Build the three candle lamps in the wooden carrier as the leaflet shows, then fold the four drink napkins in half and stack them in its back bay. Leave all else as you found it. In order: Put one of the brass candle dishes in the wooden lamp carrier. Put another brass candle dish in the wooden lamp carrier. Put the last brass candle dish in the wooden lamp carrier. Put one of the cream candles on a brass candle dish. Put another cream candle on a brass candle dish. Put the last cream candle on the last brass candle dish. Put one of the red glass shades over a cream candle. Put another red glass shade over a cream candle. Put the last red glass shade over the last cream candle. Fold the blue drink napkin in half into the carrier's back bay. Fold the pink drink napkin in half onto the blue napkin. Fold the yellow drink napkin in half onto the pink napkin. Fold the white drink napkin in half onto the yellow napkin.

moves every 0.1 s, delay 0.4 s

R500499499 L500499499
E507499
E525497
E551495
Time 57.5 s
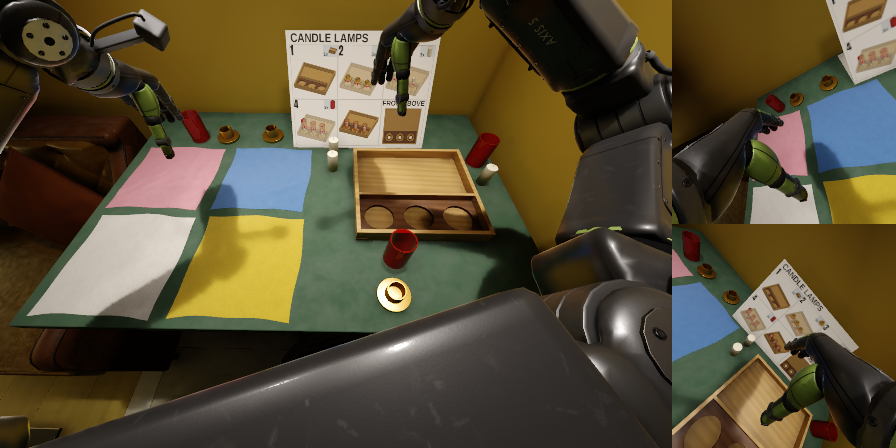C557 R527555361499600500473500596096t515488623i521606624m504606625r487607622l472604602e598542316 L424566344500600499528499404096t515512623i521394624m504394625r487393622l472396602e385551270 E484557

E581492
E609489
E632486
E650484
E662482
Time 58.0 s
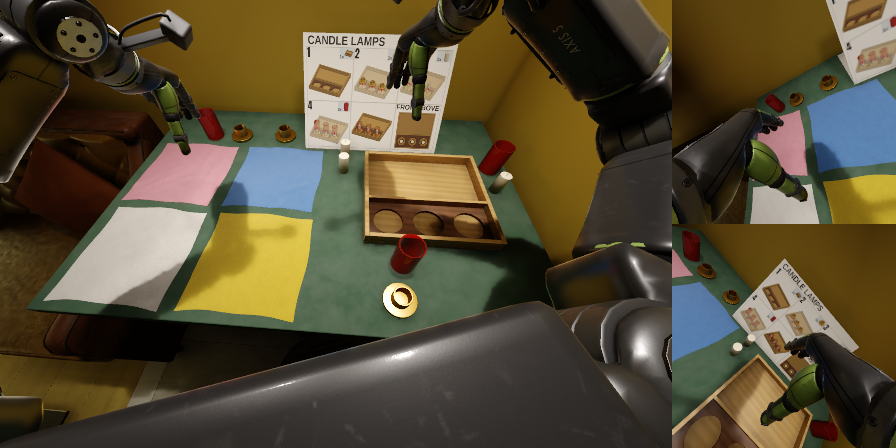C556 R538555358499600499481500598096t515488623i521606624m504606625r487607622l472604602e605542307 L434566351499600499519499402096t515512623i521394624m504394625r487393622l472396602e389551280 E489556

E666482
E663483
E653484
E636486
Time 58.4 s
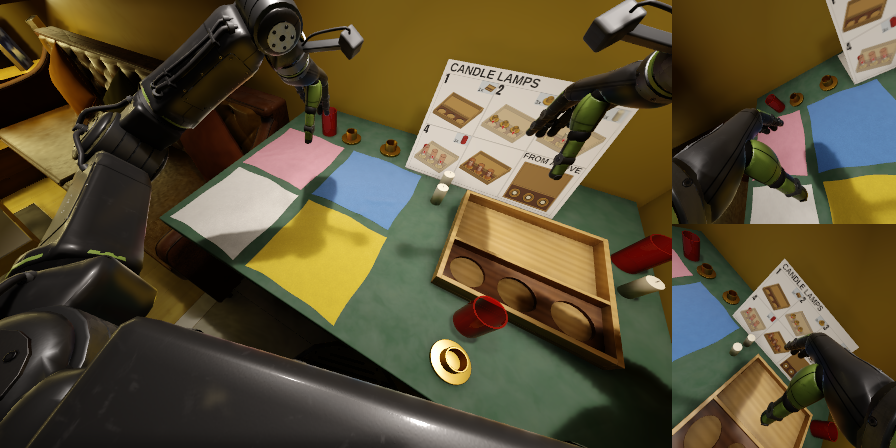C553 R597556322499600500533500594096t515488623i521606624m504606625r487607622l472604602e629543244 L503567368499600499467499406096t515512623i521394624m504394625r487393622l472396602e428552329 E519553

E612488
E584491
E553494
hold
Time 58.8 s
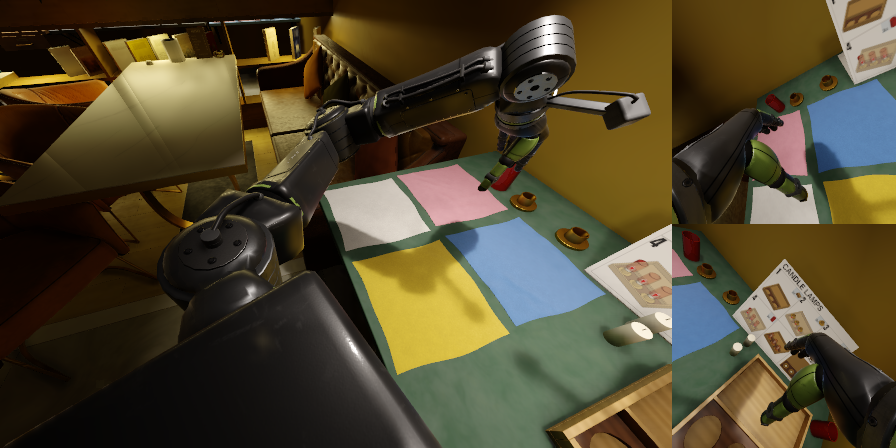C548 R633557236499600500587500550096t515488623i521606624m504606625r487607622l472604602e607545157 L592568332499600500413499450096t515512623i521394624m504394625r487393622l472396602e510554352 E560549

hold
hold
hold
hold
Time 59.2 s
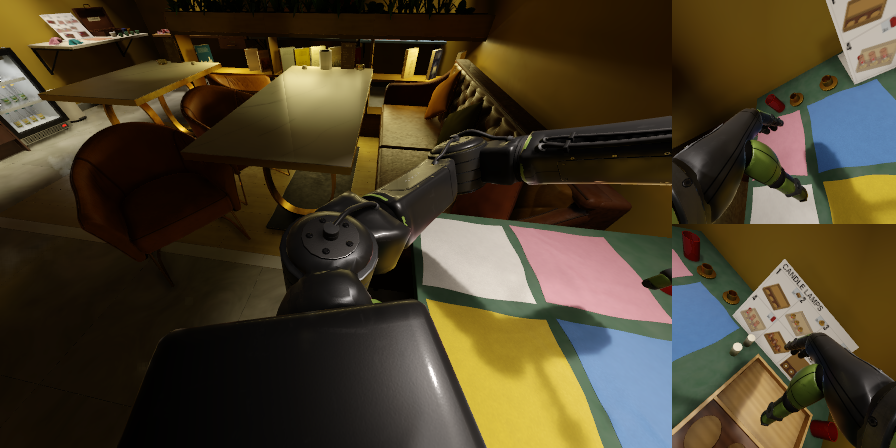C546 R624558182500600501599500510096t515488623i521606624m504606625r487607622l472604602e568546120 L626569286499600501401499490096t515512623i521394624m504394625r487393622l472396602e559555338 E584546

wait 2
E491501
E472502
E445503
E416505
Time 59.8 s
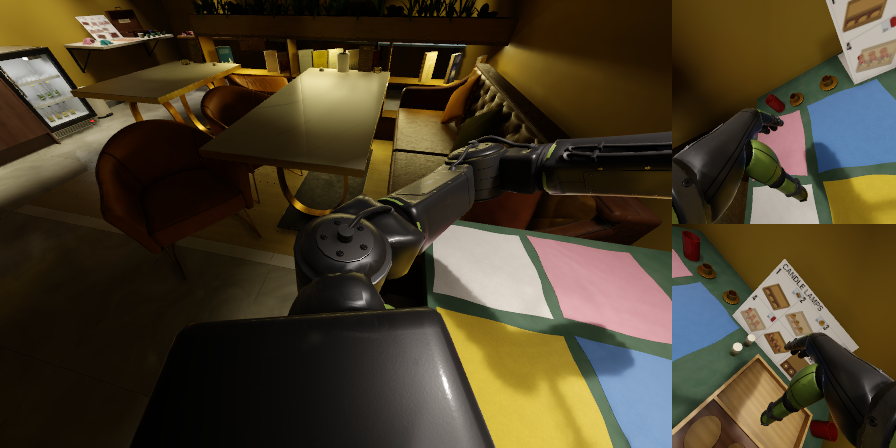C546 R622559177500600501600500506096t515488623i521606624m504606625r487607622l472604602e564546117 L628569281499600501400499493096t515512623i521394624m504394625r487393622l472396602e563555335 E586546

E388506
E365508
E348509
E338509
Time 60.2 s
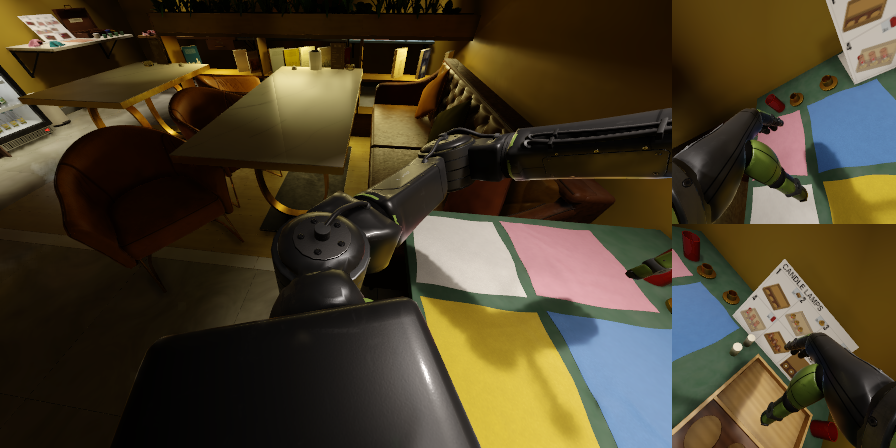C546 R628558195499600501598500520096t515488623i521606624m504606625r487607622l472604602e579546127 L619569299499600500402499479096t515512623i521394624m504394625r487393622l472396602e547555343 E578546

E335509
E339509
E351509
E370508
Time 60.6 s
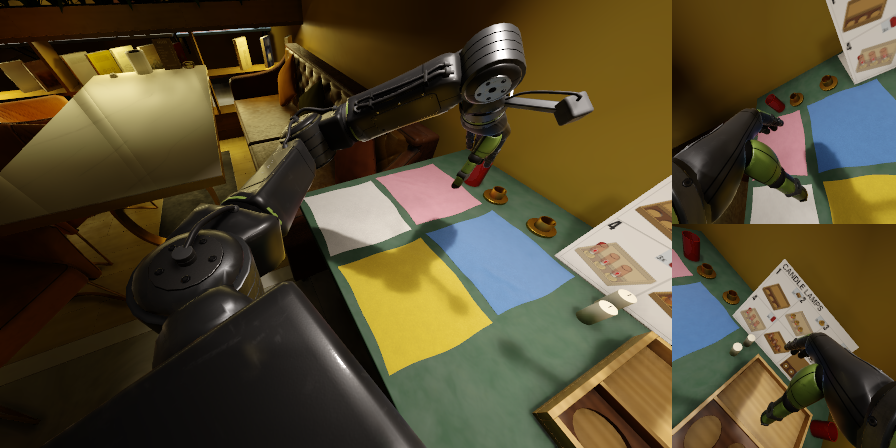C548 R627558271499600500571500571096t515488623i521606624m504606625r487607622l472604602e622545187 L561568353499600500430499429096t515512623i521394624m504394625r487393622l472396602e477554350 E544548

E395506
E424504
E456503
hold
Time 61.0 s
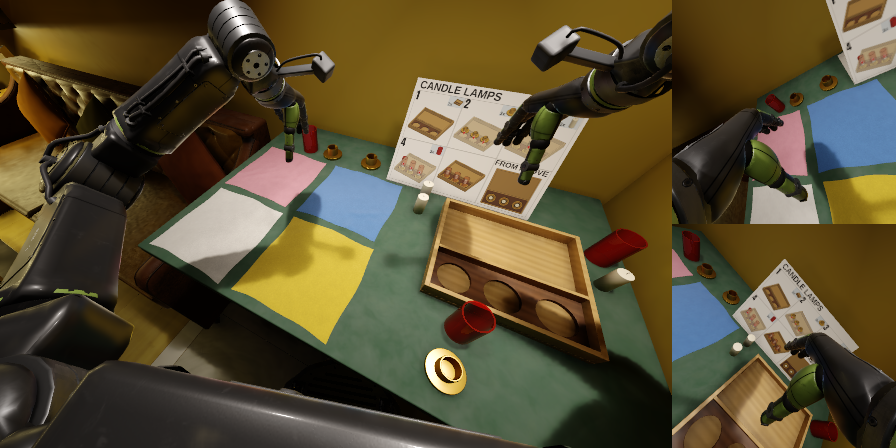C550 R572557341499600500509500600096t515488623i521606624m504606625r487607622l472604602e622544274 L470568363499600499491499400096t515512623i521394624m504394625r487393622l472396602e406553308 E505550

hold
hold
hold
hold
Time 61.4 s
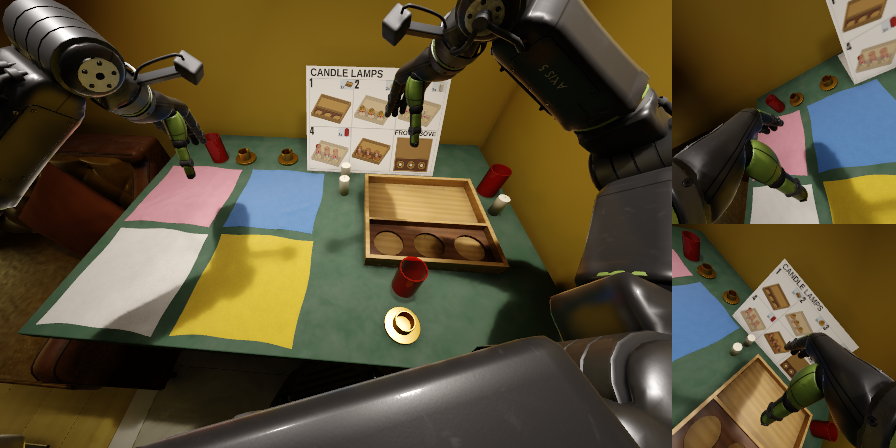C552 R533556358499600499477500597096t515488623i521606624m504606625r487607622l472604602e602544310 L429567347500600499523499403096t515512623i521394624m504394625r487393622l472396602e387553274 E487552

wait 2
B495505495
B488515485
B480526475
B473535467
B467542461
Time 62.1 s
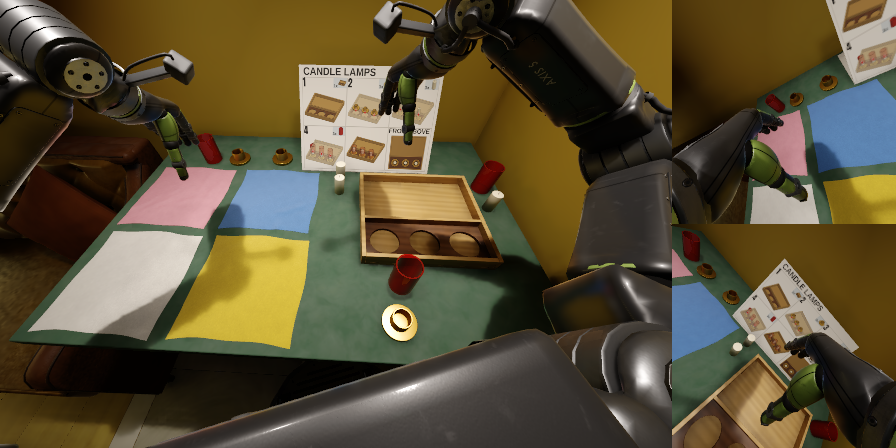C552 R531556359499600499476500597096t515488623i521606624m504606625r487607622l472604602e601544312 L428567346500600499524499403096t515512623i521394624m504394625r487393622l472396602e386553272 E486552

B464547456
B462549453
B463549453
B466545457
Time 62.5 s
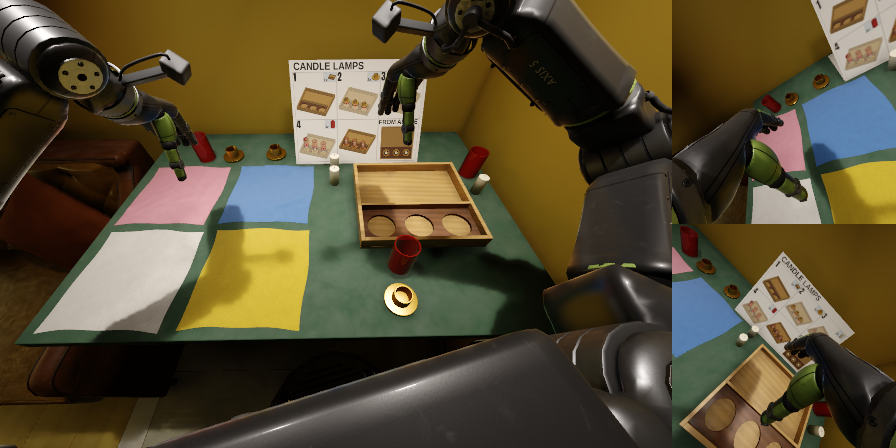C552 R531556358499600499476500597096t515488623i521606624m504606625r487607622l472604602e600544315 L427567345499600499524499403096t515512623i521394624m504394625r487393622l472396602e386553271 E486552

B470539463
B475531470
B483522479
B491511489
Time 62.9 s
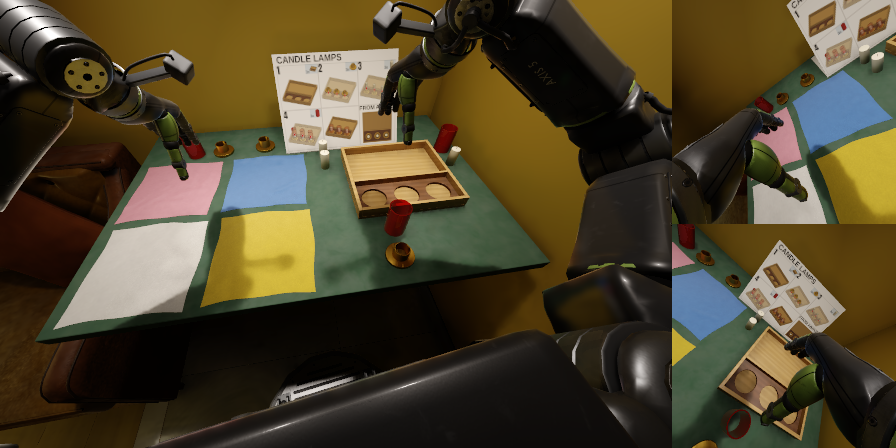C552 R531556359499600500476500597096t515488623i521606624m504606625r487607622l472604602e601544317 L428567346500600499524499403096t515512623i521394624m504394625r487393622l472396602e387553273 E486552

hold
hold
hold
hold
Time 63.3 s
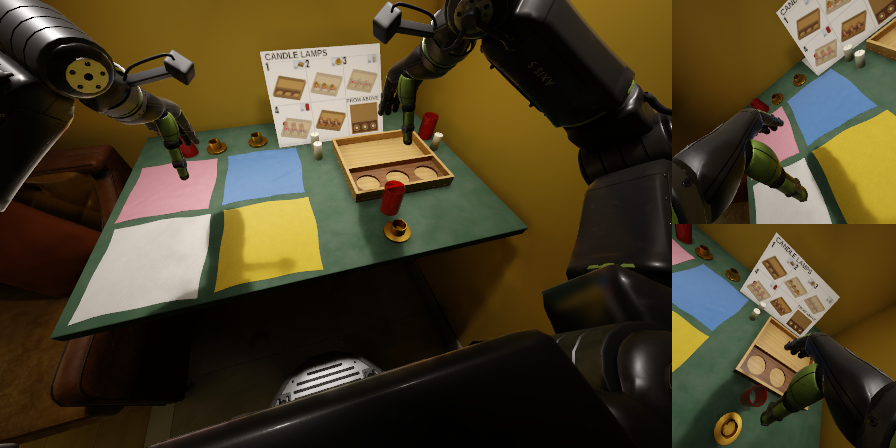C551 R532556359500600500476500597096t515488623i521606624m504606625r487607622l472604602e602544314 L428567346500600499524499403096t515512623i521394624m504394625r487393622l472396602e387553274 E486552

hold
R499498497
Rr500498500 L500499499
Ri501500500m501500500r500475500l501490505
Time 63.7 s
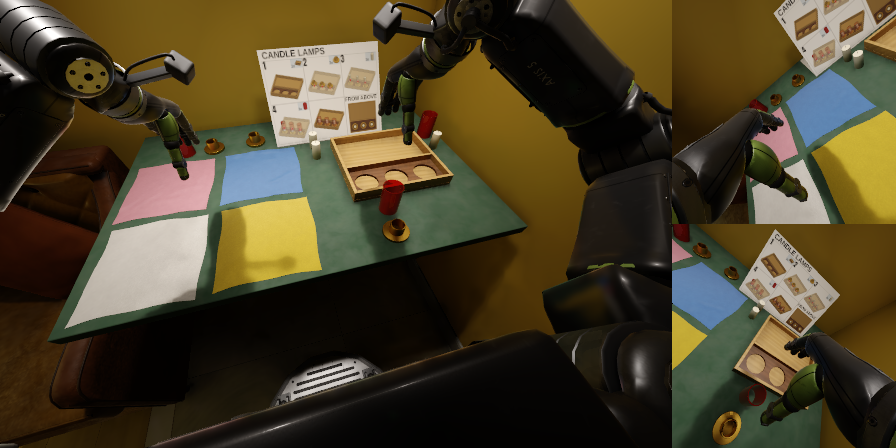C552 R531557359499600499476501597096t515488623i521606624m504606625r487607622l472604602e600544311 L428567346499600499524499403096t515512623i521394624m504394625r487393622l472396602e386553272 E486552

Ri502500500m502500500r501445484l504460505
Ri502500500r502441459l507438483
Rr502463446l506449456
Rr501488463l503477457
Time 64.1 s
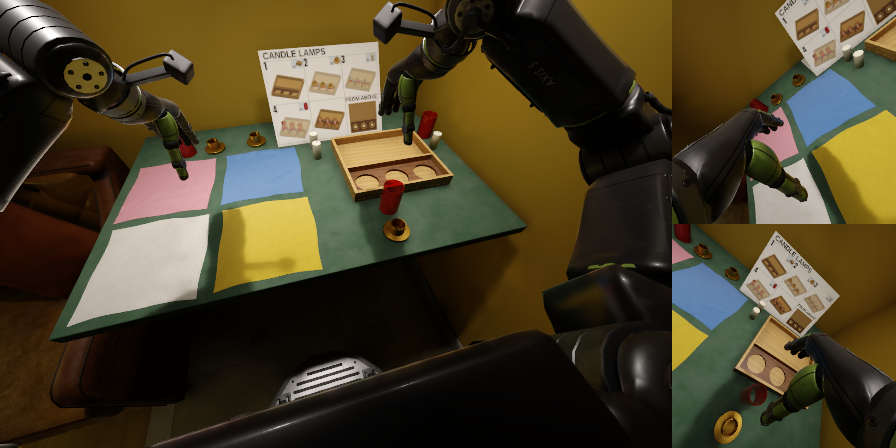C552 R531556359499600500476500597096t515488623i521606624m504606625r487605622l472604602e601544312 L428567346500600499524499403096t515512623i521394624m504394625r487393622l472396602e386553272 E486552

Rr501499485l500498474
Rr500501497l500500494
Rr500500498l501500498
R499500499499500500500l501500498
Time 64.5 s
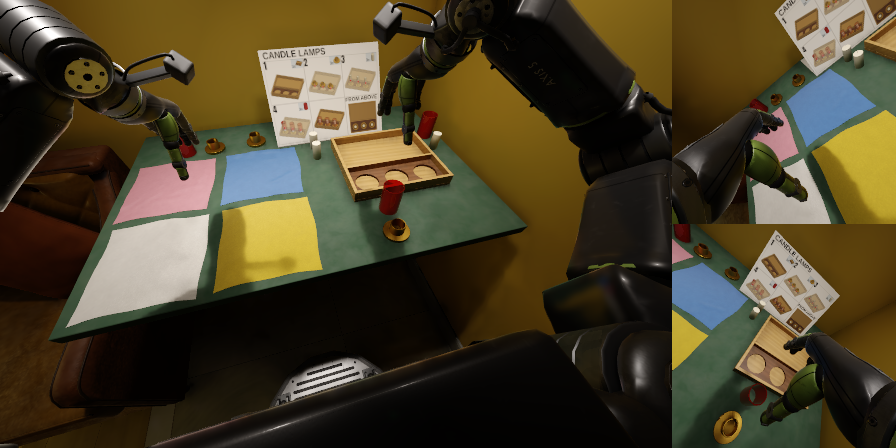C552 R531557359499600499476500597096t515488623i523606624m506606625r489540574l479538576e601544312 L428567346500600499524499403096t515512623i521394624m504394625r487393622l472396602e386553272 E486552

R498501497498500501500
R497504495496500503500
R496506492494500505500
R495508490492500506500 L500499499
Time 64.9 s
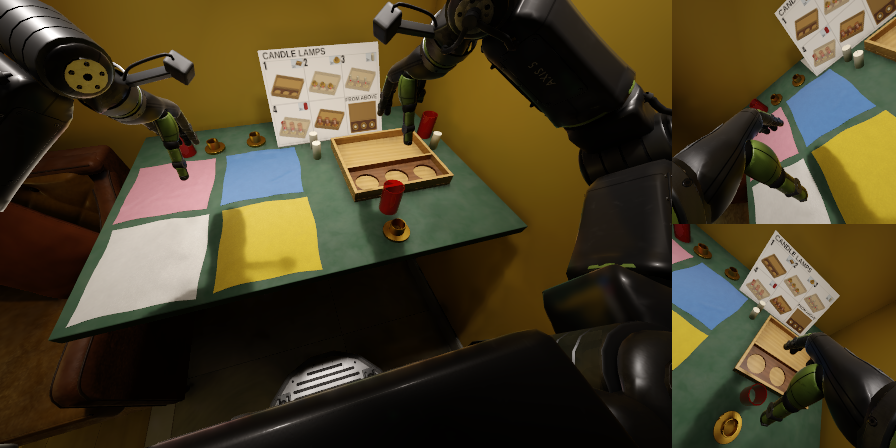C552 R531557359499600499476501597096t515488623i523606624m506606625r490540567l479538562e601544312 L428567346500600499524499403096t515512623i521394624m504394625r487393622l472396602e386553272 E486552

R494509487490501508500
R492509485488501509500
R491510483485501510500
R490510481483502511500
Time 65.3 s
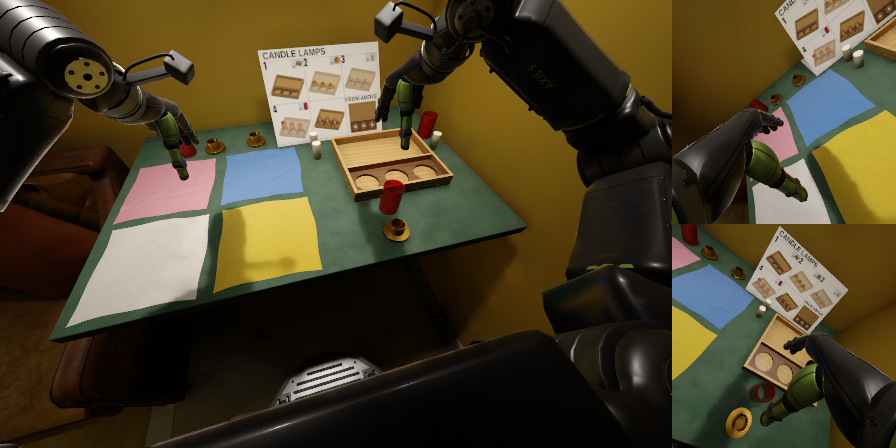C552 R530559356494600492476506597096t515488623i523606624m506606625r490540566l479539560e601545312 L428567346500600499524499403096t515512623i521394624m504394625r487393622l472396602e386553272 E486552

R489509478481502513500
R488507476479503514500
R488503474477503514500
R487499473475504515500
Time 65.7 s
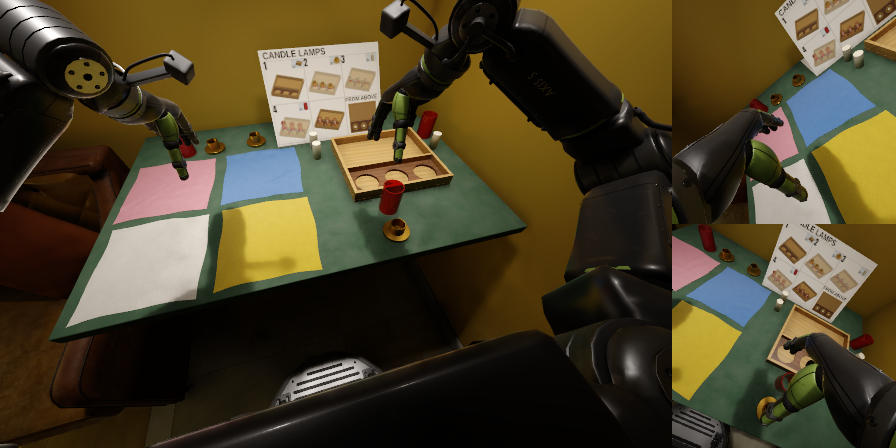C552 R526564349480594473476522594096t515488623i523606624m506606625r490540566l479539560e602548311 L428567346500600499524499403096t515512623i521394624m504394625r487393622l472396602e386553272 E486552

R486495473473505517500
R484490474471505518500
R483483476469506519500e504511495
R482477479467507519500e504508495
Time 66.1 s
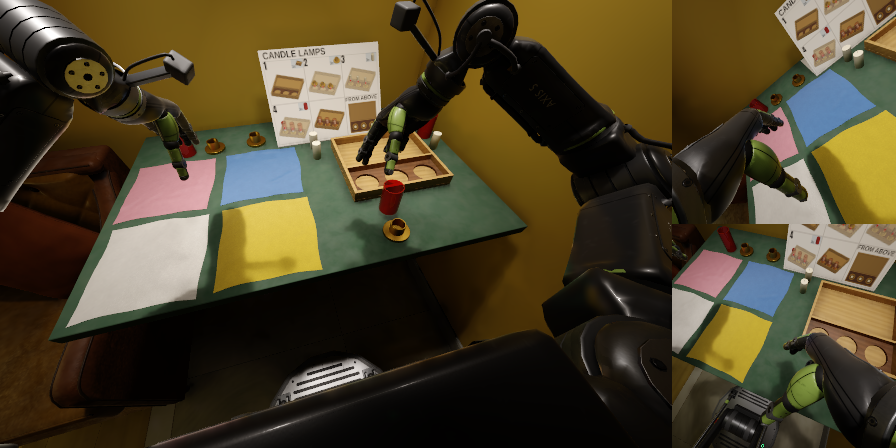C552 R520565338460574446473546584096t515488623i523606624m506606625r490540566l479539560e604553309 L428567346500600499524499403096t515512623i521394624m504394625r487393622l472396602e386553272 E486552

R481471484465508521500e505509494
R479465492463510522500e504510495
R479461501459512522500e500509498
R480460512456514522500e500508498
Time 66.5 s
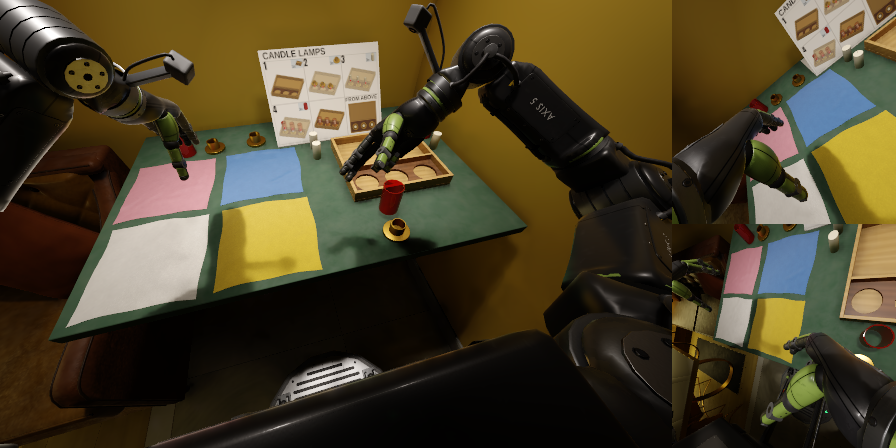C552 R512559327440531427463570561096t515488623i523606624m506606625r490540566l479539560e606558307 L428567346500600499524499403096t515512623i521394624m504394625r487393622l472396602e386553272 E486552

R482464523455516520500e499507499
R485473532454516517500e498508500
R487485538453516514500e499506500
R489497542453517511500e498504501
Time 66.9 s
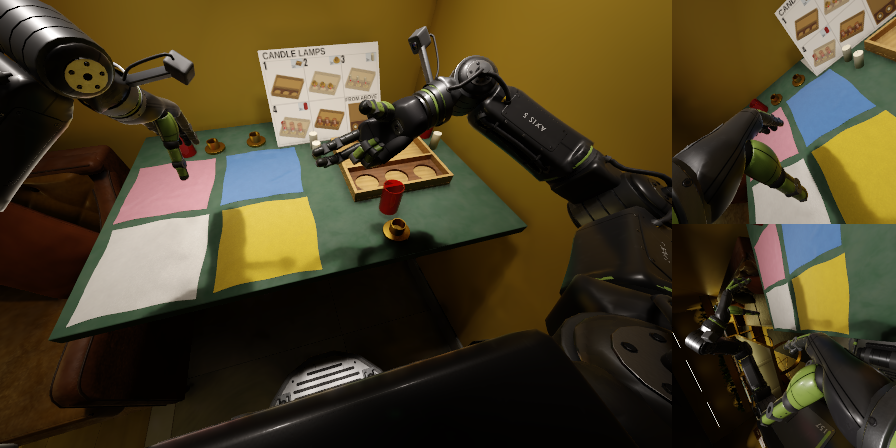C552 R502541326428468438444580523096t515488623i523606624m506606625r490540566l479539560e608562305 L428567346500600499524499403096t515512623i521394624m504394625r487393622l472396602e386553272 E486552

R491511543452517508500e497506501
R493524541451516506500e497505501
R496536538451516504500e498503501
R500545534451516501500
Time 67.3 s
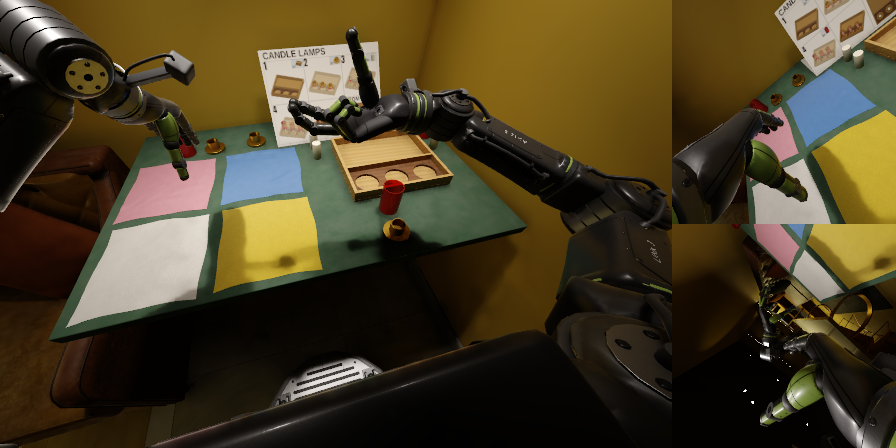C552 R496530343433426495427567486096t515488623i523606624m506606625r490540566l479539560e607565305 L428567346500600499524499403096t515512623i521394624m504394625r487393622l472396602e386553272 E486552

R505551530451517499500
R512551524453518499500
R520550519454518499500e501499499
R527545513455519499500e505496497
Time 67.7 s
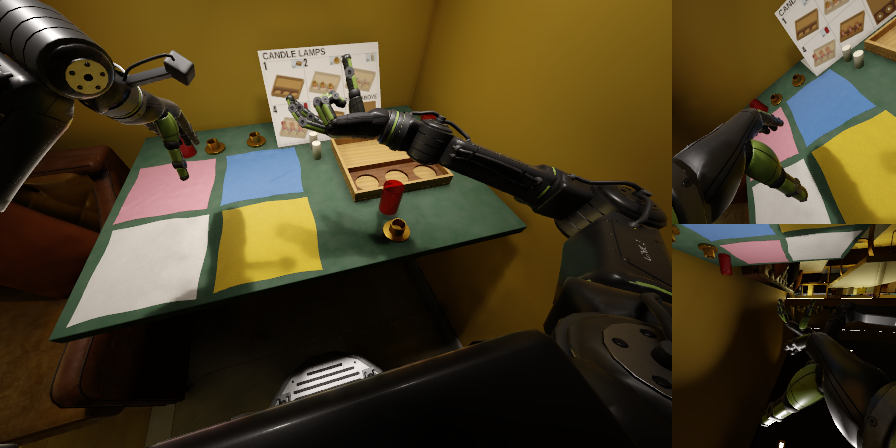C552 R495543364446442562416541465096t515488623i523606624m506606625r490540566l479539560e607567305 L428567346500600499524499403096t515512623i521394624m504394625r487393622l472396602e386553272 E486552

R532538506457519499500e505494497
R535528500460519500500e506493496
R535520495463517501500e507492495
R532513489466515501500e507492495
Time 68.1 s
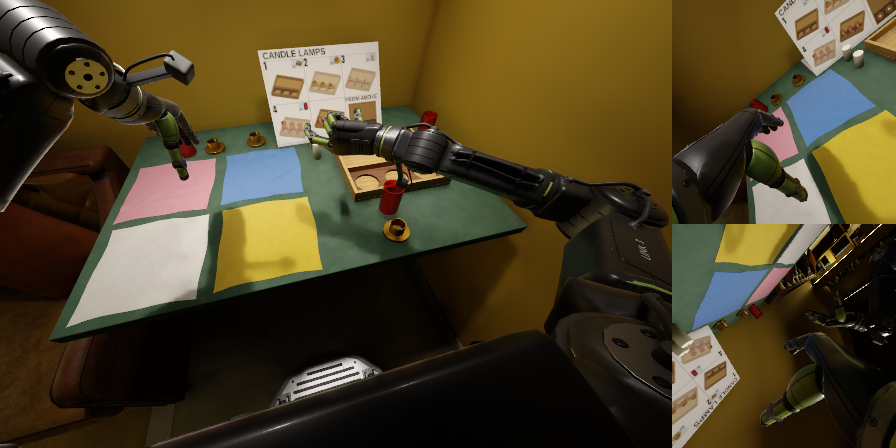C552 R503567375468501595407517468096t515488623i523606624m506606625r490540566l479539560e607567305 L428567346500600499524499403096t515512623i521394624m504394625r487393622l472396602e386553272 E486552

R530507484468513501500e506494495
R526502480470511502500e506494495
R523498477473509502500e507494494
R520495474475507501500e506493495
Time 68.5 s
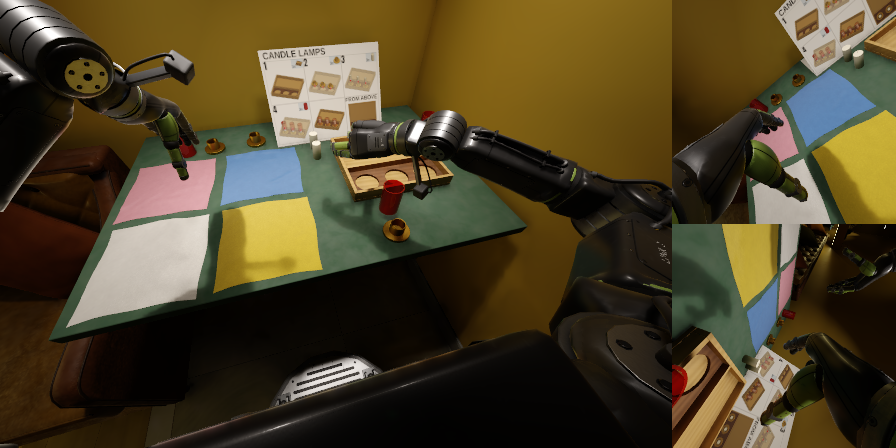C552 R519581375492555583401503489096t515488623i523606624m506606625r490540566l479539560e610564303 L428567346500600499524499403096t515512623i521394624m504394625r487393622l472396602e386553272 E486552

R518492472476506501500e503494497
R515490472478504501500
R513490473480503501500
R512489475483502501500
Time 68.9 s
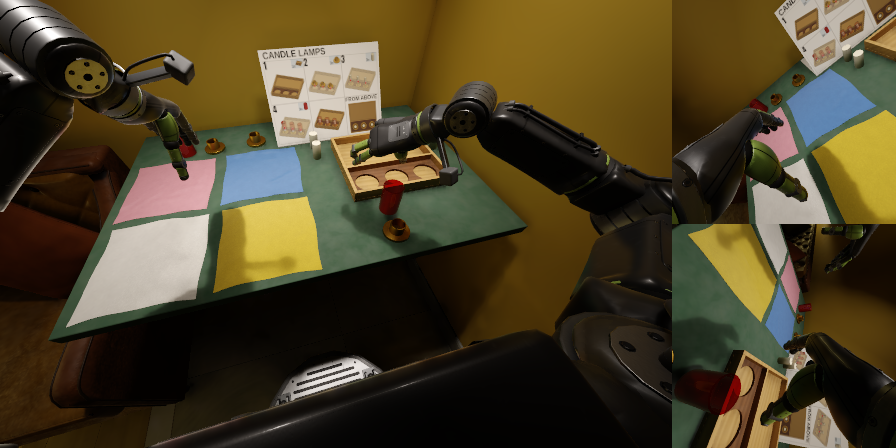C552 R530583364501585553400498504096t515488623i523606624m506606625r490540566l479539560e613561300 L428567346500600499524499403096t515512623i521394624m504394625r487393622l472396602e386553272 E486552

R510488476485500501500
R509489478487500501500
R508490481489500500500
R506491484491499500500
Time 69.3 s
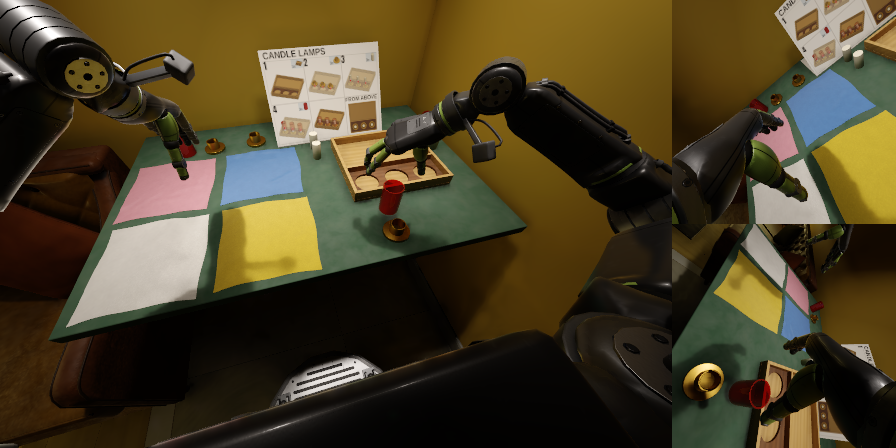C552 R537580351501597524401499511096t515488623i523606624m506606625r490540566l479539560e615558298 L428567346500600499524499403096t515512623i521394624m504394625r487393622l472396602e386553272 E486552

R504492488493499500500
R503494491495500500500e499502501
R502496494
hold
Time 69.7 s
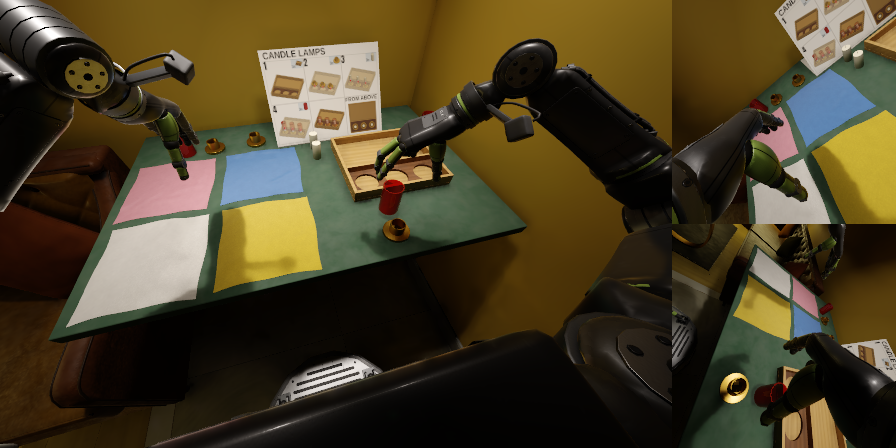C552 R540576342500600506401499510096t515488623i523606624m506606625r490540566l479539560e617556296 L428567346500600499524499403096t515512623i521394624m504394625r487393622l472396602e386553272 E486552

hold
hold
hold
hold
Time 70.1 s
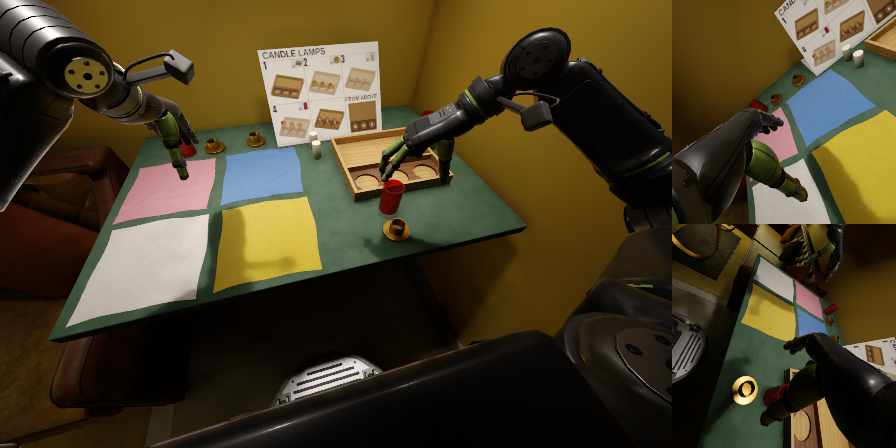C552 R542574339500600500401500510096t515488623i523606624m506606625r490540566l479539560e617556295 L428567346500600499524499403096t515512623i521394624m504394625r487393622l472396602e386553272 E486552

R499498498
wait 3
R500505499500499500500t500509501i500487501m500491500
R500512499t500512501i500485501m500488500
R500520499500498500500t500513501i501487500m500488500
R499526499500498500500t500512500i501496500m500488500
R499530499500498500500t500506500i500495500m500495500
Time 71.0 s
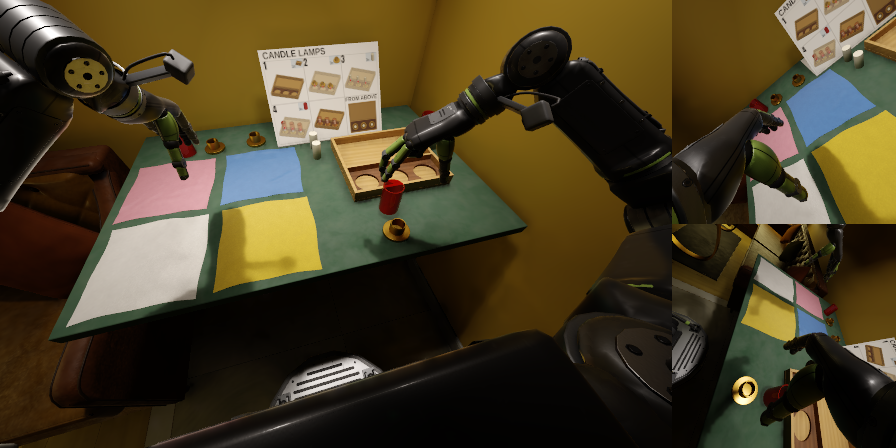C552 R542574338500600500401500510096t515488623i523606624m506606625r490540566l479539560e617556295 L428567346500600499524499403096t515512623i521394624m504394625r487393622l472396602e386553272 E486552

R500531499500497500500t500505500m500495500
R500531498500497500500t500504500i500498500
R499530499500498500500t500514499i500495500m500493499r500500498l500500498
R499527499501498500500t500504500i500497500m500498500r501500500l500500499
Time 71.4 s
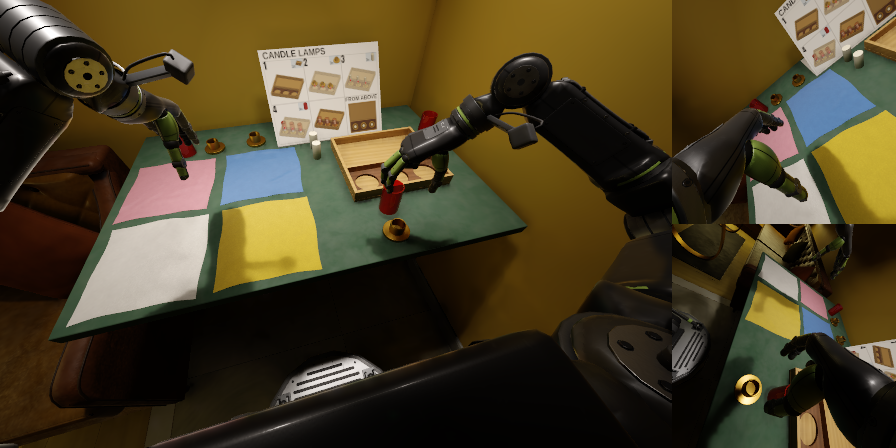C552 R541582338500600500400500508073t515503624i524590625m506592625r490540566l479539560e618558293 L428567346500600499524499403096t515512623i521394624m504394625r487393622l472396602e386553272 E486552

R500522499501498500500t500498500i500499500r500500501
R500517499i500502500l500500501
R500512499500499500500t500496500
R499505499
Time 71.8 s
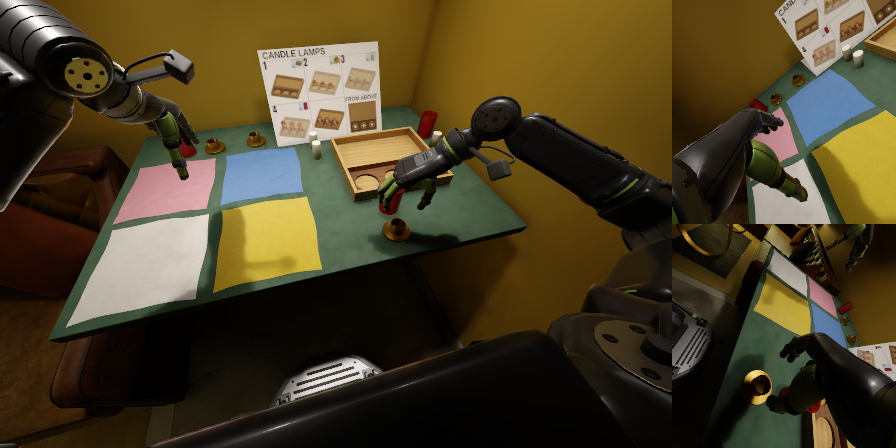C552 R541596338500600499400500504060t515511624i524586625m506586625r490540565l479539560e619561291 L428567346500600499524499403096t515512623i521394624m504394625r487393622l472396602e386553272 E486552

hold
hold
R500499499
hold
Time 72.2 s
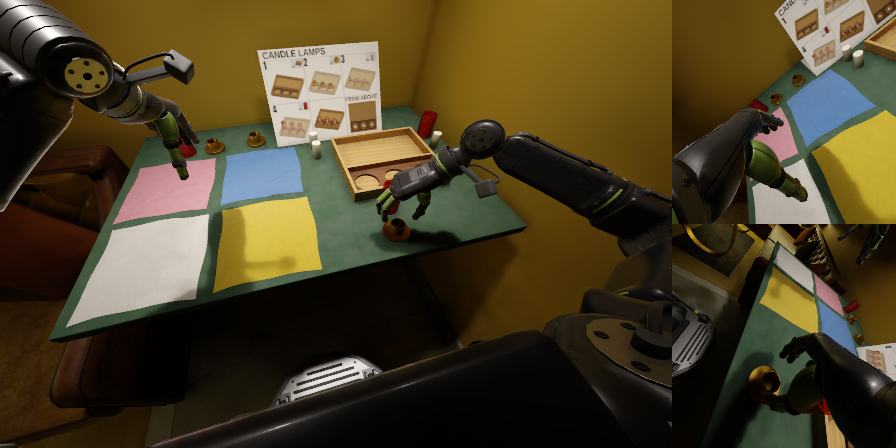C552 R542605338500600500400500501061t515509624i524585625m506585625r490540566l478539560e619563290 L428567346500600499524499403096t515512623i521394624m504394625r487393622l472396602e386553272 E486552

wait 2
R500502499
R500506499
R500511499
R500514499
R500514499
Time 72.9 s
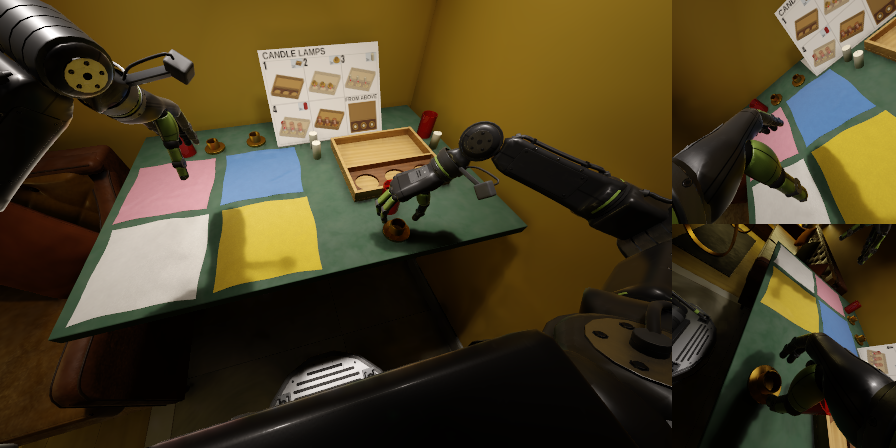C552 R542605338500600500400500501061t515509624i524585625m506585625r490540566l478539560e619564290 L428567346500600499524499403096t515512623i521394624m504394625r487393622l472396602e386553272 E486552

R500512499
R500509499
R500506499
hold
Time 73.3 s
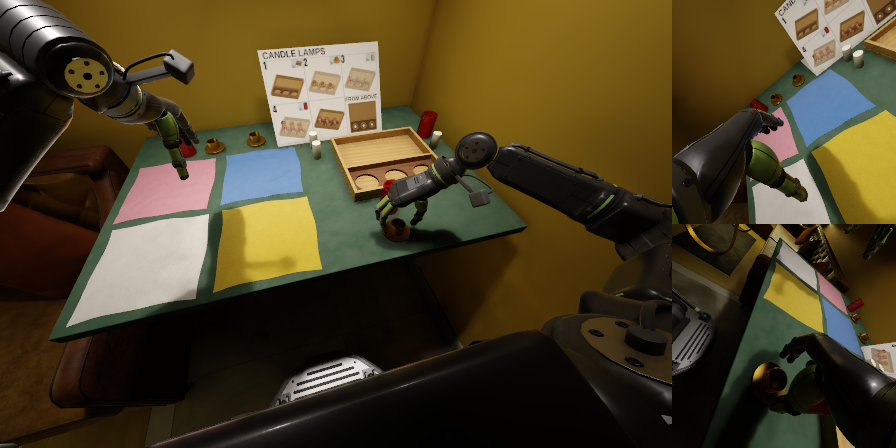C552 R542611338500600500400500501061t515509624i524585625m506585625r490540566l478539560e619565290 L428567346500600499524499403096t515512623i521394624m504394625r487393622l472396602e386553272 E486552

R500500499
hold
hold
Rt500507500i500494500m500494500
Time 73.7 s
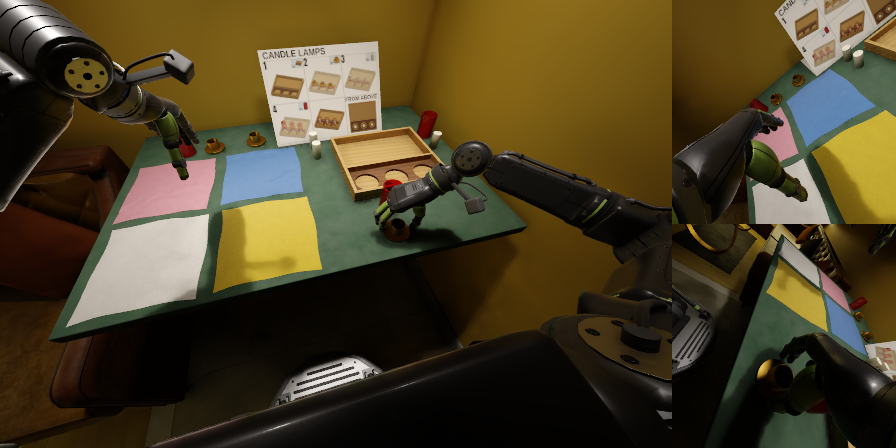C552 R542615338500600500400500501061t515509624i524585625m506585625r490540566l478539560e619566290 L428567346500600499524499403096t515512623i521394624m504394625r487393622l472396602e386553272 E486552

Rt500513500i500488500m500488500
Ri500488500m500488500
Rt500511500i500488500m501488500
Rt500509500i500489500m501489500
Rt500501499i500500499m500500499r500500499
Rt501507498i499500499m499498498r500500497l501501498
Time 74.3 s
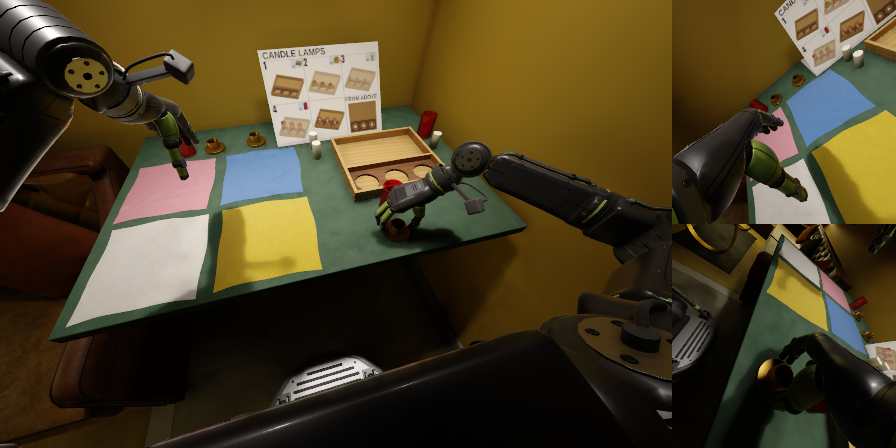C552 R542615339500600500400500501050t515515624i524579625m506580625r490540566l478539560e619566290 L428567346500600499524499403096t515512623i521394624m504394625r487393622l472396602e386553272 E486552

Rt501514496i499497498m499496497
Rt501514497i499495499m500494498r500500497l501500497
Rt501515497i499491499m500491498r500500497l501500497
Rr500500497
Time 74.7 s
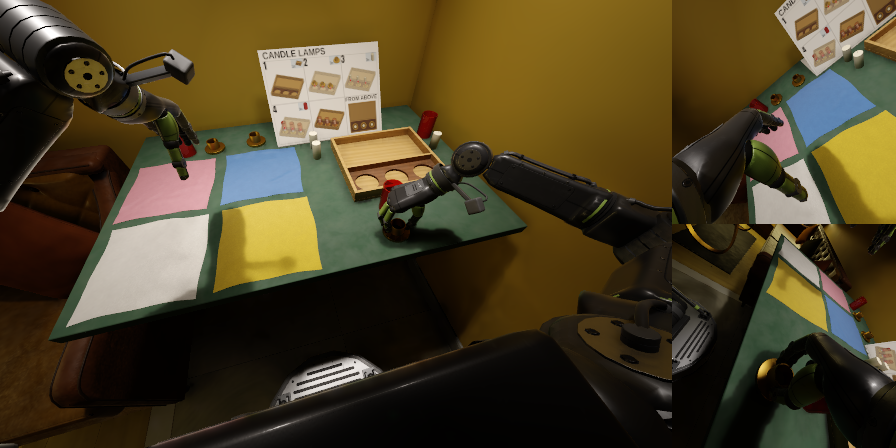C552 R542615339500600500400500501034t515521625i524569626m507571626r490540566l478539560e619566290 L428567346500600499524499403096t515512623i521394624m504394625r487393622l472396602e386553272 E486552

Ri499491498m500490497r500500497l500500498
Rt500513498i499493499m500492498r500500497l500500498
Rt500510498i500495499m500494498l500500498
Rt500511498r500501497l500501498
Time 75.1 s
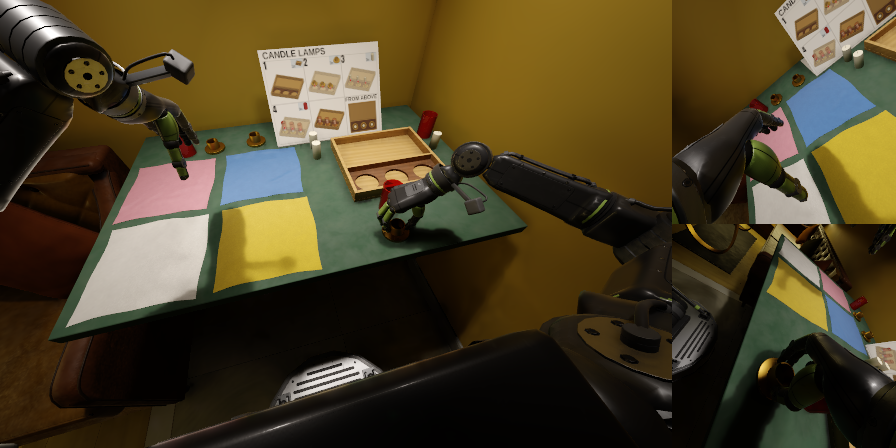C552 R542615338500600500400500501033t516523624i523570625m506571625r490540562l479539556e619566289 L428567346499600499524499403096t515512623i521394624m504394625r487393622l472396602e386553272 E486552

R500498499l500501498
R500491499500501500500
R501483499500502500500
R504475501500503500500r500502499l500501499
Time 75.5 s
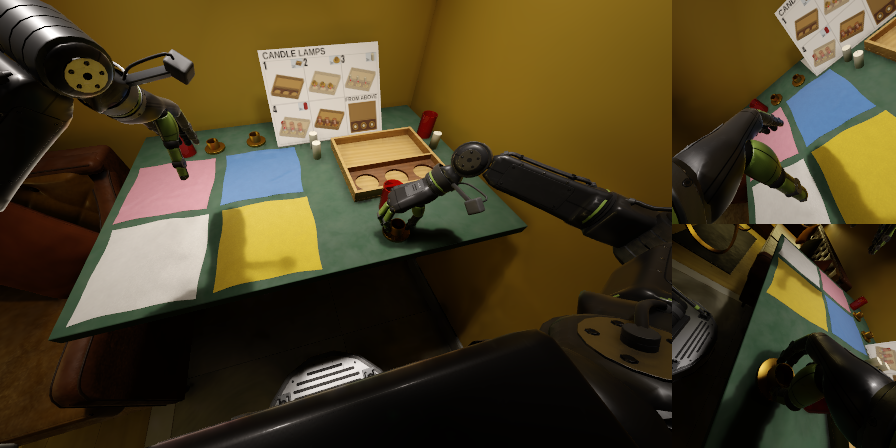C552 R542615338500600500400500501033t515522624i524569625m506570625r490540559l479540554e619566290 L428567346500600499524499403096t515512623i521394624m504394625r487393622l472396602e386553272 E486552

R508471504500504500500t500512497
R515474509500507500500t500514497i499494498m500493498
R521481514500511500500t501515497i499493498m500492498r499501499
R526487517500513500500t501516496i498492498
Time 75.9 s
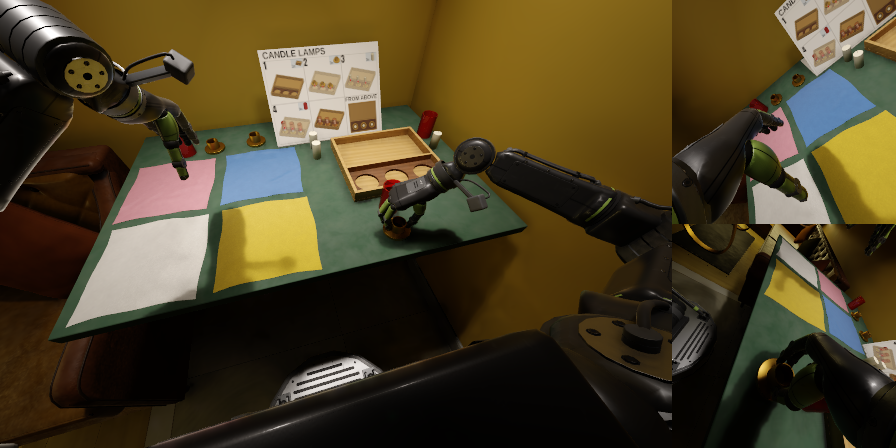C552 R542611338500600500400500503033t515522624i524569625m506571625r490541557l478541552e620565289 L428567346500600499524499403096t515512623i521394624m504394625r487393622l472396602e386553272 E486552

R529490519500513500500
R531491519500513499500
R530492520500513499500
R527492523501513500500
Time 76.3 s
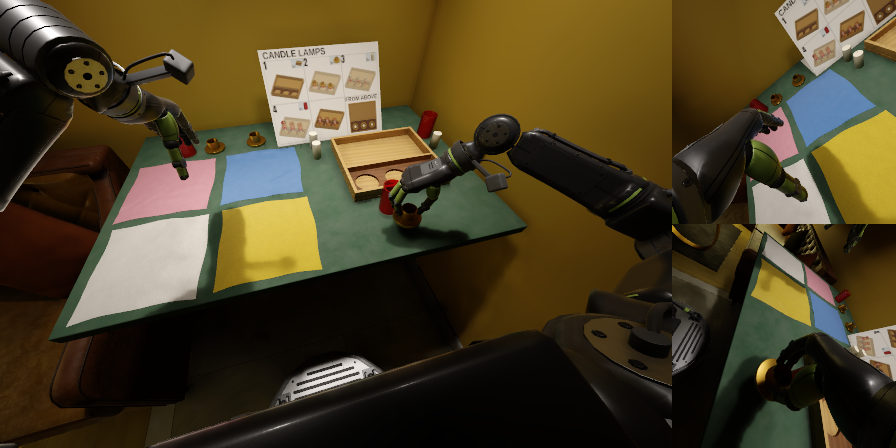C552 R549602343500600500401500513032t515523624i524569625m506570625r490543556l478541551e622561287 L428567346500600499524499403096t515512623i521394624m504394625r487393622l472396602e386553272 E486552

R524493526501513500500e499497503
R518495529500513499500
R511496531500514499500
R506498534500515500500
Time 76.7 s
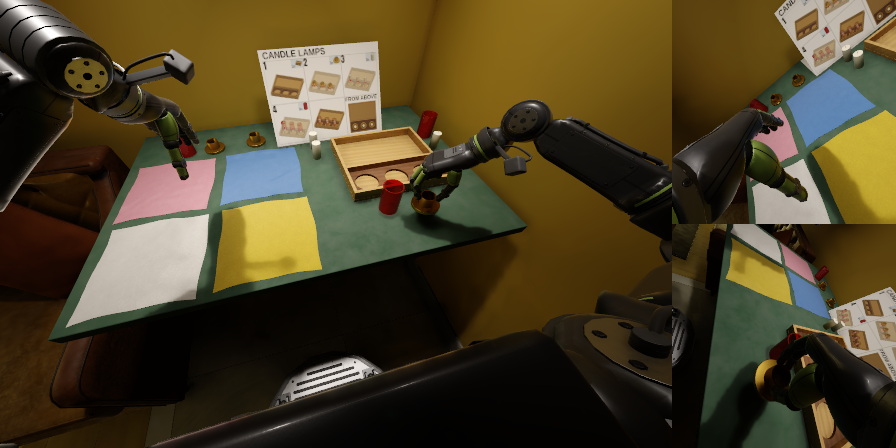C552 R562598351500600499406500533032t515523624i524570625m506570625r490543556l478542551e624558284 L428567346499600499524499403096t515512623i521394624m504394625r487393622l472396602e386553272 E486552

R504498536501515500500
R502499536501514499500
R502499536501514499500
R502500535501515500500
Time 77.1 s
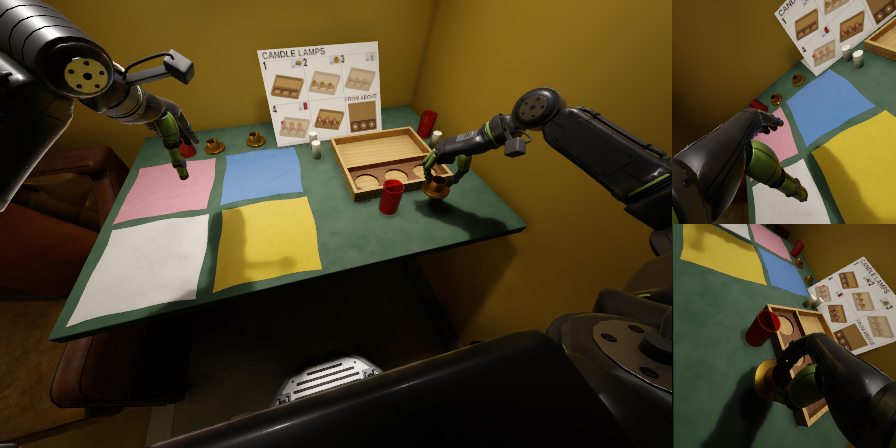C552 R570597364500600499414500551032t515523624i524570625m506570625r490543556l478542551e622559287 L428567346499600499524499403096t515512623i521394624m504394625r487393622l472396602e386553272 E486552

R501500534501515500500
R501504529501513499500
R501508524501510499500
R500515515501506499500
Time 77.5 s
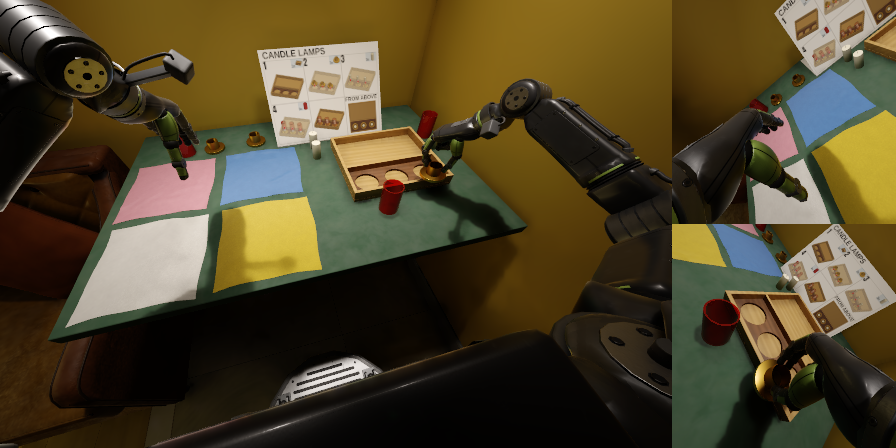C552 R572597380500600499427501569032t515523624i524570625m506570625r490543556l478542551e615562297 L428567346499600499524499403096t515512623i521394624m504394625r487393622l472396602e386553272 E486552

R499520508
R499519502
R499513499
R500506498
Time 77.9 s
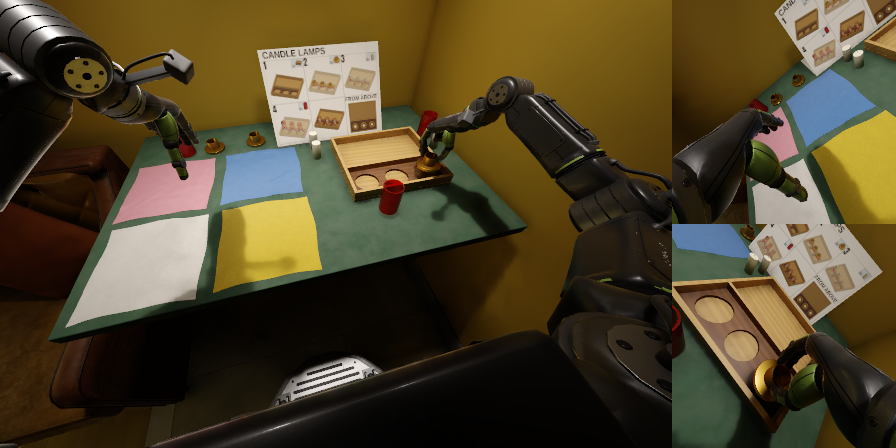C552 R573600394500600499442501581032t515523624i524570625m506570625r490543556l478542551e608564304 L428567346499600499524499403096t515512623i521394624m504394625r487393622l472396602e386553272 E486552

hold
hold
R499499499
hold
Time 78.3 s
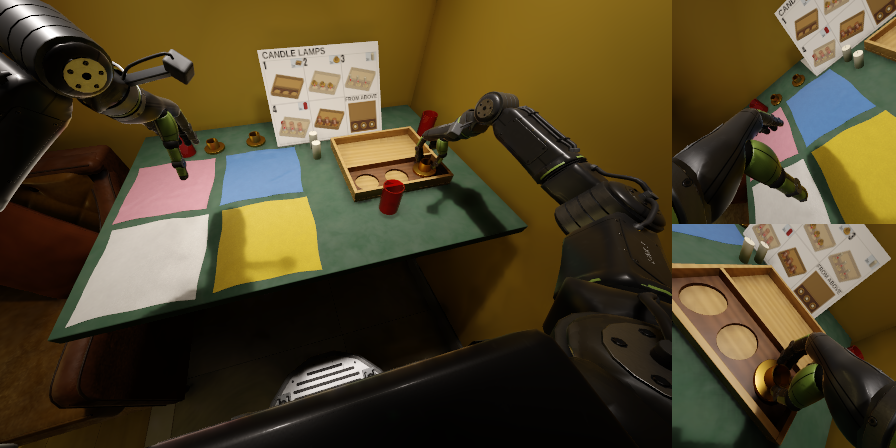C552 R573608396500600500444500583032t515523624i524570625m506570625r490543556l478542551e606567305 L428567346499600499524499403096t515512623i521394624m504394625r487393622l472396602e386553272 E486552

hold
hold
hold
R501499499
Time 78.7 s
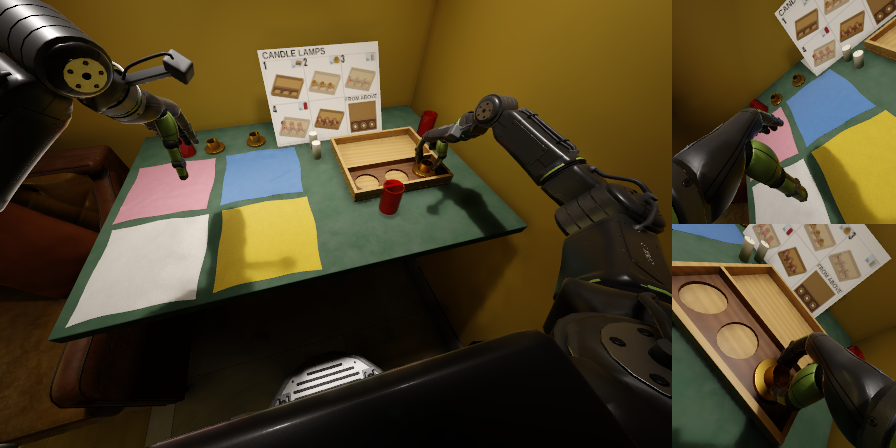C552 R574608396500600500444500583032t515523624i524570625m506570625r490543556l478542551e606567305 L428567346499600499524499403096t515512623i521394624m504394625r487393622l472396602e386553272 E486552

R502499500
R502498500500500500500
R502498499
R502499499
R501501499
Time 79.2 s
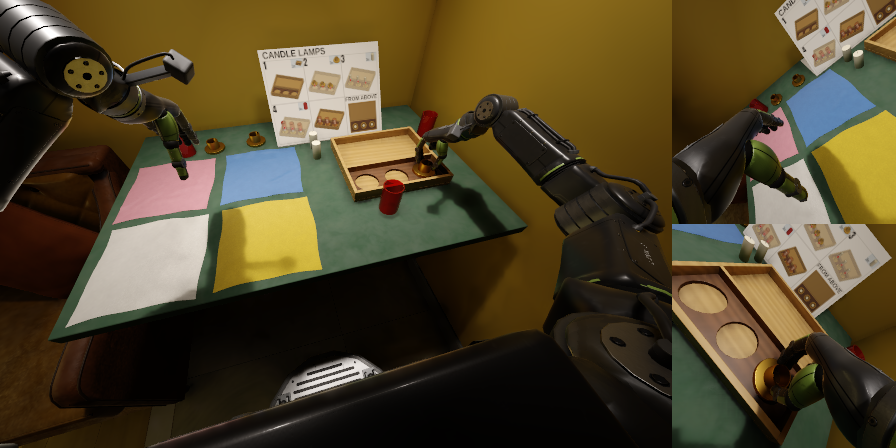C552 R574608396500600500444500583032t515523624i524570625m506570626r490543556l478542551e606567305 L428567346499600499524499403096t515512623i521394624m504394625r487393622l472396602e386553272 E486552

R499501499
R499500499
R499500499e500496501
R499501499e499498502
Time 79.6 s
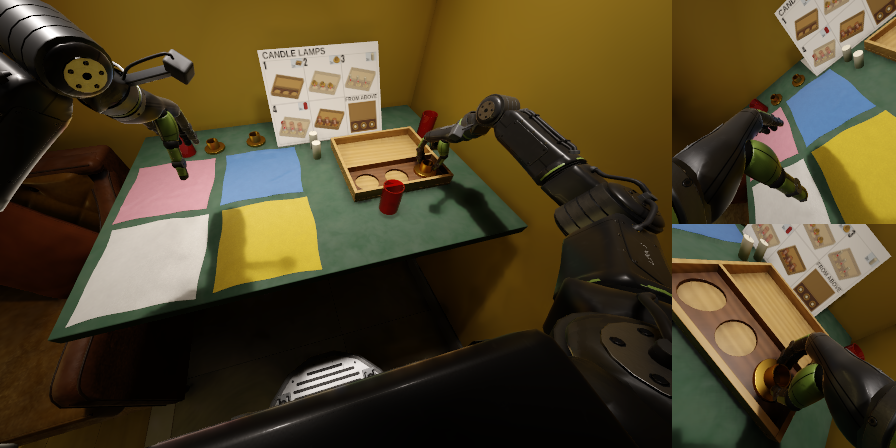C552 R575609396500600500444500583032t515523624i524570625m506570626r490543556l478542551e606567305 L428567346499600499524499403096t515512623i521394624m504394625r487393622l472396602e386553272 E486552

R500502499e499500501
hold
R499498499
hold
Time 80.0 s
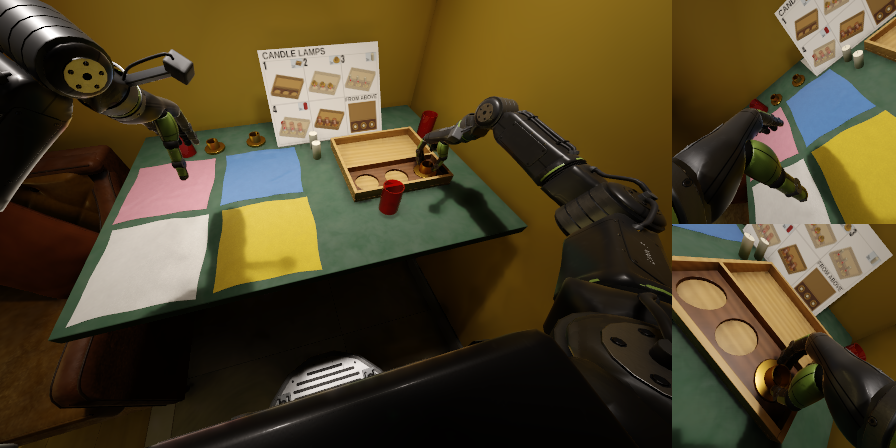C552 R575610396500600500444500583032t515523624i524570625m506570625r490543556l478542551e606567305 L428567346499600499524499403096t515512623i521394624m504394625r487393622l472396602e386553272 E486552

R500499499
hold
hold
hold
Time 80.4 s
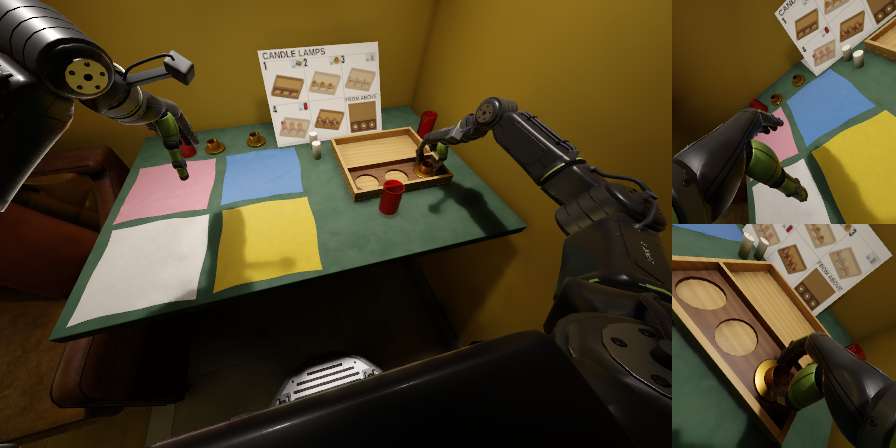C552 R575610397500600500444500583032t515523624i524569625m506570625r490543556l478542551e606567305 L428567346499600499524499403096t515512623i521394624m504394625r487393622l472396602e386553272 E486552

Rt501512498i499494499m501494498
Rt500504499i500498499m500498499
Rt500499500i500501500m500501500
Rt500497500i500503500m500503500
Rt500495500i500505500m500505500
Rt500490500i500511500m500511500r500498504l501499504
Rt500493500r500499504l500499503
Ri500505500m500505500r500498507l501498506
Rm501501500l500500503
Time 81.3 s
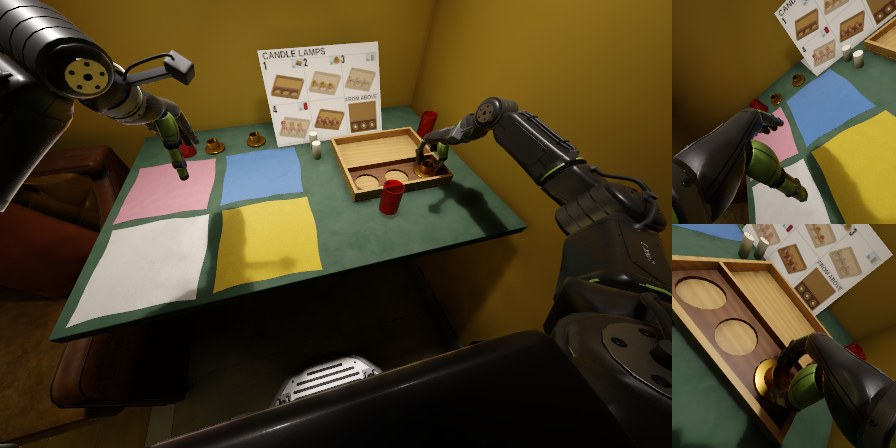C552 R575610397500600500444500583037t515520624i524572625m506572625r490543556l478542551e606566305 L428567346499600499524499403096t515512623i521394624m504394625r487393622l472396602e386553272 E486552

Rr500500504l500500503
Rr500500502l500500502
Rr500500502
hold
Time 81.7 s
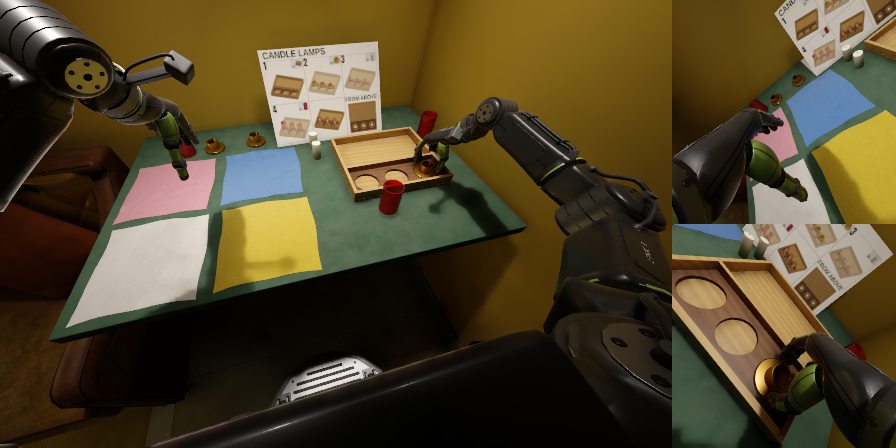C552 R575610396500600500444500583054t514513624i524581625m506582625r490541562l478540556e606567305 L428567346499600499524499403096t515512623i521394624m504394625r487393622l472396602e386553272 E486552

Rr500500501l501500501
Rr500500501
hold
Rl500499501
hold
R499498498
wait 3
R500492499
R499484499
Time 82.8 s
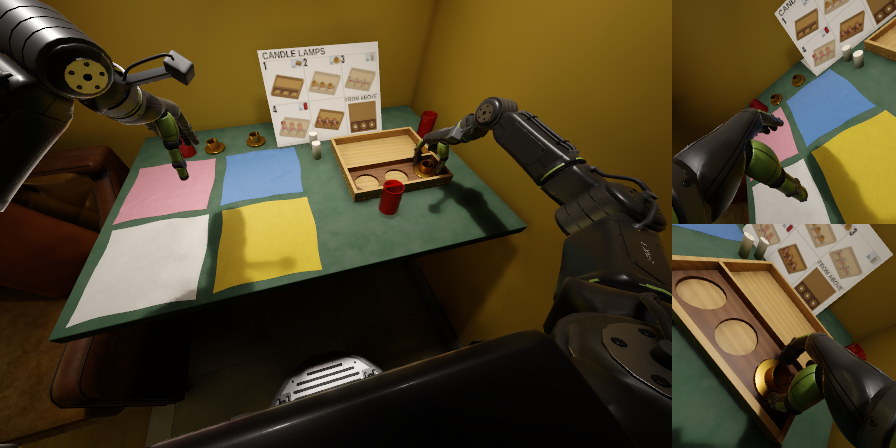C552 R575610396500600500444500583054t514512624i524581625m507582625r490540566l478539560e606566305 L428567346499600499524499403096t515512623i521394624m504394625r487393622l472396602e386553272 E486552

R498475499
R497471500
R495472501500504500500
R492477501500508500500
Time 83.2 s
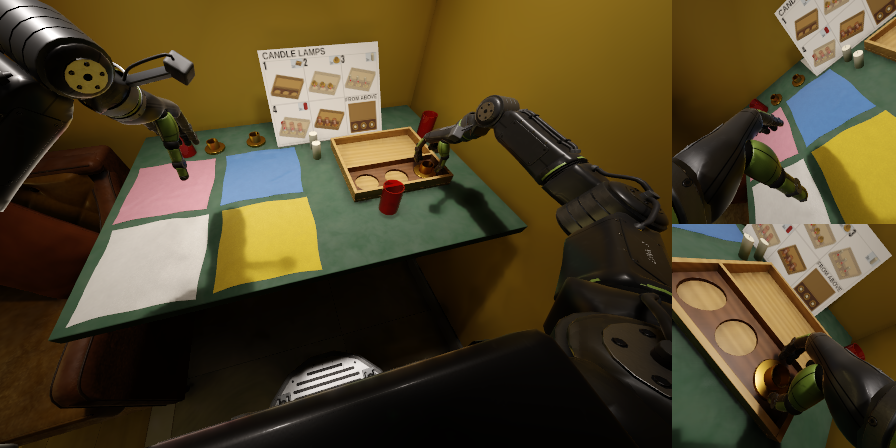C552 R575608396500600500444500583054t514512624i524581625m507582625r490540566l478539560e606566305 L428567346499600499524499403096t515512623i521394624m504394625r487393622l472396602e386553272 E486552

R489481501500511500500
R489484502500513500500
R488485503500513500500
R487486503500513500500
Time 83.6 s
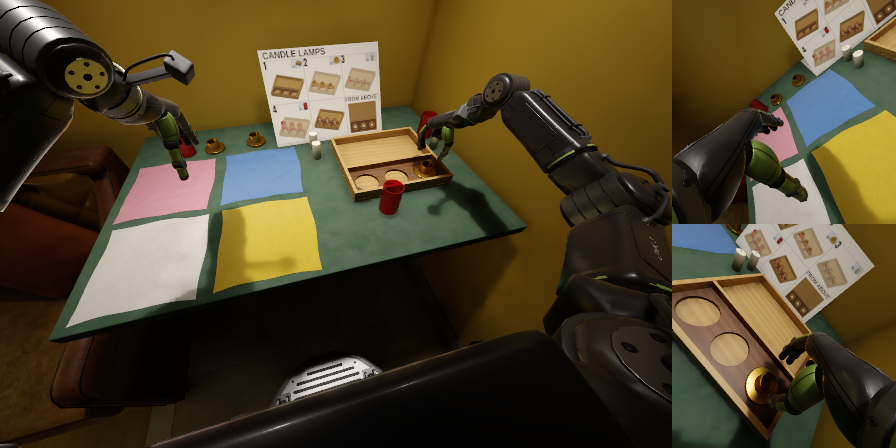C552 R573597397500600500447500585054t514512624i524581625m507582625r490540566l478539560e606563306 L428567346499600499524499403096t515512623i521394624m504394625r487393622l472396602e386553272 E486552

R486486503500513500500
R487486503501513500500
R488487502501512500500
R489489501500510500500
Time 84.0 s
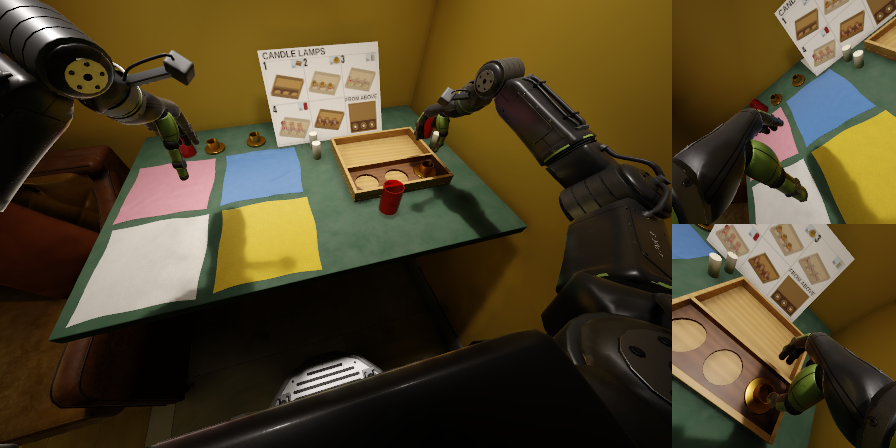C552 R569591398500600500464500593054t514512624i524581625m507582625r490540566l478539560e605560308 L428567346499600499524499403096t515512623i521394624m504394625r487393622l472396602e386553272 E486552

R493491501500508499500
R495493501500505499500
R497495500500502500500
R499498499
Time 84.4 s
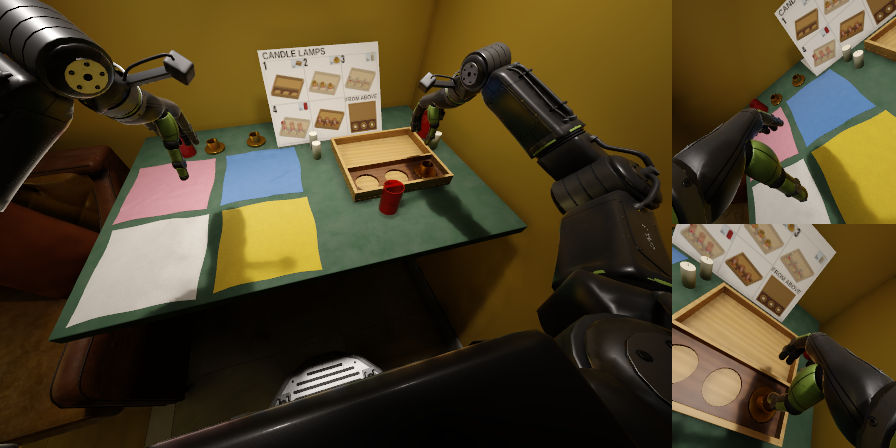C552 R564586400500600500482500598054t514512624i524581625m507582625r490540566l478539560e602559311 L428567346499600499524499403096t515512623i521394624m504394625r487393622l472396602e386553272 E486552

hold
hold
hold
B505501496
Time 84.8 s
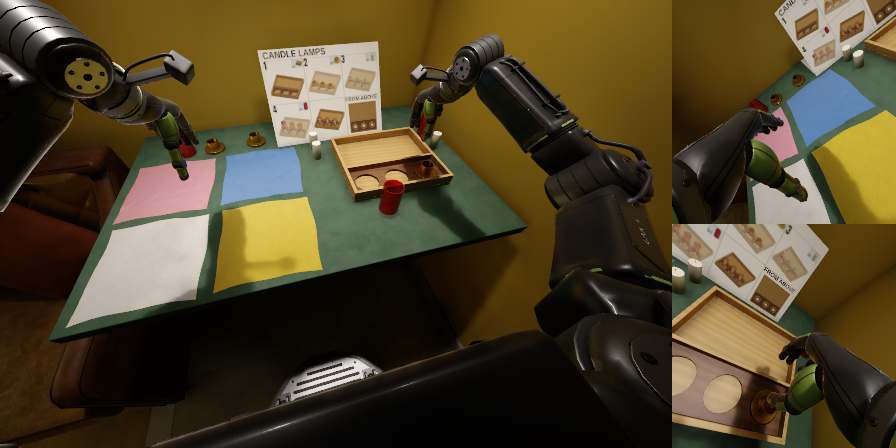C552 R562584401500600500489500599054t514512624i524581625m507582625r490540566l478539560e599557312 L428567346500600499524499403096t515512623i521394624m504394625r487393622l472396602e386553272 E486552

B514502490
B525504483
B535505478
B543506472
B548507468
B552508464
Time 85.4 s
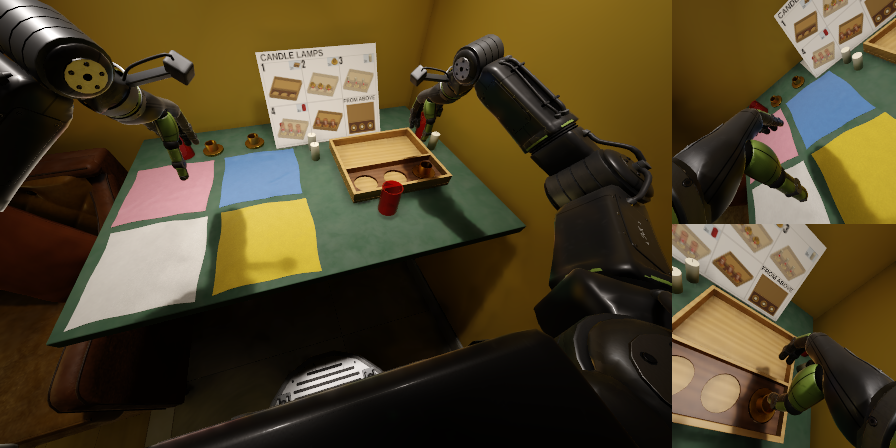C551 R562583401500600500489500599054t514512624i524581625m507582625r490540566l478539560e599558314 L427567346499600500524500403096t515512623i521394624m504394625r487393622l472396602e386553274 E486552

B555508463
B555507463
B553507465
B549507467
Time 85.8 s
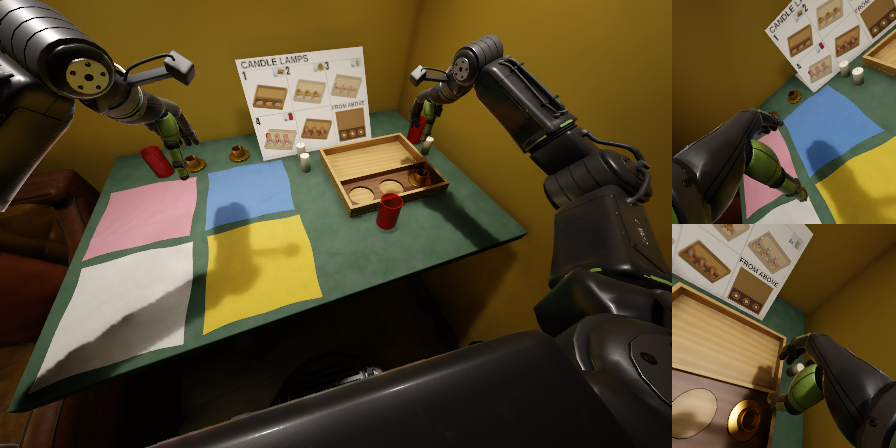C552 R562584401500600500488500599054t514512624i524581625m507582625r490540566l478539560e599558313 L428567346500600499524499403096t515512623i521394624m504394625r487393622l472396602e386553272 E486552

B543506471
B535505476
B527504482
B517503488
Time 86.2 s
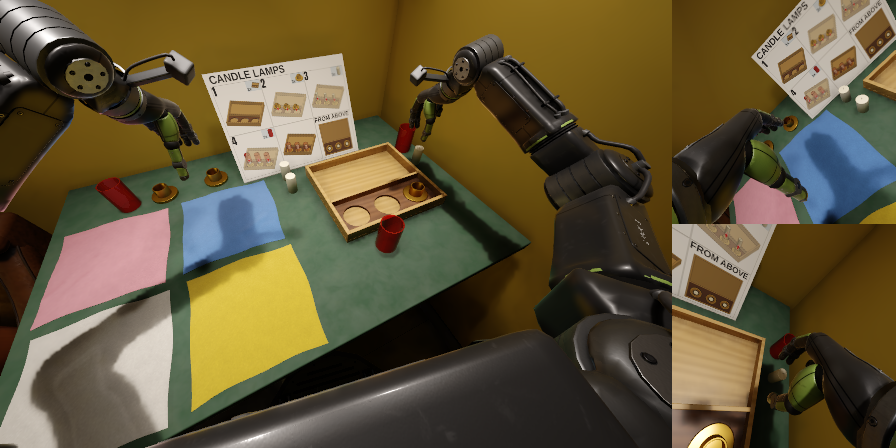C552 R562584401500600500488500599054t514512624i524581625m507582625r490540566l478539560e600558312 L428568346500600499524499403096t515512623i521394624m504394625r487393622l472396602e386553272 E486552

hold
hold
hold
hold
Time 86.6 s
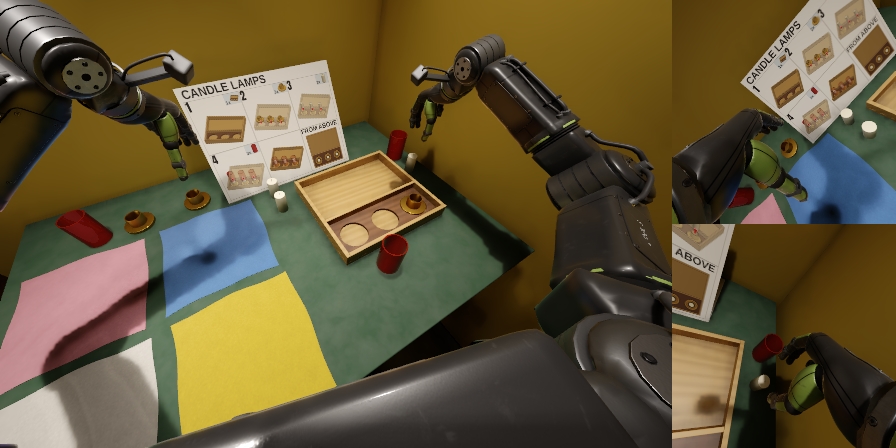C552 R562584400500600500489500599054t514512624i524581625m507582625r490540566l478539560e600557311 L428567345500600499524499403096t515512623i521394624m504394625r487393622l472396602e386553271 E486552

hold
hold
hold
hold
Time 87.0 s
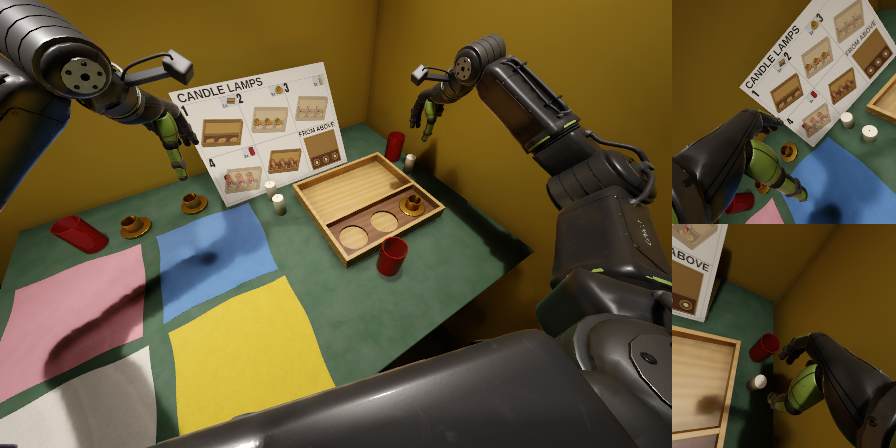C552 R562583400500600500489500599054t514512624i524581625m507582625r490540566l478539560e600558312 L428567345499600499524499403096t515512623i521394624m504394625r487393622l472396602e386553272 E486552

hold
hold
hold
Lr500502500
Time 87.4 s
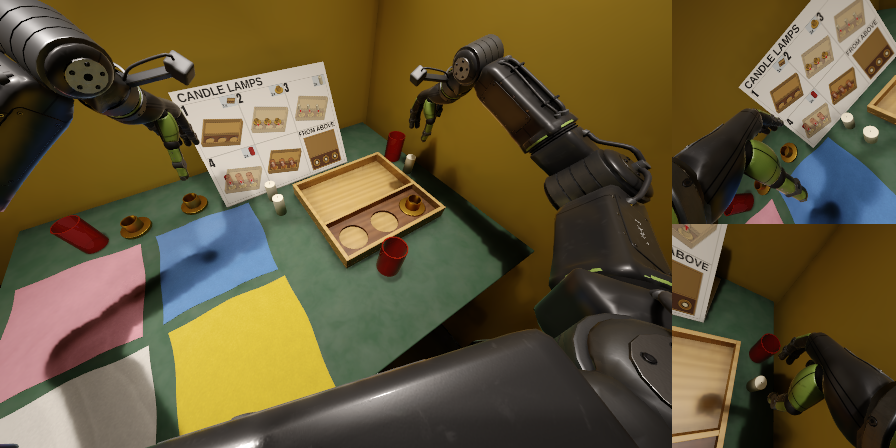C552 R562584401500600500488500599054t514512624i524581625m507582625r490540566l478539560e599558312 L428567346500600499524499403096t515512623i521394624m504394625r487393622l472396602e386553272 E486552

Li501500500m501500500r500520501l501508504
Li502500500r501551487l503537506
Li502500500m502500500r502562457l507561486
Lr502541448l506553460
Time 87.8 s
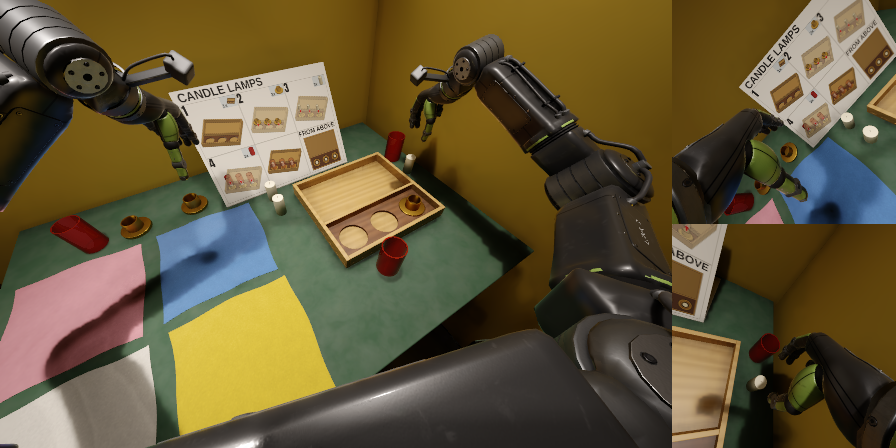C552 R562584401500600500488500599054t514512624i524581625m507582625r490540566l478539560e599558312 L428567346500600499524499403096t515512623i521394624m504394625r487393622l472396602e386553272 E486552

Lr502515463l505526456
Lr501501487
hold
L499500499t500495501i501507501m500506500r500499496l500499495
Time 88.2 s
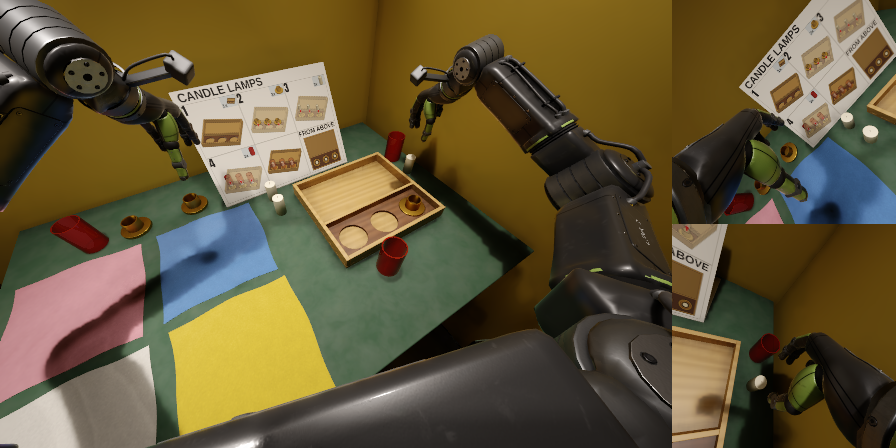C552 R562584401500600500488500599054t514512624i524581625m507582625r490540566l478539560e599558312 L428567346500600499524499403096t515512623i523395624m506394625r489455594l476449600e386553272 E486552

L494503502500499500500t500488501i501515501m500512500
L488508505500498500500t500487501i500514501m500512500
L481513508500497500500t500487500i500511500m500512500
L475517511501496500500t500495500i500504500m500510500
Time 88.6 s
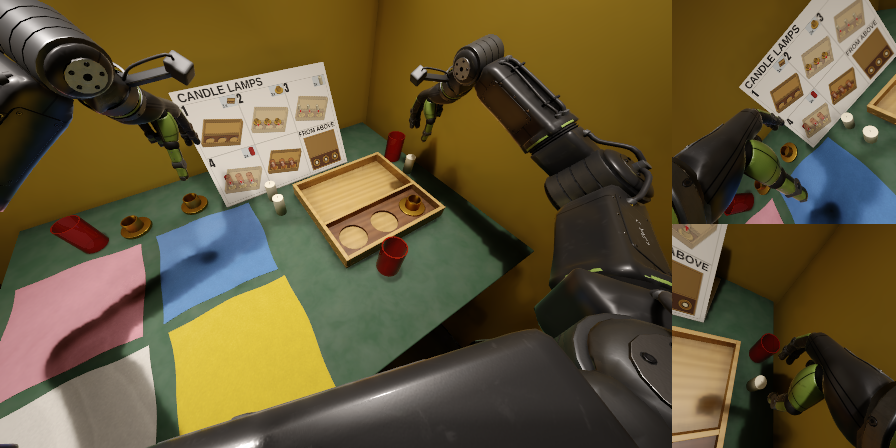C552 R562584401500600500488500599054t514512624i524581625m507582625r490540566l478539560e599558312 L428567346500600499524499403096t515512623i523395624m506394625r490460570l479462563e386553272 E486552

L472520513501496500500t500494500i500504500m500505500
L471521513500496500500t500497500i500500499m501500500
L471520514501495500500t500490500i500504500m500502500r500500499l500500499
L472521514501495500500t500499500i500501500m500501500r500501500
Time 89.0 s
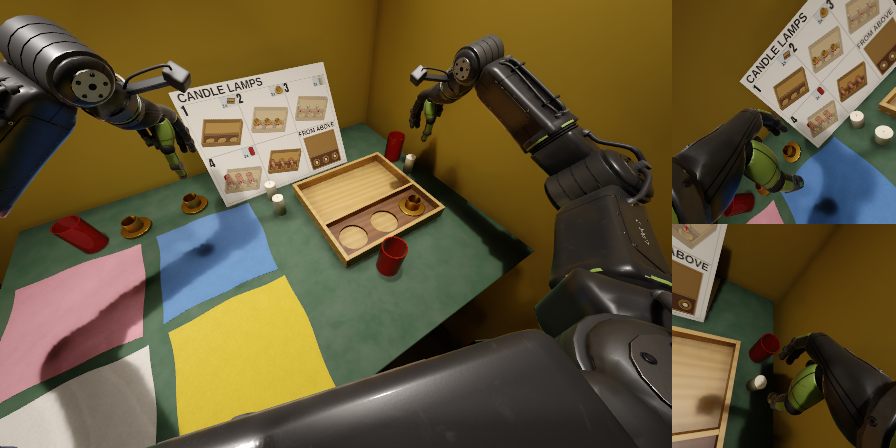C552 R562584401500600500488500599054t514512624i524581625m507582625r490540566l478539560e599558312 L422572349499600499528499404071t515496624i524412626m506409625r490460566l479461560e385554271 E486552

L473523513501495500500t500492500i500505500m500506499r500500499l500500499
L475525512501495500500t500503500i500499500m500501500r500500501l500500501
L480529510i500499500l500500501
L487532507
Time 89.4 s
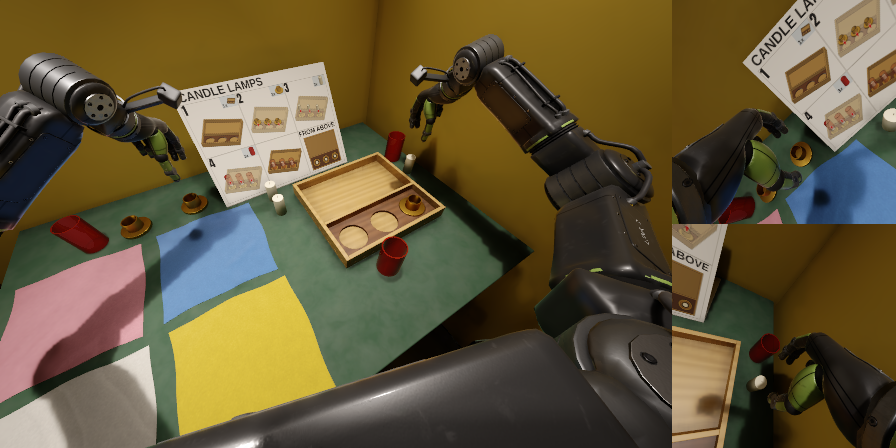C552 R562584401500600500488500599054t514512624i524581625m507582625r490540566l478539560e599558312 L409581355500600499534500406061t515490624i524415625m506413625r490460566l479461559e384559269 E486552

L493531505
L497526503e501508499
L498520501
L499514500
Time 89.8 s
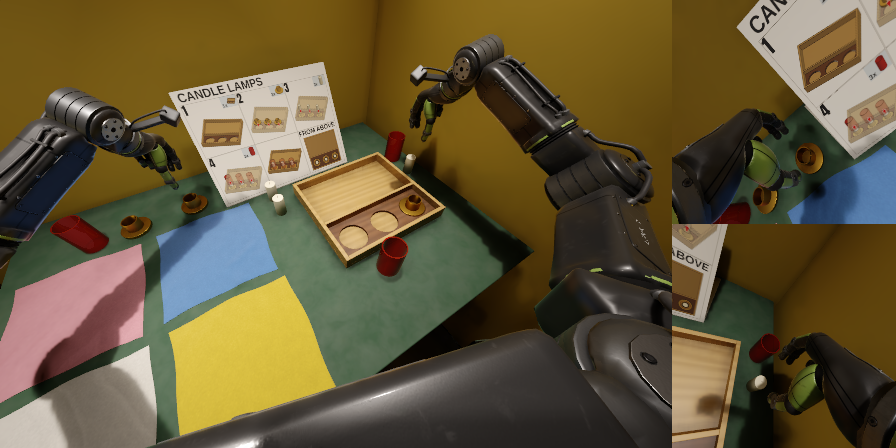C552 R562584401500600500488500599054t514512624i524581625m507582625r490540566l478539560e600558312 L400594361500600500539500408061t515491624i524415625m506415625r490460566l478461560e384563268 E486552

L499508500
hold
hold
hold
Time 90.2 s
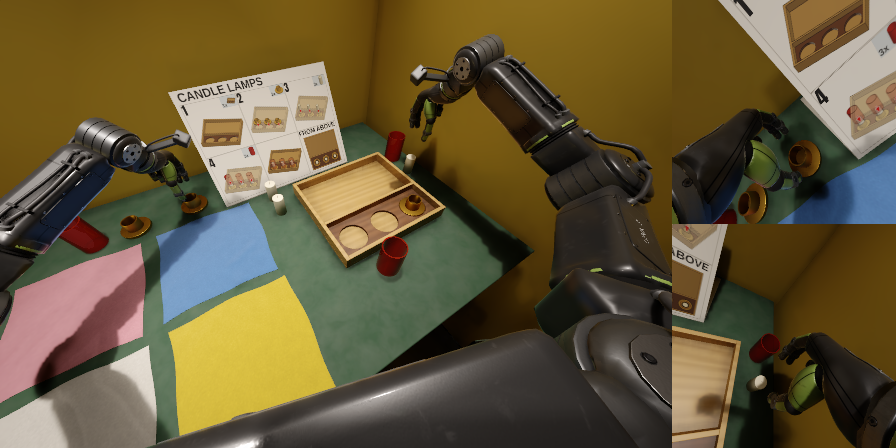C552 R562584401500600500488500599054t514512624i524581625m507582625r490540566l478539560e600558312 L398604362500600500539500408062t515492624i524415625m506415625r490460567l478461560e384567267 E486552

hold
hold
L500498498
hold
L500498498
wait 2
L499502499
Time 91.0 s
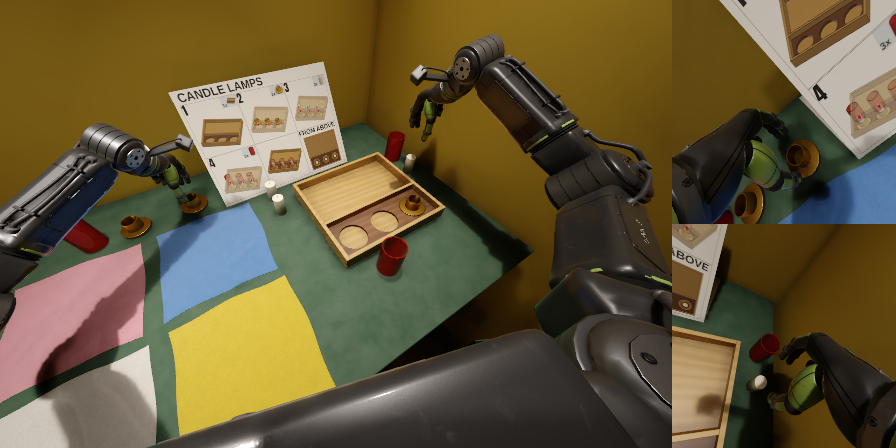C552 R562584401500600500488500599054t514512624i524581625m507582625r490540566l478539560e600558312 L398606362500600500539500408062t515492624i524415625m506415625r490460567l478461560e384568266 E486552

L499506499
L500512499
L500515499
L500514499
L500512499
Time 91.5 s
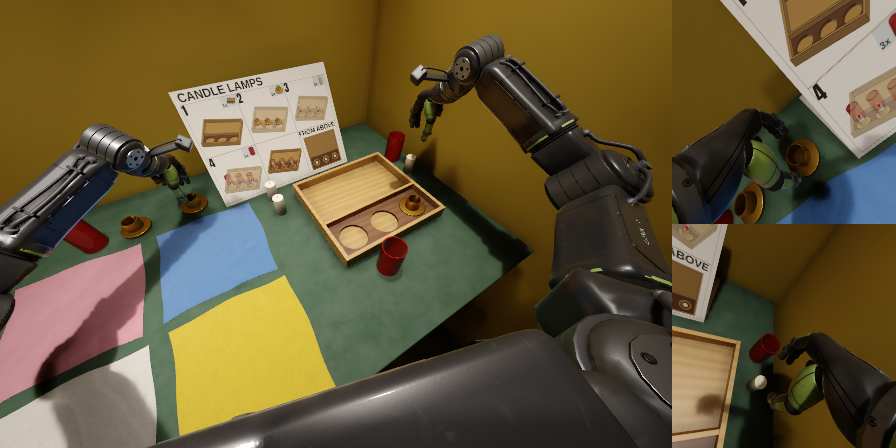C552 R562584401500600500488500599054t514512624i524581625m507582625r490540566l478539560e599558312 L398606362500600500539500408062t515492624i524415625m506415625r490460567l478461560e384568266 E486552

L500510499
L500507500
hold
L500500499
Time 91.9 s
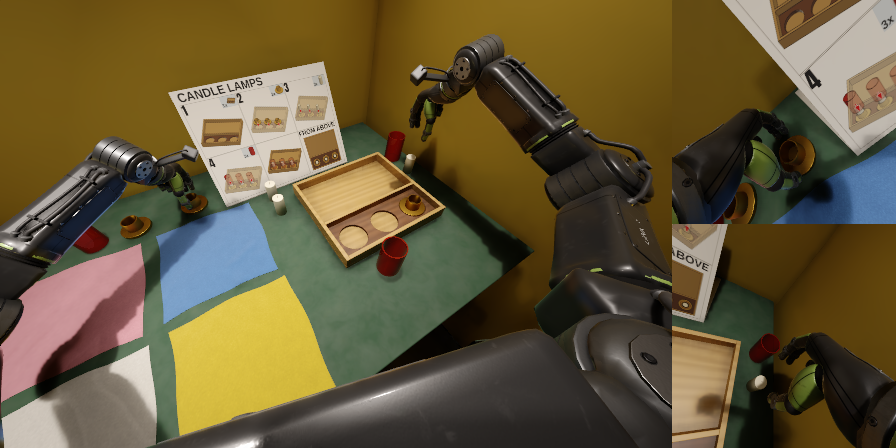C552 R562584401500600500488500599054t514512624i524581625m507582625r490540566l478539560e600558312 L398613362500600500539500408062t515492624i524415625m506415625r490460567l478461560e385571266 E486552

hold
hold
Lt500488500i500512500m500512500
hold
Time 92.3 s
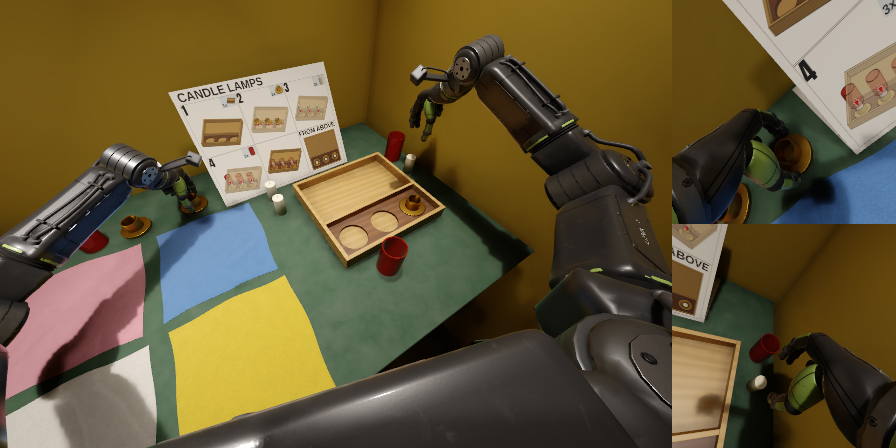C552 R562584401500600500488500599054t514512624i524581625m507582625r490540566l478539560e599558312 L398615362500600500539500408062t515492624i524415625m506415625r490460567l478461560e385573266 E486552

Lt500488500i500512500m500512500
Lt500490500i500512500m500512500
Lt500491500i500505500m500505500
Lt500498499i499501499m500501499r500500499l501500499
Lt501489497i499504498m500504497r500500497l501500498
Lt502481494i499509497m500509496l501500497
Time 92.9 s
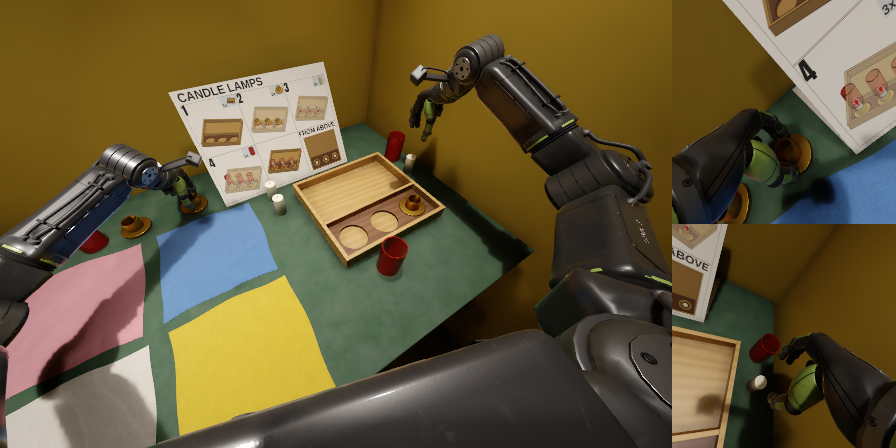C552 R562584401500600500488500599054t514512624i524581625m507582625r490540566l478539560e600558312 L398615362500600500539500408039t515481625i524427625m506427625r490460567l478461560e385573265 E486552

Lt502480494i499511497r500500497
Lt502478494i498512497m499512496r500500497l500500497
Lm499512497r500500497
Lr500500497l500500498
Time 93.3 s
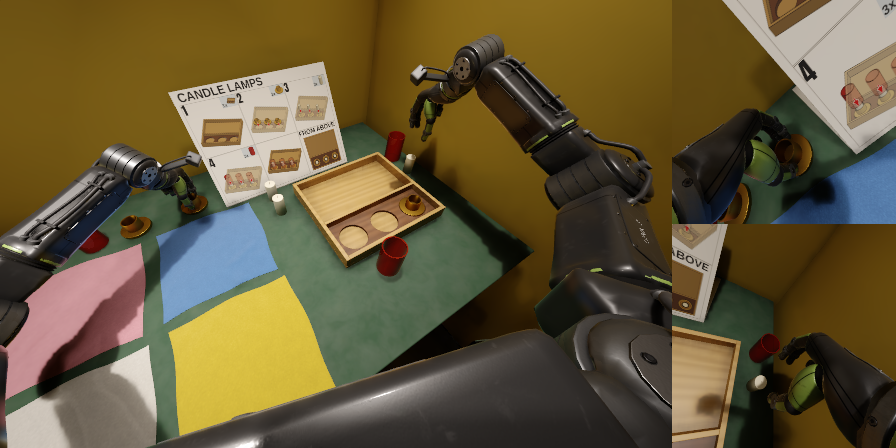C552 R562584401500600500488500599054t514512624i524581625m507582625r490540566l478539560e600558312 L398615362500600500539500408034t515478624i524429625m506429625r490460565l479461559e385573265 E486552

Lm500511497r500500497l501499498
hold
Lr500499497l500499498
hold
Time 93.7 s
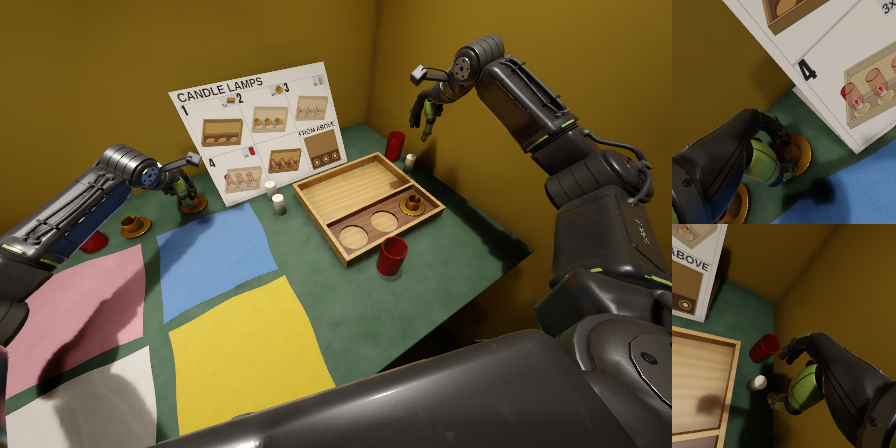C552 R562584401500600500488500599054t514512624i524581625m507582625r490540566l478539560e600558312 L398616362500600500539500408032t516477624i524430625m506431625r490460561l479461556e385573265 E486552

hold
Lt501478494r499499499l500499498
hold
hold
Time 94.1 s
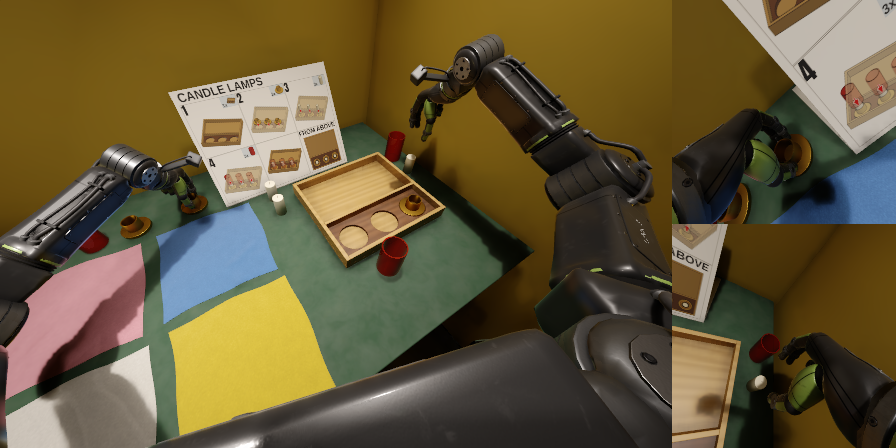C552 R562584401500600500488500599054t514512624i524581625m507582625r490540566l478539560e600558312 L398616362500600500539500408032t516477624i524430625m506431625r491460558l479459553e385573265 E486552

L500490498r500498499
L500480498500501500500
L501469497
L504463495500502500500
L512463491500504500500
L521467487500506500500e496486499
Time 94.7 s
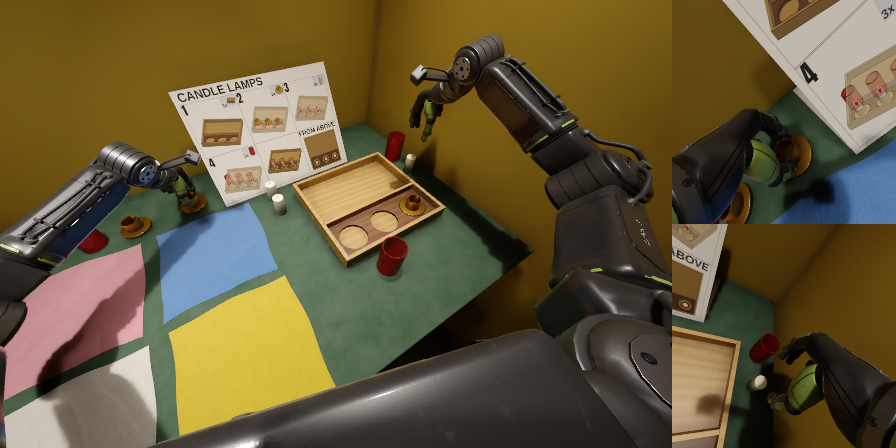C552 R562584401500600500488500599054t514512624i524581625m507582625r490540566l478539560e600558312 L398613362500600500539500408032t515477624i524430625m506431625r490458556l478458551e385572265 E486552

L529476482500508500500
L535485480500510500500
L537491479500510500500
L538492479499510500500
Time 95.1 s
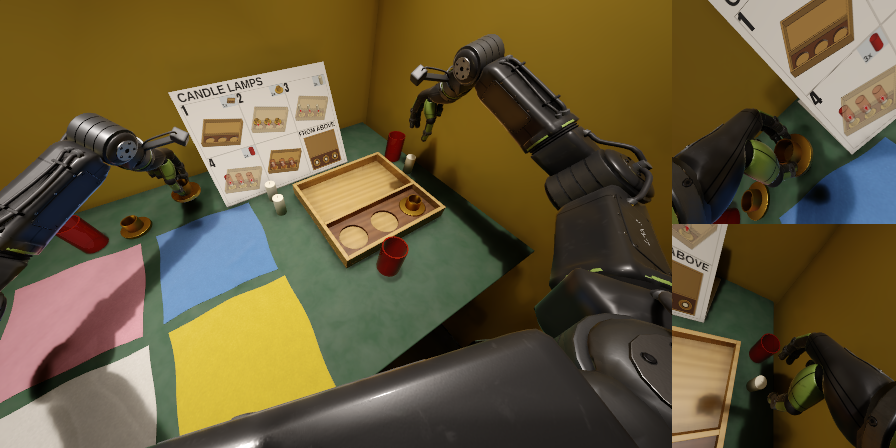C552 R562584401500600500488500599054t514512624i524581625m507582625r490540566l478539560e600558312 L402599360500600500534500406032t515477624i523430625m506431625r490457556l478458551e384567266 E486552

L538492479499510500500
L538492479500510499500
L538492478500509499500
L538492478499509500500t500479494m500511496
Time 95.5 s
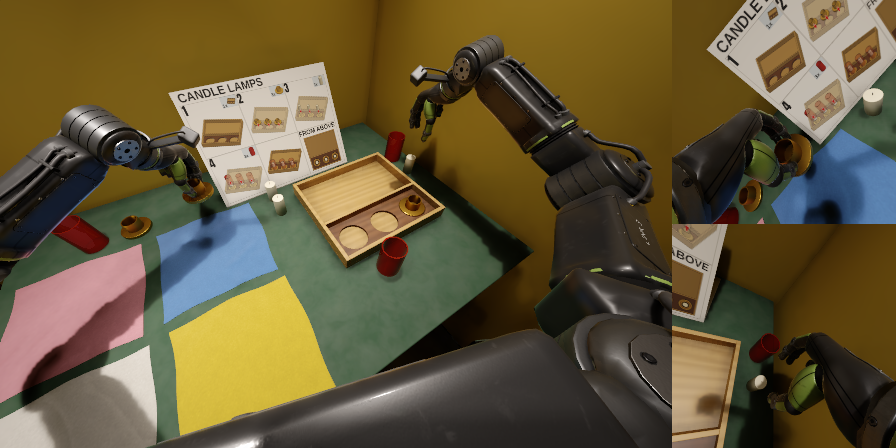C552 R562584401500600500488500599054t514512624i524581625m507582625r490540566l478539560e600558312 L417593351499600500521501402032t515477624i523430625m506431625r490457556l478458551e382565264 E486552

L538492480500510500500
L539493483500510500500e509497513
L541495487500510500500e514497518
L543497492499509499500e517499521
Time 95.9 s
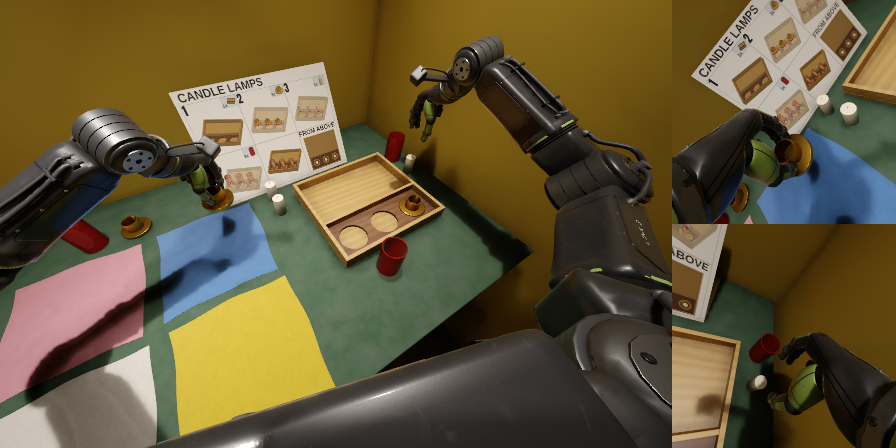C552 R562584401500600500488500599054t514512624i524581625m507582625r490540566l478539560e600558312 L434590342500600500506500400032t515477624i523430625m506431625r490457556l478458551e383566265 E486552

L543498498500509499500
L543500502500508500500
L543501504500508500500
L543500505500508499500
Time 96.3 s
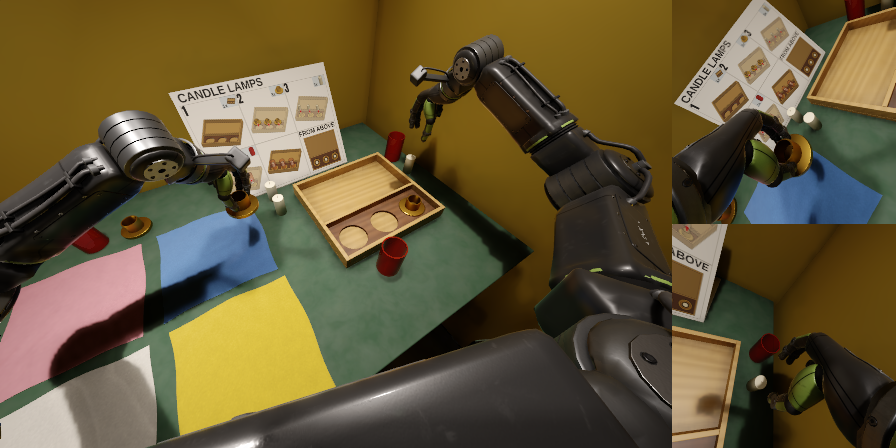C552 R562584401500600500488500599054t514512624i524581625m507582625r490540566l478539560e599558313 L451588336499600500492500400032t514477624i523430625m506431625r490457556l478458551e387565271 E486552

L542500505500508499500
L542500505500508500500
L542501505501508500500
L543501505501508499500e531496517
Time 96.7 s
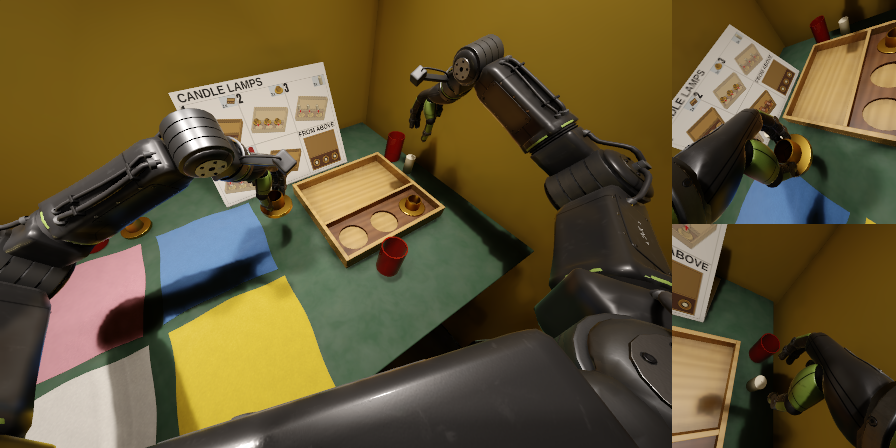C552 R562584401500600500488500599054t514512624i524581625m507582625r490540566l478539560e599558312 L470589337500600500479500402032t514477624i523430625m506431625r490457556l478458551e397565281 E486552

L543500505500508499500
L542500505500508500500
L542500504501508500500
L542501504501508499500
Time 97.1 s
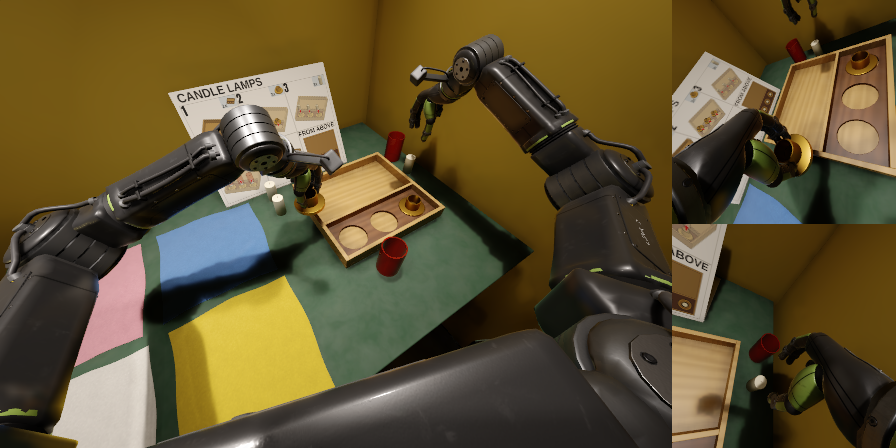C552 R562584401500600500488500599054t514512624i524581625m507582625r490540566l478539560e599558312 L489590340500600500467500405032t514477624i523430625m506431625r490457556l478458551e410565290 E486552

L542503505500509499500
L542506504500510500500e532486508
L538513502501507500500e526476507
L533520501501503499500e523477505
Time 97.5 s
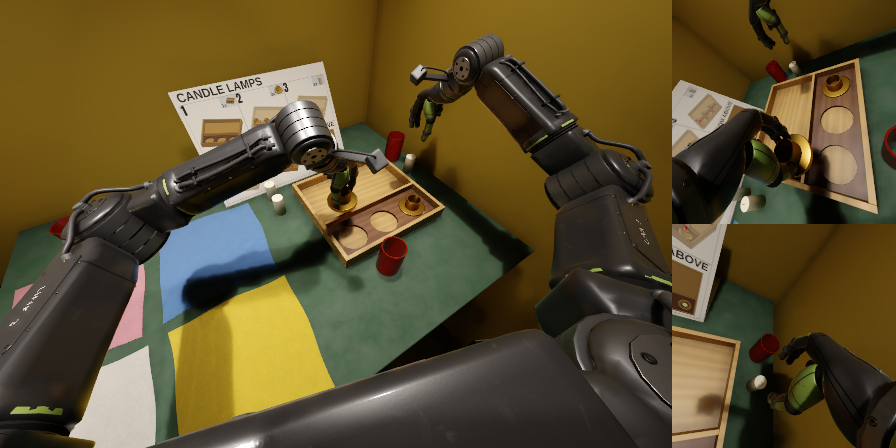C552 R562584401500600500488500599054t514512624i524581625m507582625r490540566l478539560e599558312 L508590342500600500456500410032t514477624i523430625m506431625r490457556l478458551e425563296 E486552

L525524499501502499500t502479495i499511498e520485503
L517524499e515496501
L511520499500501499500e511504500
L507514498
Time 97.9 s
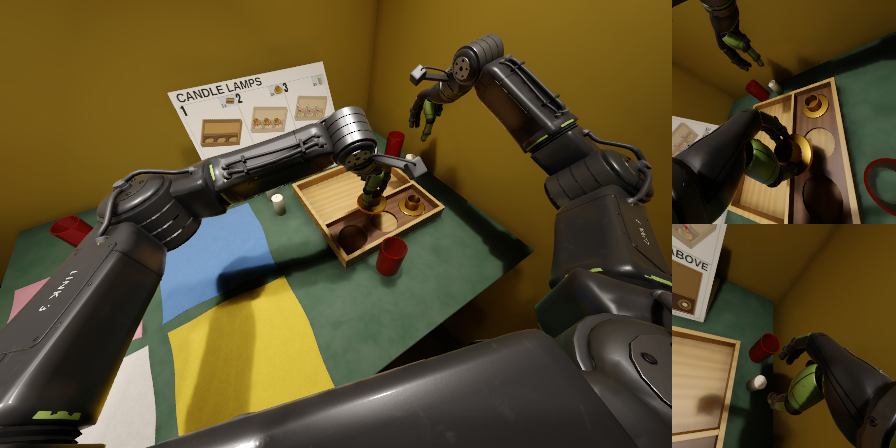C552 R561584401500600500489500599054t514512624i524581625m507582625r490540566l478539560e599557312 L525595344499600500446499416032t514477624i523430625m506431625r490457556l478458551e438558300 E486552

L504506498
hold
hold
hold
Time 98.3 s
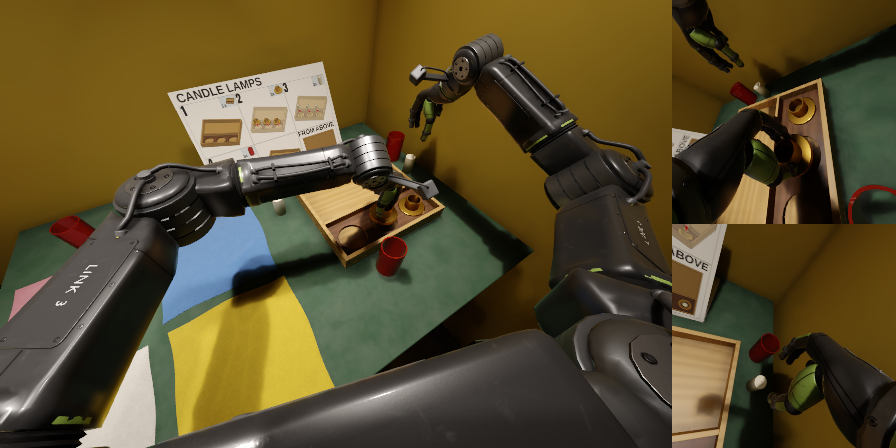C552 R561584401500600500488500599054t514512624i524581625m507582625r490540566l478539560e599557312 L533606344500600499444499417032t514477624i524431625m506431625r490457556l478458551e445555300 E486552

hold
Lt503478494
hold
L499500499
L499502499
L499504499
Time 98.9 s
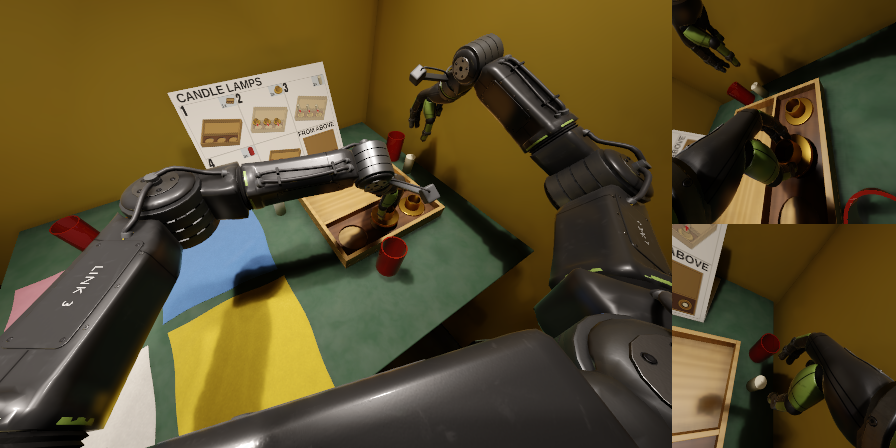C552 R561584401500600500488500599054t514512624i524581625m507582625r490540566l478539560e599558312 L534607344500600500444500417032t514477624i524431625m506431625r490457556l478458551e446557300 E486552

L499504499
L499503499
L499503499
L499503498
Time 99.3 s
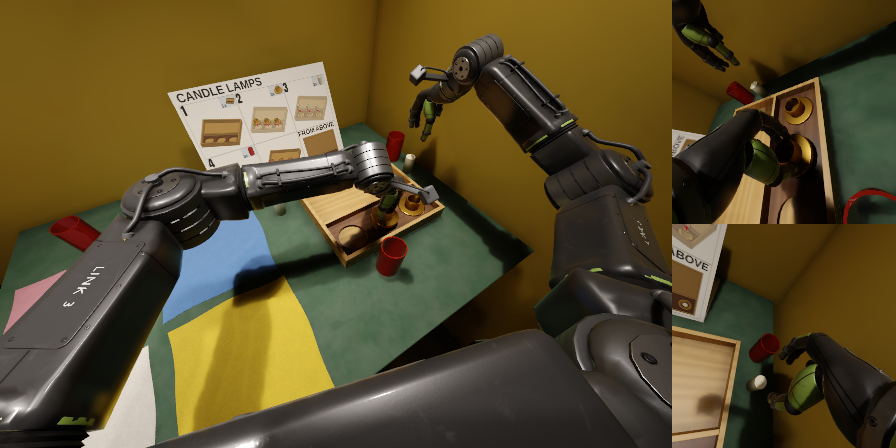C552 R561584401500600500488500599054t514512624i524581625m507582625r490540566l478539560e599558312 L534608344500600500444500417032t515477624i524430625m506431625r490457556l478458551e446557300 E486552

L499503498
L500503499
L500503499
L500503499
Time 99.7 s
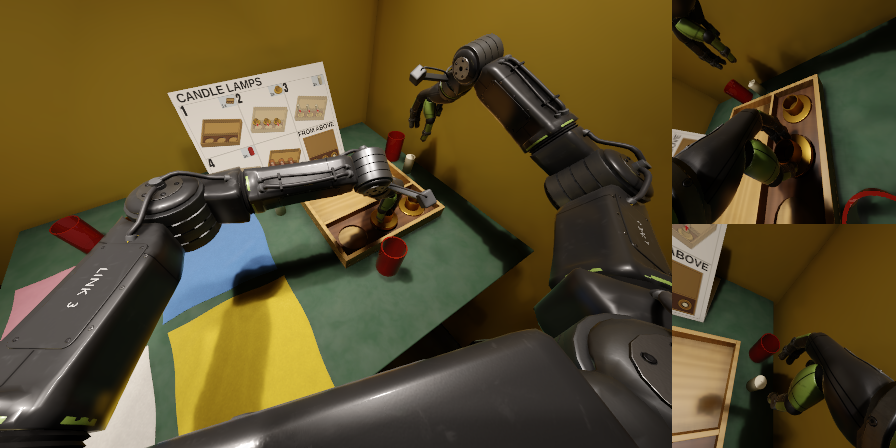C552 R561584401500600500488500599054t514512624i524581625m507582625r490540566l478539560e599558312 L533610344500600500444500417032t515477624i524430625m506431625r490457556l478458551e446558300 E486552

L499502499
hold
L499500498
hold
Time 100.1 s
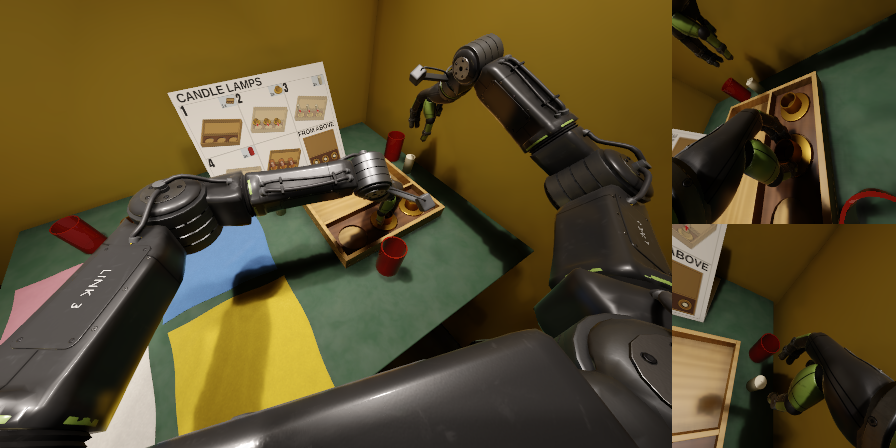C552 R561584401500600500488500599054t514512624i524581625m507582625r490540566l478539560e599558312 L534612344500600500444500417032t515477624i524430625m506431625r490457556l478458551e446560300 E486552

L499500499
L499498499
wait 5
L499499499t501488498i499506499m500506498
Lt500499500i500501500m500501500
Lt500502500i500498500m500498500
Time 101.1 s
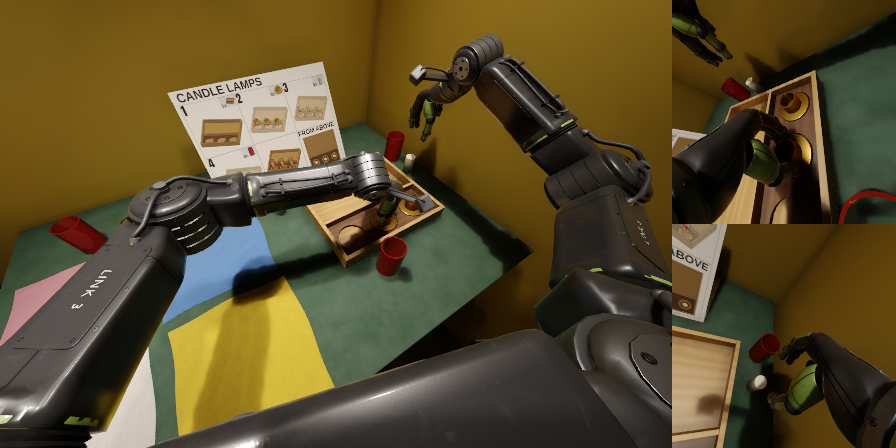C552 R561584401500600500488500599054t514512624i524581625m507582625r490540566l478539560e599558312 L533612344500600500444500417034t515479624i524430626m506430625r490457556l478458551e446560300 E486552

Lt500503500i500496500m500496500
Lt500508500i500491500m500490500r500501502l500501501
Lt500511500i500488500m500488500r500502504l500501503
Lt500507500i500492500m500492500r500501503l500502506
Lr500501506
Ll500500502
Lm501500500r500500504l501500502
Lr500500502
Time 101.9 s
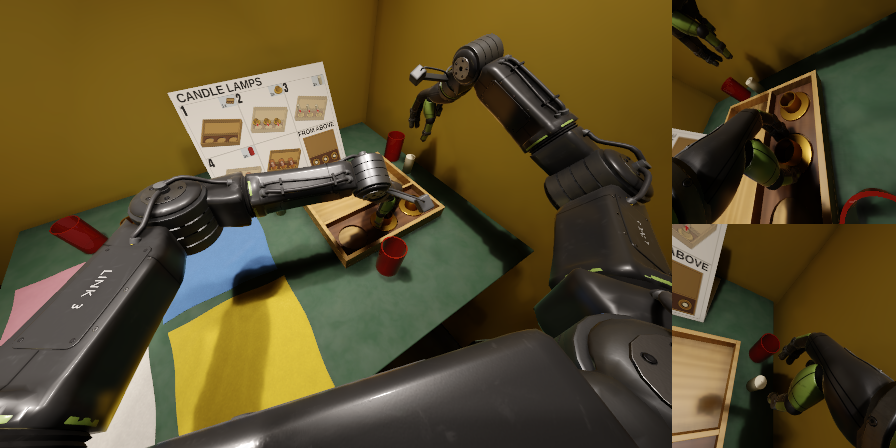C552 R561584401500600500488500599054t514512624i524581625m507582625r490540566l478539560e599558312 L533613344500600500444500417054t515488624i524419626m506419625r490459559l478459553e446560300 E486552

Lr500500502
Ll500500502
Lr500501501
hold
L500495498t500503500i500497500m500497500
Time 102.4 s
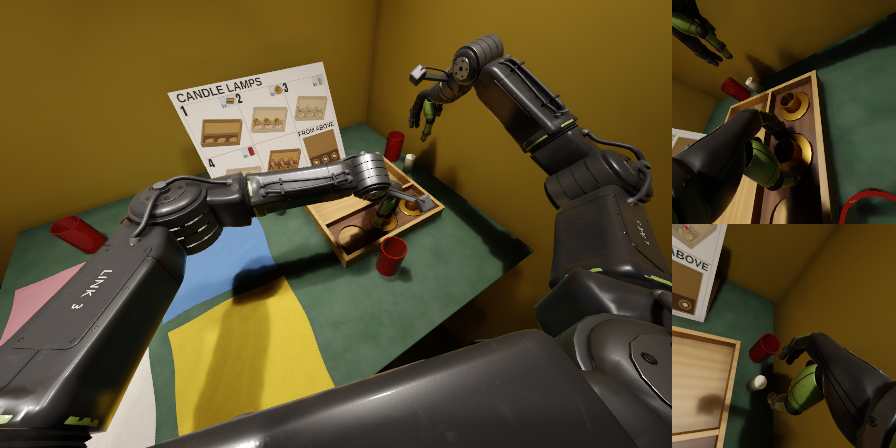C552 R561584401500600500488500599054t514512624i524581625m507582625r490540566l478539560e599558312 L533613344500600500444500417057t515489624i524418626m507418625r490459565l479461558e446560300 E486552

L500486498
L499474499
L497463499
L489459497
L476464495500499500500e479479500
L463474495500497500500e467479497
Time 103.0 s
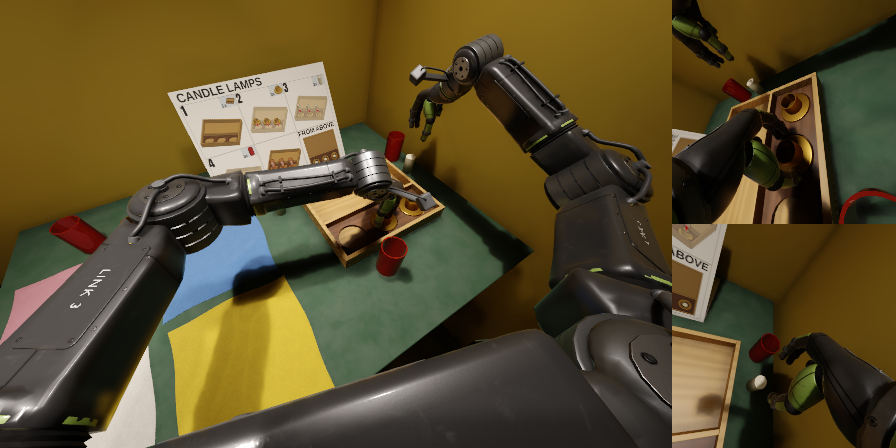C552 R561584401500600500488500599054t514512624i524581625m507582625r490540566l478539560e599557312 L534610344500600500444500417061t515491624i524415626m507416625r490460566l478460559e446559300 E486552

L455484494500496500500e460484494
L452492493500496500500
L452494493500496500500
L451495493500495500500
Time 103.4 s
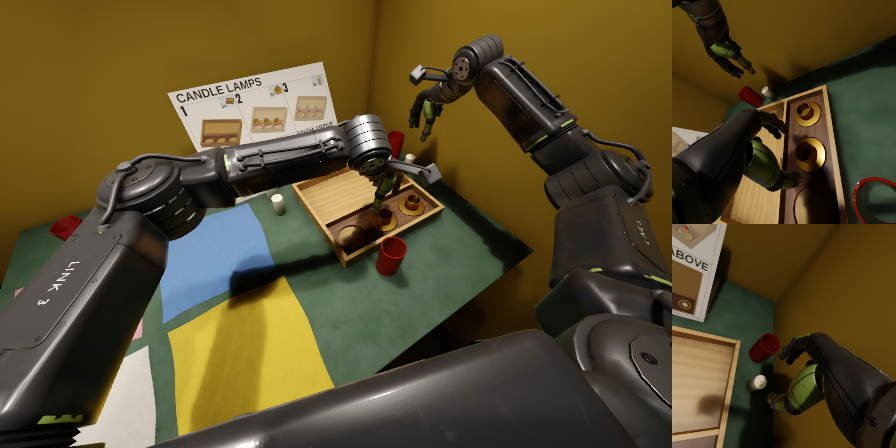C552 R561584401500600500488500599054t514512624i524581625m507582625r490540566l478539560e598558312 L528595344500600500445500417062t515492624i524415626m507415625r490460566l479460559e440551300 E486552

L451496493499495501500
L451495493499496501500
L451495493500496500500e462498479
L451495493500496500500e462497476
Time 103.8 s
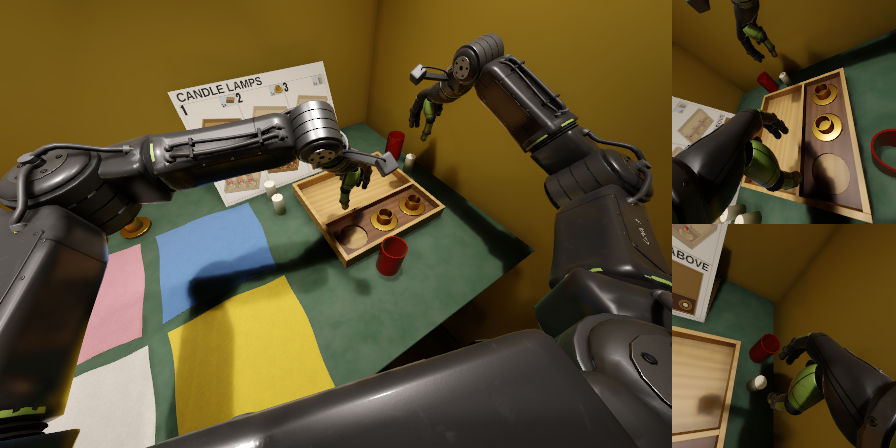C552 R561584401500600500488500599054t514512624i524581625m507582625r490540566l478539560e599557312 L509590341500600501450501413062t515492624i524415626m507415625r490460566l479460559e422546297 E486552

L451495492500496500500e466499475
L451495492500496500500e468499473
L451495493499496501500
L451495494499496501500
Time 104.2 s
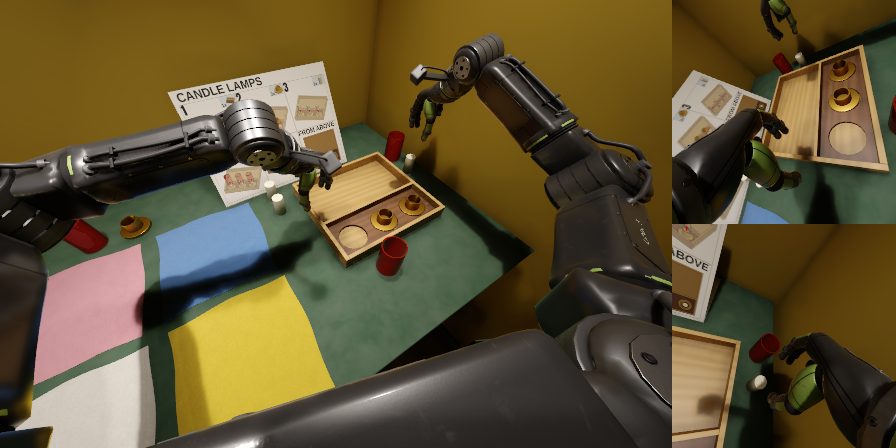C552 R562584401500600500488500599054t514512624i524581625m507582625r490540566l478539560e599557312 L488588339500600500456500410062t515492624i524415626m507415625r490460566l479460559e405547288 E486552

L451495494500496500500
L451496495500496500500
L451497498500496500500
L451499500500496500500
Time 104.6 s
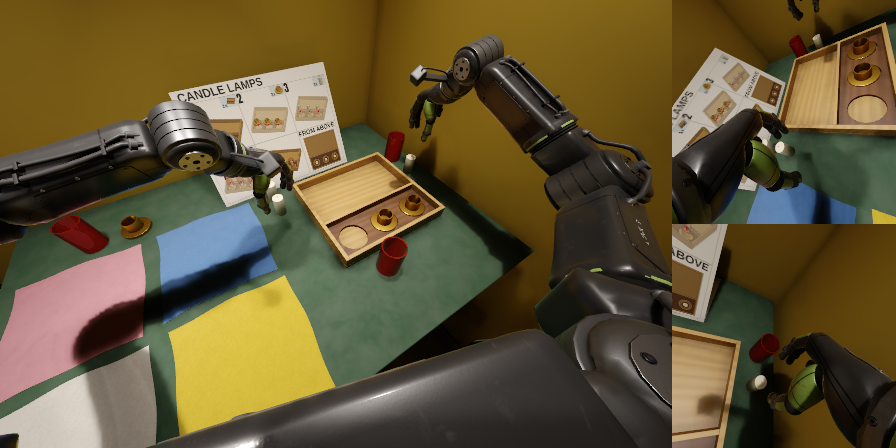C552 R562584401500600500488500599054t514512624i524581625m507582625r490540566l478539560e599558312 L467587336500600500462500407062t515492624i524415626m507415625r490460566l479460559e390546276 E486552

L451500502500497500500
L451500503500497501500e488499475
L451501503500497501500
L451500503500497500500
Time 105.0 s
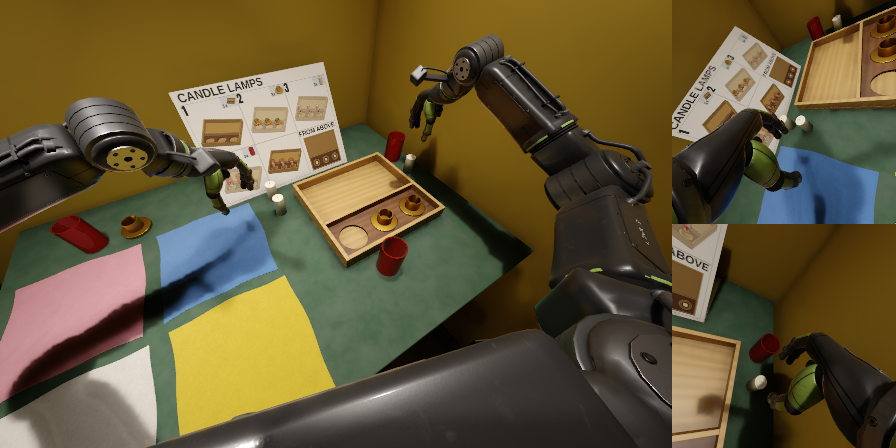C552 R562584401500600500488500599054t514512624i524581625m507582625r490540566l478539560e599558313 L446585335500600500468500405062t515492624i524415626m507415625r490460566l479460559e379548262 E486552

L451500503500496500500
L451500504500496500500
L451501504500497500500
L452501503500497500500
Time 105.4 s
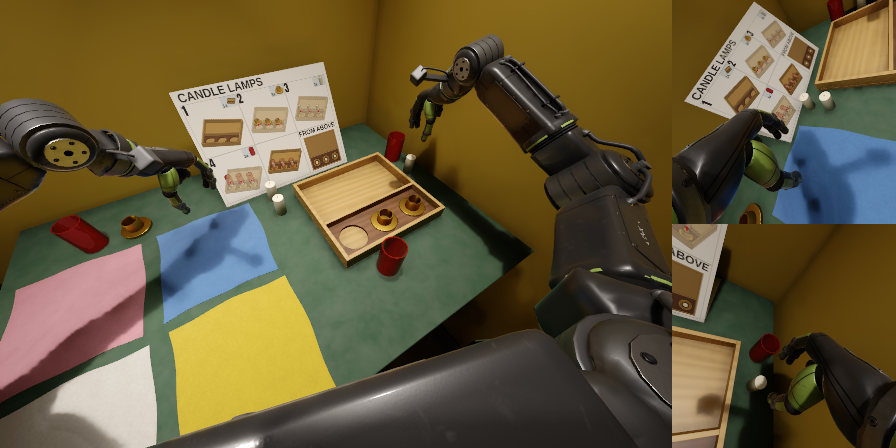C552 R562584401500600500488500599054t514512624i524581625m507582625r490540566l478539560e599558313 L424586336500600500472500404062t515492624i524415626m507415625r490460566l479460559e373549251 E486552

L452501503500497501500
L452501503500497501500
L452502503500496500500e499499499
L455508503501496500500
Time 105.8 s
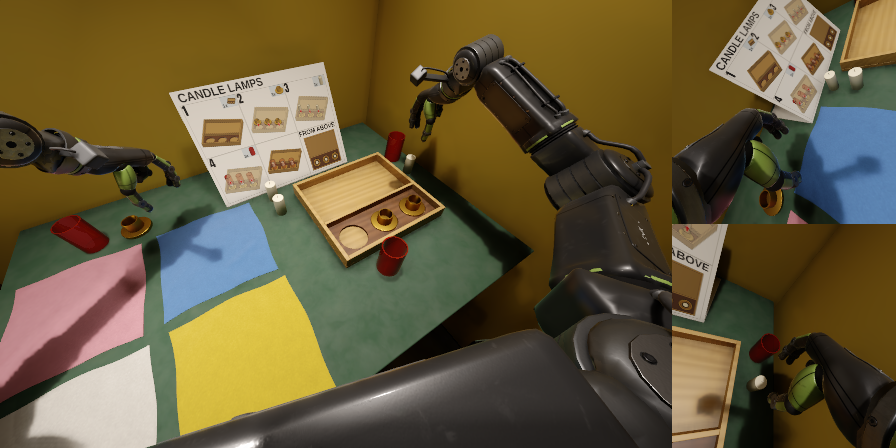C552 R562584401500600500488500599054t514512624i524581625m507582625r490540566l478539560e600558313 L403587339500600500477500403062t515492624i524415626m507415625r490460566l479460559e371550244 E486552

L461520503
L471530501
L483533500
L492530499
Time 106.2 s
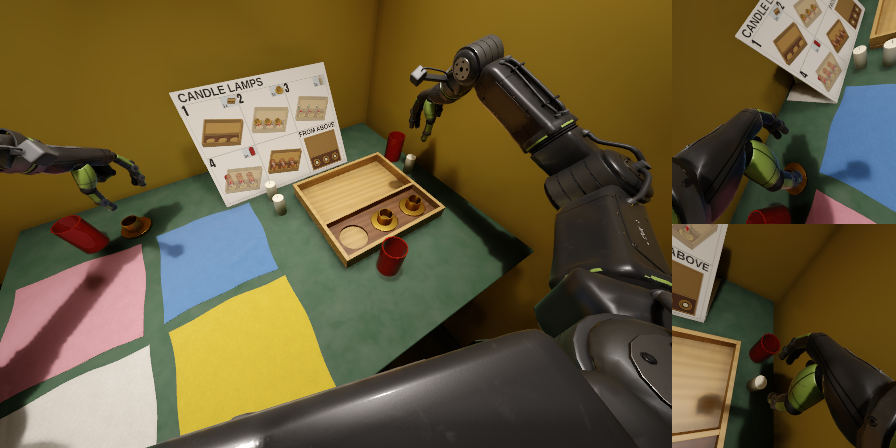C552 R562584401500600500488500599054t514512624i524581625m507582625r490540566l478539560e600558313 L382588340500600499482499402062t515492624i524415626m507415625r490460566l479460559e371551242 E486552

L497523499
L498514499
hold
L501500499500499500500
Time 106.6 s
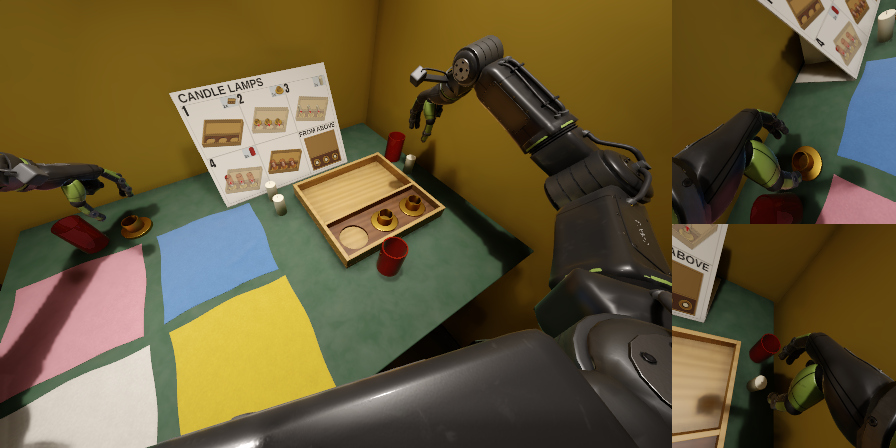C552 R562584401500600500488500599054t514512624i524581625m507582625r490540566l478539560e600558313 L369600341501600500484500401062t515492624i524415626m507415625r490460566l479460559e371555243 E486552

hold
hold
hold
L500504499
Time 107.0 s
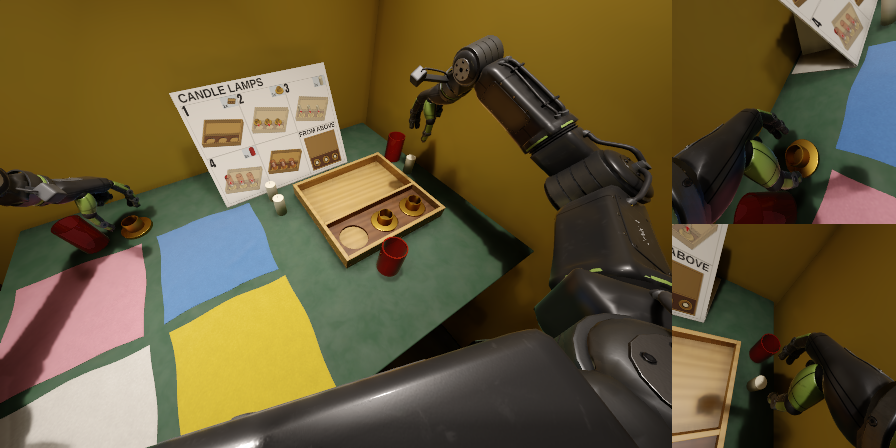C552 R562584401500600500488500599054t514512624i524581625m507582625r490540566l478539560e600558313 L367607341500600500484500401062t515492624i524415626m507415625r490460566l479460559e371557243 E486552

L499510500
L499515500
L499517500
L499514499e501503501
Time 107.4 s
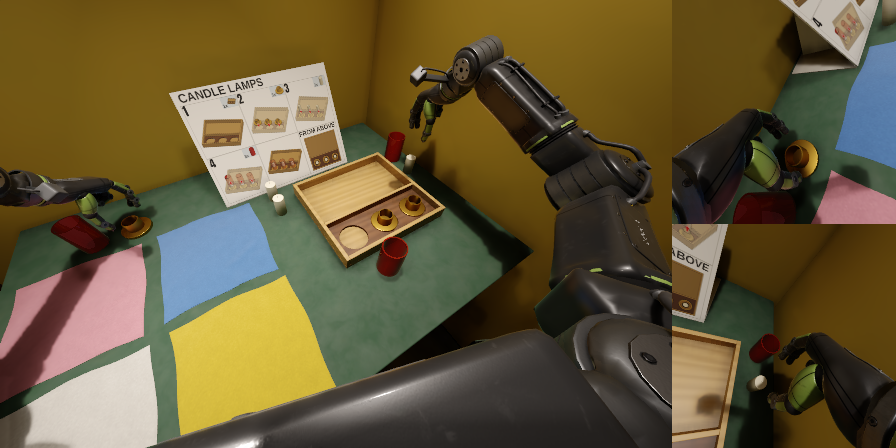C552 R562584401500600500488500599054t514512624i524581625m507582625r490540566l478539560e600558313 L368607341500600500485500401062t515492624i524415626m507415625r490460566l479460559e371557243 E486552

L500510499e500499503
L500504499e500500502
hold
hold
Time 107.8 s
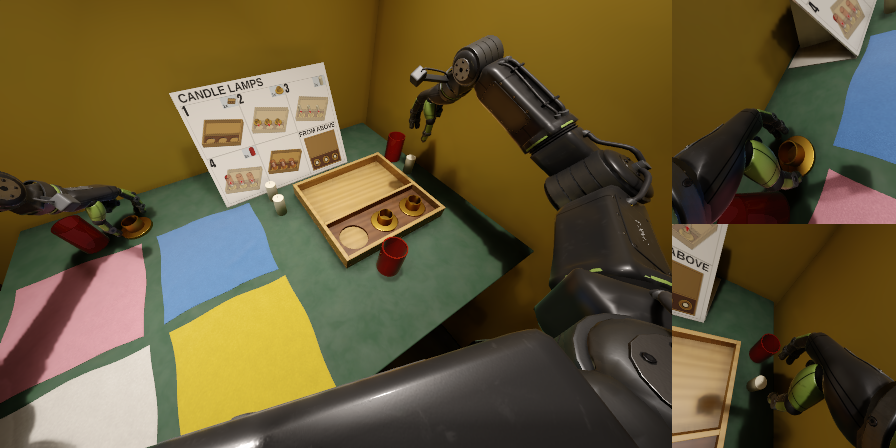C552 R562584401500600500488500599054t514512624i524581625m507582625r490540566l478539560e600558313 L367614341500600500484500401062t515492624i524415626m507415625r490460566l479460559e371560243 E486552

hold
Lt500494500i500505500m500506500
Lt500488500i500512500m500512500
Lt500488500m500512500
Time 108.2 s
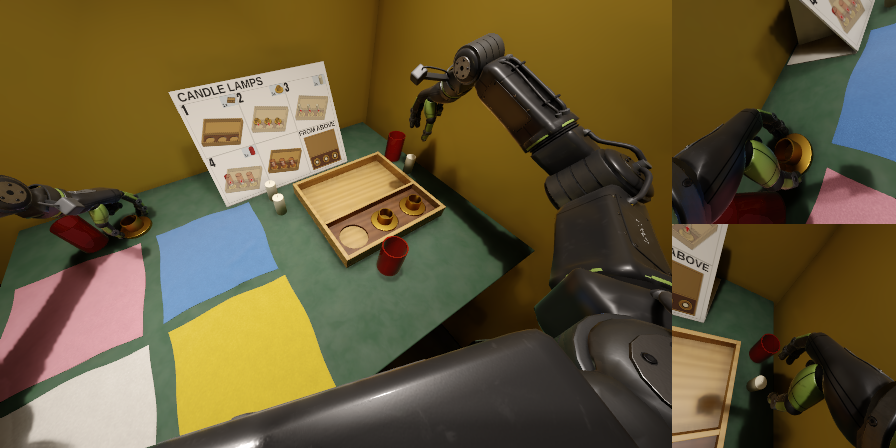C552 R562583401500600500488500599054t514512624i524581625m507582625r490540566l478539560e600557313 L367616341500600500485500401062t515492624i524415626m507415625r490460566l479460559e371559243 E486552

Lt500489500i500513500m500512500
Lt500490500
Lt500491500i499506500m500501500
Lt500494498i499504498m499504498
Lt501486496i498508498m499508497r500500497l500500498
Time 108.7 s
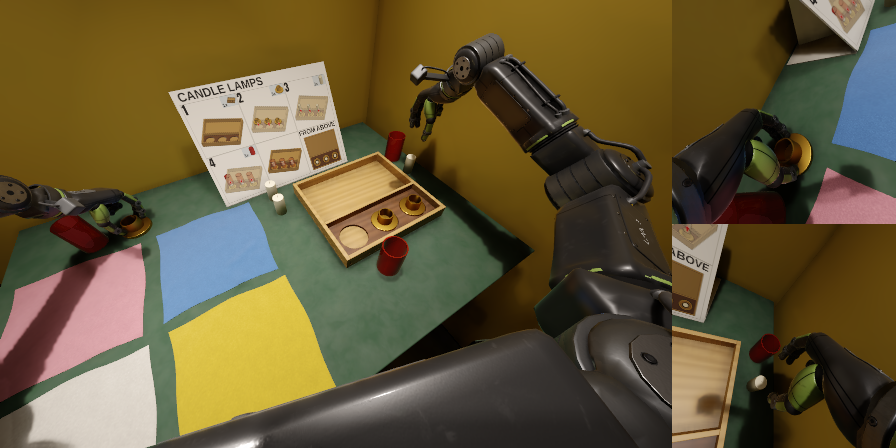C552 R562584401500600500488500599054t514512624i524581625m507582625r490540566l478539560e600557313 L367616341500600500485500401040t515481624i524426626m507427625r490460566l479460559e371559243 E486552

Ll501500497
Li499508498r500500497
Lt502484497i499510498m500509498r500500497l501499498
Lr500500497l500500498
Lt501484496i499509498r500500497l500500498
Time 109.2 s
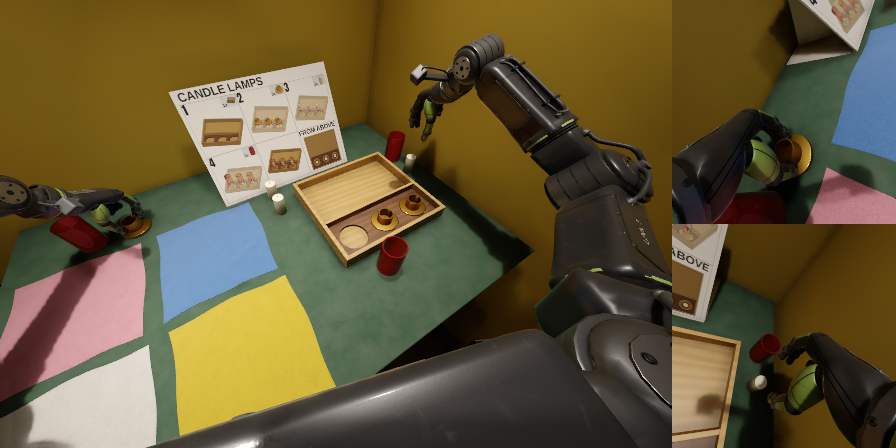C552 R562584401500600500488500599054t514512624i524581625m507582625r490540566l478539560e600557313 L367616341500600500485500401033t515478624i524430625m506430625r490460565l478460559e371559243 E486552

Lr500500497l500500498
hold
Lr500499498l500499498
hold
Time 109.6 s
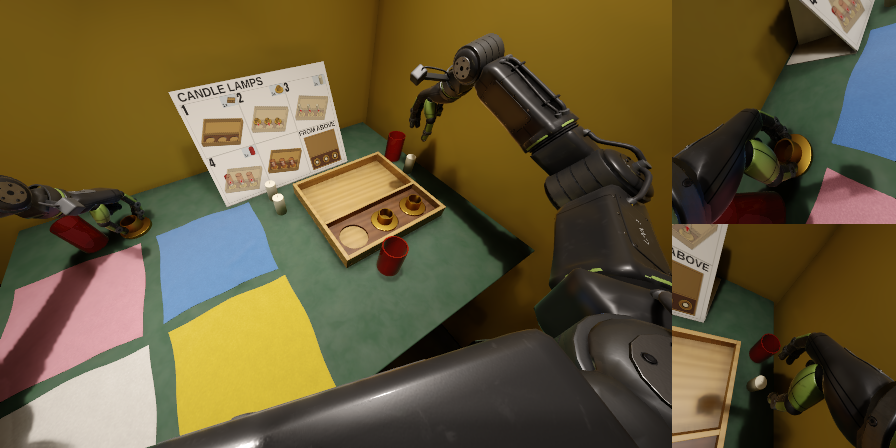C552 R562584401500600500488500599054t514512624i524581625m507582625r490540566l478539560e600557313 L367616341500600500484500401032t515478624i524431626m506431626r490460561l479460555e371559243 E486552

hold
L501490499r499499499l500499498
L502479499
L505466499t501482496r500499499
L510460498r500499499
L522463496500501500500t502480495i498510497m500510496r500498499
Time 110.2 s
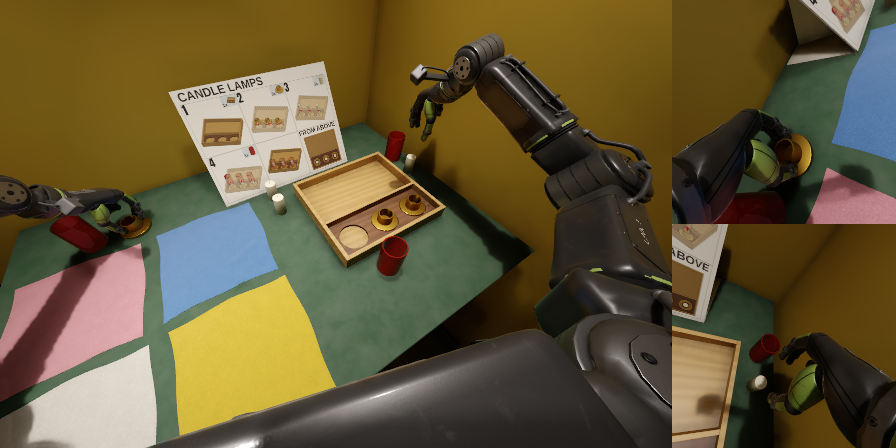C552 R562584401500600500488500599054t514512624i524581625m507582625r490540566l478539560e600557313 L367616341500600500485500401032t515478624i524431626m506431626r491459558l478459552e371559243 E486552

L534472493500502500500t502478494i498512497m500511496
L542481492500503500500t502477494
L546489491500503500500
L546493490500502500500e499495497
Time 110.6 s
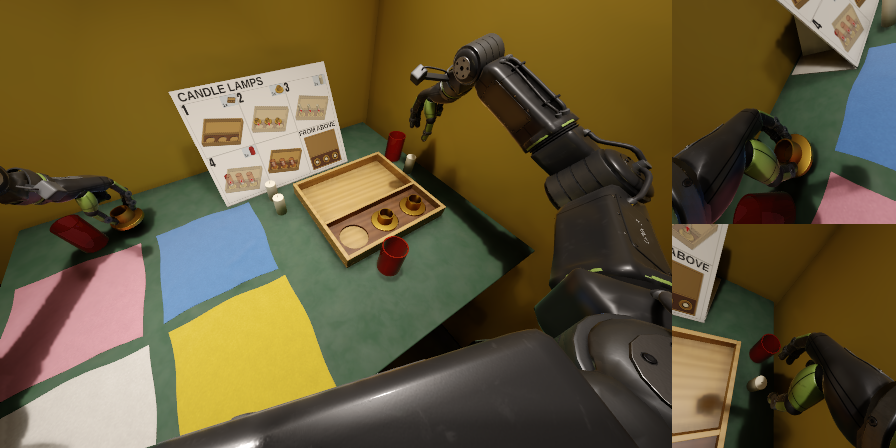C552 R562584401500600500488500599054t514512624i524581625m507582625r490540566l478539560e600557313 L369604341500600500485500401032t515478624i524431626m506431626r490458556l478458551e371555242 E486552

L546494490500502500500e500495500
L547495490500503500500e501496505
L548495490499503499500
L547494490499503499500
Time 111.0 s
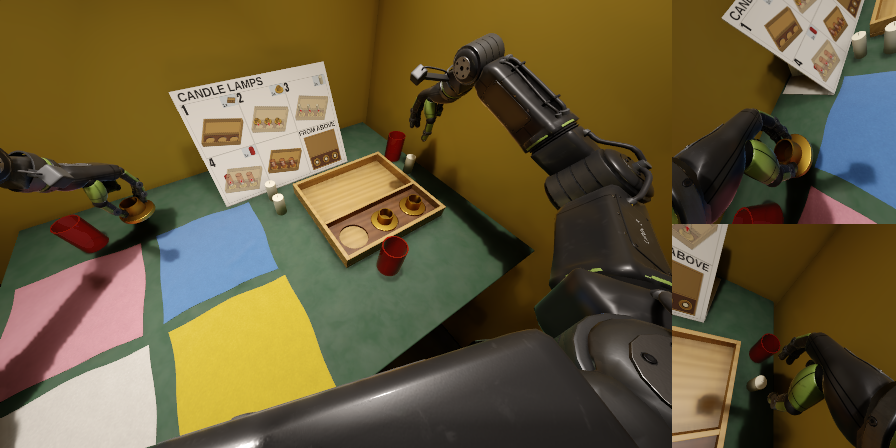C552 R562584401500600500488500599054t514512624i524581625m507582625r490540566l478539560e600557313 L386595338500600500481500402032t515478624i524431625m506431625r490457556l478458551e370553239 E486552

L546494490500503500500
L546494490
L546494490500502500500
L547494490500503499500
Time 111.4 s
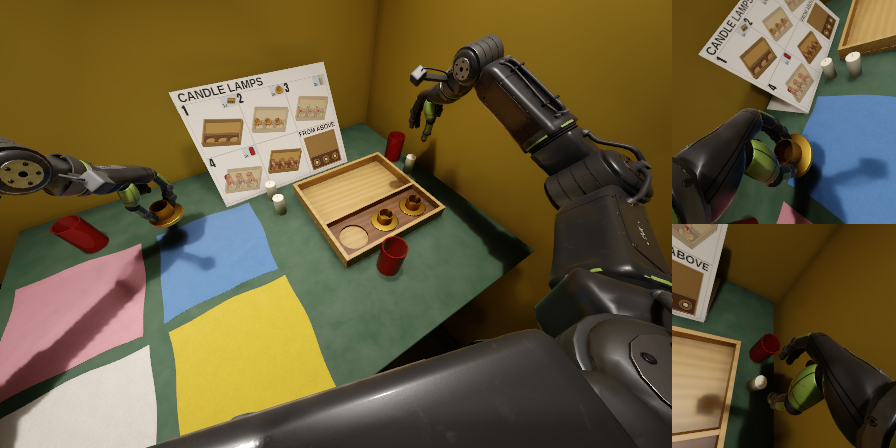C552 R562584401500600500488500599054t514512624i524581625m507582625r490540566l478539560e600558313 L406594334500600500478500403032t515478624i524431625m506431625r490457556l478458551e370552240 E486552

L547494491500503499500
L547495492500503500500e512496529
L547497494500503500500e515494531
L547498498500503500500e519497535
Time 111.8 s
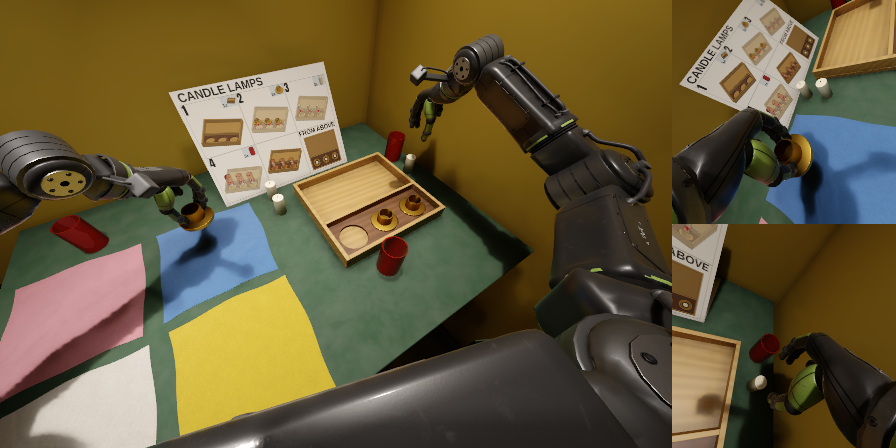C552 R562584401500600500488500599054t514512624i524581625m507582625r490540566l478539560e599558313 L426592330500600500474500403032t515478624i524431625m506431625r490457556l478458551e372551247 E486552

L547499501e522499537
L548500502500502499500e526498537
L547500503500503499500
L547501503500503500500
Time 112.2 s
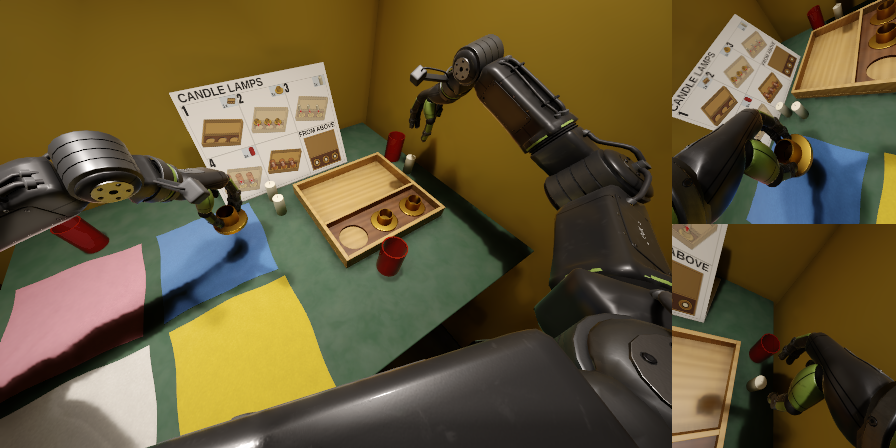C552 R562584401500600500488500599054t514512624i524581625m507582625r490540566l478539560e599558313 L446590327500600500470500405032t515478624i524431625m506431625r490457556l478458551e377550258 E486552

L547501502500503500500
L547501502500503500500
L546500503500503499500e537497527
L546500503
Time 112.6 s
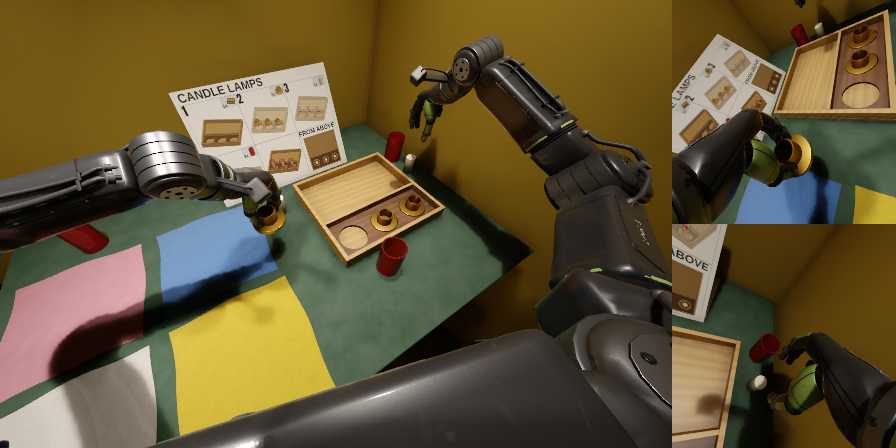C552 R562584401500600500488500599054t514512624i524581625m507582625r490540566l478539560e599558312 L467591328500600500467500406032t515478624i524431625m506431625r490457556l478458551e388549274 E486552

L546502503501502500500
L544509502501503500500
L539517502
L528524501500501499500
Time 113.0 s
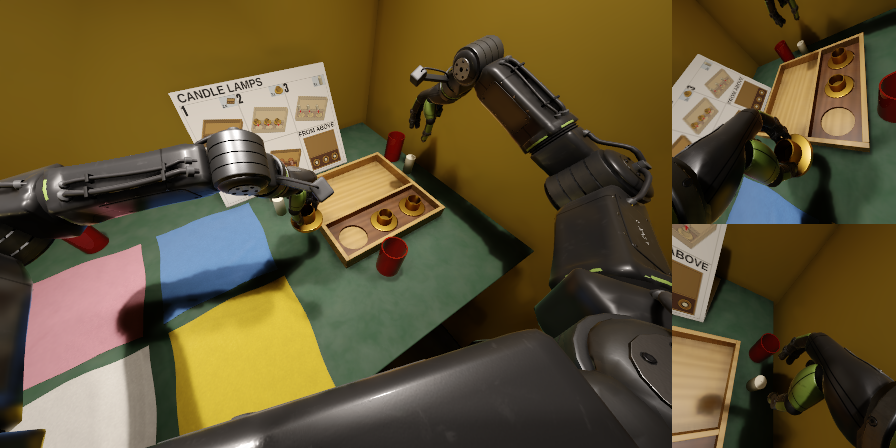C552 R562584401500600500488500599054t514512624i524581625m507582625r490540566l478539560e599558312 L488592329500600499462499407032t515478624i524431625m506431625r490457556l478458551e403549288 E486552

L517526500
L509522500e509511502
L505516500
L503508499
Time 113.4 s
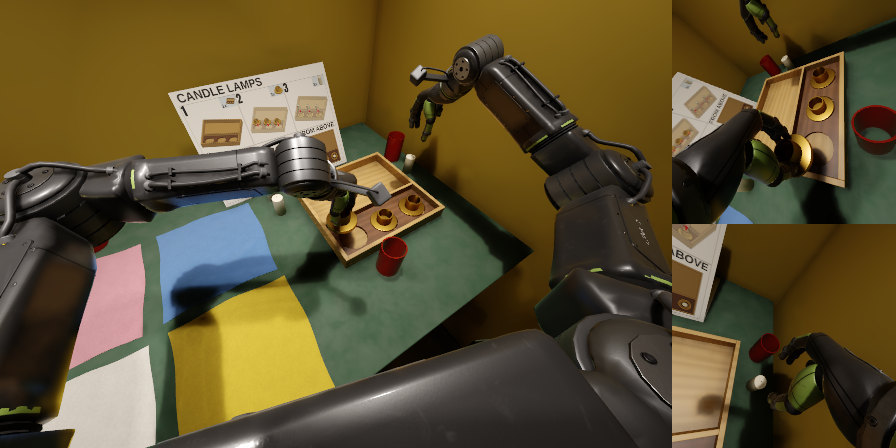C552 R562584401500600500489500599054t514512624i524581625m507582625r490540566l478539560e599558312 L507596331500600500460500408032t515478624i524431625m506431625r490457556l478458550e420551296 E486552

hold
hold
hold
hold
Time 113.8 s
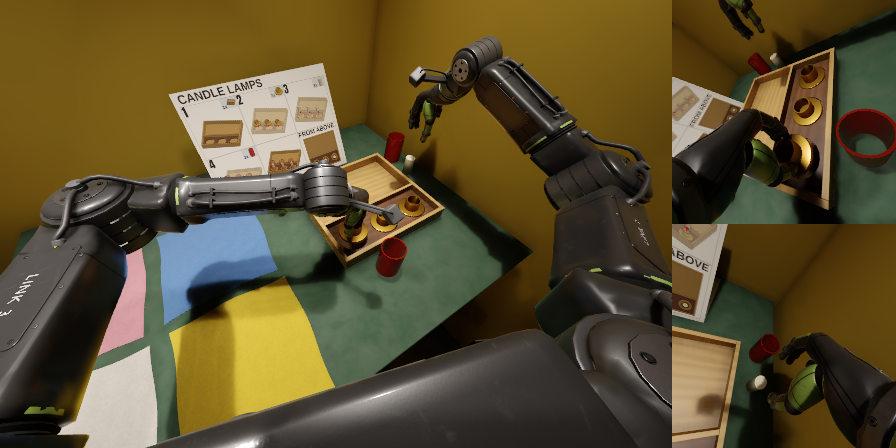C552 R561585401500600500488500599054t514512624i524581625m507582625r490540566l478539560e599558312 L512607332500600500459500409032t515478624i524431625m506431625r490457556l478458550e425557297 E486552

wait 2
L499500499
L499502499
L498504499
L498504499
L499503499
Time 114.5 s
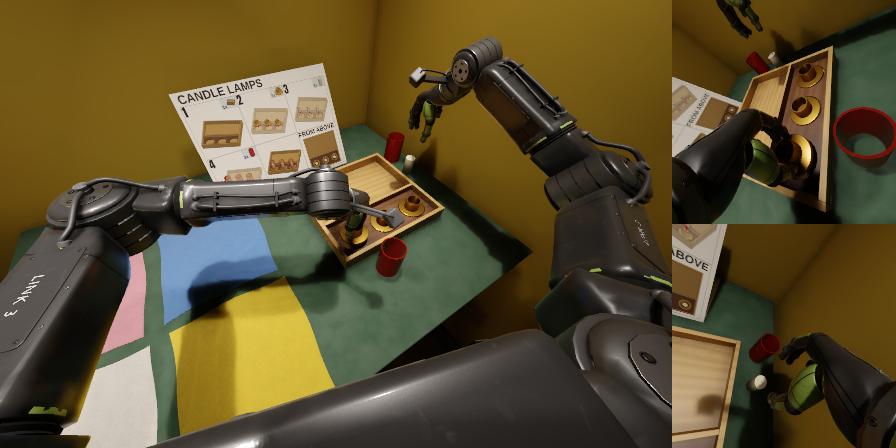C552 R562585401500600500488500599054t514512624i524581625m507582625r490540566l478539560e599558312 L513608332500600500459500409032t515478624i524431625m506431625r490457556l478458550e425558297 E486552

L500503499
L500504499
L499504499
L499503499
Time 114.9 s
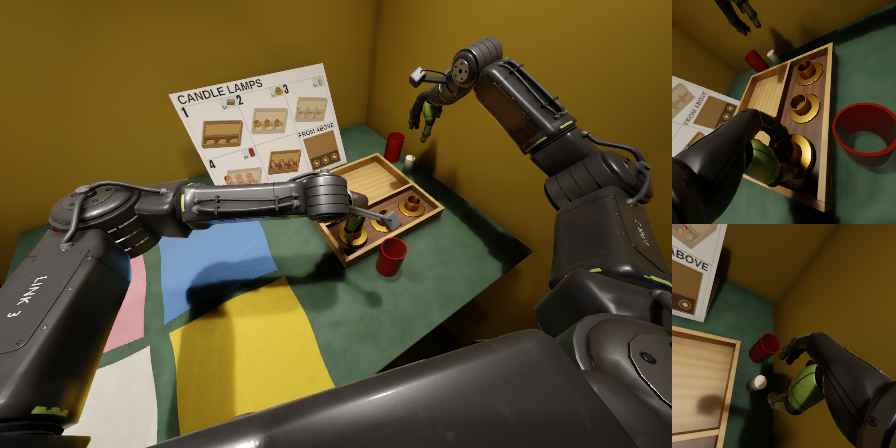C552 R562585401500600500488500599054t514512624i524581625m507582625r490540566l478539560e599558312 L512610332500600500459500409032t515478624i524431625m506431625r490457556l478458550e425559297 E486552

L499503499
L499503498
L500503498
hold
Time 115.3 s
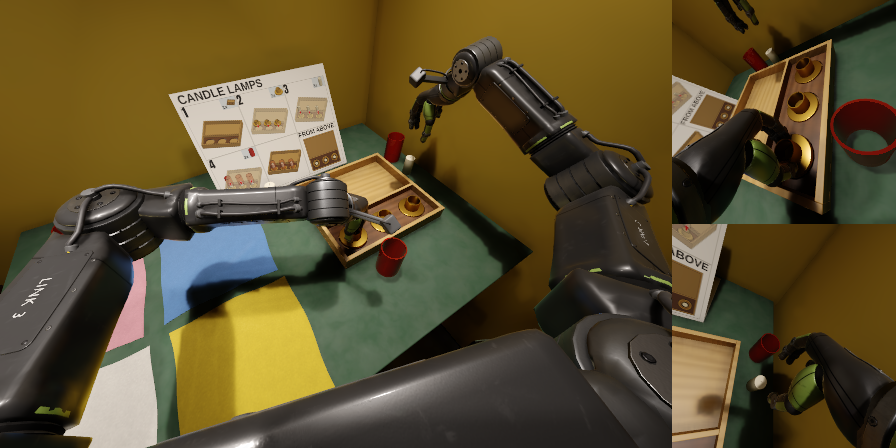C552 R562585401500600500488500599054t514512624i524581625m507582625r490540566l478539560e599558312 L512613332500600500459500409032t515478624i524431625m506431625r490457556l478458550e425560297 E486552

L499498499
hold
hold
hold
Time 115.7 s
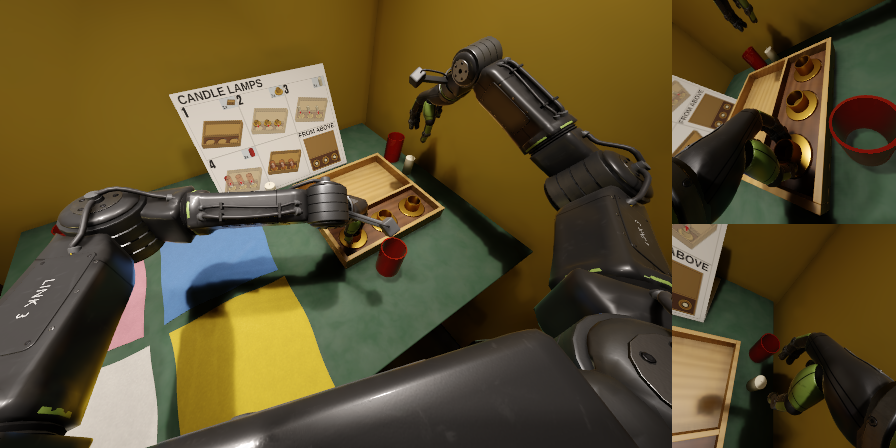C552 R562585401500600500488500599054t514512624i524581625m507582625r490540566l478539560e599558312 L513614332500600500459500409032t514478624i524431625m506431625r490457556l478458550e425561297 E486552

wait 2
Lt501485496i499508498m500507497
Lt500496500i500502500m500502500
Lt500502500i500498500m500499500
Lt500503500i500496500m500496500
Lt500506500i500492500m500493500r500501501l500500501
Lt500510500i500488500m500487500r500502504l500501504
Lt501507500i500492500m500491500r500501503l501503504
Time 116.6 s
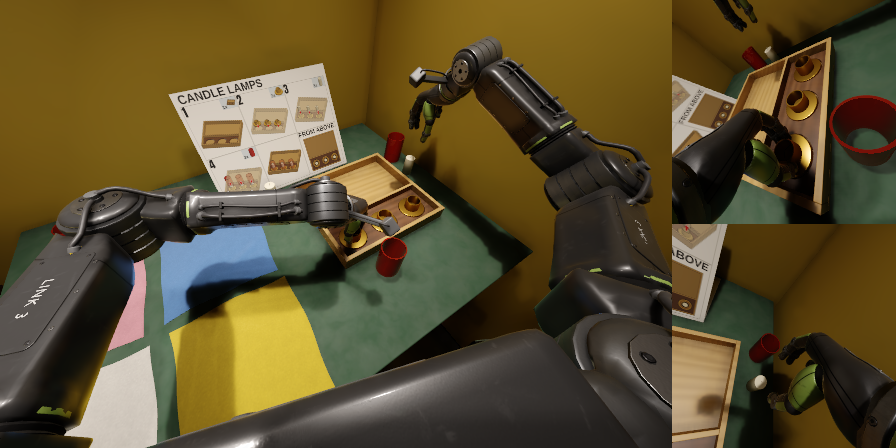C552 R562585401500600500488500599054t514512624i524581625m507582625r490540566l478539560e599558312 L512614332500600500459500409034t514479624i524431626m506431626r490457556l478458550e425561297 E486552

Lt501503500m500496500r500501506l500501504
hold
Ll500500502
Lr500500502
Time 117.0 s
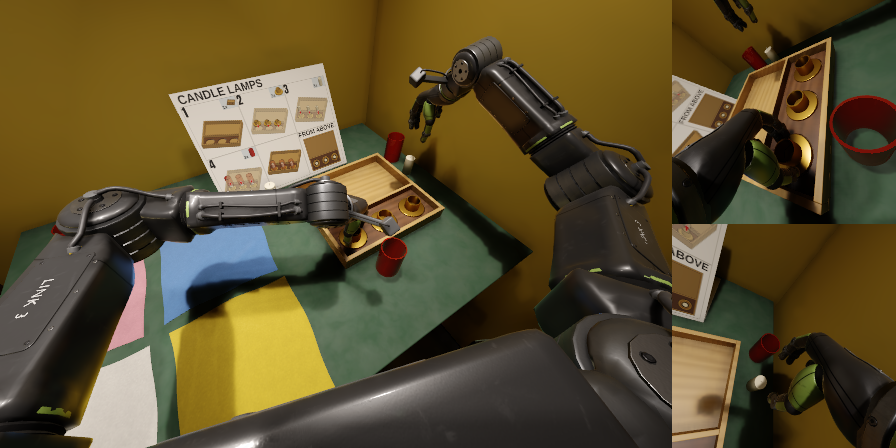C552 R562585401500600500488500599054t514512624i524581625m507582625r490540566l478539560e599558312 L512614332500600500459500409052t514487625i524420626m506420626r490458558l478459553e425561297 E486552

Lr500500502l500500502
Lr500500502l500500502
hold
Lr500501501l501500501
L500497499t500498500i500501500m500501500l501501501
L500490499t500493499i499503499m500504499r500500499l501500500
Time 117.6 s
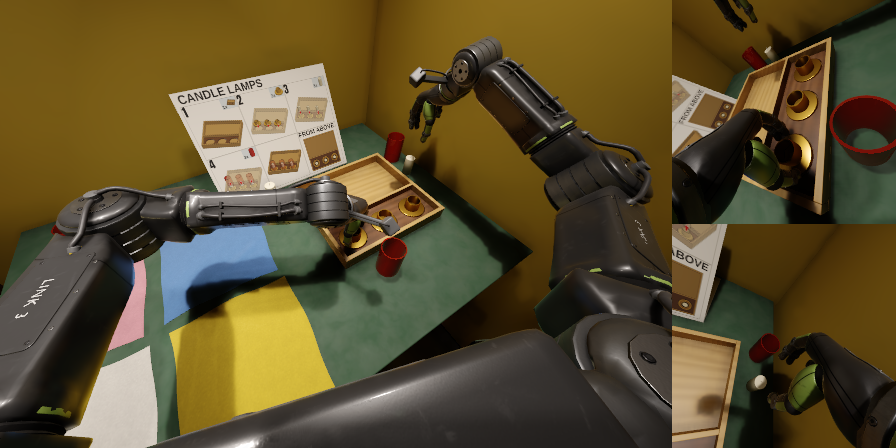C552 R562585401500600500488500599054t514512624i524581625m507582625r490540566l478539560e599558312 L512614332500600500459500409055t515488624i524419626m506419626r490459564l478460557e425561297 E486552

L499480499t500499500i500501500m500501500r500500501l500500501
L499469498r500500501
L496463500i500499500r500500501
L488463504
L478469508500501500500
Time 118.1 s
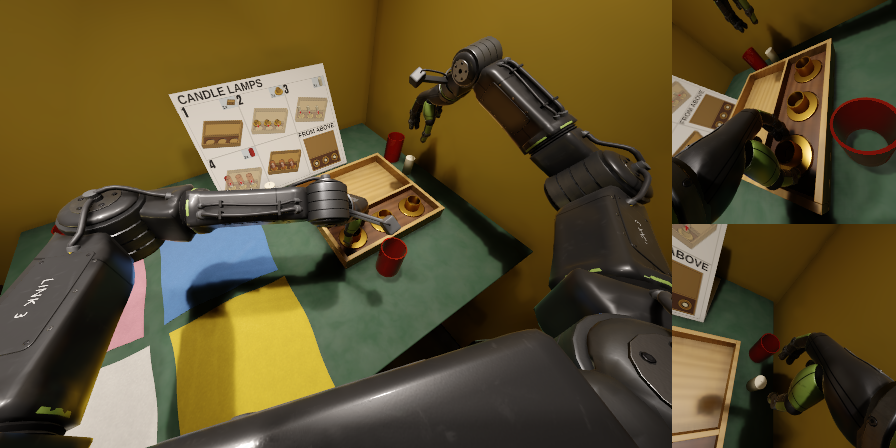C552 R562585401500600500488500599054t514512624i524581625m507582625r490540566l478539560e599558312 L513612332500600500459500409051t515486624i524420625m506420625r490460566l479461559e425560297 E486552

L469480513500502500500e475488492
L463490516500502500500
L460495517500502500500
L461497517500502500500
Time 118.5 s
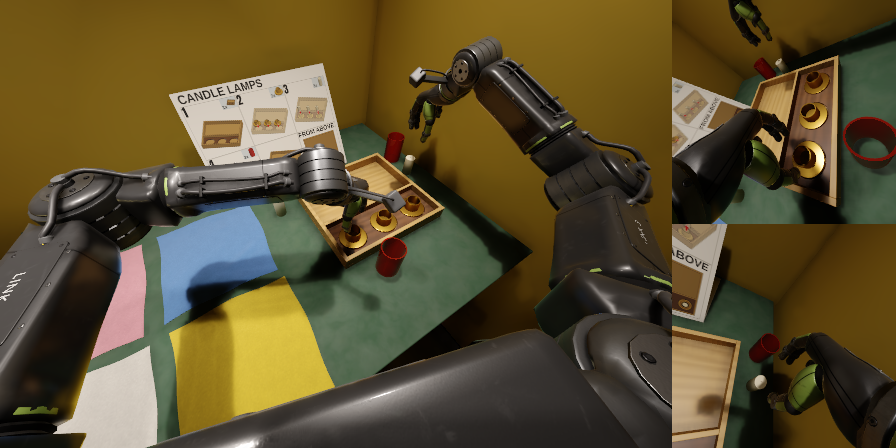C552 R562585401500600500488500599054t514512624i524581625m507582625r490540566l478539560e599558312 L510598333500600500459500409052t515487624i524420625m506420626r490460566l478461560e423553297 E486552

L461497518500502500500
L461497517500502500500
L460497517501502500500
L461498517501502500500
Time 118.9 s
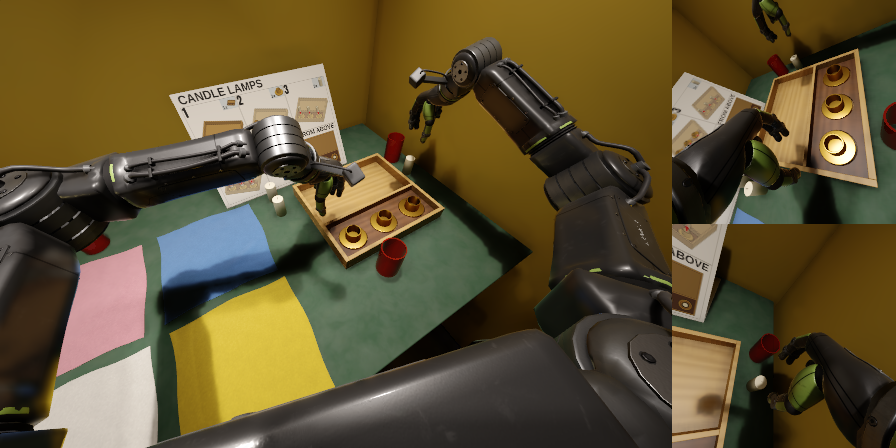C552 R562585401500600500488500599054t514512624i524581625m507582625r490540566l478539560e599558312 L496593340500600500457500410052t515487624i524420625m506420626r490460566l478461560e411551292 E486552

L461500517500502500500e485501489
L464505516500502501500e488500491
L473513512
L484519507
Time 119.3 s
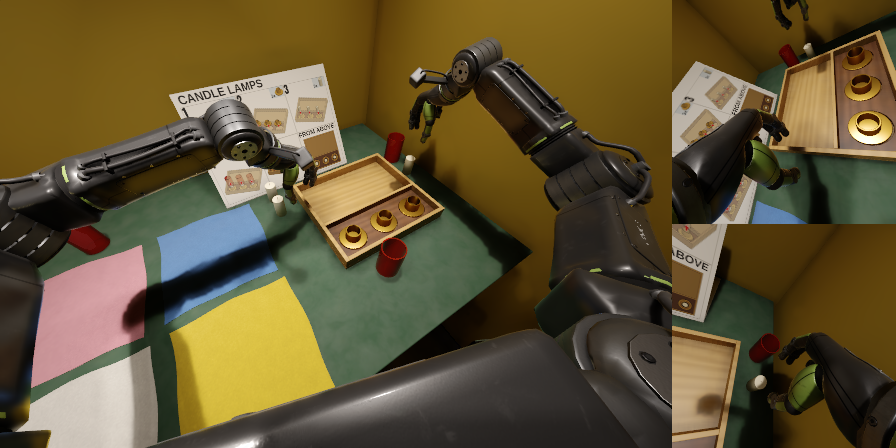C552 R562585401500600500488500599054t514512624i524581625m507582625r490540566l478539560e599558312 L479592348500600500454500411052t515487624i524420625m506420626r490460566l478461560e401552286 E486552

L492518503
L496514500
L498507499
hold
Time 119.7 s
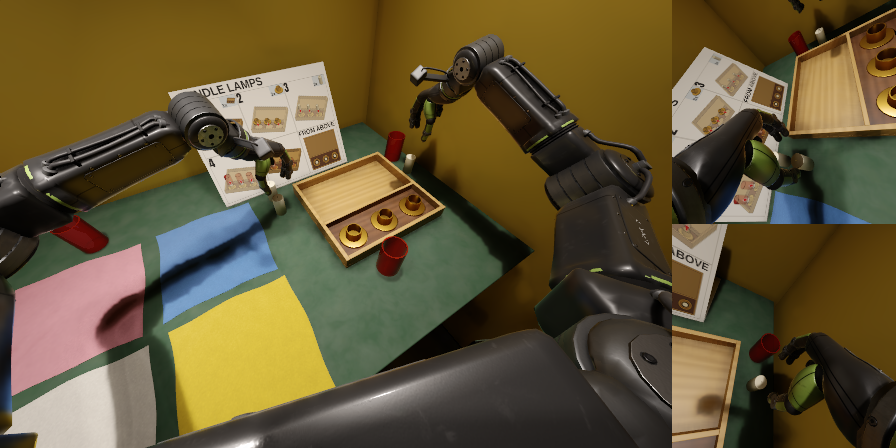C552 R562584401500600500488500599054t514512624i524581625m507582625r490540566l478539560e599558312 L464593355500600500451500413052t515487624i524420625m506420626r490460566l478461560e396552282 E486552

hold
L500502499
L500506499
L499511499
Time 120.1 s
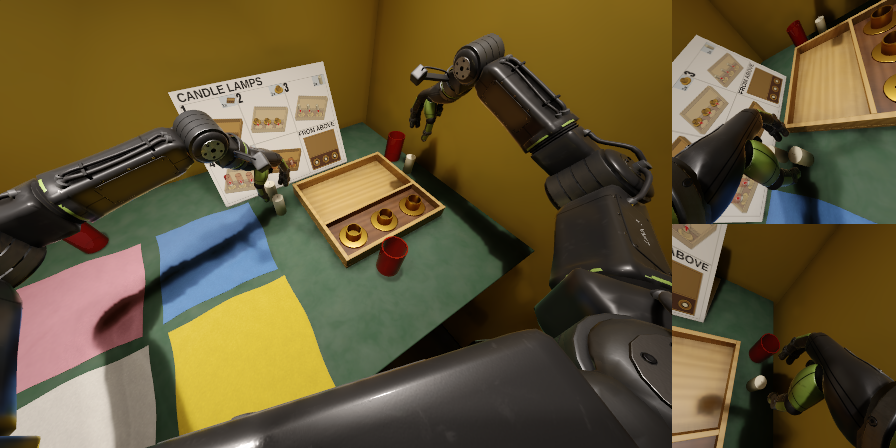C552 R562584401500600500488500599054t514512624i524581625m507582625r490540566l478539560e599557312 L462600356500600500451500413052t515487624i524420625m506420626r490460566l478461560e395555281 E486552

L499514499
L499515499
L499512499
L499509499
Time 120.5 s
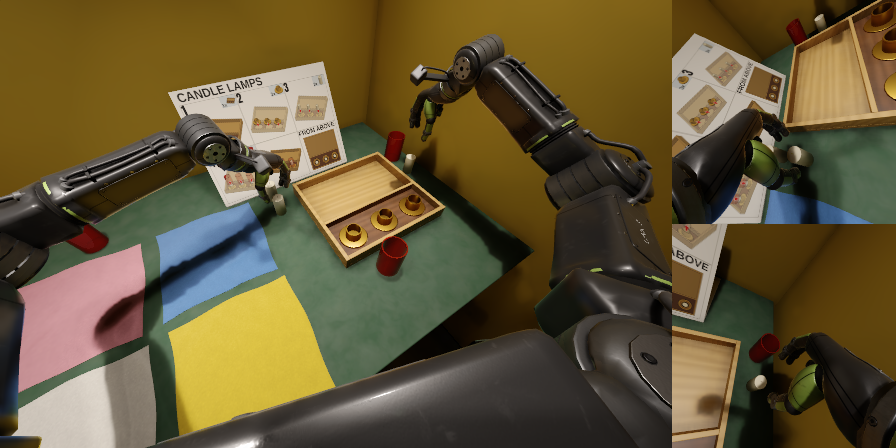C552 R562584401500600500488500599054t514512624i524581625m507582625r490540566l478539560e599558312 L462602356500600500451500413052t515487624i524420625m506420626r490460566l478461560e395556281 E486552

L499506500
L499503499
hold
L500499499
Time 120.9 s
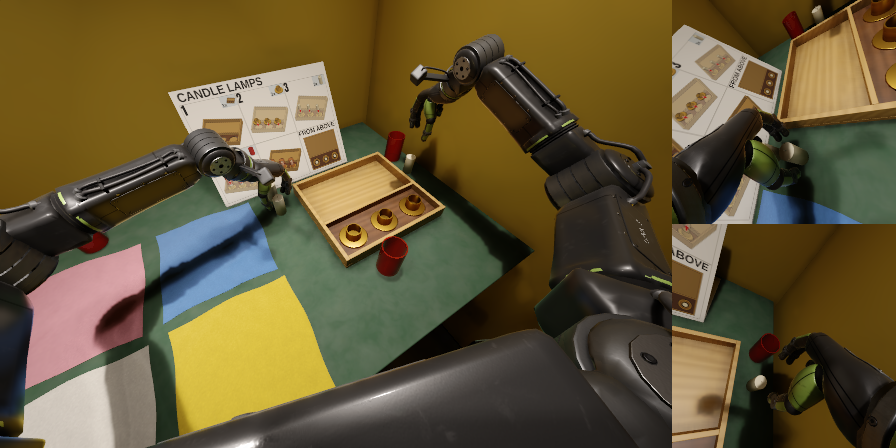C552 R562584401500600500488500599054t514512624i524581625m507582625r490540566l478539560e599558312 L462608356500600500451500413052t515487624i524420625m506420626r490460566l478461560e396559281 E486552

L500499499
Lt500494500i500506500m500506500
Lt500488500i500512500m500512500
Lt500488500i500512500m500513500
Lt500489500i500512500m500513500
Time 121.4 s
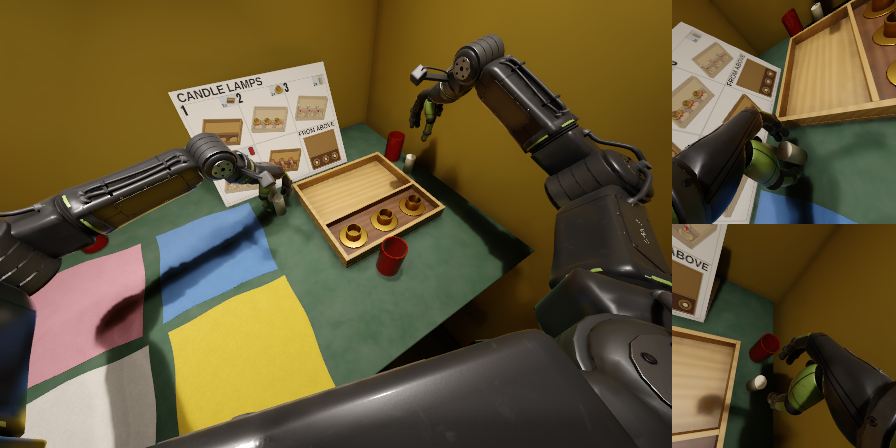C552 R562584401500600500488500599054t514512624i524581625m507582625r490540566l478539560e599558312 L462610356500600500451500413052t515487624i524420625m506420626r490460566l478461560e396560281 E486552

Lt500490500m500506500
Lt500501500
Lt500496498i500501499m500503498r500500499
Lt501489496i499504498m500506497r500500497l501500498
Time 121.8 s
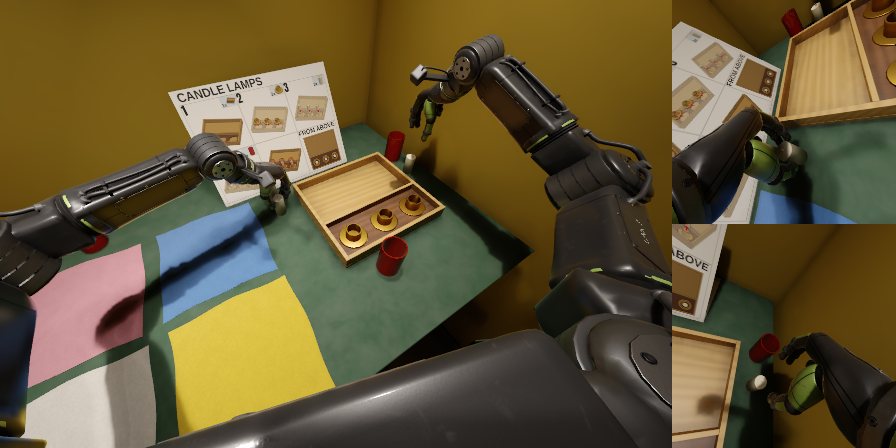C552 R562584401500600500488500599054t514512624i524581625m507582625r490540566l478539560e599558312 L462610356500600500451500413029t515476625i524432625m506432626r490460566l478461560e396560281 E486552

Lt502481495i499506498m500508497
Li499507498m500508497r500500497l501500497
Li499508498r500500497
Lm500509497r500500497l500500498
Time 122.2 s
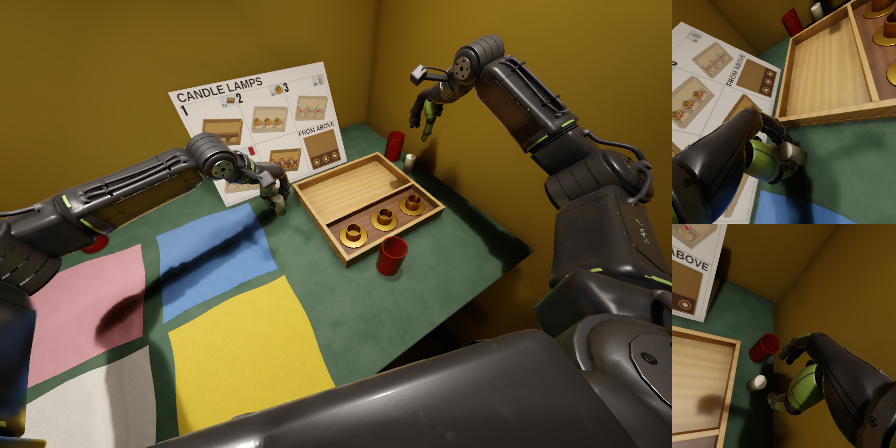C552 R562584401500600500488500599054t514512624i524581625m507582625r490540566l478539560e599558312 L462610356500600500451500413024t515475625i524435625m506436625r490460566l478461560e396560281 E486552

Lr500500497l500500498
Lr500500497l500500498
hold
Lr500499497l500499498
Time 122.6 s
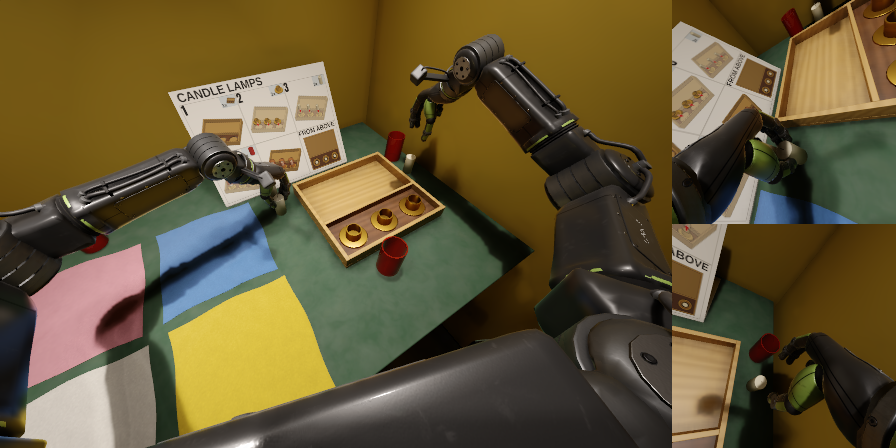C552 R562584401500600500488500599054t514512624i524581625m507582625r490540566l478539560e599558312 L462610356500600500451500413022t515472624i524435625m506436625r490460562l479460556e396561281 E486552

hold
hold
Lr499499499l500499498
hold
hold
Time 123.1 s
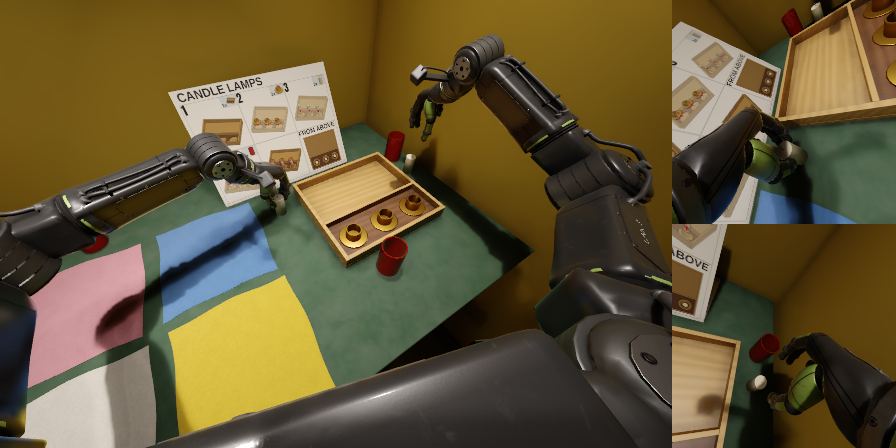C552 R562584401500600500488500599054t514512624i524581625m507582625r490540566l478539560e599558312 L462610356500600500451500413022t515473624i524435625m506436626r490460559l479460554e396561281 E486552

L499491499r500498499
L500481499
L500470498
L501463498
L506460497e504478505
L514462496
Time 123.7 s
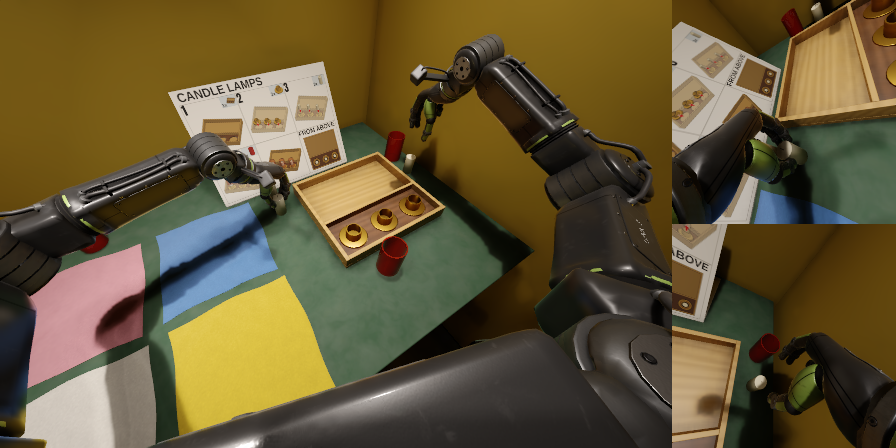C552 R562584401500600500488500599054t514512624i524581625m507582625r490540566l478539560e599558312 L462609356500600500451500413022t515473624i524435625m506436626r490458556l478459551e396560281 E486552

L526474494500501499500
L536486493500502499500
L541494492500502500500
L542496492500502500500
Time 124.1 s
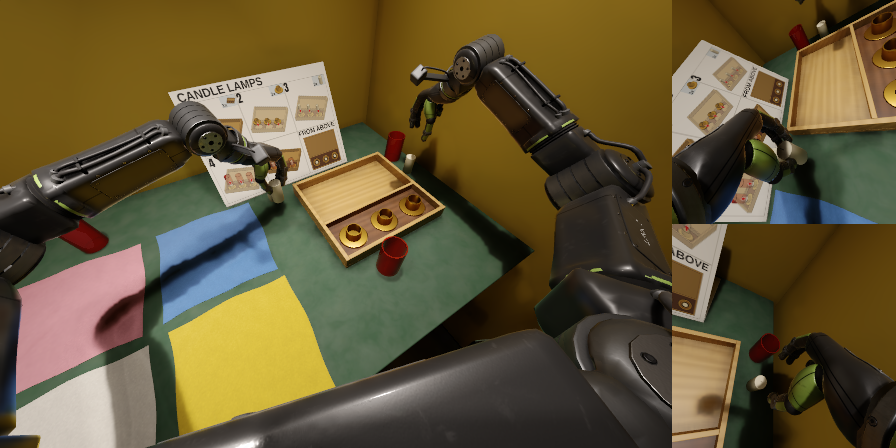C552 R562584401500600500488500599054t514512624i524581625m507582625r490540566l478539560e599558312 L463594356500600500452500412022t515473624i524435625m506436626r490457556l478459551e396553282 E486552

L542498492e526494515
L541497492500501500500
L542497492500502500500
L542497492
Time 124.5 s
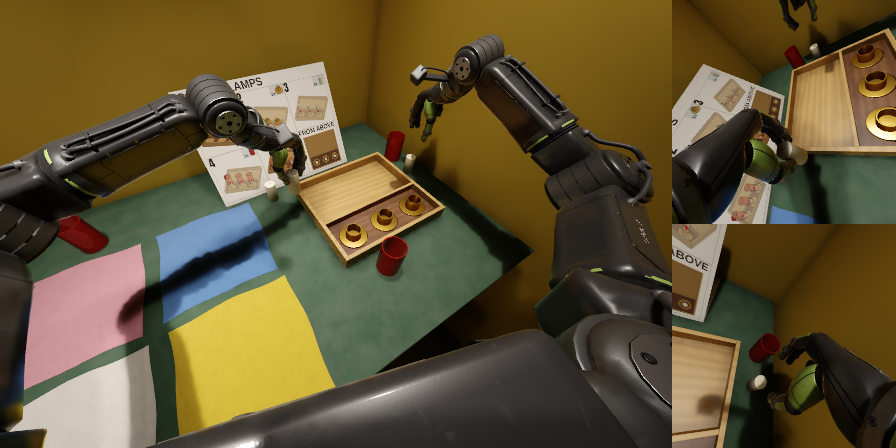C552 R562584401500600500488500599054t514512624i524581625m507582625r490540566l478539560e599558312 L478587354500600500450500414022t515473624i524435625m506436626r490457556l478459551e403549288 E486552

L541497492500501499500
L541497492500502499500
L541497492
L542498492501501500500e537487507
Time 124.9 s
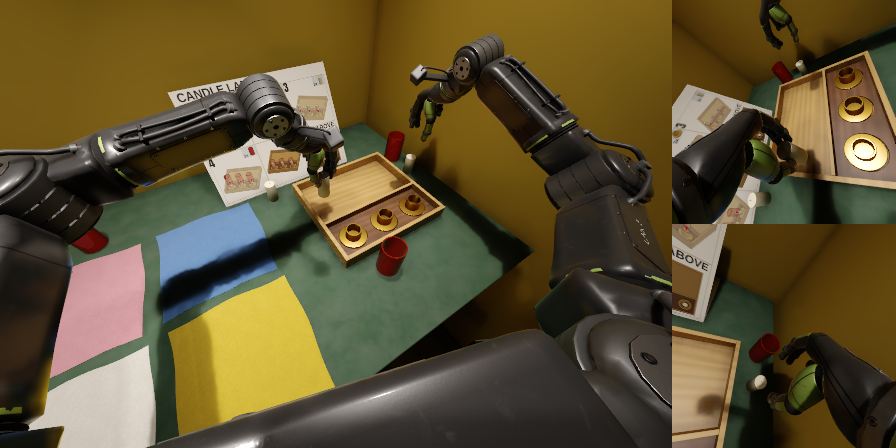C552 R562584401500600500488500599054t514512624i524581625m507582625r490540566l478539560e599557312 L496586351500600500447500415022t515473624i524435625m506436626r490457556l478459551e415546294 E486552

L542501492501502500500e535483504
L538505492e534491503
L528514493
L517520496
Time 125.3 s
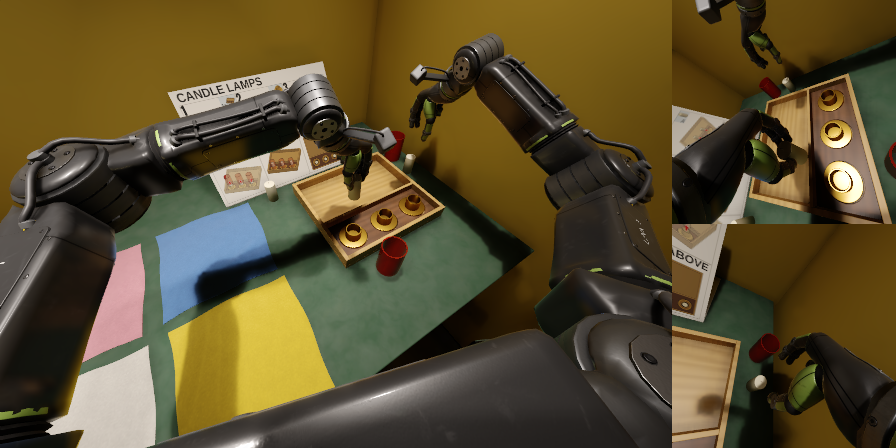C552 R562584401500600500488500599054t514512624i524581625m507582625r490540566l478539560e599557312 L514585348500600499446500416022t515473624i524435625m506436626r490457556l478459551e430546298 E486552

L509520497
L504515498e506514501
L501507498e504511501
L500501498e501505500
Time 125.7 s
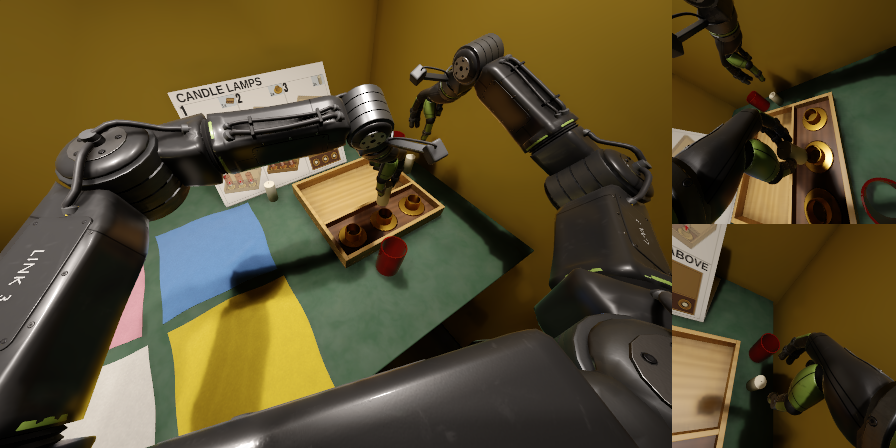C552 R561584401500600500488500599054t514512624i524581625m507582625r490540566l478539560e598557312 L530589345500600500444500417022t515473624i524435625m506436626r490457556l478459551e443542300 E486552

Le501502500
hold
hold
hold
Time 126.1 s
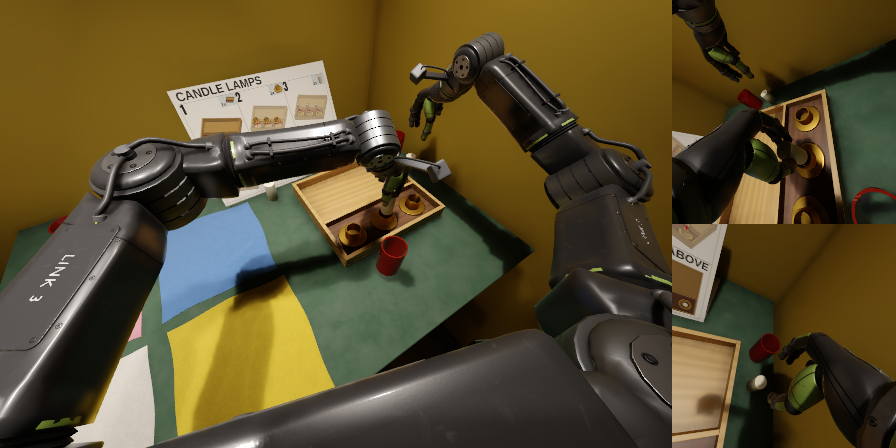C552 R561583401500600500488500599054t514512624i524581625m507582625r490540566l478539560e599557312 L533595344500600500444500417022t515473624i524435625m506436626r490457556l478459551e445547300 E486552

hold
hold
hold
hold
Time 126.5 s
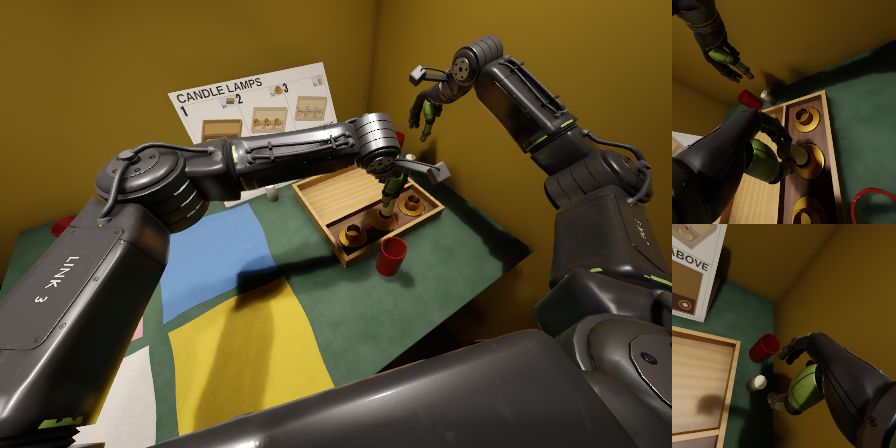C552 R561584401500600500488500599054t514512624i524581625m507582625r490540566l478539560e599558312 L534596344500600500444500417022t515473624i524435625m506436626r490457556l478459551e445548301 E486552

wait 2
L498500499
L498502500
L498503500
L499503499
L499504499
L499504499
L499504499
L499504499
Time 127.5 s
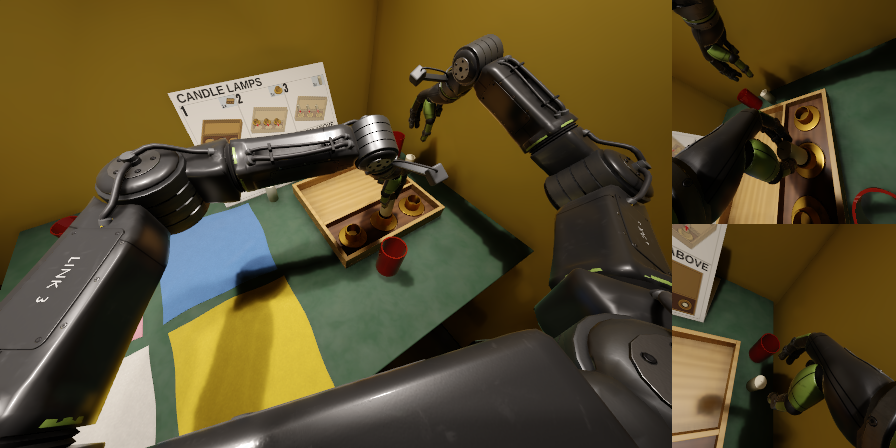C552 R561584401500600500488500599054t514512624i524581625m507582625r490540566l478539560e599558312 L533597345500600500444500417022t515473624i524435625m506436626r490457556l478459551e445549301 E486552

L499504499
L499504499
L499504498
L499503498
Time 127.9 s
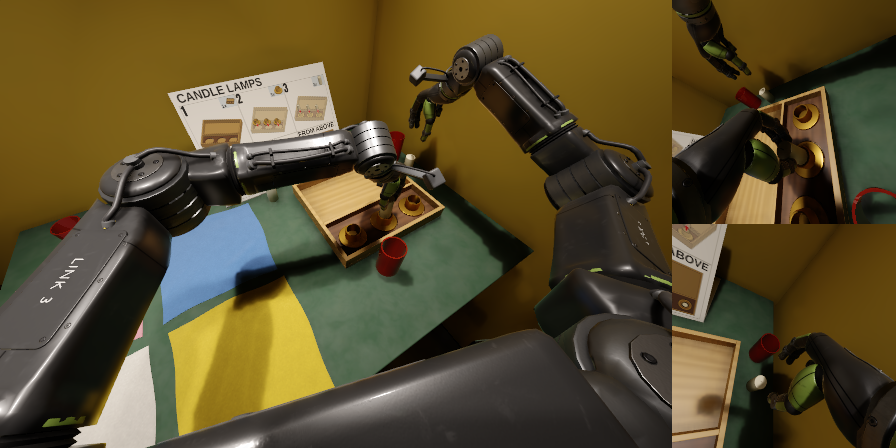C552 R561584401500600500488500599054t514512624i524581625m507582625r490540566l478539560e599558312 L533599345500600500444500417022t515473624i524435625m506436626r490457556l478459551e445550301 E486552

L500503499
L500504499
L499504499
L499504499
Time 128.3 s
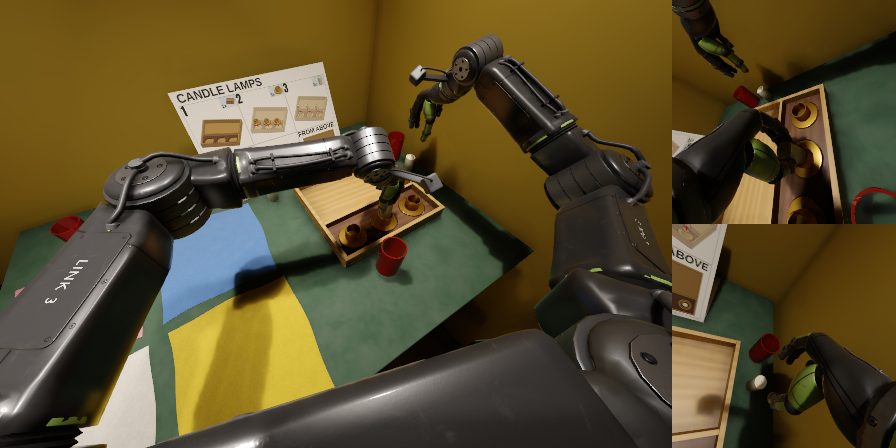C552 R561584401500600500488500599054t514512624i524581625m507582625r490540566l478539560e599558312 L533602345500600500444500417022t515473624i524435625m506436626r490457556l478459551e445551300 E486552

L499504499
L500504498
L499498499
L499498499
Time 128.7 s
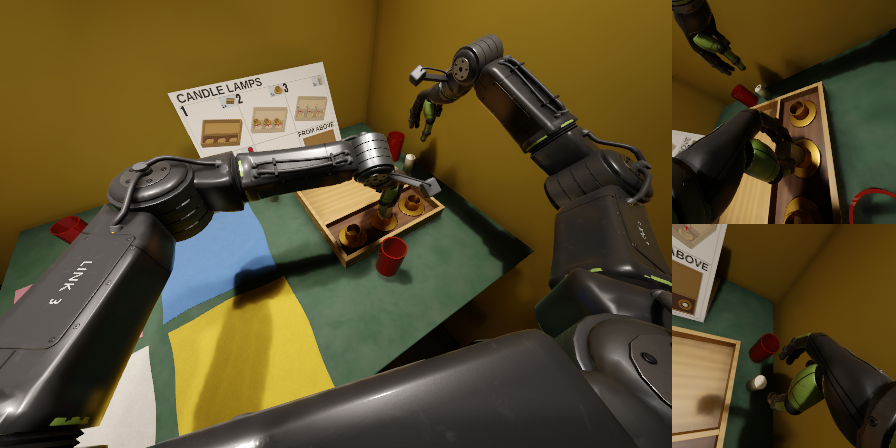C552 R561584401500600500488500599054t514512624i524581625m507582625r490540566l478539560e599558312 L533604345500600500444500417022t515473624i524435625m506436626r490457556l478459551e445553301 E486552

hold
hold
hold
hold
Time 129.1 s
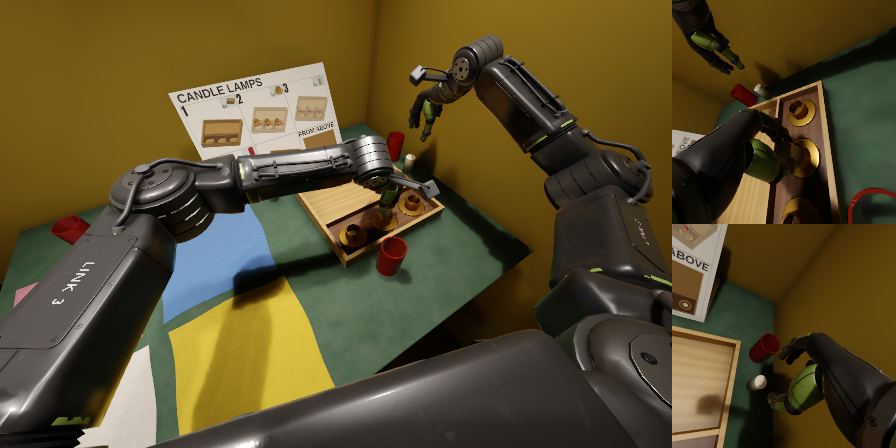C552 R561584401500600500488500599054t514512624i524581625m507582625r490540566l478539560e599558313 L533604345500600500444500417022t516473624i524435625m506436626r490457556l478459551e445553301 E486552

Lt501491498i499504499m500505498
Lt500499500i500501500m500501500
Lt500502500i500498500m500498500
Lt500504500i500496500m500496500
Lt500508500i500490500m500489500r500501502l500501501
Lt500510500i500489500m500487500r500503503l500501503
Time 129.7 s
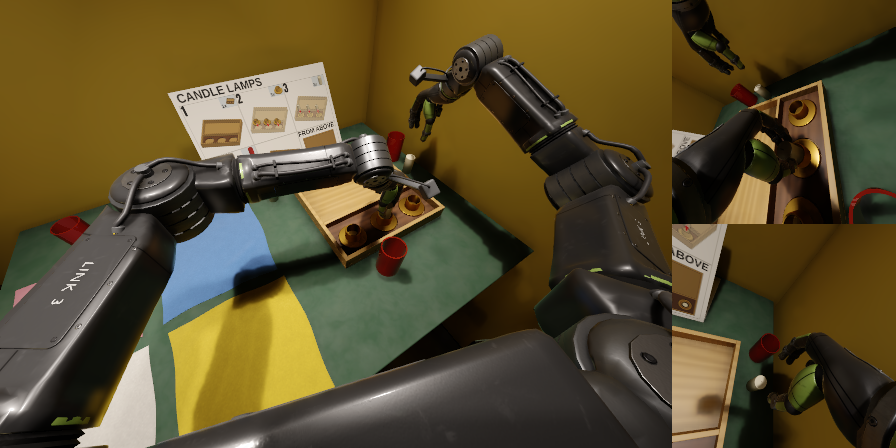C552 R561584401500600500488500599054t514512624i524581625m507582625r490540566l478539560e599558312 L533604345500600500444500417023t516473624i524435625m507436626r490457556l478459551e445553301 E486552

Lt500506500m500491500r500503505
Li500497500r500501506l501501505
Lr500500505
Lr500501503l500500503
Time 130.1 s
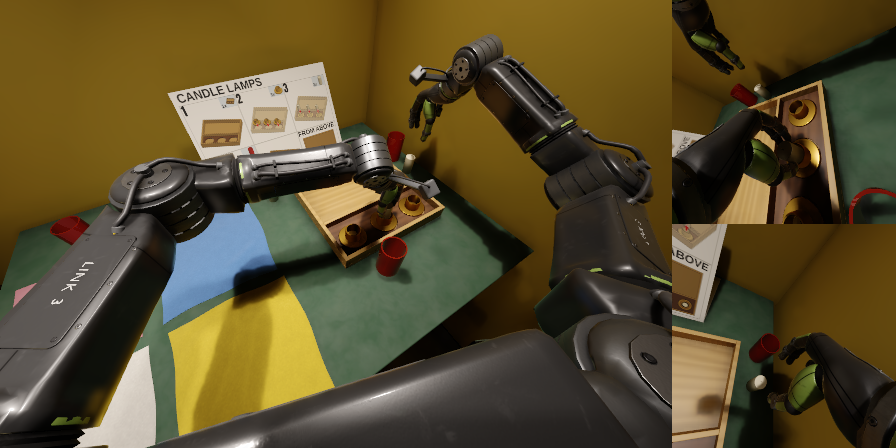C552 R561584401500600500488500599054t514512624i524581625m507582625r490540566l478539560e599558312 L533604345500600500444500417037t516480625i524428625m507428626r490458557l478459552e445553300 E486552

Lr500500502l500500502
Lr500500502l500500502
hold
hold
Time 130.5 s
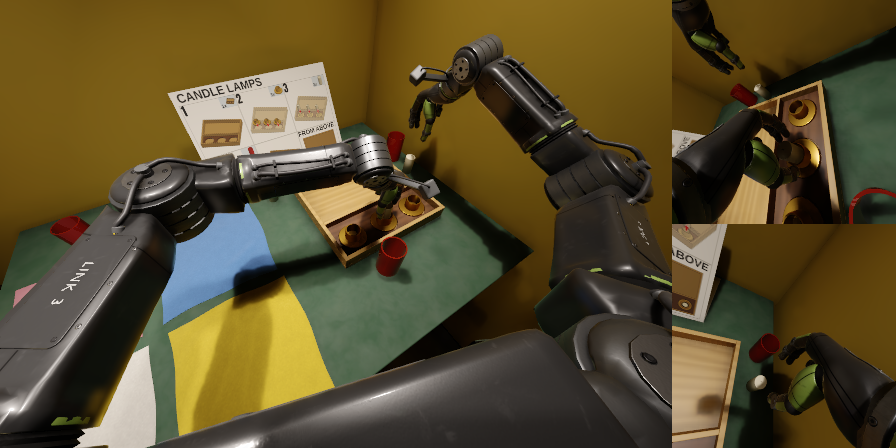C552 R561584401500600500488500599054t514512624i524581625m507582625r490540566l478539560e599558312 L533604345500600500444500417047t515484624i524423625m507422626r490460564l478460557e445553301 E486552

L499490499t500502500i499498500m500498499
L499480499l501501501
L497469499m500499500
L493464500
L480469504
L467479508500499500500
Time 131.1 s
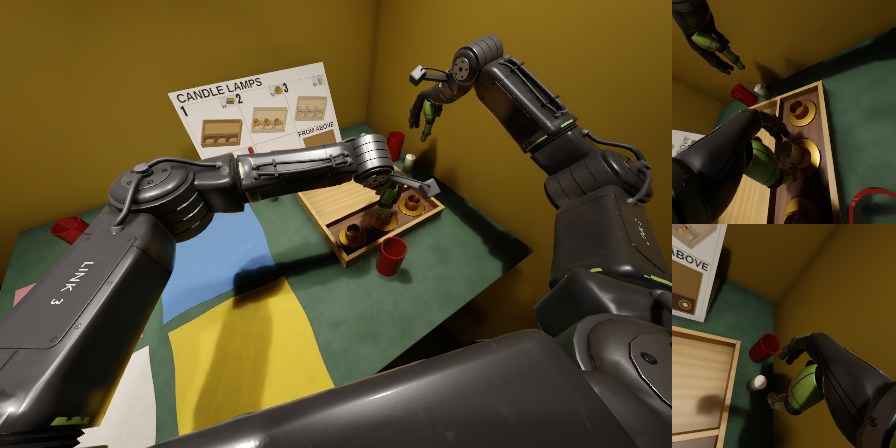C552 R561584401500600500488500599054t514512624i524581625m507582625r490540566l478539560e599558312 L533603345500600500444500417047t515484625i524422625m507422626r490460566l478460559e445552300 E486552

L458489511e468496496
L455496512500499500500e468497495
L455499512500498500500
L456499511
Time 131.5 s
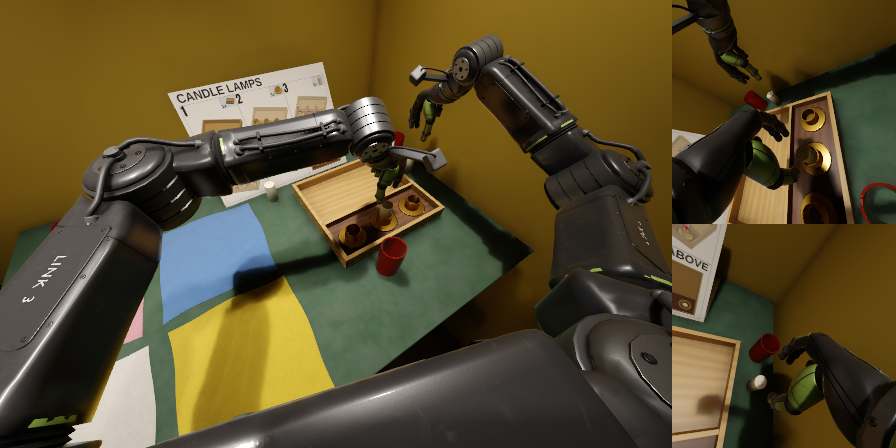C552 R561584401500600500488500599054t514512624i524581625m507582625r490540566l478539560e599558312 L529590346500600500444500417050t515486625i523421625m507421626r490460566l479461560e442546300 E486552

L457499511500499500500
L456499512500499500500
L455499512500498500500
L455499512
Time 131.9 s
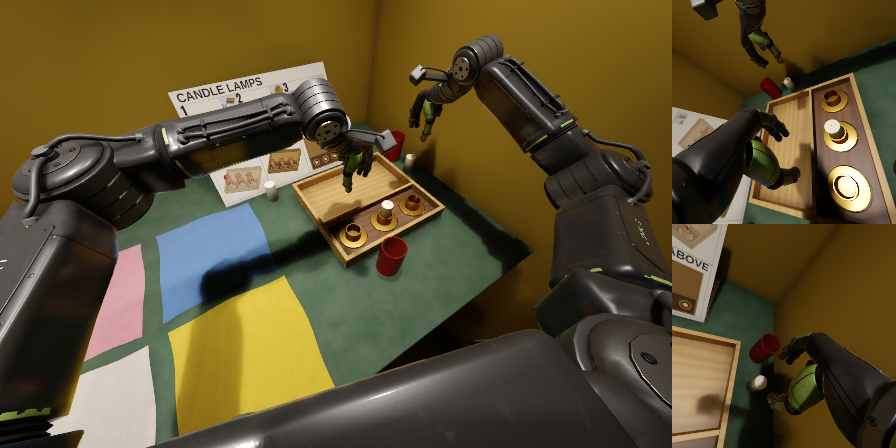C552 R561584401500600500488500599054t514512624i524581625m507582625r490540566l478539560e599558312 L511587352500600500446500416050t515486625i523421625m507421626r490460566l479461560e427545298 E486552

L456499511500499501500e479501490
L456499511500498501500e481499490
L456499512500498500500e482502490
Re500498500 L455500512e483504490
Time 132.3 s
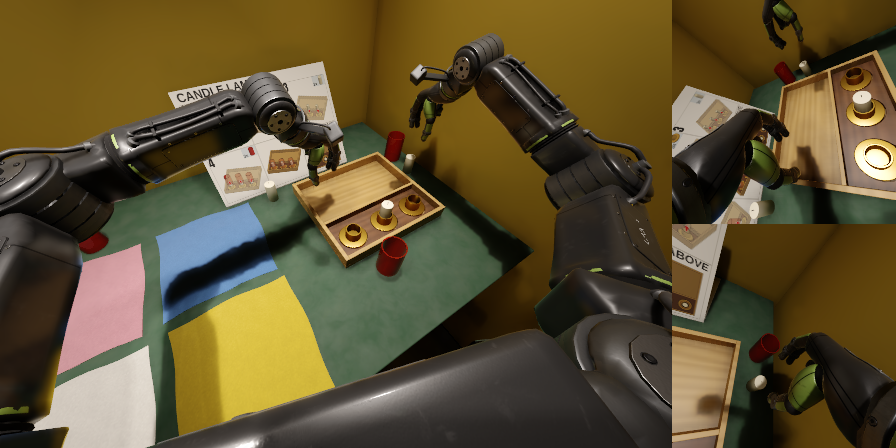C552 R562584401500600500488500599054t514512624i524581625m507582625r490540566l478539560e599557312 L492587357501600500448501415050t515486625i523421625m507421626r490460566l479461560e415547294 E486552

L457503512500499500500
L461513511
L472519509500499500500
L484525506
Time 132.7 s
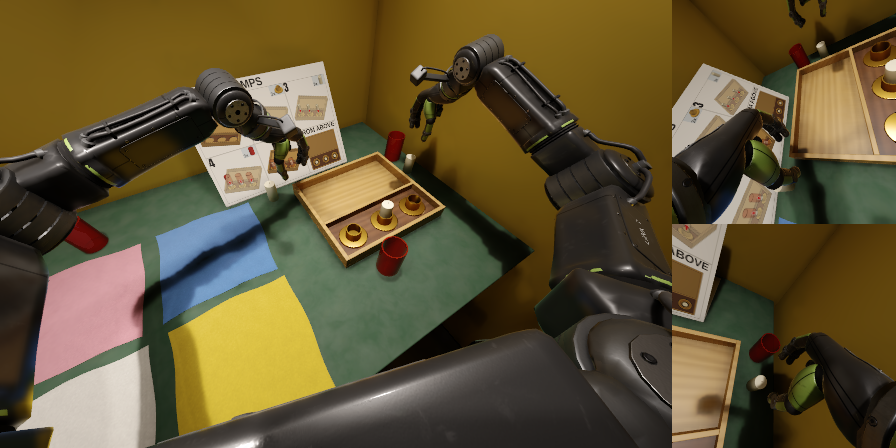C552 R562584401500600500488500599054t514512624i524581625m507582625r490540566l478539560e599558312 L473588363500600500450500413050t515486625i523421625m507421626r490460566l479461560e405549289 E486552

L492523504
L496516502
L498508500
hold
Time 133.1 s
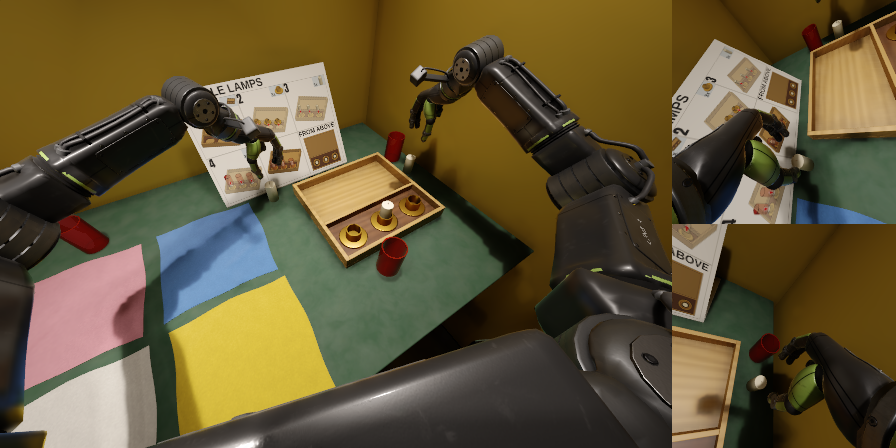C552 R562584401500600500488500599054t514512624i524581625m507582625r490540566l478539560e600557312 L457593368500600499451500413050t515486625i523421625m507421626r490460566l479461560e400552286 E486552

hold
hold
L499504499
L499510499
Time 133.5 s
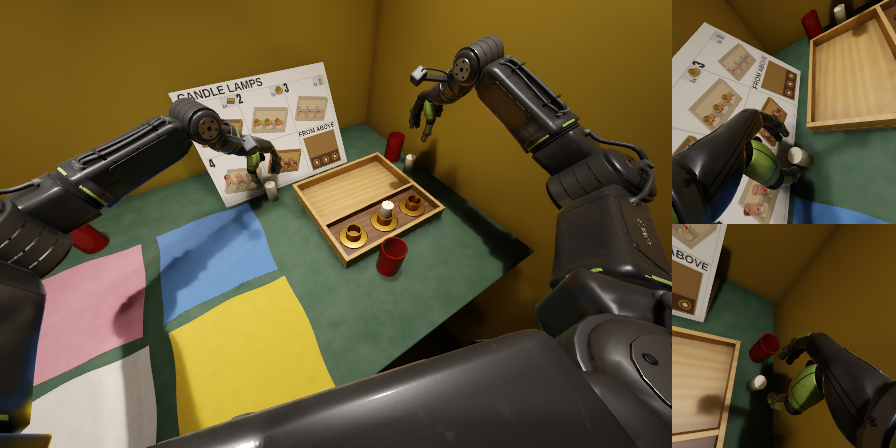C552 R562584401500600500488500599054t514512624i524581625m507582625r490540566l478539560e600557312 L455601369500600499451499413050t515486625i523421625m507421626r490460566l479461560e400556285 E486552

L499516499
L499517499
L499515499
L499510499
L500505498
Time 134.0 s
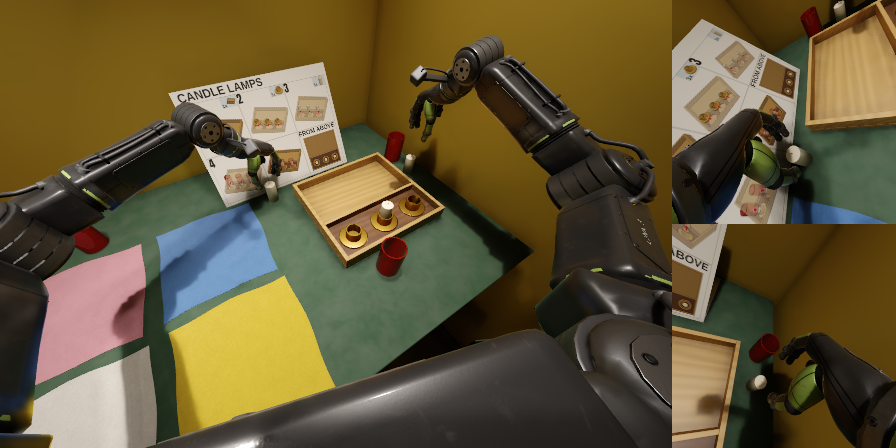C552 R562584401500600500488500599054t514512624i524581625m507582625r490540566l478539560e600557312 L455603369500600499451500413050t515486625i523421625m507421626r490460566l479461560e400558285 E486552

hold
hold
hold
Lt500488500i500512500m500512500
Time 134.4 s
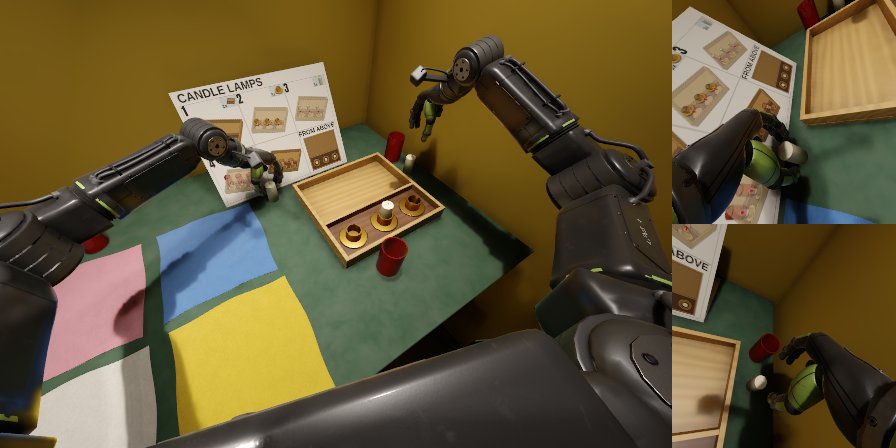C552 R562584401500600500488500599054t514512624i524581625m507582625r490540566l478539560e600557312 L454610370500600499451500413050t515486625i523421625m507421626r490460566l479461560e401561285 E486552

hold
Lt500488500i500512500m500513500
Lt500489500
Lt500496500i500505500m500506500
L499499499t500498499i500502500m500503499
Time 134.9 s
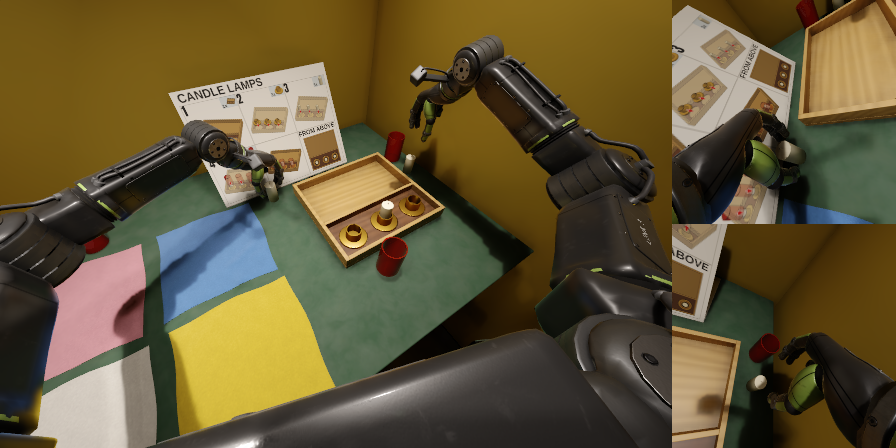C552 R562584401500600500488500599054t514512624i524581625m507582625r490540566l478539560e600557312 L455610369500600499451500413045t515483625i523423625m507423626r490460566l479461560e401561285 E486552

Lt500491497i500505498m499506497r500500498l500499498
Lt501483495i499507498m499508496r500500497l500500497
Lt501482494m499508496l501500497
Lt501482495i499508498m500510497r500500497l501500497
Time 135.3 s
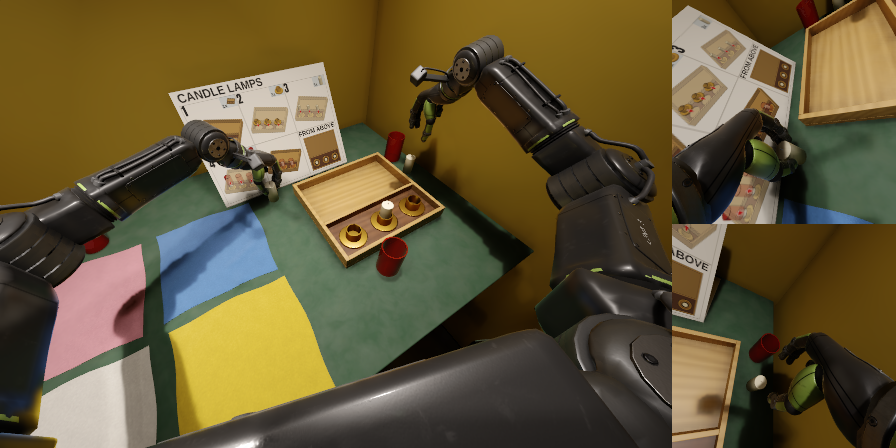C552 R562584401500600500488500599054t514512624i524581625m507582625r490540566l478539560e600557312 L455610369500600500451500413024t515473625i524434626m507434627r490460566l479461560e401561285 E486552

Lr500500497
Li499509497l500500498
Lm500510496r500500497l500500498
hold
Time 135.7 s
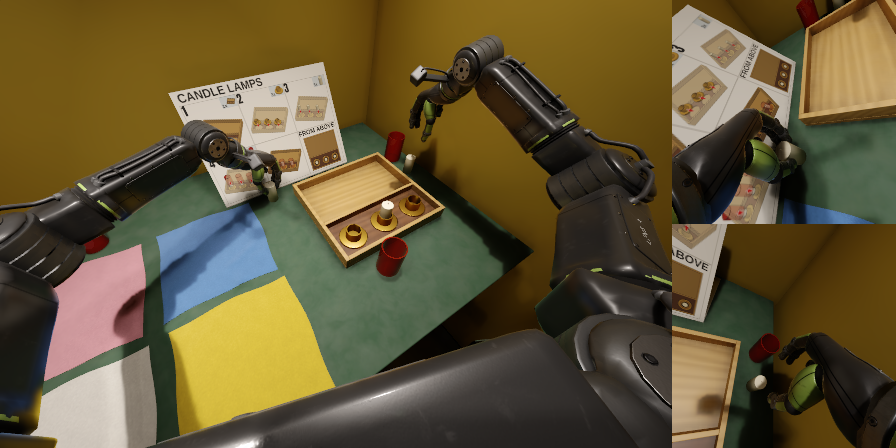C552 R562584401500600500488500599054t514512624i524581625m507582625r490540566l478539560e600557312 L454610369500600499451500413022t515472624i524435625m506435625r490460563l479461557e401561285 E486552

Lr500499497l500499498
hold
hold
Lr499499499l500499499
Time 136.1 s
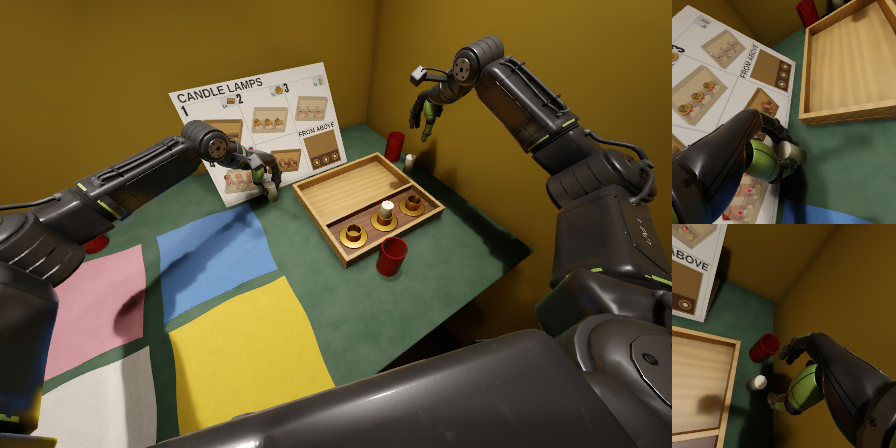C552 R562584401500600500488500599054t514512624i524581625m507582625r490540566l478539560e600557312 L455610369500600500451500413022t515473624i524436625m506435626r490460560l479461554e401561285 E486552

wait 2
L500490499r500499499l500499499e500492501
L500480498
L501468497
L502461496
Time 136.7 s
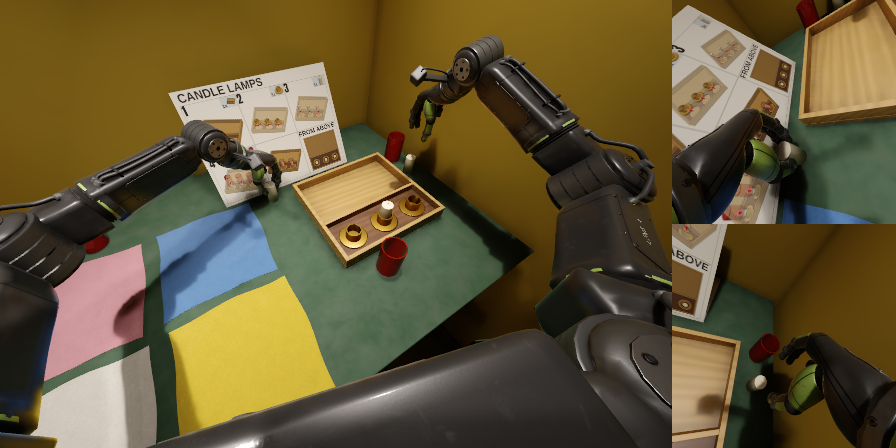C552 R562584401500600500488500599054t514512624i524581625m507582625r490540566l478539560e600557312 L455610369500600500451500413022t515473624i524436625m507435626r490459557l478459552e401561285 E486552

L507459493
L515463489
L526475482500499500500
L533487477500498500500e504490503
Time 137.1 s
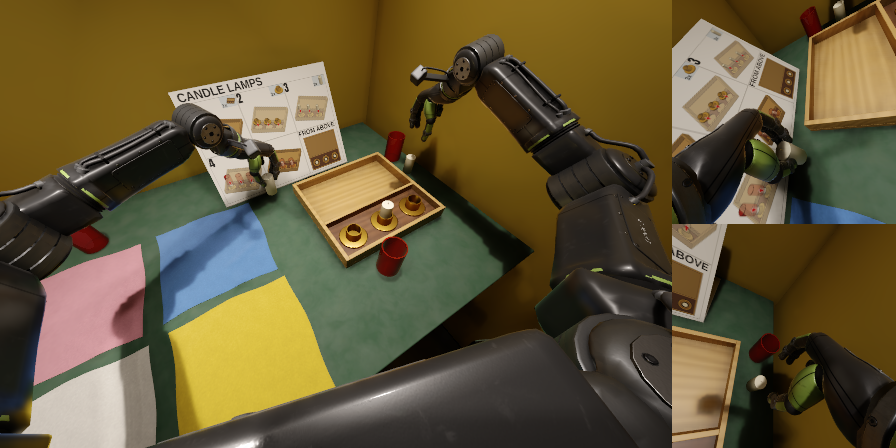C552 R562584401500600500488500599054t514512624i524581625m507582625r490540566l478539560e600557312 L455600369500600500451500413022t515473624i524436625m507435626r490458556l478458551e400557285 E486552

Re498502501 L536495475500498500500e506491504
L538497474500498500500
L538500473
L538496474500498500500
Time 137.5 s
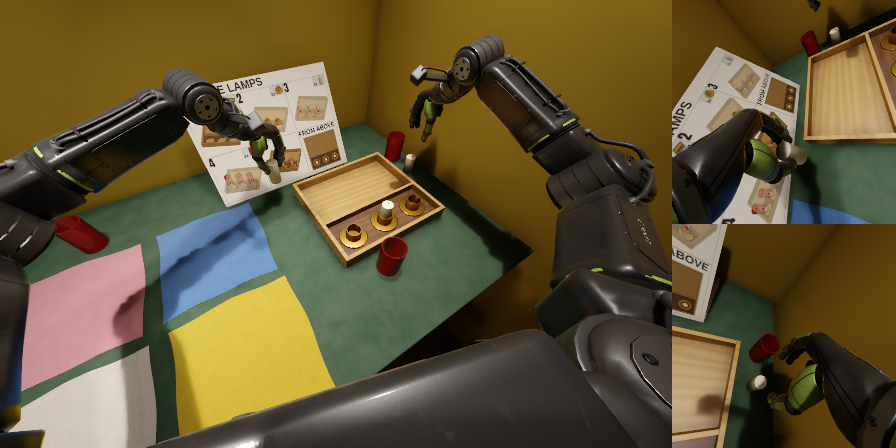C552 R562584401500600500488500599054t514512624i524581625m507582625r490540566l478539560e600557312 L464588364500600500452500412022t515473624i524436625m507435626r490458556l478458551e401550286 E486552

L537498474
L537498475500499499500
L537498475500498499500t502482495r500499499
L537498474e525491511
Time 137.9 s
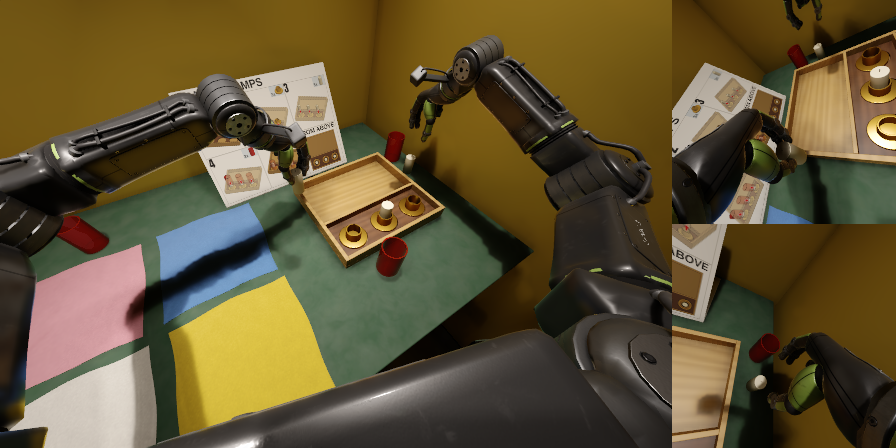C552 R562584401500600500488500599054t514512624i524581625m507582625r490540566l478539560e599558312 L480587353500600500455500411022t515473624i524436625m507435626r490458556l478458551e404547288 E486552

L537500474500498500500e527492511
L536503475
L527512481500499500500
L517520487
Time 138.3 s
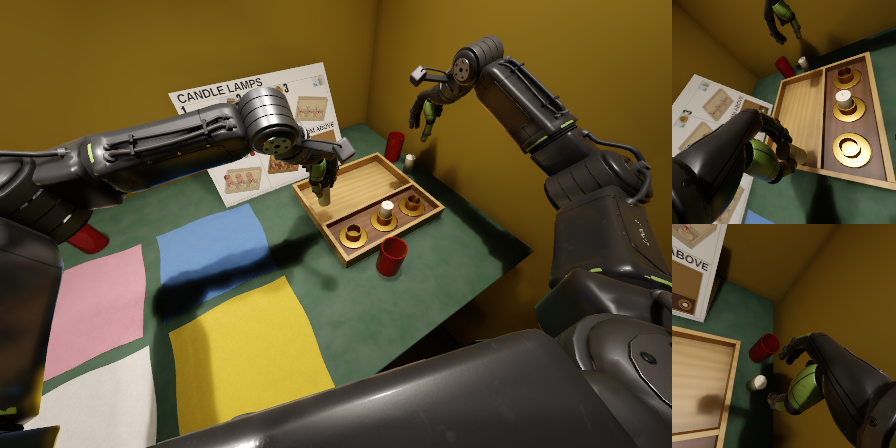C552 R562584401500600500488500599054t514512624i524581625m507582625r490540566l478539560e599558312 L497586342500600500457500410022t516473624i524436625m507435626r490458556l478458551e412545292 E486552

L509520493
L504516496
L502508498
hold
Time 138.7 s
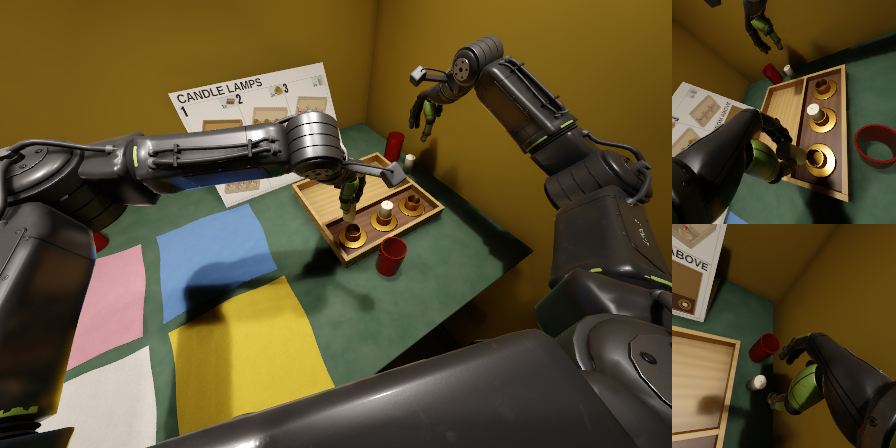C552 R562584401500600500488500599054t514512624i524581625m507582625r490540566l478539560e599558312 L510590333500600500459500409022t516473624i524436625m507436626r490457555l478458551e422544297 E486552

hold
hold
hold
L499500499
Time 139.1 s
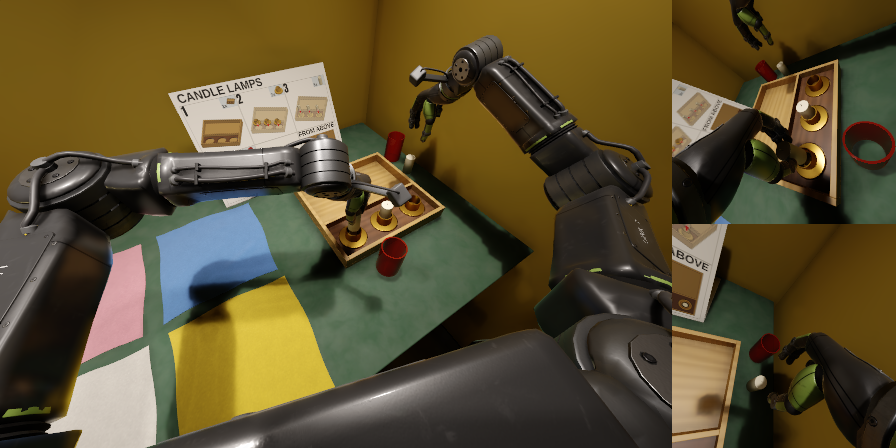C552 R562584401500600500488500599054t514512624i524581625m507582625r490540566l478539560e599558312 L512596332500600500459500409022t516473624i524436625m507436626r490457555l478458551e425548297 E486552

L499502498
L499504498
L500504499
L500504499
L499504499
L499504499
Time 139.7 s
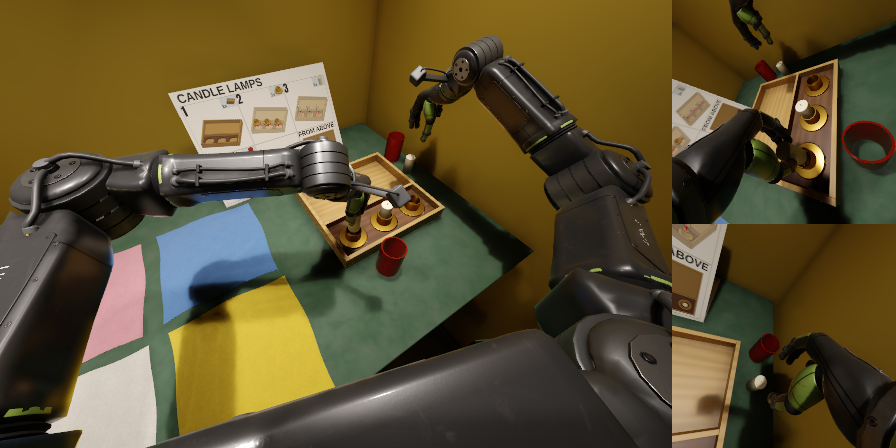C552 R562584401500600500488500599054t514512624i524581625m507582625r490540566l478539560e599558312 L512597332500600500459500409022t516473624i524436625m507436626r490457555l478458551e425549298 E486552

L499504499
L500503498
L499503498
L499504499
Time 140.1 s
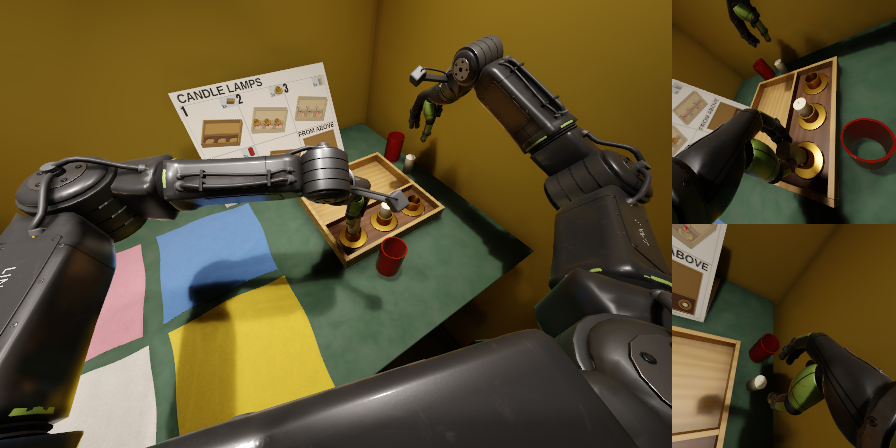C552 R562584401500600500488500599054t514512624i524581625m507582625r490540566l478539560e599558312 L512599332500600500459500409022t516473624i524436625m507436626r490457555l478458551e425550298 E486552

L499504499
L500504499
L500504499
L499504499
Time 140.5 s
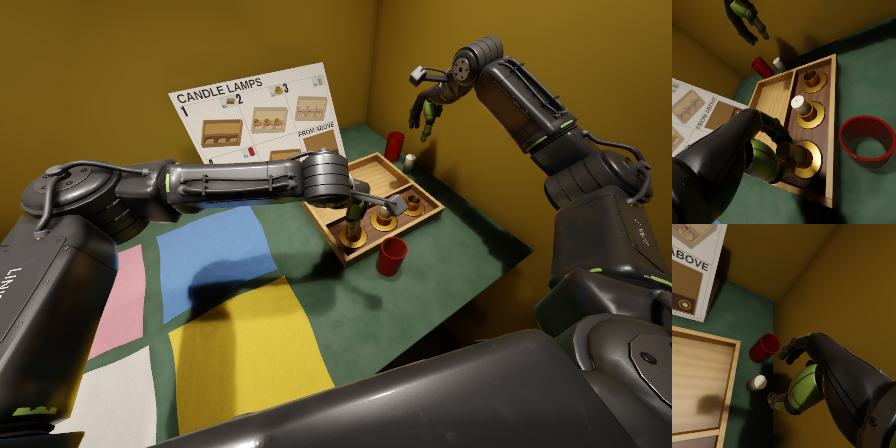C552 R562584401500600500488500599054t514512624i524581625m507582625r490540566l478539560e599558312 L512602332500600500459500409022t516473624i524436625m507436626r490457555l478458551e425551298 E486552

L499504499
L499504499
L499504499
L499499499
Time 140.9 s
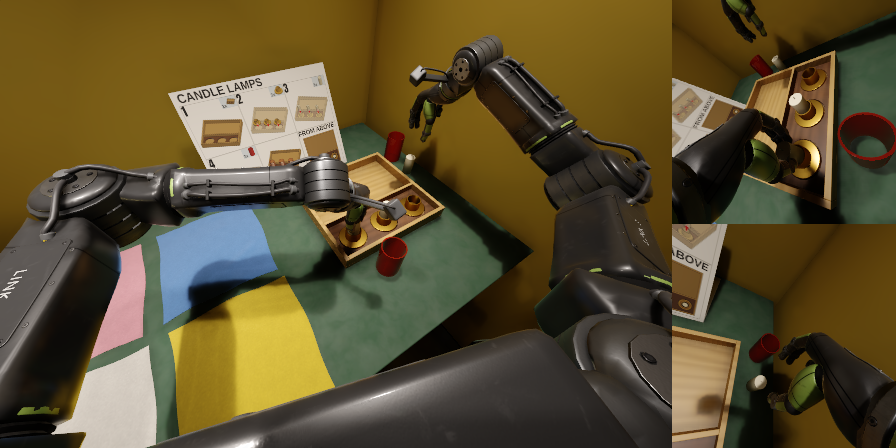C552 R562584401500600500488500599054t514512624i524581625m507582625r490540566l478539560e599558312 L512604332500600500459500409022t516473624i524436625m507436626r490457555l478458551e425553298 E486552

L499498499
hold
hold
hold
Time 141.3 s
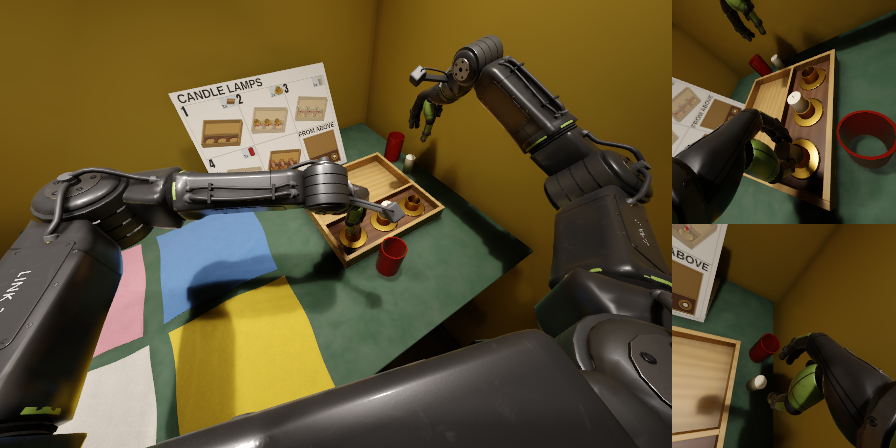C552 R562584401500600500488500599054t514512624i524581625m507582625r490540566l478539560e599558313 L512605332500600500459500409022t516473624i524436625m507436625r490457555l478458551e425554298 E486552

hold
Lt500488497i499505499m500506498
Lt500497500i500501500m500501500
Lt500502500i500499500m500499500
Lt500503500i500497500m500497500
Lt500506500i500493500m500492500r500500501l500500501
Lt499511499i500487500m500486499r500501504l500502504
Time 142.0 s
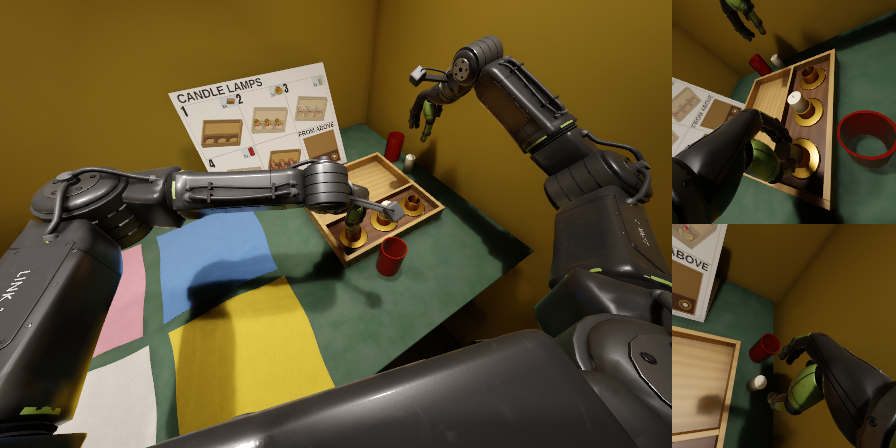C552 R562584401500600500488500599054t514512624i524581625m507582625r490540566l478539560e599558312 L512605332500600500459500409022t516473624i524436625m507436626r490457555l478458551e425554298 E486552

Lt499508500i500491500m500490500r500503505l500501503
Lt499504500m500496500r500502506l501502505
Lr500501503l500500503
Lr500500502l500500503
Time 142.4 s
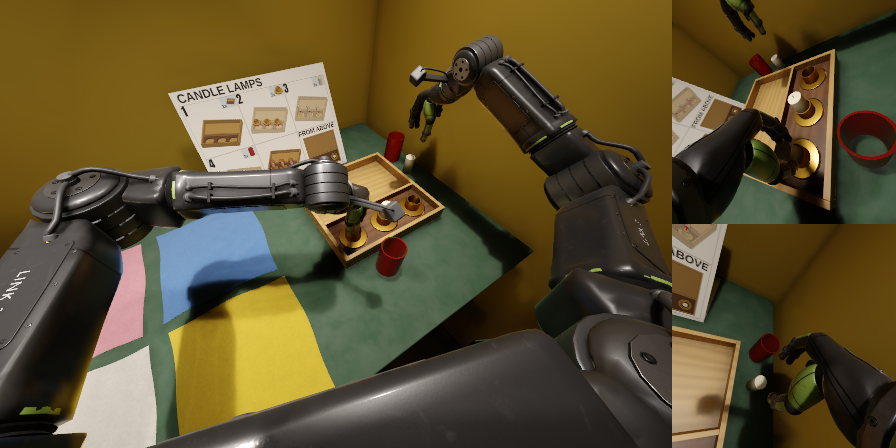C552 R562584401500600500488500599054t514512624i524581625m507582625r490540566l478539560e599558312 L512605332500600500459500409030t516477625i524432625m507432626r490457556l478458551e425554298 E486552

Lr500500502l500500502
hold
Lr500500502
Lr500500502l501500501
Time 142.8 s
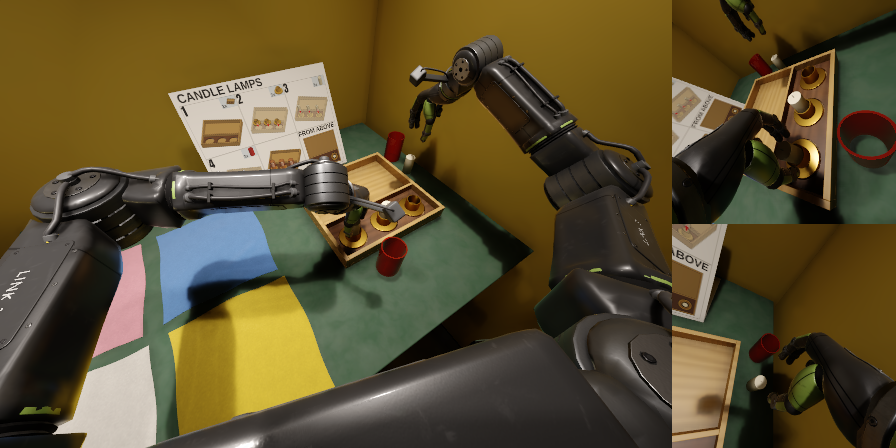C552 R562584401500600500488500599054t514512624i524581625m507582625r490540566l478539560e599558312 L512605332500600500459500409047t515484625i524423625m507422626r490460562l478460556e425554298 E486552

Lr500500502
L499497499
L499489498l500501501
L499479498
L499468498
L496462499
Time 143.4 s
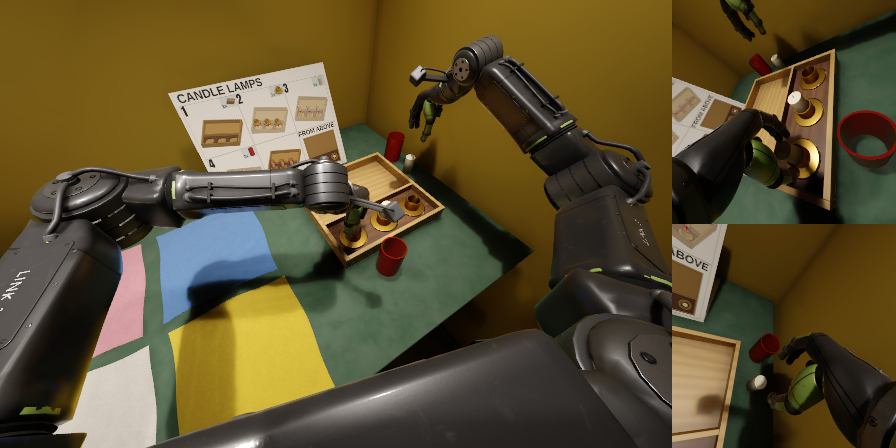C552 R562584401500600500488500599054t514512624i524581625m507582625r490540566l478539560e599558312 L512605332500600500459500409046t515484625i524423625m507423626r490460566l479460559e425554298 E486552

L486462499500498500500
L474468499500496500500e480480492
L463479500500494500500
L457487501500493500500
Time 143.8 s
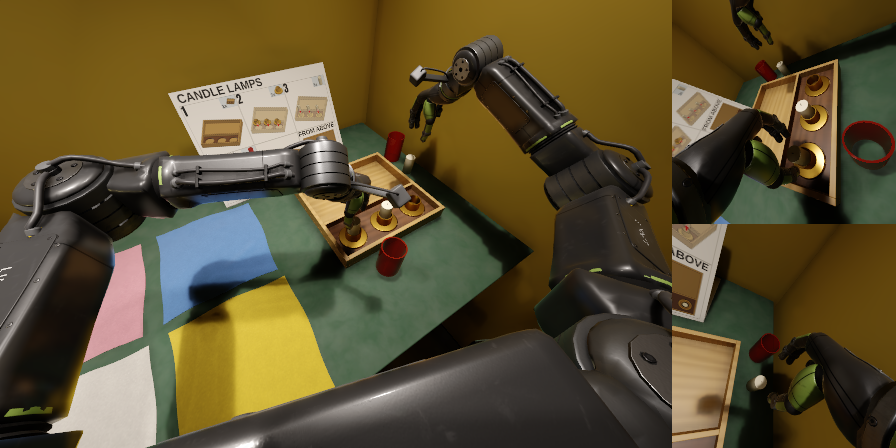C552 R562584401500600500488500599054t514512624i524581625m507582625r490540566l478539560e599558312 L512594332500600500459500409046t515484625i524423625m507423626r490460566l478461560e425549297 E486552

L456491500500493500500
L456492500499493500500
L456491500499494500500
L456491500500494501500
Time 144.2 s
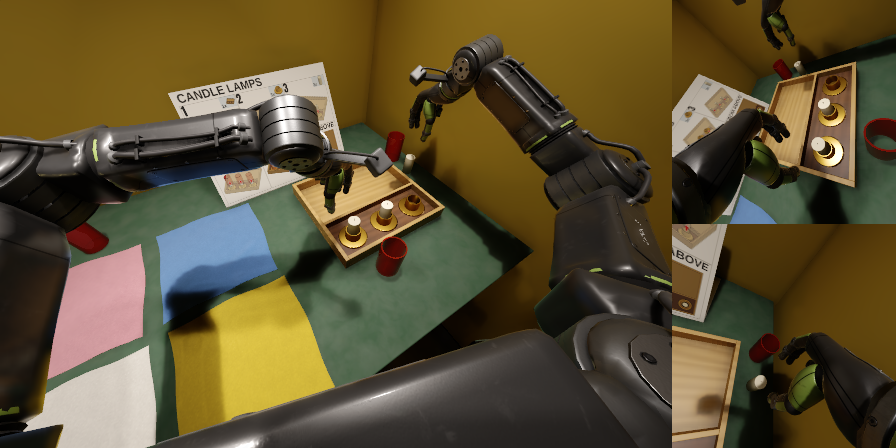C552 R561584401500600500488500599054t514512624i524581625m507582625r490540566l478539560e599558313 L500583332500600500466500406046t515484625i524423625m507423626r490460566l478461560e417542294 E486552

L456492500500493501500e471496478
L455492500500493500500
L455491501500493500500
L457492500500493500500
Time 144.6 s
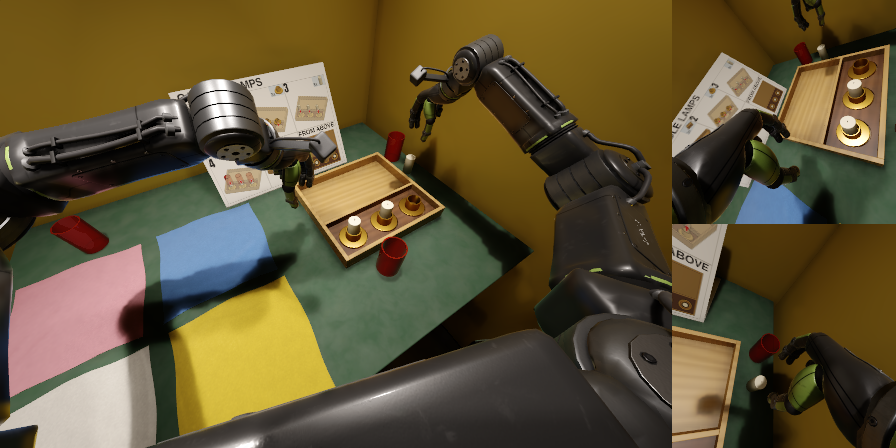C552 R562584401500600500488500599054t514512624i524581625m507582625r490540566l478539560e599558312 L481579333500600500475500403046t515484625i524423625m507423626r490460566l478461560e403542287 E486552

L462492500500494500500
L469494500500495500500
L476495500500496501500
L484496499
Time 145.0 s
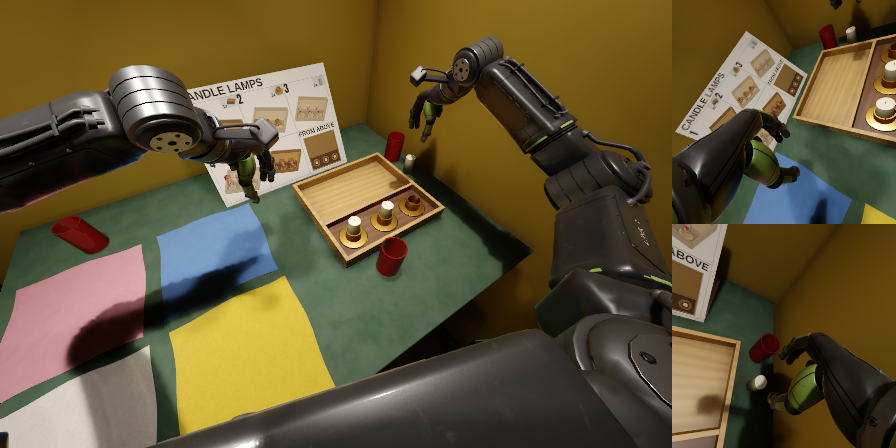C552 R562584401500600500488500599054t514512624i524581625m507582625r490540566l478539560e599558312 L462576334500600500486500401046t515484625i524423625m507423626r490460566l478461560e391541276 E486552

L492497499500499500500
hold
hold
hold
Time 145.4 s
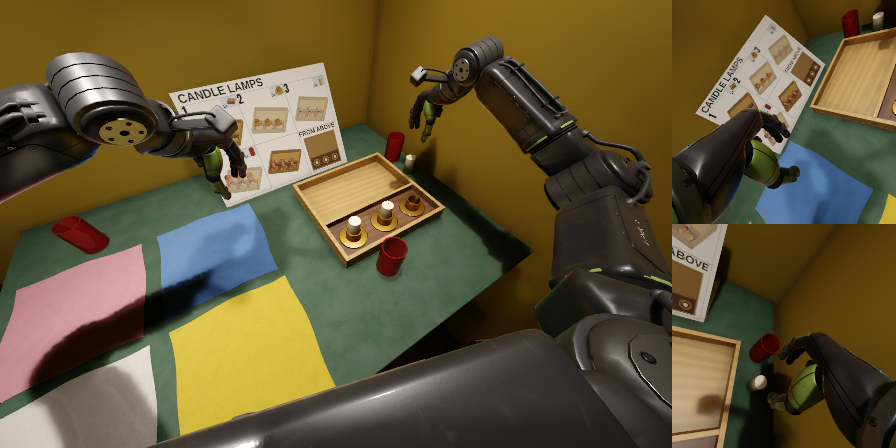C552 R562584401500600500488500599054t514512624i524581625m507582625r490540566l478539560e599558313 L449574334500600500492500400046t515484625i524423625m507423626r490460566l478461560e384542269 E486552

hold
hold
L500500499
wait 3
R499502499500503500500t501502500i500499500m500499500
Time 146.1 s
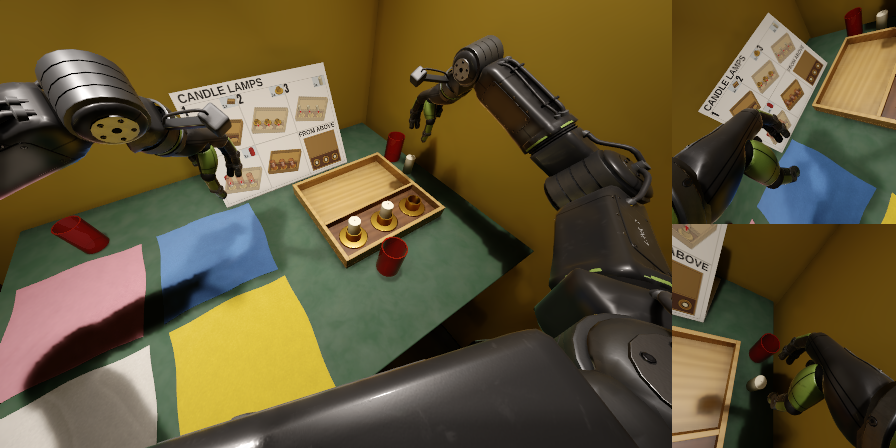C552 R562584401500600500488500599054t514512624i524581625m507582625r490540566l478539560e599558312 L448574334500600500493500400046t515484625i524423625m507423626r490460566l478461560e383542268 E486552

R499507499500506500500t501508500i499496500m500496500r500500499l501501499
R499512499500509500500t501504500i500498500m500498500r501500500
R499515499500511500500t501509499i499495500m500495499r500500498l500501498
R499518499500512500500t500497500i500501500m499500500r500500501l500499500
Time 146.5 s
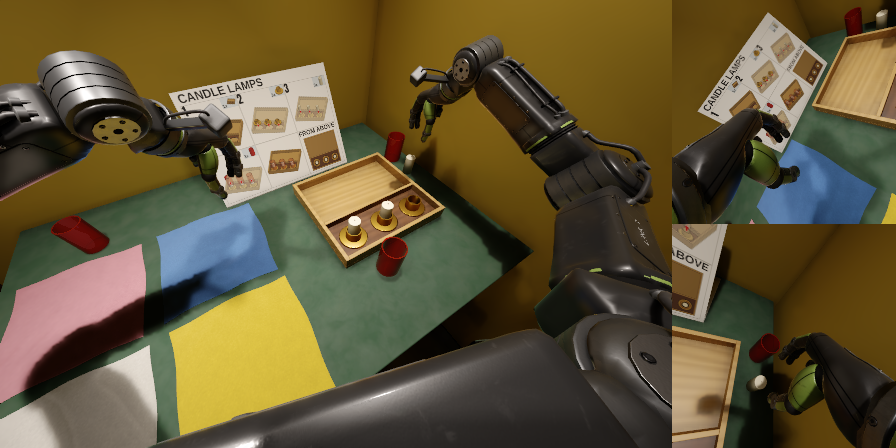C552 R562584401500600500489500599054t514512624i524581625m507582625r490540566l478539560e599558312 L448574334500600500493500400046t515484625i524423625m507423626r490460566l478461560e383542268 E486552

R499518500500513500500i500501500m500501500r500500501l500499501
R499516500500512500500
R499513500500511500500
R500510499500508500500
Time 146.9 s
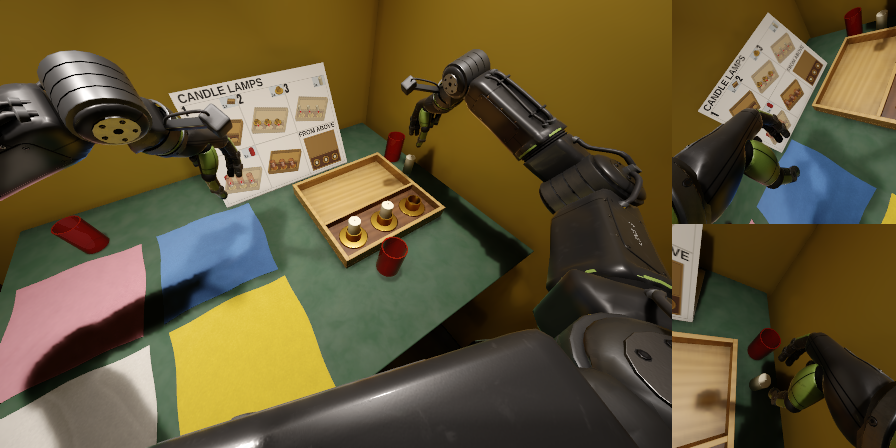C552 R562591401500600500503500600042t516520624i523577625m507578625r490540565l479540558e599560313 L448574334500600500493500400046t515484625i524423625m507423626r490460566l478461560e383542268 E486552

R500507499500505499500
R499503499500503499500
hold
hold
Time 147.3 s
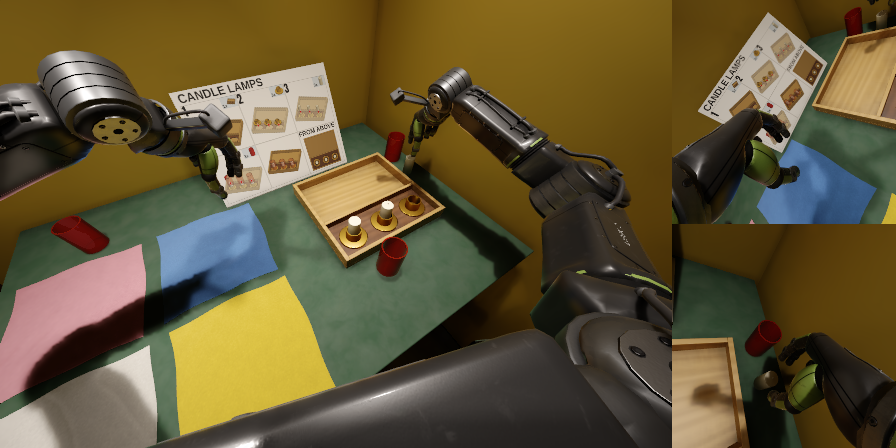C552 R562598401499600500521500598049t515515624i524579625m507579625r490540566l479539560e597563313 L448574334500600500493500400046t515484625i524423625m507423626r490460566l478461560e383542268 E486552

hold
R500502499
R500506499
R500511499 L500499499
R500514499
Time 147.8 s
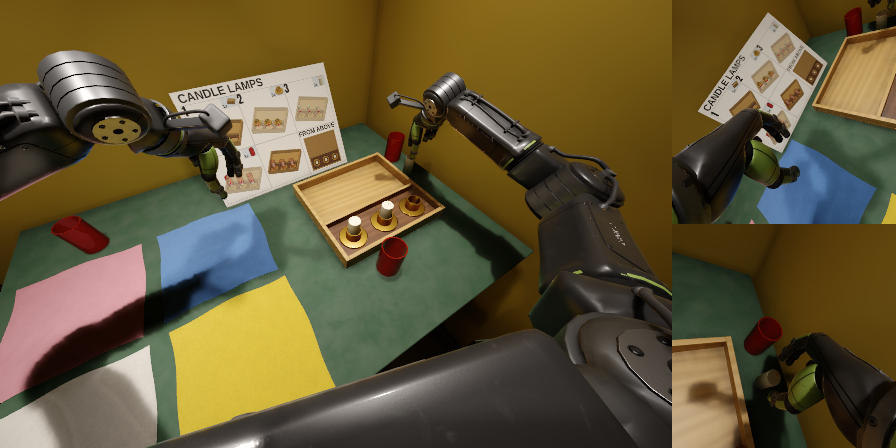C552 R562599401500600499524500597049t515515624i524579625m507579625r490540566l479539560e596564314 L448574334500600500493500400046t515484625i524423625m507423626r490460566l478461560e383542268 E486552

R499515499
R499513499
R499510499
R500506499
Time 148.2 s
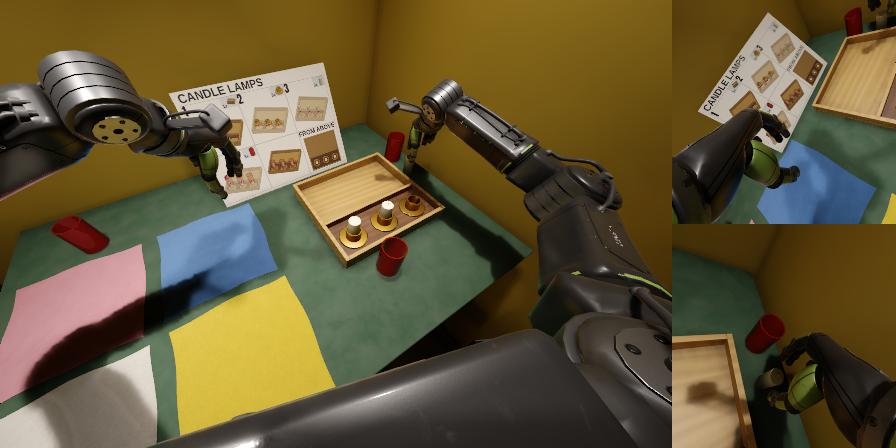C552 R562603401500600499524500597049t515515624i524579625m507579625r490540566l479539560e596565313 L448574334500600500493500400046t515484625i524423625m507423626r490460566l478461560e383542268 E486552

R500502499
hold
hold
Rt500506500i500494500m500494500
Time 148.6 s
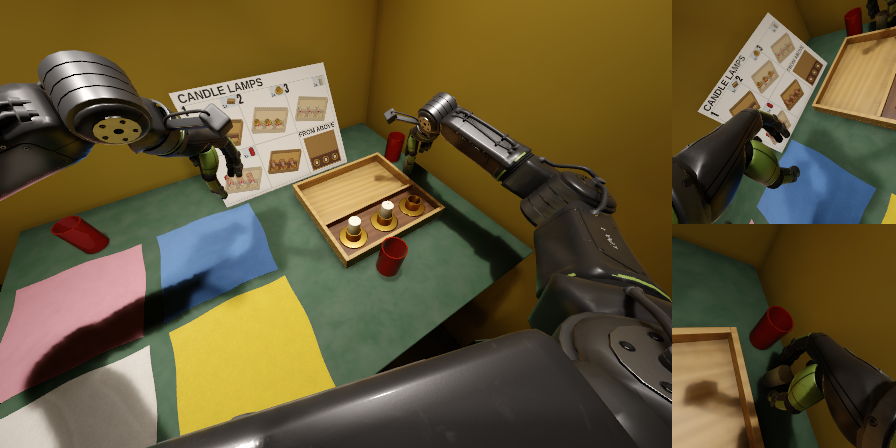C552 R562609402500600499524500597049t515515624i524579625m507579625r490540566l479539560e596568313 L448574334500600500493500400046t515484625i524423625m507423626r490460566l478461560e383542268 E486552

Rt500512500i500488500m500488500
Rt500512500i500488500m500488500
Rt500510500i500488500m500488500
Rt500509500i500495500m500495500
Rt500497500i500495500m500501500
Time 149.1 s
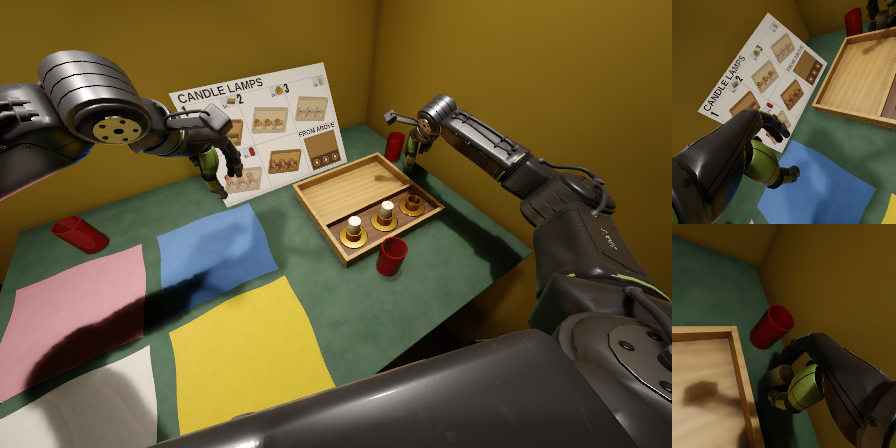C552 R562610402500600500524500597043t515517624i524576625m507576625r490540566l479539560e596568313 L449574334500600500493500400046t515484625i524423625m507423626r490460566l478461560e383542268 E486552

Rt500505498i500498499m500497498r500500499l500500499
Rt501511496i499495498m499493497r500500497l501500498
Rt501513497l501500497
Rr500500497
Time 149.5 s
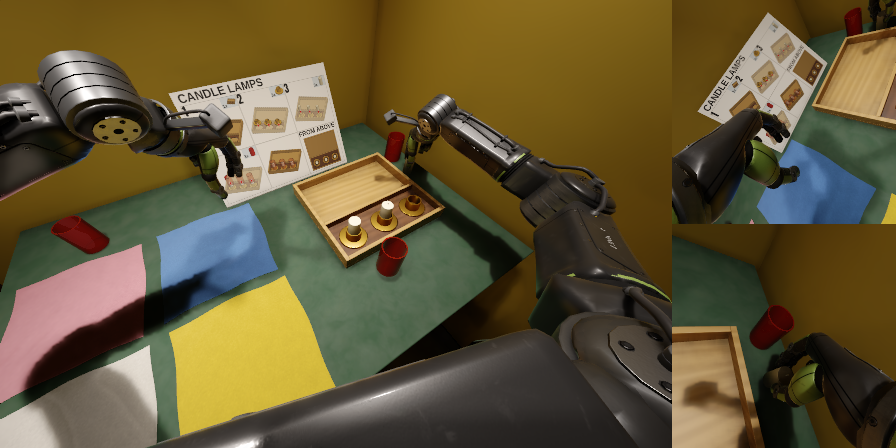C552 R562610402500600500524500597024t515526625i524565626m507567626r490540566l479539560e596568313 L449574334500600500493500400046t515484625i524423625m507423626r490460566l478461560e383542268 E486552

Ri499495499r500500497l501500497
Rr500500497
Rr500500497l500500498
Rr500500497l500500498
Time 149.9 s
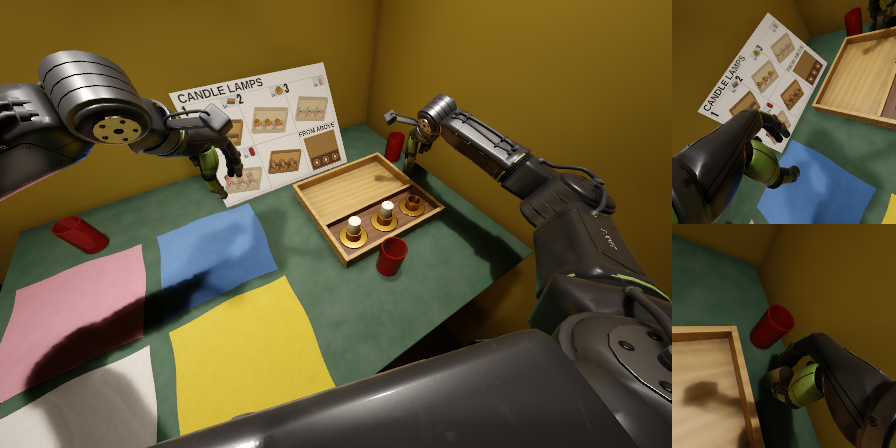C552 R562610402500600499524500597023t515527624i524564625m506566625r490540564l479539557e596568313 L448574334500600500493500400046t515484625i524423625m507423626r490460566l478461560e383542268 E486552

hold
Rr500501497l500501498
hold
hold
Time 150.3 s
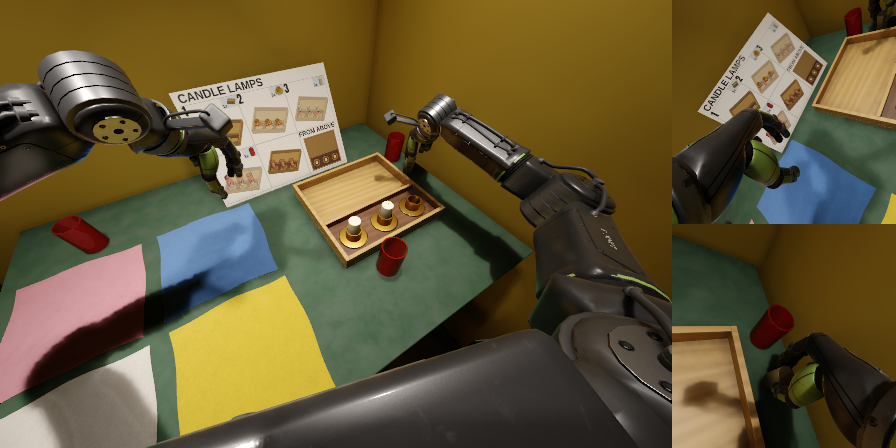C552 R562610402500600500524500597023t515527624i523564625m506566625r491540560l479539555e596568313 L449574334500600500493500400046t515484625i524423625m507423626r490460566l478461560e383542268 E486552

R499491499r499501499l500501499
R499482498
R499472498
R499466498t500511497r500502499l500501499e500485503
R498463494
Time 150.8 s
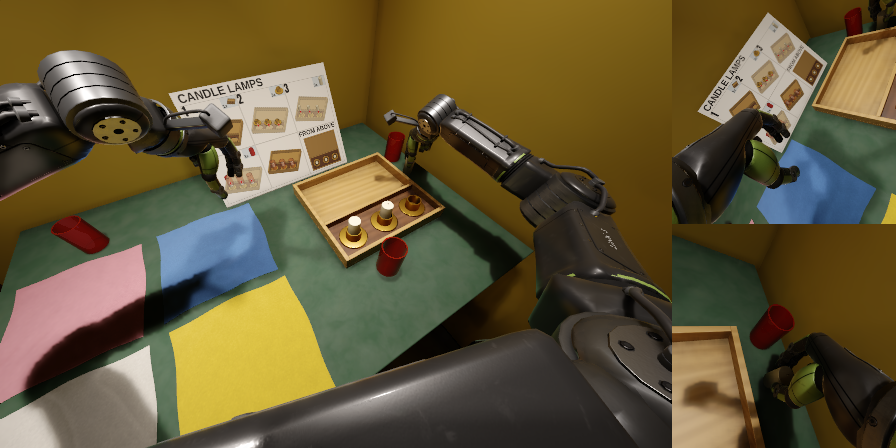C552 R562610402500600500524500597023t515527624i523564625m506566625r491541557l479540552e596568313 L448574334500600500493500400046t515484625i524423625m507423626r490460566l478461560e383542268 E486552

R498464489500499500500
R498472484500495500500
R497484479500490500500
R496491473500487500500
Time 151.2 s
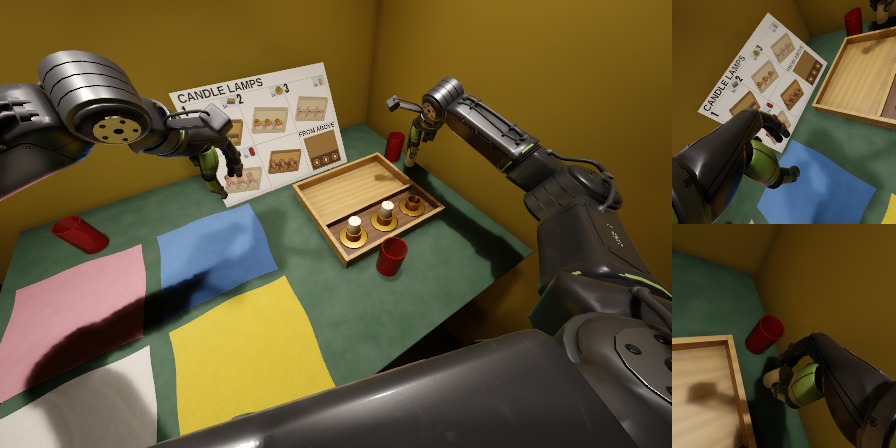C552 R561599401500600500524500597023t515527624i523564625m506566625r490542556l478541551e596564314 L448574334500600500493500400046t515484625i524423625m507423626r490460566l478461560e383542268 E486552

R496495469500486500500
R496497466500486500500t500512497i499494498m500493498
R495498466499486501500t500514497i499493498m500492498
R495498465499486501500t501515496i499492498m500491497
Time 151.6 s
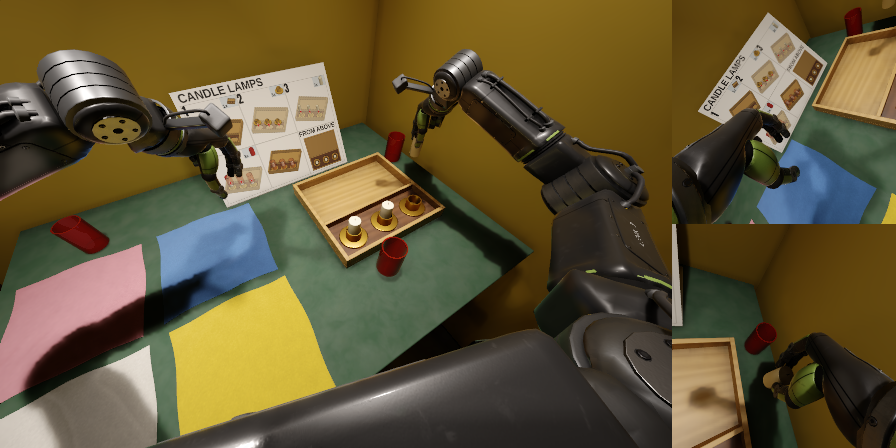C552 R561588395500600500517500599022t515527624i523564625m506566625r490543556l478541551e601560311 L449574334500600500493500400046t515484625i524423625m507423626r490460566l478461560e383542268 E486552

R495497465500486500500
R495498466500486500500
R495499468499486500500t501516496
R496500471499486500500
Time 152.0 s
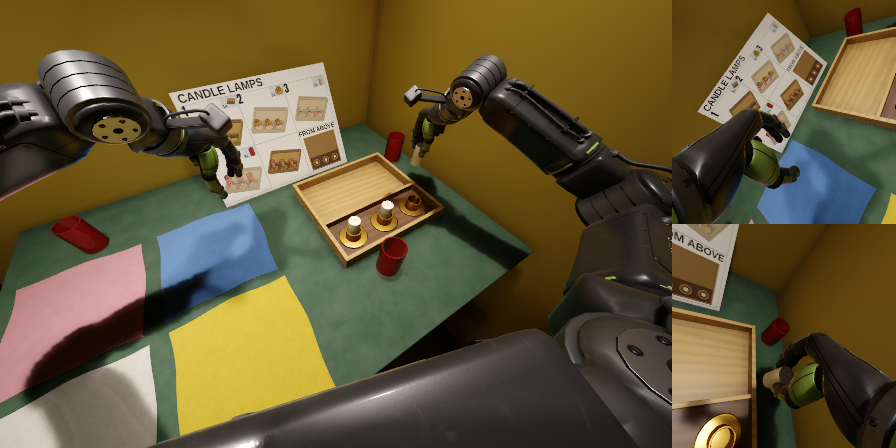C552 R559587381500600500496500600022t515527624i523563625m506566625r490543556l478541551e610560303 L448574334500600500493500400046t515484625i524423625m507423626r490460566l478461560e383542268 E486552

R496504475500488500500
R497512479500493501500
R498518484t501510497i499496498m500494498
R499517490499500500500
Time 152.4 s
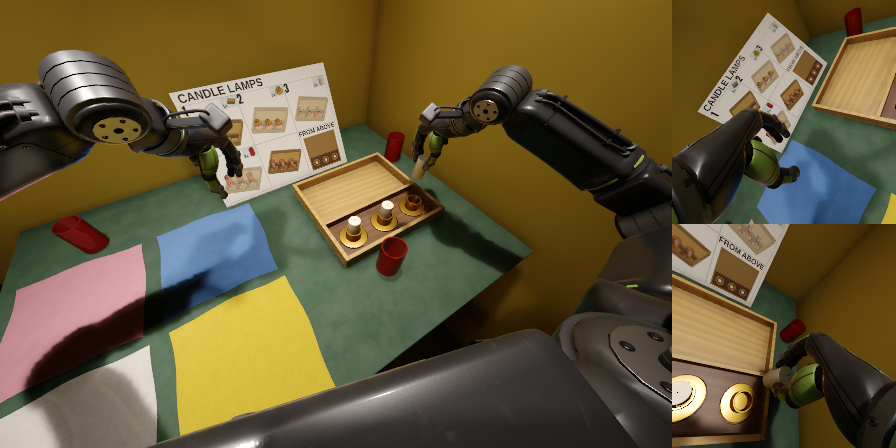C552 R557587367500600500475500597022t515527624i524563625m506566625r490543556l478541551e617558294 L448574334500600500493500400046t515484625i524423625m507423626r490460566l478461560e383542268 E486552

R500513494
R500507497
hold
hold
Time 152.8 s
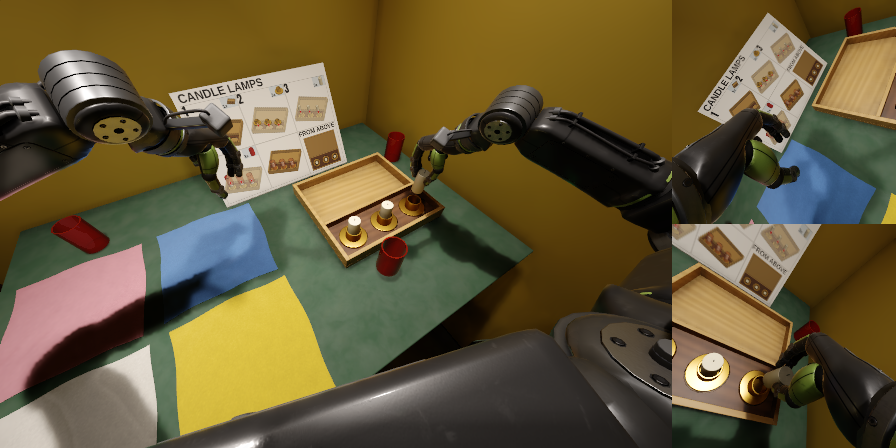C552 R556591358500600501464499593022t515527624i523563625m506566625r490543556l478541551e622557287 L448574334500600500493500400046t515484625i524423625m507423626r490460566l478461560e383542268 E486552

hold
hold
R499499500
R499501500
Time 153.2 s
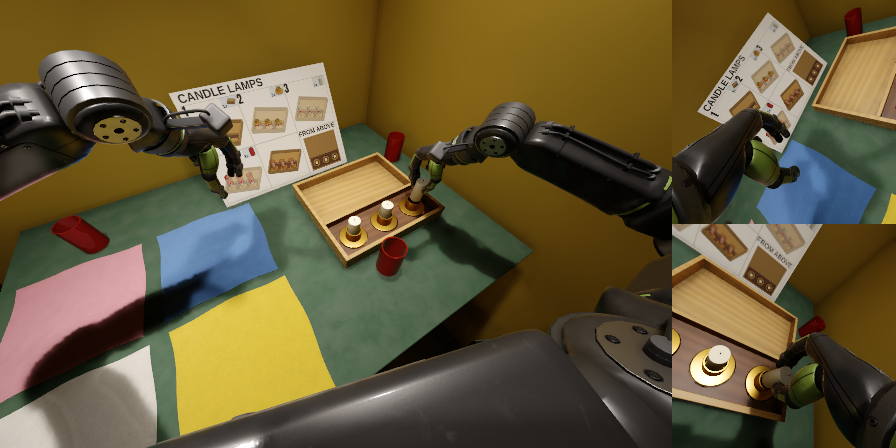C552 R556596357500600500464500593022t515527624i523563625m506566625r490543556l478541551e623557286 L448574334500600500493500400046t515484625i524423625m507423626r490460566l478461560e383542268 E486552

R498503499
R499504499
R499504499
R500504499
R499504499
R499504499
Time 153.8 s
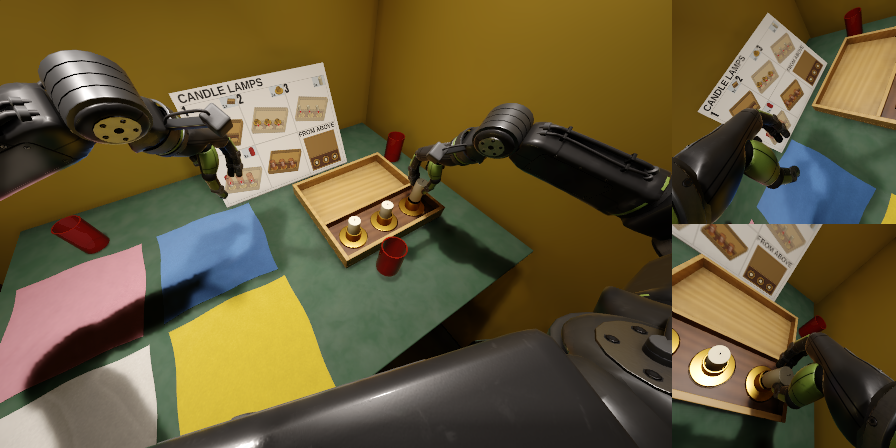C552 R555596357500600500464500593022t515527624i523563625m506566625r490543556l478541551e623558286 L448574334500600500493500400046t515484625i524423625m507423626r490460566l478461560e383542268 E486552

R499504499
R499504499
R499503499
R499503499
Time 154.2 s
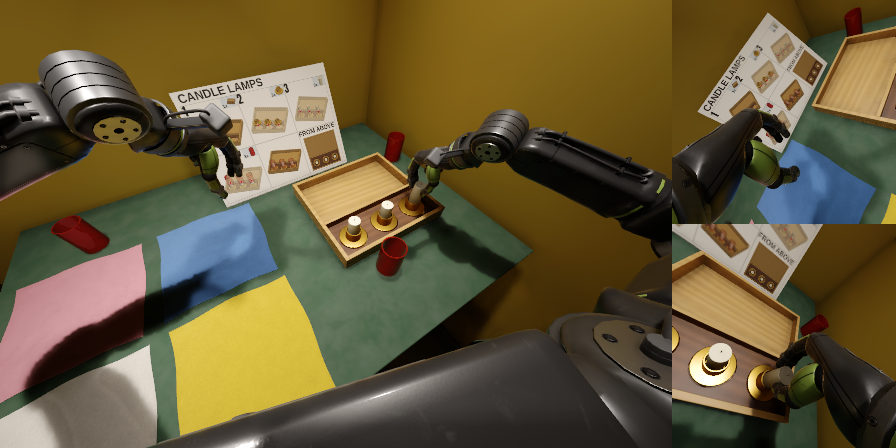C552 R555599357500600500464500593022t515527624i523563625m506566625r490543556l478541551e623558286 L448574334500600500493500400046t515484625i524423625m507423626r490460566l478461560e383542268 E486552

R499504499
R499504498
R499503498
R499503499
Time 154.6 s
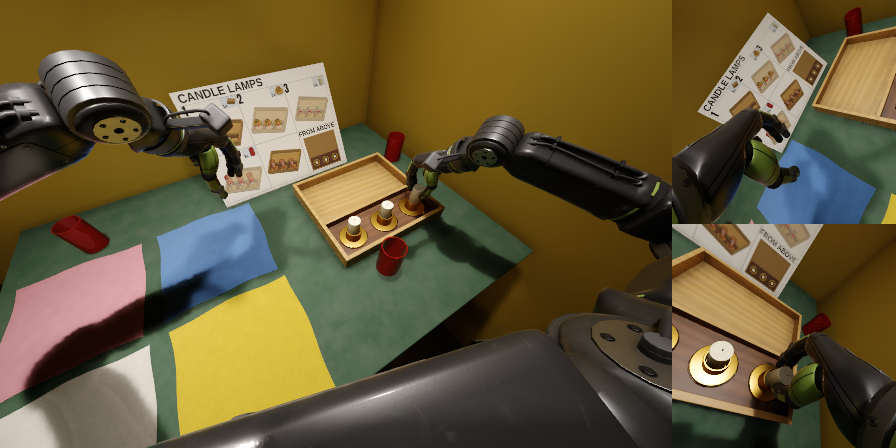C552 R555601357500600500464500593022t515527624i523563625m506566625r490543556l478541551e623559286 L448574334500600500493500400046t515484625i524423625m507423626r490460566l478461560e383542268 E486552

R500504499
R500504499
R499499499t501511497m500493497
R500498499t501513497i499494499m500492497
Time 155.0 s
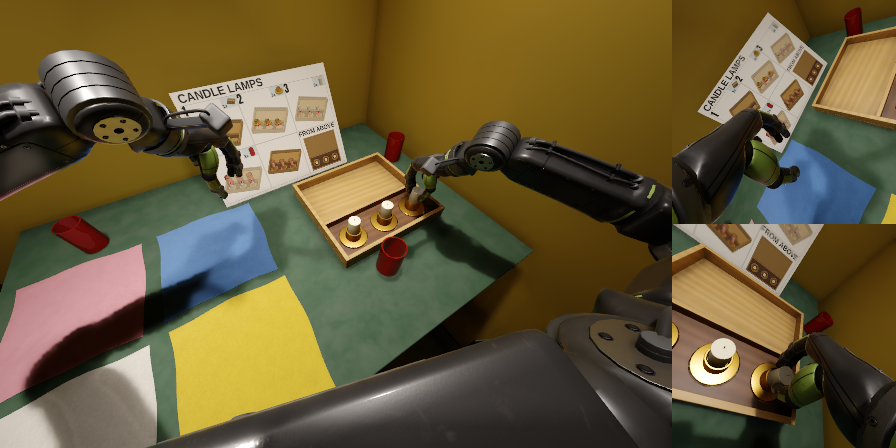C552 R555603357500600500464500593022t515527624i523563625m506566625r490543556l478541551e623559286 L448574334500600500493500400046t515484625i524423625m507423626r490460566l478461560e383542268 E486552

R500499499
hold
hold
hold
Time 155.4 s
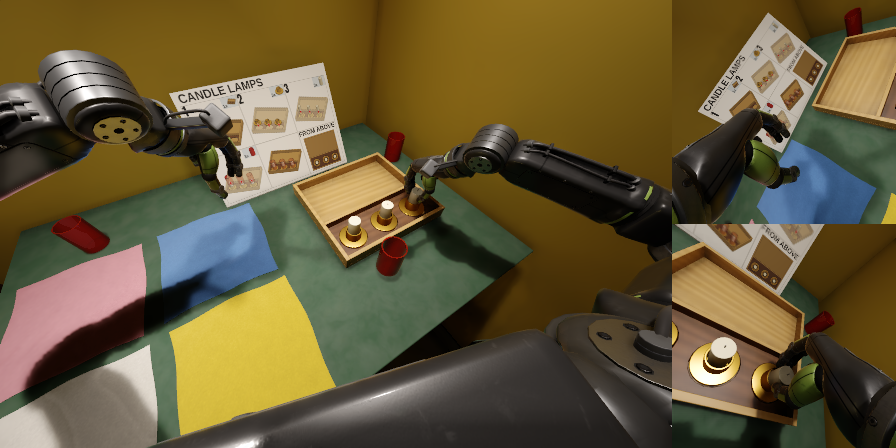C552 R555604358500600500464500593022t515527624i523564625m506566625r490543556l478541551e623559286 L448574335500600500493500400046t515484625i524423625m507423626r490460566l478461560e383542268 E486552

Rt501512497
Rt500506499i500497499m500496499
Rt500499500i500501500m500501500
Rt500498500i500503500m500502500
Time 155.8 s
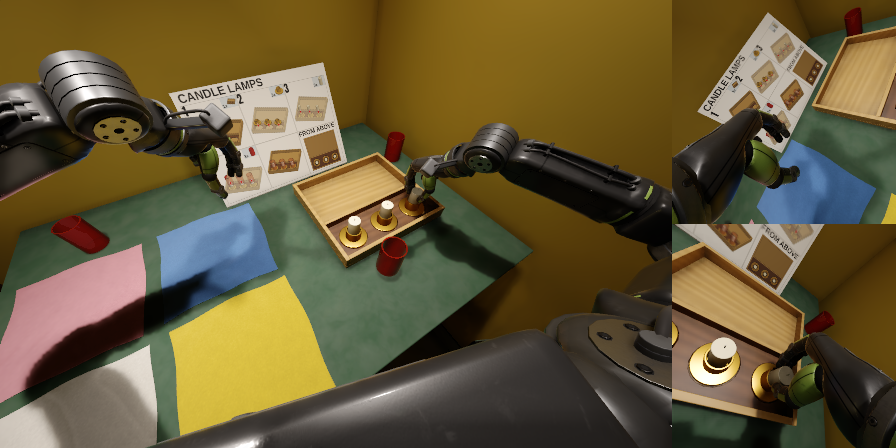C552 R555604357500600500464500593022t515527624i523563625m506566625r490543556l478541551e623559286 L448574334500600500493500400046t515484625i524423625m507423626r490460566l478461560e383542268 E486552

Rt500496500i500505500m500504500
Rt500489500i500513500m500511500r500498502l500499502
Rt500491500r500499504l500499503
Rm500506500r500497504l501498506
Rt500499500i500502500r500499506l500500504
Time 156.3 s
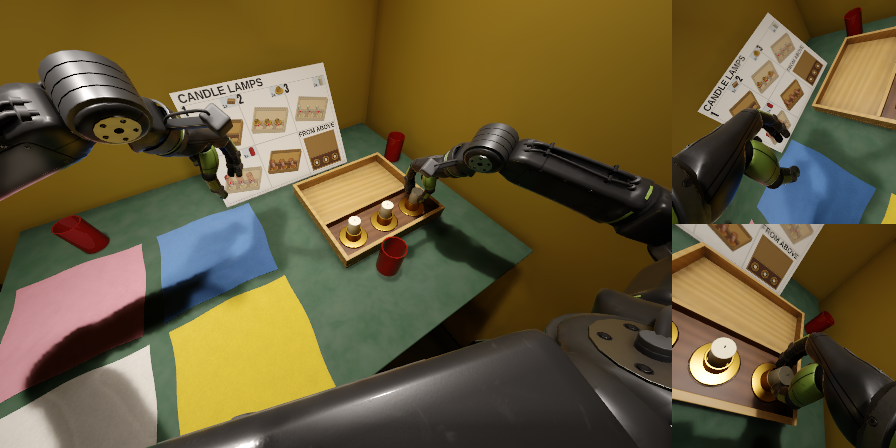C552 R555604357500600500464500593025t515526624i524565625m506567625r490543556l478541551e623559286 L448574334500600500493500400046t515484625i524423625m507423626r490460566l478461560e383542268 E486552

Rr500499503l500500502
Rr500500502l500500502
Rr500500502
hold
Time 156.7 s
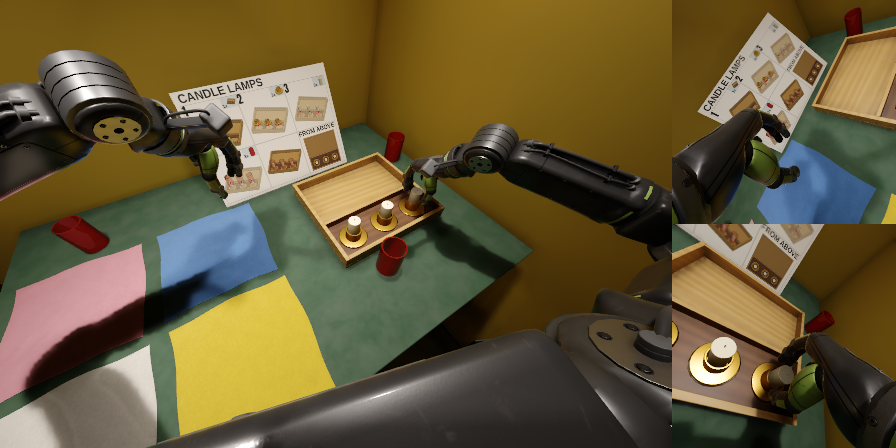C552 R555604357500600500464500593046t515516624i524577625m506578625r490541559l478540554e623559286 L448574334500600500493500400046t515484625i524423625m507423626r490460566l478461560e383542268 E486552

Rr500500502l501500502
Rr500500502
Rt500499500i500501500m500501500
R500494499t500487500i500513500m500513500
R500486499t500483500i500517500m500517500
R499476499
R499467499
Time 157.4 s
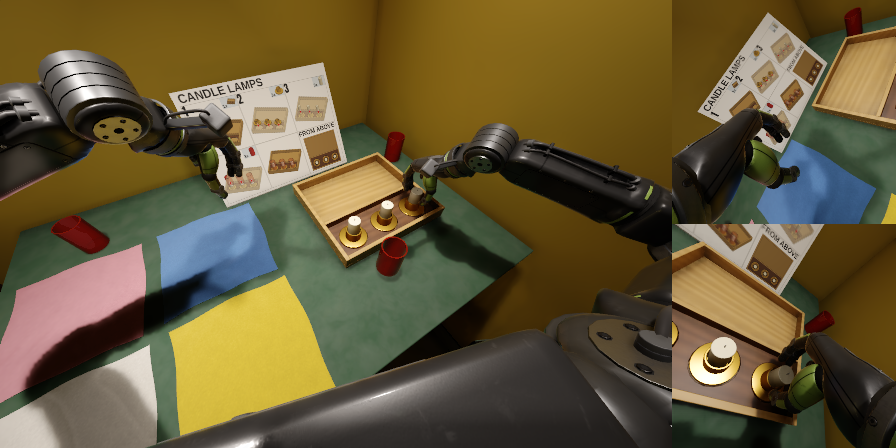C552 R555604357500600500464500593046t515516624i524577625m506578625r490540565l479540559e623559286 L448574334500600500493500400046t515484625i524423625m507423626r490460566l478461560e383542268 E486552

R499465507
R499469519500501500500
R498479529500503500500
R497490536500504500500
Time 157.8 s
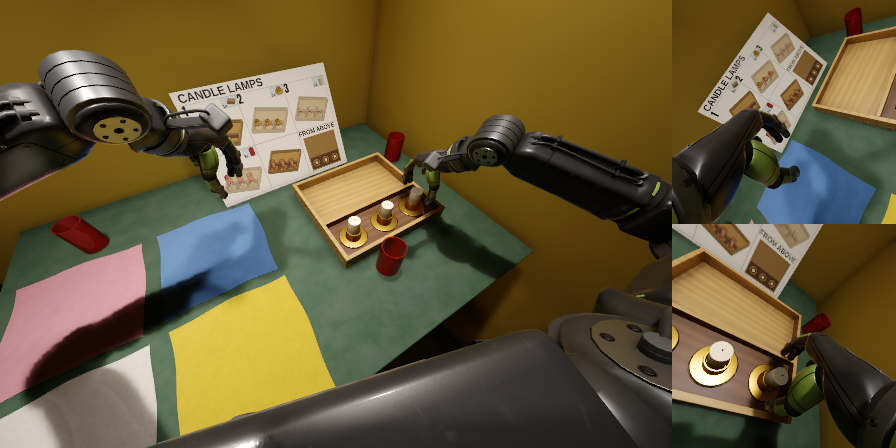C552 R555599357500600500464500593076t515502624i524593626m506593626r490540566l479540559e622558286 L448574334500600500493500400046t515484625i524423625m507423626r490460566l478461560e383542268 E486552

R497495539501503500500
R498497539501503499500
R498497539501504499500
R497497540501504500500
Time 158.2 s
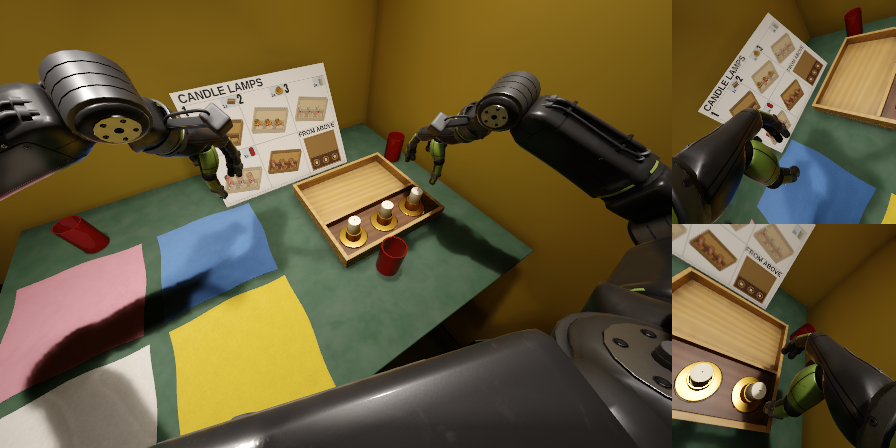C552 R555587365500600500466500594080t515499624i524594625m506594625r490540566l479540559e618559294 L448574335500600500493500400046t515484625i524423625m507423626r490460566l478461560e383542268 E486552

R497497540501503500500e474497523
R498497540501503499500
R498496540501504499500
R498496540501504500500
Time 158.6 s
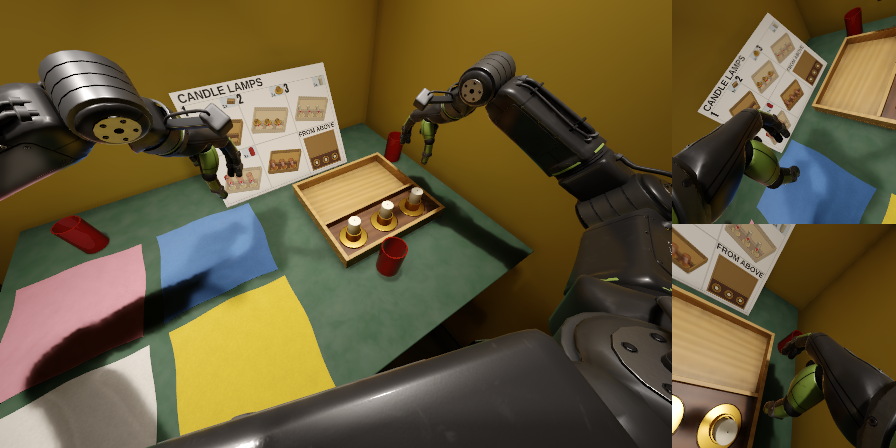C552 R554586383500600499471501596080t515499624i524594625m506594625r490540566l479540559e608561305 L448574334500600500493500400046t515484625i524423625m507423626r490460566l478461560e383542268 E486552

R498497541502504500500
R498500540502504499500
R498507533
R499515523
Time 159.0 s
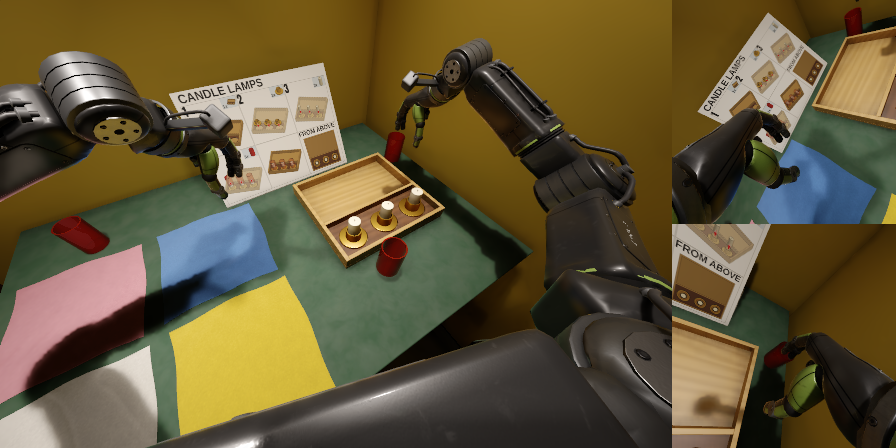C552 R553585400500600499476501597080t515499624i524594625m506594625r490540566l479540559e595560315 L448574334500600500493500400046t515484625i524423625m507423626r490460566l478461560e383542268 E486552

R500518514501501500500
R500516508
R500510503
hold
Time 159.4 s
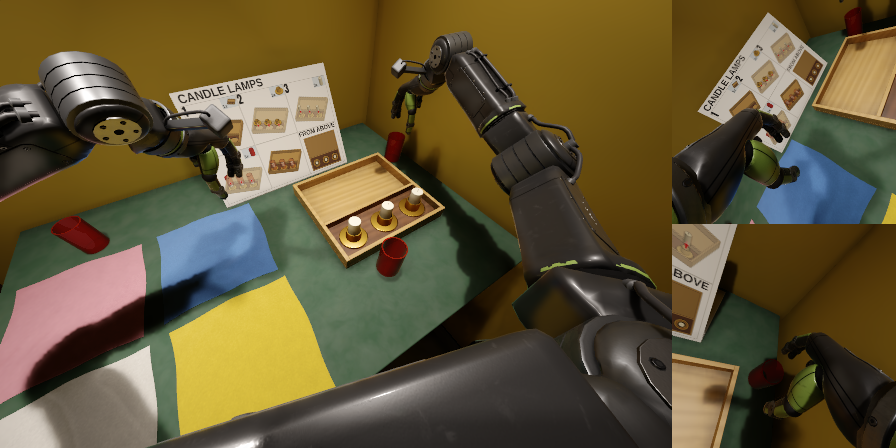C552 R552586417500600499480501598080t515499624i524594625m506594625r490540566l479540559e579555323 L449574334500600500493500400046t515484625i524423625m507423626r490460566l478461560e383542268 E486552

hold
R500499499
R500503499
R500508499
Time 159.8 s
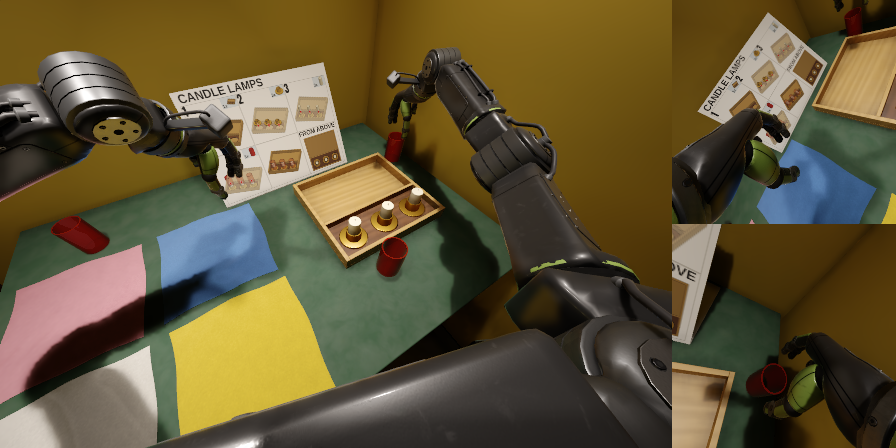C552 R552593421500600499481501598080t515499624i524594625m506594625r490540566l479540559e572556325 L449574334500600500493500400046t515484625i524423625m507423626r490460566l478461560e383542268 E486552

R500514498
R500517498
R500517499
R501515499
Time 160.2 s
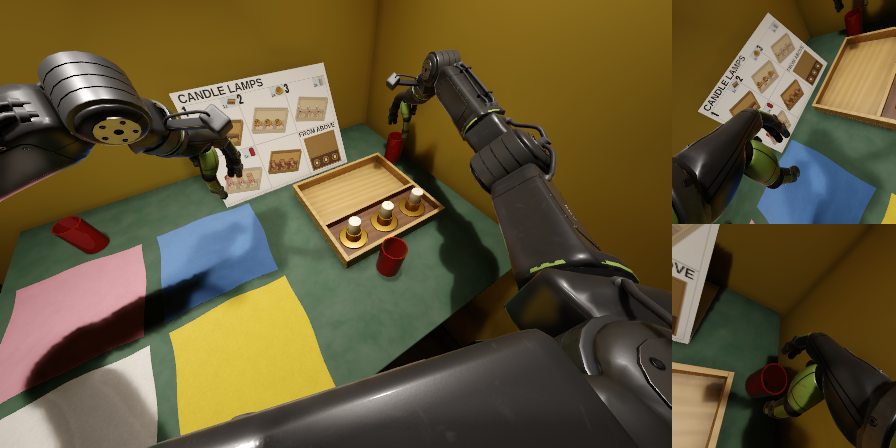C552 R552594422500600500481500598080t515499624i524594625m506594625r490540566l479540559e572557325 L449574334500600500493500400046t515484625i524423625m507423626r490460566l478461560e383542268 E486552

R500512499
R500508498
R499503498
hold
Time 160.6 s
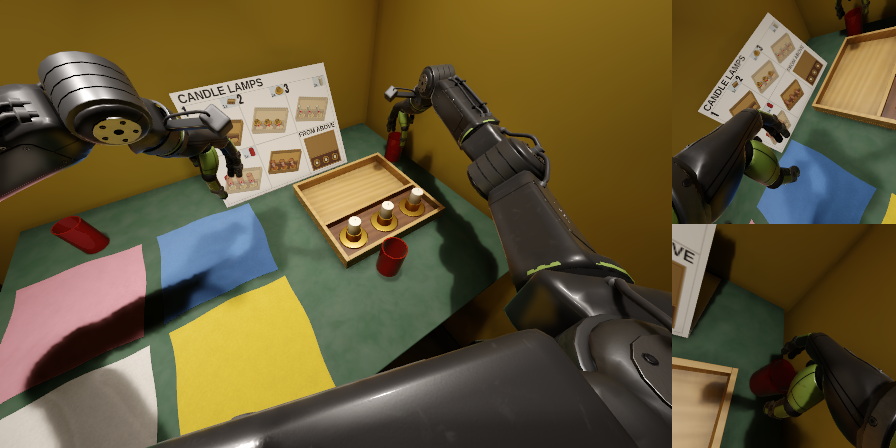C552 R553602422500600499481500598080t515499624i524594625m506594625r490540566l479540559e573560325 L449574334500600500493500400046t515484625i524423625m507423626r490460566l478461560e383542268 E486552

hold
Rt500514500i500488500m500488500
hold
Rt500513500i500489500m500488500
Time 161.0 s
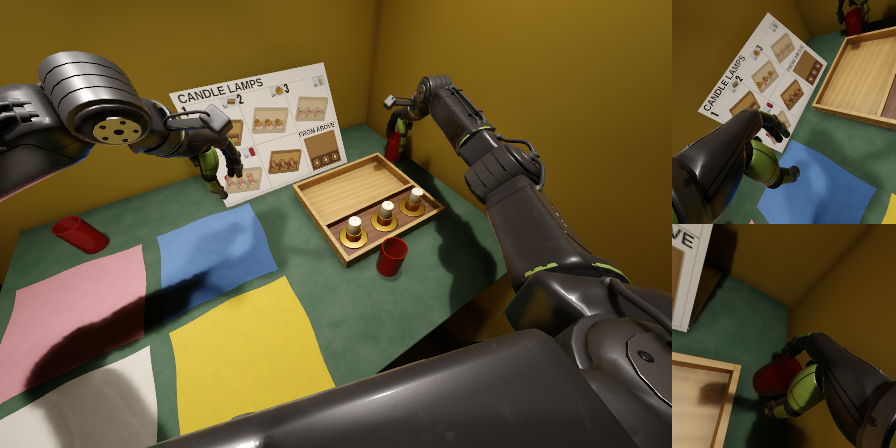C552 R553606422500600500481500598080t515499624i524594625m506594625r490540566l479540559e573562324 L449574334500600500493500400046t515484625i524423625m507423626r490460566l478461560e383542268 E486552

Rt500511500i500488500m500488500
Rt500502500i500499500m500499499
Rt501506500i500499500m500498499r500500498l500500498
Rt501514498i499498499m500496498r500500497
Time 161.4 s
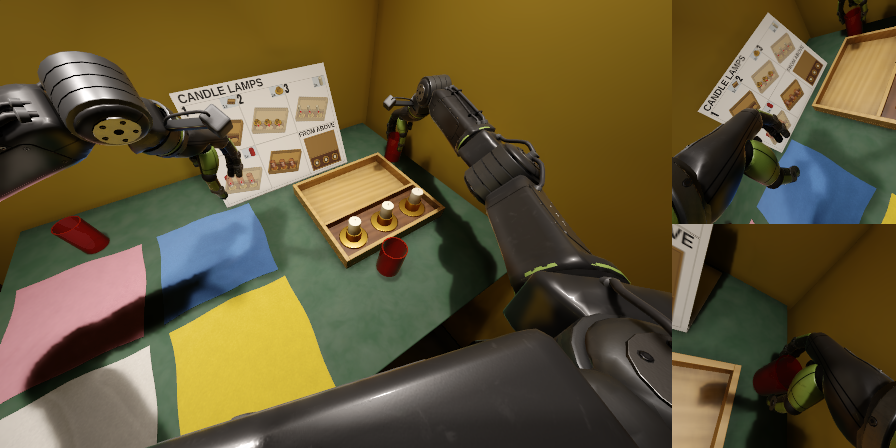C552 R553606422500600500481500598058t515511624i524584625m506584626r490540566l479540559e573562324 L449574334500600500493500400046t515484625i524423625m507423626r490460566l478461560e383542268 E486552

Rt501514498i499495499m500493499l501500497
Rt501516497i499490499m500489498r500500497
Rm500488498r500500497l501500498
Rr500500497l500500498
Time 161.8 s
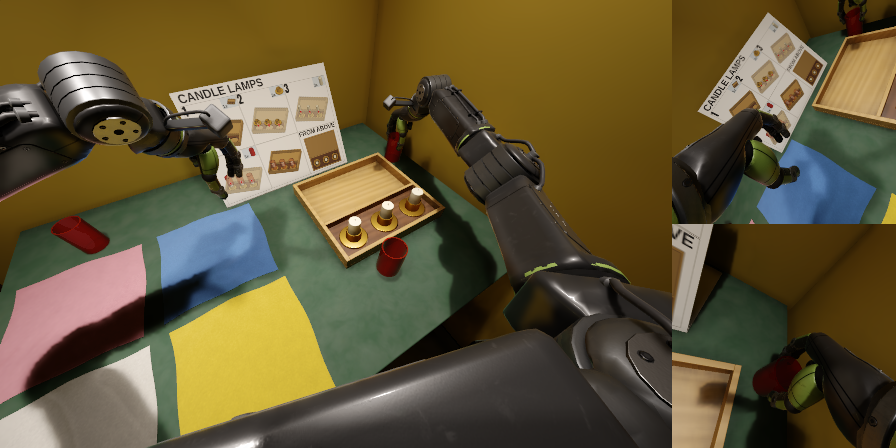C552 R553606422500600500481500598051t515515624i524580626m506581625r490540565l479540558e573562324 L449574334500600500493500400046t515484625i524423625m507423626r490460566l478461560e383542268 E486552

Rt501517497m500490498r500500497l500500498
Rl500500498
Rr500501497l500501498
hold
hold
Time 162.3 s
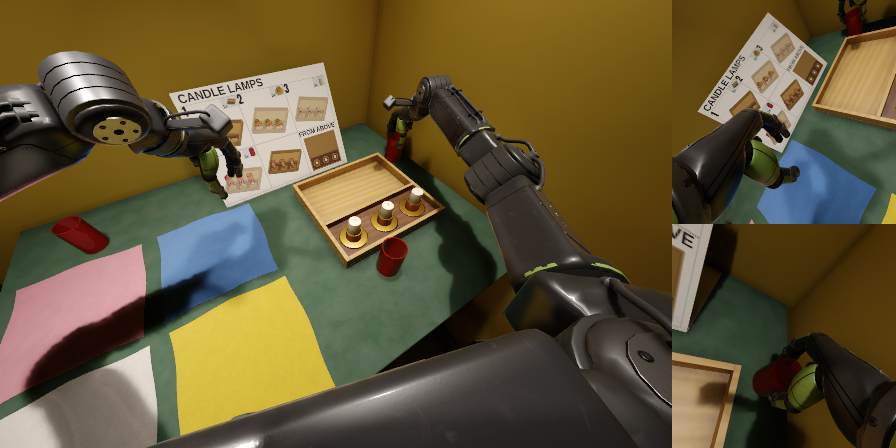C552 R553606422500600500481500598048t515516624i523578625m506580625r490540561l479540555e573562324 L449574334500600500493500400046t515484625i524423625m507423626r490460566l478461560e383542268 E486552

Rt500518497r499501499l500501498
hold
hold
R500490498r500501499
R500481498
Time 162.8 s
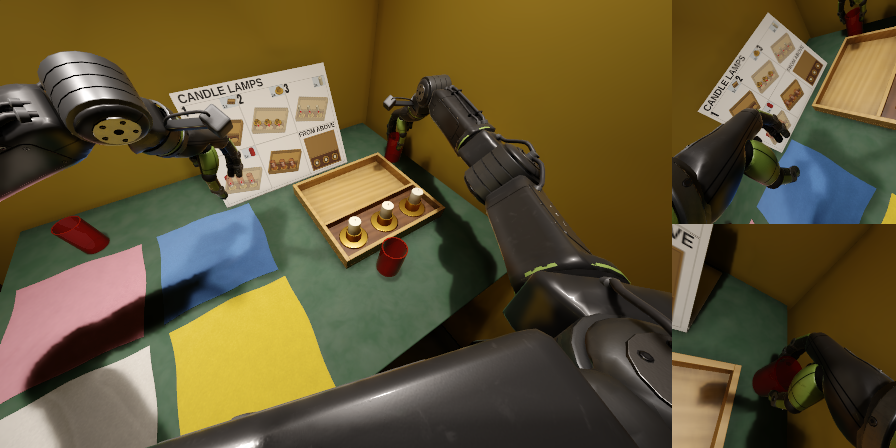C552 R553606422500600500481500598048t515516624i523578625m506580625r490541557l479541552e573563324 L449574334500600500493500400046t515484625i524423625m507423626r490460566l478461560e383542268 E486552

R500470498
R500462496
R499459491e509482498
R500462484
R501473473500498500500
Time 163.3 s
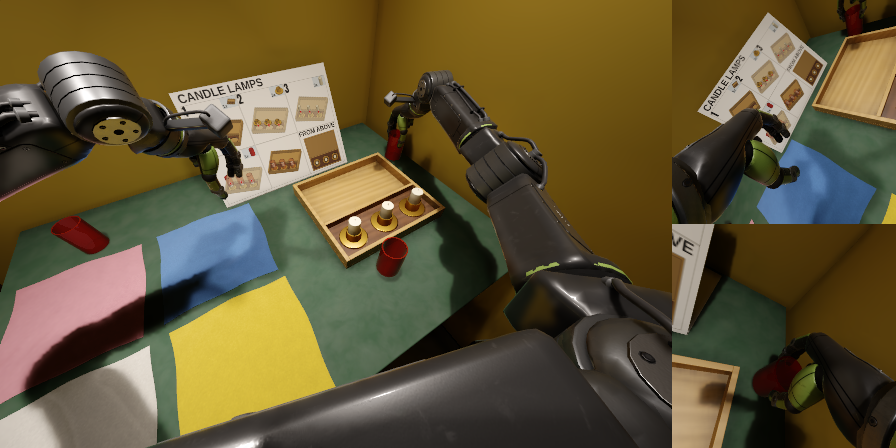C552 R553603422500600500481500598048t514516624i523578625m506580625r490542556l478542551e573561324 L449574334500600500493500400046t515484625i524423625m507423626r490460566l478461560e383542268 E486552

R501483463500496500500
R502491457500496500500
R502494456499496500500
R501495456499496501500
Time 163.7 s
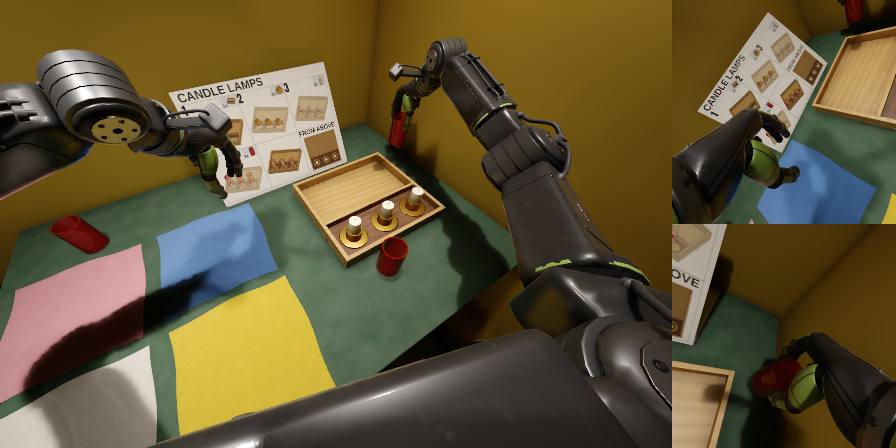C552 R553586418500600500481500598048t514516624i523578625m506580625r490542556l478542551e578554324 L449574334500600500493500400046t515484625i524423625m507423626r490460566l478461560e383542268 E486552

R501494456499496501500
R501494456499496500500t502518497r500501500
R501494457499496500500
R501494457499496500500
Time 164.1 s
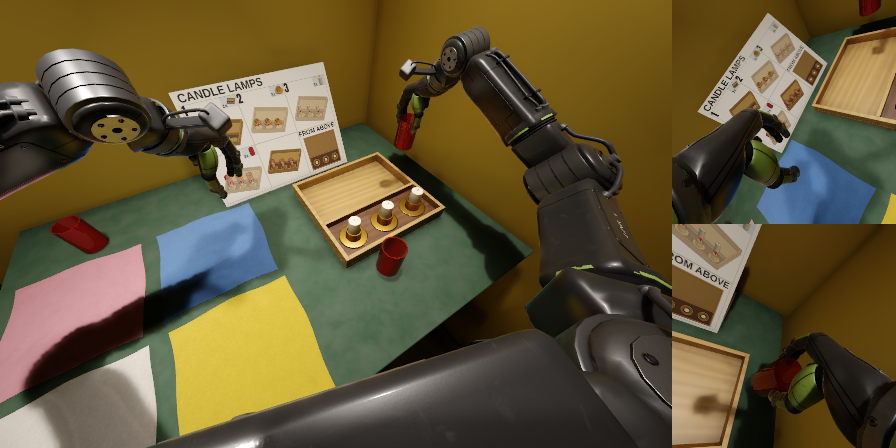C552 R553581402501600501476500597048t514516624i523578625m506580625r490542556l478542551e594558316 L448574334500600500493500400046t515484625i524423625m507423626r490460566l478461560e383542268 E486552

R502494457499496501500e524495476
R502494457499496501500e523494475
R502495458499496500500e520494476
R501500463e518494477
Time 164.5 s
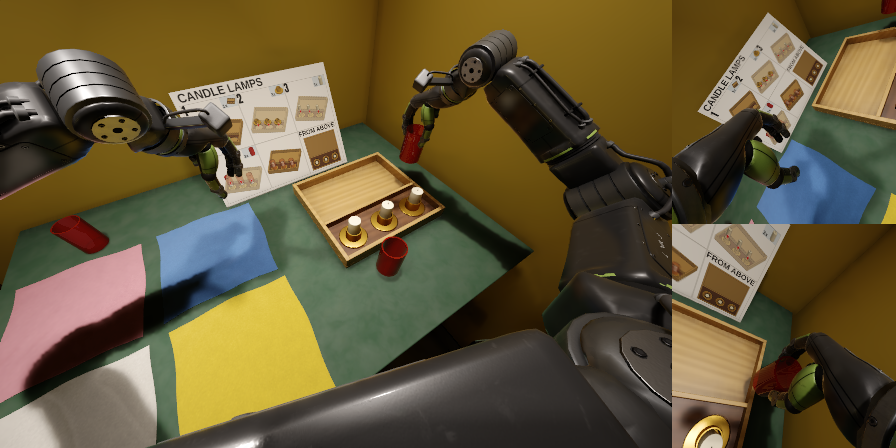C552 R554579383501600501470500595048t515516624i523578625m506580625r490543556l478542551e607559306 L448574334500600500493500400046t515484625i524423625m507423626r490460566l478461560e383542268 E486552

R501504470e516495479
R501509482
R500510493
R499506498
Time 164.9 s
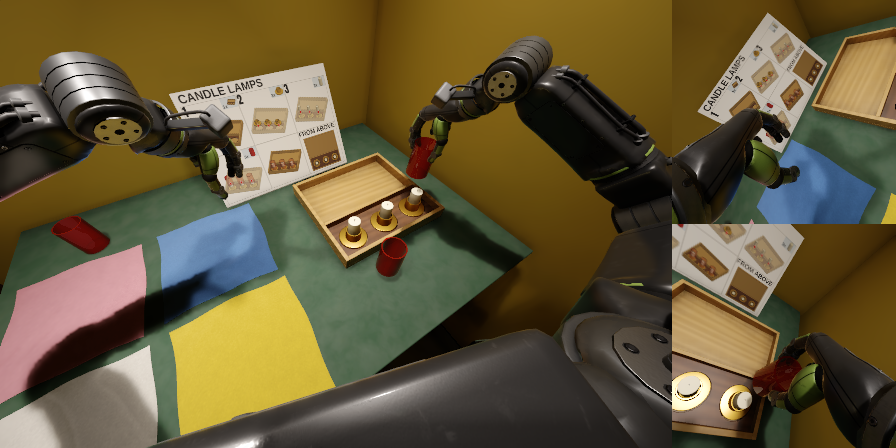C552 R555578365500600500465500594048t515516624i523578625m506580625r490543556l478542551e617558296 L448575334500600500493500400046t515484625i524423625m507423626r490460566l478461560e383542268 E486552

R499502499
hold
hold
hold
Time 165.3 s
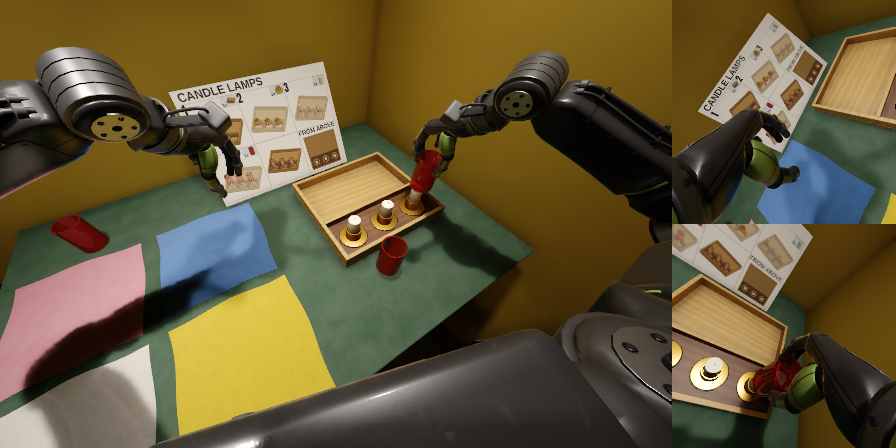C552 R556581357500600500464500593048t515516624i523578625m506580625r490543556l478542551e621555290 L448574335500600500493500400046t515484625i524423625m507423626r490460566l478461560e383542268 E486552

R500499499
R499501499
R498503499
R498504499
R498504500
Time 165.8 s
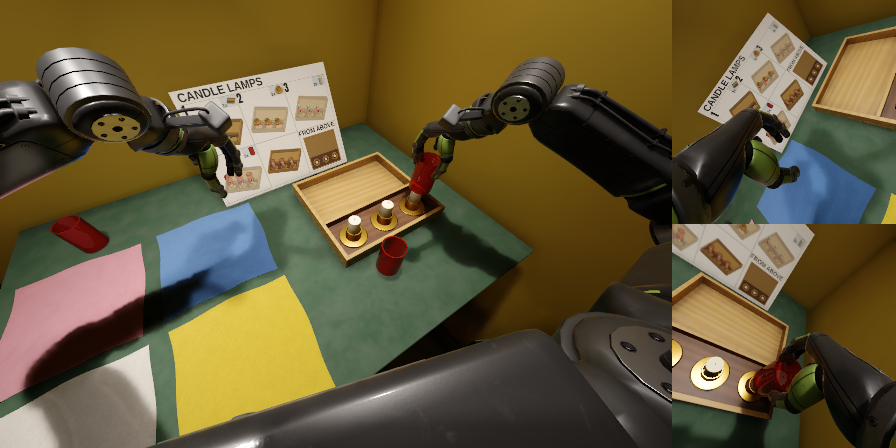C552 R556582357500600500464500593048t515516624i523578625m506580625r490543556l478542551e621556289 L448574334500600500493500400046t515484625i524423625m507423626r490460566l478461560e383542268 E486552

R499504499
R499504499
R500503499
R500503499
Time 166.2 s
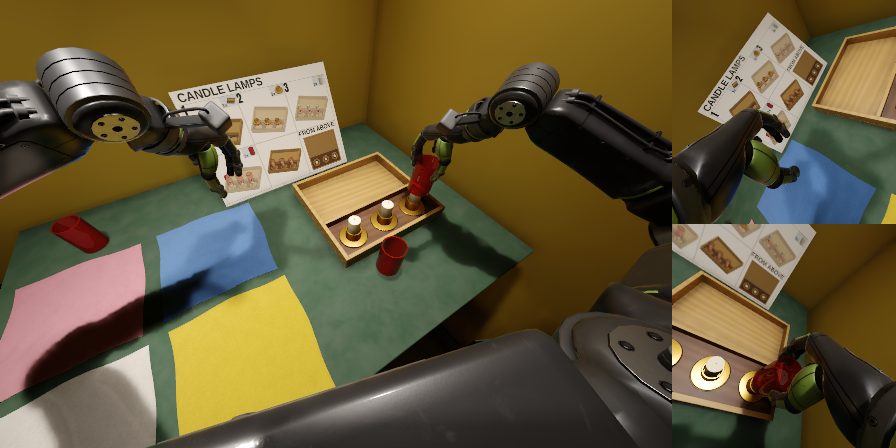C552 R555584357500600500464500593048t515516624i523578625m506580625r490543556l478542551e621556289 L448574334500600500493500400046t515484625i524423625m507423626r490460566l478461560e383542268 E486552

R499504499
R499504499
R499504498
R500504498
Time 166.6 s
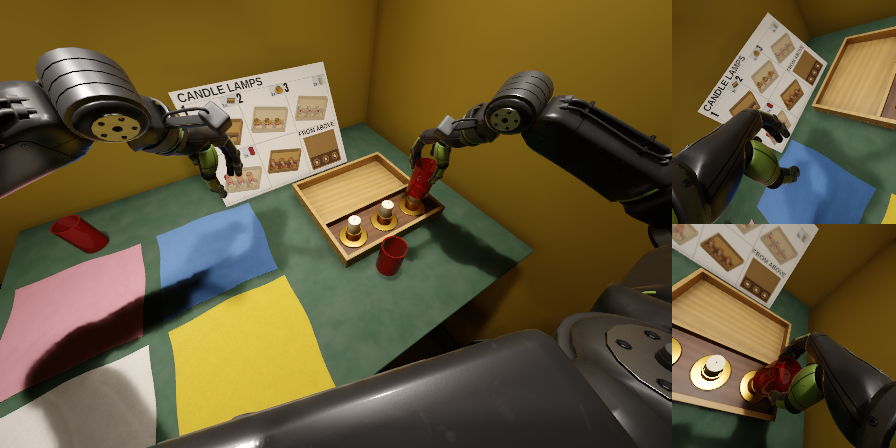C552 R555586357500600500464501593048t515516624i523578625m506580625r490543556l478542551e621556289 L448574334500600500493500400046t515484625i524423625m507423626r490460566l478461560e383542268 E486552

R500504499
R499504499
R499504499
R499504499
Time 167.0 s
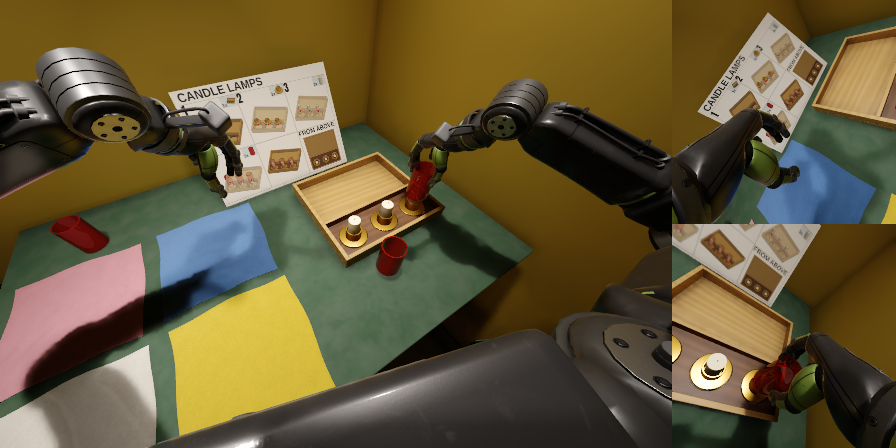C552 R555588357500600499464501593048t515516624i523578625m506580625r490543556l478542551e622557288 L448574334500600500493500400046t515484625i524423625m507423626r490460566l478461560e383542268 E486552

R500504499
R500504499
R499503499
R499503499
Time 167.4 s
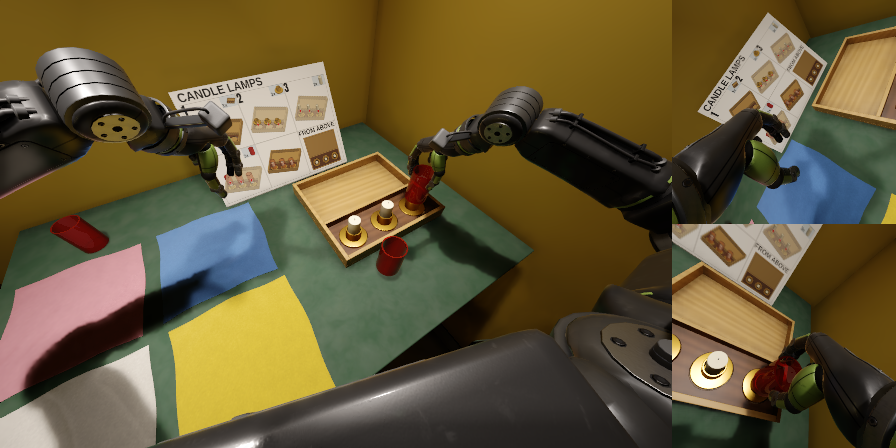C552 R555591357500600500464500593048t515516624i523578625m506580625r490543556l478542551e622557288 L448574334500600500493500400046t515484625i524423625m507423626r490460566l478461560e383542268 E486552

R499504499
R499504499
R499504498
R499504498
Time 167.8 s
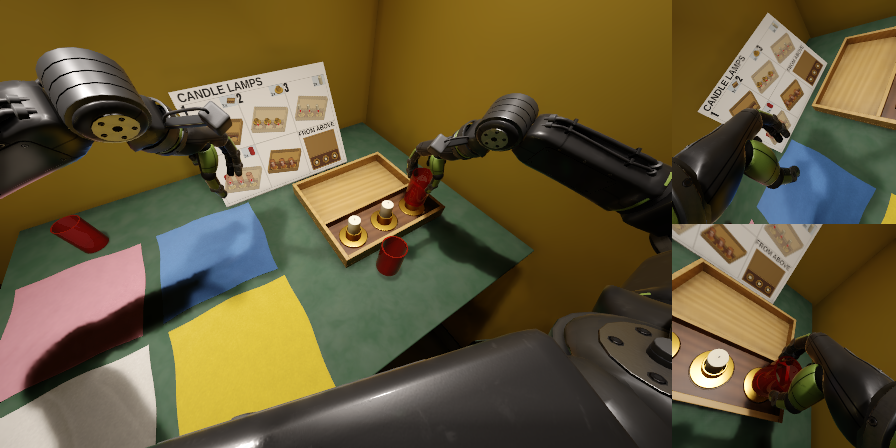C552 R555593357500600500464500593048t515516624i523578625m506580625r490543556l478542551e622557287 L448574334500600500493500400046t515484625i524423625m507423626r490460566l478461560e383542268 E486552

R500504499
R500503499
R500503499
R499504499
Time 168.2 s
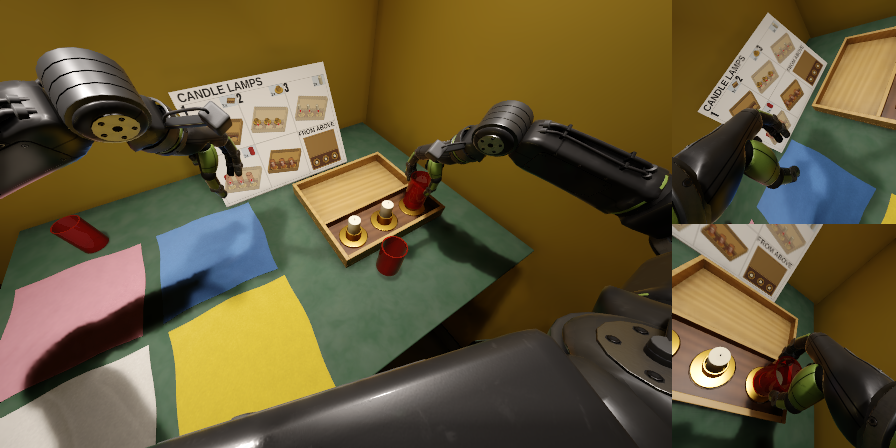C552 R555596357500600500464500593048t515516624i523578625m506580625r490543556l478542551e622558287 L448574334500600500493500400046t515484625i524423625m507423626r490460566l478461560e383542268 E486552

R499505499
R499504499
R499503499
R499504499
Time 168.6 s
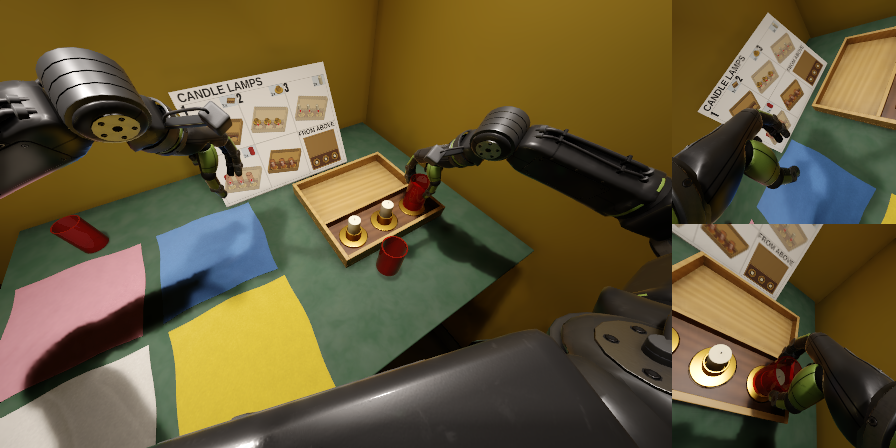C552 R555598357500600500464500593048t515516624i523578625m506580625r490543556l478542551e622558287 L448574334500600500493500400046t515484625i524423625m507423626r490460566l478461560e383542268 E486552

R500498499t502518497i500493499m499491499
hold
hold
hold
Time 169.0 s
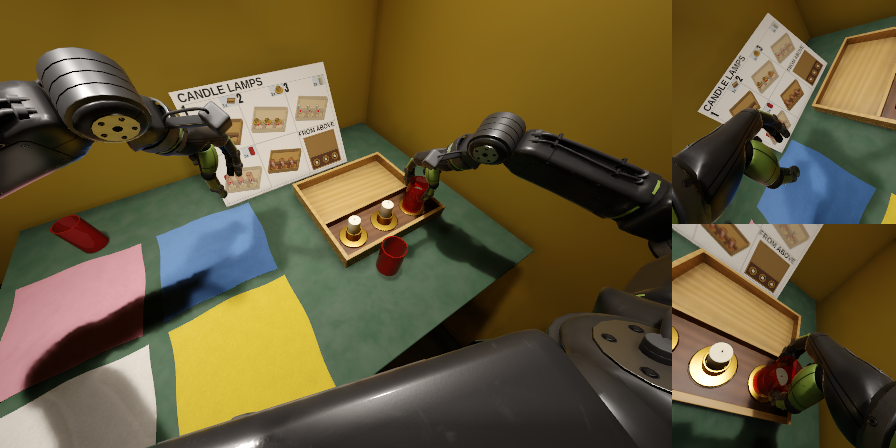C552 R555600358500600500464500593048t515516624i523578625m506580625r490543556l478542551e622559287 L448574334500600500493500400046t515484625i524423625m507423626r490460566l478461560e383542268 E486552

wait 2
R499499499t501512498i499495499m500494499
Rt500504500i500498500m500498500
Rt500499500i500501500m500501500
Rt500497500i500503500m500503500
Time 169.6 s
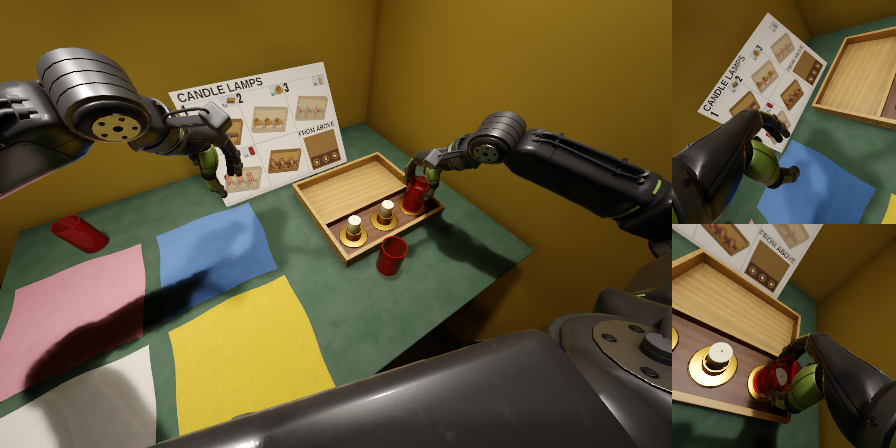C552 R555599358500600500464500593048t515516624i524578625m506580626r490543556l478542551e622559286 L448574334500600500493500400046t515484625i524423625m507423626r490460566l478461560e383542268 E486552

Rt500495500i500505500m500505500
Rt500484500i500514500m500514500r500500503l500499501
Rt500487500i500512500m500511500r500499504l500498505
Rt500492500r500498507l500499504
Rl501499506
Rr500500503
Rr500500502l501499504
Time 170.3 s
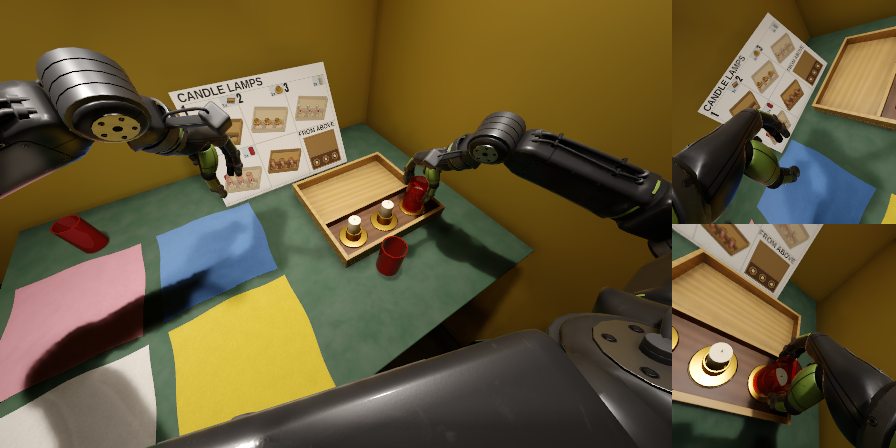C552 R555600358500600500464500593063t515508625i524586626m506587626r490543557l478541551e622559287 L448574334500600500493500400046t515484625i524423625m507423626r490460566l478461560e383542268 E486552

Rr500500502l500500502
hold
Rr500499501
hold
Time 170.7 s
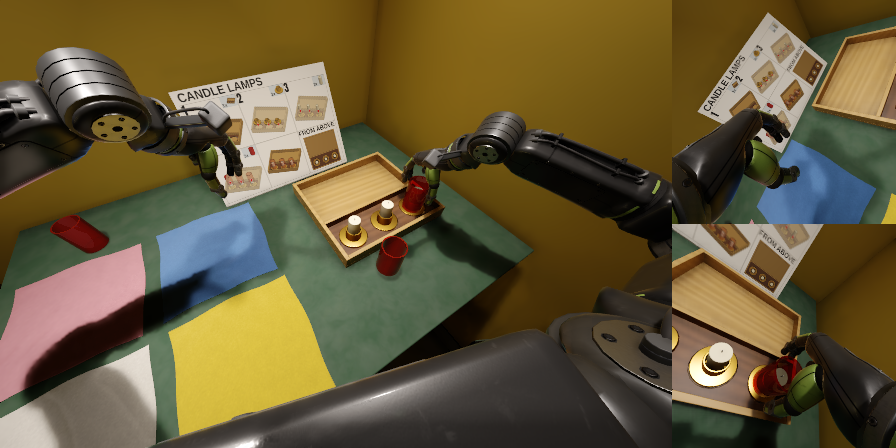C552 R555600358500600500464500593078t515500624i524593625m506594626r490541563l479539558e622559287 L448574334500600500493500400046t515484625i524423625m507423626r490460566l478461560e383542268 E486552

R500497498t500499500i500501500
R500490498500499500500
R499481499500498500500
R499472499501496500500
R499466498500495500500
R497465493500494500500
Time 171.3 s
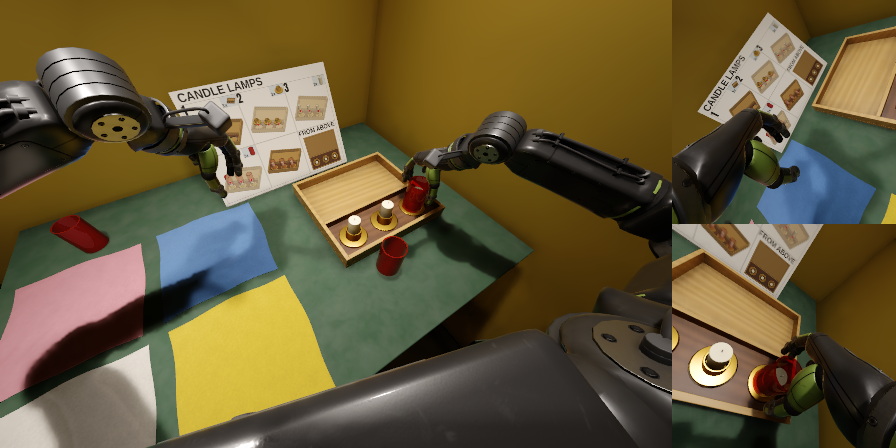C552 R555599357500600500464501593079t515500624i524594625m506594626r490540566l479539560e622558286 L448574334500600500493500400046t515484625i524423625m507423626r490460566l478461560e383542268 E486552

R494469488500492500500
R493480487500489500500
R493491487500485500500
R492497484500484500500
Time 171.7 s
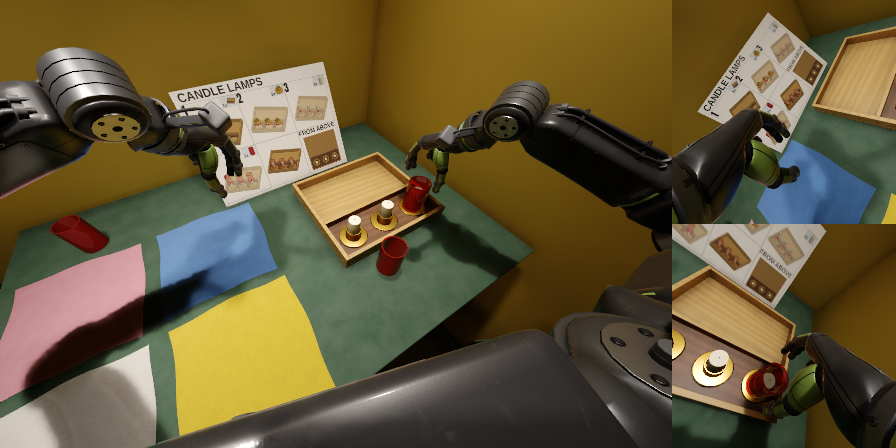C552 R555587357500600500459500591080t515499624i524594625m506594626r490540566l479539560e622557287 L448574334500600500493500400046t515484625i524423625m507423626r490460566l478461560e383542268 E486552

R491498482500484500500
R490499480500484500500
R490499479500484500500
R490499479500484500500
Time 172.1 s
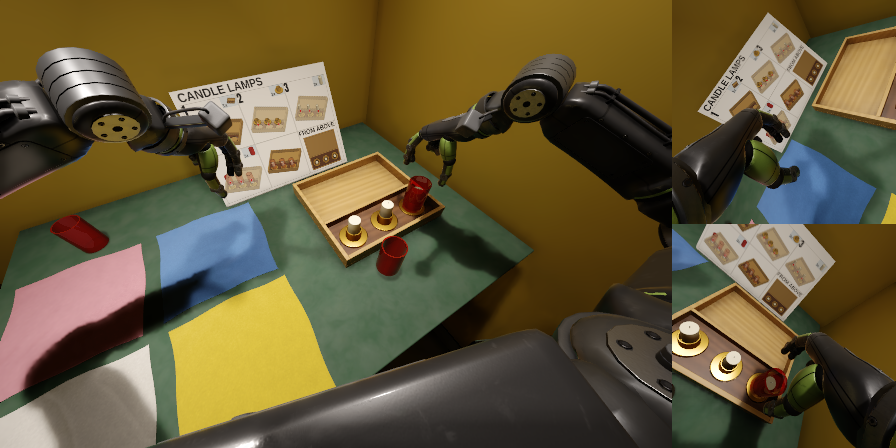C552 R552580352500600500442500582080t515499624i524594625m506594626r490540566l479539560e622555287 L448574334500600500493500400046t515484625i524423625m507423626r490460566l478461560e383542268 E486552

R490499480500484500500
R490499480500484500500
R490499480499484500500
R490499479499484500500
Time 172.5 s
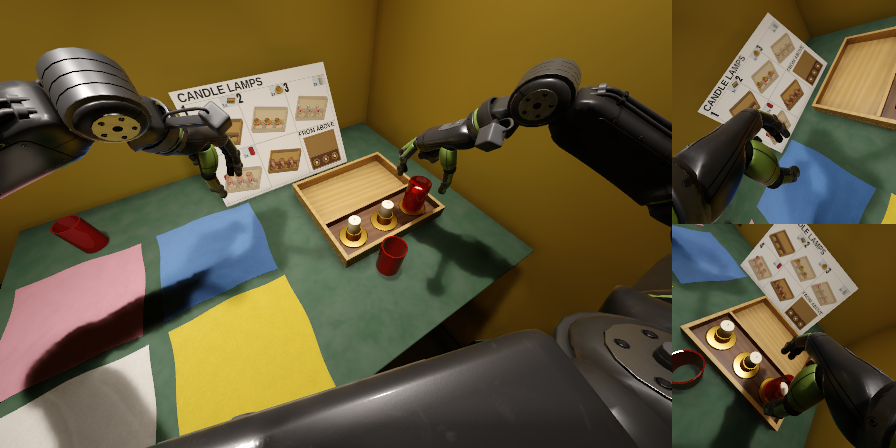C552 R548580343500600500424500565080t515499624i524594625m506594626r490540566l479539560e624555285 L448574334500600500493500400046t515484625i524423625m507423626r490460566l478461560e383542268 E486552

R490499479500484500500
R490499480500484500500
R490499480500484500500
R490499480500485500500
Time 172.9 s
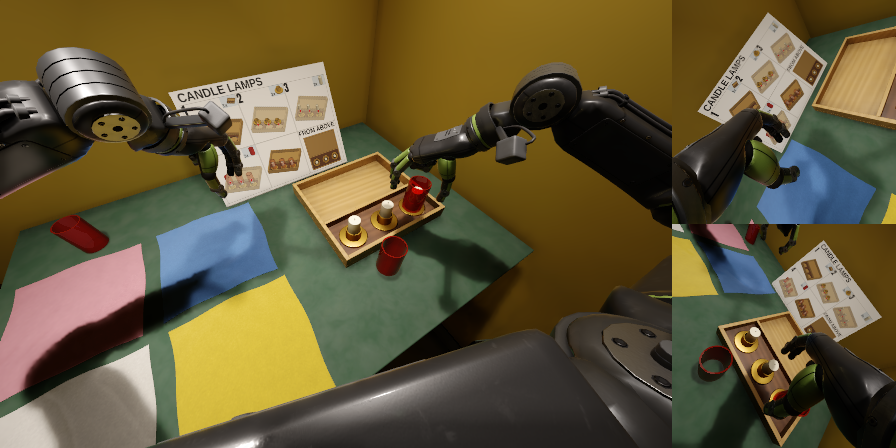C552 R544580335500600500411500545080t515499624i524594625m506594626r490540566l479539560e624555285 L448574335500600500493500400046t515484625i524423625m507423626r490460566l478461560e383542268 E486552

R490499480500485500500
R491500483500484500500
R492502484500484500500
R492508483499487500500e499502503
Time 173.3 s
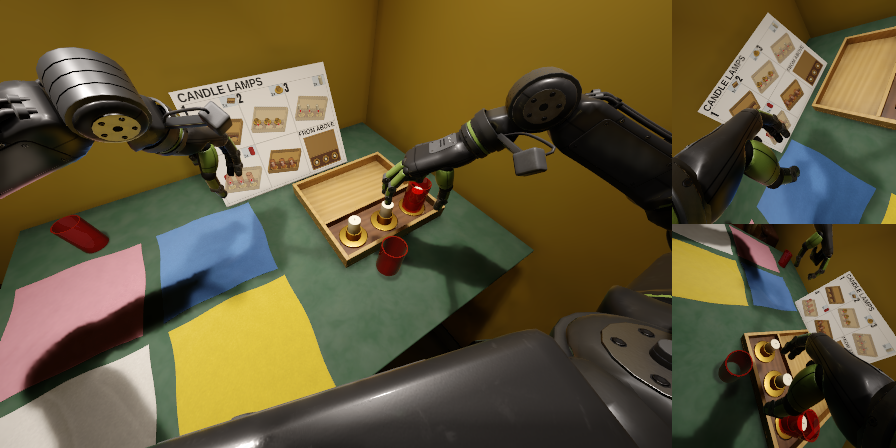C552 R540580327500600500403500522080t515499624i524594625m506594626r490540566l479539560e623555286 L448574335500600500493500400046t515484625i524423625m507423626r490460566l478461560e383542268 E486552

R492515482500491500500e500500499
R493521485500494500500
R495524490500496500500
R497520494
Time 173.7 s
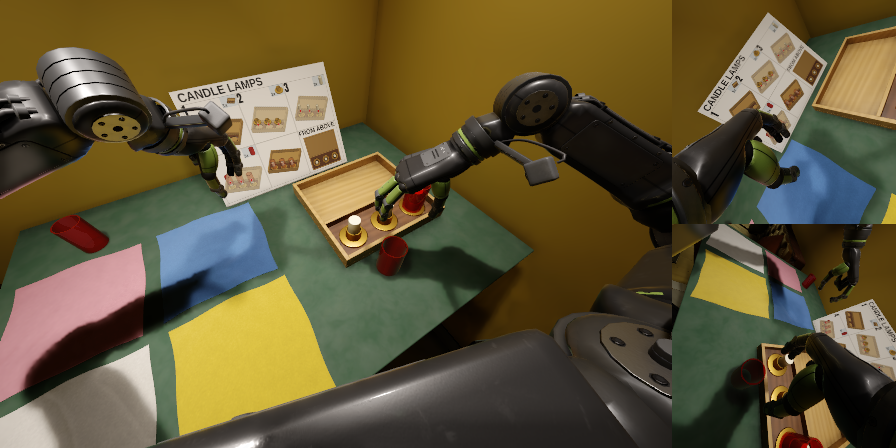C552 R536581319500600500400500499080t515499624i524594625m506594626r490540566l479539560e622557288 L448574335500600500493500400046t515484625i524423625m507423626r490460566l478461560e383542268 E486552

R498514496500499500500
R499507497
hold
hold
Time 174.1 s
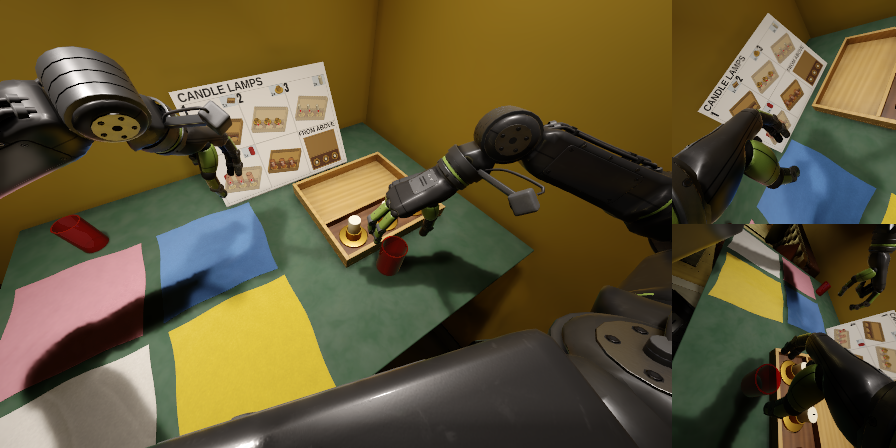C552 R534590314500600500400500491080t515499624i524594625m506594626r490540566l479539560e622558288 L448574335500600500493500400046t515484625i524423625m507423626r490460566l478461560e383542268 E486552

R500502499
R500507499
R500513498
R501516498
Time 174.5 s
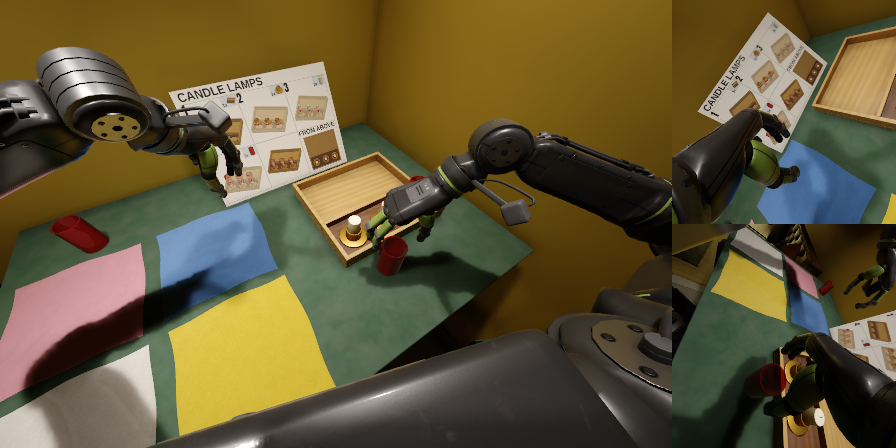C552 R533593314500600500401500490080t515499624i524594625m506594626r490540566l479539560e622558287 L448574335500600500493500400046t515484625i524423625m507423626r490460566l478461560e383542268 E486552

R501516499
R501514499
R500511499
R500508499
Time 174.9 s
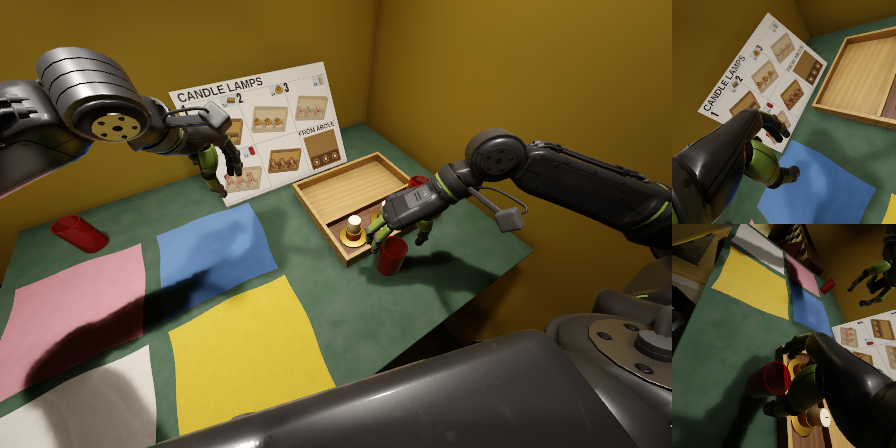C552 R533598313500600500401500490080t515499624i524594625m506594626r490540566l479539560e623559286 L448574335500600500493500400046t515484625i524423625m507423626r490460566l478461560e383542268 E486552

hold
hold
hold
Rt500512500i500488500m501489500
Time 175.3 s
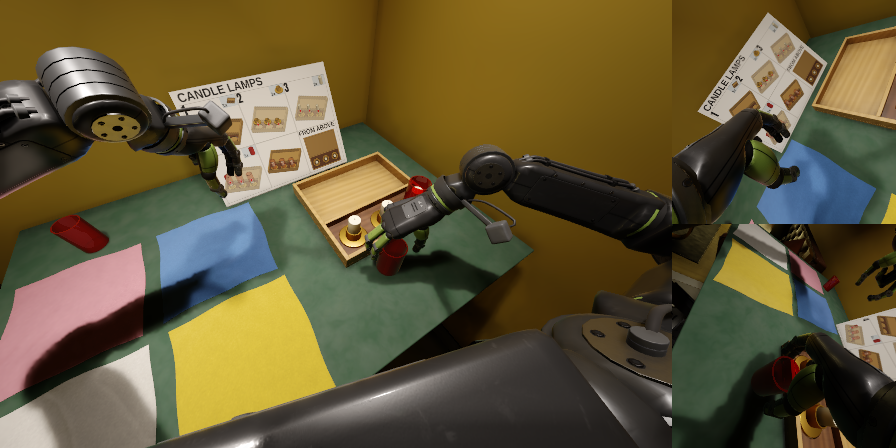C552 R534604314500600500401500490080t515499624i524594625m506594626r490540566l479539560e623560285 L448574335500600500493500400046t515484625i524423625m507423626r490460566l478461560e383542268 E486552

hold
Rt500511500i500489500m500488500
Rt500510500i500488500m500488500
Rt500510500i500495500m500498500
Rt500503500i500499500m500502499
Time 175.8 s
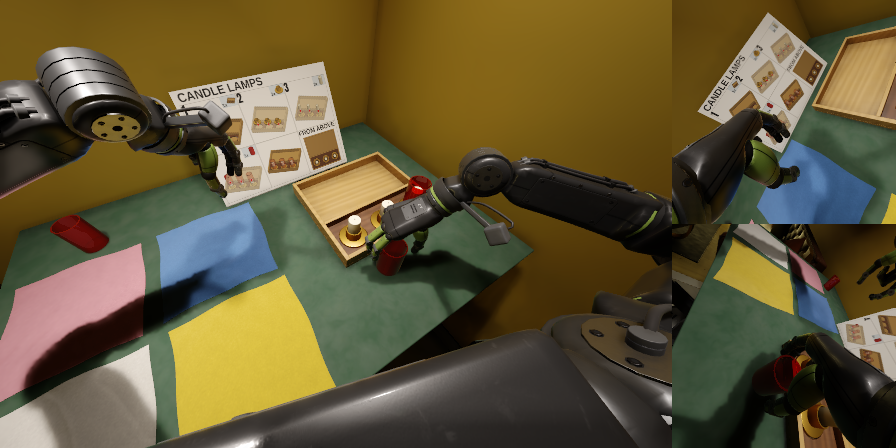C552 R534604314500600500401500490068t515505625i524588626m506588626r490540566l479539560e623560285 L448574335500600500493500400046t515484625i524423625m507423626r490460566l478461560e383542268 E486552

Rt501504499i499498499m500496498
Rt501509499i499493499m500490498r500500497l500500497
Rt501515498i499490499m500489498l501500497
Rt501516498m500492499r500500497
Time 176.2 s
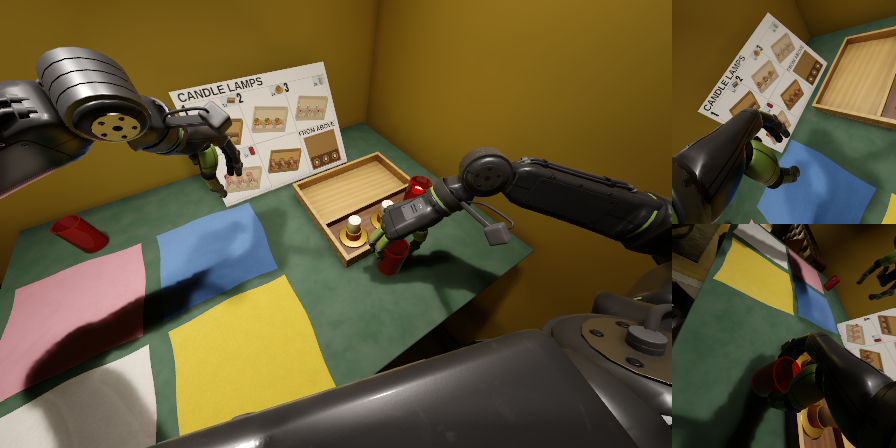C552 R534604314500600500401500490051t515513625i524579626m506580626r490540566l479539560e623560285 L448574335500600500493500400046t515484625i524423625m507423626r490460566l478461560e383542268 E486552

Rt501519497i499491499m500491499r500500497l501501498
R500499499l500500498
Rm500491498r500500497l500500498
Rr500500497l500500498
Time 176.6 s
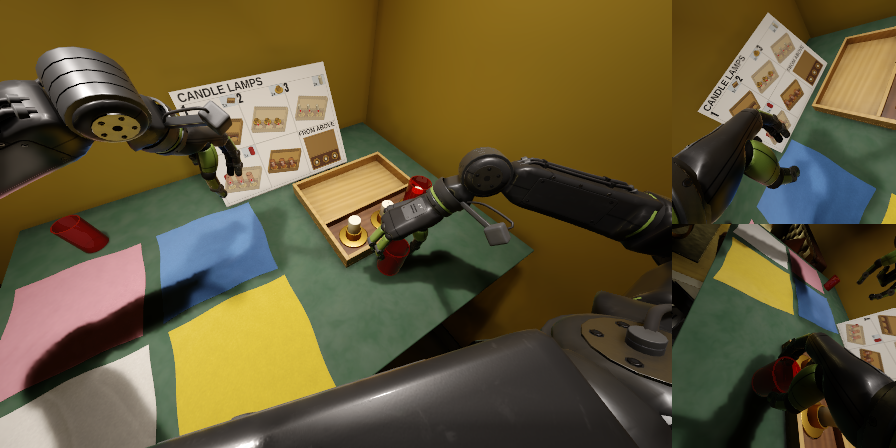C552 R534604314500600500401500490049t515513624i524577625m506578625r490540563l479539557e623560285 L448574335500600500493500400046t515484625i524423625m507423626r490460566l478461560e383542268 E486552

hold
Ri499490499r500501498l500501498
hold
hold
Rr499501499l500501499
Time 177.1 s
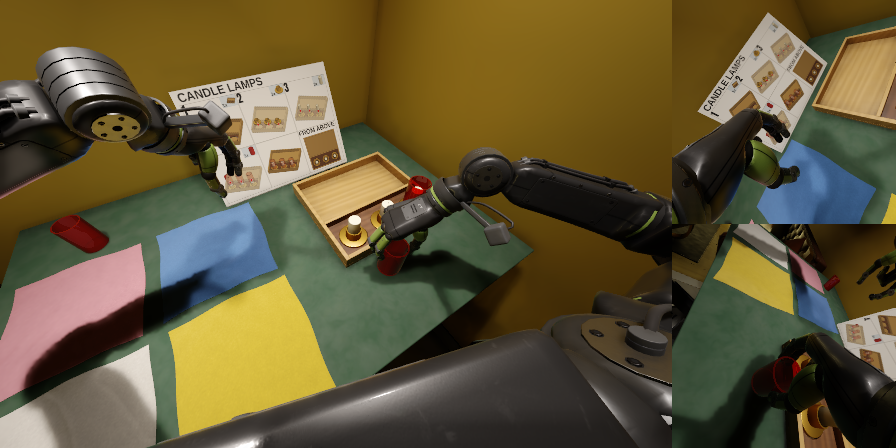C552 R534604314500600500401500490049t515514624i524577625m506578626r490540559l479540554e623560285 L448574335500600500493500400046t515484625i524423625m507423626r490460566l478461560e383542268 E486552

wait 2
R500492499r500501499l500501499
R500483499500501500500
R499473499500502500500
R499466499500503500500
R499462500500504500500
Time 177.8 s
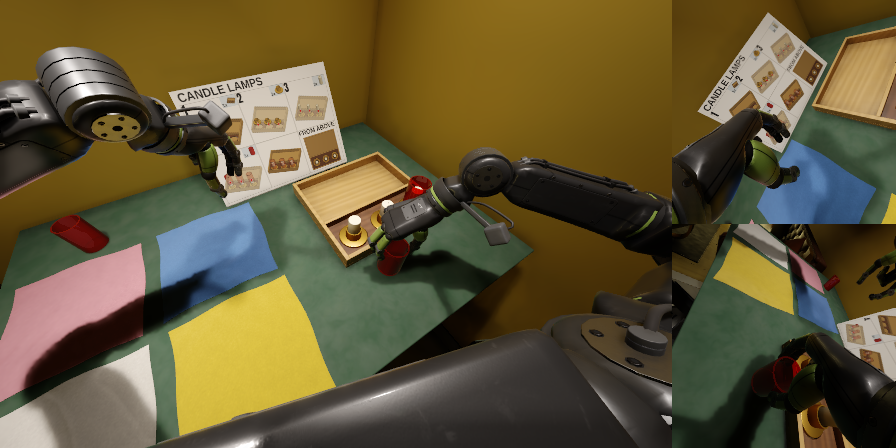C552 R534604313500600500401500490049t515514624i524577626m506578626r490542557l478542552e623560285 L448574335500600500493500400046t515484625i524423625m507423626r490460566l478461560e383542268 E486552

R499461501500504500500
R500464505500505500500
R500469510500507500500
R499479517500510500500
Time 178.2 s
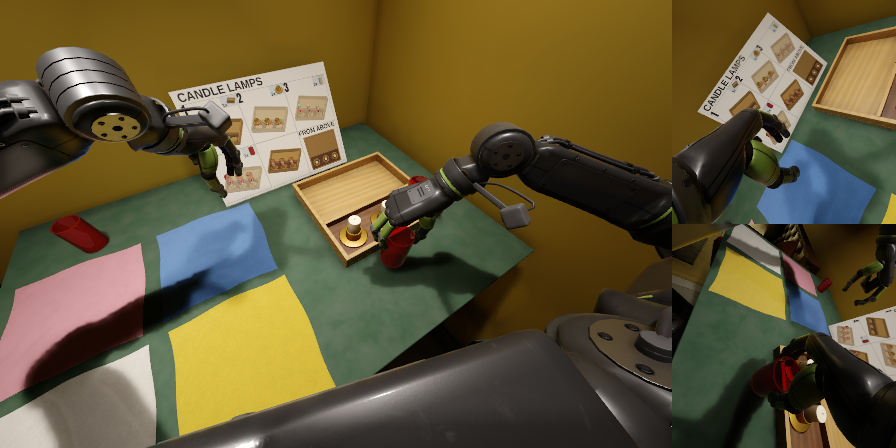C552 R534592314500600500400500494049t515514624i524577626m506578626r490542556l478542551e623558285 L448574335500600500493500400046t515484625i524423625m507423626r490460566l478461560e383542268 E486552

R499489523500513500500
R499495527500515500500e496498507
R500497528500515500500
R500497528501515500500
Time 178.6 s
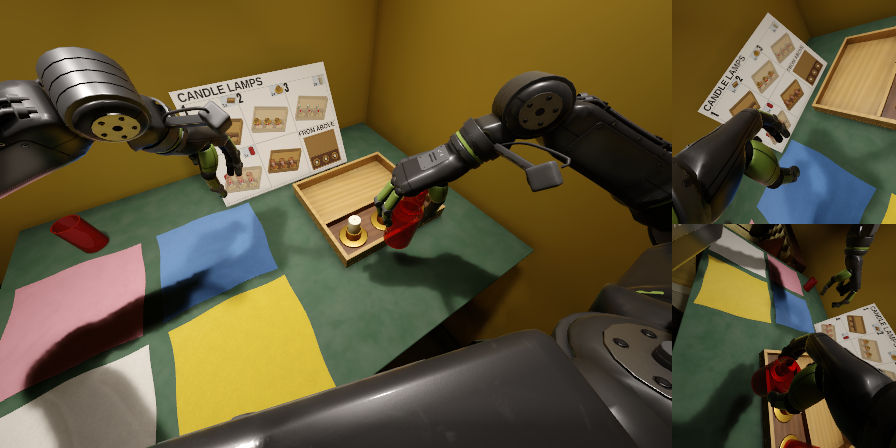C552 R534578317500600500400500503049t515514624i524577626m506578626r490542556l478542551e621557289 L448574335500600500493500400046t515484625i524423625m507423626r490460566l478461560e383542268 E486552

R499497528501515500500
R499497525500515500500
R500498523500514500500
R500503519501511500500
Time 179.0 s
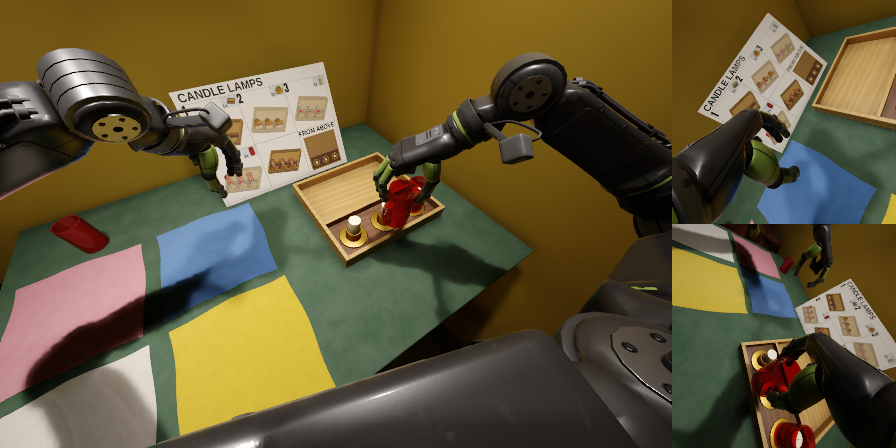C552 R534577329500600499403500525049t515514624i524577626m506578626r490542556l478542551e619556293 L448574334500600500493500400046t515484625i524423625m507423626r490460566l478461560e383542268 E486552

R500507515501507500500
R500510508
R499511502
R500507499
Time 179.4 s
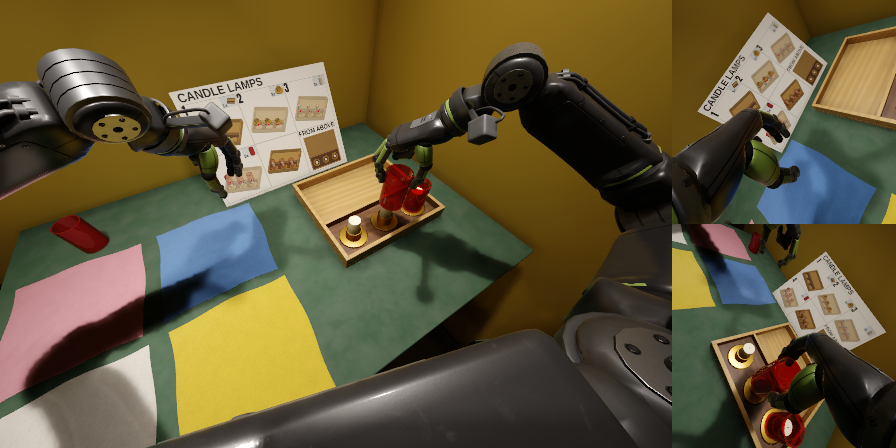C552 R534576341500600499411500545049t515514624i524577626m506578626r490542556l478542551e616557297 L448574334500600500493500400046t515484625i524423625m507423626r490460566l478461560e383542268 E486552

hold
hold
hold
hold
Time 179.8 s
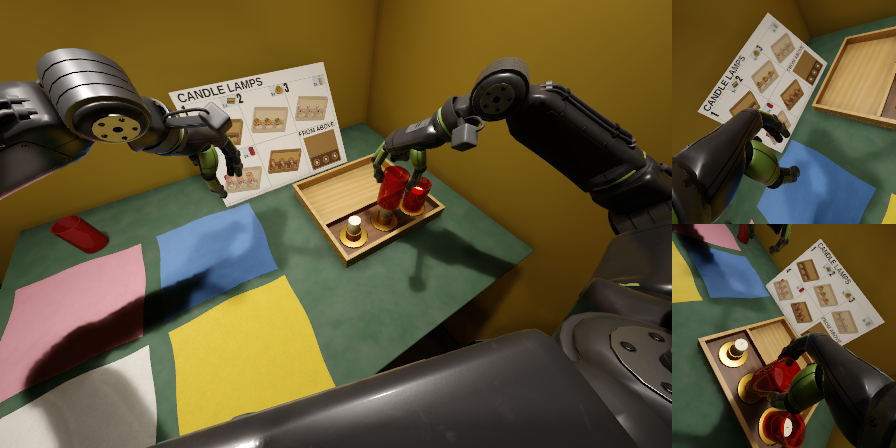C552 R534581344500600500413500549049t515514624i524577626m506578626r490542556l478542551e615559297 L448574334500600500493500400046t515484625i524423625m507423626r490460566l478461560e383542268 E486552

R499500499
R500502500
R500504500
R501504500
R501504500
R500504499
R499504499
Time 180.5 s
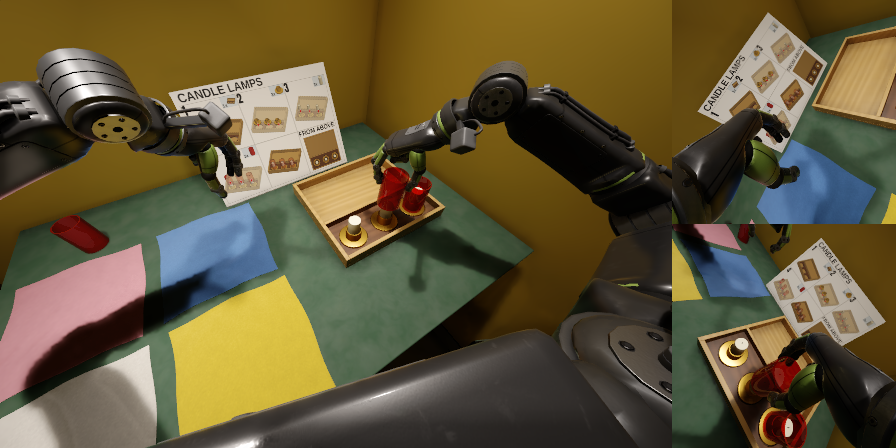C552 R534582344500600500412500548049t515514624i524577626m506578626r490542556l478542551e616559297 L448574334500600500493500400046t515484625i524423625m507423626r490460566l478461560e383542268 E486552

R499504499
R500504499
R500504499
R500504499
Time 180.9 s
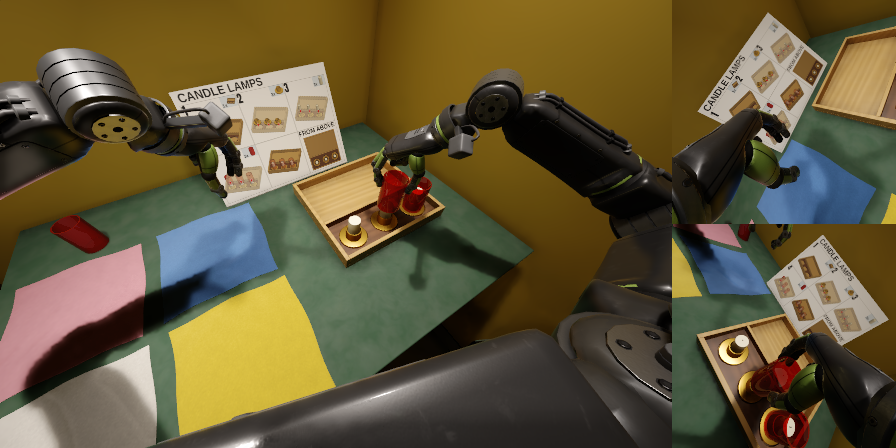C552 R535585345500600500413500548049t515514624i524577626m506578626r490542556l478542551e616560296 L448574334500600500493500400046t515484625i524423625m507423626r490460566l478461560e383542268 E486552

R499504499
R499504499
R499504498
R500504498
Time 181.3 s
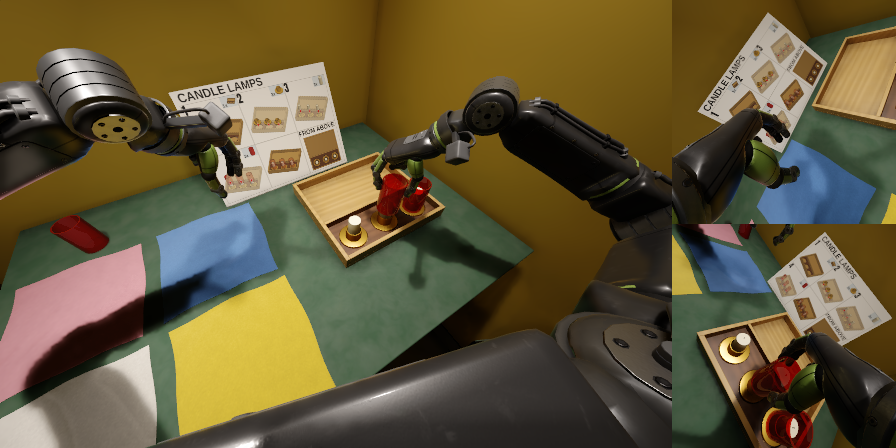C552 R535587345500600500413500548049t515514624i524577626m506578626r490542556l478542551e616560295 L448574334500600500493500400046t515484625i524423625m507423626r490460566l478461560e383542268 E486552

R500504499
R500504499
R499504499
R499504499
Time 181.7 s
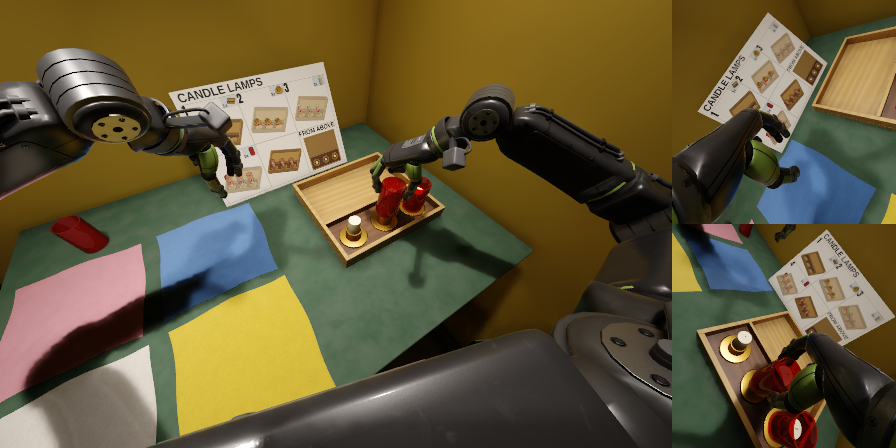C552 R534589345500600500412500548049t515514624i524577626m506578626r490542556l478542551e617561295 L448574334500600500493500400046t515484625i524423625m507423626r490460566l478461560e383542268 E486552

R499504499
R500504499
R500504499
R500504499
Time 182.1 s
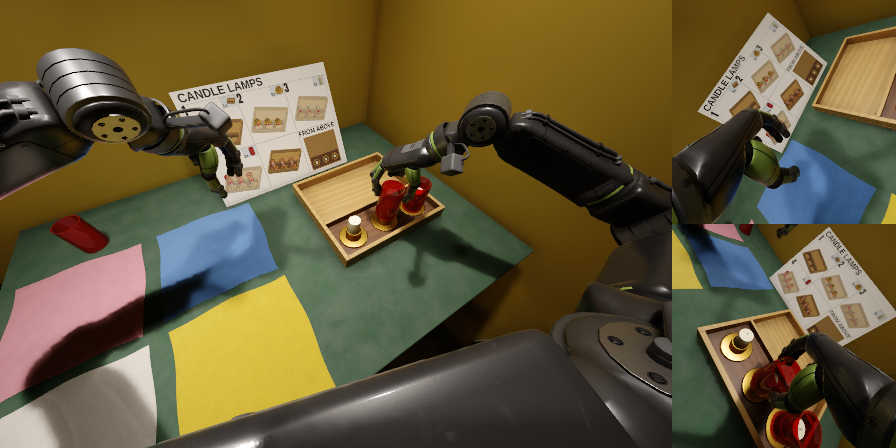C552 R535592345500600500413500548049t515514624i524577626m506578626r490542556l478542551e617561294 L448574334500600500493500400046t515484625i524423625m507423626r490460566l478461560e383542268 E486552

R499504499
R499504499
R499504499
R500504499
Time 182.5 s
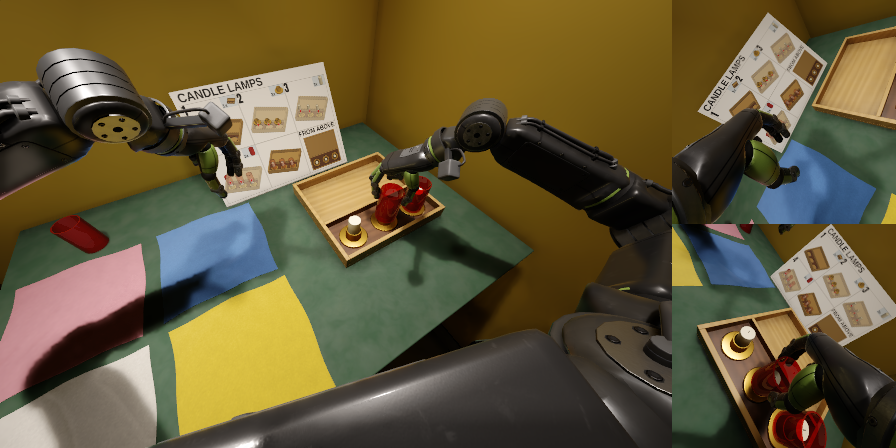C552 R535594345500600500413500548049t515514624i524577626m506578626r490542556l478542551e617562294 L448574334500600500493500400046t515484625i524423625m507423626r490460566l478461560e383542268 E486552

R500504499
R500504499
R500504499
R500504498
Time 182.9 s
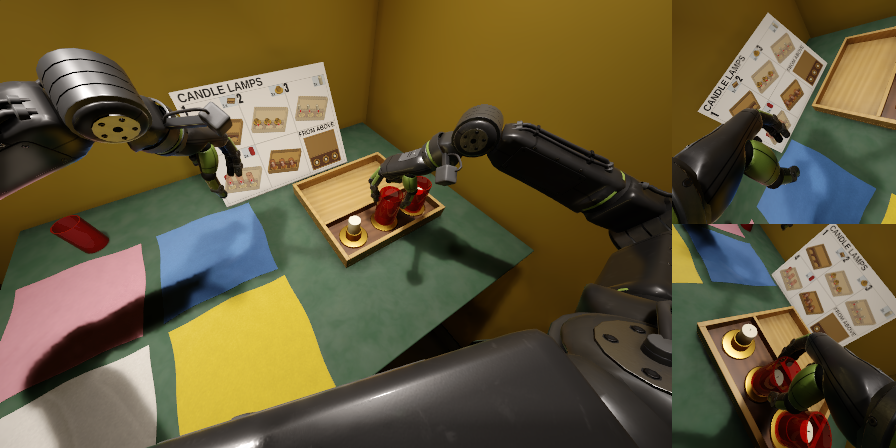C552 R534597345500600500412500548049t515514624i524577626m506578626r490542556l478542551e617563294 L448574334500600500493500400046t515484625i524423625m507423626r490460566l478461560e383542268 E486552

R499505498
R500498499
R500498499t501517498i499490498r500501500
hold
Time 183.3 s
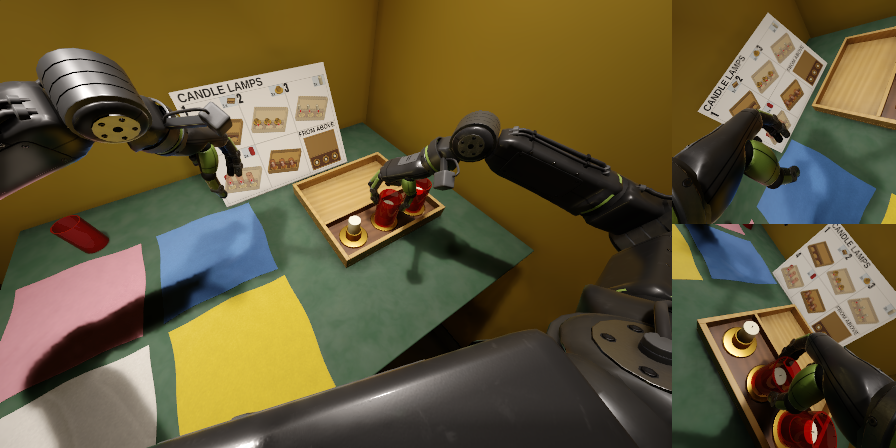C552 R535599345500600500412500548049t515514624i524577626m506578626r490542556l478542551e618563293 L448574334500600500493500400046t515484625i524423625m507423626r490460566l478461560e383542268 E486552

hold
hold
hold
Rt501516498i499492499m500492498
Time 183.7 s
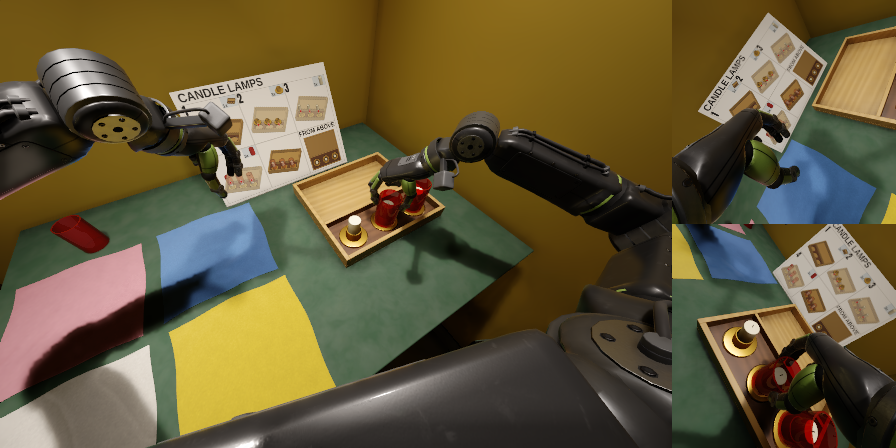C552 R535599345500600500413500548049t515514624i524577626m506578626r490542556l478542551e618563293 L448574335500600500493500400046t515484625i524423625m507423626r490460566l478461560e383542268 E486552

Rt500507500i500497500m500497500
Rt500499500i500501500m500501500
Rt500497500i500503500m500503500
Rt500496500i500505500m500505500
Rt500487500i500515500m500514500r500498503l501498502
Rt500489500r500497504l500499502
Rr500498507l500499504
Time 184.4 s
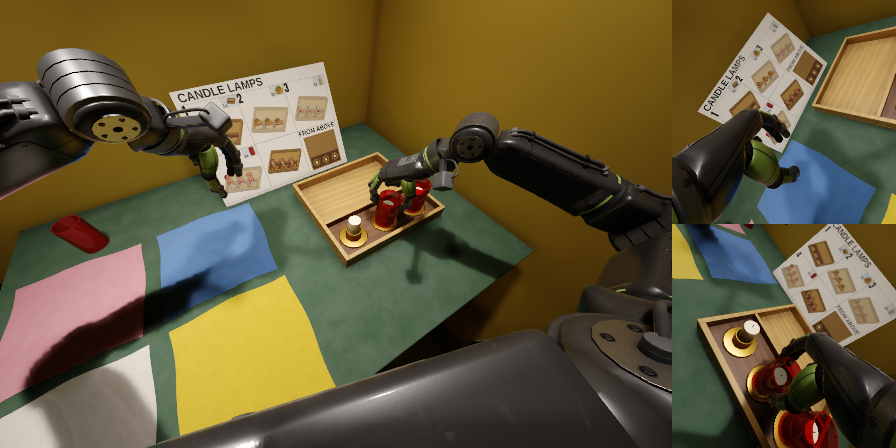C552 R534599345500600500413500548051t514512625i524578626m506579626r490543556l478542551e618563293 L448574334500600500493500400046t515484625i524423625m507423626r490460566l478461560e383542268 E486552

Rl500499503
Rt501500500i499500500r500500504l501497504
Rr500500502l501498503
Rr500500502l501500504
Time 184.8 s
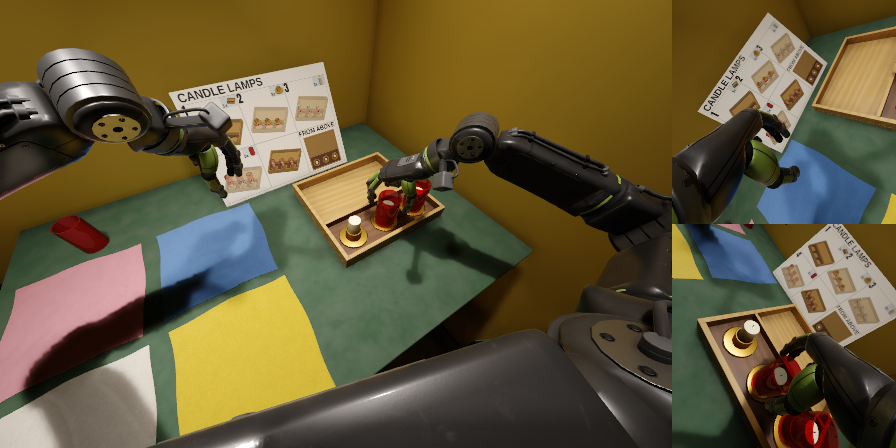C552 R534599345500600500413500548074t514502625i524591626m507591626r490541559l478541552e618563293 L448574334500600500493500400046t515484625i524423625m507423626r490460566l478461560e383542268 E486552

Rl500500502
Rr500500501
R500492499l500500501
R500484499500501500500
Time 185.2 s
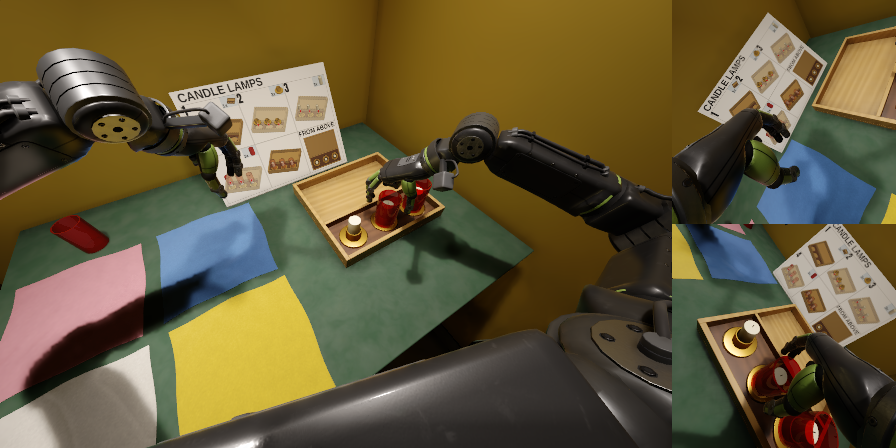C552 R534599345500600500413500548078t515500624i524593626m507594626r490540564l479538557e618563293 L448574334500600500493500400046t515484625i524423625m507423626r490460566l478461560e383542268 E486552

R499474499
R499467499500502499500
R501463502500502499500
R504464507500503500500
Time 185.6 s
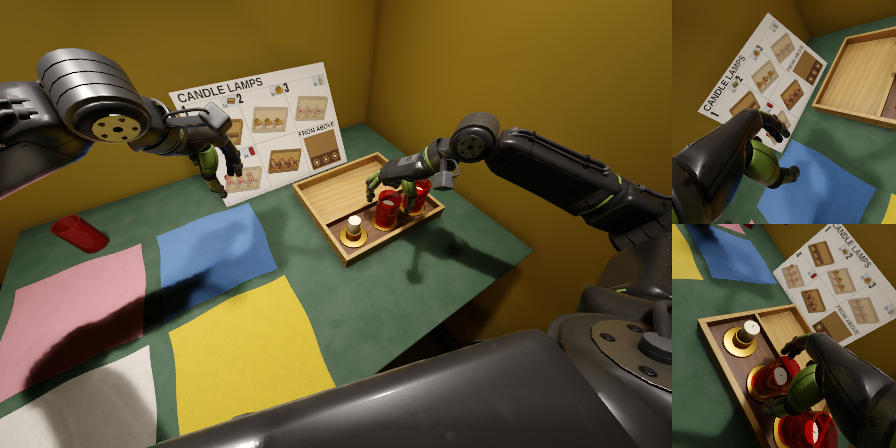C552 R535598345500600500413500548078t515500625i523593626m507594626r490540566l479539559e618563293 L448574334500600500493500400046t515484625i524423625m507423626r490460566l478461560e383542268 E486552

R507473513500507500500
R508484518500512500500
R510492523500514500500
R513495526500515500500
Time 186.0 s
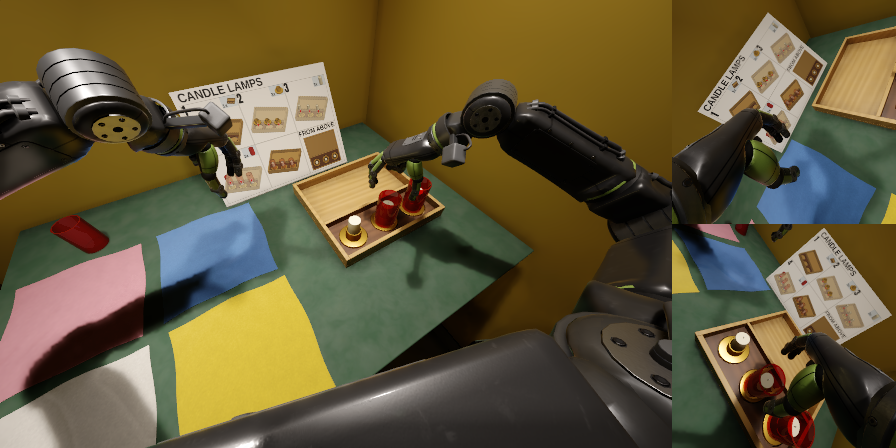C552 R535586345500600500414500551078t515500625i523593626m507594626r490540566l479539560e616560296 L448574334500600500493500400046t515484625i524423625m507423626r490460566l478461560e383542268 E486552

R514496528500515500500
R513495528501515500500
R513495528501515500500
R513495528500514499500
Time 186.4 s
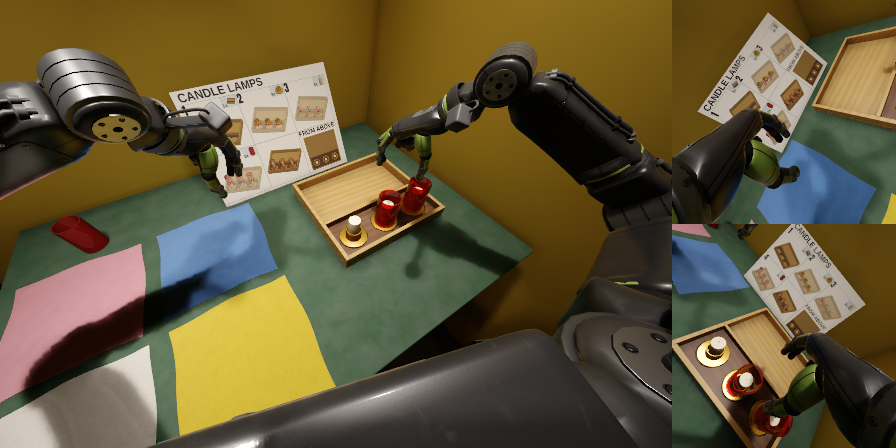C552 R539578353500600500423500563078t515500625i523593626m506594626r490540566l479539560e614559299 L448574334500600500493500400046t515484625i524423625m507423626r490460566l478461560e383542268 E486552

R512496525500513499500
R510496522501512500500
R508497516501509500500
R506497511501506500500
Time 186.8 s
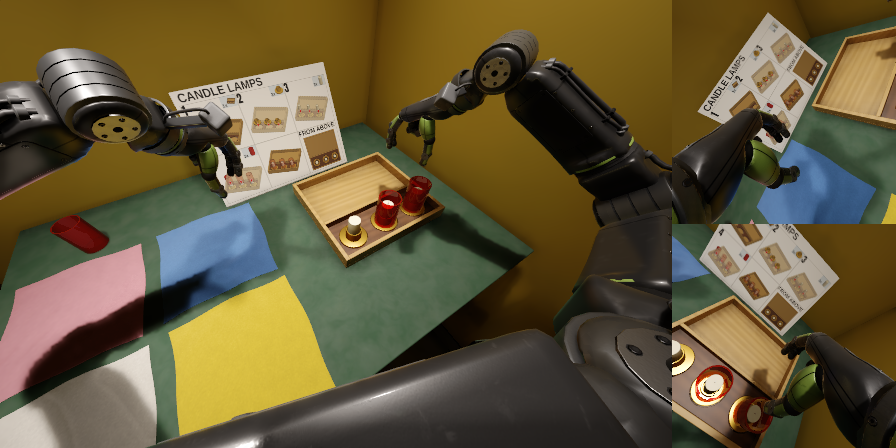C552 R545576366499600500439500579078t515500625i523593626m506594626r490540566l479539560e612558302 L448574334500600500493500400046t515484625i524423625m507423626r490460566l478461560e383542268 E486552

R503498506
R500498501500501499500
hold
hold
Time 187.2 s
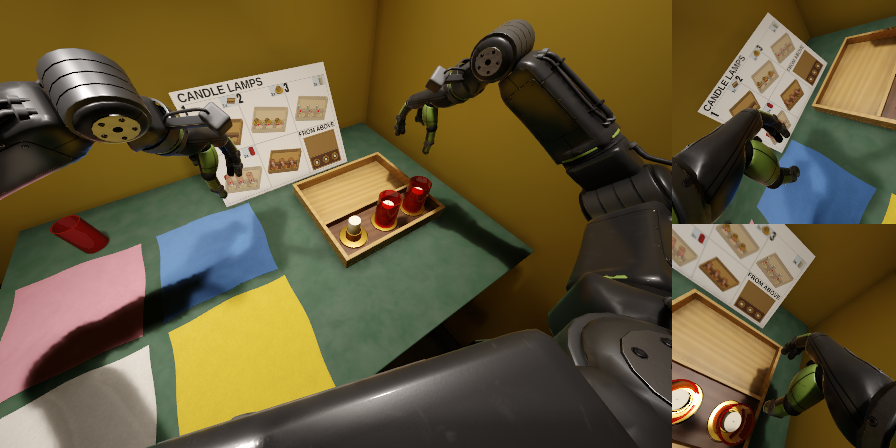C552 R550575376500600500453500589078t515500625i523593626m506594626r490540566l479539560e608558305 L448574334500600500493500400046t515484625i524423625m507423626r490460566l478461560e383542268 E486552

L490499498500499500500t500503500i500496500m499497500
R500499499 L479500498500497500500t500515500i500485500m499485500
L467501497500495500500t500516500i500483500m500483500
L458501496500493500500
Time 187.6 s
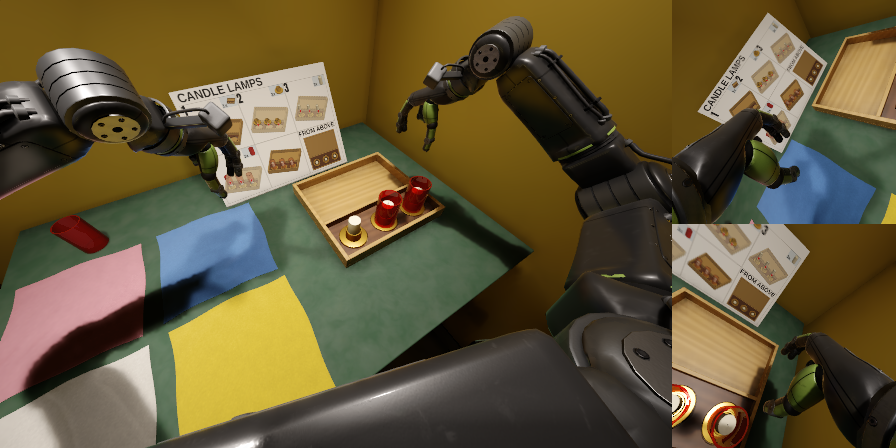C552 R550575378500600499456501590078t515500625i523593626m506594626r490540566l479539560e607558306 L448574334500600500493500400046t515484625i524423625m507423626r490460566l478461560e383542268 E486552

L452501496500493500500
L451501496500493500500
L450501496500492500500e487502471
L450501496500492500500
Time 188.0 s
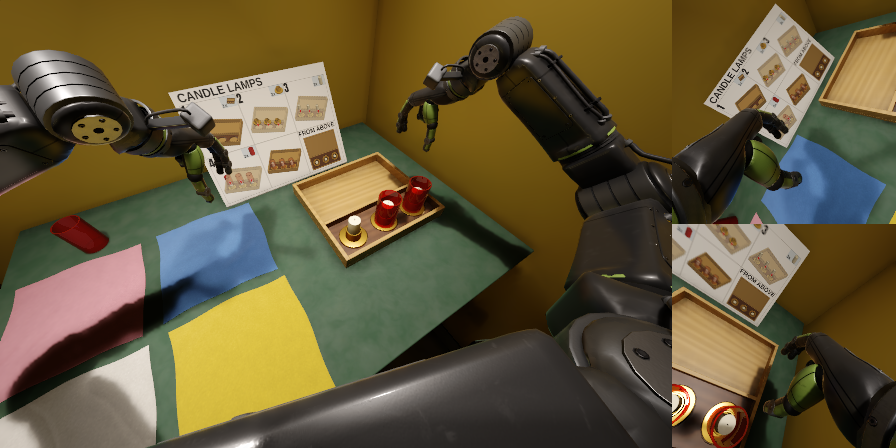C552 R550575378500600500456501590078t515500625i523593626m506594626r490540566l479539560e607558306 L440574334500600500497500400071t515496625i524410626m506410626r490460566l478461560e380543263 E486552

L450500496501492500500
L451501496500492501500
L451501496500492501500
L451501496500493500500
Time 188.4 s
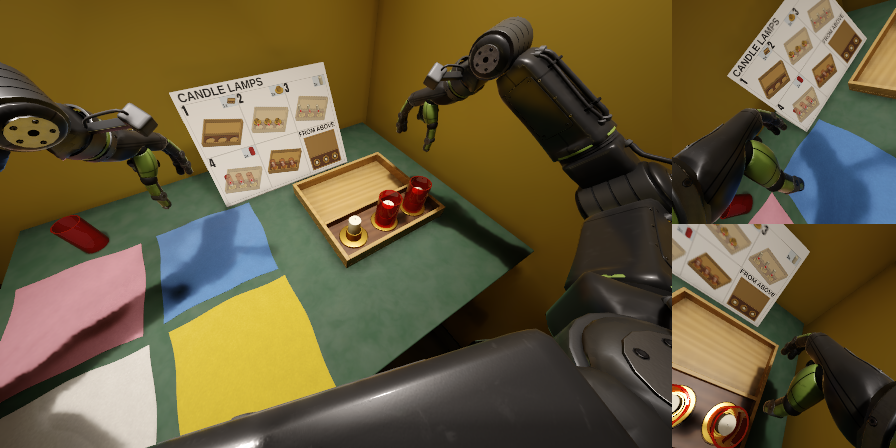C552 R551575378500600500456501590078t515500625i523593626m506594626r490540566l479539560e608558306 L420575333500600499508499400080t515501625i524406625m507405626r490460566l478461560e373545251 E486552

L451501496500493500500
L451501496500492500500
L451501496501492500500e498500488
L451501497501492501500e499497492
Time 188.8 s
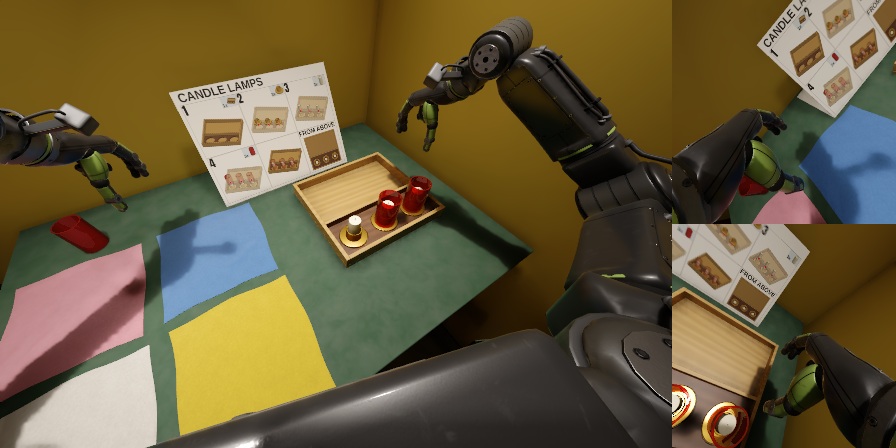C552 R550575378500600500456501590078t515500625i523593626m506594626r490540566l479539560e608558306 L398576332500600500520500402080t515501625i524406625m507405626r490460566l478461560e370547241 E486552

Re501498499 L451500496500492501500
L453502496500492500500
L456512497500493500500
L462523498500495501500
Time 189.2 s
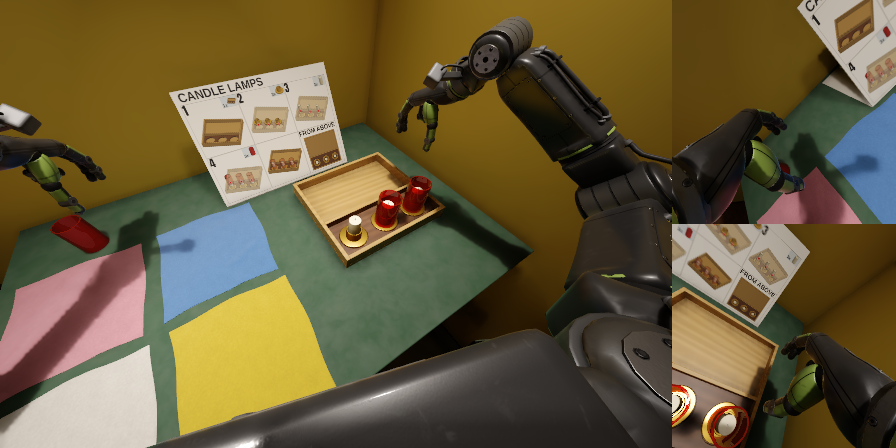C552 R550575378500600500456501590078t515500625i523593626m506594626r490540566l479539560e608558306 L376577330501600500531499405080t515501625i524406625m507405626r490460566l478461560e369548234 E486552

L474528499
L486530500
L493525500
L496518499
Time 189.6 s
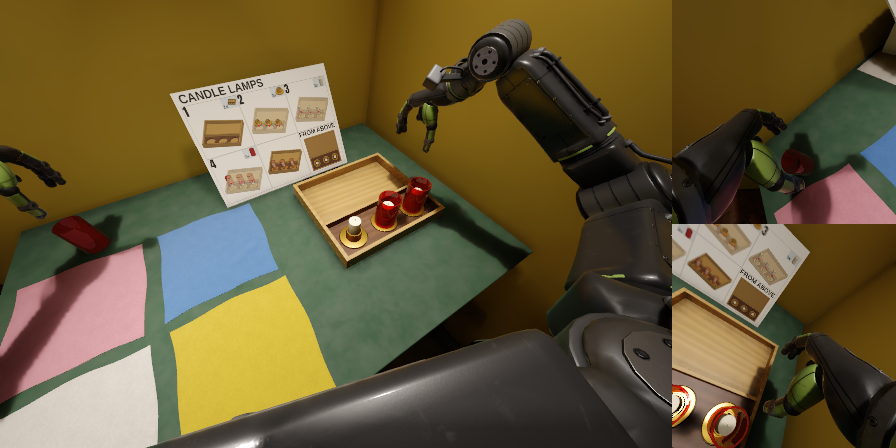C552 R550576378500600500456500590078t515500625i523593626m506594626r490540566l479539560e608558306 L356580329501600499542499409080t515501625i524405625m507405626r490460566l478461560e369548233 E486552

L499509499
hold
hold
hold
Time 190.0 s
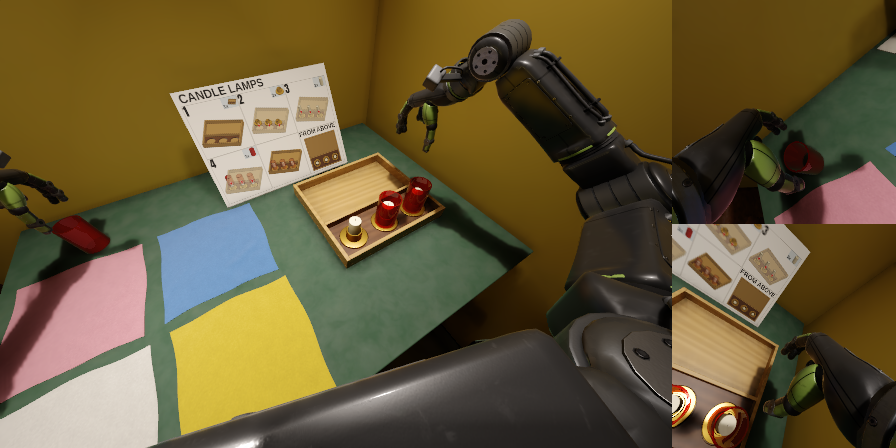C552 R551576378501600500456501590078t515500625i523593626m506594626r490540566l479539560e608558306 L347593329500600499543499410080t515501625i524405625m507405626r490460566l478461560e369551232 E486552

hold
hold
L502498500
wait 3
L501503499
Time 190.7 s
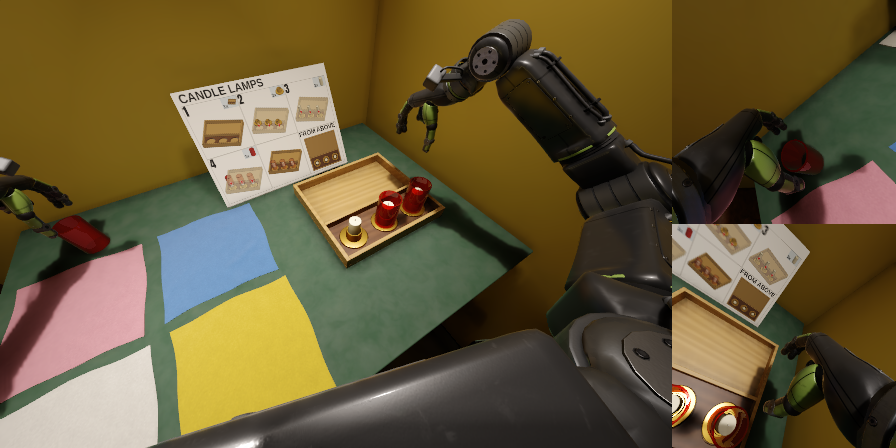C552 R551575378501600500456501590078t515500625i523593626m506594626r490540566l479539560e608558306 L347595329500600500543500410080t515501625i524405625m507405626r490460566l478461560e369552232 E486552

L500508499
L499513499
L499516499
L500516499
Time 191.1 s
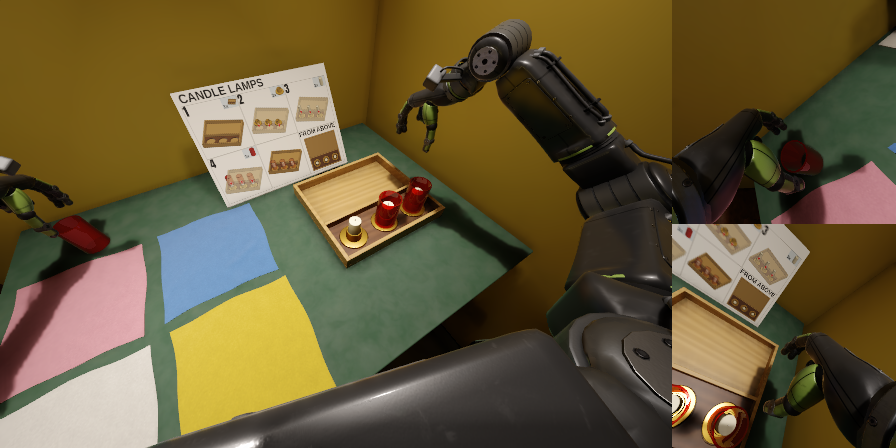C552 R551576378501600500456501590078t515500625i523593626m506594626r490540566l479539560e608558306 L347595330500600500543500410080t515501625i524405625m507405626r490460566l478461560e369552232 E486552

L500514499
L500511499
L500507499
L500503499
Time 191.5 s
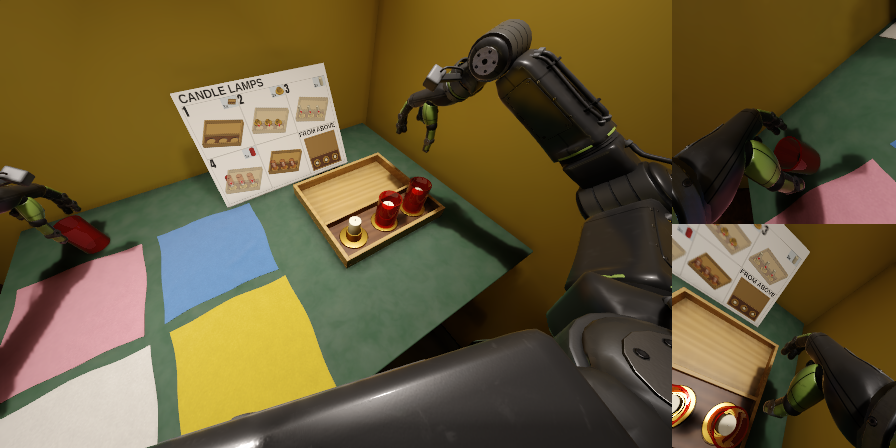C552 R551576378501600500456501590078t515500625i523593626m506594626r490540566l479539560e608558306 L347602329500600499543499410080t515501625i524405625m507405626r490460566l478461560e369553232 E486552

L501500499
hold
hold
Lt500495500i499506500m500505500
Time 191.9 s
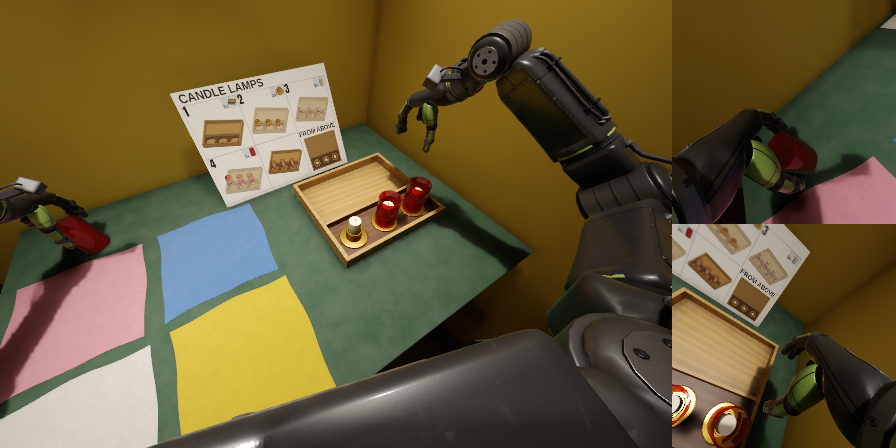C552 R551576378501600500456501590078t515500625i523593626m506594626r490540566l479539560e608558306 L347607329500600500543500410080t515501625i524405625m507405626r490460566l478461560e369555232 E486552

Lt500489500i499512500m500511500
Lt500489500i500512500m500512500
Lt500490500i500512500m500512500
Lt500490500i500511500m500512500
Lt500491500i500505500m500506500
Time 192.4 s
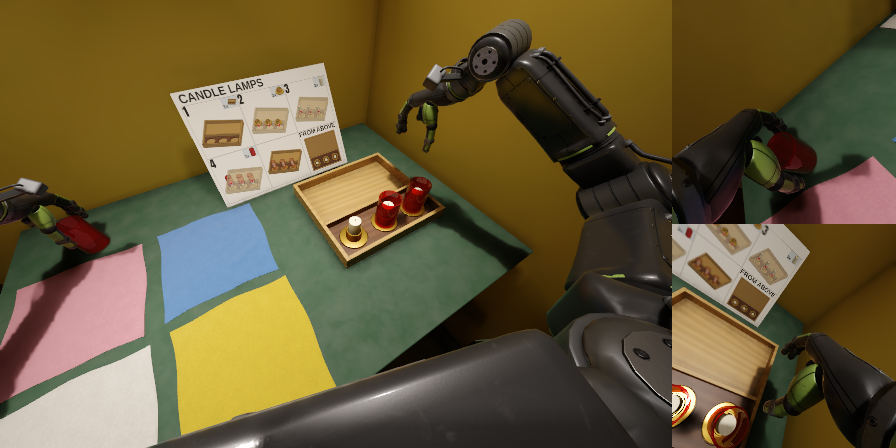C552 R551576378501600500456501590078t515500625i523593626m506594626r490540566l479539560e608558306 L347607329500600500543500410075t515498625i524409625m507408626r490460566l478461560e369555232 E486552

Lt500500499i500501500m500501499
Lt501493499i500503499m500503498r500500498l500500498
Lt501486498i499507499m499507498r500500497l501500497
Lt501483498i499508499m499508498r500500497
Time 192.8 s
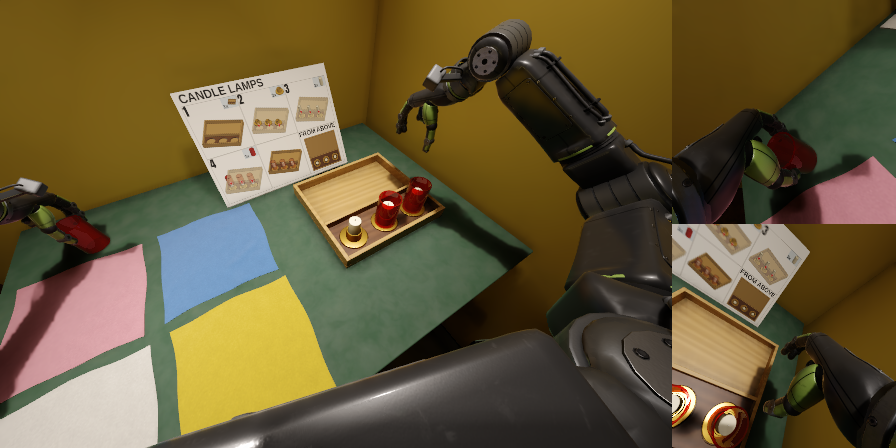C552 R551576378501600500456501590078t515500625i523593626m506594626r490540566l479539560e608558306 L347607329500600500543500410051t515488625i524422626m507422626r490460566l478461560e369555232 E486552

Lt501482498i499510499m500510498r500500497l501499497
Lr500500497
Lr500500497l501500498
Lt501482497r500500497l500500498
hold
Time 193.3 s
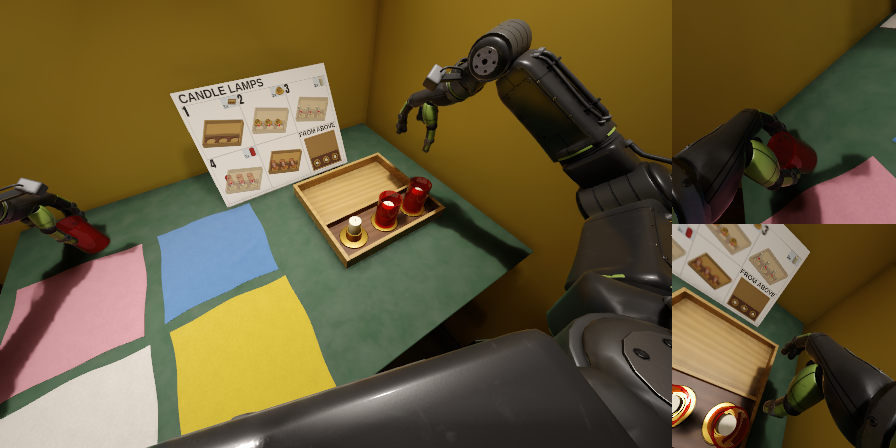C552 R551575378501600500456501590078t515500625i523593626m506594626r490540566l479539560e608558306 L347607329500600500543500410049t515487624i524423625m506423625r490460563l479461557e369555232 E486552

Lr500499497l500500498
hold
Ll500499498
hold
Lr499499499
hold
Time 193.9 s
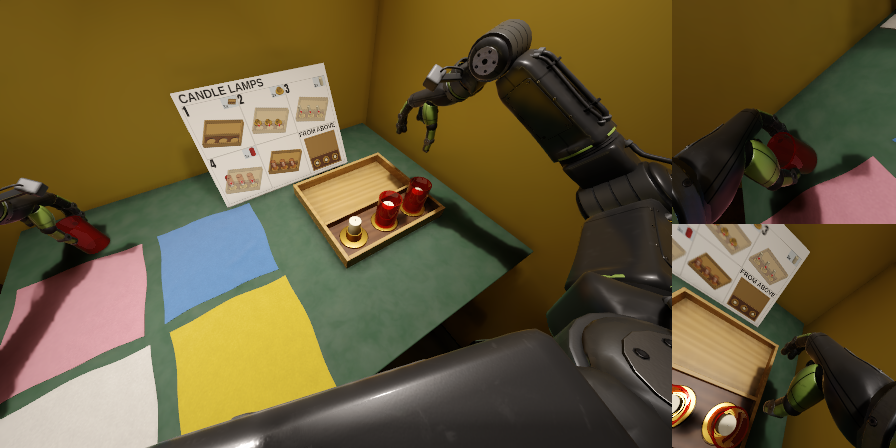C552 R551576378501600500456501590078t515500625i523593626m506594626r490540566l479539560e608558306 L347607329500600500543500410049t515487624i524423625m506423625r490460558l479460553e369555232 E486552

Lr500499499l500499499
hold
L501497499r500498499
L502489499
L503479499
L507468499
L513461499500502500500
L525465498500504500500
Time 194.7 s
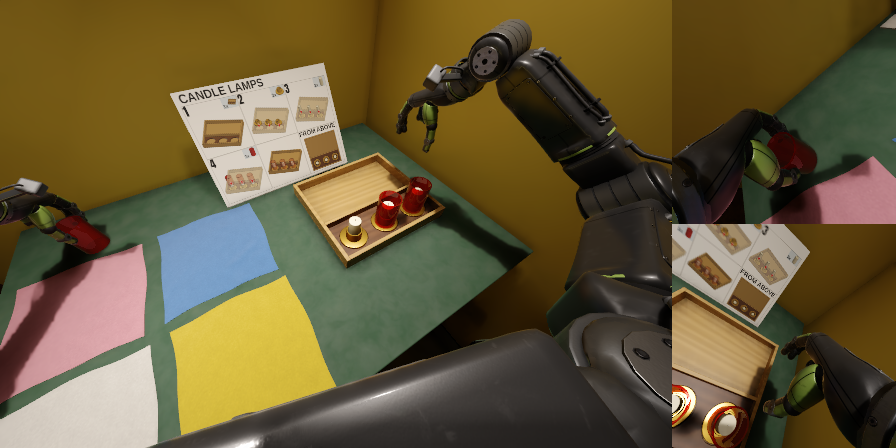C552 R551576378501600500456501590078t515500625i523593626m506594626r490540566l479539560e608558306 L347607329500600500543500410049t515487624i524423625m506423625r490458556l478458551e369555232 E486552

L537474497500505500500
L544484497500506500500
L547490497500507500500
L548493496500507500500
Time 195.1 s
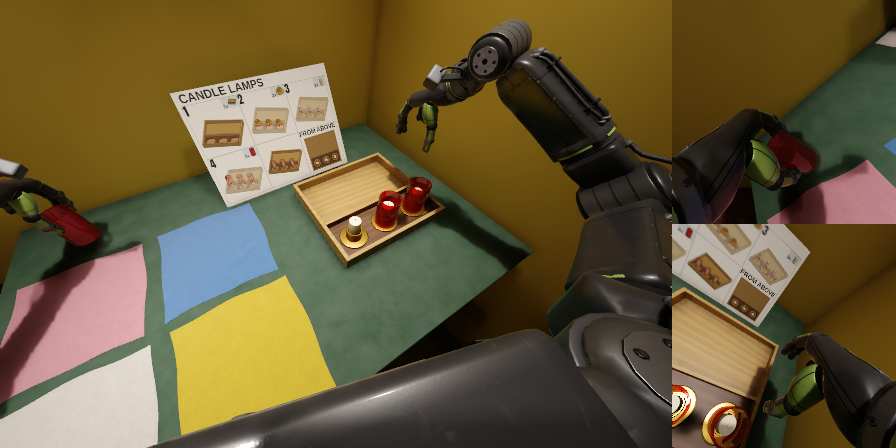C552 R551575378501600500456501590078t515500625i523593626m506594626r490540566l479539560e608558306 L350595329500600500543500409049t515487624i524423625m506423625r490457556l478458551e369552231 E486552

Re500501500 L548493496500506500500e500496503
L548492497500506499500e501496506
L549492497499506499500e501497509
L548493496499506500500e502496513
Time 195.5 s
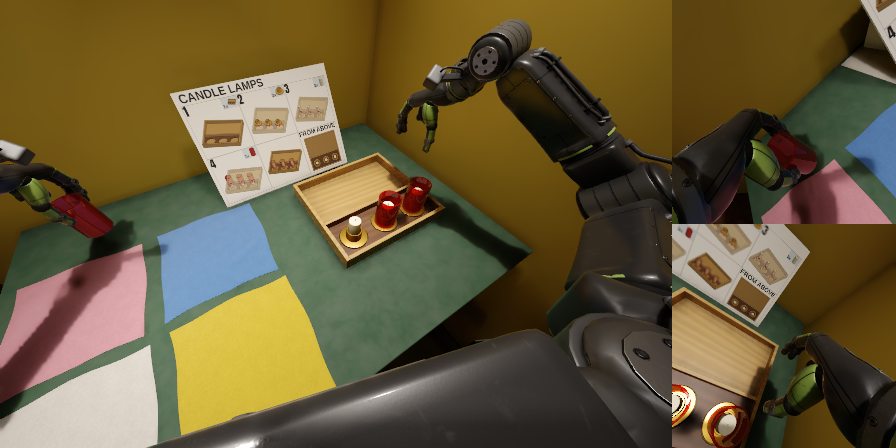C552 R551576378501600500456501590078t515500625i523593626m506594626r490540566l479539560e608558306 L367587328500600500534500406049t515487624i524423625m506423625r490457556l478458551e368551230 E486552

L548493497500507500500
L548493497500507499500
L549493496500506499500
L548493496500506500500
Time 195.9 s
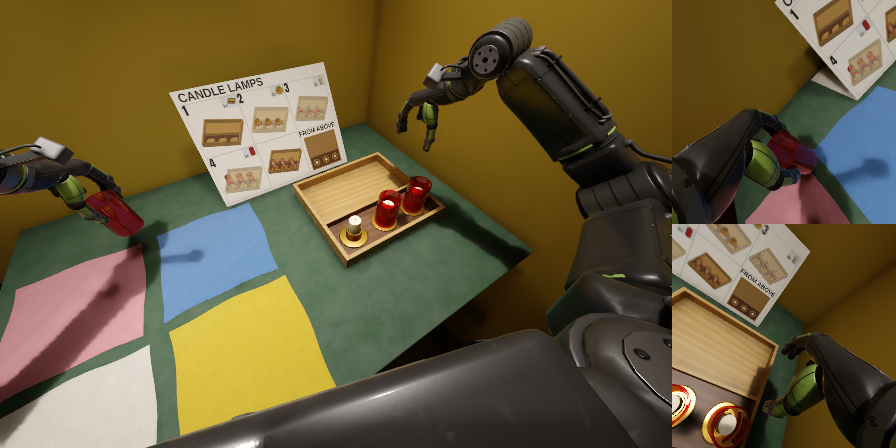C552 R551575378501600500456501590078t515500625i523593626m506594626r490540566l479539560e608558306 L388584327500600500526500403049t515487624i524423625m506423625r490457556l478458551e368549232 E486552

L548493497500507500500
L548493497500507500500
L548493496500506499500e511493529
L548493497500506499500e513492531
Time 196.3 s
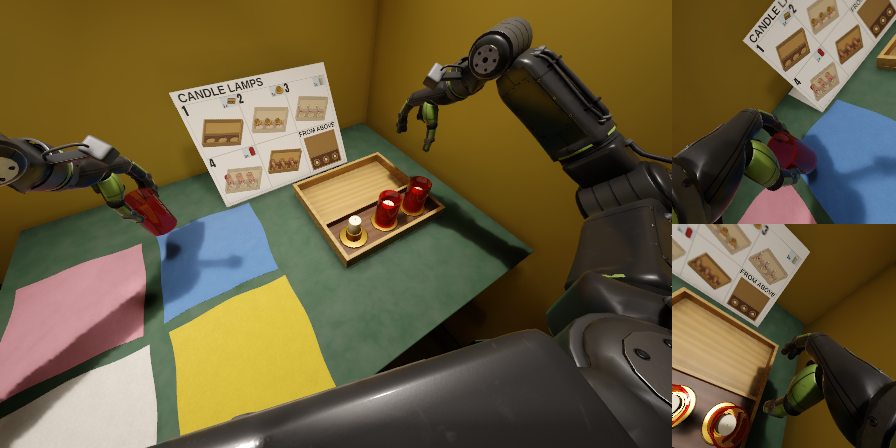C552 R550575378500600500456501590078t515500625i523593626m506594626r490540566l479539560e608558306 L409581326500600500516500401049t515487624i524423625m506423625r490457556l478458551e370548239 E486552

L548494499500506500500e516492534
L548496501500506500500e520492536
L548497502500506500500
L547498504500505499500
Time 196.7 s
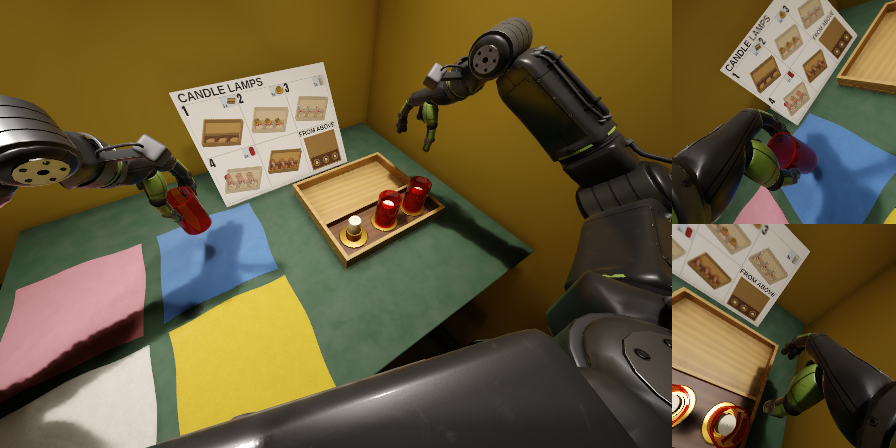C552 R550575378501600500456501590078t515500625i523593626m506594626r490540566l479539560e608558306 L430579324500600500507500400049t515487624i524423625m506423625r490457556l478458551e373546251 E486552

L548498505500505499500
L547498504500505500500
L547498504500505500500e534491531
L547498505500505499500
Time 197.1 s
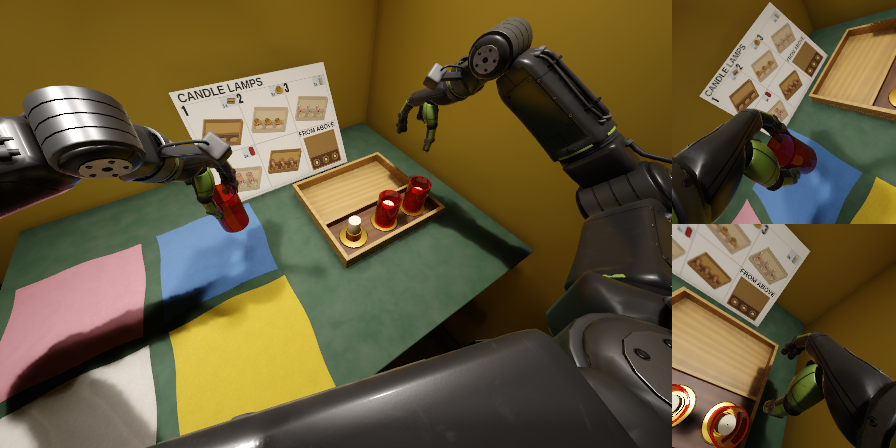C552 R550575378500600500456501590078t515500625i523593626m506594626r490540566l479539560e608558306 L451577325500600500498500400049t515487624i524423625m506423625r490457556l478458551e382543266 E486552

L547498505500505499500
L547498504500506500500
L547498504501506500500
L547498504501505499500
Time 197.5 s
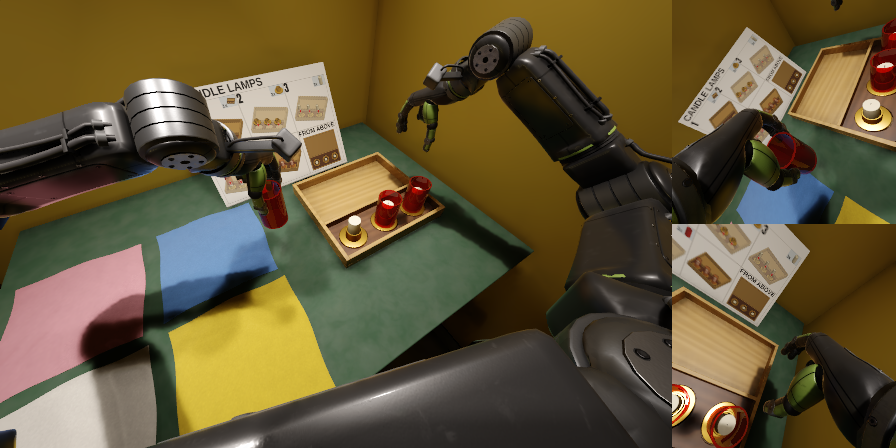C552 R550575378500600500456501590078t515500625i523593626m506594626r490540566l479539560e608558306 L472577327500600500490500400049t515487624i524423625m506423625r490457556l478458551e395540281 E486552

L546499504500505499500
L540503503500504500500
L532508502501503500500e530502509
L519512501e517503505
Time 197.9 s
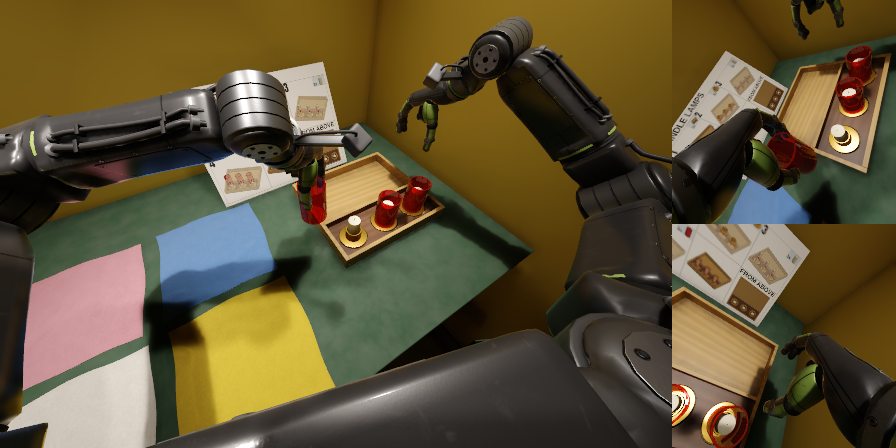C552 R550575378500600500456501590078t515500625i523593626m506594626r490540566l479539560e607558306 L492577330500600499482499402049t515487624i524423625m506423625r490457556l478458551e412538292 E486552

L508512500
L502507499500500499500
hold
hold
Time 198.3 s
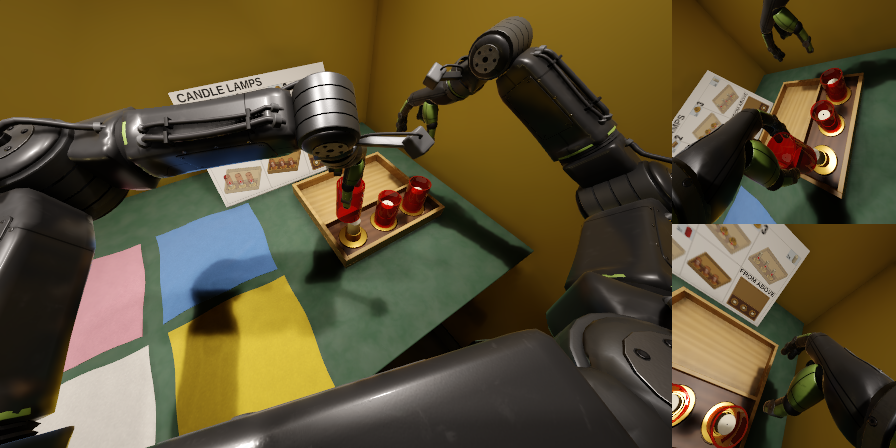C552 R550575378500600500456501590078t515500625i523593626m506594626r490540566l479539560e607558306 L510579332499600500476499403049t515487624i524423625m506423625r490457556l478458551e427539297 E486552

hold
hold
hold
hold
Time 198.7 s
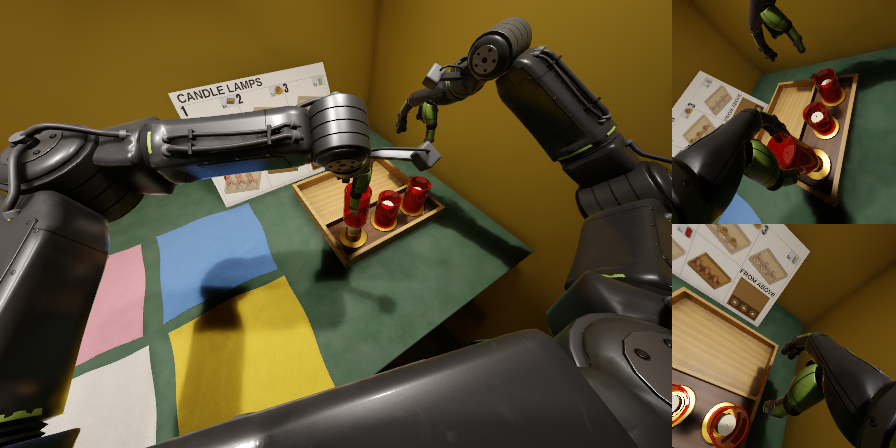C552 R550575378500600500456501590078t515500625i523593626m506594626r490540566l479539560e607558306 L513583332500600500476500403049t515487624i524423625m506423625r490457556l478458551e429540298 E486552

L498499499
L497499499
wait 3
L500500498
L500502498
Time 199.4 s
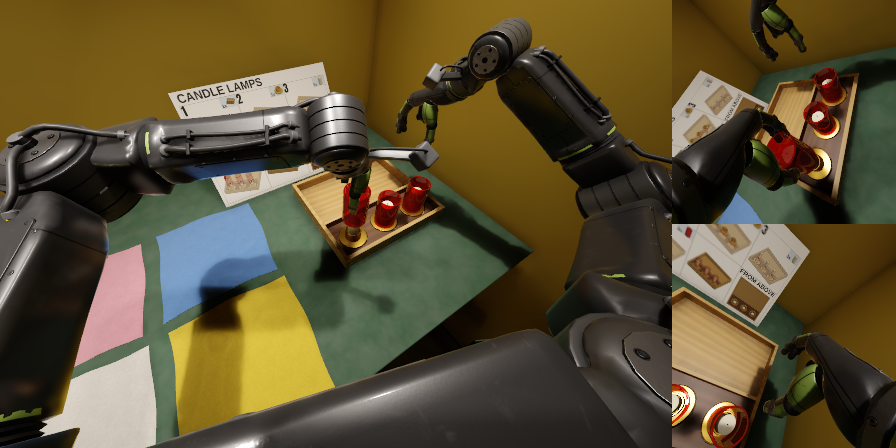C552 R550575378500600500456501590078t515500625i523593626m506594626r490540566l479539560e607558306 L512583332500600500476500403049t515487624i524423625m506423625r490457556l478458551e429541298 E486552

L500504499
L500504499
L499504499
L499504499
L499504499
L500504498
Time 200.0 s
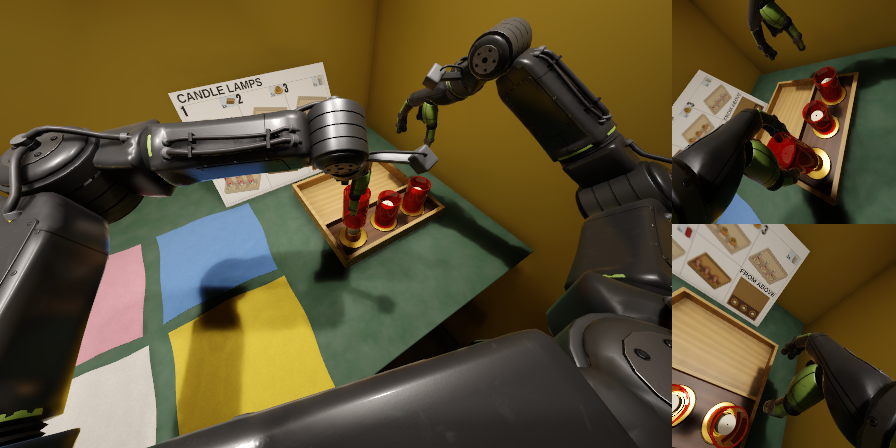C552 R550575378500600500456501590078t515500625i523593626m506594626r490540566l479539560e607558306 L512584332500600500476500403049t515487624i524423625m506423625r490457556l478458551e429541298 E486552

L500504498t502482498i498510498m500508499
L499504499
L499504499
L499504499
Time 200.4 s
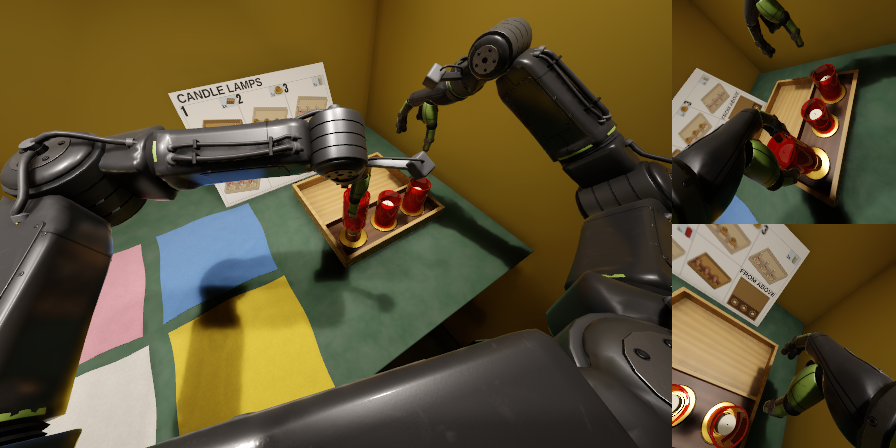C552 R550575378500600500456501590078t515500625i523593626m506594626r490540566l479539560e607558306 L512587332500600500476500403049t515487624i524423625m506423625r490457556l478458551e429543298 E486552

L499504499
L499504499
L499504499
L499504498
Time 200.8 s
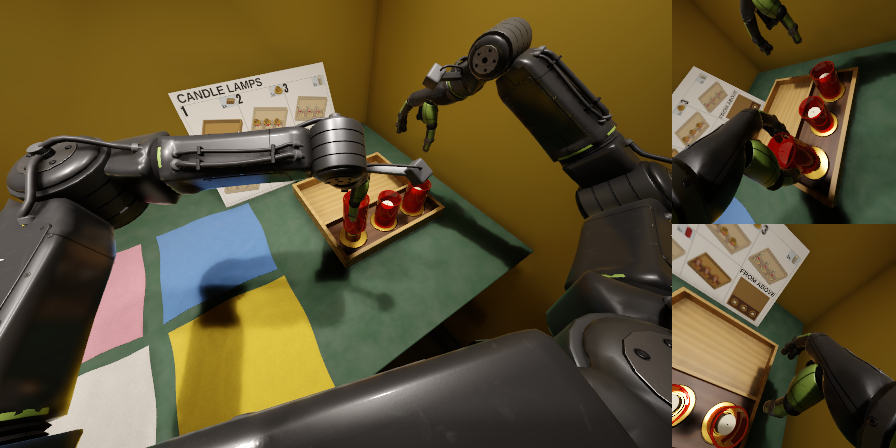C552 R550575378500600500456501590078t515500625i523593626m506594626r490540566l479539560e607558306 L512589332500600500476500403049t515487624i523424625m506423626r490457556l478458551e429544298 E486552

L499504498
L500504499
L500504499
L499504499
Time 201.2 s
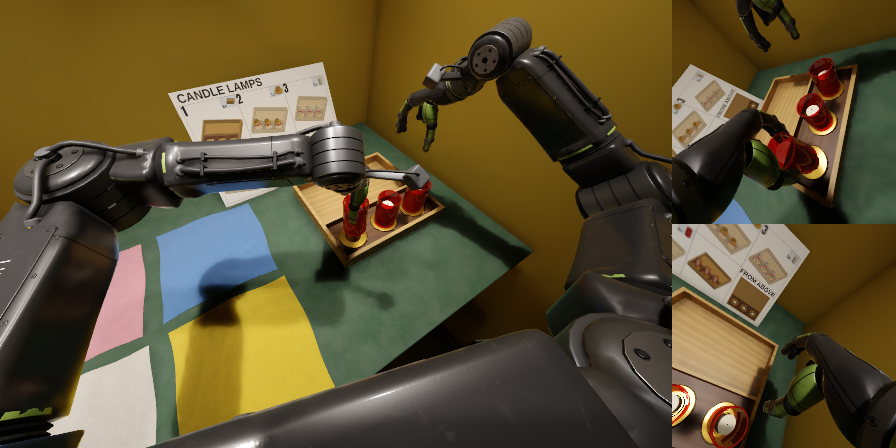C552 R550575378500600500456501590078t515500625i523593626m506594626r490540566l479539560e607558306 L512591332500600500476500403049t515487624i523424625m506423626r490457556l478458551e429546298 E486552

L499504499
L499504499
L500504499
L500504499
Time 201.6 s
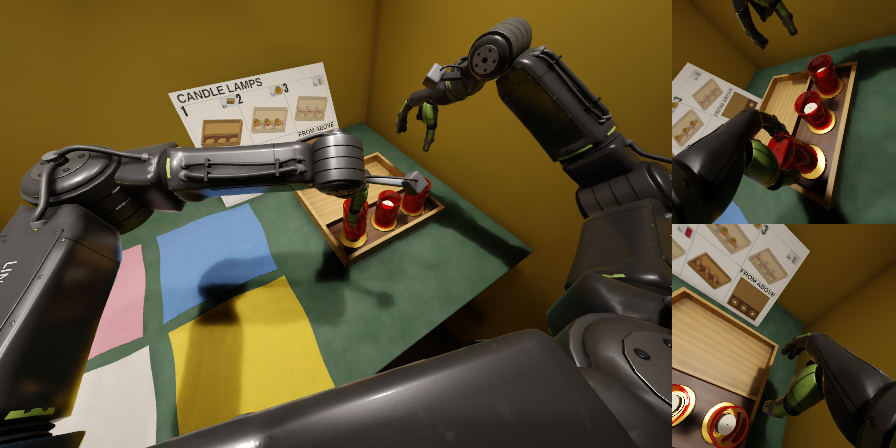C552 R550575378500600500456501590078t515500625i523593626m506594626r490540566l479539560e607558306 L512594332500600500476500403049t515487624i523424625m506423626r490457556l478458551e429547299 E486552

L499504499t500481497
L499504499
L499504499
L499504498
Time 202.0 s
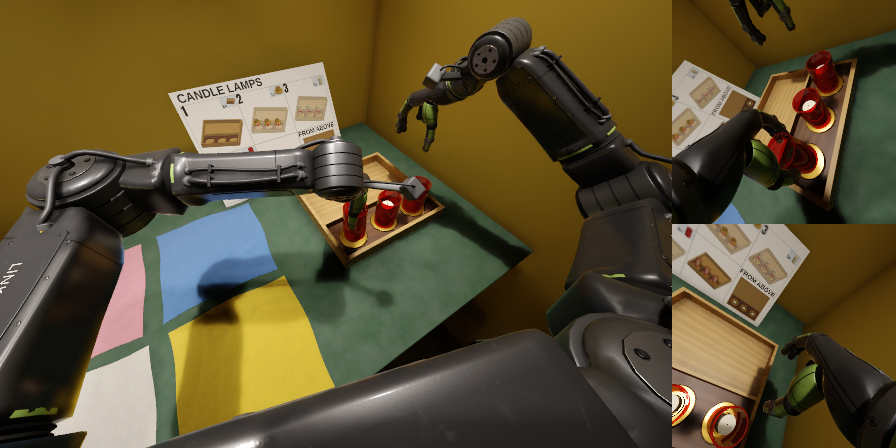C552 R550575378500600500456501590078t515500625i523593626m506594626r490540566l479539560e607558306 L512596332500600500476500403049t515487624i523424625m506423626r490457556l478458551e429548299 E486552

L499504498
L499504499
L499504499e501500501
L499504499e502499500
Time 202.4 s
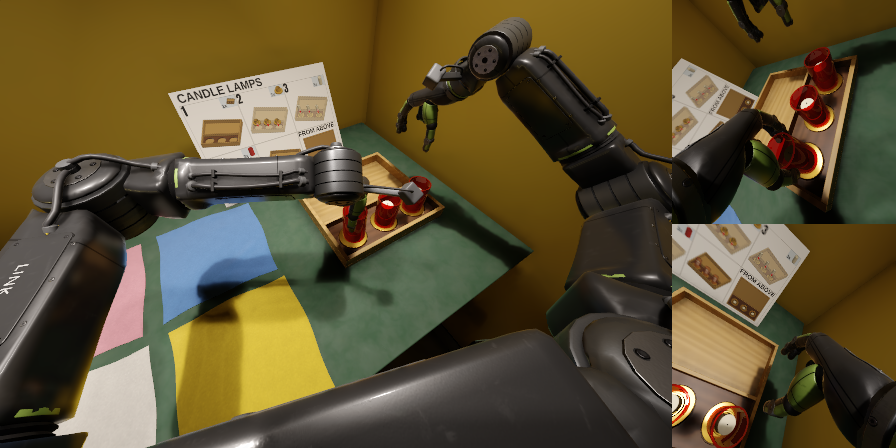C552 R550575378500600500456501590078t515500625i523593626m506594626r490540566l479539560e607558306 L512599332500600500476500403049t514487624i523424625m506423626r490457556l478458551e429550299 E486552

L499499499e500500500
hold
hold
hold
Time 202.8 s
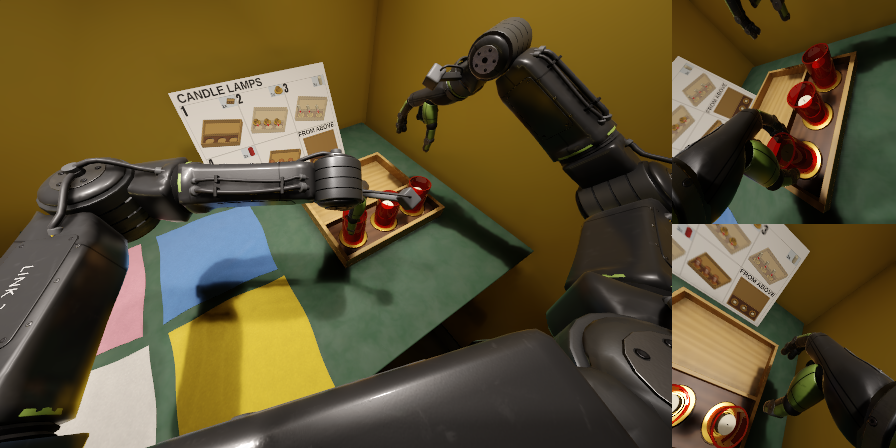C552 R550575378500600500456501590078t515500625i523593626m506594626r490540566l479539560e607558306 L512601332500600500476500403049t514487624i523424625m506423626r490457556l478458551e429551299 E486552

hold
hold
Lt502483498i500509499
Lt501492499i500504499m500504499
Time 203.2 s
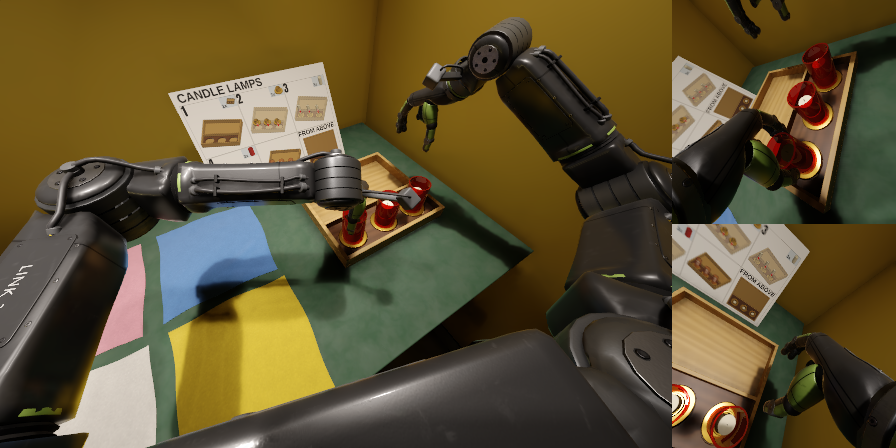C552 R550575378500600500456501590078t515500625i523593626m506594626r490540566l479539560e607558306 L512601332500600500476500403050t515488624i524423625m506423626r490457556l478458551e429551299 E486552

Lt500501500i499500500m500499500
Lt500502500i499498500m500498500
Lt500504500i500496500m500496500
Lt500510500i500487500m500486500r500502502l500501502
Lt500512500i500486500m500486500r500501504l500501503
Lt500507500i500490500r500502507l501502506
Lm500497499l500500504
Lt500499500r500500504l500500502
Lr500500502l500500502
Lr500500502
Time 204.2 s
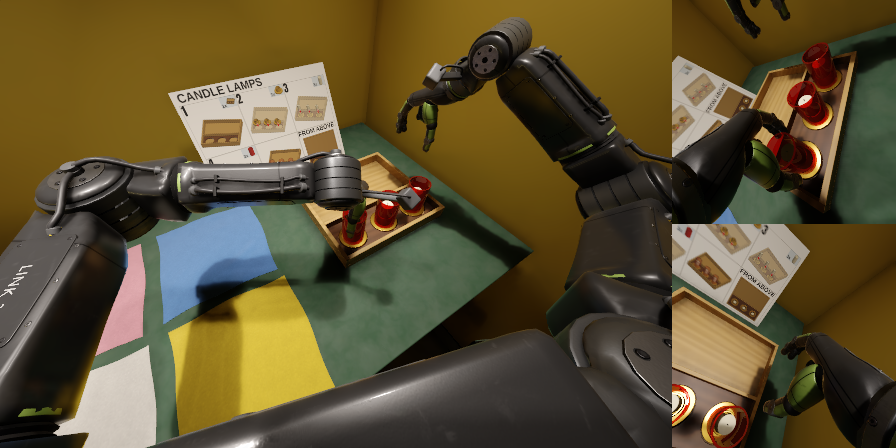C552 R550575378500600500456501590078t515500625i523593626m506594626r490540566l479539560e607558306 L512601332500600500476500403072t514497624i523411625m506410626r490458558l478459552e429551299 E486552

Lr500500502
Lr500500502l500500501
Lr500501501
Ll501500501
L500493499
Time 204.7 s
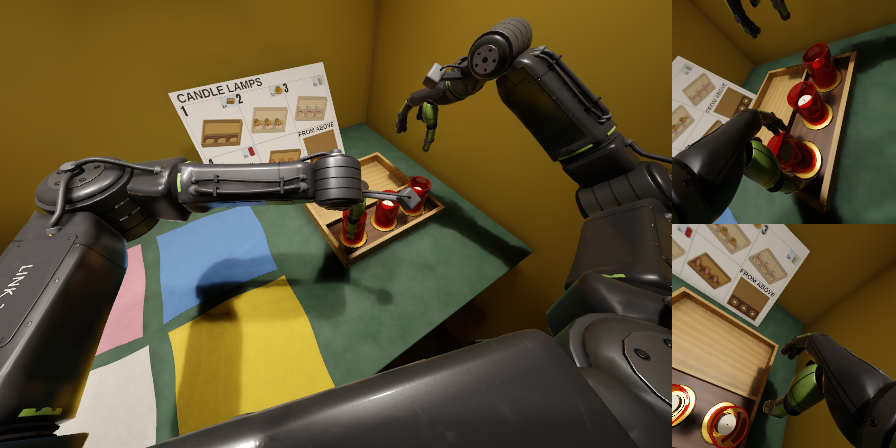C552 R550575378500600500456501590078t515500625i523593626m506594626r490540566l479539560e607558306 L512601332500600500476500403077t514499624i523408625m506408625r490459564l478460558e429551299 E486552

L500484499
L499473498l500501501
L497463498
L486463495500499500500
L471472492500496500500
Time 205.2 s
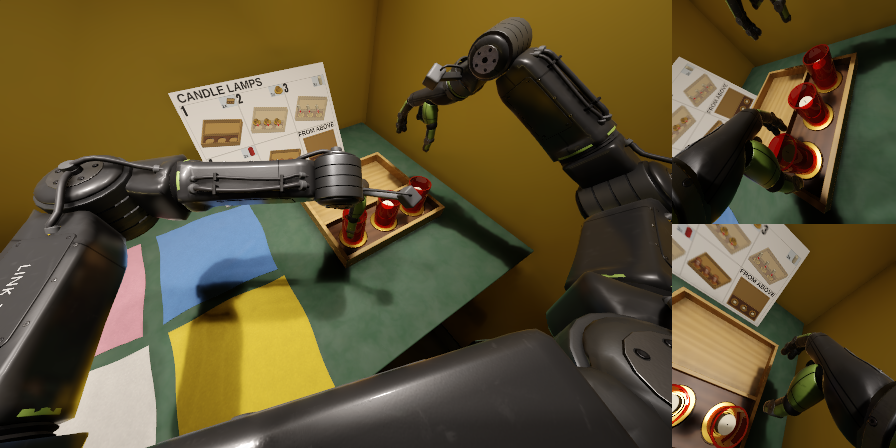C552 R550575378500600500456501590078t515500625i523593626m506594626r490540566l479539560e607558306 L512599332500600500476500403077t514499624i523408625m506408625r490460566l479460559e429550299 E486552

L460482490500495500500e469490489
L455488488500495500500e463491485
L454491488500494500500
L454492488500494500500
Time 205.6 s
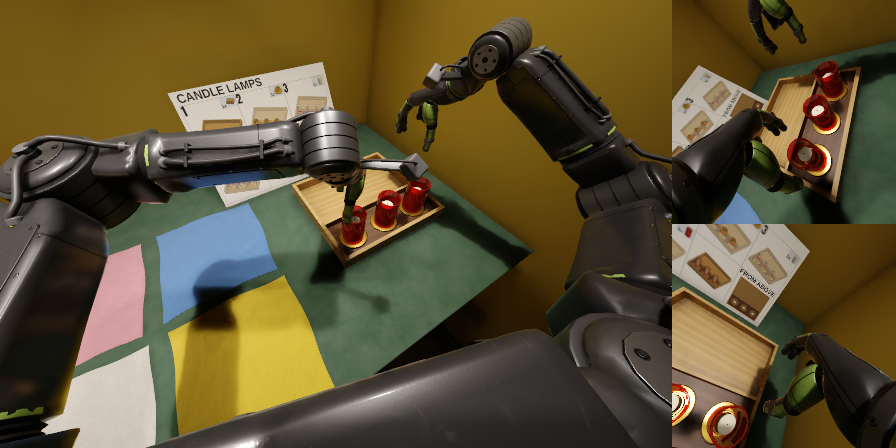C552 R550575378500600500456500590078t515500625i523593626m506594626r490540566l479539560e607558306 L508585331500600500477500403077t514499624i523408625m506408625r490460566l479461560e426543298 E486552

L458493489500495501500
L463494490500496501500
L471495492500496500500
L478496494
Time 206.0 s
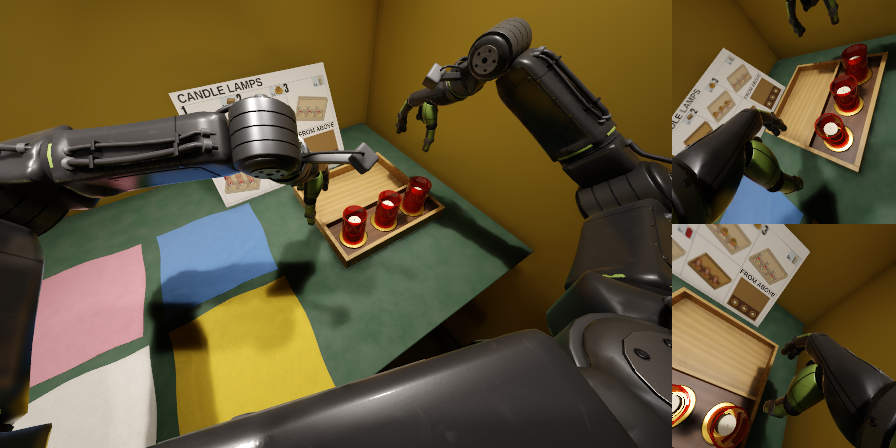C552 R550575378500600500456501590078t515500625i523593626m506594626r490540566l479539560e607558306 L489580327501600500486500401077t514499624i523408625m506408625r490460566l479461560e411540292 E486552

L487497496499498501500
L494498498
L499499499500500500500
hold
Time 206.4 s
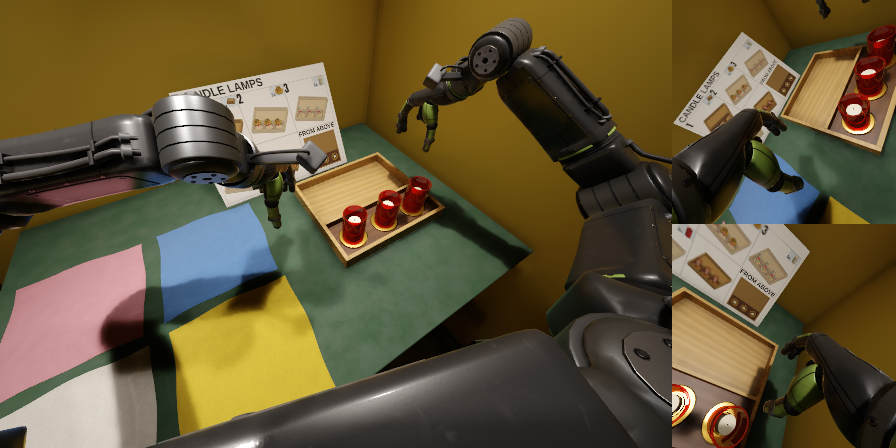C552 R550575378500600500456500590078t515500625i523593626m506594626r490540566l479539560e608558306 L475578323501600501492501400077t514499624i523408625m506408625r490460566l479461560e398541283 E486552

Rt500501500m500499500 Lt501499500i501501500m500501500
R494498497t500512500i500489500m500488500 L495500498500499500500t501488500i501512500m500512500
R486499494500499500500 L490501497500498500500i500512500
R476499490500498500500t500511500i500490500m500488500 L482502496500497499500t500489500i500512500m500512500
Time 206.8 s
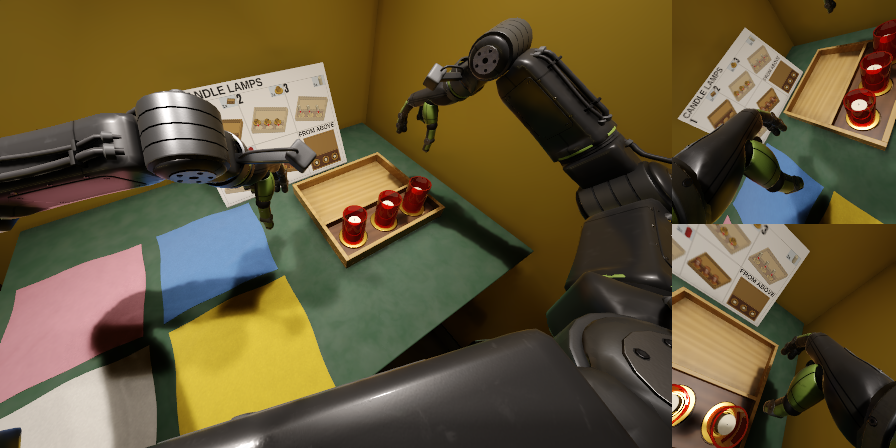C552 R550575378500600500456501590078t515500625i523593626m506594626r490540566l479539560e608558306 L473578323500600500493500400077t514499624i523408625m506408625r490460566l479461560e396541281 E486552

R466499486500497500500t500508500 L476502494500495499500t500499500i500501500m500501500
R460498484500496500500t500503500i500496500m500495500 L471503494501494499500t500494500i500503500m500503500r500499499l500500499e481502480
R458498483500496500500t500502500i500495500 L470504494501494499500t500497500i500503500m500503500r500499500l501500500
R458499483500496500500i500499500 L469504494500494499500t500496500r500500501
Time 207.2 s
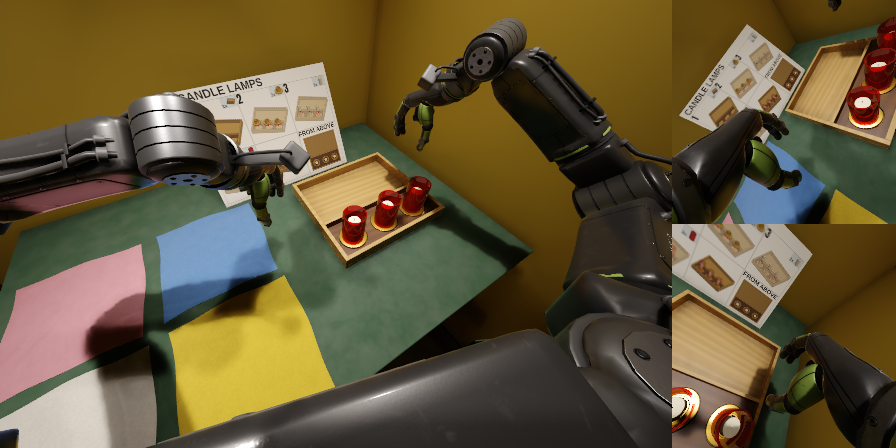C552 R547575376500600499455501589058t515510625i523583626m506583626r490540566l479539560e607558306 L470578322500600500495500400056t515489624i524419625m506418625r490460566l479461560e394541280 E486552

R458499483500496500500t500507499i500496499m500495499r500500499l500500499 L469504493500494499500t500496500i500503500r500500501
R458499483500497500500t500503499m500498499r499500500 L469505493500494499500t500489498i499506499m500505499r500500498l500500498
R457499482500497500500t500509499i500494499m500496499r500500498l500500498 L469504494500494499500t499500500i500499500m500500501r499500500l499500500
R457499483500496500500t499498500i500501500m500502500r500500501l500500501e474498514 L469504494500494499500t500503500i500498500m500499500
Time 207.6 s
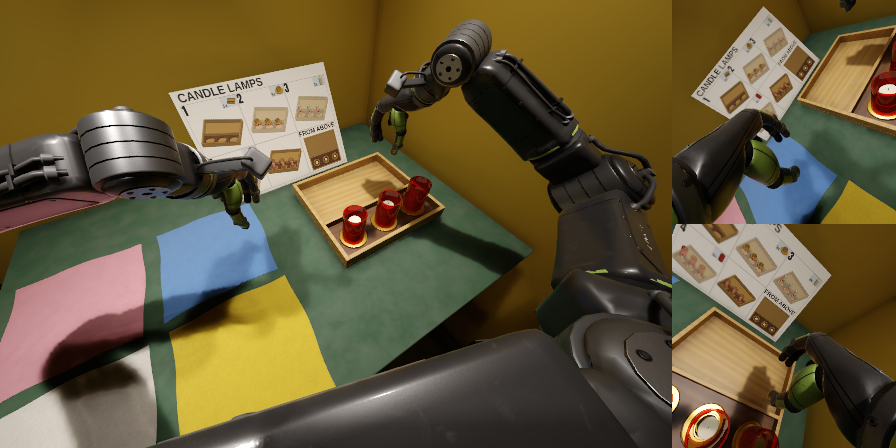C552 R530575370500600499450501587047t515515625i523578626m506577626r490540566l479539560e601559312 L458580320502600501504501400046t515484625i524423626m506423625r490459565l479461559e386543272 E486552

R458499483500496500500e471496514 L469504494500494499500r500500501l500500501
R459500483500496500500e472499512 L470504494501493499500
R459502482500496500500 L470504493500493499500t500501500
R459504482500497501500 L470504493500494499500
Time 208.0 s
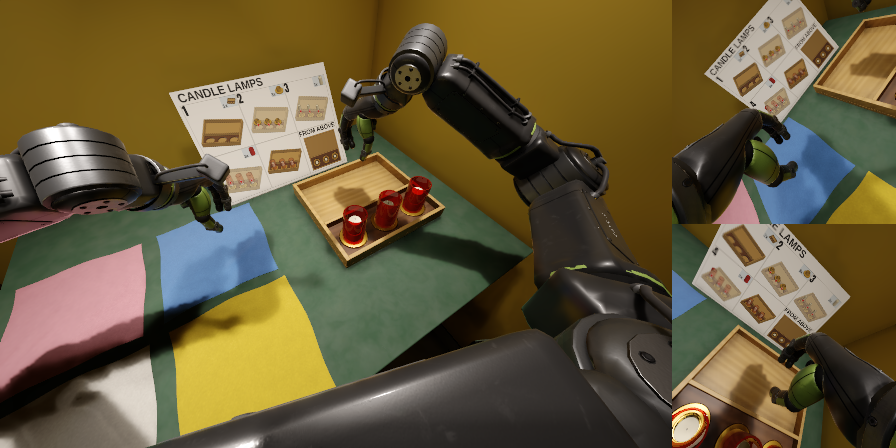C552 R511575363500600499446501584036t515522624i523573625m506573625r490540565l478539558e590560318 L445582318504600501513500401039t515479624i523426625m506425625r490460565l478461559e378546261 E486552

R460508482499499502500 L470504494500494499500
R462509482499499502500 L470504494500494500500
R463510481499499502500 L471504494500494500500
R463512481499499502500 L471504494501493499500
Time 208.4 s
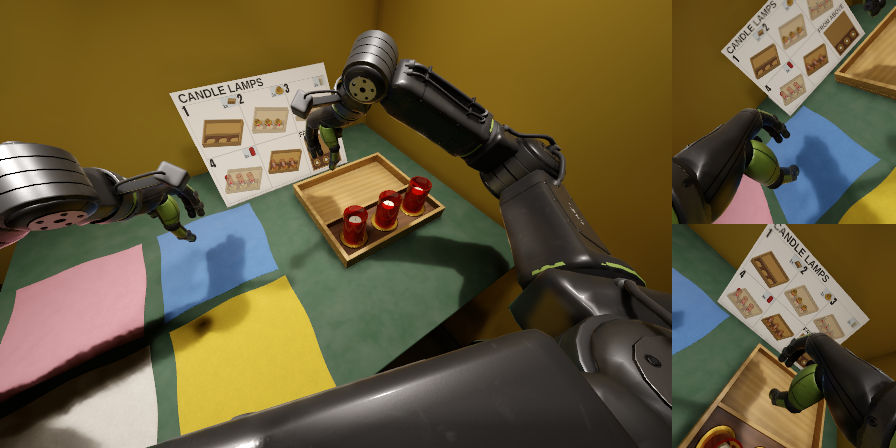C552 R493576356501600499441501581043t515518624i523576625m506576625r490540566l478539560e578559324 L431585315506600501522500403044t515483624i524424625m506424625r490460566l478461560e372548248 E486552

R462512482499499502500 L471505494501492499500
R462512482499499502500e470503501 L473509495500493499500
R463511481499499503500 L477514496500495499500
R465515483499499503500 L482519497500497500500
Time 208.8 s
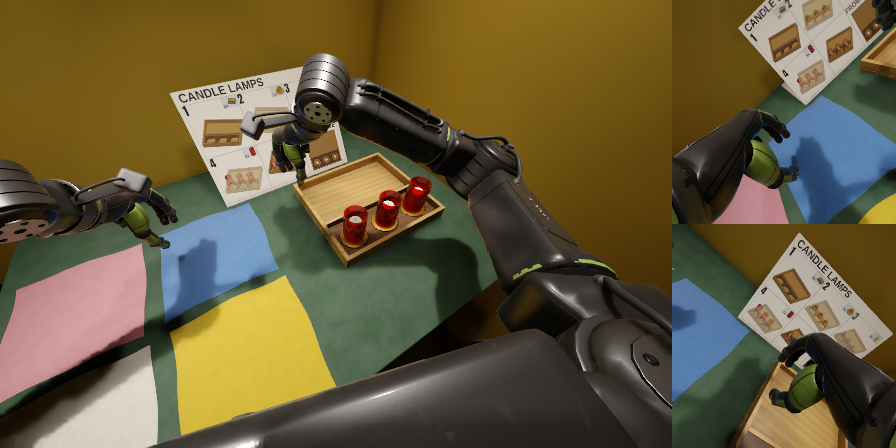C552 R476581348498600498440501580043t515518624i523576625m506576625r490540566l478539560e564561327 L418587313507600502531500405044t515483624i524424625m506424625r490460566l478461560e369550236 E486552

R468522484498499502500 L487524498
R476530488 L493528499
R485537492500500501500 L497529499
R493538496 L499527500
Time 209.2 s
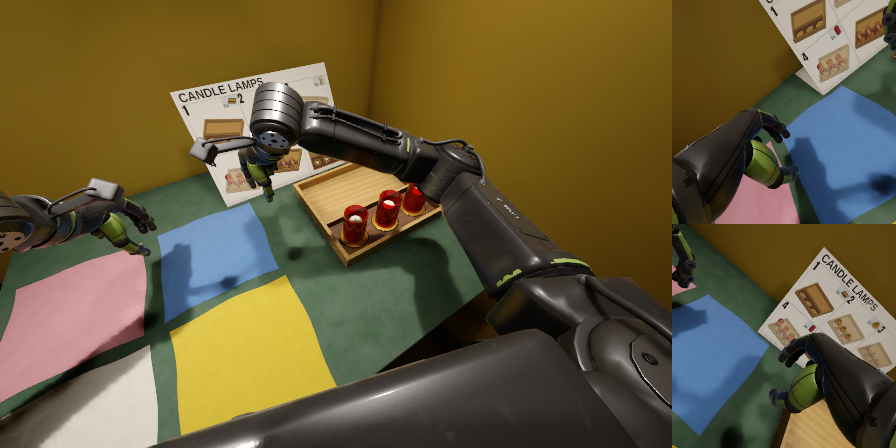C552 R459586341495600496439500579043t515518624i523576625m506576625r490540566l478539560e551563327 L407592312508600503540500408044t515483624i524424625m506424625r490460566l478461560e368551225 E486552

R498534498 L499523500
R500527499 L500518500
R500520499 L500513499e500499501
R500512499 L501508499
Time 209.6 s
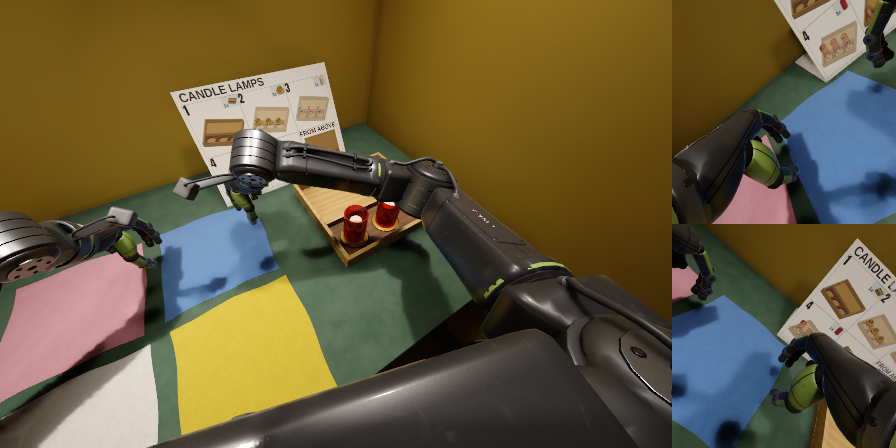C552 R449601337494600494438501579043t515518624i523576625m506576625r490540566l478539560e542570325 L404605311508600503540500408044t515483624i524424625m506424625r490460566l478461560e369554222 E486552

hold
hold
hold
hold
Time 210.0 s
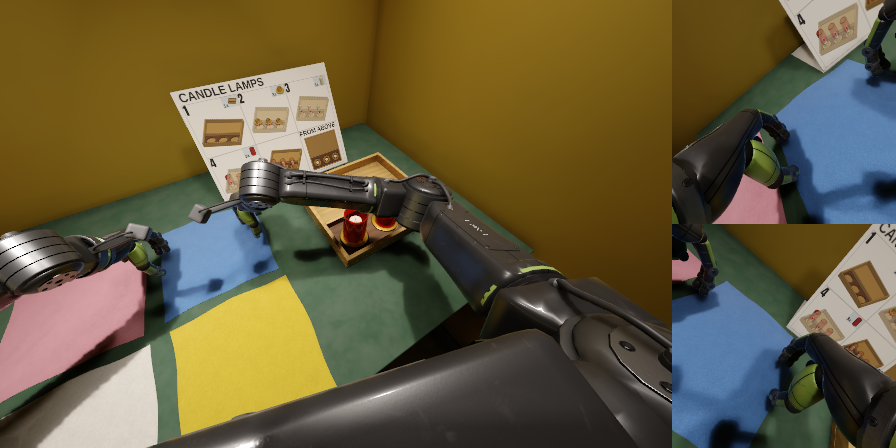C552 R449612336494600494438501579043t515518624i523576625m506576625r490540566l478539560e543577323 L403613311508600503540500408044t515483624i524424625m506424625r490460566l478461560e368555222 E486552

hold
R502499500 L502498500
R503499500 L503498501
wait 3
Re501492503
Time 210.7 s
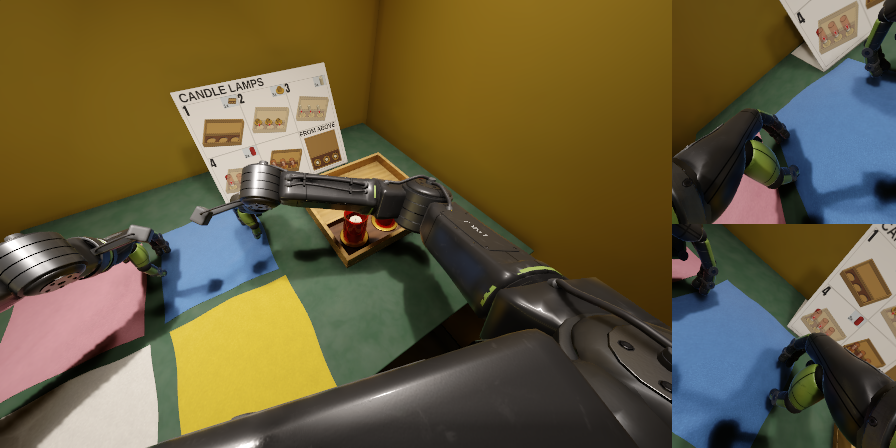C552 R449613336494600494438501579043t515518624i523576625m506576625r490540566l478539560e543578322 L403613311508600503540500408044t515483624i524424625m506424625r490460566l478461560e368555222 E486552

Re502480507
Re503472509
Re502471508 L501499499
Re499472506
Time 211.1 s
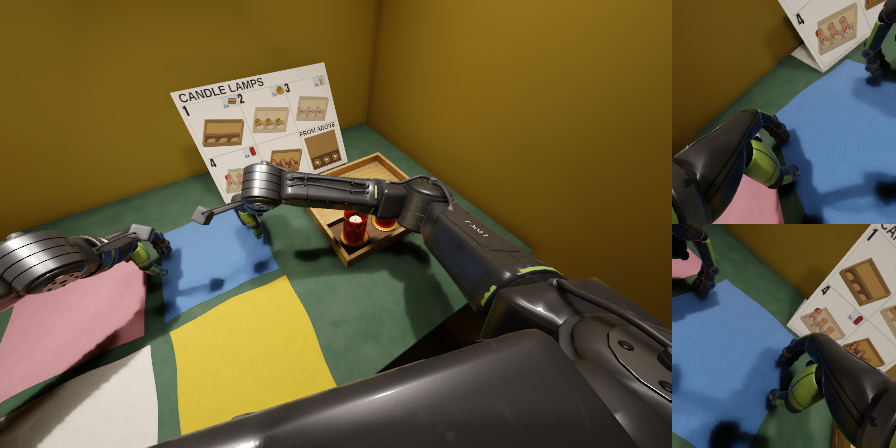C552 R449613336494600494438501579043t515518624i523576625m506576625r490540566l478539560e543578322 L404613312508600503540500408044t515483624i524424625m506424625r490460566l478461560e368555223 E486552

Re499477504
R501499500
hold
hold
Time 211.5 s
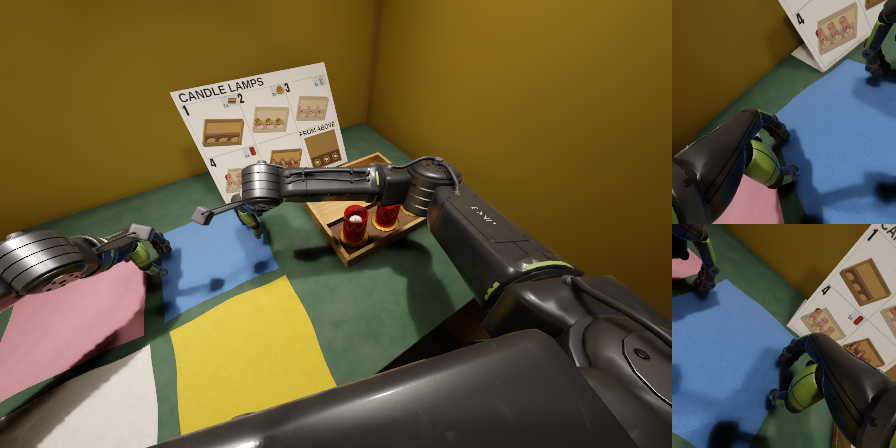C552 R449613336494600495438500579043t515518624i523576625m506576625r490540566l478539560e544567326 L404613312508600503540500408044t515483624i524424625m506424625r490460566l478461560e368555223 E486552

hold
R501502500 L501503499
R501506501 L501507499
R500508501 L501509500
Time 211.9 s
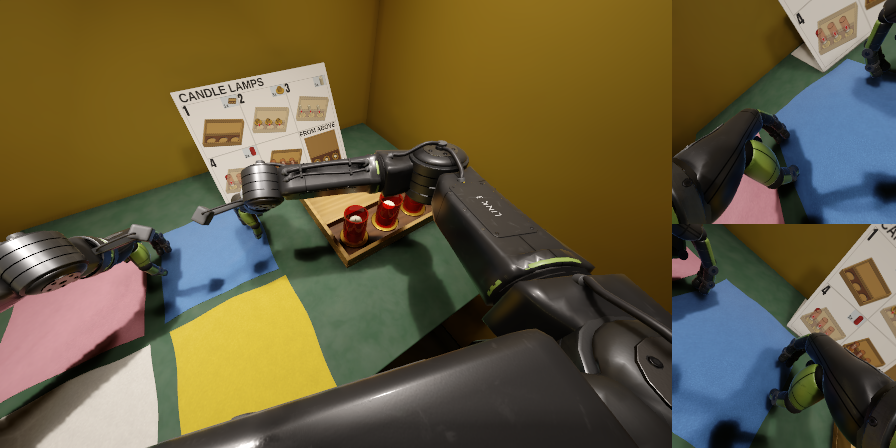C552 R449613337494600494438501579043t515518624i523576625m506576625r490540566l478539560e544562327 L404613312508600503540500408044t515483624i524424625m506424625r490460566l478461560e368555223 E486552

R500507501 L501509500
R500504500 L501505499
hold
hold
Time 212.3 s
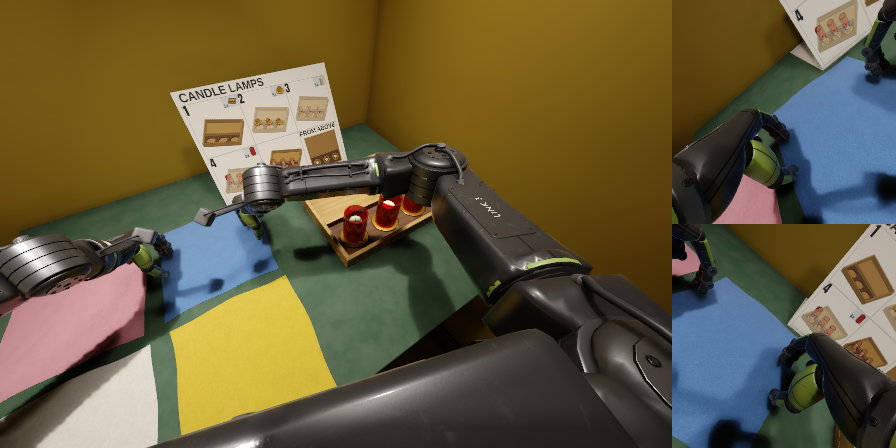C552 R449615337494600494438501579043t515518624i523576625m506576625r490540566l478539560e544563327 L404615312508600503540500408044t515483624i524424625m506424625r490460566l478461560e368555223 E486552

hold
hold
R501500500 L501500500
R501501500 L501501500
R501502499 L501502499
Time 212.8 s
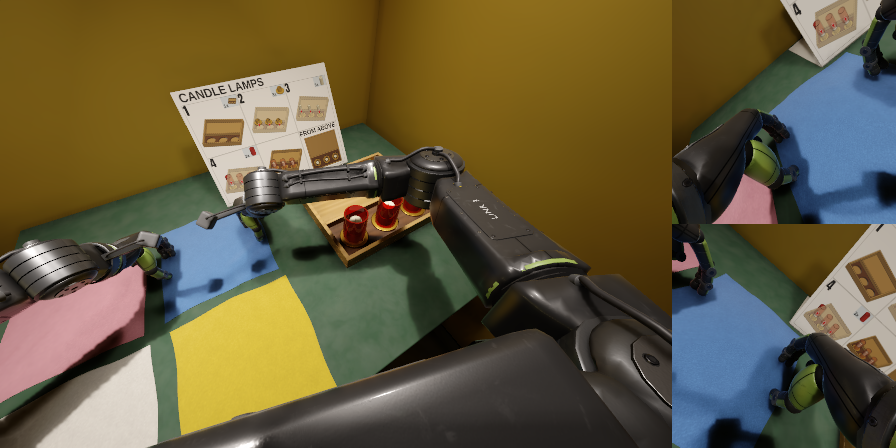C552 R448617337494600494438501579043t515518624i523576625m506576625r490540566l478539560e544564326 L404617312508600503540500408044t515483624i524424625m506424625r490460566l478461560e368556223 E486552

R501502499 L502502499
R501502499 L502501500
R501502499 L501501500
R501502499 L501502499
R501502499 L501502499
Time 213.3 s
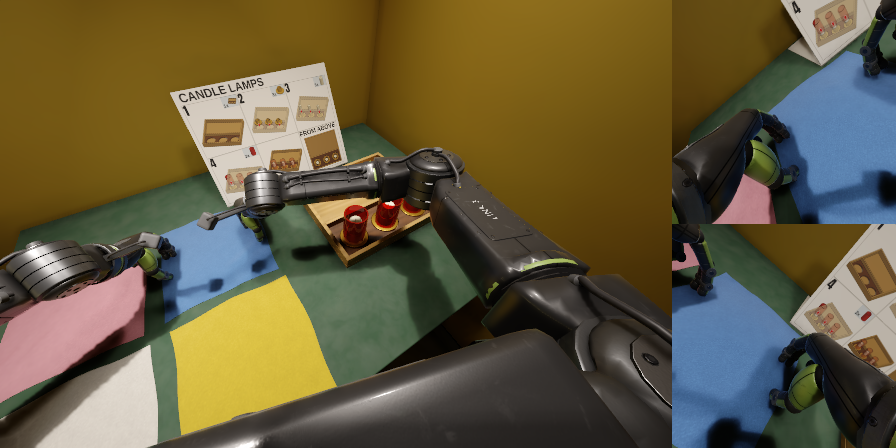C552 R448618337494600494438501579043t515518624i523576625m506576625r490540566l478539560e544565326 L404619312508600503540500408044t515483624i524424625m506424625r490460566l478461560e369556223 E486552

R501502499 L501502499
R501503499m500501501 Lm500500501
hold
hold
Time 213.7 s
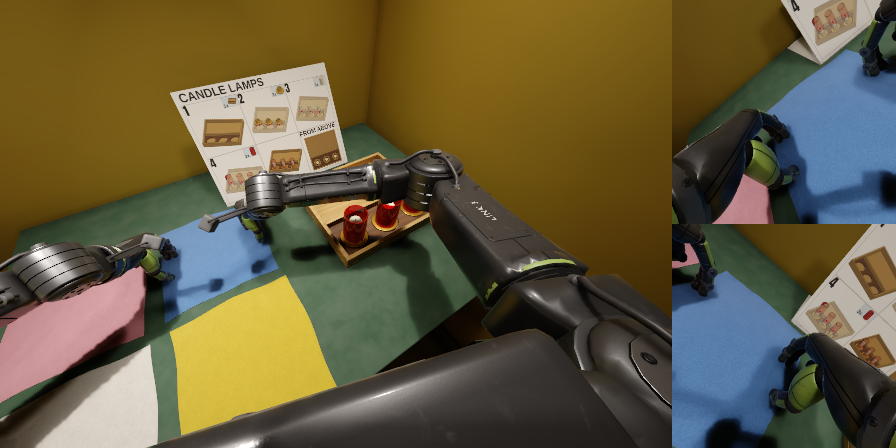C552 R448619337494600495438500579043t515518624i523576625m506576625r490540566l478539560e544565326 L404619312508600504540500408044t515483624i524424625m506423625r490460566l478461560e369557224 E486552

hold
R501503499500500500500t501500501
R501503499501500501500m500502502 L501502499500500500500
L501503499501500500500
hold
Lt500499501
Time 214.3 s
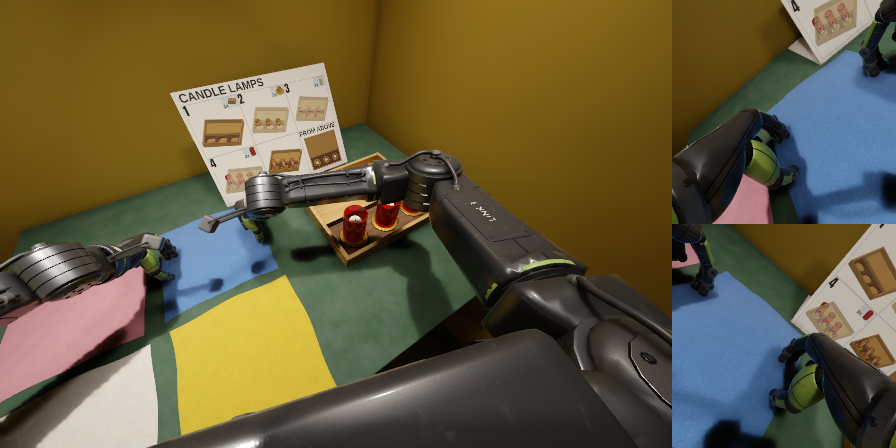C552 R448619338493600495438500579043t515517624i523576625m506575625r490540566l478539560e543566326 L404619312508600504540500408044t515483624i524424625m506424625r490460566l478461560e368557224 E486552

Rm500503500
hold
L501503499
Rt502499500
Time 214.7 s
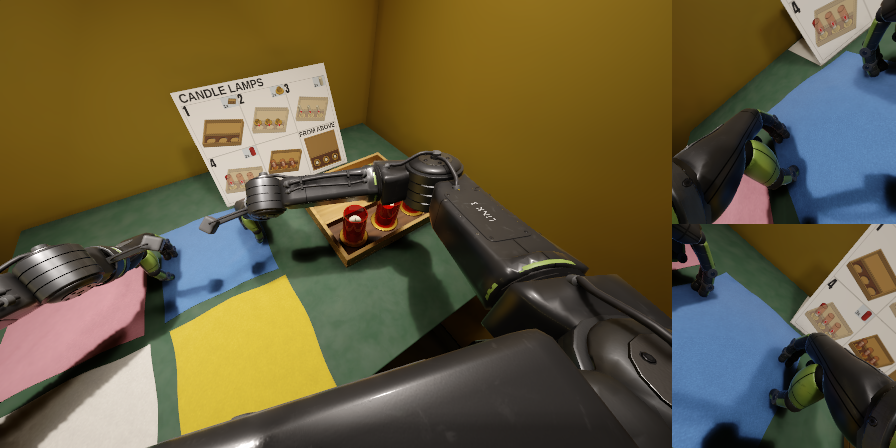C551 R448619338492600496438498579043t514518625i523576625m506575626r490540566l478539560e544566326 L403619312508600505540501408044t515483624i524424625m506424625r490460566l478461560e368557224 E486552

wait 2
Rt501505500i500496500m500496500 Lt500494500i500505500m500506500
Rm500495500
Ri500496500 Lt500493499i500505500
Rt501505500i500496501m500495500 L501503500t500498499i500505500m500506499
R501503500t501505500m500495500 Li500505500m500506499
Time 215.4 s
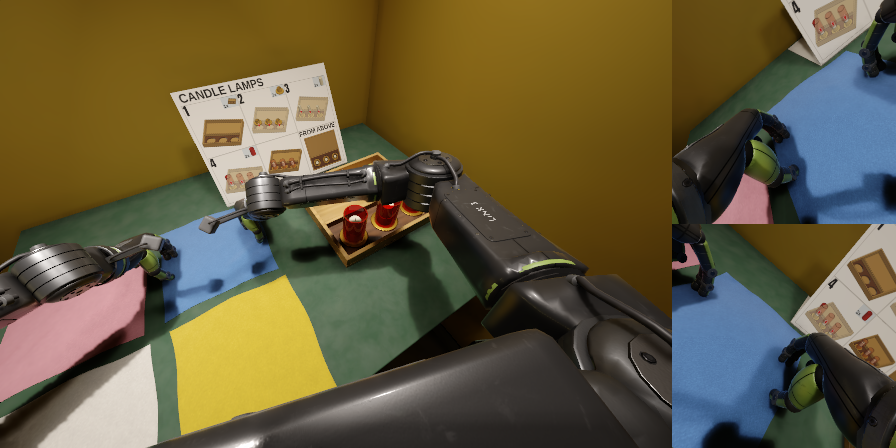C551 R448619338492600496438499579044t514517624i523576625m506577625r490540566l478539560e543566326 L404619312508600505540501408044t515482625i524424625m506423626r490460566l478461560e368557224 E486552

Rt501501500i500496500m500495500 L500502500i500505500
Ri500494500m500494500 L500502500t501499500i500505500m500505500
Ri500494500m500494500 Li500505500m500505500
Ri500495500m500494500 L501503500i500505500m500505500
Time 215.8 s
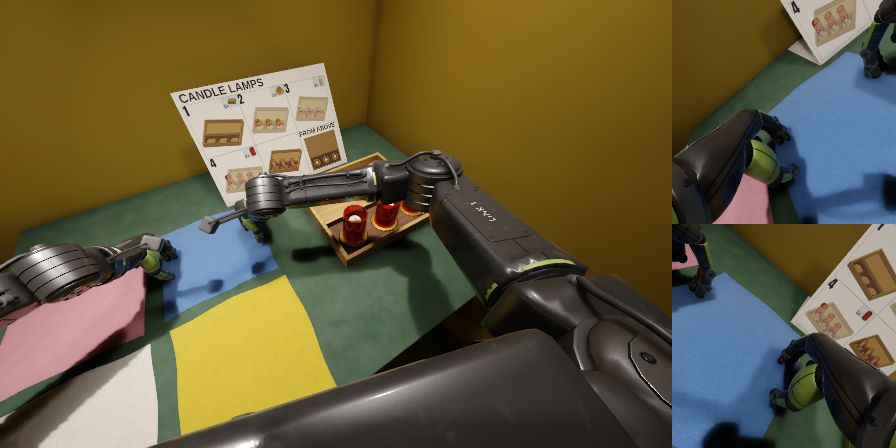C551 R448619338492600496438499579039t514519625i523572625m506573625r490540566l478539560e543566327 L404619312508600505540501408037t515481625i524430625m506428626r490460566l478461560e368557224 E486552

R502504499i500494499m500499499 L501503499t500498500i500505500m500505500
Ri500494500 Li500505500m500506500
Ri500495500 Li500505500m500501500
Ri500495500 L502503498i500505500
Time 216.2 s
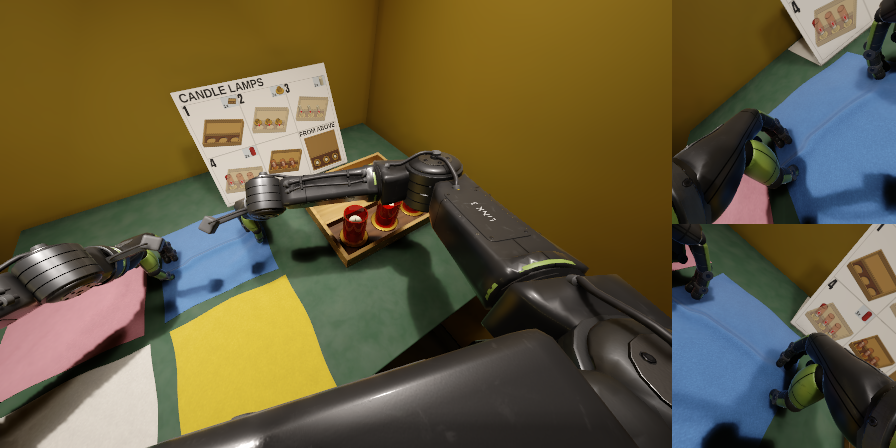C552 R448619338492600496438498579035t514517625i523565626m506570626r490540566l478539560e544566326 L404619312508600505540501408033t515482624i524436625m507434625r490460566l478461560e368557224 E486552

Ri500494500 Li500506500
Ri500495500 Li500506500
Ri500494500 Li500506500
Ri500494499 Lt500497500i500505499
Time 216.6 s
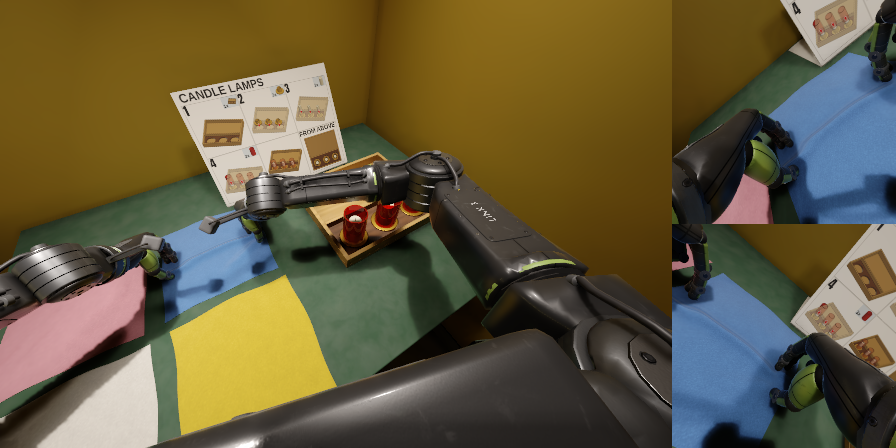C552 R448619337492600496438499579030t514519624i523559626m506569625r490540566l478539560e544566326 L403619312507600505540502408028t515482625i524443626m507436626r490460566l478461560e368557224 E486552

Rt501503500 Lt501482497i498507497m499508497r500500499l500500499
Rt502517497i498493497m500493498r500500498l501500498 Lt503468491i496512494m499515494r500500497l501500497
Rt503531491i496489494m499486495r500500497l501500497 Lt505458484i495515492m499519491
Rt505541485i495485492m499482493r500500497 L500502501t504469487m499514494r500500497l501499497
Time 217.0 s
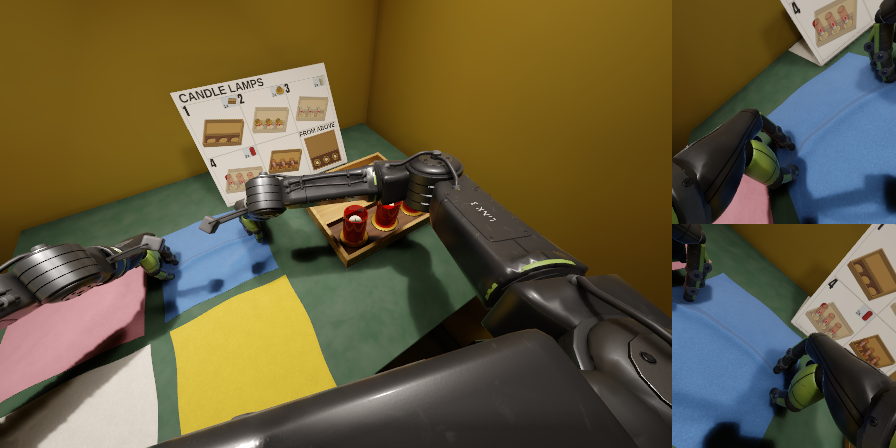C552 R448619337492600496438499579027t514519624i524553626m506569625r490540566l478539560e544566326 L404619312508600505540502408025t515482625i524449626m507435626r490460566l478461560e368557224 E486552

Ri496488494m499487495r500500497l501500497 L500502500i494515492r500500497l501499497
Ri496486493m500492497r500500497 L501502499t505479491m499507498
R502501499t505523489m500493498r500500497l501500498 L502501499m500508498r500500497l500500498
R502502499t505523489m500491497r500500497l500500498 Lt505481490m500509497l500500498
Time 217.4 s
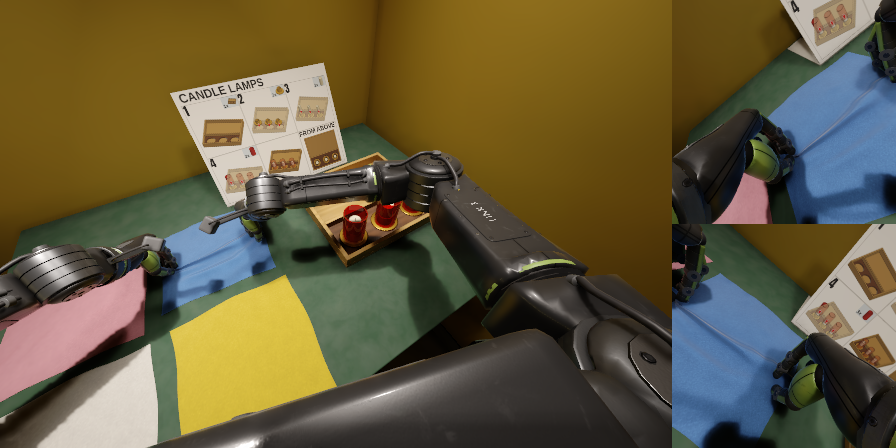C551 R448619337493600495438499579006t516531622i521543623m506562623r490540565l479539558e544566326 L404620312508600505540501408000t515465622i523455623m506449620r490460563l479461557e368557224 E486552

R501503499t505524489m499490497l500500498 L503502499t505480490m500510496r500499497l500500498
Rt505525488r500501497l500500498 Lt505480490l500499498
R502504499m499489496l500501498 Lt505479489m498511494
Rt505526487 L502503499t505479489r499499499
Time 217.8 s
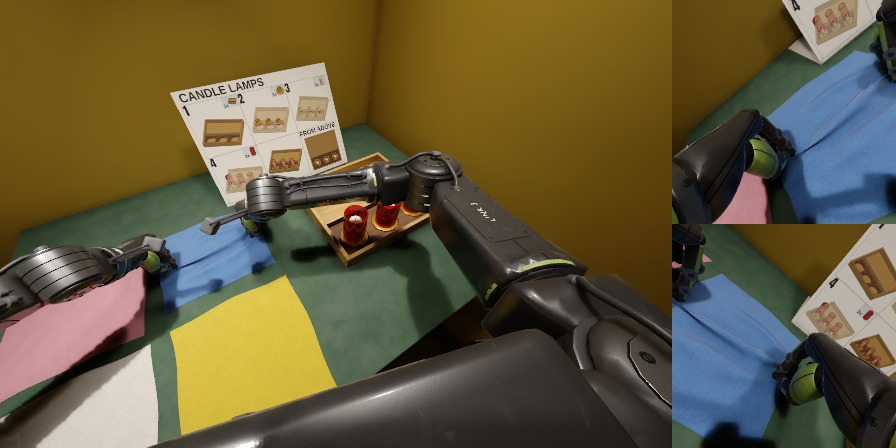C552 R448619337492600496438498579000t514541620i523544623m506554620r490540561l479539555e544566326 L404620312508600505540501409000t514455619i522458623m505451620r490460560l479460554e369557224 E486552

Rm501489495r499501499l500501499 Lm499512494r499499499l500499499
Rt506519490m501492496l500501499 Li495512493
Rr500501499 Lm500511494r500499499
R501499500500500500500m500491496r500501499l500501499 L501499500500500500500r500499499
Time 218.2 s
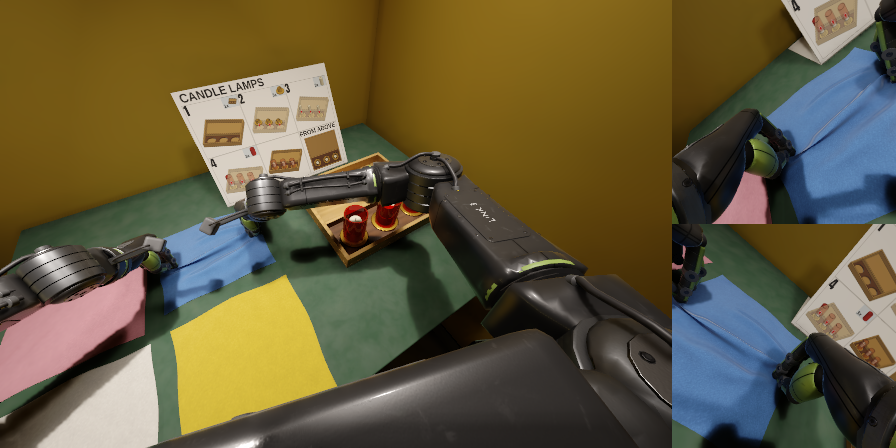C551 R448619338492600497438498579000t514542621i523544623m504553622r490541558l479539553e544566326 L404620312508600505540502408000t514454619i522457623m506451622r490459557l479459552e369557224 E486552

Lr500499499
Rr500501499
Rt505519489m500491495
hold
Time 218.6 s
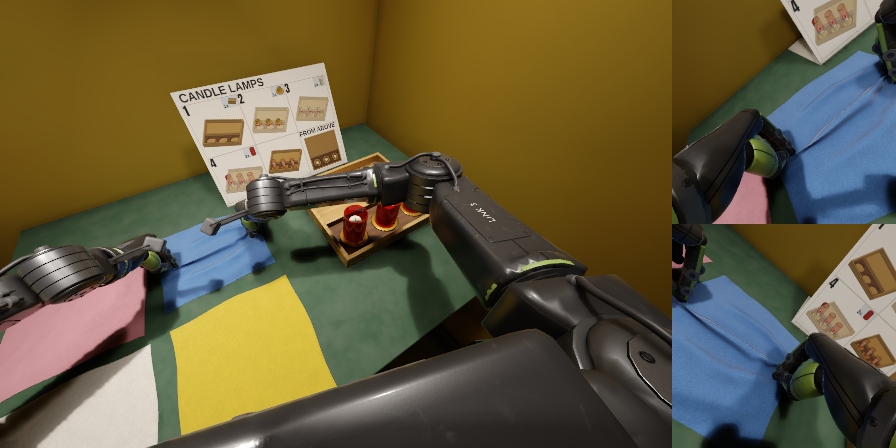C552 R448620337492600496438498579000t514549619i523543623m504550621r490542557l478541551e544567326 L404620312508600505540502408000t514454619i522457623m505452622r490458556l478458551e368557224 E486552

hold
R501498499 L501497499
R501495499 L501495499
R501492499 L501493500
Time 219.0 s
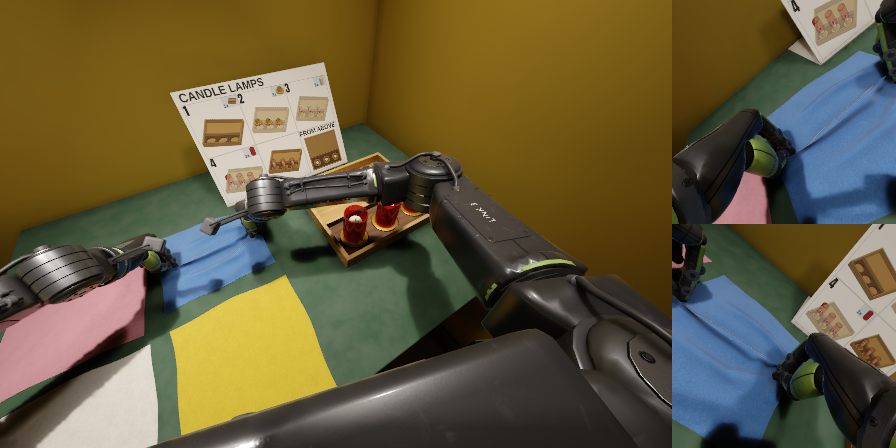C552 R448619337492600496438498579000t514549619i522542623m504550621r490543556l478541551e544567326 L404620312508600505540502408000t514454619i523457623m505452622r490457556l478458551e369557224 E486552

R501491500 L501491500
R501490500499500500500 L501489499499500500500
R501489499 L501489499
R501489499 L501489500
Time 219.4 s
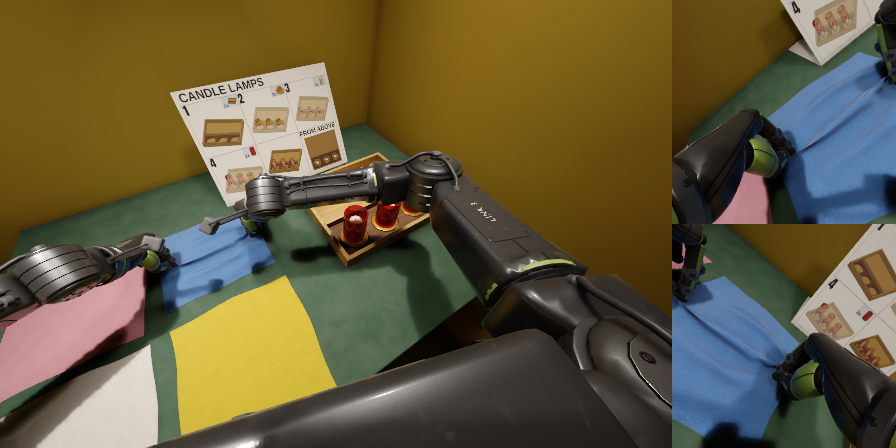C552 R448619337492600496438498579000t513550619i522542623m503550621r490543556l478541551e544566326 L404619312508600505540502408000t514454619i523457623m505452622r490457556l478458551e369557223 E486552

R501490500500500499500i495489494 L501490499
R501491500i496491494 L501491499
R500492499 L501492499i496510494
R501494499t505515492i497493496m502493497r499501499l500501499 L501493500499499500500
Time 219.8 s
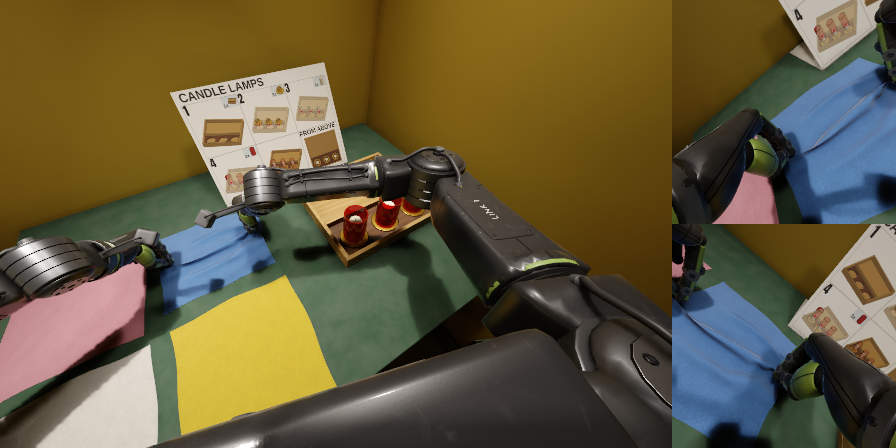C552 R448615337492600495438499579000t513550619i522542623m503550621r490543556l478541551e544564326 L404615312508600504540501408000t514454619i523457623m505452622r490457556l478458551e368556223 E486552

R501495500t503506496i499497498m502497499r499501498l500501498 L501495500t504487494i497507496m500508496r500499498l500499499
Rt502498500i501499500m502501501r500501498 L501497500500500500500t502495498i499503499m499503499l500499498
Rt501491503i503503502m502504503r500501498l500501498 Lt500503501i501499501m499499501r500499498
Rt499487504i502505503m501506503r500501500l500500501 L501499499t499511503i502496502m498495503r500499498l500499499
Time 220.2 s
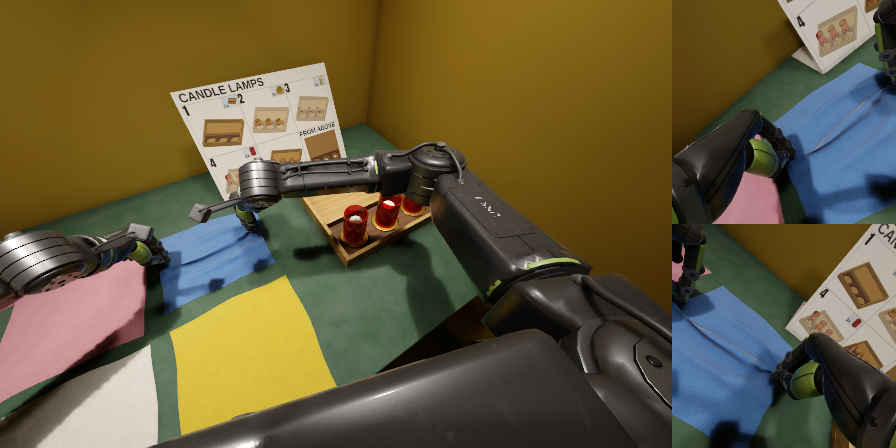C552 R448611337493600495438500579000t514551618i522543622m503550621r490543556l478542551e544562327 L404612312508600504540500408000t514453619i523456623m505452622r490457556l478458551e368555223 E486552

Rt498490505i502507503m501502504r500497512l501496511 Lt499512502r500500501l500501502
Rt498490504i502506502m500501503 Li501497501r500501504l501502503
Rt498490503i503506502l501498508 Lt500497499i500502500m500502499r500502505l501502504
Rt497491503m500501502 L501499499t503480493i497509496m499510495l501501503
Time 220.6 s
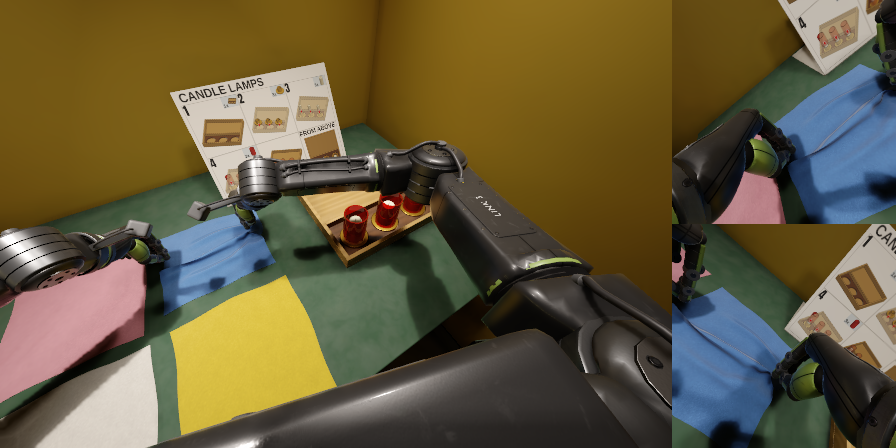C552 R448611337493600495438500579000t515549618i524545624m505551623r490544554l477543548e544562327 L404611312508600504541500409000t514455620i524453625m505450623r490456554l478457549e368555223 E486552

Rt497492502 Lt500502502i500497501m501501501r500502509l501502508
Rt499496501i499500500 Lt500506503i501495502
Rt501499501 L501499499t500505503m502498502
R501499499t501499501 Li500499500
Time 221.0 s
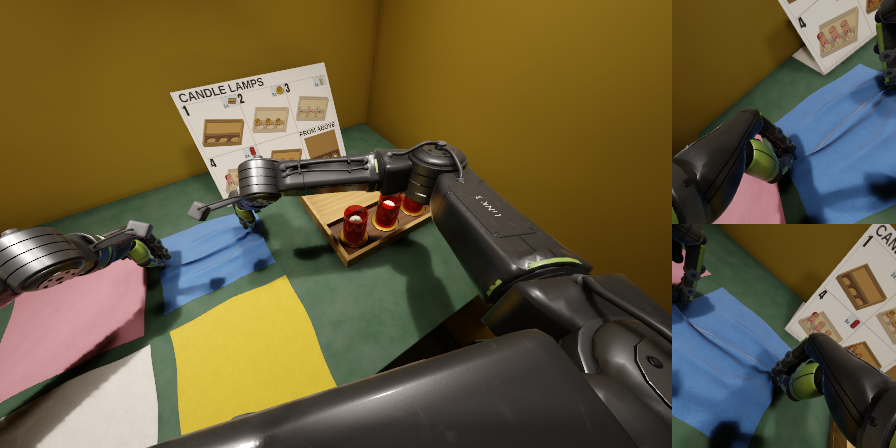C552 R448611337493600495438500579000t514543621i526551626m505552625r490541565l478539559e544562327 L404611312508600504541500409000t514462621i524452625m505448625r490458558l478459552e368555223 E486552

Rt501500501i499499500m501499499 Lt501498501
Rt501501500 Lt501501501i500497501m500501499
Rt501502500 Lt501512503i501483503m499508490
Rt501503501i499500500 Lt500526503i498466503m499514472
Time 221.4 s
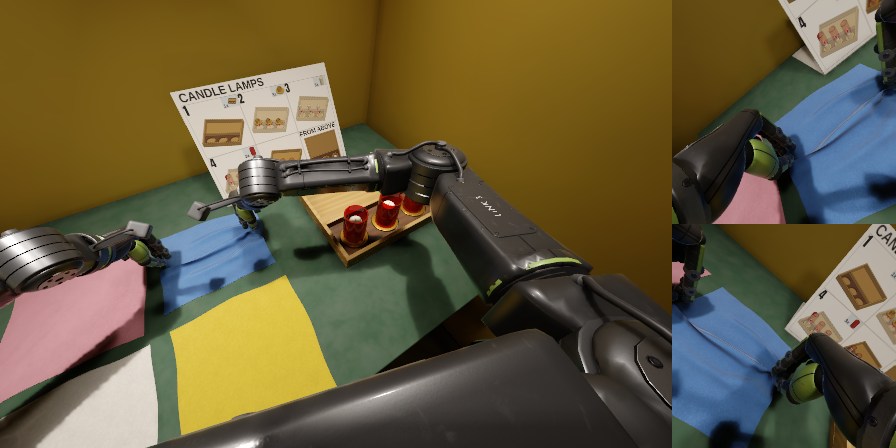C552 R448611337493600495438500579000t512537623i526552626m505552626r490541566l479539559e544562327 L404611312508600504541500409000t514464623i525449626m506449626r490460566l479461560e368555223 E486552

Lt500541500i492456498m500508458
Rt501503501i499500500m500499500 Lt501534498i491461495m501499462
Rt501501499m500498499 Lt501523496
Rt502504499i499498499m500497499r500500499l500500499 Lt500511497i496490497
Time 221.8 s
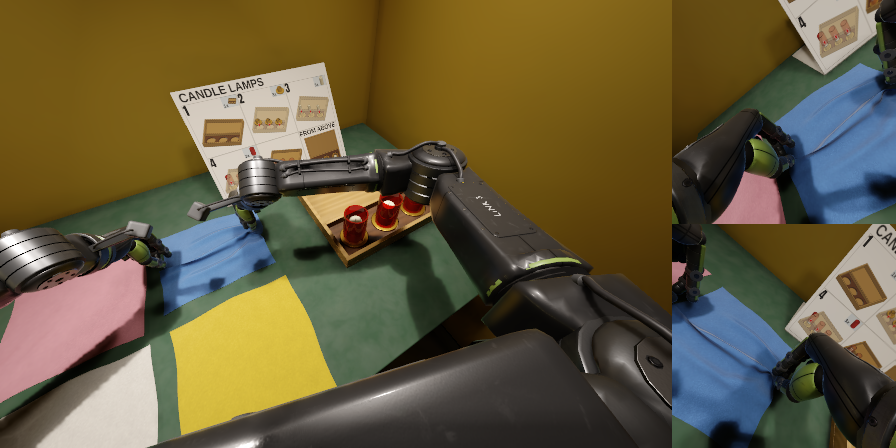C552 R448611337493600495438500579000t513538623i525550626m506551626r490541566l479539559e544562327 L404611312508600504541500409008t515470626i525440628m505455619r490460566l479461560e368555223 E486552

Rt501504499r500500498l500500498 Lm500499498
Rr500500497l501500497 Lm500499499
Rt501504499r500500497
Rl501501498
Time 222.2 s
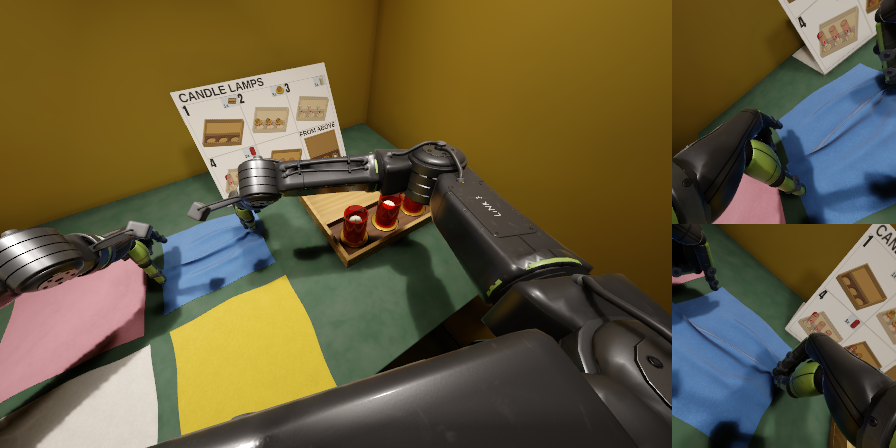C552 R448611337493600495438500579000t514540624i524550626m506551626r490541566l478539559e544562327 L404611312508600504541500409067t515508624i516396625m506457576r490460566l479461560e368555223 E486552

Rt501503499i500501500
Rt500492502i501513503m499494494
Rt500475503i500532504m498487477r500500501
Rt498456500i494546500m499489461r500500502l500500502
Rt501462499i492540496m500498461r500499503l500499502
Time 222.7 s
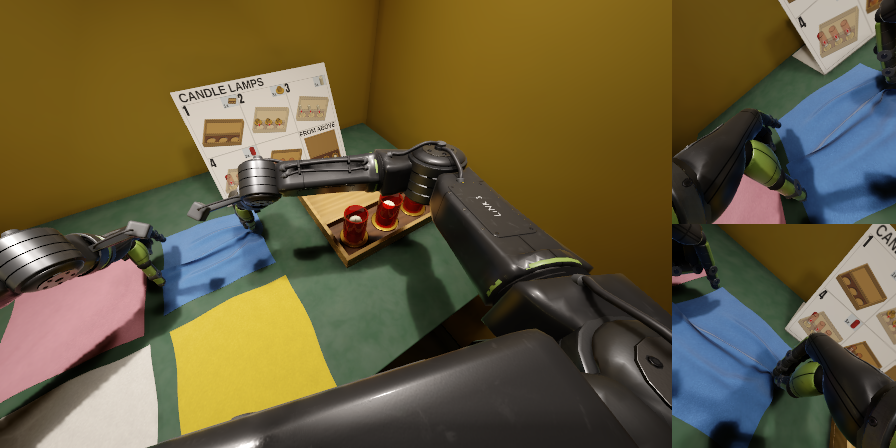C552 R448611337493600495438500579000t514541624i523550625m507551626r490541562l479539556e544562327 L404611312508600504541500409071t515512623i515395624m506456574r490460566l479461560e368555223 E486552

Rt501473497m501504476r500499503l500499503
Rt501485497i496510497m501504490r500500502l500500502
Ri498505498m501502497l500500502
Rm501502497l500500501
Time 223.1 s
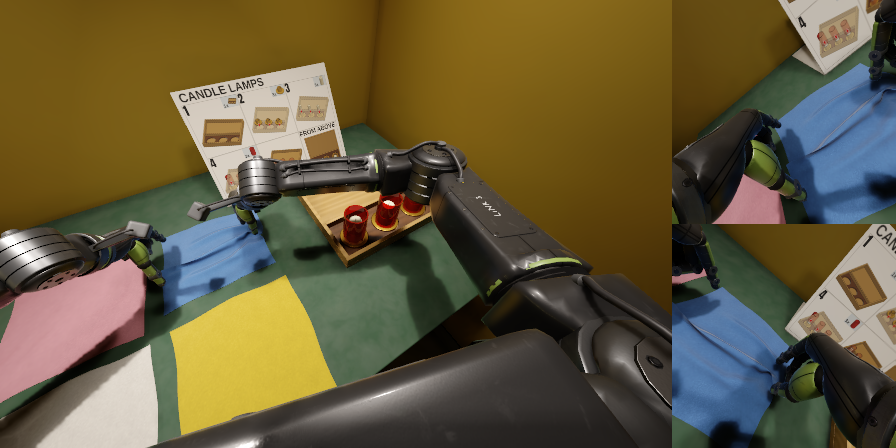C552 R448611337493600495438500579027t514518627i523581629m505538601r490541563l479540556e544562327 L404611312508600504541500409072t515512623i515395624m506456574r490460566l479461560e368555223 E486552

hold
hold
hold
hold
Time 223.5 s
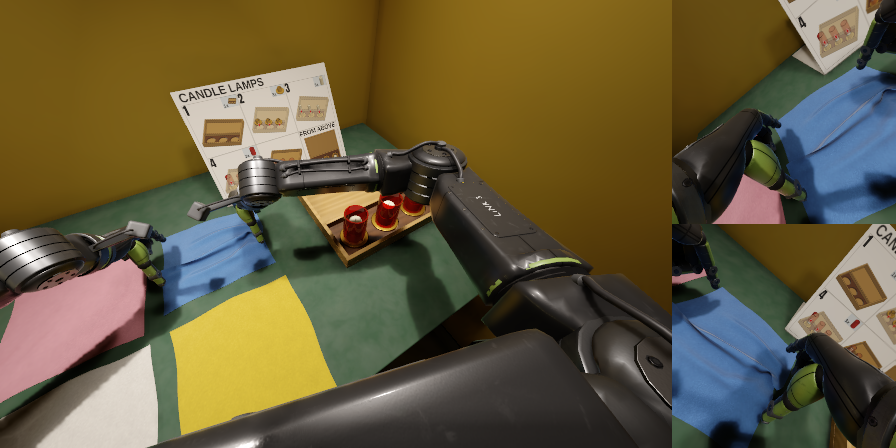C552 R448611337493600495438500579069t515489623i516604624m506542577r490540566l479539559e544562327 L404611312508600504541500409072t515512623i515395624m506456574r490460566l479461560e368555223 E486552

Rt500510502i500490502 Lt500490502i500509502
Rt500517502i500482502 Lt500484501i500516501
Rt500515501i500484501 L501500499t500485501i500515501
R502500499t500510500i500489500 Lt500490500i500511500
Rt500510500i500489500 Lt500488500i500512500
R501499499t500512500i500488500 Lt500488500i500512500
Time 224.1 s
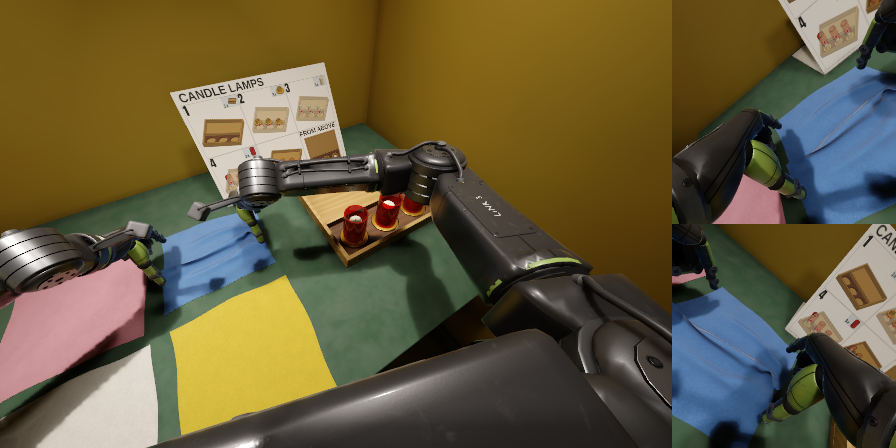C552 R448611337493600495438500579064t515493624i515600625m507544575r490540566l479539560e544562327 L404611312508600504541500409064t515507624i515400625m506456574r490460566l479461560e368555223 E486552

Rt500511500i500496500 Lt500489500i500505500
Rt500502500i500499500 Lt501496500i501505500m500500499r500500499l500500499
Rt500502499i500493499m500500499l500500499 Lt500499500i500503500m501500500r499500500l500500499
Rt500502500i500497500l501500500 Lt500500499i500504500m501500500r499500500
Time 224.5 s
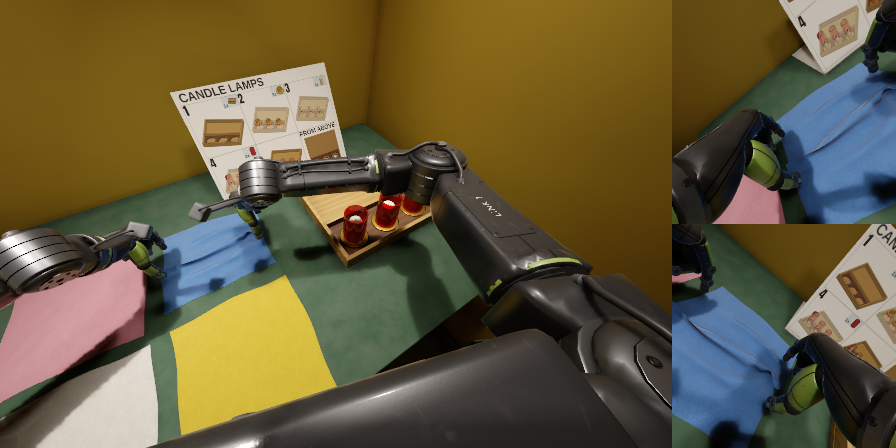C552 R448611337493600495438500579038t515509625i515582626m507544575r490540566l479539560e544562327 L404612312508600504541500409038t515490625i515418625m506456574r490460566l479461560e368555223 E486552

Rt500506499i500494499 Lt501490498i501511498m500500498r500500499l500500499
Rt501514498i501488498m500500497r500500497l500500498 Lt500499500i500499500m499500500r501500500l500500501
Rt501500500i500502500m500500501r500500501l499500500
R501500500t500496501r500500501l500500501 Li499494501r500500501
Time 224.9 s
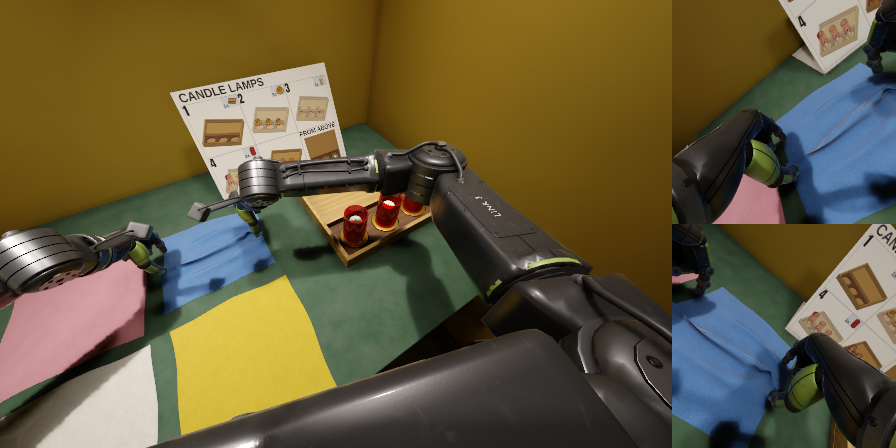C552 R448611337493600495438500579028t515516624i515574625m507544574r490540566l478539559e544562327 L404612312508600504541500409028t515483625i515425625m507456574r490460566l479461559e368555223 E486552

Ri499508501 L501500500
R502501499 L502501500
Rt500499500
R501501499 L501500499
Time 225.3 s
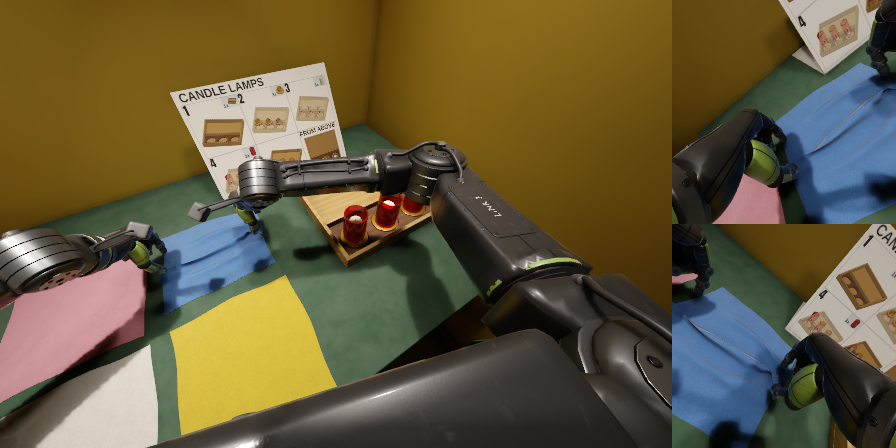C552 R448611337493600495438500579019t516523624i516570625m507543573r490540565l478539559e544562327 L404612312508600504541500409025t515481624i515425625m506456574r491460566l479461560e368555223 E486552

R501501499 L501501499
R501501499
R502501499 L501500500
L501501500
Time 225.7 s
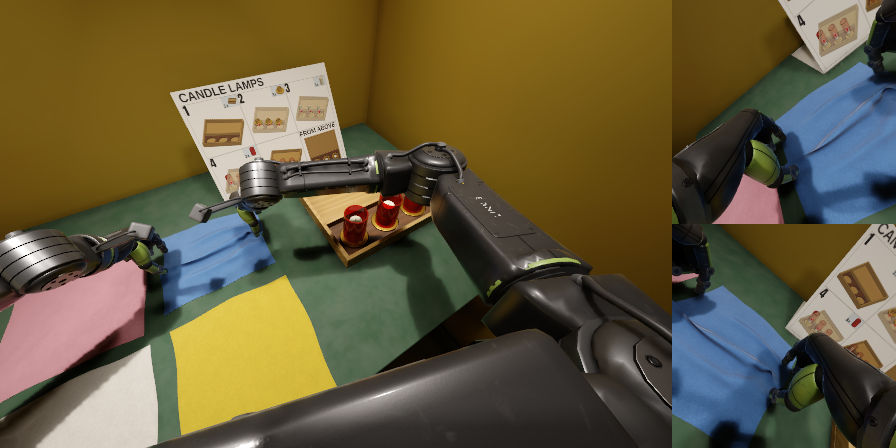C552 R448612337493600495438500579026t515518625i515575625m507544575r490540566l479539560e544562327 L404612312508600504541500409027t515482624i515424626m506456574r490460566l479461560e368555223 E486552

R501500499
R501500499 L501500500
R501501499 L501501500
R501501499 L501501499
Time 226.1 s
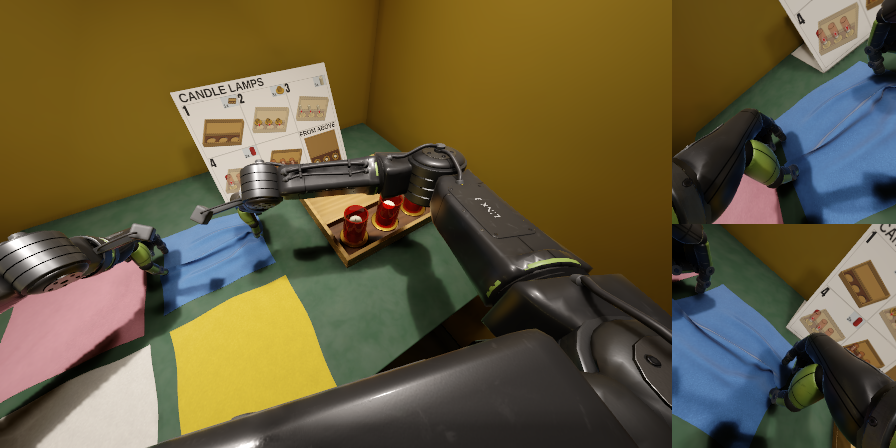C552 R448613337493600495438500579026t515518625i515575625m507544575r490540566l479539560e544563326 L404613312508600504541500409027t515482624i515424626m506456574r490460566l479461560e368555223 E486552

R501501499 L501500499
L501500499
R501500499
L501500500
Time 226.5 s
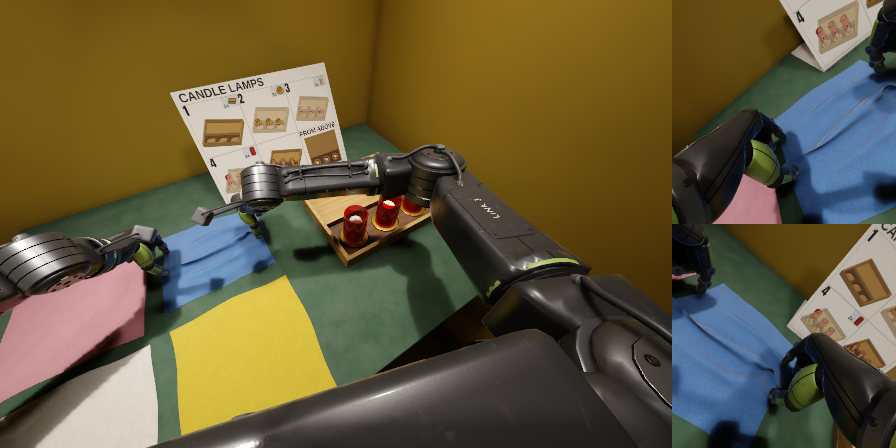C552 R448613337493600495438500579026t515518625i515575625m507544575r490540566l479539560e544563326 L404614312508600504541500409027t515482624i515424626m506456574r490460566l479461560e368556223 E486552

L501500500
R502499499
hold
hold
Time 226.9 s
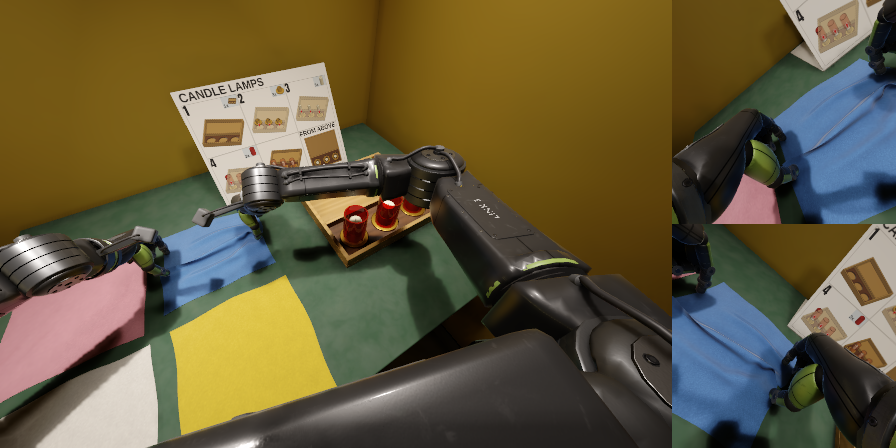C552 R448614337493600495438500579026t515518625i515575625m507544575r490540566l479539560e544564326 L404615312508600504541500409027t515482624i515424626m506456574r490460566l479461560e368556223 E486552

hold
R500501499 L501501499
R499504499 L501503499
R499505499 L501504499
R499504499 L501504500
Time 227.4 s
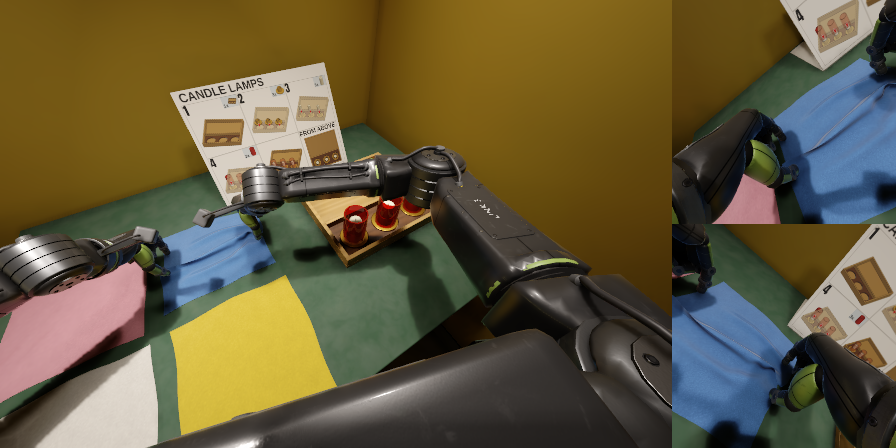C552 R449614337493600495438500579026t515518625i515575625m507544575r490540566l479539560e544564326 L404615312508600504541500409027t515482624i515424626m506456574r490460566l479461560e368556223 E486552

R500504498 L501504500
R500504498 L501504499
hold
hold
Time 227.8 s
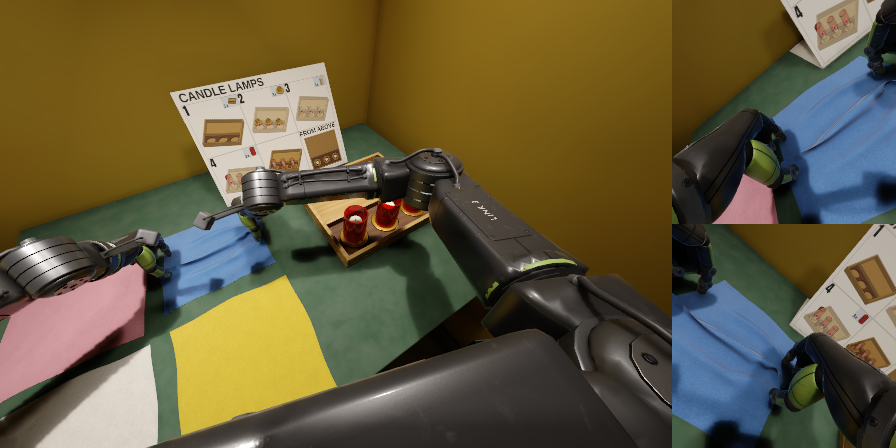C552 R448616337493600495438500579026t515518625i515575625m507544575r490540566l479539560e544565326 L404617312508600504541500409027t515482624i515424626m506456574r490460566l479461560e369556223 E486552

R501499499
hold
hold
hold
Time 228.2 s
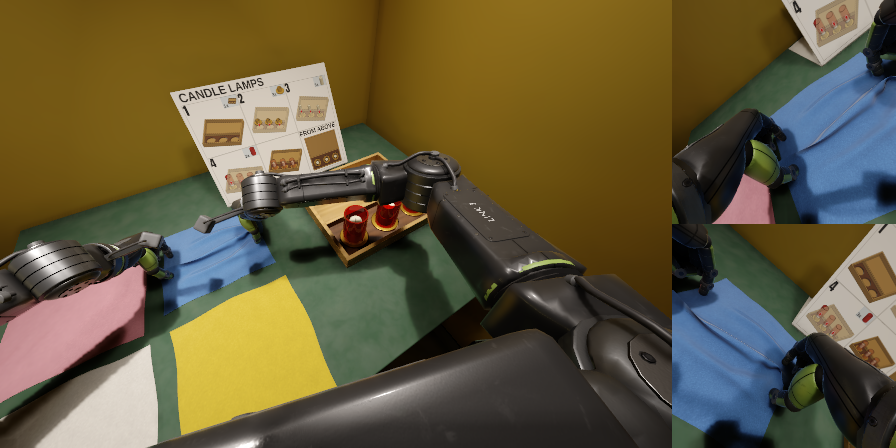C552 R447618336493600495438500579026t515518625i515575625m507544575r490540566l479539560e543566326 L404618312508600504541500409027t515482624i515424626m506456574r490460566l479461560e369557224 E486552

R501500500 L501500500
R501501500 L501501500
R501502499 L502502499
R501502499 L502502499
R501502499 L502502500
R500503499 L501503500
R500504499
L501502499
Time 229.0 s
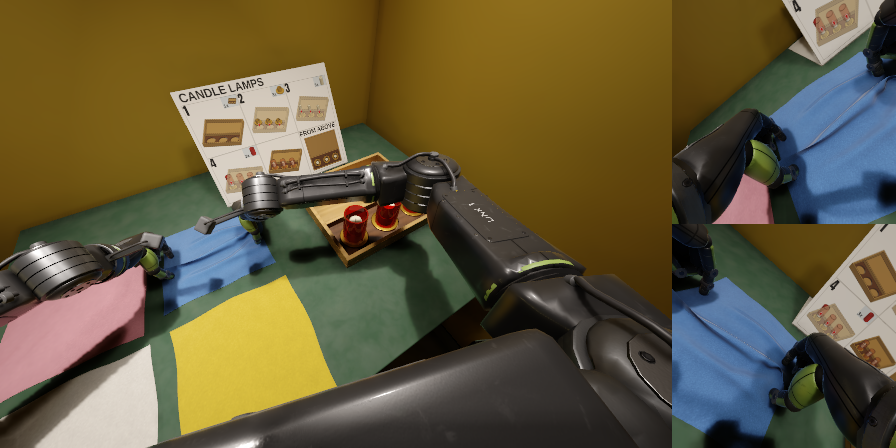C552 R447618336493600495438500579026t515518625i515575625m507544575r490540566l479539560e543567326 L404619312508600504541500409027t515482624i515424626m506456574r490460566l479461560e369557224 E486552

hold
R501503500t501500500 Lt502500500
hold
hold
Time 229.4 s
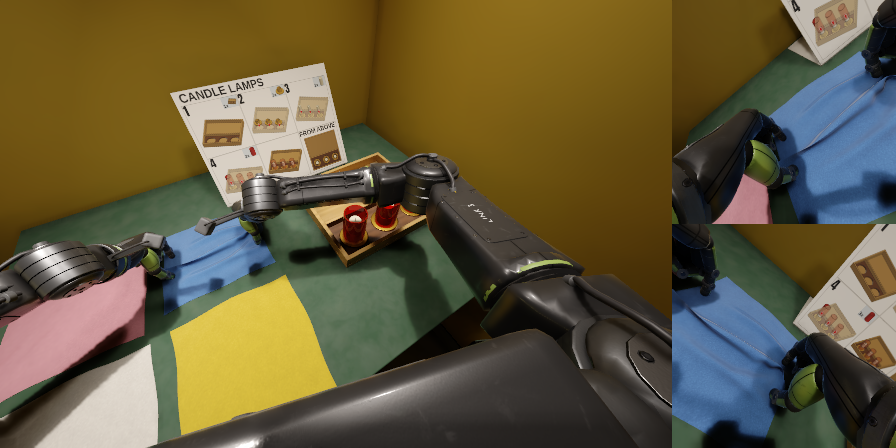C551 R447619336493600495438500579026t514518624i515575625m507544575r490540566l479539560e542567326 L404620313508600504541500409027t514482624i515424626m506456574r490460566l479461560e368557225 E486552

hold
Rt501505500i500496500 Lt502495501i500506500
Lt501495501
Ri500495500 Lt501495500i500506500
Rt501505500i500496500 Lt501494500i500506500
Ri500496500 Lt501493500i500506500
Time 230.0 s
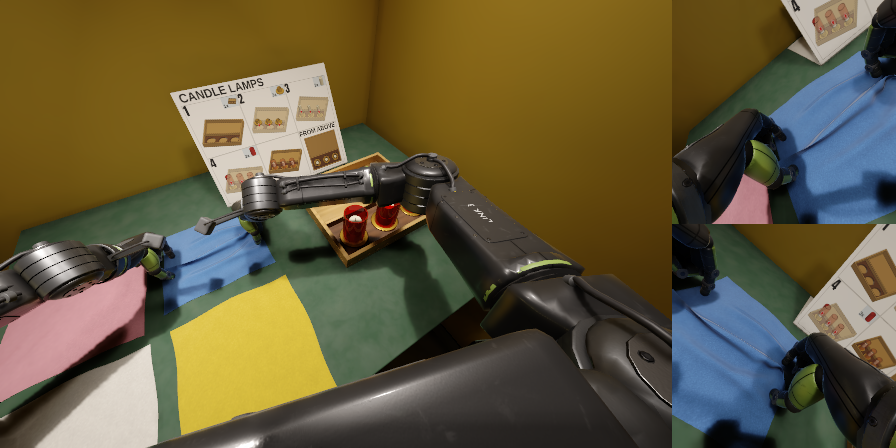C552 R447619336493600495438500579026t514518624i515575625m507544575r490540566l479539560e542567326 L404620313508600504541500409027t514482624i515424626m506456574r490460566l479461560e368557225 E486552

Rt501505500i500496500 Lt501498500i500506500
Rt501501500i500496500 Li500506499
Ri500495500 L500502500t501499499i500507500
Ri500495500 L500502500
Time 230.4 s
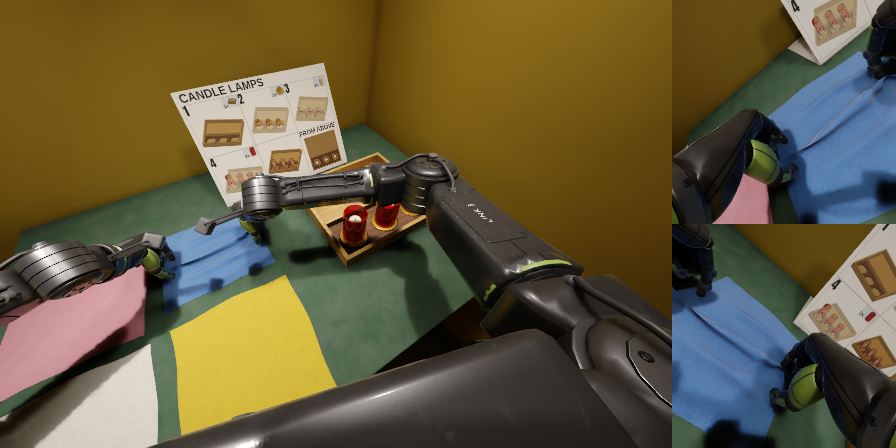C551 R447619336493600495438500579022t514519624i515570625m507544575r490540566l479539560e542567326 L404619312508600503540500409021t514480625i515432626m506456574r490460566l479461560e368557225 E486552

Ri500495500 Li500505500
Ri501495500 Li501507500
Ri501494500 Li501507500
Ri501494500 Li501508499
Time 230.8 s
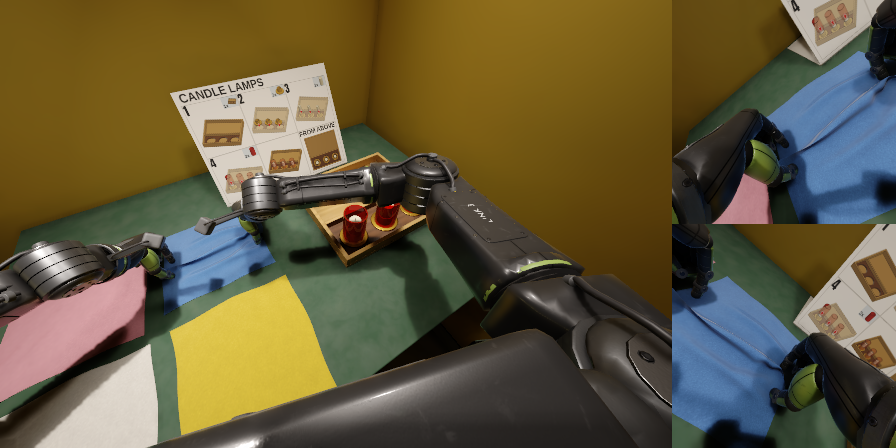C551 R447619336493600495438500579020t514519625i515565625m507544575r490540566l479539560e542567326 L404619312508600503541500409018t514480625i516439626m506456574r490460566l479461560e368557224 E486552

Ri501493500 Li501509497
R502503498i501492499 L501503498t501493499i502509497l500500499
Rt501511498i502489496m500500499r500500499l500500499 L501502499t501486497i502512495m500500498r500500498l500500498
Rt501519496i503481492m500500497r500500497l500500497 Lt502478495i503516493m501500497r500500497l501500497
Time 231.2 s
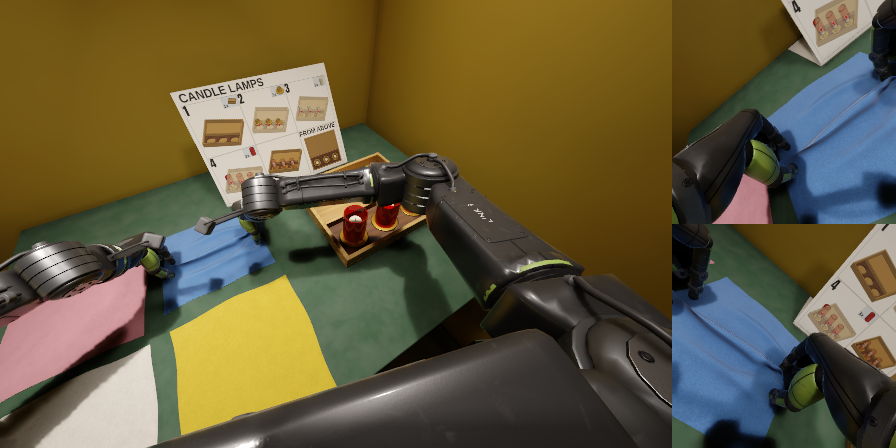C552 R447619337493600495438500579019t515518625i516561626m507544575r490540566l479539560e542567326 L404619313508600504541501409015t515480624i516444627m506456574r490460566l479461560e368557224 E486552

Rt502525494i504478490l501500497 Lt500501501i499497502m500500501r500500501l501500501
Rt502520495m500500497r500500497 Lt500500501i499493503m500500502r500500502
R500502501i502490495m500500497r500500497l501501497 Lt501489498i501504498m500500501r500499500l500499500
R500503500t501517495i502489495m500500497 L500502500t502480495i503515492m500500497r500500497l500500497
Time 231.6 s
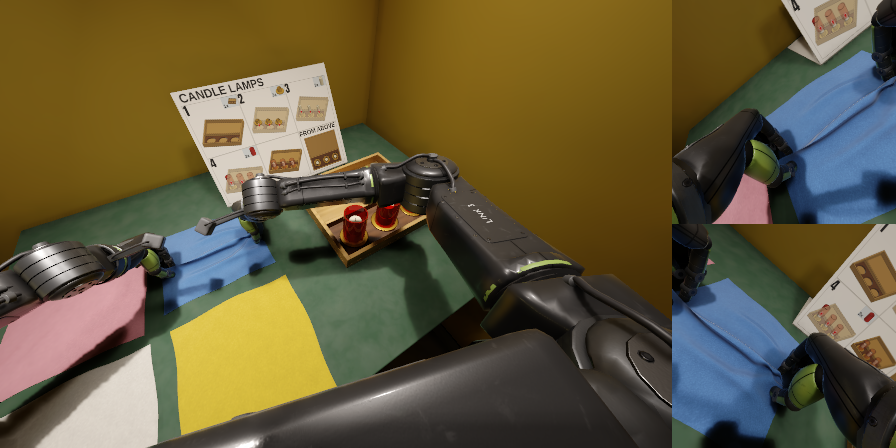C551 R447619336493600495438499579010t515522624i517552624m507544574r490540566l479539559e542567326 L404620312508600503541500409001t515473623i518457622m506456573r490460565l478461559e368557224 E486552

Rt501518495i502488495m500500497r500500497l500500498 Lt502476493i503519490r500500497
Rt502518494i503487494m500500497r500500497l500500498 Lt501494500i500501500m500500501r500500501l500500501
R501503501t502519494i503485494m500500497l500500498 Lt501487497i501509496m501500500r500499500l500499500
Rt502520494i503485493m500500497r500501497l500501498 Lt503478493i503516491m500500497r500499498l500499498
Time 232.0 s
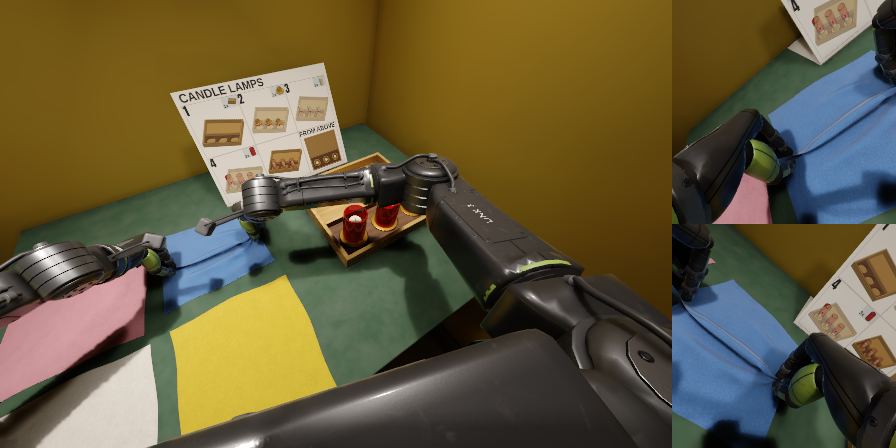C551 R447619336493600495438500579000t515530623i518544622m507544570r490540562l479540555e542567326 L404620312508600503541500409000t515471624i518457623m506456574r490459565l479460559e368557225 E486552

Rm500500497l500501498 Lt503477492i503517490m500500497
Rt502524493i503483491 Li502516491m500500497r500500497
Rm500501498r499501499l500501499 Lm500500497r500500497l501499498
L499501501
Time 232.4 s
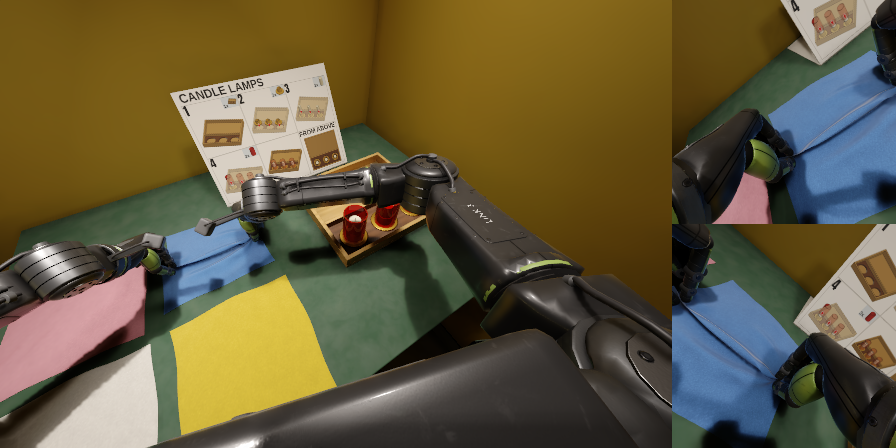C551 R447619336493600495438500579000t515530624i518544623m507544566r490540559l479540553e542567326 L404620312508600503541500409000t515470624i519457623m507456572r490459564l479460558e368557225 E486552

Rt502524492r499502499 Lm500500497r500500497l500499498
Ri503482490 L499502501t503477493m500500497l500500498
Lm500500497r499499497l500500498
R501503501 Lm500499498l500499498
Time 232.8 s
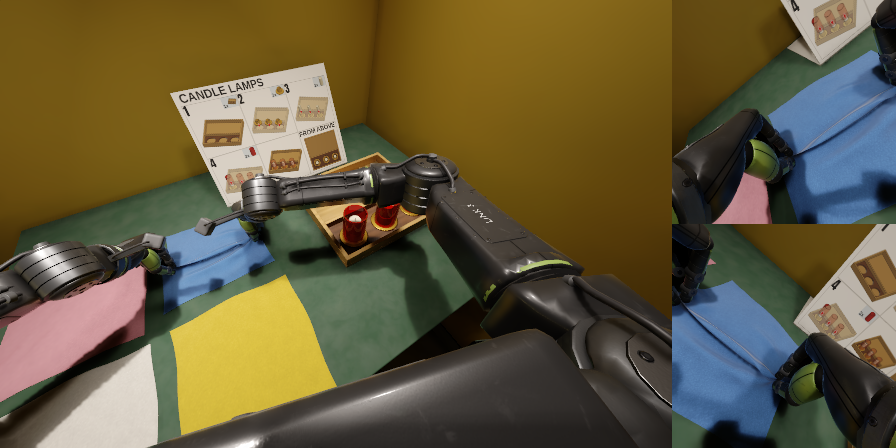C551 R447619336493600495438500579000t515531624i518544623m507544563r490541556l478541551e542567326 L404620312508600503541500409000t514469624i518457623m506456567r490459560l479459554e368557225 E486552

hold
Lm500499499r500499499
R501504501
hold
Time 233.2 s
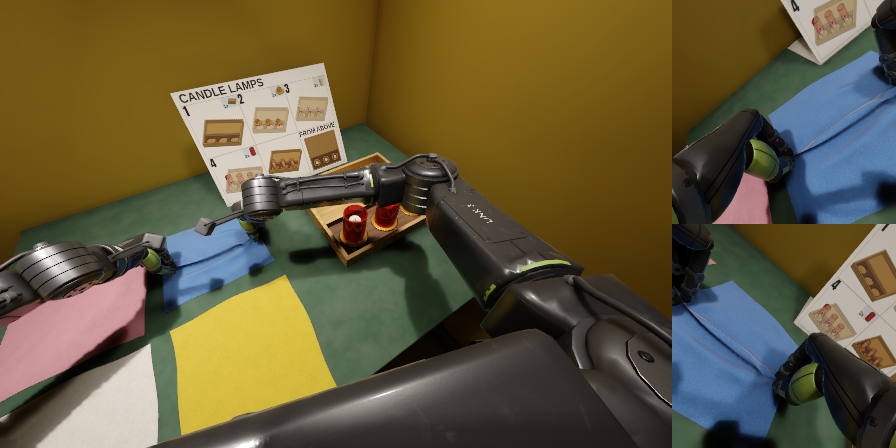C551 R447619336493600495438500579000t515531624i518545623m507545563r490543556l478542551e542567326 L404620313508600504541500409000t514469624i518456623m506456564r490458557l479459552e368557225 E486552

hold
R501501501 L499500501
R501499501 L499497501
R501495501 L500493500
R502490501 L501489499
R502487499 L502488499
R502486499 L502487499
R501487499 L501487499
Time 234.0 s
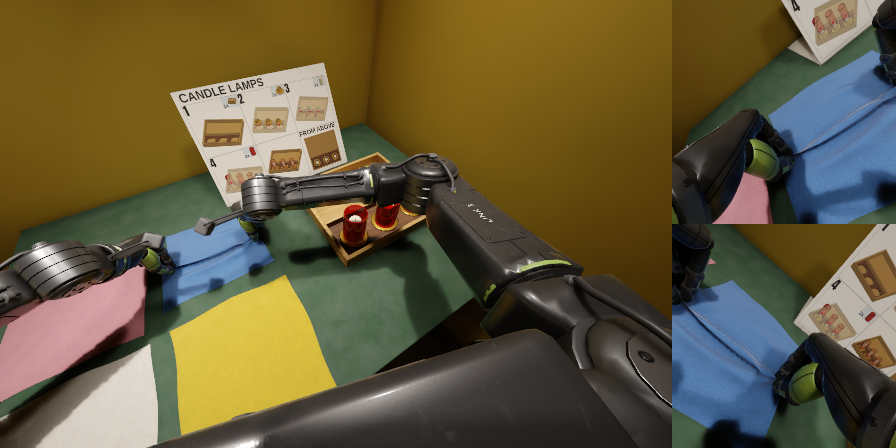C552 R447619336493600495438500579000t515532624i518545624m507545563r490543556l478542551e542567326 L404619312508600503541500409000t514468624i518456623m506455563r490457556l478458551e368557224 E486552

R501488500 L501487499
R501488500 L501488499
R501487500 L501488500
R501488499 L501489500
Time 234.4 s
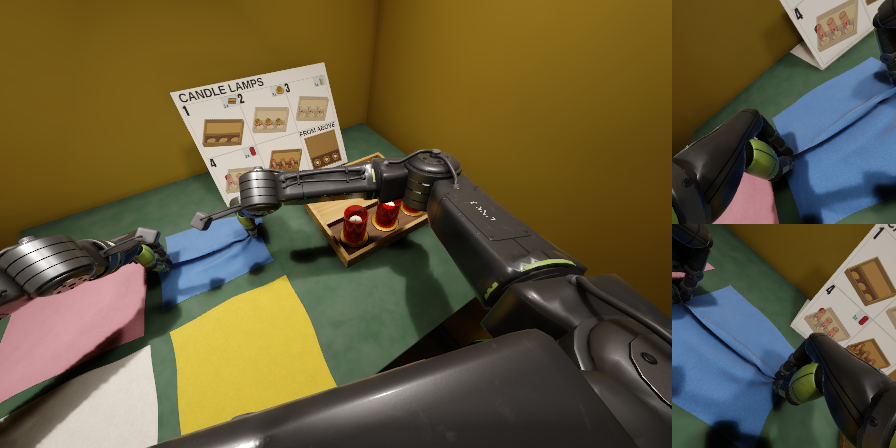C552 R447614336493600495438500579000t515532624i518545624m507545563r490543556l478542551e543565326 L404615312508600504541500409000t514468624i518456623m506455563r490457556l478458551e368556223 E486552

R501490499 L501490499
R501493499 L501493499
R501494499 L501495499
L501496500
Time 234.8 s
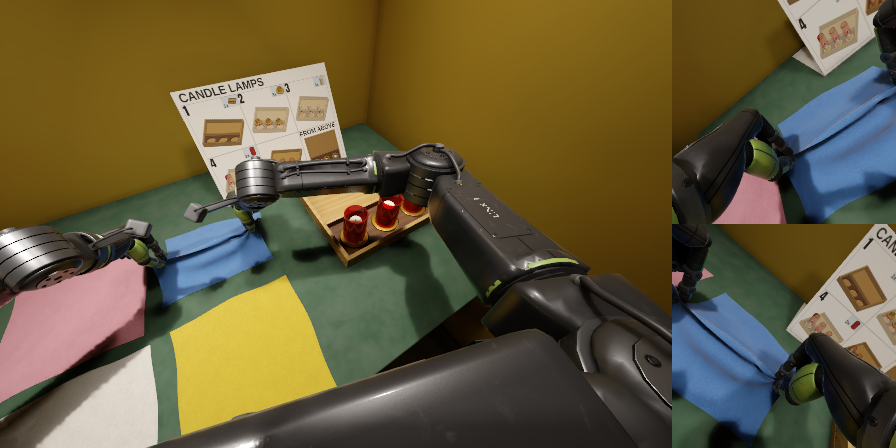C552 R447609336493600495438500579000t515532624i518545624m507545563r490543556l478542551e543563326 L404610312508600504541500409000t514468624i518456623m506455563r490457556l478458551e368555223 E486552

hold
hold
L501499499
R501498500
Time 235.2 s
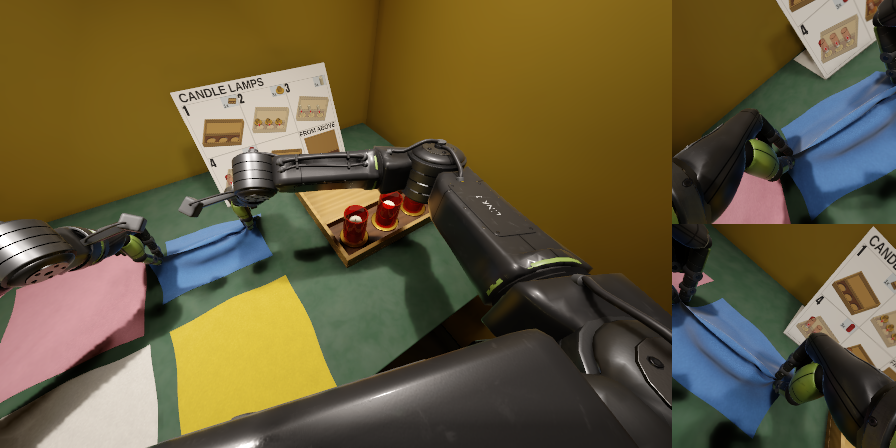C552 R447606336493600495438500579000t515532624i518545624m507545563r490543556l478542551e543561327 L404607312508600504541500409000t514468624i518456623m506455563r490457556l478458551e368555223 E486552

R502496500 L501496499
R502492500 L501492499
R501488500 L502487499
R501485500e498489501 L502485499
R501483500 L501484498
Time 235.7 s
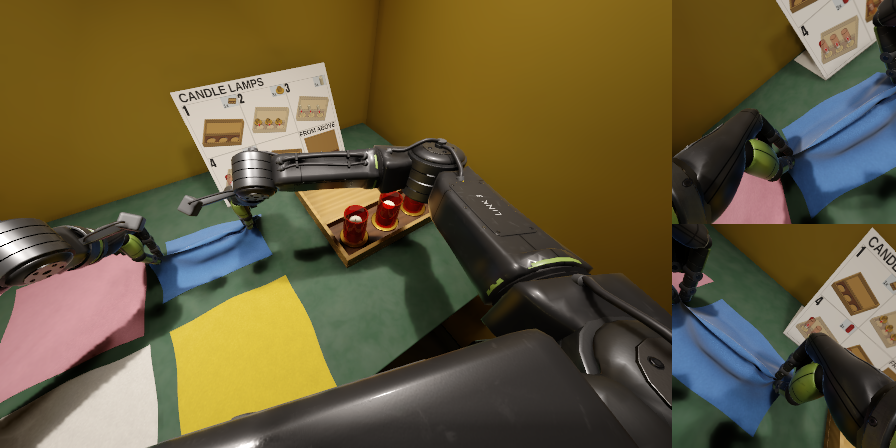C552 R447606336493600495438500579000t515532624i518545624m507545563r490543556l478542551e543561327 L404607312508600504541500409000t514468624i518456623m506455563r490457556l478458551e368554223 E486552

R501482500 L501482498
R501482499 L502482498
R502483500 L502482499
R502483500 L501482499
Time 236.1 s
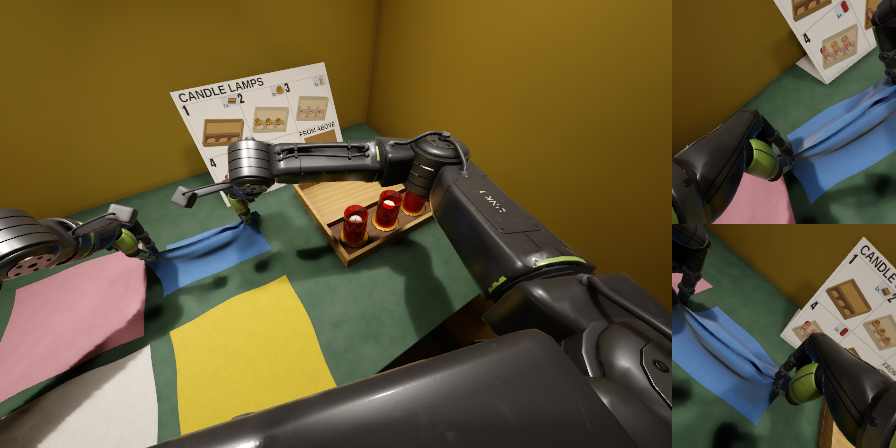C552 R447601336493600495438500579000t515532624i518545624m507545563r490543556l478542551e543558327 L404602312508600504541500409000t514468624i518456623m506455563r490457556l478458551e368553223 E486552

R501483500 L501482499
R501482500 L502482499
R501482500 L502483498
R501484500 L501484499
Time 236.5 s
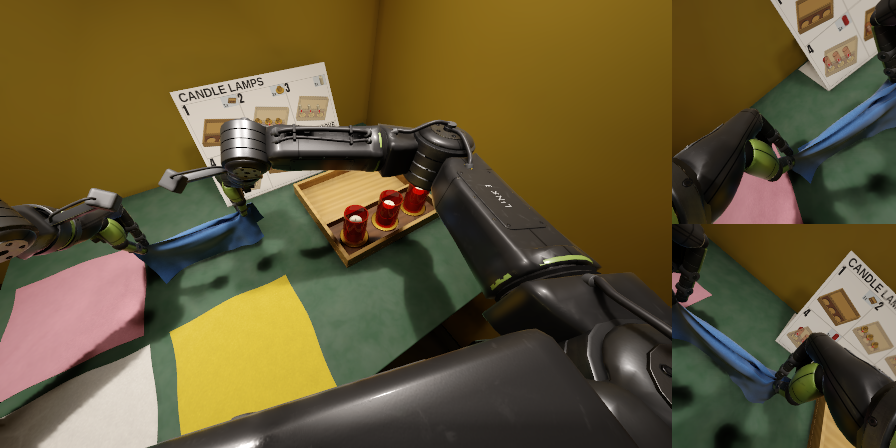C552 R447593337493600495438500579000t515532624i518545624m507545563r490543556l478542551e543554327 L404594312508600504541500409000t514468624i518456623m506455563r490457556l478458551e368552223 E486552

R501486500 L501486499
R501490500 L501489499
R502493499 L502492499
R502495499
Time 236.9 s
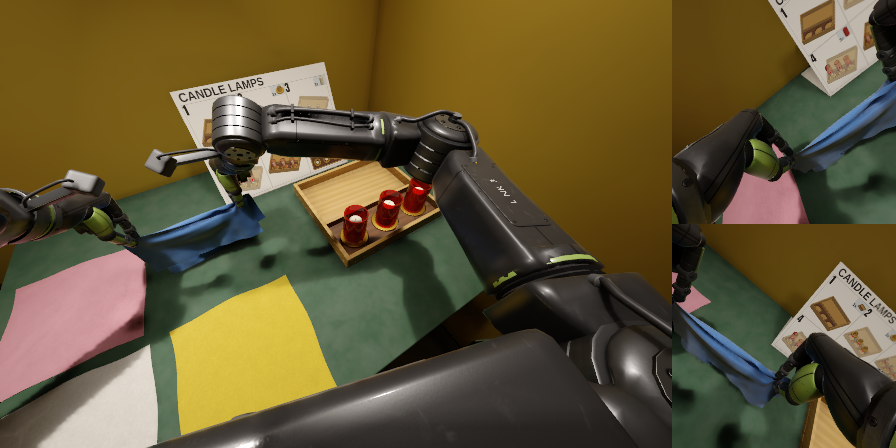C552 R447586337493600495438500579000t515532624i518545624m507545563r490543556l478542551e542550327 L404587311508600504541500409000t514468624i518456623m506455563r490457556l478458551e368551223 E486552

L501498499
hold
hold
hold
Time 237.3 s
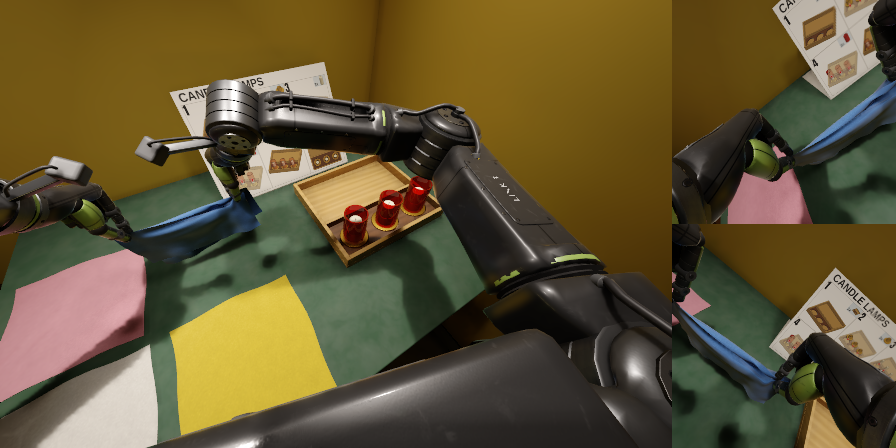C552 R447583337493600495438500579000t515532624i518545624m507545563r490543556l478542551e542548327 L405583311508600504541500409000t514468624i518456623m506455563r490457556l478458551e368550224 E486552

hold
hold
hold
hold
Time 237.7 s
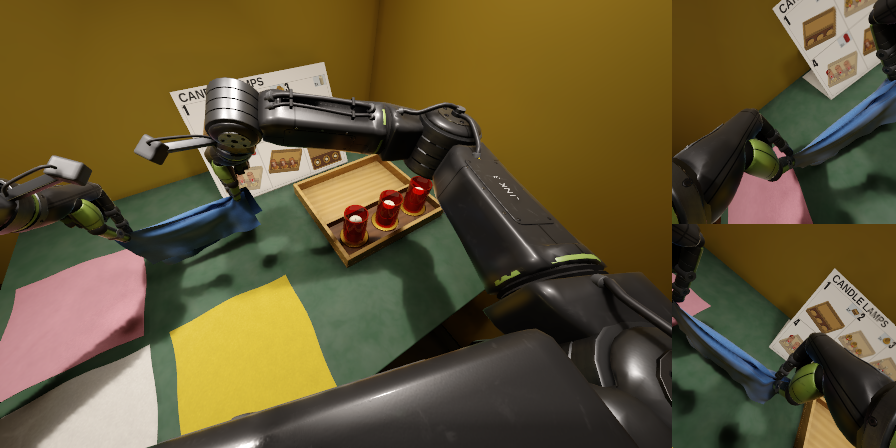C552 R447582337493600495438500579000t515532624i518545624m507545563r490543556l478542551e542548327 L404583311508600504541500409000t514468624i518456623m506455563r490457556l478458551e368550224 E486552

hold
hold
hold
hold
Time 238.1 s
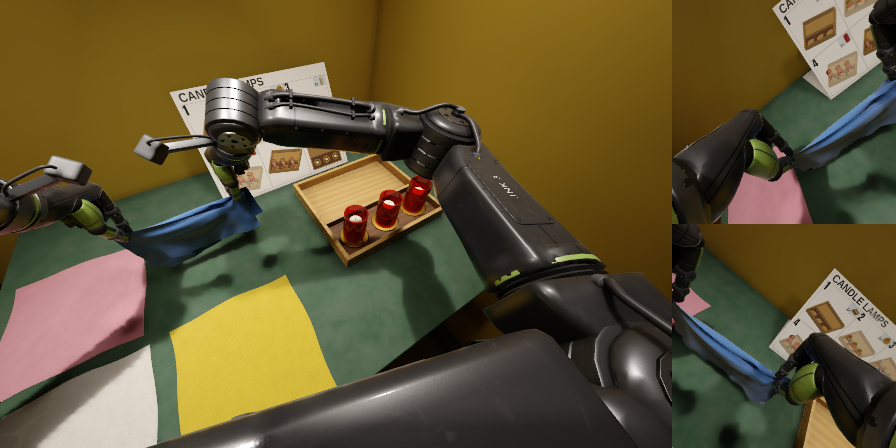C552 R447582337493600495438500579000t515532624i518545624m507545563r490543556l478542551e542548327 L404583311508600504541500409000t514468624i518456623m506455563r490457556l478458551e368550224 E486552

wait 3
R506498502 L506497502
R512496504e510496501 L512496504e501496511
R519494507 L519494507
R524492509 L524492509
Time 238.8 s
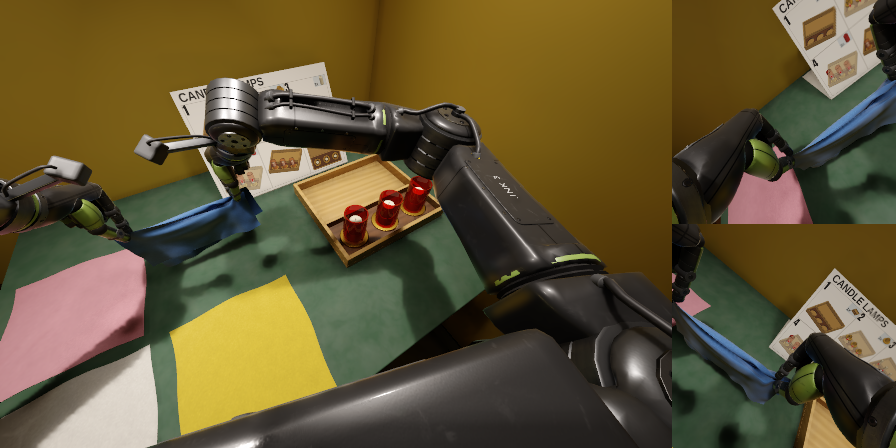C552 R447582337493600495438500579000t515532624i518545624m507545563r490543556l478542551e542548327 L404583311508600504541500409000t514468624i518456623m506455563r490457556l478458551e368550224 E486552

R526493510 L526492510
R527493510 L527492510
R528493510 L528493510
R528493510 L528493510
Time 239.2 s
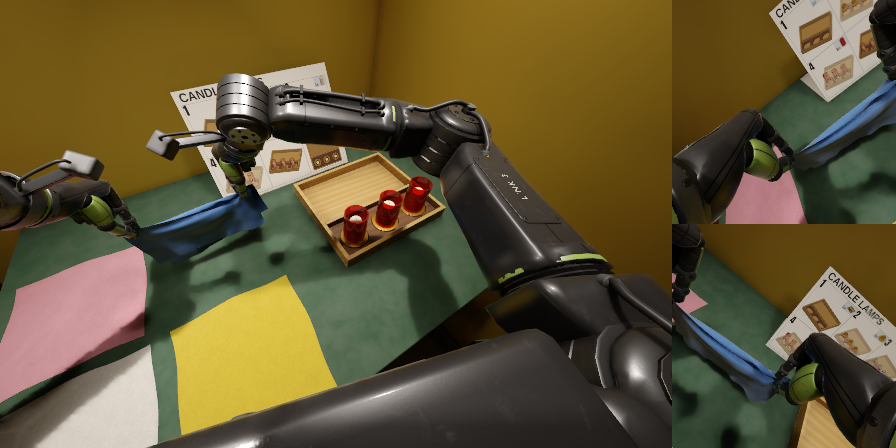C552 R452581339493600495438500579000t515532624i518545624m507545563r490543556l478542551e546547328 L409582313508600504541500409000t514468624i518456623m506455563r490457556l478458551e369549229 E486552

R528494510 L528494509
R528496510 L528496509
R528497509e525498496 L529497509e512494529
R529497508 L529497509
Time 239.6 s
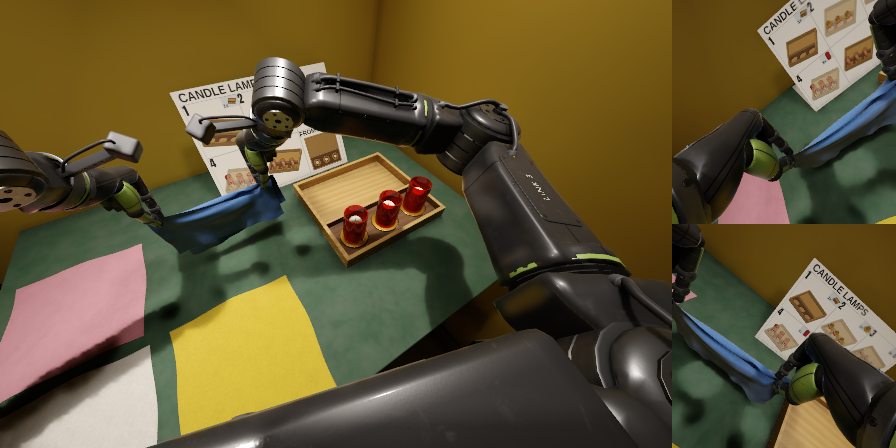C552 R463579343493600495438499579000t515532624i518545624m507545563r490543556l478542551e557547328 L420580318508600504541500409000t514468624i518456623m506455563r490457556l478458551e371548242 E486552

R529497508 L529497508500500499500
R529499509499500500500 L529499508
R529499509 L529499508
R529499508 L529499508
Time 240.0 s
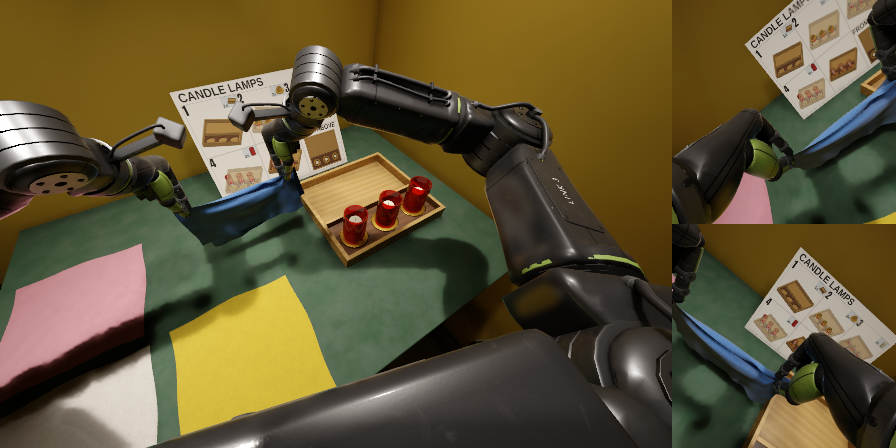C552 R475577348493600495438500579000t515532624i518545624m507545563r490543556l478542551e568547327 L432578322508600504541500409000t514468624i518456623m506455563r490457556l478458551e376546255 E486552

R528499508 L528499508
R528499508 L528499508
R528499508 L528499507e522493522
R528499508 L528499508
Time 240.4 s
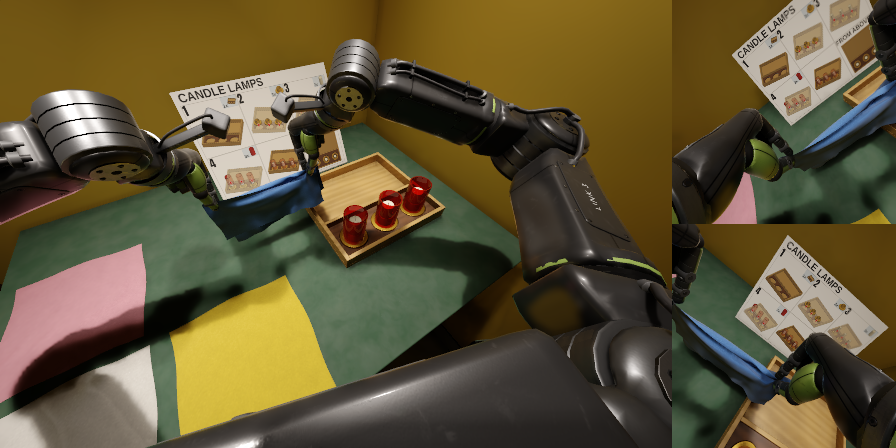C552 R487577352493600494438500579000t515532624i518545624m507545563r490543556l478542551e579549324 L444578326508600503541500409000t514468624i518456623m506455563r490457556l478458551e383545267 E486552

R528499508 L528499508
R527499509 L528499508
R527499509e518499490 L527499509
R527499509e517498489 L527500509
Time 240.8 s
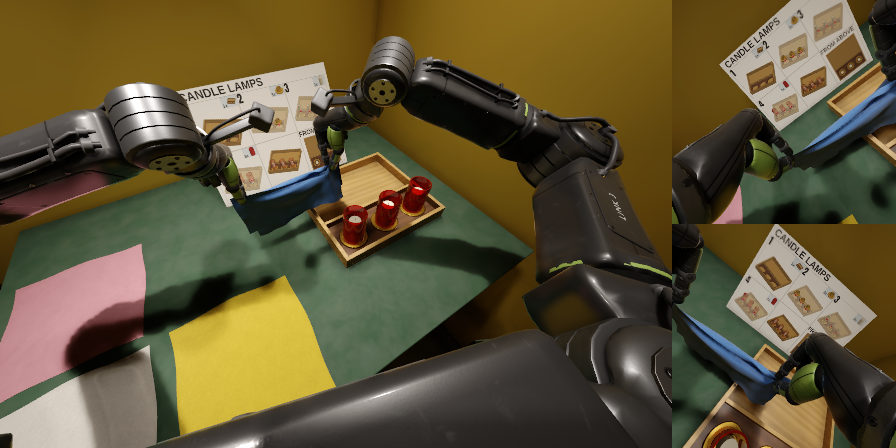C552 R499577356493600494438500579000t515532624i518545624m507545563r490543556l478542551e588550320 L456578330508600503541500409000t514468624i518456623m506455563r490457556l478458551e391543278 E486552

R527500510 L527500509
R526501510 L527500510
R526500511 L526501511
R526500511 L526501511
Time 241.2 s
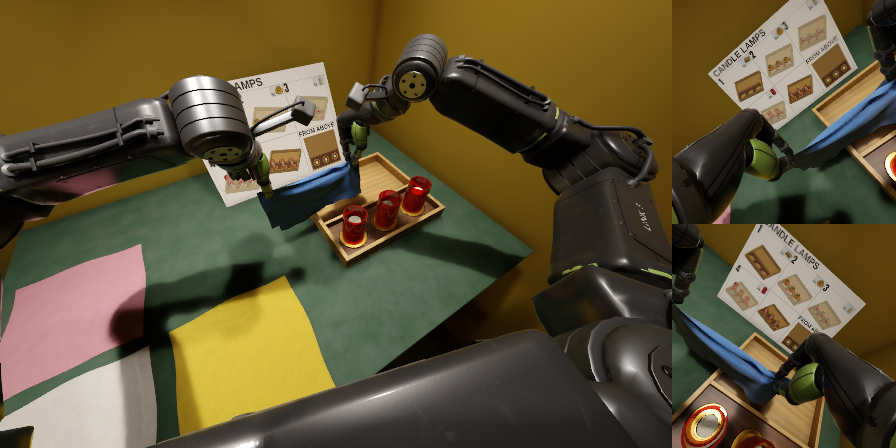C552 R511577360493600494438500579000t515532624i518545624m507545563r490543556l478542551e597551315 L468578334508600503541500409000t514468624i518456623m506455563r490457556l478458551e402542286 E486552

R526501511 L526501511
R526501511 L526501511
R526501512 L525501511
R525501511 L525501510e526497507
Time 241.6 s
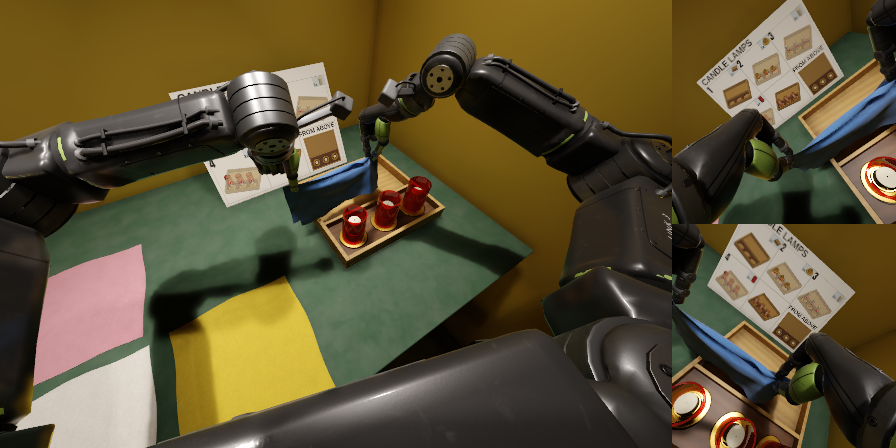C552 R523578365493600494438500579000t515532624i518545624m507545563r490543556l478542551e603551310 L480579339508600504541500409000t514468624i518456623m506455563r490457556l478458551e413541293 E486552

R522500510 L522501509
R518500508 L519500508
R514500506 L514500506e517497503
R510499504 L509500503e511493501
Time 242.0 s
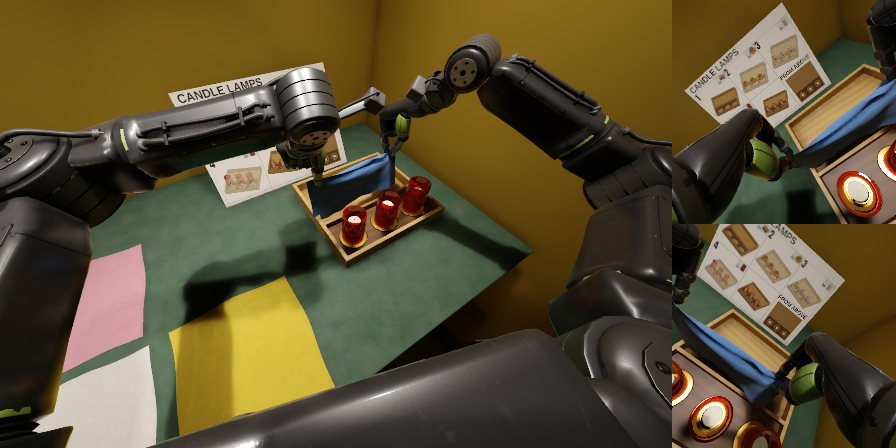C552 R534579370493600494438500579000t515532624i518545624m507545563r490543556l478542551e607552306 L492579344508600504541500409000t514468624i518456623m506455563r490457556l478458551e424542297 E486552

L504499501
hold
hold
R499499499
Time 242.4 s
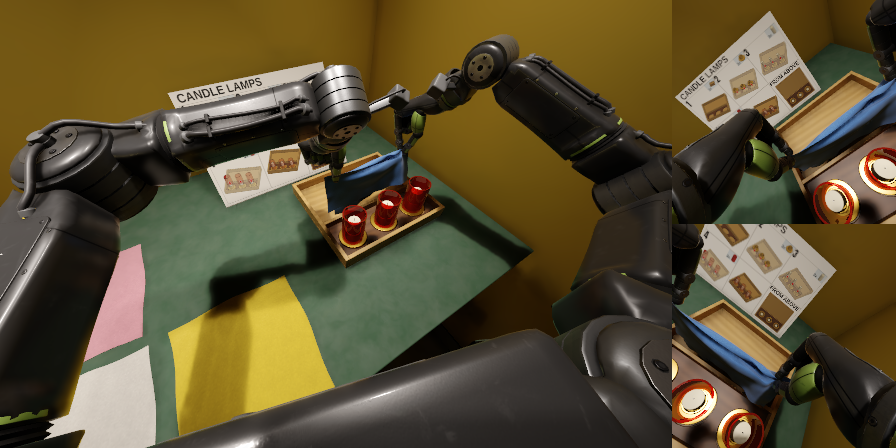C552 R543579374493600494438500579000t515532624i518545624m507545563r490543556l478542551e609553304 L500580348508600504541500409000t514468624i518456623m506455563r490457556l478458551e433540299 E486552

hold
hold
L499499499499500500500
hold
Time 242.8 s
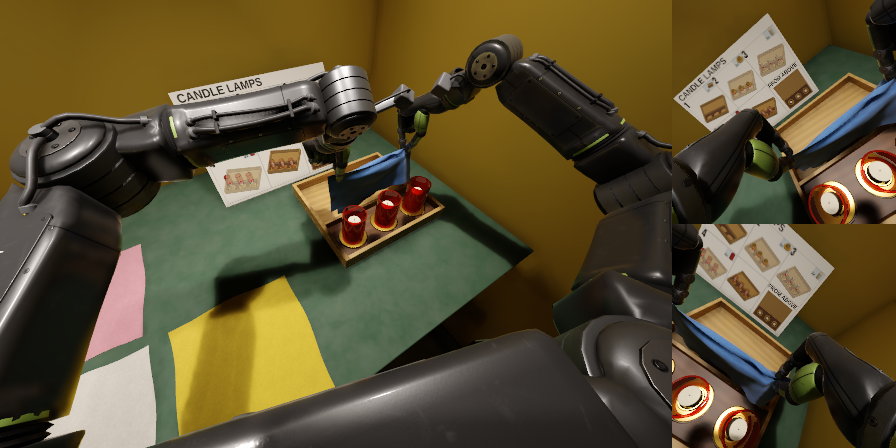C552 R544579375493600494438500579000t515532624i518545624m507545563r490543556l478542551e609553304 L501580349508600504541501409000t514468624i518456623m506455563r490457556l478458551e435539299 E486552

R498498498
hold
R498499498
hold
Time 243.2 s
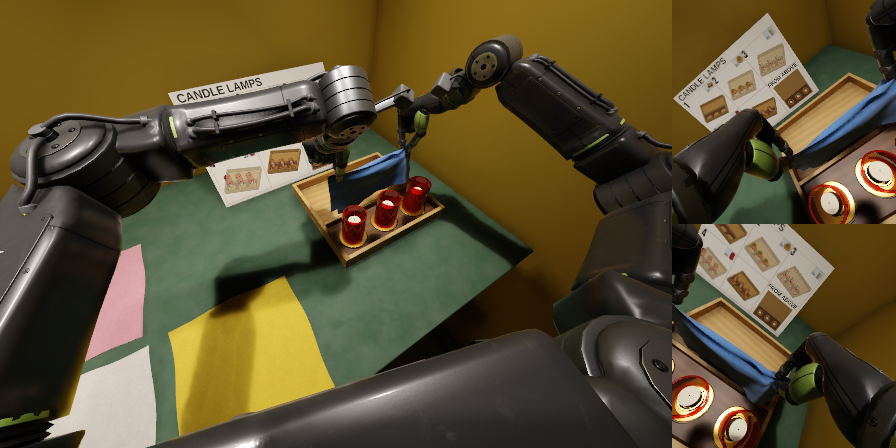C552 R544579375493600494438500579000t515532624i518545624m507545563r490543556l478542551e609553304 L501580349508600504541500409000t514468624i518456623m506455563r490457556l478458551e435539299 E486552

hold
hold
hold
R499500499 L499500499
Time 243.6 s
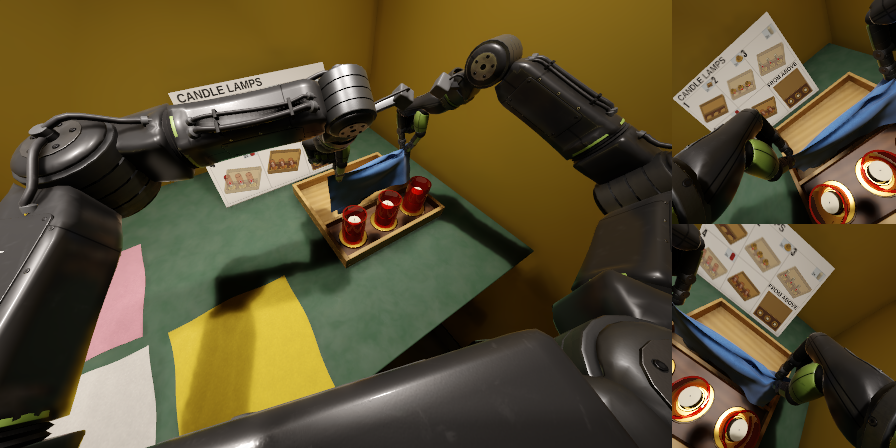C552 R544579374493600494438500579000t515532624i518545624m507545563r490543556l478542551e609553304 L501580349508600503541500409000t514468624i518456623m506455563r490457556l478458551e435539299 E486552

R499502500 L499503499e499496499
R499506500 L499506500
R498508500 L498507501
R498509500 L498509501
R498509501 L498510501
R498509501 L498510501
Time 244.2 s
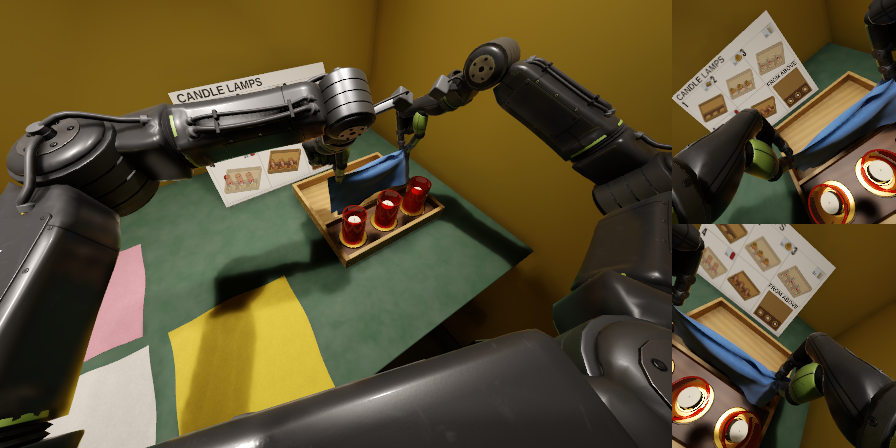C552 R544581375493600494438500579000t515532624i518545624m507545563r490543556l478542551e609553304 L501582349508600503541500409000t514468624i518456623m506455563r490457556l478458551e435538299 E486552

R497509502e499500501 L497509501
R497509502500500499500 L497508502500500499500
R497508503 L497508503499500499500
R496508503499500499500 L496509504
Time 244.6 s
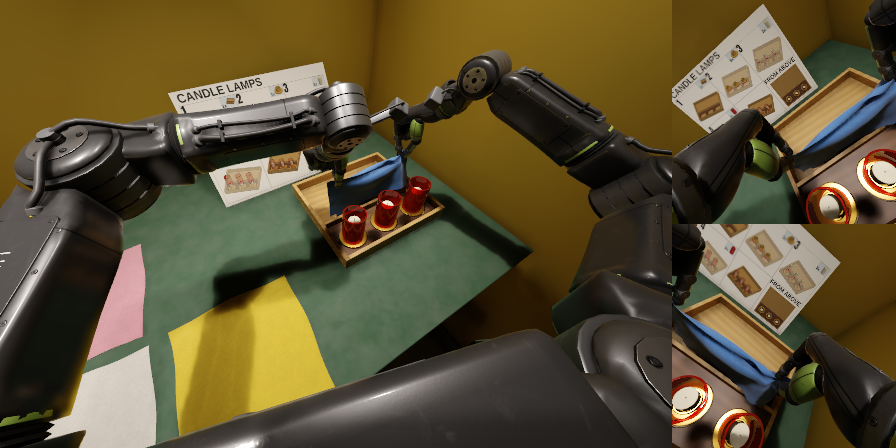C552 R543585376493600494438500579000t515532624i518545624m507545563r490543556l478542551e609554304 L501586350508600503541500409000t514468624i518456623m506455563r490457556l478458551e434540299 E486552

R496508504 L496508504499500499500
R496507505499501499500 L496507505499500499500
R496507505 L495507505
R496506505499500499500 L495507505499500500500
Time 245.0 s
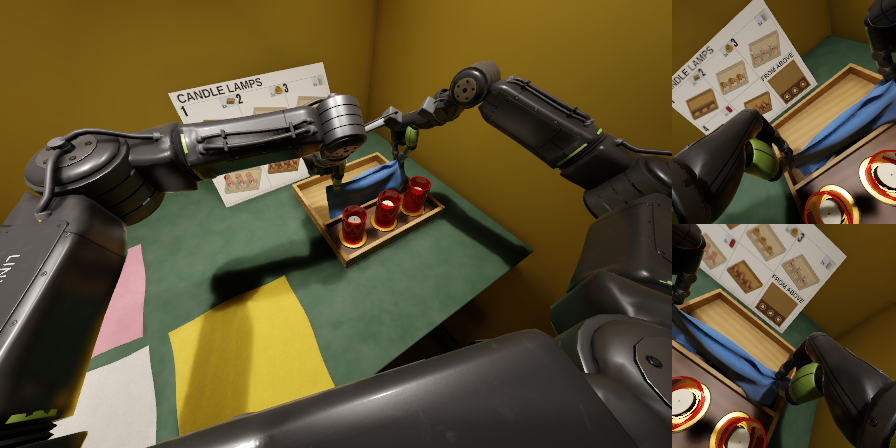C552 R542590377494600494438501579000t515532624i518545624m507545563r490543556l478542551e608555305 L500590352508600502541498409000t514468624i518456623m506455563r490457556l478458551e433543299 E486552

R495506505 L495507505498500499500
R495506506499500499500 L495506505
R495506506499500499500 L495506506499500499500
R494505505499500499500 L495506506
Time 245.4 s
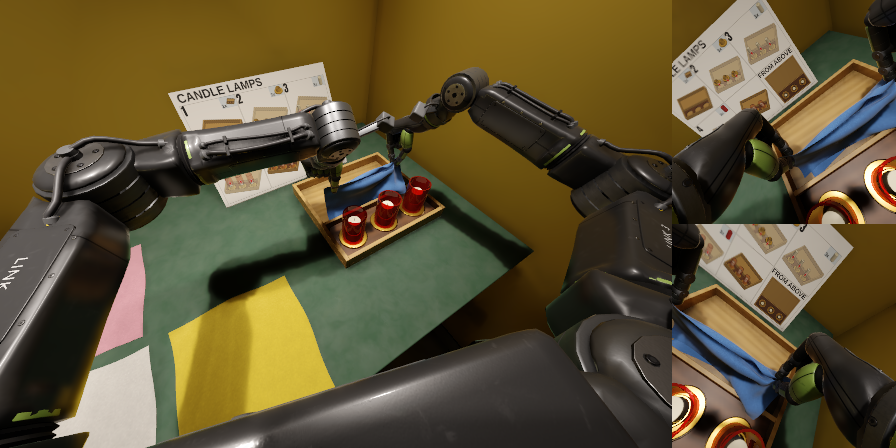C552 R541594380495600492439503579000t515532624i518545624m507545563r490543556l478542551e606556307 L498594354509600501541497409000t514468624i518456623m506455563r490457556l478458551e433545299 E486552

R495506505 L495506506499500500500
R495506506500500499500 L495506506499500500500
R496506506499500499500 L496506506499500499500
R495505506499500499500 L496506506
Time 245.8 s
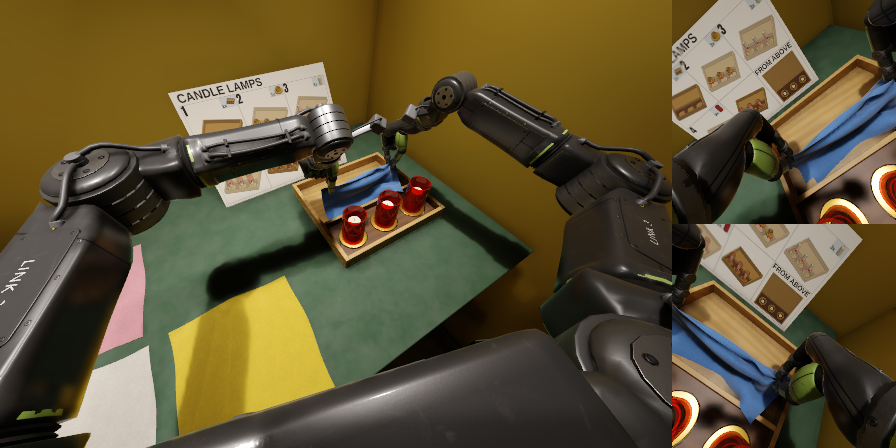C552 R539597383496599490439506579000t515532624i518545624m507545563r490543556l478542551e602557310 L497597357511599498541494409000t514468624i518456623m506455563r490457556l478458551e432548299 E486552

R495506506 L495506506499500499500
R495506506500500499500 L495506505
R495506506499500498500 L495505505499500499500e502500501
R495505506 L494506506
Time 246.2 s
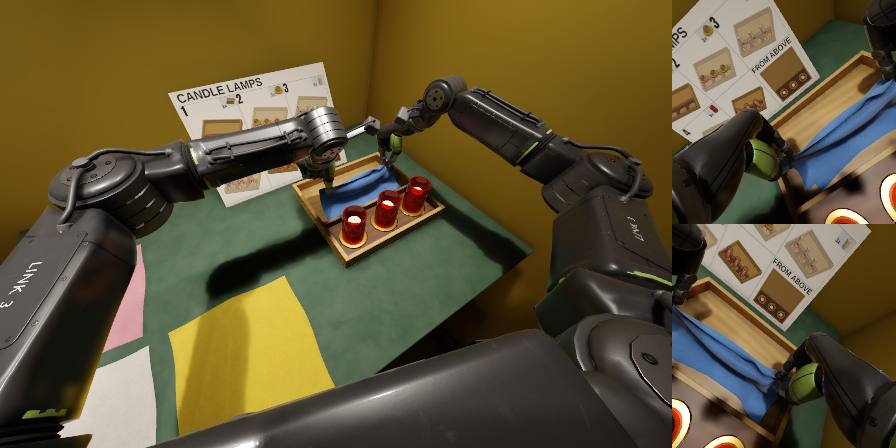C552 R537600385497599488439508579000t515532624i518545624m507545563r490543556l478542551e599558312 L495601360511599496540492409000t514468624i518456623m506455563r490457556l478458551e432550299 E486552

R495505506499500499500 L494506507499500500500
R495505506499500499500 L495506506499500500500
R494505506499500499500 L496505506499500499500
R494505506499500499500 L495505506499500499500
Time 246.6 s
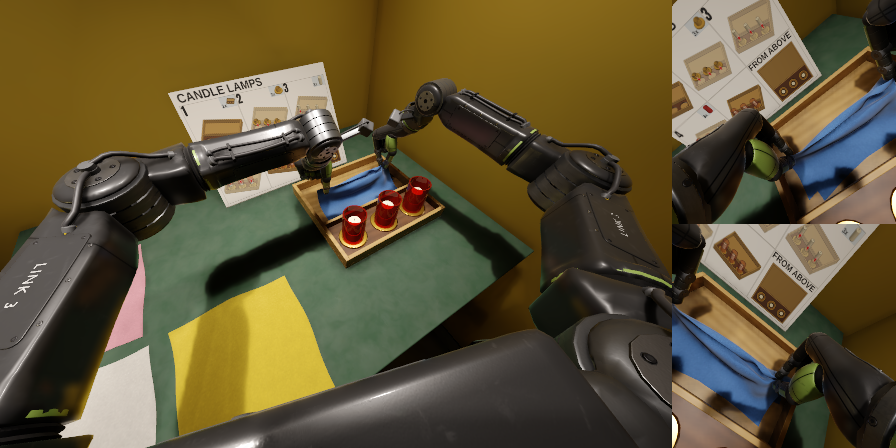C552 R535603389499599487439510578000t515532624i518545624m507545563r490543556l478542551e595559315 L493604363512599495540490409000t514468624i518456623m506455563r490457556l478458551e432551299 E486552

R495505506499500499500 L494506506498500499500
R495505506499500499500 L494506506
R495505506499500499500 L495505506499500499500
R495505506499500498500 L495505506499500499500
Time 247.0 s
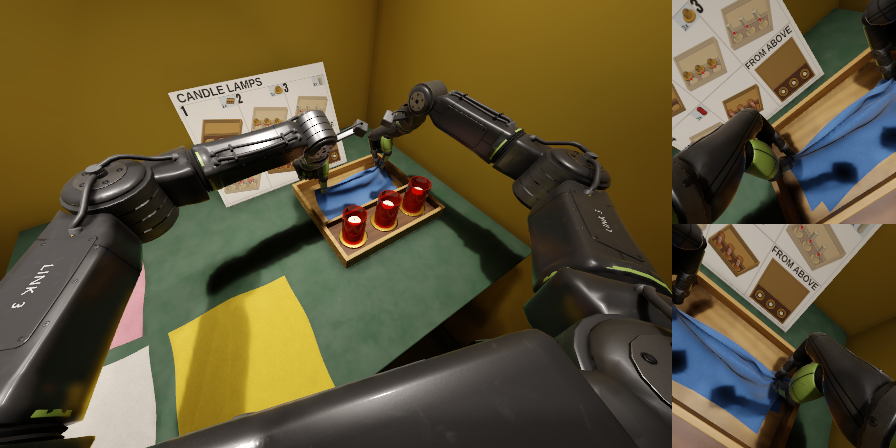C552 R533606392500599485439512578000t515532624i518545624m507545563r490543556l478542551e590560317 L491607366513599493540488409000t514468624i518456623m506455563r490457556l478458551e433552299 E486552

R495505506 L495505506499500499500
R495504506499500499500 L496505506499500499500
R496504504 L496504505
R497502503500500499500 L497502503499500500500
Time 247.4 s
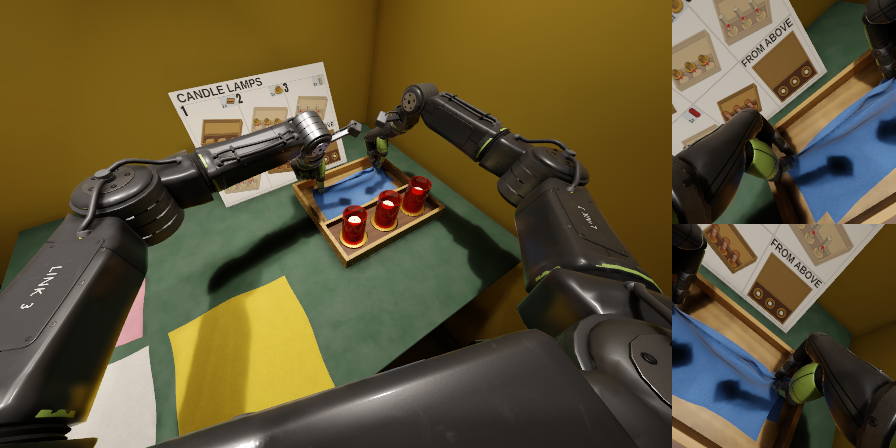C552 R532609395502598483439515578000t515532624i518545624m507545563r490543556l478542551e585561320 L489609369514599490540485410000t514468624i518456623m506455563r490457556l478458551e434554299 E486552

R498501502 L497501501
hold
hold
L499499499
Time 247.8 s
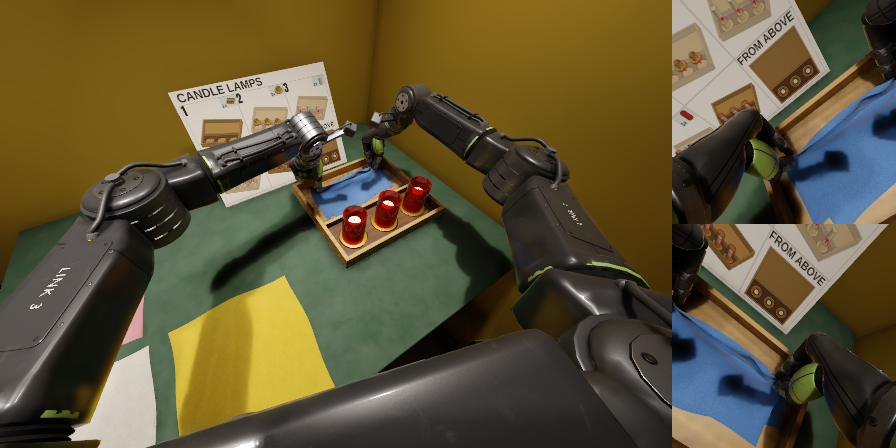C552 R530611397503598481439517577000t515532624i518545624m507545563r490543556l478542551e580561322 L488612372515598488540483410000t514468624i518456623m506455563r490457556l478458551e435556299 E486552

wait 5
L498498498
hold
hold
hold
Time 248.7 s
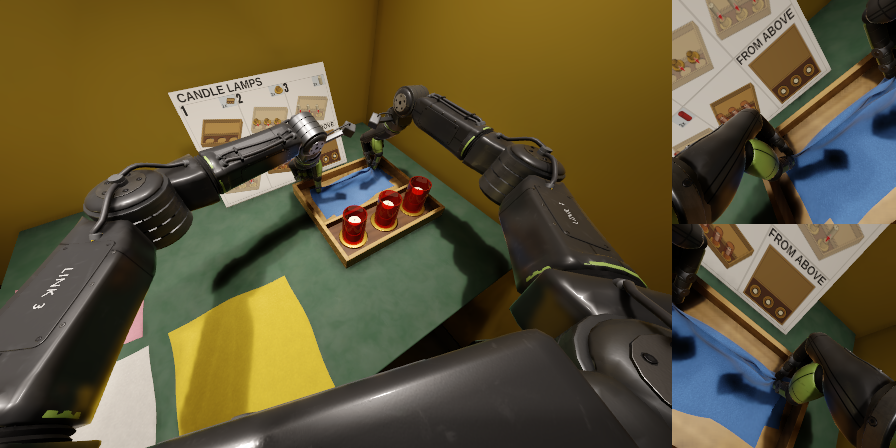C552 R530612398504598481439517578000t515532624i518545624m507545563r490543556l478542551e578561322 L487613373515598488540483410000t514468624i518456623m506455563r490457556l478458551e436556299 E486552

R501494496 L501494496
R503489492501500501500 L503489492501500500500
R506483488502500502500 L505483488503500501500
R507479486503500502500e522492492 L507479486503500502500
R507476485503500503500 L508476485503500502500
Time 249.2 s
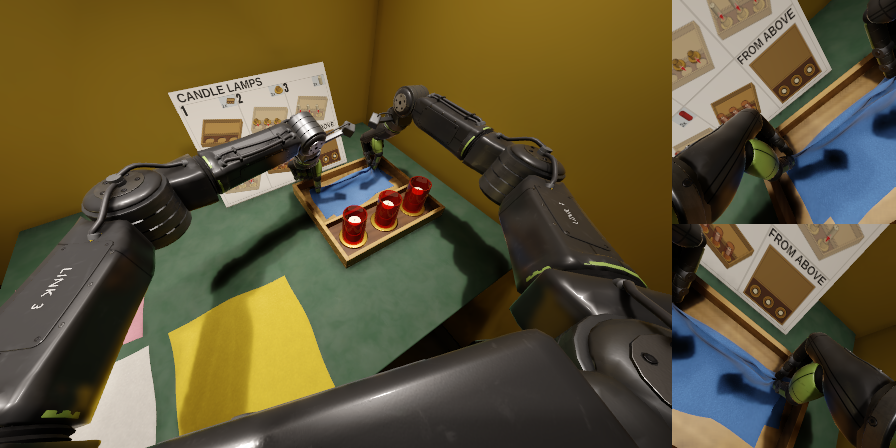C552 R530612398504598481439517578000t515532624i518545624m507545563r490543556l478542551e578561322 L487612372515598488540483410000t514468624i518456623m506455563r490457556l478458551e436556299 E486552

R507475485503500503500 L507475485503500501500
R507475485502500502500 L506475486504500501500e498484500
R506474486502500502500 L505474486504500502500e498482499
R504473487503500503500 L504473486503500502500
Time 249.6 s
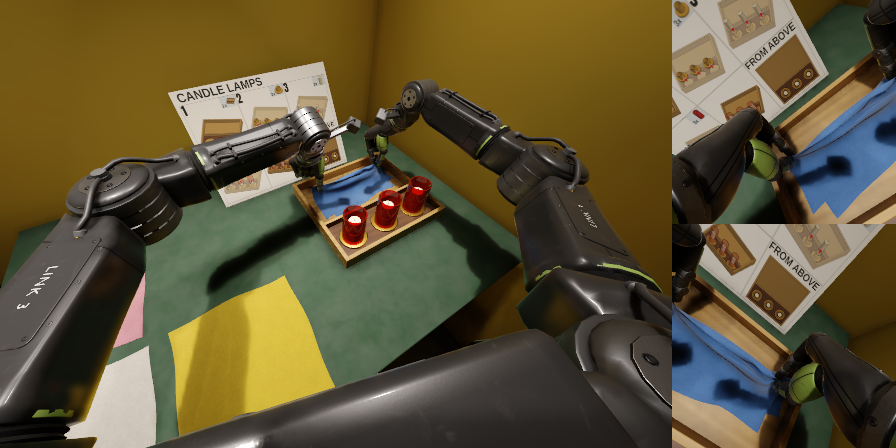C552 R532606394502599484439514578000t515532624i518545624m507545563r490543556l478542551e586559320 L489606368513599491540486409000t514468624i518456623m506455563r490457556l478458551e433553299 E486552

R503473486503500503500 L503474486503500501500
R500473485503500502500 L500473486503500501500
R495475484502500502500 L495475484503500501500
R490478484 L490478483502500501500
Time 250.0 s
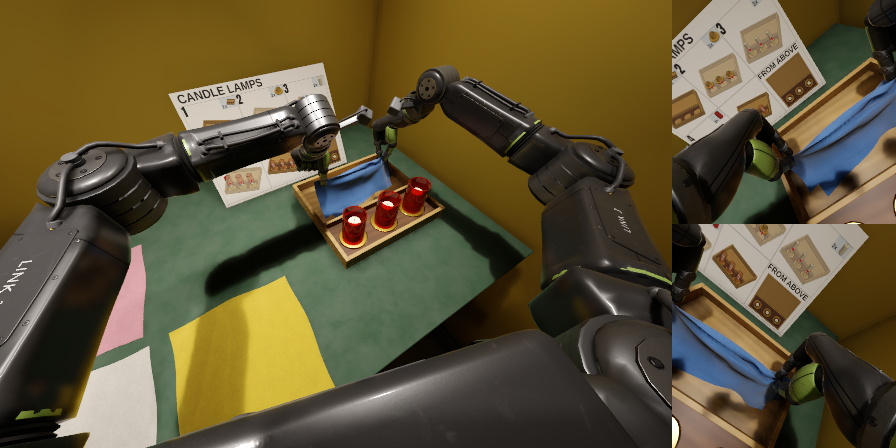C552 R535595389498599489439508579000t515532624i518545624m507545563r490543556l478542551e595556315 L492596363511599497540493409000t514468624i518456623m506455563r490457556l478458551e431547299 E486552

R485481483501500501500 L485481483
R481484483 L481485483e481490493
R479487483 L479488483501500500500
R477491482 L478491482
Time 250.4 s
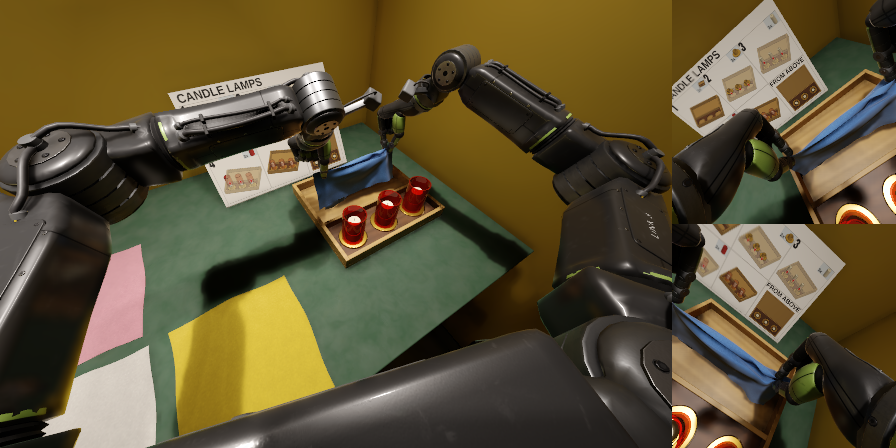C552 R535584383494600493439502579000t515532624i518545624m507545563r490543556l478542551e600553312 L492585357509600502541498409000t514468624i518456623m506455563r490457556l478458551e428541298 E486552

R477493482 L477493482
R477495482 L476496483
R476497482e494497505 L476498483
R476499483e492496505 L476499483
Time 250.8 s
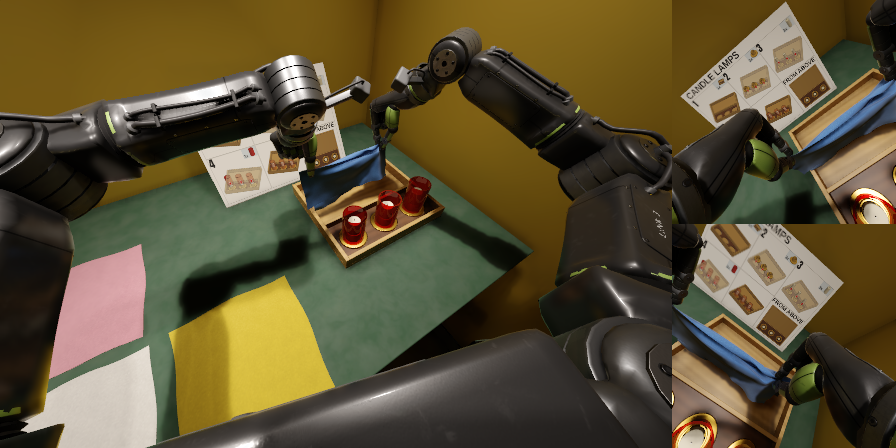C552 R528578376493600494439501579000t515532624i518545624m507545563r490543556l478542551e600551312 L485579351508600503541500409000t514468624i518456623m506455563r490457556l478458551e420537295 E486552

R476499483 L476499483
R476500483 L476500483500500501500e477500485
R475499483 L476500483e478498484
R476500483 L476500484
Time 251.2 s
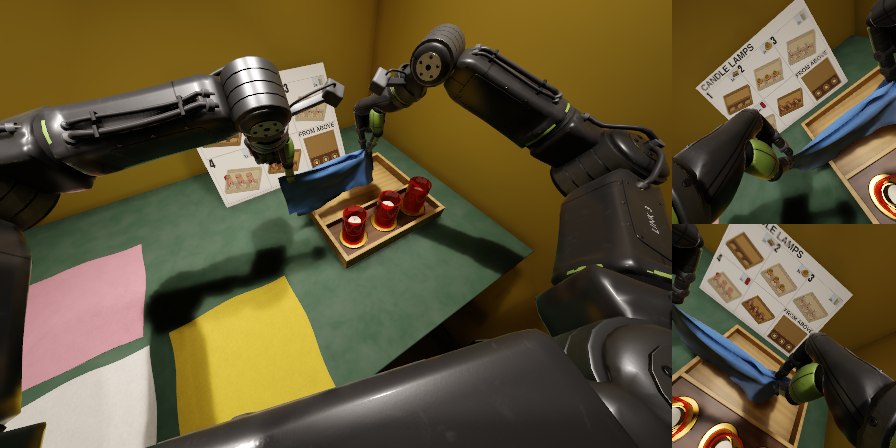C552 R518576369493600494439501579000t515532624i518545624m507545563r490543556l478542551e597550314 L475577343508600504541500409000t514468624i518456623m506455563r490457556l478458551e409537290 E486552

R476500483501499500500 L476499484
R476500483 L475499483
R476500483 L475500483
R476499483 L476500483
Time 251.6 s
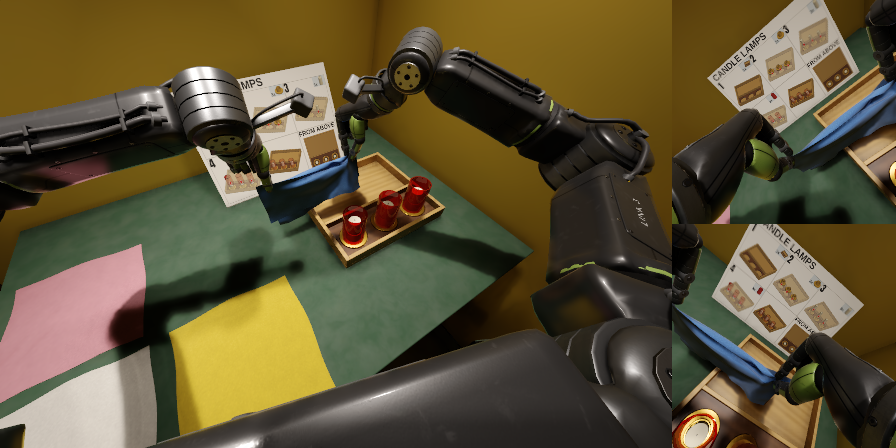C552 R507576362493600494439501579000t515532624i518545624m507545563r490543556l478542551e593549317 L465577337508600504541500409000t514468624i518456623m506455563r490457556l478458551e399537283 E486552

R476499483 L477500483
R476500483 L477501483
R477501483e481497507 L476501483
R478502483e481496506 L476502484
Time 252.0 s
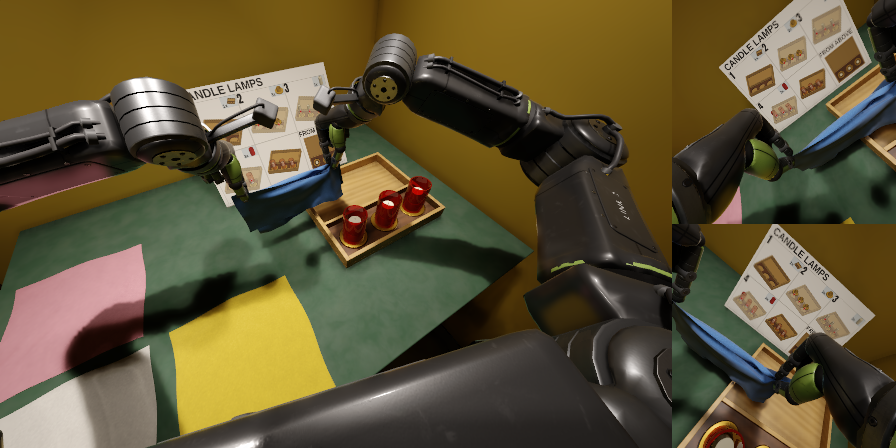C552 R497577355493600495438500579000t515532624i518545624m507545563r490543556l478542551e587549320 L454577330508600504541500409000t514468624i518456623m506455563r490457556l478458551e390538275 E486552

R478504483e480499506 L477503484
R478507483e481500505 L478506483
R478505484e480500505 L478506484e486505470
R479508483e478504505 L479508483
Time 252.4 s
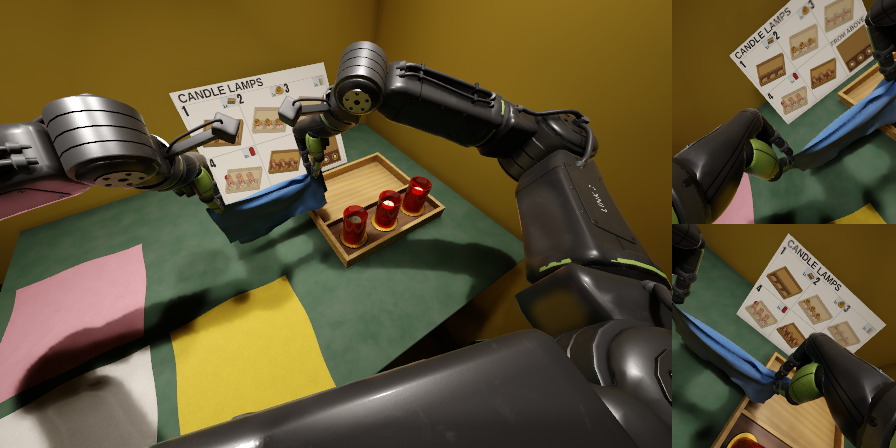C552 R487578348493600495438500579000t515532624i518545624m507545563r490543556l478542551e579549324 L444579323508600503541500409000t514468624i518456623m506455563r490457556l478458551e381541265 E486552

R479506484e479502504 L479506484e488505469
R482509486e482503503 L482509486
R485508488e484502502 L485508488
R489503491e487502502 L489503491
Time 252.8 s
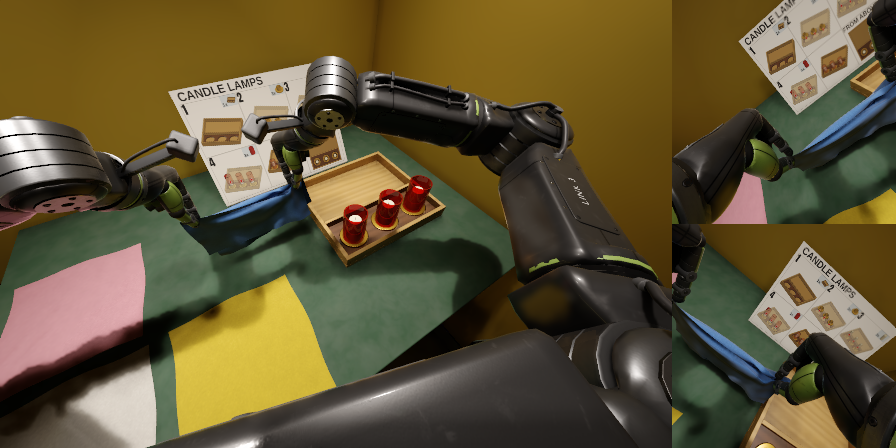C552 R477579342494600495438500579000t515532624i518545624m507545563r490543556l478542551e570547326 L434580316508600503541499409000t514468624i518456623m506455563r490457556l478458551e375543252 E486552

R493503493e492503501 L492503493
R497501496
hold
hold
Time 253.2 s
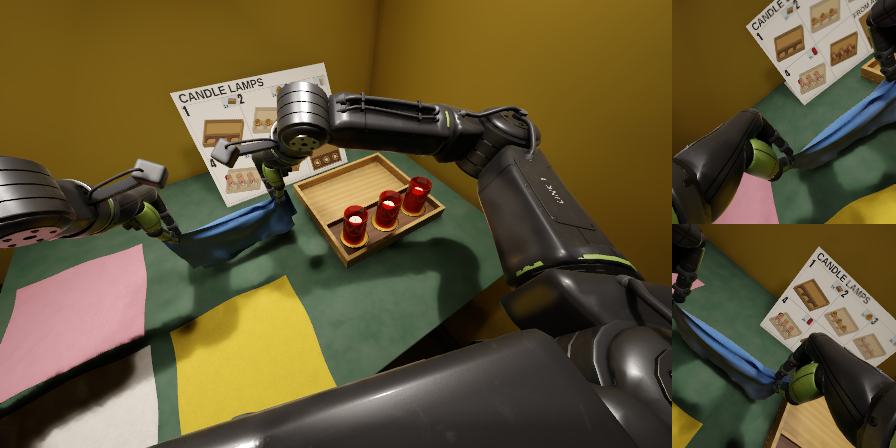C552 R468584336494600495438500579000t515532624i518545624m507545563r490543556l478542551e562549328 L426584310508600503541500409000t514468624i518456623m506455563r490457556l478458551e370546240 E486552

hold
hold
hold
hold
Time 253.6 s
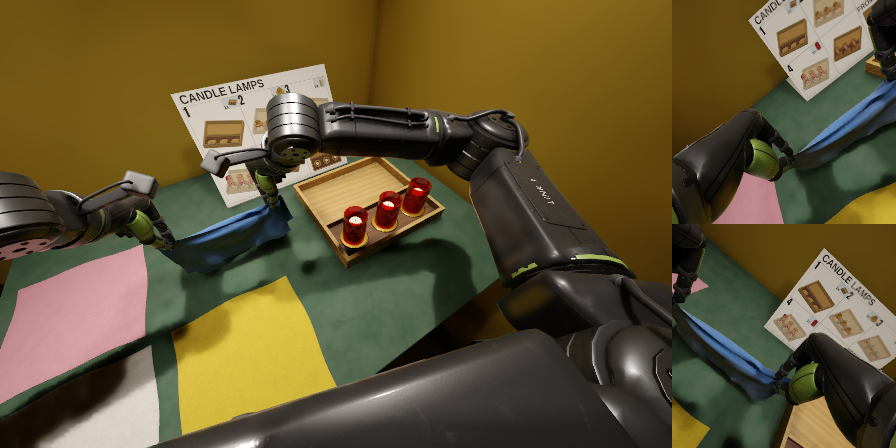C552 R466585334493600495438500579000t515532624i518545624m507545563r490543556l478542551e560550328 L423586309508600503541499409000t514468624i518456623m506455563r490457556l478458551e370547236 E486552

R503499500 L502499500
hold
hold
hold
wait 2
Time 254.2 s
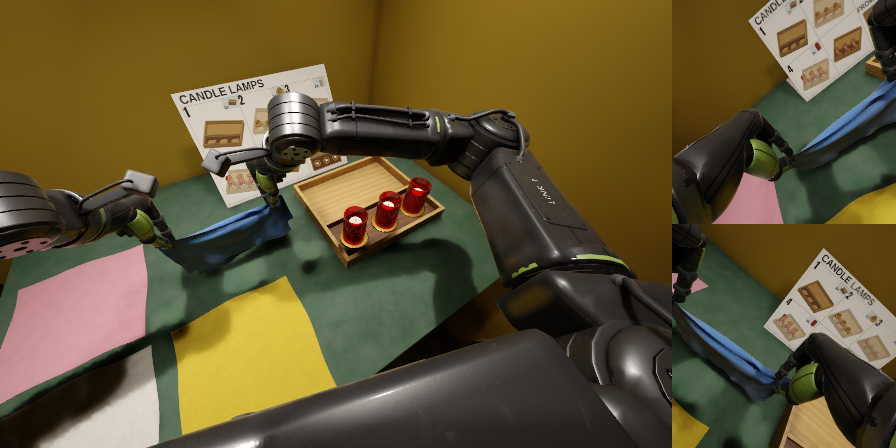C552 R467585334493600495438500579000t515532624i518545624m507545563r490543556l478542551e560550328 L424586309508600503541499409000t514468624i518456623m506455563r490457556l478458551e370547237 E486552

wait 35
R501502500 L501501500
R500504500 L501504500
R500507501 L500507501
R500510502 L499510502
R499512503 L499511503
R499511504 L499511504
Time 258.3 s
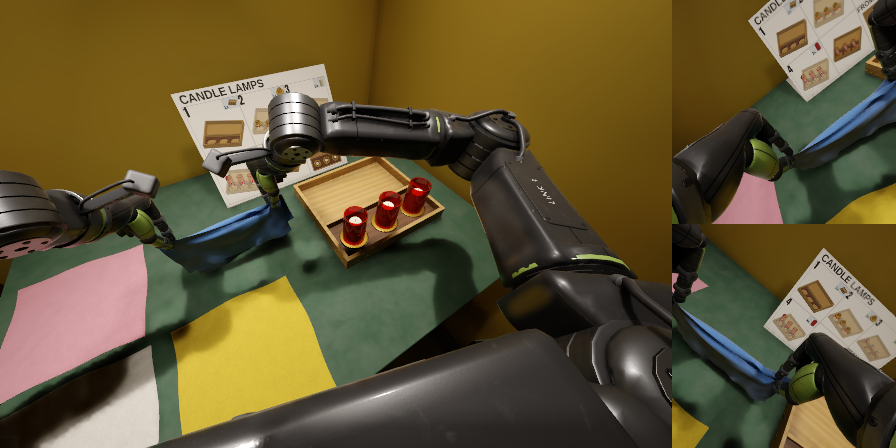C552 R466586334493600495438500579000t515532624i518545624m507545563r490543556l478542551e560550328 L424586309508600503541499409000t514468624i518456623m506455563r490457556l478458551e370547237 E486552

R498510504499500500500 L498511504499500500500
R498510505498500499500 L497510505
R497510506 L497509506499500500500
R496510507499500499500 L497509507499500499500
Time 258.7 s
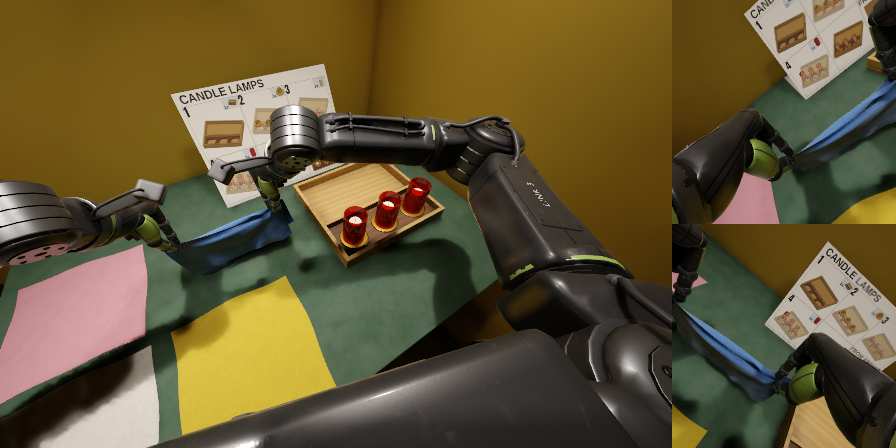C552 R466590336494600495438500579000t515532624i518545624m507545563r490543556l478542551e560553328 L423591310508600503541499409000t514468624i518456623m506455563r490457556l478458551e370549237 E486552

R496509507 L496509507498500499500
R496508507499500499500 L496509507
R497508508499500499500 L496508508499500499500
R496508508499501499500 L496507508499500499500
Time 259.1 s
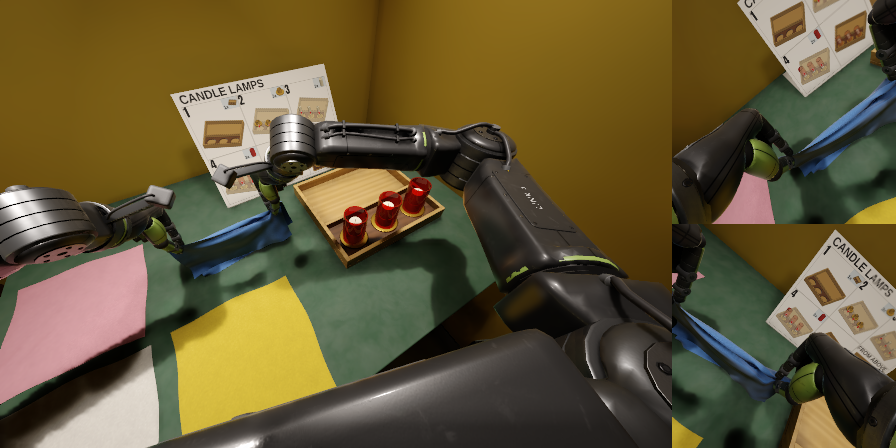C552 R464595338495600493438503579000t515532624i518545624m507545563r490543556l478542551e559555328 L422596312509600501540498409000t514468624i518456623m506455563r490457556l478458551e370550237 E486552

R496508508499500499500 L496507508498500500500
R496507508499500500500 L496508508
R496508508499500500500 L496508508499500499500
R496508508499500499500 L496507508499500499500
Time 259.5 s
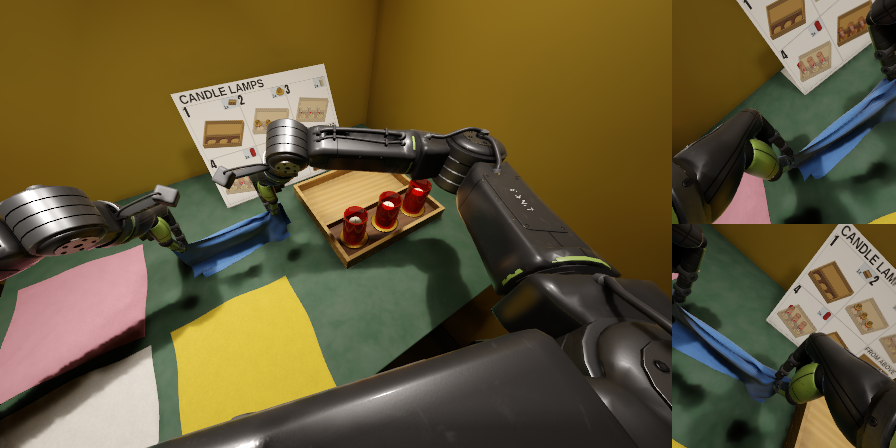C552 R462599341497600491438505579000t515532624i518545624m507545563r490543556l478542551e556557328 L419600316510599499540495409000t514468624i518456623m506455563r490457556l478458551e370552239 E486552

R496507508499500499500 L496507508
R496507508499500499500 L496507508499500500500
R496508508499500499500 L496507508498500499500
R496507508 L496507508
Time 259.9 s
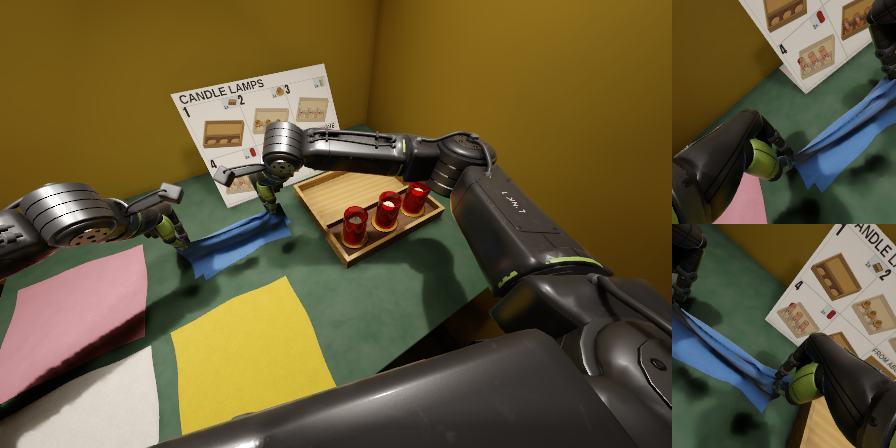C552 R460603345498599489439507579000t515532624i518545624m507545563r490543556l478542551e553559327 L417604320511599496540492409000t514468624i518456623m506455563r490457556l478458551e370553240 E486552

R496507508499500500500e492500500 L495507508
R495507508 L495507508500500500500
R495507508 L496507508499500500500
R496507508500500499500 L496507509499500500500e502499507
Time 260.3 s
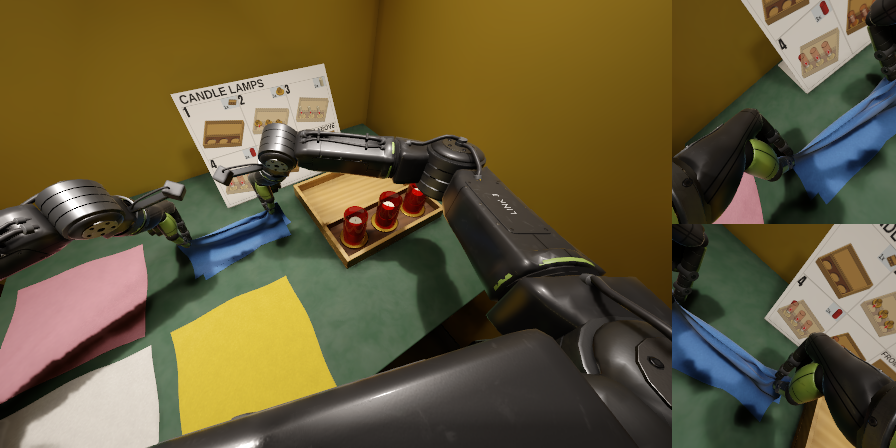C552 R458607349500599487439510578000t515532624i518545624m507545563r490543556l478542551e550561327 L415608323512599494540490409000t514468624i518456623m506455563r490457556l478458551e371554243 E486552

R496507509499500499500 L496507509
R496507509 L496506508499500500500
R496506507 L496506507
R497505505500501500500 L497505506
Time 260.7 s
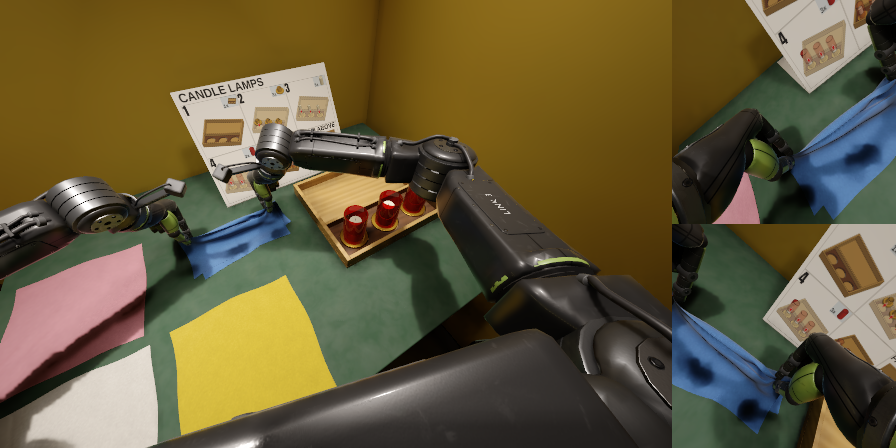C552 R455610353500599486439511578000t515532624i518545624m507545563r490543556l478542551e547561327 L413611327513599493540488409000t514468624i518456623m506455563r490457556l478458551e372555245 E486552

R498503504 L498503504
R499502503500500499500 L499502503500500500500
hold
hold
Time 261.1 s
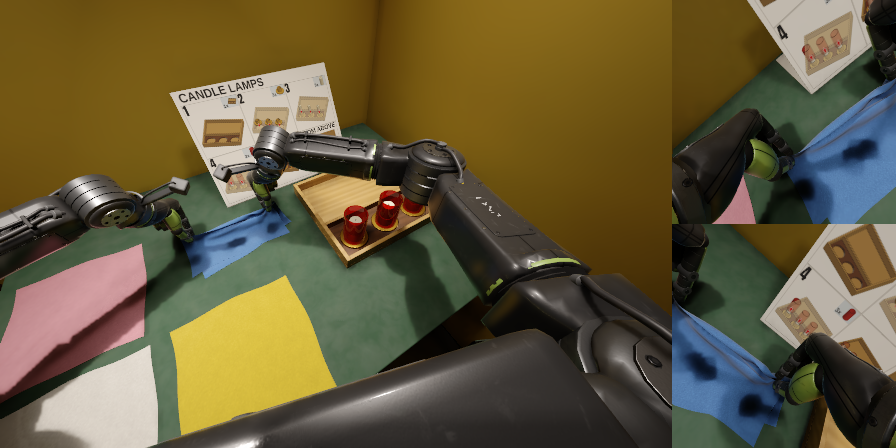C552 R453614356501599484439513578000t515532624i518545624m507545563r490543556l478542551e543562326 L411614331513599491540487409000t514468624i518456623m506455563r490457556l478458551e373556247 E486552

hold
Rt503520493i503485492m500500501r500500501
Rt501509497i500501499m500499505r501498503l501498502
Rt501495500i498521503m500501507r500498505l500499505
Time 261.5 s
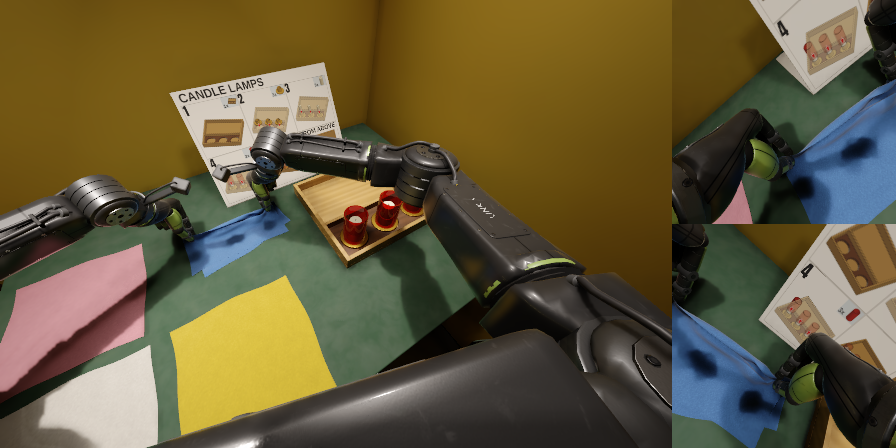C552 R452615358502599484439514578000t515532624i518545624m507545563r490543556l478542551e540563326 L410616332513599491540486409000t514468624i518456623m506455563r490457556l478458551e373556248 E486552

Rt501490500i498525502m500499509r500498508l500498505
Rt500487501i497524501m499499507
Rt500492500i499510499r500500504l500500502
Rt500497500r500500502l501500502
Ri500499500
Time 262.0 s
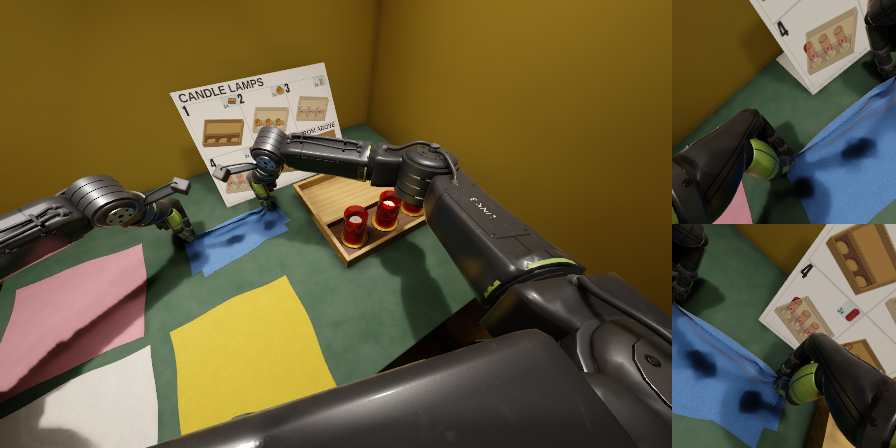C552 R452615358502599484439514578000t515534623i517551624m507544567r490541559l479540553e541563326 L410616332513599491540486409000t514468624i518456623m506455563r490457556l478458551e373556248 E486552

Rl501500502
hold
Rt500501500l500500501
hold
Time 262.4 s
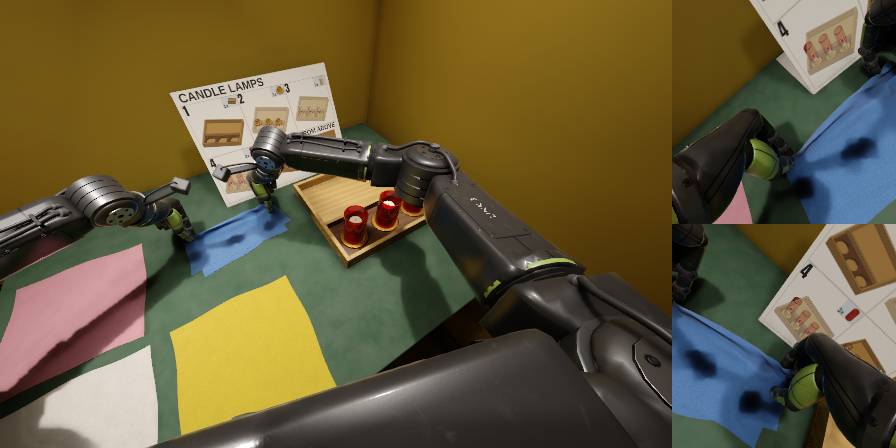C552 R452615358502599484439514578021t515522624i515572625m506543574r490540565l478540557e541563326 L410616332513599491540486409000t514468624i518456623m506455563r490457556l478458551e373556248 E486552

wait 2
R501497499500500501500
R502494498501500501500
R503490498502500502500
R503485497503500503500
R505484494505500504500
R508486490506500505500
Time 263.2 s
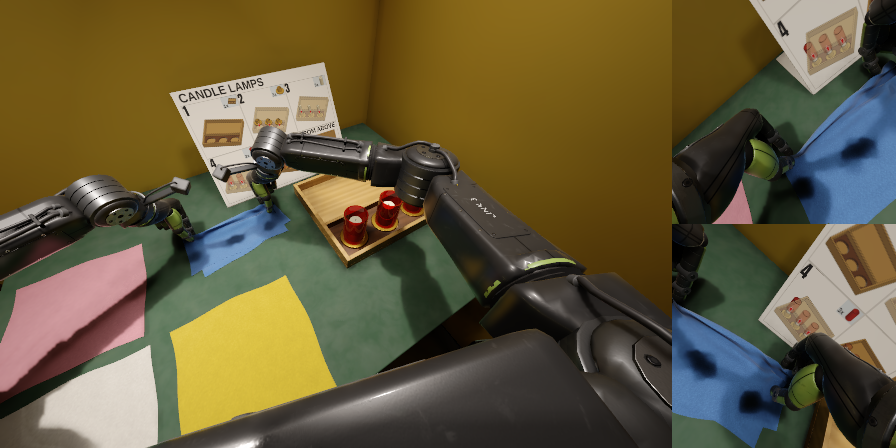C552 R452615358502599484439514578020t515522624i515572625m506543574r490540566l479539559e541563326 L410616332513599491540486409000t514468624i518456623m506455563r490457556l478458551e373556248 E486552

R511491486506500505500
R512497485507500505500
R513501484507499505500
R513502484506499505500e521505499
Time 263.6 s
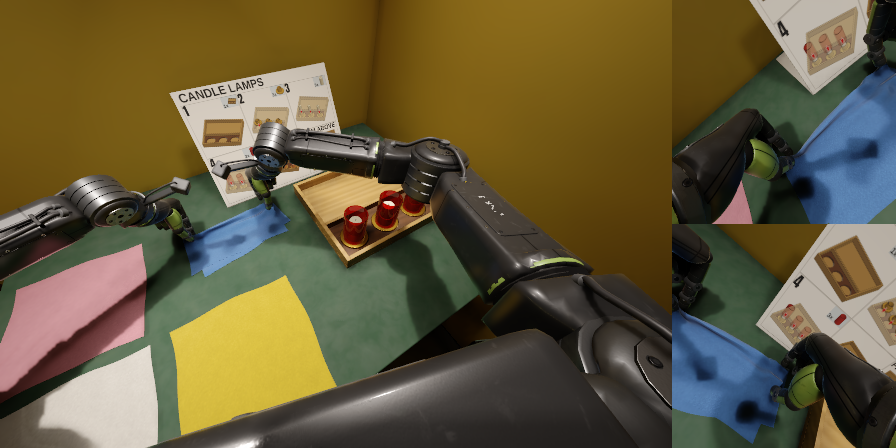C552 R453610357498599489439507579020t515522624i515572625m506543574r490540566l479539559e545561327 L410616332513599491540486409000t514468624i518456623m506455563r490457556l478458551e373556248 E486552

R513503485506500505500e519506498
R512505485505500505500e517510497
R510508487503500503500e513511497
R507510491502500502500e507507498
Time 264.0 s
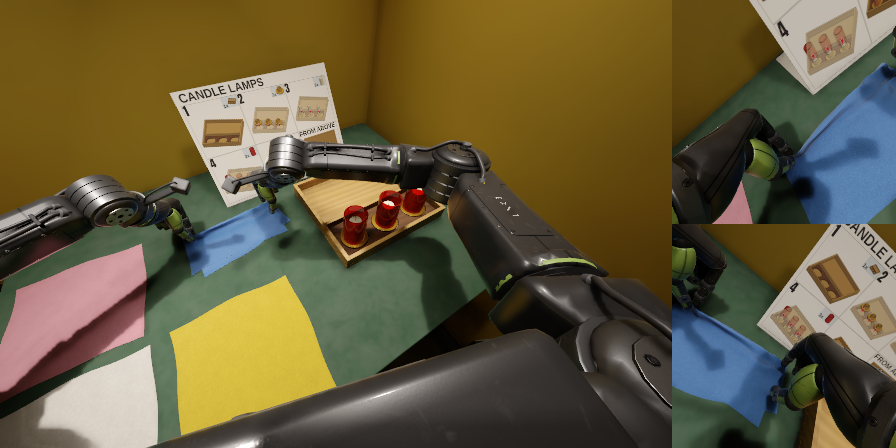C552 R458608351490599500439494579020t515522624i515572625m506543574r490540566l479539559e555563327 L410616332513599491540486409000t514468624i518456623m506455563r490457556l478458551e373556248 E486552

R504509495e504507498
R503507497e502507498
R503504498e501503499
hold
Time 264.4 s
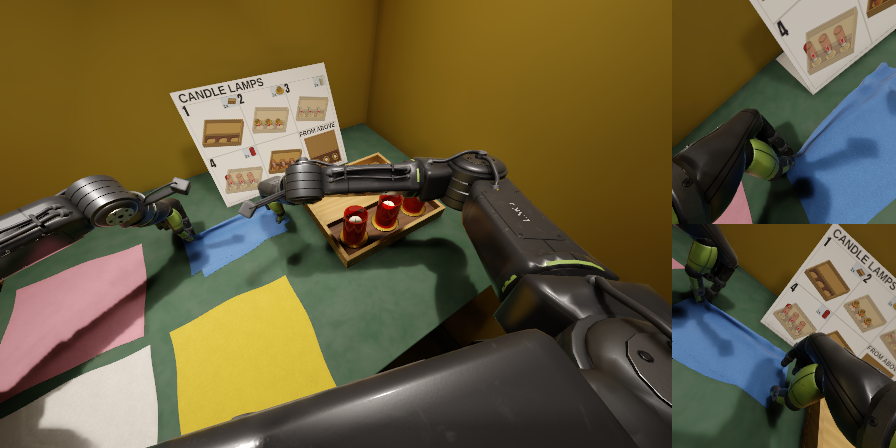C552 R462610346483598507439484578020t515522624i515572625m506543574r490540566l479539559e562567326 L410616333513599491540486409000t514468624i518456623m506455563r490457556l478458551e373556248 E486552

R501499499
hold
hold
R501500500
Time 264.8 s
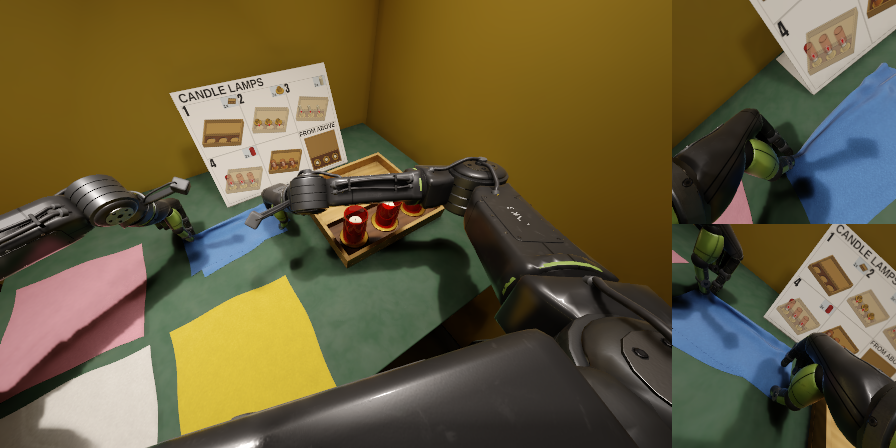C552 R463614344483598508439483578020t515522624i515572625m506543574r490540566l479539559e563569325 L410616333513599491540486409000t514468624i518456623m506455563r490457556l478458551e373556248 E486552

R501501500
R501502500
R501503500
R501504500
R500504500
R500504500
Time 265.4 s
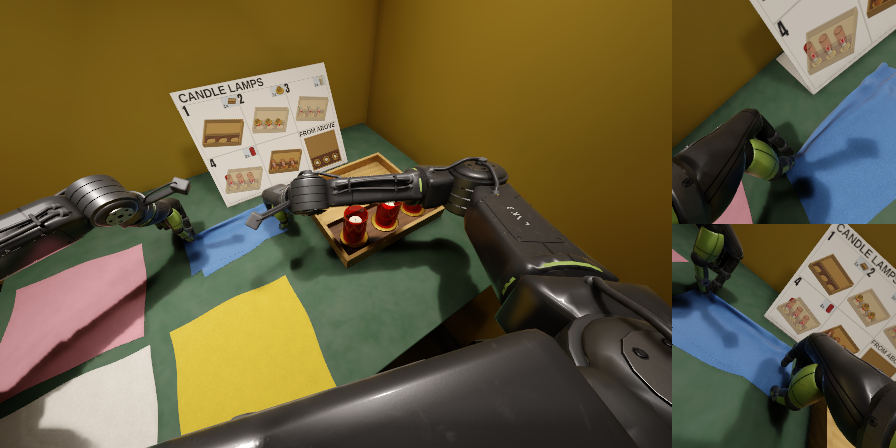C552 R463615344483598508439483578020t515522624i515572625m506543574r490540566l479539559e563569325 L410616333513599491540486409000t514468624i518456623m506455563r490457556l478458551e373556248 E486552

R501504500
R501503500
R501502500
R501499499
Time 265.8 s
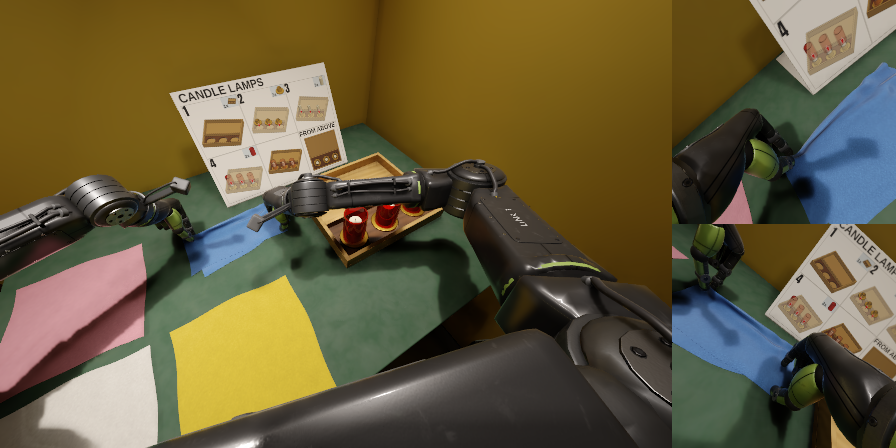C552 R463616345483598508439483578020t515522624i515572625m506543574r490540566l479539559e563570325 L410616333513599491540486409000t514468624i518456623m506455563r490457556l478458551e373556248 E486552

hold
R501499500
hold
hold
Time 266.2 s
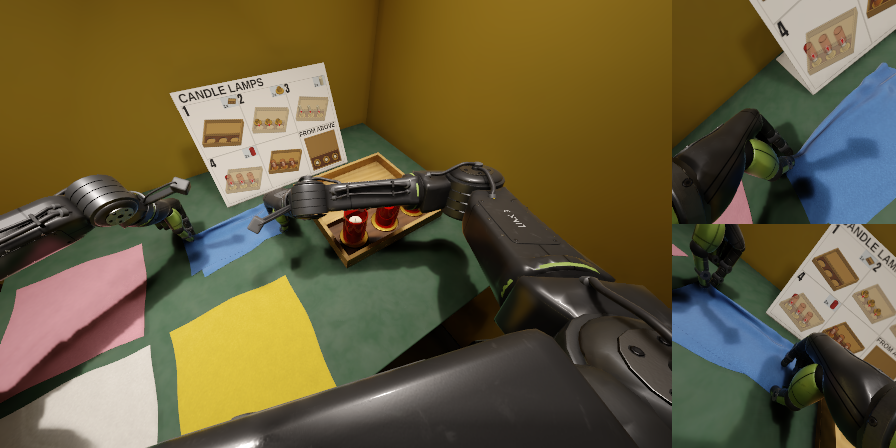C552 R463618345483598508439483578020t515522624i515572625m506543574r490540566l479539559e563571325 L410616333513599491540487409000t514468624i518456623m506455563r490457556l478458551e373556248 E486552

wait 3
Rt499499501
R501500500
R501501500
hold
R501502498
R501501497
R502501494t499499500
R502502492
R502502490
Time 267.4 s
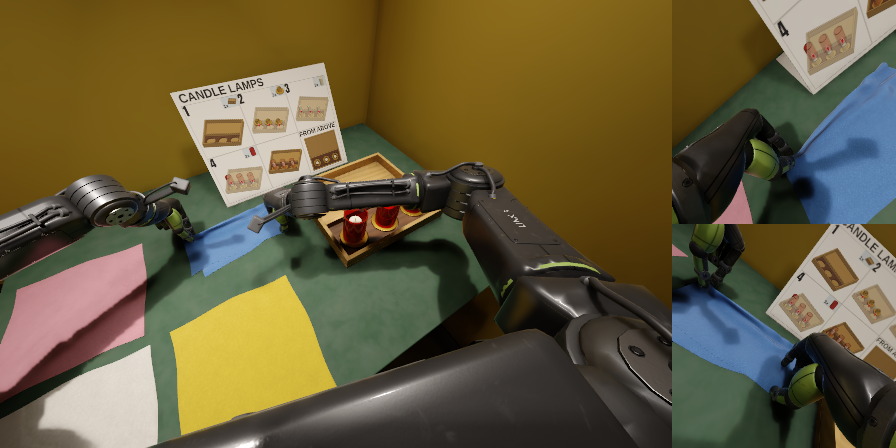C552 R463618345483598508439483578020t515522625i515572625m506543574r490540566l479539559e563571325 L409616333513599491540487409000t514468624i518456623m506455563r490457556l478458551e373556249 E486552

R502501488t501495500
R502502488t502494500
R502502489t502493501
R502502489500500500500t503493501
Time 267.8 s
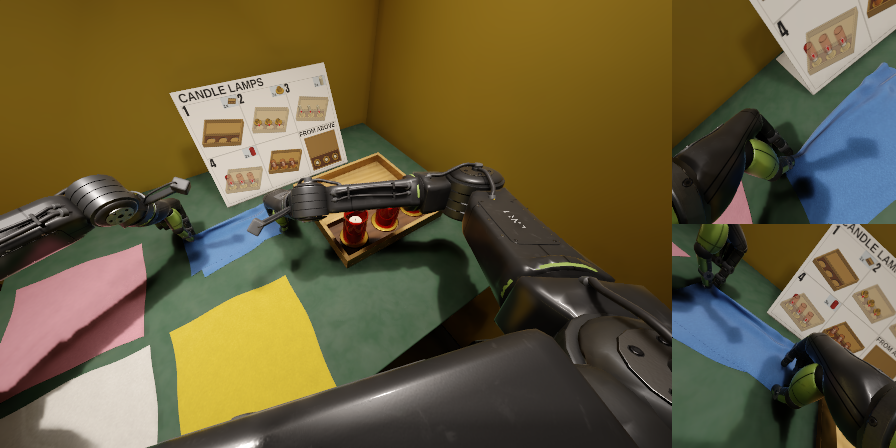C552 R463618343483598508440483578017t513526624i515572625m506543574r490540566l479539559e563572324 L410616333513599491540486409000t514468624i518456623m506455563r490457556l478458551e373556248 E486552

R501502489
R501502488t503492501
R501503488
R501503488t503491502
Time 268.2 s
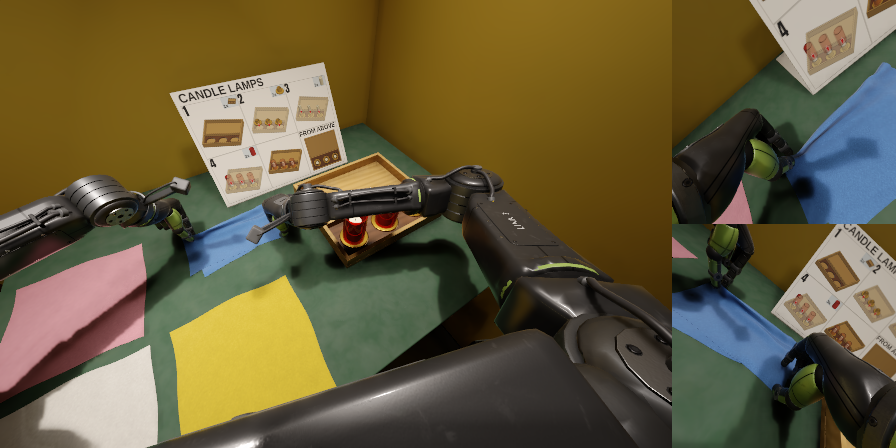C552 R463618339483598508439483578017t513526623i515572625m506543574r490540566l479539559e563573324 L410616333513599491540486409000t514468624i518456623m506455563r490457556l478458551e373556248 E486552

R501503489t503490502
R501502491
R501503492t504488502
hold
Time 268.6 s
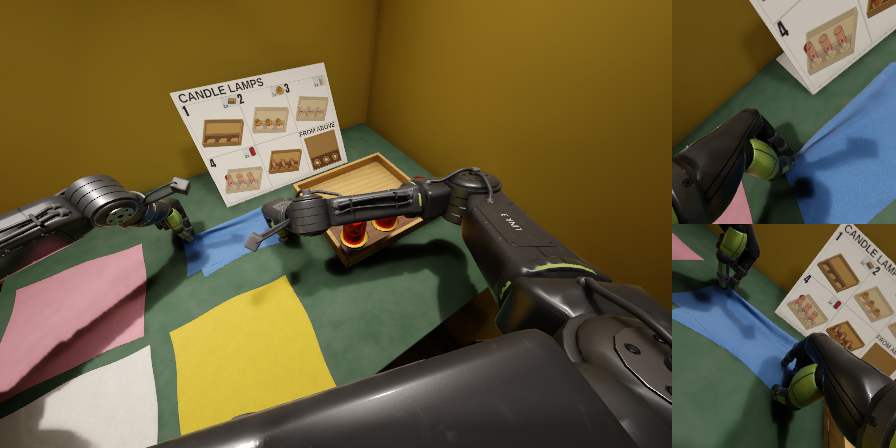C552 R463618336483598509440482578017t514525623i515572625m506543574r490540566l479539559e563574324 L409616333513599491540486409000t514468624i518456623m506455563r490457556l478458551e373556248 E486552

R501503495t504488501
hold
Rt503487501
hold
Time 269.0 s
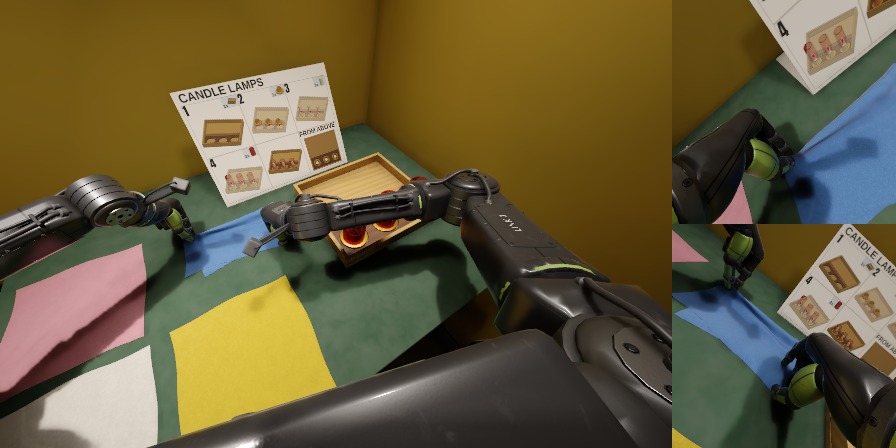C552 R463618333483598509440482578017t514525624i515572625m506543574r490540566l479539559e563574324 L409616333513599491540486409000t514468624i518456623m506455563r490457556l478458551e373556248 E486552

Rt503488501
hold
Rt503488502
Lt503482494i502512494m500500501r500500501l501501501
Lt502495498i500494500m500501505r500500503l501502503
Rt502488501 Lt501507500i497478502m500501509r500502508l501503505
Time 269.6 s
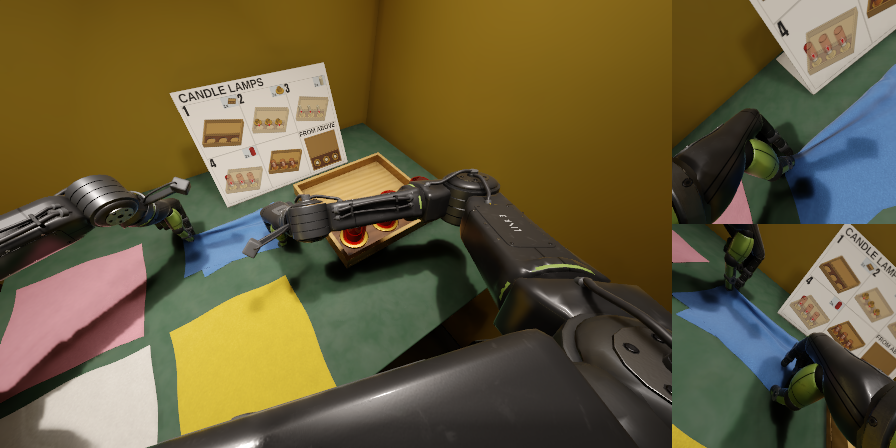C552 R463618333483598508440483578020t516523624i515572625m506543574r490540566l479539559e563574324 L410616333513599491540486409000t514468624i518456623m506455563r490457556l478458551e373556248 E486552

Lt501510500i497475502m500499507r500502506
Lt500512501i497478501m500500506r500501503l500501503
R501504496t502487501 Lt500506500i499490500r500500502
Lt500502500i500497500m500501503r500500502l500500502
Lr500500502
Rt502487500 Li500501500r500500502l500500502
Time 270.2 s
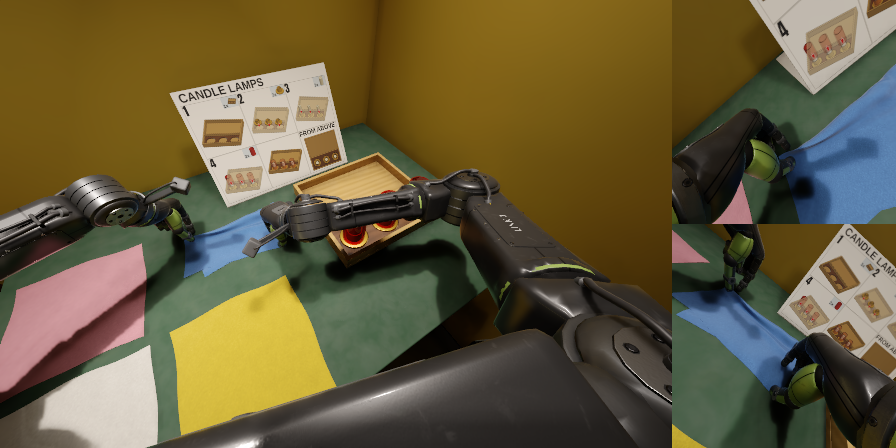C552 R463618333483598508440483578020t516523625i515572625m506543574r490540566l479539559e563574324 L409616333513599491540486409011t515472624i516438625m506456571r490459562l479461556e373556248 E486552

hold
Rt501487500
Rt501488501
Rt501489501
hold
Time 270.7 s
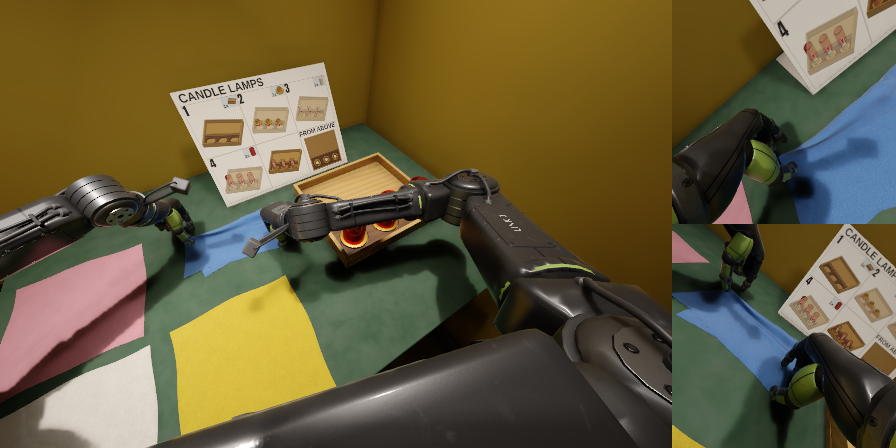C552 R463618333483598509440483578020t515522625i515572625m506543574r490540566l479539559e563574324 L410616333513599491540486409021t515478624i515428625m506456575r490459565l479461558e373556248 E486552

L501496499
L501493498502500501500
Rt501490501 L501489497503500501500
L502486496504500502500
L502485494504500502500
Rt501490502 L502487490505500502500
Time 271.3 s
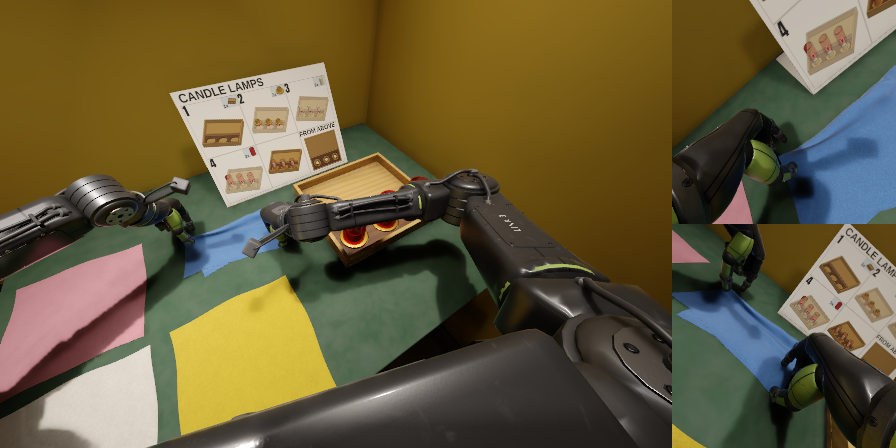C552 R463618333483598508440483578021t515521624i515572625m506543574r490540566l479539559e563574324 L410616332513599491540486409021t515478624i515428625m506456575r490459566l478461559e373556248 E486552

L503490487506500503500
L503495484507500504500
Rt501490501 L504499482507500503500
L504500482507500503500
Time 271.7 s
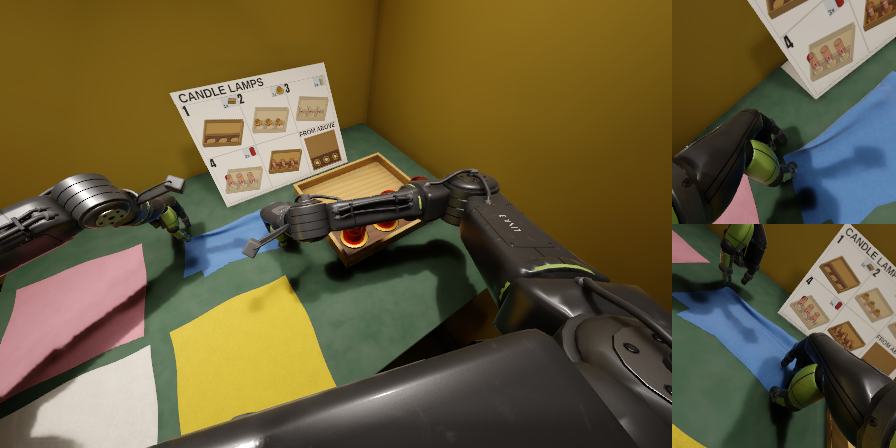C552 R463618333483598508440483578021t515521624i515572625m506543574r490540566l479539559e563574324 L410611331511599497540492409021t515478624i515428625m506456575r490459566l478461559e372555245 E486552

L503501483507500503500
L503503483506500503500
L504505484506500503500
L504507485505500502500
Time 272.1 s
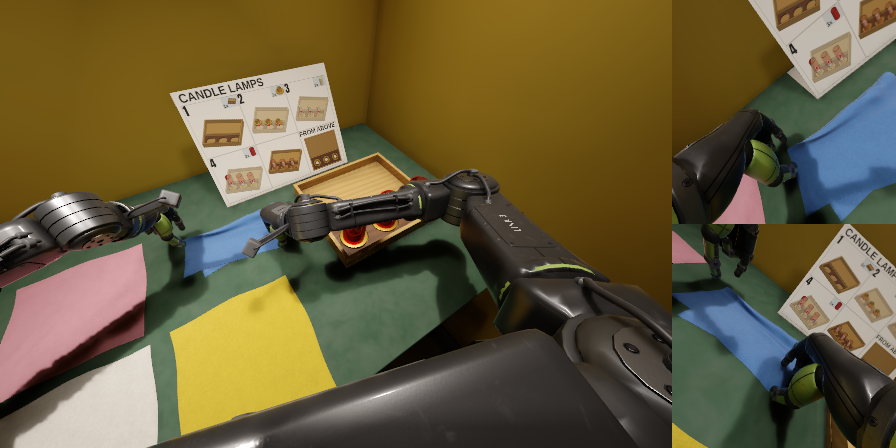C552 R463618333483598508440483578020t515522625i515572625m506543574r490540566l479539559e563574324 L410608325506600507540504409021t515478624i515428625m506456575r490459566l478461559e370555238 E486552

L504508489
Rt501490500 L503509493501500501500
L502509496
L502506497
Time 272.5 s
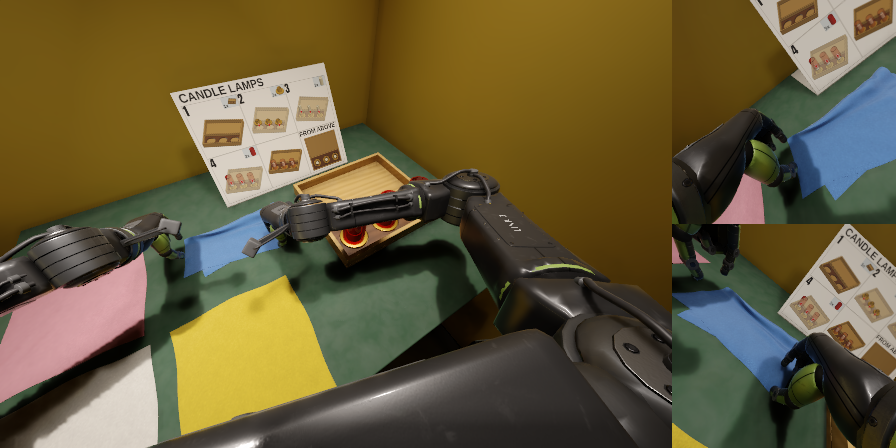C552 R463618333483598508440483578020t515522625i515572625m506543574r490540566l479539559e563574324 L411610319502599517540514409021t515478624i515428625m506456575r490459566l478461559e369556231 E486552

L501503498
Rt501491501
hold
hold
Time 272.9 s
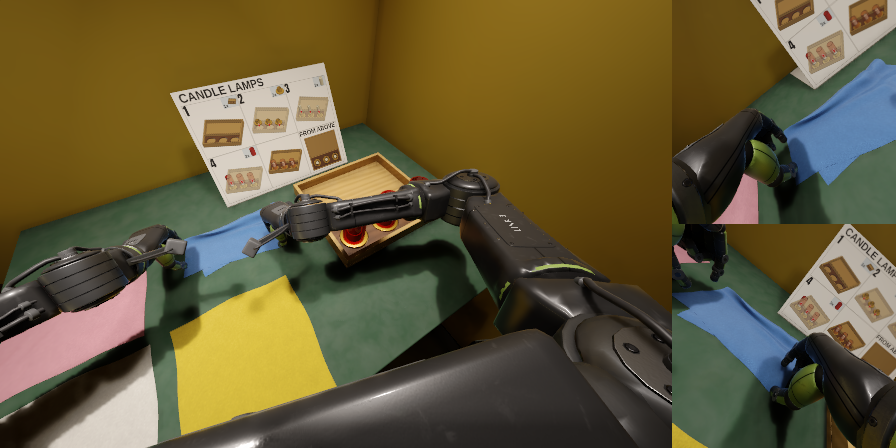C552 R463618333483598508440483578021t515522624i515572625m506543574r490540566l479539559e563574324 L412614315501598519540517410021t515478624i515428625m506456575r490459566l478461559e369558229 E486552

Rt501492501 L501499500
L501500500
L501501500
L501502499
L501504499
L501504500
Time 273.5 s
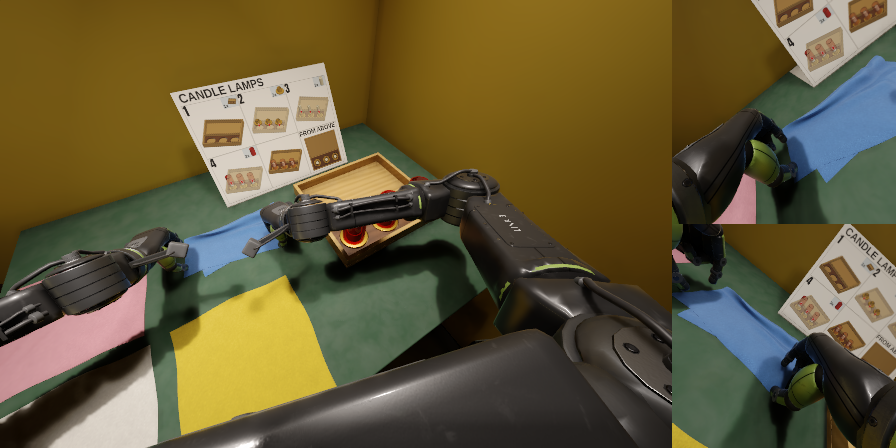C552 R463618333483598508440483578021t515522624i515572625m506543574r490540566l479539559e563574324 L412615315501598519540517410021t515478624i515428625m506456575r490459566l478461559e369558228 E486552

Rt501492501 L501504500
L501504500
Rt501493501 L501503499
L501501499
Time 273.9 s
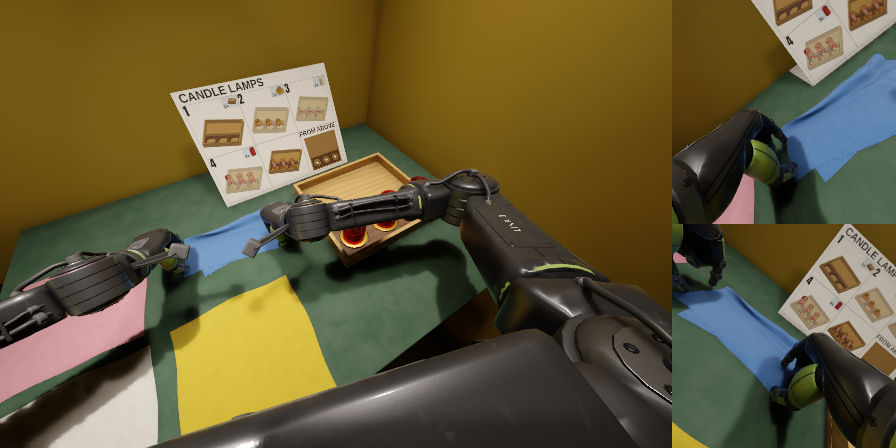C552 R463618333483598508440483578020t515522624i515572625m506543574r490540566l479539559e563574324 L412616315501598519539517410021t515478624i515428625m506456575r490459566l478461559e369559229 E486552

L501501499
hold
R501499500 L501499500
Lt500501501
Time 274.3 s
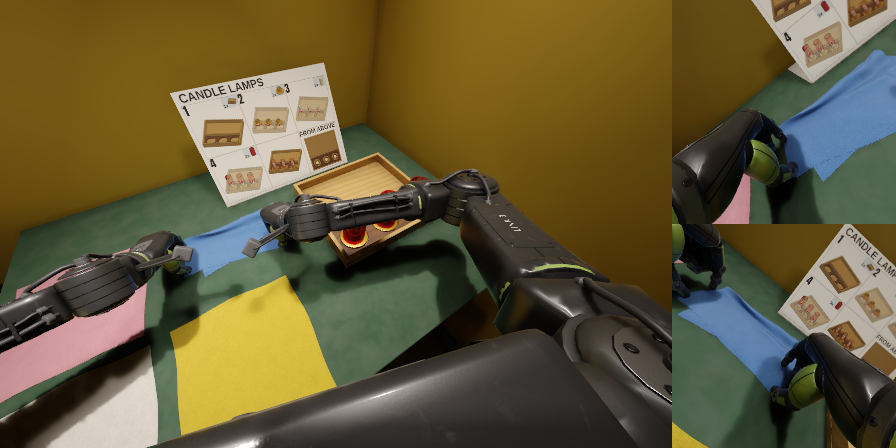C552 R463618333483598508440483578020t515522624i515572625m506543574r490540566l479539559e563574324 L412618315501598519540517410021t515478624i515428625m506456575r490459566l478461559e369560229 E486552

hold
Rt500497500 L501499499
hold
Rt499498500
Rt499499501
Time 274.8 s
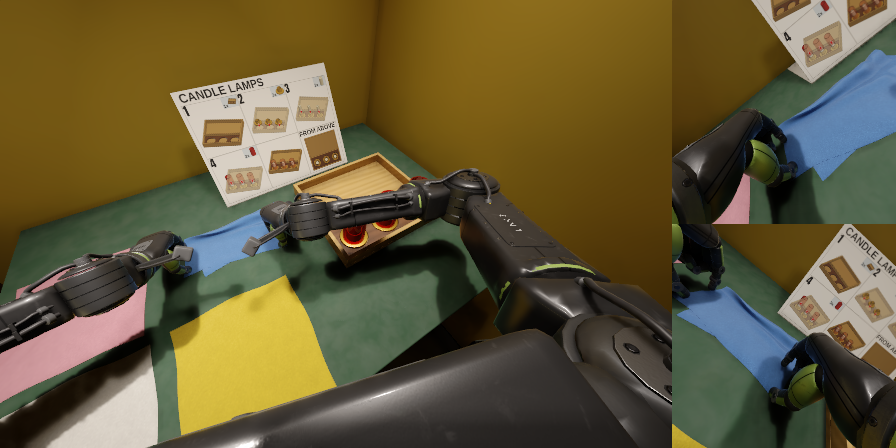C552 R463618333483598508439483578023t516519625i515572625m506543574r490540566l479539559e563574324 L412618315501598519540517410021t515478624i515428625m506456575r490459566l478461559e369560229 E486552

R501501499 L500500499
R501501499t499499500 L501501499t500501500
R501502498500501500500t499499500 L501501498
R501501498500502500500t499499500 L502501497
R502501497501503500500 L504501495
R502501496501504500500 L505501493t499503500
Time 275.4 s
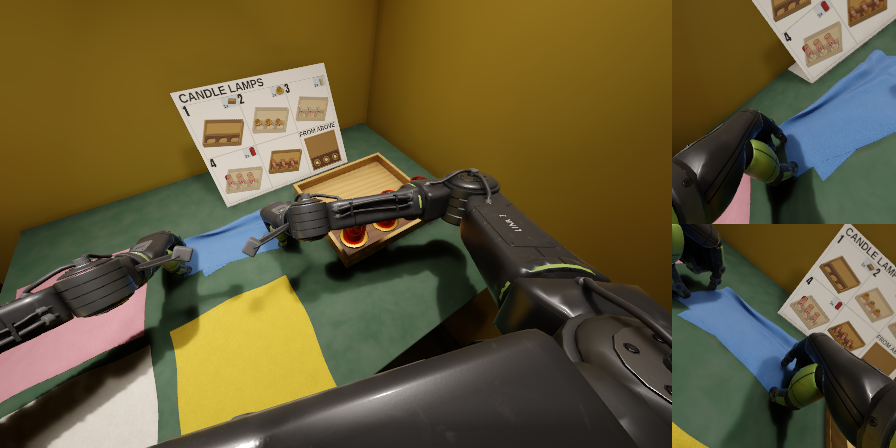C552 R463618333483598508439483578022t515521625i515572625m506543574r490540566l479539559e563574324 L412618315501598519540517410020t515477625i515428625m506456575r490459566l478461559e369560229 E486552

R502502496500504500500t500498500 L505501492t499505500
R502502496498504500500 L505502491
R502502497497503499500 L506502491t500507501
R501502498497501498500t502495501 L506502491t500509501
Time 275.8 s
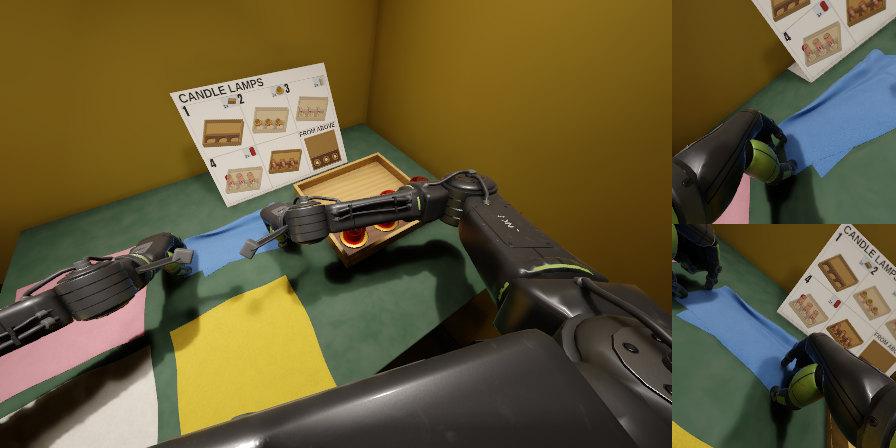C552 R464618332483598509442483580020t514523624i515572625m506543574r490540566l479539559e562575324 L413619314501598519540517410017t515474624i515428625m506456575r490459566l478461559e369560229 E486552

R500501498497501498500t502493501 L505502492499499499500t500510502
R501501498496501498500 L505503492497499498500t500511502
R501502498496501498500t503492501 L504503493495499498500t500512502
R500502499496501498500 L503503494494498497500t499514502
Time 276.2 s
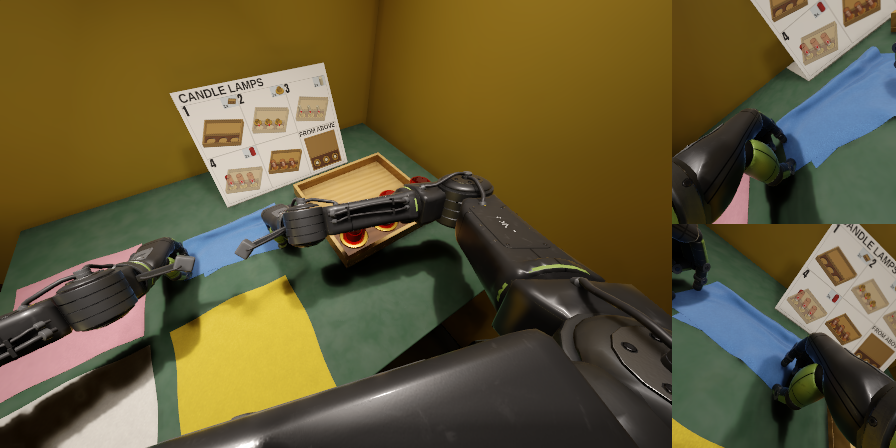C552 R464618332485599507446486583017t514526624i515572625m506543574r490540566l479539559e560576324 L414619311501598520540518410016t515473623i515428625m506456575r490459566l478461559e369560227 E486552

R500501499496502497500t502492501 L503503495493498497500t499515502
R501501498497502497500t502492501 L503502496493498497500t499516502
R501501498497501498500t502492501 L503502496494499497500t499517502
L503502496496499498500
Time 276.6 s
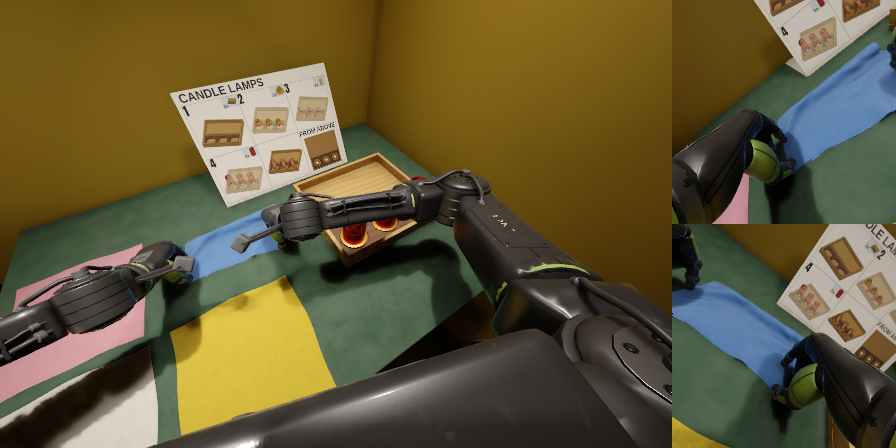C552 R464619331488599502447492584017t515525624i515572625m506543574r490540566l479539559e559575324 L415619309503599515542513410015t516472623i515428625m506456575r490459566l478461559e369560227 E486552

R501501499498501499500 L502502496497499499500t499514501
Rt500498501i500498500 L502502497497499499500
Rt499505500i500493499m500500499r500500499l500500499 Lt499509501
Rt500511498i501489498m501500497r500500497l501500497 L502501498t500496499i500504499m500500499
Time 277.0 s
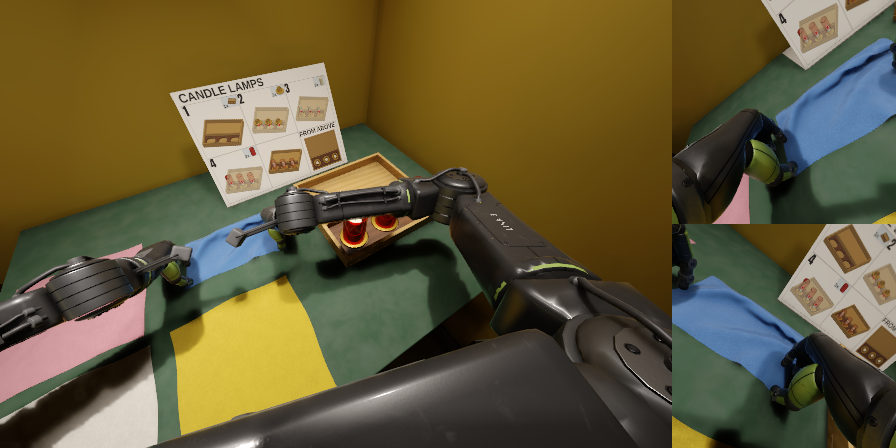C552 R464619331492600497448498585020t516522624i515572625m506543574r490540566l479539559e557574324 L416619307507600507544503410020t515478624i515428625m506456575r490459566l478461559e369559228 E486552

Rt500511498i501489498 Lt501487498i501509498m500500497r500500498l501499498
Rt499499500i499505501m500500499r500500499l501500500 Lt501482496i502514497r500500497
R500501501t499494501m500500502r500500502l500500502 Li501510498m500500497l501499497
Rt499492501i499508501 Lt499506501i498492502m500500502r500500502l500500502
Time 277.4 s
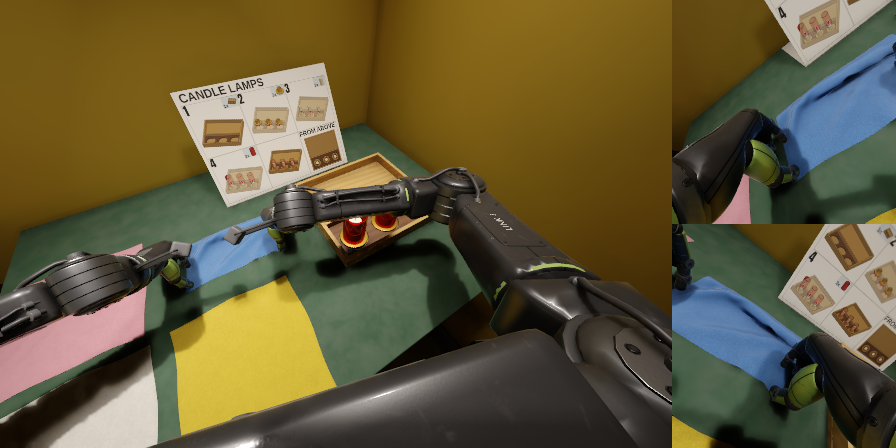C552 R464619331493600495449500586018t516523624i515569625m506543573r490540565l478539559e557574325 L416619307508600504546500411025t515482625i515429625m506456575r490459566l478461559e369559229 E486552

Rt499492501i499506500m500500502l500500502 Lt499511503i498488503r500500502l500500502
Ri500506500r500500501 Lt499511502r500500502
Rt500492502i500505501 Lt500508502i500493501l500501501
Rt499492502 Lt500508501i500495500
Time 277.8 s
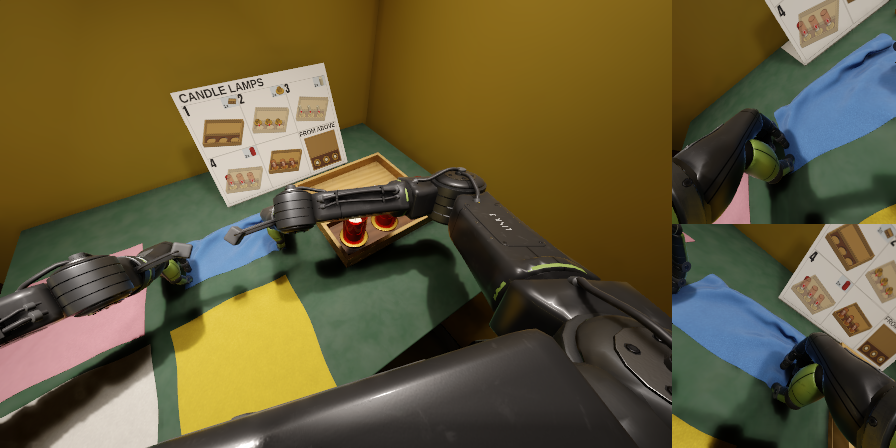C552 R464619331493600496449500586014t515526624i515567625m507543573r490540565l479539558e557574325 L416620307508600504545500411002t516465622i517441623m507456571r490459563l479460556e369559229 E486552

Lt500507501
Rt499491501 Lt500507501
Ri499500500 Lt500507501i500501500
Rt499490501i500499500 Lt500507501i500502500
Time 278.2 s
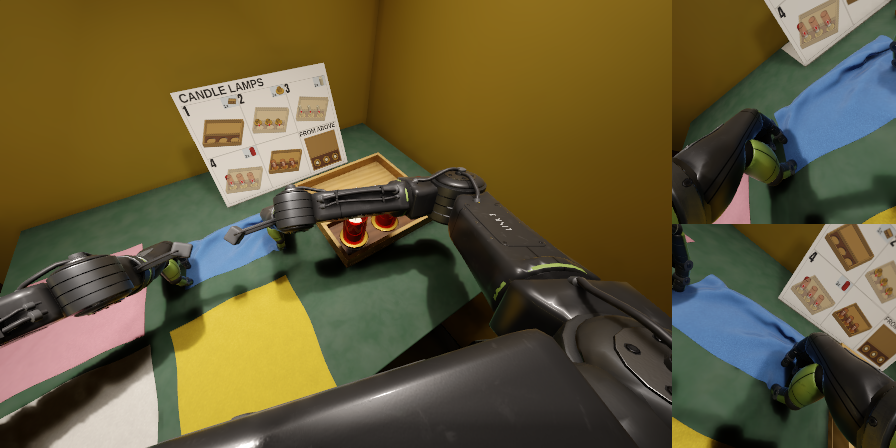C552 R464619331492600496449500586018t515525624i515572625m507543574r490540566l479539560e557574325 L416620307508600504545500411017t515475624i515429625m507456574r490459566l479461559e369559230 E486552

Rt499501501i500494500 Lt500497500i500504500
Rt499504500i500493500 L502501498t500496500i500504500
R502502498t500505500i500493500 Lt500496500i500504500
Rt500506500i500493500 Lt500496500i500504500
Ri501492500 Lt500496500i500504500
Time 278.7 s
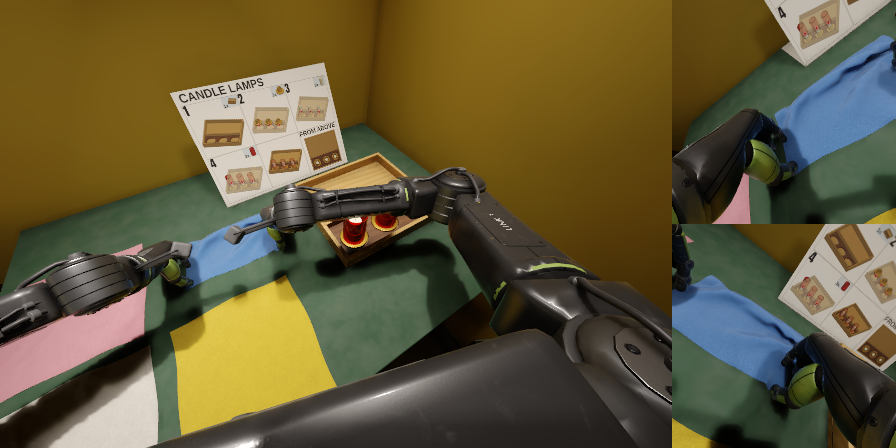C552 R464619331492600496449500586019t515524625i515573626m507543574r490540566l479539560e557574325 L416619307508600504545500411020t515477624i515428625m507456574r490459566l479461559e369559229 E486552

Rt500506499i501491499 L501502500t500495500i500505500
Rt500508499i501491499 Lt500495500i500505500
R501502501t500503499i501493499 L500502500t500499500i500505500
Ri500494500 Li500505500
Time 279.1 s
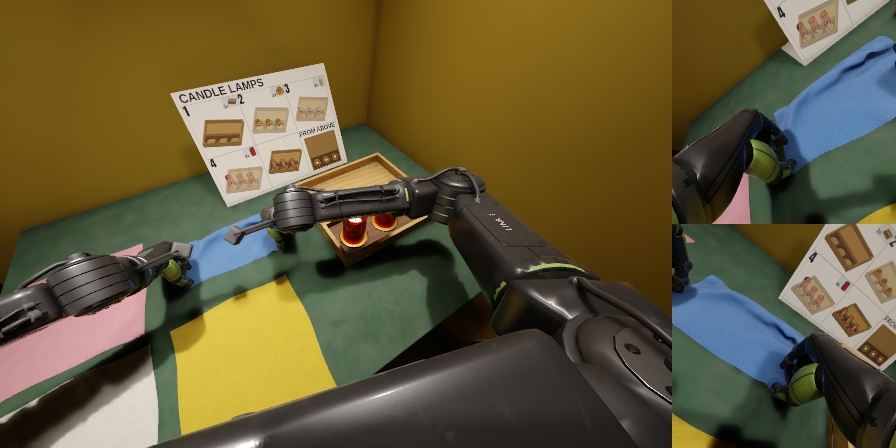C551 R464619331493600496449500586012t515528625i515567626m507543574r490540566l479539560e556574325 L416619307508600504545500411014t515473625i515433625m507456574r490459566l479461559e369559230 E486552

R500501502i500495500 L500501501i500505500
Ri501495500 L500501501i500505500
Ri501494499 Li501505500
R501501501i501495499 L500502500i501506500
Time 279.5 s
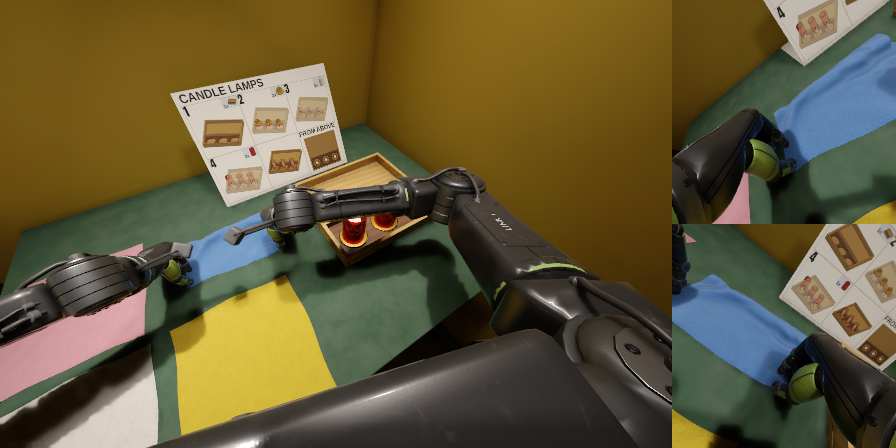C551 R464619331493600495449500586005t515530625i516556625m506543574r490540566l479539560e556574325 L416619307508600504545500411010t515472625i516439626m507456574r490459566l479461559e369559230 E486552

Rt501508498i501495498 Li501506500
R501502501t501517496i502488495m500500498r500500498l500500498 Li500506499
Rt502524492i503482491m500500497r500500497 L500501500t500496499
Rt502524492m500500497r500500497l501500497 Lt501487497i502509497m500500499r500500499l500500499
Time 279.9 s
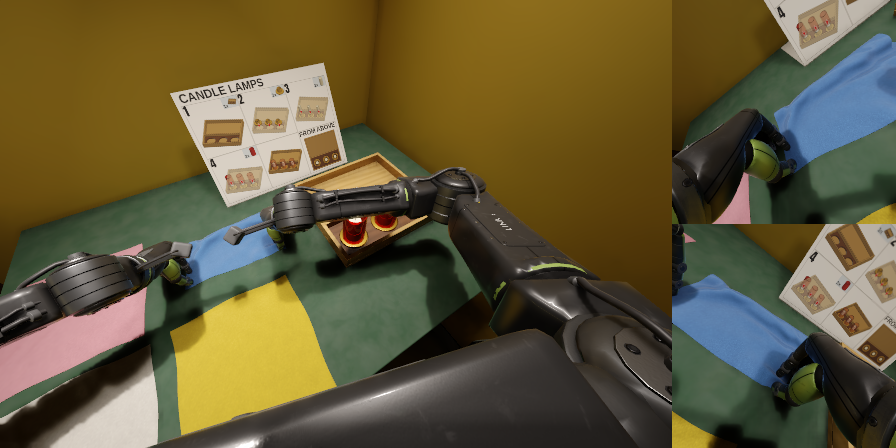C551 R464619331493600495449500586003t515529625i517550625m506543574r490540566l479539560e556574325 L416619307508600504545500411008t515473625i516445626m507456574r490459566l479461559e369559230 E486552

Rm500500497r500500497 Lt500496500i500501500r500501500
Rm500500497r500500497l501501498 L500502501t500494500i500501500m500500501r500500501l500500501
Rm500500497r500500497l500500498 Lt500499500i500501500m500500501r500500501l500500501
Rm500500497r500500497l500500498 Lt501489497i502510496m500500499r500500499l501499499
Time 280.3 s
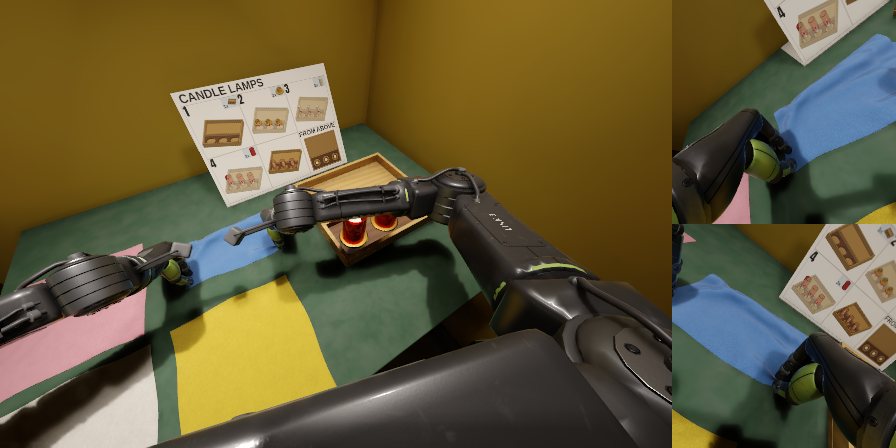C551 R464619331493600495449500586000t515532624i518545623m506543572r490540564l479539558e556574325 L416619307508600504545500411003t515472625i517451625m507456574r490459566l479461559e369559230 E486552

Rm500500497r500500497l500500498 Lt502482494i503517492m500500497r500500497l501500497
Rm500500497r500501497l500501498 L501501500t502478492i503518490m500500497l501500497
Rm500500497l500501498 Lm500500497r500500497l501500497
Rm500501498l500501498 L500501501m500500497r500500497
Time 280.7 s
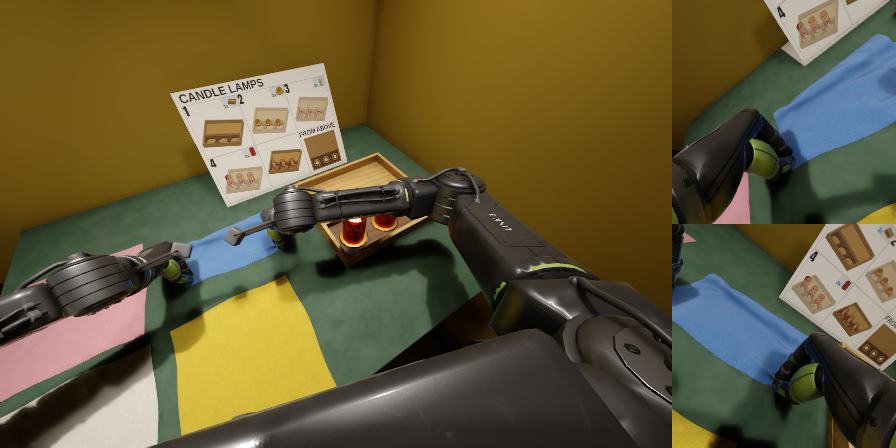C551 R464619331493600495449500586000t515533624i518545624m507543568r490540561l479540555e556574325 L416620307508600504545500411000t515467624i518454624m507456574r490460566l478461560e369559230 E486552

Rr500501499 L499502501m500500497r500500497l500500498
Rm500501499l500501499 Lm500500497r500500497l500500498
Rm500501499r499501499 Lm500500497r500500497l500500498
Rr499501499 Lm500500497l500499498
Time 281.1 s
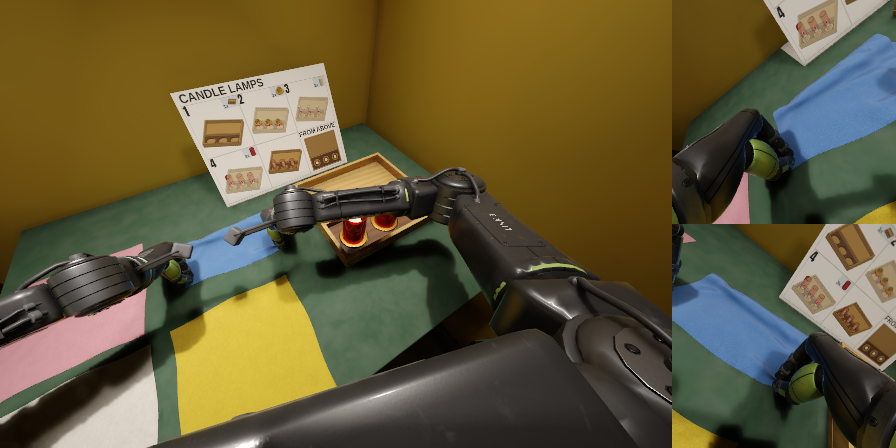C551 R464619331493600495449500586000t515533624i518545624m507543564r490540558l478541552e556574325 L416620307508600504545500411000t514466624i518458622m507456570r490460562l479461556e369559230 E486552

R500502502r500502499 Lm500500497r500499498l500499498
hold
L499501501m500499498r499499499l500499499
Lr499499499
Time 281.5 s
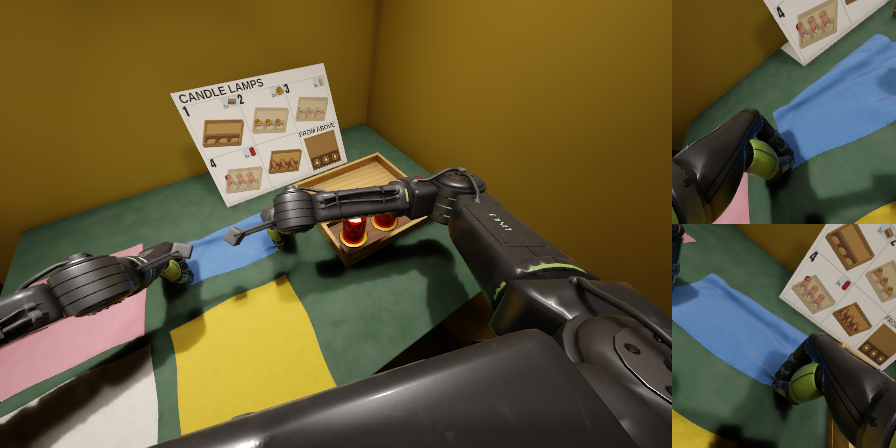C551 R464619331493600495449500586000t515533624i518545624m506545563r490541556l478542551e556574325 L416620307508600504545500411000t514466624i518458622m507456566r491460559l479461553e369559230 E486552

Lm500499499l500499499
L500502501r500499499
Rr499500500 Lr500499499
Lr500498499
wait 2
R500500502 L499498500t503480493i503514492
L499495501t502489496i500502498m500501503r500502502l500500502
R500498502 L500495503500500500500t502504500i498483503m500501506r500502504l500501503
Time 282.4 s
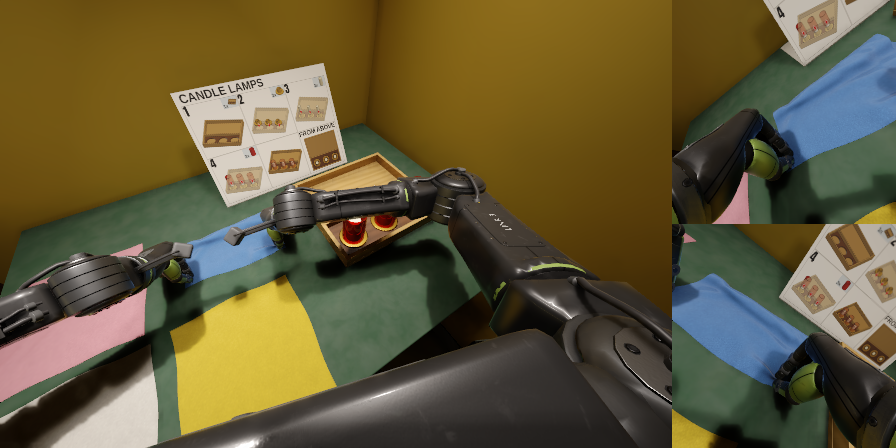C551 R464619331493600495449500586000t515533624i518545624m506545563r490543556l478542551e556574325 L416620307508600504545500411000t514466624i518458622m507455563r490457556l478458551e369559230 E486552

R501496501i503483491 L501496503499500499500t501512501i497476503m500502509r500502509l500501505
R501495500 L501498504497500499500t501513501i498477502m500501508l500501504
R501494499 L501498504497500499500i499485501m500500505
R501494499 L501498504r500500502l500500502
R501494499 L500499504
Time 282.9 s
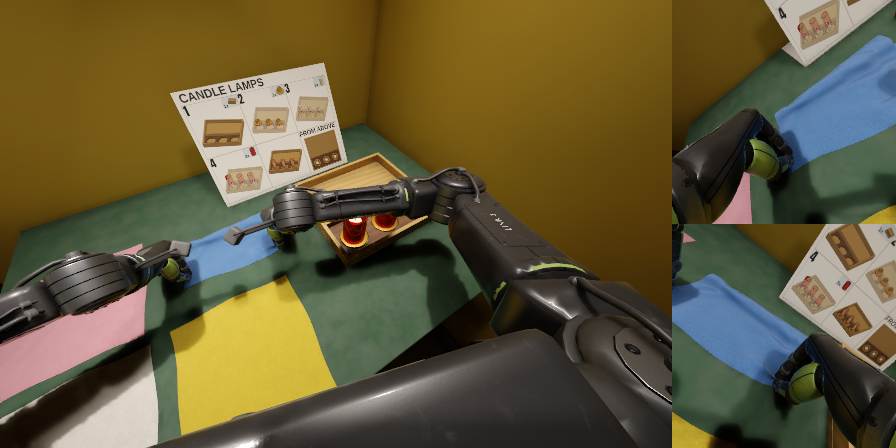C552 R464619331493600495449501586000t515533624i518545624m506545563r490543556l478542551e557574325 L416619307508600504546499411000t514464623i517453623m507456566r490458558l478459552e369559230 E486552

R501494500 Ll500500502
R501495500
R501496500 Ll501500501
R501496499
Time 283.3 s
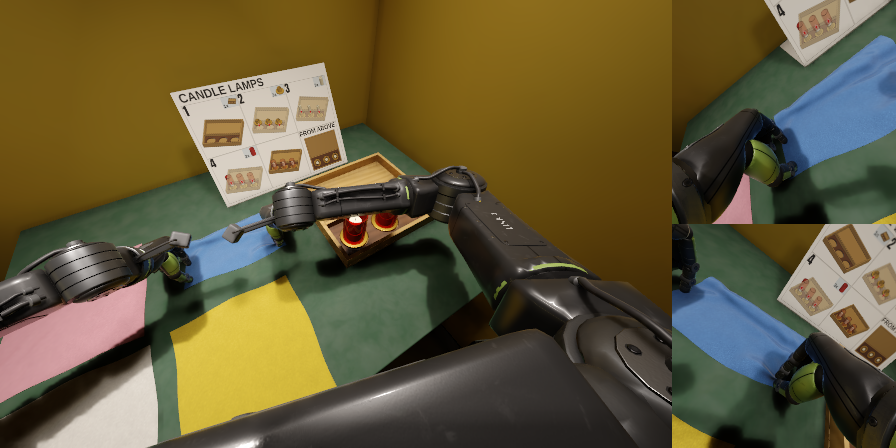C552 R464617331493600496449500586000t515534624i518545624m506545563r490543556l478542551e557573325 L416618309510600500546496411019t515477624i515429626m507457574r490459565l478460557e369559232 E486552

R501496499 L501500500l501501501
L501501500
L501501499
L501501499
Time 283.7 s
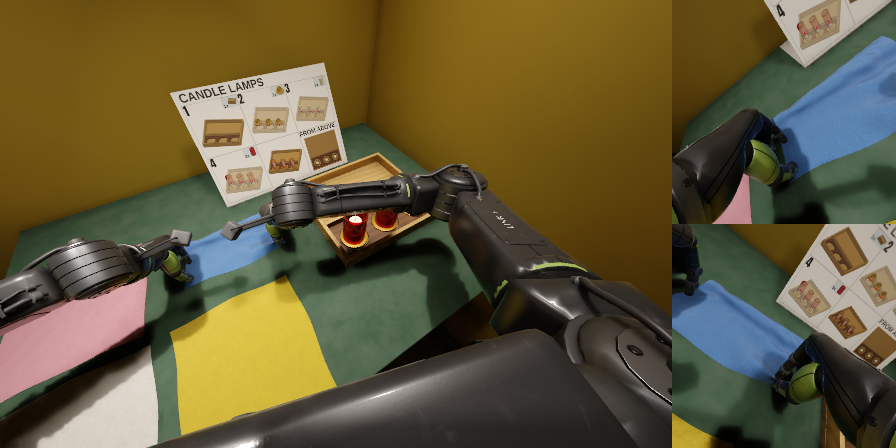C552 R464615331493600496449500586000t515534624i518545624m506545563r490543556l478542551e557572325 L416618309510600500546496411020t515478624i515429626m507457574r490459566l478460558e369559232 E486552

hold
Li499500499
hold
hold
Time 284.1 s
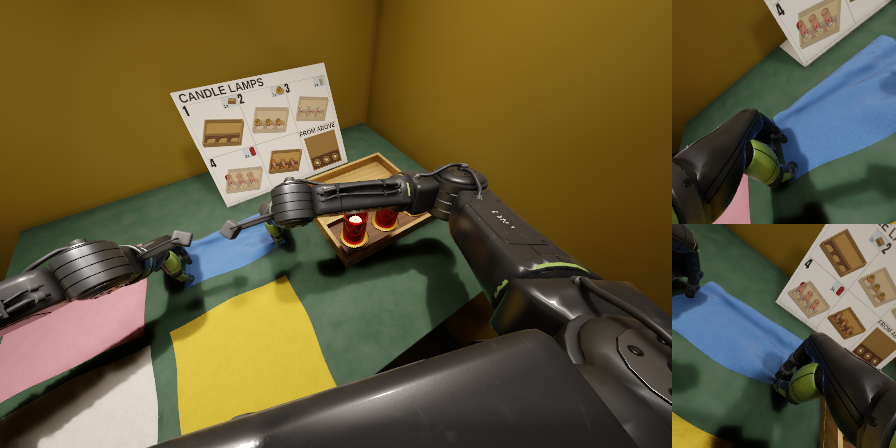C552 R464615331493600496449500586000t515534624i518545624m506545563r490543556l478542551e556572325 L416619309510600500546496411020t515478624i515429626m507457574r490460566l479461559e369559232 E486552

hold
hold
L501500499
L501502499
hold
L502503499i500500501
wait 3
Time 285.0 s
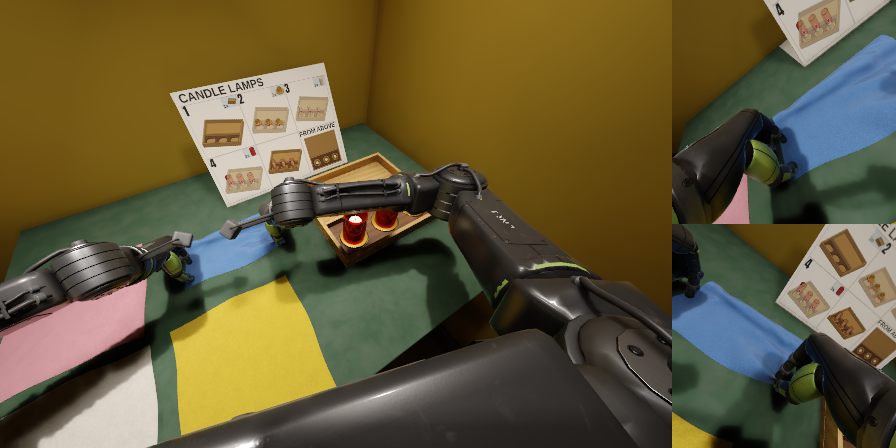C552 R464615331493600496449500586000t515534624i518545624m506545563r490543556l478542551e556572325 L416619310509600501546496411020t515478624i515429625m507457574r490460566l479461559e369559232 E486552

Li500499500
hold
Li500498500
hold
Li500498501
Li501498501
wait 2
L502504499500501500500
L502504498501501500500
L502503498501500500500i500497501
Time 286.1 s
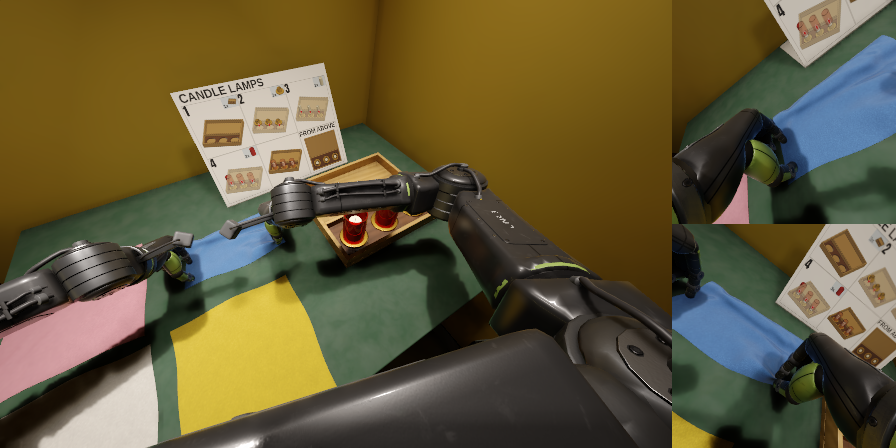C552 R464615331493600496449500586000t515534624i518545624m506545563r490543556l478542551e556572325 L416619310509600501546497411020t515478624i515429625m507457574r490460566l479461559e369559233 E486552

L502503499501500501500
hold
L502504499
Lt500501501
Li499497501
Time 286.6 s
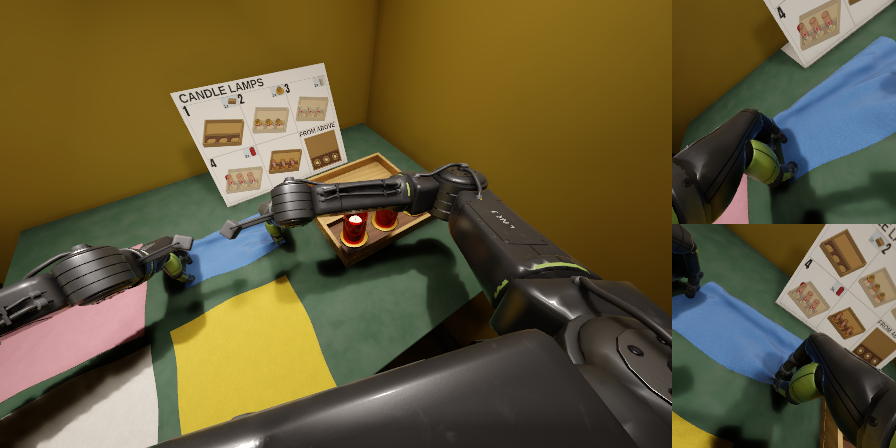C552 R464615331493600496449500586000t515534624i518545624m506545563r490543556l478542551e556572325 L416620310508600503546499411019t515477624i515429625m507457574r490460566l479461559e369560232 E486552

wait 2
Lt501495500i500507500
L501503499i501508499
L501503499498500499500t501494500i501509499
Lt500494500i500505499
Lt500494500
L502503497498500499500t500495500
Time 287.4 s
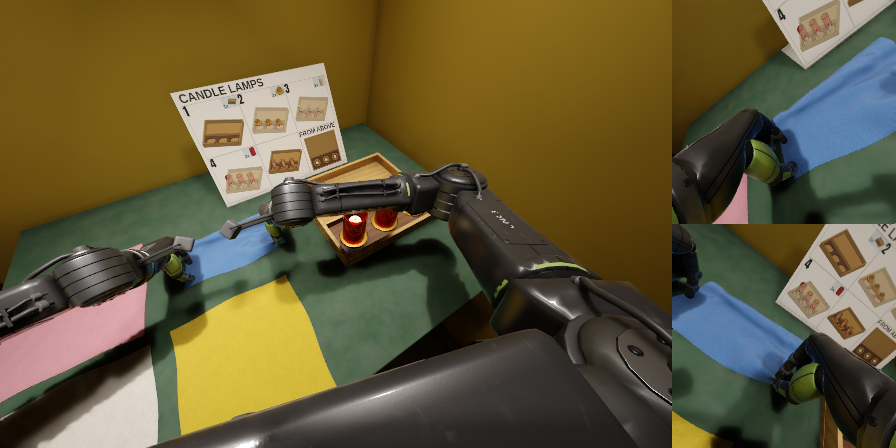C552 R464615331493600496449500586000t515534624i518545624m506545563r490543556l478542551e556572325 L416619310508600504545500411019t514477625i515430626m507457574r490460566l479461559e369560232 E486552

Lt500494499
L502503498497500499500t500494499
L502504498t500495500
L502504498497500499500
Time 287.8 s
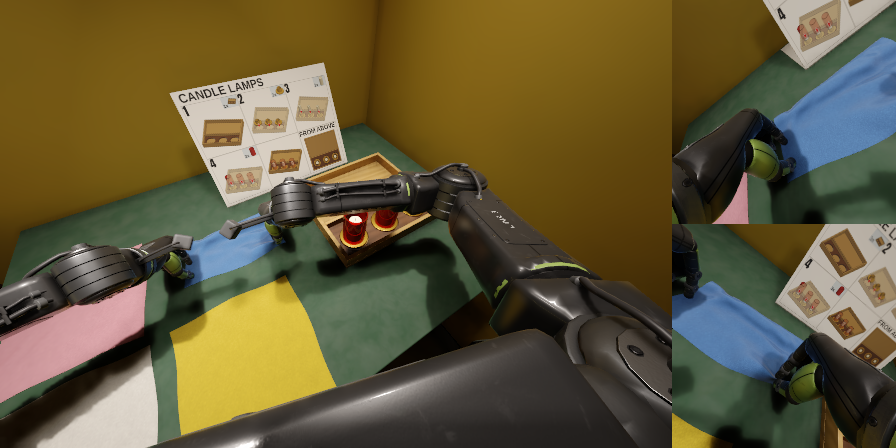C552 R464615331493600496449500586000t515534624i518545624m506545563r490543556l478542551e556572325 L416619310508600503545499411011t515470625i515432626m507457574r490460566l479461559e369560231 E486552

L502504498497500499500t500497500
L502504498497500499500t500496500
L502504497497500499500t500496500
L502503497t500496500
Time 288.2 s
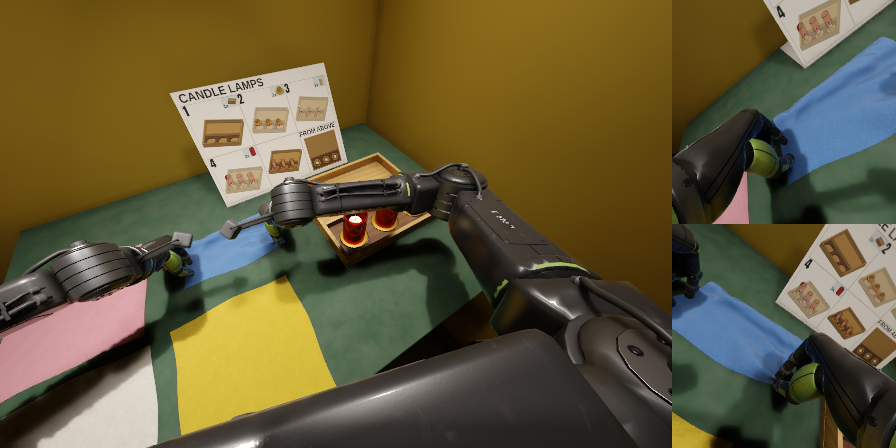C552 R464615331493600496449500586000t515534624i518545624m506545563r490543556l478542551e556572325 L416619310509600502545497411005t515464624i514432626m507457574r490460566l479461559e369559232 E486552

Lt500495500
L502504497498500499500t500495500
hold
Lt500498499i501507499
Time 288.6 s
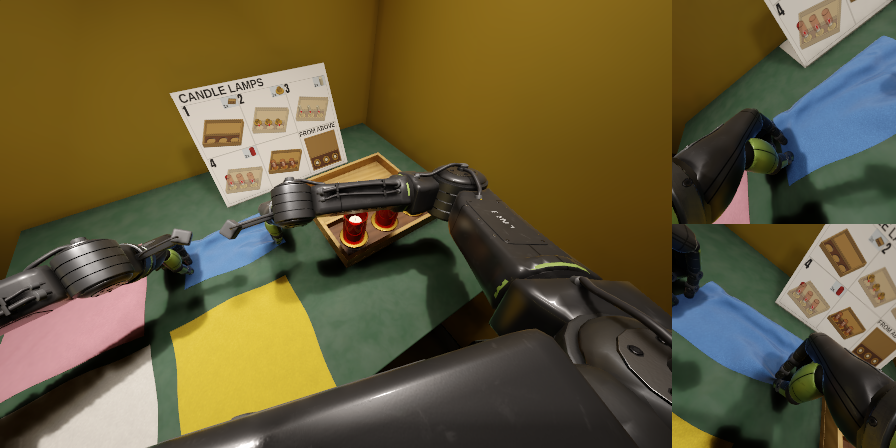C552 R464615331493600496449500586000t515534624i518545624m506545563r490543556l478542551e556572325 L416619310510599500546495411000t515460625i514432626m507457574r490460566l479461559e369559233 E486552

Lt501489496i503517496m500500498r500500498l500500498
Lt500495499i501507499m499500500r500501500l500501500
Lt501489496i502513496m500500498r500500498l500500499
Lt502484493i503518493m500500497r500500497l501500497
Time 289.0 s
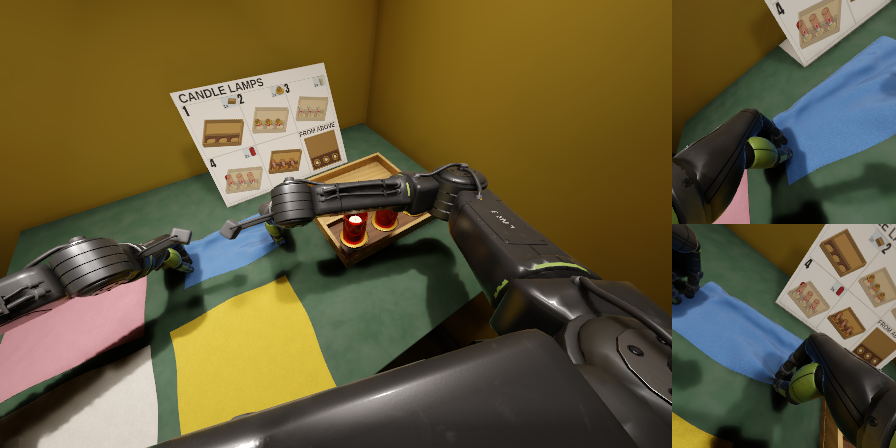C552 R464615331493600496449500586000t515534624i518545624m506545563r490543556l478542551e556572325 L416619310511599499546495411000t515455625i514432626m507457574r490460566l479461559e369559232 E486552

Lt502481491i503520492l501499497
Lm500500497r500500497
Li503519493m500500497r500500497l500500498
L502501497t501484493m500500498r500500498l500500498
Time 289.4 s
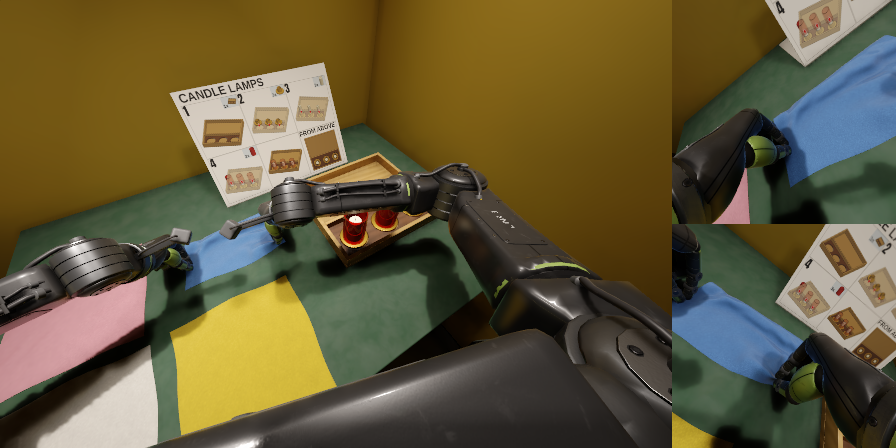C552 R464615331493600496449500586000t515534624i518545624m506545563r490543556l478542551e556572325 L416619310511599499546494411000t516449623i515437625m506456573r490460565l479461559e369559232 E486552

L502499497500501500500t500495497i502513496m500501499r499500500l500500499
L502497497501500501500t500514501i501500499m500501502r500500502l500500503
L502496498502500501500t500524502i500492501m500501504r500499505l500501504
L502496498503500501500t499527501i499490501m500501504l500500502
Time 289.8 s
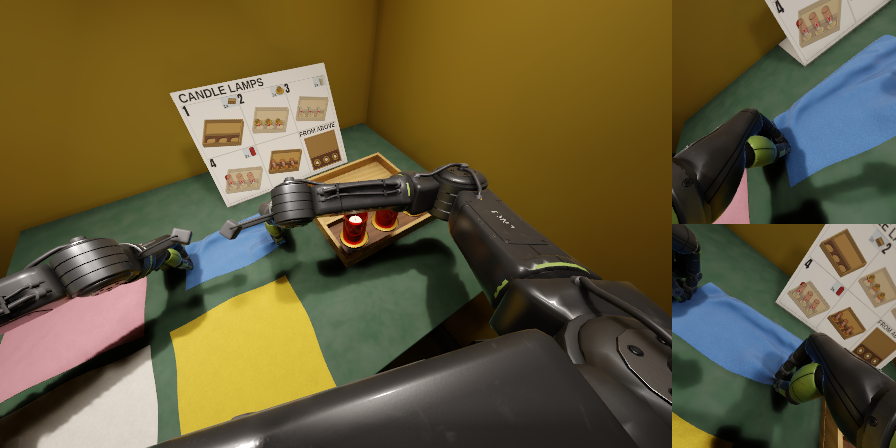C552 R464615331493600496449500586000t515534624i518545624m506545563r490543556l478542551e556572325 L416619310511599499546494411000t516447622i515438625m506455570r490460560l479460555e369559232 E486552

L501497498503500502500i499491501m500500502l500500502
L502498498502500502500m500500501r500500502l500500502
hold
L502499499
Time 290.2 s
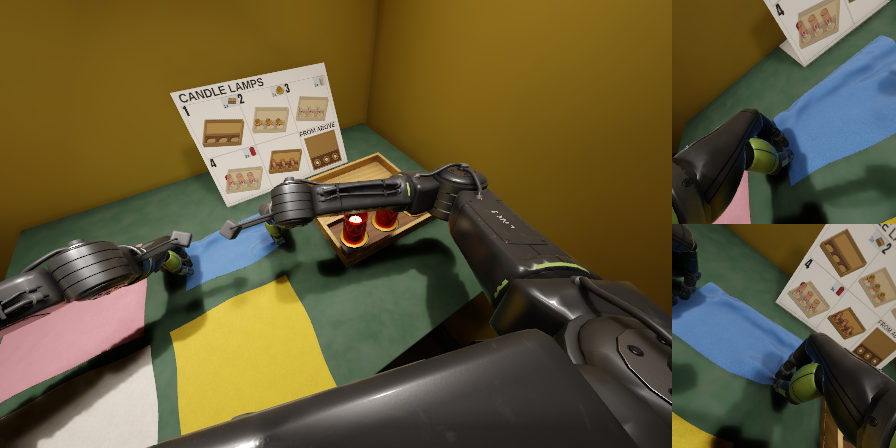C552 R464615331493600496449500586000t515534624i518545624m506545563r490543556l478542551e556572325 L416619309510600501545496411003t516463624i516435625m506456573r490460564l479461557e369559232 E486552

L501499499
hold
L501500499
L501501499
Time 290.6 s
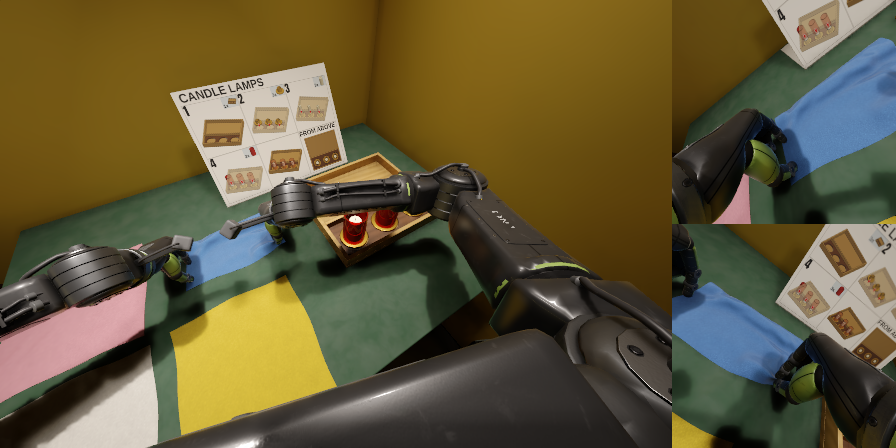C552 R464615331493600496449500586000t515534624i518545624m506545563r490543556l478542551e556572325 L416618309508600503545499411020t515477624i515429625m507456574r490459566l478461559e369559231 E486552

L501502499
L501502500
L501501500
L501501499
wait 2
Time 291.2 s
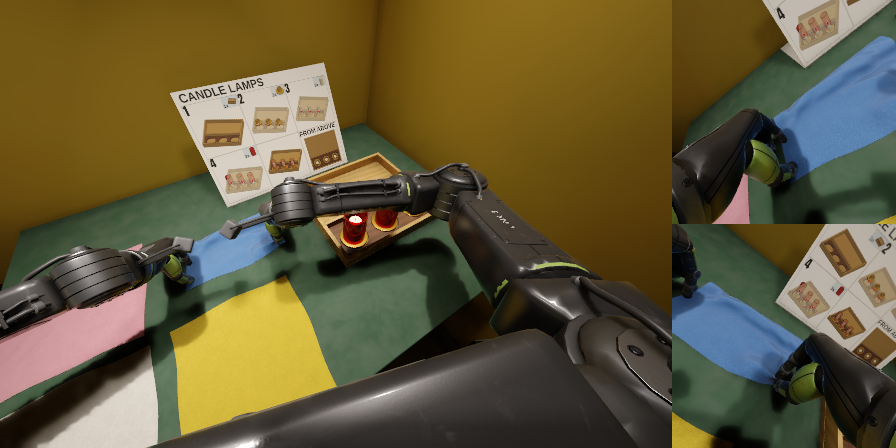C552 R464615331493600496449500586000t515534624i518545624m506545563r490543556l478542551e556572325 L416619308508600503545499411020t515477624i515429625m507456574r490459566l478461559e369560231 E486552

L501502500
Lt501500501
L501503499
R501499500
L501503499t501499500
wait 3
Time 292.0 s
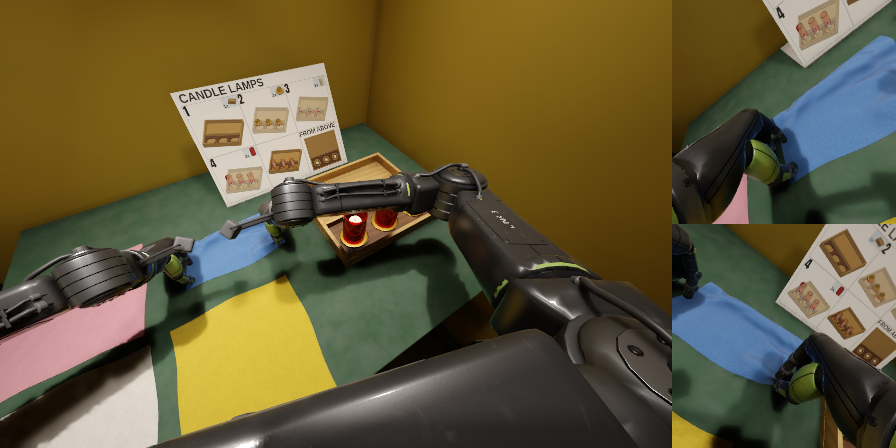C552 R464615331493600496449500586000t515534624i518545624m506545563r490543556l478542551e556572325 L416620309508600503545499411021t515478625i515429625m507456574r490459566l478461559e369560231 E486552

Lt501496500i500503500
L501502499500500500500t501487498i501511498m500500498r500500498l501500498
L501503499499500499500t502479495i502518495m500500497r500500497
Lt502476493i502520494m500500497l501499497
Lt502480495i501511497m500500497r500500497
L501500500t500496500i500501501m500500497r500500497l501500498
Lt500500501i500498502m500500497r500500497l500500498
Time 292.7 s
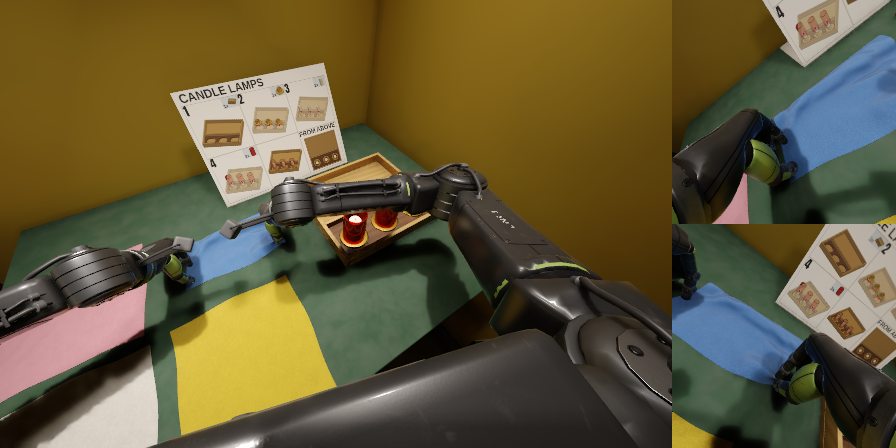C552 R464615331493600496449500586000t515534624i518545624m506545563r490543556l478542551e556572325 L416620309509600502545498411015t514476624i516435624m507456573r490459565l479461558e369560231 E486552

Lt500502501i499497502m500500497r500500497l500500498
Li499497502m500500497r500500497l500500498
Lt500503502i499496502r499499498l500499498
L501501499500500501500t499504502r499499500l500499500
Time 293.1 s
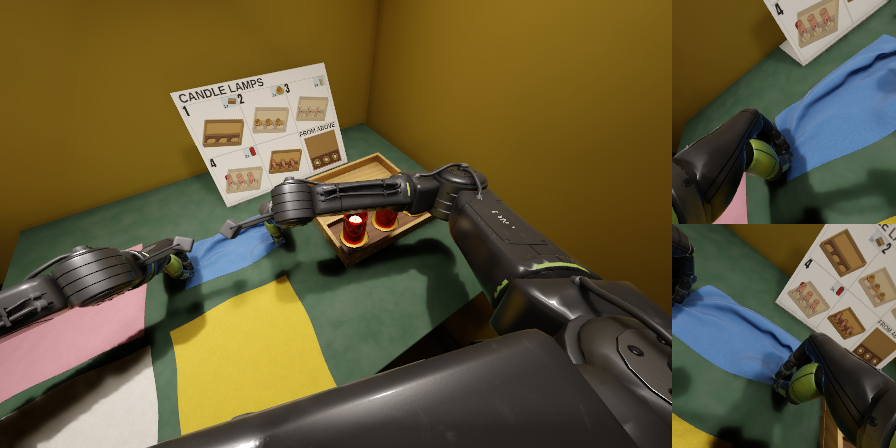C552 R464615331493600496449500586000t515534624i518545624m506545563r490543556l478542551e556572325 L416620309509600502545497411000t516460621i517446622m507456569r490459562l479460556e369560231 E486552

L501501499501500501500t500506502i499493502m500500502r500500502l500500502
L501502499501500501500t499508502i498492502m500502505r500501506l501501505
Lt500509502i499492502m499500507l500501504
L501503498t500510502i499492502r500500504l500500503
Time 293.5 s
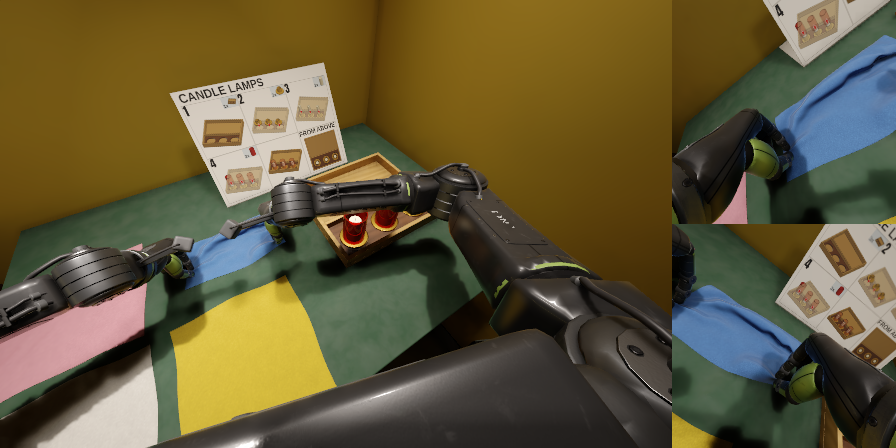C552 R464615331493600496449500586000t515534624i518545624m506545563r490543556l478542551e556572325 L416620309509600502545498411000t516461622i517445623m507456566r490459559l479460553e369560231 E486552

Lt499511502i498491502m500499504r500500502l500500502
Lt499512502i498490502m500500502
Lt499513502i498489502r500500501
Lt499513502i498489502
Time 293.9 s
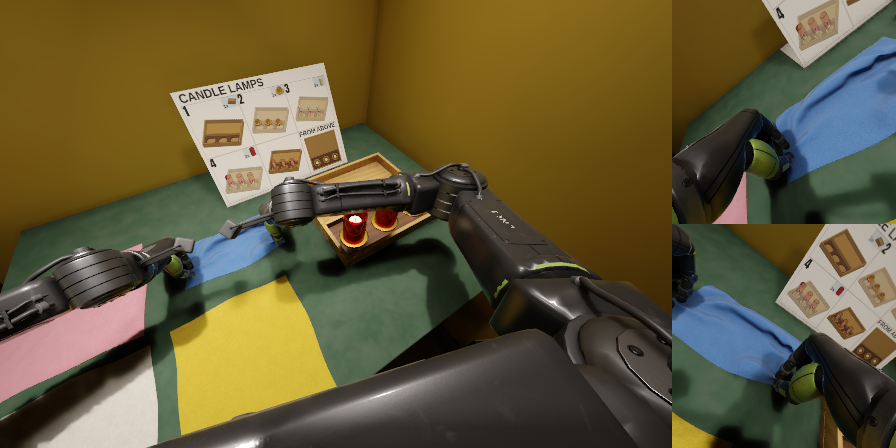C552 R464615331493600496449500586000t515534624i518545624m506545563r490543556l478542551e556572325 L416620309508600504545500411000t516463623i516442624m506457572r490460564l479461558e369560231 E486552

Lt499512502i498489502
Lt499511502i498489502
Lt499511502i498489502
hold
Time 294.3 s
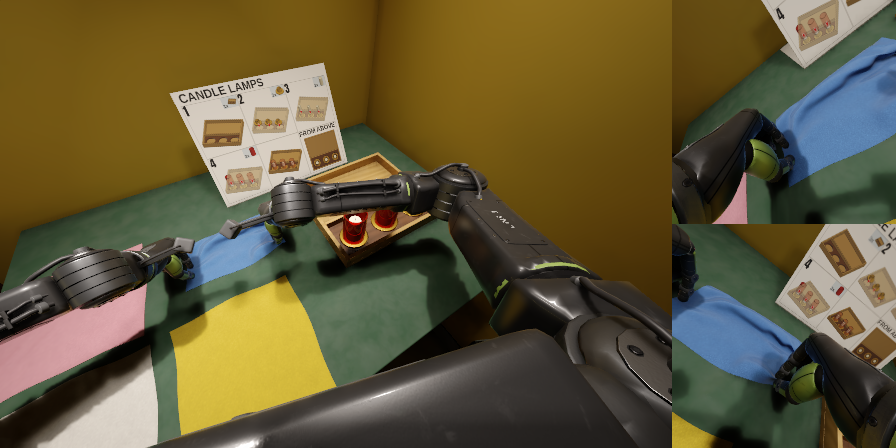C552 R464615331493600496449500586000t515534624i518545624m506545563r490543556l478542551e556572325 L416620309508600504545500411005t515468623i516439625m506457574r490460566l479461559e369560231 E486552

Li498489501
L500502498t500521501i499478500
L500497498t500523500i499477499
L500495497t500522500i500481499
L502495497t500510499i501500500
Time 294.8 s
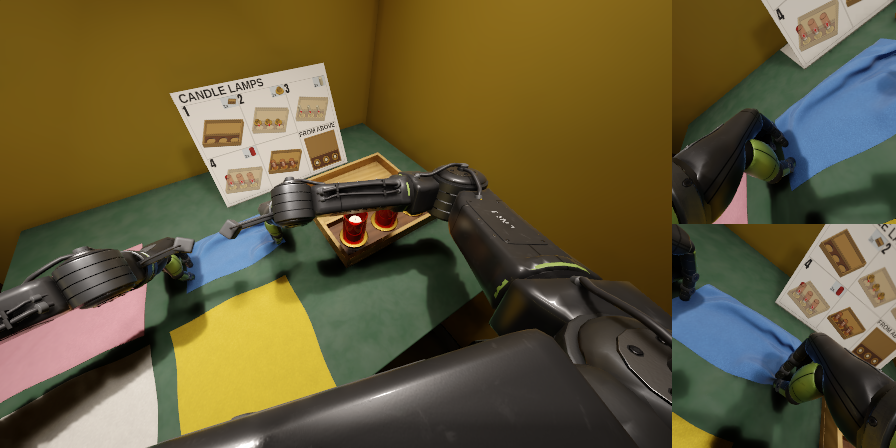C552 R464615331493600496449500586000t515534624i518545624m506545563r490543556l478542551e556572325 L416620309508600504545500411009t515471624i515436625m506457574r490460566l479461559e369560231 E486552

L503496497t500493500i501510501
L503497497t500488500i500512500
L502498497t500489500i500507500
L502499497i500503500
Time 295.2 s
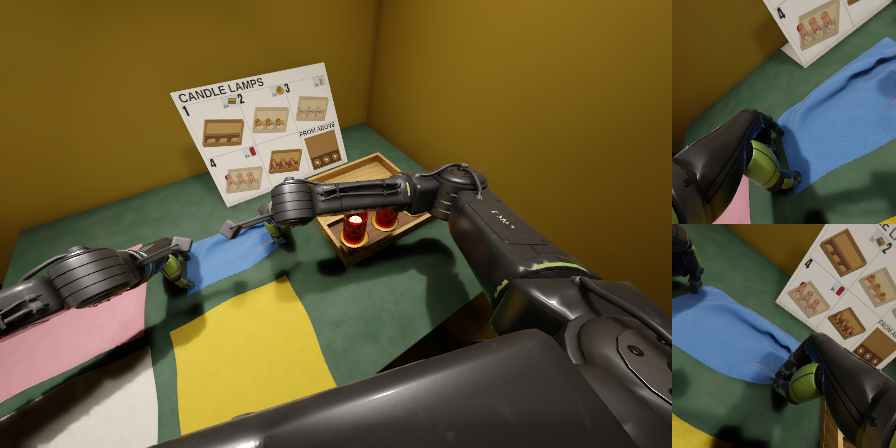C552 R464615331493600496449500586000t515534624i518545624m506545563r490543556l478542551e557572325 L416619308508600503545499411043t515493624i514413625m506457574r490460566l479461559e369559230 E486552

hold
L501500498
hold
L501501499
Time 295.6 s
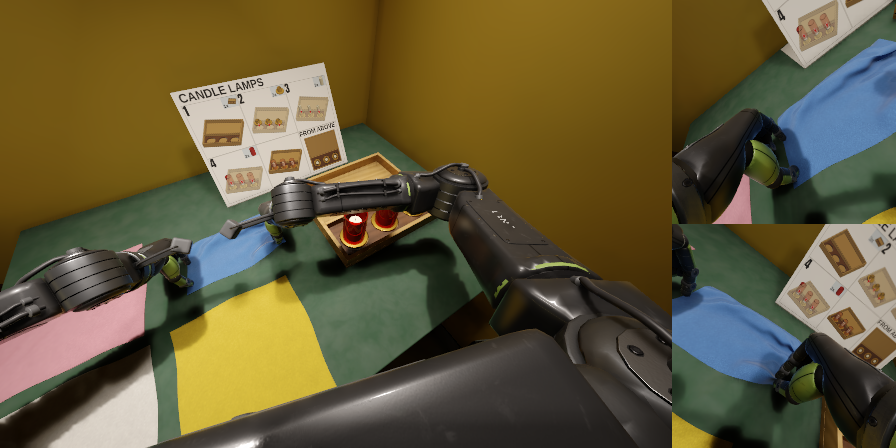C552 R464615331493600496449500586000t515534624i518545624m506545563r490543556l478542551e557572325 L417618307508600503545499411027t515482624i515425625m506457574r490460566l479461559e369559230 E486552

L501502500
L501503500
hold
L502501499
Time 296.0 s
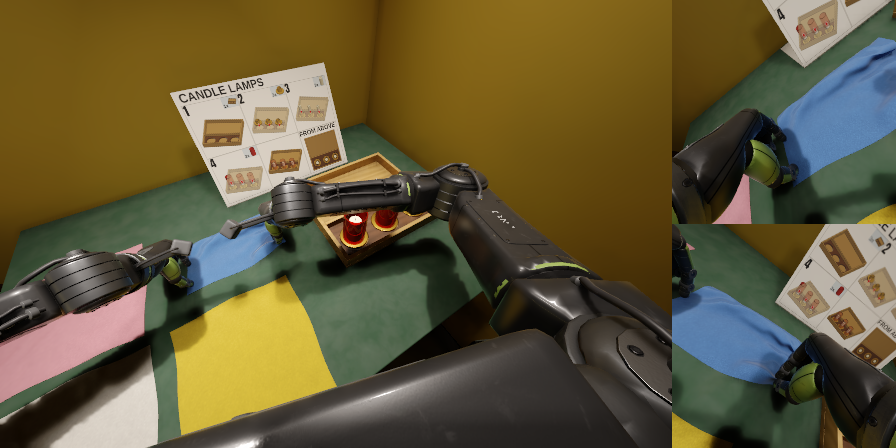C552 R464615331493600496449500586000t515534624i518545624m506545563r490543556l478542551e557572325 L417619307508600503545499411025t515481624i515425625m506457574r490460566l479461559e369559230 E486552

hold
hold
L501501499
hold
Li500501500
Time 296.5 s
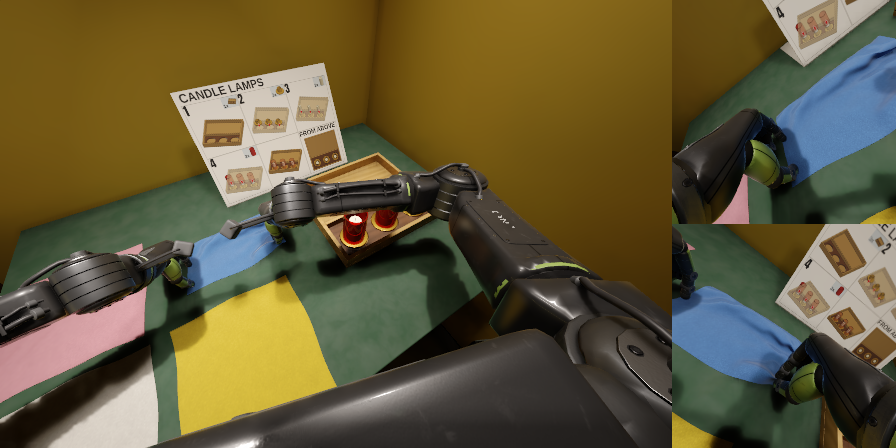C552 R464615331493600496449500586000t515534624i518545624m506545563r490543556l478542551e556572325 L417620307508600503545499411025t515481624i515425625m506457574r490460566l479461559e369560230 E486552

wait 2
Lt500496500i500505500
L501502499
Lt500495500i500506500
Li500507500
Lt500495500
Lt500498500i500504499
Lt501490498i502513497m500500499r500500499
Lt502481496i503520495m500500497r500500497l500500497
Lt502477494i503522493l501500497
Lt502480494m500500497r500500497
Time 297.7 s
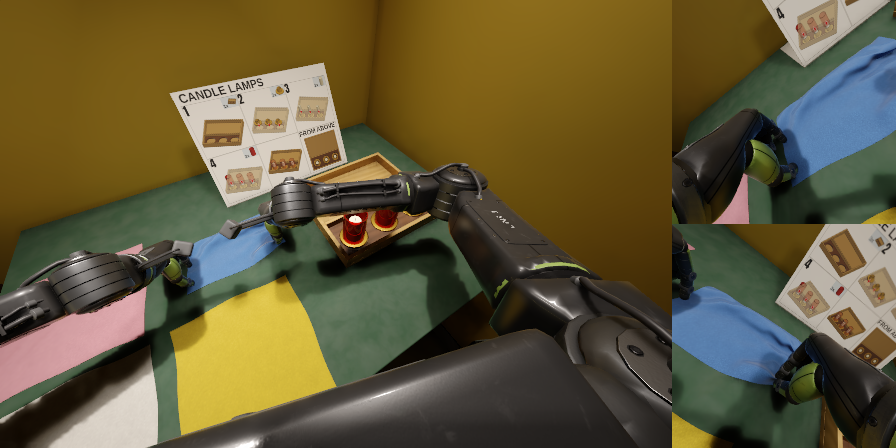C552 R464615331493600496449500586000t515534624i518545624m506545563r490543556l478542551e556572325 L417619307508600504545500411022t515479625i515428626m506457574r490460566l479461559e369560230 E486552

Lt501489496i501509497m500500497r500500497l501499498
L502500499t501491497m500500497l500500498
Lt501490497m500500497r500500497l500500498
L501501499t501489497i502509497m500500497r500500497l500500498
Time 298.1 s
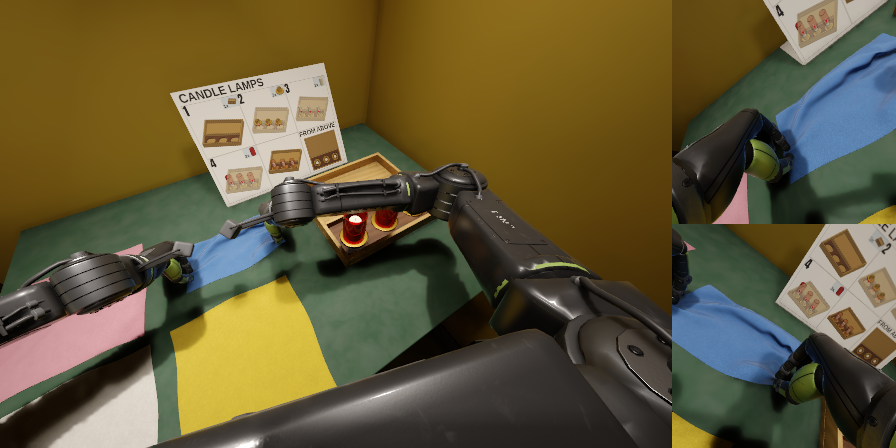C552 R464615331493600496449500586000t515534624i518545624m506545563r490543556l478542551e556572325 L417620307508600503545499411000t516463621i517448621m506457571r490460563l479461557e369560230 E486552

L501502499t501488497i502510497m500500497l500499498
Lt501487496i502511496m500500497r500499498l500499498
Li501512496m500500497r500499498l500499498
Lt501486495i501513495m500499498
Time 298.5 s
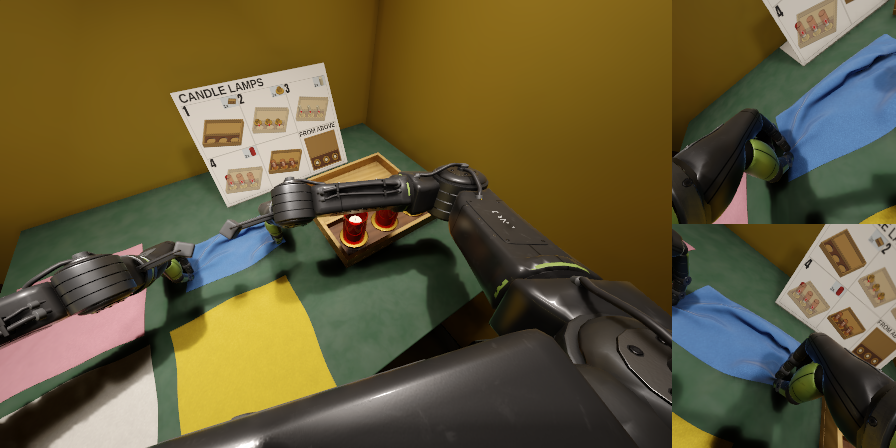C552 R464615331493600496449500586000t515534624i518545624m506545563r490543556l478542551e556572325 L417620307508600503545499411000t516462621i517448621m506457568r490460560l479460554e369560230 E486552

L501502499499500500500t501485495r499499499l500499499
Lt501484495m500499499
Li503513494r500498499
L500502498t502483494
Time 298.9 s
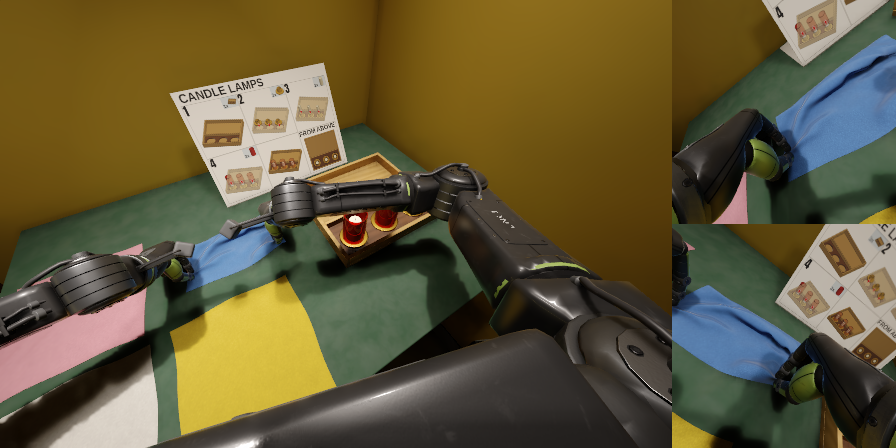C552 R464615331493600496449500586000t515534624i518545624m506545563r490543556l478542551e556572325 L417620307508600504545500411000t516463622i517449623m506456564r490459557l478459552e369560230 E486552

Li501514494
hold
Li498514494
Lt505484494i503515493
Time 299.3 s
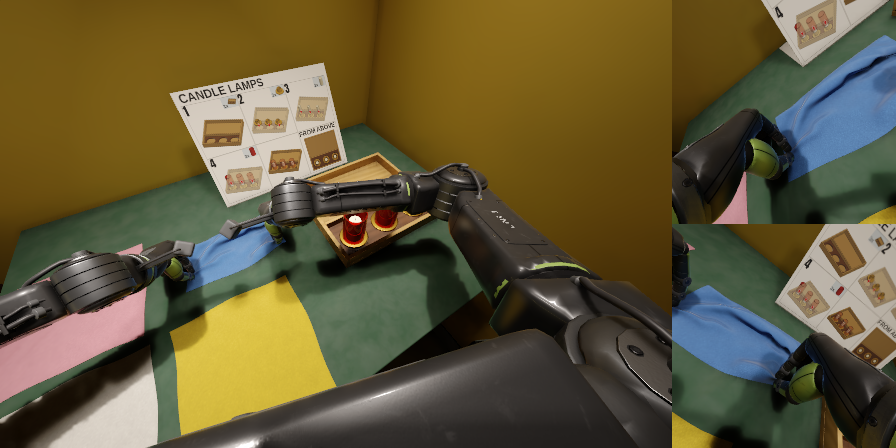C552 R464615331493600496449500586000t514534624i518545624m506545563r490543556l478542551e556572325 L417620307508600503545499411000t517462623i521449623m506455563r490458556l478458551e369560230 E486552

hold
Lt504484494i500515493
hold
R500497500500499500500 L500499499
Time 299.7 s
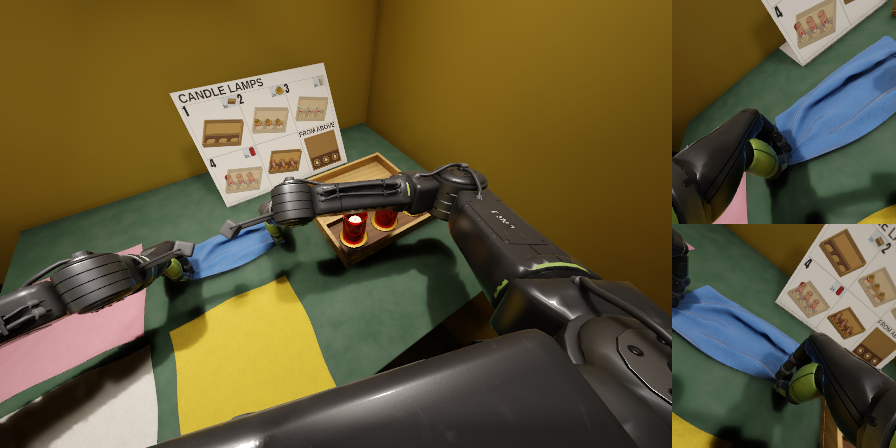C552 R464615331493600496449500586000t514534624i518545624m506545563r490543556l478542551e556572325 L417620307508600503545499411000t513461623i519450624m506455563r490457556l478458551e369560230 E486552

R499493500 L499495498t506483494
R499487501500498500500 L500488499
R499483501500497500500 L501482499501501500500i503515493
R500480501500496500500 L503477499i503516493
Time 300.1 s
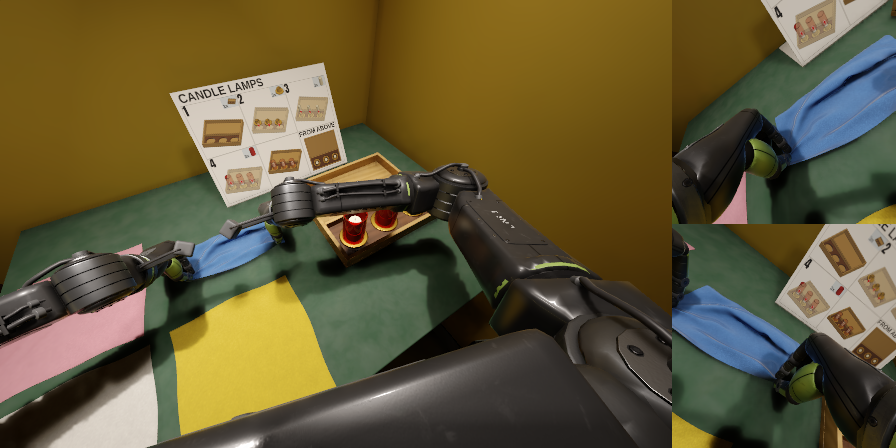C552 R464615331493600496449500586000t514534624i518545624m506545563r490543556l478542551e556572325 L417620307508600503545499411000t511461622i517450624m506455563r490457556l478458551e369560230 E486552

R500478501501497501500 L503475499t506483493
R501477502502498502500 L503475500501501501500t506482493
R502477502502498502500e504485503 L502475500502501501500i503516492
R502477501502498502500e502487502 L502475500502501501500
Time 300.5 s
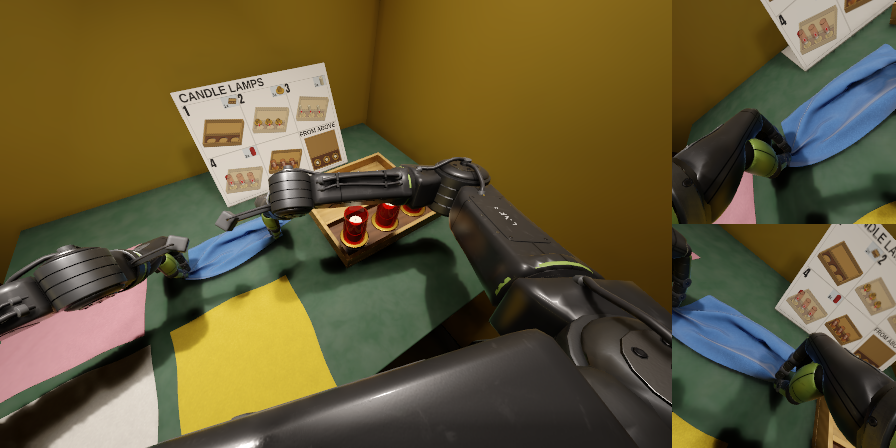C552 R464609332493600495446500584000t514534624i518545624m506545563r490543556l478542551e556570326 L417615307509600503544499410000t511460623i517450624m506455563r490457556l478458551e369559229 E486552

R502478501502498501500e503488502 L503475500502501501500
R502478501502498501500 L504476499502501502500
R502477502502498502500 L504476500503501502500
R503477501502499502500 L503475500503501501500
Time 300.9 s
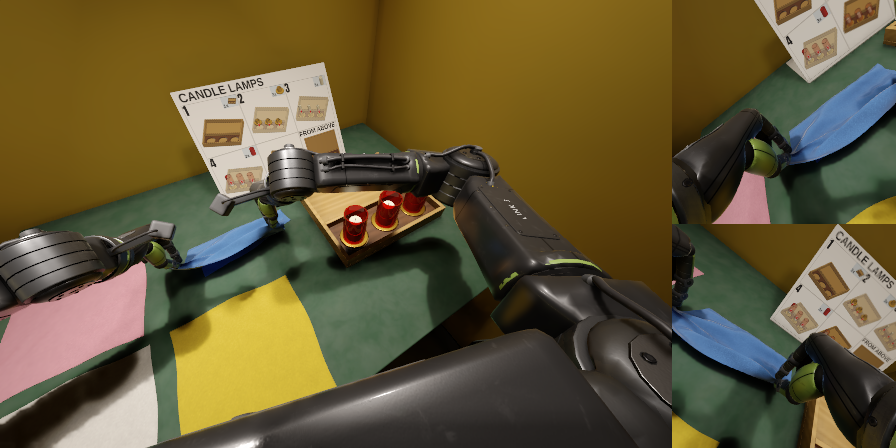C552 R463599333491600498443497582000t514534624i518545624m506545563r490543556l478542551e557564327 L418604307508600505544502410000t511460623i517451624m506455563r490457556l478458551e369556229 E486552

R503477501502499501500 L504476499502501501500
R503477501502498501500 L504476499502501501500
R504478501502498502500 L504476500502501501500
R505478500502499502500 L505475500502501501500
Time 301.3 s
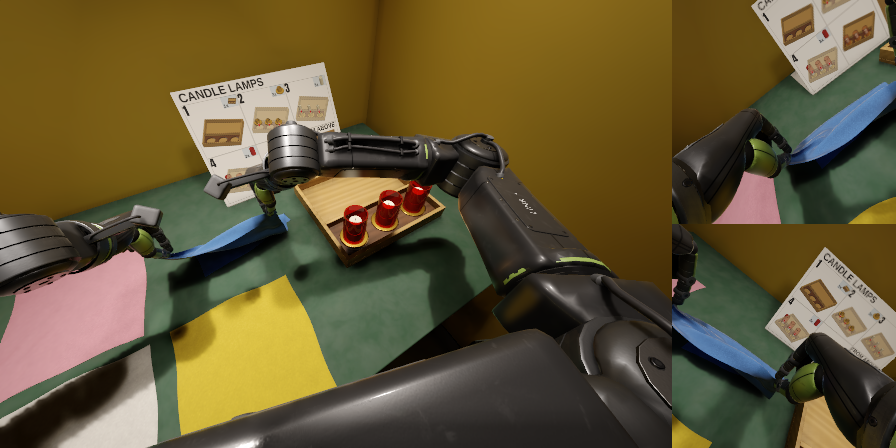C552 R464590334489599500440493580000t514534624i518545624m506545563r490543556l478542551e558559327 L419594308505599509542506409000t511460623i517451624m506455563r490457556l478458551e369553230 E486552

R505478500502500502500e501495501 L505475499503501501500e501490505
R505477500503500502500e503488500 L506476499503500502500e500489505
R506478499503500502500 L506476499503500502500
R507477499503500502500 L507476499503500501500
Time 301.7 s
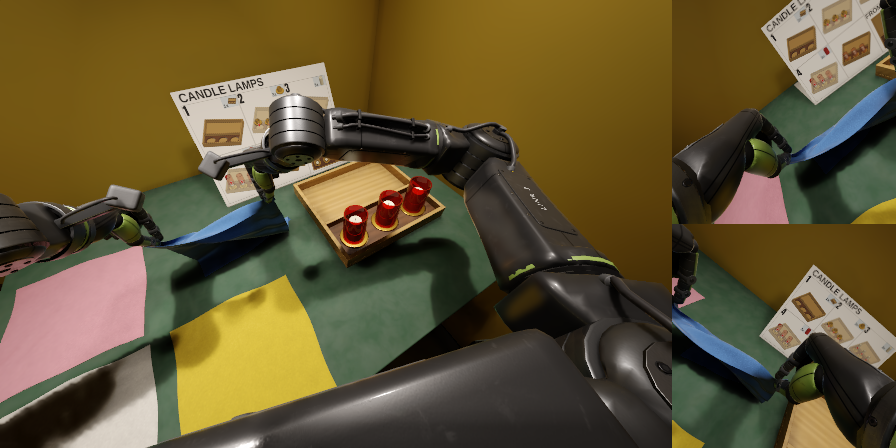C552 R465580334486599503439489578000t514534624i518545624m506545563r490543556l478542551e560555328 L420584308504599512541509409000t511460623i517451624m506455563r490457556l478458551e369551231 E486552

R507478499502500502500 L507477499503500501500
R506478499502500502500 L507476499504500502500
R506478499503500502500 L507476498503500502500
R507478499503500502500 L507476498503500501500
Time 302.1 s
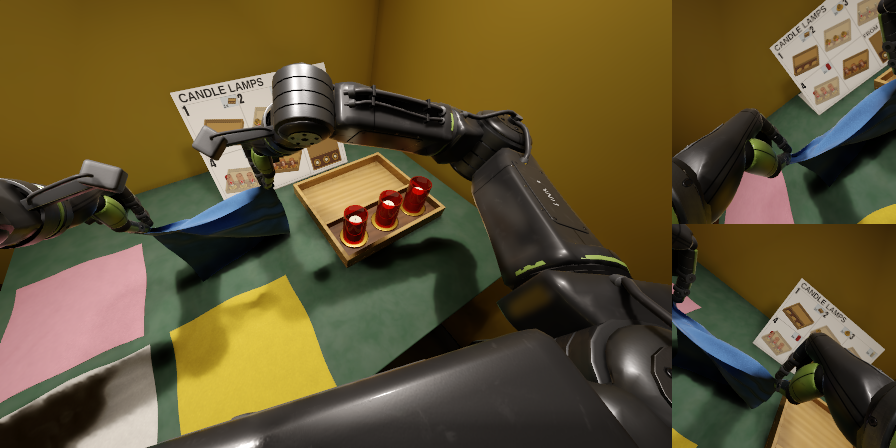C552 R467571335484598507439484578000t514534624i518545623m506545563r490543556l478542551e561550328 L422573308502599517540515410000t511460623i517451624m506455563r490457556l478458551e369547234 E486552

R507478499502500502500 L507476499503500501500
R507480498502500502500 L507478499503500502500
R506481499502500502500 L506481499503500502500
R505485499502500501500 L505484499
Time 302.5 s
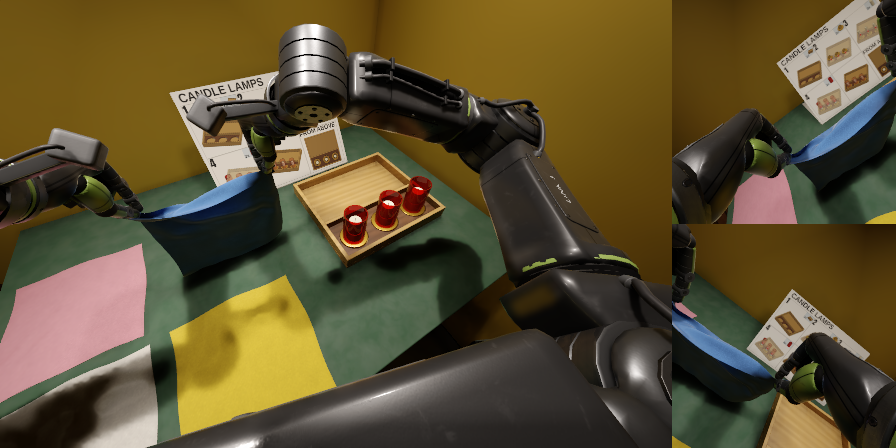C552 R469562335481598511440480577000t514534624i518545623m506545563r490543556l478542551e563546327 L424563308500598521540520410000t511460623i517451624m506455563r490457556l478458551e370543237 E486552

R503489499502500501500 L504488499501500500500
R502493499 L503492499501500500500
L502496499
hold
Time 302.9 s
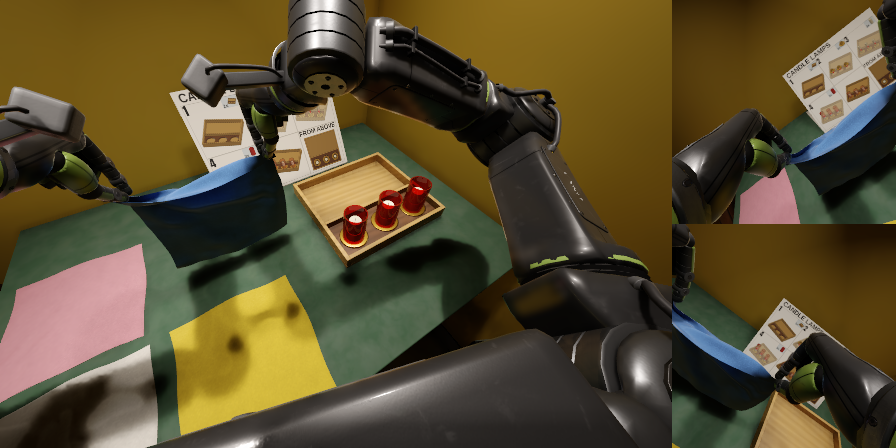C552 R471553335478597514440476576000t514534624i518545623m506545563r490543556l478542551e565543327 L426555308498597526539525411000t511460623i517451624m506455563r490457556l478458551e371539241 E486552

hold
hold
hold
hold
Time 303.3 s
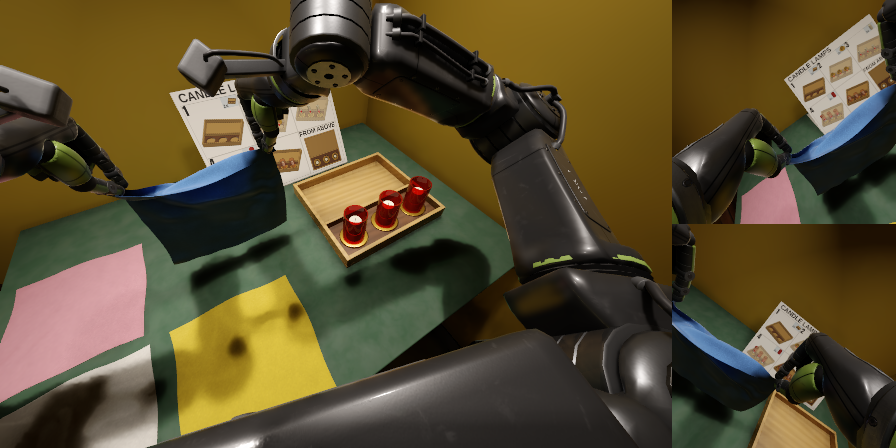C552 R471551335478596515440474576000t514534624i518545623m506545563r490543556l478542551e565541327 L427552308498596527539525412000t511460623i517451624m506455563r490457556l478458551e372538243 E486552

hold
hold
hold
hold
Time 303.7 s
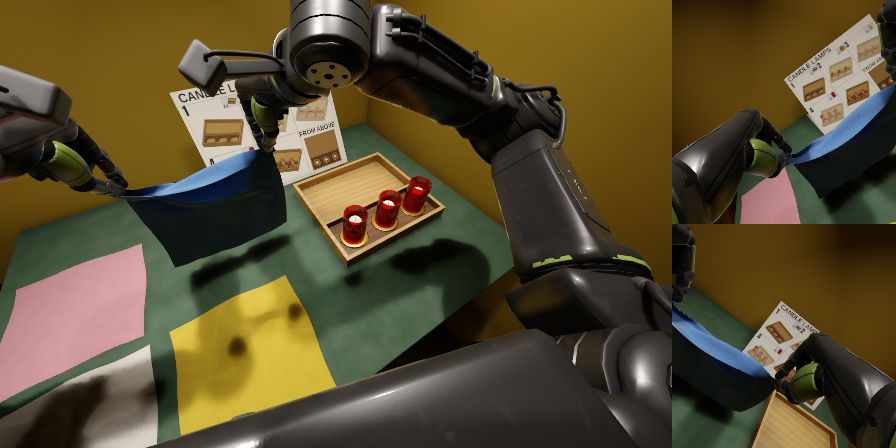C552 R471551335478596515440474576000t514534624i518545623m506545563r490543556l478542551e565541327 L427552308498596527539525412000t511460623i517451624m506455563r490457556l478458551e372538243 E486552

hold
R506498502 L506499502
R511498505 L511499505
R517498509e518501497 L517500509
R521498511 L521501512
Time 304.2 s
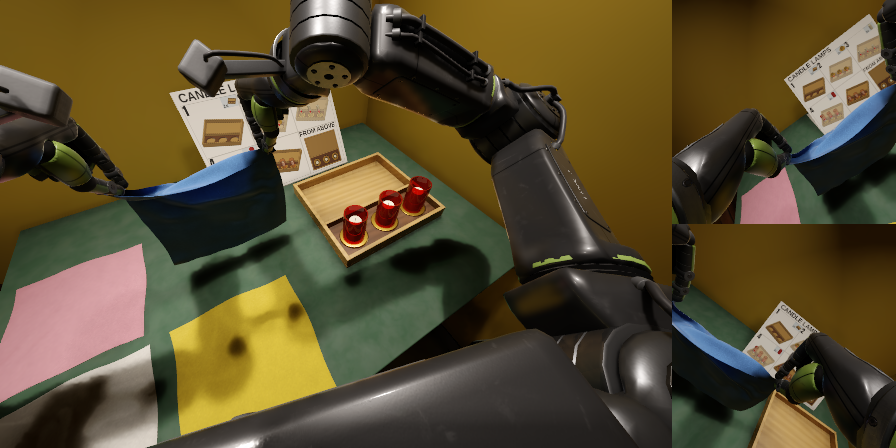C552 R471551335478596515440474576000t514534624i518545623m506545563r490543556l478542551e565541327 L427552308498596527539525412000t511460623i517451624m506455563r490457556l478458551e372538243 E486552

R524497512 L523501514
R525497513 L524501514e515490527
R525497513 L524501514e515486523
R524498513 L524500513e516485521
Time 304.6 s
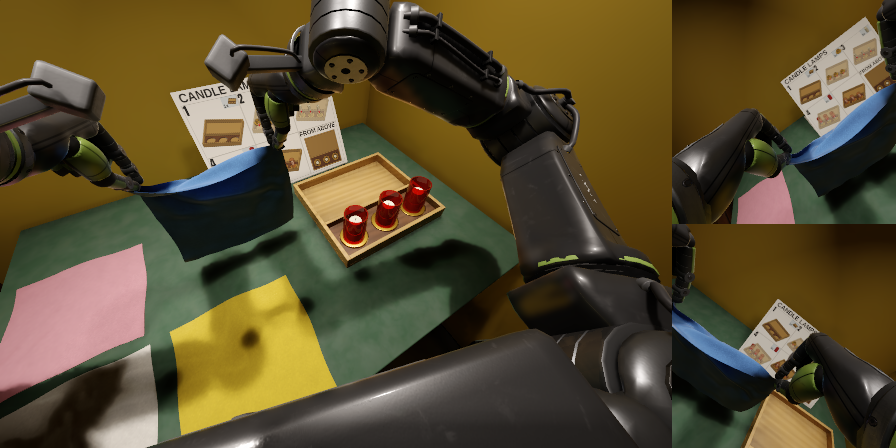C552 R476551338478596515440474576000t514534624i518545623m506545563r490543556l478542551e570542326 L432553311498596527539525412000t511460623i517451624m506455563r490457556l478458551e374537248 E486552

R524498513 L524501513e516488521
R524497513 L524501514e518487520
R524498513 L523501514e518486518
R524498513 L523501513e519488518
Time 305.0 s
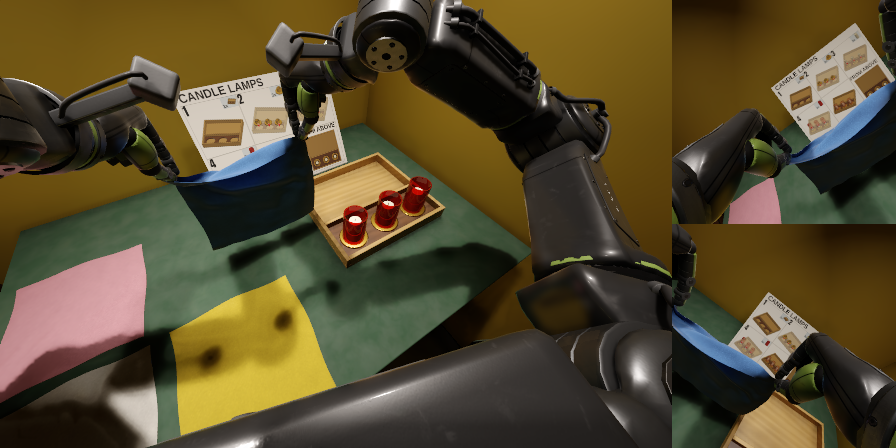C552 R486550343478596515440474576000t514534624i518545623m506545563r490543556l478542551e579544323 L441554317498596526539525412000t511460623i517451624m506455563r490457556l478458551e380532260 E486552

R523498512 L523500513
R523498512 L523500513
R524498512 L524501513
R524499512 L524500512
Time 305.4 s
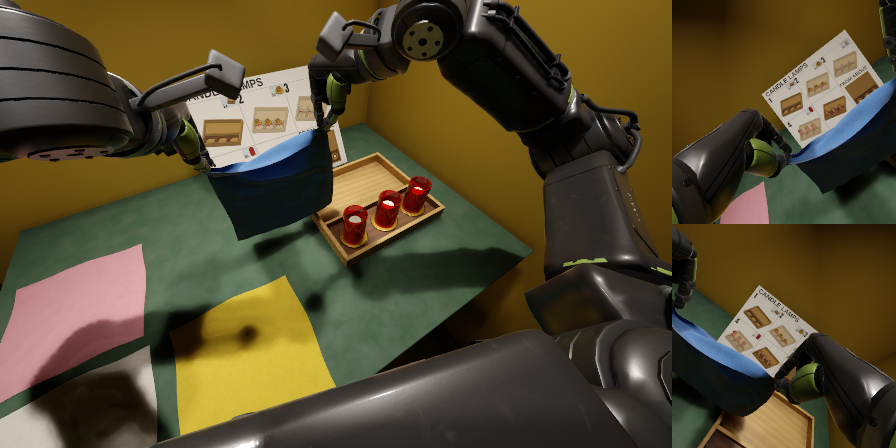C552 R497550350478596515440474576000t514534624i518545623m506545563r490543556l478542551e588546320 L451555324497596526539525412000t511460623i517451624m506455563r490457556l478458551e388526268 E486552

R523499511 L524499512
R523498512 L523499512
R524499511 L523500511500500499500e522496513
R524499511 L523500511
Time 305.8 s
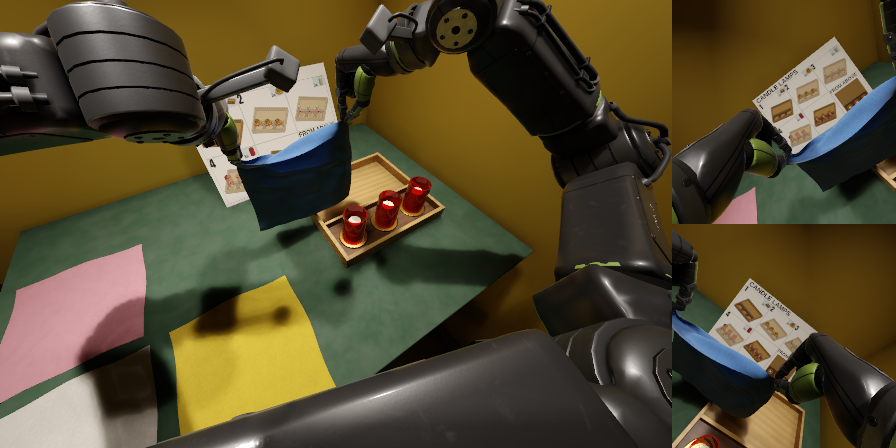C552 R507550355477596515440474576000t514534624i518545623m506545563r490543556l478542551e596548316 L462555330497596527539525412000t511460623i517451624m506455563r490457556l478458551e397524277 E486552

R523499511 L523499512
R523498512499500500500 L523499512
R523499512 L523499511500501500500e524491508
R523499511 L523499511e524486504
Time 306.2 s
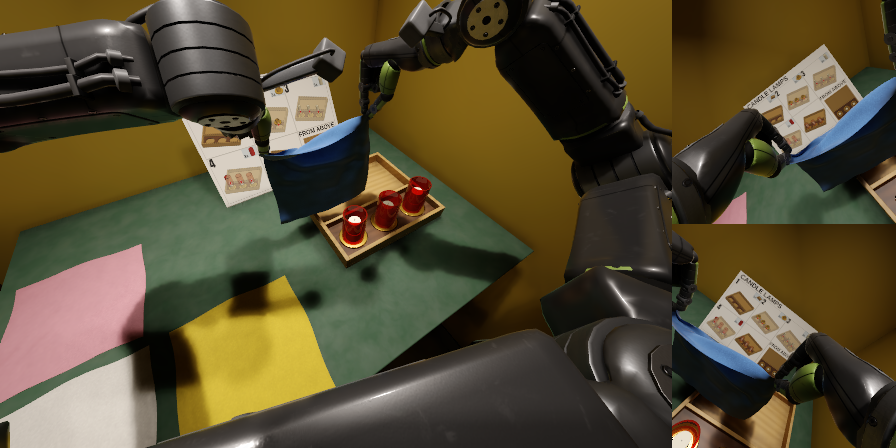C552 R518550361477596515440474576000t514534624i518545623m506545563r490543556l478542551e602549311 L472555336498596526540525412000t511460623i517451624m506455563r490457556l478458551e407522284 E486552

R523499510500501499500e509498492 L523499511500500499500e525490505
R523499511 L524500511
R523499511 L523500511
R523502511 L522502511499500500500
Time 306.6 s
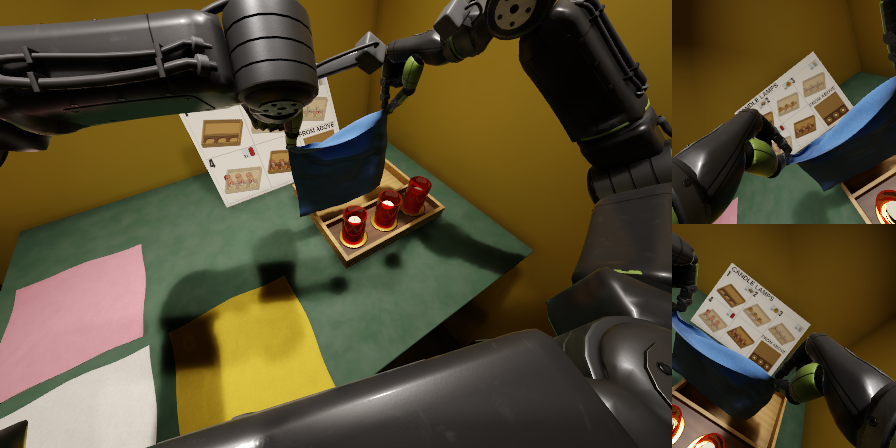C552 R528550366477596514440475576000t514534624i518545623m506545563r490543556l478542551e606551307 L483556341498597526539525411000t511460623i517451624m506455563r490457556l478458551e417520288 E486552

R520503509500500499500 L520504509
R516504506499500499500 L517505506500500499500
R512504503 L512504503500500499500
R508503502 L508502502
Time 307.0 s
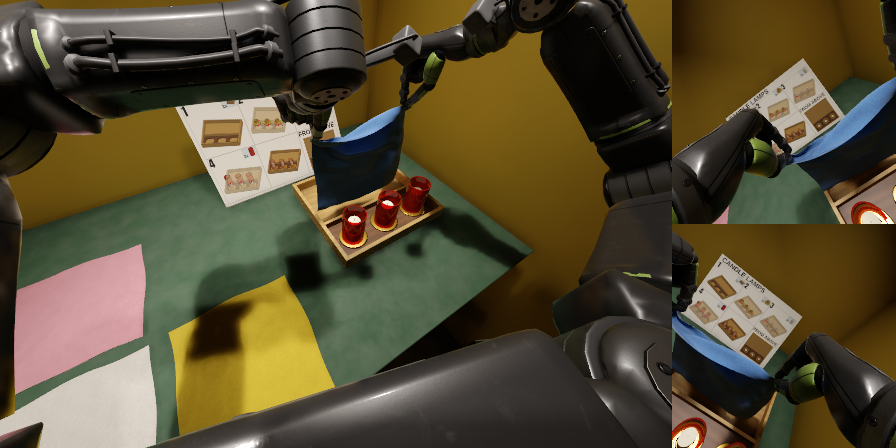C552 R538550371478597514441476577000t514534624i518545623m506545563r490543556l478542551e609550304 L493556347498597525540524411000t511460623i517451624m506455563r490457556l478458551e428518291 E486552

R504501500 L504501500
L501500499
L499499499500500499500
hold
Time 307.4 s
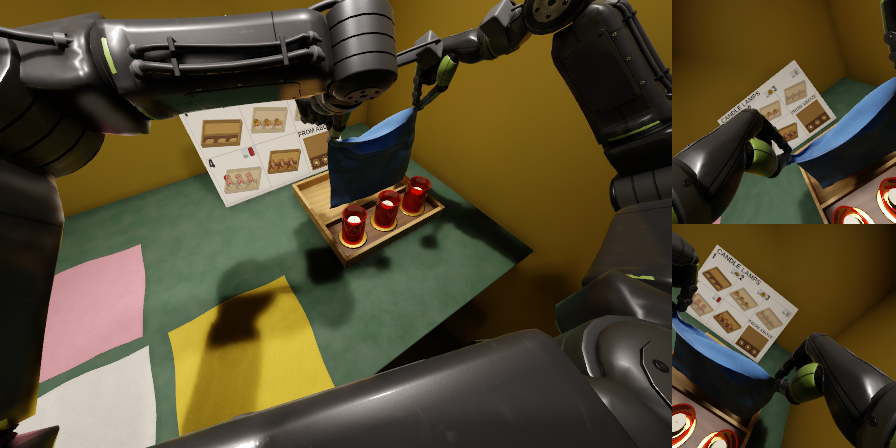C552 R545552374479597513440477577000t514534624i518545623m506545563r490543556l478542551e611551302 L500558350498597524540523411000t511460623i517451624m506455563r490457556l478458551e435520294 E486552

hold
hold
R498498499 L498499498
hold
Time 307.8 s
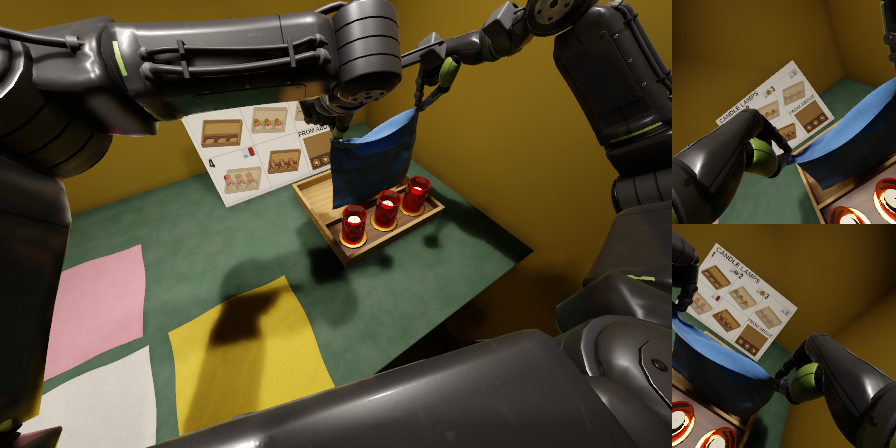C552 R546553374479597513440477577000t514534624i518545623m506545563r490543556l478542551e612551302 L501559350499597524540523411000t511460623i517451624m506455563r490457556l478458551e437520294 E486552

R498498498 L498498498
hold
hold
hold
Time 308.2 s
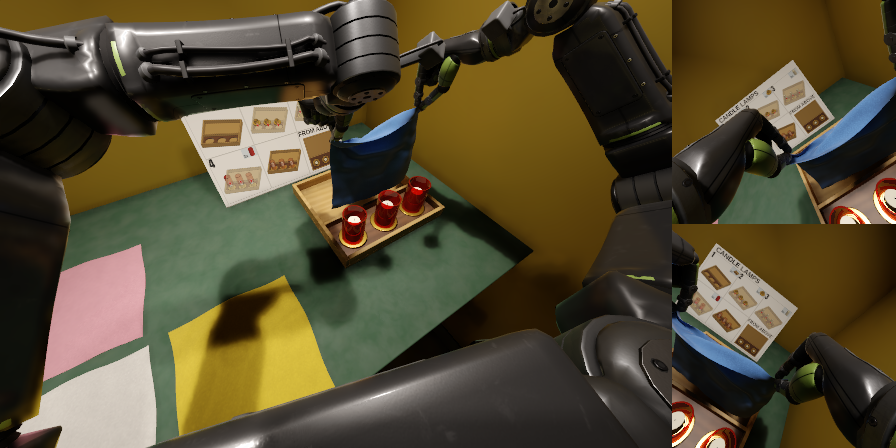C552 R546553375479597513440477577000t514534624i518545623m506545563r490543556l478542551e611551302 L500559350499597524540522411000t511460623i517451624m506455563r490457556l478458551e436520294 E486552

R499499499
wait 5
R499501499 L499502499
R499504499499500499500 L498505499
R499507500 L498508500499500500500
R498509501 L498509500
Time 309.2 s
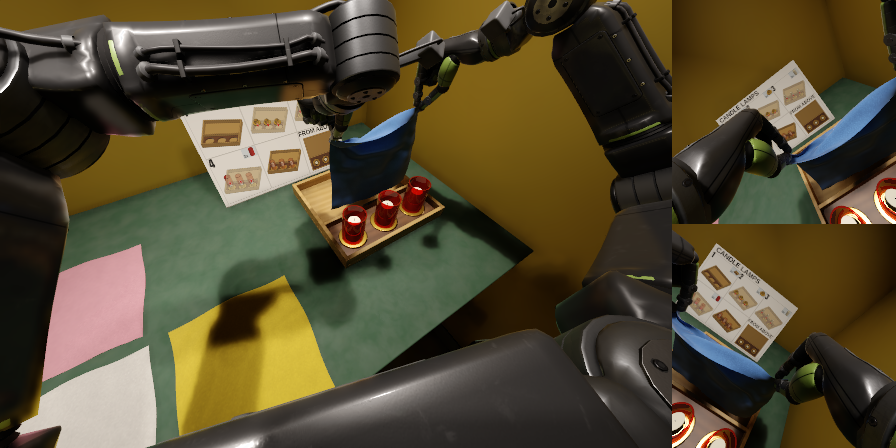C552 R546553374479597513440477577000t514534624i518545623m506545563r490543556l478542551e611551302 L500558350499597524540522411000t511460623i517451624m506455563r490457556l478458551e436520294 E486552

R498511501499500499500 L499511500499500499500
R498511500 L498511500499500499500e499505502
R498511500499500499500 L498512501e499503501
R498512501499500499500 L498511501499500499500
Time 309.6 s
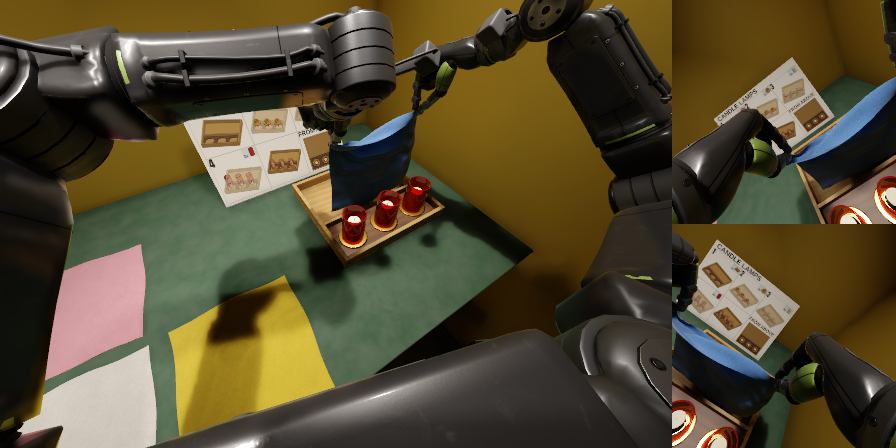C552 R545555375480597512440478577000t514534624i518545623m506545563r490543556l478542551e611552302 L500561350499597523540522411000t511460623i517451624m506455563r490457556l478458551e436521295 E486552

R497511503499500499500 L497511502498500499500
R496510504499500499500 L496510504
R495510505499500499500 L495510505499500500500
R495509505499500499500 L495509506498500499500
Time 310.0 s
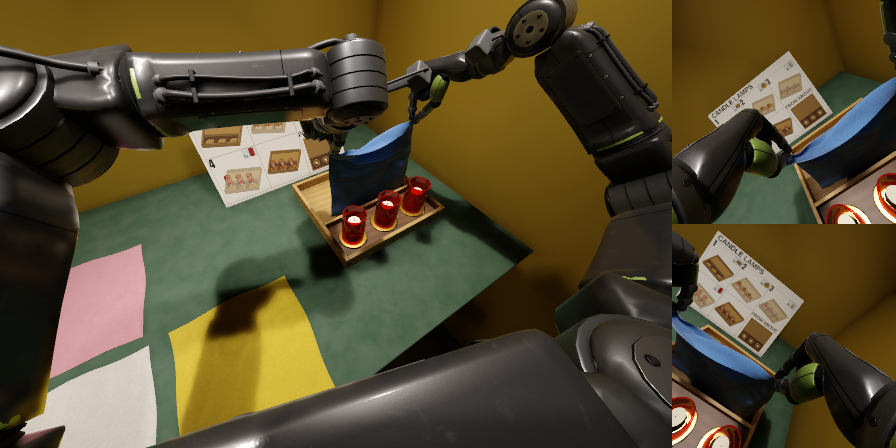C552 R545561376481598510440481578000t514534624i518545623m506545563r490543556l478542551e612553302 L500567351500598522540520411000t511460623i517451624m506455563r490457556l478458551e435524295 E486552

R495508506499500499500 L495508506
R494508506499500498500 L495508506498500499500
R494508506498500498500 L494508506498500499500
R494508507 L494508507498500499500
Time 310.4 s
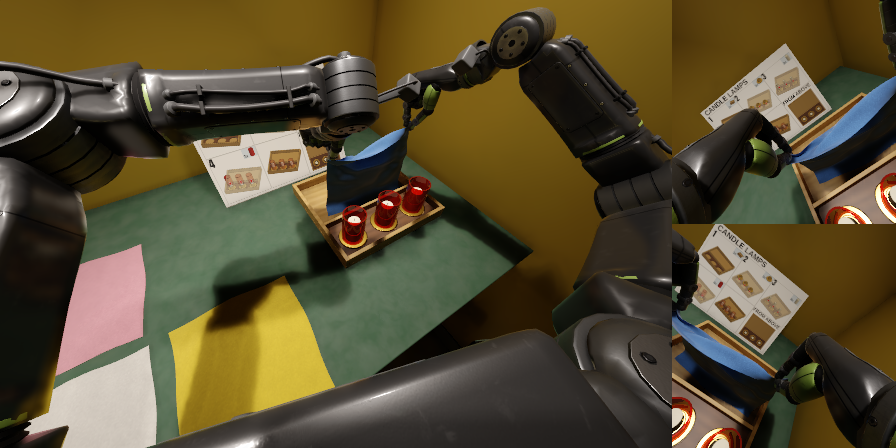C552 R544566378482598508440483578000t514534624i518545623m506545563r490543556l478542551e610555303 L498572353501598519540517410000t511460623i517451624m506455563r490457556l478458551e434527296 E486552

R495508507499500499500 L494508507
R495508507499500498500 L495509506499500499500
R494507506499500498500 L495508506498500499500
R494507506499500499500 L495508507
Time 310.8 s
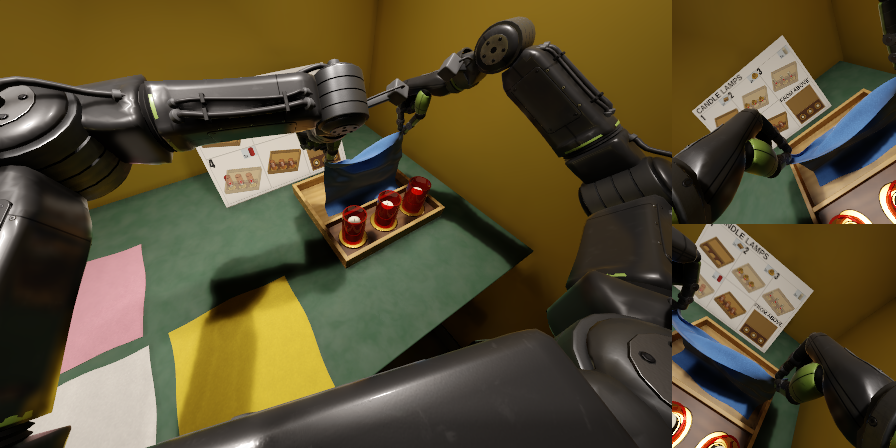C552 R542570381485599505439486578000t514534624i518545623m506545563r490543556l478542551e607556306 L496576356502599516540514410000t511460623i517451624m506455563r490457556l478458551e433530297 E486552

R494508507498500499500 L495508507499500499500
R495509507 L494508506499500499500
R494508506499500499500 L494508506498500499500
R495508506499500498500 L495508506
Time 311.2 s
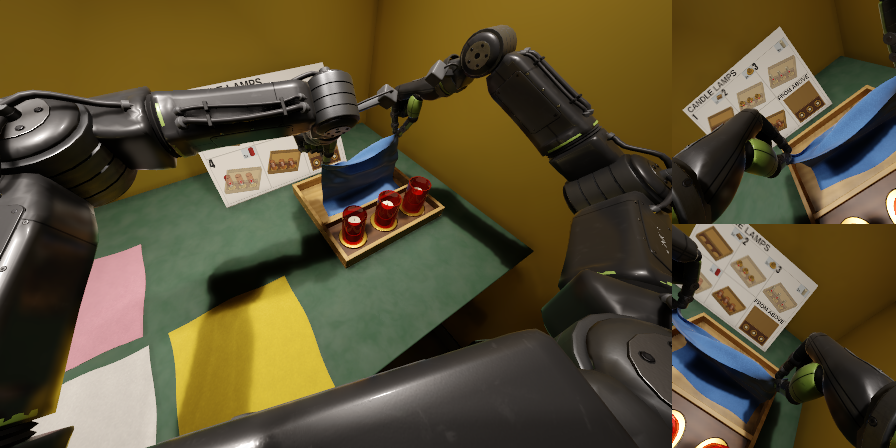C552 R540574384487599503439489578000t514534624i518545623m506545563r490543556l478542551e604557309 L494580359503599513541511409000t511460623i517451624m506455563r490457556l478458551e432533297 E486552

R494507507 L495508507499500499500
R494507507499501499500 L495508507499500499500
R494508507 L494508507499500499500
R495508507499500499500 L494508506499500499500e501503501
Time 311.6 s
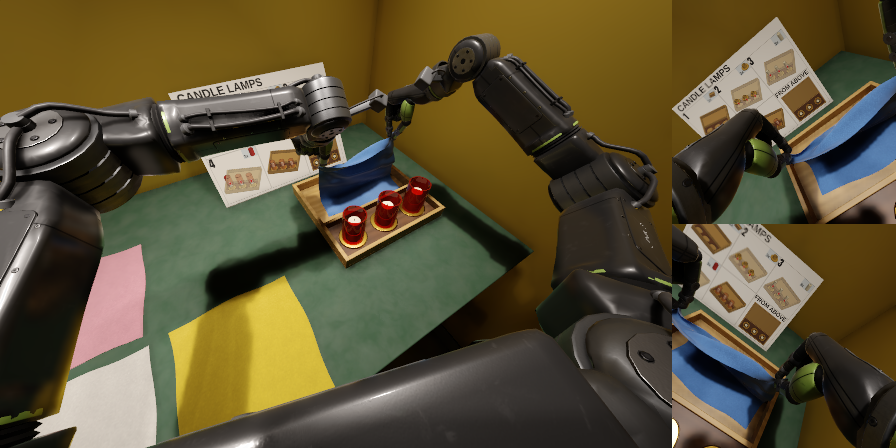C552 R538579388488599501438492578000t514534624i518545623m506545563r490543556l478542551e600558311 L492584363504599511541508409000t511460623i517451624m506455563r490457556l478458551e432536298 E486552

R495508507 L494508506499500499500
R494507506499500499500 L495508506499500499500
R494508506499500498500 L495508507498500499500
R494507507499500498500 L494508507
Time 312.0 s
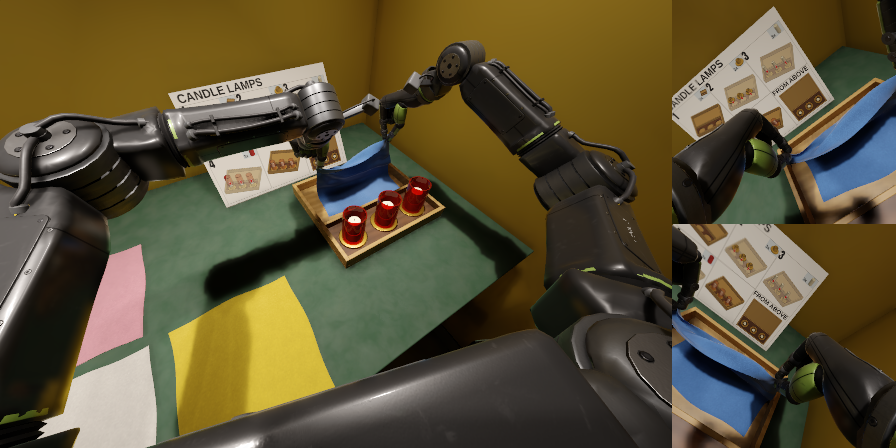C552 R536583391489599499439494579000t513534624i518545623m506545563r490543556l478542551e596559314 L491589366506599509541506409000t511460623i517451624m506455563r490457556l478458551e431539298 E486552

R495507507499500499500 L495508506499500500500
R495507506499500499500 L495508506499500499500
R495507506 L495507505499500499500
R495505505 L496506504
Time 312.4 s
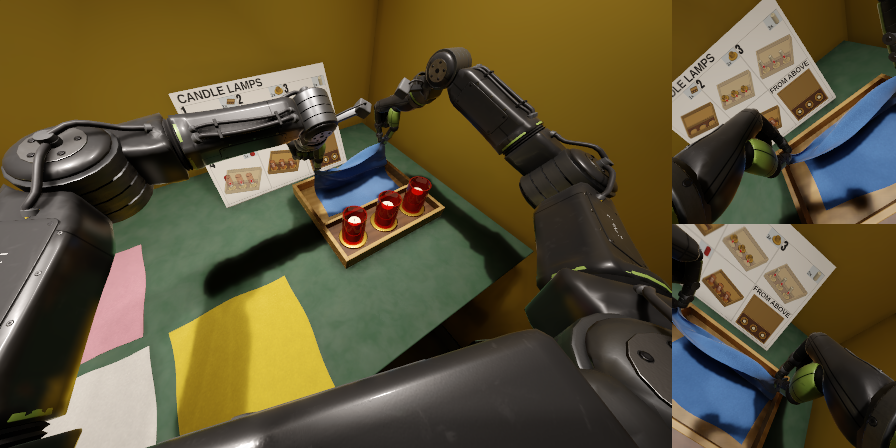C552 R534587395492600497438497579000t513534624i518545623m506545563r490543556l478542551e592560316 L488593369507600506541503409000t511460623i517451624m506455563r490457556l478458551e431541298 E486552

R496504503499500499500 L497504503499500500500
R498502502e494497503 L498502502
R499500501e498496501 L498500501
hold
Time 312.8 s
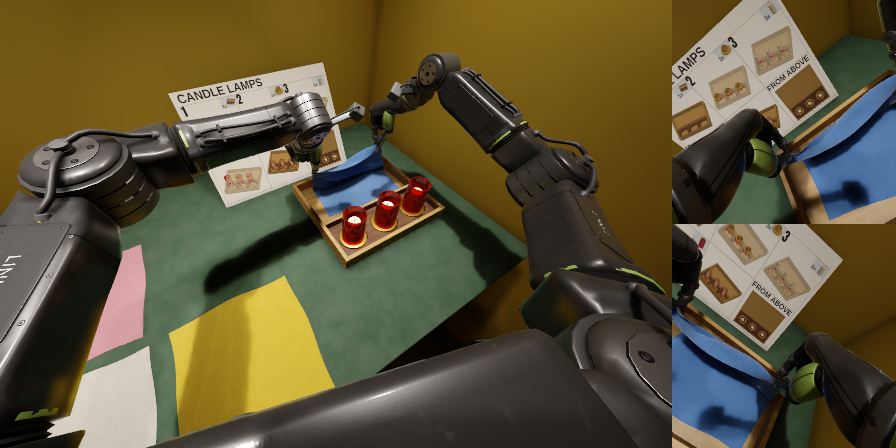C552 R532591398493600495438499579000t513534624i518545623m506545563r490543556l478542551e588561319 L487597372508600504541501409000t511460623i517451624m506455563r490457556l478458551e432543299 E486552

hold
R499498498
hold
hold
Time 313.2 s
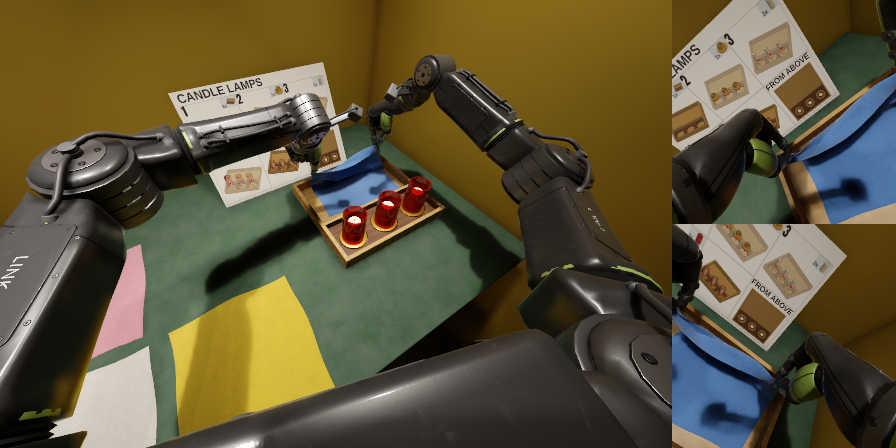C552 R531592399493600494438500579000t513534624i518545623m506545563r490543556l478542551e586560320 L486598373508600503541500409000t511460623i517451624m506455563r490457556l478458551e433544299 E486552

R501500497 L500500497
R502500495 L501500496499500499500
R503501493499500500500 L502501494
R504502492499500499500 L503501493499500499500
R505503491499500499500 L504502493
R505503490499500499500 L504502493499500500500
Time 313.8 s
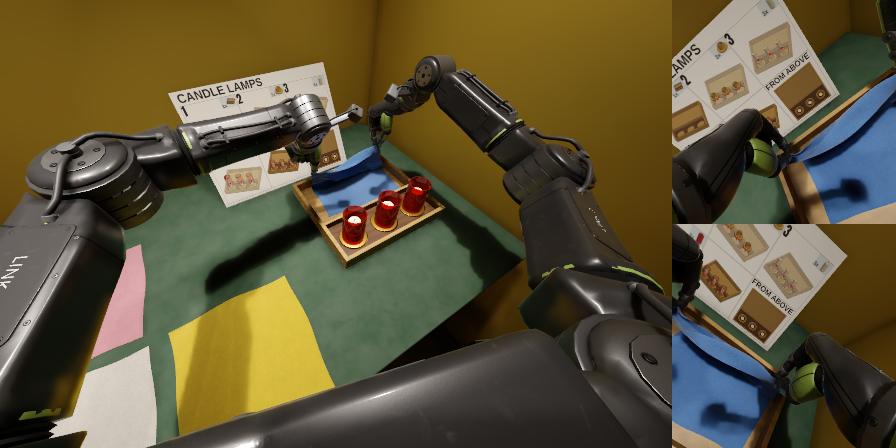C552 R531592399493600494438500579000t513534624i518545623m506545563r490543556l478542551e586560319 L486598373508600503541500409000t511460623i517451624m506455563r490457556l478458551e432545299 E486552

R505503490499500499500 L504502492498500500500
R505503491499500499500 L504502492
R505504491 L504503492499500499500
R504504491499500500500 L503503493
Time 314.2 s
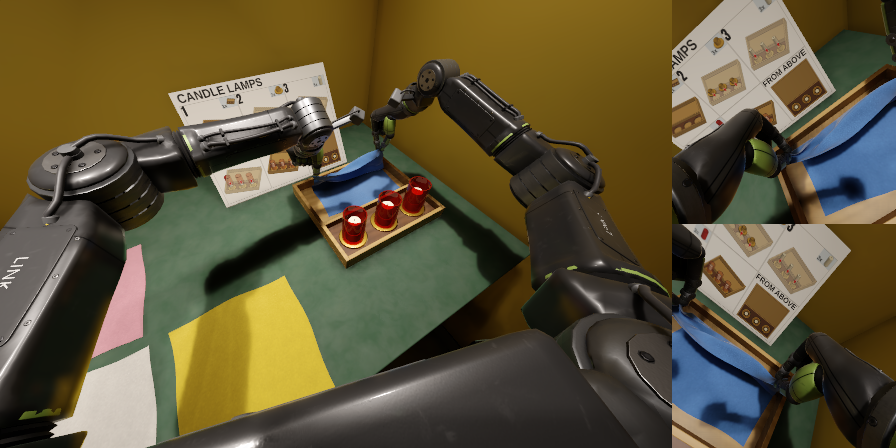C552 R534594395494600493438502579000t513534624i518545623m506545563r490543556l478542551e589560318 L488599371509600502541498409000t511460623i517451624m506455563r490457556l478458551e432545299 E486552

R505505491499500499500 L503503493499500499500
R505505491499500499500 L503503493
R504505491 L503503493e503499501
R504505492 L503503493499500500500
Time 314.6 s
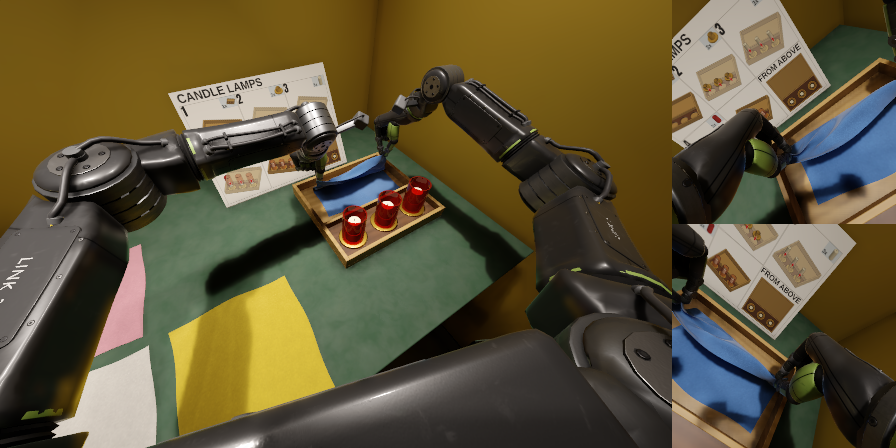C552 R536596392495600492438504579000t513534624i518545623m506545563r490543556l478542551e593562316 L490601368509600500541496409000t511460623i517451624m506455563r490457556l478458551e433546299 E486552

R505505491499500499500 L504503493
R505506491 L503505493
R504505491 L502505494499500499500
R504505492 L502505494
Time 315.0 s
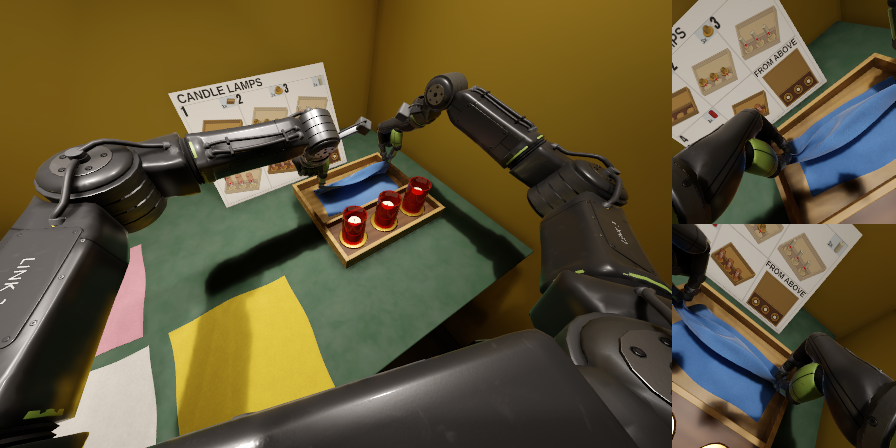C552 R538599389496600491439505579000t513534624i518545623m506545563r490543556l478542551e596563313 L492603365510599499541495409000t511460623i517451624m506455563r490457556l478458551e432546299 E486552

R504506492499500500500 L502505495
R504507493499500499500 L501507496499500500500
R502508494499500499500 L501507497
R501509496 L500507498499500499500
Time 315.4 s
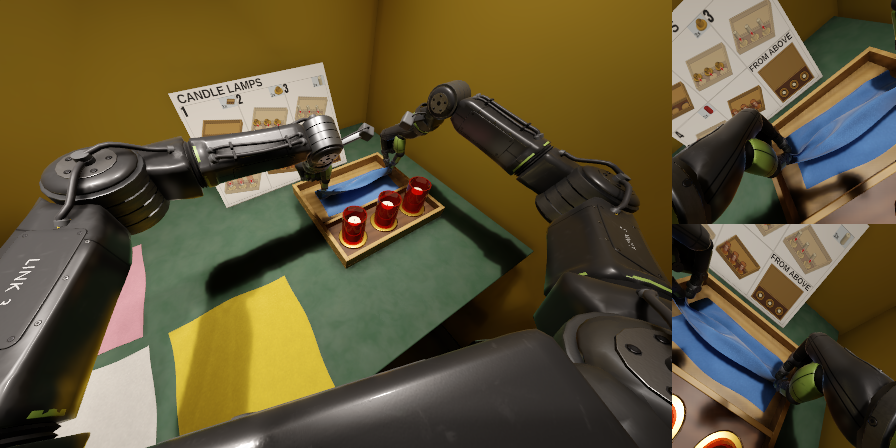C552 R540602385497599490439506579000t513534624i518545623m506545563r490543556l478542551e599564311 L493605363511599497541493409000t511460623i517451624m506455563r490457556l478458551e433547299 E486552

R500510498499500499500 L499507499
R500510499 L498507500
R499510499 L498508500
R498509500 L498507500
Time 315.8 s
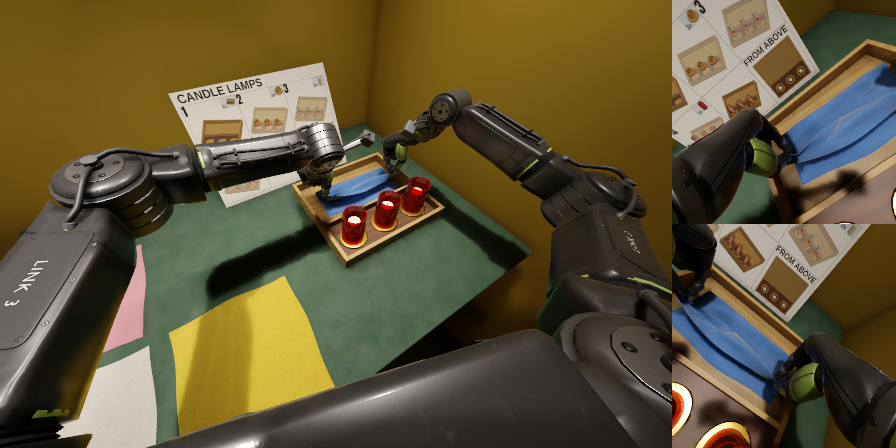C552 R542606383498599488439508579000t513534624i518545624m506545563r490543556l478542551e601565309 L494608362511599496541492409000t511460623i517451624m506455563r490457556l478458551e433549299 E486552

R498508500 L498506501
R498506500 L498505501
R498505500 L499504500
R499503500 L499502499
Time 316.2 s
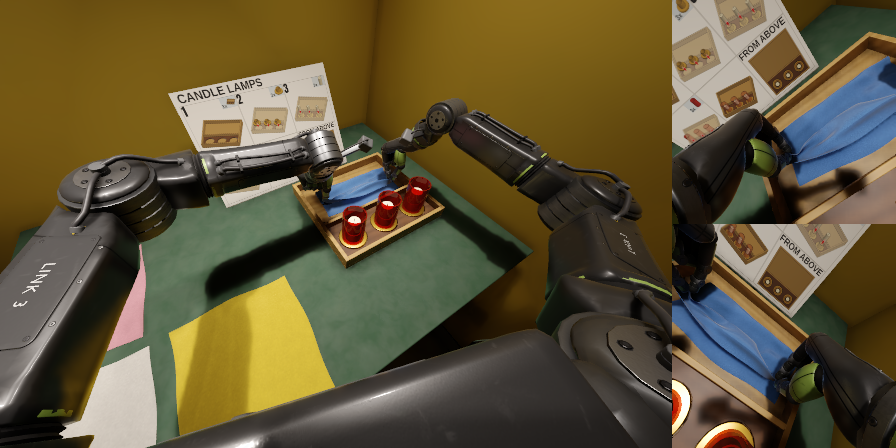C552 R542610383499599488439509579000t513534624i518545624m506545563r490543556l478542551e601567309 L494612362512599495541491409000t511460623i517451624m506455563r490457556l478458551e433552299 E486552

hold
hold
R499499499
hold
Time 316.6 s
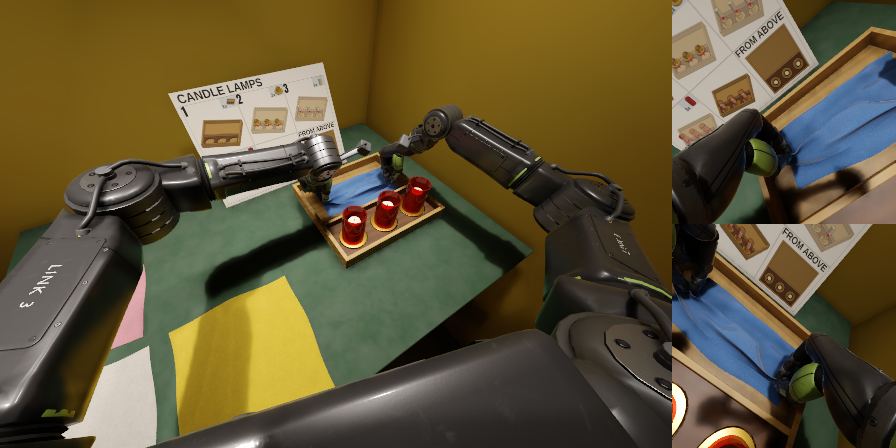C552 R542614383498599488439509578000t513534624i518545624m506545563r490543556l478542551e600568309 L493615363512599496541491409000t511460623i517451624m506455563r490457556l478458551e433553299 E486552

hold
R499499500 L499499500
R498499501 L498499502
R497499502 L497499503
R497499503 L497499504
R497498504 L496499504
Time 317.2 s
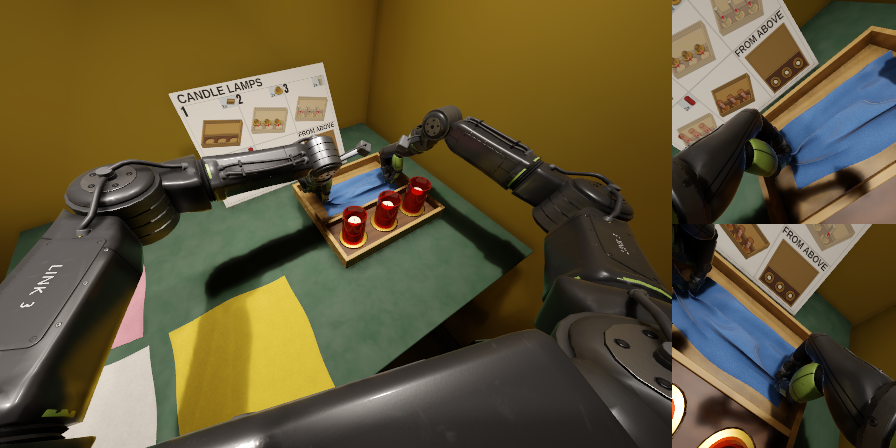C552 R542614384498599488439509579000t513534624i518545623m506545563r490543556l478542551e600568309 L493615363512599496541491409000t511460623i517451624m506455563r490457556l478458551e433553299 E486552

R496498504 L496499504
R496498503 L496499504
R497499503 L497499503
R498499502 L498499502
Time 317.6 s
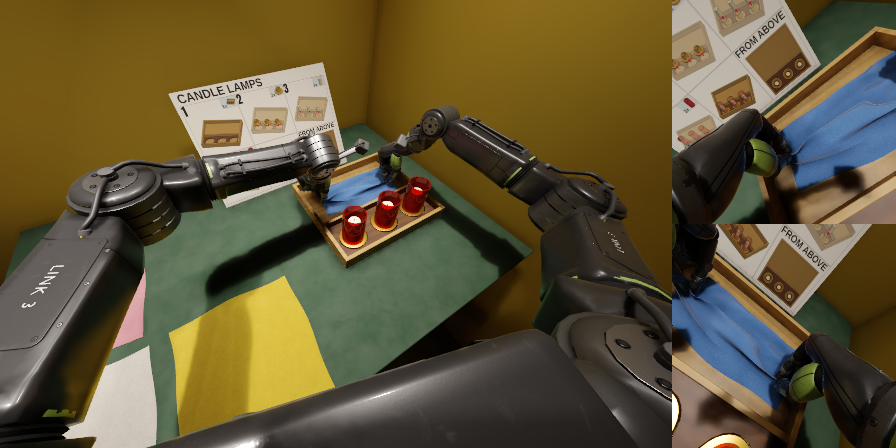C552 R541614385498599488439509579000t513534624i518545623m506545563r490543556l478542551e599569310 L492615365512599496541491409000t511460623i517451624m506455563r490457556l478458551e433554299 E486552

L498499501
R499498500
hold
hold
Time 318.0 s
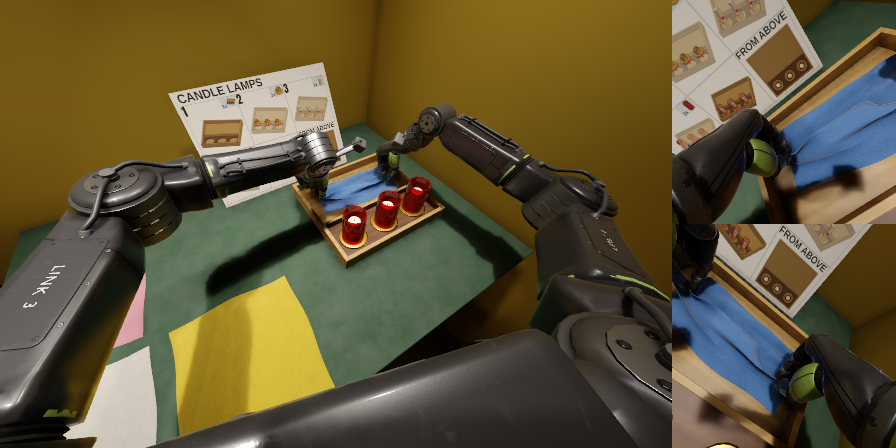C552 R540614387498599488439509578000t513534624i518545623m506545563r490543556l478542551e597569312 L491615367512599496541491409000t511460623i517451624m506455563r490457556l478458551e434554299 E486552

hold
R500499498 L500499498
L500499496
R500499497 L501499495e502497501
R501498496e503497499 L502499494
R501498496e502497499 L503498493
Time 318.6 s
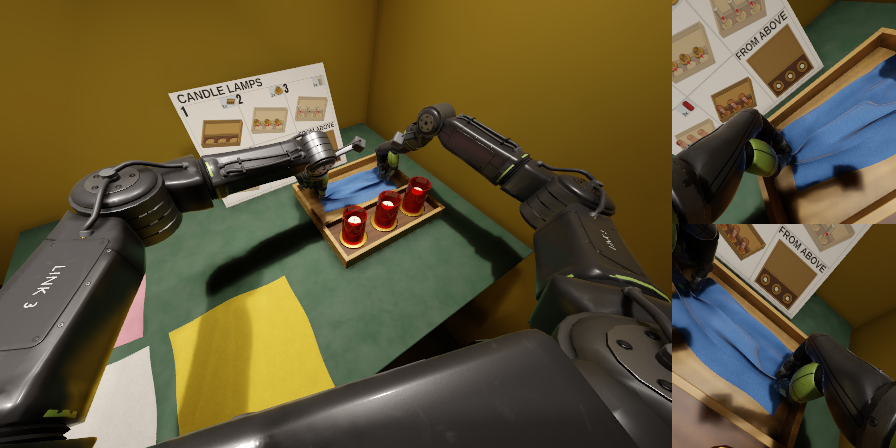C552 R539614387498599488439509579000t513534624i518545623m506545563r490543556l478542551e596569312 L491615367512599496541491409000t511460623i517451624m506455563r490457556l478458551e434554299 E486552

R501498497 L503498493
R501500496 L502500493
R501499497 L503500493
R501498497 L503499494
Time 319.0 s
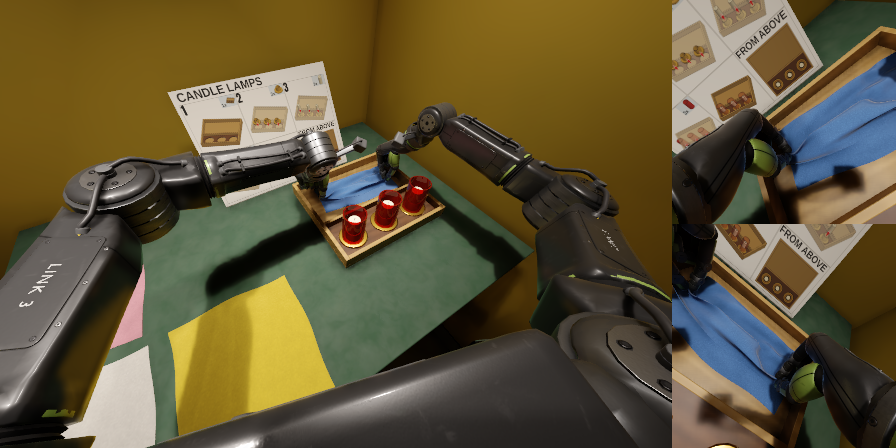C552 R540614387499599488439509579000t513534624i518545623m506545563r490543556l478542551e597568312 L492615366512599496541491409000t511460623i517451624m506455563r490457556l478458551e434552299 E486552

R501498497 L502498494
L501498495
R499499498 L501499497
R499499498 L500499498
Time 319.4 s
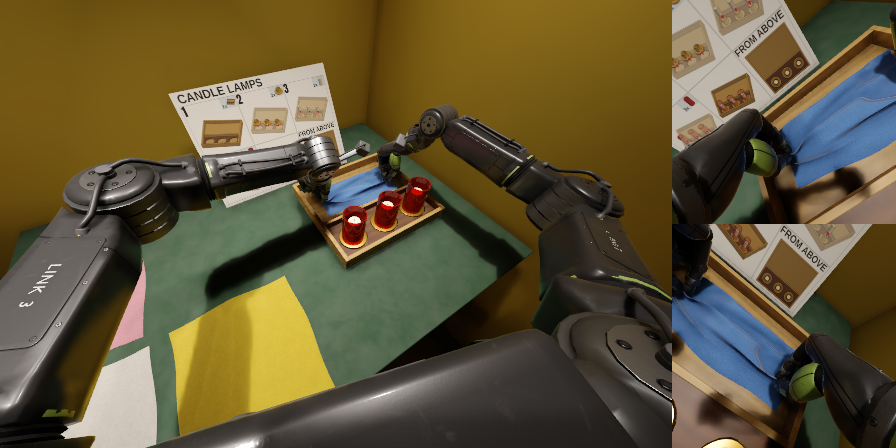C552 R540614386498599488439509579000t513534624i518545623m506545563r490543556l478542551e598568311 L493615363512599496541491409000t511460623i517451624m506455563r490457556l478458551e433553299 E486552

hold
hold
R499496499 L499497499
R499493500 L499495500
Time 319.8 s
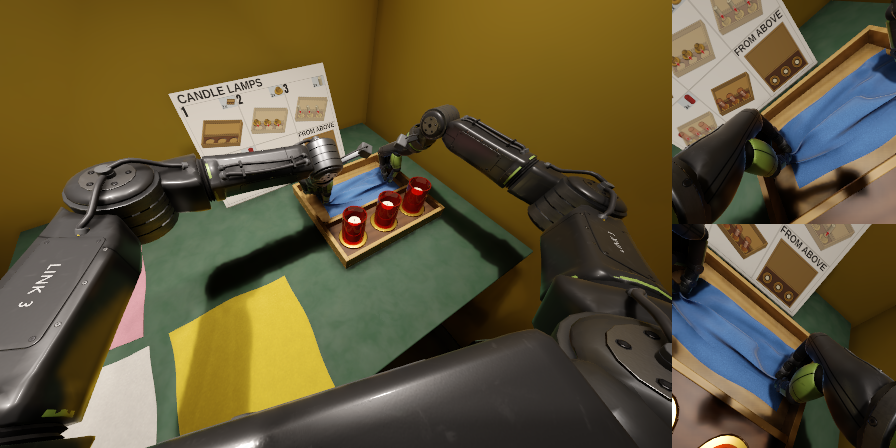C552 R541614385498599488439509579000t513534624i518545623m506545563r490543556l478542551e599568311 L494615362512599496541491409000t511460623i517451624m506455563r490457556l478458551e433553299 E486552

R498490500 L498492501
R498488501 L498490501
R497487501501500500500 L498489501
R498487501 L498489501501500501500
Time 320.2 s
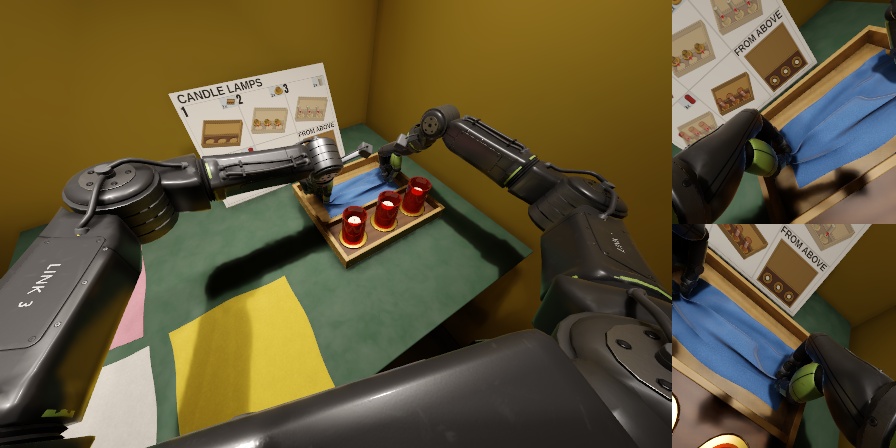C552 R541614385499599488439509579000t513534624i518545623m506545563r490543556l478542551e599568310 L494615361512599496541491409000t511460623i517451624m506455563r490457556l478458551e433553299 E486552

R498486501 L497489502
R498486501500500501500 L498489502
R497487502 L497490503
R497487503501500500500 L497490503501500500500
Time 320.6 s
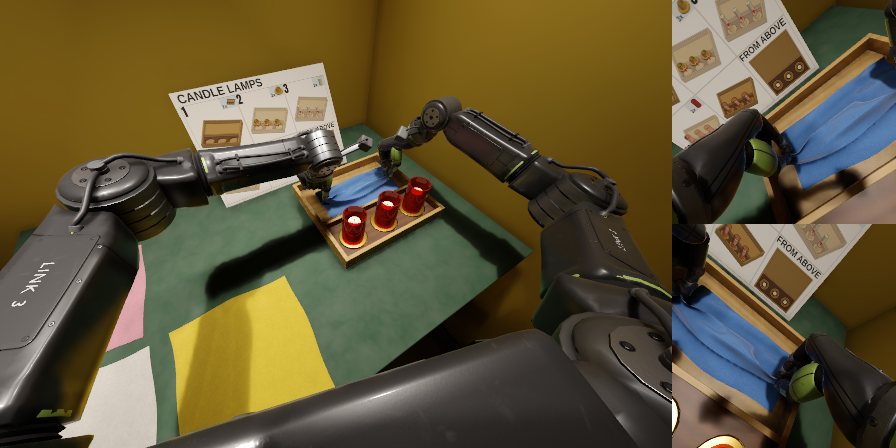C552 R540609386498599488439508579000t513534624i518545623m506545563r490543556l478542551e598567311 L493611362511599496541492409000t511460623i517451624m506455563r490457556l478458551e433551299 E486552

R496487504 L496490503
R496488504501500501500 L496490504502500500500
R495489505501500501500 L496491504
R495489506502500501500 L496492505501500501500
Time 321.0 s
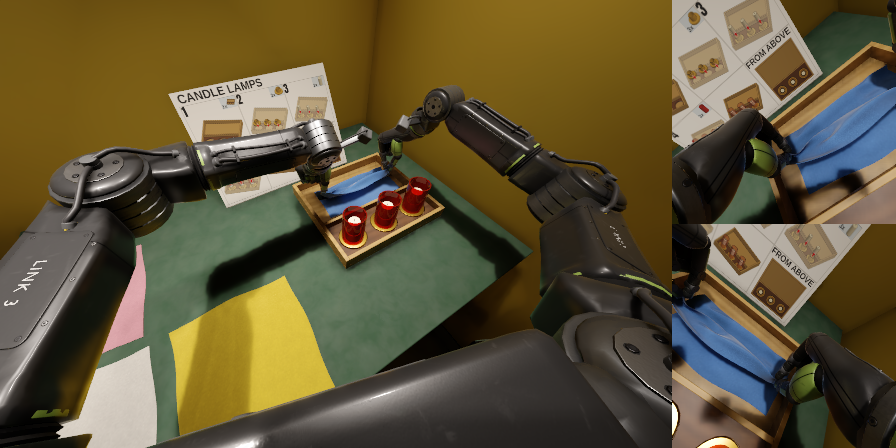C552 R539604387497599488439508579000t513534624i518545623m506545563r490543556l478542551e597565312 L493607364511599496541492409000t511460623i517451624m506455563r490457556l478458551e433549299 E486552

R495490507 L495492505501500501500
R495490507501500501500 L495492505502500501500
R494490507501500501500 L495493506
R494490507502500501500 L495494506502500501500
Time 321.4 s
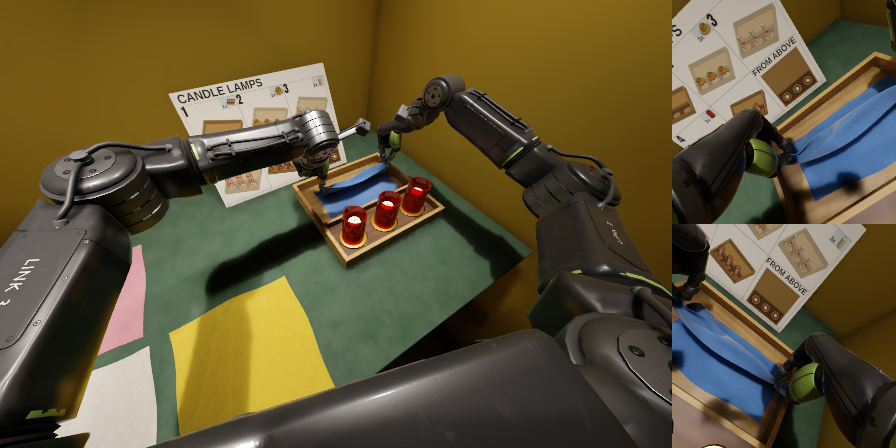C552 R538599390496599490438506579000t513534624i518545623m506545563r490543556l478542551e595564314 L491603366511599498541494409000t511460623i517451624m506455563r490457556l478458551e433547299 E486552

R494492507 L495495506
R494494508502501501500 L494496507502500500500
R493496509 L494497507
R493498509 L494499507501500500500
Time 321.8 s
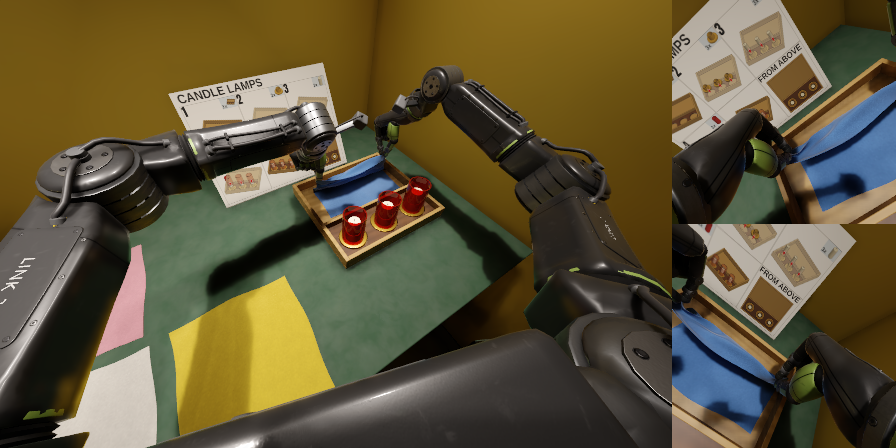C552 R535596394495600492438503579000t513534624i518545623m506545563r490543556l478542551e592562316 L489601370509600500541497409000t511460623i517451624m506455563r490457556l478458551e433546299 E486552

R494499508501500500500 L495500506
R495500506 L496501505
R496500504 L497500503501500501500
R497500503501500500500 L498500502
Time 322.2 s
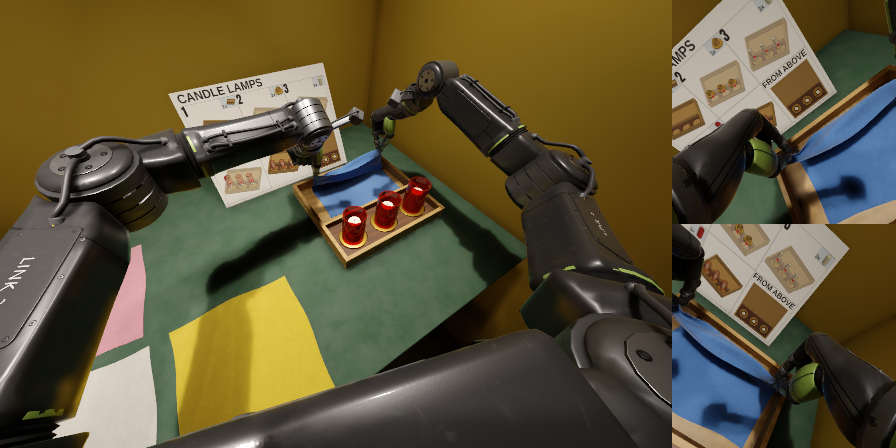C552 R533594398494600494439501579000t513534624i518545623m506545563r490543556l478542551e588562318 L487600373508600502541499409000t511460623i517451624m506455563r490457556l478458551e433546299 E486552

hold
R499499499 L499499499
hold
hold
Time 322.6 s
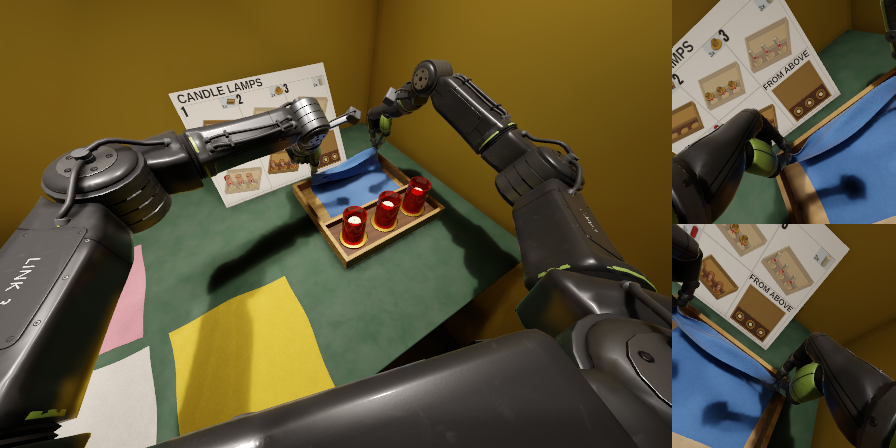C552 R531595401493600494439501579000t513534624i518545623m506545563r490543556l478542551e584561320 L486600376508600503541500409000t511460623i517451624m506455563r490457556l478458551e434547299 E486552

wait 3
R500500497499500500500 L500500497500500499500
R502501496 L501501496499500499500
R503502494499500499500 L501502495e503499501
R503504493498500498500e503498499 L502503495498500499500
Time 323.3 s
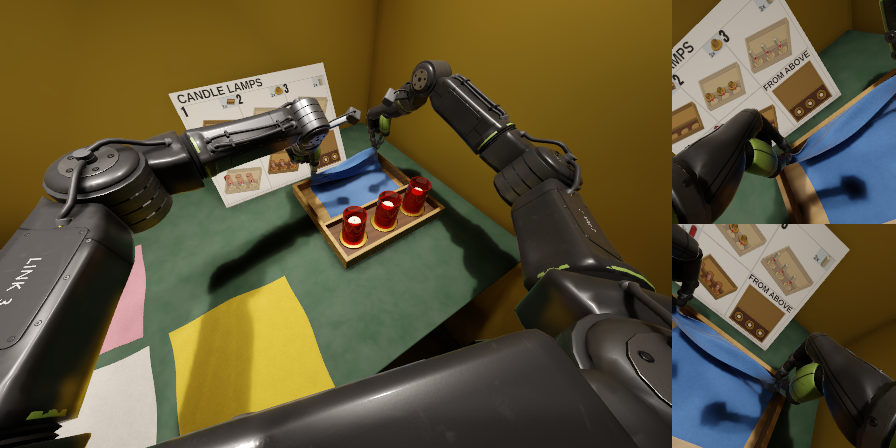C552 R531595401493600495439500579000t513534624i518545623m506545563r490543556l478542551e584561320 L486600376508600503541500409000t511460623i517451624m506455563r490457556l478458551e434547299 E486552

R504505492498500498500 L503503494498500499500
R504503492498500499500 L503503494498500499500
R504505491498500498500 L503504493498501499500
R504506492498500498500 L502504493498501499500
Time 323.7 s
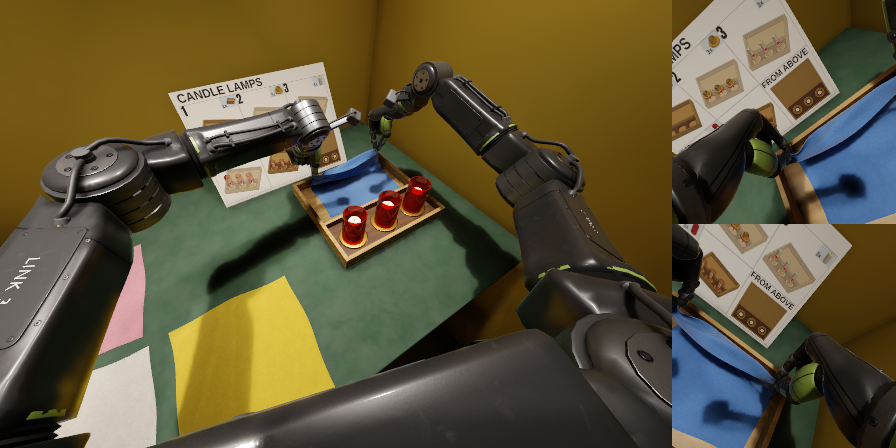C552 R532596400494600493439502579000t513534624i518545623m506545563r490543556l478542551e585561320 L486601375508600502541499409000t511460623i517451624m506455563r490457556l478458551e434546299 E486552

R503506492498500498500 L502504493497500499500
R503506492498500499500 L502504494
R503506492498500499500 L502505494498500499500
R503507493498500499500 L502505494498500499500
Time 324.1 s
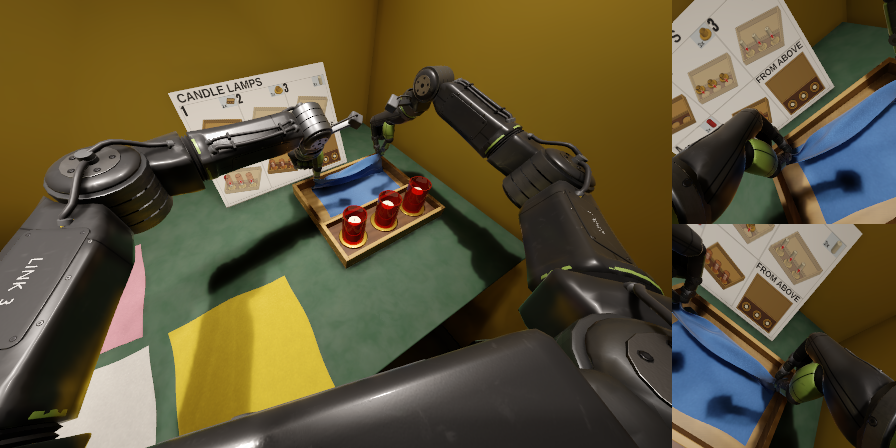C552 R534598397497599490439506579000t513534624i518545623m506545563r490543556l478542551e587561319 L488603372510599499540495409000t511460623i517451624m506455563r490457556l478458551e434547299 E486552

R503507493 L502505494498500499500
R503507493499500498500 L502505494498500499500
R503506493498500498500 L502505494498500499500
R503506493 L502505495498500499500
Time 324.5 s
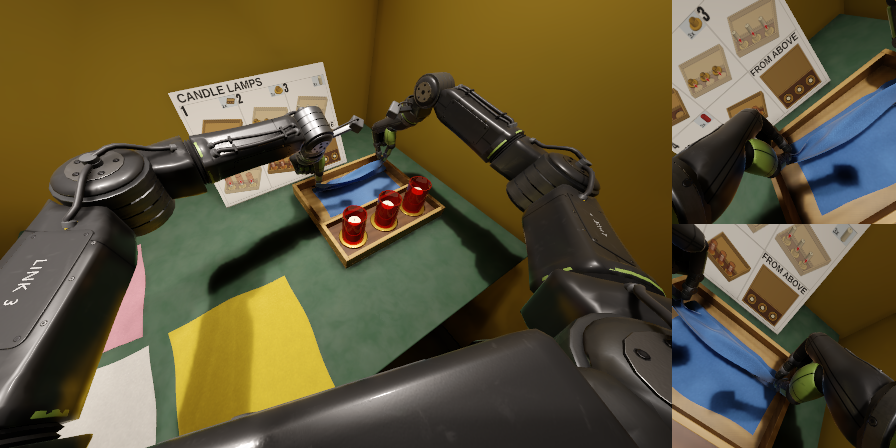C552 R536602394499599487439510579000t513534624i518545623m506545563r490543556l478542551e589562318 L489606370511599495540491409000t511460623i517451624m506455563r490457556l478458551e434548299 E486552

R503507493498500499500 L502505495498500499500e502510500
R503507493 L502505494498500499500e500513499
R503507493499500498500 L502505494498500499500
R503506493499500498500 L502504495498500499500
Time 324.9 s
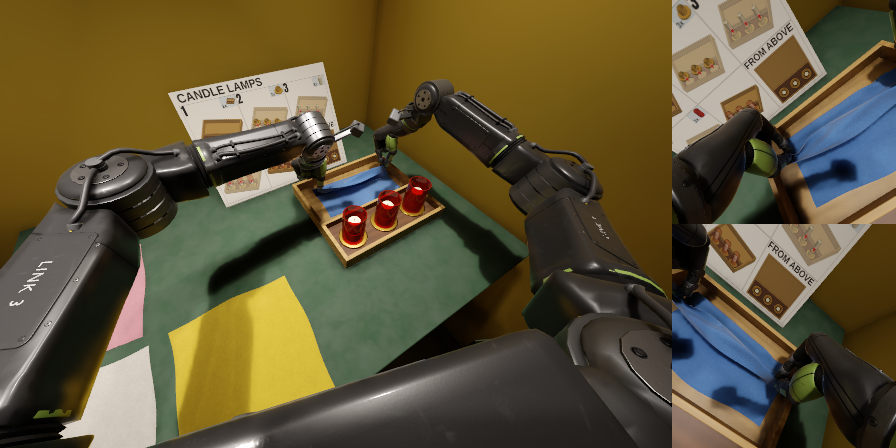C552 R537605391501599484439513578000t513534624i518545623m506545563r490543556l478542551e590564317 L490608368513599492540488409000t511460623i517451624m506455563r490457556l478458551e434550299 E486552

R503507492498500499500 L502506494498500499500
R503506492 L502505494
R503505493499500499500 L502503494
R503503493 L502502494
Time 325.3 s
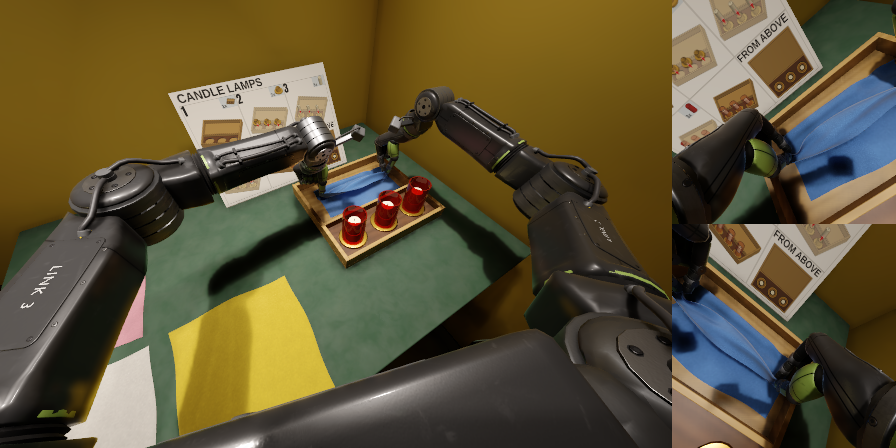C552 R539609389503598483440515578000t513534624i518545623m506545563r490543556l478542551e592565315 L491611366514598489540484410000t511460623i517451624m506455563r490457556l478458551e434554299 E486552

R502501494 L501501495
R501501496 L500500497
L500499498
R500499498
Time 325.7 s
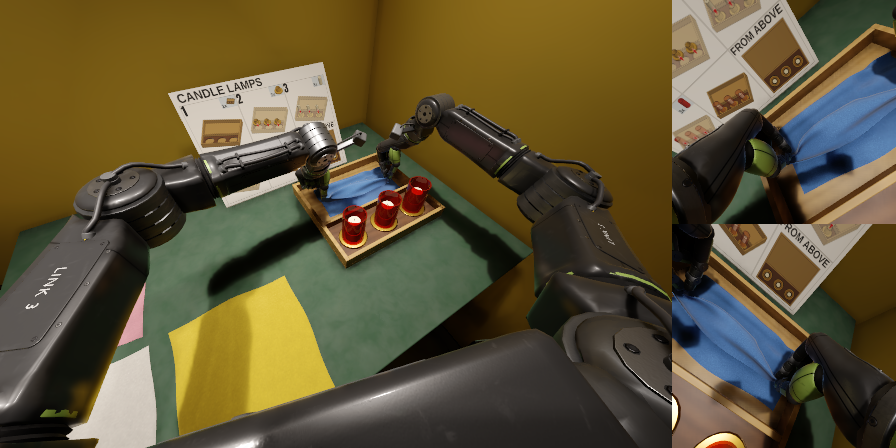C552 R541612386504598481440518578000t513534624i518545623m506545563r490543556l478542551e594566314 L493613364515598488540483410000t511460623i517451624m506455563r490457556l478458551e434555299 E486552

hold
L499499499
Ri503484492 Lr499500500
Rt503512496i501494497m500499503r500499502l500499501 Lt505491497i501507496m500500502r500501502l500501501
Rt502497500i498514502m500499506r500499504l500499503 Lt504508501i499489501m500501507r500501504l501501503
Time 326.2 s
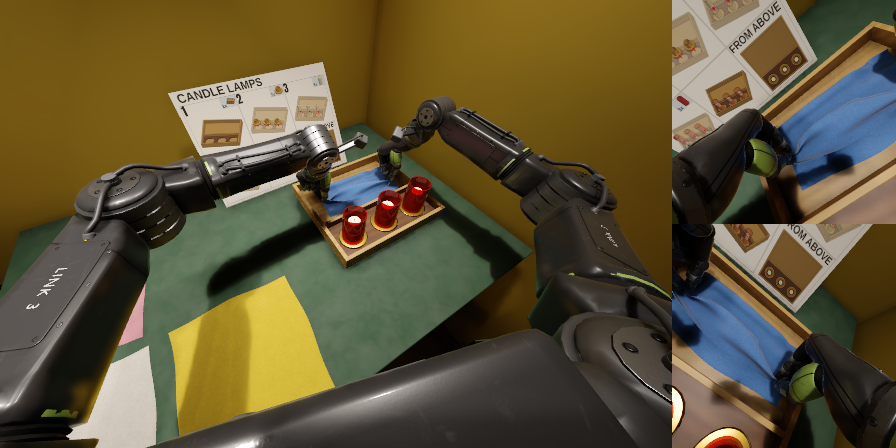C552 R541613385504598481440518578000t513534624i518545623m506545563r490543556l478542551e596567313 L493614363515598488540483410000t511460623i517451624m506455563r490457556l478458551e434556299 E486552

Rt502486501i498522502m500499510r501497507l501498506 Lt504520502i498477502r500502508l501503506
Rt503484501i498528501m500500509r500498508 Lt504522502i498475502m500501508l501502507
Rt501487500i499519500m500499504r500499505 Lt501515501i499484501
Rt500495500i499509500m500500502r500500502l500500502 Lt500505500r500500502
Rr500500501l500500502 Lt500501500m500500502r500500502l500500501
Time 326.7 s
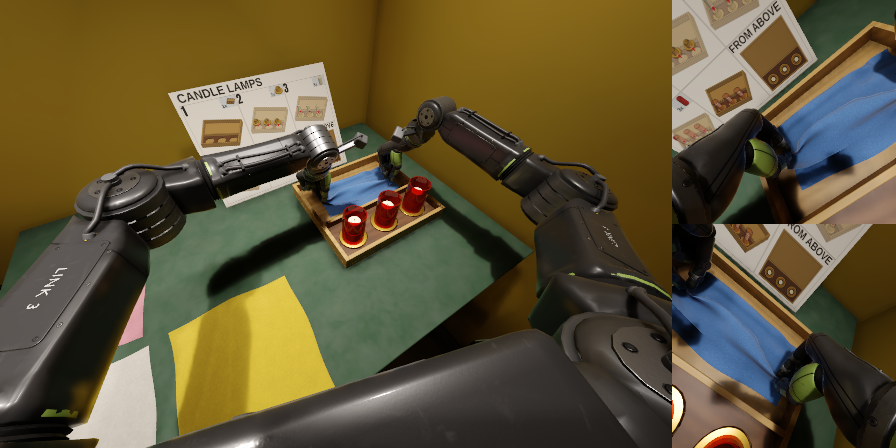C552 R542613385504598481440518578000t514534624i517551624m507544567r490542559l478541553e596567313 L493614363515598488540483410000t513462623i517446624m506456567r490458559l478459553e434556299 E486552

Li500501500
hold
hold
hold
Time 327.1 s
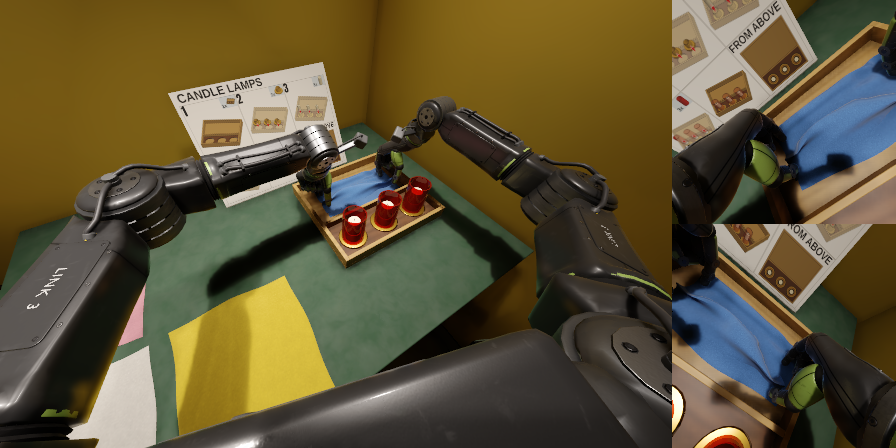C552 R542613385504598481440518578025t515519624i515575625m507543574r490540565l478539558e596567313 L493614363515598488540483410025t515481624i515425626m506457573r490460565l479461559e434556299 E486552

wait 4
R499498499
R499494499501500501500 L499495499
R499490499 L499490499501500500500
R499485500502500501500 L499484499502500500500
R499481500502500501500 L499481499503500501500
R498478500502500502500 L498479499503500501500
R497478500503500502500 L498478499503500501500
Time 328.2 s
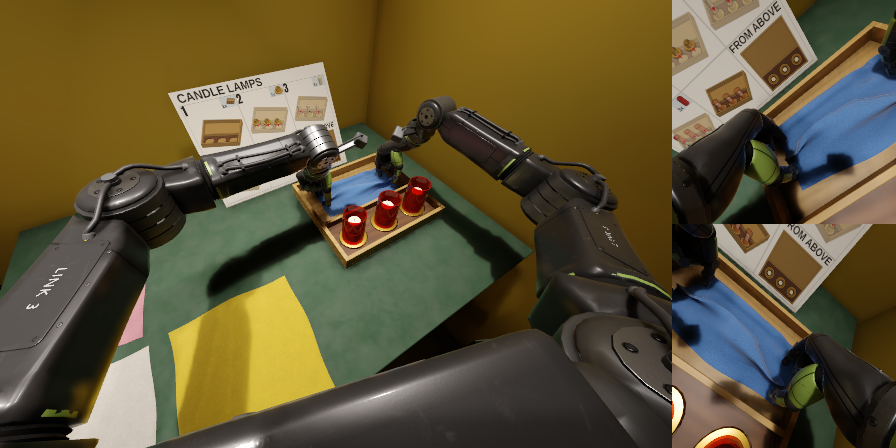C552 R541612385503598481440517578025t515519625i515575625m507543574r490540566l478539559e596566313 L493613363515598488540483410025t515481624i515426626m506457574r490460566l479461559e434556299 E486552

R497478500503500502500 L498478498503500502500
R497478501503500502500 L499478498503500502500
R497478501503500502500 L498478497503500501500e498485499
R497479500503500502500 L498479497503500501500
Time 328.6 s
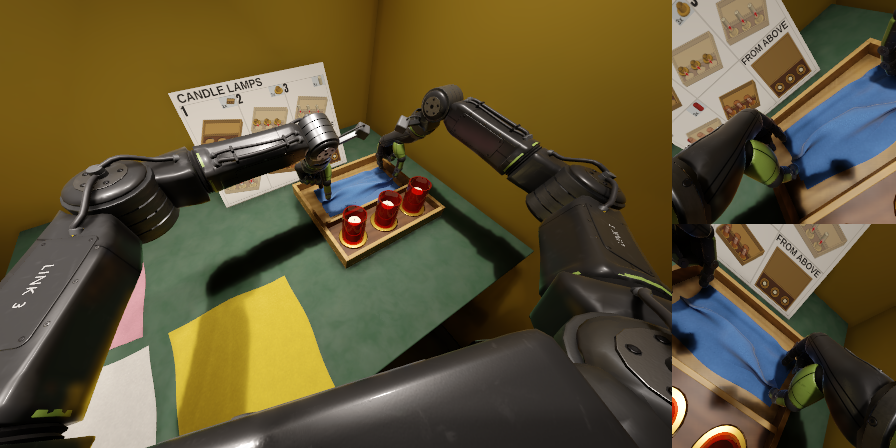C552 R541605385501599484439514578025t515519625i515575625m507543574r490540566l478539559e597564313 L493606363514599491540487409025t515481624i515426626m506457574r490460566l479461559e433552299 E486552

R497480500502500502500 L498481498503500501500
R497483500502500502500 L499484498503500501500
R498487500 L499487498502500501500
R499491499501500501500 L499490498
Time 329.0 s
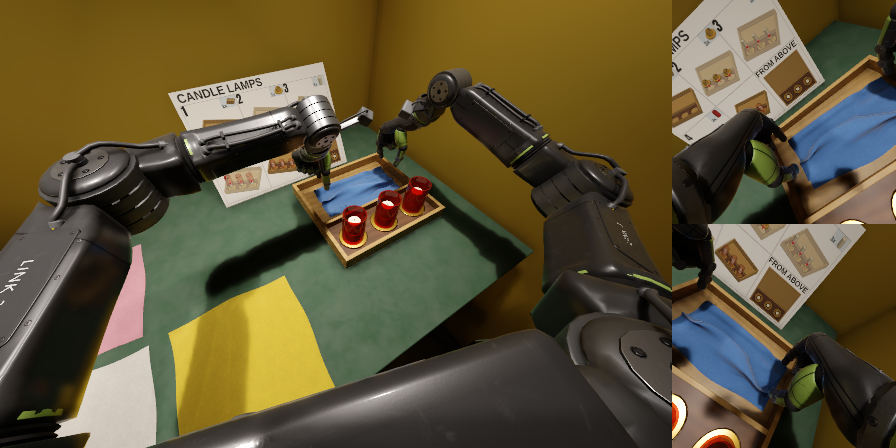C552 R540596386498599488439508579025t515519625i515575625m507543574r490540566l478539559e597562313 L492597363511599496540492409025t515481624i515426626m506457574r490460566l479461559e432546299 E486552

R499494499 L499494498
R499497499501500500500
hold
hold
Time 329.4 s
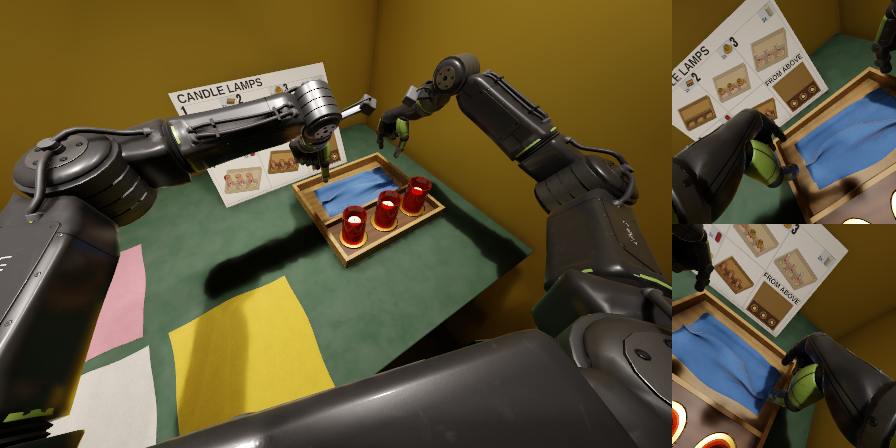C552 R539589387496599491439504579025t515519625i515575625m507543574r490540566l478539559e597560313 L492590363510600500541496409025t515481624i515426626m506457574r490460566l479461559e431543299 E486552

R500502498499500499500t500506500i500495500
R500506497
R501511495498500498500t500506500i500494500e501499500
R502514494497500497500t500501500i500498500
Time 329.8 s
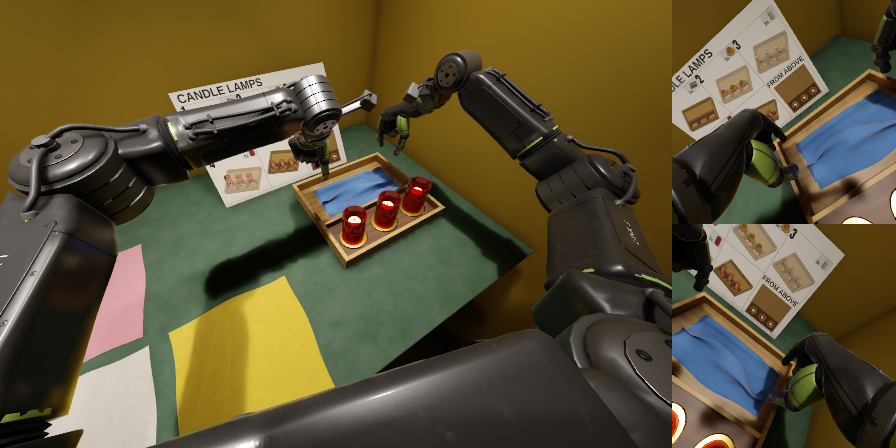C552 R539588387495600492439503579025t515519625i515575625m507543574r490540566l478539559e597560313 L492589363510600500541496409025t515481624i515426626m506457574r490460566l479461559e431542299 E486552

R502514494497500498500t500507498i501493498m500500499r500501499
R501516494496500498500t500501500i500498500m499500500r500500501 L500498499501500500500
R501517495496500497500t500507498i501492498m500500499r500500499 L500499499
R501517495496500497500t501513497i502487497m500500497r500500497l501500498
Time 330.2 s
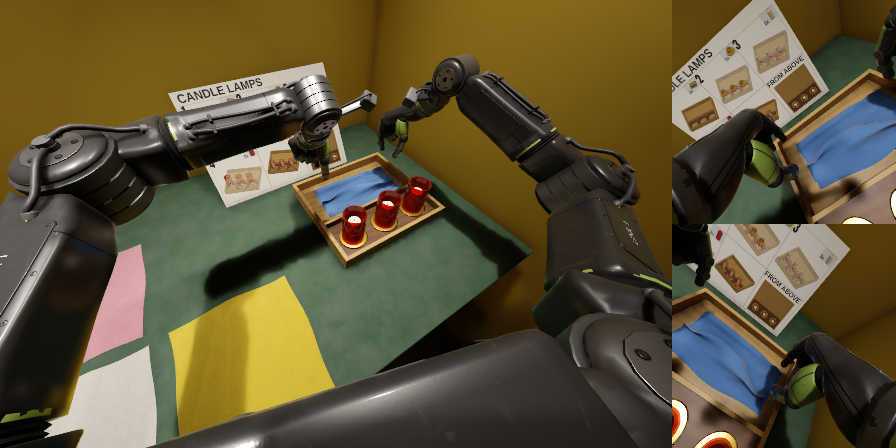C552 R539591386497599490439506579017t515525625i515570626m507543574r490540566l478539559e598560313 L492589363510600500541496409025t515481624i515426626m506457574r490460566l479461559e431542299 E486552

R501517494497500497500t500498500i500502500m500500501r500500501l501500501
R501517494498500498500t500501500i500499500m500500501r500500501l501500500
R501516495t499492502i498508502m500500502r500500502l500500501
R501516497
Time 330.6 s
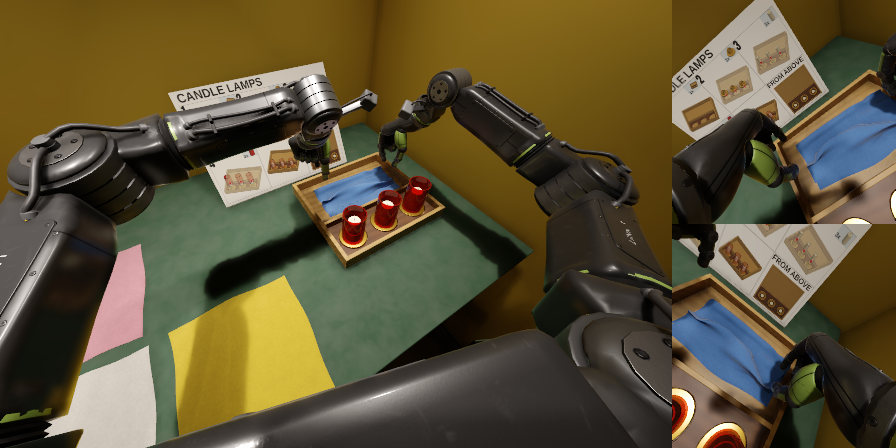C552 R540599384501599484439513578011t515528624i516565625m506543574r490540566l478539559e598561313 L492589363509600500541497409025t515481624i515426626m506457574r490460566l479461559e431542299 E486552

R501515497
R500513497
R499509498
R499506498
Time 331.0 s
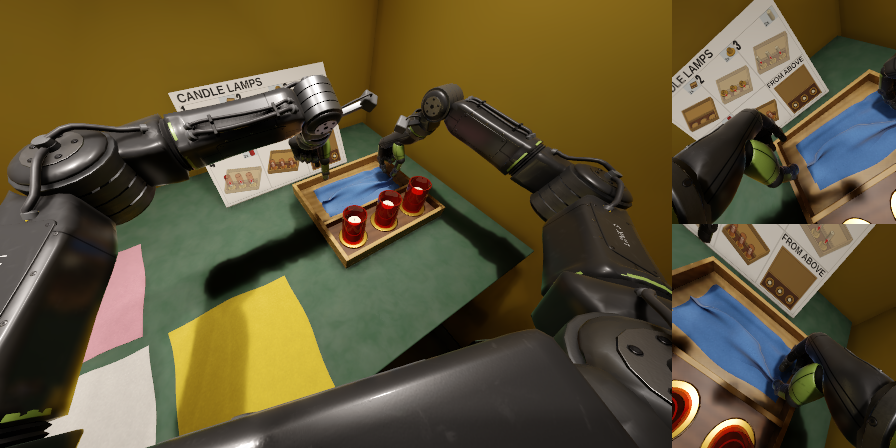C552 R541607382503598481439517578006t515531623i516562624m506543574r490540566l479539559e598564312 L492589363510600500541497409025t515481624i515426626m506457574r490460566l479461559e431542299 E486552

hold
hold
hold
R499499499t500505500i500496500
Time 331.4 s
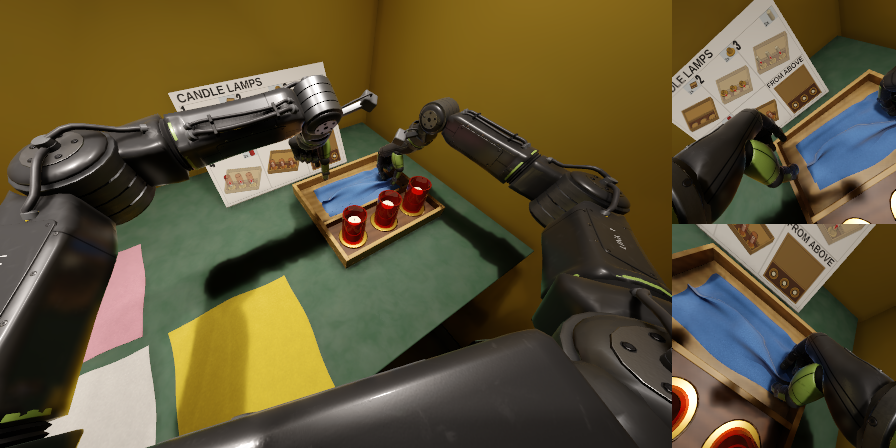C552 R541613381503598481440517578012t515528624i515566625m506543574r490540566l479539559e598567311 L492589363510600500541497409025t515481624i515426626m506457574r490460566l479461559e431542299 E486552

hold
Ri500496500
Rt500504500i500496500
Ri500496500
Rt500504500i500496500
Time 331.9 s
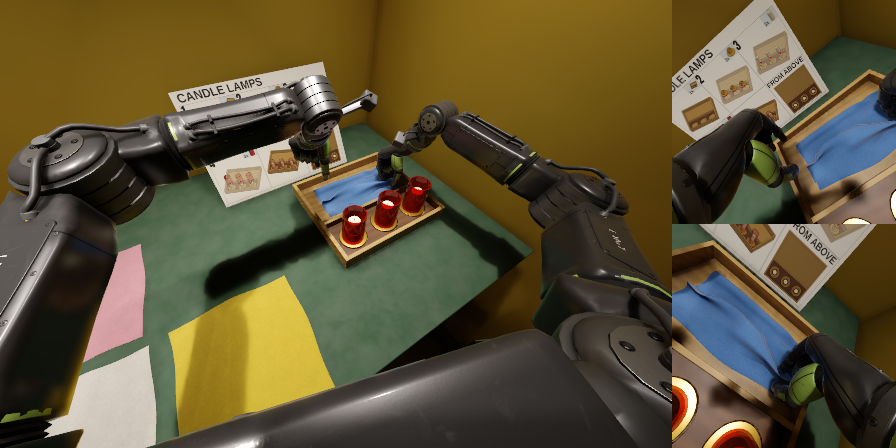C552 R541614381503598481440517578009t515530624i515564625m506543574r490540566l479539559e598567311 L492589363510600500541497409025t515481624i515426626m506457574r490460566l479461559e431542299 E486552

Rt500504500i500496500
Rt500504500i501496500
Rt500504500i501495500
Rt500504500i501495500
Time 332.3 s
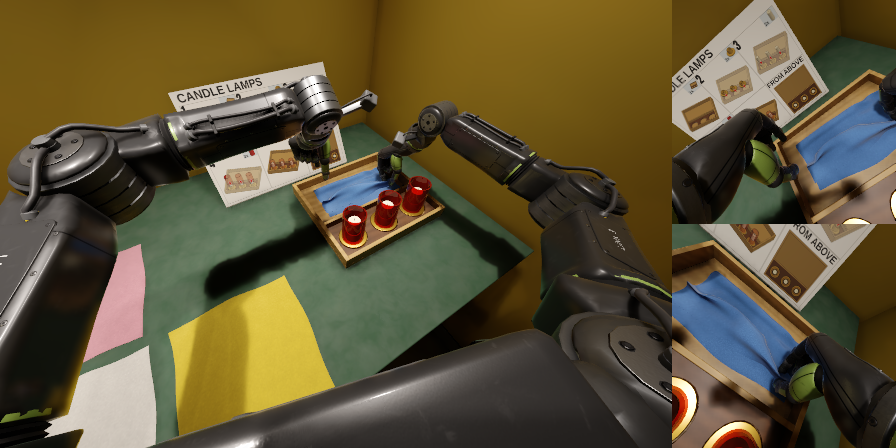C552 R541614381503598481440517578002t515535624i516559625m506543574r490540566l479539559e598567311 L492589363510600500541497409025t515481624i515426626m506457574r490460566l479461559e431542299 E486552

Rt500504500i500495500
Rt500505500i501494499
Rt500507499i501493498
Rt500505499i500496499
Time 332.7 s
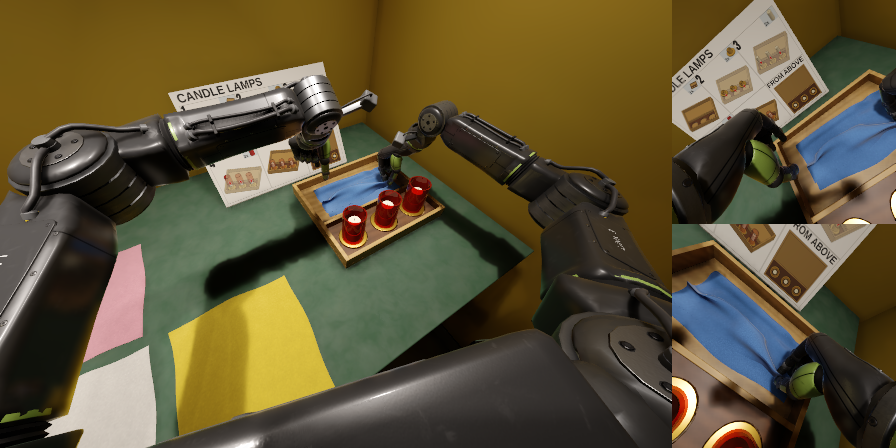C552 R541614381503598481440517578000t515539624i517554626m506543574r490540566l479539559e598567311 L492589363510600500541497409025t515481624i515426626m506457574r490460566l479461559e431542299 E486552

Rt501512496i502488496m500500499r500500499l500500499
Rt502520492i503480492m500500497r500500497l500500497
Rt503525489i505475489
Rm500500497r500500497
Rm500500497r500500497l501501498
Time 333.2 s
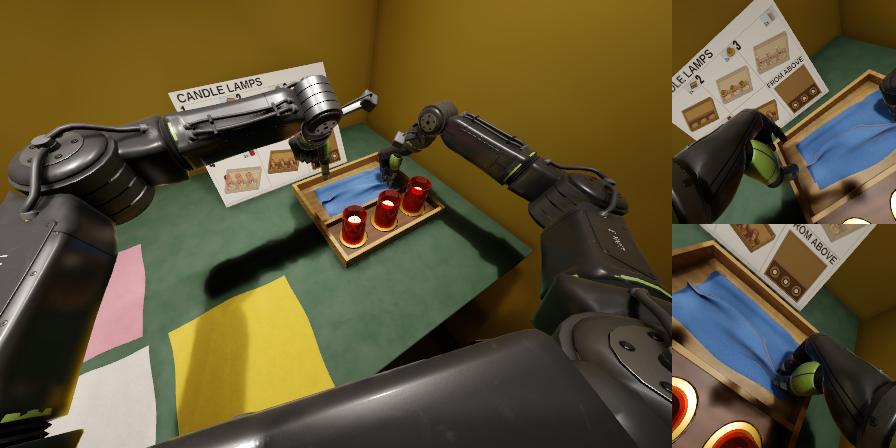C552 R541614381503598481440517578000t514539626i516553626m506543574r490540566l479539559e598567311 L492589363510600500541497409025t515481624i515426626m506457574r490460566l479461559e431542299 E486552

Rm500500497l501501498
Rt504524490m500500497r500500497l501501498
Rm500500497l500500498
Rm500500497r500501497l500500498
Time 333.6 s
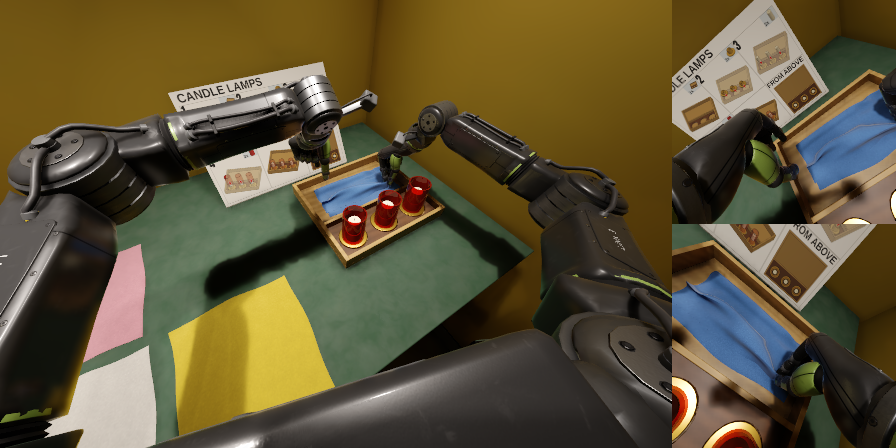C552 R541614381503598481440517578000t514540625i516552626m506543570r490540562l479539556e598567311 L492589363510600500541497409025t515481624i515426626m506457574r490460566l479461559e431542299 E486552

Rm500500497l500500498
Rr500501498l500501498
Rm500501498r500501499
hold
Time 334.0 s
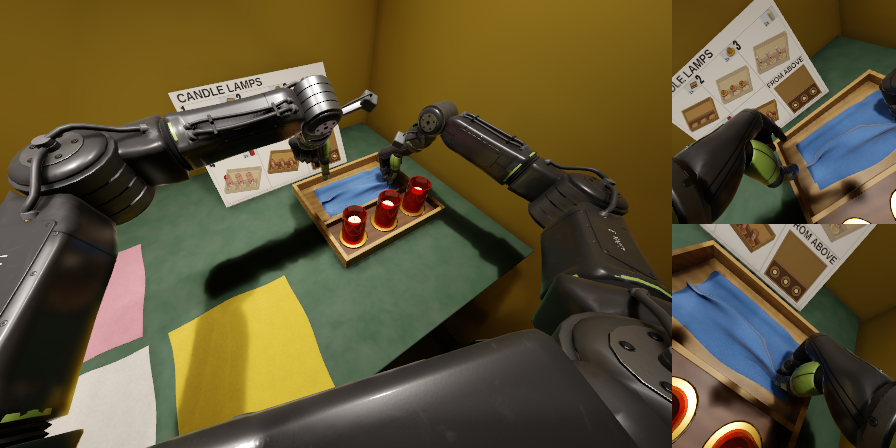C552 R541614381503598481440517578000t514540625i516552626m506543567r490540559l479540553e598567311 L492589363510600500541497409025t515481624i515426626m506457574r490460566l479461559e431542299 E486552

R500498499m500501499r499501499
R501497498r499501499
R502496498
R503494498r500501499
R503494497
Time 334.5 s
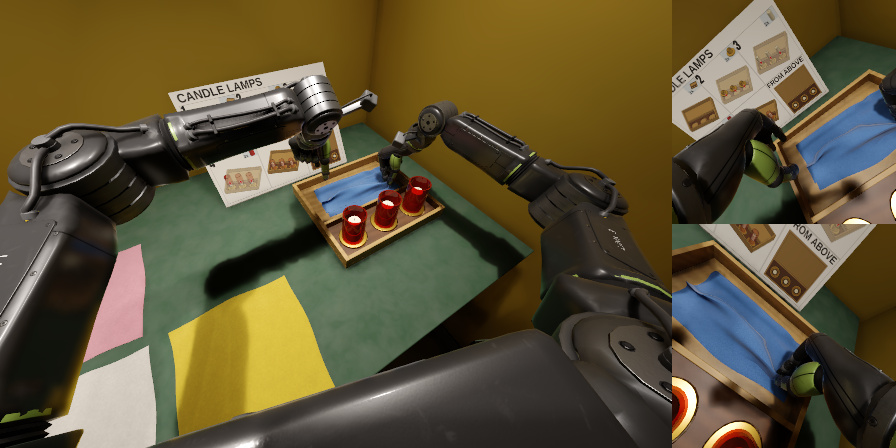C552 R541614381503598481439517578000t514540625i516552626m506544563r490541557l478541551e598567311 L492589363510600500541497409025t515481624i515426626m506457574r490460566l479461559e431542299 E486552

R504495497
R505497496
R506498496
R505499496
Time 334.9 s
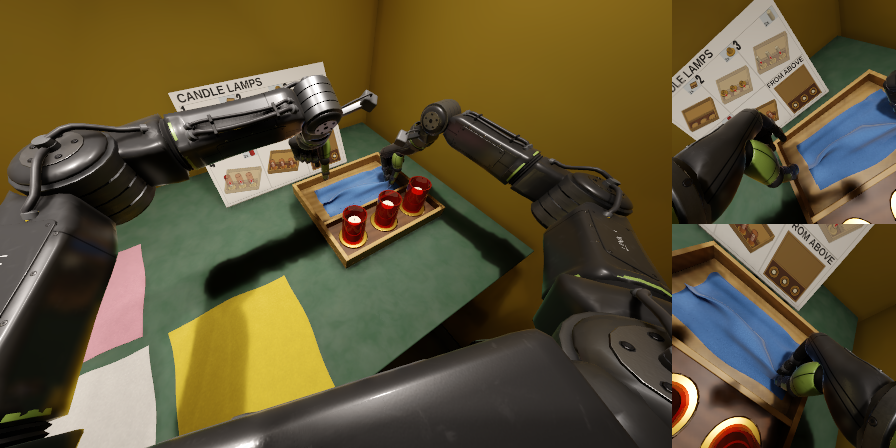C552 R543612381503598481440517578000t514540625i516552626m506545563r490542556l478541551e599567311 L492589363510600500541497409025t515481624i515426626m506457574r490460566l479461559e431542299 E486552

R504501497
R503502498
R501503500
R499503500
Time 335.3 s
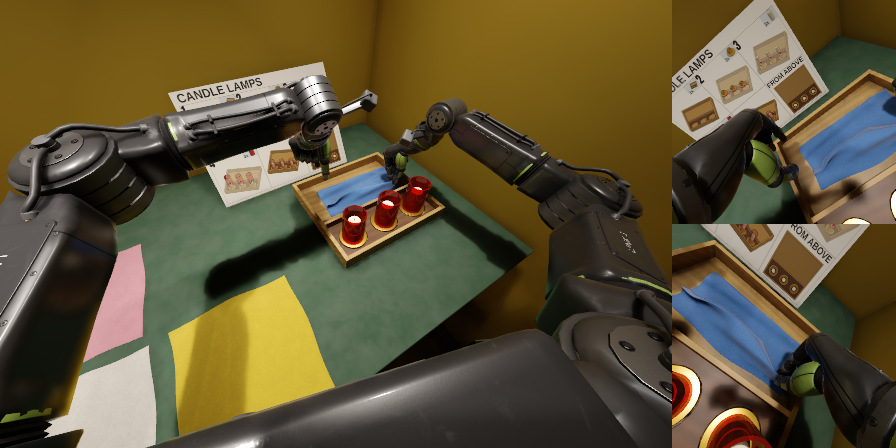C552 R545612380503598481440517578000t514540625i516552626m506545563r490543556l478541551e601566309 L492589363510600500541497409025t515481624i515426626m506457574r490460566l479461559e431542299 E486552

R499502500
R499500500
R499499499
hold
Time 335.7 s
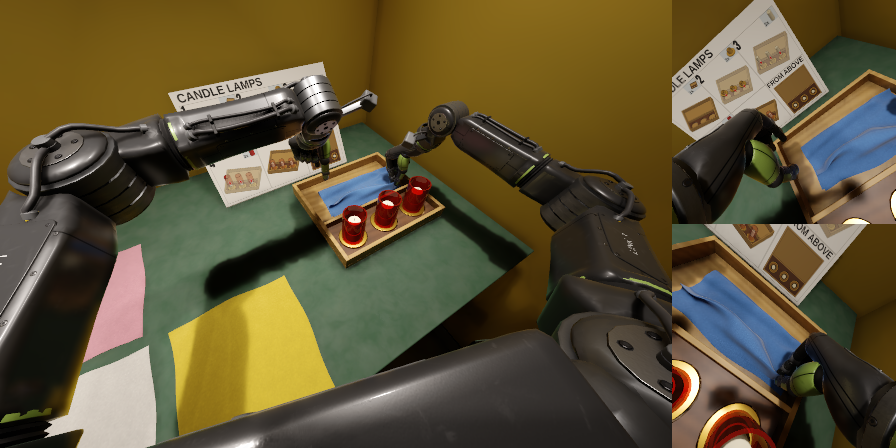C552 R546613380503598481439517578000t514540625i516552626m506545563r490543556l478541551e602566309 L492589363510600500541497409025t515481624i515426626m506457574r490460566l479461559e431542299 E486552

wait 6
R499499500
R498499501
R497499502
R497499502
R497499502
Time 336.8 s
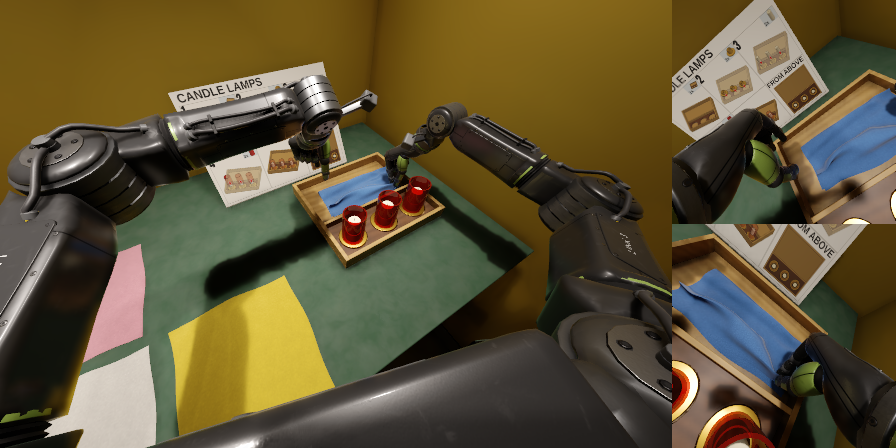C552 R546614380503598481439517578000t514540625i516552626m506545563r490543556l478541551e601567309 L492589363510600500541497409025t515481624i515426626m506457574r490460566l479461559e431542299 E486552

R497499502
R498499502
hold
R499499499
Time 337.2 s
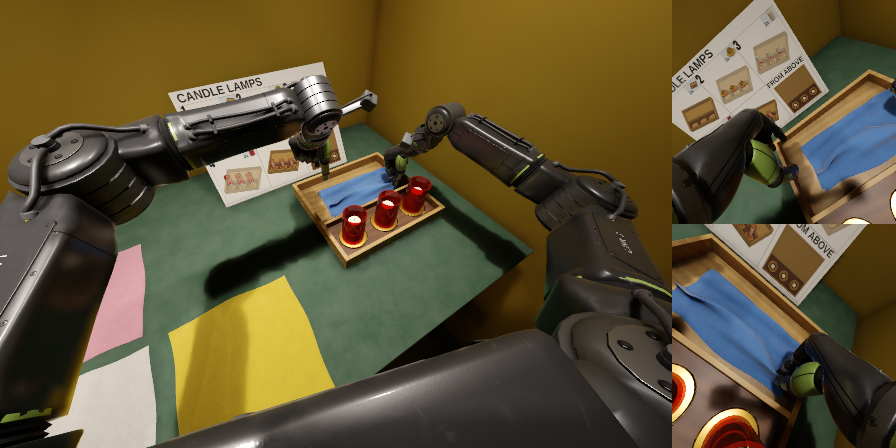C552 R545614381503598481440517578000t514540625i516552626m506545563r490543556l478541551e600567310 L492589363510600500541497409025t515481624i515426626m506457574r490460566l479461559e431542299 E486552

R499499499
hold
hold
Rt503521491i504480491r500500501
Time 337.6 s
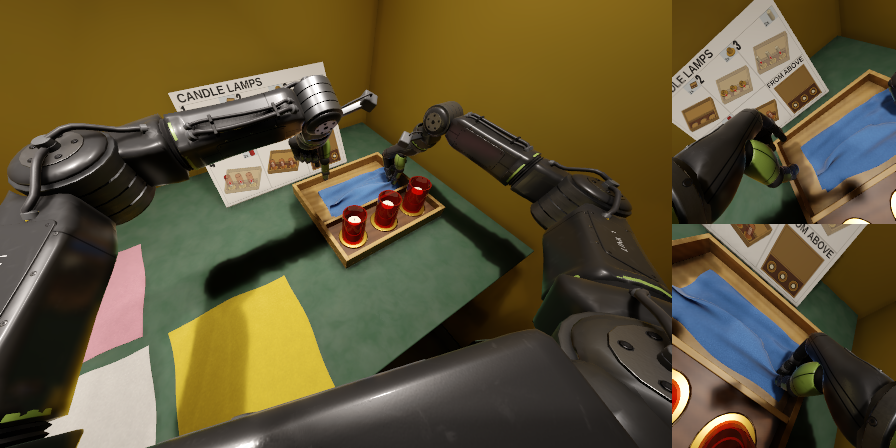C552 R545614382503598481439517578000t514540625i516552626m506545563r490543556l478541551e599567310 L492589363510600500541497409025t515481624i515426626m506457574r490460566l479461559e431542299 E486552

Rt502508496i501493497m500499504r500500503l500499501
Rt501493499i499509500m500500506r500498508l501498506
Rt501488499i498516500m500498508r500499506l501498507
Rt501486500i498515499m500500507r500499503
Rt500492501i499509500m500500505r500500502l500500503
Ri500502500r500500502
Ri500499500r500500502
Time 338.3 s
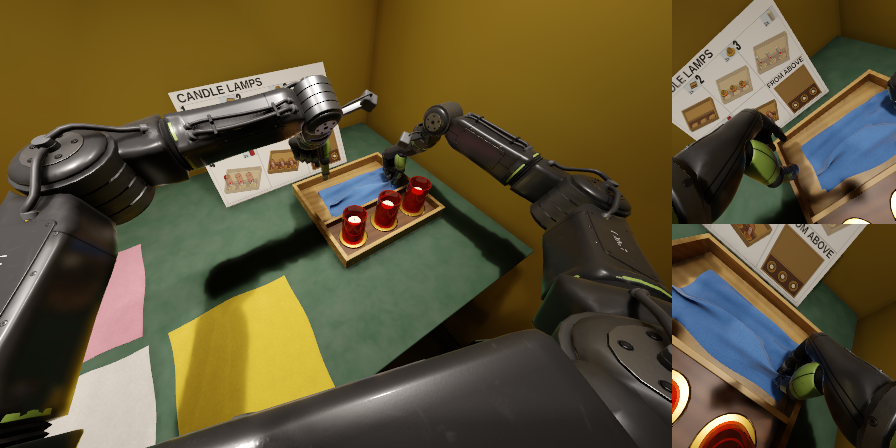C552 R545614382503598481440517578000t514537624i516555625m506544568r490541561l479540555e599567310 L492589363510600500541497409025t515481624i515426626m506457574r490460566l479461559e431542299 E486552

Rr500500502
Ri500499500r500499501
Rr500499501
hold
R499497499
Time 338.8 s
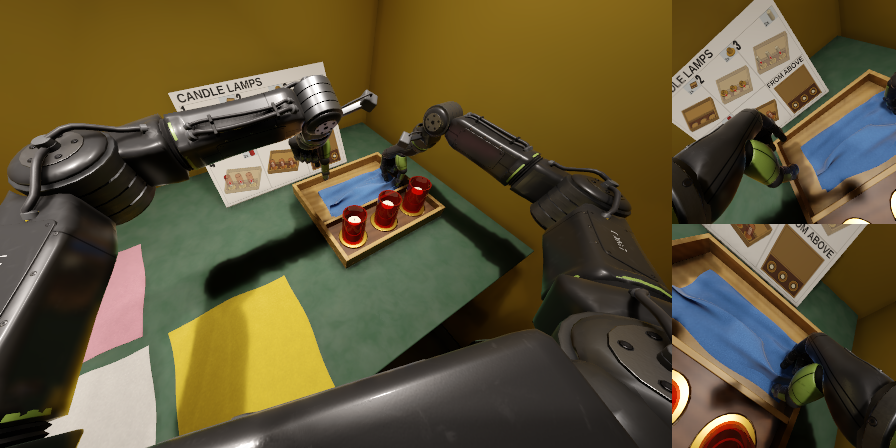C552 R545614382503598481440517578014t515527625i515567625m507544574r490541565l479539559e599567310 L492589363510600500541497409025t515481624i515426626m506457574r490460566l479461559e431542299 E486552

R499495499501500500500
R498491500
R497488500502500501500
R496486500502500502500
R496485501502500502500
R496484502503500502500
R495485502504500502500
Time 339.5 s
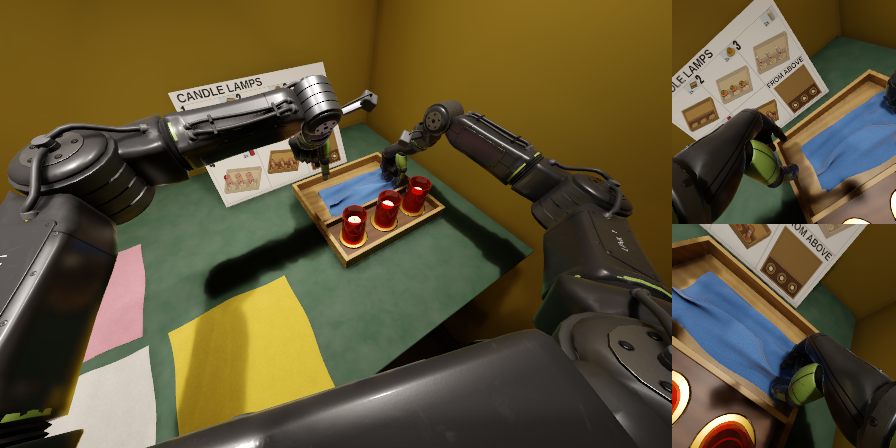C552 R544613382503598482440517578013t515527625i515567625m507544574r490540566l479539559e599567310 L492589363510600500541497409025t515481624i515426626m506457574r490460566l479461559e431542299 E486552

R496486501503500502500
R496488501503500502500e501496500
R496490501502500502500e501495500
R497492500502500502500
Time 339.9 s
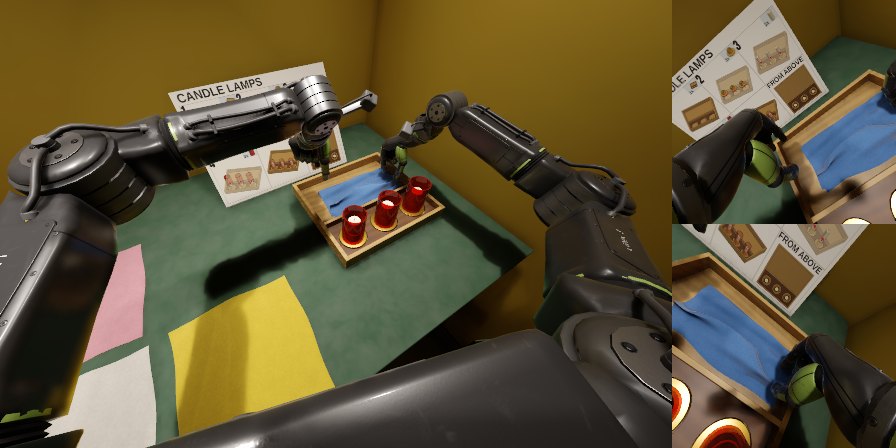C552 R543607384500599485439512578013t515527625i515567625m507544574r490540566l479539559e599565311 L492589363510600500541497409025t515481624i515426626m506457574r490460566l479461559e431542299 E486552

R498495500
hold
hold
hold
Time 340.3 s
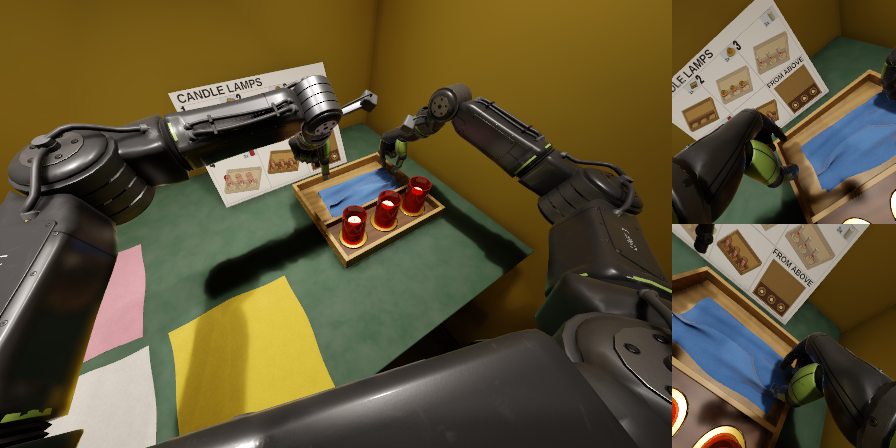C552 R541602385497599489439507579013t515527625i515567625m507544574r490540566l479539559e600564310 L492589363510600501541497409025t515481624i515426626m506457574r490460566l479461559e431542299 E486552

R500500497499500499500 L500502498499500500500t500495500i500507500
R500502496 L502506497
R501503496498500498500 L504510495498500499500t500495500i500507500
R502505496497500497500 L505513494497500499500t500496500
R502506495497500497500 L505515494497500498500t500496500
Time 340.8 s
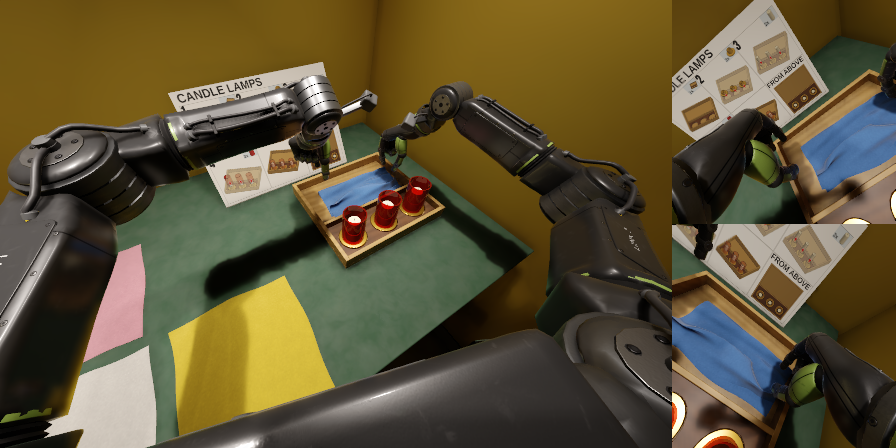C552 R541602385496599490439505579013t515527625i515567625m507544574r490540566l479539559e600564310 L492589363510600500541496409024t515481624i515426626m506457574r490460566l479461559e431542299 E486552

R502507495497500497500 L506516494497500498500t500497499i500505498
R502507495496500497500 L506516494497500499500t500498500i500501500
R502507495496500497500 L506517494497500499500
R502507496 L505517495498500499500i500498500e504509501
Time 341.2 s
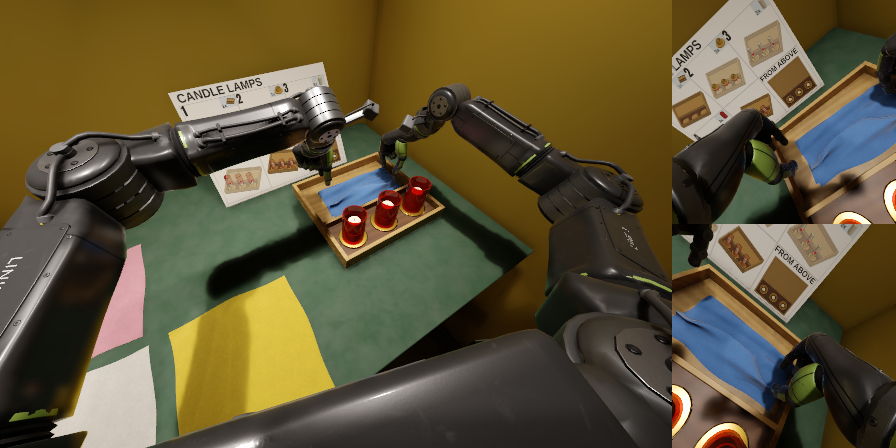C552 R542604384499599487439510579013t515527625i515567625m507544574r490540566l479539559e600564311 L494594361510599497541493409014t515475625i515434626m507457574r490460566l479461559e432545299 E486552

R501508496 L504517495498500499500e505506501
R501508497 L503517495499500499500
R501508497 L503517496
R500507498 L502515497
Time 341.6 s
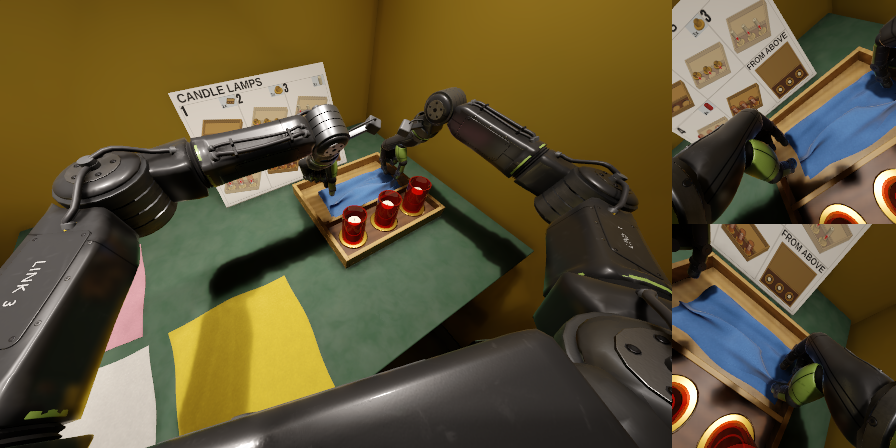C552 R543607382503598481440517578013t515527625i515567625m507544574r490540566l479539559e599564311 L497602359513599492540487409012t515472624i515435626m507457574r490460566l479461559e434549299 E486552

R500506498 L501513497
R500504498 L500510498
R500502498 L500507499e503509500
Le503509500
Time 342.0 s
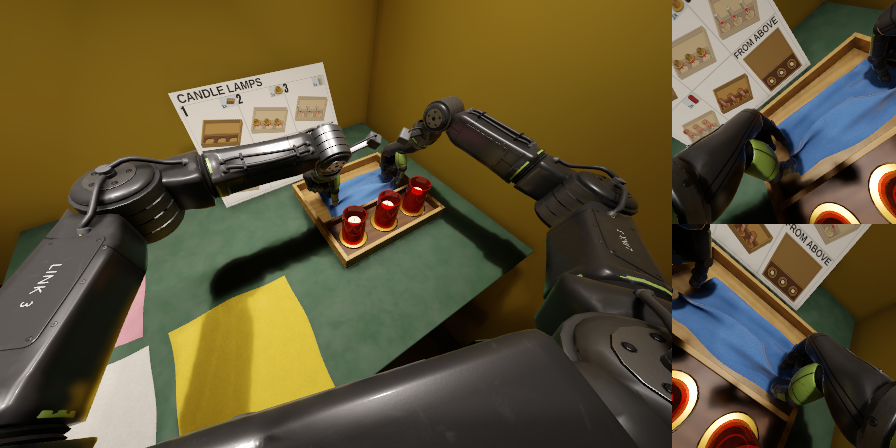C552 R544612381504598481440517578013t515527625i515567625m507544574r490540566l479539559e600566310 L498610358513599491540486409012t515472625i515435625m507457574r490460566l479461559e435553300 E486552

hold
hold
hold
R499499499t500507500i500495500 L499500498503500501500t500494500i500503501
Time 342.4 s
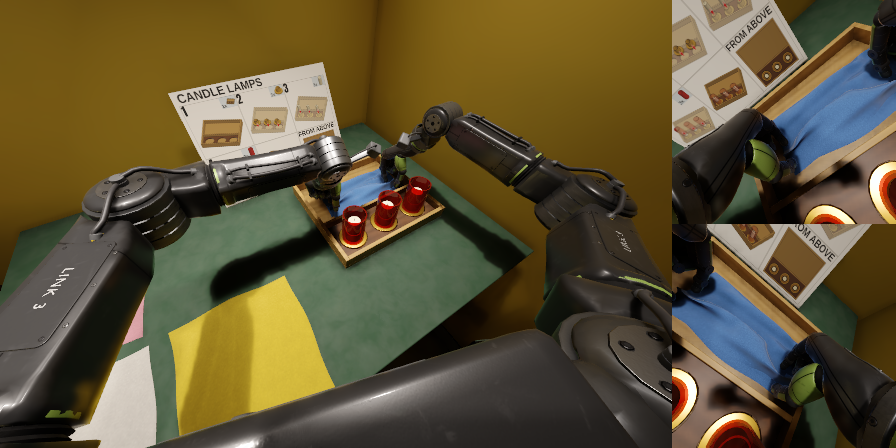C552 R544614381503598481440517578013t515527625i515567625m507544574r490540566l479539559e600567310 L499615357513599491540486410012t515472625i515435625m507457574r490460566l479461559e435556300 E486552

L499501497505500502500
R499499499t500507500i500495500 L500502497505500502500t500494500i500505500
R499499499t500506499i500495500 L500501498504500502500t500495500i501507500
Rt500506500i500495500 L500500498503500501500t500495500i501507500e502505500
Rt500505500i501494500 Lt500495500i501506500
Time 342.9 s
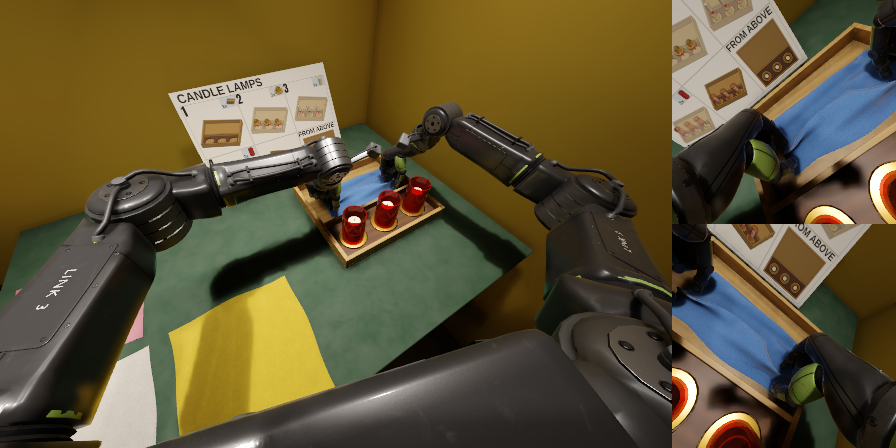C552 R544614381503598481440517578012t515528625i515566625m507544574r490540566l479539559e600567310 L499615357513599492540488409010t515471625i515435625m507457574r490460566l479461559e435558299 E486552

Rt500504500i501494500 Lt499495500i500507500
Rt500505500i501494500 Lt499495500i500506499
Rt500506499i501494499 Lt500494500i501506499
Rt500507499i501493498 Lt500493499i501506498
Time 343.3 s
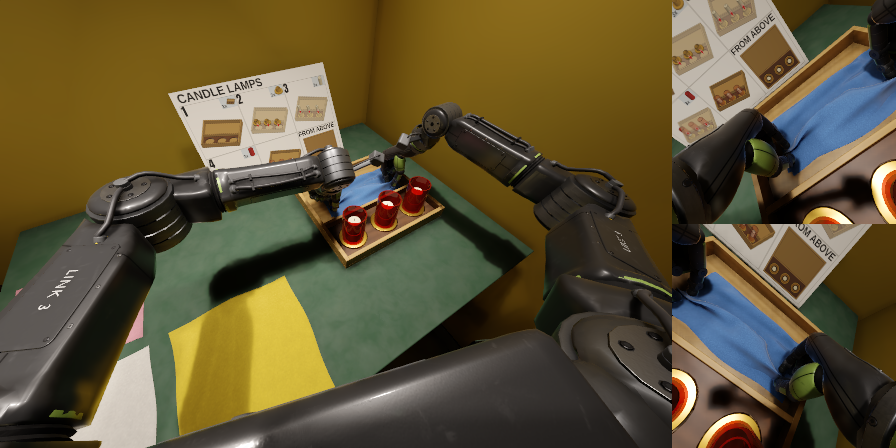C552 R544614381503598481440517578000t515537624i516559626m507544574r490540566l479539559e600567310 L499616357510599498540494409000t516464625i516442626m507457574r490460566l479461559e435559299 E486552

Rt500506499i500496499 Lt500492499i501507498
Rt501510496i501488496m500500499r500500499 Lt501489496i502512496m500500499r500500499l500500499
Rt502518492i503480492m500500497r500500497l500500497 Lt502482492i504520492m500500497r500500497l501500498
Rt503524489i505474488l501500497 Lt502473489i505528488l501500497
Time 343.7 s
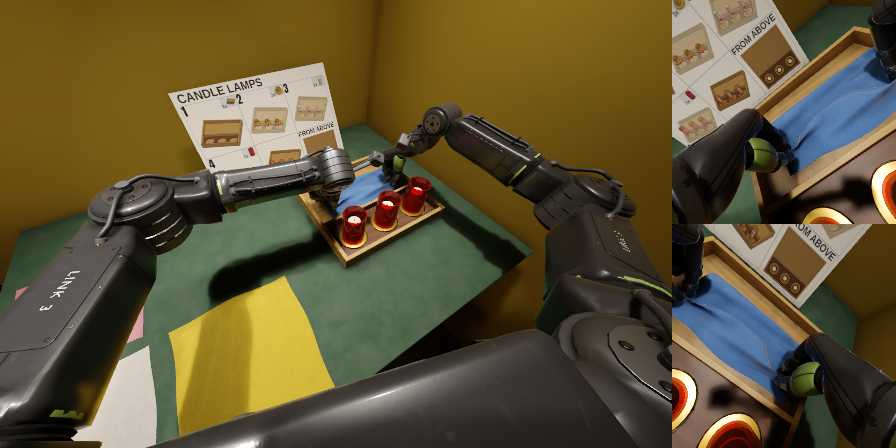C552 R544614381504598481440517578000t515540625i516554626m507544574r490540566l479539559e600567310 L499616357510599499541495409000t515460626i516446626m506457574r490460566l479461559e435559299 E486552

Rm500500497r500500497 Lm500500497r500500497
Ri499477489m500500497r500500497l501501498 Lm500500497r500500497l501500497
Rt506522491m500500497l500500498 Lm500500497r500500497
Rm500500497r500500497l500500498 Lm500500497r500500497l500499498
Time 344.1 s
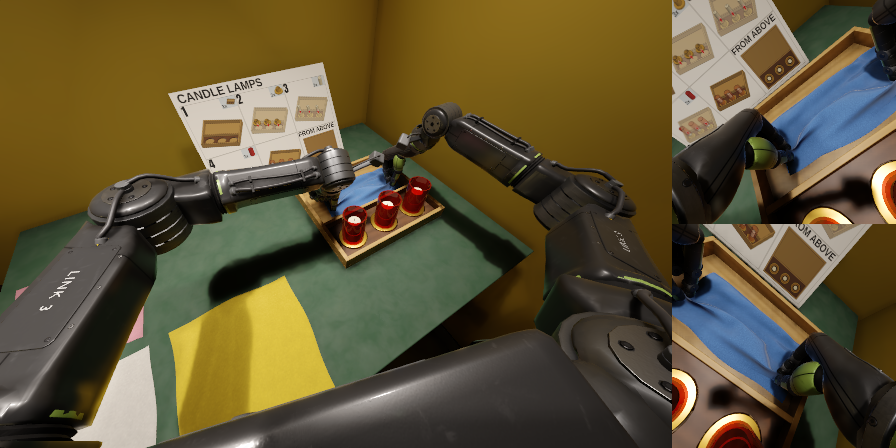C552 R544614381503598481440517578000t515541625i518553626m507544573r490540565l479539558e600567310 L499616357510599499541495409000t515460626i516446626m507457573r490460565l479461559e435559299 E486552

Rm500500497r500500497l500500498 Lm500500497r500500497l500500498
R499496500501500501500m500500497l500501498 L499497500m500500497l500500498
R499493501502500502500m500500497r500501498l500501498 L498494501m500500497r500499498l500499498
R498489501504500503500m500500497r500501498l500501498 L497490502m500500497r500499498
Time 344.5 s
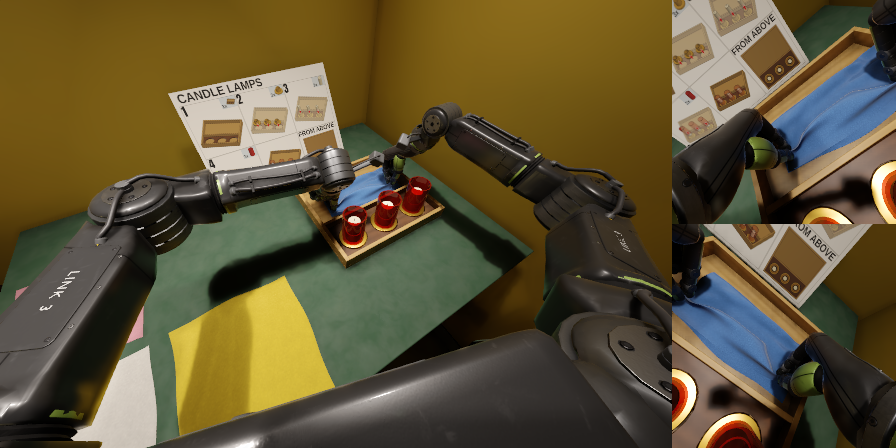C552 R544614381504598481440517578000t510543624i517552626m507544569r490540561l479540555e600567310 L499616357510599499541495409000t515460626i517447626m507457569r490460561l479461555e435559299 E486552

R497487502505500503500m500501498 L497488502m500499498
R497485503505500504500r500501499l500501499 L497486503r500499499l500499499
R497485503505500504500m500501499 L496486503m500499499
R497485503504500503500r499501499 L496486503501500501500m500499499r499499499l500499499
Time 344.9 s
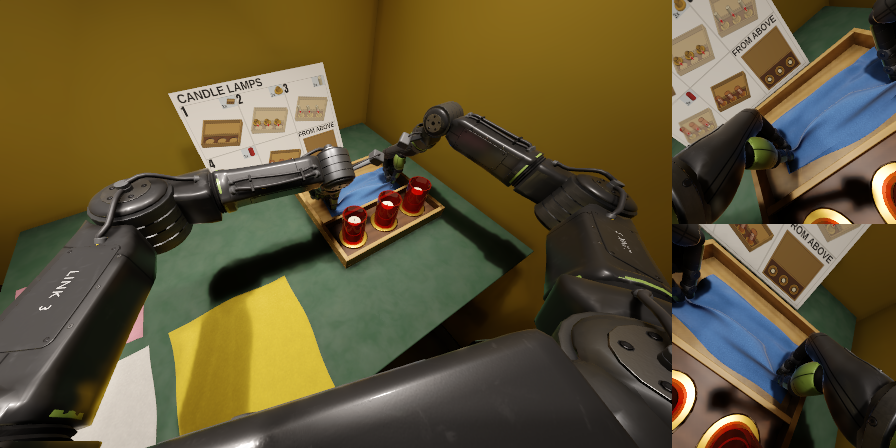C552 R544613381502598483439515578000t510543624i517552626m507544565r490540558l479540553e600567310 L499615357510599499540495409000t515460626i517447626m507457565r490460558l479460553e435559299 E486552

R496485503r499501499 L497486503502500501500r499499499
R496485504502500501500r499502499 L497486503502500501500r499499499
R496485504502500501500 L496486503502500501500
R497486503502500501500 L497487502502500501500r500499500
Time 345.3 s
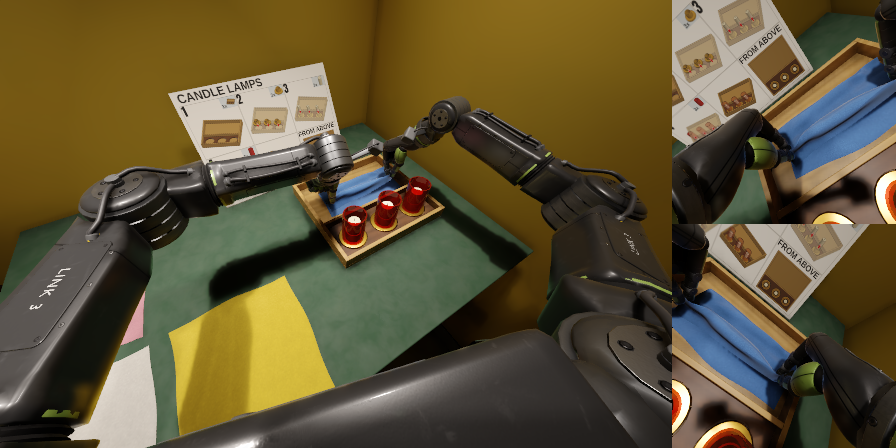C552 R542608383497599490439506579000t510543624i517552626m507545563r490541557l478542551e602566308 L498610359511599499541495409000t515460626i517447626m507456563r490458557l478459551e434556299 E486552

R497488502501500501500 L497489502
R498491501501500501500 L498492501501500500500
R498493501 L498494500501500500500
R498495500
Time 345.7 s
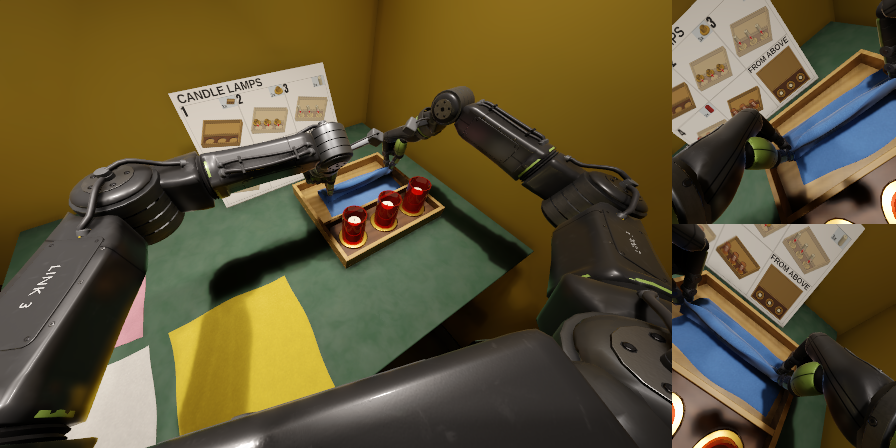C552 R541602385495600493438502579000t510542624i517552626m507545563r490543556l478542551e601565309 L496604361509600501541498409000t515460626i517447626m507455562r490458556l478458551e434553299 E486552

L499498499
hold
hold
hold
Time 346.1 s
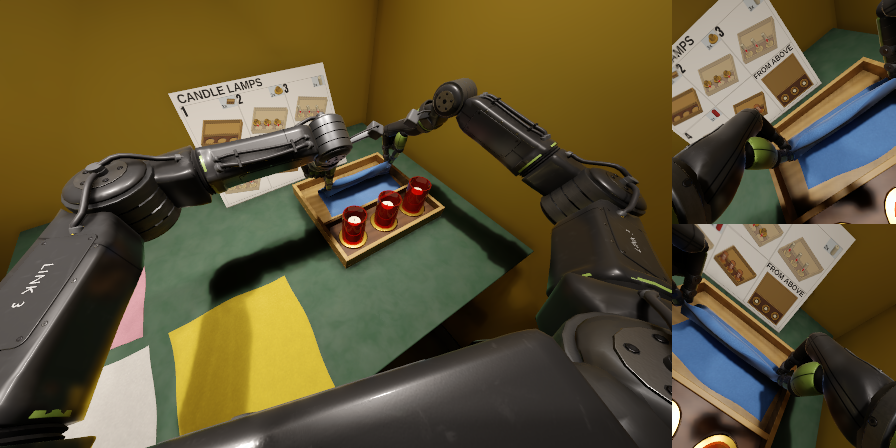C552 R540598387493600494438500579000t510542624i517552626m507545563r490543556l478542551e601564310 L496601362508600503541499409000t515460626i517447626m507455562r490457556l478458551e434552299 E486552

hold
R499492499501500501500 L499492499501500501500
R499485499502500501500 L498485499502500501500
R498476499503500501500 L498476499503500501500e501485500
R497471500503500502500e500490502 L498471499504500501500
R497466500503500503500 L497467498504500502500
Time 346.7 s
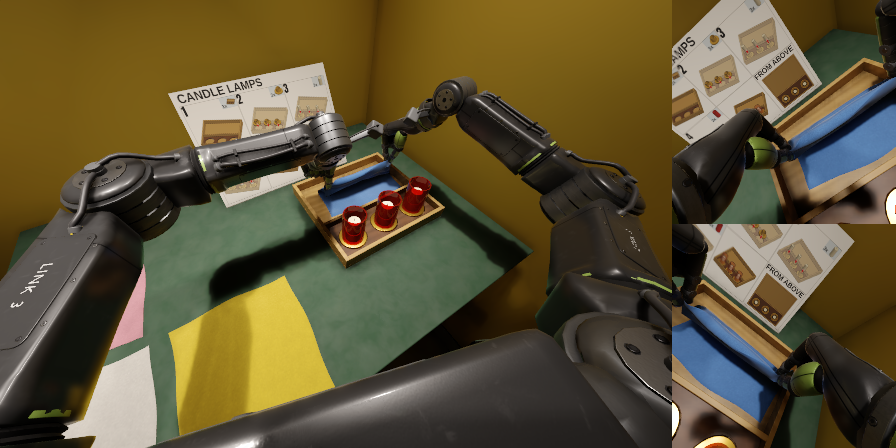C552 R540598387493600494438500579000t510542624i517552626m507545563r490543556l478542551e600564310 L496601362508600503541500409000t515460626i517447626m507455562r490457556l478458551e434552299 E486552

R498465499503500503500 L497465497504500502500
R498466497503500502500 L498467495504500502500
R498464496504500503500 L498466494505500502500
R498465494504500503500 L498466492505500502500
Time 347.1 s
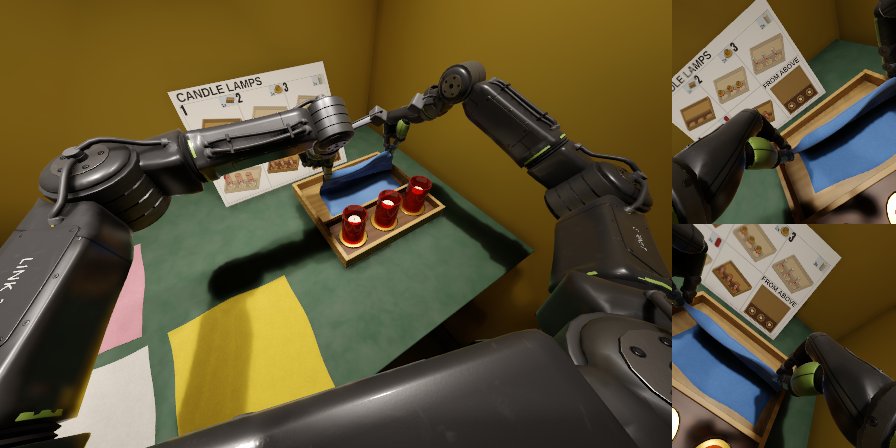C552 R539589387491600498438496579000t510542624i517552626m507545562r490543556l478542551e601561310 L495591363506600507541504409000t515460626i517447626m507455562r490457556l478458551e433545299 E486552

R498465492505500503500 L498466491505500502500
R496466492505500504500 L497467490505500502500
R494467491504500504500 L494467489505500503500e496480494
R489469490504500503500 L488471488505500503500e490481493
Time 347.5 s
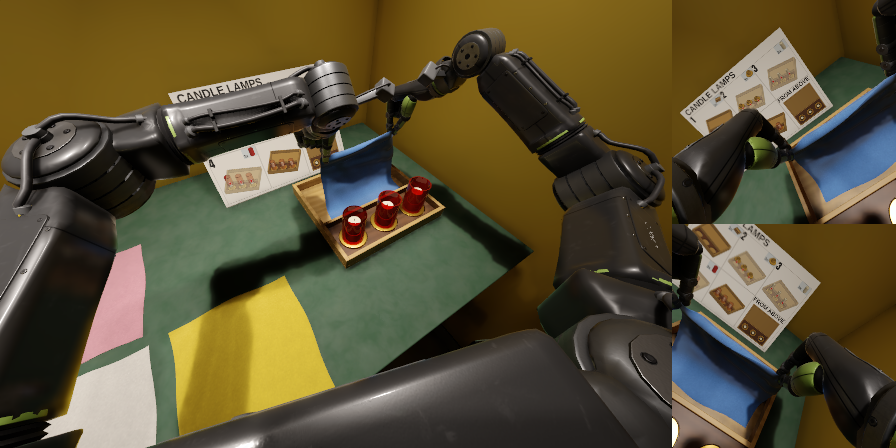C552 R538574387486599503439489578000t509543624i517551626m507545562r490543556l478542551e601557311 L494577362503599514540511409000t515460626i517447626m507455562r490457556l478458551e433538298 E486552

R482472488504500503500 L481475488505500502500
R475479488503500503500 L475481488503500501500t502472489
R471486488502500502500 L470488488502500501500
R469491489e489495509 L468493489
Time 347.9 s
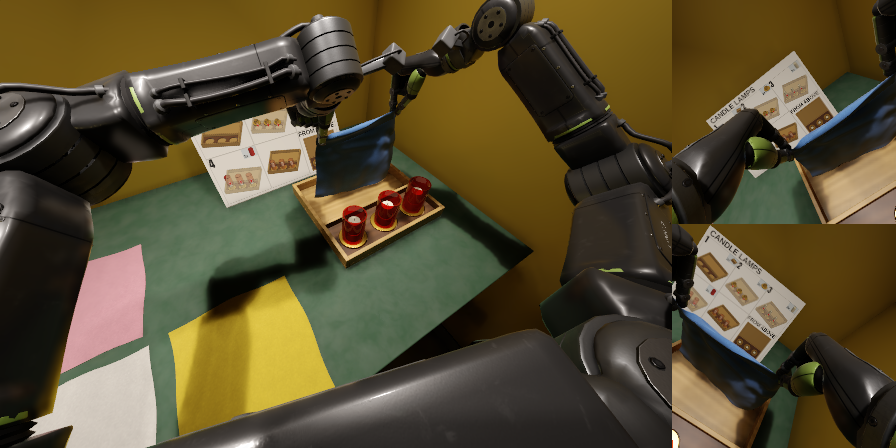C552 R537560384481598510440481577000t509542624i517551625m507545562r490543556l478542551e602553310 L493563358500598521540520410000t515460626i517447626m507455562r490457556l478458551e431530296 E486552

R468495489501500500500e488494508 L468496489
R467498489 L468498489501500500500
R467498489501500501500 L467498489e471502485
R467497489 L467497490501500501500e472500484
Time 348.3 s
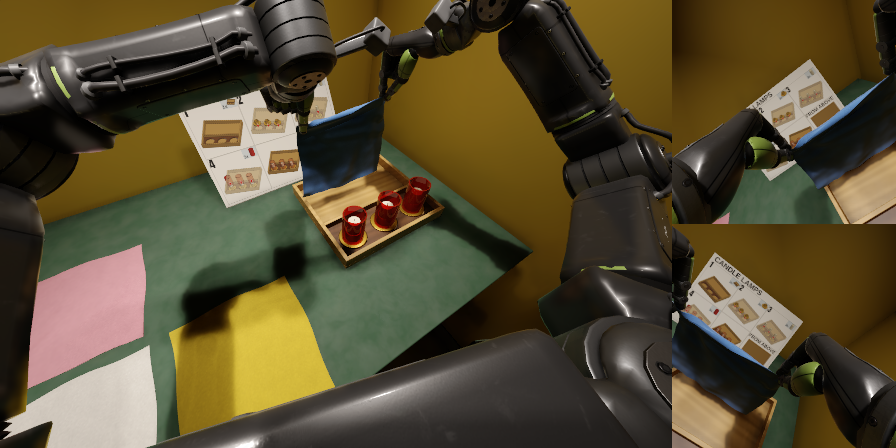C552 R527551380477596514440475576000t509542624i517551625m507545562r490543556l478542551e600551312 L483555354498596527539525412000t515460626i517447626m507455562r490457556l478458551e421527293 E486552

R467498489501500501500 L467498490e473502483
R467498489 L467499489
R467498489501500501500 L467498489501500500500
R467498490 L467499490
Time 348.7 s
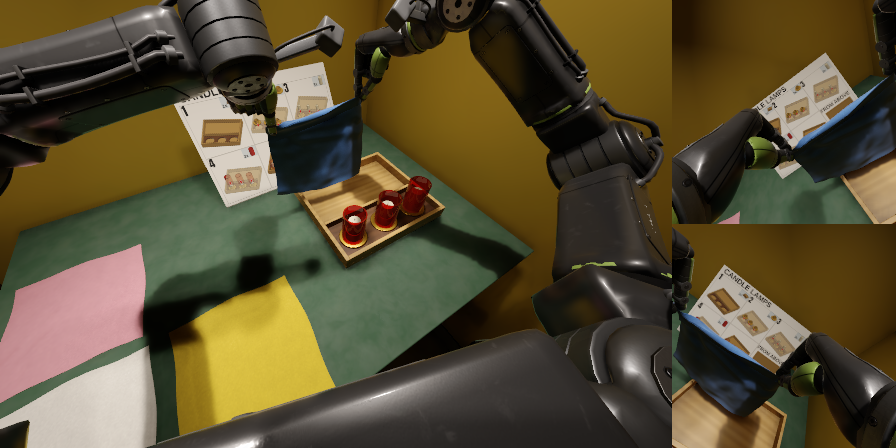C552 R513550376477596515441474576000t509542624i517551625m507545562r490543556l478542551e594549316 L469554350498596528539527412000t515460626i517447626m507455562r490457556l478458551e409527287 E486552

R467500490501500500500 L467500491501500501500
R467500491501500500500 L467500491
R467501491501500501500 L467501492501500501500e478505476
R467501492 L467502493
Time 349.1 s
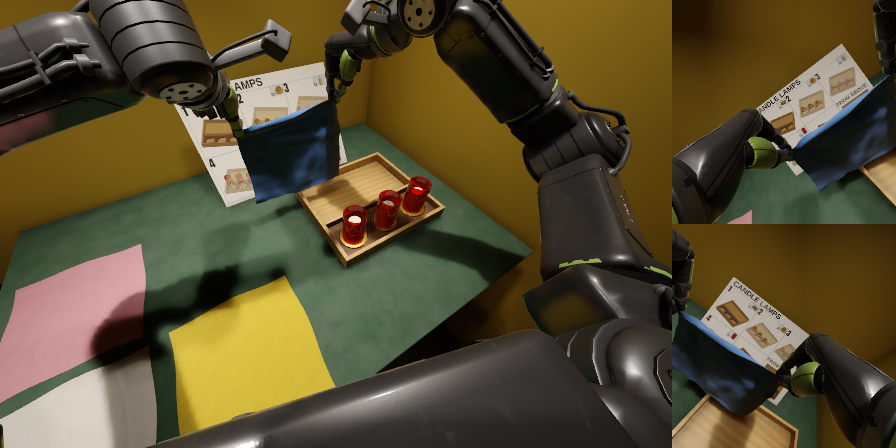C552 R499549372476596516441472576000t509542624i517551625m507545562r490543556l478542551e586548320 L455553346497596529539528412000t515460626i517447626m507455562r490457556l478458551e397529279 E486552

R468502493501500501500 L467502493
R468503494502500501500 L467503494501500500500
R467504494 L468504495
R467504495e475496503 L468503495501499501500
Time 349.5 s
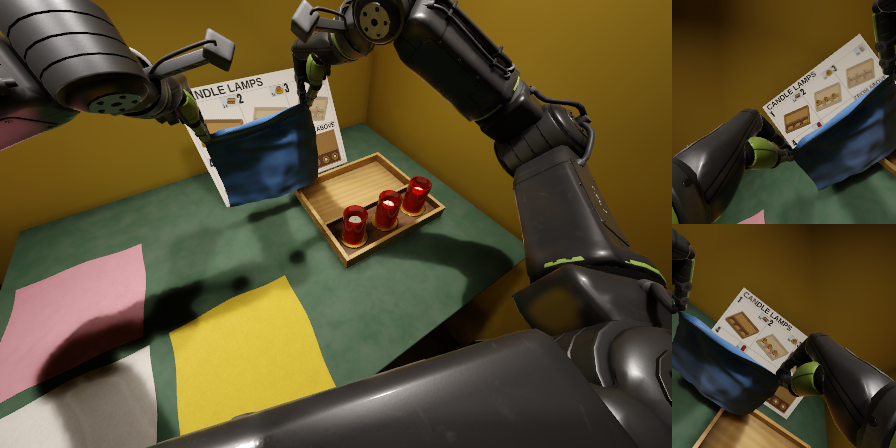C552 R485550368475595517441471575000t509542624i517551625m507545562r490543556l478542551e576547324 L441554343496595530538529412000t515460626i517447626m507455562r490457556l478458551e386532269 E486552

R468504495501500501500 L468503495e486507474
R469504495 L468504495501500501500
R468503495501500501500 L468503495
R468505495501500501500 L468505495501500501500
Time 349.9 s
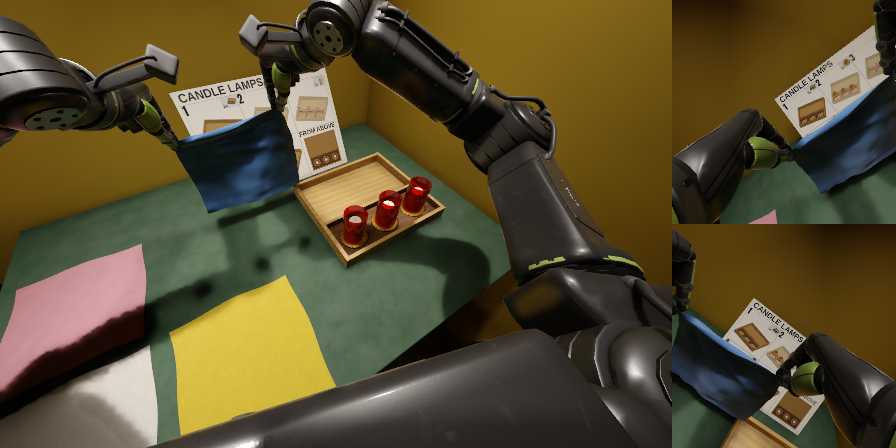C552 R470552366474595519441469575000t509542624i517551625m507545562r490543556l478542551e565547327 L427556340496595531538530413000t515460626i517447626m507455562r490457556l478458551e378537258 E486552

R468504495 L468504495
R469504495501500501500 L469504495501500500500
R470504495 L470503495502500500500
R473503495501500501500 L473502496
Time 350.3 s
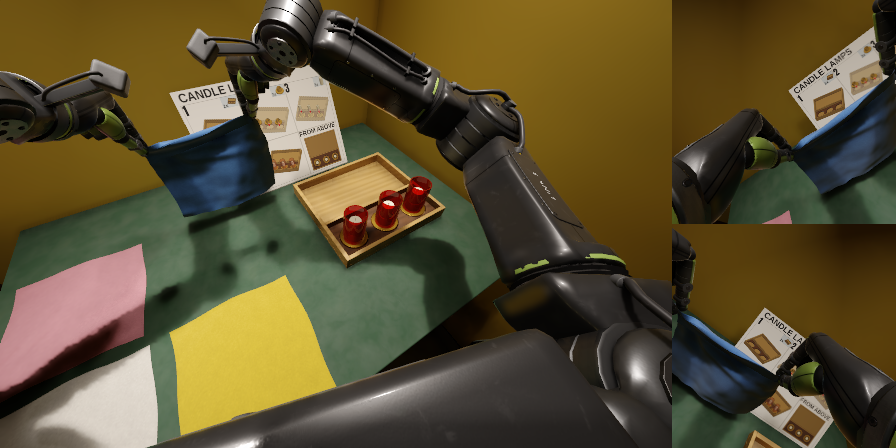C552 R456554365474595519441468575000t509542624i517551625m507545562r490543556l478542551e553545328 L412558339495595532538531413000t515460626i517447626m507455562r490457556l478458551e373540247 E486552

R477502496 L477502496
R483502497501501501500 L483502497
R489501497 L488501498501500501500
R495500498
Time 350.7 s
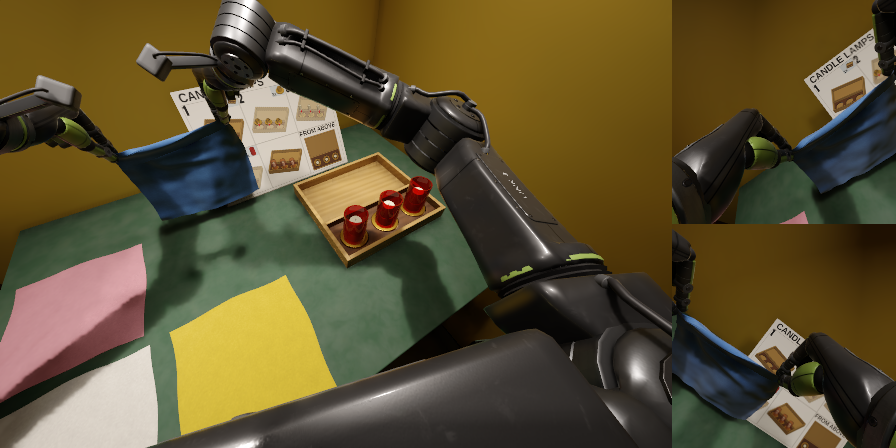C552 R441556363473594520442467574000t509542624i517551625m507545562r490543556l478542551e541545327 L398560337495594534538533414000t515460626i517447626m507455562r490457556l478458551e370544236 E486552

L500498499
L502498499
hold
L501499499
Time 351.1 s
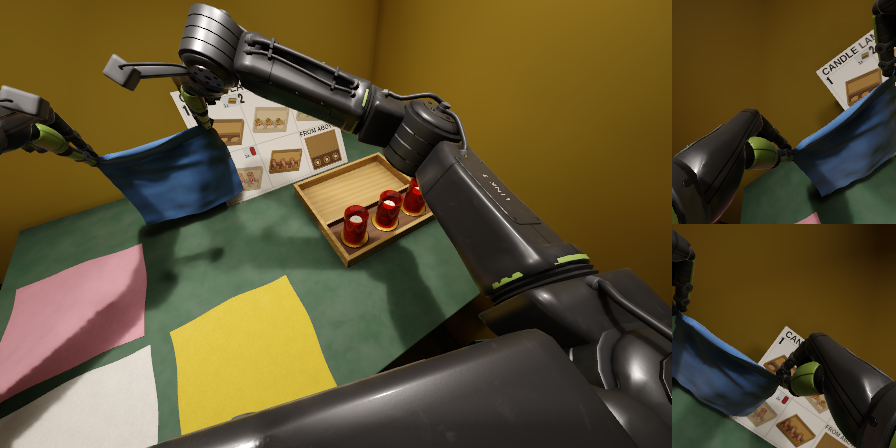C552 R433557362473594521442466574000t509542624i517551625m507545562r490543556l478542551e533545325 L390562336495594535538534414000t515460626i517447626m507455562r490457556l478458551e369546231 E486552

hold
R502498499 L502499499
R503498499 L503499500
hold
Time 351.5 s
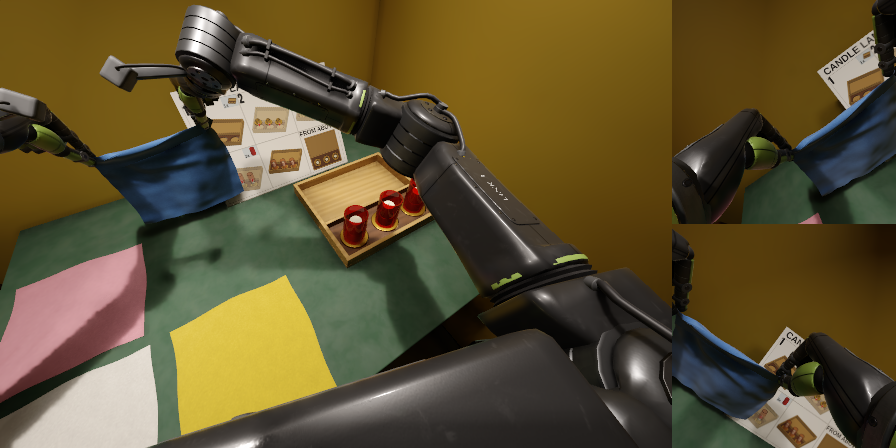C552 R432558362472594521442466574000t509542624i517551625m507545562r490543556l478542551e533545325 L389561336494594535538534414000t515460626i517447626m507455562r490457556l478458551e369546231 E486552

hold
R502499500
hold
hold
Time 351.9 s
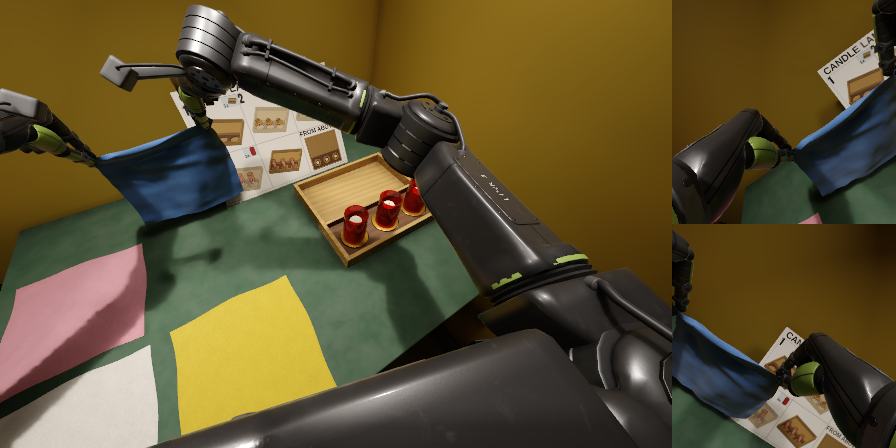C552 R433557362472594521442466574000t509542624i517551625m507545562r490543556l478542551e533545325 L389562336494593535538534414000t515460626i517447626m507455562r490457556l478458551e369546231 E486552

hold
hold
hold
hold
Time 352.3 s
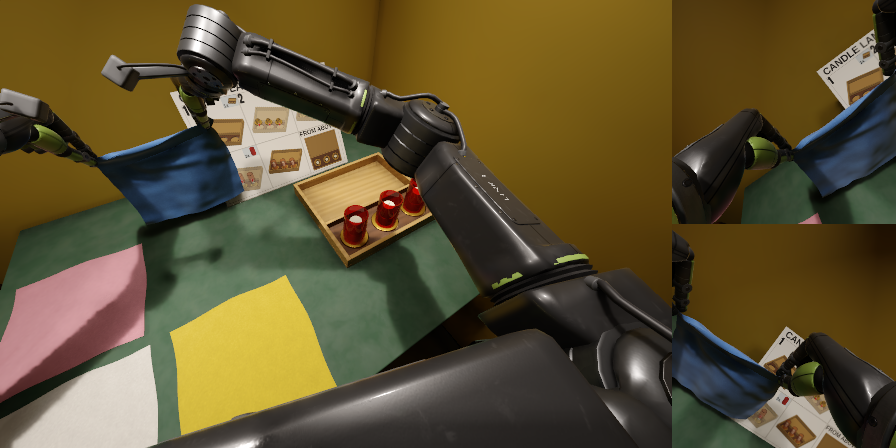C552 R433557362472594521442466574000t509542624i517551625m507545562r490543556l478542551e533545325 L389562336494594535538534414000t515460626i517447626m507455562r490457556l478458551e369546231 E486552

R500501497 L501501499499500500500
R499504495499500499500 L500504498
R498507492498500499500 L499509498499500500500
R498510491498500498500 L498511498499500500500
R500512491498499498500 L499513498499500499500e500500496
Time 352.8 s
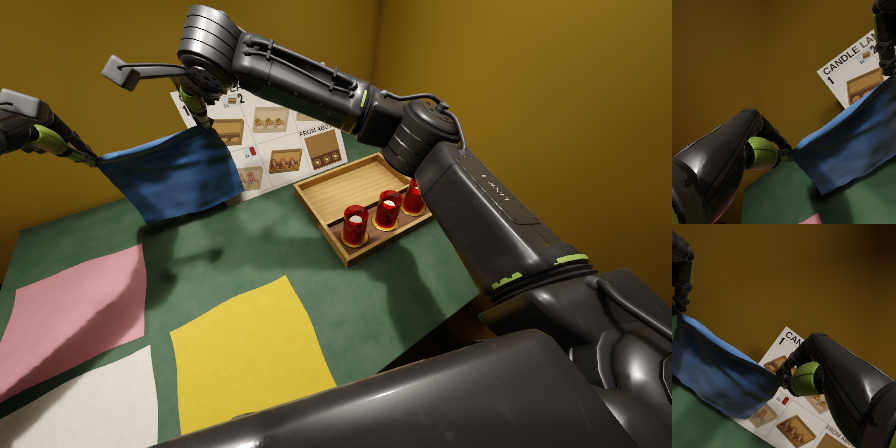C552 R433557362472594521442466574000t509542624i517551625m507545562r490543556l478542551e533545325 L389562336494594535538534414000t515460626i517447626m507455562r490457556l478458551e369546231 E486552

R502513493497500498500 L499513497498500499500
R504513493497500498500 L500513497498500499500
R505512492498500498500e503504501 L500513497498500499500
R506512491498500498500e504504501 L502513495498500499500
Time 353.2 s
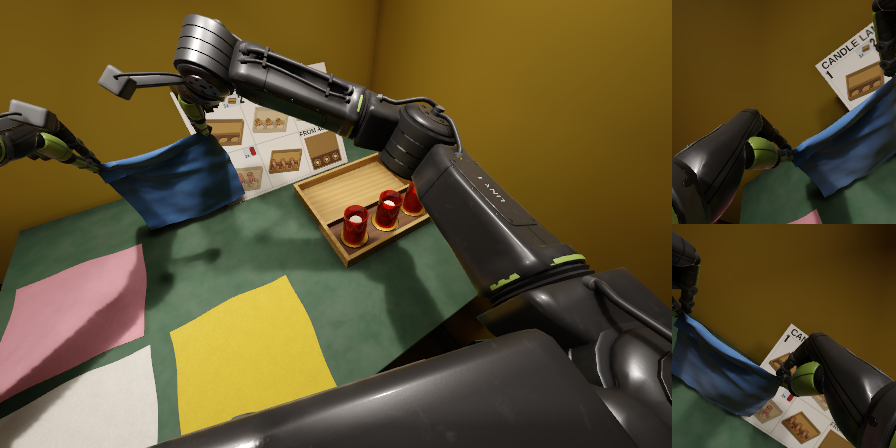C552 R432561360474595519442469575000t509542624i517551625m507545562r490543556l478542551e532547325 L389566336495594533538533413000t515460626i517447626m507455562r490457556l478458551e369547230 E486552

R506511490497500498500e504503500 L504512494498500499500
R507513490497500498500 L505512492497499499500
R507510491497500498500 L505510491497500499500
R507511491497500498500 L506509491497500499500
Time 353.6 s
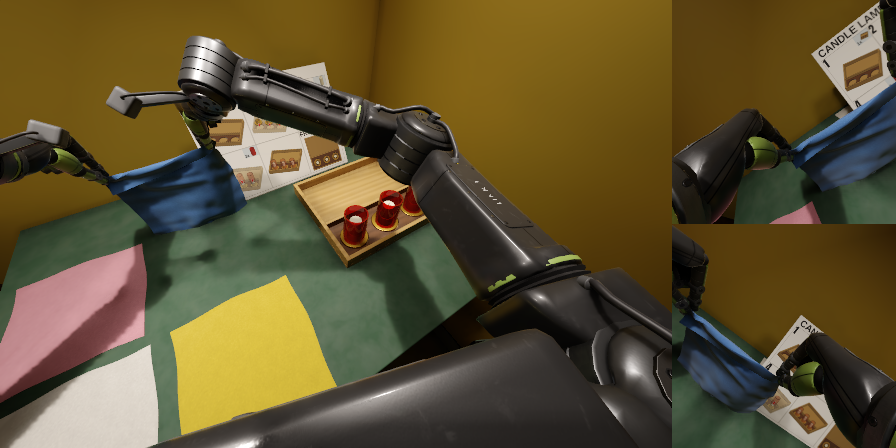C552 R433568356477596516441474576000t509542624i517551625m507545562r490543556l478542551e532550325 L388573335496595530539529413000t515460626i517447626m507455562r490457556l478458551e369547229 E486552

R506511490497500498500 L506510491497500499500
R506511490498500498500 L507510491497500499500
R507511490498500498500 L507509491497500499500
R507511491497500498500 L506509491497500499500
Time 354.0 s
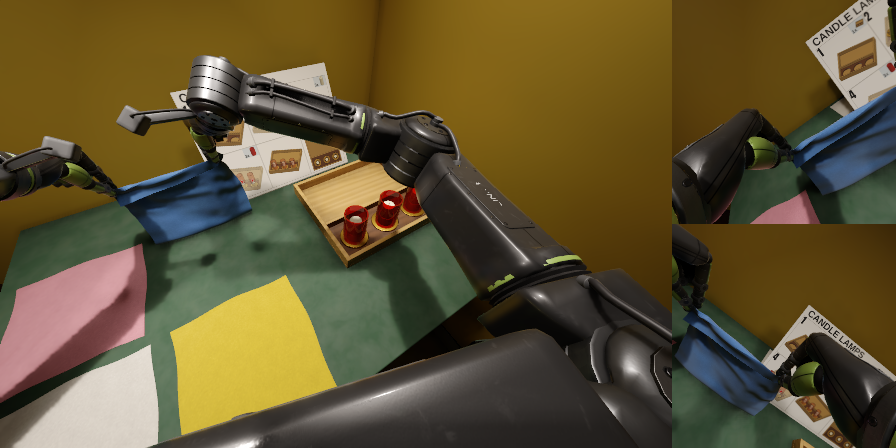C552 R435573352480597512440478577000t509542624i517551625m507545562r490543556l478542551e534551326 L390578332498596527539525412000t515460626i517447626m507455562r490457556l478458551e369548227 E486552

R507512491497500498500 L506510491497500499500
R507512490498500498500 L506510491497500499500
R507511490498500498500 L507509491498500499500
R506511490498500499500 L507509490498500499500
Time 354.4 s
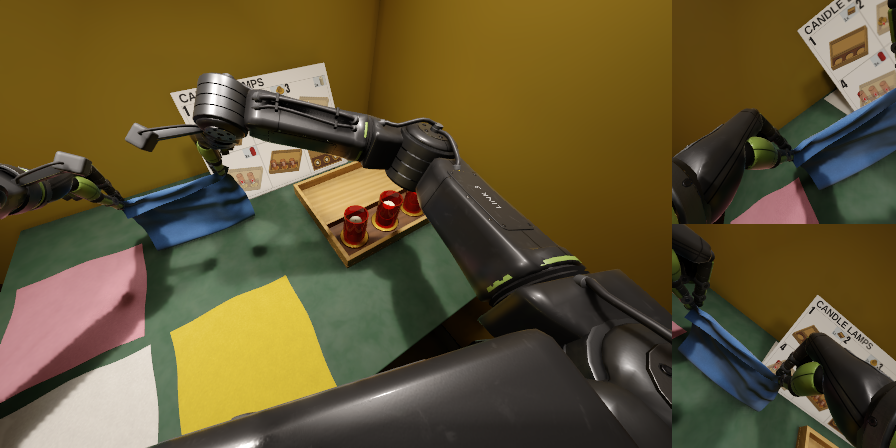C552 R438578348483598508439483578000t509542624i517551625m507545562r490543556l478542551e536554326 L392583328500597522540521411000t515460626i517447626m507455562r490457556l478458551e369549226 E486552

R506512491498500499500 L506509490497500499500
R507512491498500498500 L506509491497500499500
R507511491498500498500 L506510491497500499500
R506511491498500499500 L507510490497500499500
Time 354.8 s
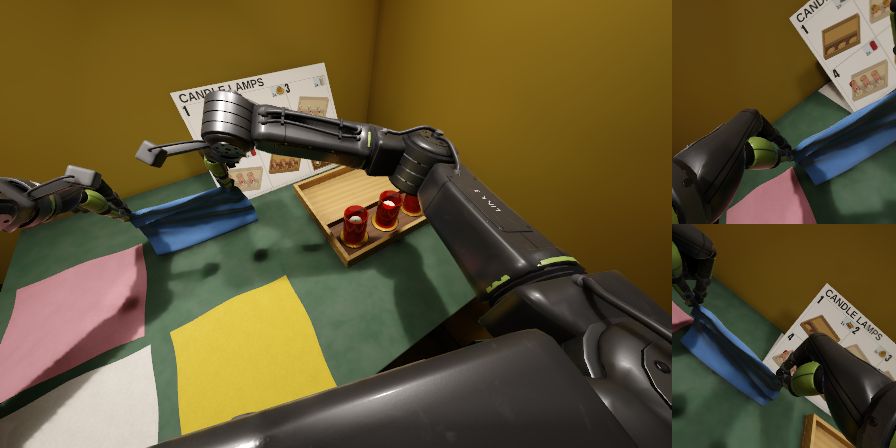C552 R440584344486599505439488578000t509542624i517551625m507545562r490543556l478542551e537557326 L394587324501598519540517410000t515460626i517447626m507455562r490457556l478458551e368550224 E486552

R506512490498500499500e503504500 L507509490498500499500
R507512490498500499500 L506509491498500499500
R506511491498500499500 L507509491498500499500
R506512491498500498500 L507509490498500499500
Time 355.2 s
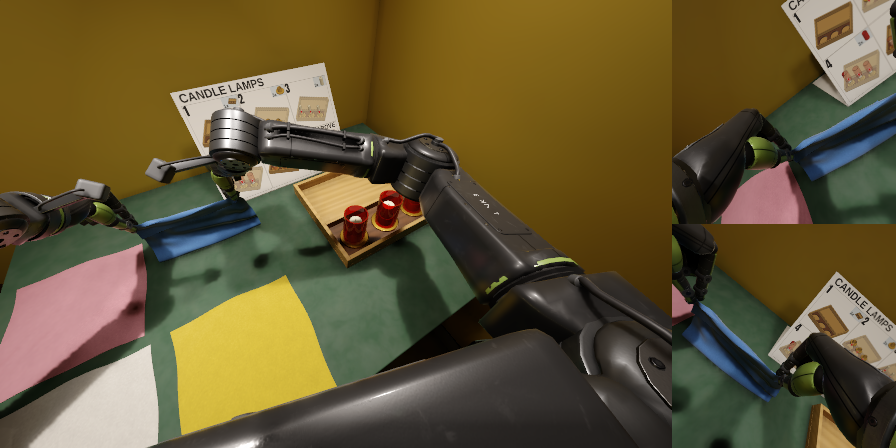C552 R443589340488599502439491578000t509543624i517551625m507545562r490543556l478542551e539560326 L396592320503599514540512409000t515460626i517447626m507455562r490457556l478458551e368550222 E486552

R507512491 L506509490497500499500
R507512491499500499500 L506509490497500499500
R507512491498500499500 L507509490498500499500
R506512491498500498500 L507509490498500499500
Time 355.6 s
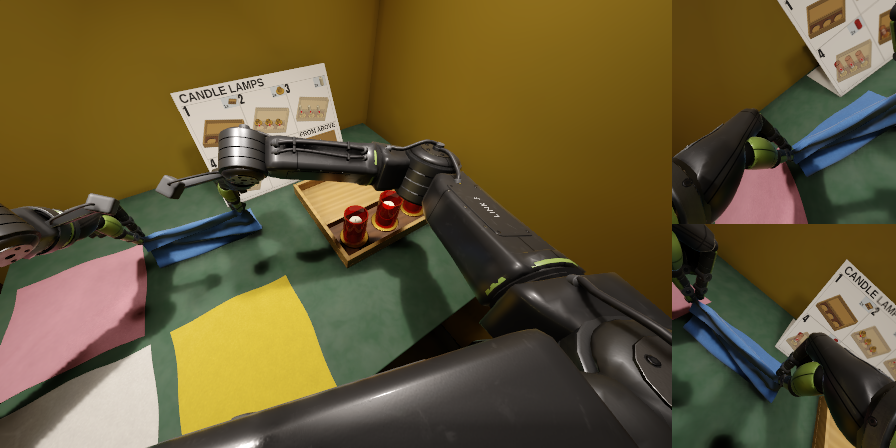C552 R445595336489599499439495579000t509543624i517551625m507545562r490543556l478542551e541562326 L399597316505599511541509409000t515460626i517447626m507455562r490457556l478458551e368551221 E486552

R506512491498500498500 L507510490498500499500
R505513491498500498500 L506509491497500499500
R505513493498500499500 L506509491497500499500
R504512495498500499500 L506508492497500499500
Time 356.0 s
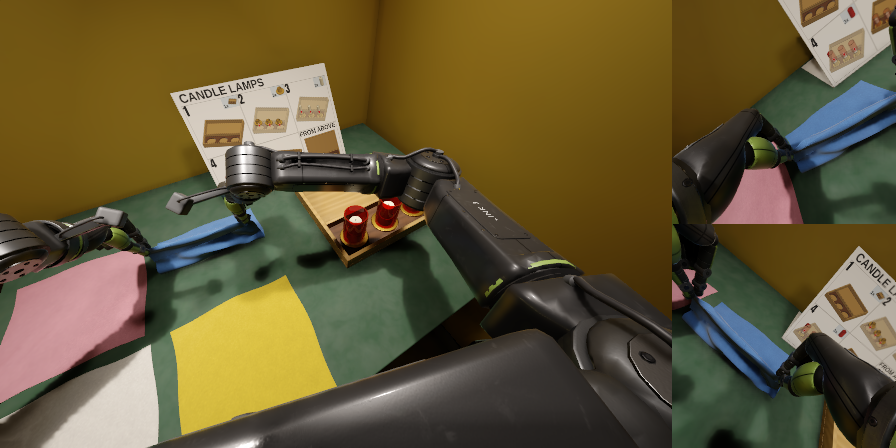C552 R447601333492600496438498579000t509543624i517551625m507545562r490543556l478542551e542566326 L401601311506600508541505409000t515460626i517447626m507455562r490457556l478458551e368552219 E486552

R504510496 L505507493498500499500
R503507497 L504505494498500499500
R502505498 L503503495498500499500
R501502498499500499500
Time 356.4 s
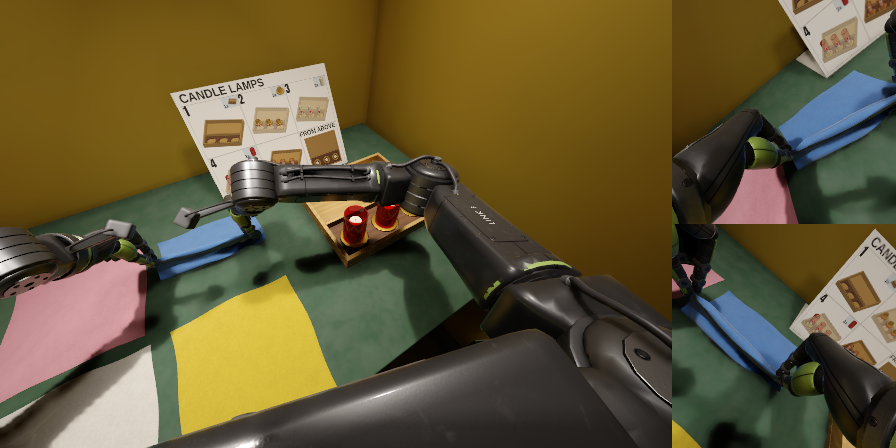C552 R449607329494600493438502579000t509543624i517551625m507545562r490543556l478542551e543569325 L404606307508600504541500409000t515460626i517447626m507455562r490457556l478458551e368552218 E486552

hold
R501499499500500500500
hold
hold
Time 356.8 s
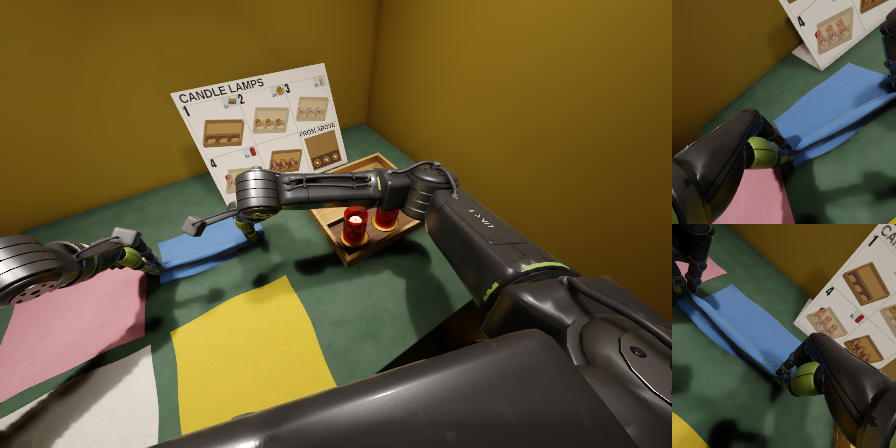C552 R450611328495600492438503579000t509543624i517551625m507545562r490543556l478542551e544571325 L405609305510600501541497409000t515460626i517447626m507455562r490457556l478458551e368553218 E486552

hold
R501500500 L501501501
R501501500 L500503502
R501503501 L499505503
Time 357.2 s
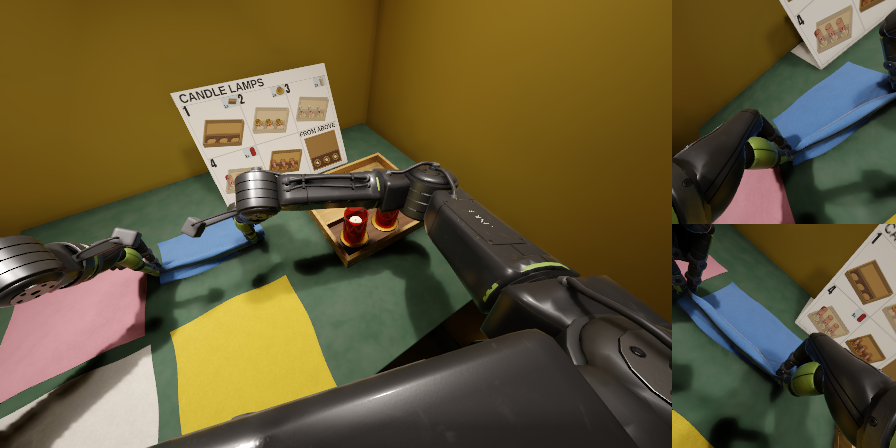C552 R450611328496600492438504579000t509543624i517551625m507545562r490543556l478542551e543571325 L405609305510600500541496409000t515460626i517447626m507455562r490457556l478458551e368553218 E486552

R500504501e499500500 L498506504
R500505501e499500500 L498506505
R499504502e499500500 L498506506
R499504502501500501500 L497506506501500501500
R499503502 L497506506
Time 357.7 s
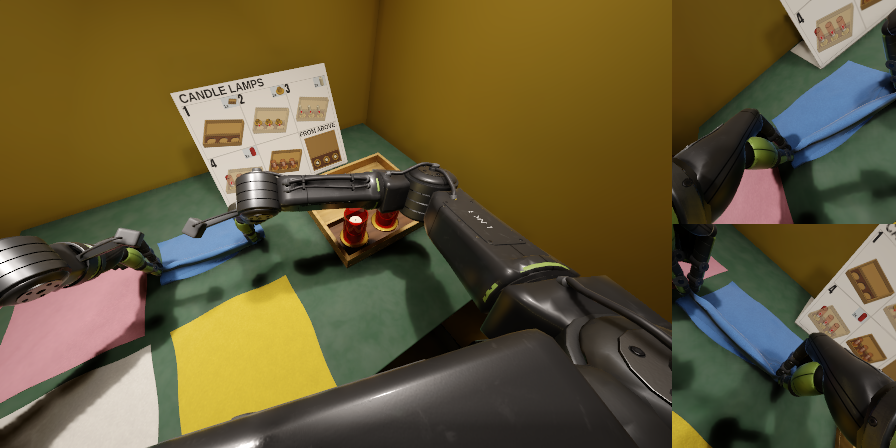C552 R450612328496600492438504579000t509543624i517551625m507545562r490543556l478542551e543572325 L405611306510600500541496409000t515460626i517447626m507455562r490457556l478458551e368553218 E486552

R499504503501500501500 L497506507501500501500
R498503504502500501500 L497505507502500501500
R498502503 L497504506
R499502502501500501500 L497503505
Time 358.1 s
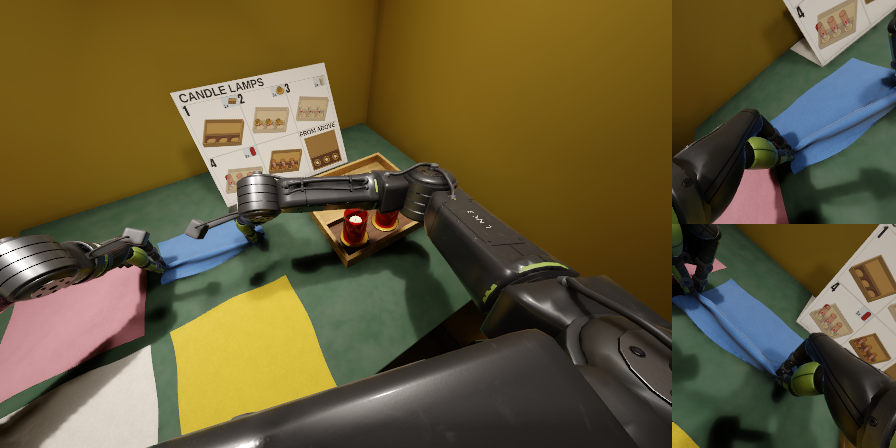C552 R449614329495600492438503579000t509543624i517551625m507545562r490543556l478542551e543572324 L403614308509600501541497409000t515460626i517447626m507455562r490457556l478458551e368554220 E486552

R500501502 L499503503501500500500
R500500501 L499502502
hold
hold
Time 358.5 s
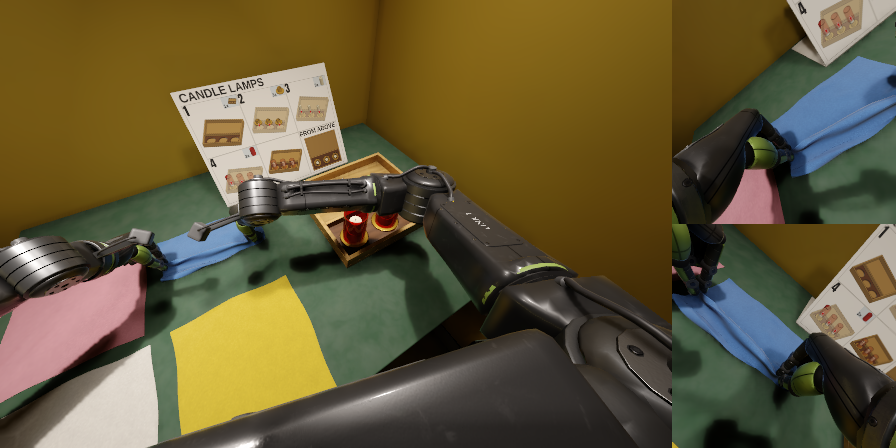C552 R448616331494600494438501579000t509543624i517551625m507545562r490543556l478542551e543573324 L401616312508600503541499409000t515460626i517447626m507455562r490457556l478458551e368555222 E486552

R501499500
hold
hold
hold
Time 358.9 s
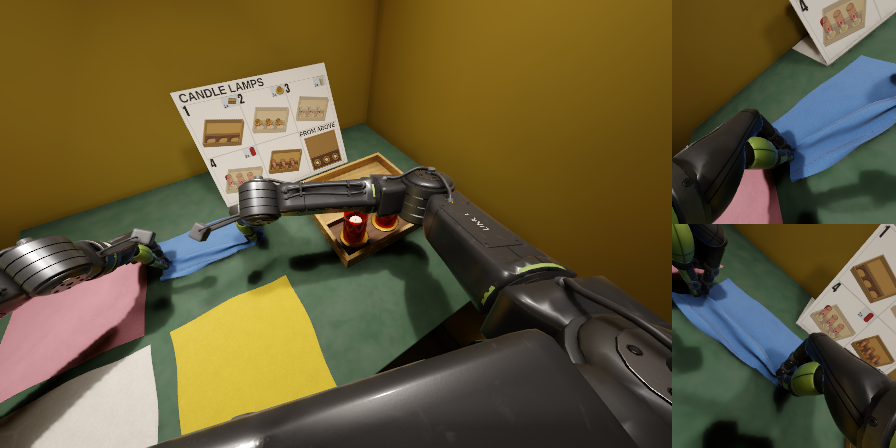C552 R448617331494600494438500579000t509543624i517551625m507545562r490543556l478542551e543573324 L401618313508600503541500409000t515460626i517447626m507455562r490457556l478458551e368555223 E486552

hold
R503499497499500499500 L502497498498500500500
R504498495497500498500 L504496496496500499500
R505497493495500497500 L506496493494500497500
R506496491494500495500 L507495491493500496500
R507496489494500494500 L507495490492500497500
R507496488494500495500 L507495489492501497500
R508497488495500496500 L508496489494501497500
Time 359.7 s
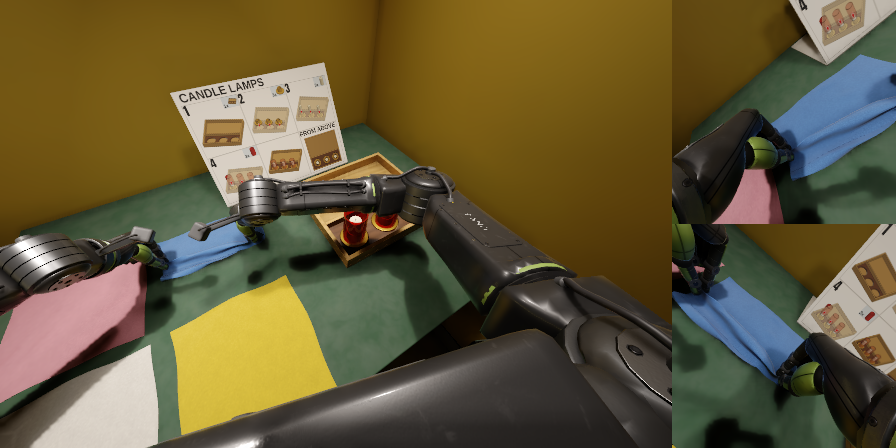C552 R448617330495600492438503579000t509543624i517551625m507545562r490543556l478542551e543573324 L401617312509600501541497409000t515460626i517447626m507455562r490457556l478458551e368555223 E486552

R508498488496500497500 L508497488
R509499488497500498500 L508498487498500499500
R509499488 L508499487
R508499488499500499500 L508499488498500500500
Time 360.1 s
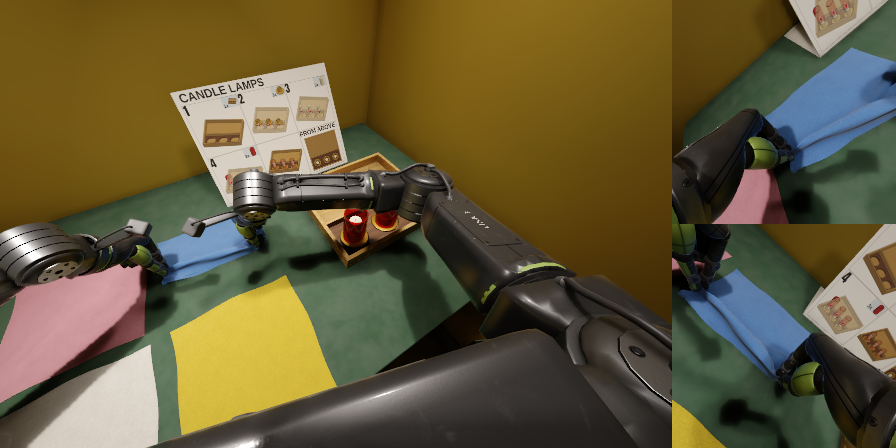C552 R451616326502599483439515578000t509543624i517551626m507545562r490543556l478542551e541572324 L404616308514598489540484410000t515460626i517447626m507455562r490457556l478458551e368554224 E486552

R508499487498500499500 L508499488498500500500
R508499487498500498500 L508498488498500499500
R508499488 L508498487498500499500
R507499489499500499500 L507499489498500499500
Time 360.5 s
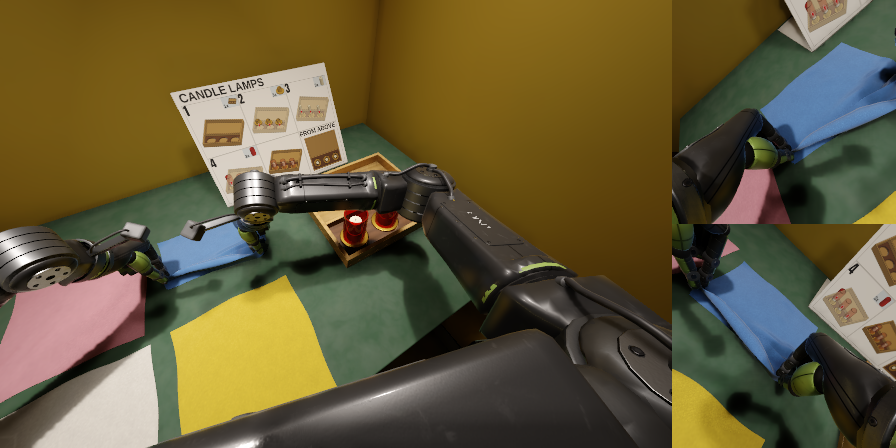C552 R454615321505598479439520577000t509543624i517551626m507545562r490543556l478542551e543572324 L407615302516598486540481410000t515460626i517447626m507455562r490457556l478458551e368554222 E486552

R507499491499500499500e502498501 L507499491
R505499493499500499500e501497501 L505499493499500500500
R504499495 L504499495
R502499497
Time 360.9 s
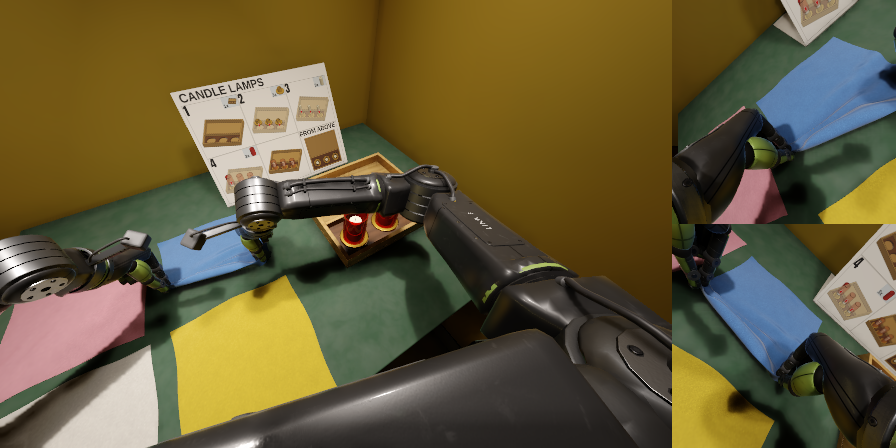C552 R457615315507597477440522577000t509543624i517551626m507545562r490543556l478542551e543573324 L410615297517597483539478411000t515460626i517447626m507455562r490457556l478458551e368554220 E486552

hold
L501498499
hold
hold
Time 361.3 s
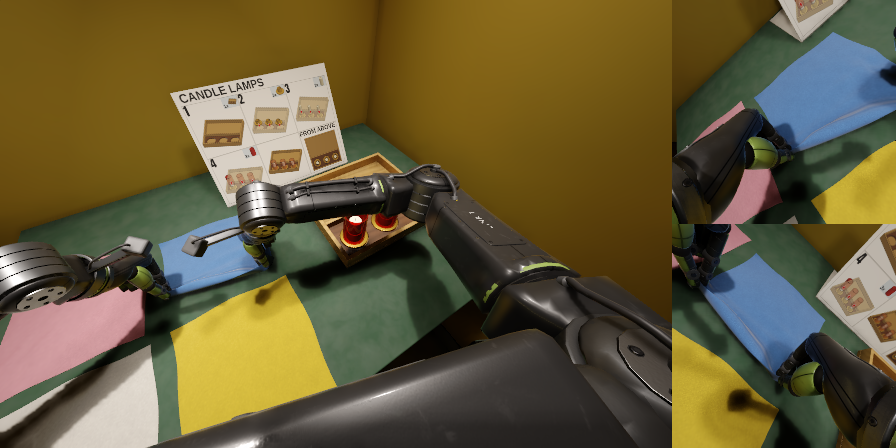C552 R459615312508597476440524576000t509543624i517551626m507545562r490543556l478542551e544572325 L412615294518597482539476411000t515460626i517447626m507455562r490457556l478458551e368553219 E486552

hold
Rt508518493i503482492m500500501r500500501 Lt502476491i504522491m500500501l500500501
Rt507502498i501498498m500499505r500499502l500499501 Lt501493497i501505497m500501505r500502504l501501503
Rt506483500i498516500m500498510r500498505l500499505 Lt500514499i499484501m500499507r500503508l501502507
Rt506477501i497524501m500500508r500498508l501498505 Lt500520498i498477500m500501509r500502505l500502505
Rt505477501i498523500m500500506 Lt500521498i498475499m500501507r500500503
Rt501488500i499511499r500499505l500500502 Lt500512499i499488498r500500502l500500502
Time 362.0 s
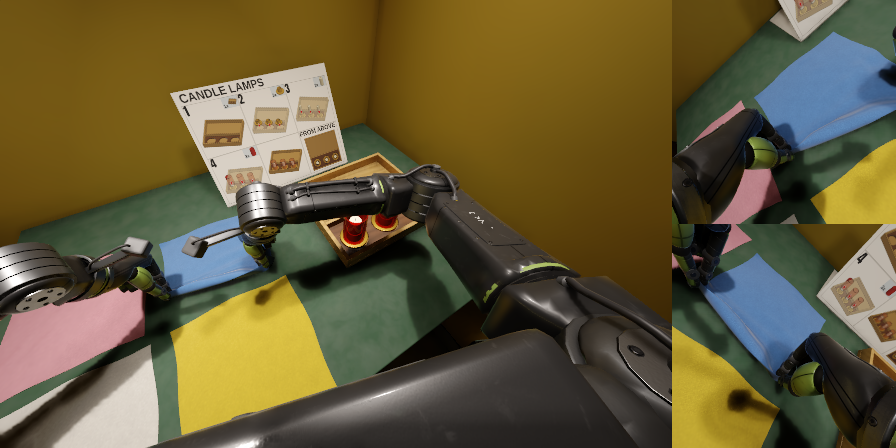C552 R459615312508597476440524576000t509543624i517551626m507545563r490543556l478542551e544572325 L412615294518597482539476411000t515460626i516447626m507455563r490457556l478458551e368553218 E486552

Rt500497500i500502499r500500502l500500502 Lt500504500i500498499
Rm500500501 Lr500500502
Rr500500501l500500502 Lt500499500r500500502l501500501
Rl501500501
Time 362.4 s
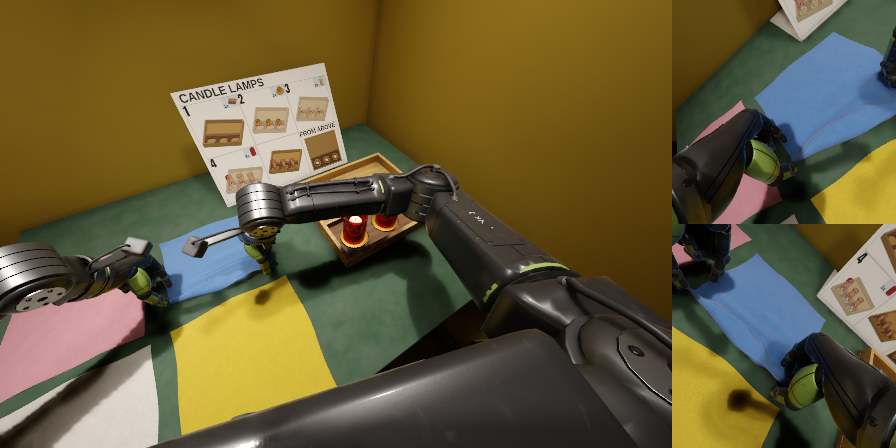C552 R459615312508597476440524576024t515520624i515574626m507544573r490541564l479540556e544572325 L412615294518597482539476411024t515480624i515425626m507456573r490459563l478461557e368553218 E486552

Rl501500501
Ll500500501
R501498500500500501500l500499501 L501498500
R501495501501500502500 L501496500501500501500
R500491503503500503500 L500492501503500501500
R500487505505500503500 L500489502505500502500
R499487507505500504500 L500489504506500503500
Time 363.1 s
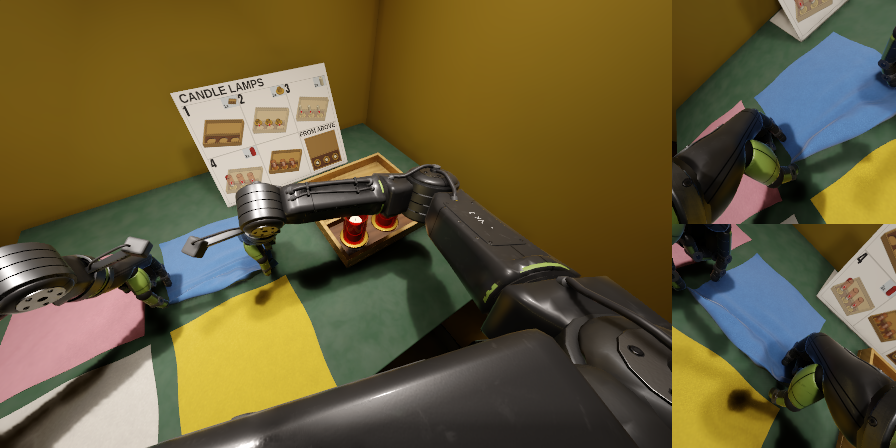C552 R459615312508597476440524576025t515519624i515575625m507544574r490540566l479540559e544572325 L412615294518597482539476411025t515481624i515426625m507456574r490460566l479461559e368553218 E486552

R497490510505500504500 L499491506506500503500
R496493513505500504500 L498494509506500502500
R495497514504500504500 L498497510505500502500
R495500515504500503500 L498500510505500502500
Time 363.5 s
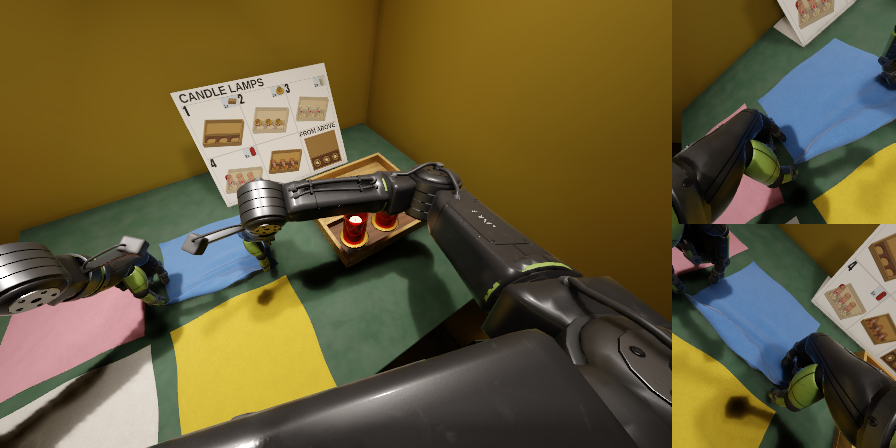C552 R459612314505598480440519577025t515519624i515575625m507544574r490540567l478539560e545571325 L412612295516598486540480410025t515481624i515426625m507456574r490460566l479461560e368553217 E486552

R494500515504500503500 L497501510505500502500
R494500514504500503500 L496501510504500502500
R494501513504500503500 L497502510505500503500
R496503512503500503500 L498504508e499499504
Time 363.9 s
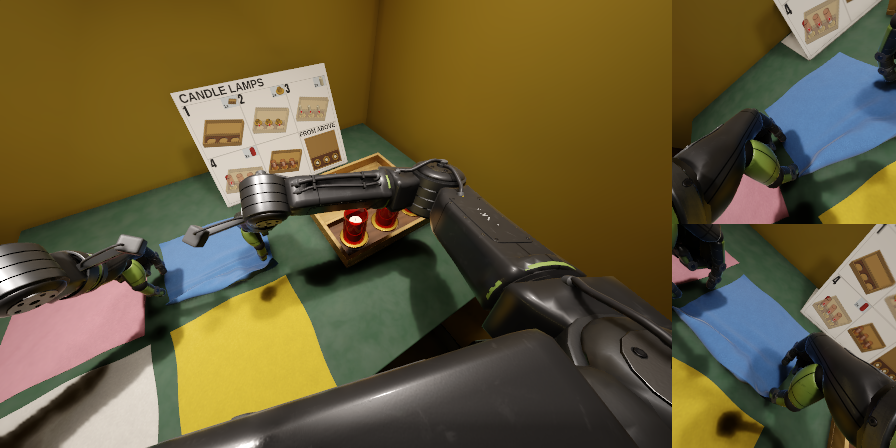C552 R456609320499599487439510578025t515519624i515575625m507544574r490540567l478539560e546570325 L410610299513599494540489409025t515481624i515426625m507456574r490460566l479461560e368553218 E486552

R497505509502500502500 L499505505502500501500
R499507506 L500505503
R500506503 L501505501
R501503501 L501502500
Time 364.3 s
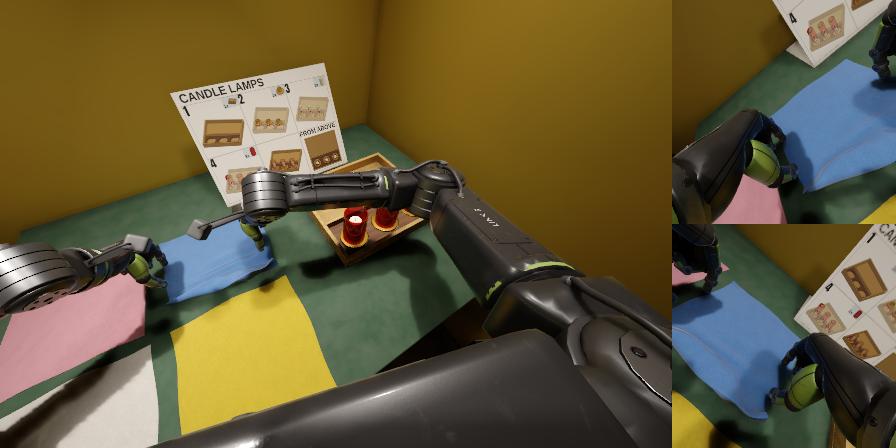C552 R453610326495600492438503579025t515519624i515575625m507544574r490540567l478539560e546571325 L408611304509600501540497409025t515481624i515426625m507456574r490460566l479461560e368554219 E486552

R501501500
hold
hold
hold
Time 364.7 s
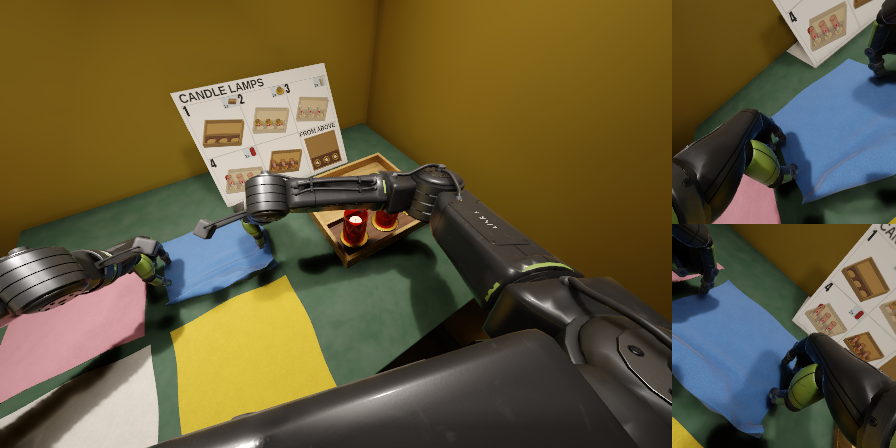C552 R452613330494600494438501579025t515519624i515575625m507544574r490540567l478539560e546572325 L408614306508600502540499409025t515481624i515426625m507456574r490460566l479461560e368554220 E486552

R501500499 L501501499
R501501500499500499500 L501502499499500500500
R500503500498500499500 L501503500498500499500
R500504500498500499500 L501504500498500499500
R501505500498500498500 L501505499497500499500
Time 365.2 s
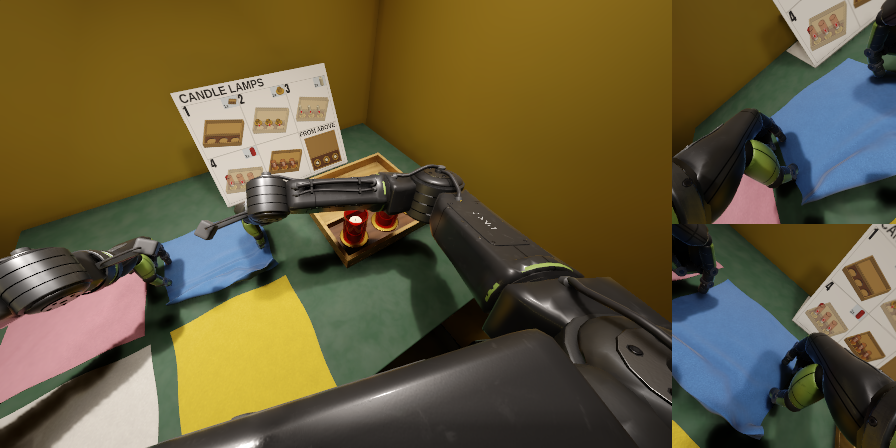C552 R452614330494600494438501579025t515519624i515575625m507544574r490540567l478539560e547573325 L408614306508600503540499409025t515481624i515426625m507456574r490460566l479461560e368554220 E486552

R501505500498500498500 L502505499497500499500
R500504500498500498500e498497501 L502504499498500499500
R500503500498500499500 L501503499498500499500
R501502500 L501502499
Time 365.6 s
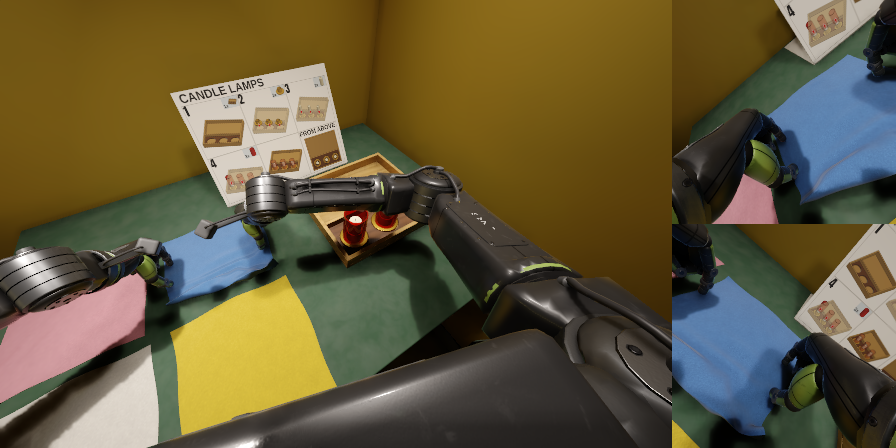C552 R452615330495600492438504579025t515519624i515575625m507544574r490540567l478539560e546573324 L408616306510600500540496409025t515481624i515426625m507456574r490460566l479461560e368554221 E486552

R501501500499500499500 L501501500
R501500500
hold
hold
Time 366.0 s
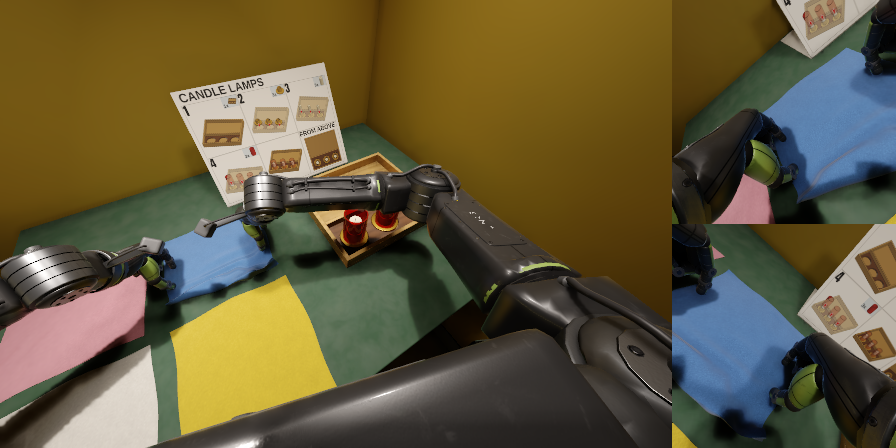C552 R452617330498599488439508579025t515519624i515575625m507544574r490540567l478539560e545572324 L408618305511599496540492409025t515481624i515426625m507456574r490460566l479461560e368555222 E486552

R501499499 L501499499
R501500499 L501500499
R501501499
R501501499 L501501499
R501502499
R500502501 L500501501i500500501
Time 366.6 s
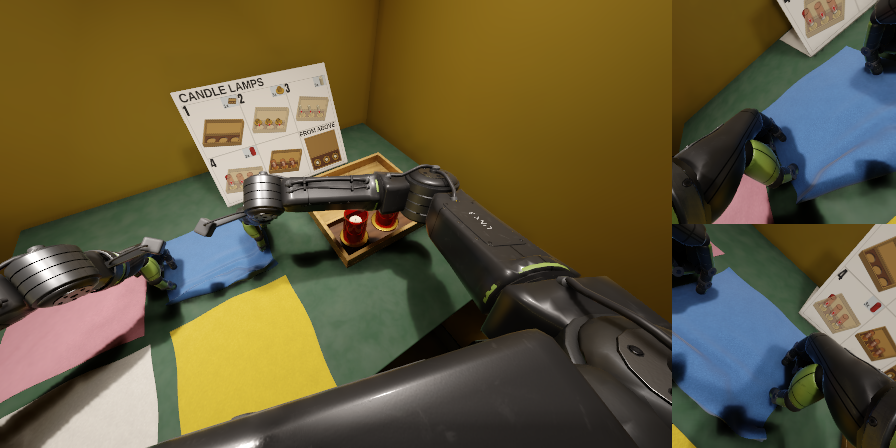C552 R452618330499599488439509578025t515519624i515575625m507544574r490540567l478539560e544573324 L408619305511599496540492409025t515481624i515426625m507456574r490460566l479461560e368555223 E486552

R499502502 L499501503
R498502504 L498501505
R497501506i500502501 L497501506i500497500
R497501507i500504501 L496501508i500494500
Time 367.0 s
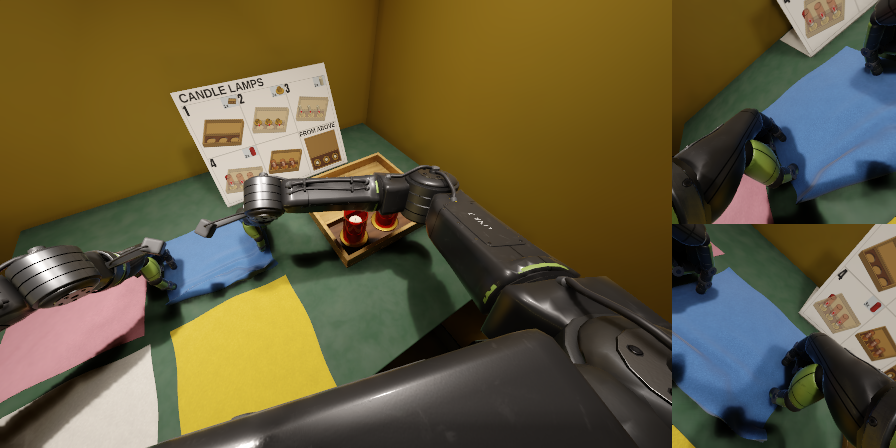C552 R452619330499599488439509578025t515519624i515574625m507544574r490540567l478539560e544573324 L408619306511599496540492409025t515481624i515426625m507456574r490460566l479461560e368555223 E486552

R496502508i500506501 L495501509i499492501
R496502508i499508501 L496501509i499491501
R496502508i499510502 L495501509i499490501
R497502509i499511502 L495502509i499490501
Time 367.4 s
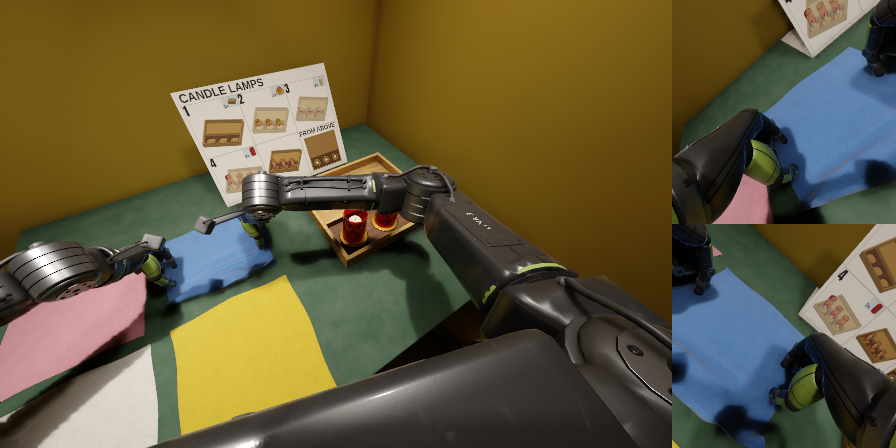C551 R450619332499599488439509578023t515519624i516570625m507544574r490540567l478539560e543573325 L407619308511599496540492409022t515481624i516431625m507456574r490460566l479461560e368555224 E486552

R497502509i499512502 L495502510i498490501
R497503509500501500500i498513501 L495502510i498489501
R497503508501500501500i498513501 L495502509i498488501
R499504505502500502500i498514501 L496503506501499501500
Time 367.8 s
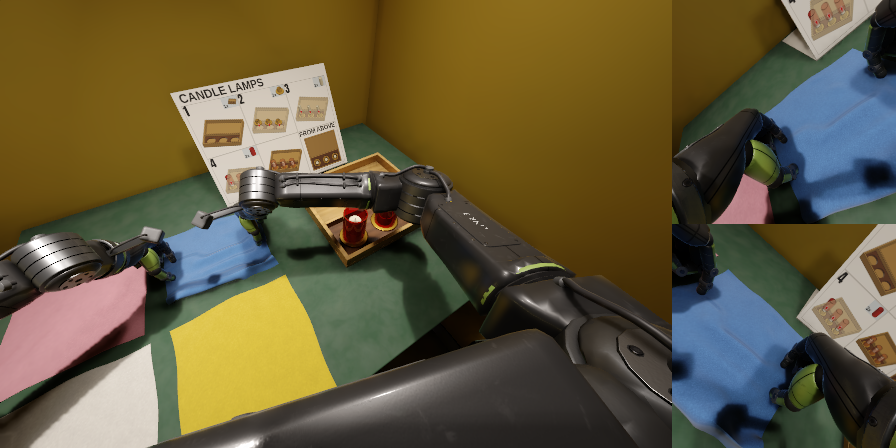C551 R448619335499599488438509578022t515519624i516569625m507544574r490540567l478539560e541573325 L404619312511599496540492409023t515481624i516429625m507456574r490460566l479461560e368556226 E486552

R501504503503500502500 L498503504503499501500i498487501
R501503502503500502500i499513500 L499502502503500502500
R501503502502501501500i499512500 L499502501503500502500i499487501
R502503502501501501500 L500502500502500501500i499490501
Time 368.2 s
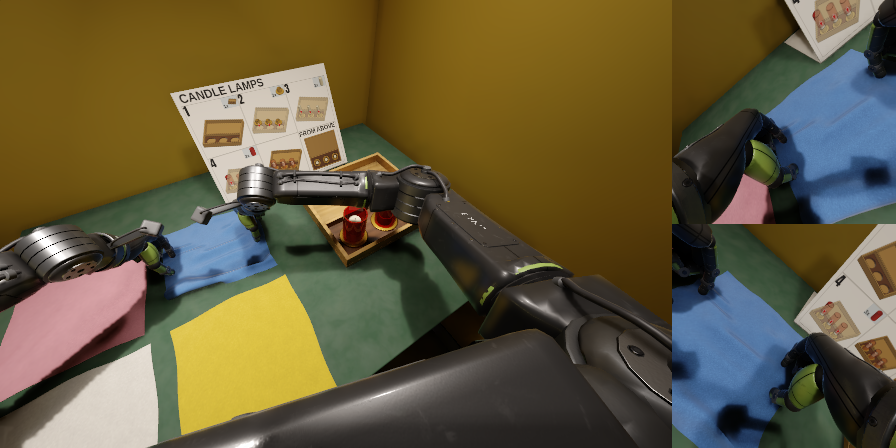C551 R446619338497599489438507578024t515519624i515572625m507544574r490540567l478539560e540573324 L403619315511599497540492409023t515481624i515429625m507456574r490460566l479461560e368556229 E486552

R502502501501500501500t500502500i500504500 L500502500501500501500
Rt500507499i501494499m500500499r500500499l501500499
Rt501513498i502485498m500500497r500500497l501500497 L500501501i500494500
R501502501t501520495i502477496 Li500495500
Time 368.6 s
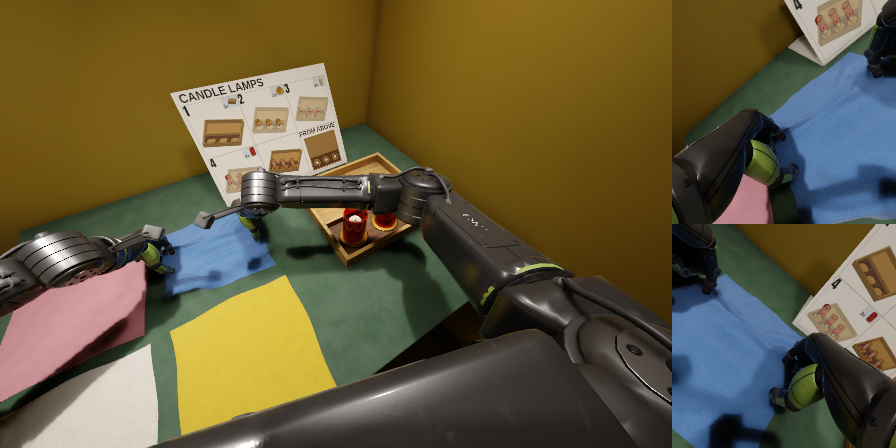C551 R446619338494600493439502579027t515519624i514579626m507544574r490540567l478539560e541574324 L402620315509600502540498409026t515481624i515424625m507456574r490460566l479461560e368556227 E486552

Rt501518496m500500497r500500497l501500497
Rt500509498i500493499m500500497r500500497l501501497 Lt500496500i500503500
Rt500500501i500501501m500500497r500500497 L501501500t500490499i501510499m500500498r500500497l500500498
Rt499497502i499504502m500500497r500500497l500500498 Lt501484497i502517497m500500497l501500497
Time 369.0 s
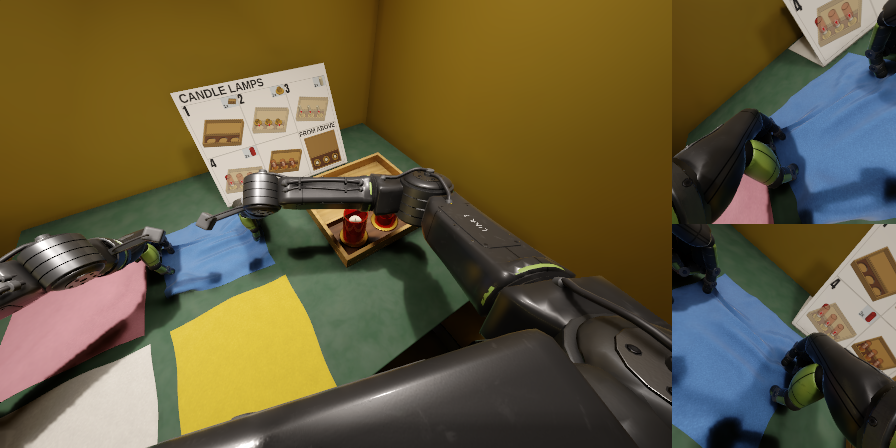C551 R447619339494600494438501579016t516526624i516570624m507544572r490540565l479539558e542574324 L402620315508600503540499408027t515481624i515422626m507456574r490460566l479461560e368556227 E486552

Rt499496502i499504502m500500497r500500497l500501498 Lt501488497i502515497m500500497r500500497
Ri499504502r500501498l500501499 Lt500495499i500508498m500500497r500500497l501499497
Rm499500500r500502500l500501501 Lt499513503i499489502m500500502r500500502l500500502
Rt499497501m500500502r500501502l500500502 Lt499514503i498485503m500501503r500500502l500500502
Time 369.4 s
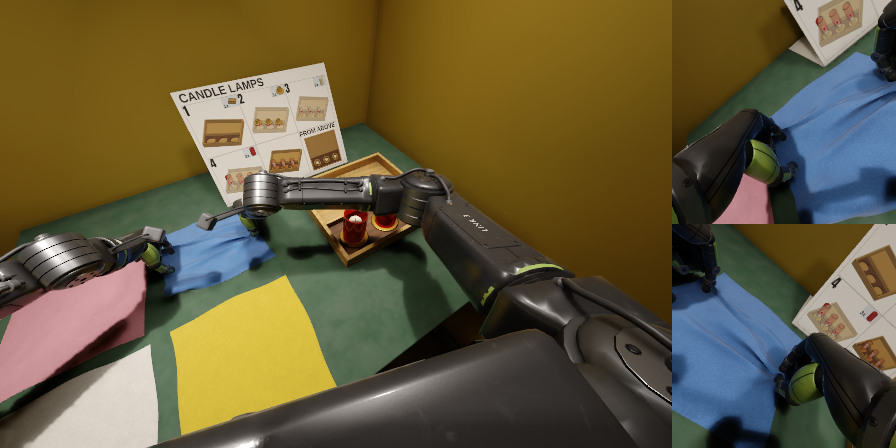C552 R447620338494600494438501579000t517537621i516559623m507544569r490540561l479540554e542574324 L402620315508600503540499409019t515475624i515426626m507456573r490460565l478461559e369556227 E486552

Ri499504501m500500503l500499503 Lt499514502i498485502
Rt499498501m500500503r500500502 Lt500511501i499489501m500500502r500500502l500500501
Rm500500503r500500502l501499502 Lt500508500i499490500
Rr500500502 Lt500506500
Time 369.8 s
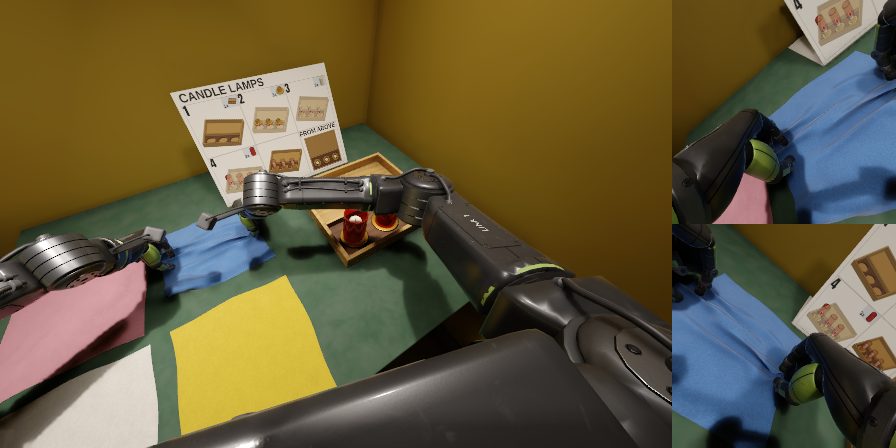C552 R447619338493600494438501579002t516535623i516561624m506544567r490541560l479541554e542574324 L402620315508600503540499409011t515471623i516433624m507457571r490460563l479460557e369556227 E486552

Rm500500502l500500501 Lt500505500
Rt499497501r500500501l500500501 Li500496500
Li500497501
Rt500503500i501498500 Lt500502501i500498501
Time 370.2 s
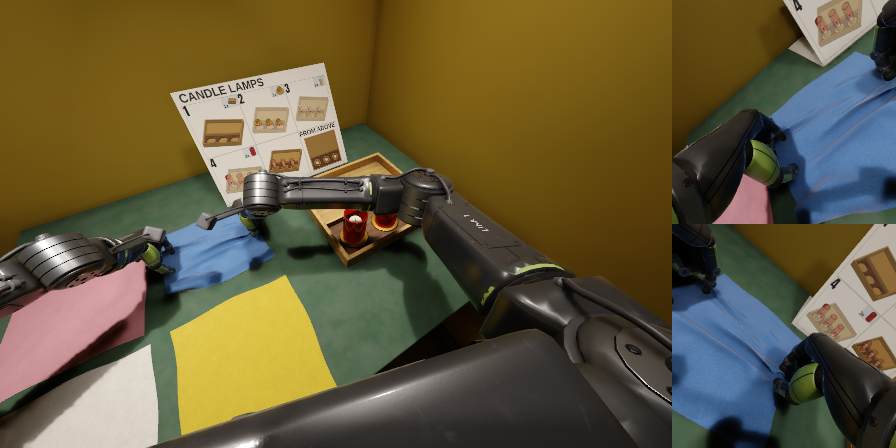C552 R447619339493600494438501579003t516535623i516562624m507544570r490541562l479539557e542574324 L402620315508600503540499408027t515482624i515423625m507457574r490460566l479460559e368556227 E486552

R502500499t501510497i502490497m500500499r500500499l500500499 L501502499501500500500i500498501
Rt502517494i503483494m500500497r500500497l501500498 L501503499i500499500
R501500500t501517493i502484494 L501504498t500499500
Rt501513495m500500497r500500497l501501498 Lt500499500i500501500
Rm500500497r500500497l500501498 L500505499t500498500i500502500
Rm500500497l500500498 L500505499t500498500i500503500
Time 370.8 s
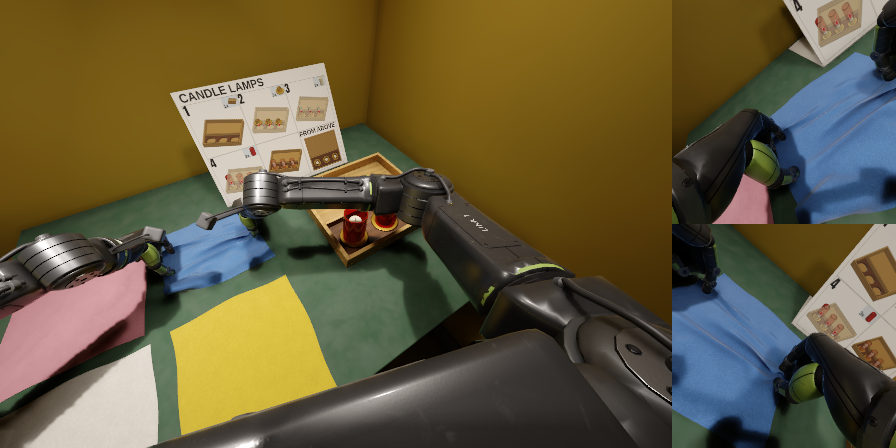C552 R447619338494600494438501579000t516537623i516560624m507544571r490541563l479539558e542574324 L402620315508600503540500408030t515484625i515422626m507457574r490460566l479460559e368556227 E486552

Rt501514494i502487495m500500497r500501497l500500498 Lt500497500i500504499
Rm500500497l500501498 Lt500496500
Rl500501498 Li500504499
Rm500501498r499501499 Lt500496500i500501500
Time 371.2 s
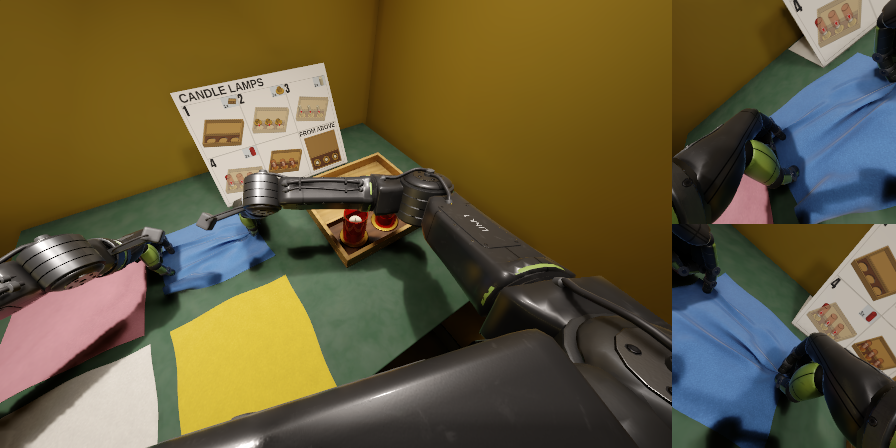C552 R447619338494600494438501579000t516541622i516555623m507544568r490541560l479540555e542574324 L402620315509600503540500408029t515484625i515422626m507457574r490460566l479460559e368556227 E486552

Rr499501499l500501499 Lt500496500i500499500
Lt500495500
Rr500501499
Lt500495500
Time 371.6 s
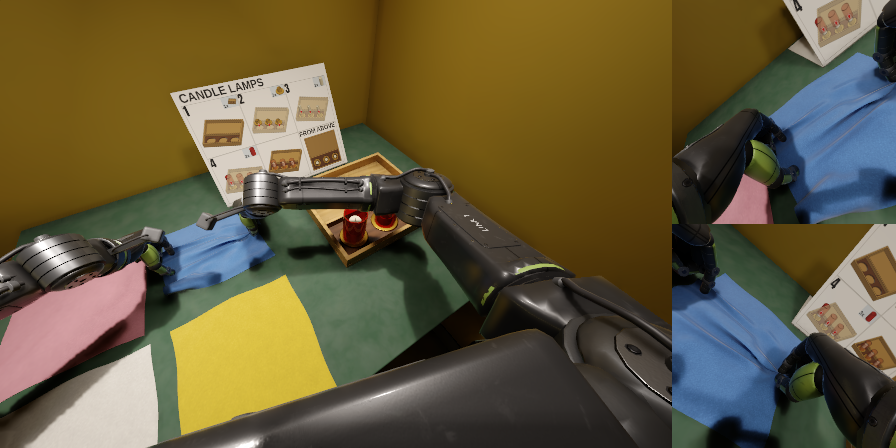C551 R447619339494600494438501579000t516541622i516555623m507544564r490542557l479541552e542574324 L402620315509600503540499408026t515483624i515427625m507457574r490460566l479460559e368556227 E486552

R500501501
Lt500494499
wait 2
Lt500494500
hold
L500504500t500493500
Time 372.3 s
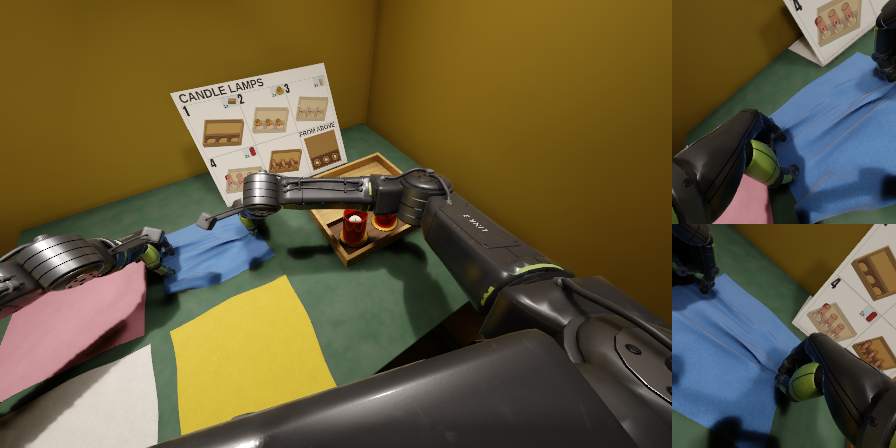C551 R446619339494600494438501579000t516541622i516555623m507545563r490543556l478542551e542574324 L402620315509600503540499408026t515482625i515425625m507457574r490460566l479460559e368556227 E486552

L500503500500500501500
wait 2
L499503501500499500500
L500502501
L500502501500500500500t500494499
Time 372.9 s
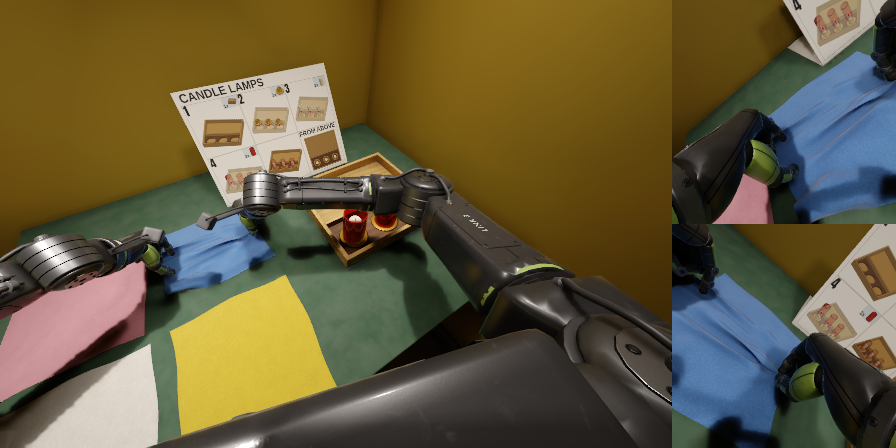C551 R446619339494600494438501579000t516541622i516555623m507545563r490543556l478542551e542574324 L403620315509600502540498408025t515481625i515425625m507457574r490460566l479460559e368556227 E486552

Li500500501
hold
hold
Lt500503500
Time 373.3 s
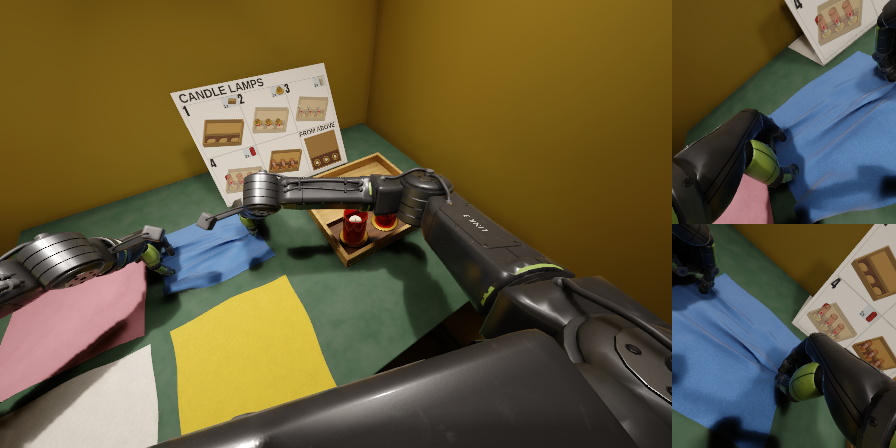C551 R446619339494600494438501579000t516541622i516555623m507545563r490543556l478542551e542574324 L403620315509600501541498409025t515481625i515426625m507457574r490460566l479460559e368556227 E486552

Lt500505501
Lt500498500i500505500
Lt500496500
L501503499500500500500t500495500i500505500
Lt500496500i500506500
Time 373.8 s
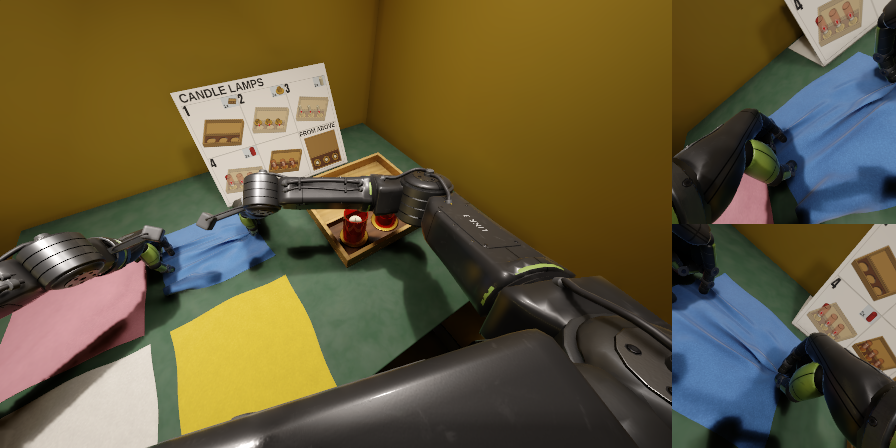C552 R447619339494600494438501579000t516541622i516555623m507545563r490543556l478542551e542574324 L402620315509600502541498409019t515476624i515427625m507457574r490460566l479460559e368556227 E486552

L501502498499500500500t500497500i500506500
Lt500496500i500503499
L501503498t500496500i500502499
Lt500496500
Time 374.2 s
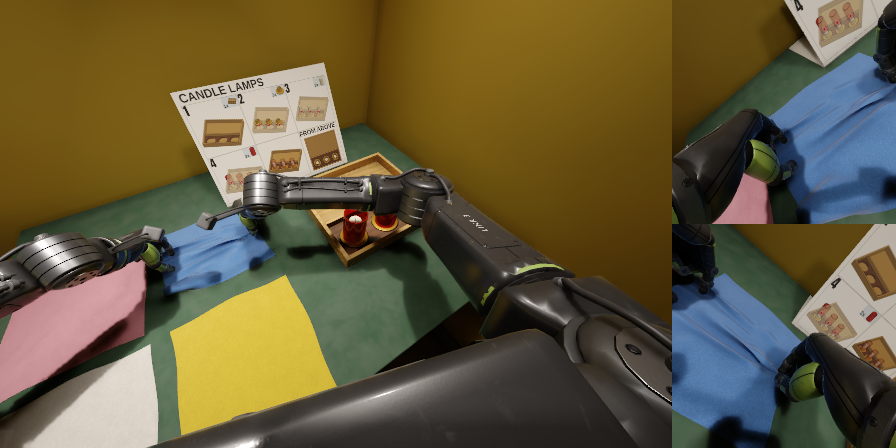C552 R447619339494600494438501579000t516541622i516555623m507545563r490543556l478542551e542574324 L402620315509600503541499409017t515475624i515430626m507457574r490460566l479460559e368556227 E486552

Lt500496500i500501500
Lt500496500
Lt500495500
L500502499t500495500
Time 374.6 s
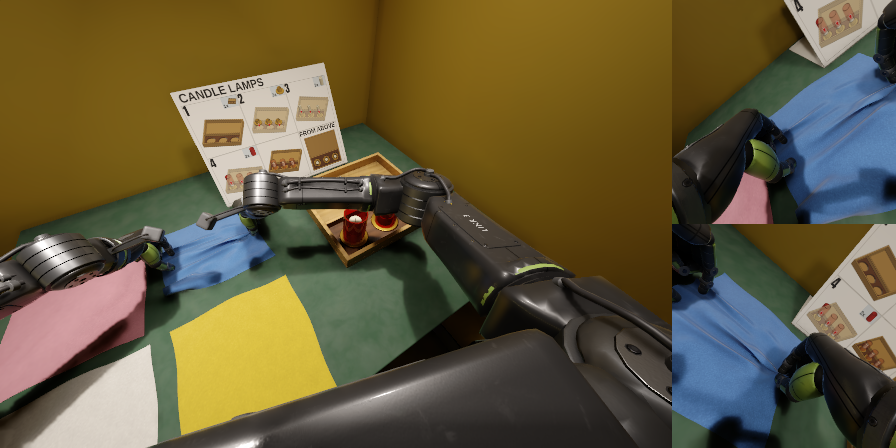C552 R447619339494600494438501579000t516541622i516555623m507545563r490543556l478542551e542574324 L402620315509600503540499409013t515471624i515430626m507457574r490460566l479460559e368556227 E486552

Lt500498499
Lt500491497i501511498m500500499r500500499
Lt501483494i502518495m500500497r500500497l500500498
Lt502479493i503523493
Lt502486494i503516494m500500497r500500497l501500497
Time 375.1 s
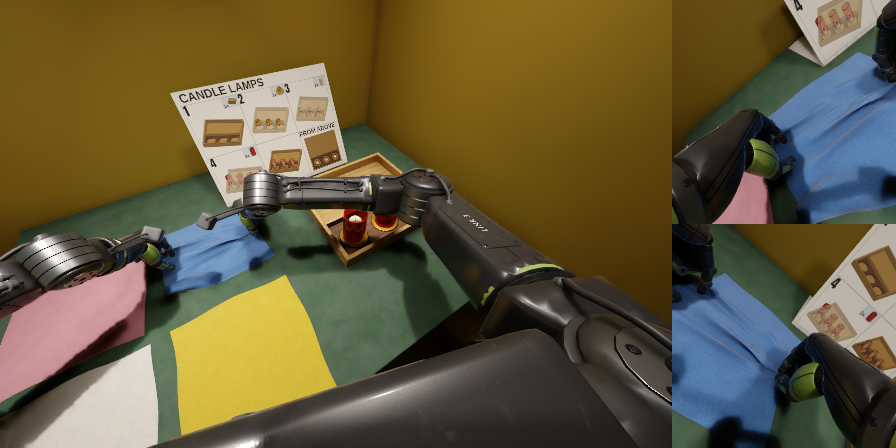C551 R447620339494600494438501579000t516541622i516555623m507545563r490543556l478542551e542574324 L402619315509600502540498409010t515468625i515430626m507457574r490460566l479460559e368556227 E486552

L502500499t501489496i502512496m500500497r500500497
L502501499m500500497l501499498
Lt501489495i502513495m500500497r500500497l500500498
Lt501488495i502514495m500500497l500500498
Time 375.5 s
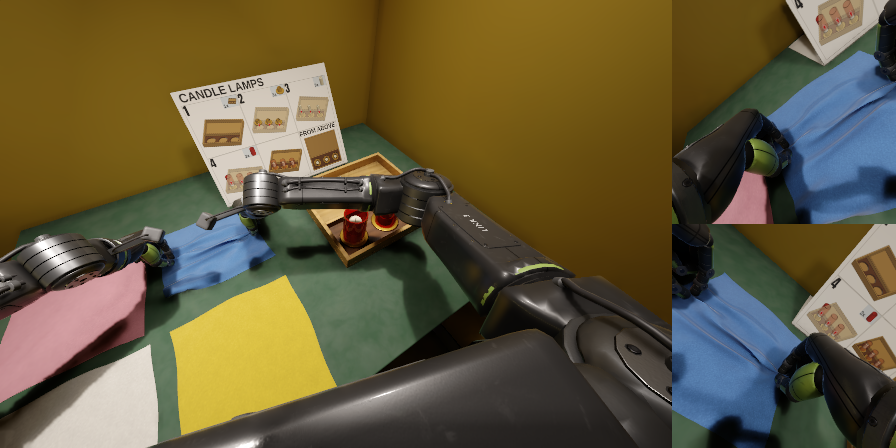C552 R447619339494600494438501579000t516541622i516555623m507545563r490543556l478542551e542574324 L402620315509600502541499409000t516456621i516442623m507457571r490460563l478460557e369556227 E486552

L501502499m500500497r500499497l500500498
Lm500500497l500499498
Lt501487495m500500497r500499498l500499498
Lm500499498r500499498
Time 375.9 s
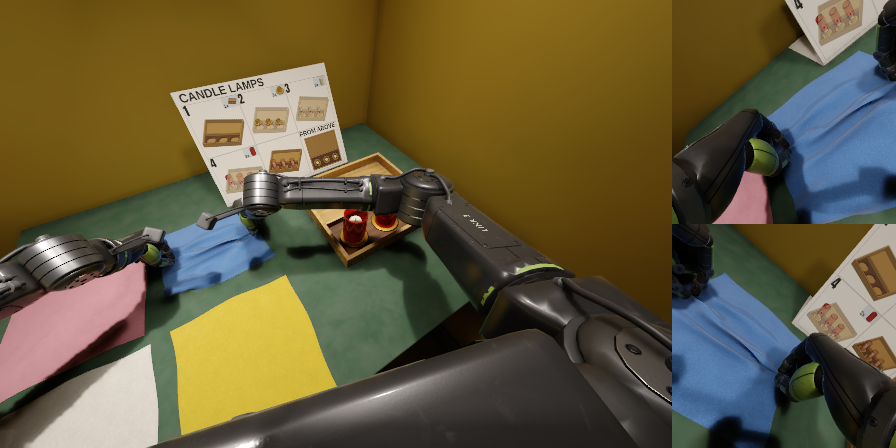C552 R447620339494600494438501579000t516541622i516555623m507545563r490543556l478542551e542574324 L402620315509600503541499409000t516456621i516441623m507457568r490460560l479460555e369556227 E486552

Ll500499499
Li502515495m499499499r499499499l500499499
R501499500 Lr499499499
R501495500 L502498499i503515494r499498499
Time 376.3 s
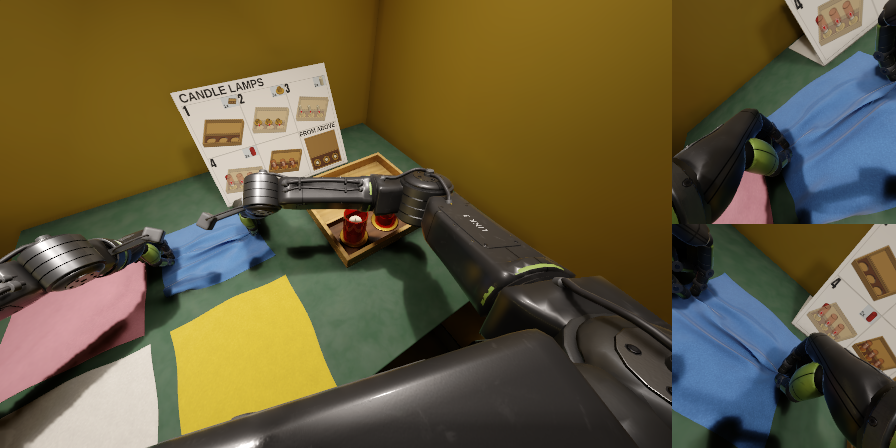C552 R447620339494600494438501579000t516541622i516555623m507545563r490543556l478542551e542574324 L402620315509600503541499409000t516456622i516442624m507456564r490459557l478459552e369556227 E486552

R501490500 L502493499t502486494i503515494
R500484500 L502486499r500499500
R501479499 L502479498
R502477498 L503476497
R503477499 L503476498t501486494i502516494
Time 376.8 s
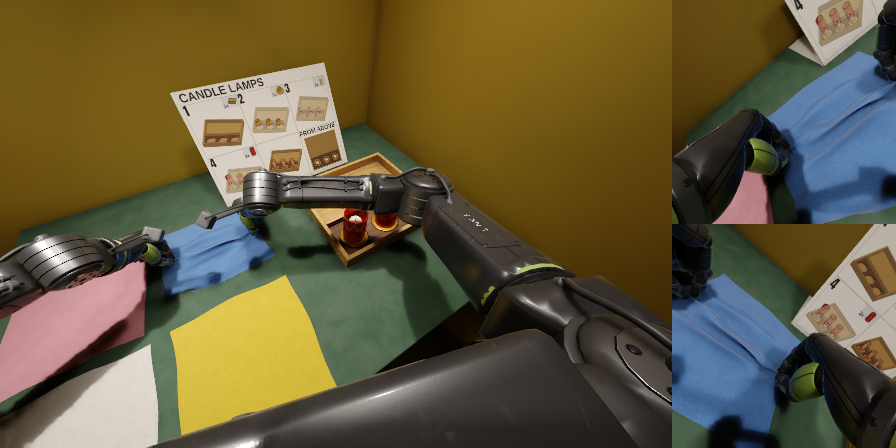C552 R447618339494600494438501579000t516541622i516555623m507545563r490543556l478542551e542574324 L403619315509600502541498409000t516456622i516442624m506455563r490457556l478458551e369556226 E486552

R503476499 L504476498
R503476499 L505477497501500501500
R504477499 L505477497t501485494
R505477499e501485503 L505476497
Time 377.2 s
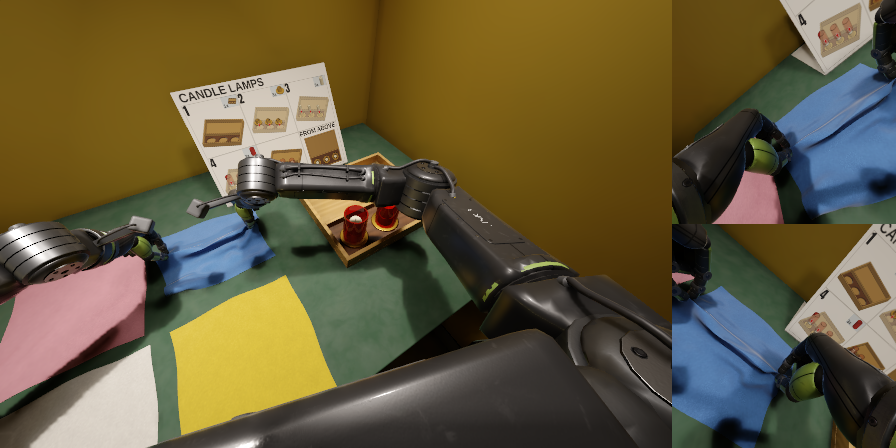C552 R447610338494600494438501579000t516541622i516555623m507545563r490543556l478542551e542570325 L403611314509600502541499409000t516455622i517442624m506455563r490457556l478458551e368555225 E486552

R505478499501500500500 L506477497t499504503i499499502m500501512r500503510l501503509
R503485499 L505485498t499503503
Li500502501
Li501505500
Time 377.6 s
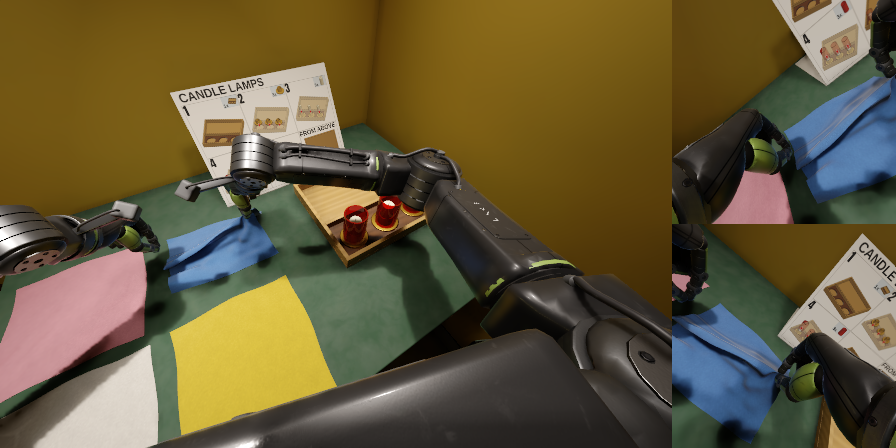C552 R448600338493600494438501579000t516541622i516555623m507545563r490543556l478542551e542566326 L405601313508600503541500409000t516454622i517444624m506455563r490457556l478458551e368553224 E486552

Li501506500
Lt501494498i501507498m500500499l500500499
Lt502485494i503515494m500500497r500500498l500500498
Lt501492497i501507497r500500497l501500497
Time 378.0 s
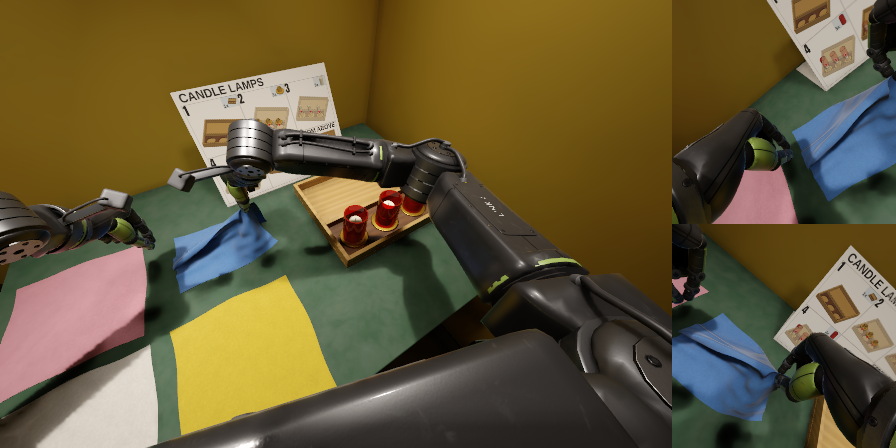C552 R449596338494600495438500579000t516541622i516555623m507545563r490543556l478542551e543562327 L406597313508600503541500409000t515457625i516444626m506456574r490460566l479461560e368551225 E486552

Lt500499499i499500500m500500497
Li499499500m500500499l500499499
Li500499500m500500501r500500501l500500501
Lt501494498i501502499l500500501
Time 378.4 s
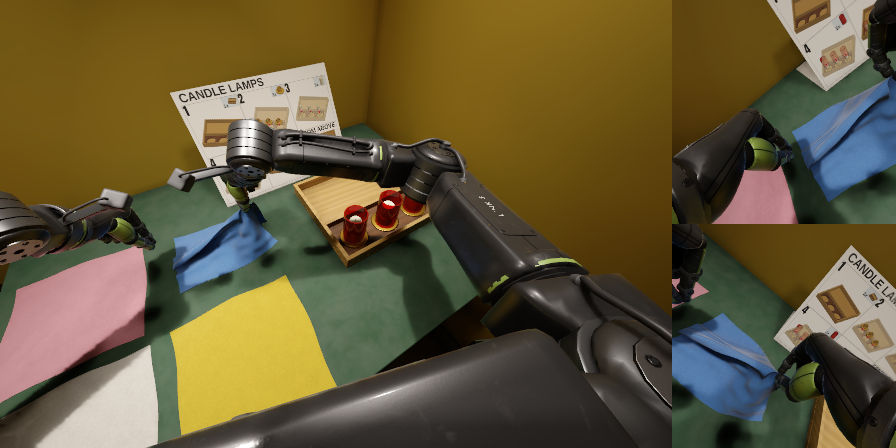C552 R449596338494600495438500579000t516541622i516555623m507545563r490543556l478542551e543562327 L406597313508600503541500409000t514458625i518449625m506456572r490460565l478461558e368551225 E486552

Lt501496499i500499500
Lt501497499m500500501r500500501l500500501
Lm500500501r500500501
Lm500500501r500500501
Lm500500501r500500501
Ll501500501
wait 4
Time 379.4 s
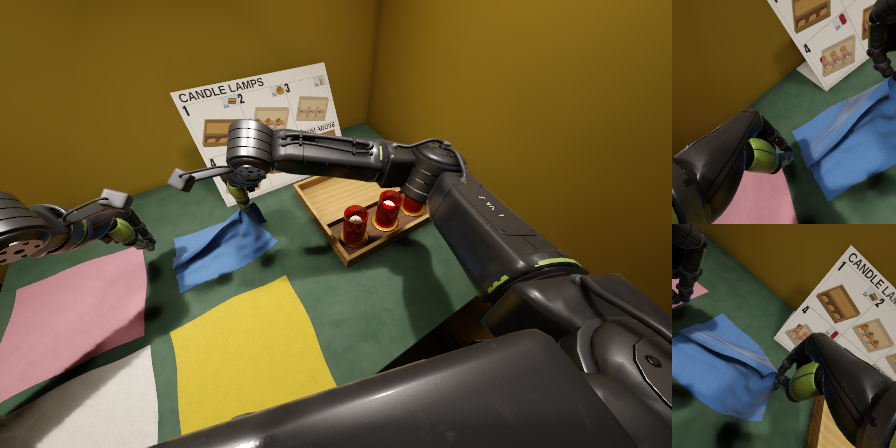C552 R449596338494600495438500579000t516541622i516555623m507545563r490543556l478542551e543562327 L406597313508600503541500409000t514461625i517450625m506456574r490460566l479461559e368551225 E486552

hold
hold
hold
hold
hold
Lt500497499i500498500
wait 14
R502500500 L501501501
R502502501 L501504502499500500500t501500499i500495501
R502504502 L501507504498500499500t500510500i498483502
R502506503 L501510506498500499500t500519500i498477501
R503507503 L501511507498500499500t500519500i498478500m500500501
R503508503 L501511507498500499500i499487498
R502508503 L500511506498500499500
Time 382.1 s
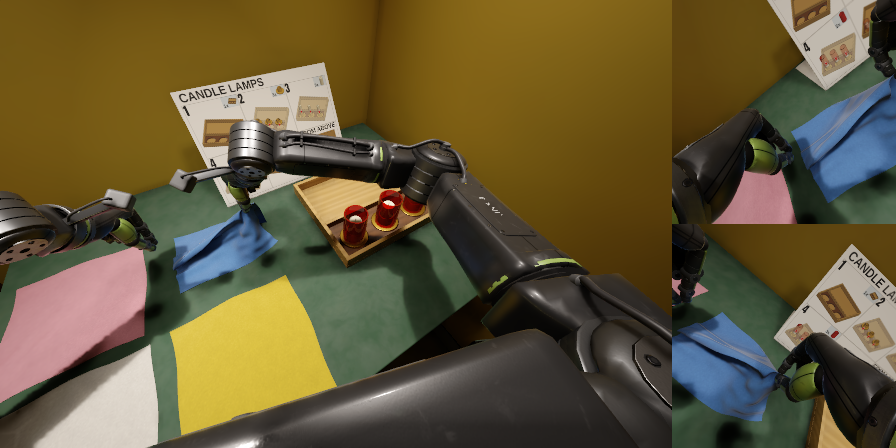C552 R449597339494600495438500579000t516541622i516555623m507545563r490543556l478542551e543562327 L406598314508600502541499409000t514462624i517449626m506456574r490460566l479461559e368552226 E486552

R502508502 L501512506498500499500
R503507502 L501512506498500499500
R503507503 L501512506t501500500i500500499
R502507503 L501513505499500500500i500501499
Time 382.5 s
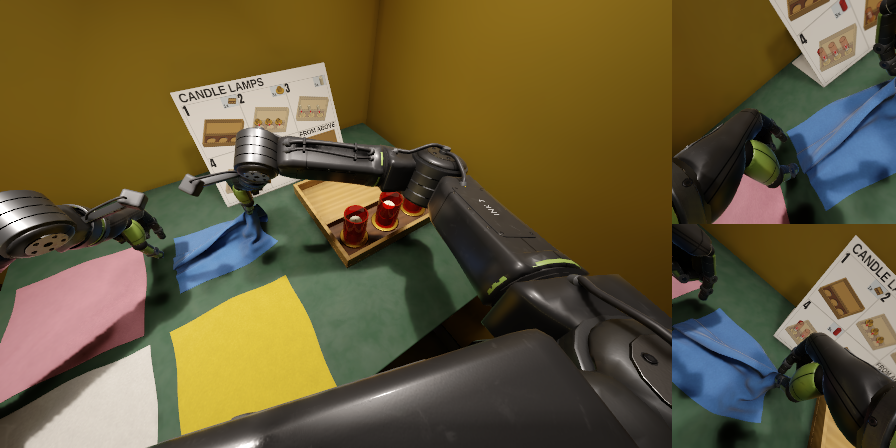C552 R450600340494600495438500579000t516541622i516555623m507545563r490543556l478542551e544564326 L406604317510599499541495409025t514481624i515425626m506456574r490460566l479461559e369553229 E486552

R502507503 L501513504
R502507503 L501513504t500499500i500501500
R502508503 L502513503
R502507503 L502511502
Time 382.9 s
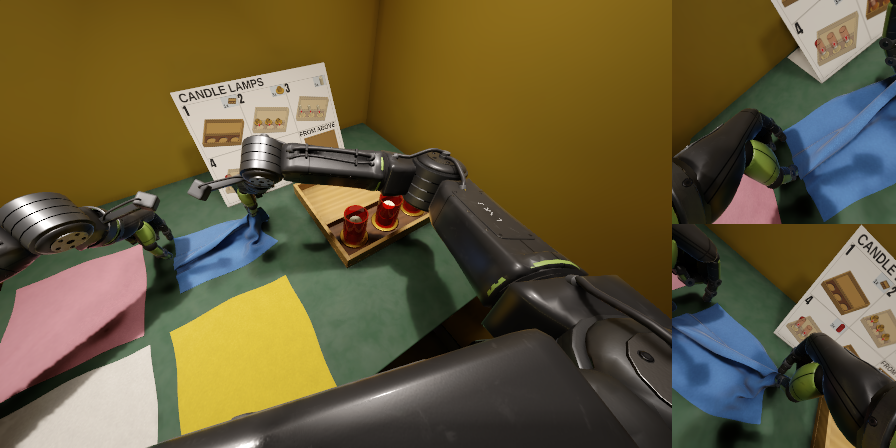C552 R450604342494600495438500579000t516541622i516555623m507545563r490543556l478542551e545566326 L406610319511599496540492409027t515482624i515425626m506456575r490460566l479461559e369555233 E486552

R501505502 L501509502
R501503501 L501507501
R501502500 L502505500
R501501500 L502502500
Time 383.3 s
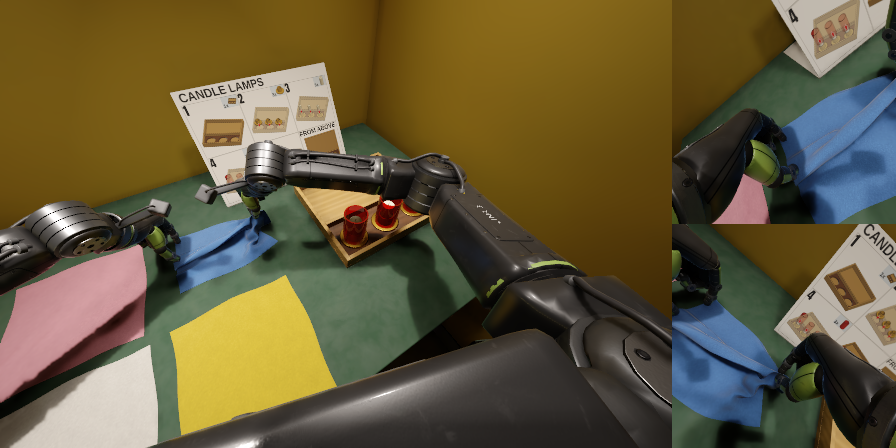C552 R451608343494600495438500579000t516541622i516555623m507545563r490543556l478542551e546568326 L406616321512599495540491409025t515481624i515425625m506456575r490460566l479461559e370557235 E486552

R501500500
hold
hold
hold
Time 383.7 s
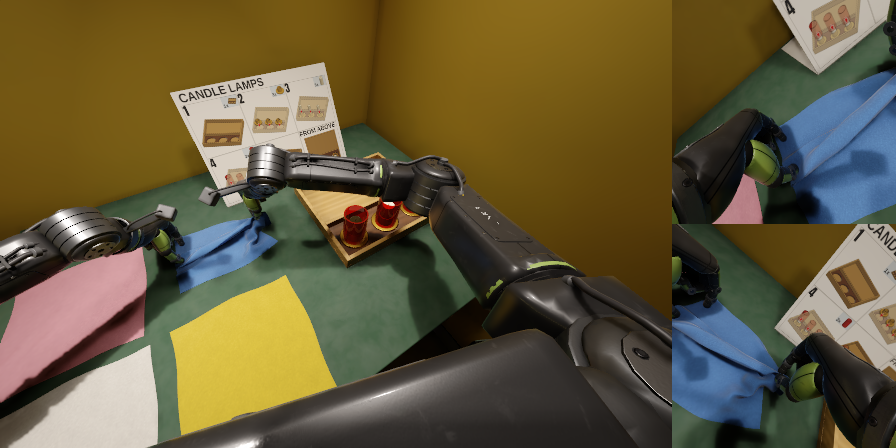C552 R451610344494600495438500579000t516541622i516555623m507545563r490543556l478542551e546569325 L406619322511599496540491409025t515481624i515426625m506456575r490460566l479461559e370558236 E486552

hold
R501498499499500500500 Li499500500
hold
R501498499
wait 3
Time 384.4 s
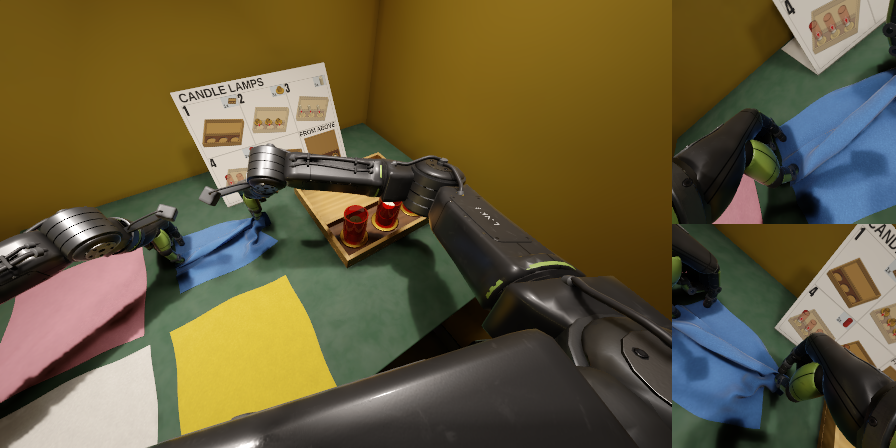C552 R451610344494600494438501579000t516541622i516555623m507545563r490543556l478542551e546569325 L406619322511599496540491409025t515481624i515426625m506456575r490460566l479461559e370559236 E486552

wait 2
Li500500501
L500500500
L499500502i501500500
L497501505
L496501508i500498500
L495500510i499495501
L494500511
L494501512i499493501
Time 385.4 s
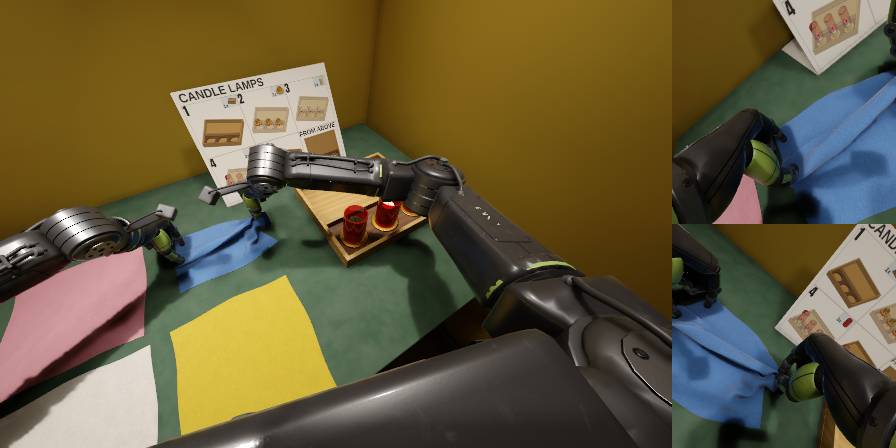C552 R450609344494600494438501579000t516541622i516555623m507545563r490543556l478542551e545569325 L406619322511599496540492409024t515481624i515428626m506456574r490460566l479461559e370559236 E486552

L494501512i499492501
L494501511i499490501
L494501511i498489501
L494500512i498488501
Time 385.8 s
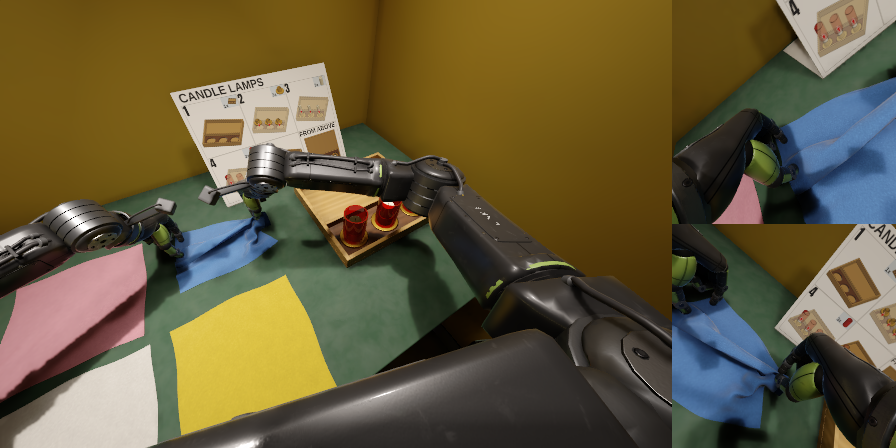C552 R450609344494600494438501579000t516541622i516555623m507545563r490543556l478542551e545569325 L403619326512599496540491409023t515481624i516430625m506456574r490460566l479461559e370559239 E486552

L493501512i498487501
L494501510
L495501509i499488500
L496501508
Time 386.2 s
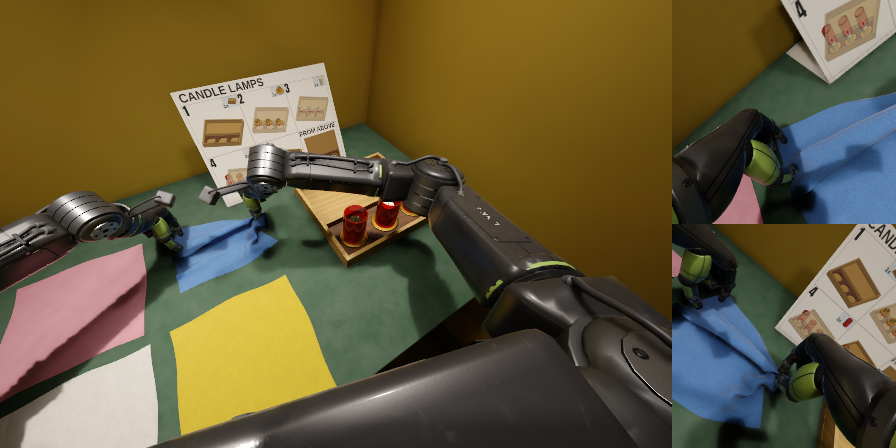C552 R450609344494600494438501579000t516541622i516555623m507545563r490543556l478542551e545569326 L401619331512599496540491409023t515481624i516430625m506456574r490460566l479461559e371560242 E486552

L497501506i499489500
L498500503
hold
L500501500i499493501
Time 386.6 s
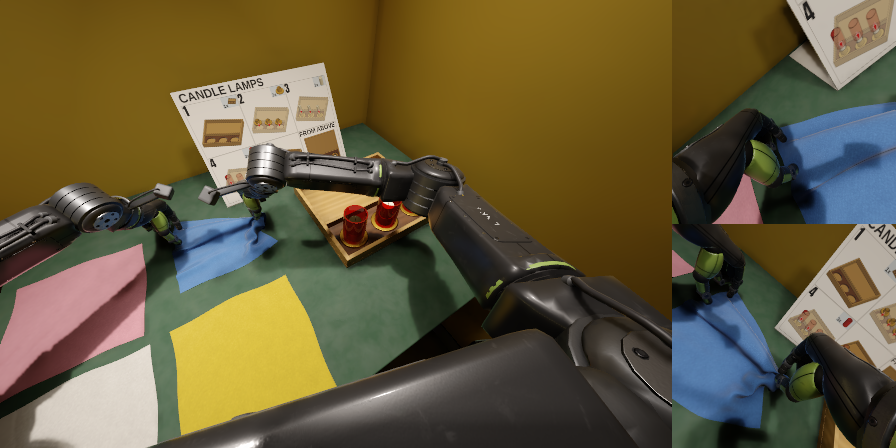C552 R450609344494600494438501579000t516541622i516555623m507545563r490543556l478542551e545569326 L398619336512599496540491409024t515481624i515427625m506456575r490460566l479461559e372560245 E486552

hold
Li499495501
Li499496500
L501500499t500503500i499493500
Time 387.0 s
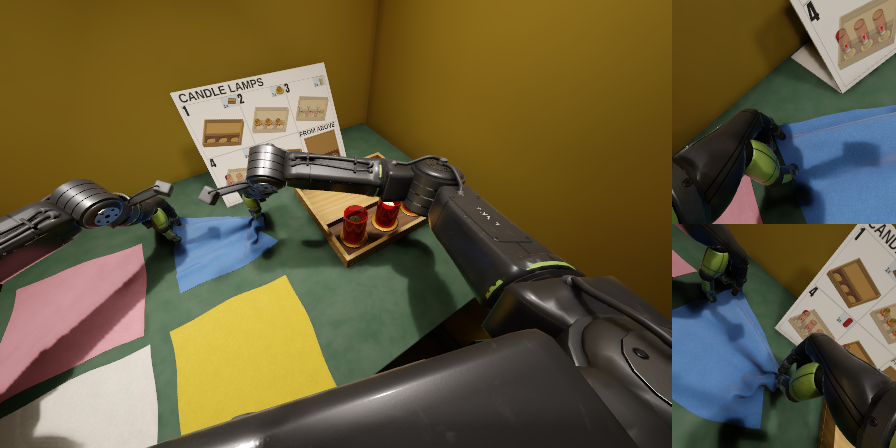C552 R450609344494600494438501579000t516541622i516555623m507545563r490543556l478542551e545569325 L397619338511599496540492409027t515481624i515422625m506456575r490460566l479461559e372560246 E486552

L501497498500500500500
L502492496501500500500
L503487494502500501500i500498500
R502498499 L506487491502500501500i501505500
L507490488502500501500i501506500
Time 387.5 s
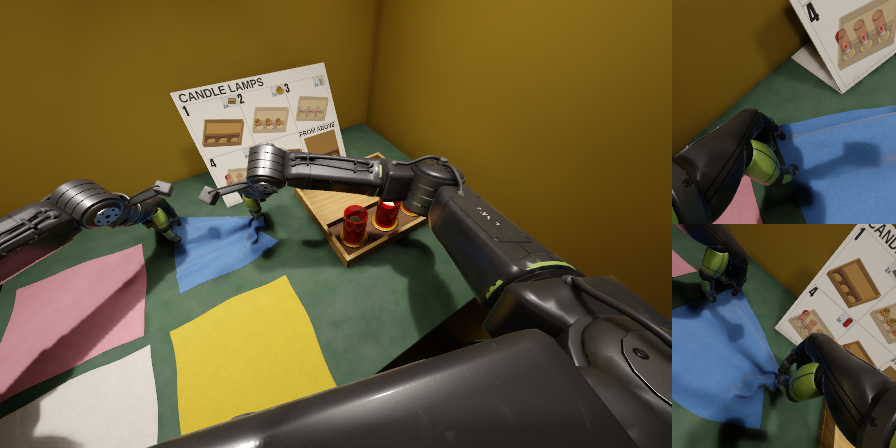C552 R450610344494600494438501579000t516541622i516555623m507545563r490543556l478542551e545569325 L397619337511599496540492409029t515482624i514421626m506456575r490460566l479461559e372560246 E486552

L509494486502500501500i501505500
L509498485502500501500
L509499486502500501500
L508500487
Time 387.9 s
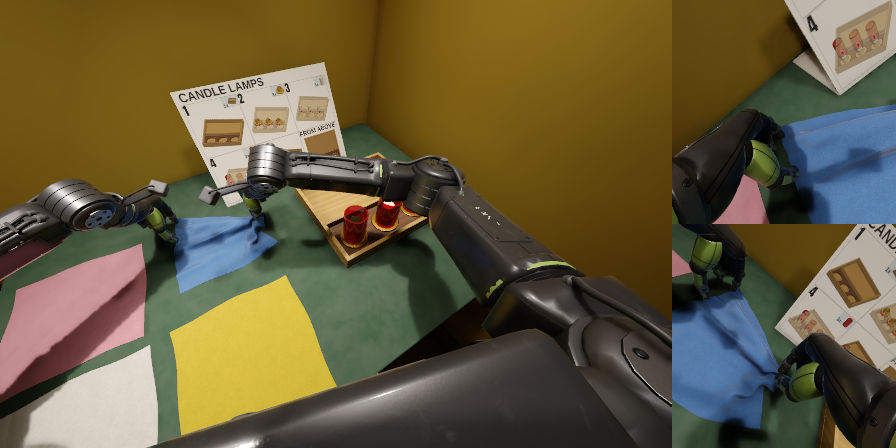C552 R451609344494600494438501579000t516541622i516555623m507545563r490543556l478542551e546569325 L399615334510599499540494409031t515484624i514419626m506456575r490460566l479461559e372559243 E486552

R501499499 L507500489501500501500
L505499492
L503499495
hold
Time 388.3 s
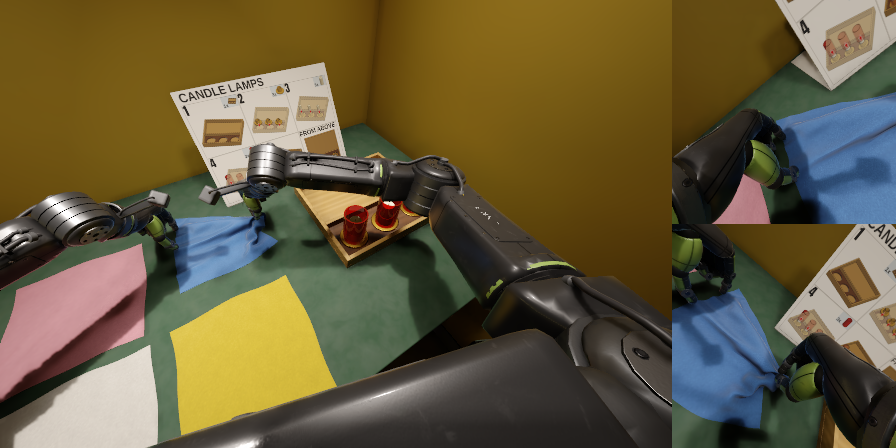C552 R451609344494600494438501579000t516541622i516555623m507545563r490543556l478542551e546569325 L402614329509600502540498409030t515484624i515422626m506456575r490460566l479461559e370559238 E486552

hold
hold
R501500500 L502499499
R501502500 L503500498
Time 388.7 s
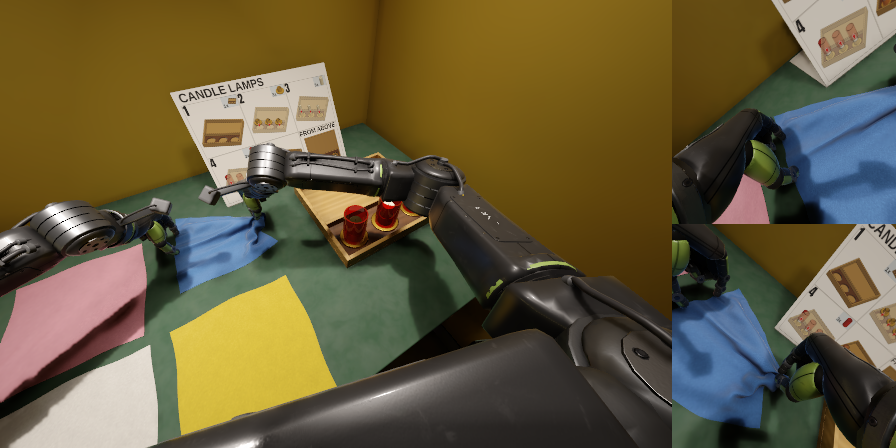C552 R451609344494600494438501579000t516541622i516555623m507545563r490543556l478542551e546569325 L403615326508600502540499409030t515484624i515422626m506456575r490460566l479461559e370559236 E486552

R501505501 L504502497
R502506501 L504503497
R502507501 L504504497
R502507502 L504505497
R501507502 L503505498
R501507501 L502504499
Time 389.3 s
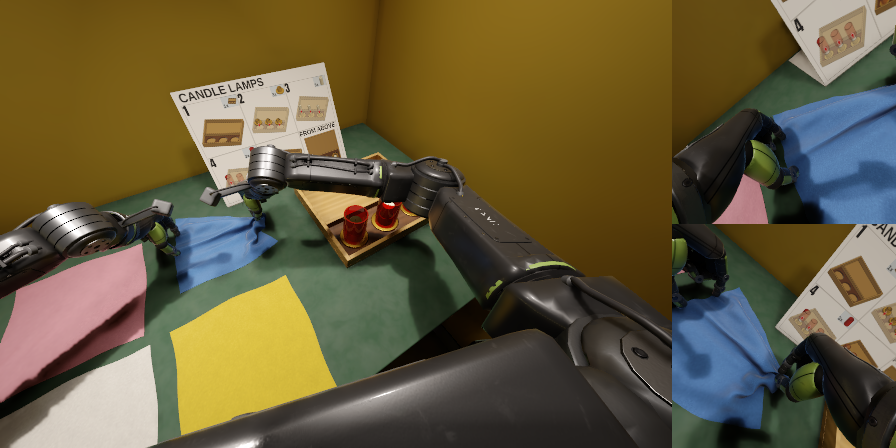C552 R451611344494600494438501579000t516541622i516555623m507545563r490543556l478542551e546570325 L404615325508600502540499409030t515484624i515422626m506456575r490460566l479461559e370559236 E486552

R501507500 L501504499
R501505500 L501504499
R501503501 L501503499
R501502500 L501502500
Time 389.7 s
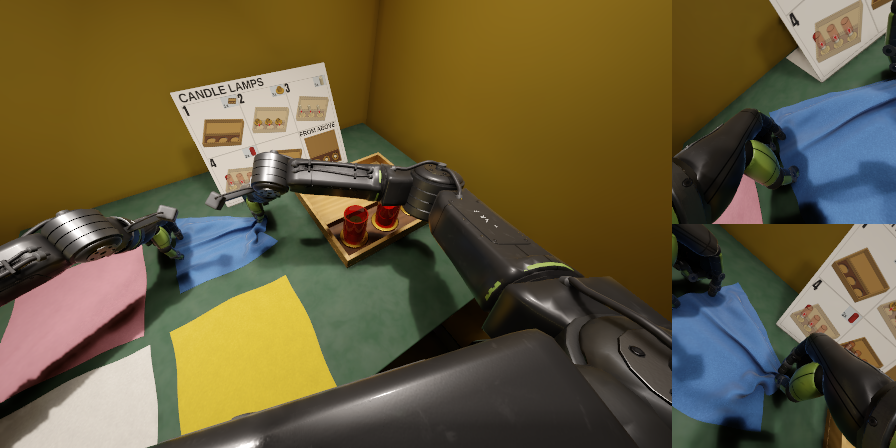C552 R451614345494600494438501579000t516541622i516555623m507545563r490543556l478542551e546572325 L405618324508600502540499409030t515484624i515422626m506456575r490460566l479461559e370560236 E486552

hold
hold
hold
Lt500496500i500505500
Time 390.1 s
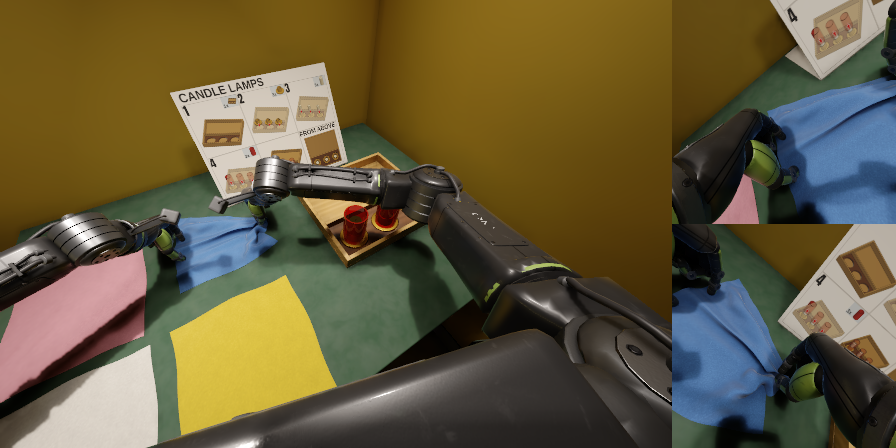C552 R451617346494600494438501579000t516541622i516555623m507545563r490543556l478542551e546573324 L405620325508600503540499409030t515484624i515422626m506456575r490460566l479461559e370560236 E486552

L501502499500500500500
Lt500495500i500505500
Li500506500
Lt500495500
Lt500495500i500507500
Lt500495500i500503499
Lt501494500
hold
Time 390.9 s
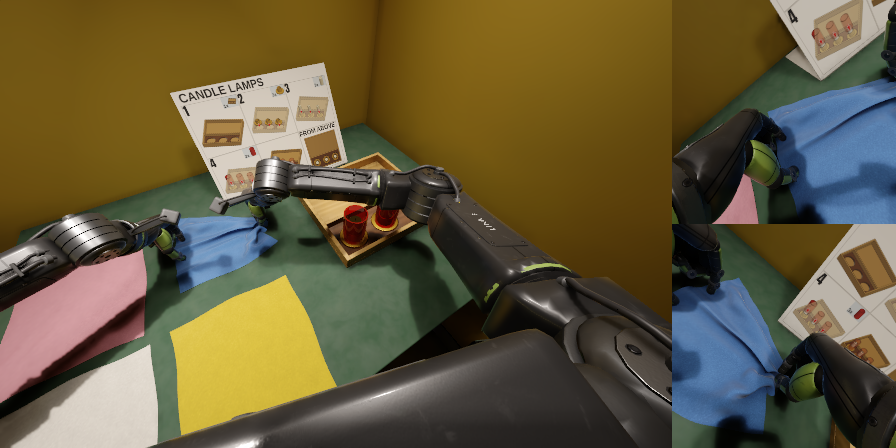C552 R451618346494600494438501579000t516541622i516555623m507545563r490543556l478542551e546574324 L405620325508600503540500409028t515484624i515424626m506456575r490460566l479461559e370561236 E486552

Lt500494500
hold
Lt500494499
L500502499t501491498i501507499m500500499l500500499
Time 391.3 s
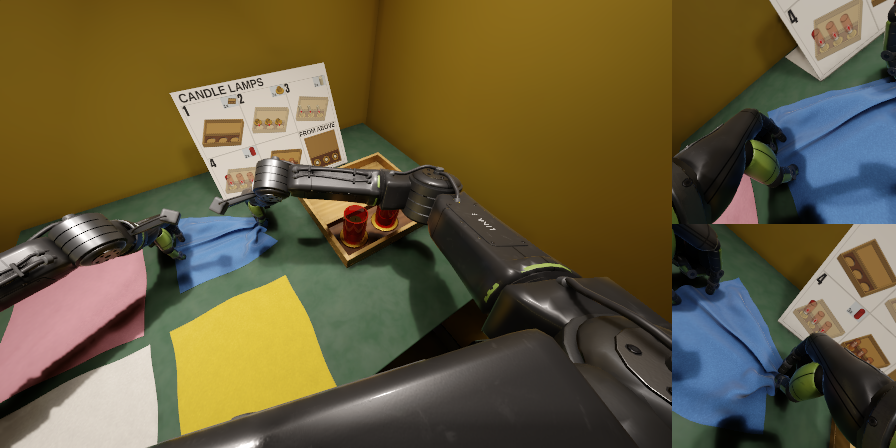C552 R451618346494600494438501579000t516541622i516555623m507545563r490543556l478542551e546574324 L405620325508600503540499409024t514481625i515427625m506456574r490460566l479461559e370561236 E486552

Lt502483496i502515497m500500497r500500497l500500498
Lt503476494i503520495l500500497
Lt502479494i502516495m500500497r500500497
Lt501486496i501510497m500500497r500500497l501499497
L502499499i500507498m500500497
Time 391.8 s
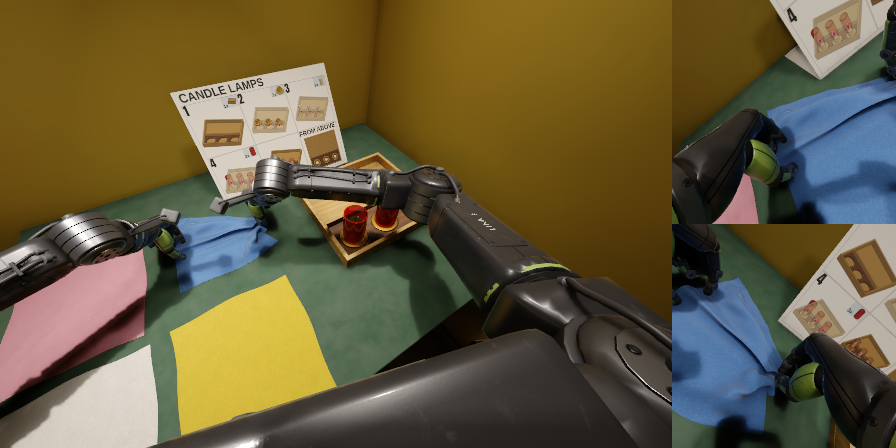C552 R451618346494600494438501579000t516541622i516555623m507545563r490543556l478542551e546574324 L405620325509600502540499409019t515478624i515431625m506457574r490460566l479461559e370561236 E486552

L502500499t500491497i501508498m500500497r500500497l501499498
Lt501490497i502509497m500500497r500499497l500500498
L501501499t501489497i502510497m500500497l500500498
L501502499t501488496i502511496m500500497r500499497l500500498
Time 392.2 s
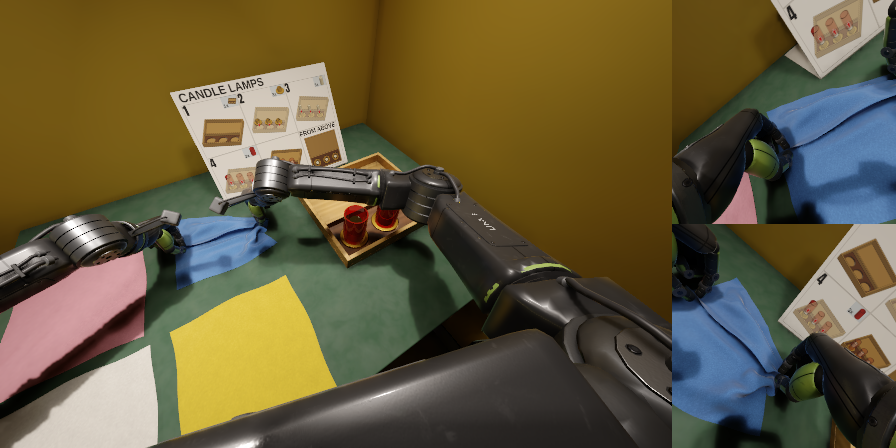C552 R451618346494600494438501579000t516541622i516555623m507545563r490543556l478542551e546573324 L405620324508600503540499409000t516460621i517445621m506456570r490460561l479460555e370561236 E486552

Li501512496m500500497l500499498
Lt501487495m500499498r500499498
Li502513495m500499498l500499499
Lr499498499
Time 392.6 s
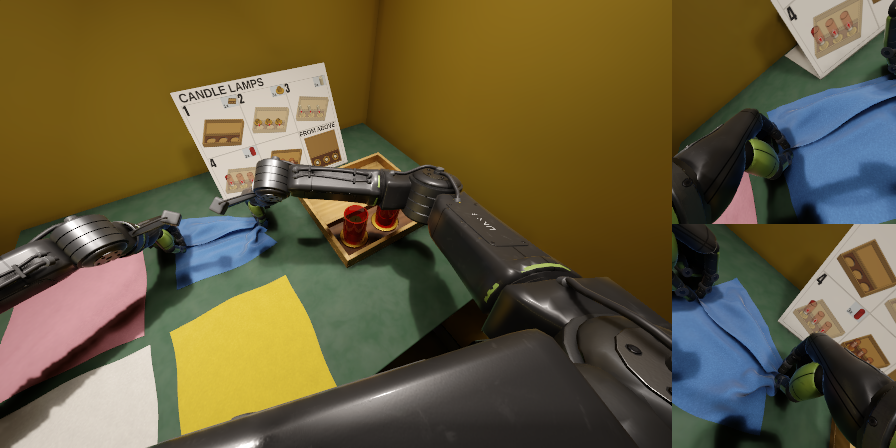C552 R451617346494600494438501579000t516541622i516555623m507545563r490543556l478542551e546573324 L405620325508600503540500409000t517459621i517445623m506456566r490459558l479460553e370561236 E486552

Lt501486495i502513495
hold
hold
Lt501485494i502514494
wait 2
L501499499
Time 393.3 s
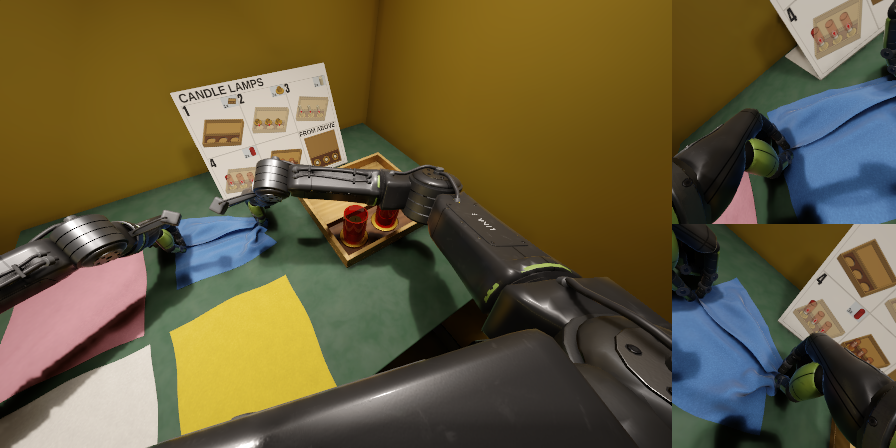C552 R451618346494600494438501579000t516541622i516555623m507545563r490543556l478542551e546574324 L405620325508600503540500408000t516459622i516445623m506455563r490457556l478459551e370561236 E486552

L501494499
L501491499
R501499499 L501489499
L501492499
hold
L501499500
hold
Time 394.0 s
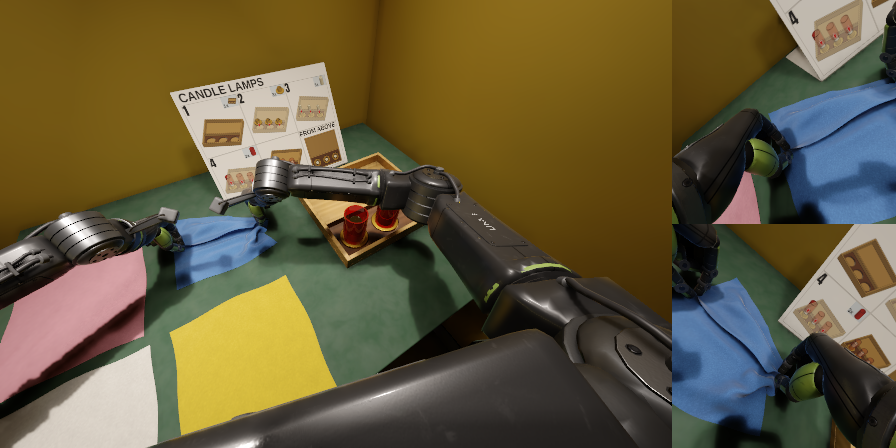C552 R451618346494600494438501579000t516541622i516555623m507545563r490543556l478542551e546573324 L405618324508600503540499409000t516459622i516445623m506455563r490457556l478459551e370560235 E486552

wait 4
Rt501512496i502489496m500500501r500500501 Lt501488495i502512495m500500501r500500501l500500501
R502499499t500503499i501497499m500498503r500498503l501499503 Lt500498499i501503499m500501505r500501502l501501503
Rt499491502i499506502m499497507r500497506l501498507 L501498500t499509502i499492502m500501510r500502505l501502507
Rt499487502i498510502m499499510r500498508l500498505 L500499501t499513502i499488502m500500507r500502508l500501504
Rt499487502i498510502r500499506 L499500502t499514502i498488502m500500503l500501503
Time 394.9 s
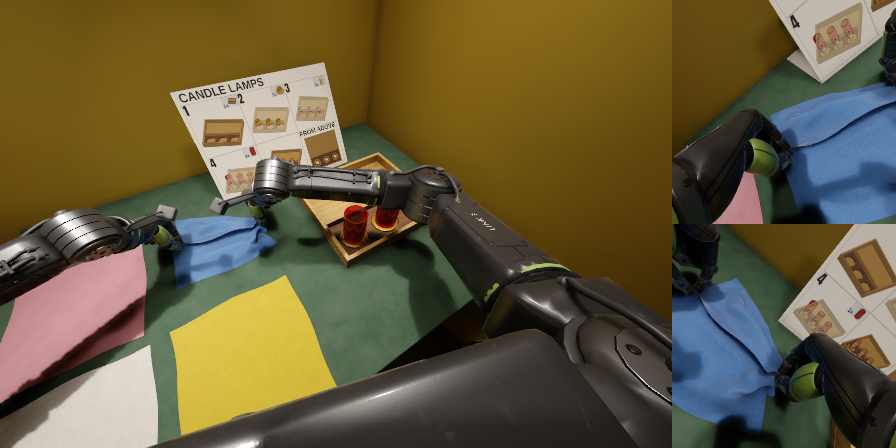C552 R451618346494600494438501579000t516541622i516555623m507545563r490543556l478542551e546574324 L405617325508600503540499409000t516459622i516445623m506455563r490457556l478459551e370560235 E486552

R501500499t500493501i499505501r500500504l500500502 L500503502t500507501i499494501m500500502r500501505l500500502
Rt500498500i500501500 L500504501i500499500m500500502r500500502
L501504500l501500502
Rl500500501 L501502499m500500502
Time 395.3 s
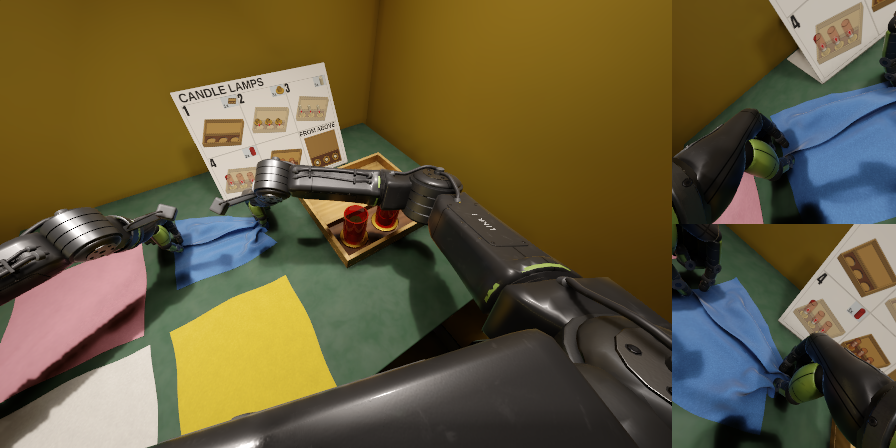C552 R451618345494600494438501579005t515532624i515563625m506542572r490540563l478540557e546574324 L405617325508600503540499409007t515468624i516437625m507456571r490459563l478460556e370560236 E486552

hold
hold
R501499500
Re499496501
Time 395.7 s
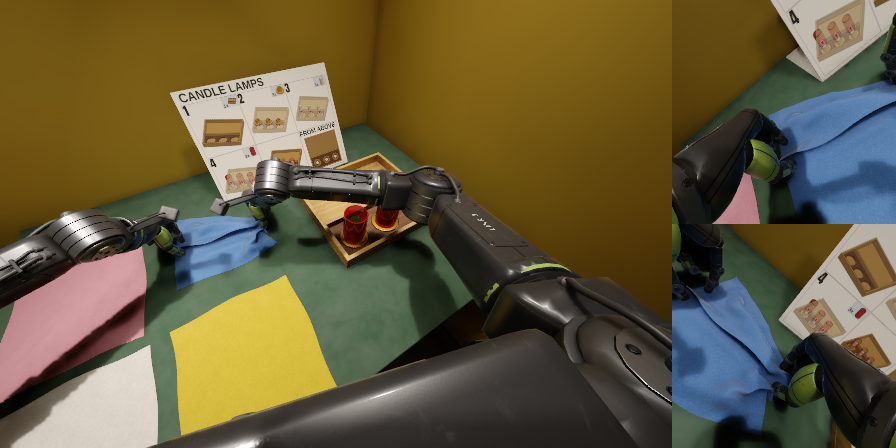C552 R451618345494600494438501579011t515529624i515566625m506543574r490540566l478540559e546574324 L405619326508600503540499409013t515473625i516434625m507456573r490460566l479461559e370561236 E486552

hold
hold
Ri500499500 Lt500498500
Rt500504500i500495500 Lt500494500i500504500
hold
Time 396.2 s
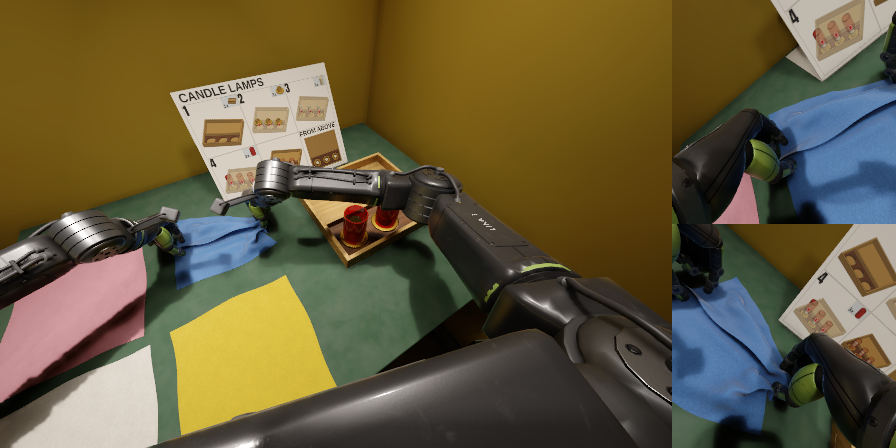C552 R451618345494600494438501579011t515528624i515566625m506543574r490540566l478540559e546573324 L405619325508600503540499409013t515473625i516434625m507457574r490460566l479461559e370561236 E486552

Rt500504500i500495500 Lt500494500i500504500
Rt500504500i501495500 Lt500495500i500504500
Ri501495500 Lt500495500i500504500
Rt500504500i501495500 Lt499495500i500505500
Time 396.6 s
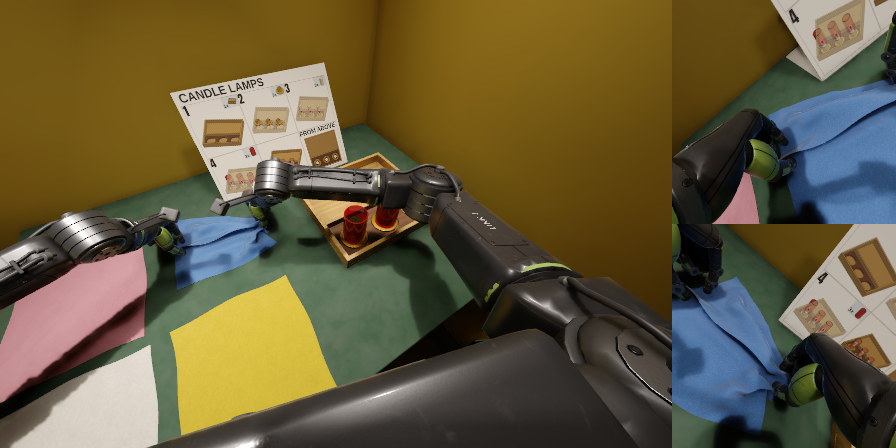C552 R451618346494600494438501579008t515530624i515563626m506543574r490540566l478540559e546573324 L405619325508600503540499409009t515470625i516436625m507457574r490460566l479461559e370561236 E486552

Rt500504500i500495500 Lt500495500i501505500
Rt500504500i500495500 Lt500494499i501505500
Rt500504500i501494499 Lt500493499i501505500
Rt500504500i501494498 Lt500494500i500505500
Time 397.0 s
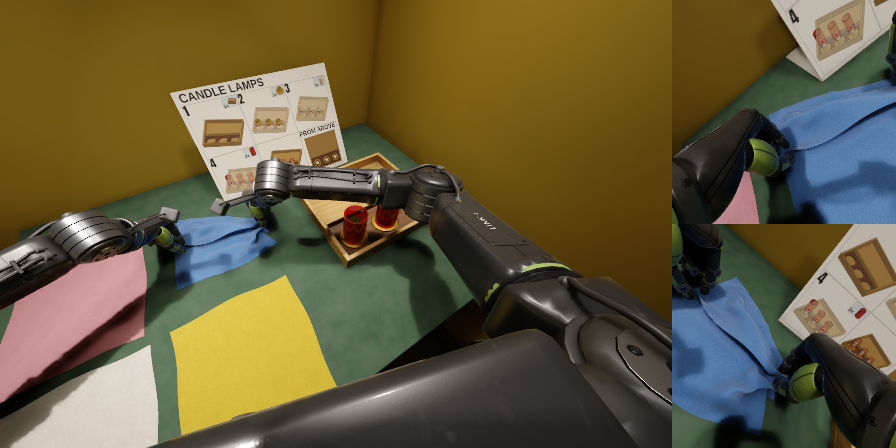C552 R451618346494600494438501579000t515535624i516557626m506543574r490540566l478540559e546573324 L405619325508600503540499409000t515463625i516440625m507456574r490460566l479461559e370561236 E486552

Rt500505500i501494498 Li501506499
R501499499t500506500 Lt500494499i501508498
Rt500507498i501494498 Lt501492497i502510497
Rt501516494i502485495m500500498r500500498l501500498 Lt501483494i503518493m500500497r500500498l500500499
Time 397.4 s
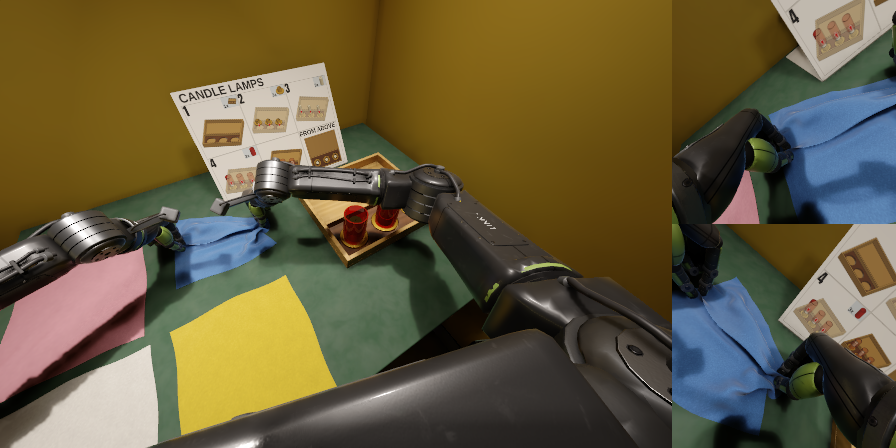C552 R451618346494600494438501579000t515538625i517553626m506543574r490540566l478540559e546573324 L405619326508600503540499409000t515459625i516444626m507456574r490460566l479461559e370561236 E486552

Rt502523490i504477490m500500497r500500497 Lt502475490i504525489r500500497l500500497
Rt503525489i505476489m500500497l501501497 Lt502473489i504527488m500500497
Rm500500497r500500497 Lm500500497r500500497l501499498
Rm500500497r500500497l500500498 Lm500500497r500500497l501499498
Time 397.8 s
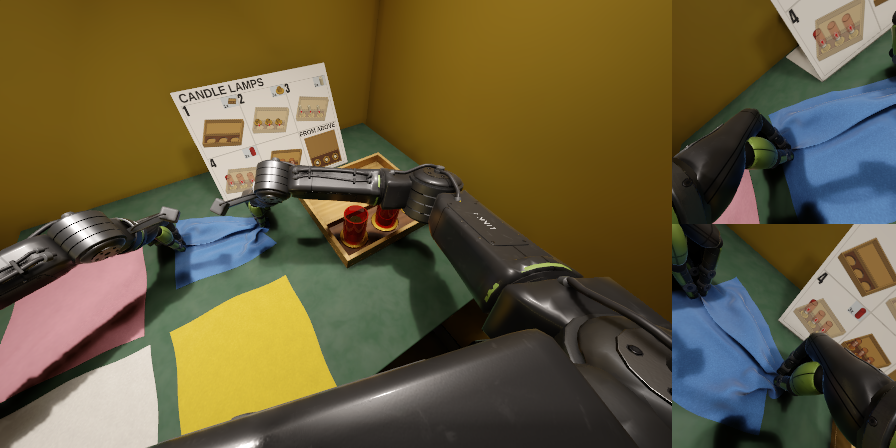C552 R451618345494600494438501579000t515539626i516553626m506543574r490540566l478540559e546573324 L405619326508600503540499409000t515459626i517445626m507456574r490460566l479461559e370561236 E486552

Rm500500497r500500497l500500498 Lt502473489m500500497l501499498
Rm500500497r500500497l500500498 Lm500500497r500500497l500500498
Rm500500497l500501498 Lm500500497l500500498
Rm500500497r500501497l500501498 Lm500500497r500499497l500500498
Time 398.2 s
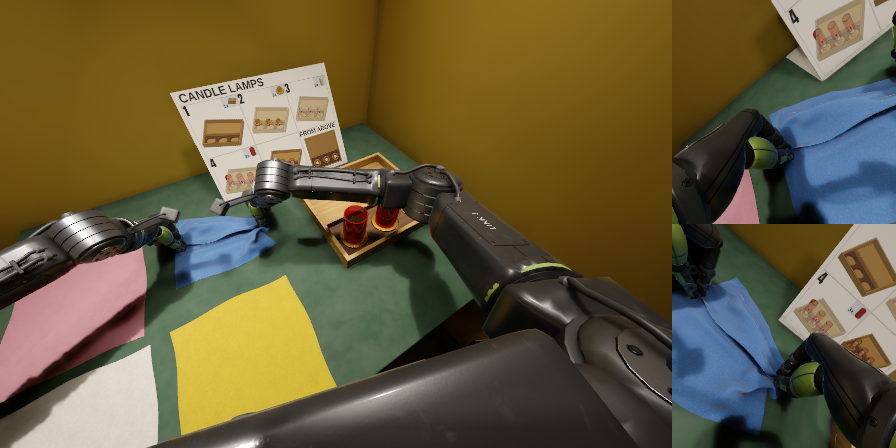C552 R451618345494600494438501579000t515538625i517551625m506543570r490540562l479540556e546573324 L405619326508600503540499409000t515459626i517446626m507456570r490460562l479460556e370561236 E486552

Rm501500497l500501498 Lm500500497l500499498
Rm500501498l500501498 Lr500499498l500499498
Rm500501498r500501499 Lm500499498r500499498
Rm500501499
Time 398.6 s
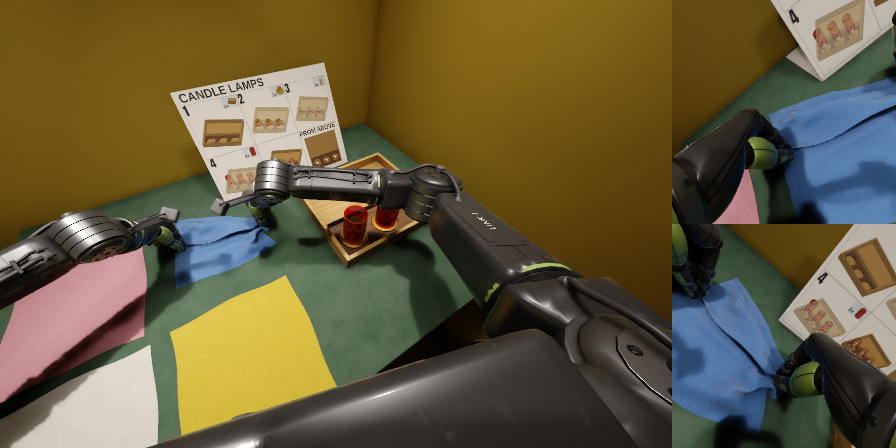C552 R451618345494600494438501579000t515538625i517551625m506543566r490540559l478541553e546573324 L405619326508600503540499409000t515459626i517446626m507456566r490460559l478460553e370561236 E486552

Rr499501499 Lr500499499
Rr499501499 Lr500498499
hold
Rr500501499
hold
R501497500 L501496499
R501493500 L502493499
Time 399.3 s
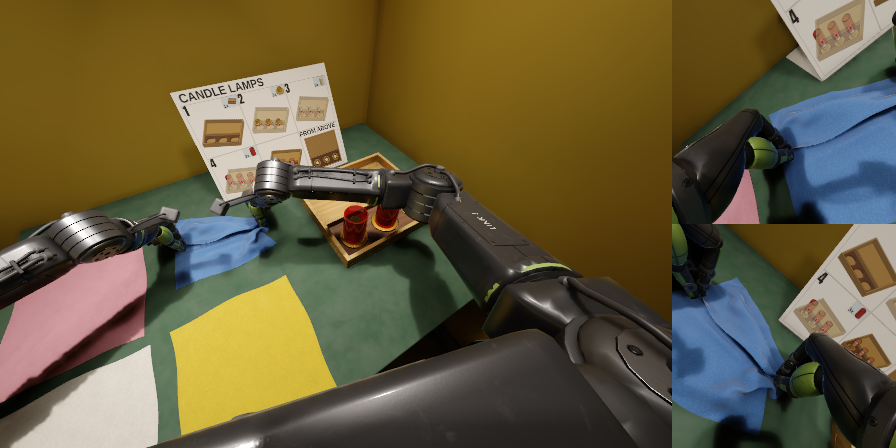C552 R451618345494600494438501579000t515538625i517551625m507545563r490542556l478542551e546573324 L405619326508600503540499409000t515459626i517446626m507455563r490457556l478458551e370561236 E486552

R500488500 L502488498
R500484500 L503484496
R501482499 L504481495
R502480499 L504480496
R502480500 L505480496
R503480499 L506480495
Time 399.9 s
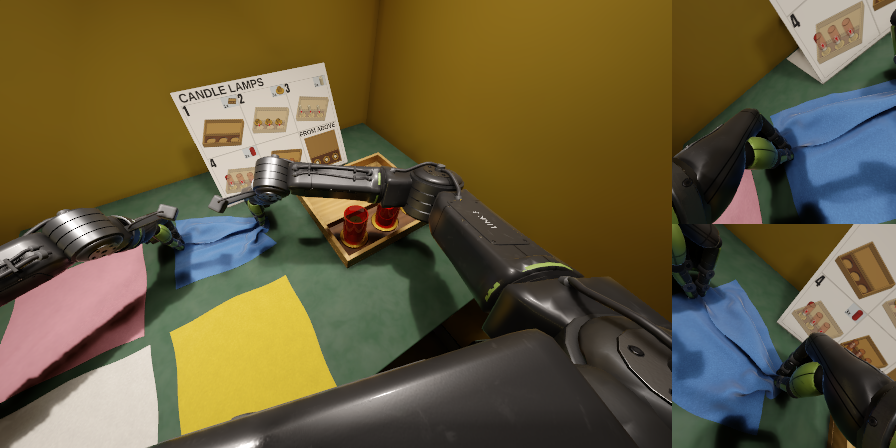C552 R451616346494600494438501579000t515538625i517551625m507545563r490543556l478542551e546572325 L405617325508600503540499409000t515459626i517446626m507455563r490457555l478458551e370560236 E486552

R504480498 L506480495
R504480498 L506481495
R505481498 L506481495
R505480499501500500500 L507481495
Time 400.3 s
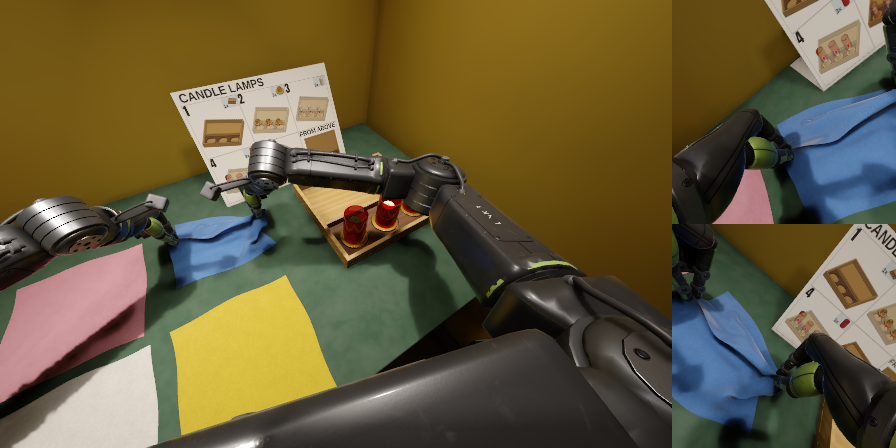C552 R451608346494600494438501579000t515538625i517551625m507545563r490543556l478542551e546568326 L406609324508600503541499409000t515459626i517446626m507455563r490457555l478458551e370558235 E486552

R505480498 L507480495
R505481498e503488502 L507481495
R507481498 L509481495501500500500
R509482498 L510482496e501492505
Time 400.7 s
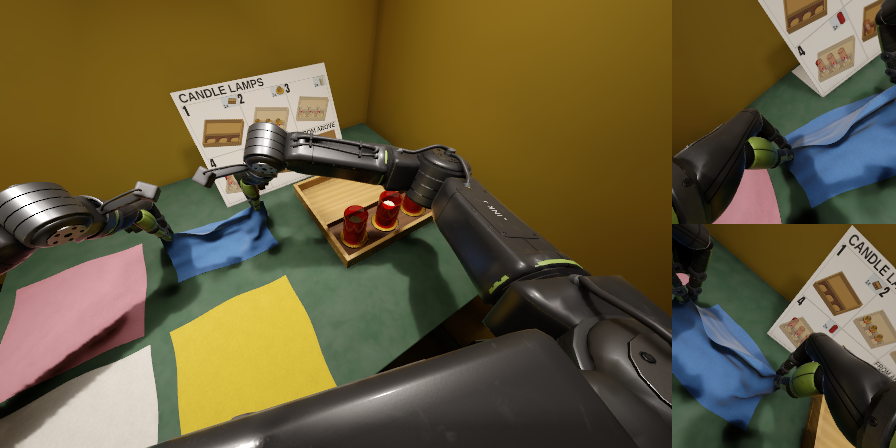C552 R452600345494600494438501579000t515538625i517551625m507545563r490543556l478542551e546564326 L408601322508600503541499409000t515459626i517446626m507455563r490457555l478458551e370556235 E486552

R511483498 L512483497
R514485498 L514484497
R515486498 L516486497
R516487498 L516487497
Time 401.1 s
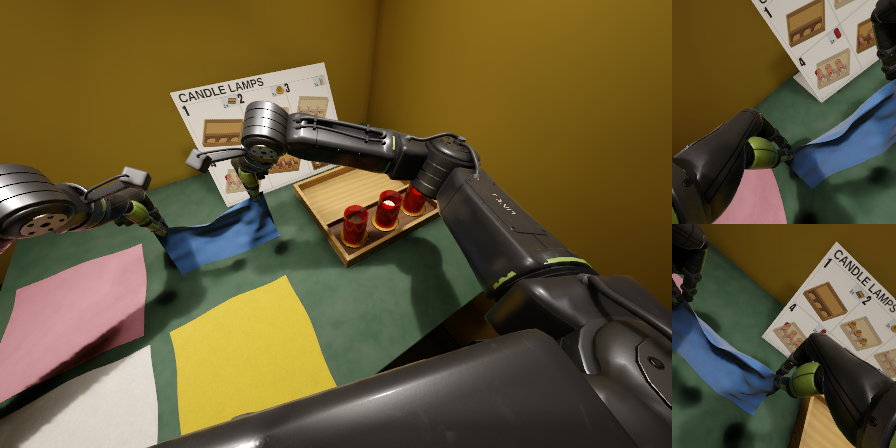C552 R454592345494600495438500579000t515538625i517551625m507545563r490543556l478542551e548559327 L411593320508600504541500409000t515459626i517446626m507455563r490457555l478458551e370554235 E486552

R516489498 L517488498
R517489499 L518488498
R516490498 L517489498
R514491499 L514491499
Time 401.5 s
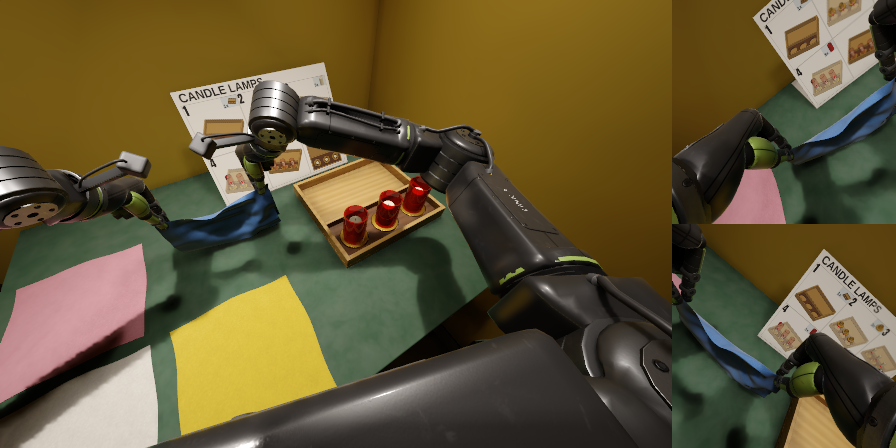C552 R459585344494600495438500579000t515538625i517551625m507545563r490543556l478542551e552557328 L416587319508600504541500409000t515459626i517446626m507455563r490457555l478458551e370551239 E486552

R511493498 L512493499
R509494499 L509494499
R506496499 L506496499
hold
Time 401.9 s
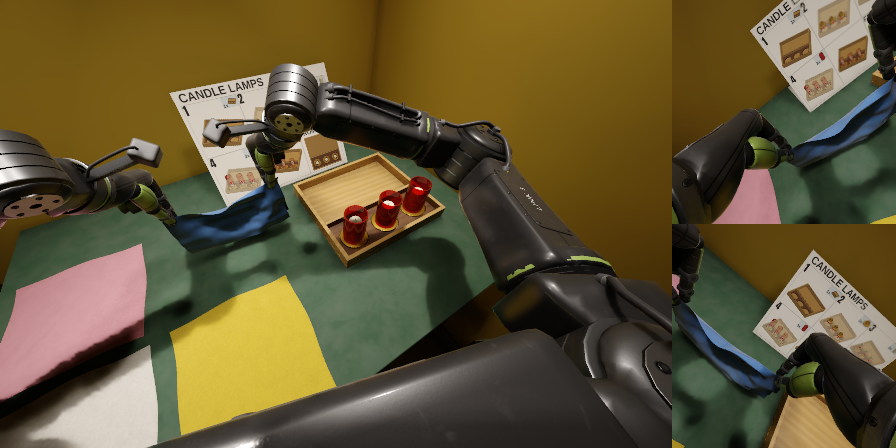C552 R466581344493600495438500579000t515538625i517551625m507545563r490543556l478542551e558555328 L423582318508600504541500409000t515459626i517446626m507455563r490457555l478458551e372549245 E486552

hold
hold
hold
hold
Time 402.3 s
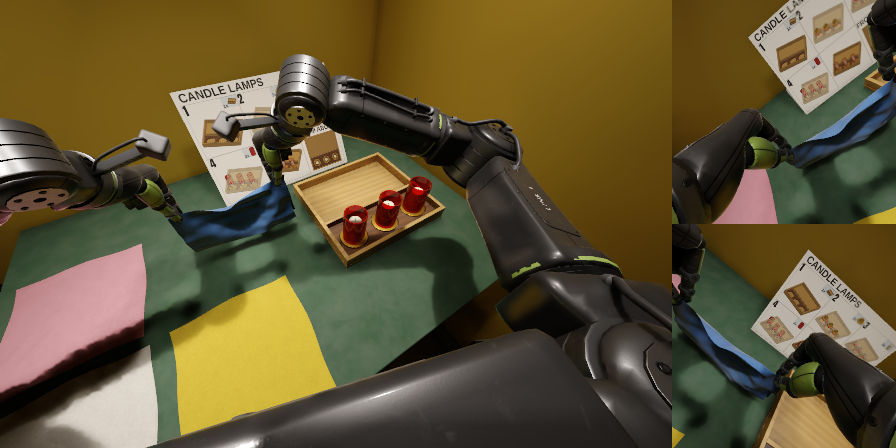C552 R469579344494600495438500579000t515538625i517551625m507545563r490543556l478542551e561554328 L427580318508600504541500409000t515459626i517447626m507455563r490457555l478458551e373548248 E486552

hold
hold
L501498499
hold
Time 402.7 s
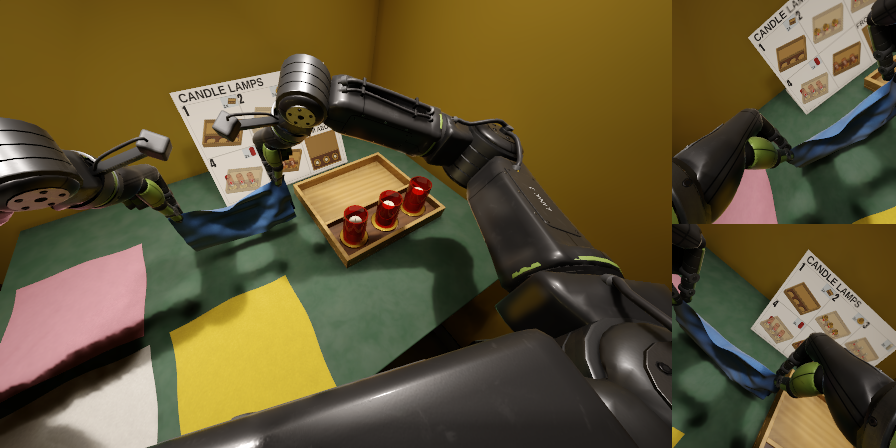C552 R469579344494600495438500579000t515538625i517551625m507545563r490543556l478542551e561554328 L427580318508600504541500409000t515459626i517447626m507455563r490457555l478458551e373548248 E486552

L502499499
R506498501 L506499501
R511498504 L511498504
R518498506 L518497506
R522498508 L523498508
R525498509e524499496 L525498509
R526498510 L525498510e515493526
R526497510 L525497509e515494525
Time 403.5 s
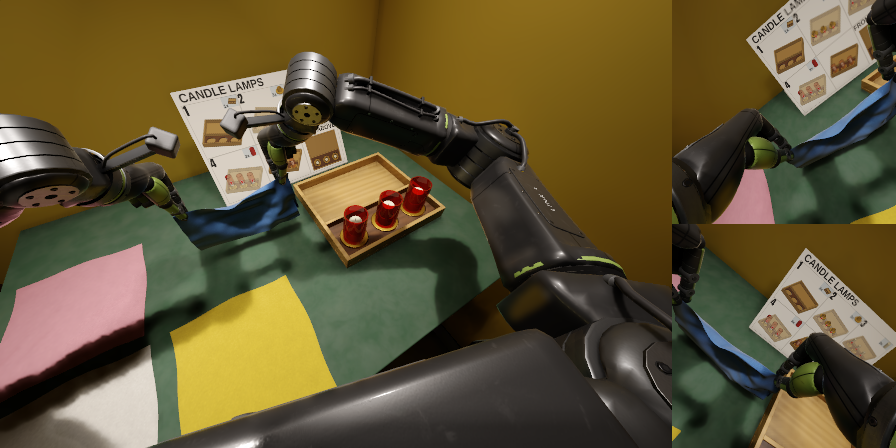C552 R472578345494600495438500579000t515538625i517551625m507545563r490543556l478542551e563554327 L430579319508600504541500409000t515459626i517447626m507455563r490457555l478458551e374548251 E486552

R525497509 L525497509e516498525
R525498509 L526498509e518496525
R525499510 L526498510e519496524
R525498510 L525498510
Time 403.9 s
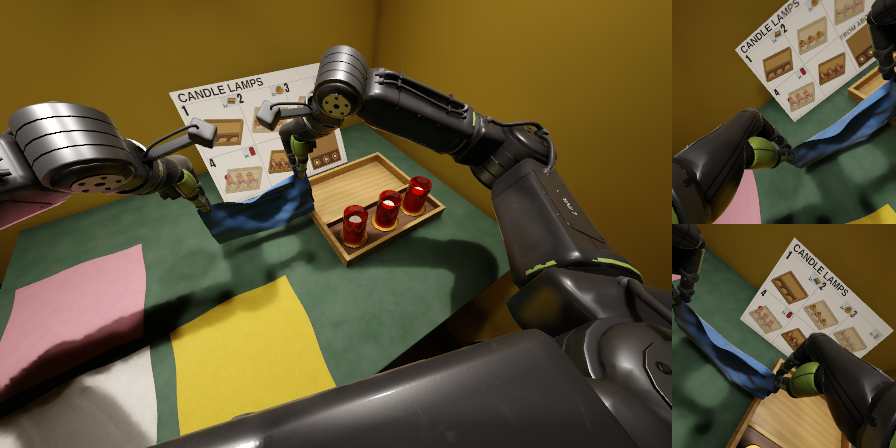C552 R483578349494600495438500579000t515538625i517551625m507545563r490543556l478542551e572554326 L440579323508600504541500409000t515459626i517447626m507455563r490457555l478458551e379546261 E486552

R526497510 L525498509
R525497509 L525497509
R525498509 L525497509
R525498510 L524498509
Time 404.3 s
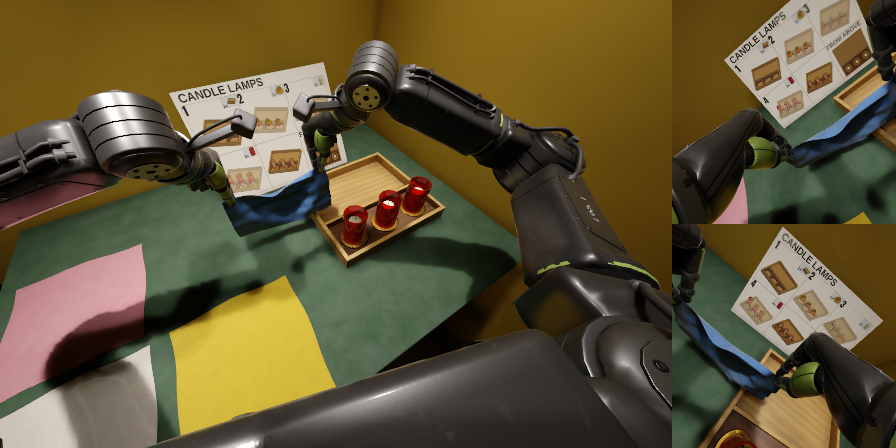C552 R493578354494600495438500579000t515538625i517551625m507545563r490543556l478542551e581555323 L451578328508600504541500409000t515459626i517447626m507455563r490457555l478458551e386545272 E486552

R525498510 L525499509
R524499509 L525499509
R524499510 L524499509500500499500
R524499510 L524499510e521497513
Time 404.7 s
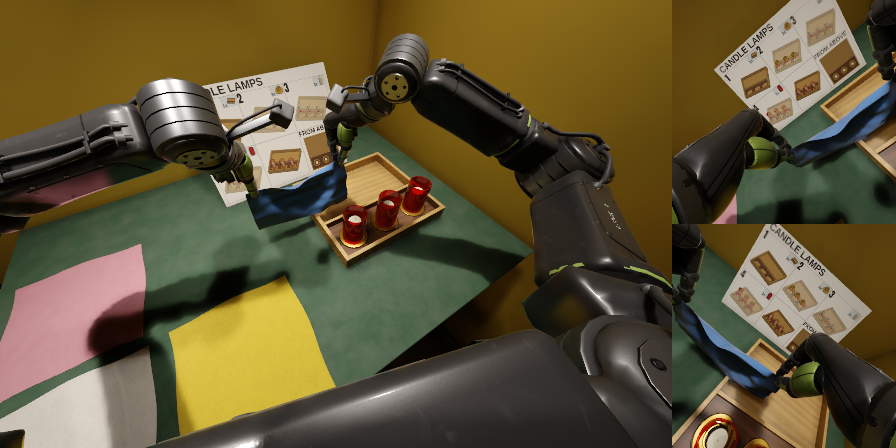C552 R504577358493600495438500579000t515538625i517551625m507545563r490543556l478542551e589555319 L461578332508600504541500409000t515459626i517447626m507455563r490457555l478458551e395544281 E486552

R524499510 L524500510e524495513
R524499510 L524499509e524495512
R524500509 L524499509e523492510
R524500509 L524500509e523487508
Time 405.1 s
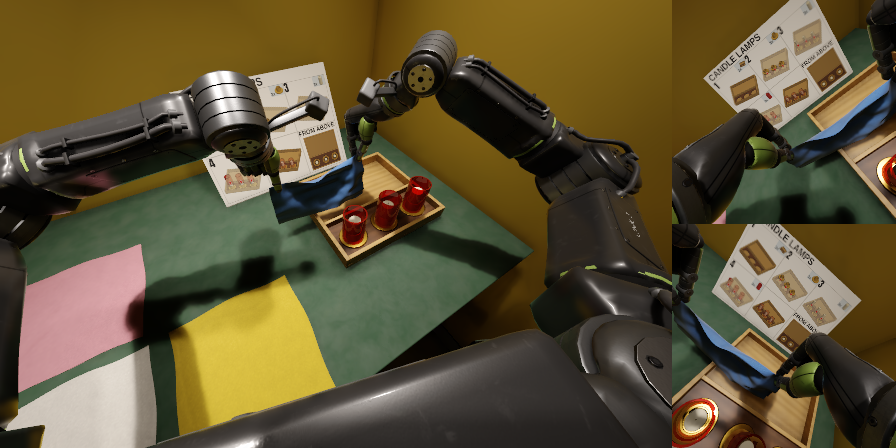C552 R515577363493600494438500579000t515538625i517551625m507545563r490543556l478542551e596556315 L472578337508600503541500409000t515459626i517447626m507455563r490457555l478458551e405543288 E486552

R524499509 L524500509e524490508
R524499510 L524499509
R523499510 L523499509
R523501510 L523502509
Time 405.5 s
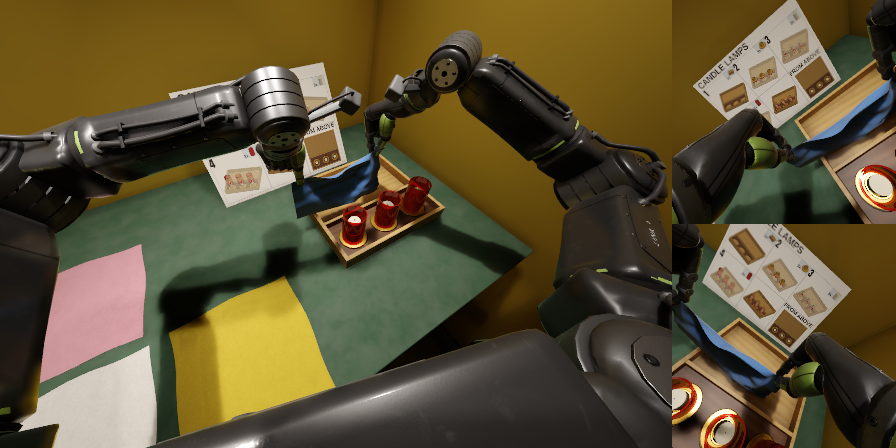C552 R526577367493600494438500579000t515538625i517551625m507545563r490543556l478542551e601556311 L483578342508600504541500409000t515459626i517447626m507455563r490457555l478458551e415541293 E486552

R523503509 L522504509
R519507506 L519507507
R513509504 L514509504
R508509502 L508510501
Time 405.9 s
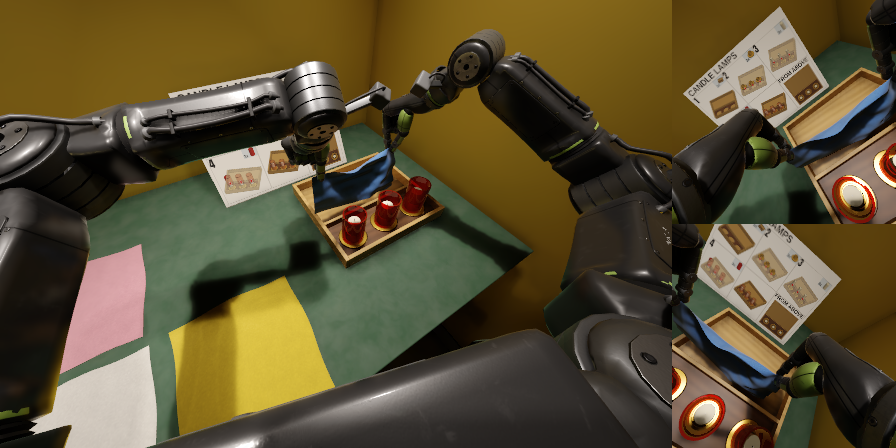C552 R536578372493600494438500579000t515538625i517551625m507545563r490543556l478542551e605556308 L494579346508600504541500409000t515459626i517447626m507455563r490457555l478458551e425538297 E486552

R504507500 L503508500
R501504499 L501504499
L500500499
hold
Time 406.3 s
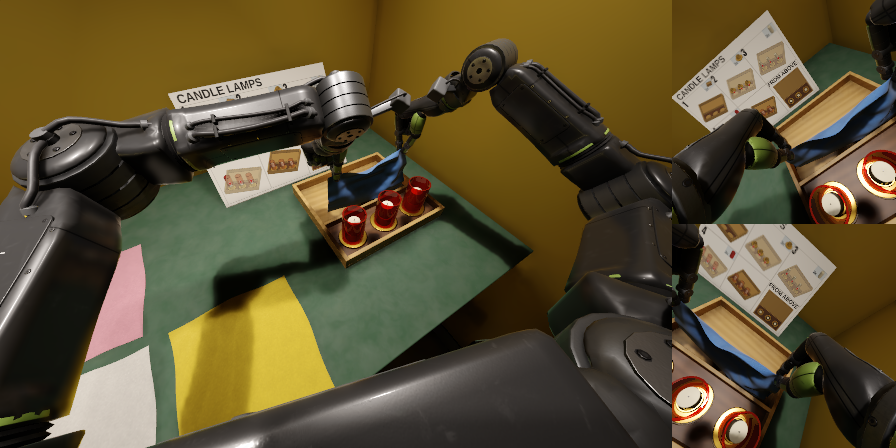C552 R544581375493600494438500579000t515538625i517551625m507545563r490543556l478542551e608557305 L501582349508600504541500409000t515459626i517447626m507455563r490457555l478458551e434540299 E486552

hold
hold
hold
R498498498 L498498498
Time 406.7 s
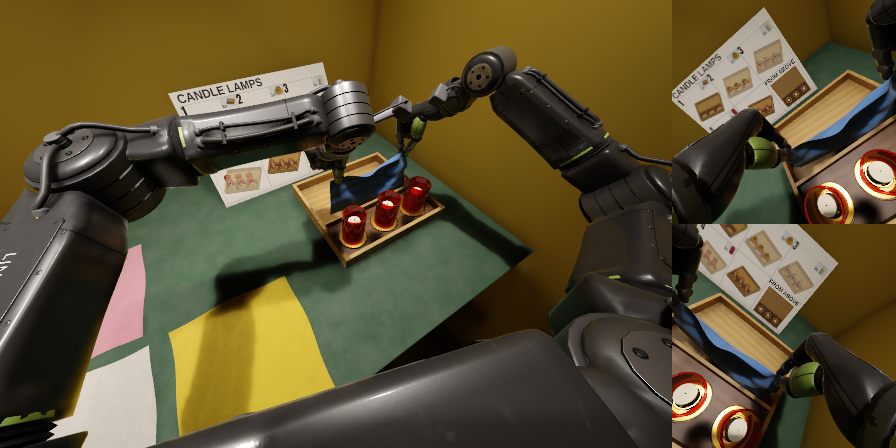C552 R545583375494600494438500579000t515538625i517551625m507545563r490543556l478542551e609558304 L502584350508600504541500409000t515459626i517447626m507455563r490457555l478458551e435541299 E486552

hold
hold
R499499499 L499499499
hold
R499499499 L499499499499500500500
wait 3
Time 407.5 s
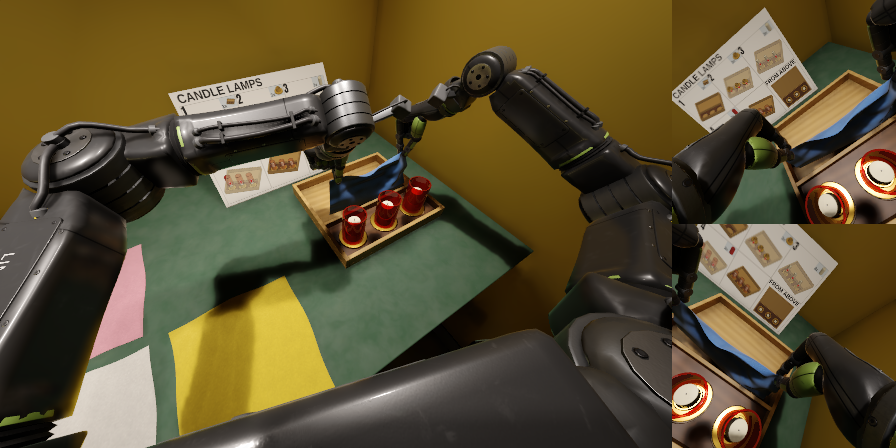C552 R545583375494600495438500579000t515538625i517551625m507545563r490543556l478542551e608558304 L502584349508600504541500409000t515459626i517447626m507455563r490457555l478458551e434541299 E486552

R499501499 L499501499
R499503499 L499504499
R499506500 L498507499
R499508500499500500500 L498509500
R498510501 L498510501499500499500e499503500
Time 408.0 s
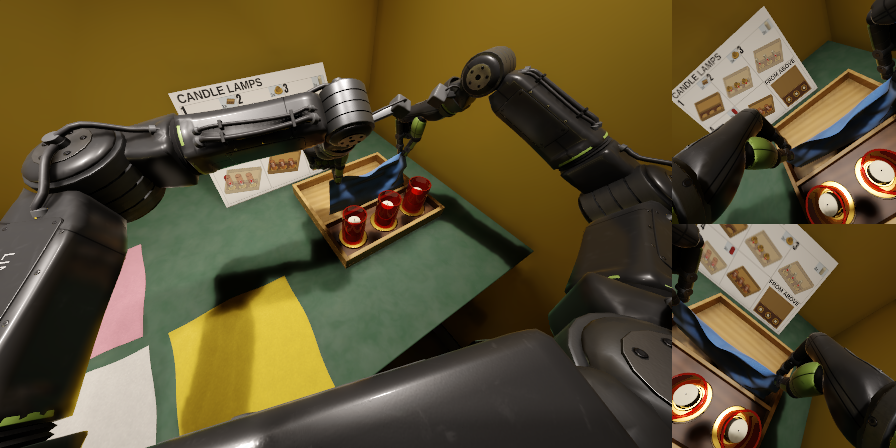C552 R544583375494600494438500579000t515538625i517551625m507545563r490543556l478542551e608558304 L502584349508600503541500409000t515459626i517447626m507455563r490457555l478458551e435541299 E486552

R497511501499500499500 L497510502
R496510503e497500503 L496509503499500499500
R496508505499500499500 L496509504
R496507505 L495508505499500500500
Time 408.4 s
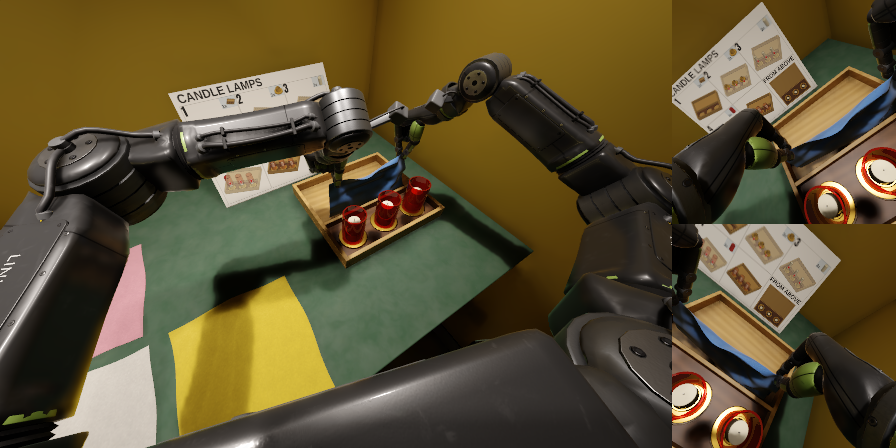C552 R544586376494600494438501579000t515538625i517551625m507545563r490543556l478542551e608559304 L501587350508600503541500409000t515459626i517447626m507455563r490457555l478458551e434543299 E486552

R495507505499500499500 L495508506498500500500
R495507506 L495507506498500499500
R495507507499500499500 L495507506
R495507506499501498500 L494507507499500499500
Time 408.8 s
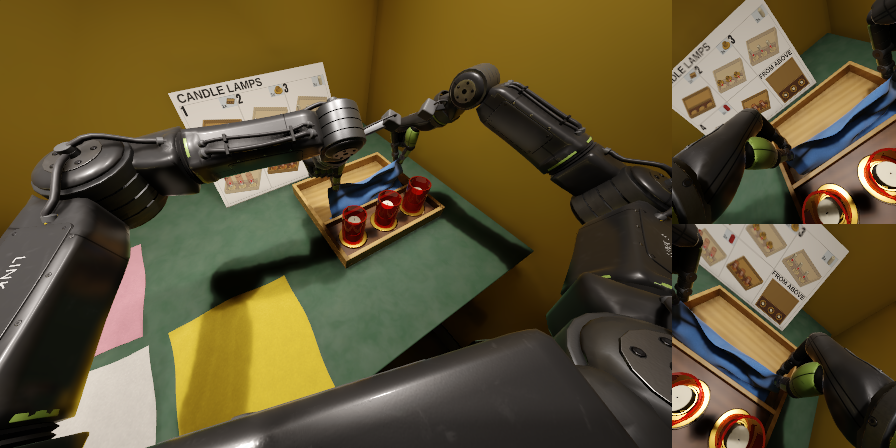C552 R543591377495600492438503579000t515538625i517551625m507545563r490543556l478542551e607560306 L500592351509600501541497409000t515459626i517447626m507455563r490457555l478458551e433545299 E486552

R494507506 L494508506
R495507506499500499500 L495507506499500499500
R495507506 L495507507
R495506507499500499500 L495507507499500499500
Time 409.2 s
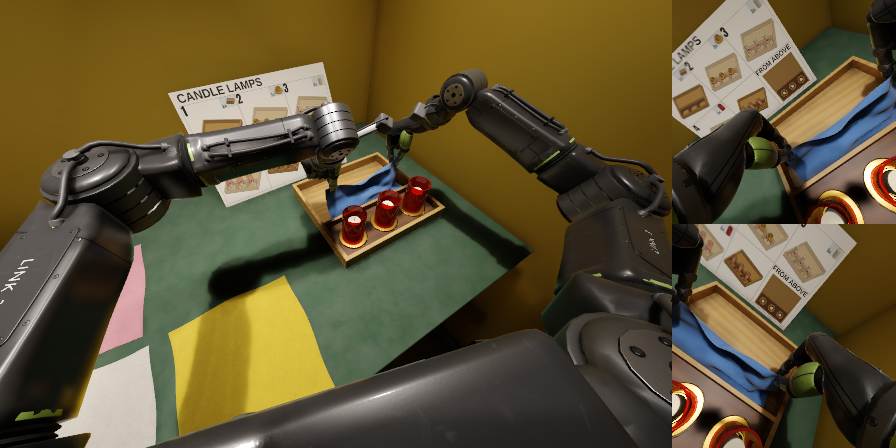C552 R542595380496599490438505579000t515538625i517551625m507545563r490543556l478542551e604561308 L498595354510599499541495409000t515459626i517447626m507455563r490457555l478458551e433547299 E486552

R494507507 L495507506
R494507506500500499500 L495507506499500500500
R495507506499500499500 L494507506499500500500
R495506506499500499500 L495506506499500499500
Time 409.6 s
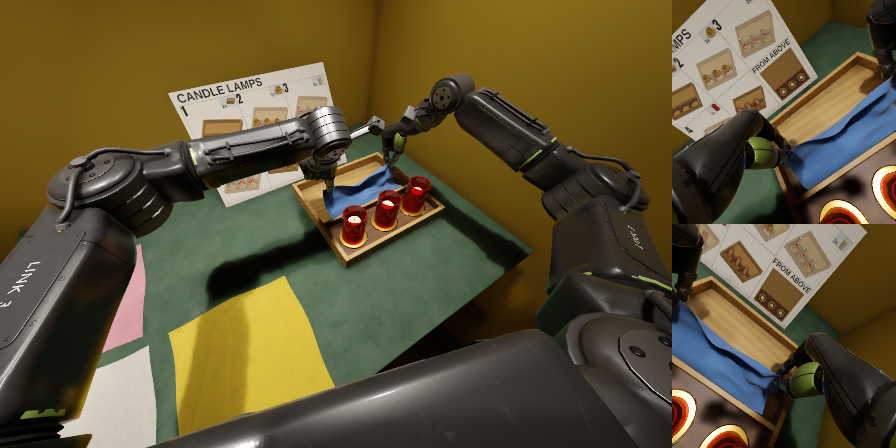C552 R540598384497599489439507579000t515538625i517551625m507545563r490543556l478542551e600562311 L496599358511599497540493409000t515459626i517447626m507455563r490457555l478458551e432550299 E486552

R494506506499500499500 L494506507499500499500
R495506507499500499500 L494507507498500499500
R494506507499500499500 L495507507
R494506507499500498500 L495506507499500499500
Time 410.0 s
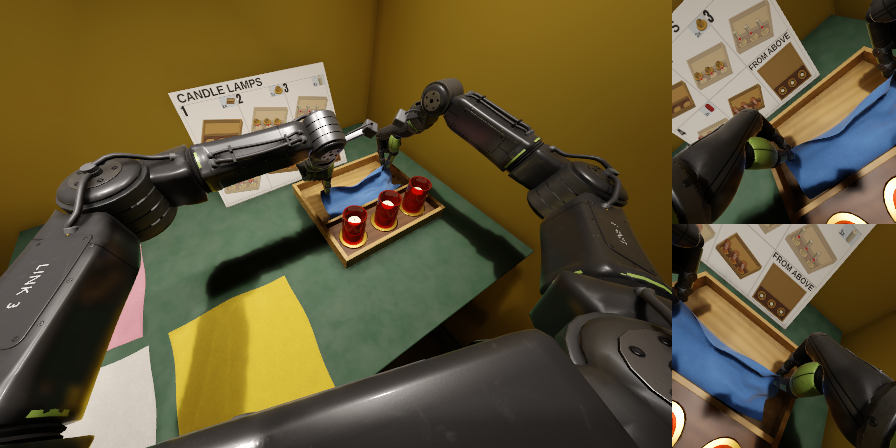C552 R538602387499599487439510579000t515538625i517551625m507545563r490543556l478542551e596563314 L494603361511599495540491409000t515459626i517447626m507455563r490457555l478458551e433552299 E486552

R494505507 L494506506499500499500
R494505507500500499500 L494506507499500499500
R495506507499500499500 L494506507499500499500
R495506507499500499500 L495506507499500499500
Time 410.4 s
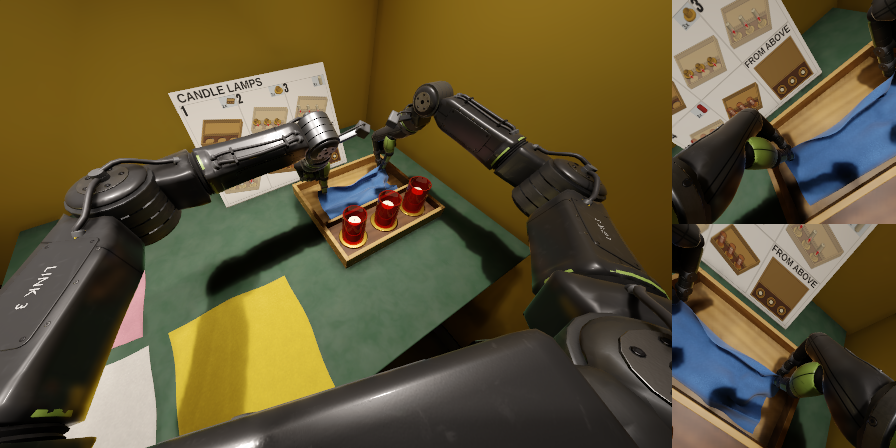C552 R536606390500599485439512578000t515538625i517551626m507545563r490543556l478542551e591564316 L492606364513599492540488409000t515459626i517447626m507455563r490457555l478458551e433554299 E486552

R495506506499500499500 L495506507499500499500
R495505506 L495506506499500500500
R495504505500500499500 L496505504499500500500
R497502503500500499500 L497503503
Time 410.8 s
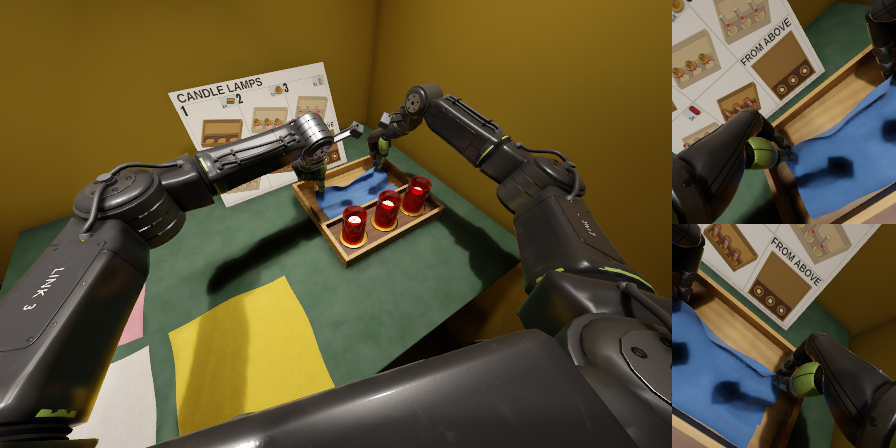C552 R533609394502599483439515578000t515538625i517551626m507545563r490543556l478542551e585565319 L490610368514599490540486409000t515459626i517447626m507455563r490457555l478458551e434556299 E486552

R497501502 L497501502
R499500501500500499500 L498500501
R499499499
L499499498499500500500
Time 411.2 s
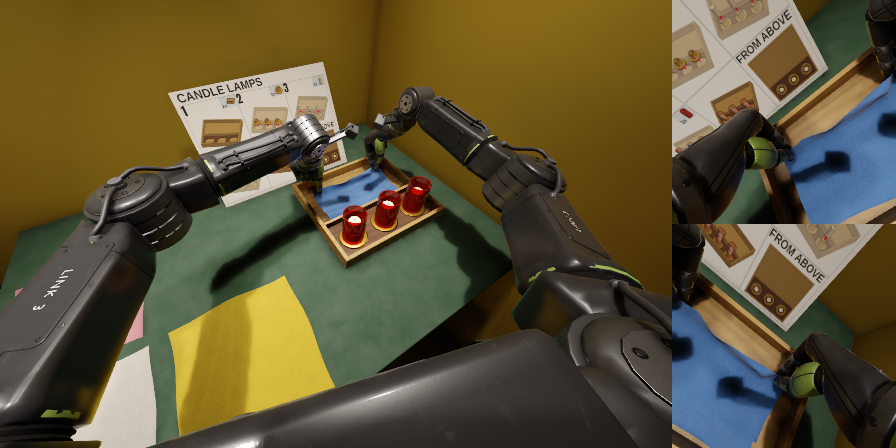C552 R532612397503598482439516578000t515538625i517551626m507545563r490543556l478542551e580565321 L489613371514598488540483410000t515459626i517447626m507455563r490457555l478458551e435558299 E486552

hold
hold
L500498499
hold
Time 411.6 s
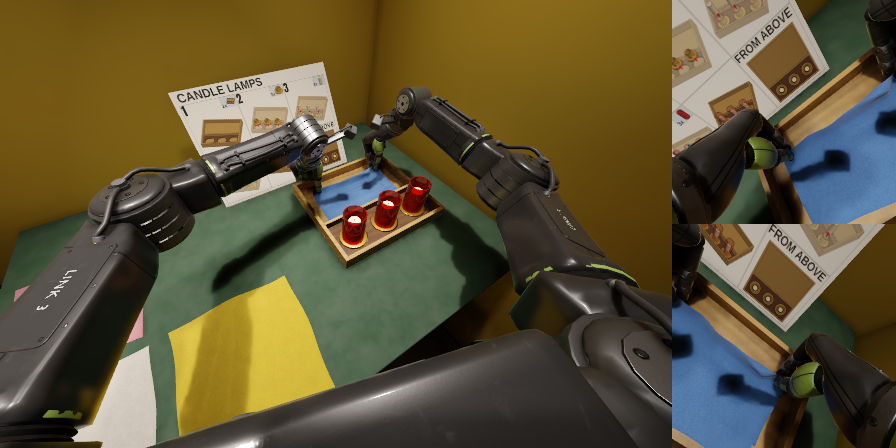C552 R531612398504598481439517577000t515538625i517551626m507545563r490543556l478542551e578565322 L488613372515598488540483410000t515459626i517447626m507455563r490457555l478458551e436558299 E486552

R499499500 L499499500
R498499501
R496499503 L498500500
R496499504 L498500501
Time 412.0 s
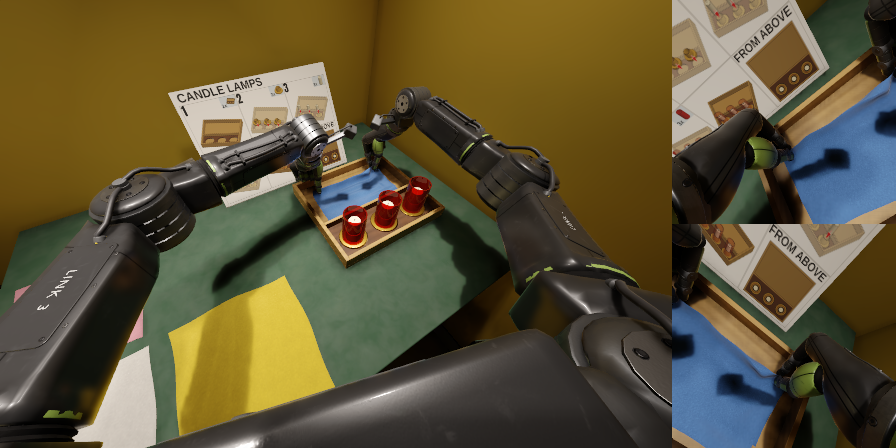C552 R531612398504598481439517577000t515538625i517551626m507545563r490543556l478542551e578565322 L488613372515598487540482410000t515459626i517447626m507455563r490457555l478458551e436558299 E486552

R496499504 L497500502
R497499503 L498500501
R498499502
R498499502 L499499500
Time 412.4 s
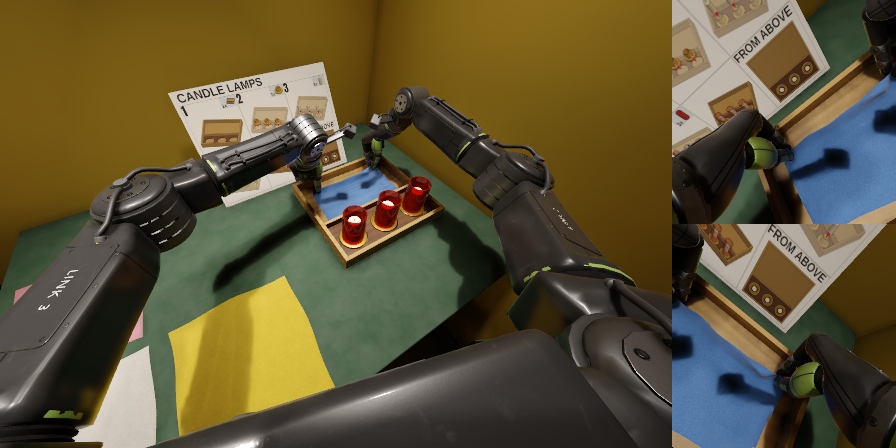C552 R530613399504598481439517577000t515538625i517551626m507545563r490543556l478542551e577565322 L488614372515598487540482410000t515459626i517447626m507455563r490457555l478458551e436558299 E486552

hold
hold
hold
hold
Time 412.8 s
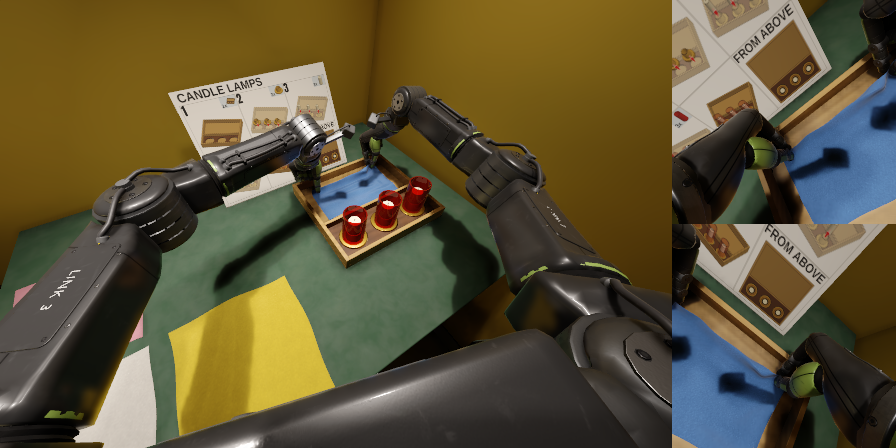C552 R529613401504598481439517577000t515538625i517551626m507545563r490543556l478542551e574564323 L487614373515598487540482410000t515459626i517447626m507455563r490457555l478458551e437558299 E486552

hold
Rt503522491i504481491m500500501r500500501 Lt502476491i504523490m500500501r500501501l500500501
Rt501510496i501493497m500499505r500499504l501498502 Lt500490496i501509496m500501505r500502504l501501503
Rt501496499i499508500m500501507r500498508l501499505 Lt500507498i499491500m500499507r500502507l501502507
Rt500491500i498512500m500499509r500499505l501498505 Lt500513498i499488499m500501509r500502508l500502505
Rt500489500i498513500m500499507 Lt500515499i499488499m500501507
Rt500493500r500500502l500500502 Lt500509500i499493500r500501503l500500502
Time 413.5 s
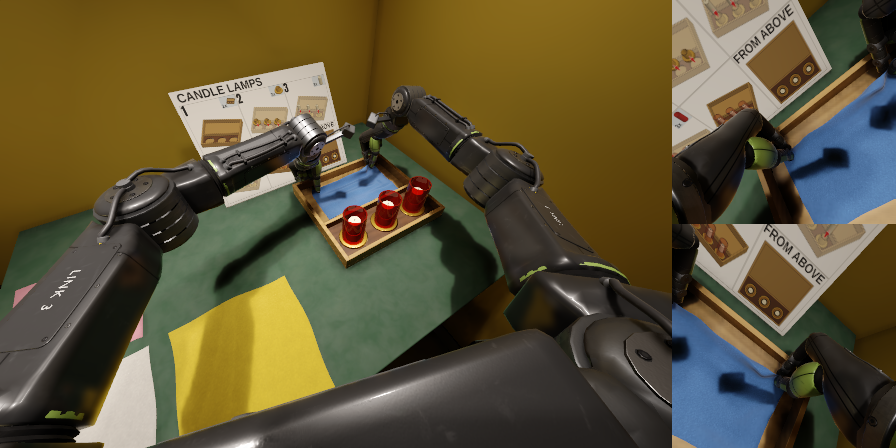C552 R529613401504598481439517577000t515538625i517551626m507545563r490543556l478542551e573564324 L487614373515598487540482410000t515459626i517447626m507455563r490457556l478458551e437558299 E486552

Ri498512501l500500502 Lr500500502
Ri498513501r500500502
Ri498514502r500500502l500500502 Lt500499500l501500501
Ri498516502 Li499497500
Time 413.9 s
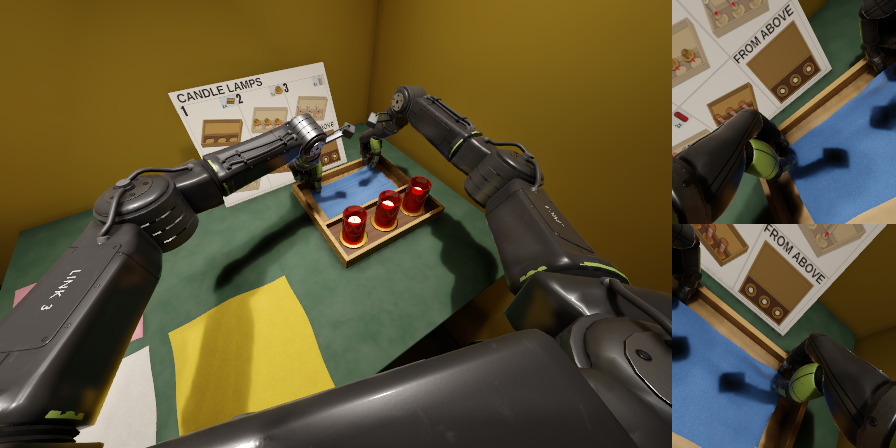C552 R529613401504598481439517577003t515531625i516556624m507544573r490541562l479540556e573564324 L487614373515598487540482410007t515469624i516438625m507456573r490460564l478461557e437558300 E486552

Ri498517503r500499501l500500501 Li499496500
Ri497518503l500499501
R497498501i497519503 L498498500i499495501e500496500
R497494501i497519503 L499495499
R498489500i497520503 L499491499
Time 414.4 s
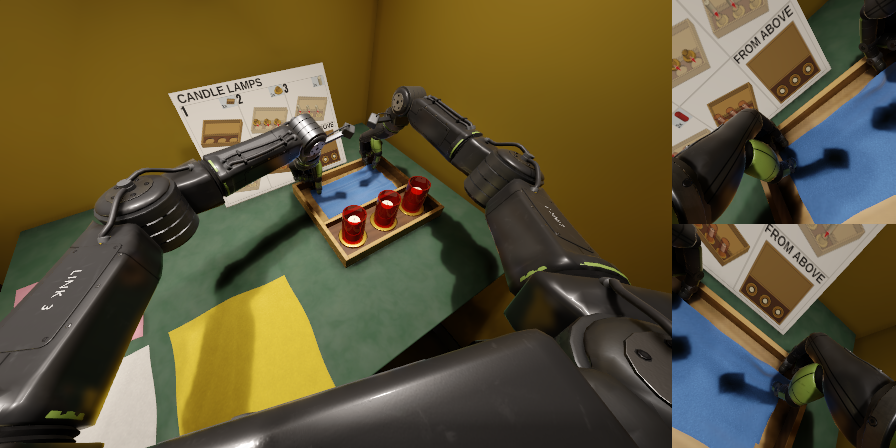C552 R529613401504598481439517577007t515529624i516558623m507543574r490541565l478540559e573564324 L487614374515598488540483410010t515472624i515437625m507457574r490460566l479461559e437559300 E486552

R498485498i497519502 L499488498
R501485495499501500500 L501485497i500499500
R504485491i498509500 L502484495i501502500
R507487486499500499500i499502500 L503484493500500499500
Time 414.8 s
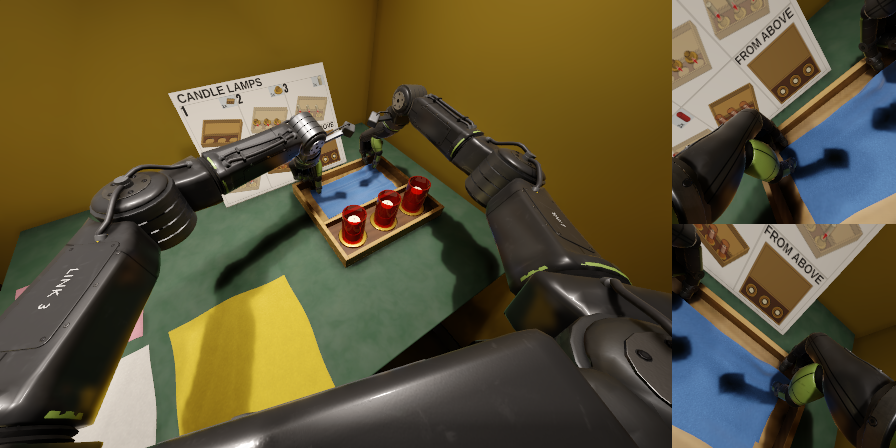C552 R529611401504598482439517577010t515529624i515565625m507543574r490540566l478539560e573564324 L487613374514598487540483410012t515472624i515434625m507457574r490460566l479461559e437557300 E486552

R508491484i501489499e517495495 L504486491499500499500
R508494484498500499500t500501500i502486499e515497494 L504488491498500499500
R508495486 L504490492
R506497489 L503492493499500500500
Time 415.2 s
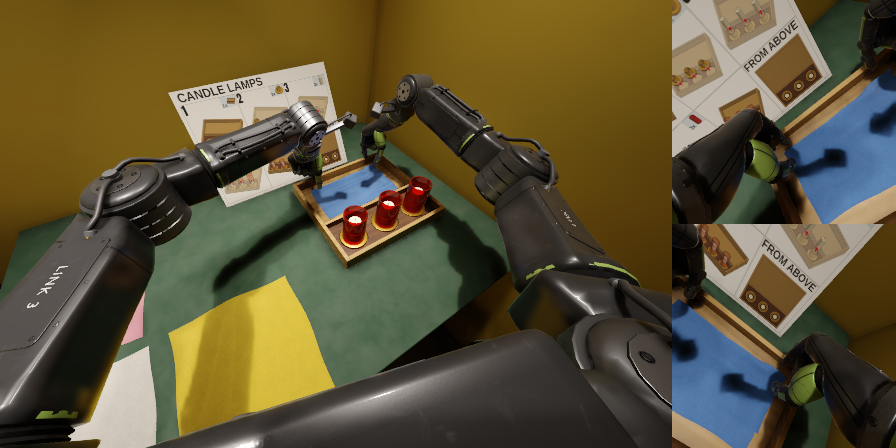C552 R531606398504598481440518578017t515529624i513579626m507543574r490540566l478539560e577562323 L488607372515598487540482410012t515472624i515433626m507457574r490460566l479461559e436554299 E486552

R504497492i500498500 L502494494499500500500
R502497494499500499500 L501496495499500499500
hold
hold
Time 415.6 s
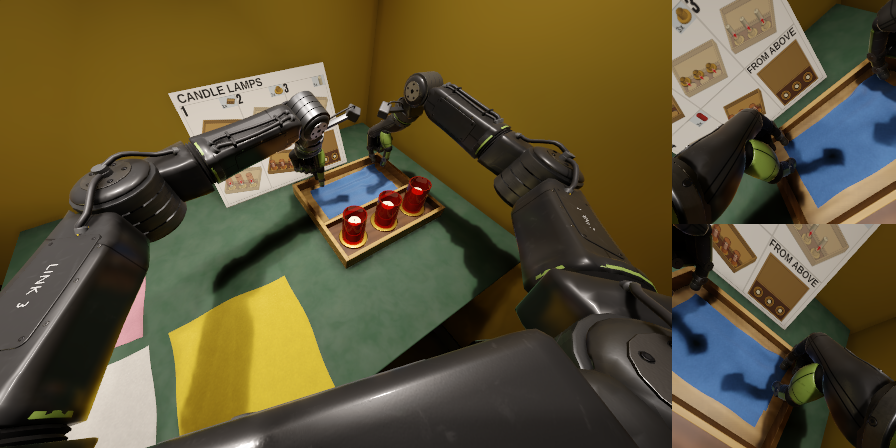C552 R535604392505598479440520577010t515529624i515566626m507543574r490540566l478539560e584561320 L490603369516598486540480410012t515472624i516434626m507457574r490460566l479461559e435552300 E486552

hold
R501500496t500504500i501494500
R503501493499500499500
R506502490498500498500t500504500i501494500
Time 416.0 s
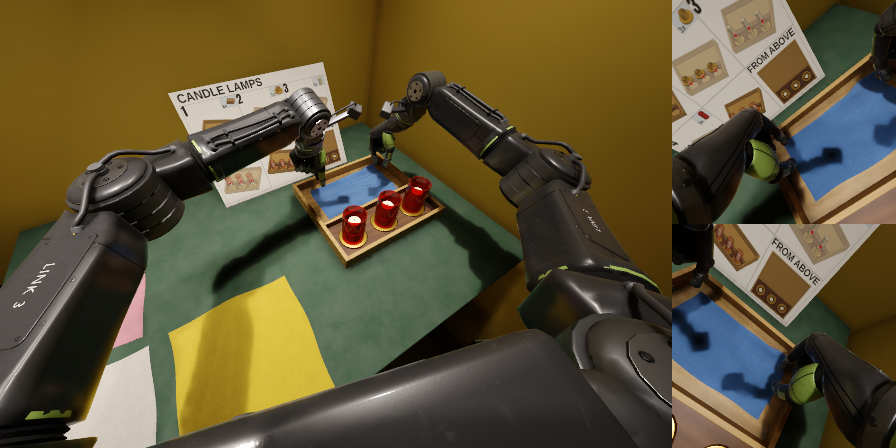C552 R536603391506597478440521577009t515530624i515565626m507543574r490540566l478539560e586561319 L490602368517597485540479411012t515472624i516434626m507457574r490460566l479461559e435552300 E486552

R507503488497500498500t500504500i501494500
R508504486497500498500t500504500i501494500
R508504485497500498500t500504500i501494500
R508504485497500497500t500504500i500495499
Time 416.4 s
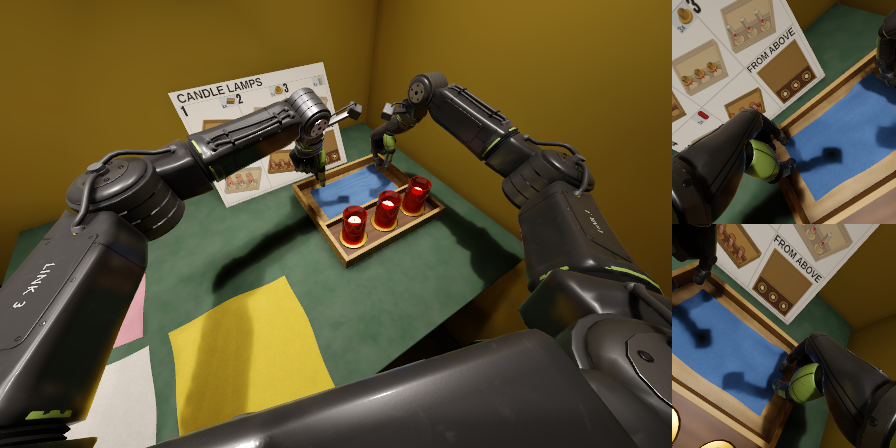C552 R537604389507597477440523577003t515533624i516560626m507543574r490540566l478539560e587562319 L490602368517597485540479411012t515472624i516434626m507457574r490460566l479461559e435552300 E486552

R508504486496500497500t500504500
R507503487496500498500t500504500
R506502489497500498500i500499500
R505502491t500506498i501494498m500500499l501500499
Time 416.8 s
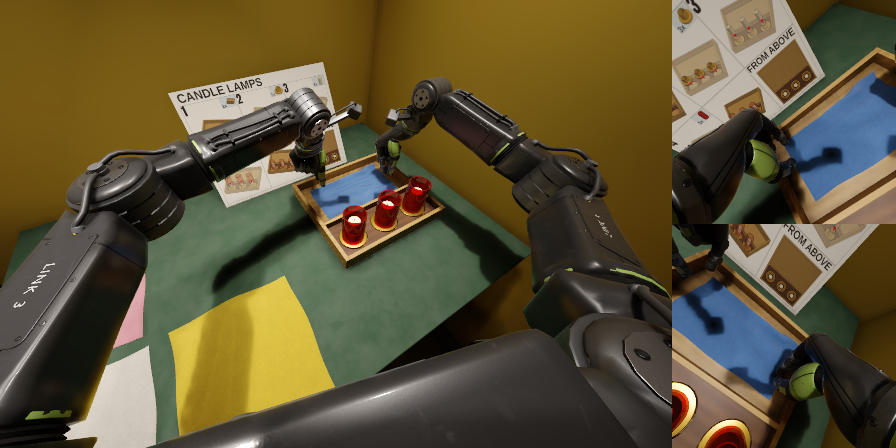C552 R541606383510596473441528576000t515537624i517553626m507543574r490540566l478539560e591562317 L490602368517597485540479411012t515472624i516434626m507457574r490460566l479461559e435552300 E486552

R503501493499500499500t500504498m500500497r500501498l501501498
Rt500505498r500500497l501500497
Rt500505499m500500497r500500497
Rm500500497r500500497l500500498
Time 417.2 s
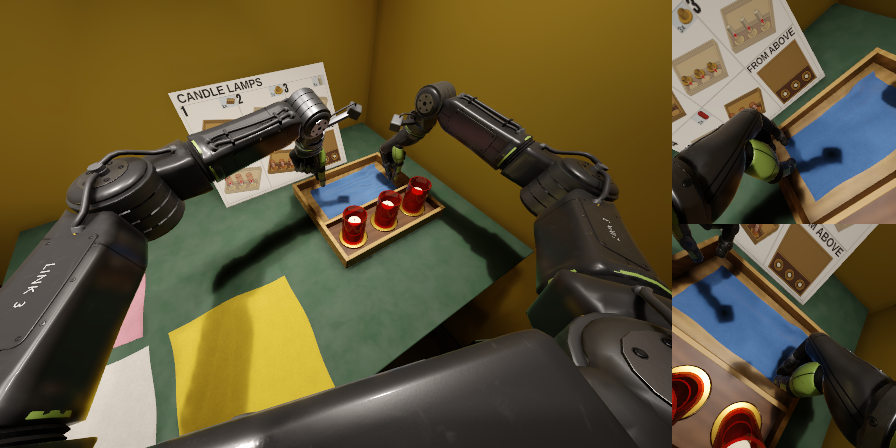C552 R544608378513594468442533574000t515540625i516553626m507543574r490540566l478539560e594563315 L490602368517597485540479411012t515472624i516434626m507457574r490460566l479461559e435552300 E486552

Rl500501498
Rt501504499i501495499r500501498
R500500499t501504498m500501499
R500502499
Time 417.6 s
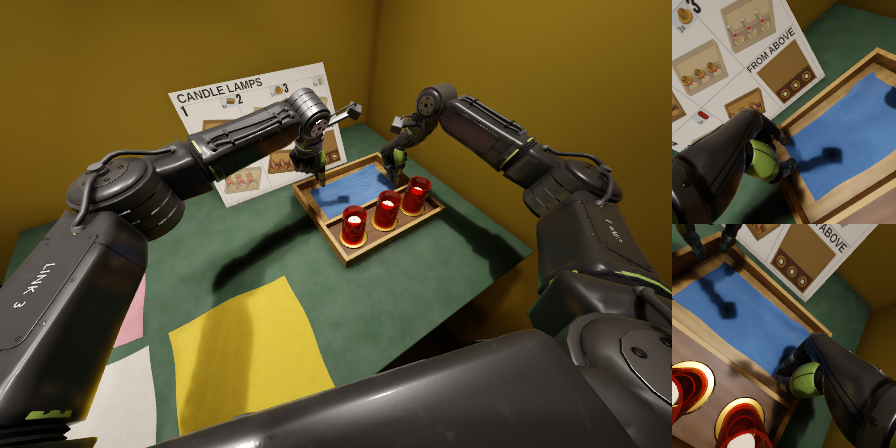C552 R545608377514594468442534574000t515540624i517551625m507543571r490540563l479539557e595563314 L490602368517597485540479411012t515472624i516434626m507457574r490460566l479461559e435552300 E486552

R500505498t500504498i501495498
R500506498
R500506498t500504499
R500507498i500496499
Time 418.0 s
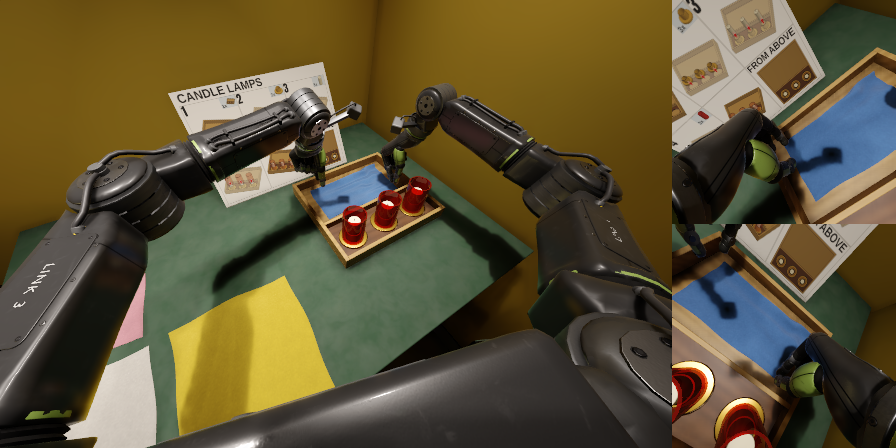C552 R545609377514594468442534574000t515540624i517551626m507544569r490541561l479540555e595563314 L490602368517597485540479411012t515472624i516434626m507457574r490460566l479461559e435552300 E486552

R500506498
R500505498i501496499
R500503498
R500502498
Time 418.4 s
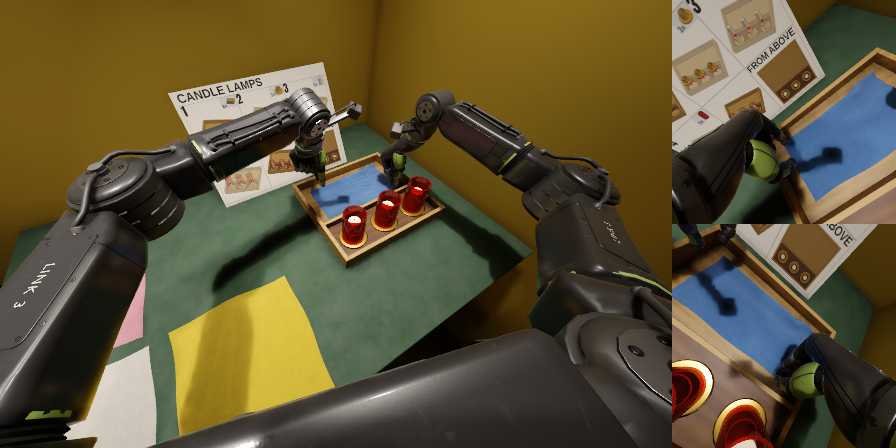C552 R545612377514594468442534574000t515540624i517551625m507544568r490541561l479540555e595564314 L490602368517597485540479411012t515472624i516434626m507457574r490460566l479461559e435552300 E486552

hold
hold
Ri500497499
hold
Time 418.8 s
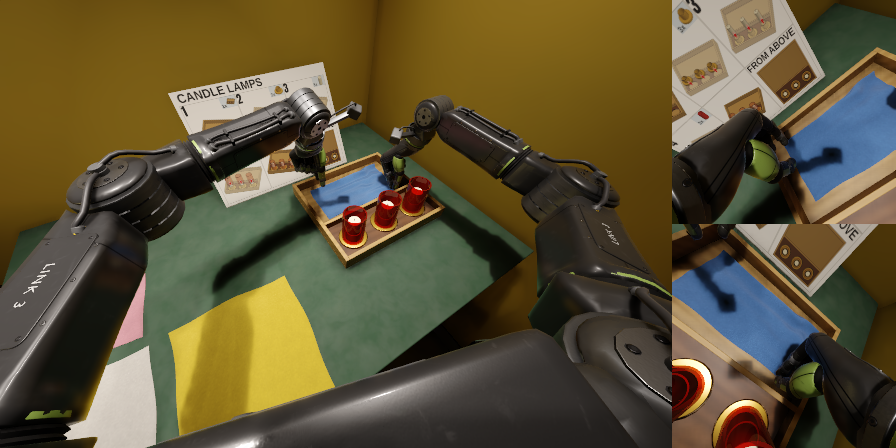C552 R545614377514594468442534574000t515539624i518551626m507544568r490541561l479540555e595565313 L490602368517597485540479411012t515472624i516434626m507457574r490460566l479461559e435552300 E486552

hold
R499499499t500503498
R500500499
hold
R500500498
R499500499
R498500500
R498500501
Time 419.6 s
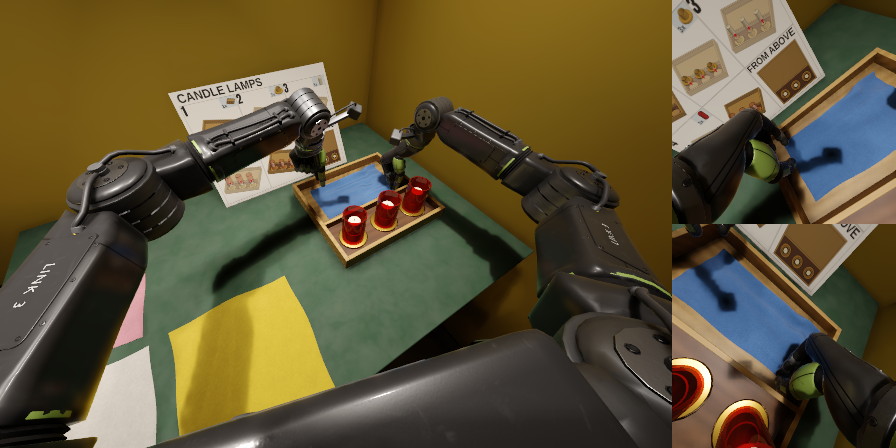C552 R545615377514594468442534574000t515539624i517550625m507544568r490541561l479540555e596566313 L490602368517597485540479411012t515472624i516434626m507457574r490460566l479461559e435552300 E486552

R498500501
R497500502t501512496i502491496
R497500502t502520493i503483492m500500499r500501499l500500499
R497500502t502522491i503481490m500500497r500501498l500501498
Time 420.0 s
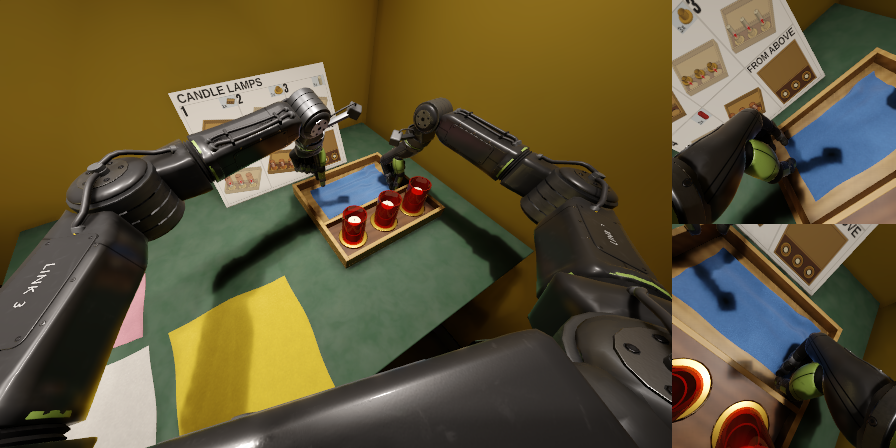C552 R545616377514594468442534574000t515538624i517550625m507544568r490541561l479540555e595566313 L490602368516597485540479411012t515472624i516434626m507457574r490460566l479461559e435552300 E486552

R497500502t503521492i503481491r500501497
R498501502m500500497l500501498
R498501501m500500497r499501498l500501498
R498501501t505522492m500501498r499501498
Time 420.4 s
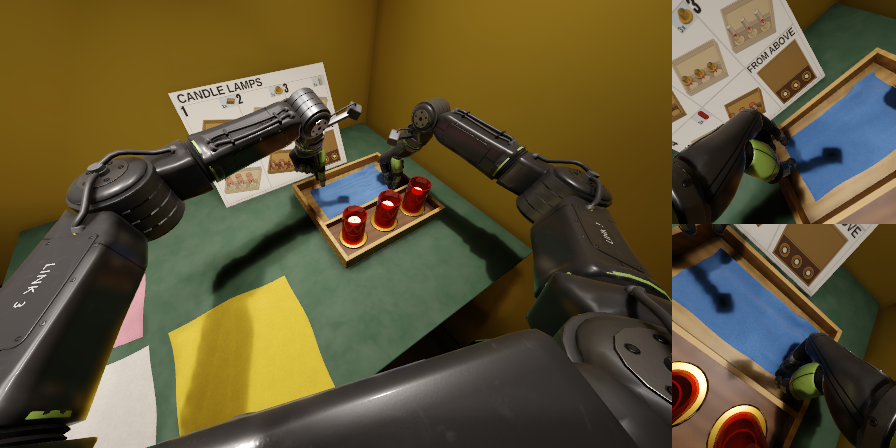C552 R544616378514594468442534574000t514540623i518548625m507544568r490541560l479540554e594566314 L490602368517597485540479411012t515472624i516434626m507457574r490460566l479461559e435552300 E486552

hold
Rt505523491l500500499
hold
hold
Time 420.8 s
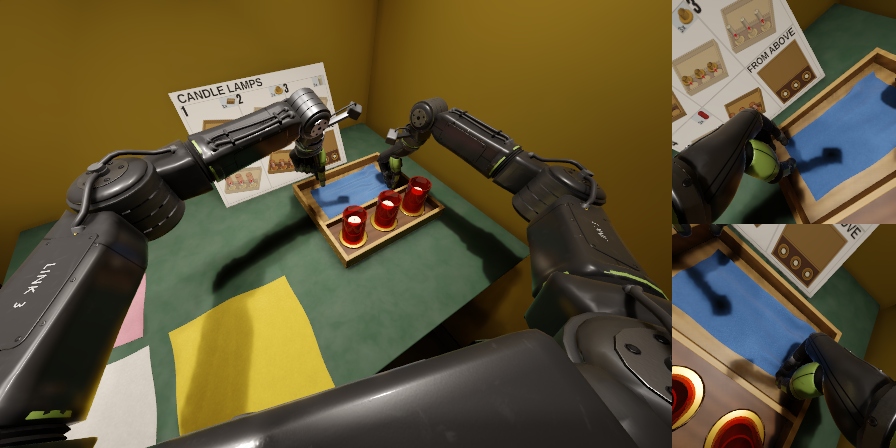C552 R543616380514594468442534574000t513539624i517547624m507544564r490542557l478542552e593566315 L490602368517597485540479411012t515472624i516434626m507457574r490460566l479461559e435552300 E486552

R499497500501500500500t505519492i503486493l500500501 L500497499499500500500t500512500i500489499
R498492500t503502498i500503500m500499504r500499504l501498502 L500494498498500499500
R498485501502500502500t502483500i498521502m500499508r500498508l501497507 L501491497497500498500
R497479501503500502500t502476501i498527501m500500508r500498505l501498507 L500490496497500498500
R497477501504500502500 L501489494
R496477502504500503500r500500502 L501489493501500501500
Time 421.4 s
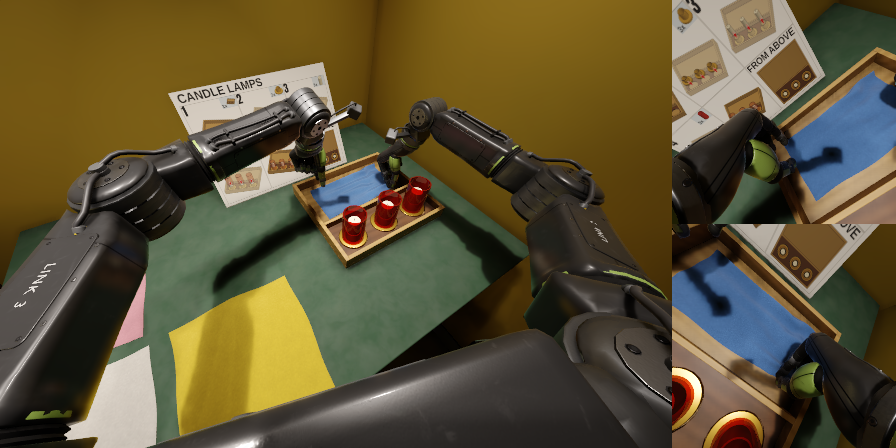C552 R543616380514594468442534574000t513540624i517548625m507545563r490543556l478542551e592566315 L490601368516597484540478411015t515474624i516432626m507457574r490460566l479461559e436552300 E486552

R496477502504500503500i500504499m500500502l500500502 L501489493503500502500
R496477502505500504500m500499502 L501489492505500502500
R495477503505500504500r500500502 L500489492505500502500
R495477503505500504500 L501489492505500502500e496491499
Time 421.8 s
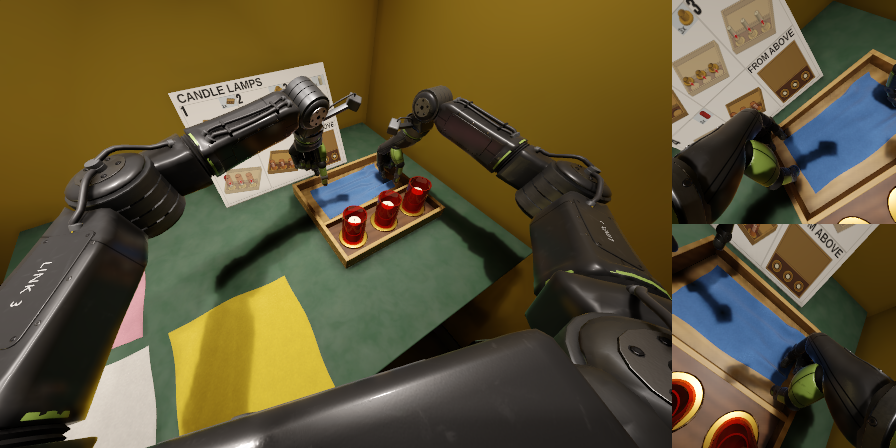C552 R542609381511595472441529576024t515520624i515573626m507545572r490541562l478539558e593564315 L491598367519596480539474412029t515483624i516423625m507457574r490460566l479461559e436550300 E486552

R495477503505500504500 L501489492506500502500
R495478503505500504500 L501490492505500502500
R495481502505500504500 L501491493504500502500
R496483502504500503500 L501491494504500502500
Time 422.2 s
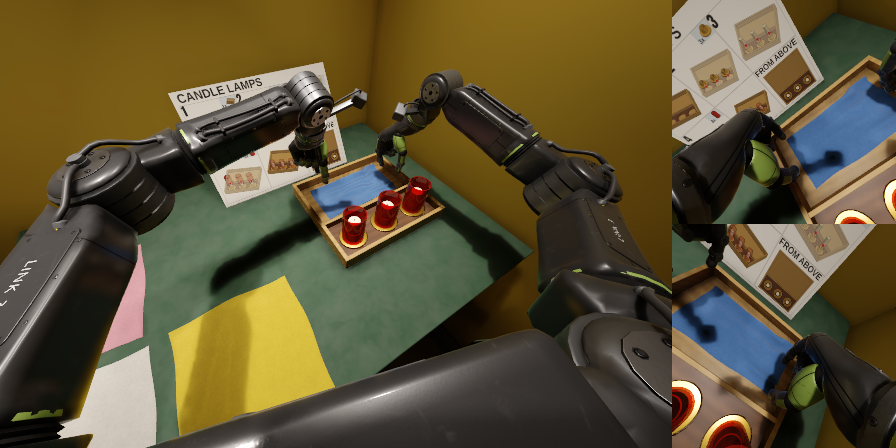C552 R540600383506597478440521577029t515516624i515577625m507544574r490541565l478539560e594562315 L492594364516598486540481410029t515484624i516423625m507457574r490460566l479461559e433548299 E486552

R498487501503500502500 L501493495503500502500
R498490500502500502500 L500495496502500501500
L500497497
hold
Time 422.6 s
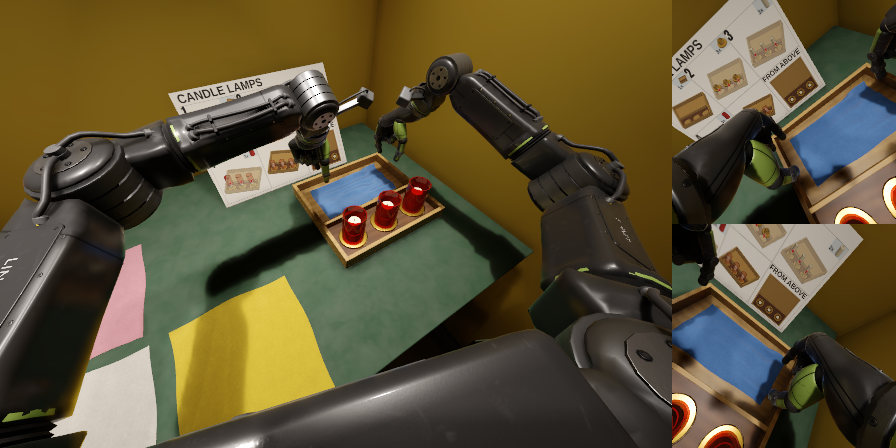C552 R538591385500599486439511578029t515516624i515577625m507544574r490541566l478539560e595560314 L492590362512599494540489409029t515484624i516423625m507457574r490460566l479461559e431545299 E486552

hold
R500502498499500499500t500505500i500496500
R501506496498500498500
R503511494496500496500t500505500i500495500
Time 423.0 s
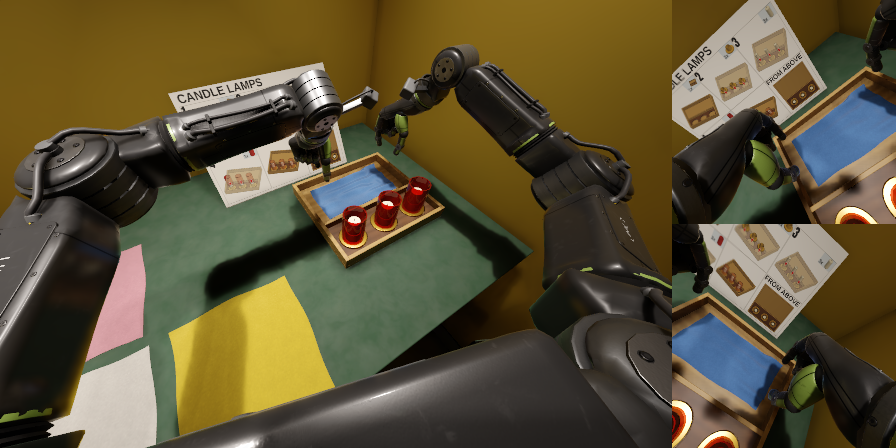C552 R538587386497599489439507579029t515516624i515577625m507544574r490541566l478539560e596559314 L493588361511599497541493409029t515484624i516423625m507457574r490460566l479461559e431543299 E486552

R505515493494500495500t500505500i500496500
R505517493494500495500t500504500i500496500
R505517492494500495500t500504500i500496500
R505517492493500495500t500504500i500496500e497500502
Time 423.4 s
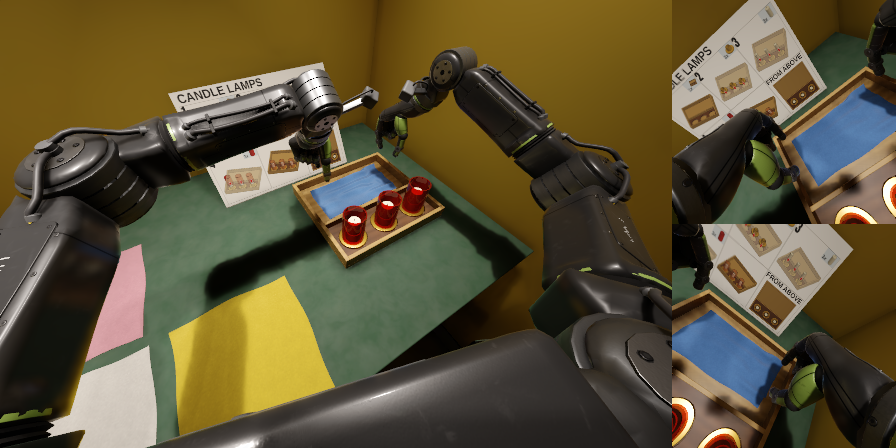C552 R538589385499599487439510579023t515520625i515574625m507544574r490541566l478539560e596560314 L493588361511599497541493409029t515484624i516423625m507457574r490460566l479461559e431543299 E486552

R505518493493500494500t500505500i500496500
R504518493494500494500t500505500i500496500
R504519493494500495500t500505500i500496500
R504519494496500497500t500505500i500496500
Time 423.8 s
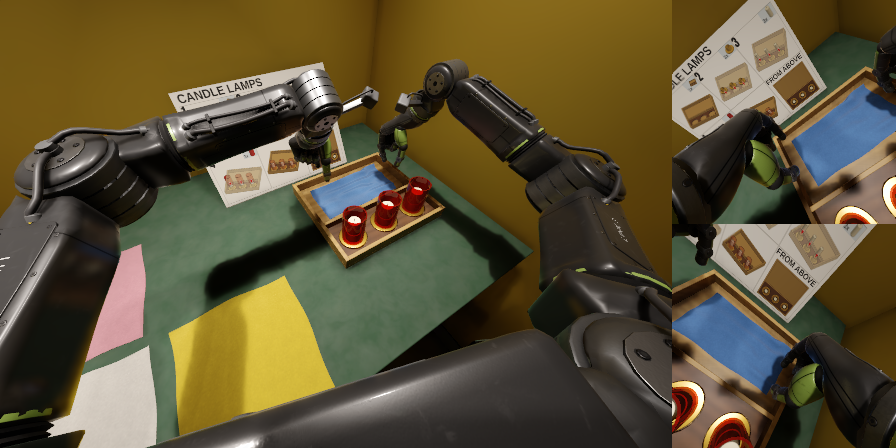C552 R541597382506597477440522577016t515525625i515569625m507544574r490541566l478539560e595561315 L493588361511599497541493409029t515484624i516423625m507457574r490460566l479461559e431543299 E486552

R503518495t499505500i500496500
R502516496t499505500i500495500
R502514497t500505500i501495500
R501511497t500505500i500495500
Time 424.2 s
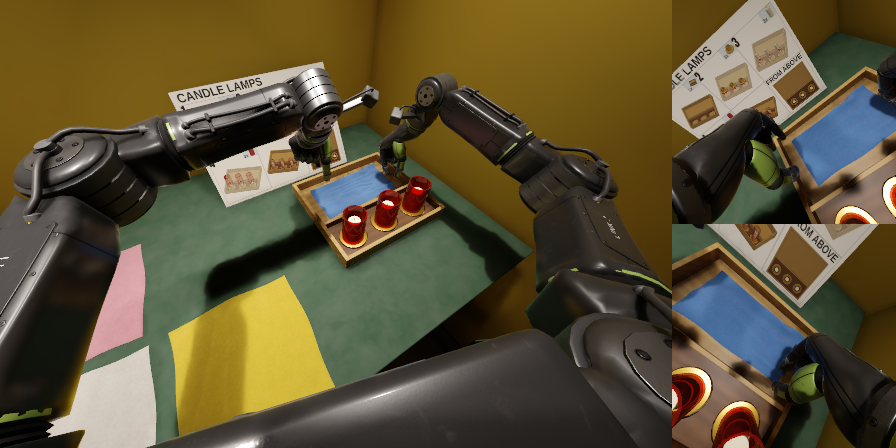C552 R543605379514594468442534574008t515531625i515564625m507544574r490541566l478539560e593562316 L493588361511599497541493409029t515484624i516423625m507457574r490460566l479461559e431543299 E486552

R500507498t500505500i500495500
Rt500505500i500495500
R499500498i501495500
Rt500503499i500497499
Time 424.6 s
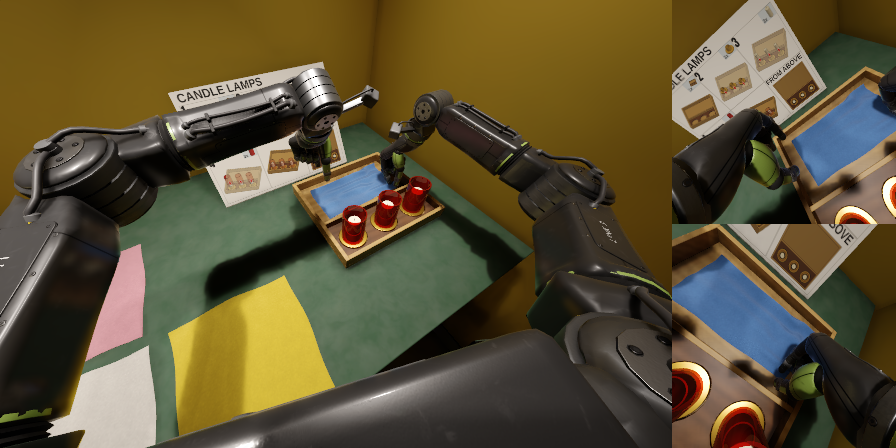C552 R545613378514593467442534574000t515537625i516559625m507544574r490541566l478539560e594565314 L493588361511599497541493409029t515484624i516423625m507457574r490460566l479461559e431543299 E486552

Rt501510497i502491497m500500499r500500499l501500498
Rt502518493i503484493m500500497r500500497l501500497
Rt501510497i502491497
R499499499t500504499i500496499m500500497r500500497l501500497
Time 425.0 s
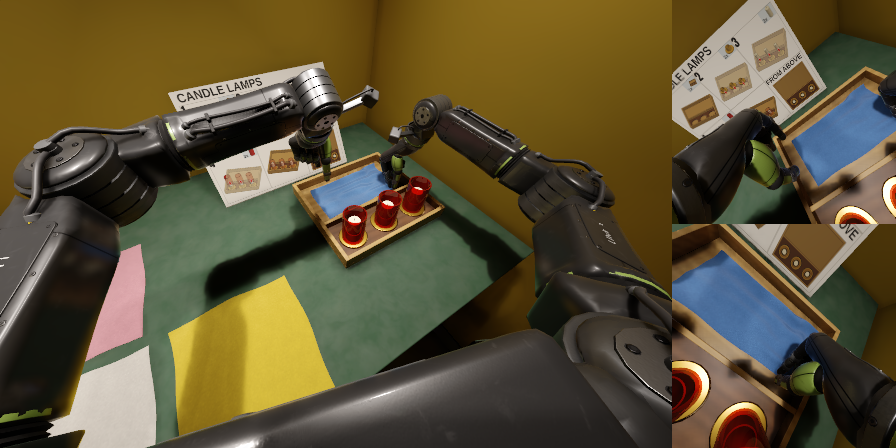C552 R545614378514594468442534574000t515541625i516554626m507544574r490541566l478539560e594566314 L493588361511599497541493409029t515484624i516423625m507457574r490460566l479461559e431543299 E486552

R499500499m500500497r500500497
R499501499t500504498i500496498m500500497l500500498
R500502499r500501498l500501499
R500502499t501508497i501493497r500501500
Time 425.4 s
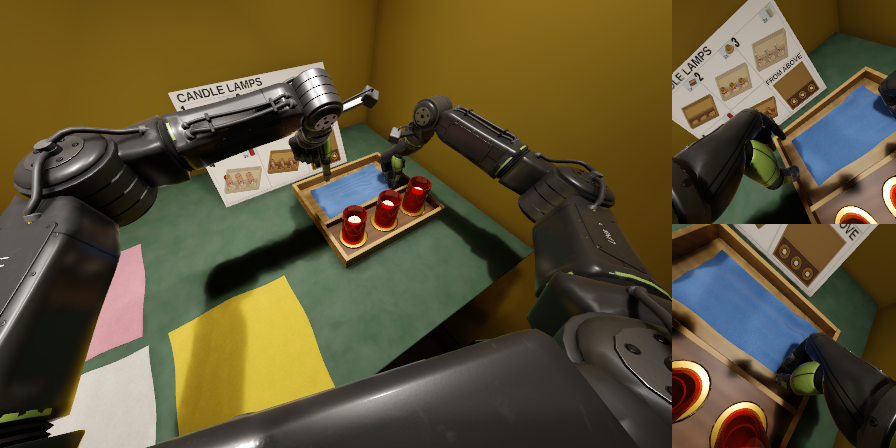C552 R545614378514594468442534574000t515543624i517553626m507544571r490541563l479539557e595566314 L493588361511599497541493409029t515484624i516423625m507457574r490460566l479461559e431543299 E486552

Rt502516494i503485494r500501499l500501499
R500502499t503522491i504480491m500500498r500501498l500501498
Rt503522491i504479491m500500497
Ri503480491m500500497r500501497l500501498
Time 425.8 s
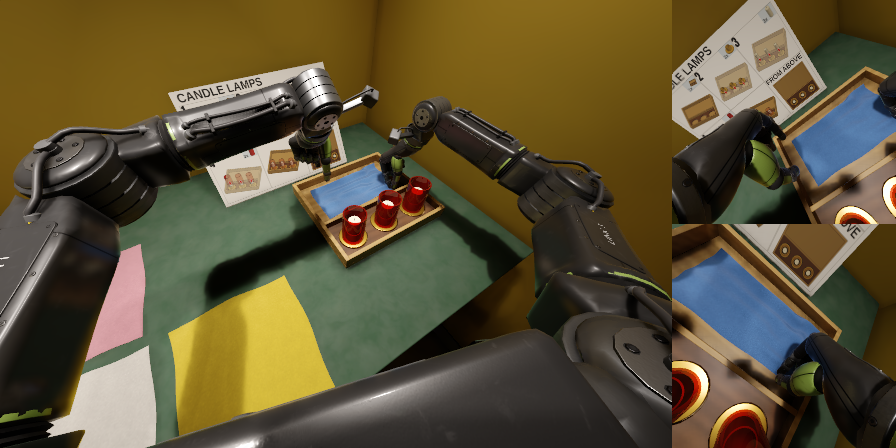C552 R545615378514594468442534574000t514542624i516553625m507544568r490541560l479540555e594566314 L493588361511599497541493409029t515484624i516423625m507457574r490460566l479461559e431543299 E486552

R500502498m500501497l500501498
Rr500501498
hold
hold
R500502499
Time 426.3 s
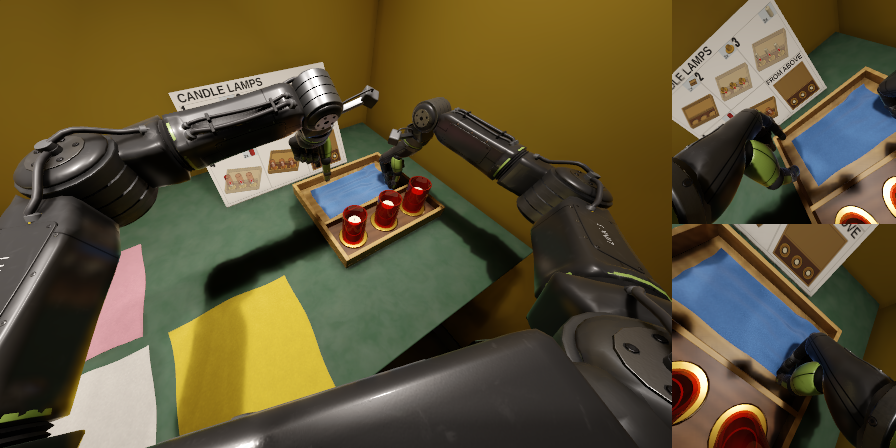C552 R545616378514594468442534574000t513543624i517551625m507544565r490542558l478541553e594566314 L493588361511599497541493409029t515484624i516423625m507457574r490460566l479461559e431543299 E486552

R499502499
R499501500 L499499499
R498501501
R497501502
R497501503
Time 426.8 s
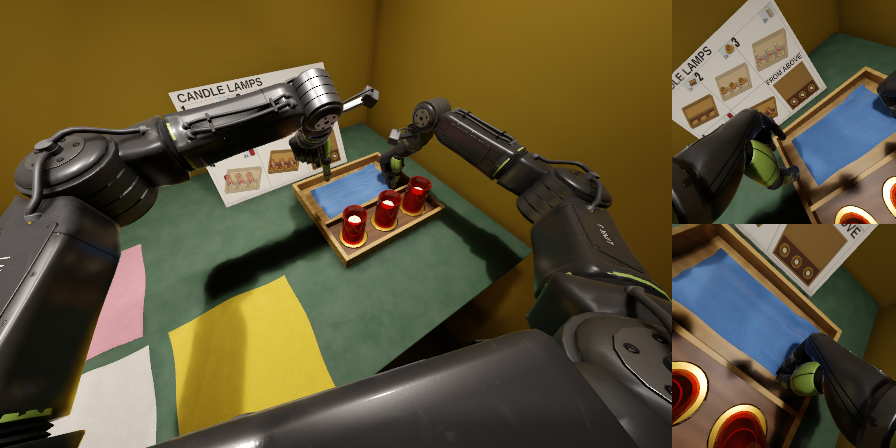C552 R545616378514594468442534574000t513543624i517551625m507545563r490543556l478542551e594566314 L493588361511599497541493409029t515484624i516423625m507457574r490460566l479461559e431543299 E486552

R498501503
R498501502
R498501502
R498501502
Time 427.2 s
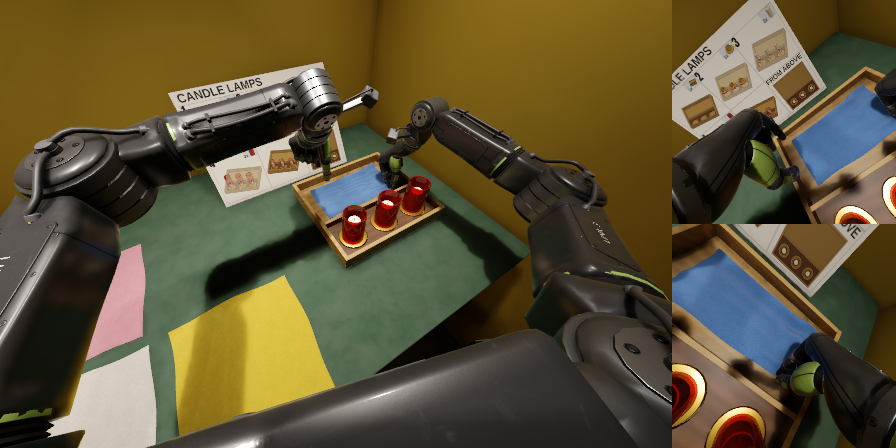C552 R544616379514594468442534574000t513542625i517550625m507545563r490543556l478542551e593567315 L493588361511599497541493409029t515484624i516423625m507457574r490460566l479461559e431543299 E486552

R498501501
hold
hold
hold
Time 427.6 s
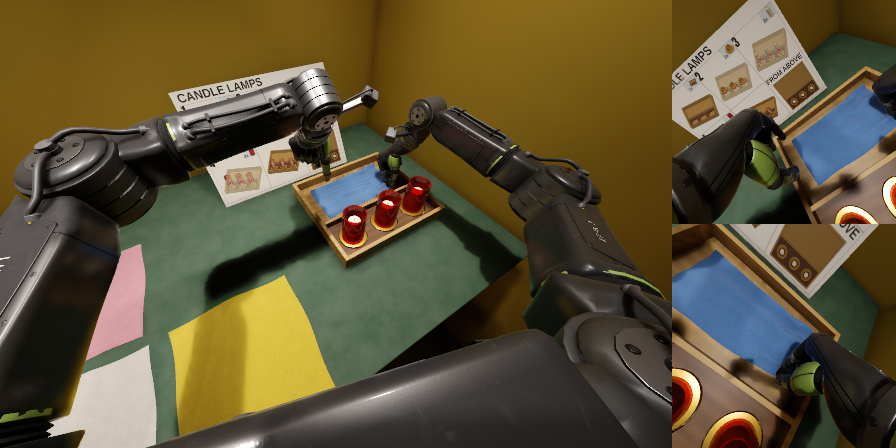C552 R543616381514594468442534574000t513542625i517550625m507545563r490543556l478542551e591566316 L493588361511599497541493409029t515484624i516423625m507457574r490460566l479461559e431543299 E486552

R499496499501500500500t504519492i503486493
R499491500502500501500t503501498i500502499m500499504r500500503l500499501
R499483500503500502500t502480501i499519501m500500506r500496505l500499504
R498478499503500503500t502478501i498524501m500499506r500498505l501498505
R497475500504500503500t500477501
R496475501505500503500t500488499m499500502r500500502l500500502
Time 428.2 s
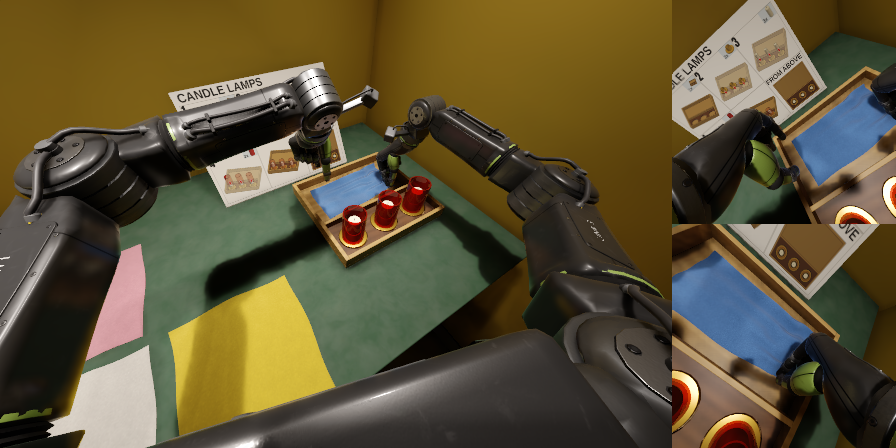C552 R543615381514594468442534574000t513543624i517551625m507545563r490543556l478542551e591566316 L493588361511599497541493409029t515484624i516423625m507457574r490460566l479461559e431543299 E486552

R496475503505500504500i500503499m499500505r500500502l500500502e504491499
R495476503506500505500r500500502
R494475503506500505500t500499500i500501500m500500502r500500502
R494476503506500505500m500500501r500500502l500500501
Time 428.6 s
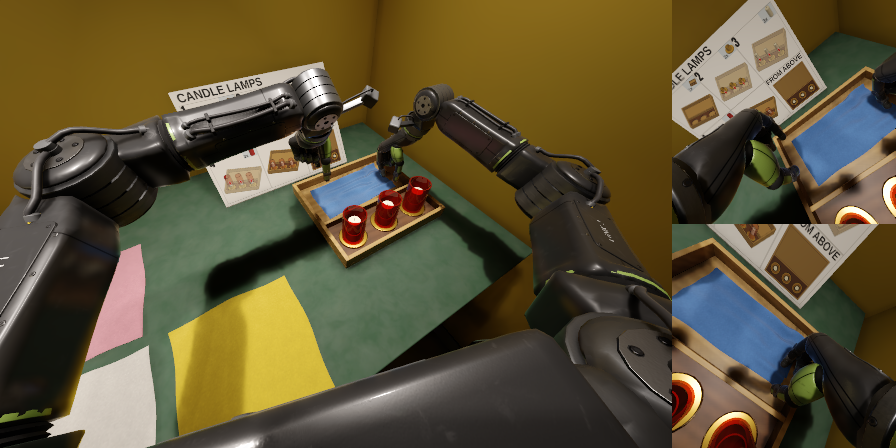C552 R542608382510596473441528576021t515522625i515574626m507544570r490540562l479540556e593564315 L493588360511599497541493409029t515484624i516423625m507457574r490460566l479461559e431543299 E486552

R494478503505500504500r500500502
R495482503505500504500
R496486502504500503500l501499501
R498490500502500502500
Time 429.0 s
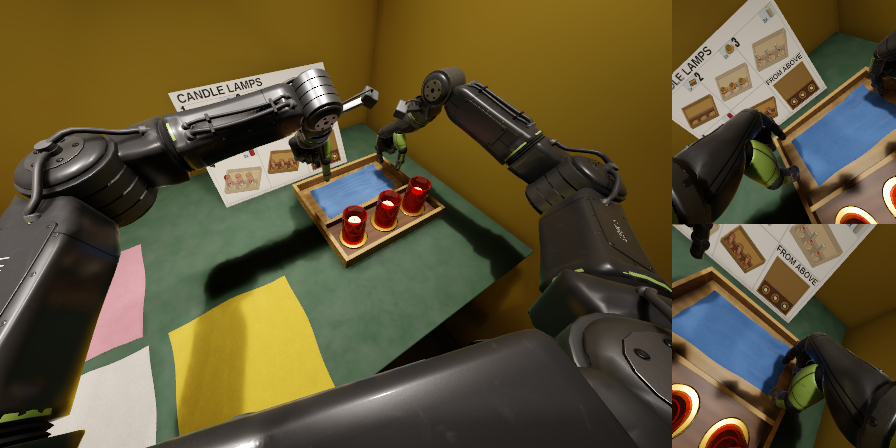C552 R540598384504598481440517578029t515517624i515577625m506544574r490540564l478540558e595561314 L493588361511599497541493409029t515484624i516423625m507457574r490460566l479461559e431543299 E486552

R498493499501500501500
R499497499
hold
hold
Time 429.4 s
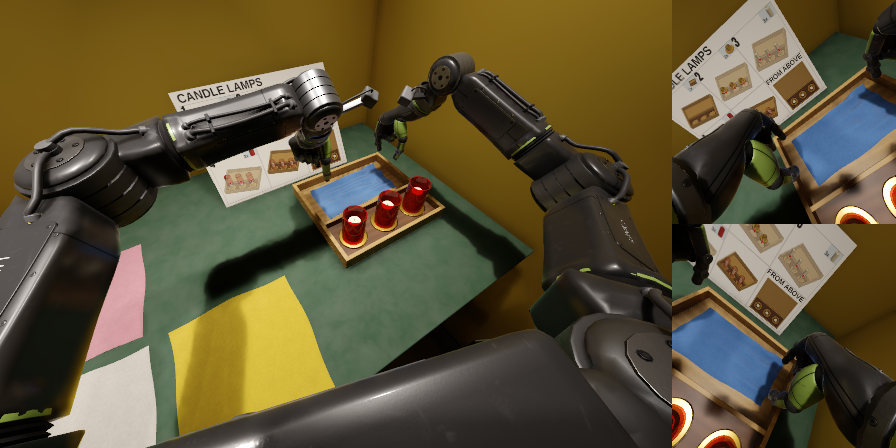C552 R538590386498599488439508579029t515516624i515578626m506543574r490540566l478540559e596560314 L493588361511599497541493409029t515484624i516423625m507457574r490460566l479461559e431543299 E486552

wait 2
R492498493501501500500t500496500i500504500 L492498494501501500500t500504500i500496500
R483496487501502501500 L483497490501502500500
R475493481501503501500i500503500 L472495485502503501500
R468492477502504501500 L465495481502504501500e462497487
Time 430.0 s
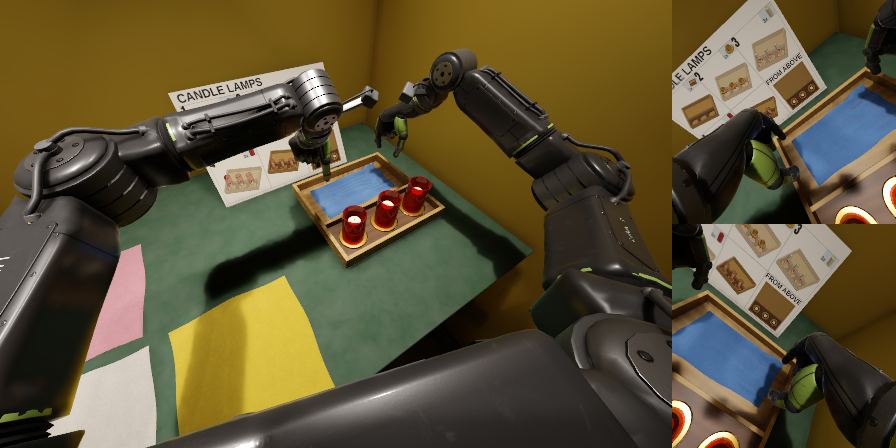C552 R538589386497599489439507579029t515516624i515578626m506543574r490540566l479539559e596560314 L493588361511599497541493409029t515484624i516423625m507457574r490460566l479461559e431543299 E486552

R464492474502504501500 L461494479502505501500e458498483
R463492473502505501500 L460494479502505501500e458500480
R462492473502505501500 L459495479502505501500e458499476
R462494473502504501500e485499509 L459496480502505501500
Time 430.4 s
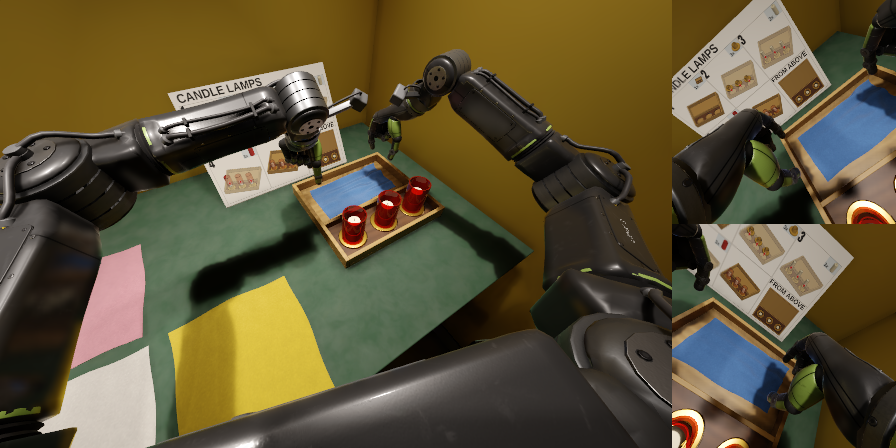C552 R531588381496599490441506581034t515513624i515581626m506544575r490540566l479539559e596560314 L486587357510599498538495408034t515487624i516419625m507457574r490460566l479461559e422543296 E486552

R461496473501504501500e483496510 L458497481501505500500
R460497475501505501500e477498512 L457498482501505500500
R459499476500505501500e472500513 L457500483500505500500
R459501477500505500500 L457501484500505500500
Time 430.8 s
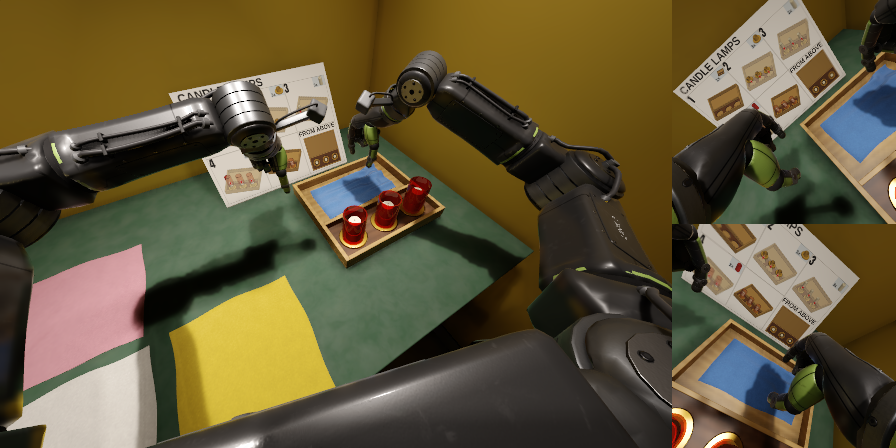C552 R516585371494600494447502585035t515513624i515581626m506544575r490540566l479539559e593560316 L469585349509600501531498405035t515487624i516419625m507457574r490460566l479461559e404542288 E486552

R460501477500505500500 L456502486500505501500
R460503477500505500500 L456502486500504501500
R460503478500505500500 L457502486500504500500
R460503478500505500500 L457502486500505500500
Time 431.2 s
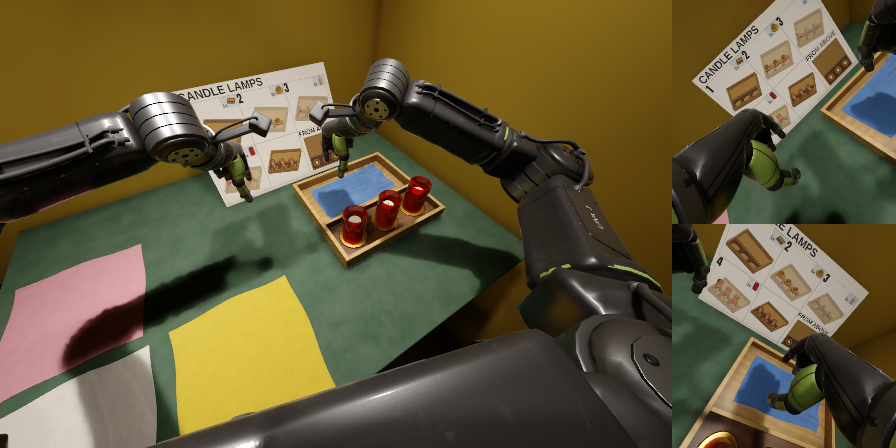C552 R498584361492600496453500588035t515513624i515581626m506544575r490540566l479539559e584559321 L451585341509600502524500403035t515487624i516419625m507457574r490460566l479461559e388544274 E486552

R460502478500504500500 L457502486500505500500
R461502478500504500500 L458502486500505500500
R465502480500504500500e461496501 L463501488500504500500e489500469
R471502484500504500500 L469501490500503501500
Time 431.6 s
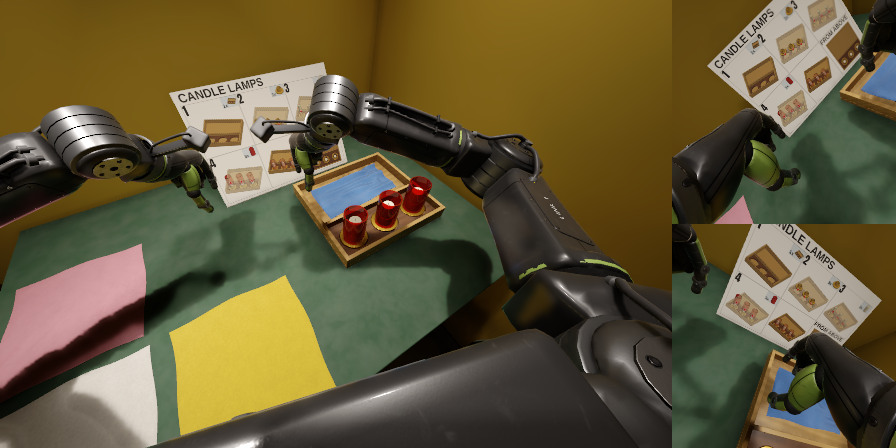C552 R481586351492600496460500592035t515513624i515581626m506544575r490540566l479539559e568559326 L432586335509600502517500401035t515487624i516419625m507457574r490460566l479461559e376547257 E486552

R479501488500503501500 L477500492500502501500
R486501491500502501500 L484500494500502500500
R494500495 L493499497
R499499498
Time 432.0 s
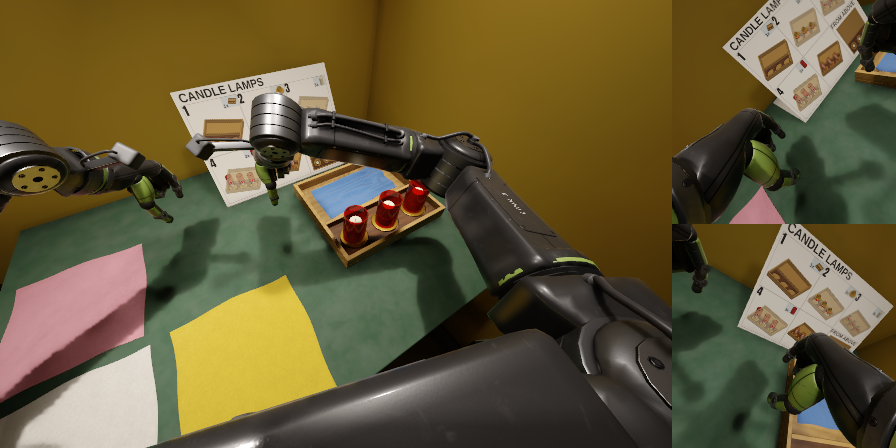C552 R464587342492600497466500594035t515513624i515581626m506544575r490540566l479539559e550559327 L414587330509600501510500400035t515487624i516419625m507457574r490460566l479461559e371549241 E486552

hold
hold
hold
hold
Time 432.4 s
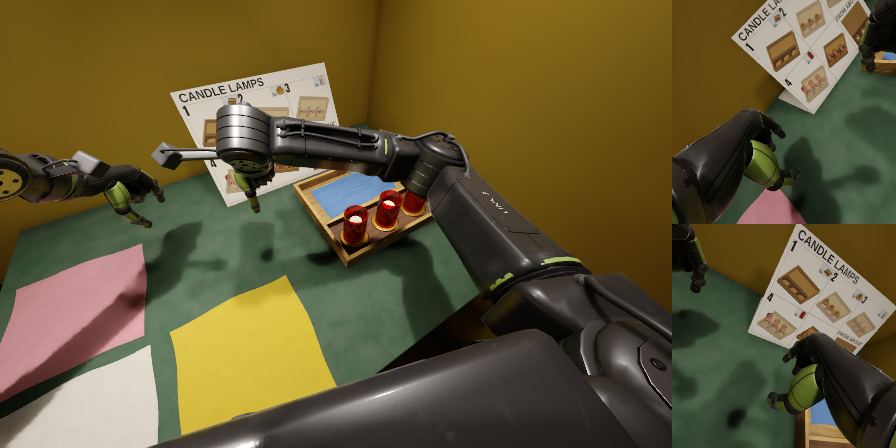C552 R457588339492600497469500595035t515513624i515581626m506544575r490540566l479539559e543559327 L406588328509600501507500400035t515487624i516419625m507457574r490460566l479461559e370549235 E486552

hold
R502499499 L503498500
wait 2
R502499500 L501499499
hold
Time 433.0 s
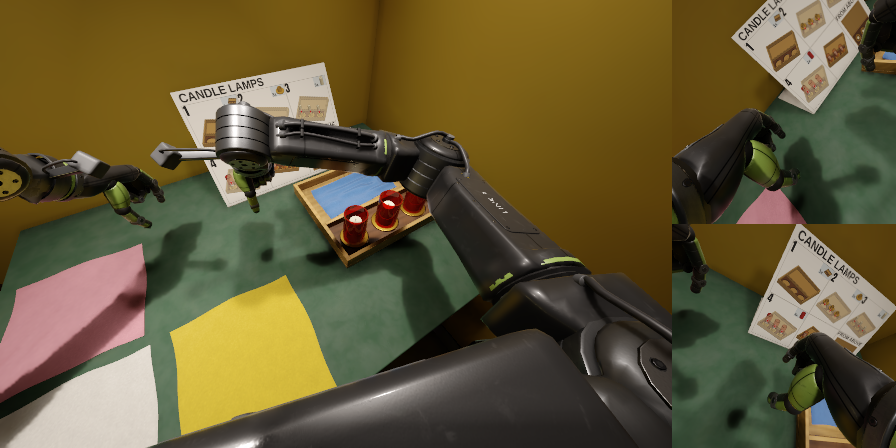C552 R457588339492600497469500595035t515513624i515581626m506544575r490540566l479539559e542559327 L406588328509600501507500400035t515487624i516419625m507457574r490460566l479461559e369549235 E486552

B500500503
B500500512
B500500525
B500500538
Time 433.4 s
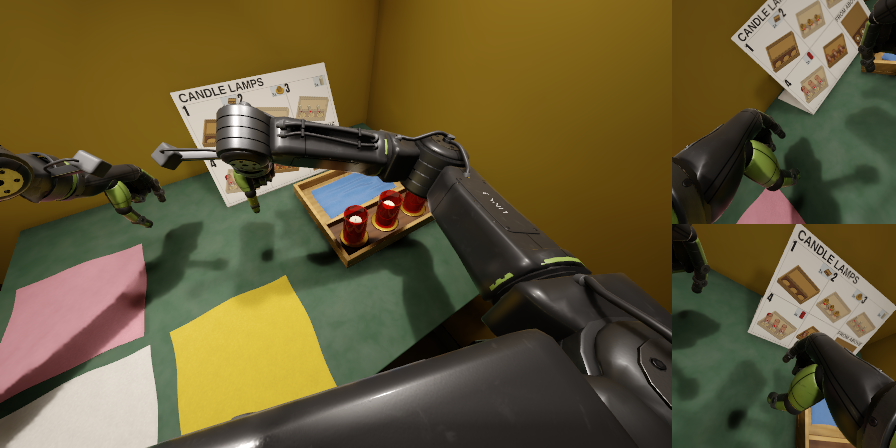C552 R457588339492600497469500595035t515513624i515581626m506544575r490540566l479539559e543559327 L407588328509600501507500400035t515487624i516419625m507457574r490460566l479461559e369549235 E486552

B500500550
B500499560
R501499499 B500499567
B500500572
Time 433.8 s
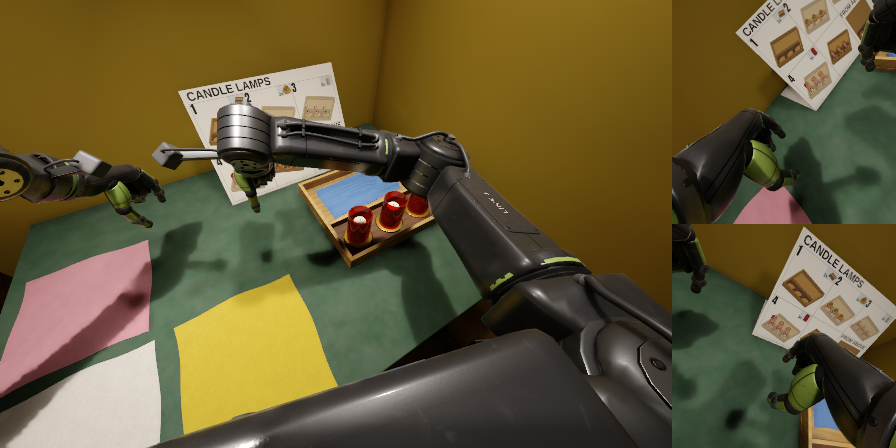C552 R457588339492600497469500595035t515513624i515581626m506544575r490540566l479539559e543559327 L407588328509600501507500400035t515487624i516419625m507457574r490460566l479461559e369549235 E486552

B500500575
B500500575
B500499573
B500499568
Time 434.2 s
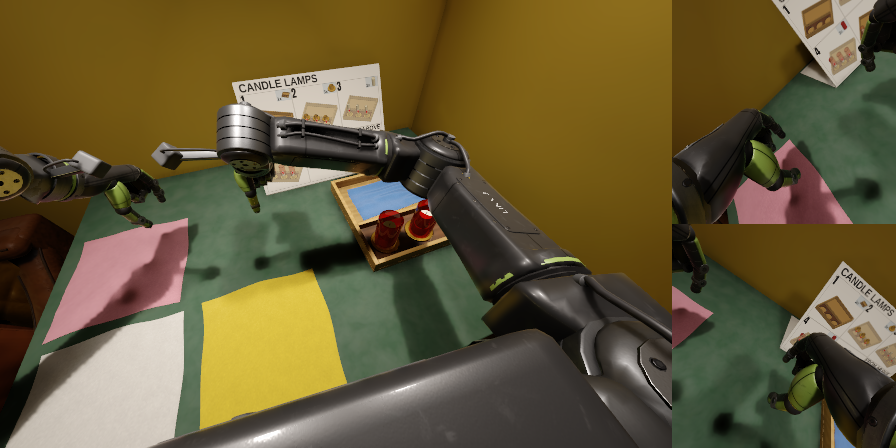C552 R457588339492600497469500595035t515513624i515581626m506544575r490540566l479539559e543559327 L407588328509600501507500400035t515487624i516419625m507457574r490460566l479461559e369549235 E486552

B500500561
B500500552
B500500541
B500500529
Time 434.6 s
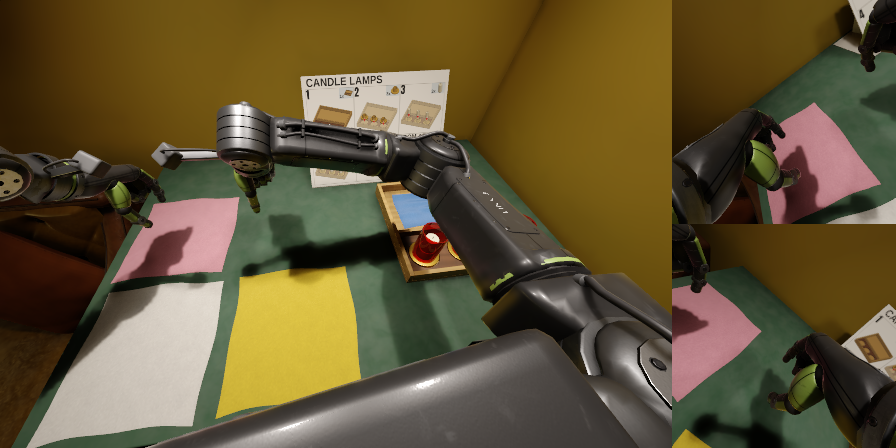C552 R457588339492600497469500595035t515513624i515581626m506544575r490540566l479539559e543559327 L407588328509600501507500400035t515487624i516419625m507457574r490460566l479461559e370549235 E486552

B500500515
hold
hold
R500503502500501500500 L500502504500501500500 B500500500
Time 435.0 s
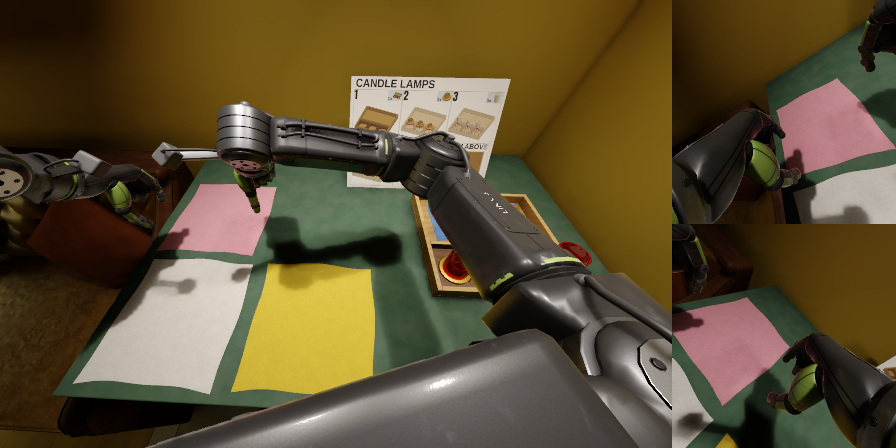C552 R457588339492600497469500595035t515513624i515581626m506544575r490540566l479539559e543559327 L407588328509600501507500400035t515487624i516419625m507457574r490460566l479461559e370549235 E486552

R499507505500503500500 L499507510500503500500
R498512508500505500500 L498512517500505500500
R498516512500506500500 L497514522500506500500
R498518513500507500500 L497516525500506501500
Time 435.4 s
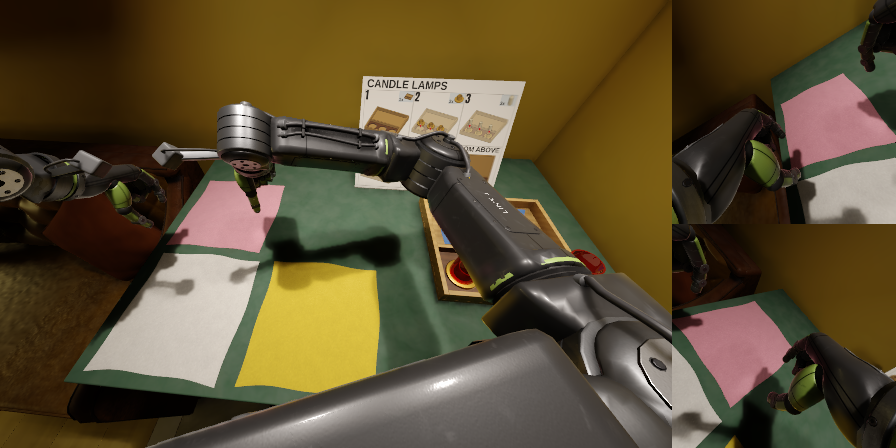C552 R457588339492600497469500595035t515513624i515581626m506544575r490540566l479539559e543559327 L407588328509600501507500400035t515487624i516419625m507457574r490460566l479461559e369549235 E486552

R497518514500508500500 L497518526500506501500
R497519514501507500500 L497518526500506500500
R497519513501507501500 L496518525500507500500
R497519513500508501500 L497517525501507500500
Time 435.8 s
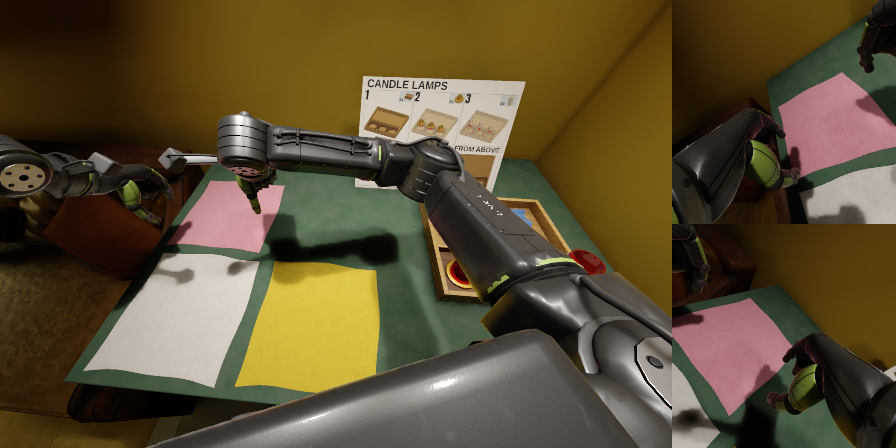C552 R456593343492600497475501597035t515513624i515581626m506544575r490540566l479539559e541561326 L405593335509600500500500400035t515487624i516419625m507457574r490460566l479461559e371551240 E486552

R498519513500508500500 L497517526501507501500
R498520511500506500500 L497519524500507501500
R499521508500504500500e494507497 L497520522500506500500
R500519504e497506498 L499521514e510508515
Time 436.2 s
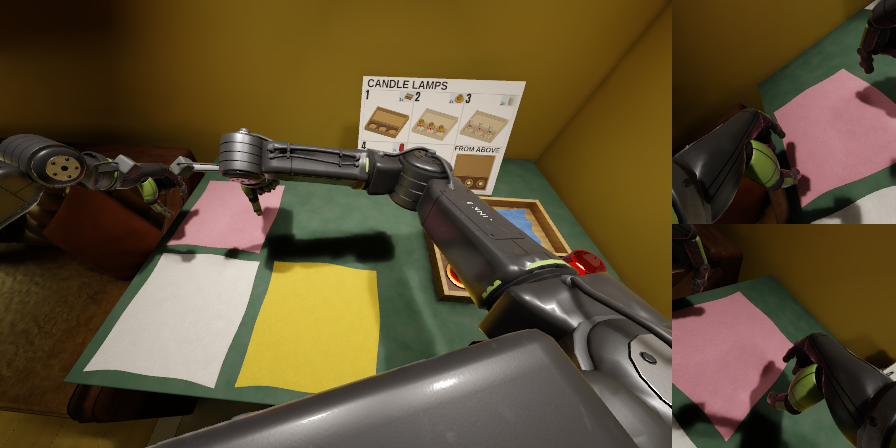C552 R454602349492600498486501599035t515513624i515581626m506544575r490540566l479539559e538565325 L404601346509600498490499400035t515487624i516419625m507457574r490460566l479461559e374554250 E486552

R500517501501501500500 L500520506
R500513499 L500516501
R501509499 L501513499
hold
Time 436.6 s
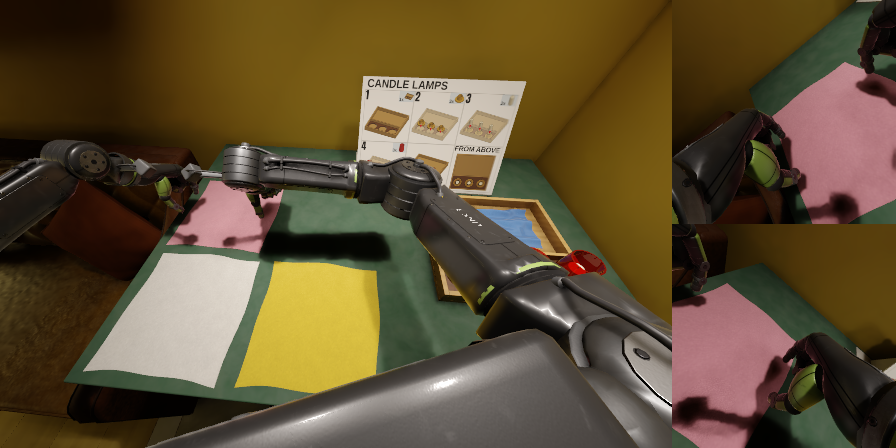C552 R453611354492600498496501600035t515513624i515581626m506544575r490540566l479539559e535569323 L402610357509600497480499402035t515487624i516419625m507457574r490460566l479461559e379559260 E486552

L501501500
hold
hold
hold
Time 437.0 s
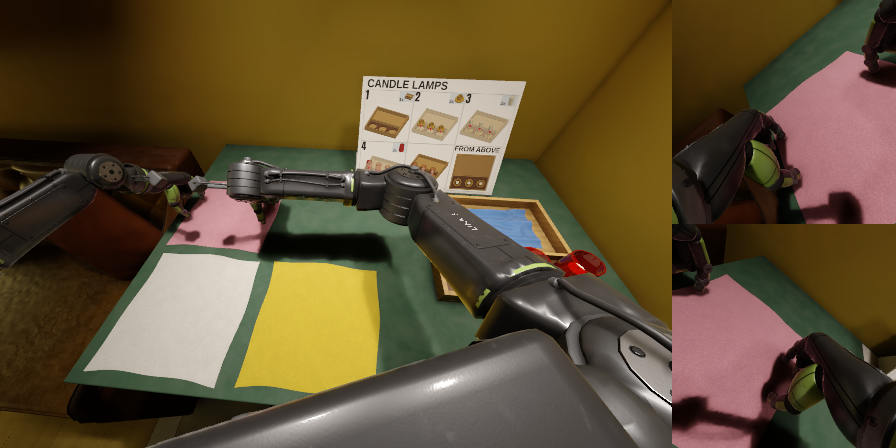C552 R453618354492600499496500600035t515513624i515581626m506544575r490540566l479539559e534572322 L401618359509600497480499402035t515487624i516419625m507457574r490460566l479461559e381562262 E486552

R501500499
R501501499 L501500499
R501501499
R501501500 L502501499
R501502500 L502501499
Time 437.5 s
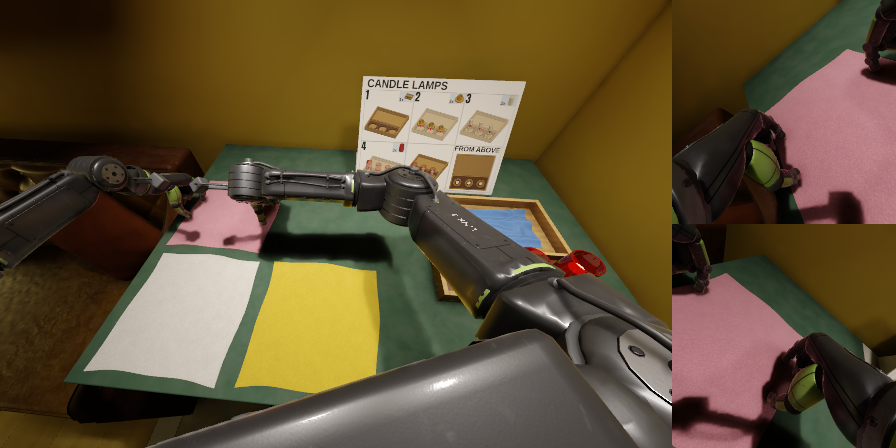C552 R453618354492600499497500600035t515513624i515581626m506544575r490540566l479539559e535572322 L401619359509600497480499402035t515487624i516419625m507457574r490460566l479461559e381562262 E486552

R501502499 L502501499
R501502499 L501501499
hold
L501502499
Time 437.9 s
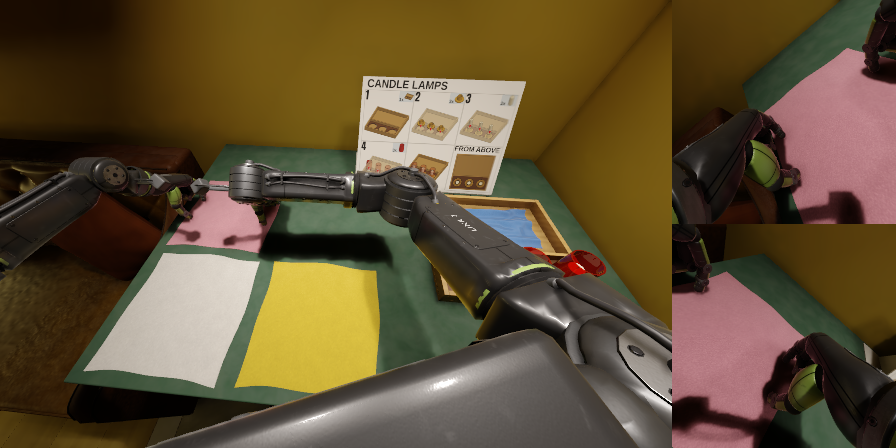C552 R453619354492600499497500600035t515512624i515581626m506544575r490540566l479539559e535573322 L402620359509600497480499402035t515487624i516419625m507457574r490460566l479461559e381562262 E486552

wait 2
Lt501501501
hold
R501503499i501500499
hold
L501503499
Ri500500501
Rt501499501
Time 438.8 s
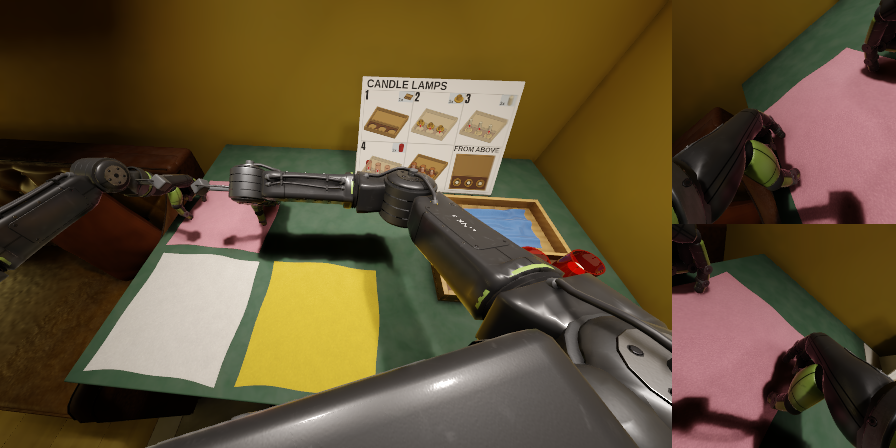C552 R452619355492600499497500600035t515512624i515581626m506544575r490540566l479539559e534573322 L401620359509600497480499402035t515487625i516419625m507457574r490460566l479461559e381563263 E486552

L501503499499501501500
hold
R501503499i499501500 L501502499500500500500i499500501
Rt501499500 Lt500501500
Li500499501
L501503498
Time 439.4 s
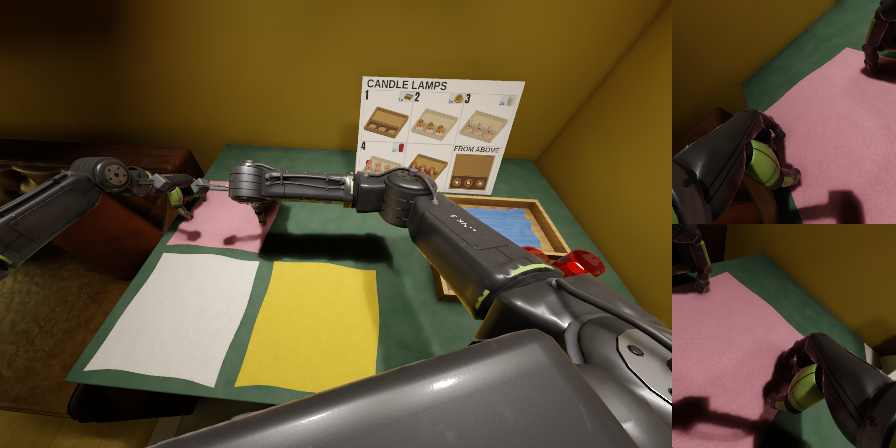C552 R452619355492600499496501600034t515513625i515581626m506544575r490540566l479539559e534573322 L401620359508600496479498402035t515487625i515419625m507457574r490460566l479461559e381563263 E486552

Rt501504500i500495500 Lt500497500i500505500
Lt500496500
Lt500496500
Rt500505500i500494500 Lt500495500i500505500
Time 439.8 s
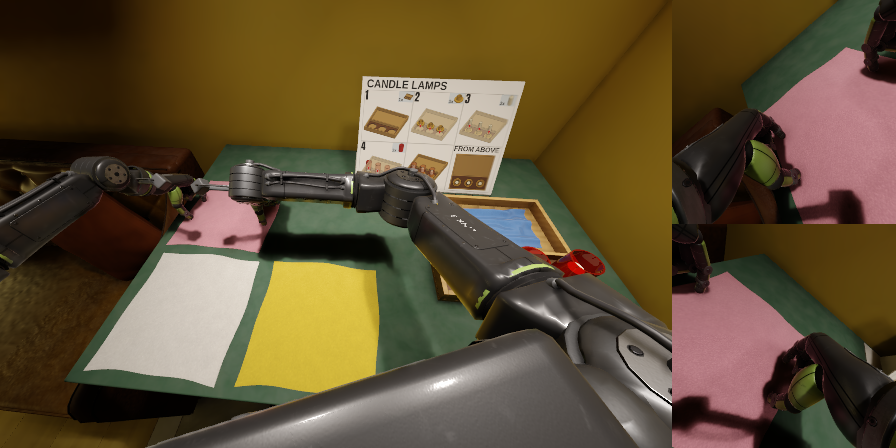C552 R452619355492600499496501600034t515513625i515581626m506544575r490540566l479539559e534573322 L401620359508600497479499402035t515488625i515420626m507457574r490460566l479461559e381563263 E486552

L501504498
R501504499i500494500
Rt501500500i501493500 Lt500500499i500506499
Ri501493500 Lt500496499i500504499
R501503499i501492499 Lt501488498i502512498m500500498r500500498l500500499
Ri500492499 Lt501479497i502520497m500500497r500500497l500500497
R501503498i500492499 Lt502477496i503522496m500500497
Rt501500500i500495500 Lt501481496i502518496m500500497r500500497l501500497
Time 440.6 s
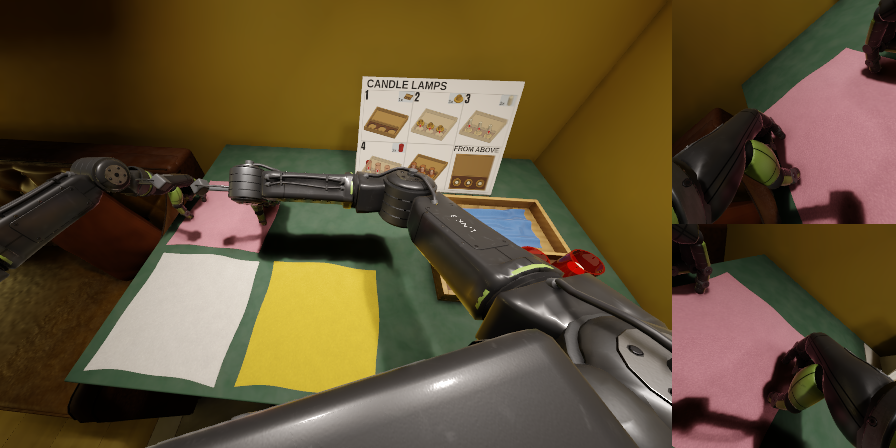C552 R452619355492600499496500600032t514513625i515578626m506544575r490540566l479539559e534573322 L401620359508600497479499402033t515487625i515421626m507457574r490460566l479461559e381563263 E486552

Ri500495500 Lt501482496i501511497m500500497r500500497
Ri500495500 Lt501488497i501508498m500500497l500499498
R501504499i500494500 L501501500t500492498i501507498m500500497r500500497l500500498
Ri500493500 L501501499t500492498i501508498m500500497l500500498
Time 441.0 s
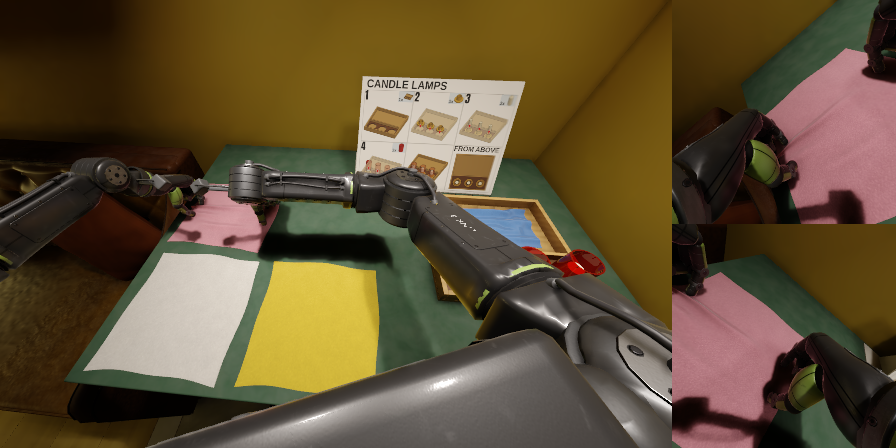C552 R452619355492600499496500600029t514513625i515571625m506543575r490540566l479539559e534573322 L401620359508600496479498402012t516474623i517438623m507457571r490460564l479461557e381563263 E486552

R502503498i500493500 L501502499t500491498i501508498m500500497r499500497l500499498
R502504498499500500500t501507499i501493498 Lt500490497i501509497m500500497l500499498
R502504498t501516498i502484495m500500497r500500498l500500498 L501503499t500489496i501511496m500499498r500499498
Rt501523496i503476492r500500497l500500497 Lt500488496m500499498l500499499
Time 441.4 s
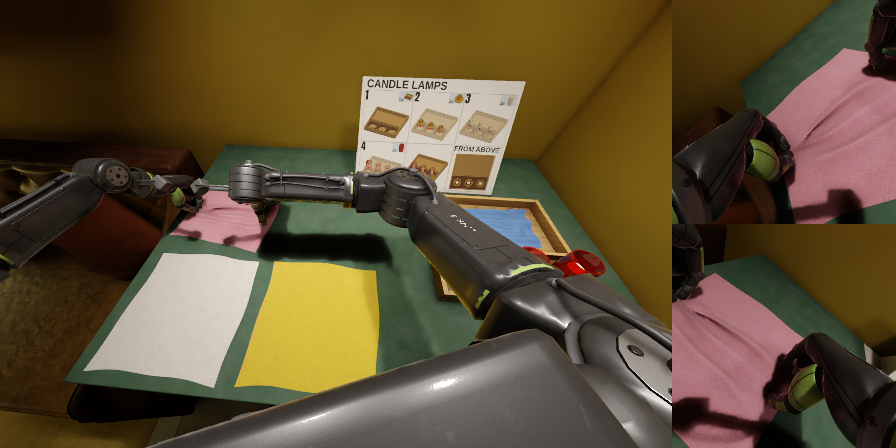C552 R452619355492600500497500600029t514512625i515569626m506543575r490540566l479539559e534573322 L401621359508600496479498402000t517461620i518447621m507457568r491460561l479460554e381563263 E486552

Rt501522496i503479493m500500497l501500497 L500504499
Rt501518496i502488496m500500497r500500497l501501497 Lt501487496i502512496m500499499r499499499
Rt501511497i501494498m500500497r500500497 L500504499
R501502501t501512497i501493498m500500497r500500497l500500498 L500504499t501486495i502512495r500499499
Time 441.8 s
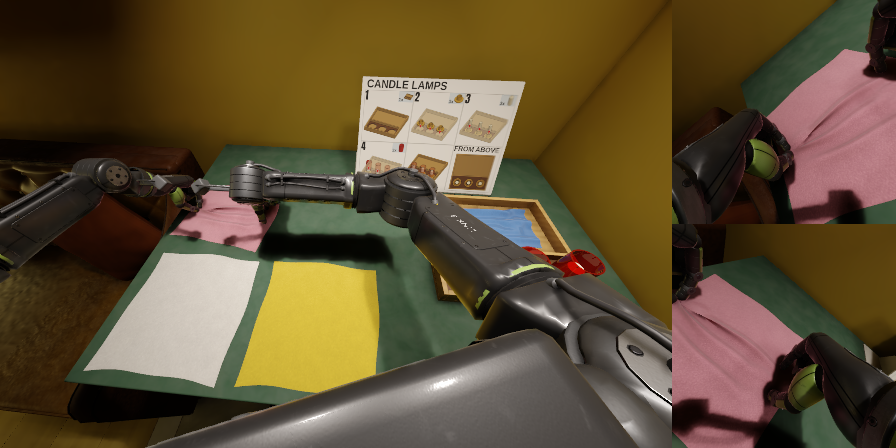C552 R452619355491600500497500600021t515517624i515564625m506544574r490540566l479539559e534573322 L402620359508600497479498402000t517461621i517447622m507456564r490460558l479459552e381563263 E486552

Rt501513497i501492498m500500497r500500497l500500498 L500504499t501485495i502513495r500498499
Rt501514496i502490497m500500497l500500498 L500503499
R501503500t501516495i502489496m500500497r500501497l500501498
Rt501517495i502488495m500500497l500501498 Lt501484494i503514494
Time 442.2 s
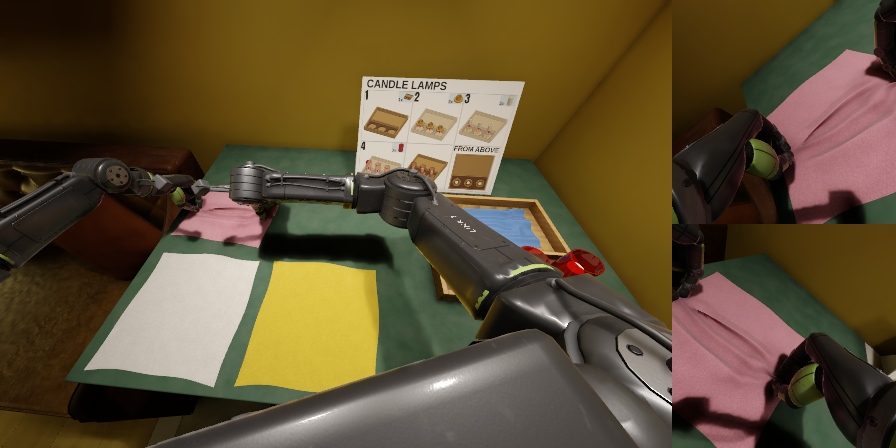C552 R452620355491600499496501600000t516531622i518546620m506544570r490540562l479540555e534573323 L401620360508600497479499402000t516461622i517448623m507455563r490459557l478458551e381563264 E486552

Rt501518495i502487495 Lt501483494
Rt502519494m500501498r499501499l500501499 Li502515493
Rt502520494i502485493
Ri502484493r499501499 Lt500486494
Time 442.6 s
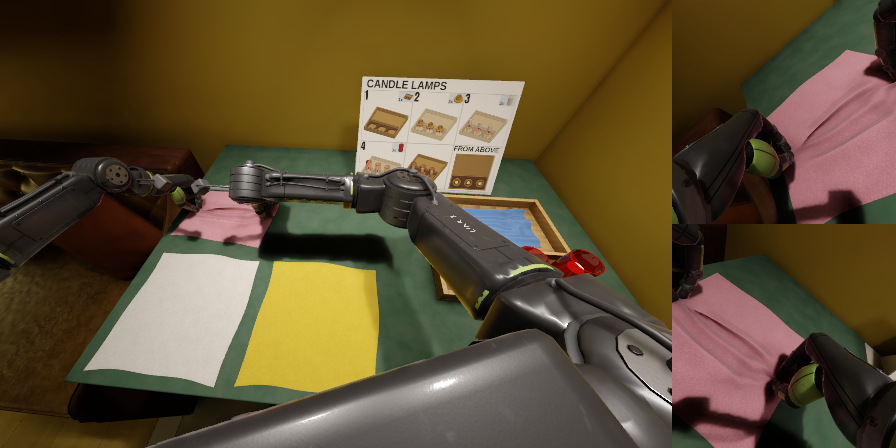C552 R452619355491600499496501600000t516531623i518545622m506544566r491540558l479540553e534573322 L401620360508600497479499402000t516461623i517448623m507455563r490457556l478458551e381563264 E486552

Rt502520494r500501499
Li498513494
R502500499t502514496i501494497m500500502r500500501l500499501 L501499498t500493497i497507496m500501503r500501502l500501501
R501496499t501503499i498513502m500499507r500499503l500499503 L501495498t499507501i495494501m499502507r500501504l500501503
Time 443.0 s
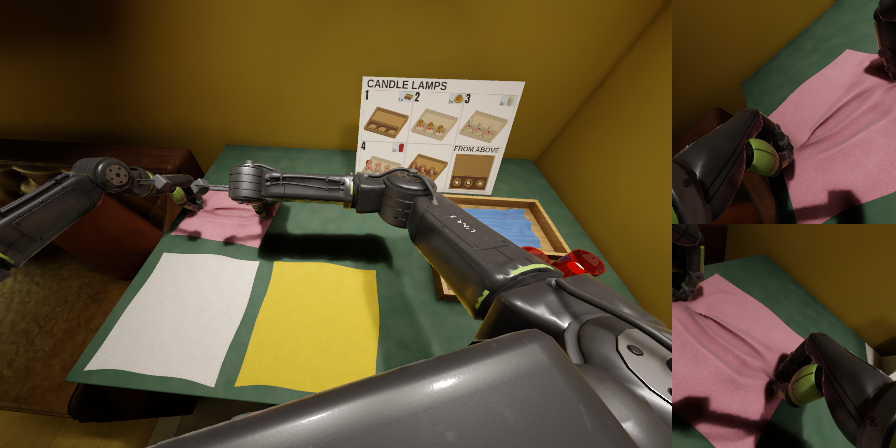C552 R452619355491600499496501600000t515531623i519545623m506545563r490541557l478541551e534573322 L401620360508600497479498402000t517457622i521450623m507455563r490457556l478458551e381563264 E486552

R501495500499500500500t501494501i497523503m500500508r500498508l501498507 L501493499499500501500t500517502i495483502m499501507r500503507l501503506
R501494499498500500500t501491501i497524501m500500506r500499505 L501493500498500501500t501517502i497481502m500500506r500502508l501502507
R502496499497500500500t500491501i498515500 L502496499497500501500i498487501m500500502r500501505
R501497499497500500500i500505499m500500502r500500502l500500502 L502497499497500500500m500500502r500500502
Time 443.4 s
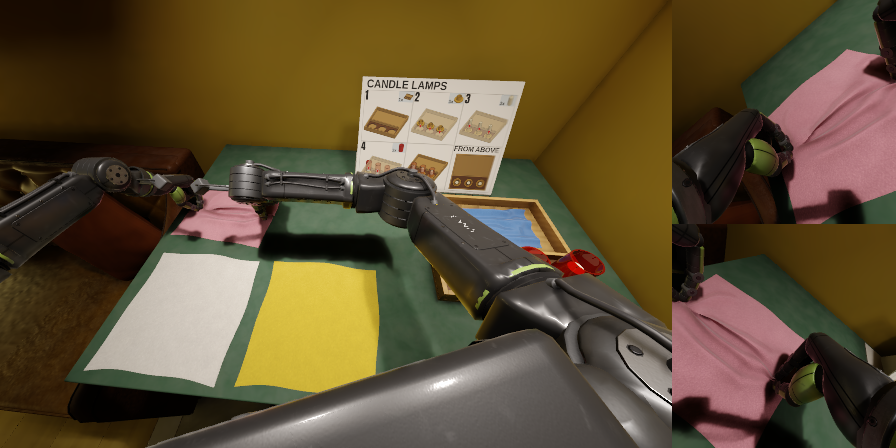C552 R452619355491600499496501600000t514531624i518545624m506545563r490542556l478541551e534573322 L402620359508600496479498402000t515458622i520449623m507455563r490457556l478459551e381563263 E486552

R501498499497500500500t500499500m500500502l500500502 L501498498497500500500m500500502r500500501
Rr500500502 Lr500500501
R501499499r500500502 Lm500500502
R501500499m500499501 L502499499
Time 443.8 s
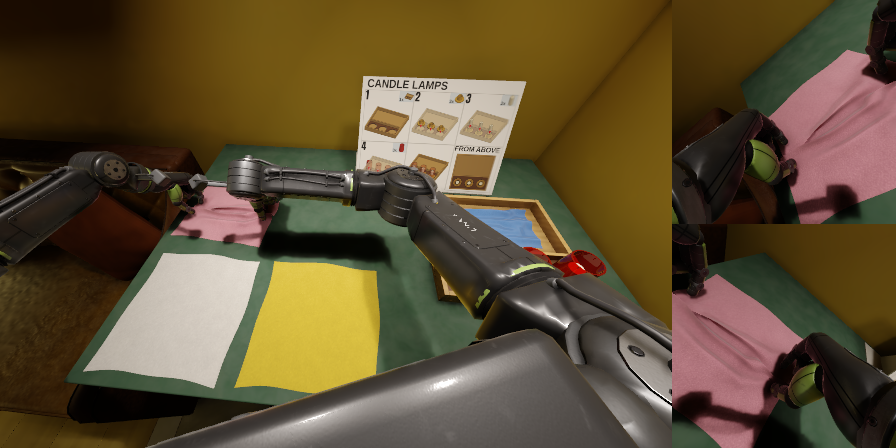C552 R452618354492600496497504600016t515525624i515569625m506544571r490540563l479539558e534572322 L402618359507600493479495402016t515474624i515431625m506456571r490460565l479461559e382562264 E486552

R501502499 L502501499
R501502499 L501502499
R501502499 L501502500
R501502500 L501501500
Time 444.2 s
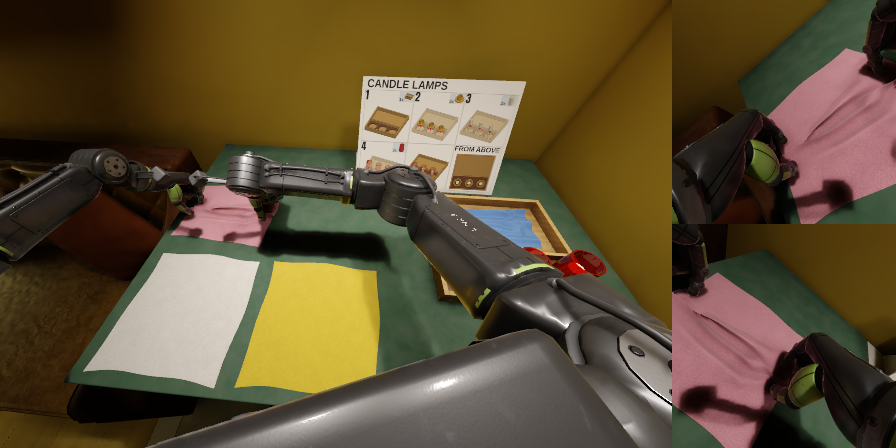C552 R452618354492599493497507600018t515524624i516570625m506544573r490540566l479539560e534572322 L402618358507599491479492402018t515476624i515430625m506457573r490460566l479461559e382561265 E486552

L501501499
R501500499
R501500497i499500501 L501501498
R501500495 L501500496
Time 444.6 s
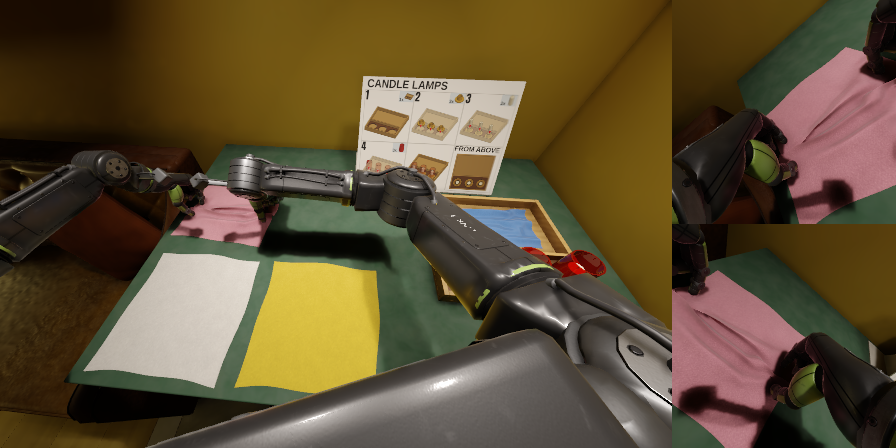C552 R452619354492599493497506600017t515524624i516570625m506543574r490540566l479539560e534573322 L402619358507599491479492402018t515476624i515431625m506457574r490460566l479461559e382562265 E486552

R501500493 L501500495
R501501491 L500501494i500501500
R501501490i500496499 L500501494499500501500
R501501490 L500501493i501504500
R500501491i500495499 L501501494
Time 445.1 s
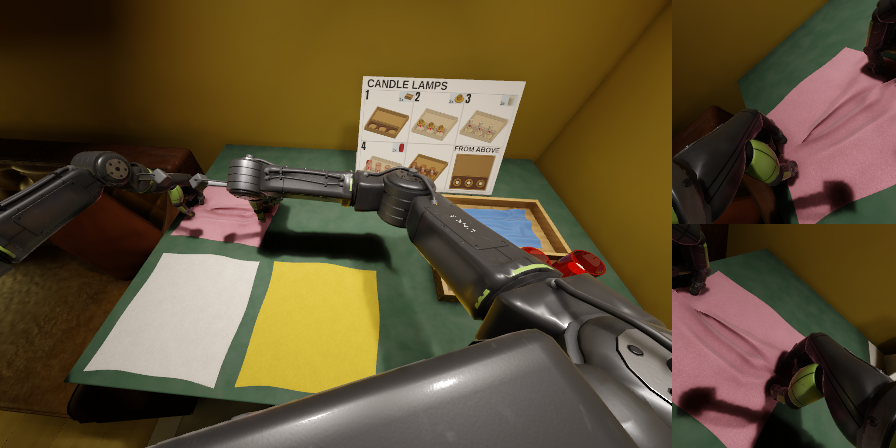C552 R452619354491599494497506600018t515524624i515571626m506543574r490540566l479539560e534573322 L402619358507599491479493402018t515476624i515430625m506457574r490460566l479461559e382562264 E486552

R500501493i500496499 L501501495i501505500
L501501496
Ri501496499 Li500505499
R501498498 L501499497i500505499
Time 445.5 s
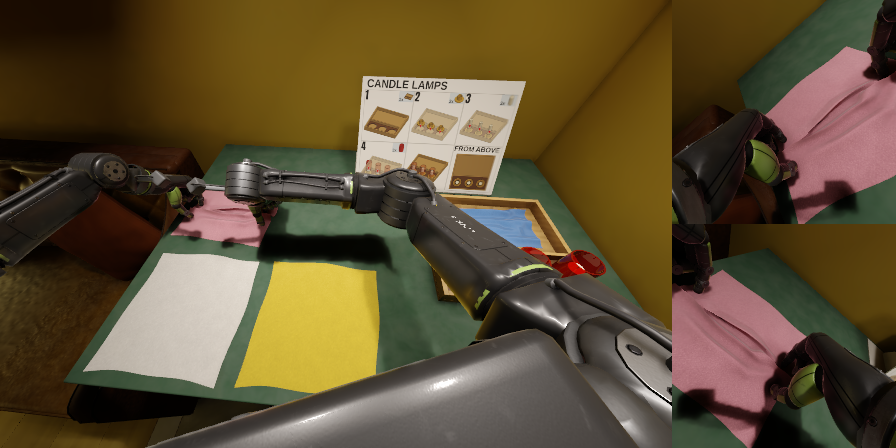C552 R452619350492599494497506600018t515524624i515571626m506543574r490540566l479539560e534573322 L401619356507599491479493402019t515476624i515428626m506457574r490460566l479461559e381562263 E486552

R501496498 L500497498i500505499
R501496502502500500500i500499500 L500496502502500499500
R502498506504500500500i500501501 L502497506504500499500i500499500
R502499508504500501500i500502501 L502499507504500499500
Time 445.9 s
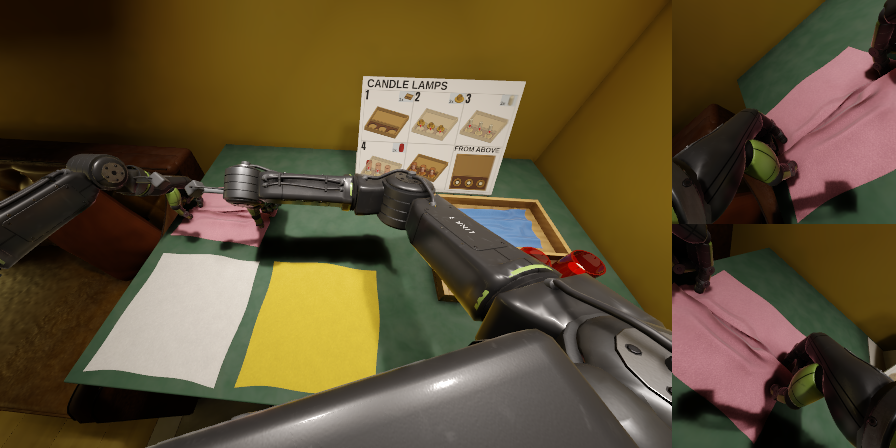C552 R452619349492599494497506600017t515524624i515569625m506543574r490540566l479539560e533574322 L402619356507599491479493402018t515476624i515429626m506457574r490460566l479461559e380562262 E486552

R502500507503500501500 L502500507503500500500i500497500
R502500504502500500500 L502500504502500500500
hold
hold
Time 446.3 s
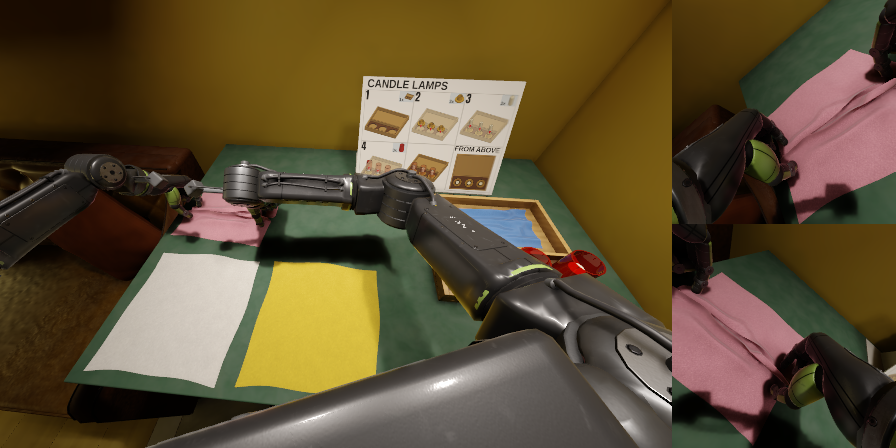C552 R452618350492600496497504600016t515524624i515568625m506543574r490540566l479539560e534573322 L402619357508599493479495402016t515476624i515433625m506457574r490460566l479461559e380562262 E486552

hold
R501499501t500505500i500494500 L501498500t500495500i500504500
R502499502
Rt500505500i500494500 Lt500495500
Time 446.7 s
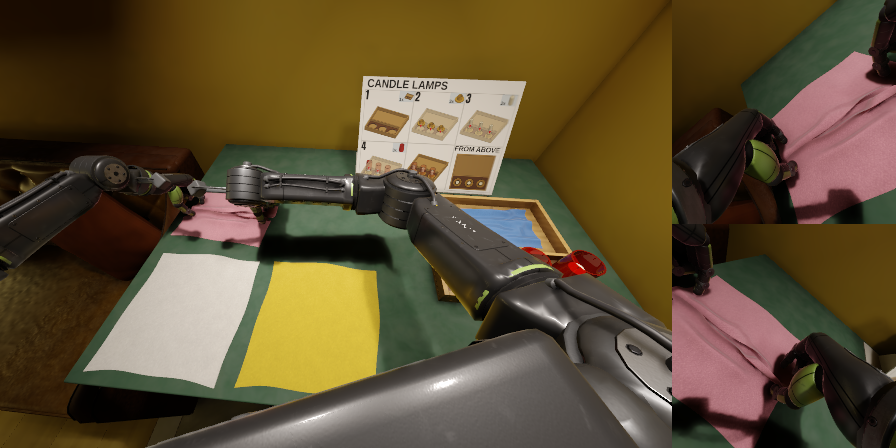C552 R452618352492600499497501600017t515524624i516569626m506543574r490540566l479539560e534574322 L402619359508600496479498402018t515476624i515431625m506457574r490460566l479461559e381563262 E486552

R501499500t499504500i500494500 Lt500496500i500504500
Rt499504500i500494500 Lt500496500i500504500
Rt500504500i501494500 Lt500496500i500504500
Rt500505500i501493500 Lt500496500i500504500
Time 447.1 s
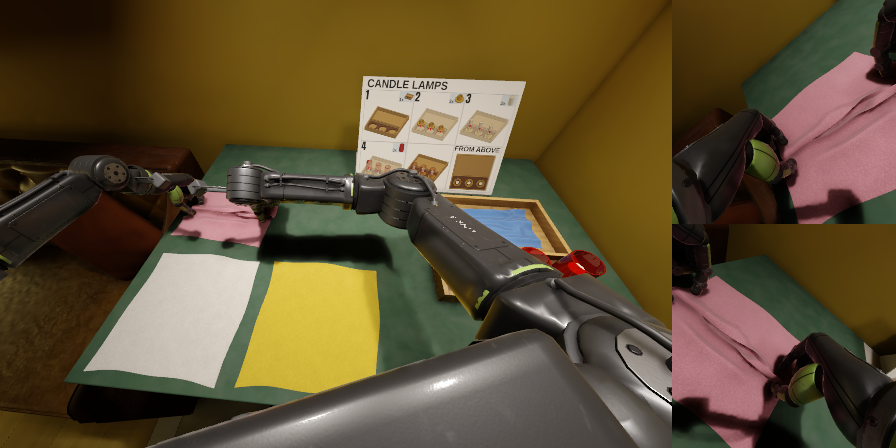C552 R452618353492600499496501600010t515528624i516564626m506543574r490540566l479539560e534574322 L402619359508600496479498402012t515472624i515434625m506457574r490460566l479461559e381563263 E486552

Rt500505500i501494500 Lt499496500i500504500
Rt500505500i501493499 Lt499496500i500504500
Rt500505500i501493498 Lt500496500i501505500
Rt500505500 Lt500495500i500505500
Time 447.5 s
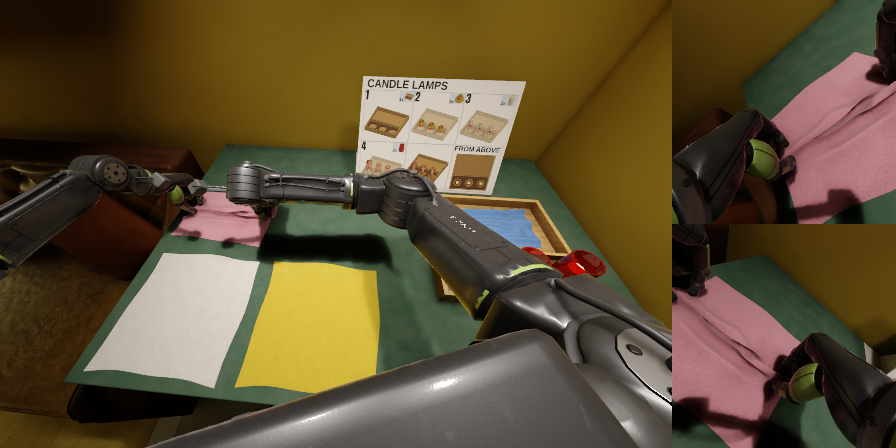C552 R452618353491600499496501600002t515533624i516557626m506543574r490540566l479539560e534573322 L402619359508600496479498402005t515467624i516438625m506457574r490460566l479461559e381563263 E486552

Rt500506499 Lt500495500i500505500
Rt500507499i500499499 Lt500495500i500505500
Rt501511497i501490497m500500499r500500499l500500499 Lt500494500i501506499
Rt502518493i503482493m500500497r500500497l500500497 L501499499t500493499i501507498
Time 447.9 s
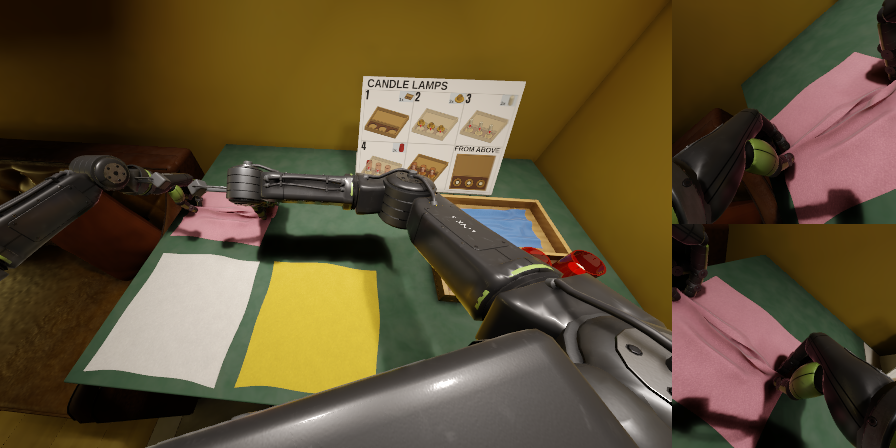C552 R452618353491600499496501600000t515537625i517552626m506543574r490540566l479539560e534573322 L402619359508600496479498402000t515463624i516443626m506457574r490460566l479461559e381563263 E486552

Rt503523490i505475489l501500497 Li501506499
Rt503525489i505476489m500500497r500500497 Lt501489496i502512496m500500499r500500499
Rt503527490m500500497r500500497l501501498 Lt502481492i504520492m500500497r500500497l500500498
Ri505476489m500500497l500500498 Lt503473489i505525489l501500497
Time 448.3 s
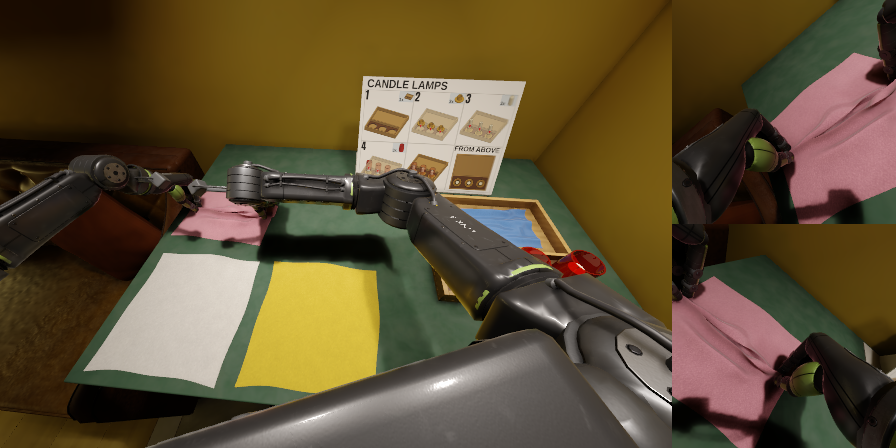C552 R452618353491600499496501600000t515539625i516553626m506543573r490540566l479539559e534573322 L402619359508600496479498402000t515461626i516446626m506457574r490460566l479461559e381563263 E486552

Rm500500497r500500497l500500498 Lt503471489i505524489m500500497r500500497
Rm500500497r500500497l500500498 Lm500500497r500500497l501499497
Rt503526489m500500497l500501498 Lm500500497
Rm500500497r500501497l500501498 Lm500500497r500500497l500500498
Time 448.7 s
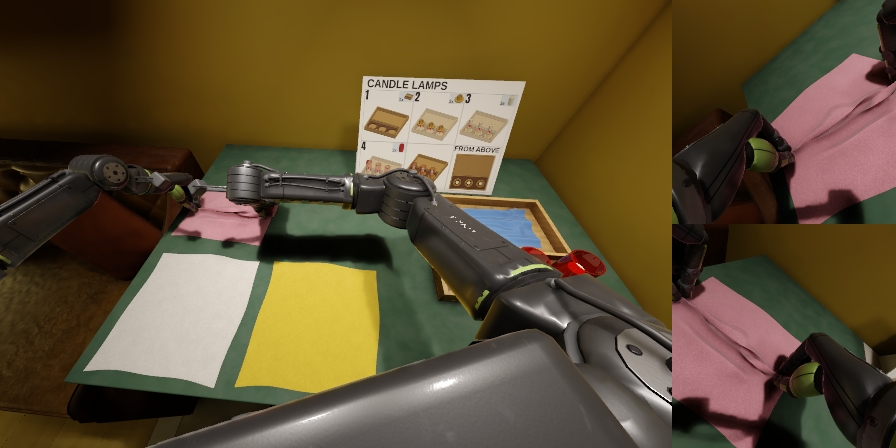C552 R452618353491600499496500600000t515538625i517551626m506543569r490540562l479540556e534573322 L402619359508600496479498402000t515463626i517449625m506457572r490460564l479461558e381563263 E486552

Rl500501498 Lm500500497r500499497l500500498
Rm500501498 Lm500500497l500500498
Rr500501499l500501499 Lm500500497r500499498l500499498
Rm500501499l500501499 Lr500499498
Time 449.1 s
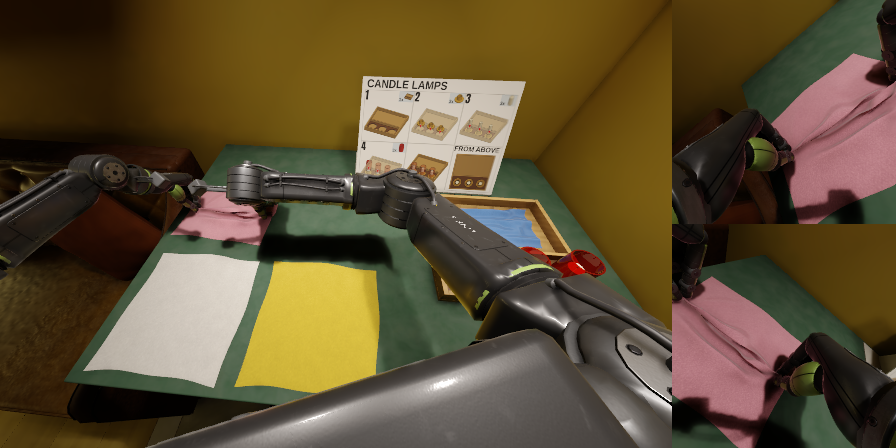C552 R452618353491600499496501600000t514539625i517552626m506543566r490540559l479540553e534573322 L402619359508600496479498402000t515461626i516447626m506456568r490460561l479460555e381563263 E486552

Rm500501499r499502499 Lm500499498l500499499
Lr499499499l500499499
Lm500499499r499499499
Ll500499499
Lr500499499
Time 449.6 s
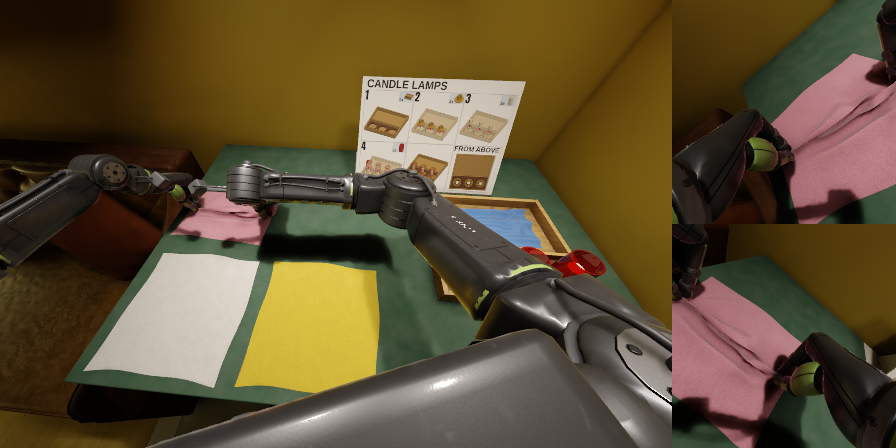C552 R452618353491600499496501600000t514539625i517552626m506545563r490542556l478542551e534573322 L402619359508600496479498402000t515461626i516447626m506456564r490459557l479460552e381563263 E486552

hold
hold
hold
hold
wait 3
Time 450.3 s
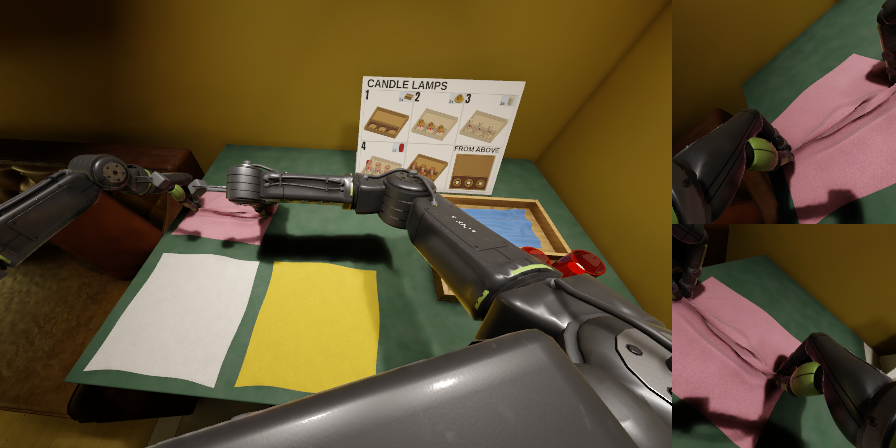C552 R452618353492600499496501600000t513540625i517551626m506545562r490543556l478542551e534573322 L402619359508600496479498402000t515461626i516447626m506455563r490457556l478458551e381563263 E486552

hold
L501500499
R501497500 L501497499
R501494500 L501493499
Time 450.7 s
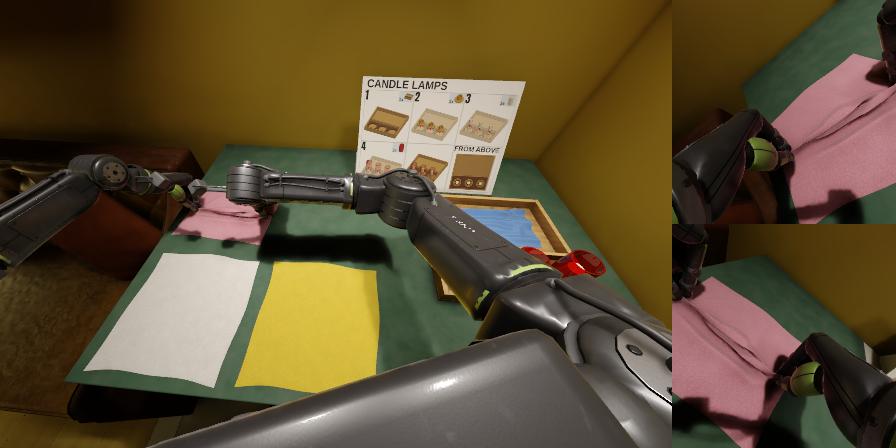C552 R452618353491600499496501600000t512540625i517551626m506545562r490543556l478542551e534573322 L402619359508600496479498402000t515461626i516447626m506455563r490457556l478458551e381563263 E486552

R501490499 L501488500501500500500
R502486499e500490503 L502483499
R502484499 L502481498
R501485499 L501481499
R501485499 L501481499
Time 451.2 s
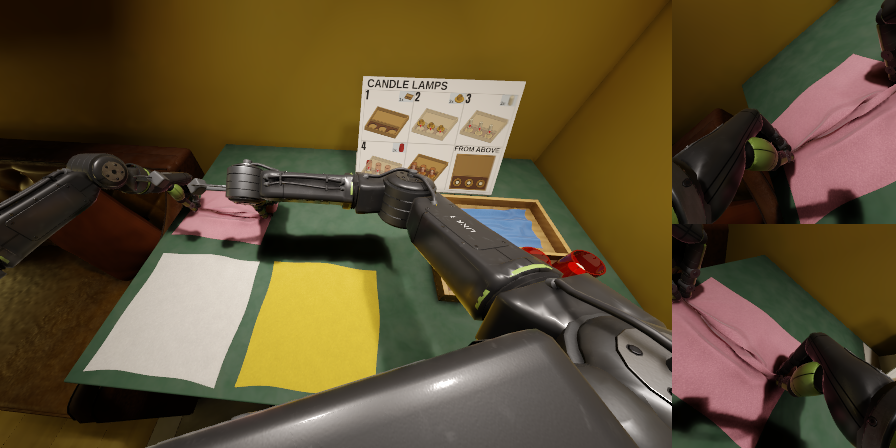C552 R452618353492600499497501600000t512540625i517551626m506545562r490543556l478542551e534573322 L402618359508600496479498402000t515461626i516447626m506455563r490457556l478458551e381562262 E486552

R500485499 L501481499
R501486499 L501481499501501500500e499491500
R501485499 L502481499
R501485500 L502481498
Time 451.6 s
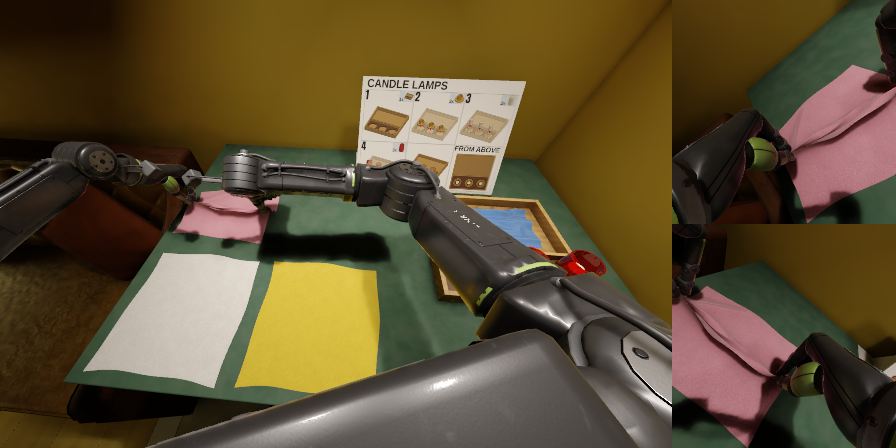C552 R452612353492600499497500600000t510540625i517550625m506545562r490543556l478542551e534569323 L402611359508600497479499402000t515461626i516447626m506455563r490457556l478458551e380560262 E486552

R501485499 L502481498
R502485499500501500500 L501481499
R501485499 L501481499
R501485499 L502481497500501500500
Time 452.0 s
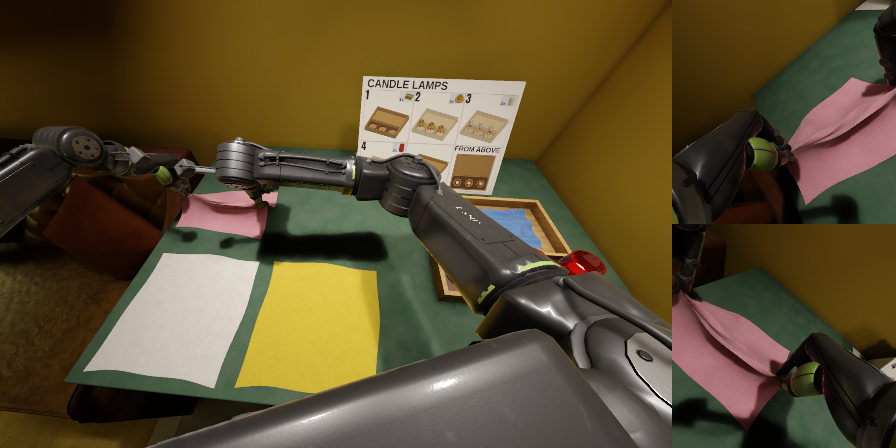C552 R452606353491600499497500600000t511540625i517550625m506545562r490543556l478542551e534567323 L402603359508600498479500402000t515461626i516447626m506455563r490457556l478458551e380556262 E486552

R501485499 L502481495
R501485499 L502483492500499500500
R501486499 L502485489500498500500
R502486498 L503487487501496500500
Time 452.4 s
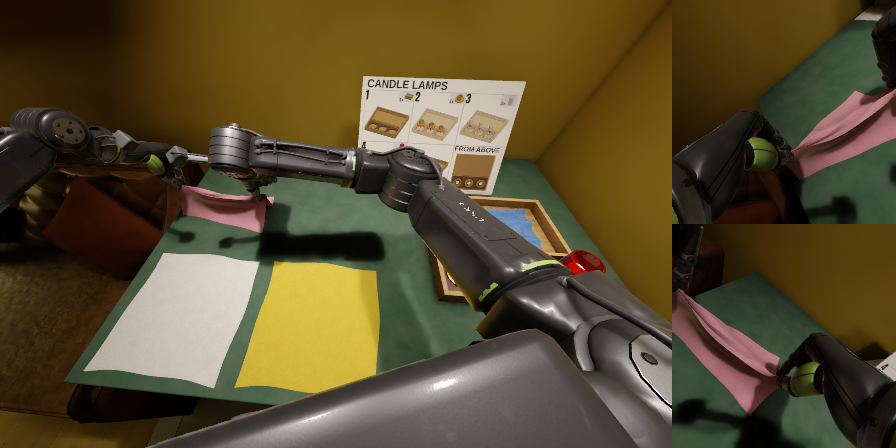C552 R452600353491600499497500600000t511540625i517550625m506545562r490543556l478542551e533564324 L402595358508600498478499402000t515461626i516447626m506455563r490457556l478458551e379553262 E486552

R502485497 L504489485500495500500
R502485495 L503492483500495500500
R502486494501499500500 L503493483500495500500e494494486
R503488492501496500500e504491502 L504493483500495500500
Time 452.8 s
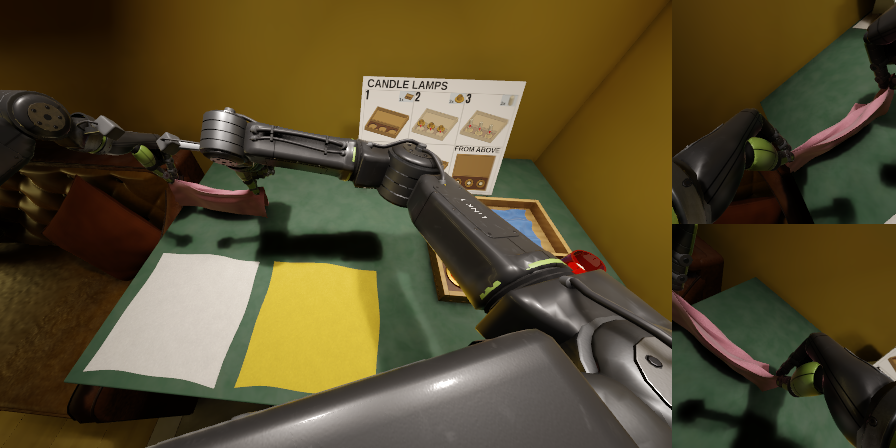C552 R452594353491600499497500600000t511540625i517550625m506545562r490543556l478542551e533561324 L402589355508600498479500402000t515461626i516447626m506455563r490457556l478458551e378551259 E486552

R504489491500494500500e505493502 L504494482500495500500t503472489
R504489491500493500500e506495502 L504494482499495500500
R504491490499492500500 L503495483499495500500
R504491489500492500500 L504494483500495500500
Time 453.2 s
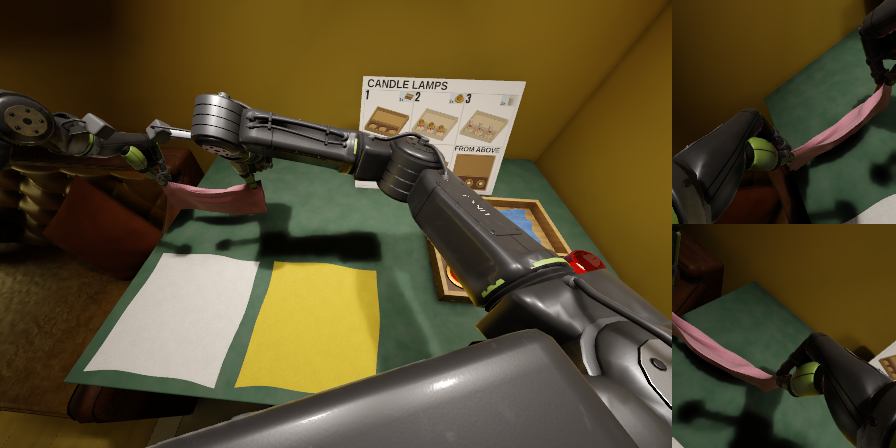C552 R452588351491600500497500600000t511540625i517550625m506545562r490543556l478542551e532558324 L403585349509600499487500401000t515461626i516448626m506455563r490457556l478458551e375549253 E486552

R504491488500493500500 L503493482500495500500
R504492487500493500500 L504494482500495500500
R504492488500493500500 L503494483500495500500
R504493490500494500500 L503495485500496500500
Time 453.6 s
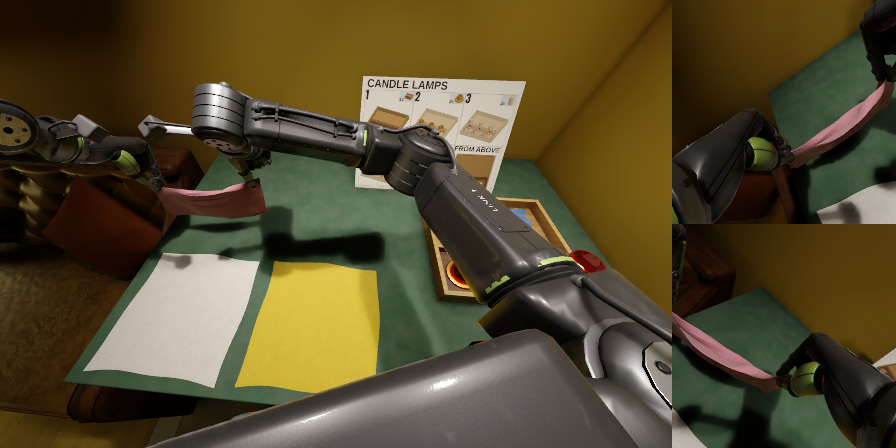C552 R454584348492600499486500599000t510540625i517550625m506545562r490543556l478542551e536556326 L404583342509600499495500400000t515461626i516448626m506455563r490457556l478458551e373547247 E486552

R503494491499495500500 L503495487500497500500
R503495493499496500500e504495501 L503496490499497500500
R502496495500497500500e504493501 L502497493
R502498497e503494501 L502498496
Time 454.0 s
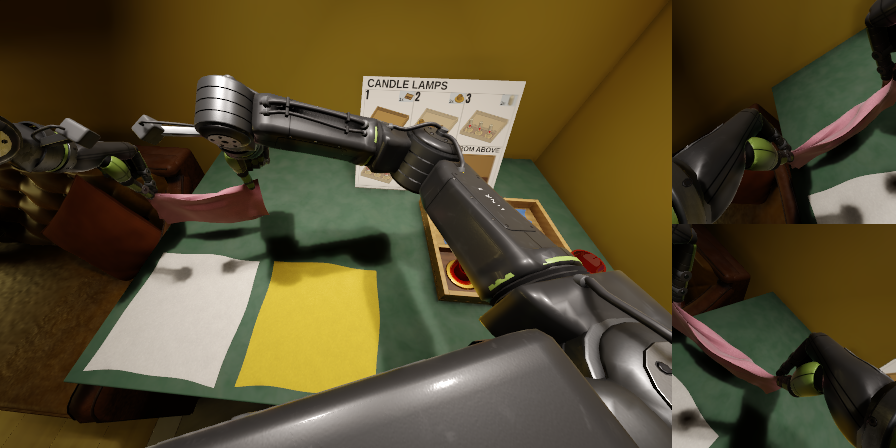C552 R455581343492600498475500597000t510541624i517550625m506545562r490543556l478542551e538555326 L405581334509600500503500400000t514461626i516448626m506455563r490457556l478458551e371547241 E486552

Re500499500 Le500498499
hold
hold
hold
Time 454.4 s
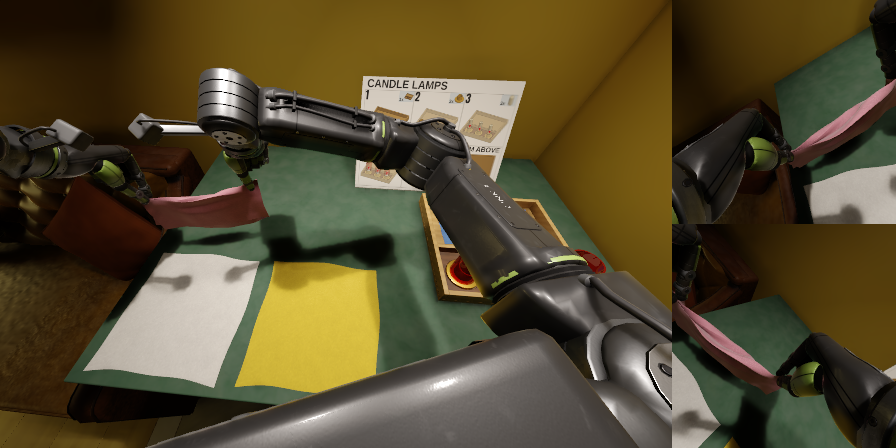C552 R455579340492600497470500595000t510541624i517550625m506545562r490543556l478542551e540553327 L406580330509600500507500400000t514461626i516448626m506455563r490457556l478458551e370547238 E486552

hold
R501498499 L501498499
hold
hold
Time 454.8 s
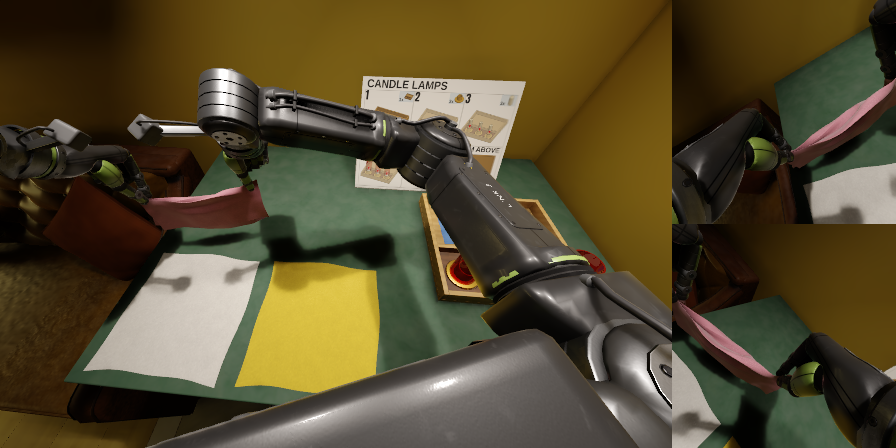C552 R455579340492600497469500595000t510541624i517550625m506545562r490543556l478542551e540553327 L406580330509600500507499400000t514461626i516448626m506455563r490457556l478458551e370546238 E486552

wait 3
B500500498
B500500490
B500500478
B500501465
B501501453
B501501442
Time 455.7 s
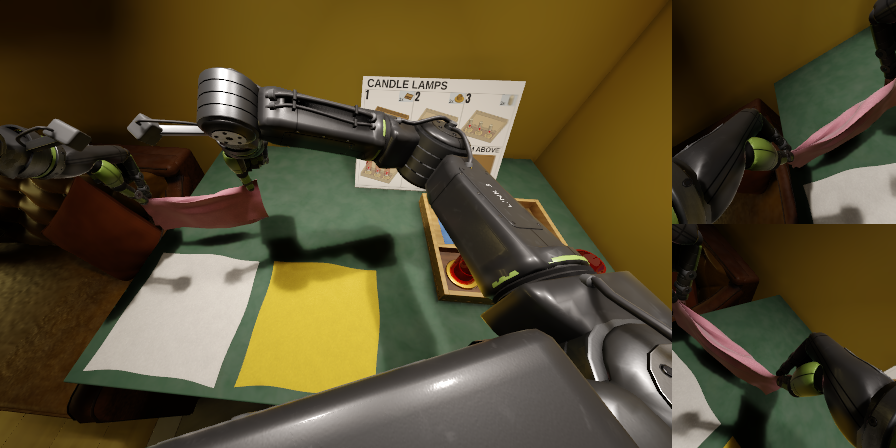C552 R455579339492600497469500595000t510541624i517550625m506545562r490543556l478542551e540553327 L406579330509600500507499400000t514461626i516448626m506455563r490457556l478458551e370546238 E486552

B500500434
B500500429
B501501426
B501501424
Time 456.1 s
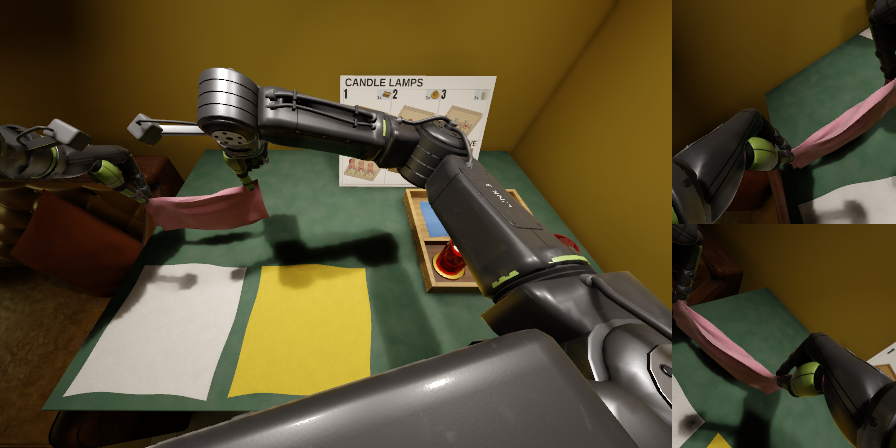C552 R455579340492600497469500595000t510541624i517550625m506545562r490543556l478542551e540553327 L406579330509600500507500400000t514461626i516448626m506455563r490457556l478458551e370546238 E486552

L500499499501499500500 B500501426
B500501430
B501501436
B501501444
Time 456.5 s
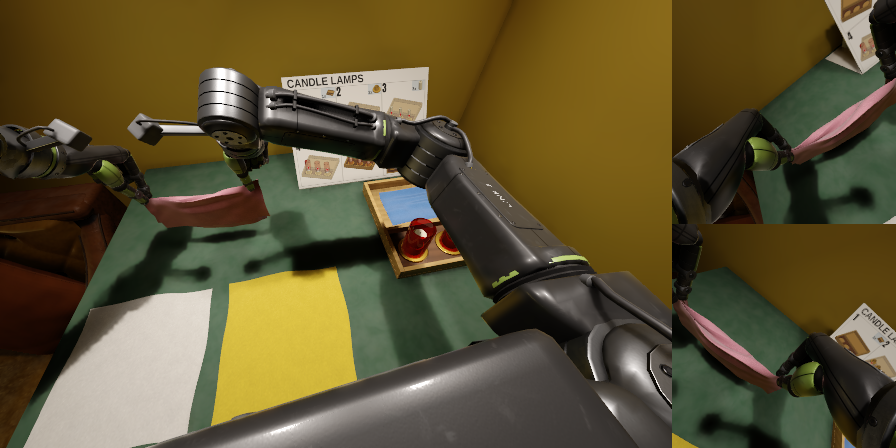C552 R455579339492600497469500595000t510541624i517550625m506545562r490543556l478542551e540553327 L406579330509600500507499400000t515461626i516448626m506455563r490457556l478458551e370546238 E486552

B500500455
B500500467
B500500479
hold
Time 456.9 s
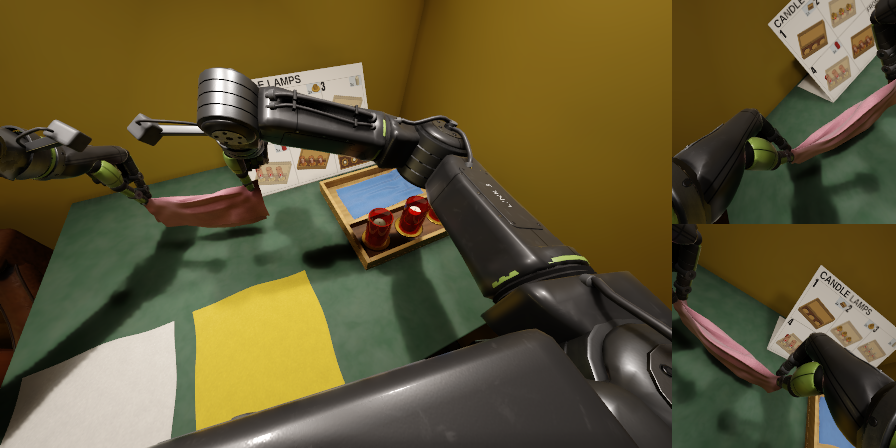C552 R455579339492600497469500595000t510540625i517550625m506545562r490543556l478542551e540553327 L406579330509600501507500400000t515461626i516448626m506455563r490457556l478458551e370546237 E486552

hold
B500500500
hold
hold
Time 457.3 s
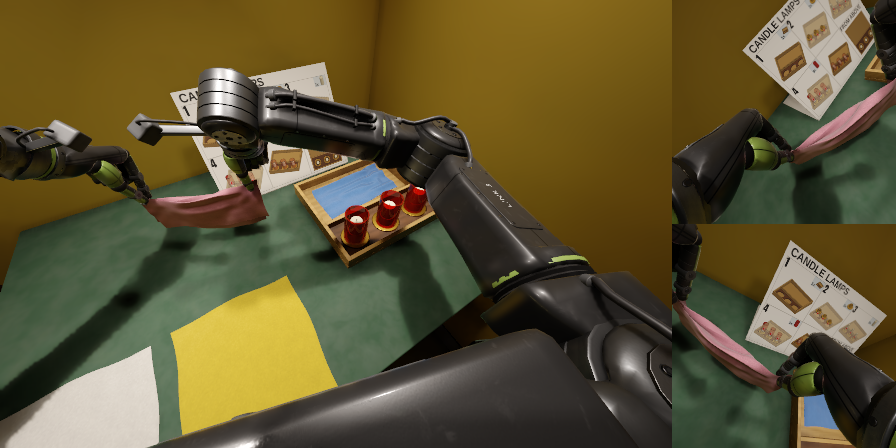C552 R455579339492600497469500595000t510541624i517550625m506545562r490543556l478542551e540553327 L406579330509600501507500400000t515461626i516448626m506455563r490457556l478458551e370546237 E486552

hold
hold
hold
hold
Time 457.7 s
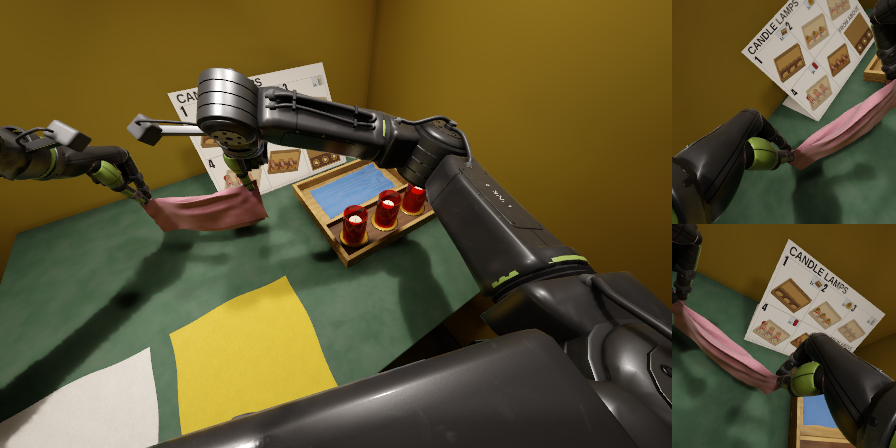C552 R455579339492600497469500595000t510541624i517550625m506545562r490543556l478542551e540553327 L406579330509600501507500400000t515461626i516448626m506455563r490457556l478458551e370546237 E486552

hold
hold
hold
hold
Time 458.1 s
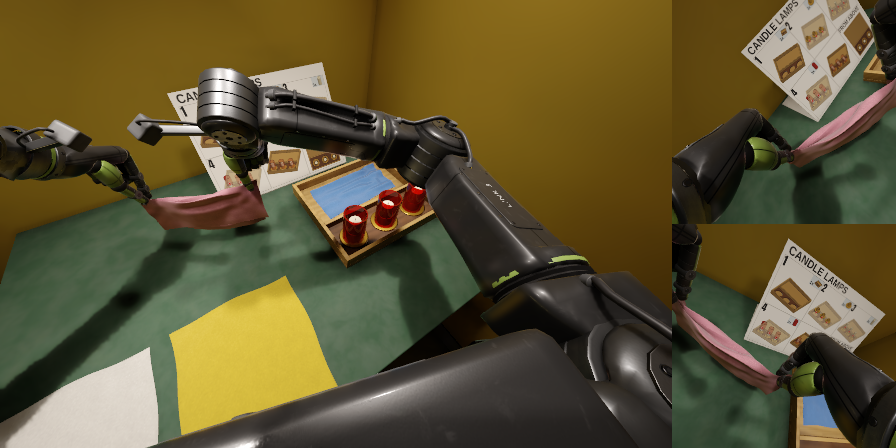C552 R455579339492600497469500595000t510541624i517550625m506545562r490543556l478542551e540553327 L406579330509600501507500400000t515461626i516448626m506455563r490457556l478458551e370546237 E486552

hold
hold
hold
hold
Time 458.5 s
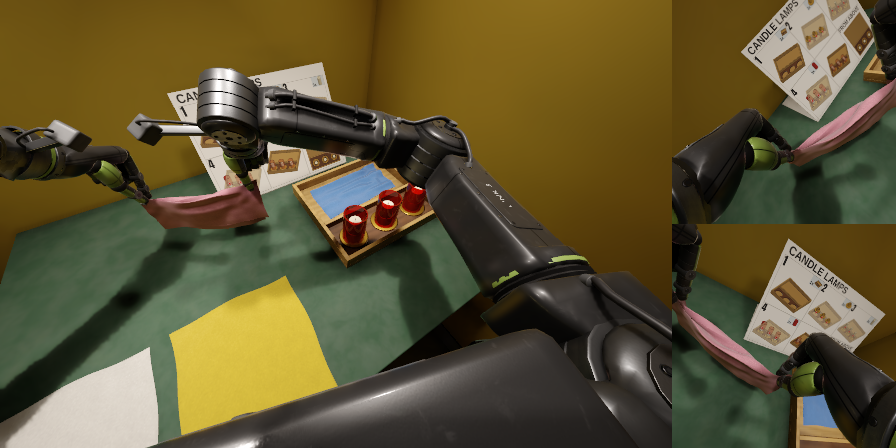C552 R455579339492600497469500595000t510541624i517550625m506545562r490543556l478542551e540553327 L406579330509600501507500400000t515461626i516448626m506455563r490457556l478458551e370546237 E486552

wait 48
R506498501500499500500 L507498499500499500500
R512497504500498500500 L513496499500498500500
R519495507500496501500 L520495500500496500500
R523494508500495500500 L525494501500495500500
R526494509500494500500 L529494500500495500500
R526494509500494500500 L529493500500494501500
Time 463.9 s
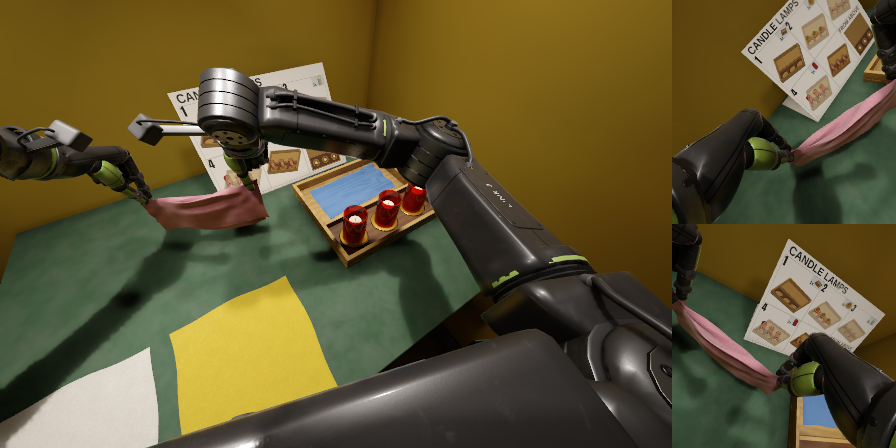C552 R456579340492600497469500595000t510541624i517550625m506545562r490543556l478542551e541553327 L407579330509600501508500400000t515461626i516448626m506455563r490457556l478458551e370546238 E486552

R526494510500494500500 L529494500500494501500
R526494510500494500500 L529494500500495500500
R526494510500494500500 L529494500500495499500
R526494510500494500500 L529494500500494500500e511491523
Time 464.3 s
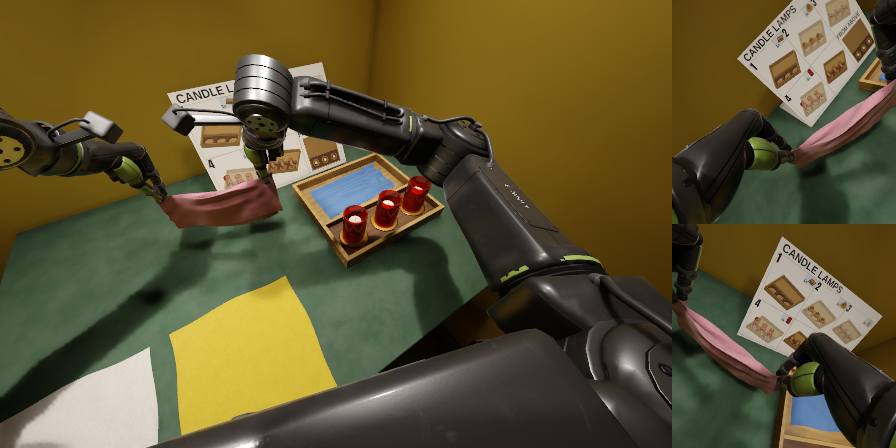C552 R465577343492600497462500592000t510541624i517550625m506545562r490543556l478542551e551554328 L416578330509600501515500401000t515461626i516448626m506455563r490457556l478458551e371545243 E486552

R527495511500495500500 L530495501499494500500e513489525
R527496511500496500500 L530496502499495500500e515491526
R527497510500496500500 L530497504500496500500e515494525
R527498510500496500500 L529498504500497500500e517495525
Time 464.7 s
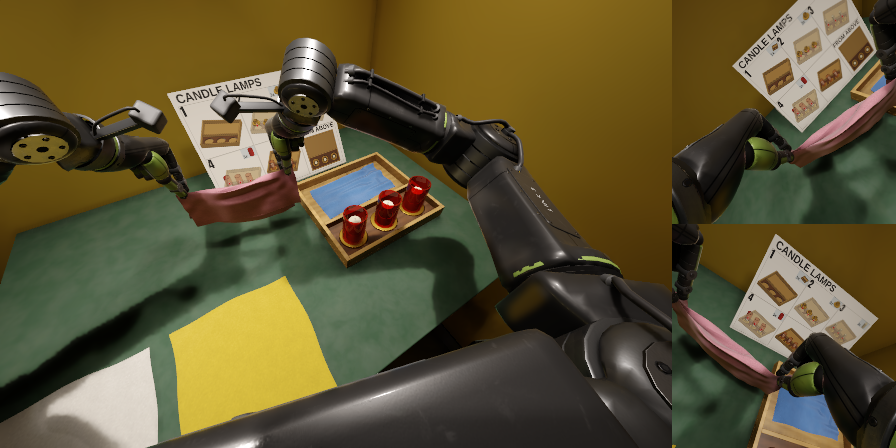C552 R476575348493600496454500589000t510541624i517550625m506545562r490543556l478542551e562555327 L428575330509600502523500403000t514461626i516448626m506455563r490457556l478458551e375542253 E486552

R526498511500497500500 L529498504500497500500e518493524
R526499511500497500500 L528499505500497500500
R526499511500497500500 L528499505500497500500
R526499511500497500500e520500492 L529499504500497500500
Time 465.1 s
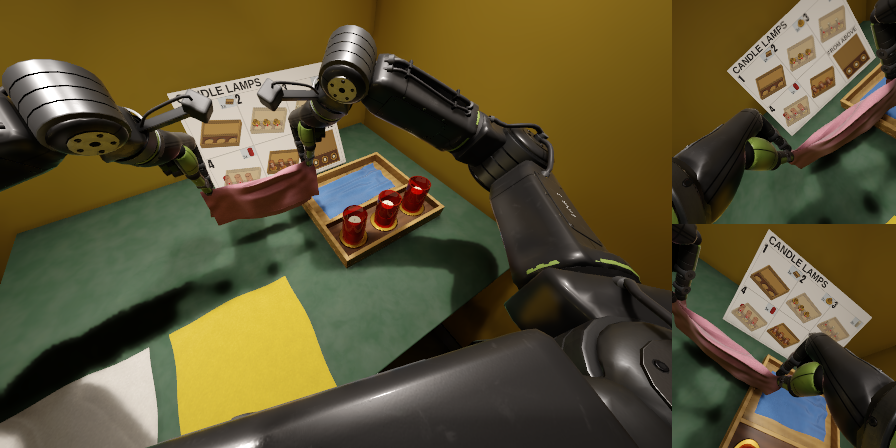C552 R487573353493600495447500585000t510541624i517550625m506545562r490543556l478542551e573555325 L441574331508600502531500405000t514461626i516448626m506455563r490457556l478458551e381538263 E486552

R526499510500496500500e521498491 L529499505500497500500
R526499510500496500500e519500491 L528499505500496500500
R525499510500497500500 L527499506501496500500
R525499511500498500500 L527500507501497500500
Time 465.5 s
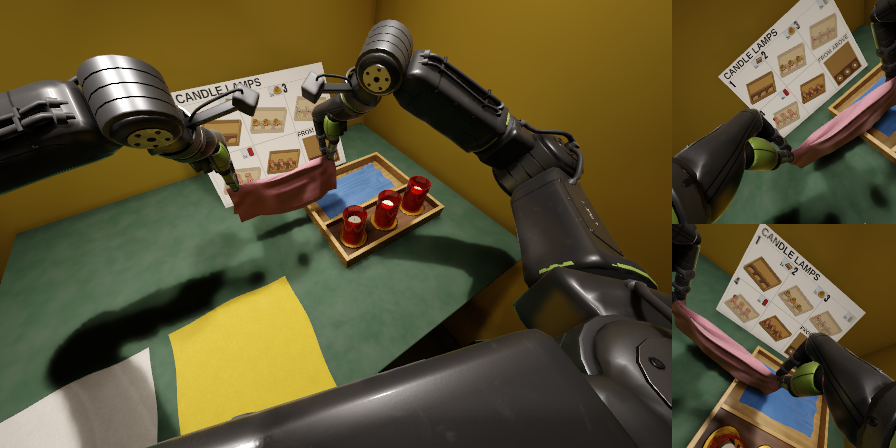C552 R498573358493600495443500582000t510541624i517550625m506545562r490543556l478542551e583557322 L453574334508600503535500406000t514461626i516448626m506455563r490457556l478458551e389536274 E486552

R525499511500498500500 L527500507
R525500511 L526500508
R525499510 L526499509500500499500
R525499510 L525499510e525497512
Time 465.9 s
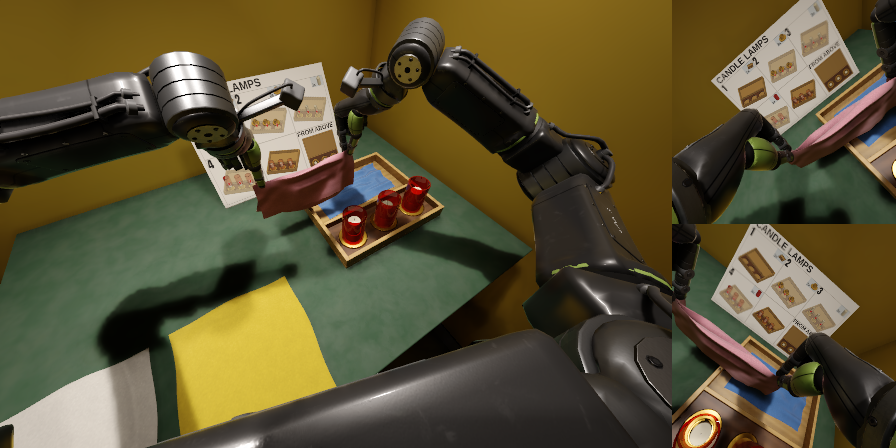C552 R509573363493600495439500579000t510541624i517550625m506545562r490543556l478542551e591557318 L465574337508600504540500408000t514461626i516448626m506455563r490457556l478458551e400534283 E486552

R524500510 L525500510e526496511
R524500511 L525500511500500500500
R524499511 L525500511
R525500511 L525501510
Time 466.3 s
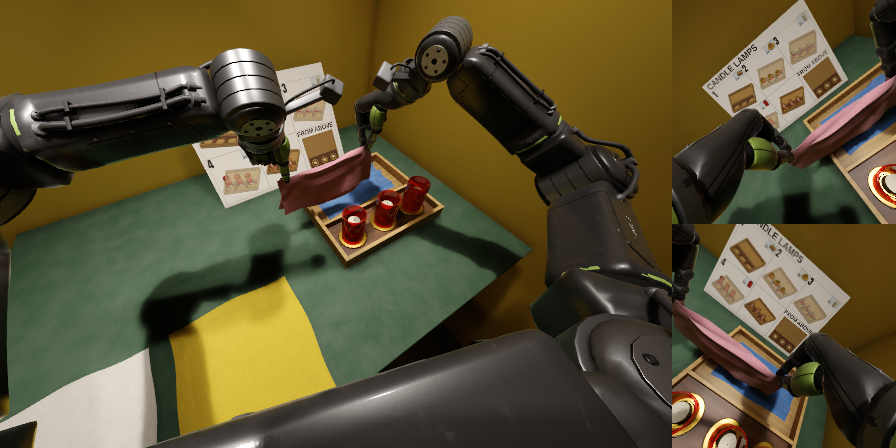C552 R521573368493600494437500578000t510541624i517550625m506545562r490543556l478542551e597557314 L477574341508600504541500409000t514461626i516448626m506455563r490457556l478458551e411533290 E486552

R524502510 L524503510
R523505509 L523505510
R517509507 L518509507
R512513504 L512513504
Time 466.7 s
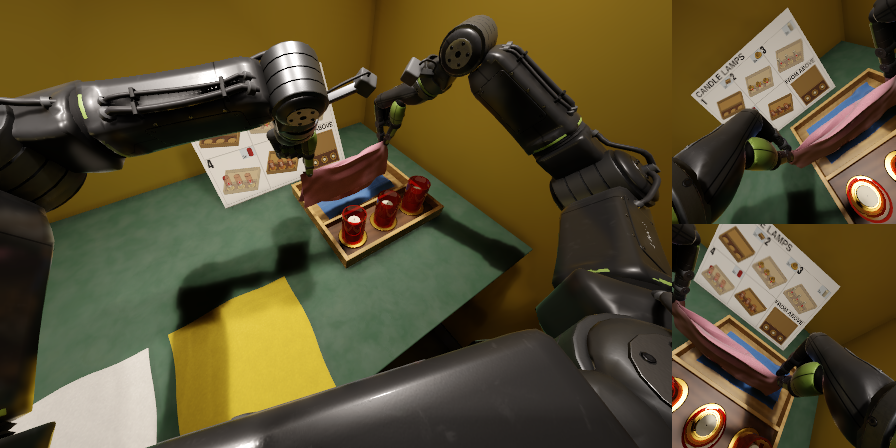C552 R532574373493600494438500578000t510541624i517550625m506545562r490543556l478542551e601557311 L488574346508600503542500409000t514461626i516448626m506455563r490457556l478458551e422532294 E486552

R506512502 L506512502
R503509500 L503509500
R501504499 L500504499
hold
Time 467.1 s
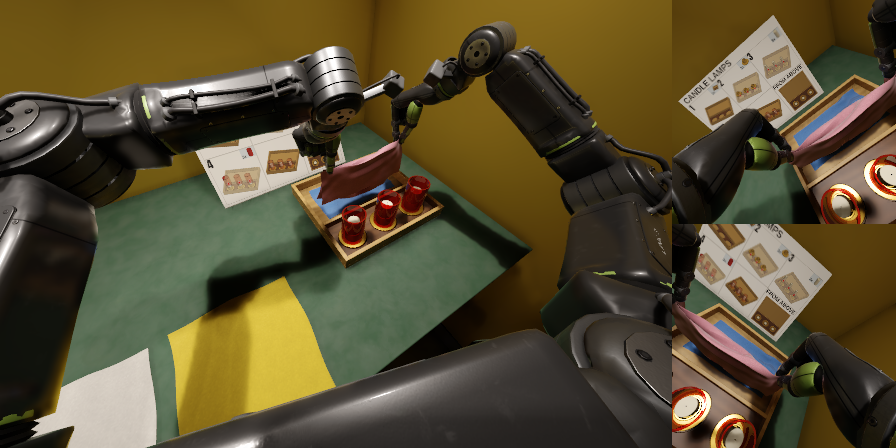C552 R541577377493600494437500578000t510541624i517550625m506545562r490543556l478542551e604558309 L498577350508600503541500409000t514461626i516448626m506455563r490457556l478458551e432534298 E486552

hold
hold
hold
R498498499
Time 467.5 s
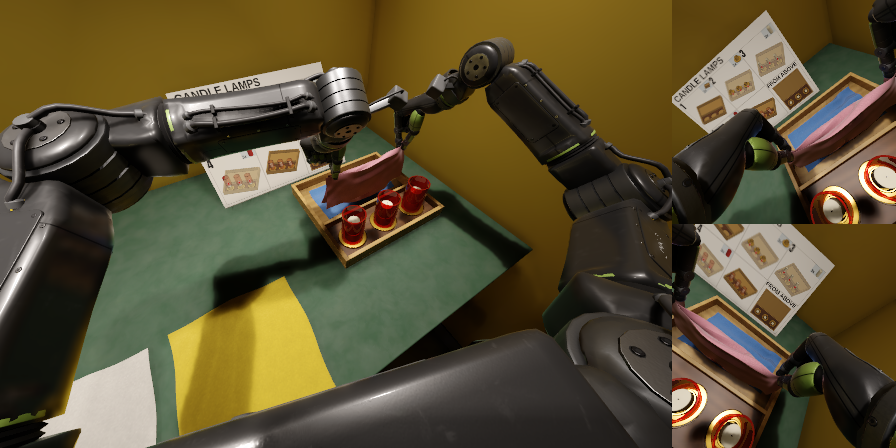C552 R543581378493600494437500578000t510541624i517550625m506545562r490543556l478542551e605560307 L500582351508600503541500409000t514461626i516448626m506455563r490457556l478458551e434536298 E486552

L498499498
hold
R498499498 L498499499
hold
R499499499
hold
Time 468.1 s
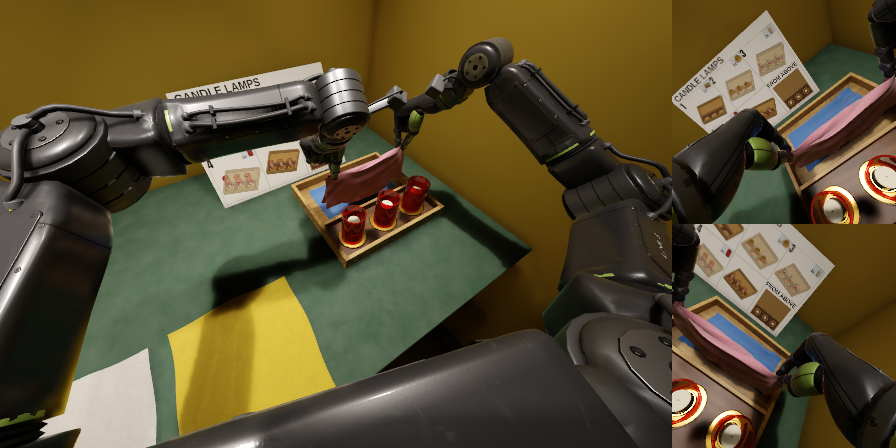C552 R543581378493600494438500578000t510541624i517550625m506545562r490543556l478542551e605560307 L500582351508600504541500409000t514461626i516448626m506455563r490457556l478458551e434536298 E486552

hold
hold
hold
hold
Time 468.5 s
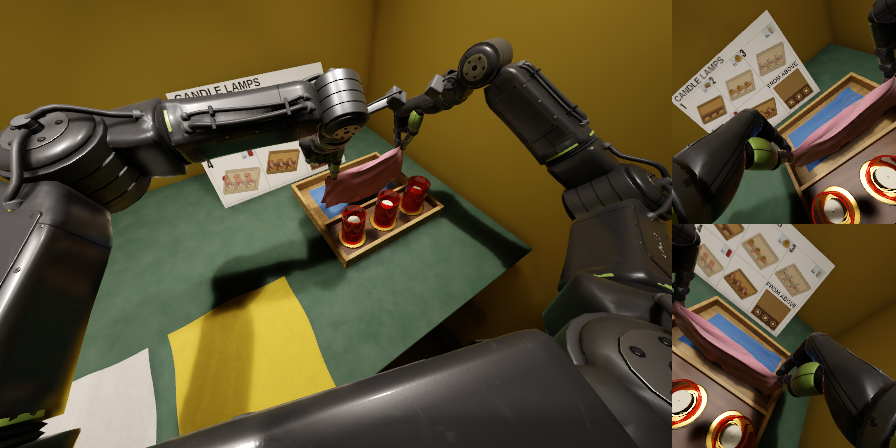C552 R543581378493600494438500578000t510541624i517550625m506545562r490543556l478542551e605560307 L499582351508600504541500409000t514461626i516448626m506455563r490457556l478458551e433536298 E486552

hold
hold
hold
hold
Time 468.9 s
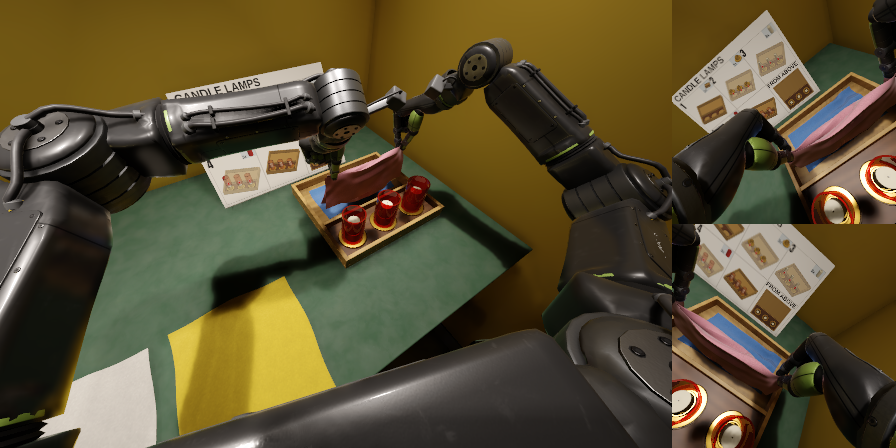C552 R543581378493600494438500578000t510541624i517550625m506545562r490543556l478542551e605560307 L499582351508600504541500409000t514461626i516448626m506455563r490457556l478458551e433536298 E486552

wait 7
R499501499 L499501499
R499503499 L499504499499500500500
R499506500499500499500 L499507500
R498509500 L498509500499500499500e501503501
R497510501499500499500 L498510501499500499500
R497510501 L497510502499500499500
R497510502499500499500 L497510502499500499500
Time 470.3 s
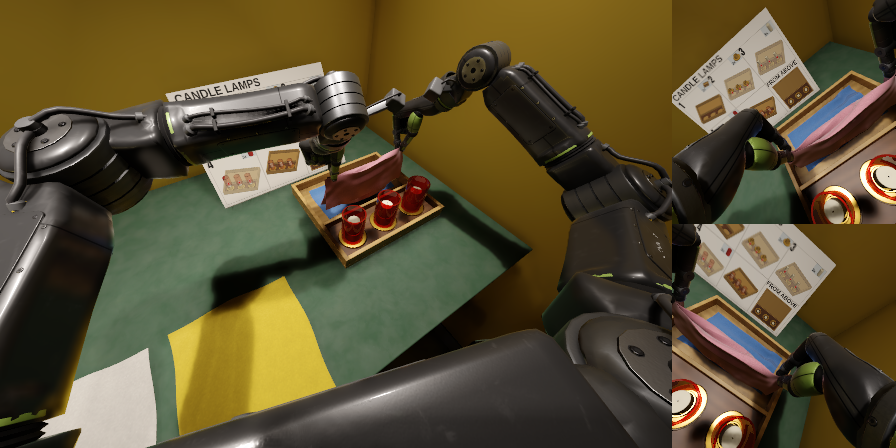C552 R543582378493600494438500578000t510541624i517550625m506545562r490543556l478542551e605560307 L499583351508600503541499409000t514461626i516448626m506455563r490457556l478458551e433537298 E486552

R497510503 L497510503499500499500
R497509504499500499500 L496510504499500499500
R496509504499500498500 L495509505498500499500
R495508505499500498500e493499506 L495508505
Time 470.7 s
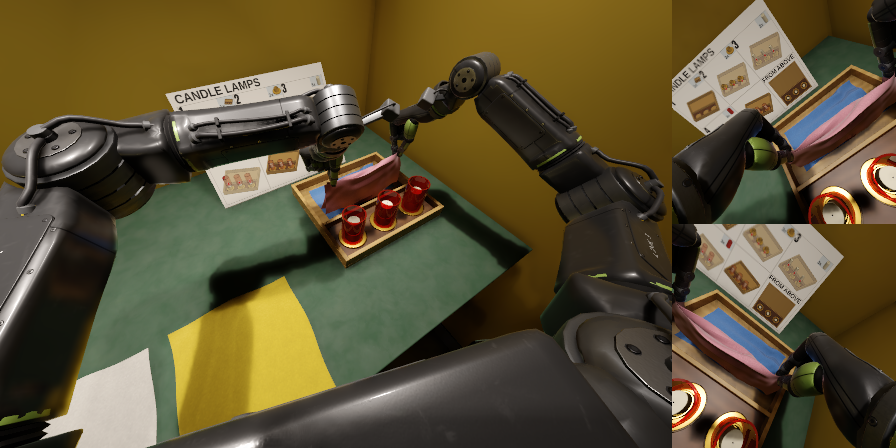C552 R542588379495600492438503578000t510541624i517550625m506545562r490543556l478542551e604562308 L499588352509600501541497409000t514461626i516448626m506455563r490457556l478458551e433539299 E486552

R495507506499500499500 L495508505499500499500
R495507506499500499500 L495508506499500499500
R494507506499500499500 L495507506498500499500
R495507506499501499500 L495507506
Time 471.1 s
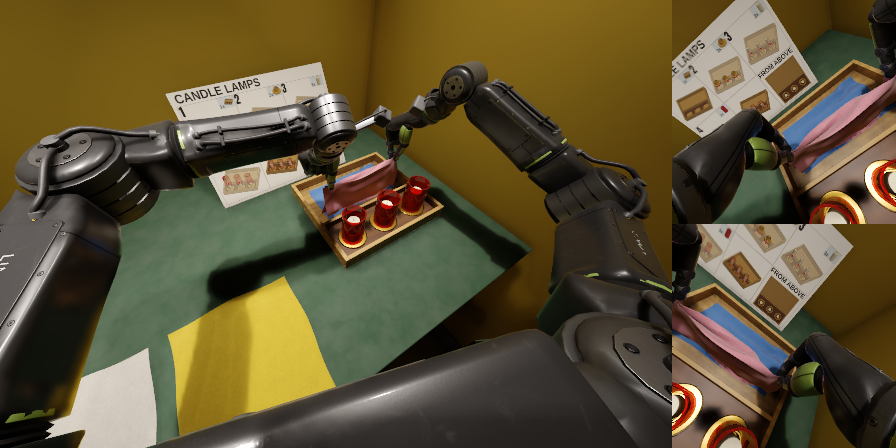C552 R541592381497599490438506578000t510541624i517550625m506545562r490543556l478542551e602563309 L497593355510599498541494409000t514461626i516448626m506455563r490457556l478458551e432542299 E486552

R495507506499500499500 L495507506
R495506507499500499500 L495507507499500500500
R494506507 L494507507
R494506507500500499500 L494507506499500499500
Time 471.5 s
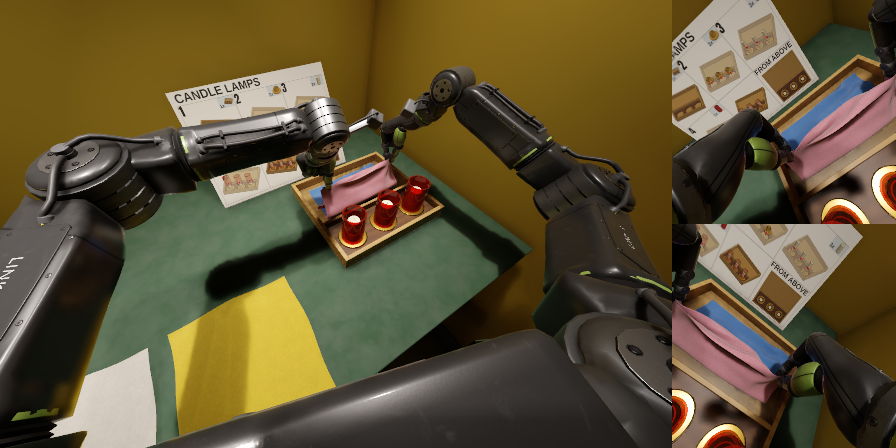C552 R539596384498599488438508578000t510541624i517550625m506545562r490543556l478542551e598563312 L496596358512599496541491409000t514461626i516448626m506455563r490457556l478458551e432545299 E486552

R494507506499500499500 L494507506
R495506506499500499500 L495507507499500499500
R495506506 L495507507
R494506507500500499500 L495506507499500499500e504502501
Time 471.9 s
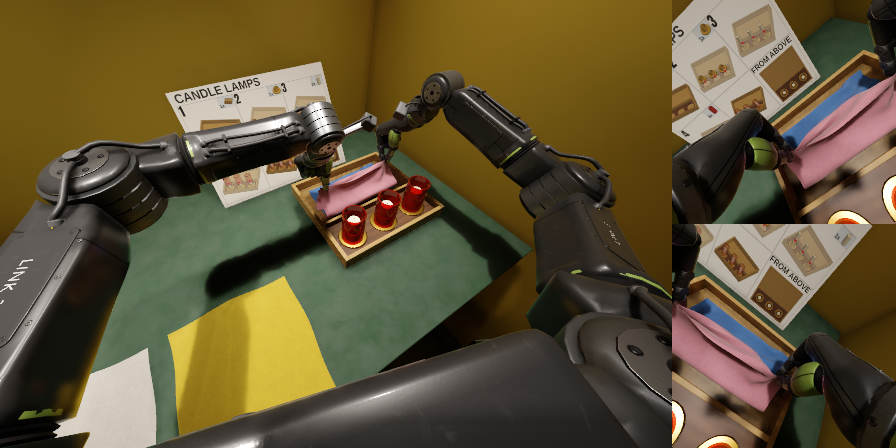C552 R537599388499599487438510578000t510541624i517550625m506545562r490543556l478542551e594564314 L493600361512599494541490409000t514461626i516448626m506455563r490457556l478458551e432547299 E486552

R494507507499500499500 L494506507
R494506507499500499500 L494506507499500500500
R494506507499500498500 L494507507499500500500
R494505507 L494506507499500499500
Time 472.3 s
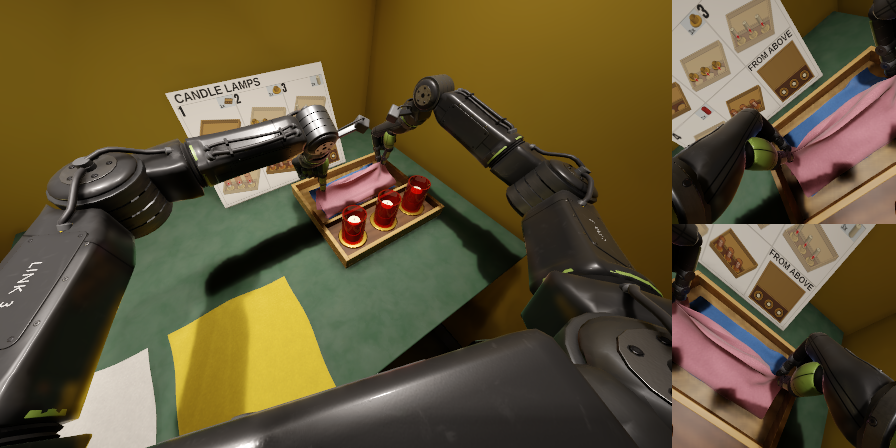C552 R535603391500599485438512578000t510541624i517550625m506545562r490543556l478542551e590565317 L492604364513599493541488410000t514461626i516448626m506455563r490457556l478458551e432550299 E486552

R494506507 L493506507499500499500
R494506507499500499500 L494506507499500499500
R495506507 L495506507
R495505506499500499500 L495505506499500500500
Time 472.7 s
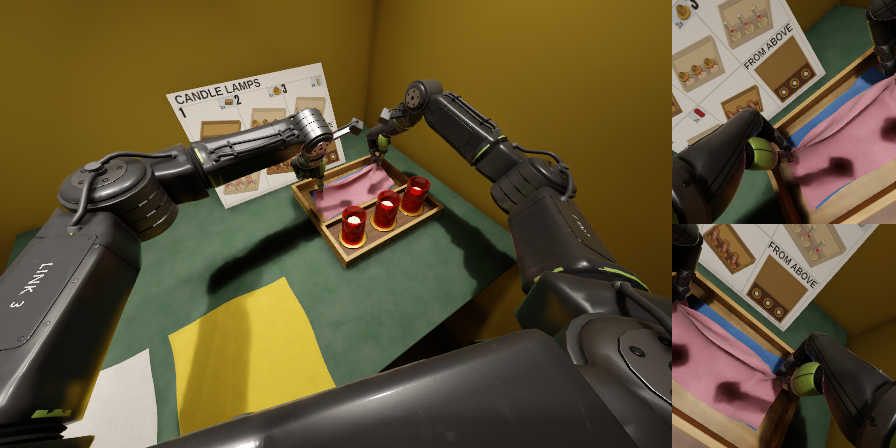C552 R533607395502599483438515577000t510541624i517550625m506545562r490543556l478542551e584566319 L489608368513599491541486410000t514461626i516448626m506455563r490457556l478458551e433551299 E486552

R495503505 L496504505
R496502503 L497503503500500499500
R497501502500500499500 L497502502
R499500500
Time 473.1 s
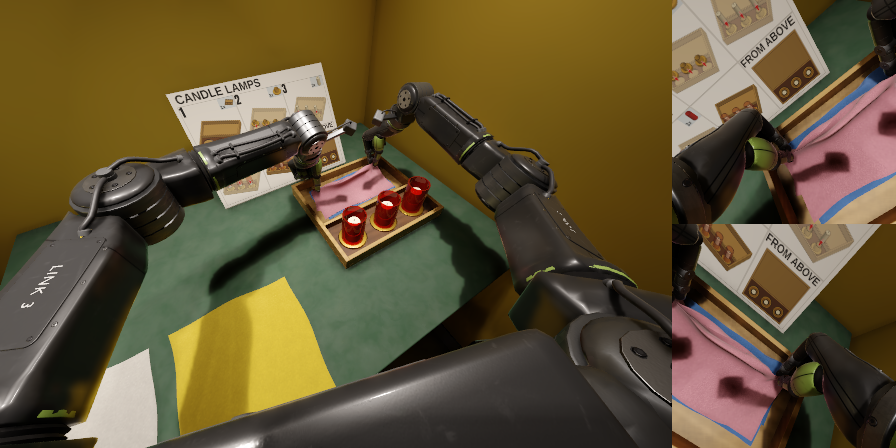C552 R531610398503598482438516577000t510541624i517550625m506545562r490543556l478542551e578566322 L487611371514598489541484410000t514461626i516448626m506455563r490457556l478458551e434554299 E486552

hold
L499499498500500500500
hold
hold
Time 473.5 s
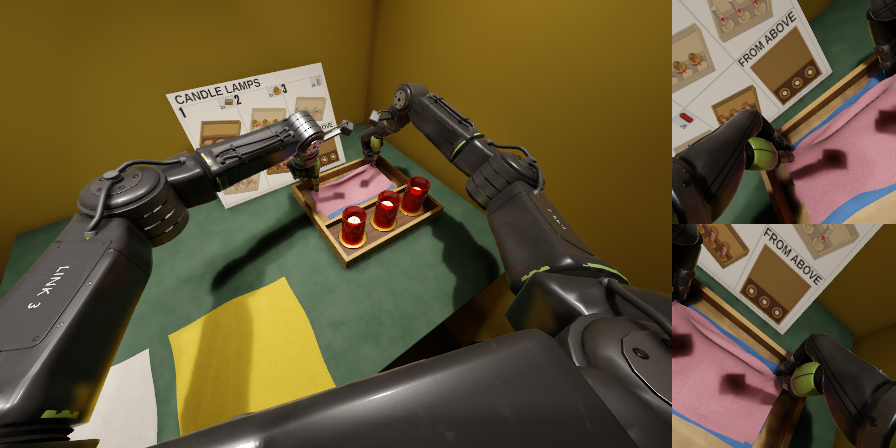C552 R529611400504598481438517577000t510541624i517550625m506545562r490543556l478542551e574565323 L486612373515598488541483410000t514461626i516448626m506455563r490457556l478458551e435555299 E486552

hold
R500496497 L501496497
R502493494501500501500 L502493494501500501500
R504489491502500501500 L504489492502500501500
R506487490502501502500 L505487490502500501500
R505485489502500502500 L505485489502500501500
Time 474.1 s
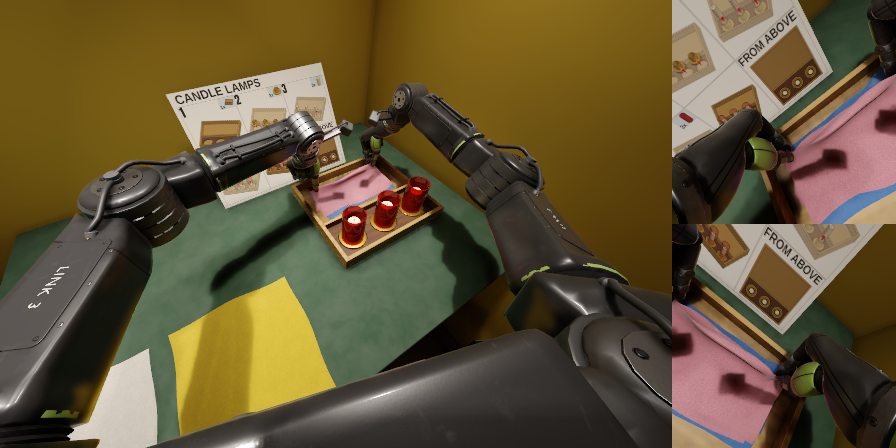C552 R530611400504598481438517577000t510541624i517550625m506545562r490543556l478542551e574565323 L486612373515598488541483410000t514461626i516448626m506455563r490457556l478458551e435555299 E486552

R505485489502500502500 L505485489502500501500
R505485489502500502500 L505484489503500501500
R505484490502500502500 L505484490503500501500e498488499
R505483490 L505483491502500501500
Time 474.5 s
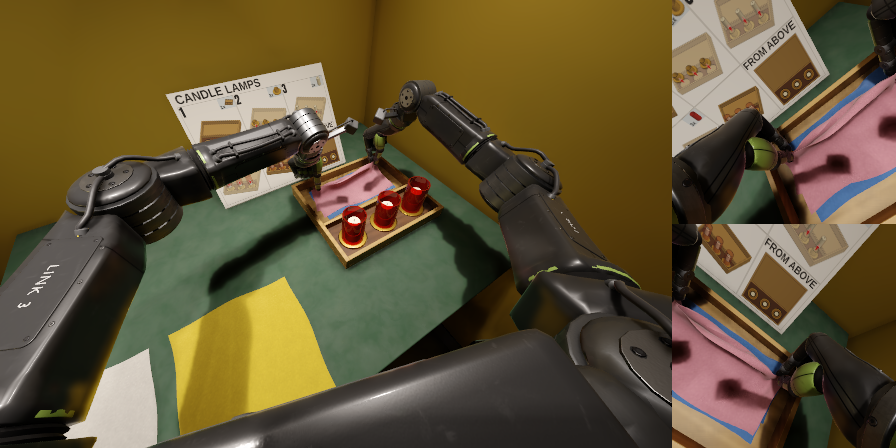C552 R532607397502599484439514578000t510541624i517550625m506545562r490543556l478542551e580566321 L488608370514599491541486410000t514461626i516448626m506455563r490457556l478458551e434553299 E486552

R504483491502500501500 L504483491502500501500
R504483492502500502500 L504483491502500501500
R504483492502500502500 L503483492502500501500
R503482494502500502500 L503482493503500501500
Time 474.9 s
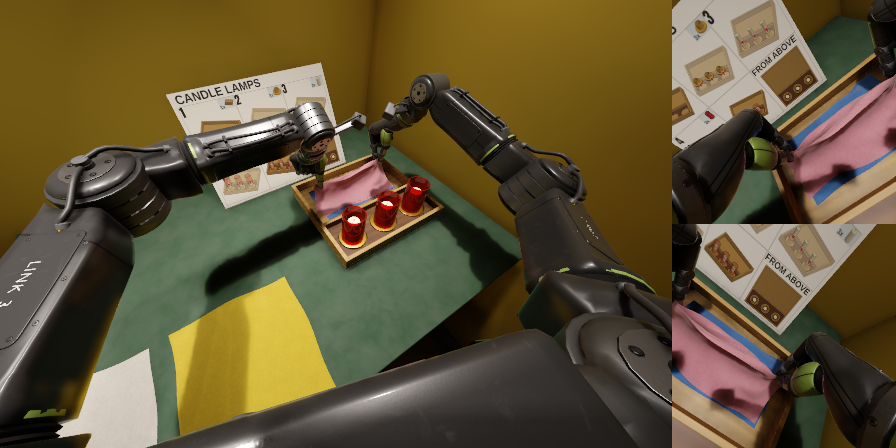C552 R534601393499599487438510578000t510541624i517550625m506545562r490543556l478542551e587565318 L490602366512599495541490409000t514461626i516448626m506455563r490457556l478458551e432549299 E486552

R502481496502500502500 L501482495503500501500
R499481497502500502500 L500481497502500501500
R498481499502500501500 L499481500502500501500
R498481502502500501500 L498482502502500501500
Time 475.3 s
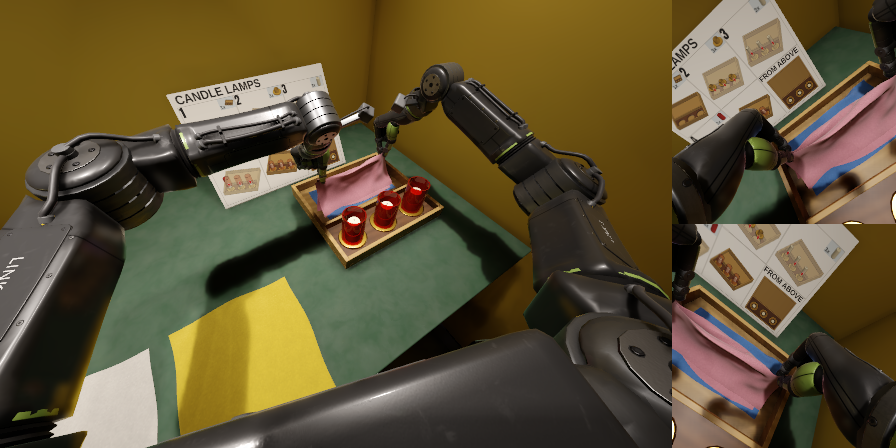C552 R536594390497599490438506578000t510541624i517550625m506545562r490543556l478542551e592564316 L492595363510599498541494409000t514461626i516448626m506455563r490457556l478458551e432545299 E486552

R496482505502500501500 L496483504502500501500
R494485507501500501500 L494485507
R492487509 L492487509e503491499
R491489511e486490508 L491489511
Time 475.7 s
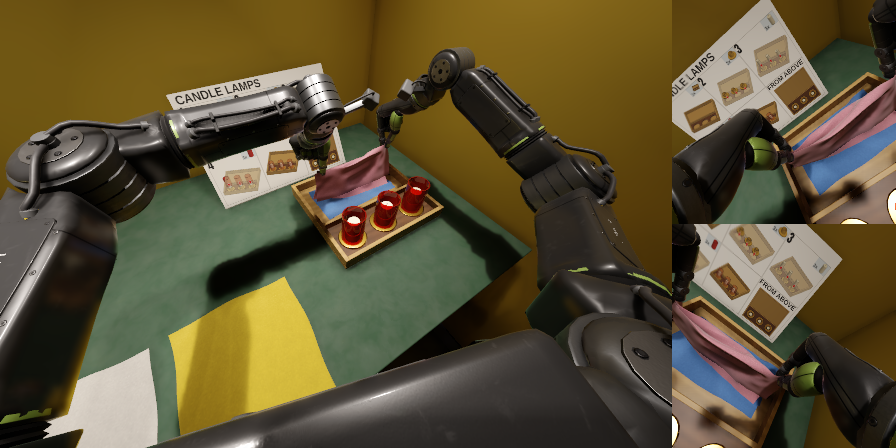C552 R536586390494600493438502578000t510541624i517550625m506545562r490543556l478542551e593562316 L492587363509600502542498409000t514461626i516448626m506455563r490457556l478458551e432541299 E486552

R491491512 L491491512501500500500
R491493513 L491494513
R490497513 L490497513
R491498512 L491499512
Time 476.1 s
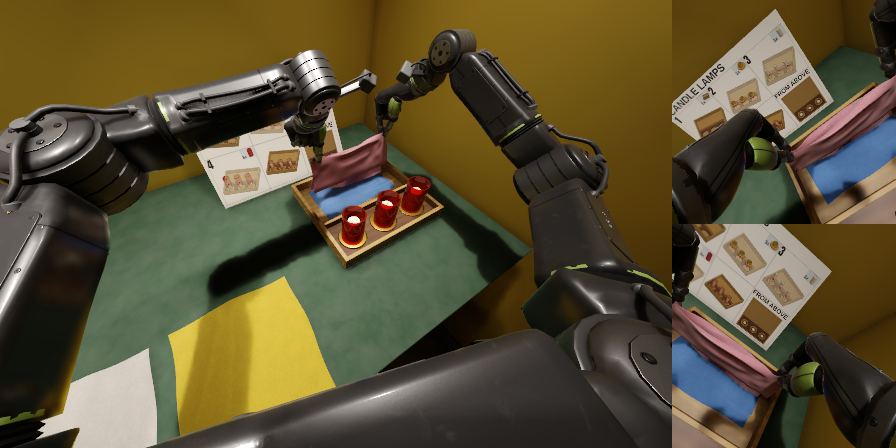C552 R533580394493600494438500578000t510541624i517550625m506545562r490543556l478542551e589559318 L490581367508600503542499409000t514461626i516448626m506455563r490457556l478458551e432537298 E486552

R492500510 L492500510
R494500507 L494501507
R496500504 L496501504
L498500501
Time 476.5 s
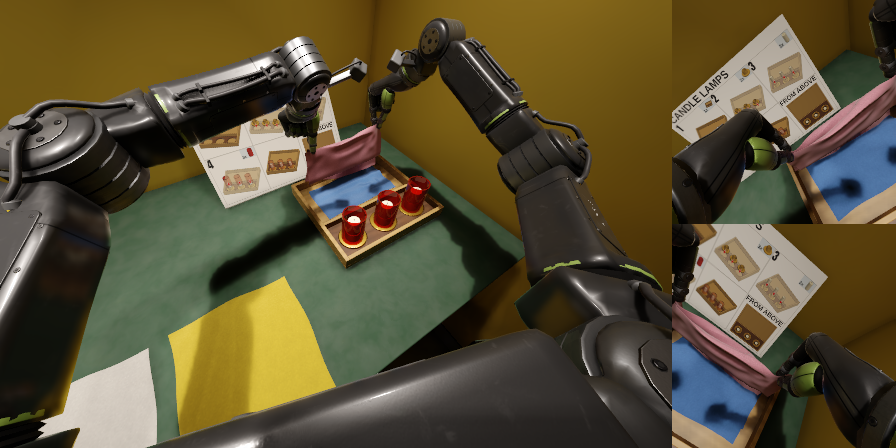C552 R529579400493600494438500578000t510541624i517550625m506545562r490543556l478542551e582555322 L486579373508600503542500409000t514461626i516448626m506455563r490457556l478458551e433536298 E486552

hold
hold
hold
hold
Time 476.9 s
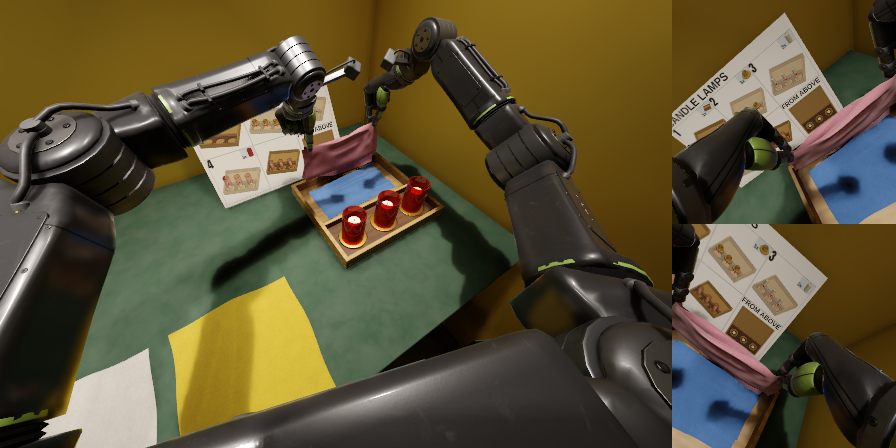C552 R527579403493600494438500578000t510541624i517550625m506545562r490543556l478542551e577554324 L484580377508600503542500409000t514461626i516448626m506455563r490457556l478458551e434537298 E486552

hold
hold
hold
hold
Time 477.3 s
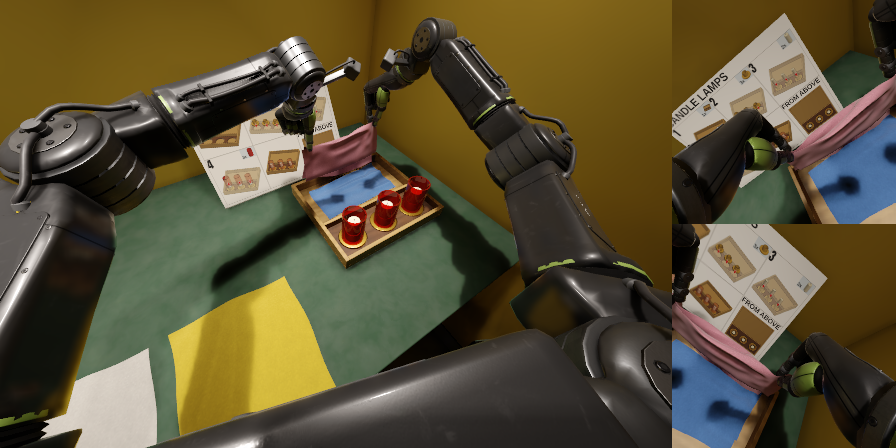C552 R527579403493600494438500578000t510541624i517550625m506545562r490543556l478542551e577554324 L484580377508600504542500409000t514461626i516448626m506455563r490457556l478458551e434538298 E486552

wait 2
R501498496 L501498496
R503498492 L503498492
R506498488 L506498488
R507497485 L508498485
R508497484 L509497483
R509498483 L509497482
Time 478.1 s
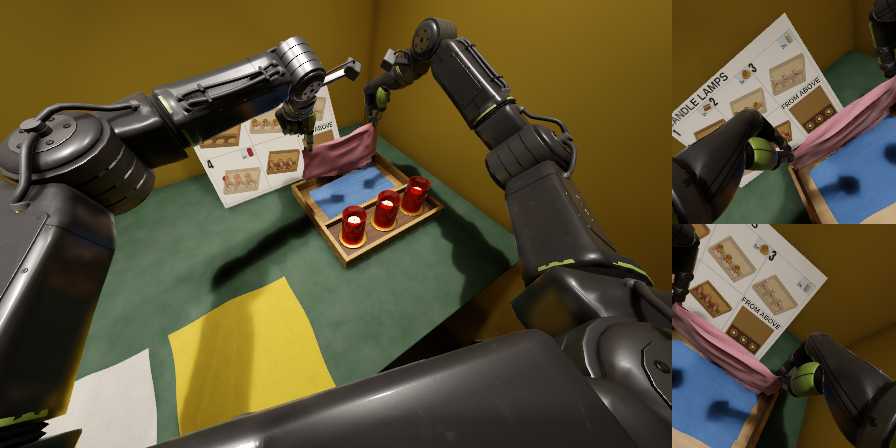C552 R528579403493600494438500578000t510541624i517550625m506545562r490543556l478542551e578554323 L484580376508600504542500409000t514461626i516448626m506455563r490457556l478458551e434537298 E486552

R509498483 L509498482
R508498484 L509498483
R508498484 L509498483e501495499
R509498483 L509498483
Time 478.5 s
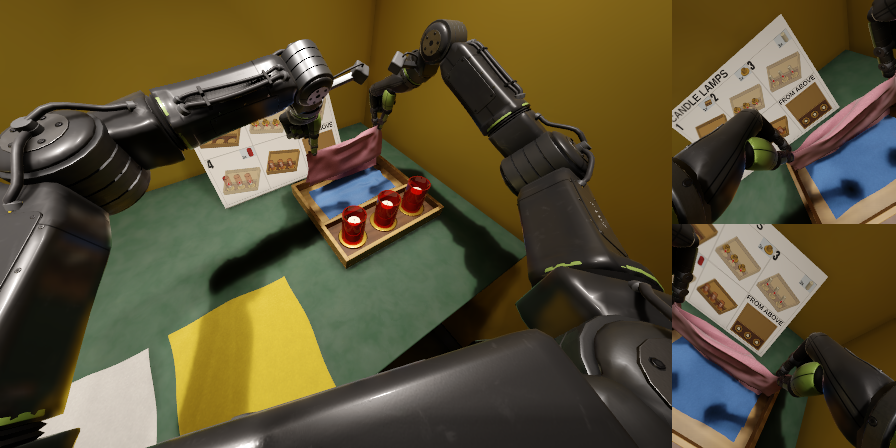C552 R531579398493600495438500578000t510541624i517550625m506545562r490543556l478542551e584556321 L488580371508600504542500409000t514461626i516448626m506455563r490457556l478458551e433537298 E486552

R510498483 L509498482
R509499483 L510499482
R508499483 L510500482
R508499483 L509500482
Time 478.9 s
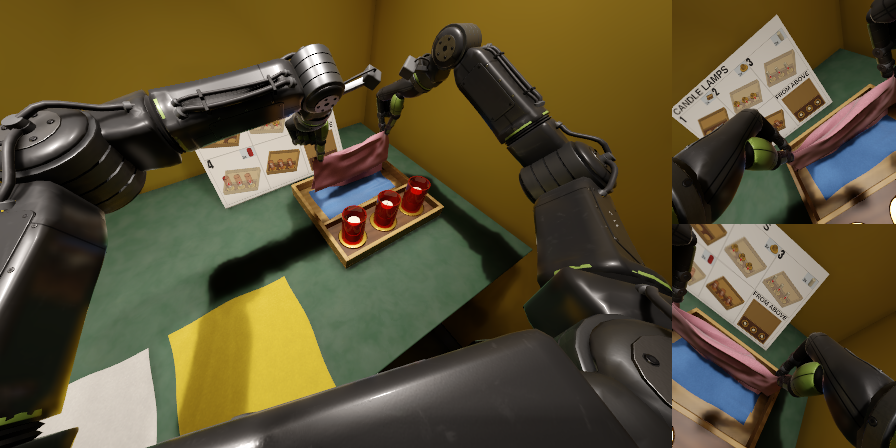C552 R535578391493600495438500578000t510541624i517550625m506545562r490543556l478542551e592558317 L492579364508600504542500409000t514461626i516448626m506455563r490457556l478458551e432536298 E486552

R509500484 L509500483
R509500484e515499488 L509500483
R507502486e513499489 L508502485
R505504489 L506504488
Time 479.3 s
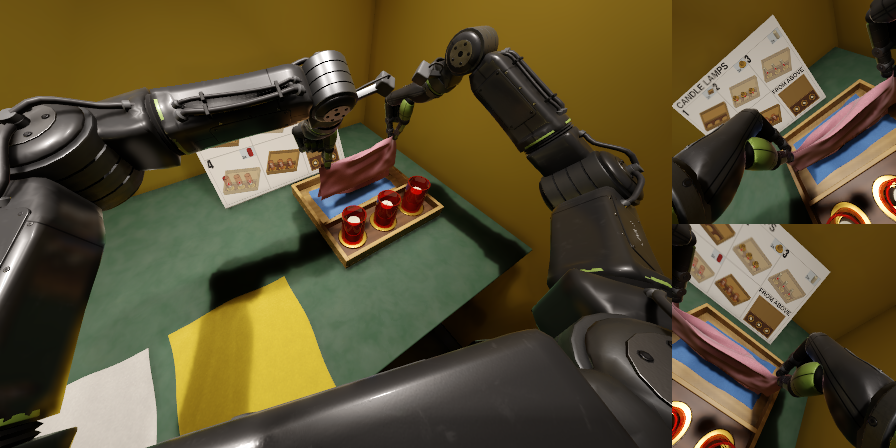C552 R539578384493600495438500578000t510541624i517550625m506545562r490543556l478542551e599559312 L496579357508600504542500409000t514461626i516448626m506455563r490457556l478458551e433535298 E486552

R503505493 L503506492
R502504496 L501505496
L500502498
R499500498
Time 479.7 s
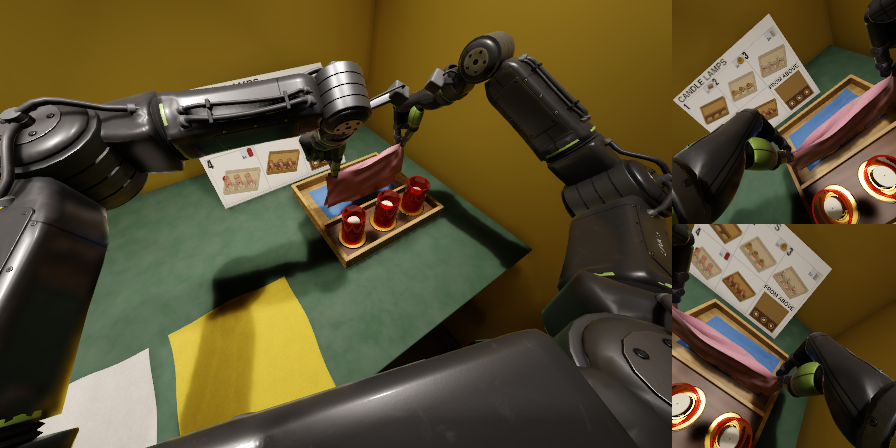C552 R543579378493600495438500578000t510541624i517550625m506545562r490543556l478542551e605559308 L500580350508600504542500409000t514461626i516448626m506455563r490457556l478458551e434535298 E486552

hold
hold
hold
hold
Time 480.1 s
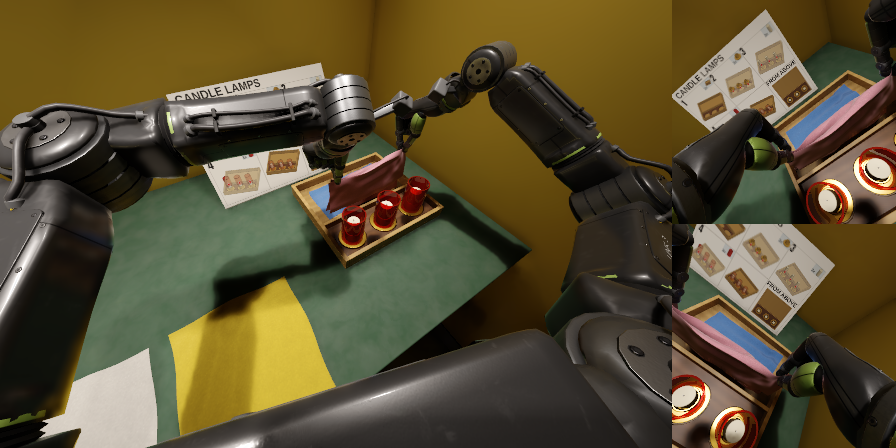C552 R544582376493600494438500578000t510541624i517550625m506545562r490543556l478542551e607560306 L501583348508600504542500409000t514461626i516448626m506455563r490457556l478458551e434536298 E486552

hold
hold
hold
R499500499 L499501499
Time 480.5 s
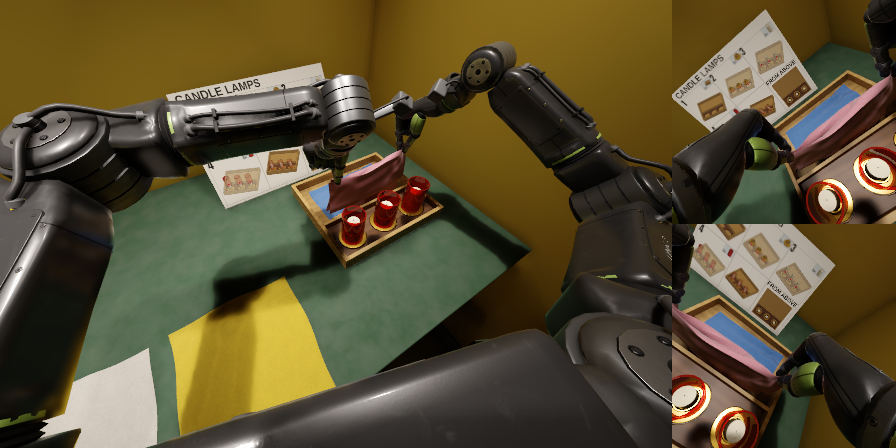C552 R544582376493600494438500578000t510541624i517550625m506545562r490543556l478542551e607560306 L501582348508600504542500409000t514461626i516448626m506455563r490457556l478458551e434536298 E486552

R499503500 L499504499
R499506500499500499500 L499507499499500500500
R498508500 L499509499
R498509500 L499511500499500499500
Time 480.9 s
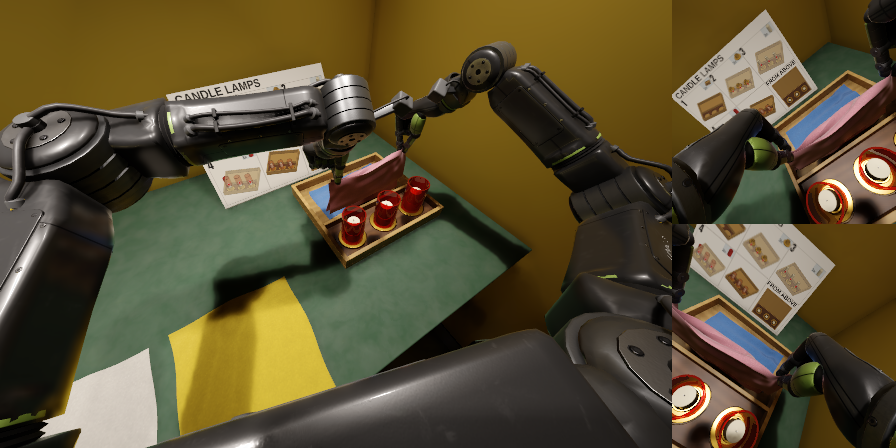C552 R544582376493600494438500578000t510541624i517550625m506545562r490543556l478542551e607560306 L501582348508600504542500409000t514461626i516448626m506455563r490457556l478458551e434536298 E486552

R498510501500500499500 L499511500499500499500
R498510501499500499500 L498510500499500499500
R497509501 L498510500
R497509502499500499500 L497511501499500499500e499503500
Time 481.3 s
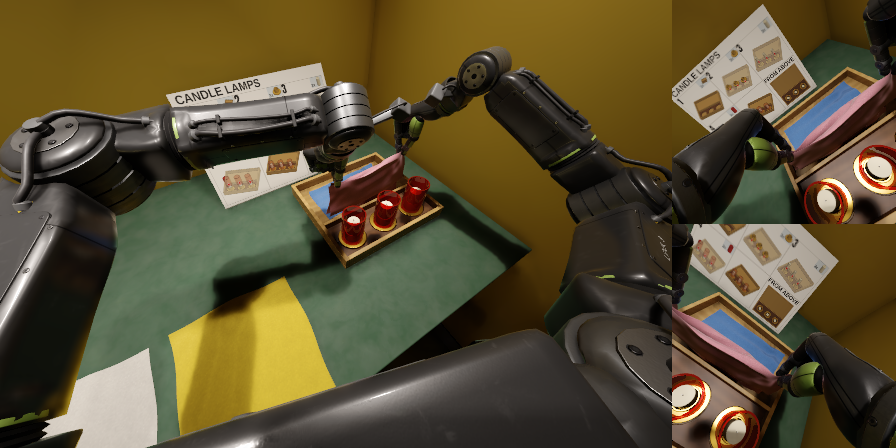C552 R544585377494600493438501578000t510541624i517550625m506545562r490543556l478542551e606561306 L501586348508600503542499409000t514461626i516448626m506455563r490457556l478458551e434538299 E486552

R497509503 L497510503498500499500e500503500
R497508503499500499500 L496509504498500499500
R496508504499500499500 L496509505498500499500
R495508504499500499500 L495508506
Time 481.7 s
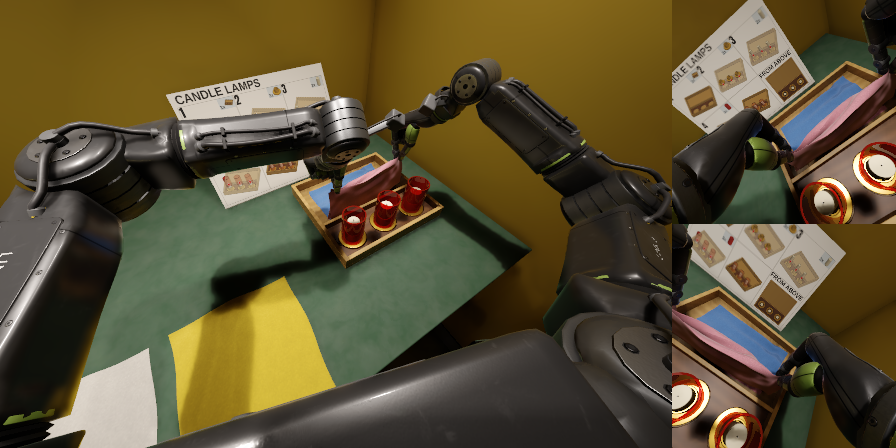C552 R543589378495600492438503578000t510541624i517550625m506545562r490543556l478542551e605562306 L501591349509600501542497409000t514461626i516448626m506455563r490457556l478458551e434541299 E486552

R495507505499500498500 L495508506499500499500
R495506505499500498500 L494507506
R495506505499500499500 L494506507499500500500
R495506506499500499500 L494505507499500500500
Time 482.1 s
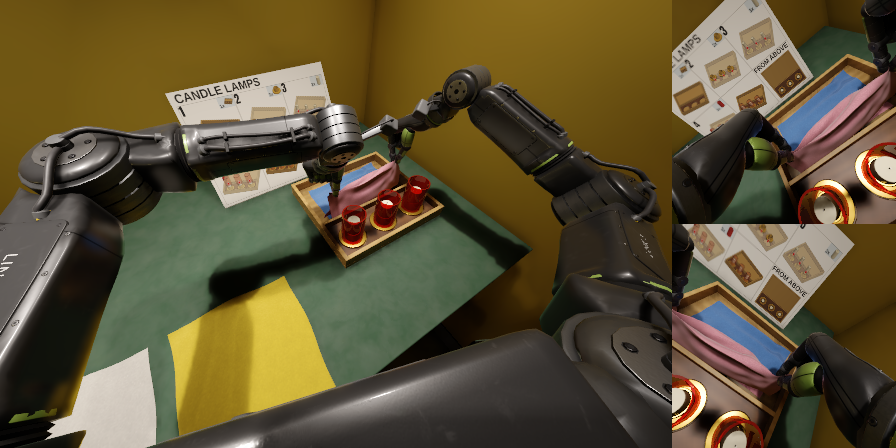C552 R542593379496599490438505578000t510541624i517550625m506545562r490543556l478542551e603564308 L500595351511599498541494409000t514461626i516448626m506455563r490457556l478458551e433543299 E486552

R495506506 L495506507499500499500
R495506506499500499500 L494506507499500499500
R495506506 L494506507
R495505506 L494506507499500499500
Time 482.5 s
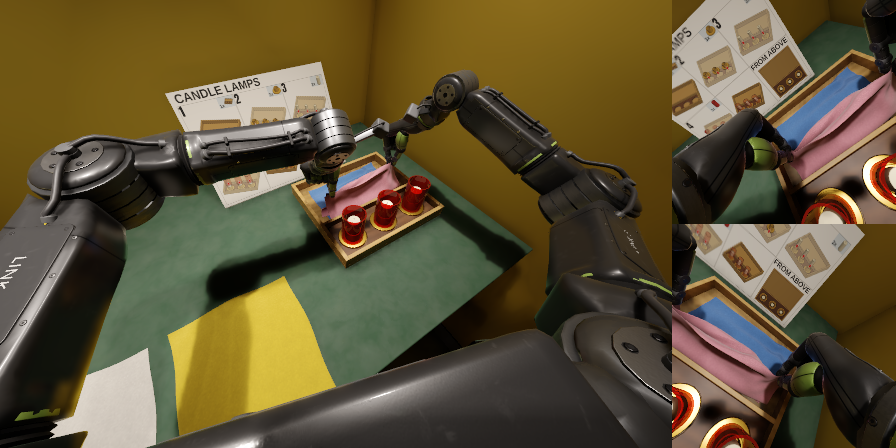C552 R540597382498599488438508578000t510541624i517550625m506545562r490543556l478542551e600565311 L498599354511599496541492409000t514461626i516448626m506455563r490457556l478458551e433545299 E486552

R495506506500500499500e492497506 L494506507
R495506506499500499500e491498506 L494505508
R494505506 L494505508499500500500
R495506506499501499500 L494505507
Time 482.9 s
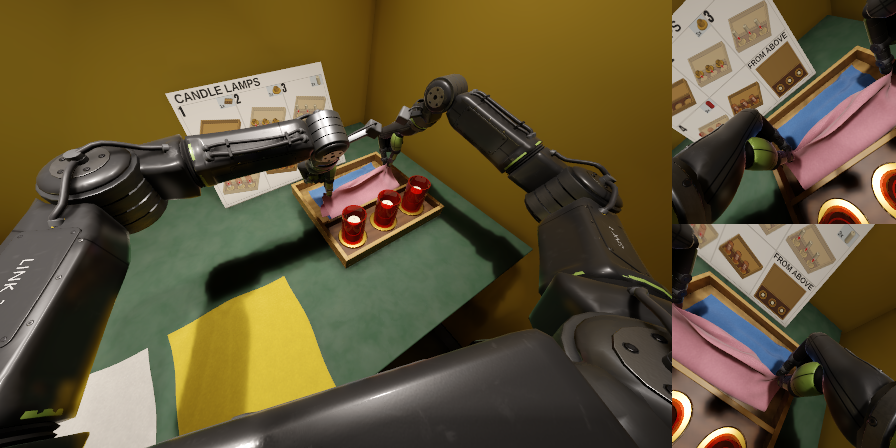C552 R538600385499599487438510578000t510541624i517550625m506545562r490543556l478542551e596566313 L496602357512599494541490409000t514461626i516448626m506455563r490457556l478458551e432547299 E486552

R495505507 L494505507499500499500
R494505506499500499500 L494505507
R494505506 L493505508499500499500
R495505507499500498500 L494505508499500499500
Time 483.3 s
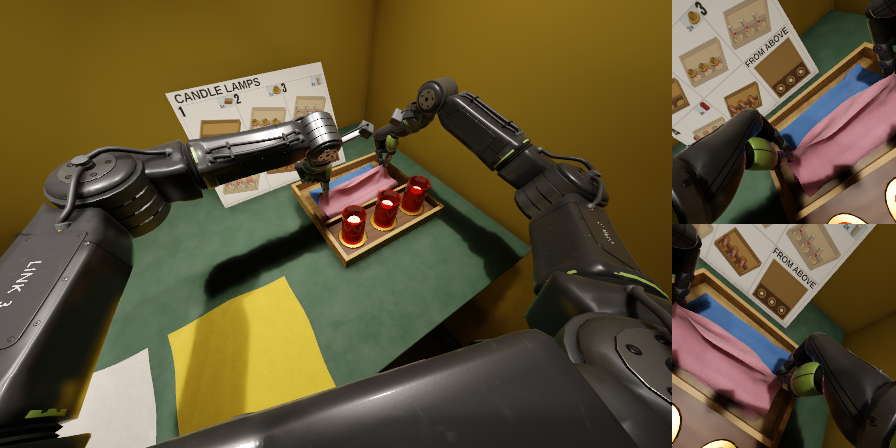C552 R536603388500599485438511577000t510541624i517550625m506545562r490543556l478542551e592565315 L493605361513599493541488410000t514461626i516448626m506455563r490457556l478458551e432549299 E486552

R495505507 L494505508
R495505506 L494505508499500500500
R495505506499500499500 L494505507
R495504506 L495504506499500499500
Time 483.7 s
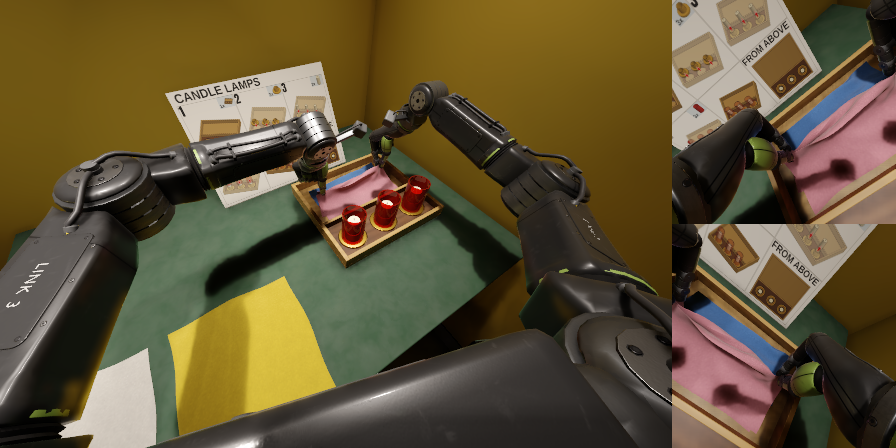C552 R534606391501599484438514577000t510541624i517550625m506545562r490543556l478542551e588566318 L491607365514599491541486410000t514461626i516448626m506455563r490457556l478458551e433551299 E486552

R495503505 L495503505
R497502503500500499500 L496502504
R498501501 L498501502
R498500500 L499500501
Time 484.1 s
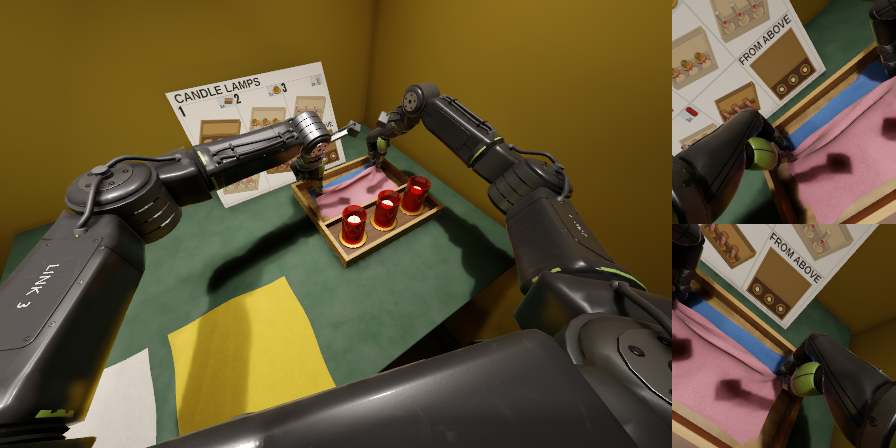C552 R533609395503598482439516577000t510541624i517550625m506545562r490543556l478542551e582566320 L489610369514598489541484410000t514461626i516448626m506455563r490457556l478458551e434553299 E486552

L499499499500500500500
hold
hold
hold
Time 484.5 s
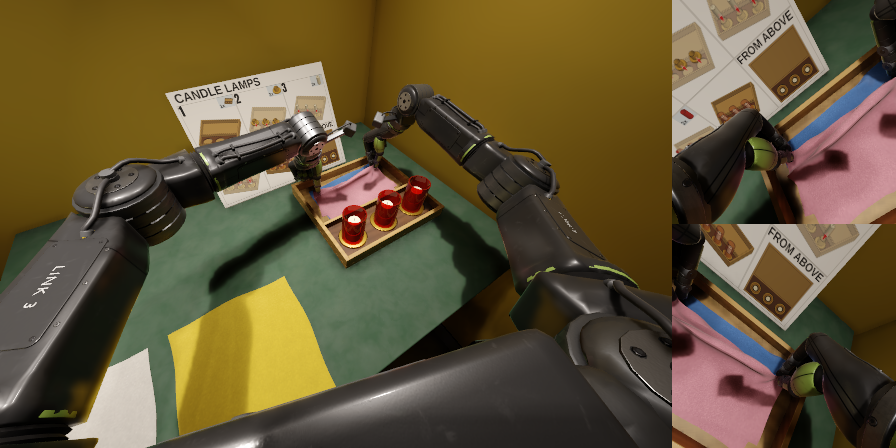C552 R532611397504598481439517577000t510541624i517550625m506545562r490543556l478542551e579566321 L488612371515598488541483410000t514461626i516448626m506455563r490457556l478458551e435554299 E486552

L500498498
L501498497
L501498496501500500500
L501498495502500501500e501496501
L501498495
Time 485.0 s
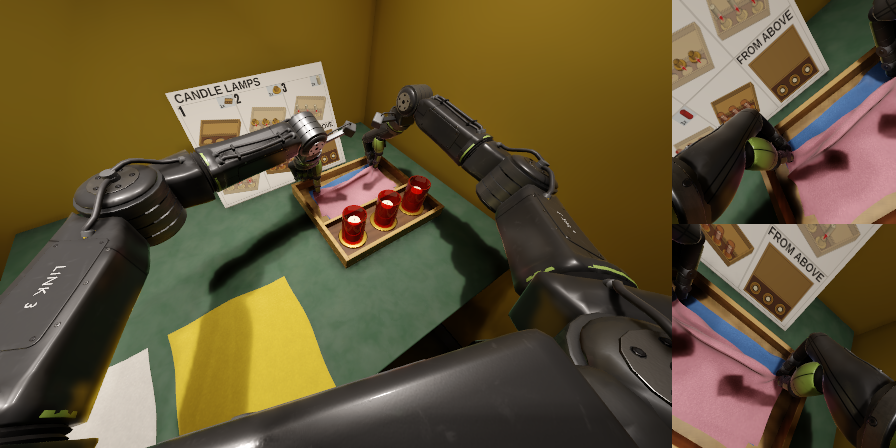C552 R531611397504598481439517577000t510541624i517550625m506545562r490543556l478542551e579566321 L487612371515598488541483410000t514461626i516448626m506455563r490457556l478458551e435554299 E486552

L502498496501500500500
L501499496501500500500
hold
L500498498
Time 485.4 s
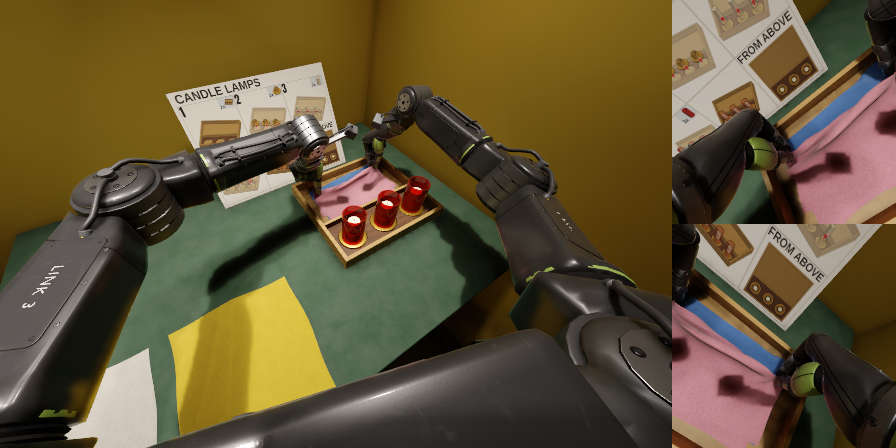C552 R531612397504598481439517577000t510541624i517550625m506545562r490543556l478542551e579567321 L488612370514598490541485410000t514461626i516448626m506455563r490457556l478458551e434554299 E486552

hold
L500499498
hold
hold
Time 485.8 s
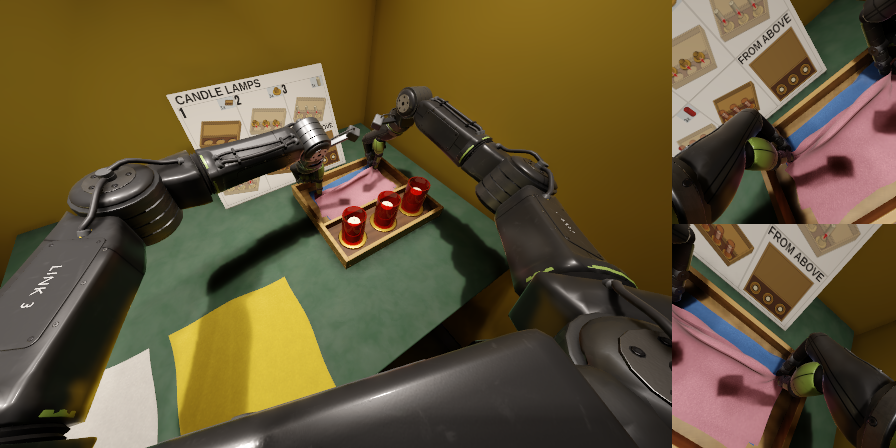C552 R531612397504598481439517577000t510541624i517550625m506545562r490543556l478542551e579566321 L489612369514599491541486410000t514461626i516448626m506455563r490457556l478458551e434554299 E486552

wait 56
Lt503473489
Lt503481493i503516493m500500502r500501502l500501501
Lt501498497i500499498m500500506r500502507l501502505
Lt501509498i498486500m500501510r500502506l500501506
Lt501512499m500501508l501502507
Li498488500m500501504r500500502
Lt500505500i500496500m500500502r500500502
Li500499500r500500502
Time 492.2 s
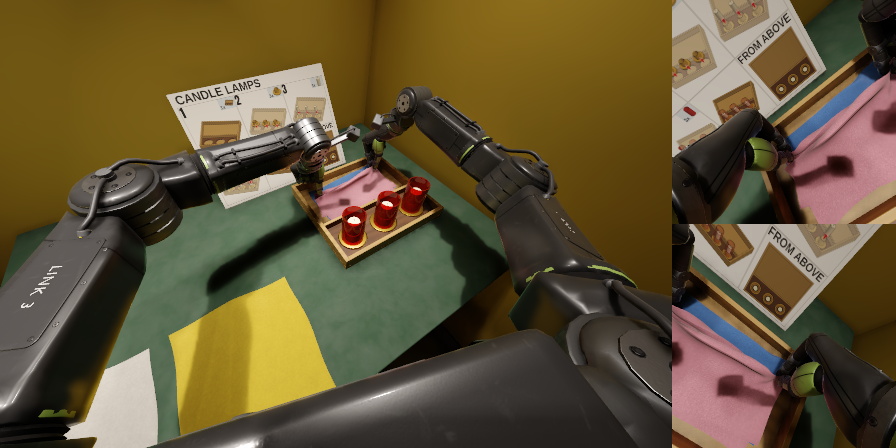C552 R531612397504598481439517577000t510541624i517550625m506545562r490543556l478542551e579566321 L489612369514599491541486410000t514461626i516447626m506455565r490458558l478459552e434554299 E486552

Lr500500502
L499498499501500501500i500501500r500500502
L500498499502500501500
L500498499503500501500
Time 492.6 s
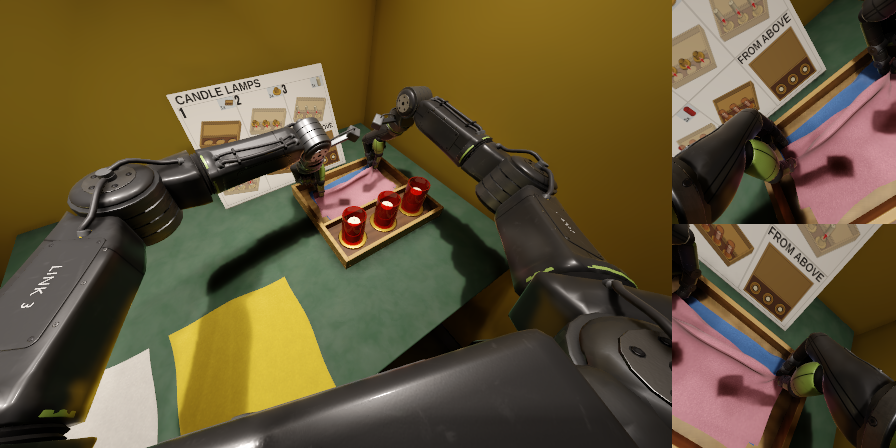C552 R531612397504598481439517577000t510541624i517550625m506545562r490543556l478542551e579566321 L489612369514599491541486410012t515472624i515434625m507456574r490459564l479461559e434554299 E486552

L500498499
L500498500502500501500
L501498499502500501500
L501497499502500501500
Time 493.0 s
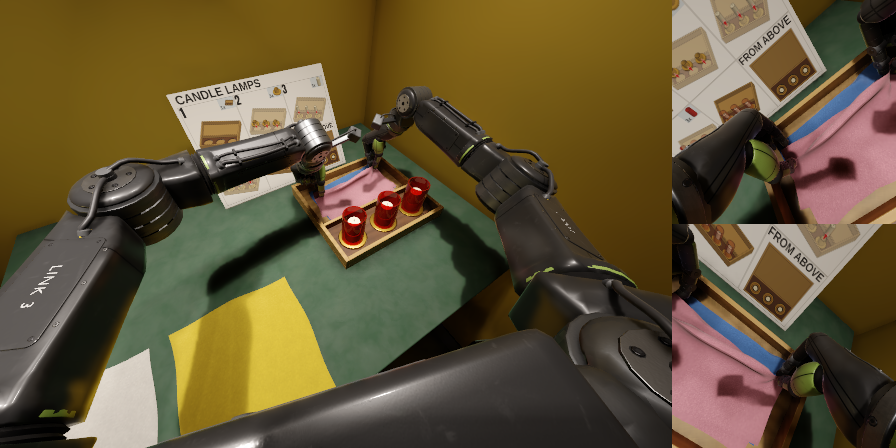C552 R531612397504598481439517577000t510541624i517550625m506545562r490543556l478542551e579566321 L489612369513599492541488410012t515472624i515435625m507456574r490460566l479461559e434554299 E486552

L500496499502500501500
L500497499502500500500
hold
hold
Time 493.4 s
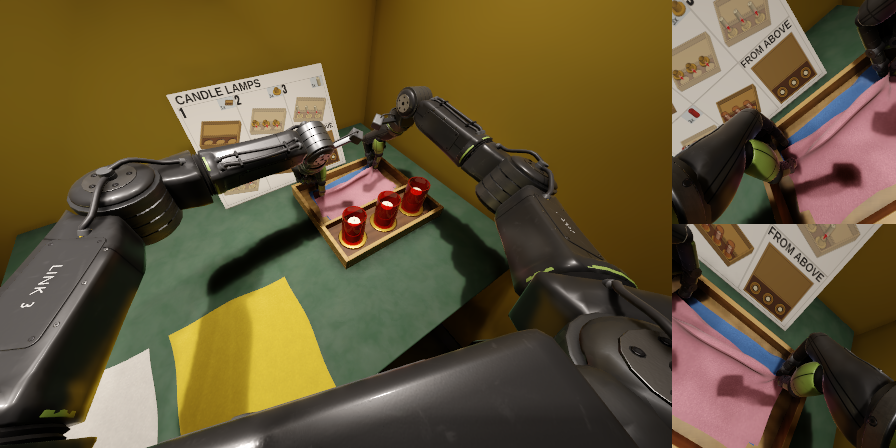C552 R531612397504598481439517577000t510541624i517550625m506545562r490543556l478542551e579566321 L489612369511599495541491409012t515472624i515435625m507456574r490460566l479461559e434553299 E486552

L500499498
L502499497501500501500t500495499i500506499m500500499e504505501
L504499496t500498500i500502500m499500500e505507501
L505498496502500501500t500493499i501507498m500500499r500500499e505507501
L505498496t500500501i500499501m500500501r500500501
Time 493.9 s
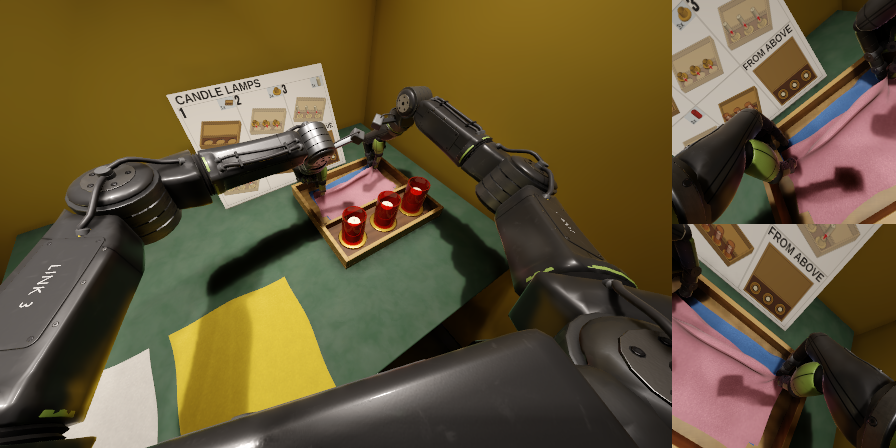C552 R531612397504598481439517577000t510541624i517550625m506545562r490543556l478542551e579566321 L490611369511599497541493409012t515472624i515435625m507456574r490460566l479461559e434553299 E486552

L505500495502500501500t500496499i500505499m500500499r500500499
L504502496t500503501i500497501m500500501r500500501
L503504497501500500500i500497500
L501505498501500500500
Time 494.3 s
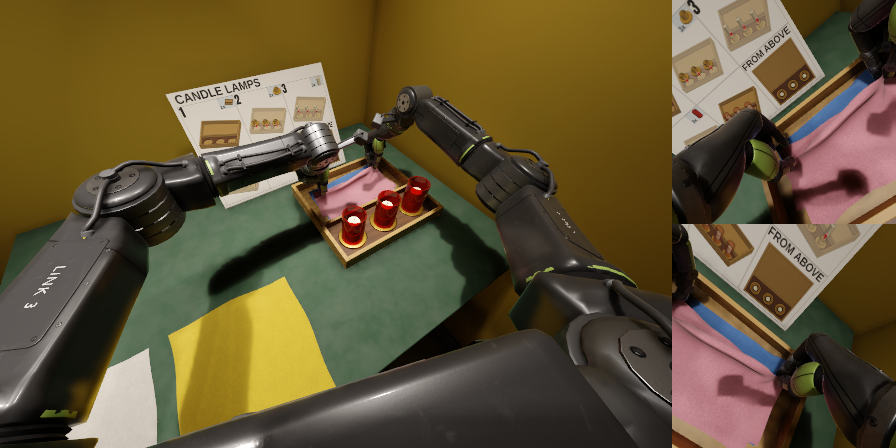C552 R531611397504598481439517577000t510541624i517550625m506545562r490543556l478542551e579566321 L491610369510600499541495409006t515468624i516439625m506456574r490460565l479461559e435555299 E486552

L500504499e503510500
L500503499e502512499
L499502498e502508500
Le501504500
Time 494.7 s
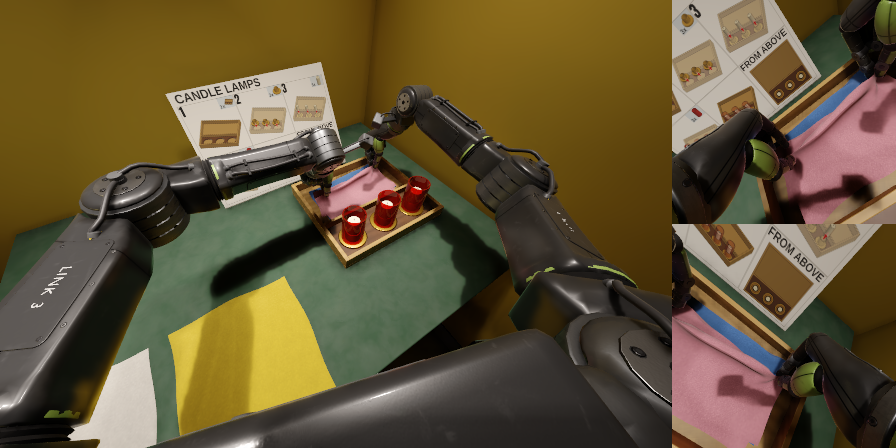C552 R531611397504598481439517577000t510541624i517550625m506545562r490543556l478542551e578566322 L493611368509600501541497409006t515468624i516438625m506456574r490460566l479461559e436556300 E486552

hold
hold
hold
L500499499501500500500
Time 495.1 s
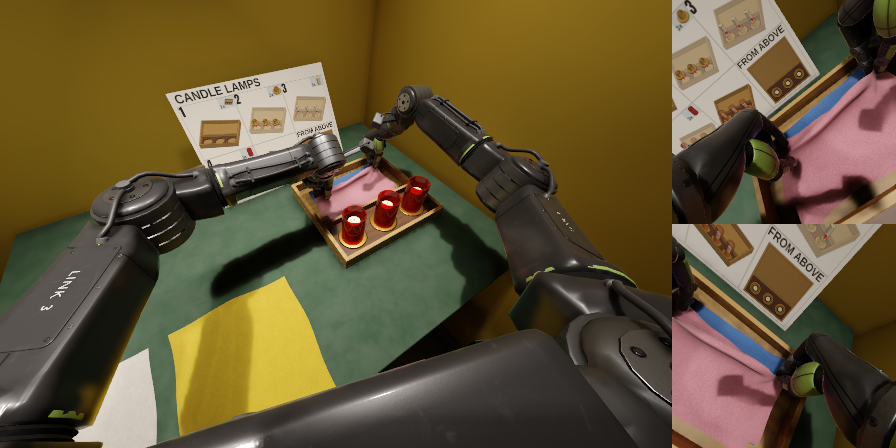C552 R531611397504598481439517577000t510541624i517550625m506545562r490543556l478542551e579566321 L494613367509600502541498409008t515470625i516437625m506456574r490460566l479461559e436559299 E486552

L500500498502500501500
hold
L499501498
hold
L499500499
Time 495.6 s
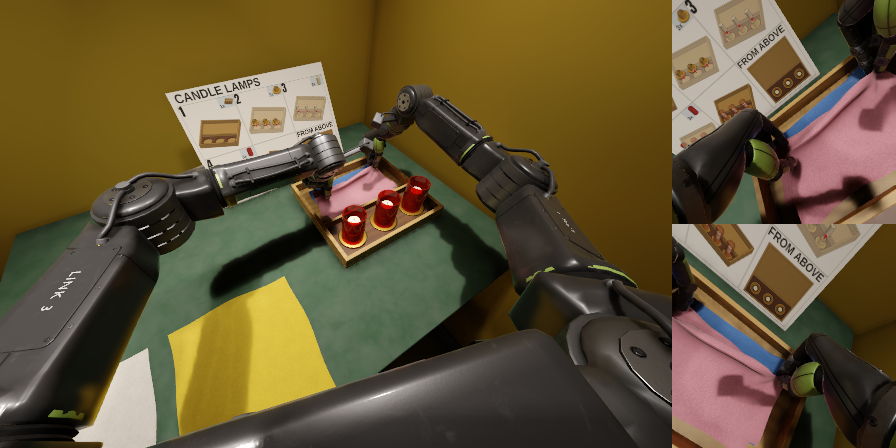C552 R531611397504598481439517577000t510541624i517550625m506545562r490543556l478542551e579566322 L494613367509600502541498409008t515470625i516437625m506456574r490460566l479461559e436559299 E486552

L500500499
hold
L499500499
L499500499
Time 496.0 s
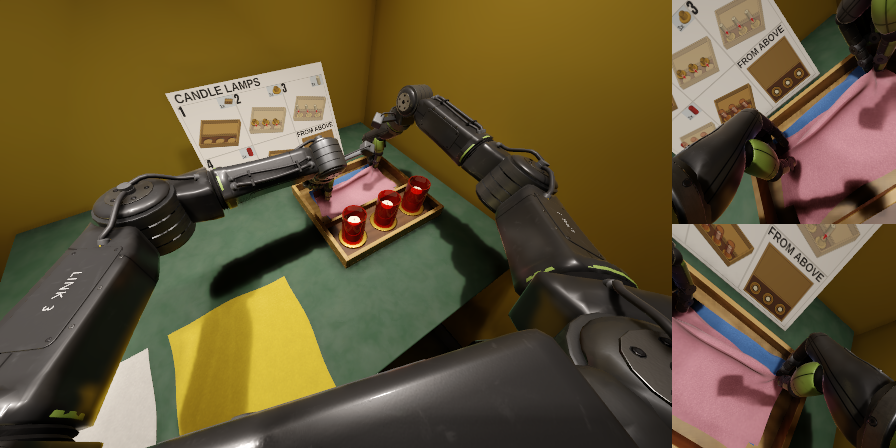C552 R531611397504598481439517577000t510541624i517550625m506545562r490543556l478542551e579566322 L494614367508600503541500409008t515470625i516437625m506456574r490460566l479461559e436560299 E486552

L499500499
L499500499
hold
L499500498
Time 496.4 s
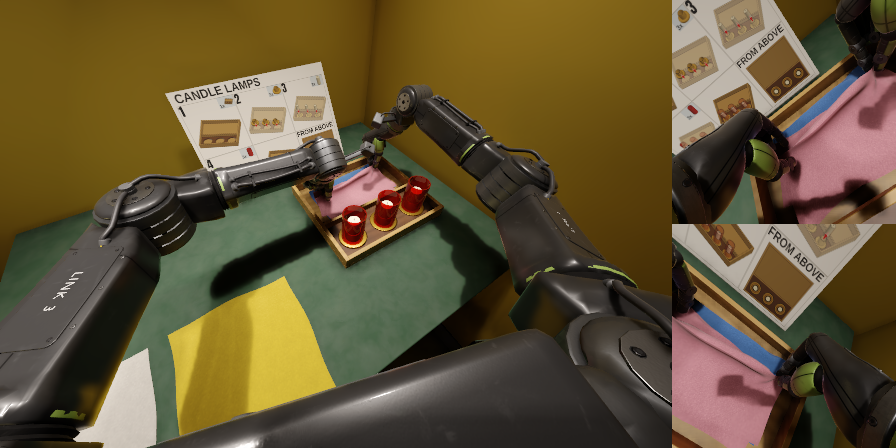C552 R531611397504598481439517577000t510541624i517550625m506545562r490543556l478542551e578566322 L494614367508600503541500409008t515470625i516437625m506456574r490460566l479461559e436560299 E486552

hold
L500500499
L500500499
hold
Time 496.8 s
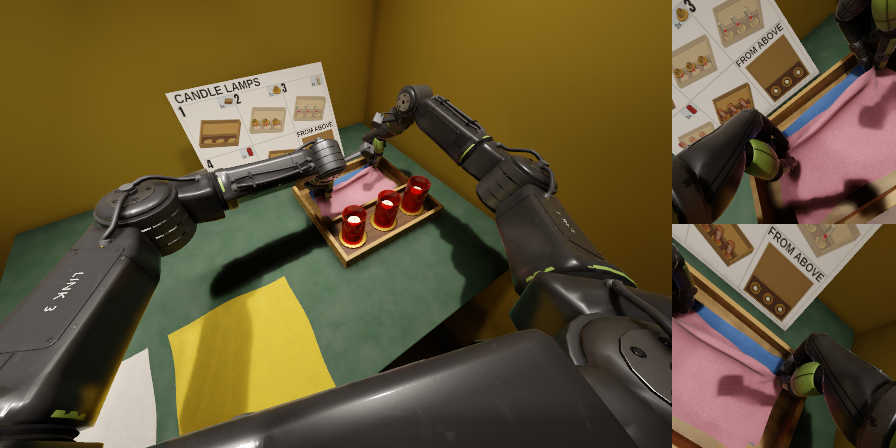C552 R531611397504598481439517577000t510541624i517550625m506545562r490543556l478542551e579566322 L494615367508600503541500409008t515470625i516437625m506456574r490460566l479461559e436560299 E486552

L499499499
hold
L499499499
hold
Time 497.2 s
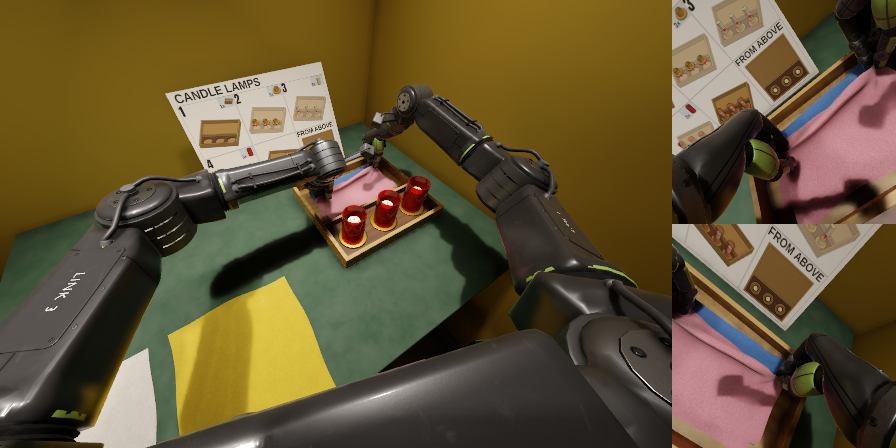C552 R531611397504598481439517577000t510541624i517550625m506545562r490543556l478542551e579566322 L494616367508600503541500409008t515470625i516437625m506456574r490460566l479461559e436561299 E486552

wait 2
L499498499t500494500i500504500
L499497499
Lt500494500i500504500
Lt499495500i500504500
Lt499495500i500504501
Lt500495500i501504500
Lt501494500i501506500
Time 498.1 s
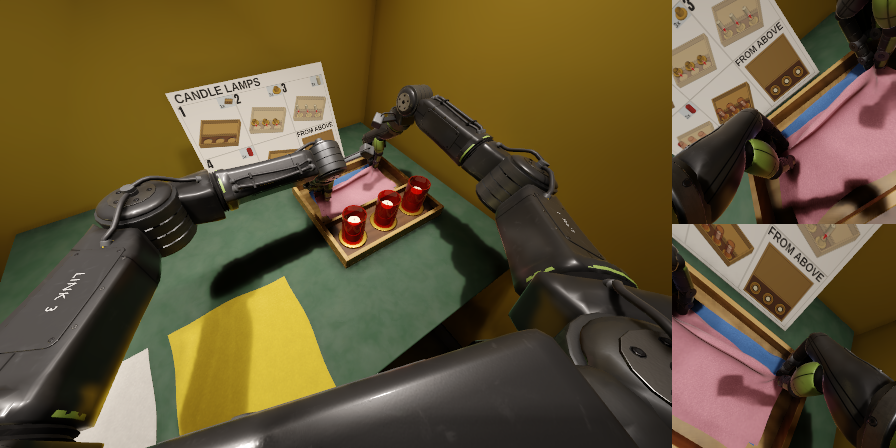C552 R531611397504598481439517577000t510541624i517550625m506545562r490543556l478542551e579566322 L494615367508600503541500409003t515466625i516439625m506456574r490460566l479461559e436560299 E486552

Lt500494500i501507499
hold
Li500505499
Lt501486495i502515495m500500499r500500499l500499499
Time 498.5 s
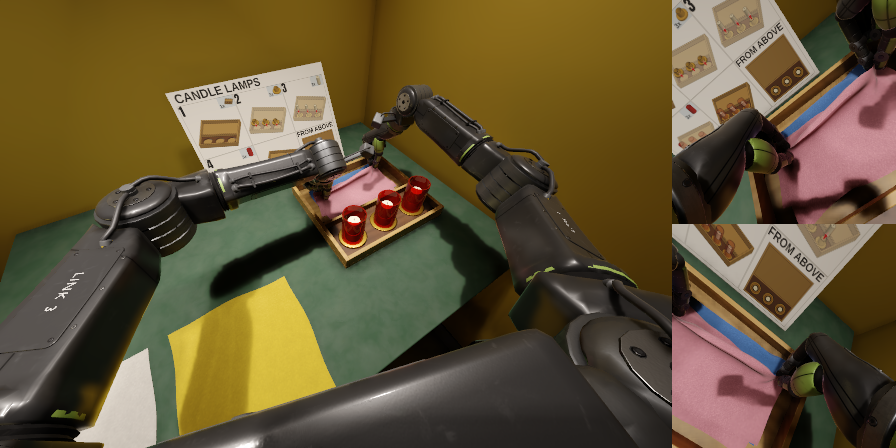C552 R531611397504598481439517577000t510541624i517550625m506545562r490543556l478542551e579566322 L494615367508600503541500409000t515460625i516444626m506456574r490460566l479461559e436560299 E486552

Lt502478492i504522491m500500497r500500497l500500498
Lt503472489i505527488l501500497
Lm500500497r500500497l501499497
Lm500500497r500500497l501499497
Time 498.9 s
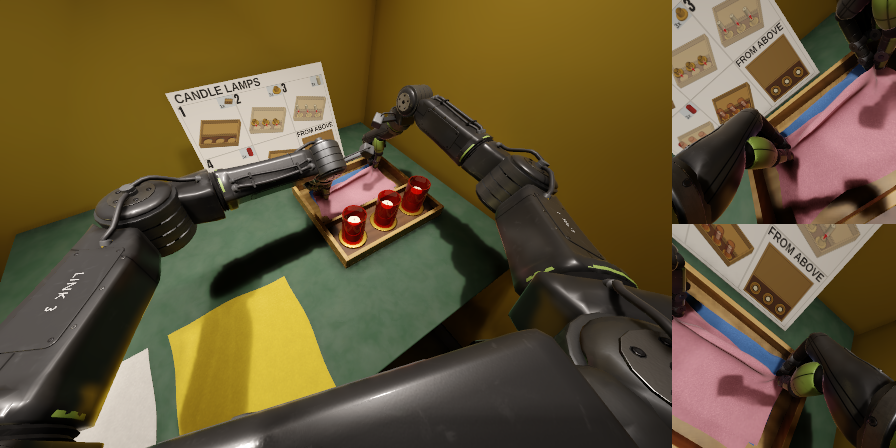C552 R531611397504598481439517577000t510541624i517550625m506545562r490543556l478542551e579566322 L494615367508600503541500409000t515459626i516445626m506456574r490460566l479461559e436560299 E486552

Lm500500497r500500497
Lm500500497r500500497l500500498
L499498499m500500497r500500497l500500498
L499498500m500500497l500500498
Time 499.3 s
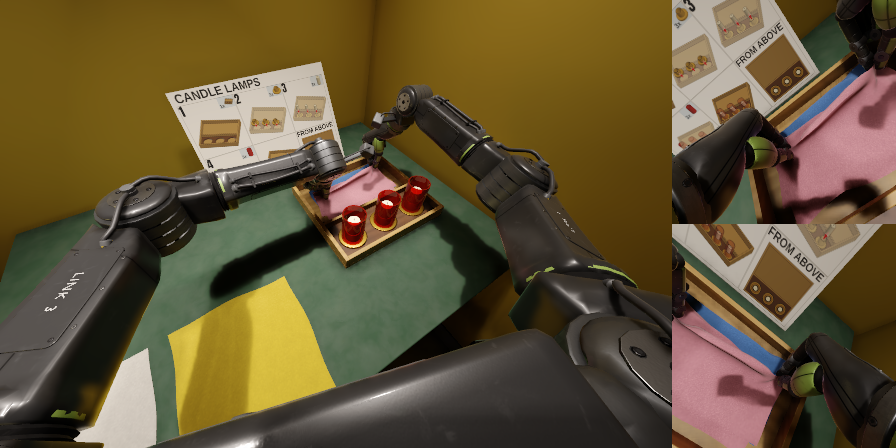C552 R531611397504598481439517577000t510541624i517550625m506545562r490543556l478542551e579566322 L494615367508600503541500409000t515458626i516445626m506456571r490460563l479460556e436560299 E486552

L498497501m500500497r500499498l500499498
L498497501m500500497r500499498
L497498501
L497498502m500499498r499499499l500499499
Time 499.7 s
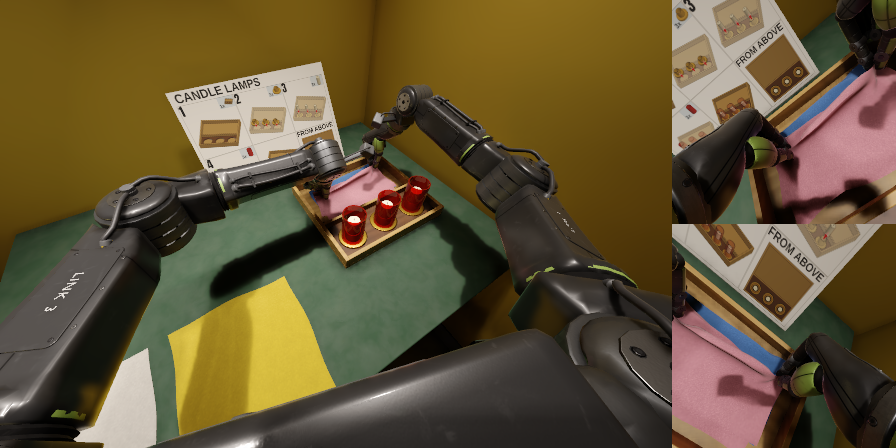C552 R531611397504598481439517577000t510541624i517550625m506545562r490543556l478542551e579566322 L494615367508600503541500409000t515458626i516445627m506456567r490460559l479460553e436560299 E486552

L497498502
L497499502r499499499
L497499502r500498499
L497499501
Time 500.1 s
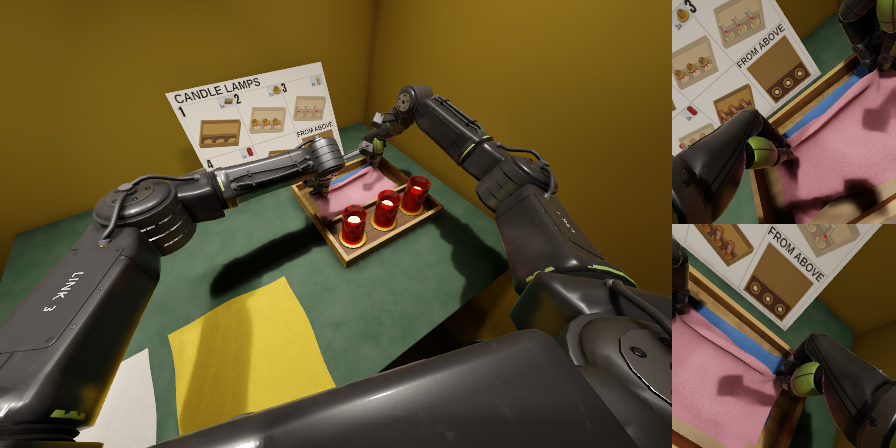C552 R531611397504598481439517577000t510541624i517550625m506545562r490543556l478542551e579566322 L493615368508600503541500409000t515458626i516445627m506456564r490459557l479459552e436560299 E486552

L497499501
L497499501
L498499501
hold
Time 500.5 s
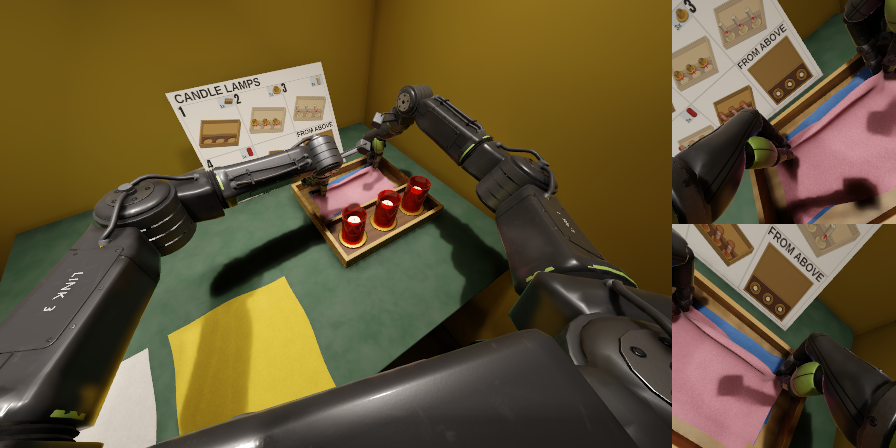C552 R531611397504598481439517577000t510541624i517550625m506545562r490543556l478542551e579566321 L492615370508600503541500409000t515458626i516445627m506455563r490457556l478458551e436560299 E486552

hold
L499498499
hold
hold
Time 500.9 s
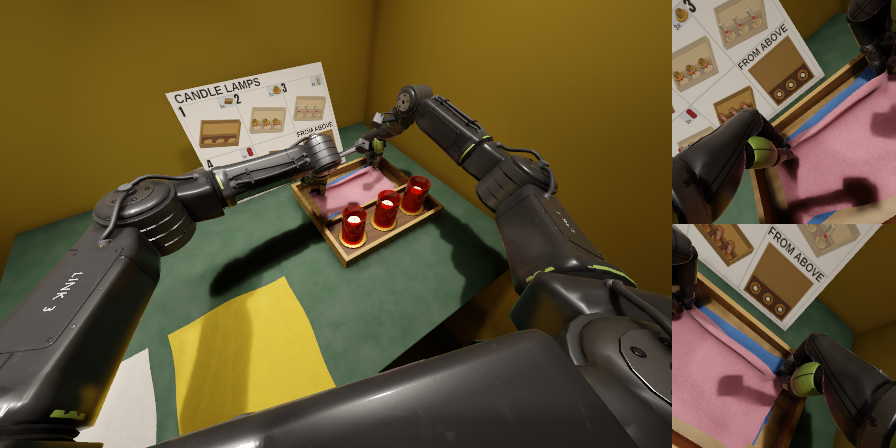C552 R531611397504598481439517577000t510541624i517550625m506545562r490543556l478542551e579566322 L491615371508600503541500409000t515458626i516445627m506455563r490457556l478458551e436560299 E486552

L499500498502500500500
Rt507515494i503486493m500499503r500499502l500499501 L499500498503500501500
Rt506499499i500502499m500498507r500498506l501498505 L500501498
Rt505488500i498516501m500499507l501497506 L500500499
Rt506486501i498515500m500499506r500499508l501498506 L499501499
Rt504488501i499513500m500500503
Rt501495500i500504500m500500502r500499503 L499500499
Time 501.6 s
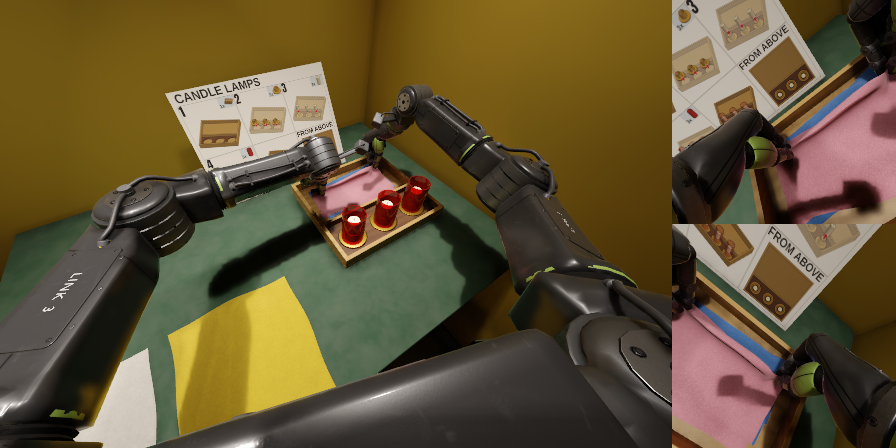C552 R531611397504598481439517577000t510541624i517550625m506545563r490543556l478542551e579566321 L491615371507600505541502409000t515458626i516445627m506455563r490457556l478458551e435560299 E486552

Rt500499500m500500502r500500501l500500501
Rt499501500m500500502l500500501
Rm500500502
hold
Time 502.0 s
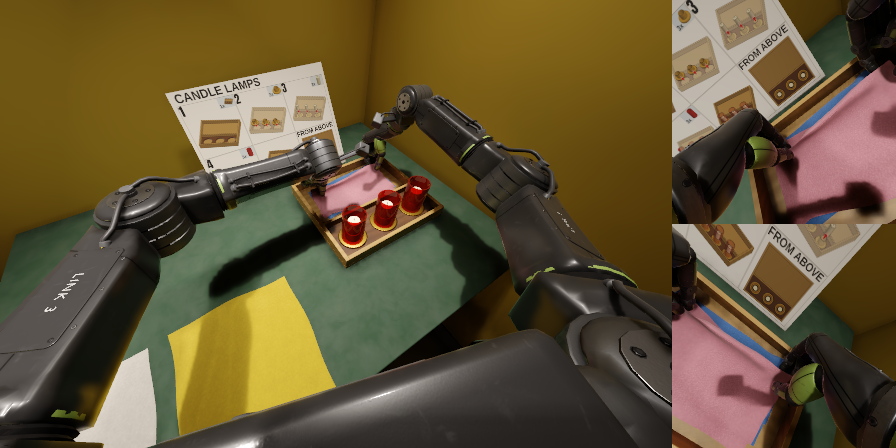C552 R531611397504598481439517577011t515528625i515565625m506543571r490540565l479539558e579566322 L491615371507600506541502409000t515458626i516445627m506455563r490457556l478458551e435561299 E486552

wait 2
Lt502477491i504524490m500500501r500501501l500500501
L499500500t501491496i502511495m500501505r500501502l501501503
L498500501t500507498i499496498m500501509r500501505l501502507
L498500501t500512499i498489500m500499508r500502505l500502505
L498500502t500514499i498490499m500500503r500501504l500501503
L498499502t500513499i499493500m500500502l500500502
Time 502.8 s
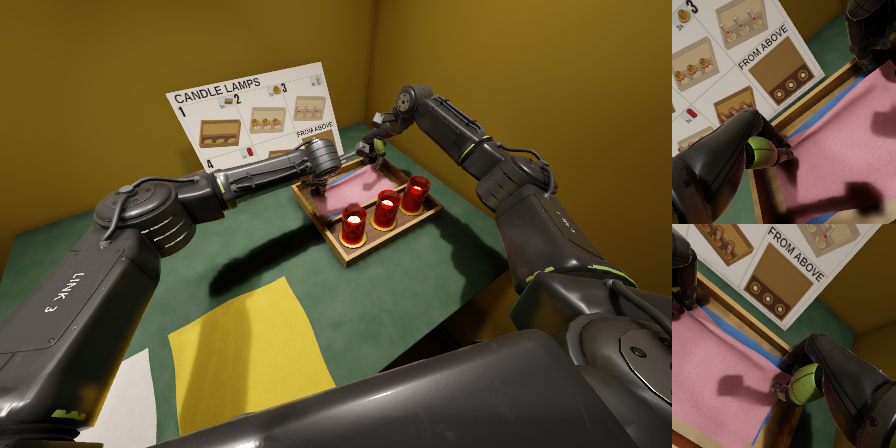C552 R531611397504598481439517577012t515528625i515566626m506543574r490540566l478539559e578566322 L491616371507600506541502409000t515458626i516445627m506455563r490457556l478458551e435561299 E486552

L498499501t500510500r500500502
L499499500m500500502r500500502
L499499500t500502500i500501500m500501502r500501503l501500502
Lt501490499i502508498m500501500r500501501l501500500
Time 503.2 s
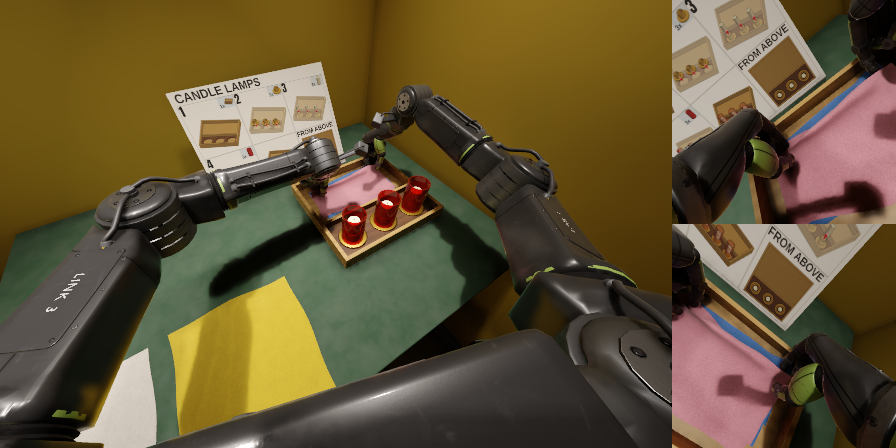C552 R531611397504598481439517577012t515528625i515566626m506543574r490540566l478539559e578566322 L490616372507600506541502409005t515467624i515437626m506455572r490459562l478461557e436561299 E486552

Lt502482496i503515495m500500497r500500498l500500497
Lt502478494i503518493m500500497l501500497
Li501512496m500500497r500500497
Lt500493498i500505498m500500497r500500497l501499498
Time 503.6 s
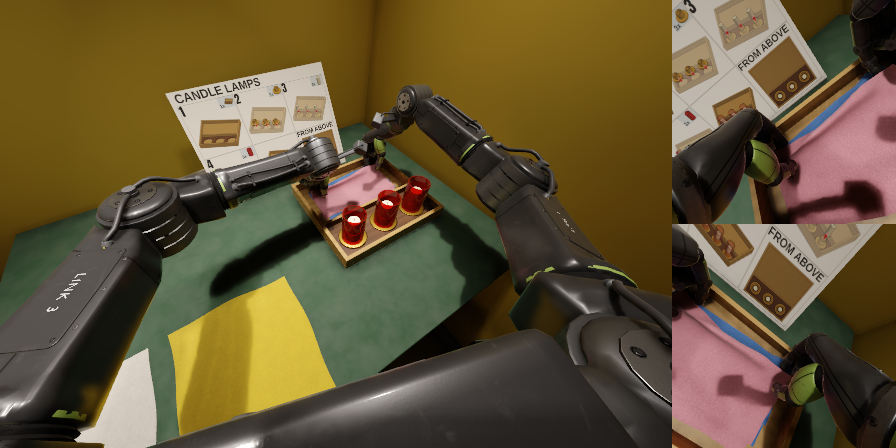C552 R531611397504598481439517577012t515528625i515566626m506543574r490540566l478539559e579566322 L490616373507600506541502409014t515475624i515435625m507456574r490459564l478461559e436561299 E486552

Lt500495499i500503500m500500497l500500498
Lt500498500i500501500m500500497r500500497l500500498
Lt500500501i500499501m500500497r500499497l500500498
Lt500501501i500498501m500500497
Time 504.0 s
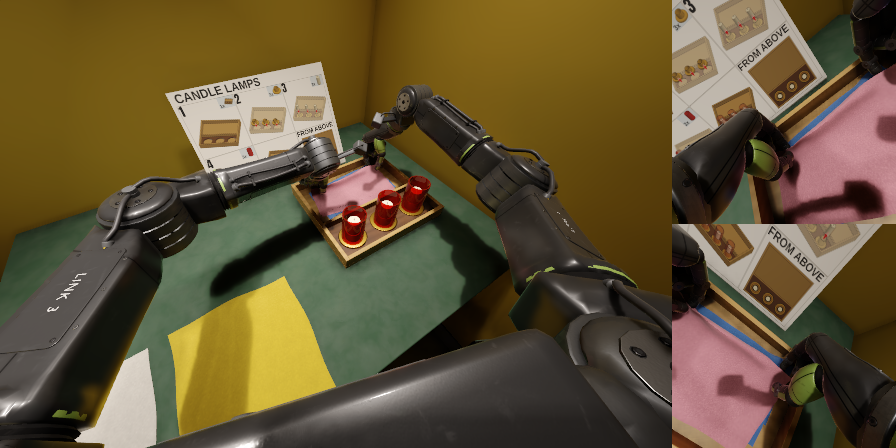C552 R531611397504598481439517577012t515528625i515566626m506543574r490540566l478539559e579566321 L490616373507600506541502409000t516462621i517447622m507456571r490459562l479460556e436561299 E486552

Lt499502501i499497501l500499499
Lt499503501i499497501m500500501r500499501l500500501
Lm500500503r500500502l500500502
Lt500503501i500498501m500500504r500500503l500501503
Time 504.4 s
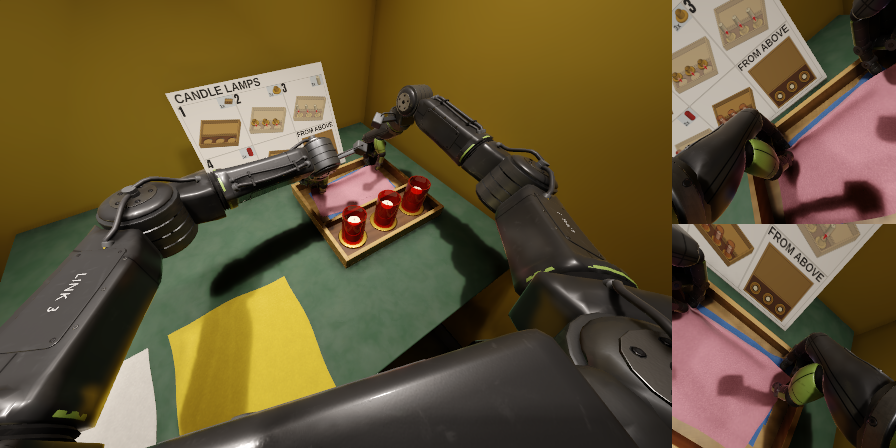C552 R531611397504598481439517577012t515528625i515566626m506543574r490540566l478539559e579566322 L490616373507600506541502409000t516462622i517446623m507456567r490459559l479460554e436561299 E486552

hold
L499498498t500503501i500498501m499500502r500500502
L500498498t500507501i499494501m499500502r500500502l501500502
L500497498t500510501i499490501m500500502l501501503
L500497498t500510500i499490500m500500502r499500502
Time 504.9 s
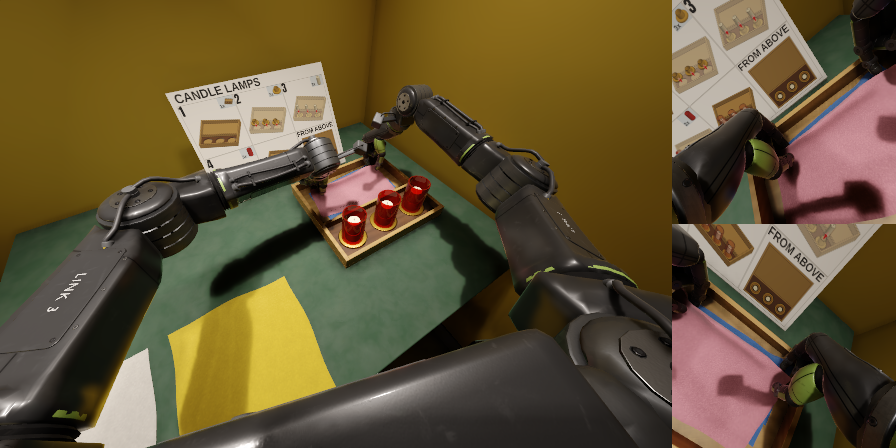C552 R531611397504598481439517577012t515528625i515566626m506543574r490540566l478539559e579566322 L490616373507600506541502409000t515464623i516442624m507456568r490459560l478460555e436561299 E486552

L500497498t500508500m500500502r499500502l500500502
L500497498t500503500m500500502r500500502
L500497498m500500502
Lr500501501
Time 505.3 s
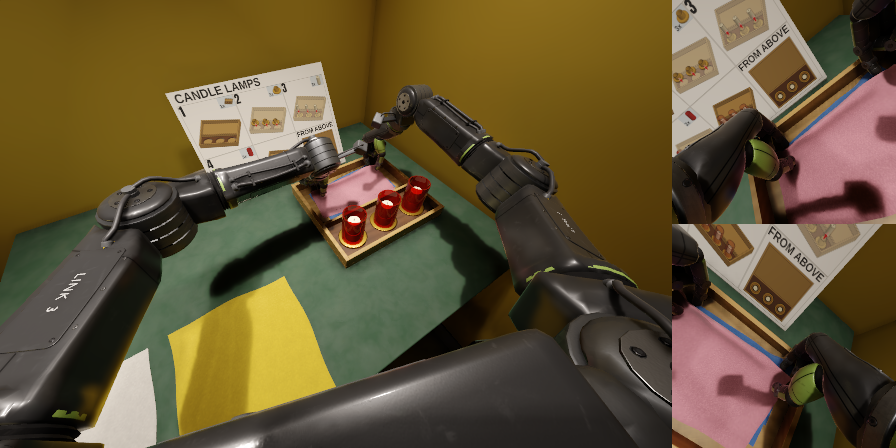C552 R531611397504598481439517577012t515528625i515566626m506543574r490540566l478539559e579566321 L490615373507600506541502409009t515470624i516436626m506456571r490459563l479461557e436561299 E486552

L499498498r500501501
hold
hold
hold
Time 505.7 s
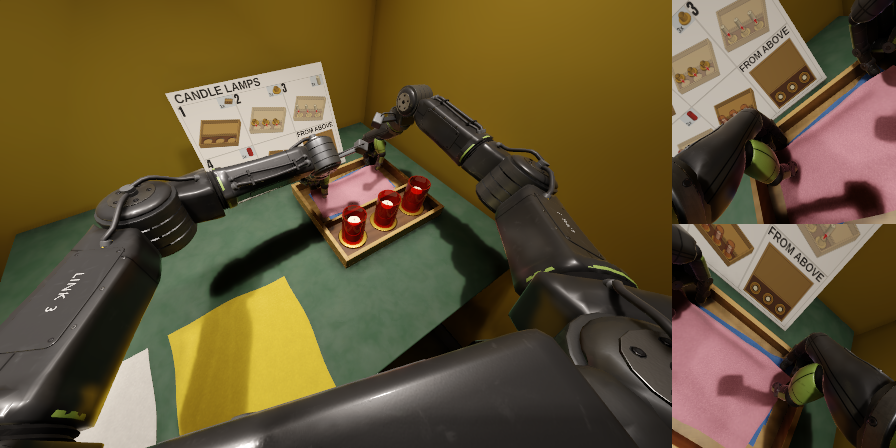C552 R531611397504598481439517577012t515528625i515566626m506543574r490540566l478539559e579566322 L490615372507600506541502409019t515477624i515430625m506456573r490459565l479461559e436561299 E486552

hold
R500495498 L500495498
R500491498501500501500 L500491498
R500487498502500502500 L499486498499500499500
R500484498502500502500 L499483497e499489501
R501482497502500502500 L499480497499500499500
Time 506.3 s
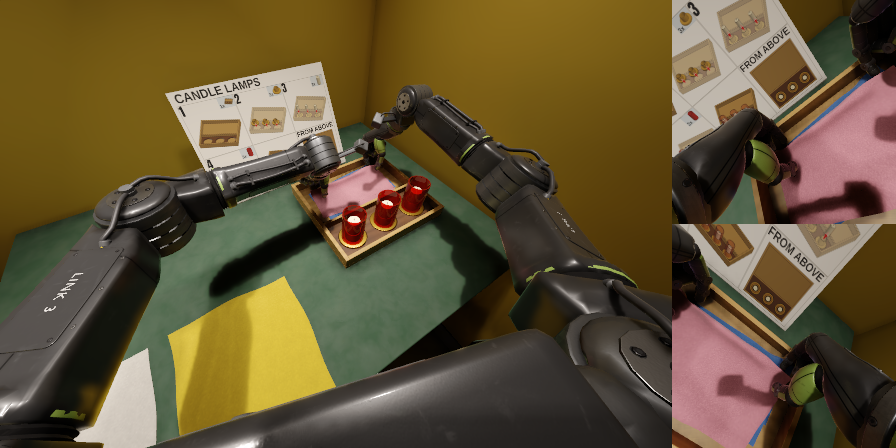C552 R531611397504598481439517577012t515528625i515566626m506543574r490540566l478539559e579566321 L490614372507600506541502409019t515477625i515430625m506456574r490460566l479461559e436561299 E486552

R500481496503500502500 L498479496499500500500
R500482495 L498480494499500500500
R500482494502500501500 L497480494
R500482494502500502500 L496481494
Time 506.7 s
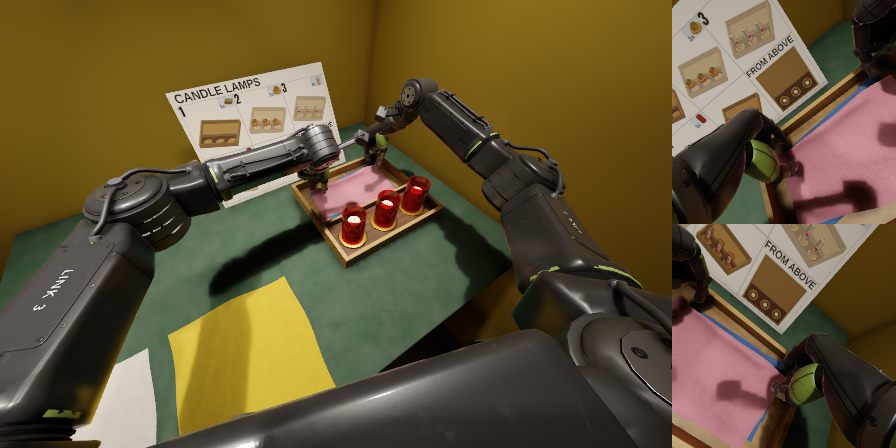C552 R531606397501599484438514577012t515528625i515566626m506543574r490540566l478539559e581565321 L490609371508600505541501409019t515477625i515430625m506456574r490460566l479461559e435558299 E486552

R500482494502500502500 L496481493
R501482494502500502500 L497480493
R500483493502500501500 L497481493
R500485494502500501500 L497483494
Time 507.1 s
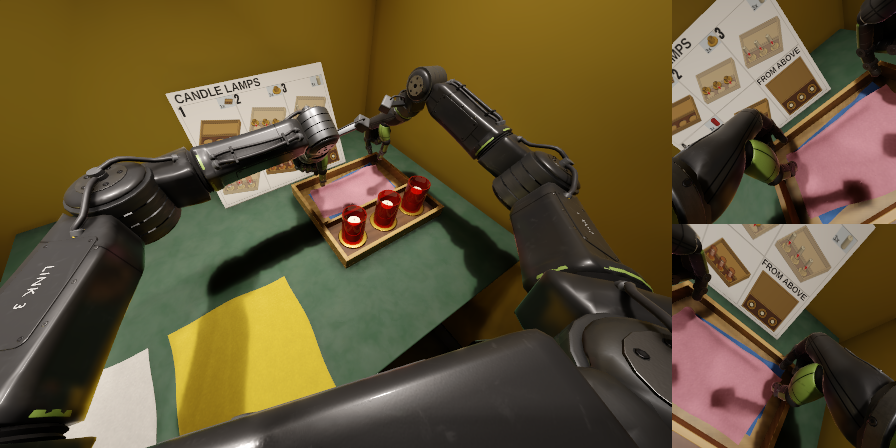C552 R532598395499599487438509578012t515528625i515566626m506543574r490540566l478539559e584563320 L490600370508600504541500409019t515477625i515430625m506456574r490460566l479461559e433553299 E486552

R500486495 L497485495
R500489496501500501500 L497488496e498491499
R499492497e502497499 L498491497
R500495497e502496499
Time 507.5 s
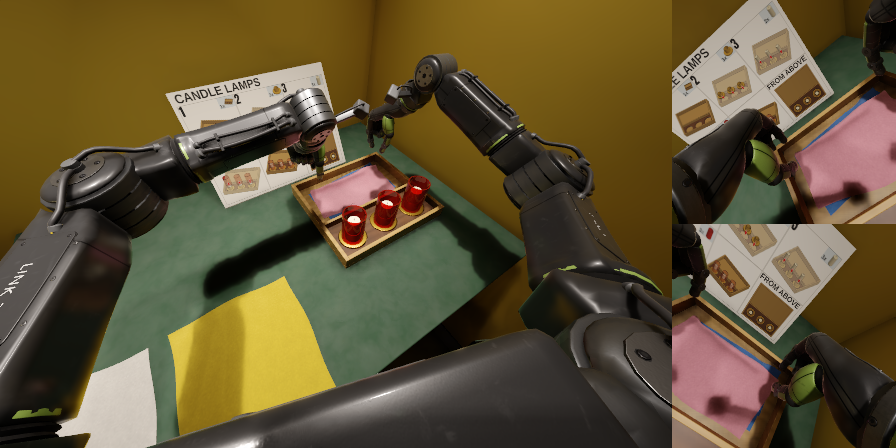C552 R532591393497599490438506578012t515528625i515566626m506543574r490540566l478539559e587562319 L488593367508600504541500409019t515477625i515430625m506456574r490460566l479461559e431550299 E486552

hold
R499500499
hold
R498498498t500494500i499505500 L498498497t500506500i500494500
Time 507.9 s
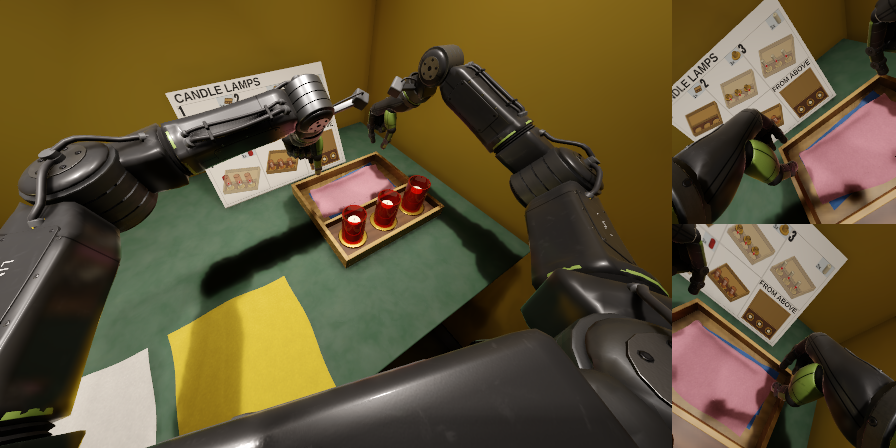C552 R532588392496600492438504578012t515528625i515566626m506543574r490540566l478539559e589561318 L488588366508600503541500409019t515477625i515430625m506456574r490460566l479461559e429546298 E486552

R494497492501501500500t500482500i499517500 L493498493500501500500t500514500i500486500
R488497484501502501500t500482500i500517500 L486498488500502500500
R481497476501503501500 L478498482500503500500
R475496470501504500500 L472497477500504500500
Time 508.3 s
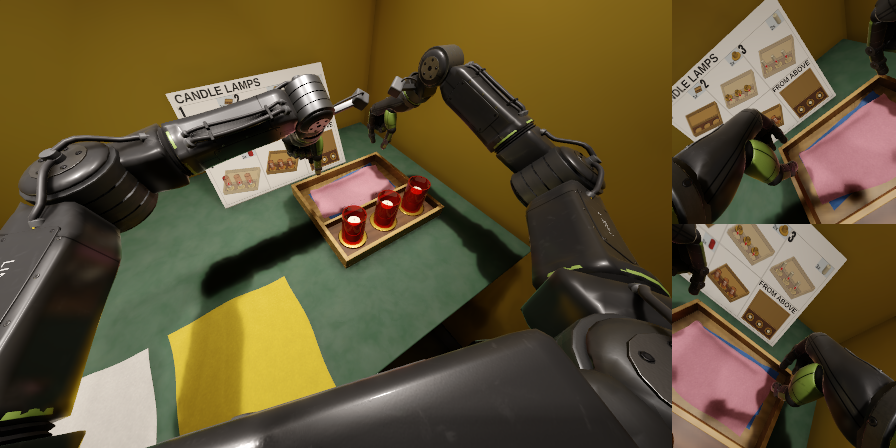C552 R532588392496600491438504578012t515528625i515566626m506543574r490540566l478539559e589560318 L488588366508600503541500409019t515477625i515430625m506456574r490460566l479461559e430546298 E486552

R472495467501504500500 L469497474500505500500
R471494465500505501500 L468498473500506500500
R471495465500505501500 L468498474500506500500
R471496464501505501500 L468498474500505500500e462499476
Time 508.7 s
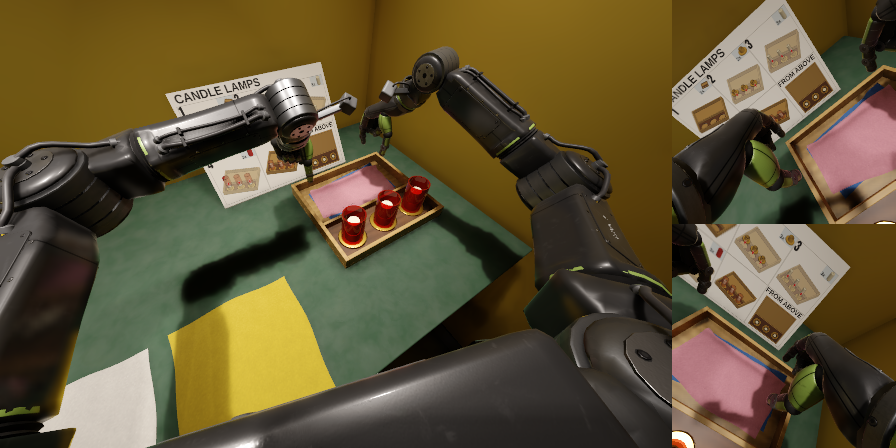C552 R526587385494600493441502580038t515510625i515583626m506543574r490540566l478539559e591561317 L481588361508600503538500408039t515490625i515416625m506456574r490460566l479461559e422546296 E486552

R471497464501505501500 L467497473500505500500
R471497464500505500500 L467497473499506500500
R471499464499505500500e483497509 L468498473499506500500
R471499464499505500500 L468498473500505500500
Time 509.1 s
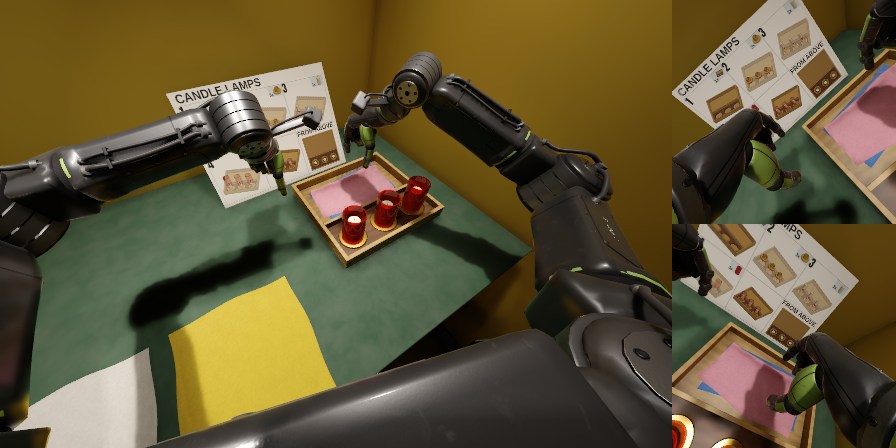C552 R514585371493600495447501585040t515509625i515584626m506543574r490540566l478539559e592562316 L467587350508600503530501405040t515491625i515416625m506456574r490460566l479461559e405548289 E486552

R472499464500506500500 L467497473500505500500
R473500464500506500500 L468497473500505500500
R476500468500505500500 L472498476500505500500
R480500473500504500500 L477499480499504500500
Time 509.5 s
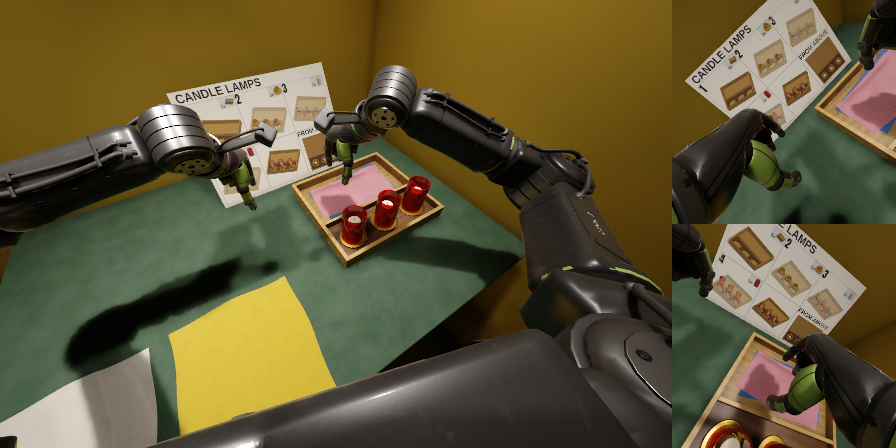C552 R501585355492600496454500589040t515509625i515584626m506543574r490540566l478539559e588562319 L453587338508600502522500403040t515491625i515416625m506456574r490460566l479461559e390548276 E486552

R485500480500503500500 L483498485499503501500e487498476
R490499486499502500500 L488498489500502501500e492497482
R495499492 L494499495500501500500
L499499498
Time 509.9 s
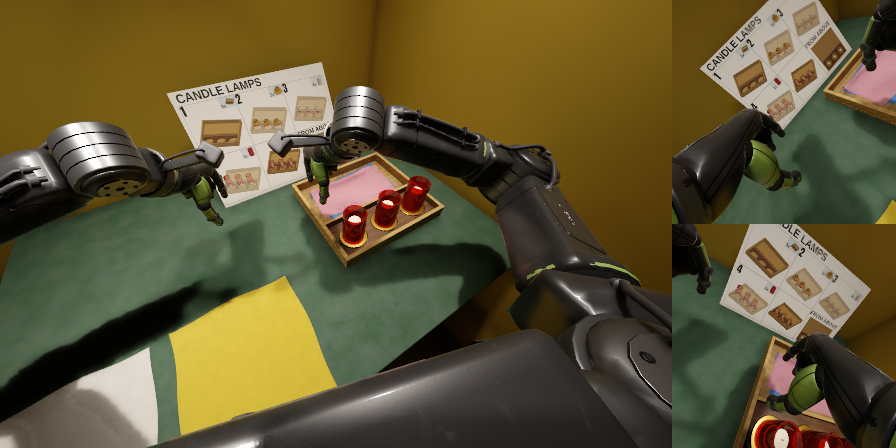C552 R490585342492600497461499592040t515509625i515584626m506543574r490540566l478539559e578562323 L441586328509600502515500401040t515491625i515416625m506456574r490460566l479461559e378549260 E486552

hold
hold
hold
hold
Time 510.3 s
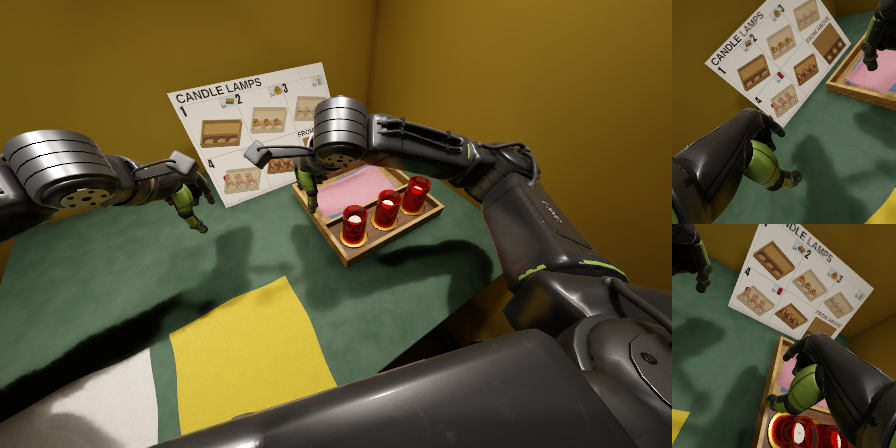C552 R486585336492600497464500593040t515509625i515584626m506543574r490540566l478539559e571562325 L436586324509600501513500401040t515491625i515416625m506456574r490460566l479461559e374549252 E486552

R502499499 L502499499
hold
R502500500
hold
R501499499
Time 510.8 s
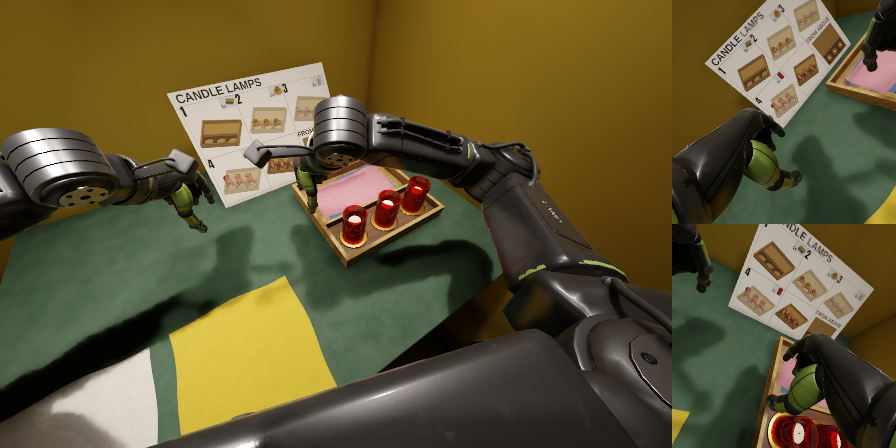C552 R486585337492600496464500593040t515509625i515584626m506543574r490540566l478539559e571562325 L436586324509600501513500401040t515491625i515416625m506456574r490460566l479461559e374549252 E486552

hold
B497499502
B487498510
B474496520
L502497495 B461493530
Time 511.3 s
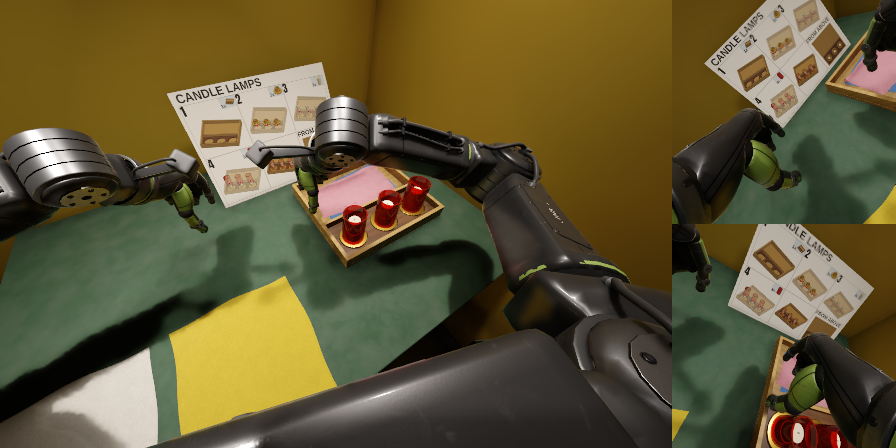C552 R487585337492600496464500593040t515509625i515584626m506543574r490540566l478539559e571562325 L436586324509600501513500401040t515491625i515416625m506456574r490460566l479461559e374549253 E486552

B451491538
B444489544
B440488547
B440488548
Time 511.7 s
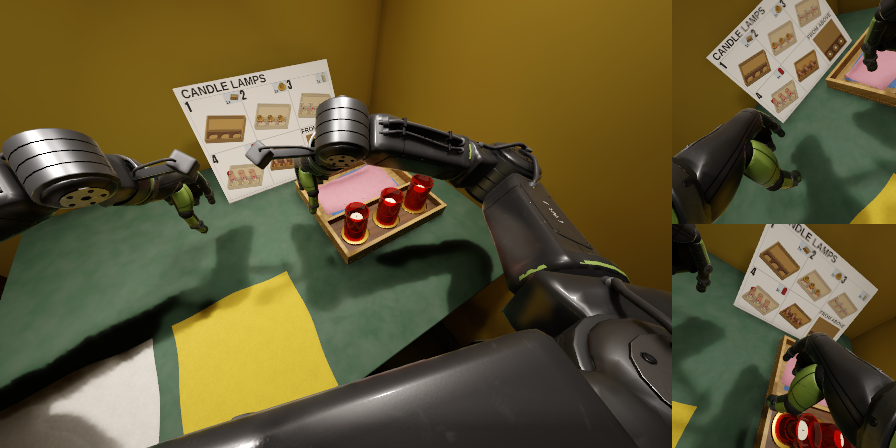C552 R487586335492600496464501593040t515509625i515584626m506543574r490540566l478539559e572562323 L437586323509600500513499401040t515491625i515416625m506456574r490460566l479461559e375549250 E486552

B443489545
B449490540
B458492533
B470494524
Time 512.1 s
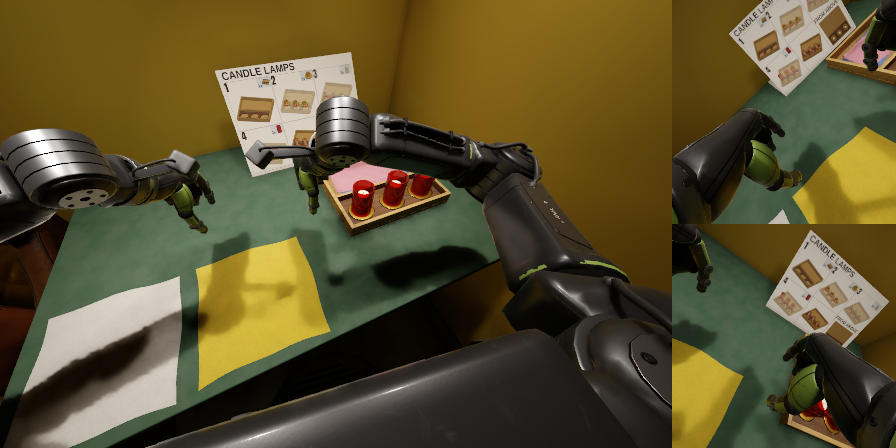C552 R487585336492600497464500593040t515509625i515584626m506543574r490540566l478539559e572562325 L436586324509600501513500401040t515491625i515416625m506456574r490460566l479461559e375549253 E486552

B483497513
hold
hold
hold
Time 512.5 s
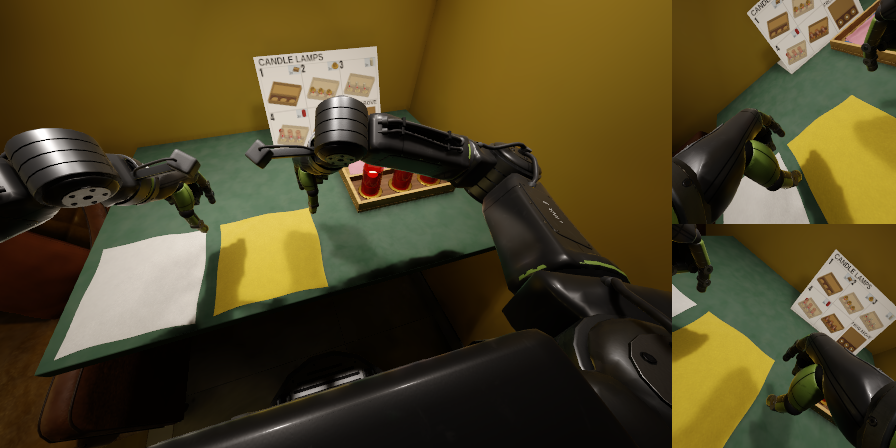C551 R486585337492600497464500593040t515509625i515584626m506543574r490540566l478539559e571562327 L436586325509600501513500401040t515491625i515416625m506456574r490460566l479461559e374549254 E486552

hold
hold
R501503497t500501500 L502503497t500499500i500501500
R500510499t500507500i500495500r500500499 L501510499t500494500i500505500
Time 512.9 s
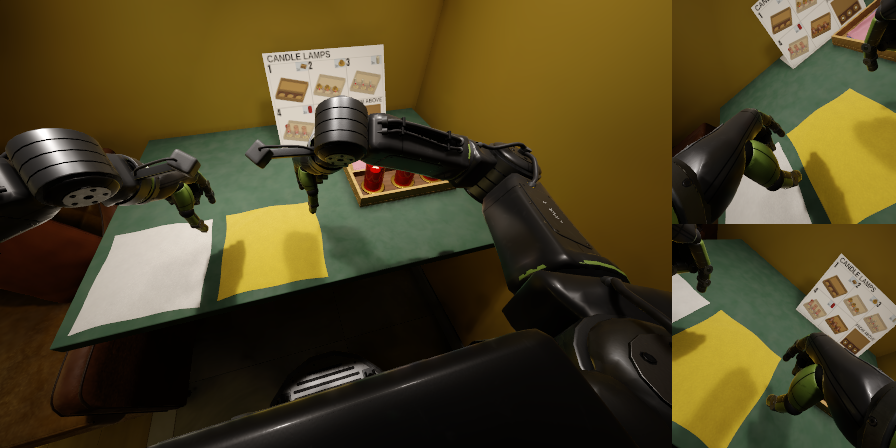C552 R486585337492600497464500593040t515509625i515584626m506543574r490540566l478539559e571562325 L436586325509600501513500401040t515491625i515416625m506456574r490460566l479461559e374549253 E486552

R500518499t500501500i499500500r501500500 L500518499t500499500i500501500
R500523499t500508499i500493499m500500499r500500499l501500499 L500522499t500494500i500506500m500500499
R500525498t500499500i500501500m500501500r500500501l501500500 L501525498t500501500i500499500m500500501
R501526497t500498500 L501526498500500500500
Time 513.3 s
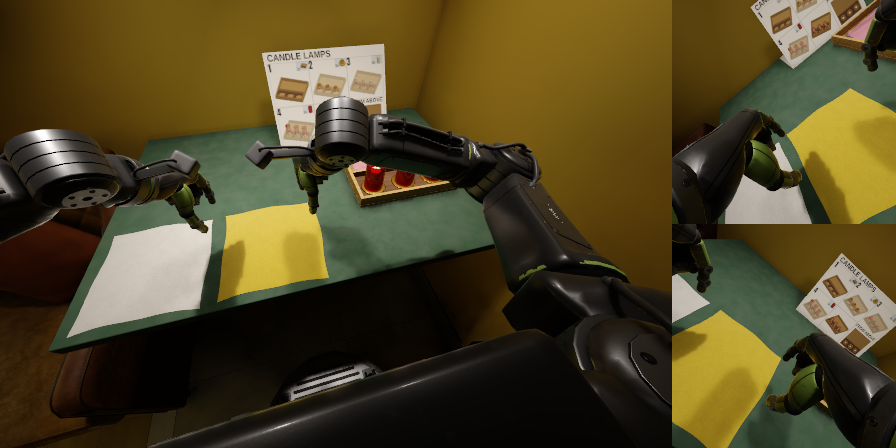C552 R486586337492600497464500593039t515509625i515584626m506543574r490540566l478539559e571562325 L436587324509600501513500401040t515491625i515416625m506456574r490460566l479461559e374549253 E486552

R501526498m500500501l500500501 L500526498m500500501
R500527498 L500526498
R500527499 L500526499
R500526499e503510496 L501526499
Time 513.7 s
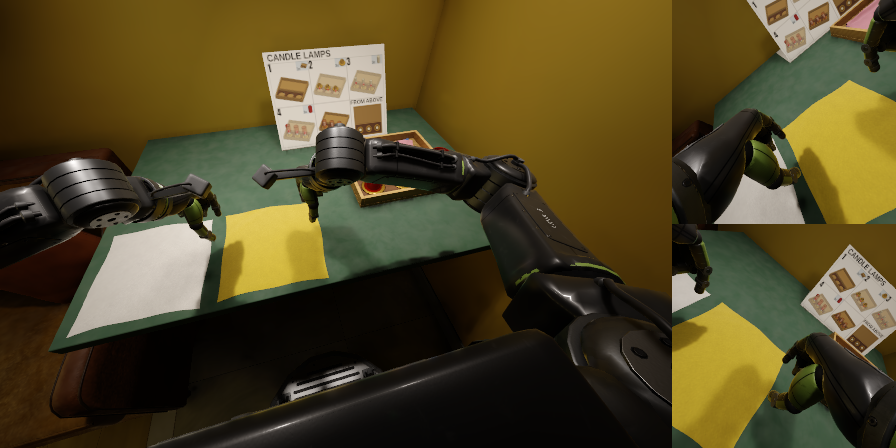C552 R486595336492600496464500593031t515515624i515579625m506543574r490540566l479539559e573568324 L436596324509600501513500401033t515486625i515421625m506456574r490460566l479461559e374554252 E486552

R501523499 L501523499e502507501
R501519499 L501519499
R501514499 L501514500500500500500
R500510499 L501510499
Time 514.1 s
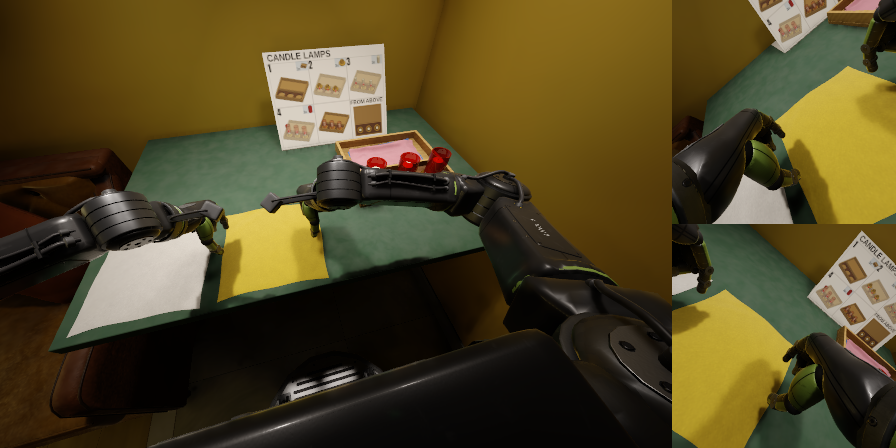C552 R486607336492600496464500593037t515511624i515582626m506544575r490540567l479539560e574575321 L436608323509600501512499401036t515488625i515418625m506456575r490460566l479461559e374559251 E486552

R501505499 L500504499
R501501499
hold
L501499499
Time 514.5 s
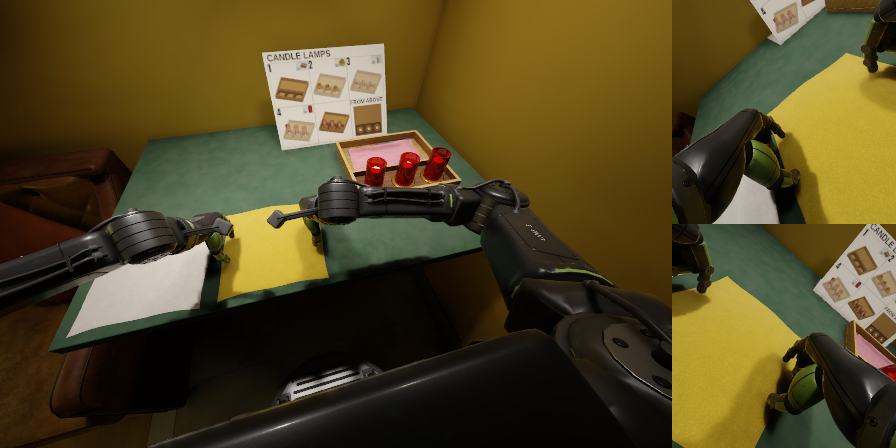C552 R486616335492600496464500593037t515511624i515582626m506544575r490540567l479539560e575578320 L436617323509600500512499401036t515488625i515418625m506456575r490460566l479461559e374562251 E486552

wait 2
R500500499 L501500499
hold
R500501499 L501501500
R501502499 L501501500
R501502499 L501502499
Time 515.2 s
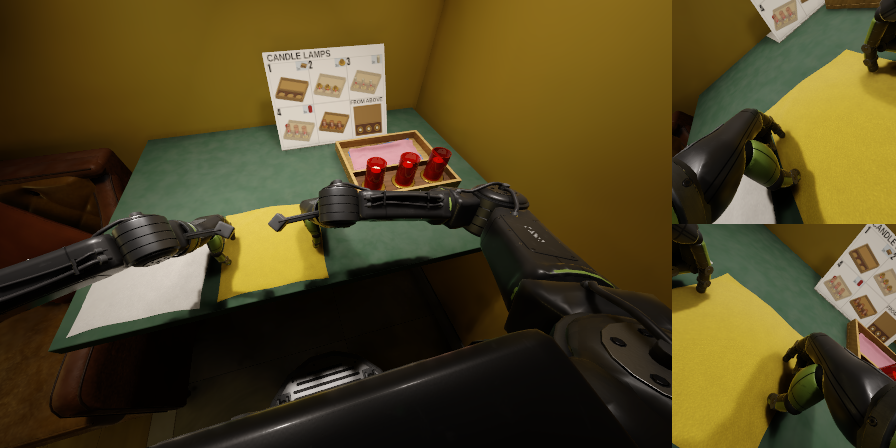C552 R486618336492600497464500593037t515511624i515582626m506544575r490540567l479539560e575579319 L436618323509600500513499401036t515488625i515418625m506456575r490460566l479461559e374563250 E486552

R501502500 L501502499
hold
hold
Lt501501500
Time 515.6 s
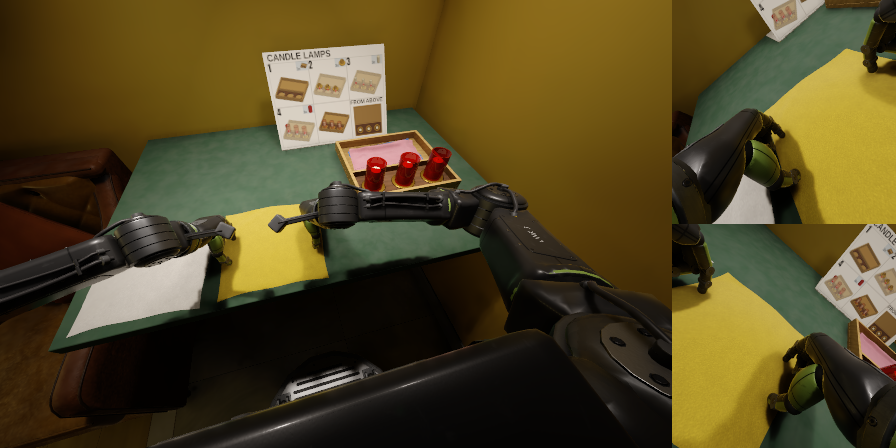C552 R486619335492600496464500593037t515511624i515582626m506544575r490540567l479539560e575579319 L436619323509600500513499401036t515488625i515418625m506456575r490460566l479461559e375563251 E486552

hold
Rt500501500i500501499
R501502499
hold
L501502499
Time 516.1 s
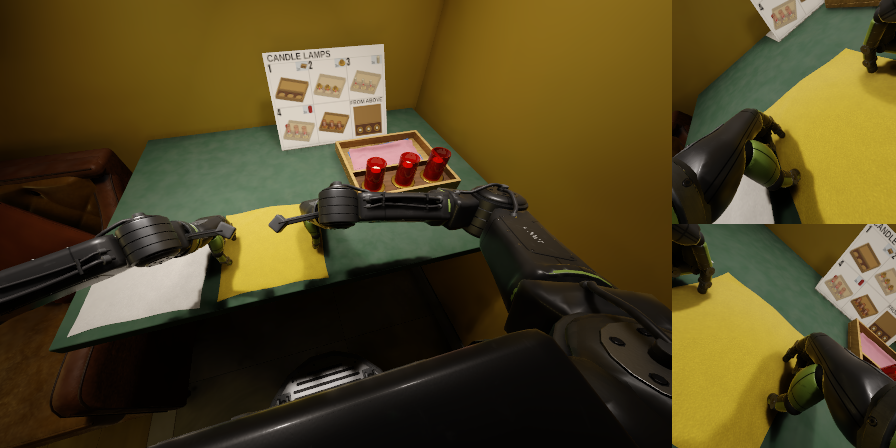C552 R486619336492600497464500593037t515511624i515582625m506544575r490540567l479539560e575579320 L436619324509600500512499401036t515489624i515418625m506456575r490460566l479461559e375563251 E486552

Ri500500501 L501503499i500499500
R501503500500500500500
hold
R501503499
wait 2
Rt500510500i500490500 Lt501490500i500505500
Rt501508500i501492500m500500499r500500499l500500499
Rt501516498i501484498m500500497r500500497l500500497 Lt501495500
Rt502524496i503478496l501500497 Lt501501500i500505500
Rt502524495i502479495m500500497r500500497 Li500505500
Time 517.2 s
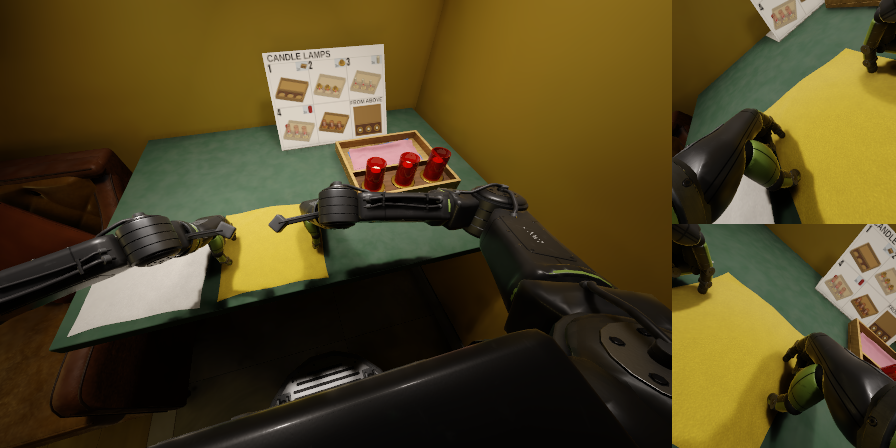C552 R486619336492600496464500593037t515511624i515582626m506544575r490540567l479539560e575580320 L436619324509600500513499401037t515489624i515418625m506456575r490460566l479461559e374563251 E486552

Rt501522495i501485496m500500497r500500497l501501497 Li500505500
Rt500511498i500494499m500500497r500500497 Lt501498500i500501500
Rt499501501i499501502m500500497r500500497l500500498 Lt501489499i501509499m500500498r500500499l500500499
Rt499497502i499504502m500500497r500500497l500500498 Lt502480498i502517497m500500497r500500497l500500497
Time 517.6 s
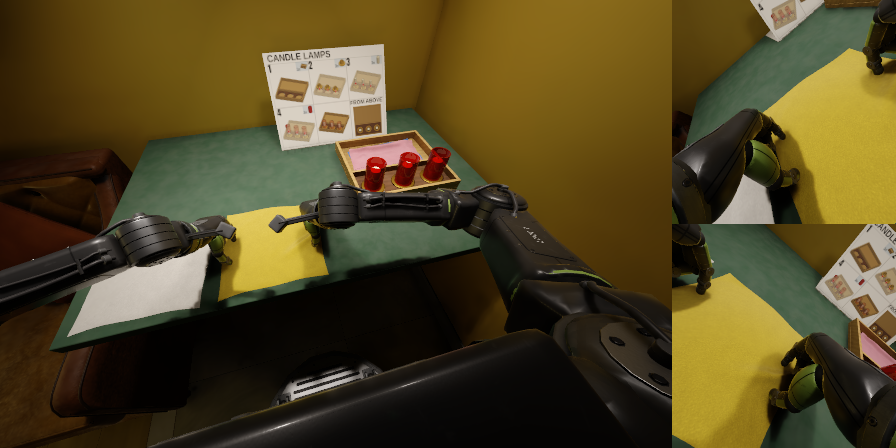C551 R486619336492600496463501593020t515520624i516568624m506544572r490540564l479539557e575580320 L436619324509600500512499401034t514488624i515422625m506456575r490460566l479461559e374563251 E486552

Rt499496502i499504502m500500497l500500498 L500503498499500500500t502475496i502522495m500500497l501500497
Rt499495502i499504502m500500497r500501498l500501499 Lt502475496i502518495m500500497r500500497
Rt499494502i499505502m500501499 Lt501481496i501510497m500500497r500500497l501499498
Rm500500502r500501501l500501501 Lt499510503i498483505m500500502r500500502l500500502
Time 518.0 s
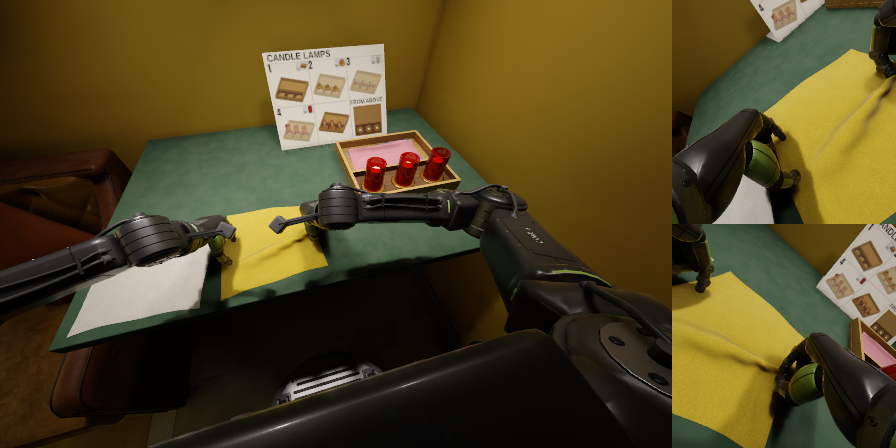C552 R486620335492600496464501593000t516539621i517555622m506544568r490540561l479540555e575580319 L436619324509600501512499401034t514489624i515424625m506456574r490460565l479461559e375563251 E486552

Rt499495502m500500503r500500502l500500502 Lt499517504i498480505m500501504r500500504l500500502
Rt499495502i499505502m500499504r500500503l500499503 Lt499520504r500499504
Rt499495502i499505502m500500503r500500503 Lt499517502i499489501m500500502r500500502l500500502
Rm500500503r500500503l501500502 Lt499515501i499493501
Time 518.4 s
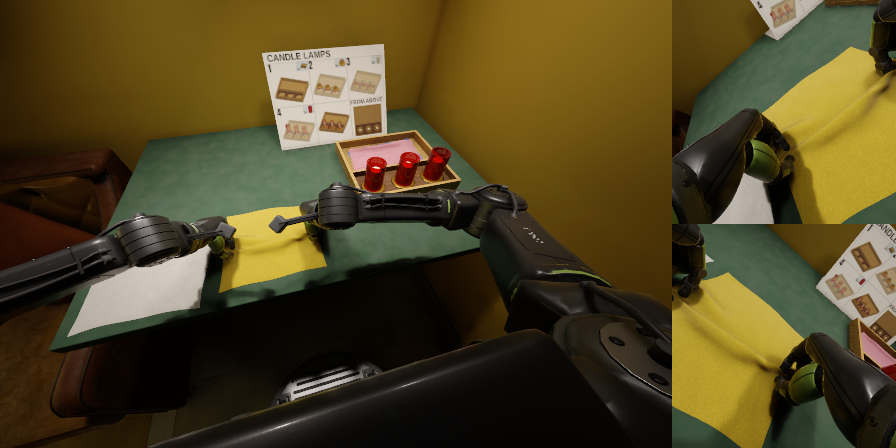C552 R486619336492600496464500593000t516537622i517556623m507544565r490541558l479540553e575580319 L436620323509600499512498401000t516465621i517447620m506456570r490460562l479461556e375564251 E486552

Rl501500502 Lt499514501i499495501
Ri499504501m500500502r500500502 Lt499513501
L501503497500500501500t499517500i499490500
Rl500500501 L501503497503500501500t500524498i499482499
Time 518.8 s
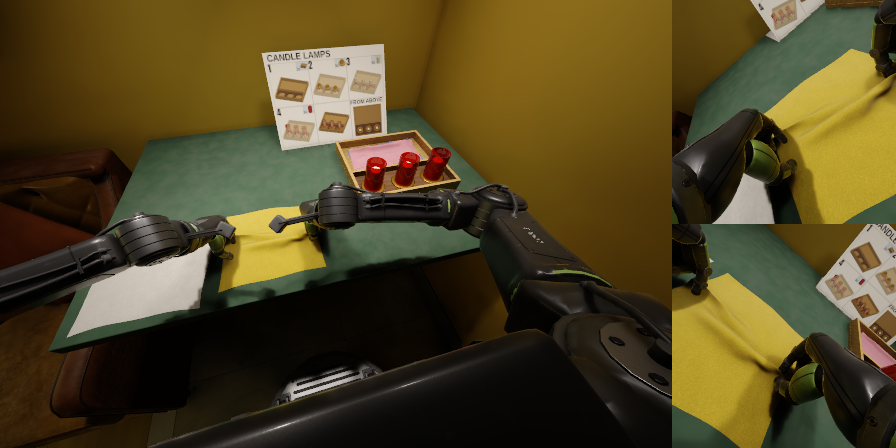C552 R486619336492600496464500593000t516536622i516558624m507543569r490541561l478539556e575580319 L436619324509600500512499401017t515475624i516429625m506457574r490459566l479461558e375563251 E486552

Rm499500501 L501502496505500501500t500525498i500482499
R501502499 L501502494504500501500t500524498i500491500
L501502494503500500500t500512499i501503500
Lt500490500i501515500m500500498r500500498l500500499
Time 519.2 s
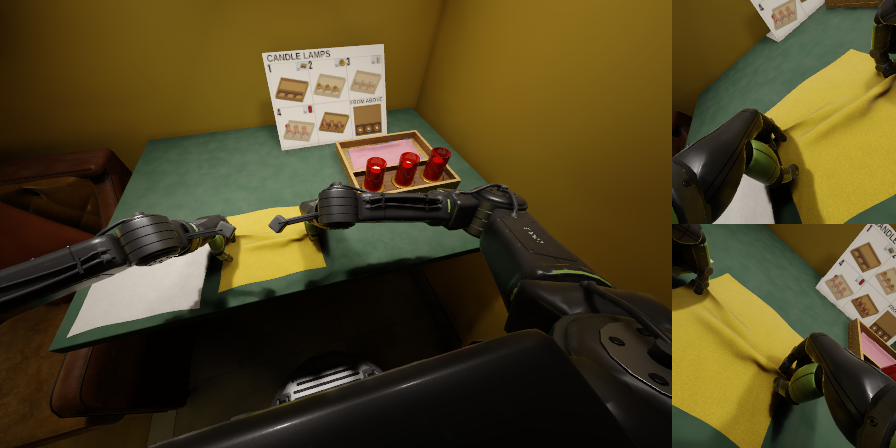C552 R486619336492600496464500593000t516536623i516558624m507543572r490541564l479539558e575580319 L436619324509600501512499401027t515482625i515424626m506457574r490460566l479461559e375563251 E486552

Lt500496500i501505500m500499500r499500500l501500500
Rr500499501 L501502497t500495500l500500501
Lt500495500i500496500m500500501r500500501l500500501
L501501498
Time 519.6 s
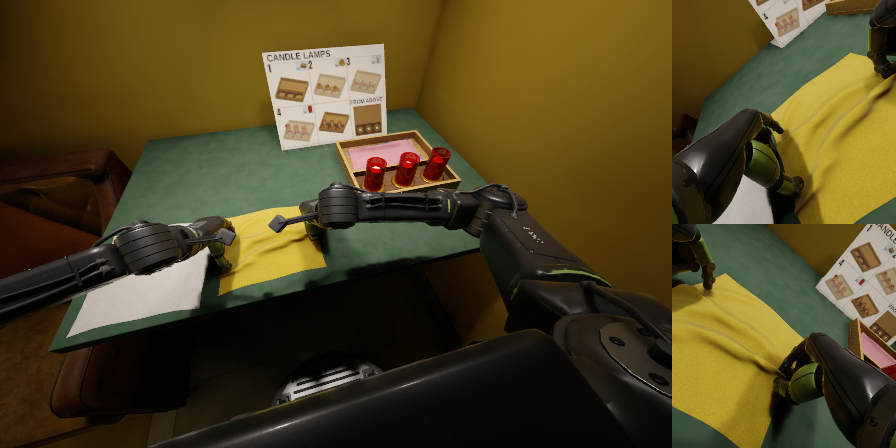C552 R486619336492600496464500593000t516536623i516558624m506543572r490541564l479539558e575580319 L436619323508599507512506401051t515499624i515410625m506457574r490460566l479461559e374564249 E486552

Rm500500501 L501501498500500500500t500495501
Lt500495501
hold
Lt501495500
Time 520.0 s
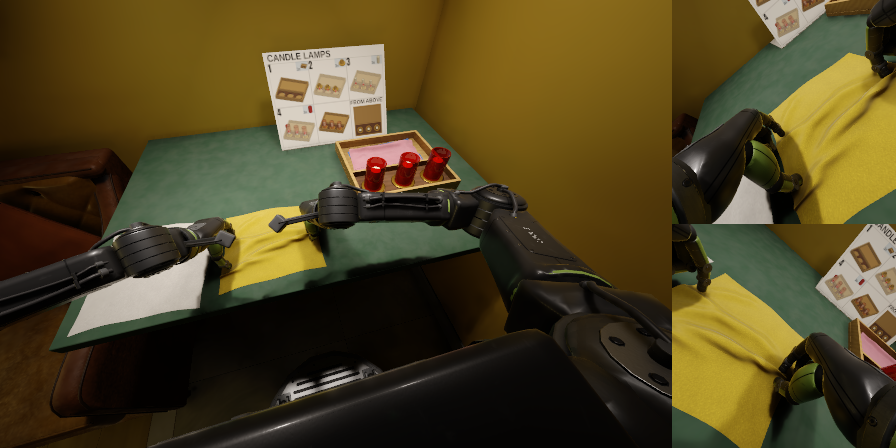C552 R486619336492600496464500593000t516536623i516559624m506543572r491540565l479539558e575580320 L436619323508599506512505401045t515495624i516415625m506456574r490460566l479461560e374564249 E486552

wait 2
L500502500499500500500t501495500
L500502501497500500500
L501502501497500500500t501495500
L501502501497500500500
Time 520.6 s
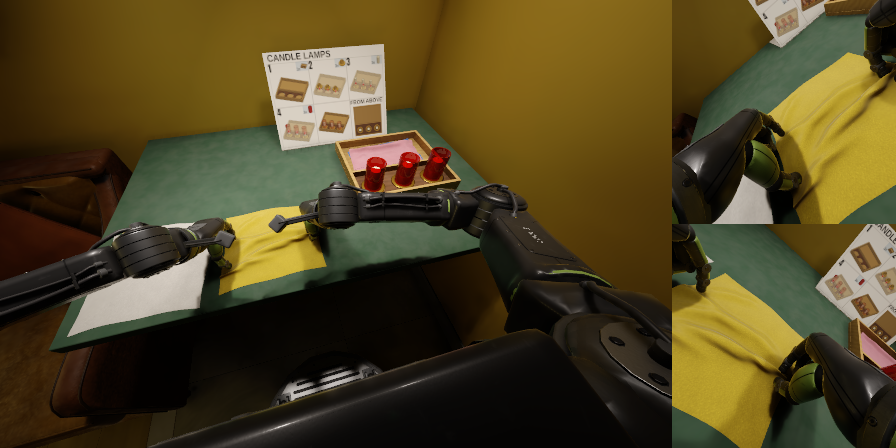C552 R486619336492600496464500593000t516536623i516559624m506543573r491540565l479539558e575580320 L437619322509599506512505401043t515493624i515415625m507456574r490460566l479461560e374564249 E486552

hold
L500502501
L500502500500500500500
hold
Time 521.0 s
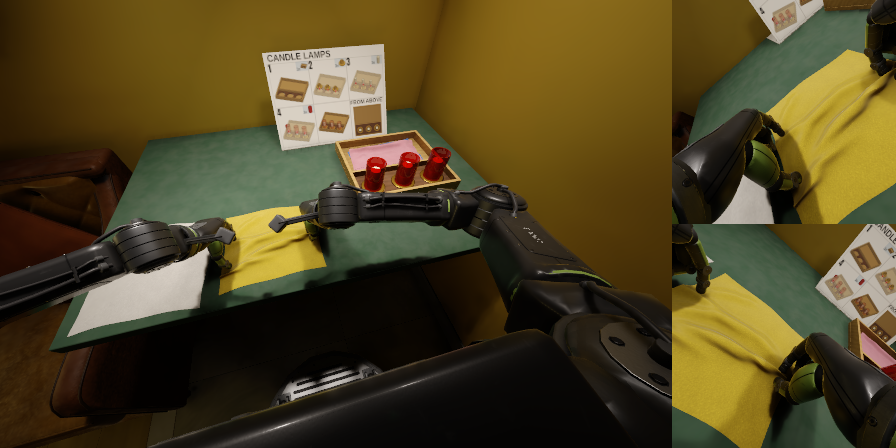C552 R486619336492600496464500593000t516536623i516559624m506543573r491540565l479539558e575580320 L437619322509600502512501401042t515492624i515415625m507456574r490460566l479461560e374564250 E486552

Li499500501
Lt500495501
Li499499500
hold
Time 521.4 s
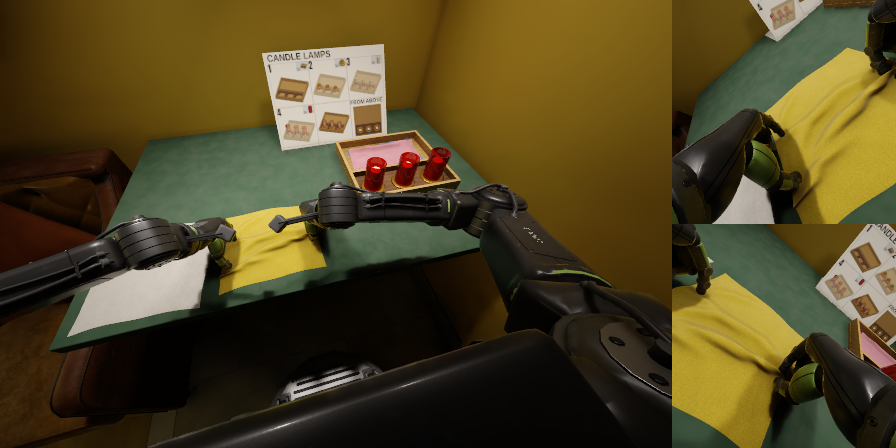C552 R486619336492600496464500593000t516536623i516559624m506543573r491540565l479539558e575580320 L437619322509600500512499401041t515492624i515415625m507456574r490460566l479461560e374564251 E486552

L500502500t500495500i500503500
Lt500497500i500505500
Lt500498499
hold
L500501499t500497500i500505500
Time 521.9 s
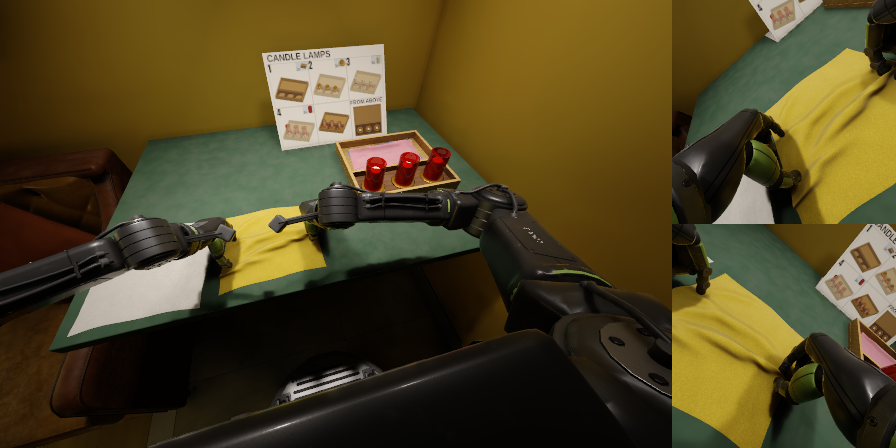C552 R485619336492600496464500593000t516536623i516559624m506543573r491540565l479539558e575580320 L437619322509600500512499401040t515490625i515415625m507456574r490460566l479461560e374564251 E486552

Lt500495500
hold
Li501505500
Lt500496500
Lt500496500
Lt500496500i500505500
Lt500501500
Lt500501500i500505500
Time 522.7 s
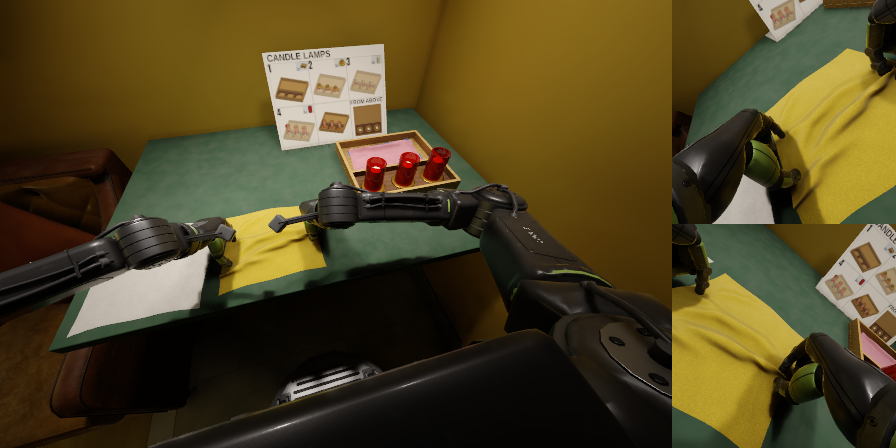C552 R486619336492600496464500593000t516536623i516559624m506543573r491540565l479539558e575580320 L437619322509600500512499401035t515488624i515419626m507456574r490460566l479461560e374564250 E486552

Li500505500
Li500505500
Li500505500
Li501506500
hold
Li500503500
Lt500491499i501509498m500500499r500500499l500500499
Lt501483498i502517497m500500497r500500497l501500497
Lt501477496i503524494
Lt502477496i502518496m500500497r500500497l501500497
Lt501483496i501513496m500500497r500500497l501500497
Lt500490498i500508499m500500497r500500497
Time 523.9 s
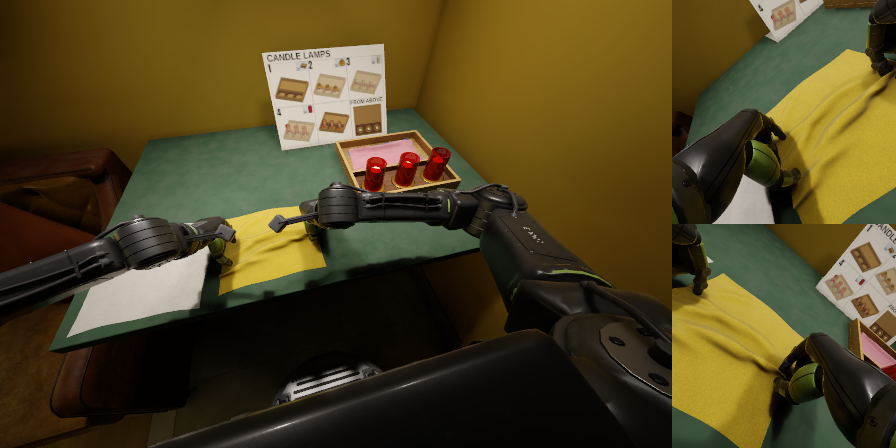C552 R486619336492600496464500593000t516536623i516559624m506543573r491540565l479539558e575580319 L437619322509600500512499401030t515486624i515425625m507456574r490460565l478461559e374564250 E486552

Lt500493499i501506499m500500497r500500497l500500498
Lt500492498i501507498m500500497r500500497l500500498
Lt500490497i501509497m500500497l500500498
Lt500489497i501510497m500500497r500499498l500499498
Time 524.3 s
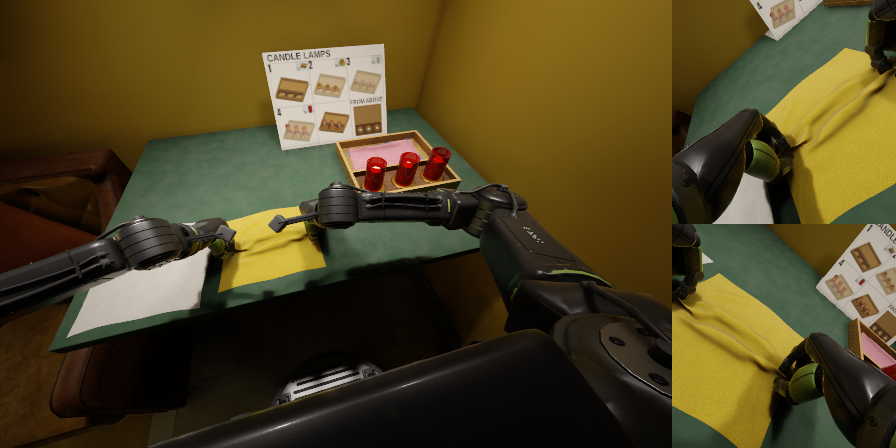C552 R486619336492600496464500593000t516536623i516559624m506543573r491540565l479539558e575580319 L436620322509600500512499401000t517463620i518448620m507456569r490460561l479461555e374564250 E486552

Lt501488496i502511496m500500497
Lt501487496i502512496m500499498
Lt501486495r499499499l500499499
Li502513495m500499499
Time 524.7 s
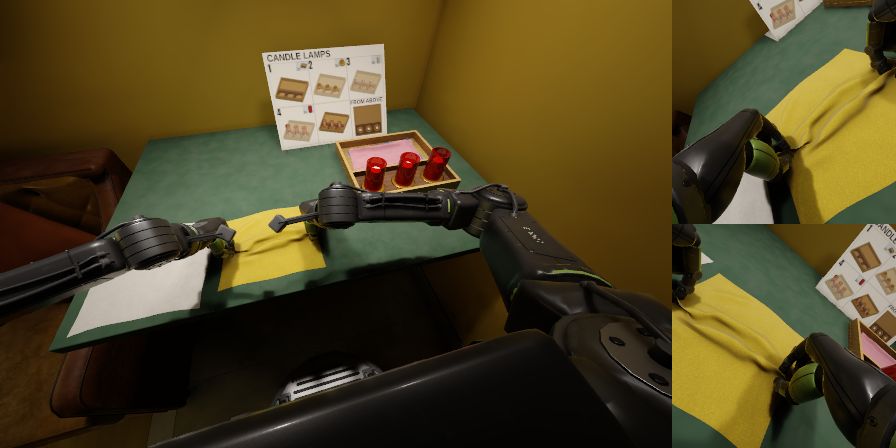C552 R486619336492600496464500593000t516536623i516559624m506543573r491540565l479539558e575580319 L437620322509600500512499401000t516462621i517448622m507456566r491460558l479461553e374564250 E486552

Lt501484494i502514494r500499499l500499499
Lr500498499
hold
hold
Lt501484494
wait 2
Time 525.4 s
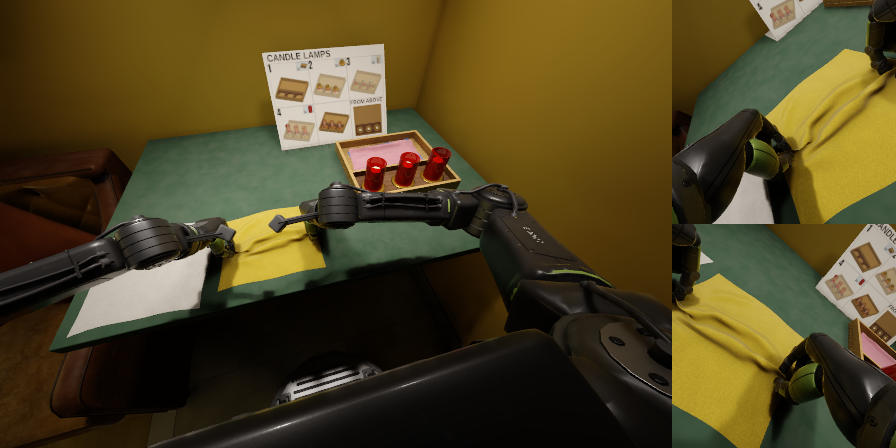C552 R486619336492600496464500593000t516536623i516559624m506543573r491540565l479539558e575580319 L436620322509600500512499401000t516462622i518450623m507455563r490458556l478458551e374564250 E486552

Li502514493
hold
Li503514494
hold
hold
Lt501483494i503515493
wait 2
R501500499 L501498499t501485494i502513494m500500501r500500501l500500501
R501497498i499504501l500500501 L501497498t500494498i500503498m500500502r500502503l501501503
R501496498t499495501m500500501r500500501 L501496498t500504500i499491501m500501506r500501505l501502507
R501496499 L501496498501500500500t499508502i498488502m499501510r500501505l500502505
Lt499509502i498487502r500501504
Lt499505501i499493501r500500502l500500502
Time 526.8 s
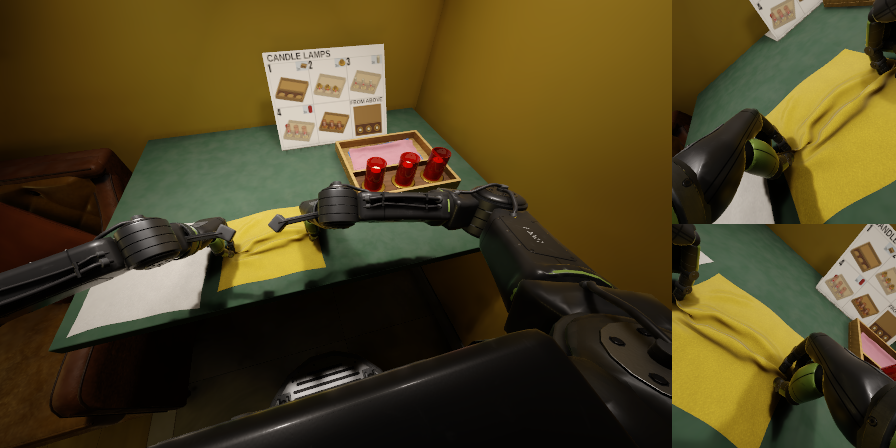C552 R486619336492600496464501593002t516535623i516560624m506543573r491540565l479539558e575580319 L437619322509600500512499401000t516462623i517449624m507455563r490457557l478458551e374564250 E486552

L501499499t500501500i500498500m500500502r500500502
Lr500500502l501500502
Lr500500502
Lr500500502
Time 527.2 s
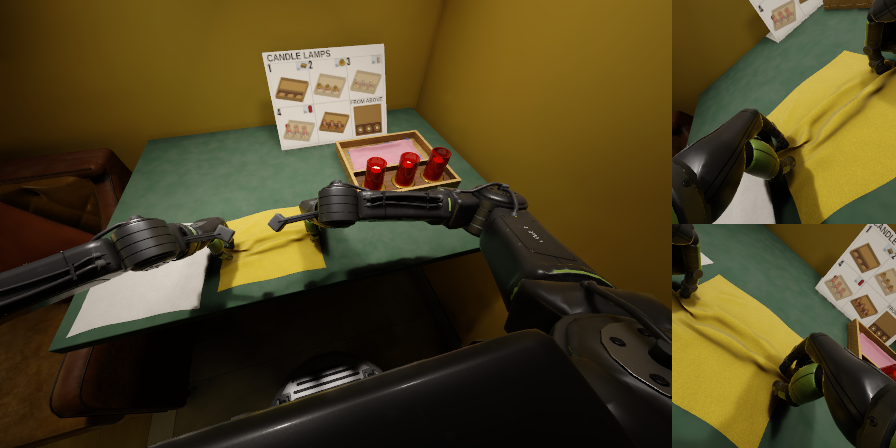C552 R486618335492600496464501593007t515531624i515562625m506543574r491540566l479539559e575579320 L437619322509600500512499401008t515470625i515437625m506456573r490459562l478461557e374563250 E486552

hold
Lr500501501
Rt500504500i500497500 Lt500495500i500504500
L500499501
R501500500i500497500 L500500502t500495500i500504500
Rt500503500i500496500 Lt500495500i500504500
Rt500503500 Lt500496500i500504500
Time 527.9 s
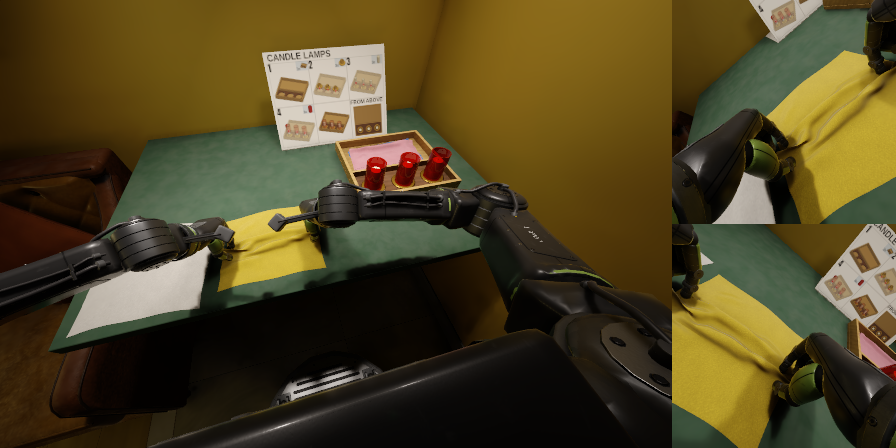C552 R486618335492600496464501593007t515531624i515562625m506543574r491540566l479539559e575579319 L437619321509600500512499401008t515470624i516437625m506456574r490460566l479461559e374563250 E486552

Rt500503500i500496500 Lt500495500i501504500
Rt500503500i500496500 Lt500495500i501505500
Rt500503500i500496500 Lt500495500i501505500
Rt500503500i501496500 Lt500494500i501505500
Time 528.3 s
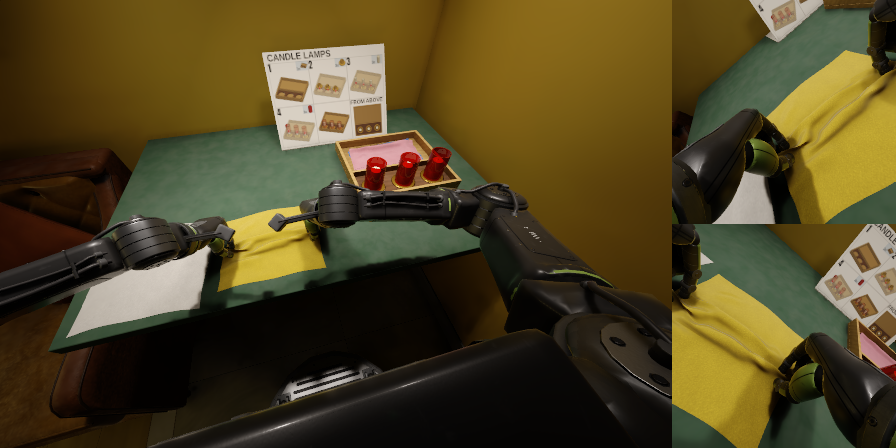C552 R486618336492600496464501593000t515535624i516558625m506543574r491540566l479539559e575579319 L437619322509600500512499401000t515463625i516442625m506456574r490460566l479461559e374563250 E486552

Rt500504500i501495499 Lt500493499i501507498
Rt500504500i501495499 Li500506498
Rt500506500i501494499 Lt500488495i501512496m500500499r500500499
Rt500507499 Lt502479492i503519493m500500497r500500497l500500497
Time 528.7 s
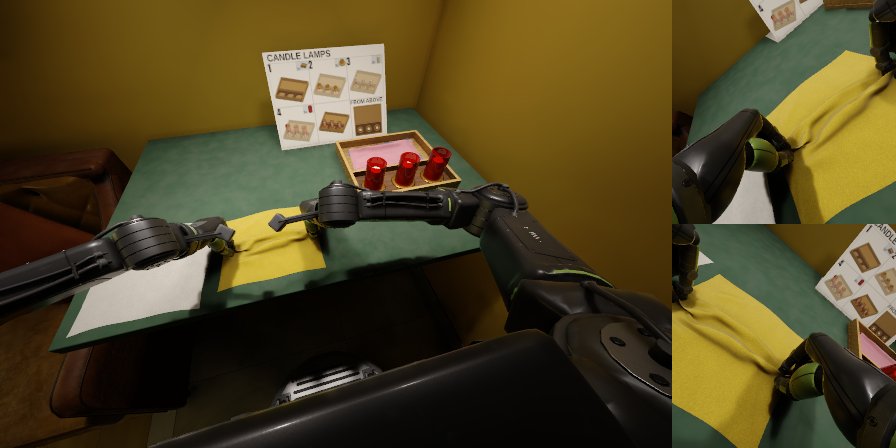C552 R486618336492600496464501593000t515538624i516554626m506543574r491540566l479539559e575579319 L437619322509600500512499401000t515460625i517445626m506456574r490460566l479461559e374563250 E486552

R500499499t500504499i500496499 Lt503473488i505524489
Rt501513496i502488496m500500499r500500499l500500499 Lt502473489m500500497r500500497l501500497
Rt502520492i503480492m500500497r500500497l500500497 Lm500500497r500500497l501499498
Rt502526489i504475489 Lm500500497r500500497l501499498
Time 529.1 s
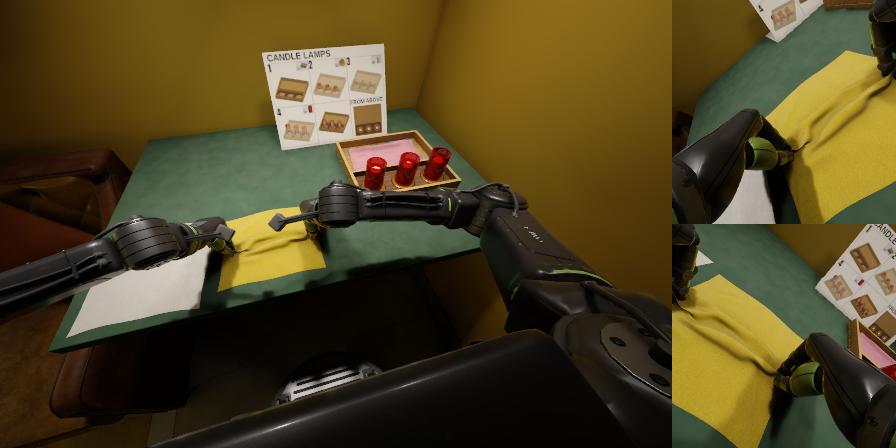C552 R486618336492600496464501593000t515539626i517554626m506543574r491540566l479539559e575579319 L437619322509600500512499401000t515461626i516448626m506456574r490460566l479461559e374563250 E486552

Rt502525489m500500497r500500497l501501497 Lm500500497r500500497l500500498
Rm500500497r500500497l501501498 Lm500500497r500500497l500500498
Rm500500497l501501498 L501498499m500500497l500500498
R501496500m500500497r499500497l500500498 L501495499m500500497r500499498l500499498
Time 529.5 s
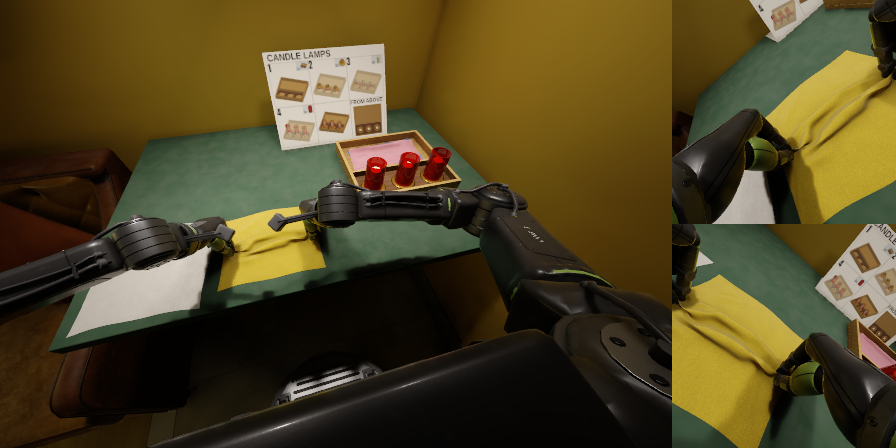C552 R486618335492600496464501593000t516539625i518553626m506544572r491540564l479540557e575579319 L437619322509600500512499401000t515459625i516448626m506456570r490460561l479460555e374563250 E486552

R501491499m500500497l500500498 L501491500m500500497
R501486499m500500497r500501497l500500498 L501487500r499499499l500499499
R501483499501500500500m500500497l500501498 L501483499m500499498r499499499l500499499
R501481499m500500497r500501498 L500481499
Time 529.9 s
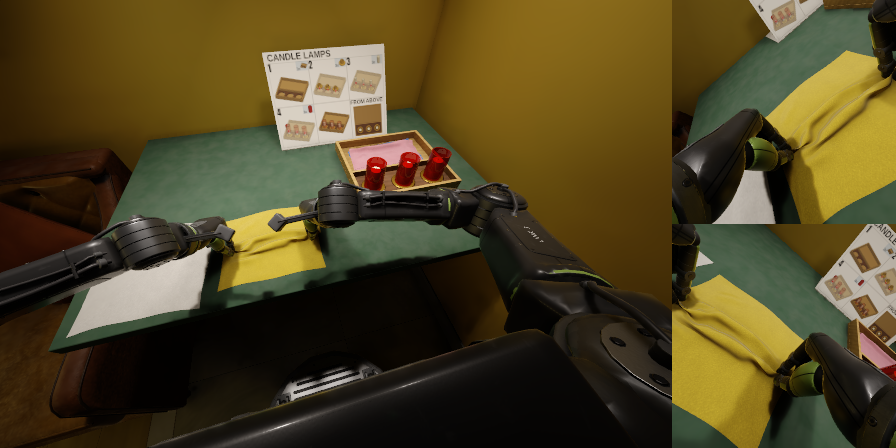C552 R486618335492600496464501593000t515539625i517553626m506544569r491540561l479541555e575579319 L437619322509600500512499401000t515459625i516448626m506456566r490460558l479460553e374563250 E486552

R500480499m500501498r500501499l500501499 L500480500r500499499
R500479500r499501499 L501480500r500498499
R501479500m500501499 L501480500e500490502
R501480499r500501499 L501479500e500489502
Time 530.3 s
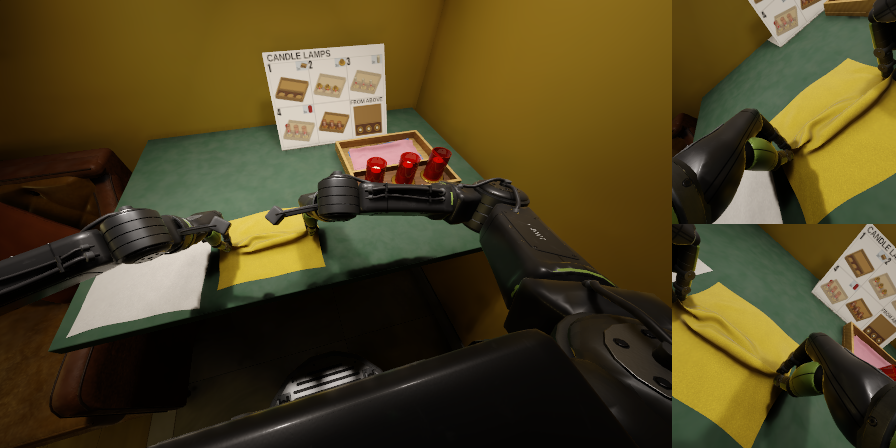C552 R486612335492600497464500593000t515539625i517553626m506544565r490541558l479541552e575577320 L437613322509600501512500401000t515459625i516448626m506455563r490459557l478458551e374561250 E486552

R501480499 L501479500e499491501
R501481499r500502499 L501480499e500491502
R501480499 L500480499
R501479499e497487504 L500480500
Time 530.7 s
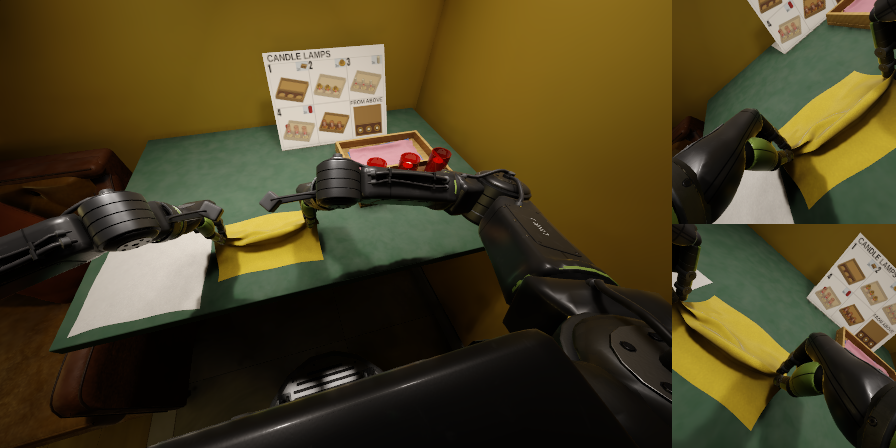C552 R486604336492600497464500593000t515539625i517553626m506545563r490542557l478542551e573574322 L436605323509600501512500401000t515459625i516448626m506455563r490457556l478458551e374558250 E486552

R501479499e497487503 L501480501
R501480500e497488503 L501480500
R501481500 L501480500
R501480500 L500480500
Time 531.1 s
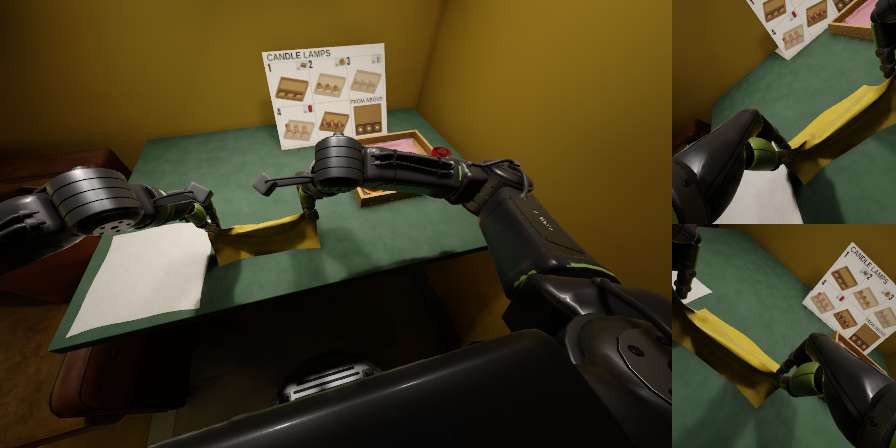C552 R486595335492600497464500593000t515539625i517553626m506545563r490543556l478542551e572569324 L436596323509600501512499401000t515459625i516448626m506455563r490457556l478458551e374553251 E486552

R501479499 L501479500
R500480499 L501479499
R501481500 L501480499
R501482500 L501483500
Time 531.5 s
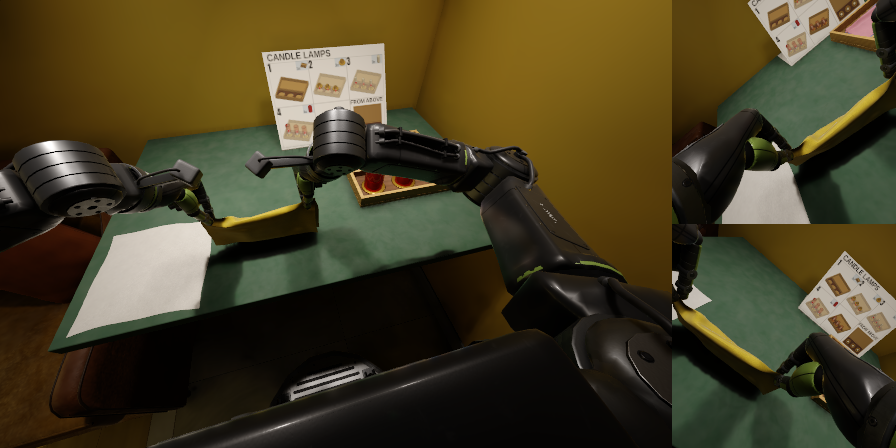C552 R486587335492600497464500593000t515539625i517553626m506545563r490543556l478542551e571564325 L436588323509600500512499401000t515459625i516448626m506455563r490457556l478458551e374550252 E486552

R501485500 L501485500
R501488500 L501488499
R500491499 L501491499
R500495499
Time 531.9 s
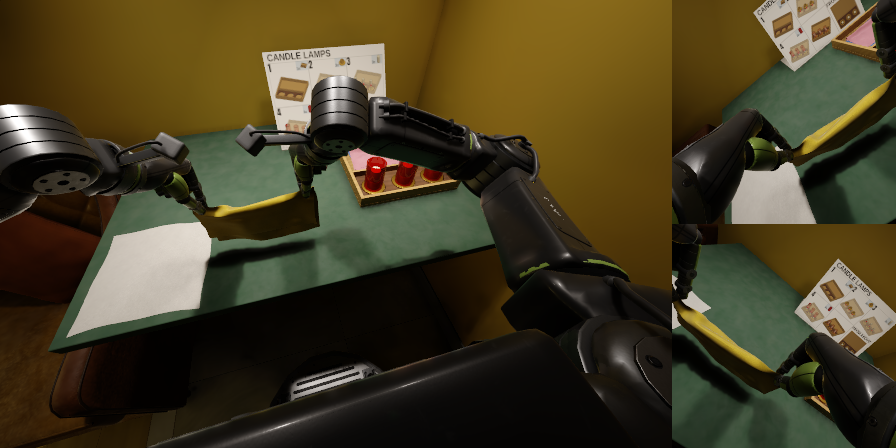C552 R486579336492600497464500593000t515539625i517553626m506545563r490543556l478542551e569559326 L436579323509600500512499401000t515459625i516448626m506455563r490457556l478458551e374547253 E486552

hold
hold
hold
hold
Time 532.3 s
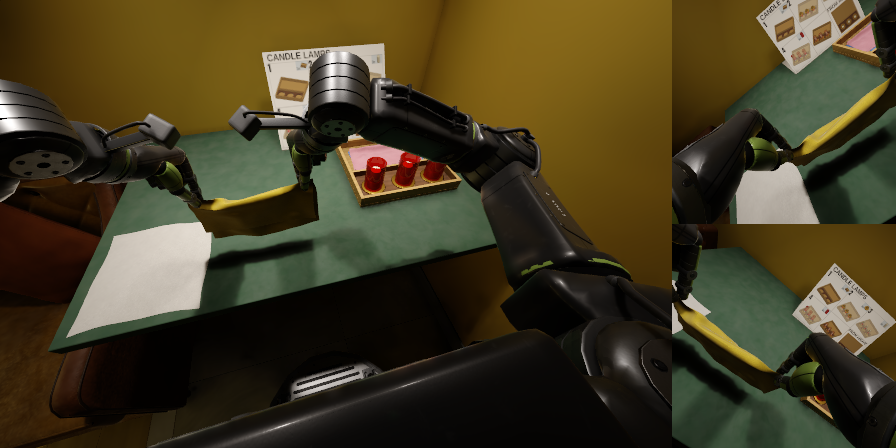C552 R486574336492600497463500593000t515539625i517553626m506545563r490543556l478542551e568556326 L436575323509600500512499401000t515459625i516448626m506455563r490457556l478458551e375545253 E486552

hold
hold
hold
hold
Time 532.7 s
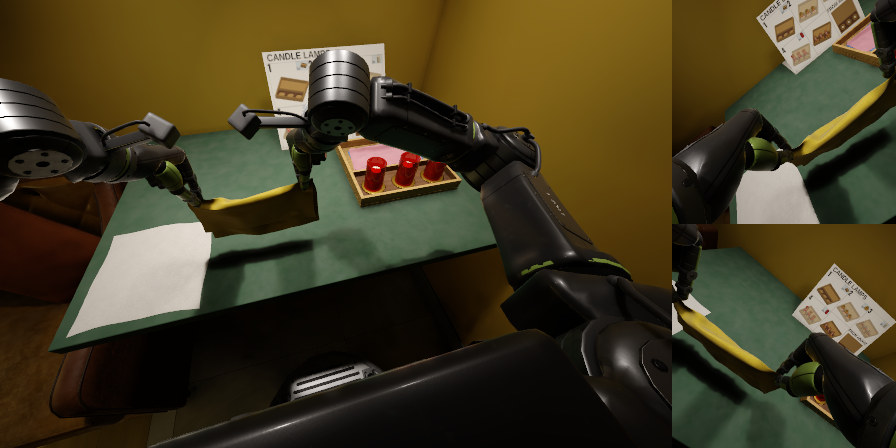C552 R486574336492600497464500593000t515539625i517553626m506545563r490543556l478542551e568556326 L436575323509600500512499401000t515459625i516448626m506455563r490457556l478458551e375545253 E486552

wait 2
B501500499
B506501495
B516502488
B527503479
L499501504500500500500 B538504471
B546505465
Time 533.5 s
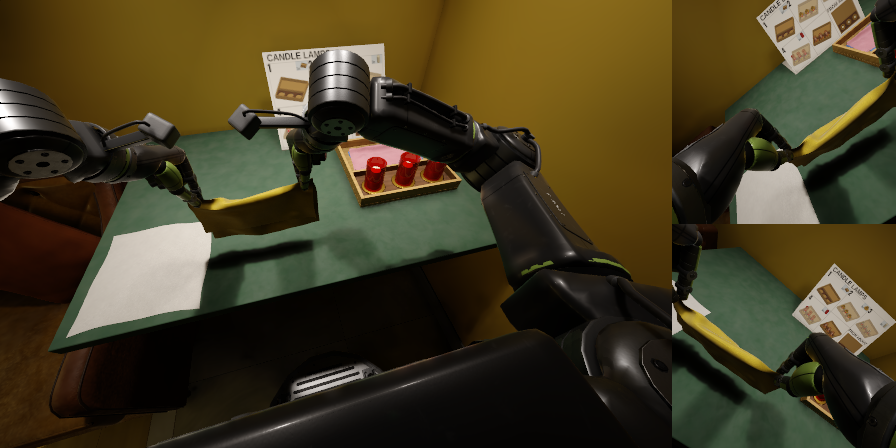C552 R486574336492600497464500593000t515539625i517553626m506545563r490543556l478542551e568556327 L436575323509600500512499401000t515459625i516448626m506455563r490457556l478458551e375545254 E486552

B552506461
B554506458
B555506457
B553505459
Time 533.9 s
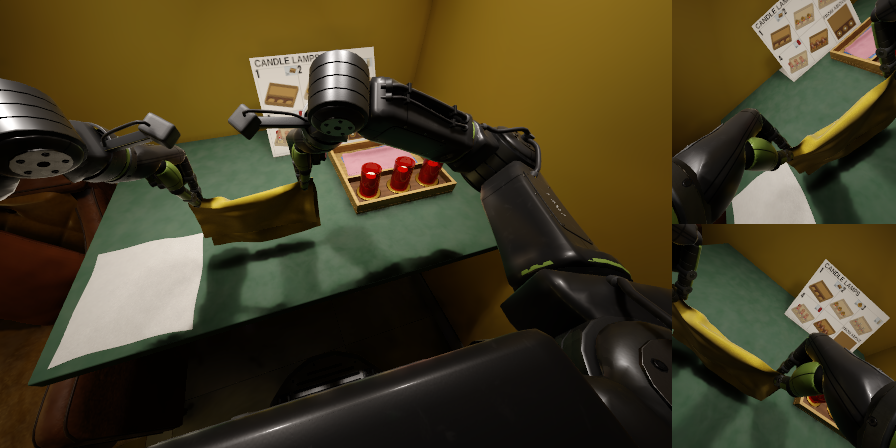C551 R485574337492600497464500593000t515539625i517553626m506545563r490543556l478542551e568556328 L436575324509600501512500401000t515459625i516448626m506455563r490457556l478458551e374545255 E486552

B549505462
B543505467
B534504474
B523503482
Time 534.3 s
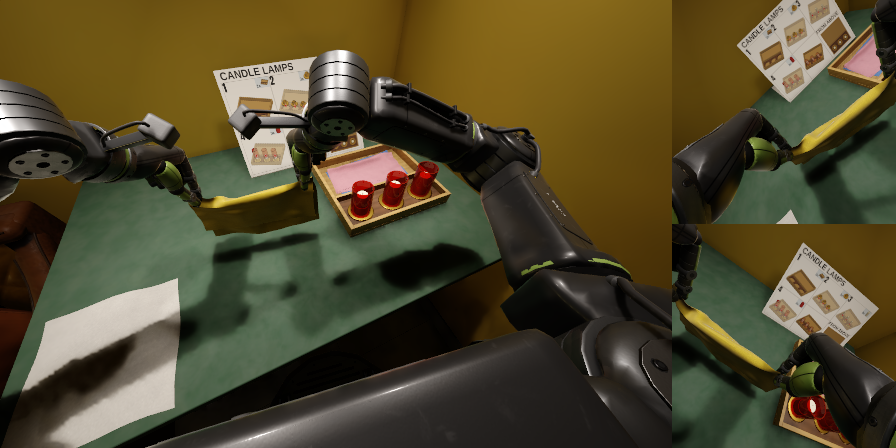C552 R486574336492600497464500593000t515539625i517553626m506545563r490543556l478542551e568556326 L436575324509600501512500401000t514459625i516448626m506455563r490457556l478458551e375545253 E486552

B511501491
hold
hold
hold
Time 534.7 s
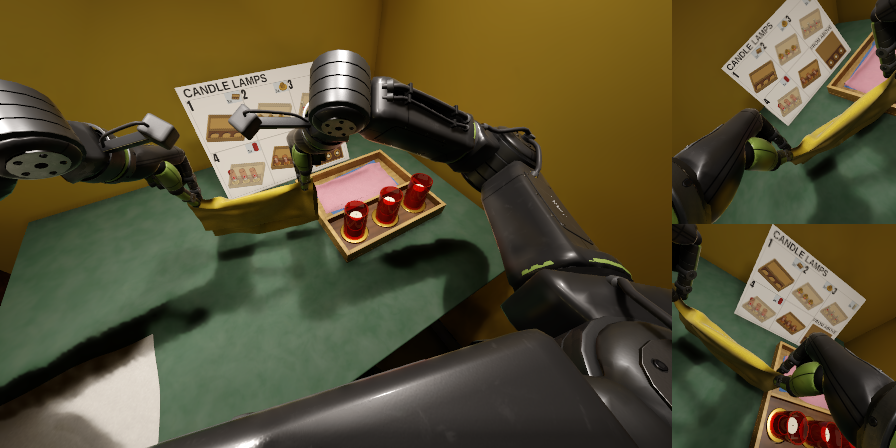C552 R486574335492600496464500593000t515539625i517553626m506545563r490543556l478542551e569556325 L436575323509600501512500401000t514459625i516448626m506455563r490457556l478458551e375545252 E486552

hold
R500501502
hold
hold
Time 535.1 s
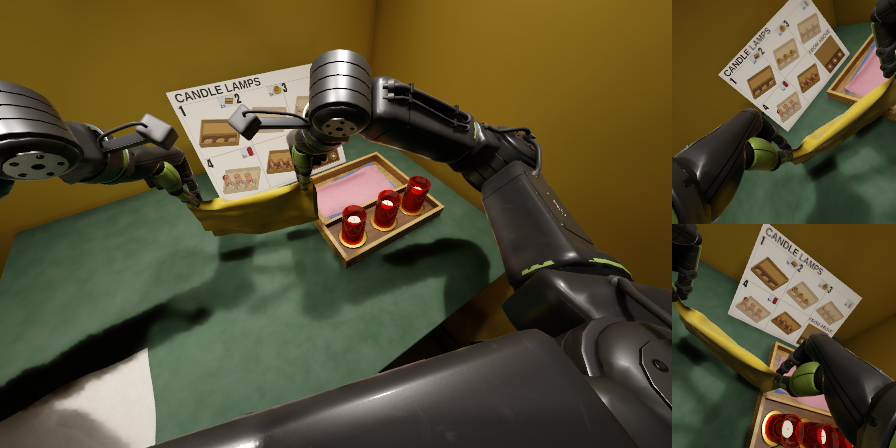C552 R486574335492600497463500593000t515539625i517553626m506545563r490543556l478542551e568556327 L436575323509600501512500401000t514459625i516448626m506455563r490457556l478458551e375545253 E486552

hold
hold
L501499500
hold
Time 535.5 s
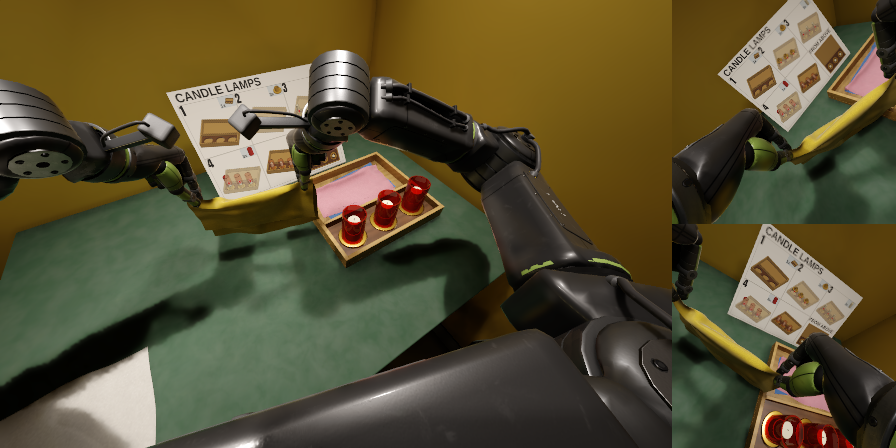C552 R486574336492600497464500593000t515539625i517553626m506545563r490543556l478542551e568556326 L436575323509600501512500401000t514459625i516448626m506455563r490457556l478458551e375545253 E486552

hold
hold
hold
hold
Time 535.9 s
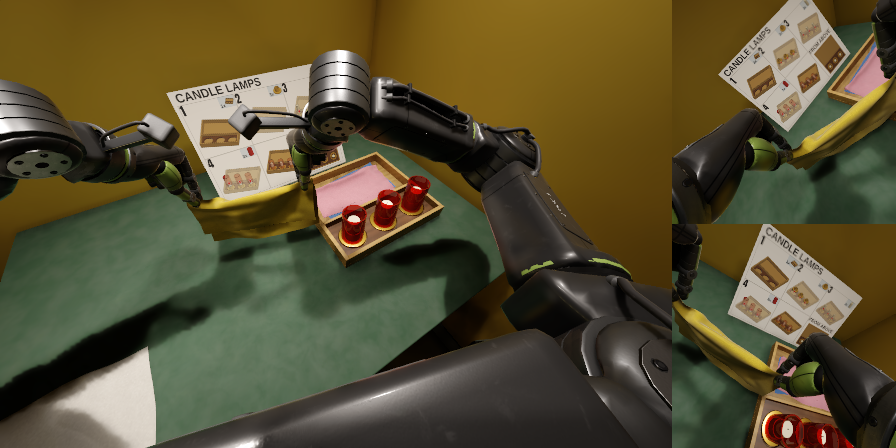C552 R486574336492600497464500593000t515539625i517553626m506545563r490543556l478542551e568556326 L436575324509600501512500401000t514459625i516448626m506455563r490457556l478458551e375545253 E486552

hold
hold
hold
hold
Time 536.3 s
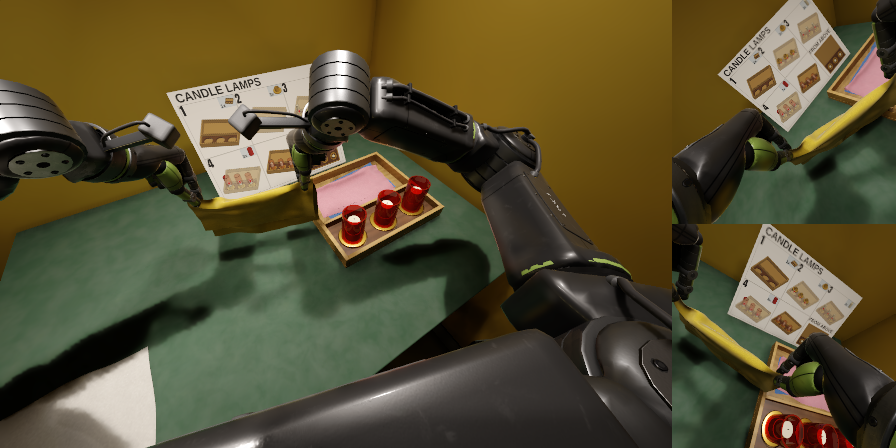C552 R486574336492600497464500593000t515539625i517553626m506545563r490543556l478542551e568556326 L436575324509600501512500401000t514459625i516448626m506455563r490457556l478458551e375545253 E486552

hold
hold
hold
hold
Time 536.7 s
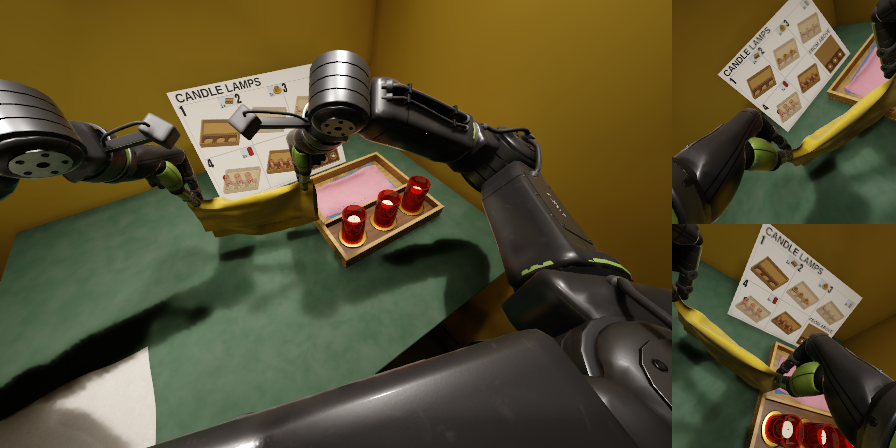C552 R486574336492600497464500593000t515539625i517553626m506545563r490543556l478542551e568556326 L436575324509600501512500401000t514459625i516448626m506455563r490457556l478458551e375545253 E486552

hold
hold
R505499503500499500500 L505499501500499500500
R509499507500498500500 L511498503500498500500
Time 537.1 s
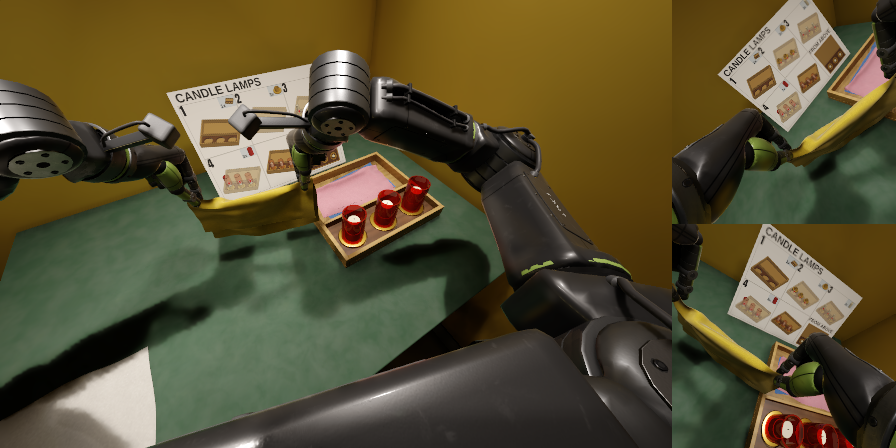C552 R486574336492600497464500593000t515539625i517553626m506545563r490543556l478542551e568556326 L436575324509600501512500401000t514459625i516448626m506455563r490457556l478458551e375545253 E486552

R515498511500497500500 L518498506500497500500
R519498514500497500500 L522498508500496500500
R521498516500496500500 L525497509500495500500
R522498517500495500500 L525497509500495500500
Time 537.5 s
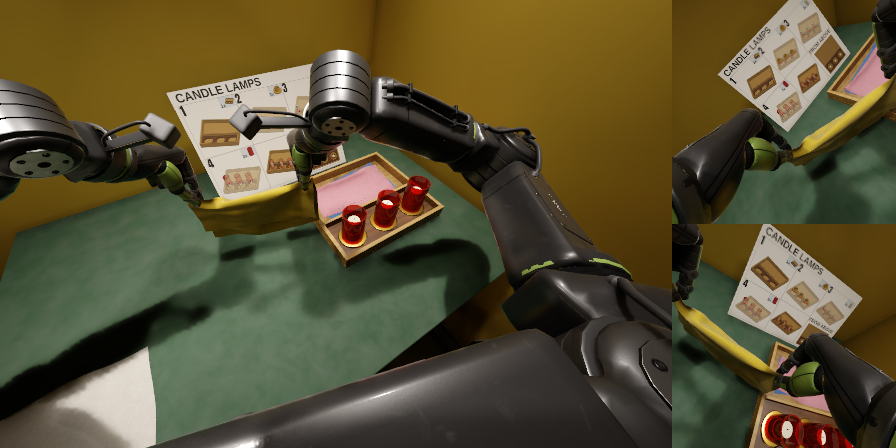C552 R486574336492600497463500593000t515539625i517553626m506545563r490543556l478542551e569556326 L437575324509600501513500401000t514459625i516448626m506455563r490457556l478458551e375545254 E486552

R522497517500495501500 L525498509500495500500
R521497516500496501500 L525498509500495500500
R521498516501496500500 L526497509500495500500
R521498517501496500500 L525497509501495500500
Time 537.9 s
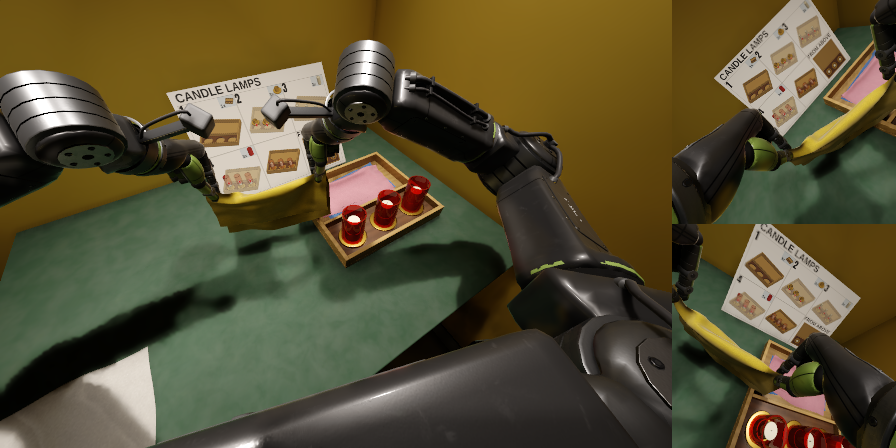C552 R493574342492600496458500591000t515539625i517553626m506545563r490543556l478542551e577557324 L445574327509600501519500402000t514459625i516448626m506455563r490457556l478458551e380543264 E486552

R522498517500496500500 L525498508501496500500e522492520
R522498516500495500500 L525499508500496500500
R521498515500495500500 L525499508500496500500
R521499515500496500500 L525499508500496500500
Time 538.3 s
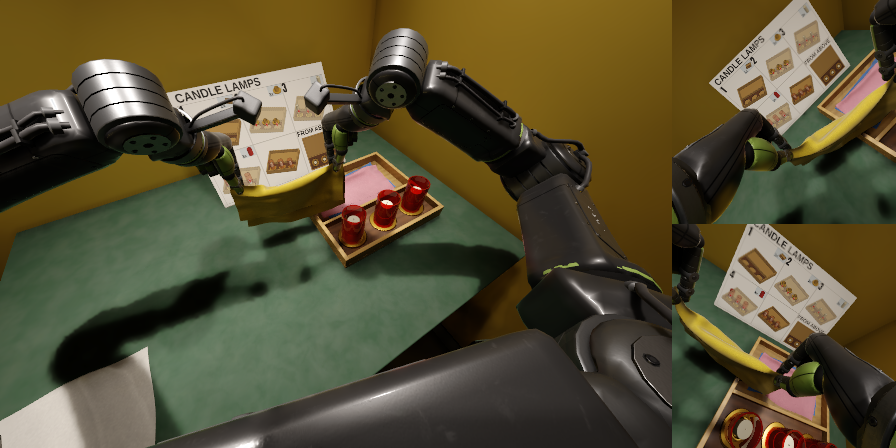C552 R502573350492600496452500588000t515539625i517553626m506545563r490543556l478542551e586558320 L456574332509600502526499403000t514459625i516448626m506455563r490457556l478458551e389541275 E486552

R521499515501496500500 L524499508500496500500
R522499515501496500500 L524499508500495500500
R521499515500496500500 L525499508500495500500
R521499515500496500500 L524499509501496500500
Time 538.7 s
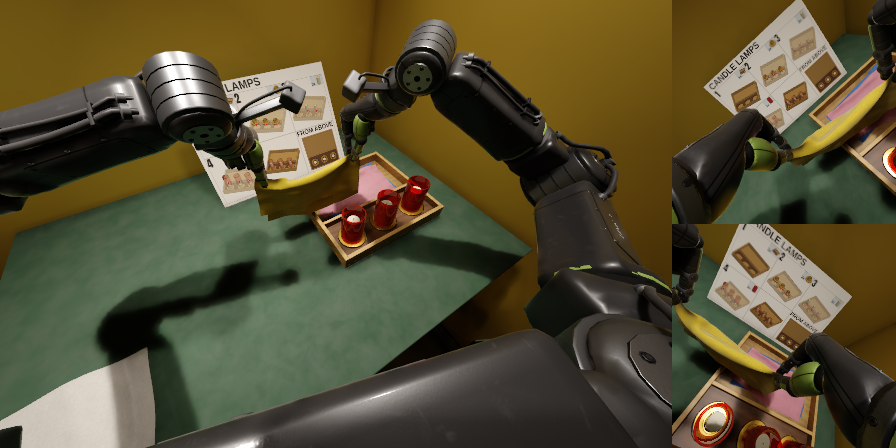C552 R512573357492600495446500584000t515539625i517553626m506545563r490543556l478542551e593559317 L467574336508600503532500405000t515459625i516448626m506455563r490457556l478458551e399538284 E486552

R522499515500497500500e509497494 L523500510501497499500
R522499514500498499500 L523500510
R522499513 L523500510
R523500512 L523501510500500500500
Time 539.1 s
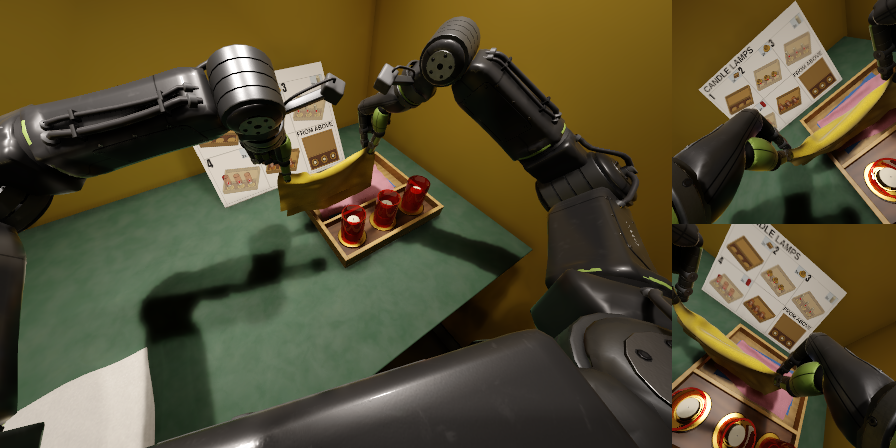C552 R521573364493600495441500581000t515539625i517553626m506545563r490543556l478542551e597560314 L478574340508600503539500408000t515459625i516448626m506455563r490457556l478458551e411537291 E486552

R523501512 L523501511e526497507
R522502512 L522502511e525497506
R518505509 L517505509
R513508506 L512509506
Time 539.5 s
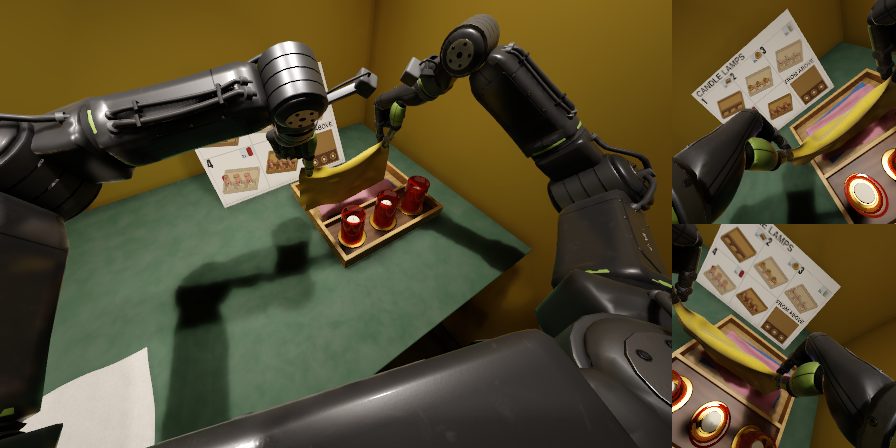C552 R531573371493600494438500578000t515539625i517553626m506545563r490543556l478542551e601559311 L488574345508600504541500409000t515459625i516448626m506455563r490457556l478458551e422537295 E486552

R508509503 L507510503
R504507501 L503508500
R501504499 L501503499
hold
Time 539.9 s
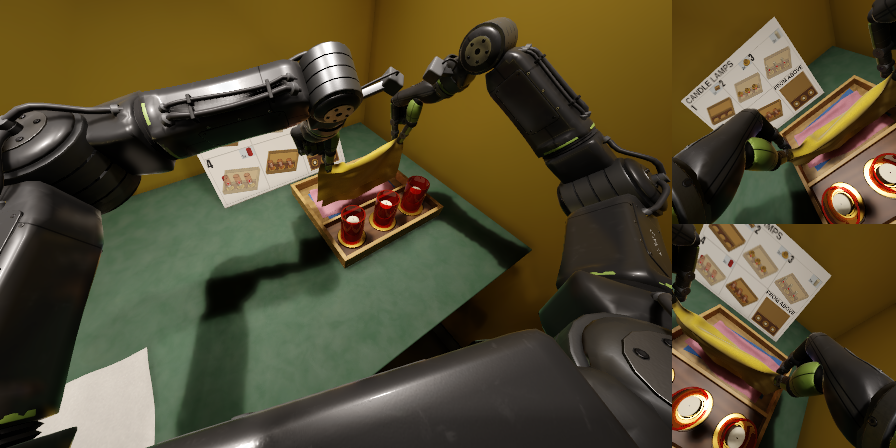C552 R541575376493600494438500579000t515539625i517553626m506545563r490543556l478542551e603559309 L497576350508600503541500409000t515459625i516448626m506455563r490457556l478458551e431537298 E486552

hold
hold
hold
hold
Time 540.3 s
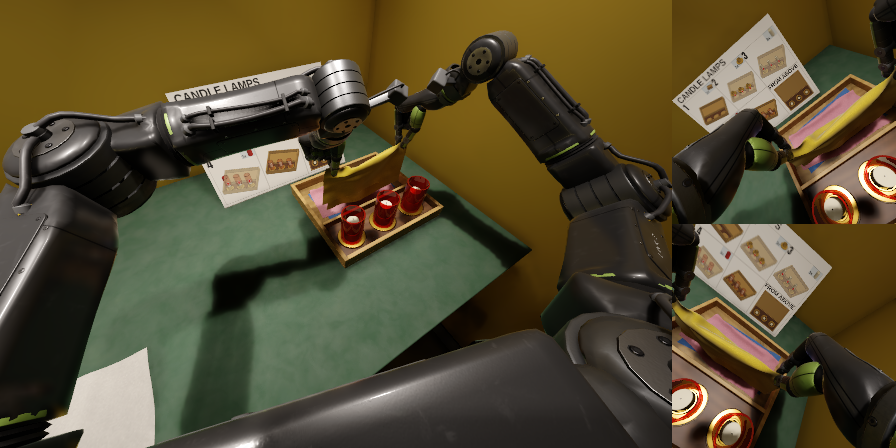C552 R543579377493600494438500579000t515539625i517553626m506545563r490543556l478542551e604560308 L500580351508600504541500409000t515459625i516448626m506455563r490457556l478458551e434539299 E486552

R497498499 L498499498
hold
L498499499
hold
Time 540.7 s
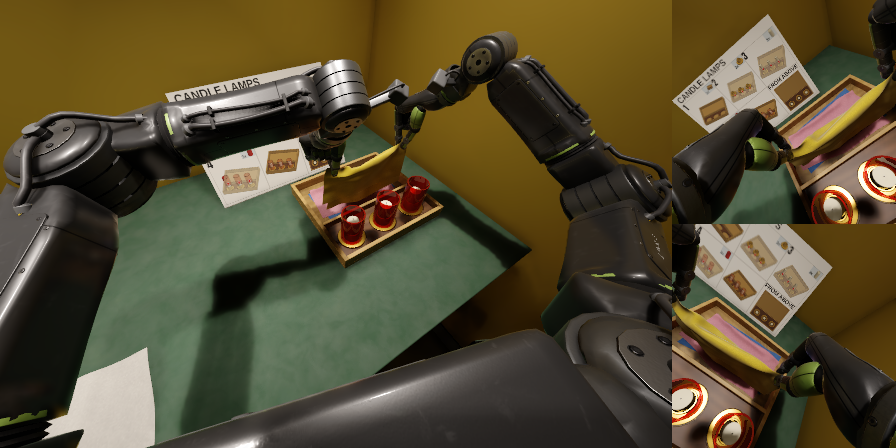C552 R543579377493600494438500579000t515539625i517553626m506545563r490543556l478542551e604561308 L500580351508600504541500409000t515459625i516448626m506455563r490457556l478458551e434539299 E486552

hold
hold
hold
hold
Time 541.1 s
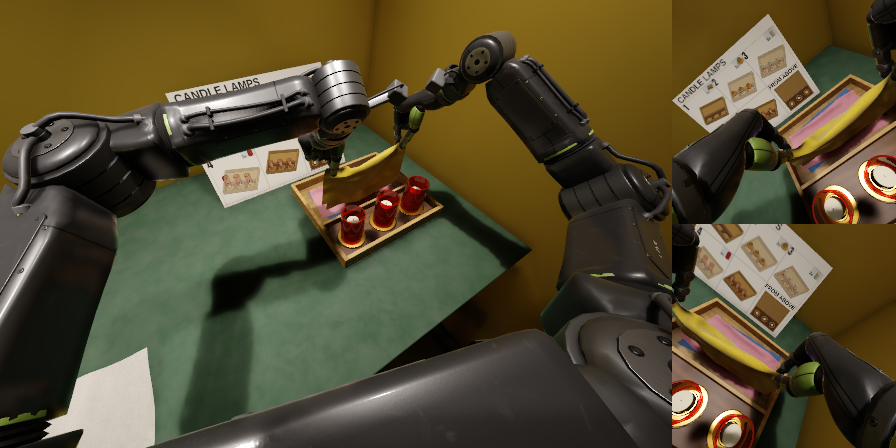C552 R543579377493600494438500579000t515539625i517553626m506545563r490543556l478542551e604560308 L499580351508600504541500409000t515459625i516448626m506455563r490457556l478458551e433539299 E486552

hold
hold
hold
hold
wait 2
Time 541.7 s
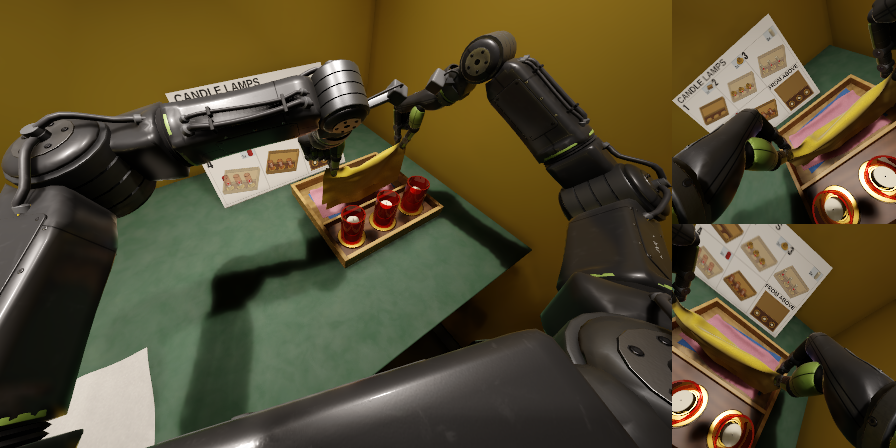C552 R543579377493600494438500579000t515539625i517553626m506545563r490543556l478542551e604560308 L499580351508600504541500409000t515459625i516448626m506455563r490457556l478458551e433539299 E486552

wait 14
R499501499 L499501498
R499503499 L499504499
R499507499 L499507499
R499509500 L499509499
R498510500 L499510500
R498511500 L498510500499500500500
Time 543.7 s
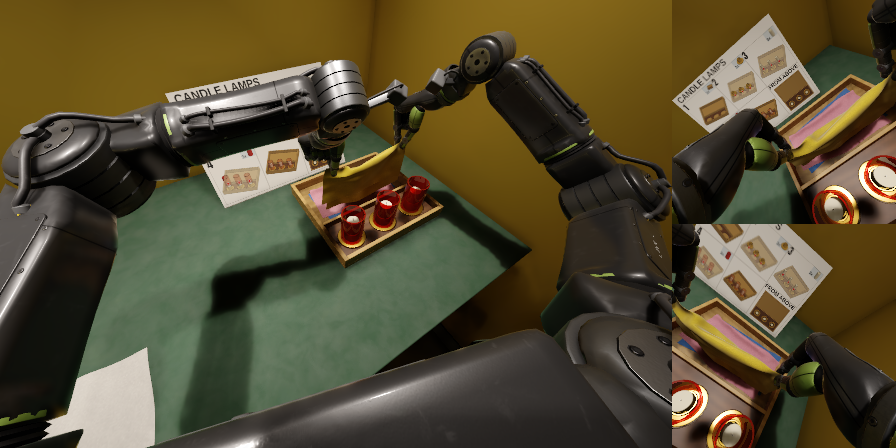C552 R543579378493600494438500579000t515539625i517553626m506545563r490543556l478542551e604561308 L499580351508600504541500409000t515459625i516448626m506455563r490457556l478458551e433539299 E486552

R498511501499500500500 L498510500
R498511501499500499500 L498511500499499499500
R497510501499500499500 L498511501499499499500
R497510502499500499500 L498510501499500499500
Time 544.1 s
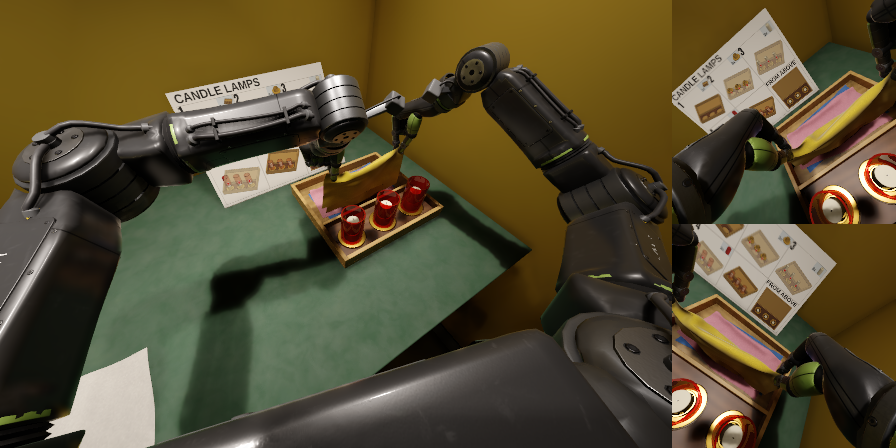C552 R543583378494600494438500579000t515539625i517553626m506545563r490543556l478542551e604562307 L499584351508600504541500409000t515459625i516448626m506455563r490457556l478458551e433541299 E486552

R497510503 L498510501
R496509504499500499500 L497510502499500500500
R495508505499500499500 L496509504498500500500
R495508505499500499500 L496509505498500499500e500503500
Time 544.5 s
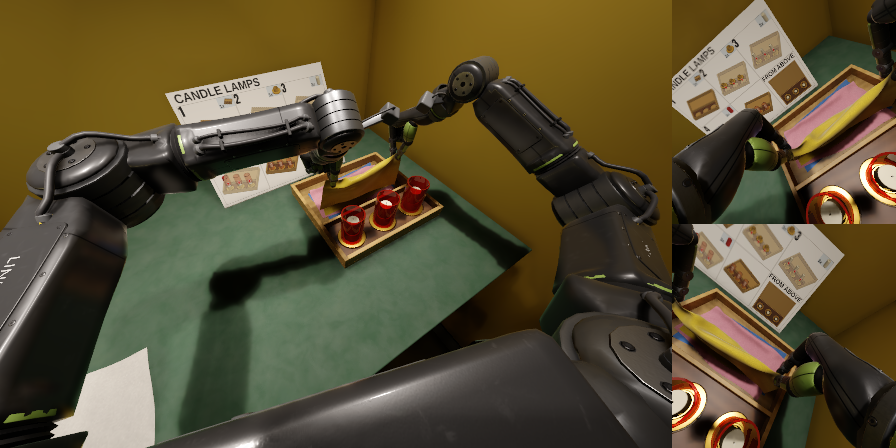C552 R542589379494600493438502579000t515539625i517553626m506545563r490543556l478542551e604564308 L499589352509600502542498409000t515459625i516448626m506455563r490457556l478458551e433544299 E486552

R495508506499500498500 L496509505498500498500
R494507506499500498500 L495507505
R494506507499500499500 L495507505499500499500
R494506507499500499500 L495507506498500499500
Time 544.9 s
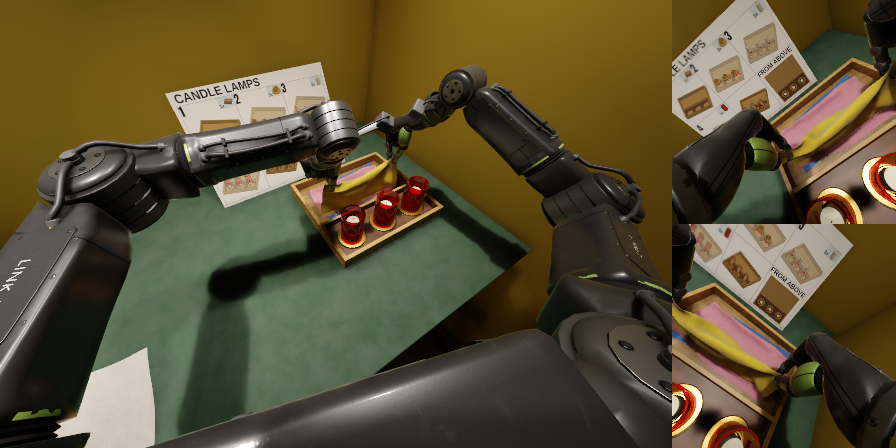C552 R541593381496599491438504578000t515539625i517553626m506545563r490543556l478542551e601566309 L498594353509600500541496409000t515459625i516447626m506455563r490457556l478458551e432547299 E486552

R494506507499500499500 L495507507
R494506507499500499500 L495507507499500500500
R494506508499500499500 L494507507499500500500
R494506508499500499500 L494506506499500499500
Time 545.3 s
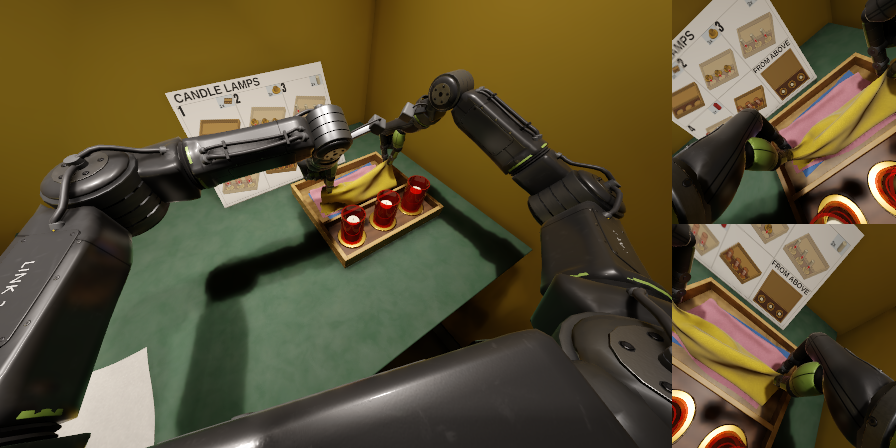C552 R539597384498599489438507578000t515539625i517553626m506545563r490543556l478542551e597567312 L496598356511599497541493409000t515459625i516447626m506455563r490457556l478458551e432549299 E486552

R494506507 L494506506499500499500
R495505507500500498500 L494506507499500499500
R494505507499500498500 L495506507499500499500
R494505507 L495506507499500499500
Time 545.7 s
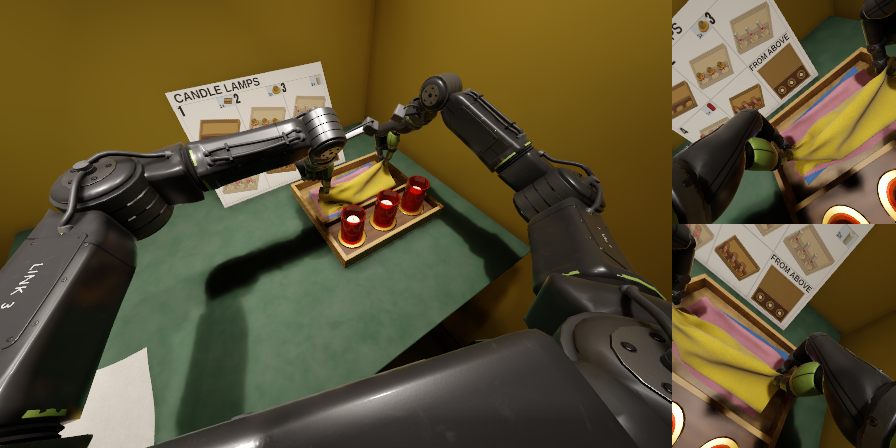C552 R536600388499599487438510578000t515539625i517553626m506545563r490543556l478542551e592567315 L494601359511599495541490409000t515458625i516447626m506455563r490457556l478458551e432551299 E486552

R494505508499500499500 L494505507498500499500
R494505508499500499500 L494505508
R493505508499500499500 L494505508499500499500
R494505508499500498500 L494505507499500499500
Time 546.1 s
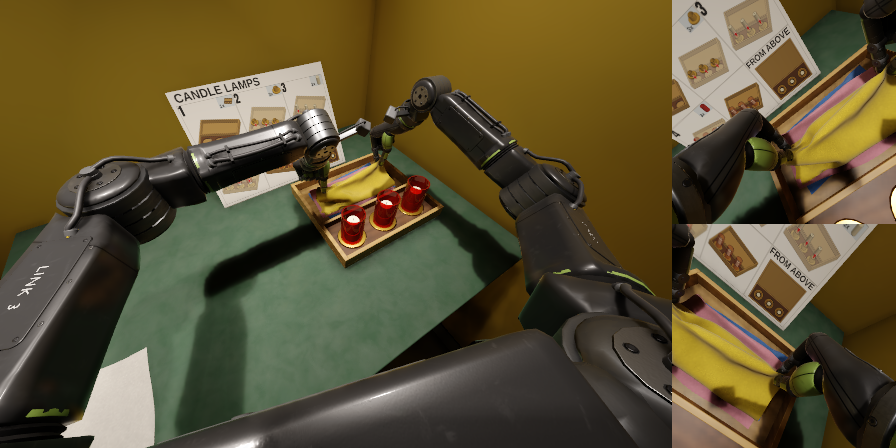C552 R534603391501599485438512578000t515539625i517553626m506545563r490543556l478542551e587567318 L492604363513599493541488410000t515458625i516447626m506455563r490457556l478458551e432553299 E486552

R495504507 L494504506499500499500
R495503505499500499500 L495503505
R496502503 L497502504499500500500
R497501502 L498501502
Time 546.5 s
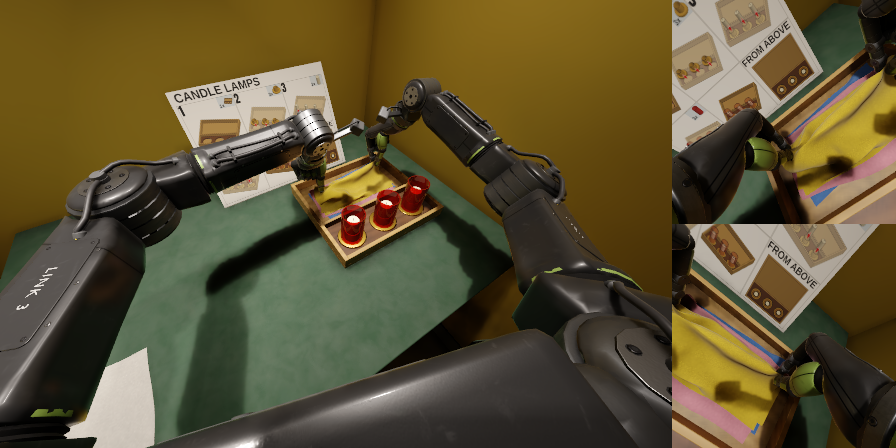C552 R532606395502598483438515577000t515539625i517553626m506545563r490543556l478542551e581567320 L490607366514598490541485410000t515458625i516447626m506455563r490457556l478458551e433555299 E486552

L498500500
R499499499 L499499499
hold
hold
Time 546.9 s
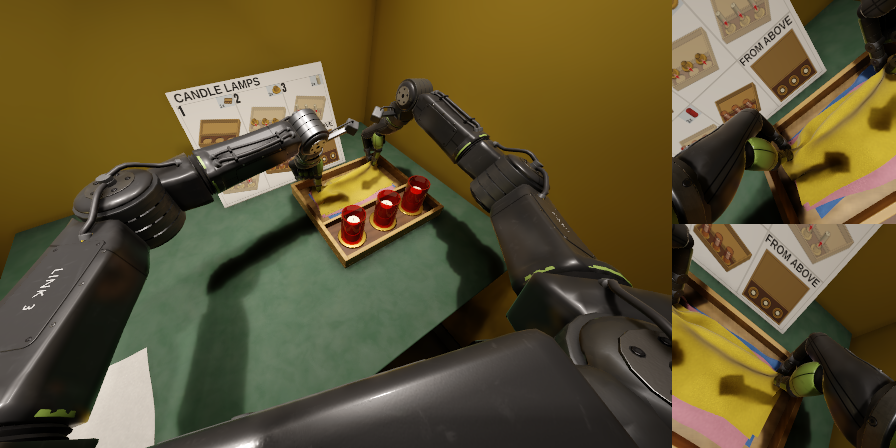C552 R530608398504598481438517577000t515539625i517553626m506545563r490543556l478542551e576566322 L488609369515598488540483410000t515458625i516447626m506455563r490457556l478458551e434556299 E486552

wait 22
R499498500t502523490i503478490m500500501 L498499500t502478491i504522491m500500501
Rt501511495i501491496m500499504r500498504l500500501 L498499501t502491496i502509496m500501504r500500503l500500502
R498498500t500495499i499507499m500500506r500496505l501498506 L497499502t501507499i500494499m500502508r500502507l501503504
R498498501t500489499i498513499m500498508r500498509l501498507 L497499502t500513499i498483501m500500506r500502506l501502507
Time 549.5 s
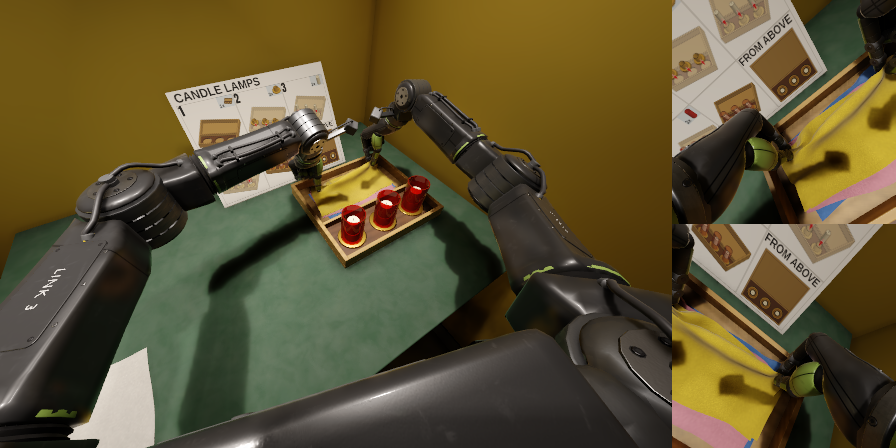C552 R530609399504598481439517577000t515539625i517553626m506545563r490543556l478542551e575566322 L488610369515598488540483410000t515458625i516447626m506455563r490457556l478458551e434556299 E486552

R498497501t500487500i498514499m500498505r500499506 L497498502t500513499i497481500m500500506
R498497500i498509500m500499504r500500504l500499503 L498498502i499489499m500500502r500500502l500500504
R498497500t499497500m500500502r500500502 L498498501t500503500i500499499m500500502r500500502
L498498501m500500502r500500502
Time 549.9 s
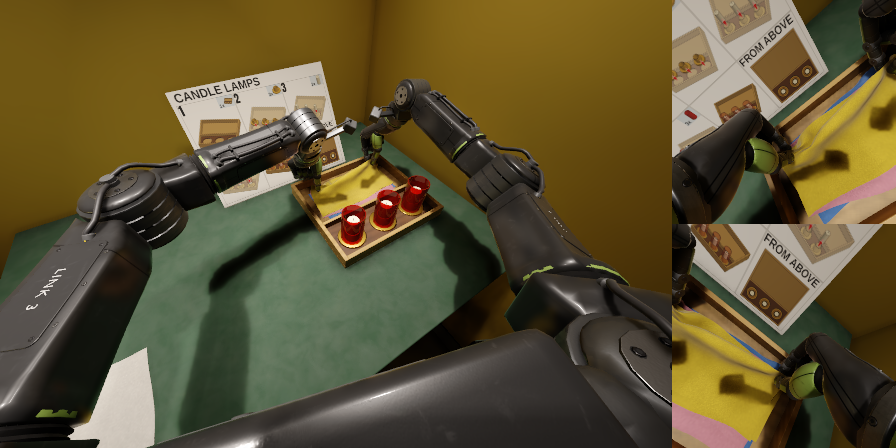C552 R530609399504598481439517577000t515538624i517555625m506544568r490540560l479540555e575566323 L487610371515598488540483410000t515462625i517446626m506457568r490458561l479460554e434556299 E486552

Rt500501500m500501502 Lr500500502
Lm500500502
R500498499 Lr500501501
hold
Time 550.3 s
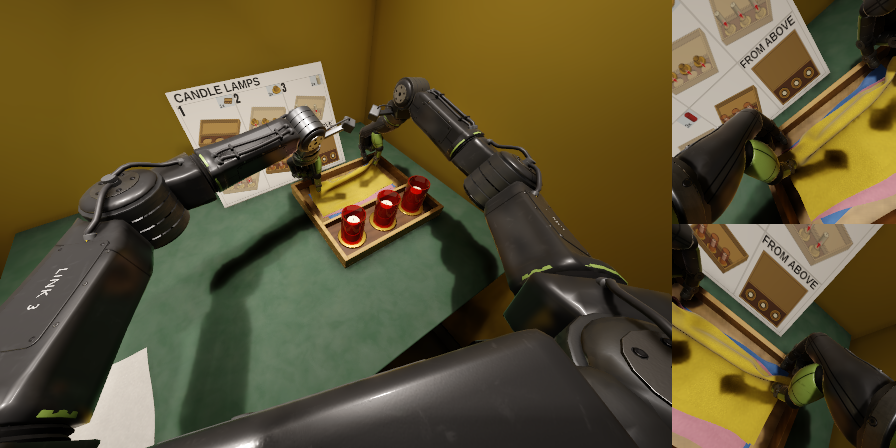C552 R529608400504598481438517577013t515527624i515567625m506543573r490540566l479539559e573566323 L487609372515598488540483410015t515474624i515432625m506456572r490459564l479461559e435556299 E486552

hold
hold
L499499498501500500500
R499498498502500501500 L499498498502500501500
R500498498504500503500 L500498498505500502500e498496500
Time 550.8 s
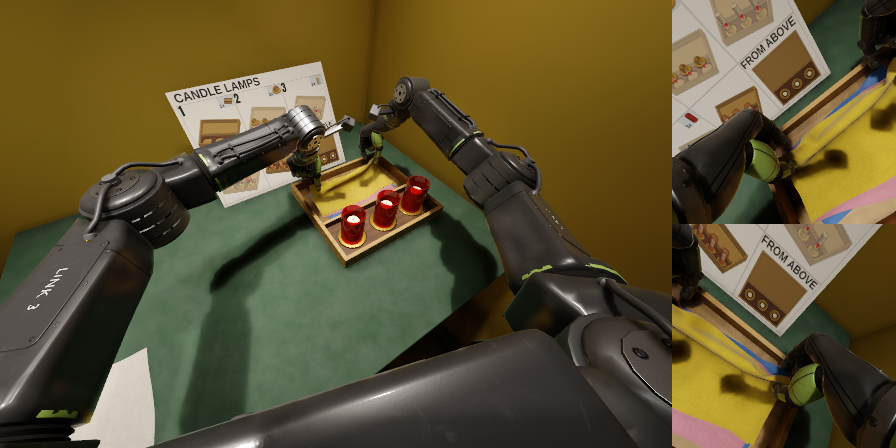C552 R529608400504598481439517577013t515528624i515567625m506543574r490540566l479539559e573565323 L487609372515598488540483410014t515473624i515433625m506456574r490460566l479461559e435556299 E486552

R501498498506501505500 L500497498507500503500
R500497497507500506500e518506492 L500496498509500504500
R500497497508500506500 L500497497509499504500
R501497498508500506500 L499497497509499504500
R500497498508500507500 L499498498509500504500
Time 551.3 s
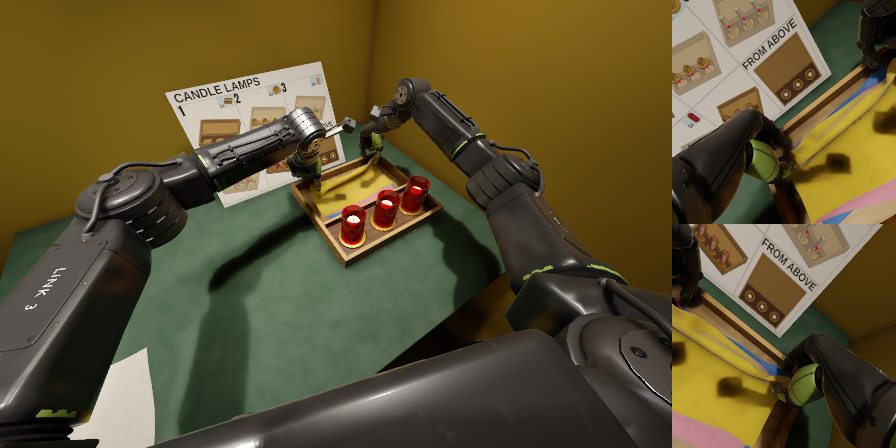C552 R529608400502599484438514577013t515528624i515567625m506543574r490540566l479539559e575567322 L487609372513599492541487410014t515473624i515433625m506456574r490460566l479461559e434555299 E486552

R500497498508500507500 L500497498510500504500
R500497498508500506500 L500497498510500504500
R500498498508500506500 L499498499509500504500
R500498498508500507500 L498498499509500505500
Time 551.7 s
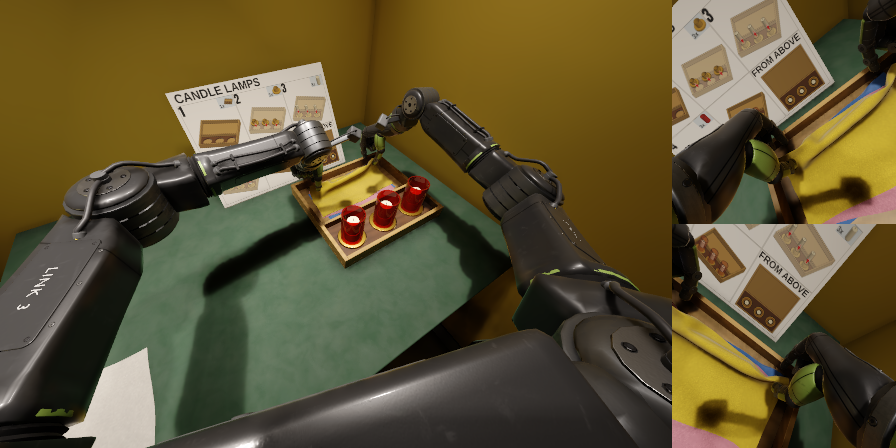C552 R529607400493600496438499578013t515528624i515567625m506543574r490540566l479539559e583570319 L486609372507600505542501409014t515473624i515433625m506456574r490460566l479461559e432555299 E486552

R499499499506500506500 L498499500508500504500
R499498502504500504500 L498499502505500502500
R497499503503500502500 L497500503503500501500
R496500503502500501500 L496500503
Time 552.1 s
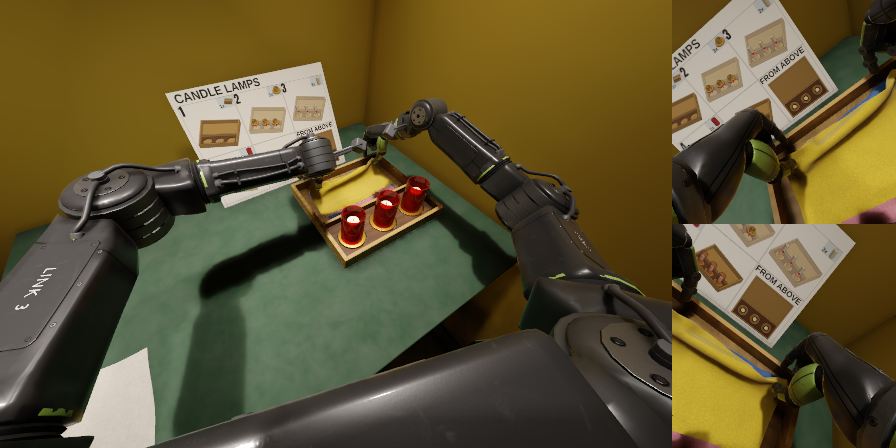C552 R529607401483598508439484577013t515528624i515567625m506543574r490540566l479539559e589574315 L486608372501598519541517410014t515473624i515433625m506456574r490460566l479461559e431555299 E486552

R496500503502500501500 L496500503501500500500
R497499503 L496500504501500500500
R497499503 L496500504
R496499503 L497500503
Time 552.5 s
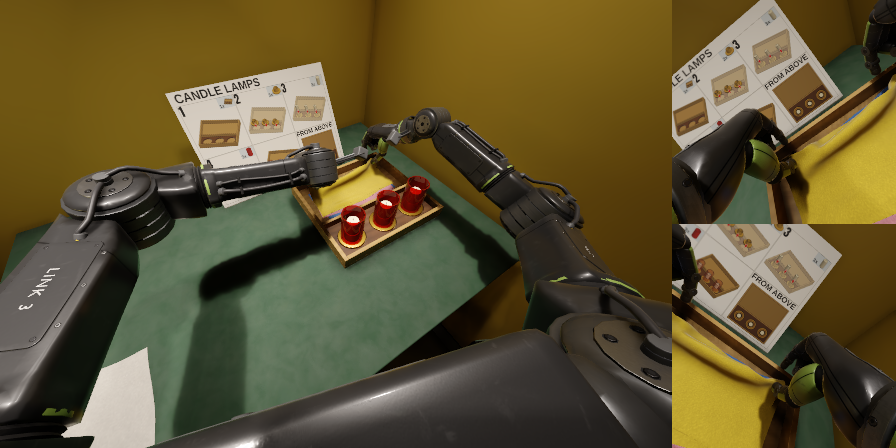C552 R528607402477596515440474576013t515528624i515567625m506543574r490540566l479539559e591576313 L485608374497596527540526412014t515473624i515433625m506456574r490460566l479461559e431555299 E486552

R496500503 L497500503
R496500503 L497500503
R497500503 L496500503
R497501503 L496500503
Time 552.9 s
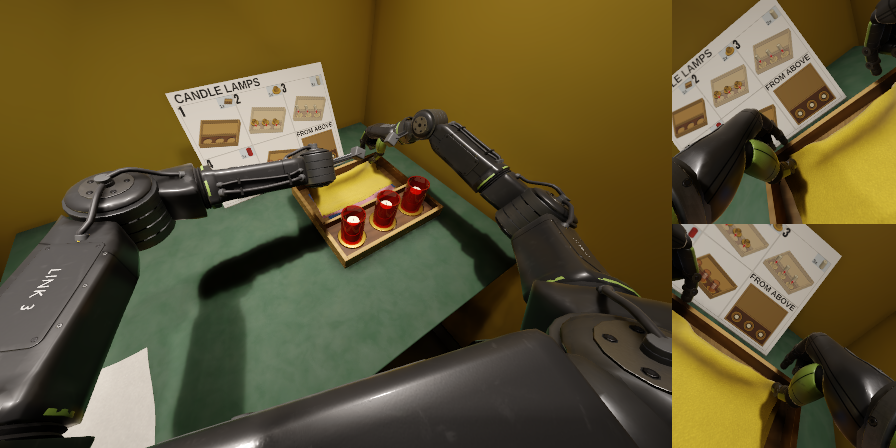C552 R527607404476596516440473575013t515528624i515567625m506543574r490540566l479539559e590577313 L484608376497596528540527412014t515473624i515433625m506456574r490460566l479461559e431556299 E486552

R497500503 L497500503e503498501
R497499502 L498500502
R498499501 L498499501
L498499500
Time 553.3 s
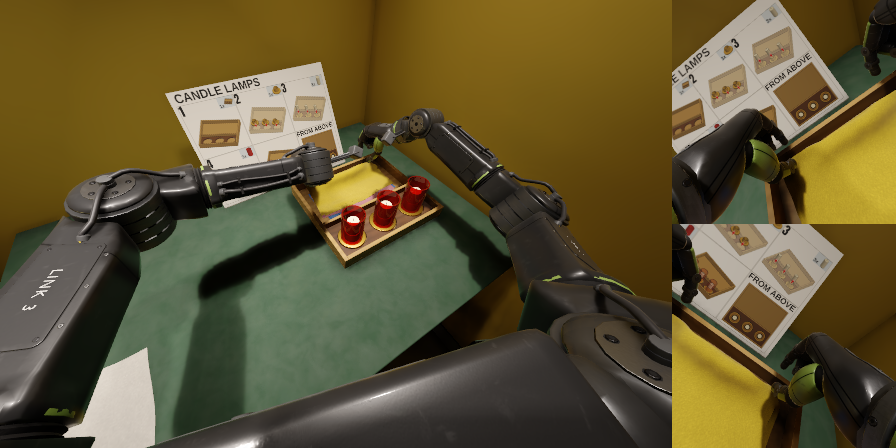C552 R526608406476596516440473575013t515528624i515567625m506543574r490540566l479539559e587577315 L483609378497596528540527412014t515473624i515433625m506456574r490460566l479461559e431556299 E486552

hold
hold
hold
R500495498499500500500 L500495499499500500500
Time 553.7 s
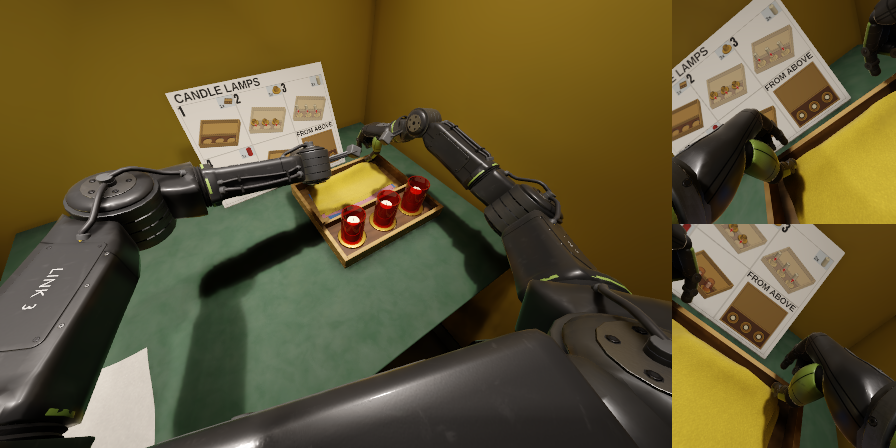C552 R525608407476596516440473575013t515528624i515567625m506543574r490540566l479539559e585577315 L482609379497596528540527412014t515473624i515433625m506456574r490460566l479461559e431556299 E486552

R500490498499500499500 L500491498
R500485497498500498500 L500486497498500499500
R500483495497500497500 L500484496497500498500
R501482493496500496500 L500482494495500498500
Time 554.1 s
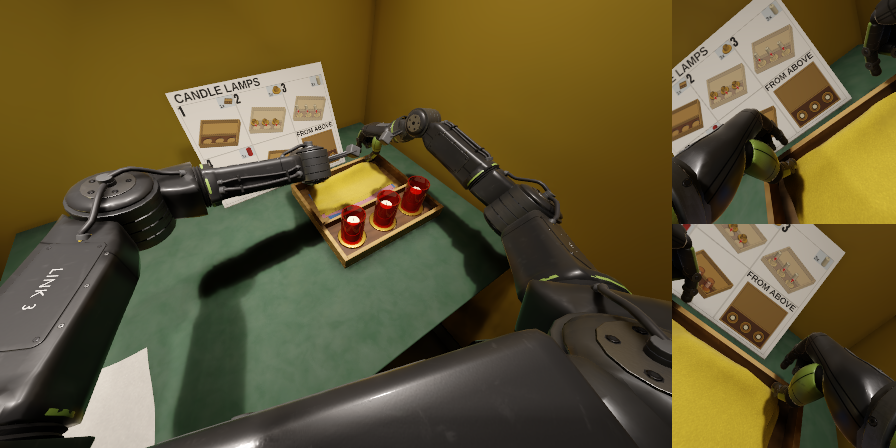C552 R525608407476596516440473575013t515528624i515567625m506543574r490540566l479539559e585577315 L482609379497596528540527412014t515473624i515433625m506456574r490460566l479461559e431556299 E486552

R502483490495500496500 L501482491494500497500
R503483488495500496500 L502482489495500497500
R504484487495500496500 L502483489495500498500
R503484486496500496500 L503484489494500498500
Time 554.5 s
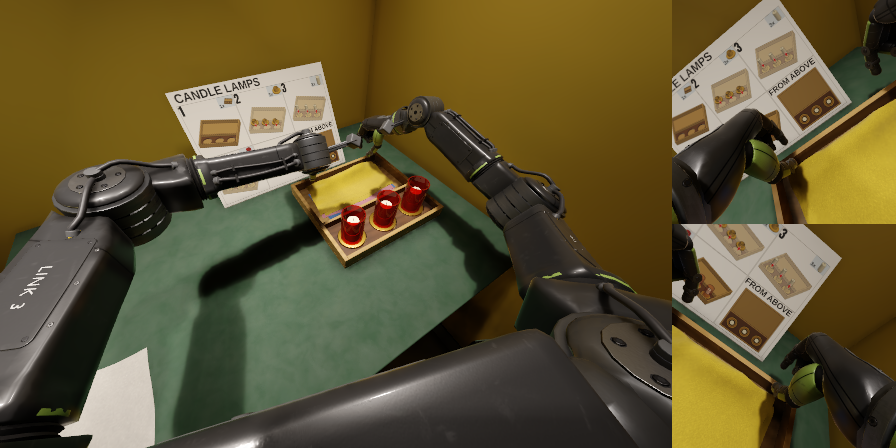C552 R525602406479597512440477576013t515528624i515567625m506543574r490540566l479539559e585574317 L482604378499597524540523411014t515473624i515433625m506456574r490460566l479461559e430553299 E486552

R503485486495500496500 L503484488494500497500e499488499
R503484487495500496500e502488502 L502484488495500497500
R503485487495500497500e503487501 L501485488495500498500
R503485488496500497500e501491501 L502486490495500498500
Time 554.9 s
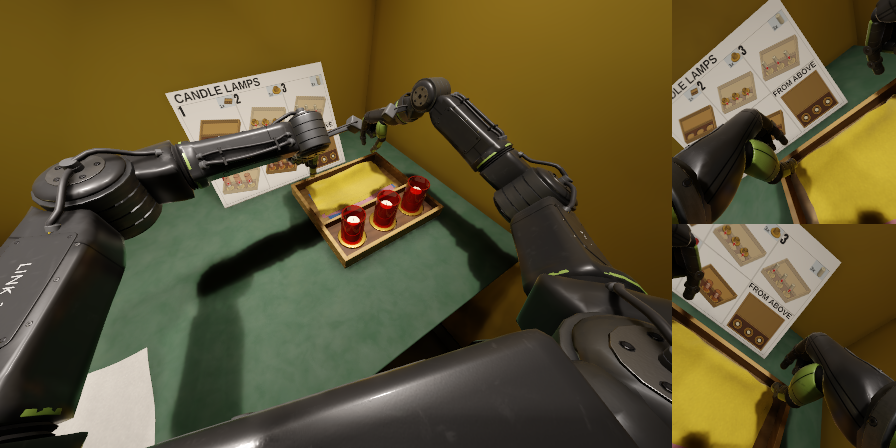C552 R527596401485599505439487578013t515528624i515567625m506543574r490540566l479539559e587569317 L483597374502599516541514410014t515473624i515433625m506456574r490460566l479461559e429549298 E486552

R503488489497500497500e501493501 L501488491495500498500
R501491492497499498500 L501491493
R501493494498500498500 L500492495498500499500
R500496496499500499500
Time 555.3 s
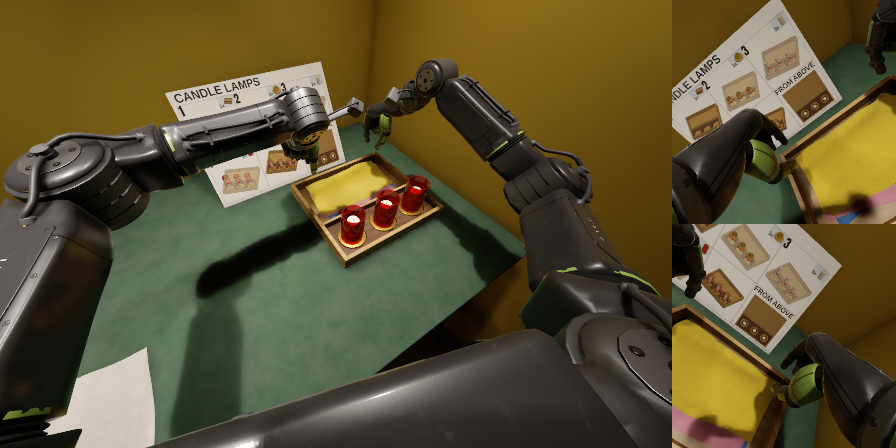C552 R529590395490599498438495579013t515528624i515567625m506543574r490540566l479539559e589565318 L485591369506600508541505409014t515473624i515433625m506456574r490460566l479461559e428544298 E486552

hold
hold
hold
R492498492500502500500t500492500i500507500 L492499495500502500500t500506500i500494500
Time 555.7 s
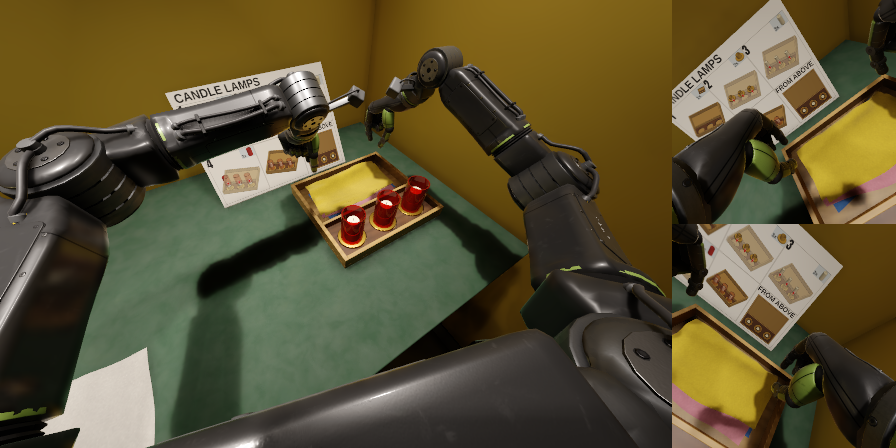C552 R530587393493600495438500579013t515528624i515567625m506543574r490540566l479539559e589562318 L486587367508600504541500409014t515473624i515433625m506456574r490460566l479461559e428542298 E486552

R485497485500503500500t500484500i500515500 L484498490500504500500t500516500i500485500
R477497477500505500500 L474498486500505500500
R471496470500507500500 L468498483500507500500
R468495467500508500500 L464497481500508500500t500503500
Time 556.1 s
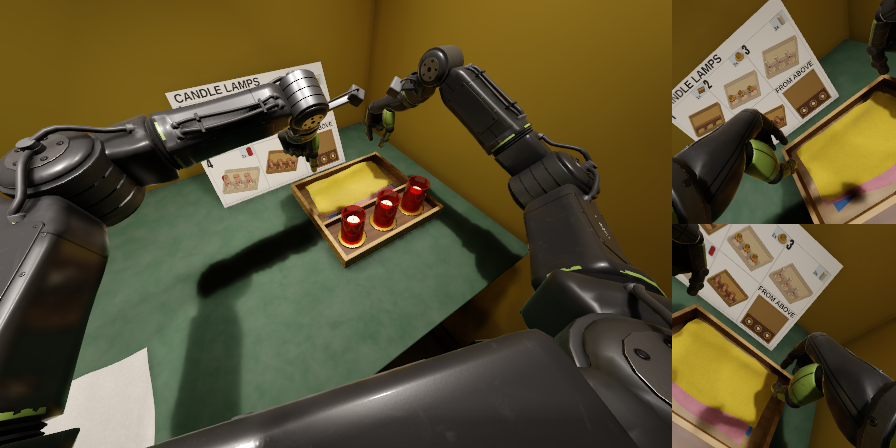C552 R530587392493600494438500579013t515527624i515567625m506543574r490540566l479539559e589562318 L485587367508600503541500409014t515473624i515433625m506456574r490460566l479461559e428542298 E486552

R467495466500508500500 L462497480500508500500
R466496465500508500500 L462498480500509500500e459501475
R466497465500508500500 L462498480500509500500
R467497465499508500500 L462498480500508500500
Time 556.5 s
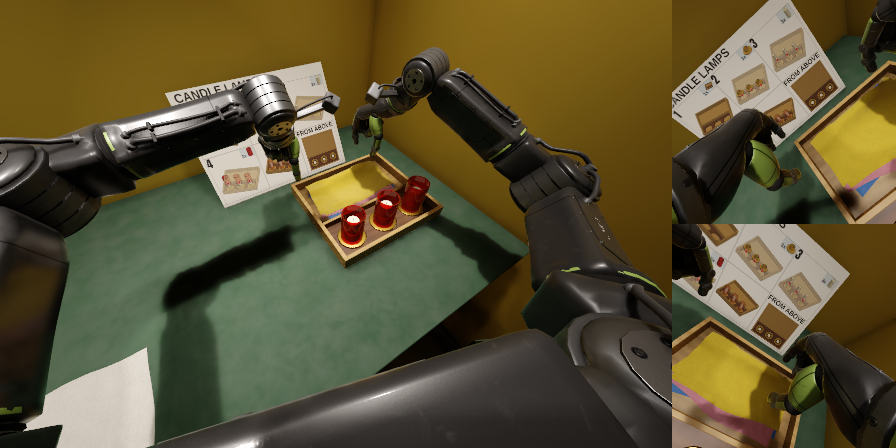C552 R519586382492600495445500584035t515512624i515582625m506544574r490540566l479539559e590563317 L474587361508600503533500405036t515488624i515418625m506456574r490460566l479461559e415543294 E486552

R467498465499508500500 L462498480500508500500
R466499466500508500500e475497510 L462498480500508500500
R466500466500509500500 L462498480500508500500
R467499465500509500500 L463499479500509500500
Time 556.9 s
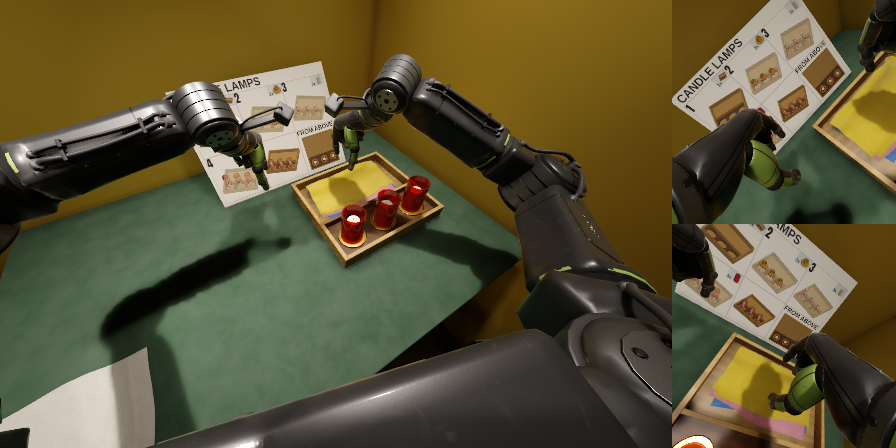C552 R505584368492600497456500590036t515512624i515582625m506544574r490540566l479539559e587564319 L458586353508600502520500402037t515489624i515418625m506456574r490460566l479461559e398544283 E486552

R468500466500508500500 L464498480500509500500e476501463
R471500470499507500500 L467498483500507500500
R476499474499506500500 L473498485499506500500
R482500480500505500500e478490504 L480498489499505500500
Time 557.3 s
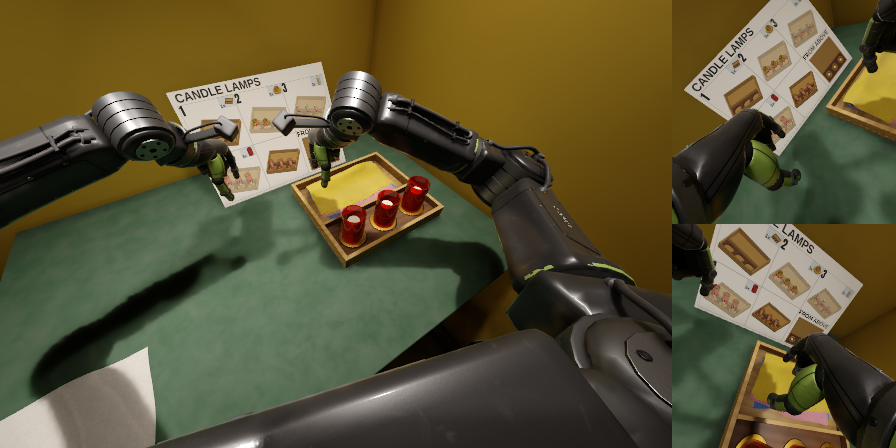C552 R491584353491600498468500595036t515512624i515582625m506544574r490540566l479539559e576563323 L441586344508600501508500400037t515489624i515418625m506456574r490460566l479461559e384546269 E486552

R488500487500503500500e486486503 L486498492500503500500
R495499493e492491501 L494499496
L499499498
R501499499500500500500
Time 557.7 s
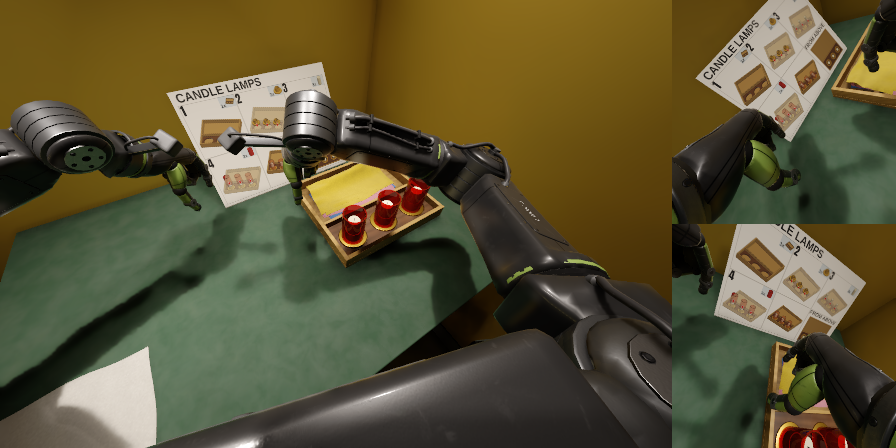C552 R479585341491600498478500598036t515512624i515582625m506544574r490540566l479539559e561563327 L428586337509600500497500400037t515489624i515418625m506456574r490460566l479461559e375547255 E486552

hold
hold
hold
R502499500 L502499500
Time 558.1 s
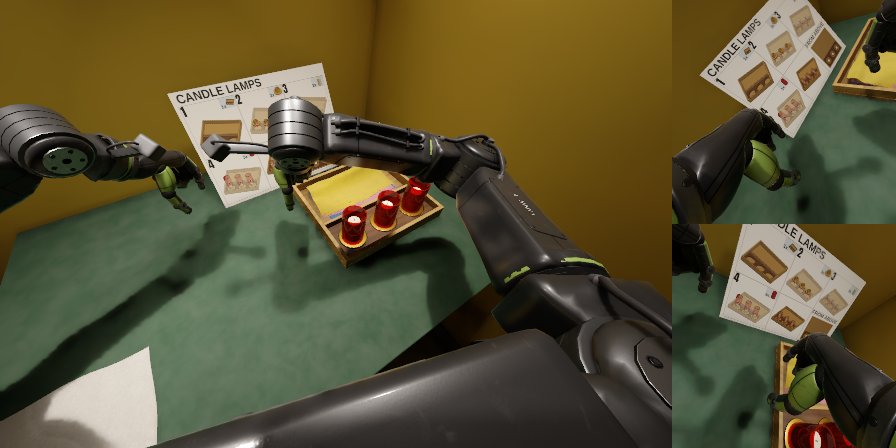C552 R476585339491600498480500598036t515512624i515582625m506544574r490540566l479539559e558560327 L425586336509600500495500400037t515489624i515418625m506456574r490460566l479461559e374548251 E486552

R503499500 L503499500
hold
hold
hold
B498501503
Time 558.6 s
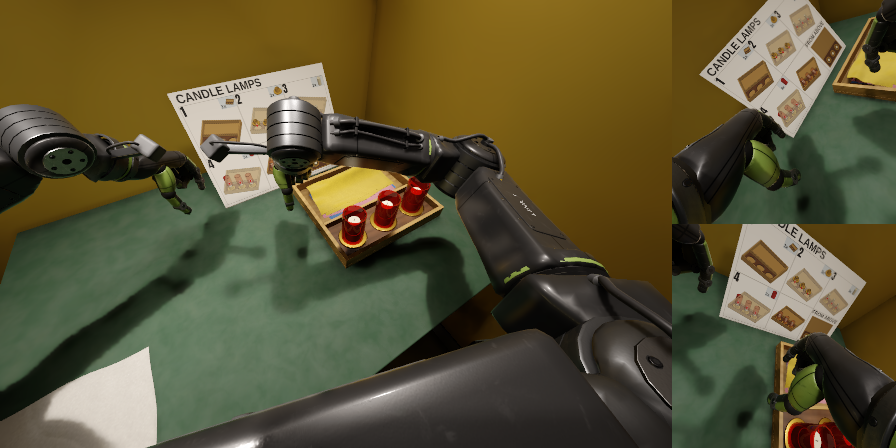C552 R476585339492600498480500598036t515512624i515582625m506544574r490540566l479539559e557560327 L425586336509600500496500400037t515489624i515418625m506456574r490460566l479461559e374548251 E486552

B491506510
R501499498 B480512521
B470518532
B461523541
B454527549
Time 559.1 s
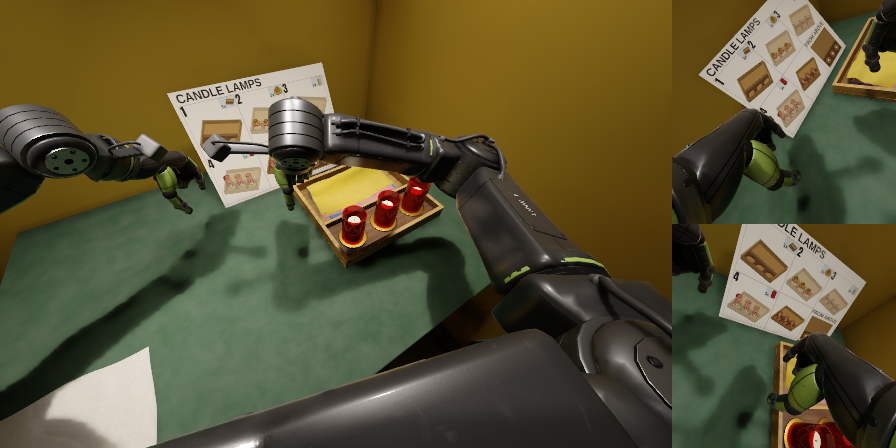C552 R476585339492600498480500598036t515512624i515582625m506544574r490540566l479539559e558560327 L425586336509600499496500400037t515489624i515418625m506456574r490460566l479461559e374548250 E486552

B448529555
L501499500500501500500 B445531558
B444532559
B445531559
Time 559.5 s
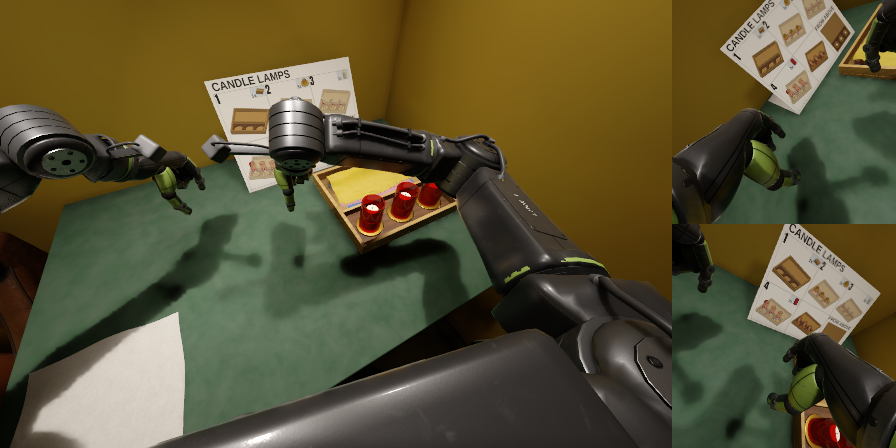C552 R477585338491600498480500598036t515512624i515582625m506544574r490540566l479539559e557560326 L425586335509600499496500400037t515489624i515418625m506456574r490460566l479461559e373548249 E486552

B448529556
B453527550
B460523543
B468519534
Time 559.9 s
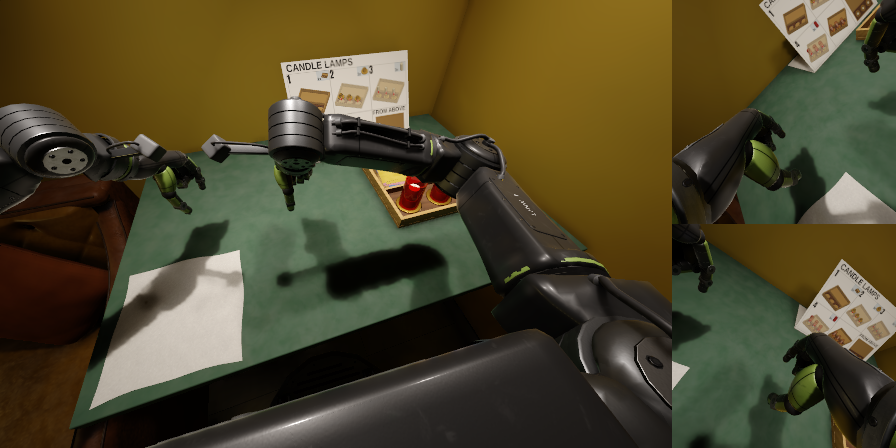C552 R477585338492600498480500598036t515512624i515582625m506544574r490540566l479539559e558560327 L426586336509600499495500400037t515489624i515418625m506456574r490460566l479461559e374548250 E486552

B478513524
B488507513
hold
hold
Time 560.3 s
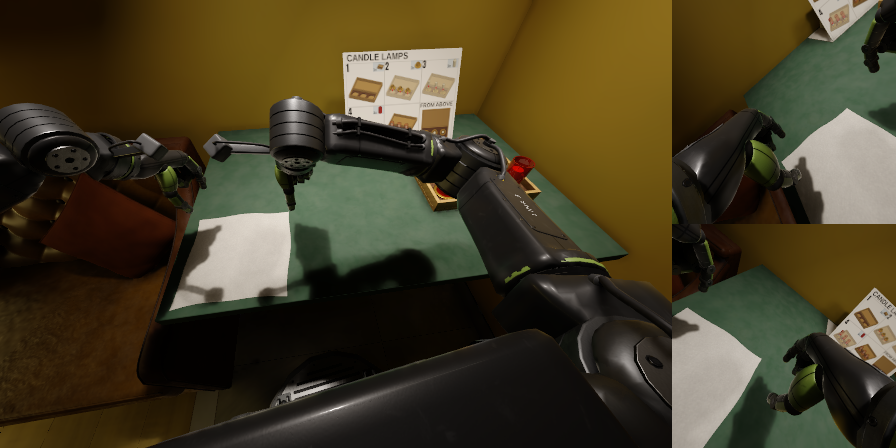C551 R477585339492600499480500598036t515512624i515582625m506544574r490540566l479539559e559560328 L426586337509600500495500400037t515489624i515418625m506456574r490460566l479461559e375548252 E486552

hold
hold
hold
hold
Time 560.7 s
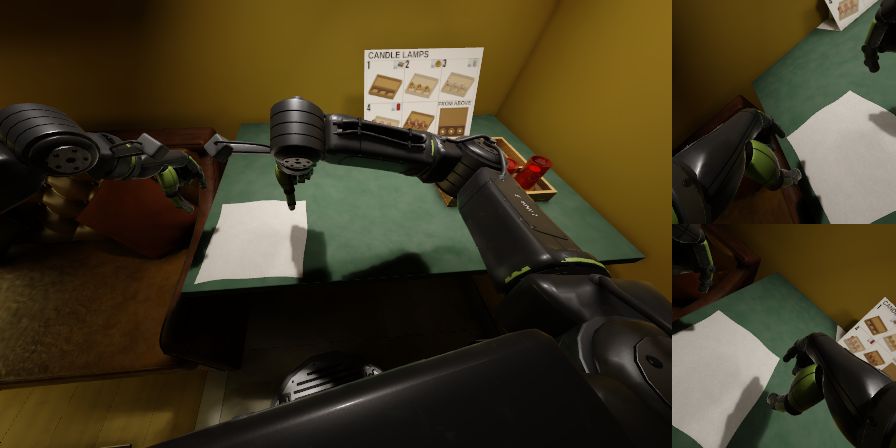C551 R477585339492600499480500598036t515512624i515582625m506544574r490540566l479539559e559560328 L426586337509600500495500400037t515489624i515418625m506456574r490460566l479461559e374548252 E486552

hold
hold
R501505500 L501504500
R500510499 L500510499
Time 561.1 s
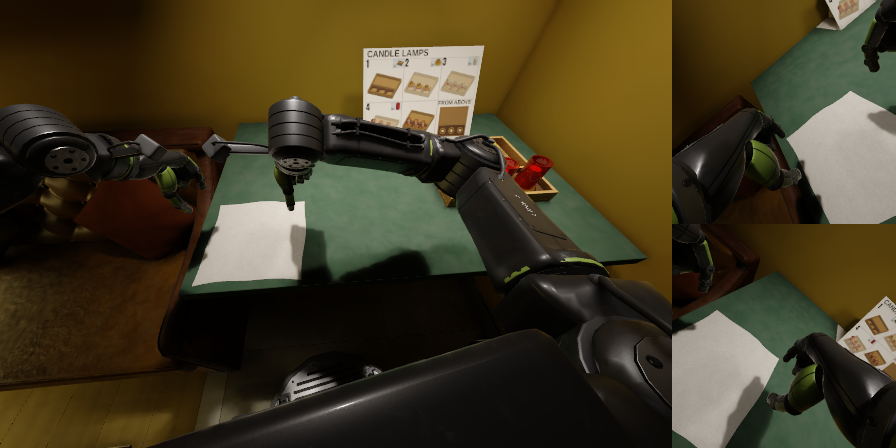C552 R477585339492600498480500598036t515512624i515582625m506544574r490540566l479539559e558560327 L425586336509600499495500400037t515489624i515418625m506456574r490460566l479461559e374548251 E486552

R500517499 L500517499
R500522500 L500522499
R499525501 L499525499
R499526501 L499525500500499500500
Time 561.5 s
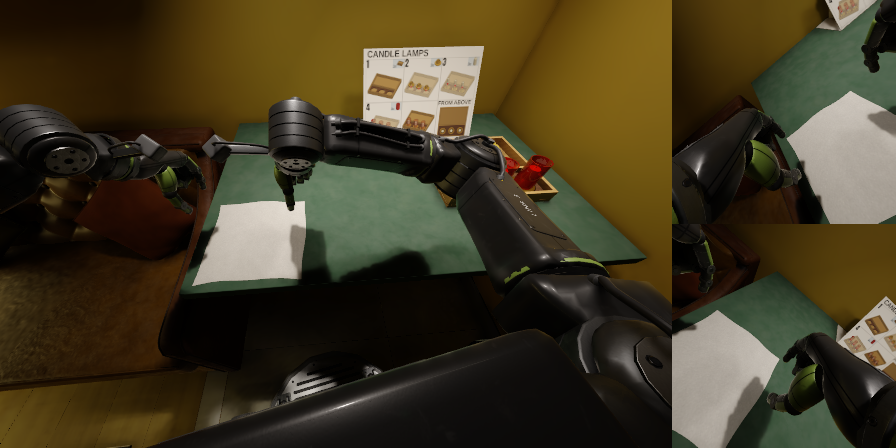C552 R476586339492600498480500598036t515512624i515582625m506544574r490540566l479539559e558560327 L425587336509600499495500400037t515489624i515418625m506456574r490460566l479461559e374548251 E486552

R499526500 L499526500499499500500
R499526500499500500500 L499527499
R500526500 L500526499
R500526500e503511497 L500525499
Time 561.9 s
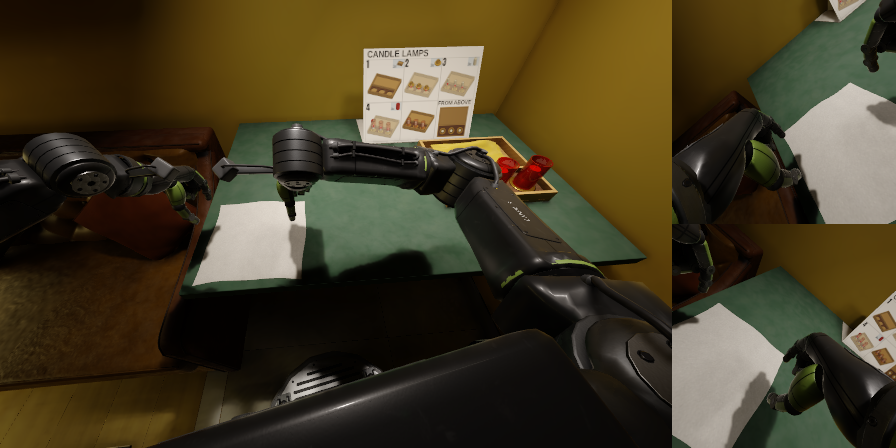C552 R476596339492600498480500598036t515512624i515582625m506544574r490540566l479539559e558566326 L425596336509600499495500400037t515489624i515418625m506456574r490460566l479461559e373552250 E486552

R500523500e503509497 L500523500e501506502
R501519499 L501519500
R501514499 L501513500
R501510499 L501510499
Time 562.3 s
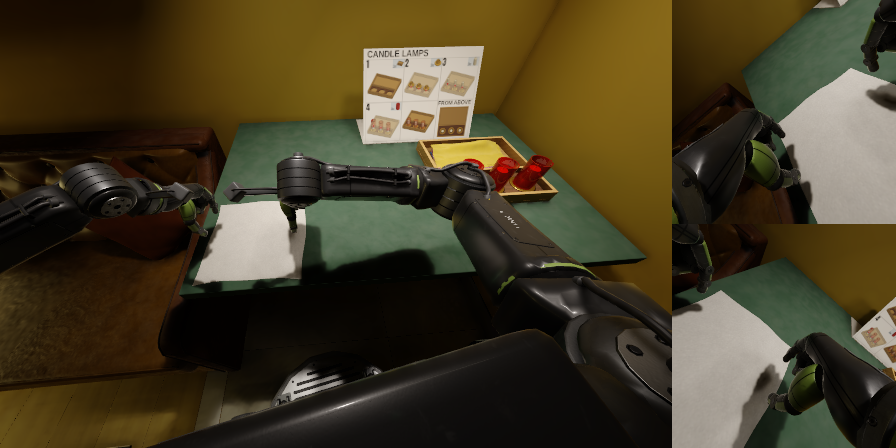C552 R475608339492600497480501598036t515512624i515582625m506544574r490540566l479539559e559573325 L424608336509600498495499400037t515489624i515418625m506456574r490460566l479461559e374557250 E486552

R501505499 L501505499
hold
R501499500
hold
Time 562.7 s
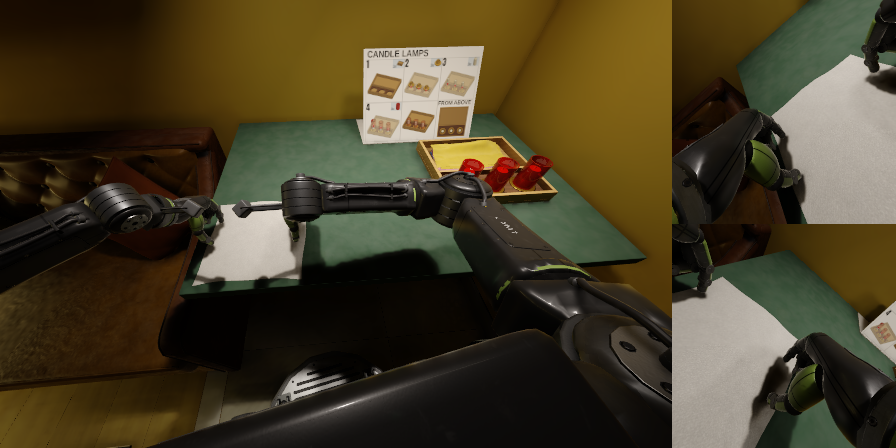C552 R475617339492600497480501598036t515512624i515582625m506544574r490540566l479539559e560576323 L424617336509600498495499400037t515489624i515418625m506456574r490460566l479461559e374559250 E486552

hold
hold
hold
R501500499 L501500500
R501501499 L501501500
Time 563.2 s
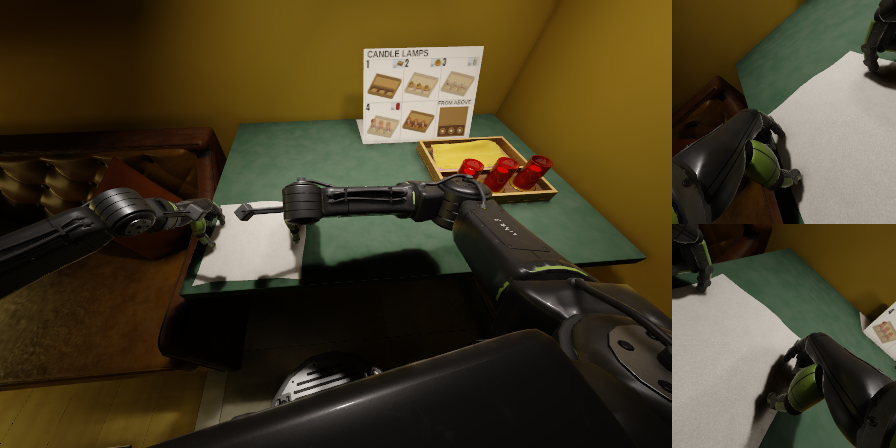C552 R475618339492600497480501598036t515512624i515582625m506544574r490540566l479539559e560577323 L424619336509600498495499400037t515489624i515418625m506456574r490460566l479461559e374560250 E486552

R501502499 L502501499
R500502499 L502501499
R500502499 L501501499
R501501499 L501501499
R501502499 L501502499
Ri501500501
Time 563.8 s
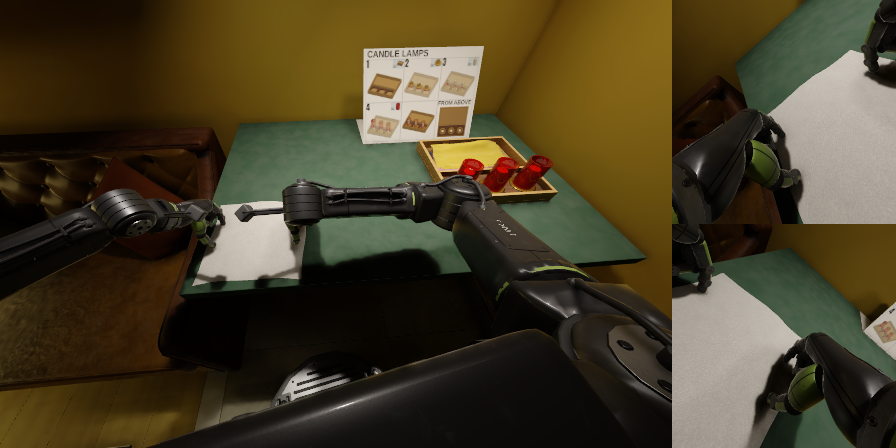C552 R475619339492600497480501598036t515512624i515582625m506544574r490540566l479539559e560578323 L424620336509600498495499400037t515489624i515418625m506456574r490460566l479461559e374560250 E486552

hold
Ri501501501
Li499499500
hold
R501503499500499500500
Lt501500500
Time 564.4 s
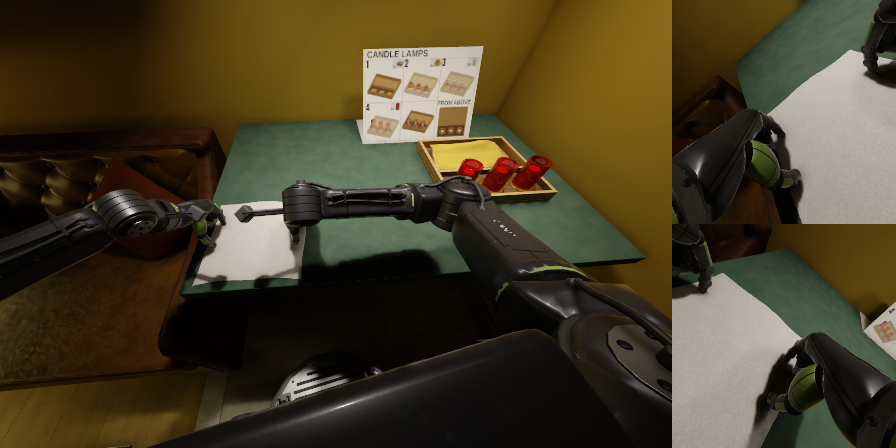C552 R474619340492600498480500598036t515511624i515582626m506544574r490540566l479539559e560578323 L424620336509600499495499400037t515489624i515418625m506456574r490460566l479461559e374560251 E486552

Ri501502500 Li500499500
hold
R500503499500500500500
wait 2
Rt500505501i500496500 Lt501495500i500505500
hold
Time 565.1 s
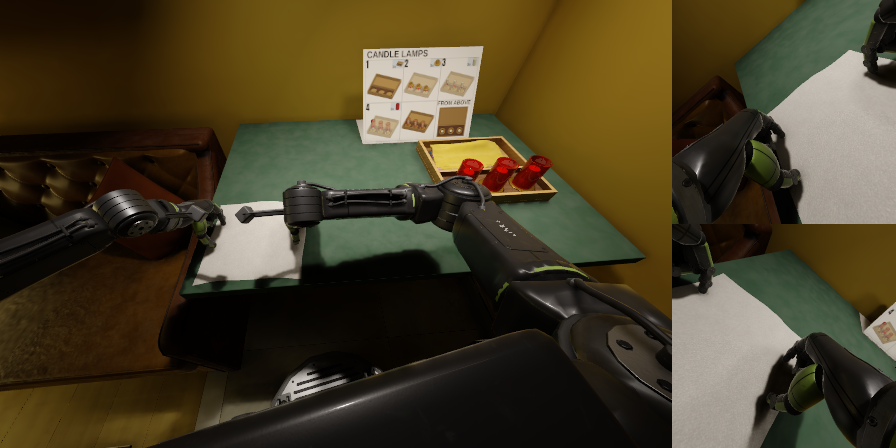C552 R474619340491600499480500598036t515511624i515582626m506544574r490540566l479539559e560578323 L424620336509600499495499400037t515489624i515418625m506456574r490460566l479461559e374561251 E486552

Ri500496500
R501503500500500500500t501504500i500495500 Lt500495500i500505500
Ri500495500 Li500505500
Rt501499500i500494500 Lt500499500i500501500
Lt501491499i501509499m500500499r500500499l500500499
Ri500493500 Lt501482498i502517497m500500497r500500497l500500497
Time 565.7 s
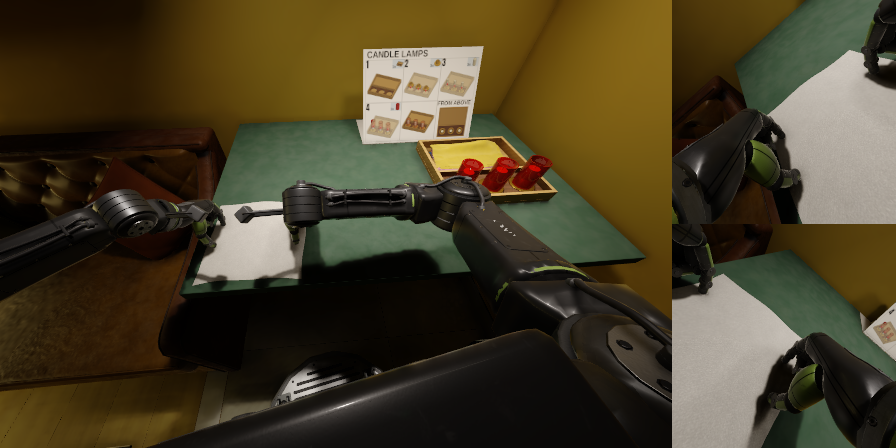C552 R474619340491600498480500598034t514513625i515579626m506544574r490540566l479539559e560578323 L424620336509600499495499400035t515488624i515420625m506456574r490460566l479461559e374561251 E486552

Lt502476496i503523495l501500497
Ri500492499 Lt502476496i502518496m500500497r500500497
Rt501500500i500491499 L501501501500499501500t501481496i501512497m500500497r500500497l501499498
L501500500t499505502i498492504m500500503r500500503l500500503
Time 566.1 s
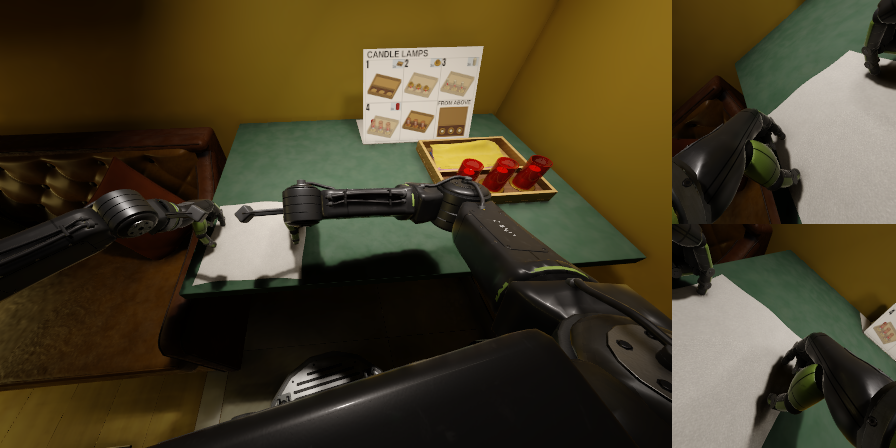C552 R474619340491600498480500598034t514511625i515576626m506544574r490540566l479539559e560578323 L424620336509600499495499400031t515486624i515424625m506456574r490460565l479461559e374560251 E486552

Ri500494500 L501499499500500500500t499508504i498492505
Ri500494500 Lt499506504i498494504
Ri500493500 L500500499t499500502i499499502
R502503498t501505499i501492498 Lt499497501i500502501
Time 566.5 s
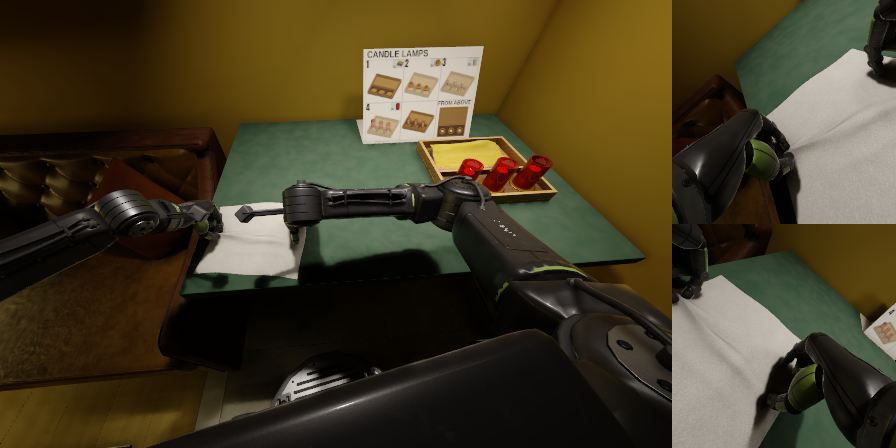C552 R474619340491600498480500598032t514510625i515571626m506544574r490540566l479539559e560578323 L424620336508600498496498400000t516462620i517446621m506456570r490460562l479460556e374561251 E486552

Rt501515499i502484496m500500497r500500498l500500498 Lt499495500i500503500
Rt502523496i504476492r500500497l501500497 Lt499494500i500504500
Rt502523496i503480493m500500497r500500497 Lt500493499i501505500
Rt501521496i502488496m500500497r500500497l501501497 Lt500495499i501505500
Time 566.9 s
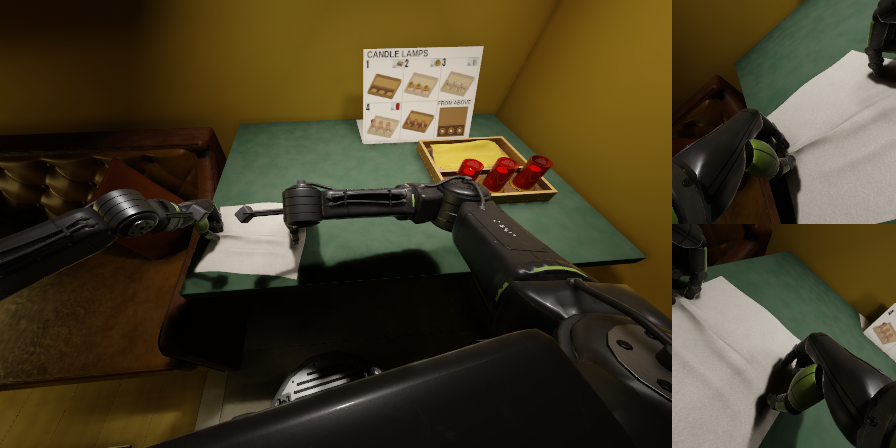C552 R474619340491600499480499598031t515510625i515570627m506544574r490540566l479539559e560578323 L424620336509600498496499400004t516467624i516441625m506456574r490460566l479461559e374560251 E486552

Rt501512497i501493498m500500497r500500497 Lt500498499i501506499
R501500500500500500500t500510498i501494499m500500497r500500497l500500498 Li501507499
Rt500512497i501493498m500500497r500500497l500500498 Lt499498499i500504499
Rt500513497i501492498m500500497l500500498 Lt501489497i502511496m500500499r500500499l500500499
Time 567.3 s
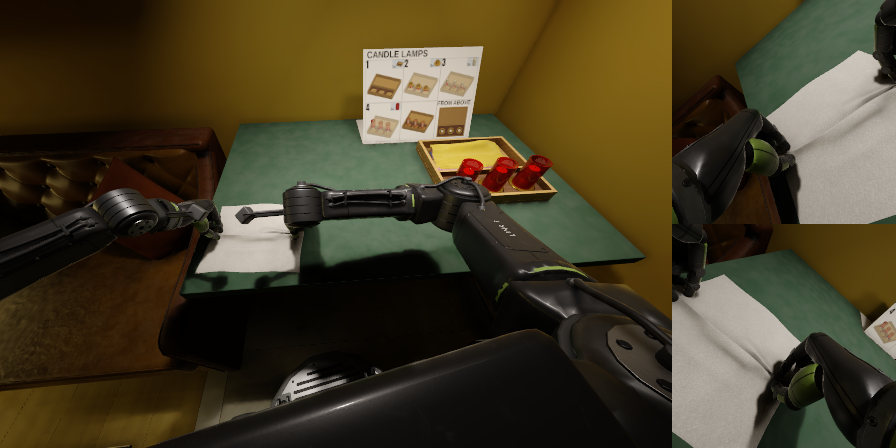C552 R474620339491600498480500598000t517531622i518546619m506544571r490540563l479539556e560578323 L424620336509600498496499400000t515464625i516444626m506456574r490460566l479461559e374560251 E486552

Rt500515496i501490497m500500497r500501497l500501498 Lt501481493i503518492m500500497r500500497l500500497
Ri501488496m500500497 Lt502477491i504522490
Rt501517495i502487495l500501499 Lm500500497r500500497
Rt501517495i502486494m500501498r499501499l500501499 Lm500500497r500500497l501499498
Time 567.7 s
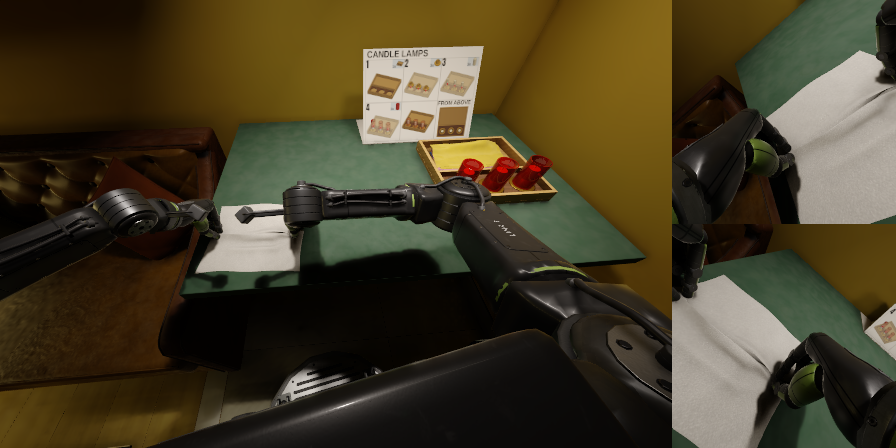C552 R474620339491600498480500598000t516532622i519544621m506544567r490540559l479540553e560578323 L424620337509600499496499400000t515464624i516447626m506456574r490460566l479461559e374560251 E486552

Lm500500497l501499498
Rt502518494i503484491r500501499 Lm500500497r500500497l501499498
R502501500t503519494r500502499 Lm500500497l500500498
Lm500500497r500499497l500500498
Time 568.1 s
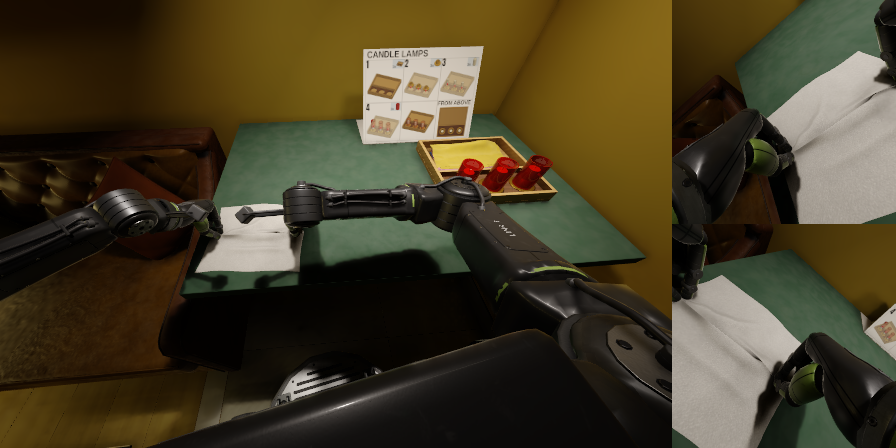C552 R474620339491600498480500598000t515535622i518542622m506544564r490541557l479541552e560578323 L424620336509600498496499400000t515462624i517448626m506456570r490460562l479461556e374560251 E486552

Lm500500497l500500498
hold
R503500499t502514496i501492496m500500502r500499502l500500501 L500500499t501485495i502513494m500500501r500500501l500500501
R503498498t502504499i499509501m500500506r500499504l500499503 L500498499t501498498i500500498m500500506r500500504l500500503
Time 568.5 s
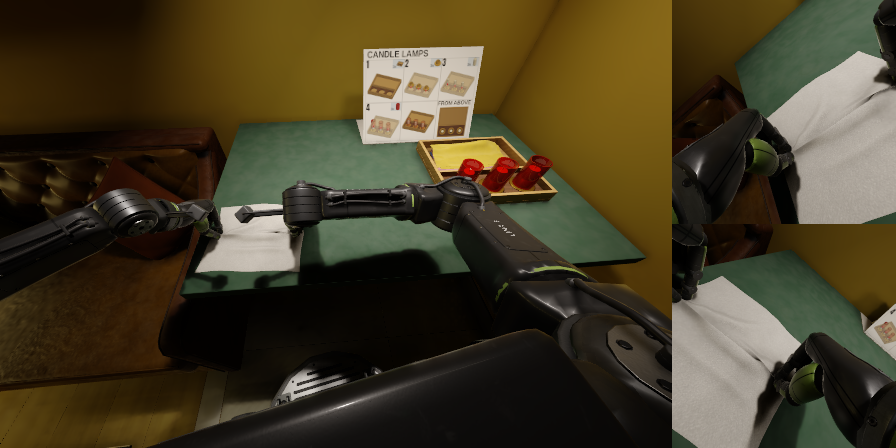C552 R474619340491600498480500598000t514534623i518542622m506545563r490543556l478541551e560578323 L424620336509600498496499400000t515462624i517448626m506456567r490460559l479460554e374560251 E486552

R502496496t502496501i497520503m500497509r500498508l500499505 L501497499501500500500t500506500i499490500m500499508r500500508l500501503
R501496496t501494501i496518502m500499508r500499505l500499504 L501497500t500509500i499489500m500500507r500500506l500501506
R501497496m500500506 L501497499i498489501m500501504r500500504
Rm500500502r500500502l500500502 Li499496500m500500502
Rm500500501 Lt500501500m500500501
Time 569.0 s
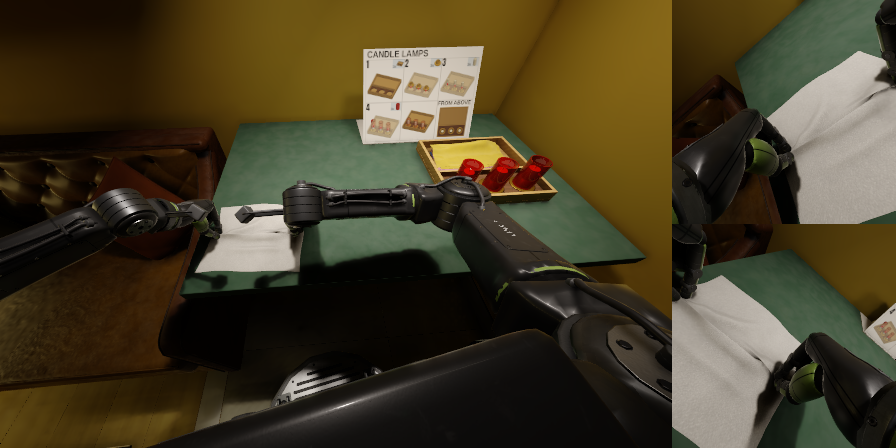C552 R475619339492600498480501598000t514536623i519545623m506545565r490542558l478541552e560578323 L424620336509600498496498400000t515462624i516447625m506456567r490459559l479460554e374560251 E486552

Rr500500502
Rl501500501
Rr500499501
hold
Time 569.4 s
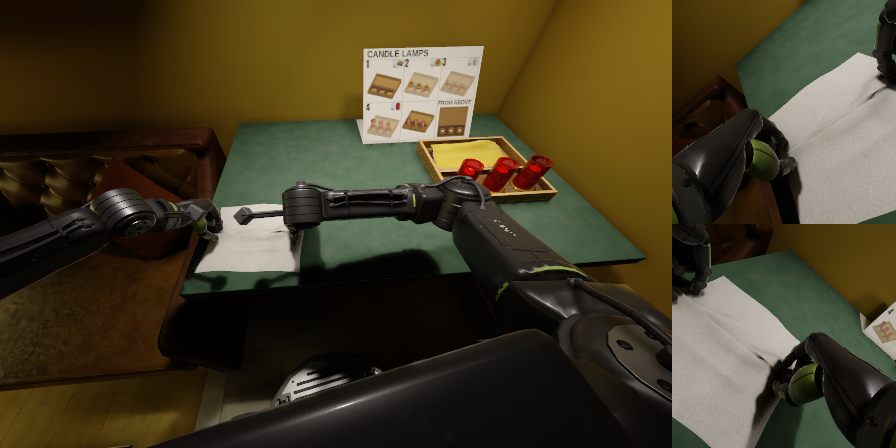C552 R475618338492600498480500598007t515530624i515562625m506543574r490541563l478540557e560578323 L424619336509600499496499400009t515470624i515436625m507456574r490460566l478461559e374560250 E486552

Rl500499501
Rt500505500i500495500 Lt500496500i501504500
R501499500l500499501 L501500500
R501499501i500495500 L501500501499500501500
R501500502t500504500i500495500 L501500501t500497500i500504500
Rt500504500i501495500 L501500500t500497500
Rt500504500i501494500 Li500504500
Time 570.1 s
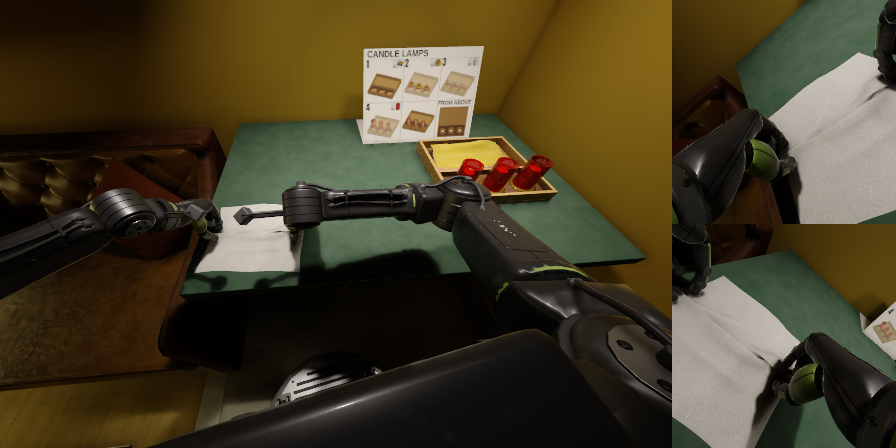C552 R475618338492600498480500598005t515532624i515561626m506543574r490540566l478539559e560578323 L424619336509600499496499400006t515469624i516438625m507456574r490460566l478461559e374560250 E486552

Rt500504500i501494499 Lt499497500i500504500
Rt500504500i501494499 Lt499497500i500504500
Rt500505500i501495499 Lt500497500i501504500
Rt500506500 Lt500496500i501505499
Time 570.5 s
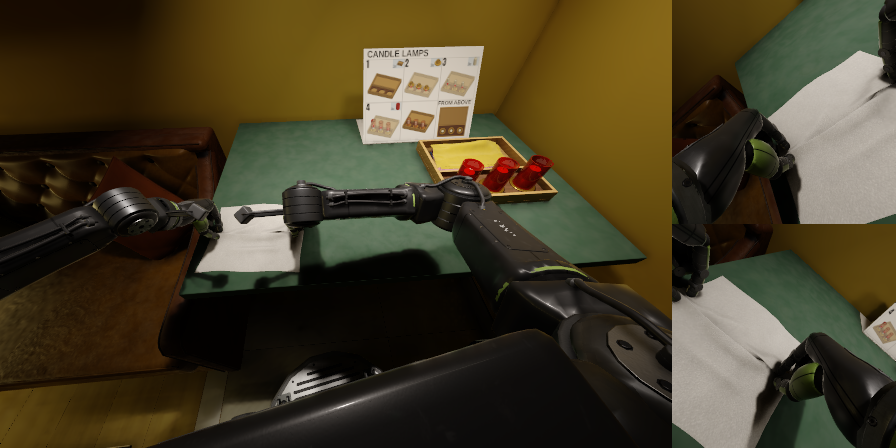C552 R475619338492600498480500598000t515537624i516554626m506543574r490540566l478539559e560578323 L424620336508600498496498400000t515465624i516443625m507456574r490460566l478461559e374560251 E486552

Rt500507500 Lt500495500i501505499
Rt500508499 Li500505499
Rt501510496i501491497m500500499 Lt500493500
Rt502519493i503481493m500500497r500500497l501501498 Lt500498499i501506498
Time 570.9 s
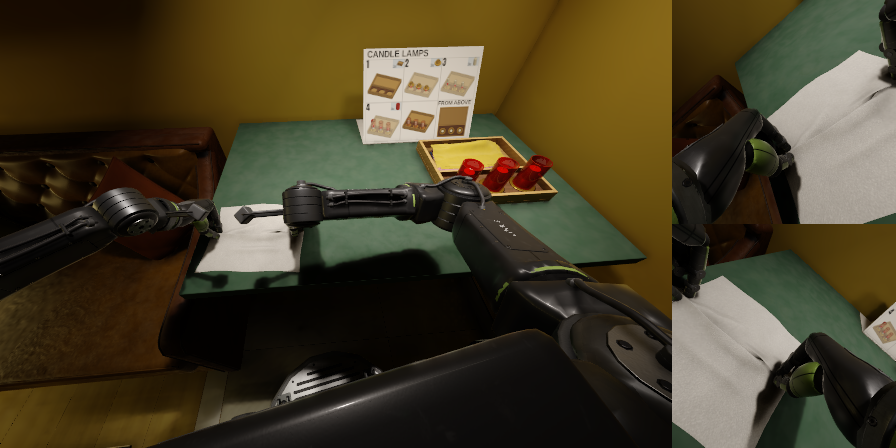C552 R475619338492600498480500598000t515539625i517551626m506543574r490540566l478539559e560578323 L424620336508600498496498400000t515463624i516446626m507456574r490460566l478461559e374560251 E486552

Rt503525489i504474488 Lt501489497i502510497m500500499
Rm500500497r500500497l501501497 Lt502481493i503518493m500500497r500500497l501500497
Rm500500497r500500497 Lt503474489i505524489
Rm500500497r500500497l500500498 Lm500500497
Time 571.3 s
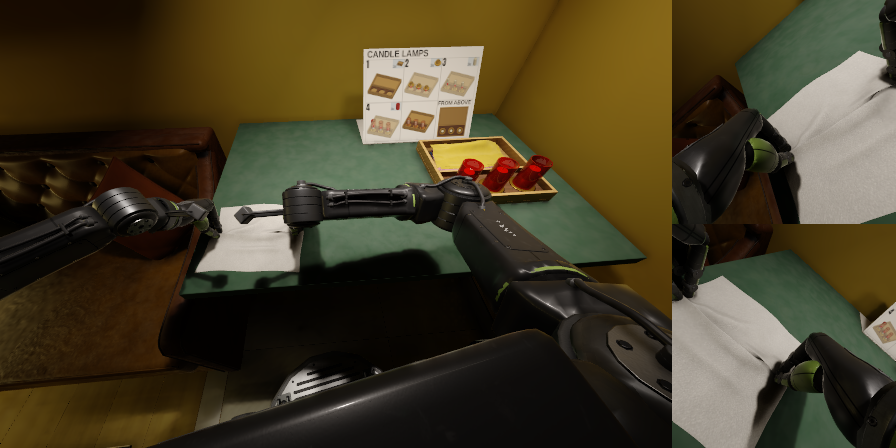C552 R475619338492600498480500598000t514542625i517552626m506543574r490540566l478539559e560578323 L424619336508600498496498400000t515462626i516446626m507456574r490460566l478461559e374560251 E486552

Rm500500497r500500497l500500498 Li502524489m500500497r500500497l501500498
Rm500500497r500500497l500500498 Lm500500497l500500498
Rm500500497l500501498 Lm500500497r499500497l500500498
Rm500500497r500501498l500501498 Lm500500497r499500497l500500498
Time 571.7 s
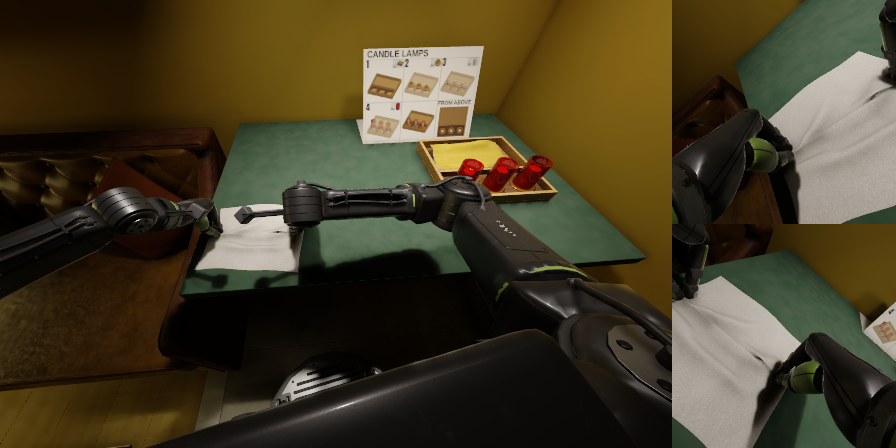C552 R475619339492600498480500598000t513543625i517551625m506543569r490540562l479540556e560578323 L424619336508600498496498400000t515460625i517447626m507456572r491460563l479461557e374560251 E486552

R501497499r500501498l500501498 L501498499m500500497l500499498
R501495499m500501498l500501498 L501495500m500500497r500499497l500499498
R501494499r500501499 L501493499m500500497l500499498
R501493499m500501499 L501492499t507481492m500499498
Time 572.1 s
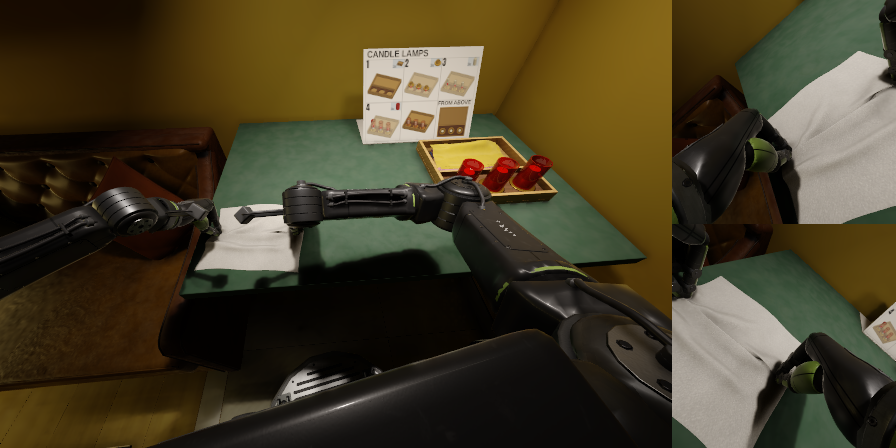C552 R475619339492600498480500598000t512543625i517551625m506544566r490540559l478541553e560578323 L424620336508600498496498400000t512456623i517450625m507456568r490460560l479461555e374560251 E486552

R501492500m500501499r499501499 L501491499m500499498r500499499l500499499
R501492500r499501499 L501491499r500498499l500499499
R501492499t503507498i500494498m500500501r499501500 L501492499
R501491499t503506498m500499504r500500503l501499503 L502492499501500500500t506486495i502516493m500500501r500499500
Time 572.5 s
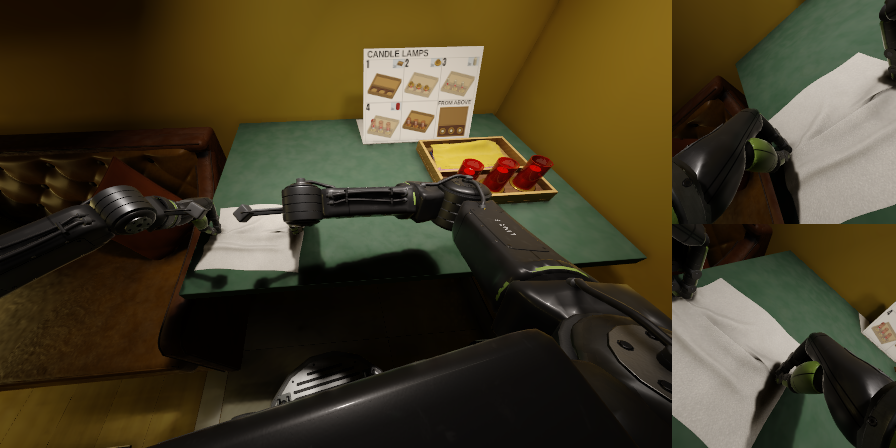C552 R475617338492600498480500598000t512543625i517551625m506544563r490541557l478542551e560577323 L424618336508600498496498400000t510455623i517450625m507456564r490459557l478459552e374560250 E486552

R501492499t503506498i501495498 L502492499t506488496i502513495m500499500r500499500
R501493499t502503498i501498499m500499504r500499503l501499503 L501493499t504496499i500506498m500499498r499499498l500499499
R501495500t501502499i501500500m500499504r500499504l500499503 L501494500t503501500i498501500m500501500r499500500l501500500
R501496500t501502499i500502501m500500505r500499504l500499504 Li499500500m500502504r500502503l501501503
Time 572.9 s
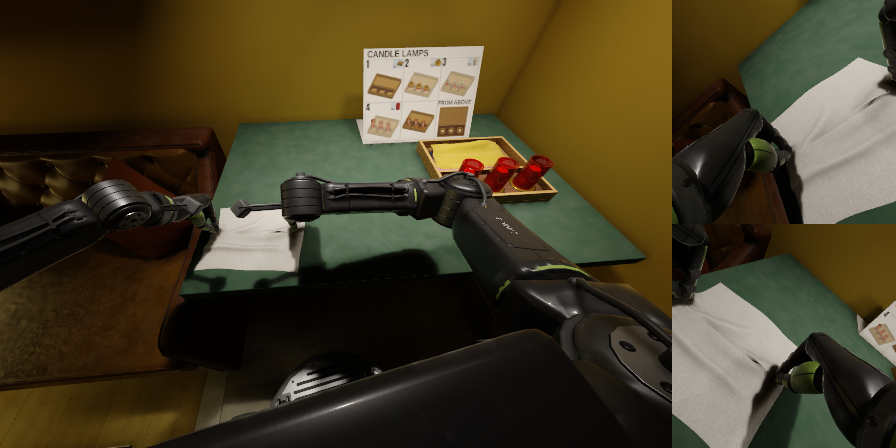C552 R475614338491600498480500598000t513542625i517551626m506545563r490542556l478542551e560576323 L424615336508600498496499400000t510455623i517450625m507455563r490457556l478458551e374559250 E486552

Rm500500505r500499504l500499504 L502497499i500501500m500502507r500502506l501502505
Rt501506498i500498499 L501498499t503496498i501502499m500501506l501502505
Rt502510497i501492497m500500501l501500500 Li501504499m500500503l500501502
Rt501511496i501490496m500500497r500500497l501500497
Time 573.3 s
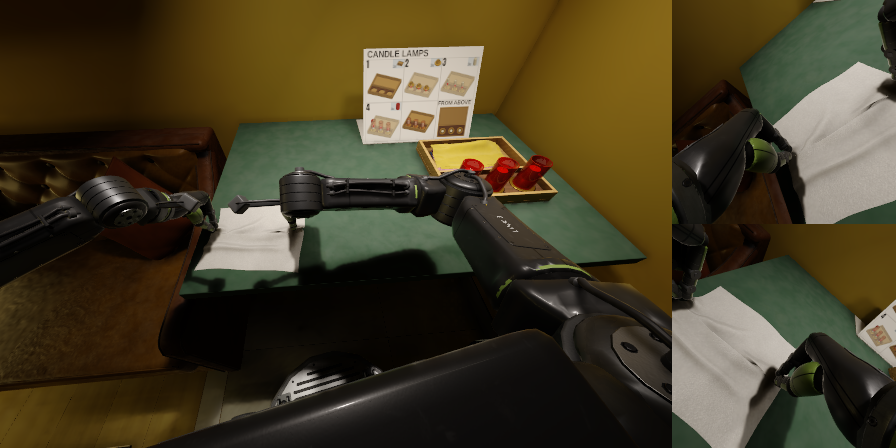C552 R475612338492600498480500598000t514539625i518550625m506543569r490541561l479540555e559575324 L424613336509600499496499400000t511459624i518450625m507455562r490457556l478458551e374558250 E486552

R501499500t501505498i500496498r500500498l501500498 L501499500i500503499
R500499503501500500500t501497500i499503501m500500499 L501499503t502504501i500497501m500500501r500500501l501500501
R500499508t501485501i498515502m500500502r500500502l500500502 L501499508501500500500t502515501i498483502m500500503r500501503l501500502
R500500514501500500500t501477500i498524501m500500504 L501499514t502523501i499476502m500500505r500501505l500500502
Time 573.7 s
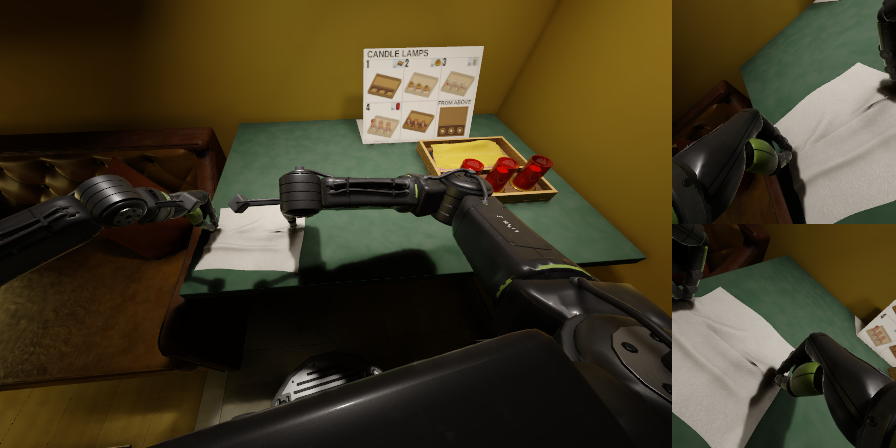C552 R475611338492600498480500598000t514542624i518552626m506544573r490540564l479540558e559575324 L424612336509600499496499400000t512458623i518449626m507457569r490459561l478460555e374558250 E486552

R500500519502500501500i499521500r500500502 L500500518502500500500i498479500r500501503l500500502
R499500521502500501500i499514498r500500502l500500502e501496501 L500500520i499487498r500500502l500500502
R499501521i500503498e500494502 L500500521502500500500i499495498
R498500521502500501500 L500500521503500500500t501501500i499499499
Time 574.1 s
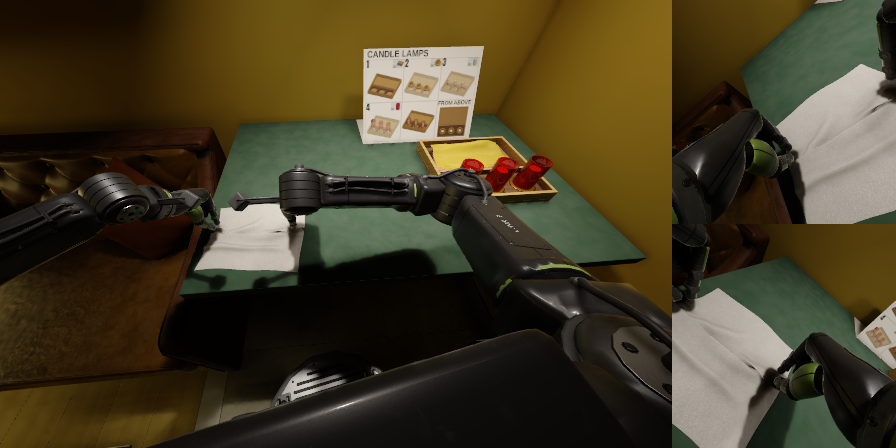C552 R474611341492600499480500598003t514534625i516560628m506544572r490540563l479539557e559575324 L424612339509600499496500400003t514467624i517441628m507457571r490459563l479460557e374558251 E486552

R498500521503500501500 L499500521503500500500t501500500
R499500521i500499500 L499500521t501499500l501501501e508500514
R499500521502500500500t501501501 L500501521502500500500i500501499e509500515
R499502521502500501500 L500501521503500500500e509500515
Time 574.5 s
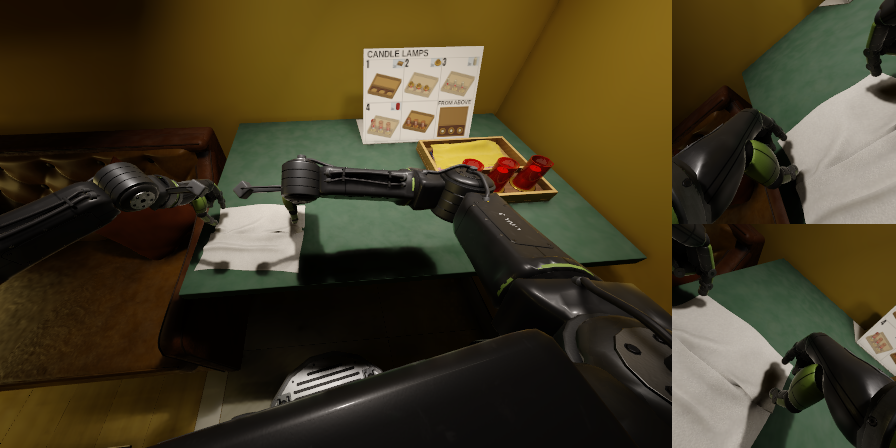C552 R473612350491600501480498598026t514519624i515576626m506544574r490540566l479539560e560573324 L423613348509600502496502400027t514482624i516425626m507457574r490460566l478460559e377559257 E486552

R499504519502500501500t501501500 L500504519t500499500e509504513
R500507515 L500506515
R500509510 L500509510
R501510505 L500509505
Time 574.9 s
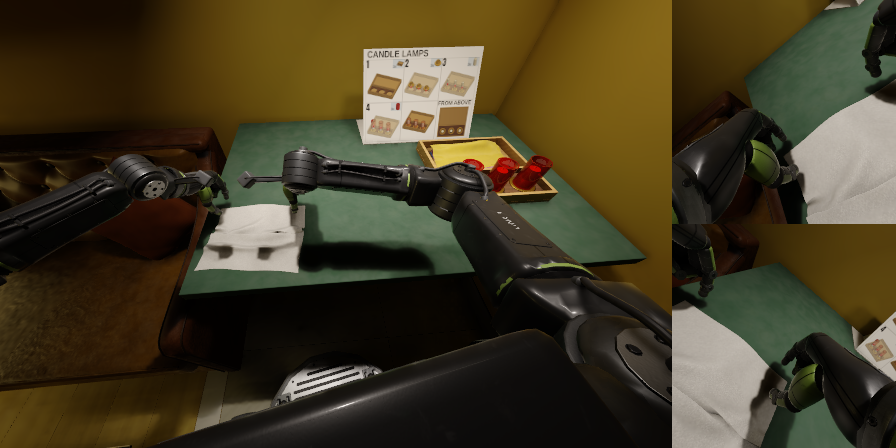C552 R472613360491599504479494598026t515518625i515575626m506544574r490540566l479539560e558572324 L423614358509599505496505400026t515481624i516426625m507457574r490460566l479461560e380560263 E486552

R501507502 L501507501
R501504500 L501503500
hold
R500499499 L501499499
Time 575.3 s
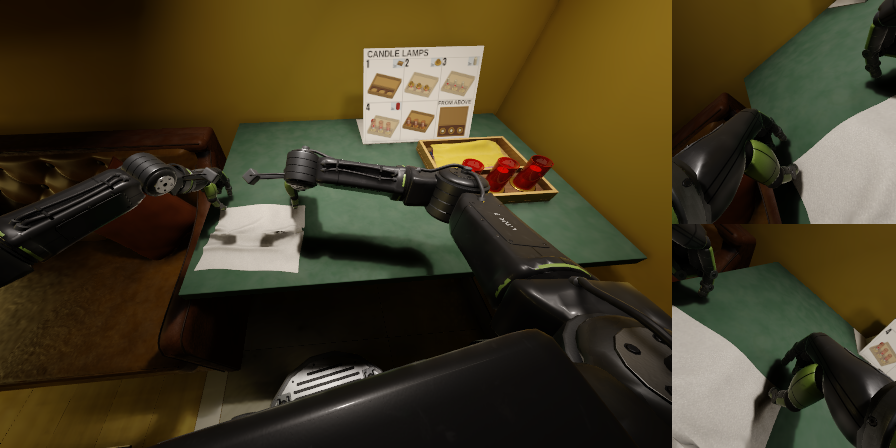C552 R472617366490599505480493598025t515519624i515575626m506544574r490540566l479539560e557573324 L422618364509599506495506400025t515481624i516426625m507457574r490460566l479461560e384562267 E486552

hold
hold
hold
R501499499
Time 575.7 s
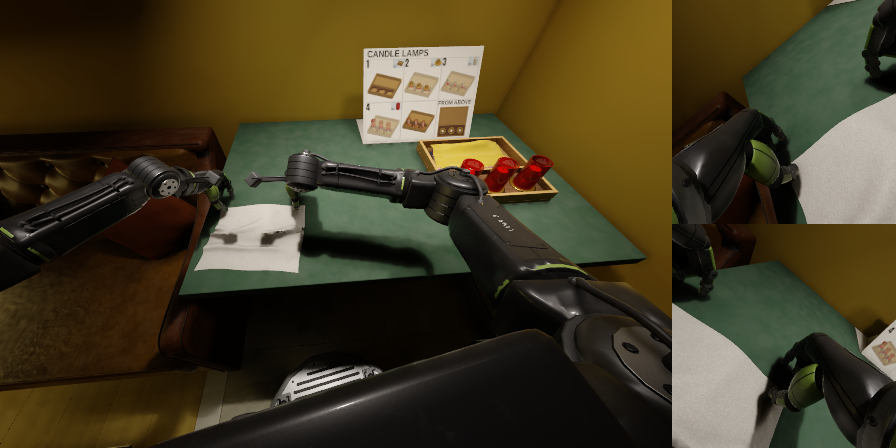C552 R472619367490599505480493598025t515519624i515575626m506544574r490540566l479539560e557575324 L423619364509599506496507400025t515481624i516426625m507457574r490460566l479461560e384563268 E486552

R501500499 L501500499
R501501499
L501501499
R501501500
hold
R501501501 L501500501
R501501502 L500500503
R501501505t499500500 L500501505
R500501508t499501500 L500500507t500499500
R500500511t499503500 L500500509
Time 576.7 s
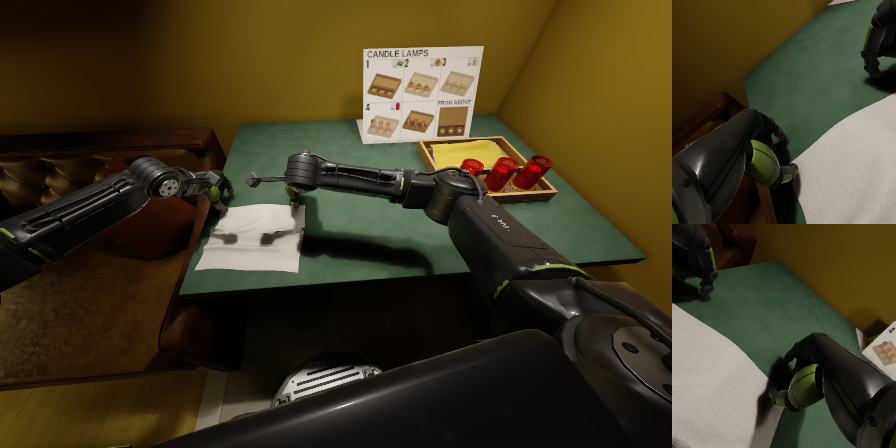C552 R472619367490599505480493598025t515519624i515575626m506544574r490540566l479539560e557575324 L422619364509599506496507400024t515480624i516426625m507457574r490460566l479461560e384563268 E486552

R501500514t499505500 L500500511t500496500
R501500514t500506500 L500500512
R501500513t500507500 L500500512t500495500
R500500513t500507500 L500499512t500494500
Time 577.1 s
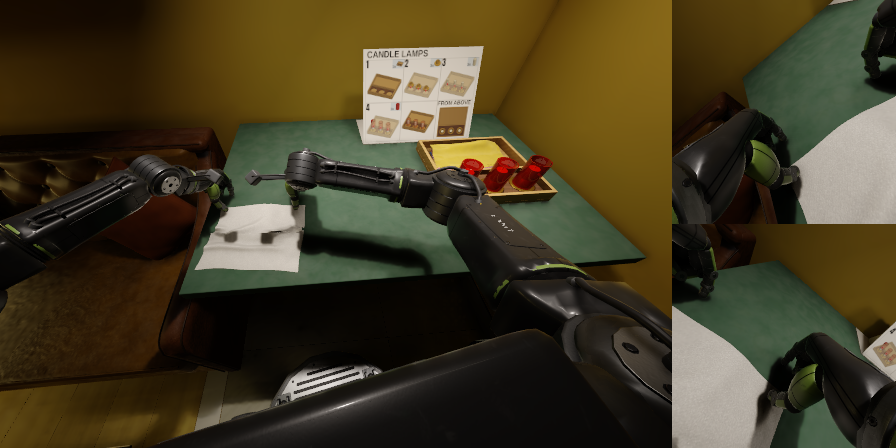C552 R471619369490599505479493598029t515515624i515575626m506544574r490540566l479539560e556575325 L422619366509599506496506400028t515484624i516426625m507457574r490460566l479461560e385563270 E486552

R500499514t499507499 L500499511
R500499513 L500499510t499495500
R500499511t499505499 L500499509
R500499507 L500499507
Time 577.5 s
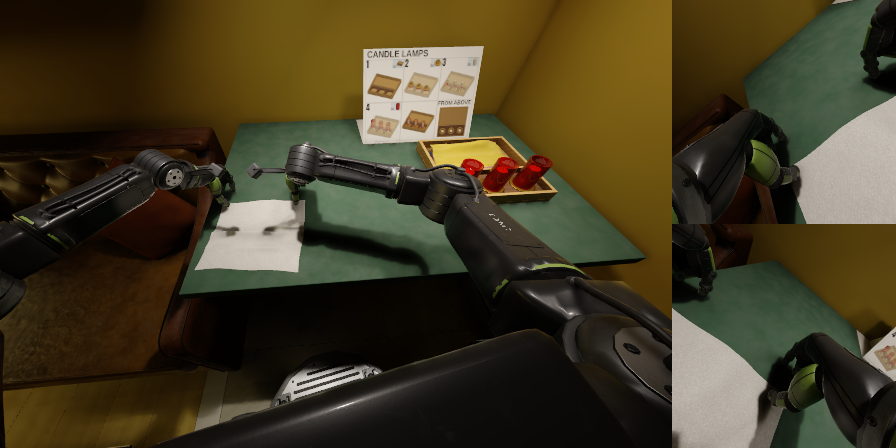C552 R471619374490599504480494598028t515517625i515575626m506544574r490540566l479539560e554574325 L422619371509599506496506400027t515483625i516426625m507457574r490460566l479461560e388563273 E486552

R501499504t500501500 L500499504
R500499502t501498500 L501499502t500498499
Rt501497500
R501500500t501497500 L501499500t500500499
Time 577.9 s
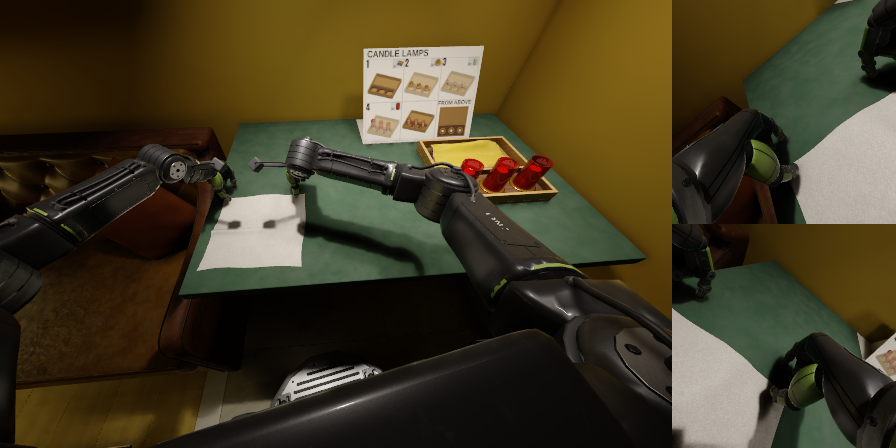C552 R471619379490599504480494598022t514523624i515575626m506544574r490540566l479539560e552573324 L421619375509599506495506400024t515480625i516426625m507457574r490460566l479461560e391564276 E486552

hold
Rt501497501 Lt500502500
Lt500502500
hold
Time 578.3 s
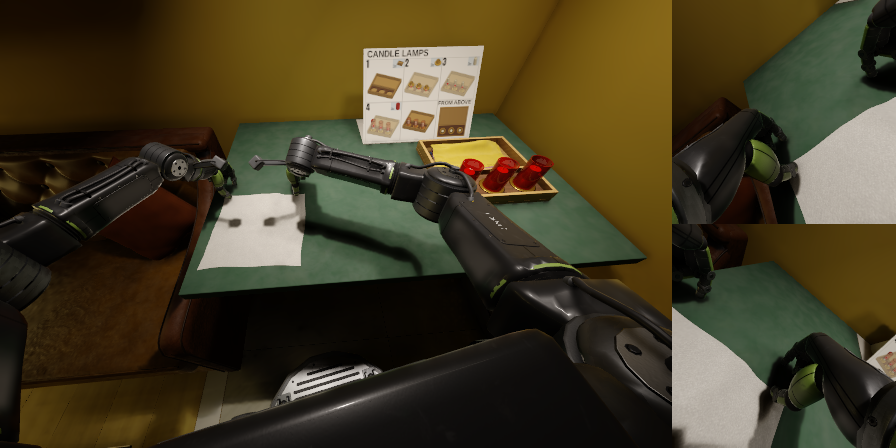C552 R470619381490599505480493598023t514522624i515575626m506544574r490540566l479539560e552573324 L421619377509599506495506400022t515478624i516426625m507457574r490460566l479461560e393564277 E486552

R501497498 L501496498
R501493498t501496500 L501492497
R502490494t500497500 L501490493
R503491485t499500500 L502492486
R503495478 L503495479
R503498476t500502500 L503497476
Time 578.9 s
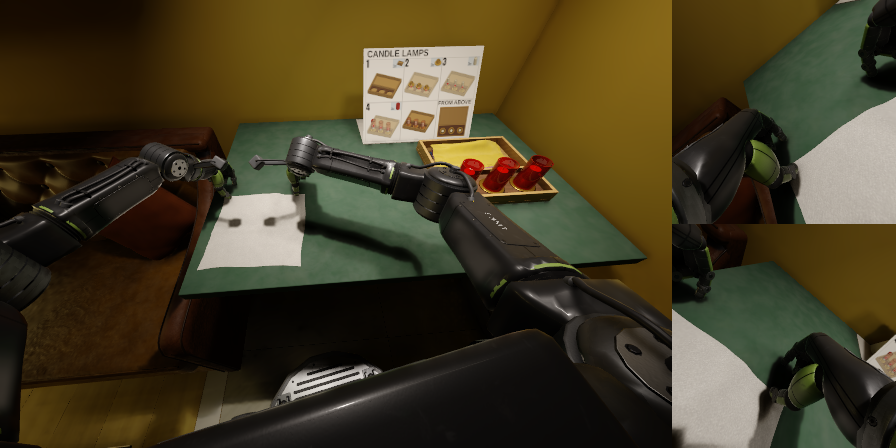C552 R471619380490599505480493598024t515520625i515575626m506544574r490540566l479539560e552573324 L422619377509599506496507400024t515480624i516426625m507457574r490460566l479461560e392564277 E486552

R503499474 L503499475
R503499474 L503499476
R504499475e507502499 L503499476
R503499475e505500500 L503499476500500500500
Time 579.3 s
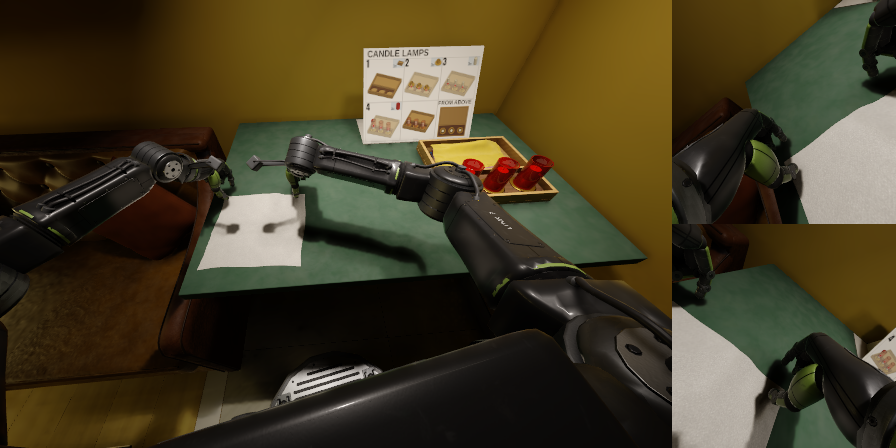C552 R471616375490599505480493598026t515518625i515575626m506544574r490540566l479539560e555573324 L422616371509599507496507400024t515480624i516426625m507457574r490460566l479461560e388562273 E486552

R503499474 L503499475
R503499474 L502499475e490497484
R503499474 L502499476e491496485
R503500474 L503499476
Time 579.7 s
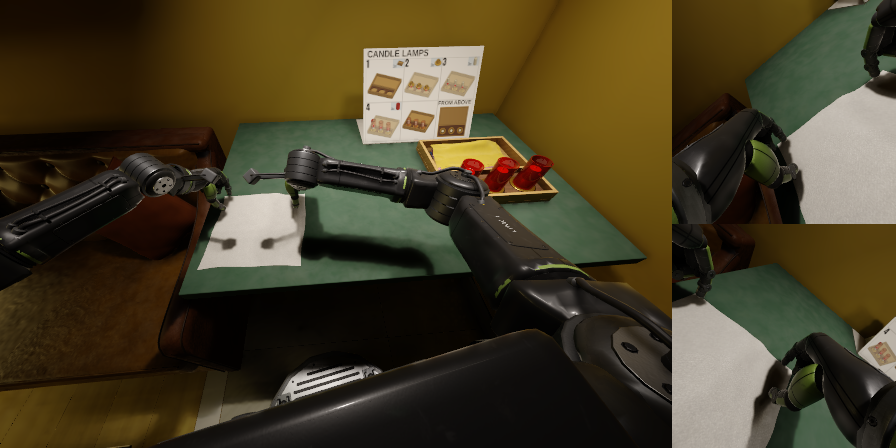C552 R472616364490599505480493598025t515519625i515575626m506544574r490540566l479539560e558575324 L423616361509599507496507400024t515480624i516426625m507457574r490460566l479461560e382562265 E486552

R503501477 L503501477
R503502481 L503502481
R502505486 L502504487
R502507492 L502506493
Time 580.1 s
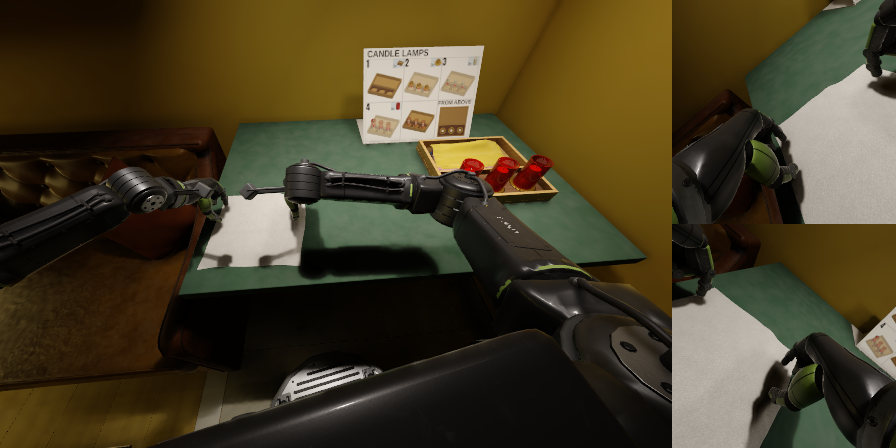C552 R473615353490599505480493598025t515519625i515575626m506544574r490540566l479539560e560576323 L423616351509599507496507400024t515480624i516426625m507457574r490460566l479461560e378561258 E486552

R501505496 L501506497
hold
hold
hold
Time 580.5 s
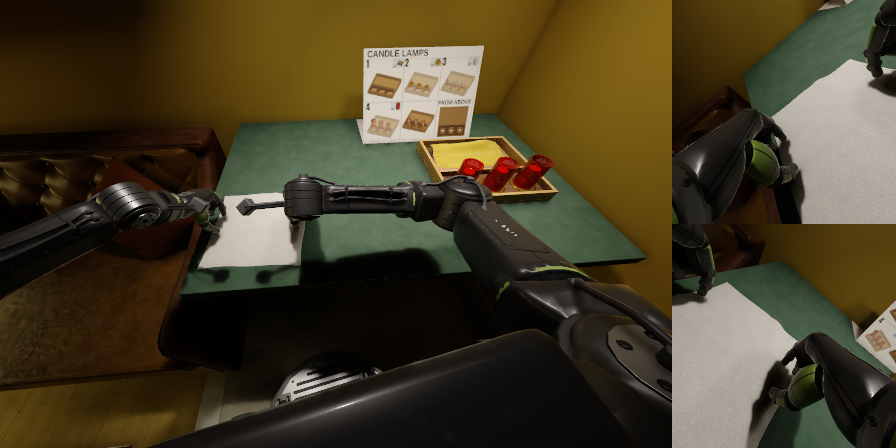C552 R474617345490599505480493598025t515519625i515575626m506544574r490540566l479539560e561578323 L424617343509599507496507400024t515480624i516426625m507457574r490460566l479461560e375562252 E486552

R501500500
R501501500 L502500500
hold
R501502499 L501501500
R501501499 Lt500501501
hold
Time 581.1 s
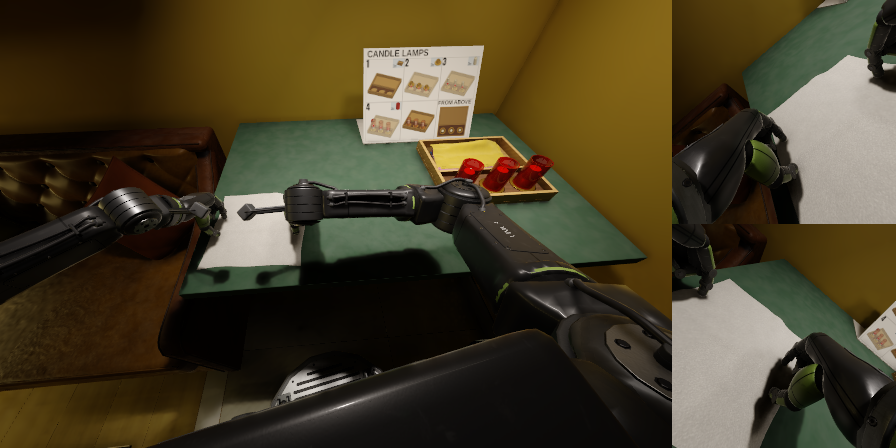C552 R474618345490599505480493598025t515519625i515575626m506544574r490540566l479539560e561579322 L424619342509599506496507400024t515480624i516426625m507457574r490460566l479461560e375562252 E486552

R501501501 L501501500t500501501
R501501502 L501501501
R501500504 L500501503
R500500506 L500500505t501500500
R500500507 L500500507
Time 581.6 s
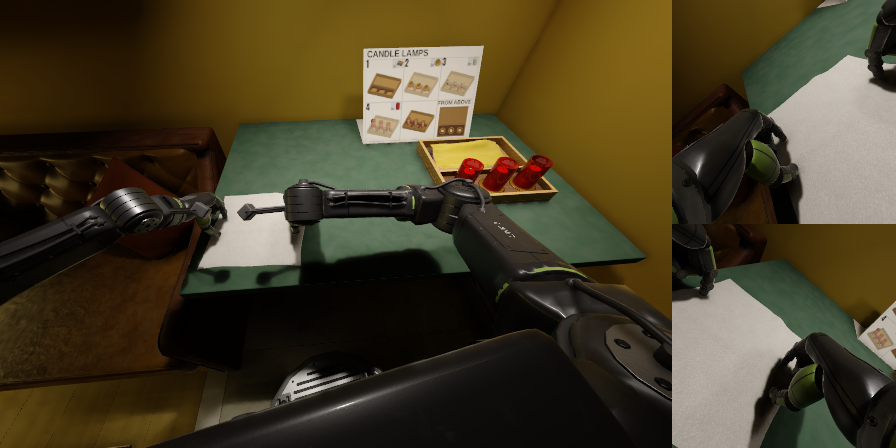C552 R474618345490599505480493598025t515520624i515575626m506544574r490540566l479539560e560579322 L424619343509599506496507400024t515480624i516426625m507457574r490460566l479461560e375563252 E486552

R501500508t500503499 L500500508t500497499
R501500509 L500500508t500495499
R501500508t500504499 L500500508t500495499
R500499507 L500499508
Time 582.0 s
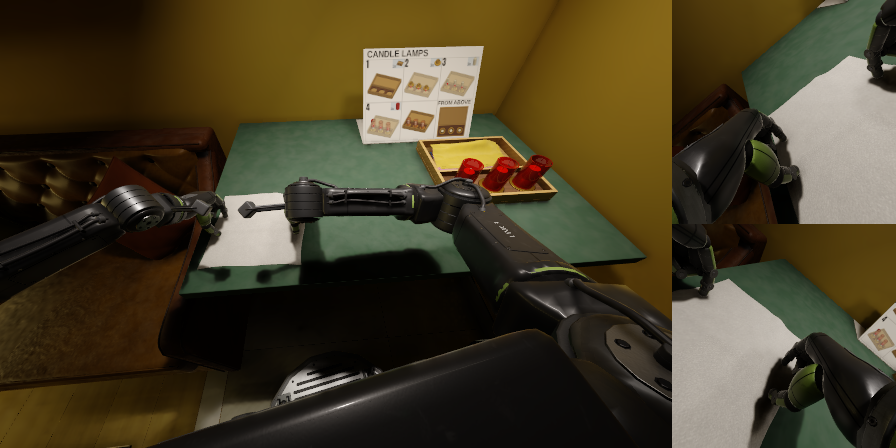C552 R474618346490599505479493598027t515517625i515575626m506544574r490540566l479539560e560579323 L424619344509599506496506400028t515484625i516426625m507457574r490460566l479461560e376563254 E486552

R500499508 L500499507t500496500
R500499508 L500499507
R500499507t500500501 L500499507t499499500
R500500507 L500499507
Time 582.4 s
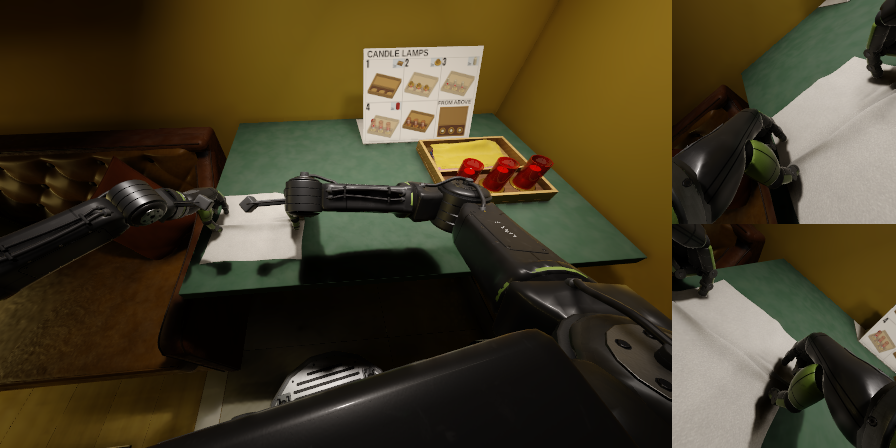C552 R474618350490599505480493598026t515518624i515575626m506544574r490540566l479539560e560579323 L424619347509599506496506400026t515482624i516426625m507457574r490460566l479461560e377563256 E486552

R500501507 L500499507
R501501506 L501500507
R501501506t499504500 L501500506
R501501505t499505499 L501500504
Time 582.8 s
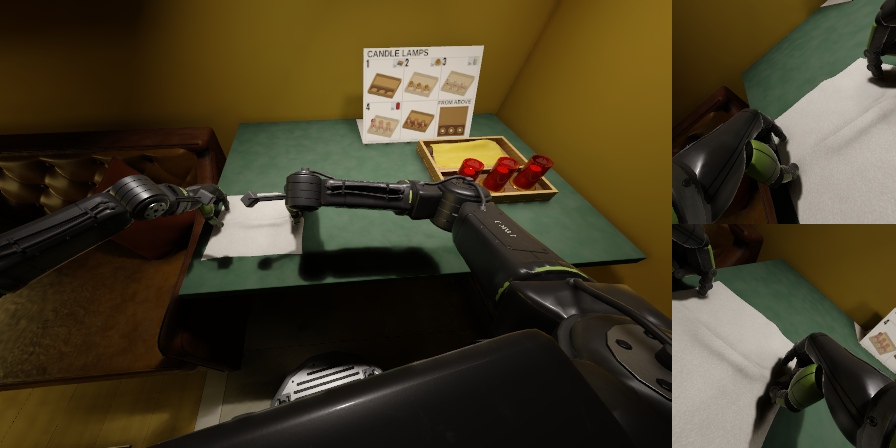C552 R473618353490599505480493598024t515520624i515575626m506544574r490540566l479539560e560578323 L424619351509599506496507400024t515480624i516426625m507457574r490460566l479461560e378563258 E486552

R501500503t499506499 L500500502
Rt499507499 L500500501
R501500501 Lt500497500
hold
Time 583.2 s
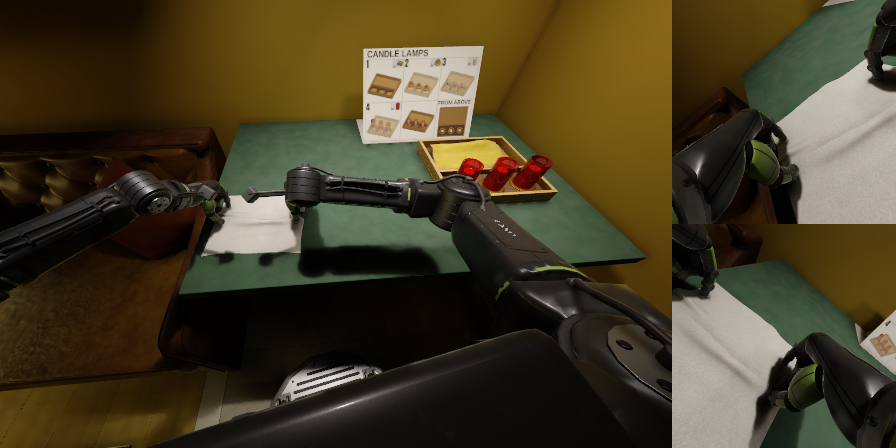C552 R473618356490599505479493598029t515516625i515575626m506544574r490540566l479539560e560578323 L423619354509599506496507400026t515482624i516426625m507457574r490460566l479461560e379563261 E486552

Lt500496500
hold
Rt500502500
hold
Rt500501500
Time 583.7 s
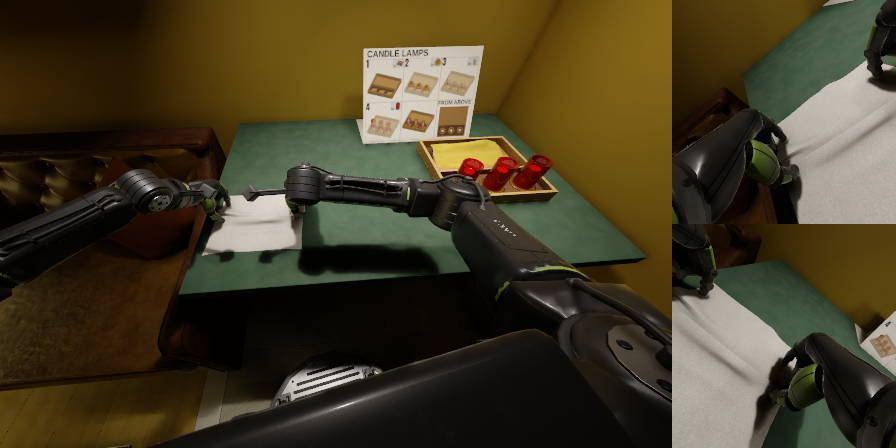C552 R473618357490599505480493598024t515521624i515575626m506544574r490540566l479539560e559578323 L423619354509599506496507400025t515481625i516426625m507457574r490460566l479461560e380563261 E486552

R501500499t500505500i500494500 L501500499t500494500i500503501
R501499498 L501499498
R502499498i500493500 L501499497t500494500i500504500
R501499498500500500500t500505500i500493500 L501499497t500495500i500506500
R501499497t500505500i500493500 L501499497t500495500i500506500
R501499497i500493500 L502499497t500495500i500505500
R501499497t500505500i500493500 L502499497t500494500i500506500
R501499497t500505500i501493500 L501499497499500500500t500494500i500506500
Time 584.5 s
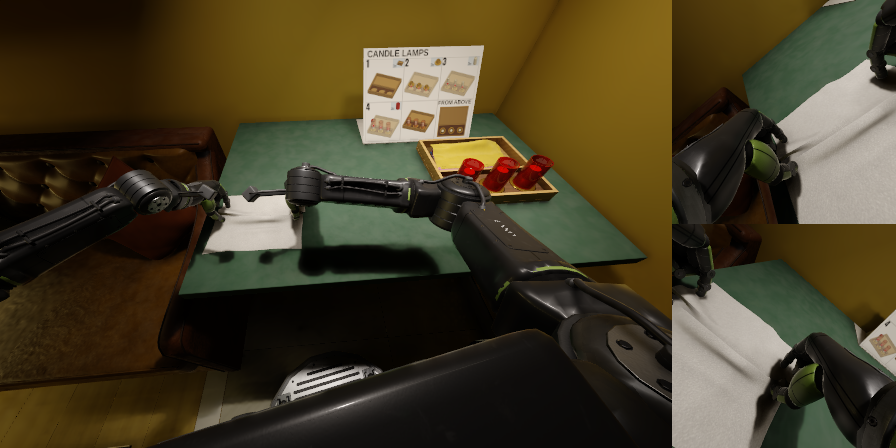C552 R473618356490599505480493598017t515524624i515568626m506544574r490540566l479539560e560578323 L423619353509599506496507400019t515477625i516429626m507457574r490460566l479461560e379563260 E486552

R501499497499500500500t500505500i501493500 L501499497t500494500i500506500
R501499497t500505500i501493499 L501499497t500494500i500506500
R501499497t500505500i501493499 L501499497t500494500i501506500
R501499497t500506500i501494499 L501499497t500493499i501507499
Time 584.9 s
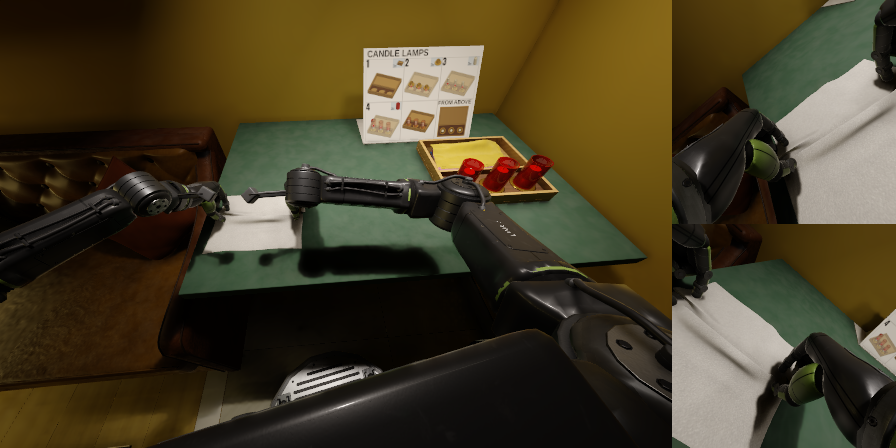C552 R473618355490599505480493598007t515530625i515559626m506544574r490540566l479539560e560578323 L424619352509599506496507400010t515471625i516437626m507457574r490460566l479461560e379563259 E486552

R501499497t500506500i501495499 L501499497t500493499i501507499
R501499497t500507500 L501499497t500494499
R501500497t500509499 L501499497t500495500i501504499
R501500497t501511497i501491497m500500499l500500499 L502499497t500495500i501505499
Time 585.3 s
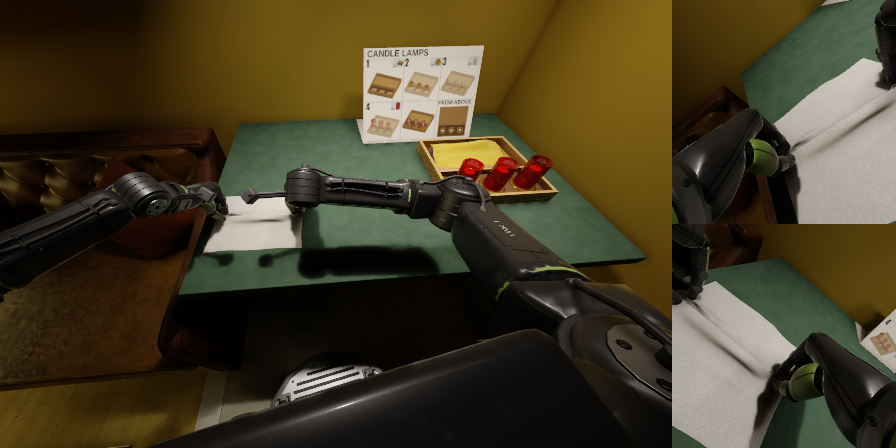C552 R473618354490599504480494598000t515535625i517552626m506544574r490540566l479539560e560578323 L424619351509599505496506400000t515465625i516444626m507457574r490460566l479461560e379563259 E486552

R501500498499500500500t502518493i503482493m500500497r500500497l500500497 L502499497499500500500t500494500
Rt503524489i505475488l501500497 Lt500493499
Rm500500497r500500497 Lt501493497i501506498
Rm500500497r500500497l501501498 Lt502483494i503516494m500500497r500500498l500500498
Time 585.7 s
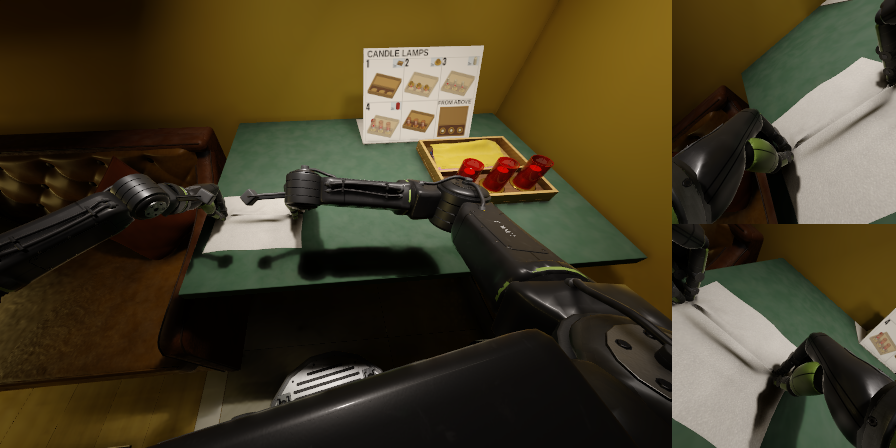C552 R473618353490599504480494598000t515539626i517553626m506544574r490540566l479539560e560578323 L423619350509599505496506400000t515460625i517448626m507457574r490460566l479461560e378563258 E486552

Rm500500497l500500498 Lt503476491i504523490r500500497l501500497
Rm500500497r500500497l500500498 Lt502475490i502525488m500500497
Rm500500497r500500497l500500498 Lt503476490m500500497r500500497l501499497
Rm500500497l500501498 Lt505475490m500500497r500500497
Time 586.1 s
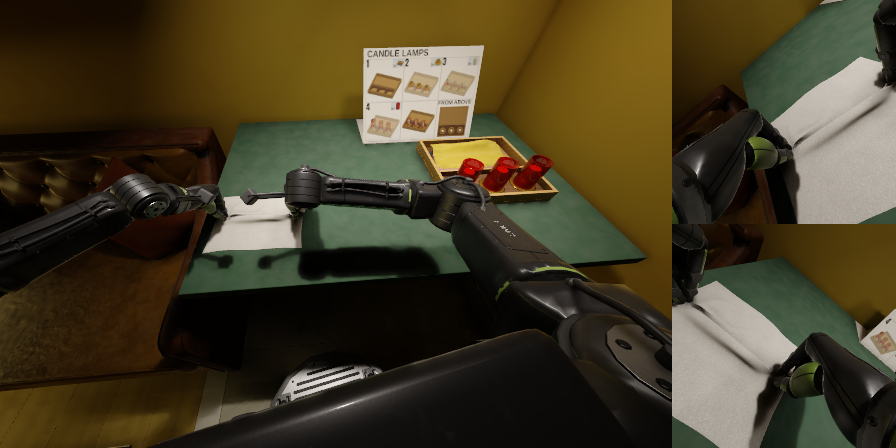C552 R473618353490599503480495598000t514538625i517551626m506544570r490540563l479539557e560578323 L424619350509599504496505400000t515458625i517448626m507457574r490460566l479461560e378563258 E486552

Rm500500497r500501498l500501498 Lm500500497l500500498
Rm500500497r500501498l500501498 Lm500500497r500500497l500500498
Rm500501498 Lm500500497l500500498
R501499499r500501499l500501499 L501497500m500500497r500499497l500499498
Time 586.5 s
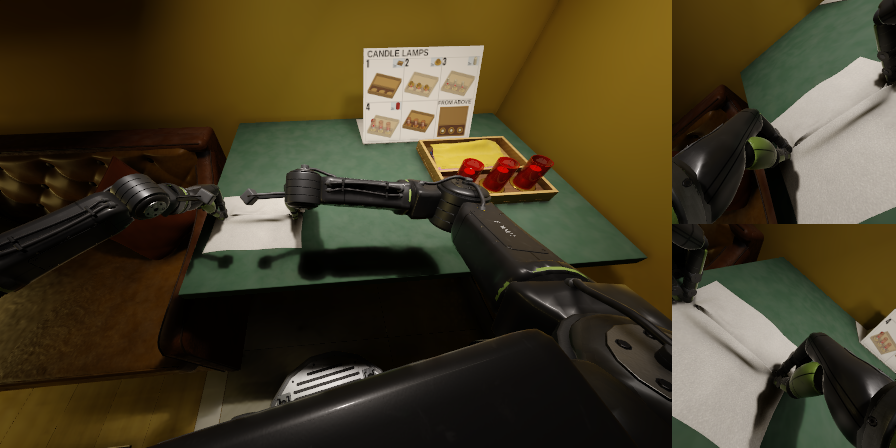C552 R473618353490599503480495598000t514538625i517551626m506544567r490540559l479540554e560578323 L424619350509599504496505400000t511456625i518450625m507456570r490460562l479461556e378563258 E486552

R501498499m500501499l500501499 L501496500m500500497l500499498
R501497499499500500500r499502499 L501495499499500501500m500500497r500499498
R501495499 L501495499m500500497r500499498l500499499
R501494500499500500500 L501495499499500500500m500499497l500499499
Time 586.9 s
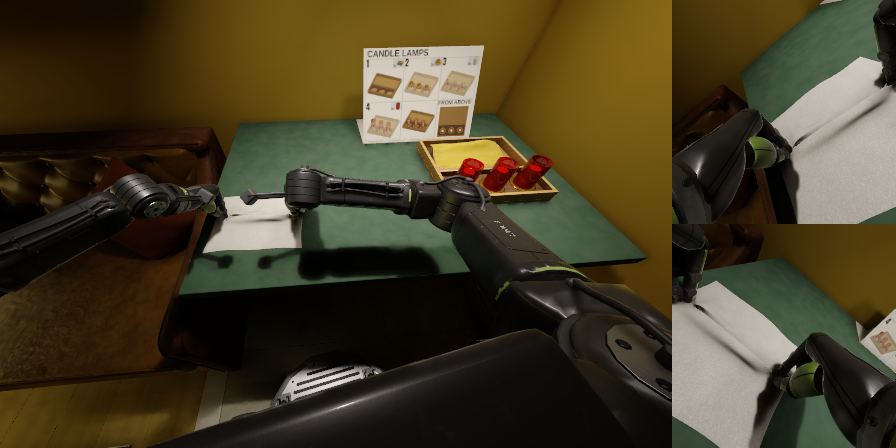C552 R473618353490599503480495598000t514538625i517551626m506544563r490541557l478541552e560578323 L424619350509599504496505400000t510456625i518450625m507456567r490460559l479460553e378563258 E486552

R501495500499500500500 L501495499499500500500r500499499l500499499
R501496500499500500500 L501495499499500500500m500500499r499498499
R501496499499500500500 L501496500499500500500
R501496499 L501497500t505501500i499499500m500501502r500500501l501500501
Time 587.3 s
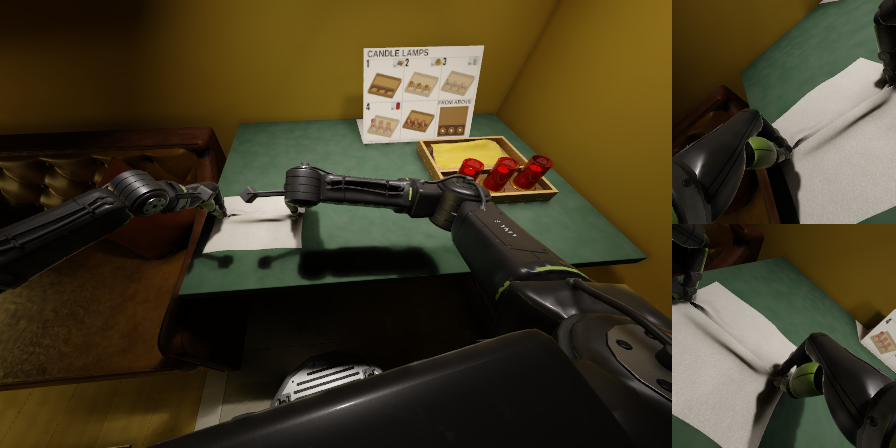C552 R473617352491600502480496598000t514538625i517551626m506545563r490542556l478542551e560578323 L424618350509600503496504400000t510456625i518450625m506455564r490459557l478459552e378563258 E486552

Lm500502505r500502505l501502504
Lm500502507r500502507l501502506
Lt503491497i501509497m500500501r500500502l500501502
L501498499t503494498i501506498m500499499
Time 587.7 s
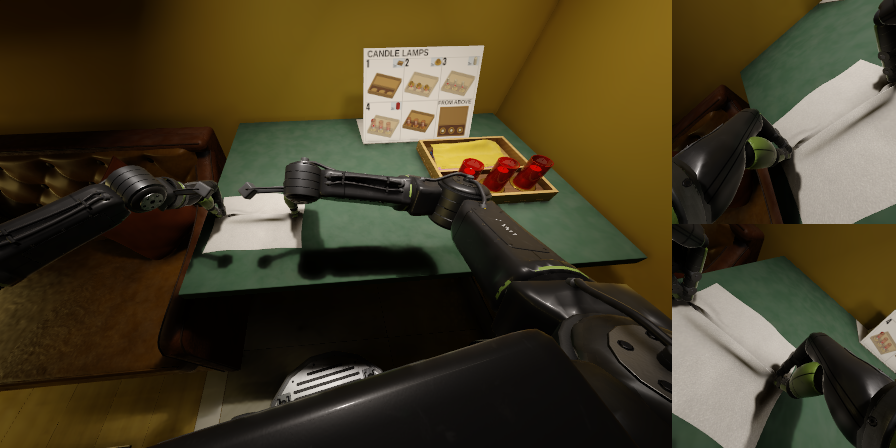C552 R473616352491600500480498598000t514538625i517551626m506545563r490542556l478542551e560577323 L424616350509600502496502400000t510456625i518450625m506455563r490457556l478458551e378562259 E486552

Lm500500499
Lt503496498i501504499m500500501r500500501l501500500
L501499499t502495498i501505499
Lt502495498r500500501
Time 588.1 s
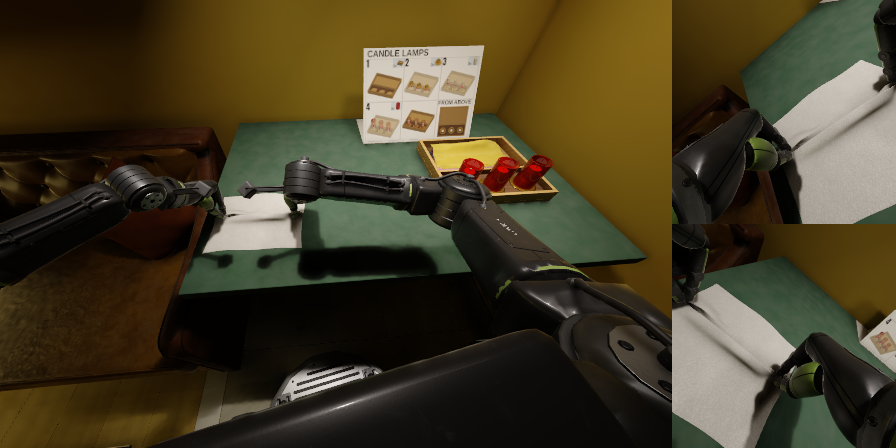C552 R473615352491600500480498598000t514538625i517551626m506545563r490542556l478542551e559577323 L424616350509600502496502400000t512458625i517448626m506456568r490459561l478460555e378562259 E486552

hold
hold
Lt502495498i501504498
hold
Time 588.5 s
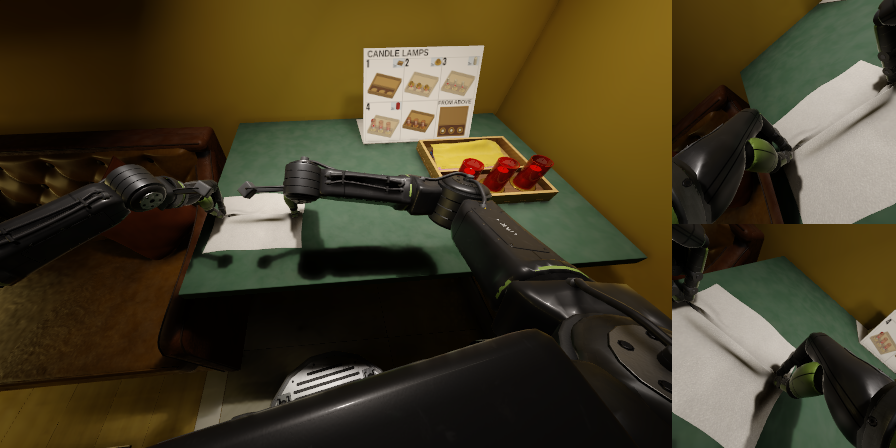C552 R473615352491600500480498598000t514538625i517551626m506545563r490542556l478542551e559577323 L424616350509600502496502400000t513459624i517449626m506456568r490458561l479460555e378562259 E486552

Li501503499
hold
Lt502496499i501503499
L502499500499500500500t502503500i500497501m500500501r500501501l500500501
L503499501498500500500t502516501i499483502m500501504r500500502l500501502
L503498501497500500500t501524500i498475501m500500505r500500503l500502503
L503498501496500500500t500521500i497479499m500500505r500500502
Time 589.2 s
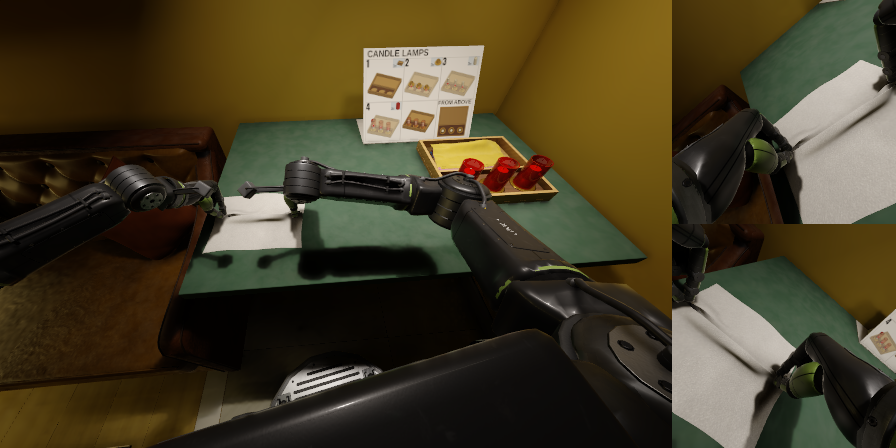C552 R473615352491600500480498598000t514538625i517551626m506545563r490542556l478542551e559577323 L424616350509600502496502400000t513458624i518448626m506456568r490458561l479460555e378562259 E486552

L504497501496500500500i498489498r500500502l500500502
L504497501497500501500t500504500i499497499r500500502
L502498501498500501500
L501500501498500500500t501499500i500501500r500501501l500500501
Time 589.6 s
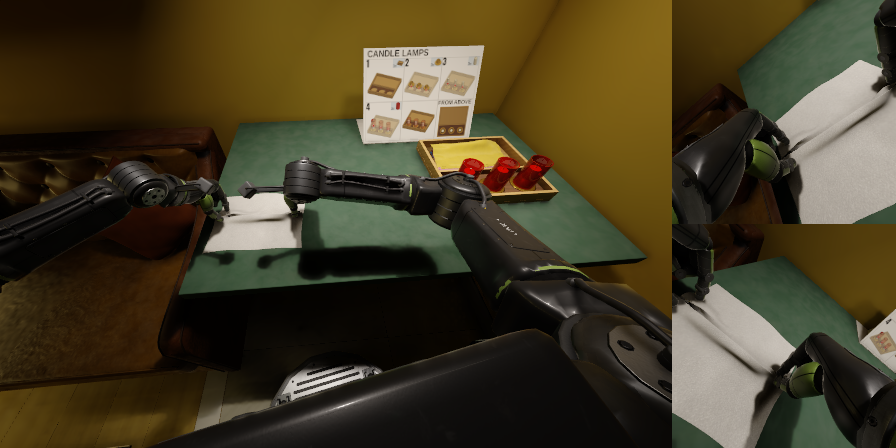C552 R473615352491600500480498598000t514538625i517551626m506545563r490542556l478542551e559577323 L424616350509600498496498400018t514476624i517429627m506456572r490459563l479462557e379561260 E486552

Lr500501501
L501500500
hold
L501501499
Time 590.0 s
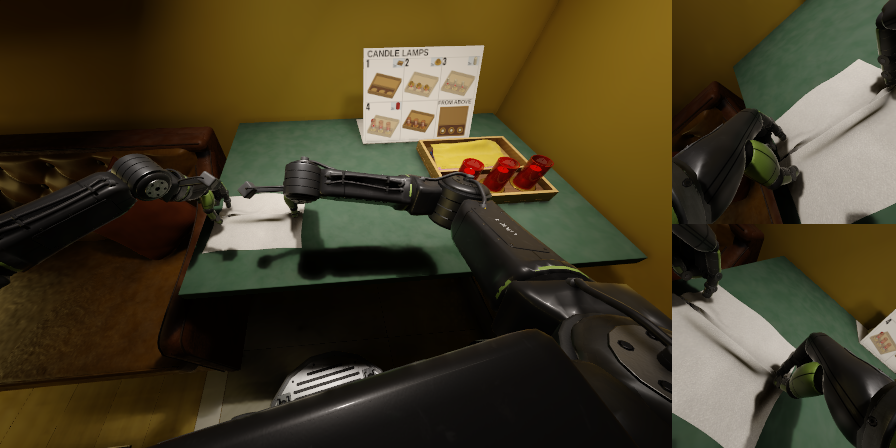C552 R473615352491600500480498598000t514538625i517551626m506545563r490542556l478542551e559577323 L425616351508599494496494400029t514483624i515423626m506456574r490459565l478461559e381561263 E486552

L501503499
L501504499
L501504500
L501503500
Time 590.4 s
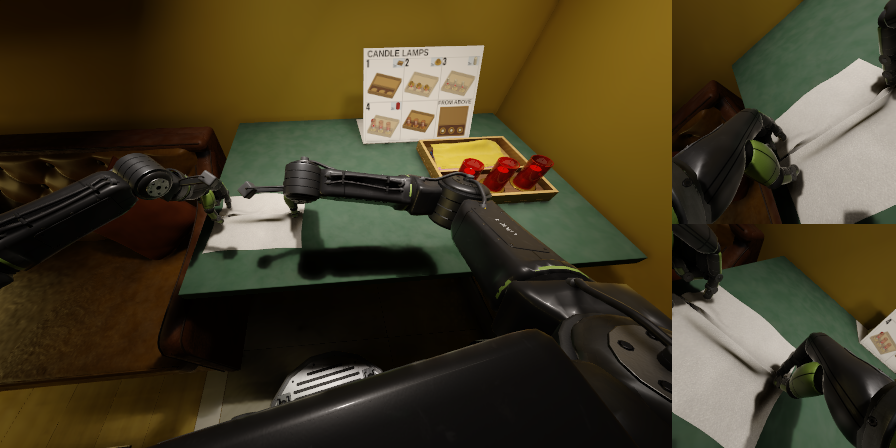C552 R473615352491600500480498598000t514538625i517551626m506545563r490542556l478542551e559577323 L425616351509599493496493400027t515482624i515424626m506456574r490460566l478461560e381561264 E486552

L501502499
hold
hold
hold
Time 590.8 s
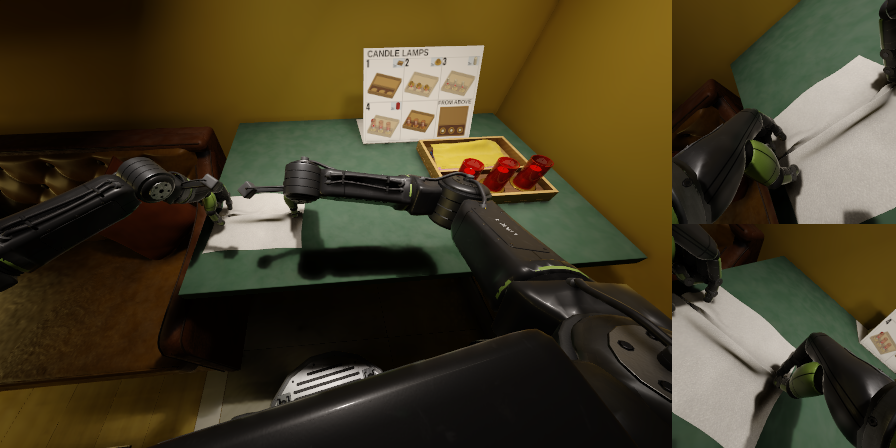C552 R473615352491600500480498598000t514538625i517551626m506545563r490542556l478542551e559577323 L425619351509599493496493400027t515482624i515424626m506456574r490460566l478461560e381562264 E486552

L501499498i500501499
L501499496i499501499
L501499495
L501499495
L501499495
L501499495
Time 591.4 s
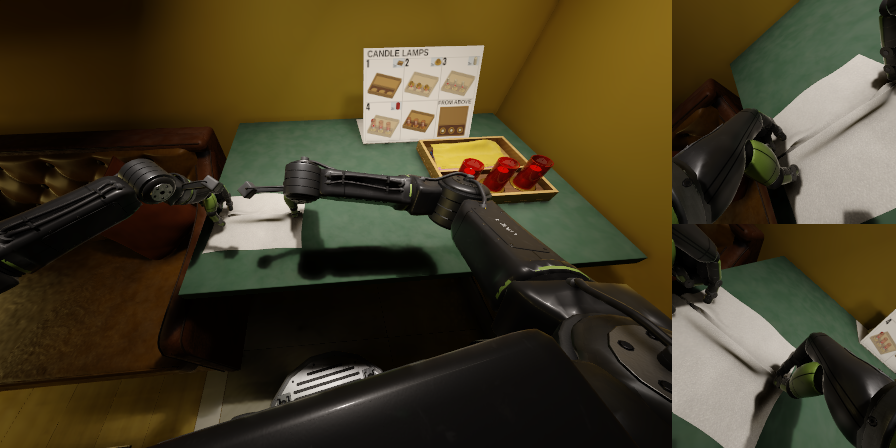C552 R473615352491600500480498598000t514538625i517551626m506545563r490542556l478542551e559577323 L425619351509599493496493400027t515482624i515424626m506456574r490460566l478461560e381562263 E486552

L501499496
L501499496
Li501500501
L501498499
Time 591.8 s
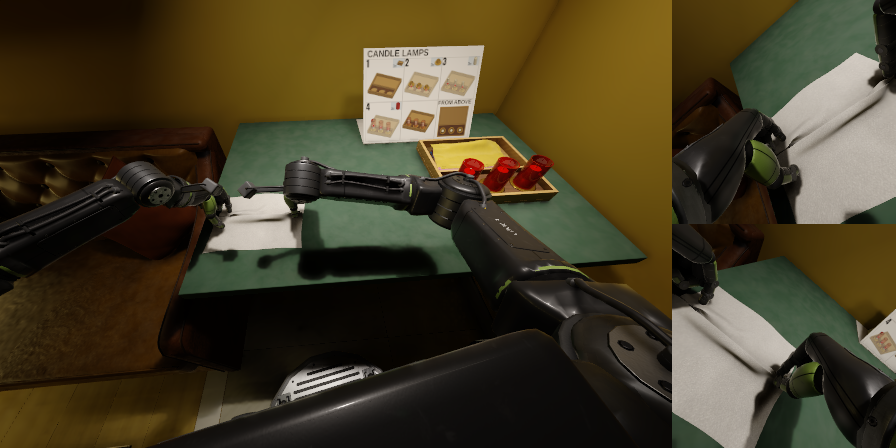C552 R473615352491600500480498598000t514538625i517551626m506545563r490542556l478542551e559577323 L425619349509599493496493400027t515482624i515425625m506456574r490460566l478461560e380562262 E486552

L501497500
L502496501501500500500i500501500
hold
L501498500501500500500
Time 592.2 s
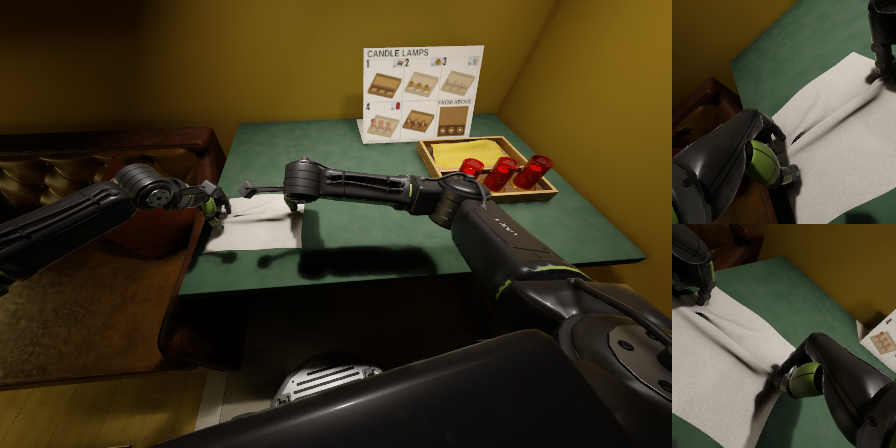C552 R473615352491600500480498598000t514538625i517551626m506545563r490542556l478542551e559577323 L425619348509599493496493400027t515482624i515424625m506456574r490460566l478461560e380562261 E486552

hold
hold
L502499501503500500500
L502499502506500500500
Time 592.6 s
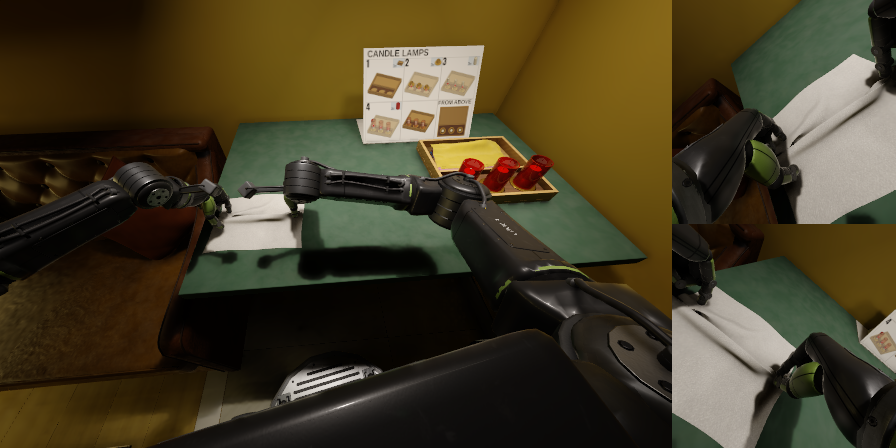C552 R473615352491600500480498598000t514538625i517551626m506545563r490542556l478542551e559577323 L425618348509599494496494400027t515482624i515425626m506456574r490460566l478461560e380562261 E486552

L502498502507500500500e498500496
L503498502507500500500
L502499502505500500500
L501501500503500500500
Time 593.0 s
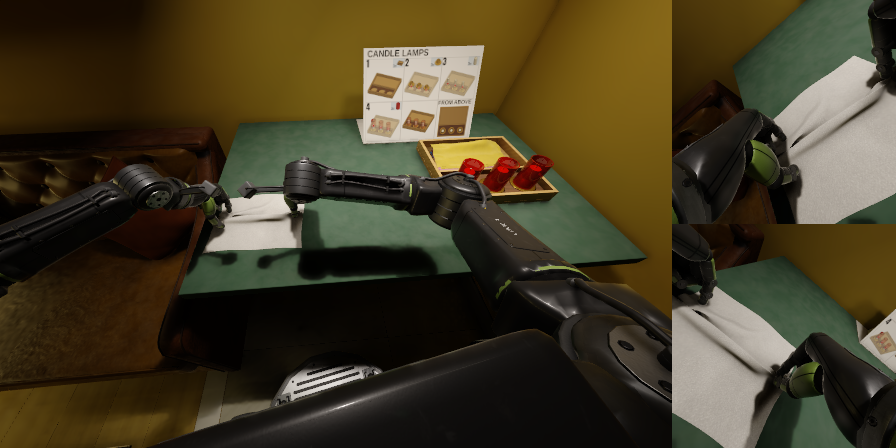C552 R473615352491600500480498598000t514538625i517551626m506545563r490542556l478542551e559577323 L426619349509600497496497400027t515482624i515425626m506456574r490460566l478461560e380562261 E486552

hold
L501501499
hold
hold
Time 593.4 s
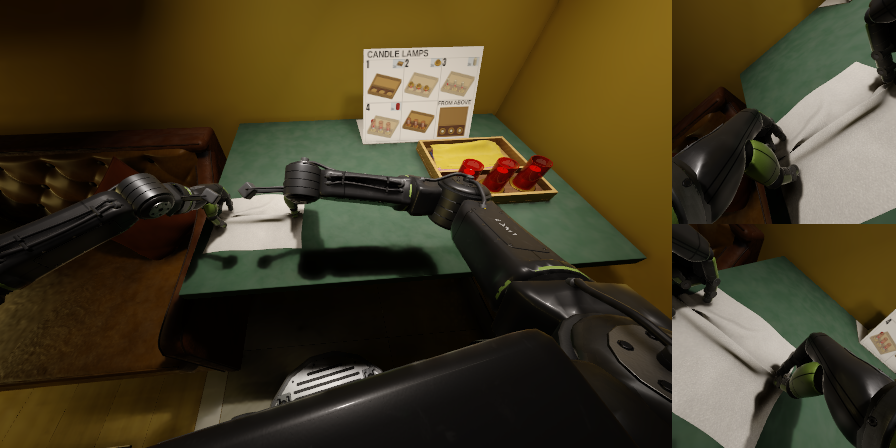C552 R473616352491600500480498598000t514538625i517551626m506545563r490542556l478542551e559577323 L426619350509599505496506400027t515482624i515425626m506456574r490460566l478461560e379563259 E486552

L501499501
L501499503
L501499504
L501499505t500498501
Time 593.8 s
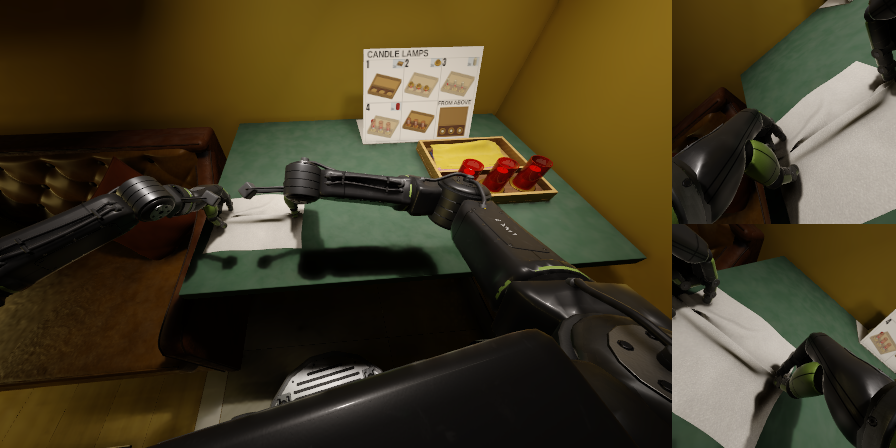C552 R473616352491600500480498598000t514538625i517551626m506545563r490542556l478542551e559577323 L426619350509599506496507400027t515482624i515425626m506456574r490460566l478461560e379564259 E486552

L500499505
L500500505t500497500
L500500505t500496500
L501500504t500495499
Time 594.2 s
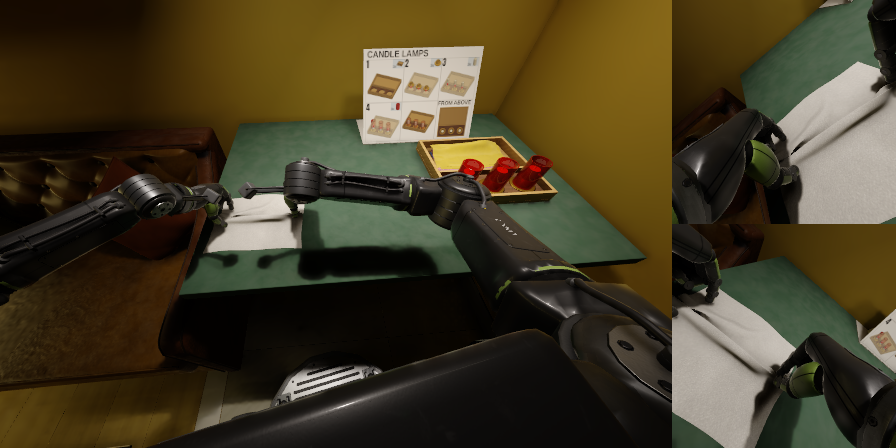C552 R473616352491600500480498598000t514538625i517551626m506545563r490542556l478542551e559577323 L426619351509599506496506400028t515483624i515425626m506456574r490460566l478461560e379564260 E486552

L501500502t499495499
hold
hold
Lt500497500
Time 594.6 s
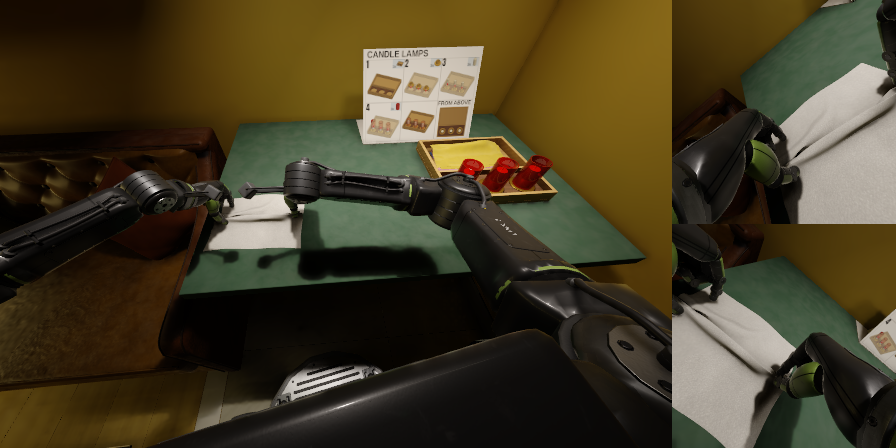C552 R473616353491600500480498598000t514538625i517551626m506545563r490542556l478542551e559577323 L426619354509599506496506400029t515484625i515425626m506456574r490460566l478461560e380564261 E486552

hold
Lt500498500
Lt500495500i500504500
L501498499i500506500
L501496498499500500500t500495500i500506500
L503495498498500500500t500498500i500502500
L505496497497500501500t500495499i500506499m500500499r500500499
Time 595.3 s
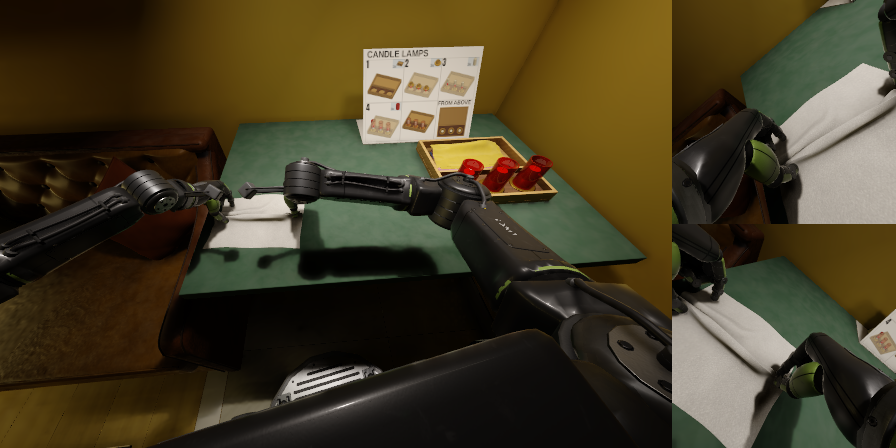C552 R473616352491600500480498598000t514538625i517551626m506545563r490542556l478542551e559577323 L426619354509599506496506400025t515481624i515425626m506456574r490460566l478461560e380564262 E486552

L506497496497500501500t500498500i500502500m499500500r499500500
L507498497497500500500t500495499i500506499m500500499r500500499
L507499497497500500500t500500501i500499500m500500501r500500501
L506499498t500501500
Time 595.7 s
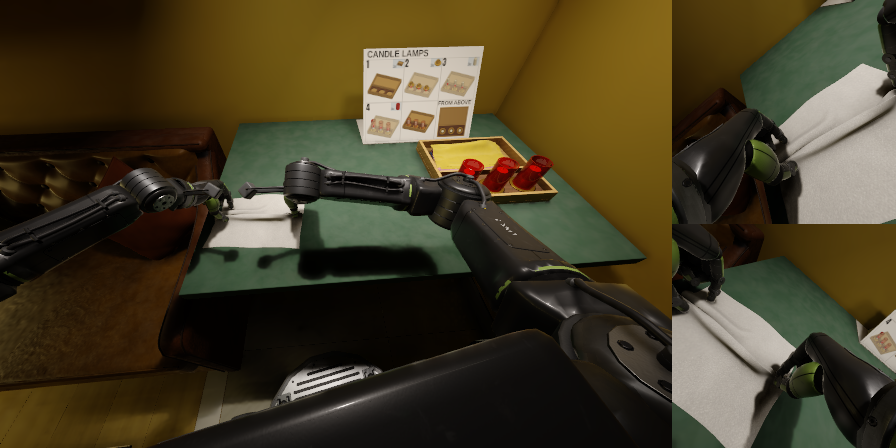C552 R473616352491600500480498598000t514538625i517551626m506545563r490542556l478542551e560577323 L426619353509599504496505400018t515476624i515431626m506456574r490460566l478461560e380563262 E486552

L504500498
L502501499
L501502499
Lr500500499
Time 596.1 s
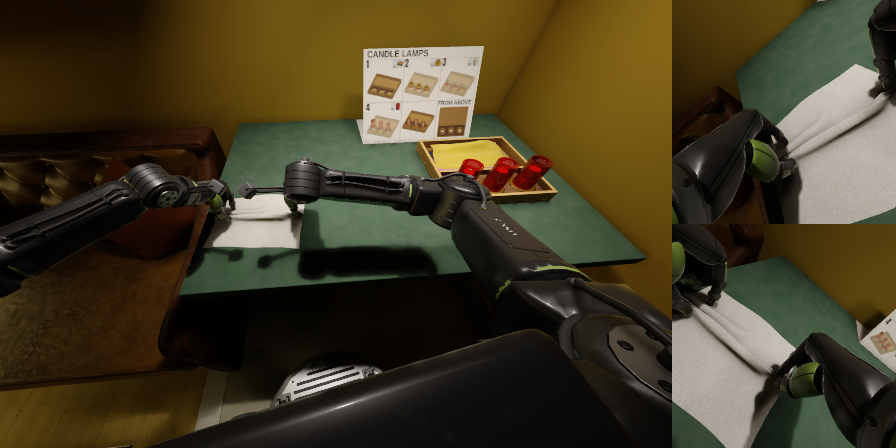C552 R473616352491600500480498598000t514538625i517551626m506545563r490542556l478542551e559577323 L428618352509600500496500400012t515472624i515435625m506456574r490460566l478461560e381563263 E486552

hold
hold
Lt500496500i500504500
L501499499
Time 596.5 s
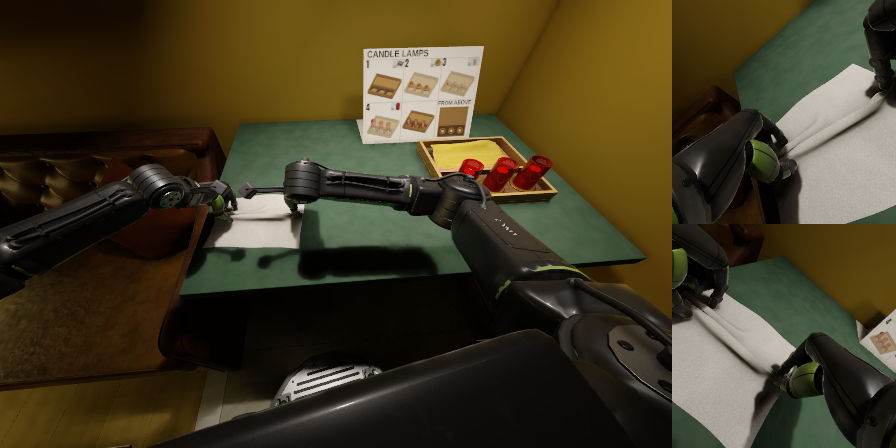C552 R473616352491600500480498598000t514538625i517551626m506545563r490542556l478542551e559577323 L429619352509600499496500400015t515474624i515433625m506456575r490460567l478461560e382563264 E486552

Lt500496500i500504500
Lt500496500i500504500
Li500504500
Lt500497500i500505500
Lt500496500i501505500
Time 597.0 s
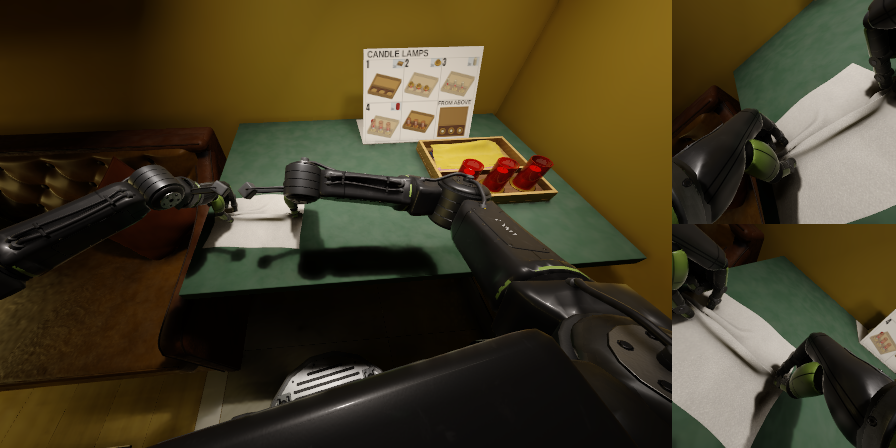C552 R473616352491600500480498598000t514538625i517551626m506545563r490542556l478542551e559577323 L429619352509600499496500400010t515471624i516436625m506456575r490460566l478461560e382563264 E486552

Li501505500
Lt500496500i501505500
Lt500496500i500505500
Lt499496500i500506500
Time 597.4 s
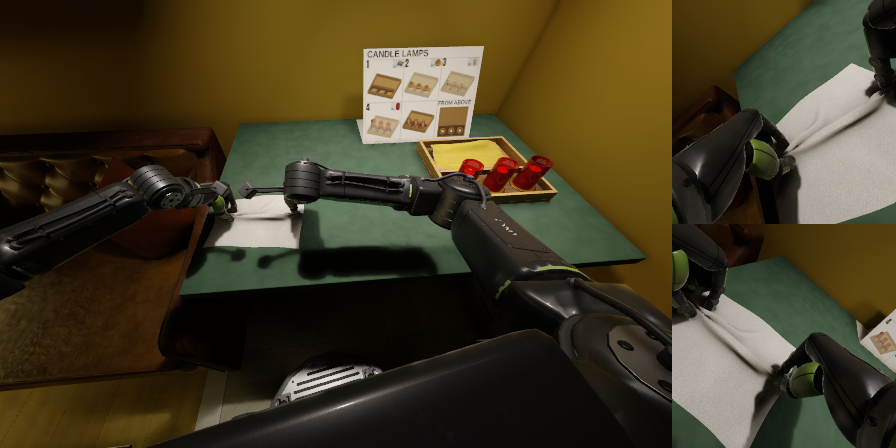C552 R473616352491600500480498598000t514538625i517551626m506545563r490542556l478542551e559577323 L429619352509600499496500400004t515467624i516440626m506456575r490460566l478461560e382563264 E486552

Lt500495500i501506499
Lt500494500i501507498
Lt500493499i500503499
Li501506498m500500499
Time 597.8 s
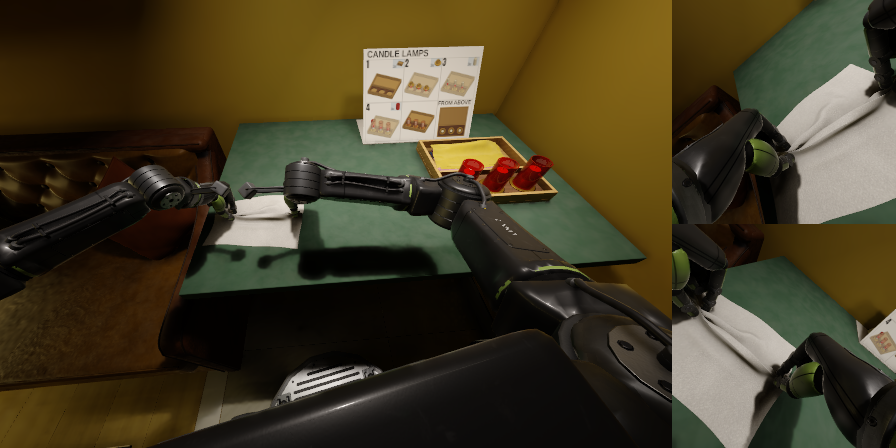C552 R473616352491600500480498598000t514538625i517551626m506545563r490542556l478542551e559577323 L429619352509600499496500400000t515464625i516445626m506456575r490460566l478461560e381563264 E486552

Lt502485495i503514495m500500497r500500498l501499498
Lt503477491i504522491r500500497
L501500500t503473489i504524489m500500497r500500497l501499497
Li503524488m500500497r500500497
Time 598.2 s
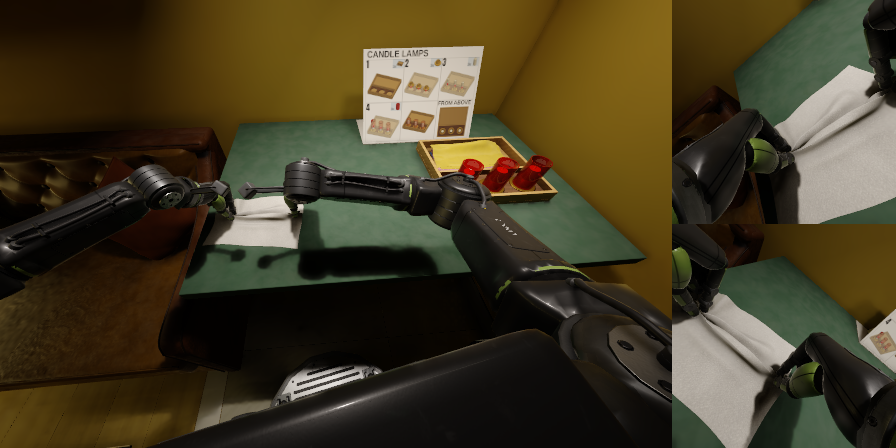C552 R473616352491600500480498598000t514538625i517551626m506545563r490542556l478542551e559577323 L429619352509600499496500400000t514463626i516448626m506456575r490460566l478461560e381563264 E486552

Lm500500497r500500497l500500498
Lm500500497r500500497l500500498
Lm500500497r500500497l500500498
Lm500500497r500499497l500499498
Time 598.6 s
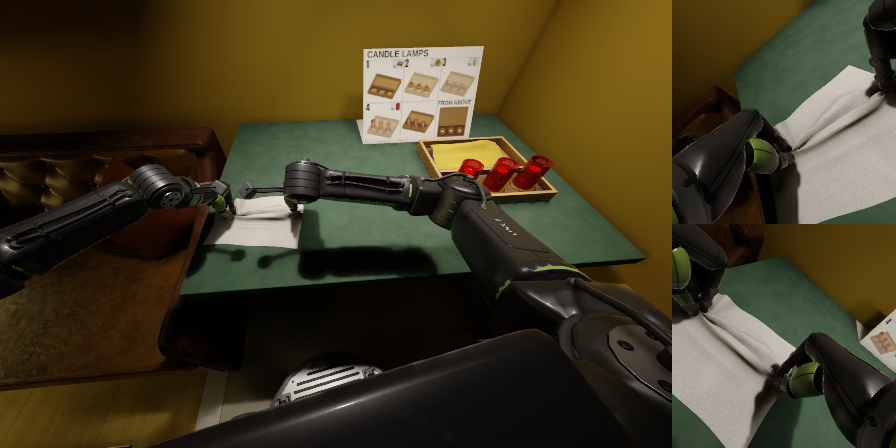C552 R473616352491600500480498598000t514538625i517551626m506545563r490542556l478542551e559577323 L429619352509600499496500400000t514463626i517449625m506456571r490460563l479460557e381563264 E486552

Lm500500497l500499498
Lm500500497r500499498l500499498
Lr500499498l500499498
Lm500499498
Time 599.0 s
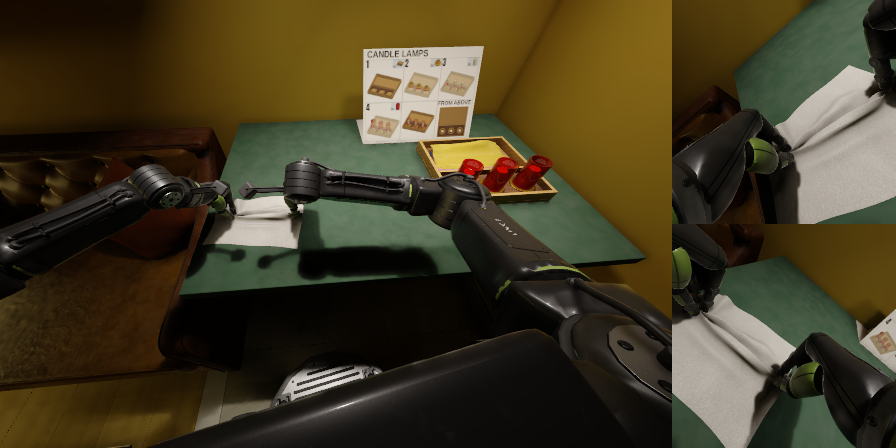C552 R473616353491600500480498598000t514538625i517551626m506545563r490542556l478542551e559577323 L429619352509600499496500400000t514463625i517448626m506456567r490460559l479460554e381563264 E486552

Lr499499499
Lr499498499
hold
hold
hold
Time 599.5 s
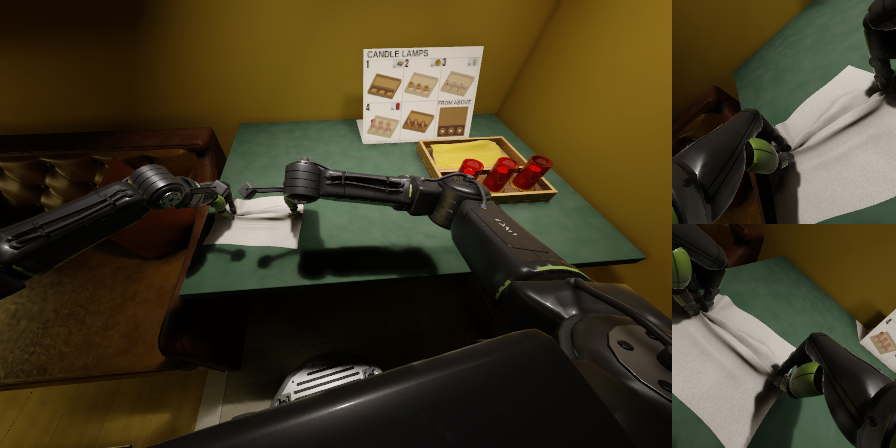C552 R473616353491600500480498598000t514538625i517551626m506545563r490542556l478542551e559577323 L429619352509600499496500400000t514463625i517448626m506455563r490458556l478458551e381563264 E486552

R501498500 L501499499
R501497500 L501497499
R501496500499500499500 L501494499
R501495499 L501492499
R500494499 L501491499
R500493499 L501490499
R501494500 L501490499
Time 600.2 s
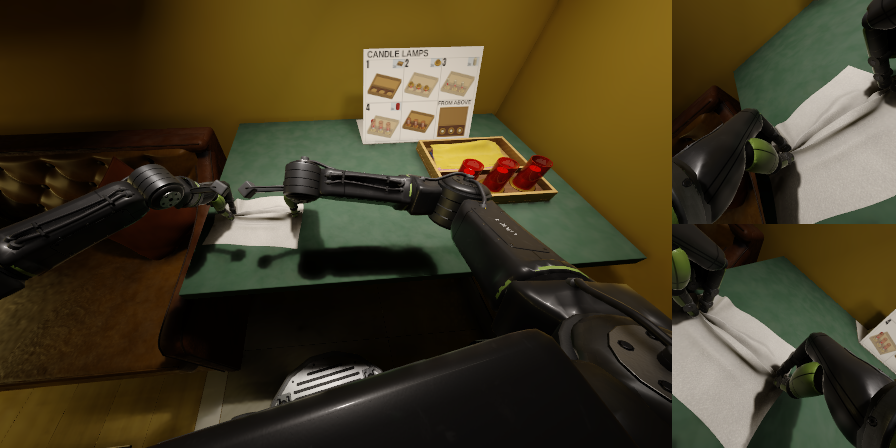C552 R474615353491600500480498598000t514538625i517551626m506545563r490542556l478542551e559577323 L429619352509600499496499400000t514462625i517448626m506455563r490457556l478458551e381563264 E486552

R501494500499500500500 L501491499
R501495500 L501492499
R501495500 L501493499
R501496499 L501494499
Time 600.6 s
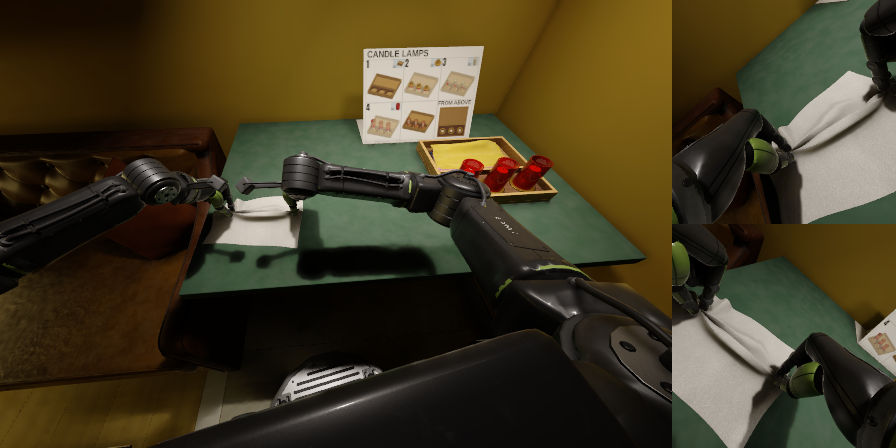C552 R473613353492600499480499598000t514538625i517551626m506545563r490542556l478542551e559576323 L429615352509600499496500400000t514462625i517448626m506455563r490457556l478458551e381562264 E486552

R501497499 L501495499
R501498499
hold
L501499499
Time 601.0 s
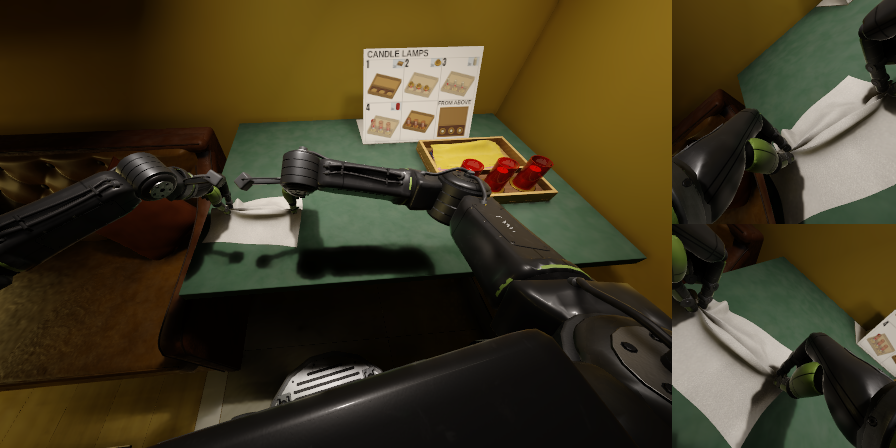C552 R473611353492600498480500598000t514538625i517551626m506545563r490542556l478542551e559575324 L429613351509600499496500400000t514462625i517448626m506455563r490457556l478458551e381561263 E486552

hold
L501498499
R501496499 L501495499
R501492499 L501492499
R501487499 L501488498e499492500
R501484499 L501484498
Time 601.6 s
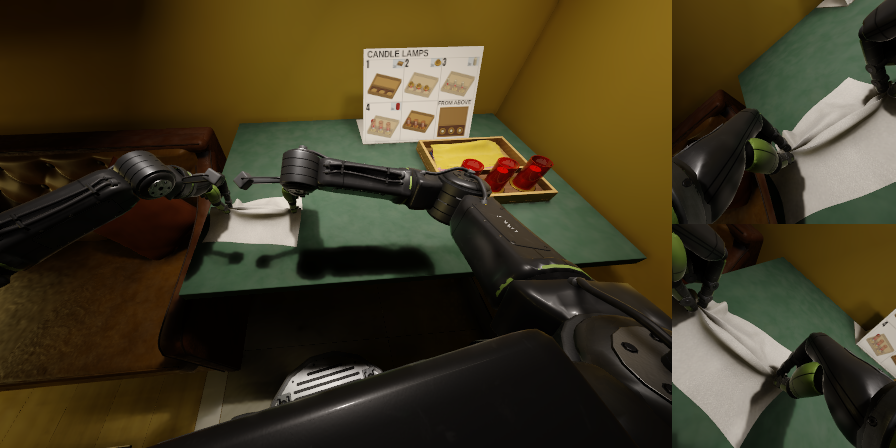C552 R473611353492600498480500598000t514538625i517551626m506545563r490542556l478542551e558575324 L429612351509600499496500400000t514462625i517448626m506455563r490457556l478458551e381560263 E486552

R501482500 L501481499
R501482500 L501481499
R501481499e498489503 L501481498
R501481499e498489503 L501481498
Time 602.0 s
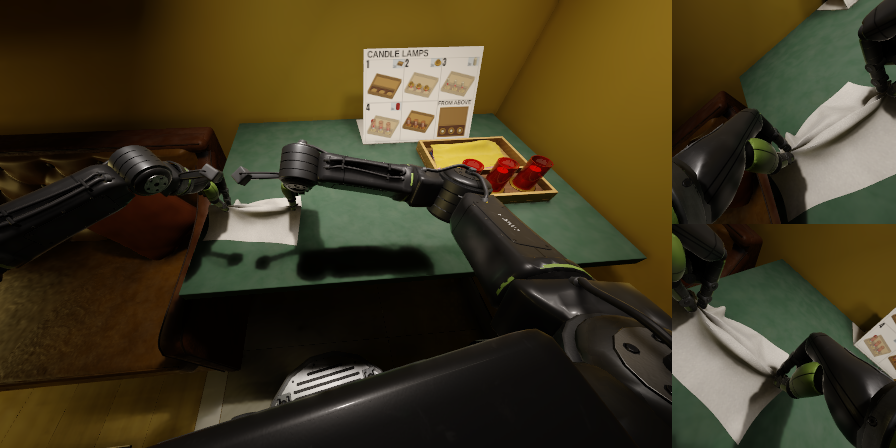C552 R473607352492600498480500598000t514538625i517551626m506545563r490542556l478542551e558573324 L429608351509600499496500400000t514462625i517448626m506455563r490457556l478458551e381559263 E486552

R501481499e498489503 L501481498
R501481499 L501482498
R501481499 L501481498
R501482500 L501481499
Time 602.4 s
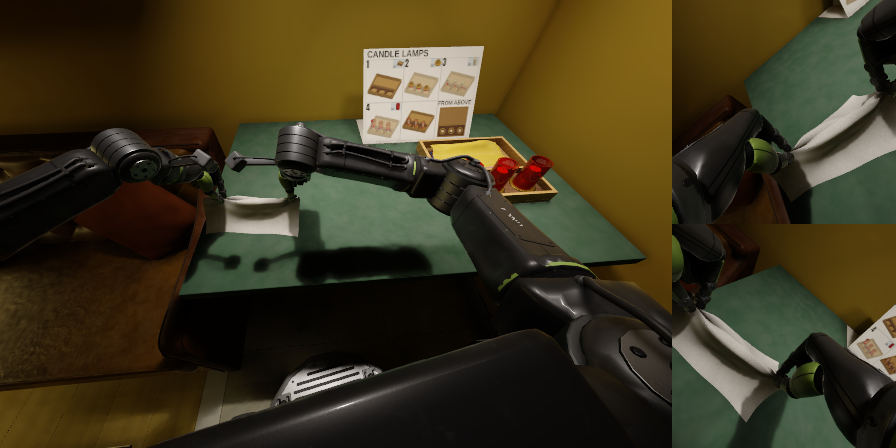C552 R473600353492600498480500598000t514538625i517551626m506545563r490542556l478542551e558569325 L429601351509600499496500400000t514462625i517448626m506455563r490457556l478458551e380555263 E486552

R501482500 L501481499
R501481499 L502481498
R501481499 L502481498
R501482499 L501481498e501490501
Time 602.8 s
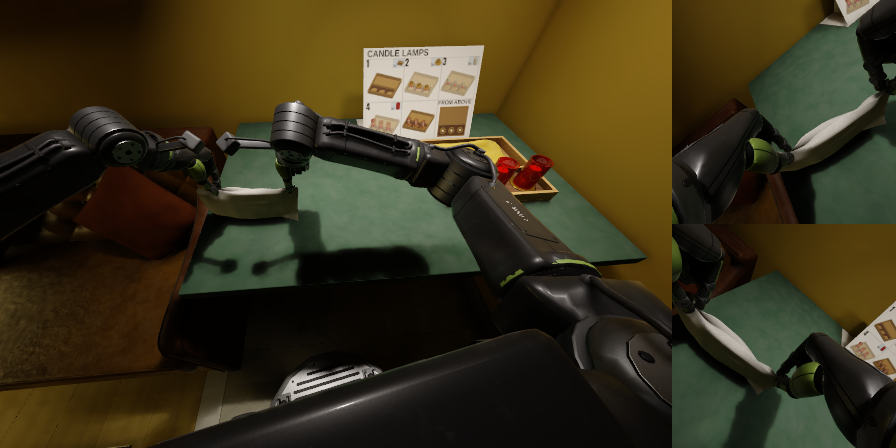C552 R473592353492600498480500598000t514538625i517551626m506545563r490542556l478542551e557565326 L429592350509600499496500400000t514462625i517448626m506455563r490457556l478458551e380552263 E486552

R501482499 L501481498e501490501
R501482499 L501482498e501492501
R501483500 L501484499
R501486499 L501486499
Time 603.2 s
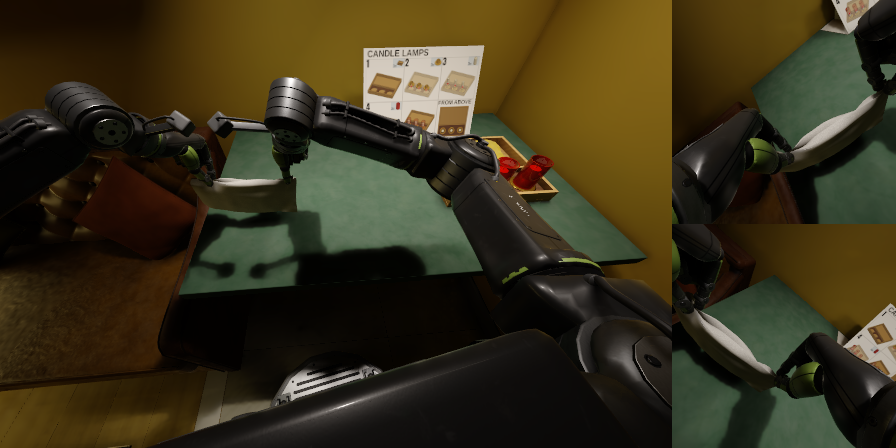C552 R473584353492600498480500598000t514538625i517551626m506545563r490542556l478542551e556561327 L429585350509600499496500400000t514462625i517448626m506455563r490457556l478458551e380549264 E486552

R501489499 L501489499
R501492499 L501492499
R502495499 L501495499
L502497499
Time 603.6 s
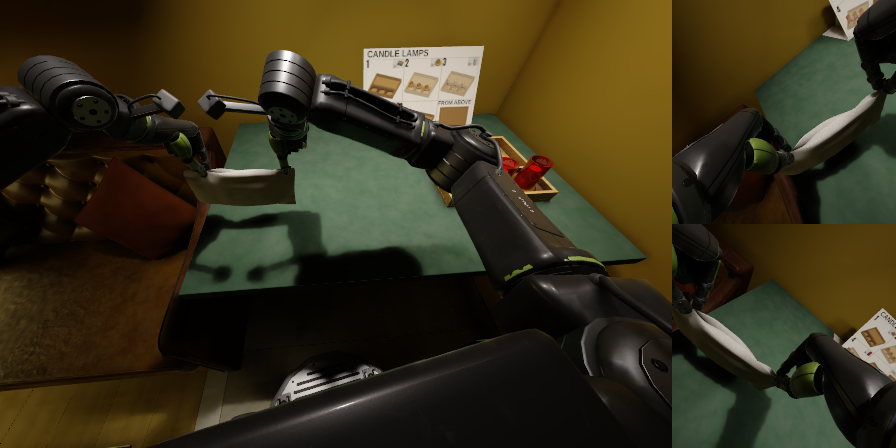C552 R473577353492600498480500598000t514538625i517551626m506545563r490542556l478542551e554557328 L429578350509600499496500400000t514462625i517448626m506455563r490457556l478458551e380546264 E486552

hold
hold
hold
hold
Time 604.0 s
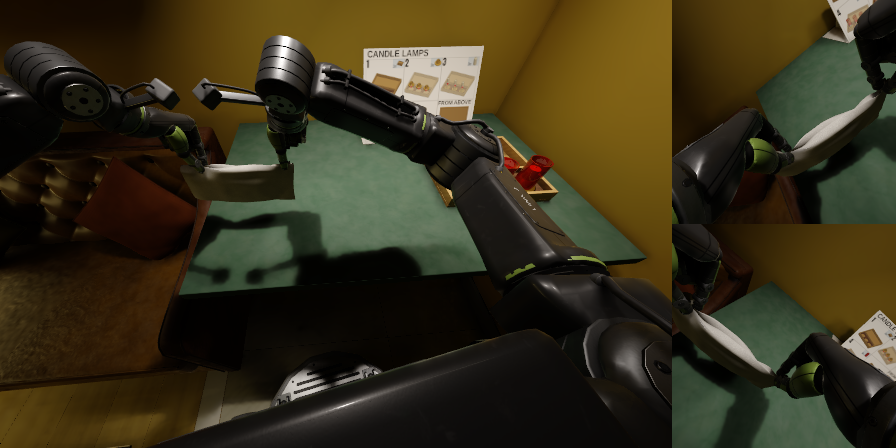C552 R473575353492600498480500598000t514538625i517551626m506545563r490542556l478542551e554555328 L429576350509600499496500400000t514462625i517448626m506455563r490457556l478458551e381544264 E486552

hold
hold
hold
R501502500 L501501499
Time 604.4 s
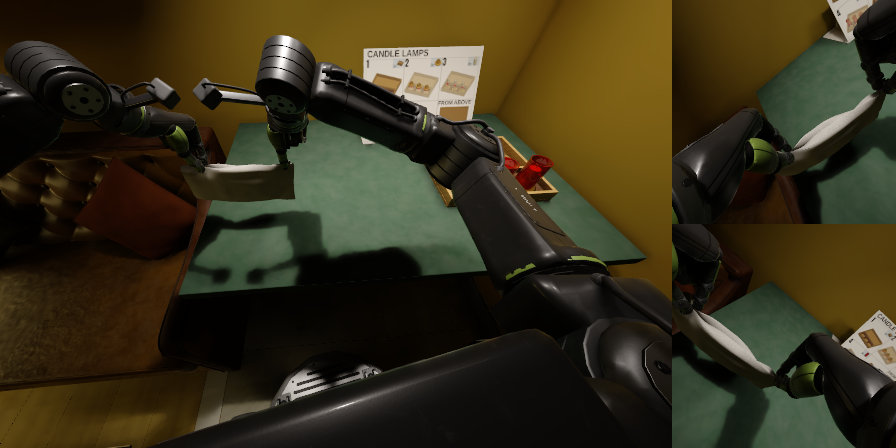C552 R473575353492600498480500598000t514538625i517551626m506545563r490542556l478542551e554555328 L429575350509600499496500400000t514462625i517448626m506455563r490457556l478458551e381544264 E486552

R501505500 L501504499
R501508499 L501508499
R501510499 L501511499
R501512499 L501512499
R501513499 L501512499
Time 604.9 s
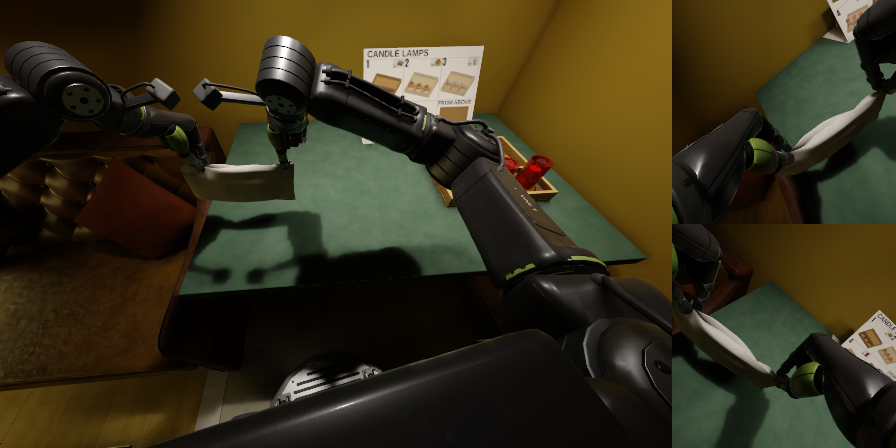C552 R473575353492600498480500598000t514538625i517551626m506545563r490542556l478542551e554555328 L429576350509600499496500400000t514462625i517448626m506455563r490457556l478458551e381544264 E486552

R501513499 L501512499
R501513499 L501513499
R501513499e503506499 L501513499
R501513500e503506499 L501512499
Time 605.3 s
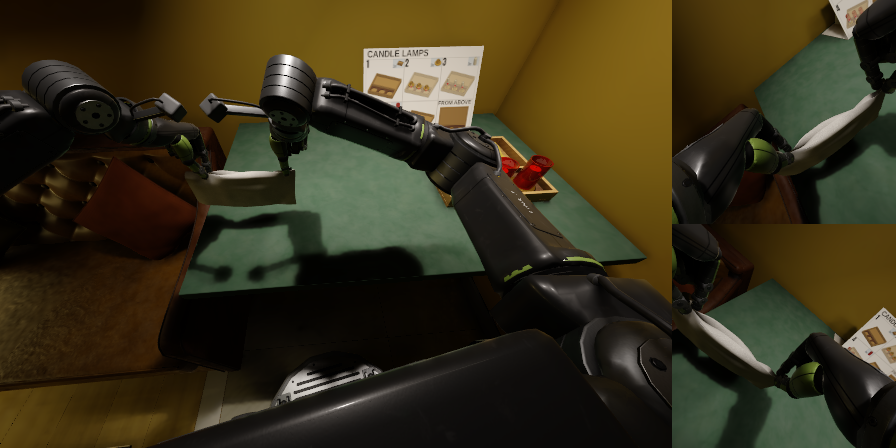C552 R473580353492600498480500598000t514538625i517551626m506545563r490542556l478542551e555558327 L429580349509600499496500400000t514462625i517448626m506455563r490457556l478458551e380547264 E486552

R501513501499500500500e502506499 L501512500
R501514501 L501512501
R501513502499500500500 L501512501499500500500
R501512503499500500500 L501513501
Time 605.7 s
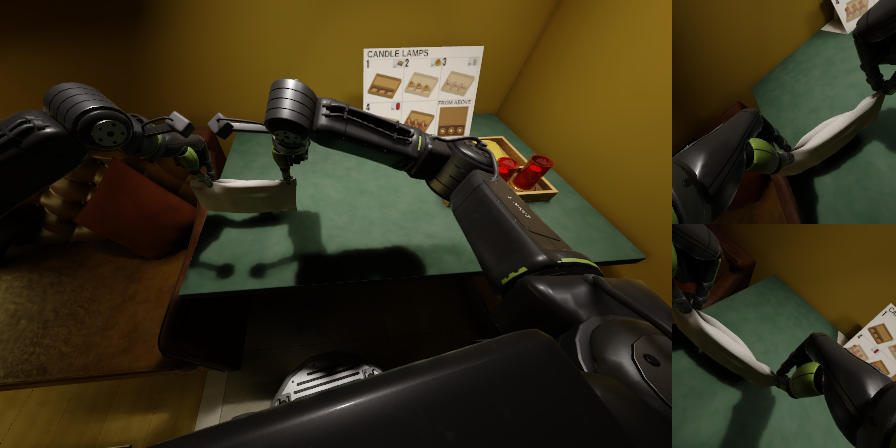C552 R473586353492600498480500598000t514538625i517551626m506545563r490542556l478542551e556562327 L429587349509600499496499400000t514462625i517448626m506455563r490457556l478458551e380549263 E486552

R501512504499500500500 L501512502499500500500
R501512505499500500500 L501512503499500500500
R501511506499500500500 L501512505499500500500
R500510507499500500500 L500511506499500500500
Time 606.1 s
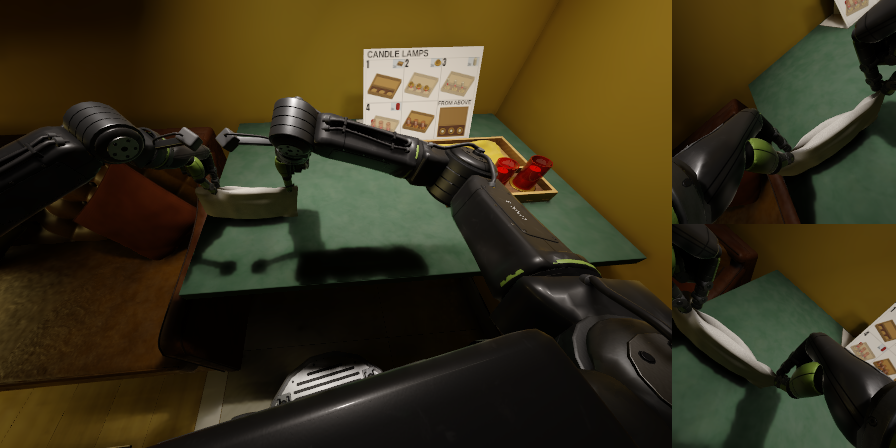C552 R473593353492600497480502598000t514538625i517551626m506545563r490542556l478542551e556565326 L429593350509600499496499400000t514462625i517448626m506455563r490457556l478458551e380552263 E486552

R500510508499500500500 L500510506499500500500e504501506
R500510508499500500500 L500510507499500500500
R500509508499500500500 L501509508499500501500
R500508510 L501509508499500501500
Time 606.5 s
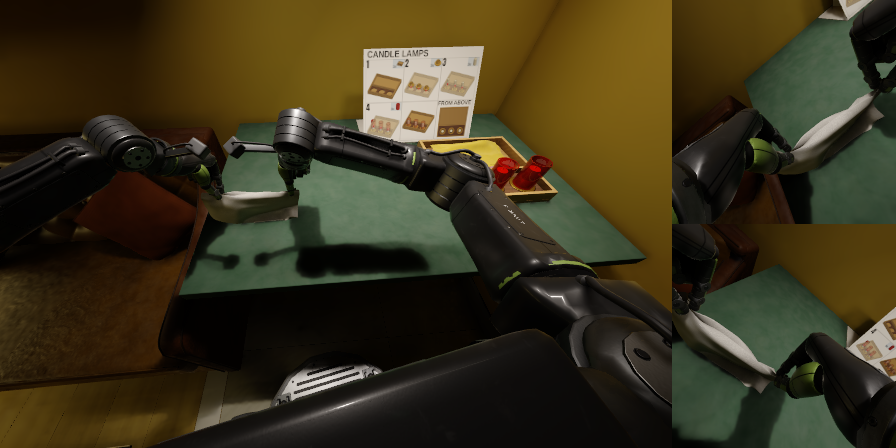C552 R473598356492600495480503598000t514538625i517551626m506545563r490542556l478542551e557567326 L429598351509600497496497400000t514462625i517448626m506455563r490457556l478458551e381554265 E486552

R500508510499500500500 L500508509499500500500
R500508510 L500507509499500500500
R500507510499500500500 L500507510499500500500
R500507511499500500500 L500507510499500500500
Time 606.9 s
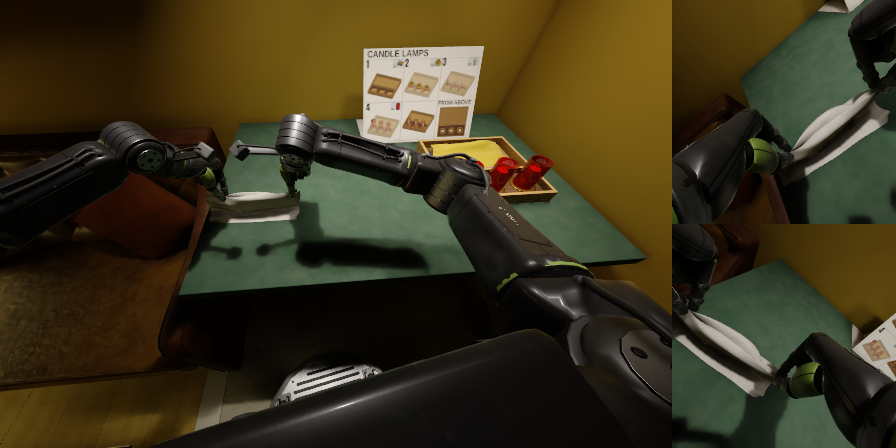C552 R473603360493599493480505598000t514538625i517551626m506545563r490542556l478542551e556569325 L429603355509600495496495400000t514462625i517448626m506455563r490457556l478458551e383555267 E486552

R500507511499500500500 L500507510499500500500
R500507510499500500500 L501507510499500500500
R500507510 L500507510
R500507511 L500507510499500501500
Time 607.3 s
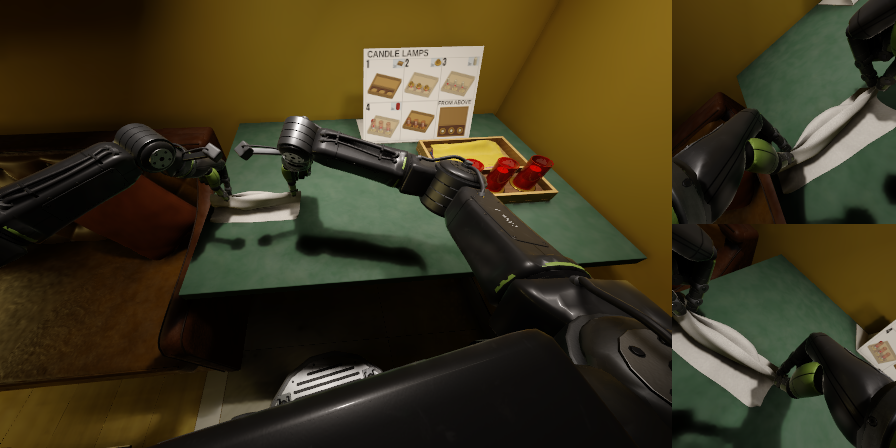C552 R473607364493599491480507598000t514538625i517551626m506545563r490542556l478542551e555570325 L429607359509599493496493400000t514462625i517448626m506455563r490457556l478458551e386557271 E486552

R500506511499500500500 L500507510
R500506511 L500507510
R500505510 L500506509500500500500
R500504508e495497501 L500504507
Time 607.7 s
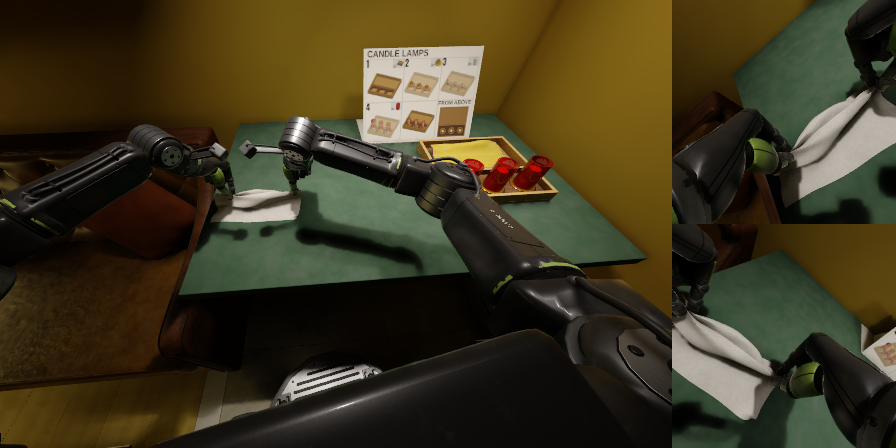C552 R472610369493599490480509597000t514538625i517551626m506545563r490542556l478542551e553571325 L428611364509599491496491400000t514462625i517448626m506455563r490457556l478458551e389559274 E486552

R500503506 L500503505
R500501504500500500500 L501502503500500500500
R501501501 L501500501
hold
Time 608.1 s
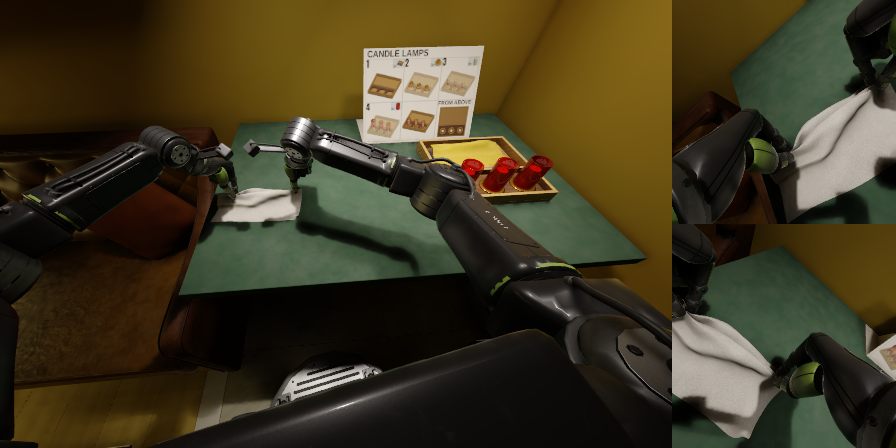C552 R472614374494599488480510597000t514538625i517551626m506545563r490542556l478542551e550572325 L428614368508599490496490401000t514462625i517448626m506455563r490457556l478458551e393560278 E486552

hold
hold
hold
Lt503477491i504522490r500500501
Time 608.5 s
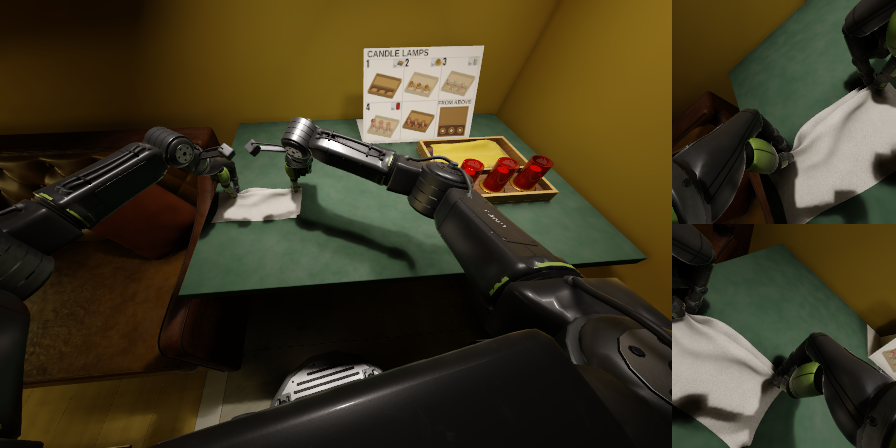C552 R471615376494599488479510597000t514538625i517551626m506545563r490542556l478542551e549571325 L428616370508599490495490401000t514463625i517448626m506455563r490457556l478458551e394561279 E486552

Lt501491496i501507497m500501505r500501502l501501503
Lt501507499i499487500m500502508r500502505l501503505
Lt501513499i499483499m500500506r500502508l500502504
Lt500515500i498481499m500500503
Lt500509500i499490500m500500502r500501505l500500502
Li500498500m500500502r500500502
Lm500500502l501500502
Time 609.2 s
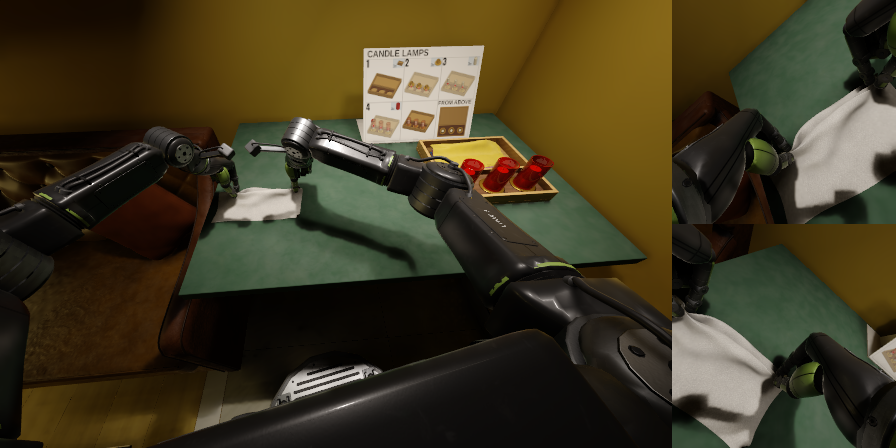C552 R472615376494599488480510597000t514538625i517551626m506545563r490542556l478542551e549571325 L428616370508599490496490401000t515463624i516447625m506456568r490458558l479460554e394561279 E486552

L501499500m500500502l501500502
L501499500501500500500m500500502
L501498500502500500500
L500498500502500500500l500500501
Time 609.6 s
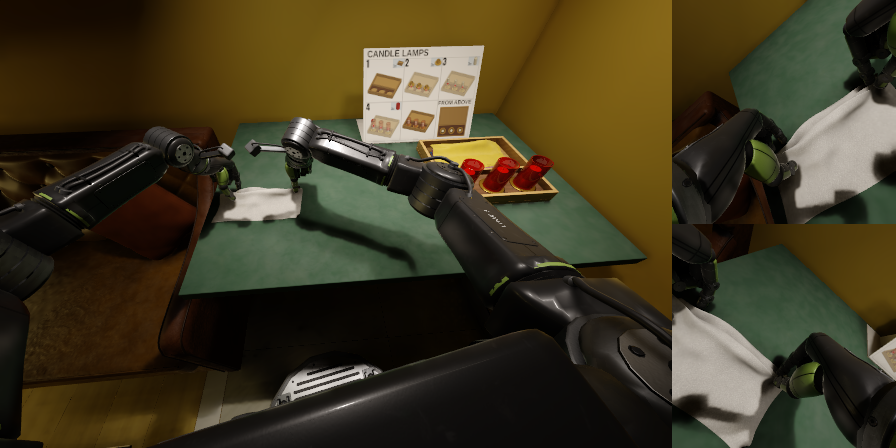C552 R472615376494599488480510597000t514538625i517551626m506545563r490542556l478542551e549571325 L428616370508599490496490401018t515476624i515430625m506456572r490460566l478461557e394561279 E486552

L500497500503500500500
L501497499504500500500
L501496499504500500500
L501496499503500500500
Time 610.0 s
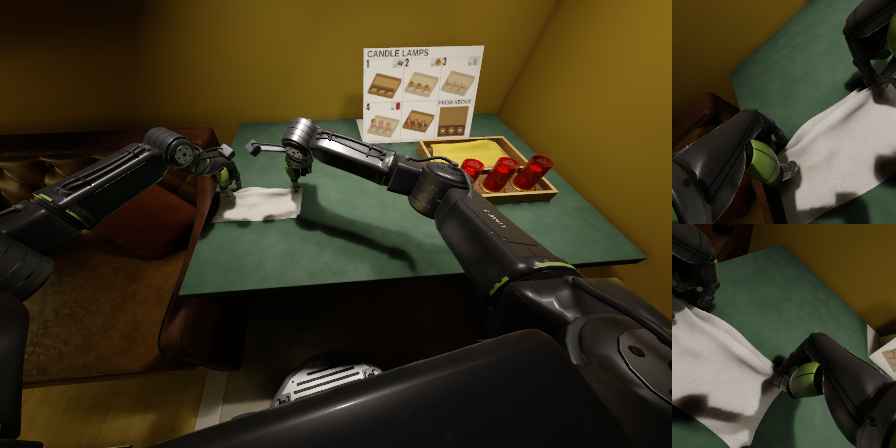C552 R472615376494599488480510597000t514538625i517551626m506545563r490542556l478542551e549571325 L428616370508599491495492400018t515476624i516430625m506457574r490460566l479461559e394561279 E486552

L501497499503500500500
L501497499503500500500
hold
hold
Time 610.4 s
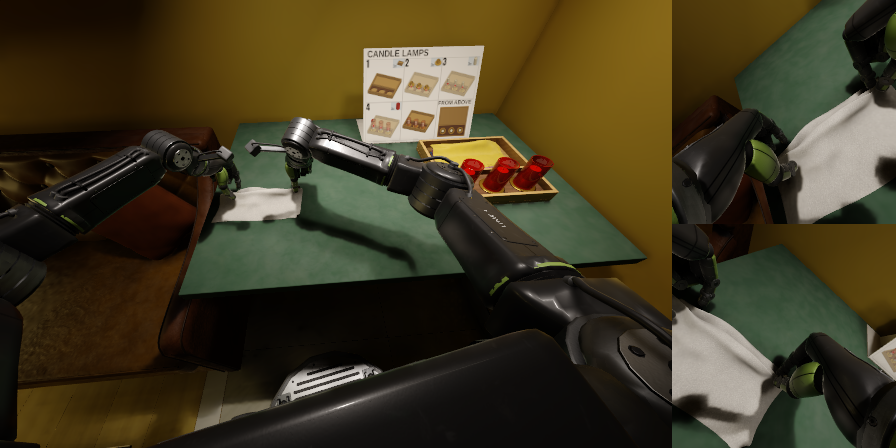C552 R472615376494599488480510597000t514538625i517551626m506545563r490542556l478542551e549571325 L428615371508600496495497400018t515476624i516430625m506457574r490460566l478461560e393562278 E486552

hold
L503498498499500500500t500496500i500508500
L505498497497500500500
L505498496496500500500t500496500i500503500
L505499496496500500500t500496500i500503500
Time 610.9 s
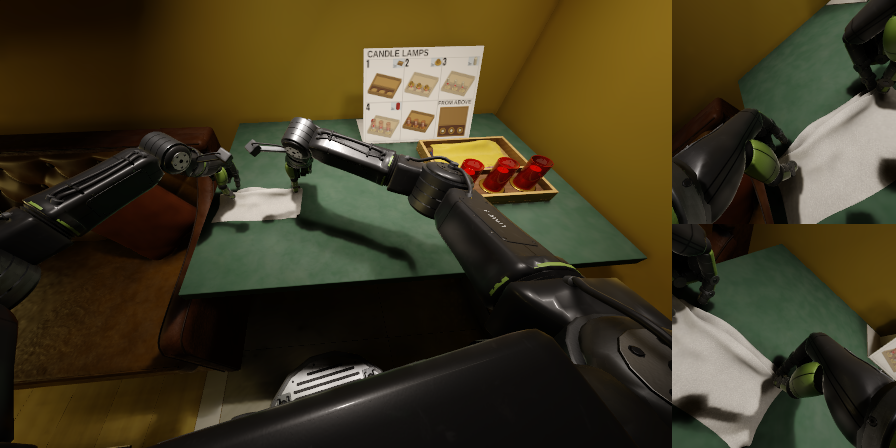C552 R472615376494599488480510597000t514538625i517551626m506545563r490542556l478542551e549571325 L428614371509600499496500400018t515476624i516430625m506457574r490460566l478461560e392562276 E486552

L503500497496500500500
L502502498496500501500t500496500
L502504499i500502499e504497504
L502506499t500491497i501509497m500500498r500500498l501500498
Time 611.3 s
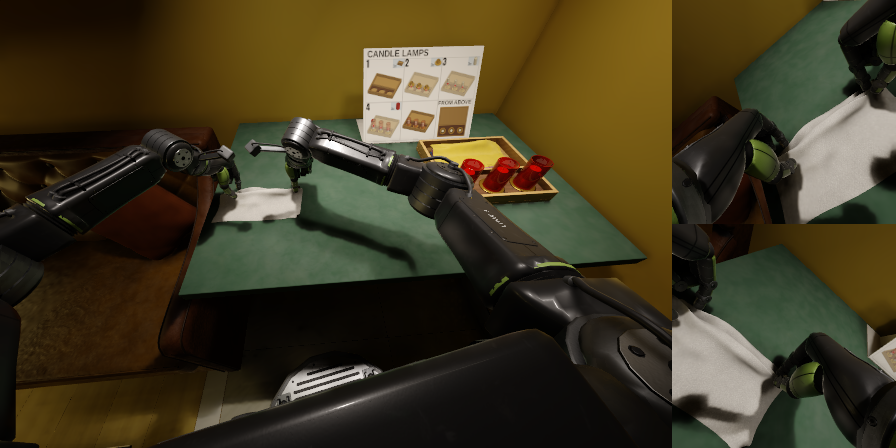C552 R472615376494599488480510597000t514538625i517551626m506545563r490542556l478542551e549571325 L429614370509599495496495400011t515472624i516436625m506456574r490460566l478461560e392561277 E486552

L500505499t500498500i500502500m499500500r500501500l501500500
L500504499t501493498i501506498m500500498r500500499l500500499
L501503499t501489497i502510497m500500497r500500497l500500497
L501502499t499504501i499495501m500500501r500500501l500500501
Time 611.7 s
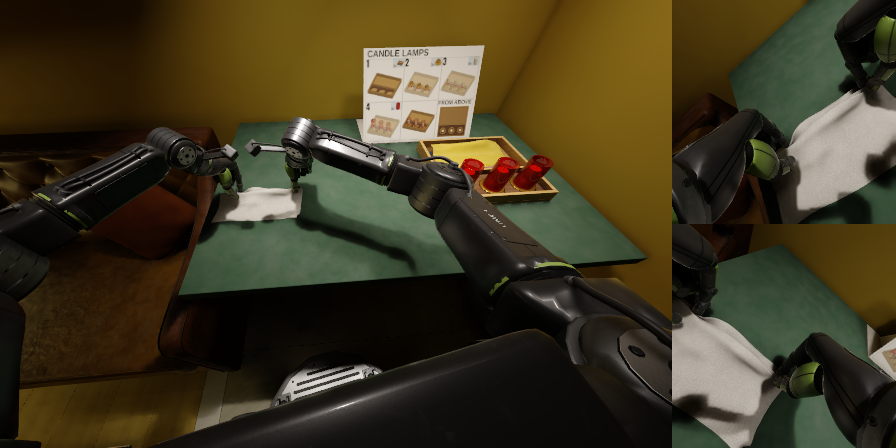C552 R472615376494599488480510597000t514538625i517551626m506545563r490542556l478542551e549571325 L430615369508599491495491401005t515468624i516440625m506456574r490459566l478461559e394560279 E486552

hold
Lt499508502r500500502l500500502
Lt500503501i499497501m500500501r500500501l500500501
hold
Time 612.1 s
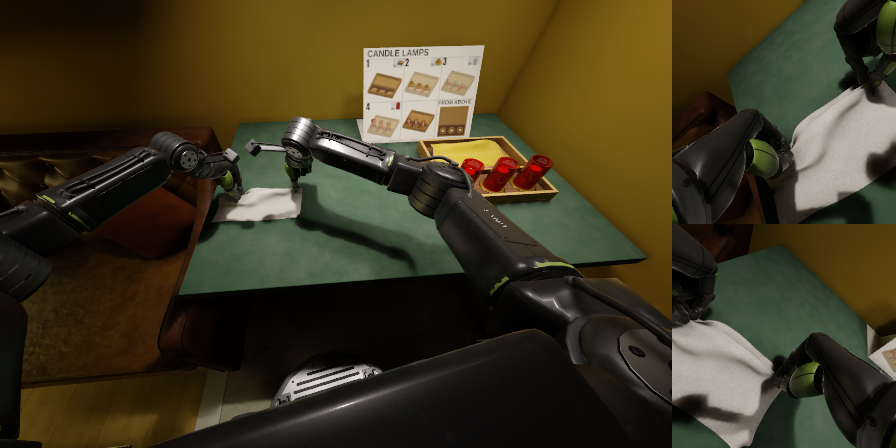C552 R472615376494599488480510597000t514538625i517551626m506545563r490542556l478542551e549571325 L430618369508599491496491400000t516459622i517448623m506456571r490460563l479461557e394561279 E486552

Lt500507500i499493500
Lt500513500i499487500
L501499500501500500500
L500499501502500500500
L500499501502500500500
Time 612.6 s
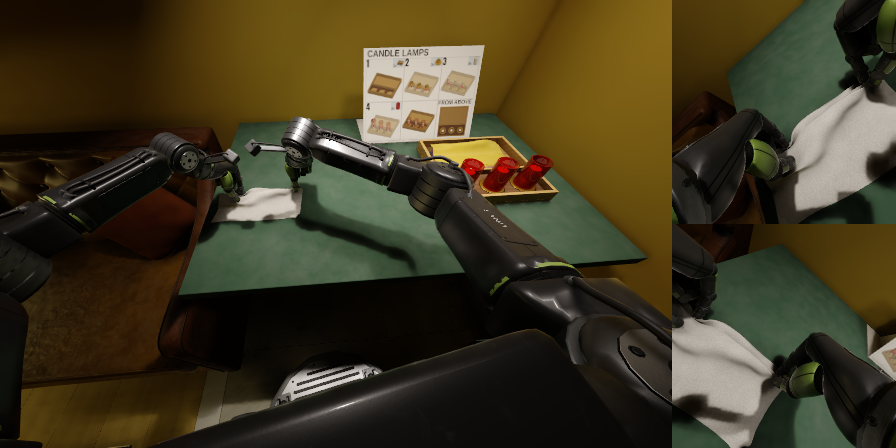C552 R472615376494599488480510597000t514538625i517551626m506545563r490542556l478542551e549571325 L430618369508599491496491400005t515468624i515439625m506456574r490460566l478461560e394561279 E486552

L501499502502500500500i500499500
L501499502502500500500
L501498502502500500500
L500498502502499500500
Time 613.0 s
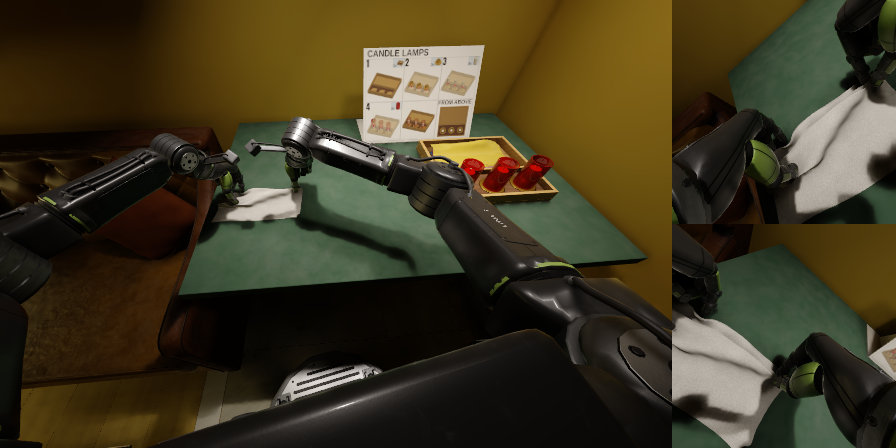C552 R472615376494599488480510597000t514538625i517551626m506545563r490542556l478542551e549571325 L429618370508599492496493400024t515480624i515426625m506456574r490460566l478461560e394561279 E486552

L500499502502500500500
L501499502
L501499501501500500500
hold
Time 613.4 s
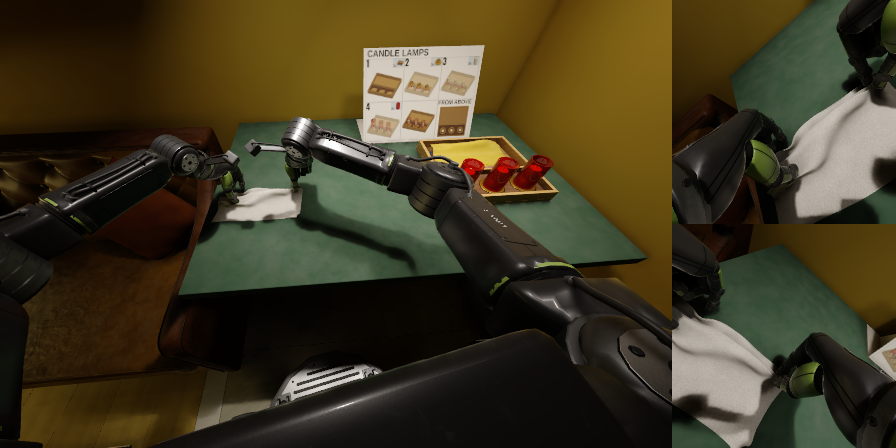C552 R472615376494599488480510597000t514538625i517551626m506545563r490542556l478542551e549571325 L429618371508600495496496400025t515481624i515426625m506456574r490460566l478461560e394562279 E486552

hold
hold
L500494499501500500500t500488500i500512500
L500489498
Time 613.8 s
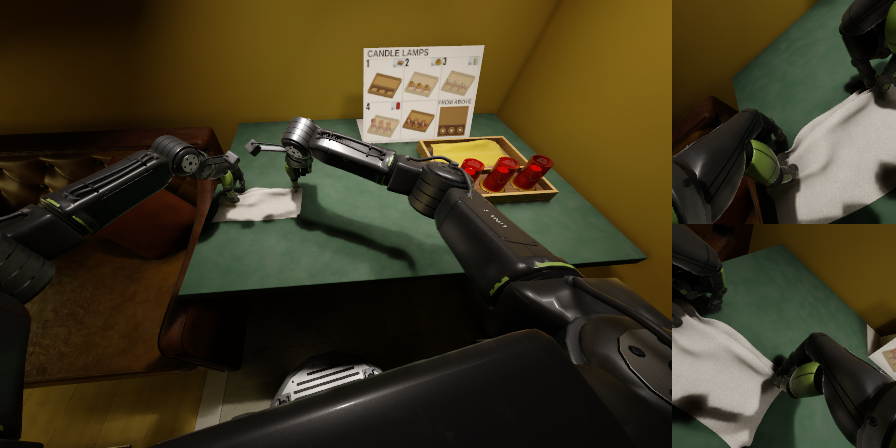C552 R472615376494599488480510597000t514538625i517551626m506545563r490542556l478542551e549571325 L429618372508600497496497400025t515481624i515426625m506456574r490460566l478461560e394562279 E486552

L498486493503500500500t500492500i500509500
L497487488505500500500t501494499i501506499m500500499r500500499l500500499
L494492483507500500500t500498500i500502500m500500501r500499500l501500500
L494497478507500500500t501495498i501507498m500500499r500500499l501500499
L494499476507500499500t500500501i500500501m500500501r500500501l501500500
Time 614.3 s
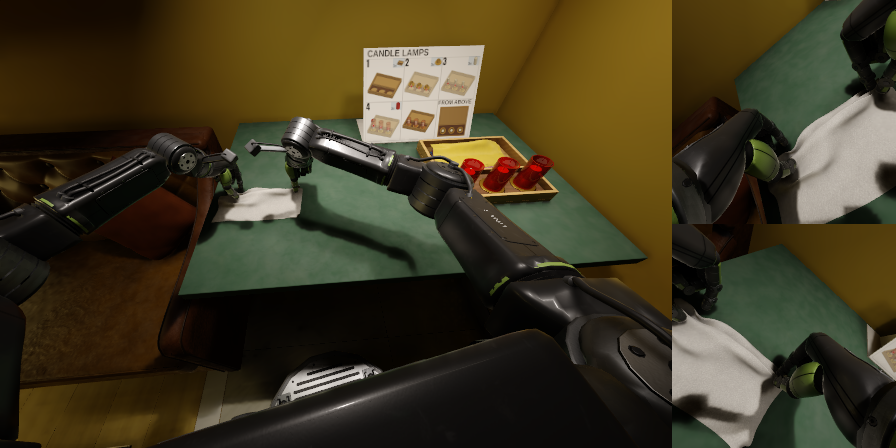C552 R472615376494599488480510597000t514538625i517551626m506545563r490542556l478542551e549571325 L429615372509600498496499400010t515471624i515436625m506457574r490460566l478461560e393562278 E486552

L494500476506500499500t501495499i501506499m500500499r500500499l500500499
L494501477506500500500t500503501i500498501m500500501r500500501l500500501
L495504479506500500500t500501500i500498500
L498507483505500500500
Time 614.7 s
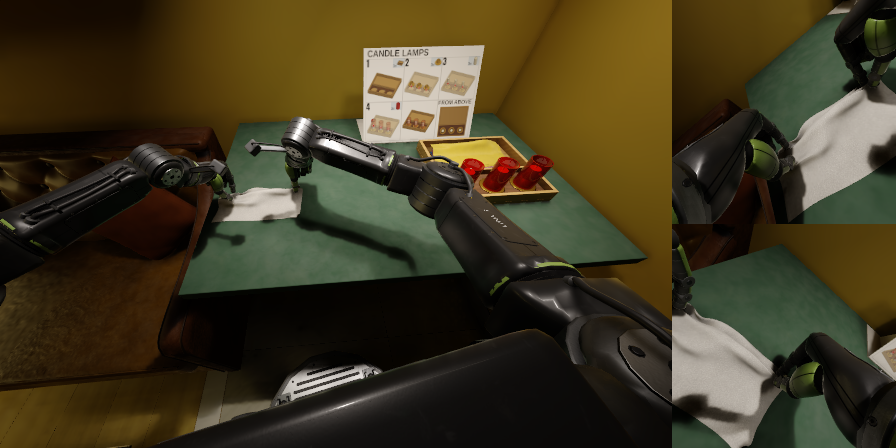C552 R472615376494599488480510597000t514538625i517551626m506545563r490542556l478542551e549571325 L427613364509599508496509400003t515466623i516441624m506457574r490460566l479461559e386562270 E486552

L500510488504500500500
L501510494
L500508498
L501504499
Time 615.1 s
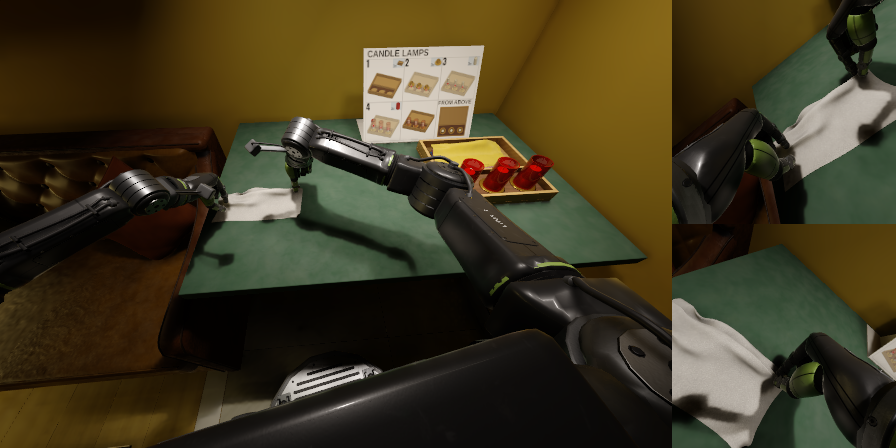C552 R472615376494599488480510597000t514538625i517551626m506545563r490542556l478542551e549571325 L424614355509598518496518402004t515467624i516440625m506457575r490460566l479461560e379564258 E486552

Lr500500499
hold
hold
hold
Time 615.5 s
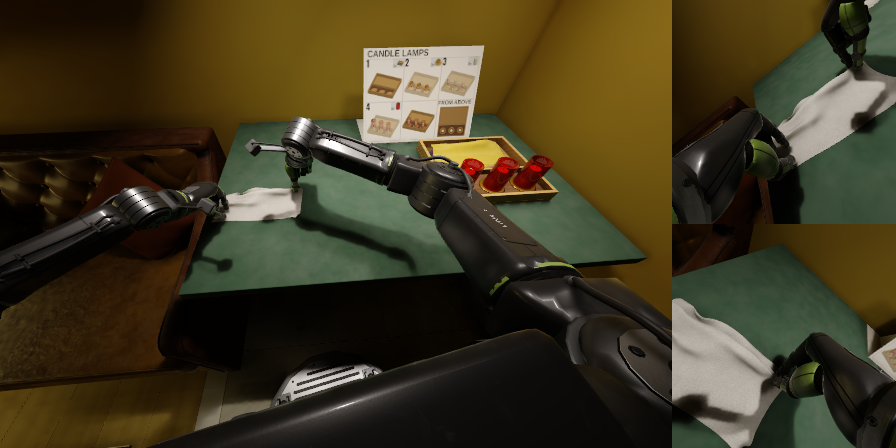C552 R472615376494599488480510597000t514538625i517551626m506545563r490542556l478542551e549571325 L424619353510597520496521402005t515467624i516439625m506456575r490460567l479461560e377567255 E486552

L501499500
L501500500
hold
L501500499
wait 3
L501500499t499501501
L501500498
L501500496
L501500493
L502500492t500504500
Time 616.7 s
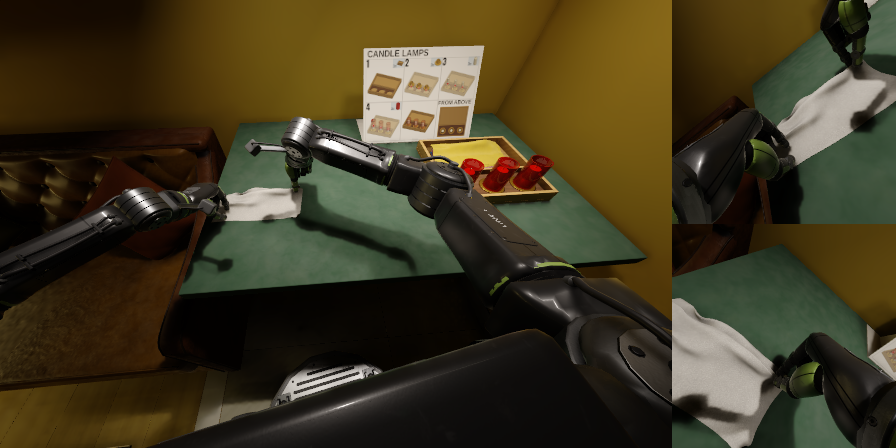C552 R472615376494599488480510597000t514538625i517551626m506545563r490542556l478542551e549571325 L424619353510598520496521402004t515467624i516439625m506456575r490460566l479461560e377567255 E486552

L502501491t500505501
L502501491
L502500492t500506501
L501501493t500507501
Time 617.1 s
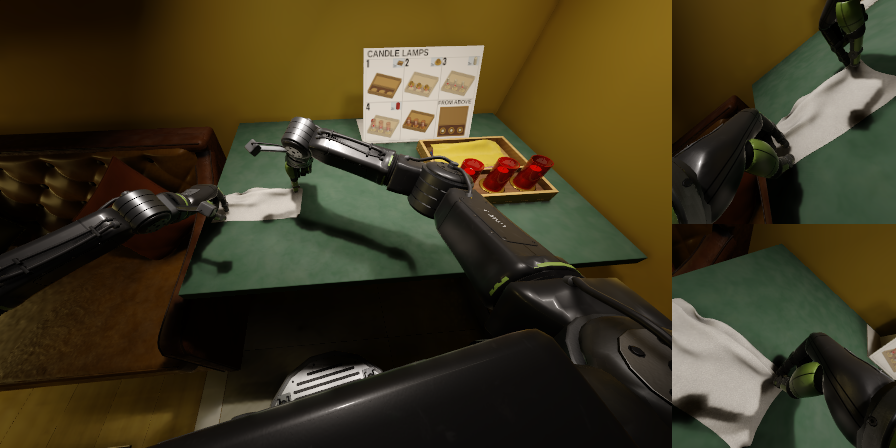C552 R472615376494599488480510597000t514538625i517551626m506545563r490542556l478542551e549571325 L424619352510597520496521402002t515465624i516439625m506456575r490460566l479461560e377567254 E486552

L501501494t500508502
hold
L501501497t500509502
L501501498t500510502
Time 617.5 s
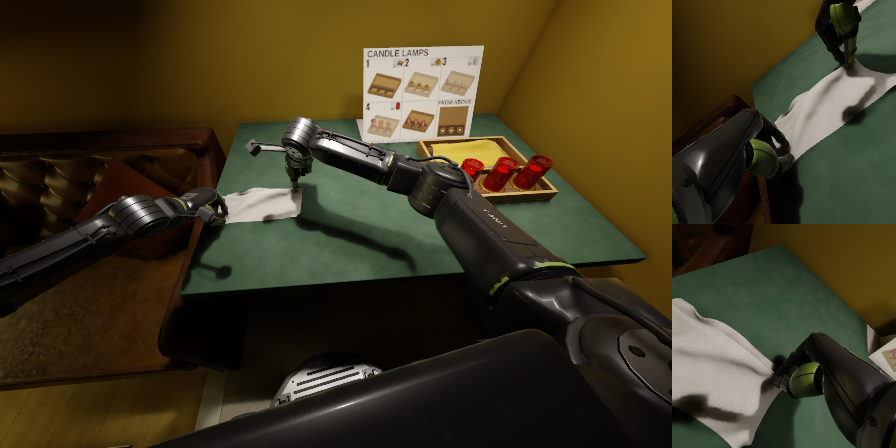C552 R472615376494599488480510597000t514538625i517551626m506545563r490542556l478542551e549571325 L424619349509597520496521402002t515465624i516439625m506456575r490460566l479461560e376567252 E486552

hold
Lt500511502
hold
Lt500511502
L501501498
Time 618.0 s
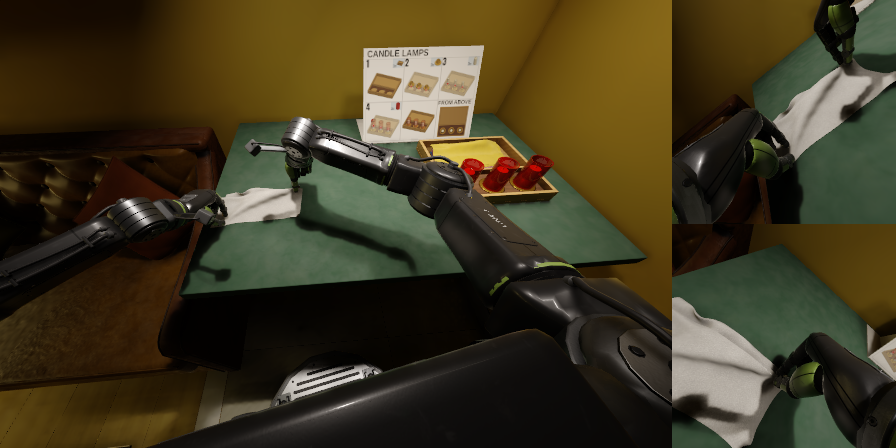C552 R472615376494599488480510597000t514538625i517551626m506545563r490542556l478542551e549571325 L424619348510597520496521402003t515465624i516439625m506456575r490460566l479461560e376567250 E486552

L502501497t499511502
L503501496
L503501495t499511502
L504501495
L504501495t500510502
L504502494
L504502494t501509502
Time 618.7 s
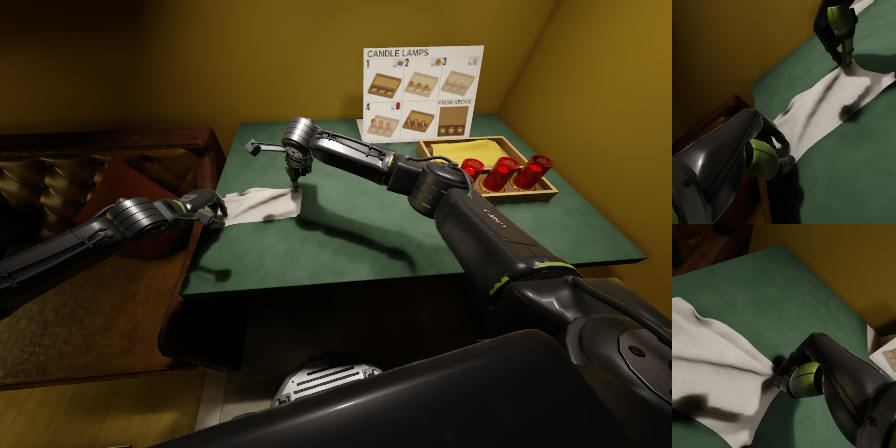C552 R472615376494599488480510597000t514538625i517551626m506545563r490542556l478542551e549571325 L425619347509597520496521402005t515467624i516439625m506456575r490460566l479461560e375567250 E486552

Lt502509502
hold
L502502498
hold
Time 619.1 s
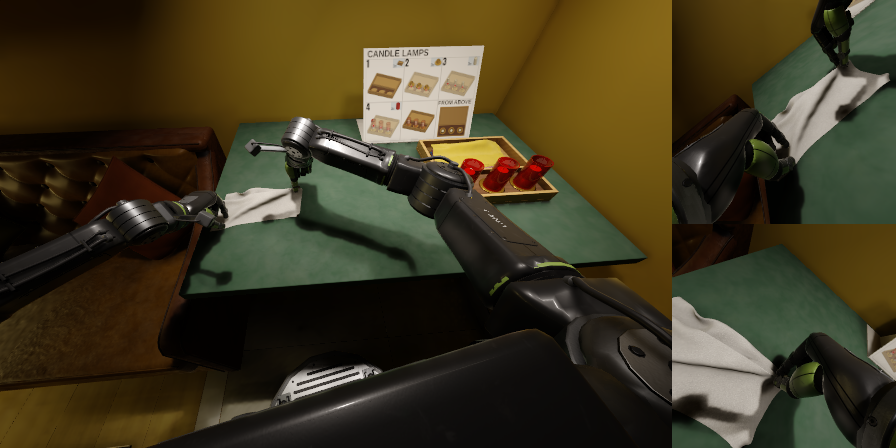C552 R472615376494599488480510597000t514538625i517551626m506545563r490542556l478542551e549571325 L425619346509597521496521402006t514469624i516439625m506456575r490460566l479461560e375567249 E486552

Lt503509501
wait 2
L502498498t503514501i499494500
L502493499t504514501
L500486503499500500500t502513501
L499482507498500500500t500501500
L499486514497500500500t498493499
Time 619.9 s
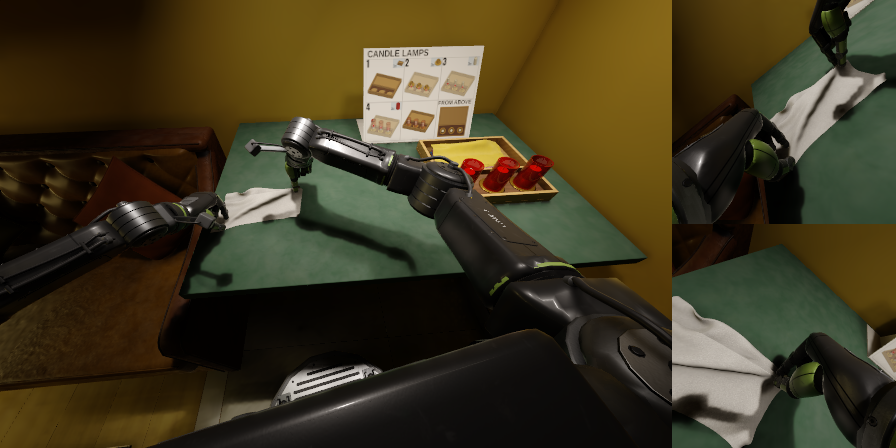C552 R472615376494599488480510597000t514538625i517551626m506545563r490542556l478542551e549571325 L426619345509597520496521402007t514469624i516439625m506456575r490460566l479461560e375567249 E486552

L499493520496500500500t498491499
L498497522495500500500
L498497522495500500500t499497500
L498497522496500500500
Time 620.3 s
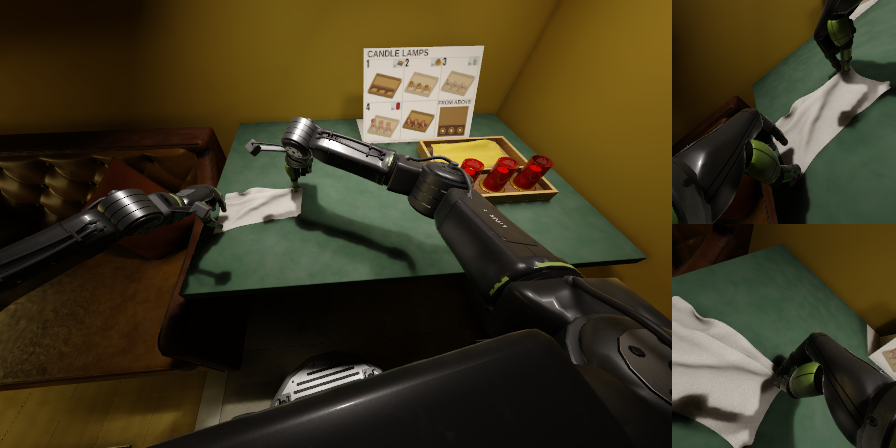C552 R472615376494599488480510597000t514538625i517551626m506545563r490542556l478542551e549571325 L425614347509598518496518402021t517481625i515434625m506456575r490460566l479461560e375565251 E486552

L498498522496500501500e512494521
L498499521496500501500
L499501520496500500500
L499507514
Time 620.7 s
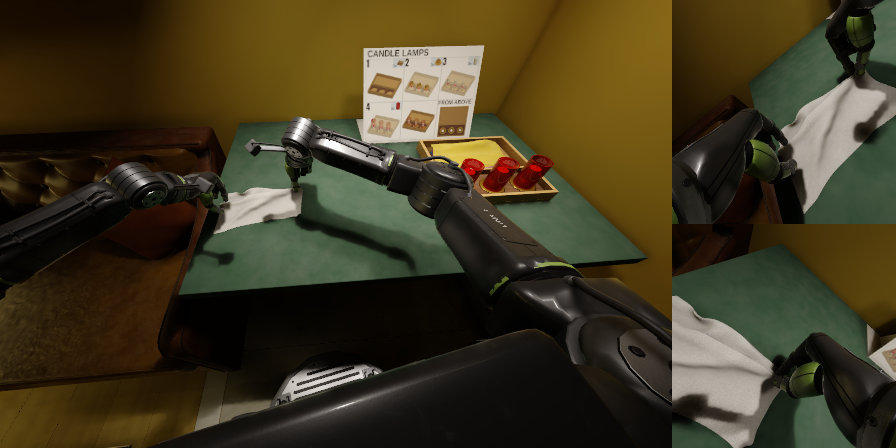C552 R472615376494599488480510597000t514538625i517551626m506545563r490542556l478542551e549571325 L424613356510599510496511401014t515474625i515434625m506456575r490460566l479461560e379564259 E486552

L500511507
L501511501500500501500
L501508499
hold
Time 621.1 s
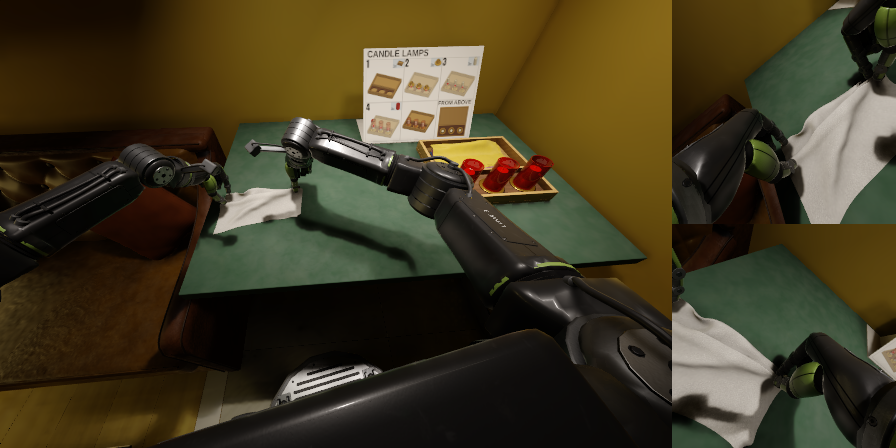C552 R472615376494599488480510597000t514538625i517551626m506545563r490542556l478542551e549571325 L423614365510599504496504400013t515473625i515434625m506456575r490460566l479461560e385562268 E486552

hold
hold
L501499499
hold
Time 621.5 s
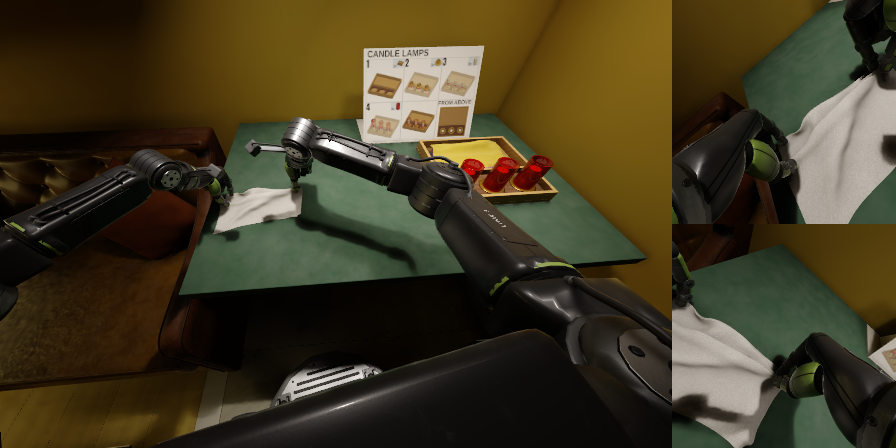C552 R472615376494599488480510597000t514538625i517551626m506545563r490542556l478542551e549571325 L423618366509600504496504400013t515473625i515434625m506456575r490460566l479461560e386564270 E486552

L500500499
hold
L501500499
hold
L502500499
hold
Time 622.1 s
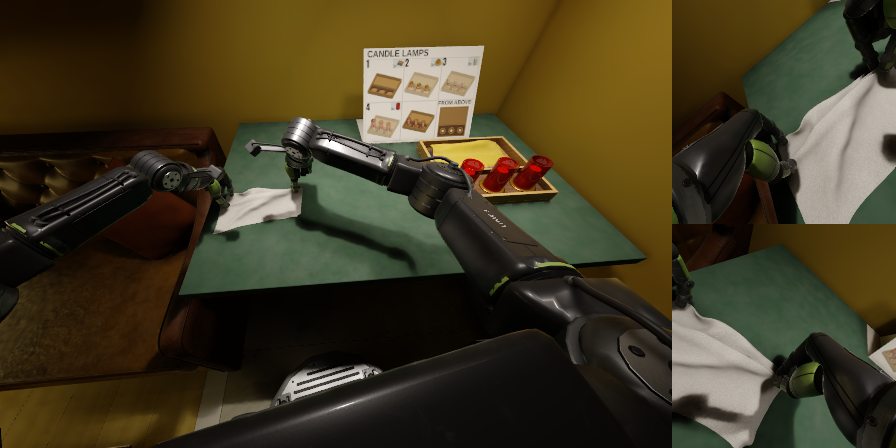C552 R472615376494599488480510597000t514538625i517551626m506545563r490542556l478542551e549571325 L423619366509600504496504400013t515473625i515434625m506456575r490460566l479461560e386565270 E486552

L501500500
hold
L501499499t500499500
hold
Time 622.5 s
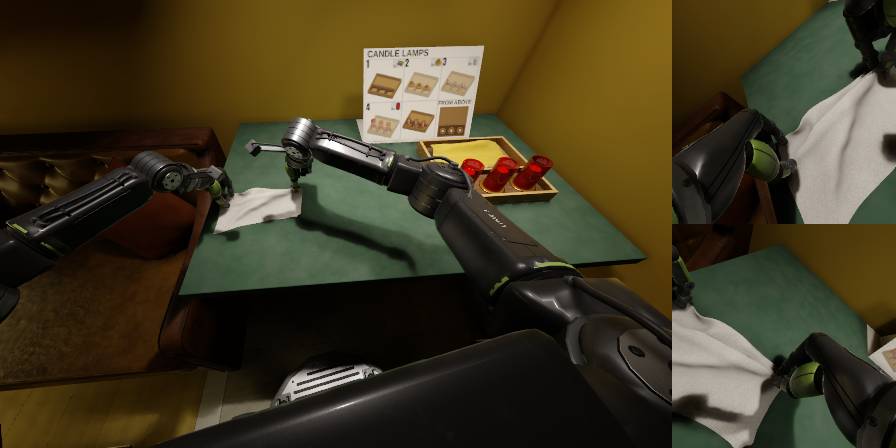C552 R472615376494599488480510597000t514538625i517551626m506545563r490542556l478542551e549571325 L423619366509600504496504400013t515473625i515434625m506456575r490460566l479461560e386565270 E486552

hold
L501499499501500500500t500499499
hold
L501500499501500500500
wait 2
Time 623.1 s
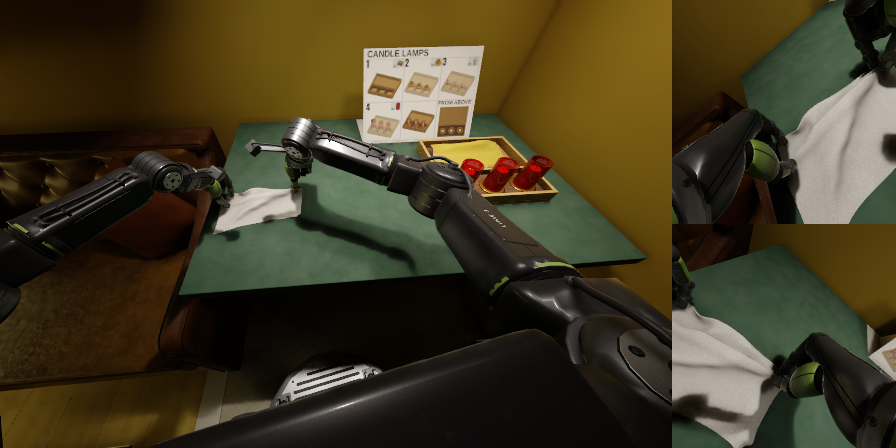C552 R472615376494599488480510597000t514538625i517551626m506545563r490542556l478542551e549571325 L423619366509600504496504400013t515473625i515434625m506456575r490460566l479461560e387565270 E486552

Lt500498500i500503500m500500499l500500499
Lt501494499i501507498m500500497r500500498l500500498
Lt501491498i501510497r500500497l501500497
Lt501493499i501506499m500500497r500500497
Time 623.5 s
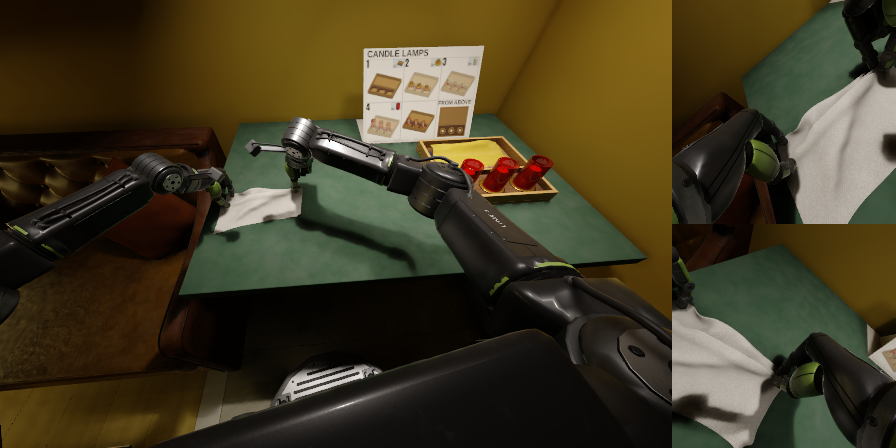C552 R472615376494599488480510597000t514538625i517551626m506545563r490542556l478542551e549571325 L423619366509599505496505400012t515472624i515434625m506456575r490460566l479461560e386565270 E486552

Lt499505502i499494502m500500502r500500502l500500502
Lt499508502r500500502l500500502
Li499493501r500500502
Lt500503500i499500500r500500501
Lt500495500i500504500
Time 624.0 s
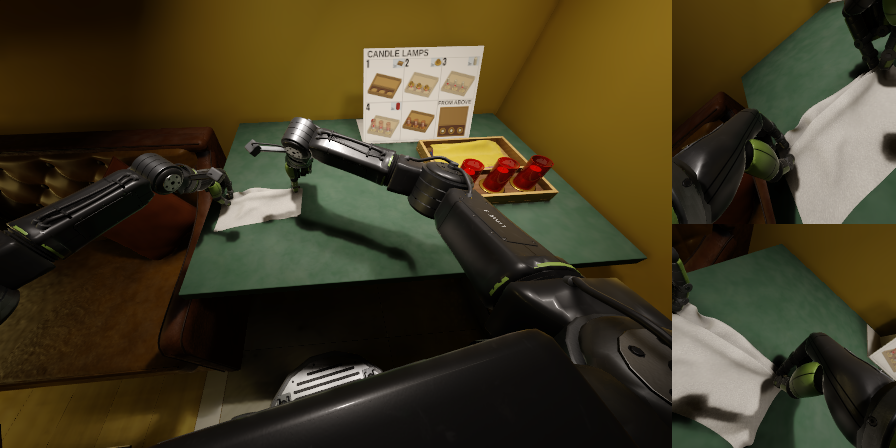C552 R472615376494599488480510597000t514538625i517551626m506545563r490542556l478542551e549571325 L423620366509599505496505400000t516465622i516442623m506456571r490460563l479461557e386565270 E486552

Lt500495500
L501499499501500500500i501505500
Lt500496500i501505500
Lt500496500i501505500
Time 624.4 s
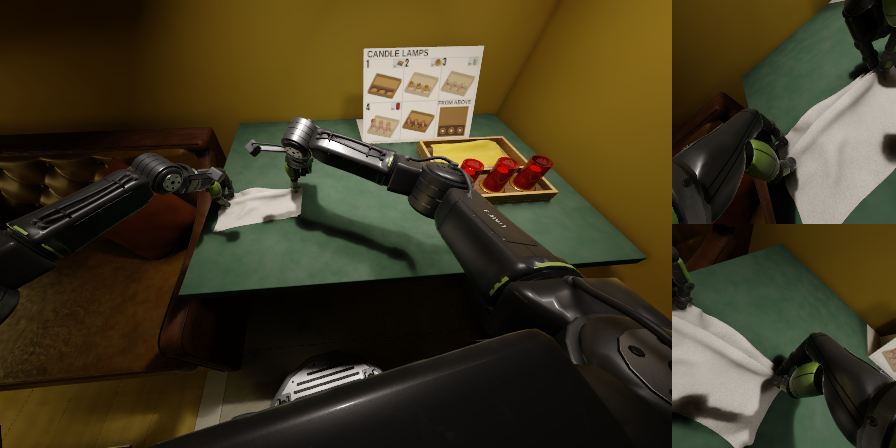C552 R472615376494599488480510597000t514538625i517551626m506545563r490542556l478542551e549571325 L423619366509599505496505400010t515471624i515435625m506456574r490460566l479461559e386565270 E486552

L500500500i500505500
Lt500496500i500505500
L501500499t499496500i500505500
L501500499501500500500t500496500i501505499
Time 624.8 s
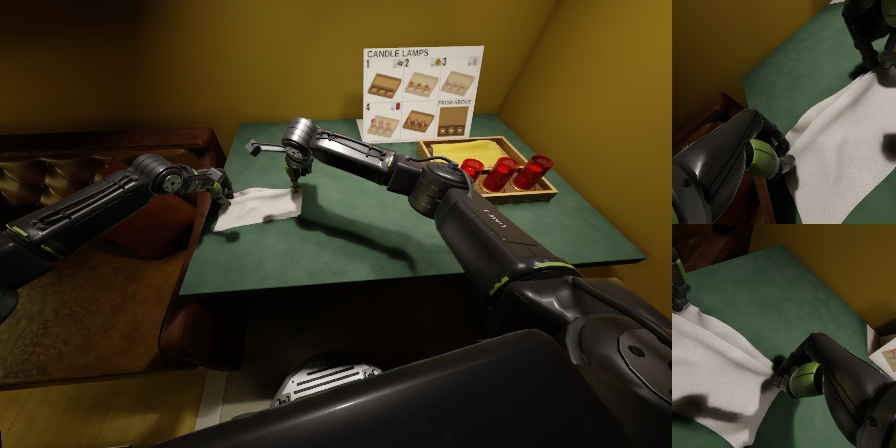C552 R472615376494599488480510597000t514538625i517551626m506545563r490542556l478542551e549571325 L423619366509599506496506400003t515466624i516441625m506456574r490460566l479461559e386565269 E486552

Lt500495500i501506499
Lt500494500i501506498
Lt500493500
hold
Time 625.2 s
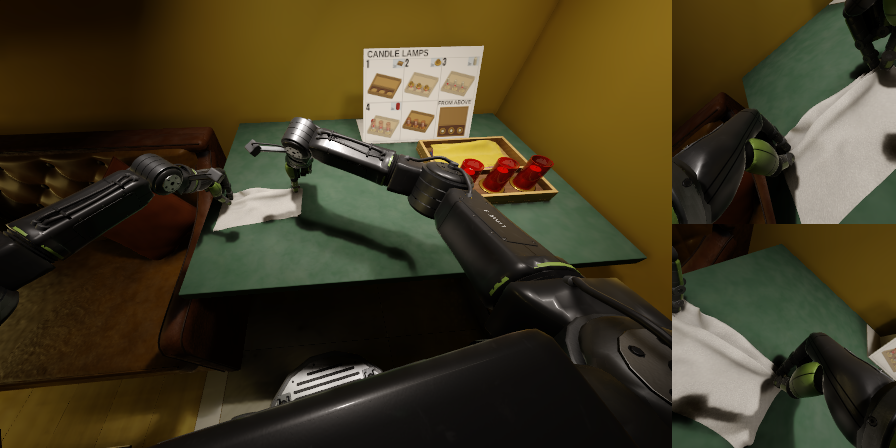C552 R472615376494599488480510597000t514538625i517551626m506545563r490542556l478542551e549571325 L423619366509599506496506400000t515463625i516446626m506456574r490460566l479461559e386565269 E486552

Lt500490496i501508498m500500499r500500499
Lt502480492i503517493m500500497r500500497l500500498
Lt502474489i504523489l501500497
Lm500500497r500500497
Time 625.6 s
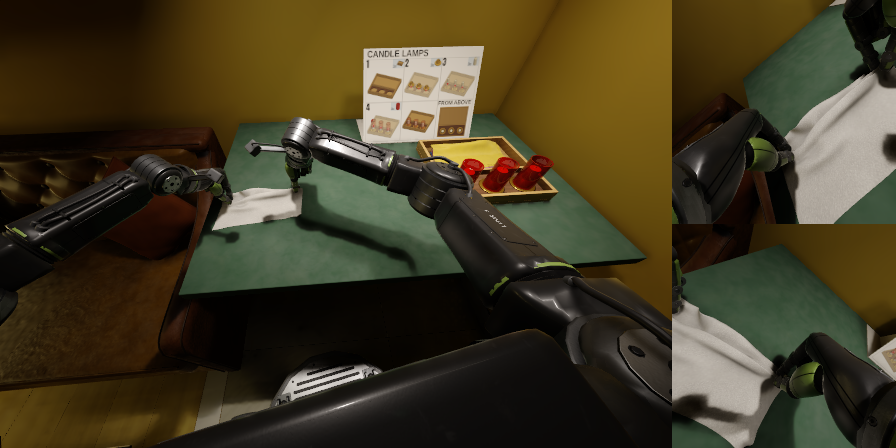C552 R472615376494599488480510597000t514538625i517551626m506545563r490542556l478542551e549571325 L423619367509599507496507400000t515460626i517449625m506456574r490460566l479461559e386566269 E486552

Lm500500497r500500497l501499497
Lm500500497r500500497
Lm500500497r500500497l500500498
Lm500500497l500500498
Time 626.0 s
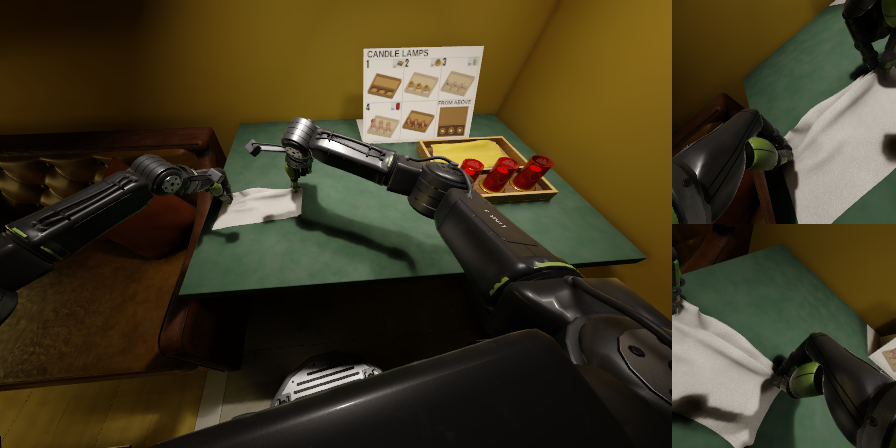C552 R472615376494599488480510597000t514538625i517551626m506545563r490542556l478542551e549571325 L423619366509599507496507400000t514458625i517450625m506456572r490460564l479461558e386566269 E486552

L500498499t503480492i502518492m500500499l500500499
L500494499t503497497i500502498m500500503r500500502l500500502
L501490500t502514499i498483501m500500506r500500504l500501503
L502487501499500500500t502517500i498482500m500500506
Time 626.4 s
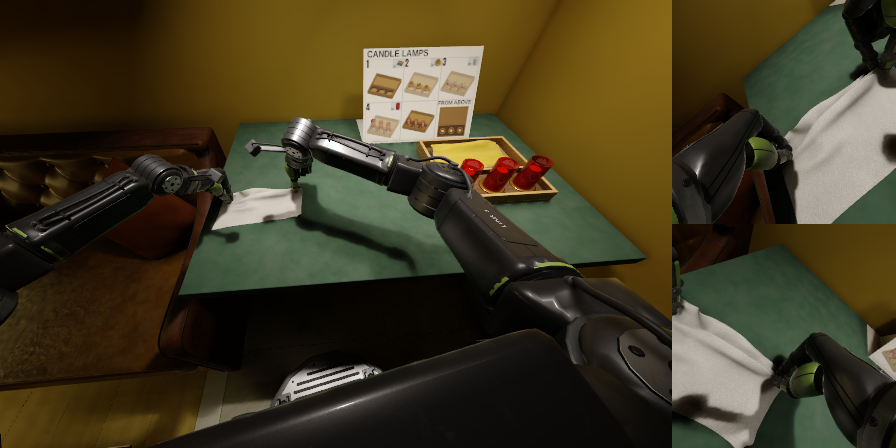C552 R472615376494599488480510597000t514538625i517551626m506545563r490542556l478542551e549571325 L423619367509599507496507400000t513458625i518450625m506456568r490460560l479460554e386566269 E486552

L501487502t500516500i497483500m500500504l500500502
L501490504r500500502l500500502
L501493505499500500500i499497500
L501496506r500500502l500500502
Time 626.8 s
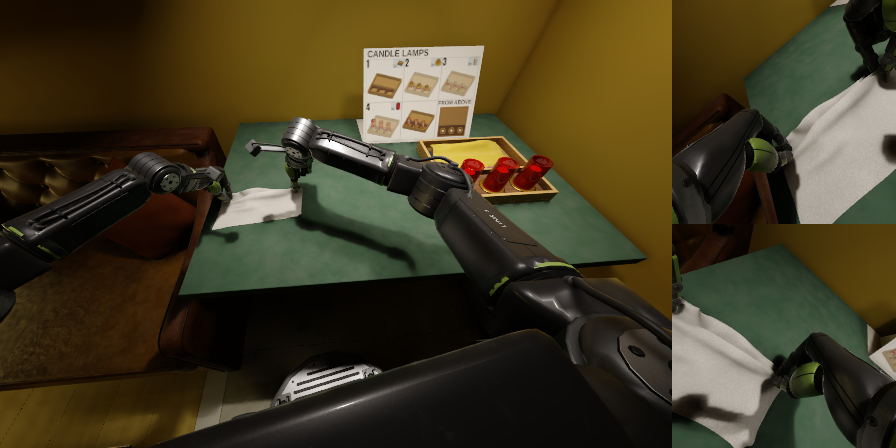C552 R472615376494599488480510597000t514538625i517551626m506545563r490542556l478542551e549571325 L423618366509599506496507400000t515460624i517447625m506457570r491461561l479461555e386565269 E486552

L501497506t500501500
L500498505r500499501
L500499503
L501500501
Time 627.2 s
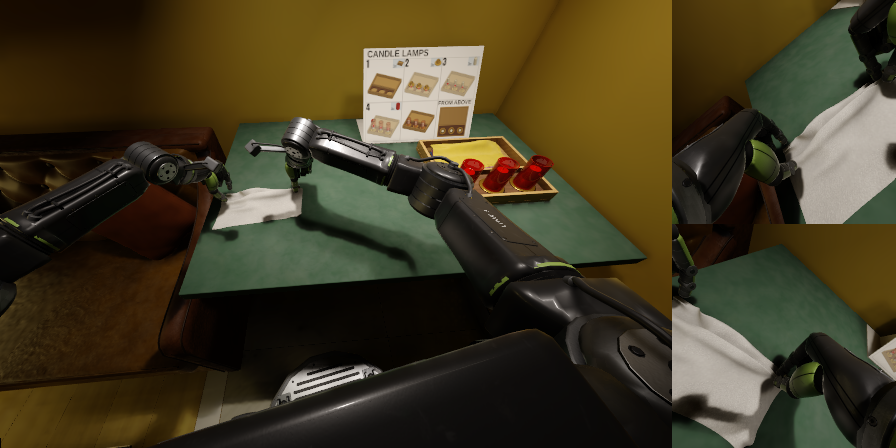C552 R472615376494599488480510597000t514538625i517551626m506545563r490542556l478542551e549571325 L423614368509599505496505400018t515476624i515430625m507456574r491461564l479461558e387563271 E486552

L501503500
L501506499
L501508499
L501509499
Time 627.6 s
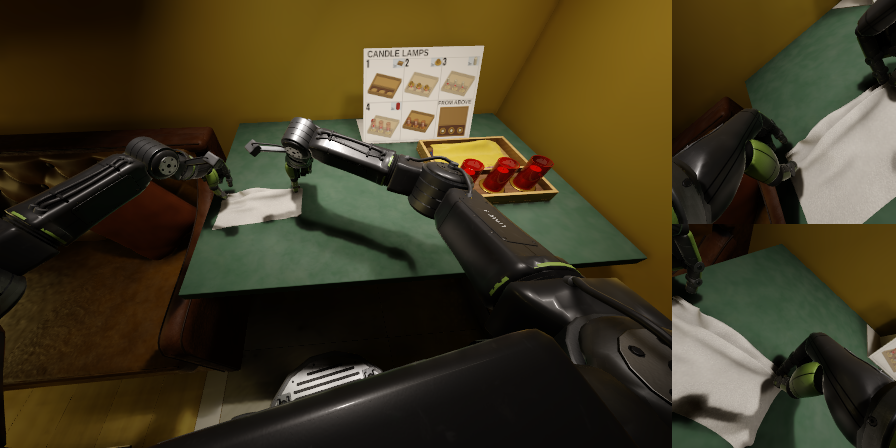C552 R472615376494599488480510597000t514538625i517551626m506545563r490542556l478542551e549571325 L422614371509599504496505400019t515477624i515430625m507456574r491460566l478461559e388563273 E486552

L501508499
L501505499
L501502499
hold
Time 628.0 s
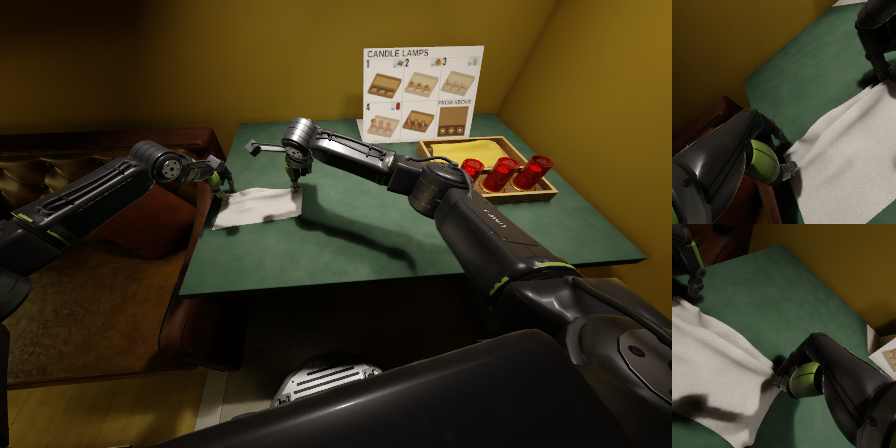C552 R472615376494599488480510597000t514538625i517551626m506545563r490542556l478542551e549571325 L423616371509599504496505400019t515477624i515430625m507456574r491460566l478461559e389564273 E486552

hold
L500500500498500501500
L501500500497500501500
L501500499497500500500
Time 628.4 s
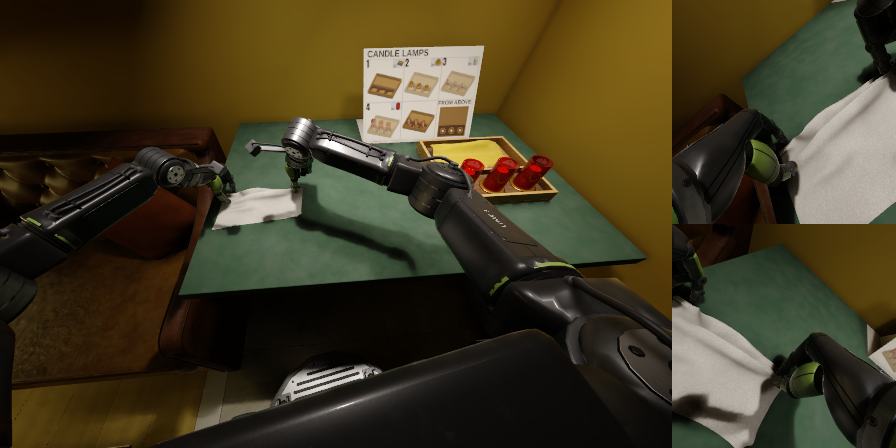C552 R472615376494599488480510597000t514538625i517551626m506545563r490542556l478542551e549571325 L423619371509599504496505400019t515477624i515430625m507456574r491460566l478461559e389566273 E486552

L501500499498500500500
L501499499499500500500
Lt500501501
hold
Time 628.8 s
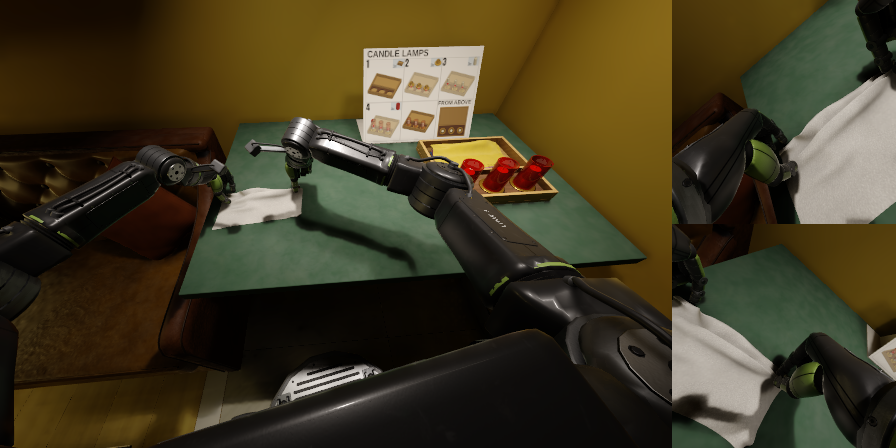C552 R472615376494599488480510597000t514538625i517551626m506545563r490542556l478542551e549571325 L422619371509600502496502400018t515476624i515430625m507456574r491460566l478461559e390565274 E486552

hold
Lt500502500
hold
L501500500t500494500i500506500
Lt500494500
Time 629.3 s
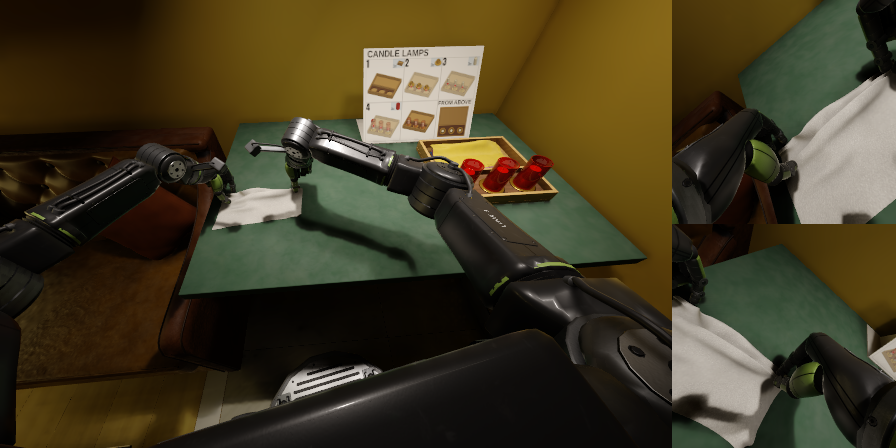C552 R472615376494599488480510597000t514538625i517551626m506545563r490542556l478542551e549571325 L422619371509600500496500400018t515476625i515430625m507456574r491460566l478461559e390565275 E486552

L501500501t501491498i501507498m500500499
L500500502t500494500i500505500m500500501
L500500503
L501499503500500500500
L501500502t500494500i501504500
L501501502t500490498i501508498m500500499
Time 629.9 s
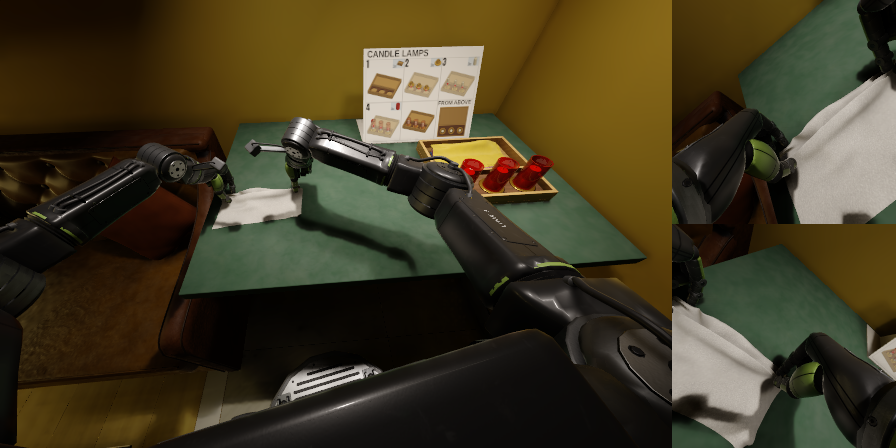C552 R472615376494599488480510597000t514538625i517551626m506545563r490542556l478542551e549571325 L422620371509600500496500400009t515470624i516437624m507457573r491460566l478461559e391565275 E486552

L501501502t501482494i502516494m500500497r499500497l501499498
L501501502t501479492i503519493
Lt501486495i502512496m500500497r500500497l501499497
Lm500500497r500500497
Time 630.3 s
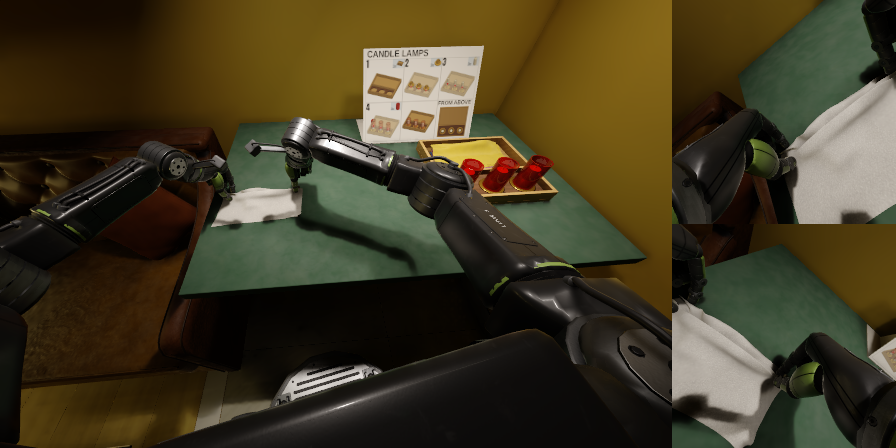C552 R472615376494599488480510597000t514538625i517551626m506545563r490542556l478542551e549571325 L422619373509600499496500400005t515468625i516441626m507457575r491460566l478461559e392565276 E486552

L501500499t501488496i502510496m500500497l500500498
Lt500491497i501507498m500500497r500500497l500500498
Lt500494498i501504499m500500497l500500498
Lt500496499i500502500m500500497r500499497l500499498
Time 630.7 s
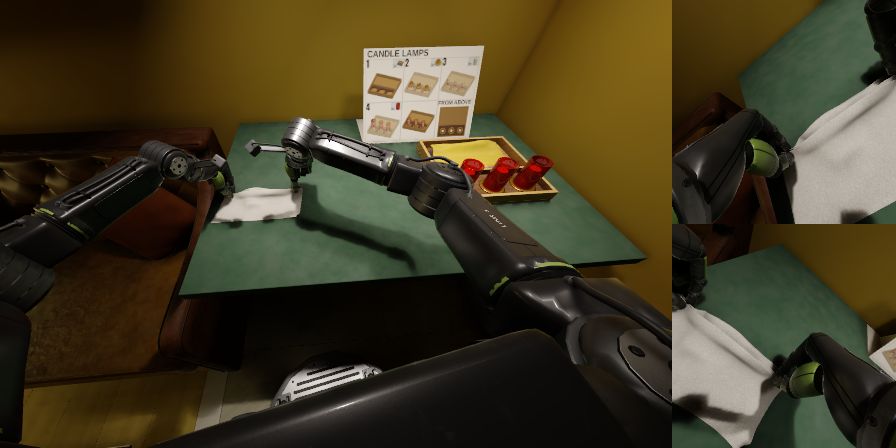C552 R472615376494599488480510597000t514538625i517551626m506545563r490542556l478542551e549571325 L422620373509600500496500400000t516462624i517447624m507456571r490460562l479460556e393565277 E486552

Lt500497499i500501500r500499499
Lt500498500i500501500
Lt500496499i500502499m500500502r500500502l501501502
Lt501490497i502508497
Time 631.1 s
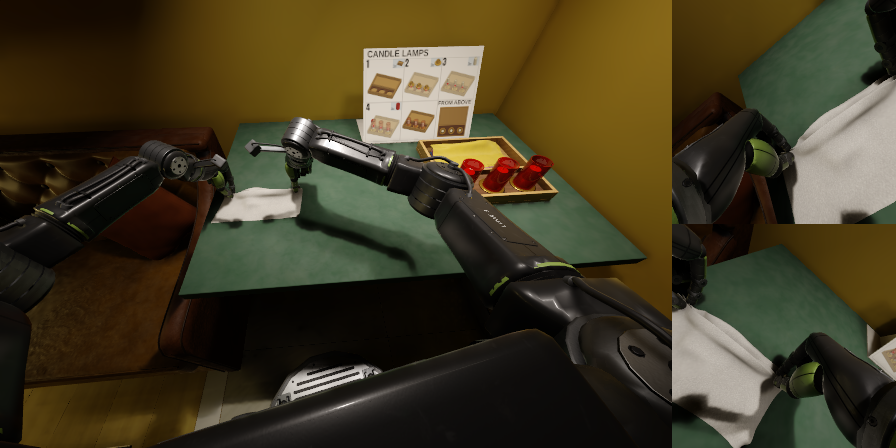C552 R472615376494599488480510597000t514538625i517551626m506545563r490542556l478542551e549571325 L422620374509600500496500400000t516462624i517447624m507456567r490460559l479460554e393565277 E486552

Lt502483493i503515493m500500501r500499500l500500501
Lt502480492i503518492m500499498r500499498l500499498
Lm500500497
L501500499m500500497r500499497l500499498
Li500518491m500499497l500499498
hold
Lr499499499
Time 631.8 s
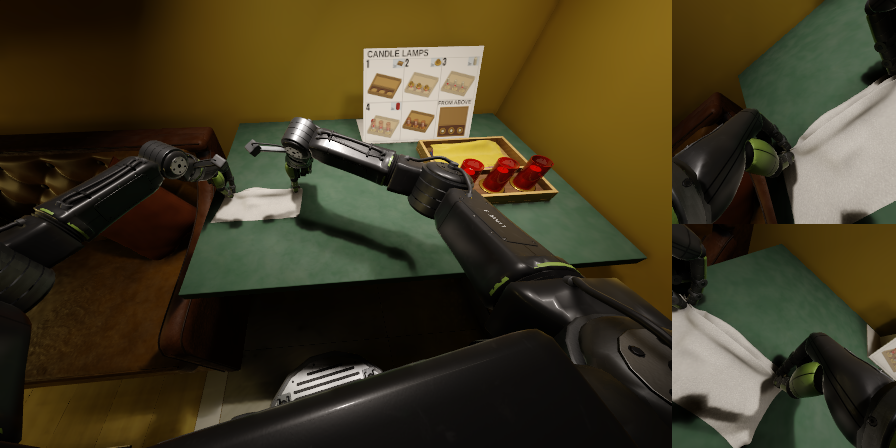C552 R472615376494599488480510597000t514538625i517551626m506545563r490542556l478542551e549571325 L422620374509600500496500400000t516462624i518447625m507456567r490458559l478459554e393565277 E486552

hold
hold
hold
hold
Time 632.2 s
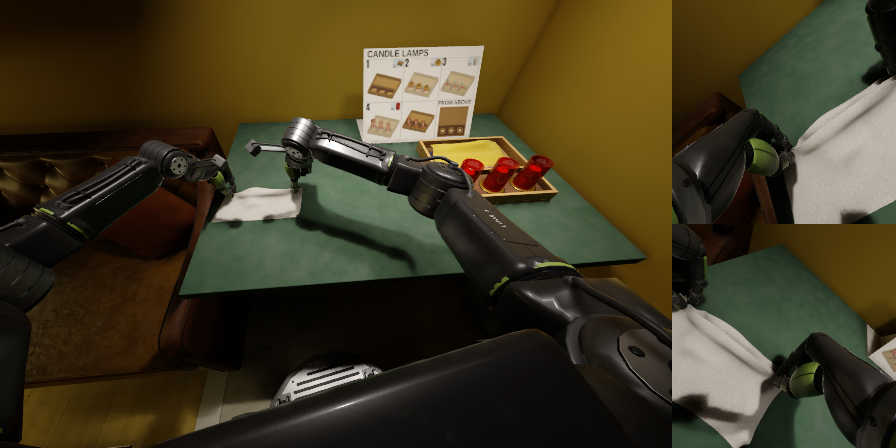C552 R472615376494599488480510597000t514538625i517551626m506545563r490542556l478542551e549571325 L422620374509600500496500400000t516461624i519447625m507455563r490457556l478458551e393565277 E486552

hold
R500498499501500500500 L500498499
R501497498 L500496498
R501495497502500501500 L501493498
R501494496503500501500 L501491498
R501495496 L502490497
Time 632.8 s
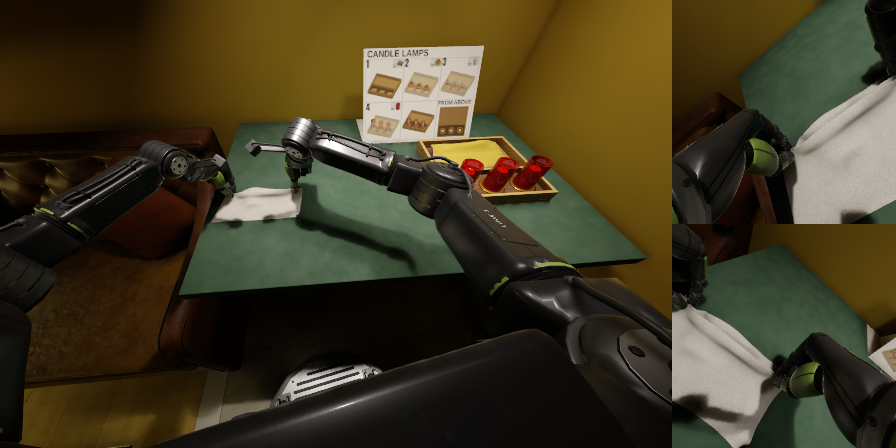C552 R472615376494599488480510597000t514538625i517551626m506545563r490542556l478542551e549571325 L422620374509600500496500400000t516461624i519447625m507455563r490457556l478458551e393565277 E486552

R502495496502500500500 L502490496
R502494496502500501500 L501491495
R501494496502500501500 L501491495e497494498
R501494496502500500500 L502491494e497493499
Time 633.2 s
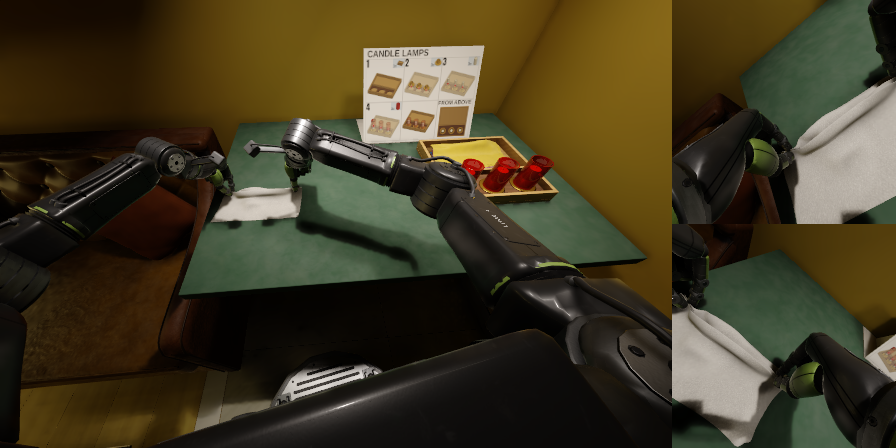C552 R471613375493599492480507598000t514538625i517551626m506545563r490542556l478542551e551571325 L422617373509600500496500400000t516461624i519447625m507455563r490457556l478458551e392564276 E486552

R501494495502500500500 L501491494
R501495495 L501492494
R501495496501500501500 L502492494
R502495497502500500500 L502492494
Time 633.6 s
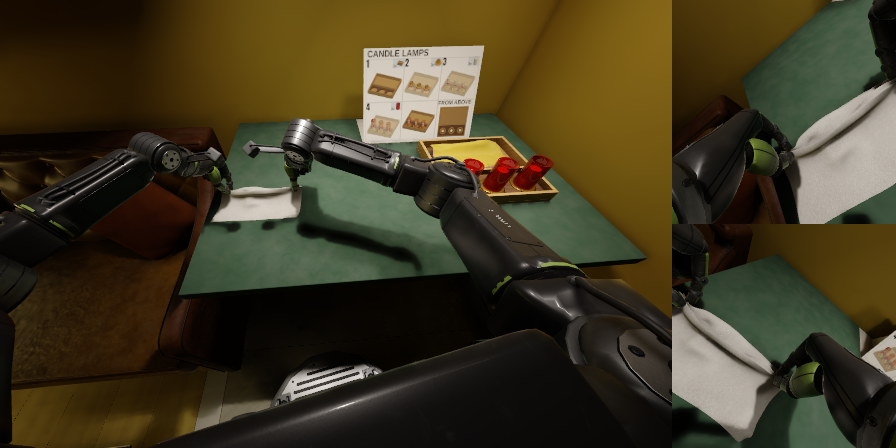C552 R472611374492600494480504598000t514538625i517551626m506545563r490542556l478542551e552571325 L422614371509600500496500400000t516461624i519447625m507455563r490457556l478458551e391562275 E486552

R502495497 L501493495
R501496497501500500500 L501495497
R501497498 L501496498
L501497498
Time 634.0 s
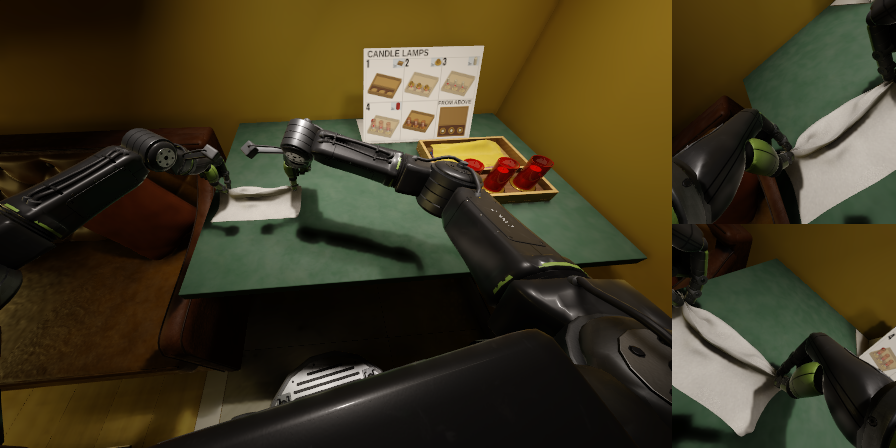C552 R472609373492600497480502598000t514538625i517551626m506545563r490542556l478542551e553570325 L423611369509600500496500400000t516461624i519447625m507455563r490457556l478458551e389561274 E486552

hold
hold
hold
hold
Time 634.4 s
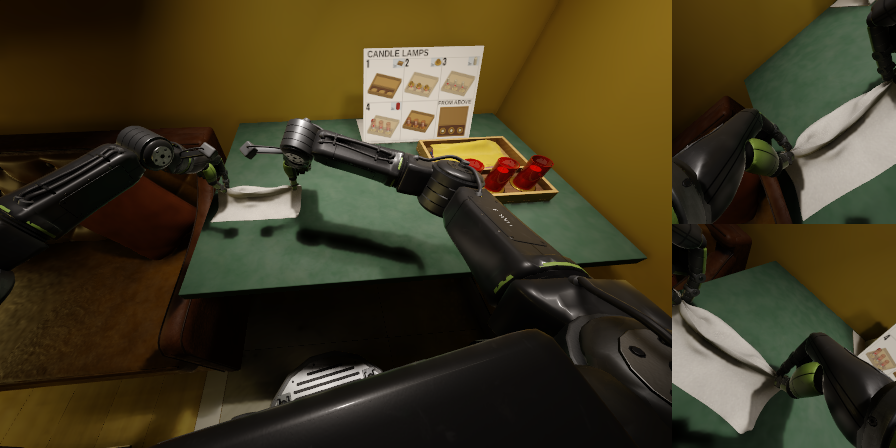C552 R472608372492600498480500598000t514538625i517551626m506545563r490542556l478542551e554570325 L423609368509600500496500400000t516461624i519447625m507455563r490457556l478458551e388560273 E486552

R501496497 L501496497
R502494495 L501494495
R502491492 L501490492
R503489490 L502488490
R503487489 L502487489
R503486489 L501487489
R503486489 L501487489
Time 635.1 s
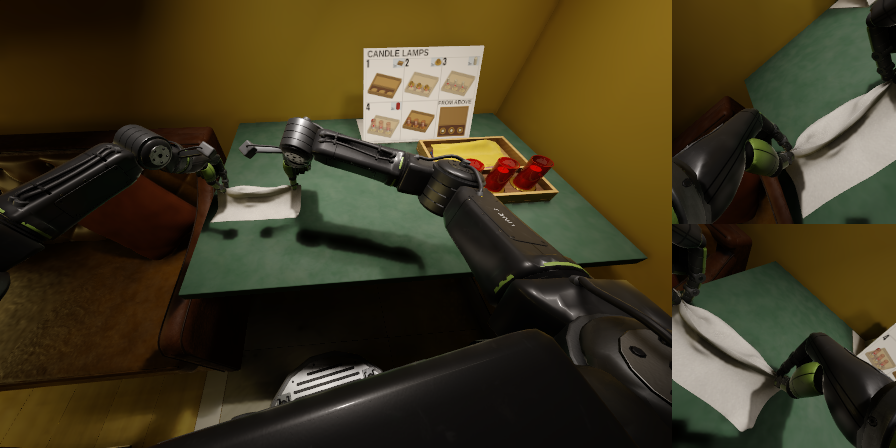C552 R472607371492600498480500598000t514538625i517551626m506545563r490542556l478542551e554570325 L423608367509600500496500400000t516461624i519447625m507455563r490457556l478458551e387559272 E486552

R503487488 L502486488
R503488488 L502487488
R503488488 L502487488
R502488488 L501487488
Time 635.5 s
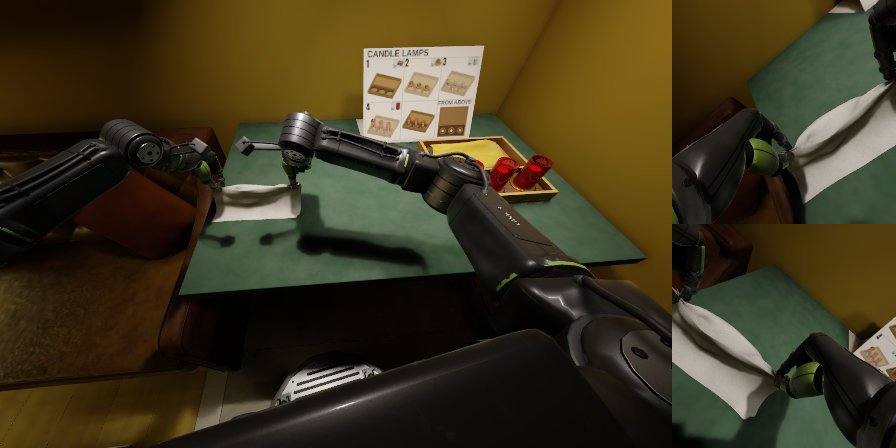C552 R473603367492600498480500598000t514538625i517551626m506545563r490542556l478542551e556568326 L423603363509600500496500400000t516461624i519447625m507455563r490457556l478458551e384558269 E486552

R502488487 L501487487
R503487487e503494501 L502488487
R503487488e502493501 L502488488
R502487489e500494501 L502486489
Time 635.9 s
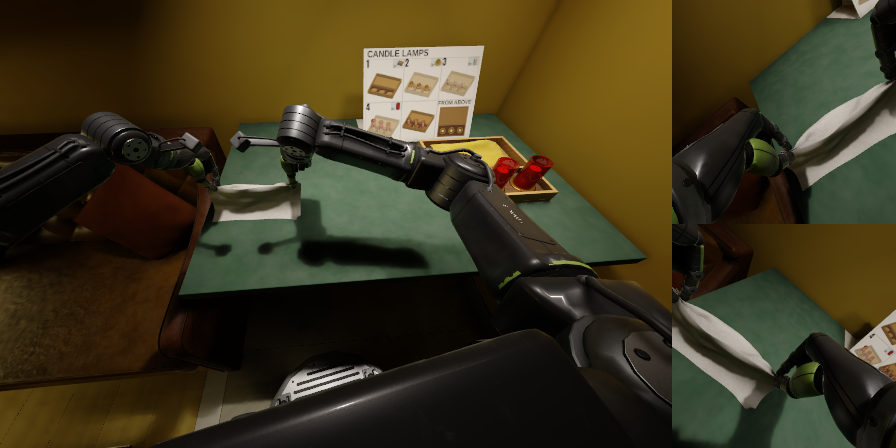C552 R474597362492600498480500598000t514538625i517551626m506545563r490542556l478542551e557567326 L423598358509600500496500400000t516461624i519447625m507455563r490457556l478458551e382556266 E486552

R502486490e499494501 L501485491
R502485492e499493501 L501485492
R502483494e499490502 L501484494
R501483496e499494501 L501483496e500492500
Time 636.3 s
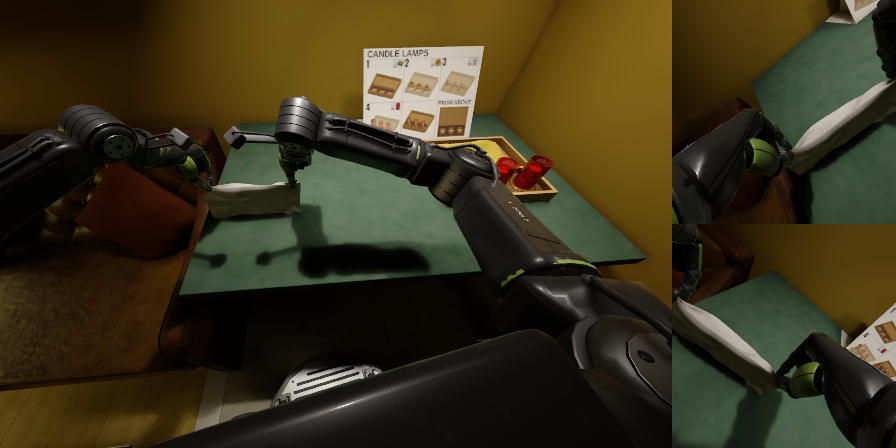C552 R474593357492600498480500598000t514538625i517551626m506545563r490542556l478542551e558565326 L424593353509600500496500400000t516461624i519447625m507455563r490457556l478458551e380554262 E486552

R502483497e497492501 L501482497
R501483498 L501481498
R502484499 L502484497
R501484499 L502484497
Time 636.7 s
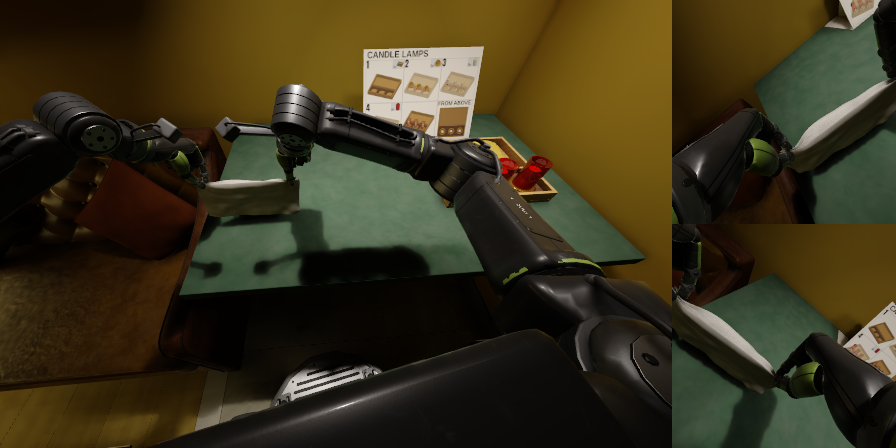C552 R475586354492600498480500598000t514538625i517551626m506545563r490542556l478542551e557561327 L424587350509600500496500400000t516461624i519447625m507455563r490457556l478458551e378551261 E486552

R502487498 L501486498
R501489498 L501490499
R501492499 L501493499
L501495499
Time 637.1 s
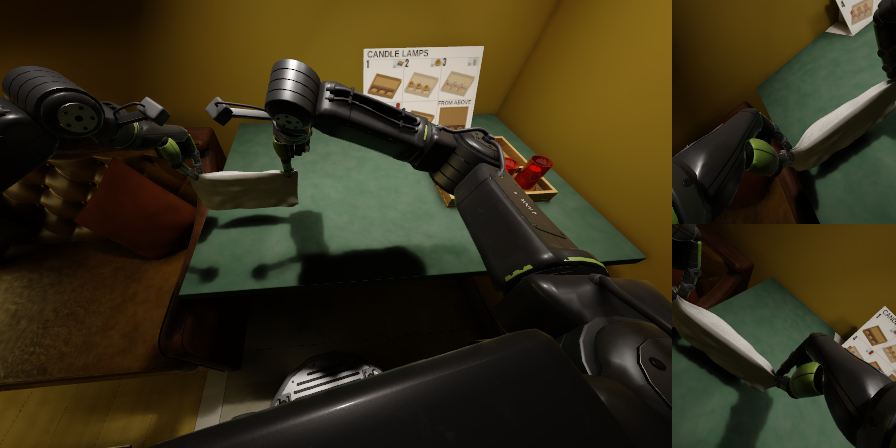C552 R475579353492600498480500598000t514538625i517551626m506545563r490542556l478542551e556558327 L424580349509600500496500400000t516461624i519447625m507455563r490457556l478458551e379548261 E486552

R502498499
hold
hold
hold
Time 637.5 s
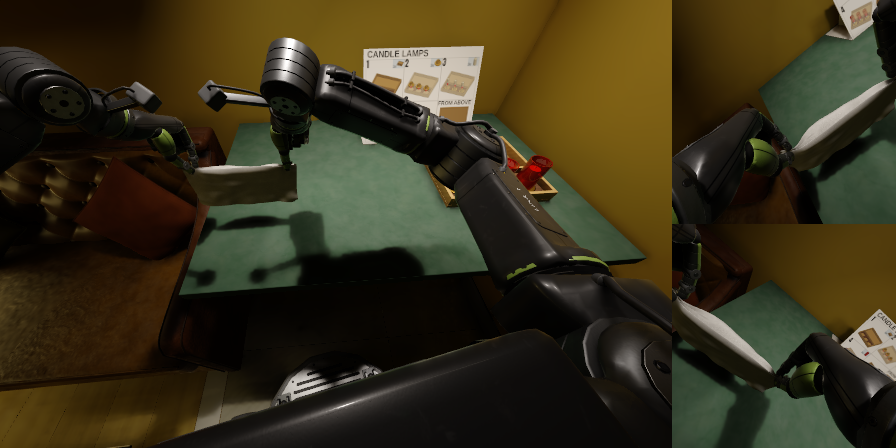C552 R475575353492600498480500598000t514538625i517551626m506545563r490542556l478542551e555555328 L424576349509600500496500400000t516461624i519447625m507455563r490457556l478458551e379546261 E486552

hold
hold
hold
hold
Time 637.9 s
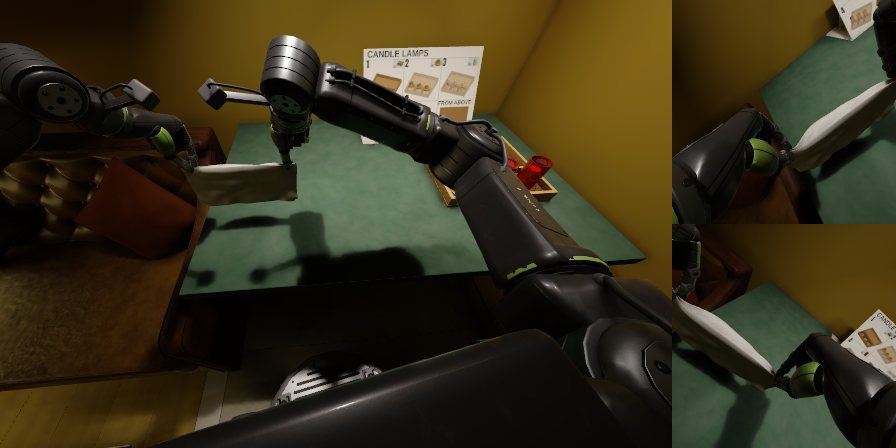C552 R475575353492600498480500598000t514538625i517551626m506545563r490542556l478542551e555555328 L424575349509600500496500400000t516461624i519447625m507455563r490457556l478458551e379546261 E486552

hold
hold
L501499499
hold
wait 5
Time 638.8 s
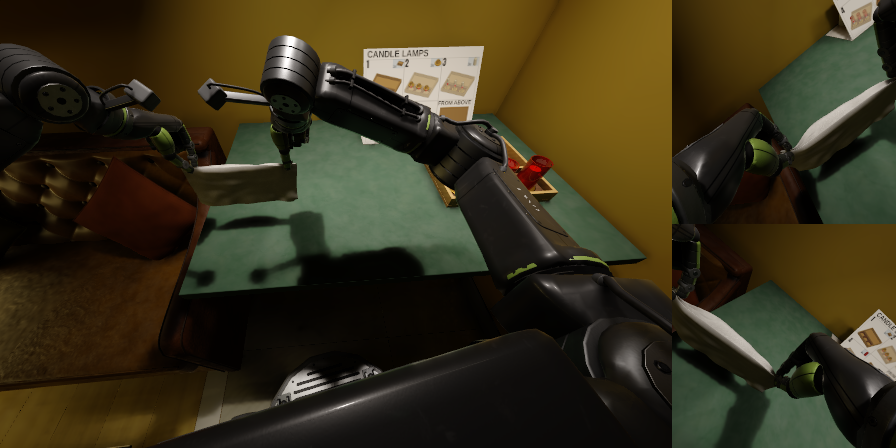C552 R475575353492600498480500598000t514538625i517551626m506545563r490542556l478542551e555555328 L424576349509600500496500400000t516461624i519447625m507455563r490457556l478458551e379546261 E486552

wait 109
R501499501500499500500 L502499498500499500500
R500499503500497500500 L502499497500497500500
R500499505500495501500 L502498495500495501500
R500499506501493501500 L502498494500493500500
R501499507501492500500 L502498494500492500500
R500498508500492500500 L502499493500492500500
R499498508500492500500 L502499493500492500500
R499499507500492501500 L503499493500492500500
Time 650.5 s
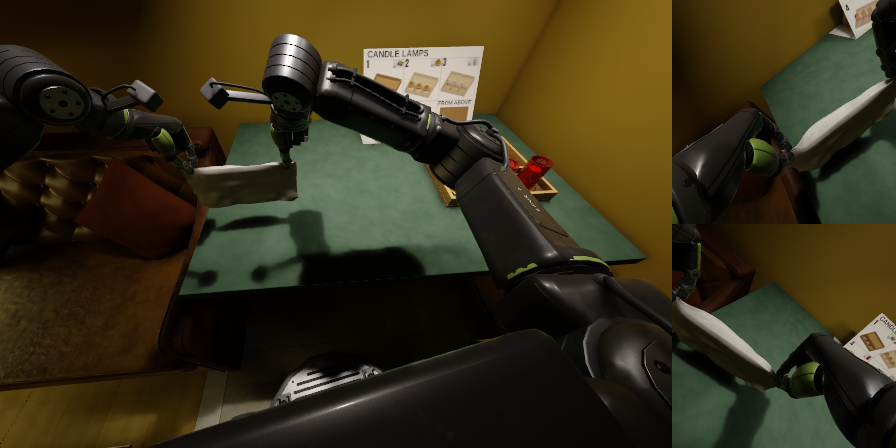C552 R475575354492600497475500597000t514538625i517551626m506545563r490542556l478542551e556555328 L424576348509600500500500400000t516461624i519447625m507455563r490457556l478458551e379546261 E486552

R499499506500492501500 L503499493500492500500
R499499506500492500500 L503499492500492501500
R499499506500492500500 L504499492500492500500e501496501
R499498506501492500500 L504499493500492500500e501495501
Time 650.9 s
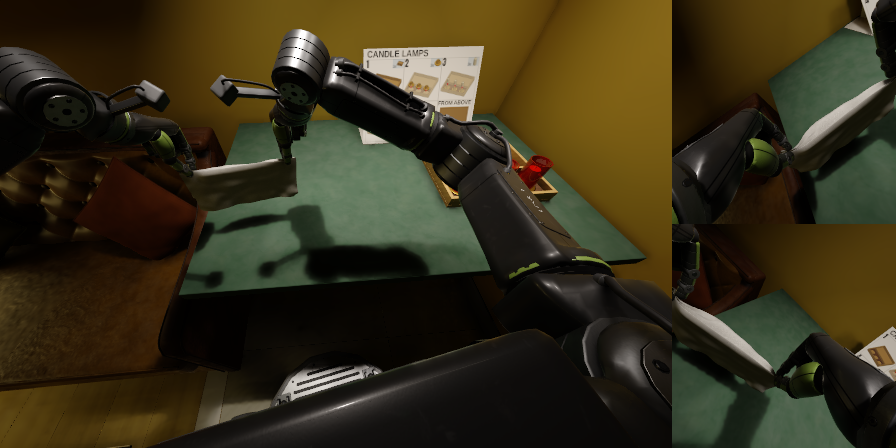C552 R474575358492600497464500593000t514538625i517551626m506545563r490542556l478542551e557556328 L424575345509600501512500401000t516461624i519447625m507455563r490457556l478458551e378546260 E486552

R499498506501492500500 L504498493500492500500
R498499506500493501500 L504498492500493500500
R498499505500493501500 L504499493499494500500
R499499503500494500500 L504499494499494500500
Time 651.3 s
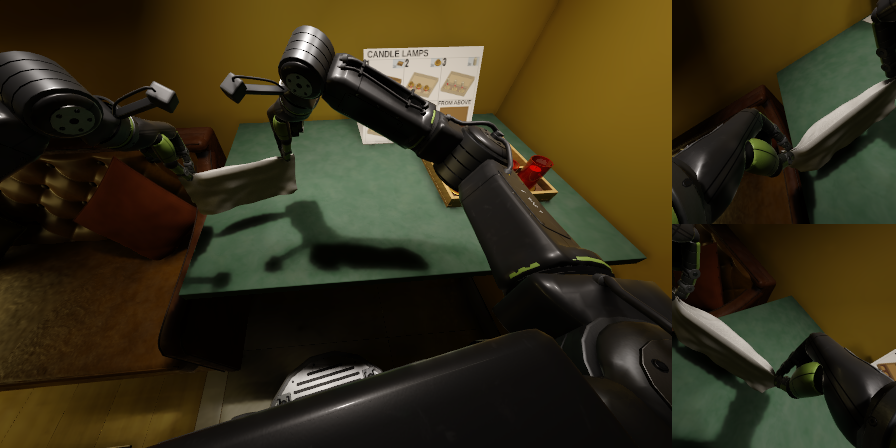C552 R473575361493600495453500588000t514538625i517551626m506545563r490542556l478542551e558556327 L425576342509600502525500403000t516461624i519447625m507455563r490457556l478458551e378545259 E486552

R499499503500496500500 L503499496500495500500
R499499502500497500500 L502499497500497500500
hold
L501499498500499501500
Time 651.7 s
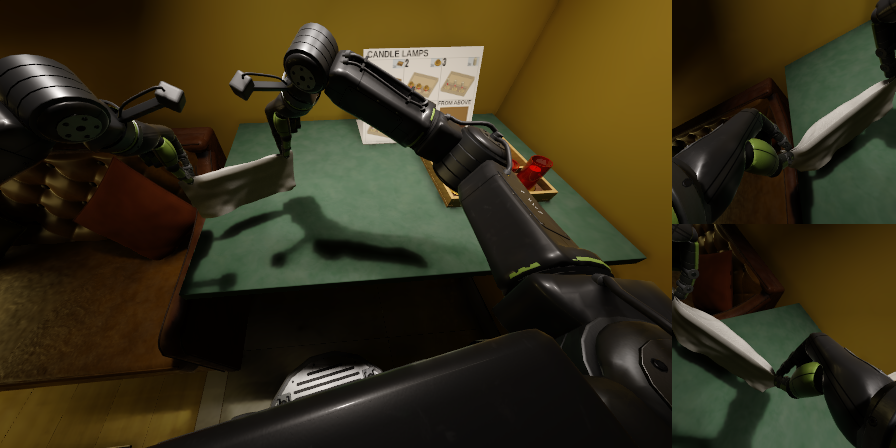C552 R472575364493600495443500582000t514538625i517551626m506545563r490542556l478542551e557557327 L426575339509600503535500406000t516461624i519447625m507455563r490457556l478458551e378543260 E486552

hold
hold
hold
hold
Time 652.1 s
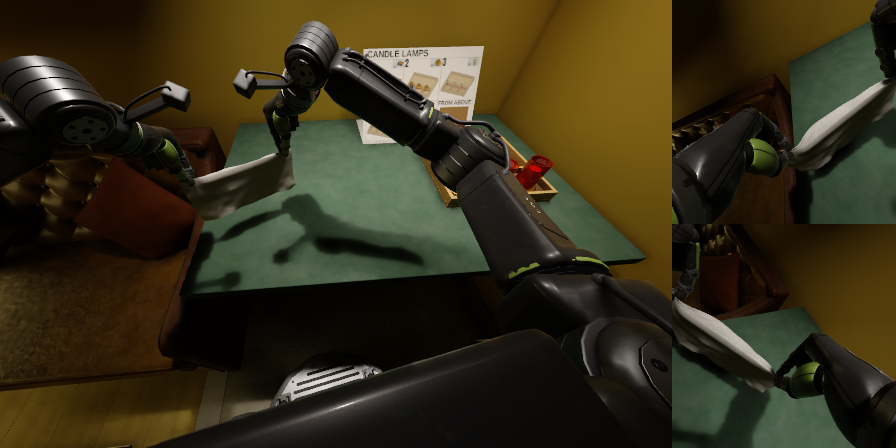C552 R471575365493600494439500579000t514538625i517551626m506545563r490542556l478542551e557557327 L427576338509600503540500408000t515461624i519447625m507455563r490457556l478458551e379543260 E486552

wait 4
B502499498
B509494490
B519487480
B529481469
B538475460
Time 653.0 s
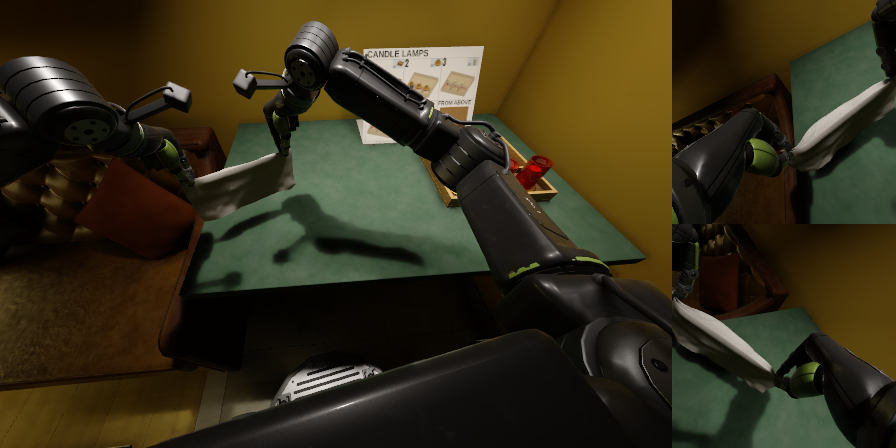C552 R471575365493600495439500579000t514538625i517551626m506545563r490542556l478542551e557557327 L427576338508600503540500408000t515461624i519447625m507455563r490457556l478458551e379543261 E486552

B544470453
B548466448
B551464444
B552463443
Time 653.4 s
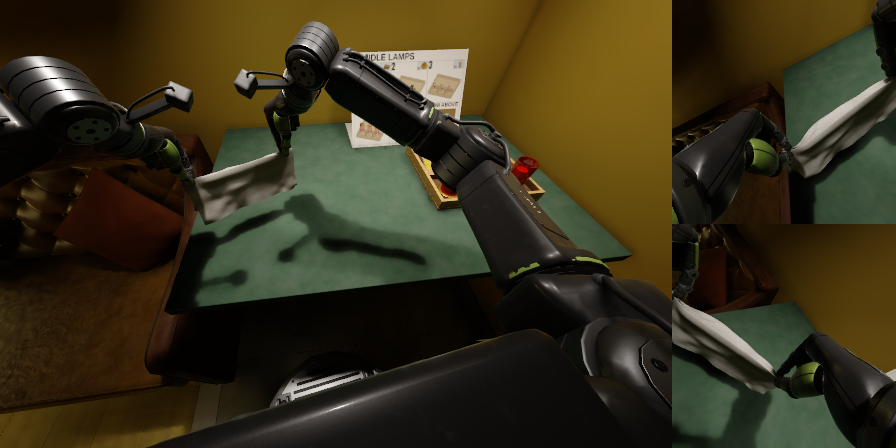C551 R472575365493600495439500580000t514538625i517551626m506545563r490542556l478542551e558557329 L427575339508600504540500408000t515461624i519447625m507455563r490457556l478458551e380543263 E486552

B552464443
B550466446
R501498498 B545469451
B538473459
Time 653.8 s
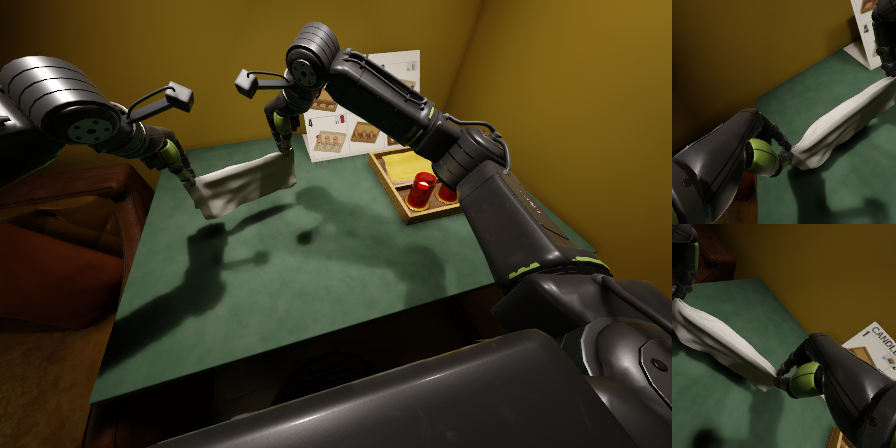C552 R472575365493600494439500579000t514538625i517551626m506545563r490542556l478542551e557557327 L427576338508600503540500408000t516461624i519447625m507455563r490457556l478458551e379543261 E486552

B531479467
B522485476
B512492486
hold
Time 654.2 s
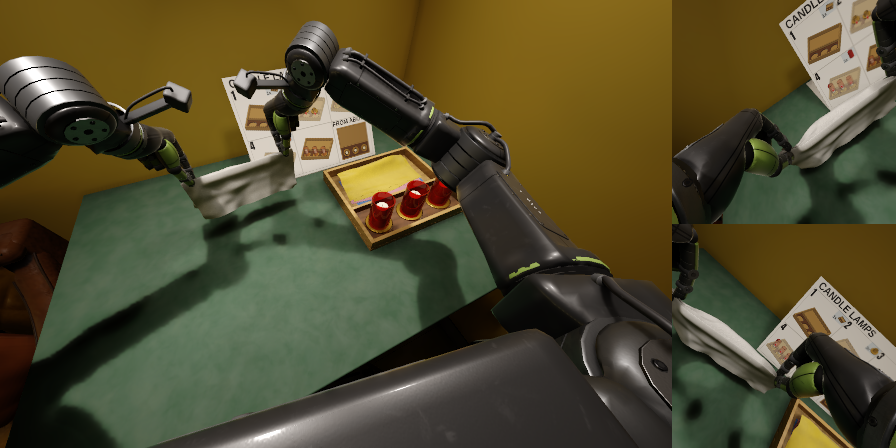C552 R471575364493600494439501579000t514538625i517551625m506545563r490542556l478542551e557556326 L427576338508600503540500408000t516461624i519447625m507455563r490457556l478458551e379543259 E486552

hold
L499499498
hold
hold
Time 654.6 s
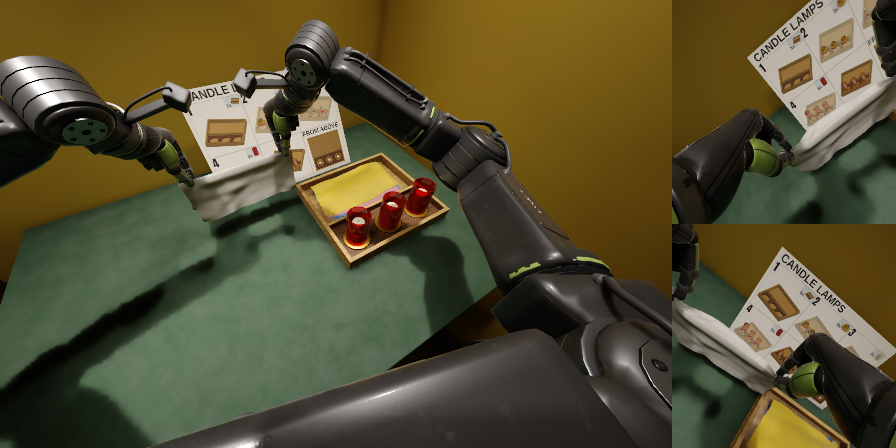C552 R471575364493600494439500579000t514538625i517551625m506545563r490542556l478542551e556556326 L427575337507600503540500408000t516461624i519447625m507455563r490457556l478458551e378543259 E486552

hold
hold
hold
hold
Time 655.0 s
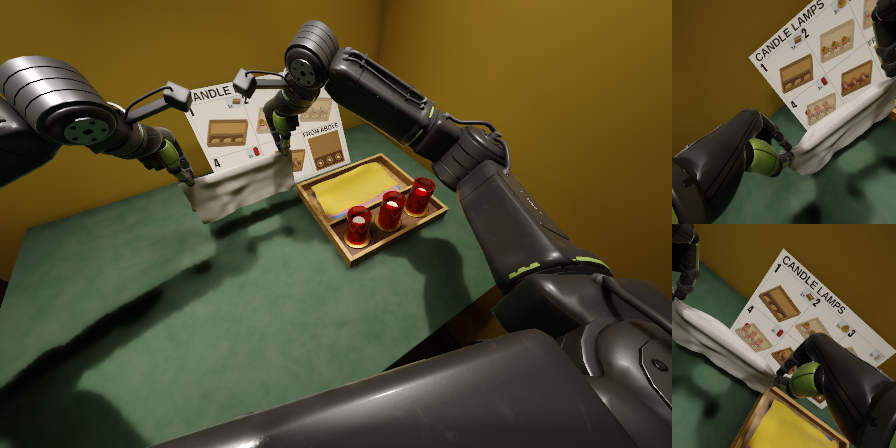C552 R471575365493600495439500579000t514538625i517551625m506545563r490542556l478542551e557556328 L427575338508600504540500409000t516461624i519447625m507455563r490457556l478458551e379543261 E486552

hold
hold
hold
hold
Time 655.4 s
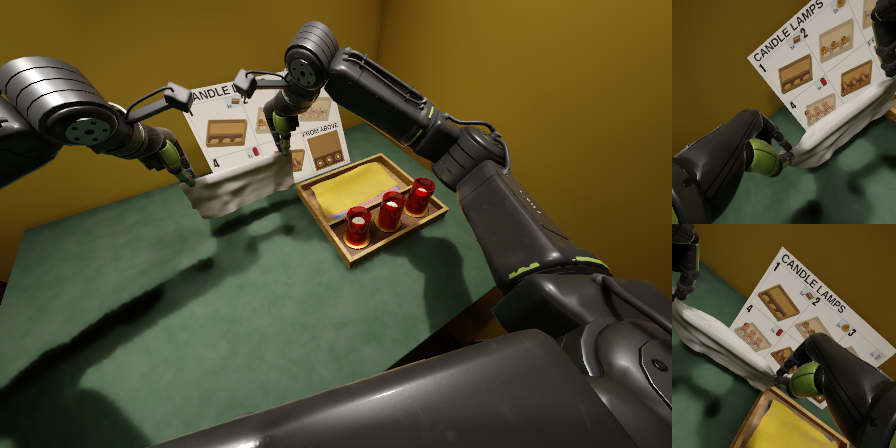C552 R471575364493600494439500579000t514538625i517551625m506545563r490542556l478542551e557556327 L427576338508600503540500409000t516461624i519447625m507455563r490457556l478458551e379543261 E486552

hold
hold
hold
hold
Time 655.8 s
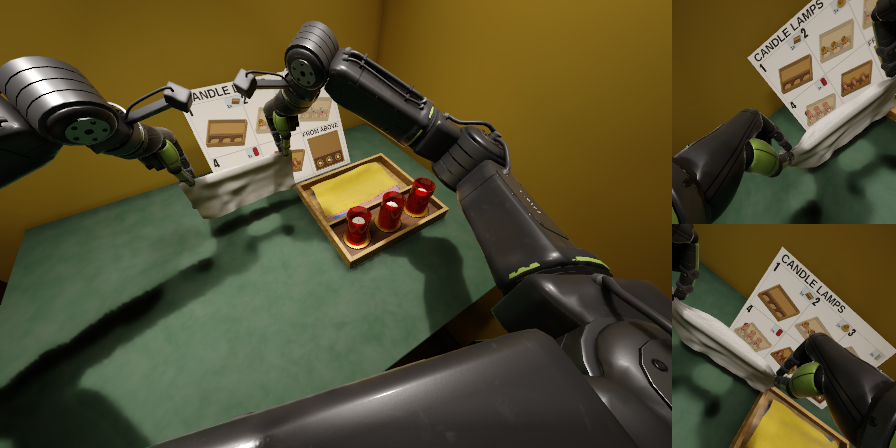C552 R471575365493600494439500579000t514538625i517551625m506545563r490542556l478542551e557556327 L427576338508600503540500409000t516461624i519447625m507455563r490457556l478458551e379543261 E486552

hold
hold
hold
hold
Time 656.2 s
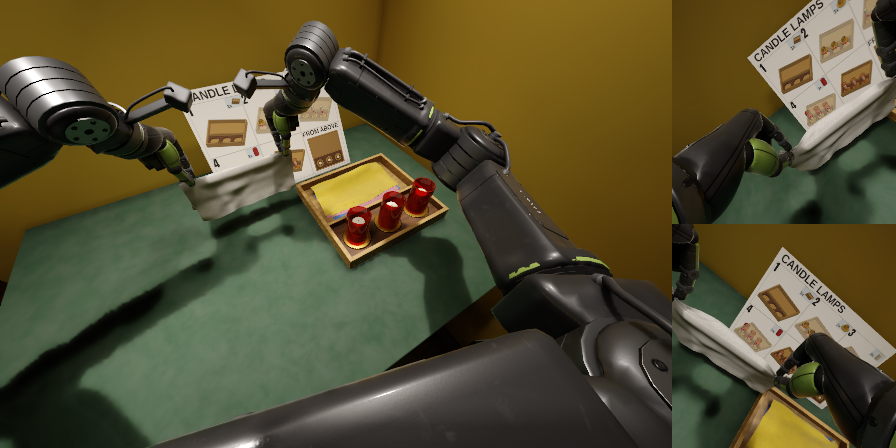C552 R471575365493600495439500579000t514538625i517551625m506545563r490542556l478542551e557556327 L427576338508600503540500409000t516461624i519447625m507455563r490457556l478458551e379543261 E486552

R505499501 L505499502
R510499504 L510499505
R516499508 L516499507
R520499511 L519498509
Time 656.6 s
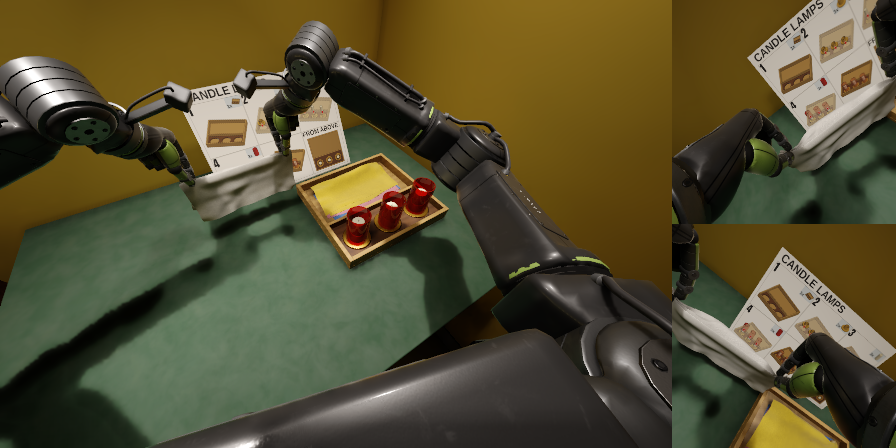C552 R471575365493600495439500579000t514538625i517551625m506545563r490542556l478542551e557556327 L427576338508600503540500408000t516461624i519447625m507455563r490457556l478458551e379543261 E486552

R522498511 L522498511
R523498511 L523498512
R523498512 L523498512
R522499512 L522499512
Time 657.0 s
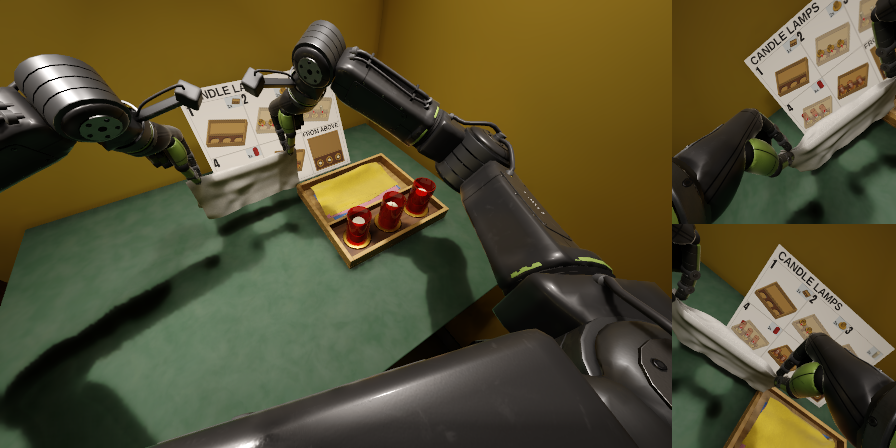C552 R475575367493600495439500579000t514538625i517551625m506545563r490542556l478542551e560557327 L431576340508600503540500408000t516461624i519447625m507455563r490457556l478458551e381543264 E486552

R522498511 L522499512
R522498512 L521499511e516497516
R522498512 L521498511e517494515
R522499511 L522498512
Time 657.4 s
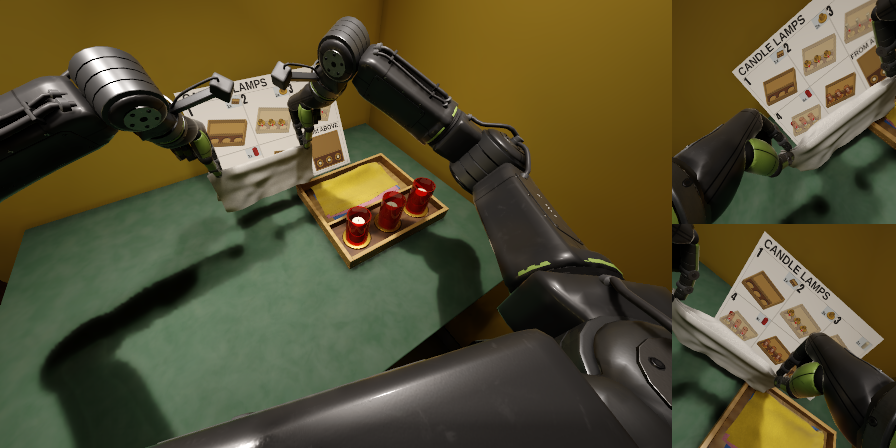C552 R484575372493600495439500579000t514538625i517551625m506545563r490542556l478542551e565557326 L440575346507600503540500408000t516461624i519447625m507455563r490457556l478458551e387542273 E486552

R522499512 L522499511500501499500
R522498512 L522499512
R521499512 L521499512
R521499512 L521499512
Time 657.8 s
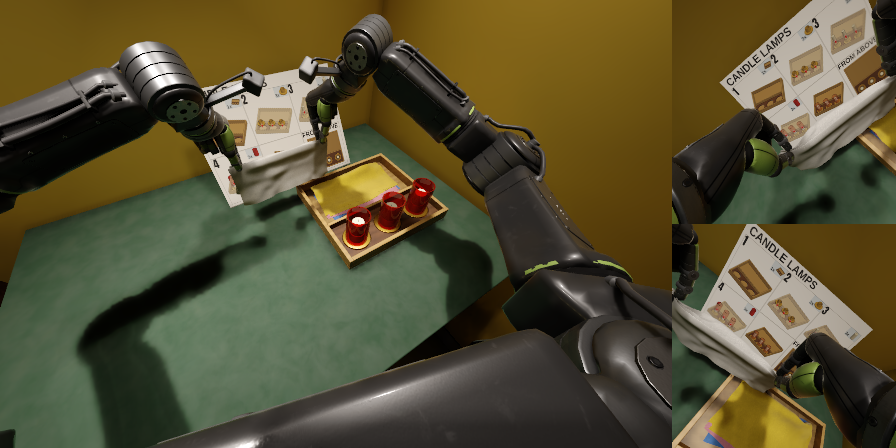C552 R493575377493600494439500579000t514538625i517551625m506545563r490542556l478542551e571558325 L449575351507600503540500409000t516461624i519447625m507455563r490457556l478458551e395540280 E486552

R521499512 L521499512
R521499512 L521500511
R521499512e507496498 L521500511
R521499512 L521499512
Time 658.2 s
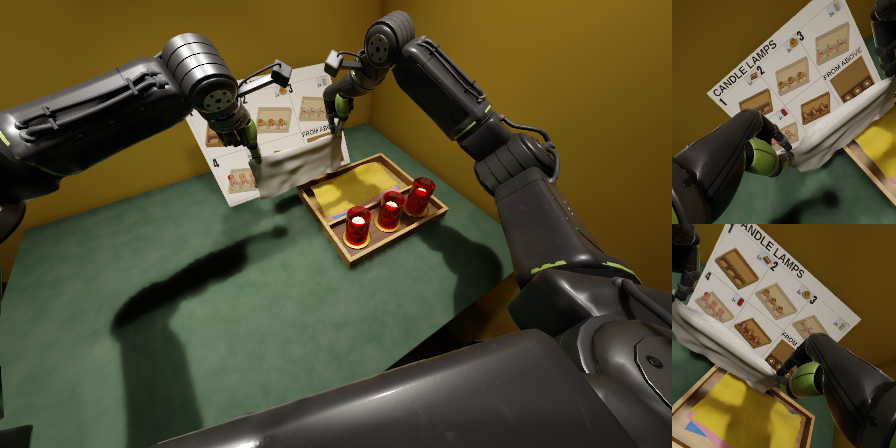C552 R503574383493600494439500579000t514538625i517551625m506545563r490542556l478542551e575558324 L458575357508600503540499408000t516461624i519447625m507455563r490457556l478458551e403540286 E486552

R521499512 L521498512
R521499512 L521499512
R521498512 L520499512
R520498512 L520500511e524496507
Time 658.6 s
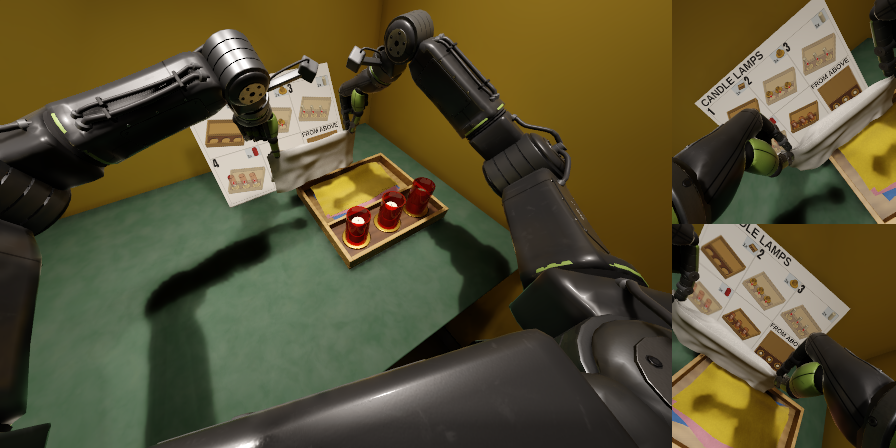C552 R512575389493600494439500579000t514538625i517551625m506545563r490542556l478542551e578557323 L468575362508600503540500408000t516461624i519447625m507455563r490457556l478458551e412540292 E486552

R520500512 L520500511
R520501511 L519501511
R517504509 L516504510
R513506507 L513507507
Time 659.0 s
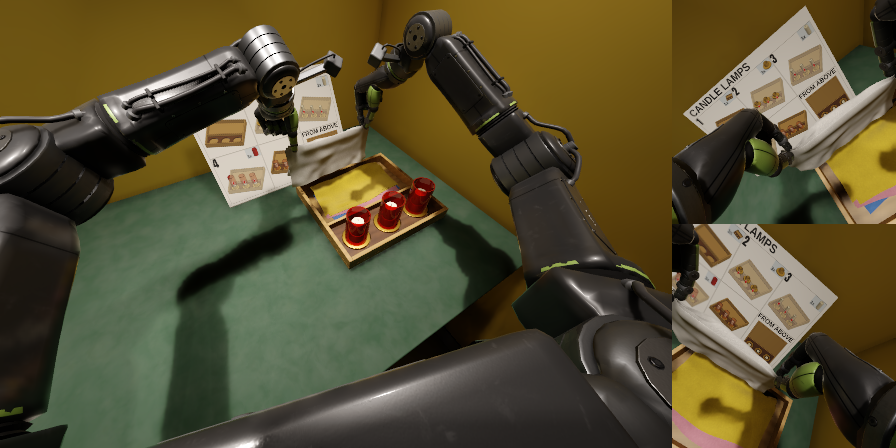C552 R522575394493600494439500579000t514538625i517551625m506545563r490542556l478542551e580556322 L477575368508600503540500408000t516461624i519447625m507455563r490457556l478458551e423539296 E486552

R508507505 L508507504
R504506503 L505506502
hold
R500499499 L500500499
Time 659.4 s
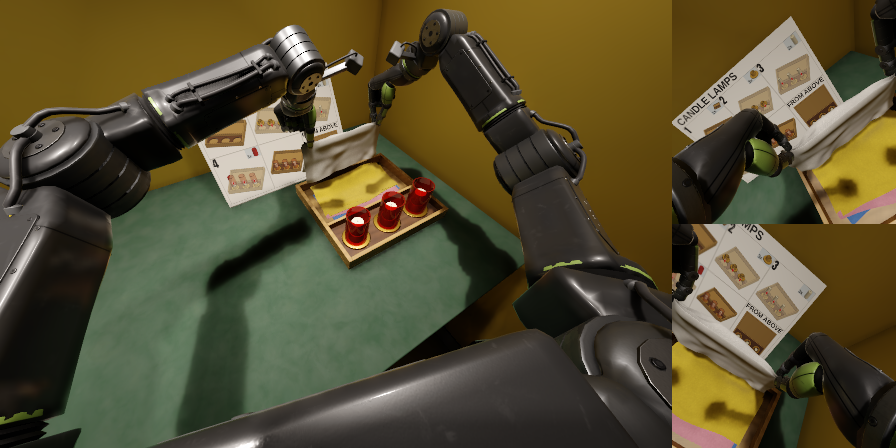C552 R530576400493600494439500579000t514538625i517551625m506545563r490542556l478542551e581556322 L485577374508600503540500408000t516461624i519447625m507455563r490457556l478458551e433539298 E486552

hold
hold
hold
hold
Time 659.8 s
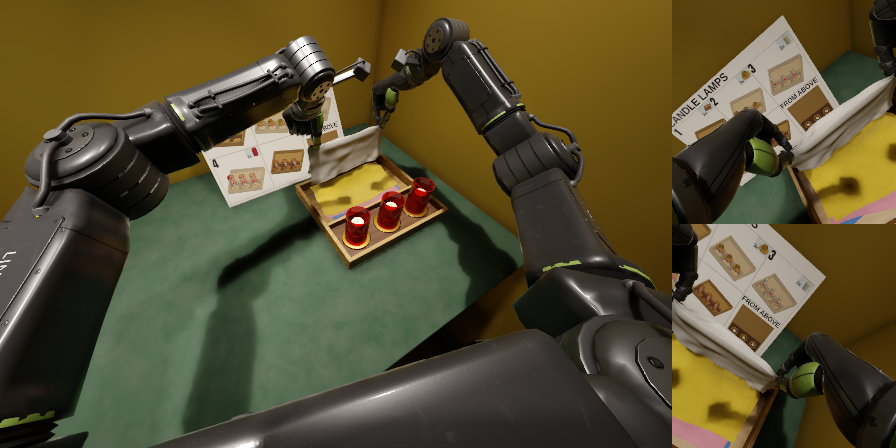C552 R533579402493600494439500579000t514538625i517551625m506545563r490542556l478542551e581556322 L488580375508600503540500408000t516461624i519447625m507455563r490457556l478458551e436541299 E486552

R499499498 L498499498
R498499498
hold
L498498499
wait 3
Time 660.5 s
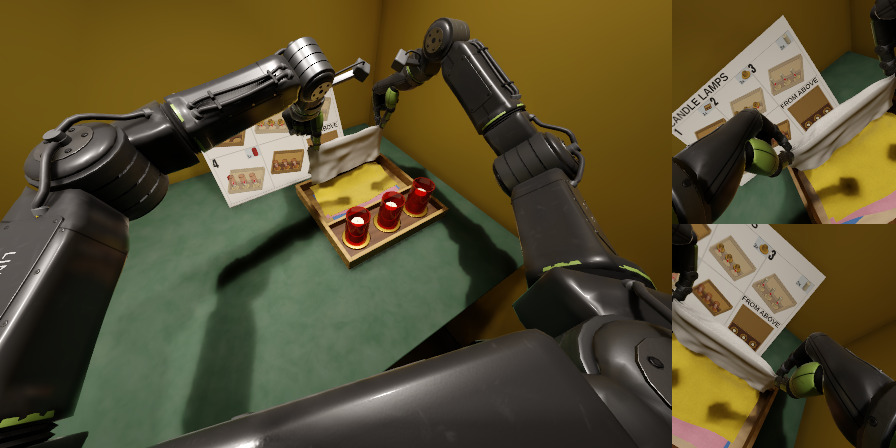C552 R533579402493600494439500579000t514538625i517551625m506545563r490542556l478542551e581557322 L488580375508600504540500408000t516461624i519447625m507455563r490457556l478458551e436541299 E486552

hold
hold
hold
hold
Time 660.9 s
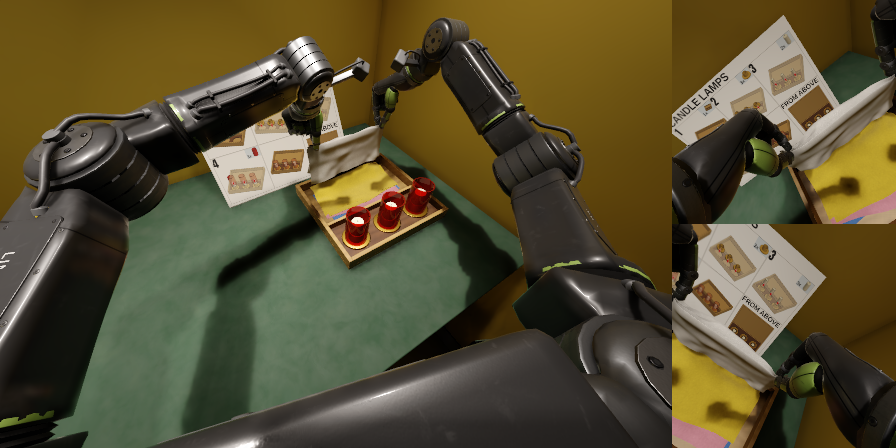C552 R533579402493600494439500579000t514538625i517551625m506545563r490542556l478542551e581557322 L488580375508600504540500408000t516461624i519447625m507455563r490457556l478458551e436541299 E486552

R499500499 L499501499
R498502500 L498503500
R498506500 L497505502
R499508500 L497506503
R500509499 L498508501
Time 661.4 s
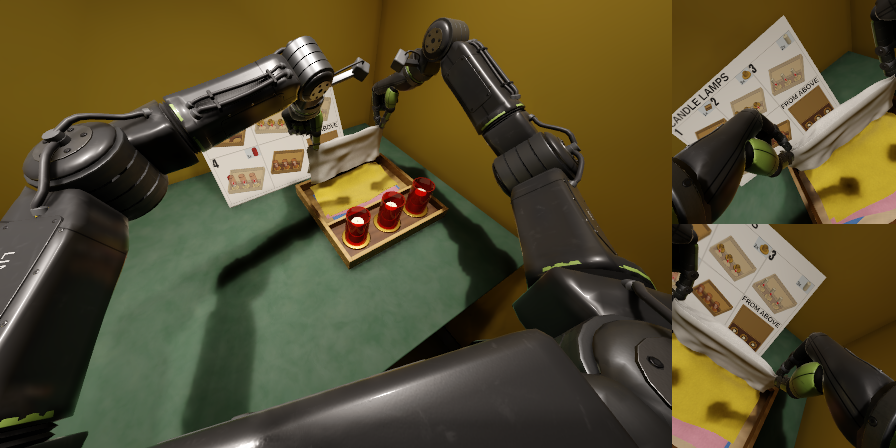C552 R533579402493600494439500579000t514538625i517551625m506545563r490542556l478542551e581557322 L488580375508600504540500408000t516461624i519447625m507455563r490457556l478458551e436541299 E486552

R501509497501500500500 L499509499
R502509494501500501500 L500509497
R502508493501500501500 L500508496501500501500
R502507493502500501500 L501508496502500501500
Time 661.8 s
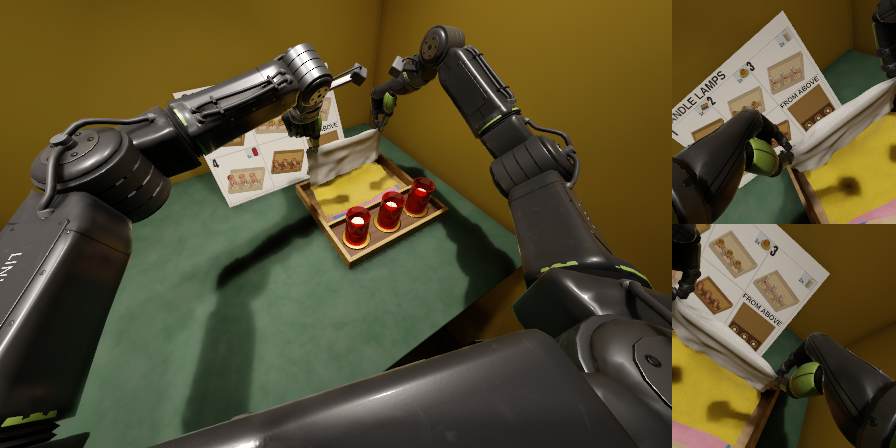C552 R532582402493600494439500579000t514538625i517551625m506545563r490542556l478542551e580558322 L487582377508600504540500408000t516461624i519447625m507455563r490457556l478458551e436542299 E486552

R503507492 L501509495
R504507492501500501500 L501509495502500500500
R503507492501500501500 L501508495502500501500
R503506492501500501500 L502508495
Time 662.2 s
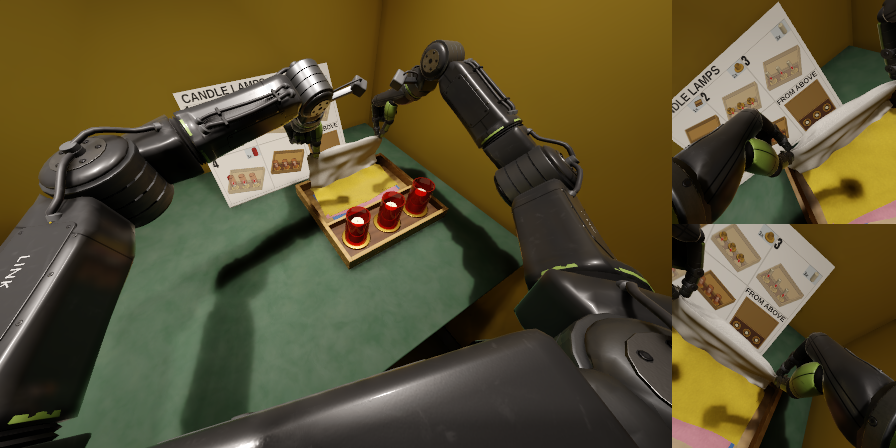C552 R533587400492600496439498579000t514538625i517551625m506545563r490542556l478542551e583561320 L487587376507600505539501408000t516461624i519447625m507455563r490457556l478458551e435544299 E486552

R504506491501500501500 L502508495501500501500
R504506491501500501500 L503507494502500500500
R504506491501500501500e511502493 L503506493502500500500e500501500
R503506491 L502506493
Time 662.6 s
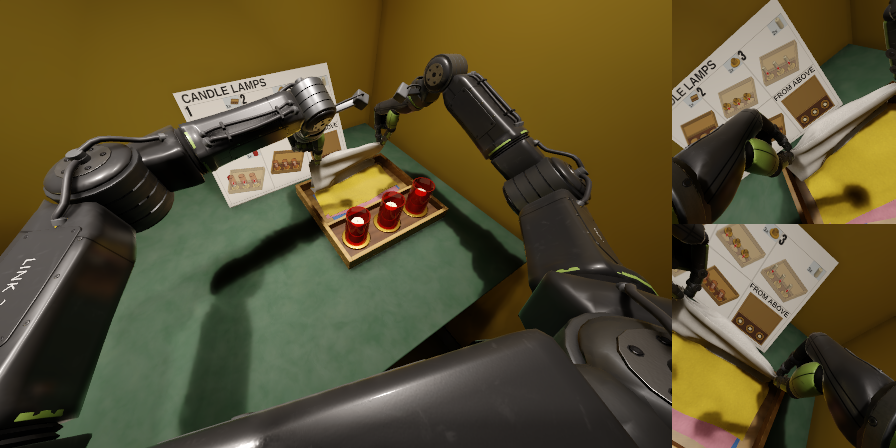C552 R535590398491600498439496579000t514538625i517551625m506545563r490542556l478542551e588565318 L488591375506600507540504408000t516461624i519447625m507455563r490457556l478458551e434547299 E486552

R504505491 L503506493
R504505491501500501500 L503506492501500501500
R504505491 L504506492
R504506491501500501500 L503506492501500500500
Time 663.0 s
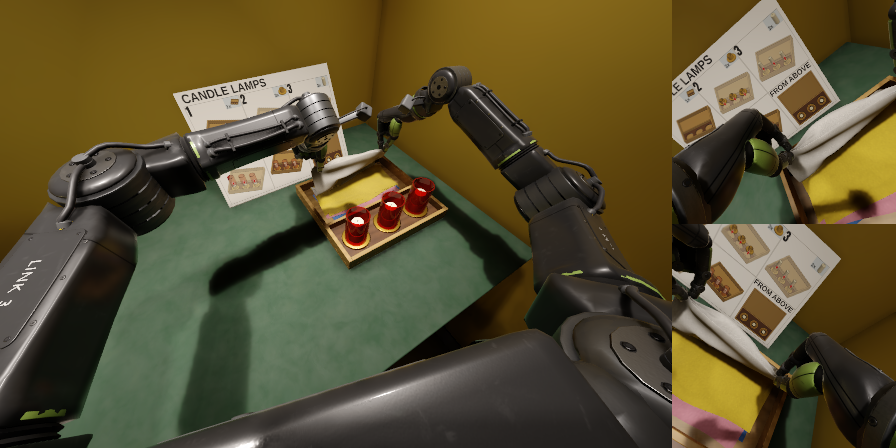C552 R537594394489599499439494579000t514538625i517551625m506545563r490542556l478542551e593567314 L490595373506599509540506408000t516461624i519447625m507455563r490457556l478458551e434549299 E486552

R504506491501500501500 L503505491502500500500
R504505491501500501500 L503505491
R504505490501500501500 L504505492501500501500
R504505491 L504506492501500501500
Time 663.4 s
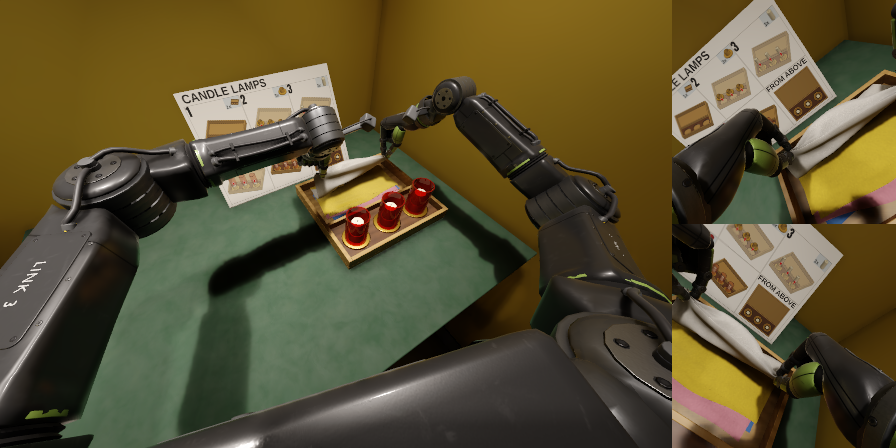C552 R539596391488599501439492579000t514538625i517551625m506545563r490542556l478542551e598569311 L491598370505599510539508408000t516461624i519447625m507455563r490457556l478458551e433550299 E486552

R504506491501500500500 L503506492
R504506492501500501500 L502506493501500500500
R503507492 L502506493
R503507492 L503507492
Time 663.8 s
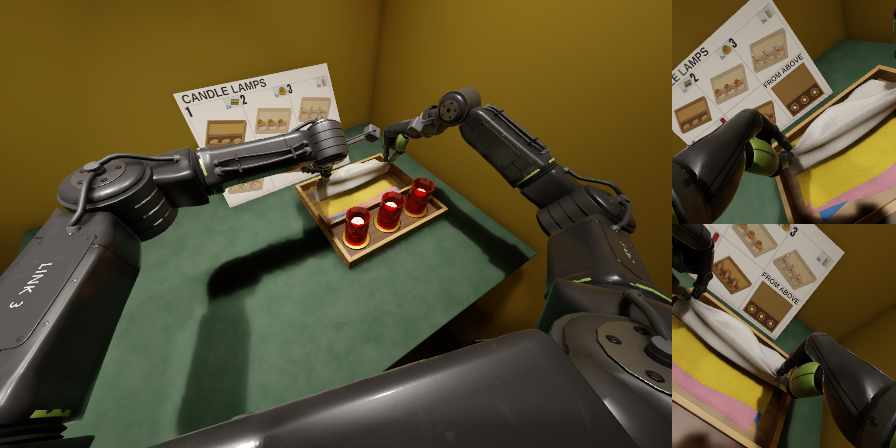C552 R540599387487599502440490579000t514538625i517551625m506545563r490542556l478542551e602570307 L493601367504599512539510409000t516461624i519447625m507455563r490457556l478458551e433551299 E486552

R503507492501500500500 L503507493501500501500
R503507492 L503506493
R504507493 L503507493
R503507493501500501500 L503508494501500500500
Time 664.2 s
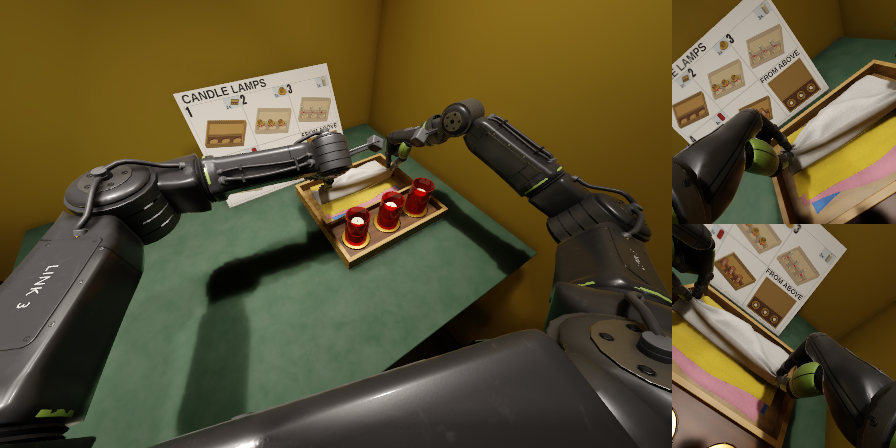C552 R542603384486599503440489579000t514538625i517551625m506545563r490542556l478542551e605571304 L495604364504599513539511409000t516461624i519447625m507455563r490457556l478458551e433553299 E486552

R502507493 L502508495
R503507494 L502506495e503509500
R502506495 L501505495501500500500e501512499
R501504496501500500500 L501504496e502513499
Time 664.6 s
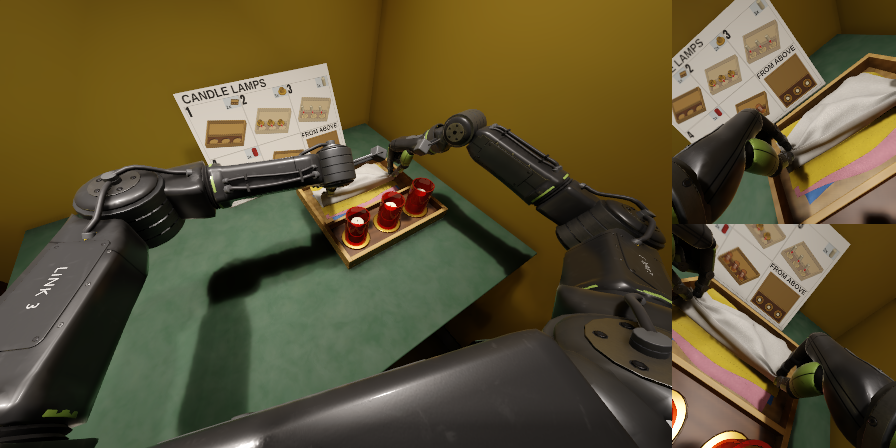C552 R544607382486599504440488579000t514538625i517551625m506545563r490542556l478542551e608572301 L496608362503599515539512409000t516461624i519447625m507455563r490457556l478458551e434555299 E486552

R500502497 L500502497e502510499
R500501497
R500499498 L499499499
hold
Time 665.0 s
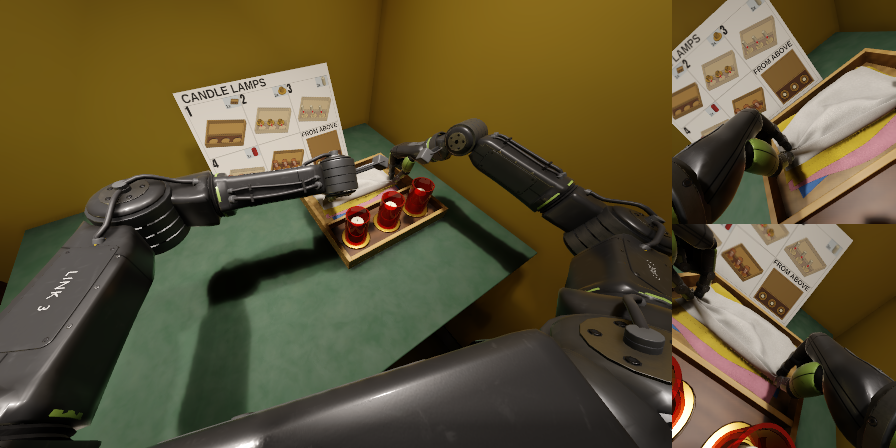C552 R545610380485599505440487579000t514538625i517551625m506545563r490542556l478542551e610573298 L497611360503599516539513409000t516461624i519447625m507455563r490457556l478458551e434559299 E486552

hold
hold
R500499498 L500499496
R501499497 L502500494
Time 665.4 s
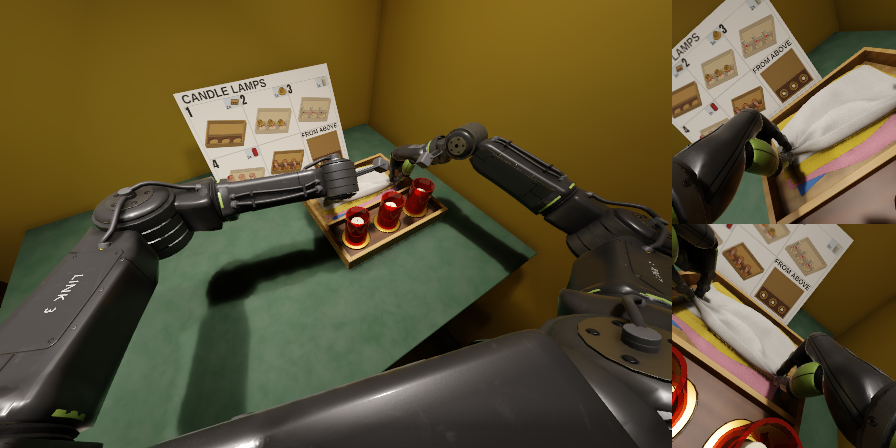C552 R545611379485599506440486579000t514538625i517551625m506545563r490542556l478542551e611573297 L497611360503599516539514409000t516461624i519447625m507455563r490457556l478458551e434562299 E486552

R502500496 L503500493
R501500496 L503500492
R501499496 L503500493
R501499496 L502500494
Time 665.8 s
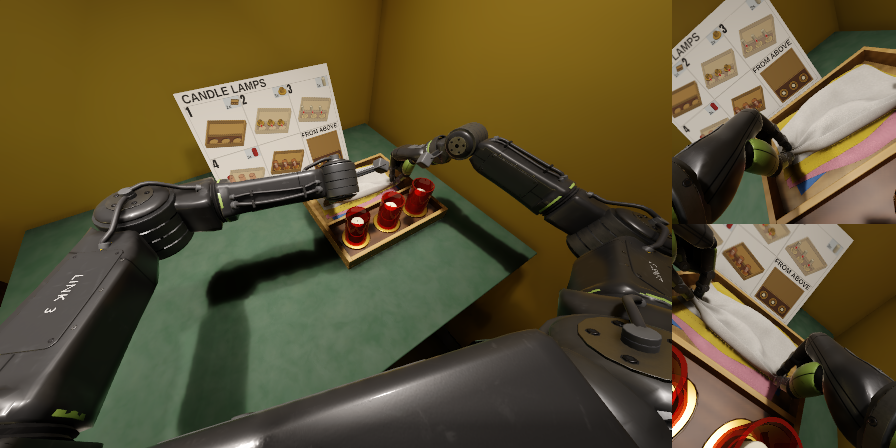C552 R545611379485599506440486579000t514538625i517551625m506545563r490542556l478542551e611573297 L498611359503599516539514409000t516461624i519447625m507455563r490457556l478458551e434562299 E486552

hold
L500499497
R500498499
hold
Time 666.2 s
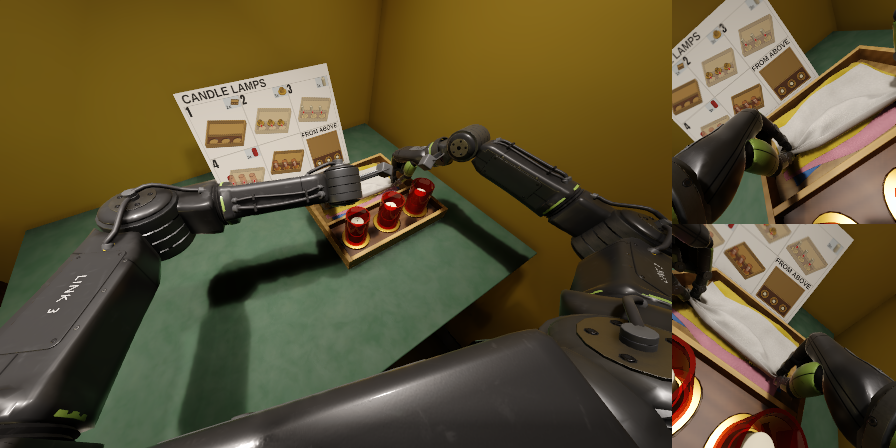C552 R546611378485599506440486579000t514538625i517551625m506545563r490542556l478542551e612572296 L499612357503599516539514409000t516461624i519447625m507455563r490457556l478458551e435562299 E486552

hold
hold
hold
R499499499499500500500t503522491i504480491m500500501l500499501 L499499499502500501500
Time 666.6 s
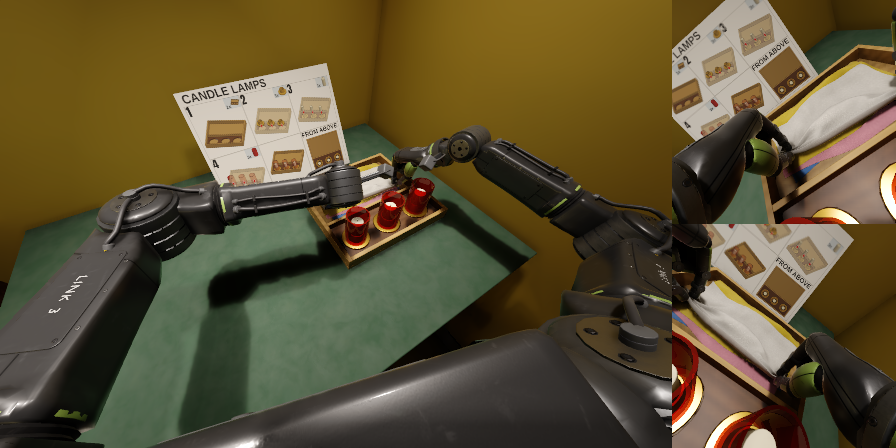C552 R546611378485599506440486579000t514538625i517551625m506545563r490542556l478542551e613572296 L499612356503599516539514409000t516461624i519447625m507455563r490457556l478458551e435563299 E486552

R499499499498500499500t502510495i501492496m500499505r500499502l501498503 L498500500503500502500
R499498499498500498500t501497499i499507500m500501507r500498505l501498506 L498500501503500501500
R499498499497500497500t501493500i499512500m500499509r500498509l501498507 L497500502503500501500e501508499
R499499500496500497500t501491500i499513500m500499507 L496500503503500501500e502510499
R498498500496500497500t500494500i499508500 L496499504503500501500e501507499
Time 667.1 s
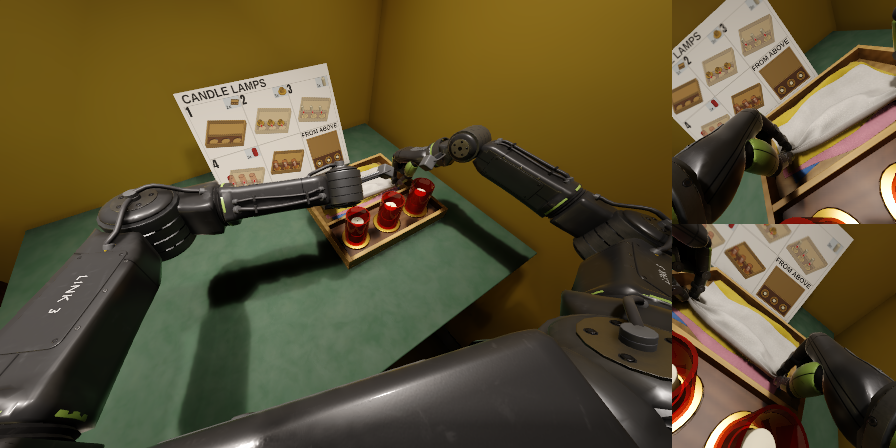C552 R546611378485599505440487579000t514538625i517551625m506545563r490542556l478542551e613572296 L499612356502599517539515409000t516461624i519447625m507455563r490457556l478458551e435563299 E486552

R499498499497500497500t500498500r500500502l500500501 L497498504e502503500
R499498499497500497500i499500500 L497499503
R499499499497500498500 L498498502
R499498499498500498500 L498498502
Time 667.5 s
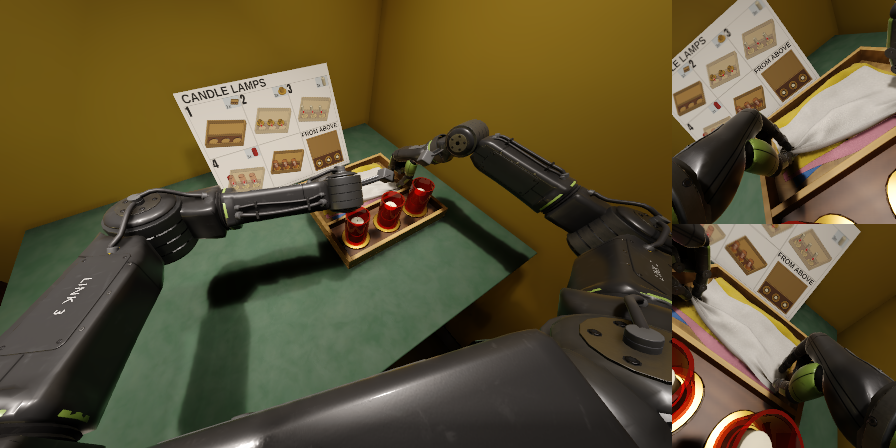C552 R546611378488599500440493579005t515532624i516561625m507544573r490540564l479539558e611572298 L498612357500598521539519410000t516461624i519447625m507455563r490457556l478458551e435565299 E486552

R499498499
hold
hold
hold
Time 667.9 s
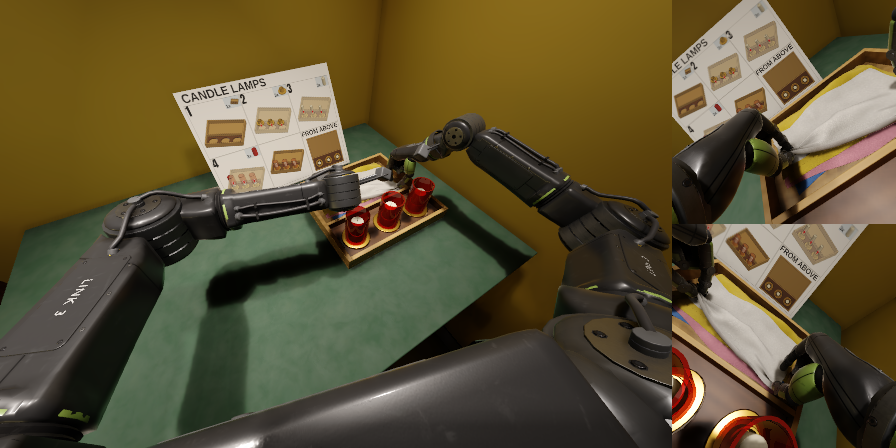C552 R546611378492600495439499580008t515530624i515564625m507544574r490540566l478539559e609572300 L497612359500597522539521410000t516461624i519447625m507455563r490457556l478458551e435566298 E486552

R500497499 L499498498498500499500t501483493i501515493m500500501
R500495499 L500498498496500498500t500495497i499504497m500501505r500500503l500501501
R499491500 L500498498495500498500t499509500i497490500m499500507r500502505l501501504
R498489500 L501498497494500497500t500514501i497485501m499501509r500503508l501502505
R498485500 L501498496494500497500t500515502i498485502
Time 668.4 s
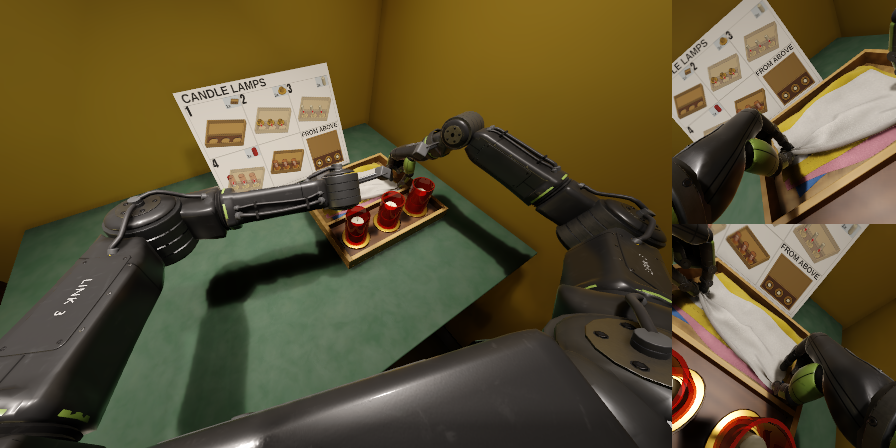C552 R546611378493600495439500580008t515530624i515564625m507544574r490540566l478539559e608572301 L497612360500597523539521410000t516461624i519447625m507455563r490457556l478458551e435565298 E486552

R498482501 L500498497494500497500t500508501i499492501m500501504r500501505
R497480503 L500498497494500497500t500502500i500498500r500500502l500500502
R496479505 L500498497494500497500
R495479505 L500499497495500498500r500500501l500500502
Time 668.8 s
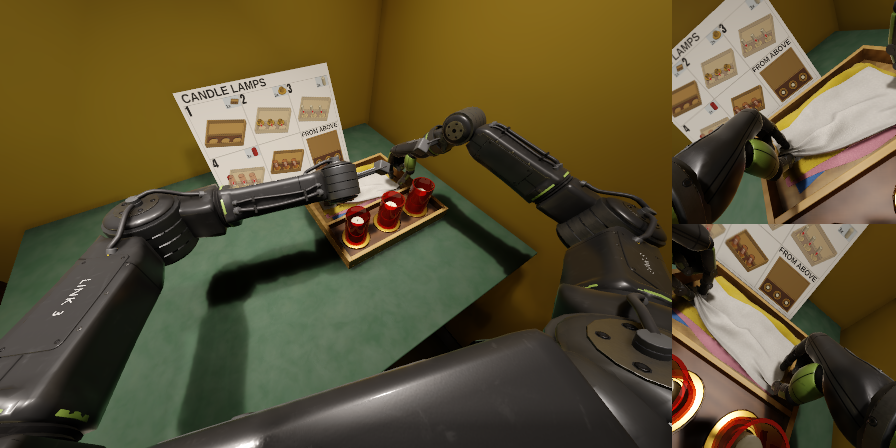C552 R546608378493600495439500580008t515530624i515564625m507544574r490540566l478539559e608571301 L498612359503599515539513409006t515468623i516439625m506455570r490459561l479459555e435565298 E486552

R496480504 L500499498
R496484503
R497488502 L500498499500500500500
R499493501 Ll501501501
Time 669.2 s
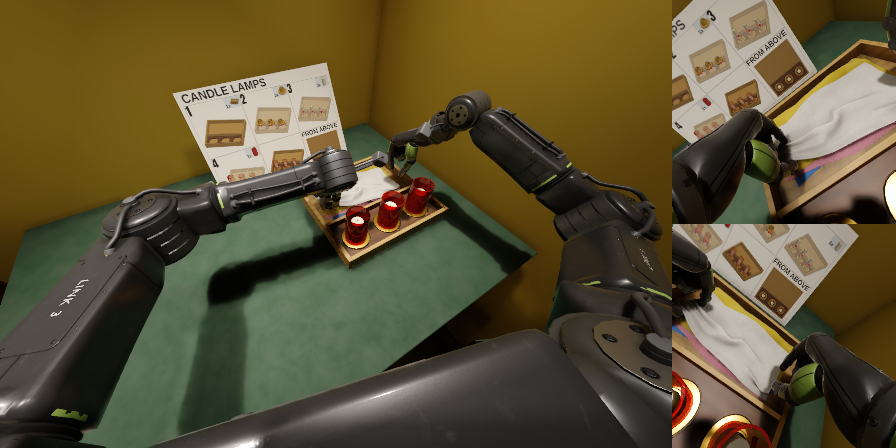C552 R545600380493600495439500580008t515530624i515564625m507544574r490540566l478539559e606569304 L499611358507600506540503408016t515475624i516432625m506456574r490460566l478460558e434565298 E486552

hold
hold
hold
hold
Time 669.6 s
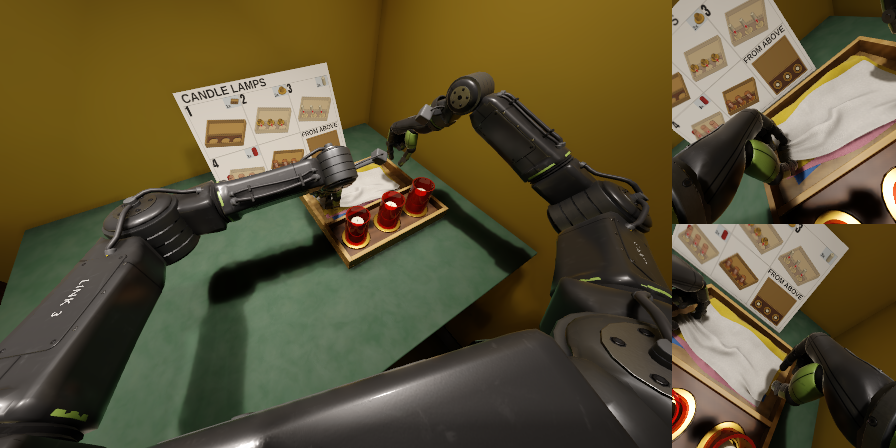C552 R544594382493600495439500580008t515530624i515564625m507544574r490540566l478539559e604567307 L499611357508600504540500408016t515475624i516432625m506456574r490460566l478460559e435565298 E486552

L499497499
L498494499
L498491498
L498490498
L497489497499500499500
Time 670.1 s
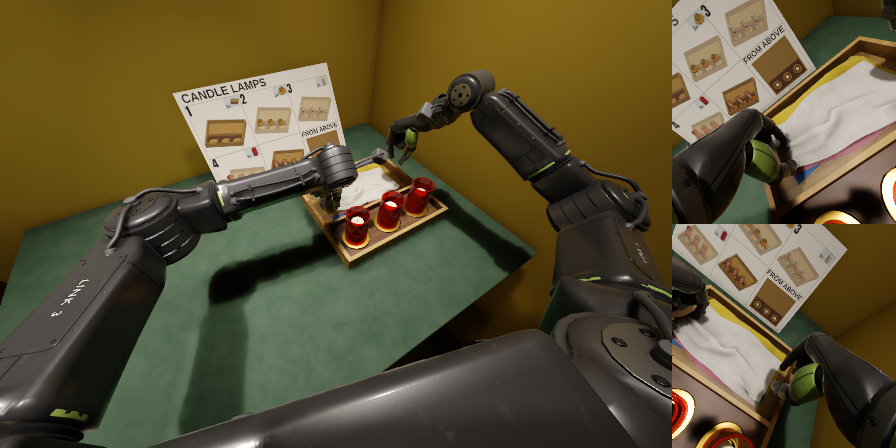C552 R544593382493600495439500580008t515530624i515564625m507544574r490540566l478539559e604567307 L499611357508600503540500408016t515475624i516432625m506456574r490460567l479461560e435565298 E486552

L495489496498500499500
L495490496498500499500
L496492497
L497494497499500500500
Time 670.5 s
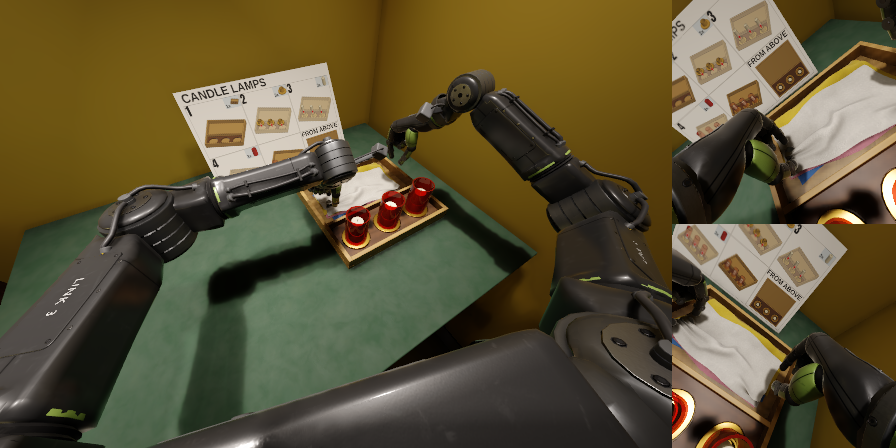C552 R544593382493600495439500580008t515530624i515564625m507544574r490540566l478539559e604567307 L498608357508600503540500408016t515475624i516432625m506456574r490460567l479461560e434564298 E486552

L497495497499500500500
hold
L499498499
hold
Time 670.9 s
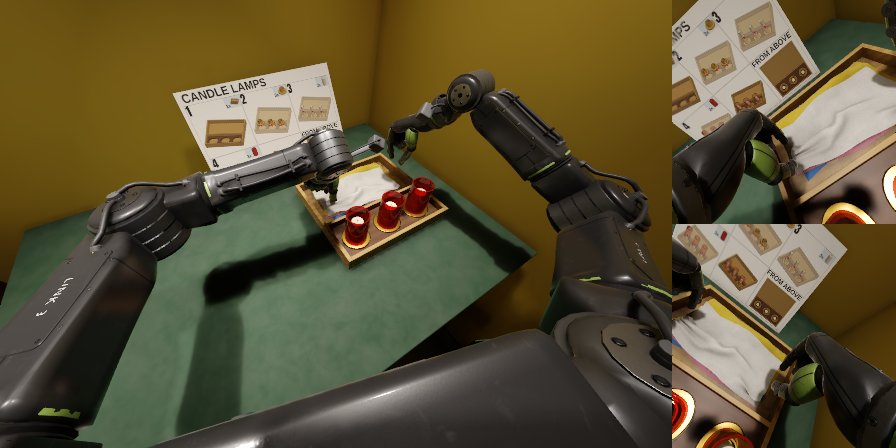C552 R544593382493600495439500580008t515530624i515564625m507544574r490540566l478539559e604567307 L497605356509600501540497408016t515475624i516432625m506456574r490460567l479461560e433563298 E486552

hold
R499494498t500494500i500506500 L499493498t500506500i500493500
R499489498t500482500i500518500 L498486497t500516500i500484500
R498484497t500480500i500520500 L496479496e497487501
R498480497i500514500e499491503 L495474495501500500500e496484501
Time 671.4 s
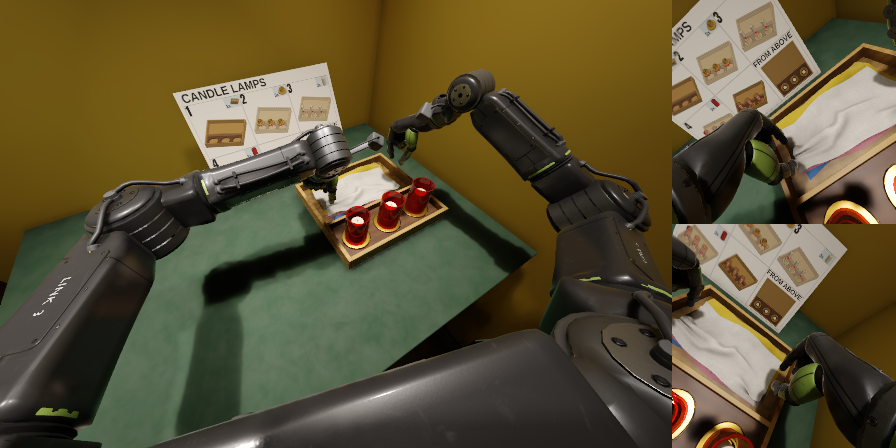C552 R544593382493600495439500580008t515530624i515564625m507544574r490540566l478539559e604567307 L496604356509600500540497408016t515475624i516432625m506456574r490460567l479461560e432562298 E486552

R498478496e499490503 L495470495
R499477495e499490503 L495470494501500500500
R498478492 L495471490
R498479490e500495501 L495471487e494480499
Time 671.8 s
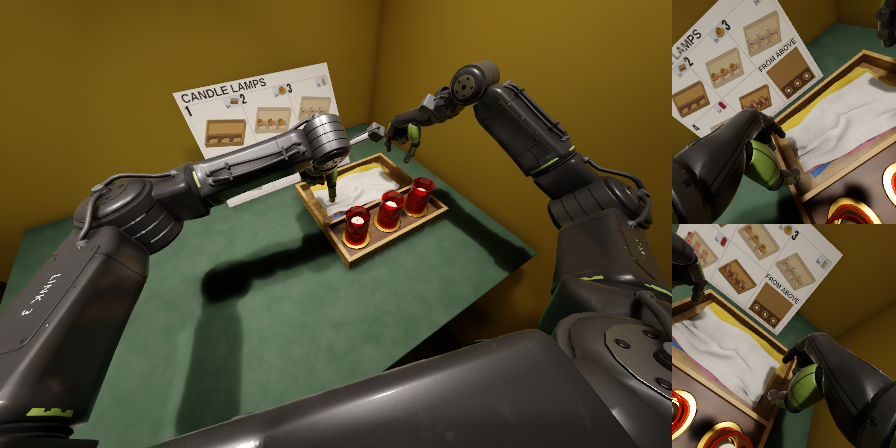C552 R544589381493600495439500580034t515513625i515581625m507544574r490540566l478539559e603566307 L495597355509600501540497408037t515489624i516417625m506456574r490460567l479461560e431559299 E486552

R499480488e502494499 L494474483501500501500e491471497
R499481486 L493476480e489465495
R499482485 L494477478e488466493
R499483484 L494478478500500500500e489470492
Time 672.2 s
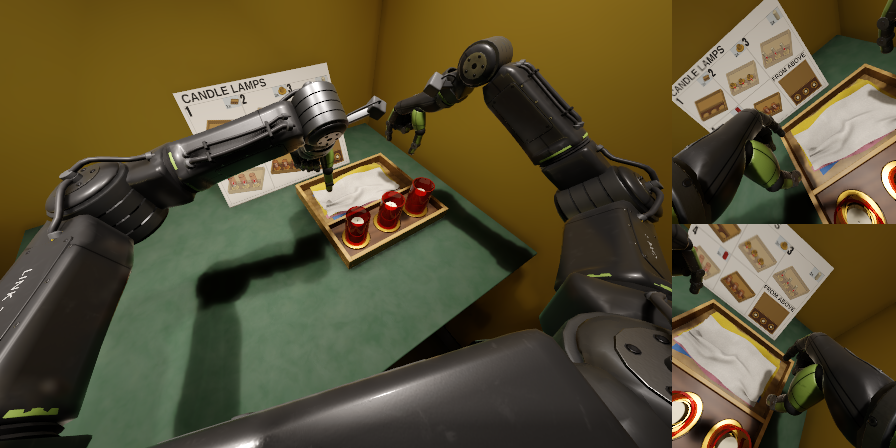C552 R543580379493600495440500580040t515509624i515584625m507544574r490540566l478539559e603562308 L494585352509600502540498408040t515491624i516416625m506456574r490460567l479461560e429553299 E486552

R499485486 L494480480e490475492
R499487488 L495484483e492477492
R499490491 L497487487e496482494
R499492493 L497490490500500500500e497487495
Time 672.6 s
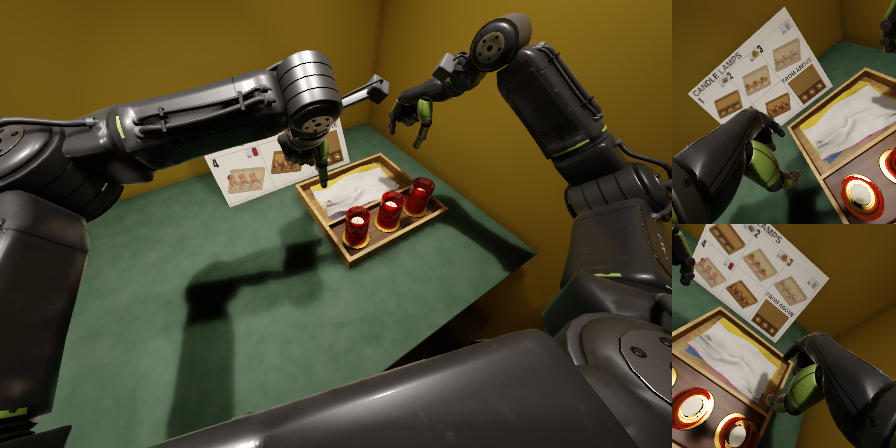C552 R543572373493600495440500580040t515509624i515584625m507544574r490540566l478539559e605559308 L491575344508600503540500408040t515491624i516416625m506456574r490460567l479461560e424539297 E486552

L498495494e498493497
R499497498
hold
hold
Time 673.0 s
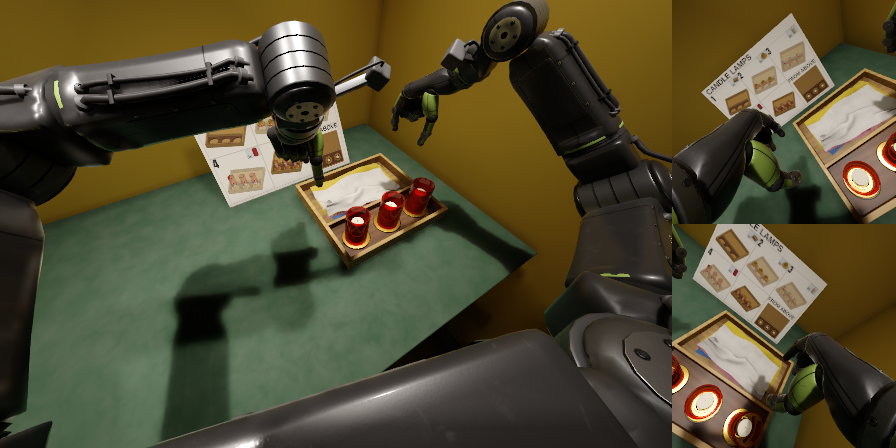C552 R543568369493600495440500580040t515509624i515584625m507544574r490540566l478539559e606557307 L489569338508600503540500408040t515491624i516416625m506456574r490460567l479461560e421529293 E486552

hold
hold
hold
hold
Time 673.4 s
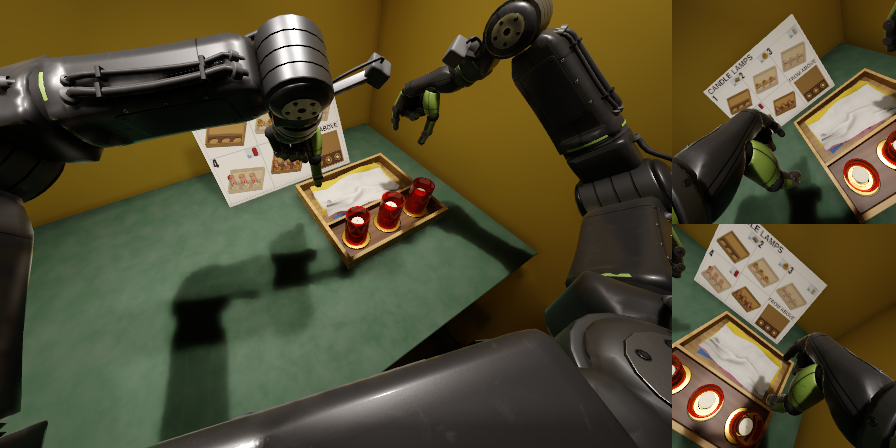C552 R543567369493600495439500580040t515509624i515584625m507544574r490540566l478539559e606557307 L489568337508600503540500408040t515491624i516416625m506456574r490460567l479461560e420527292 E486552

hold
hold
hold
hold
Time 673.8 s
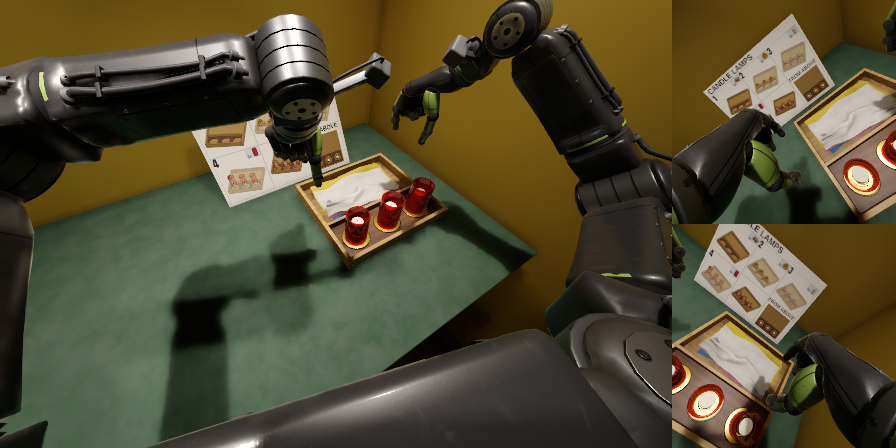C552 R543567369493600495439500580040t515509624i515584625m507544574r490540566l478539559e606557307 L489568337508600503540500408040t515491624i516416625m506456574r490460567l479461560e420527293 E486552

hold
hold
hold
hold
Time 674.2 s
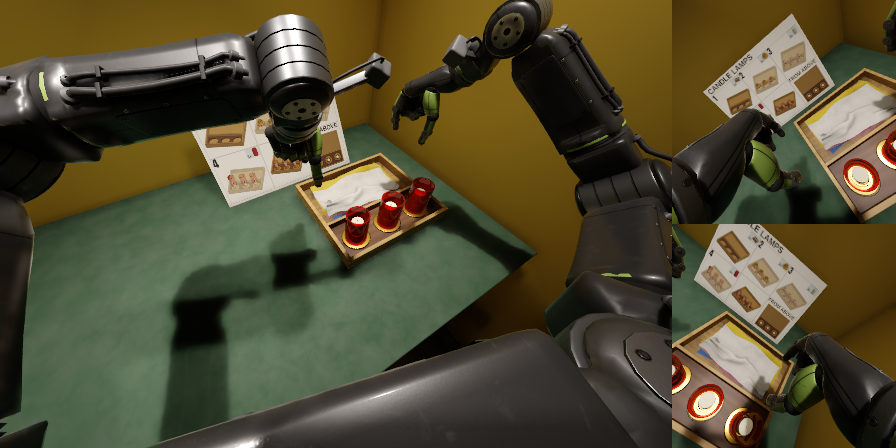C552 R543567369493600495439500580040t515509624i515584625m507544574r490540566l478539559e606557307 L489568337508600503540500408040t515491624i516416625m506456574r490460567l479461560e420527293 E486552

done
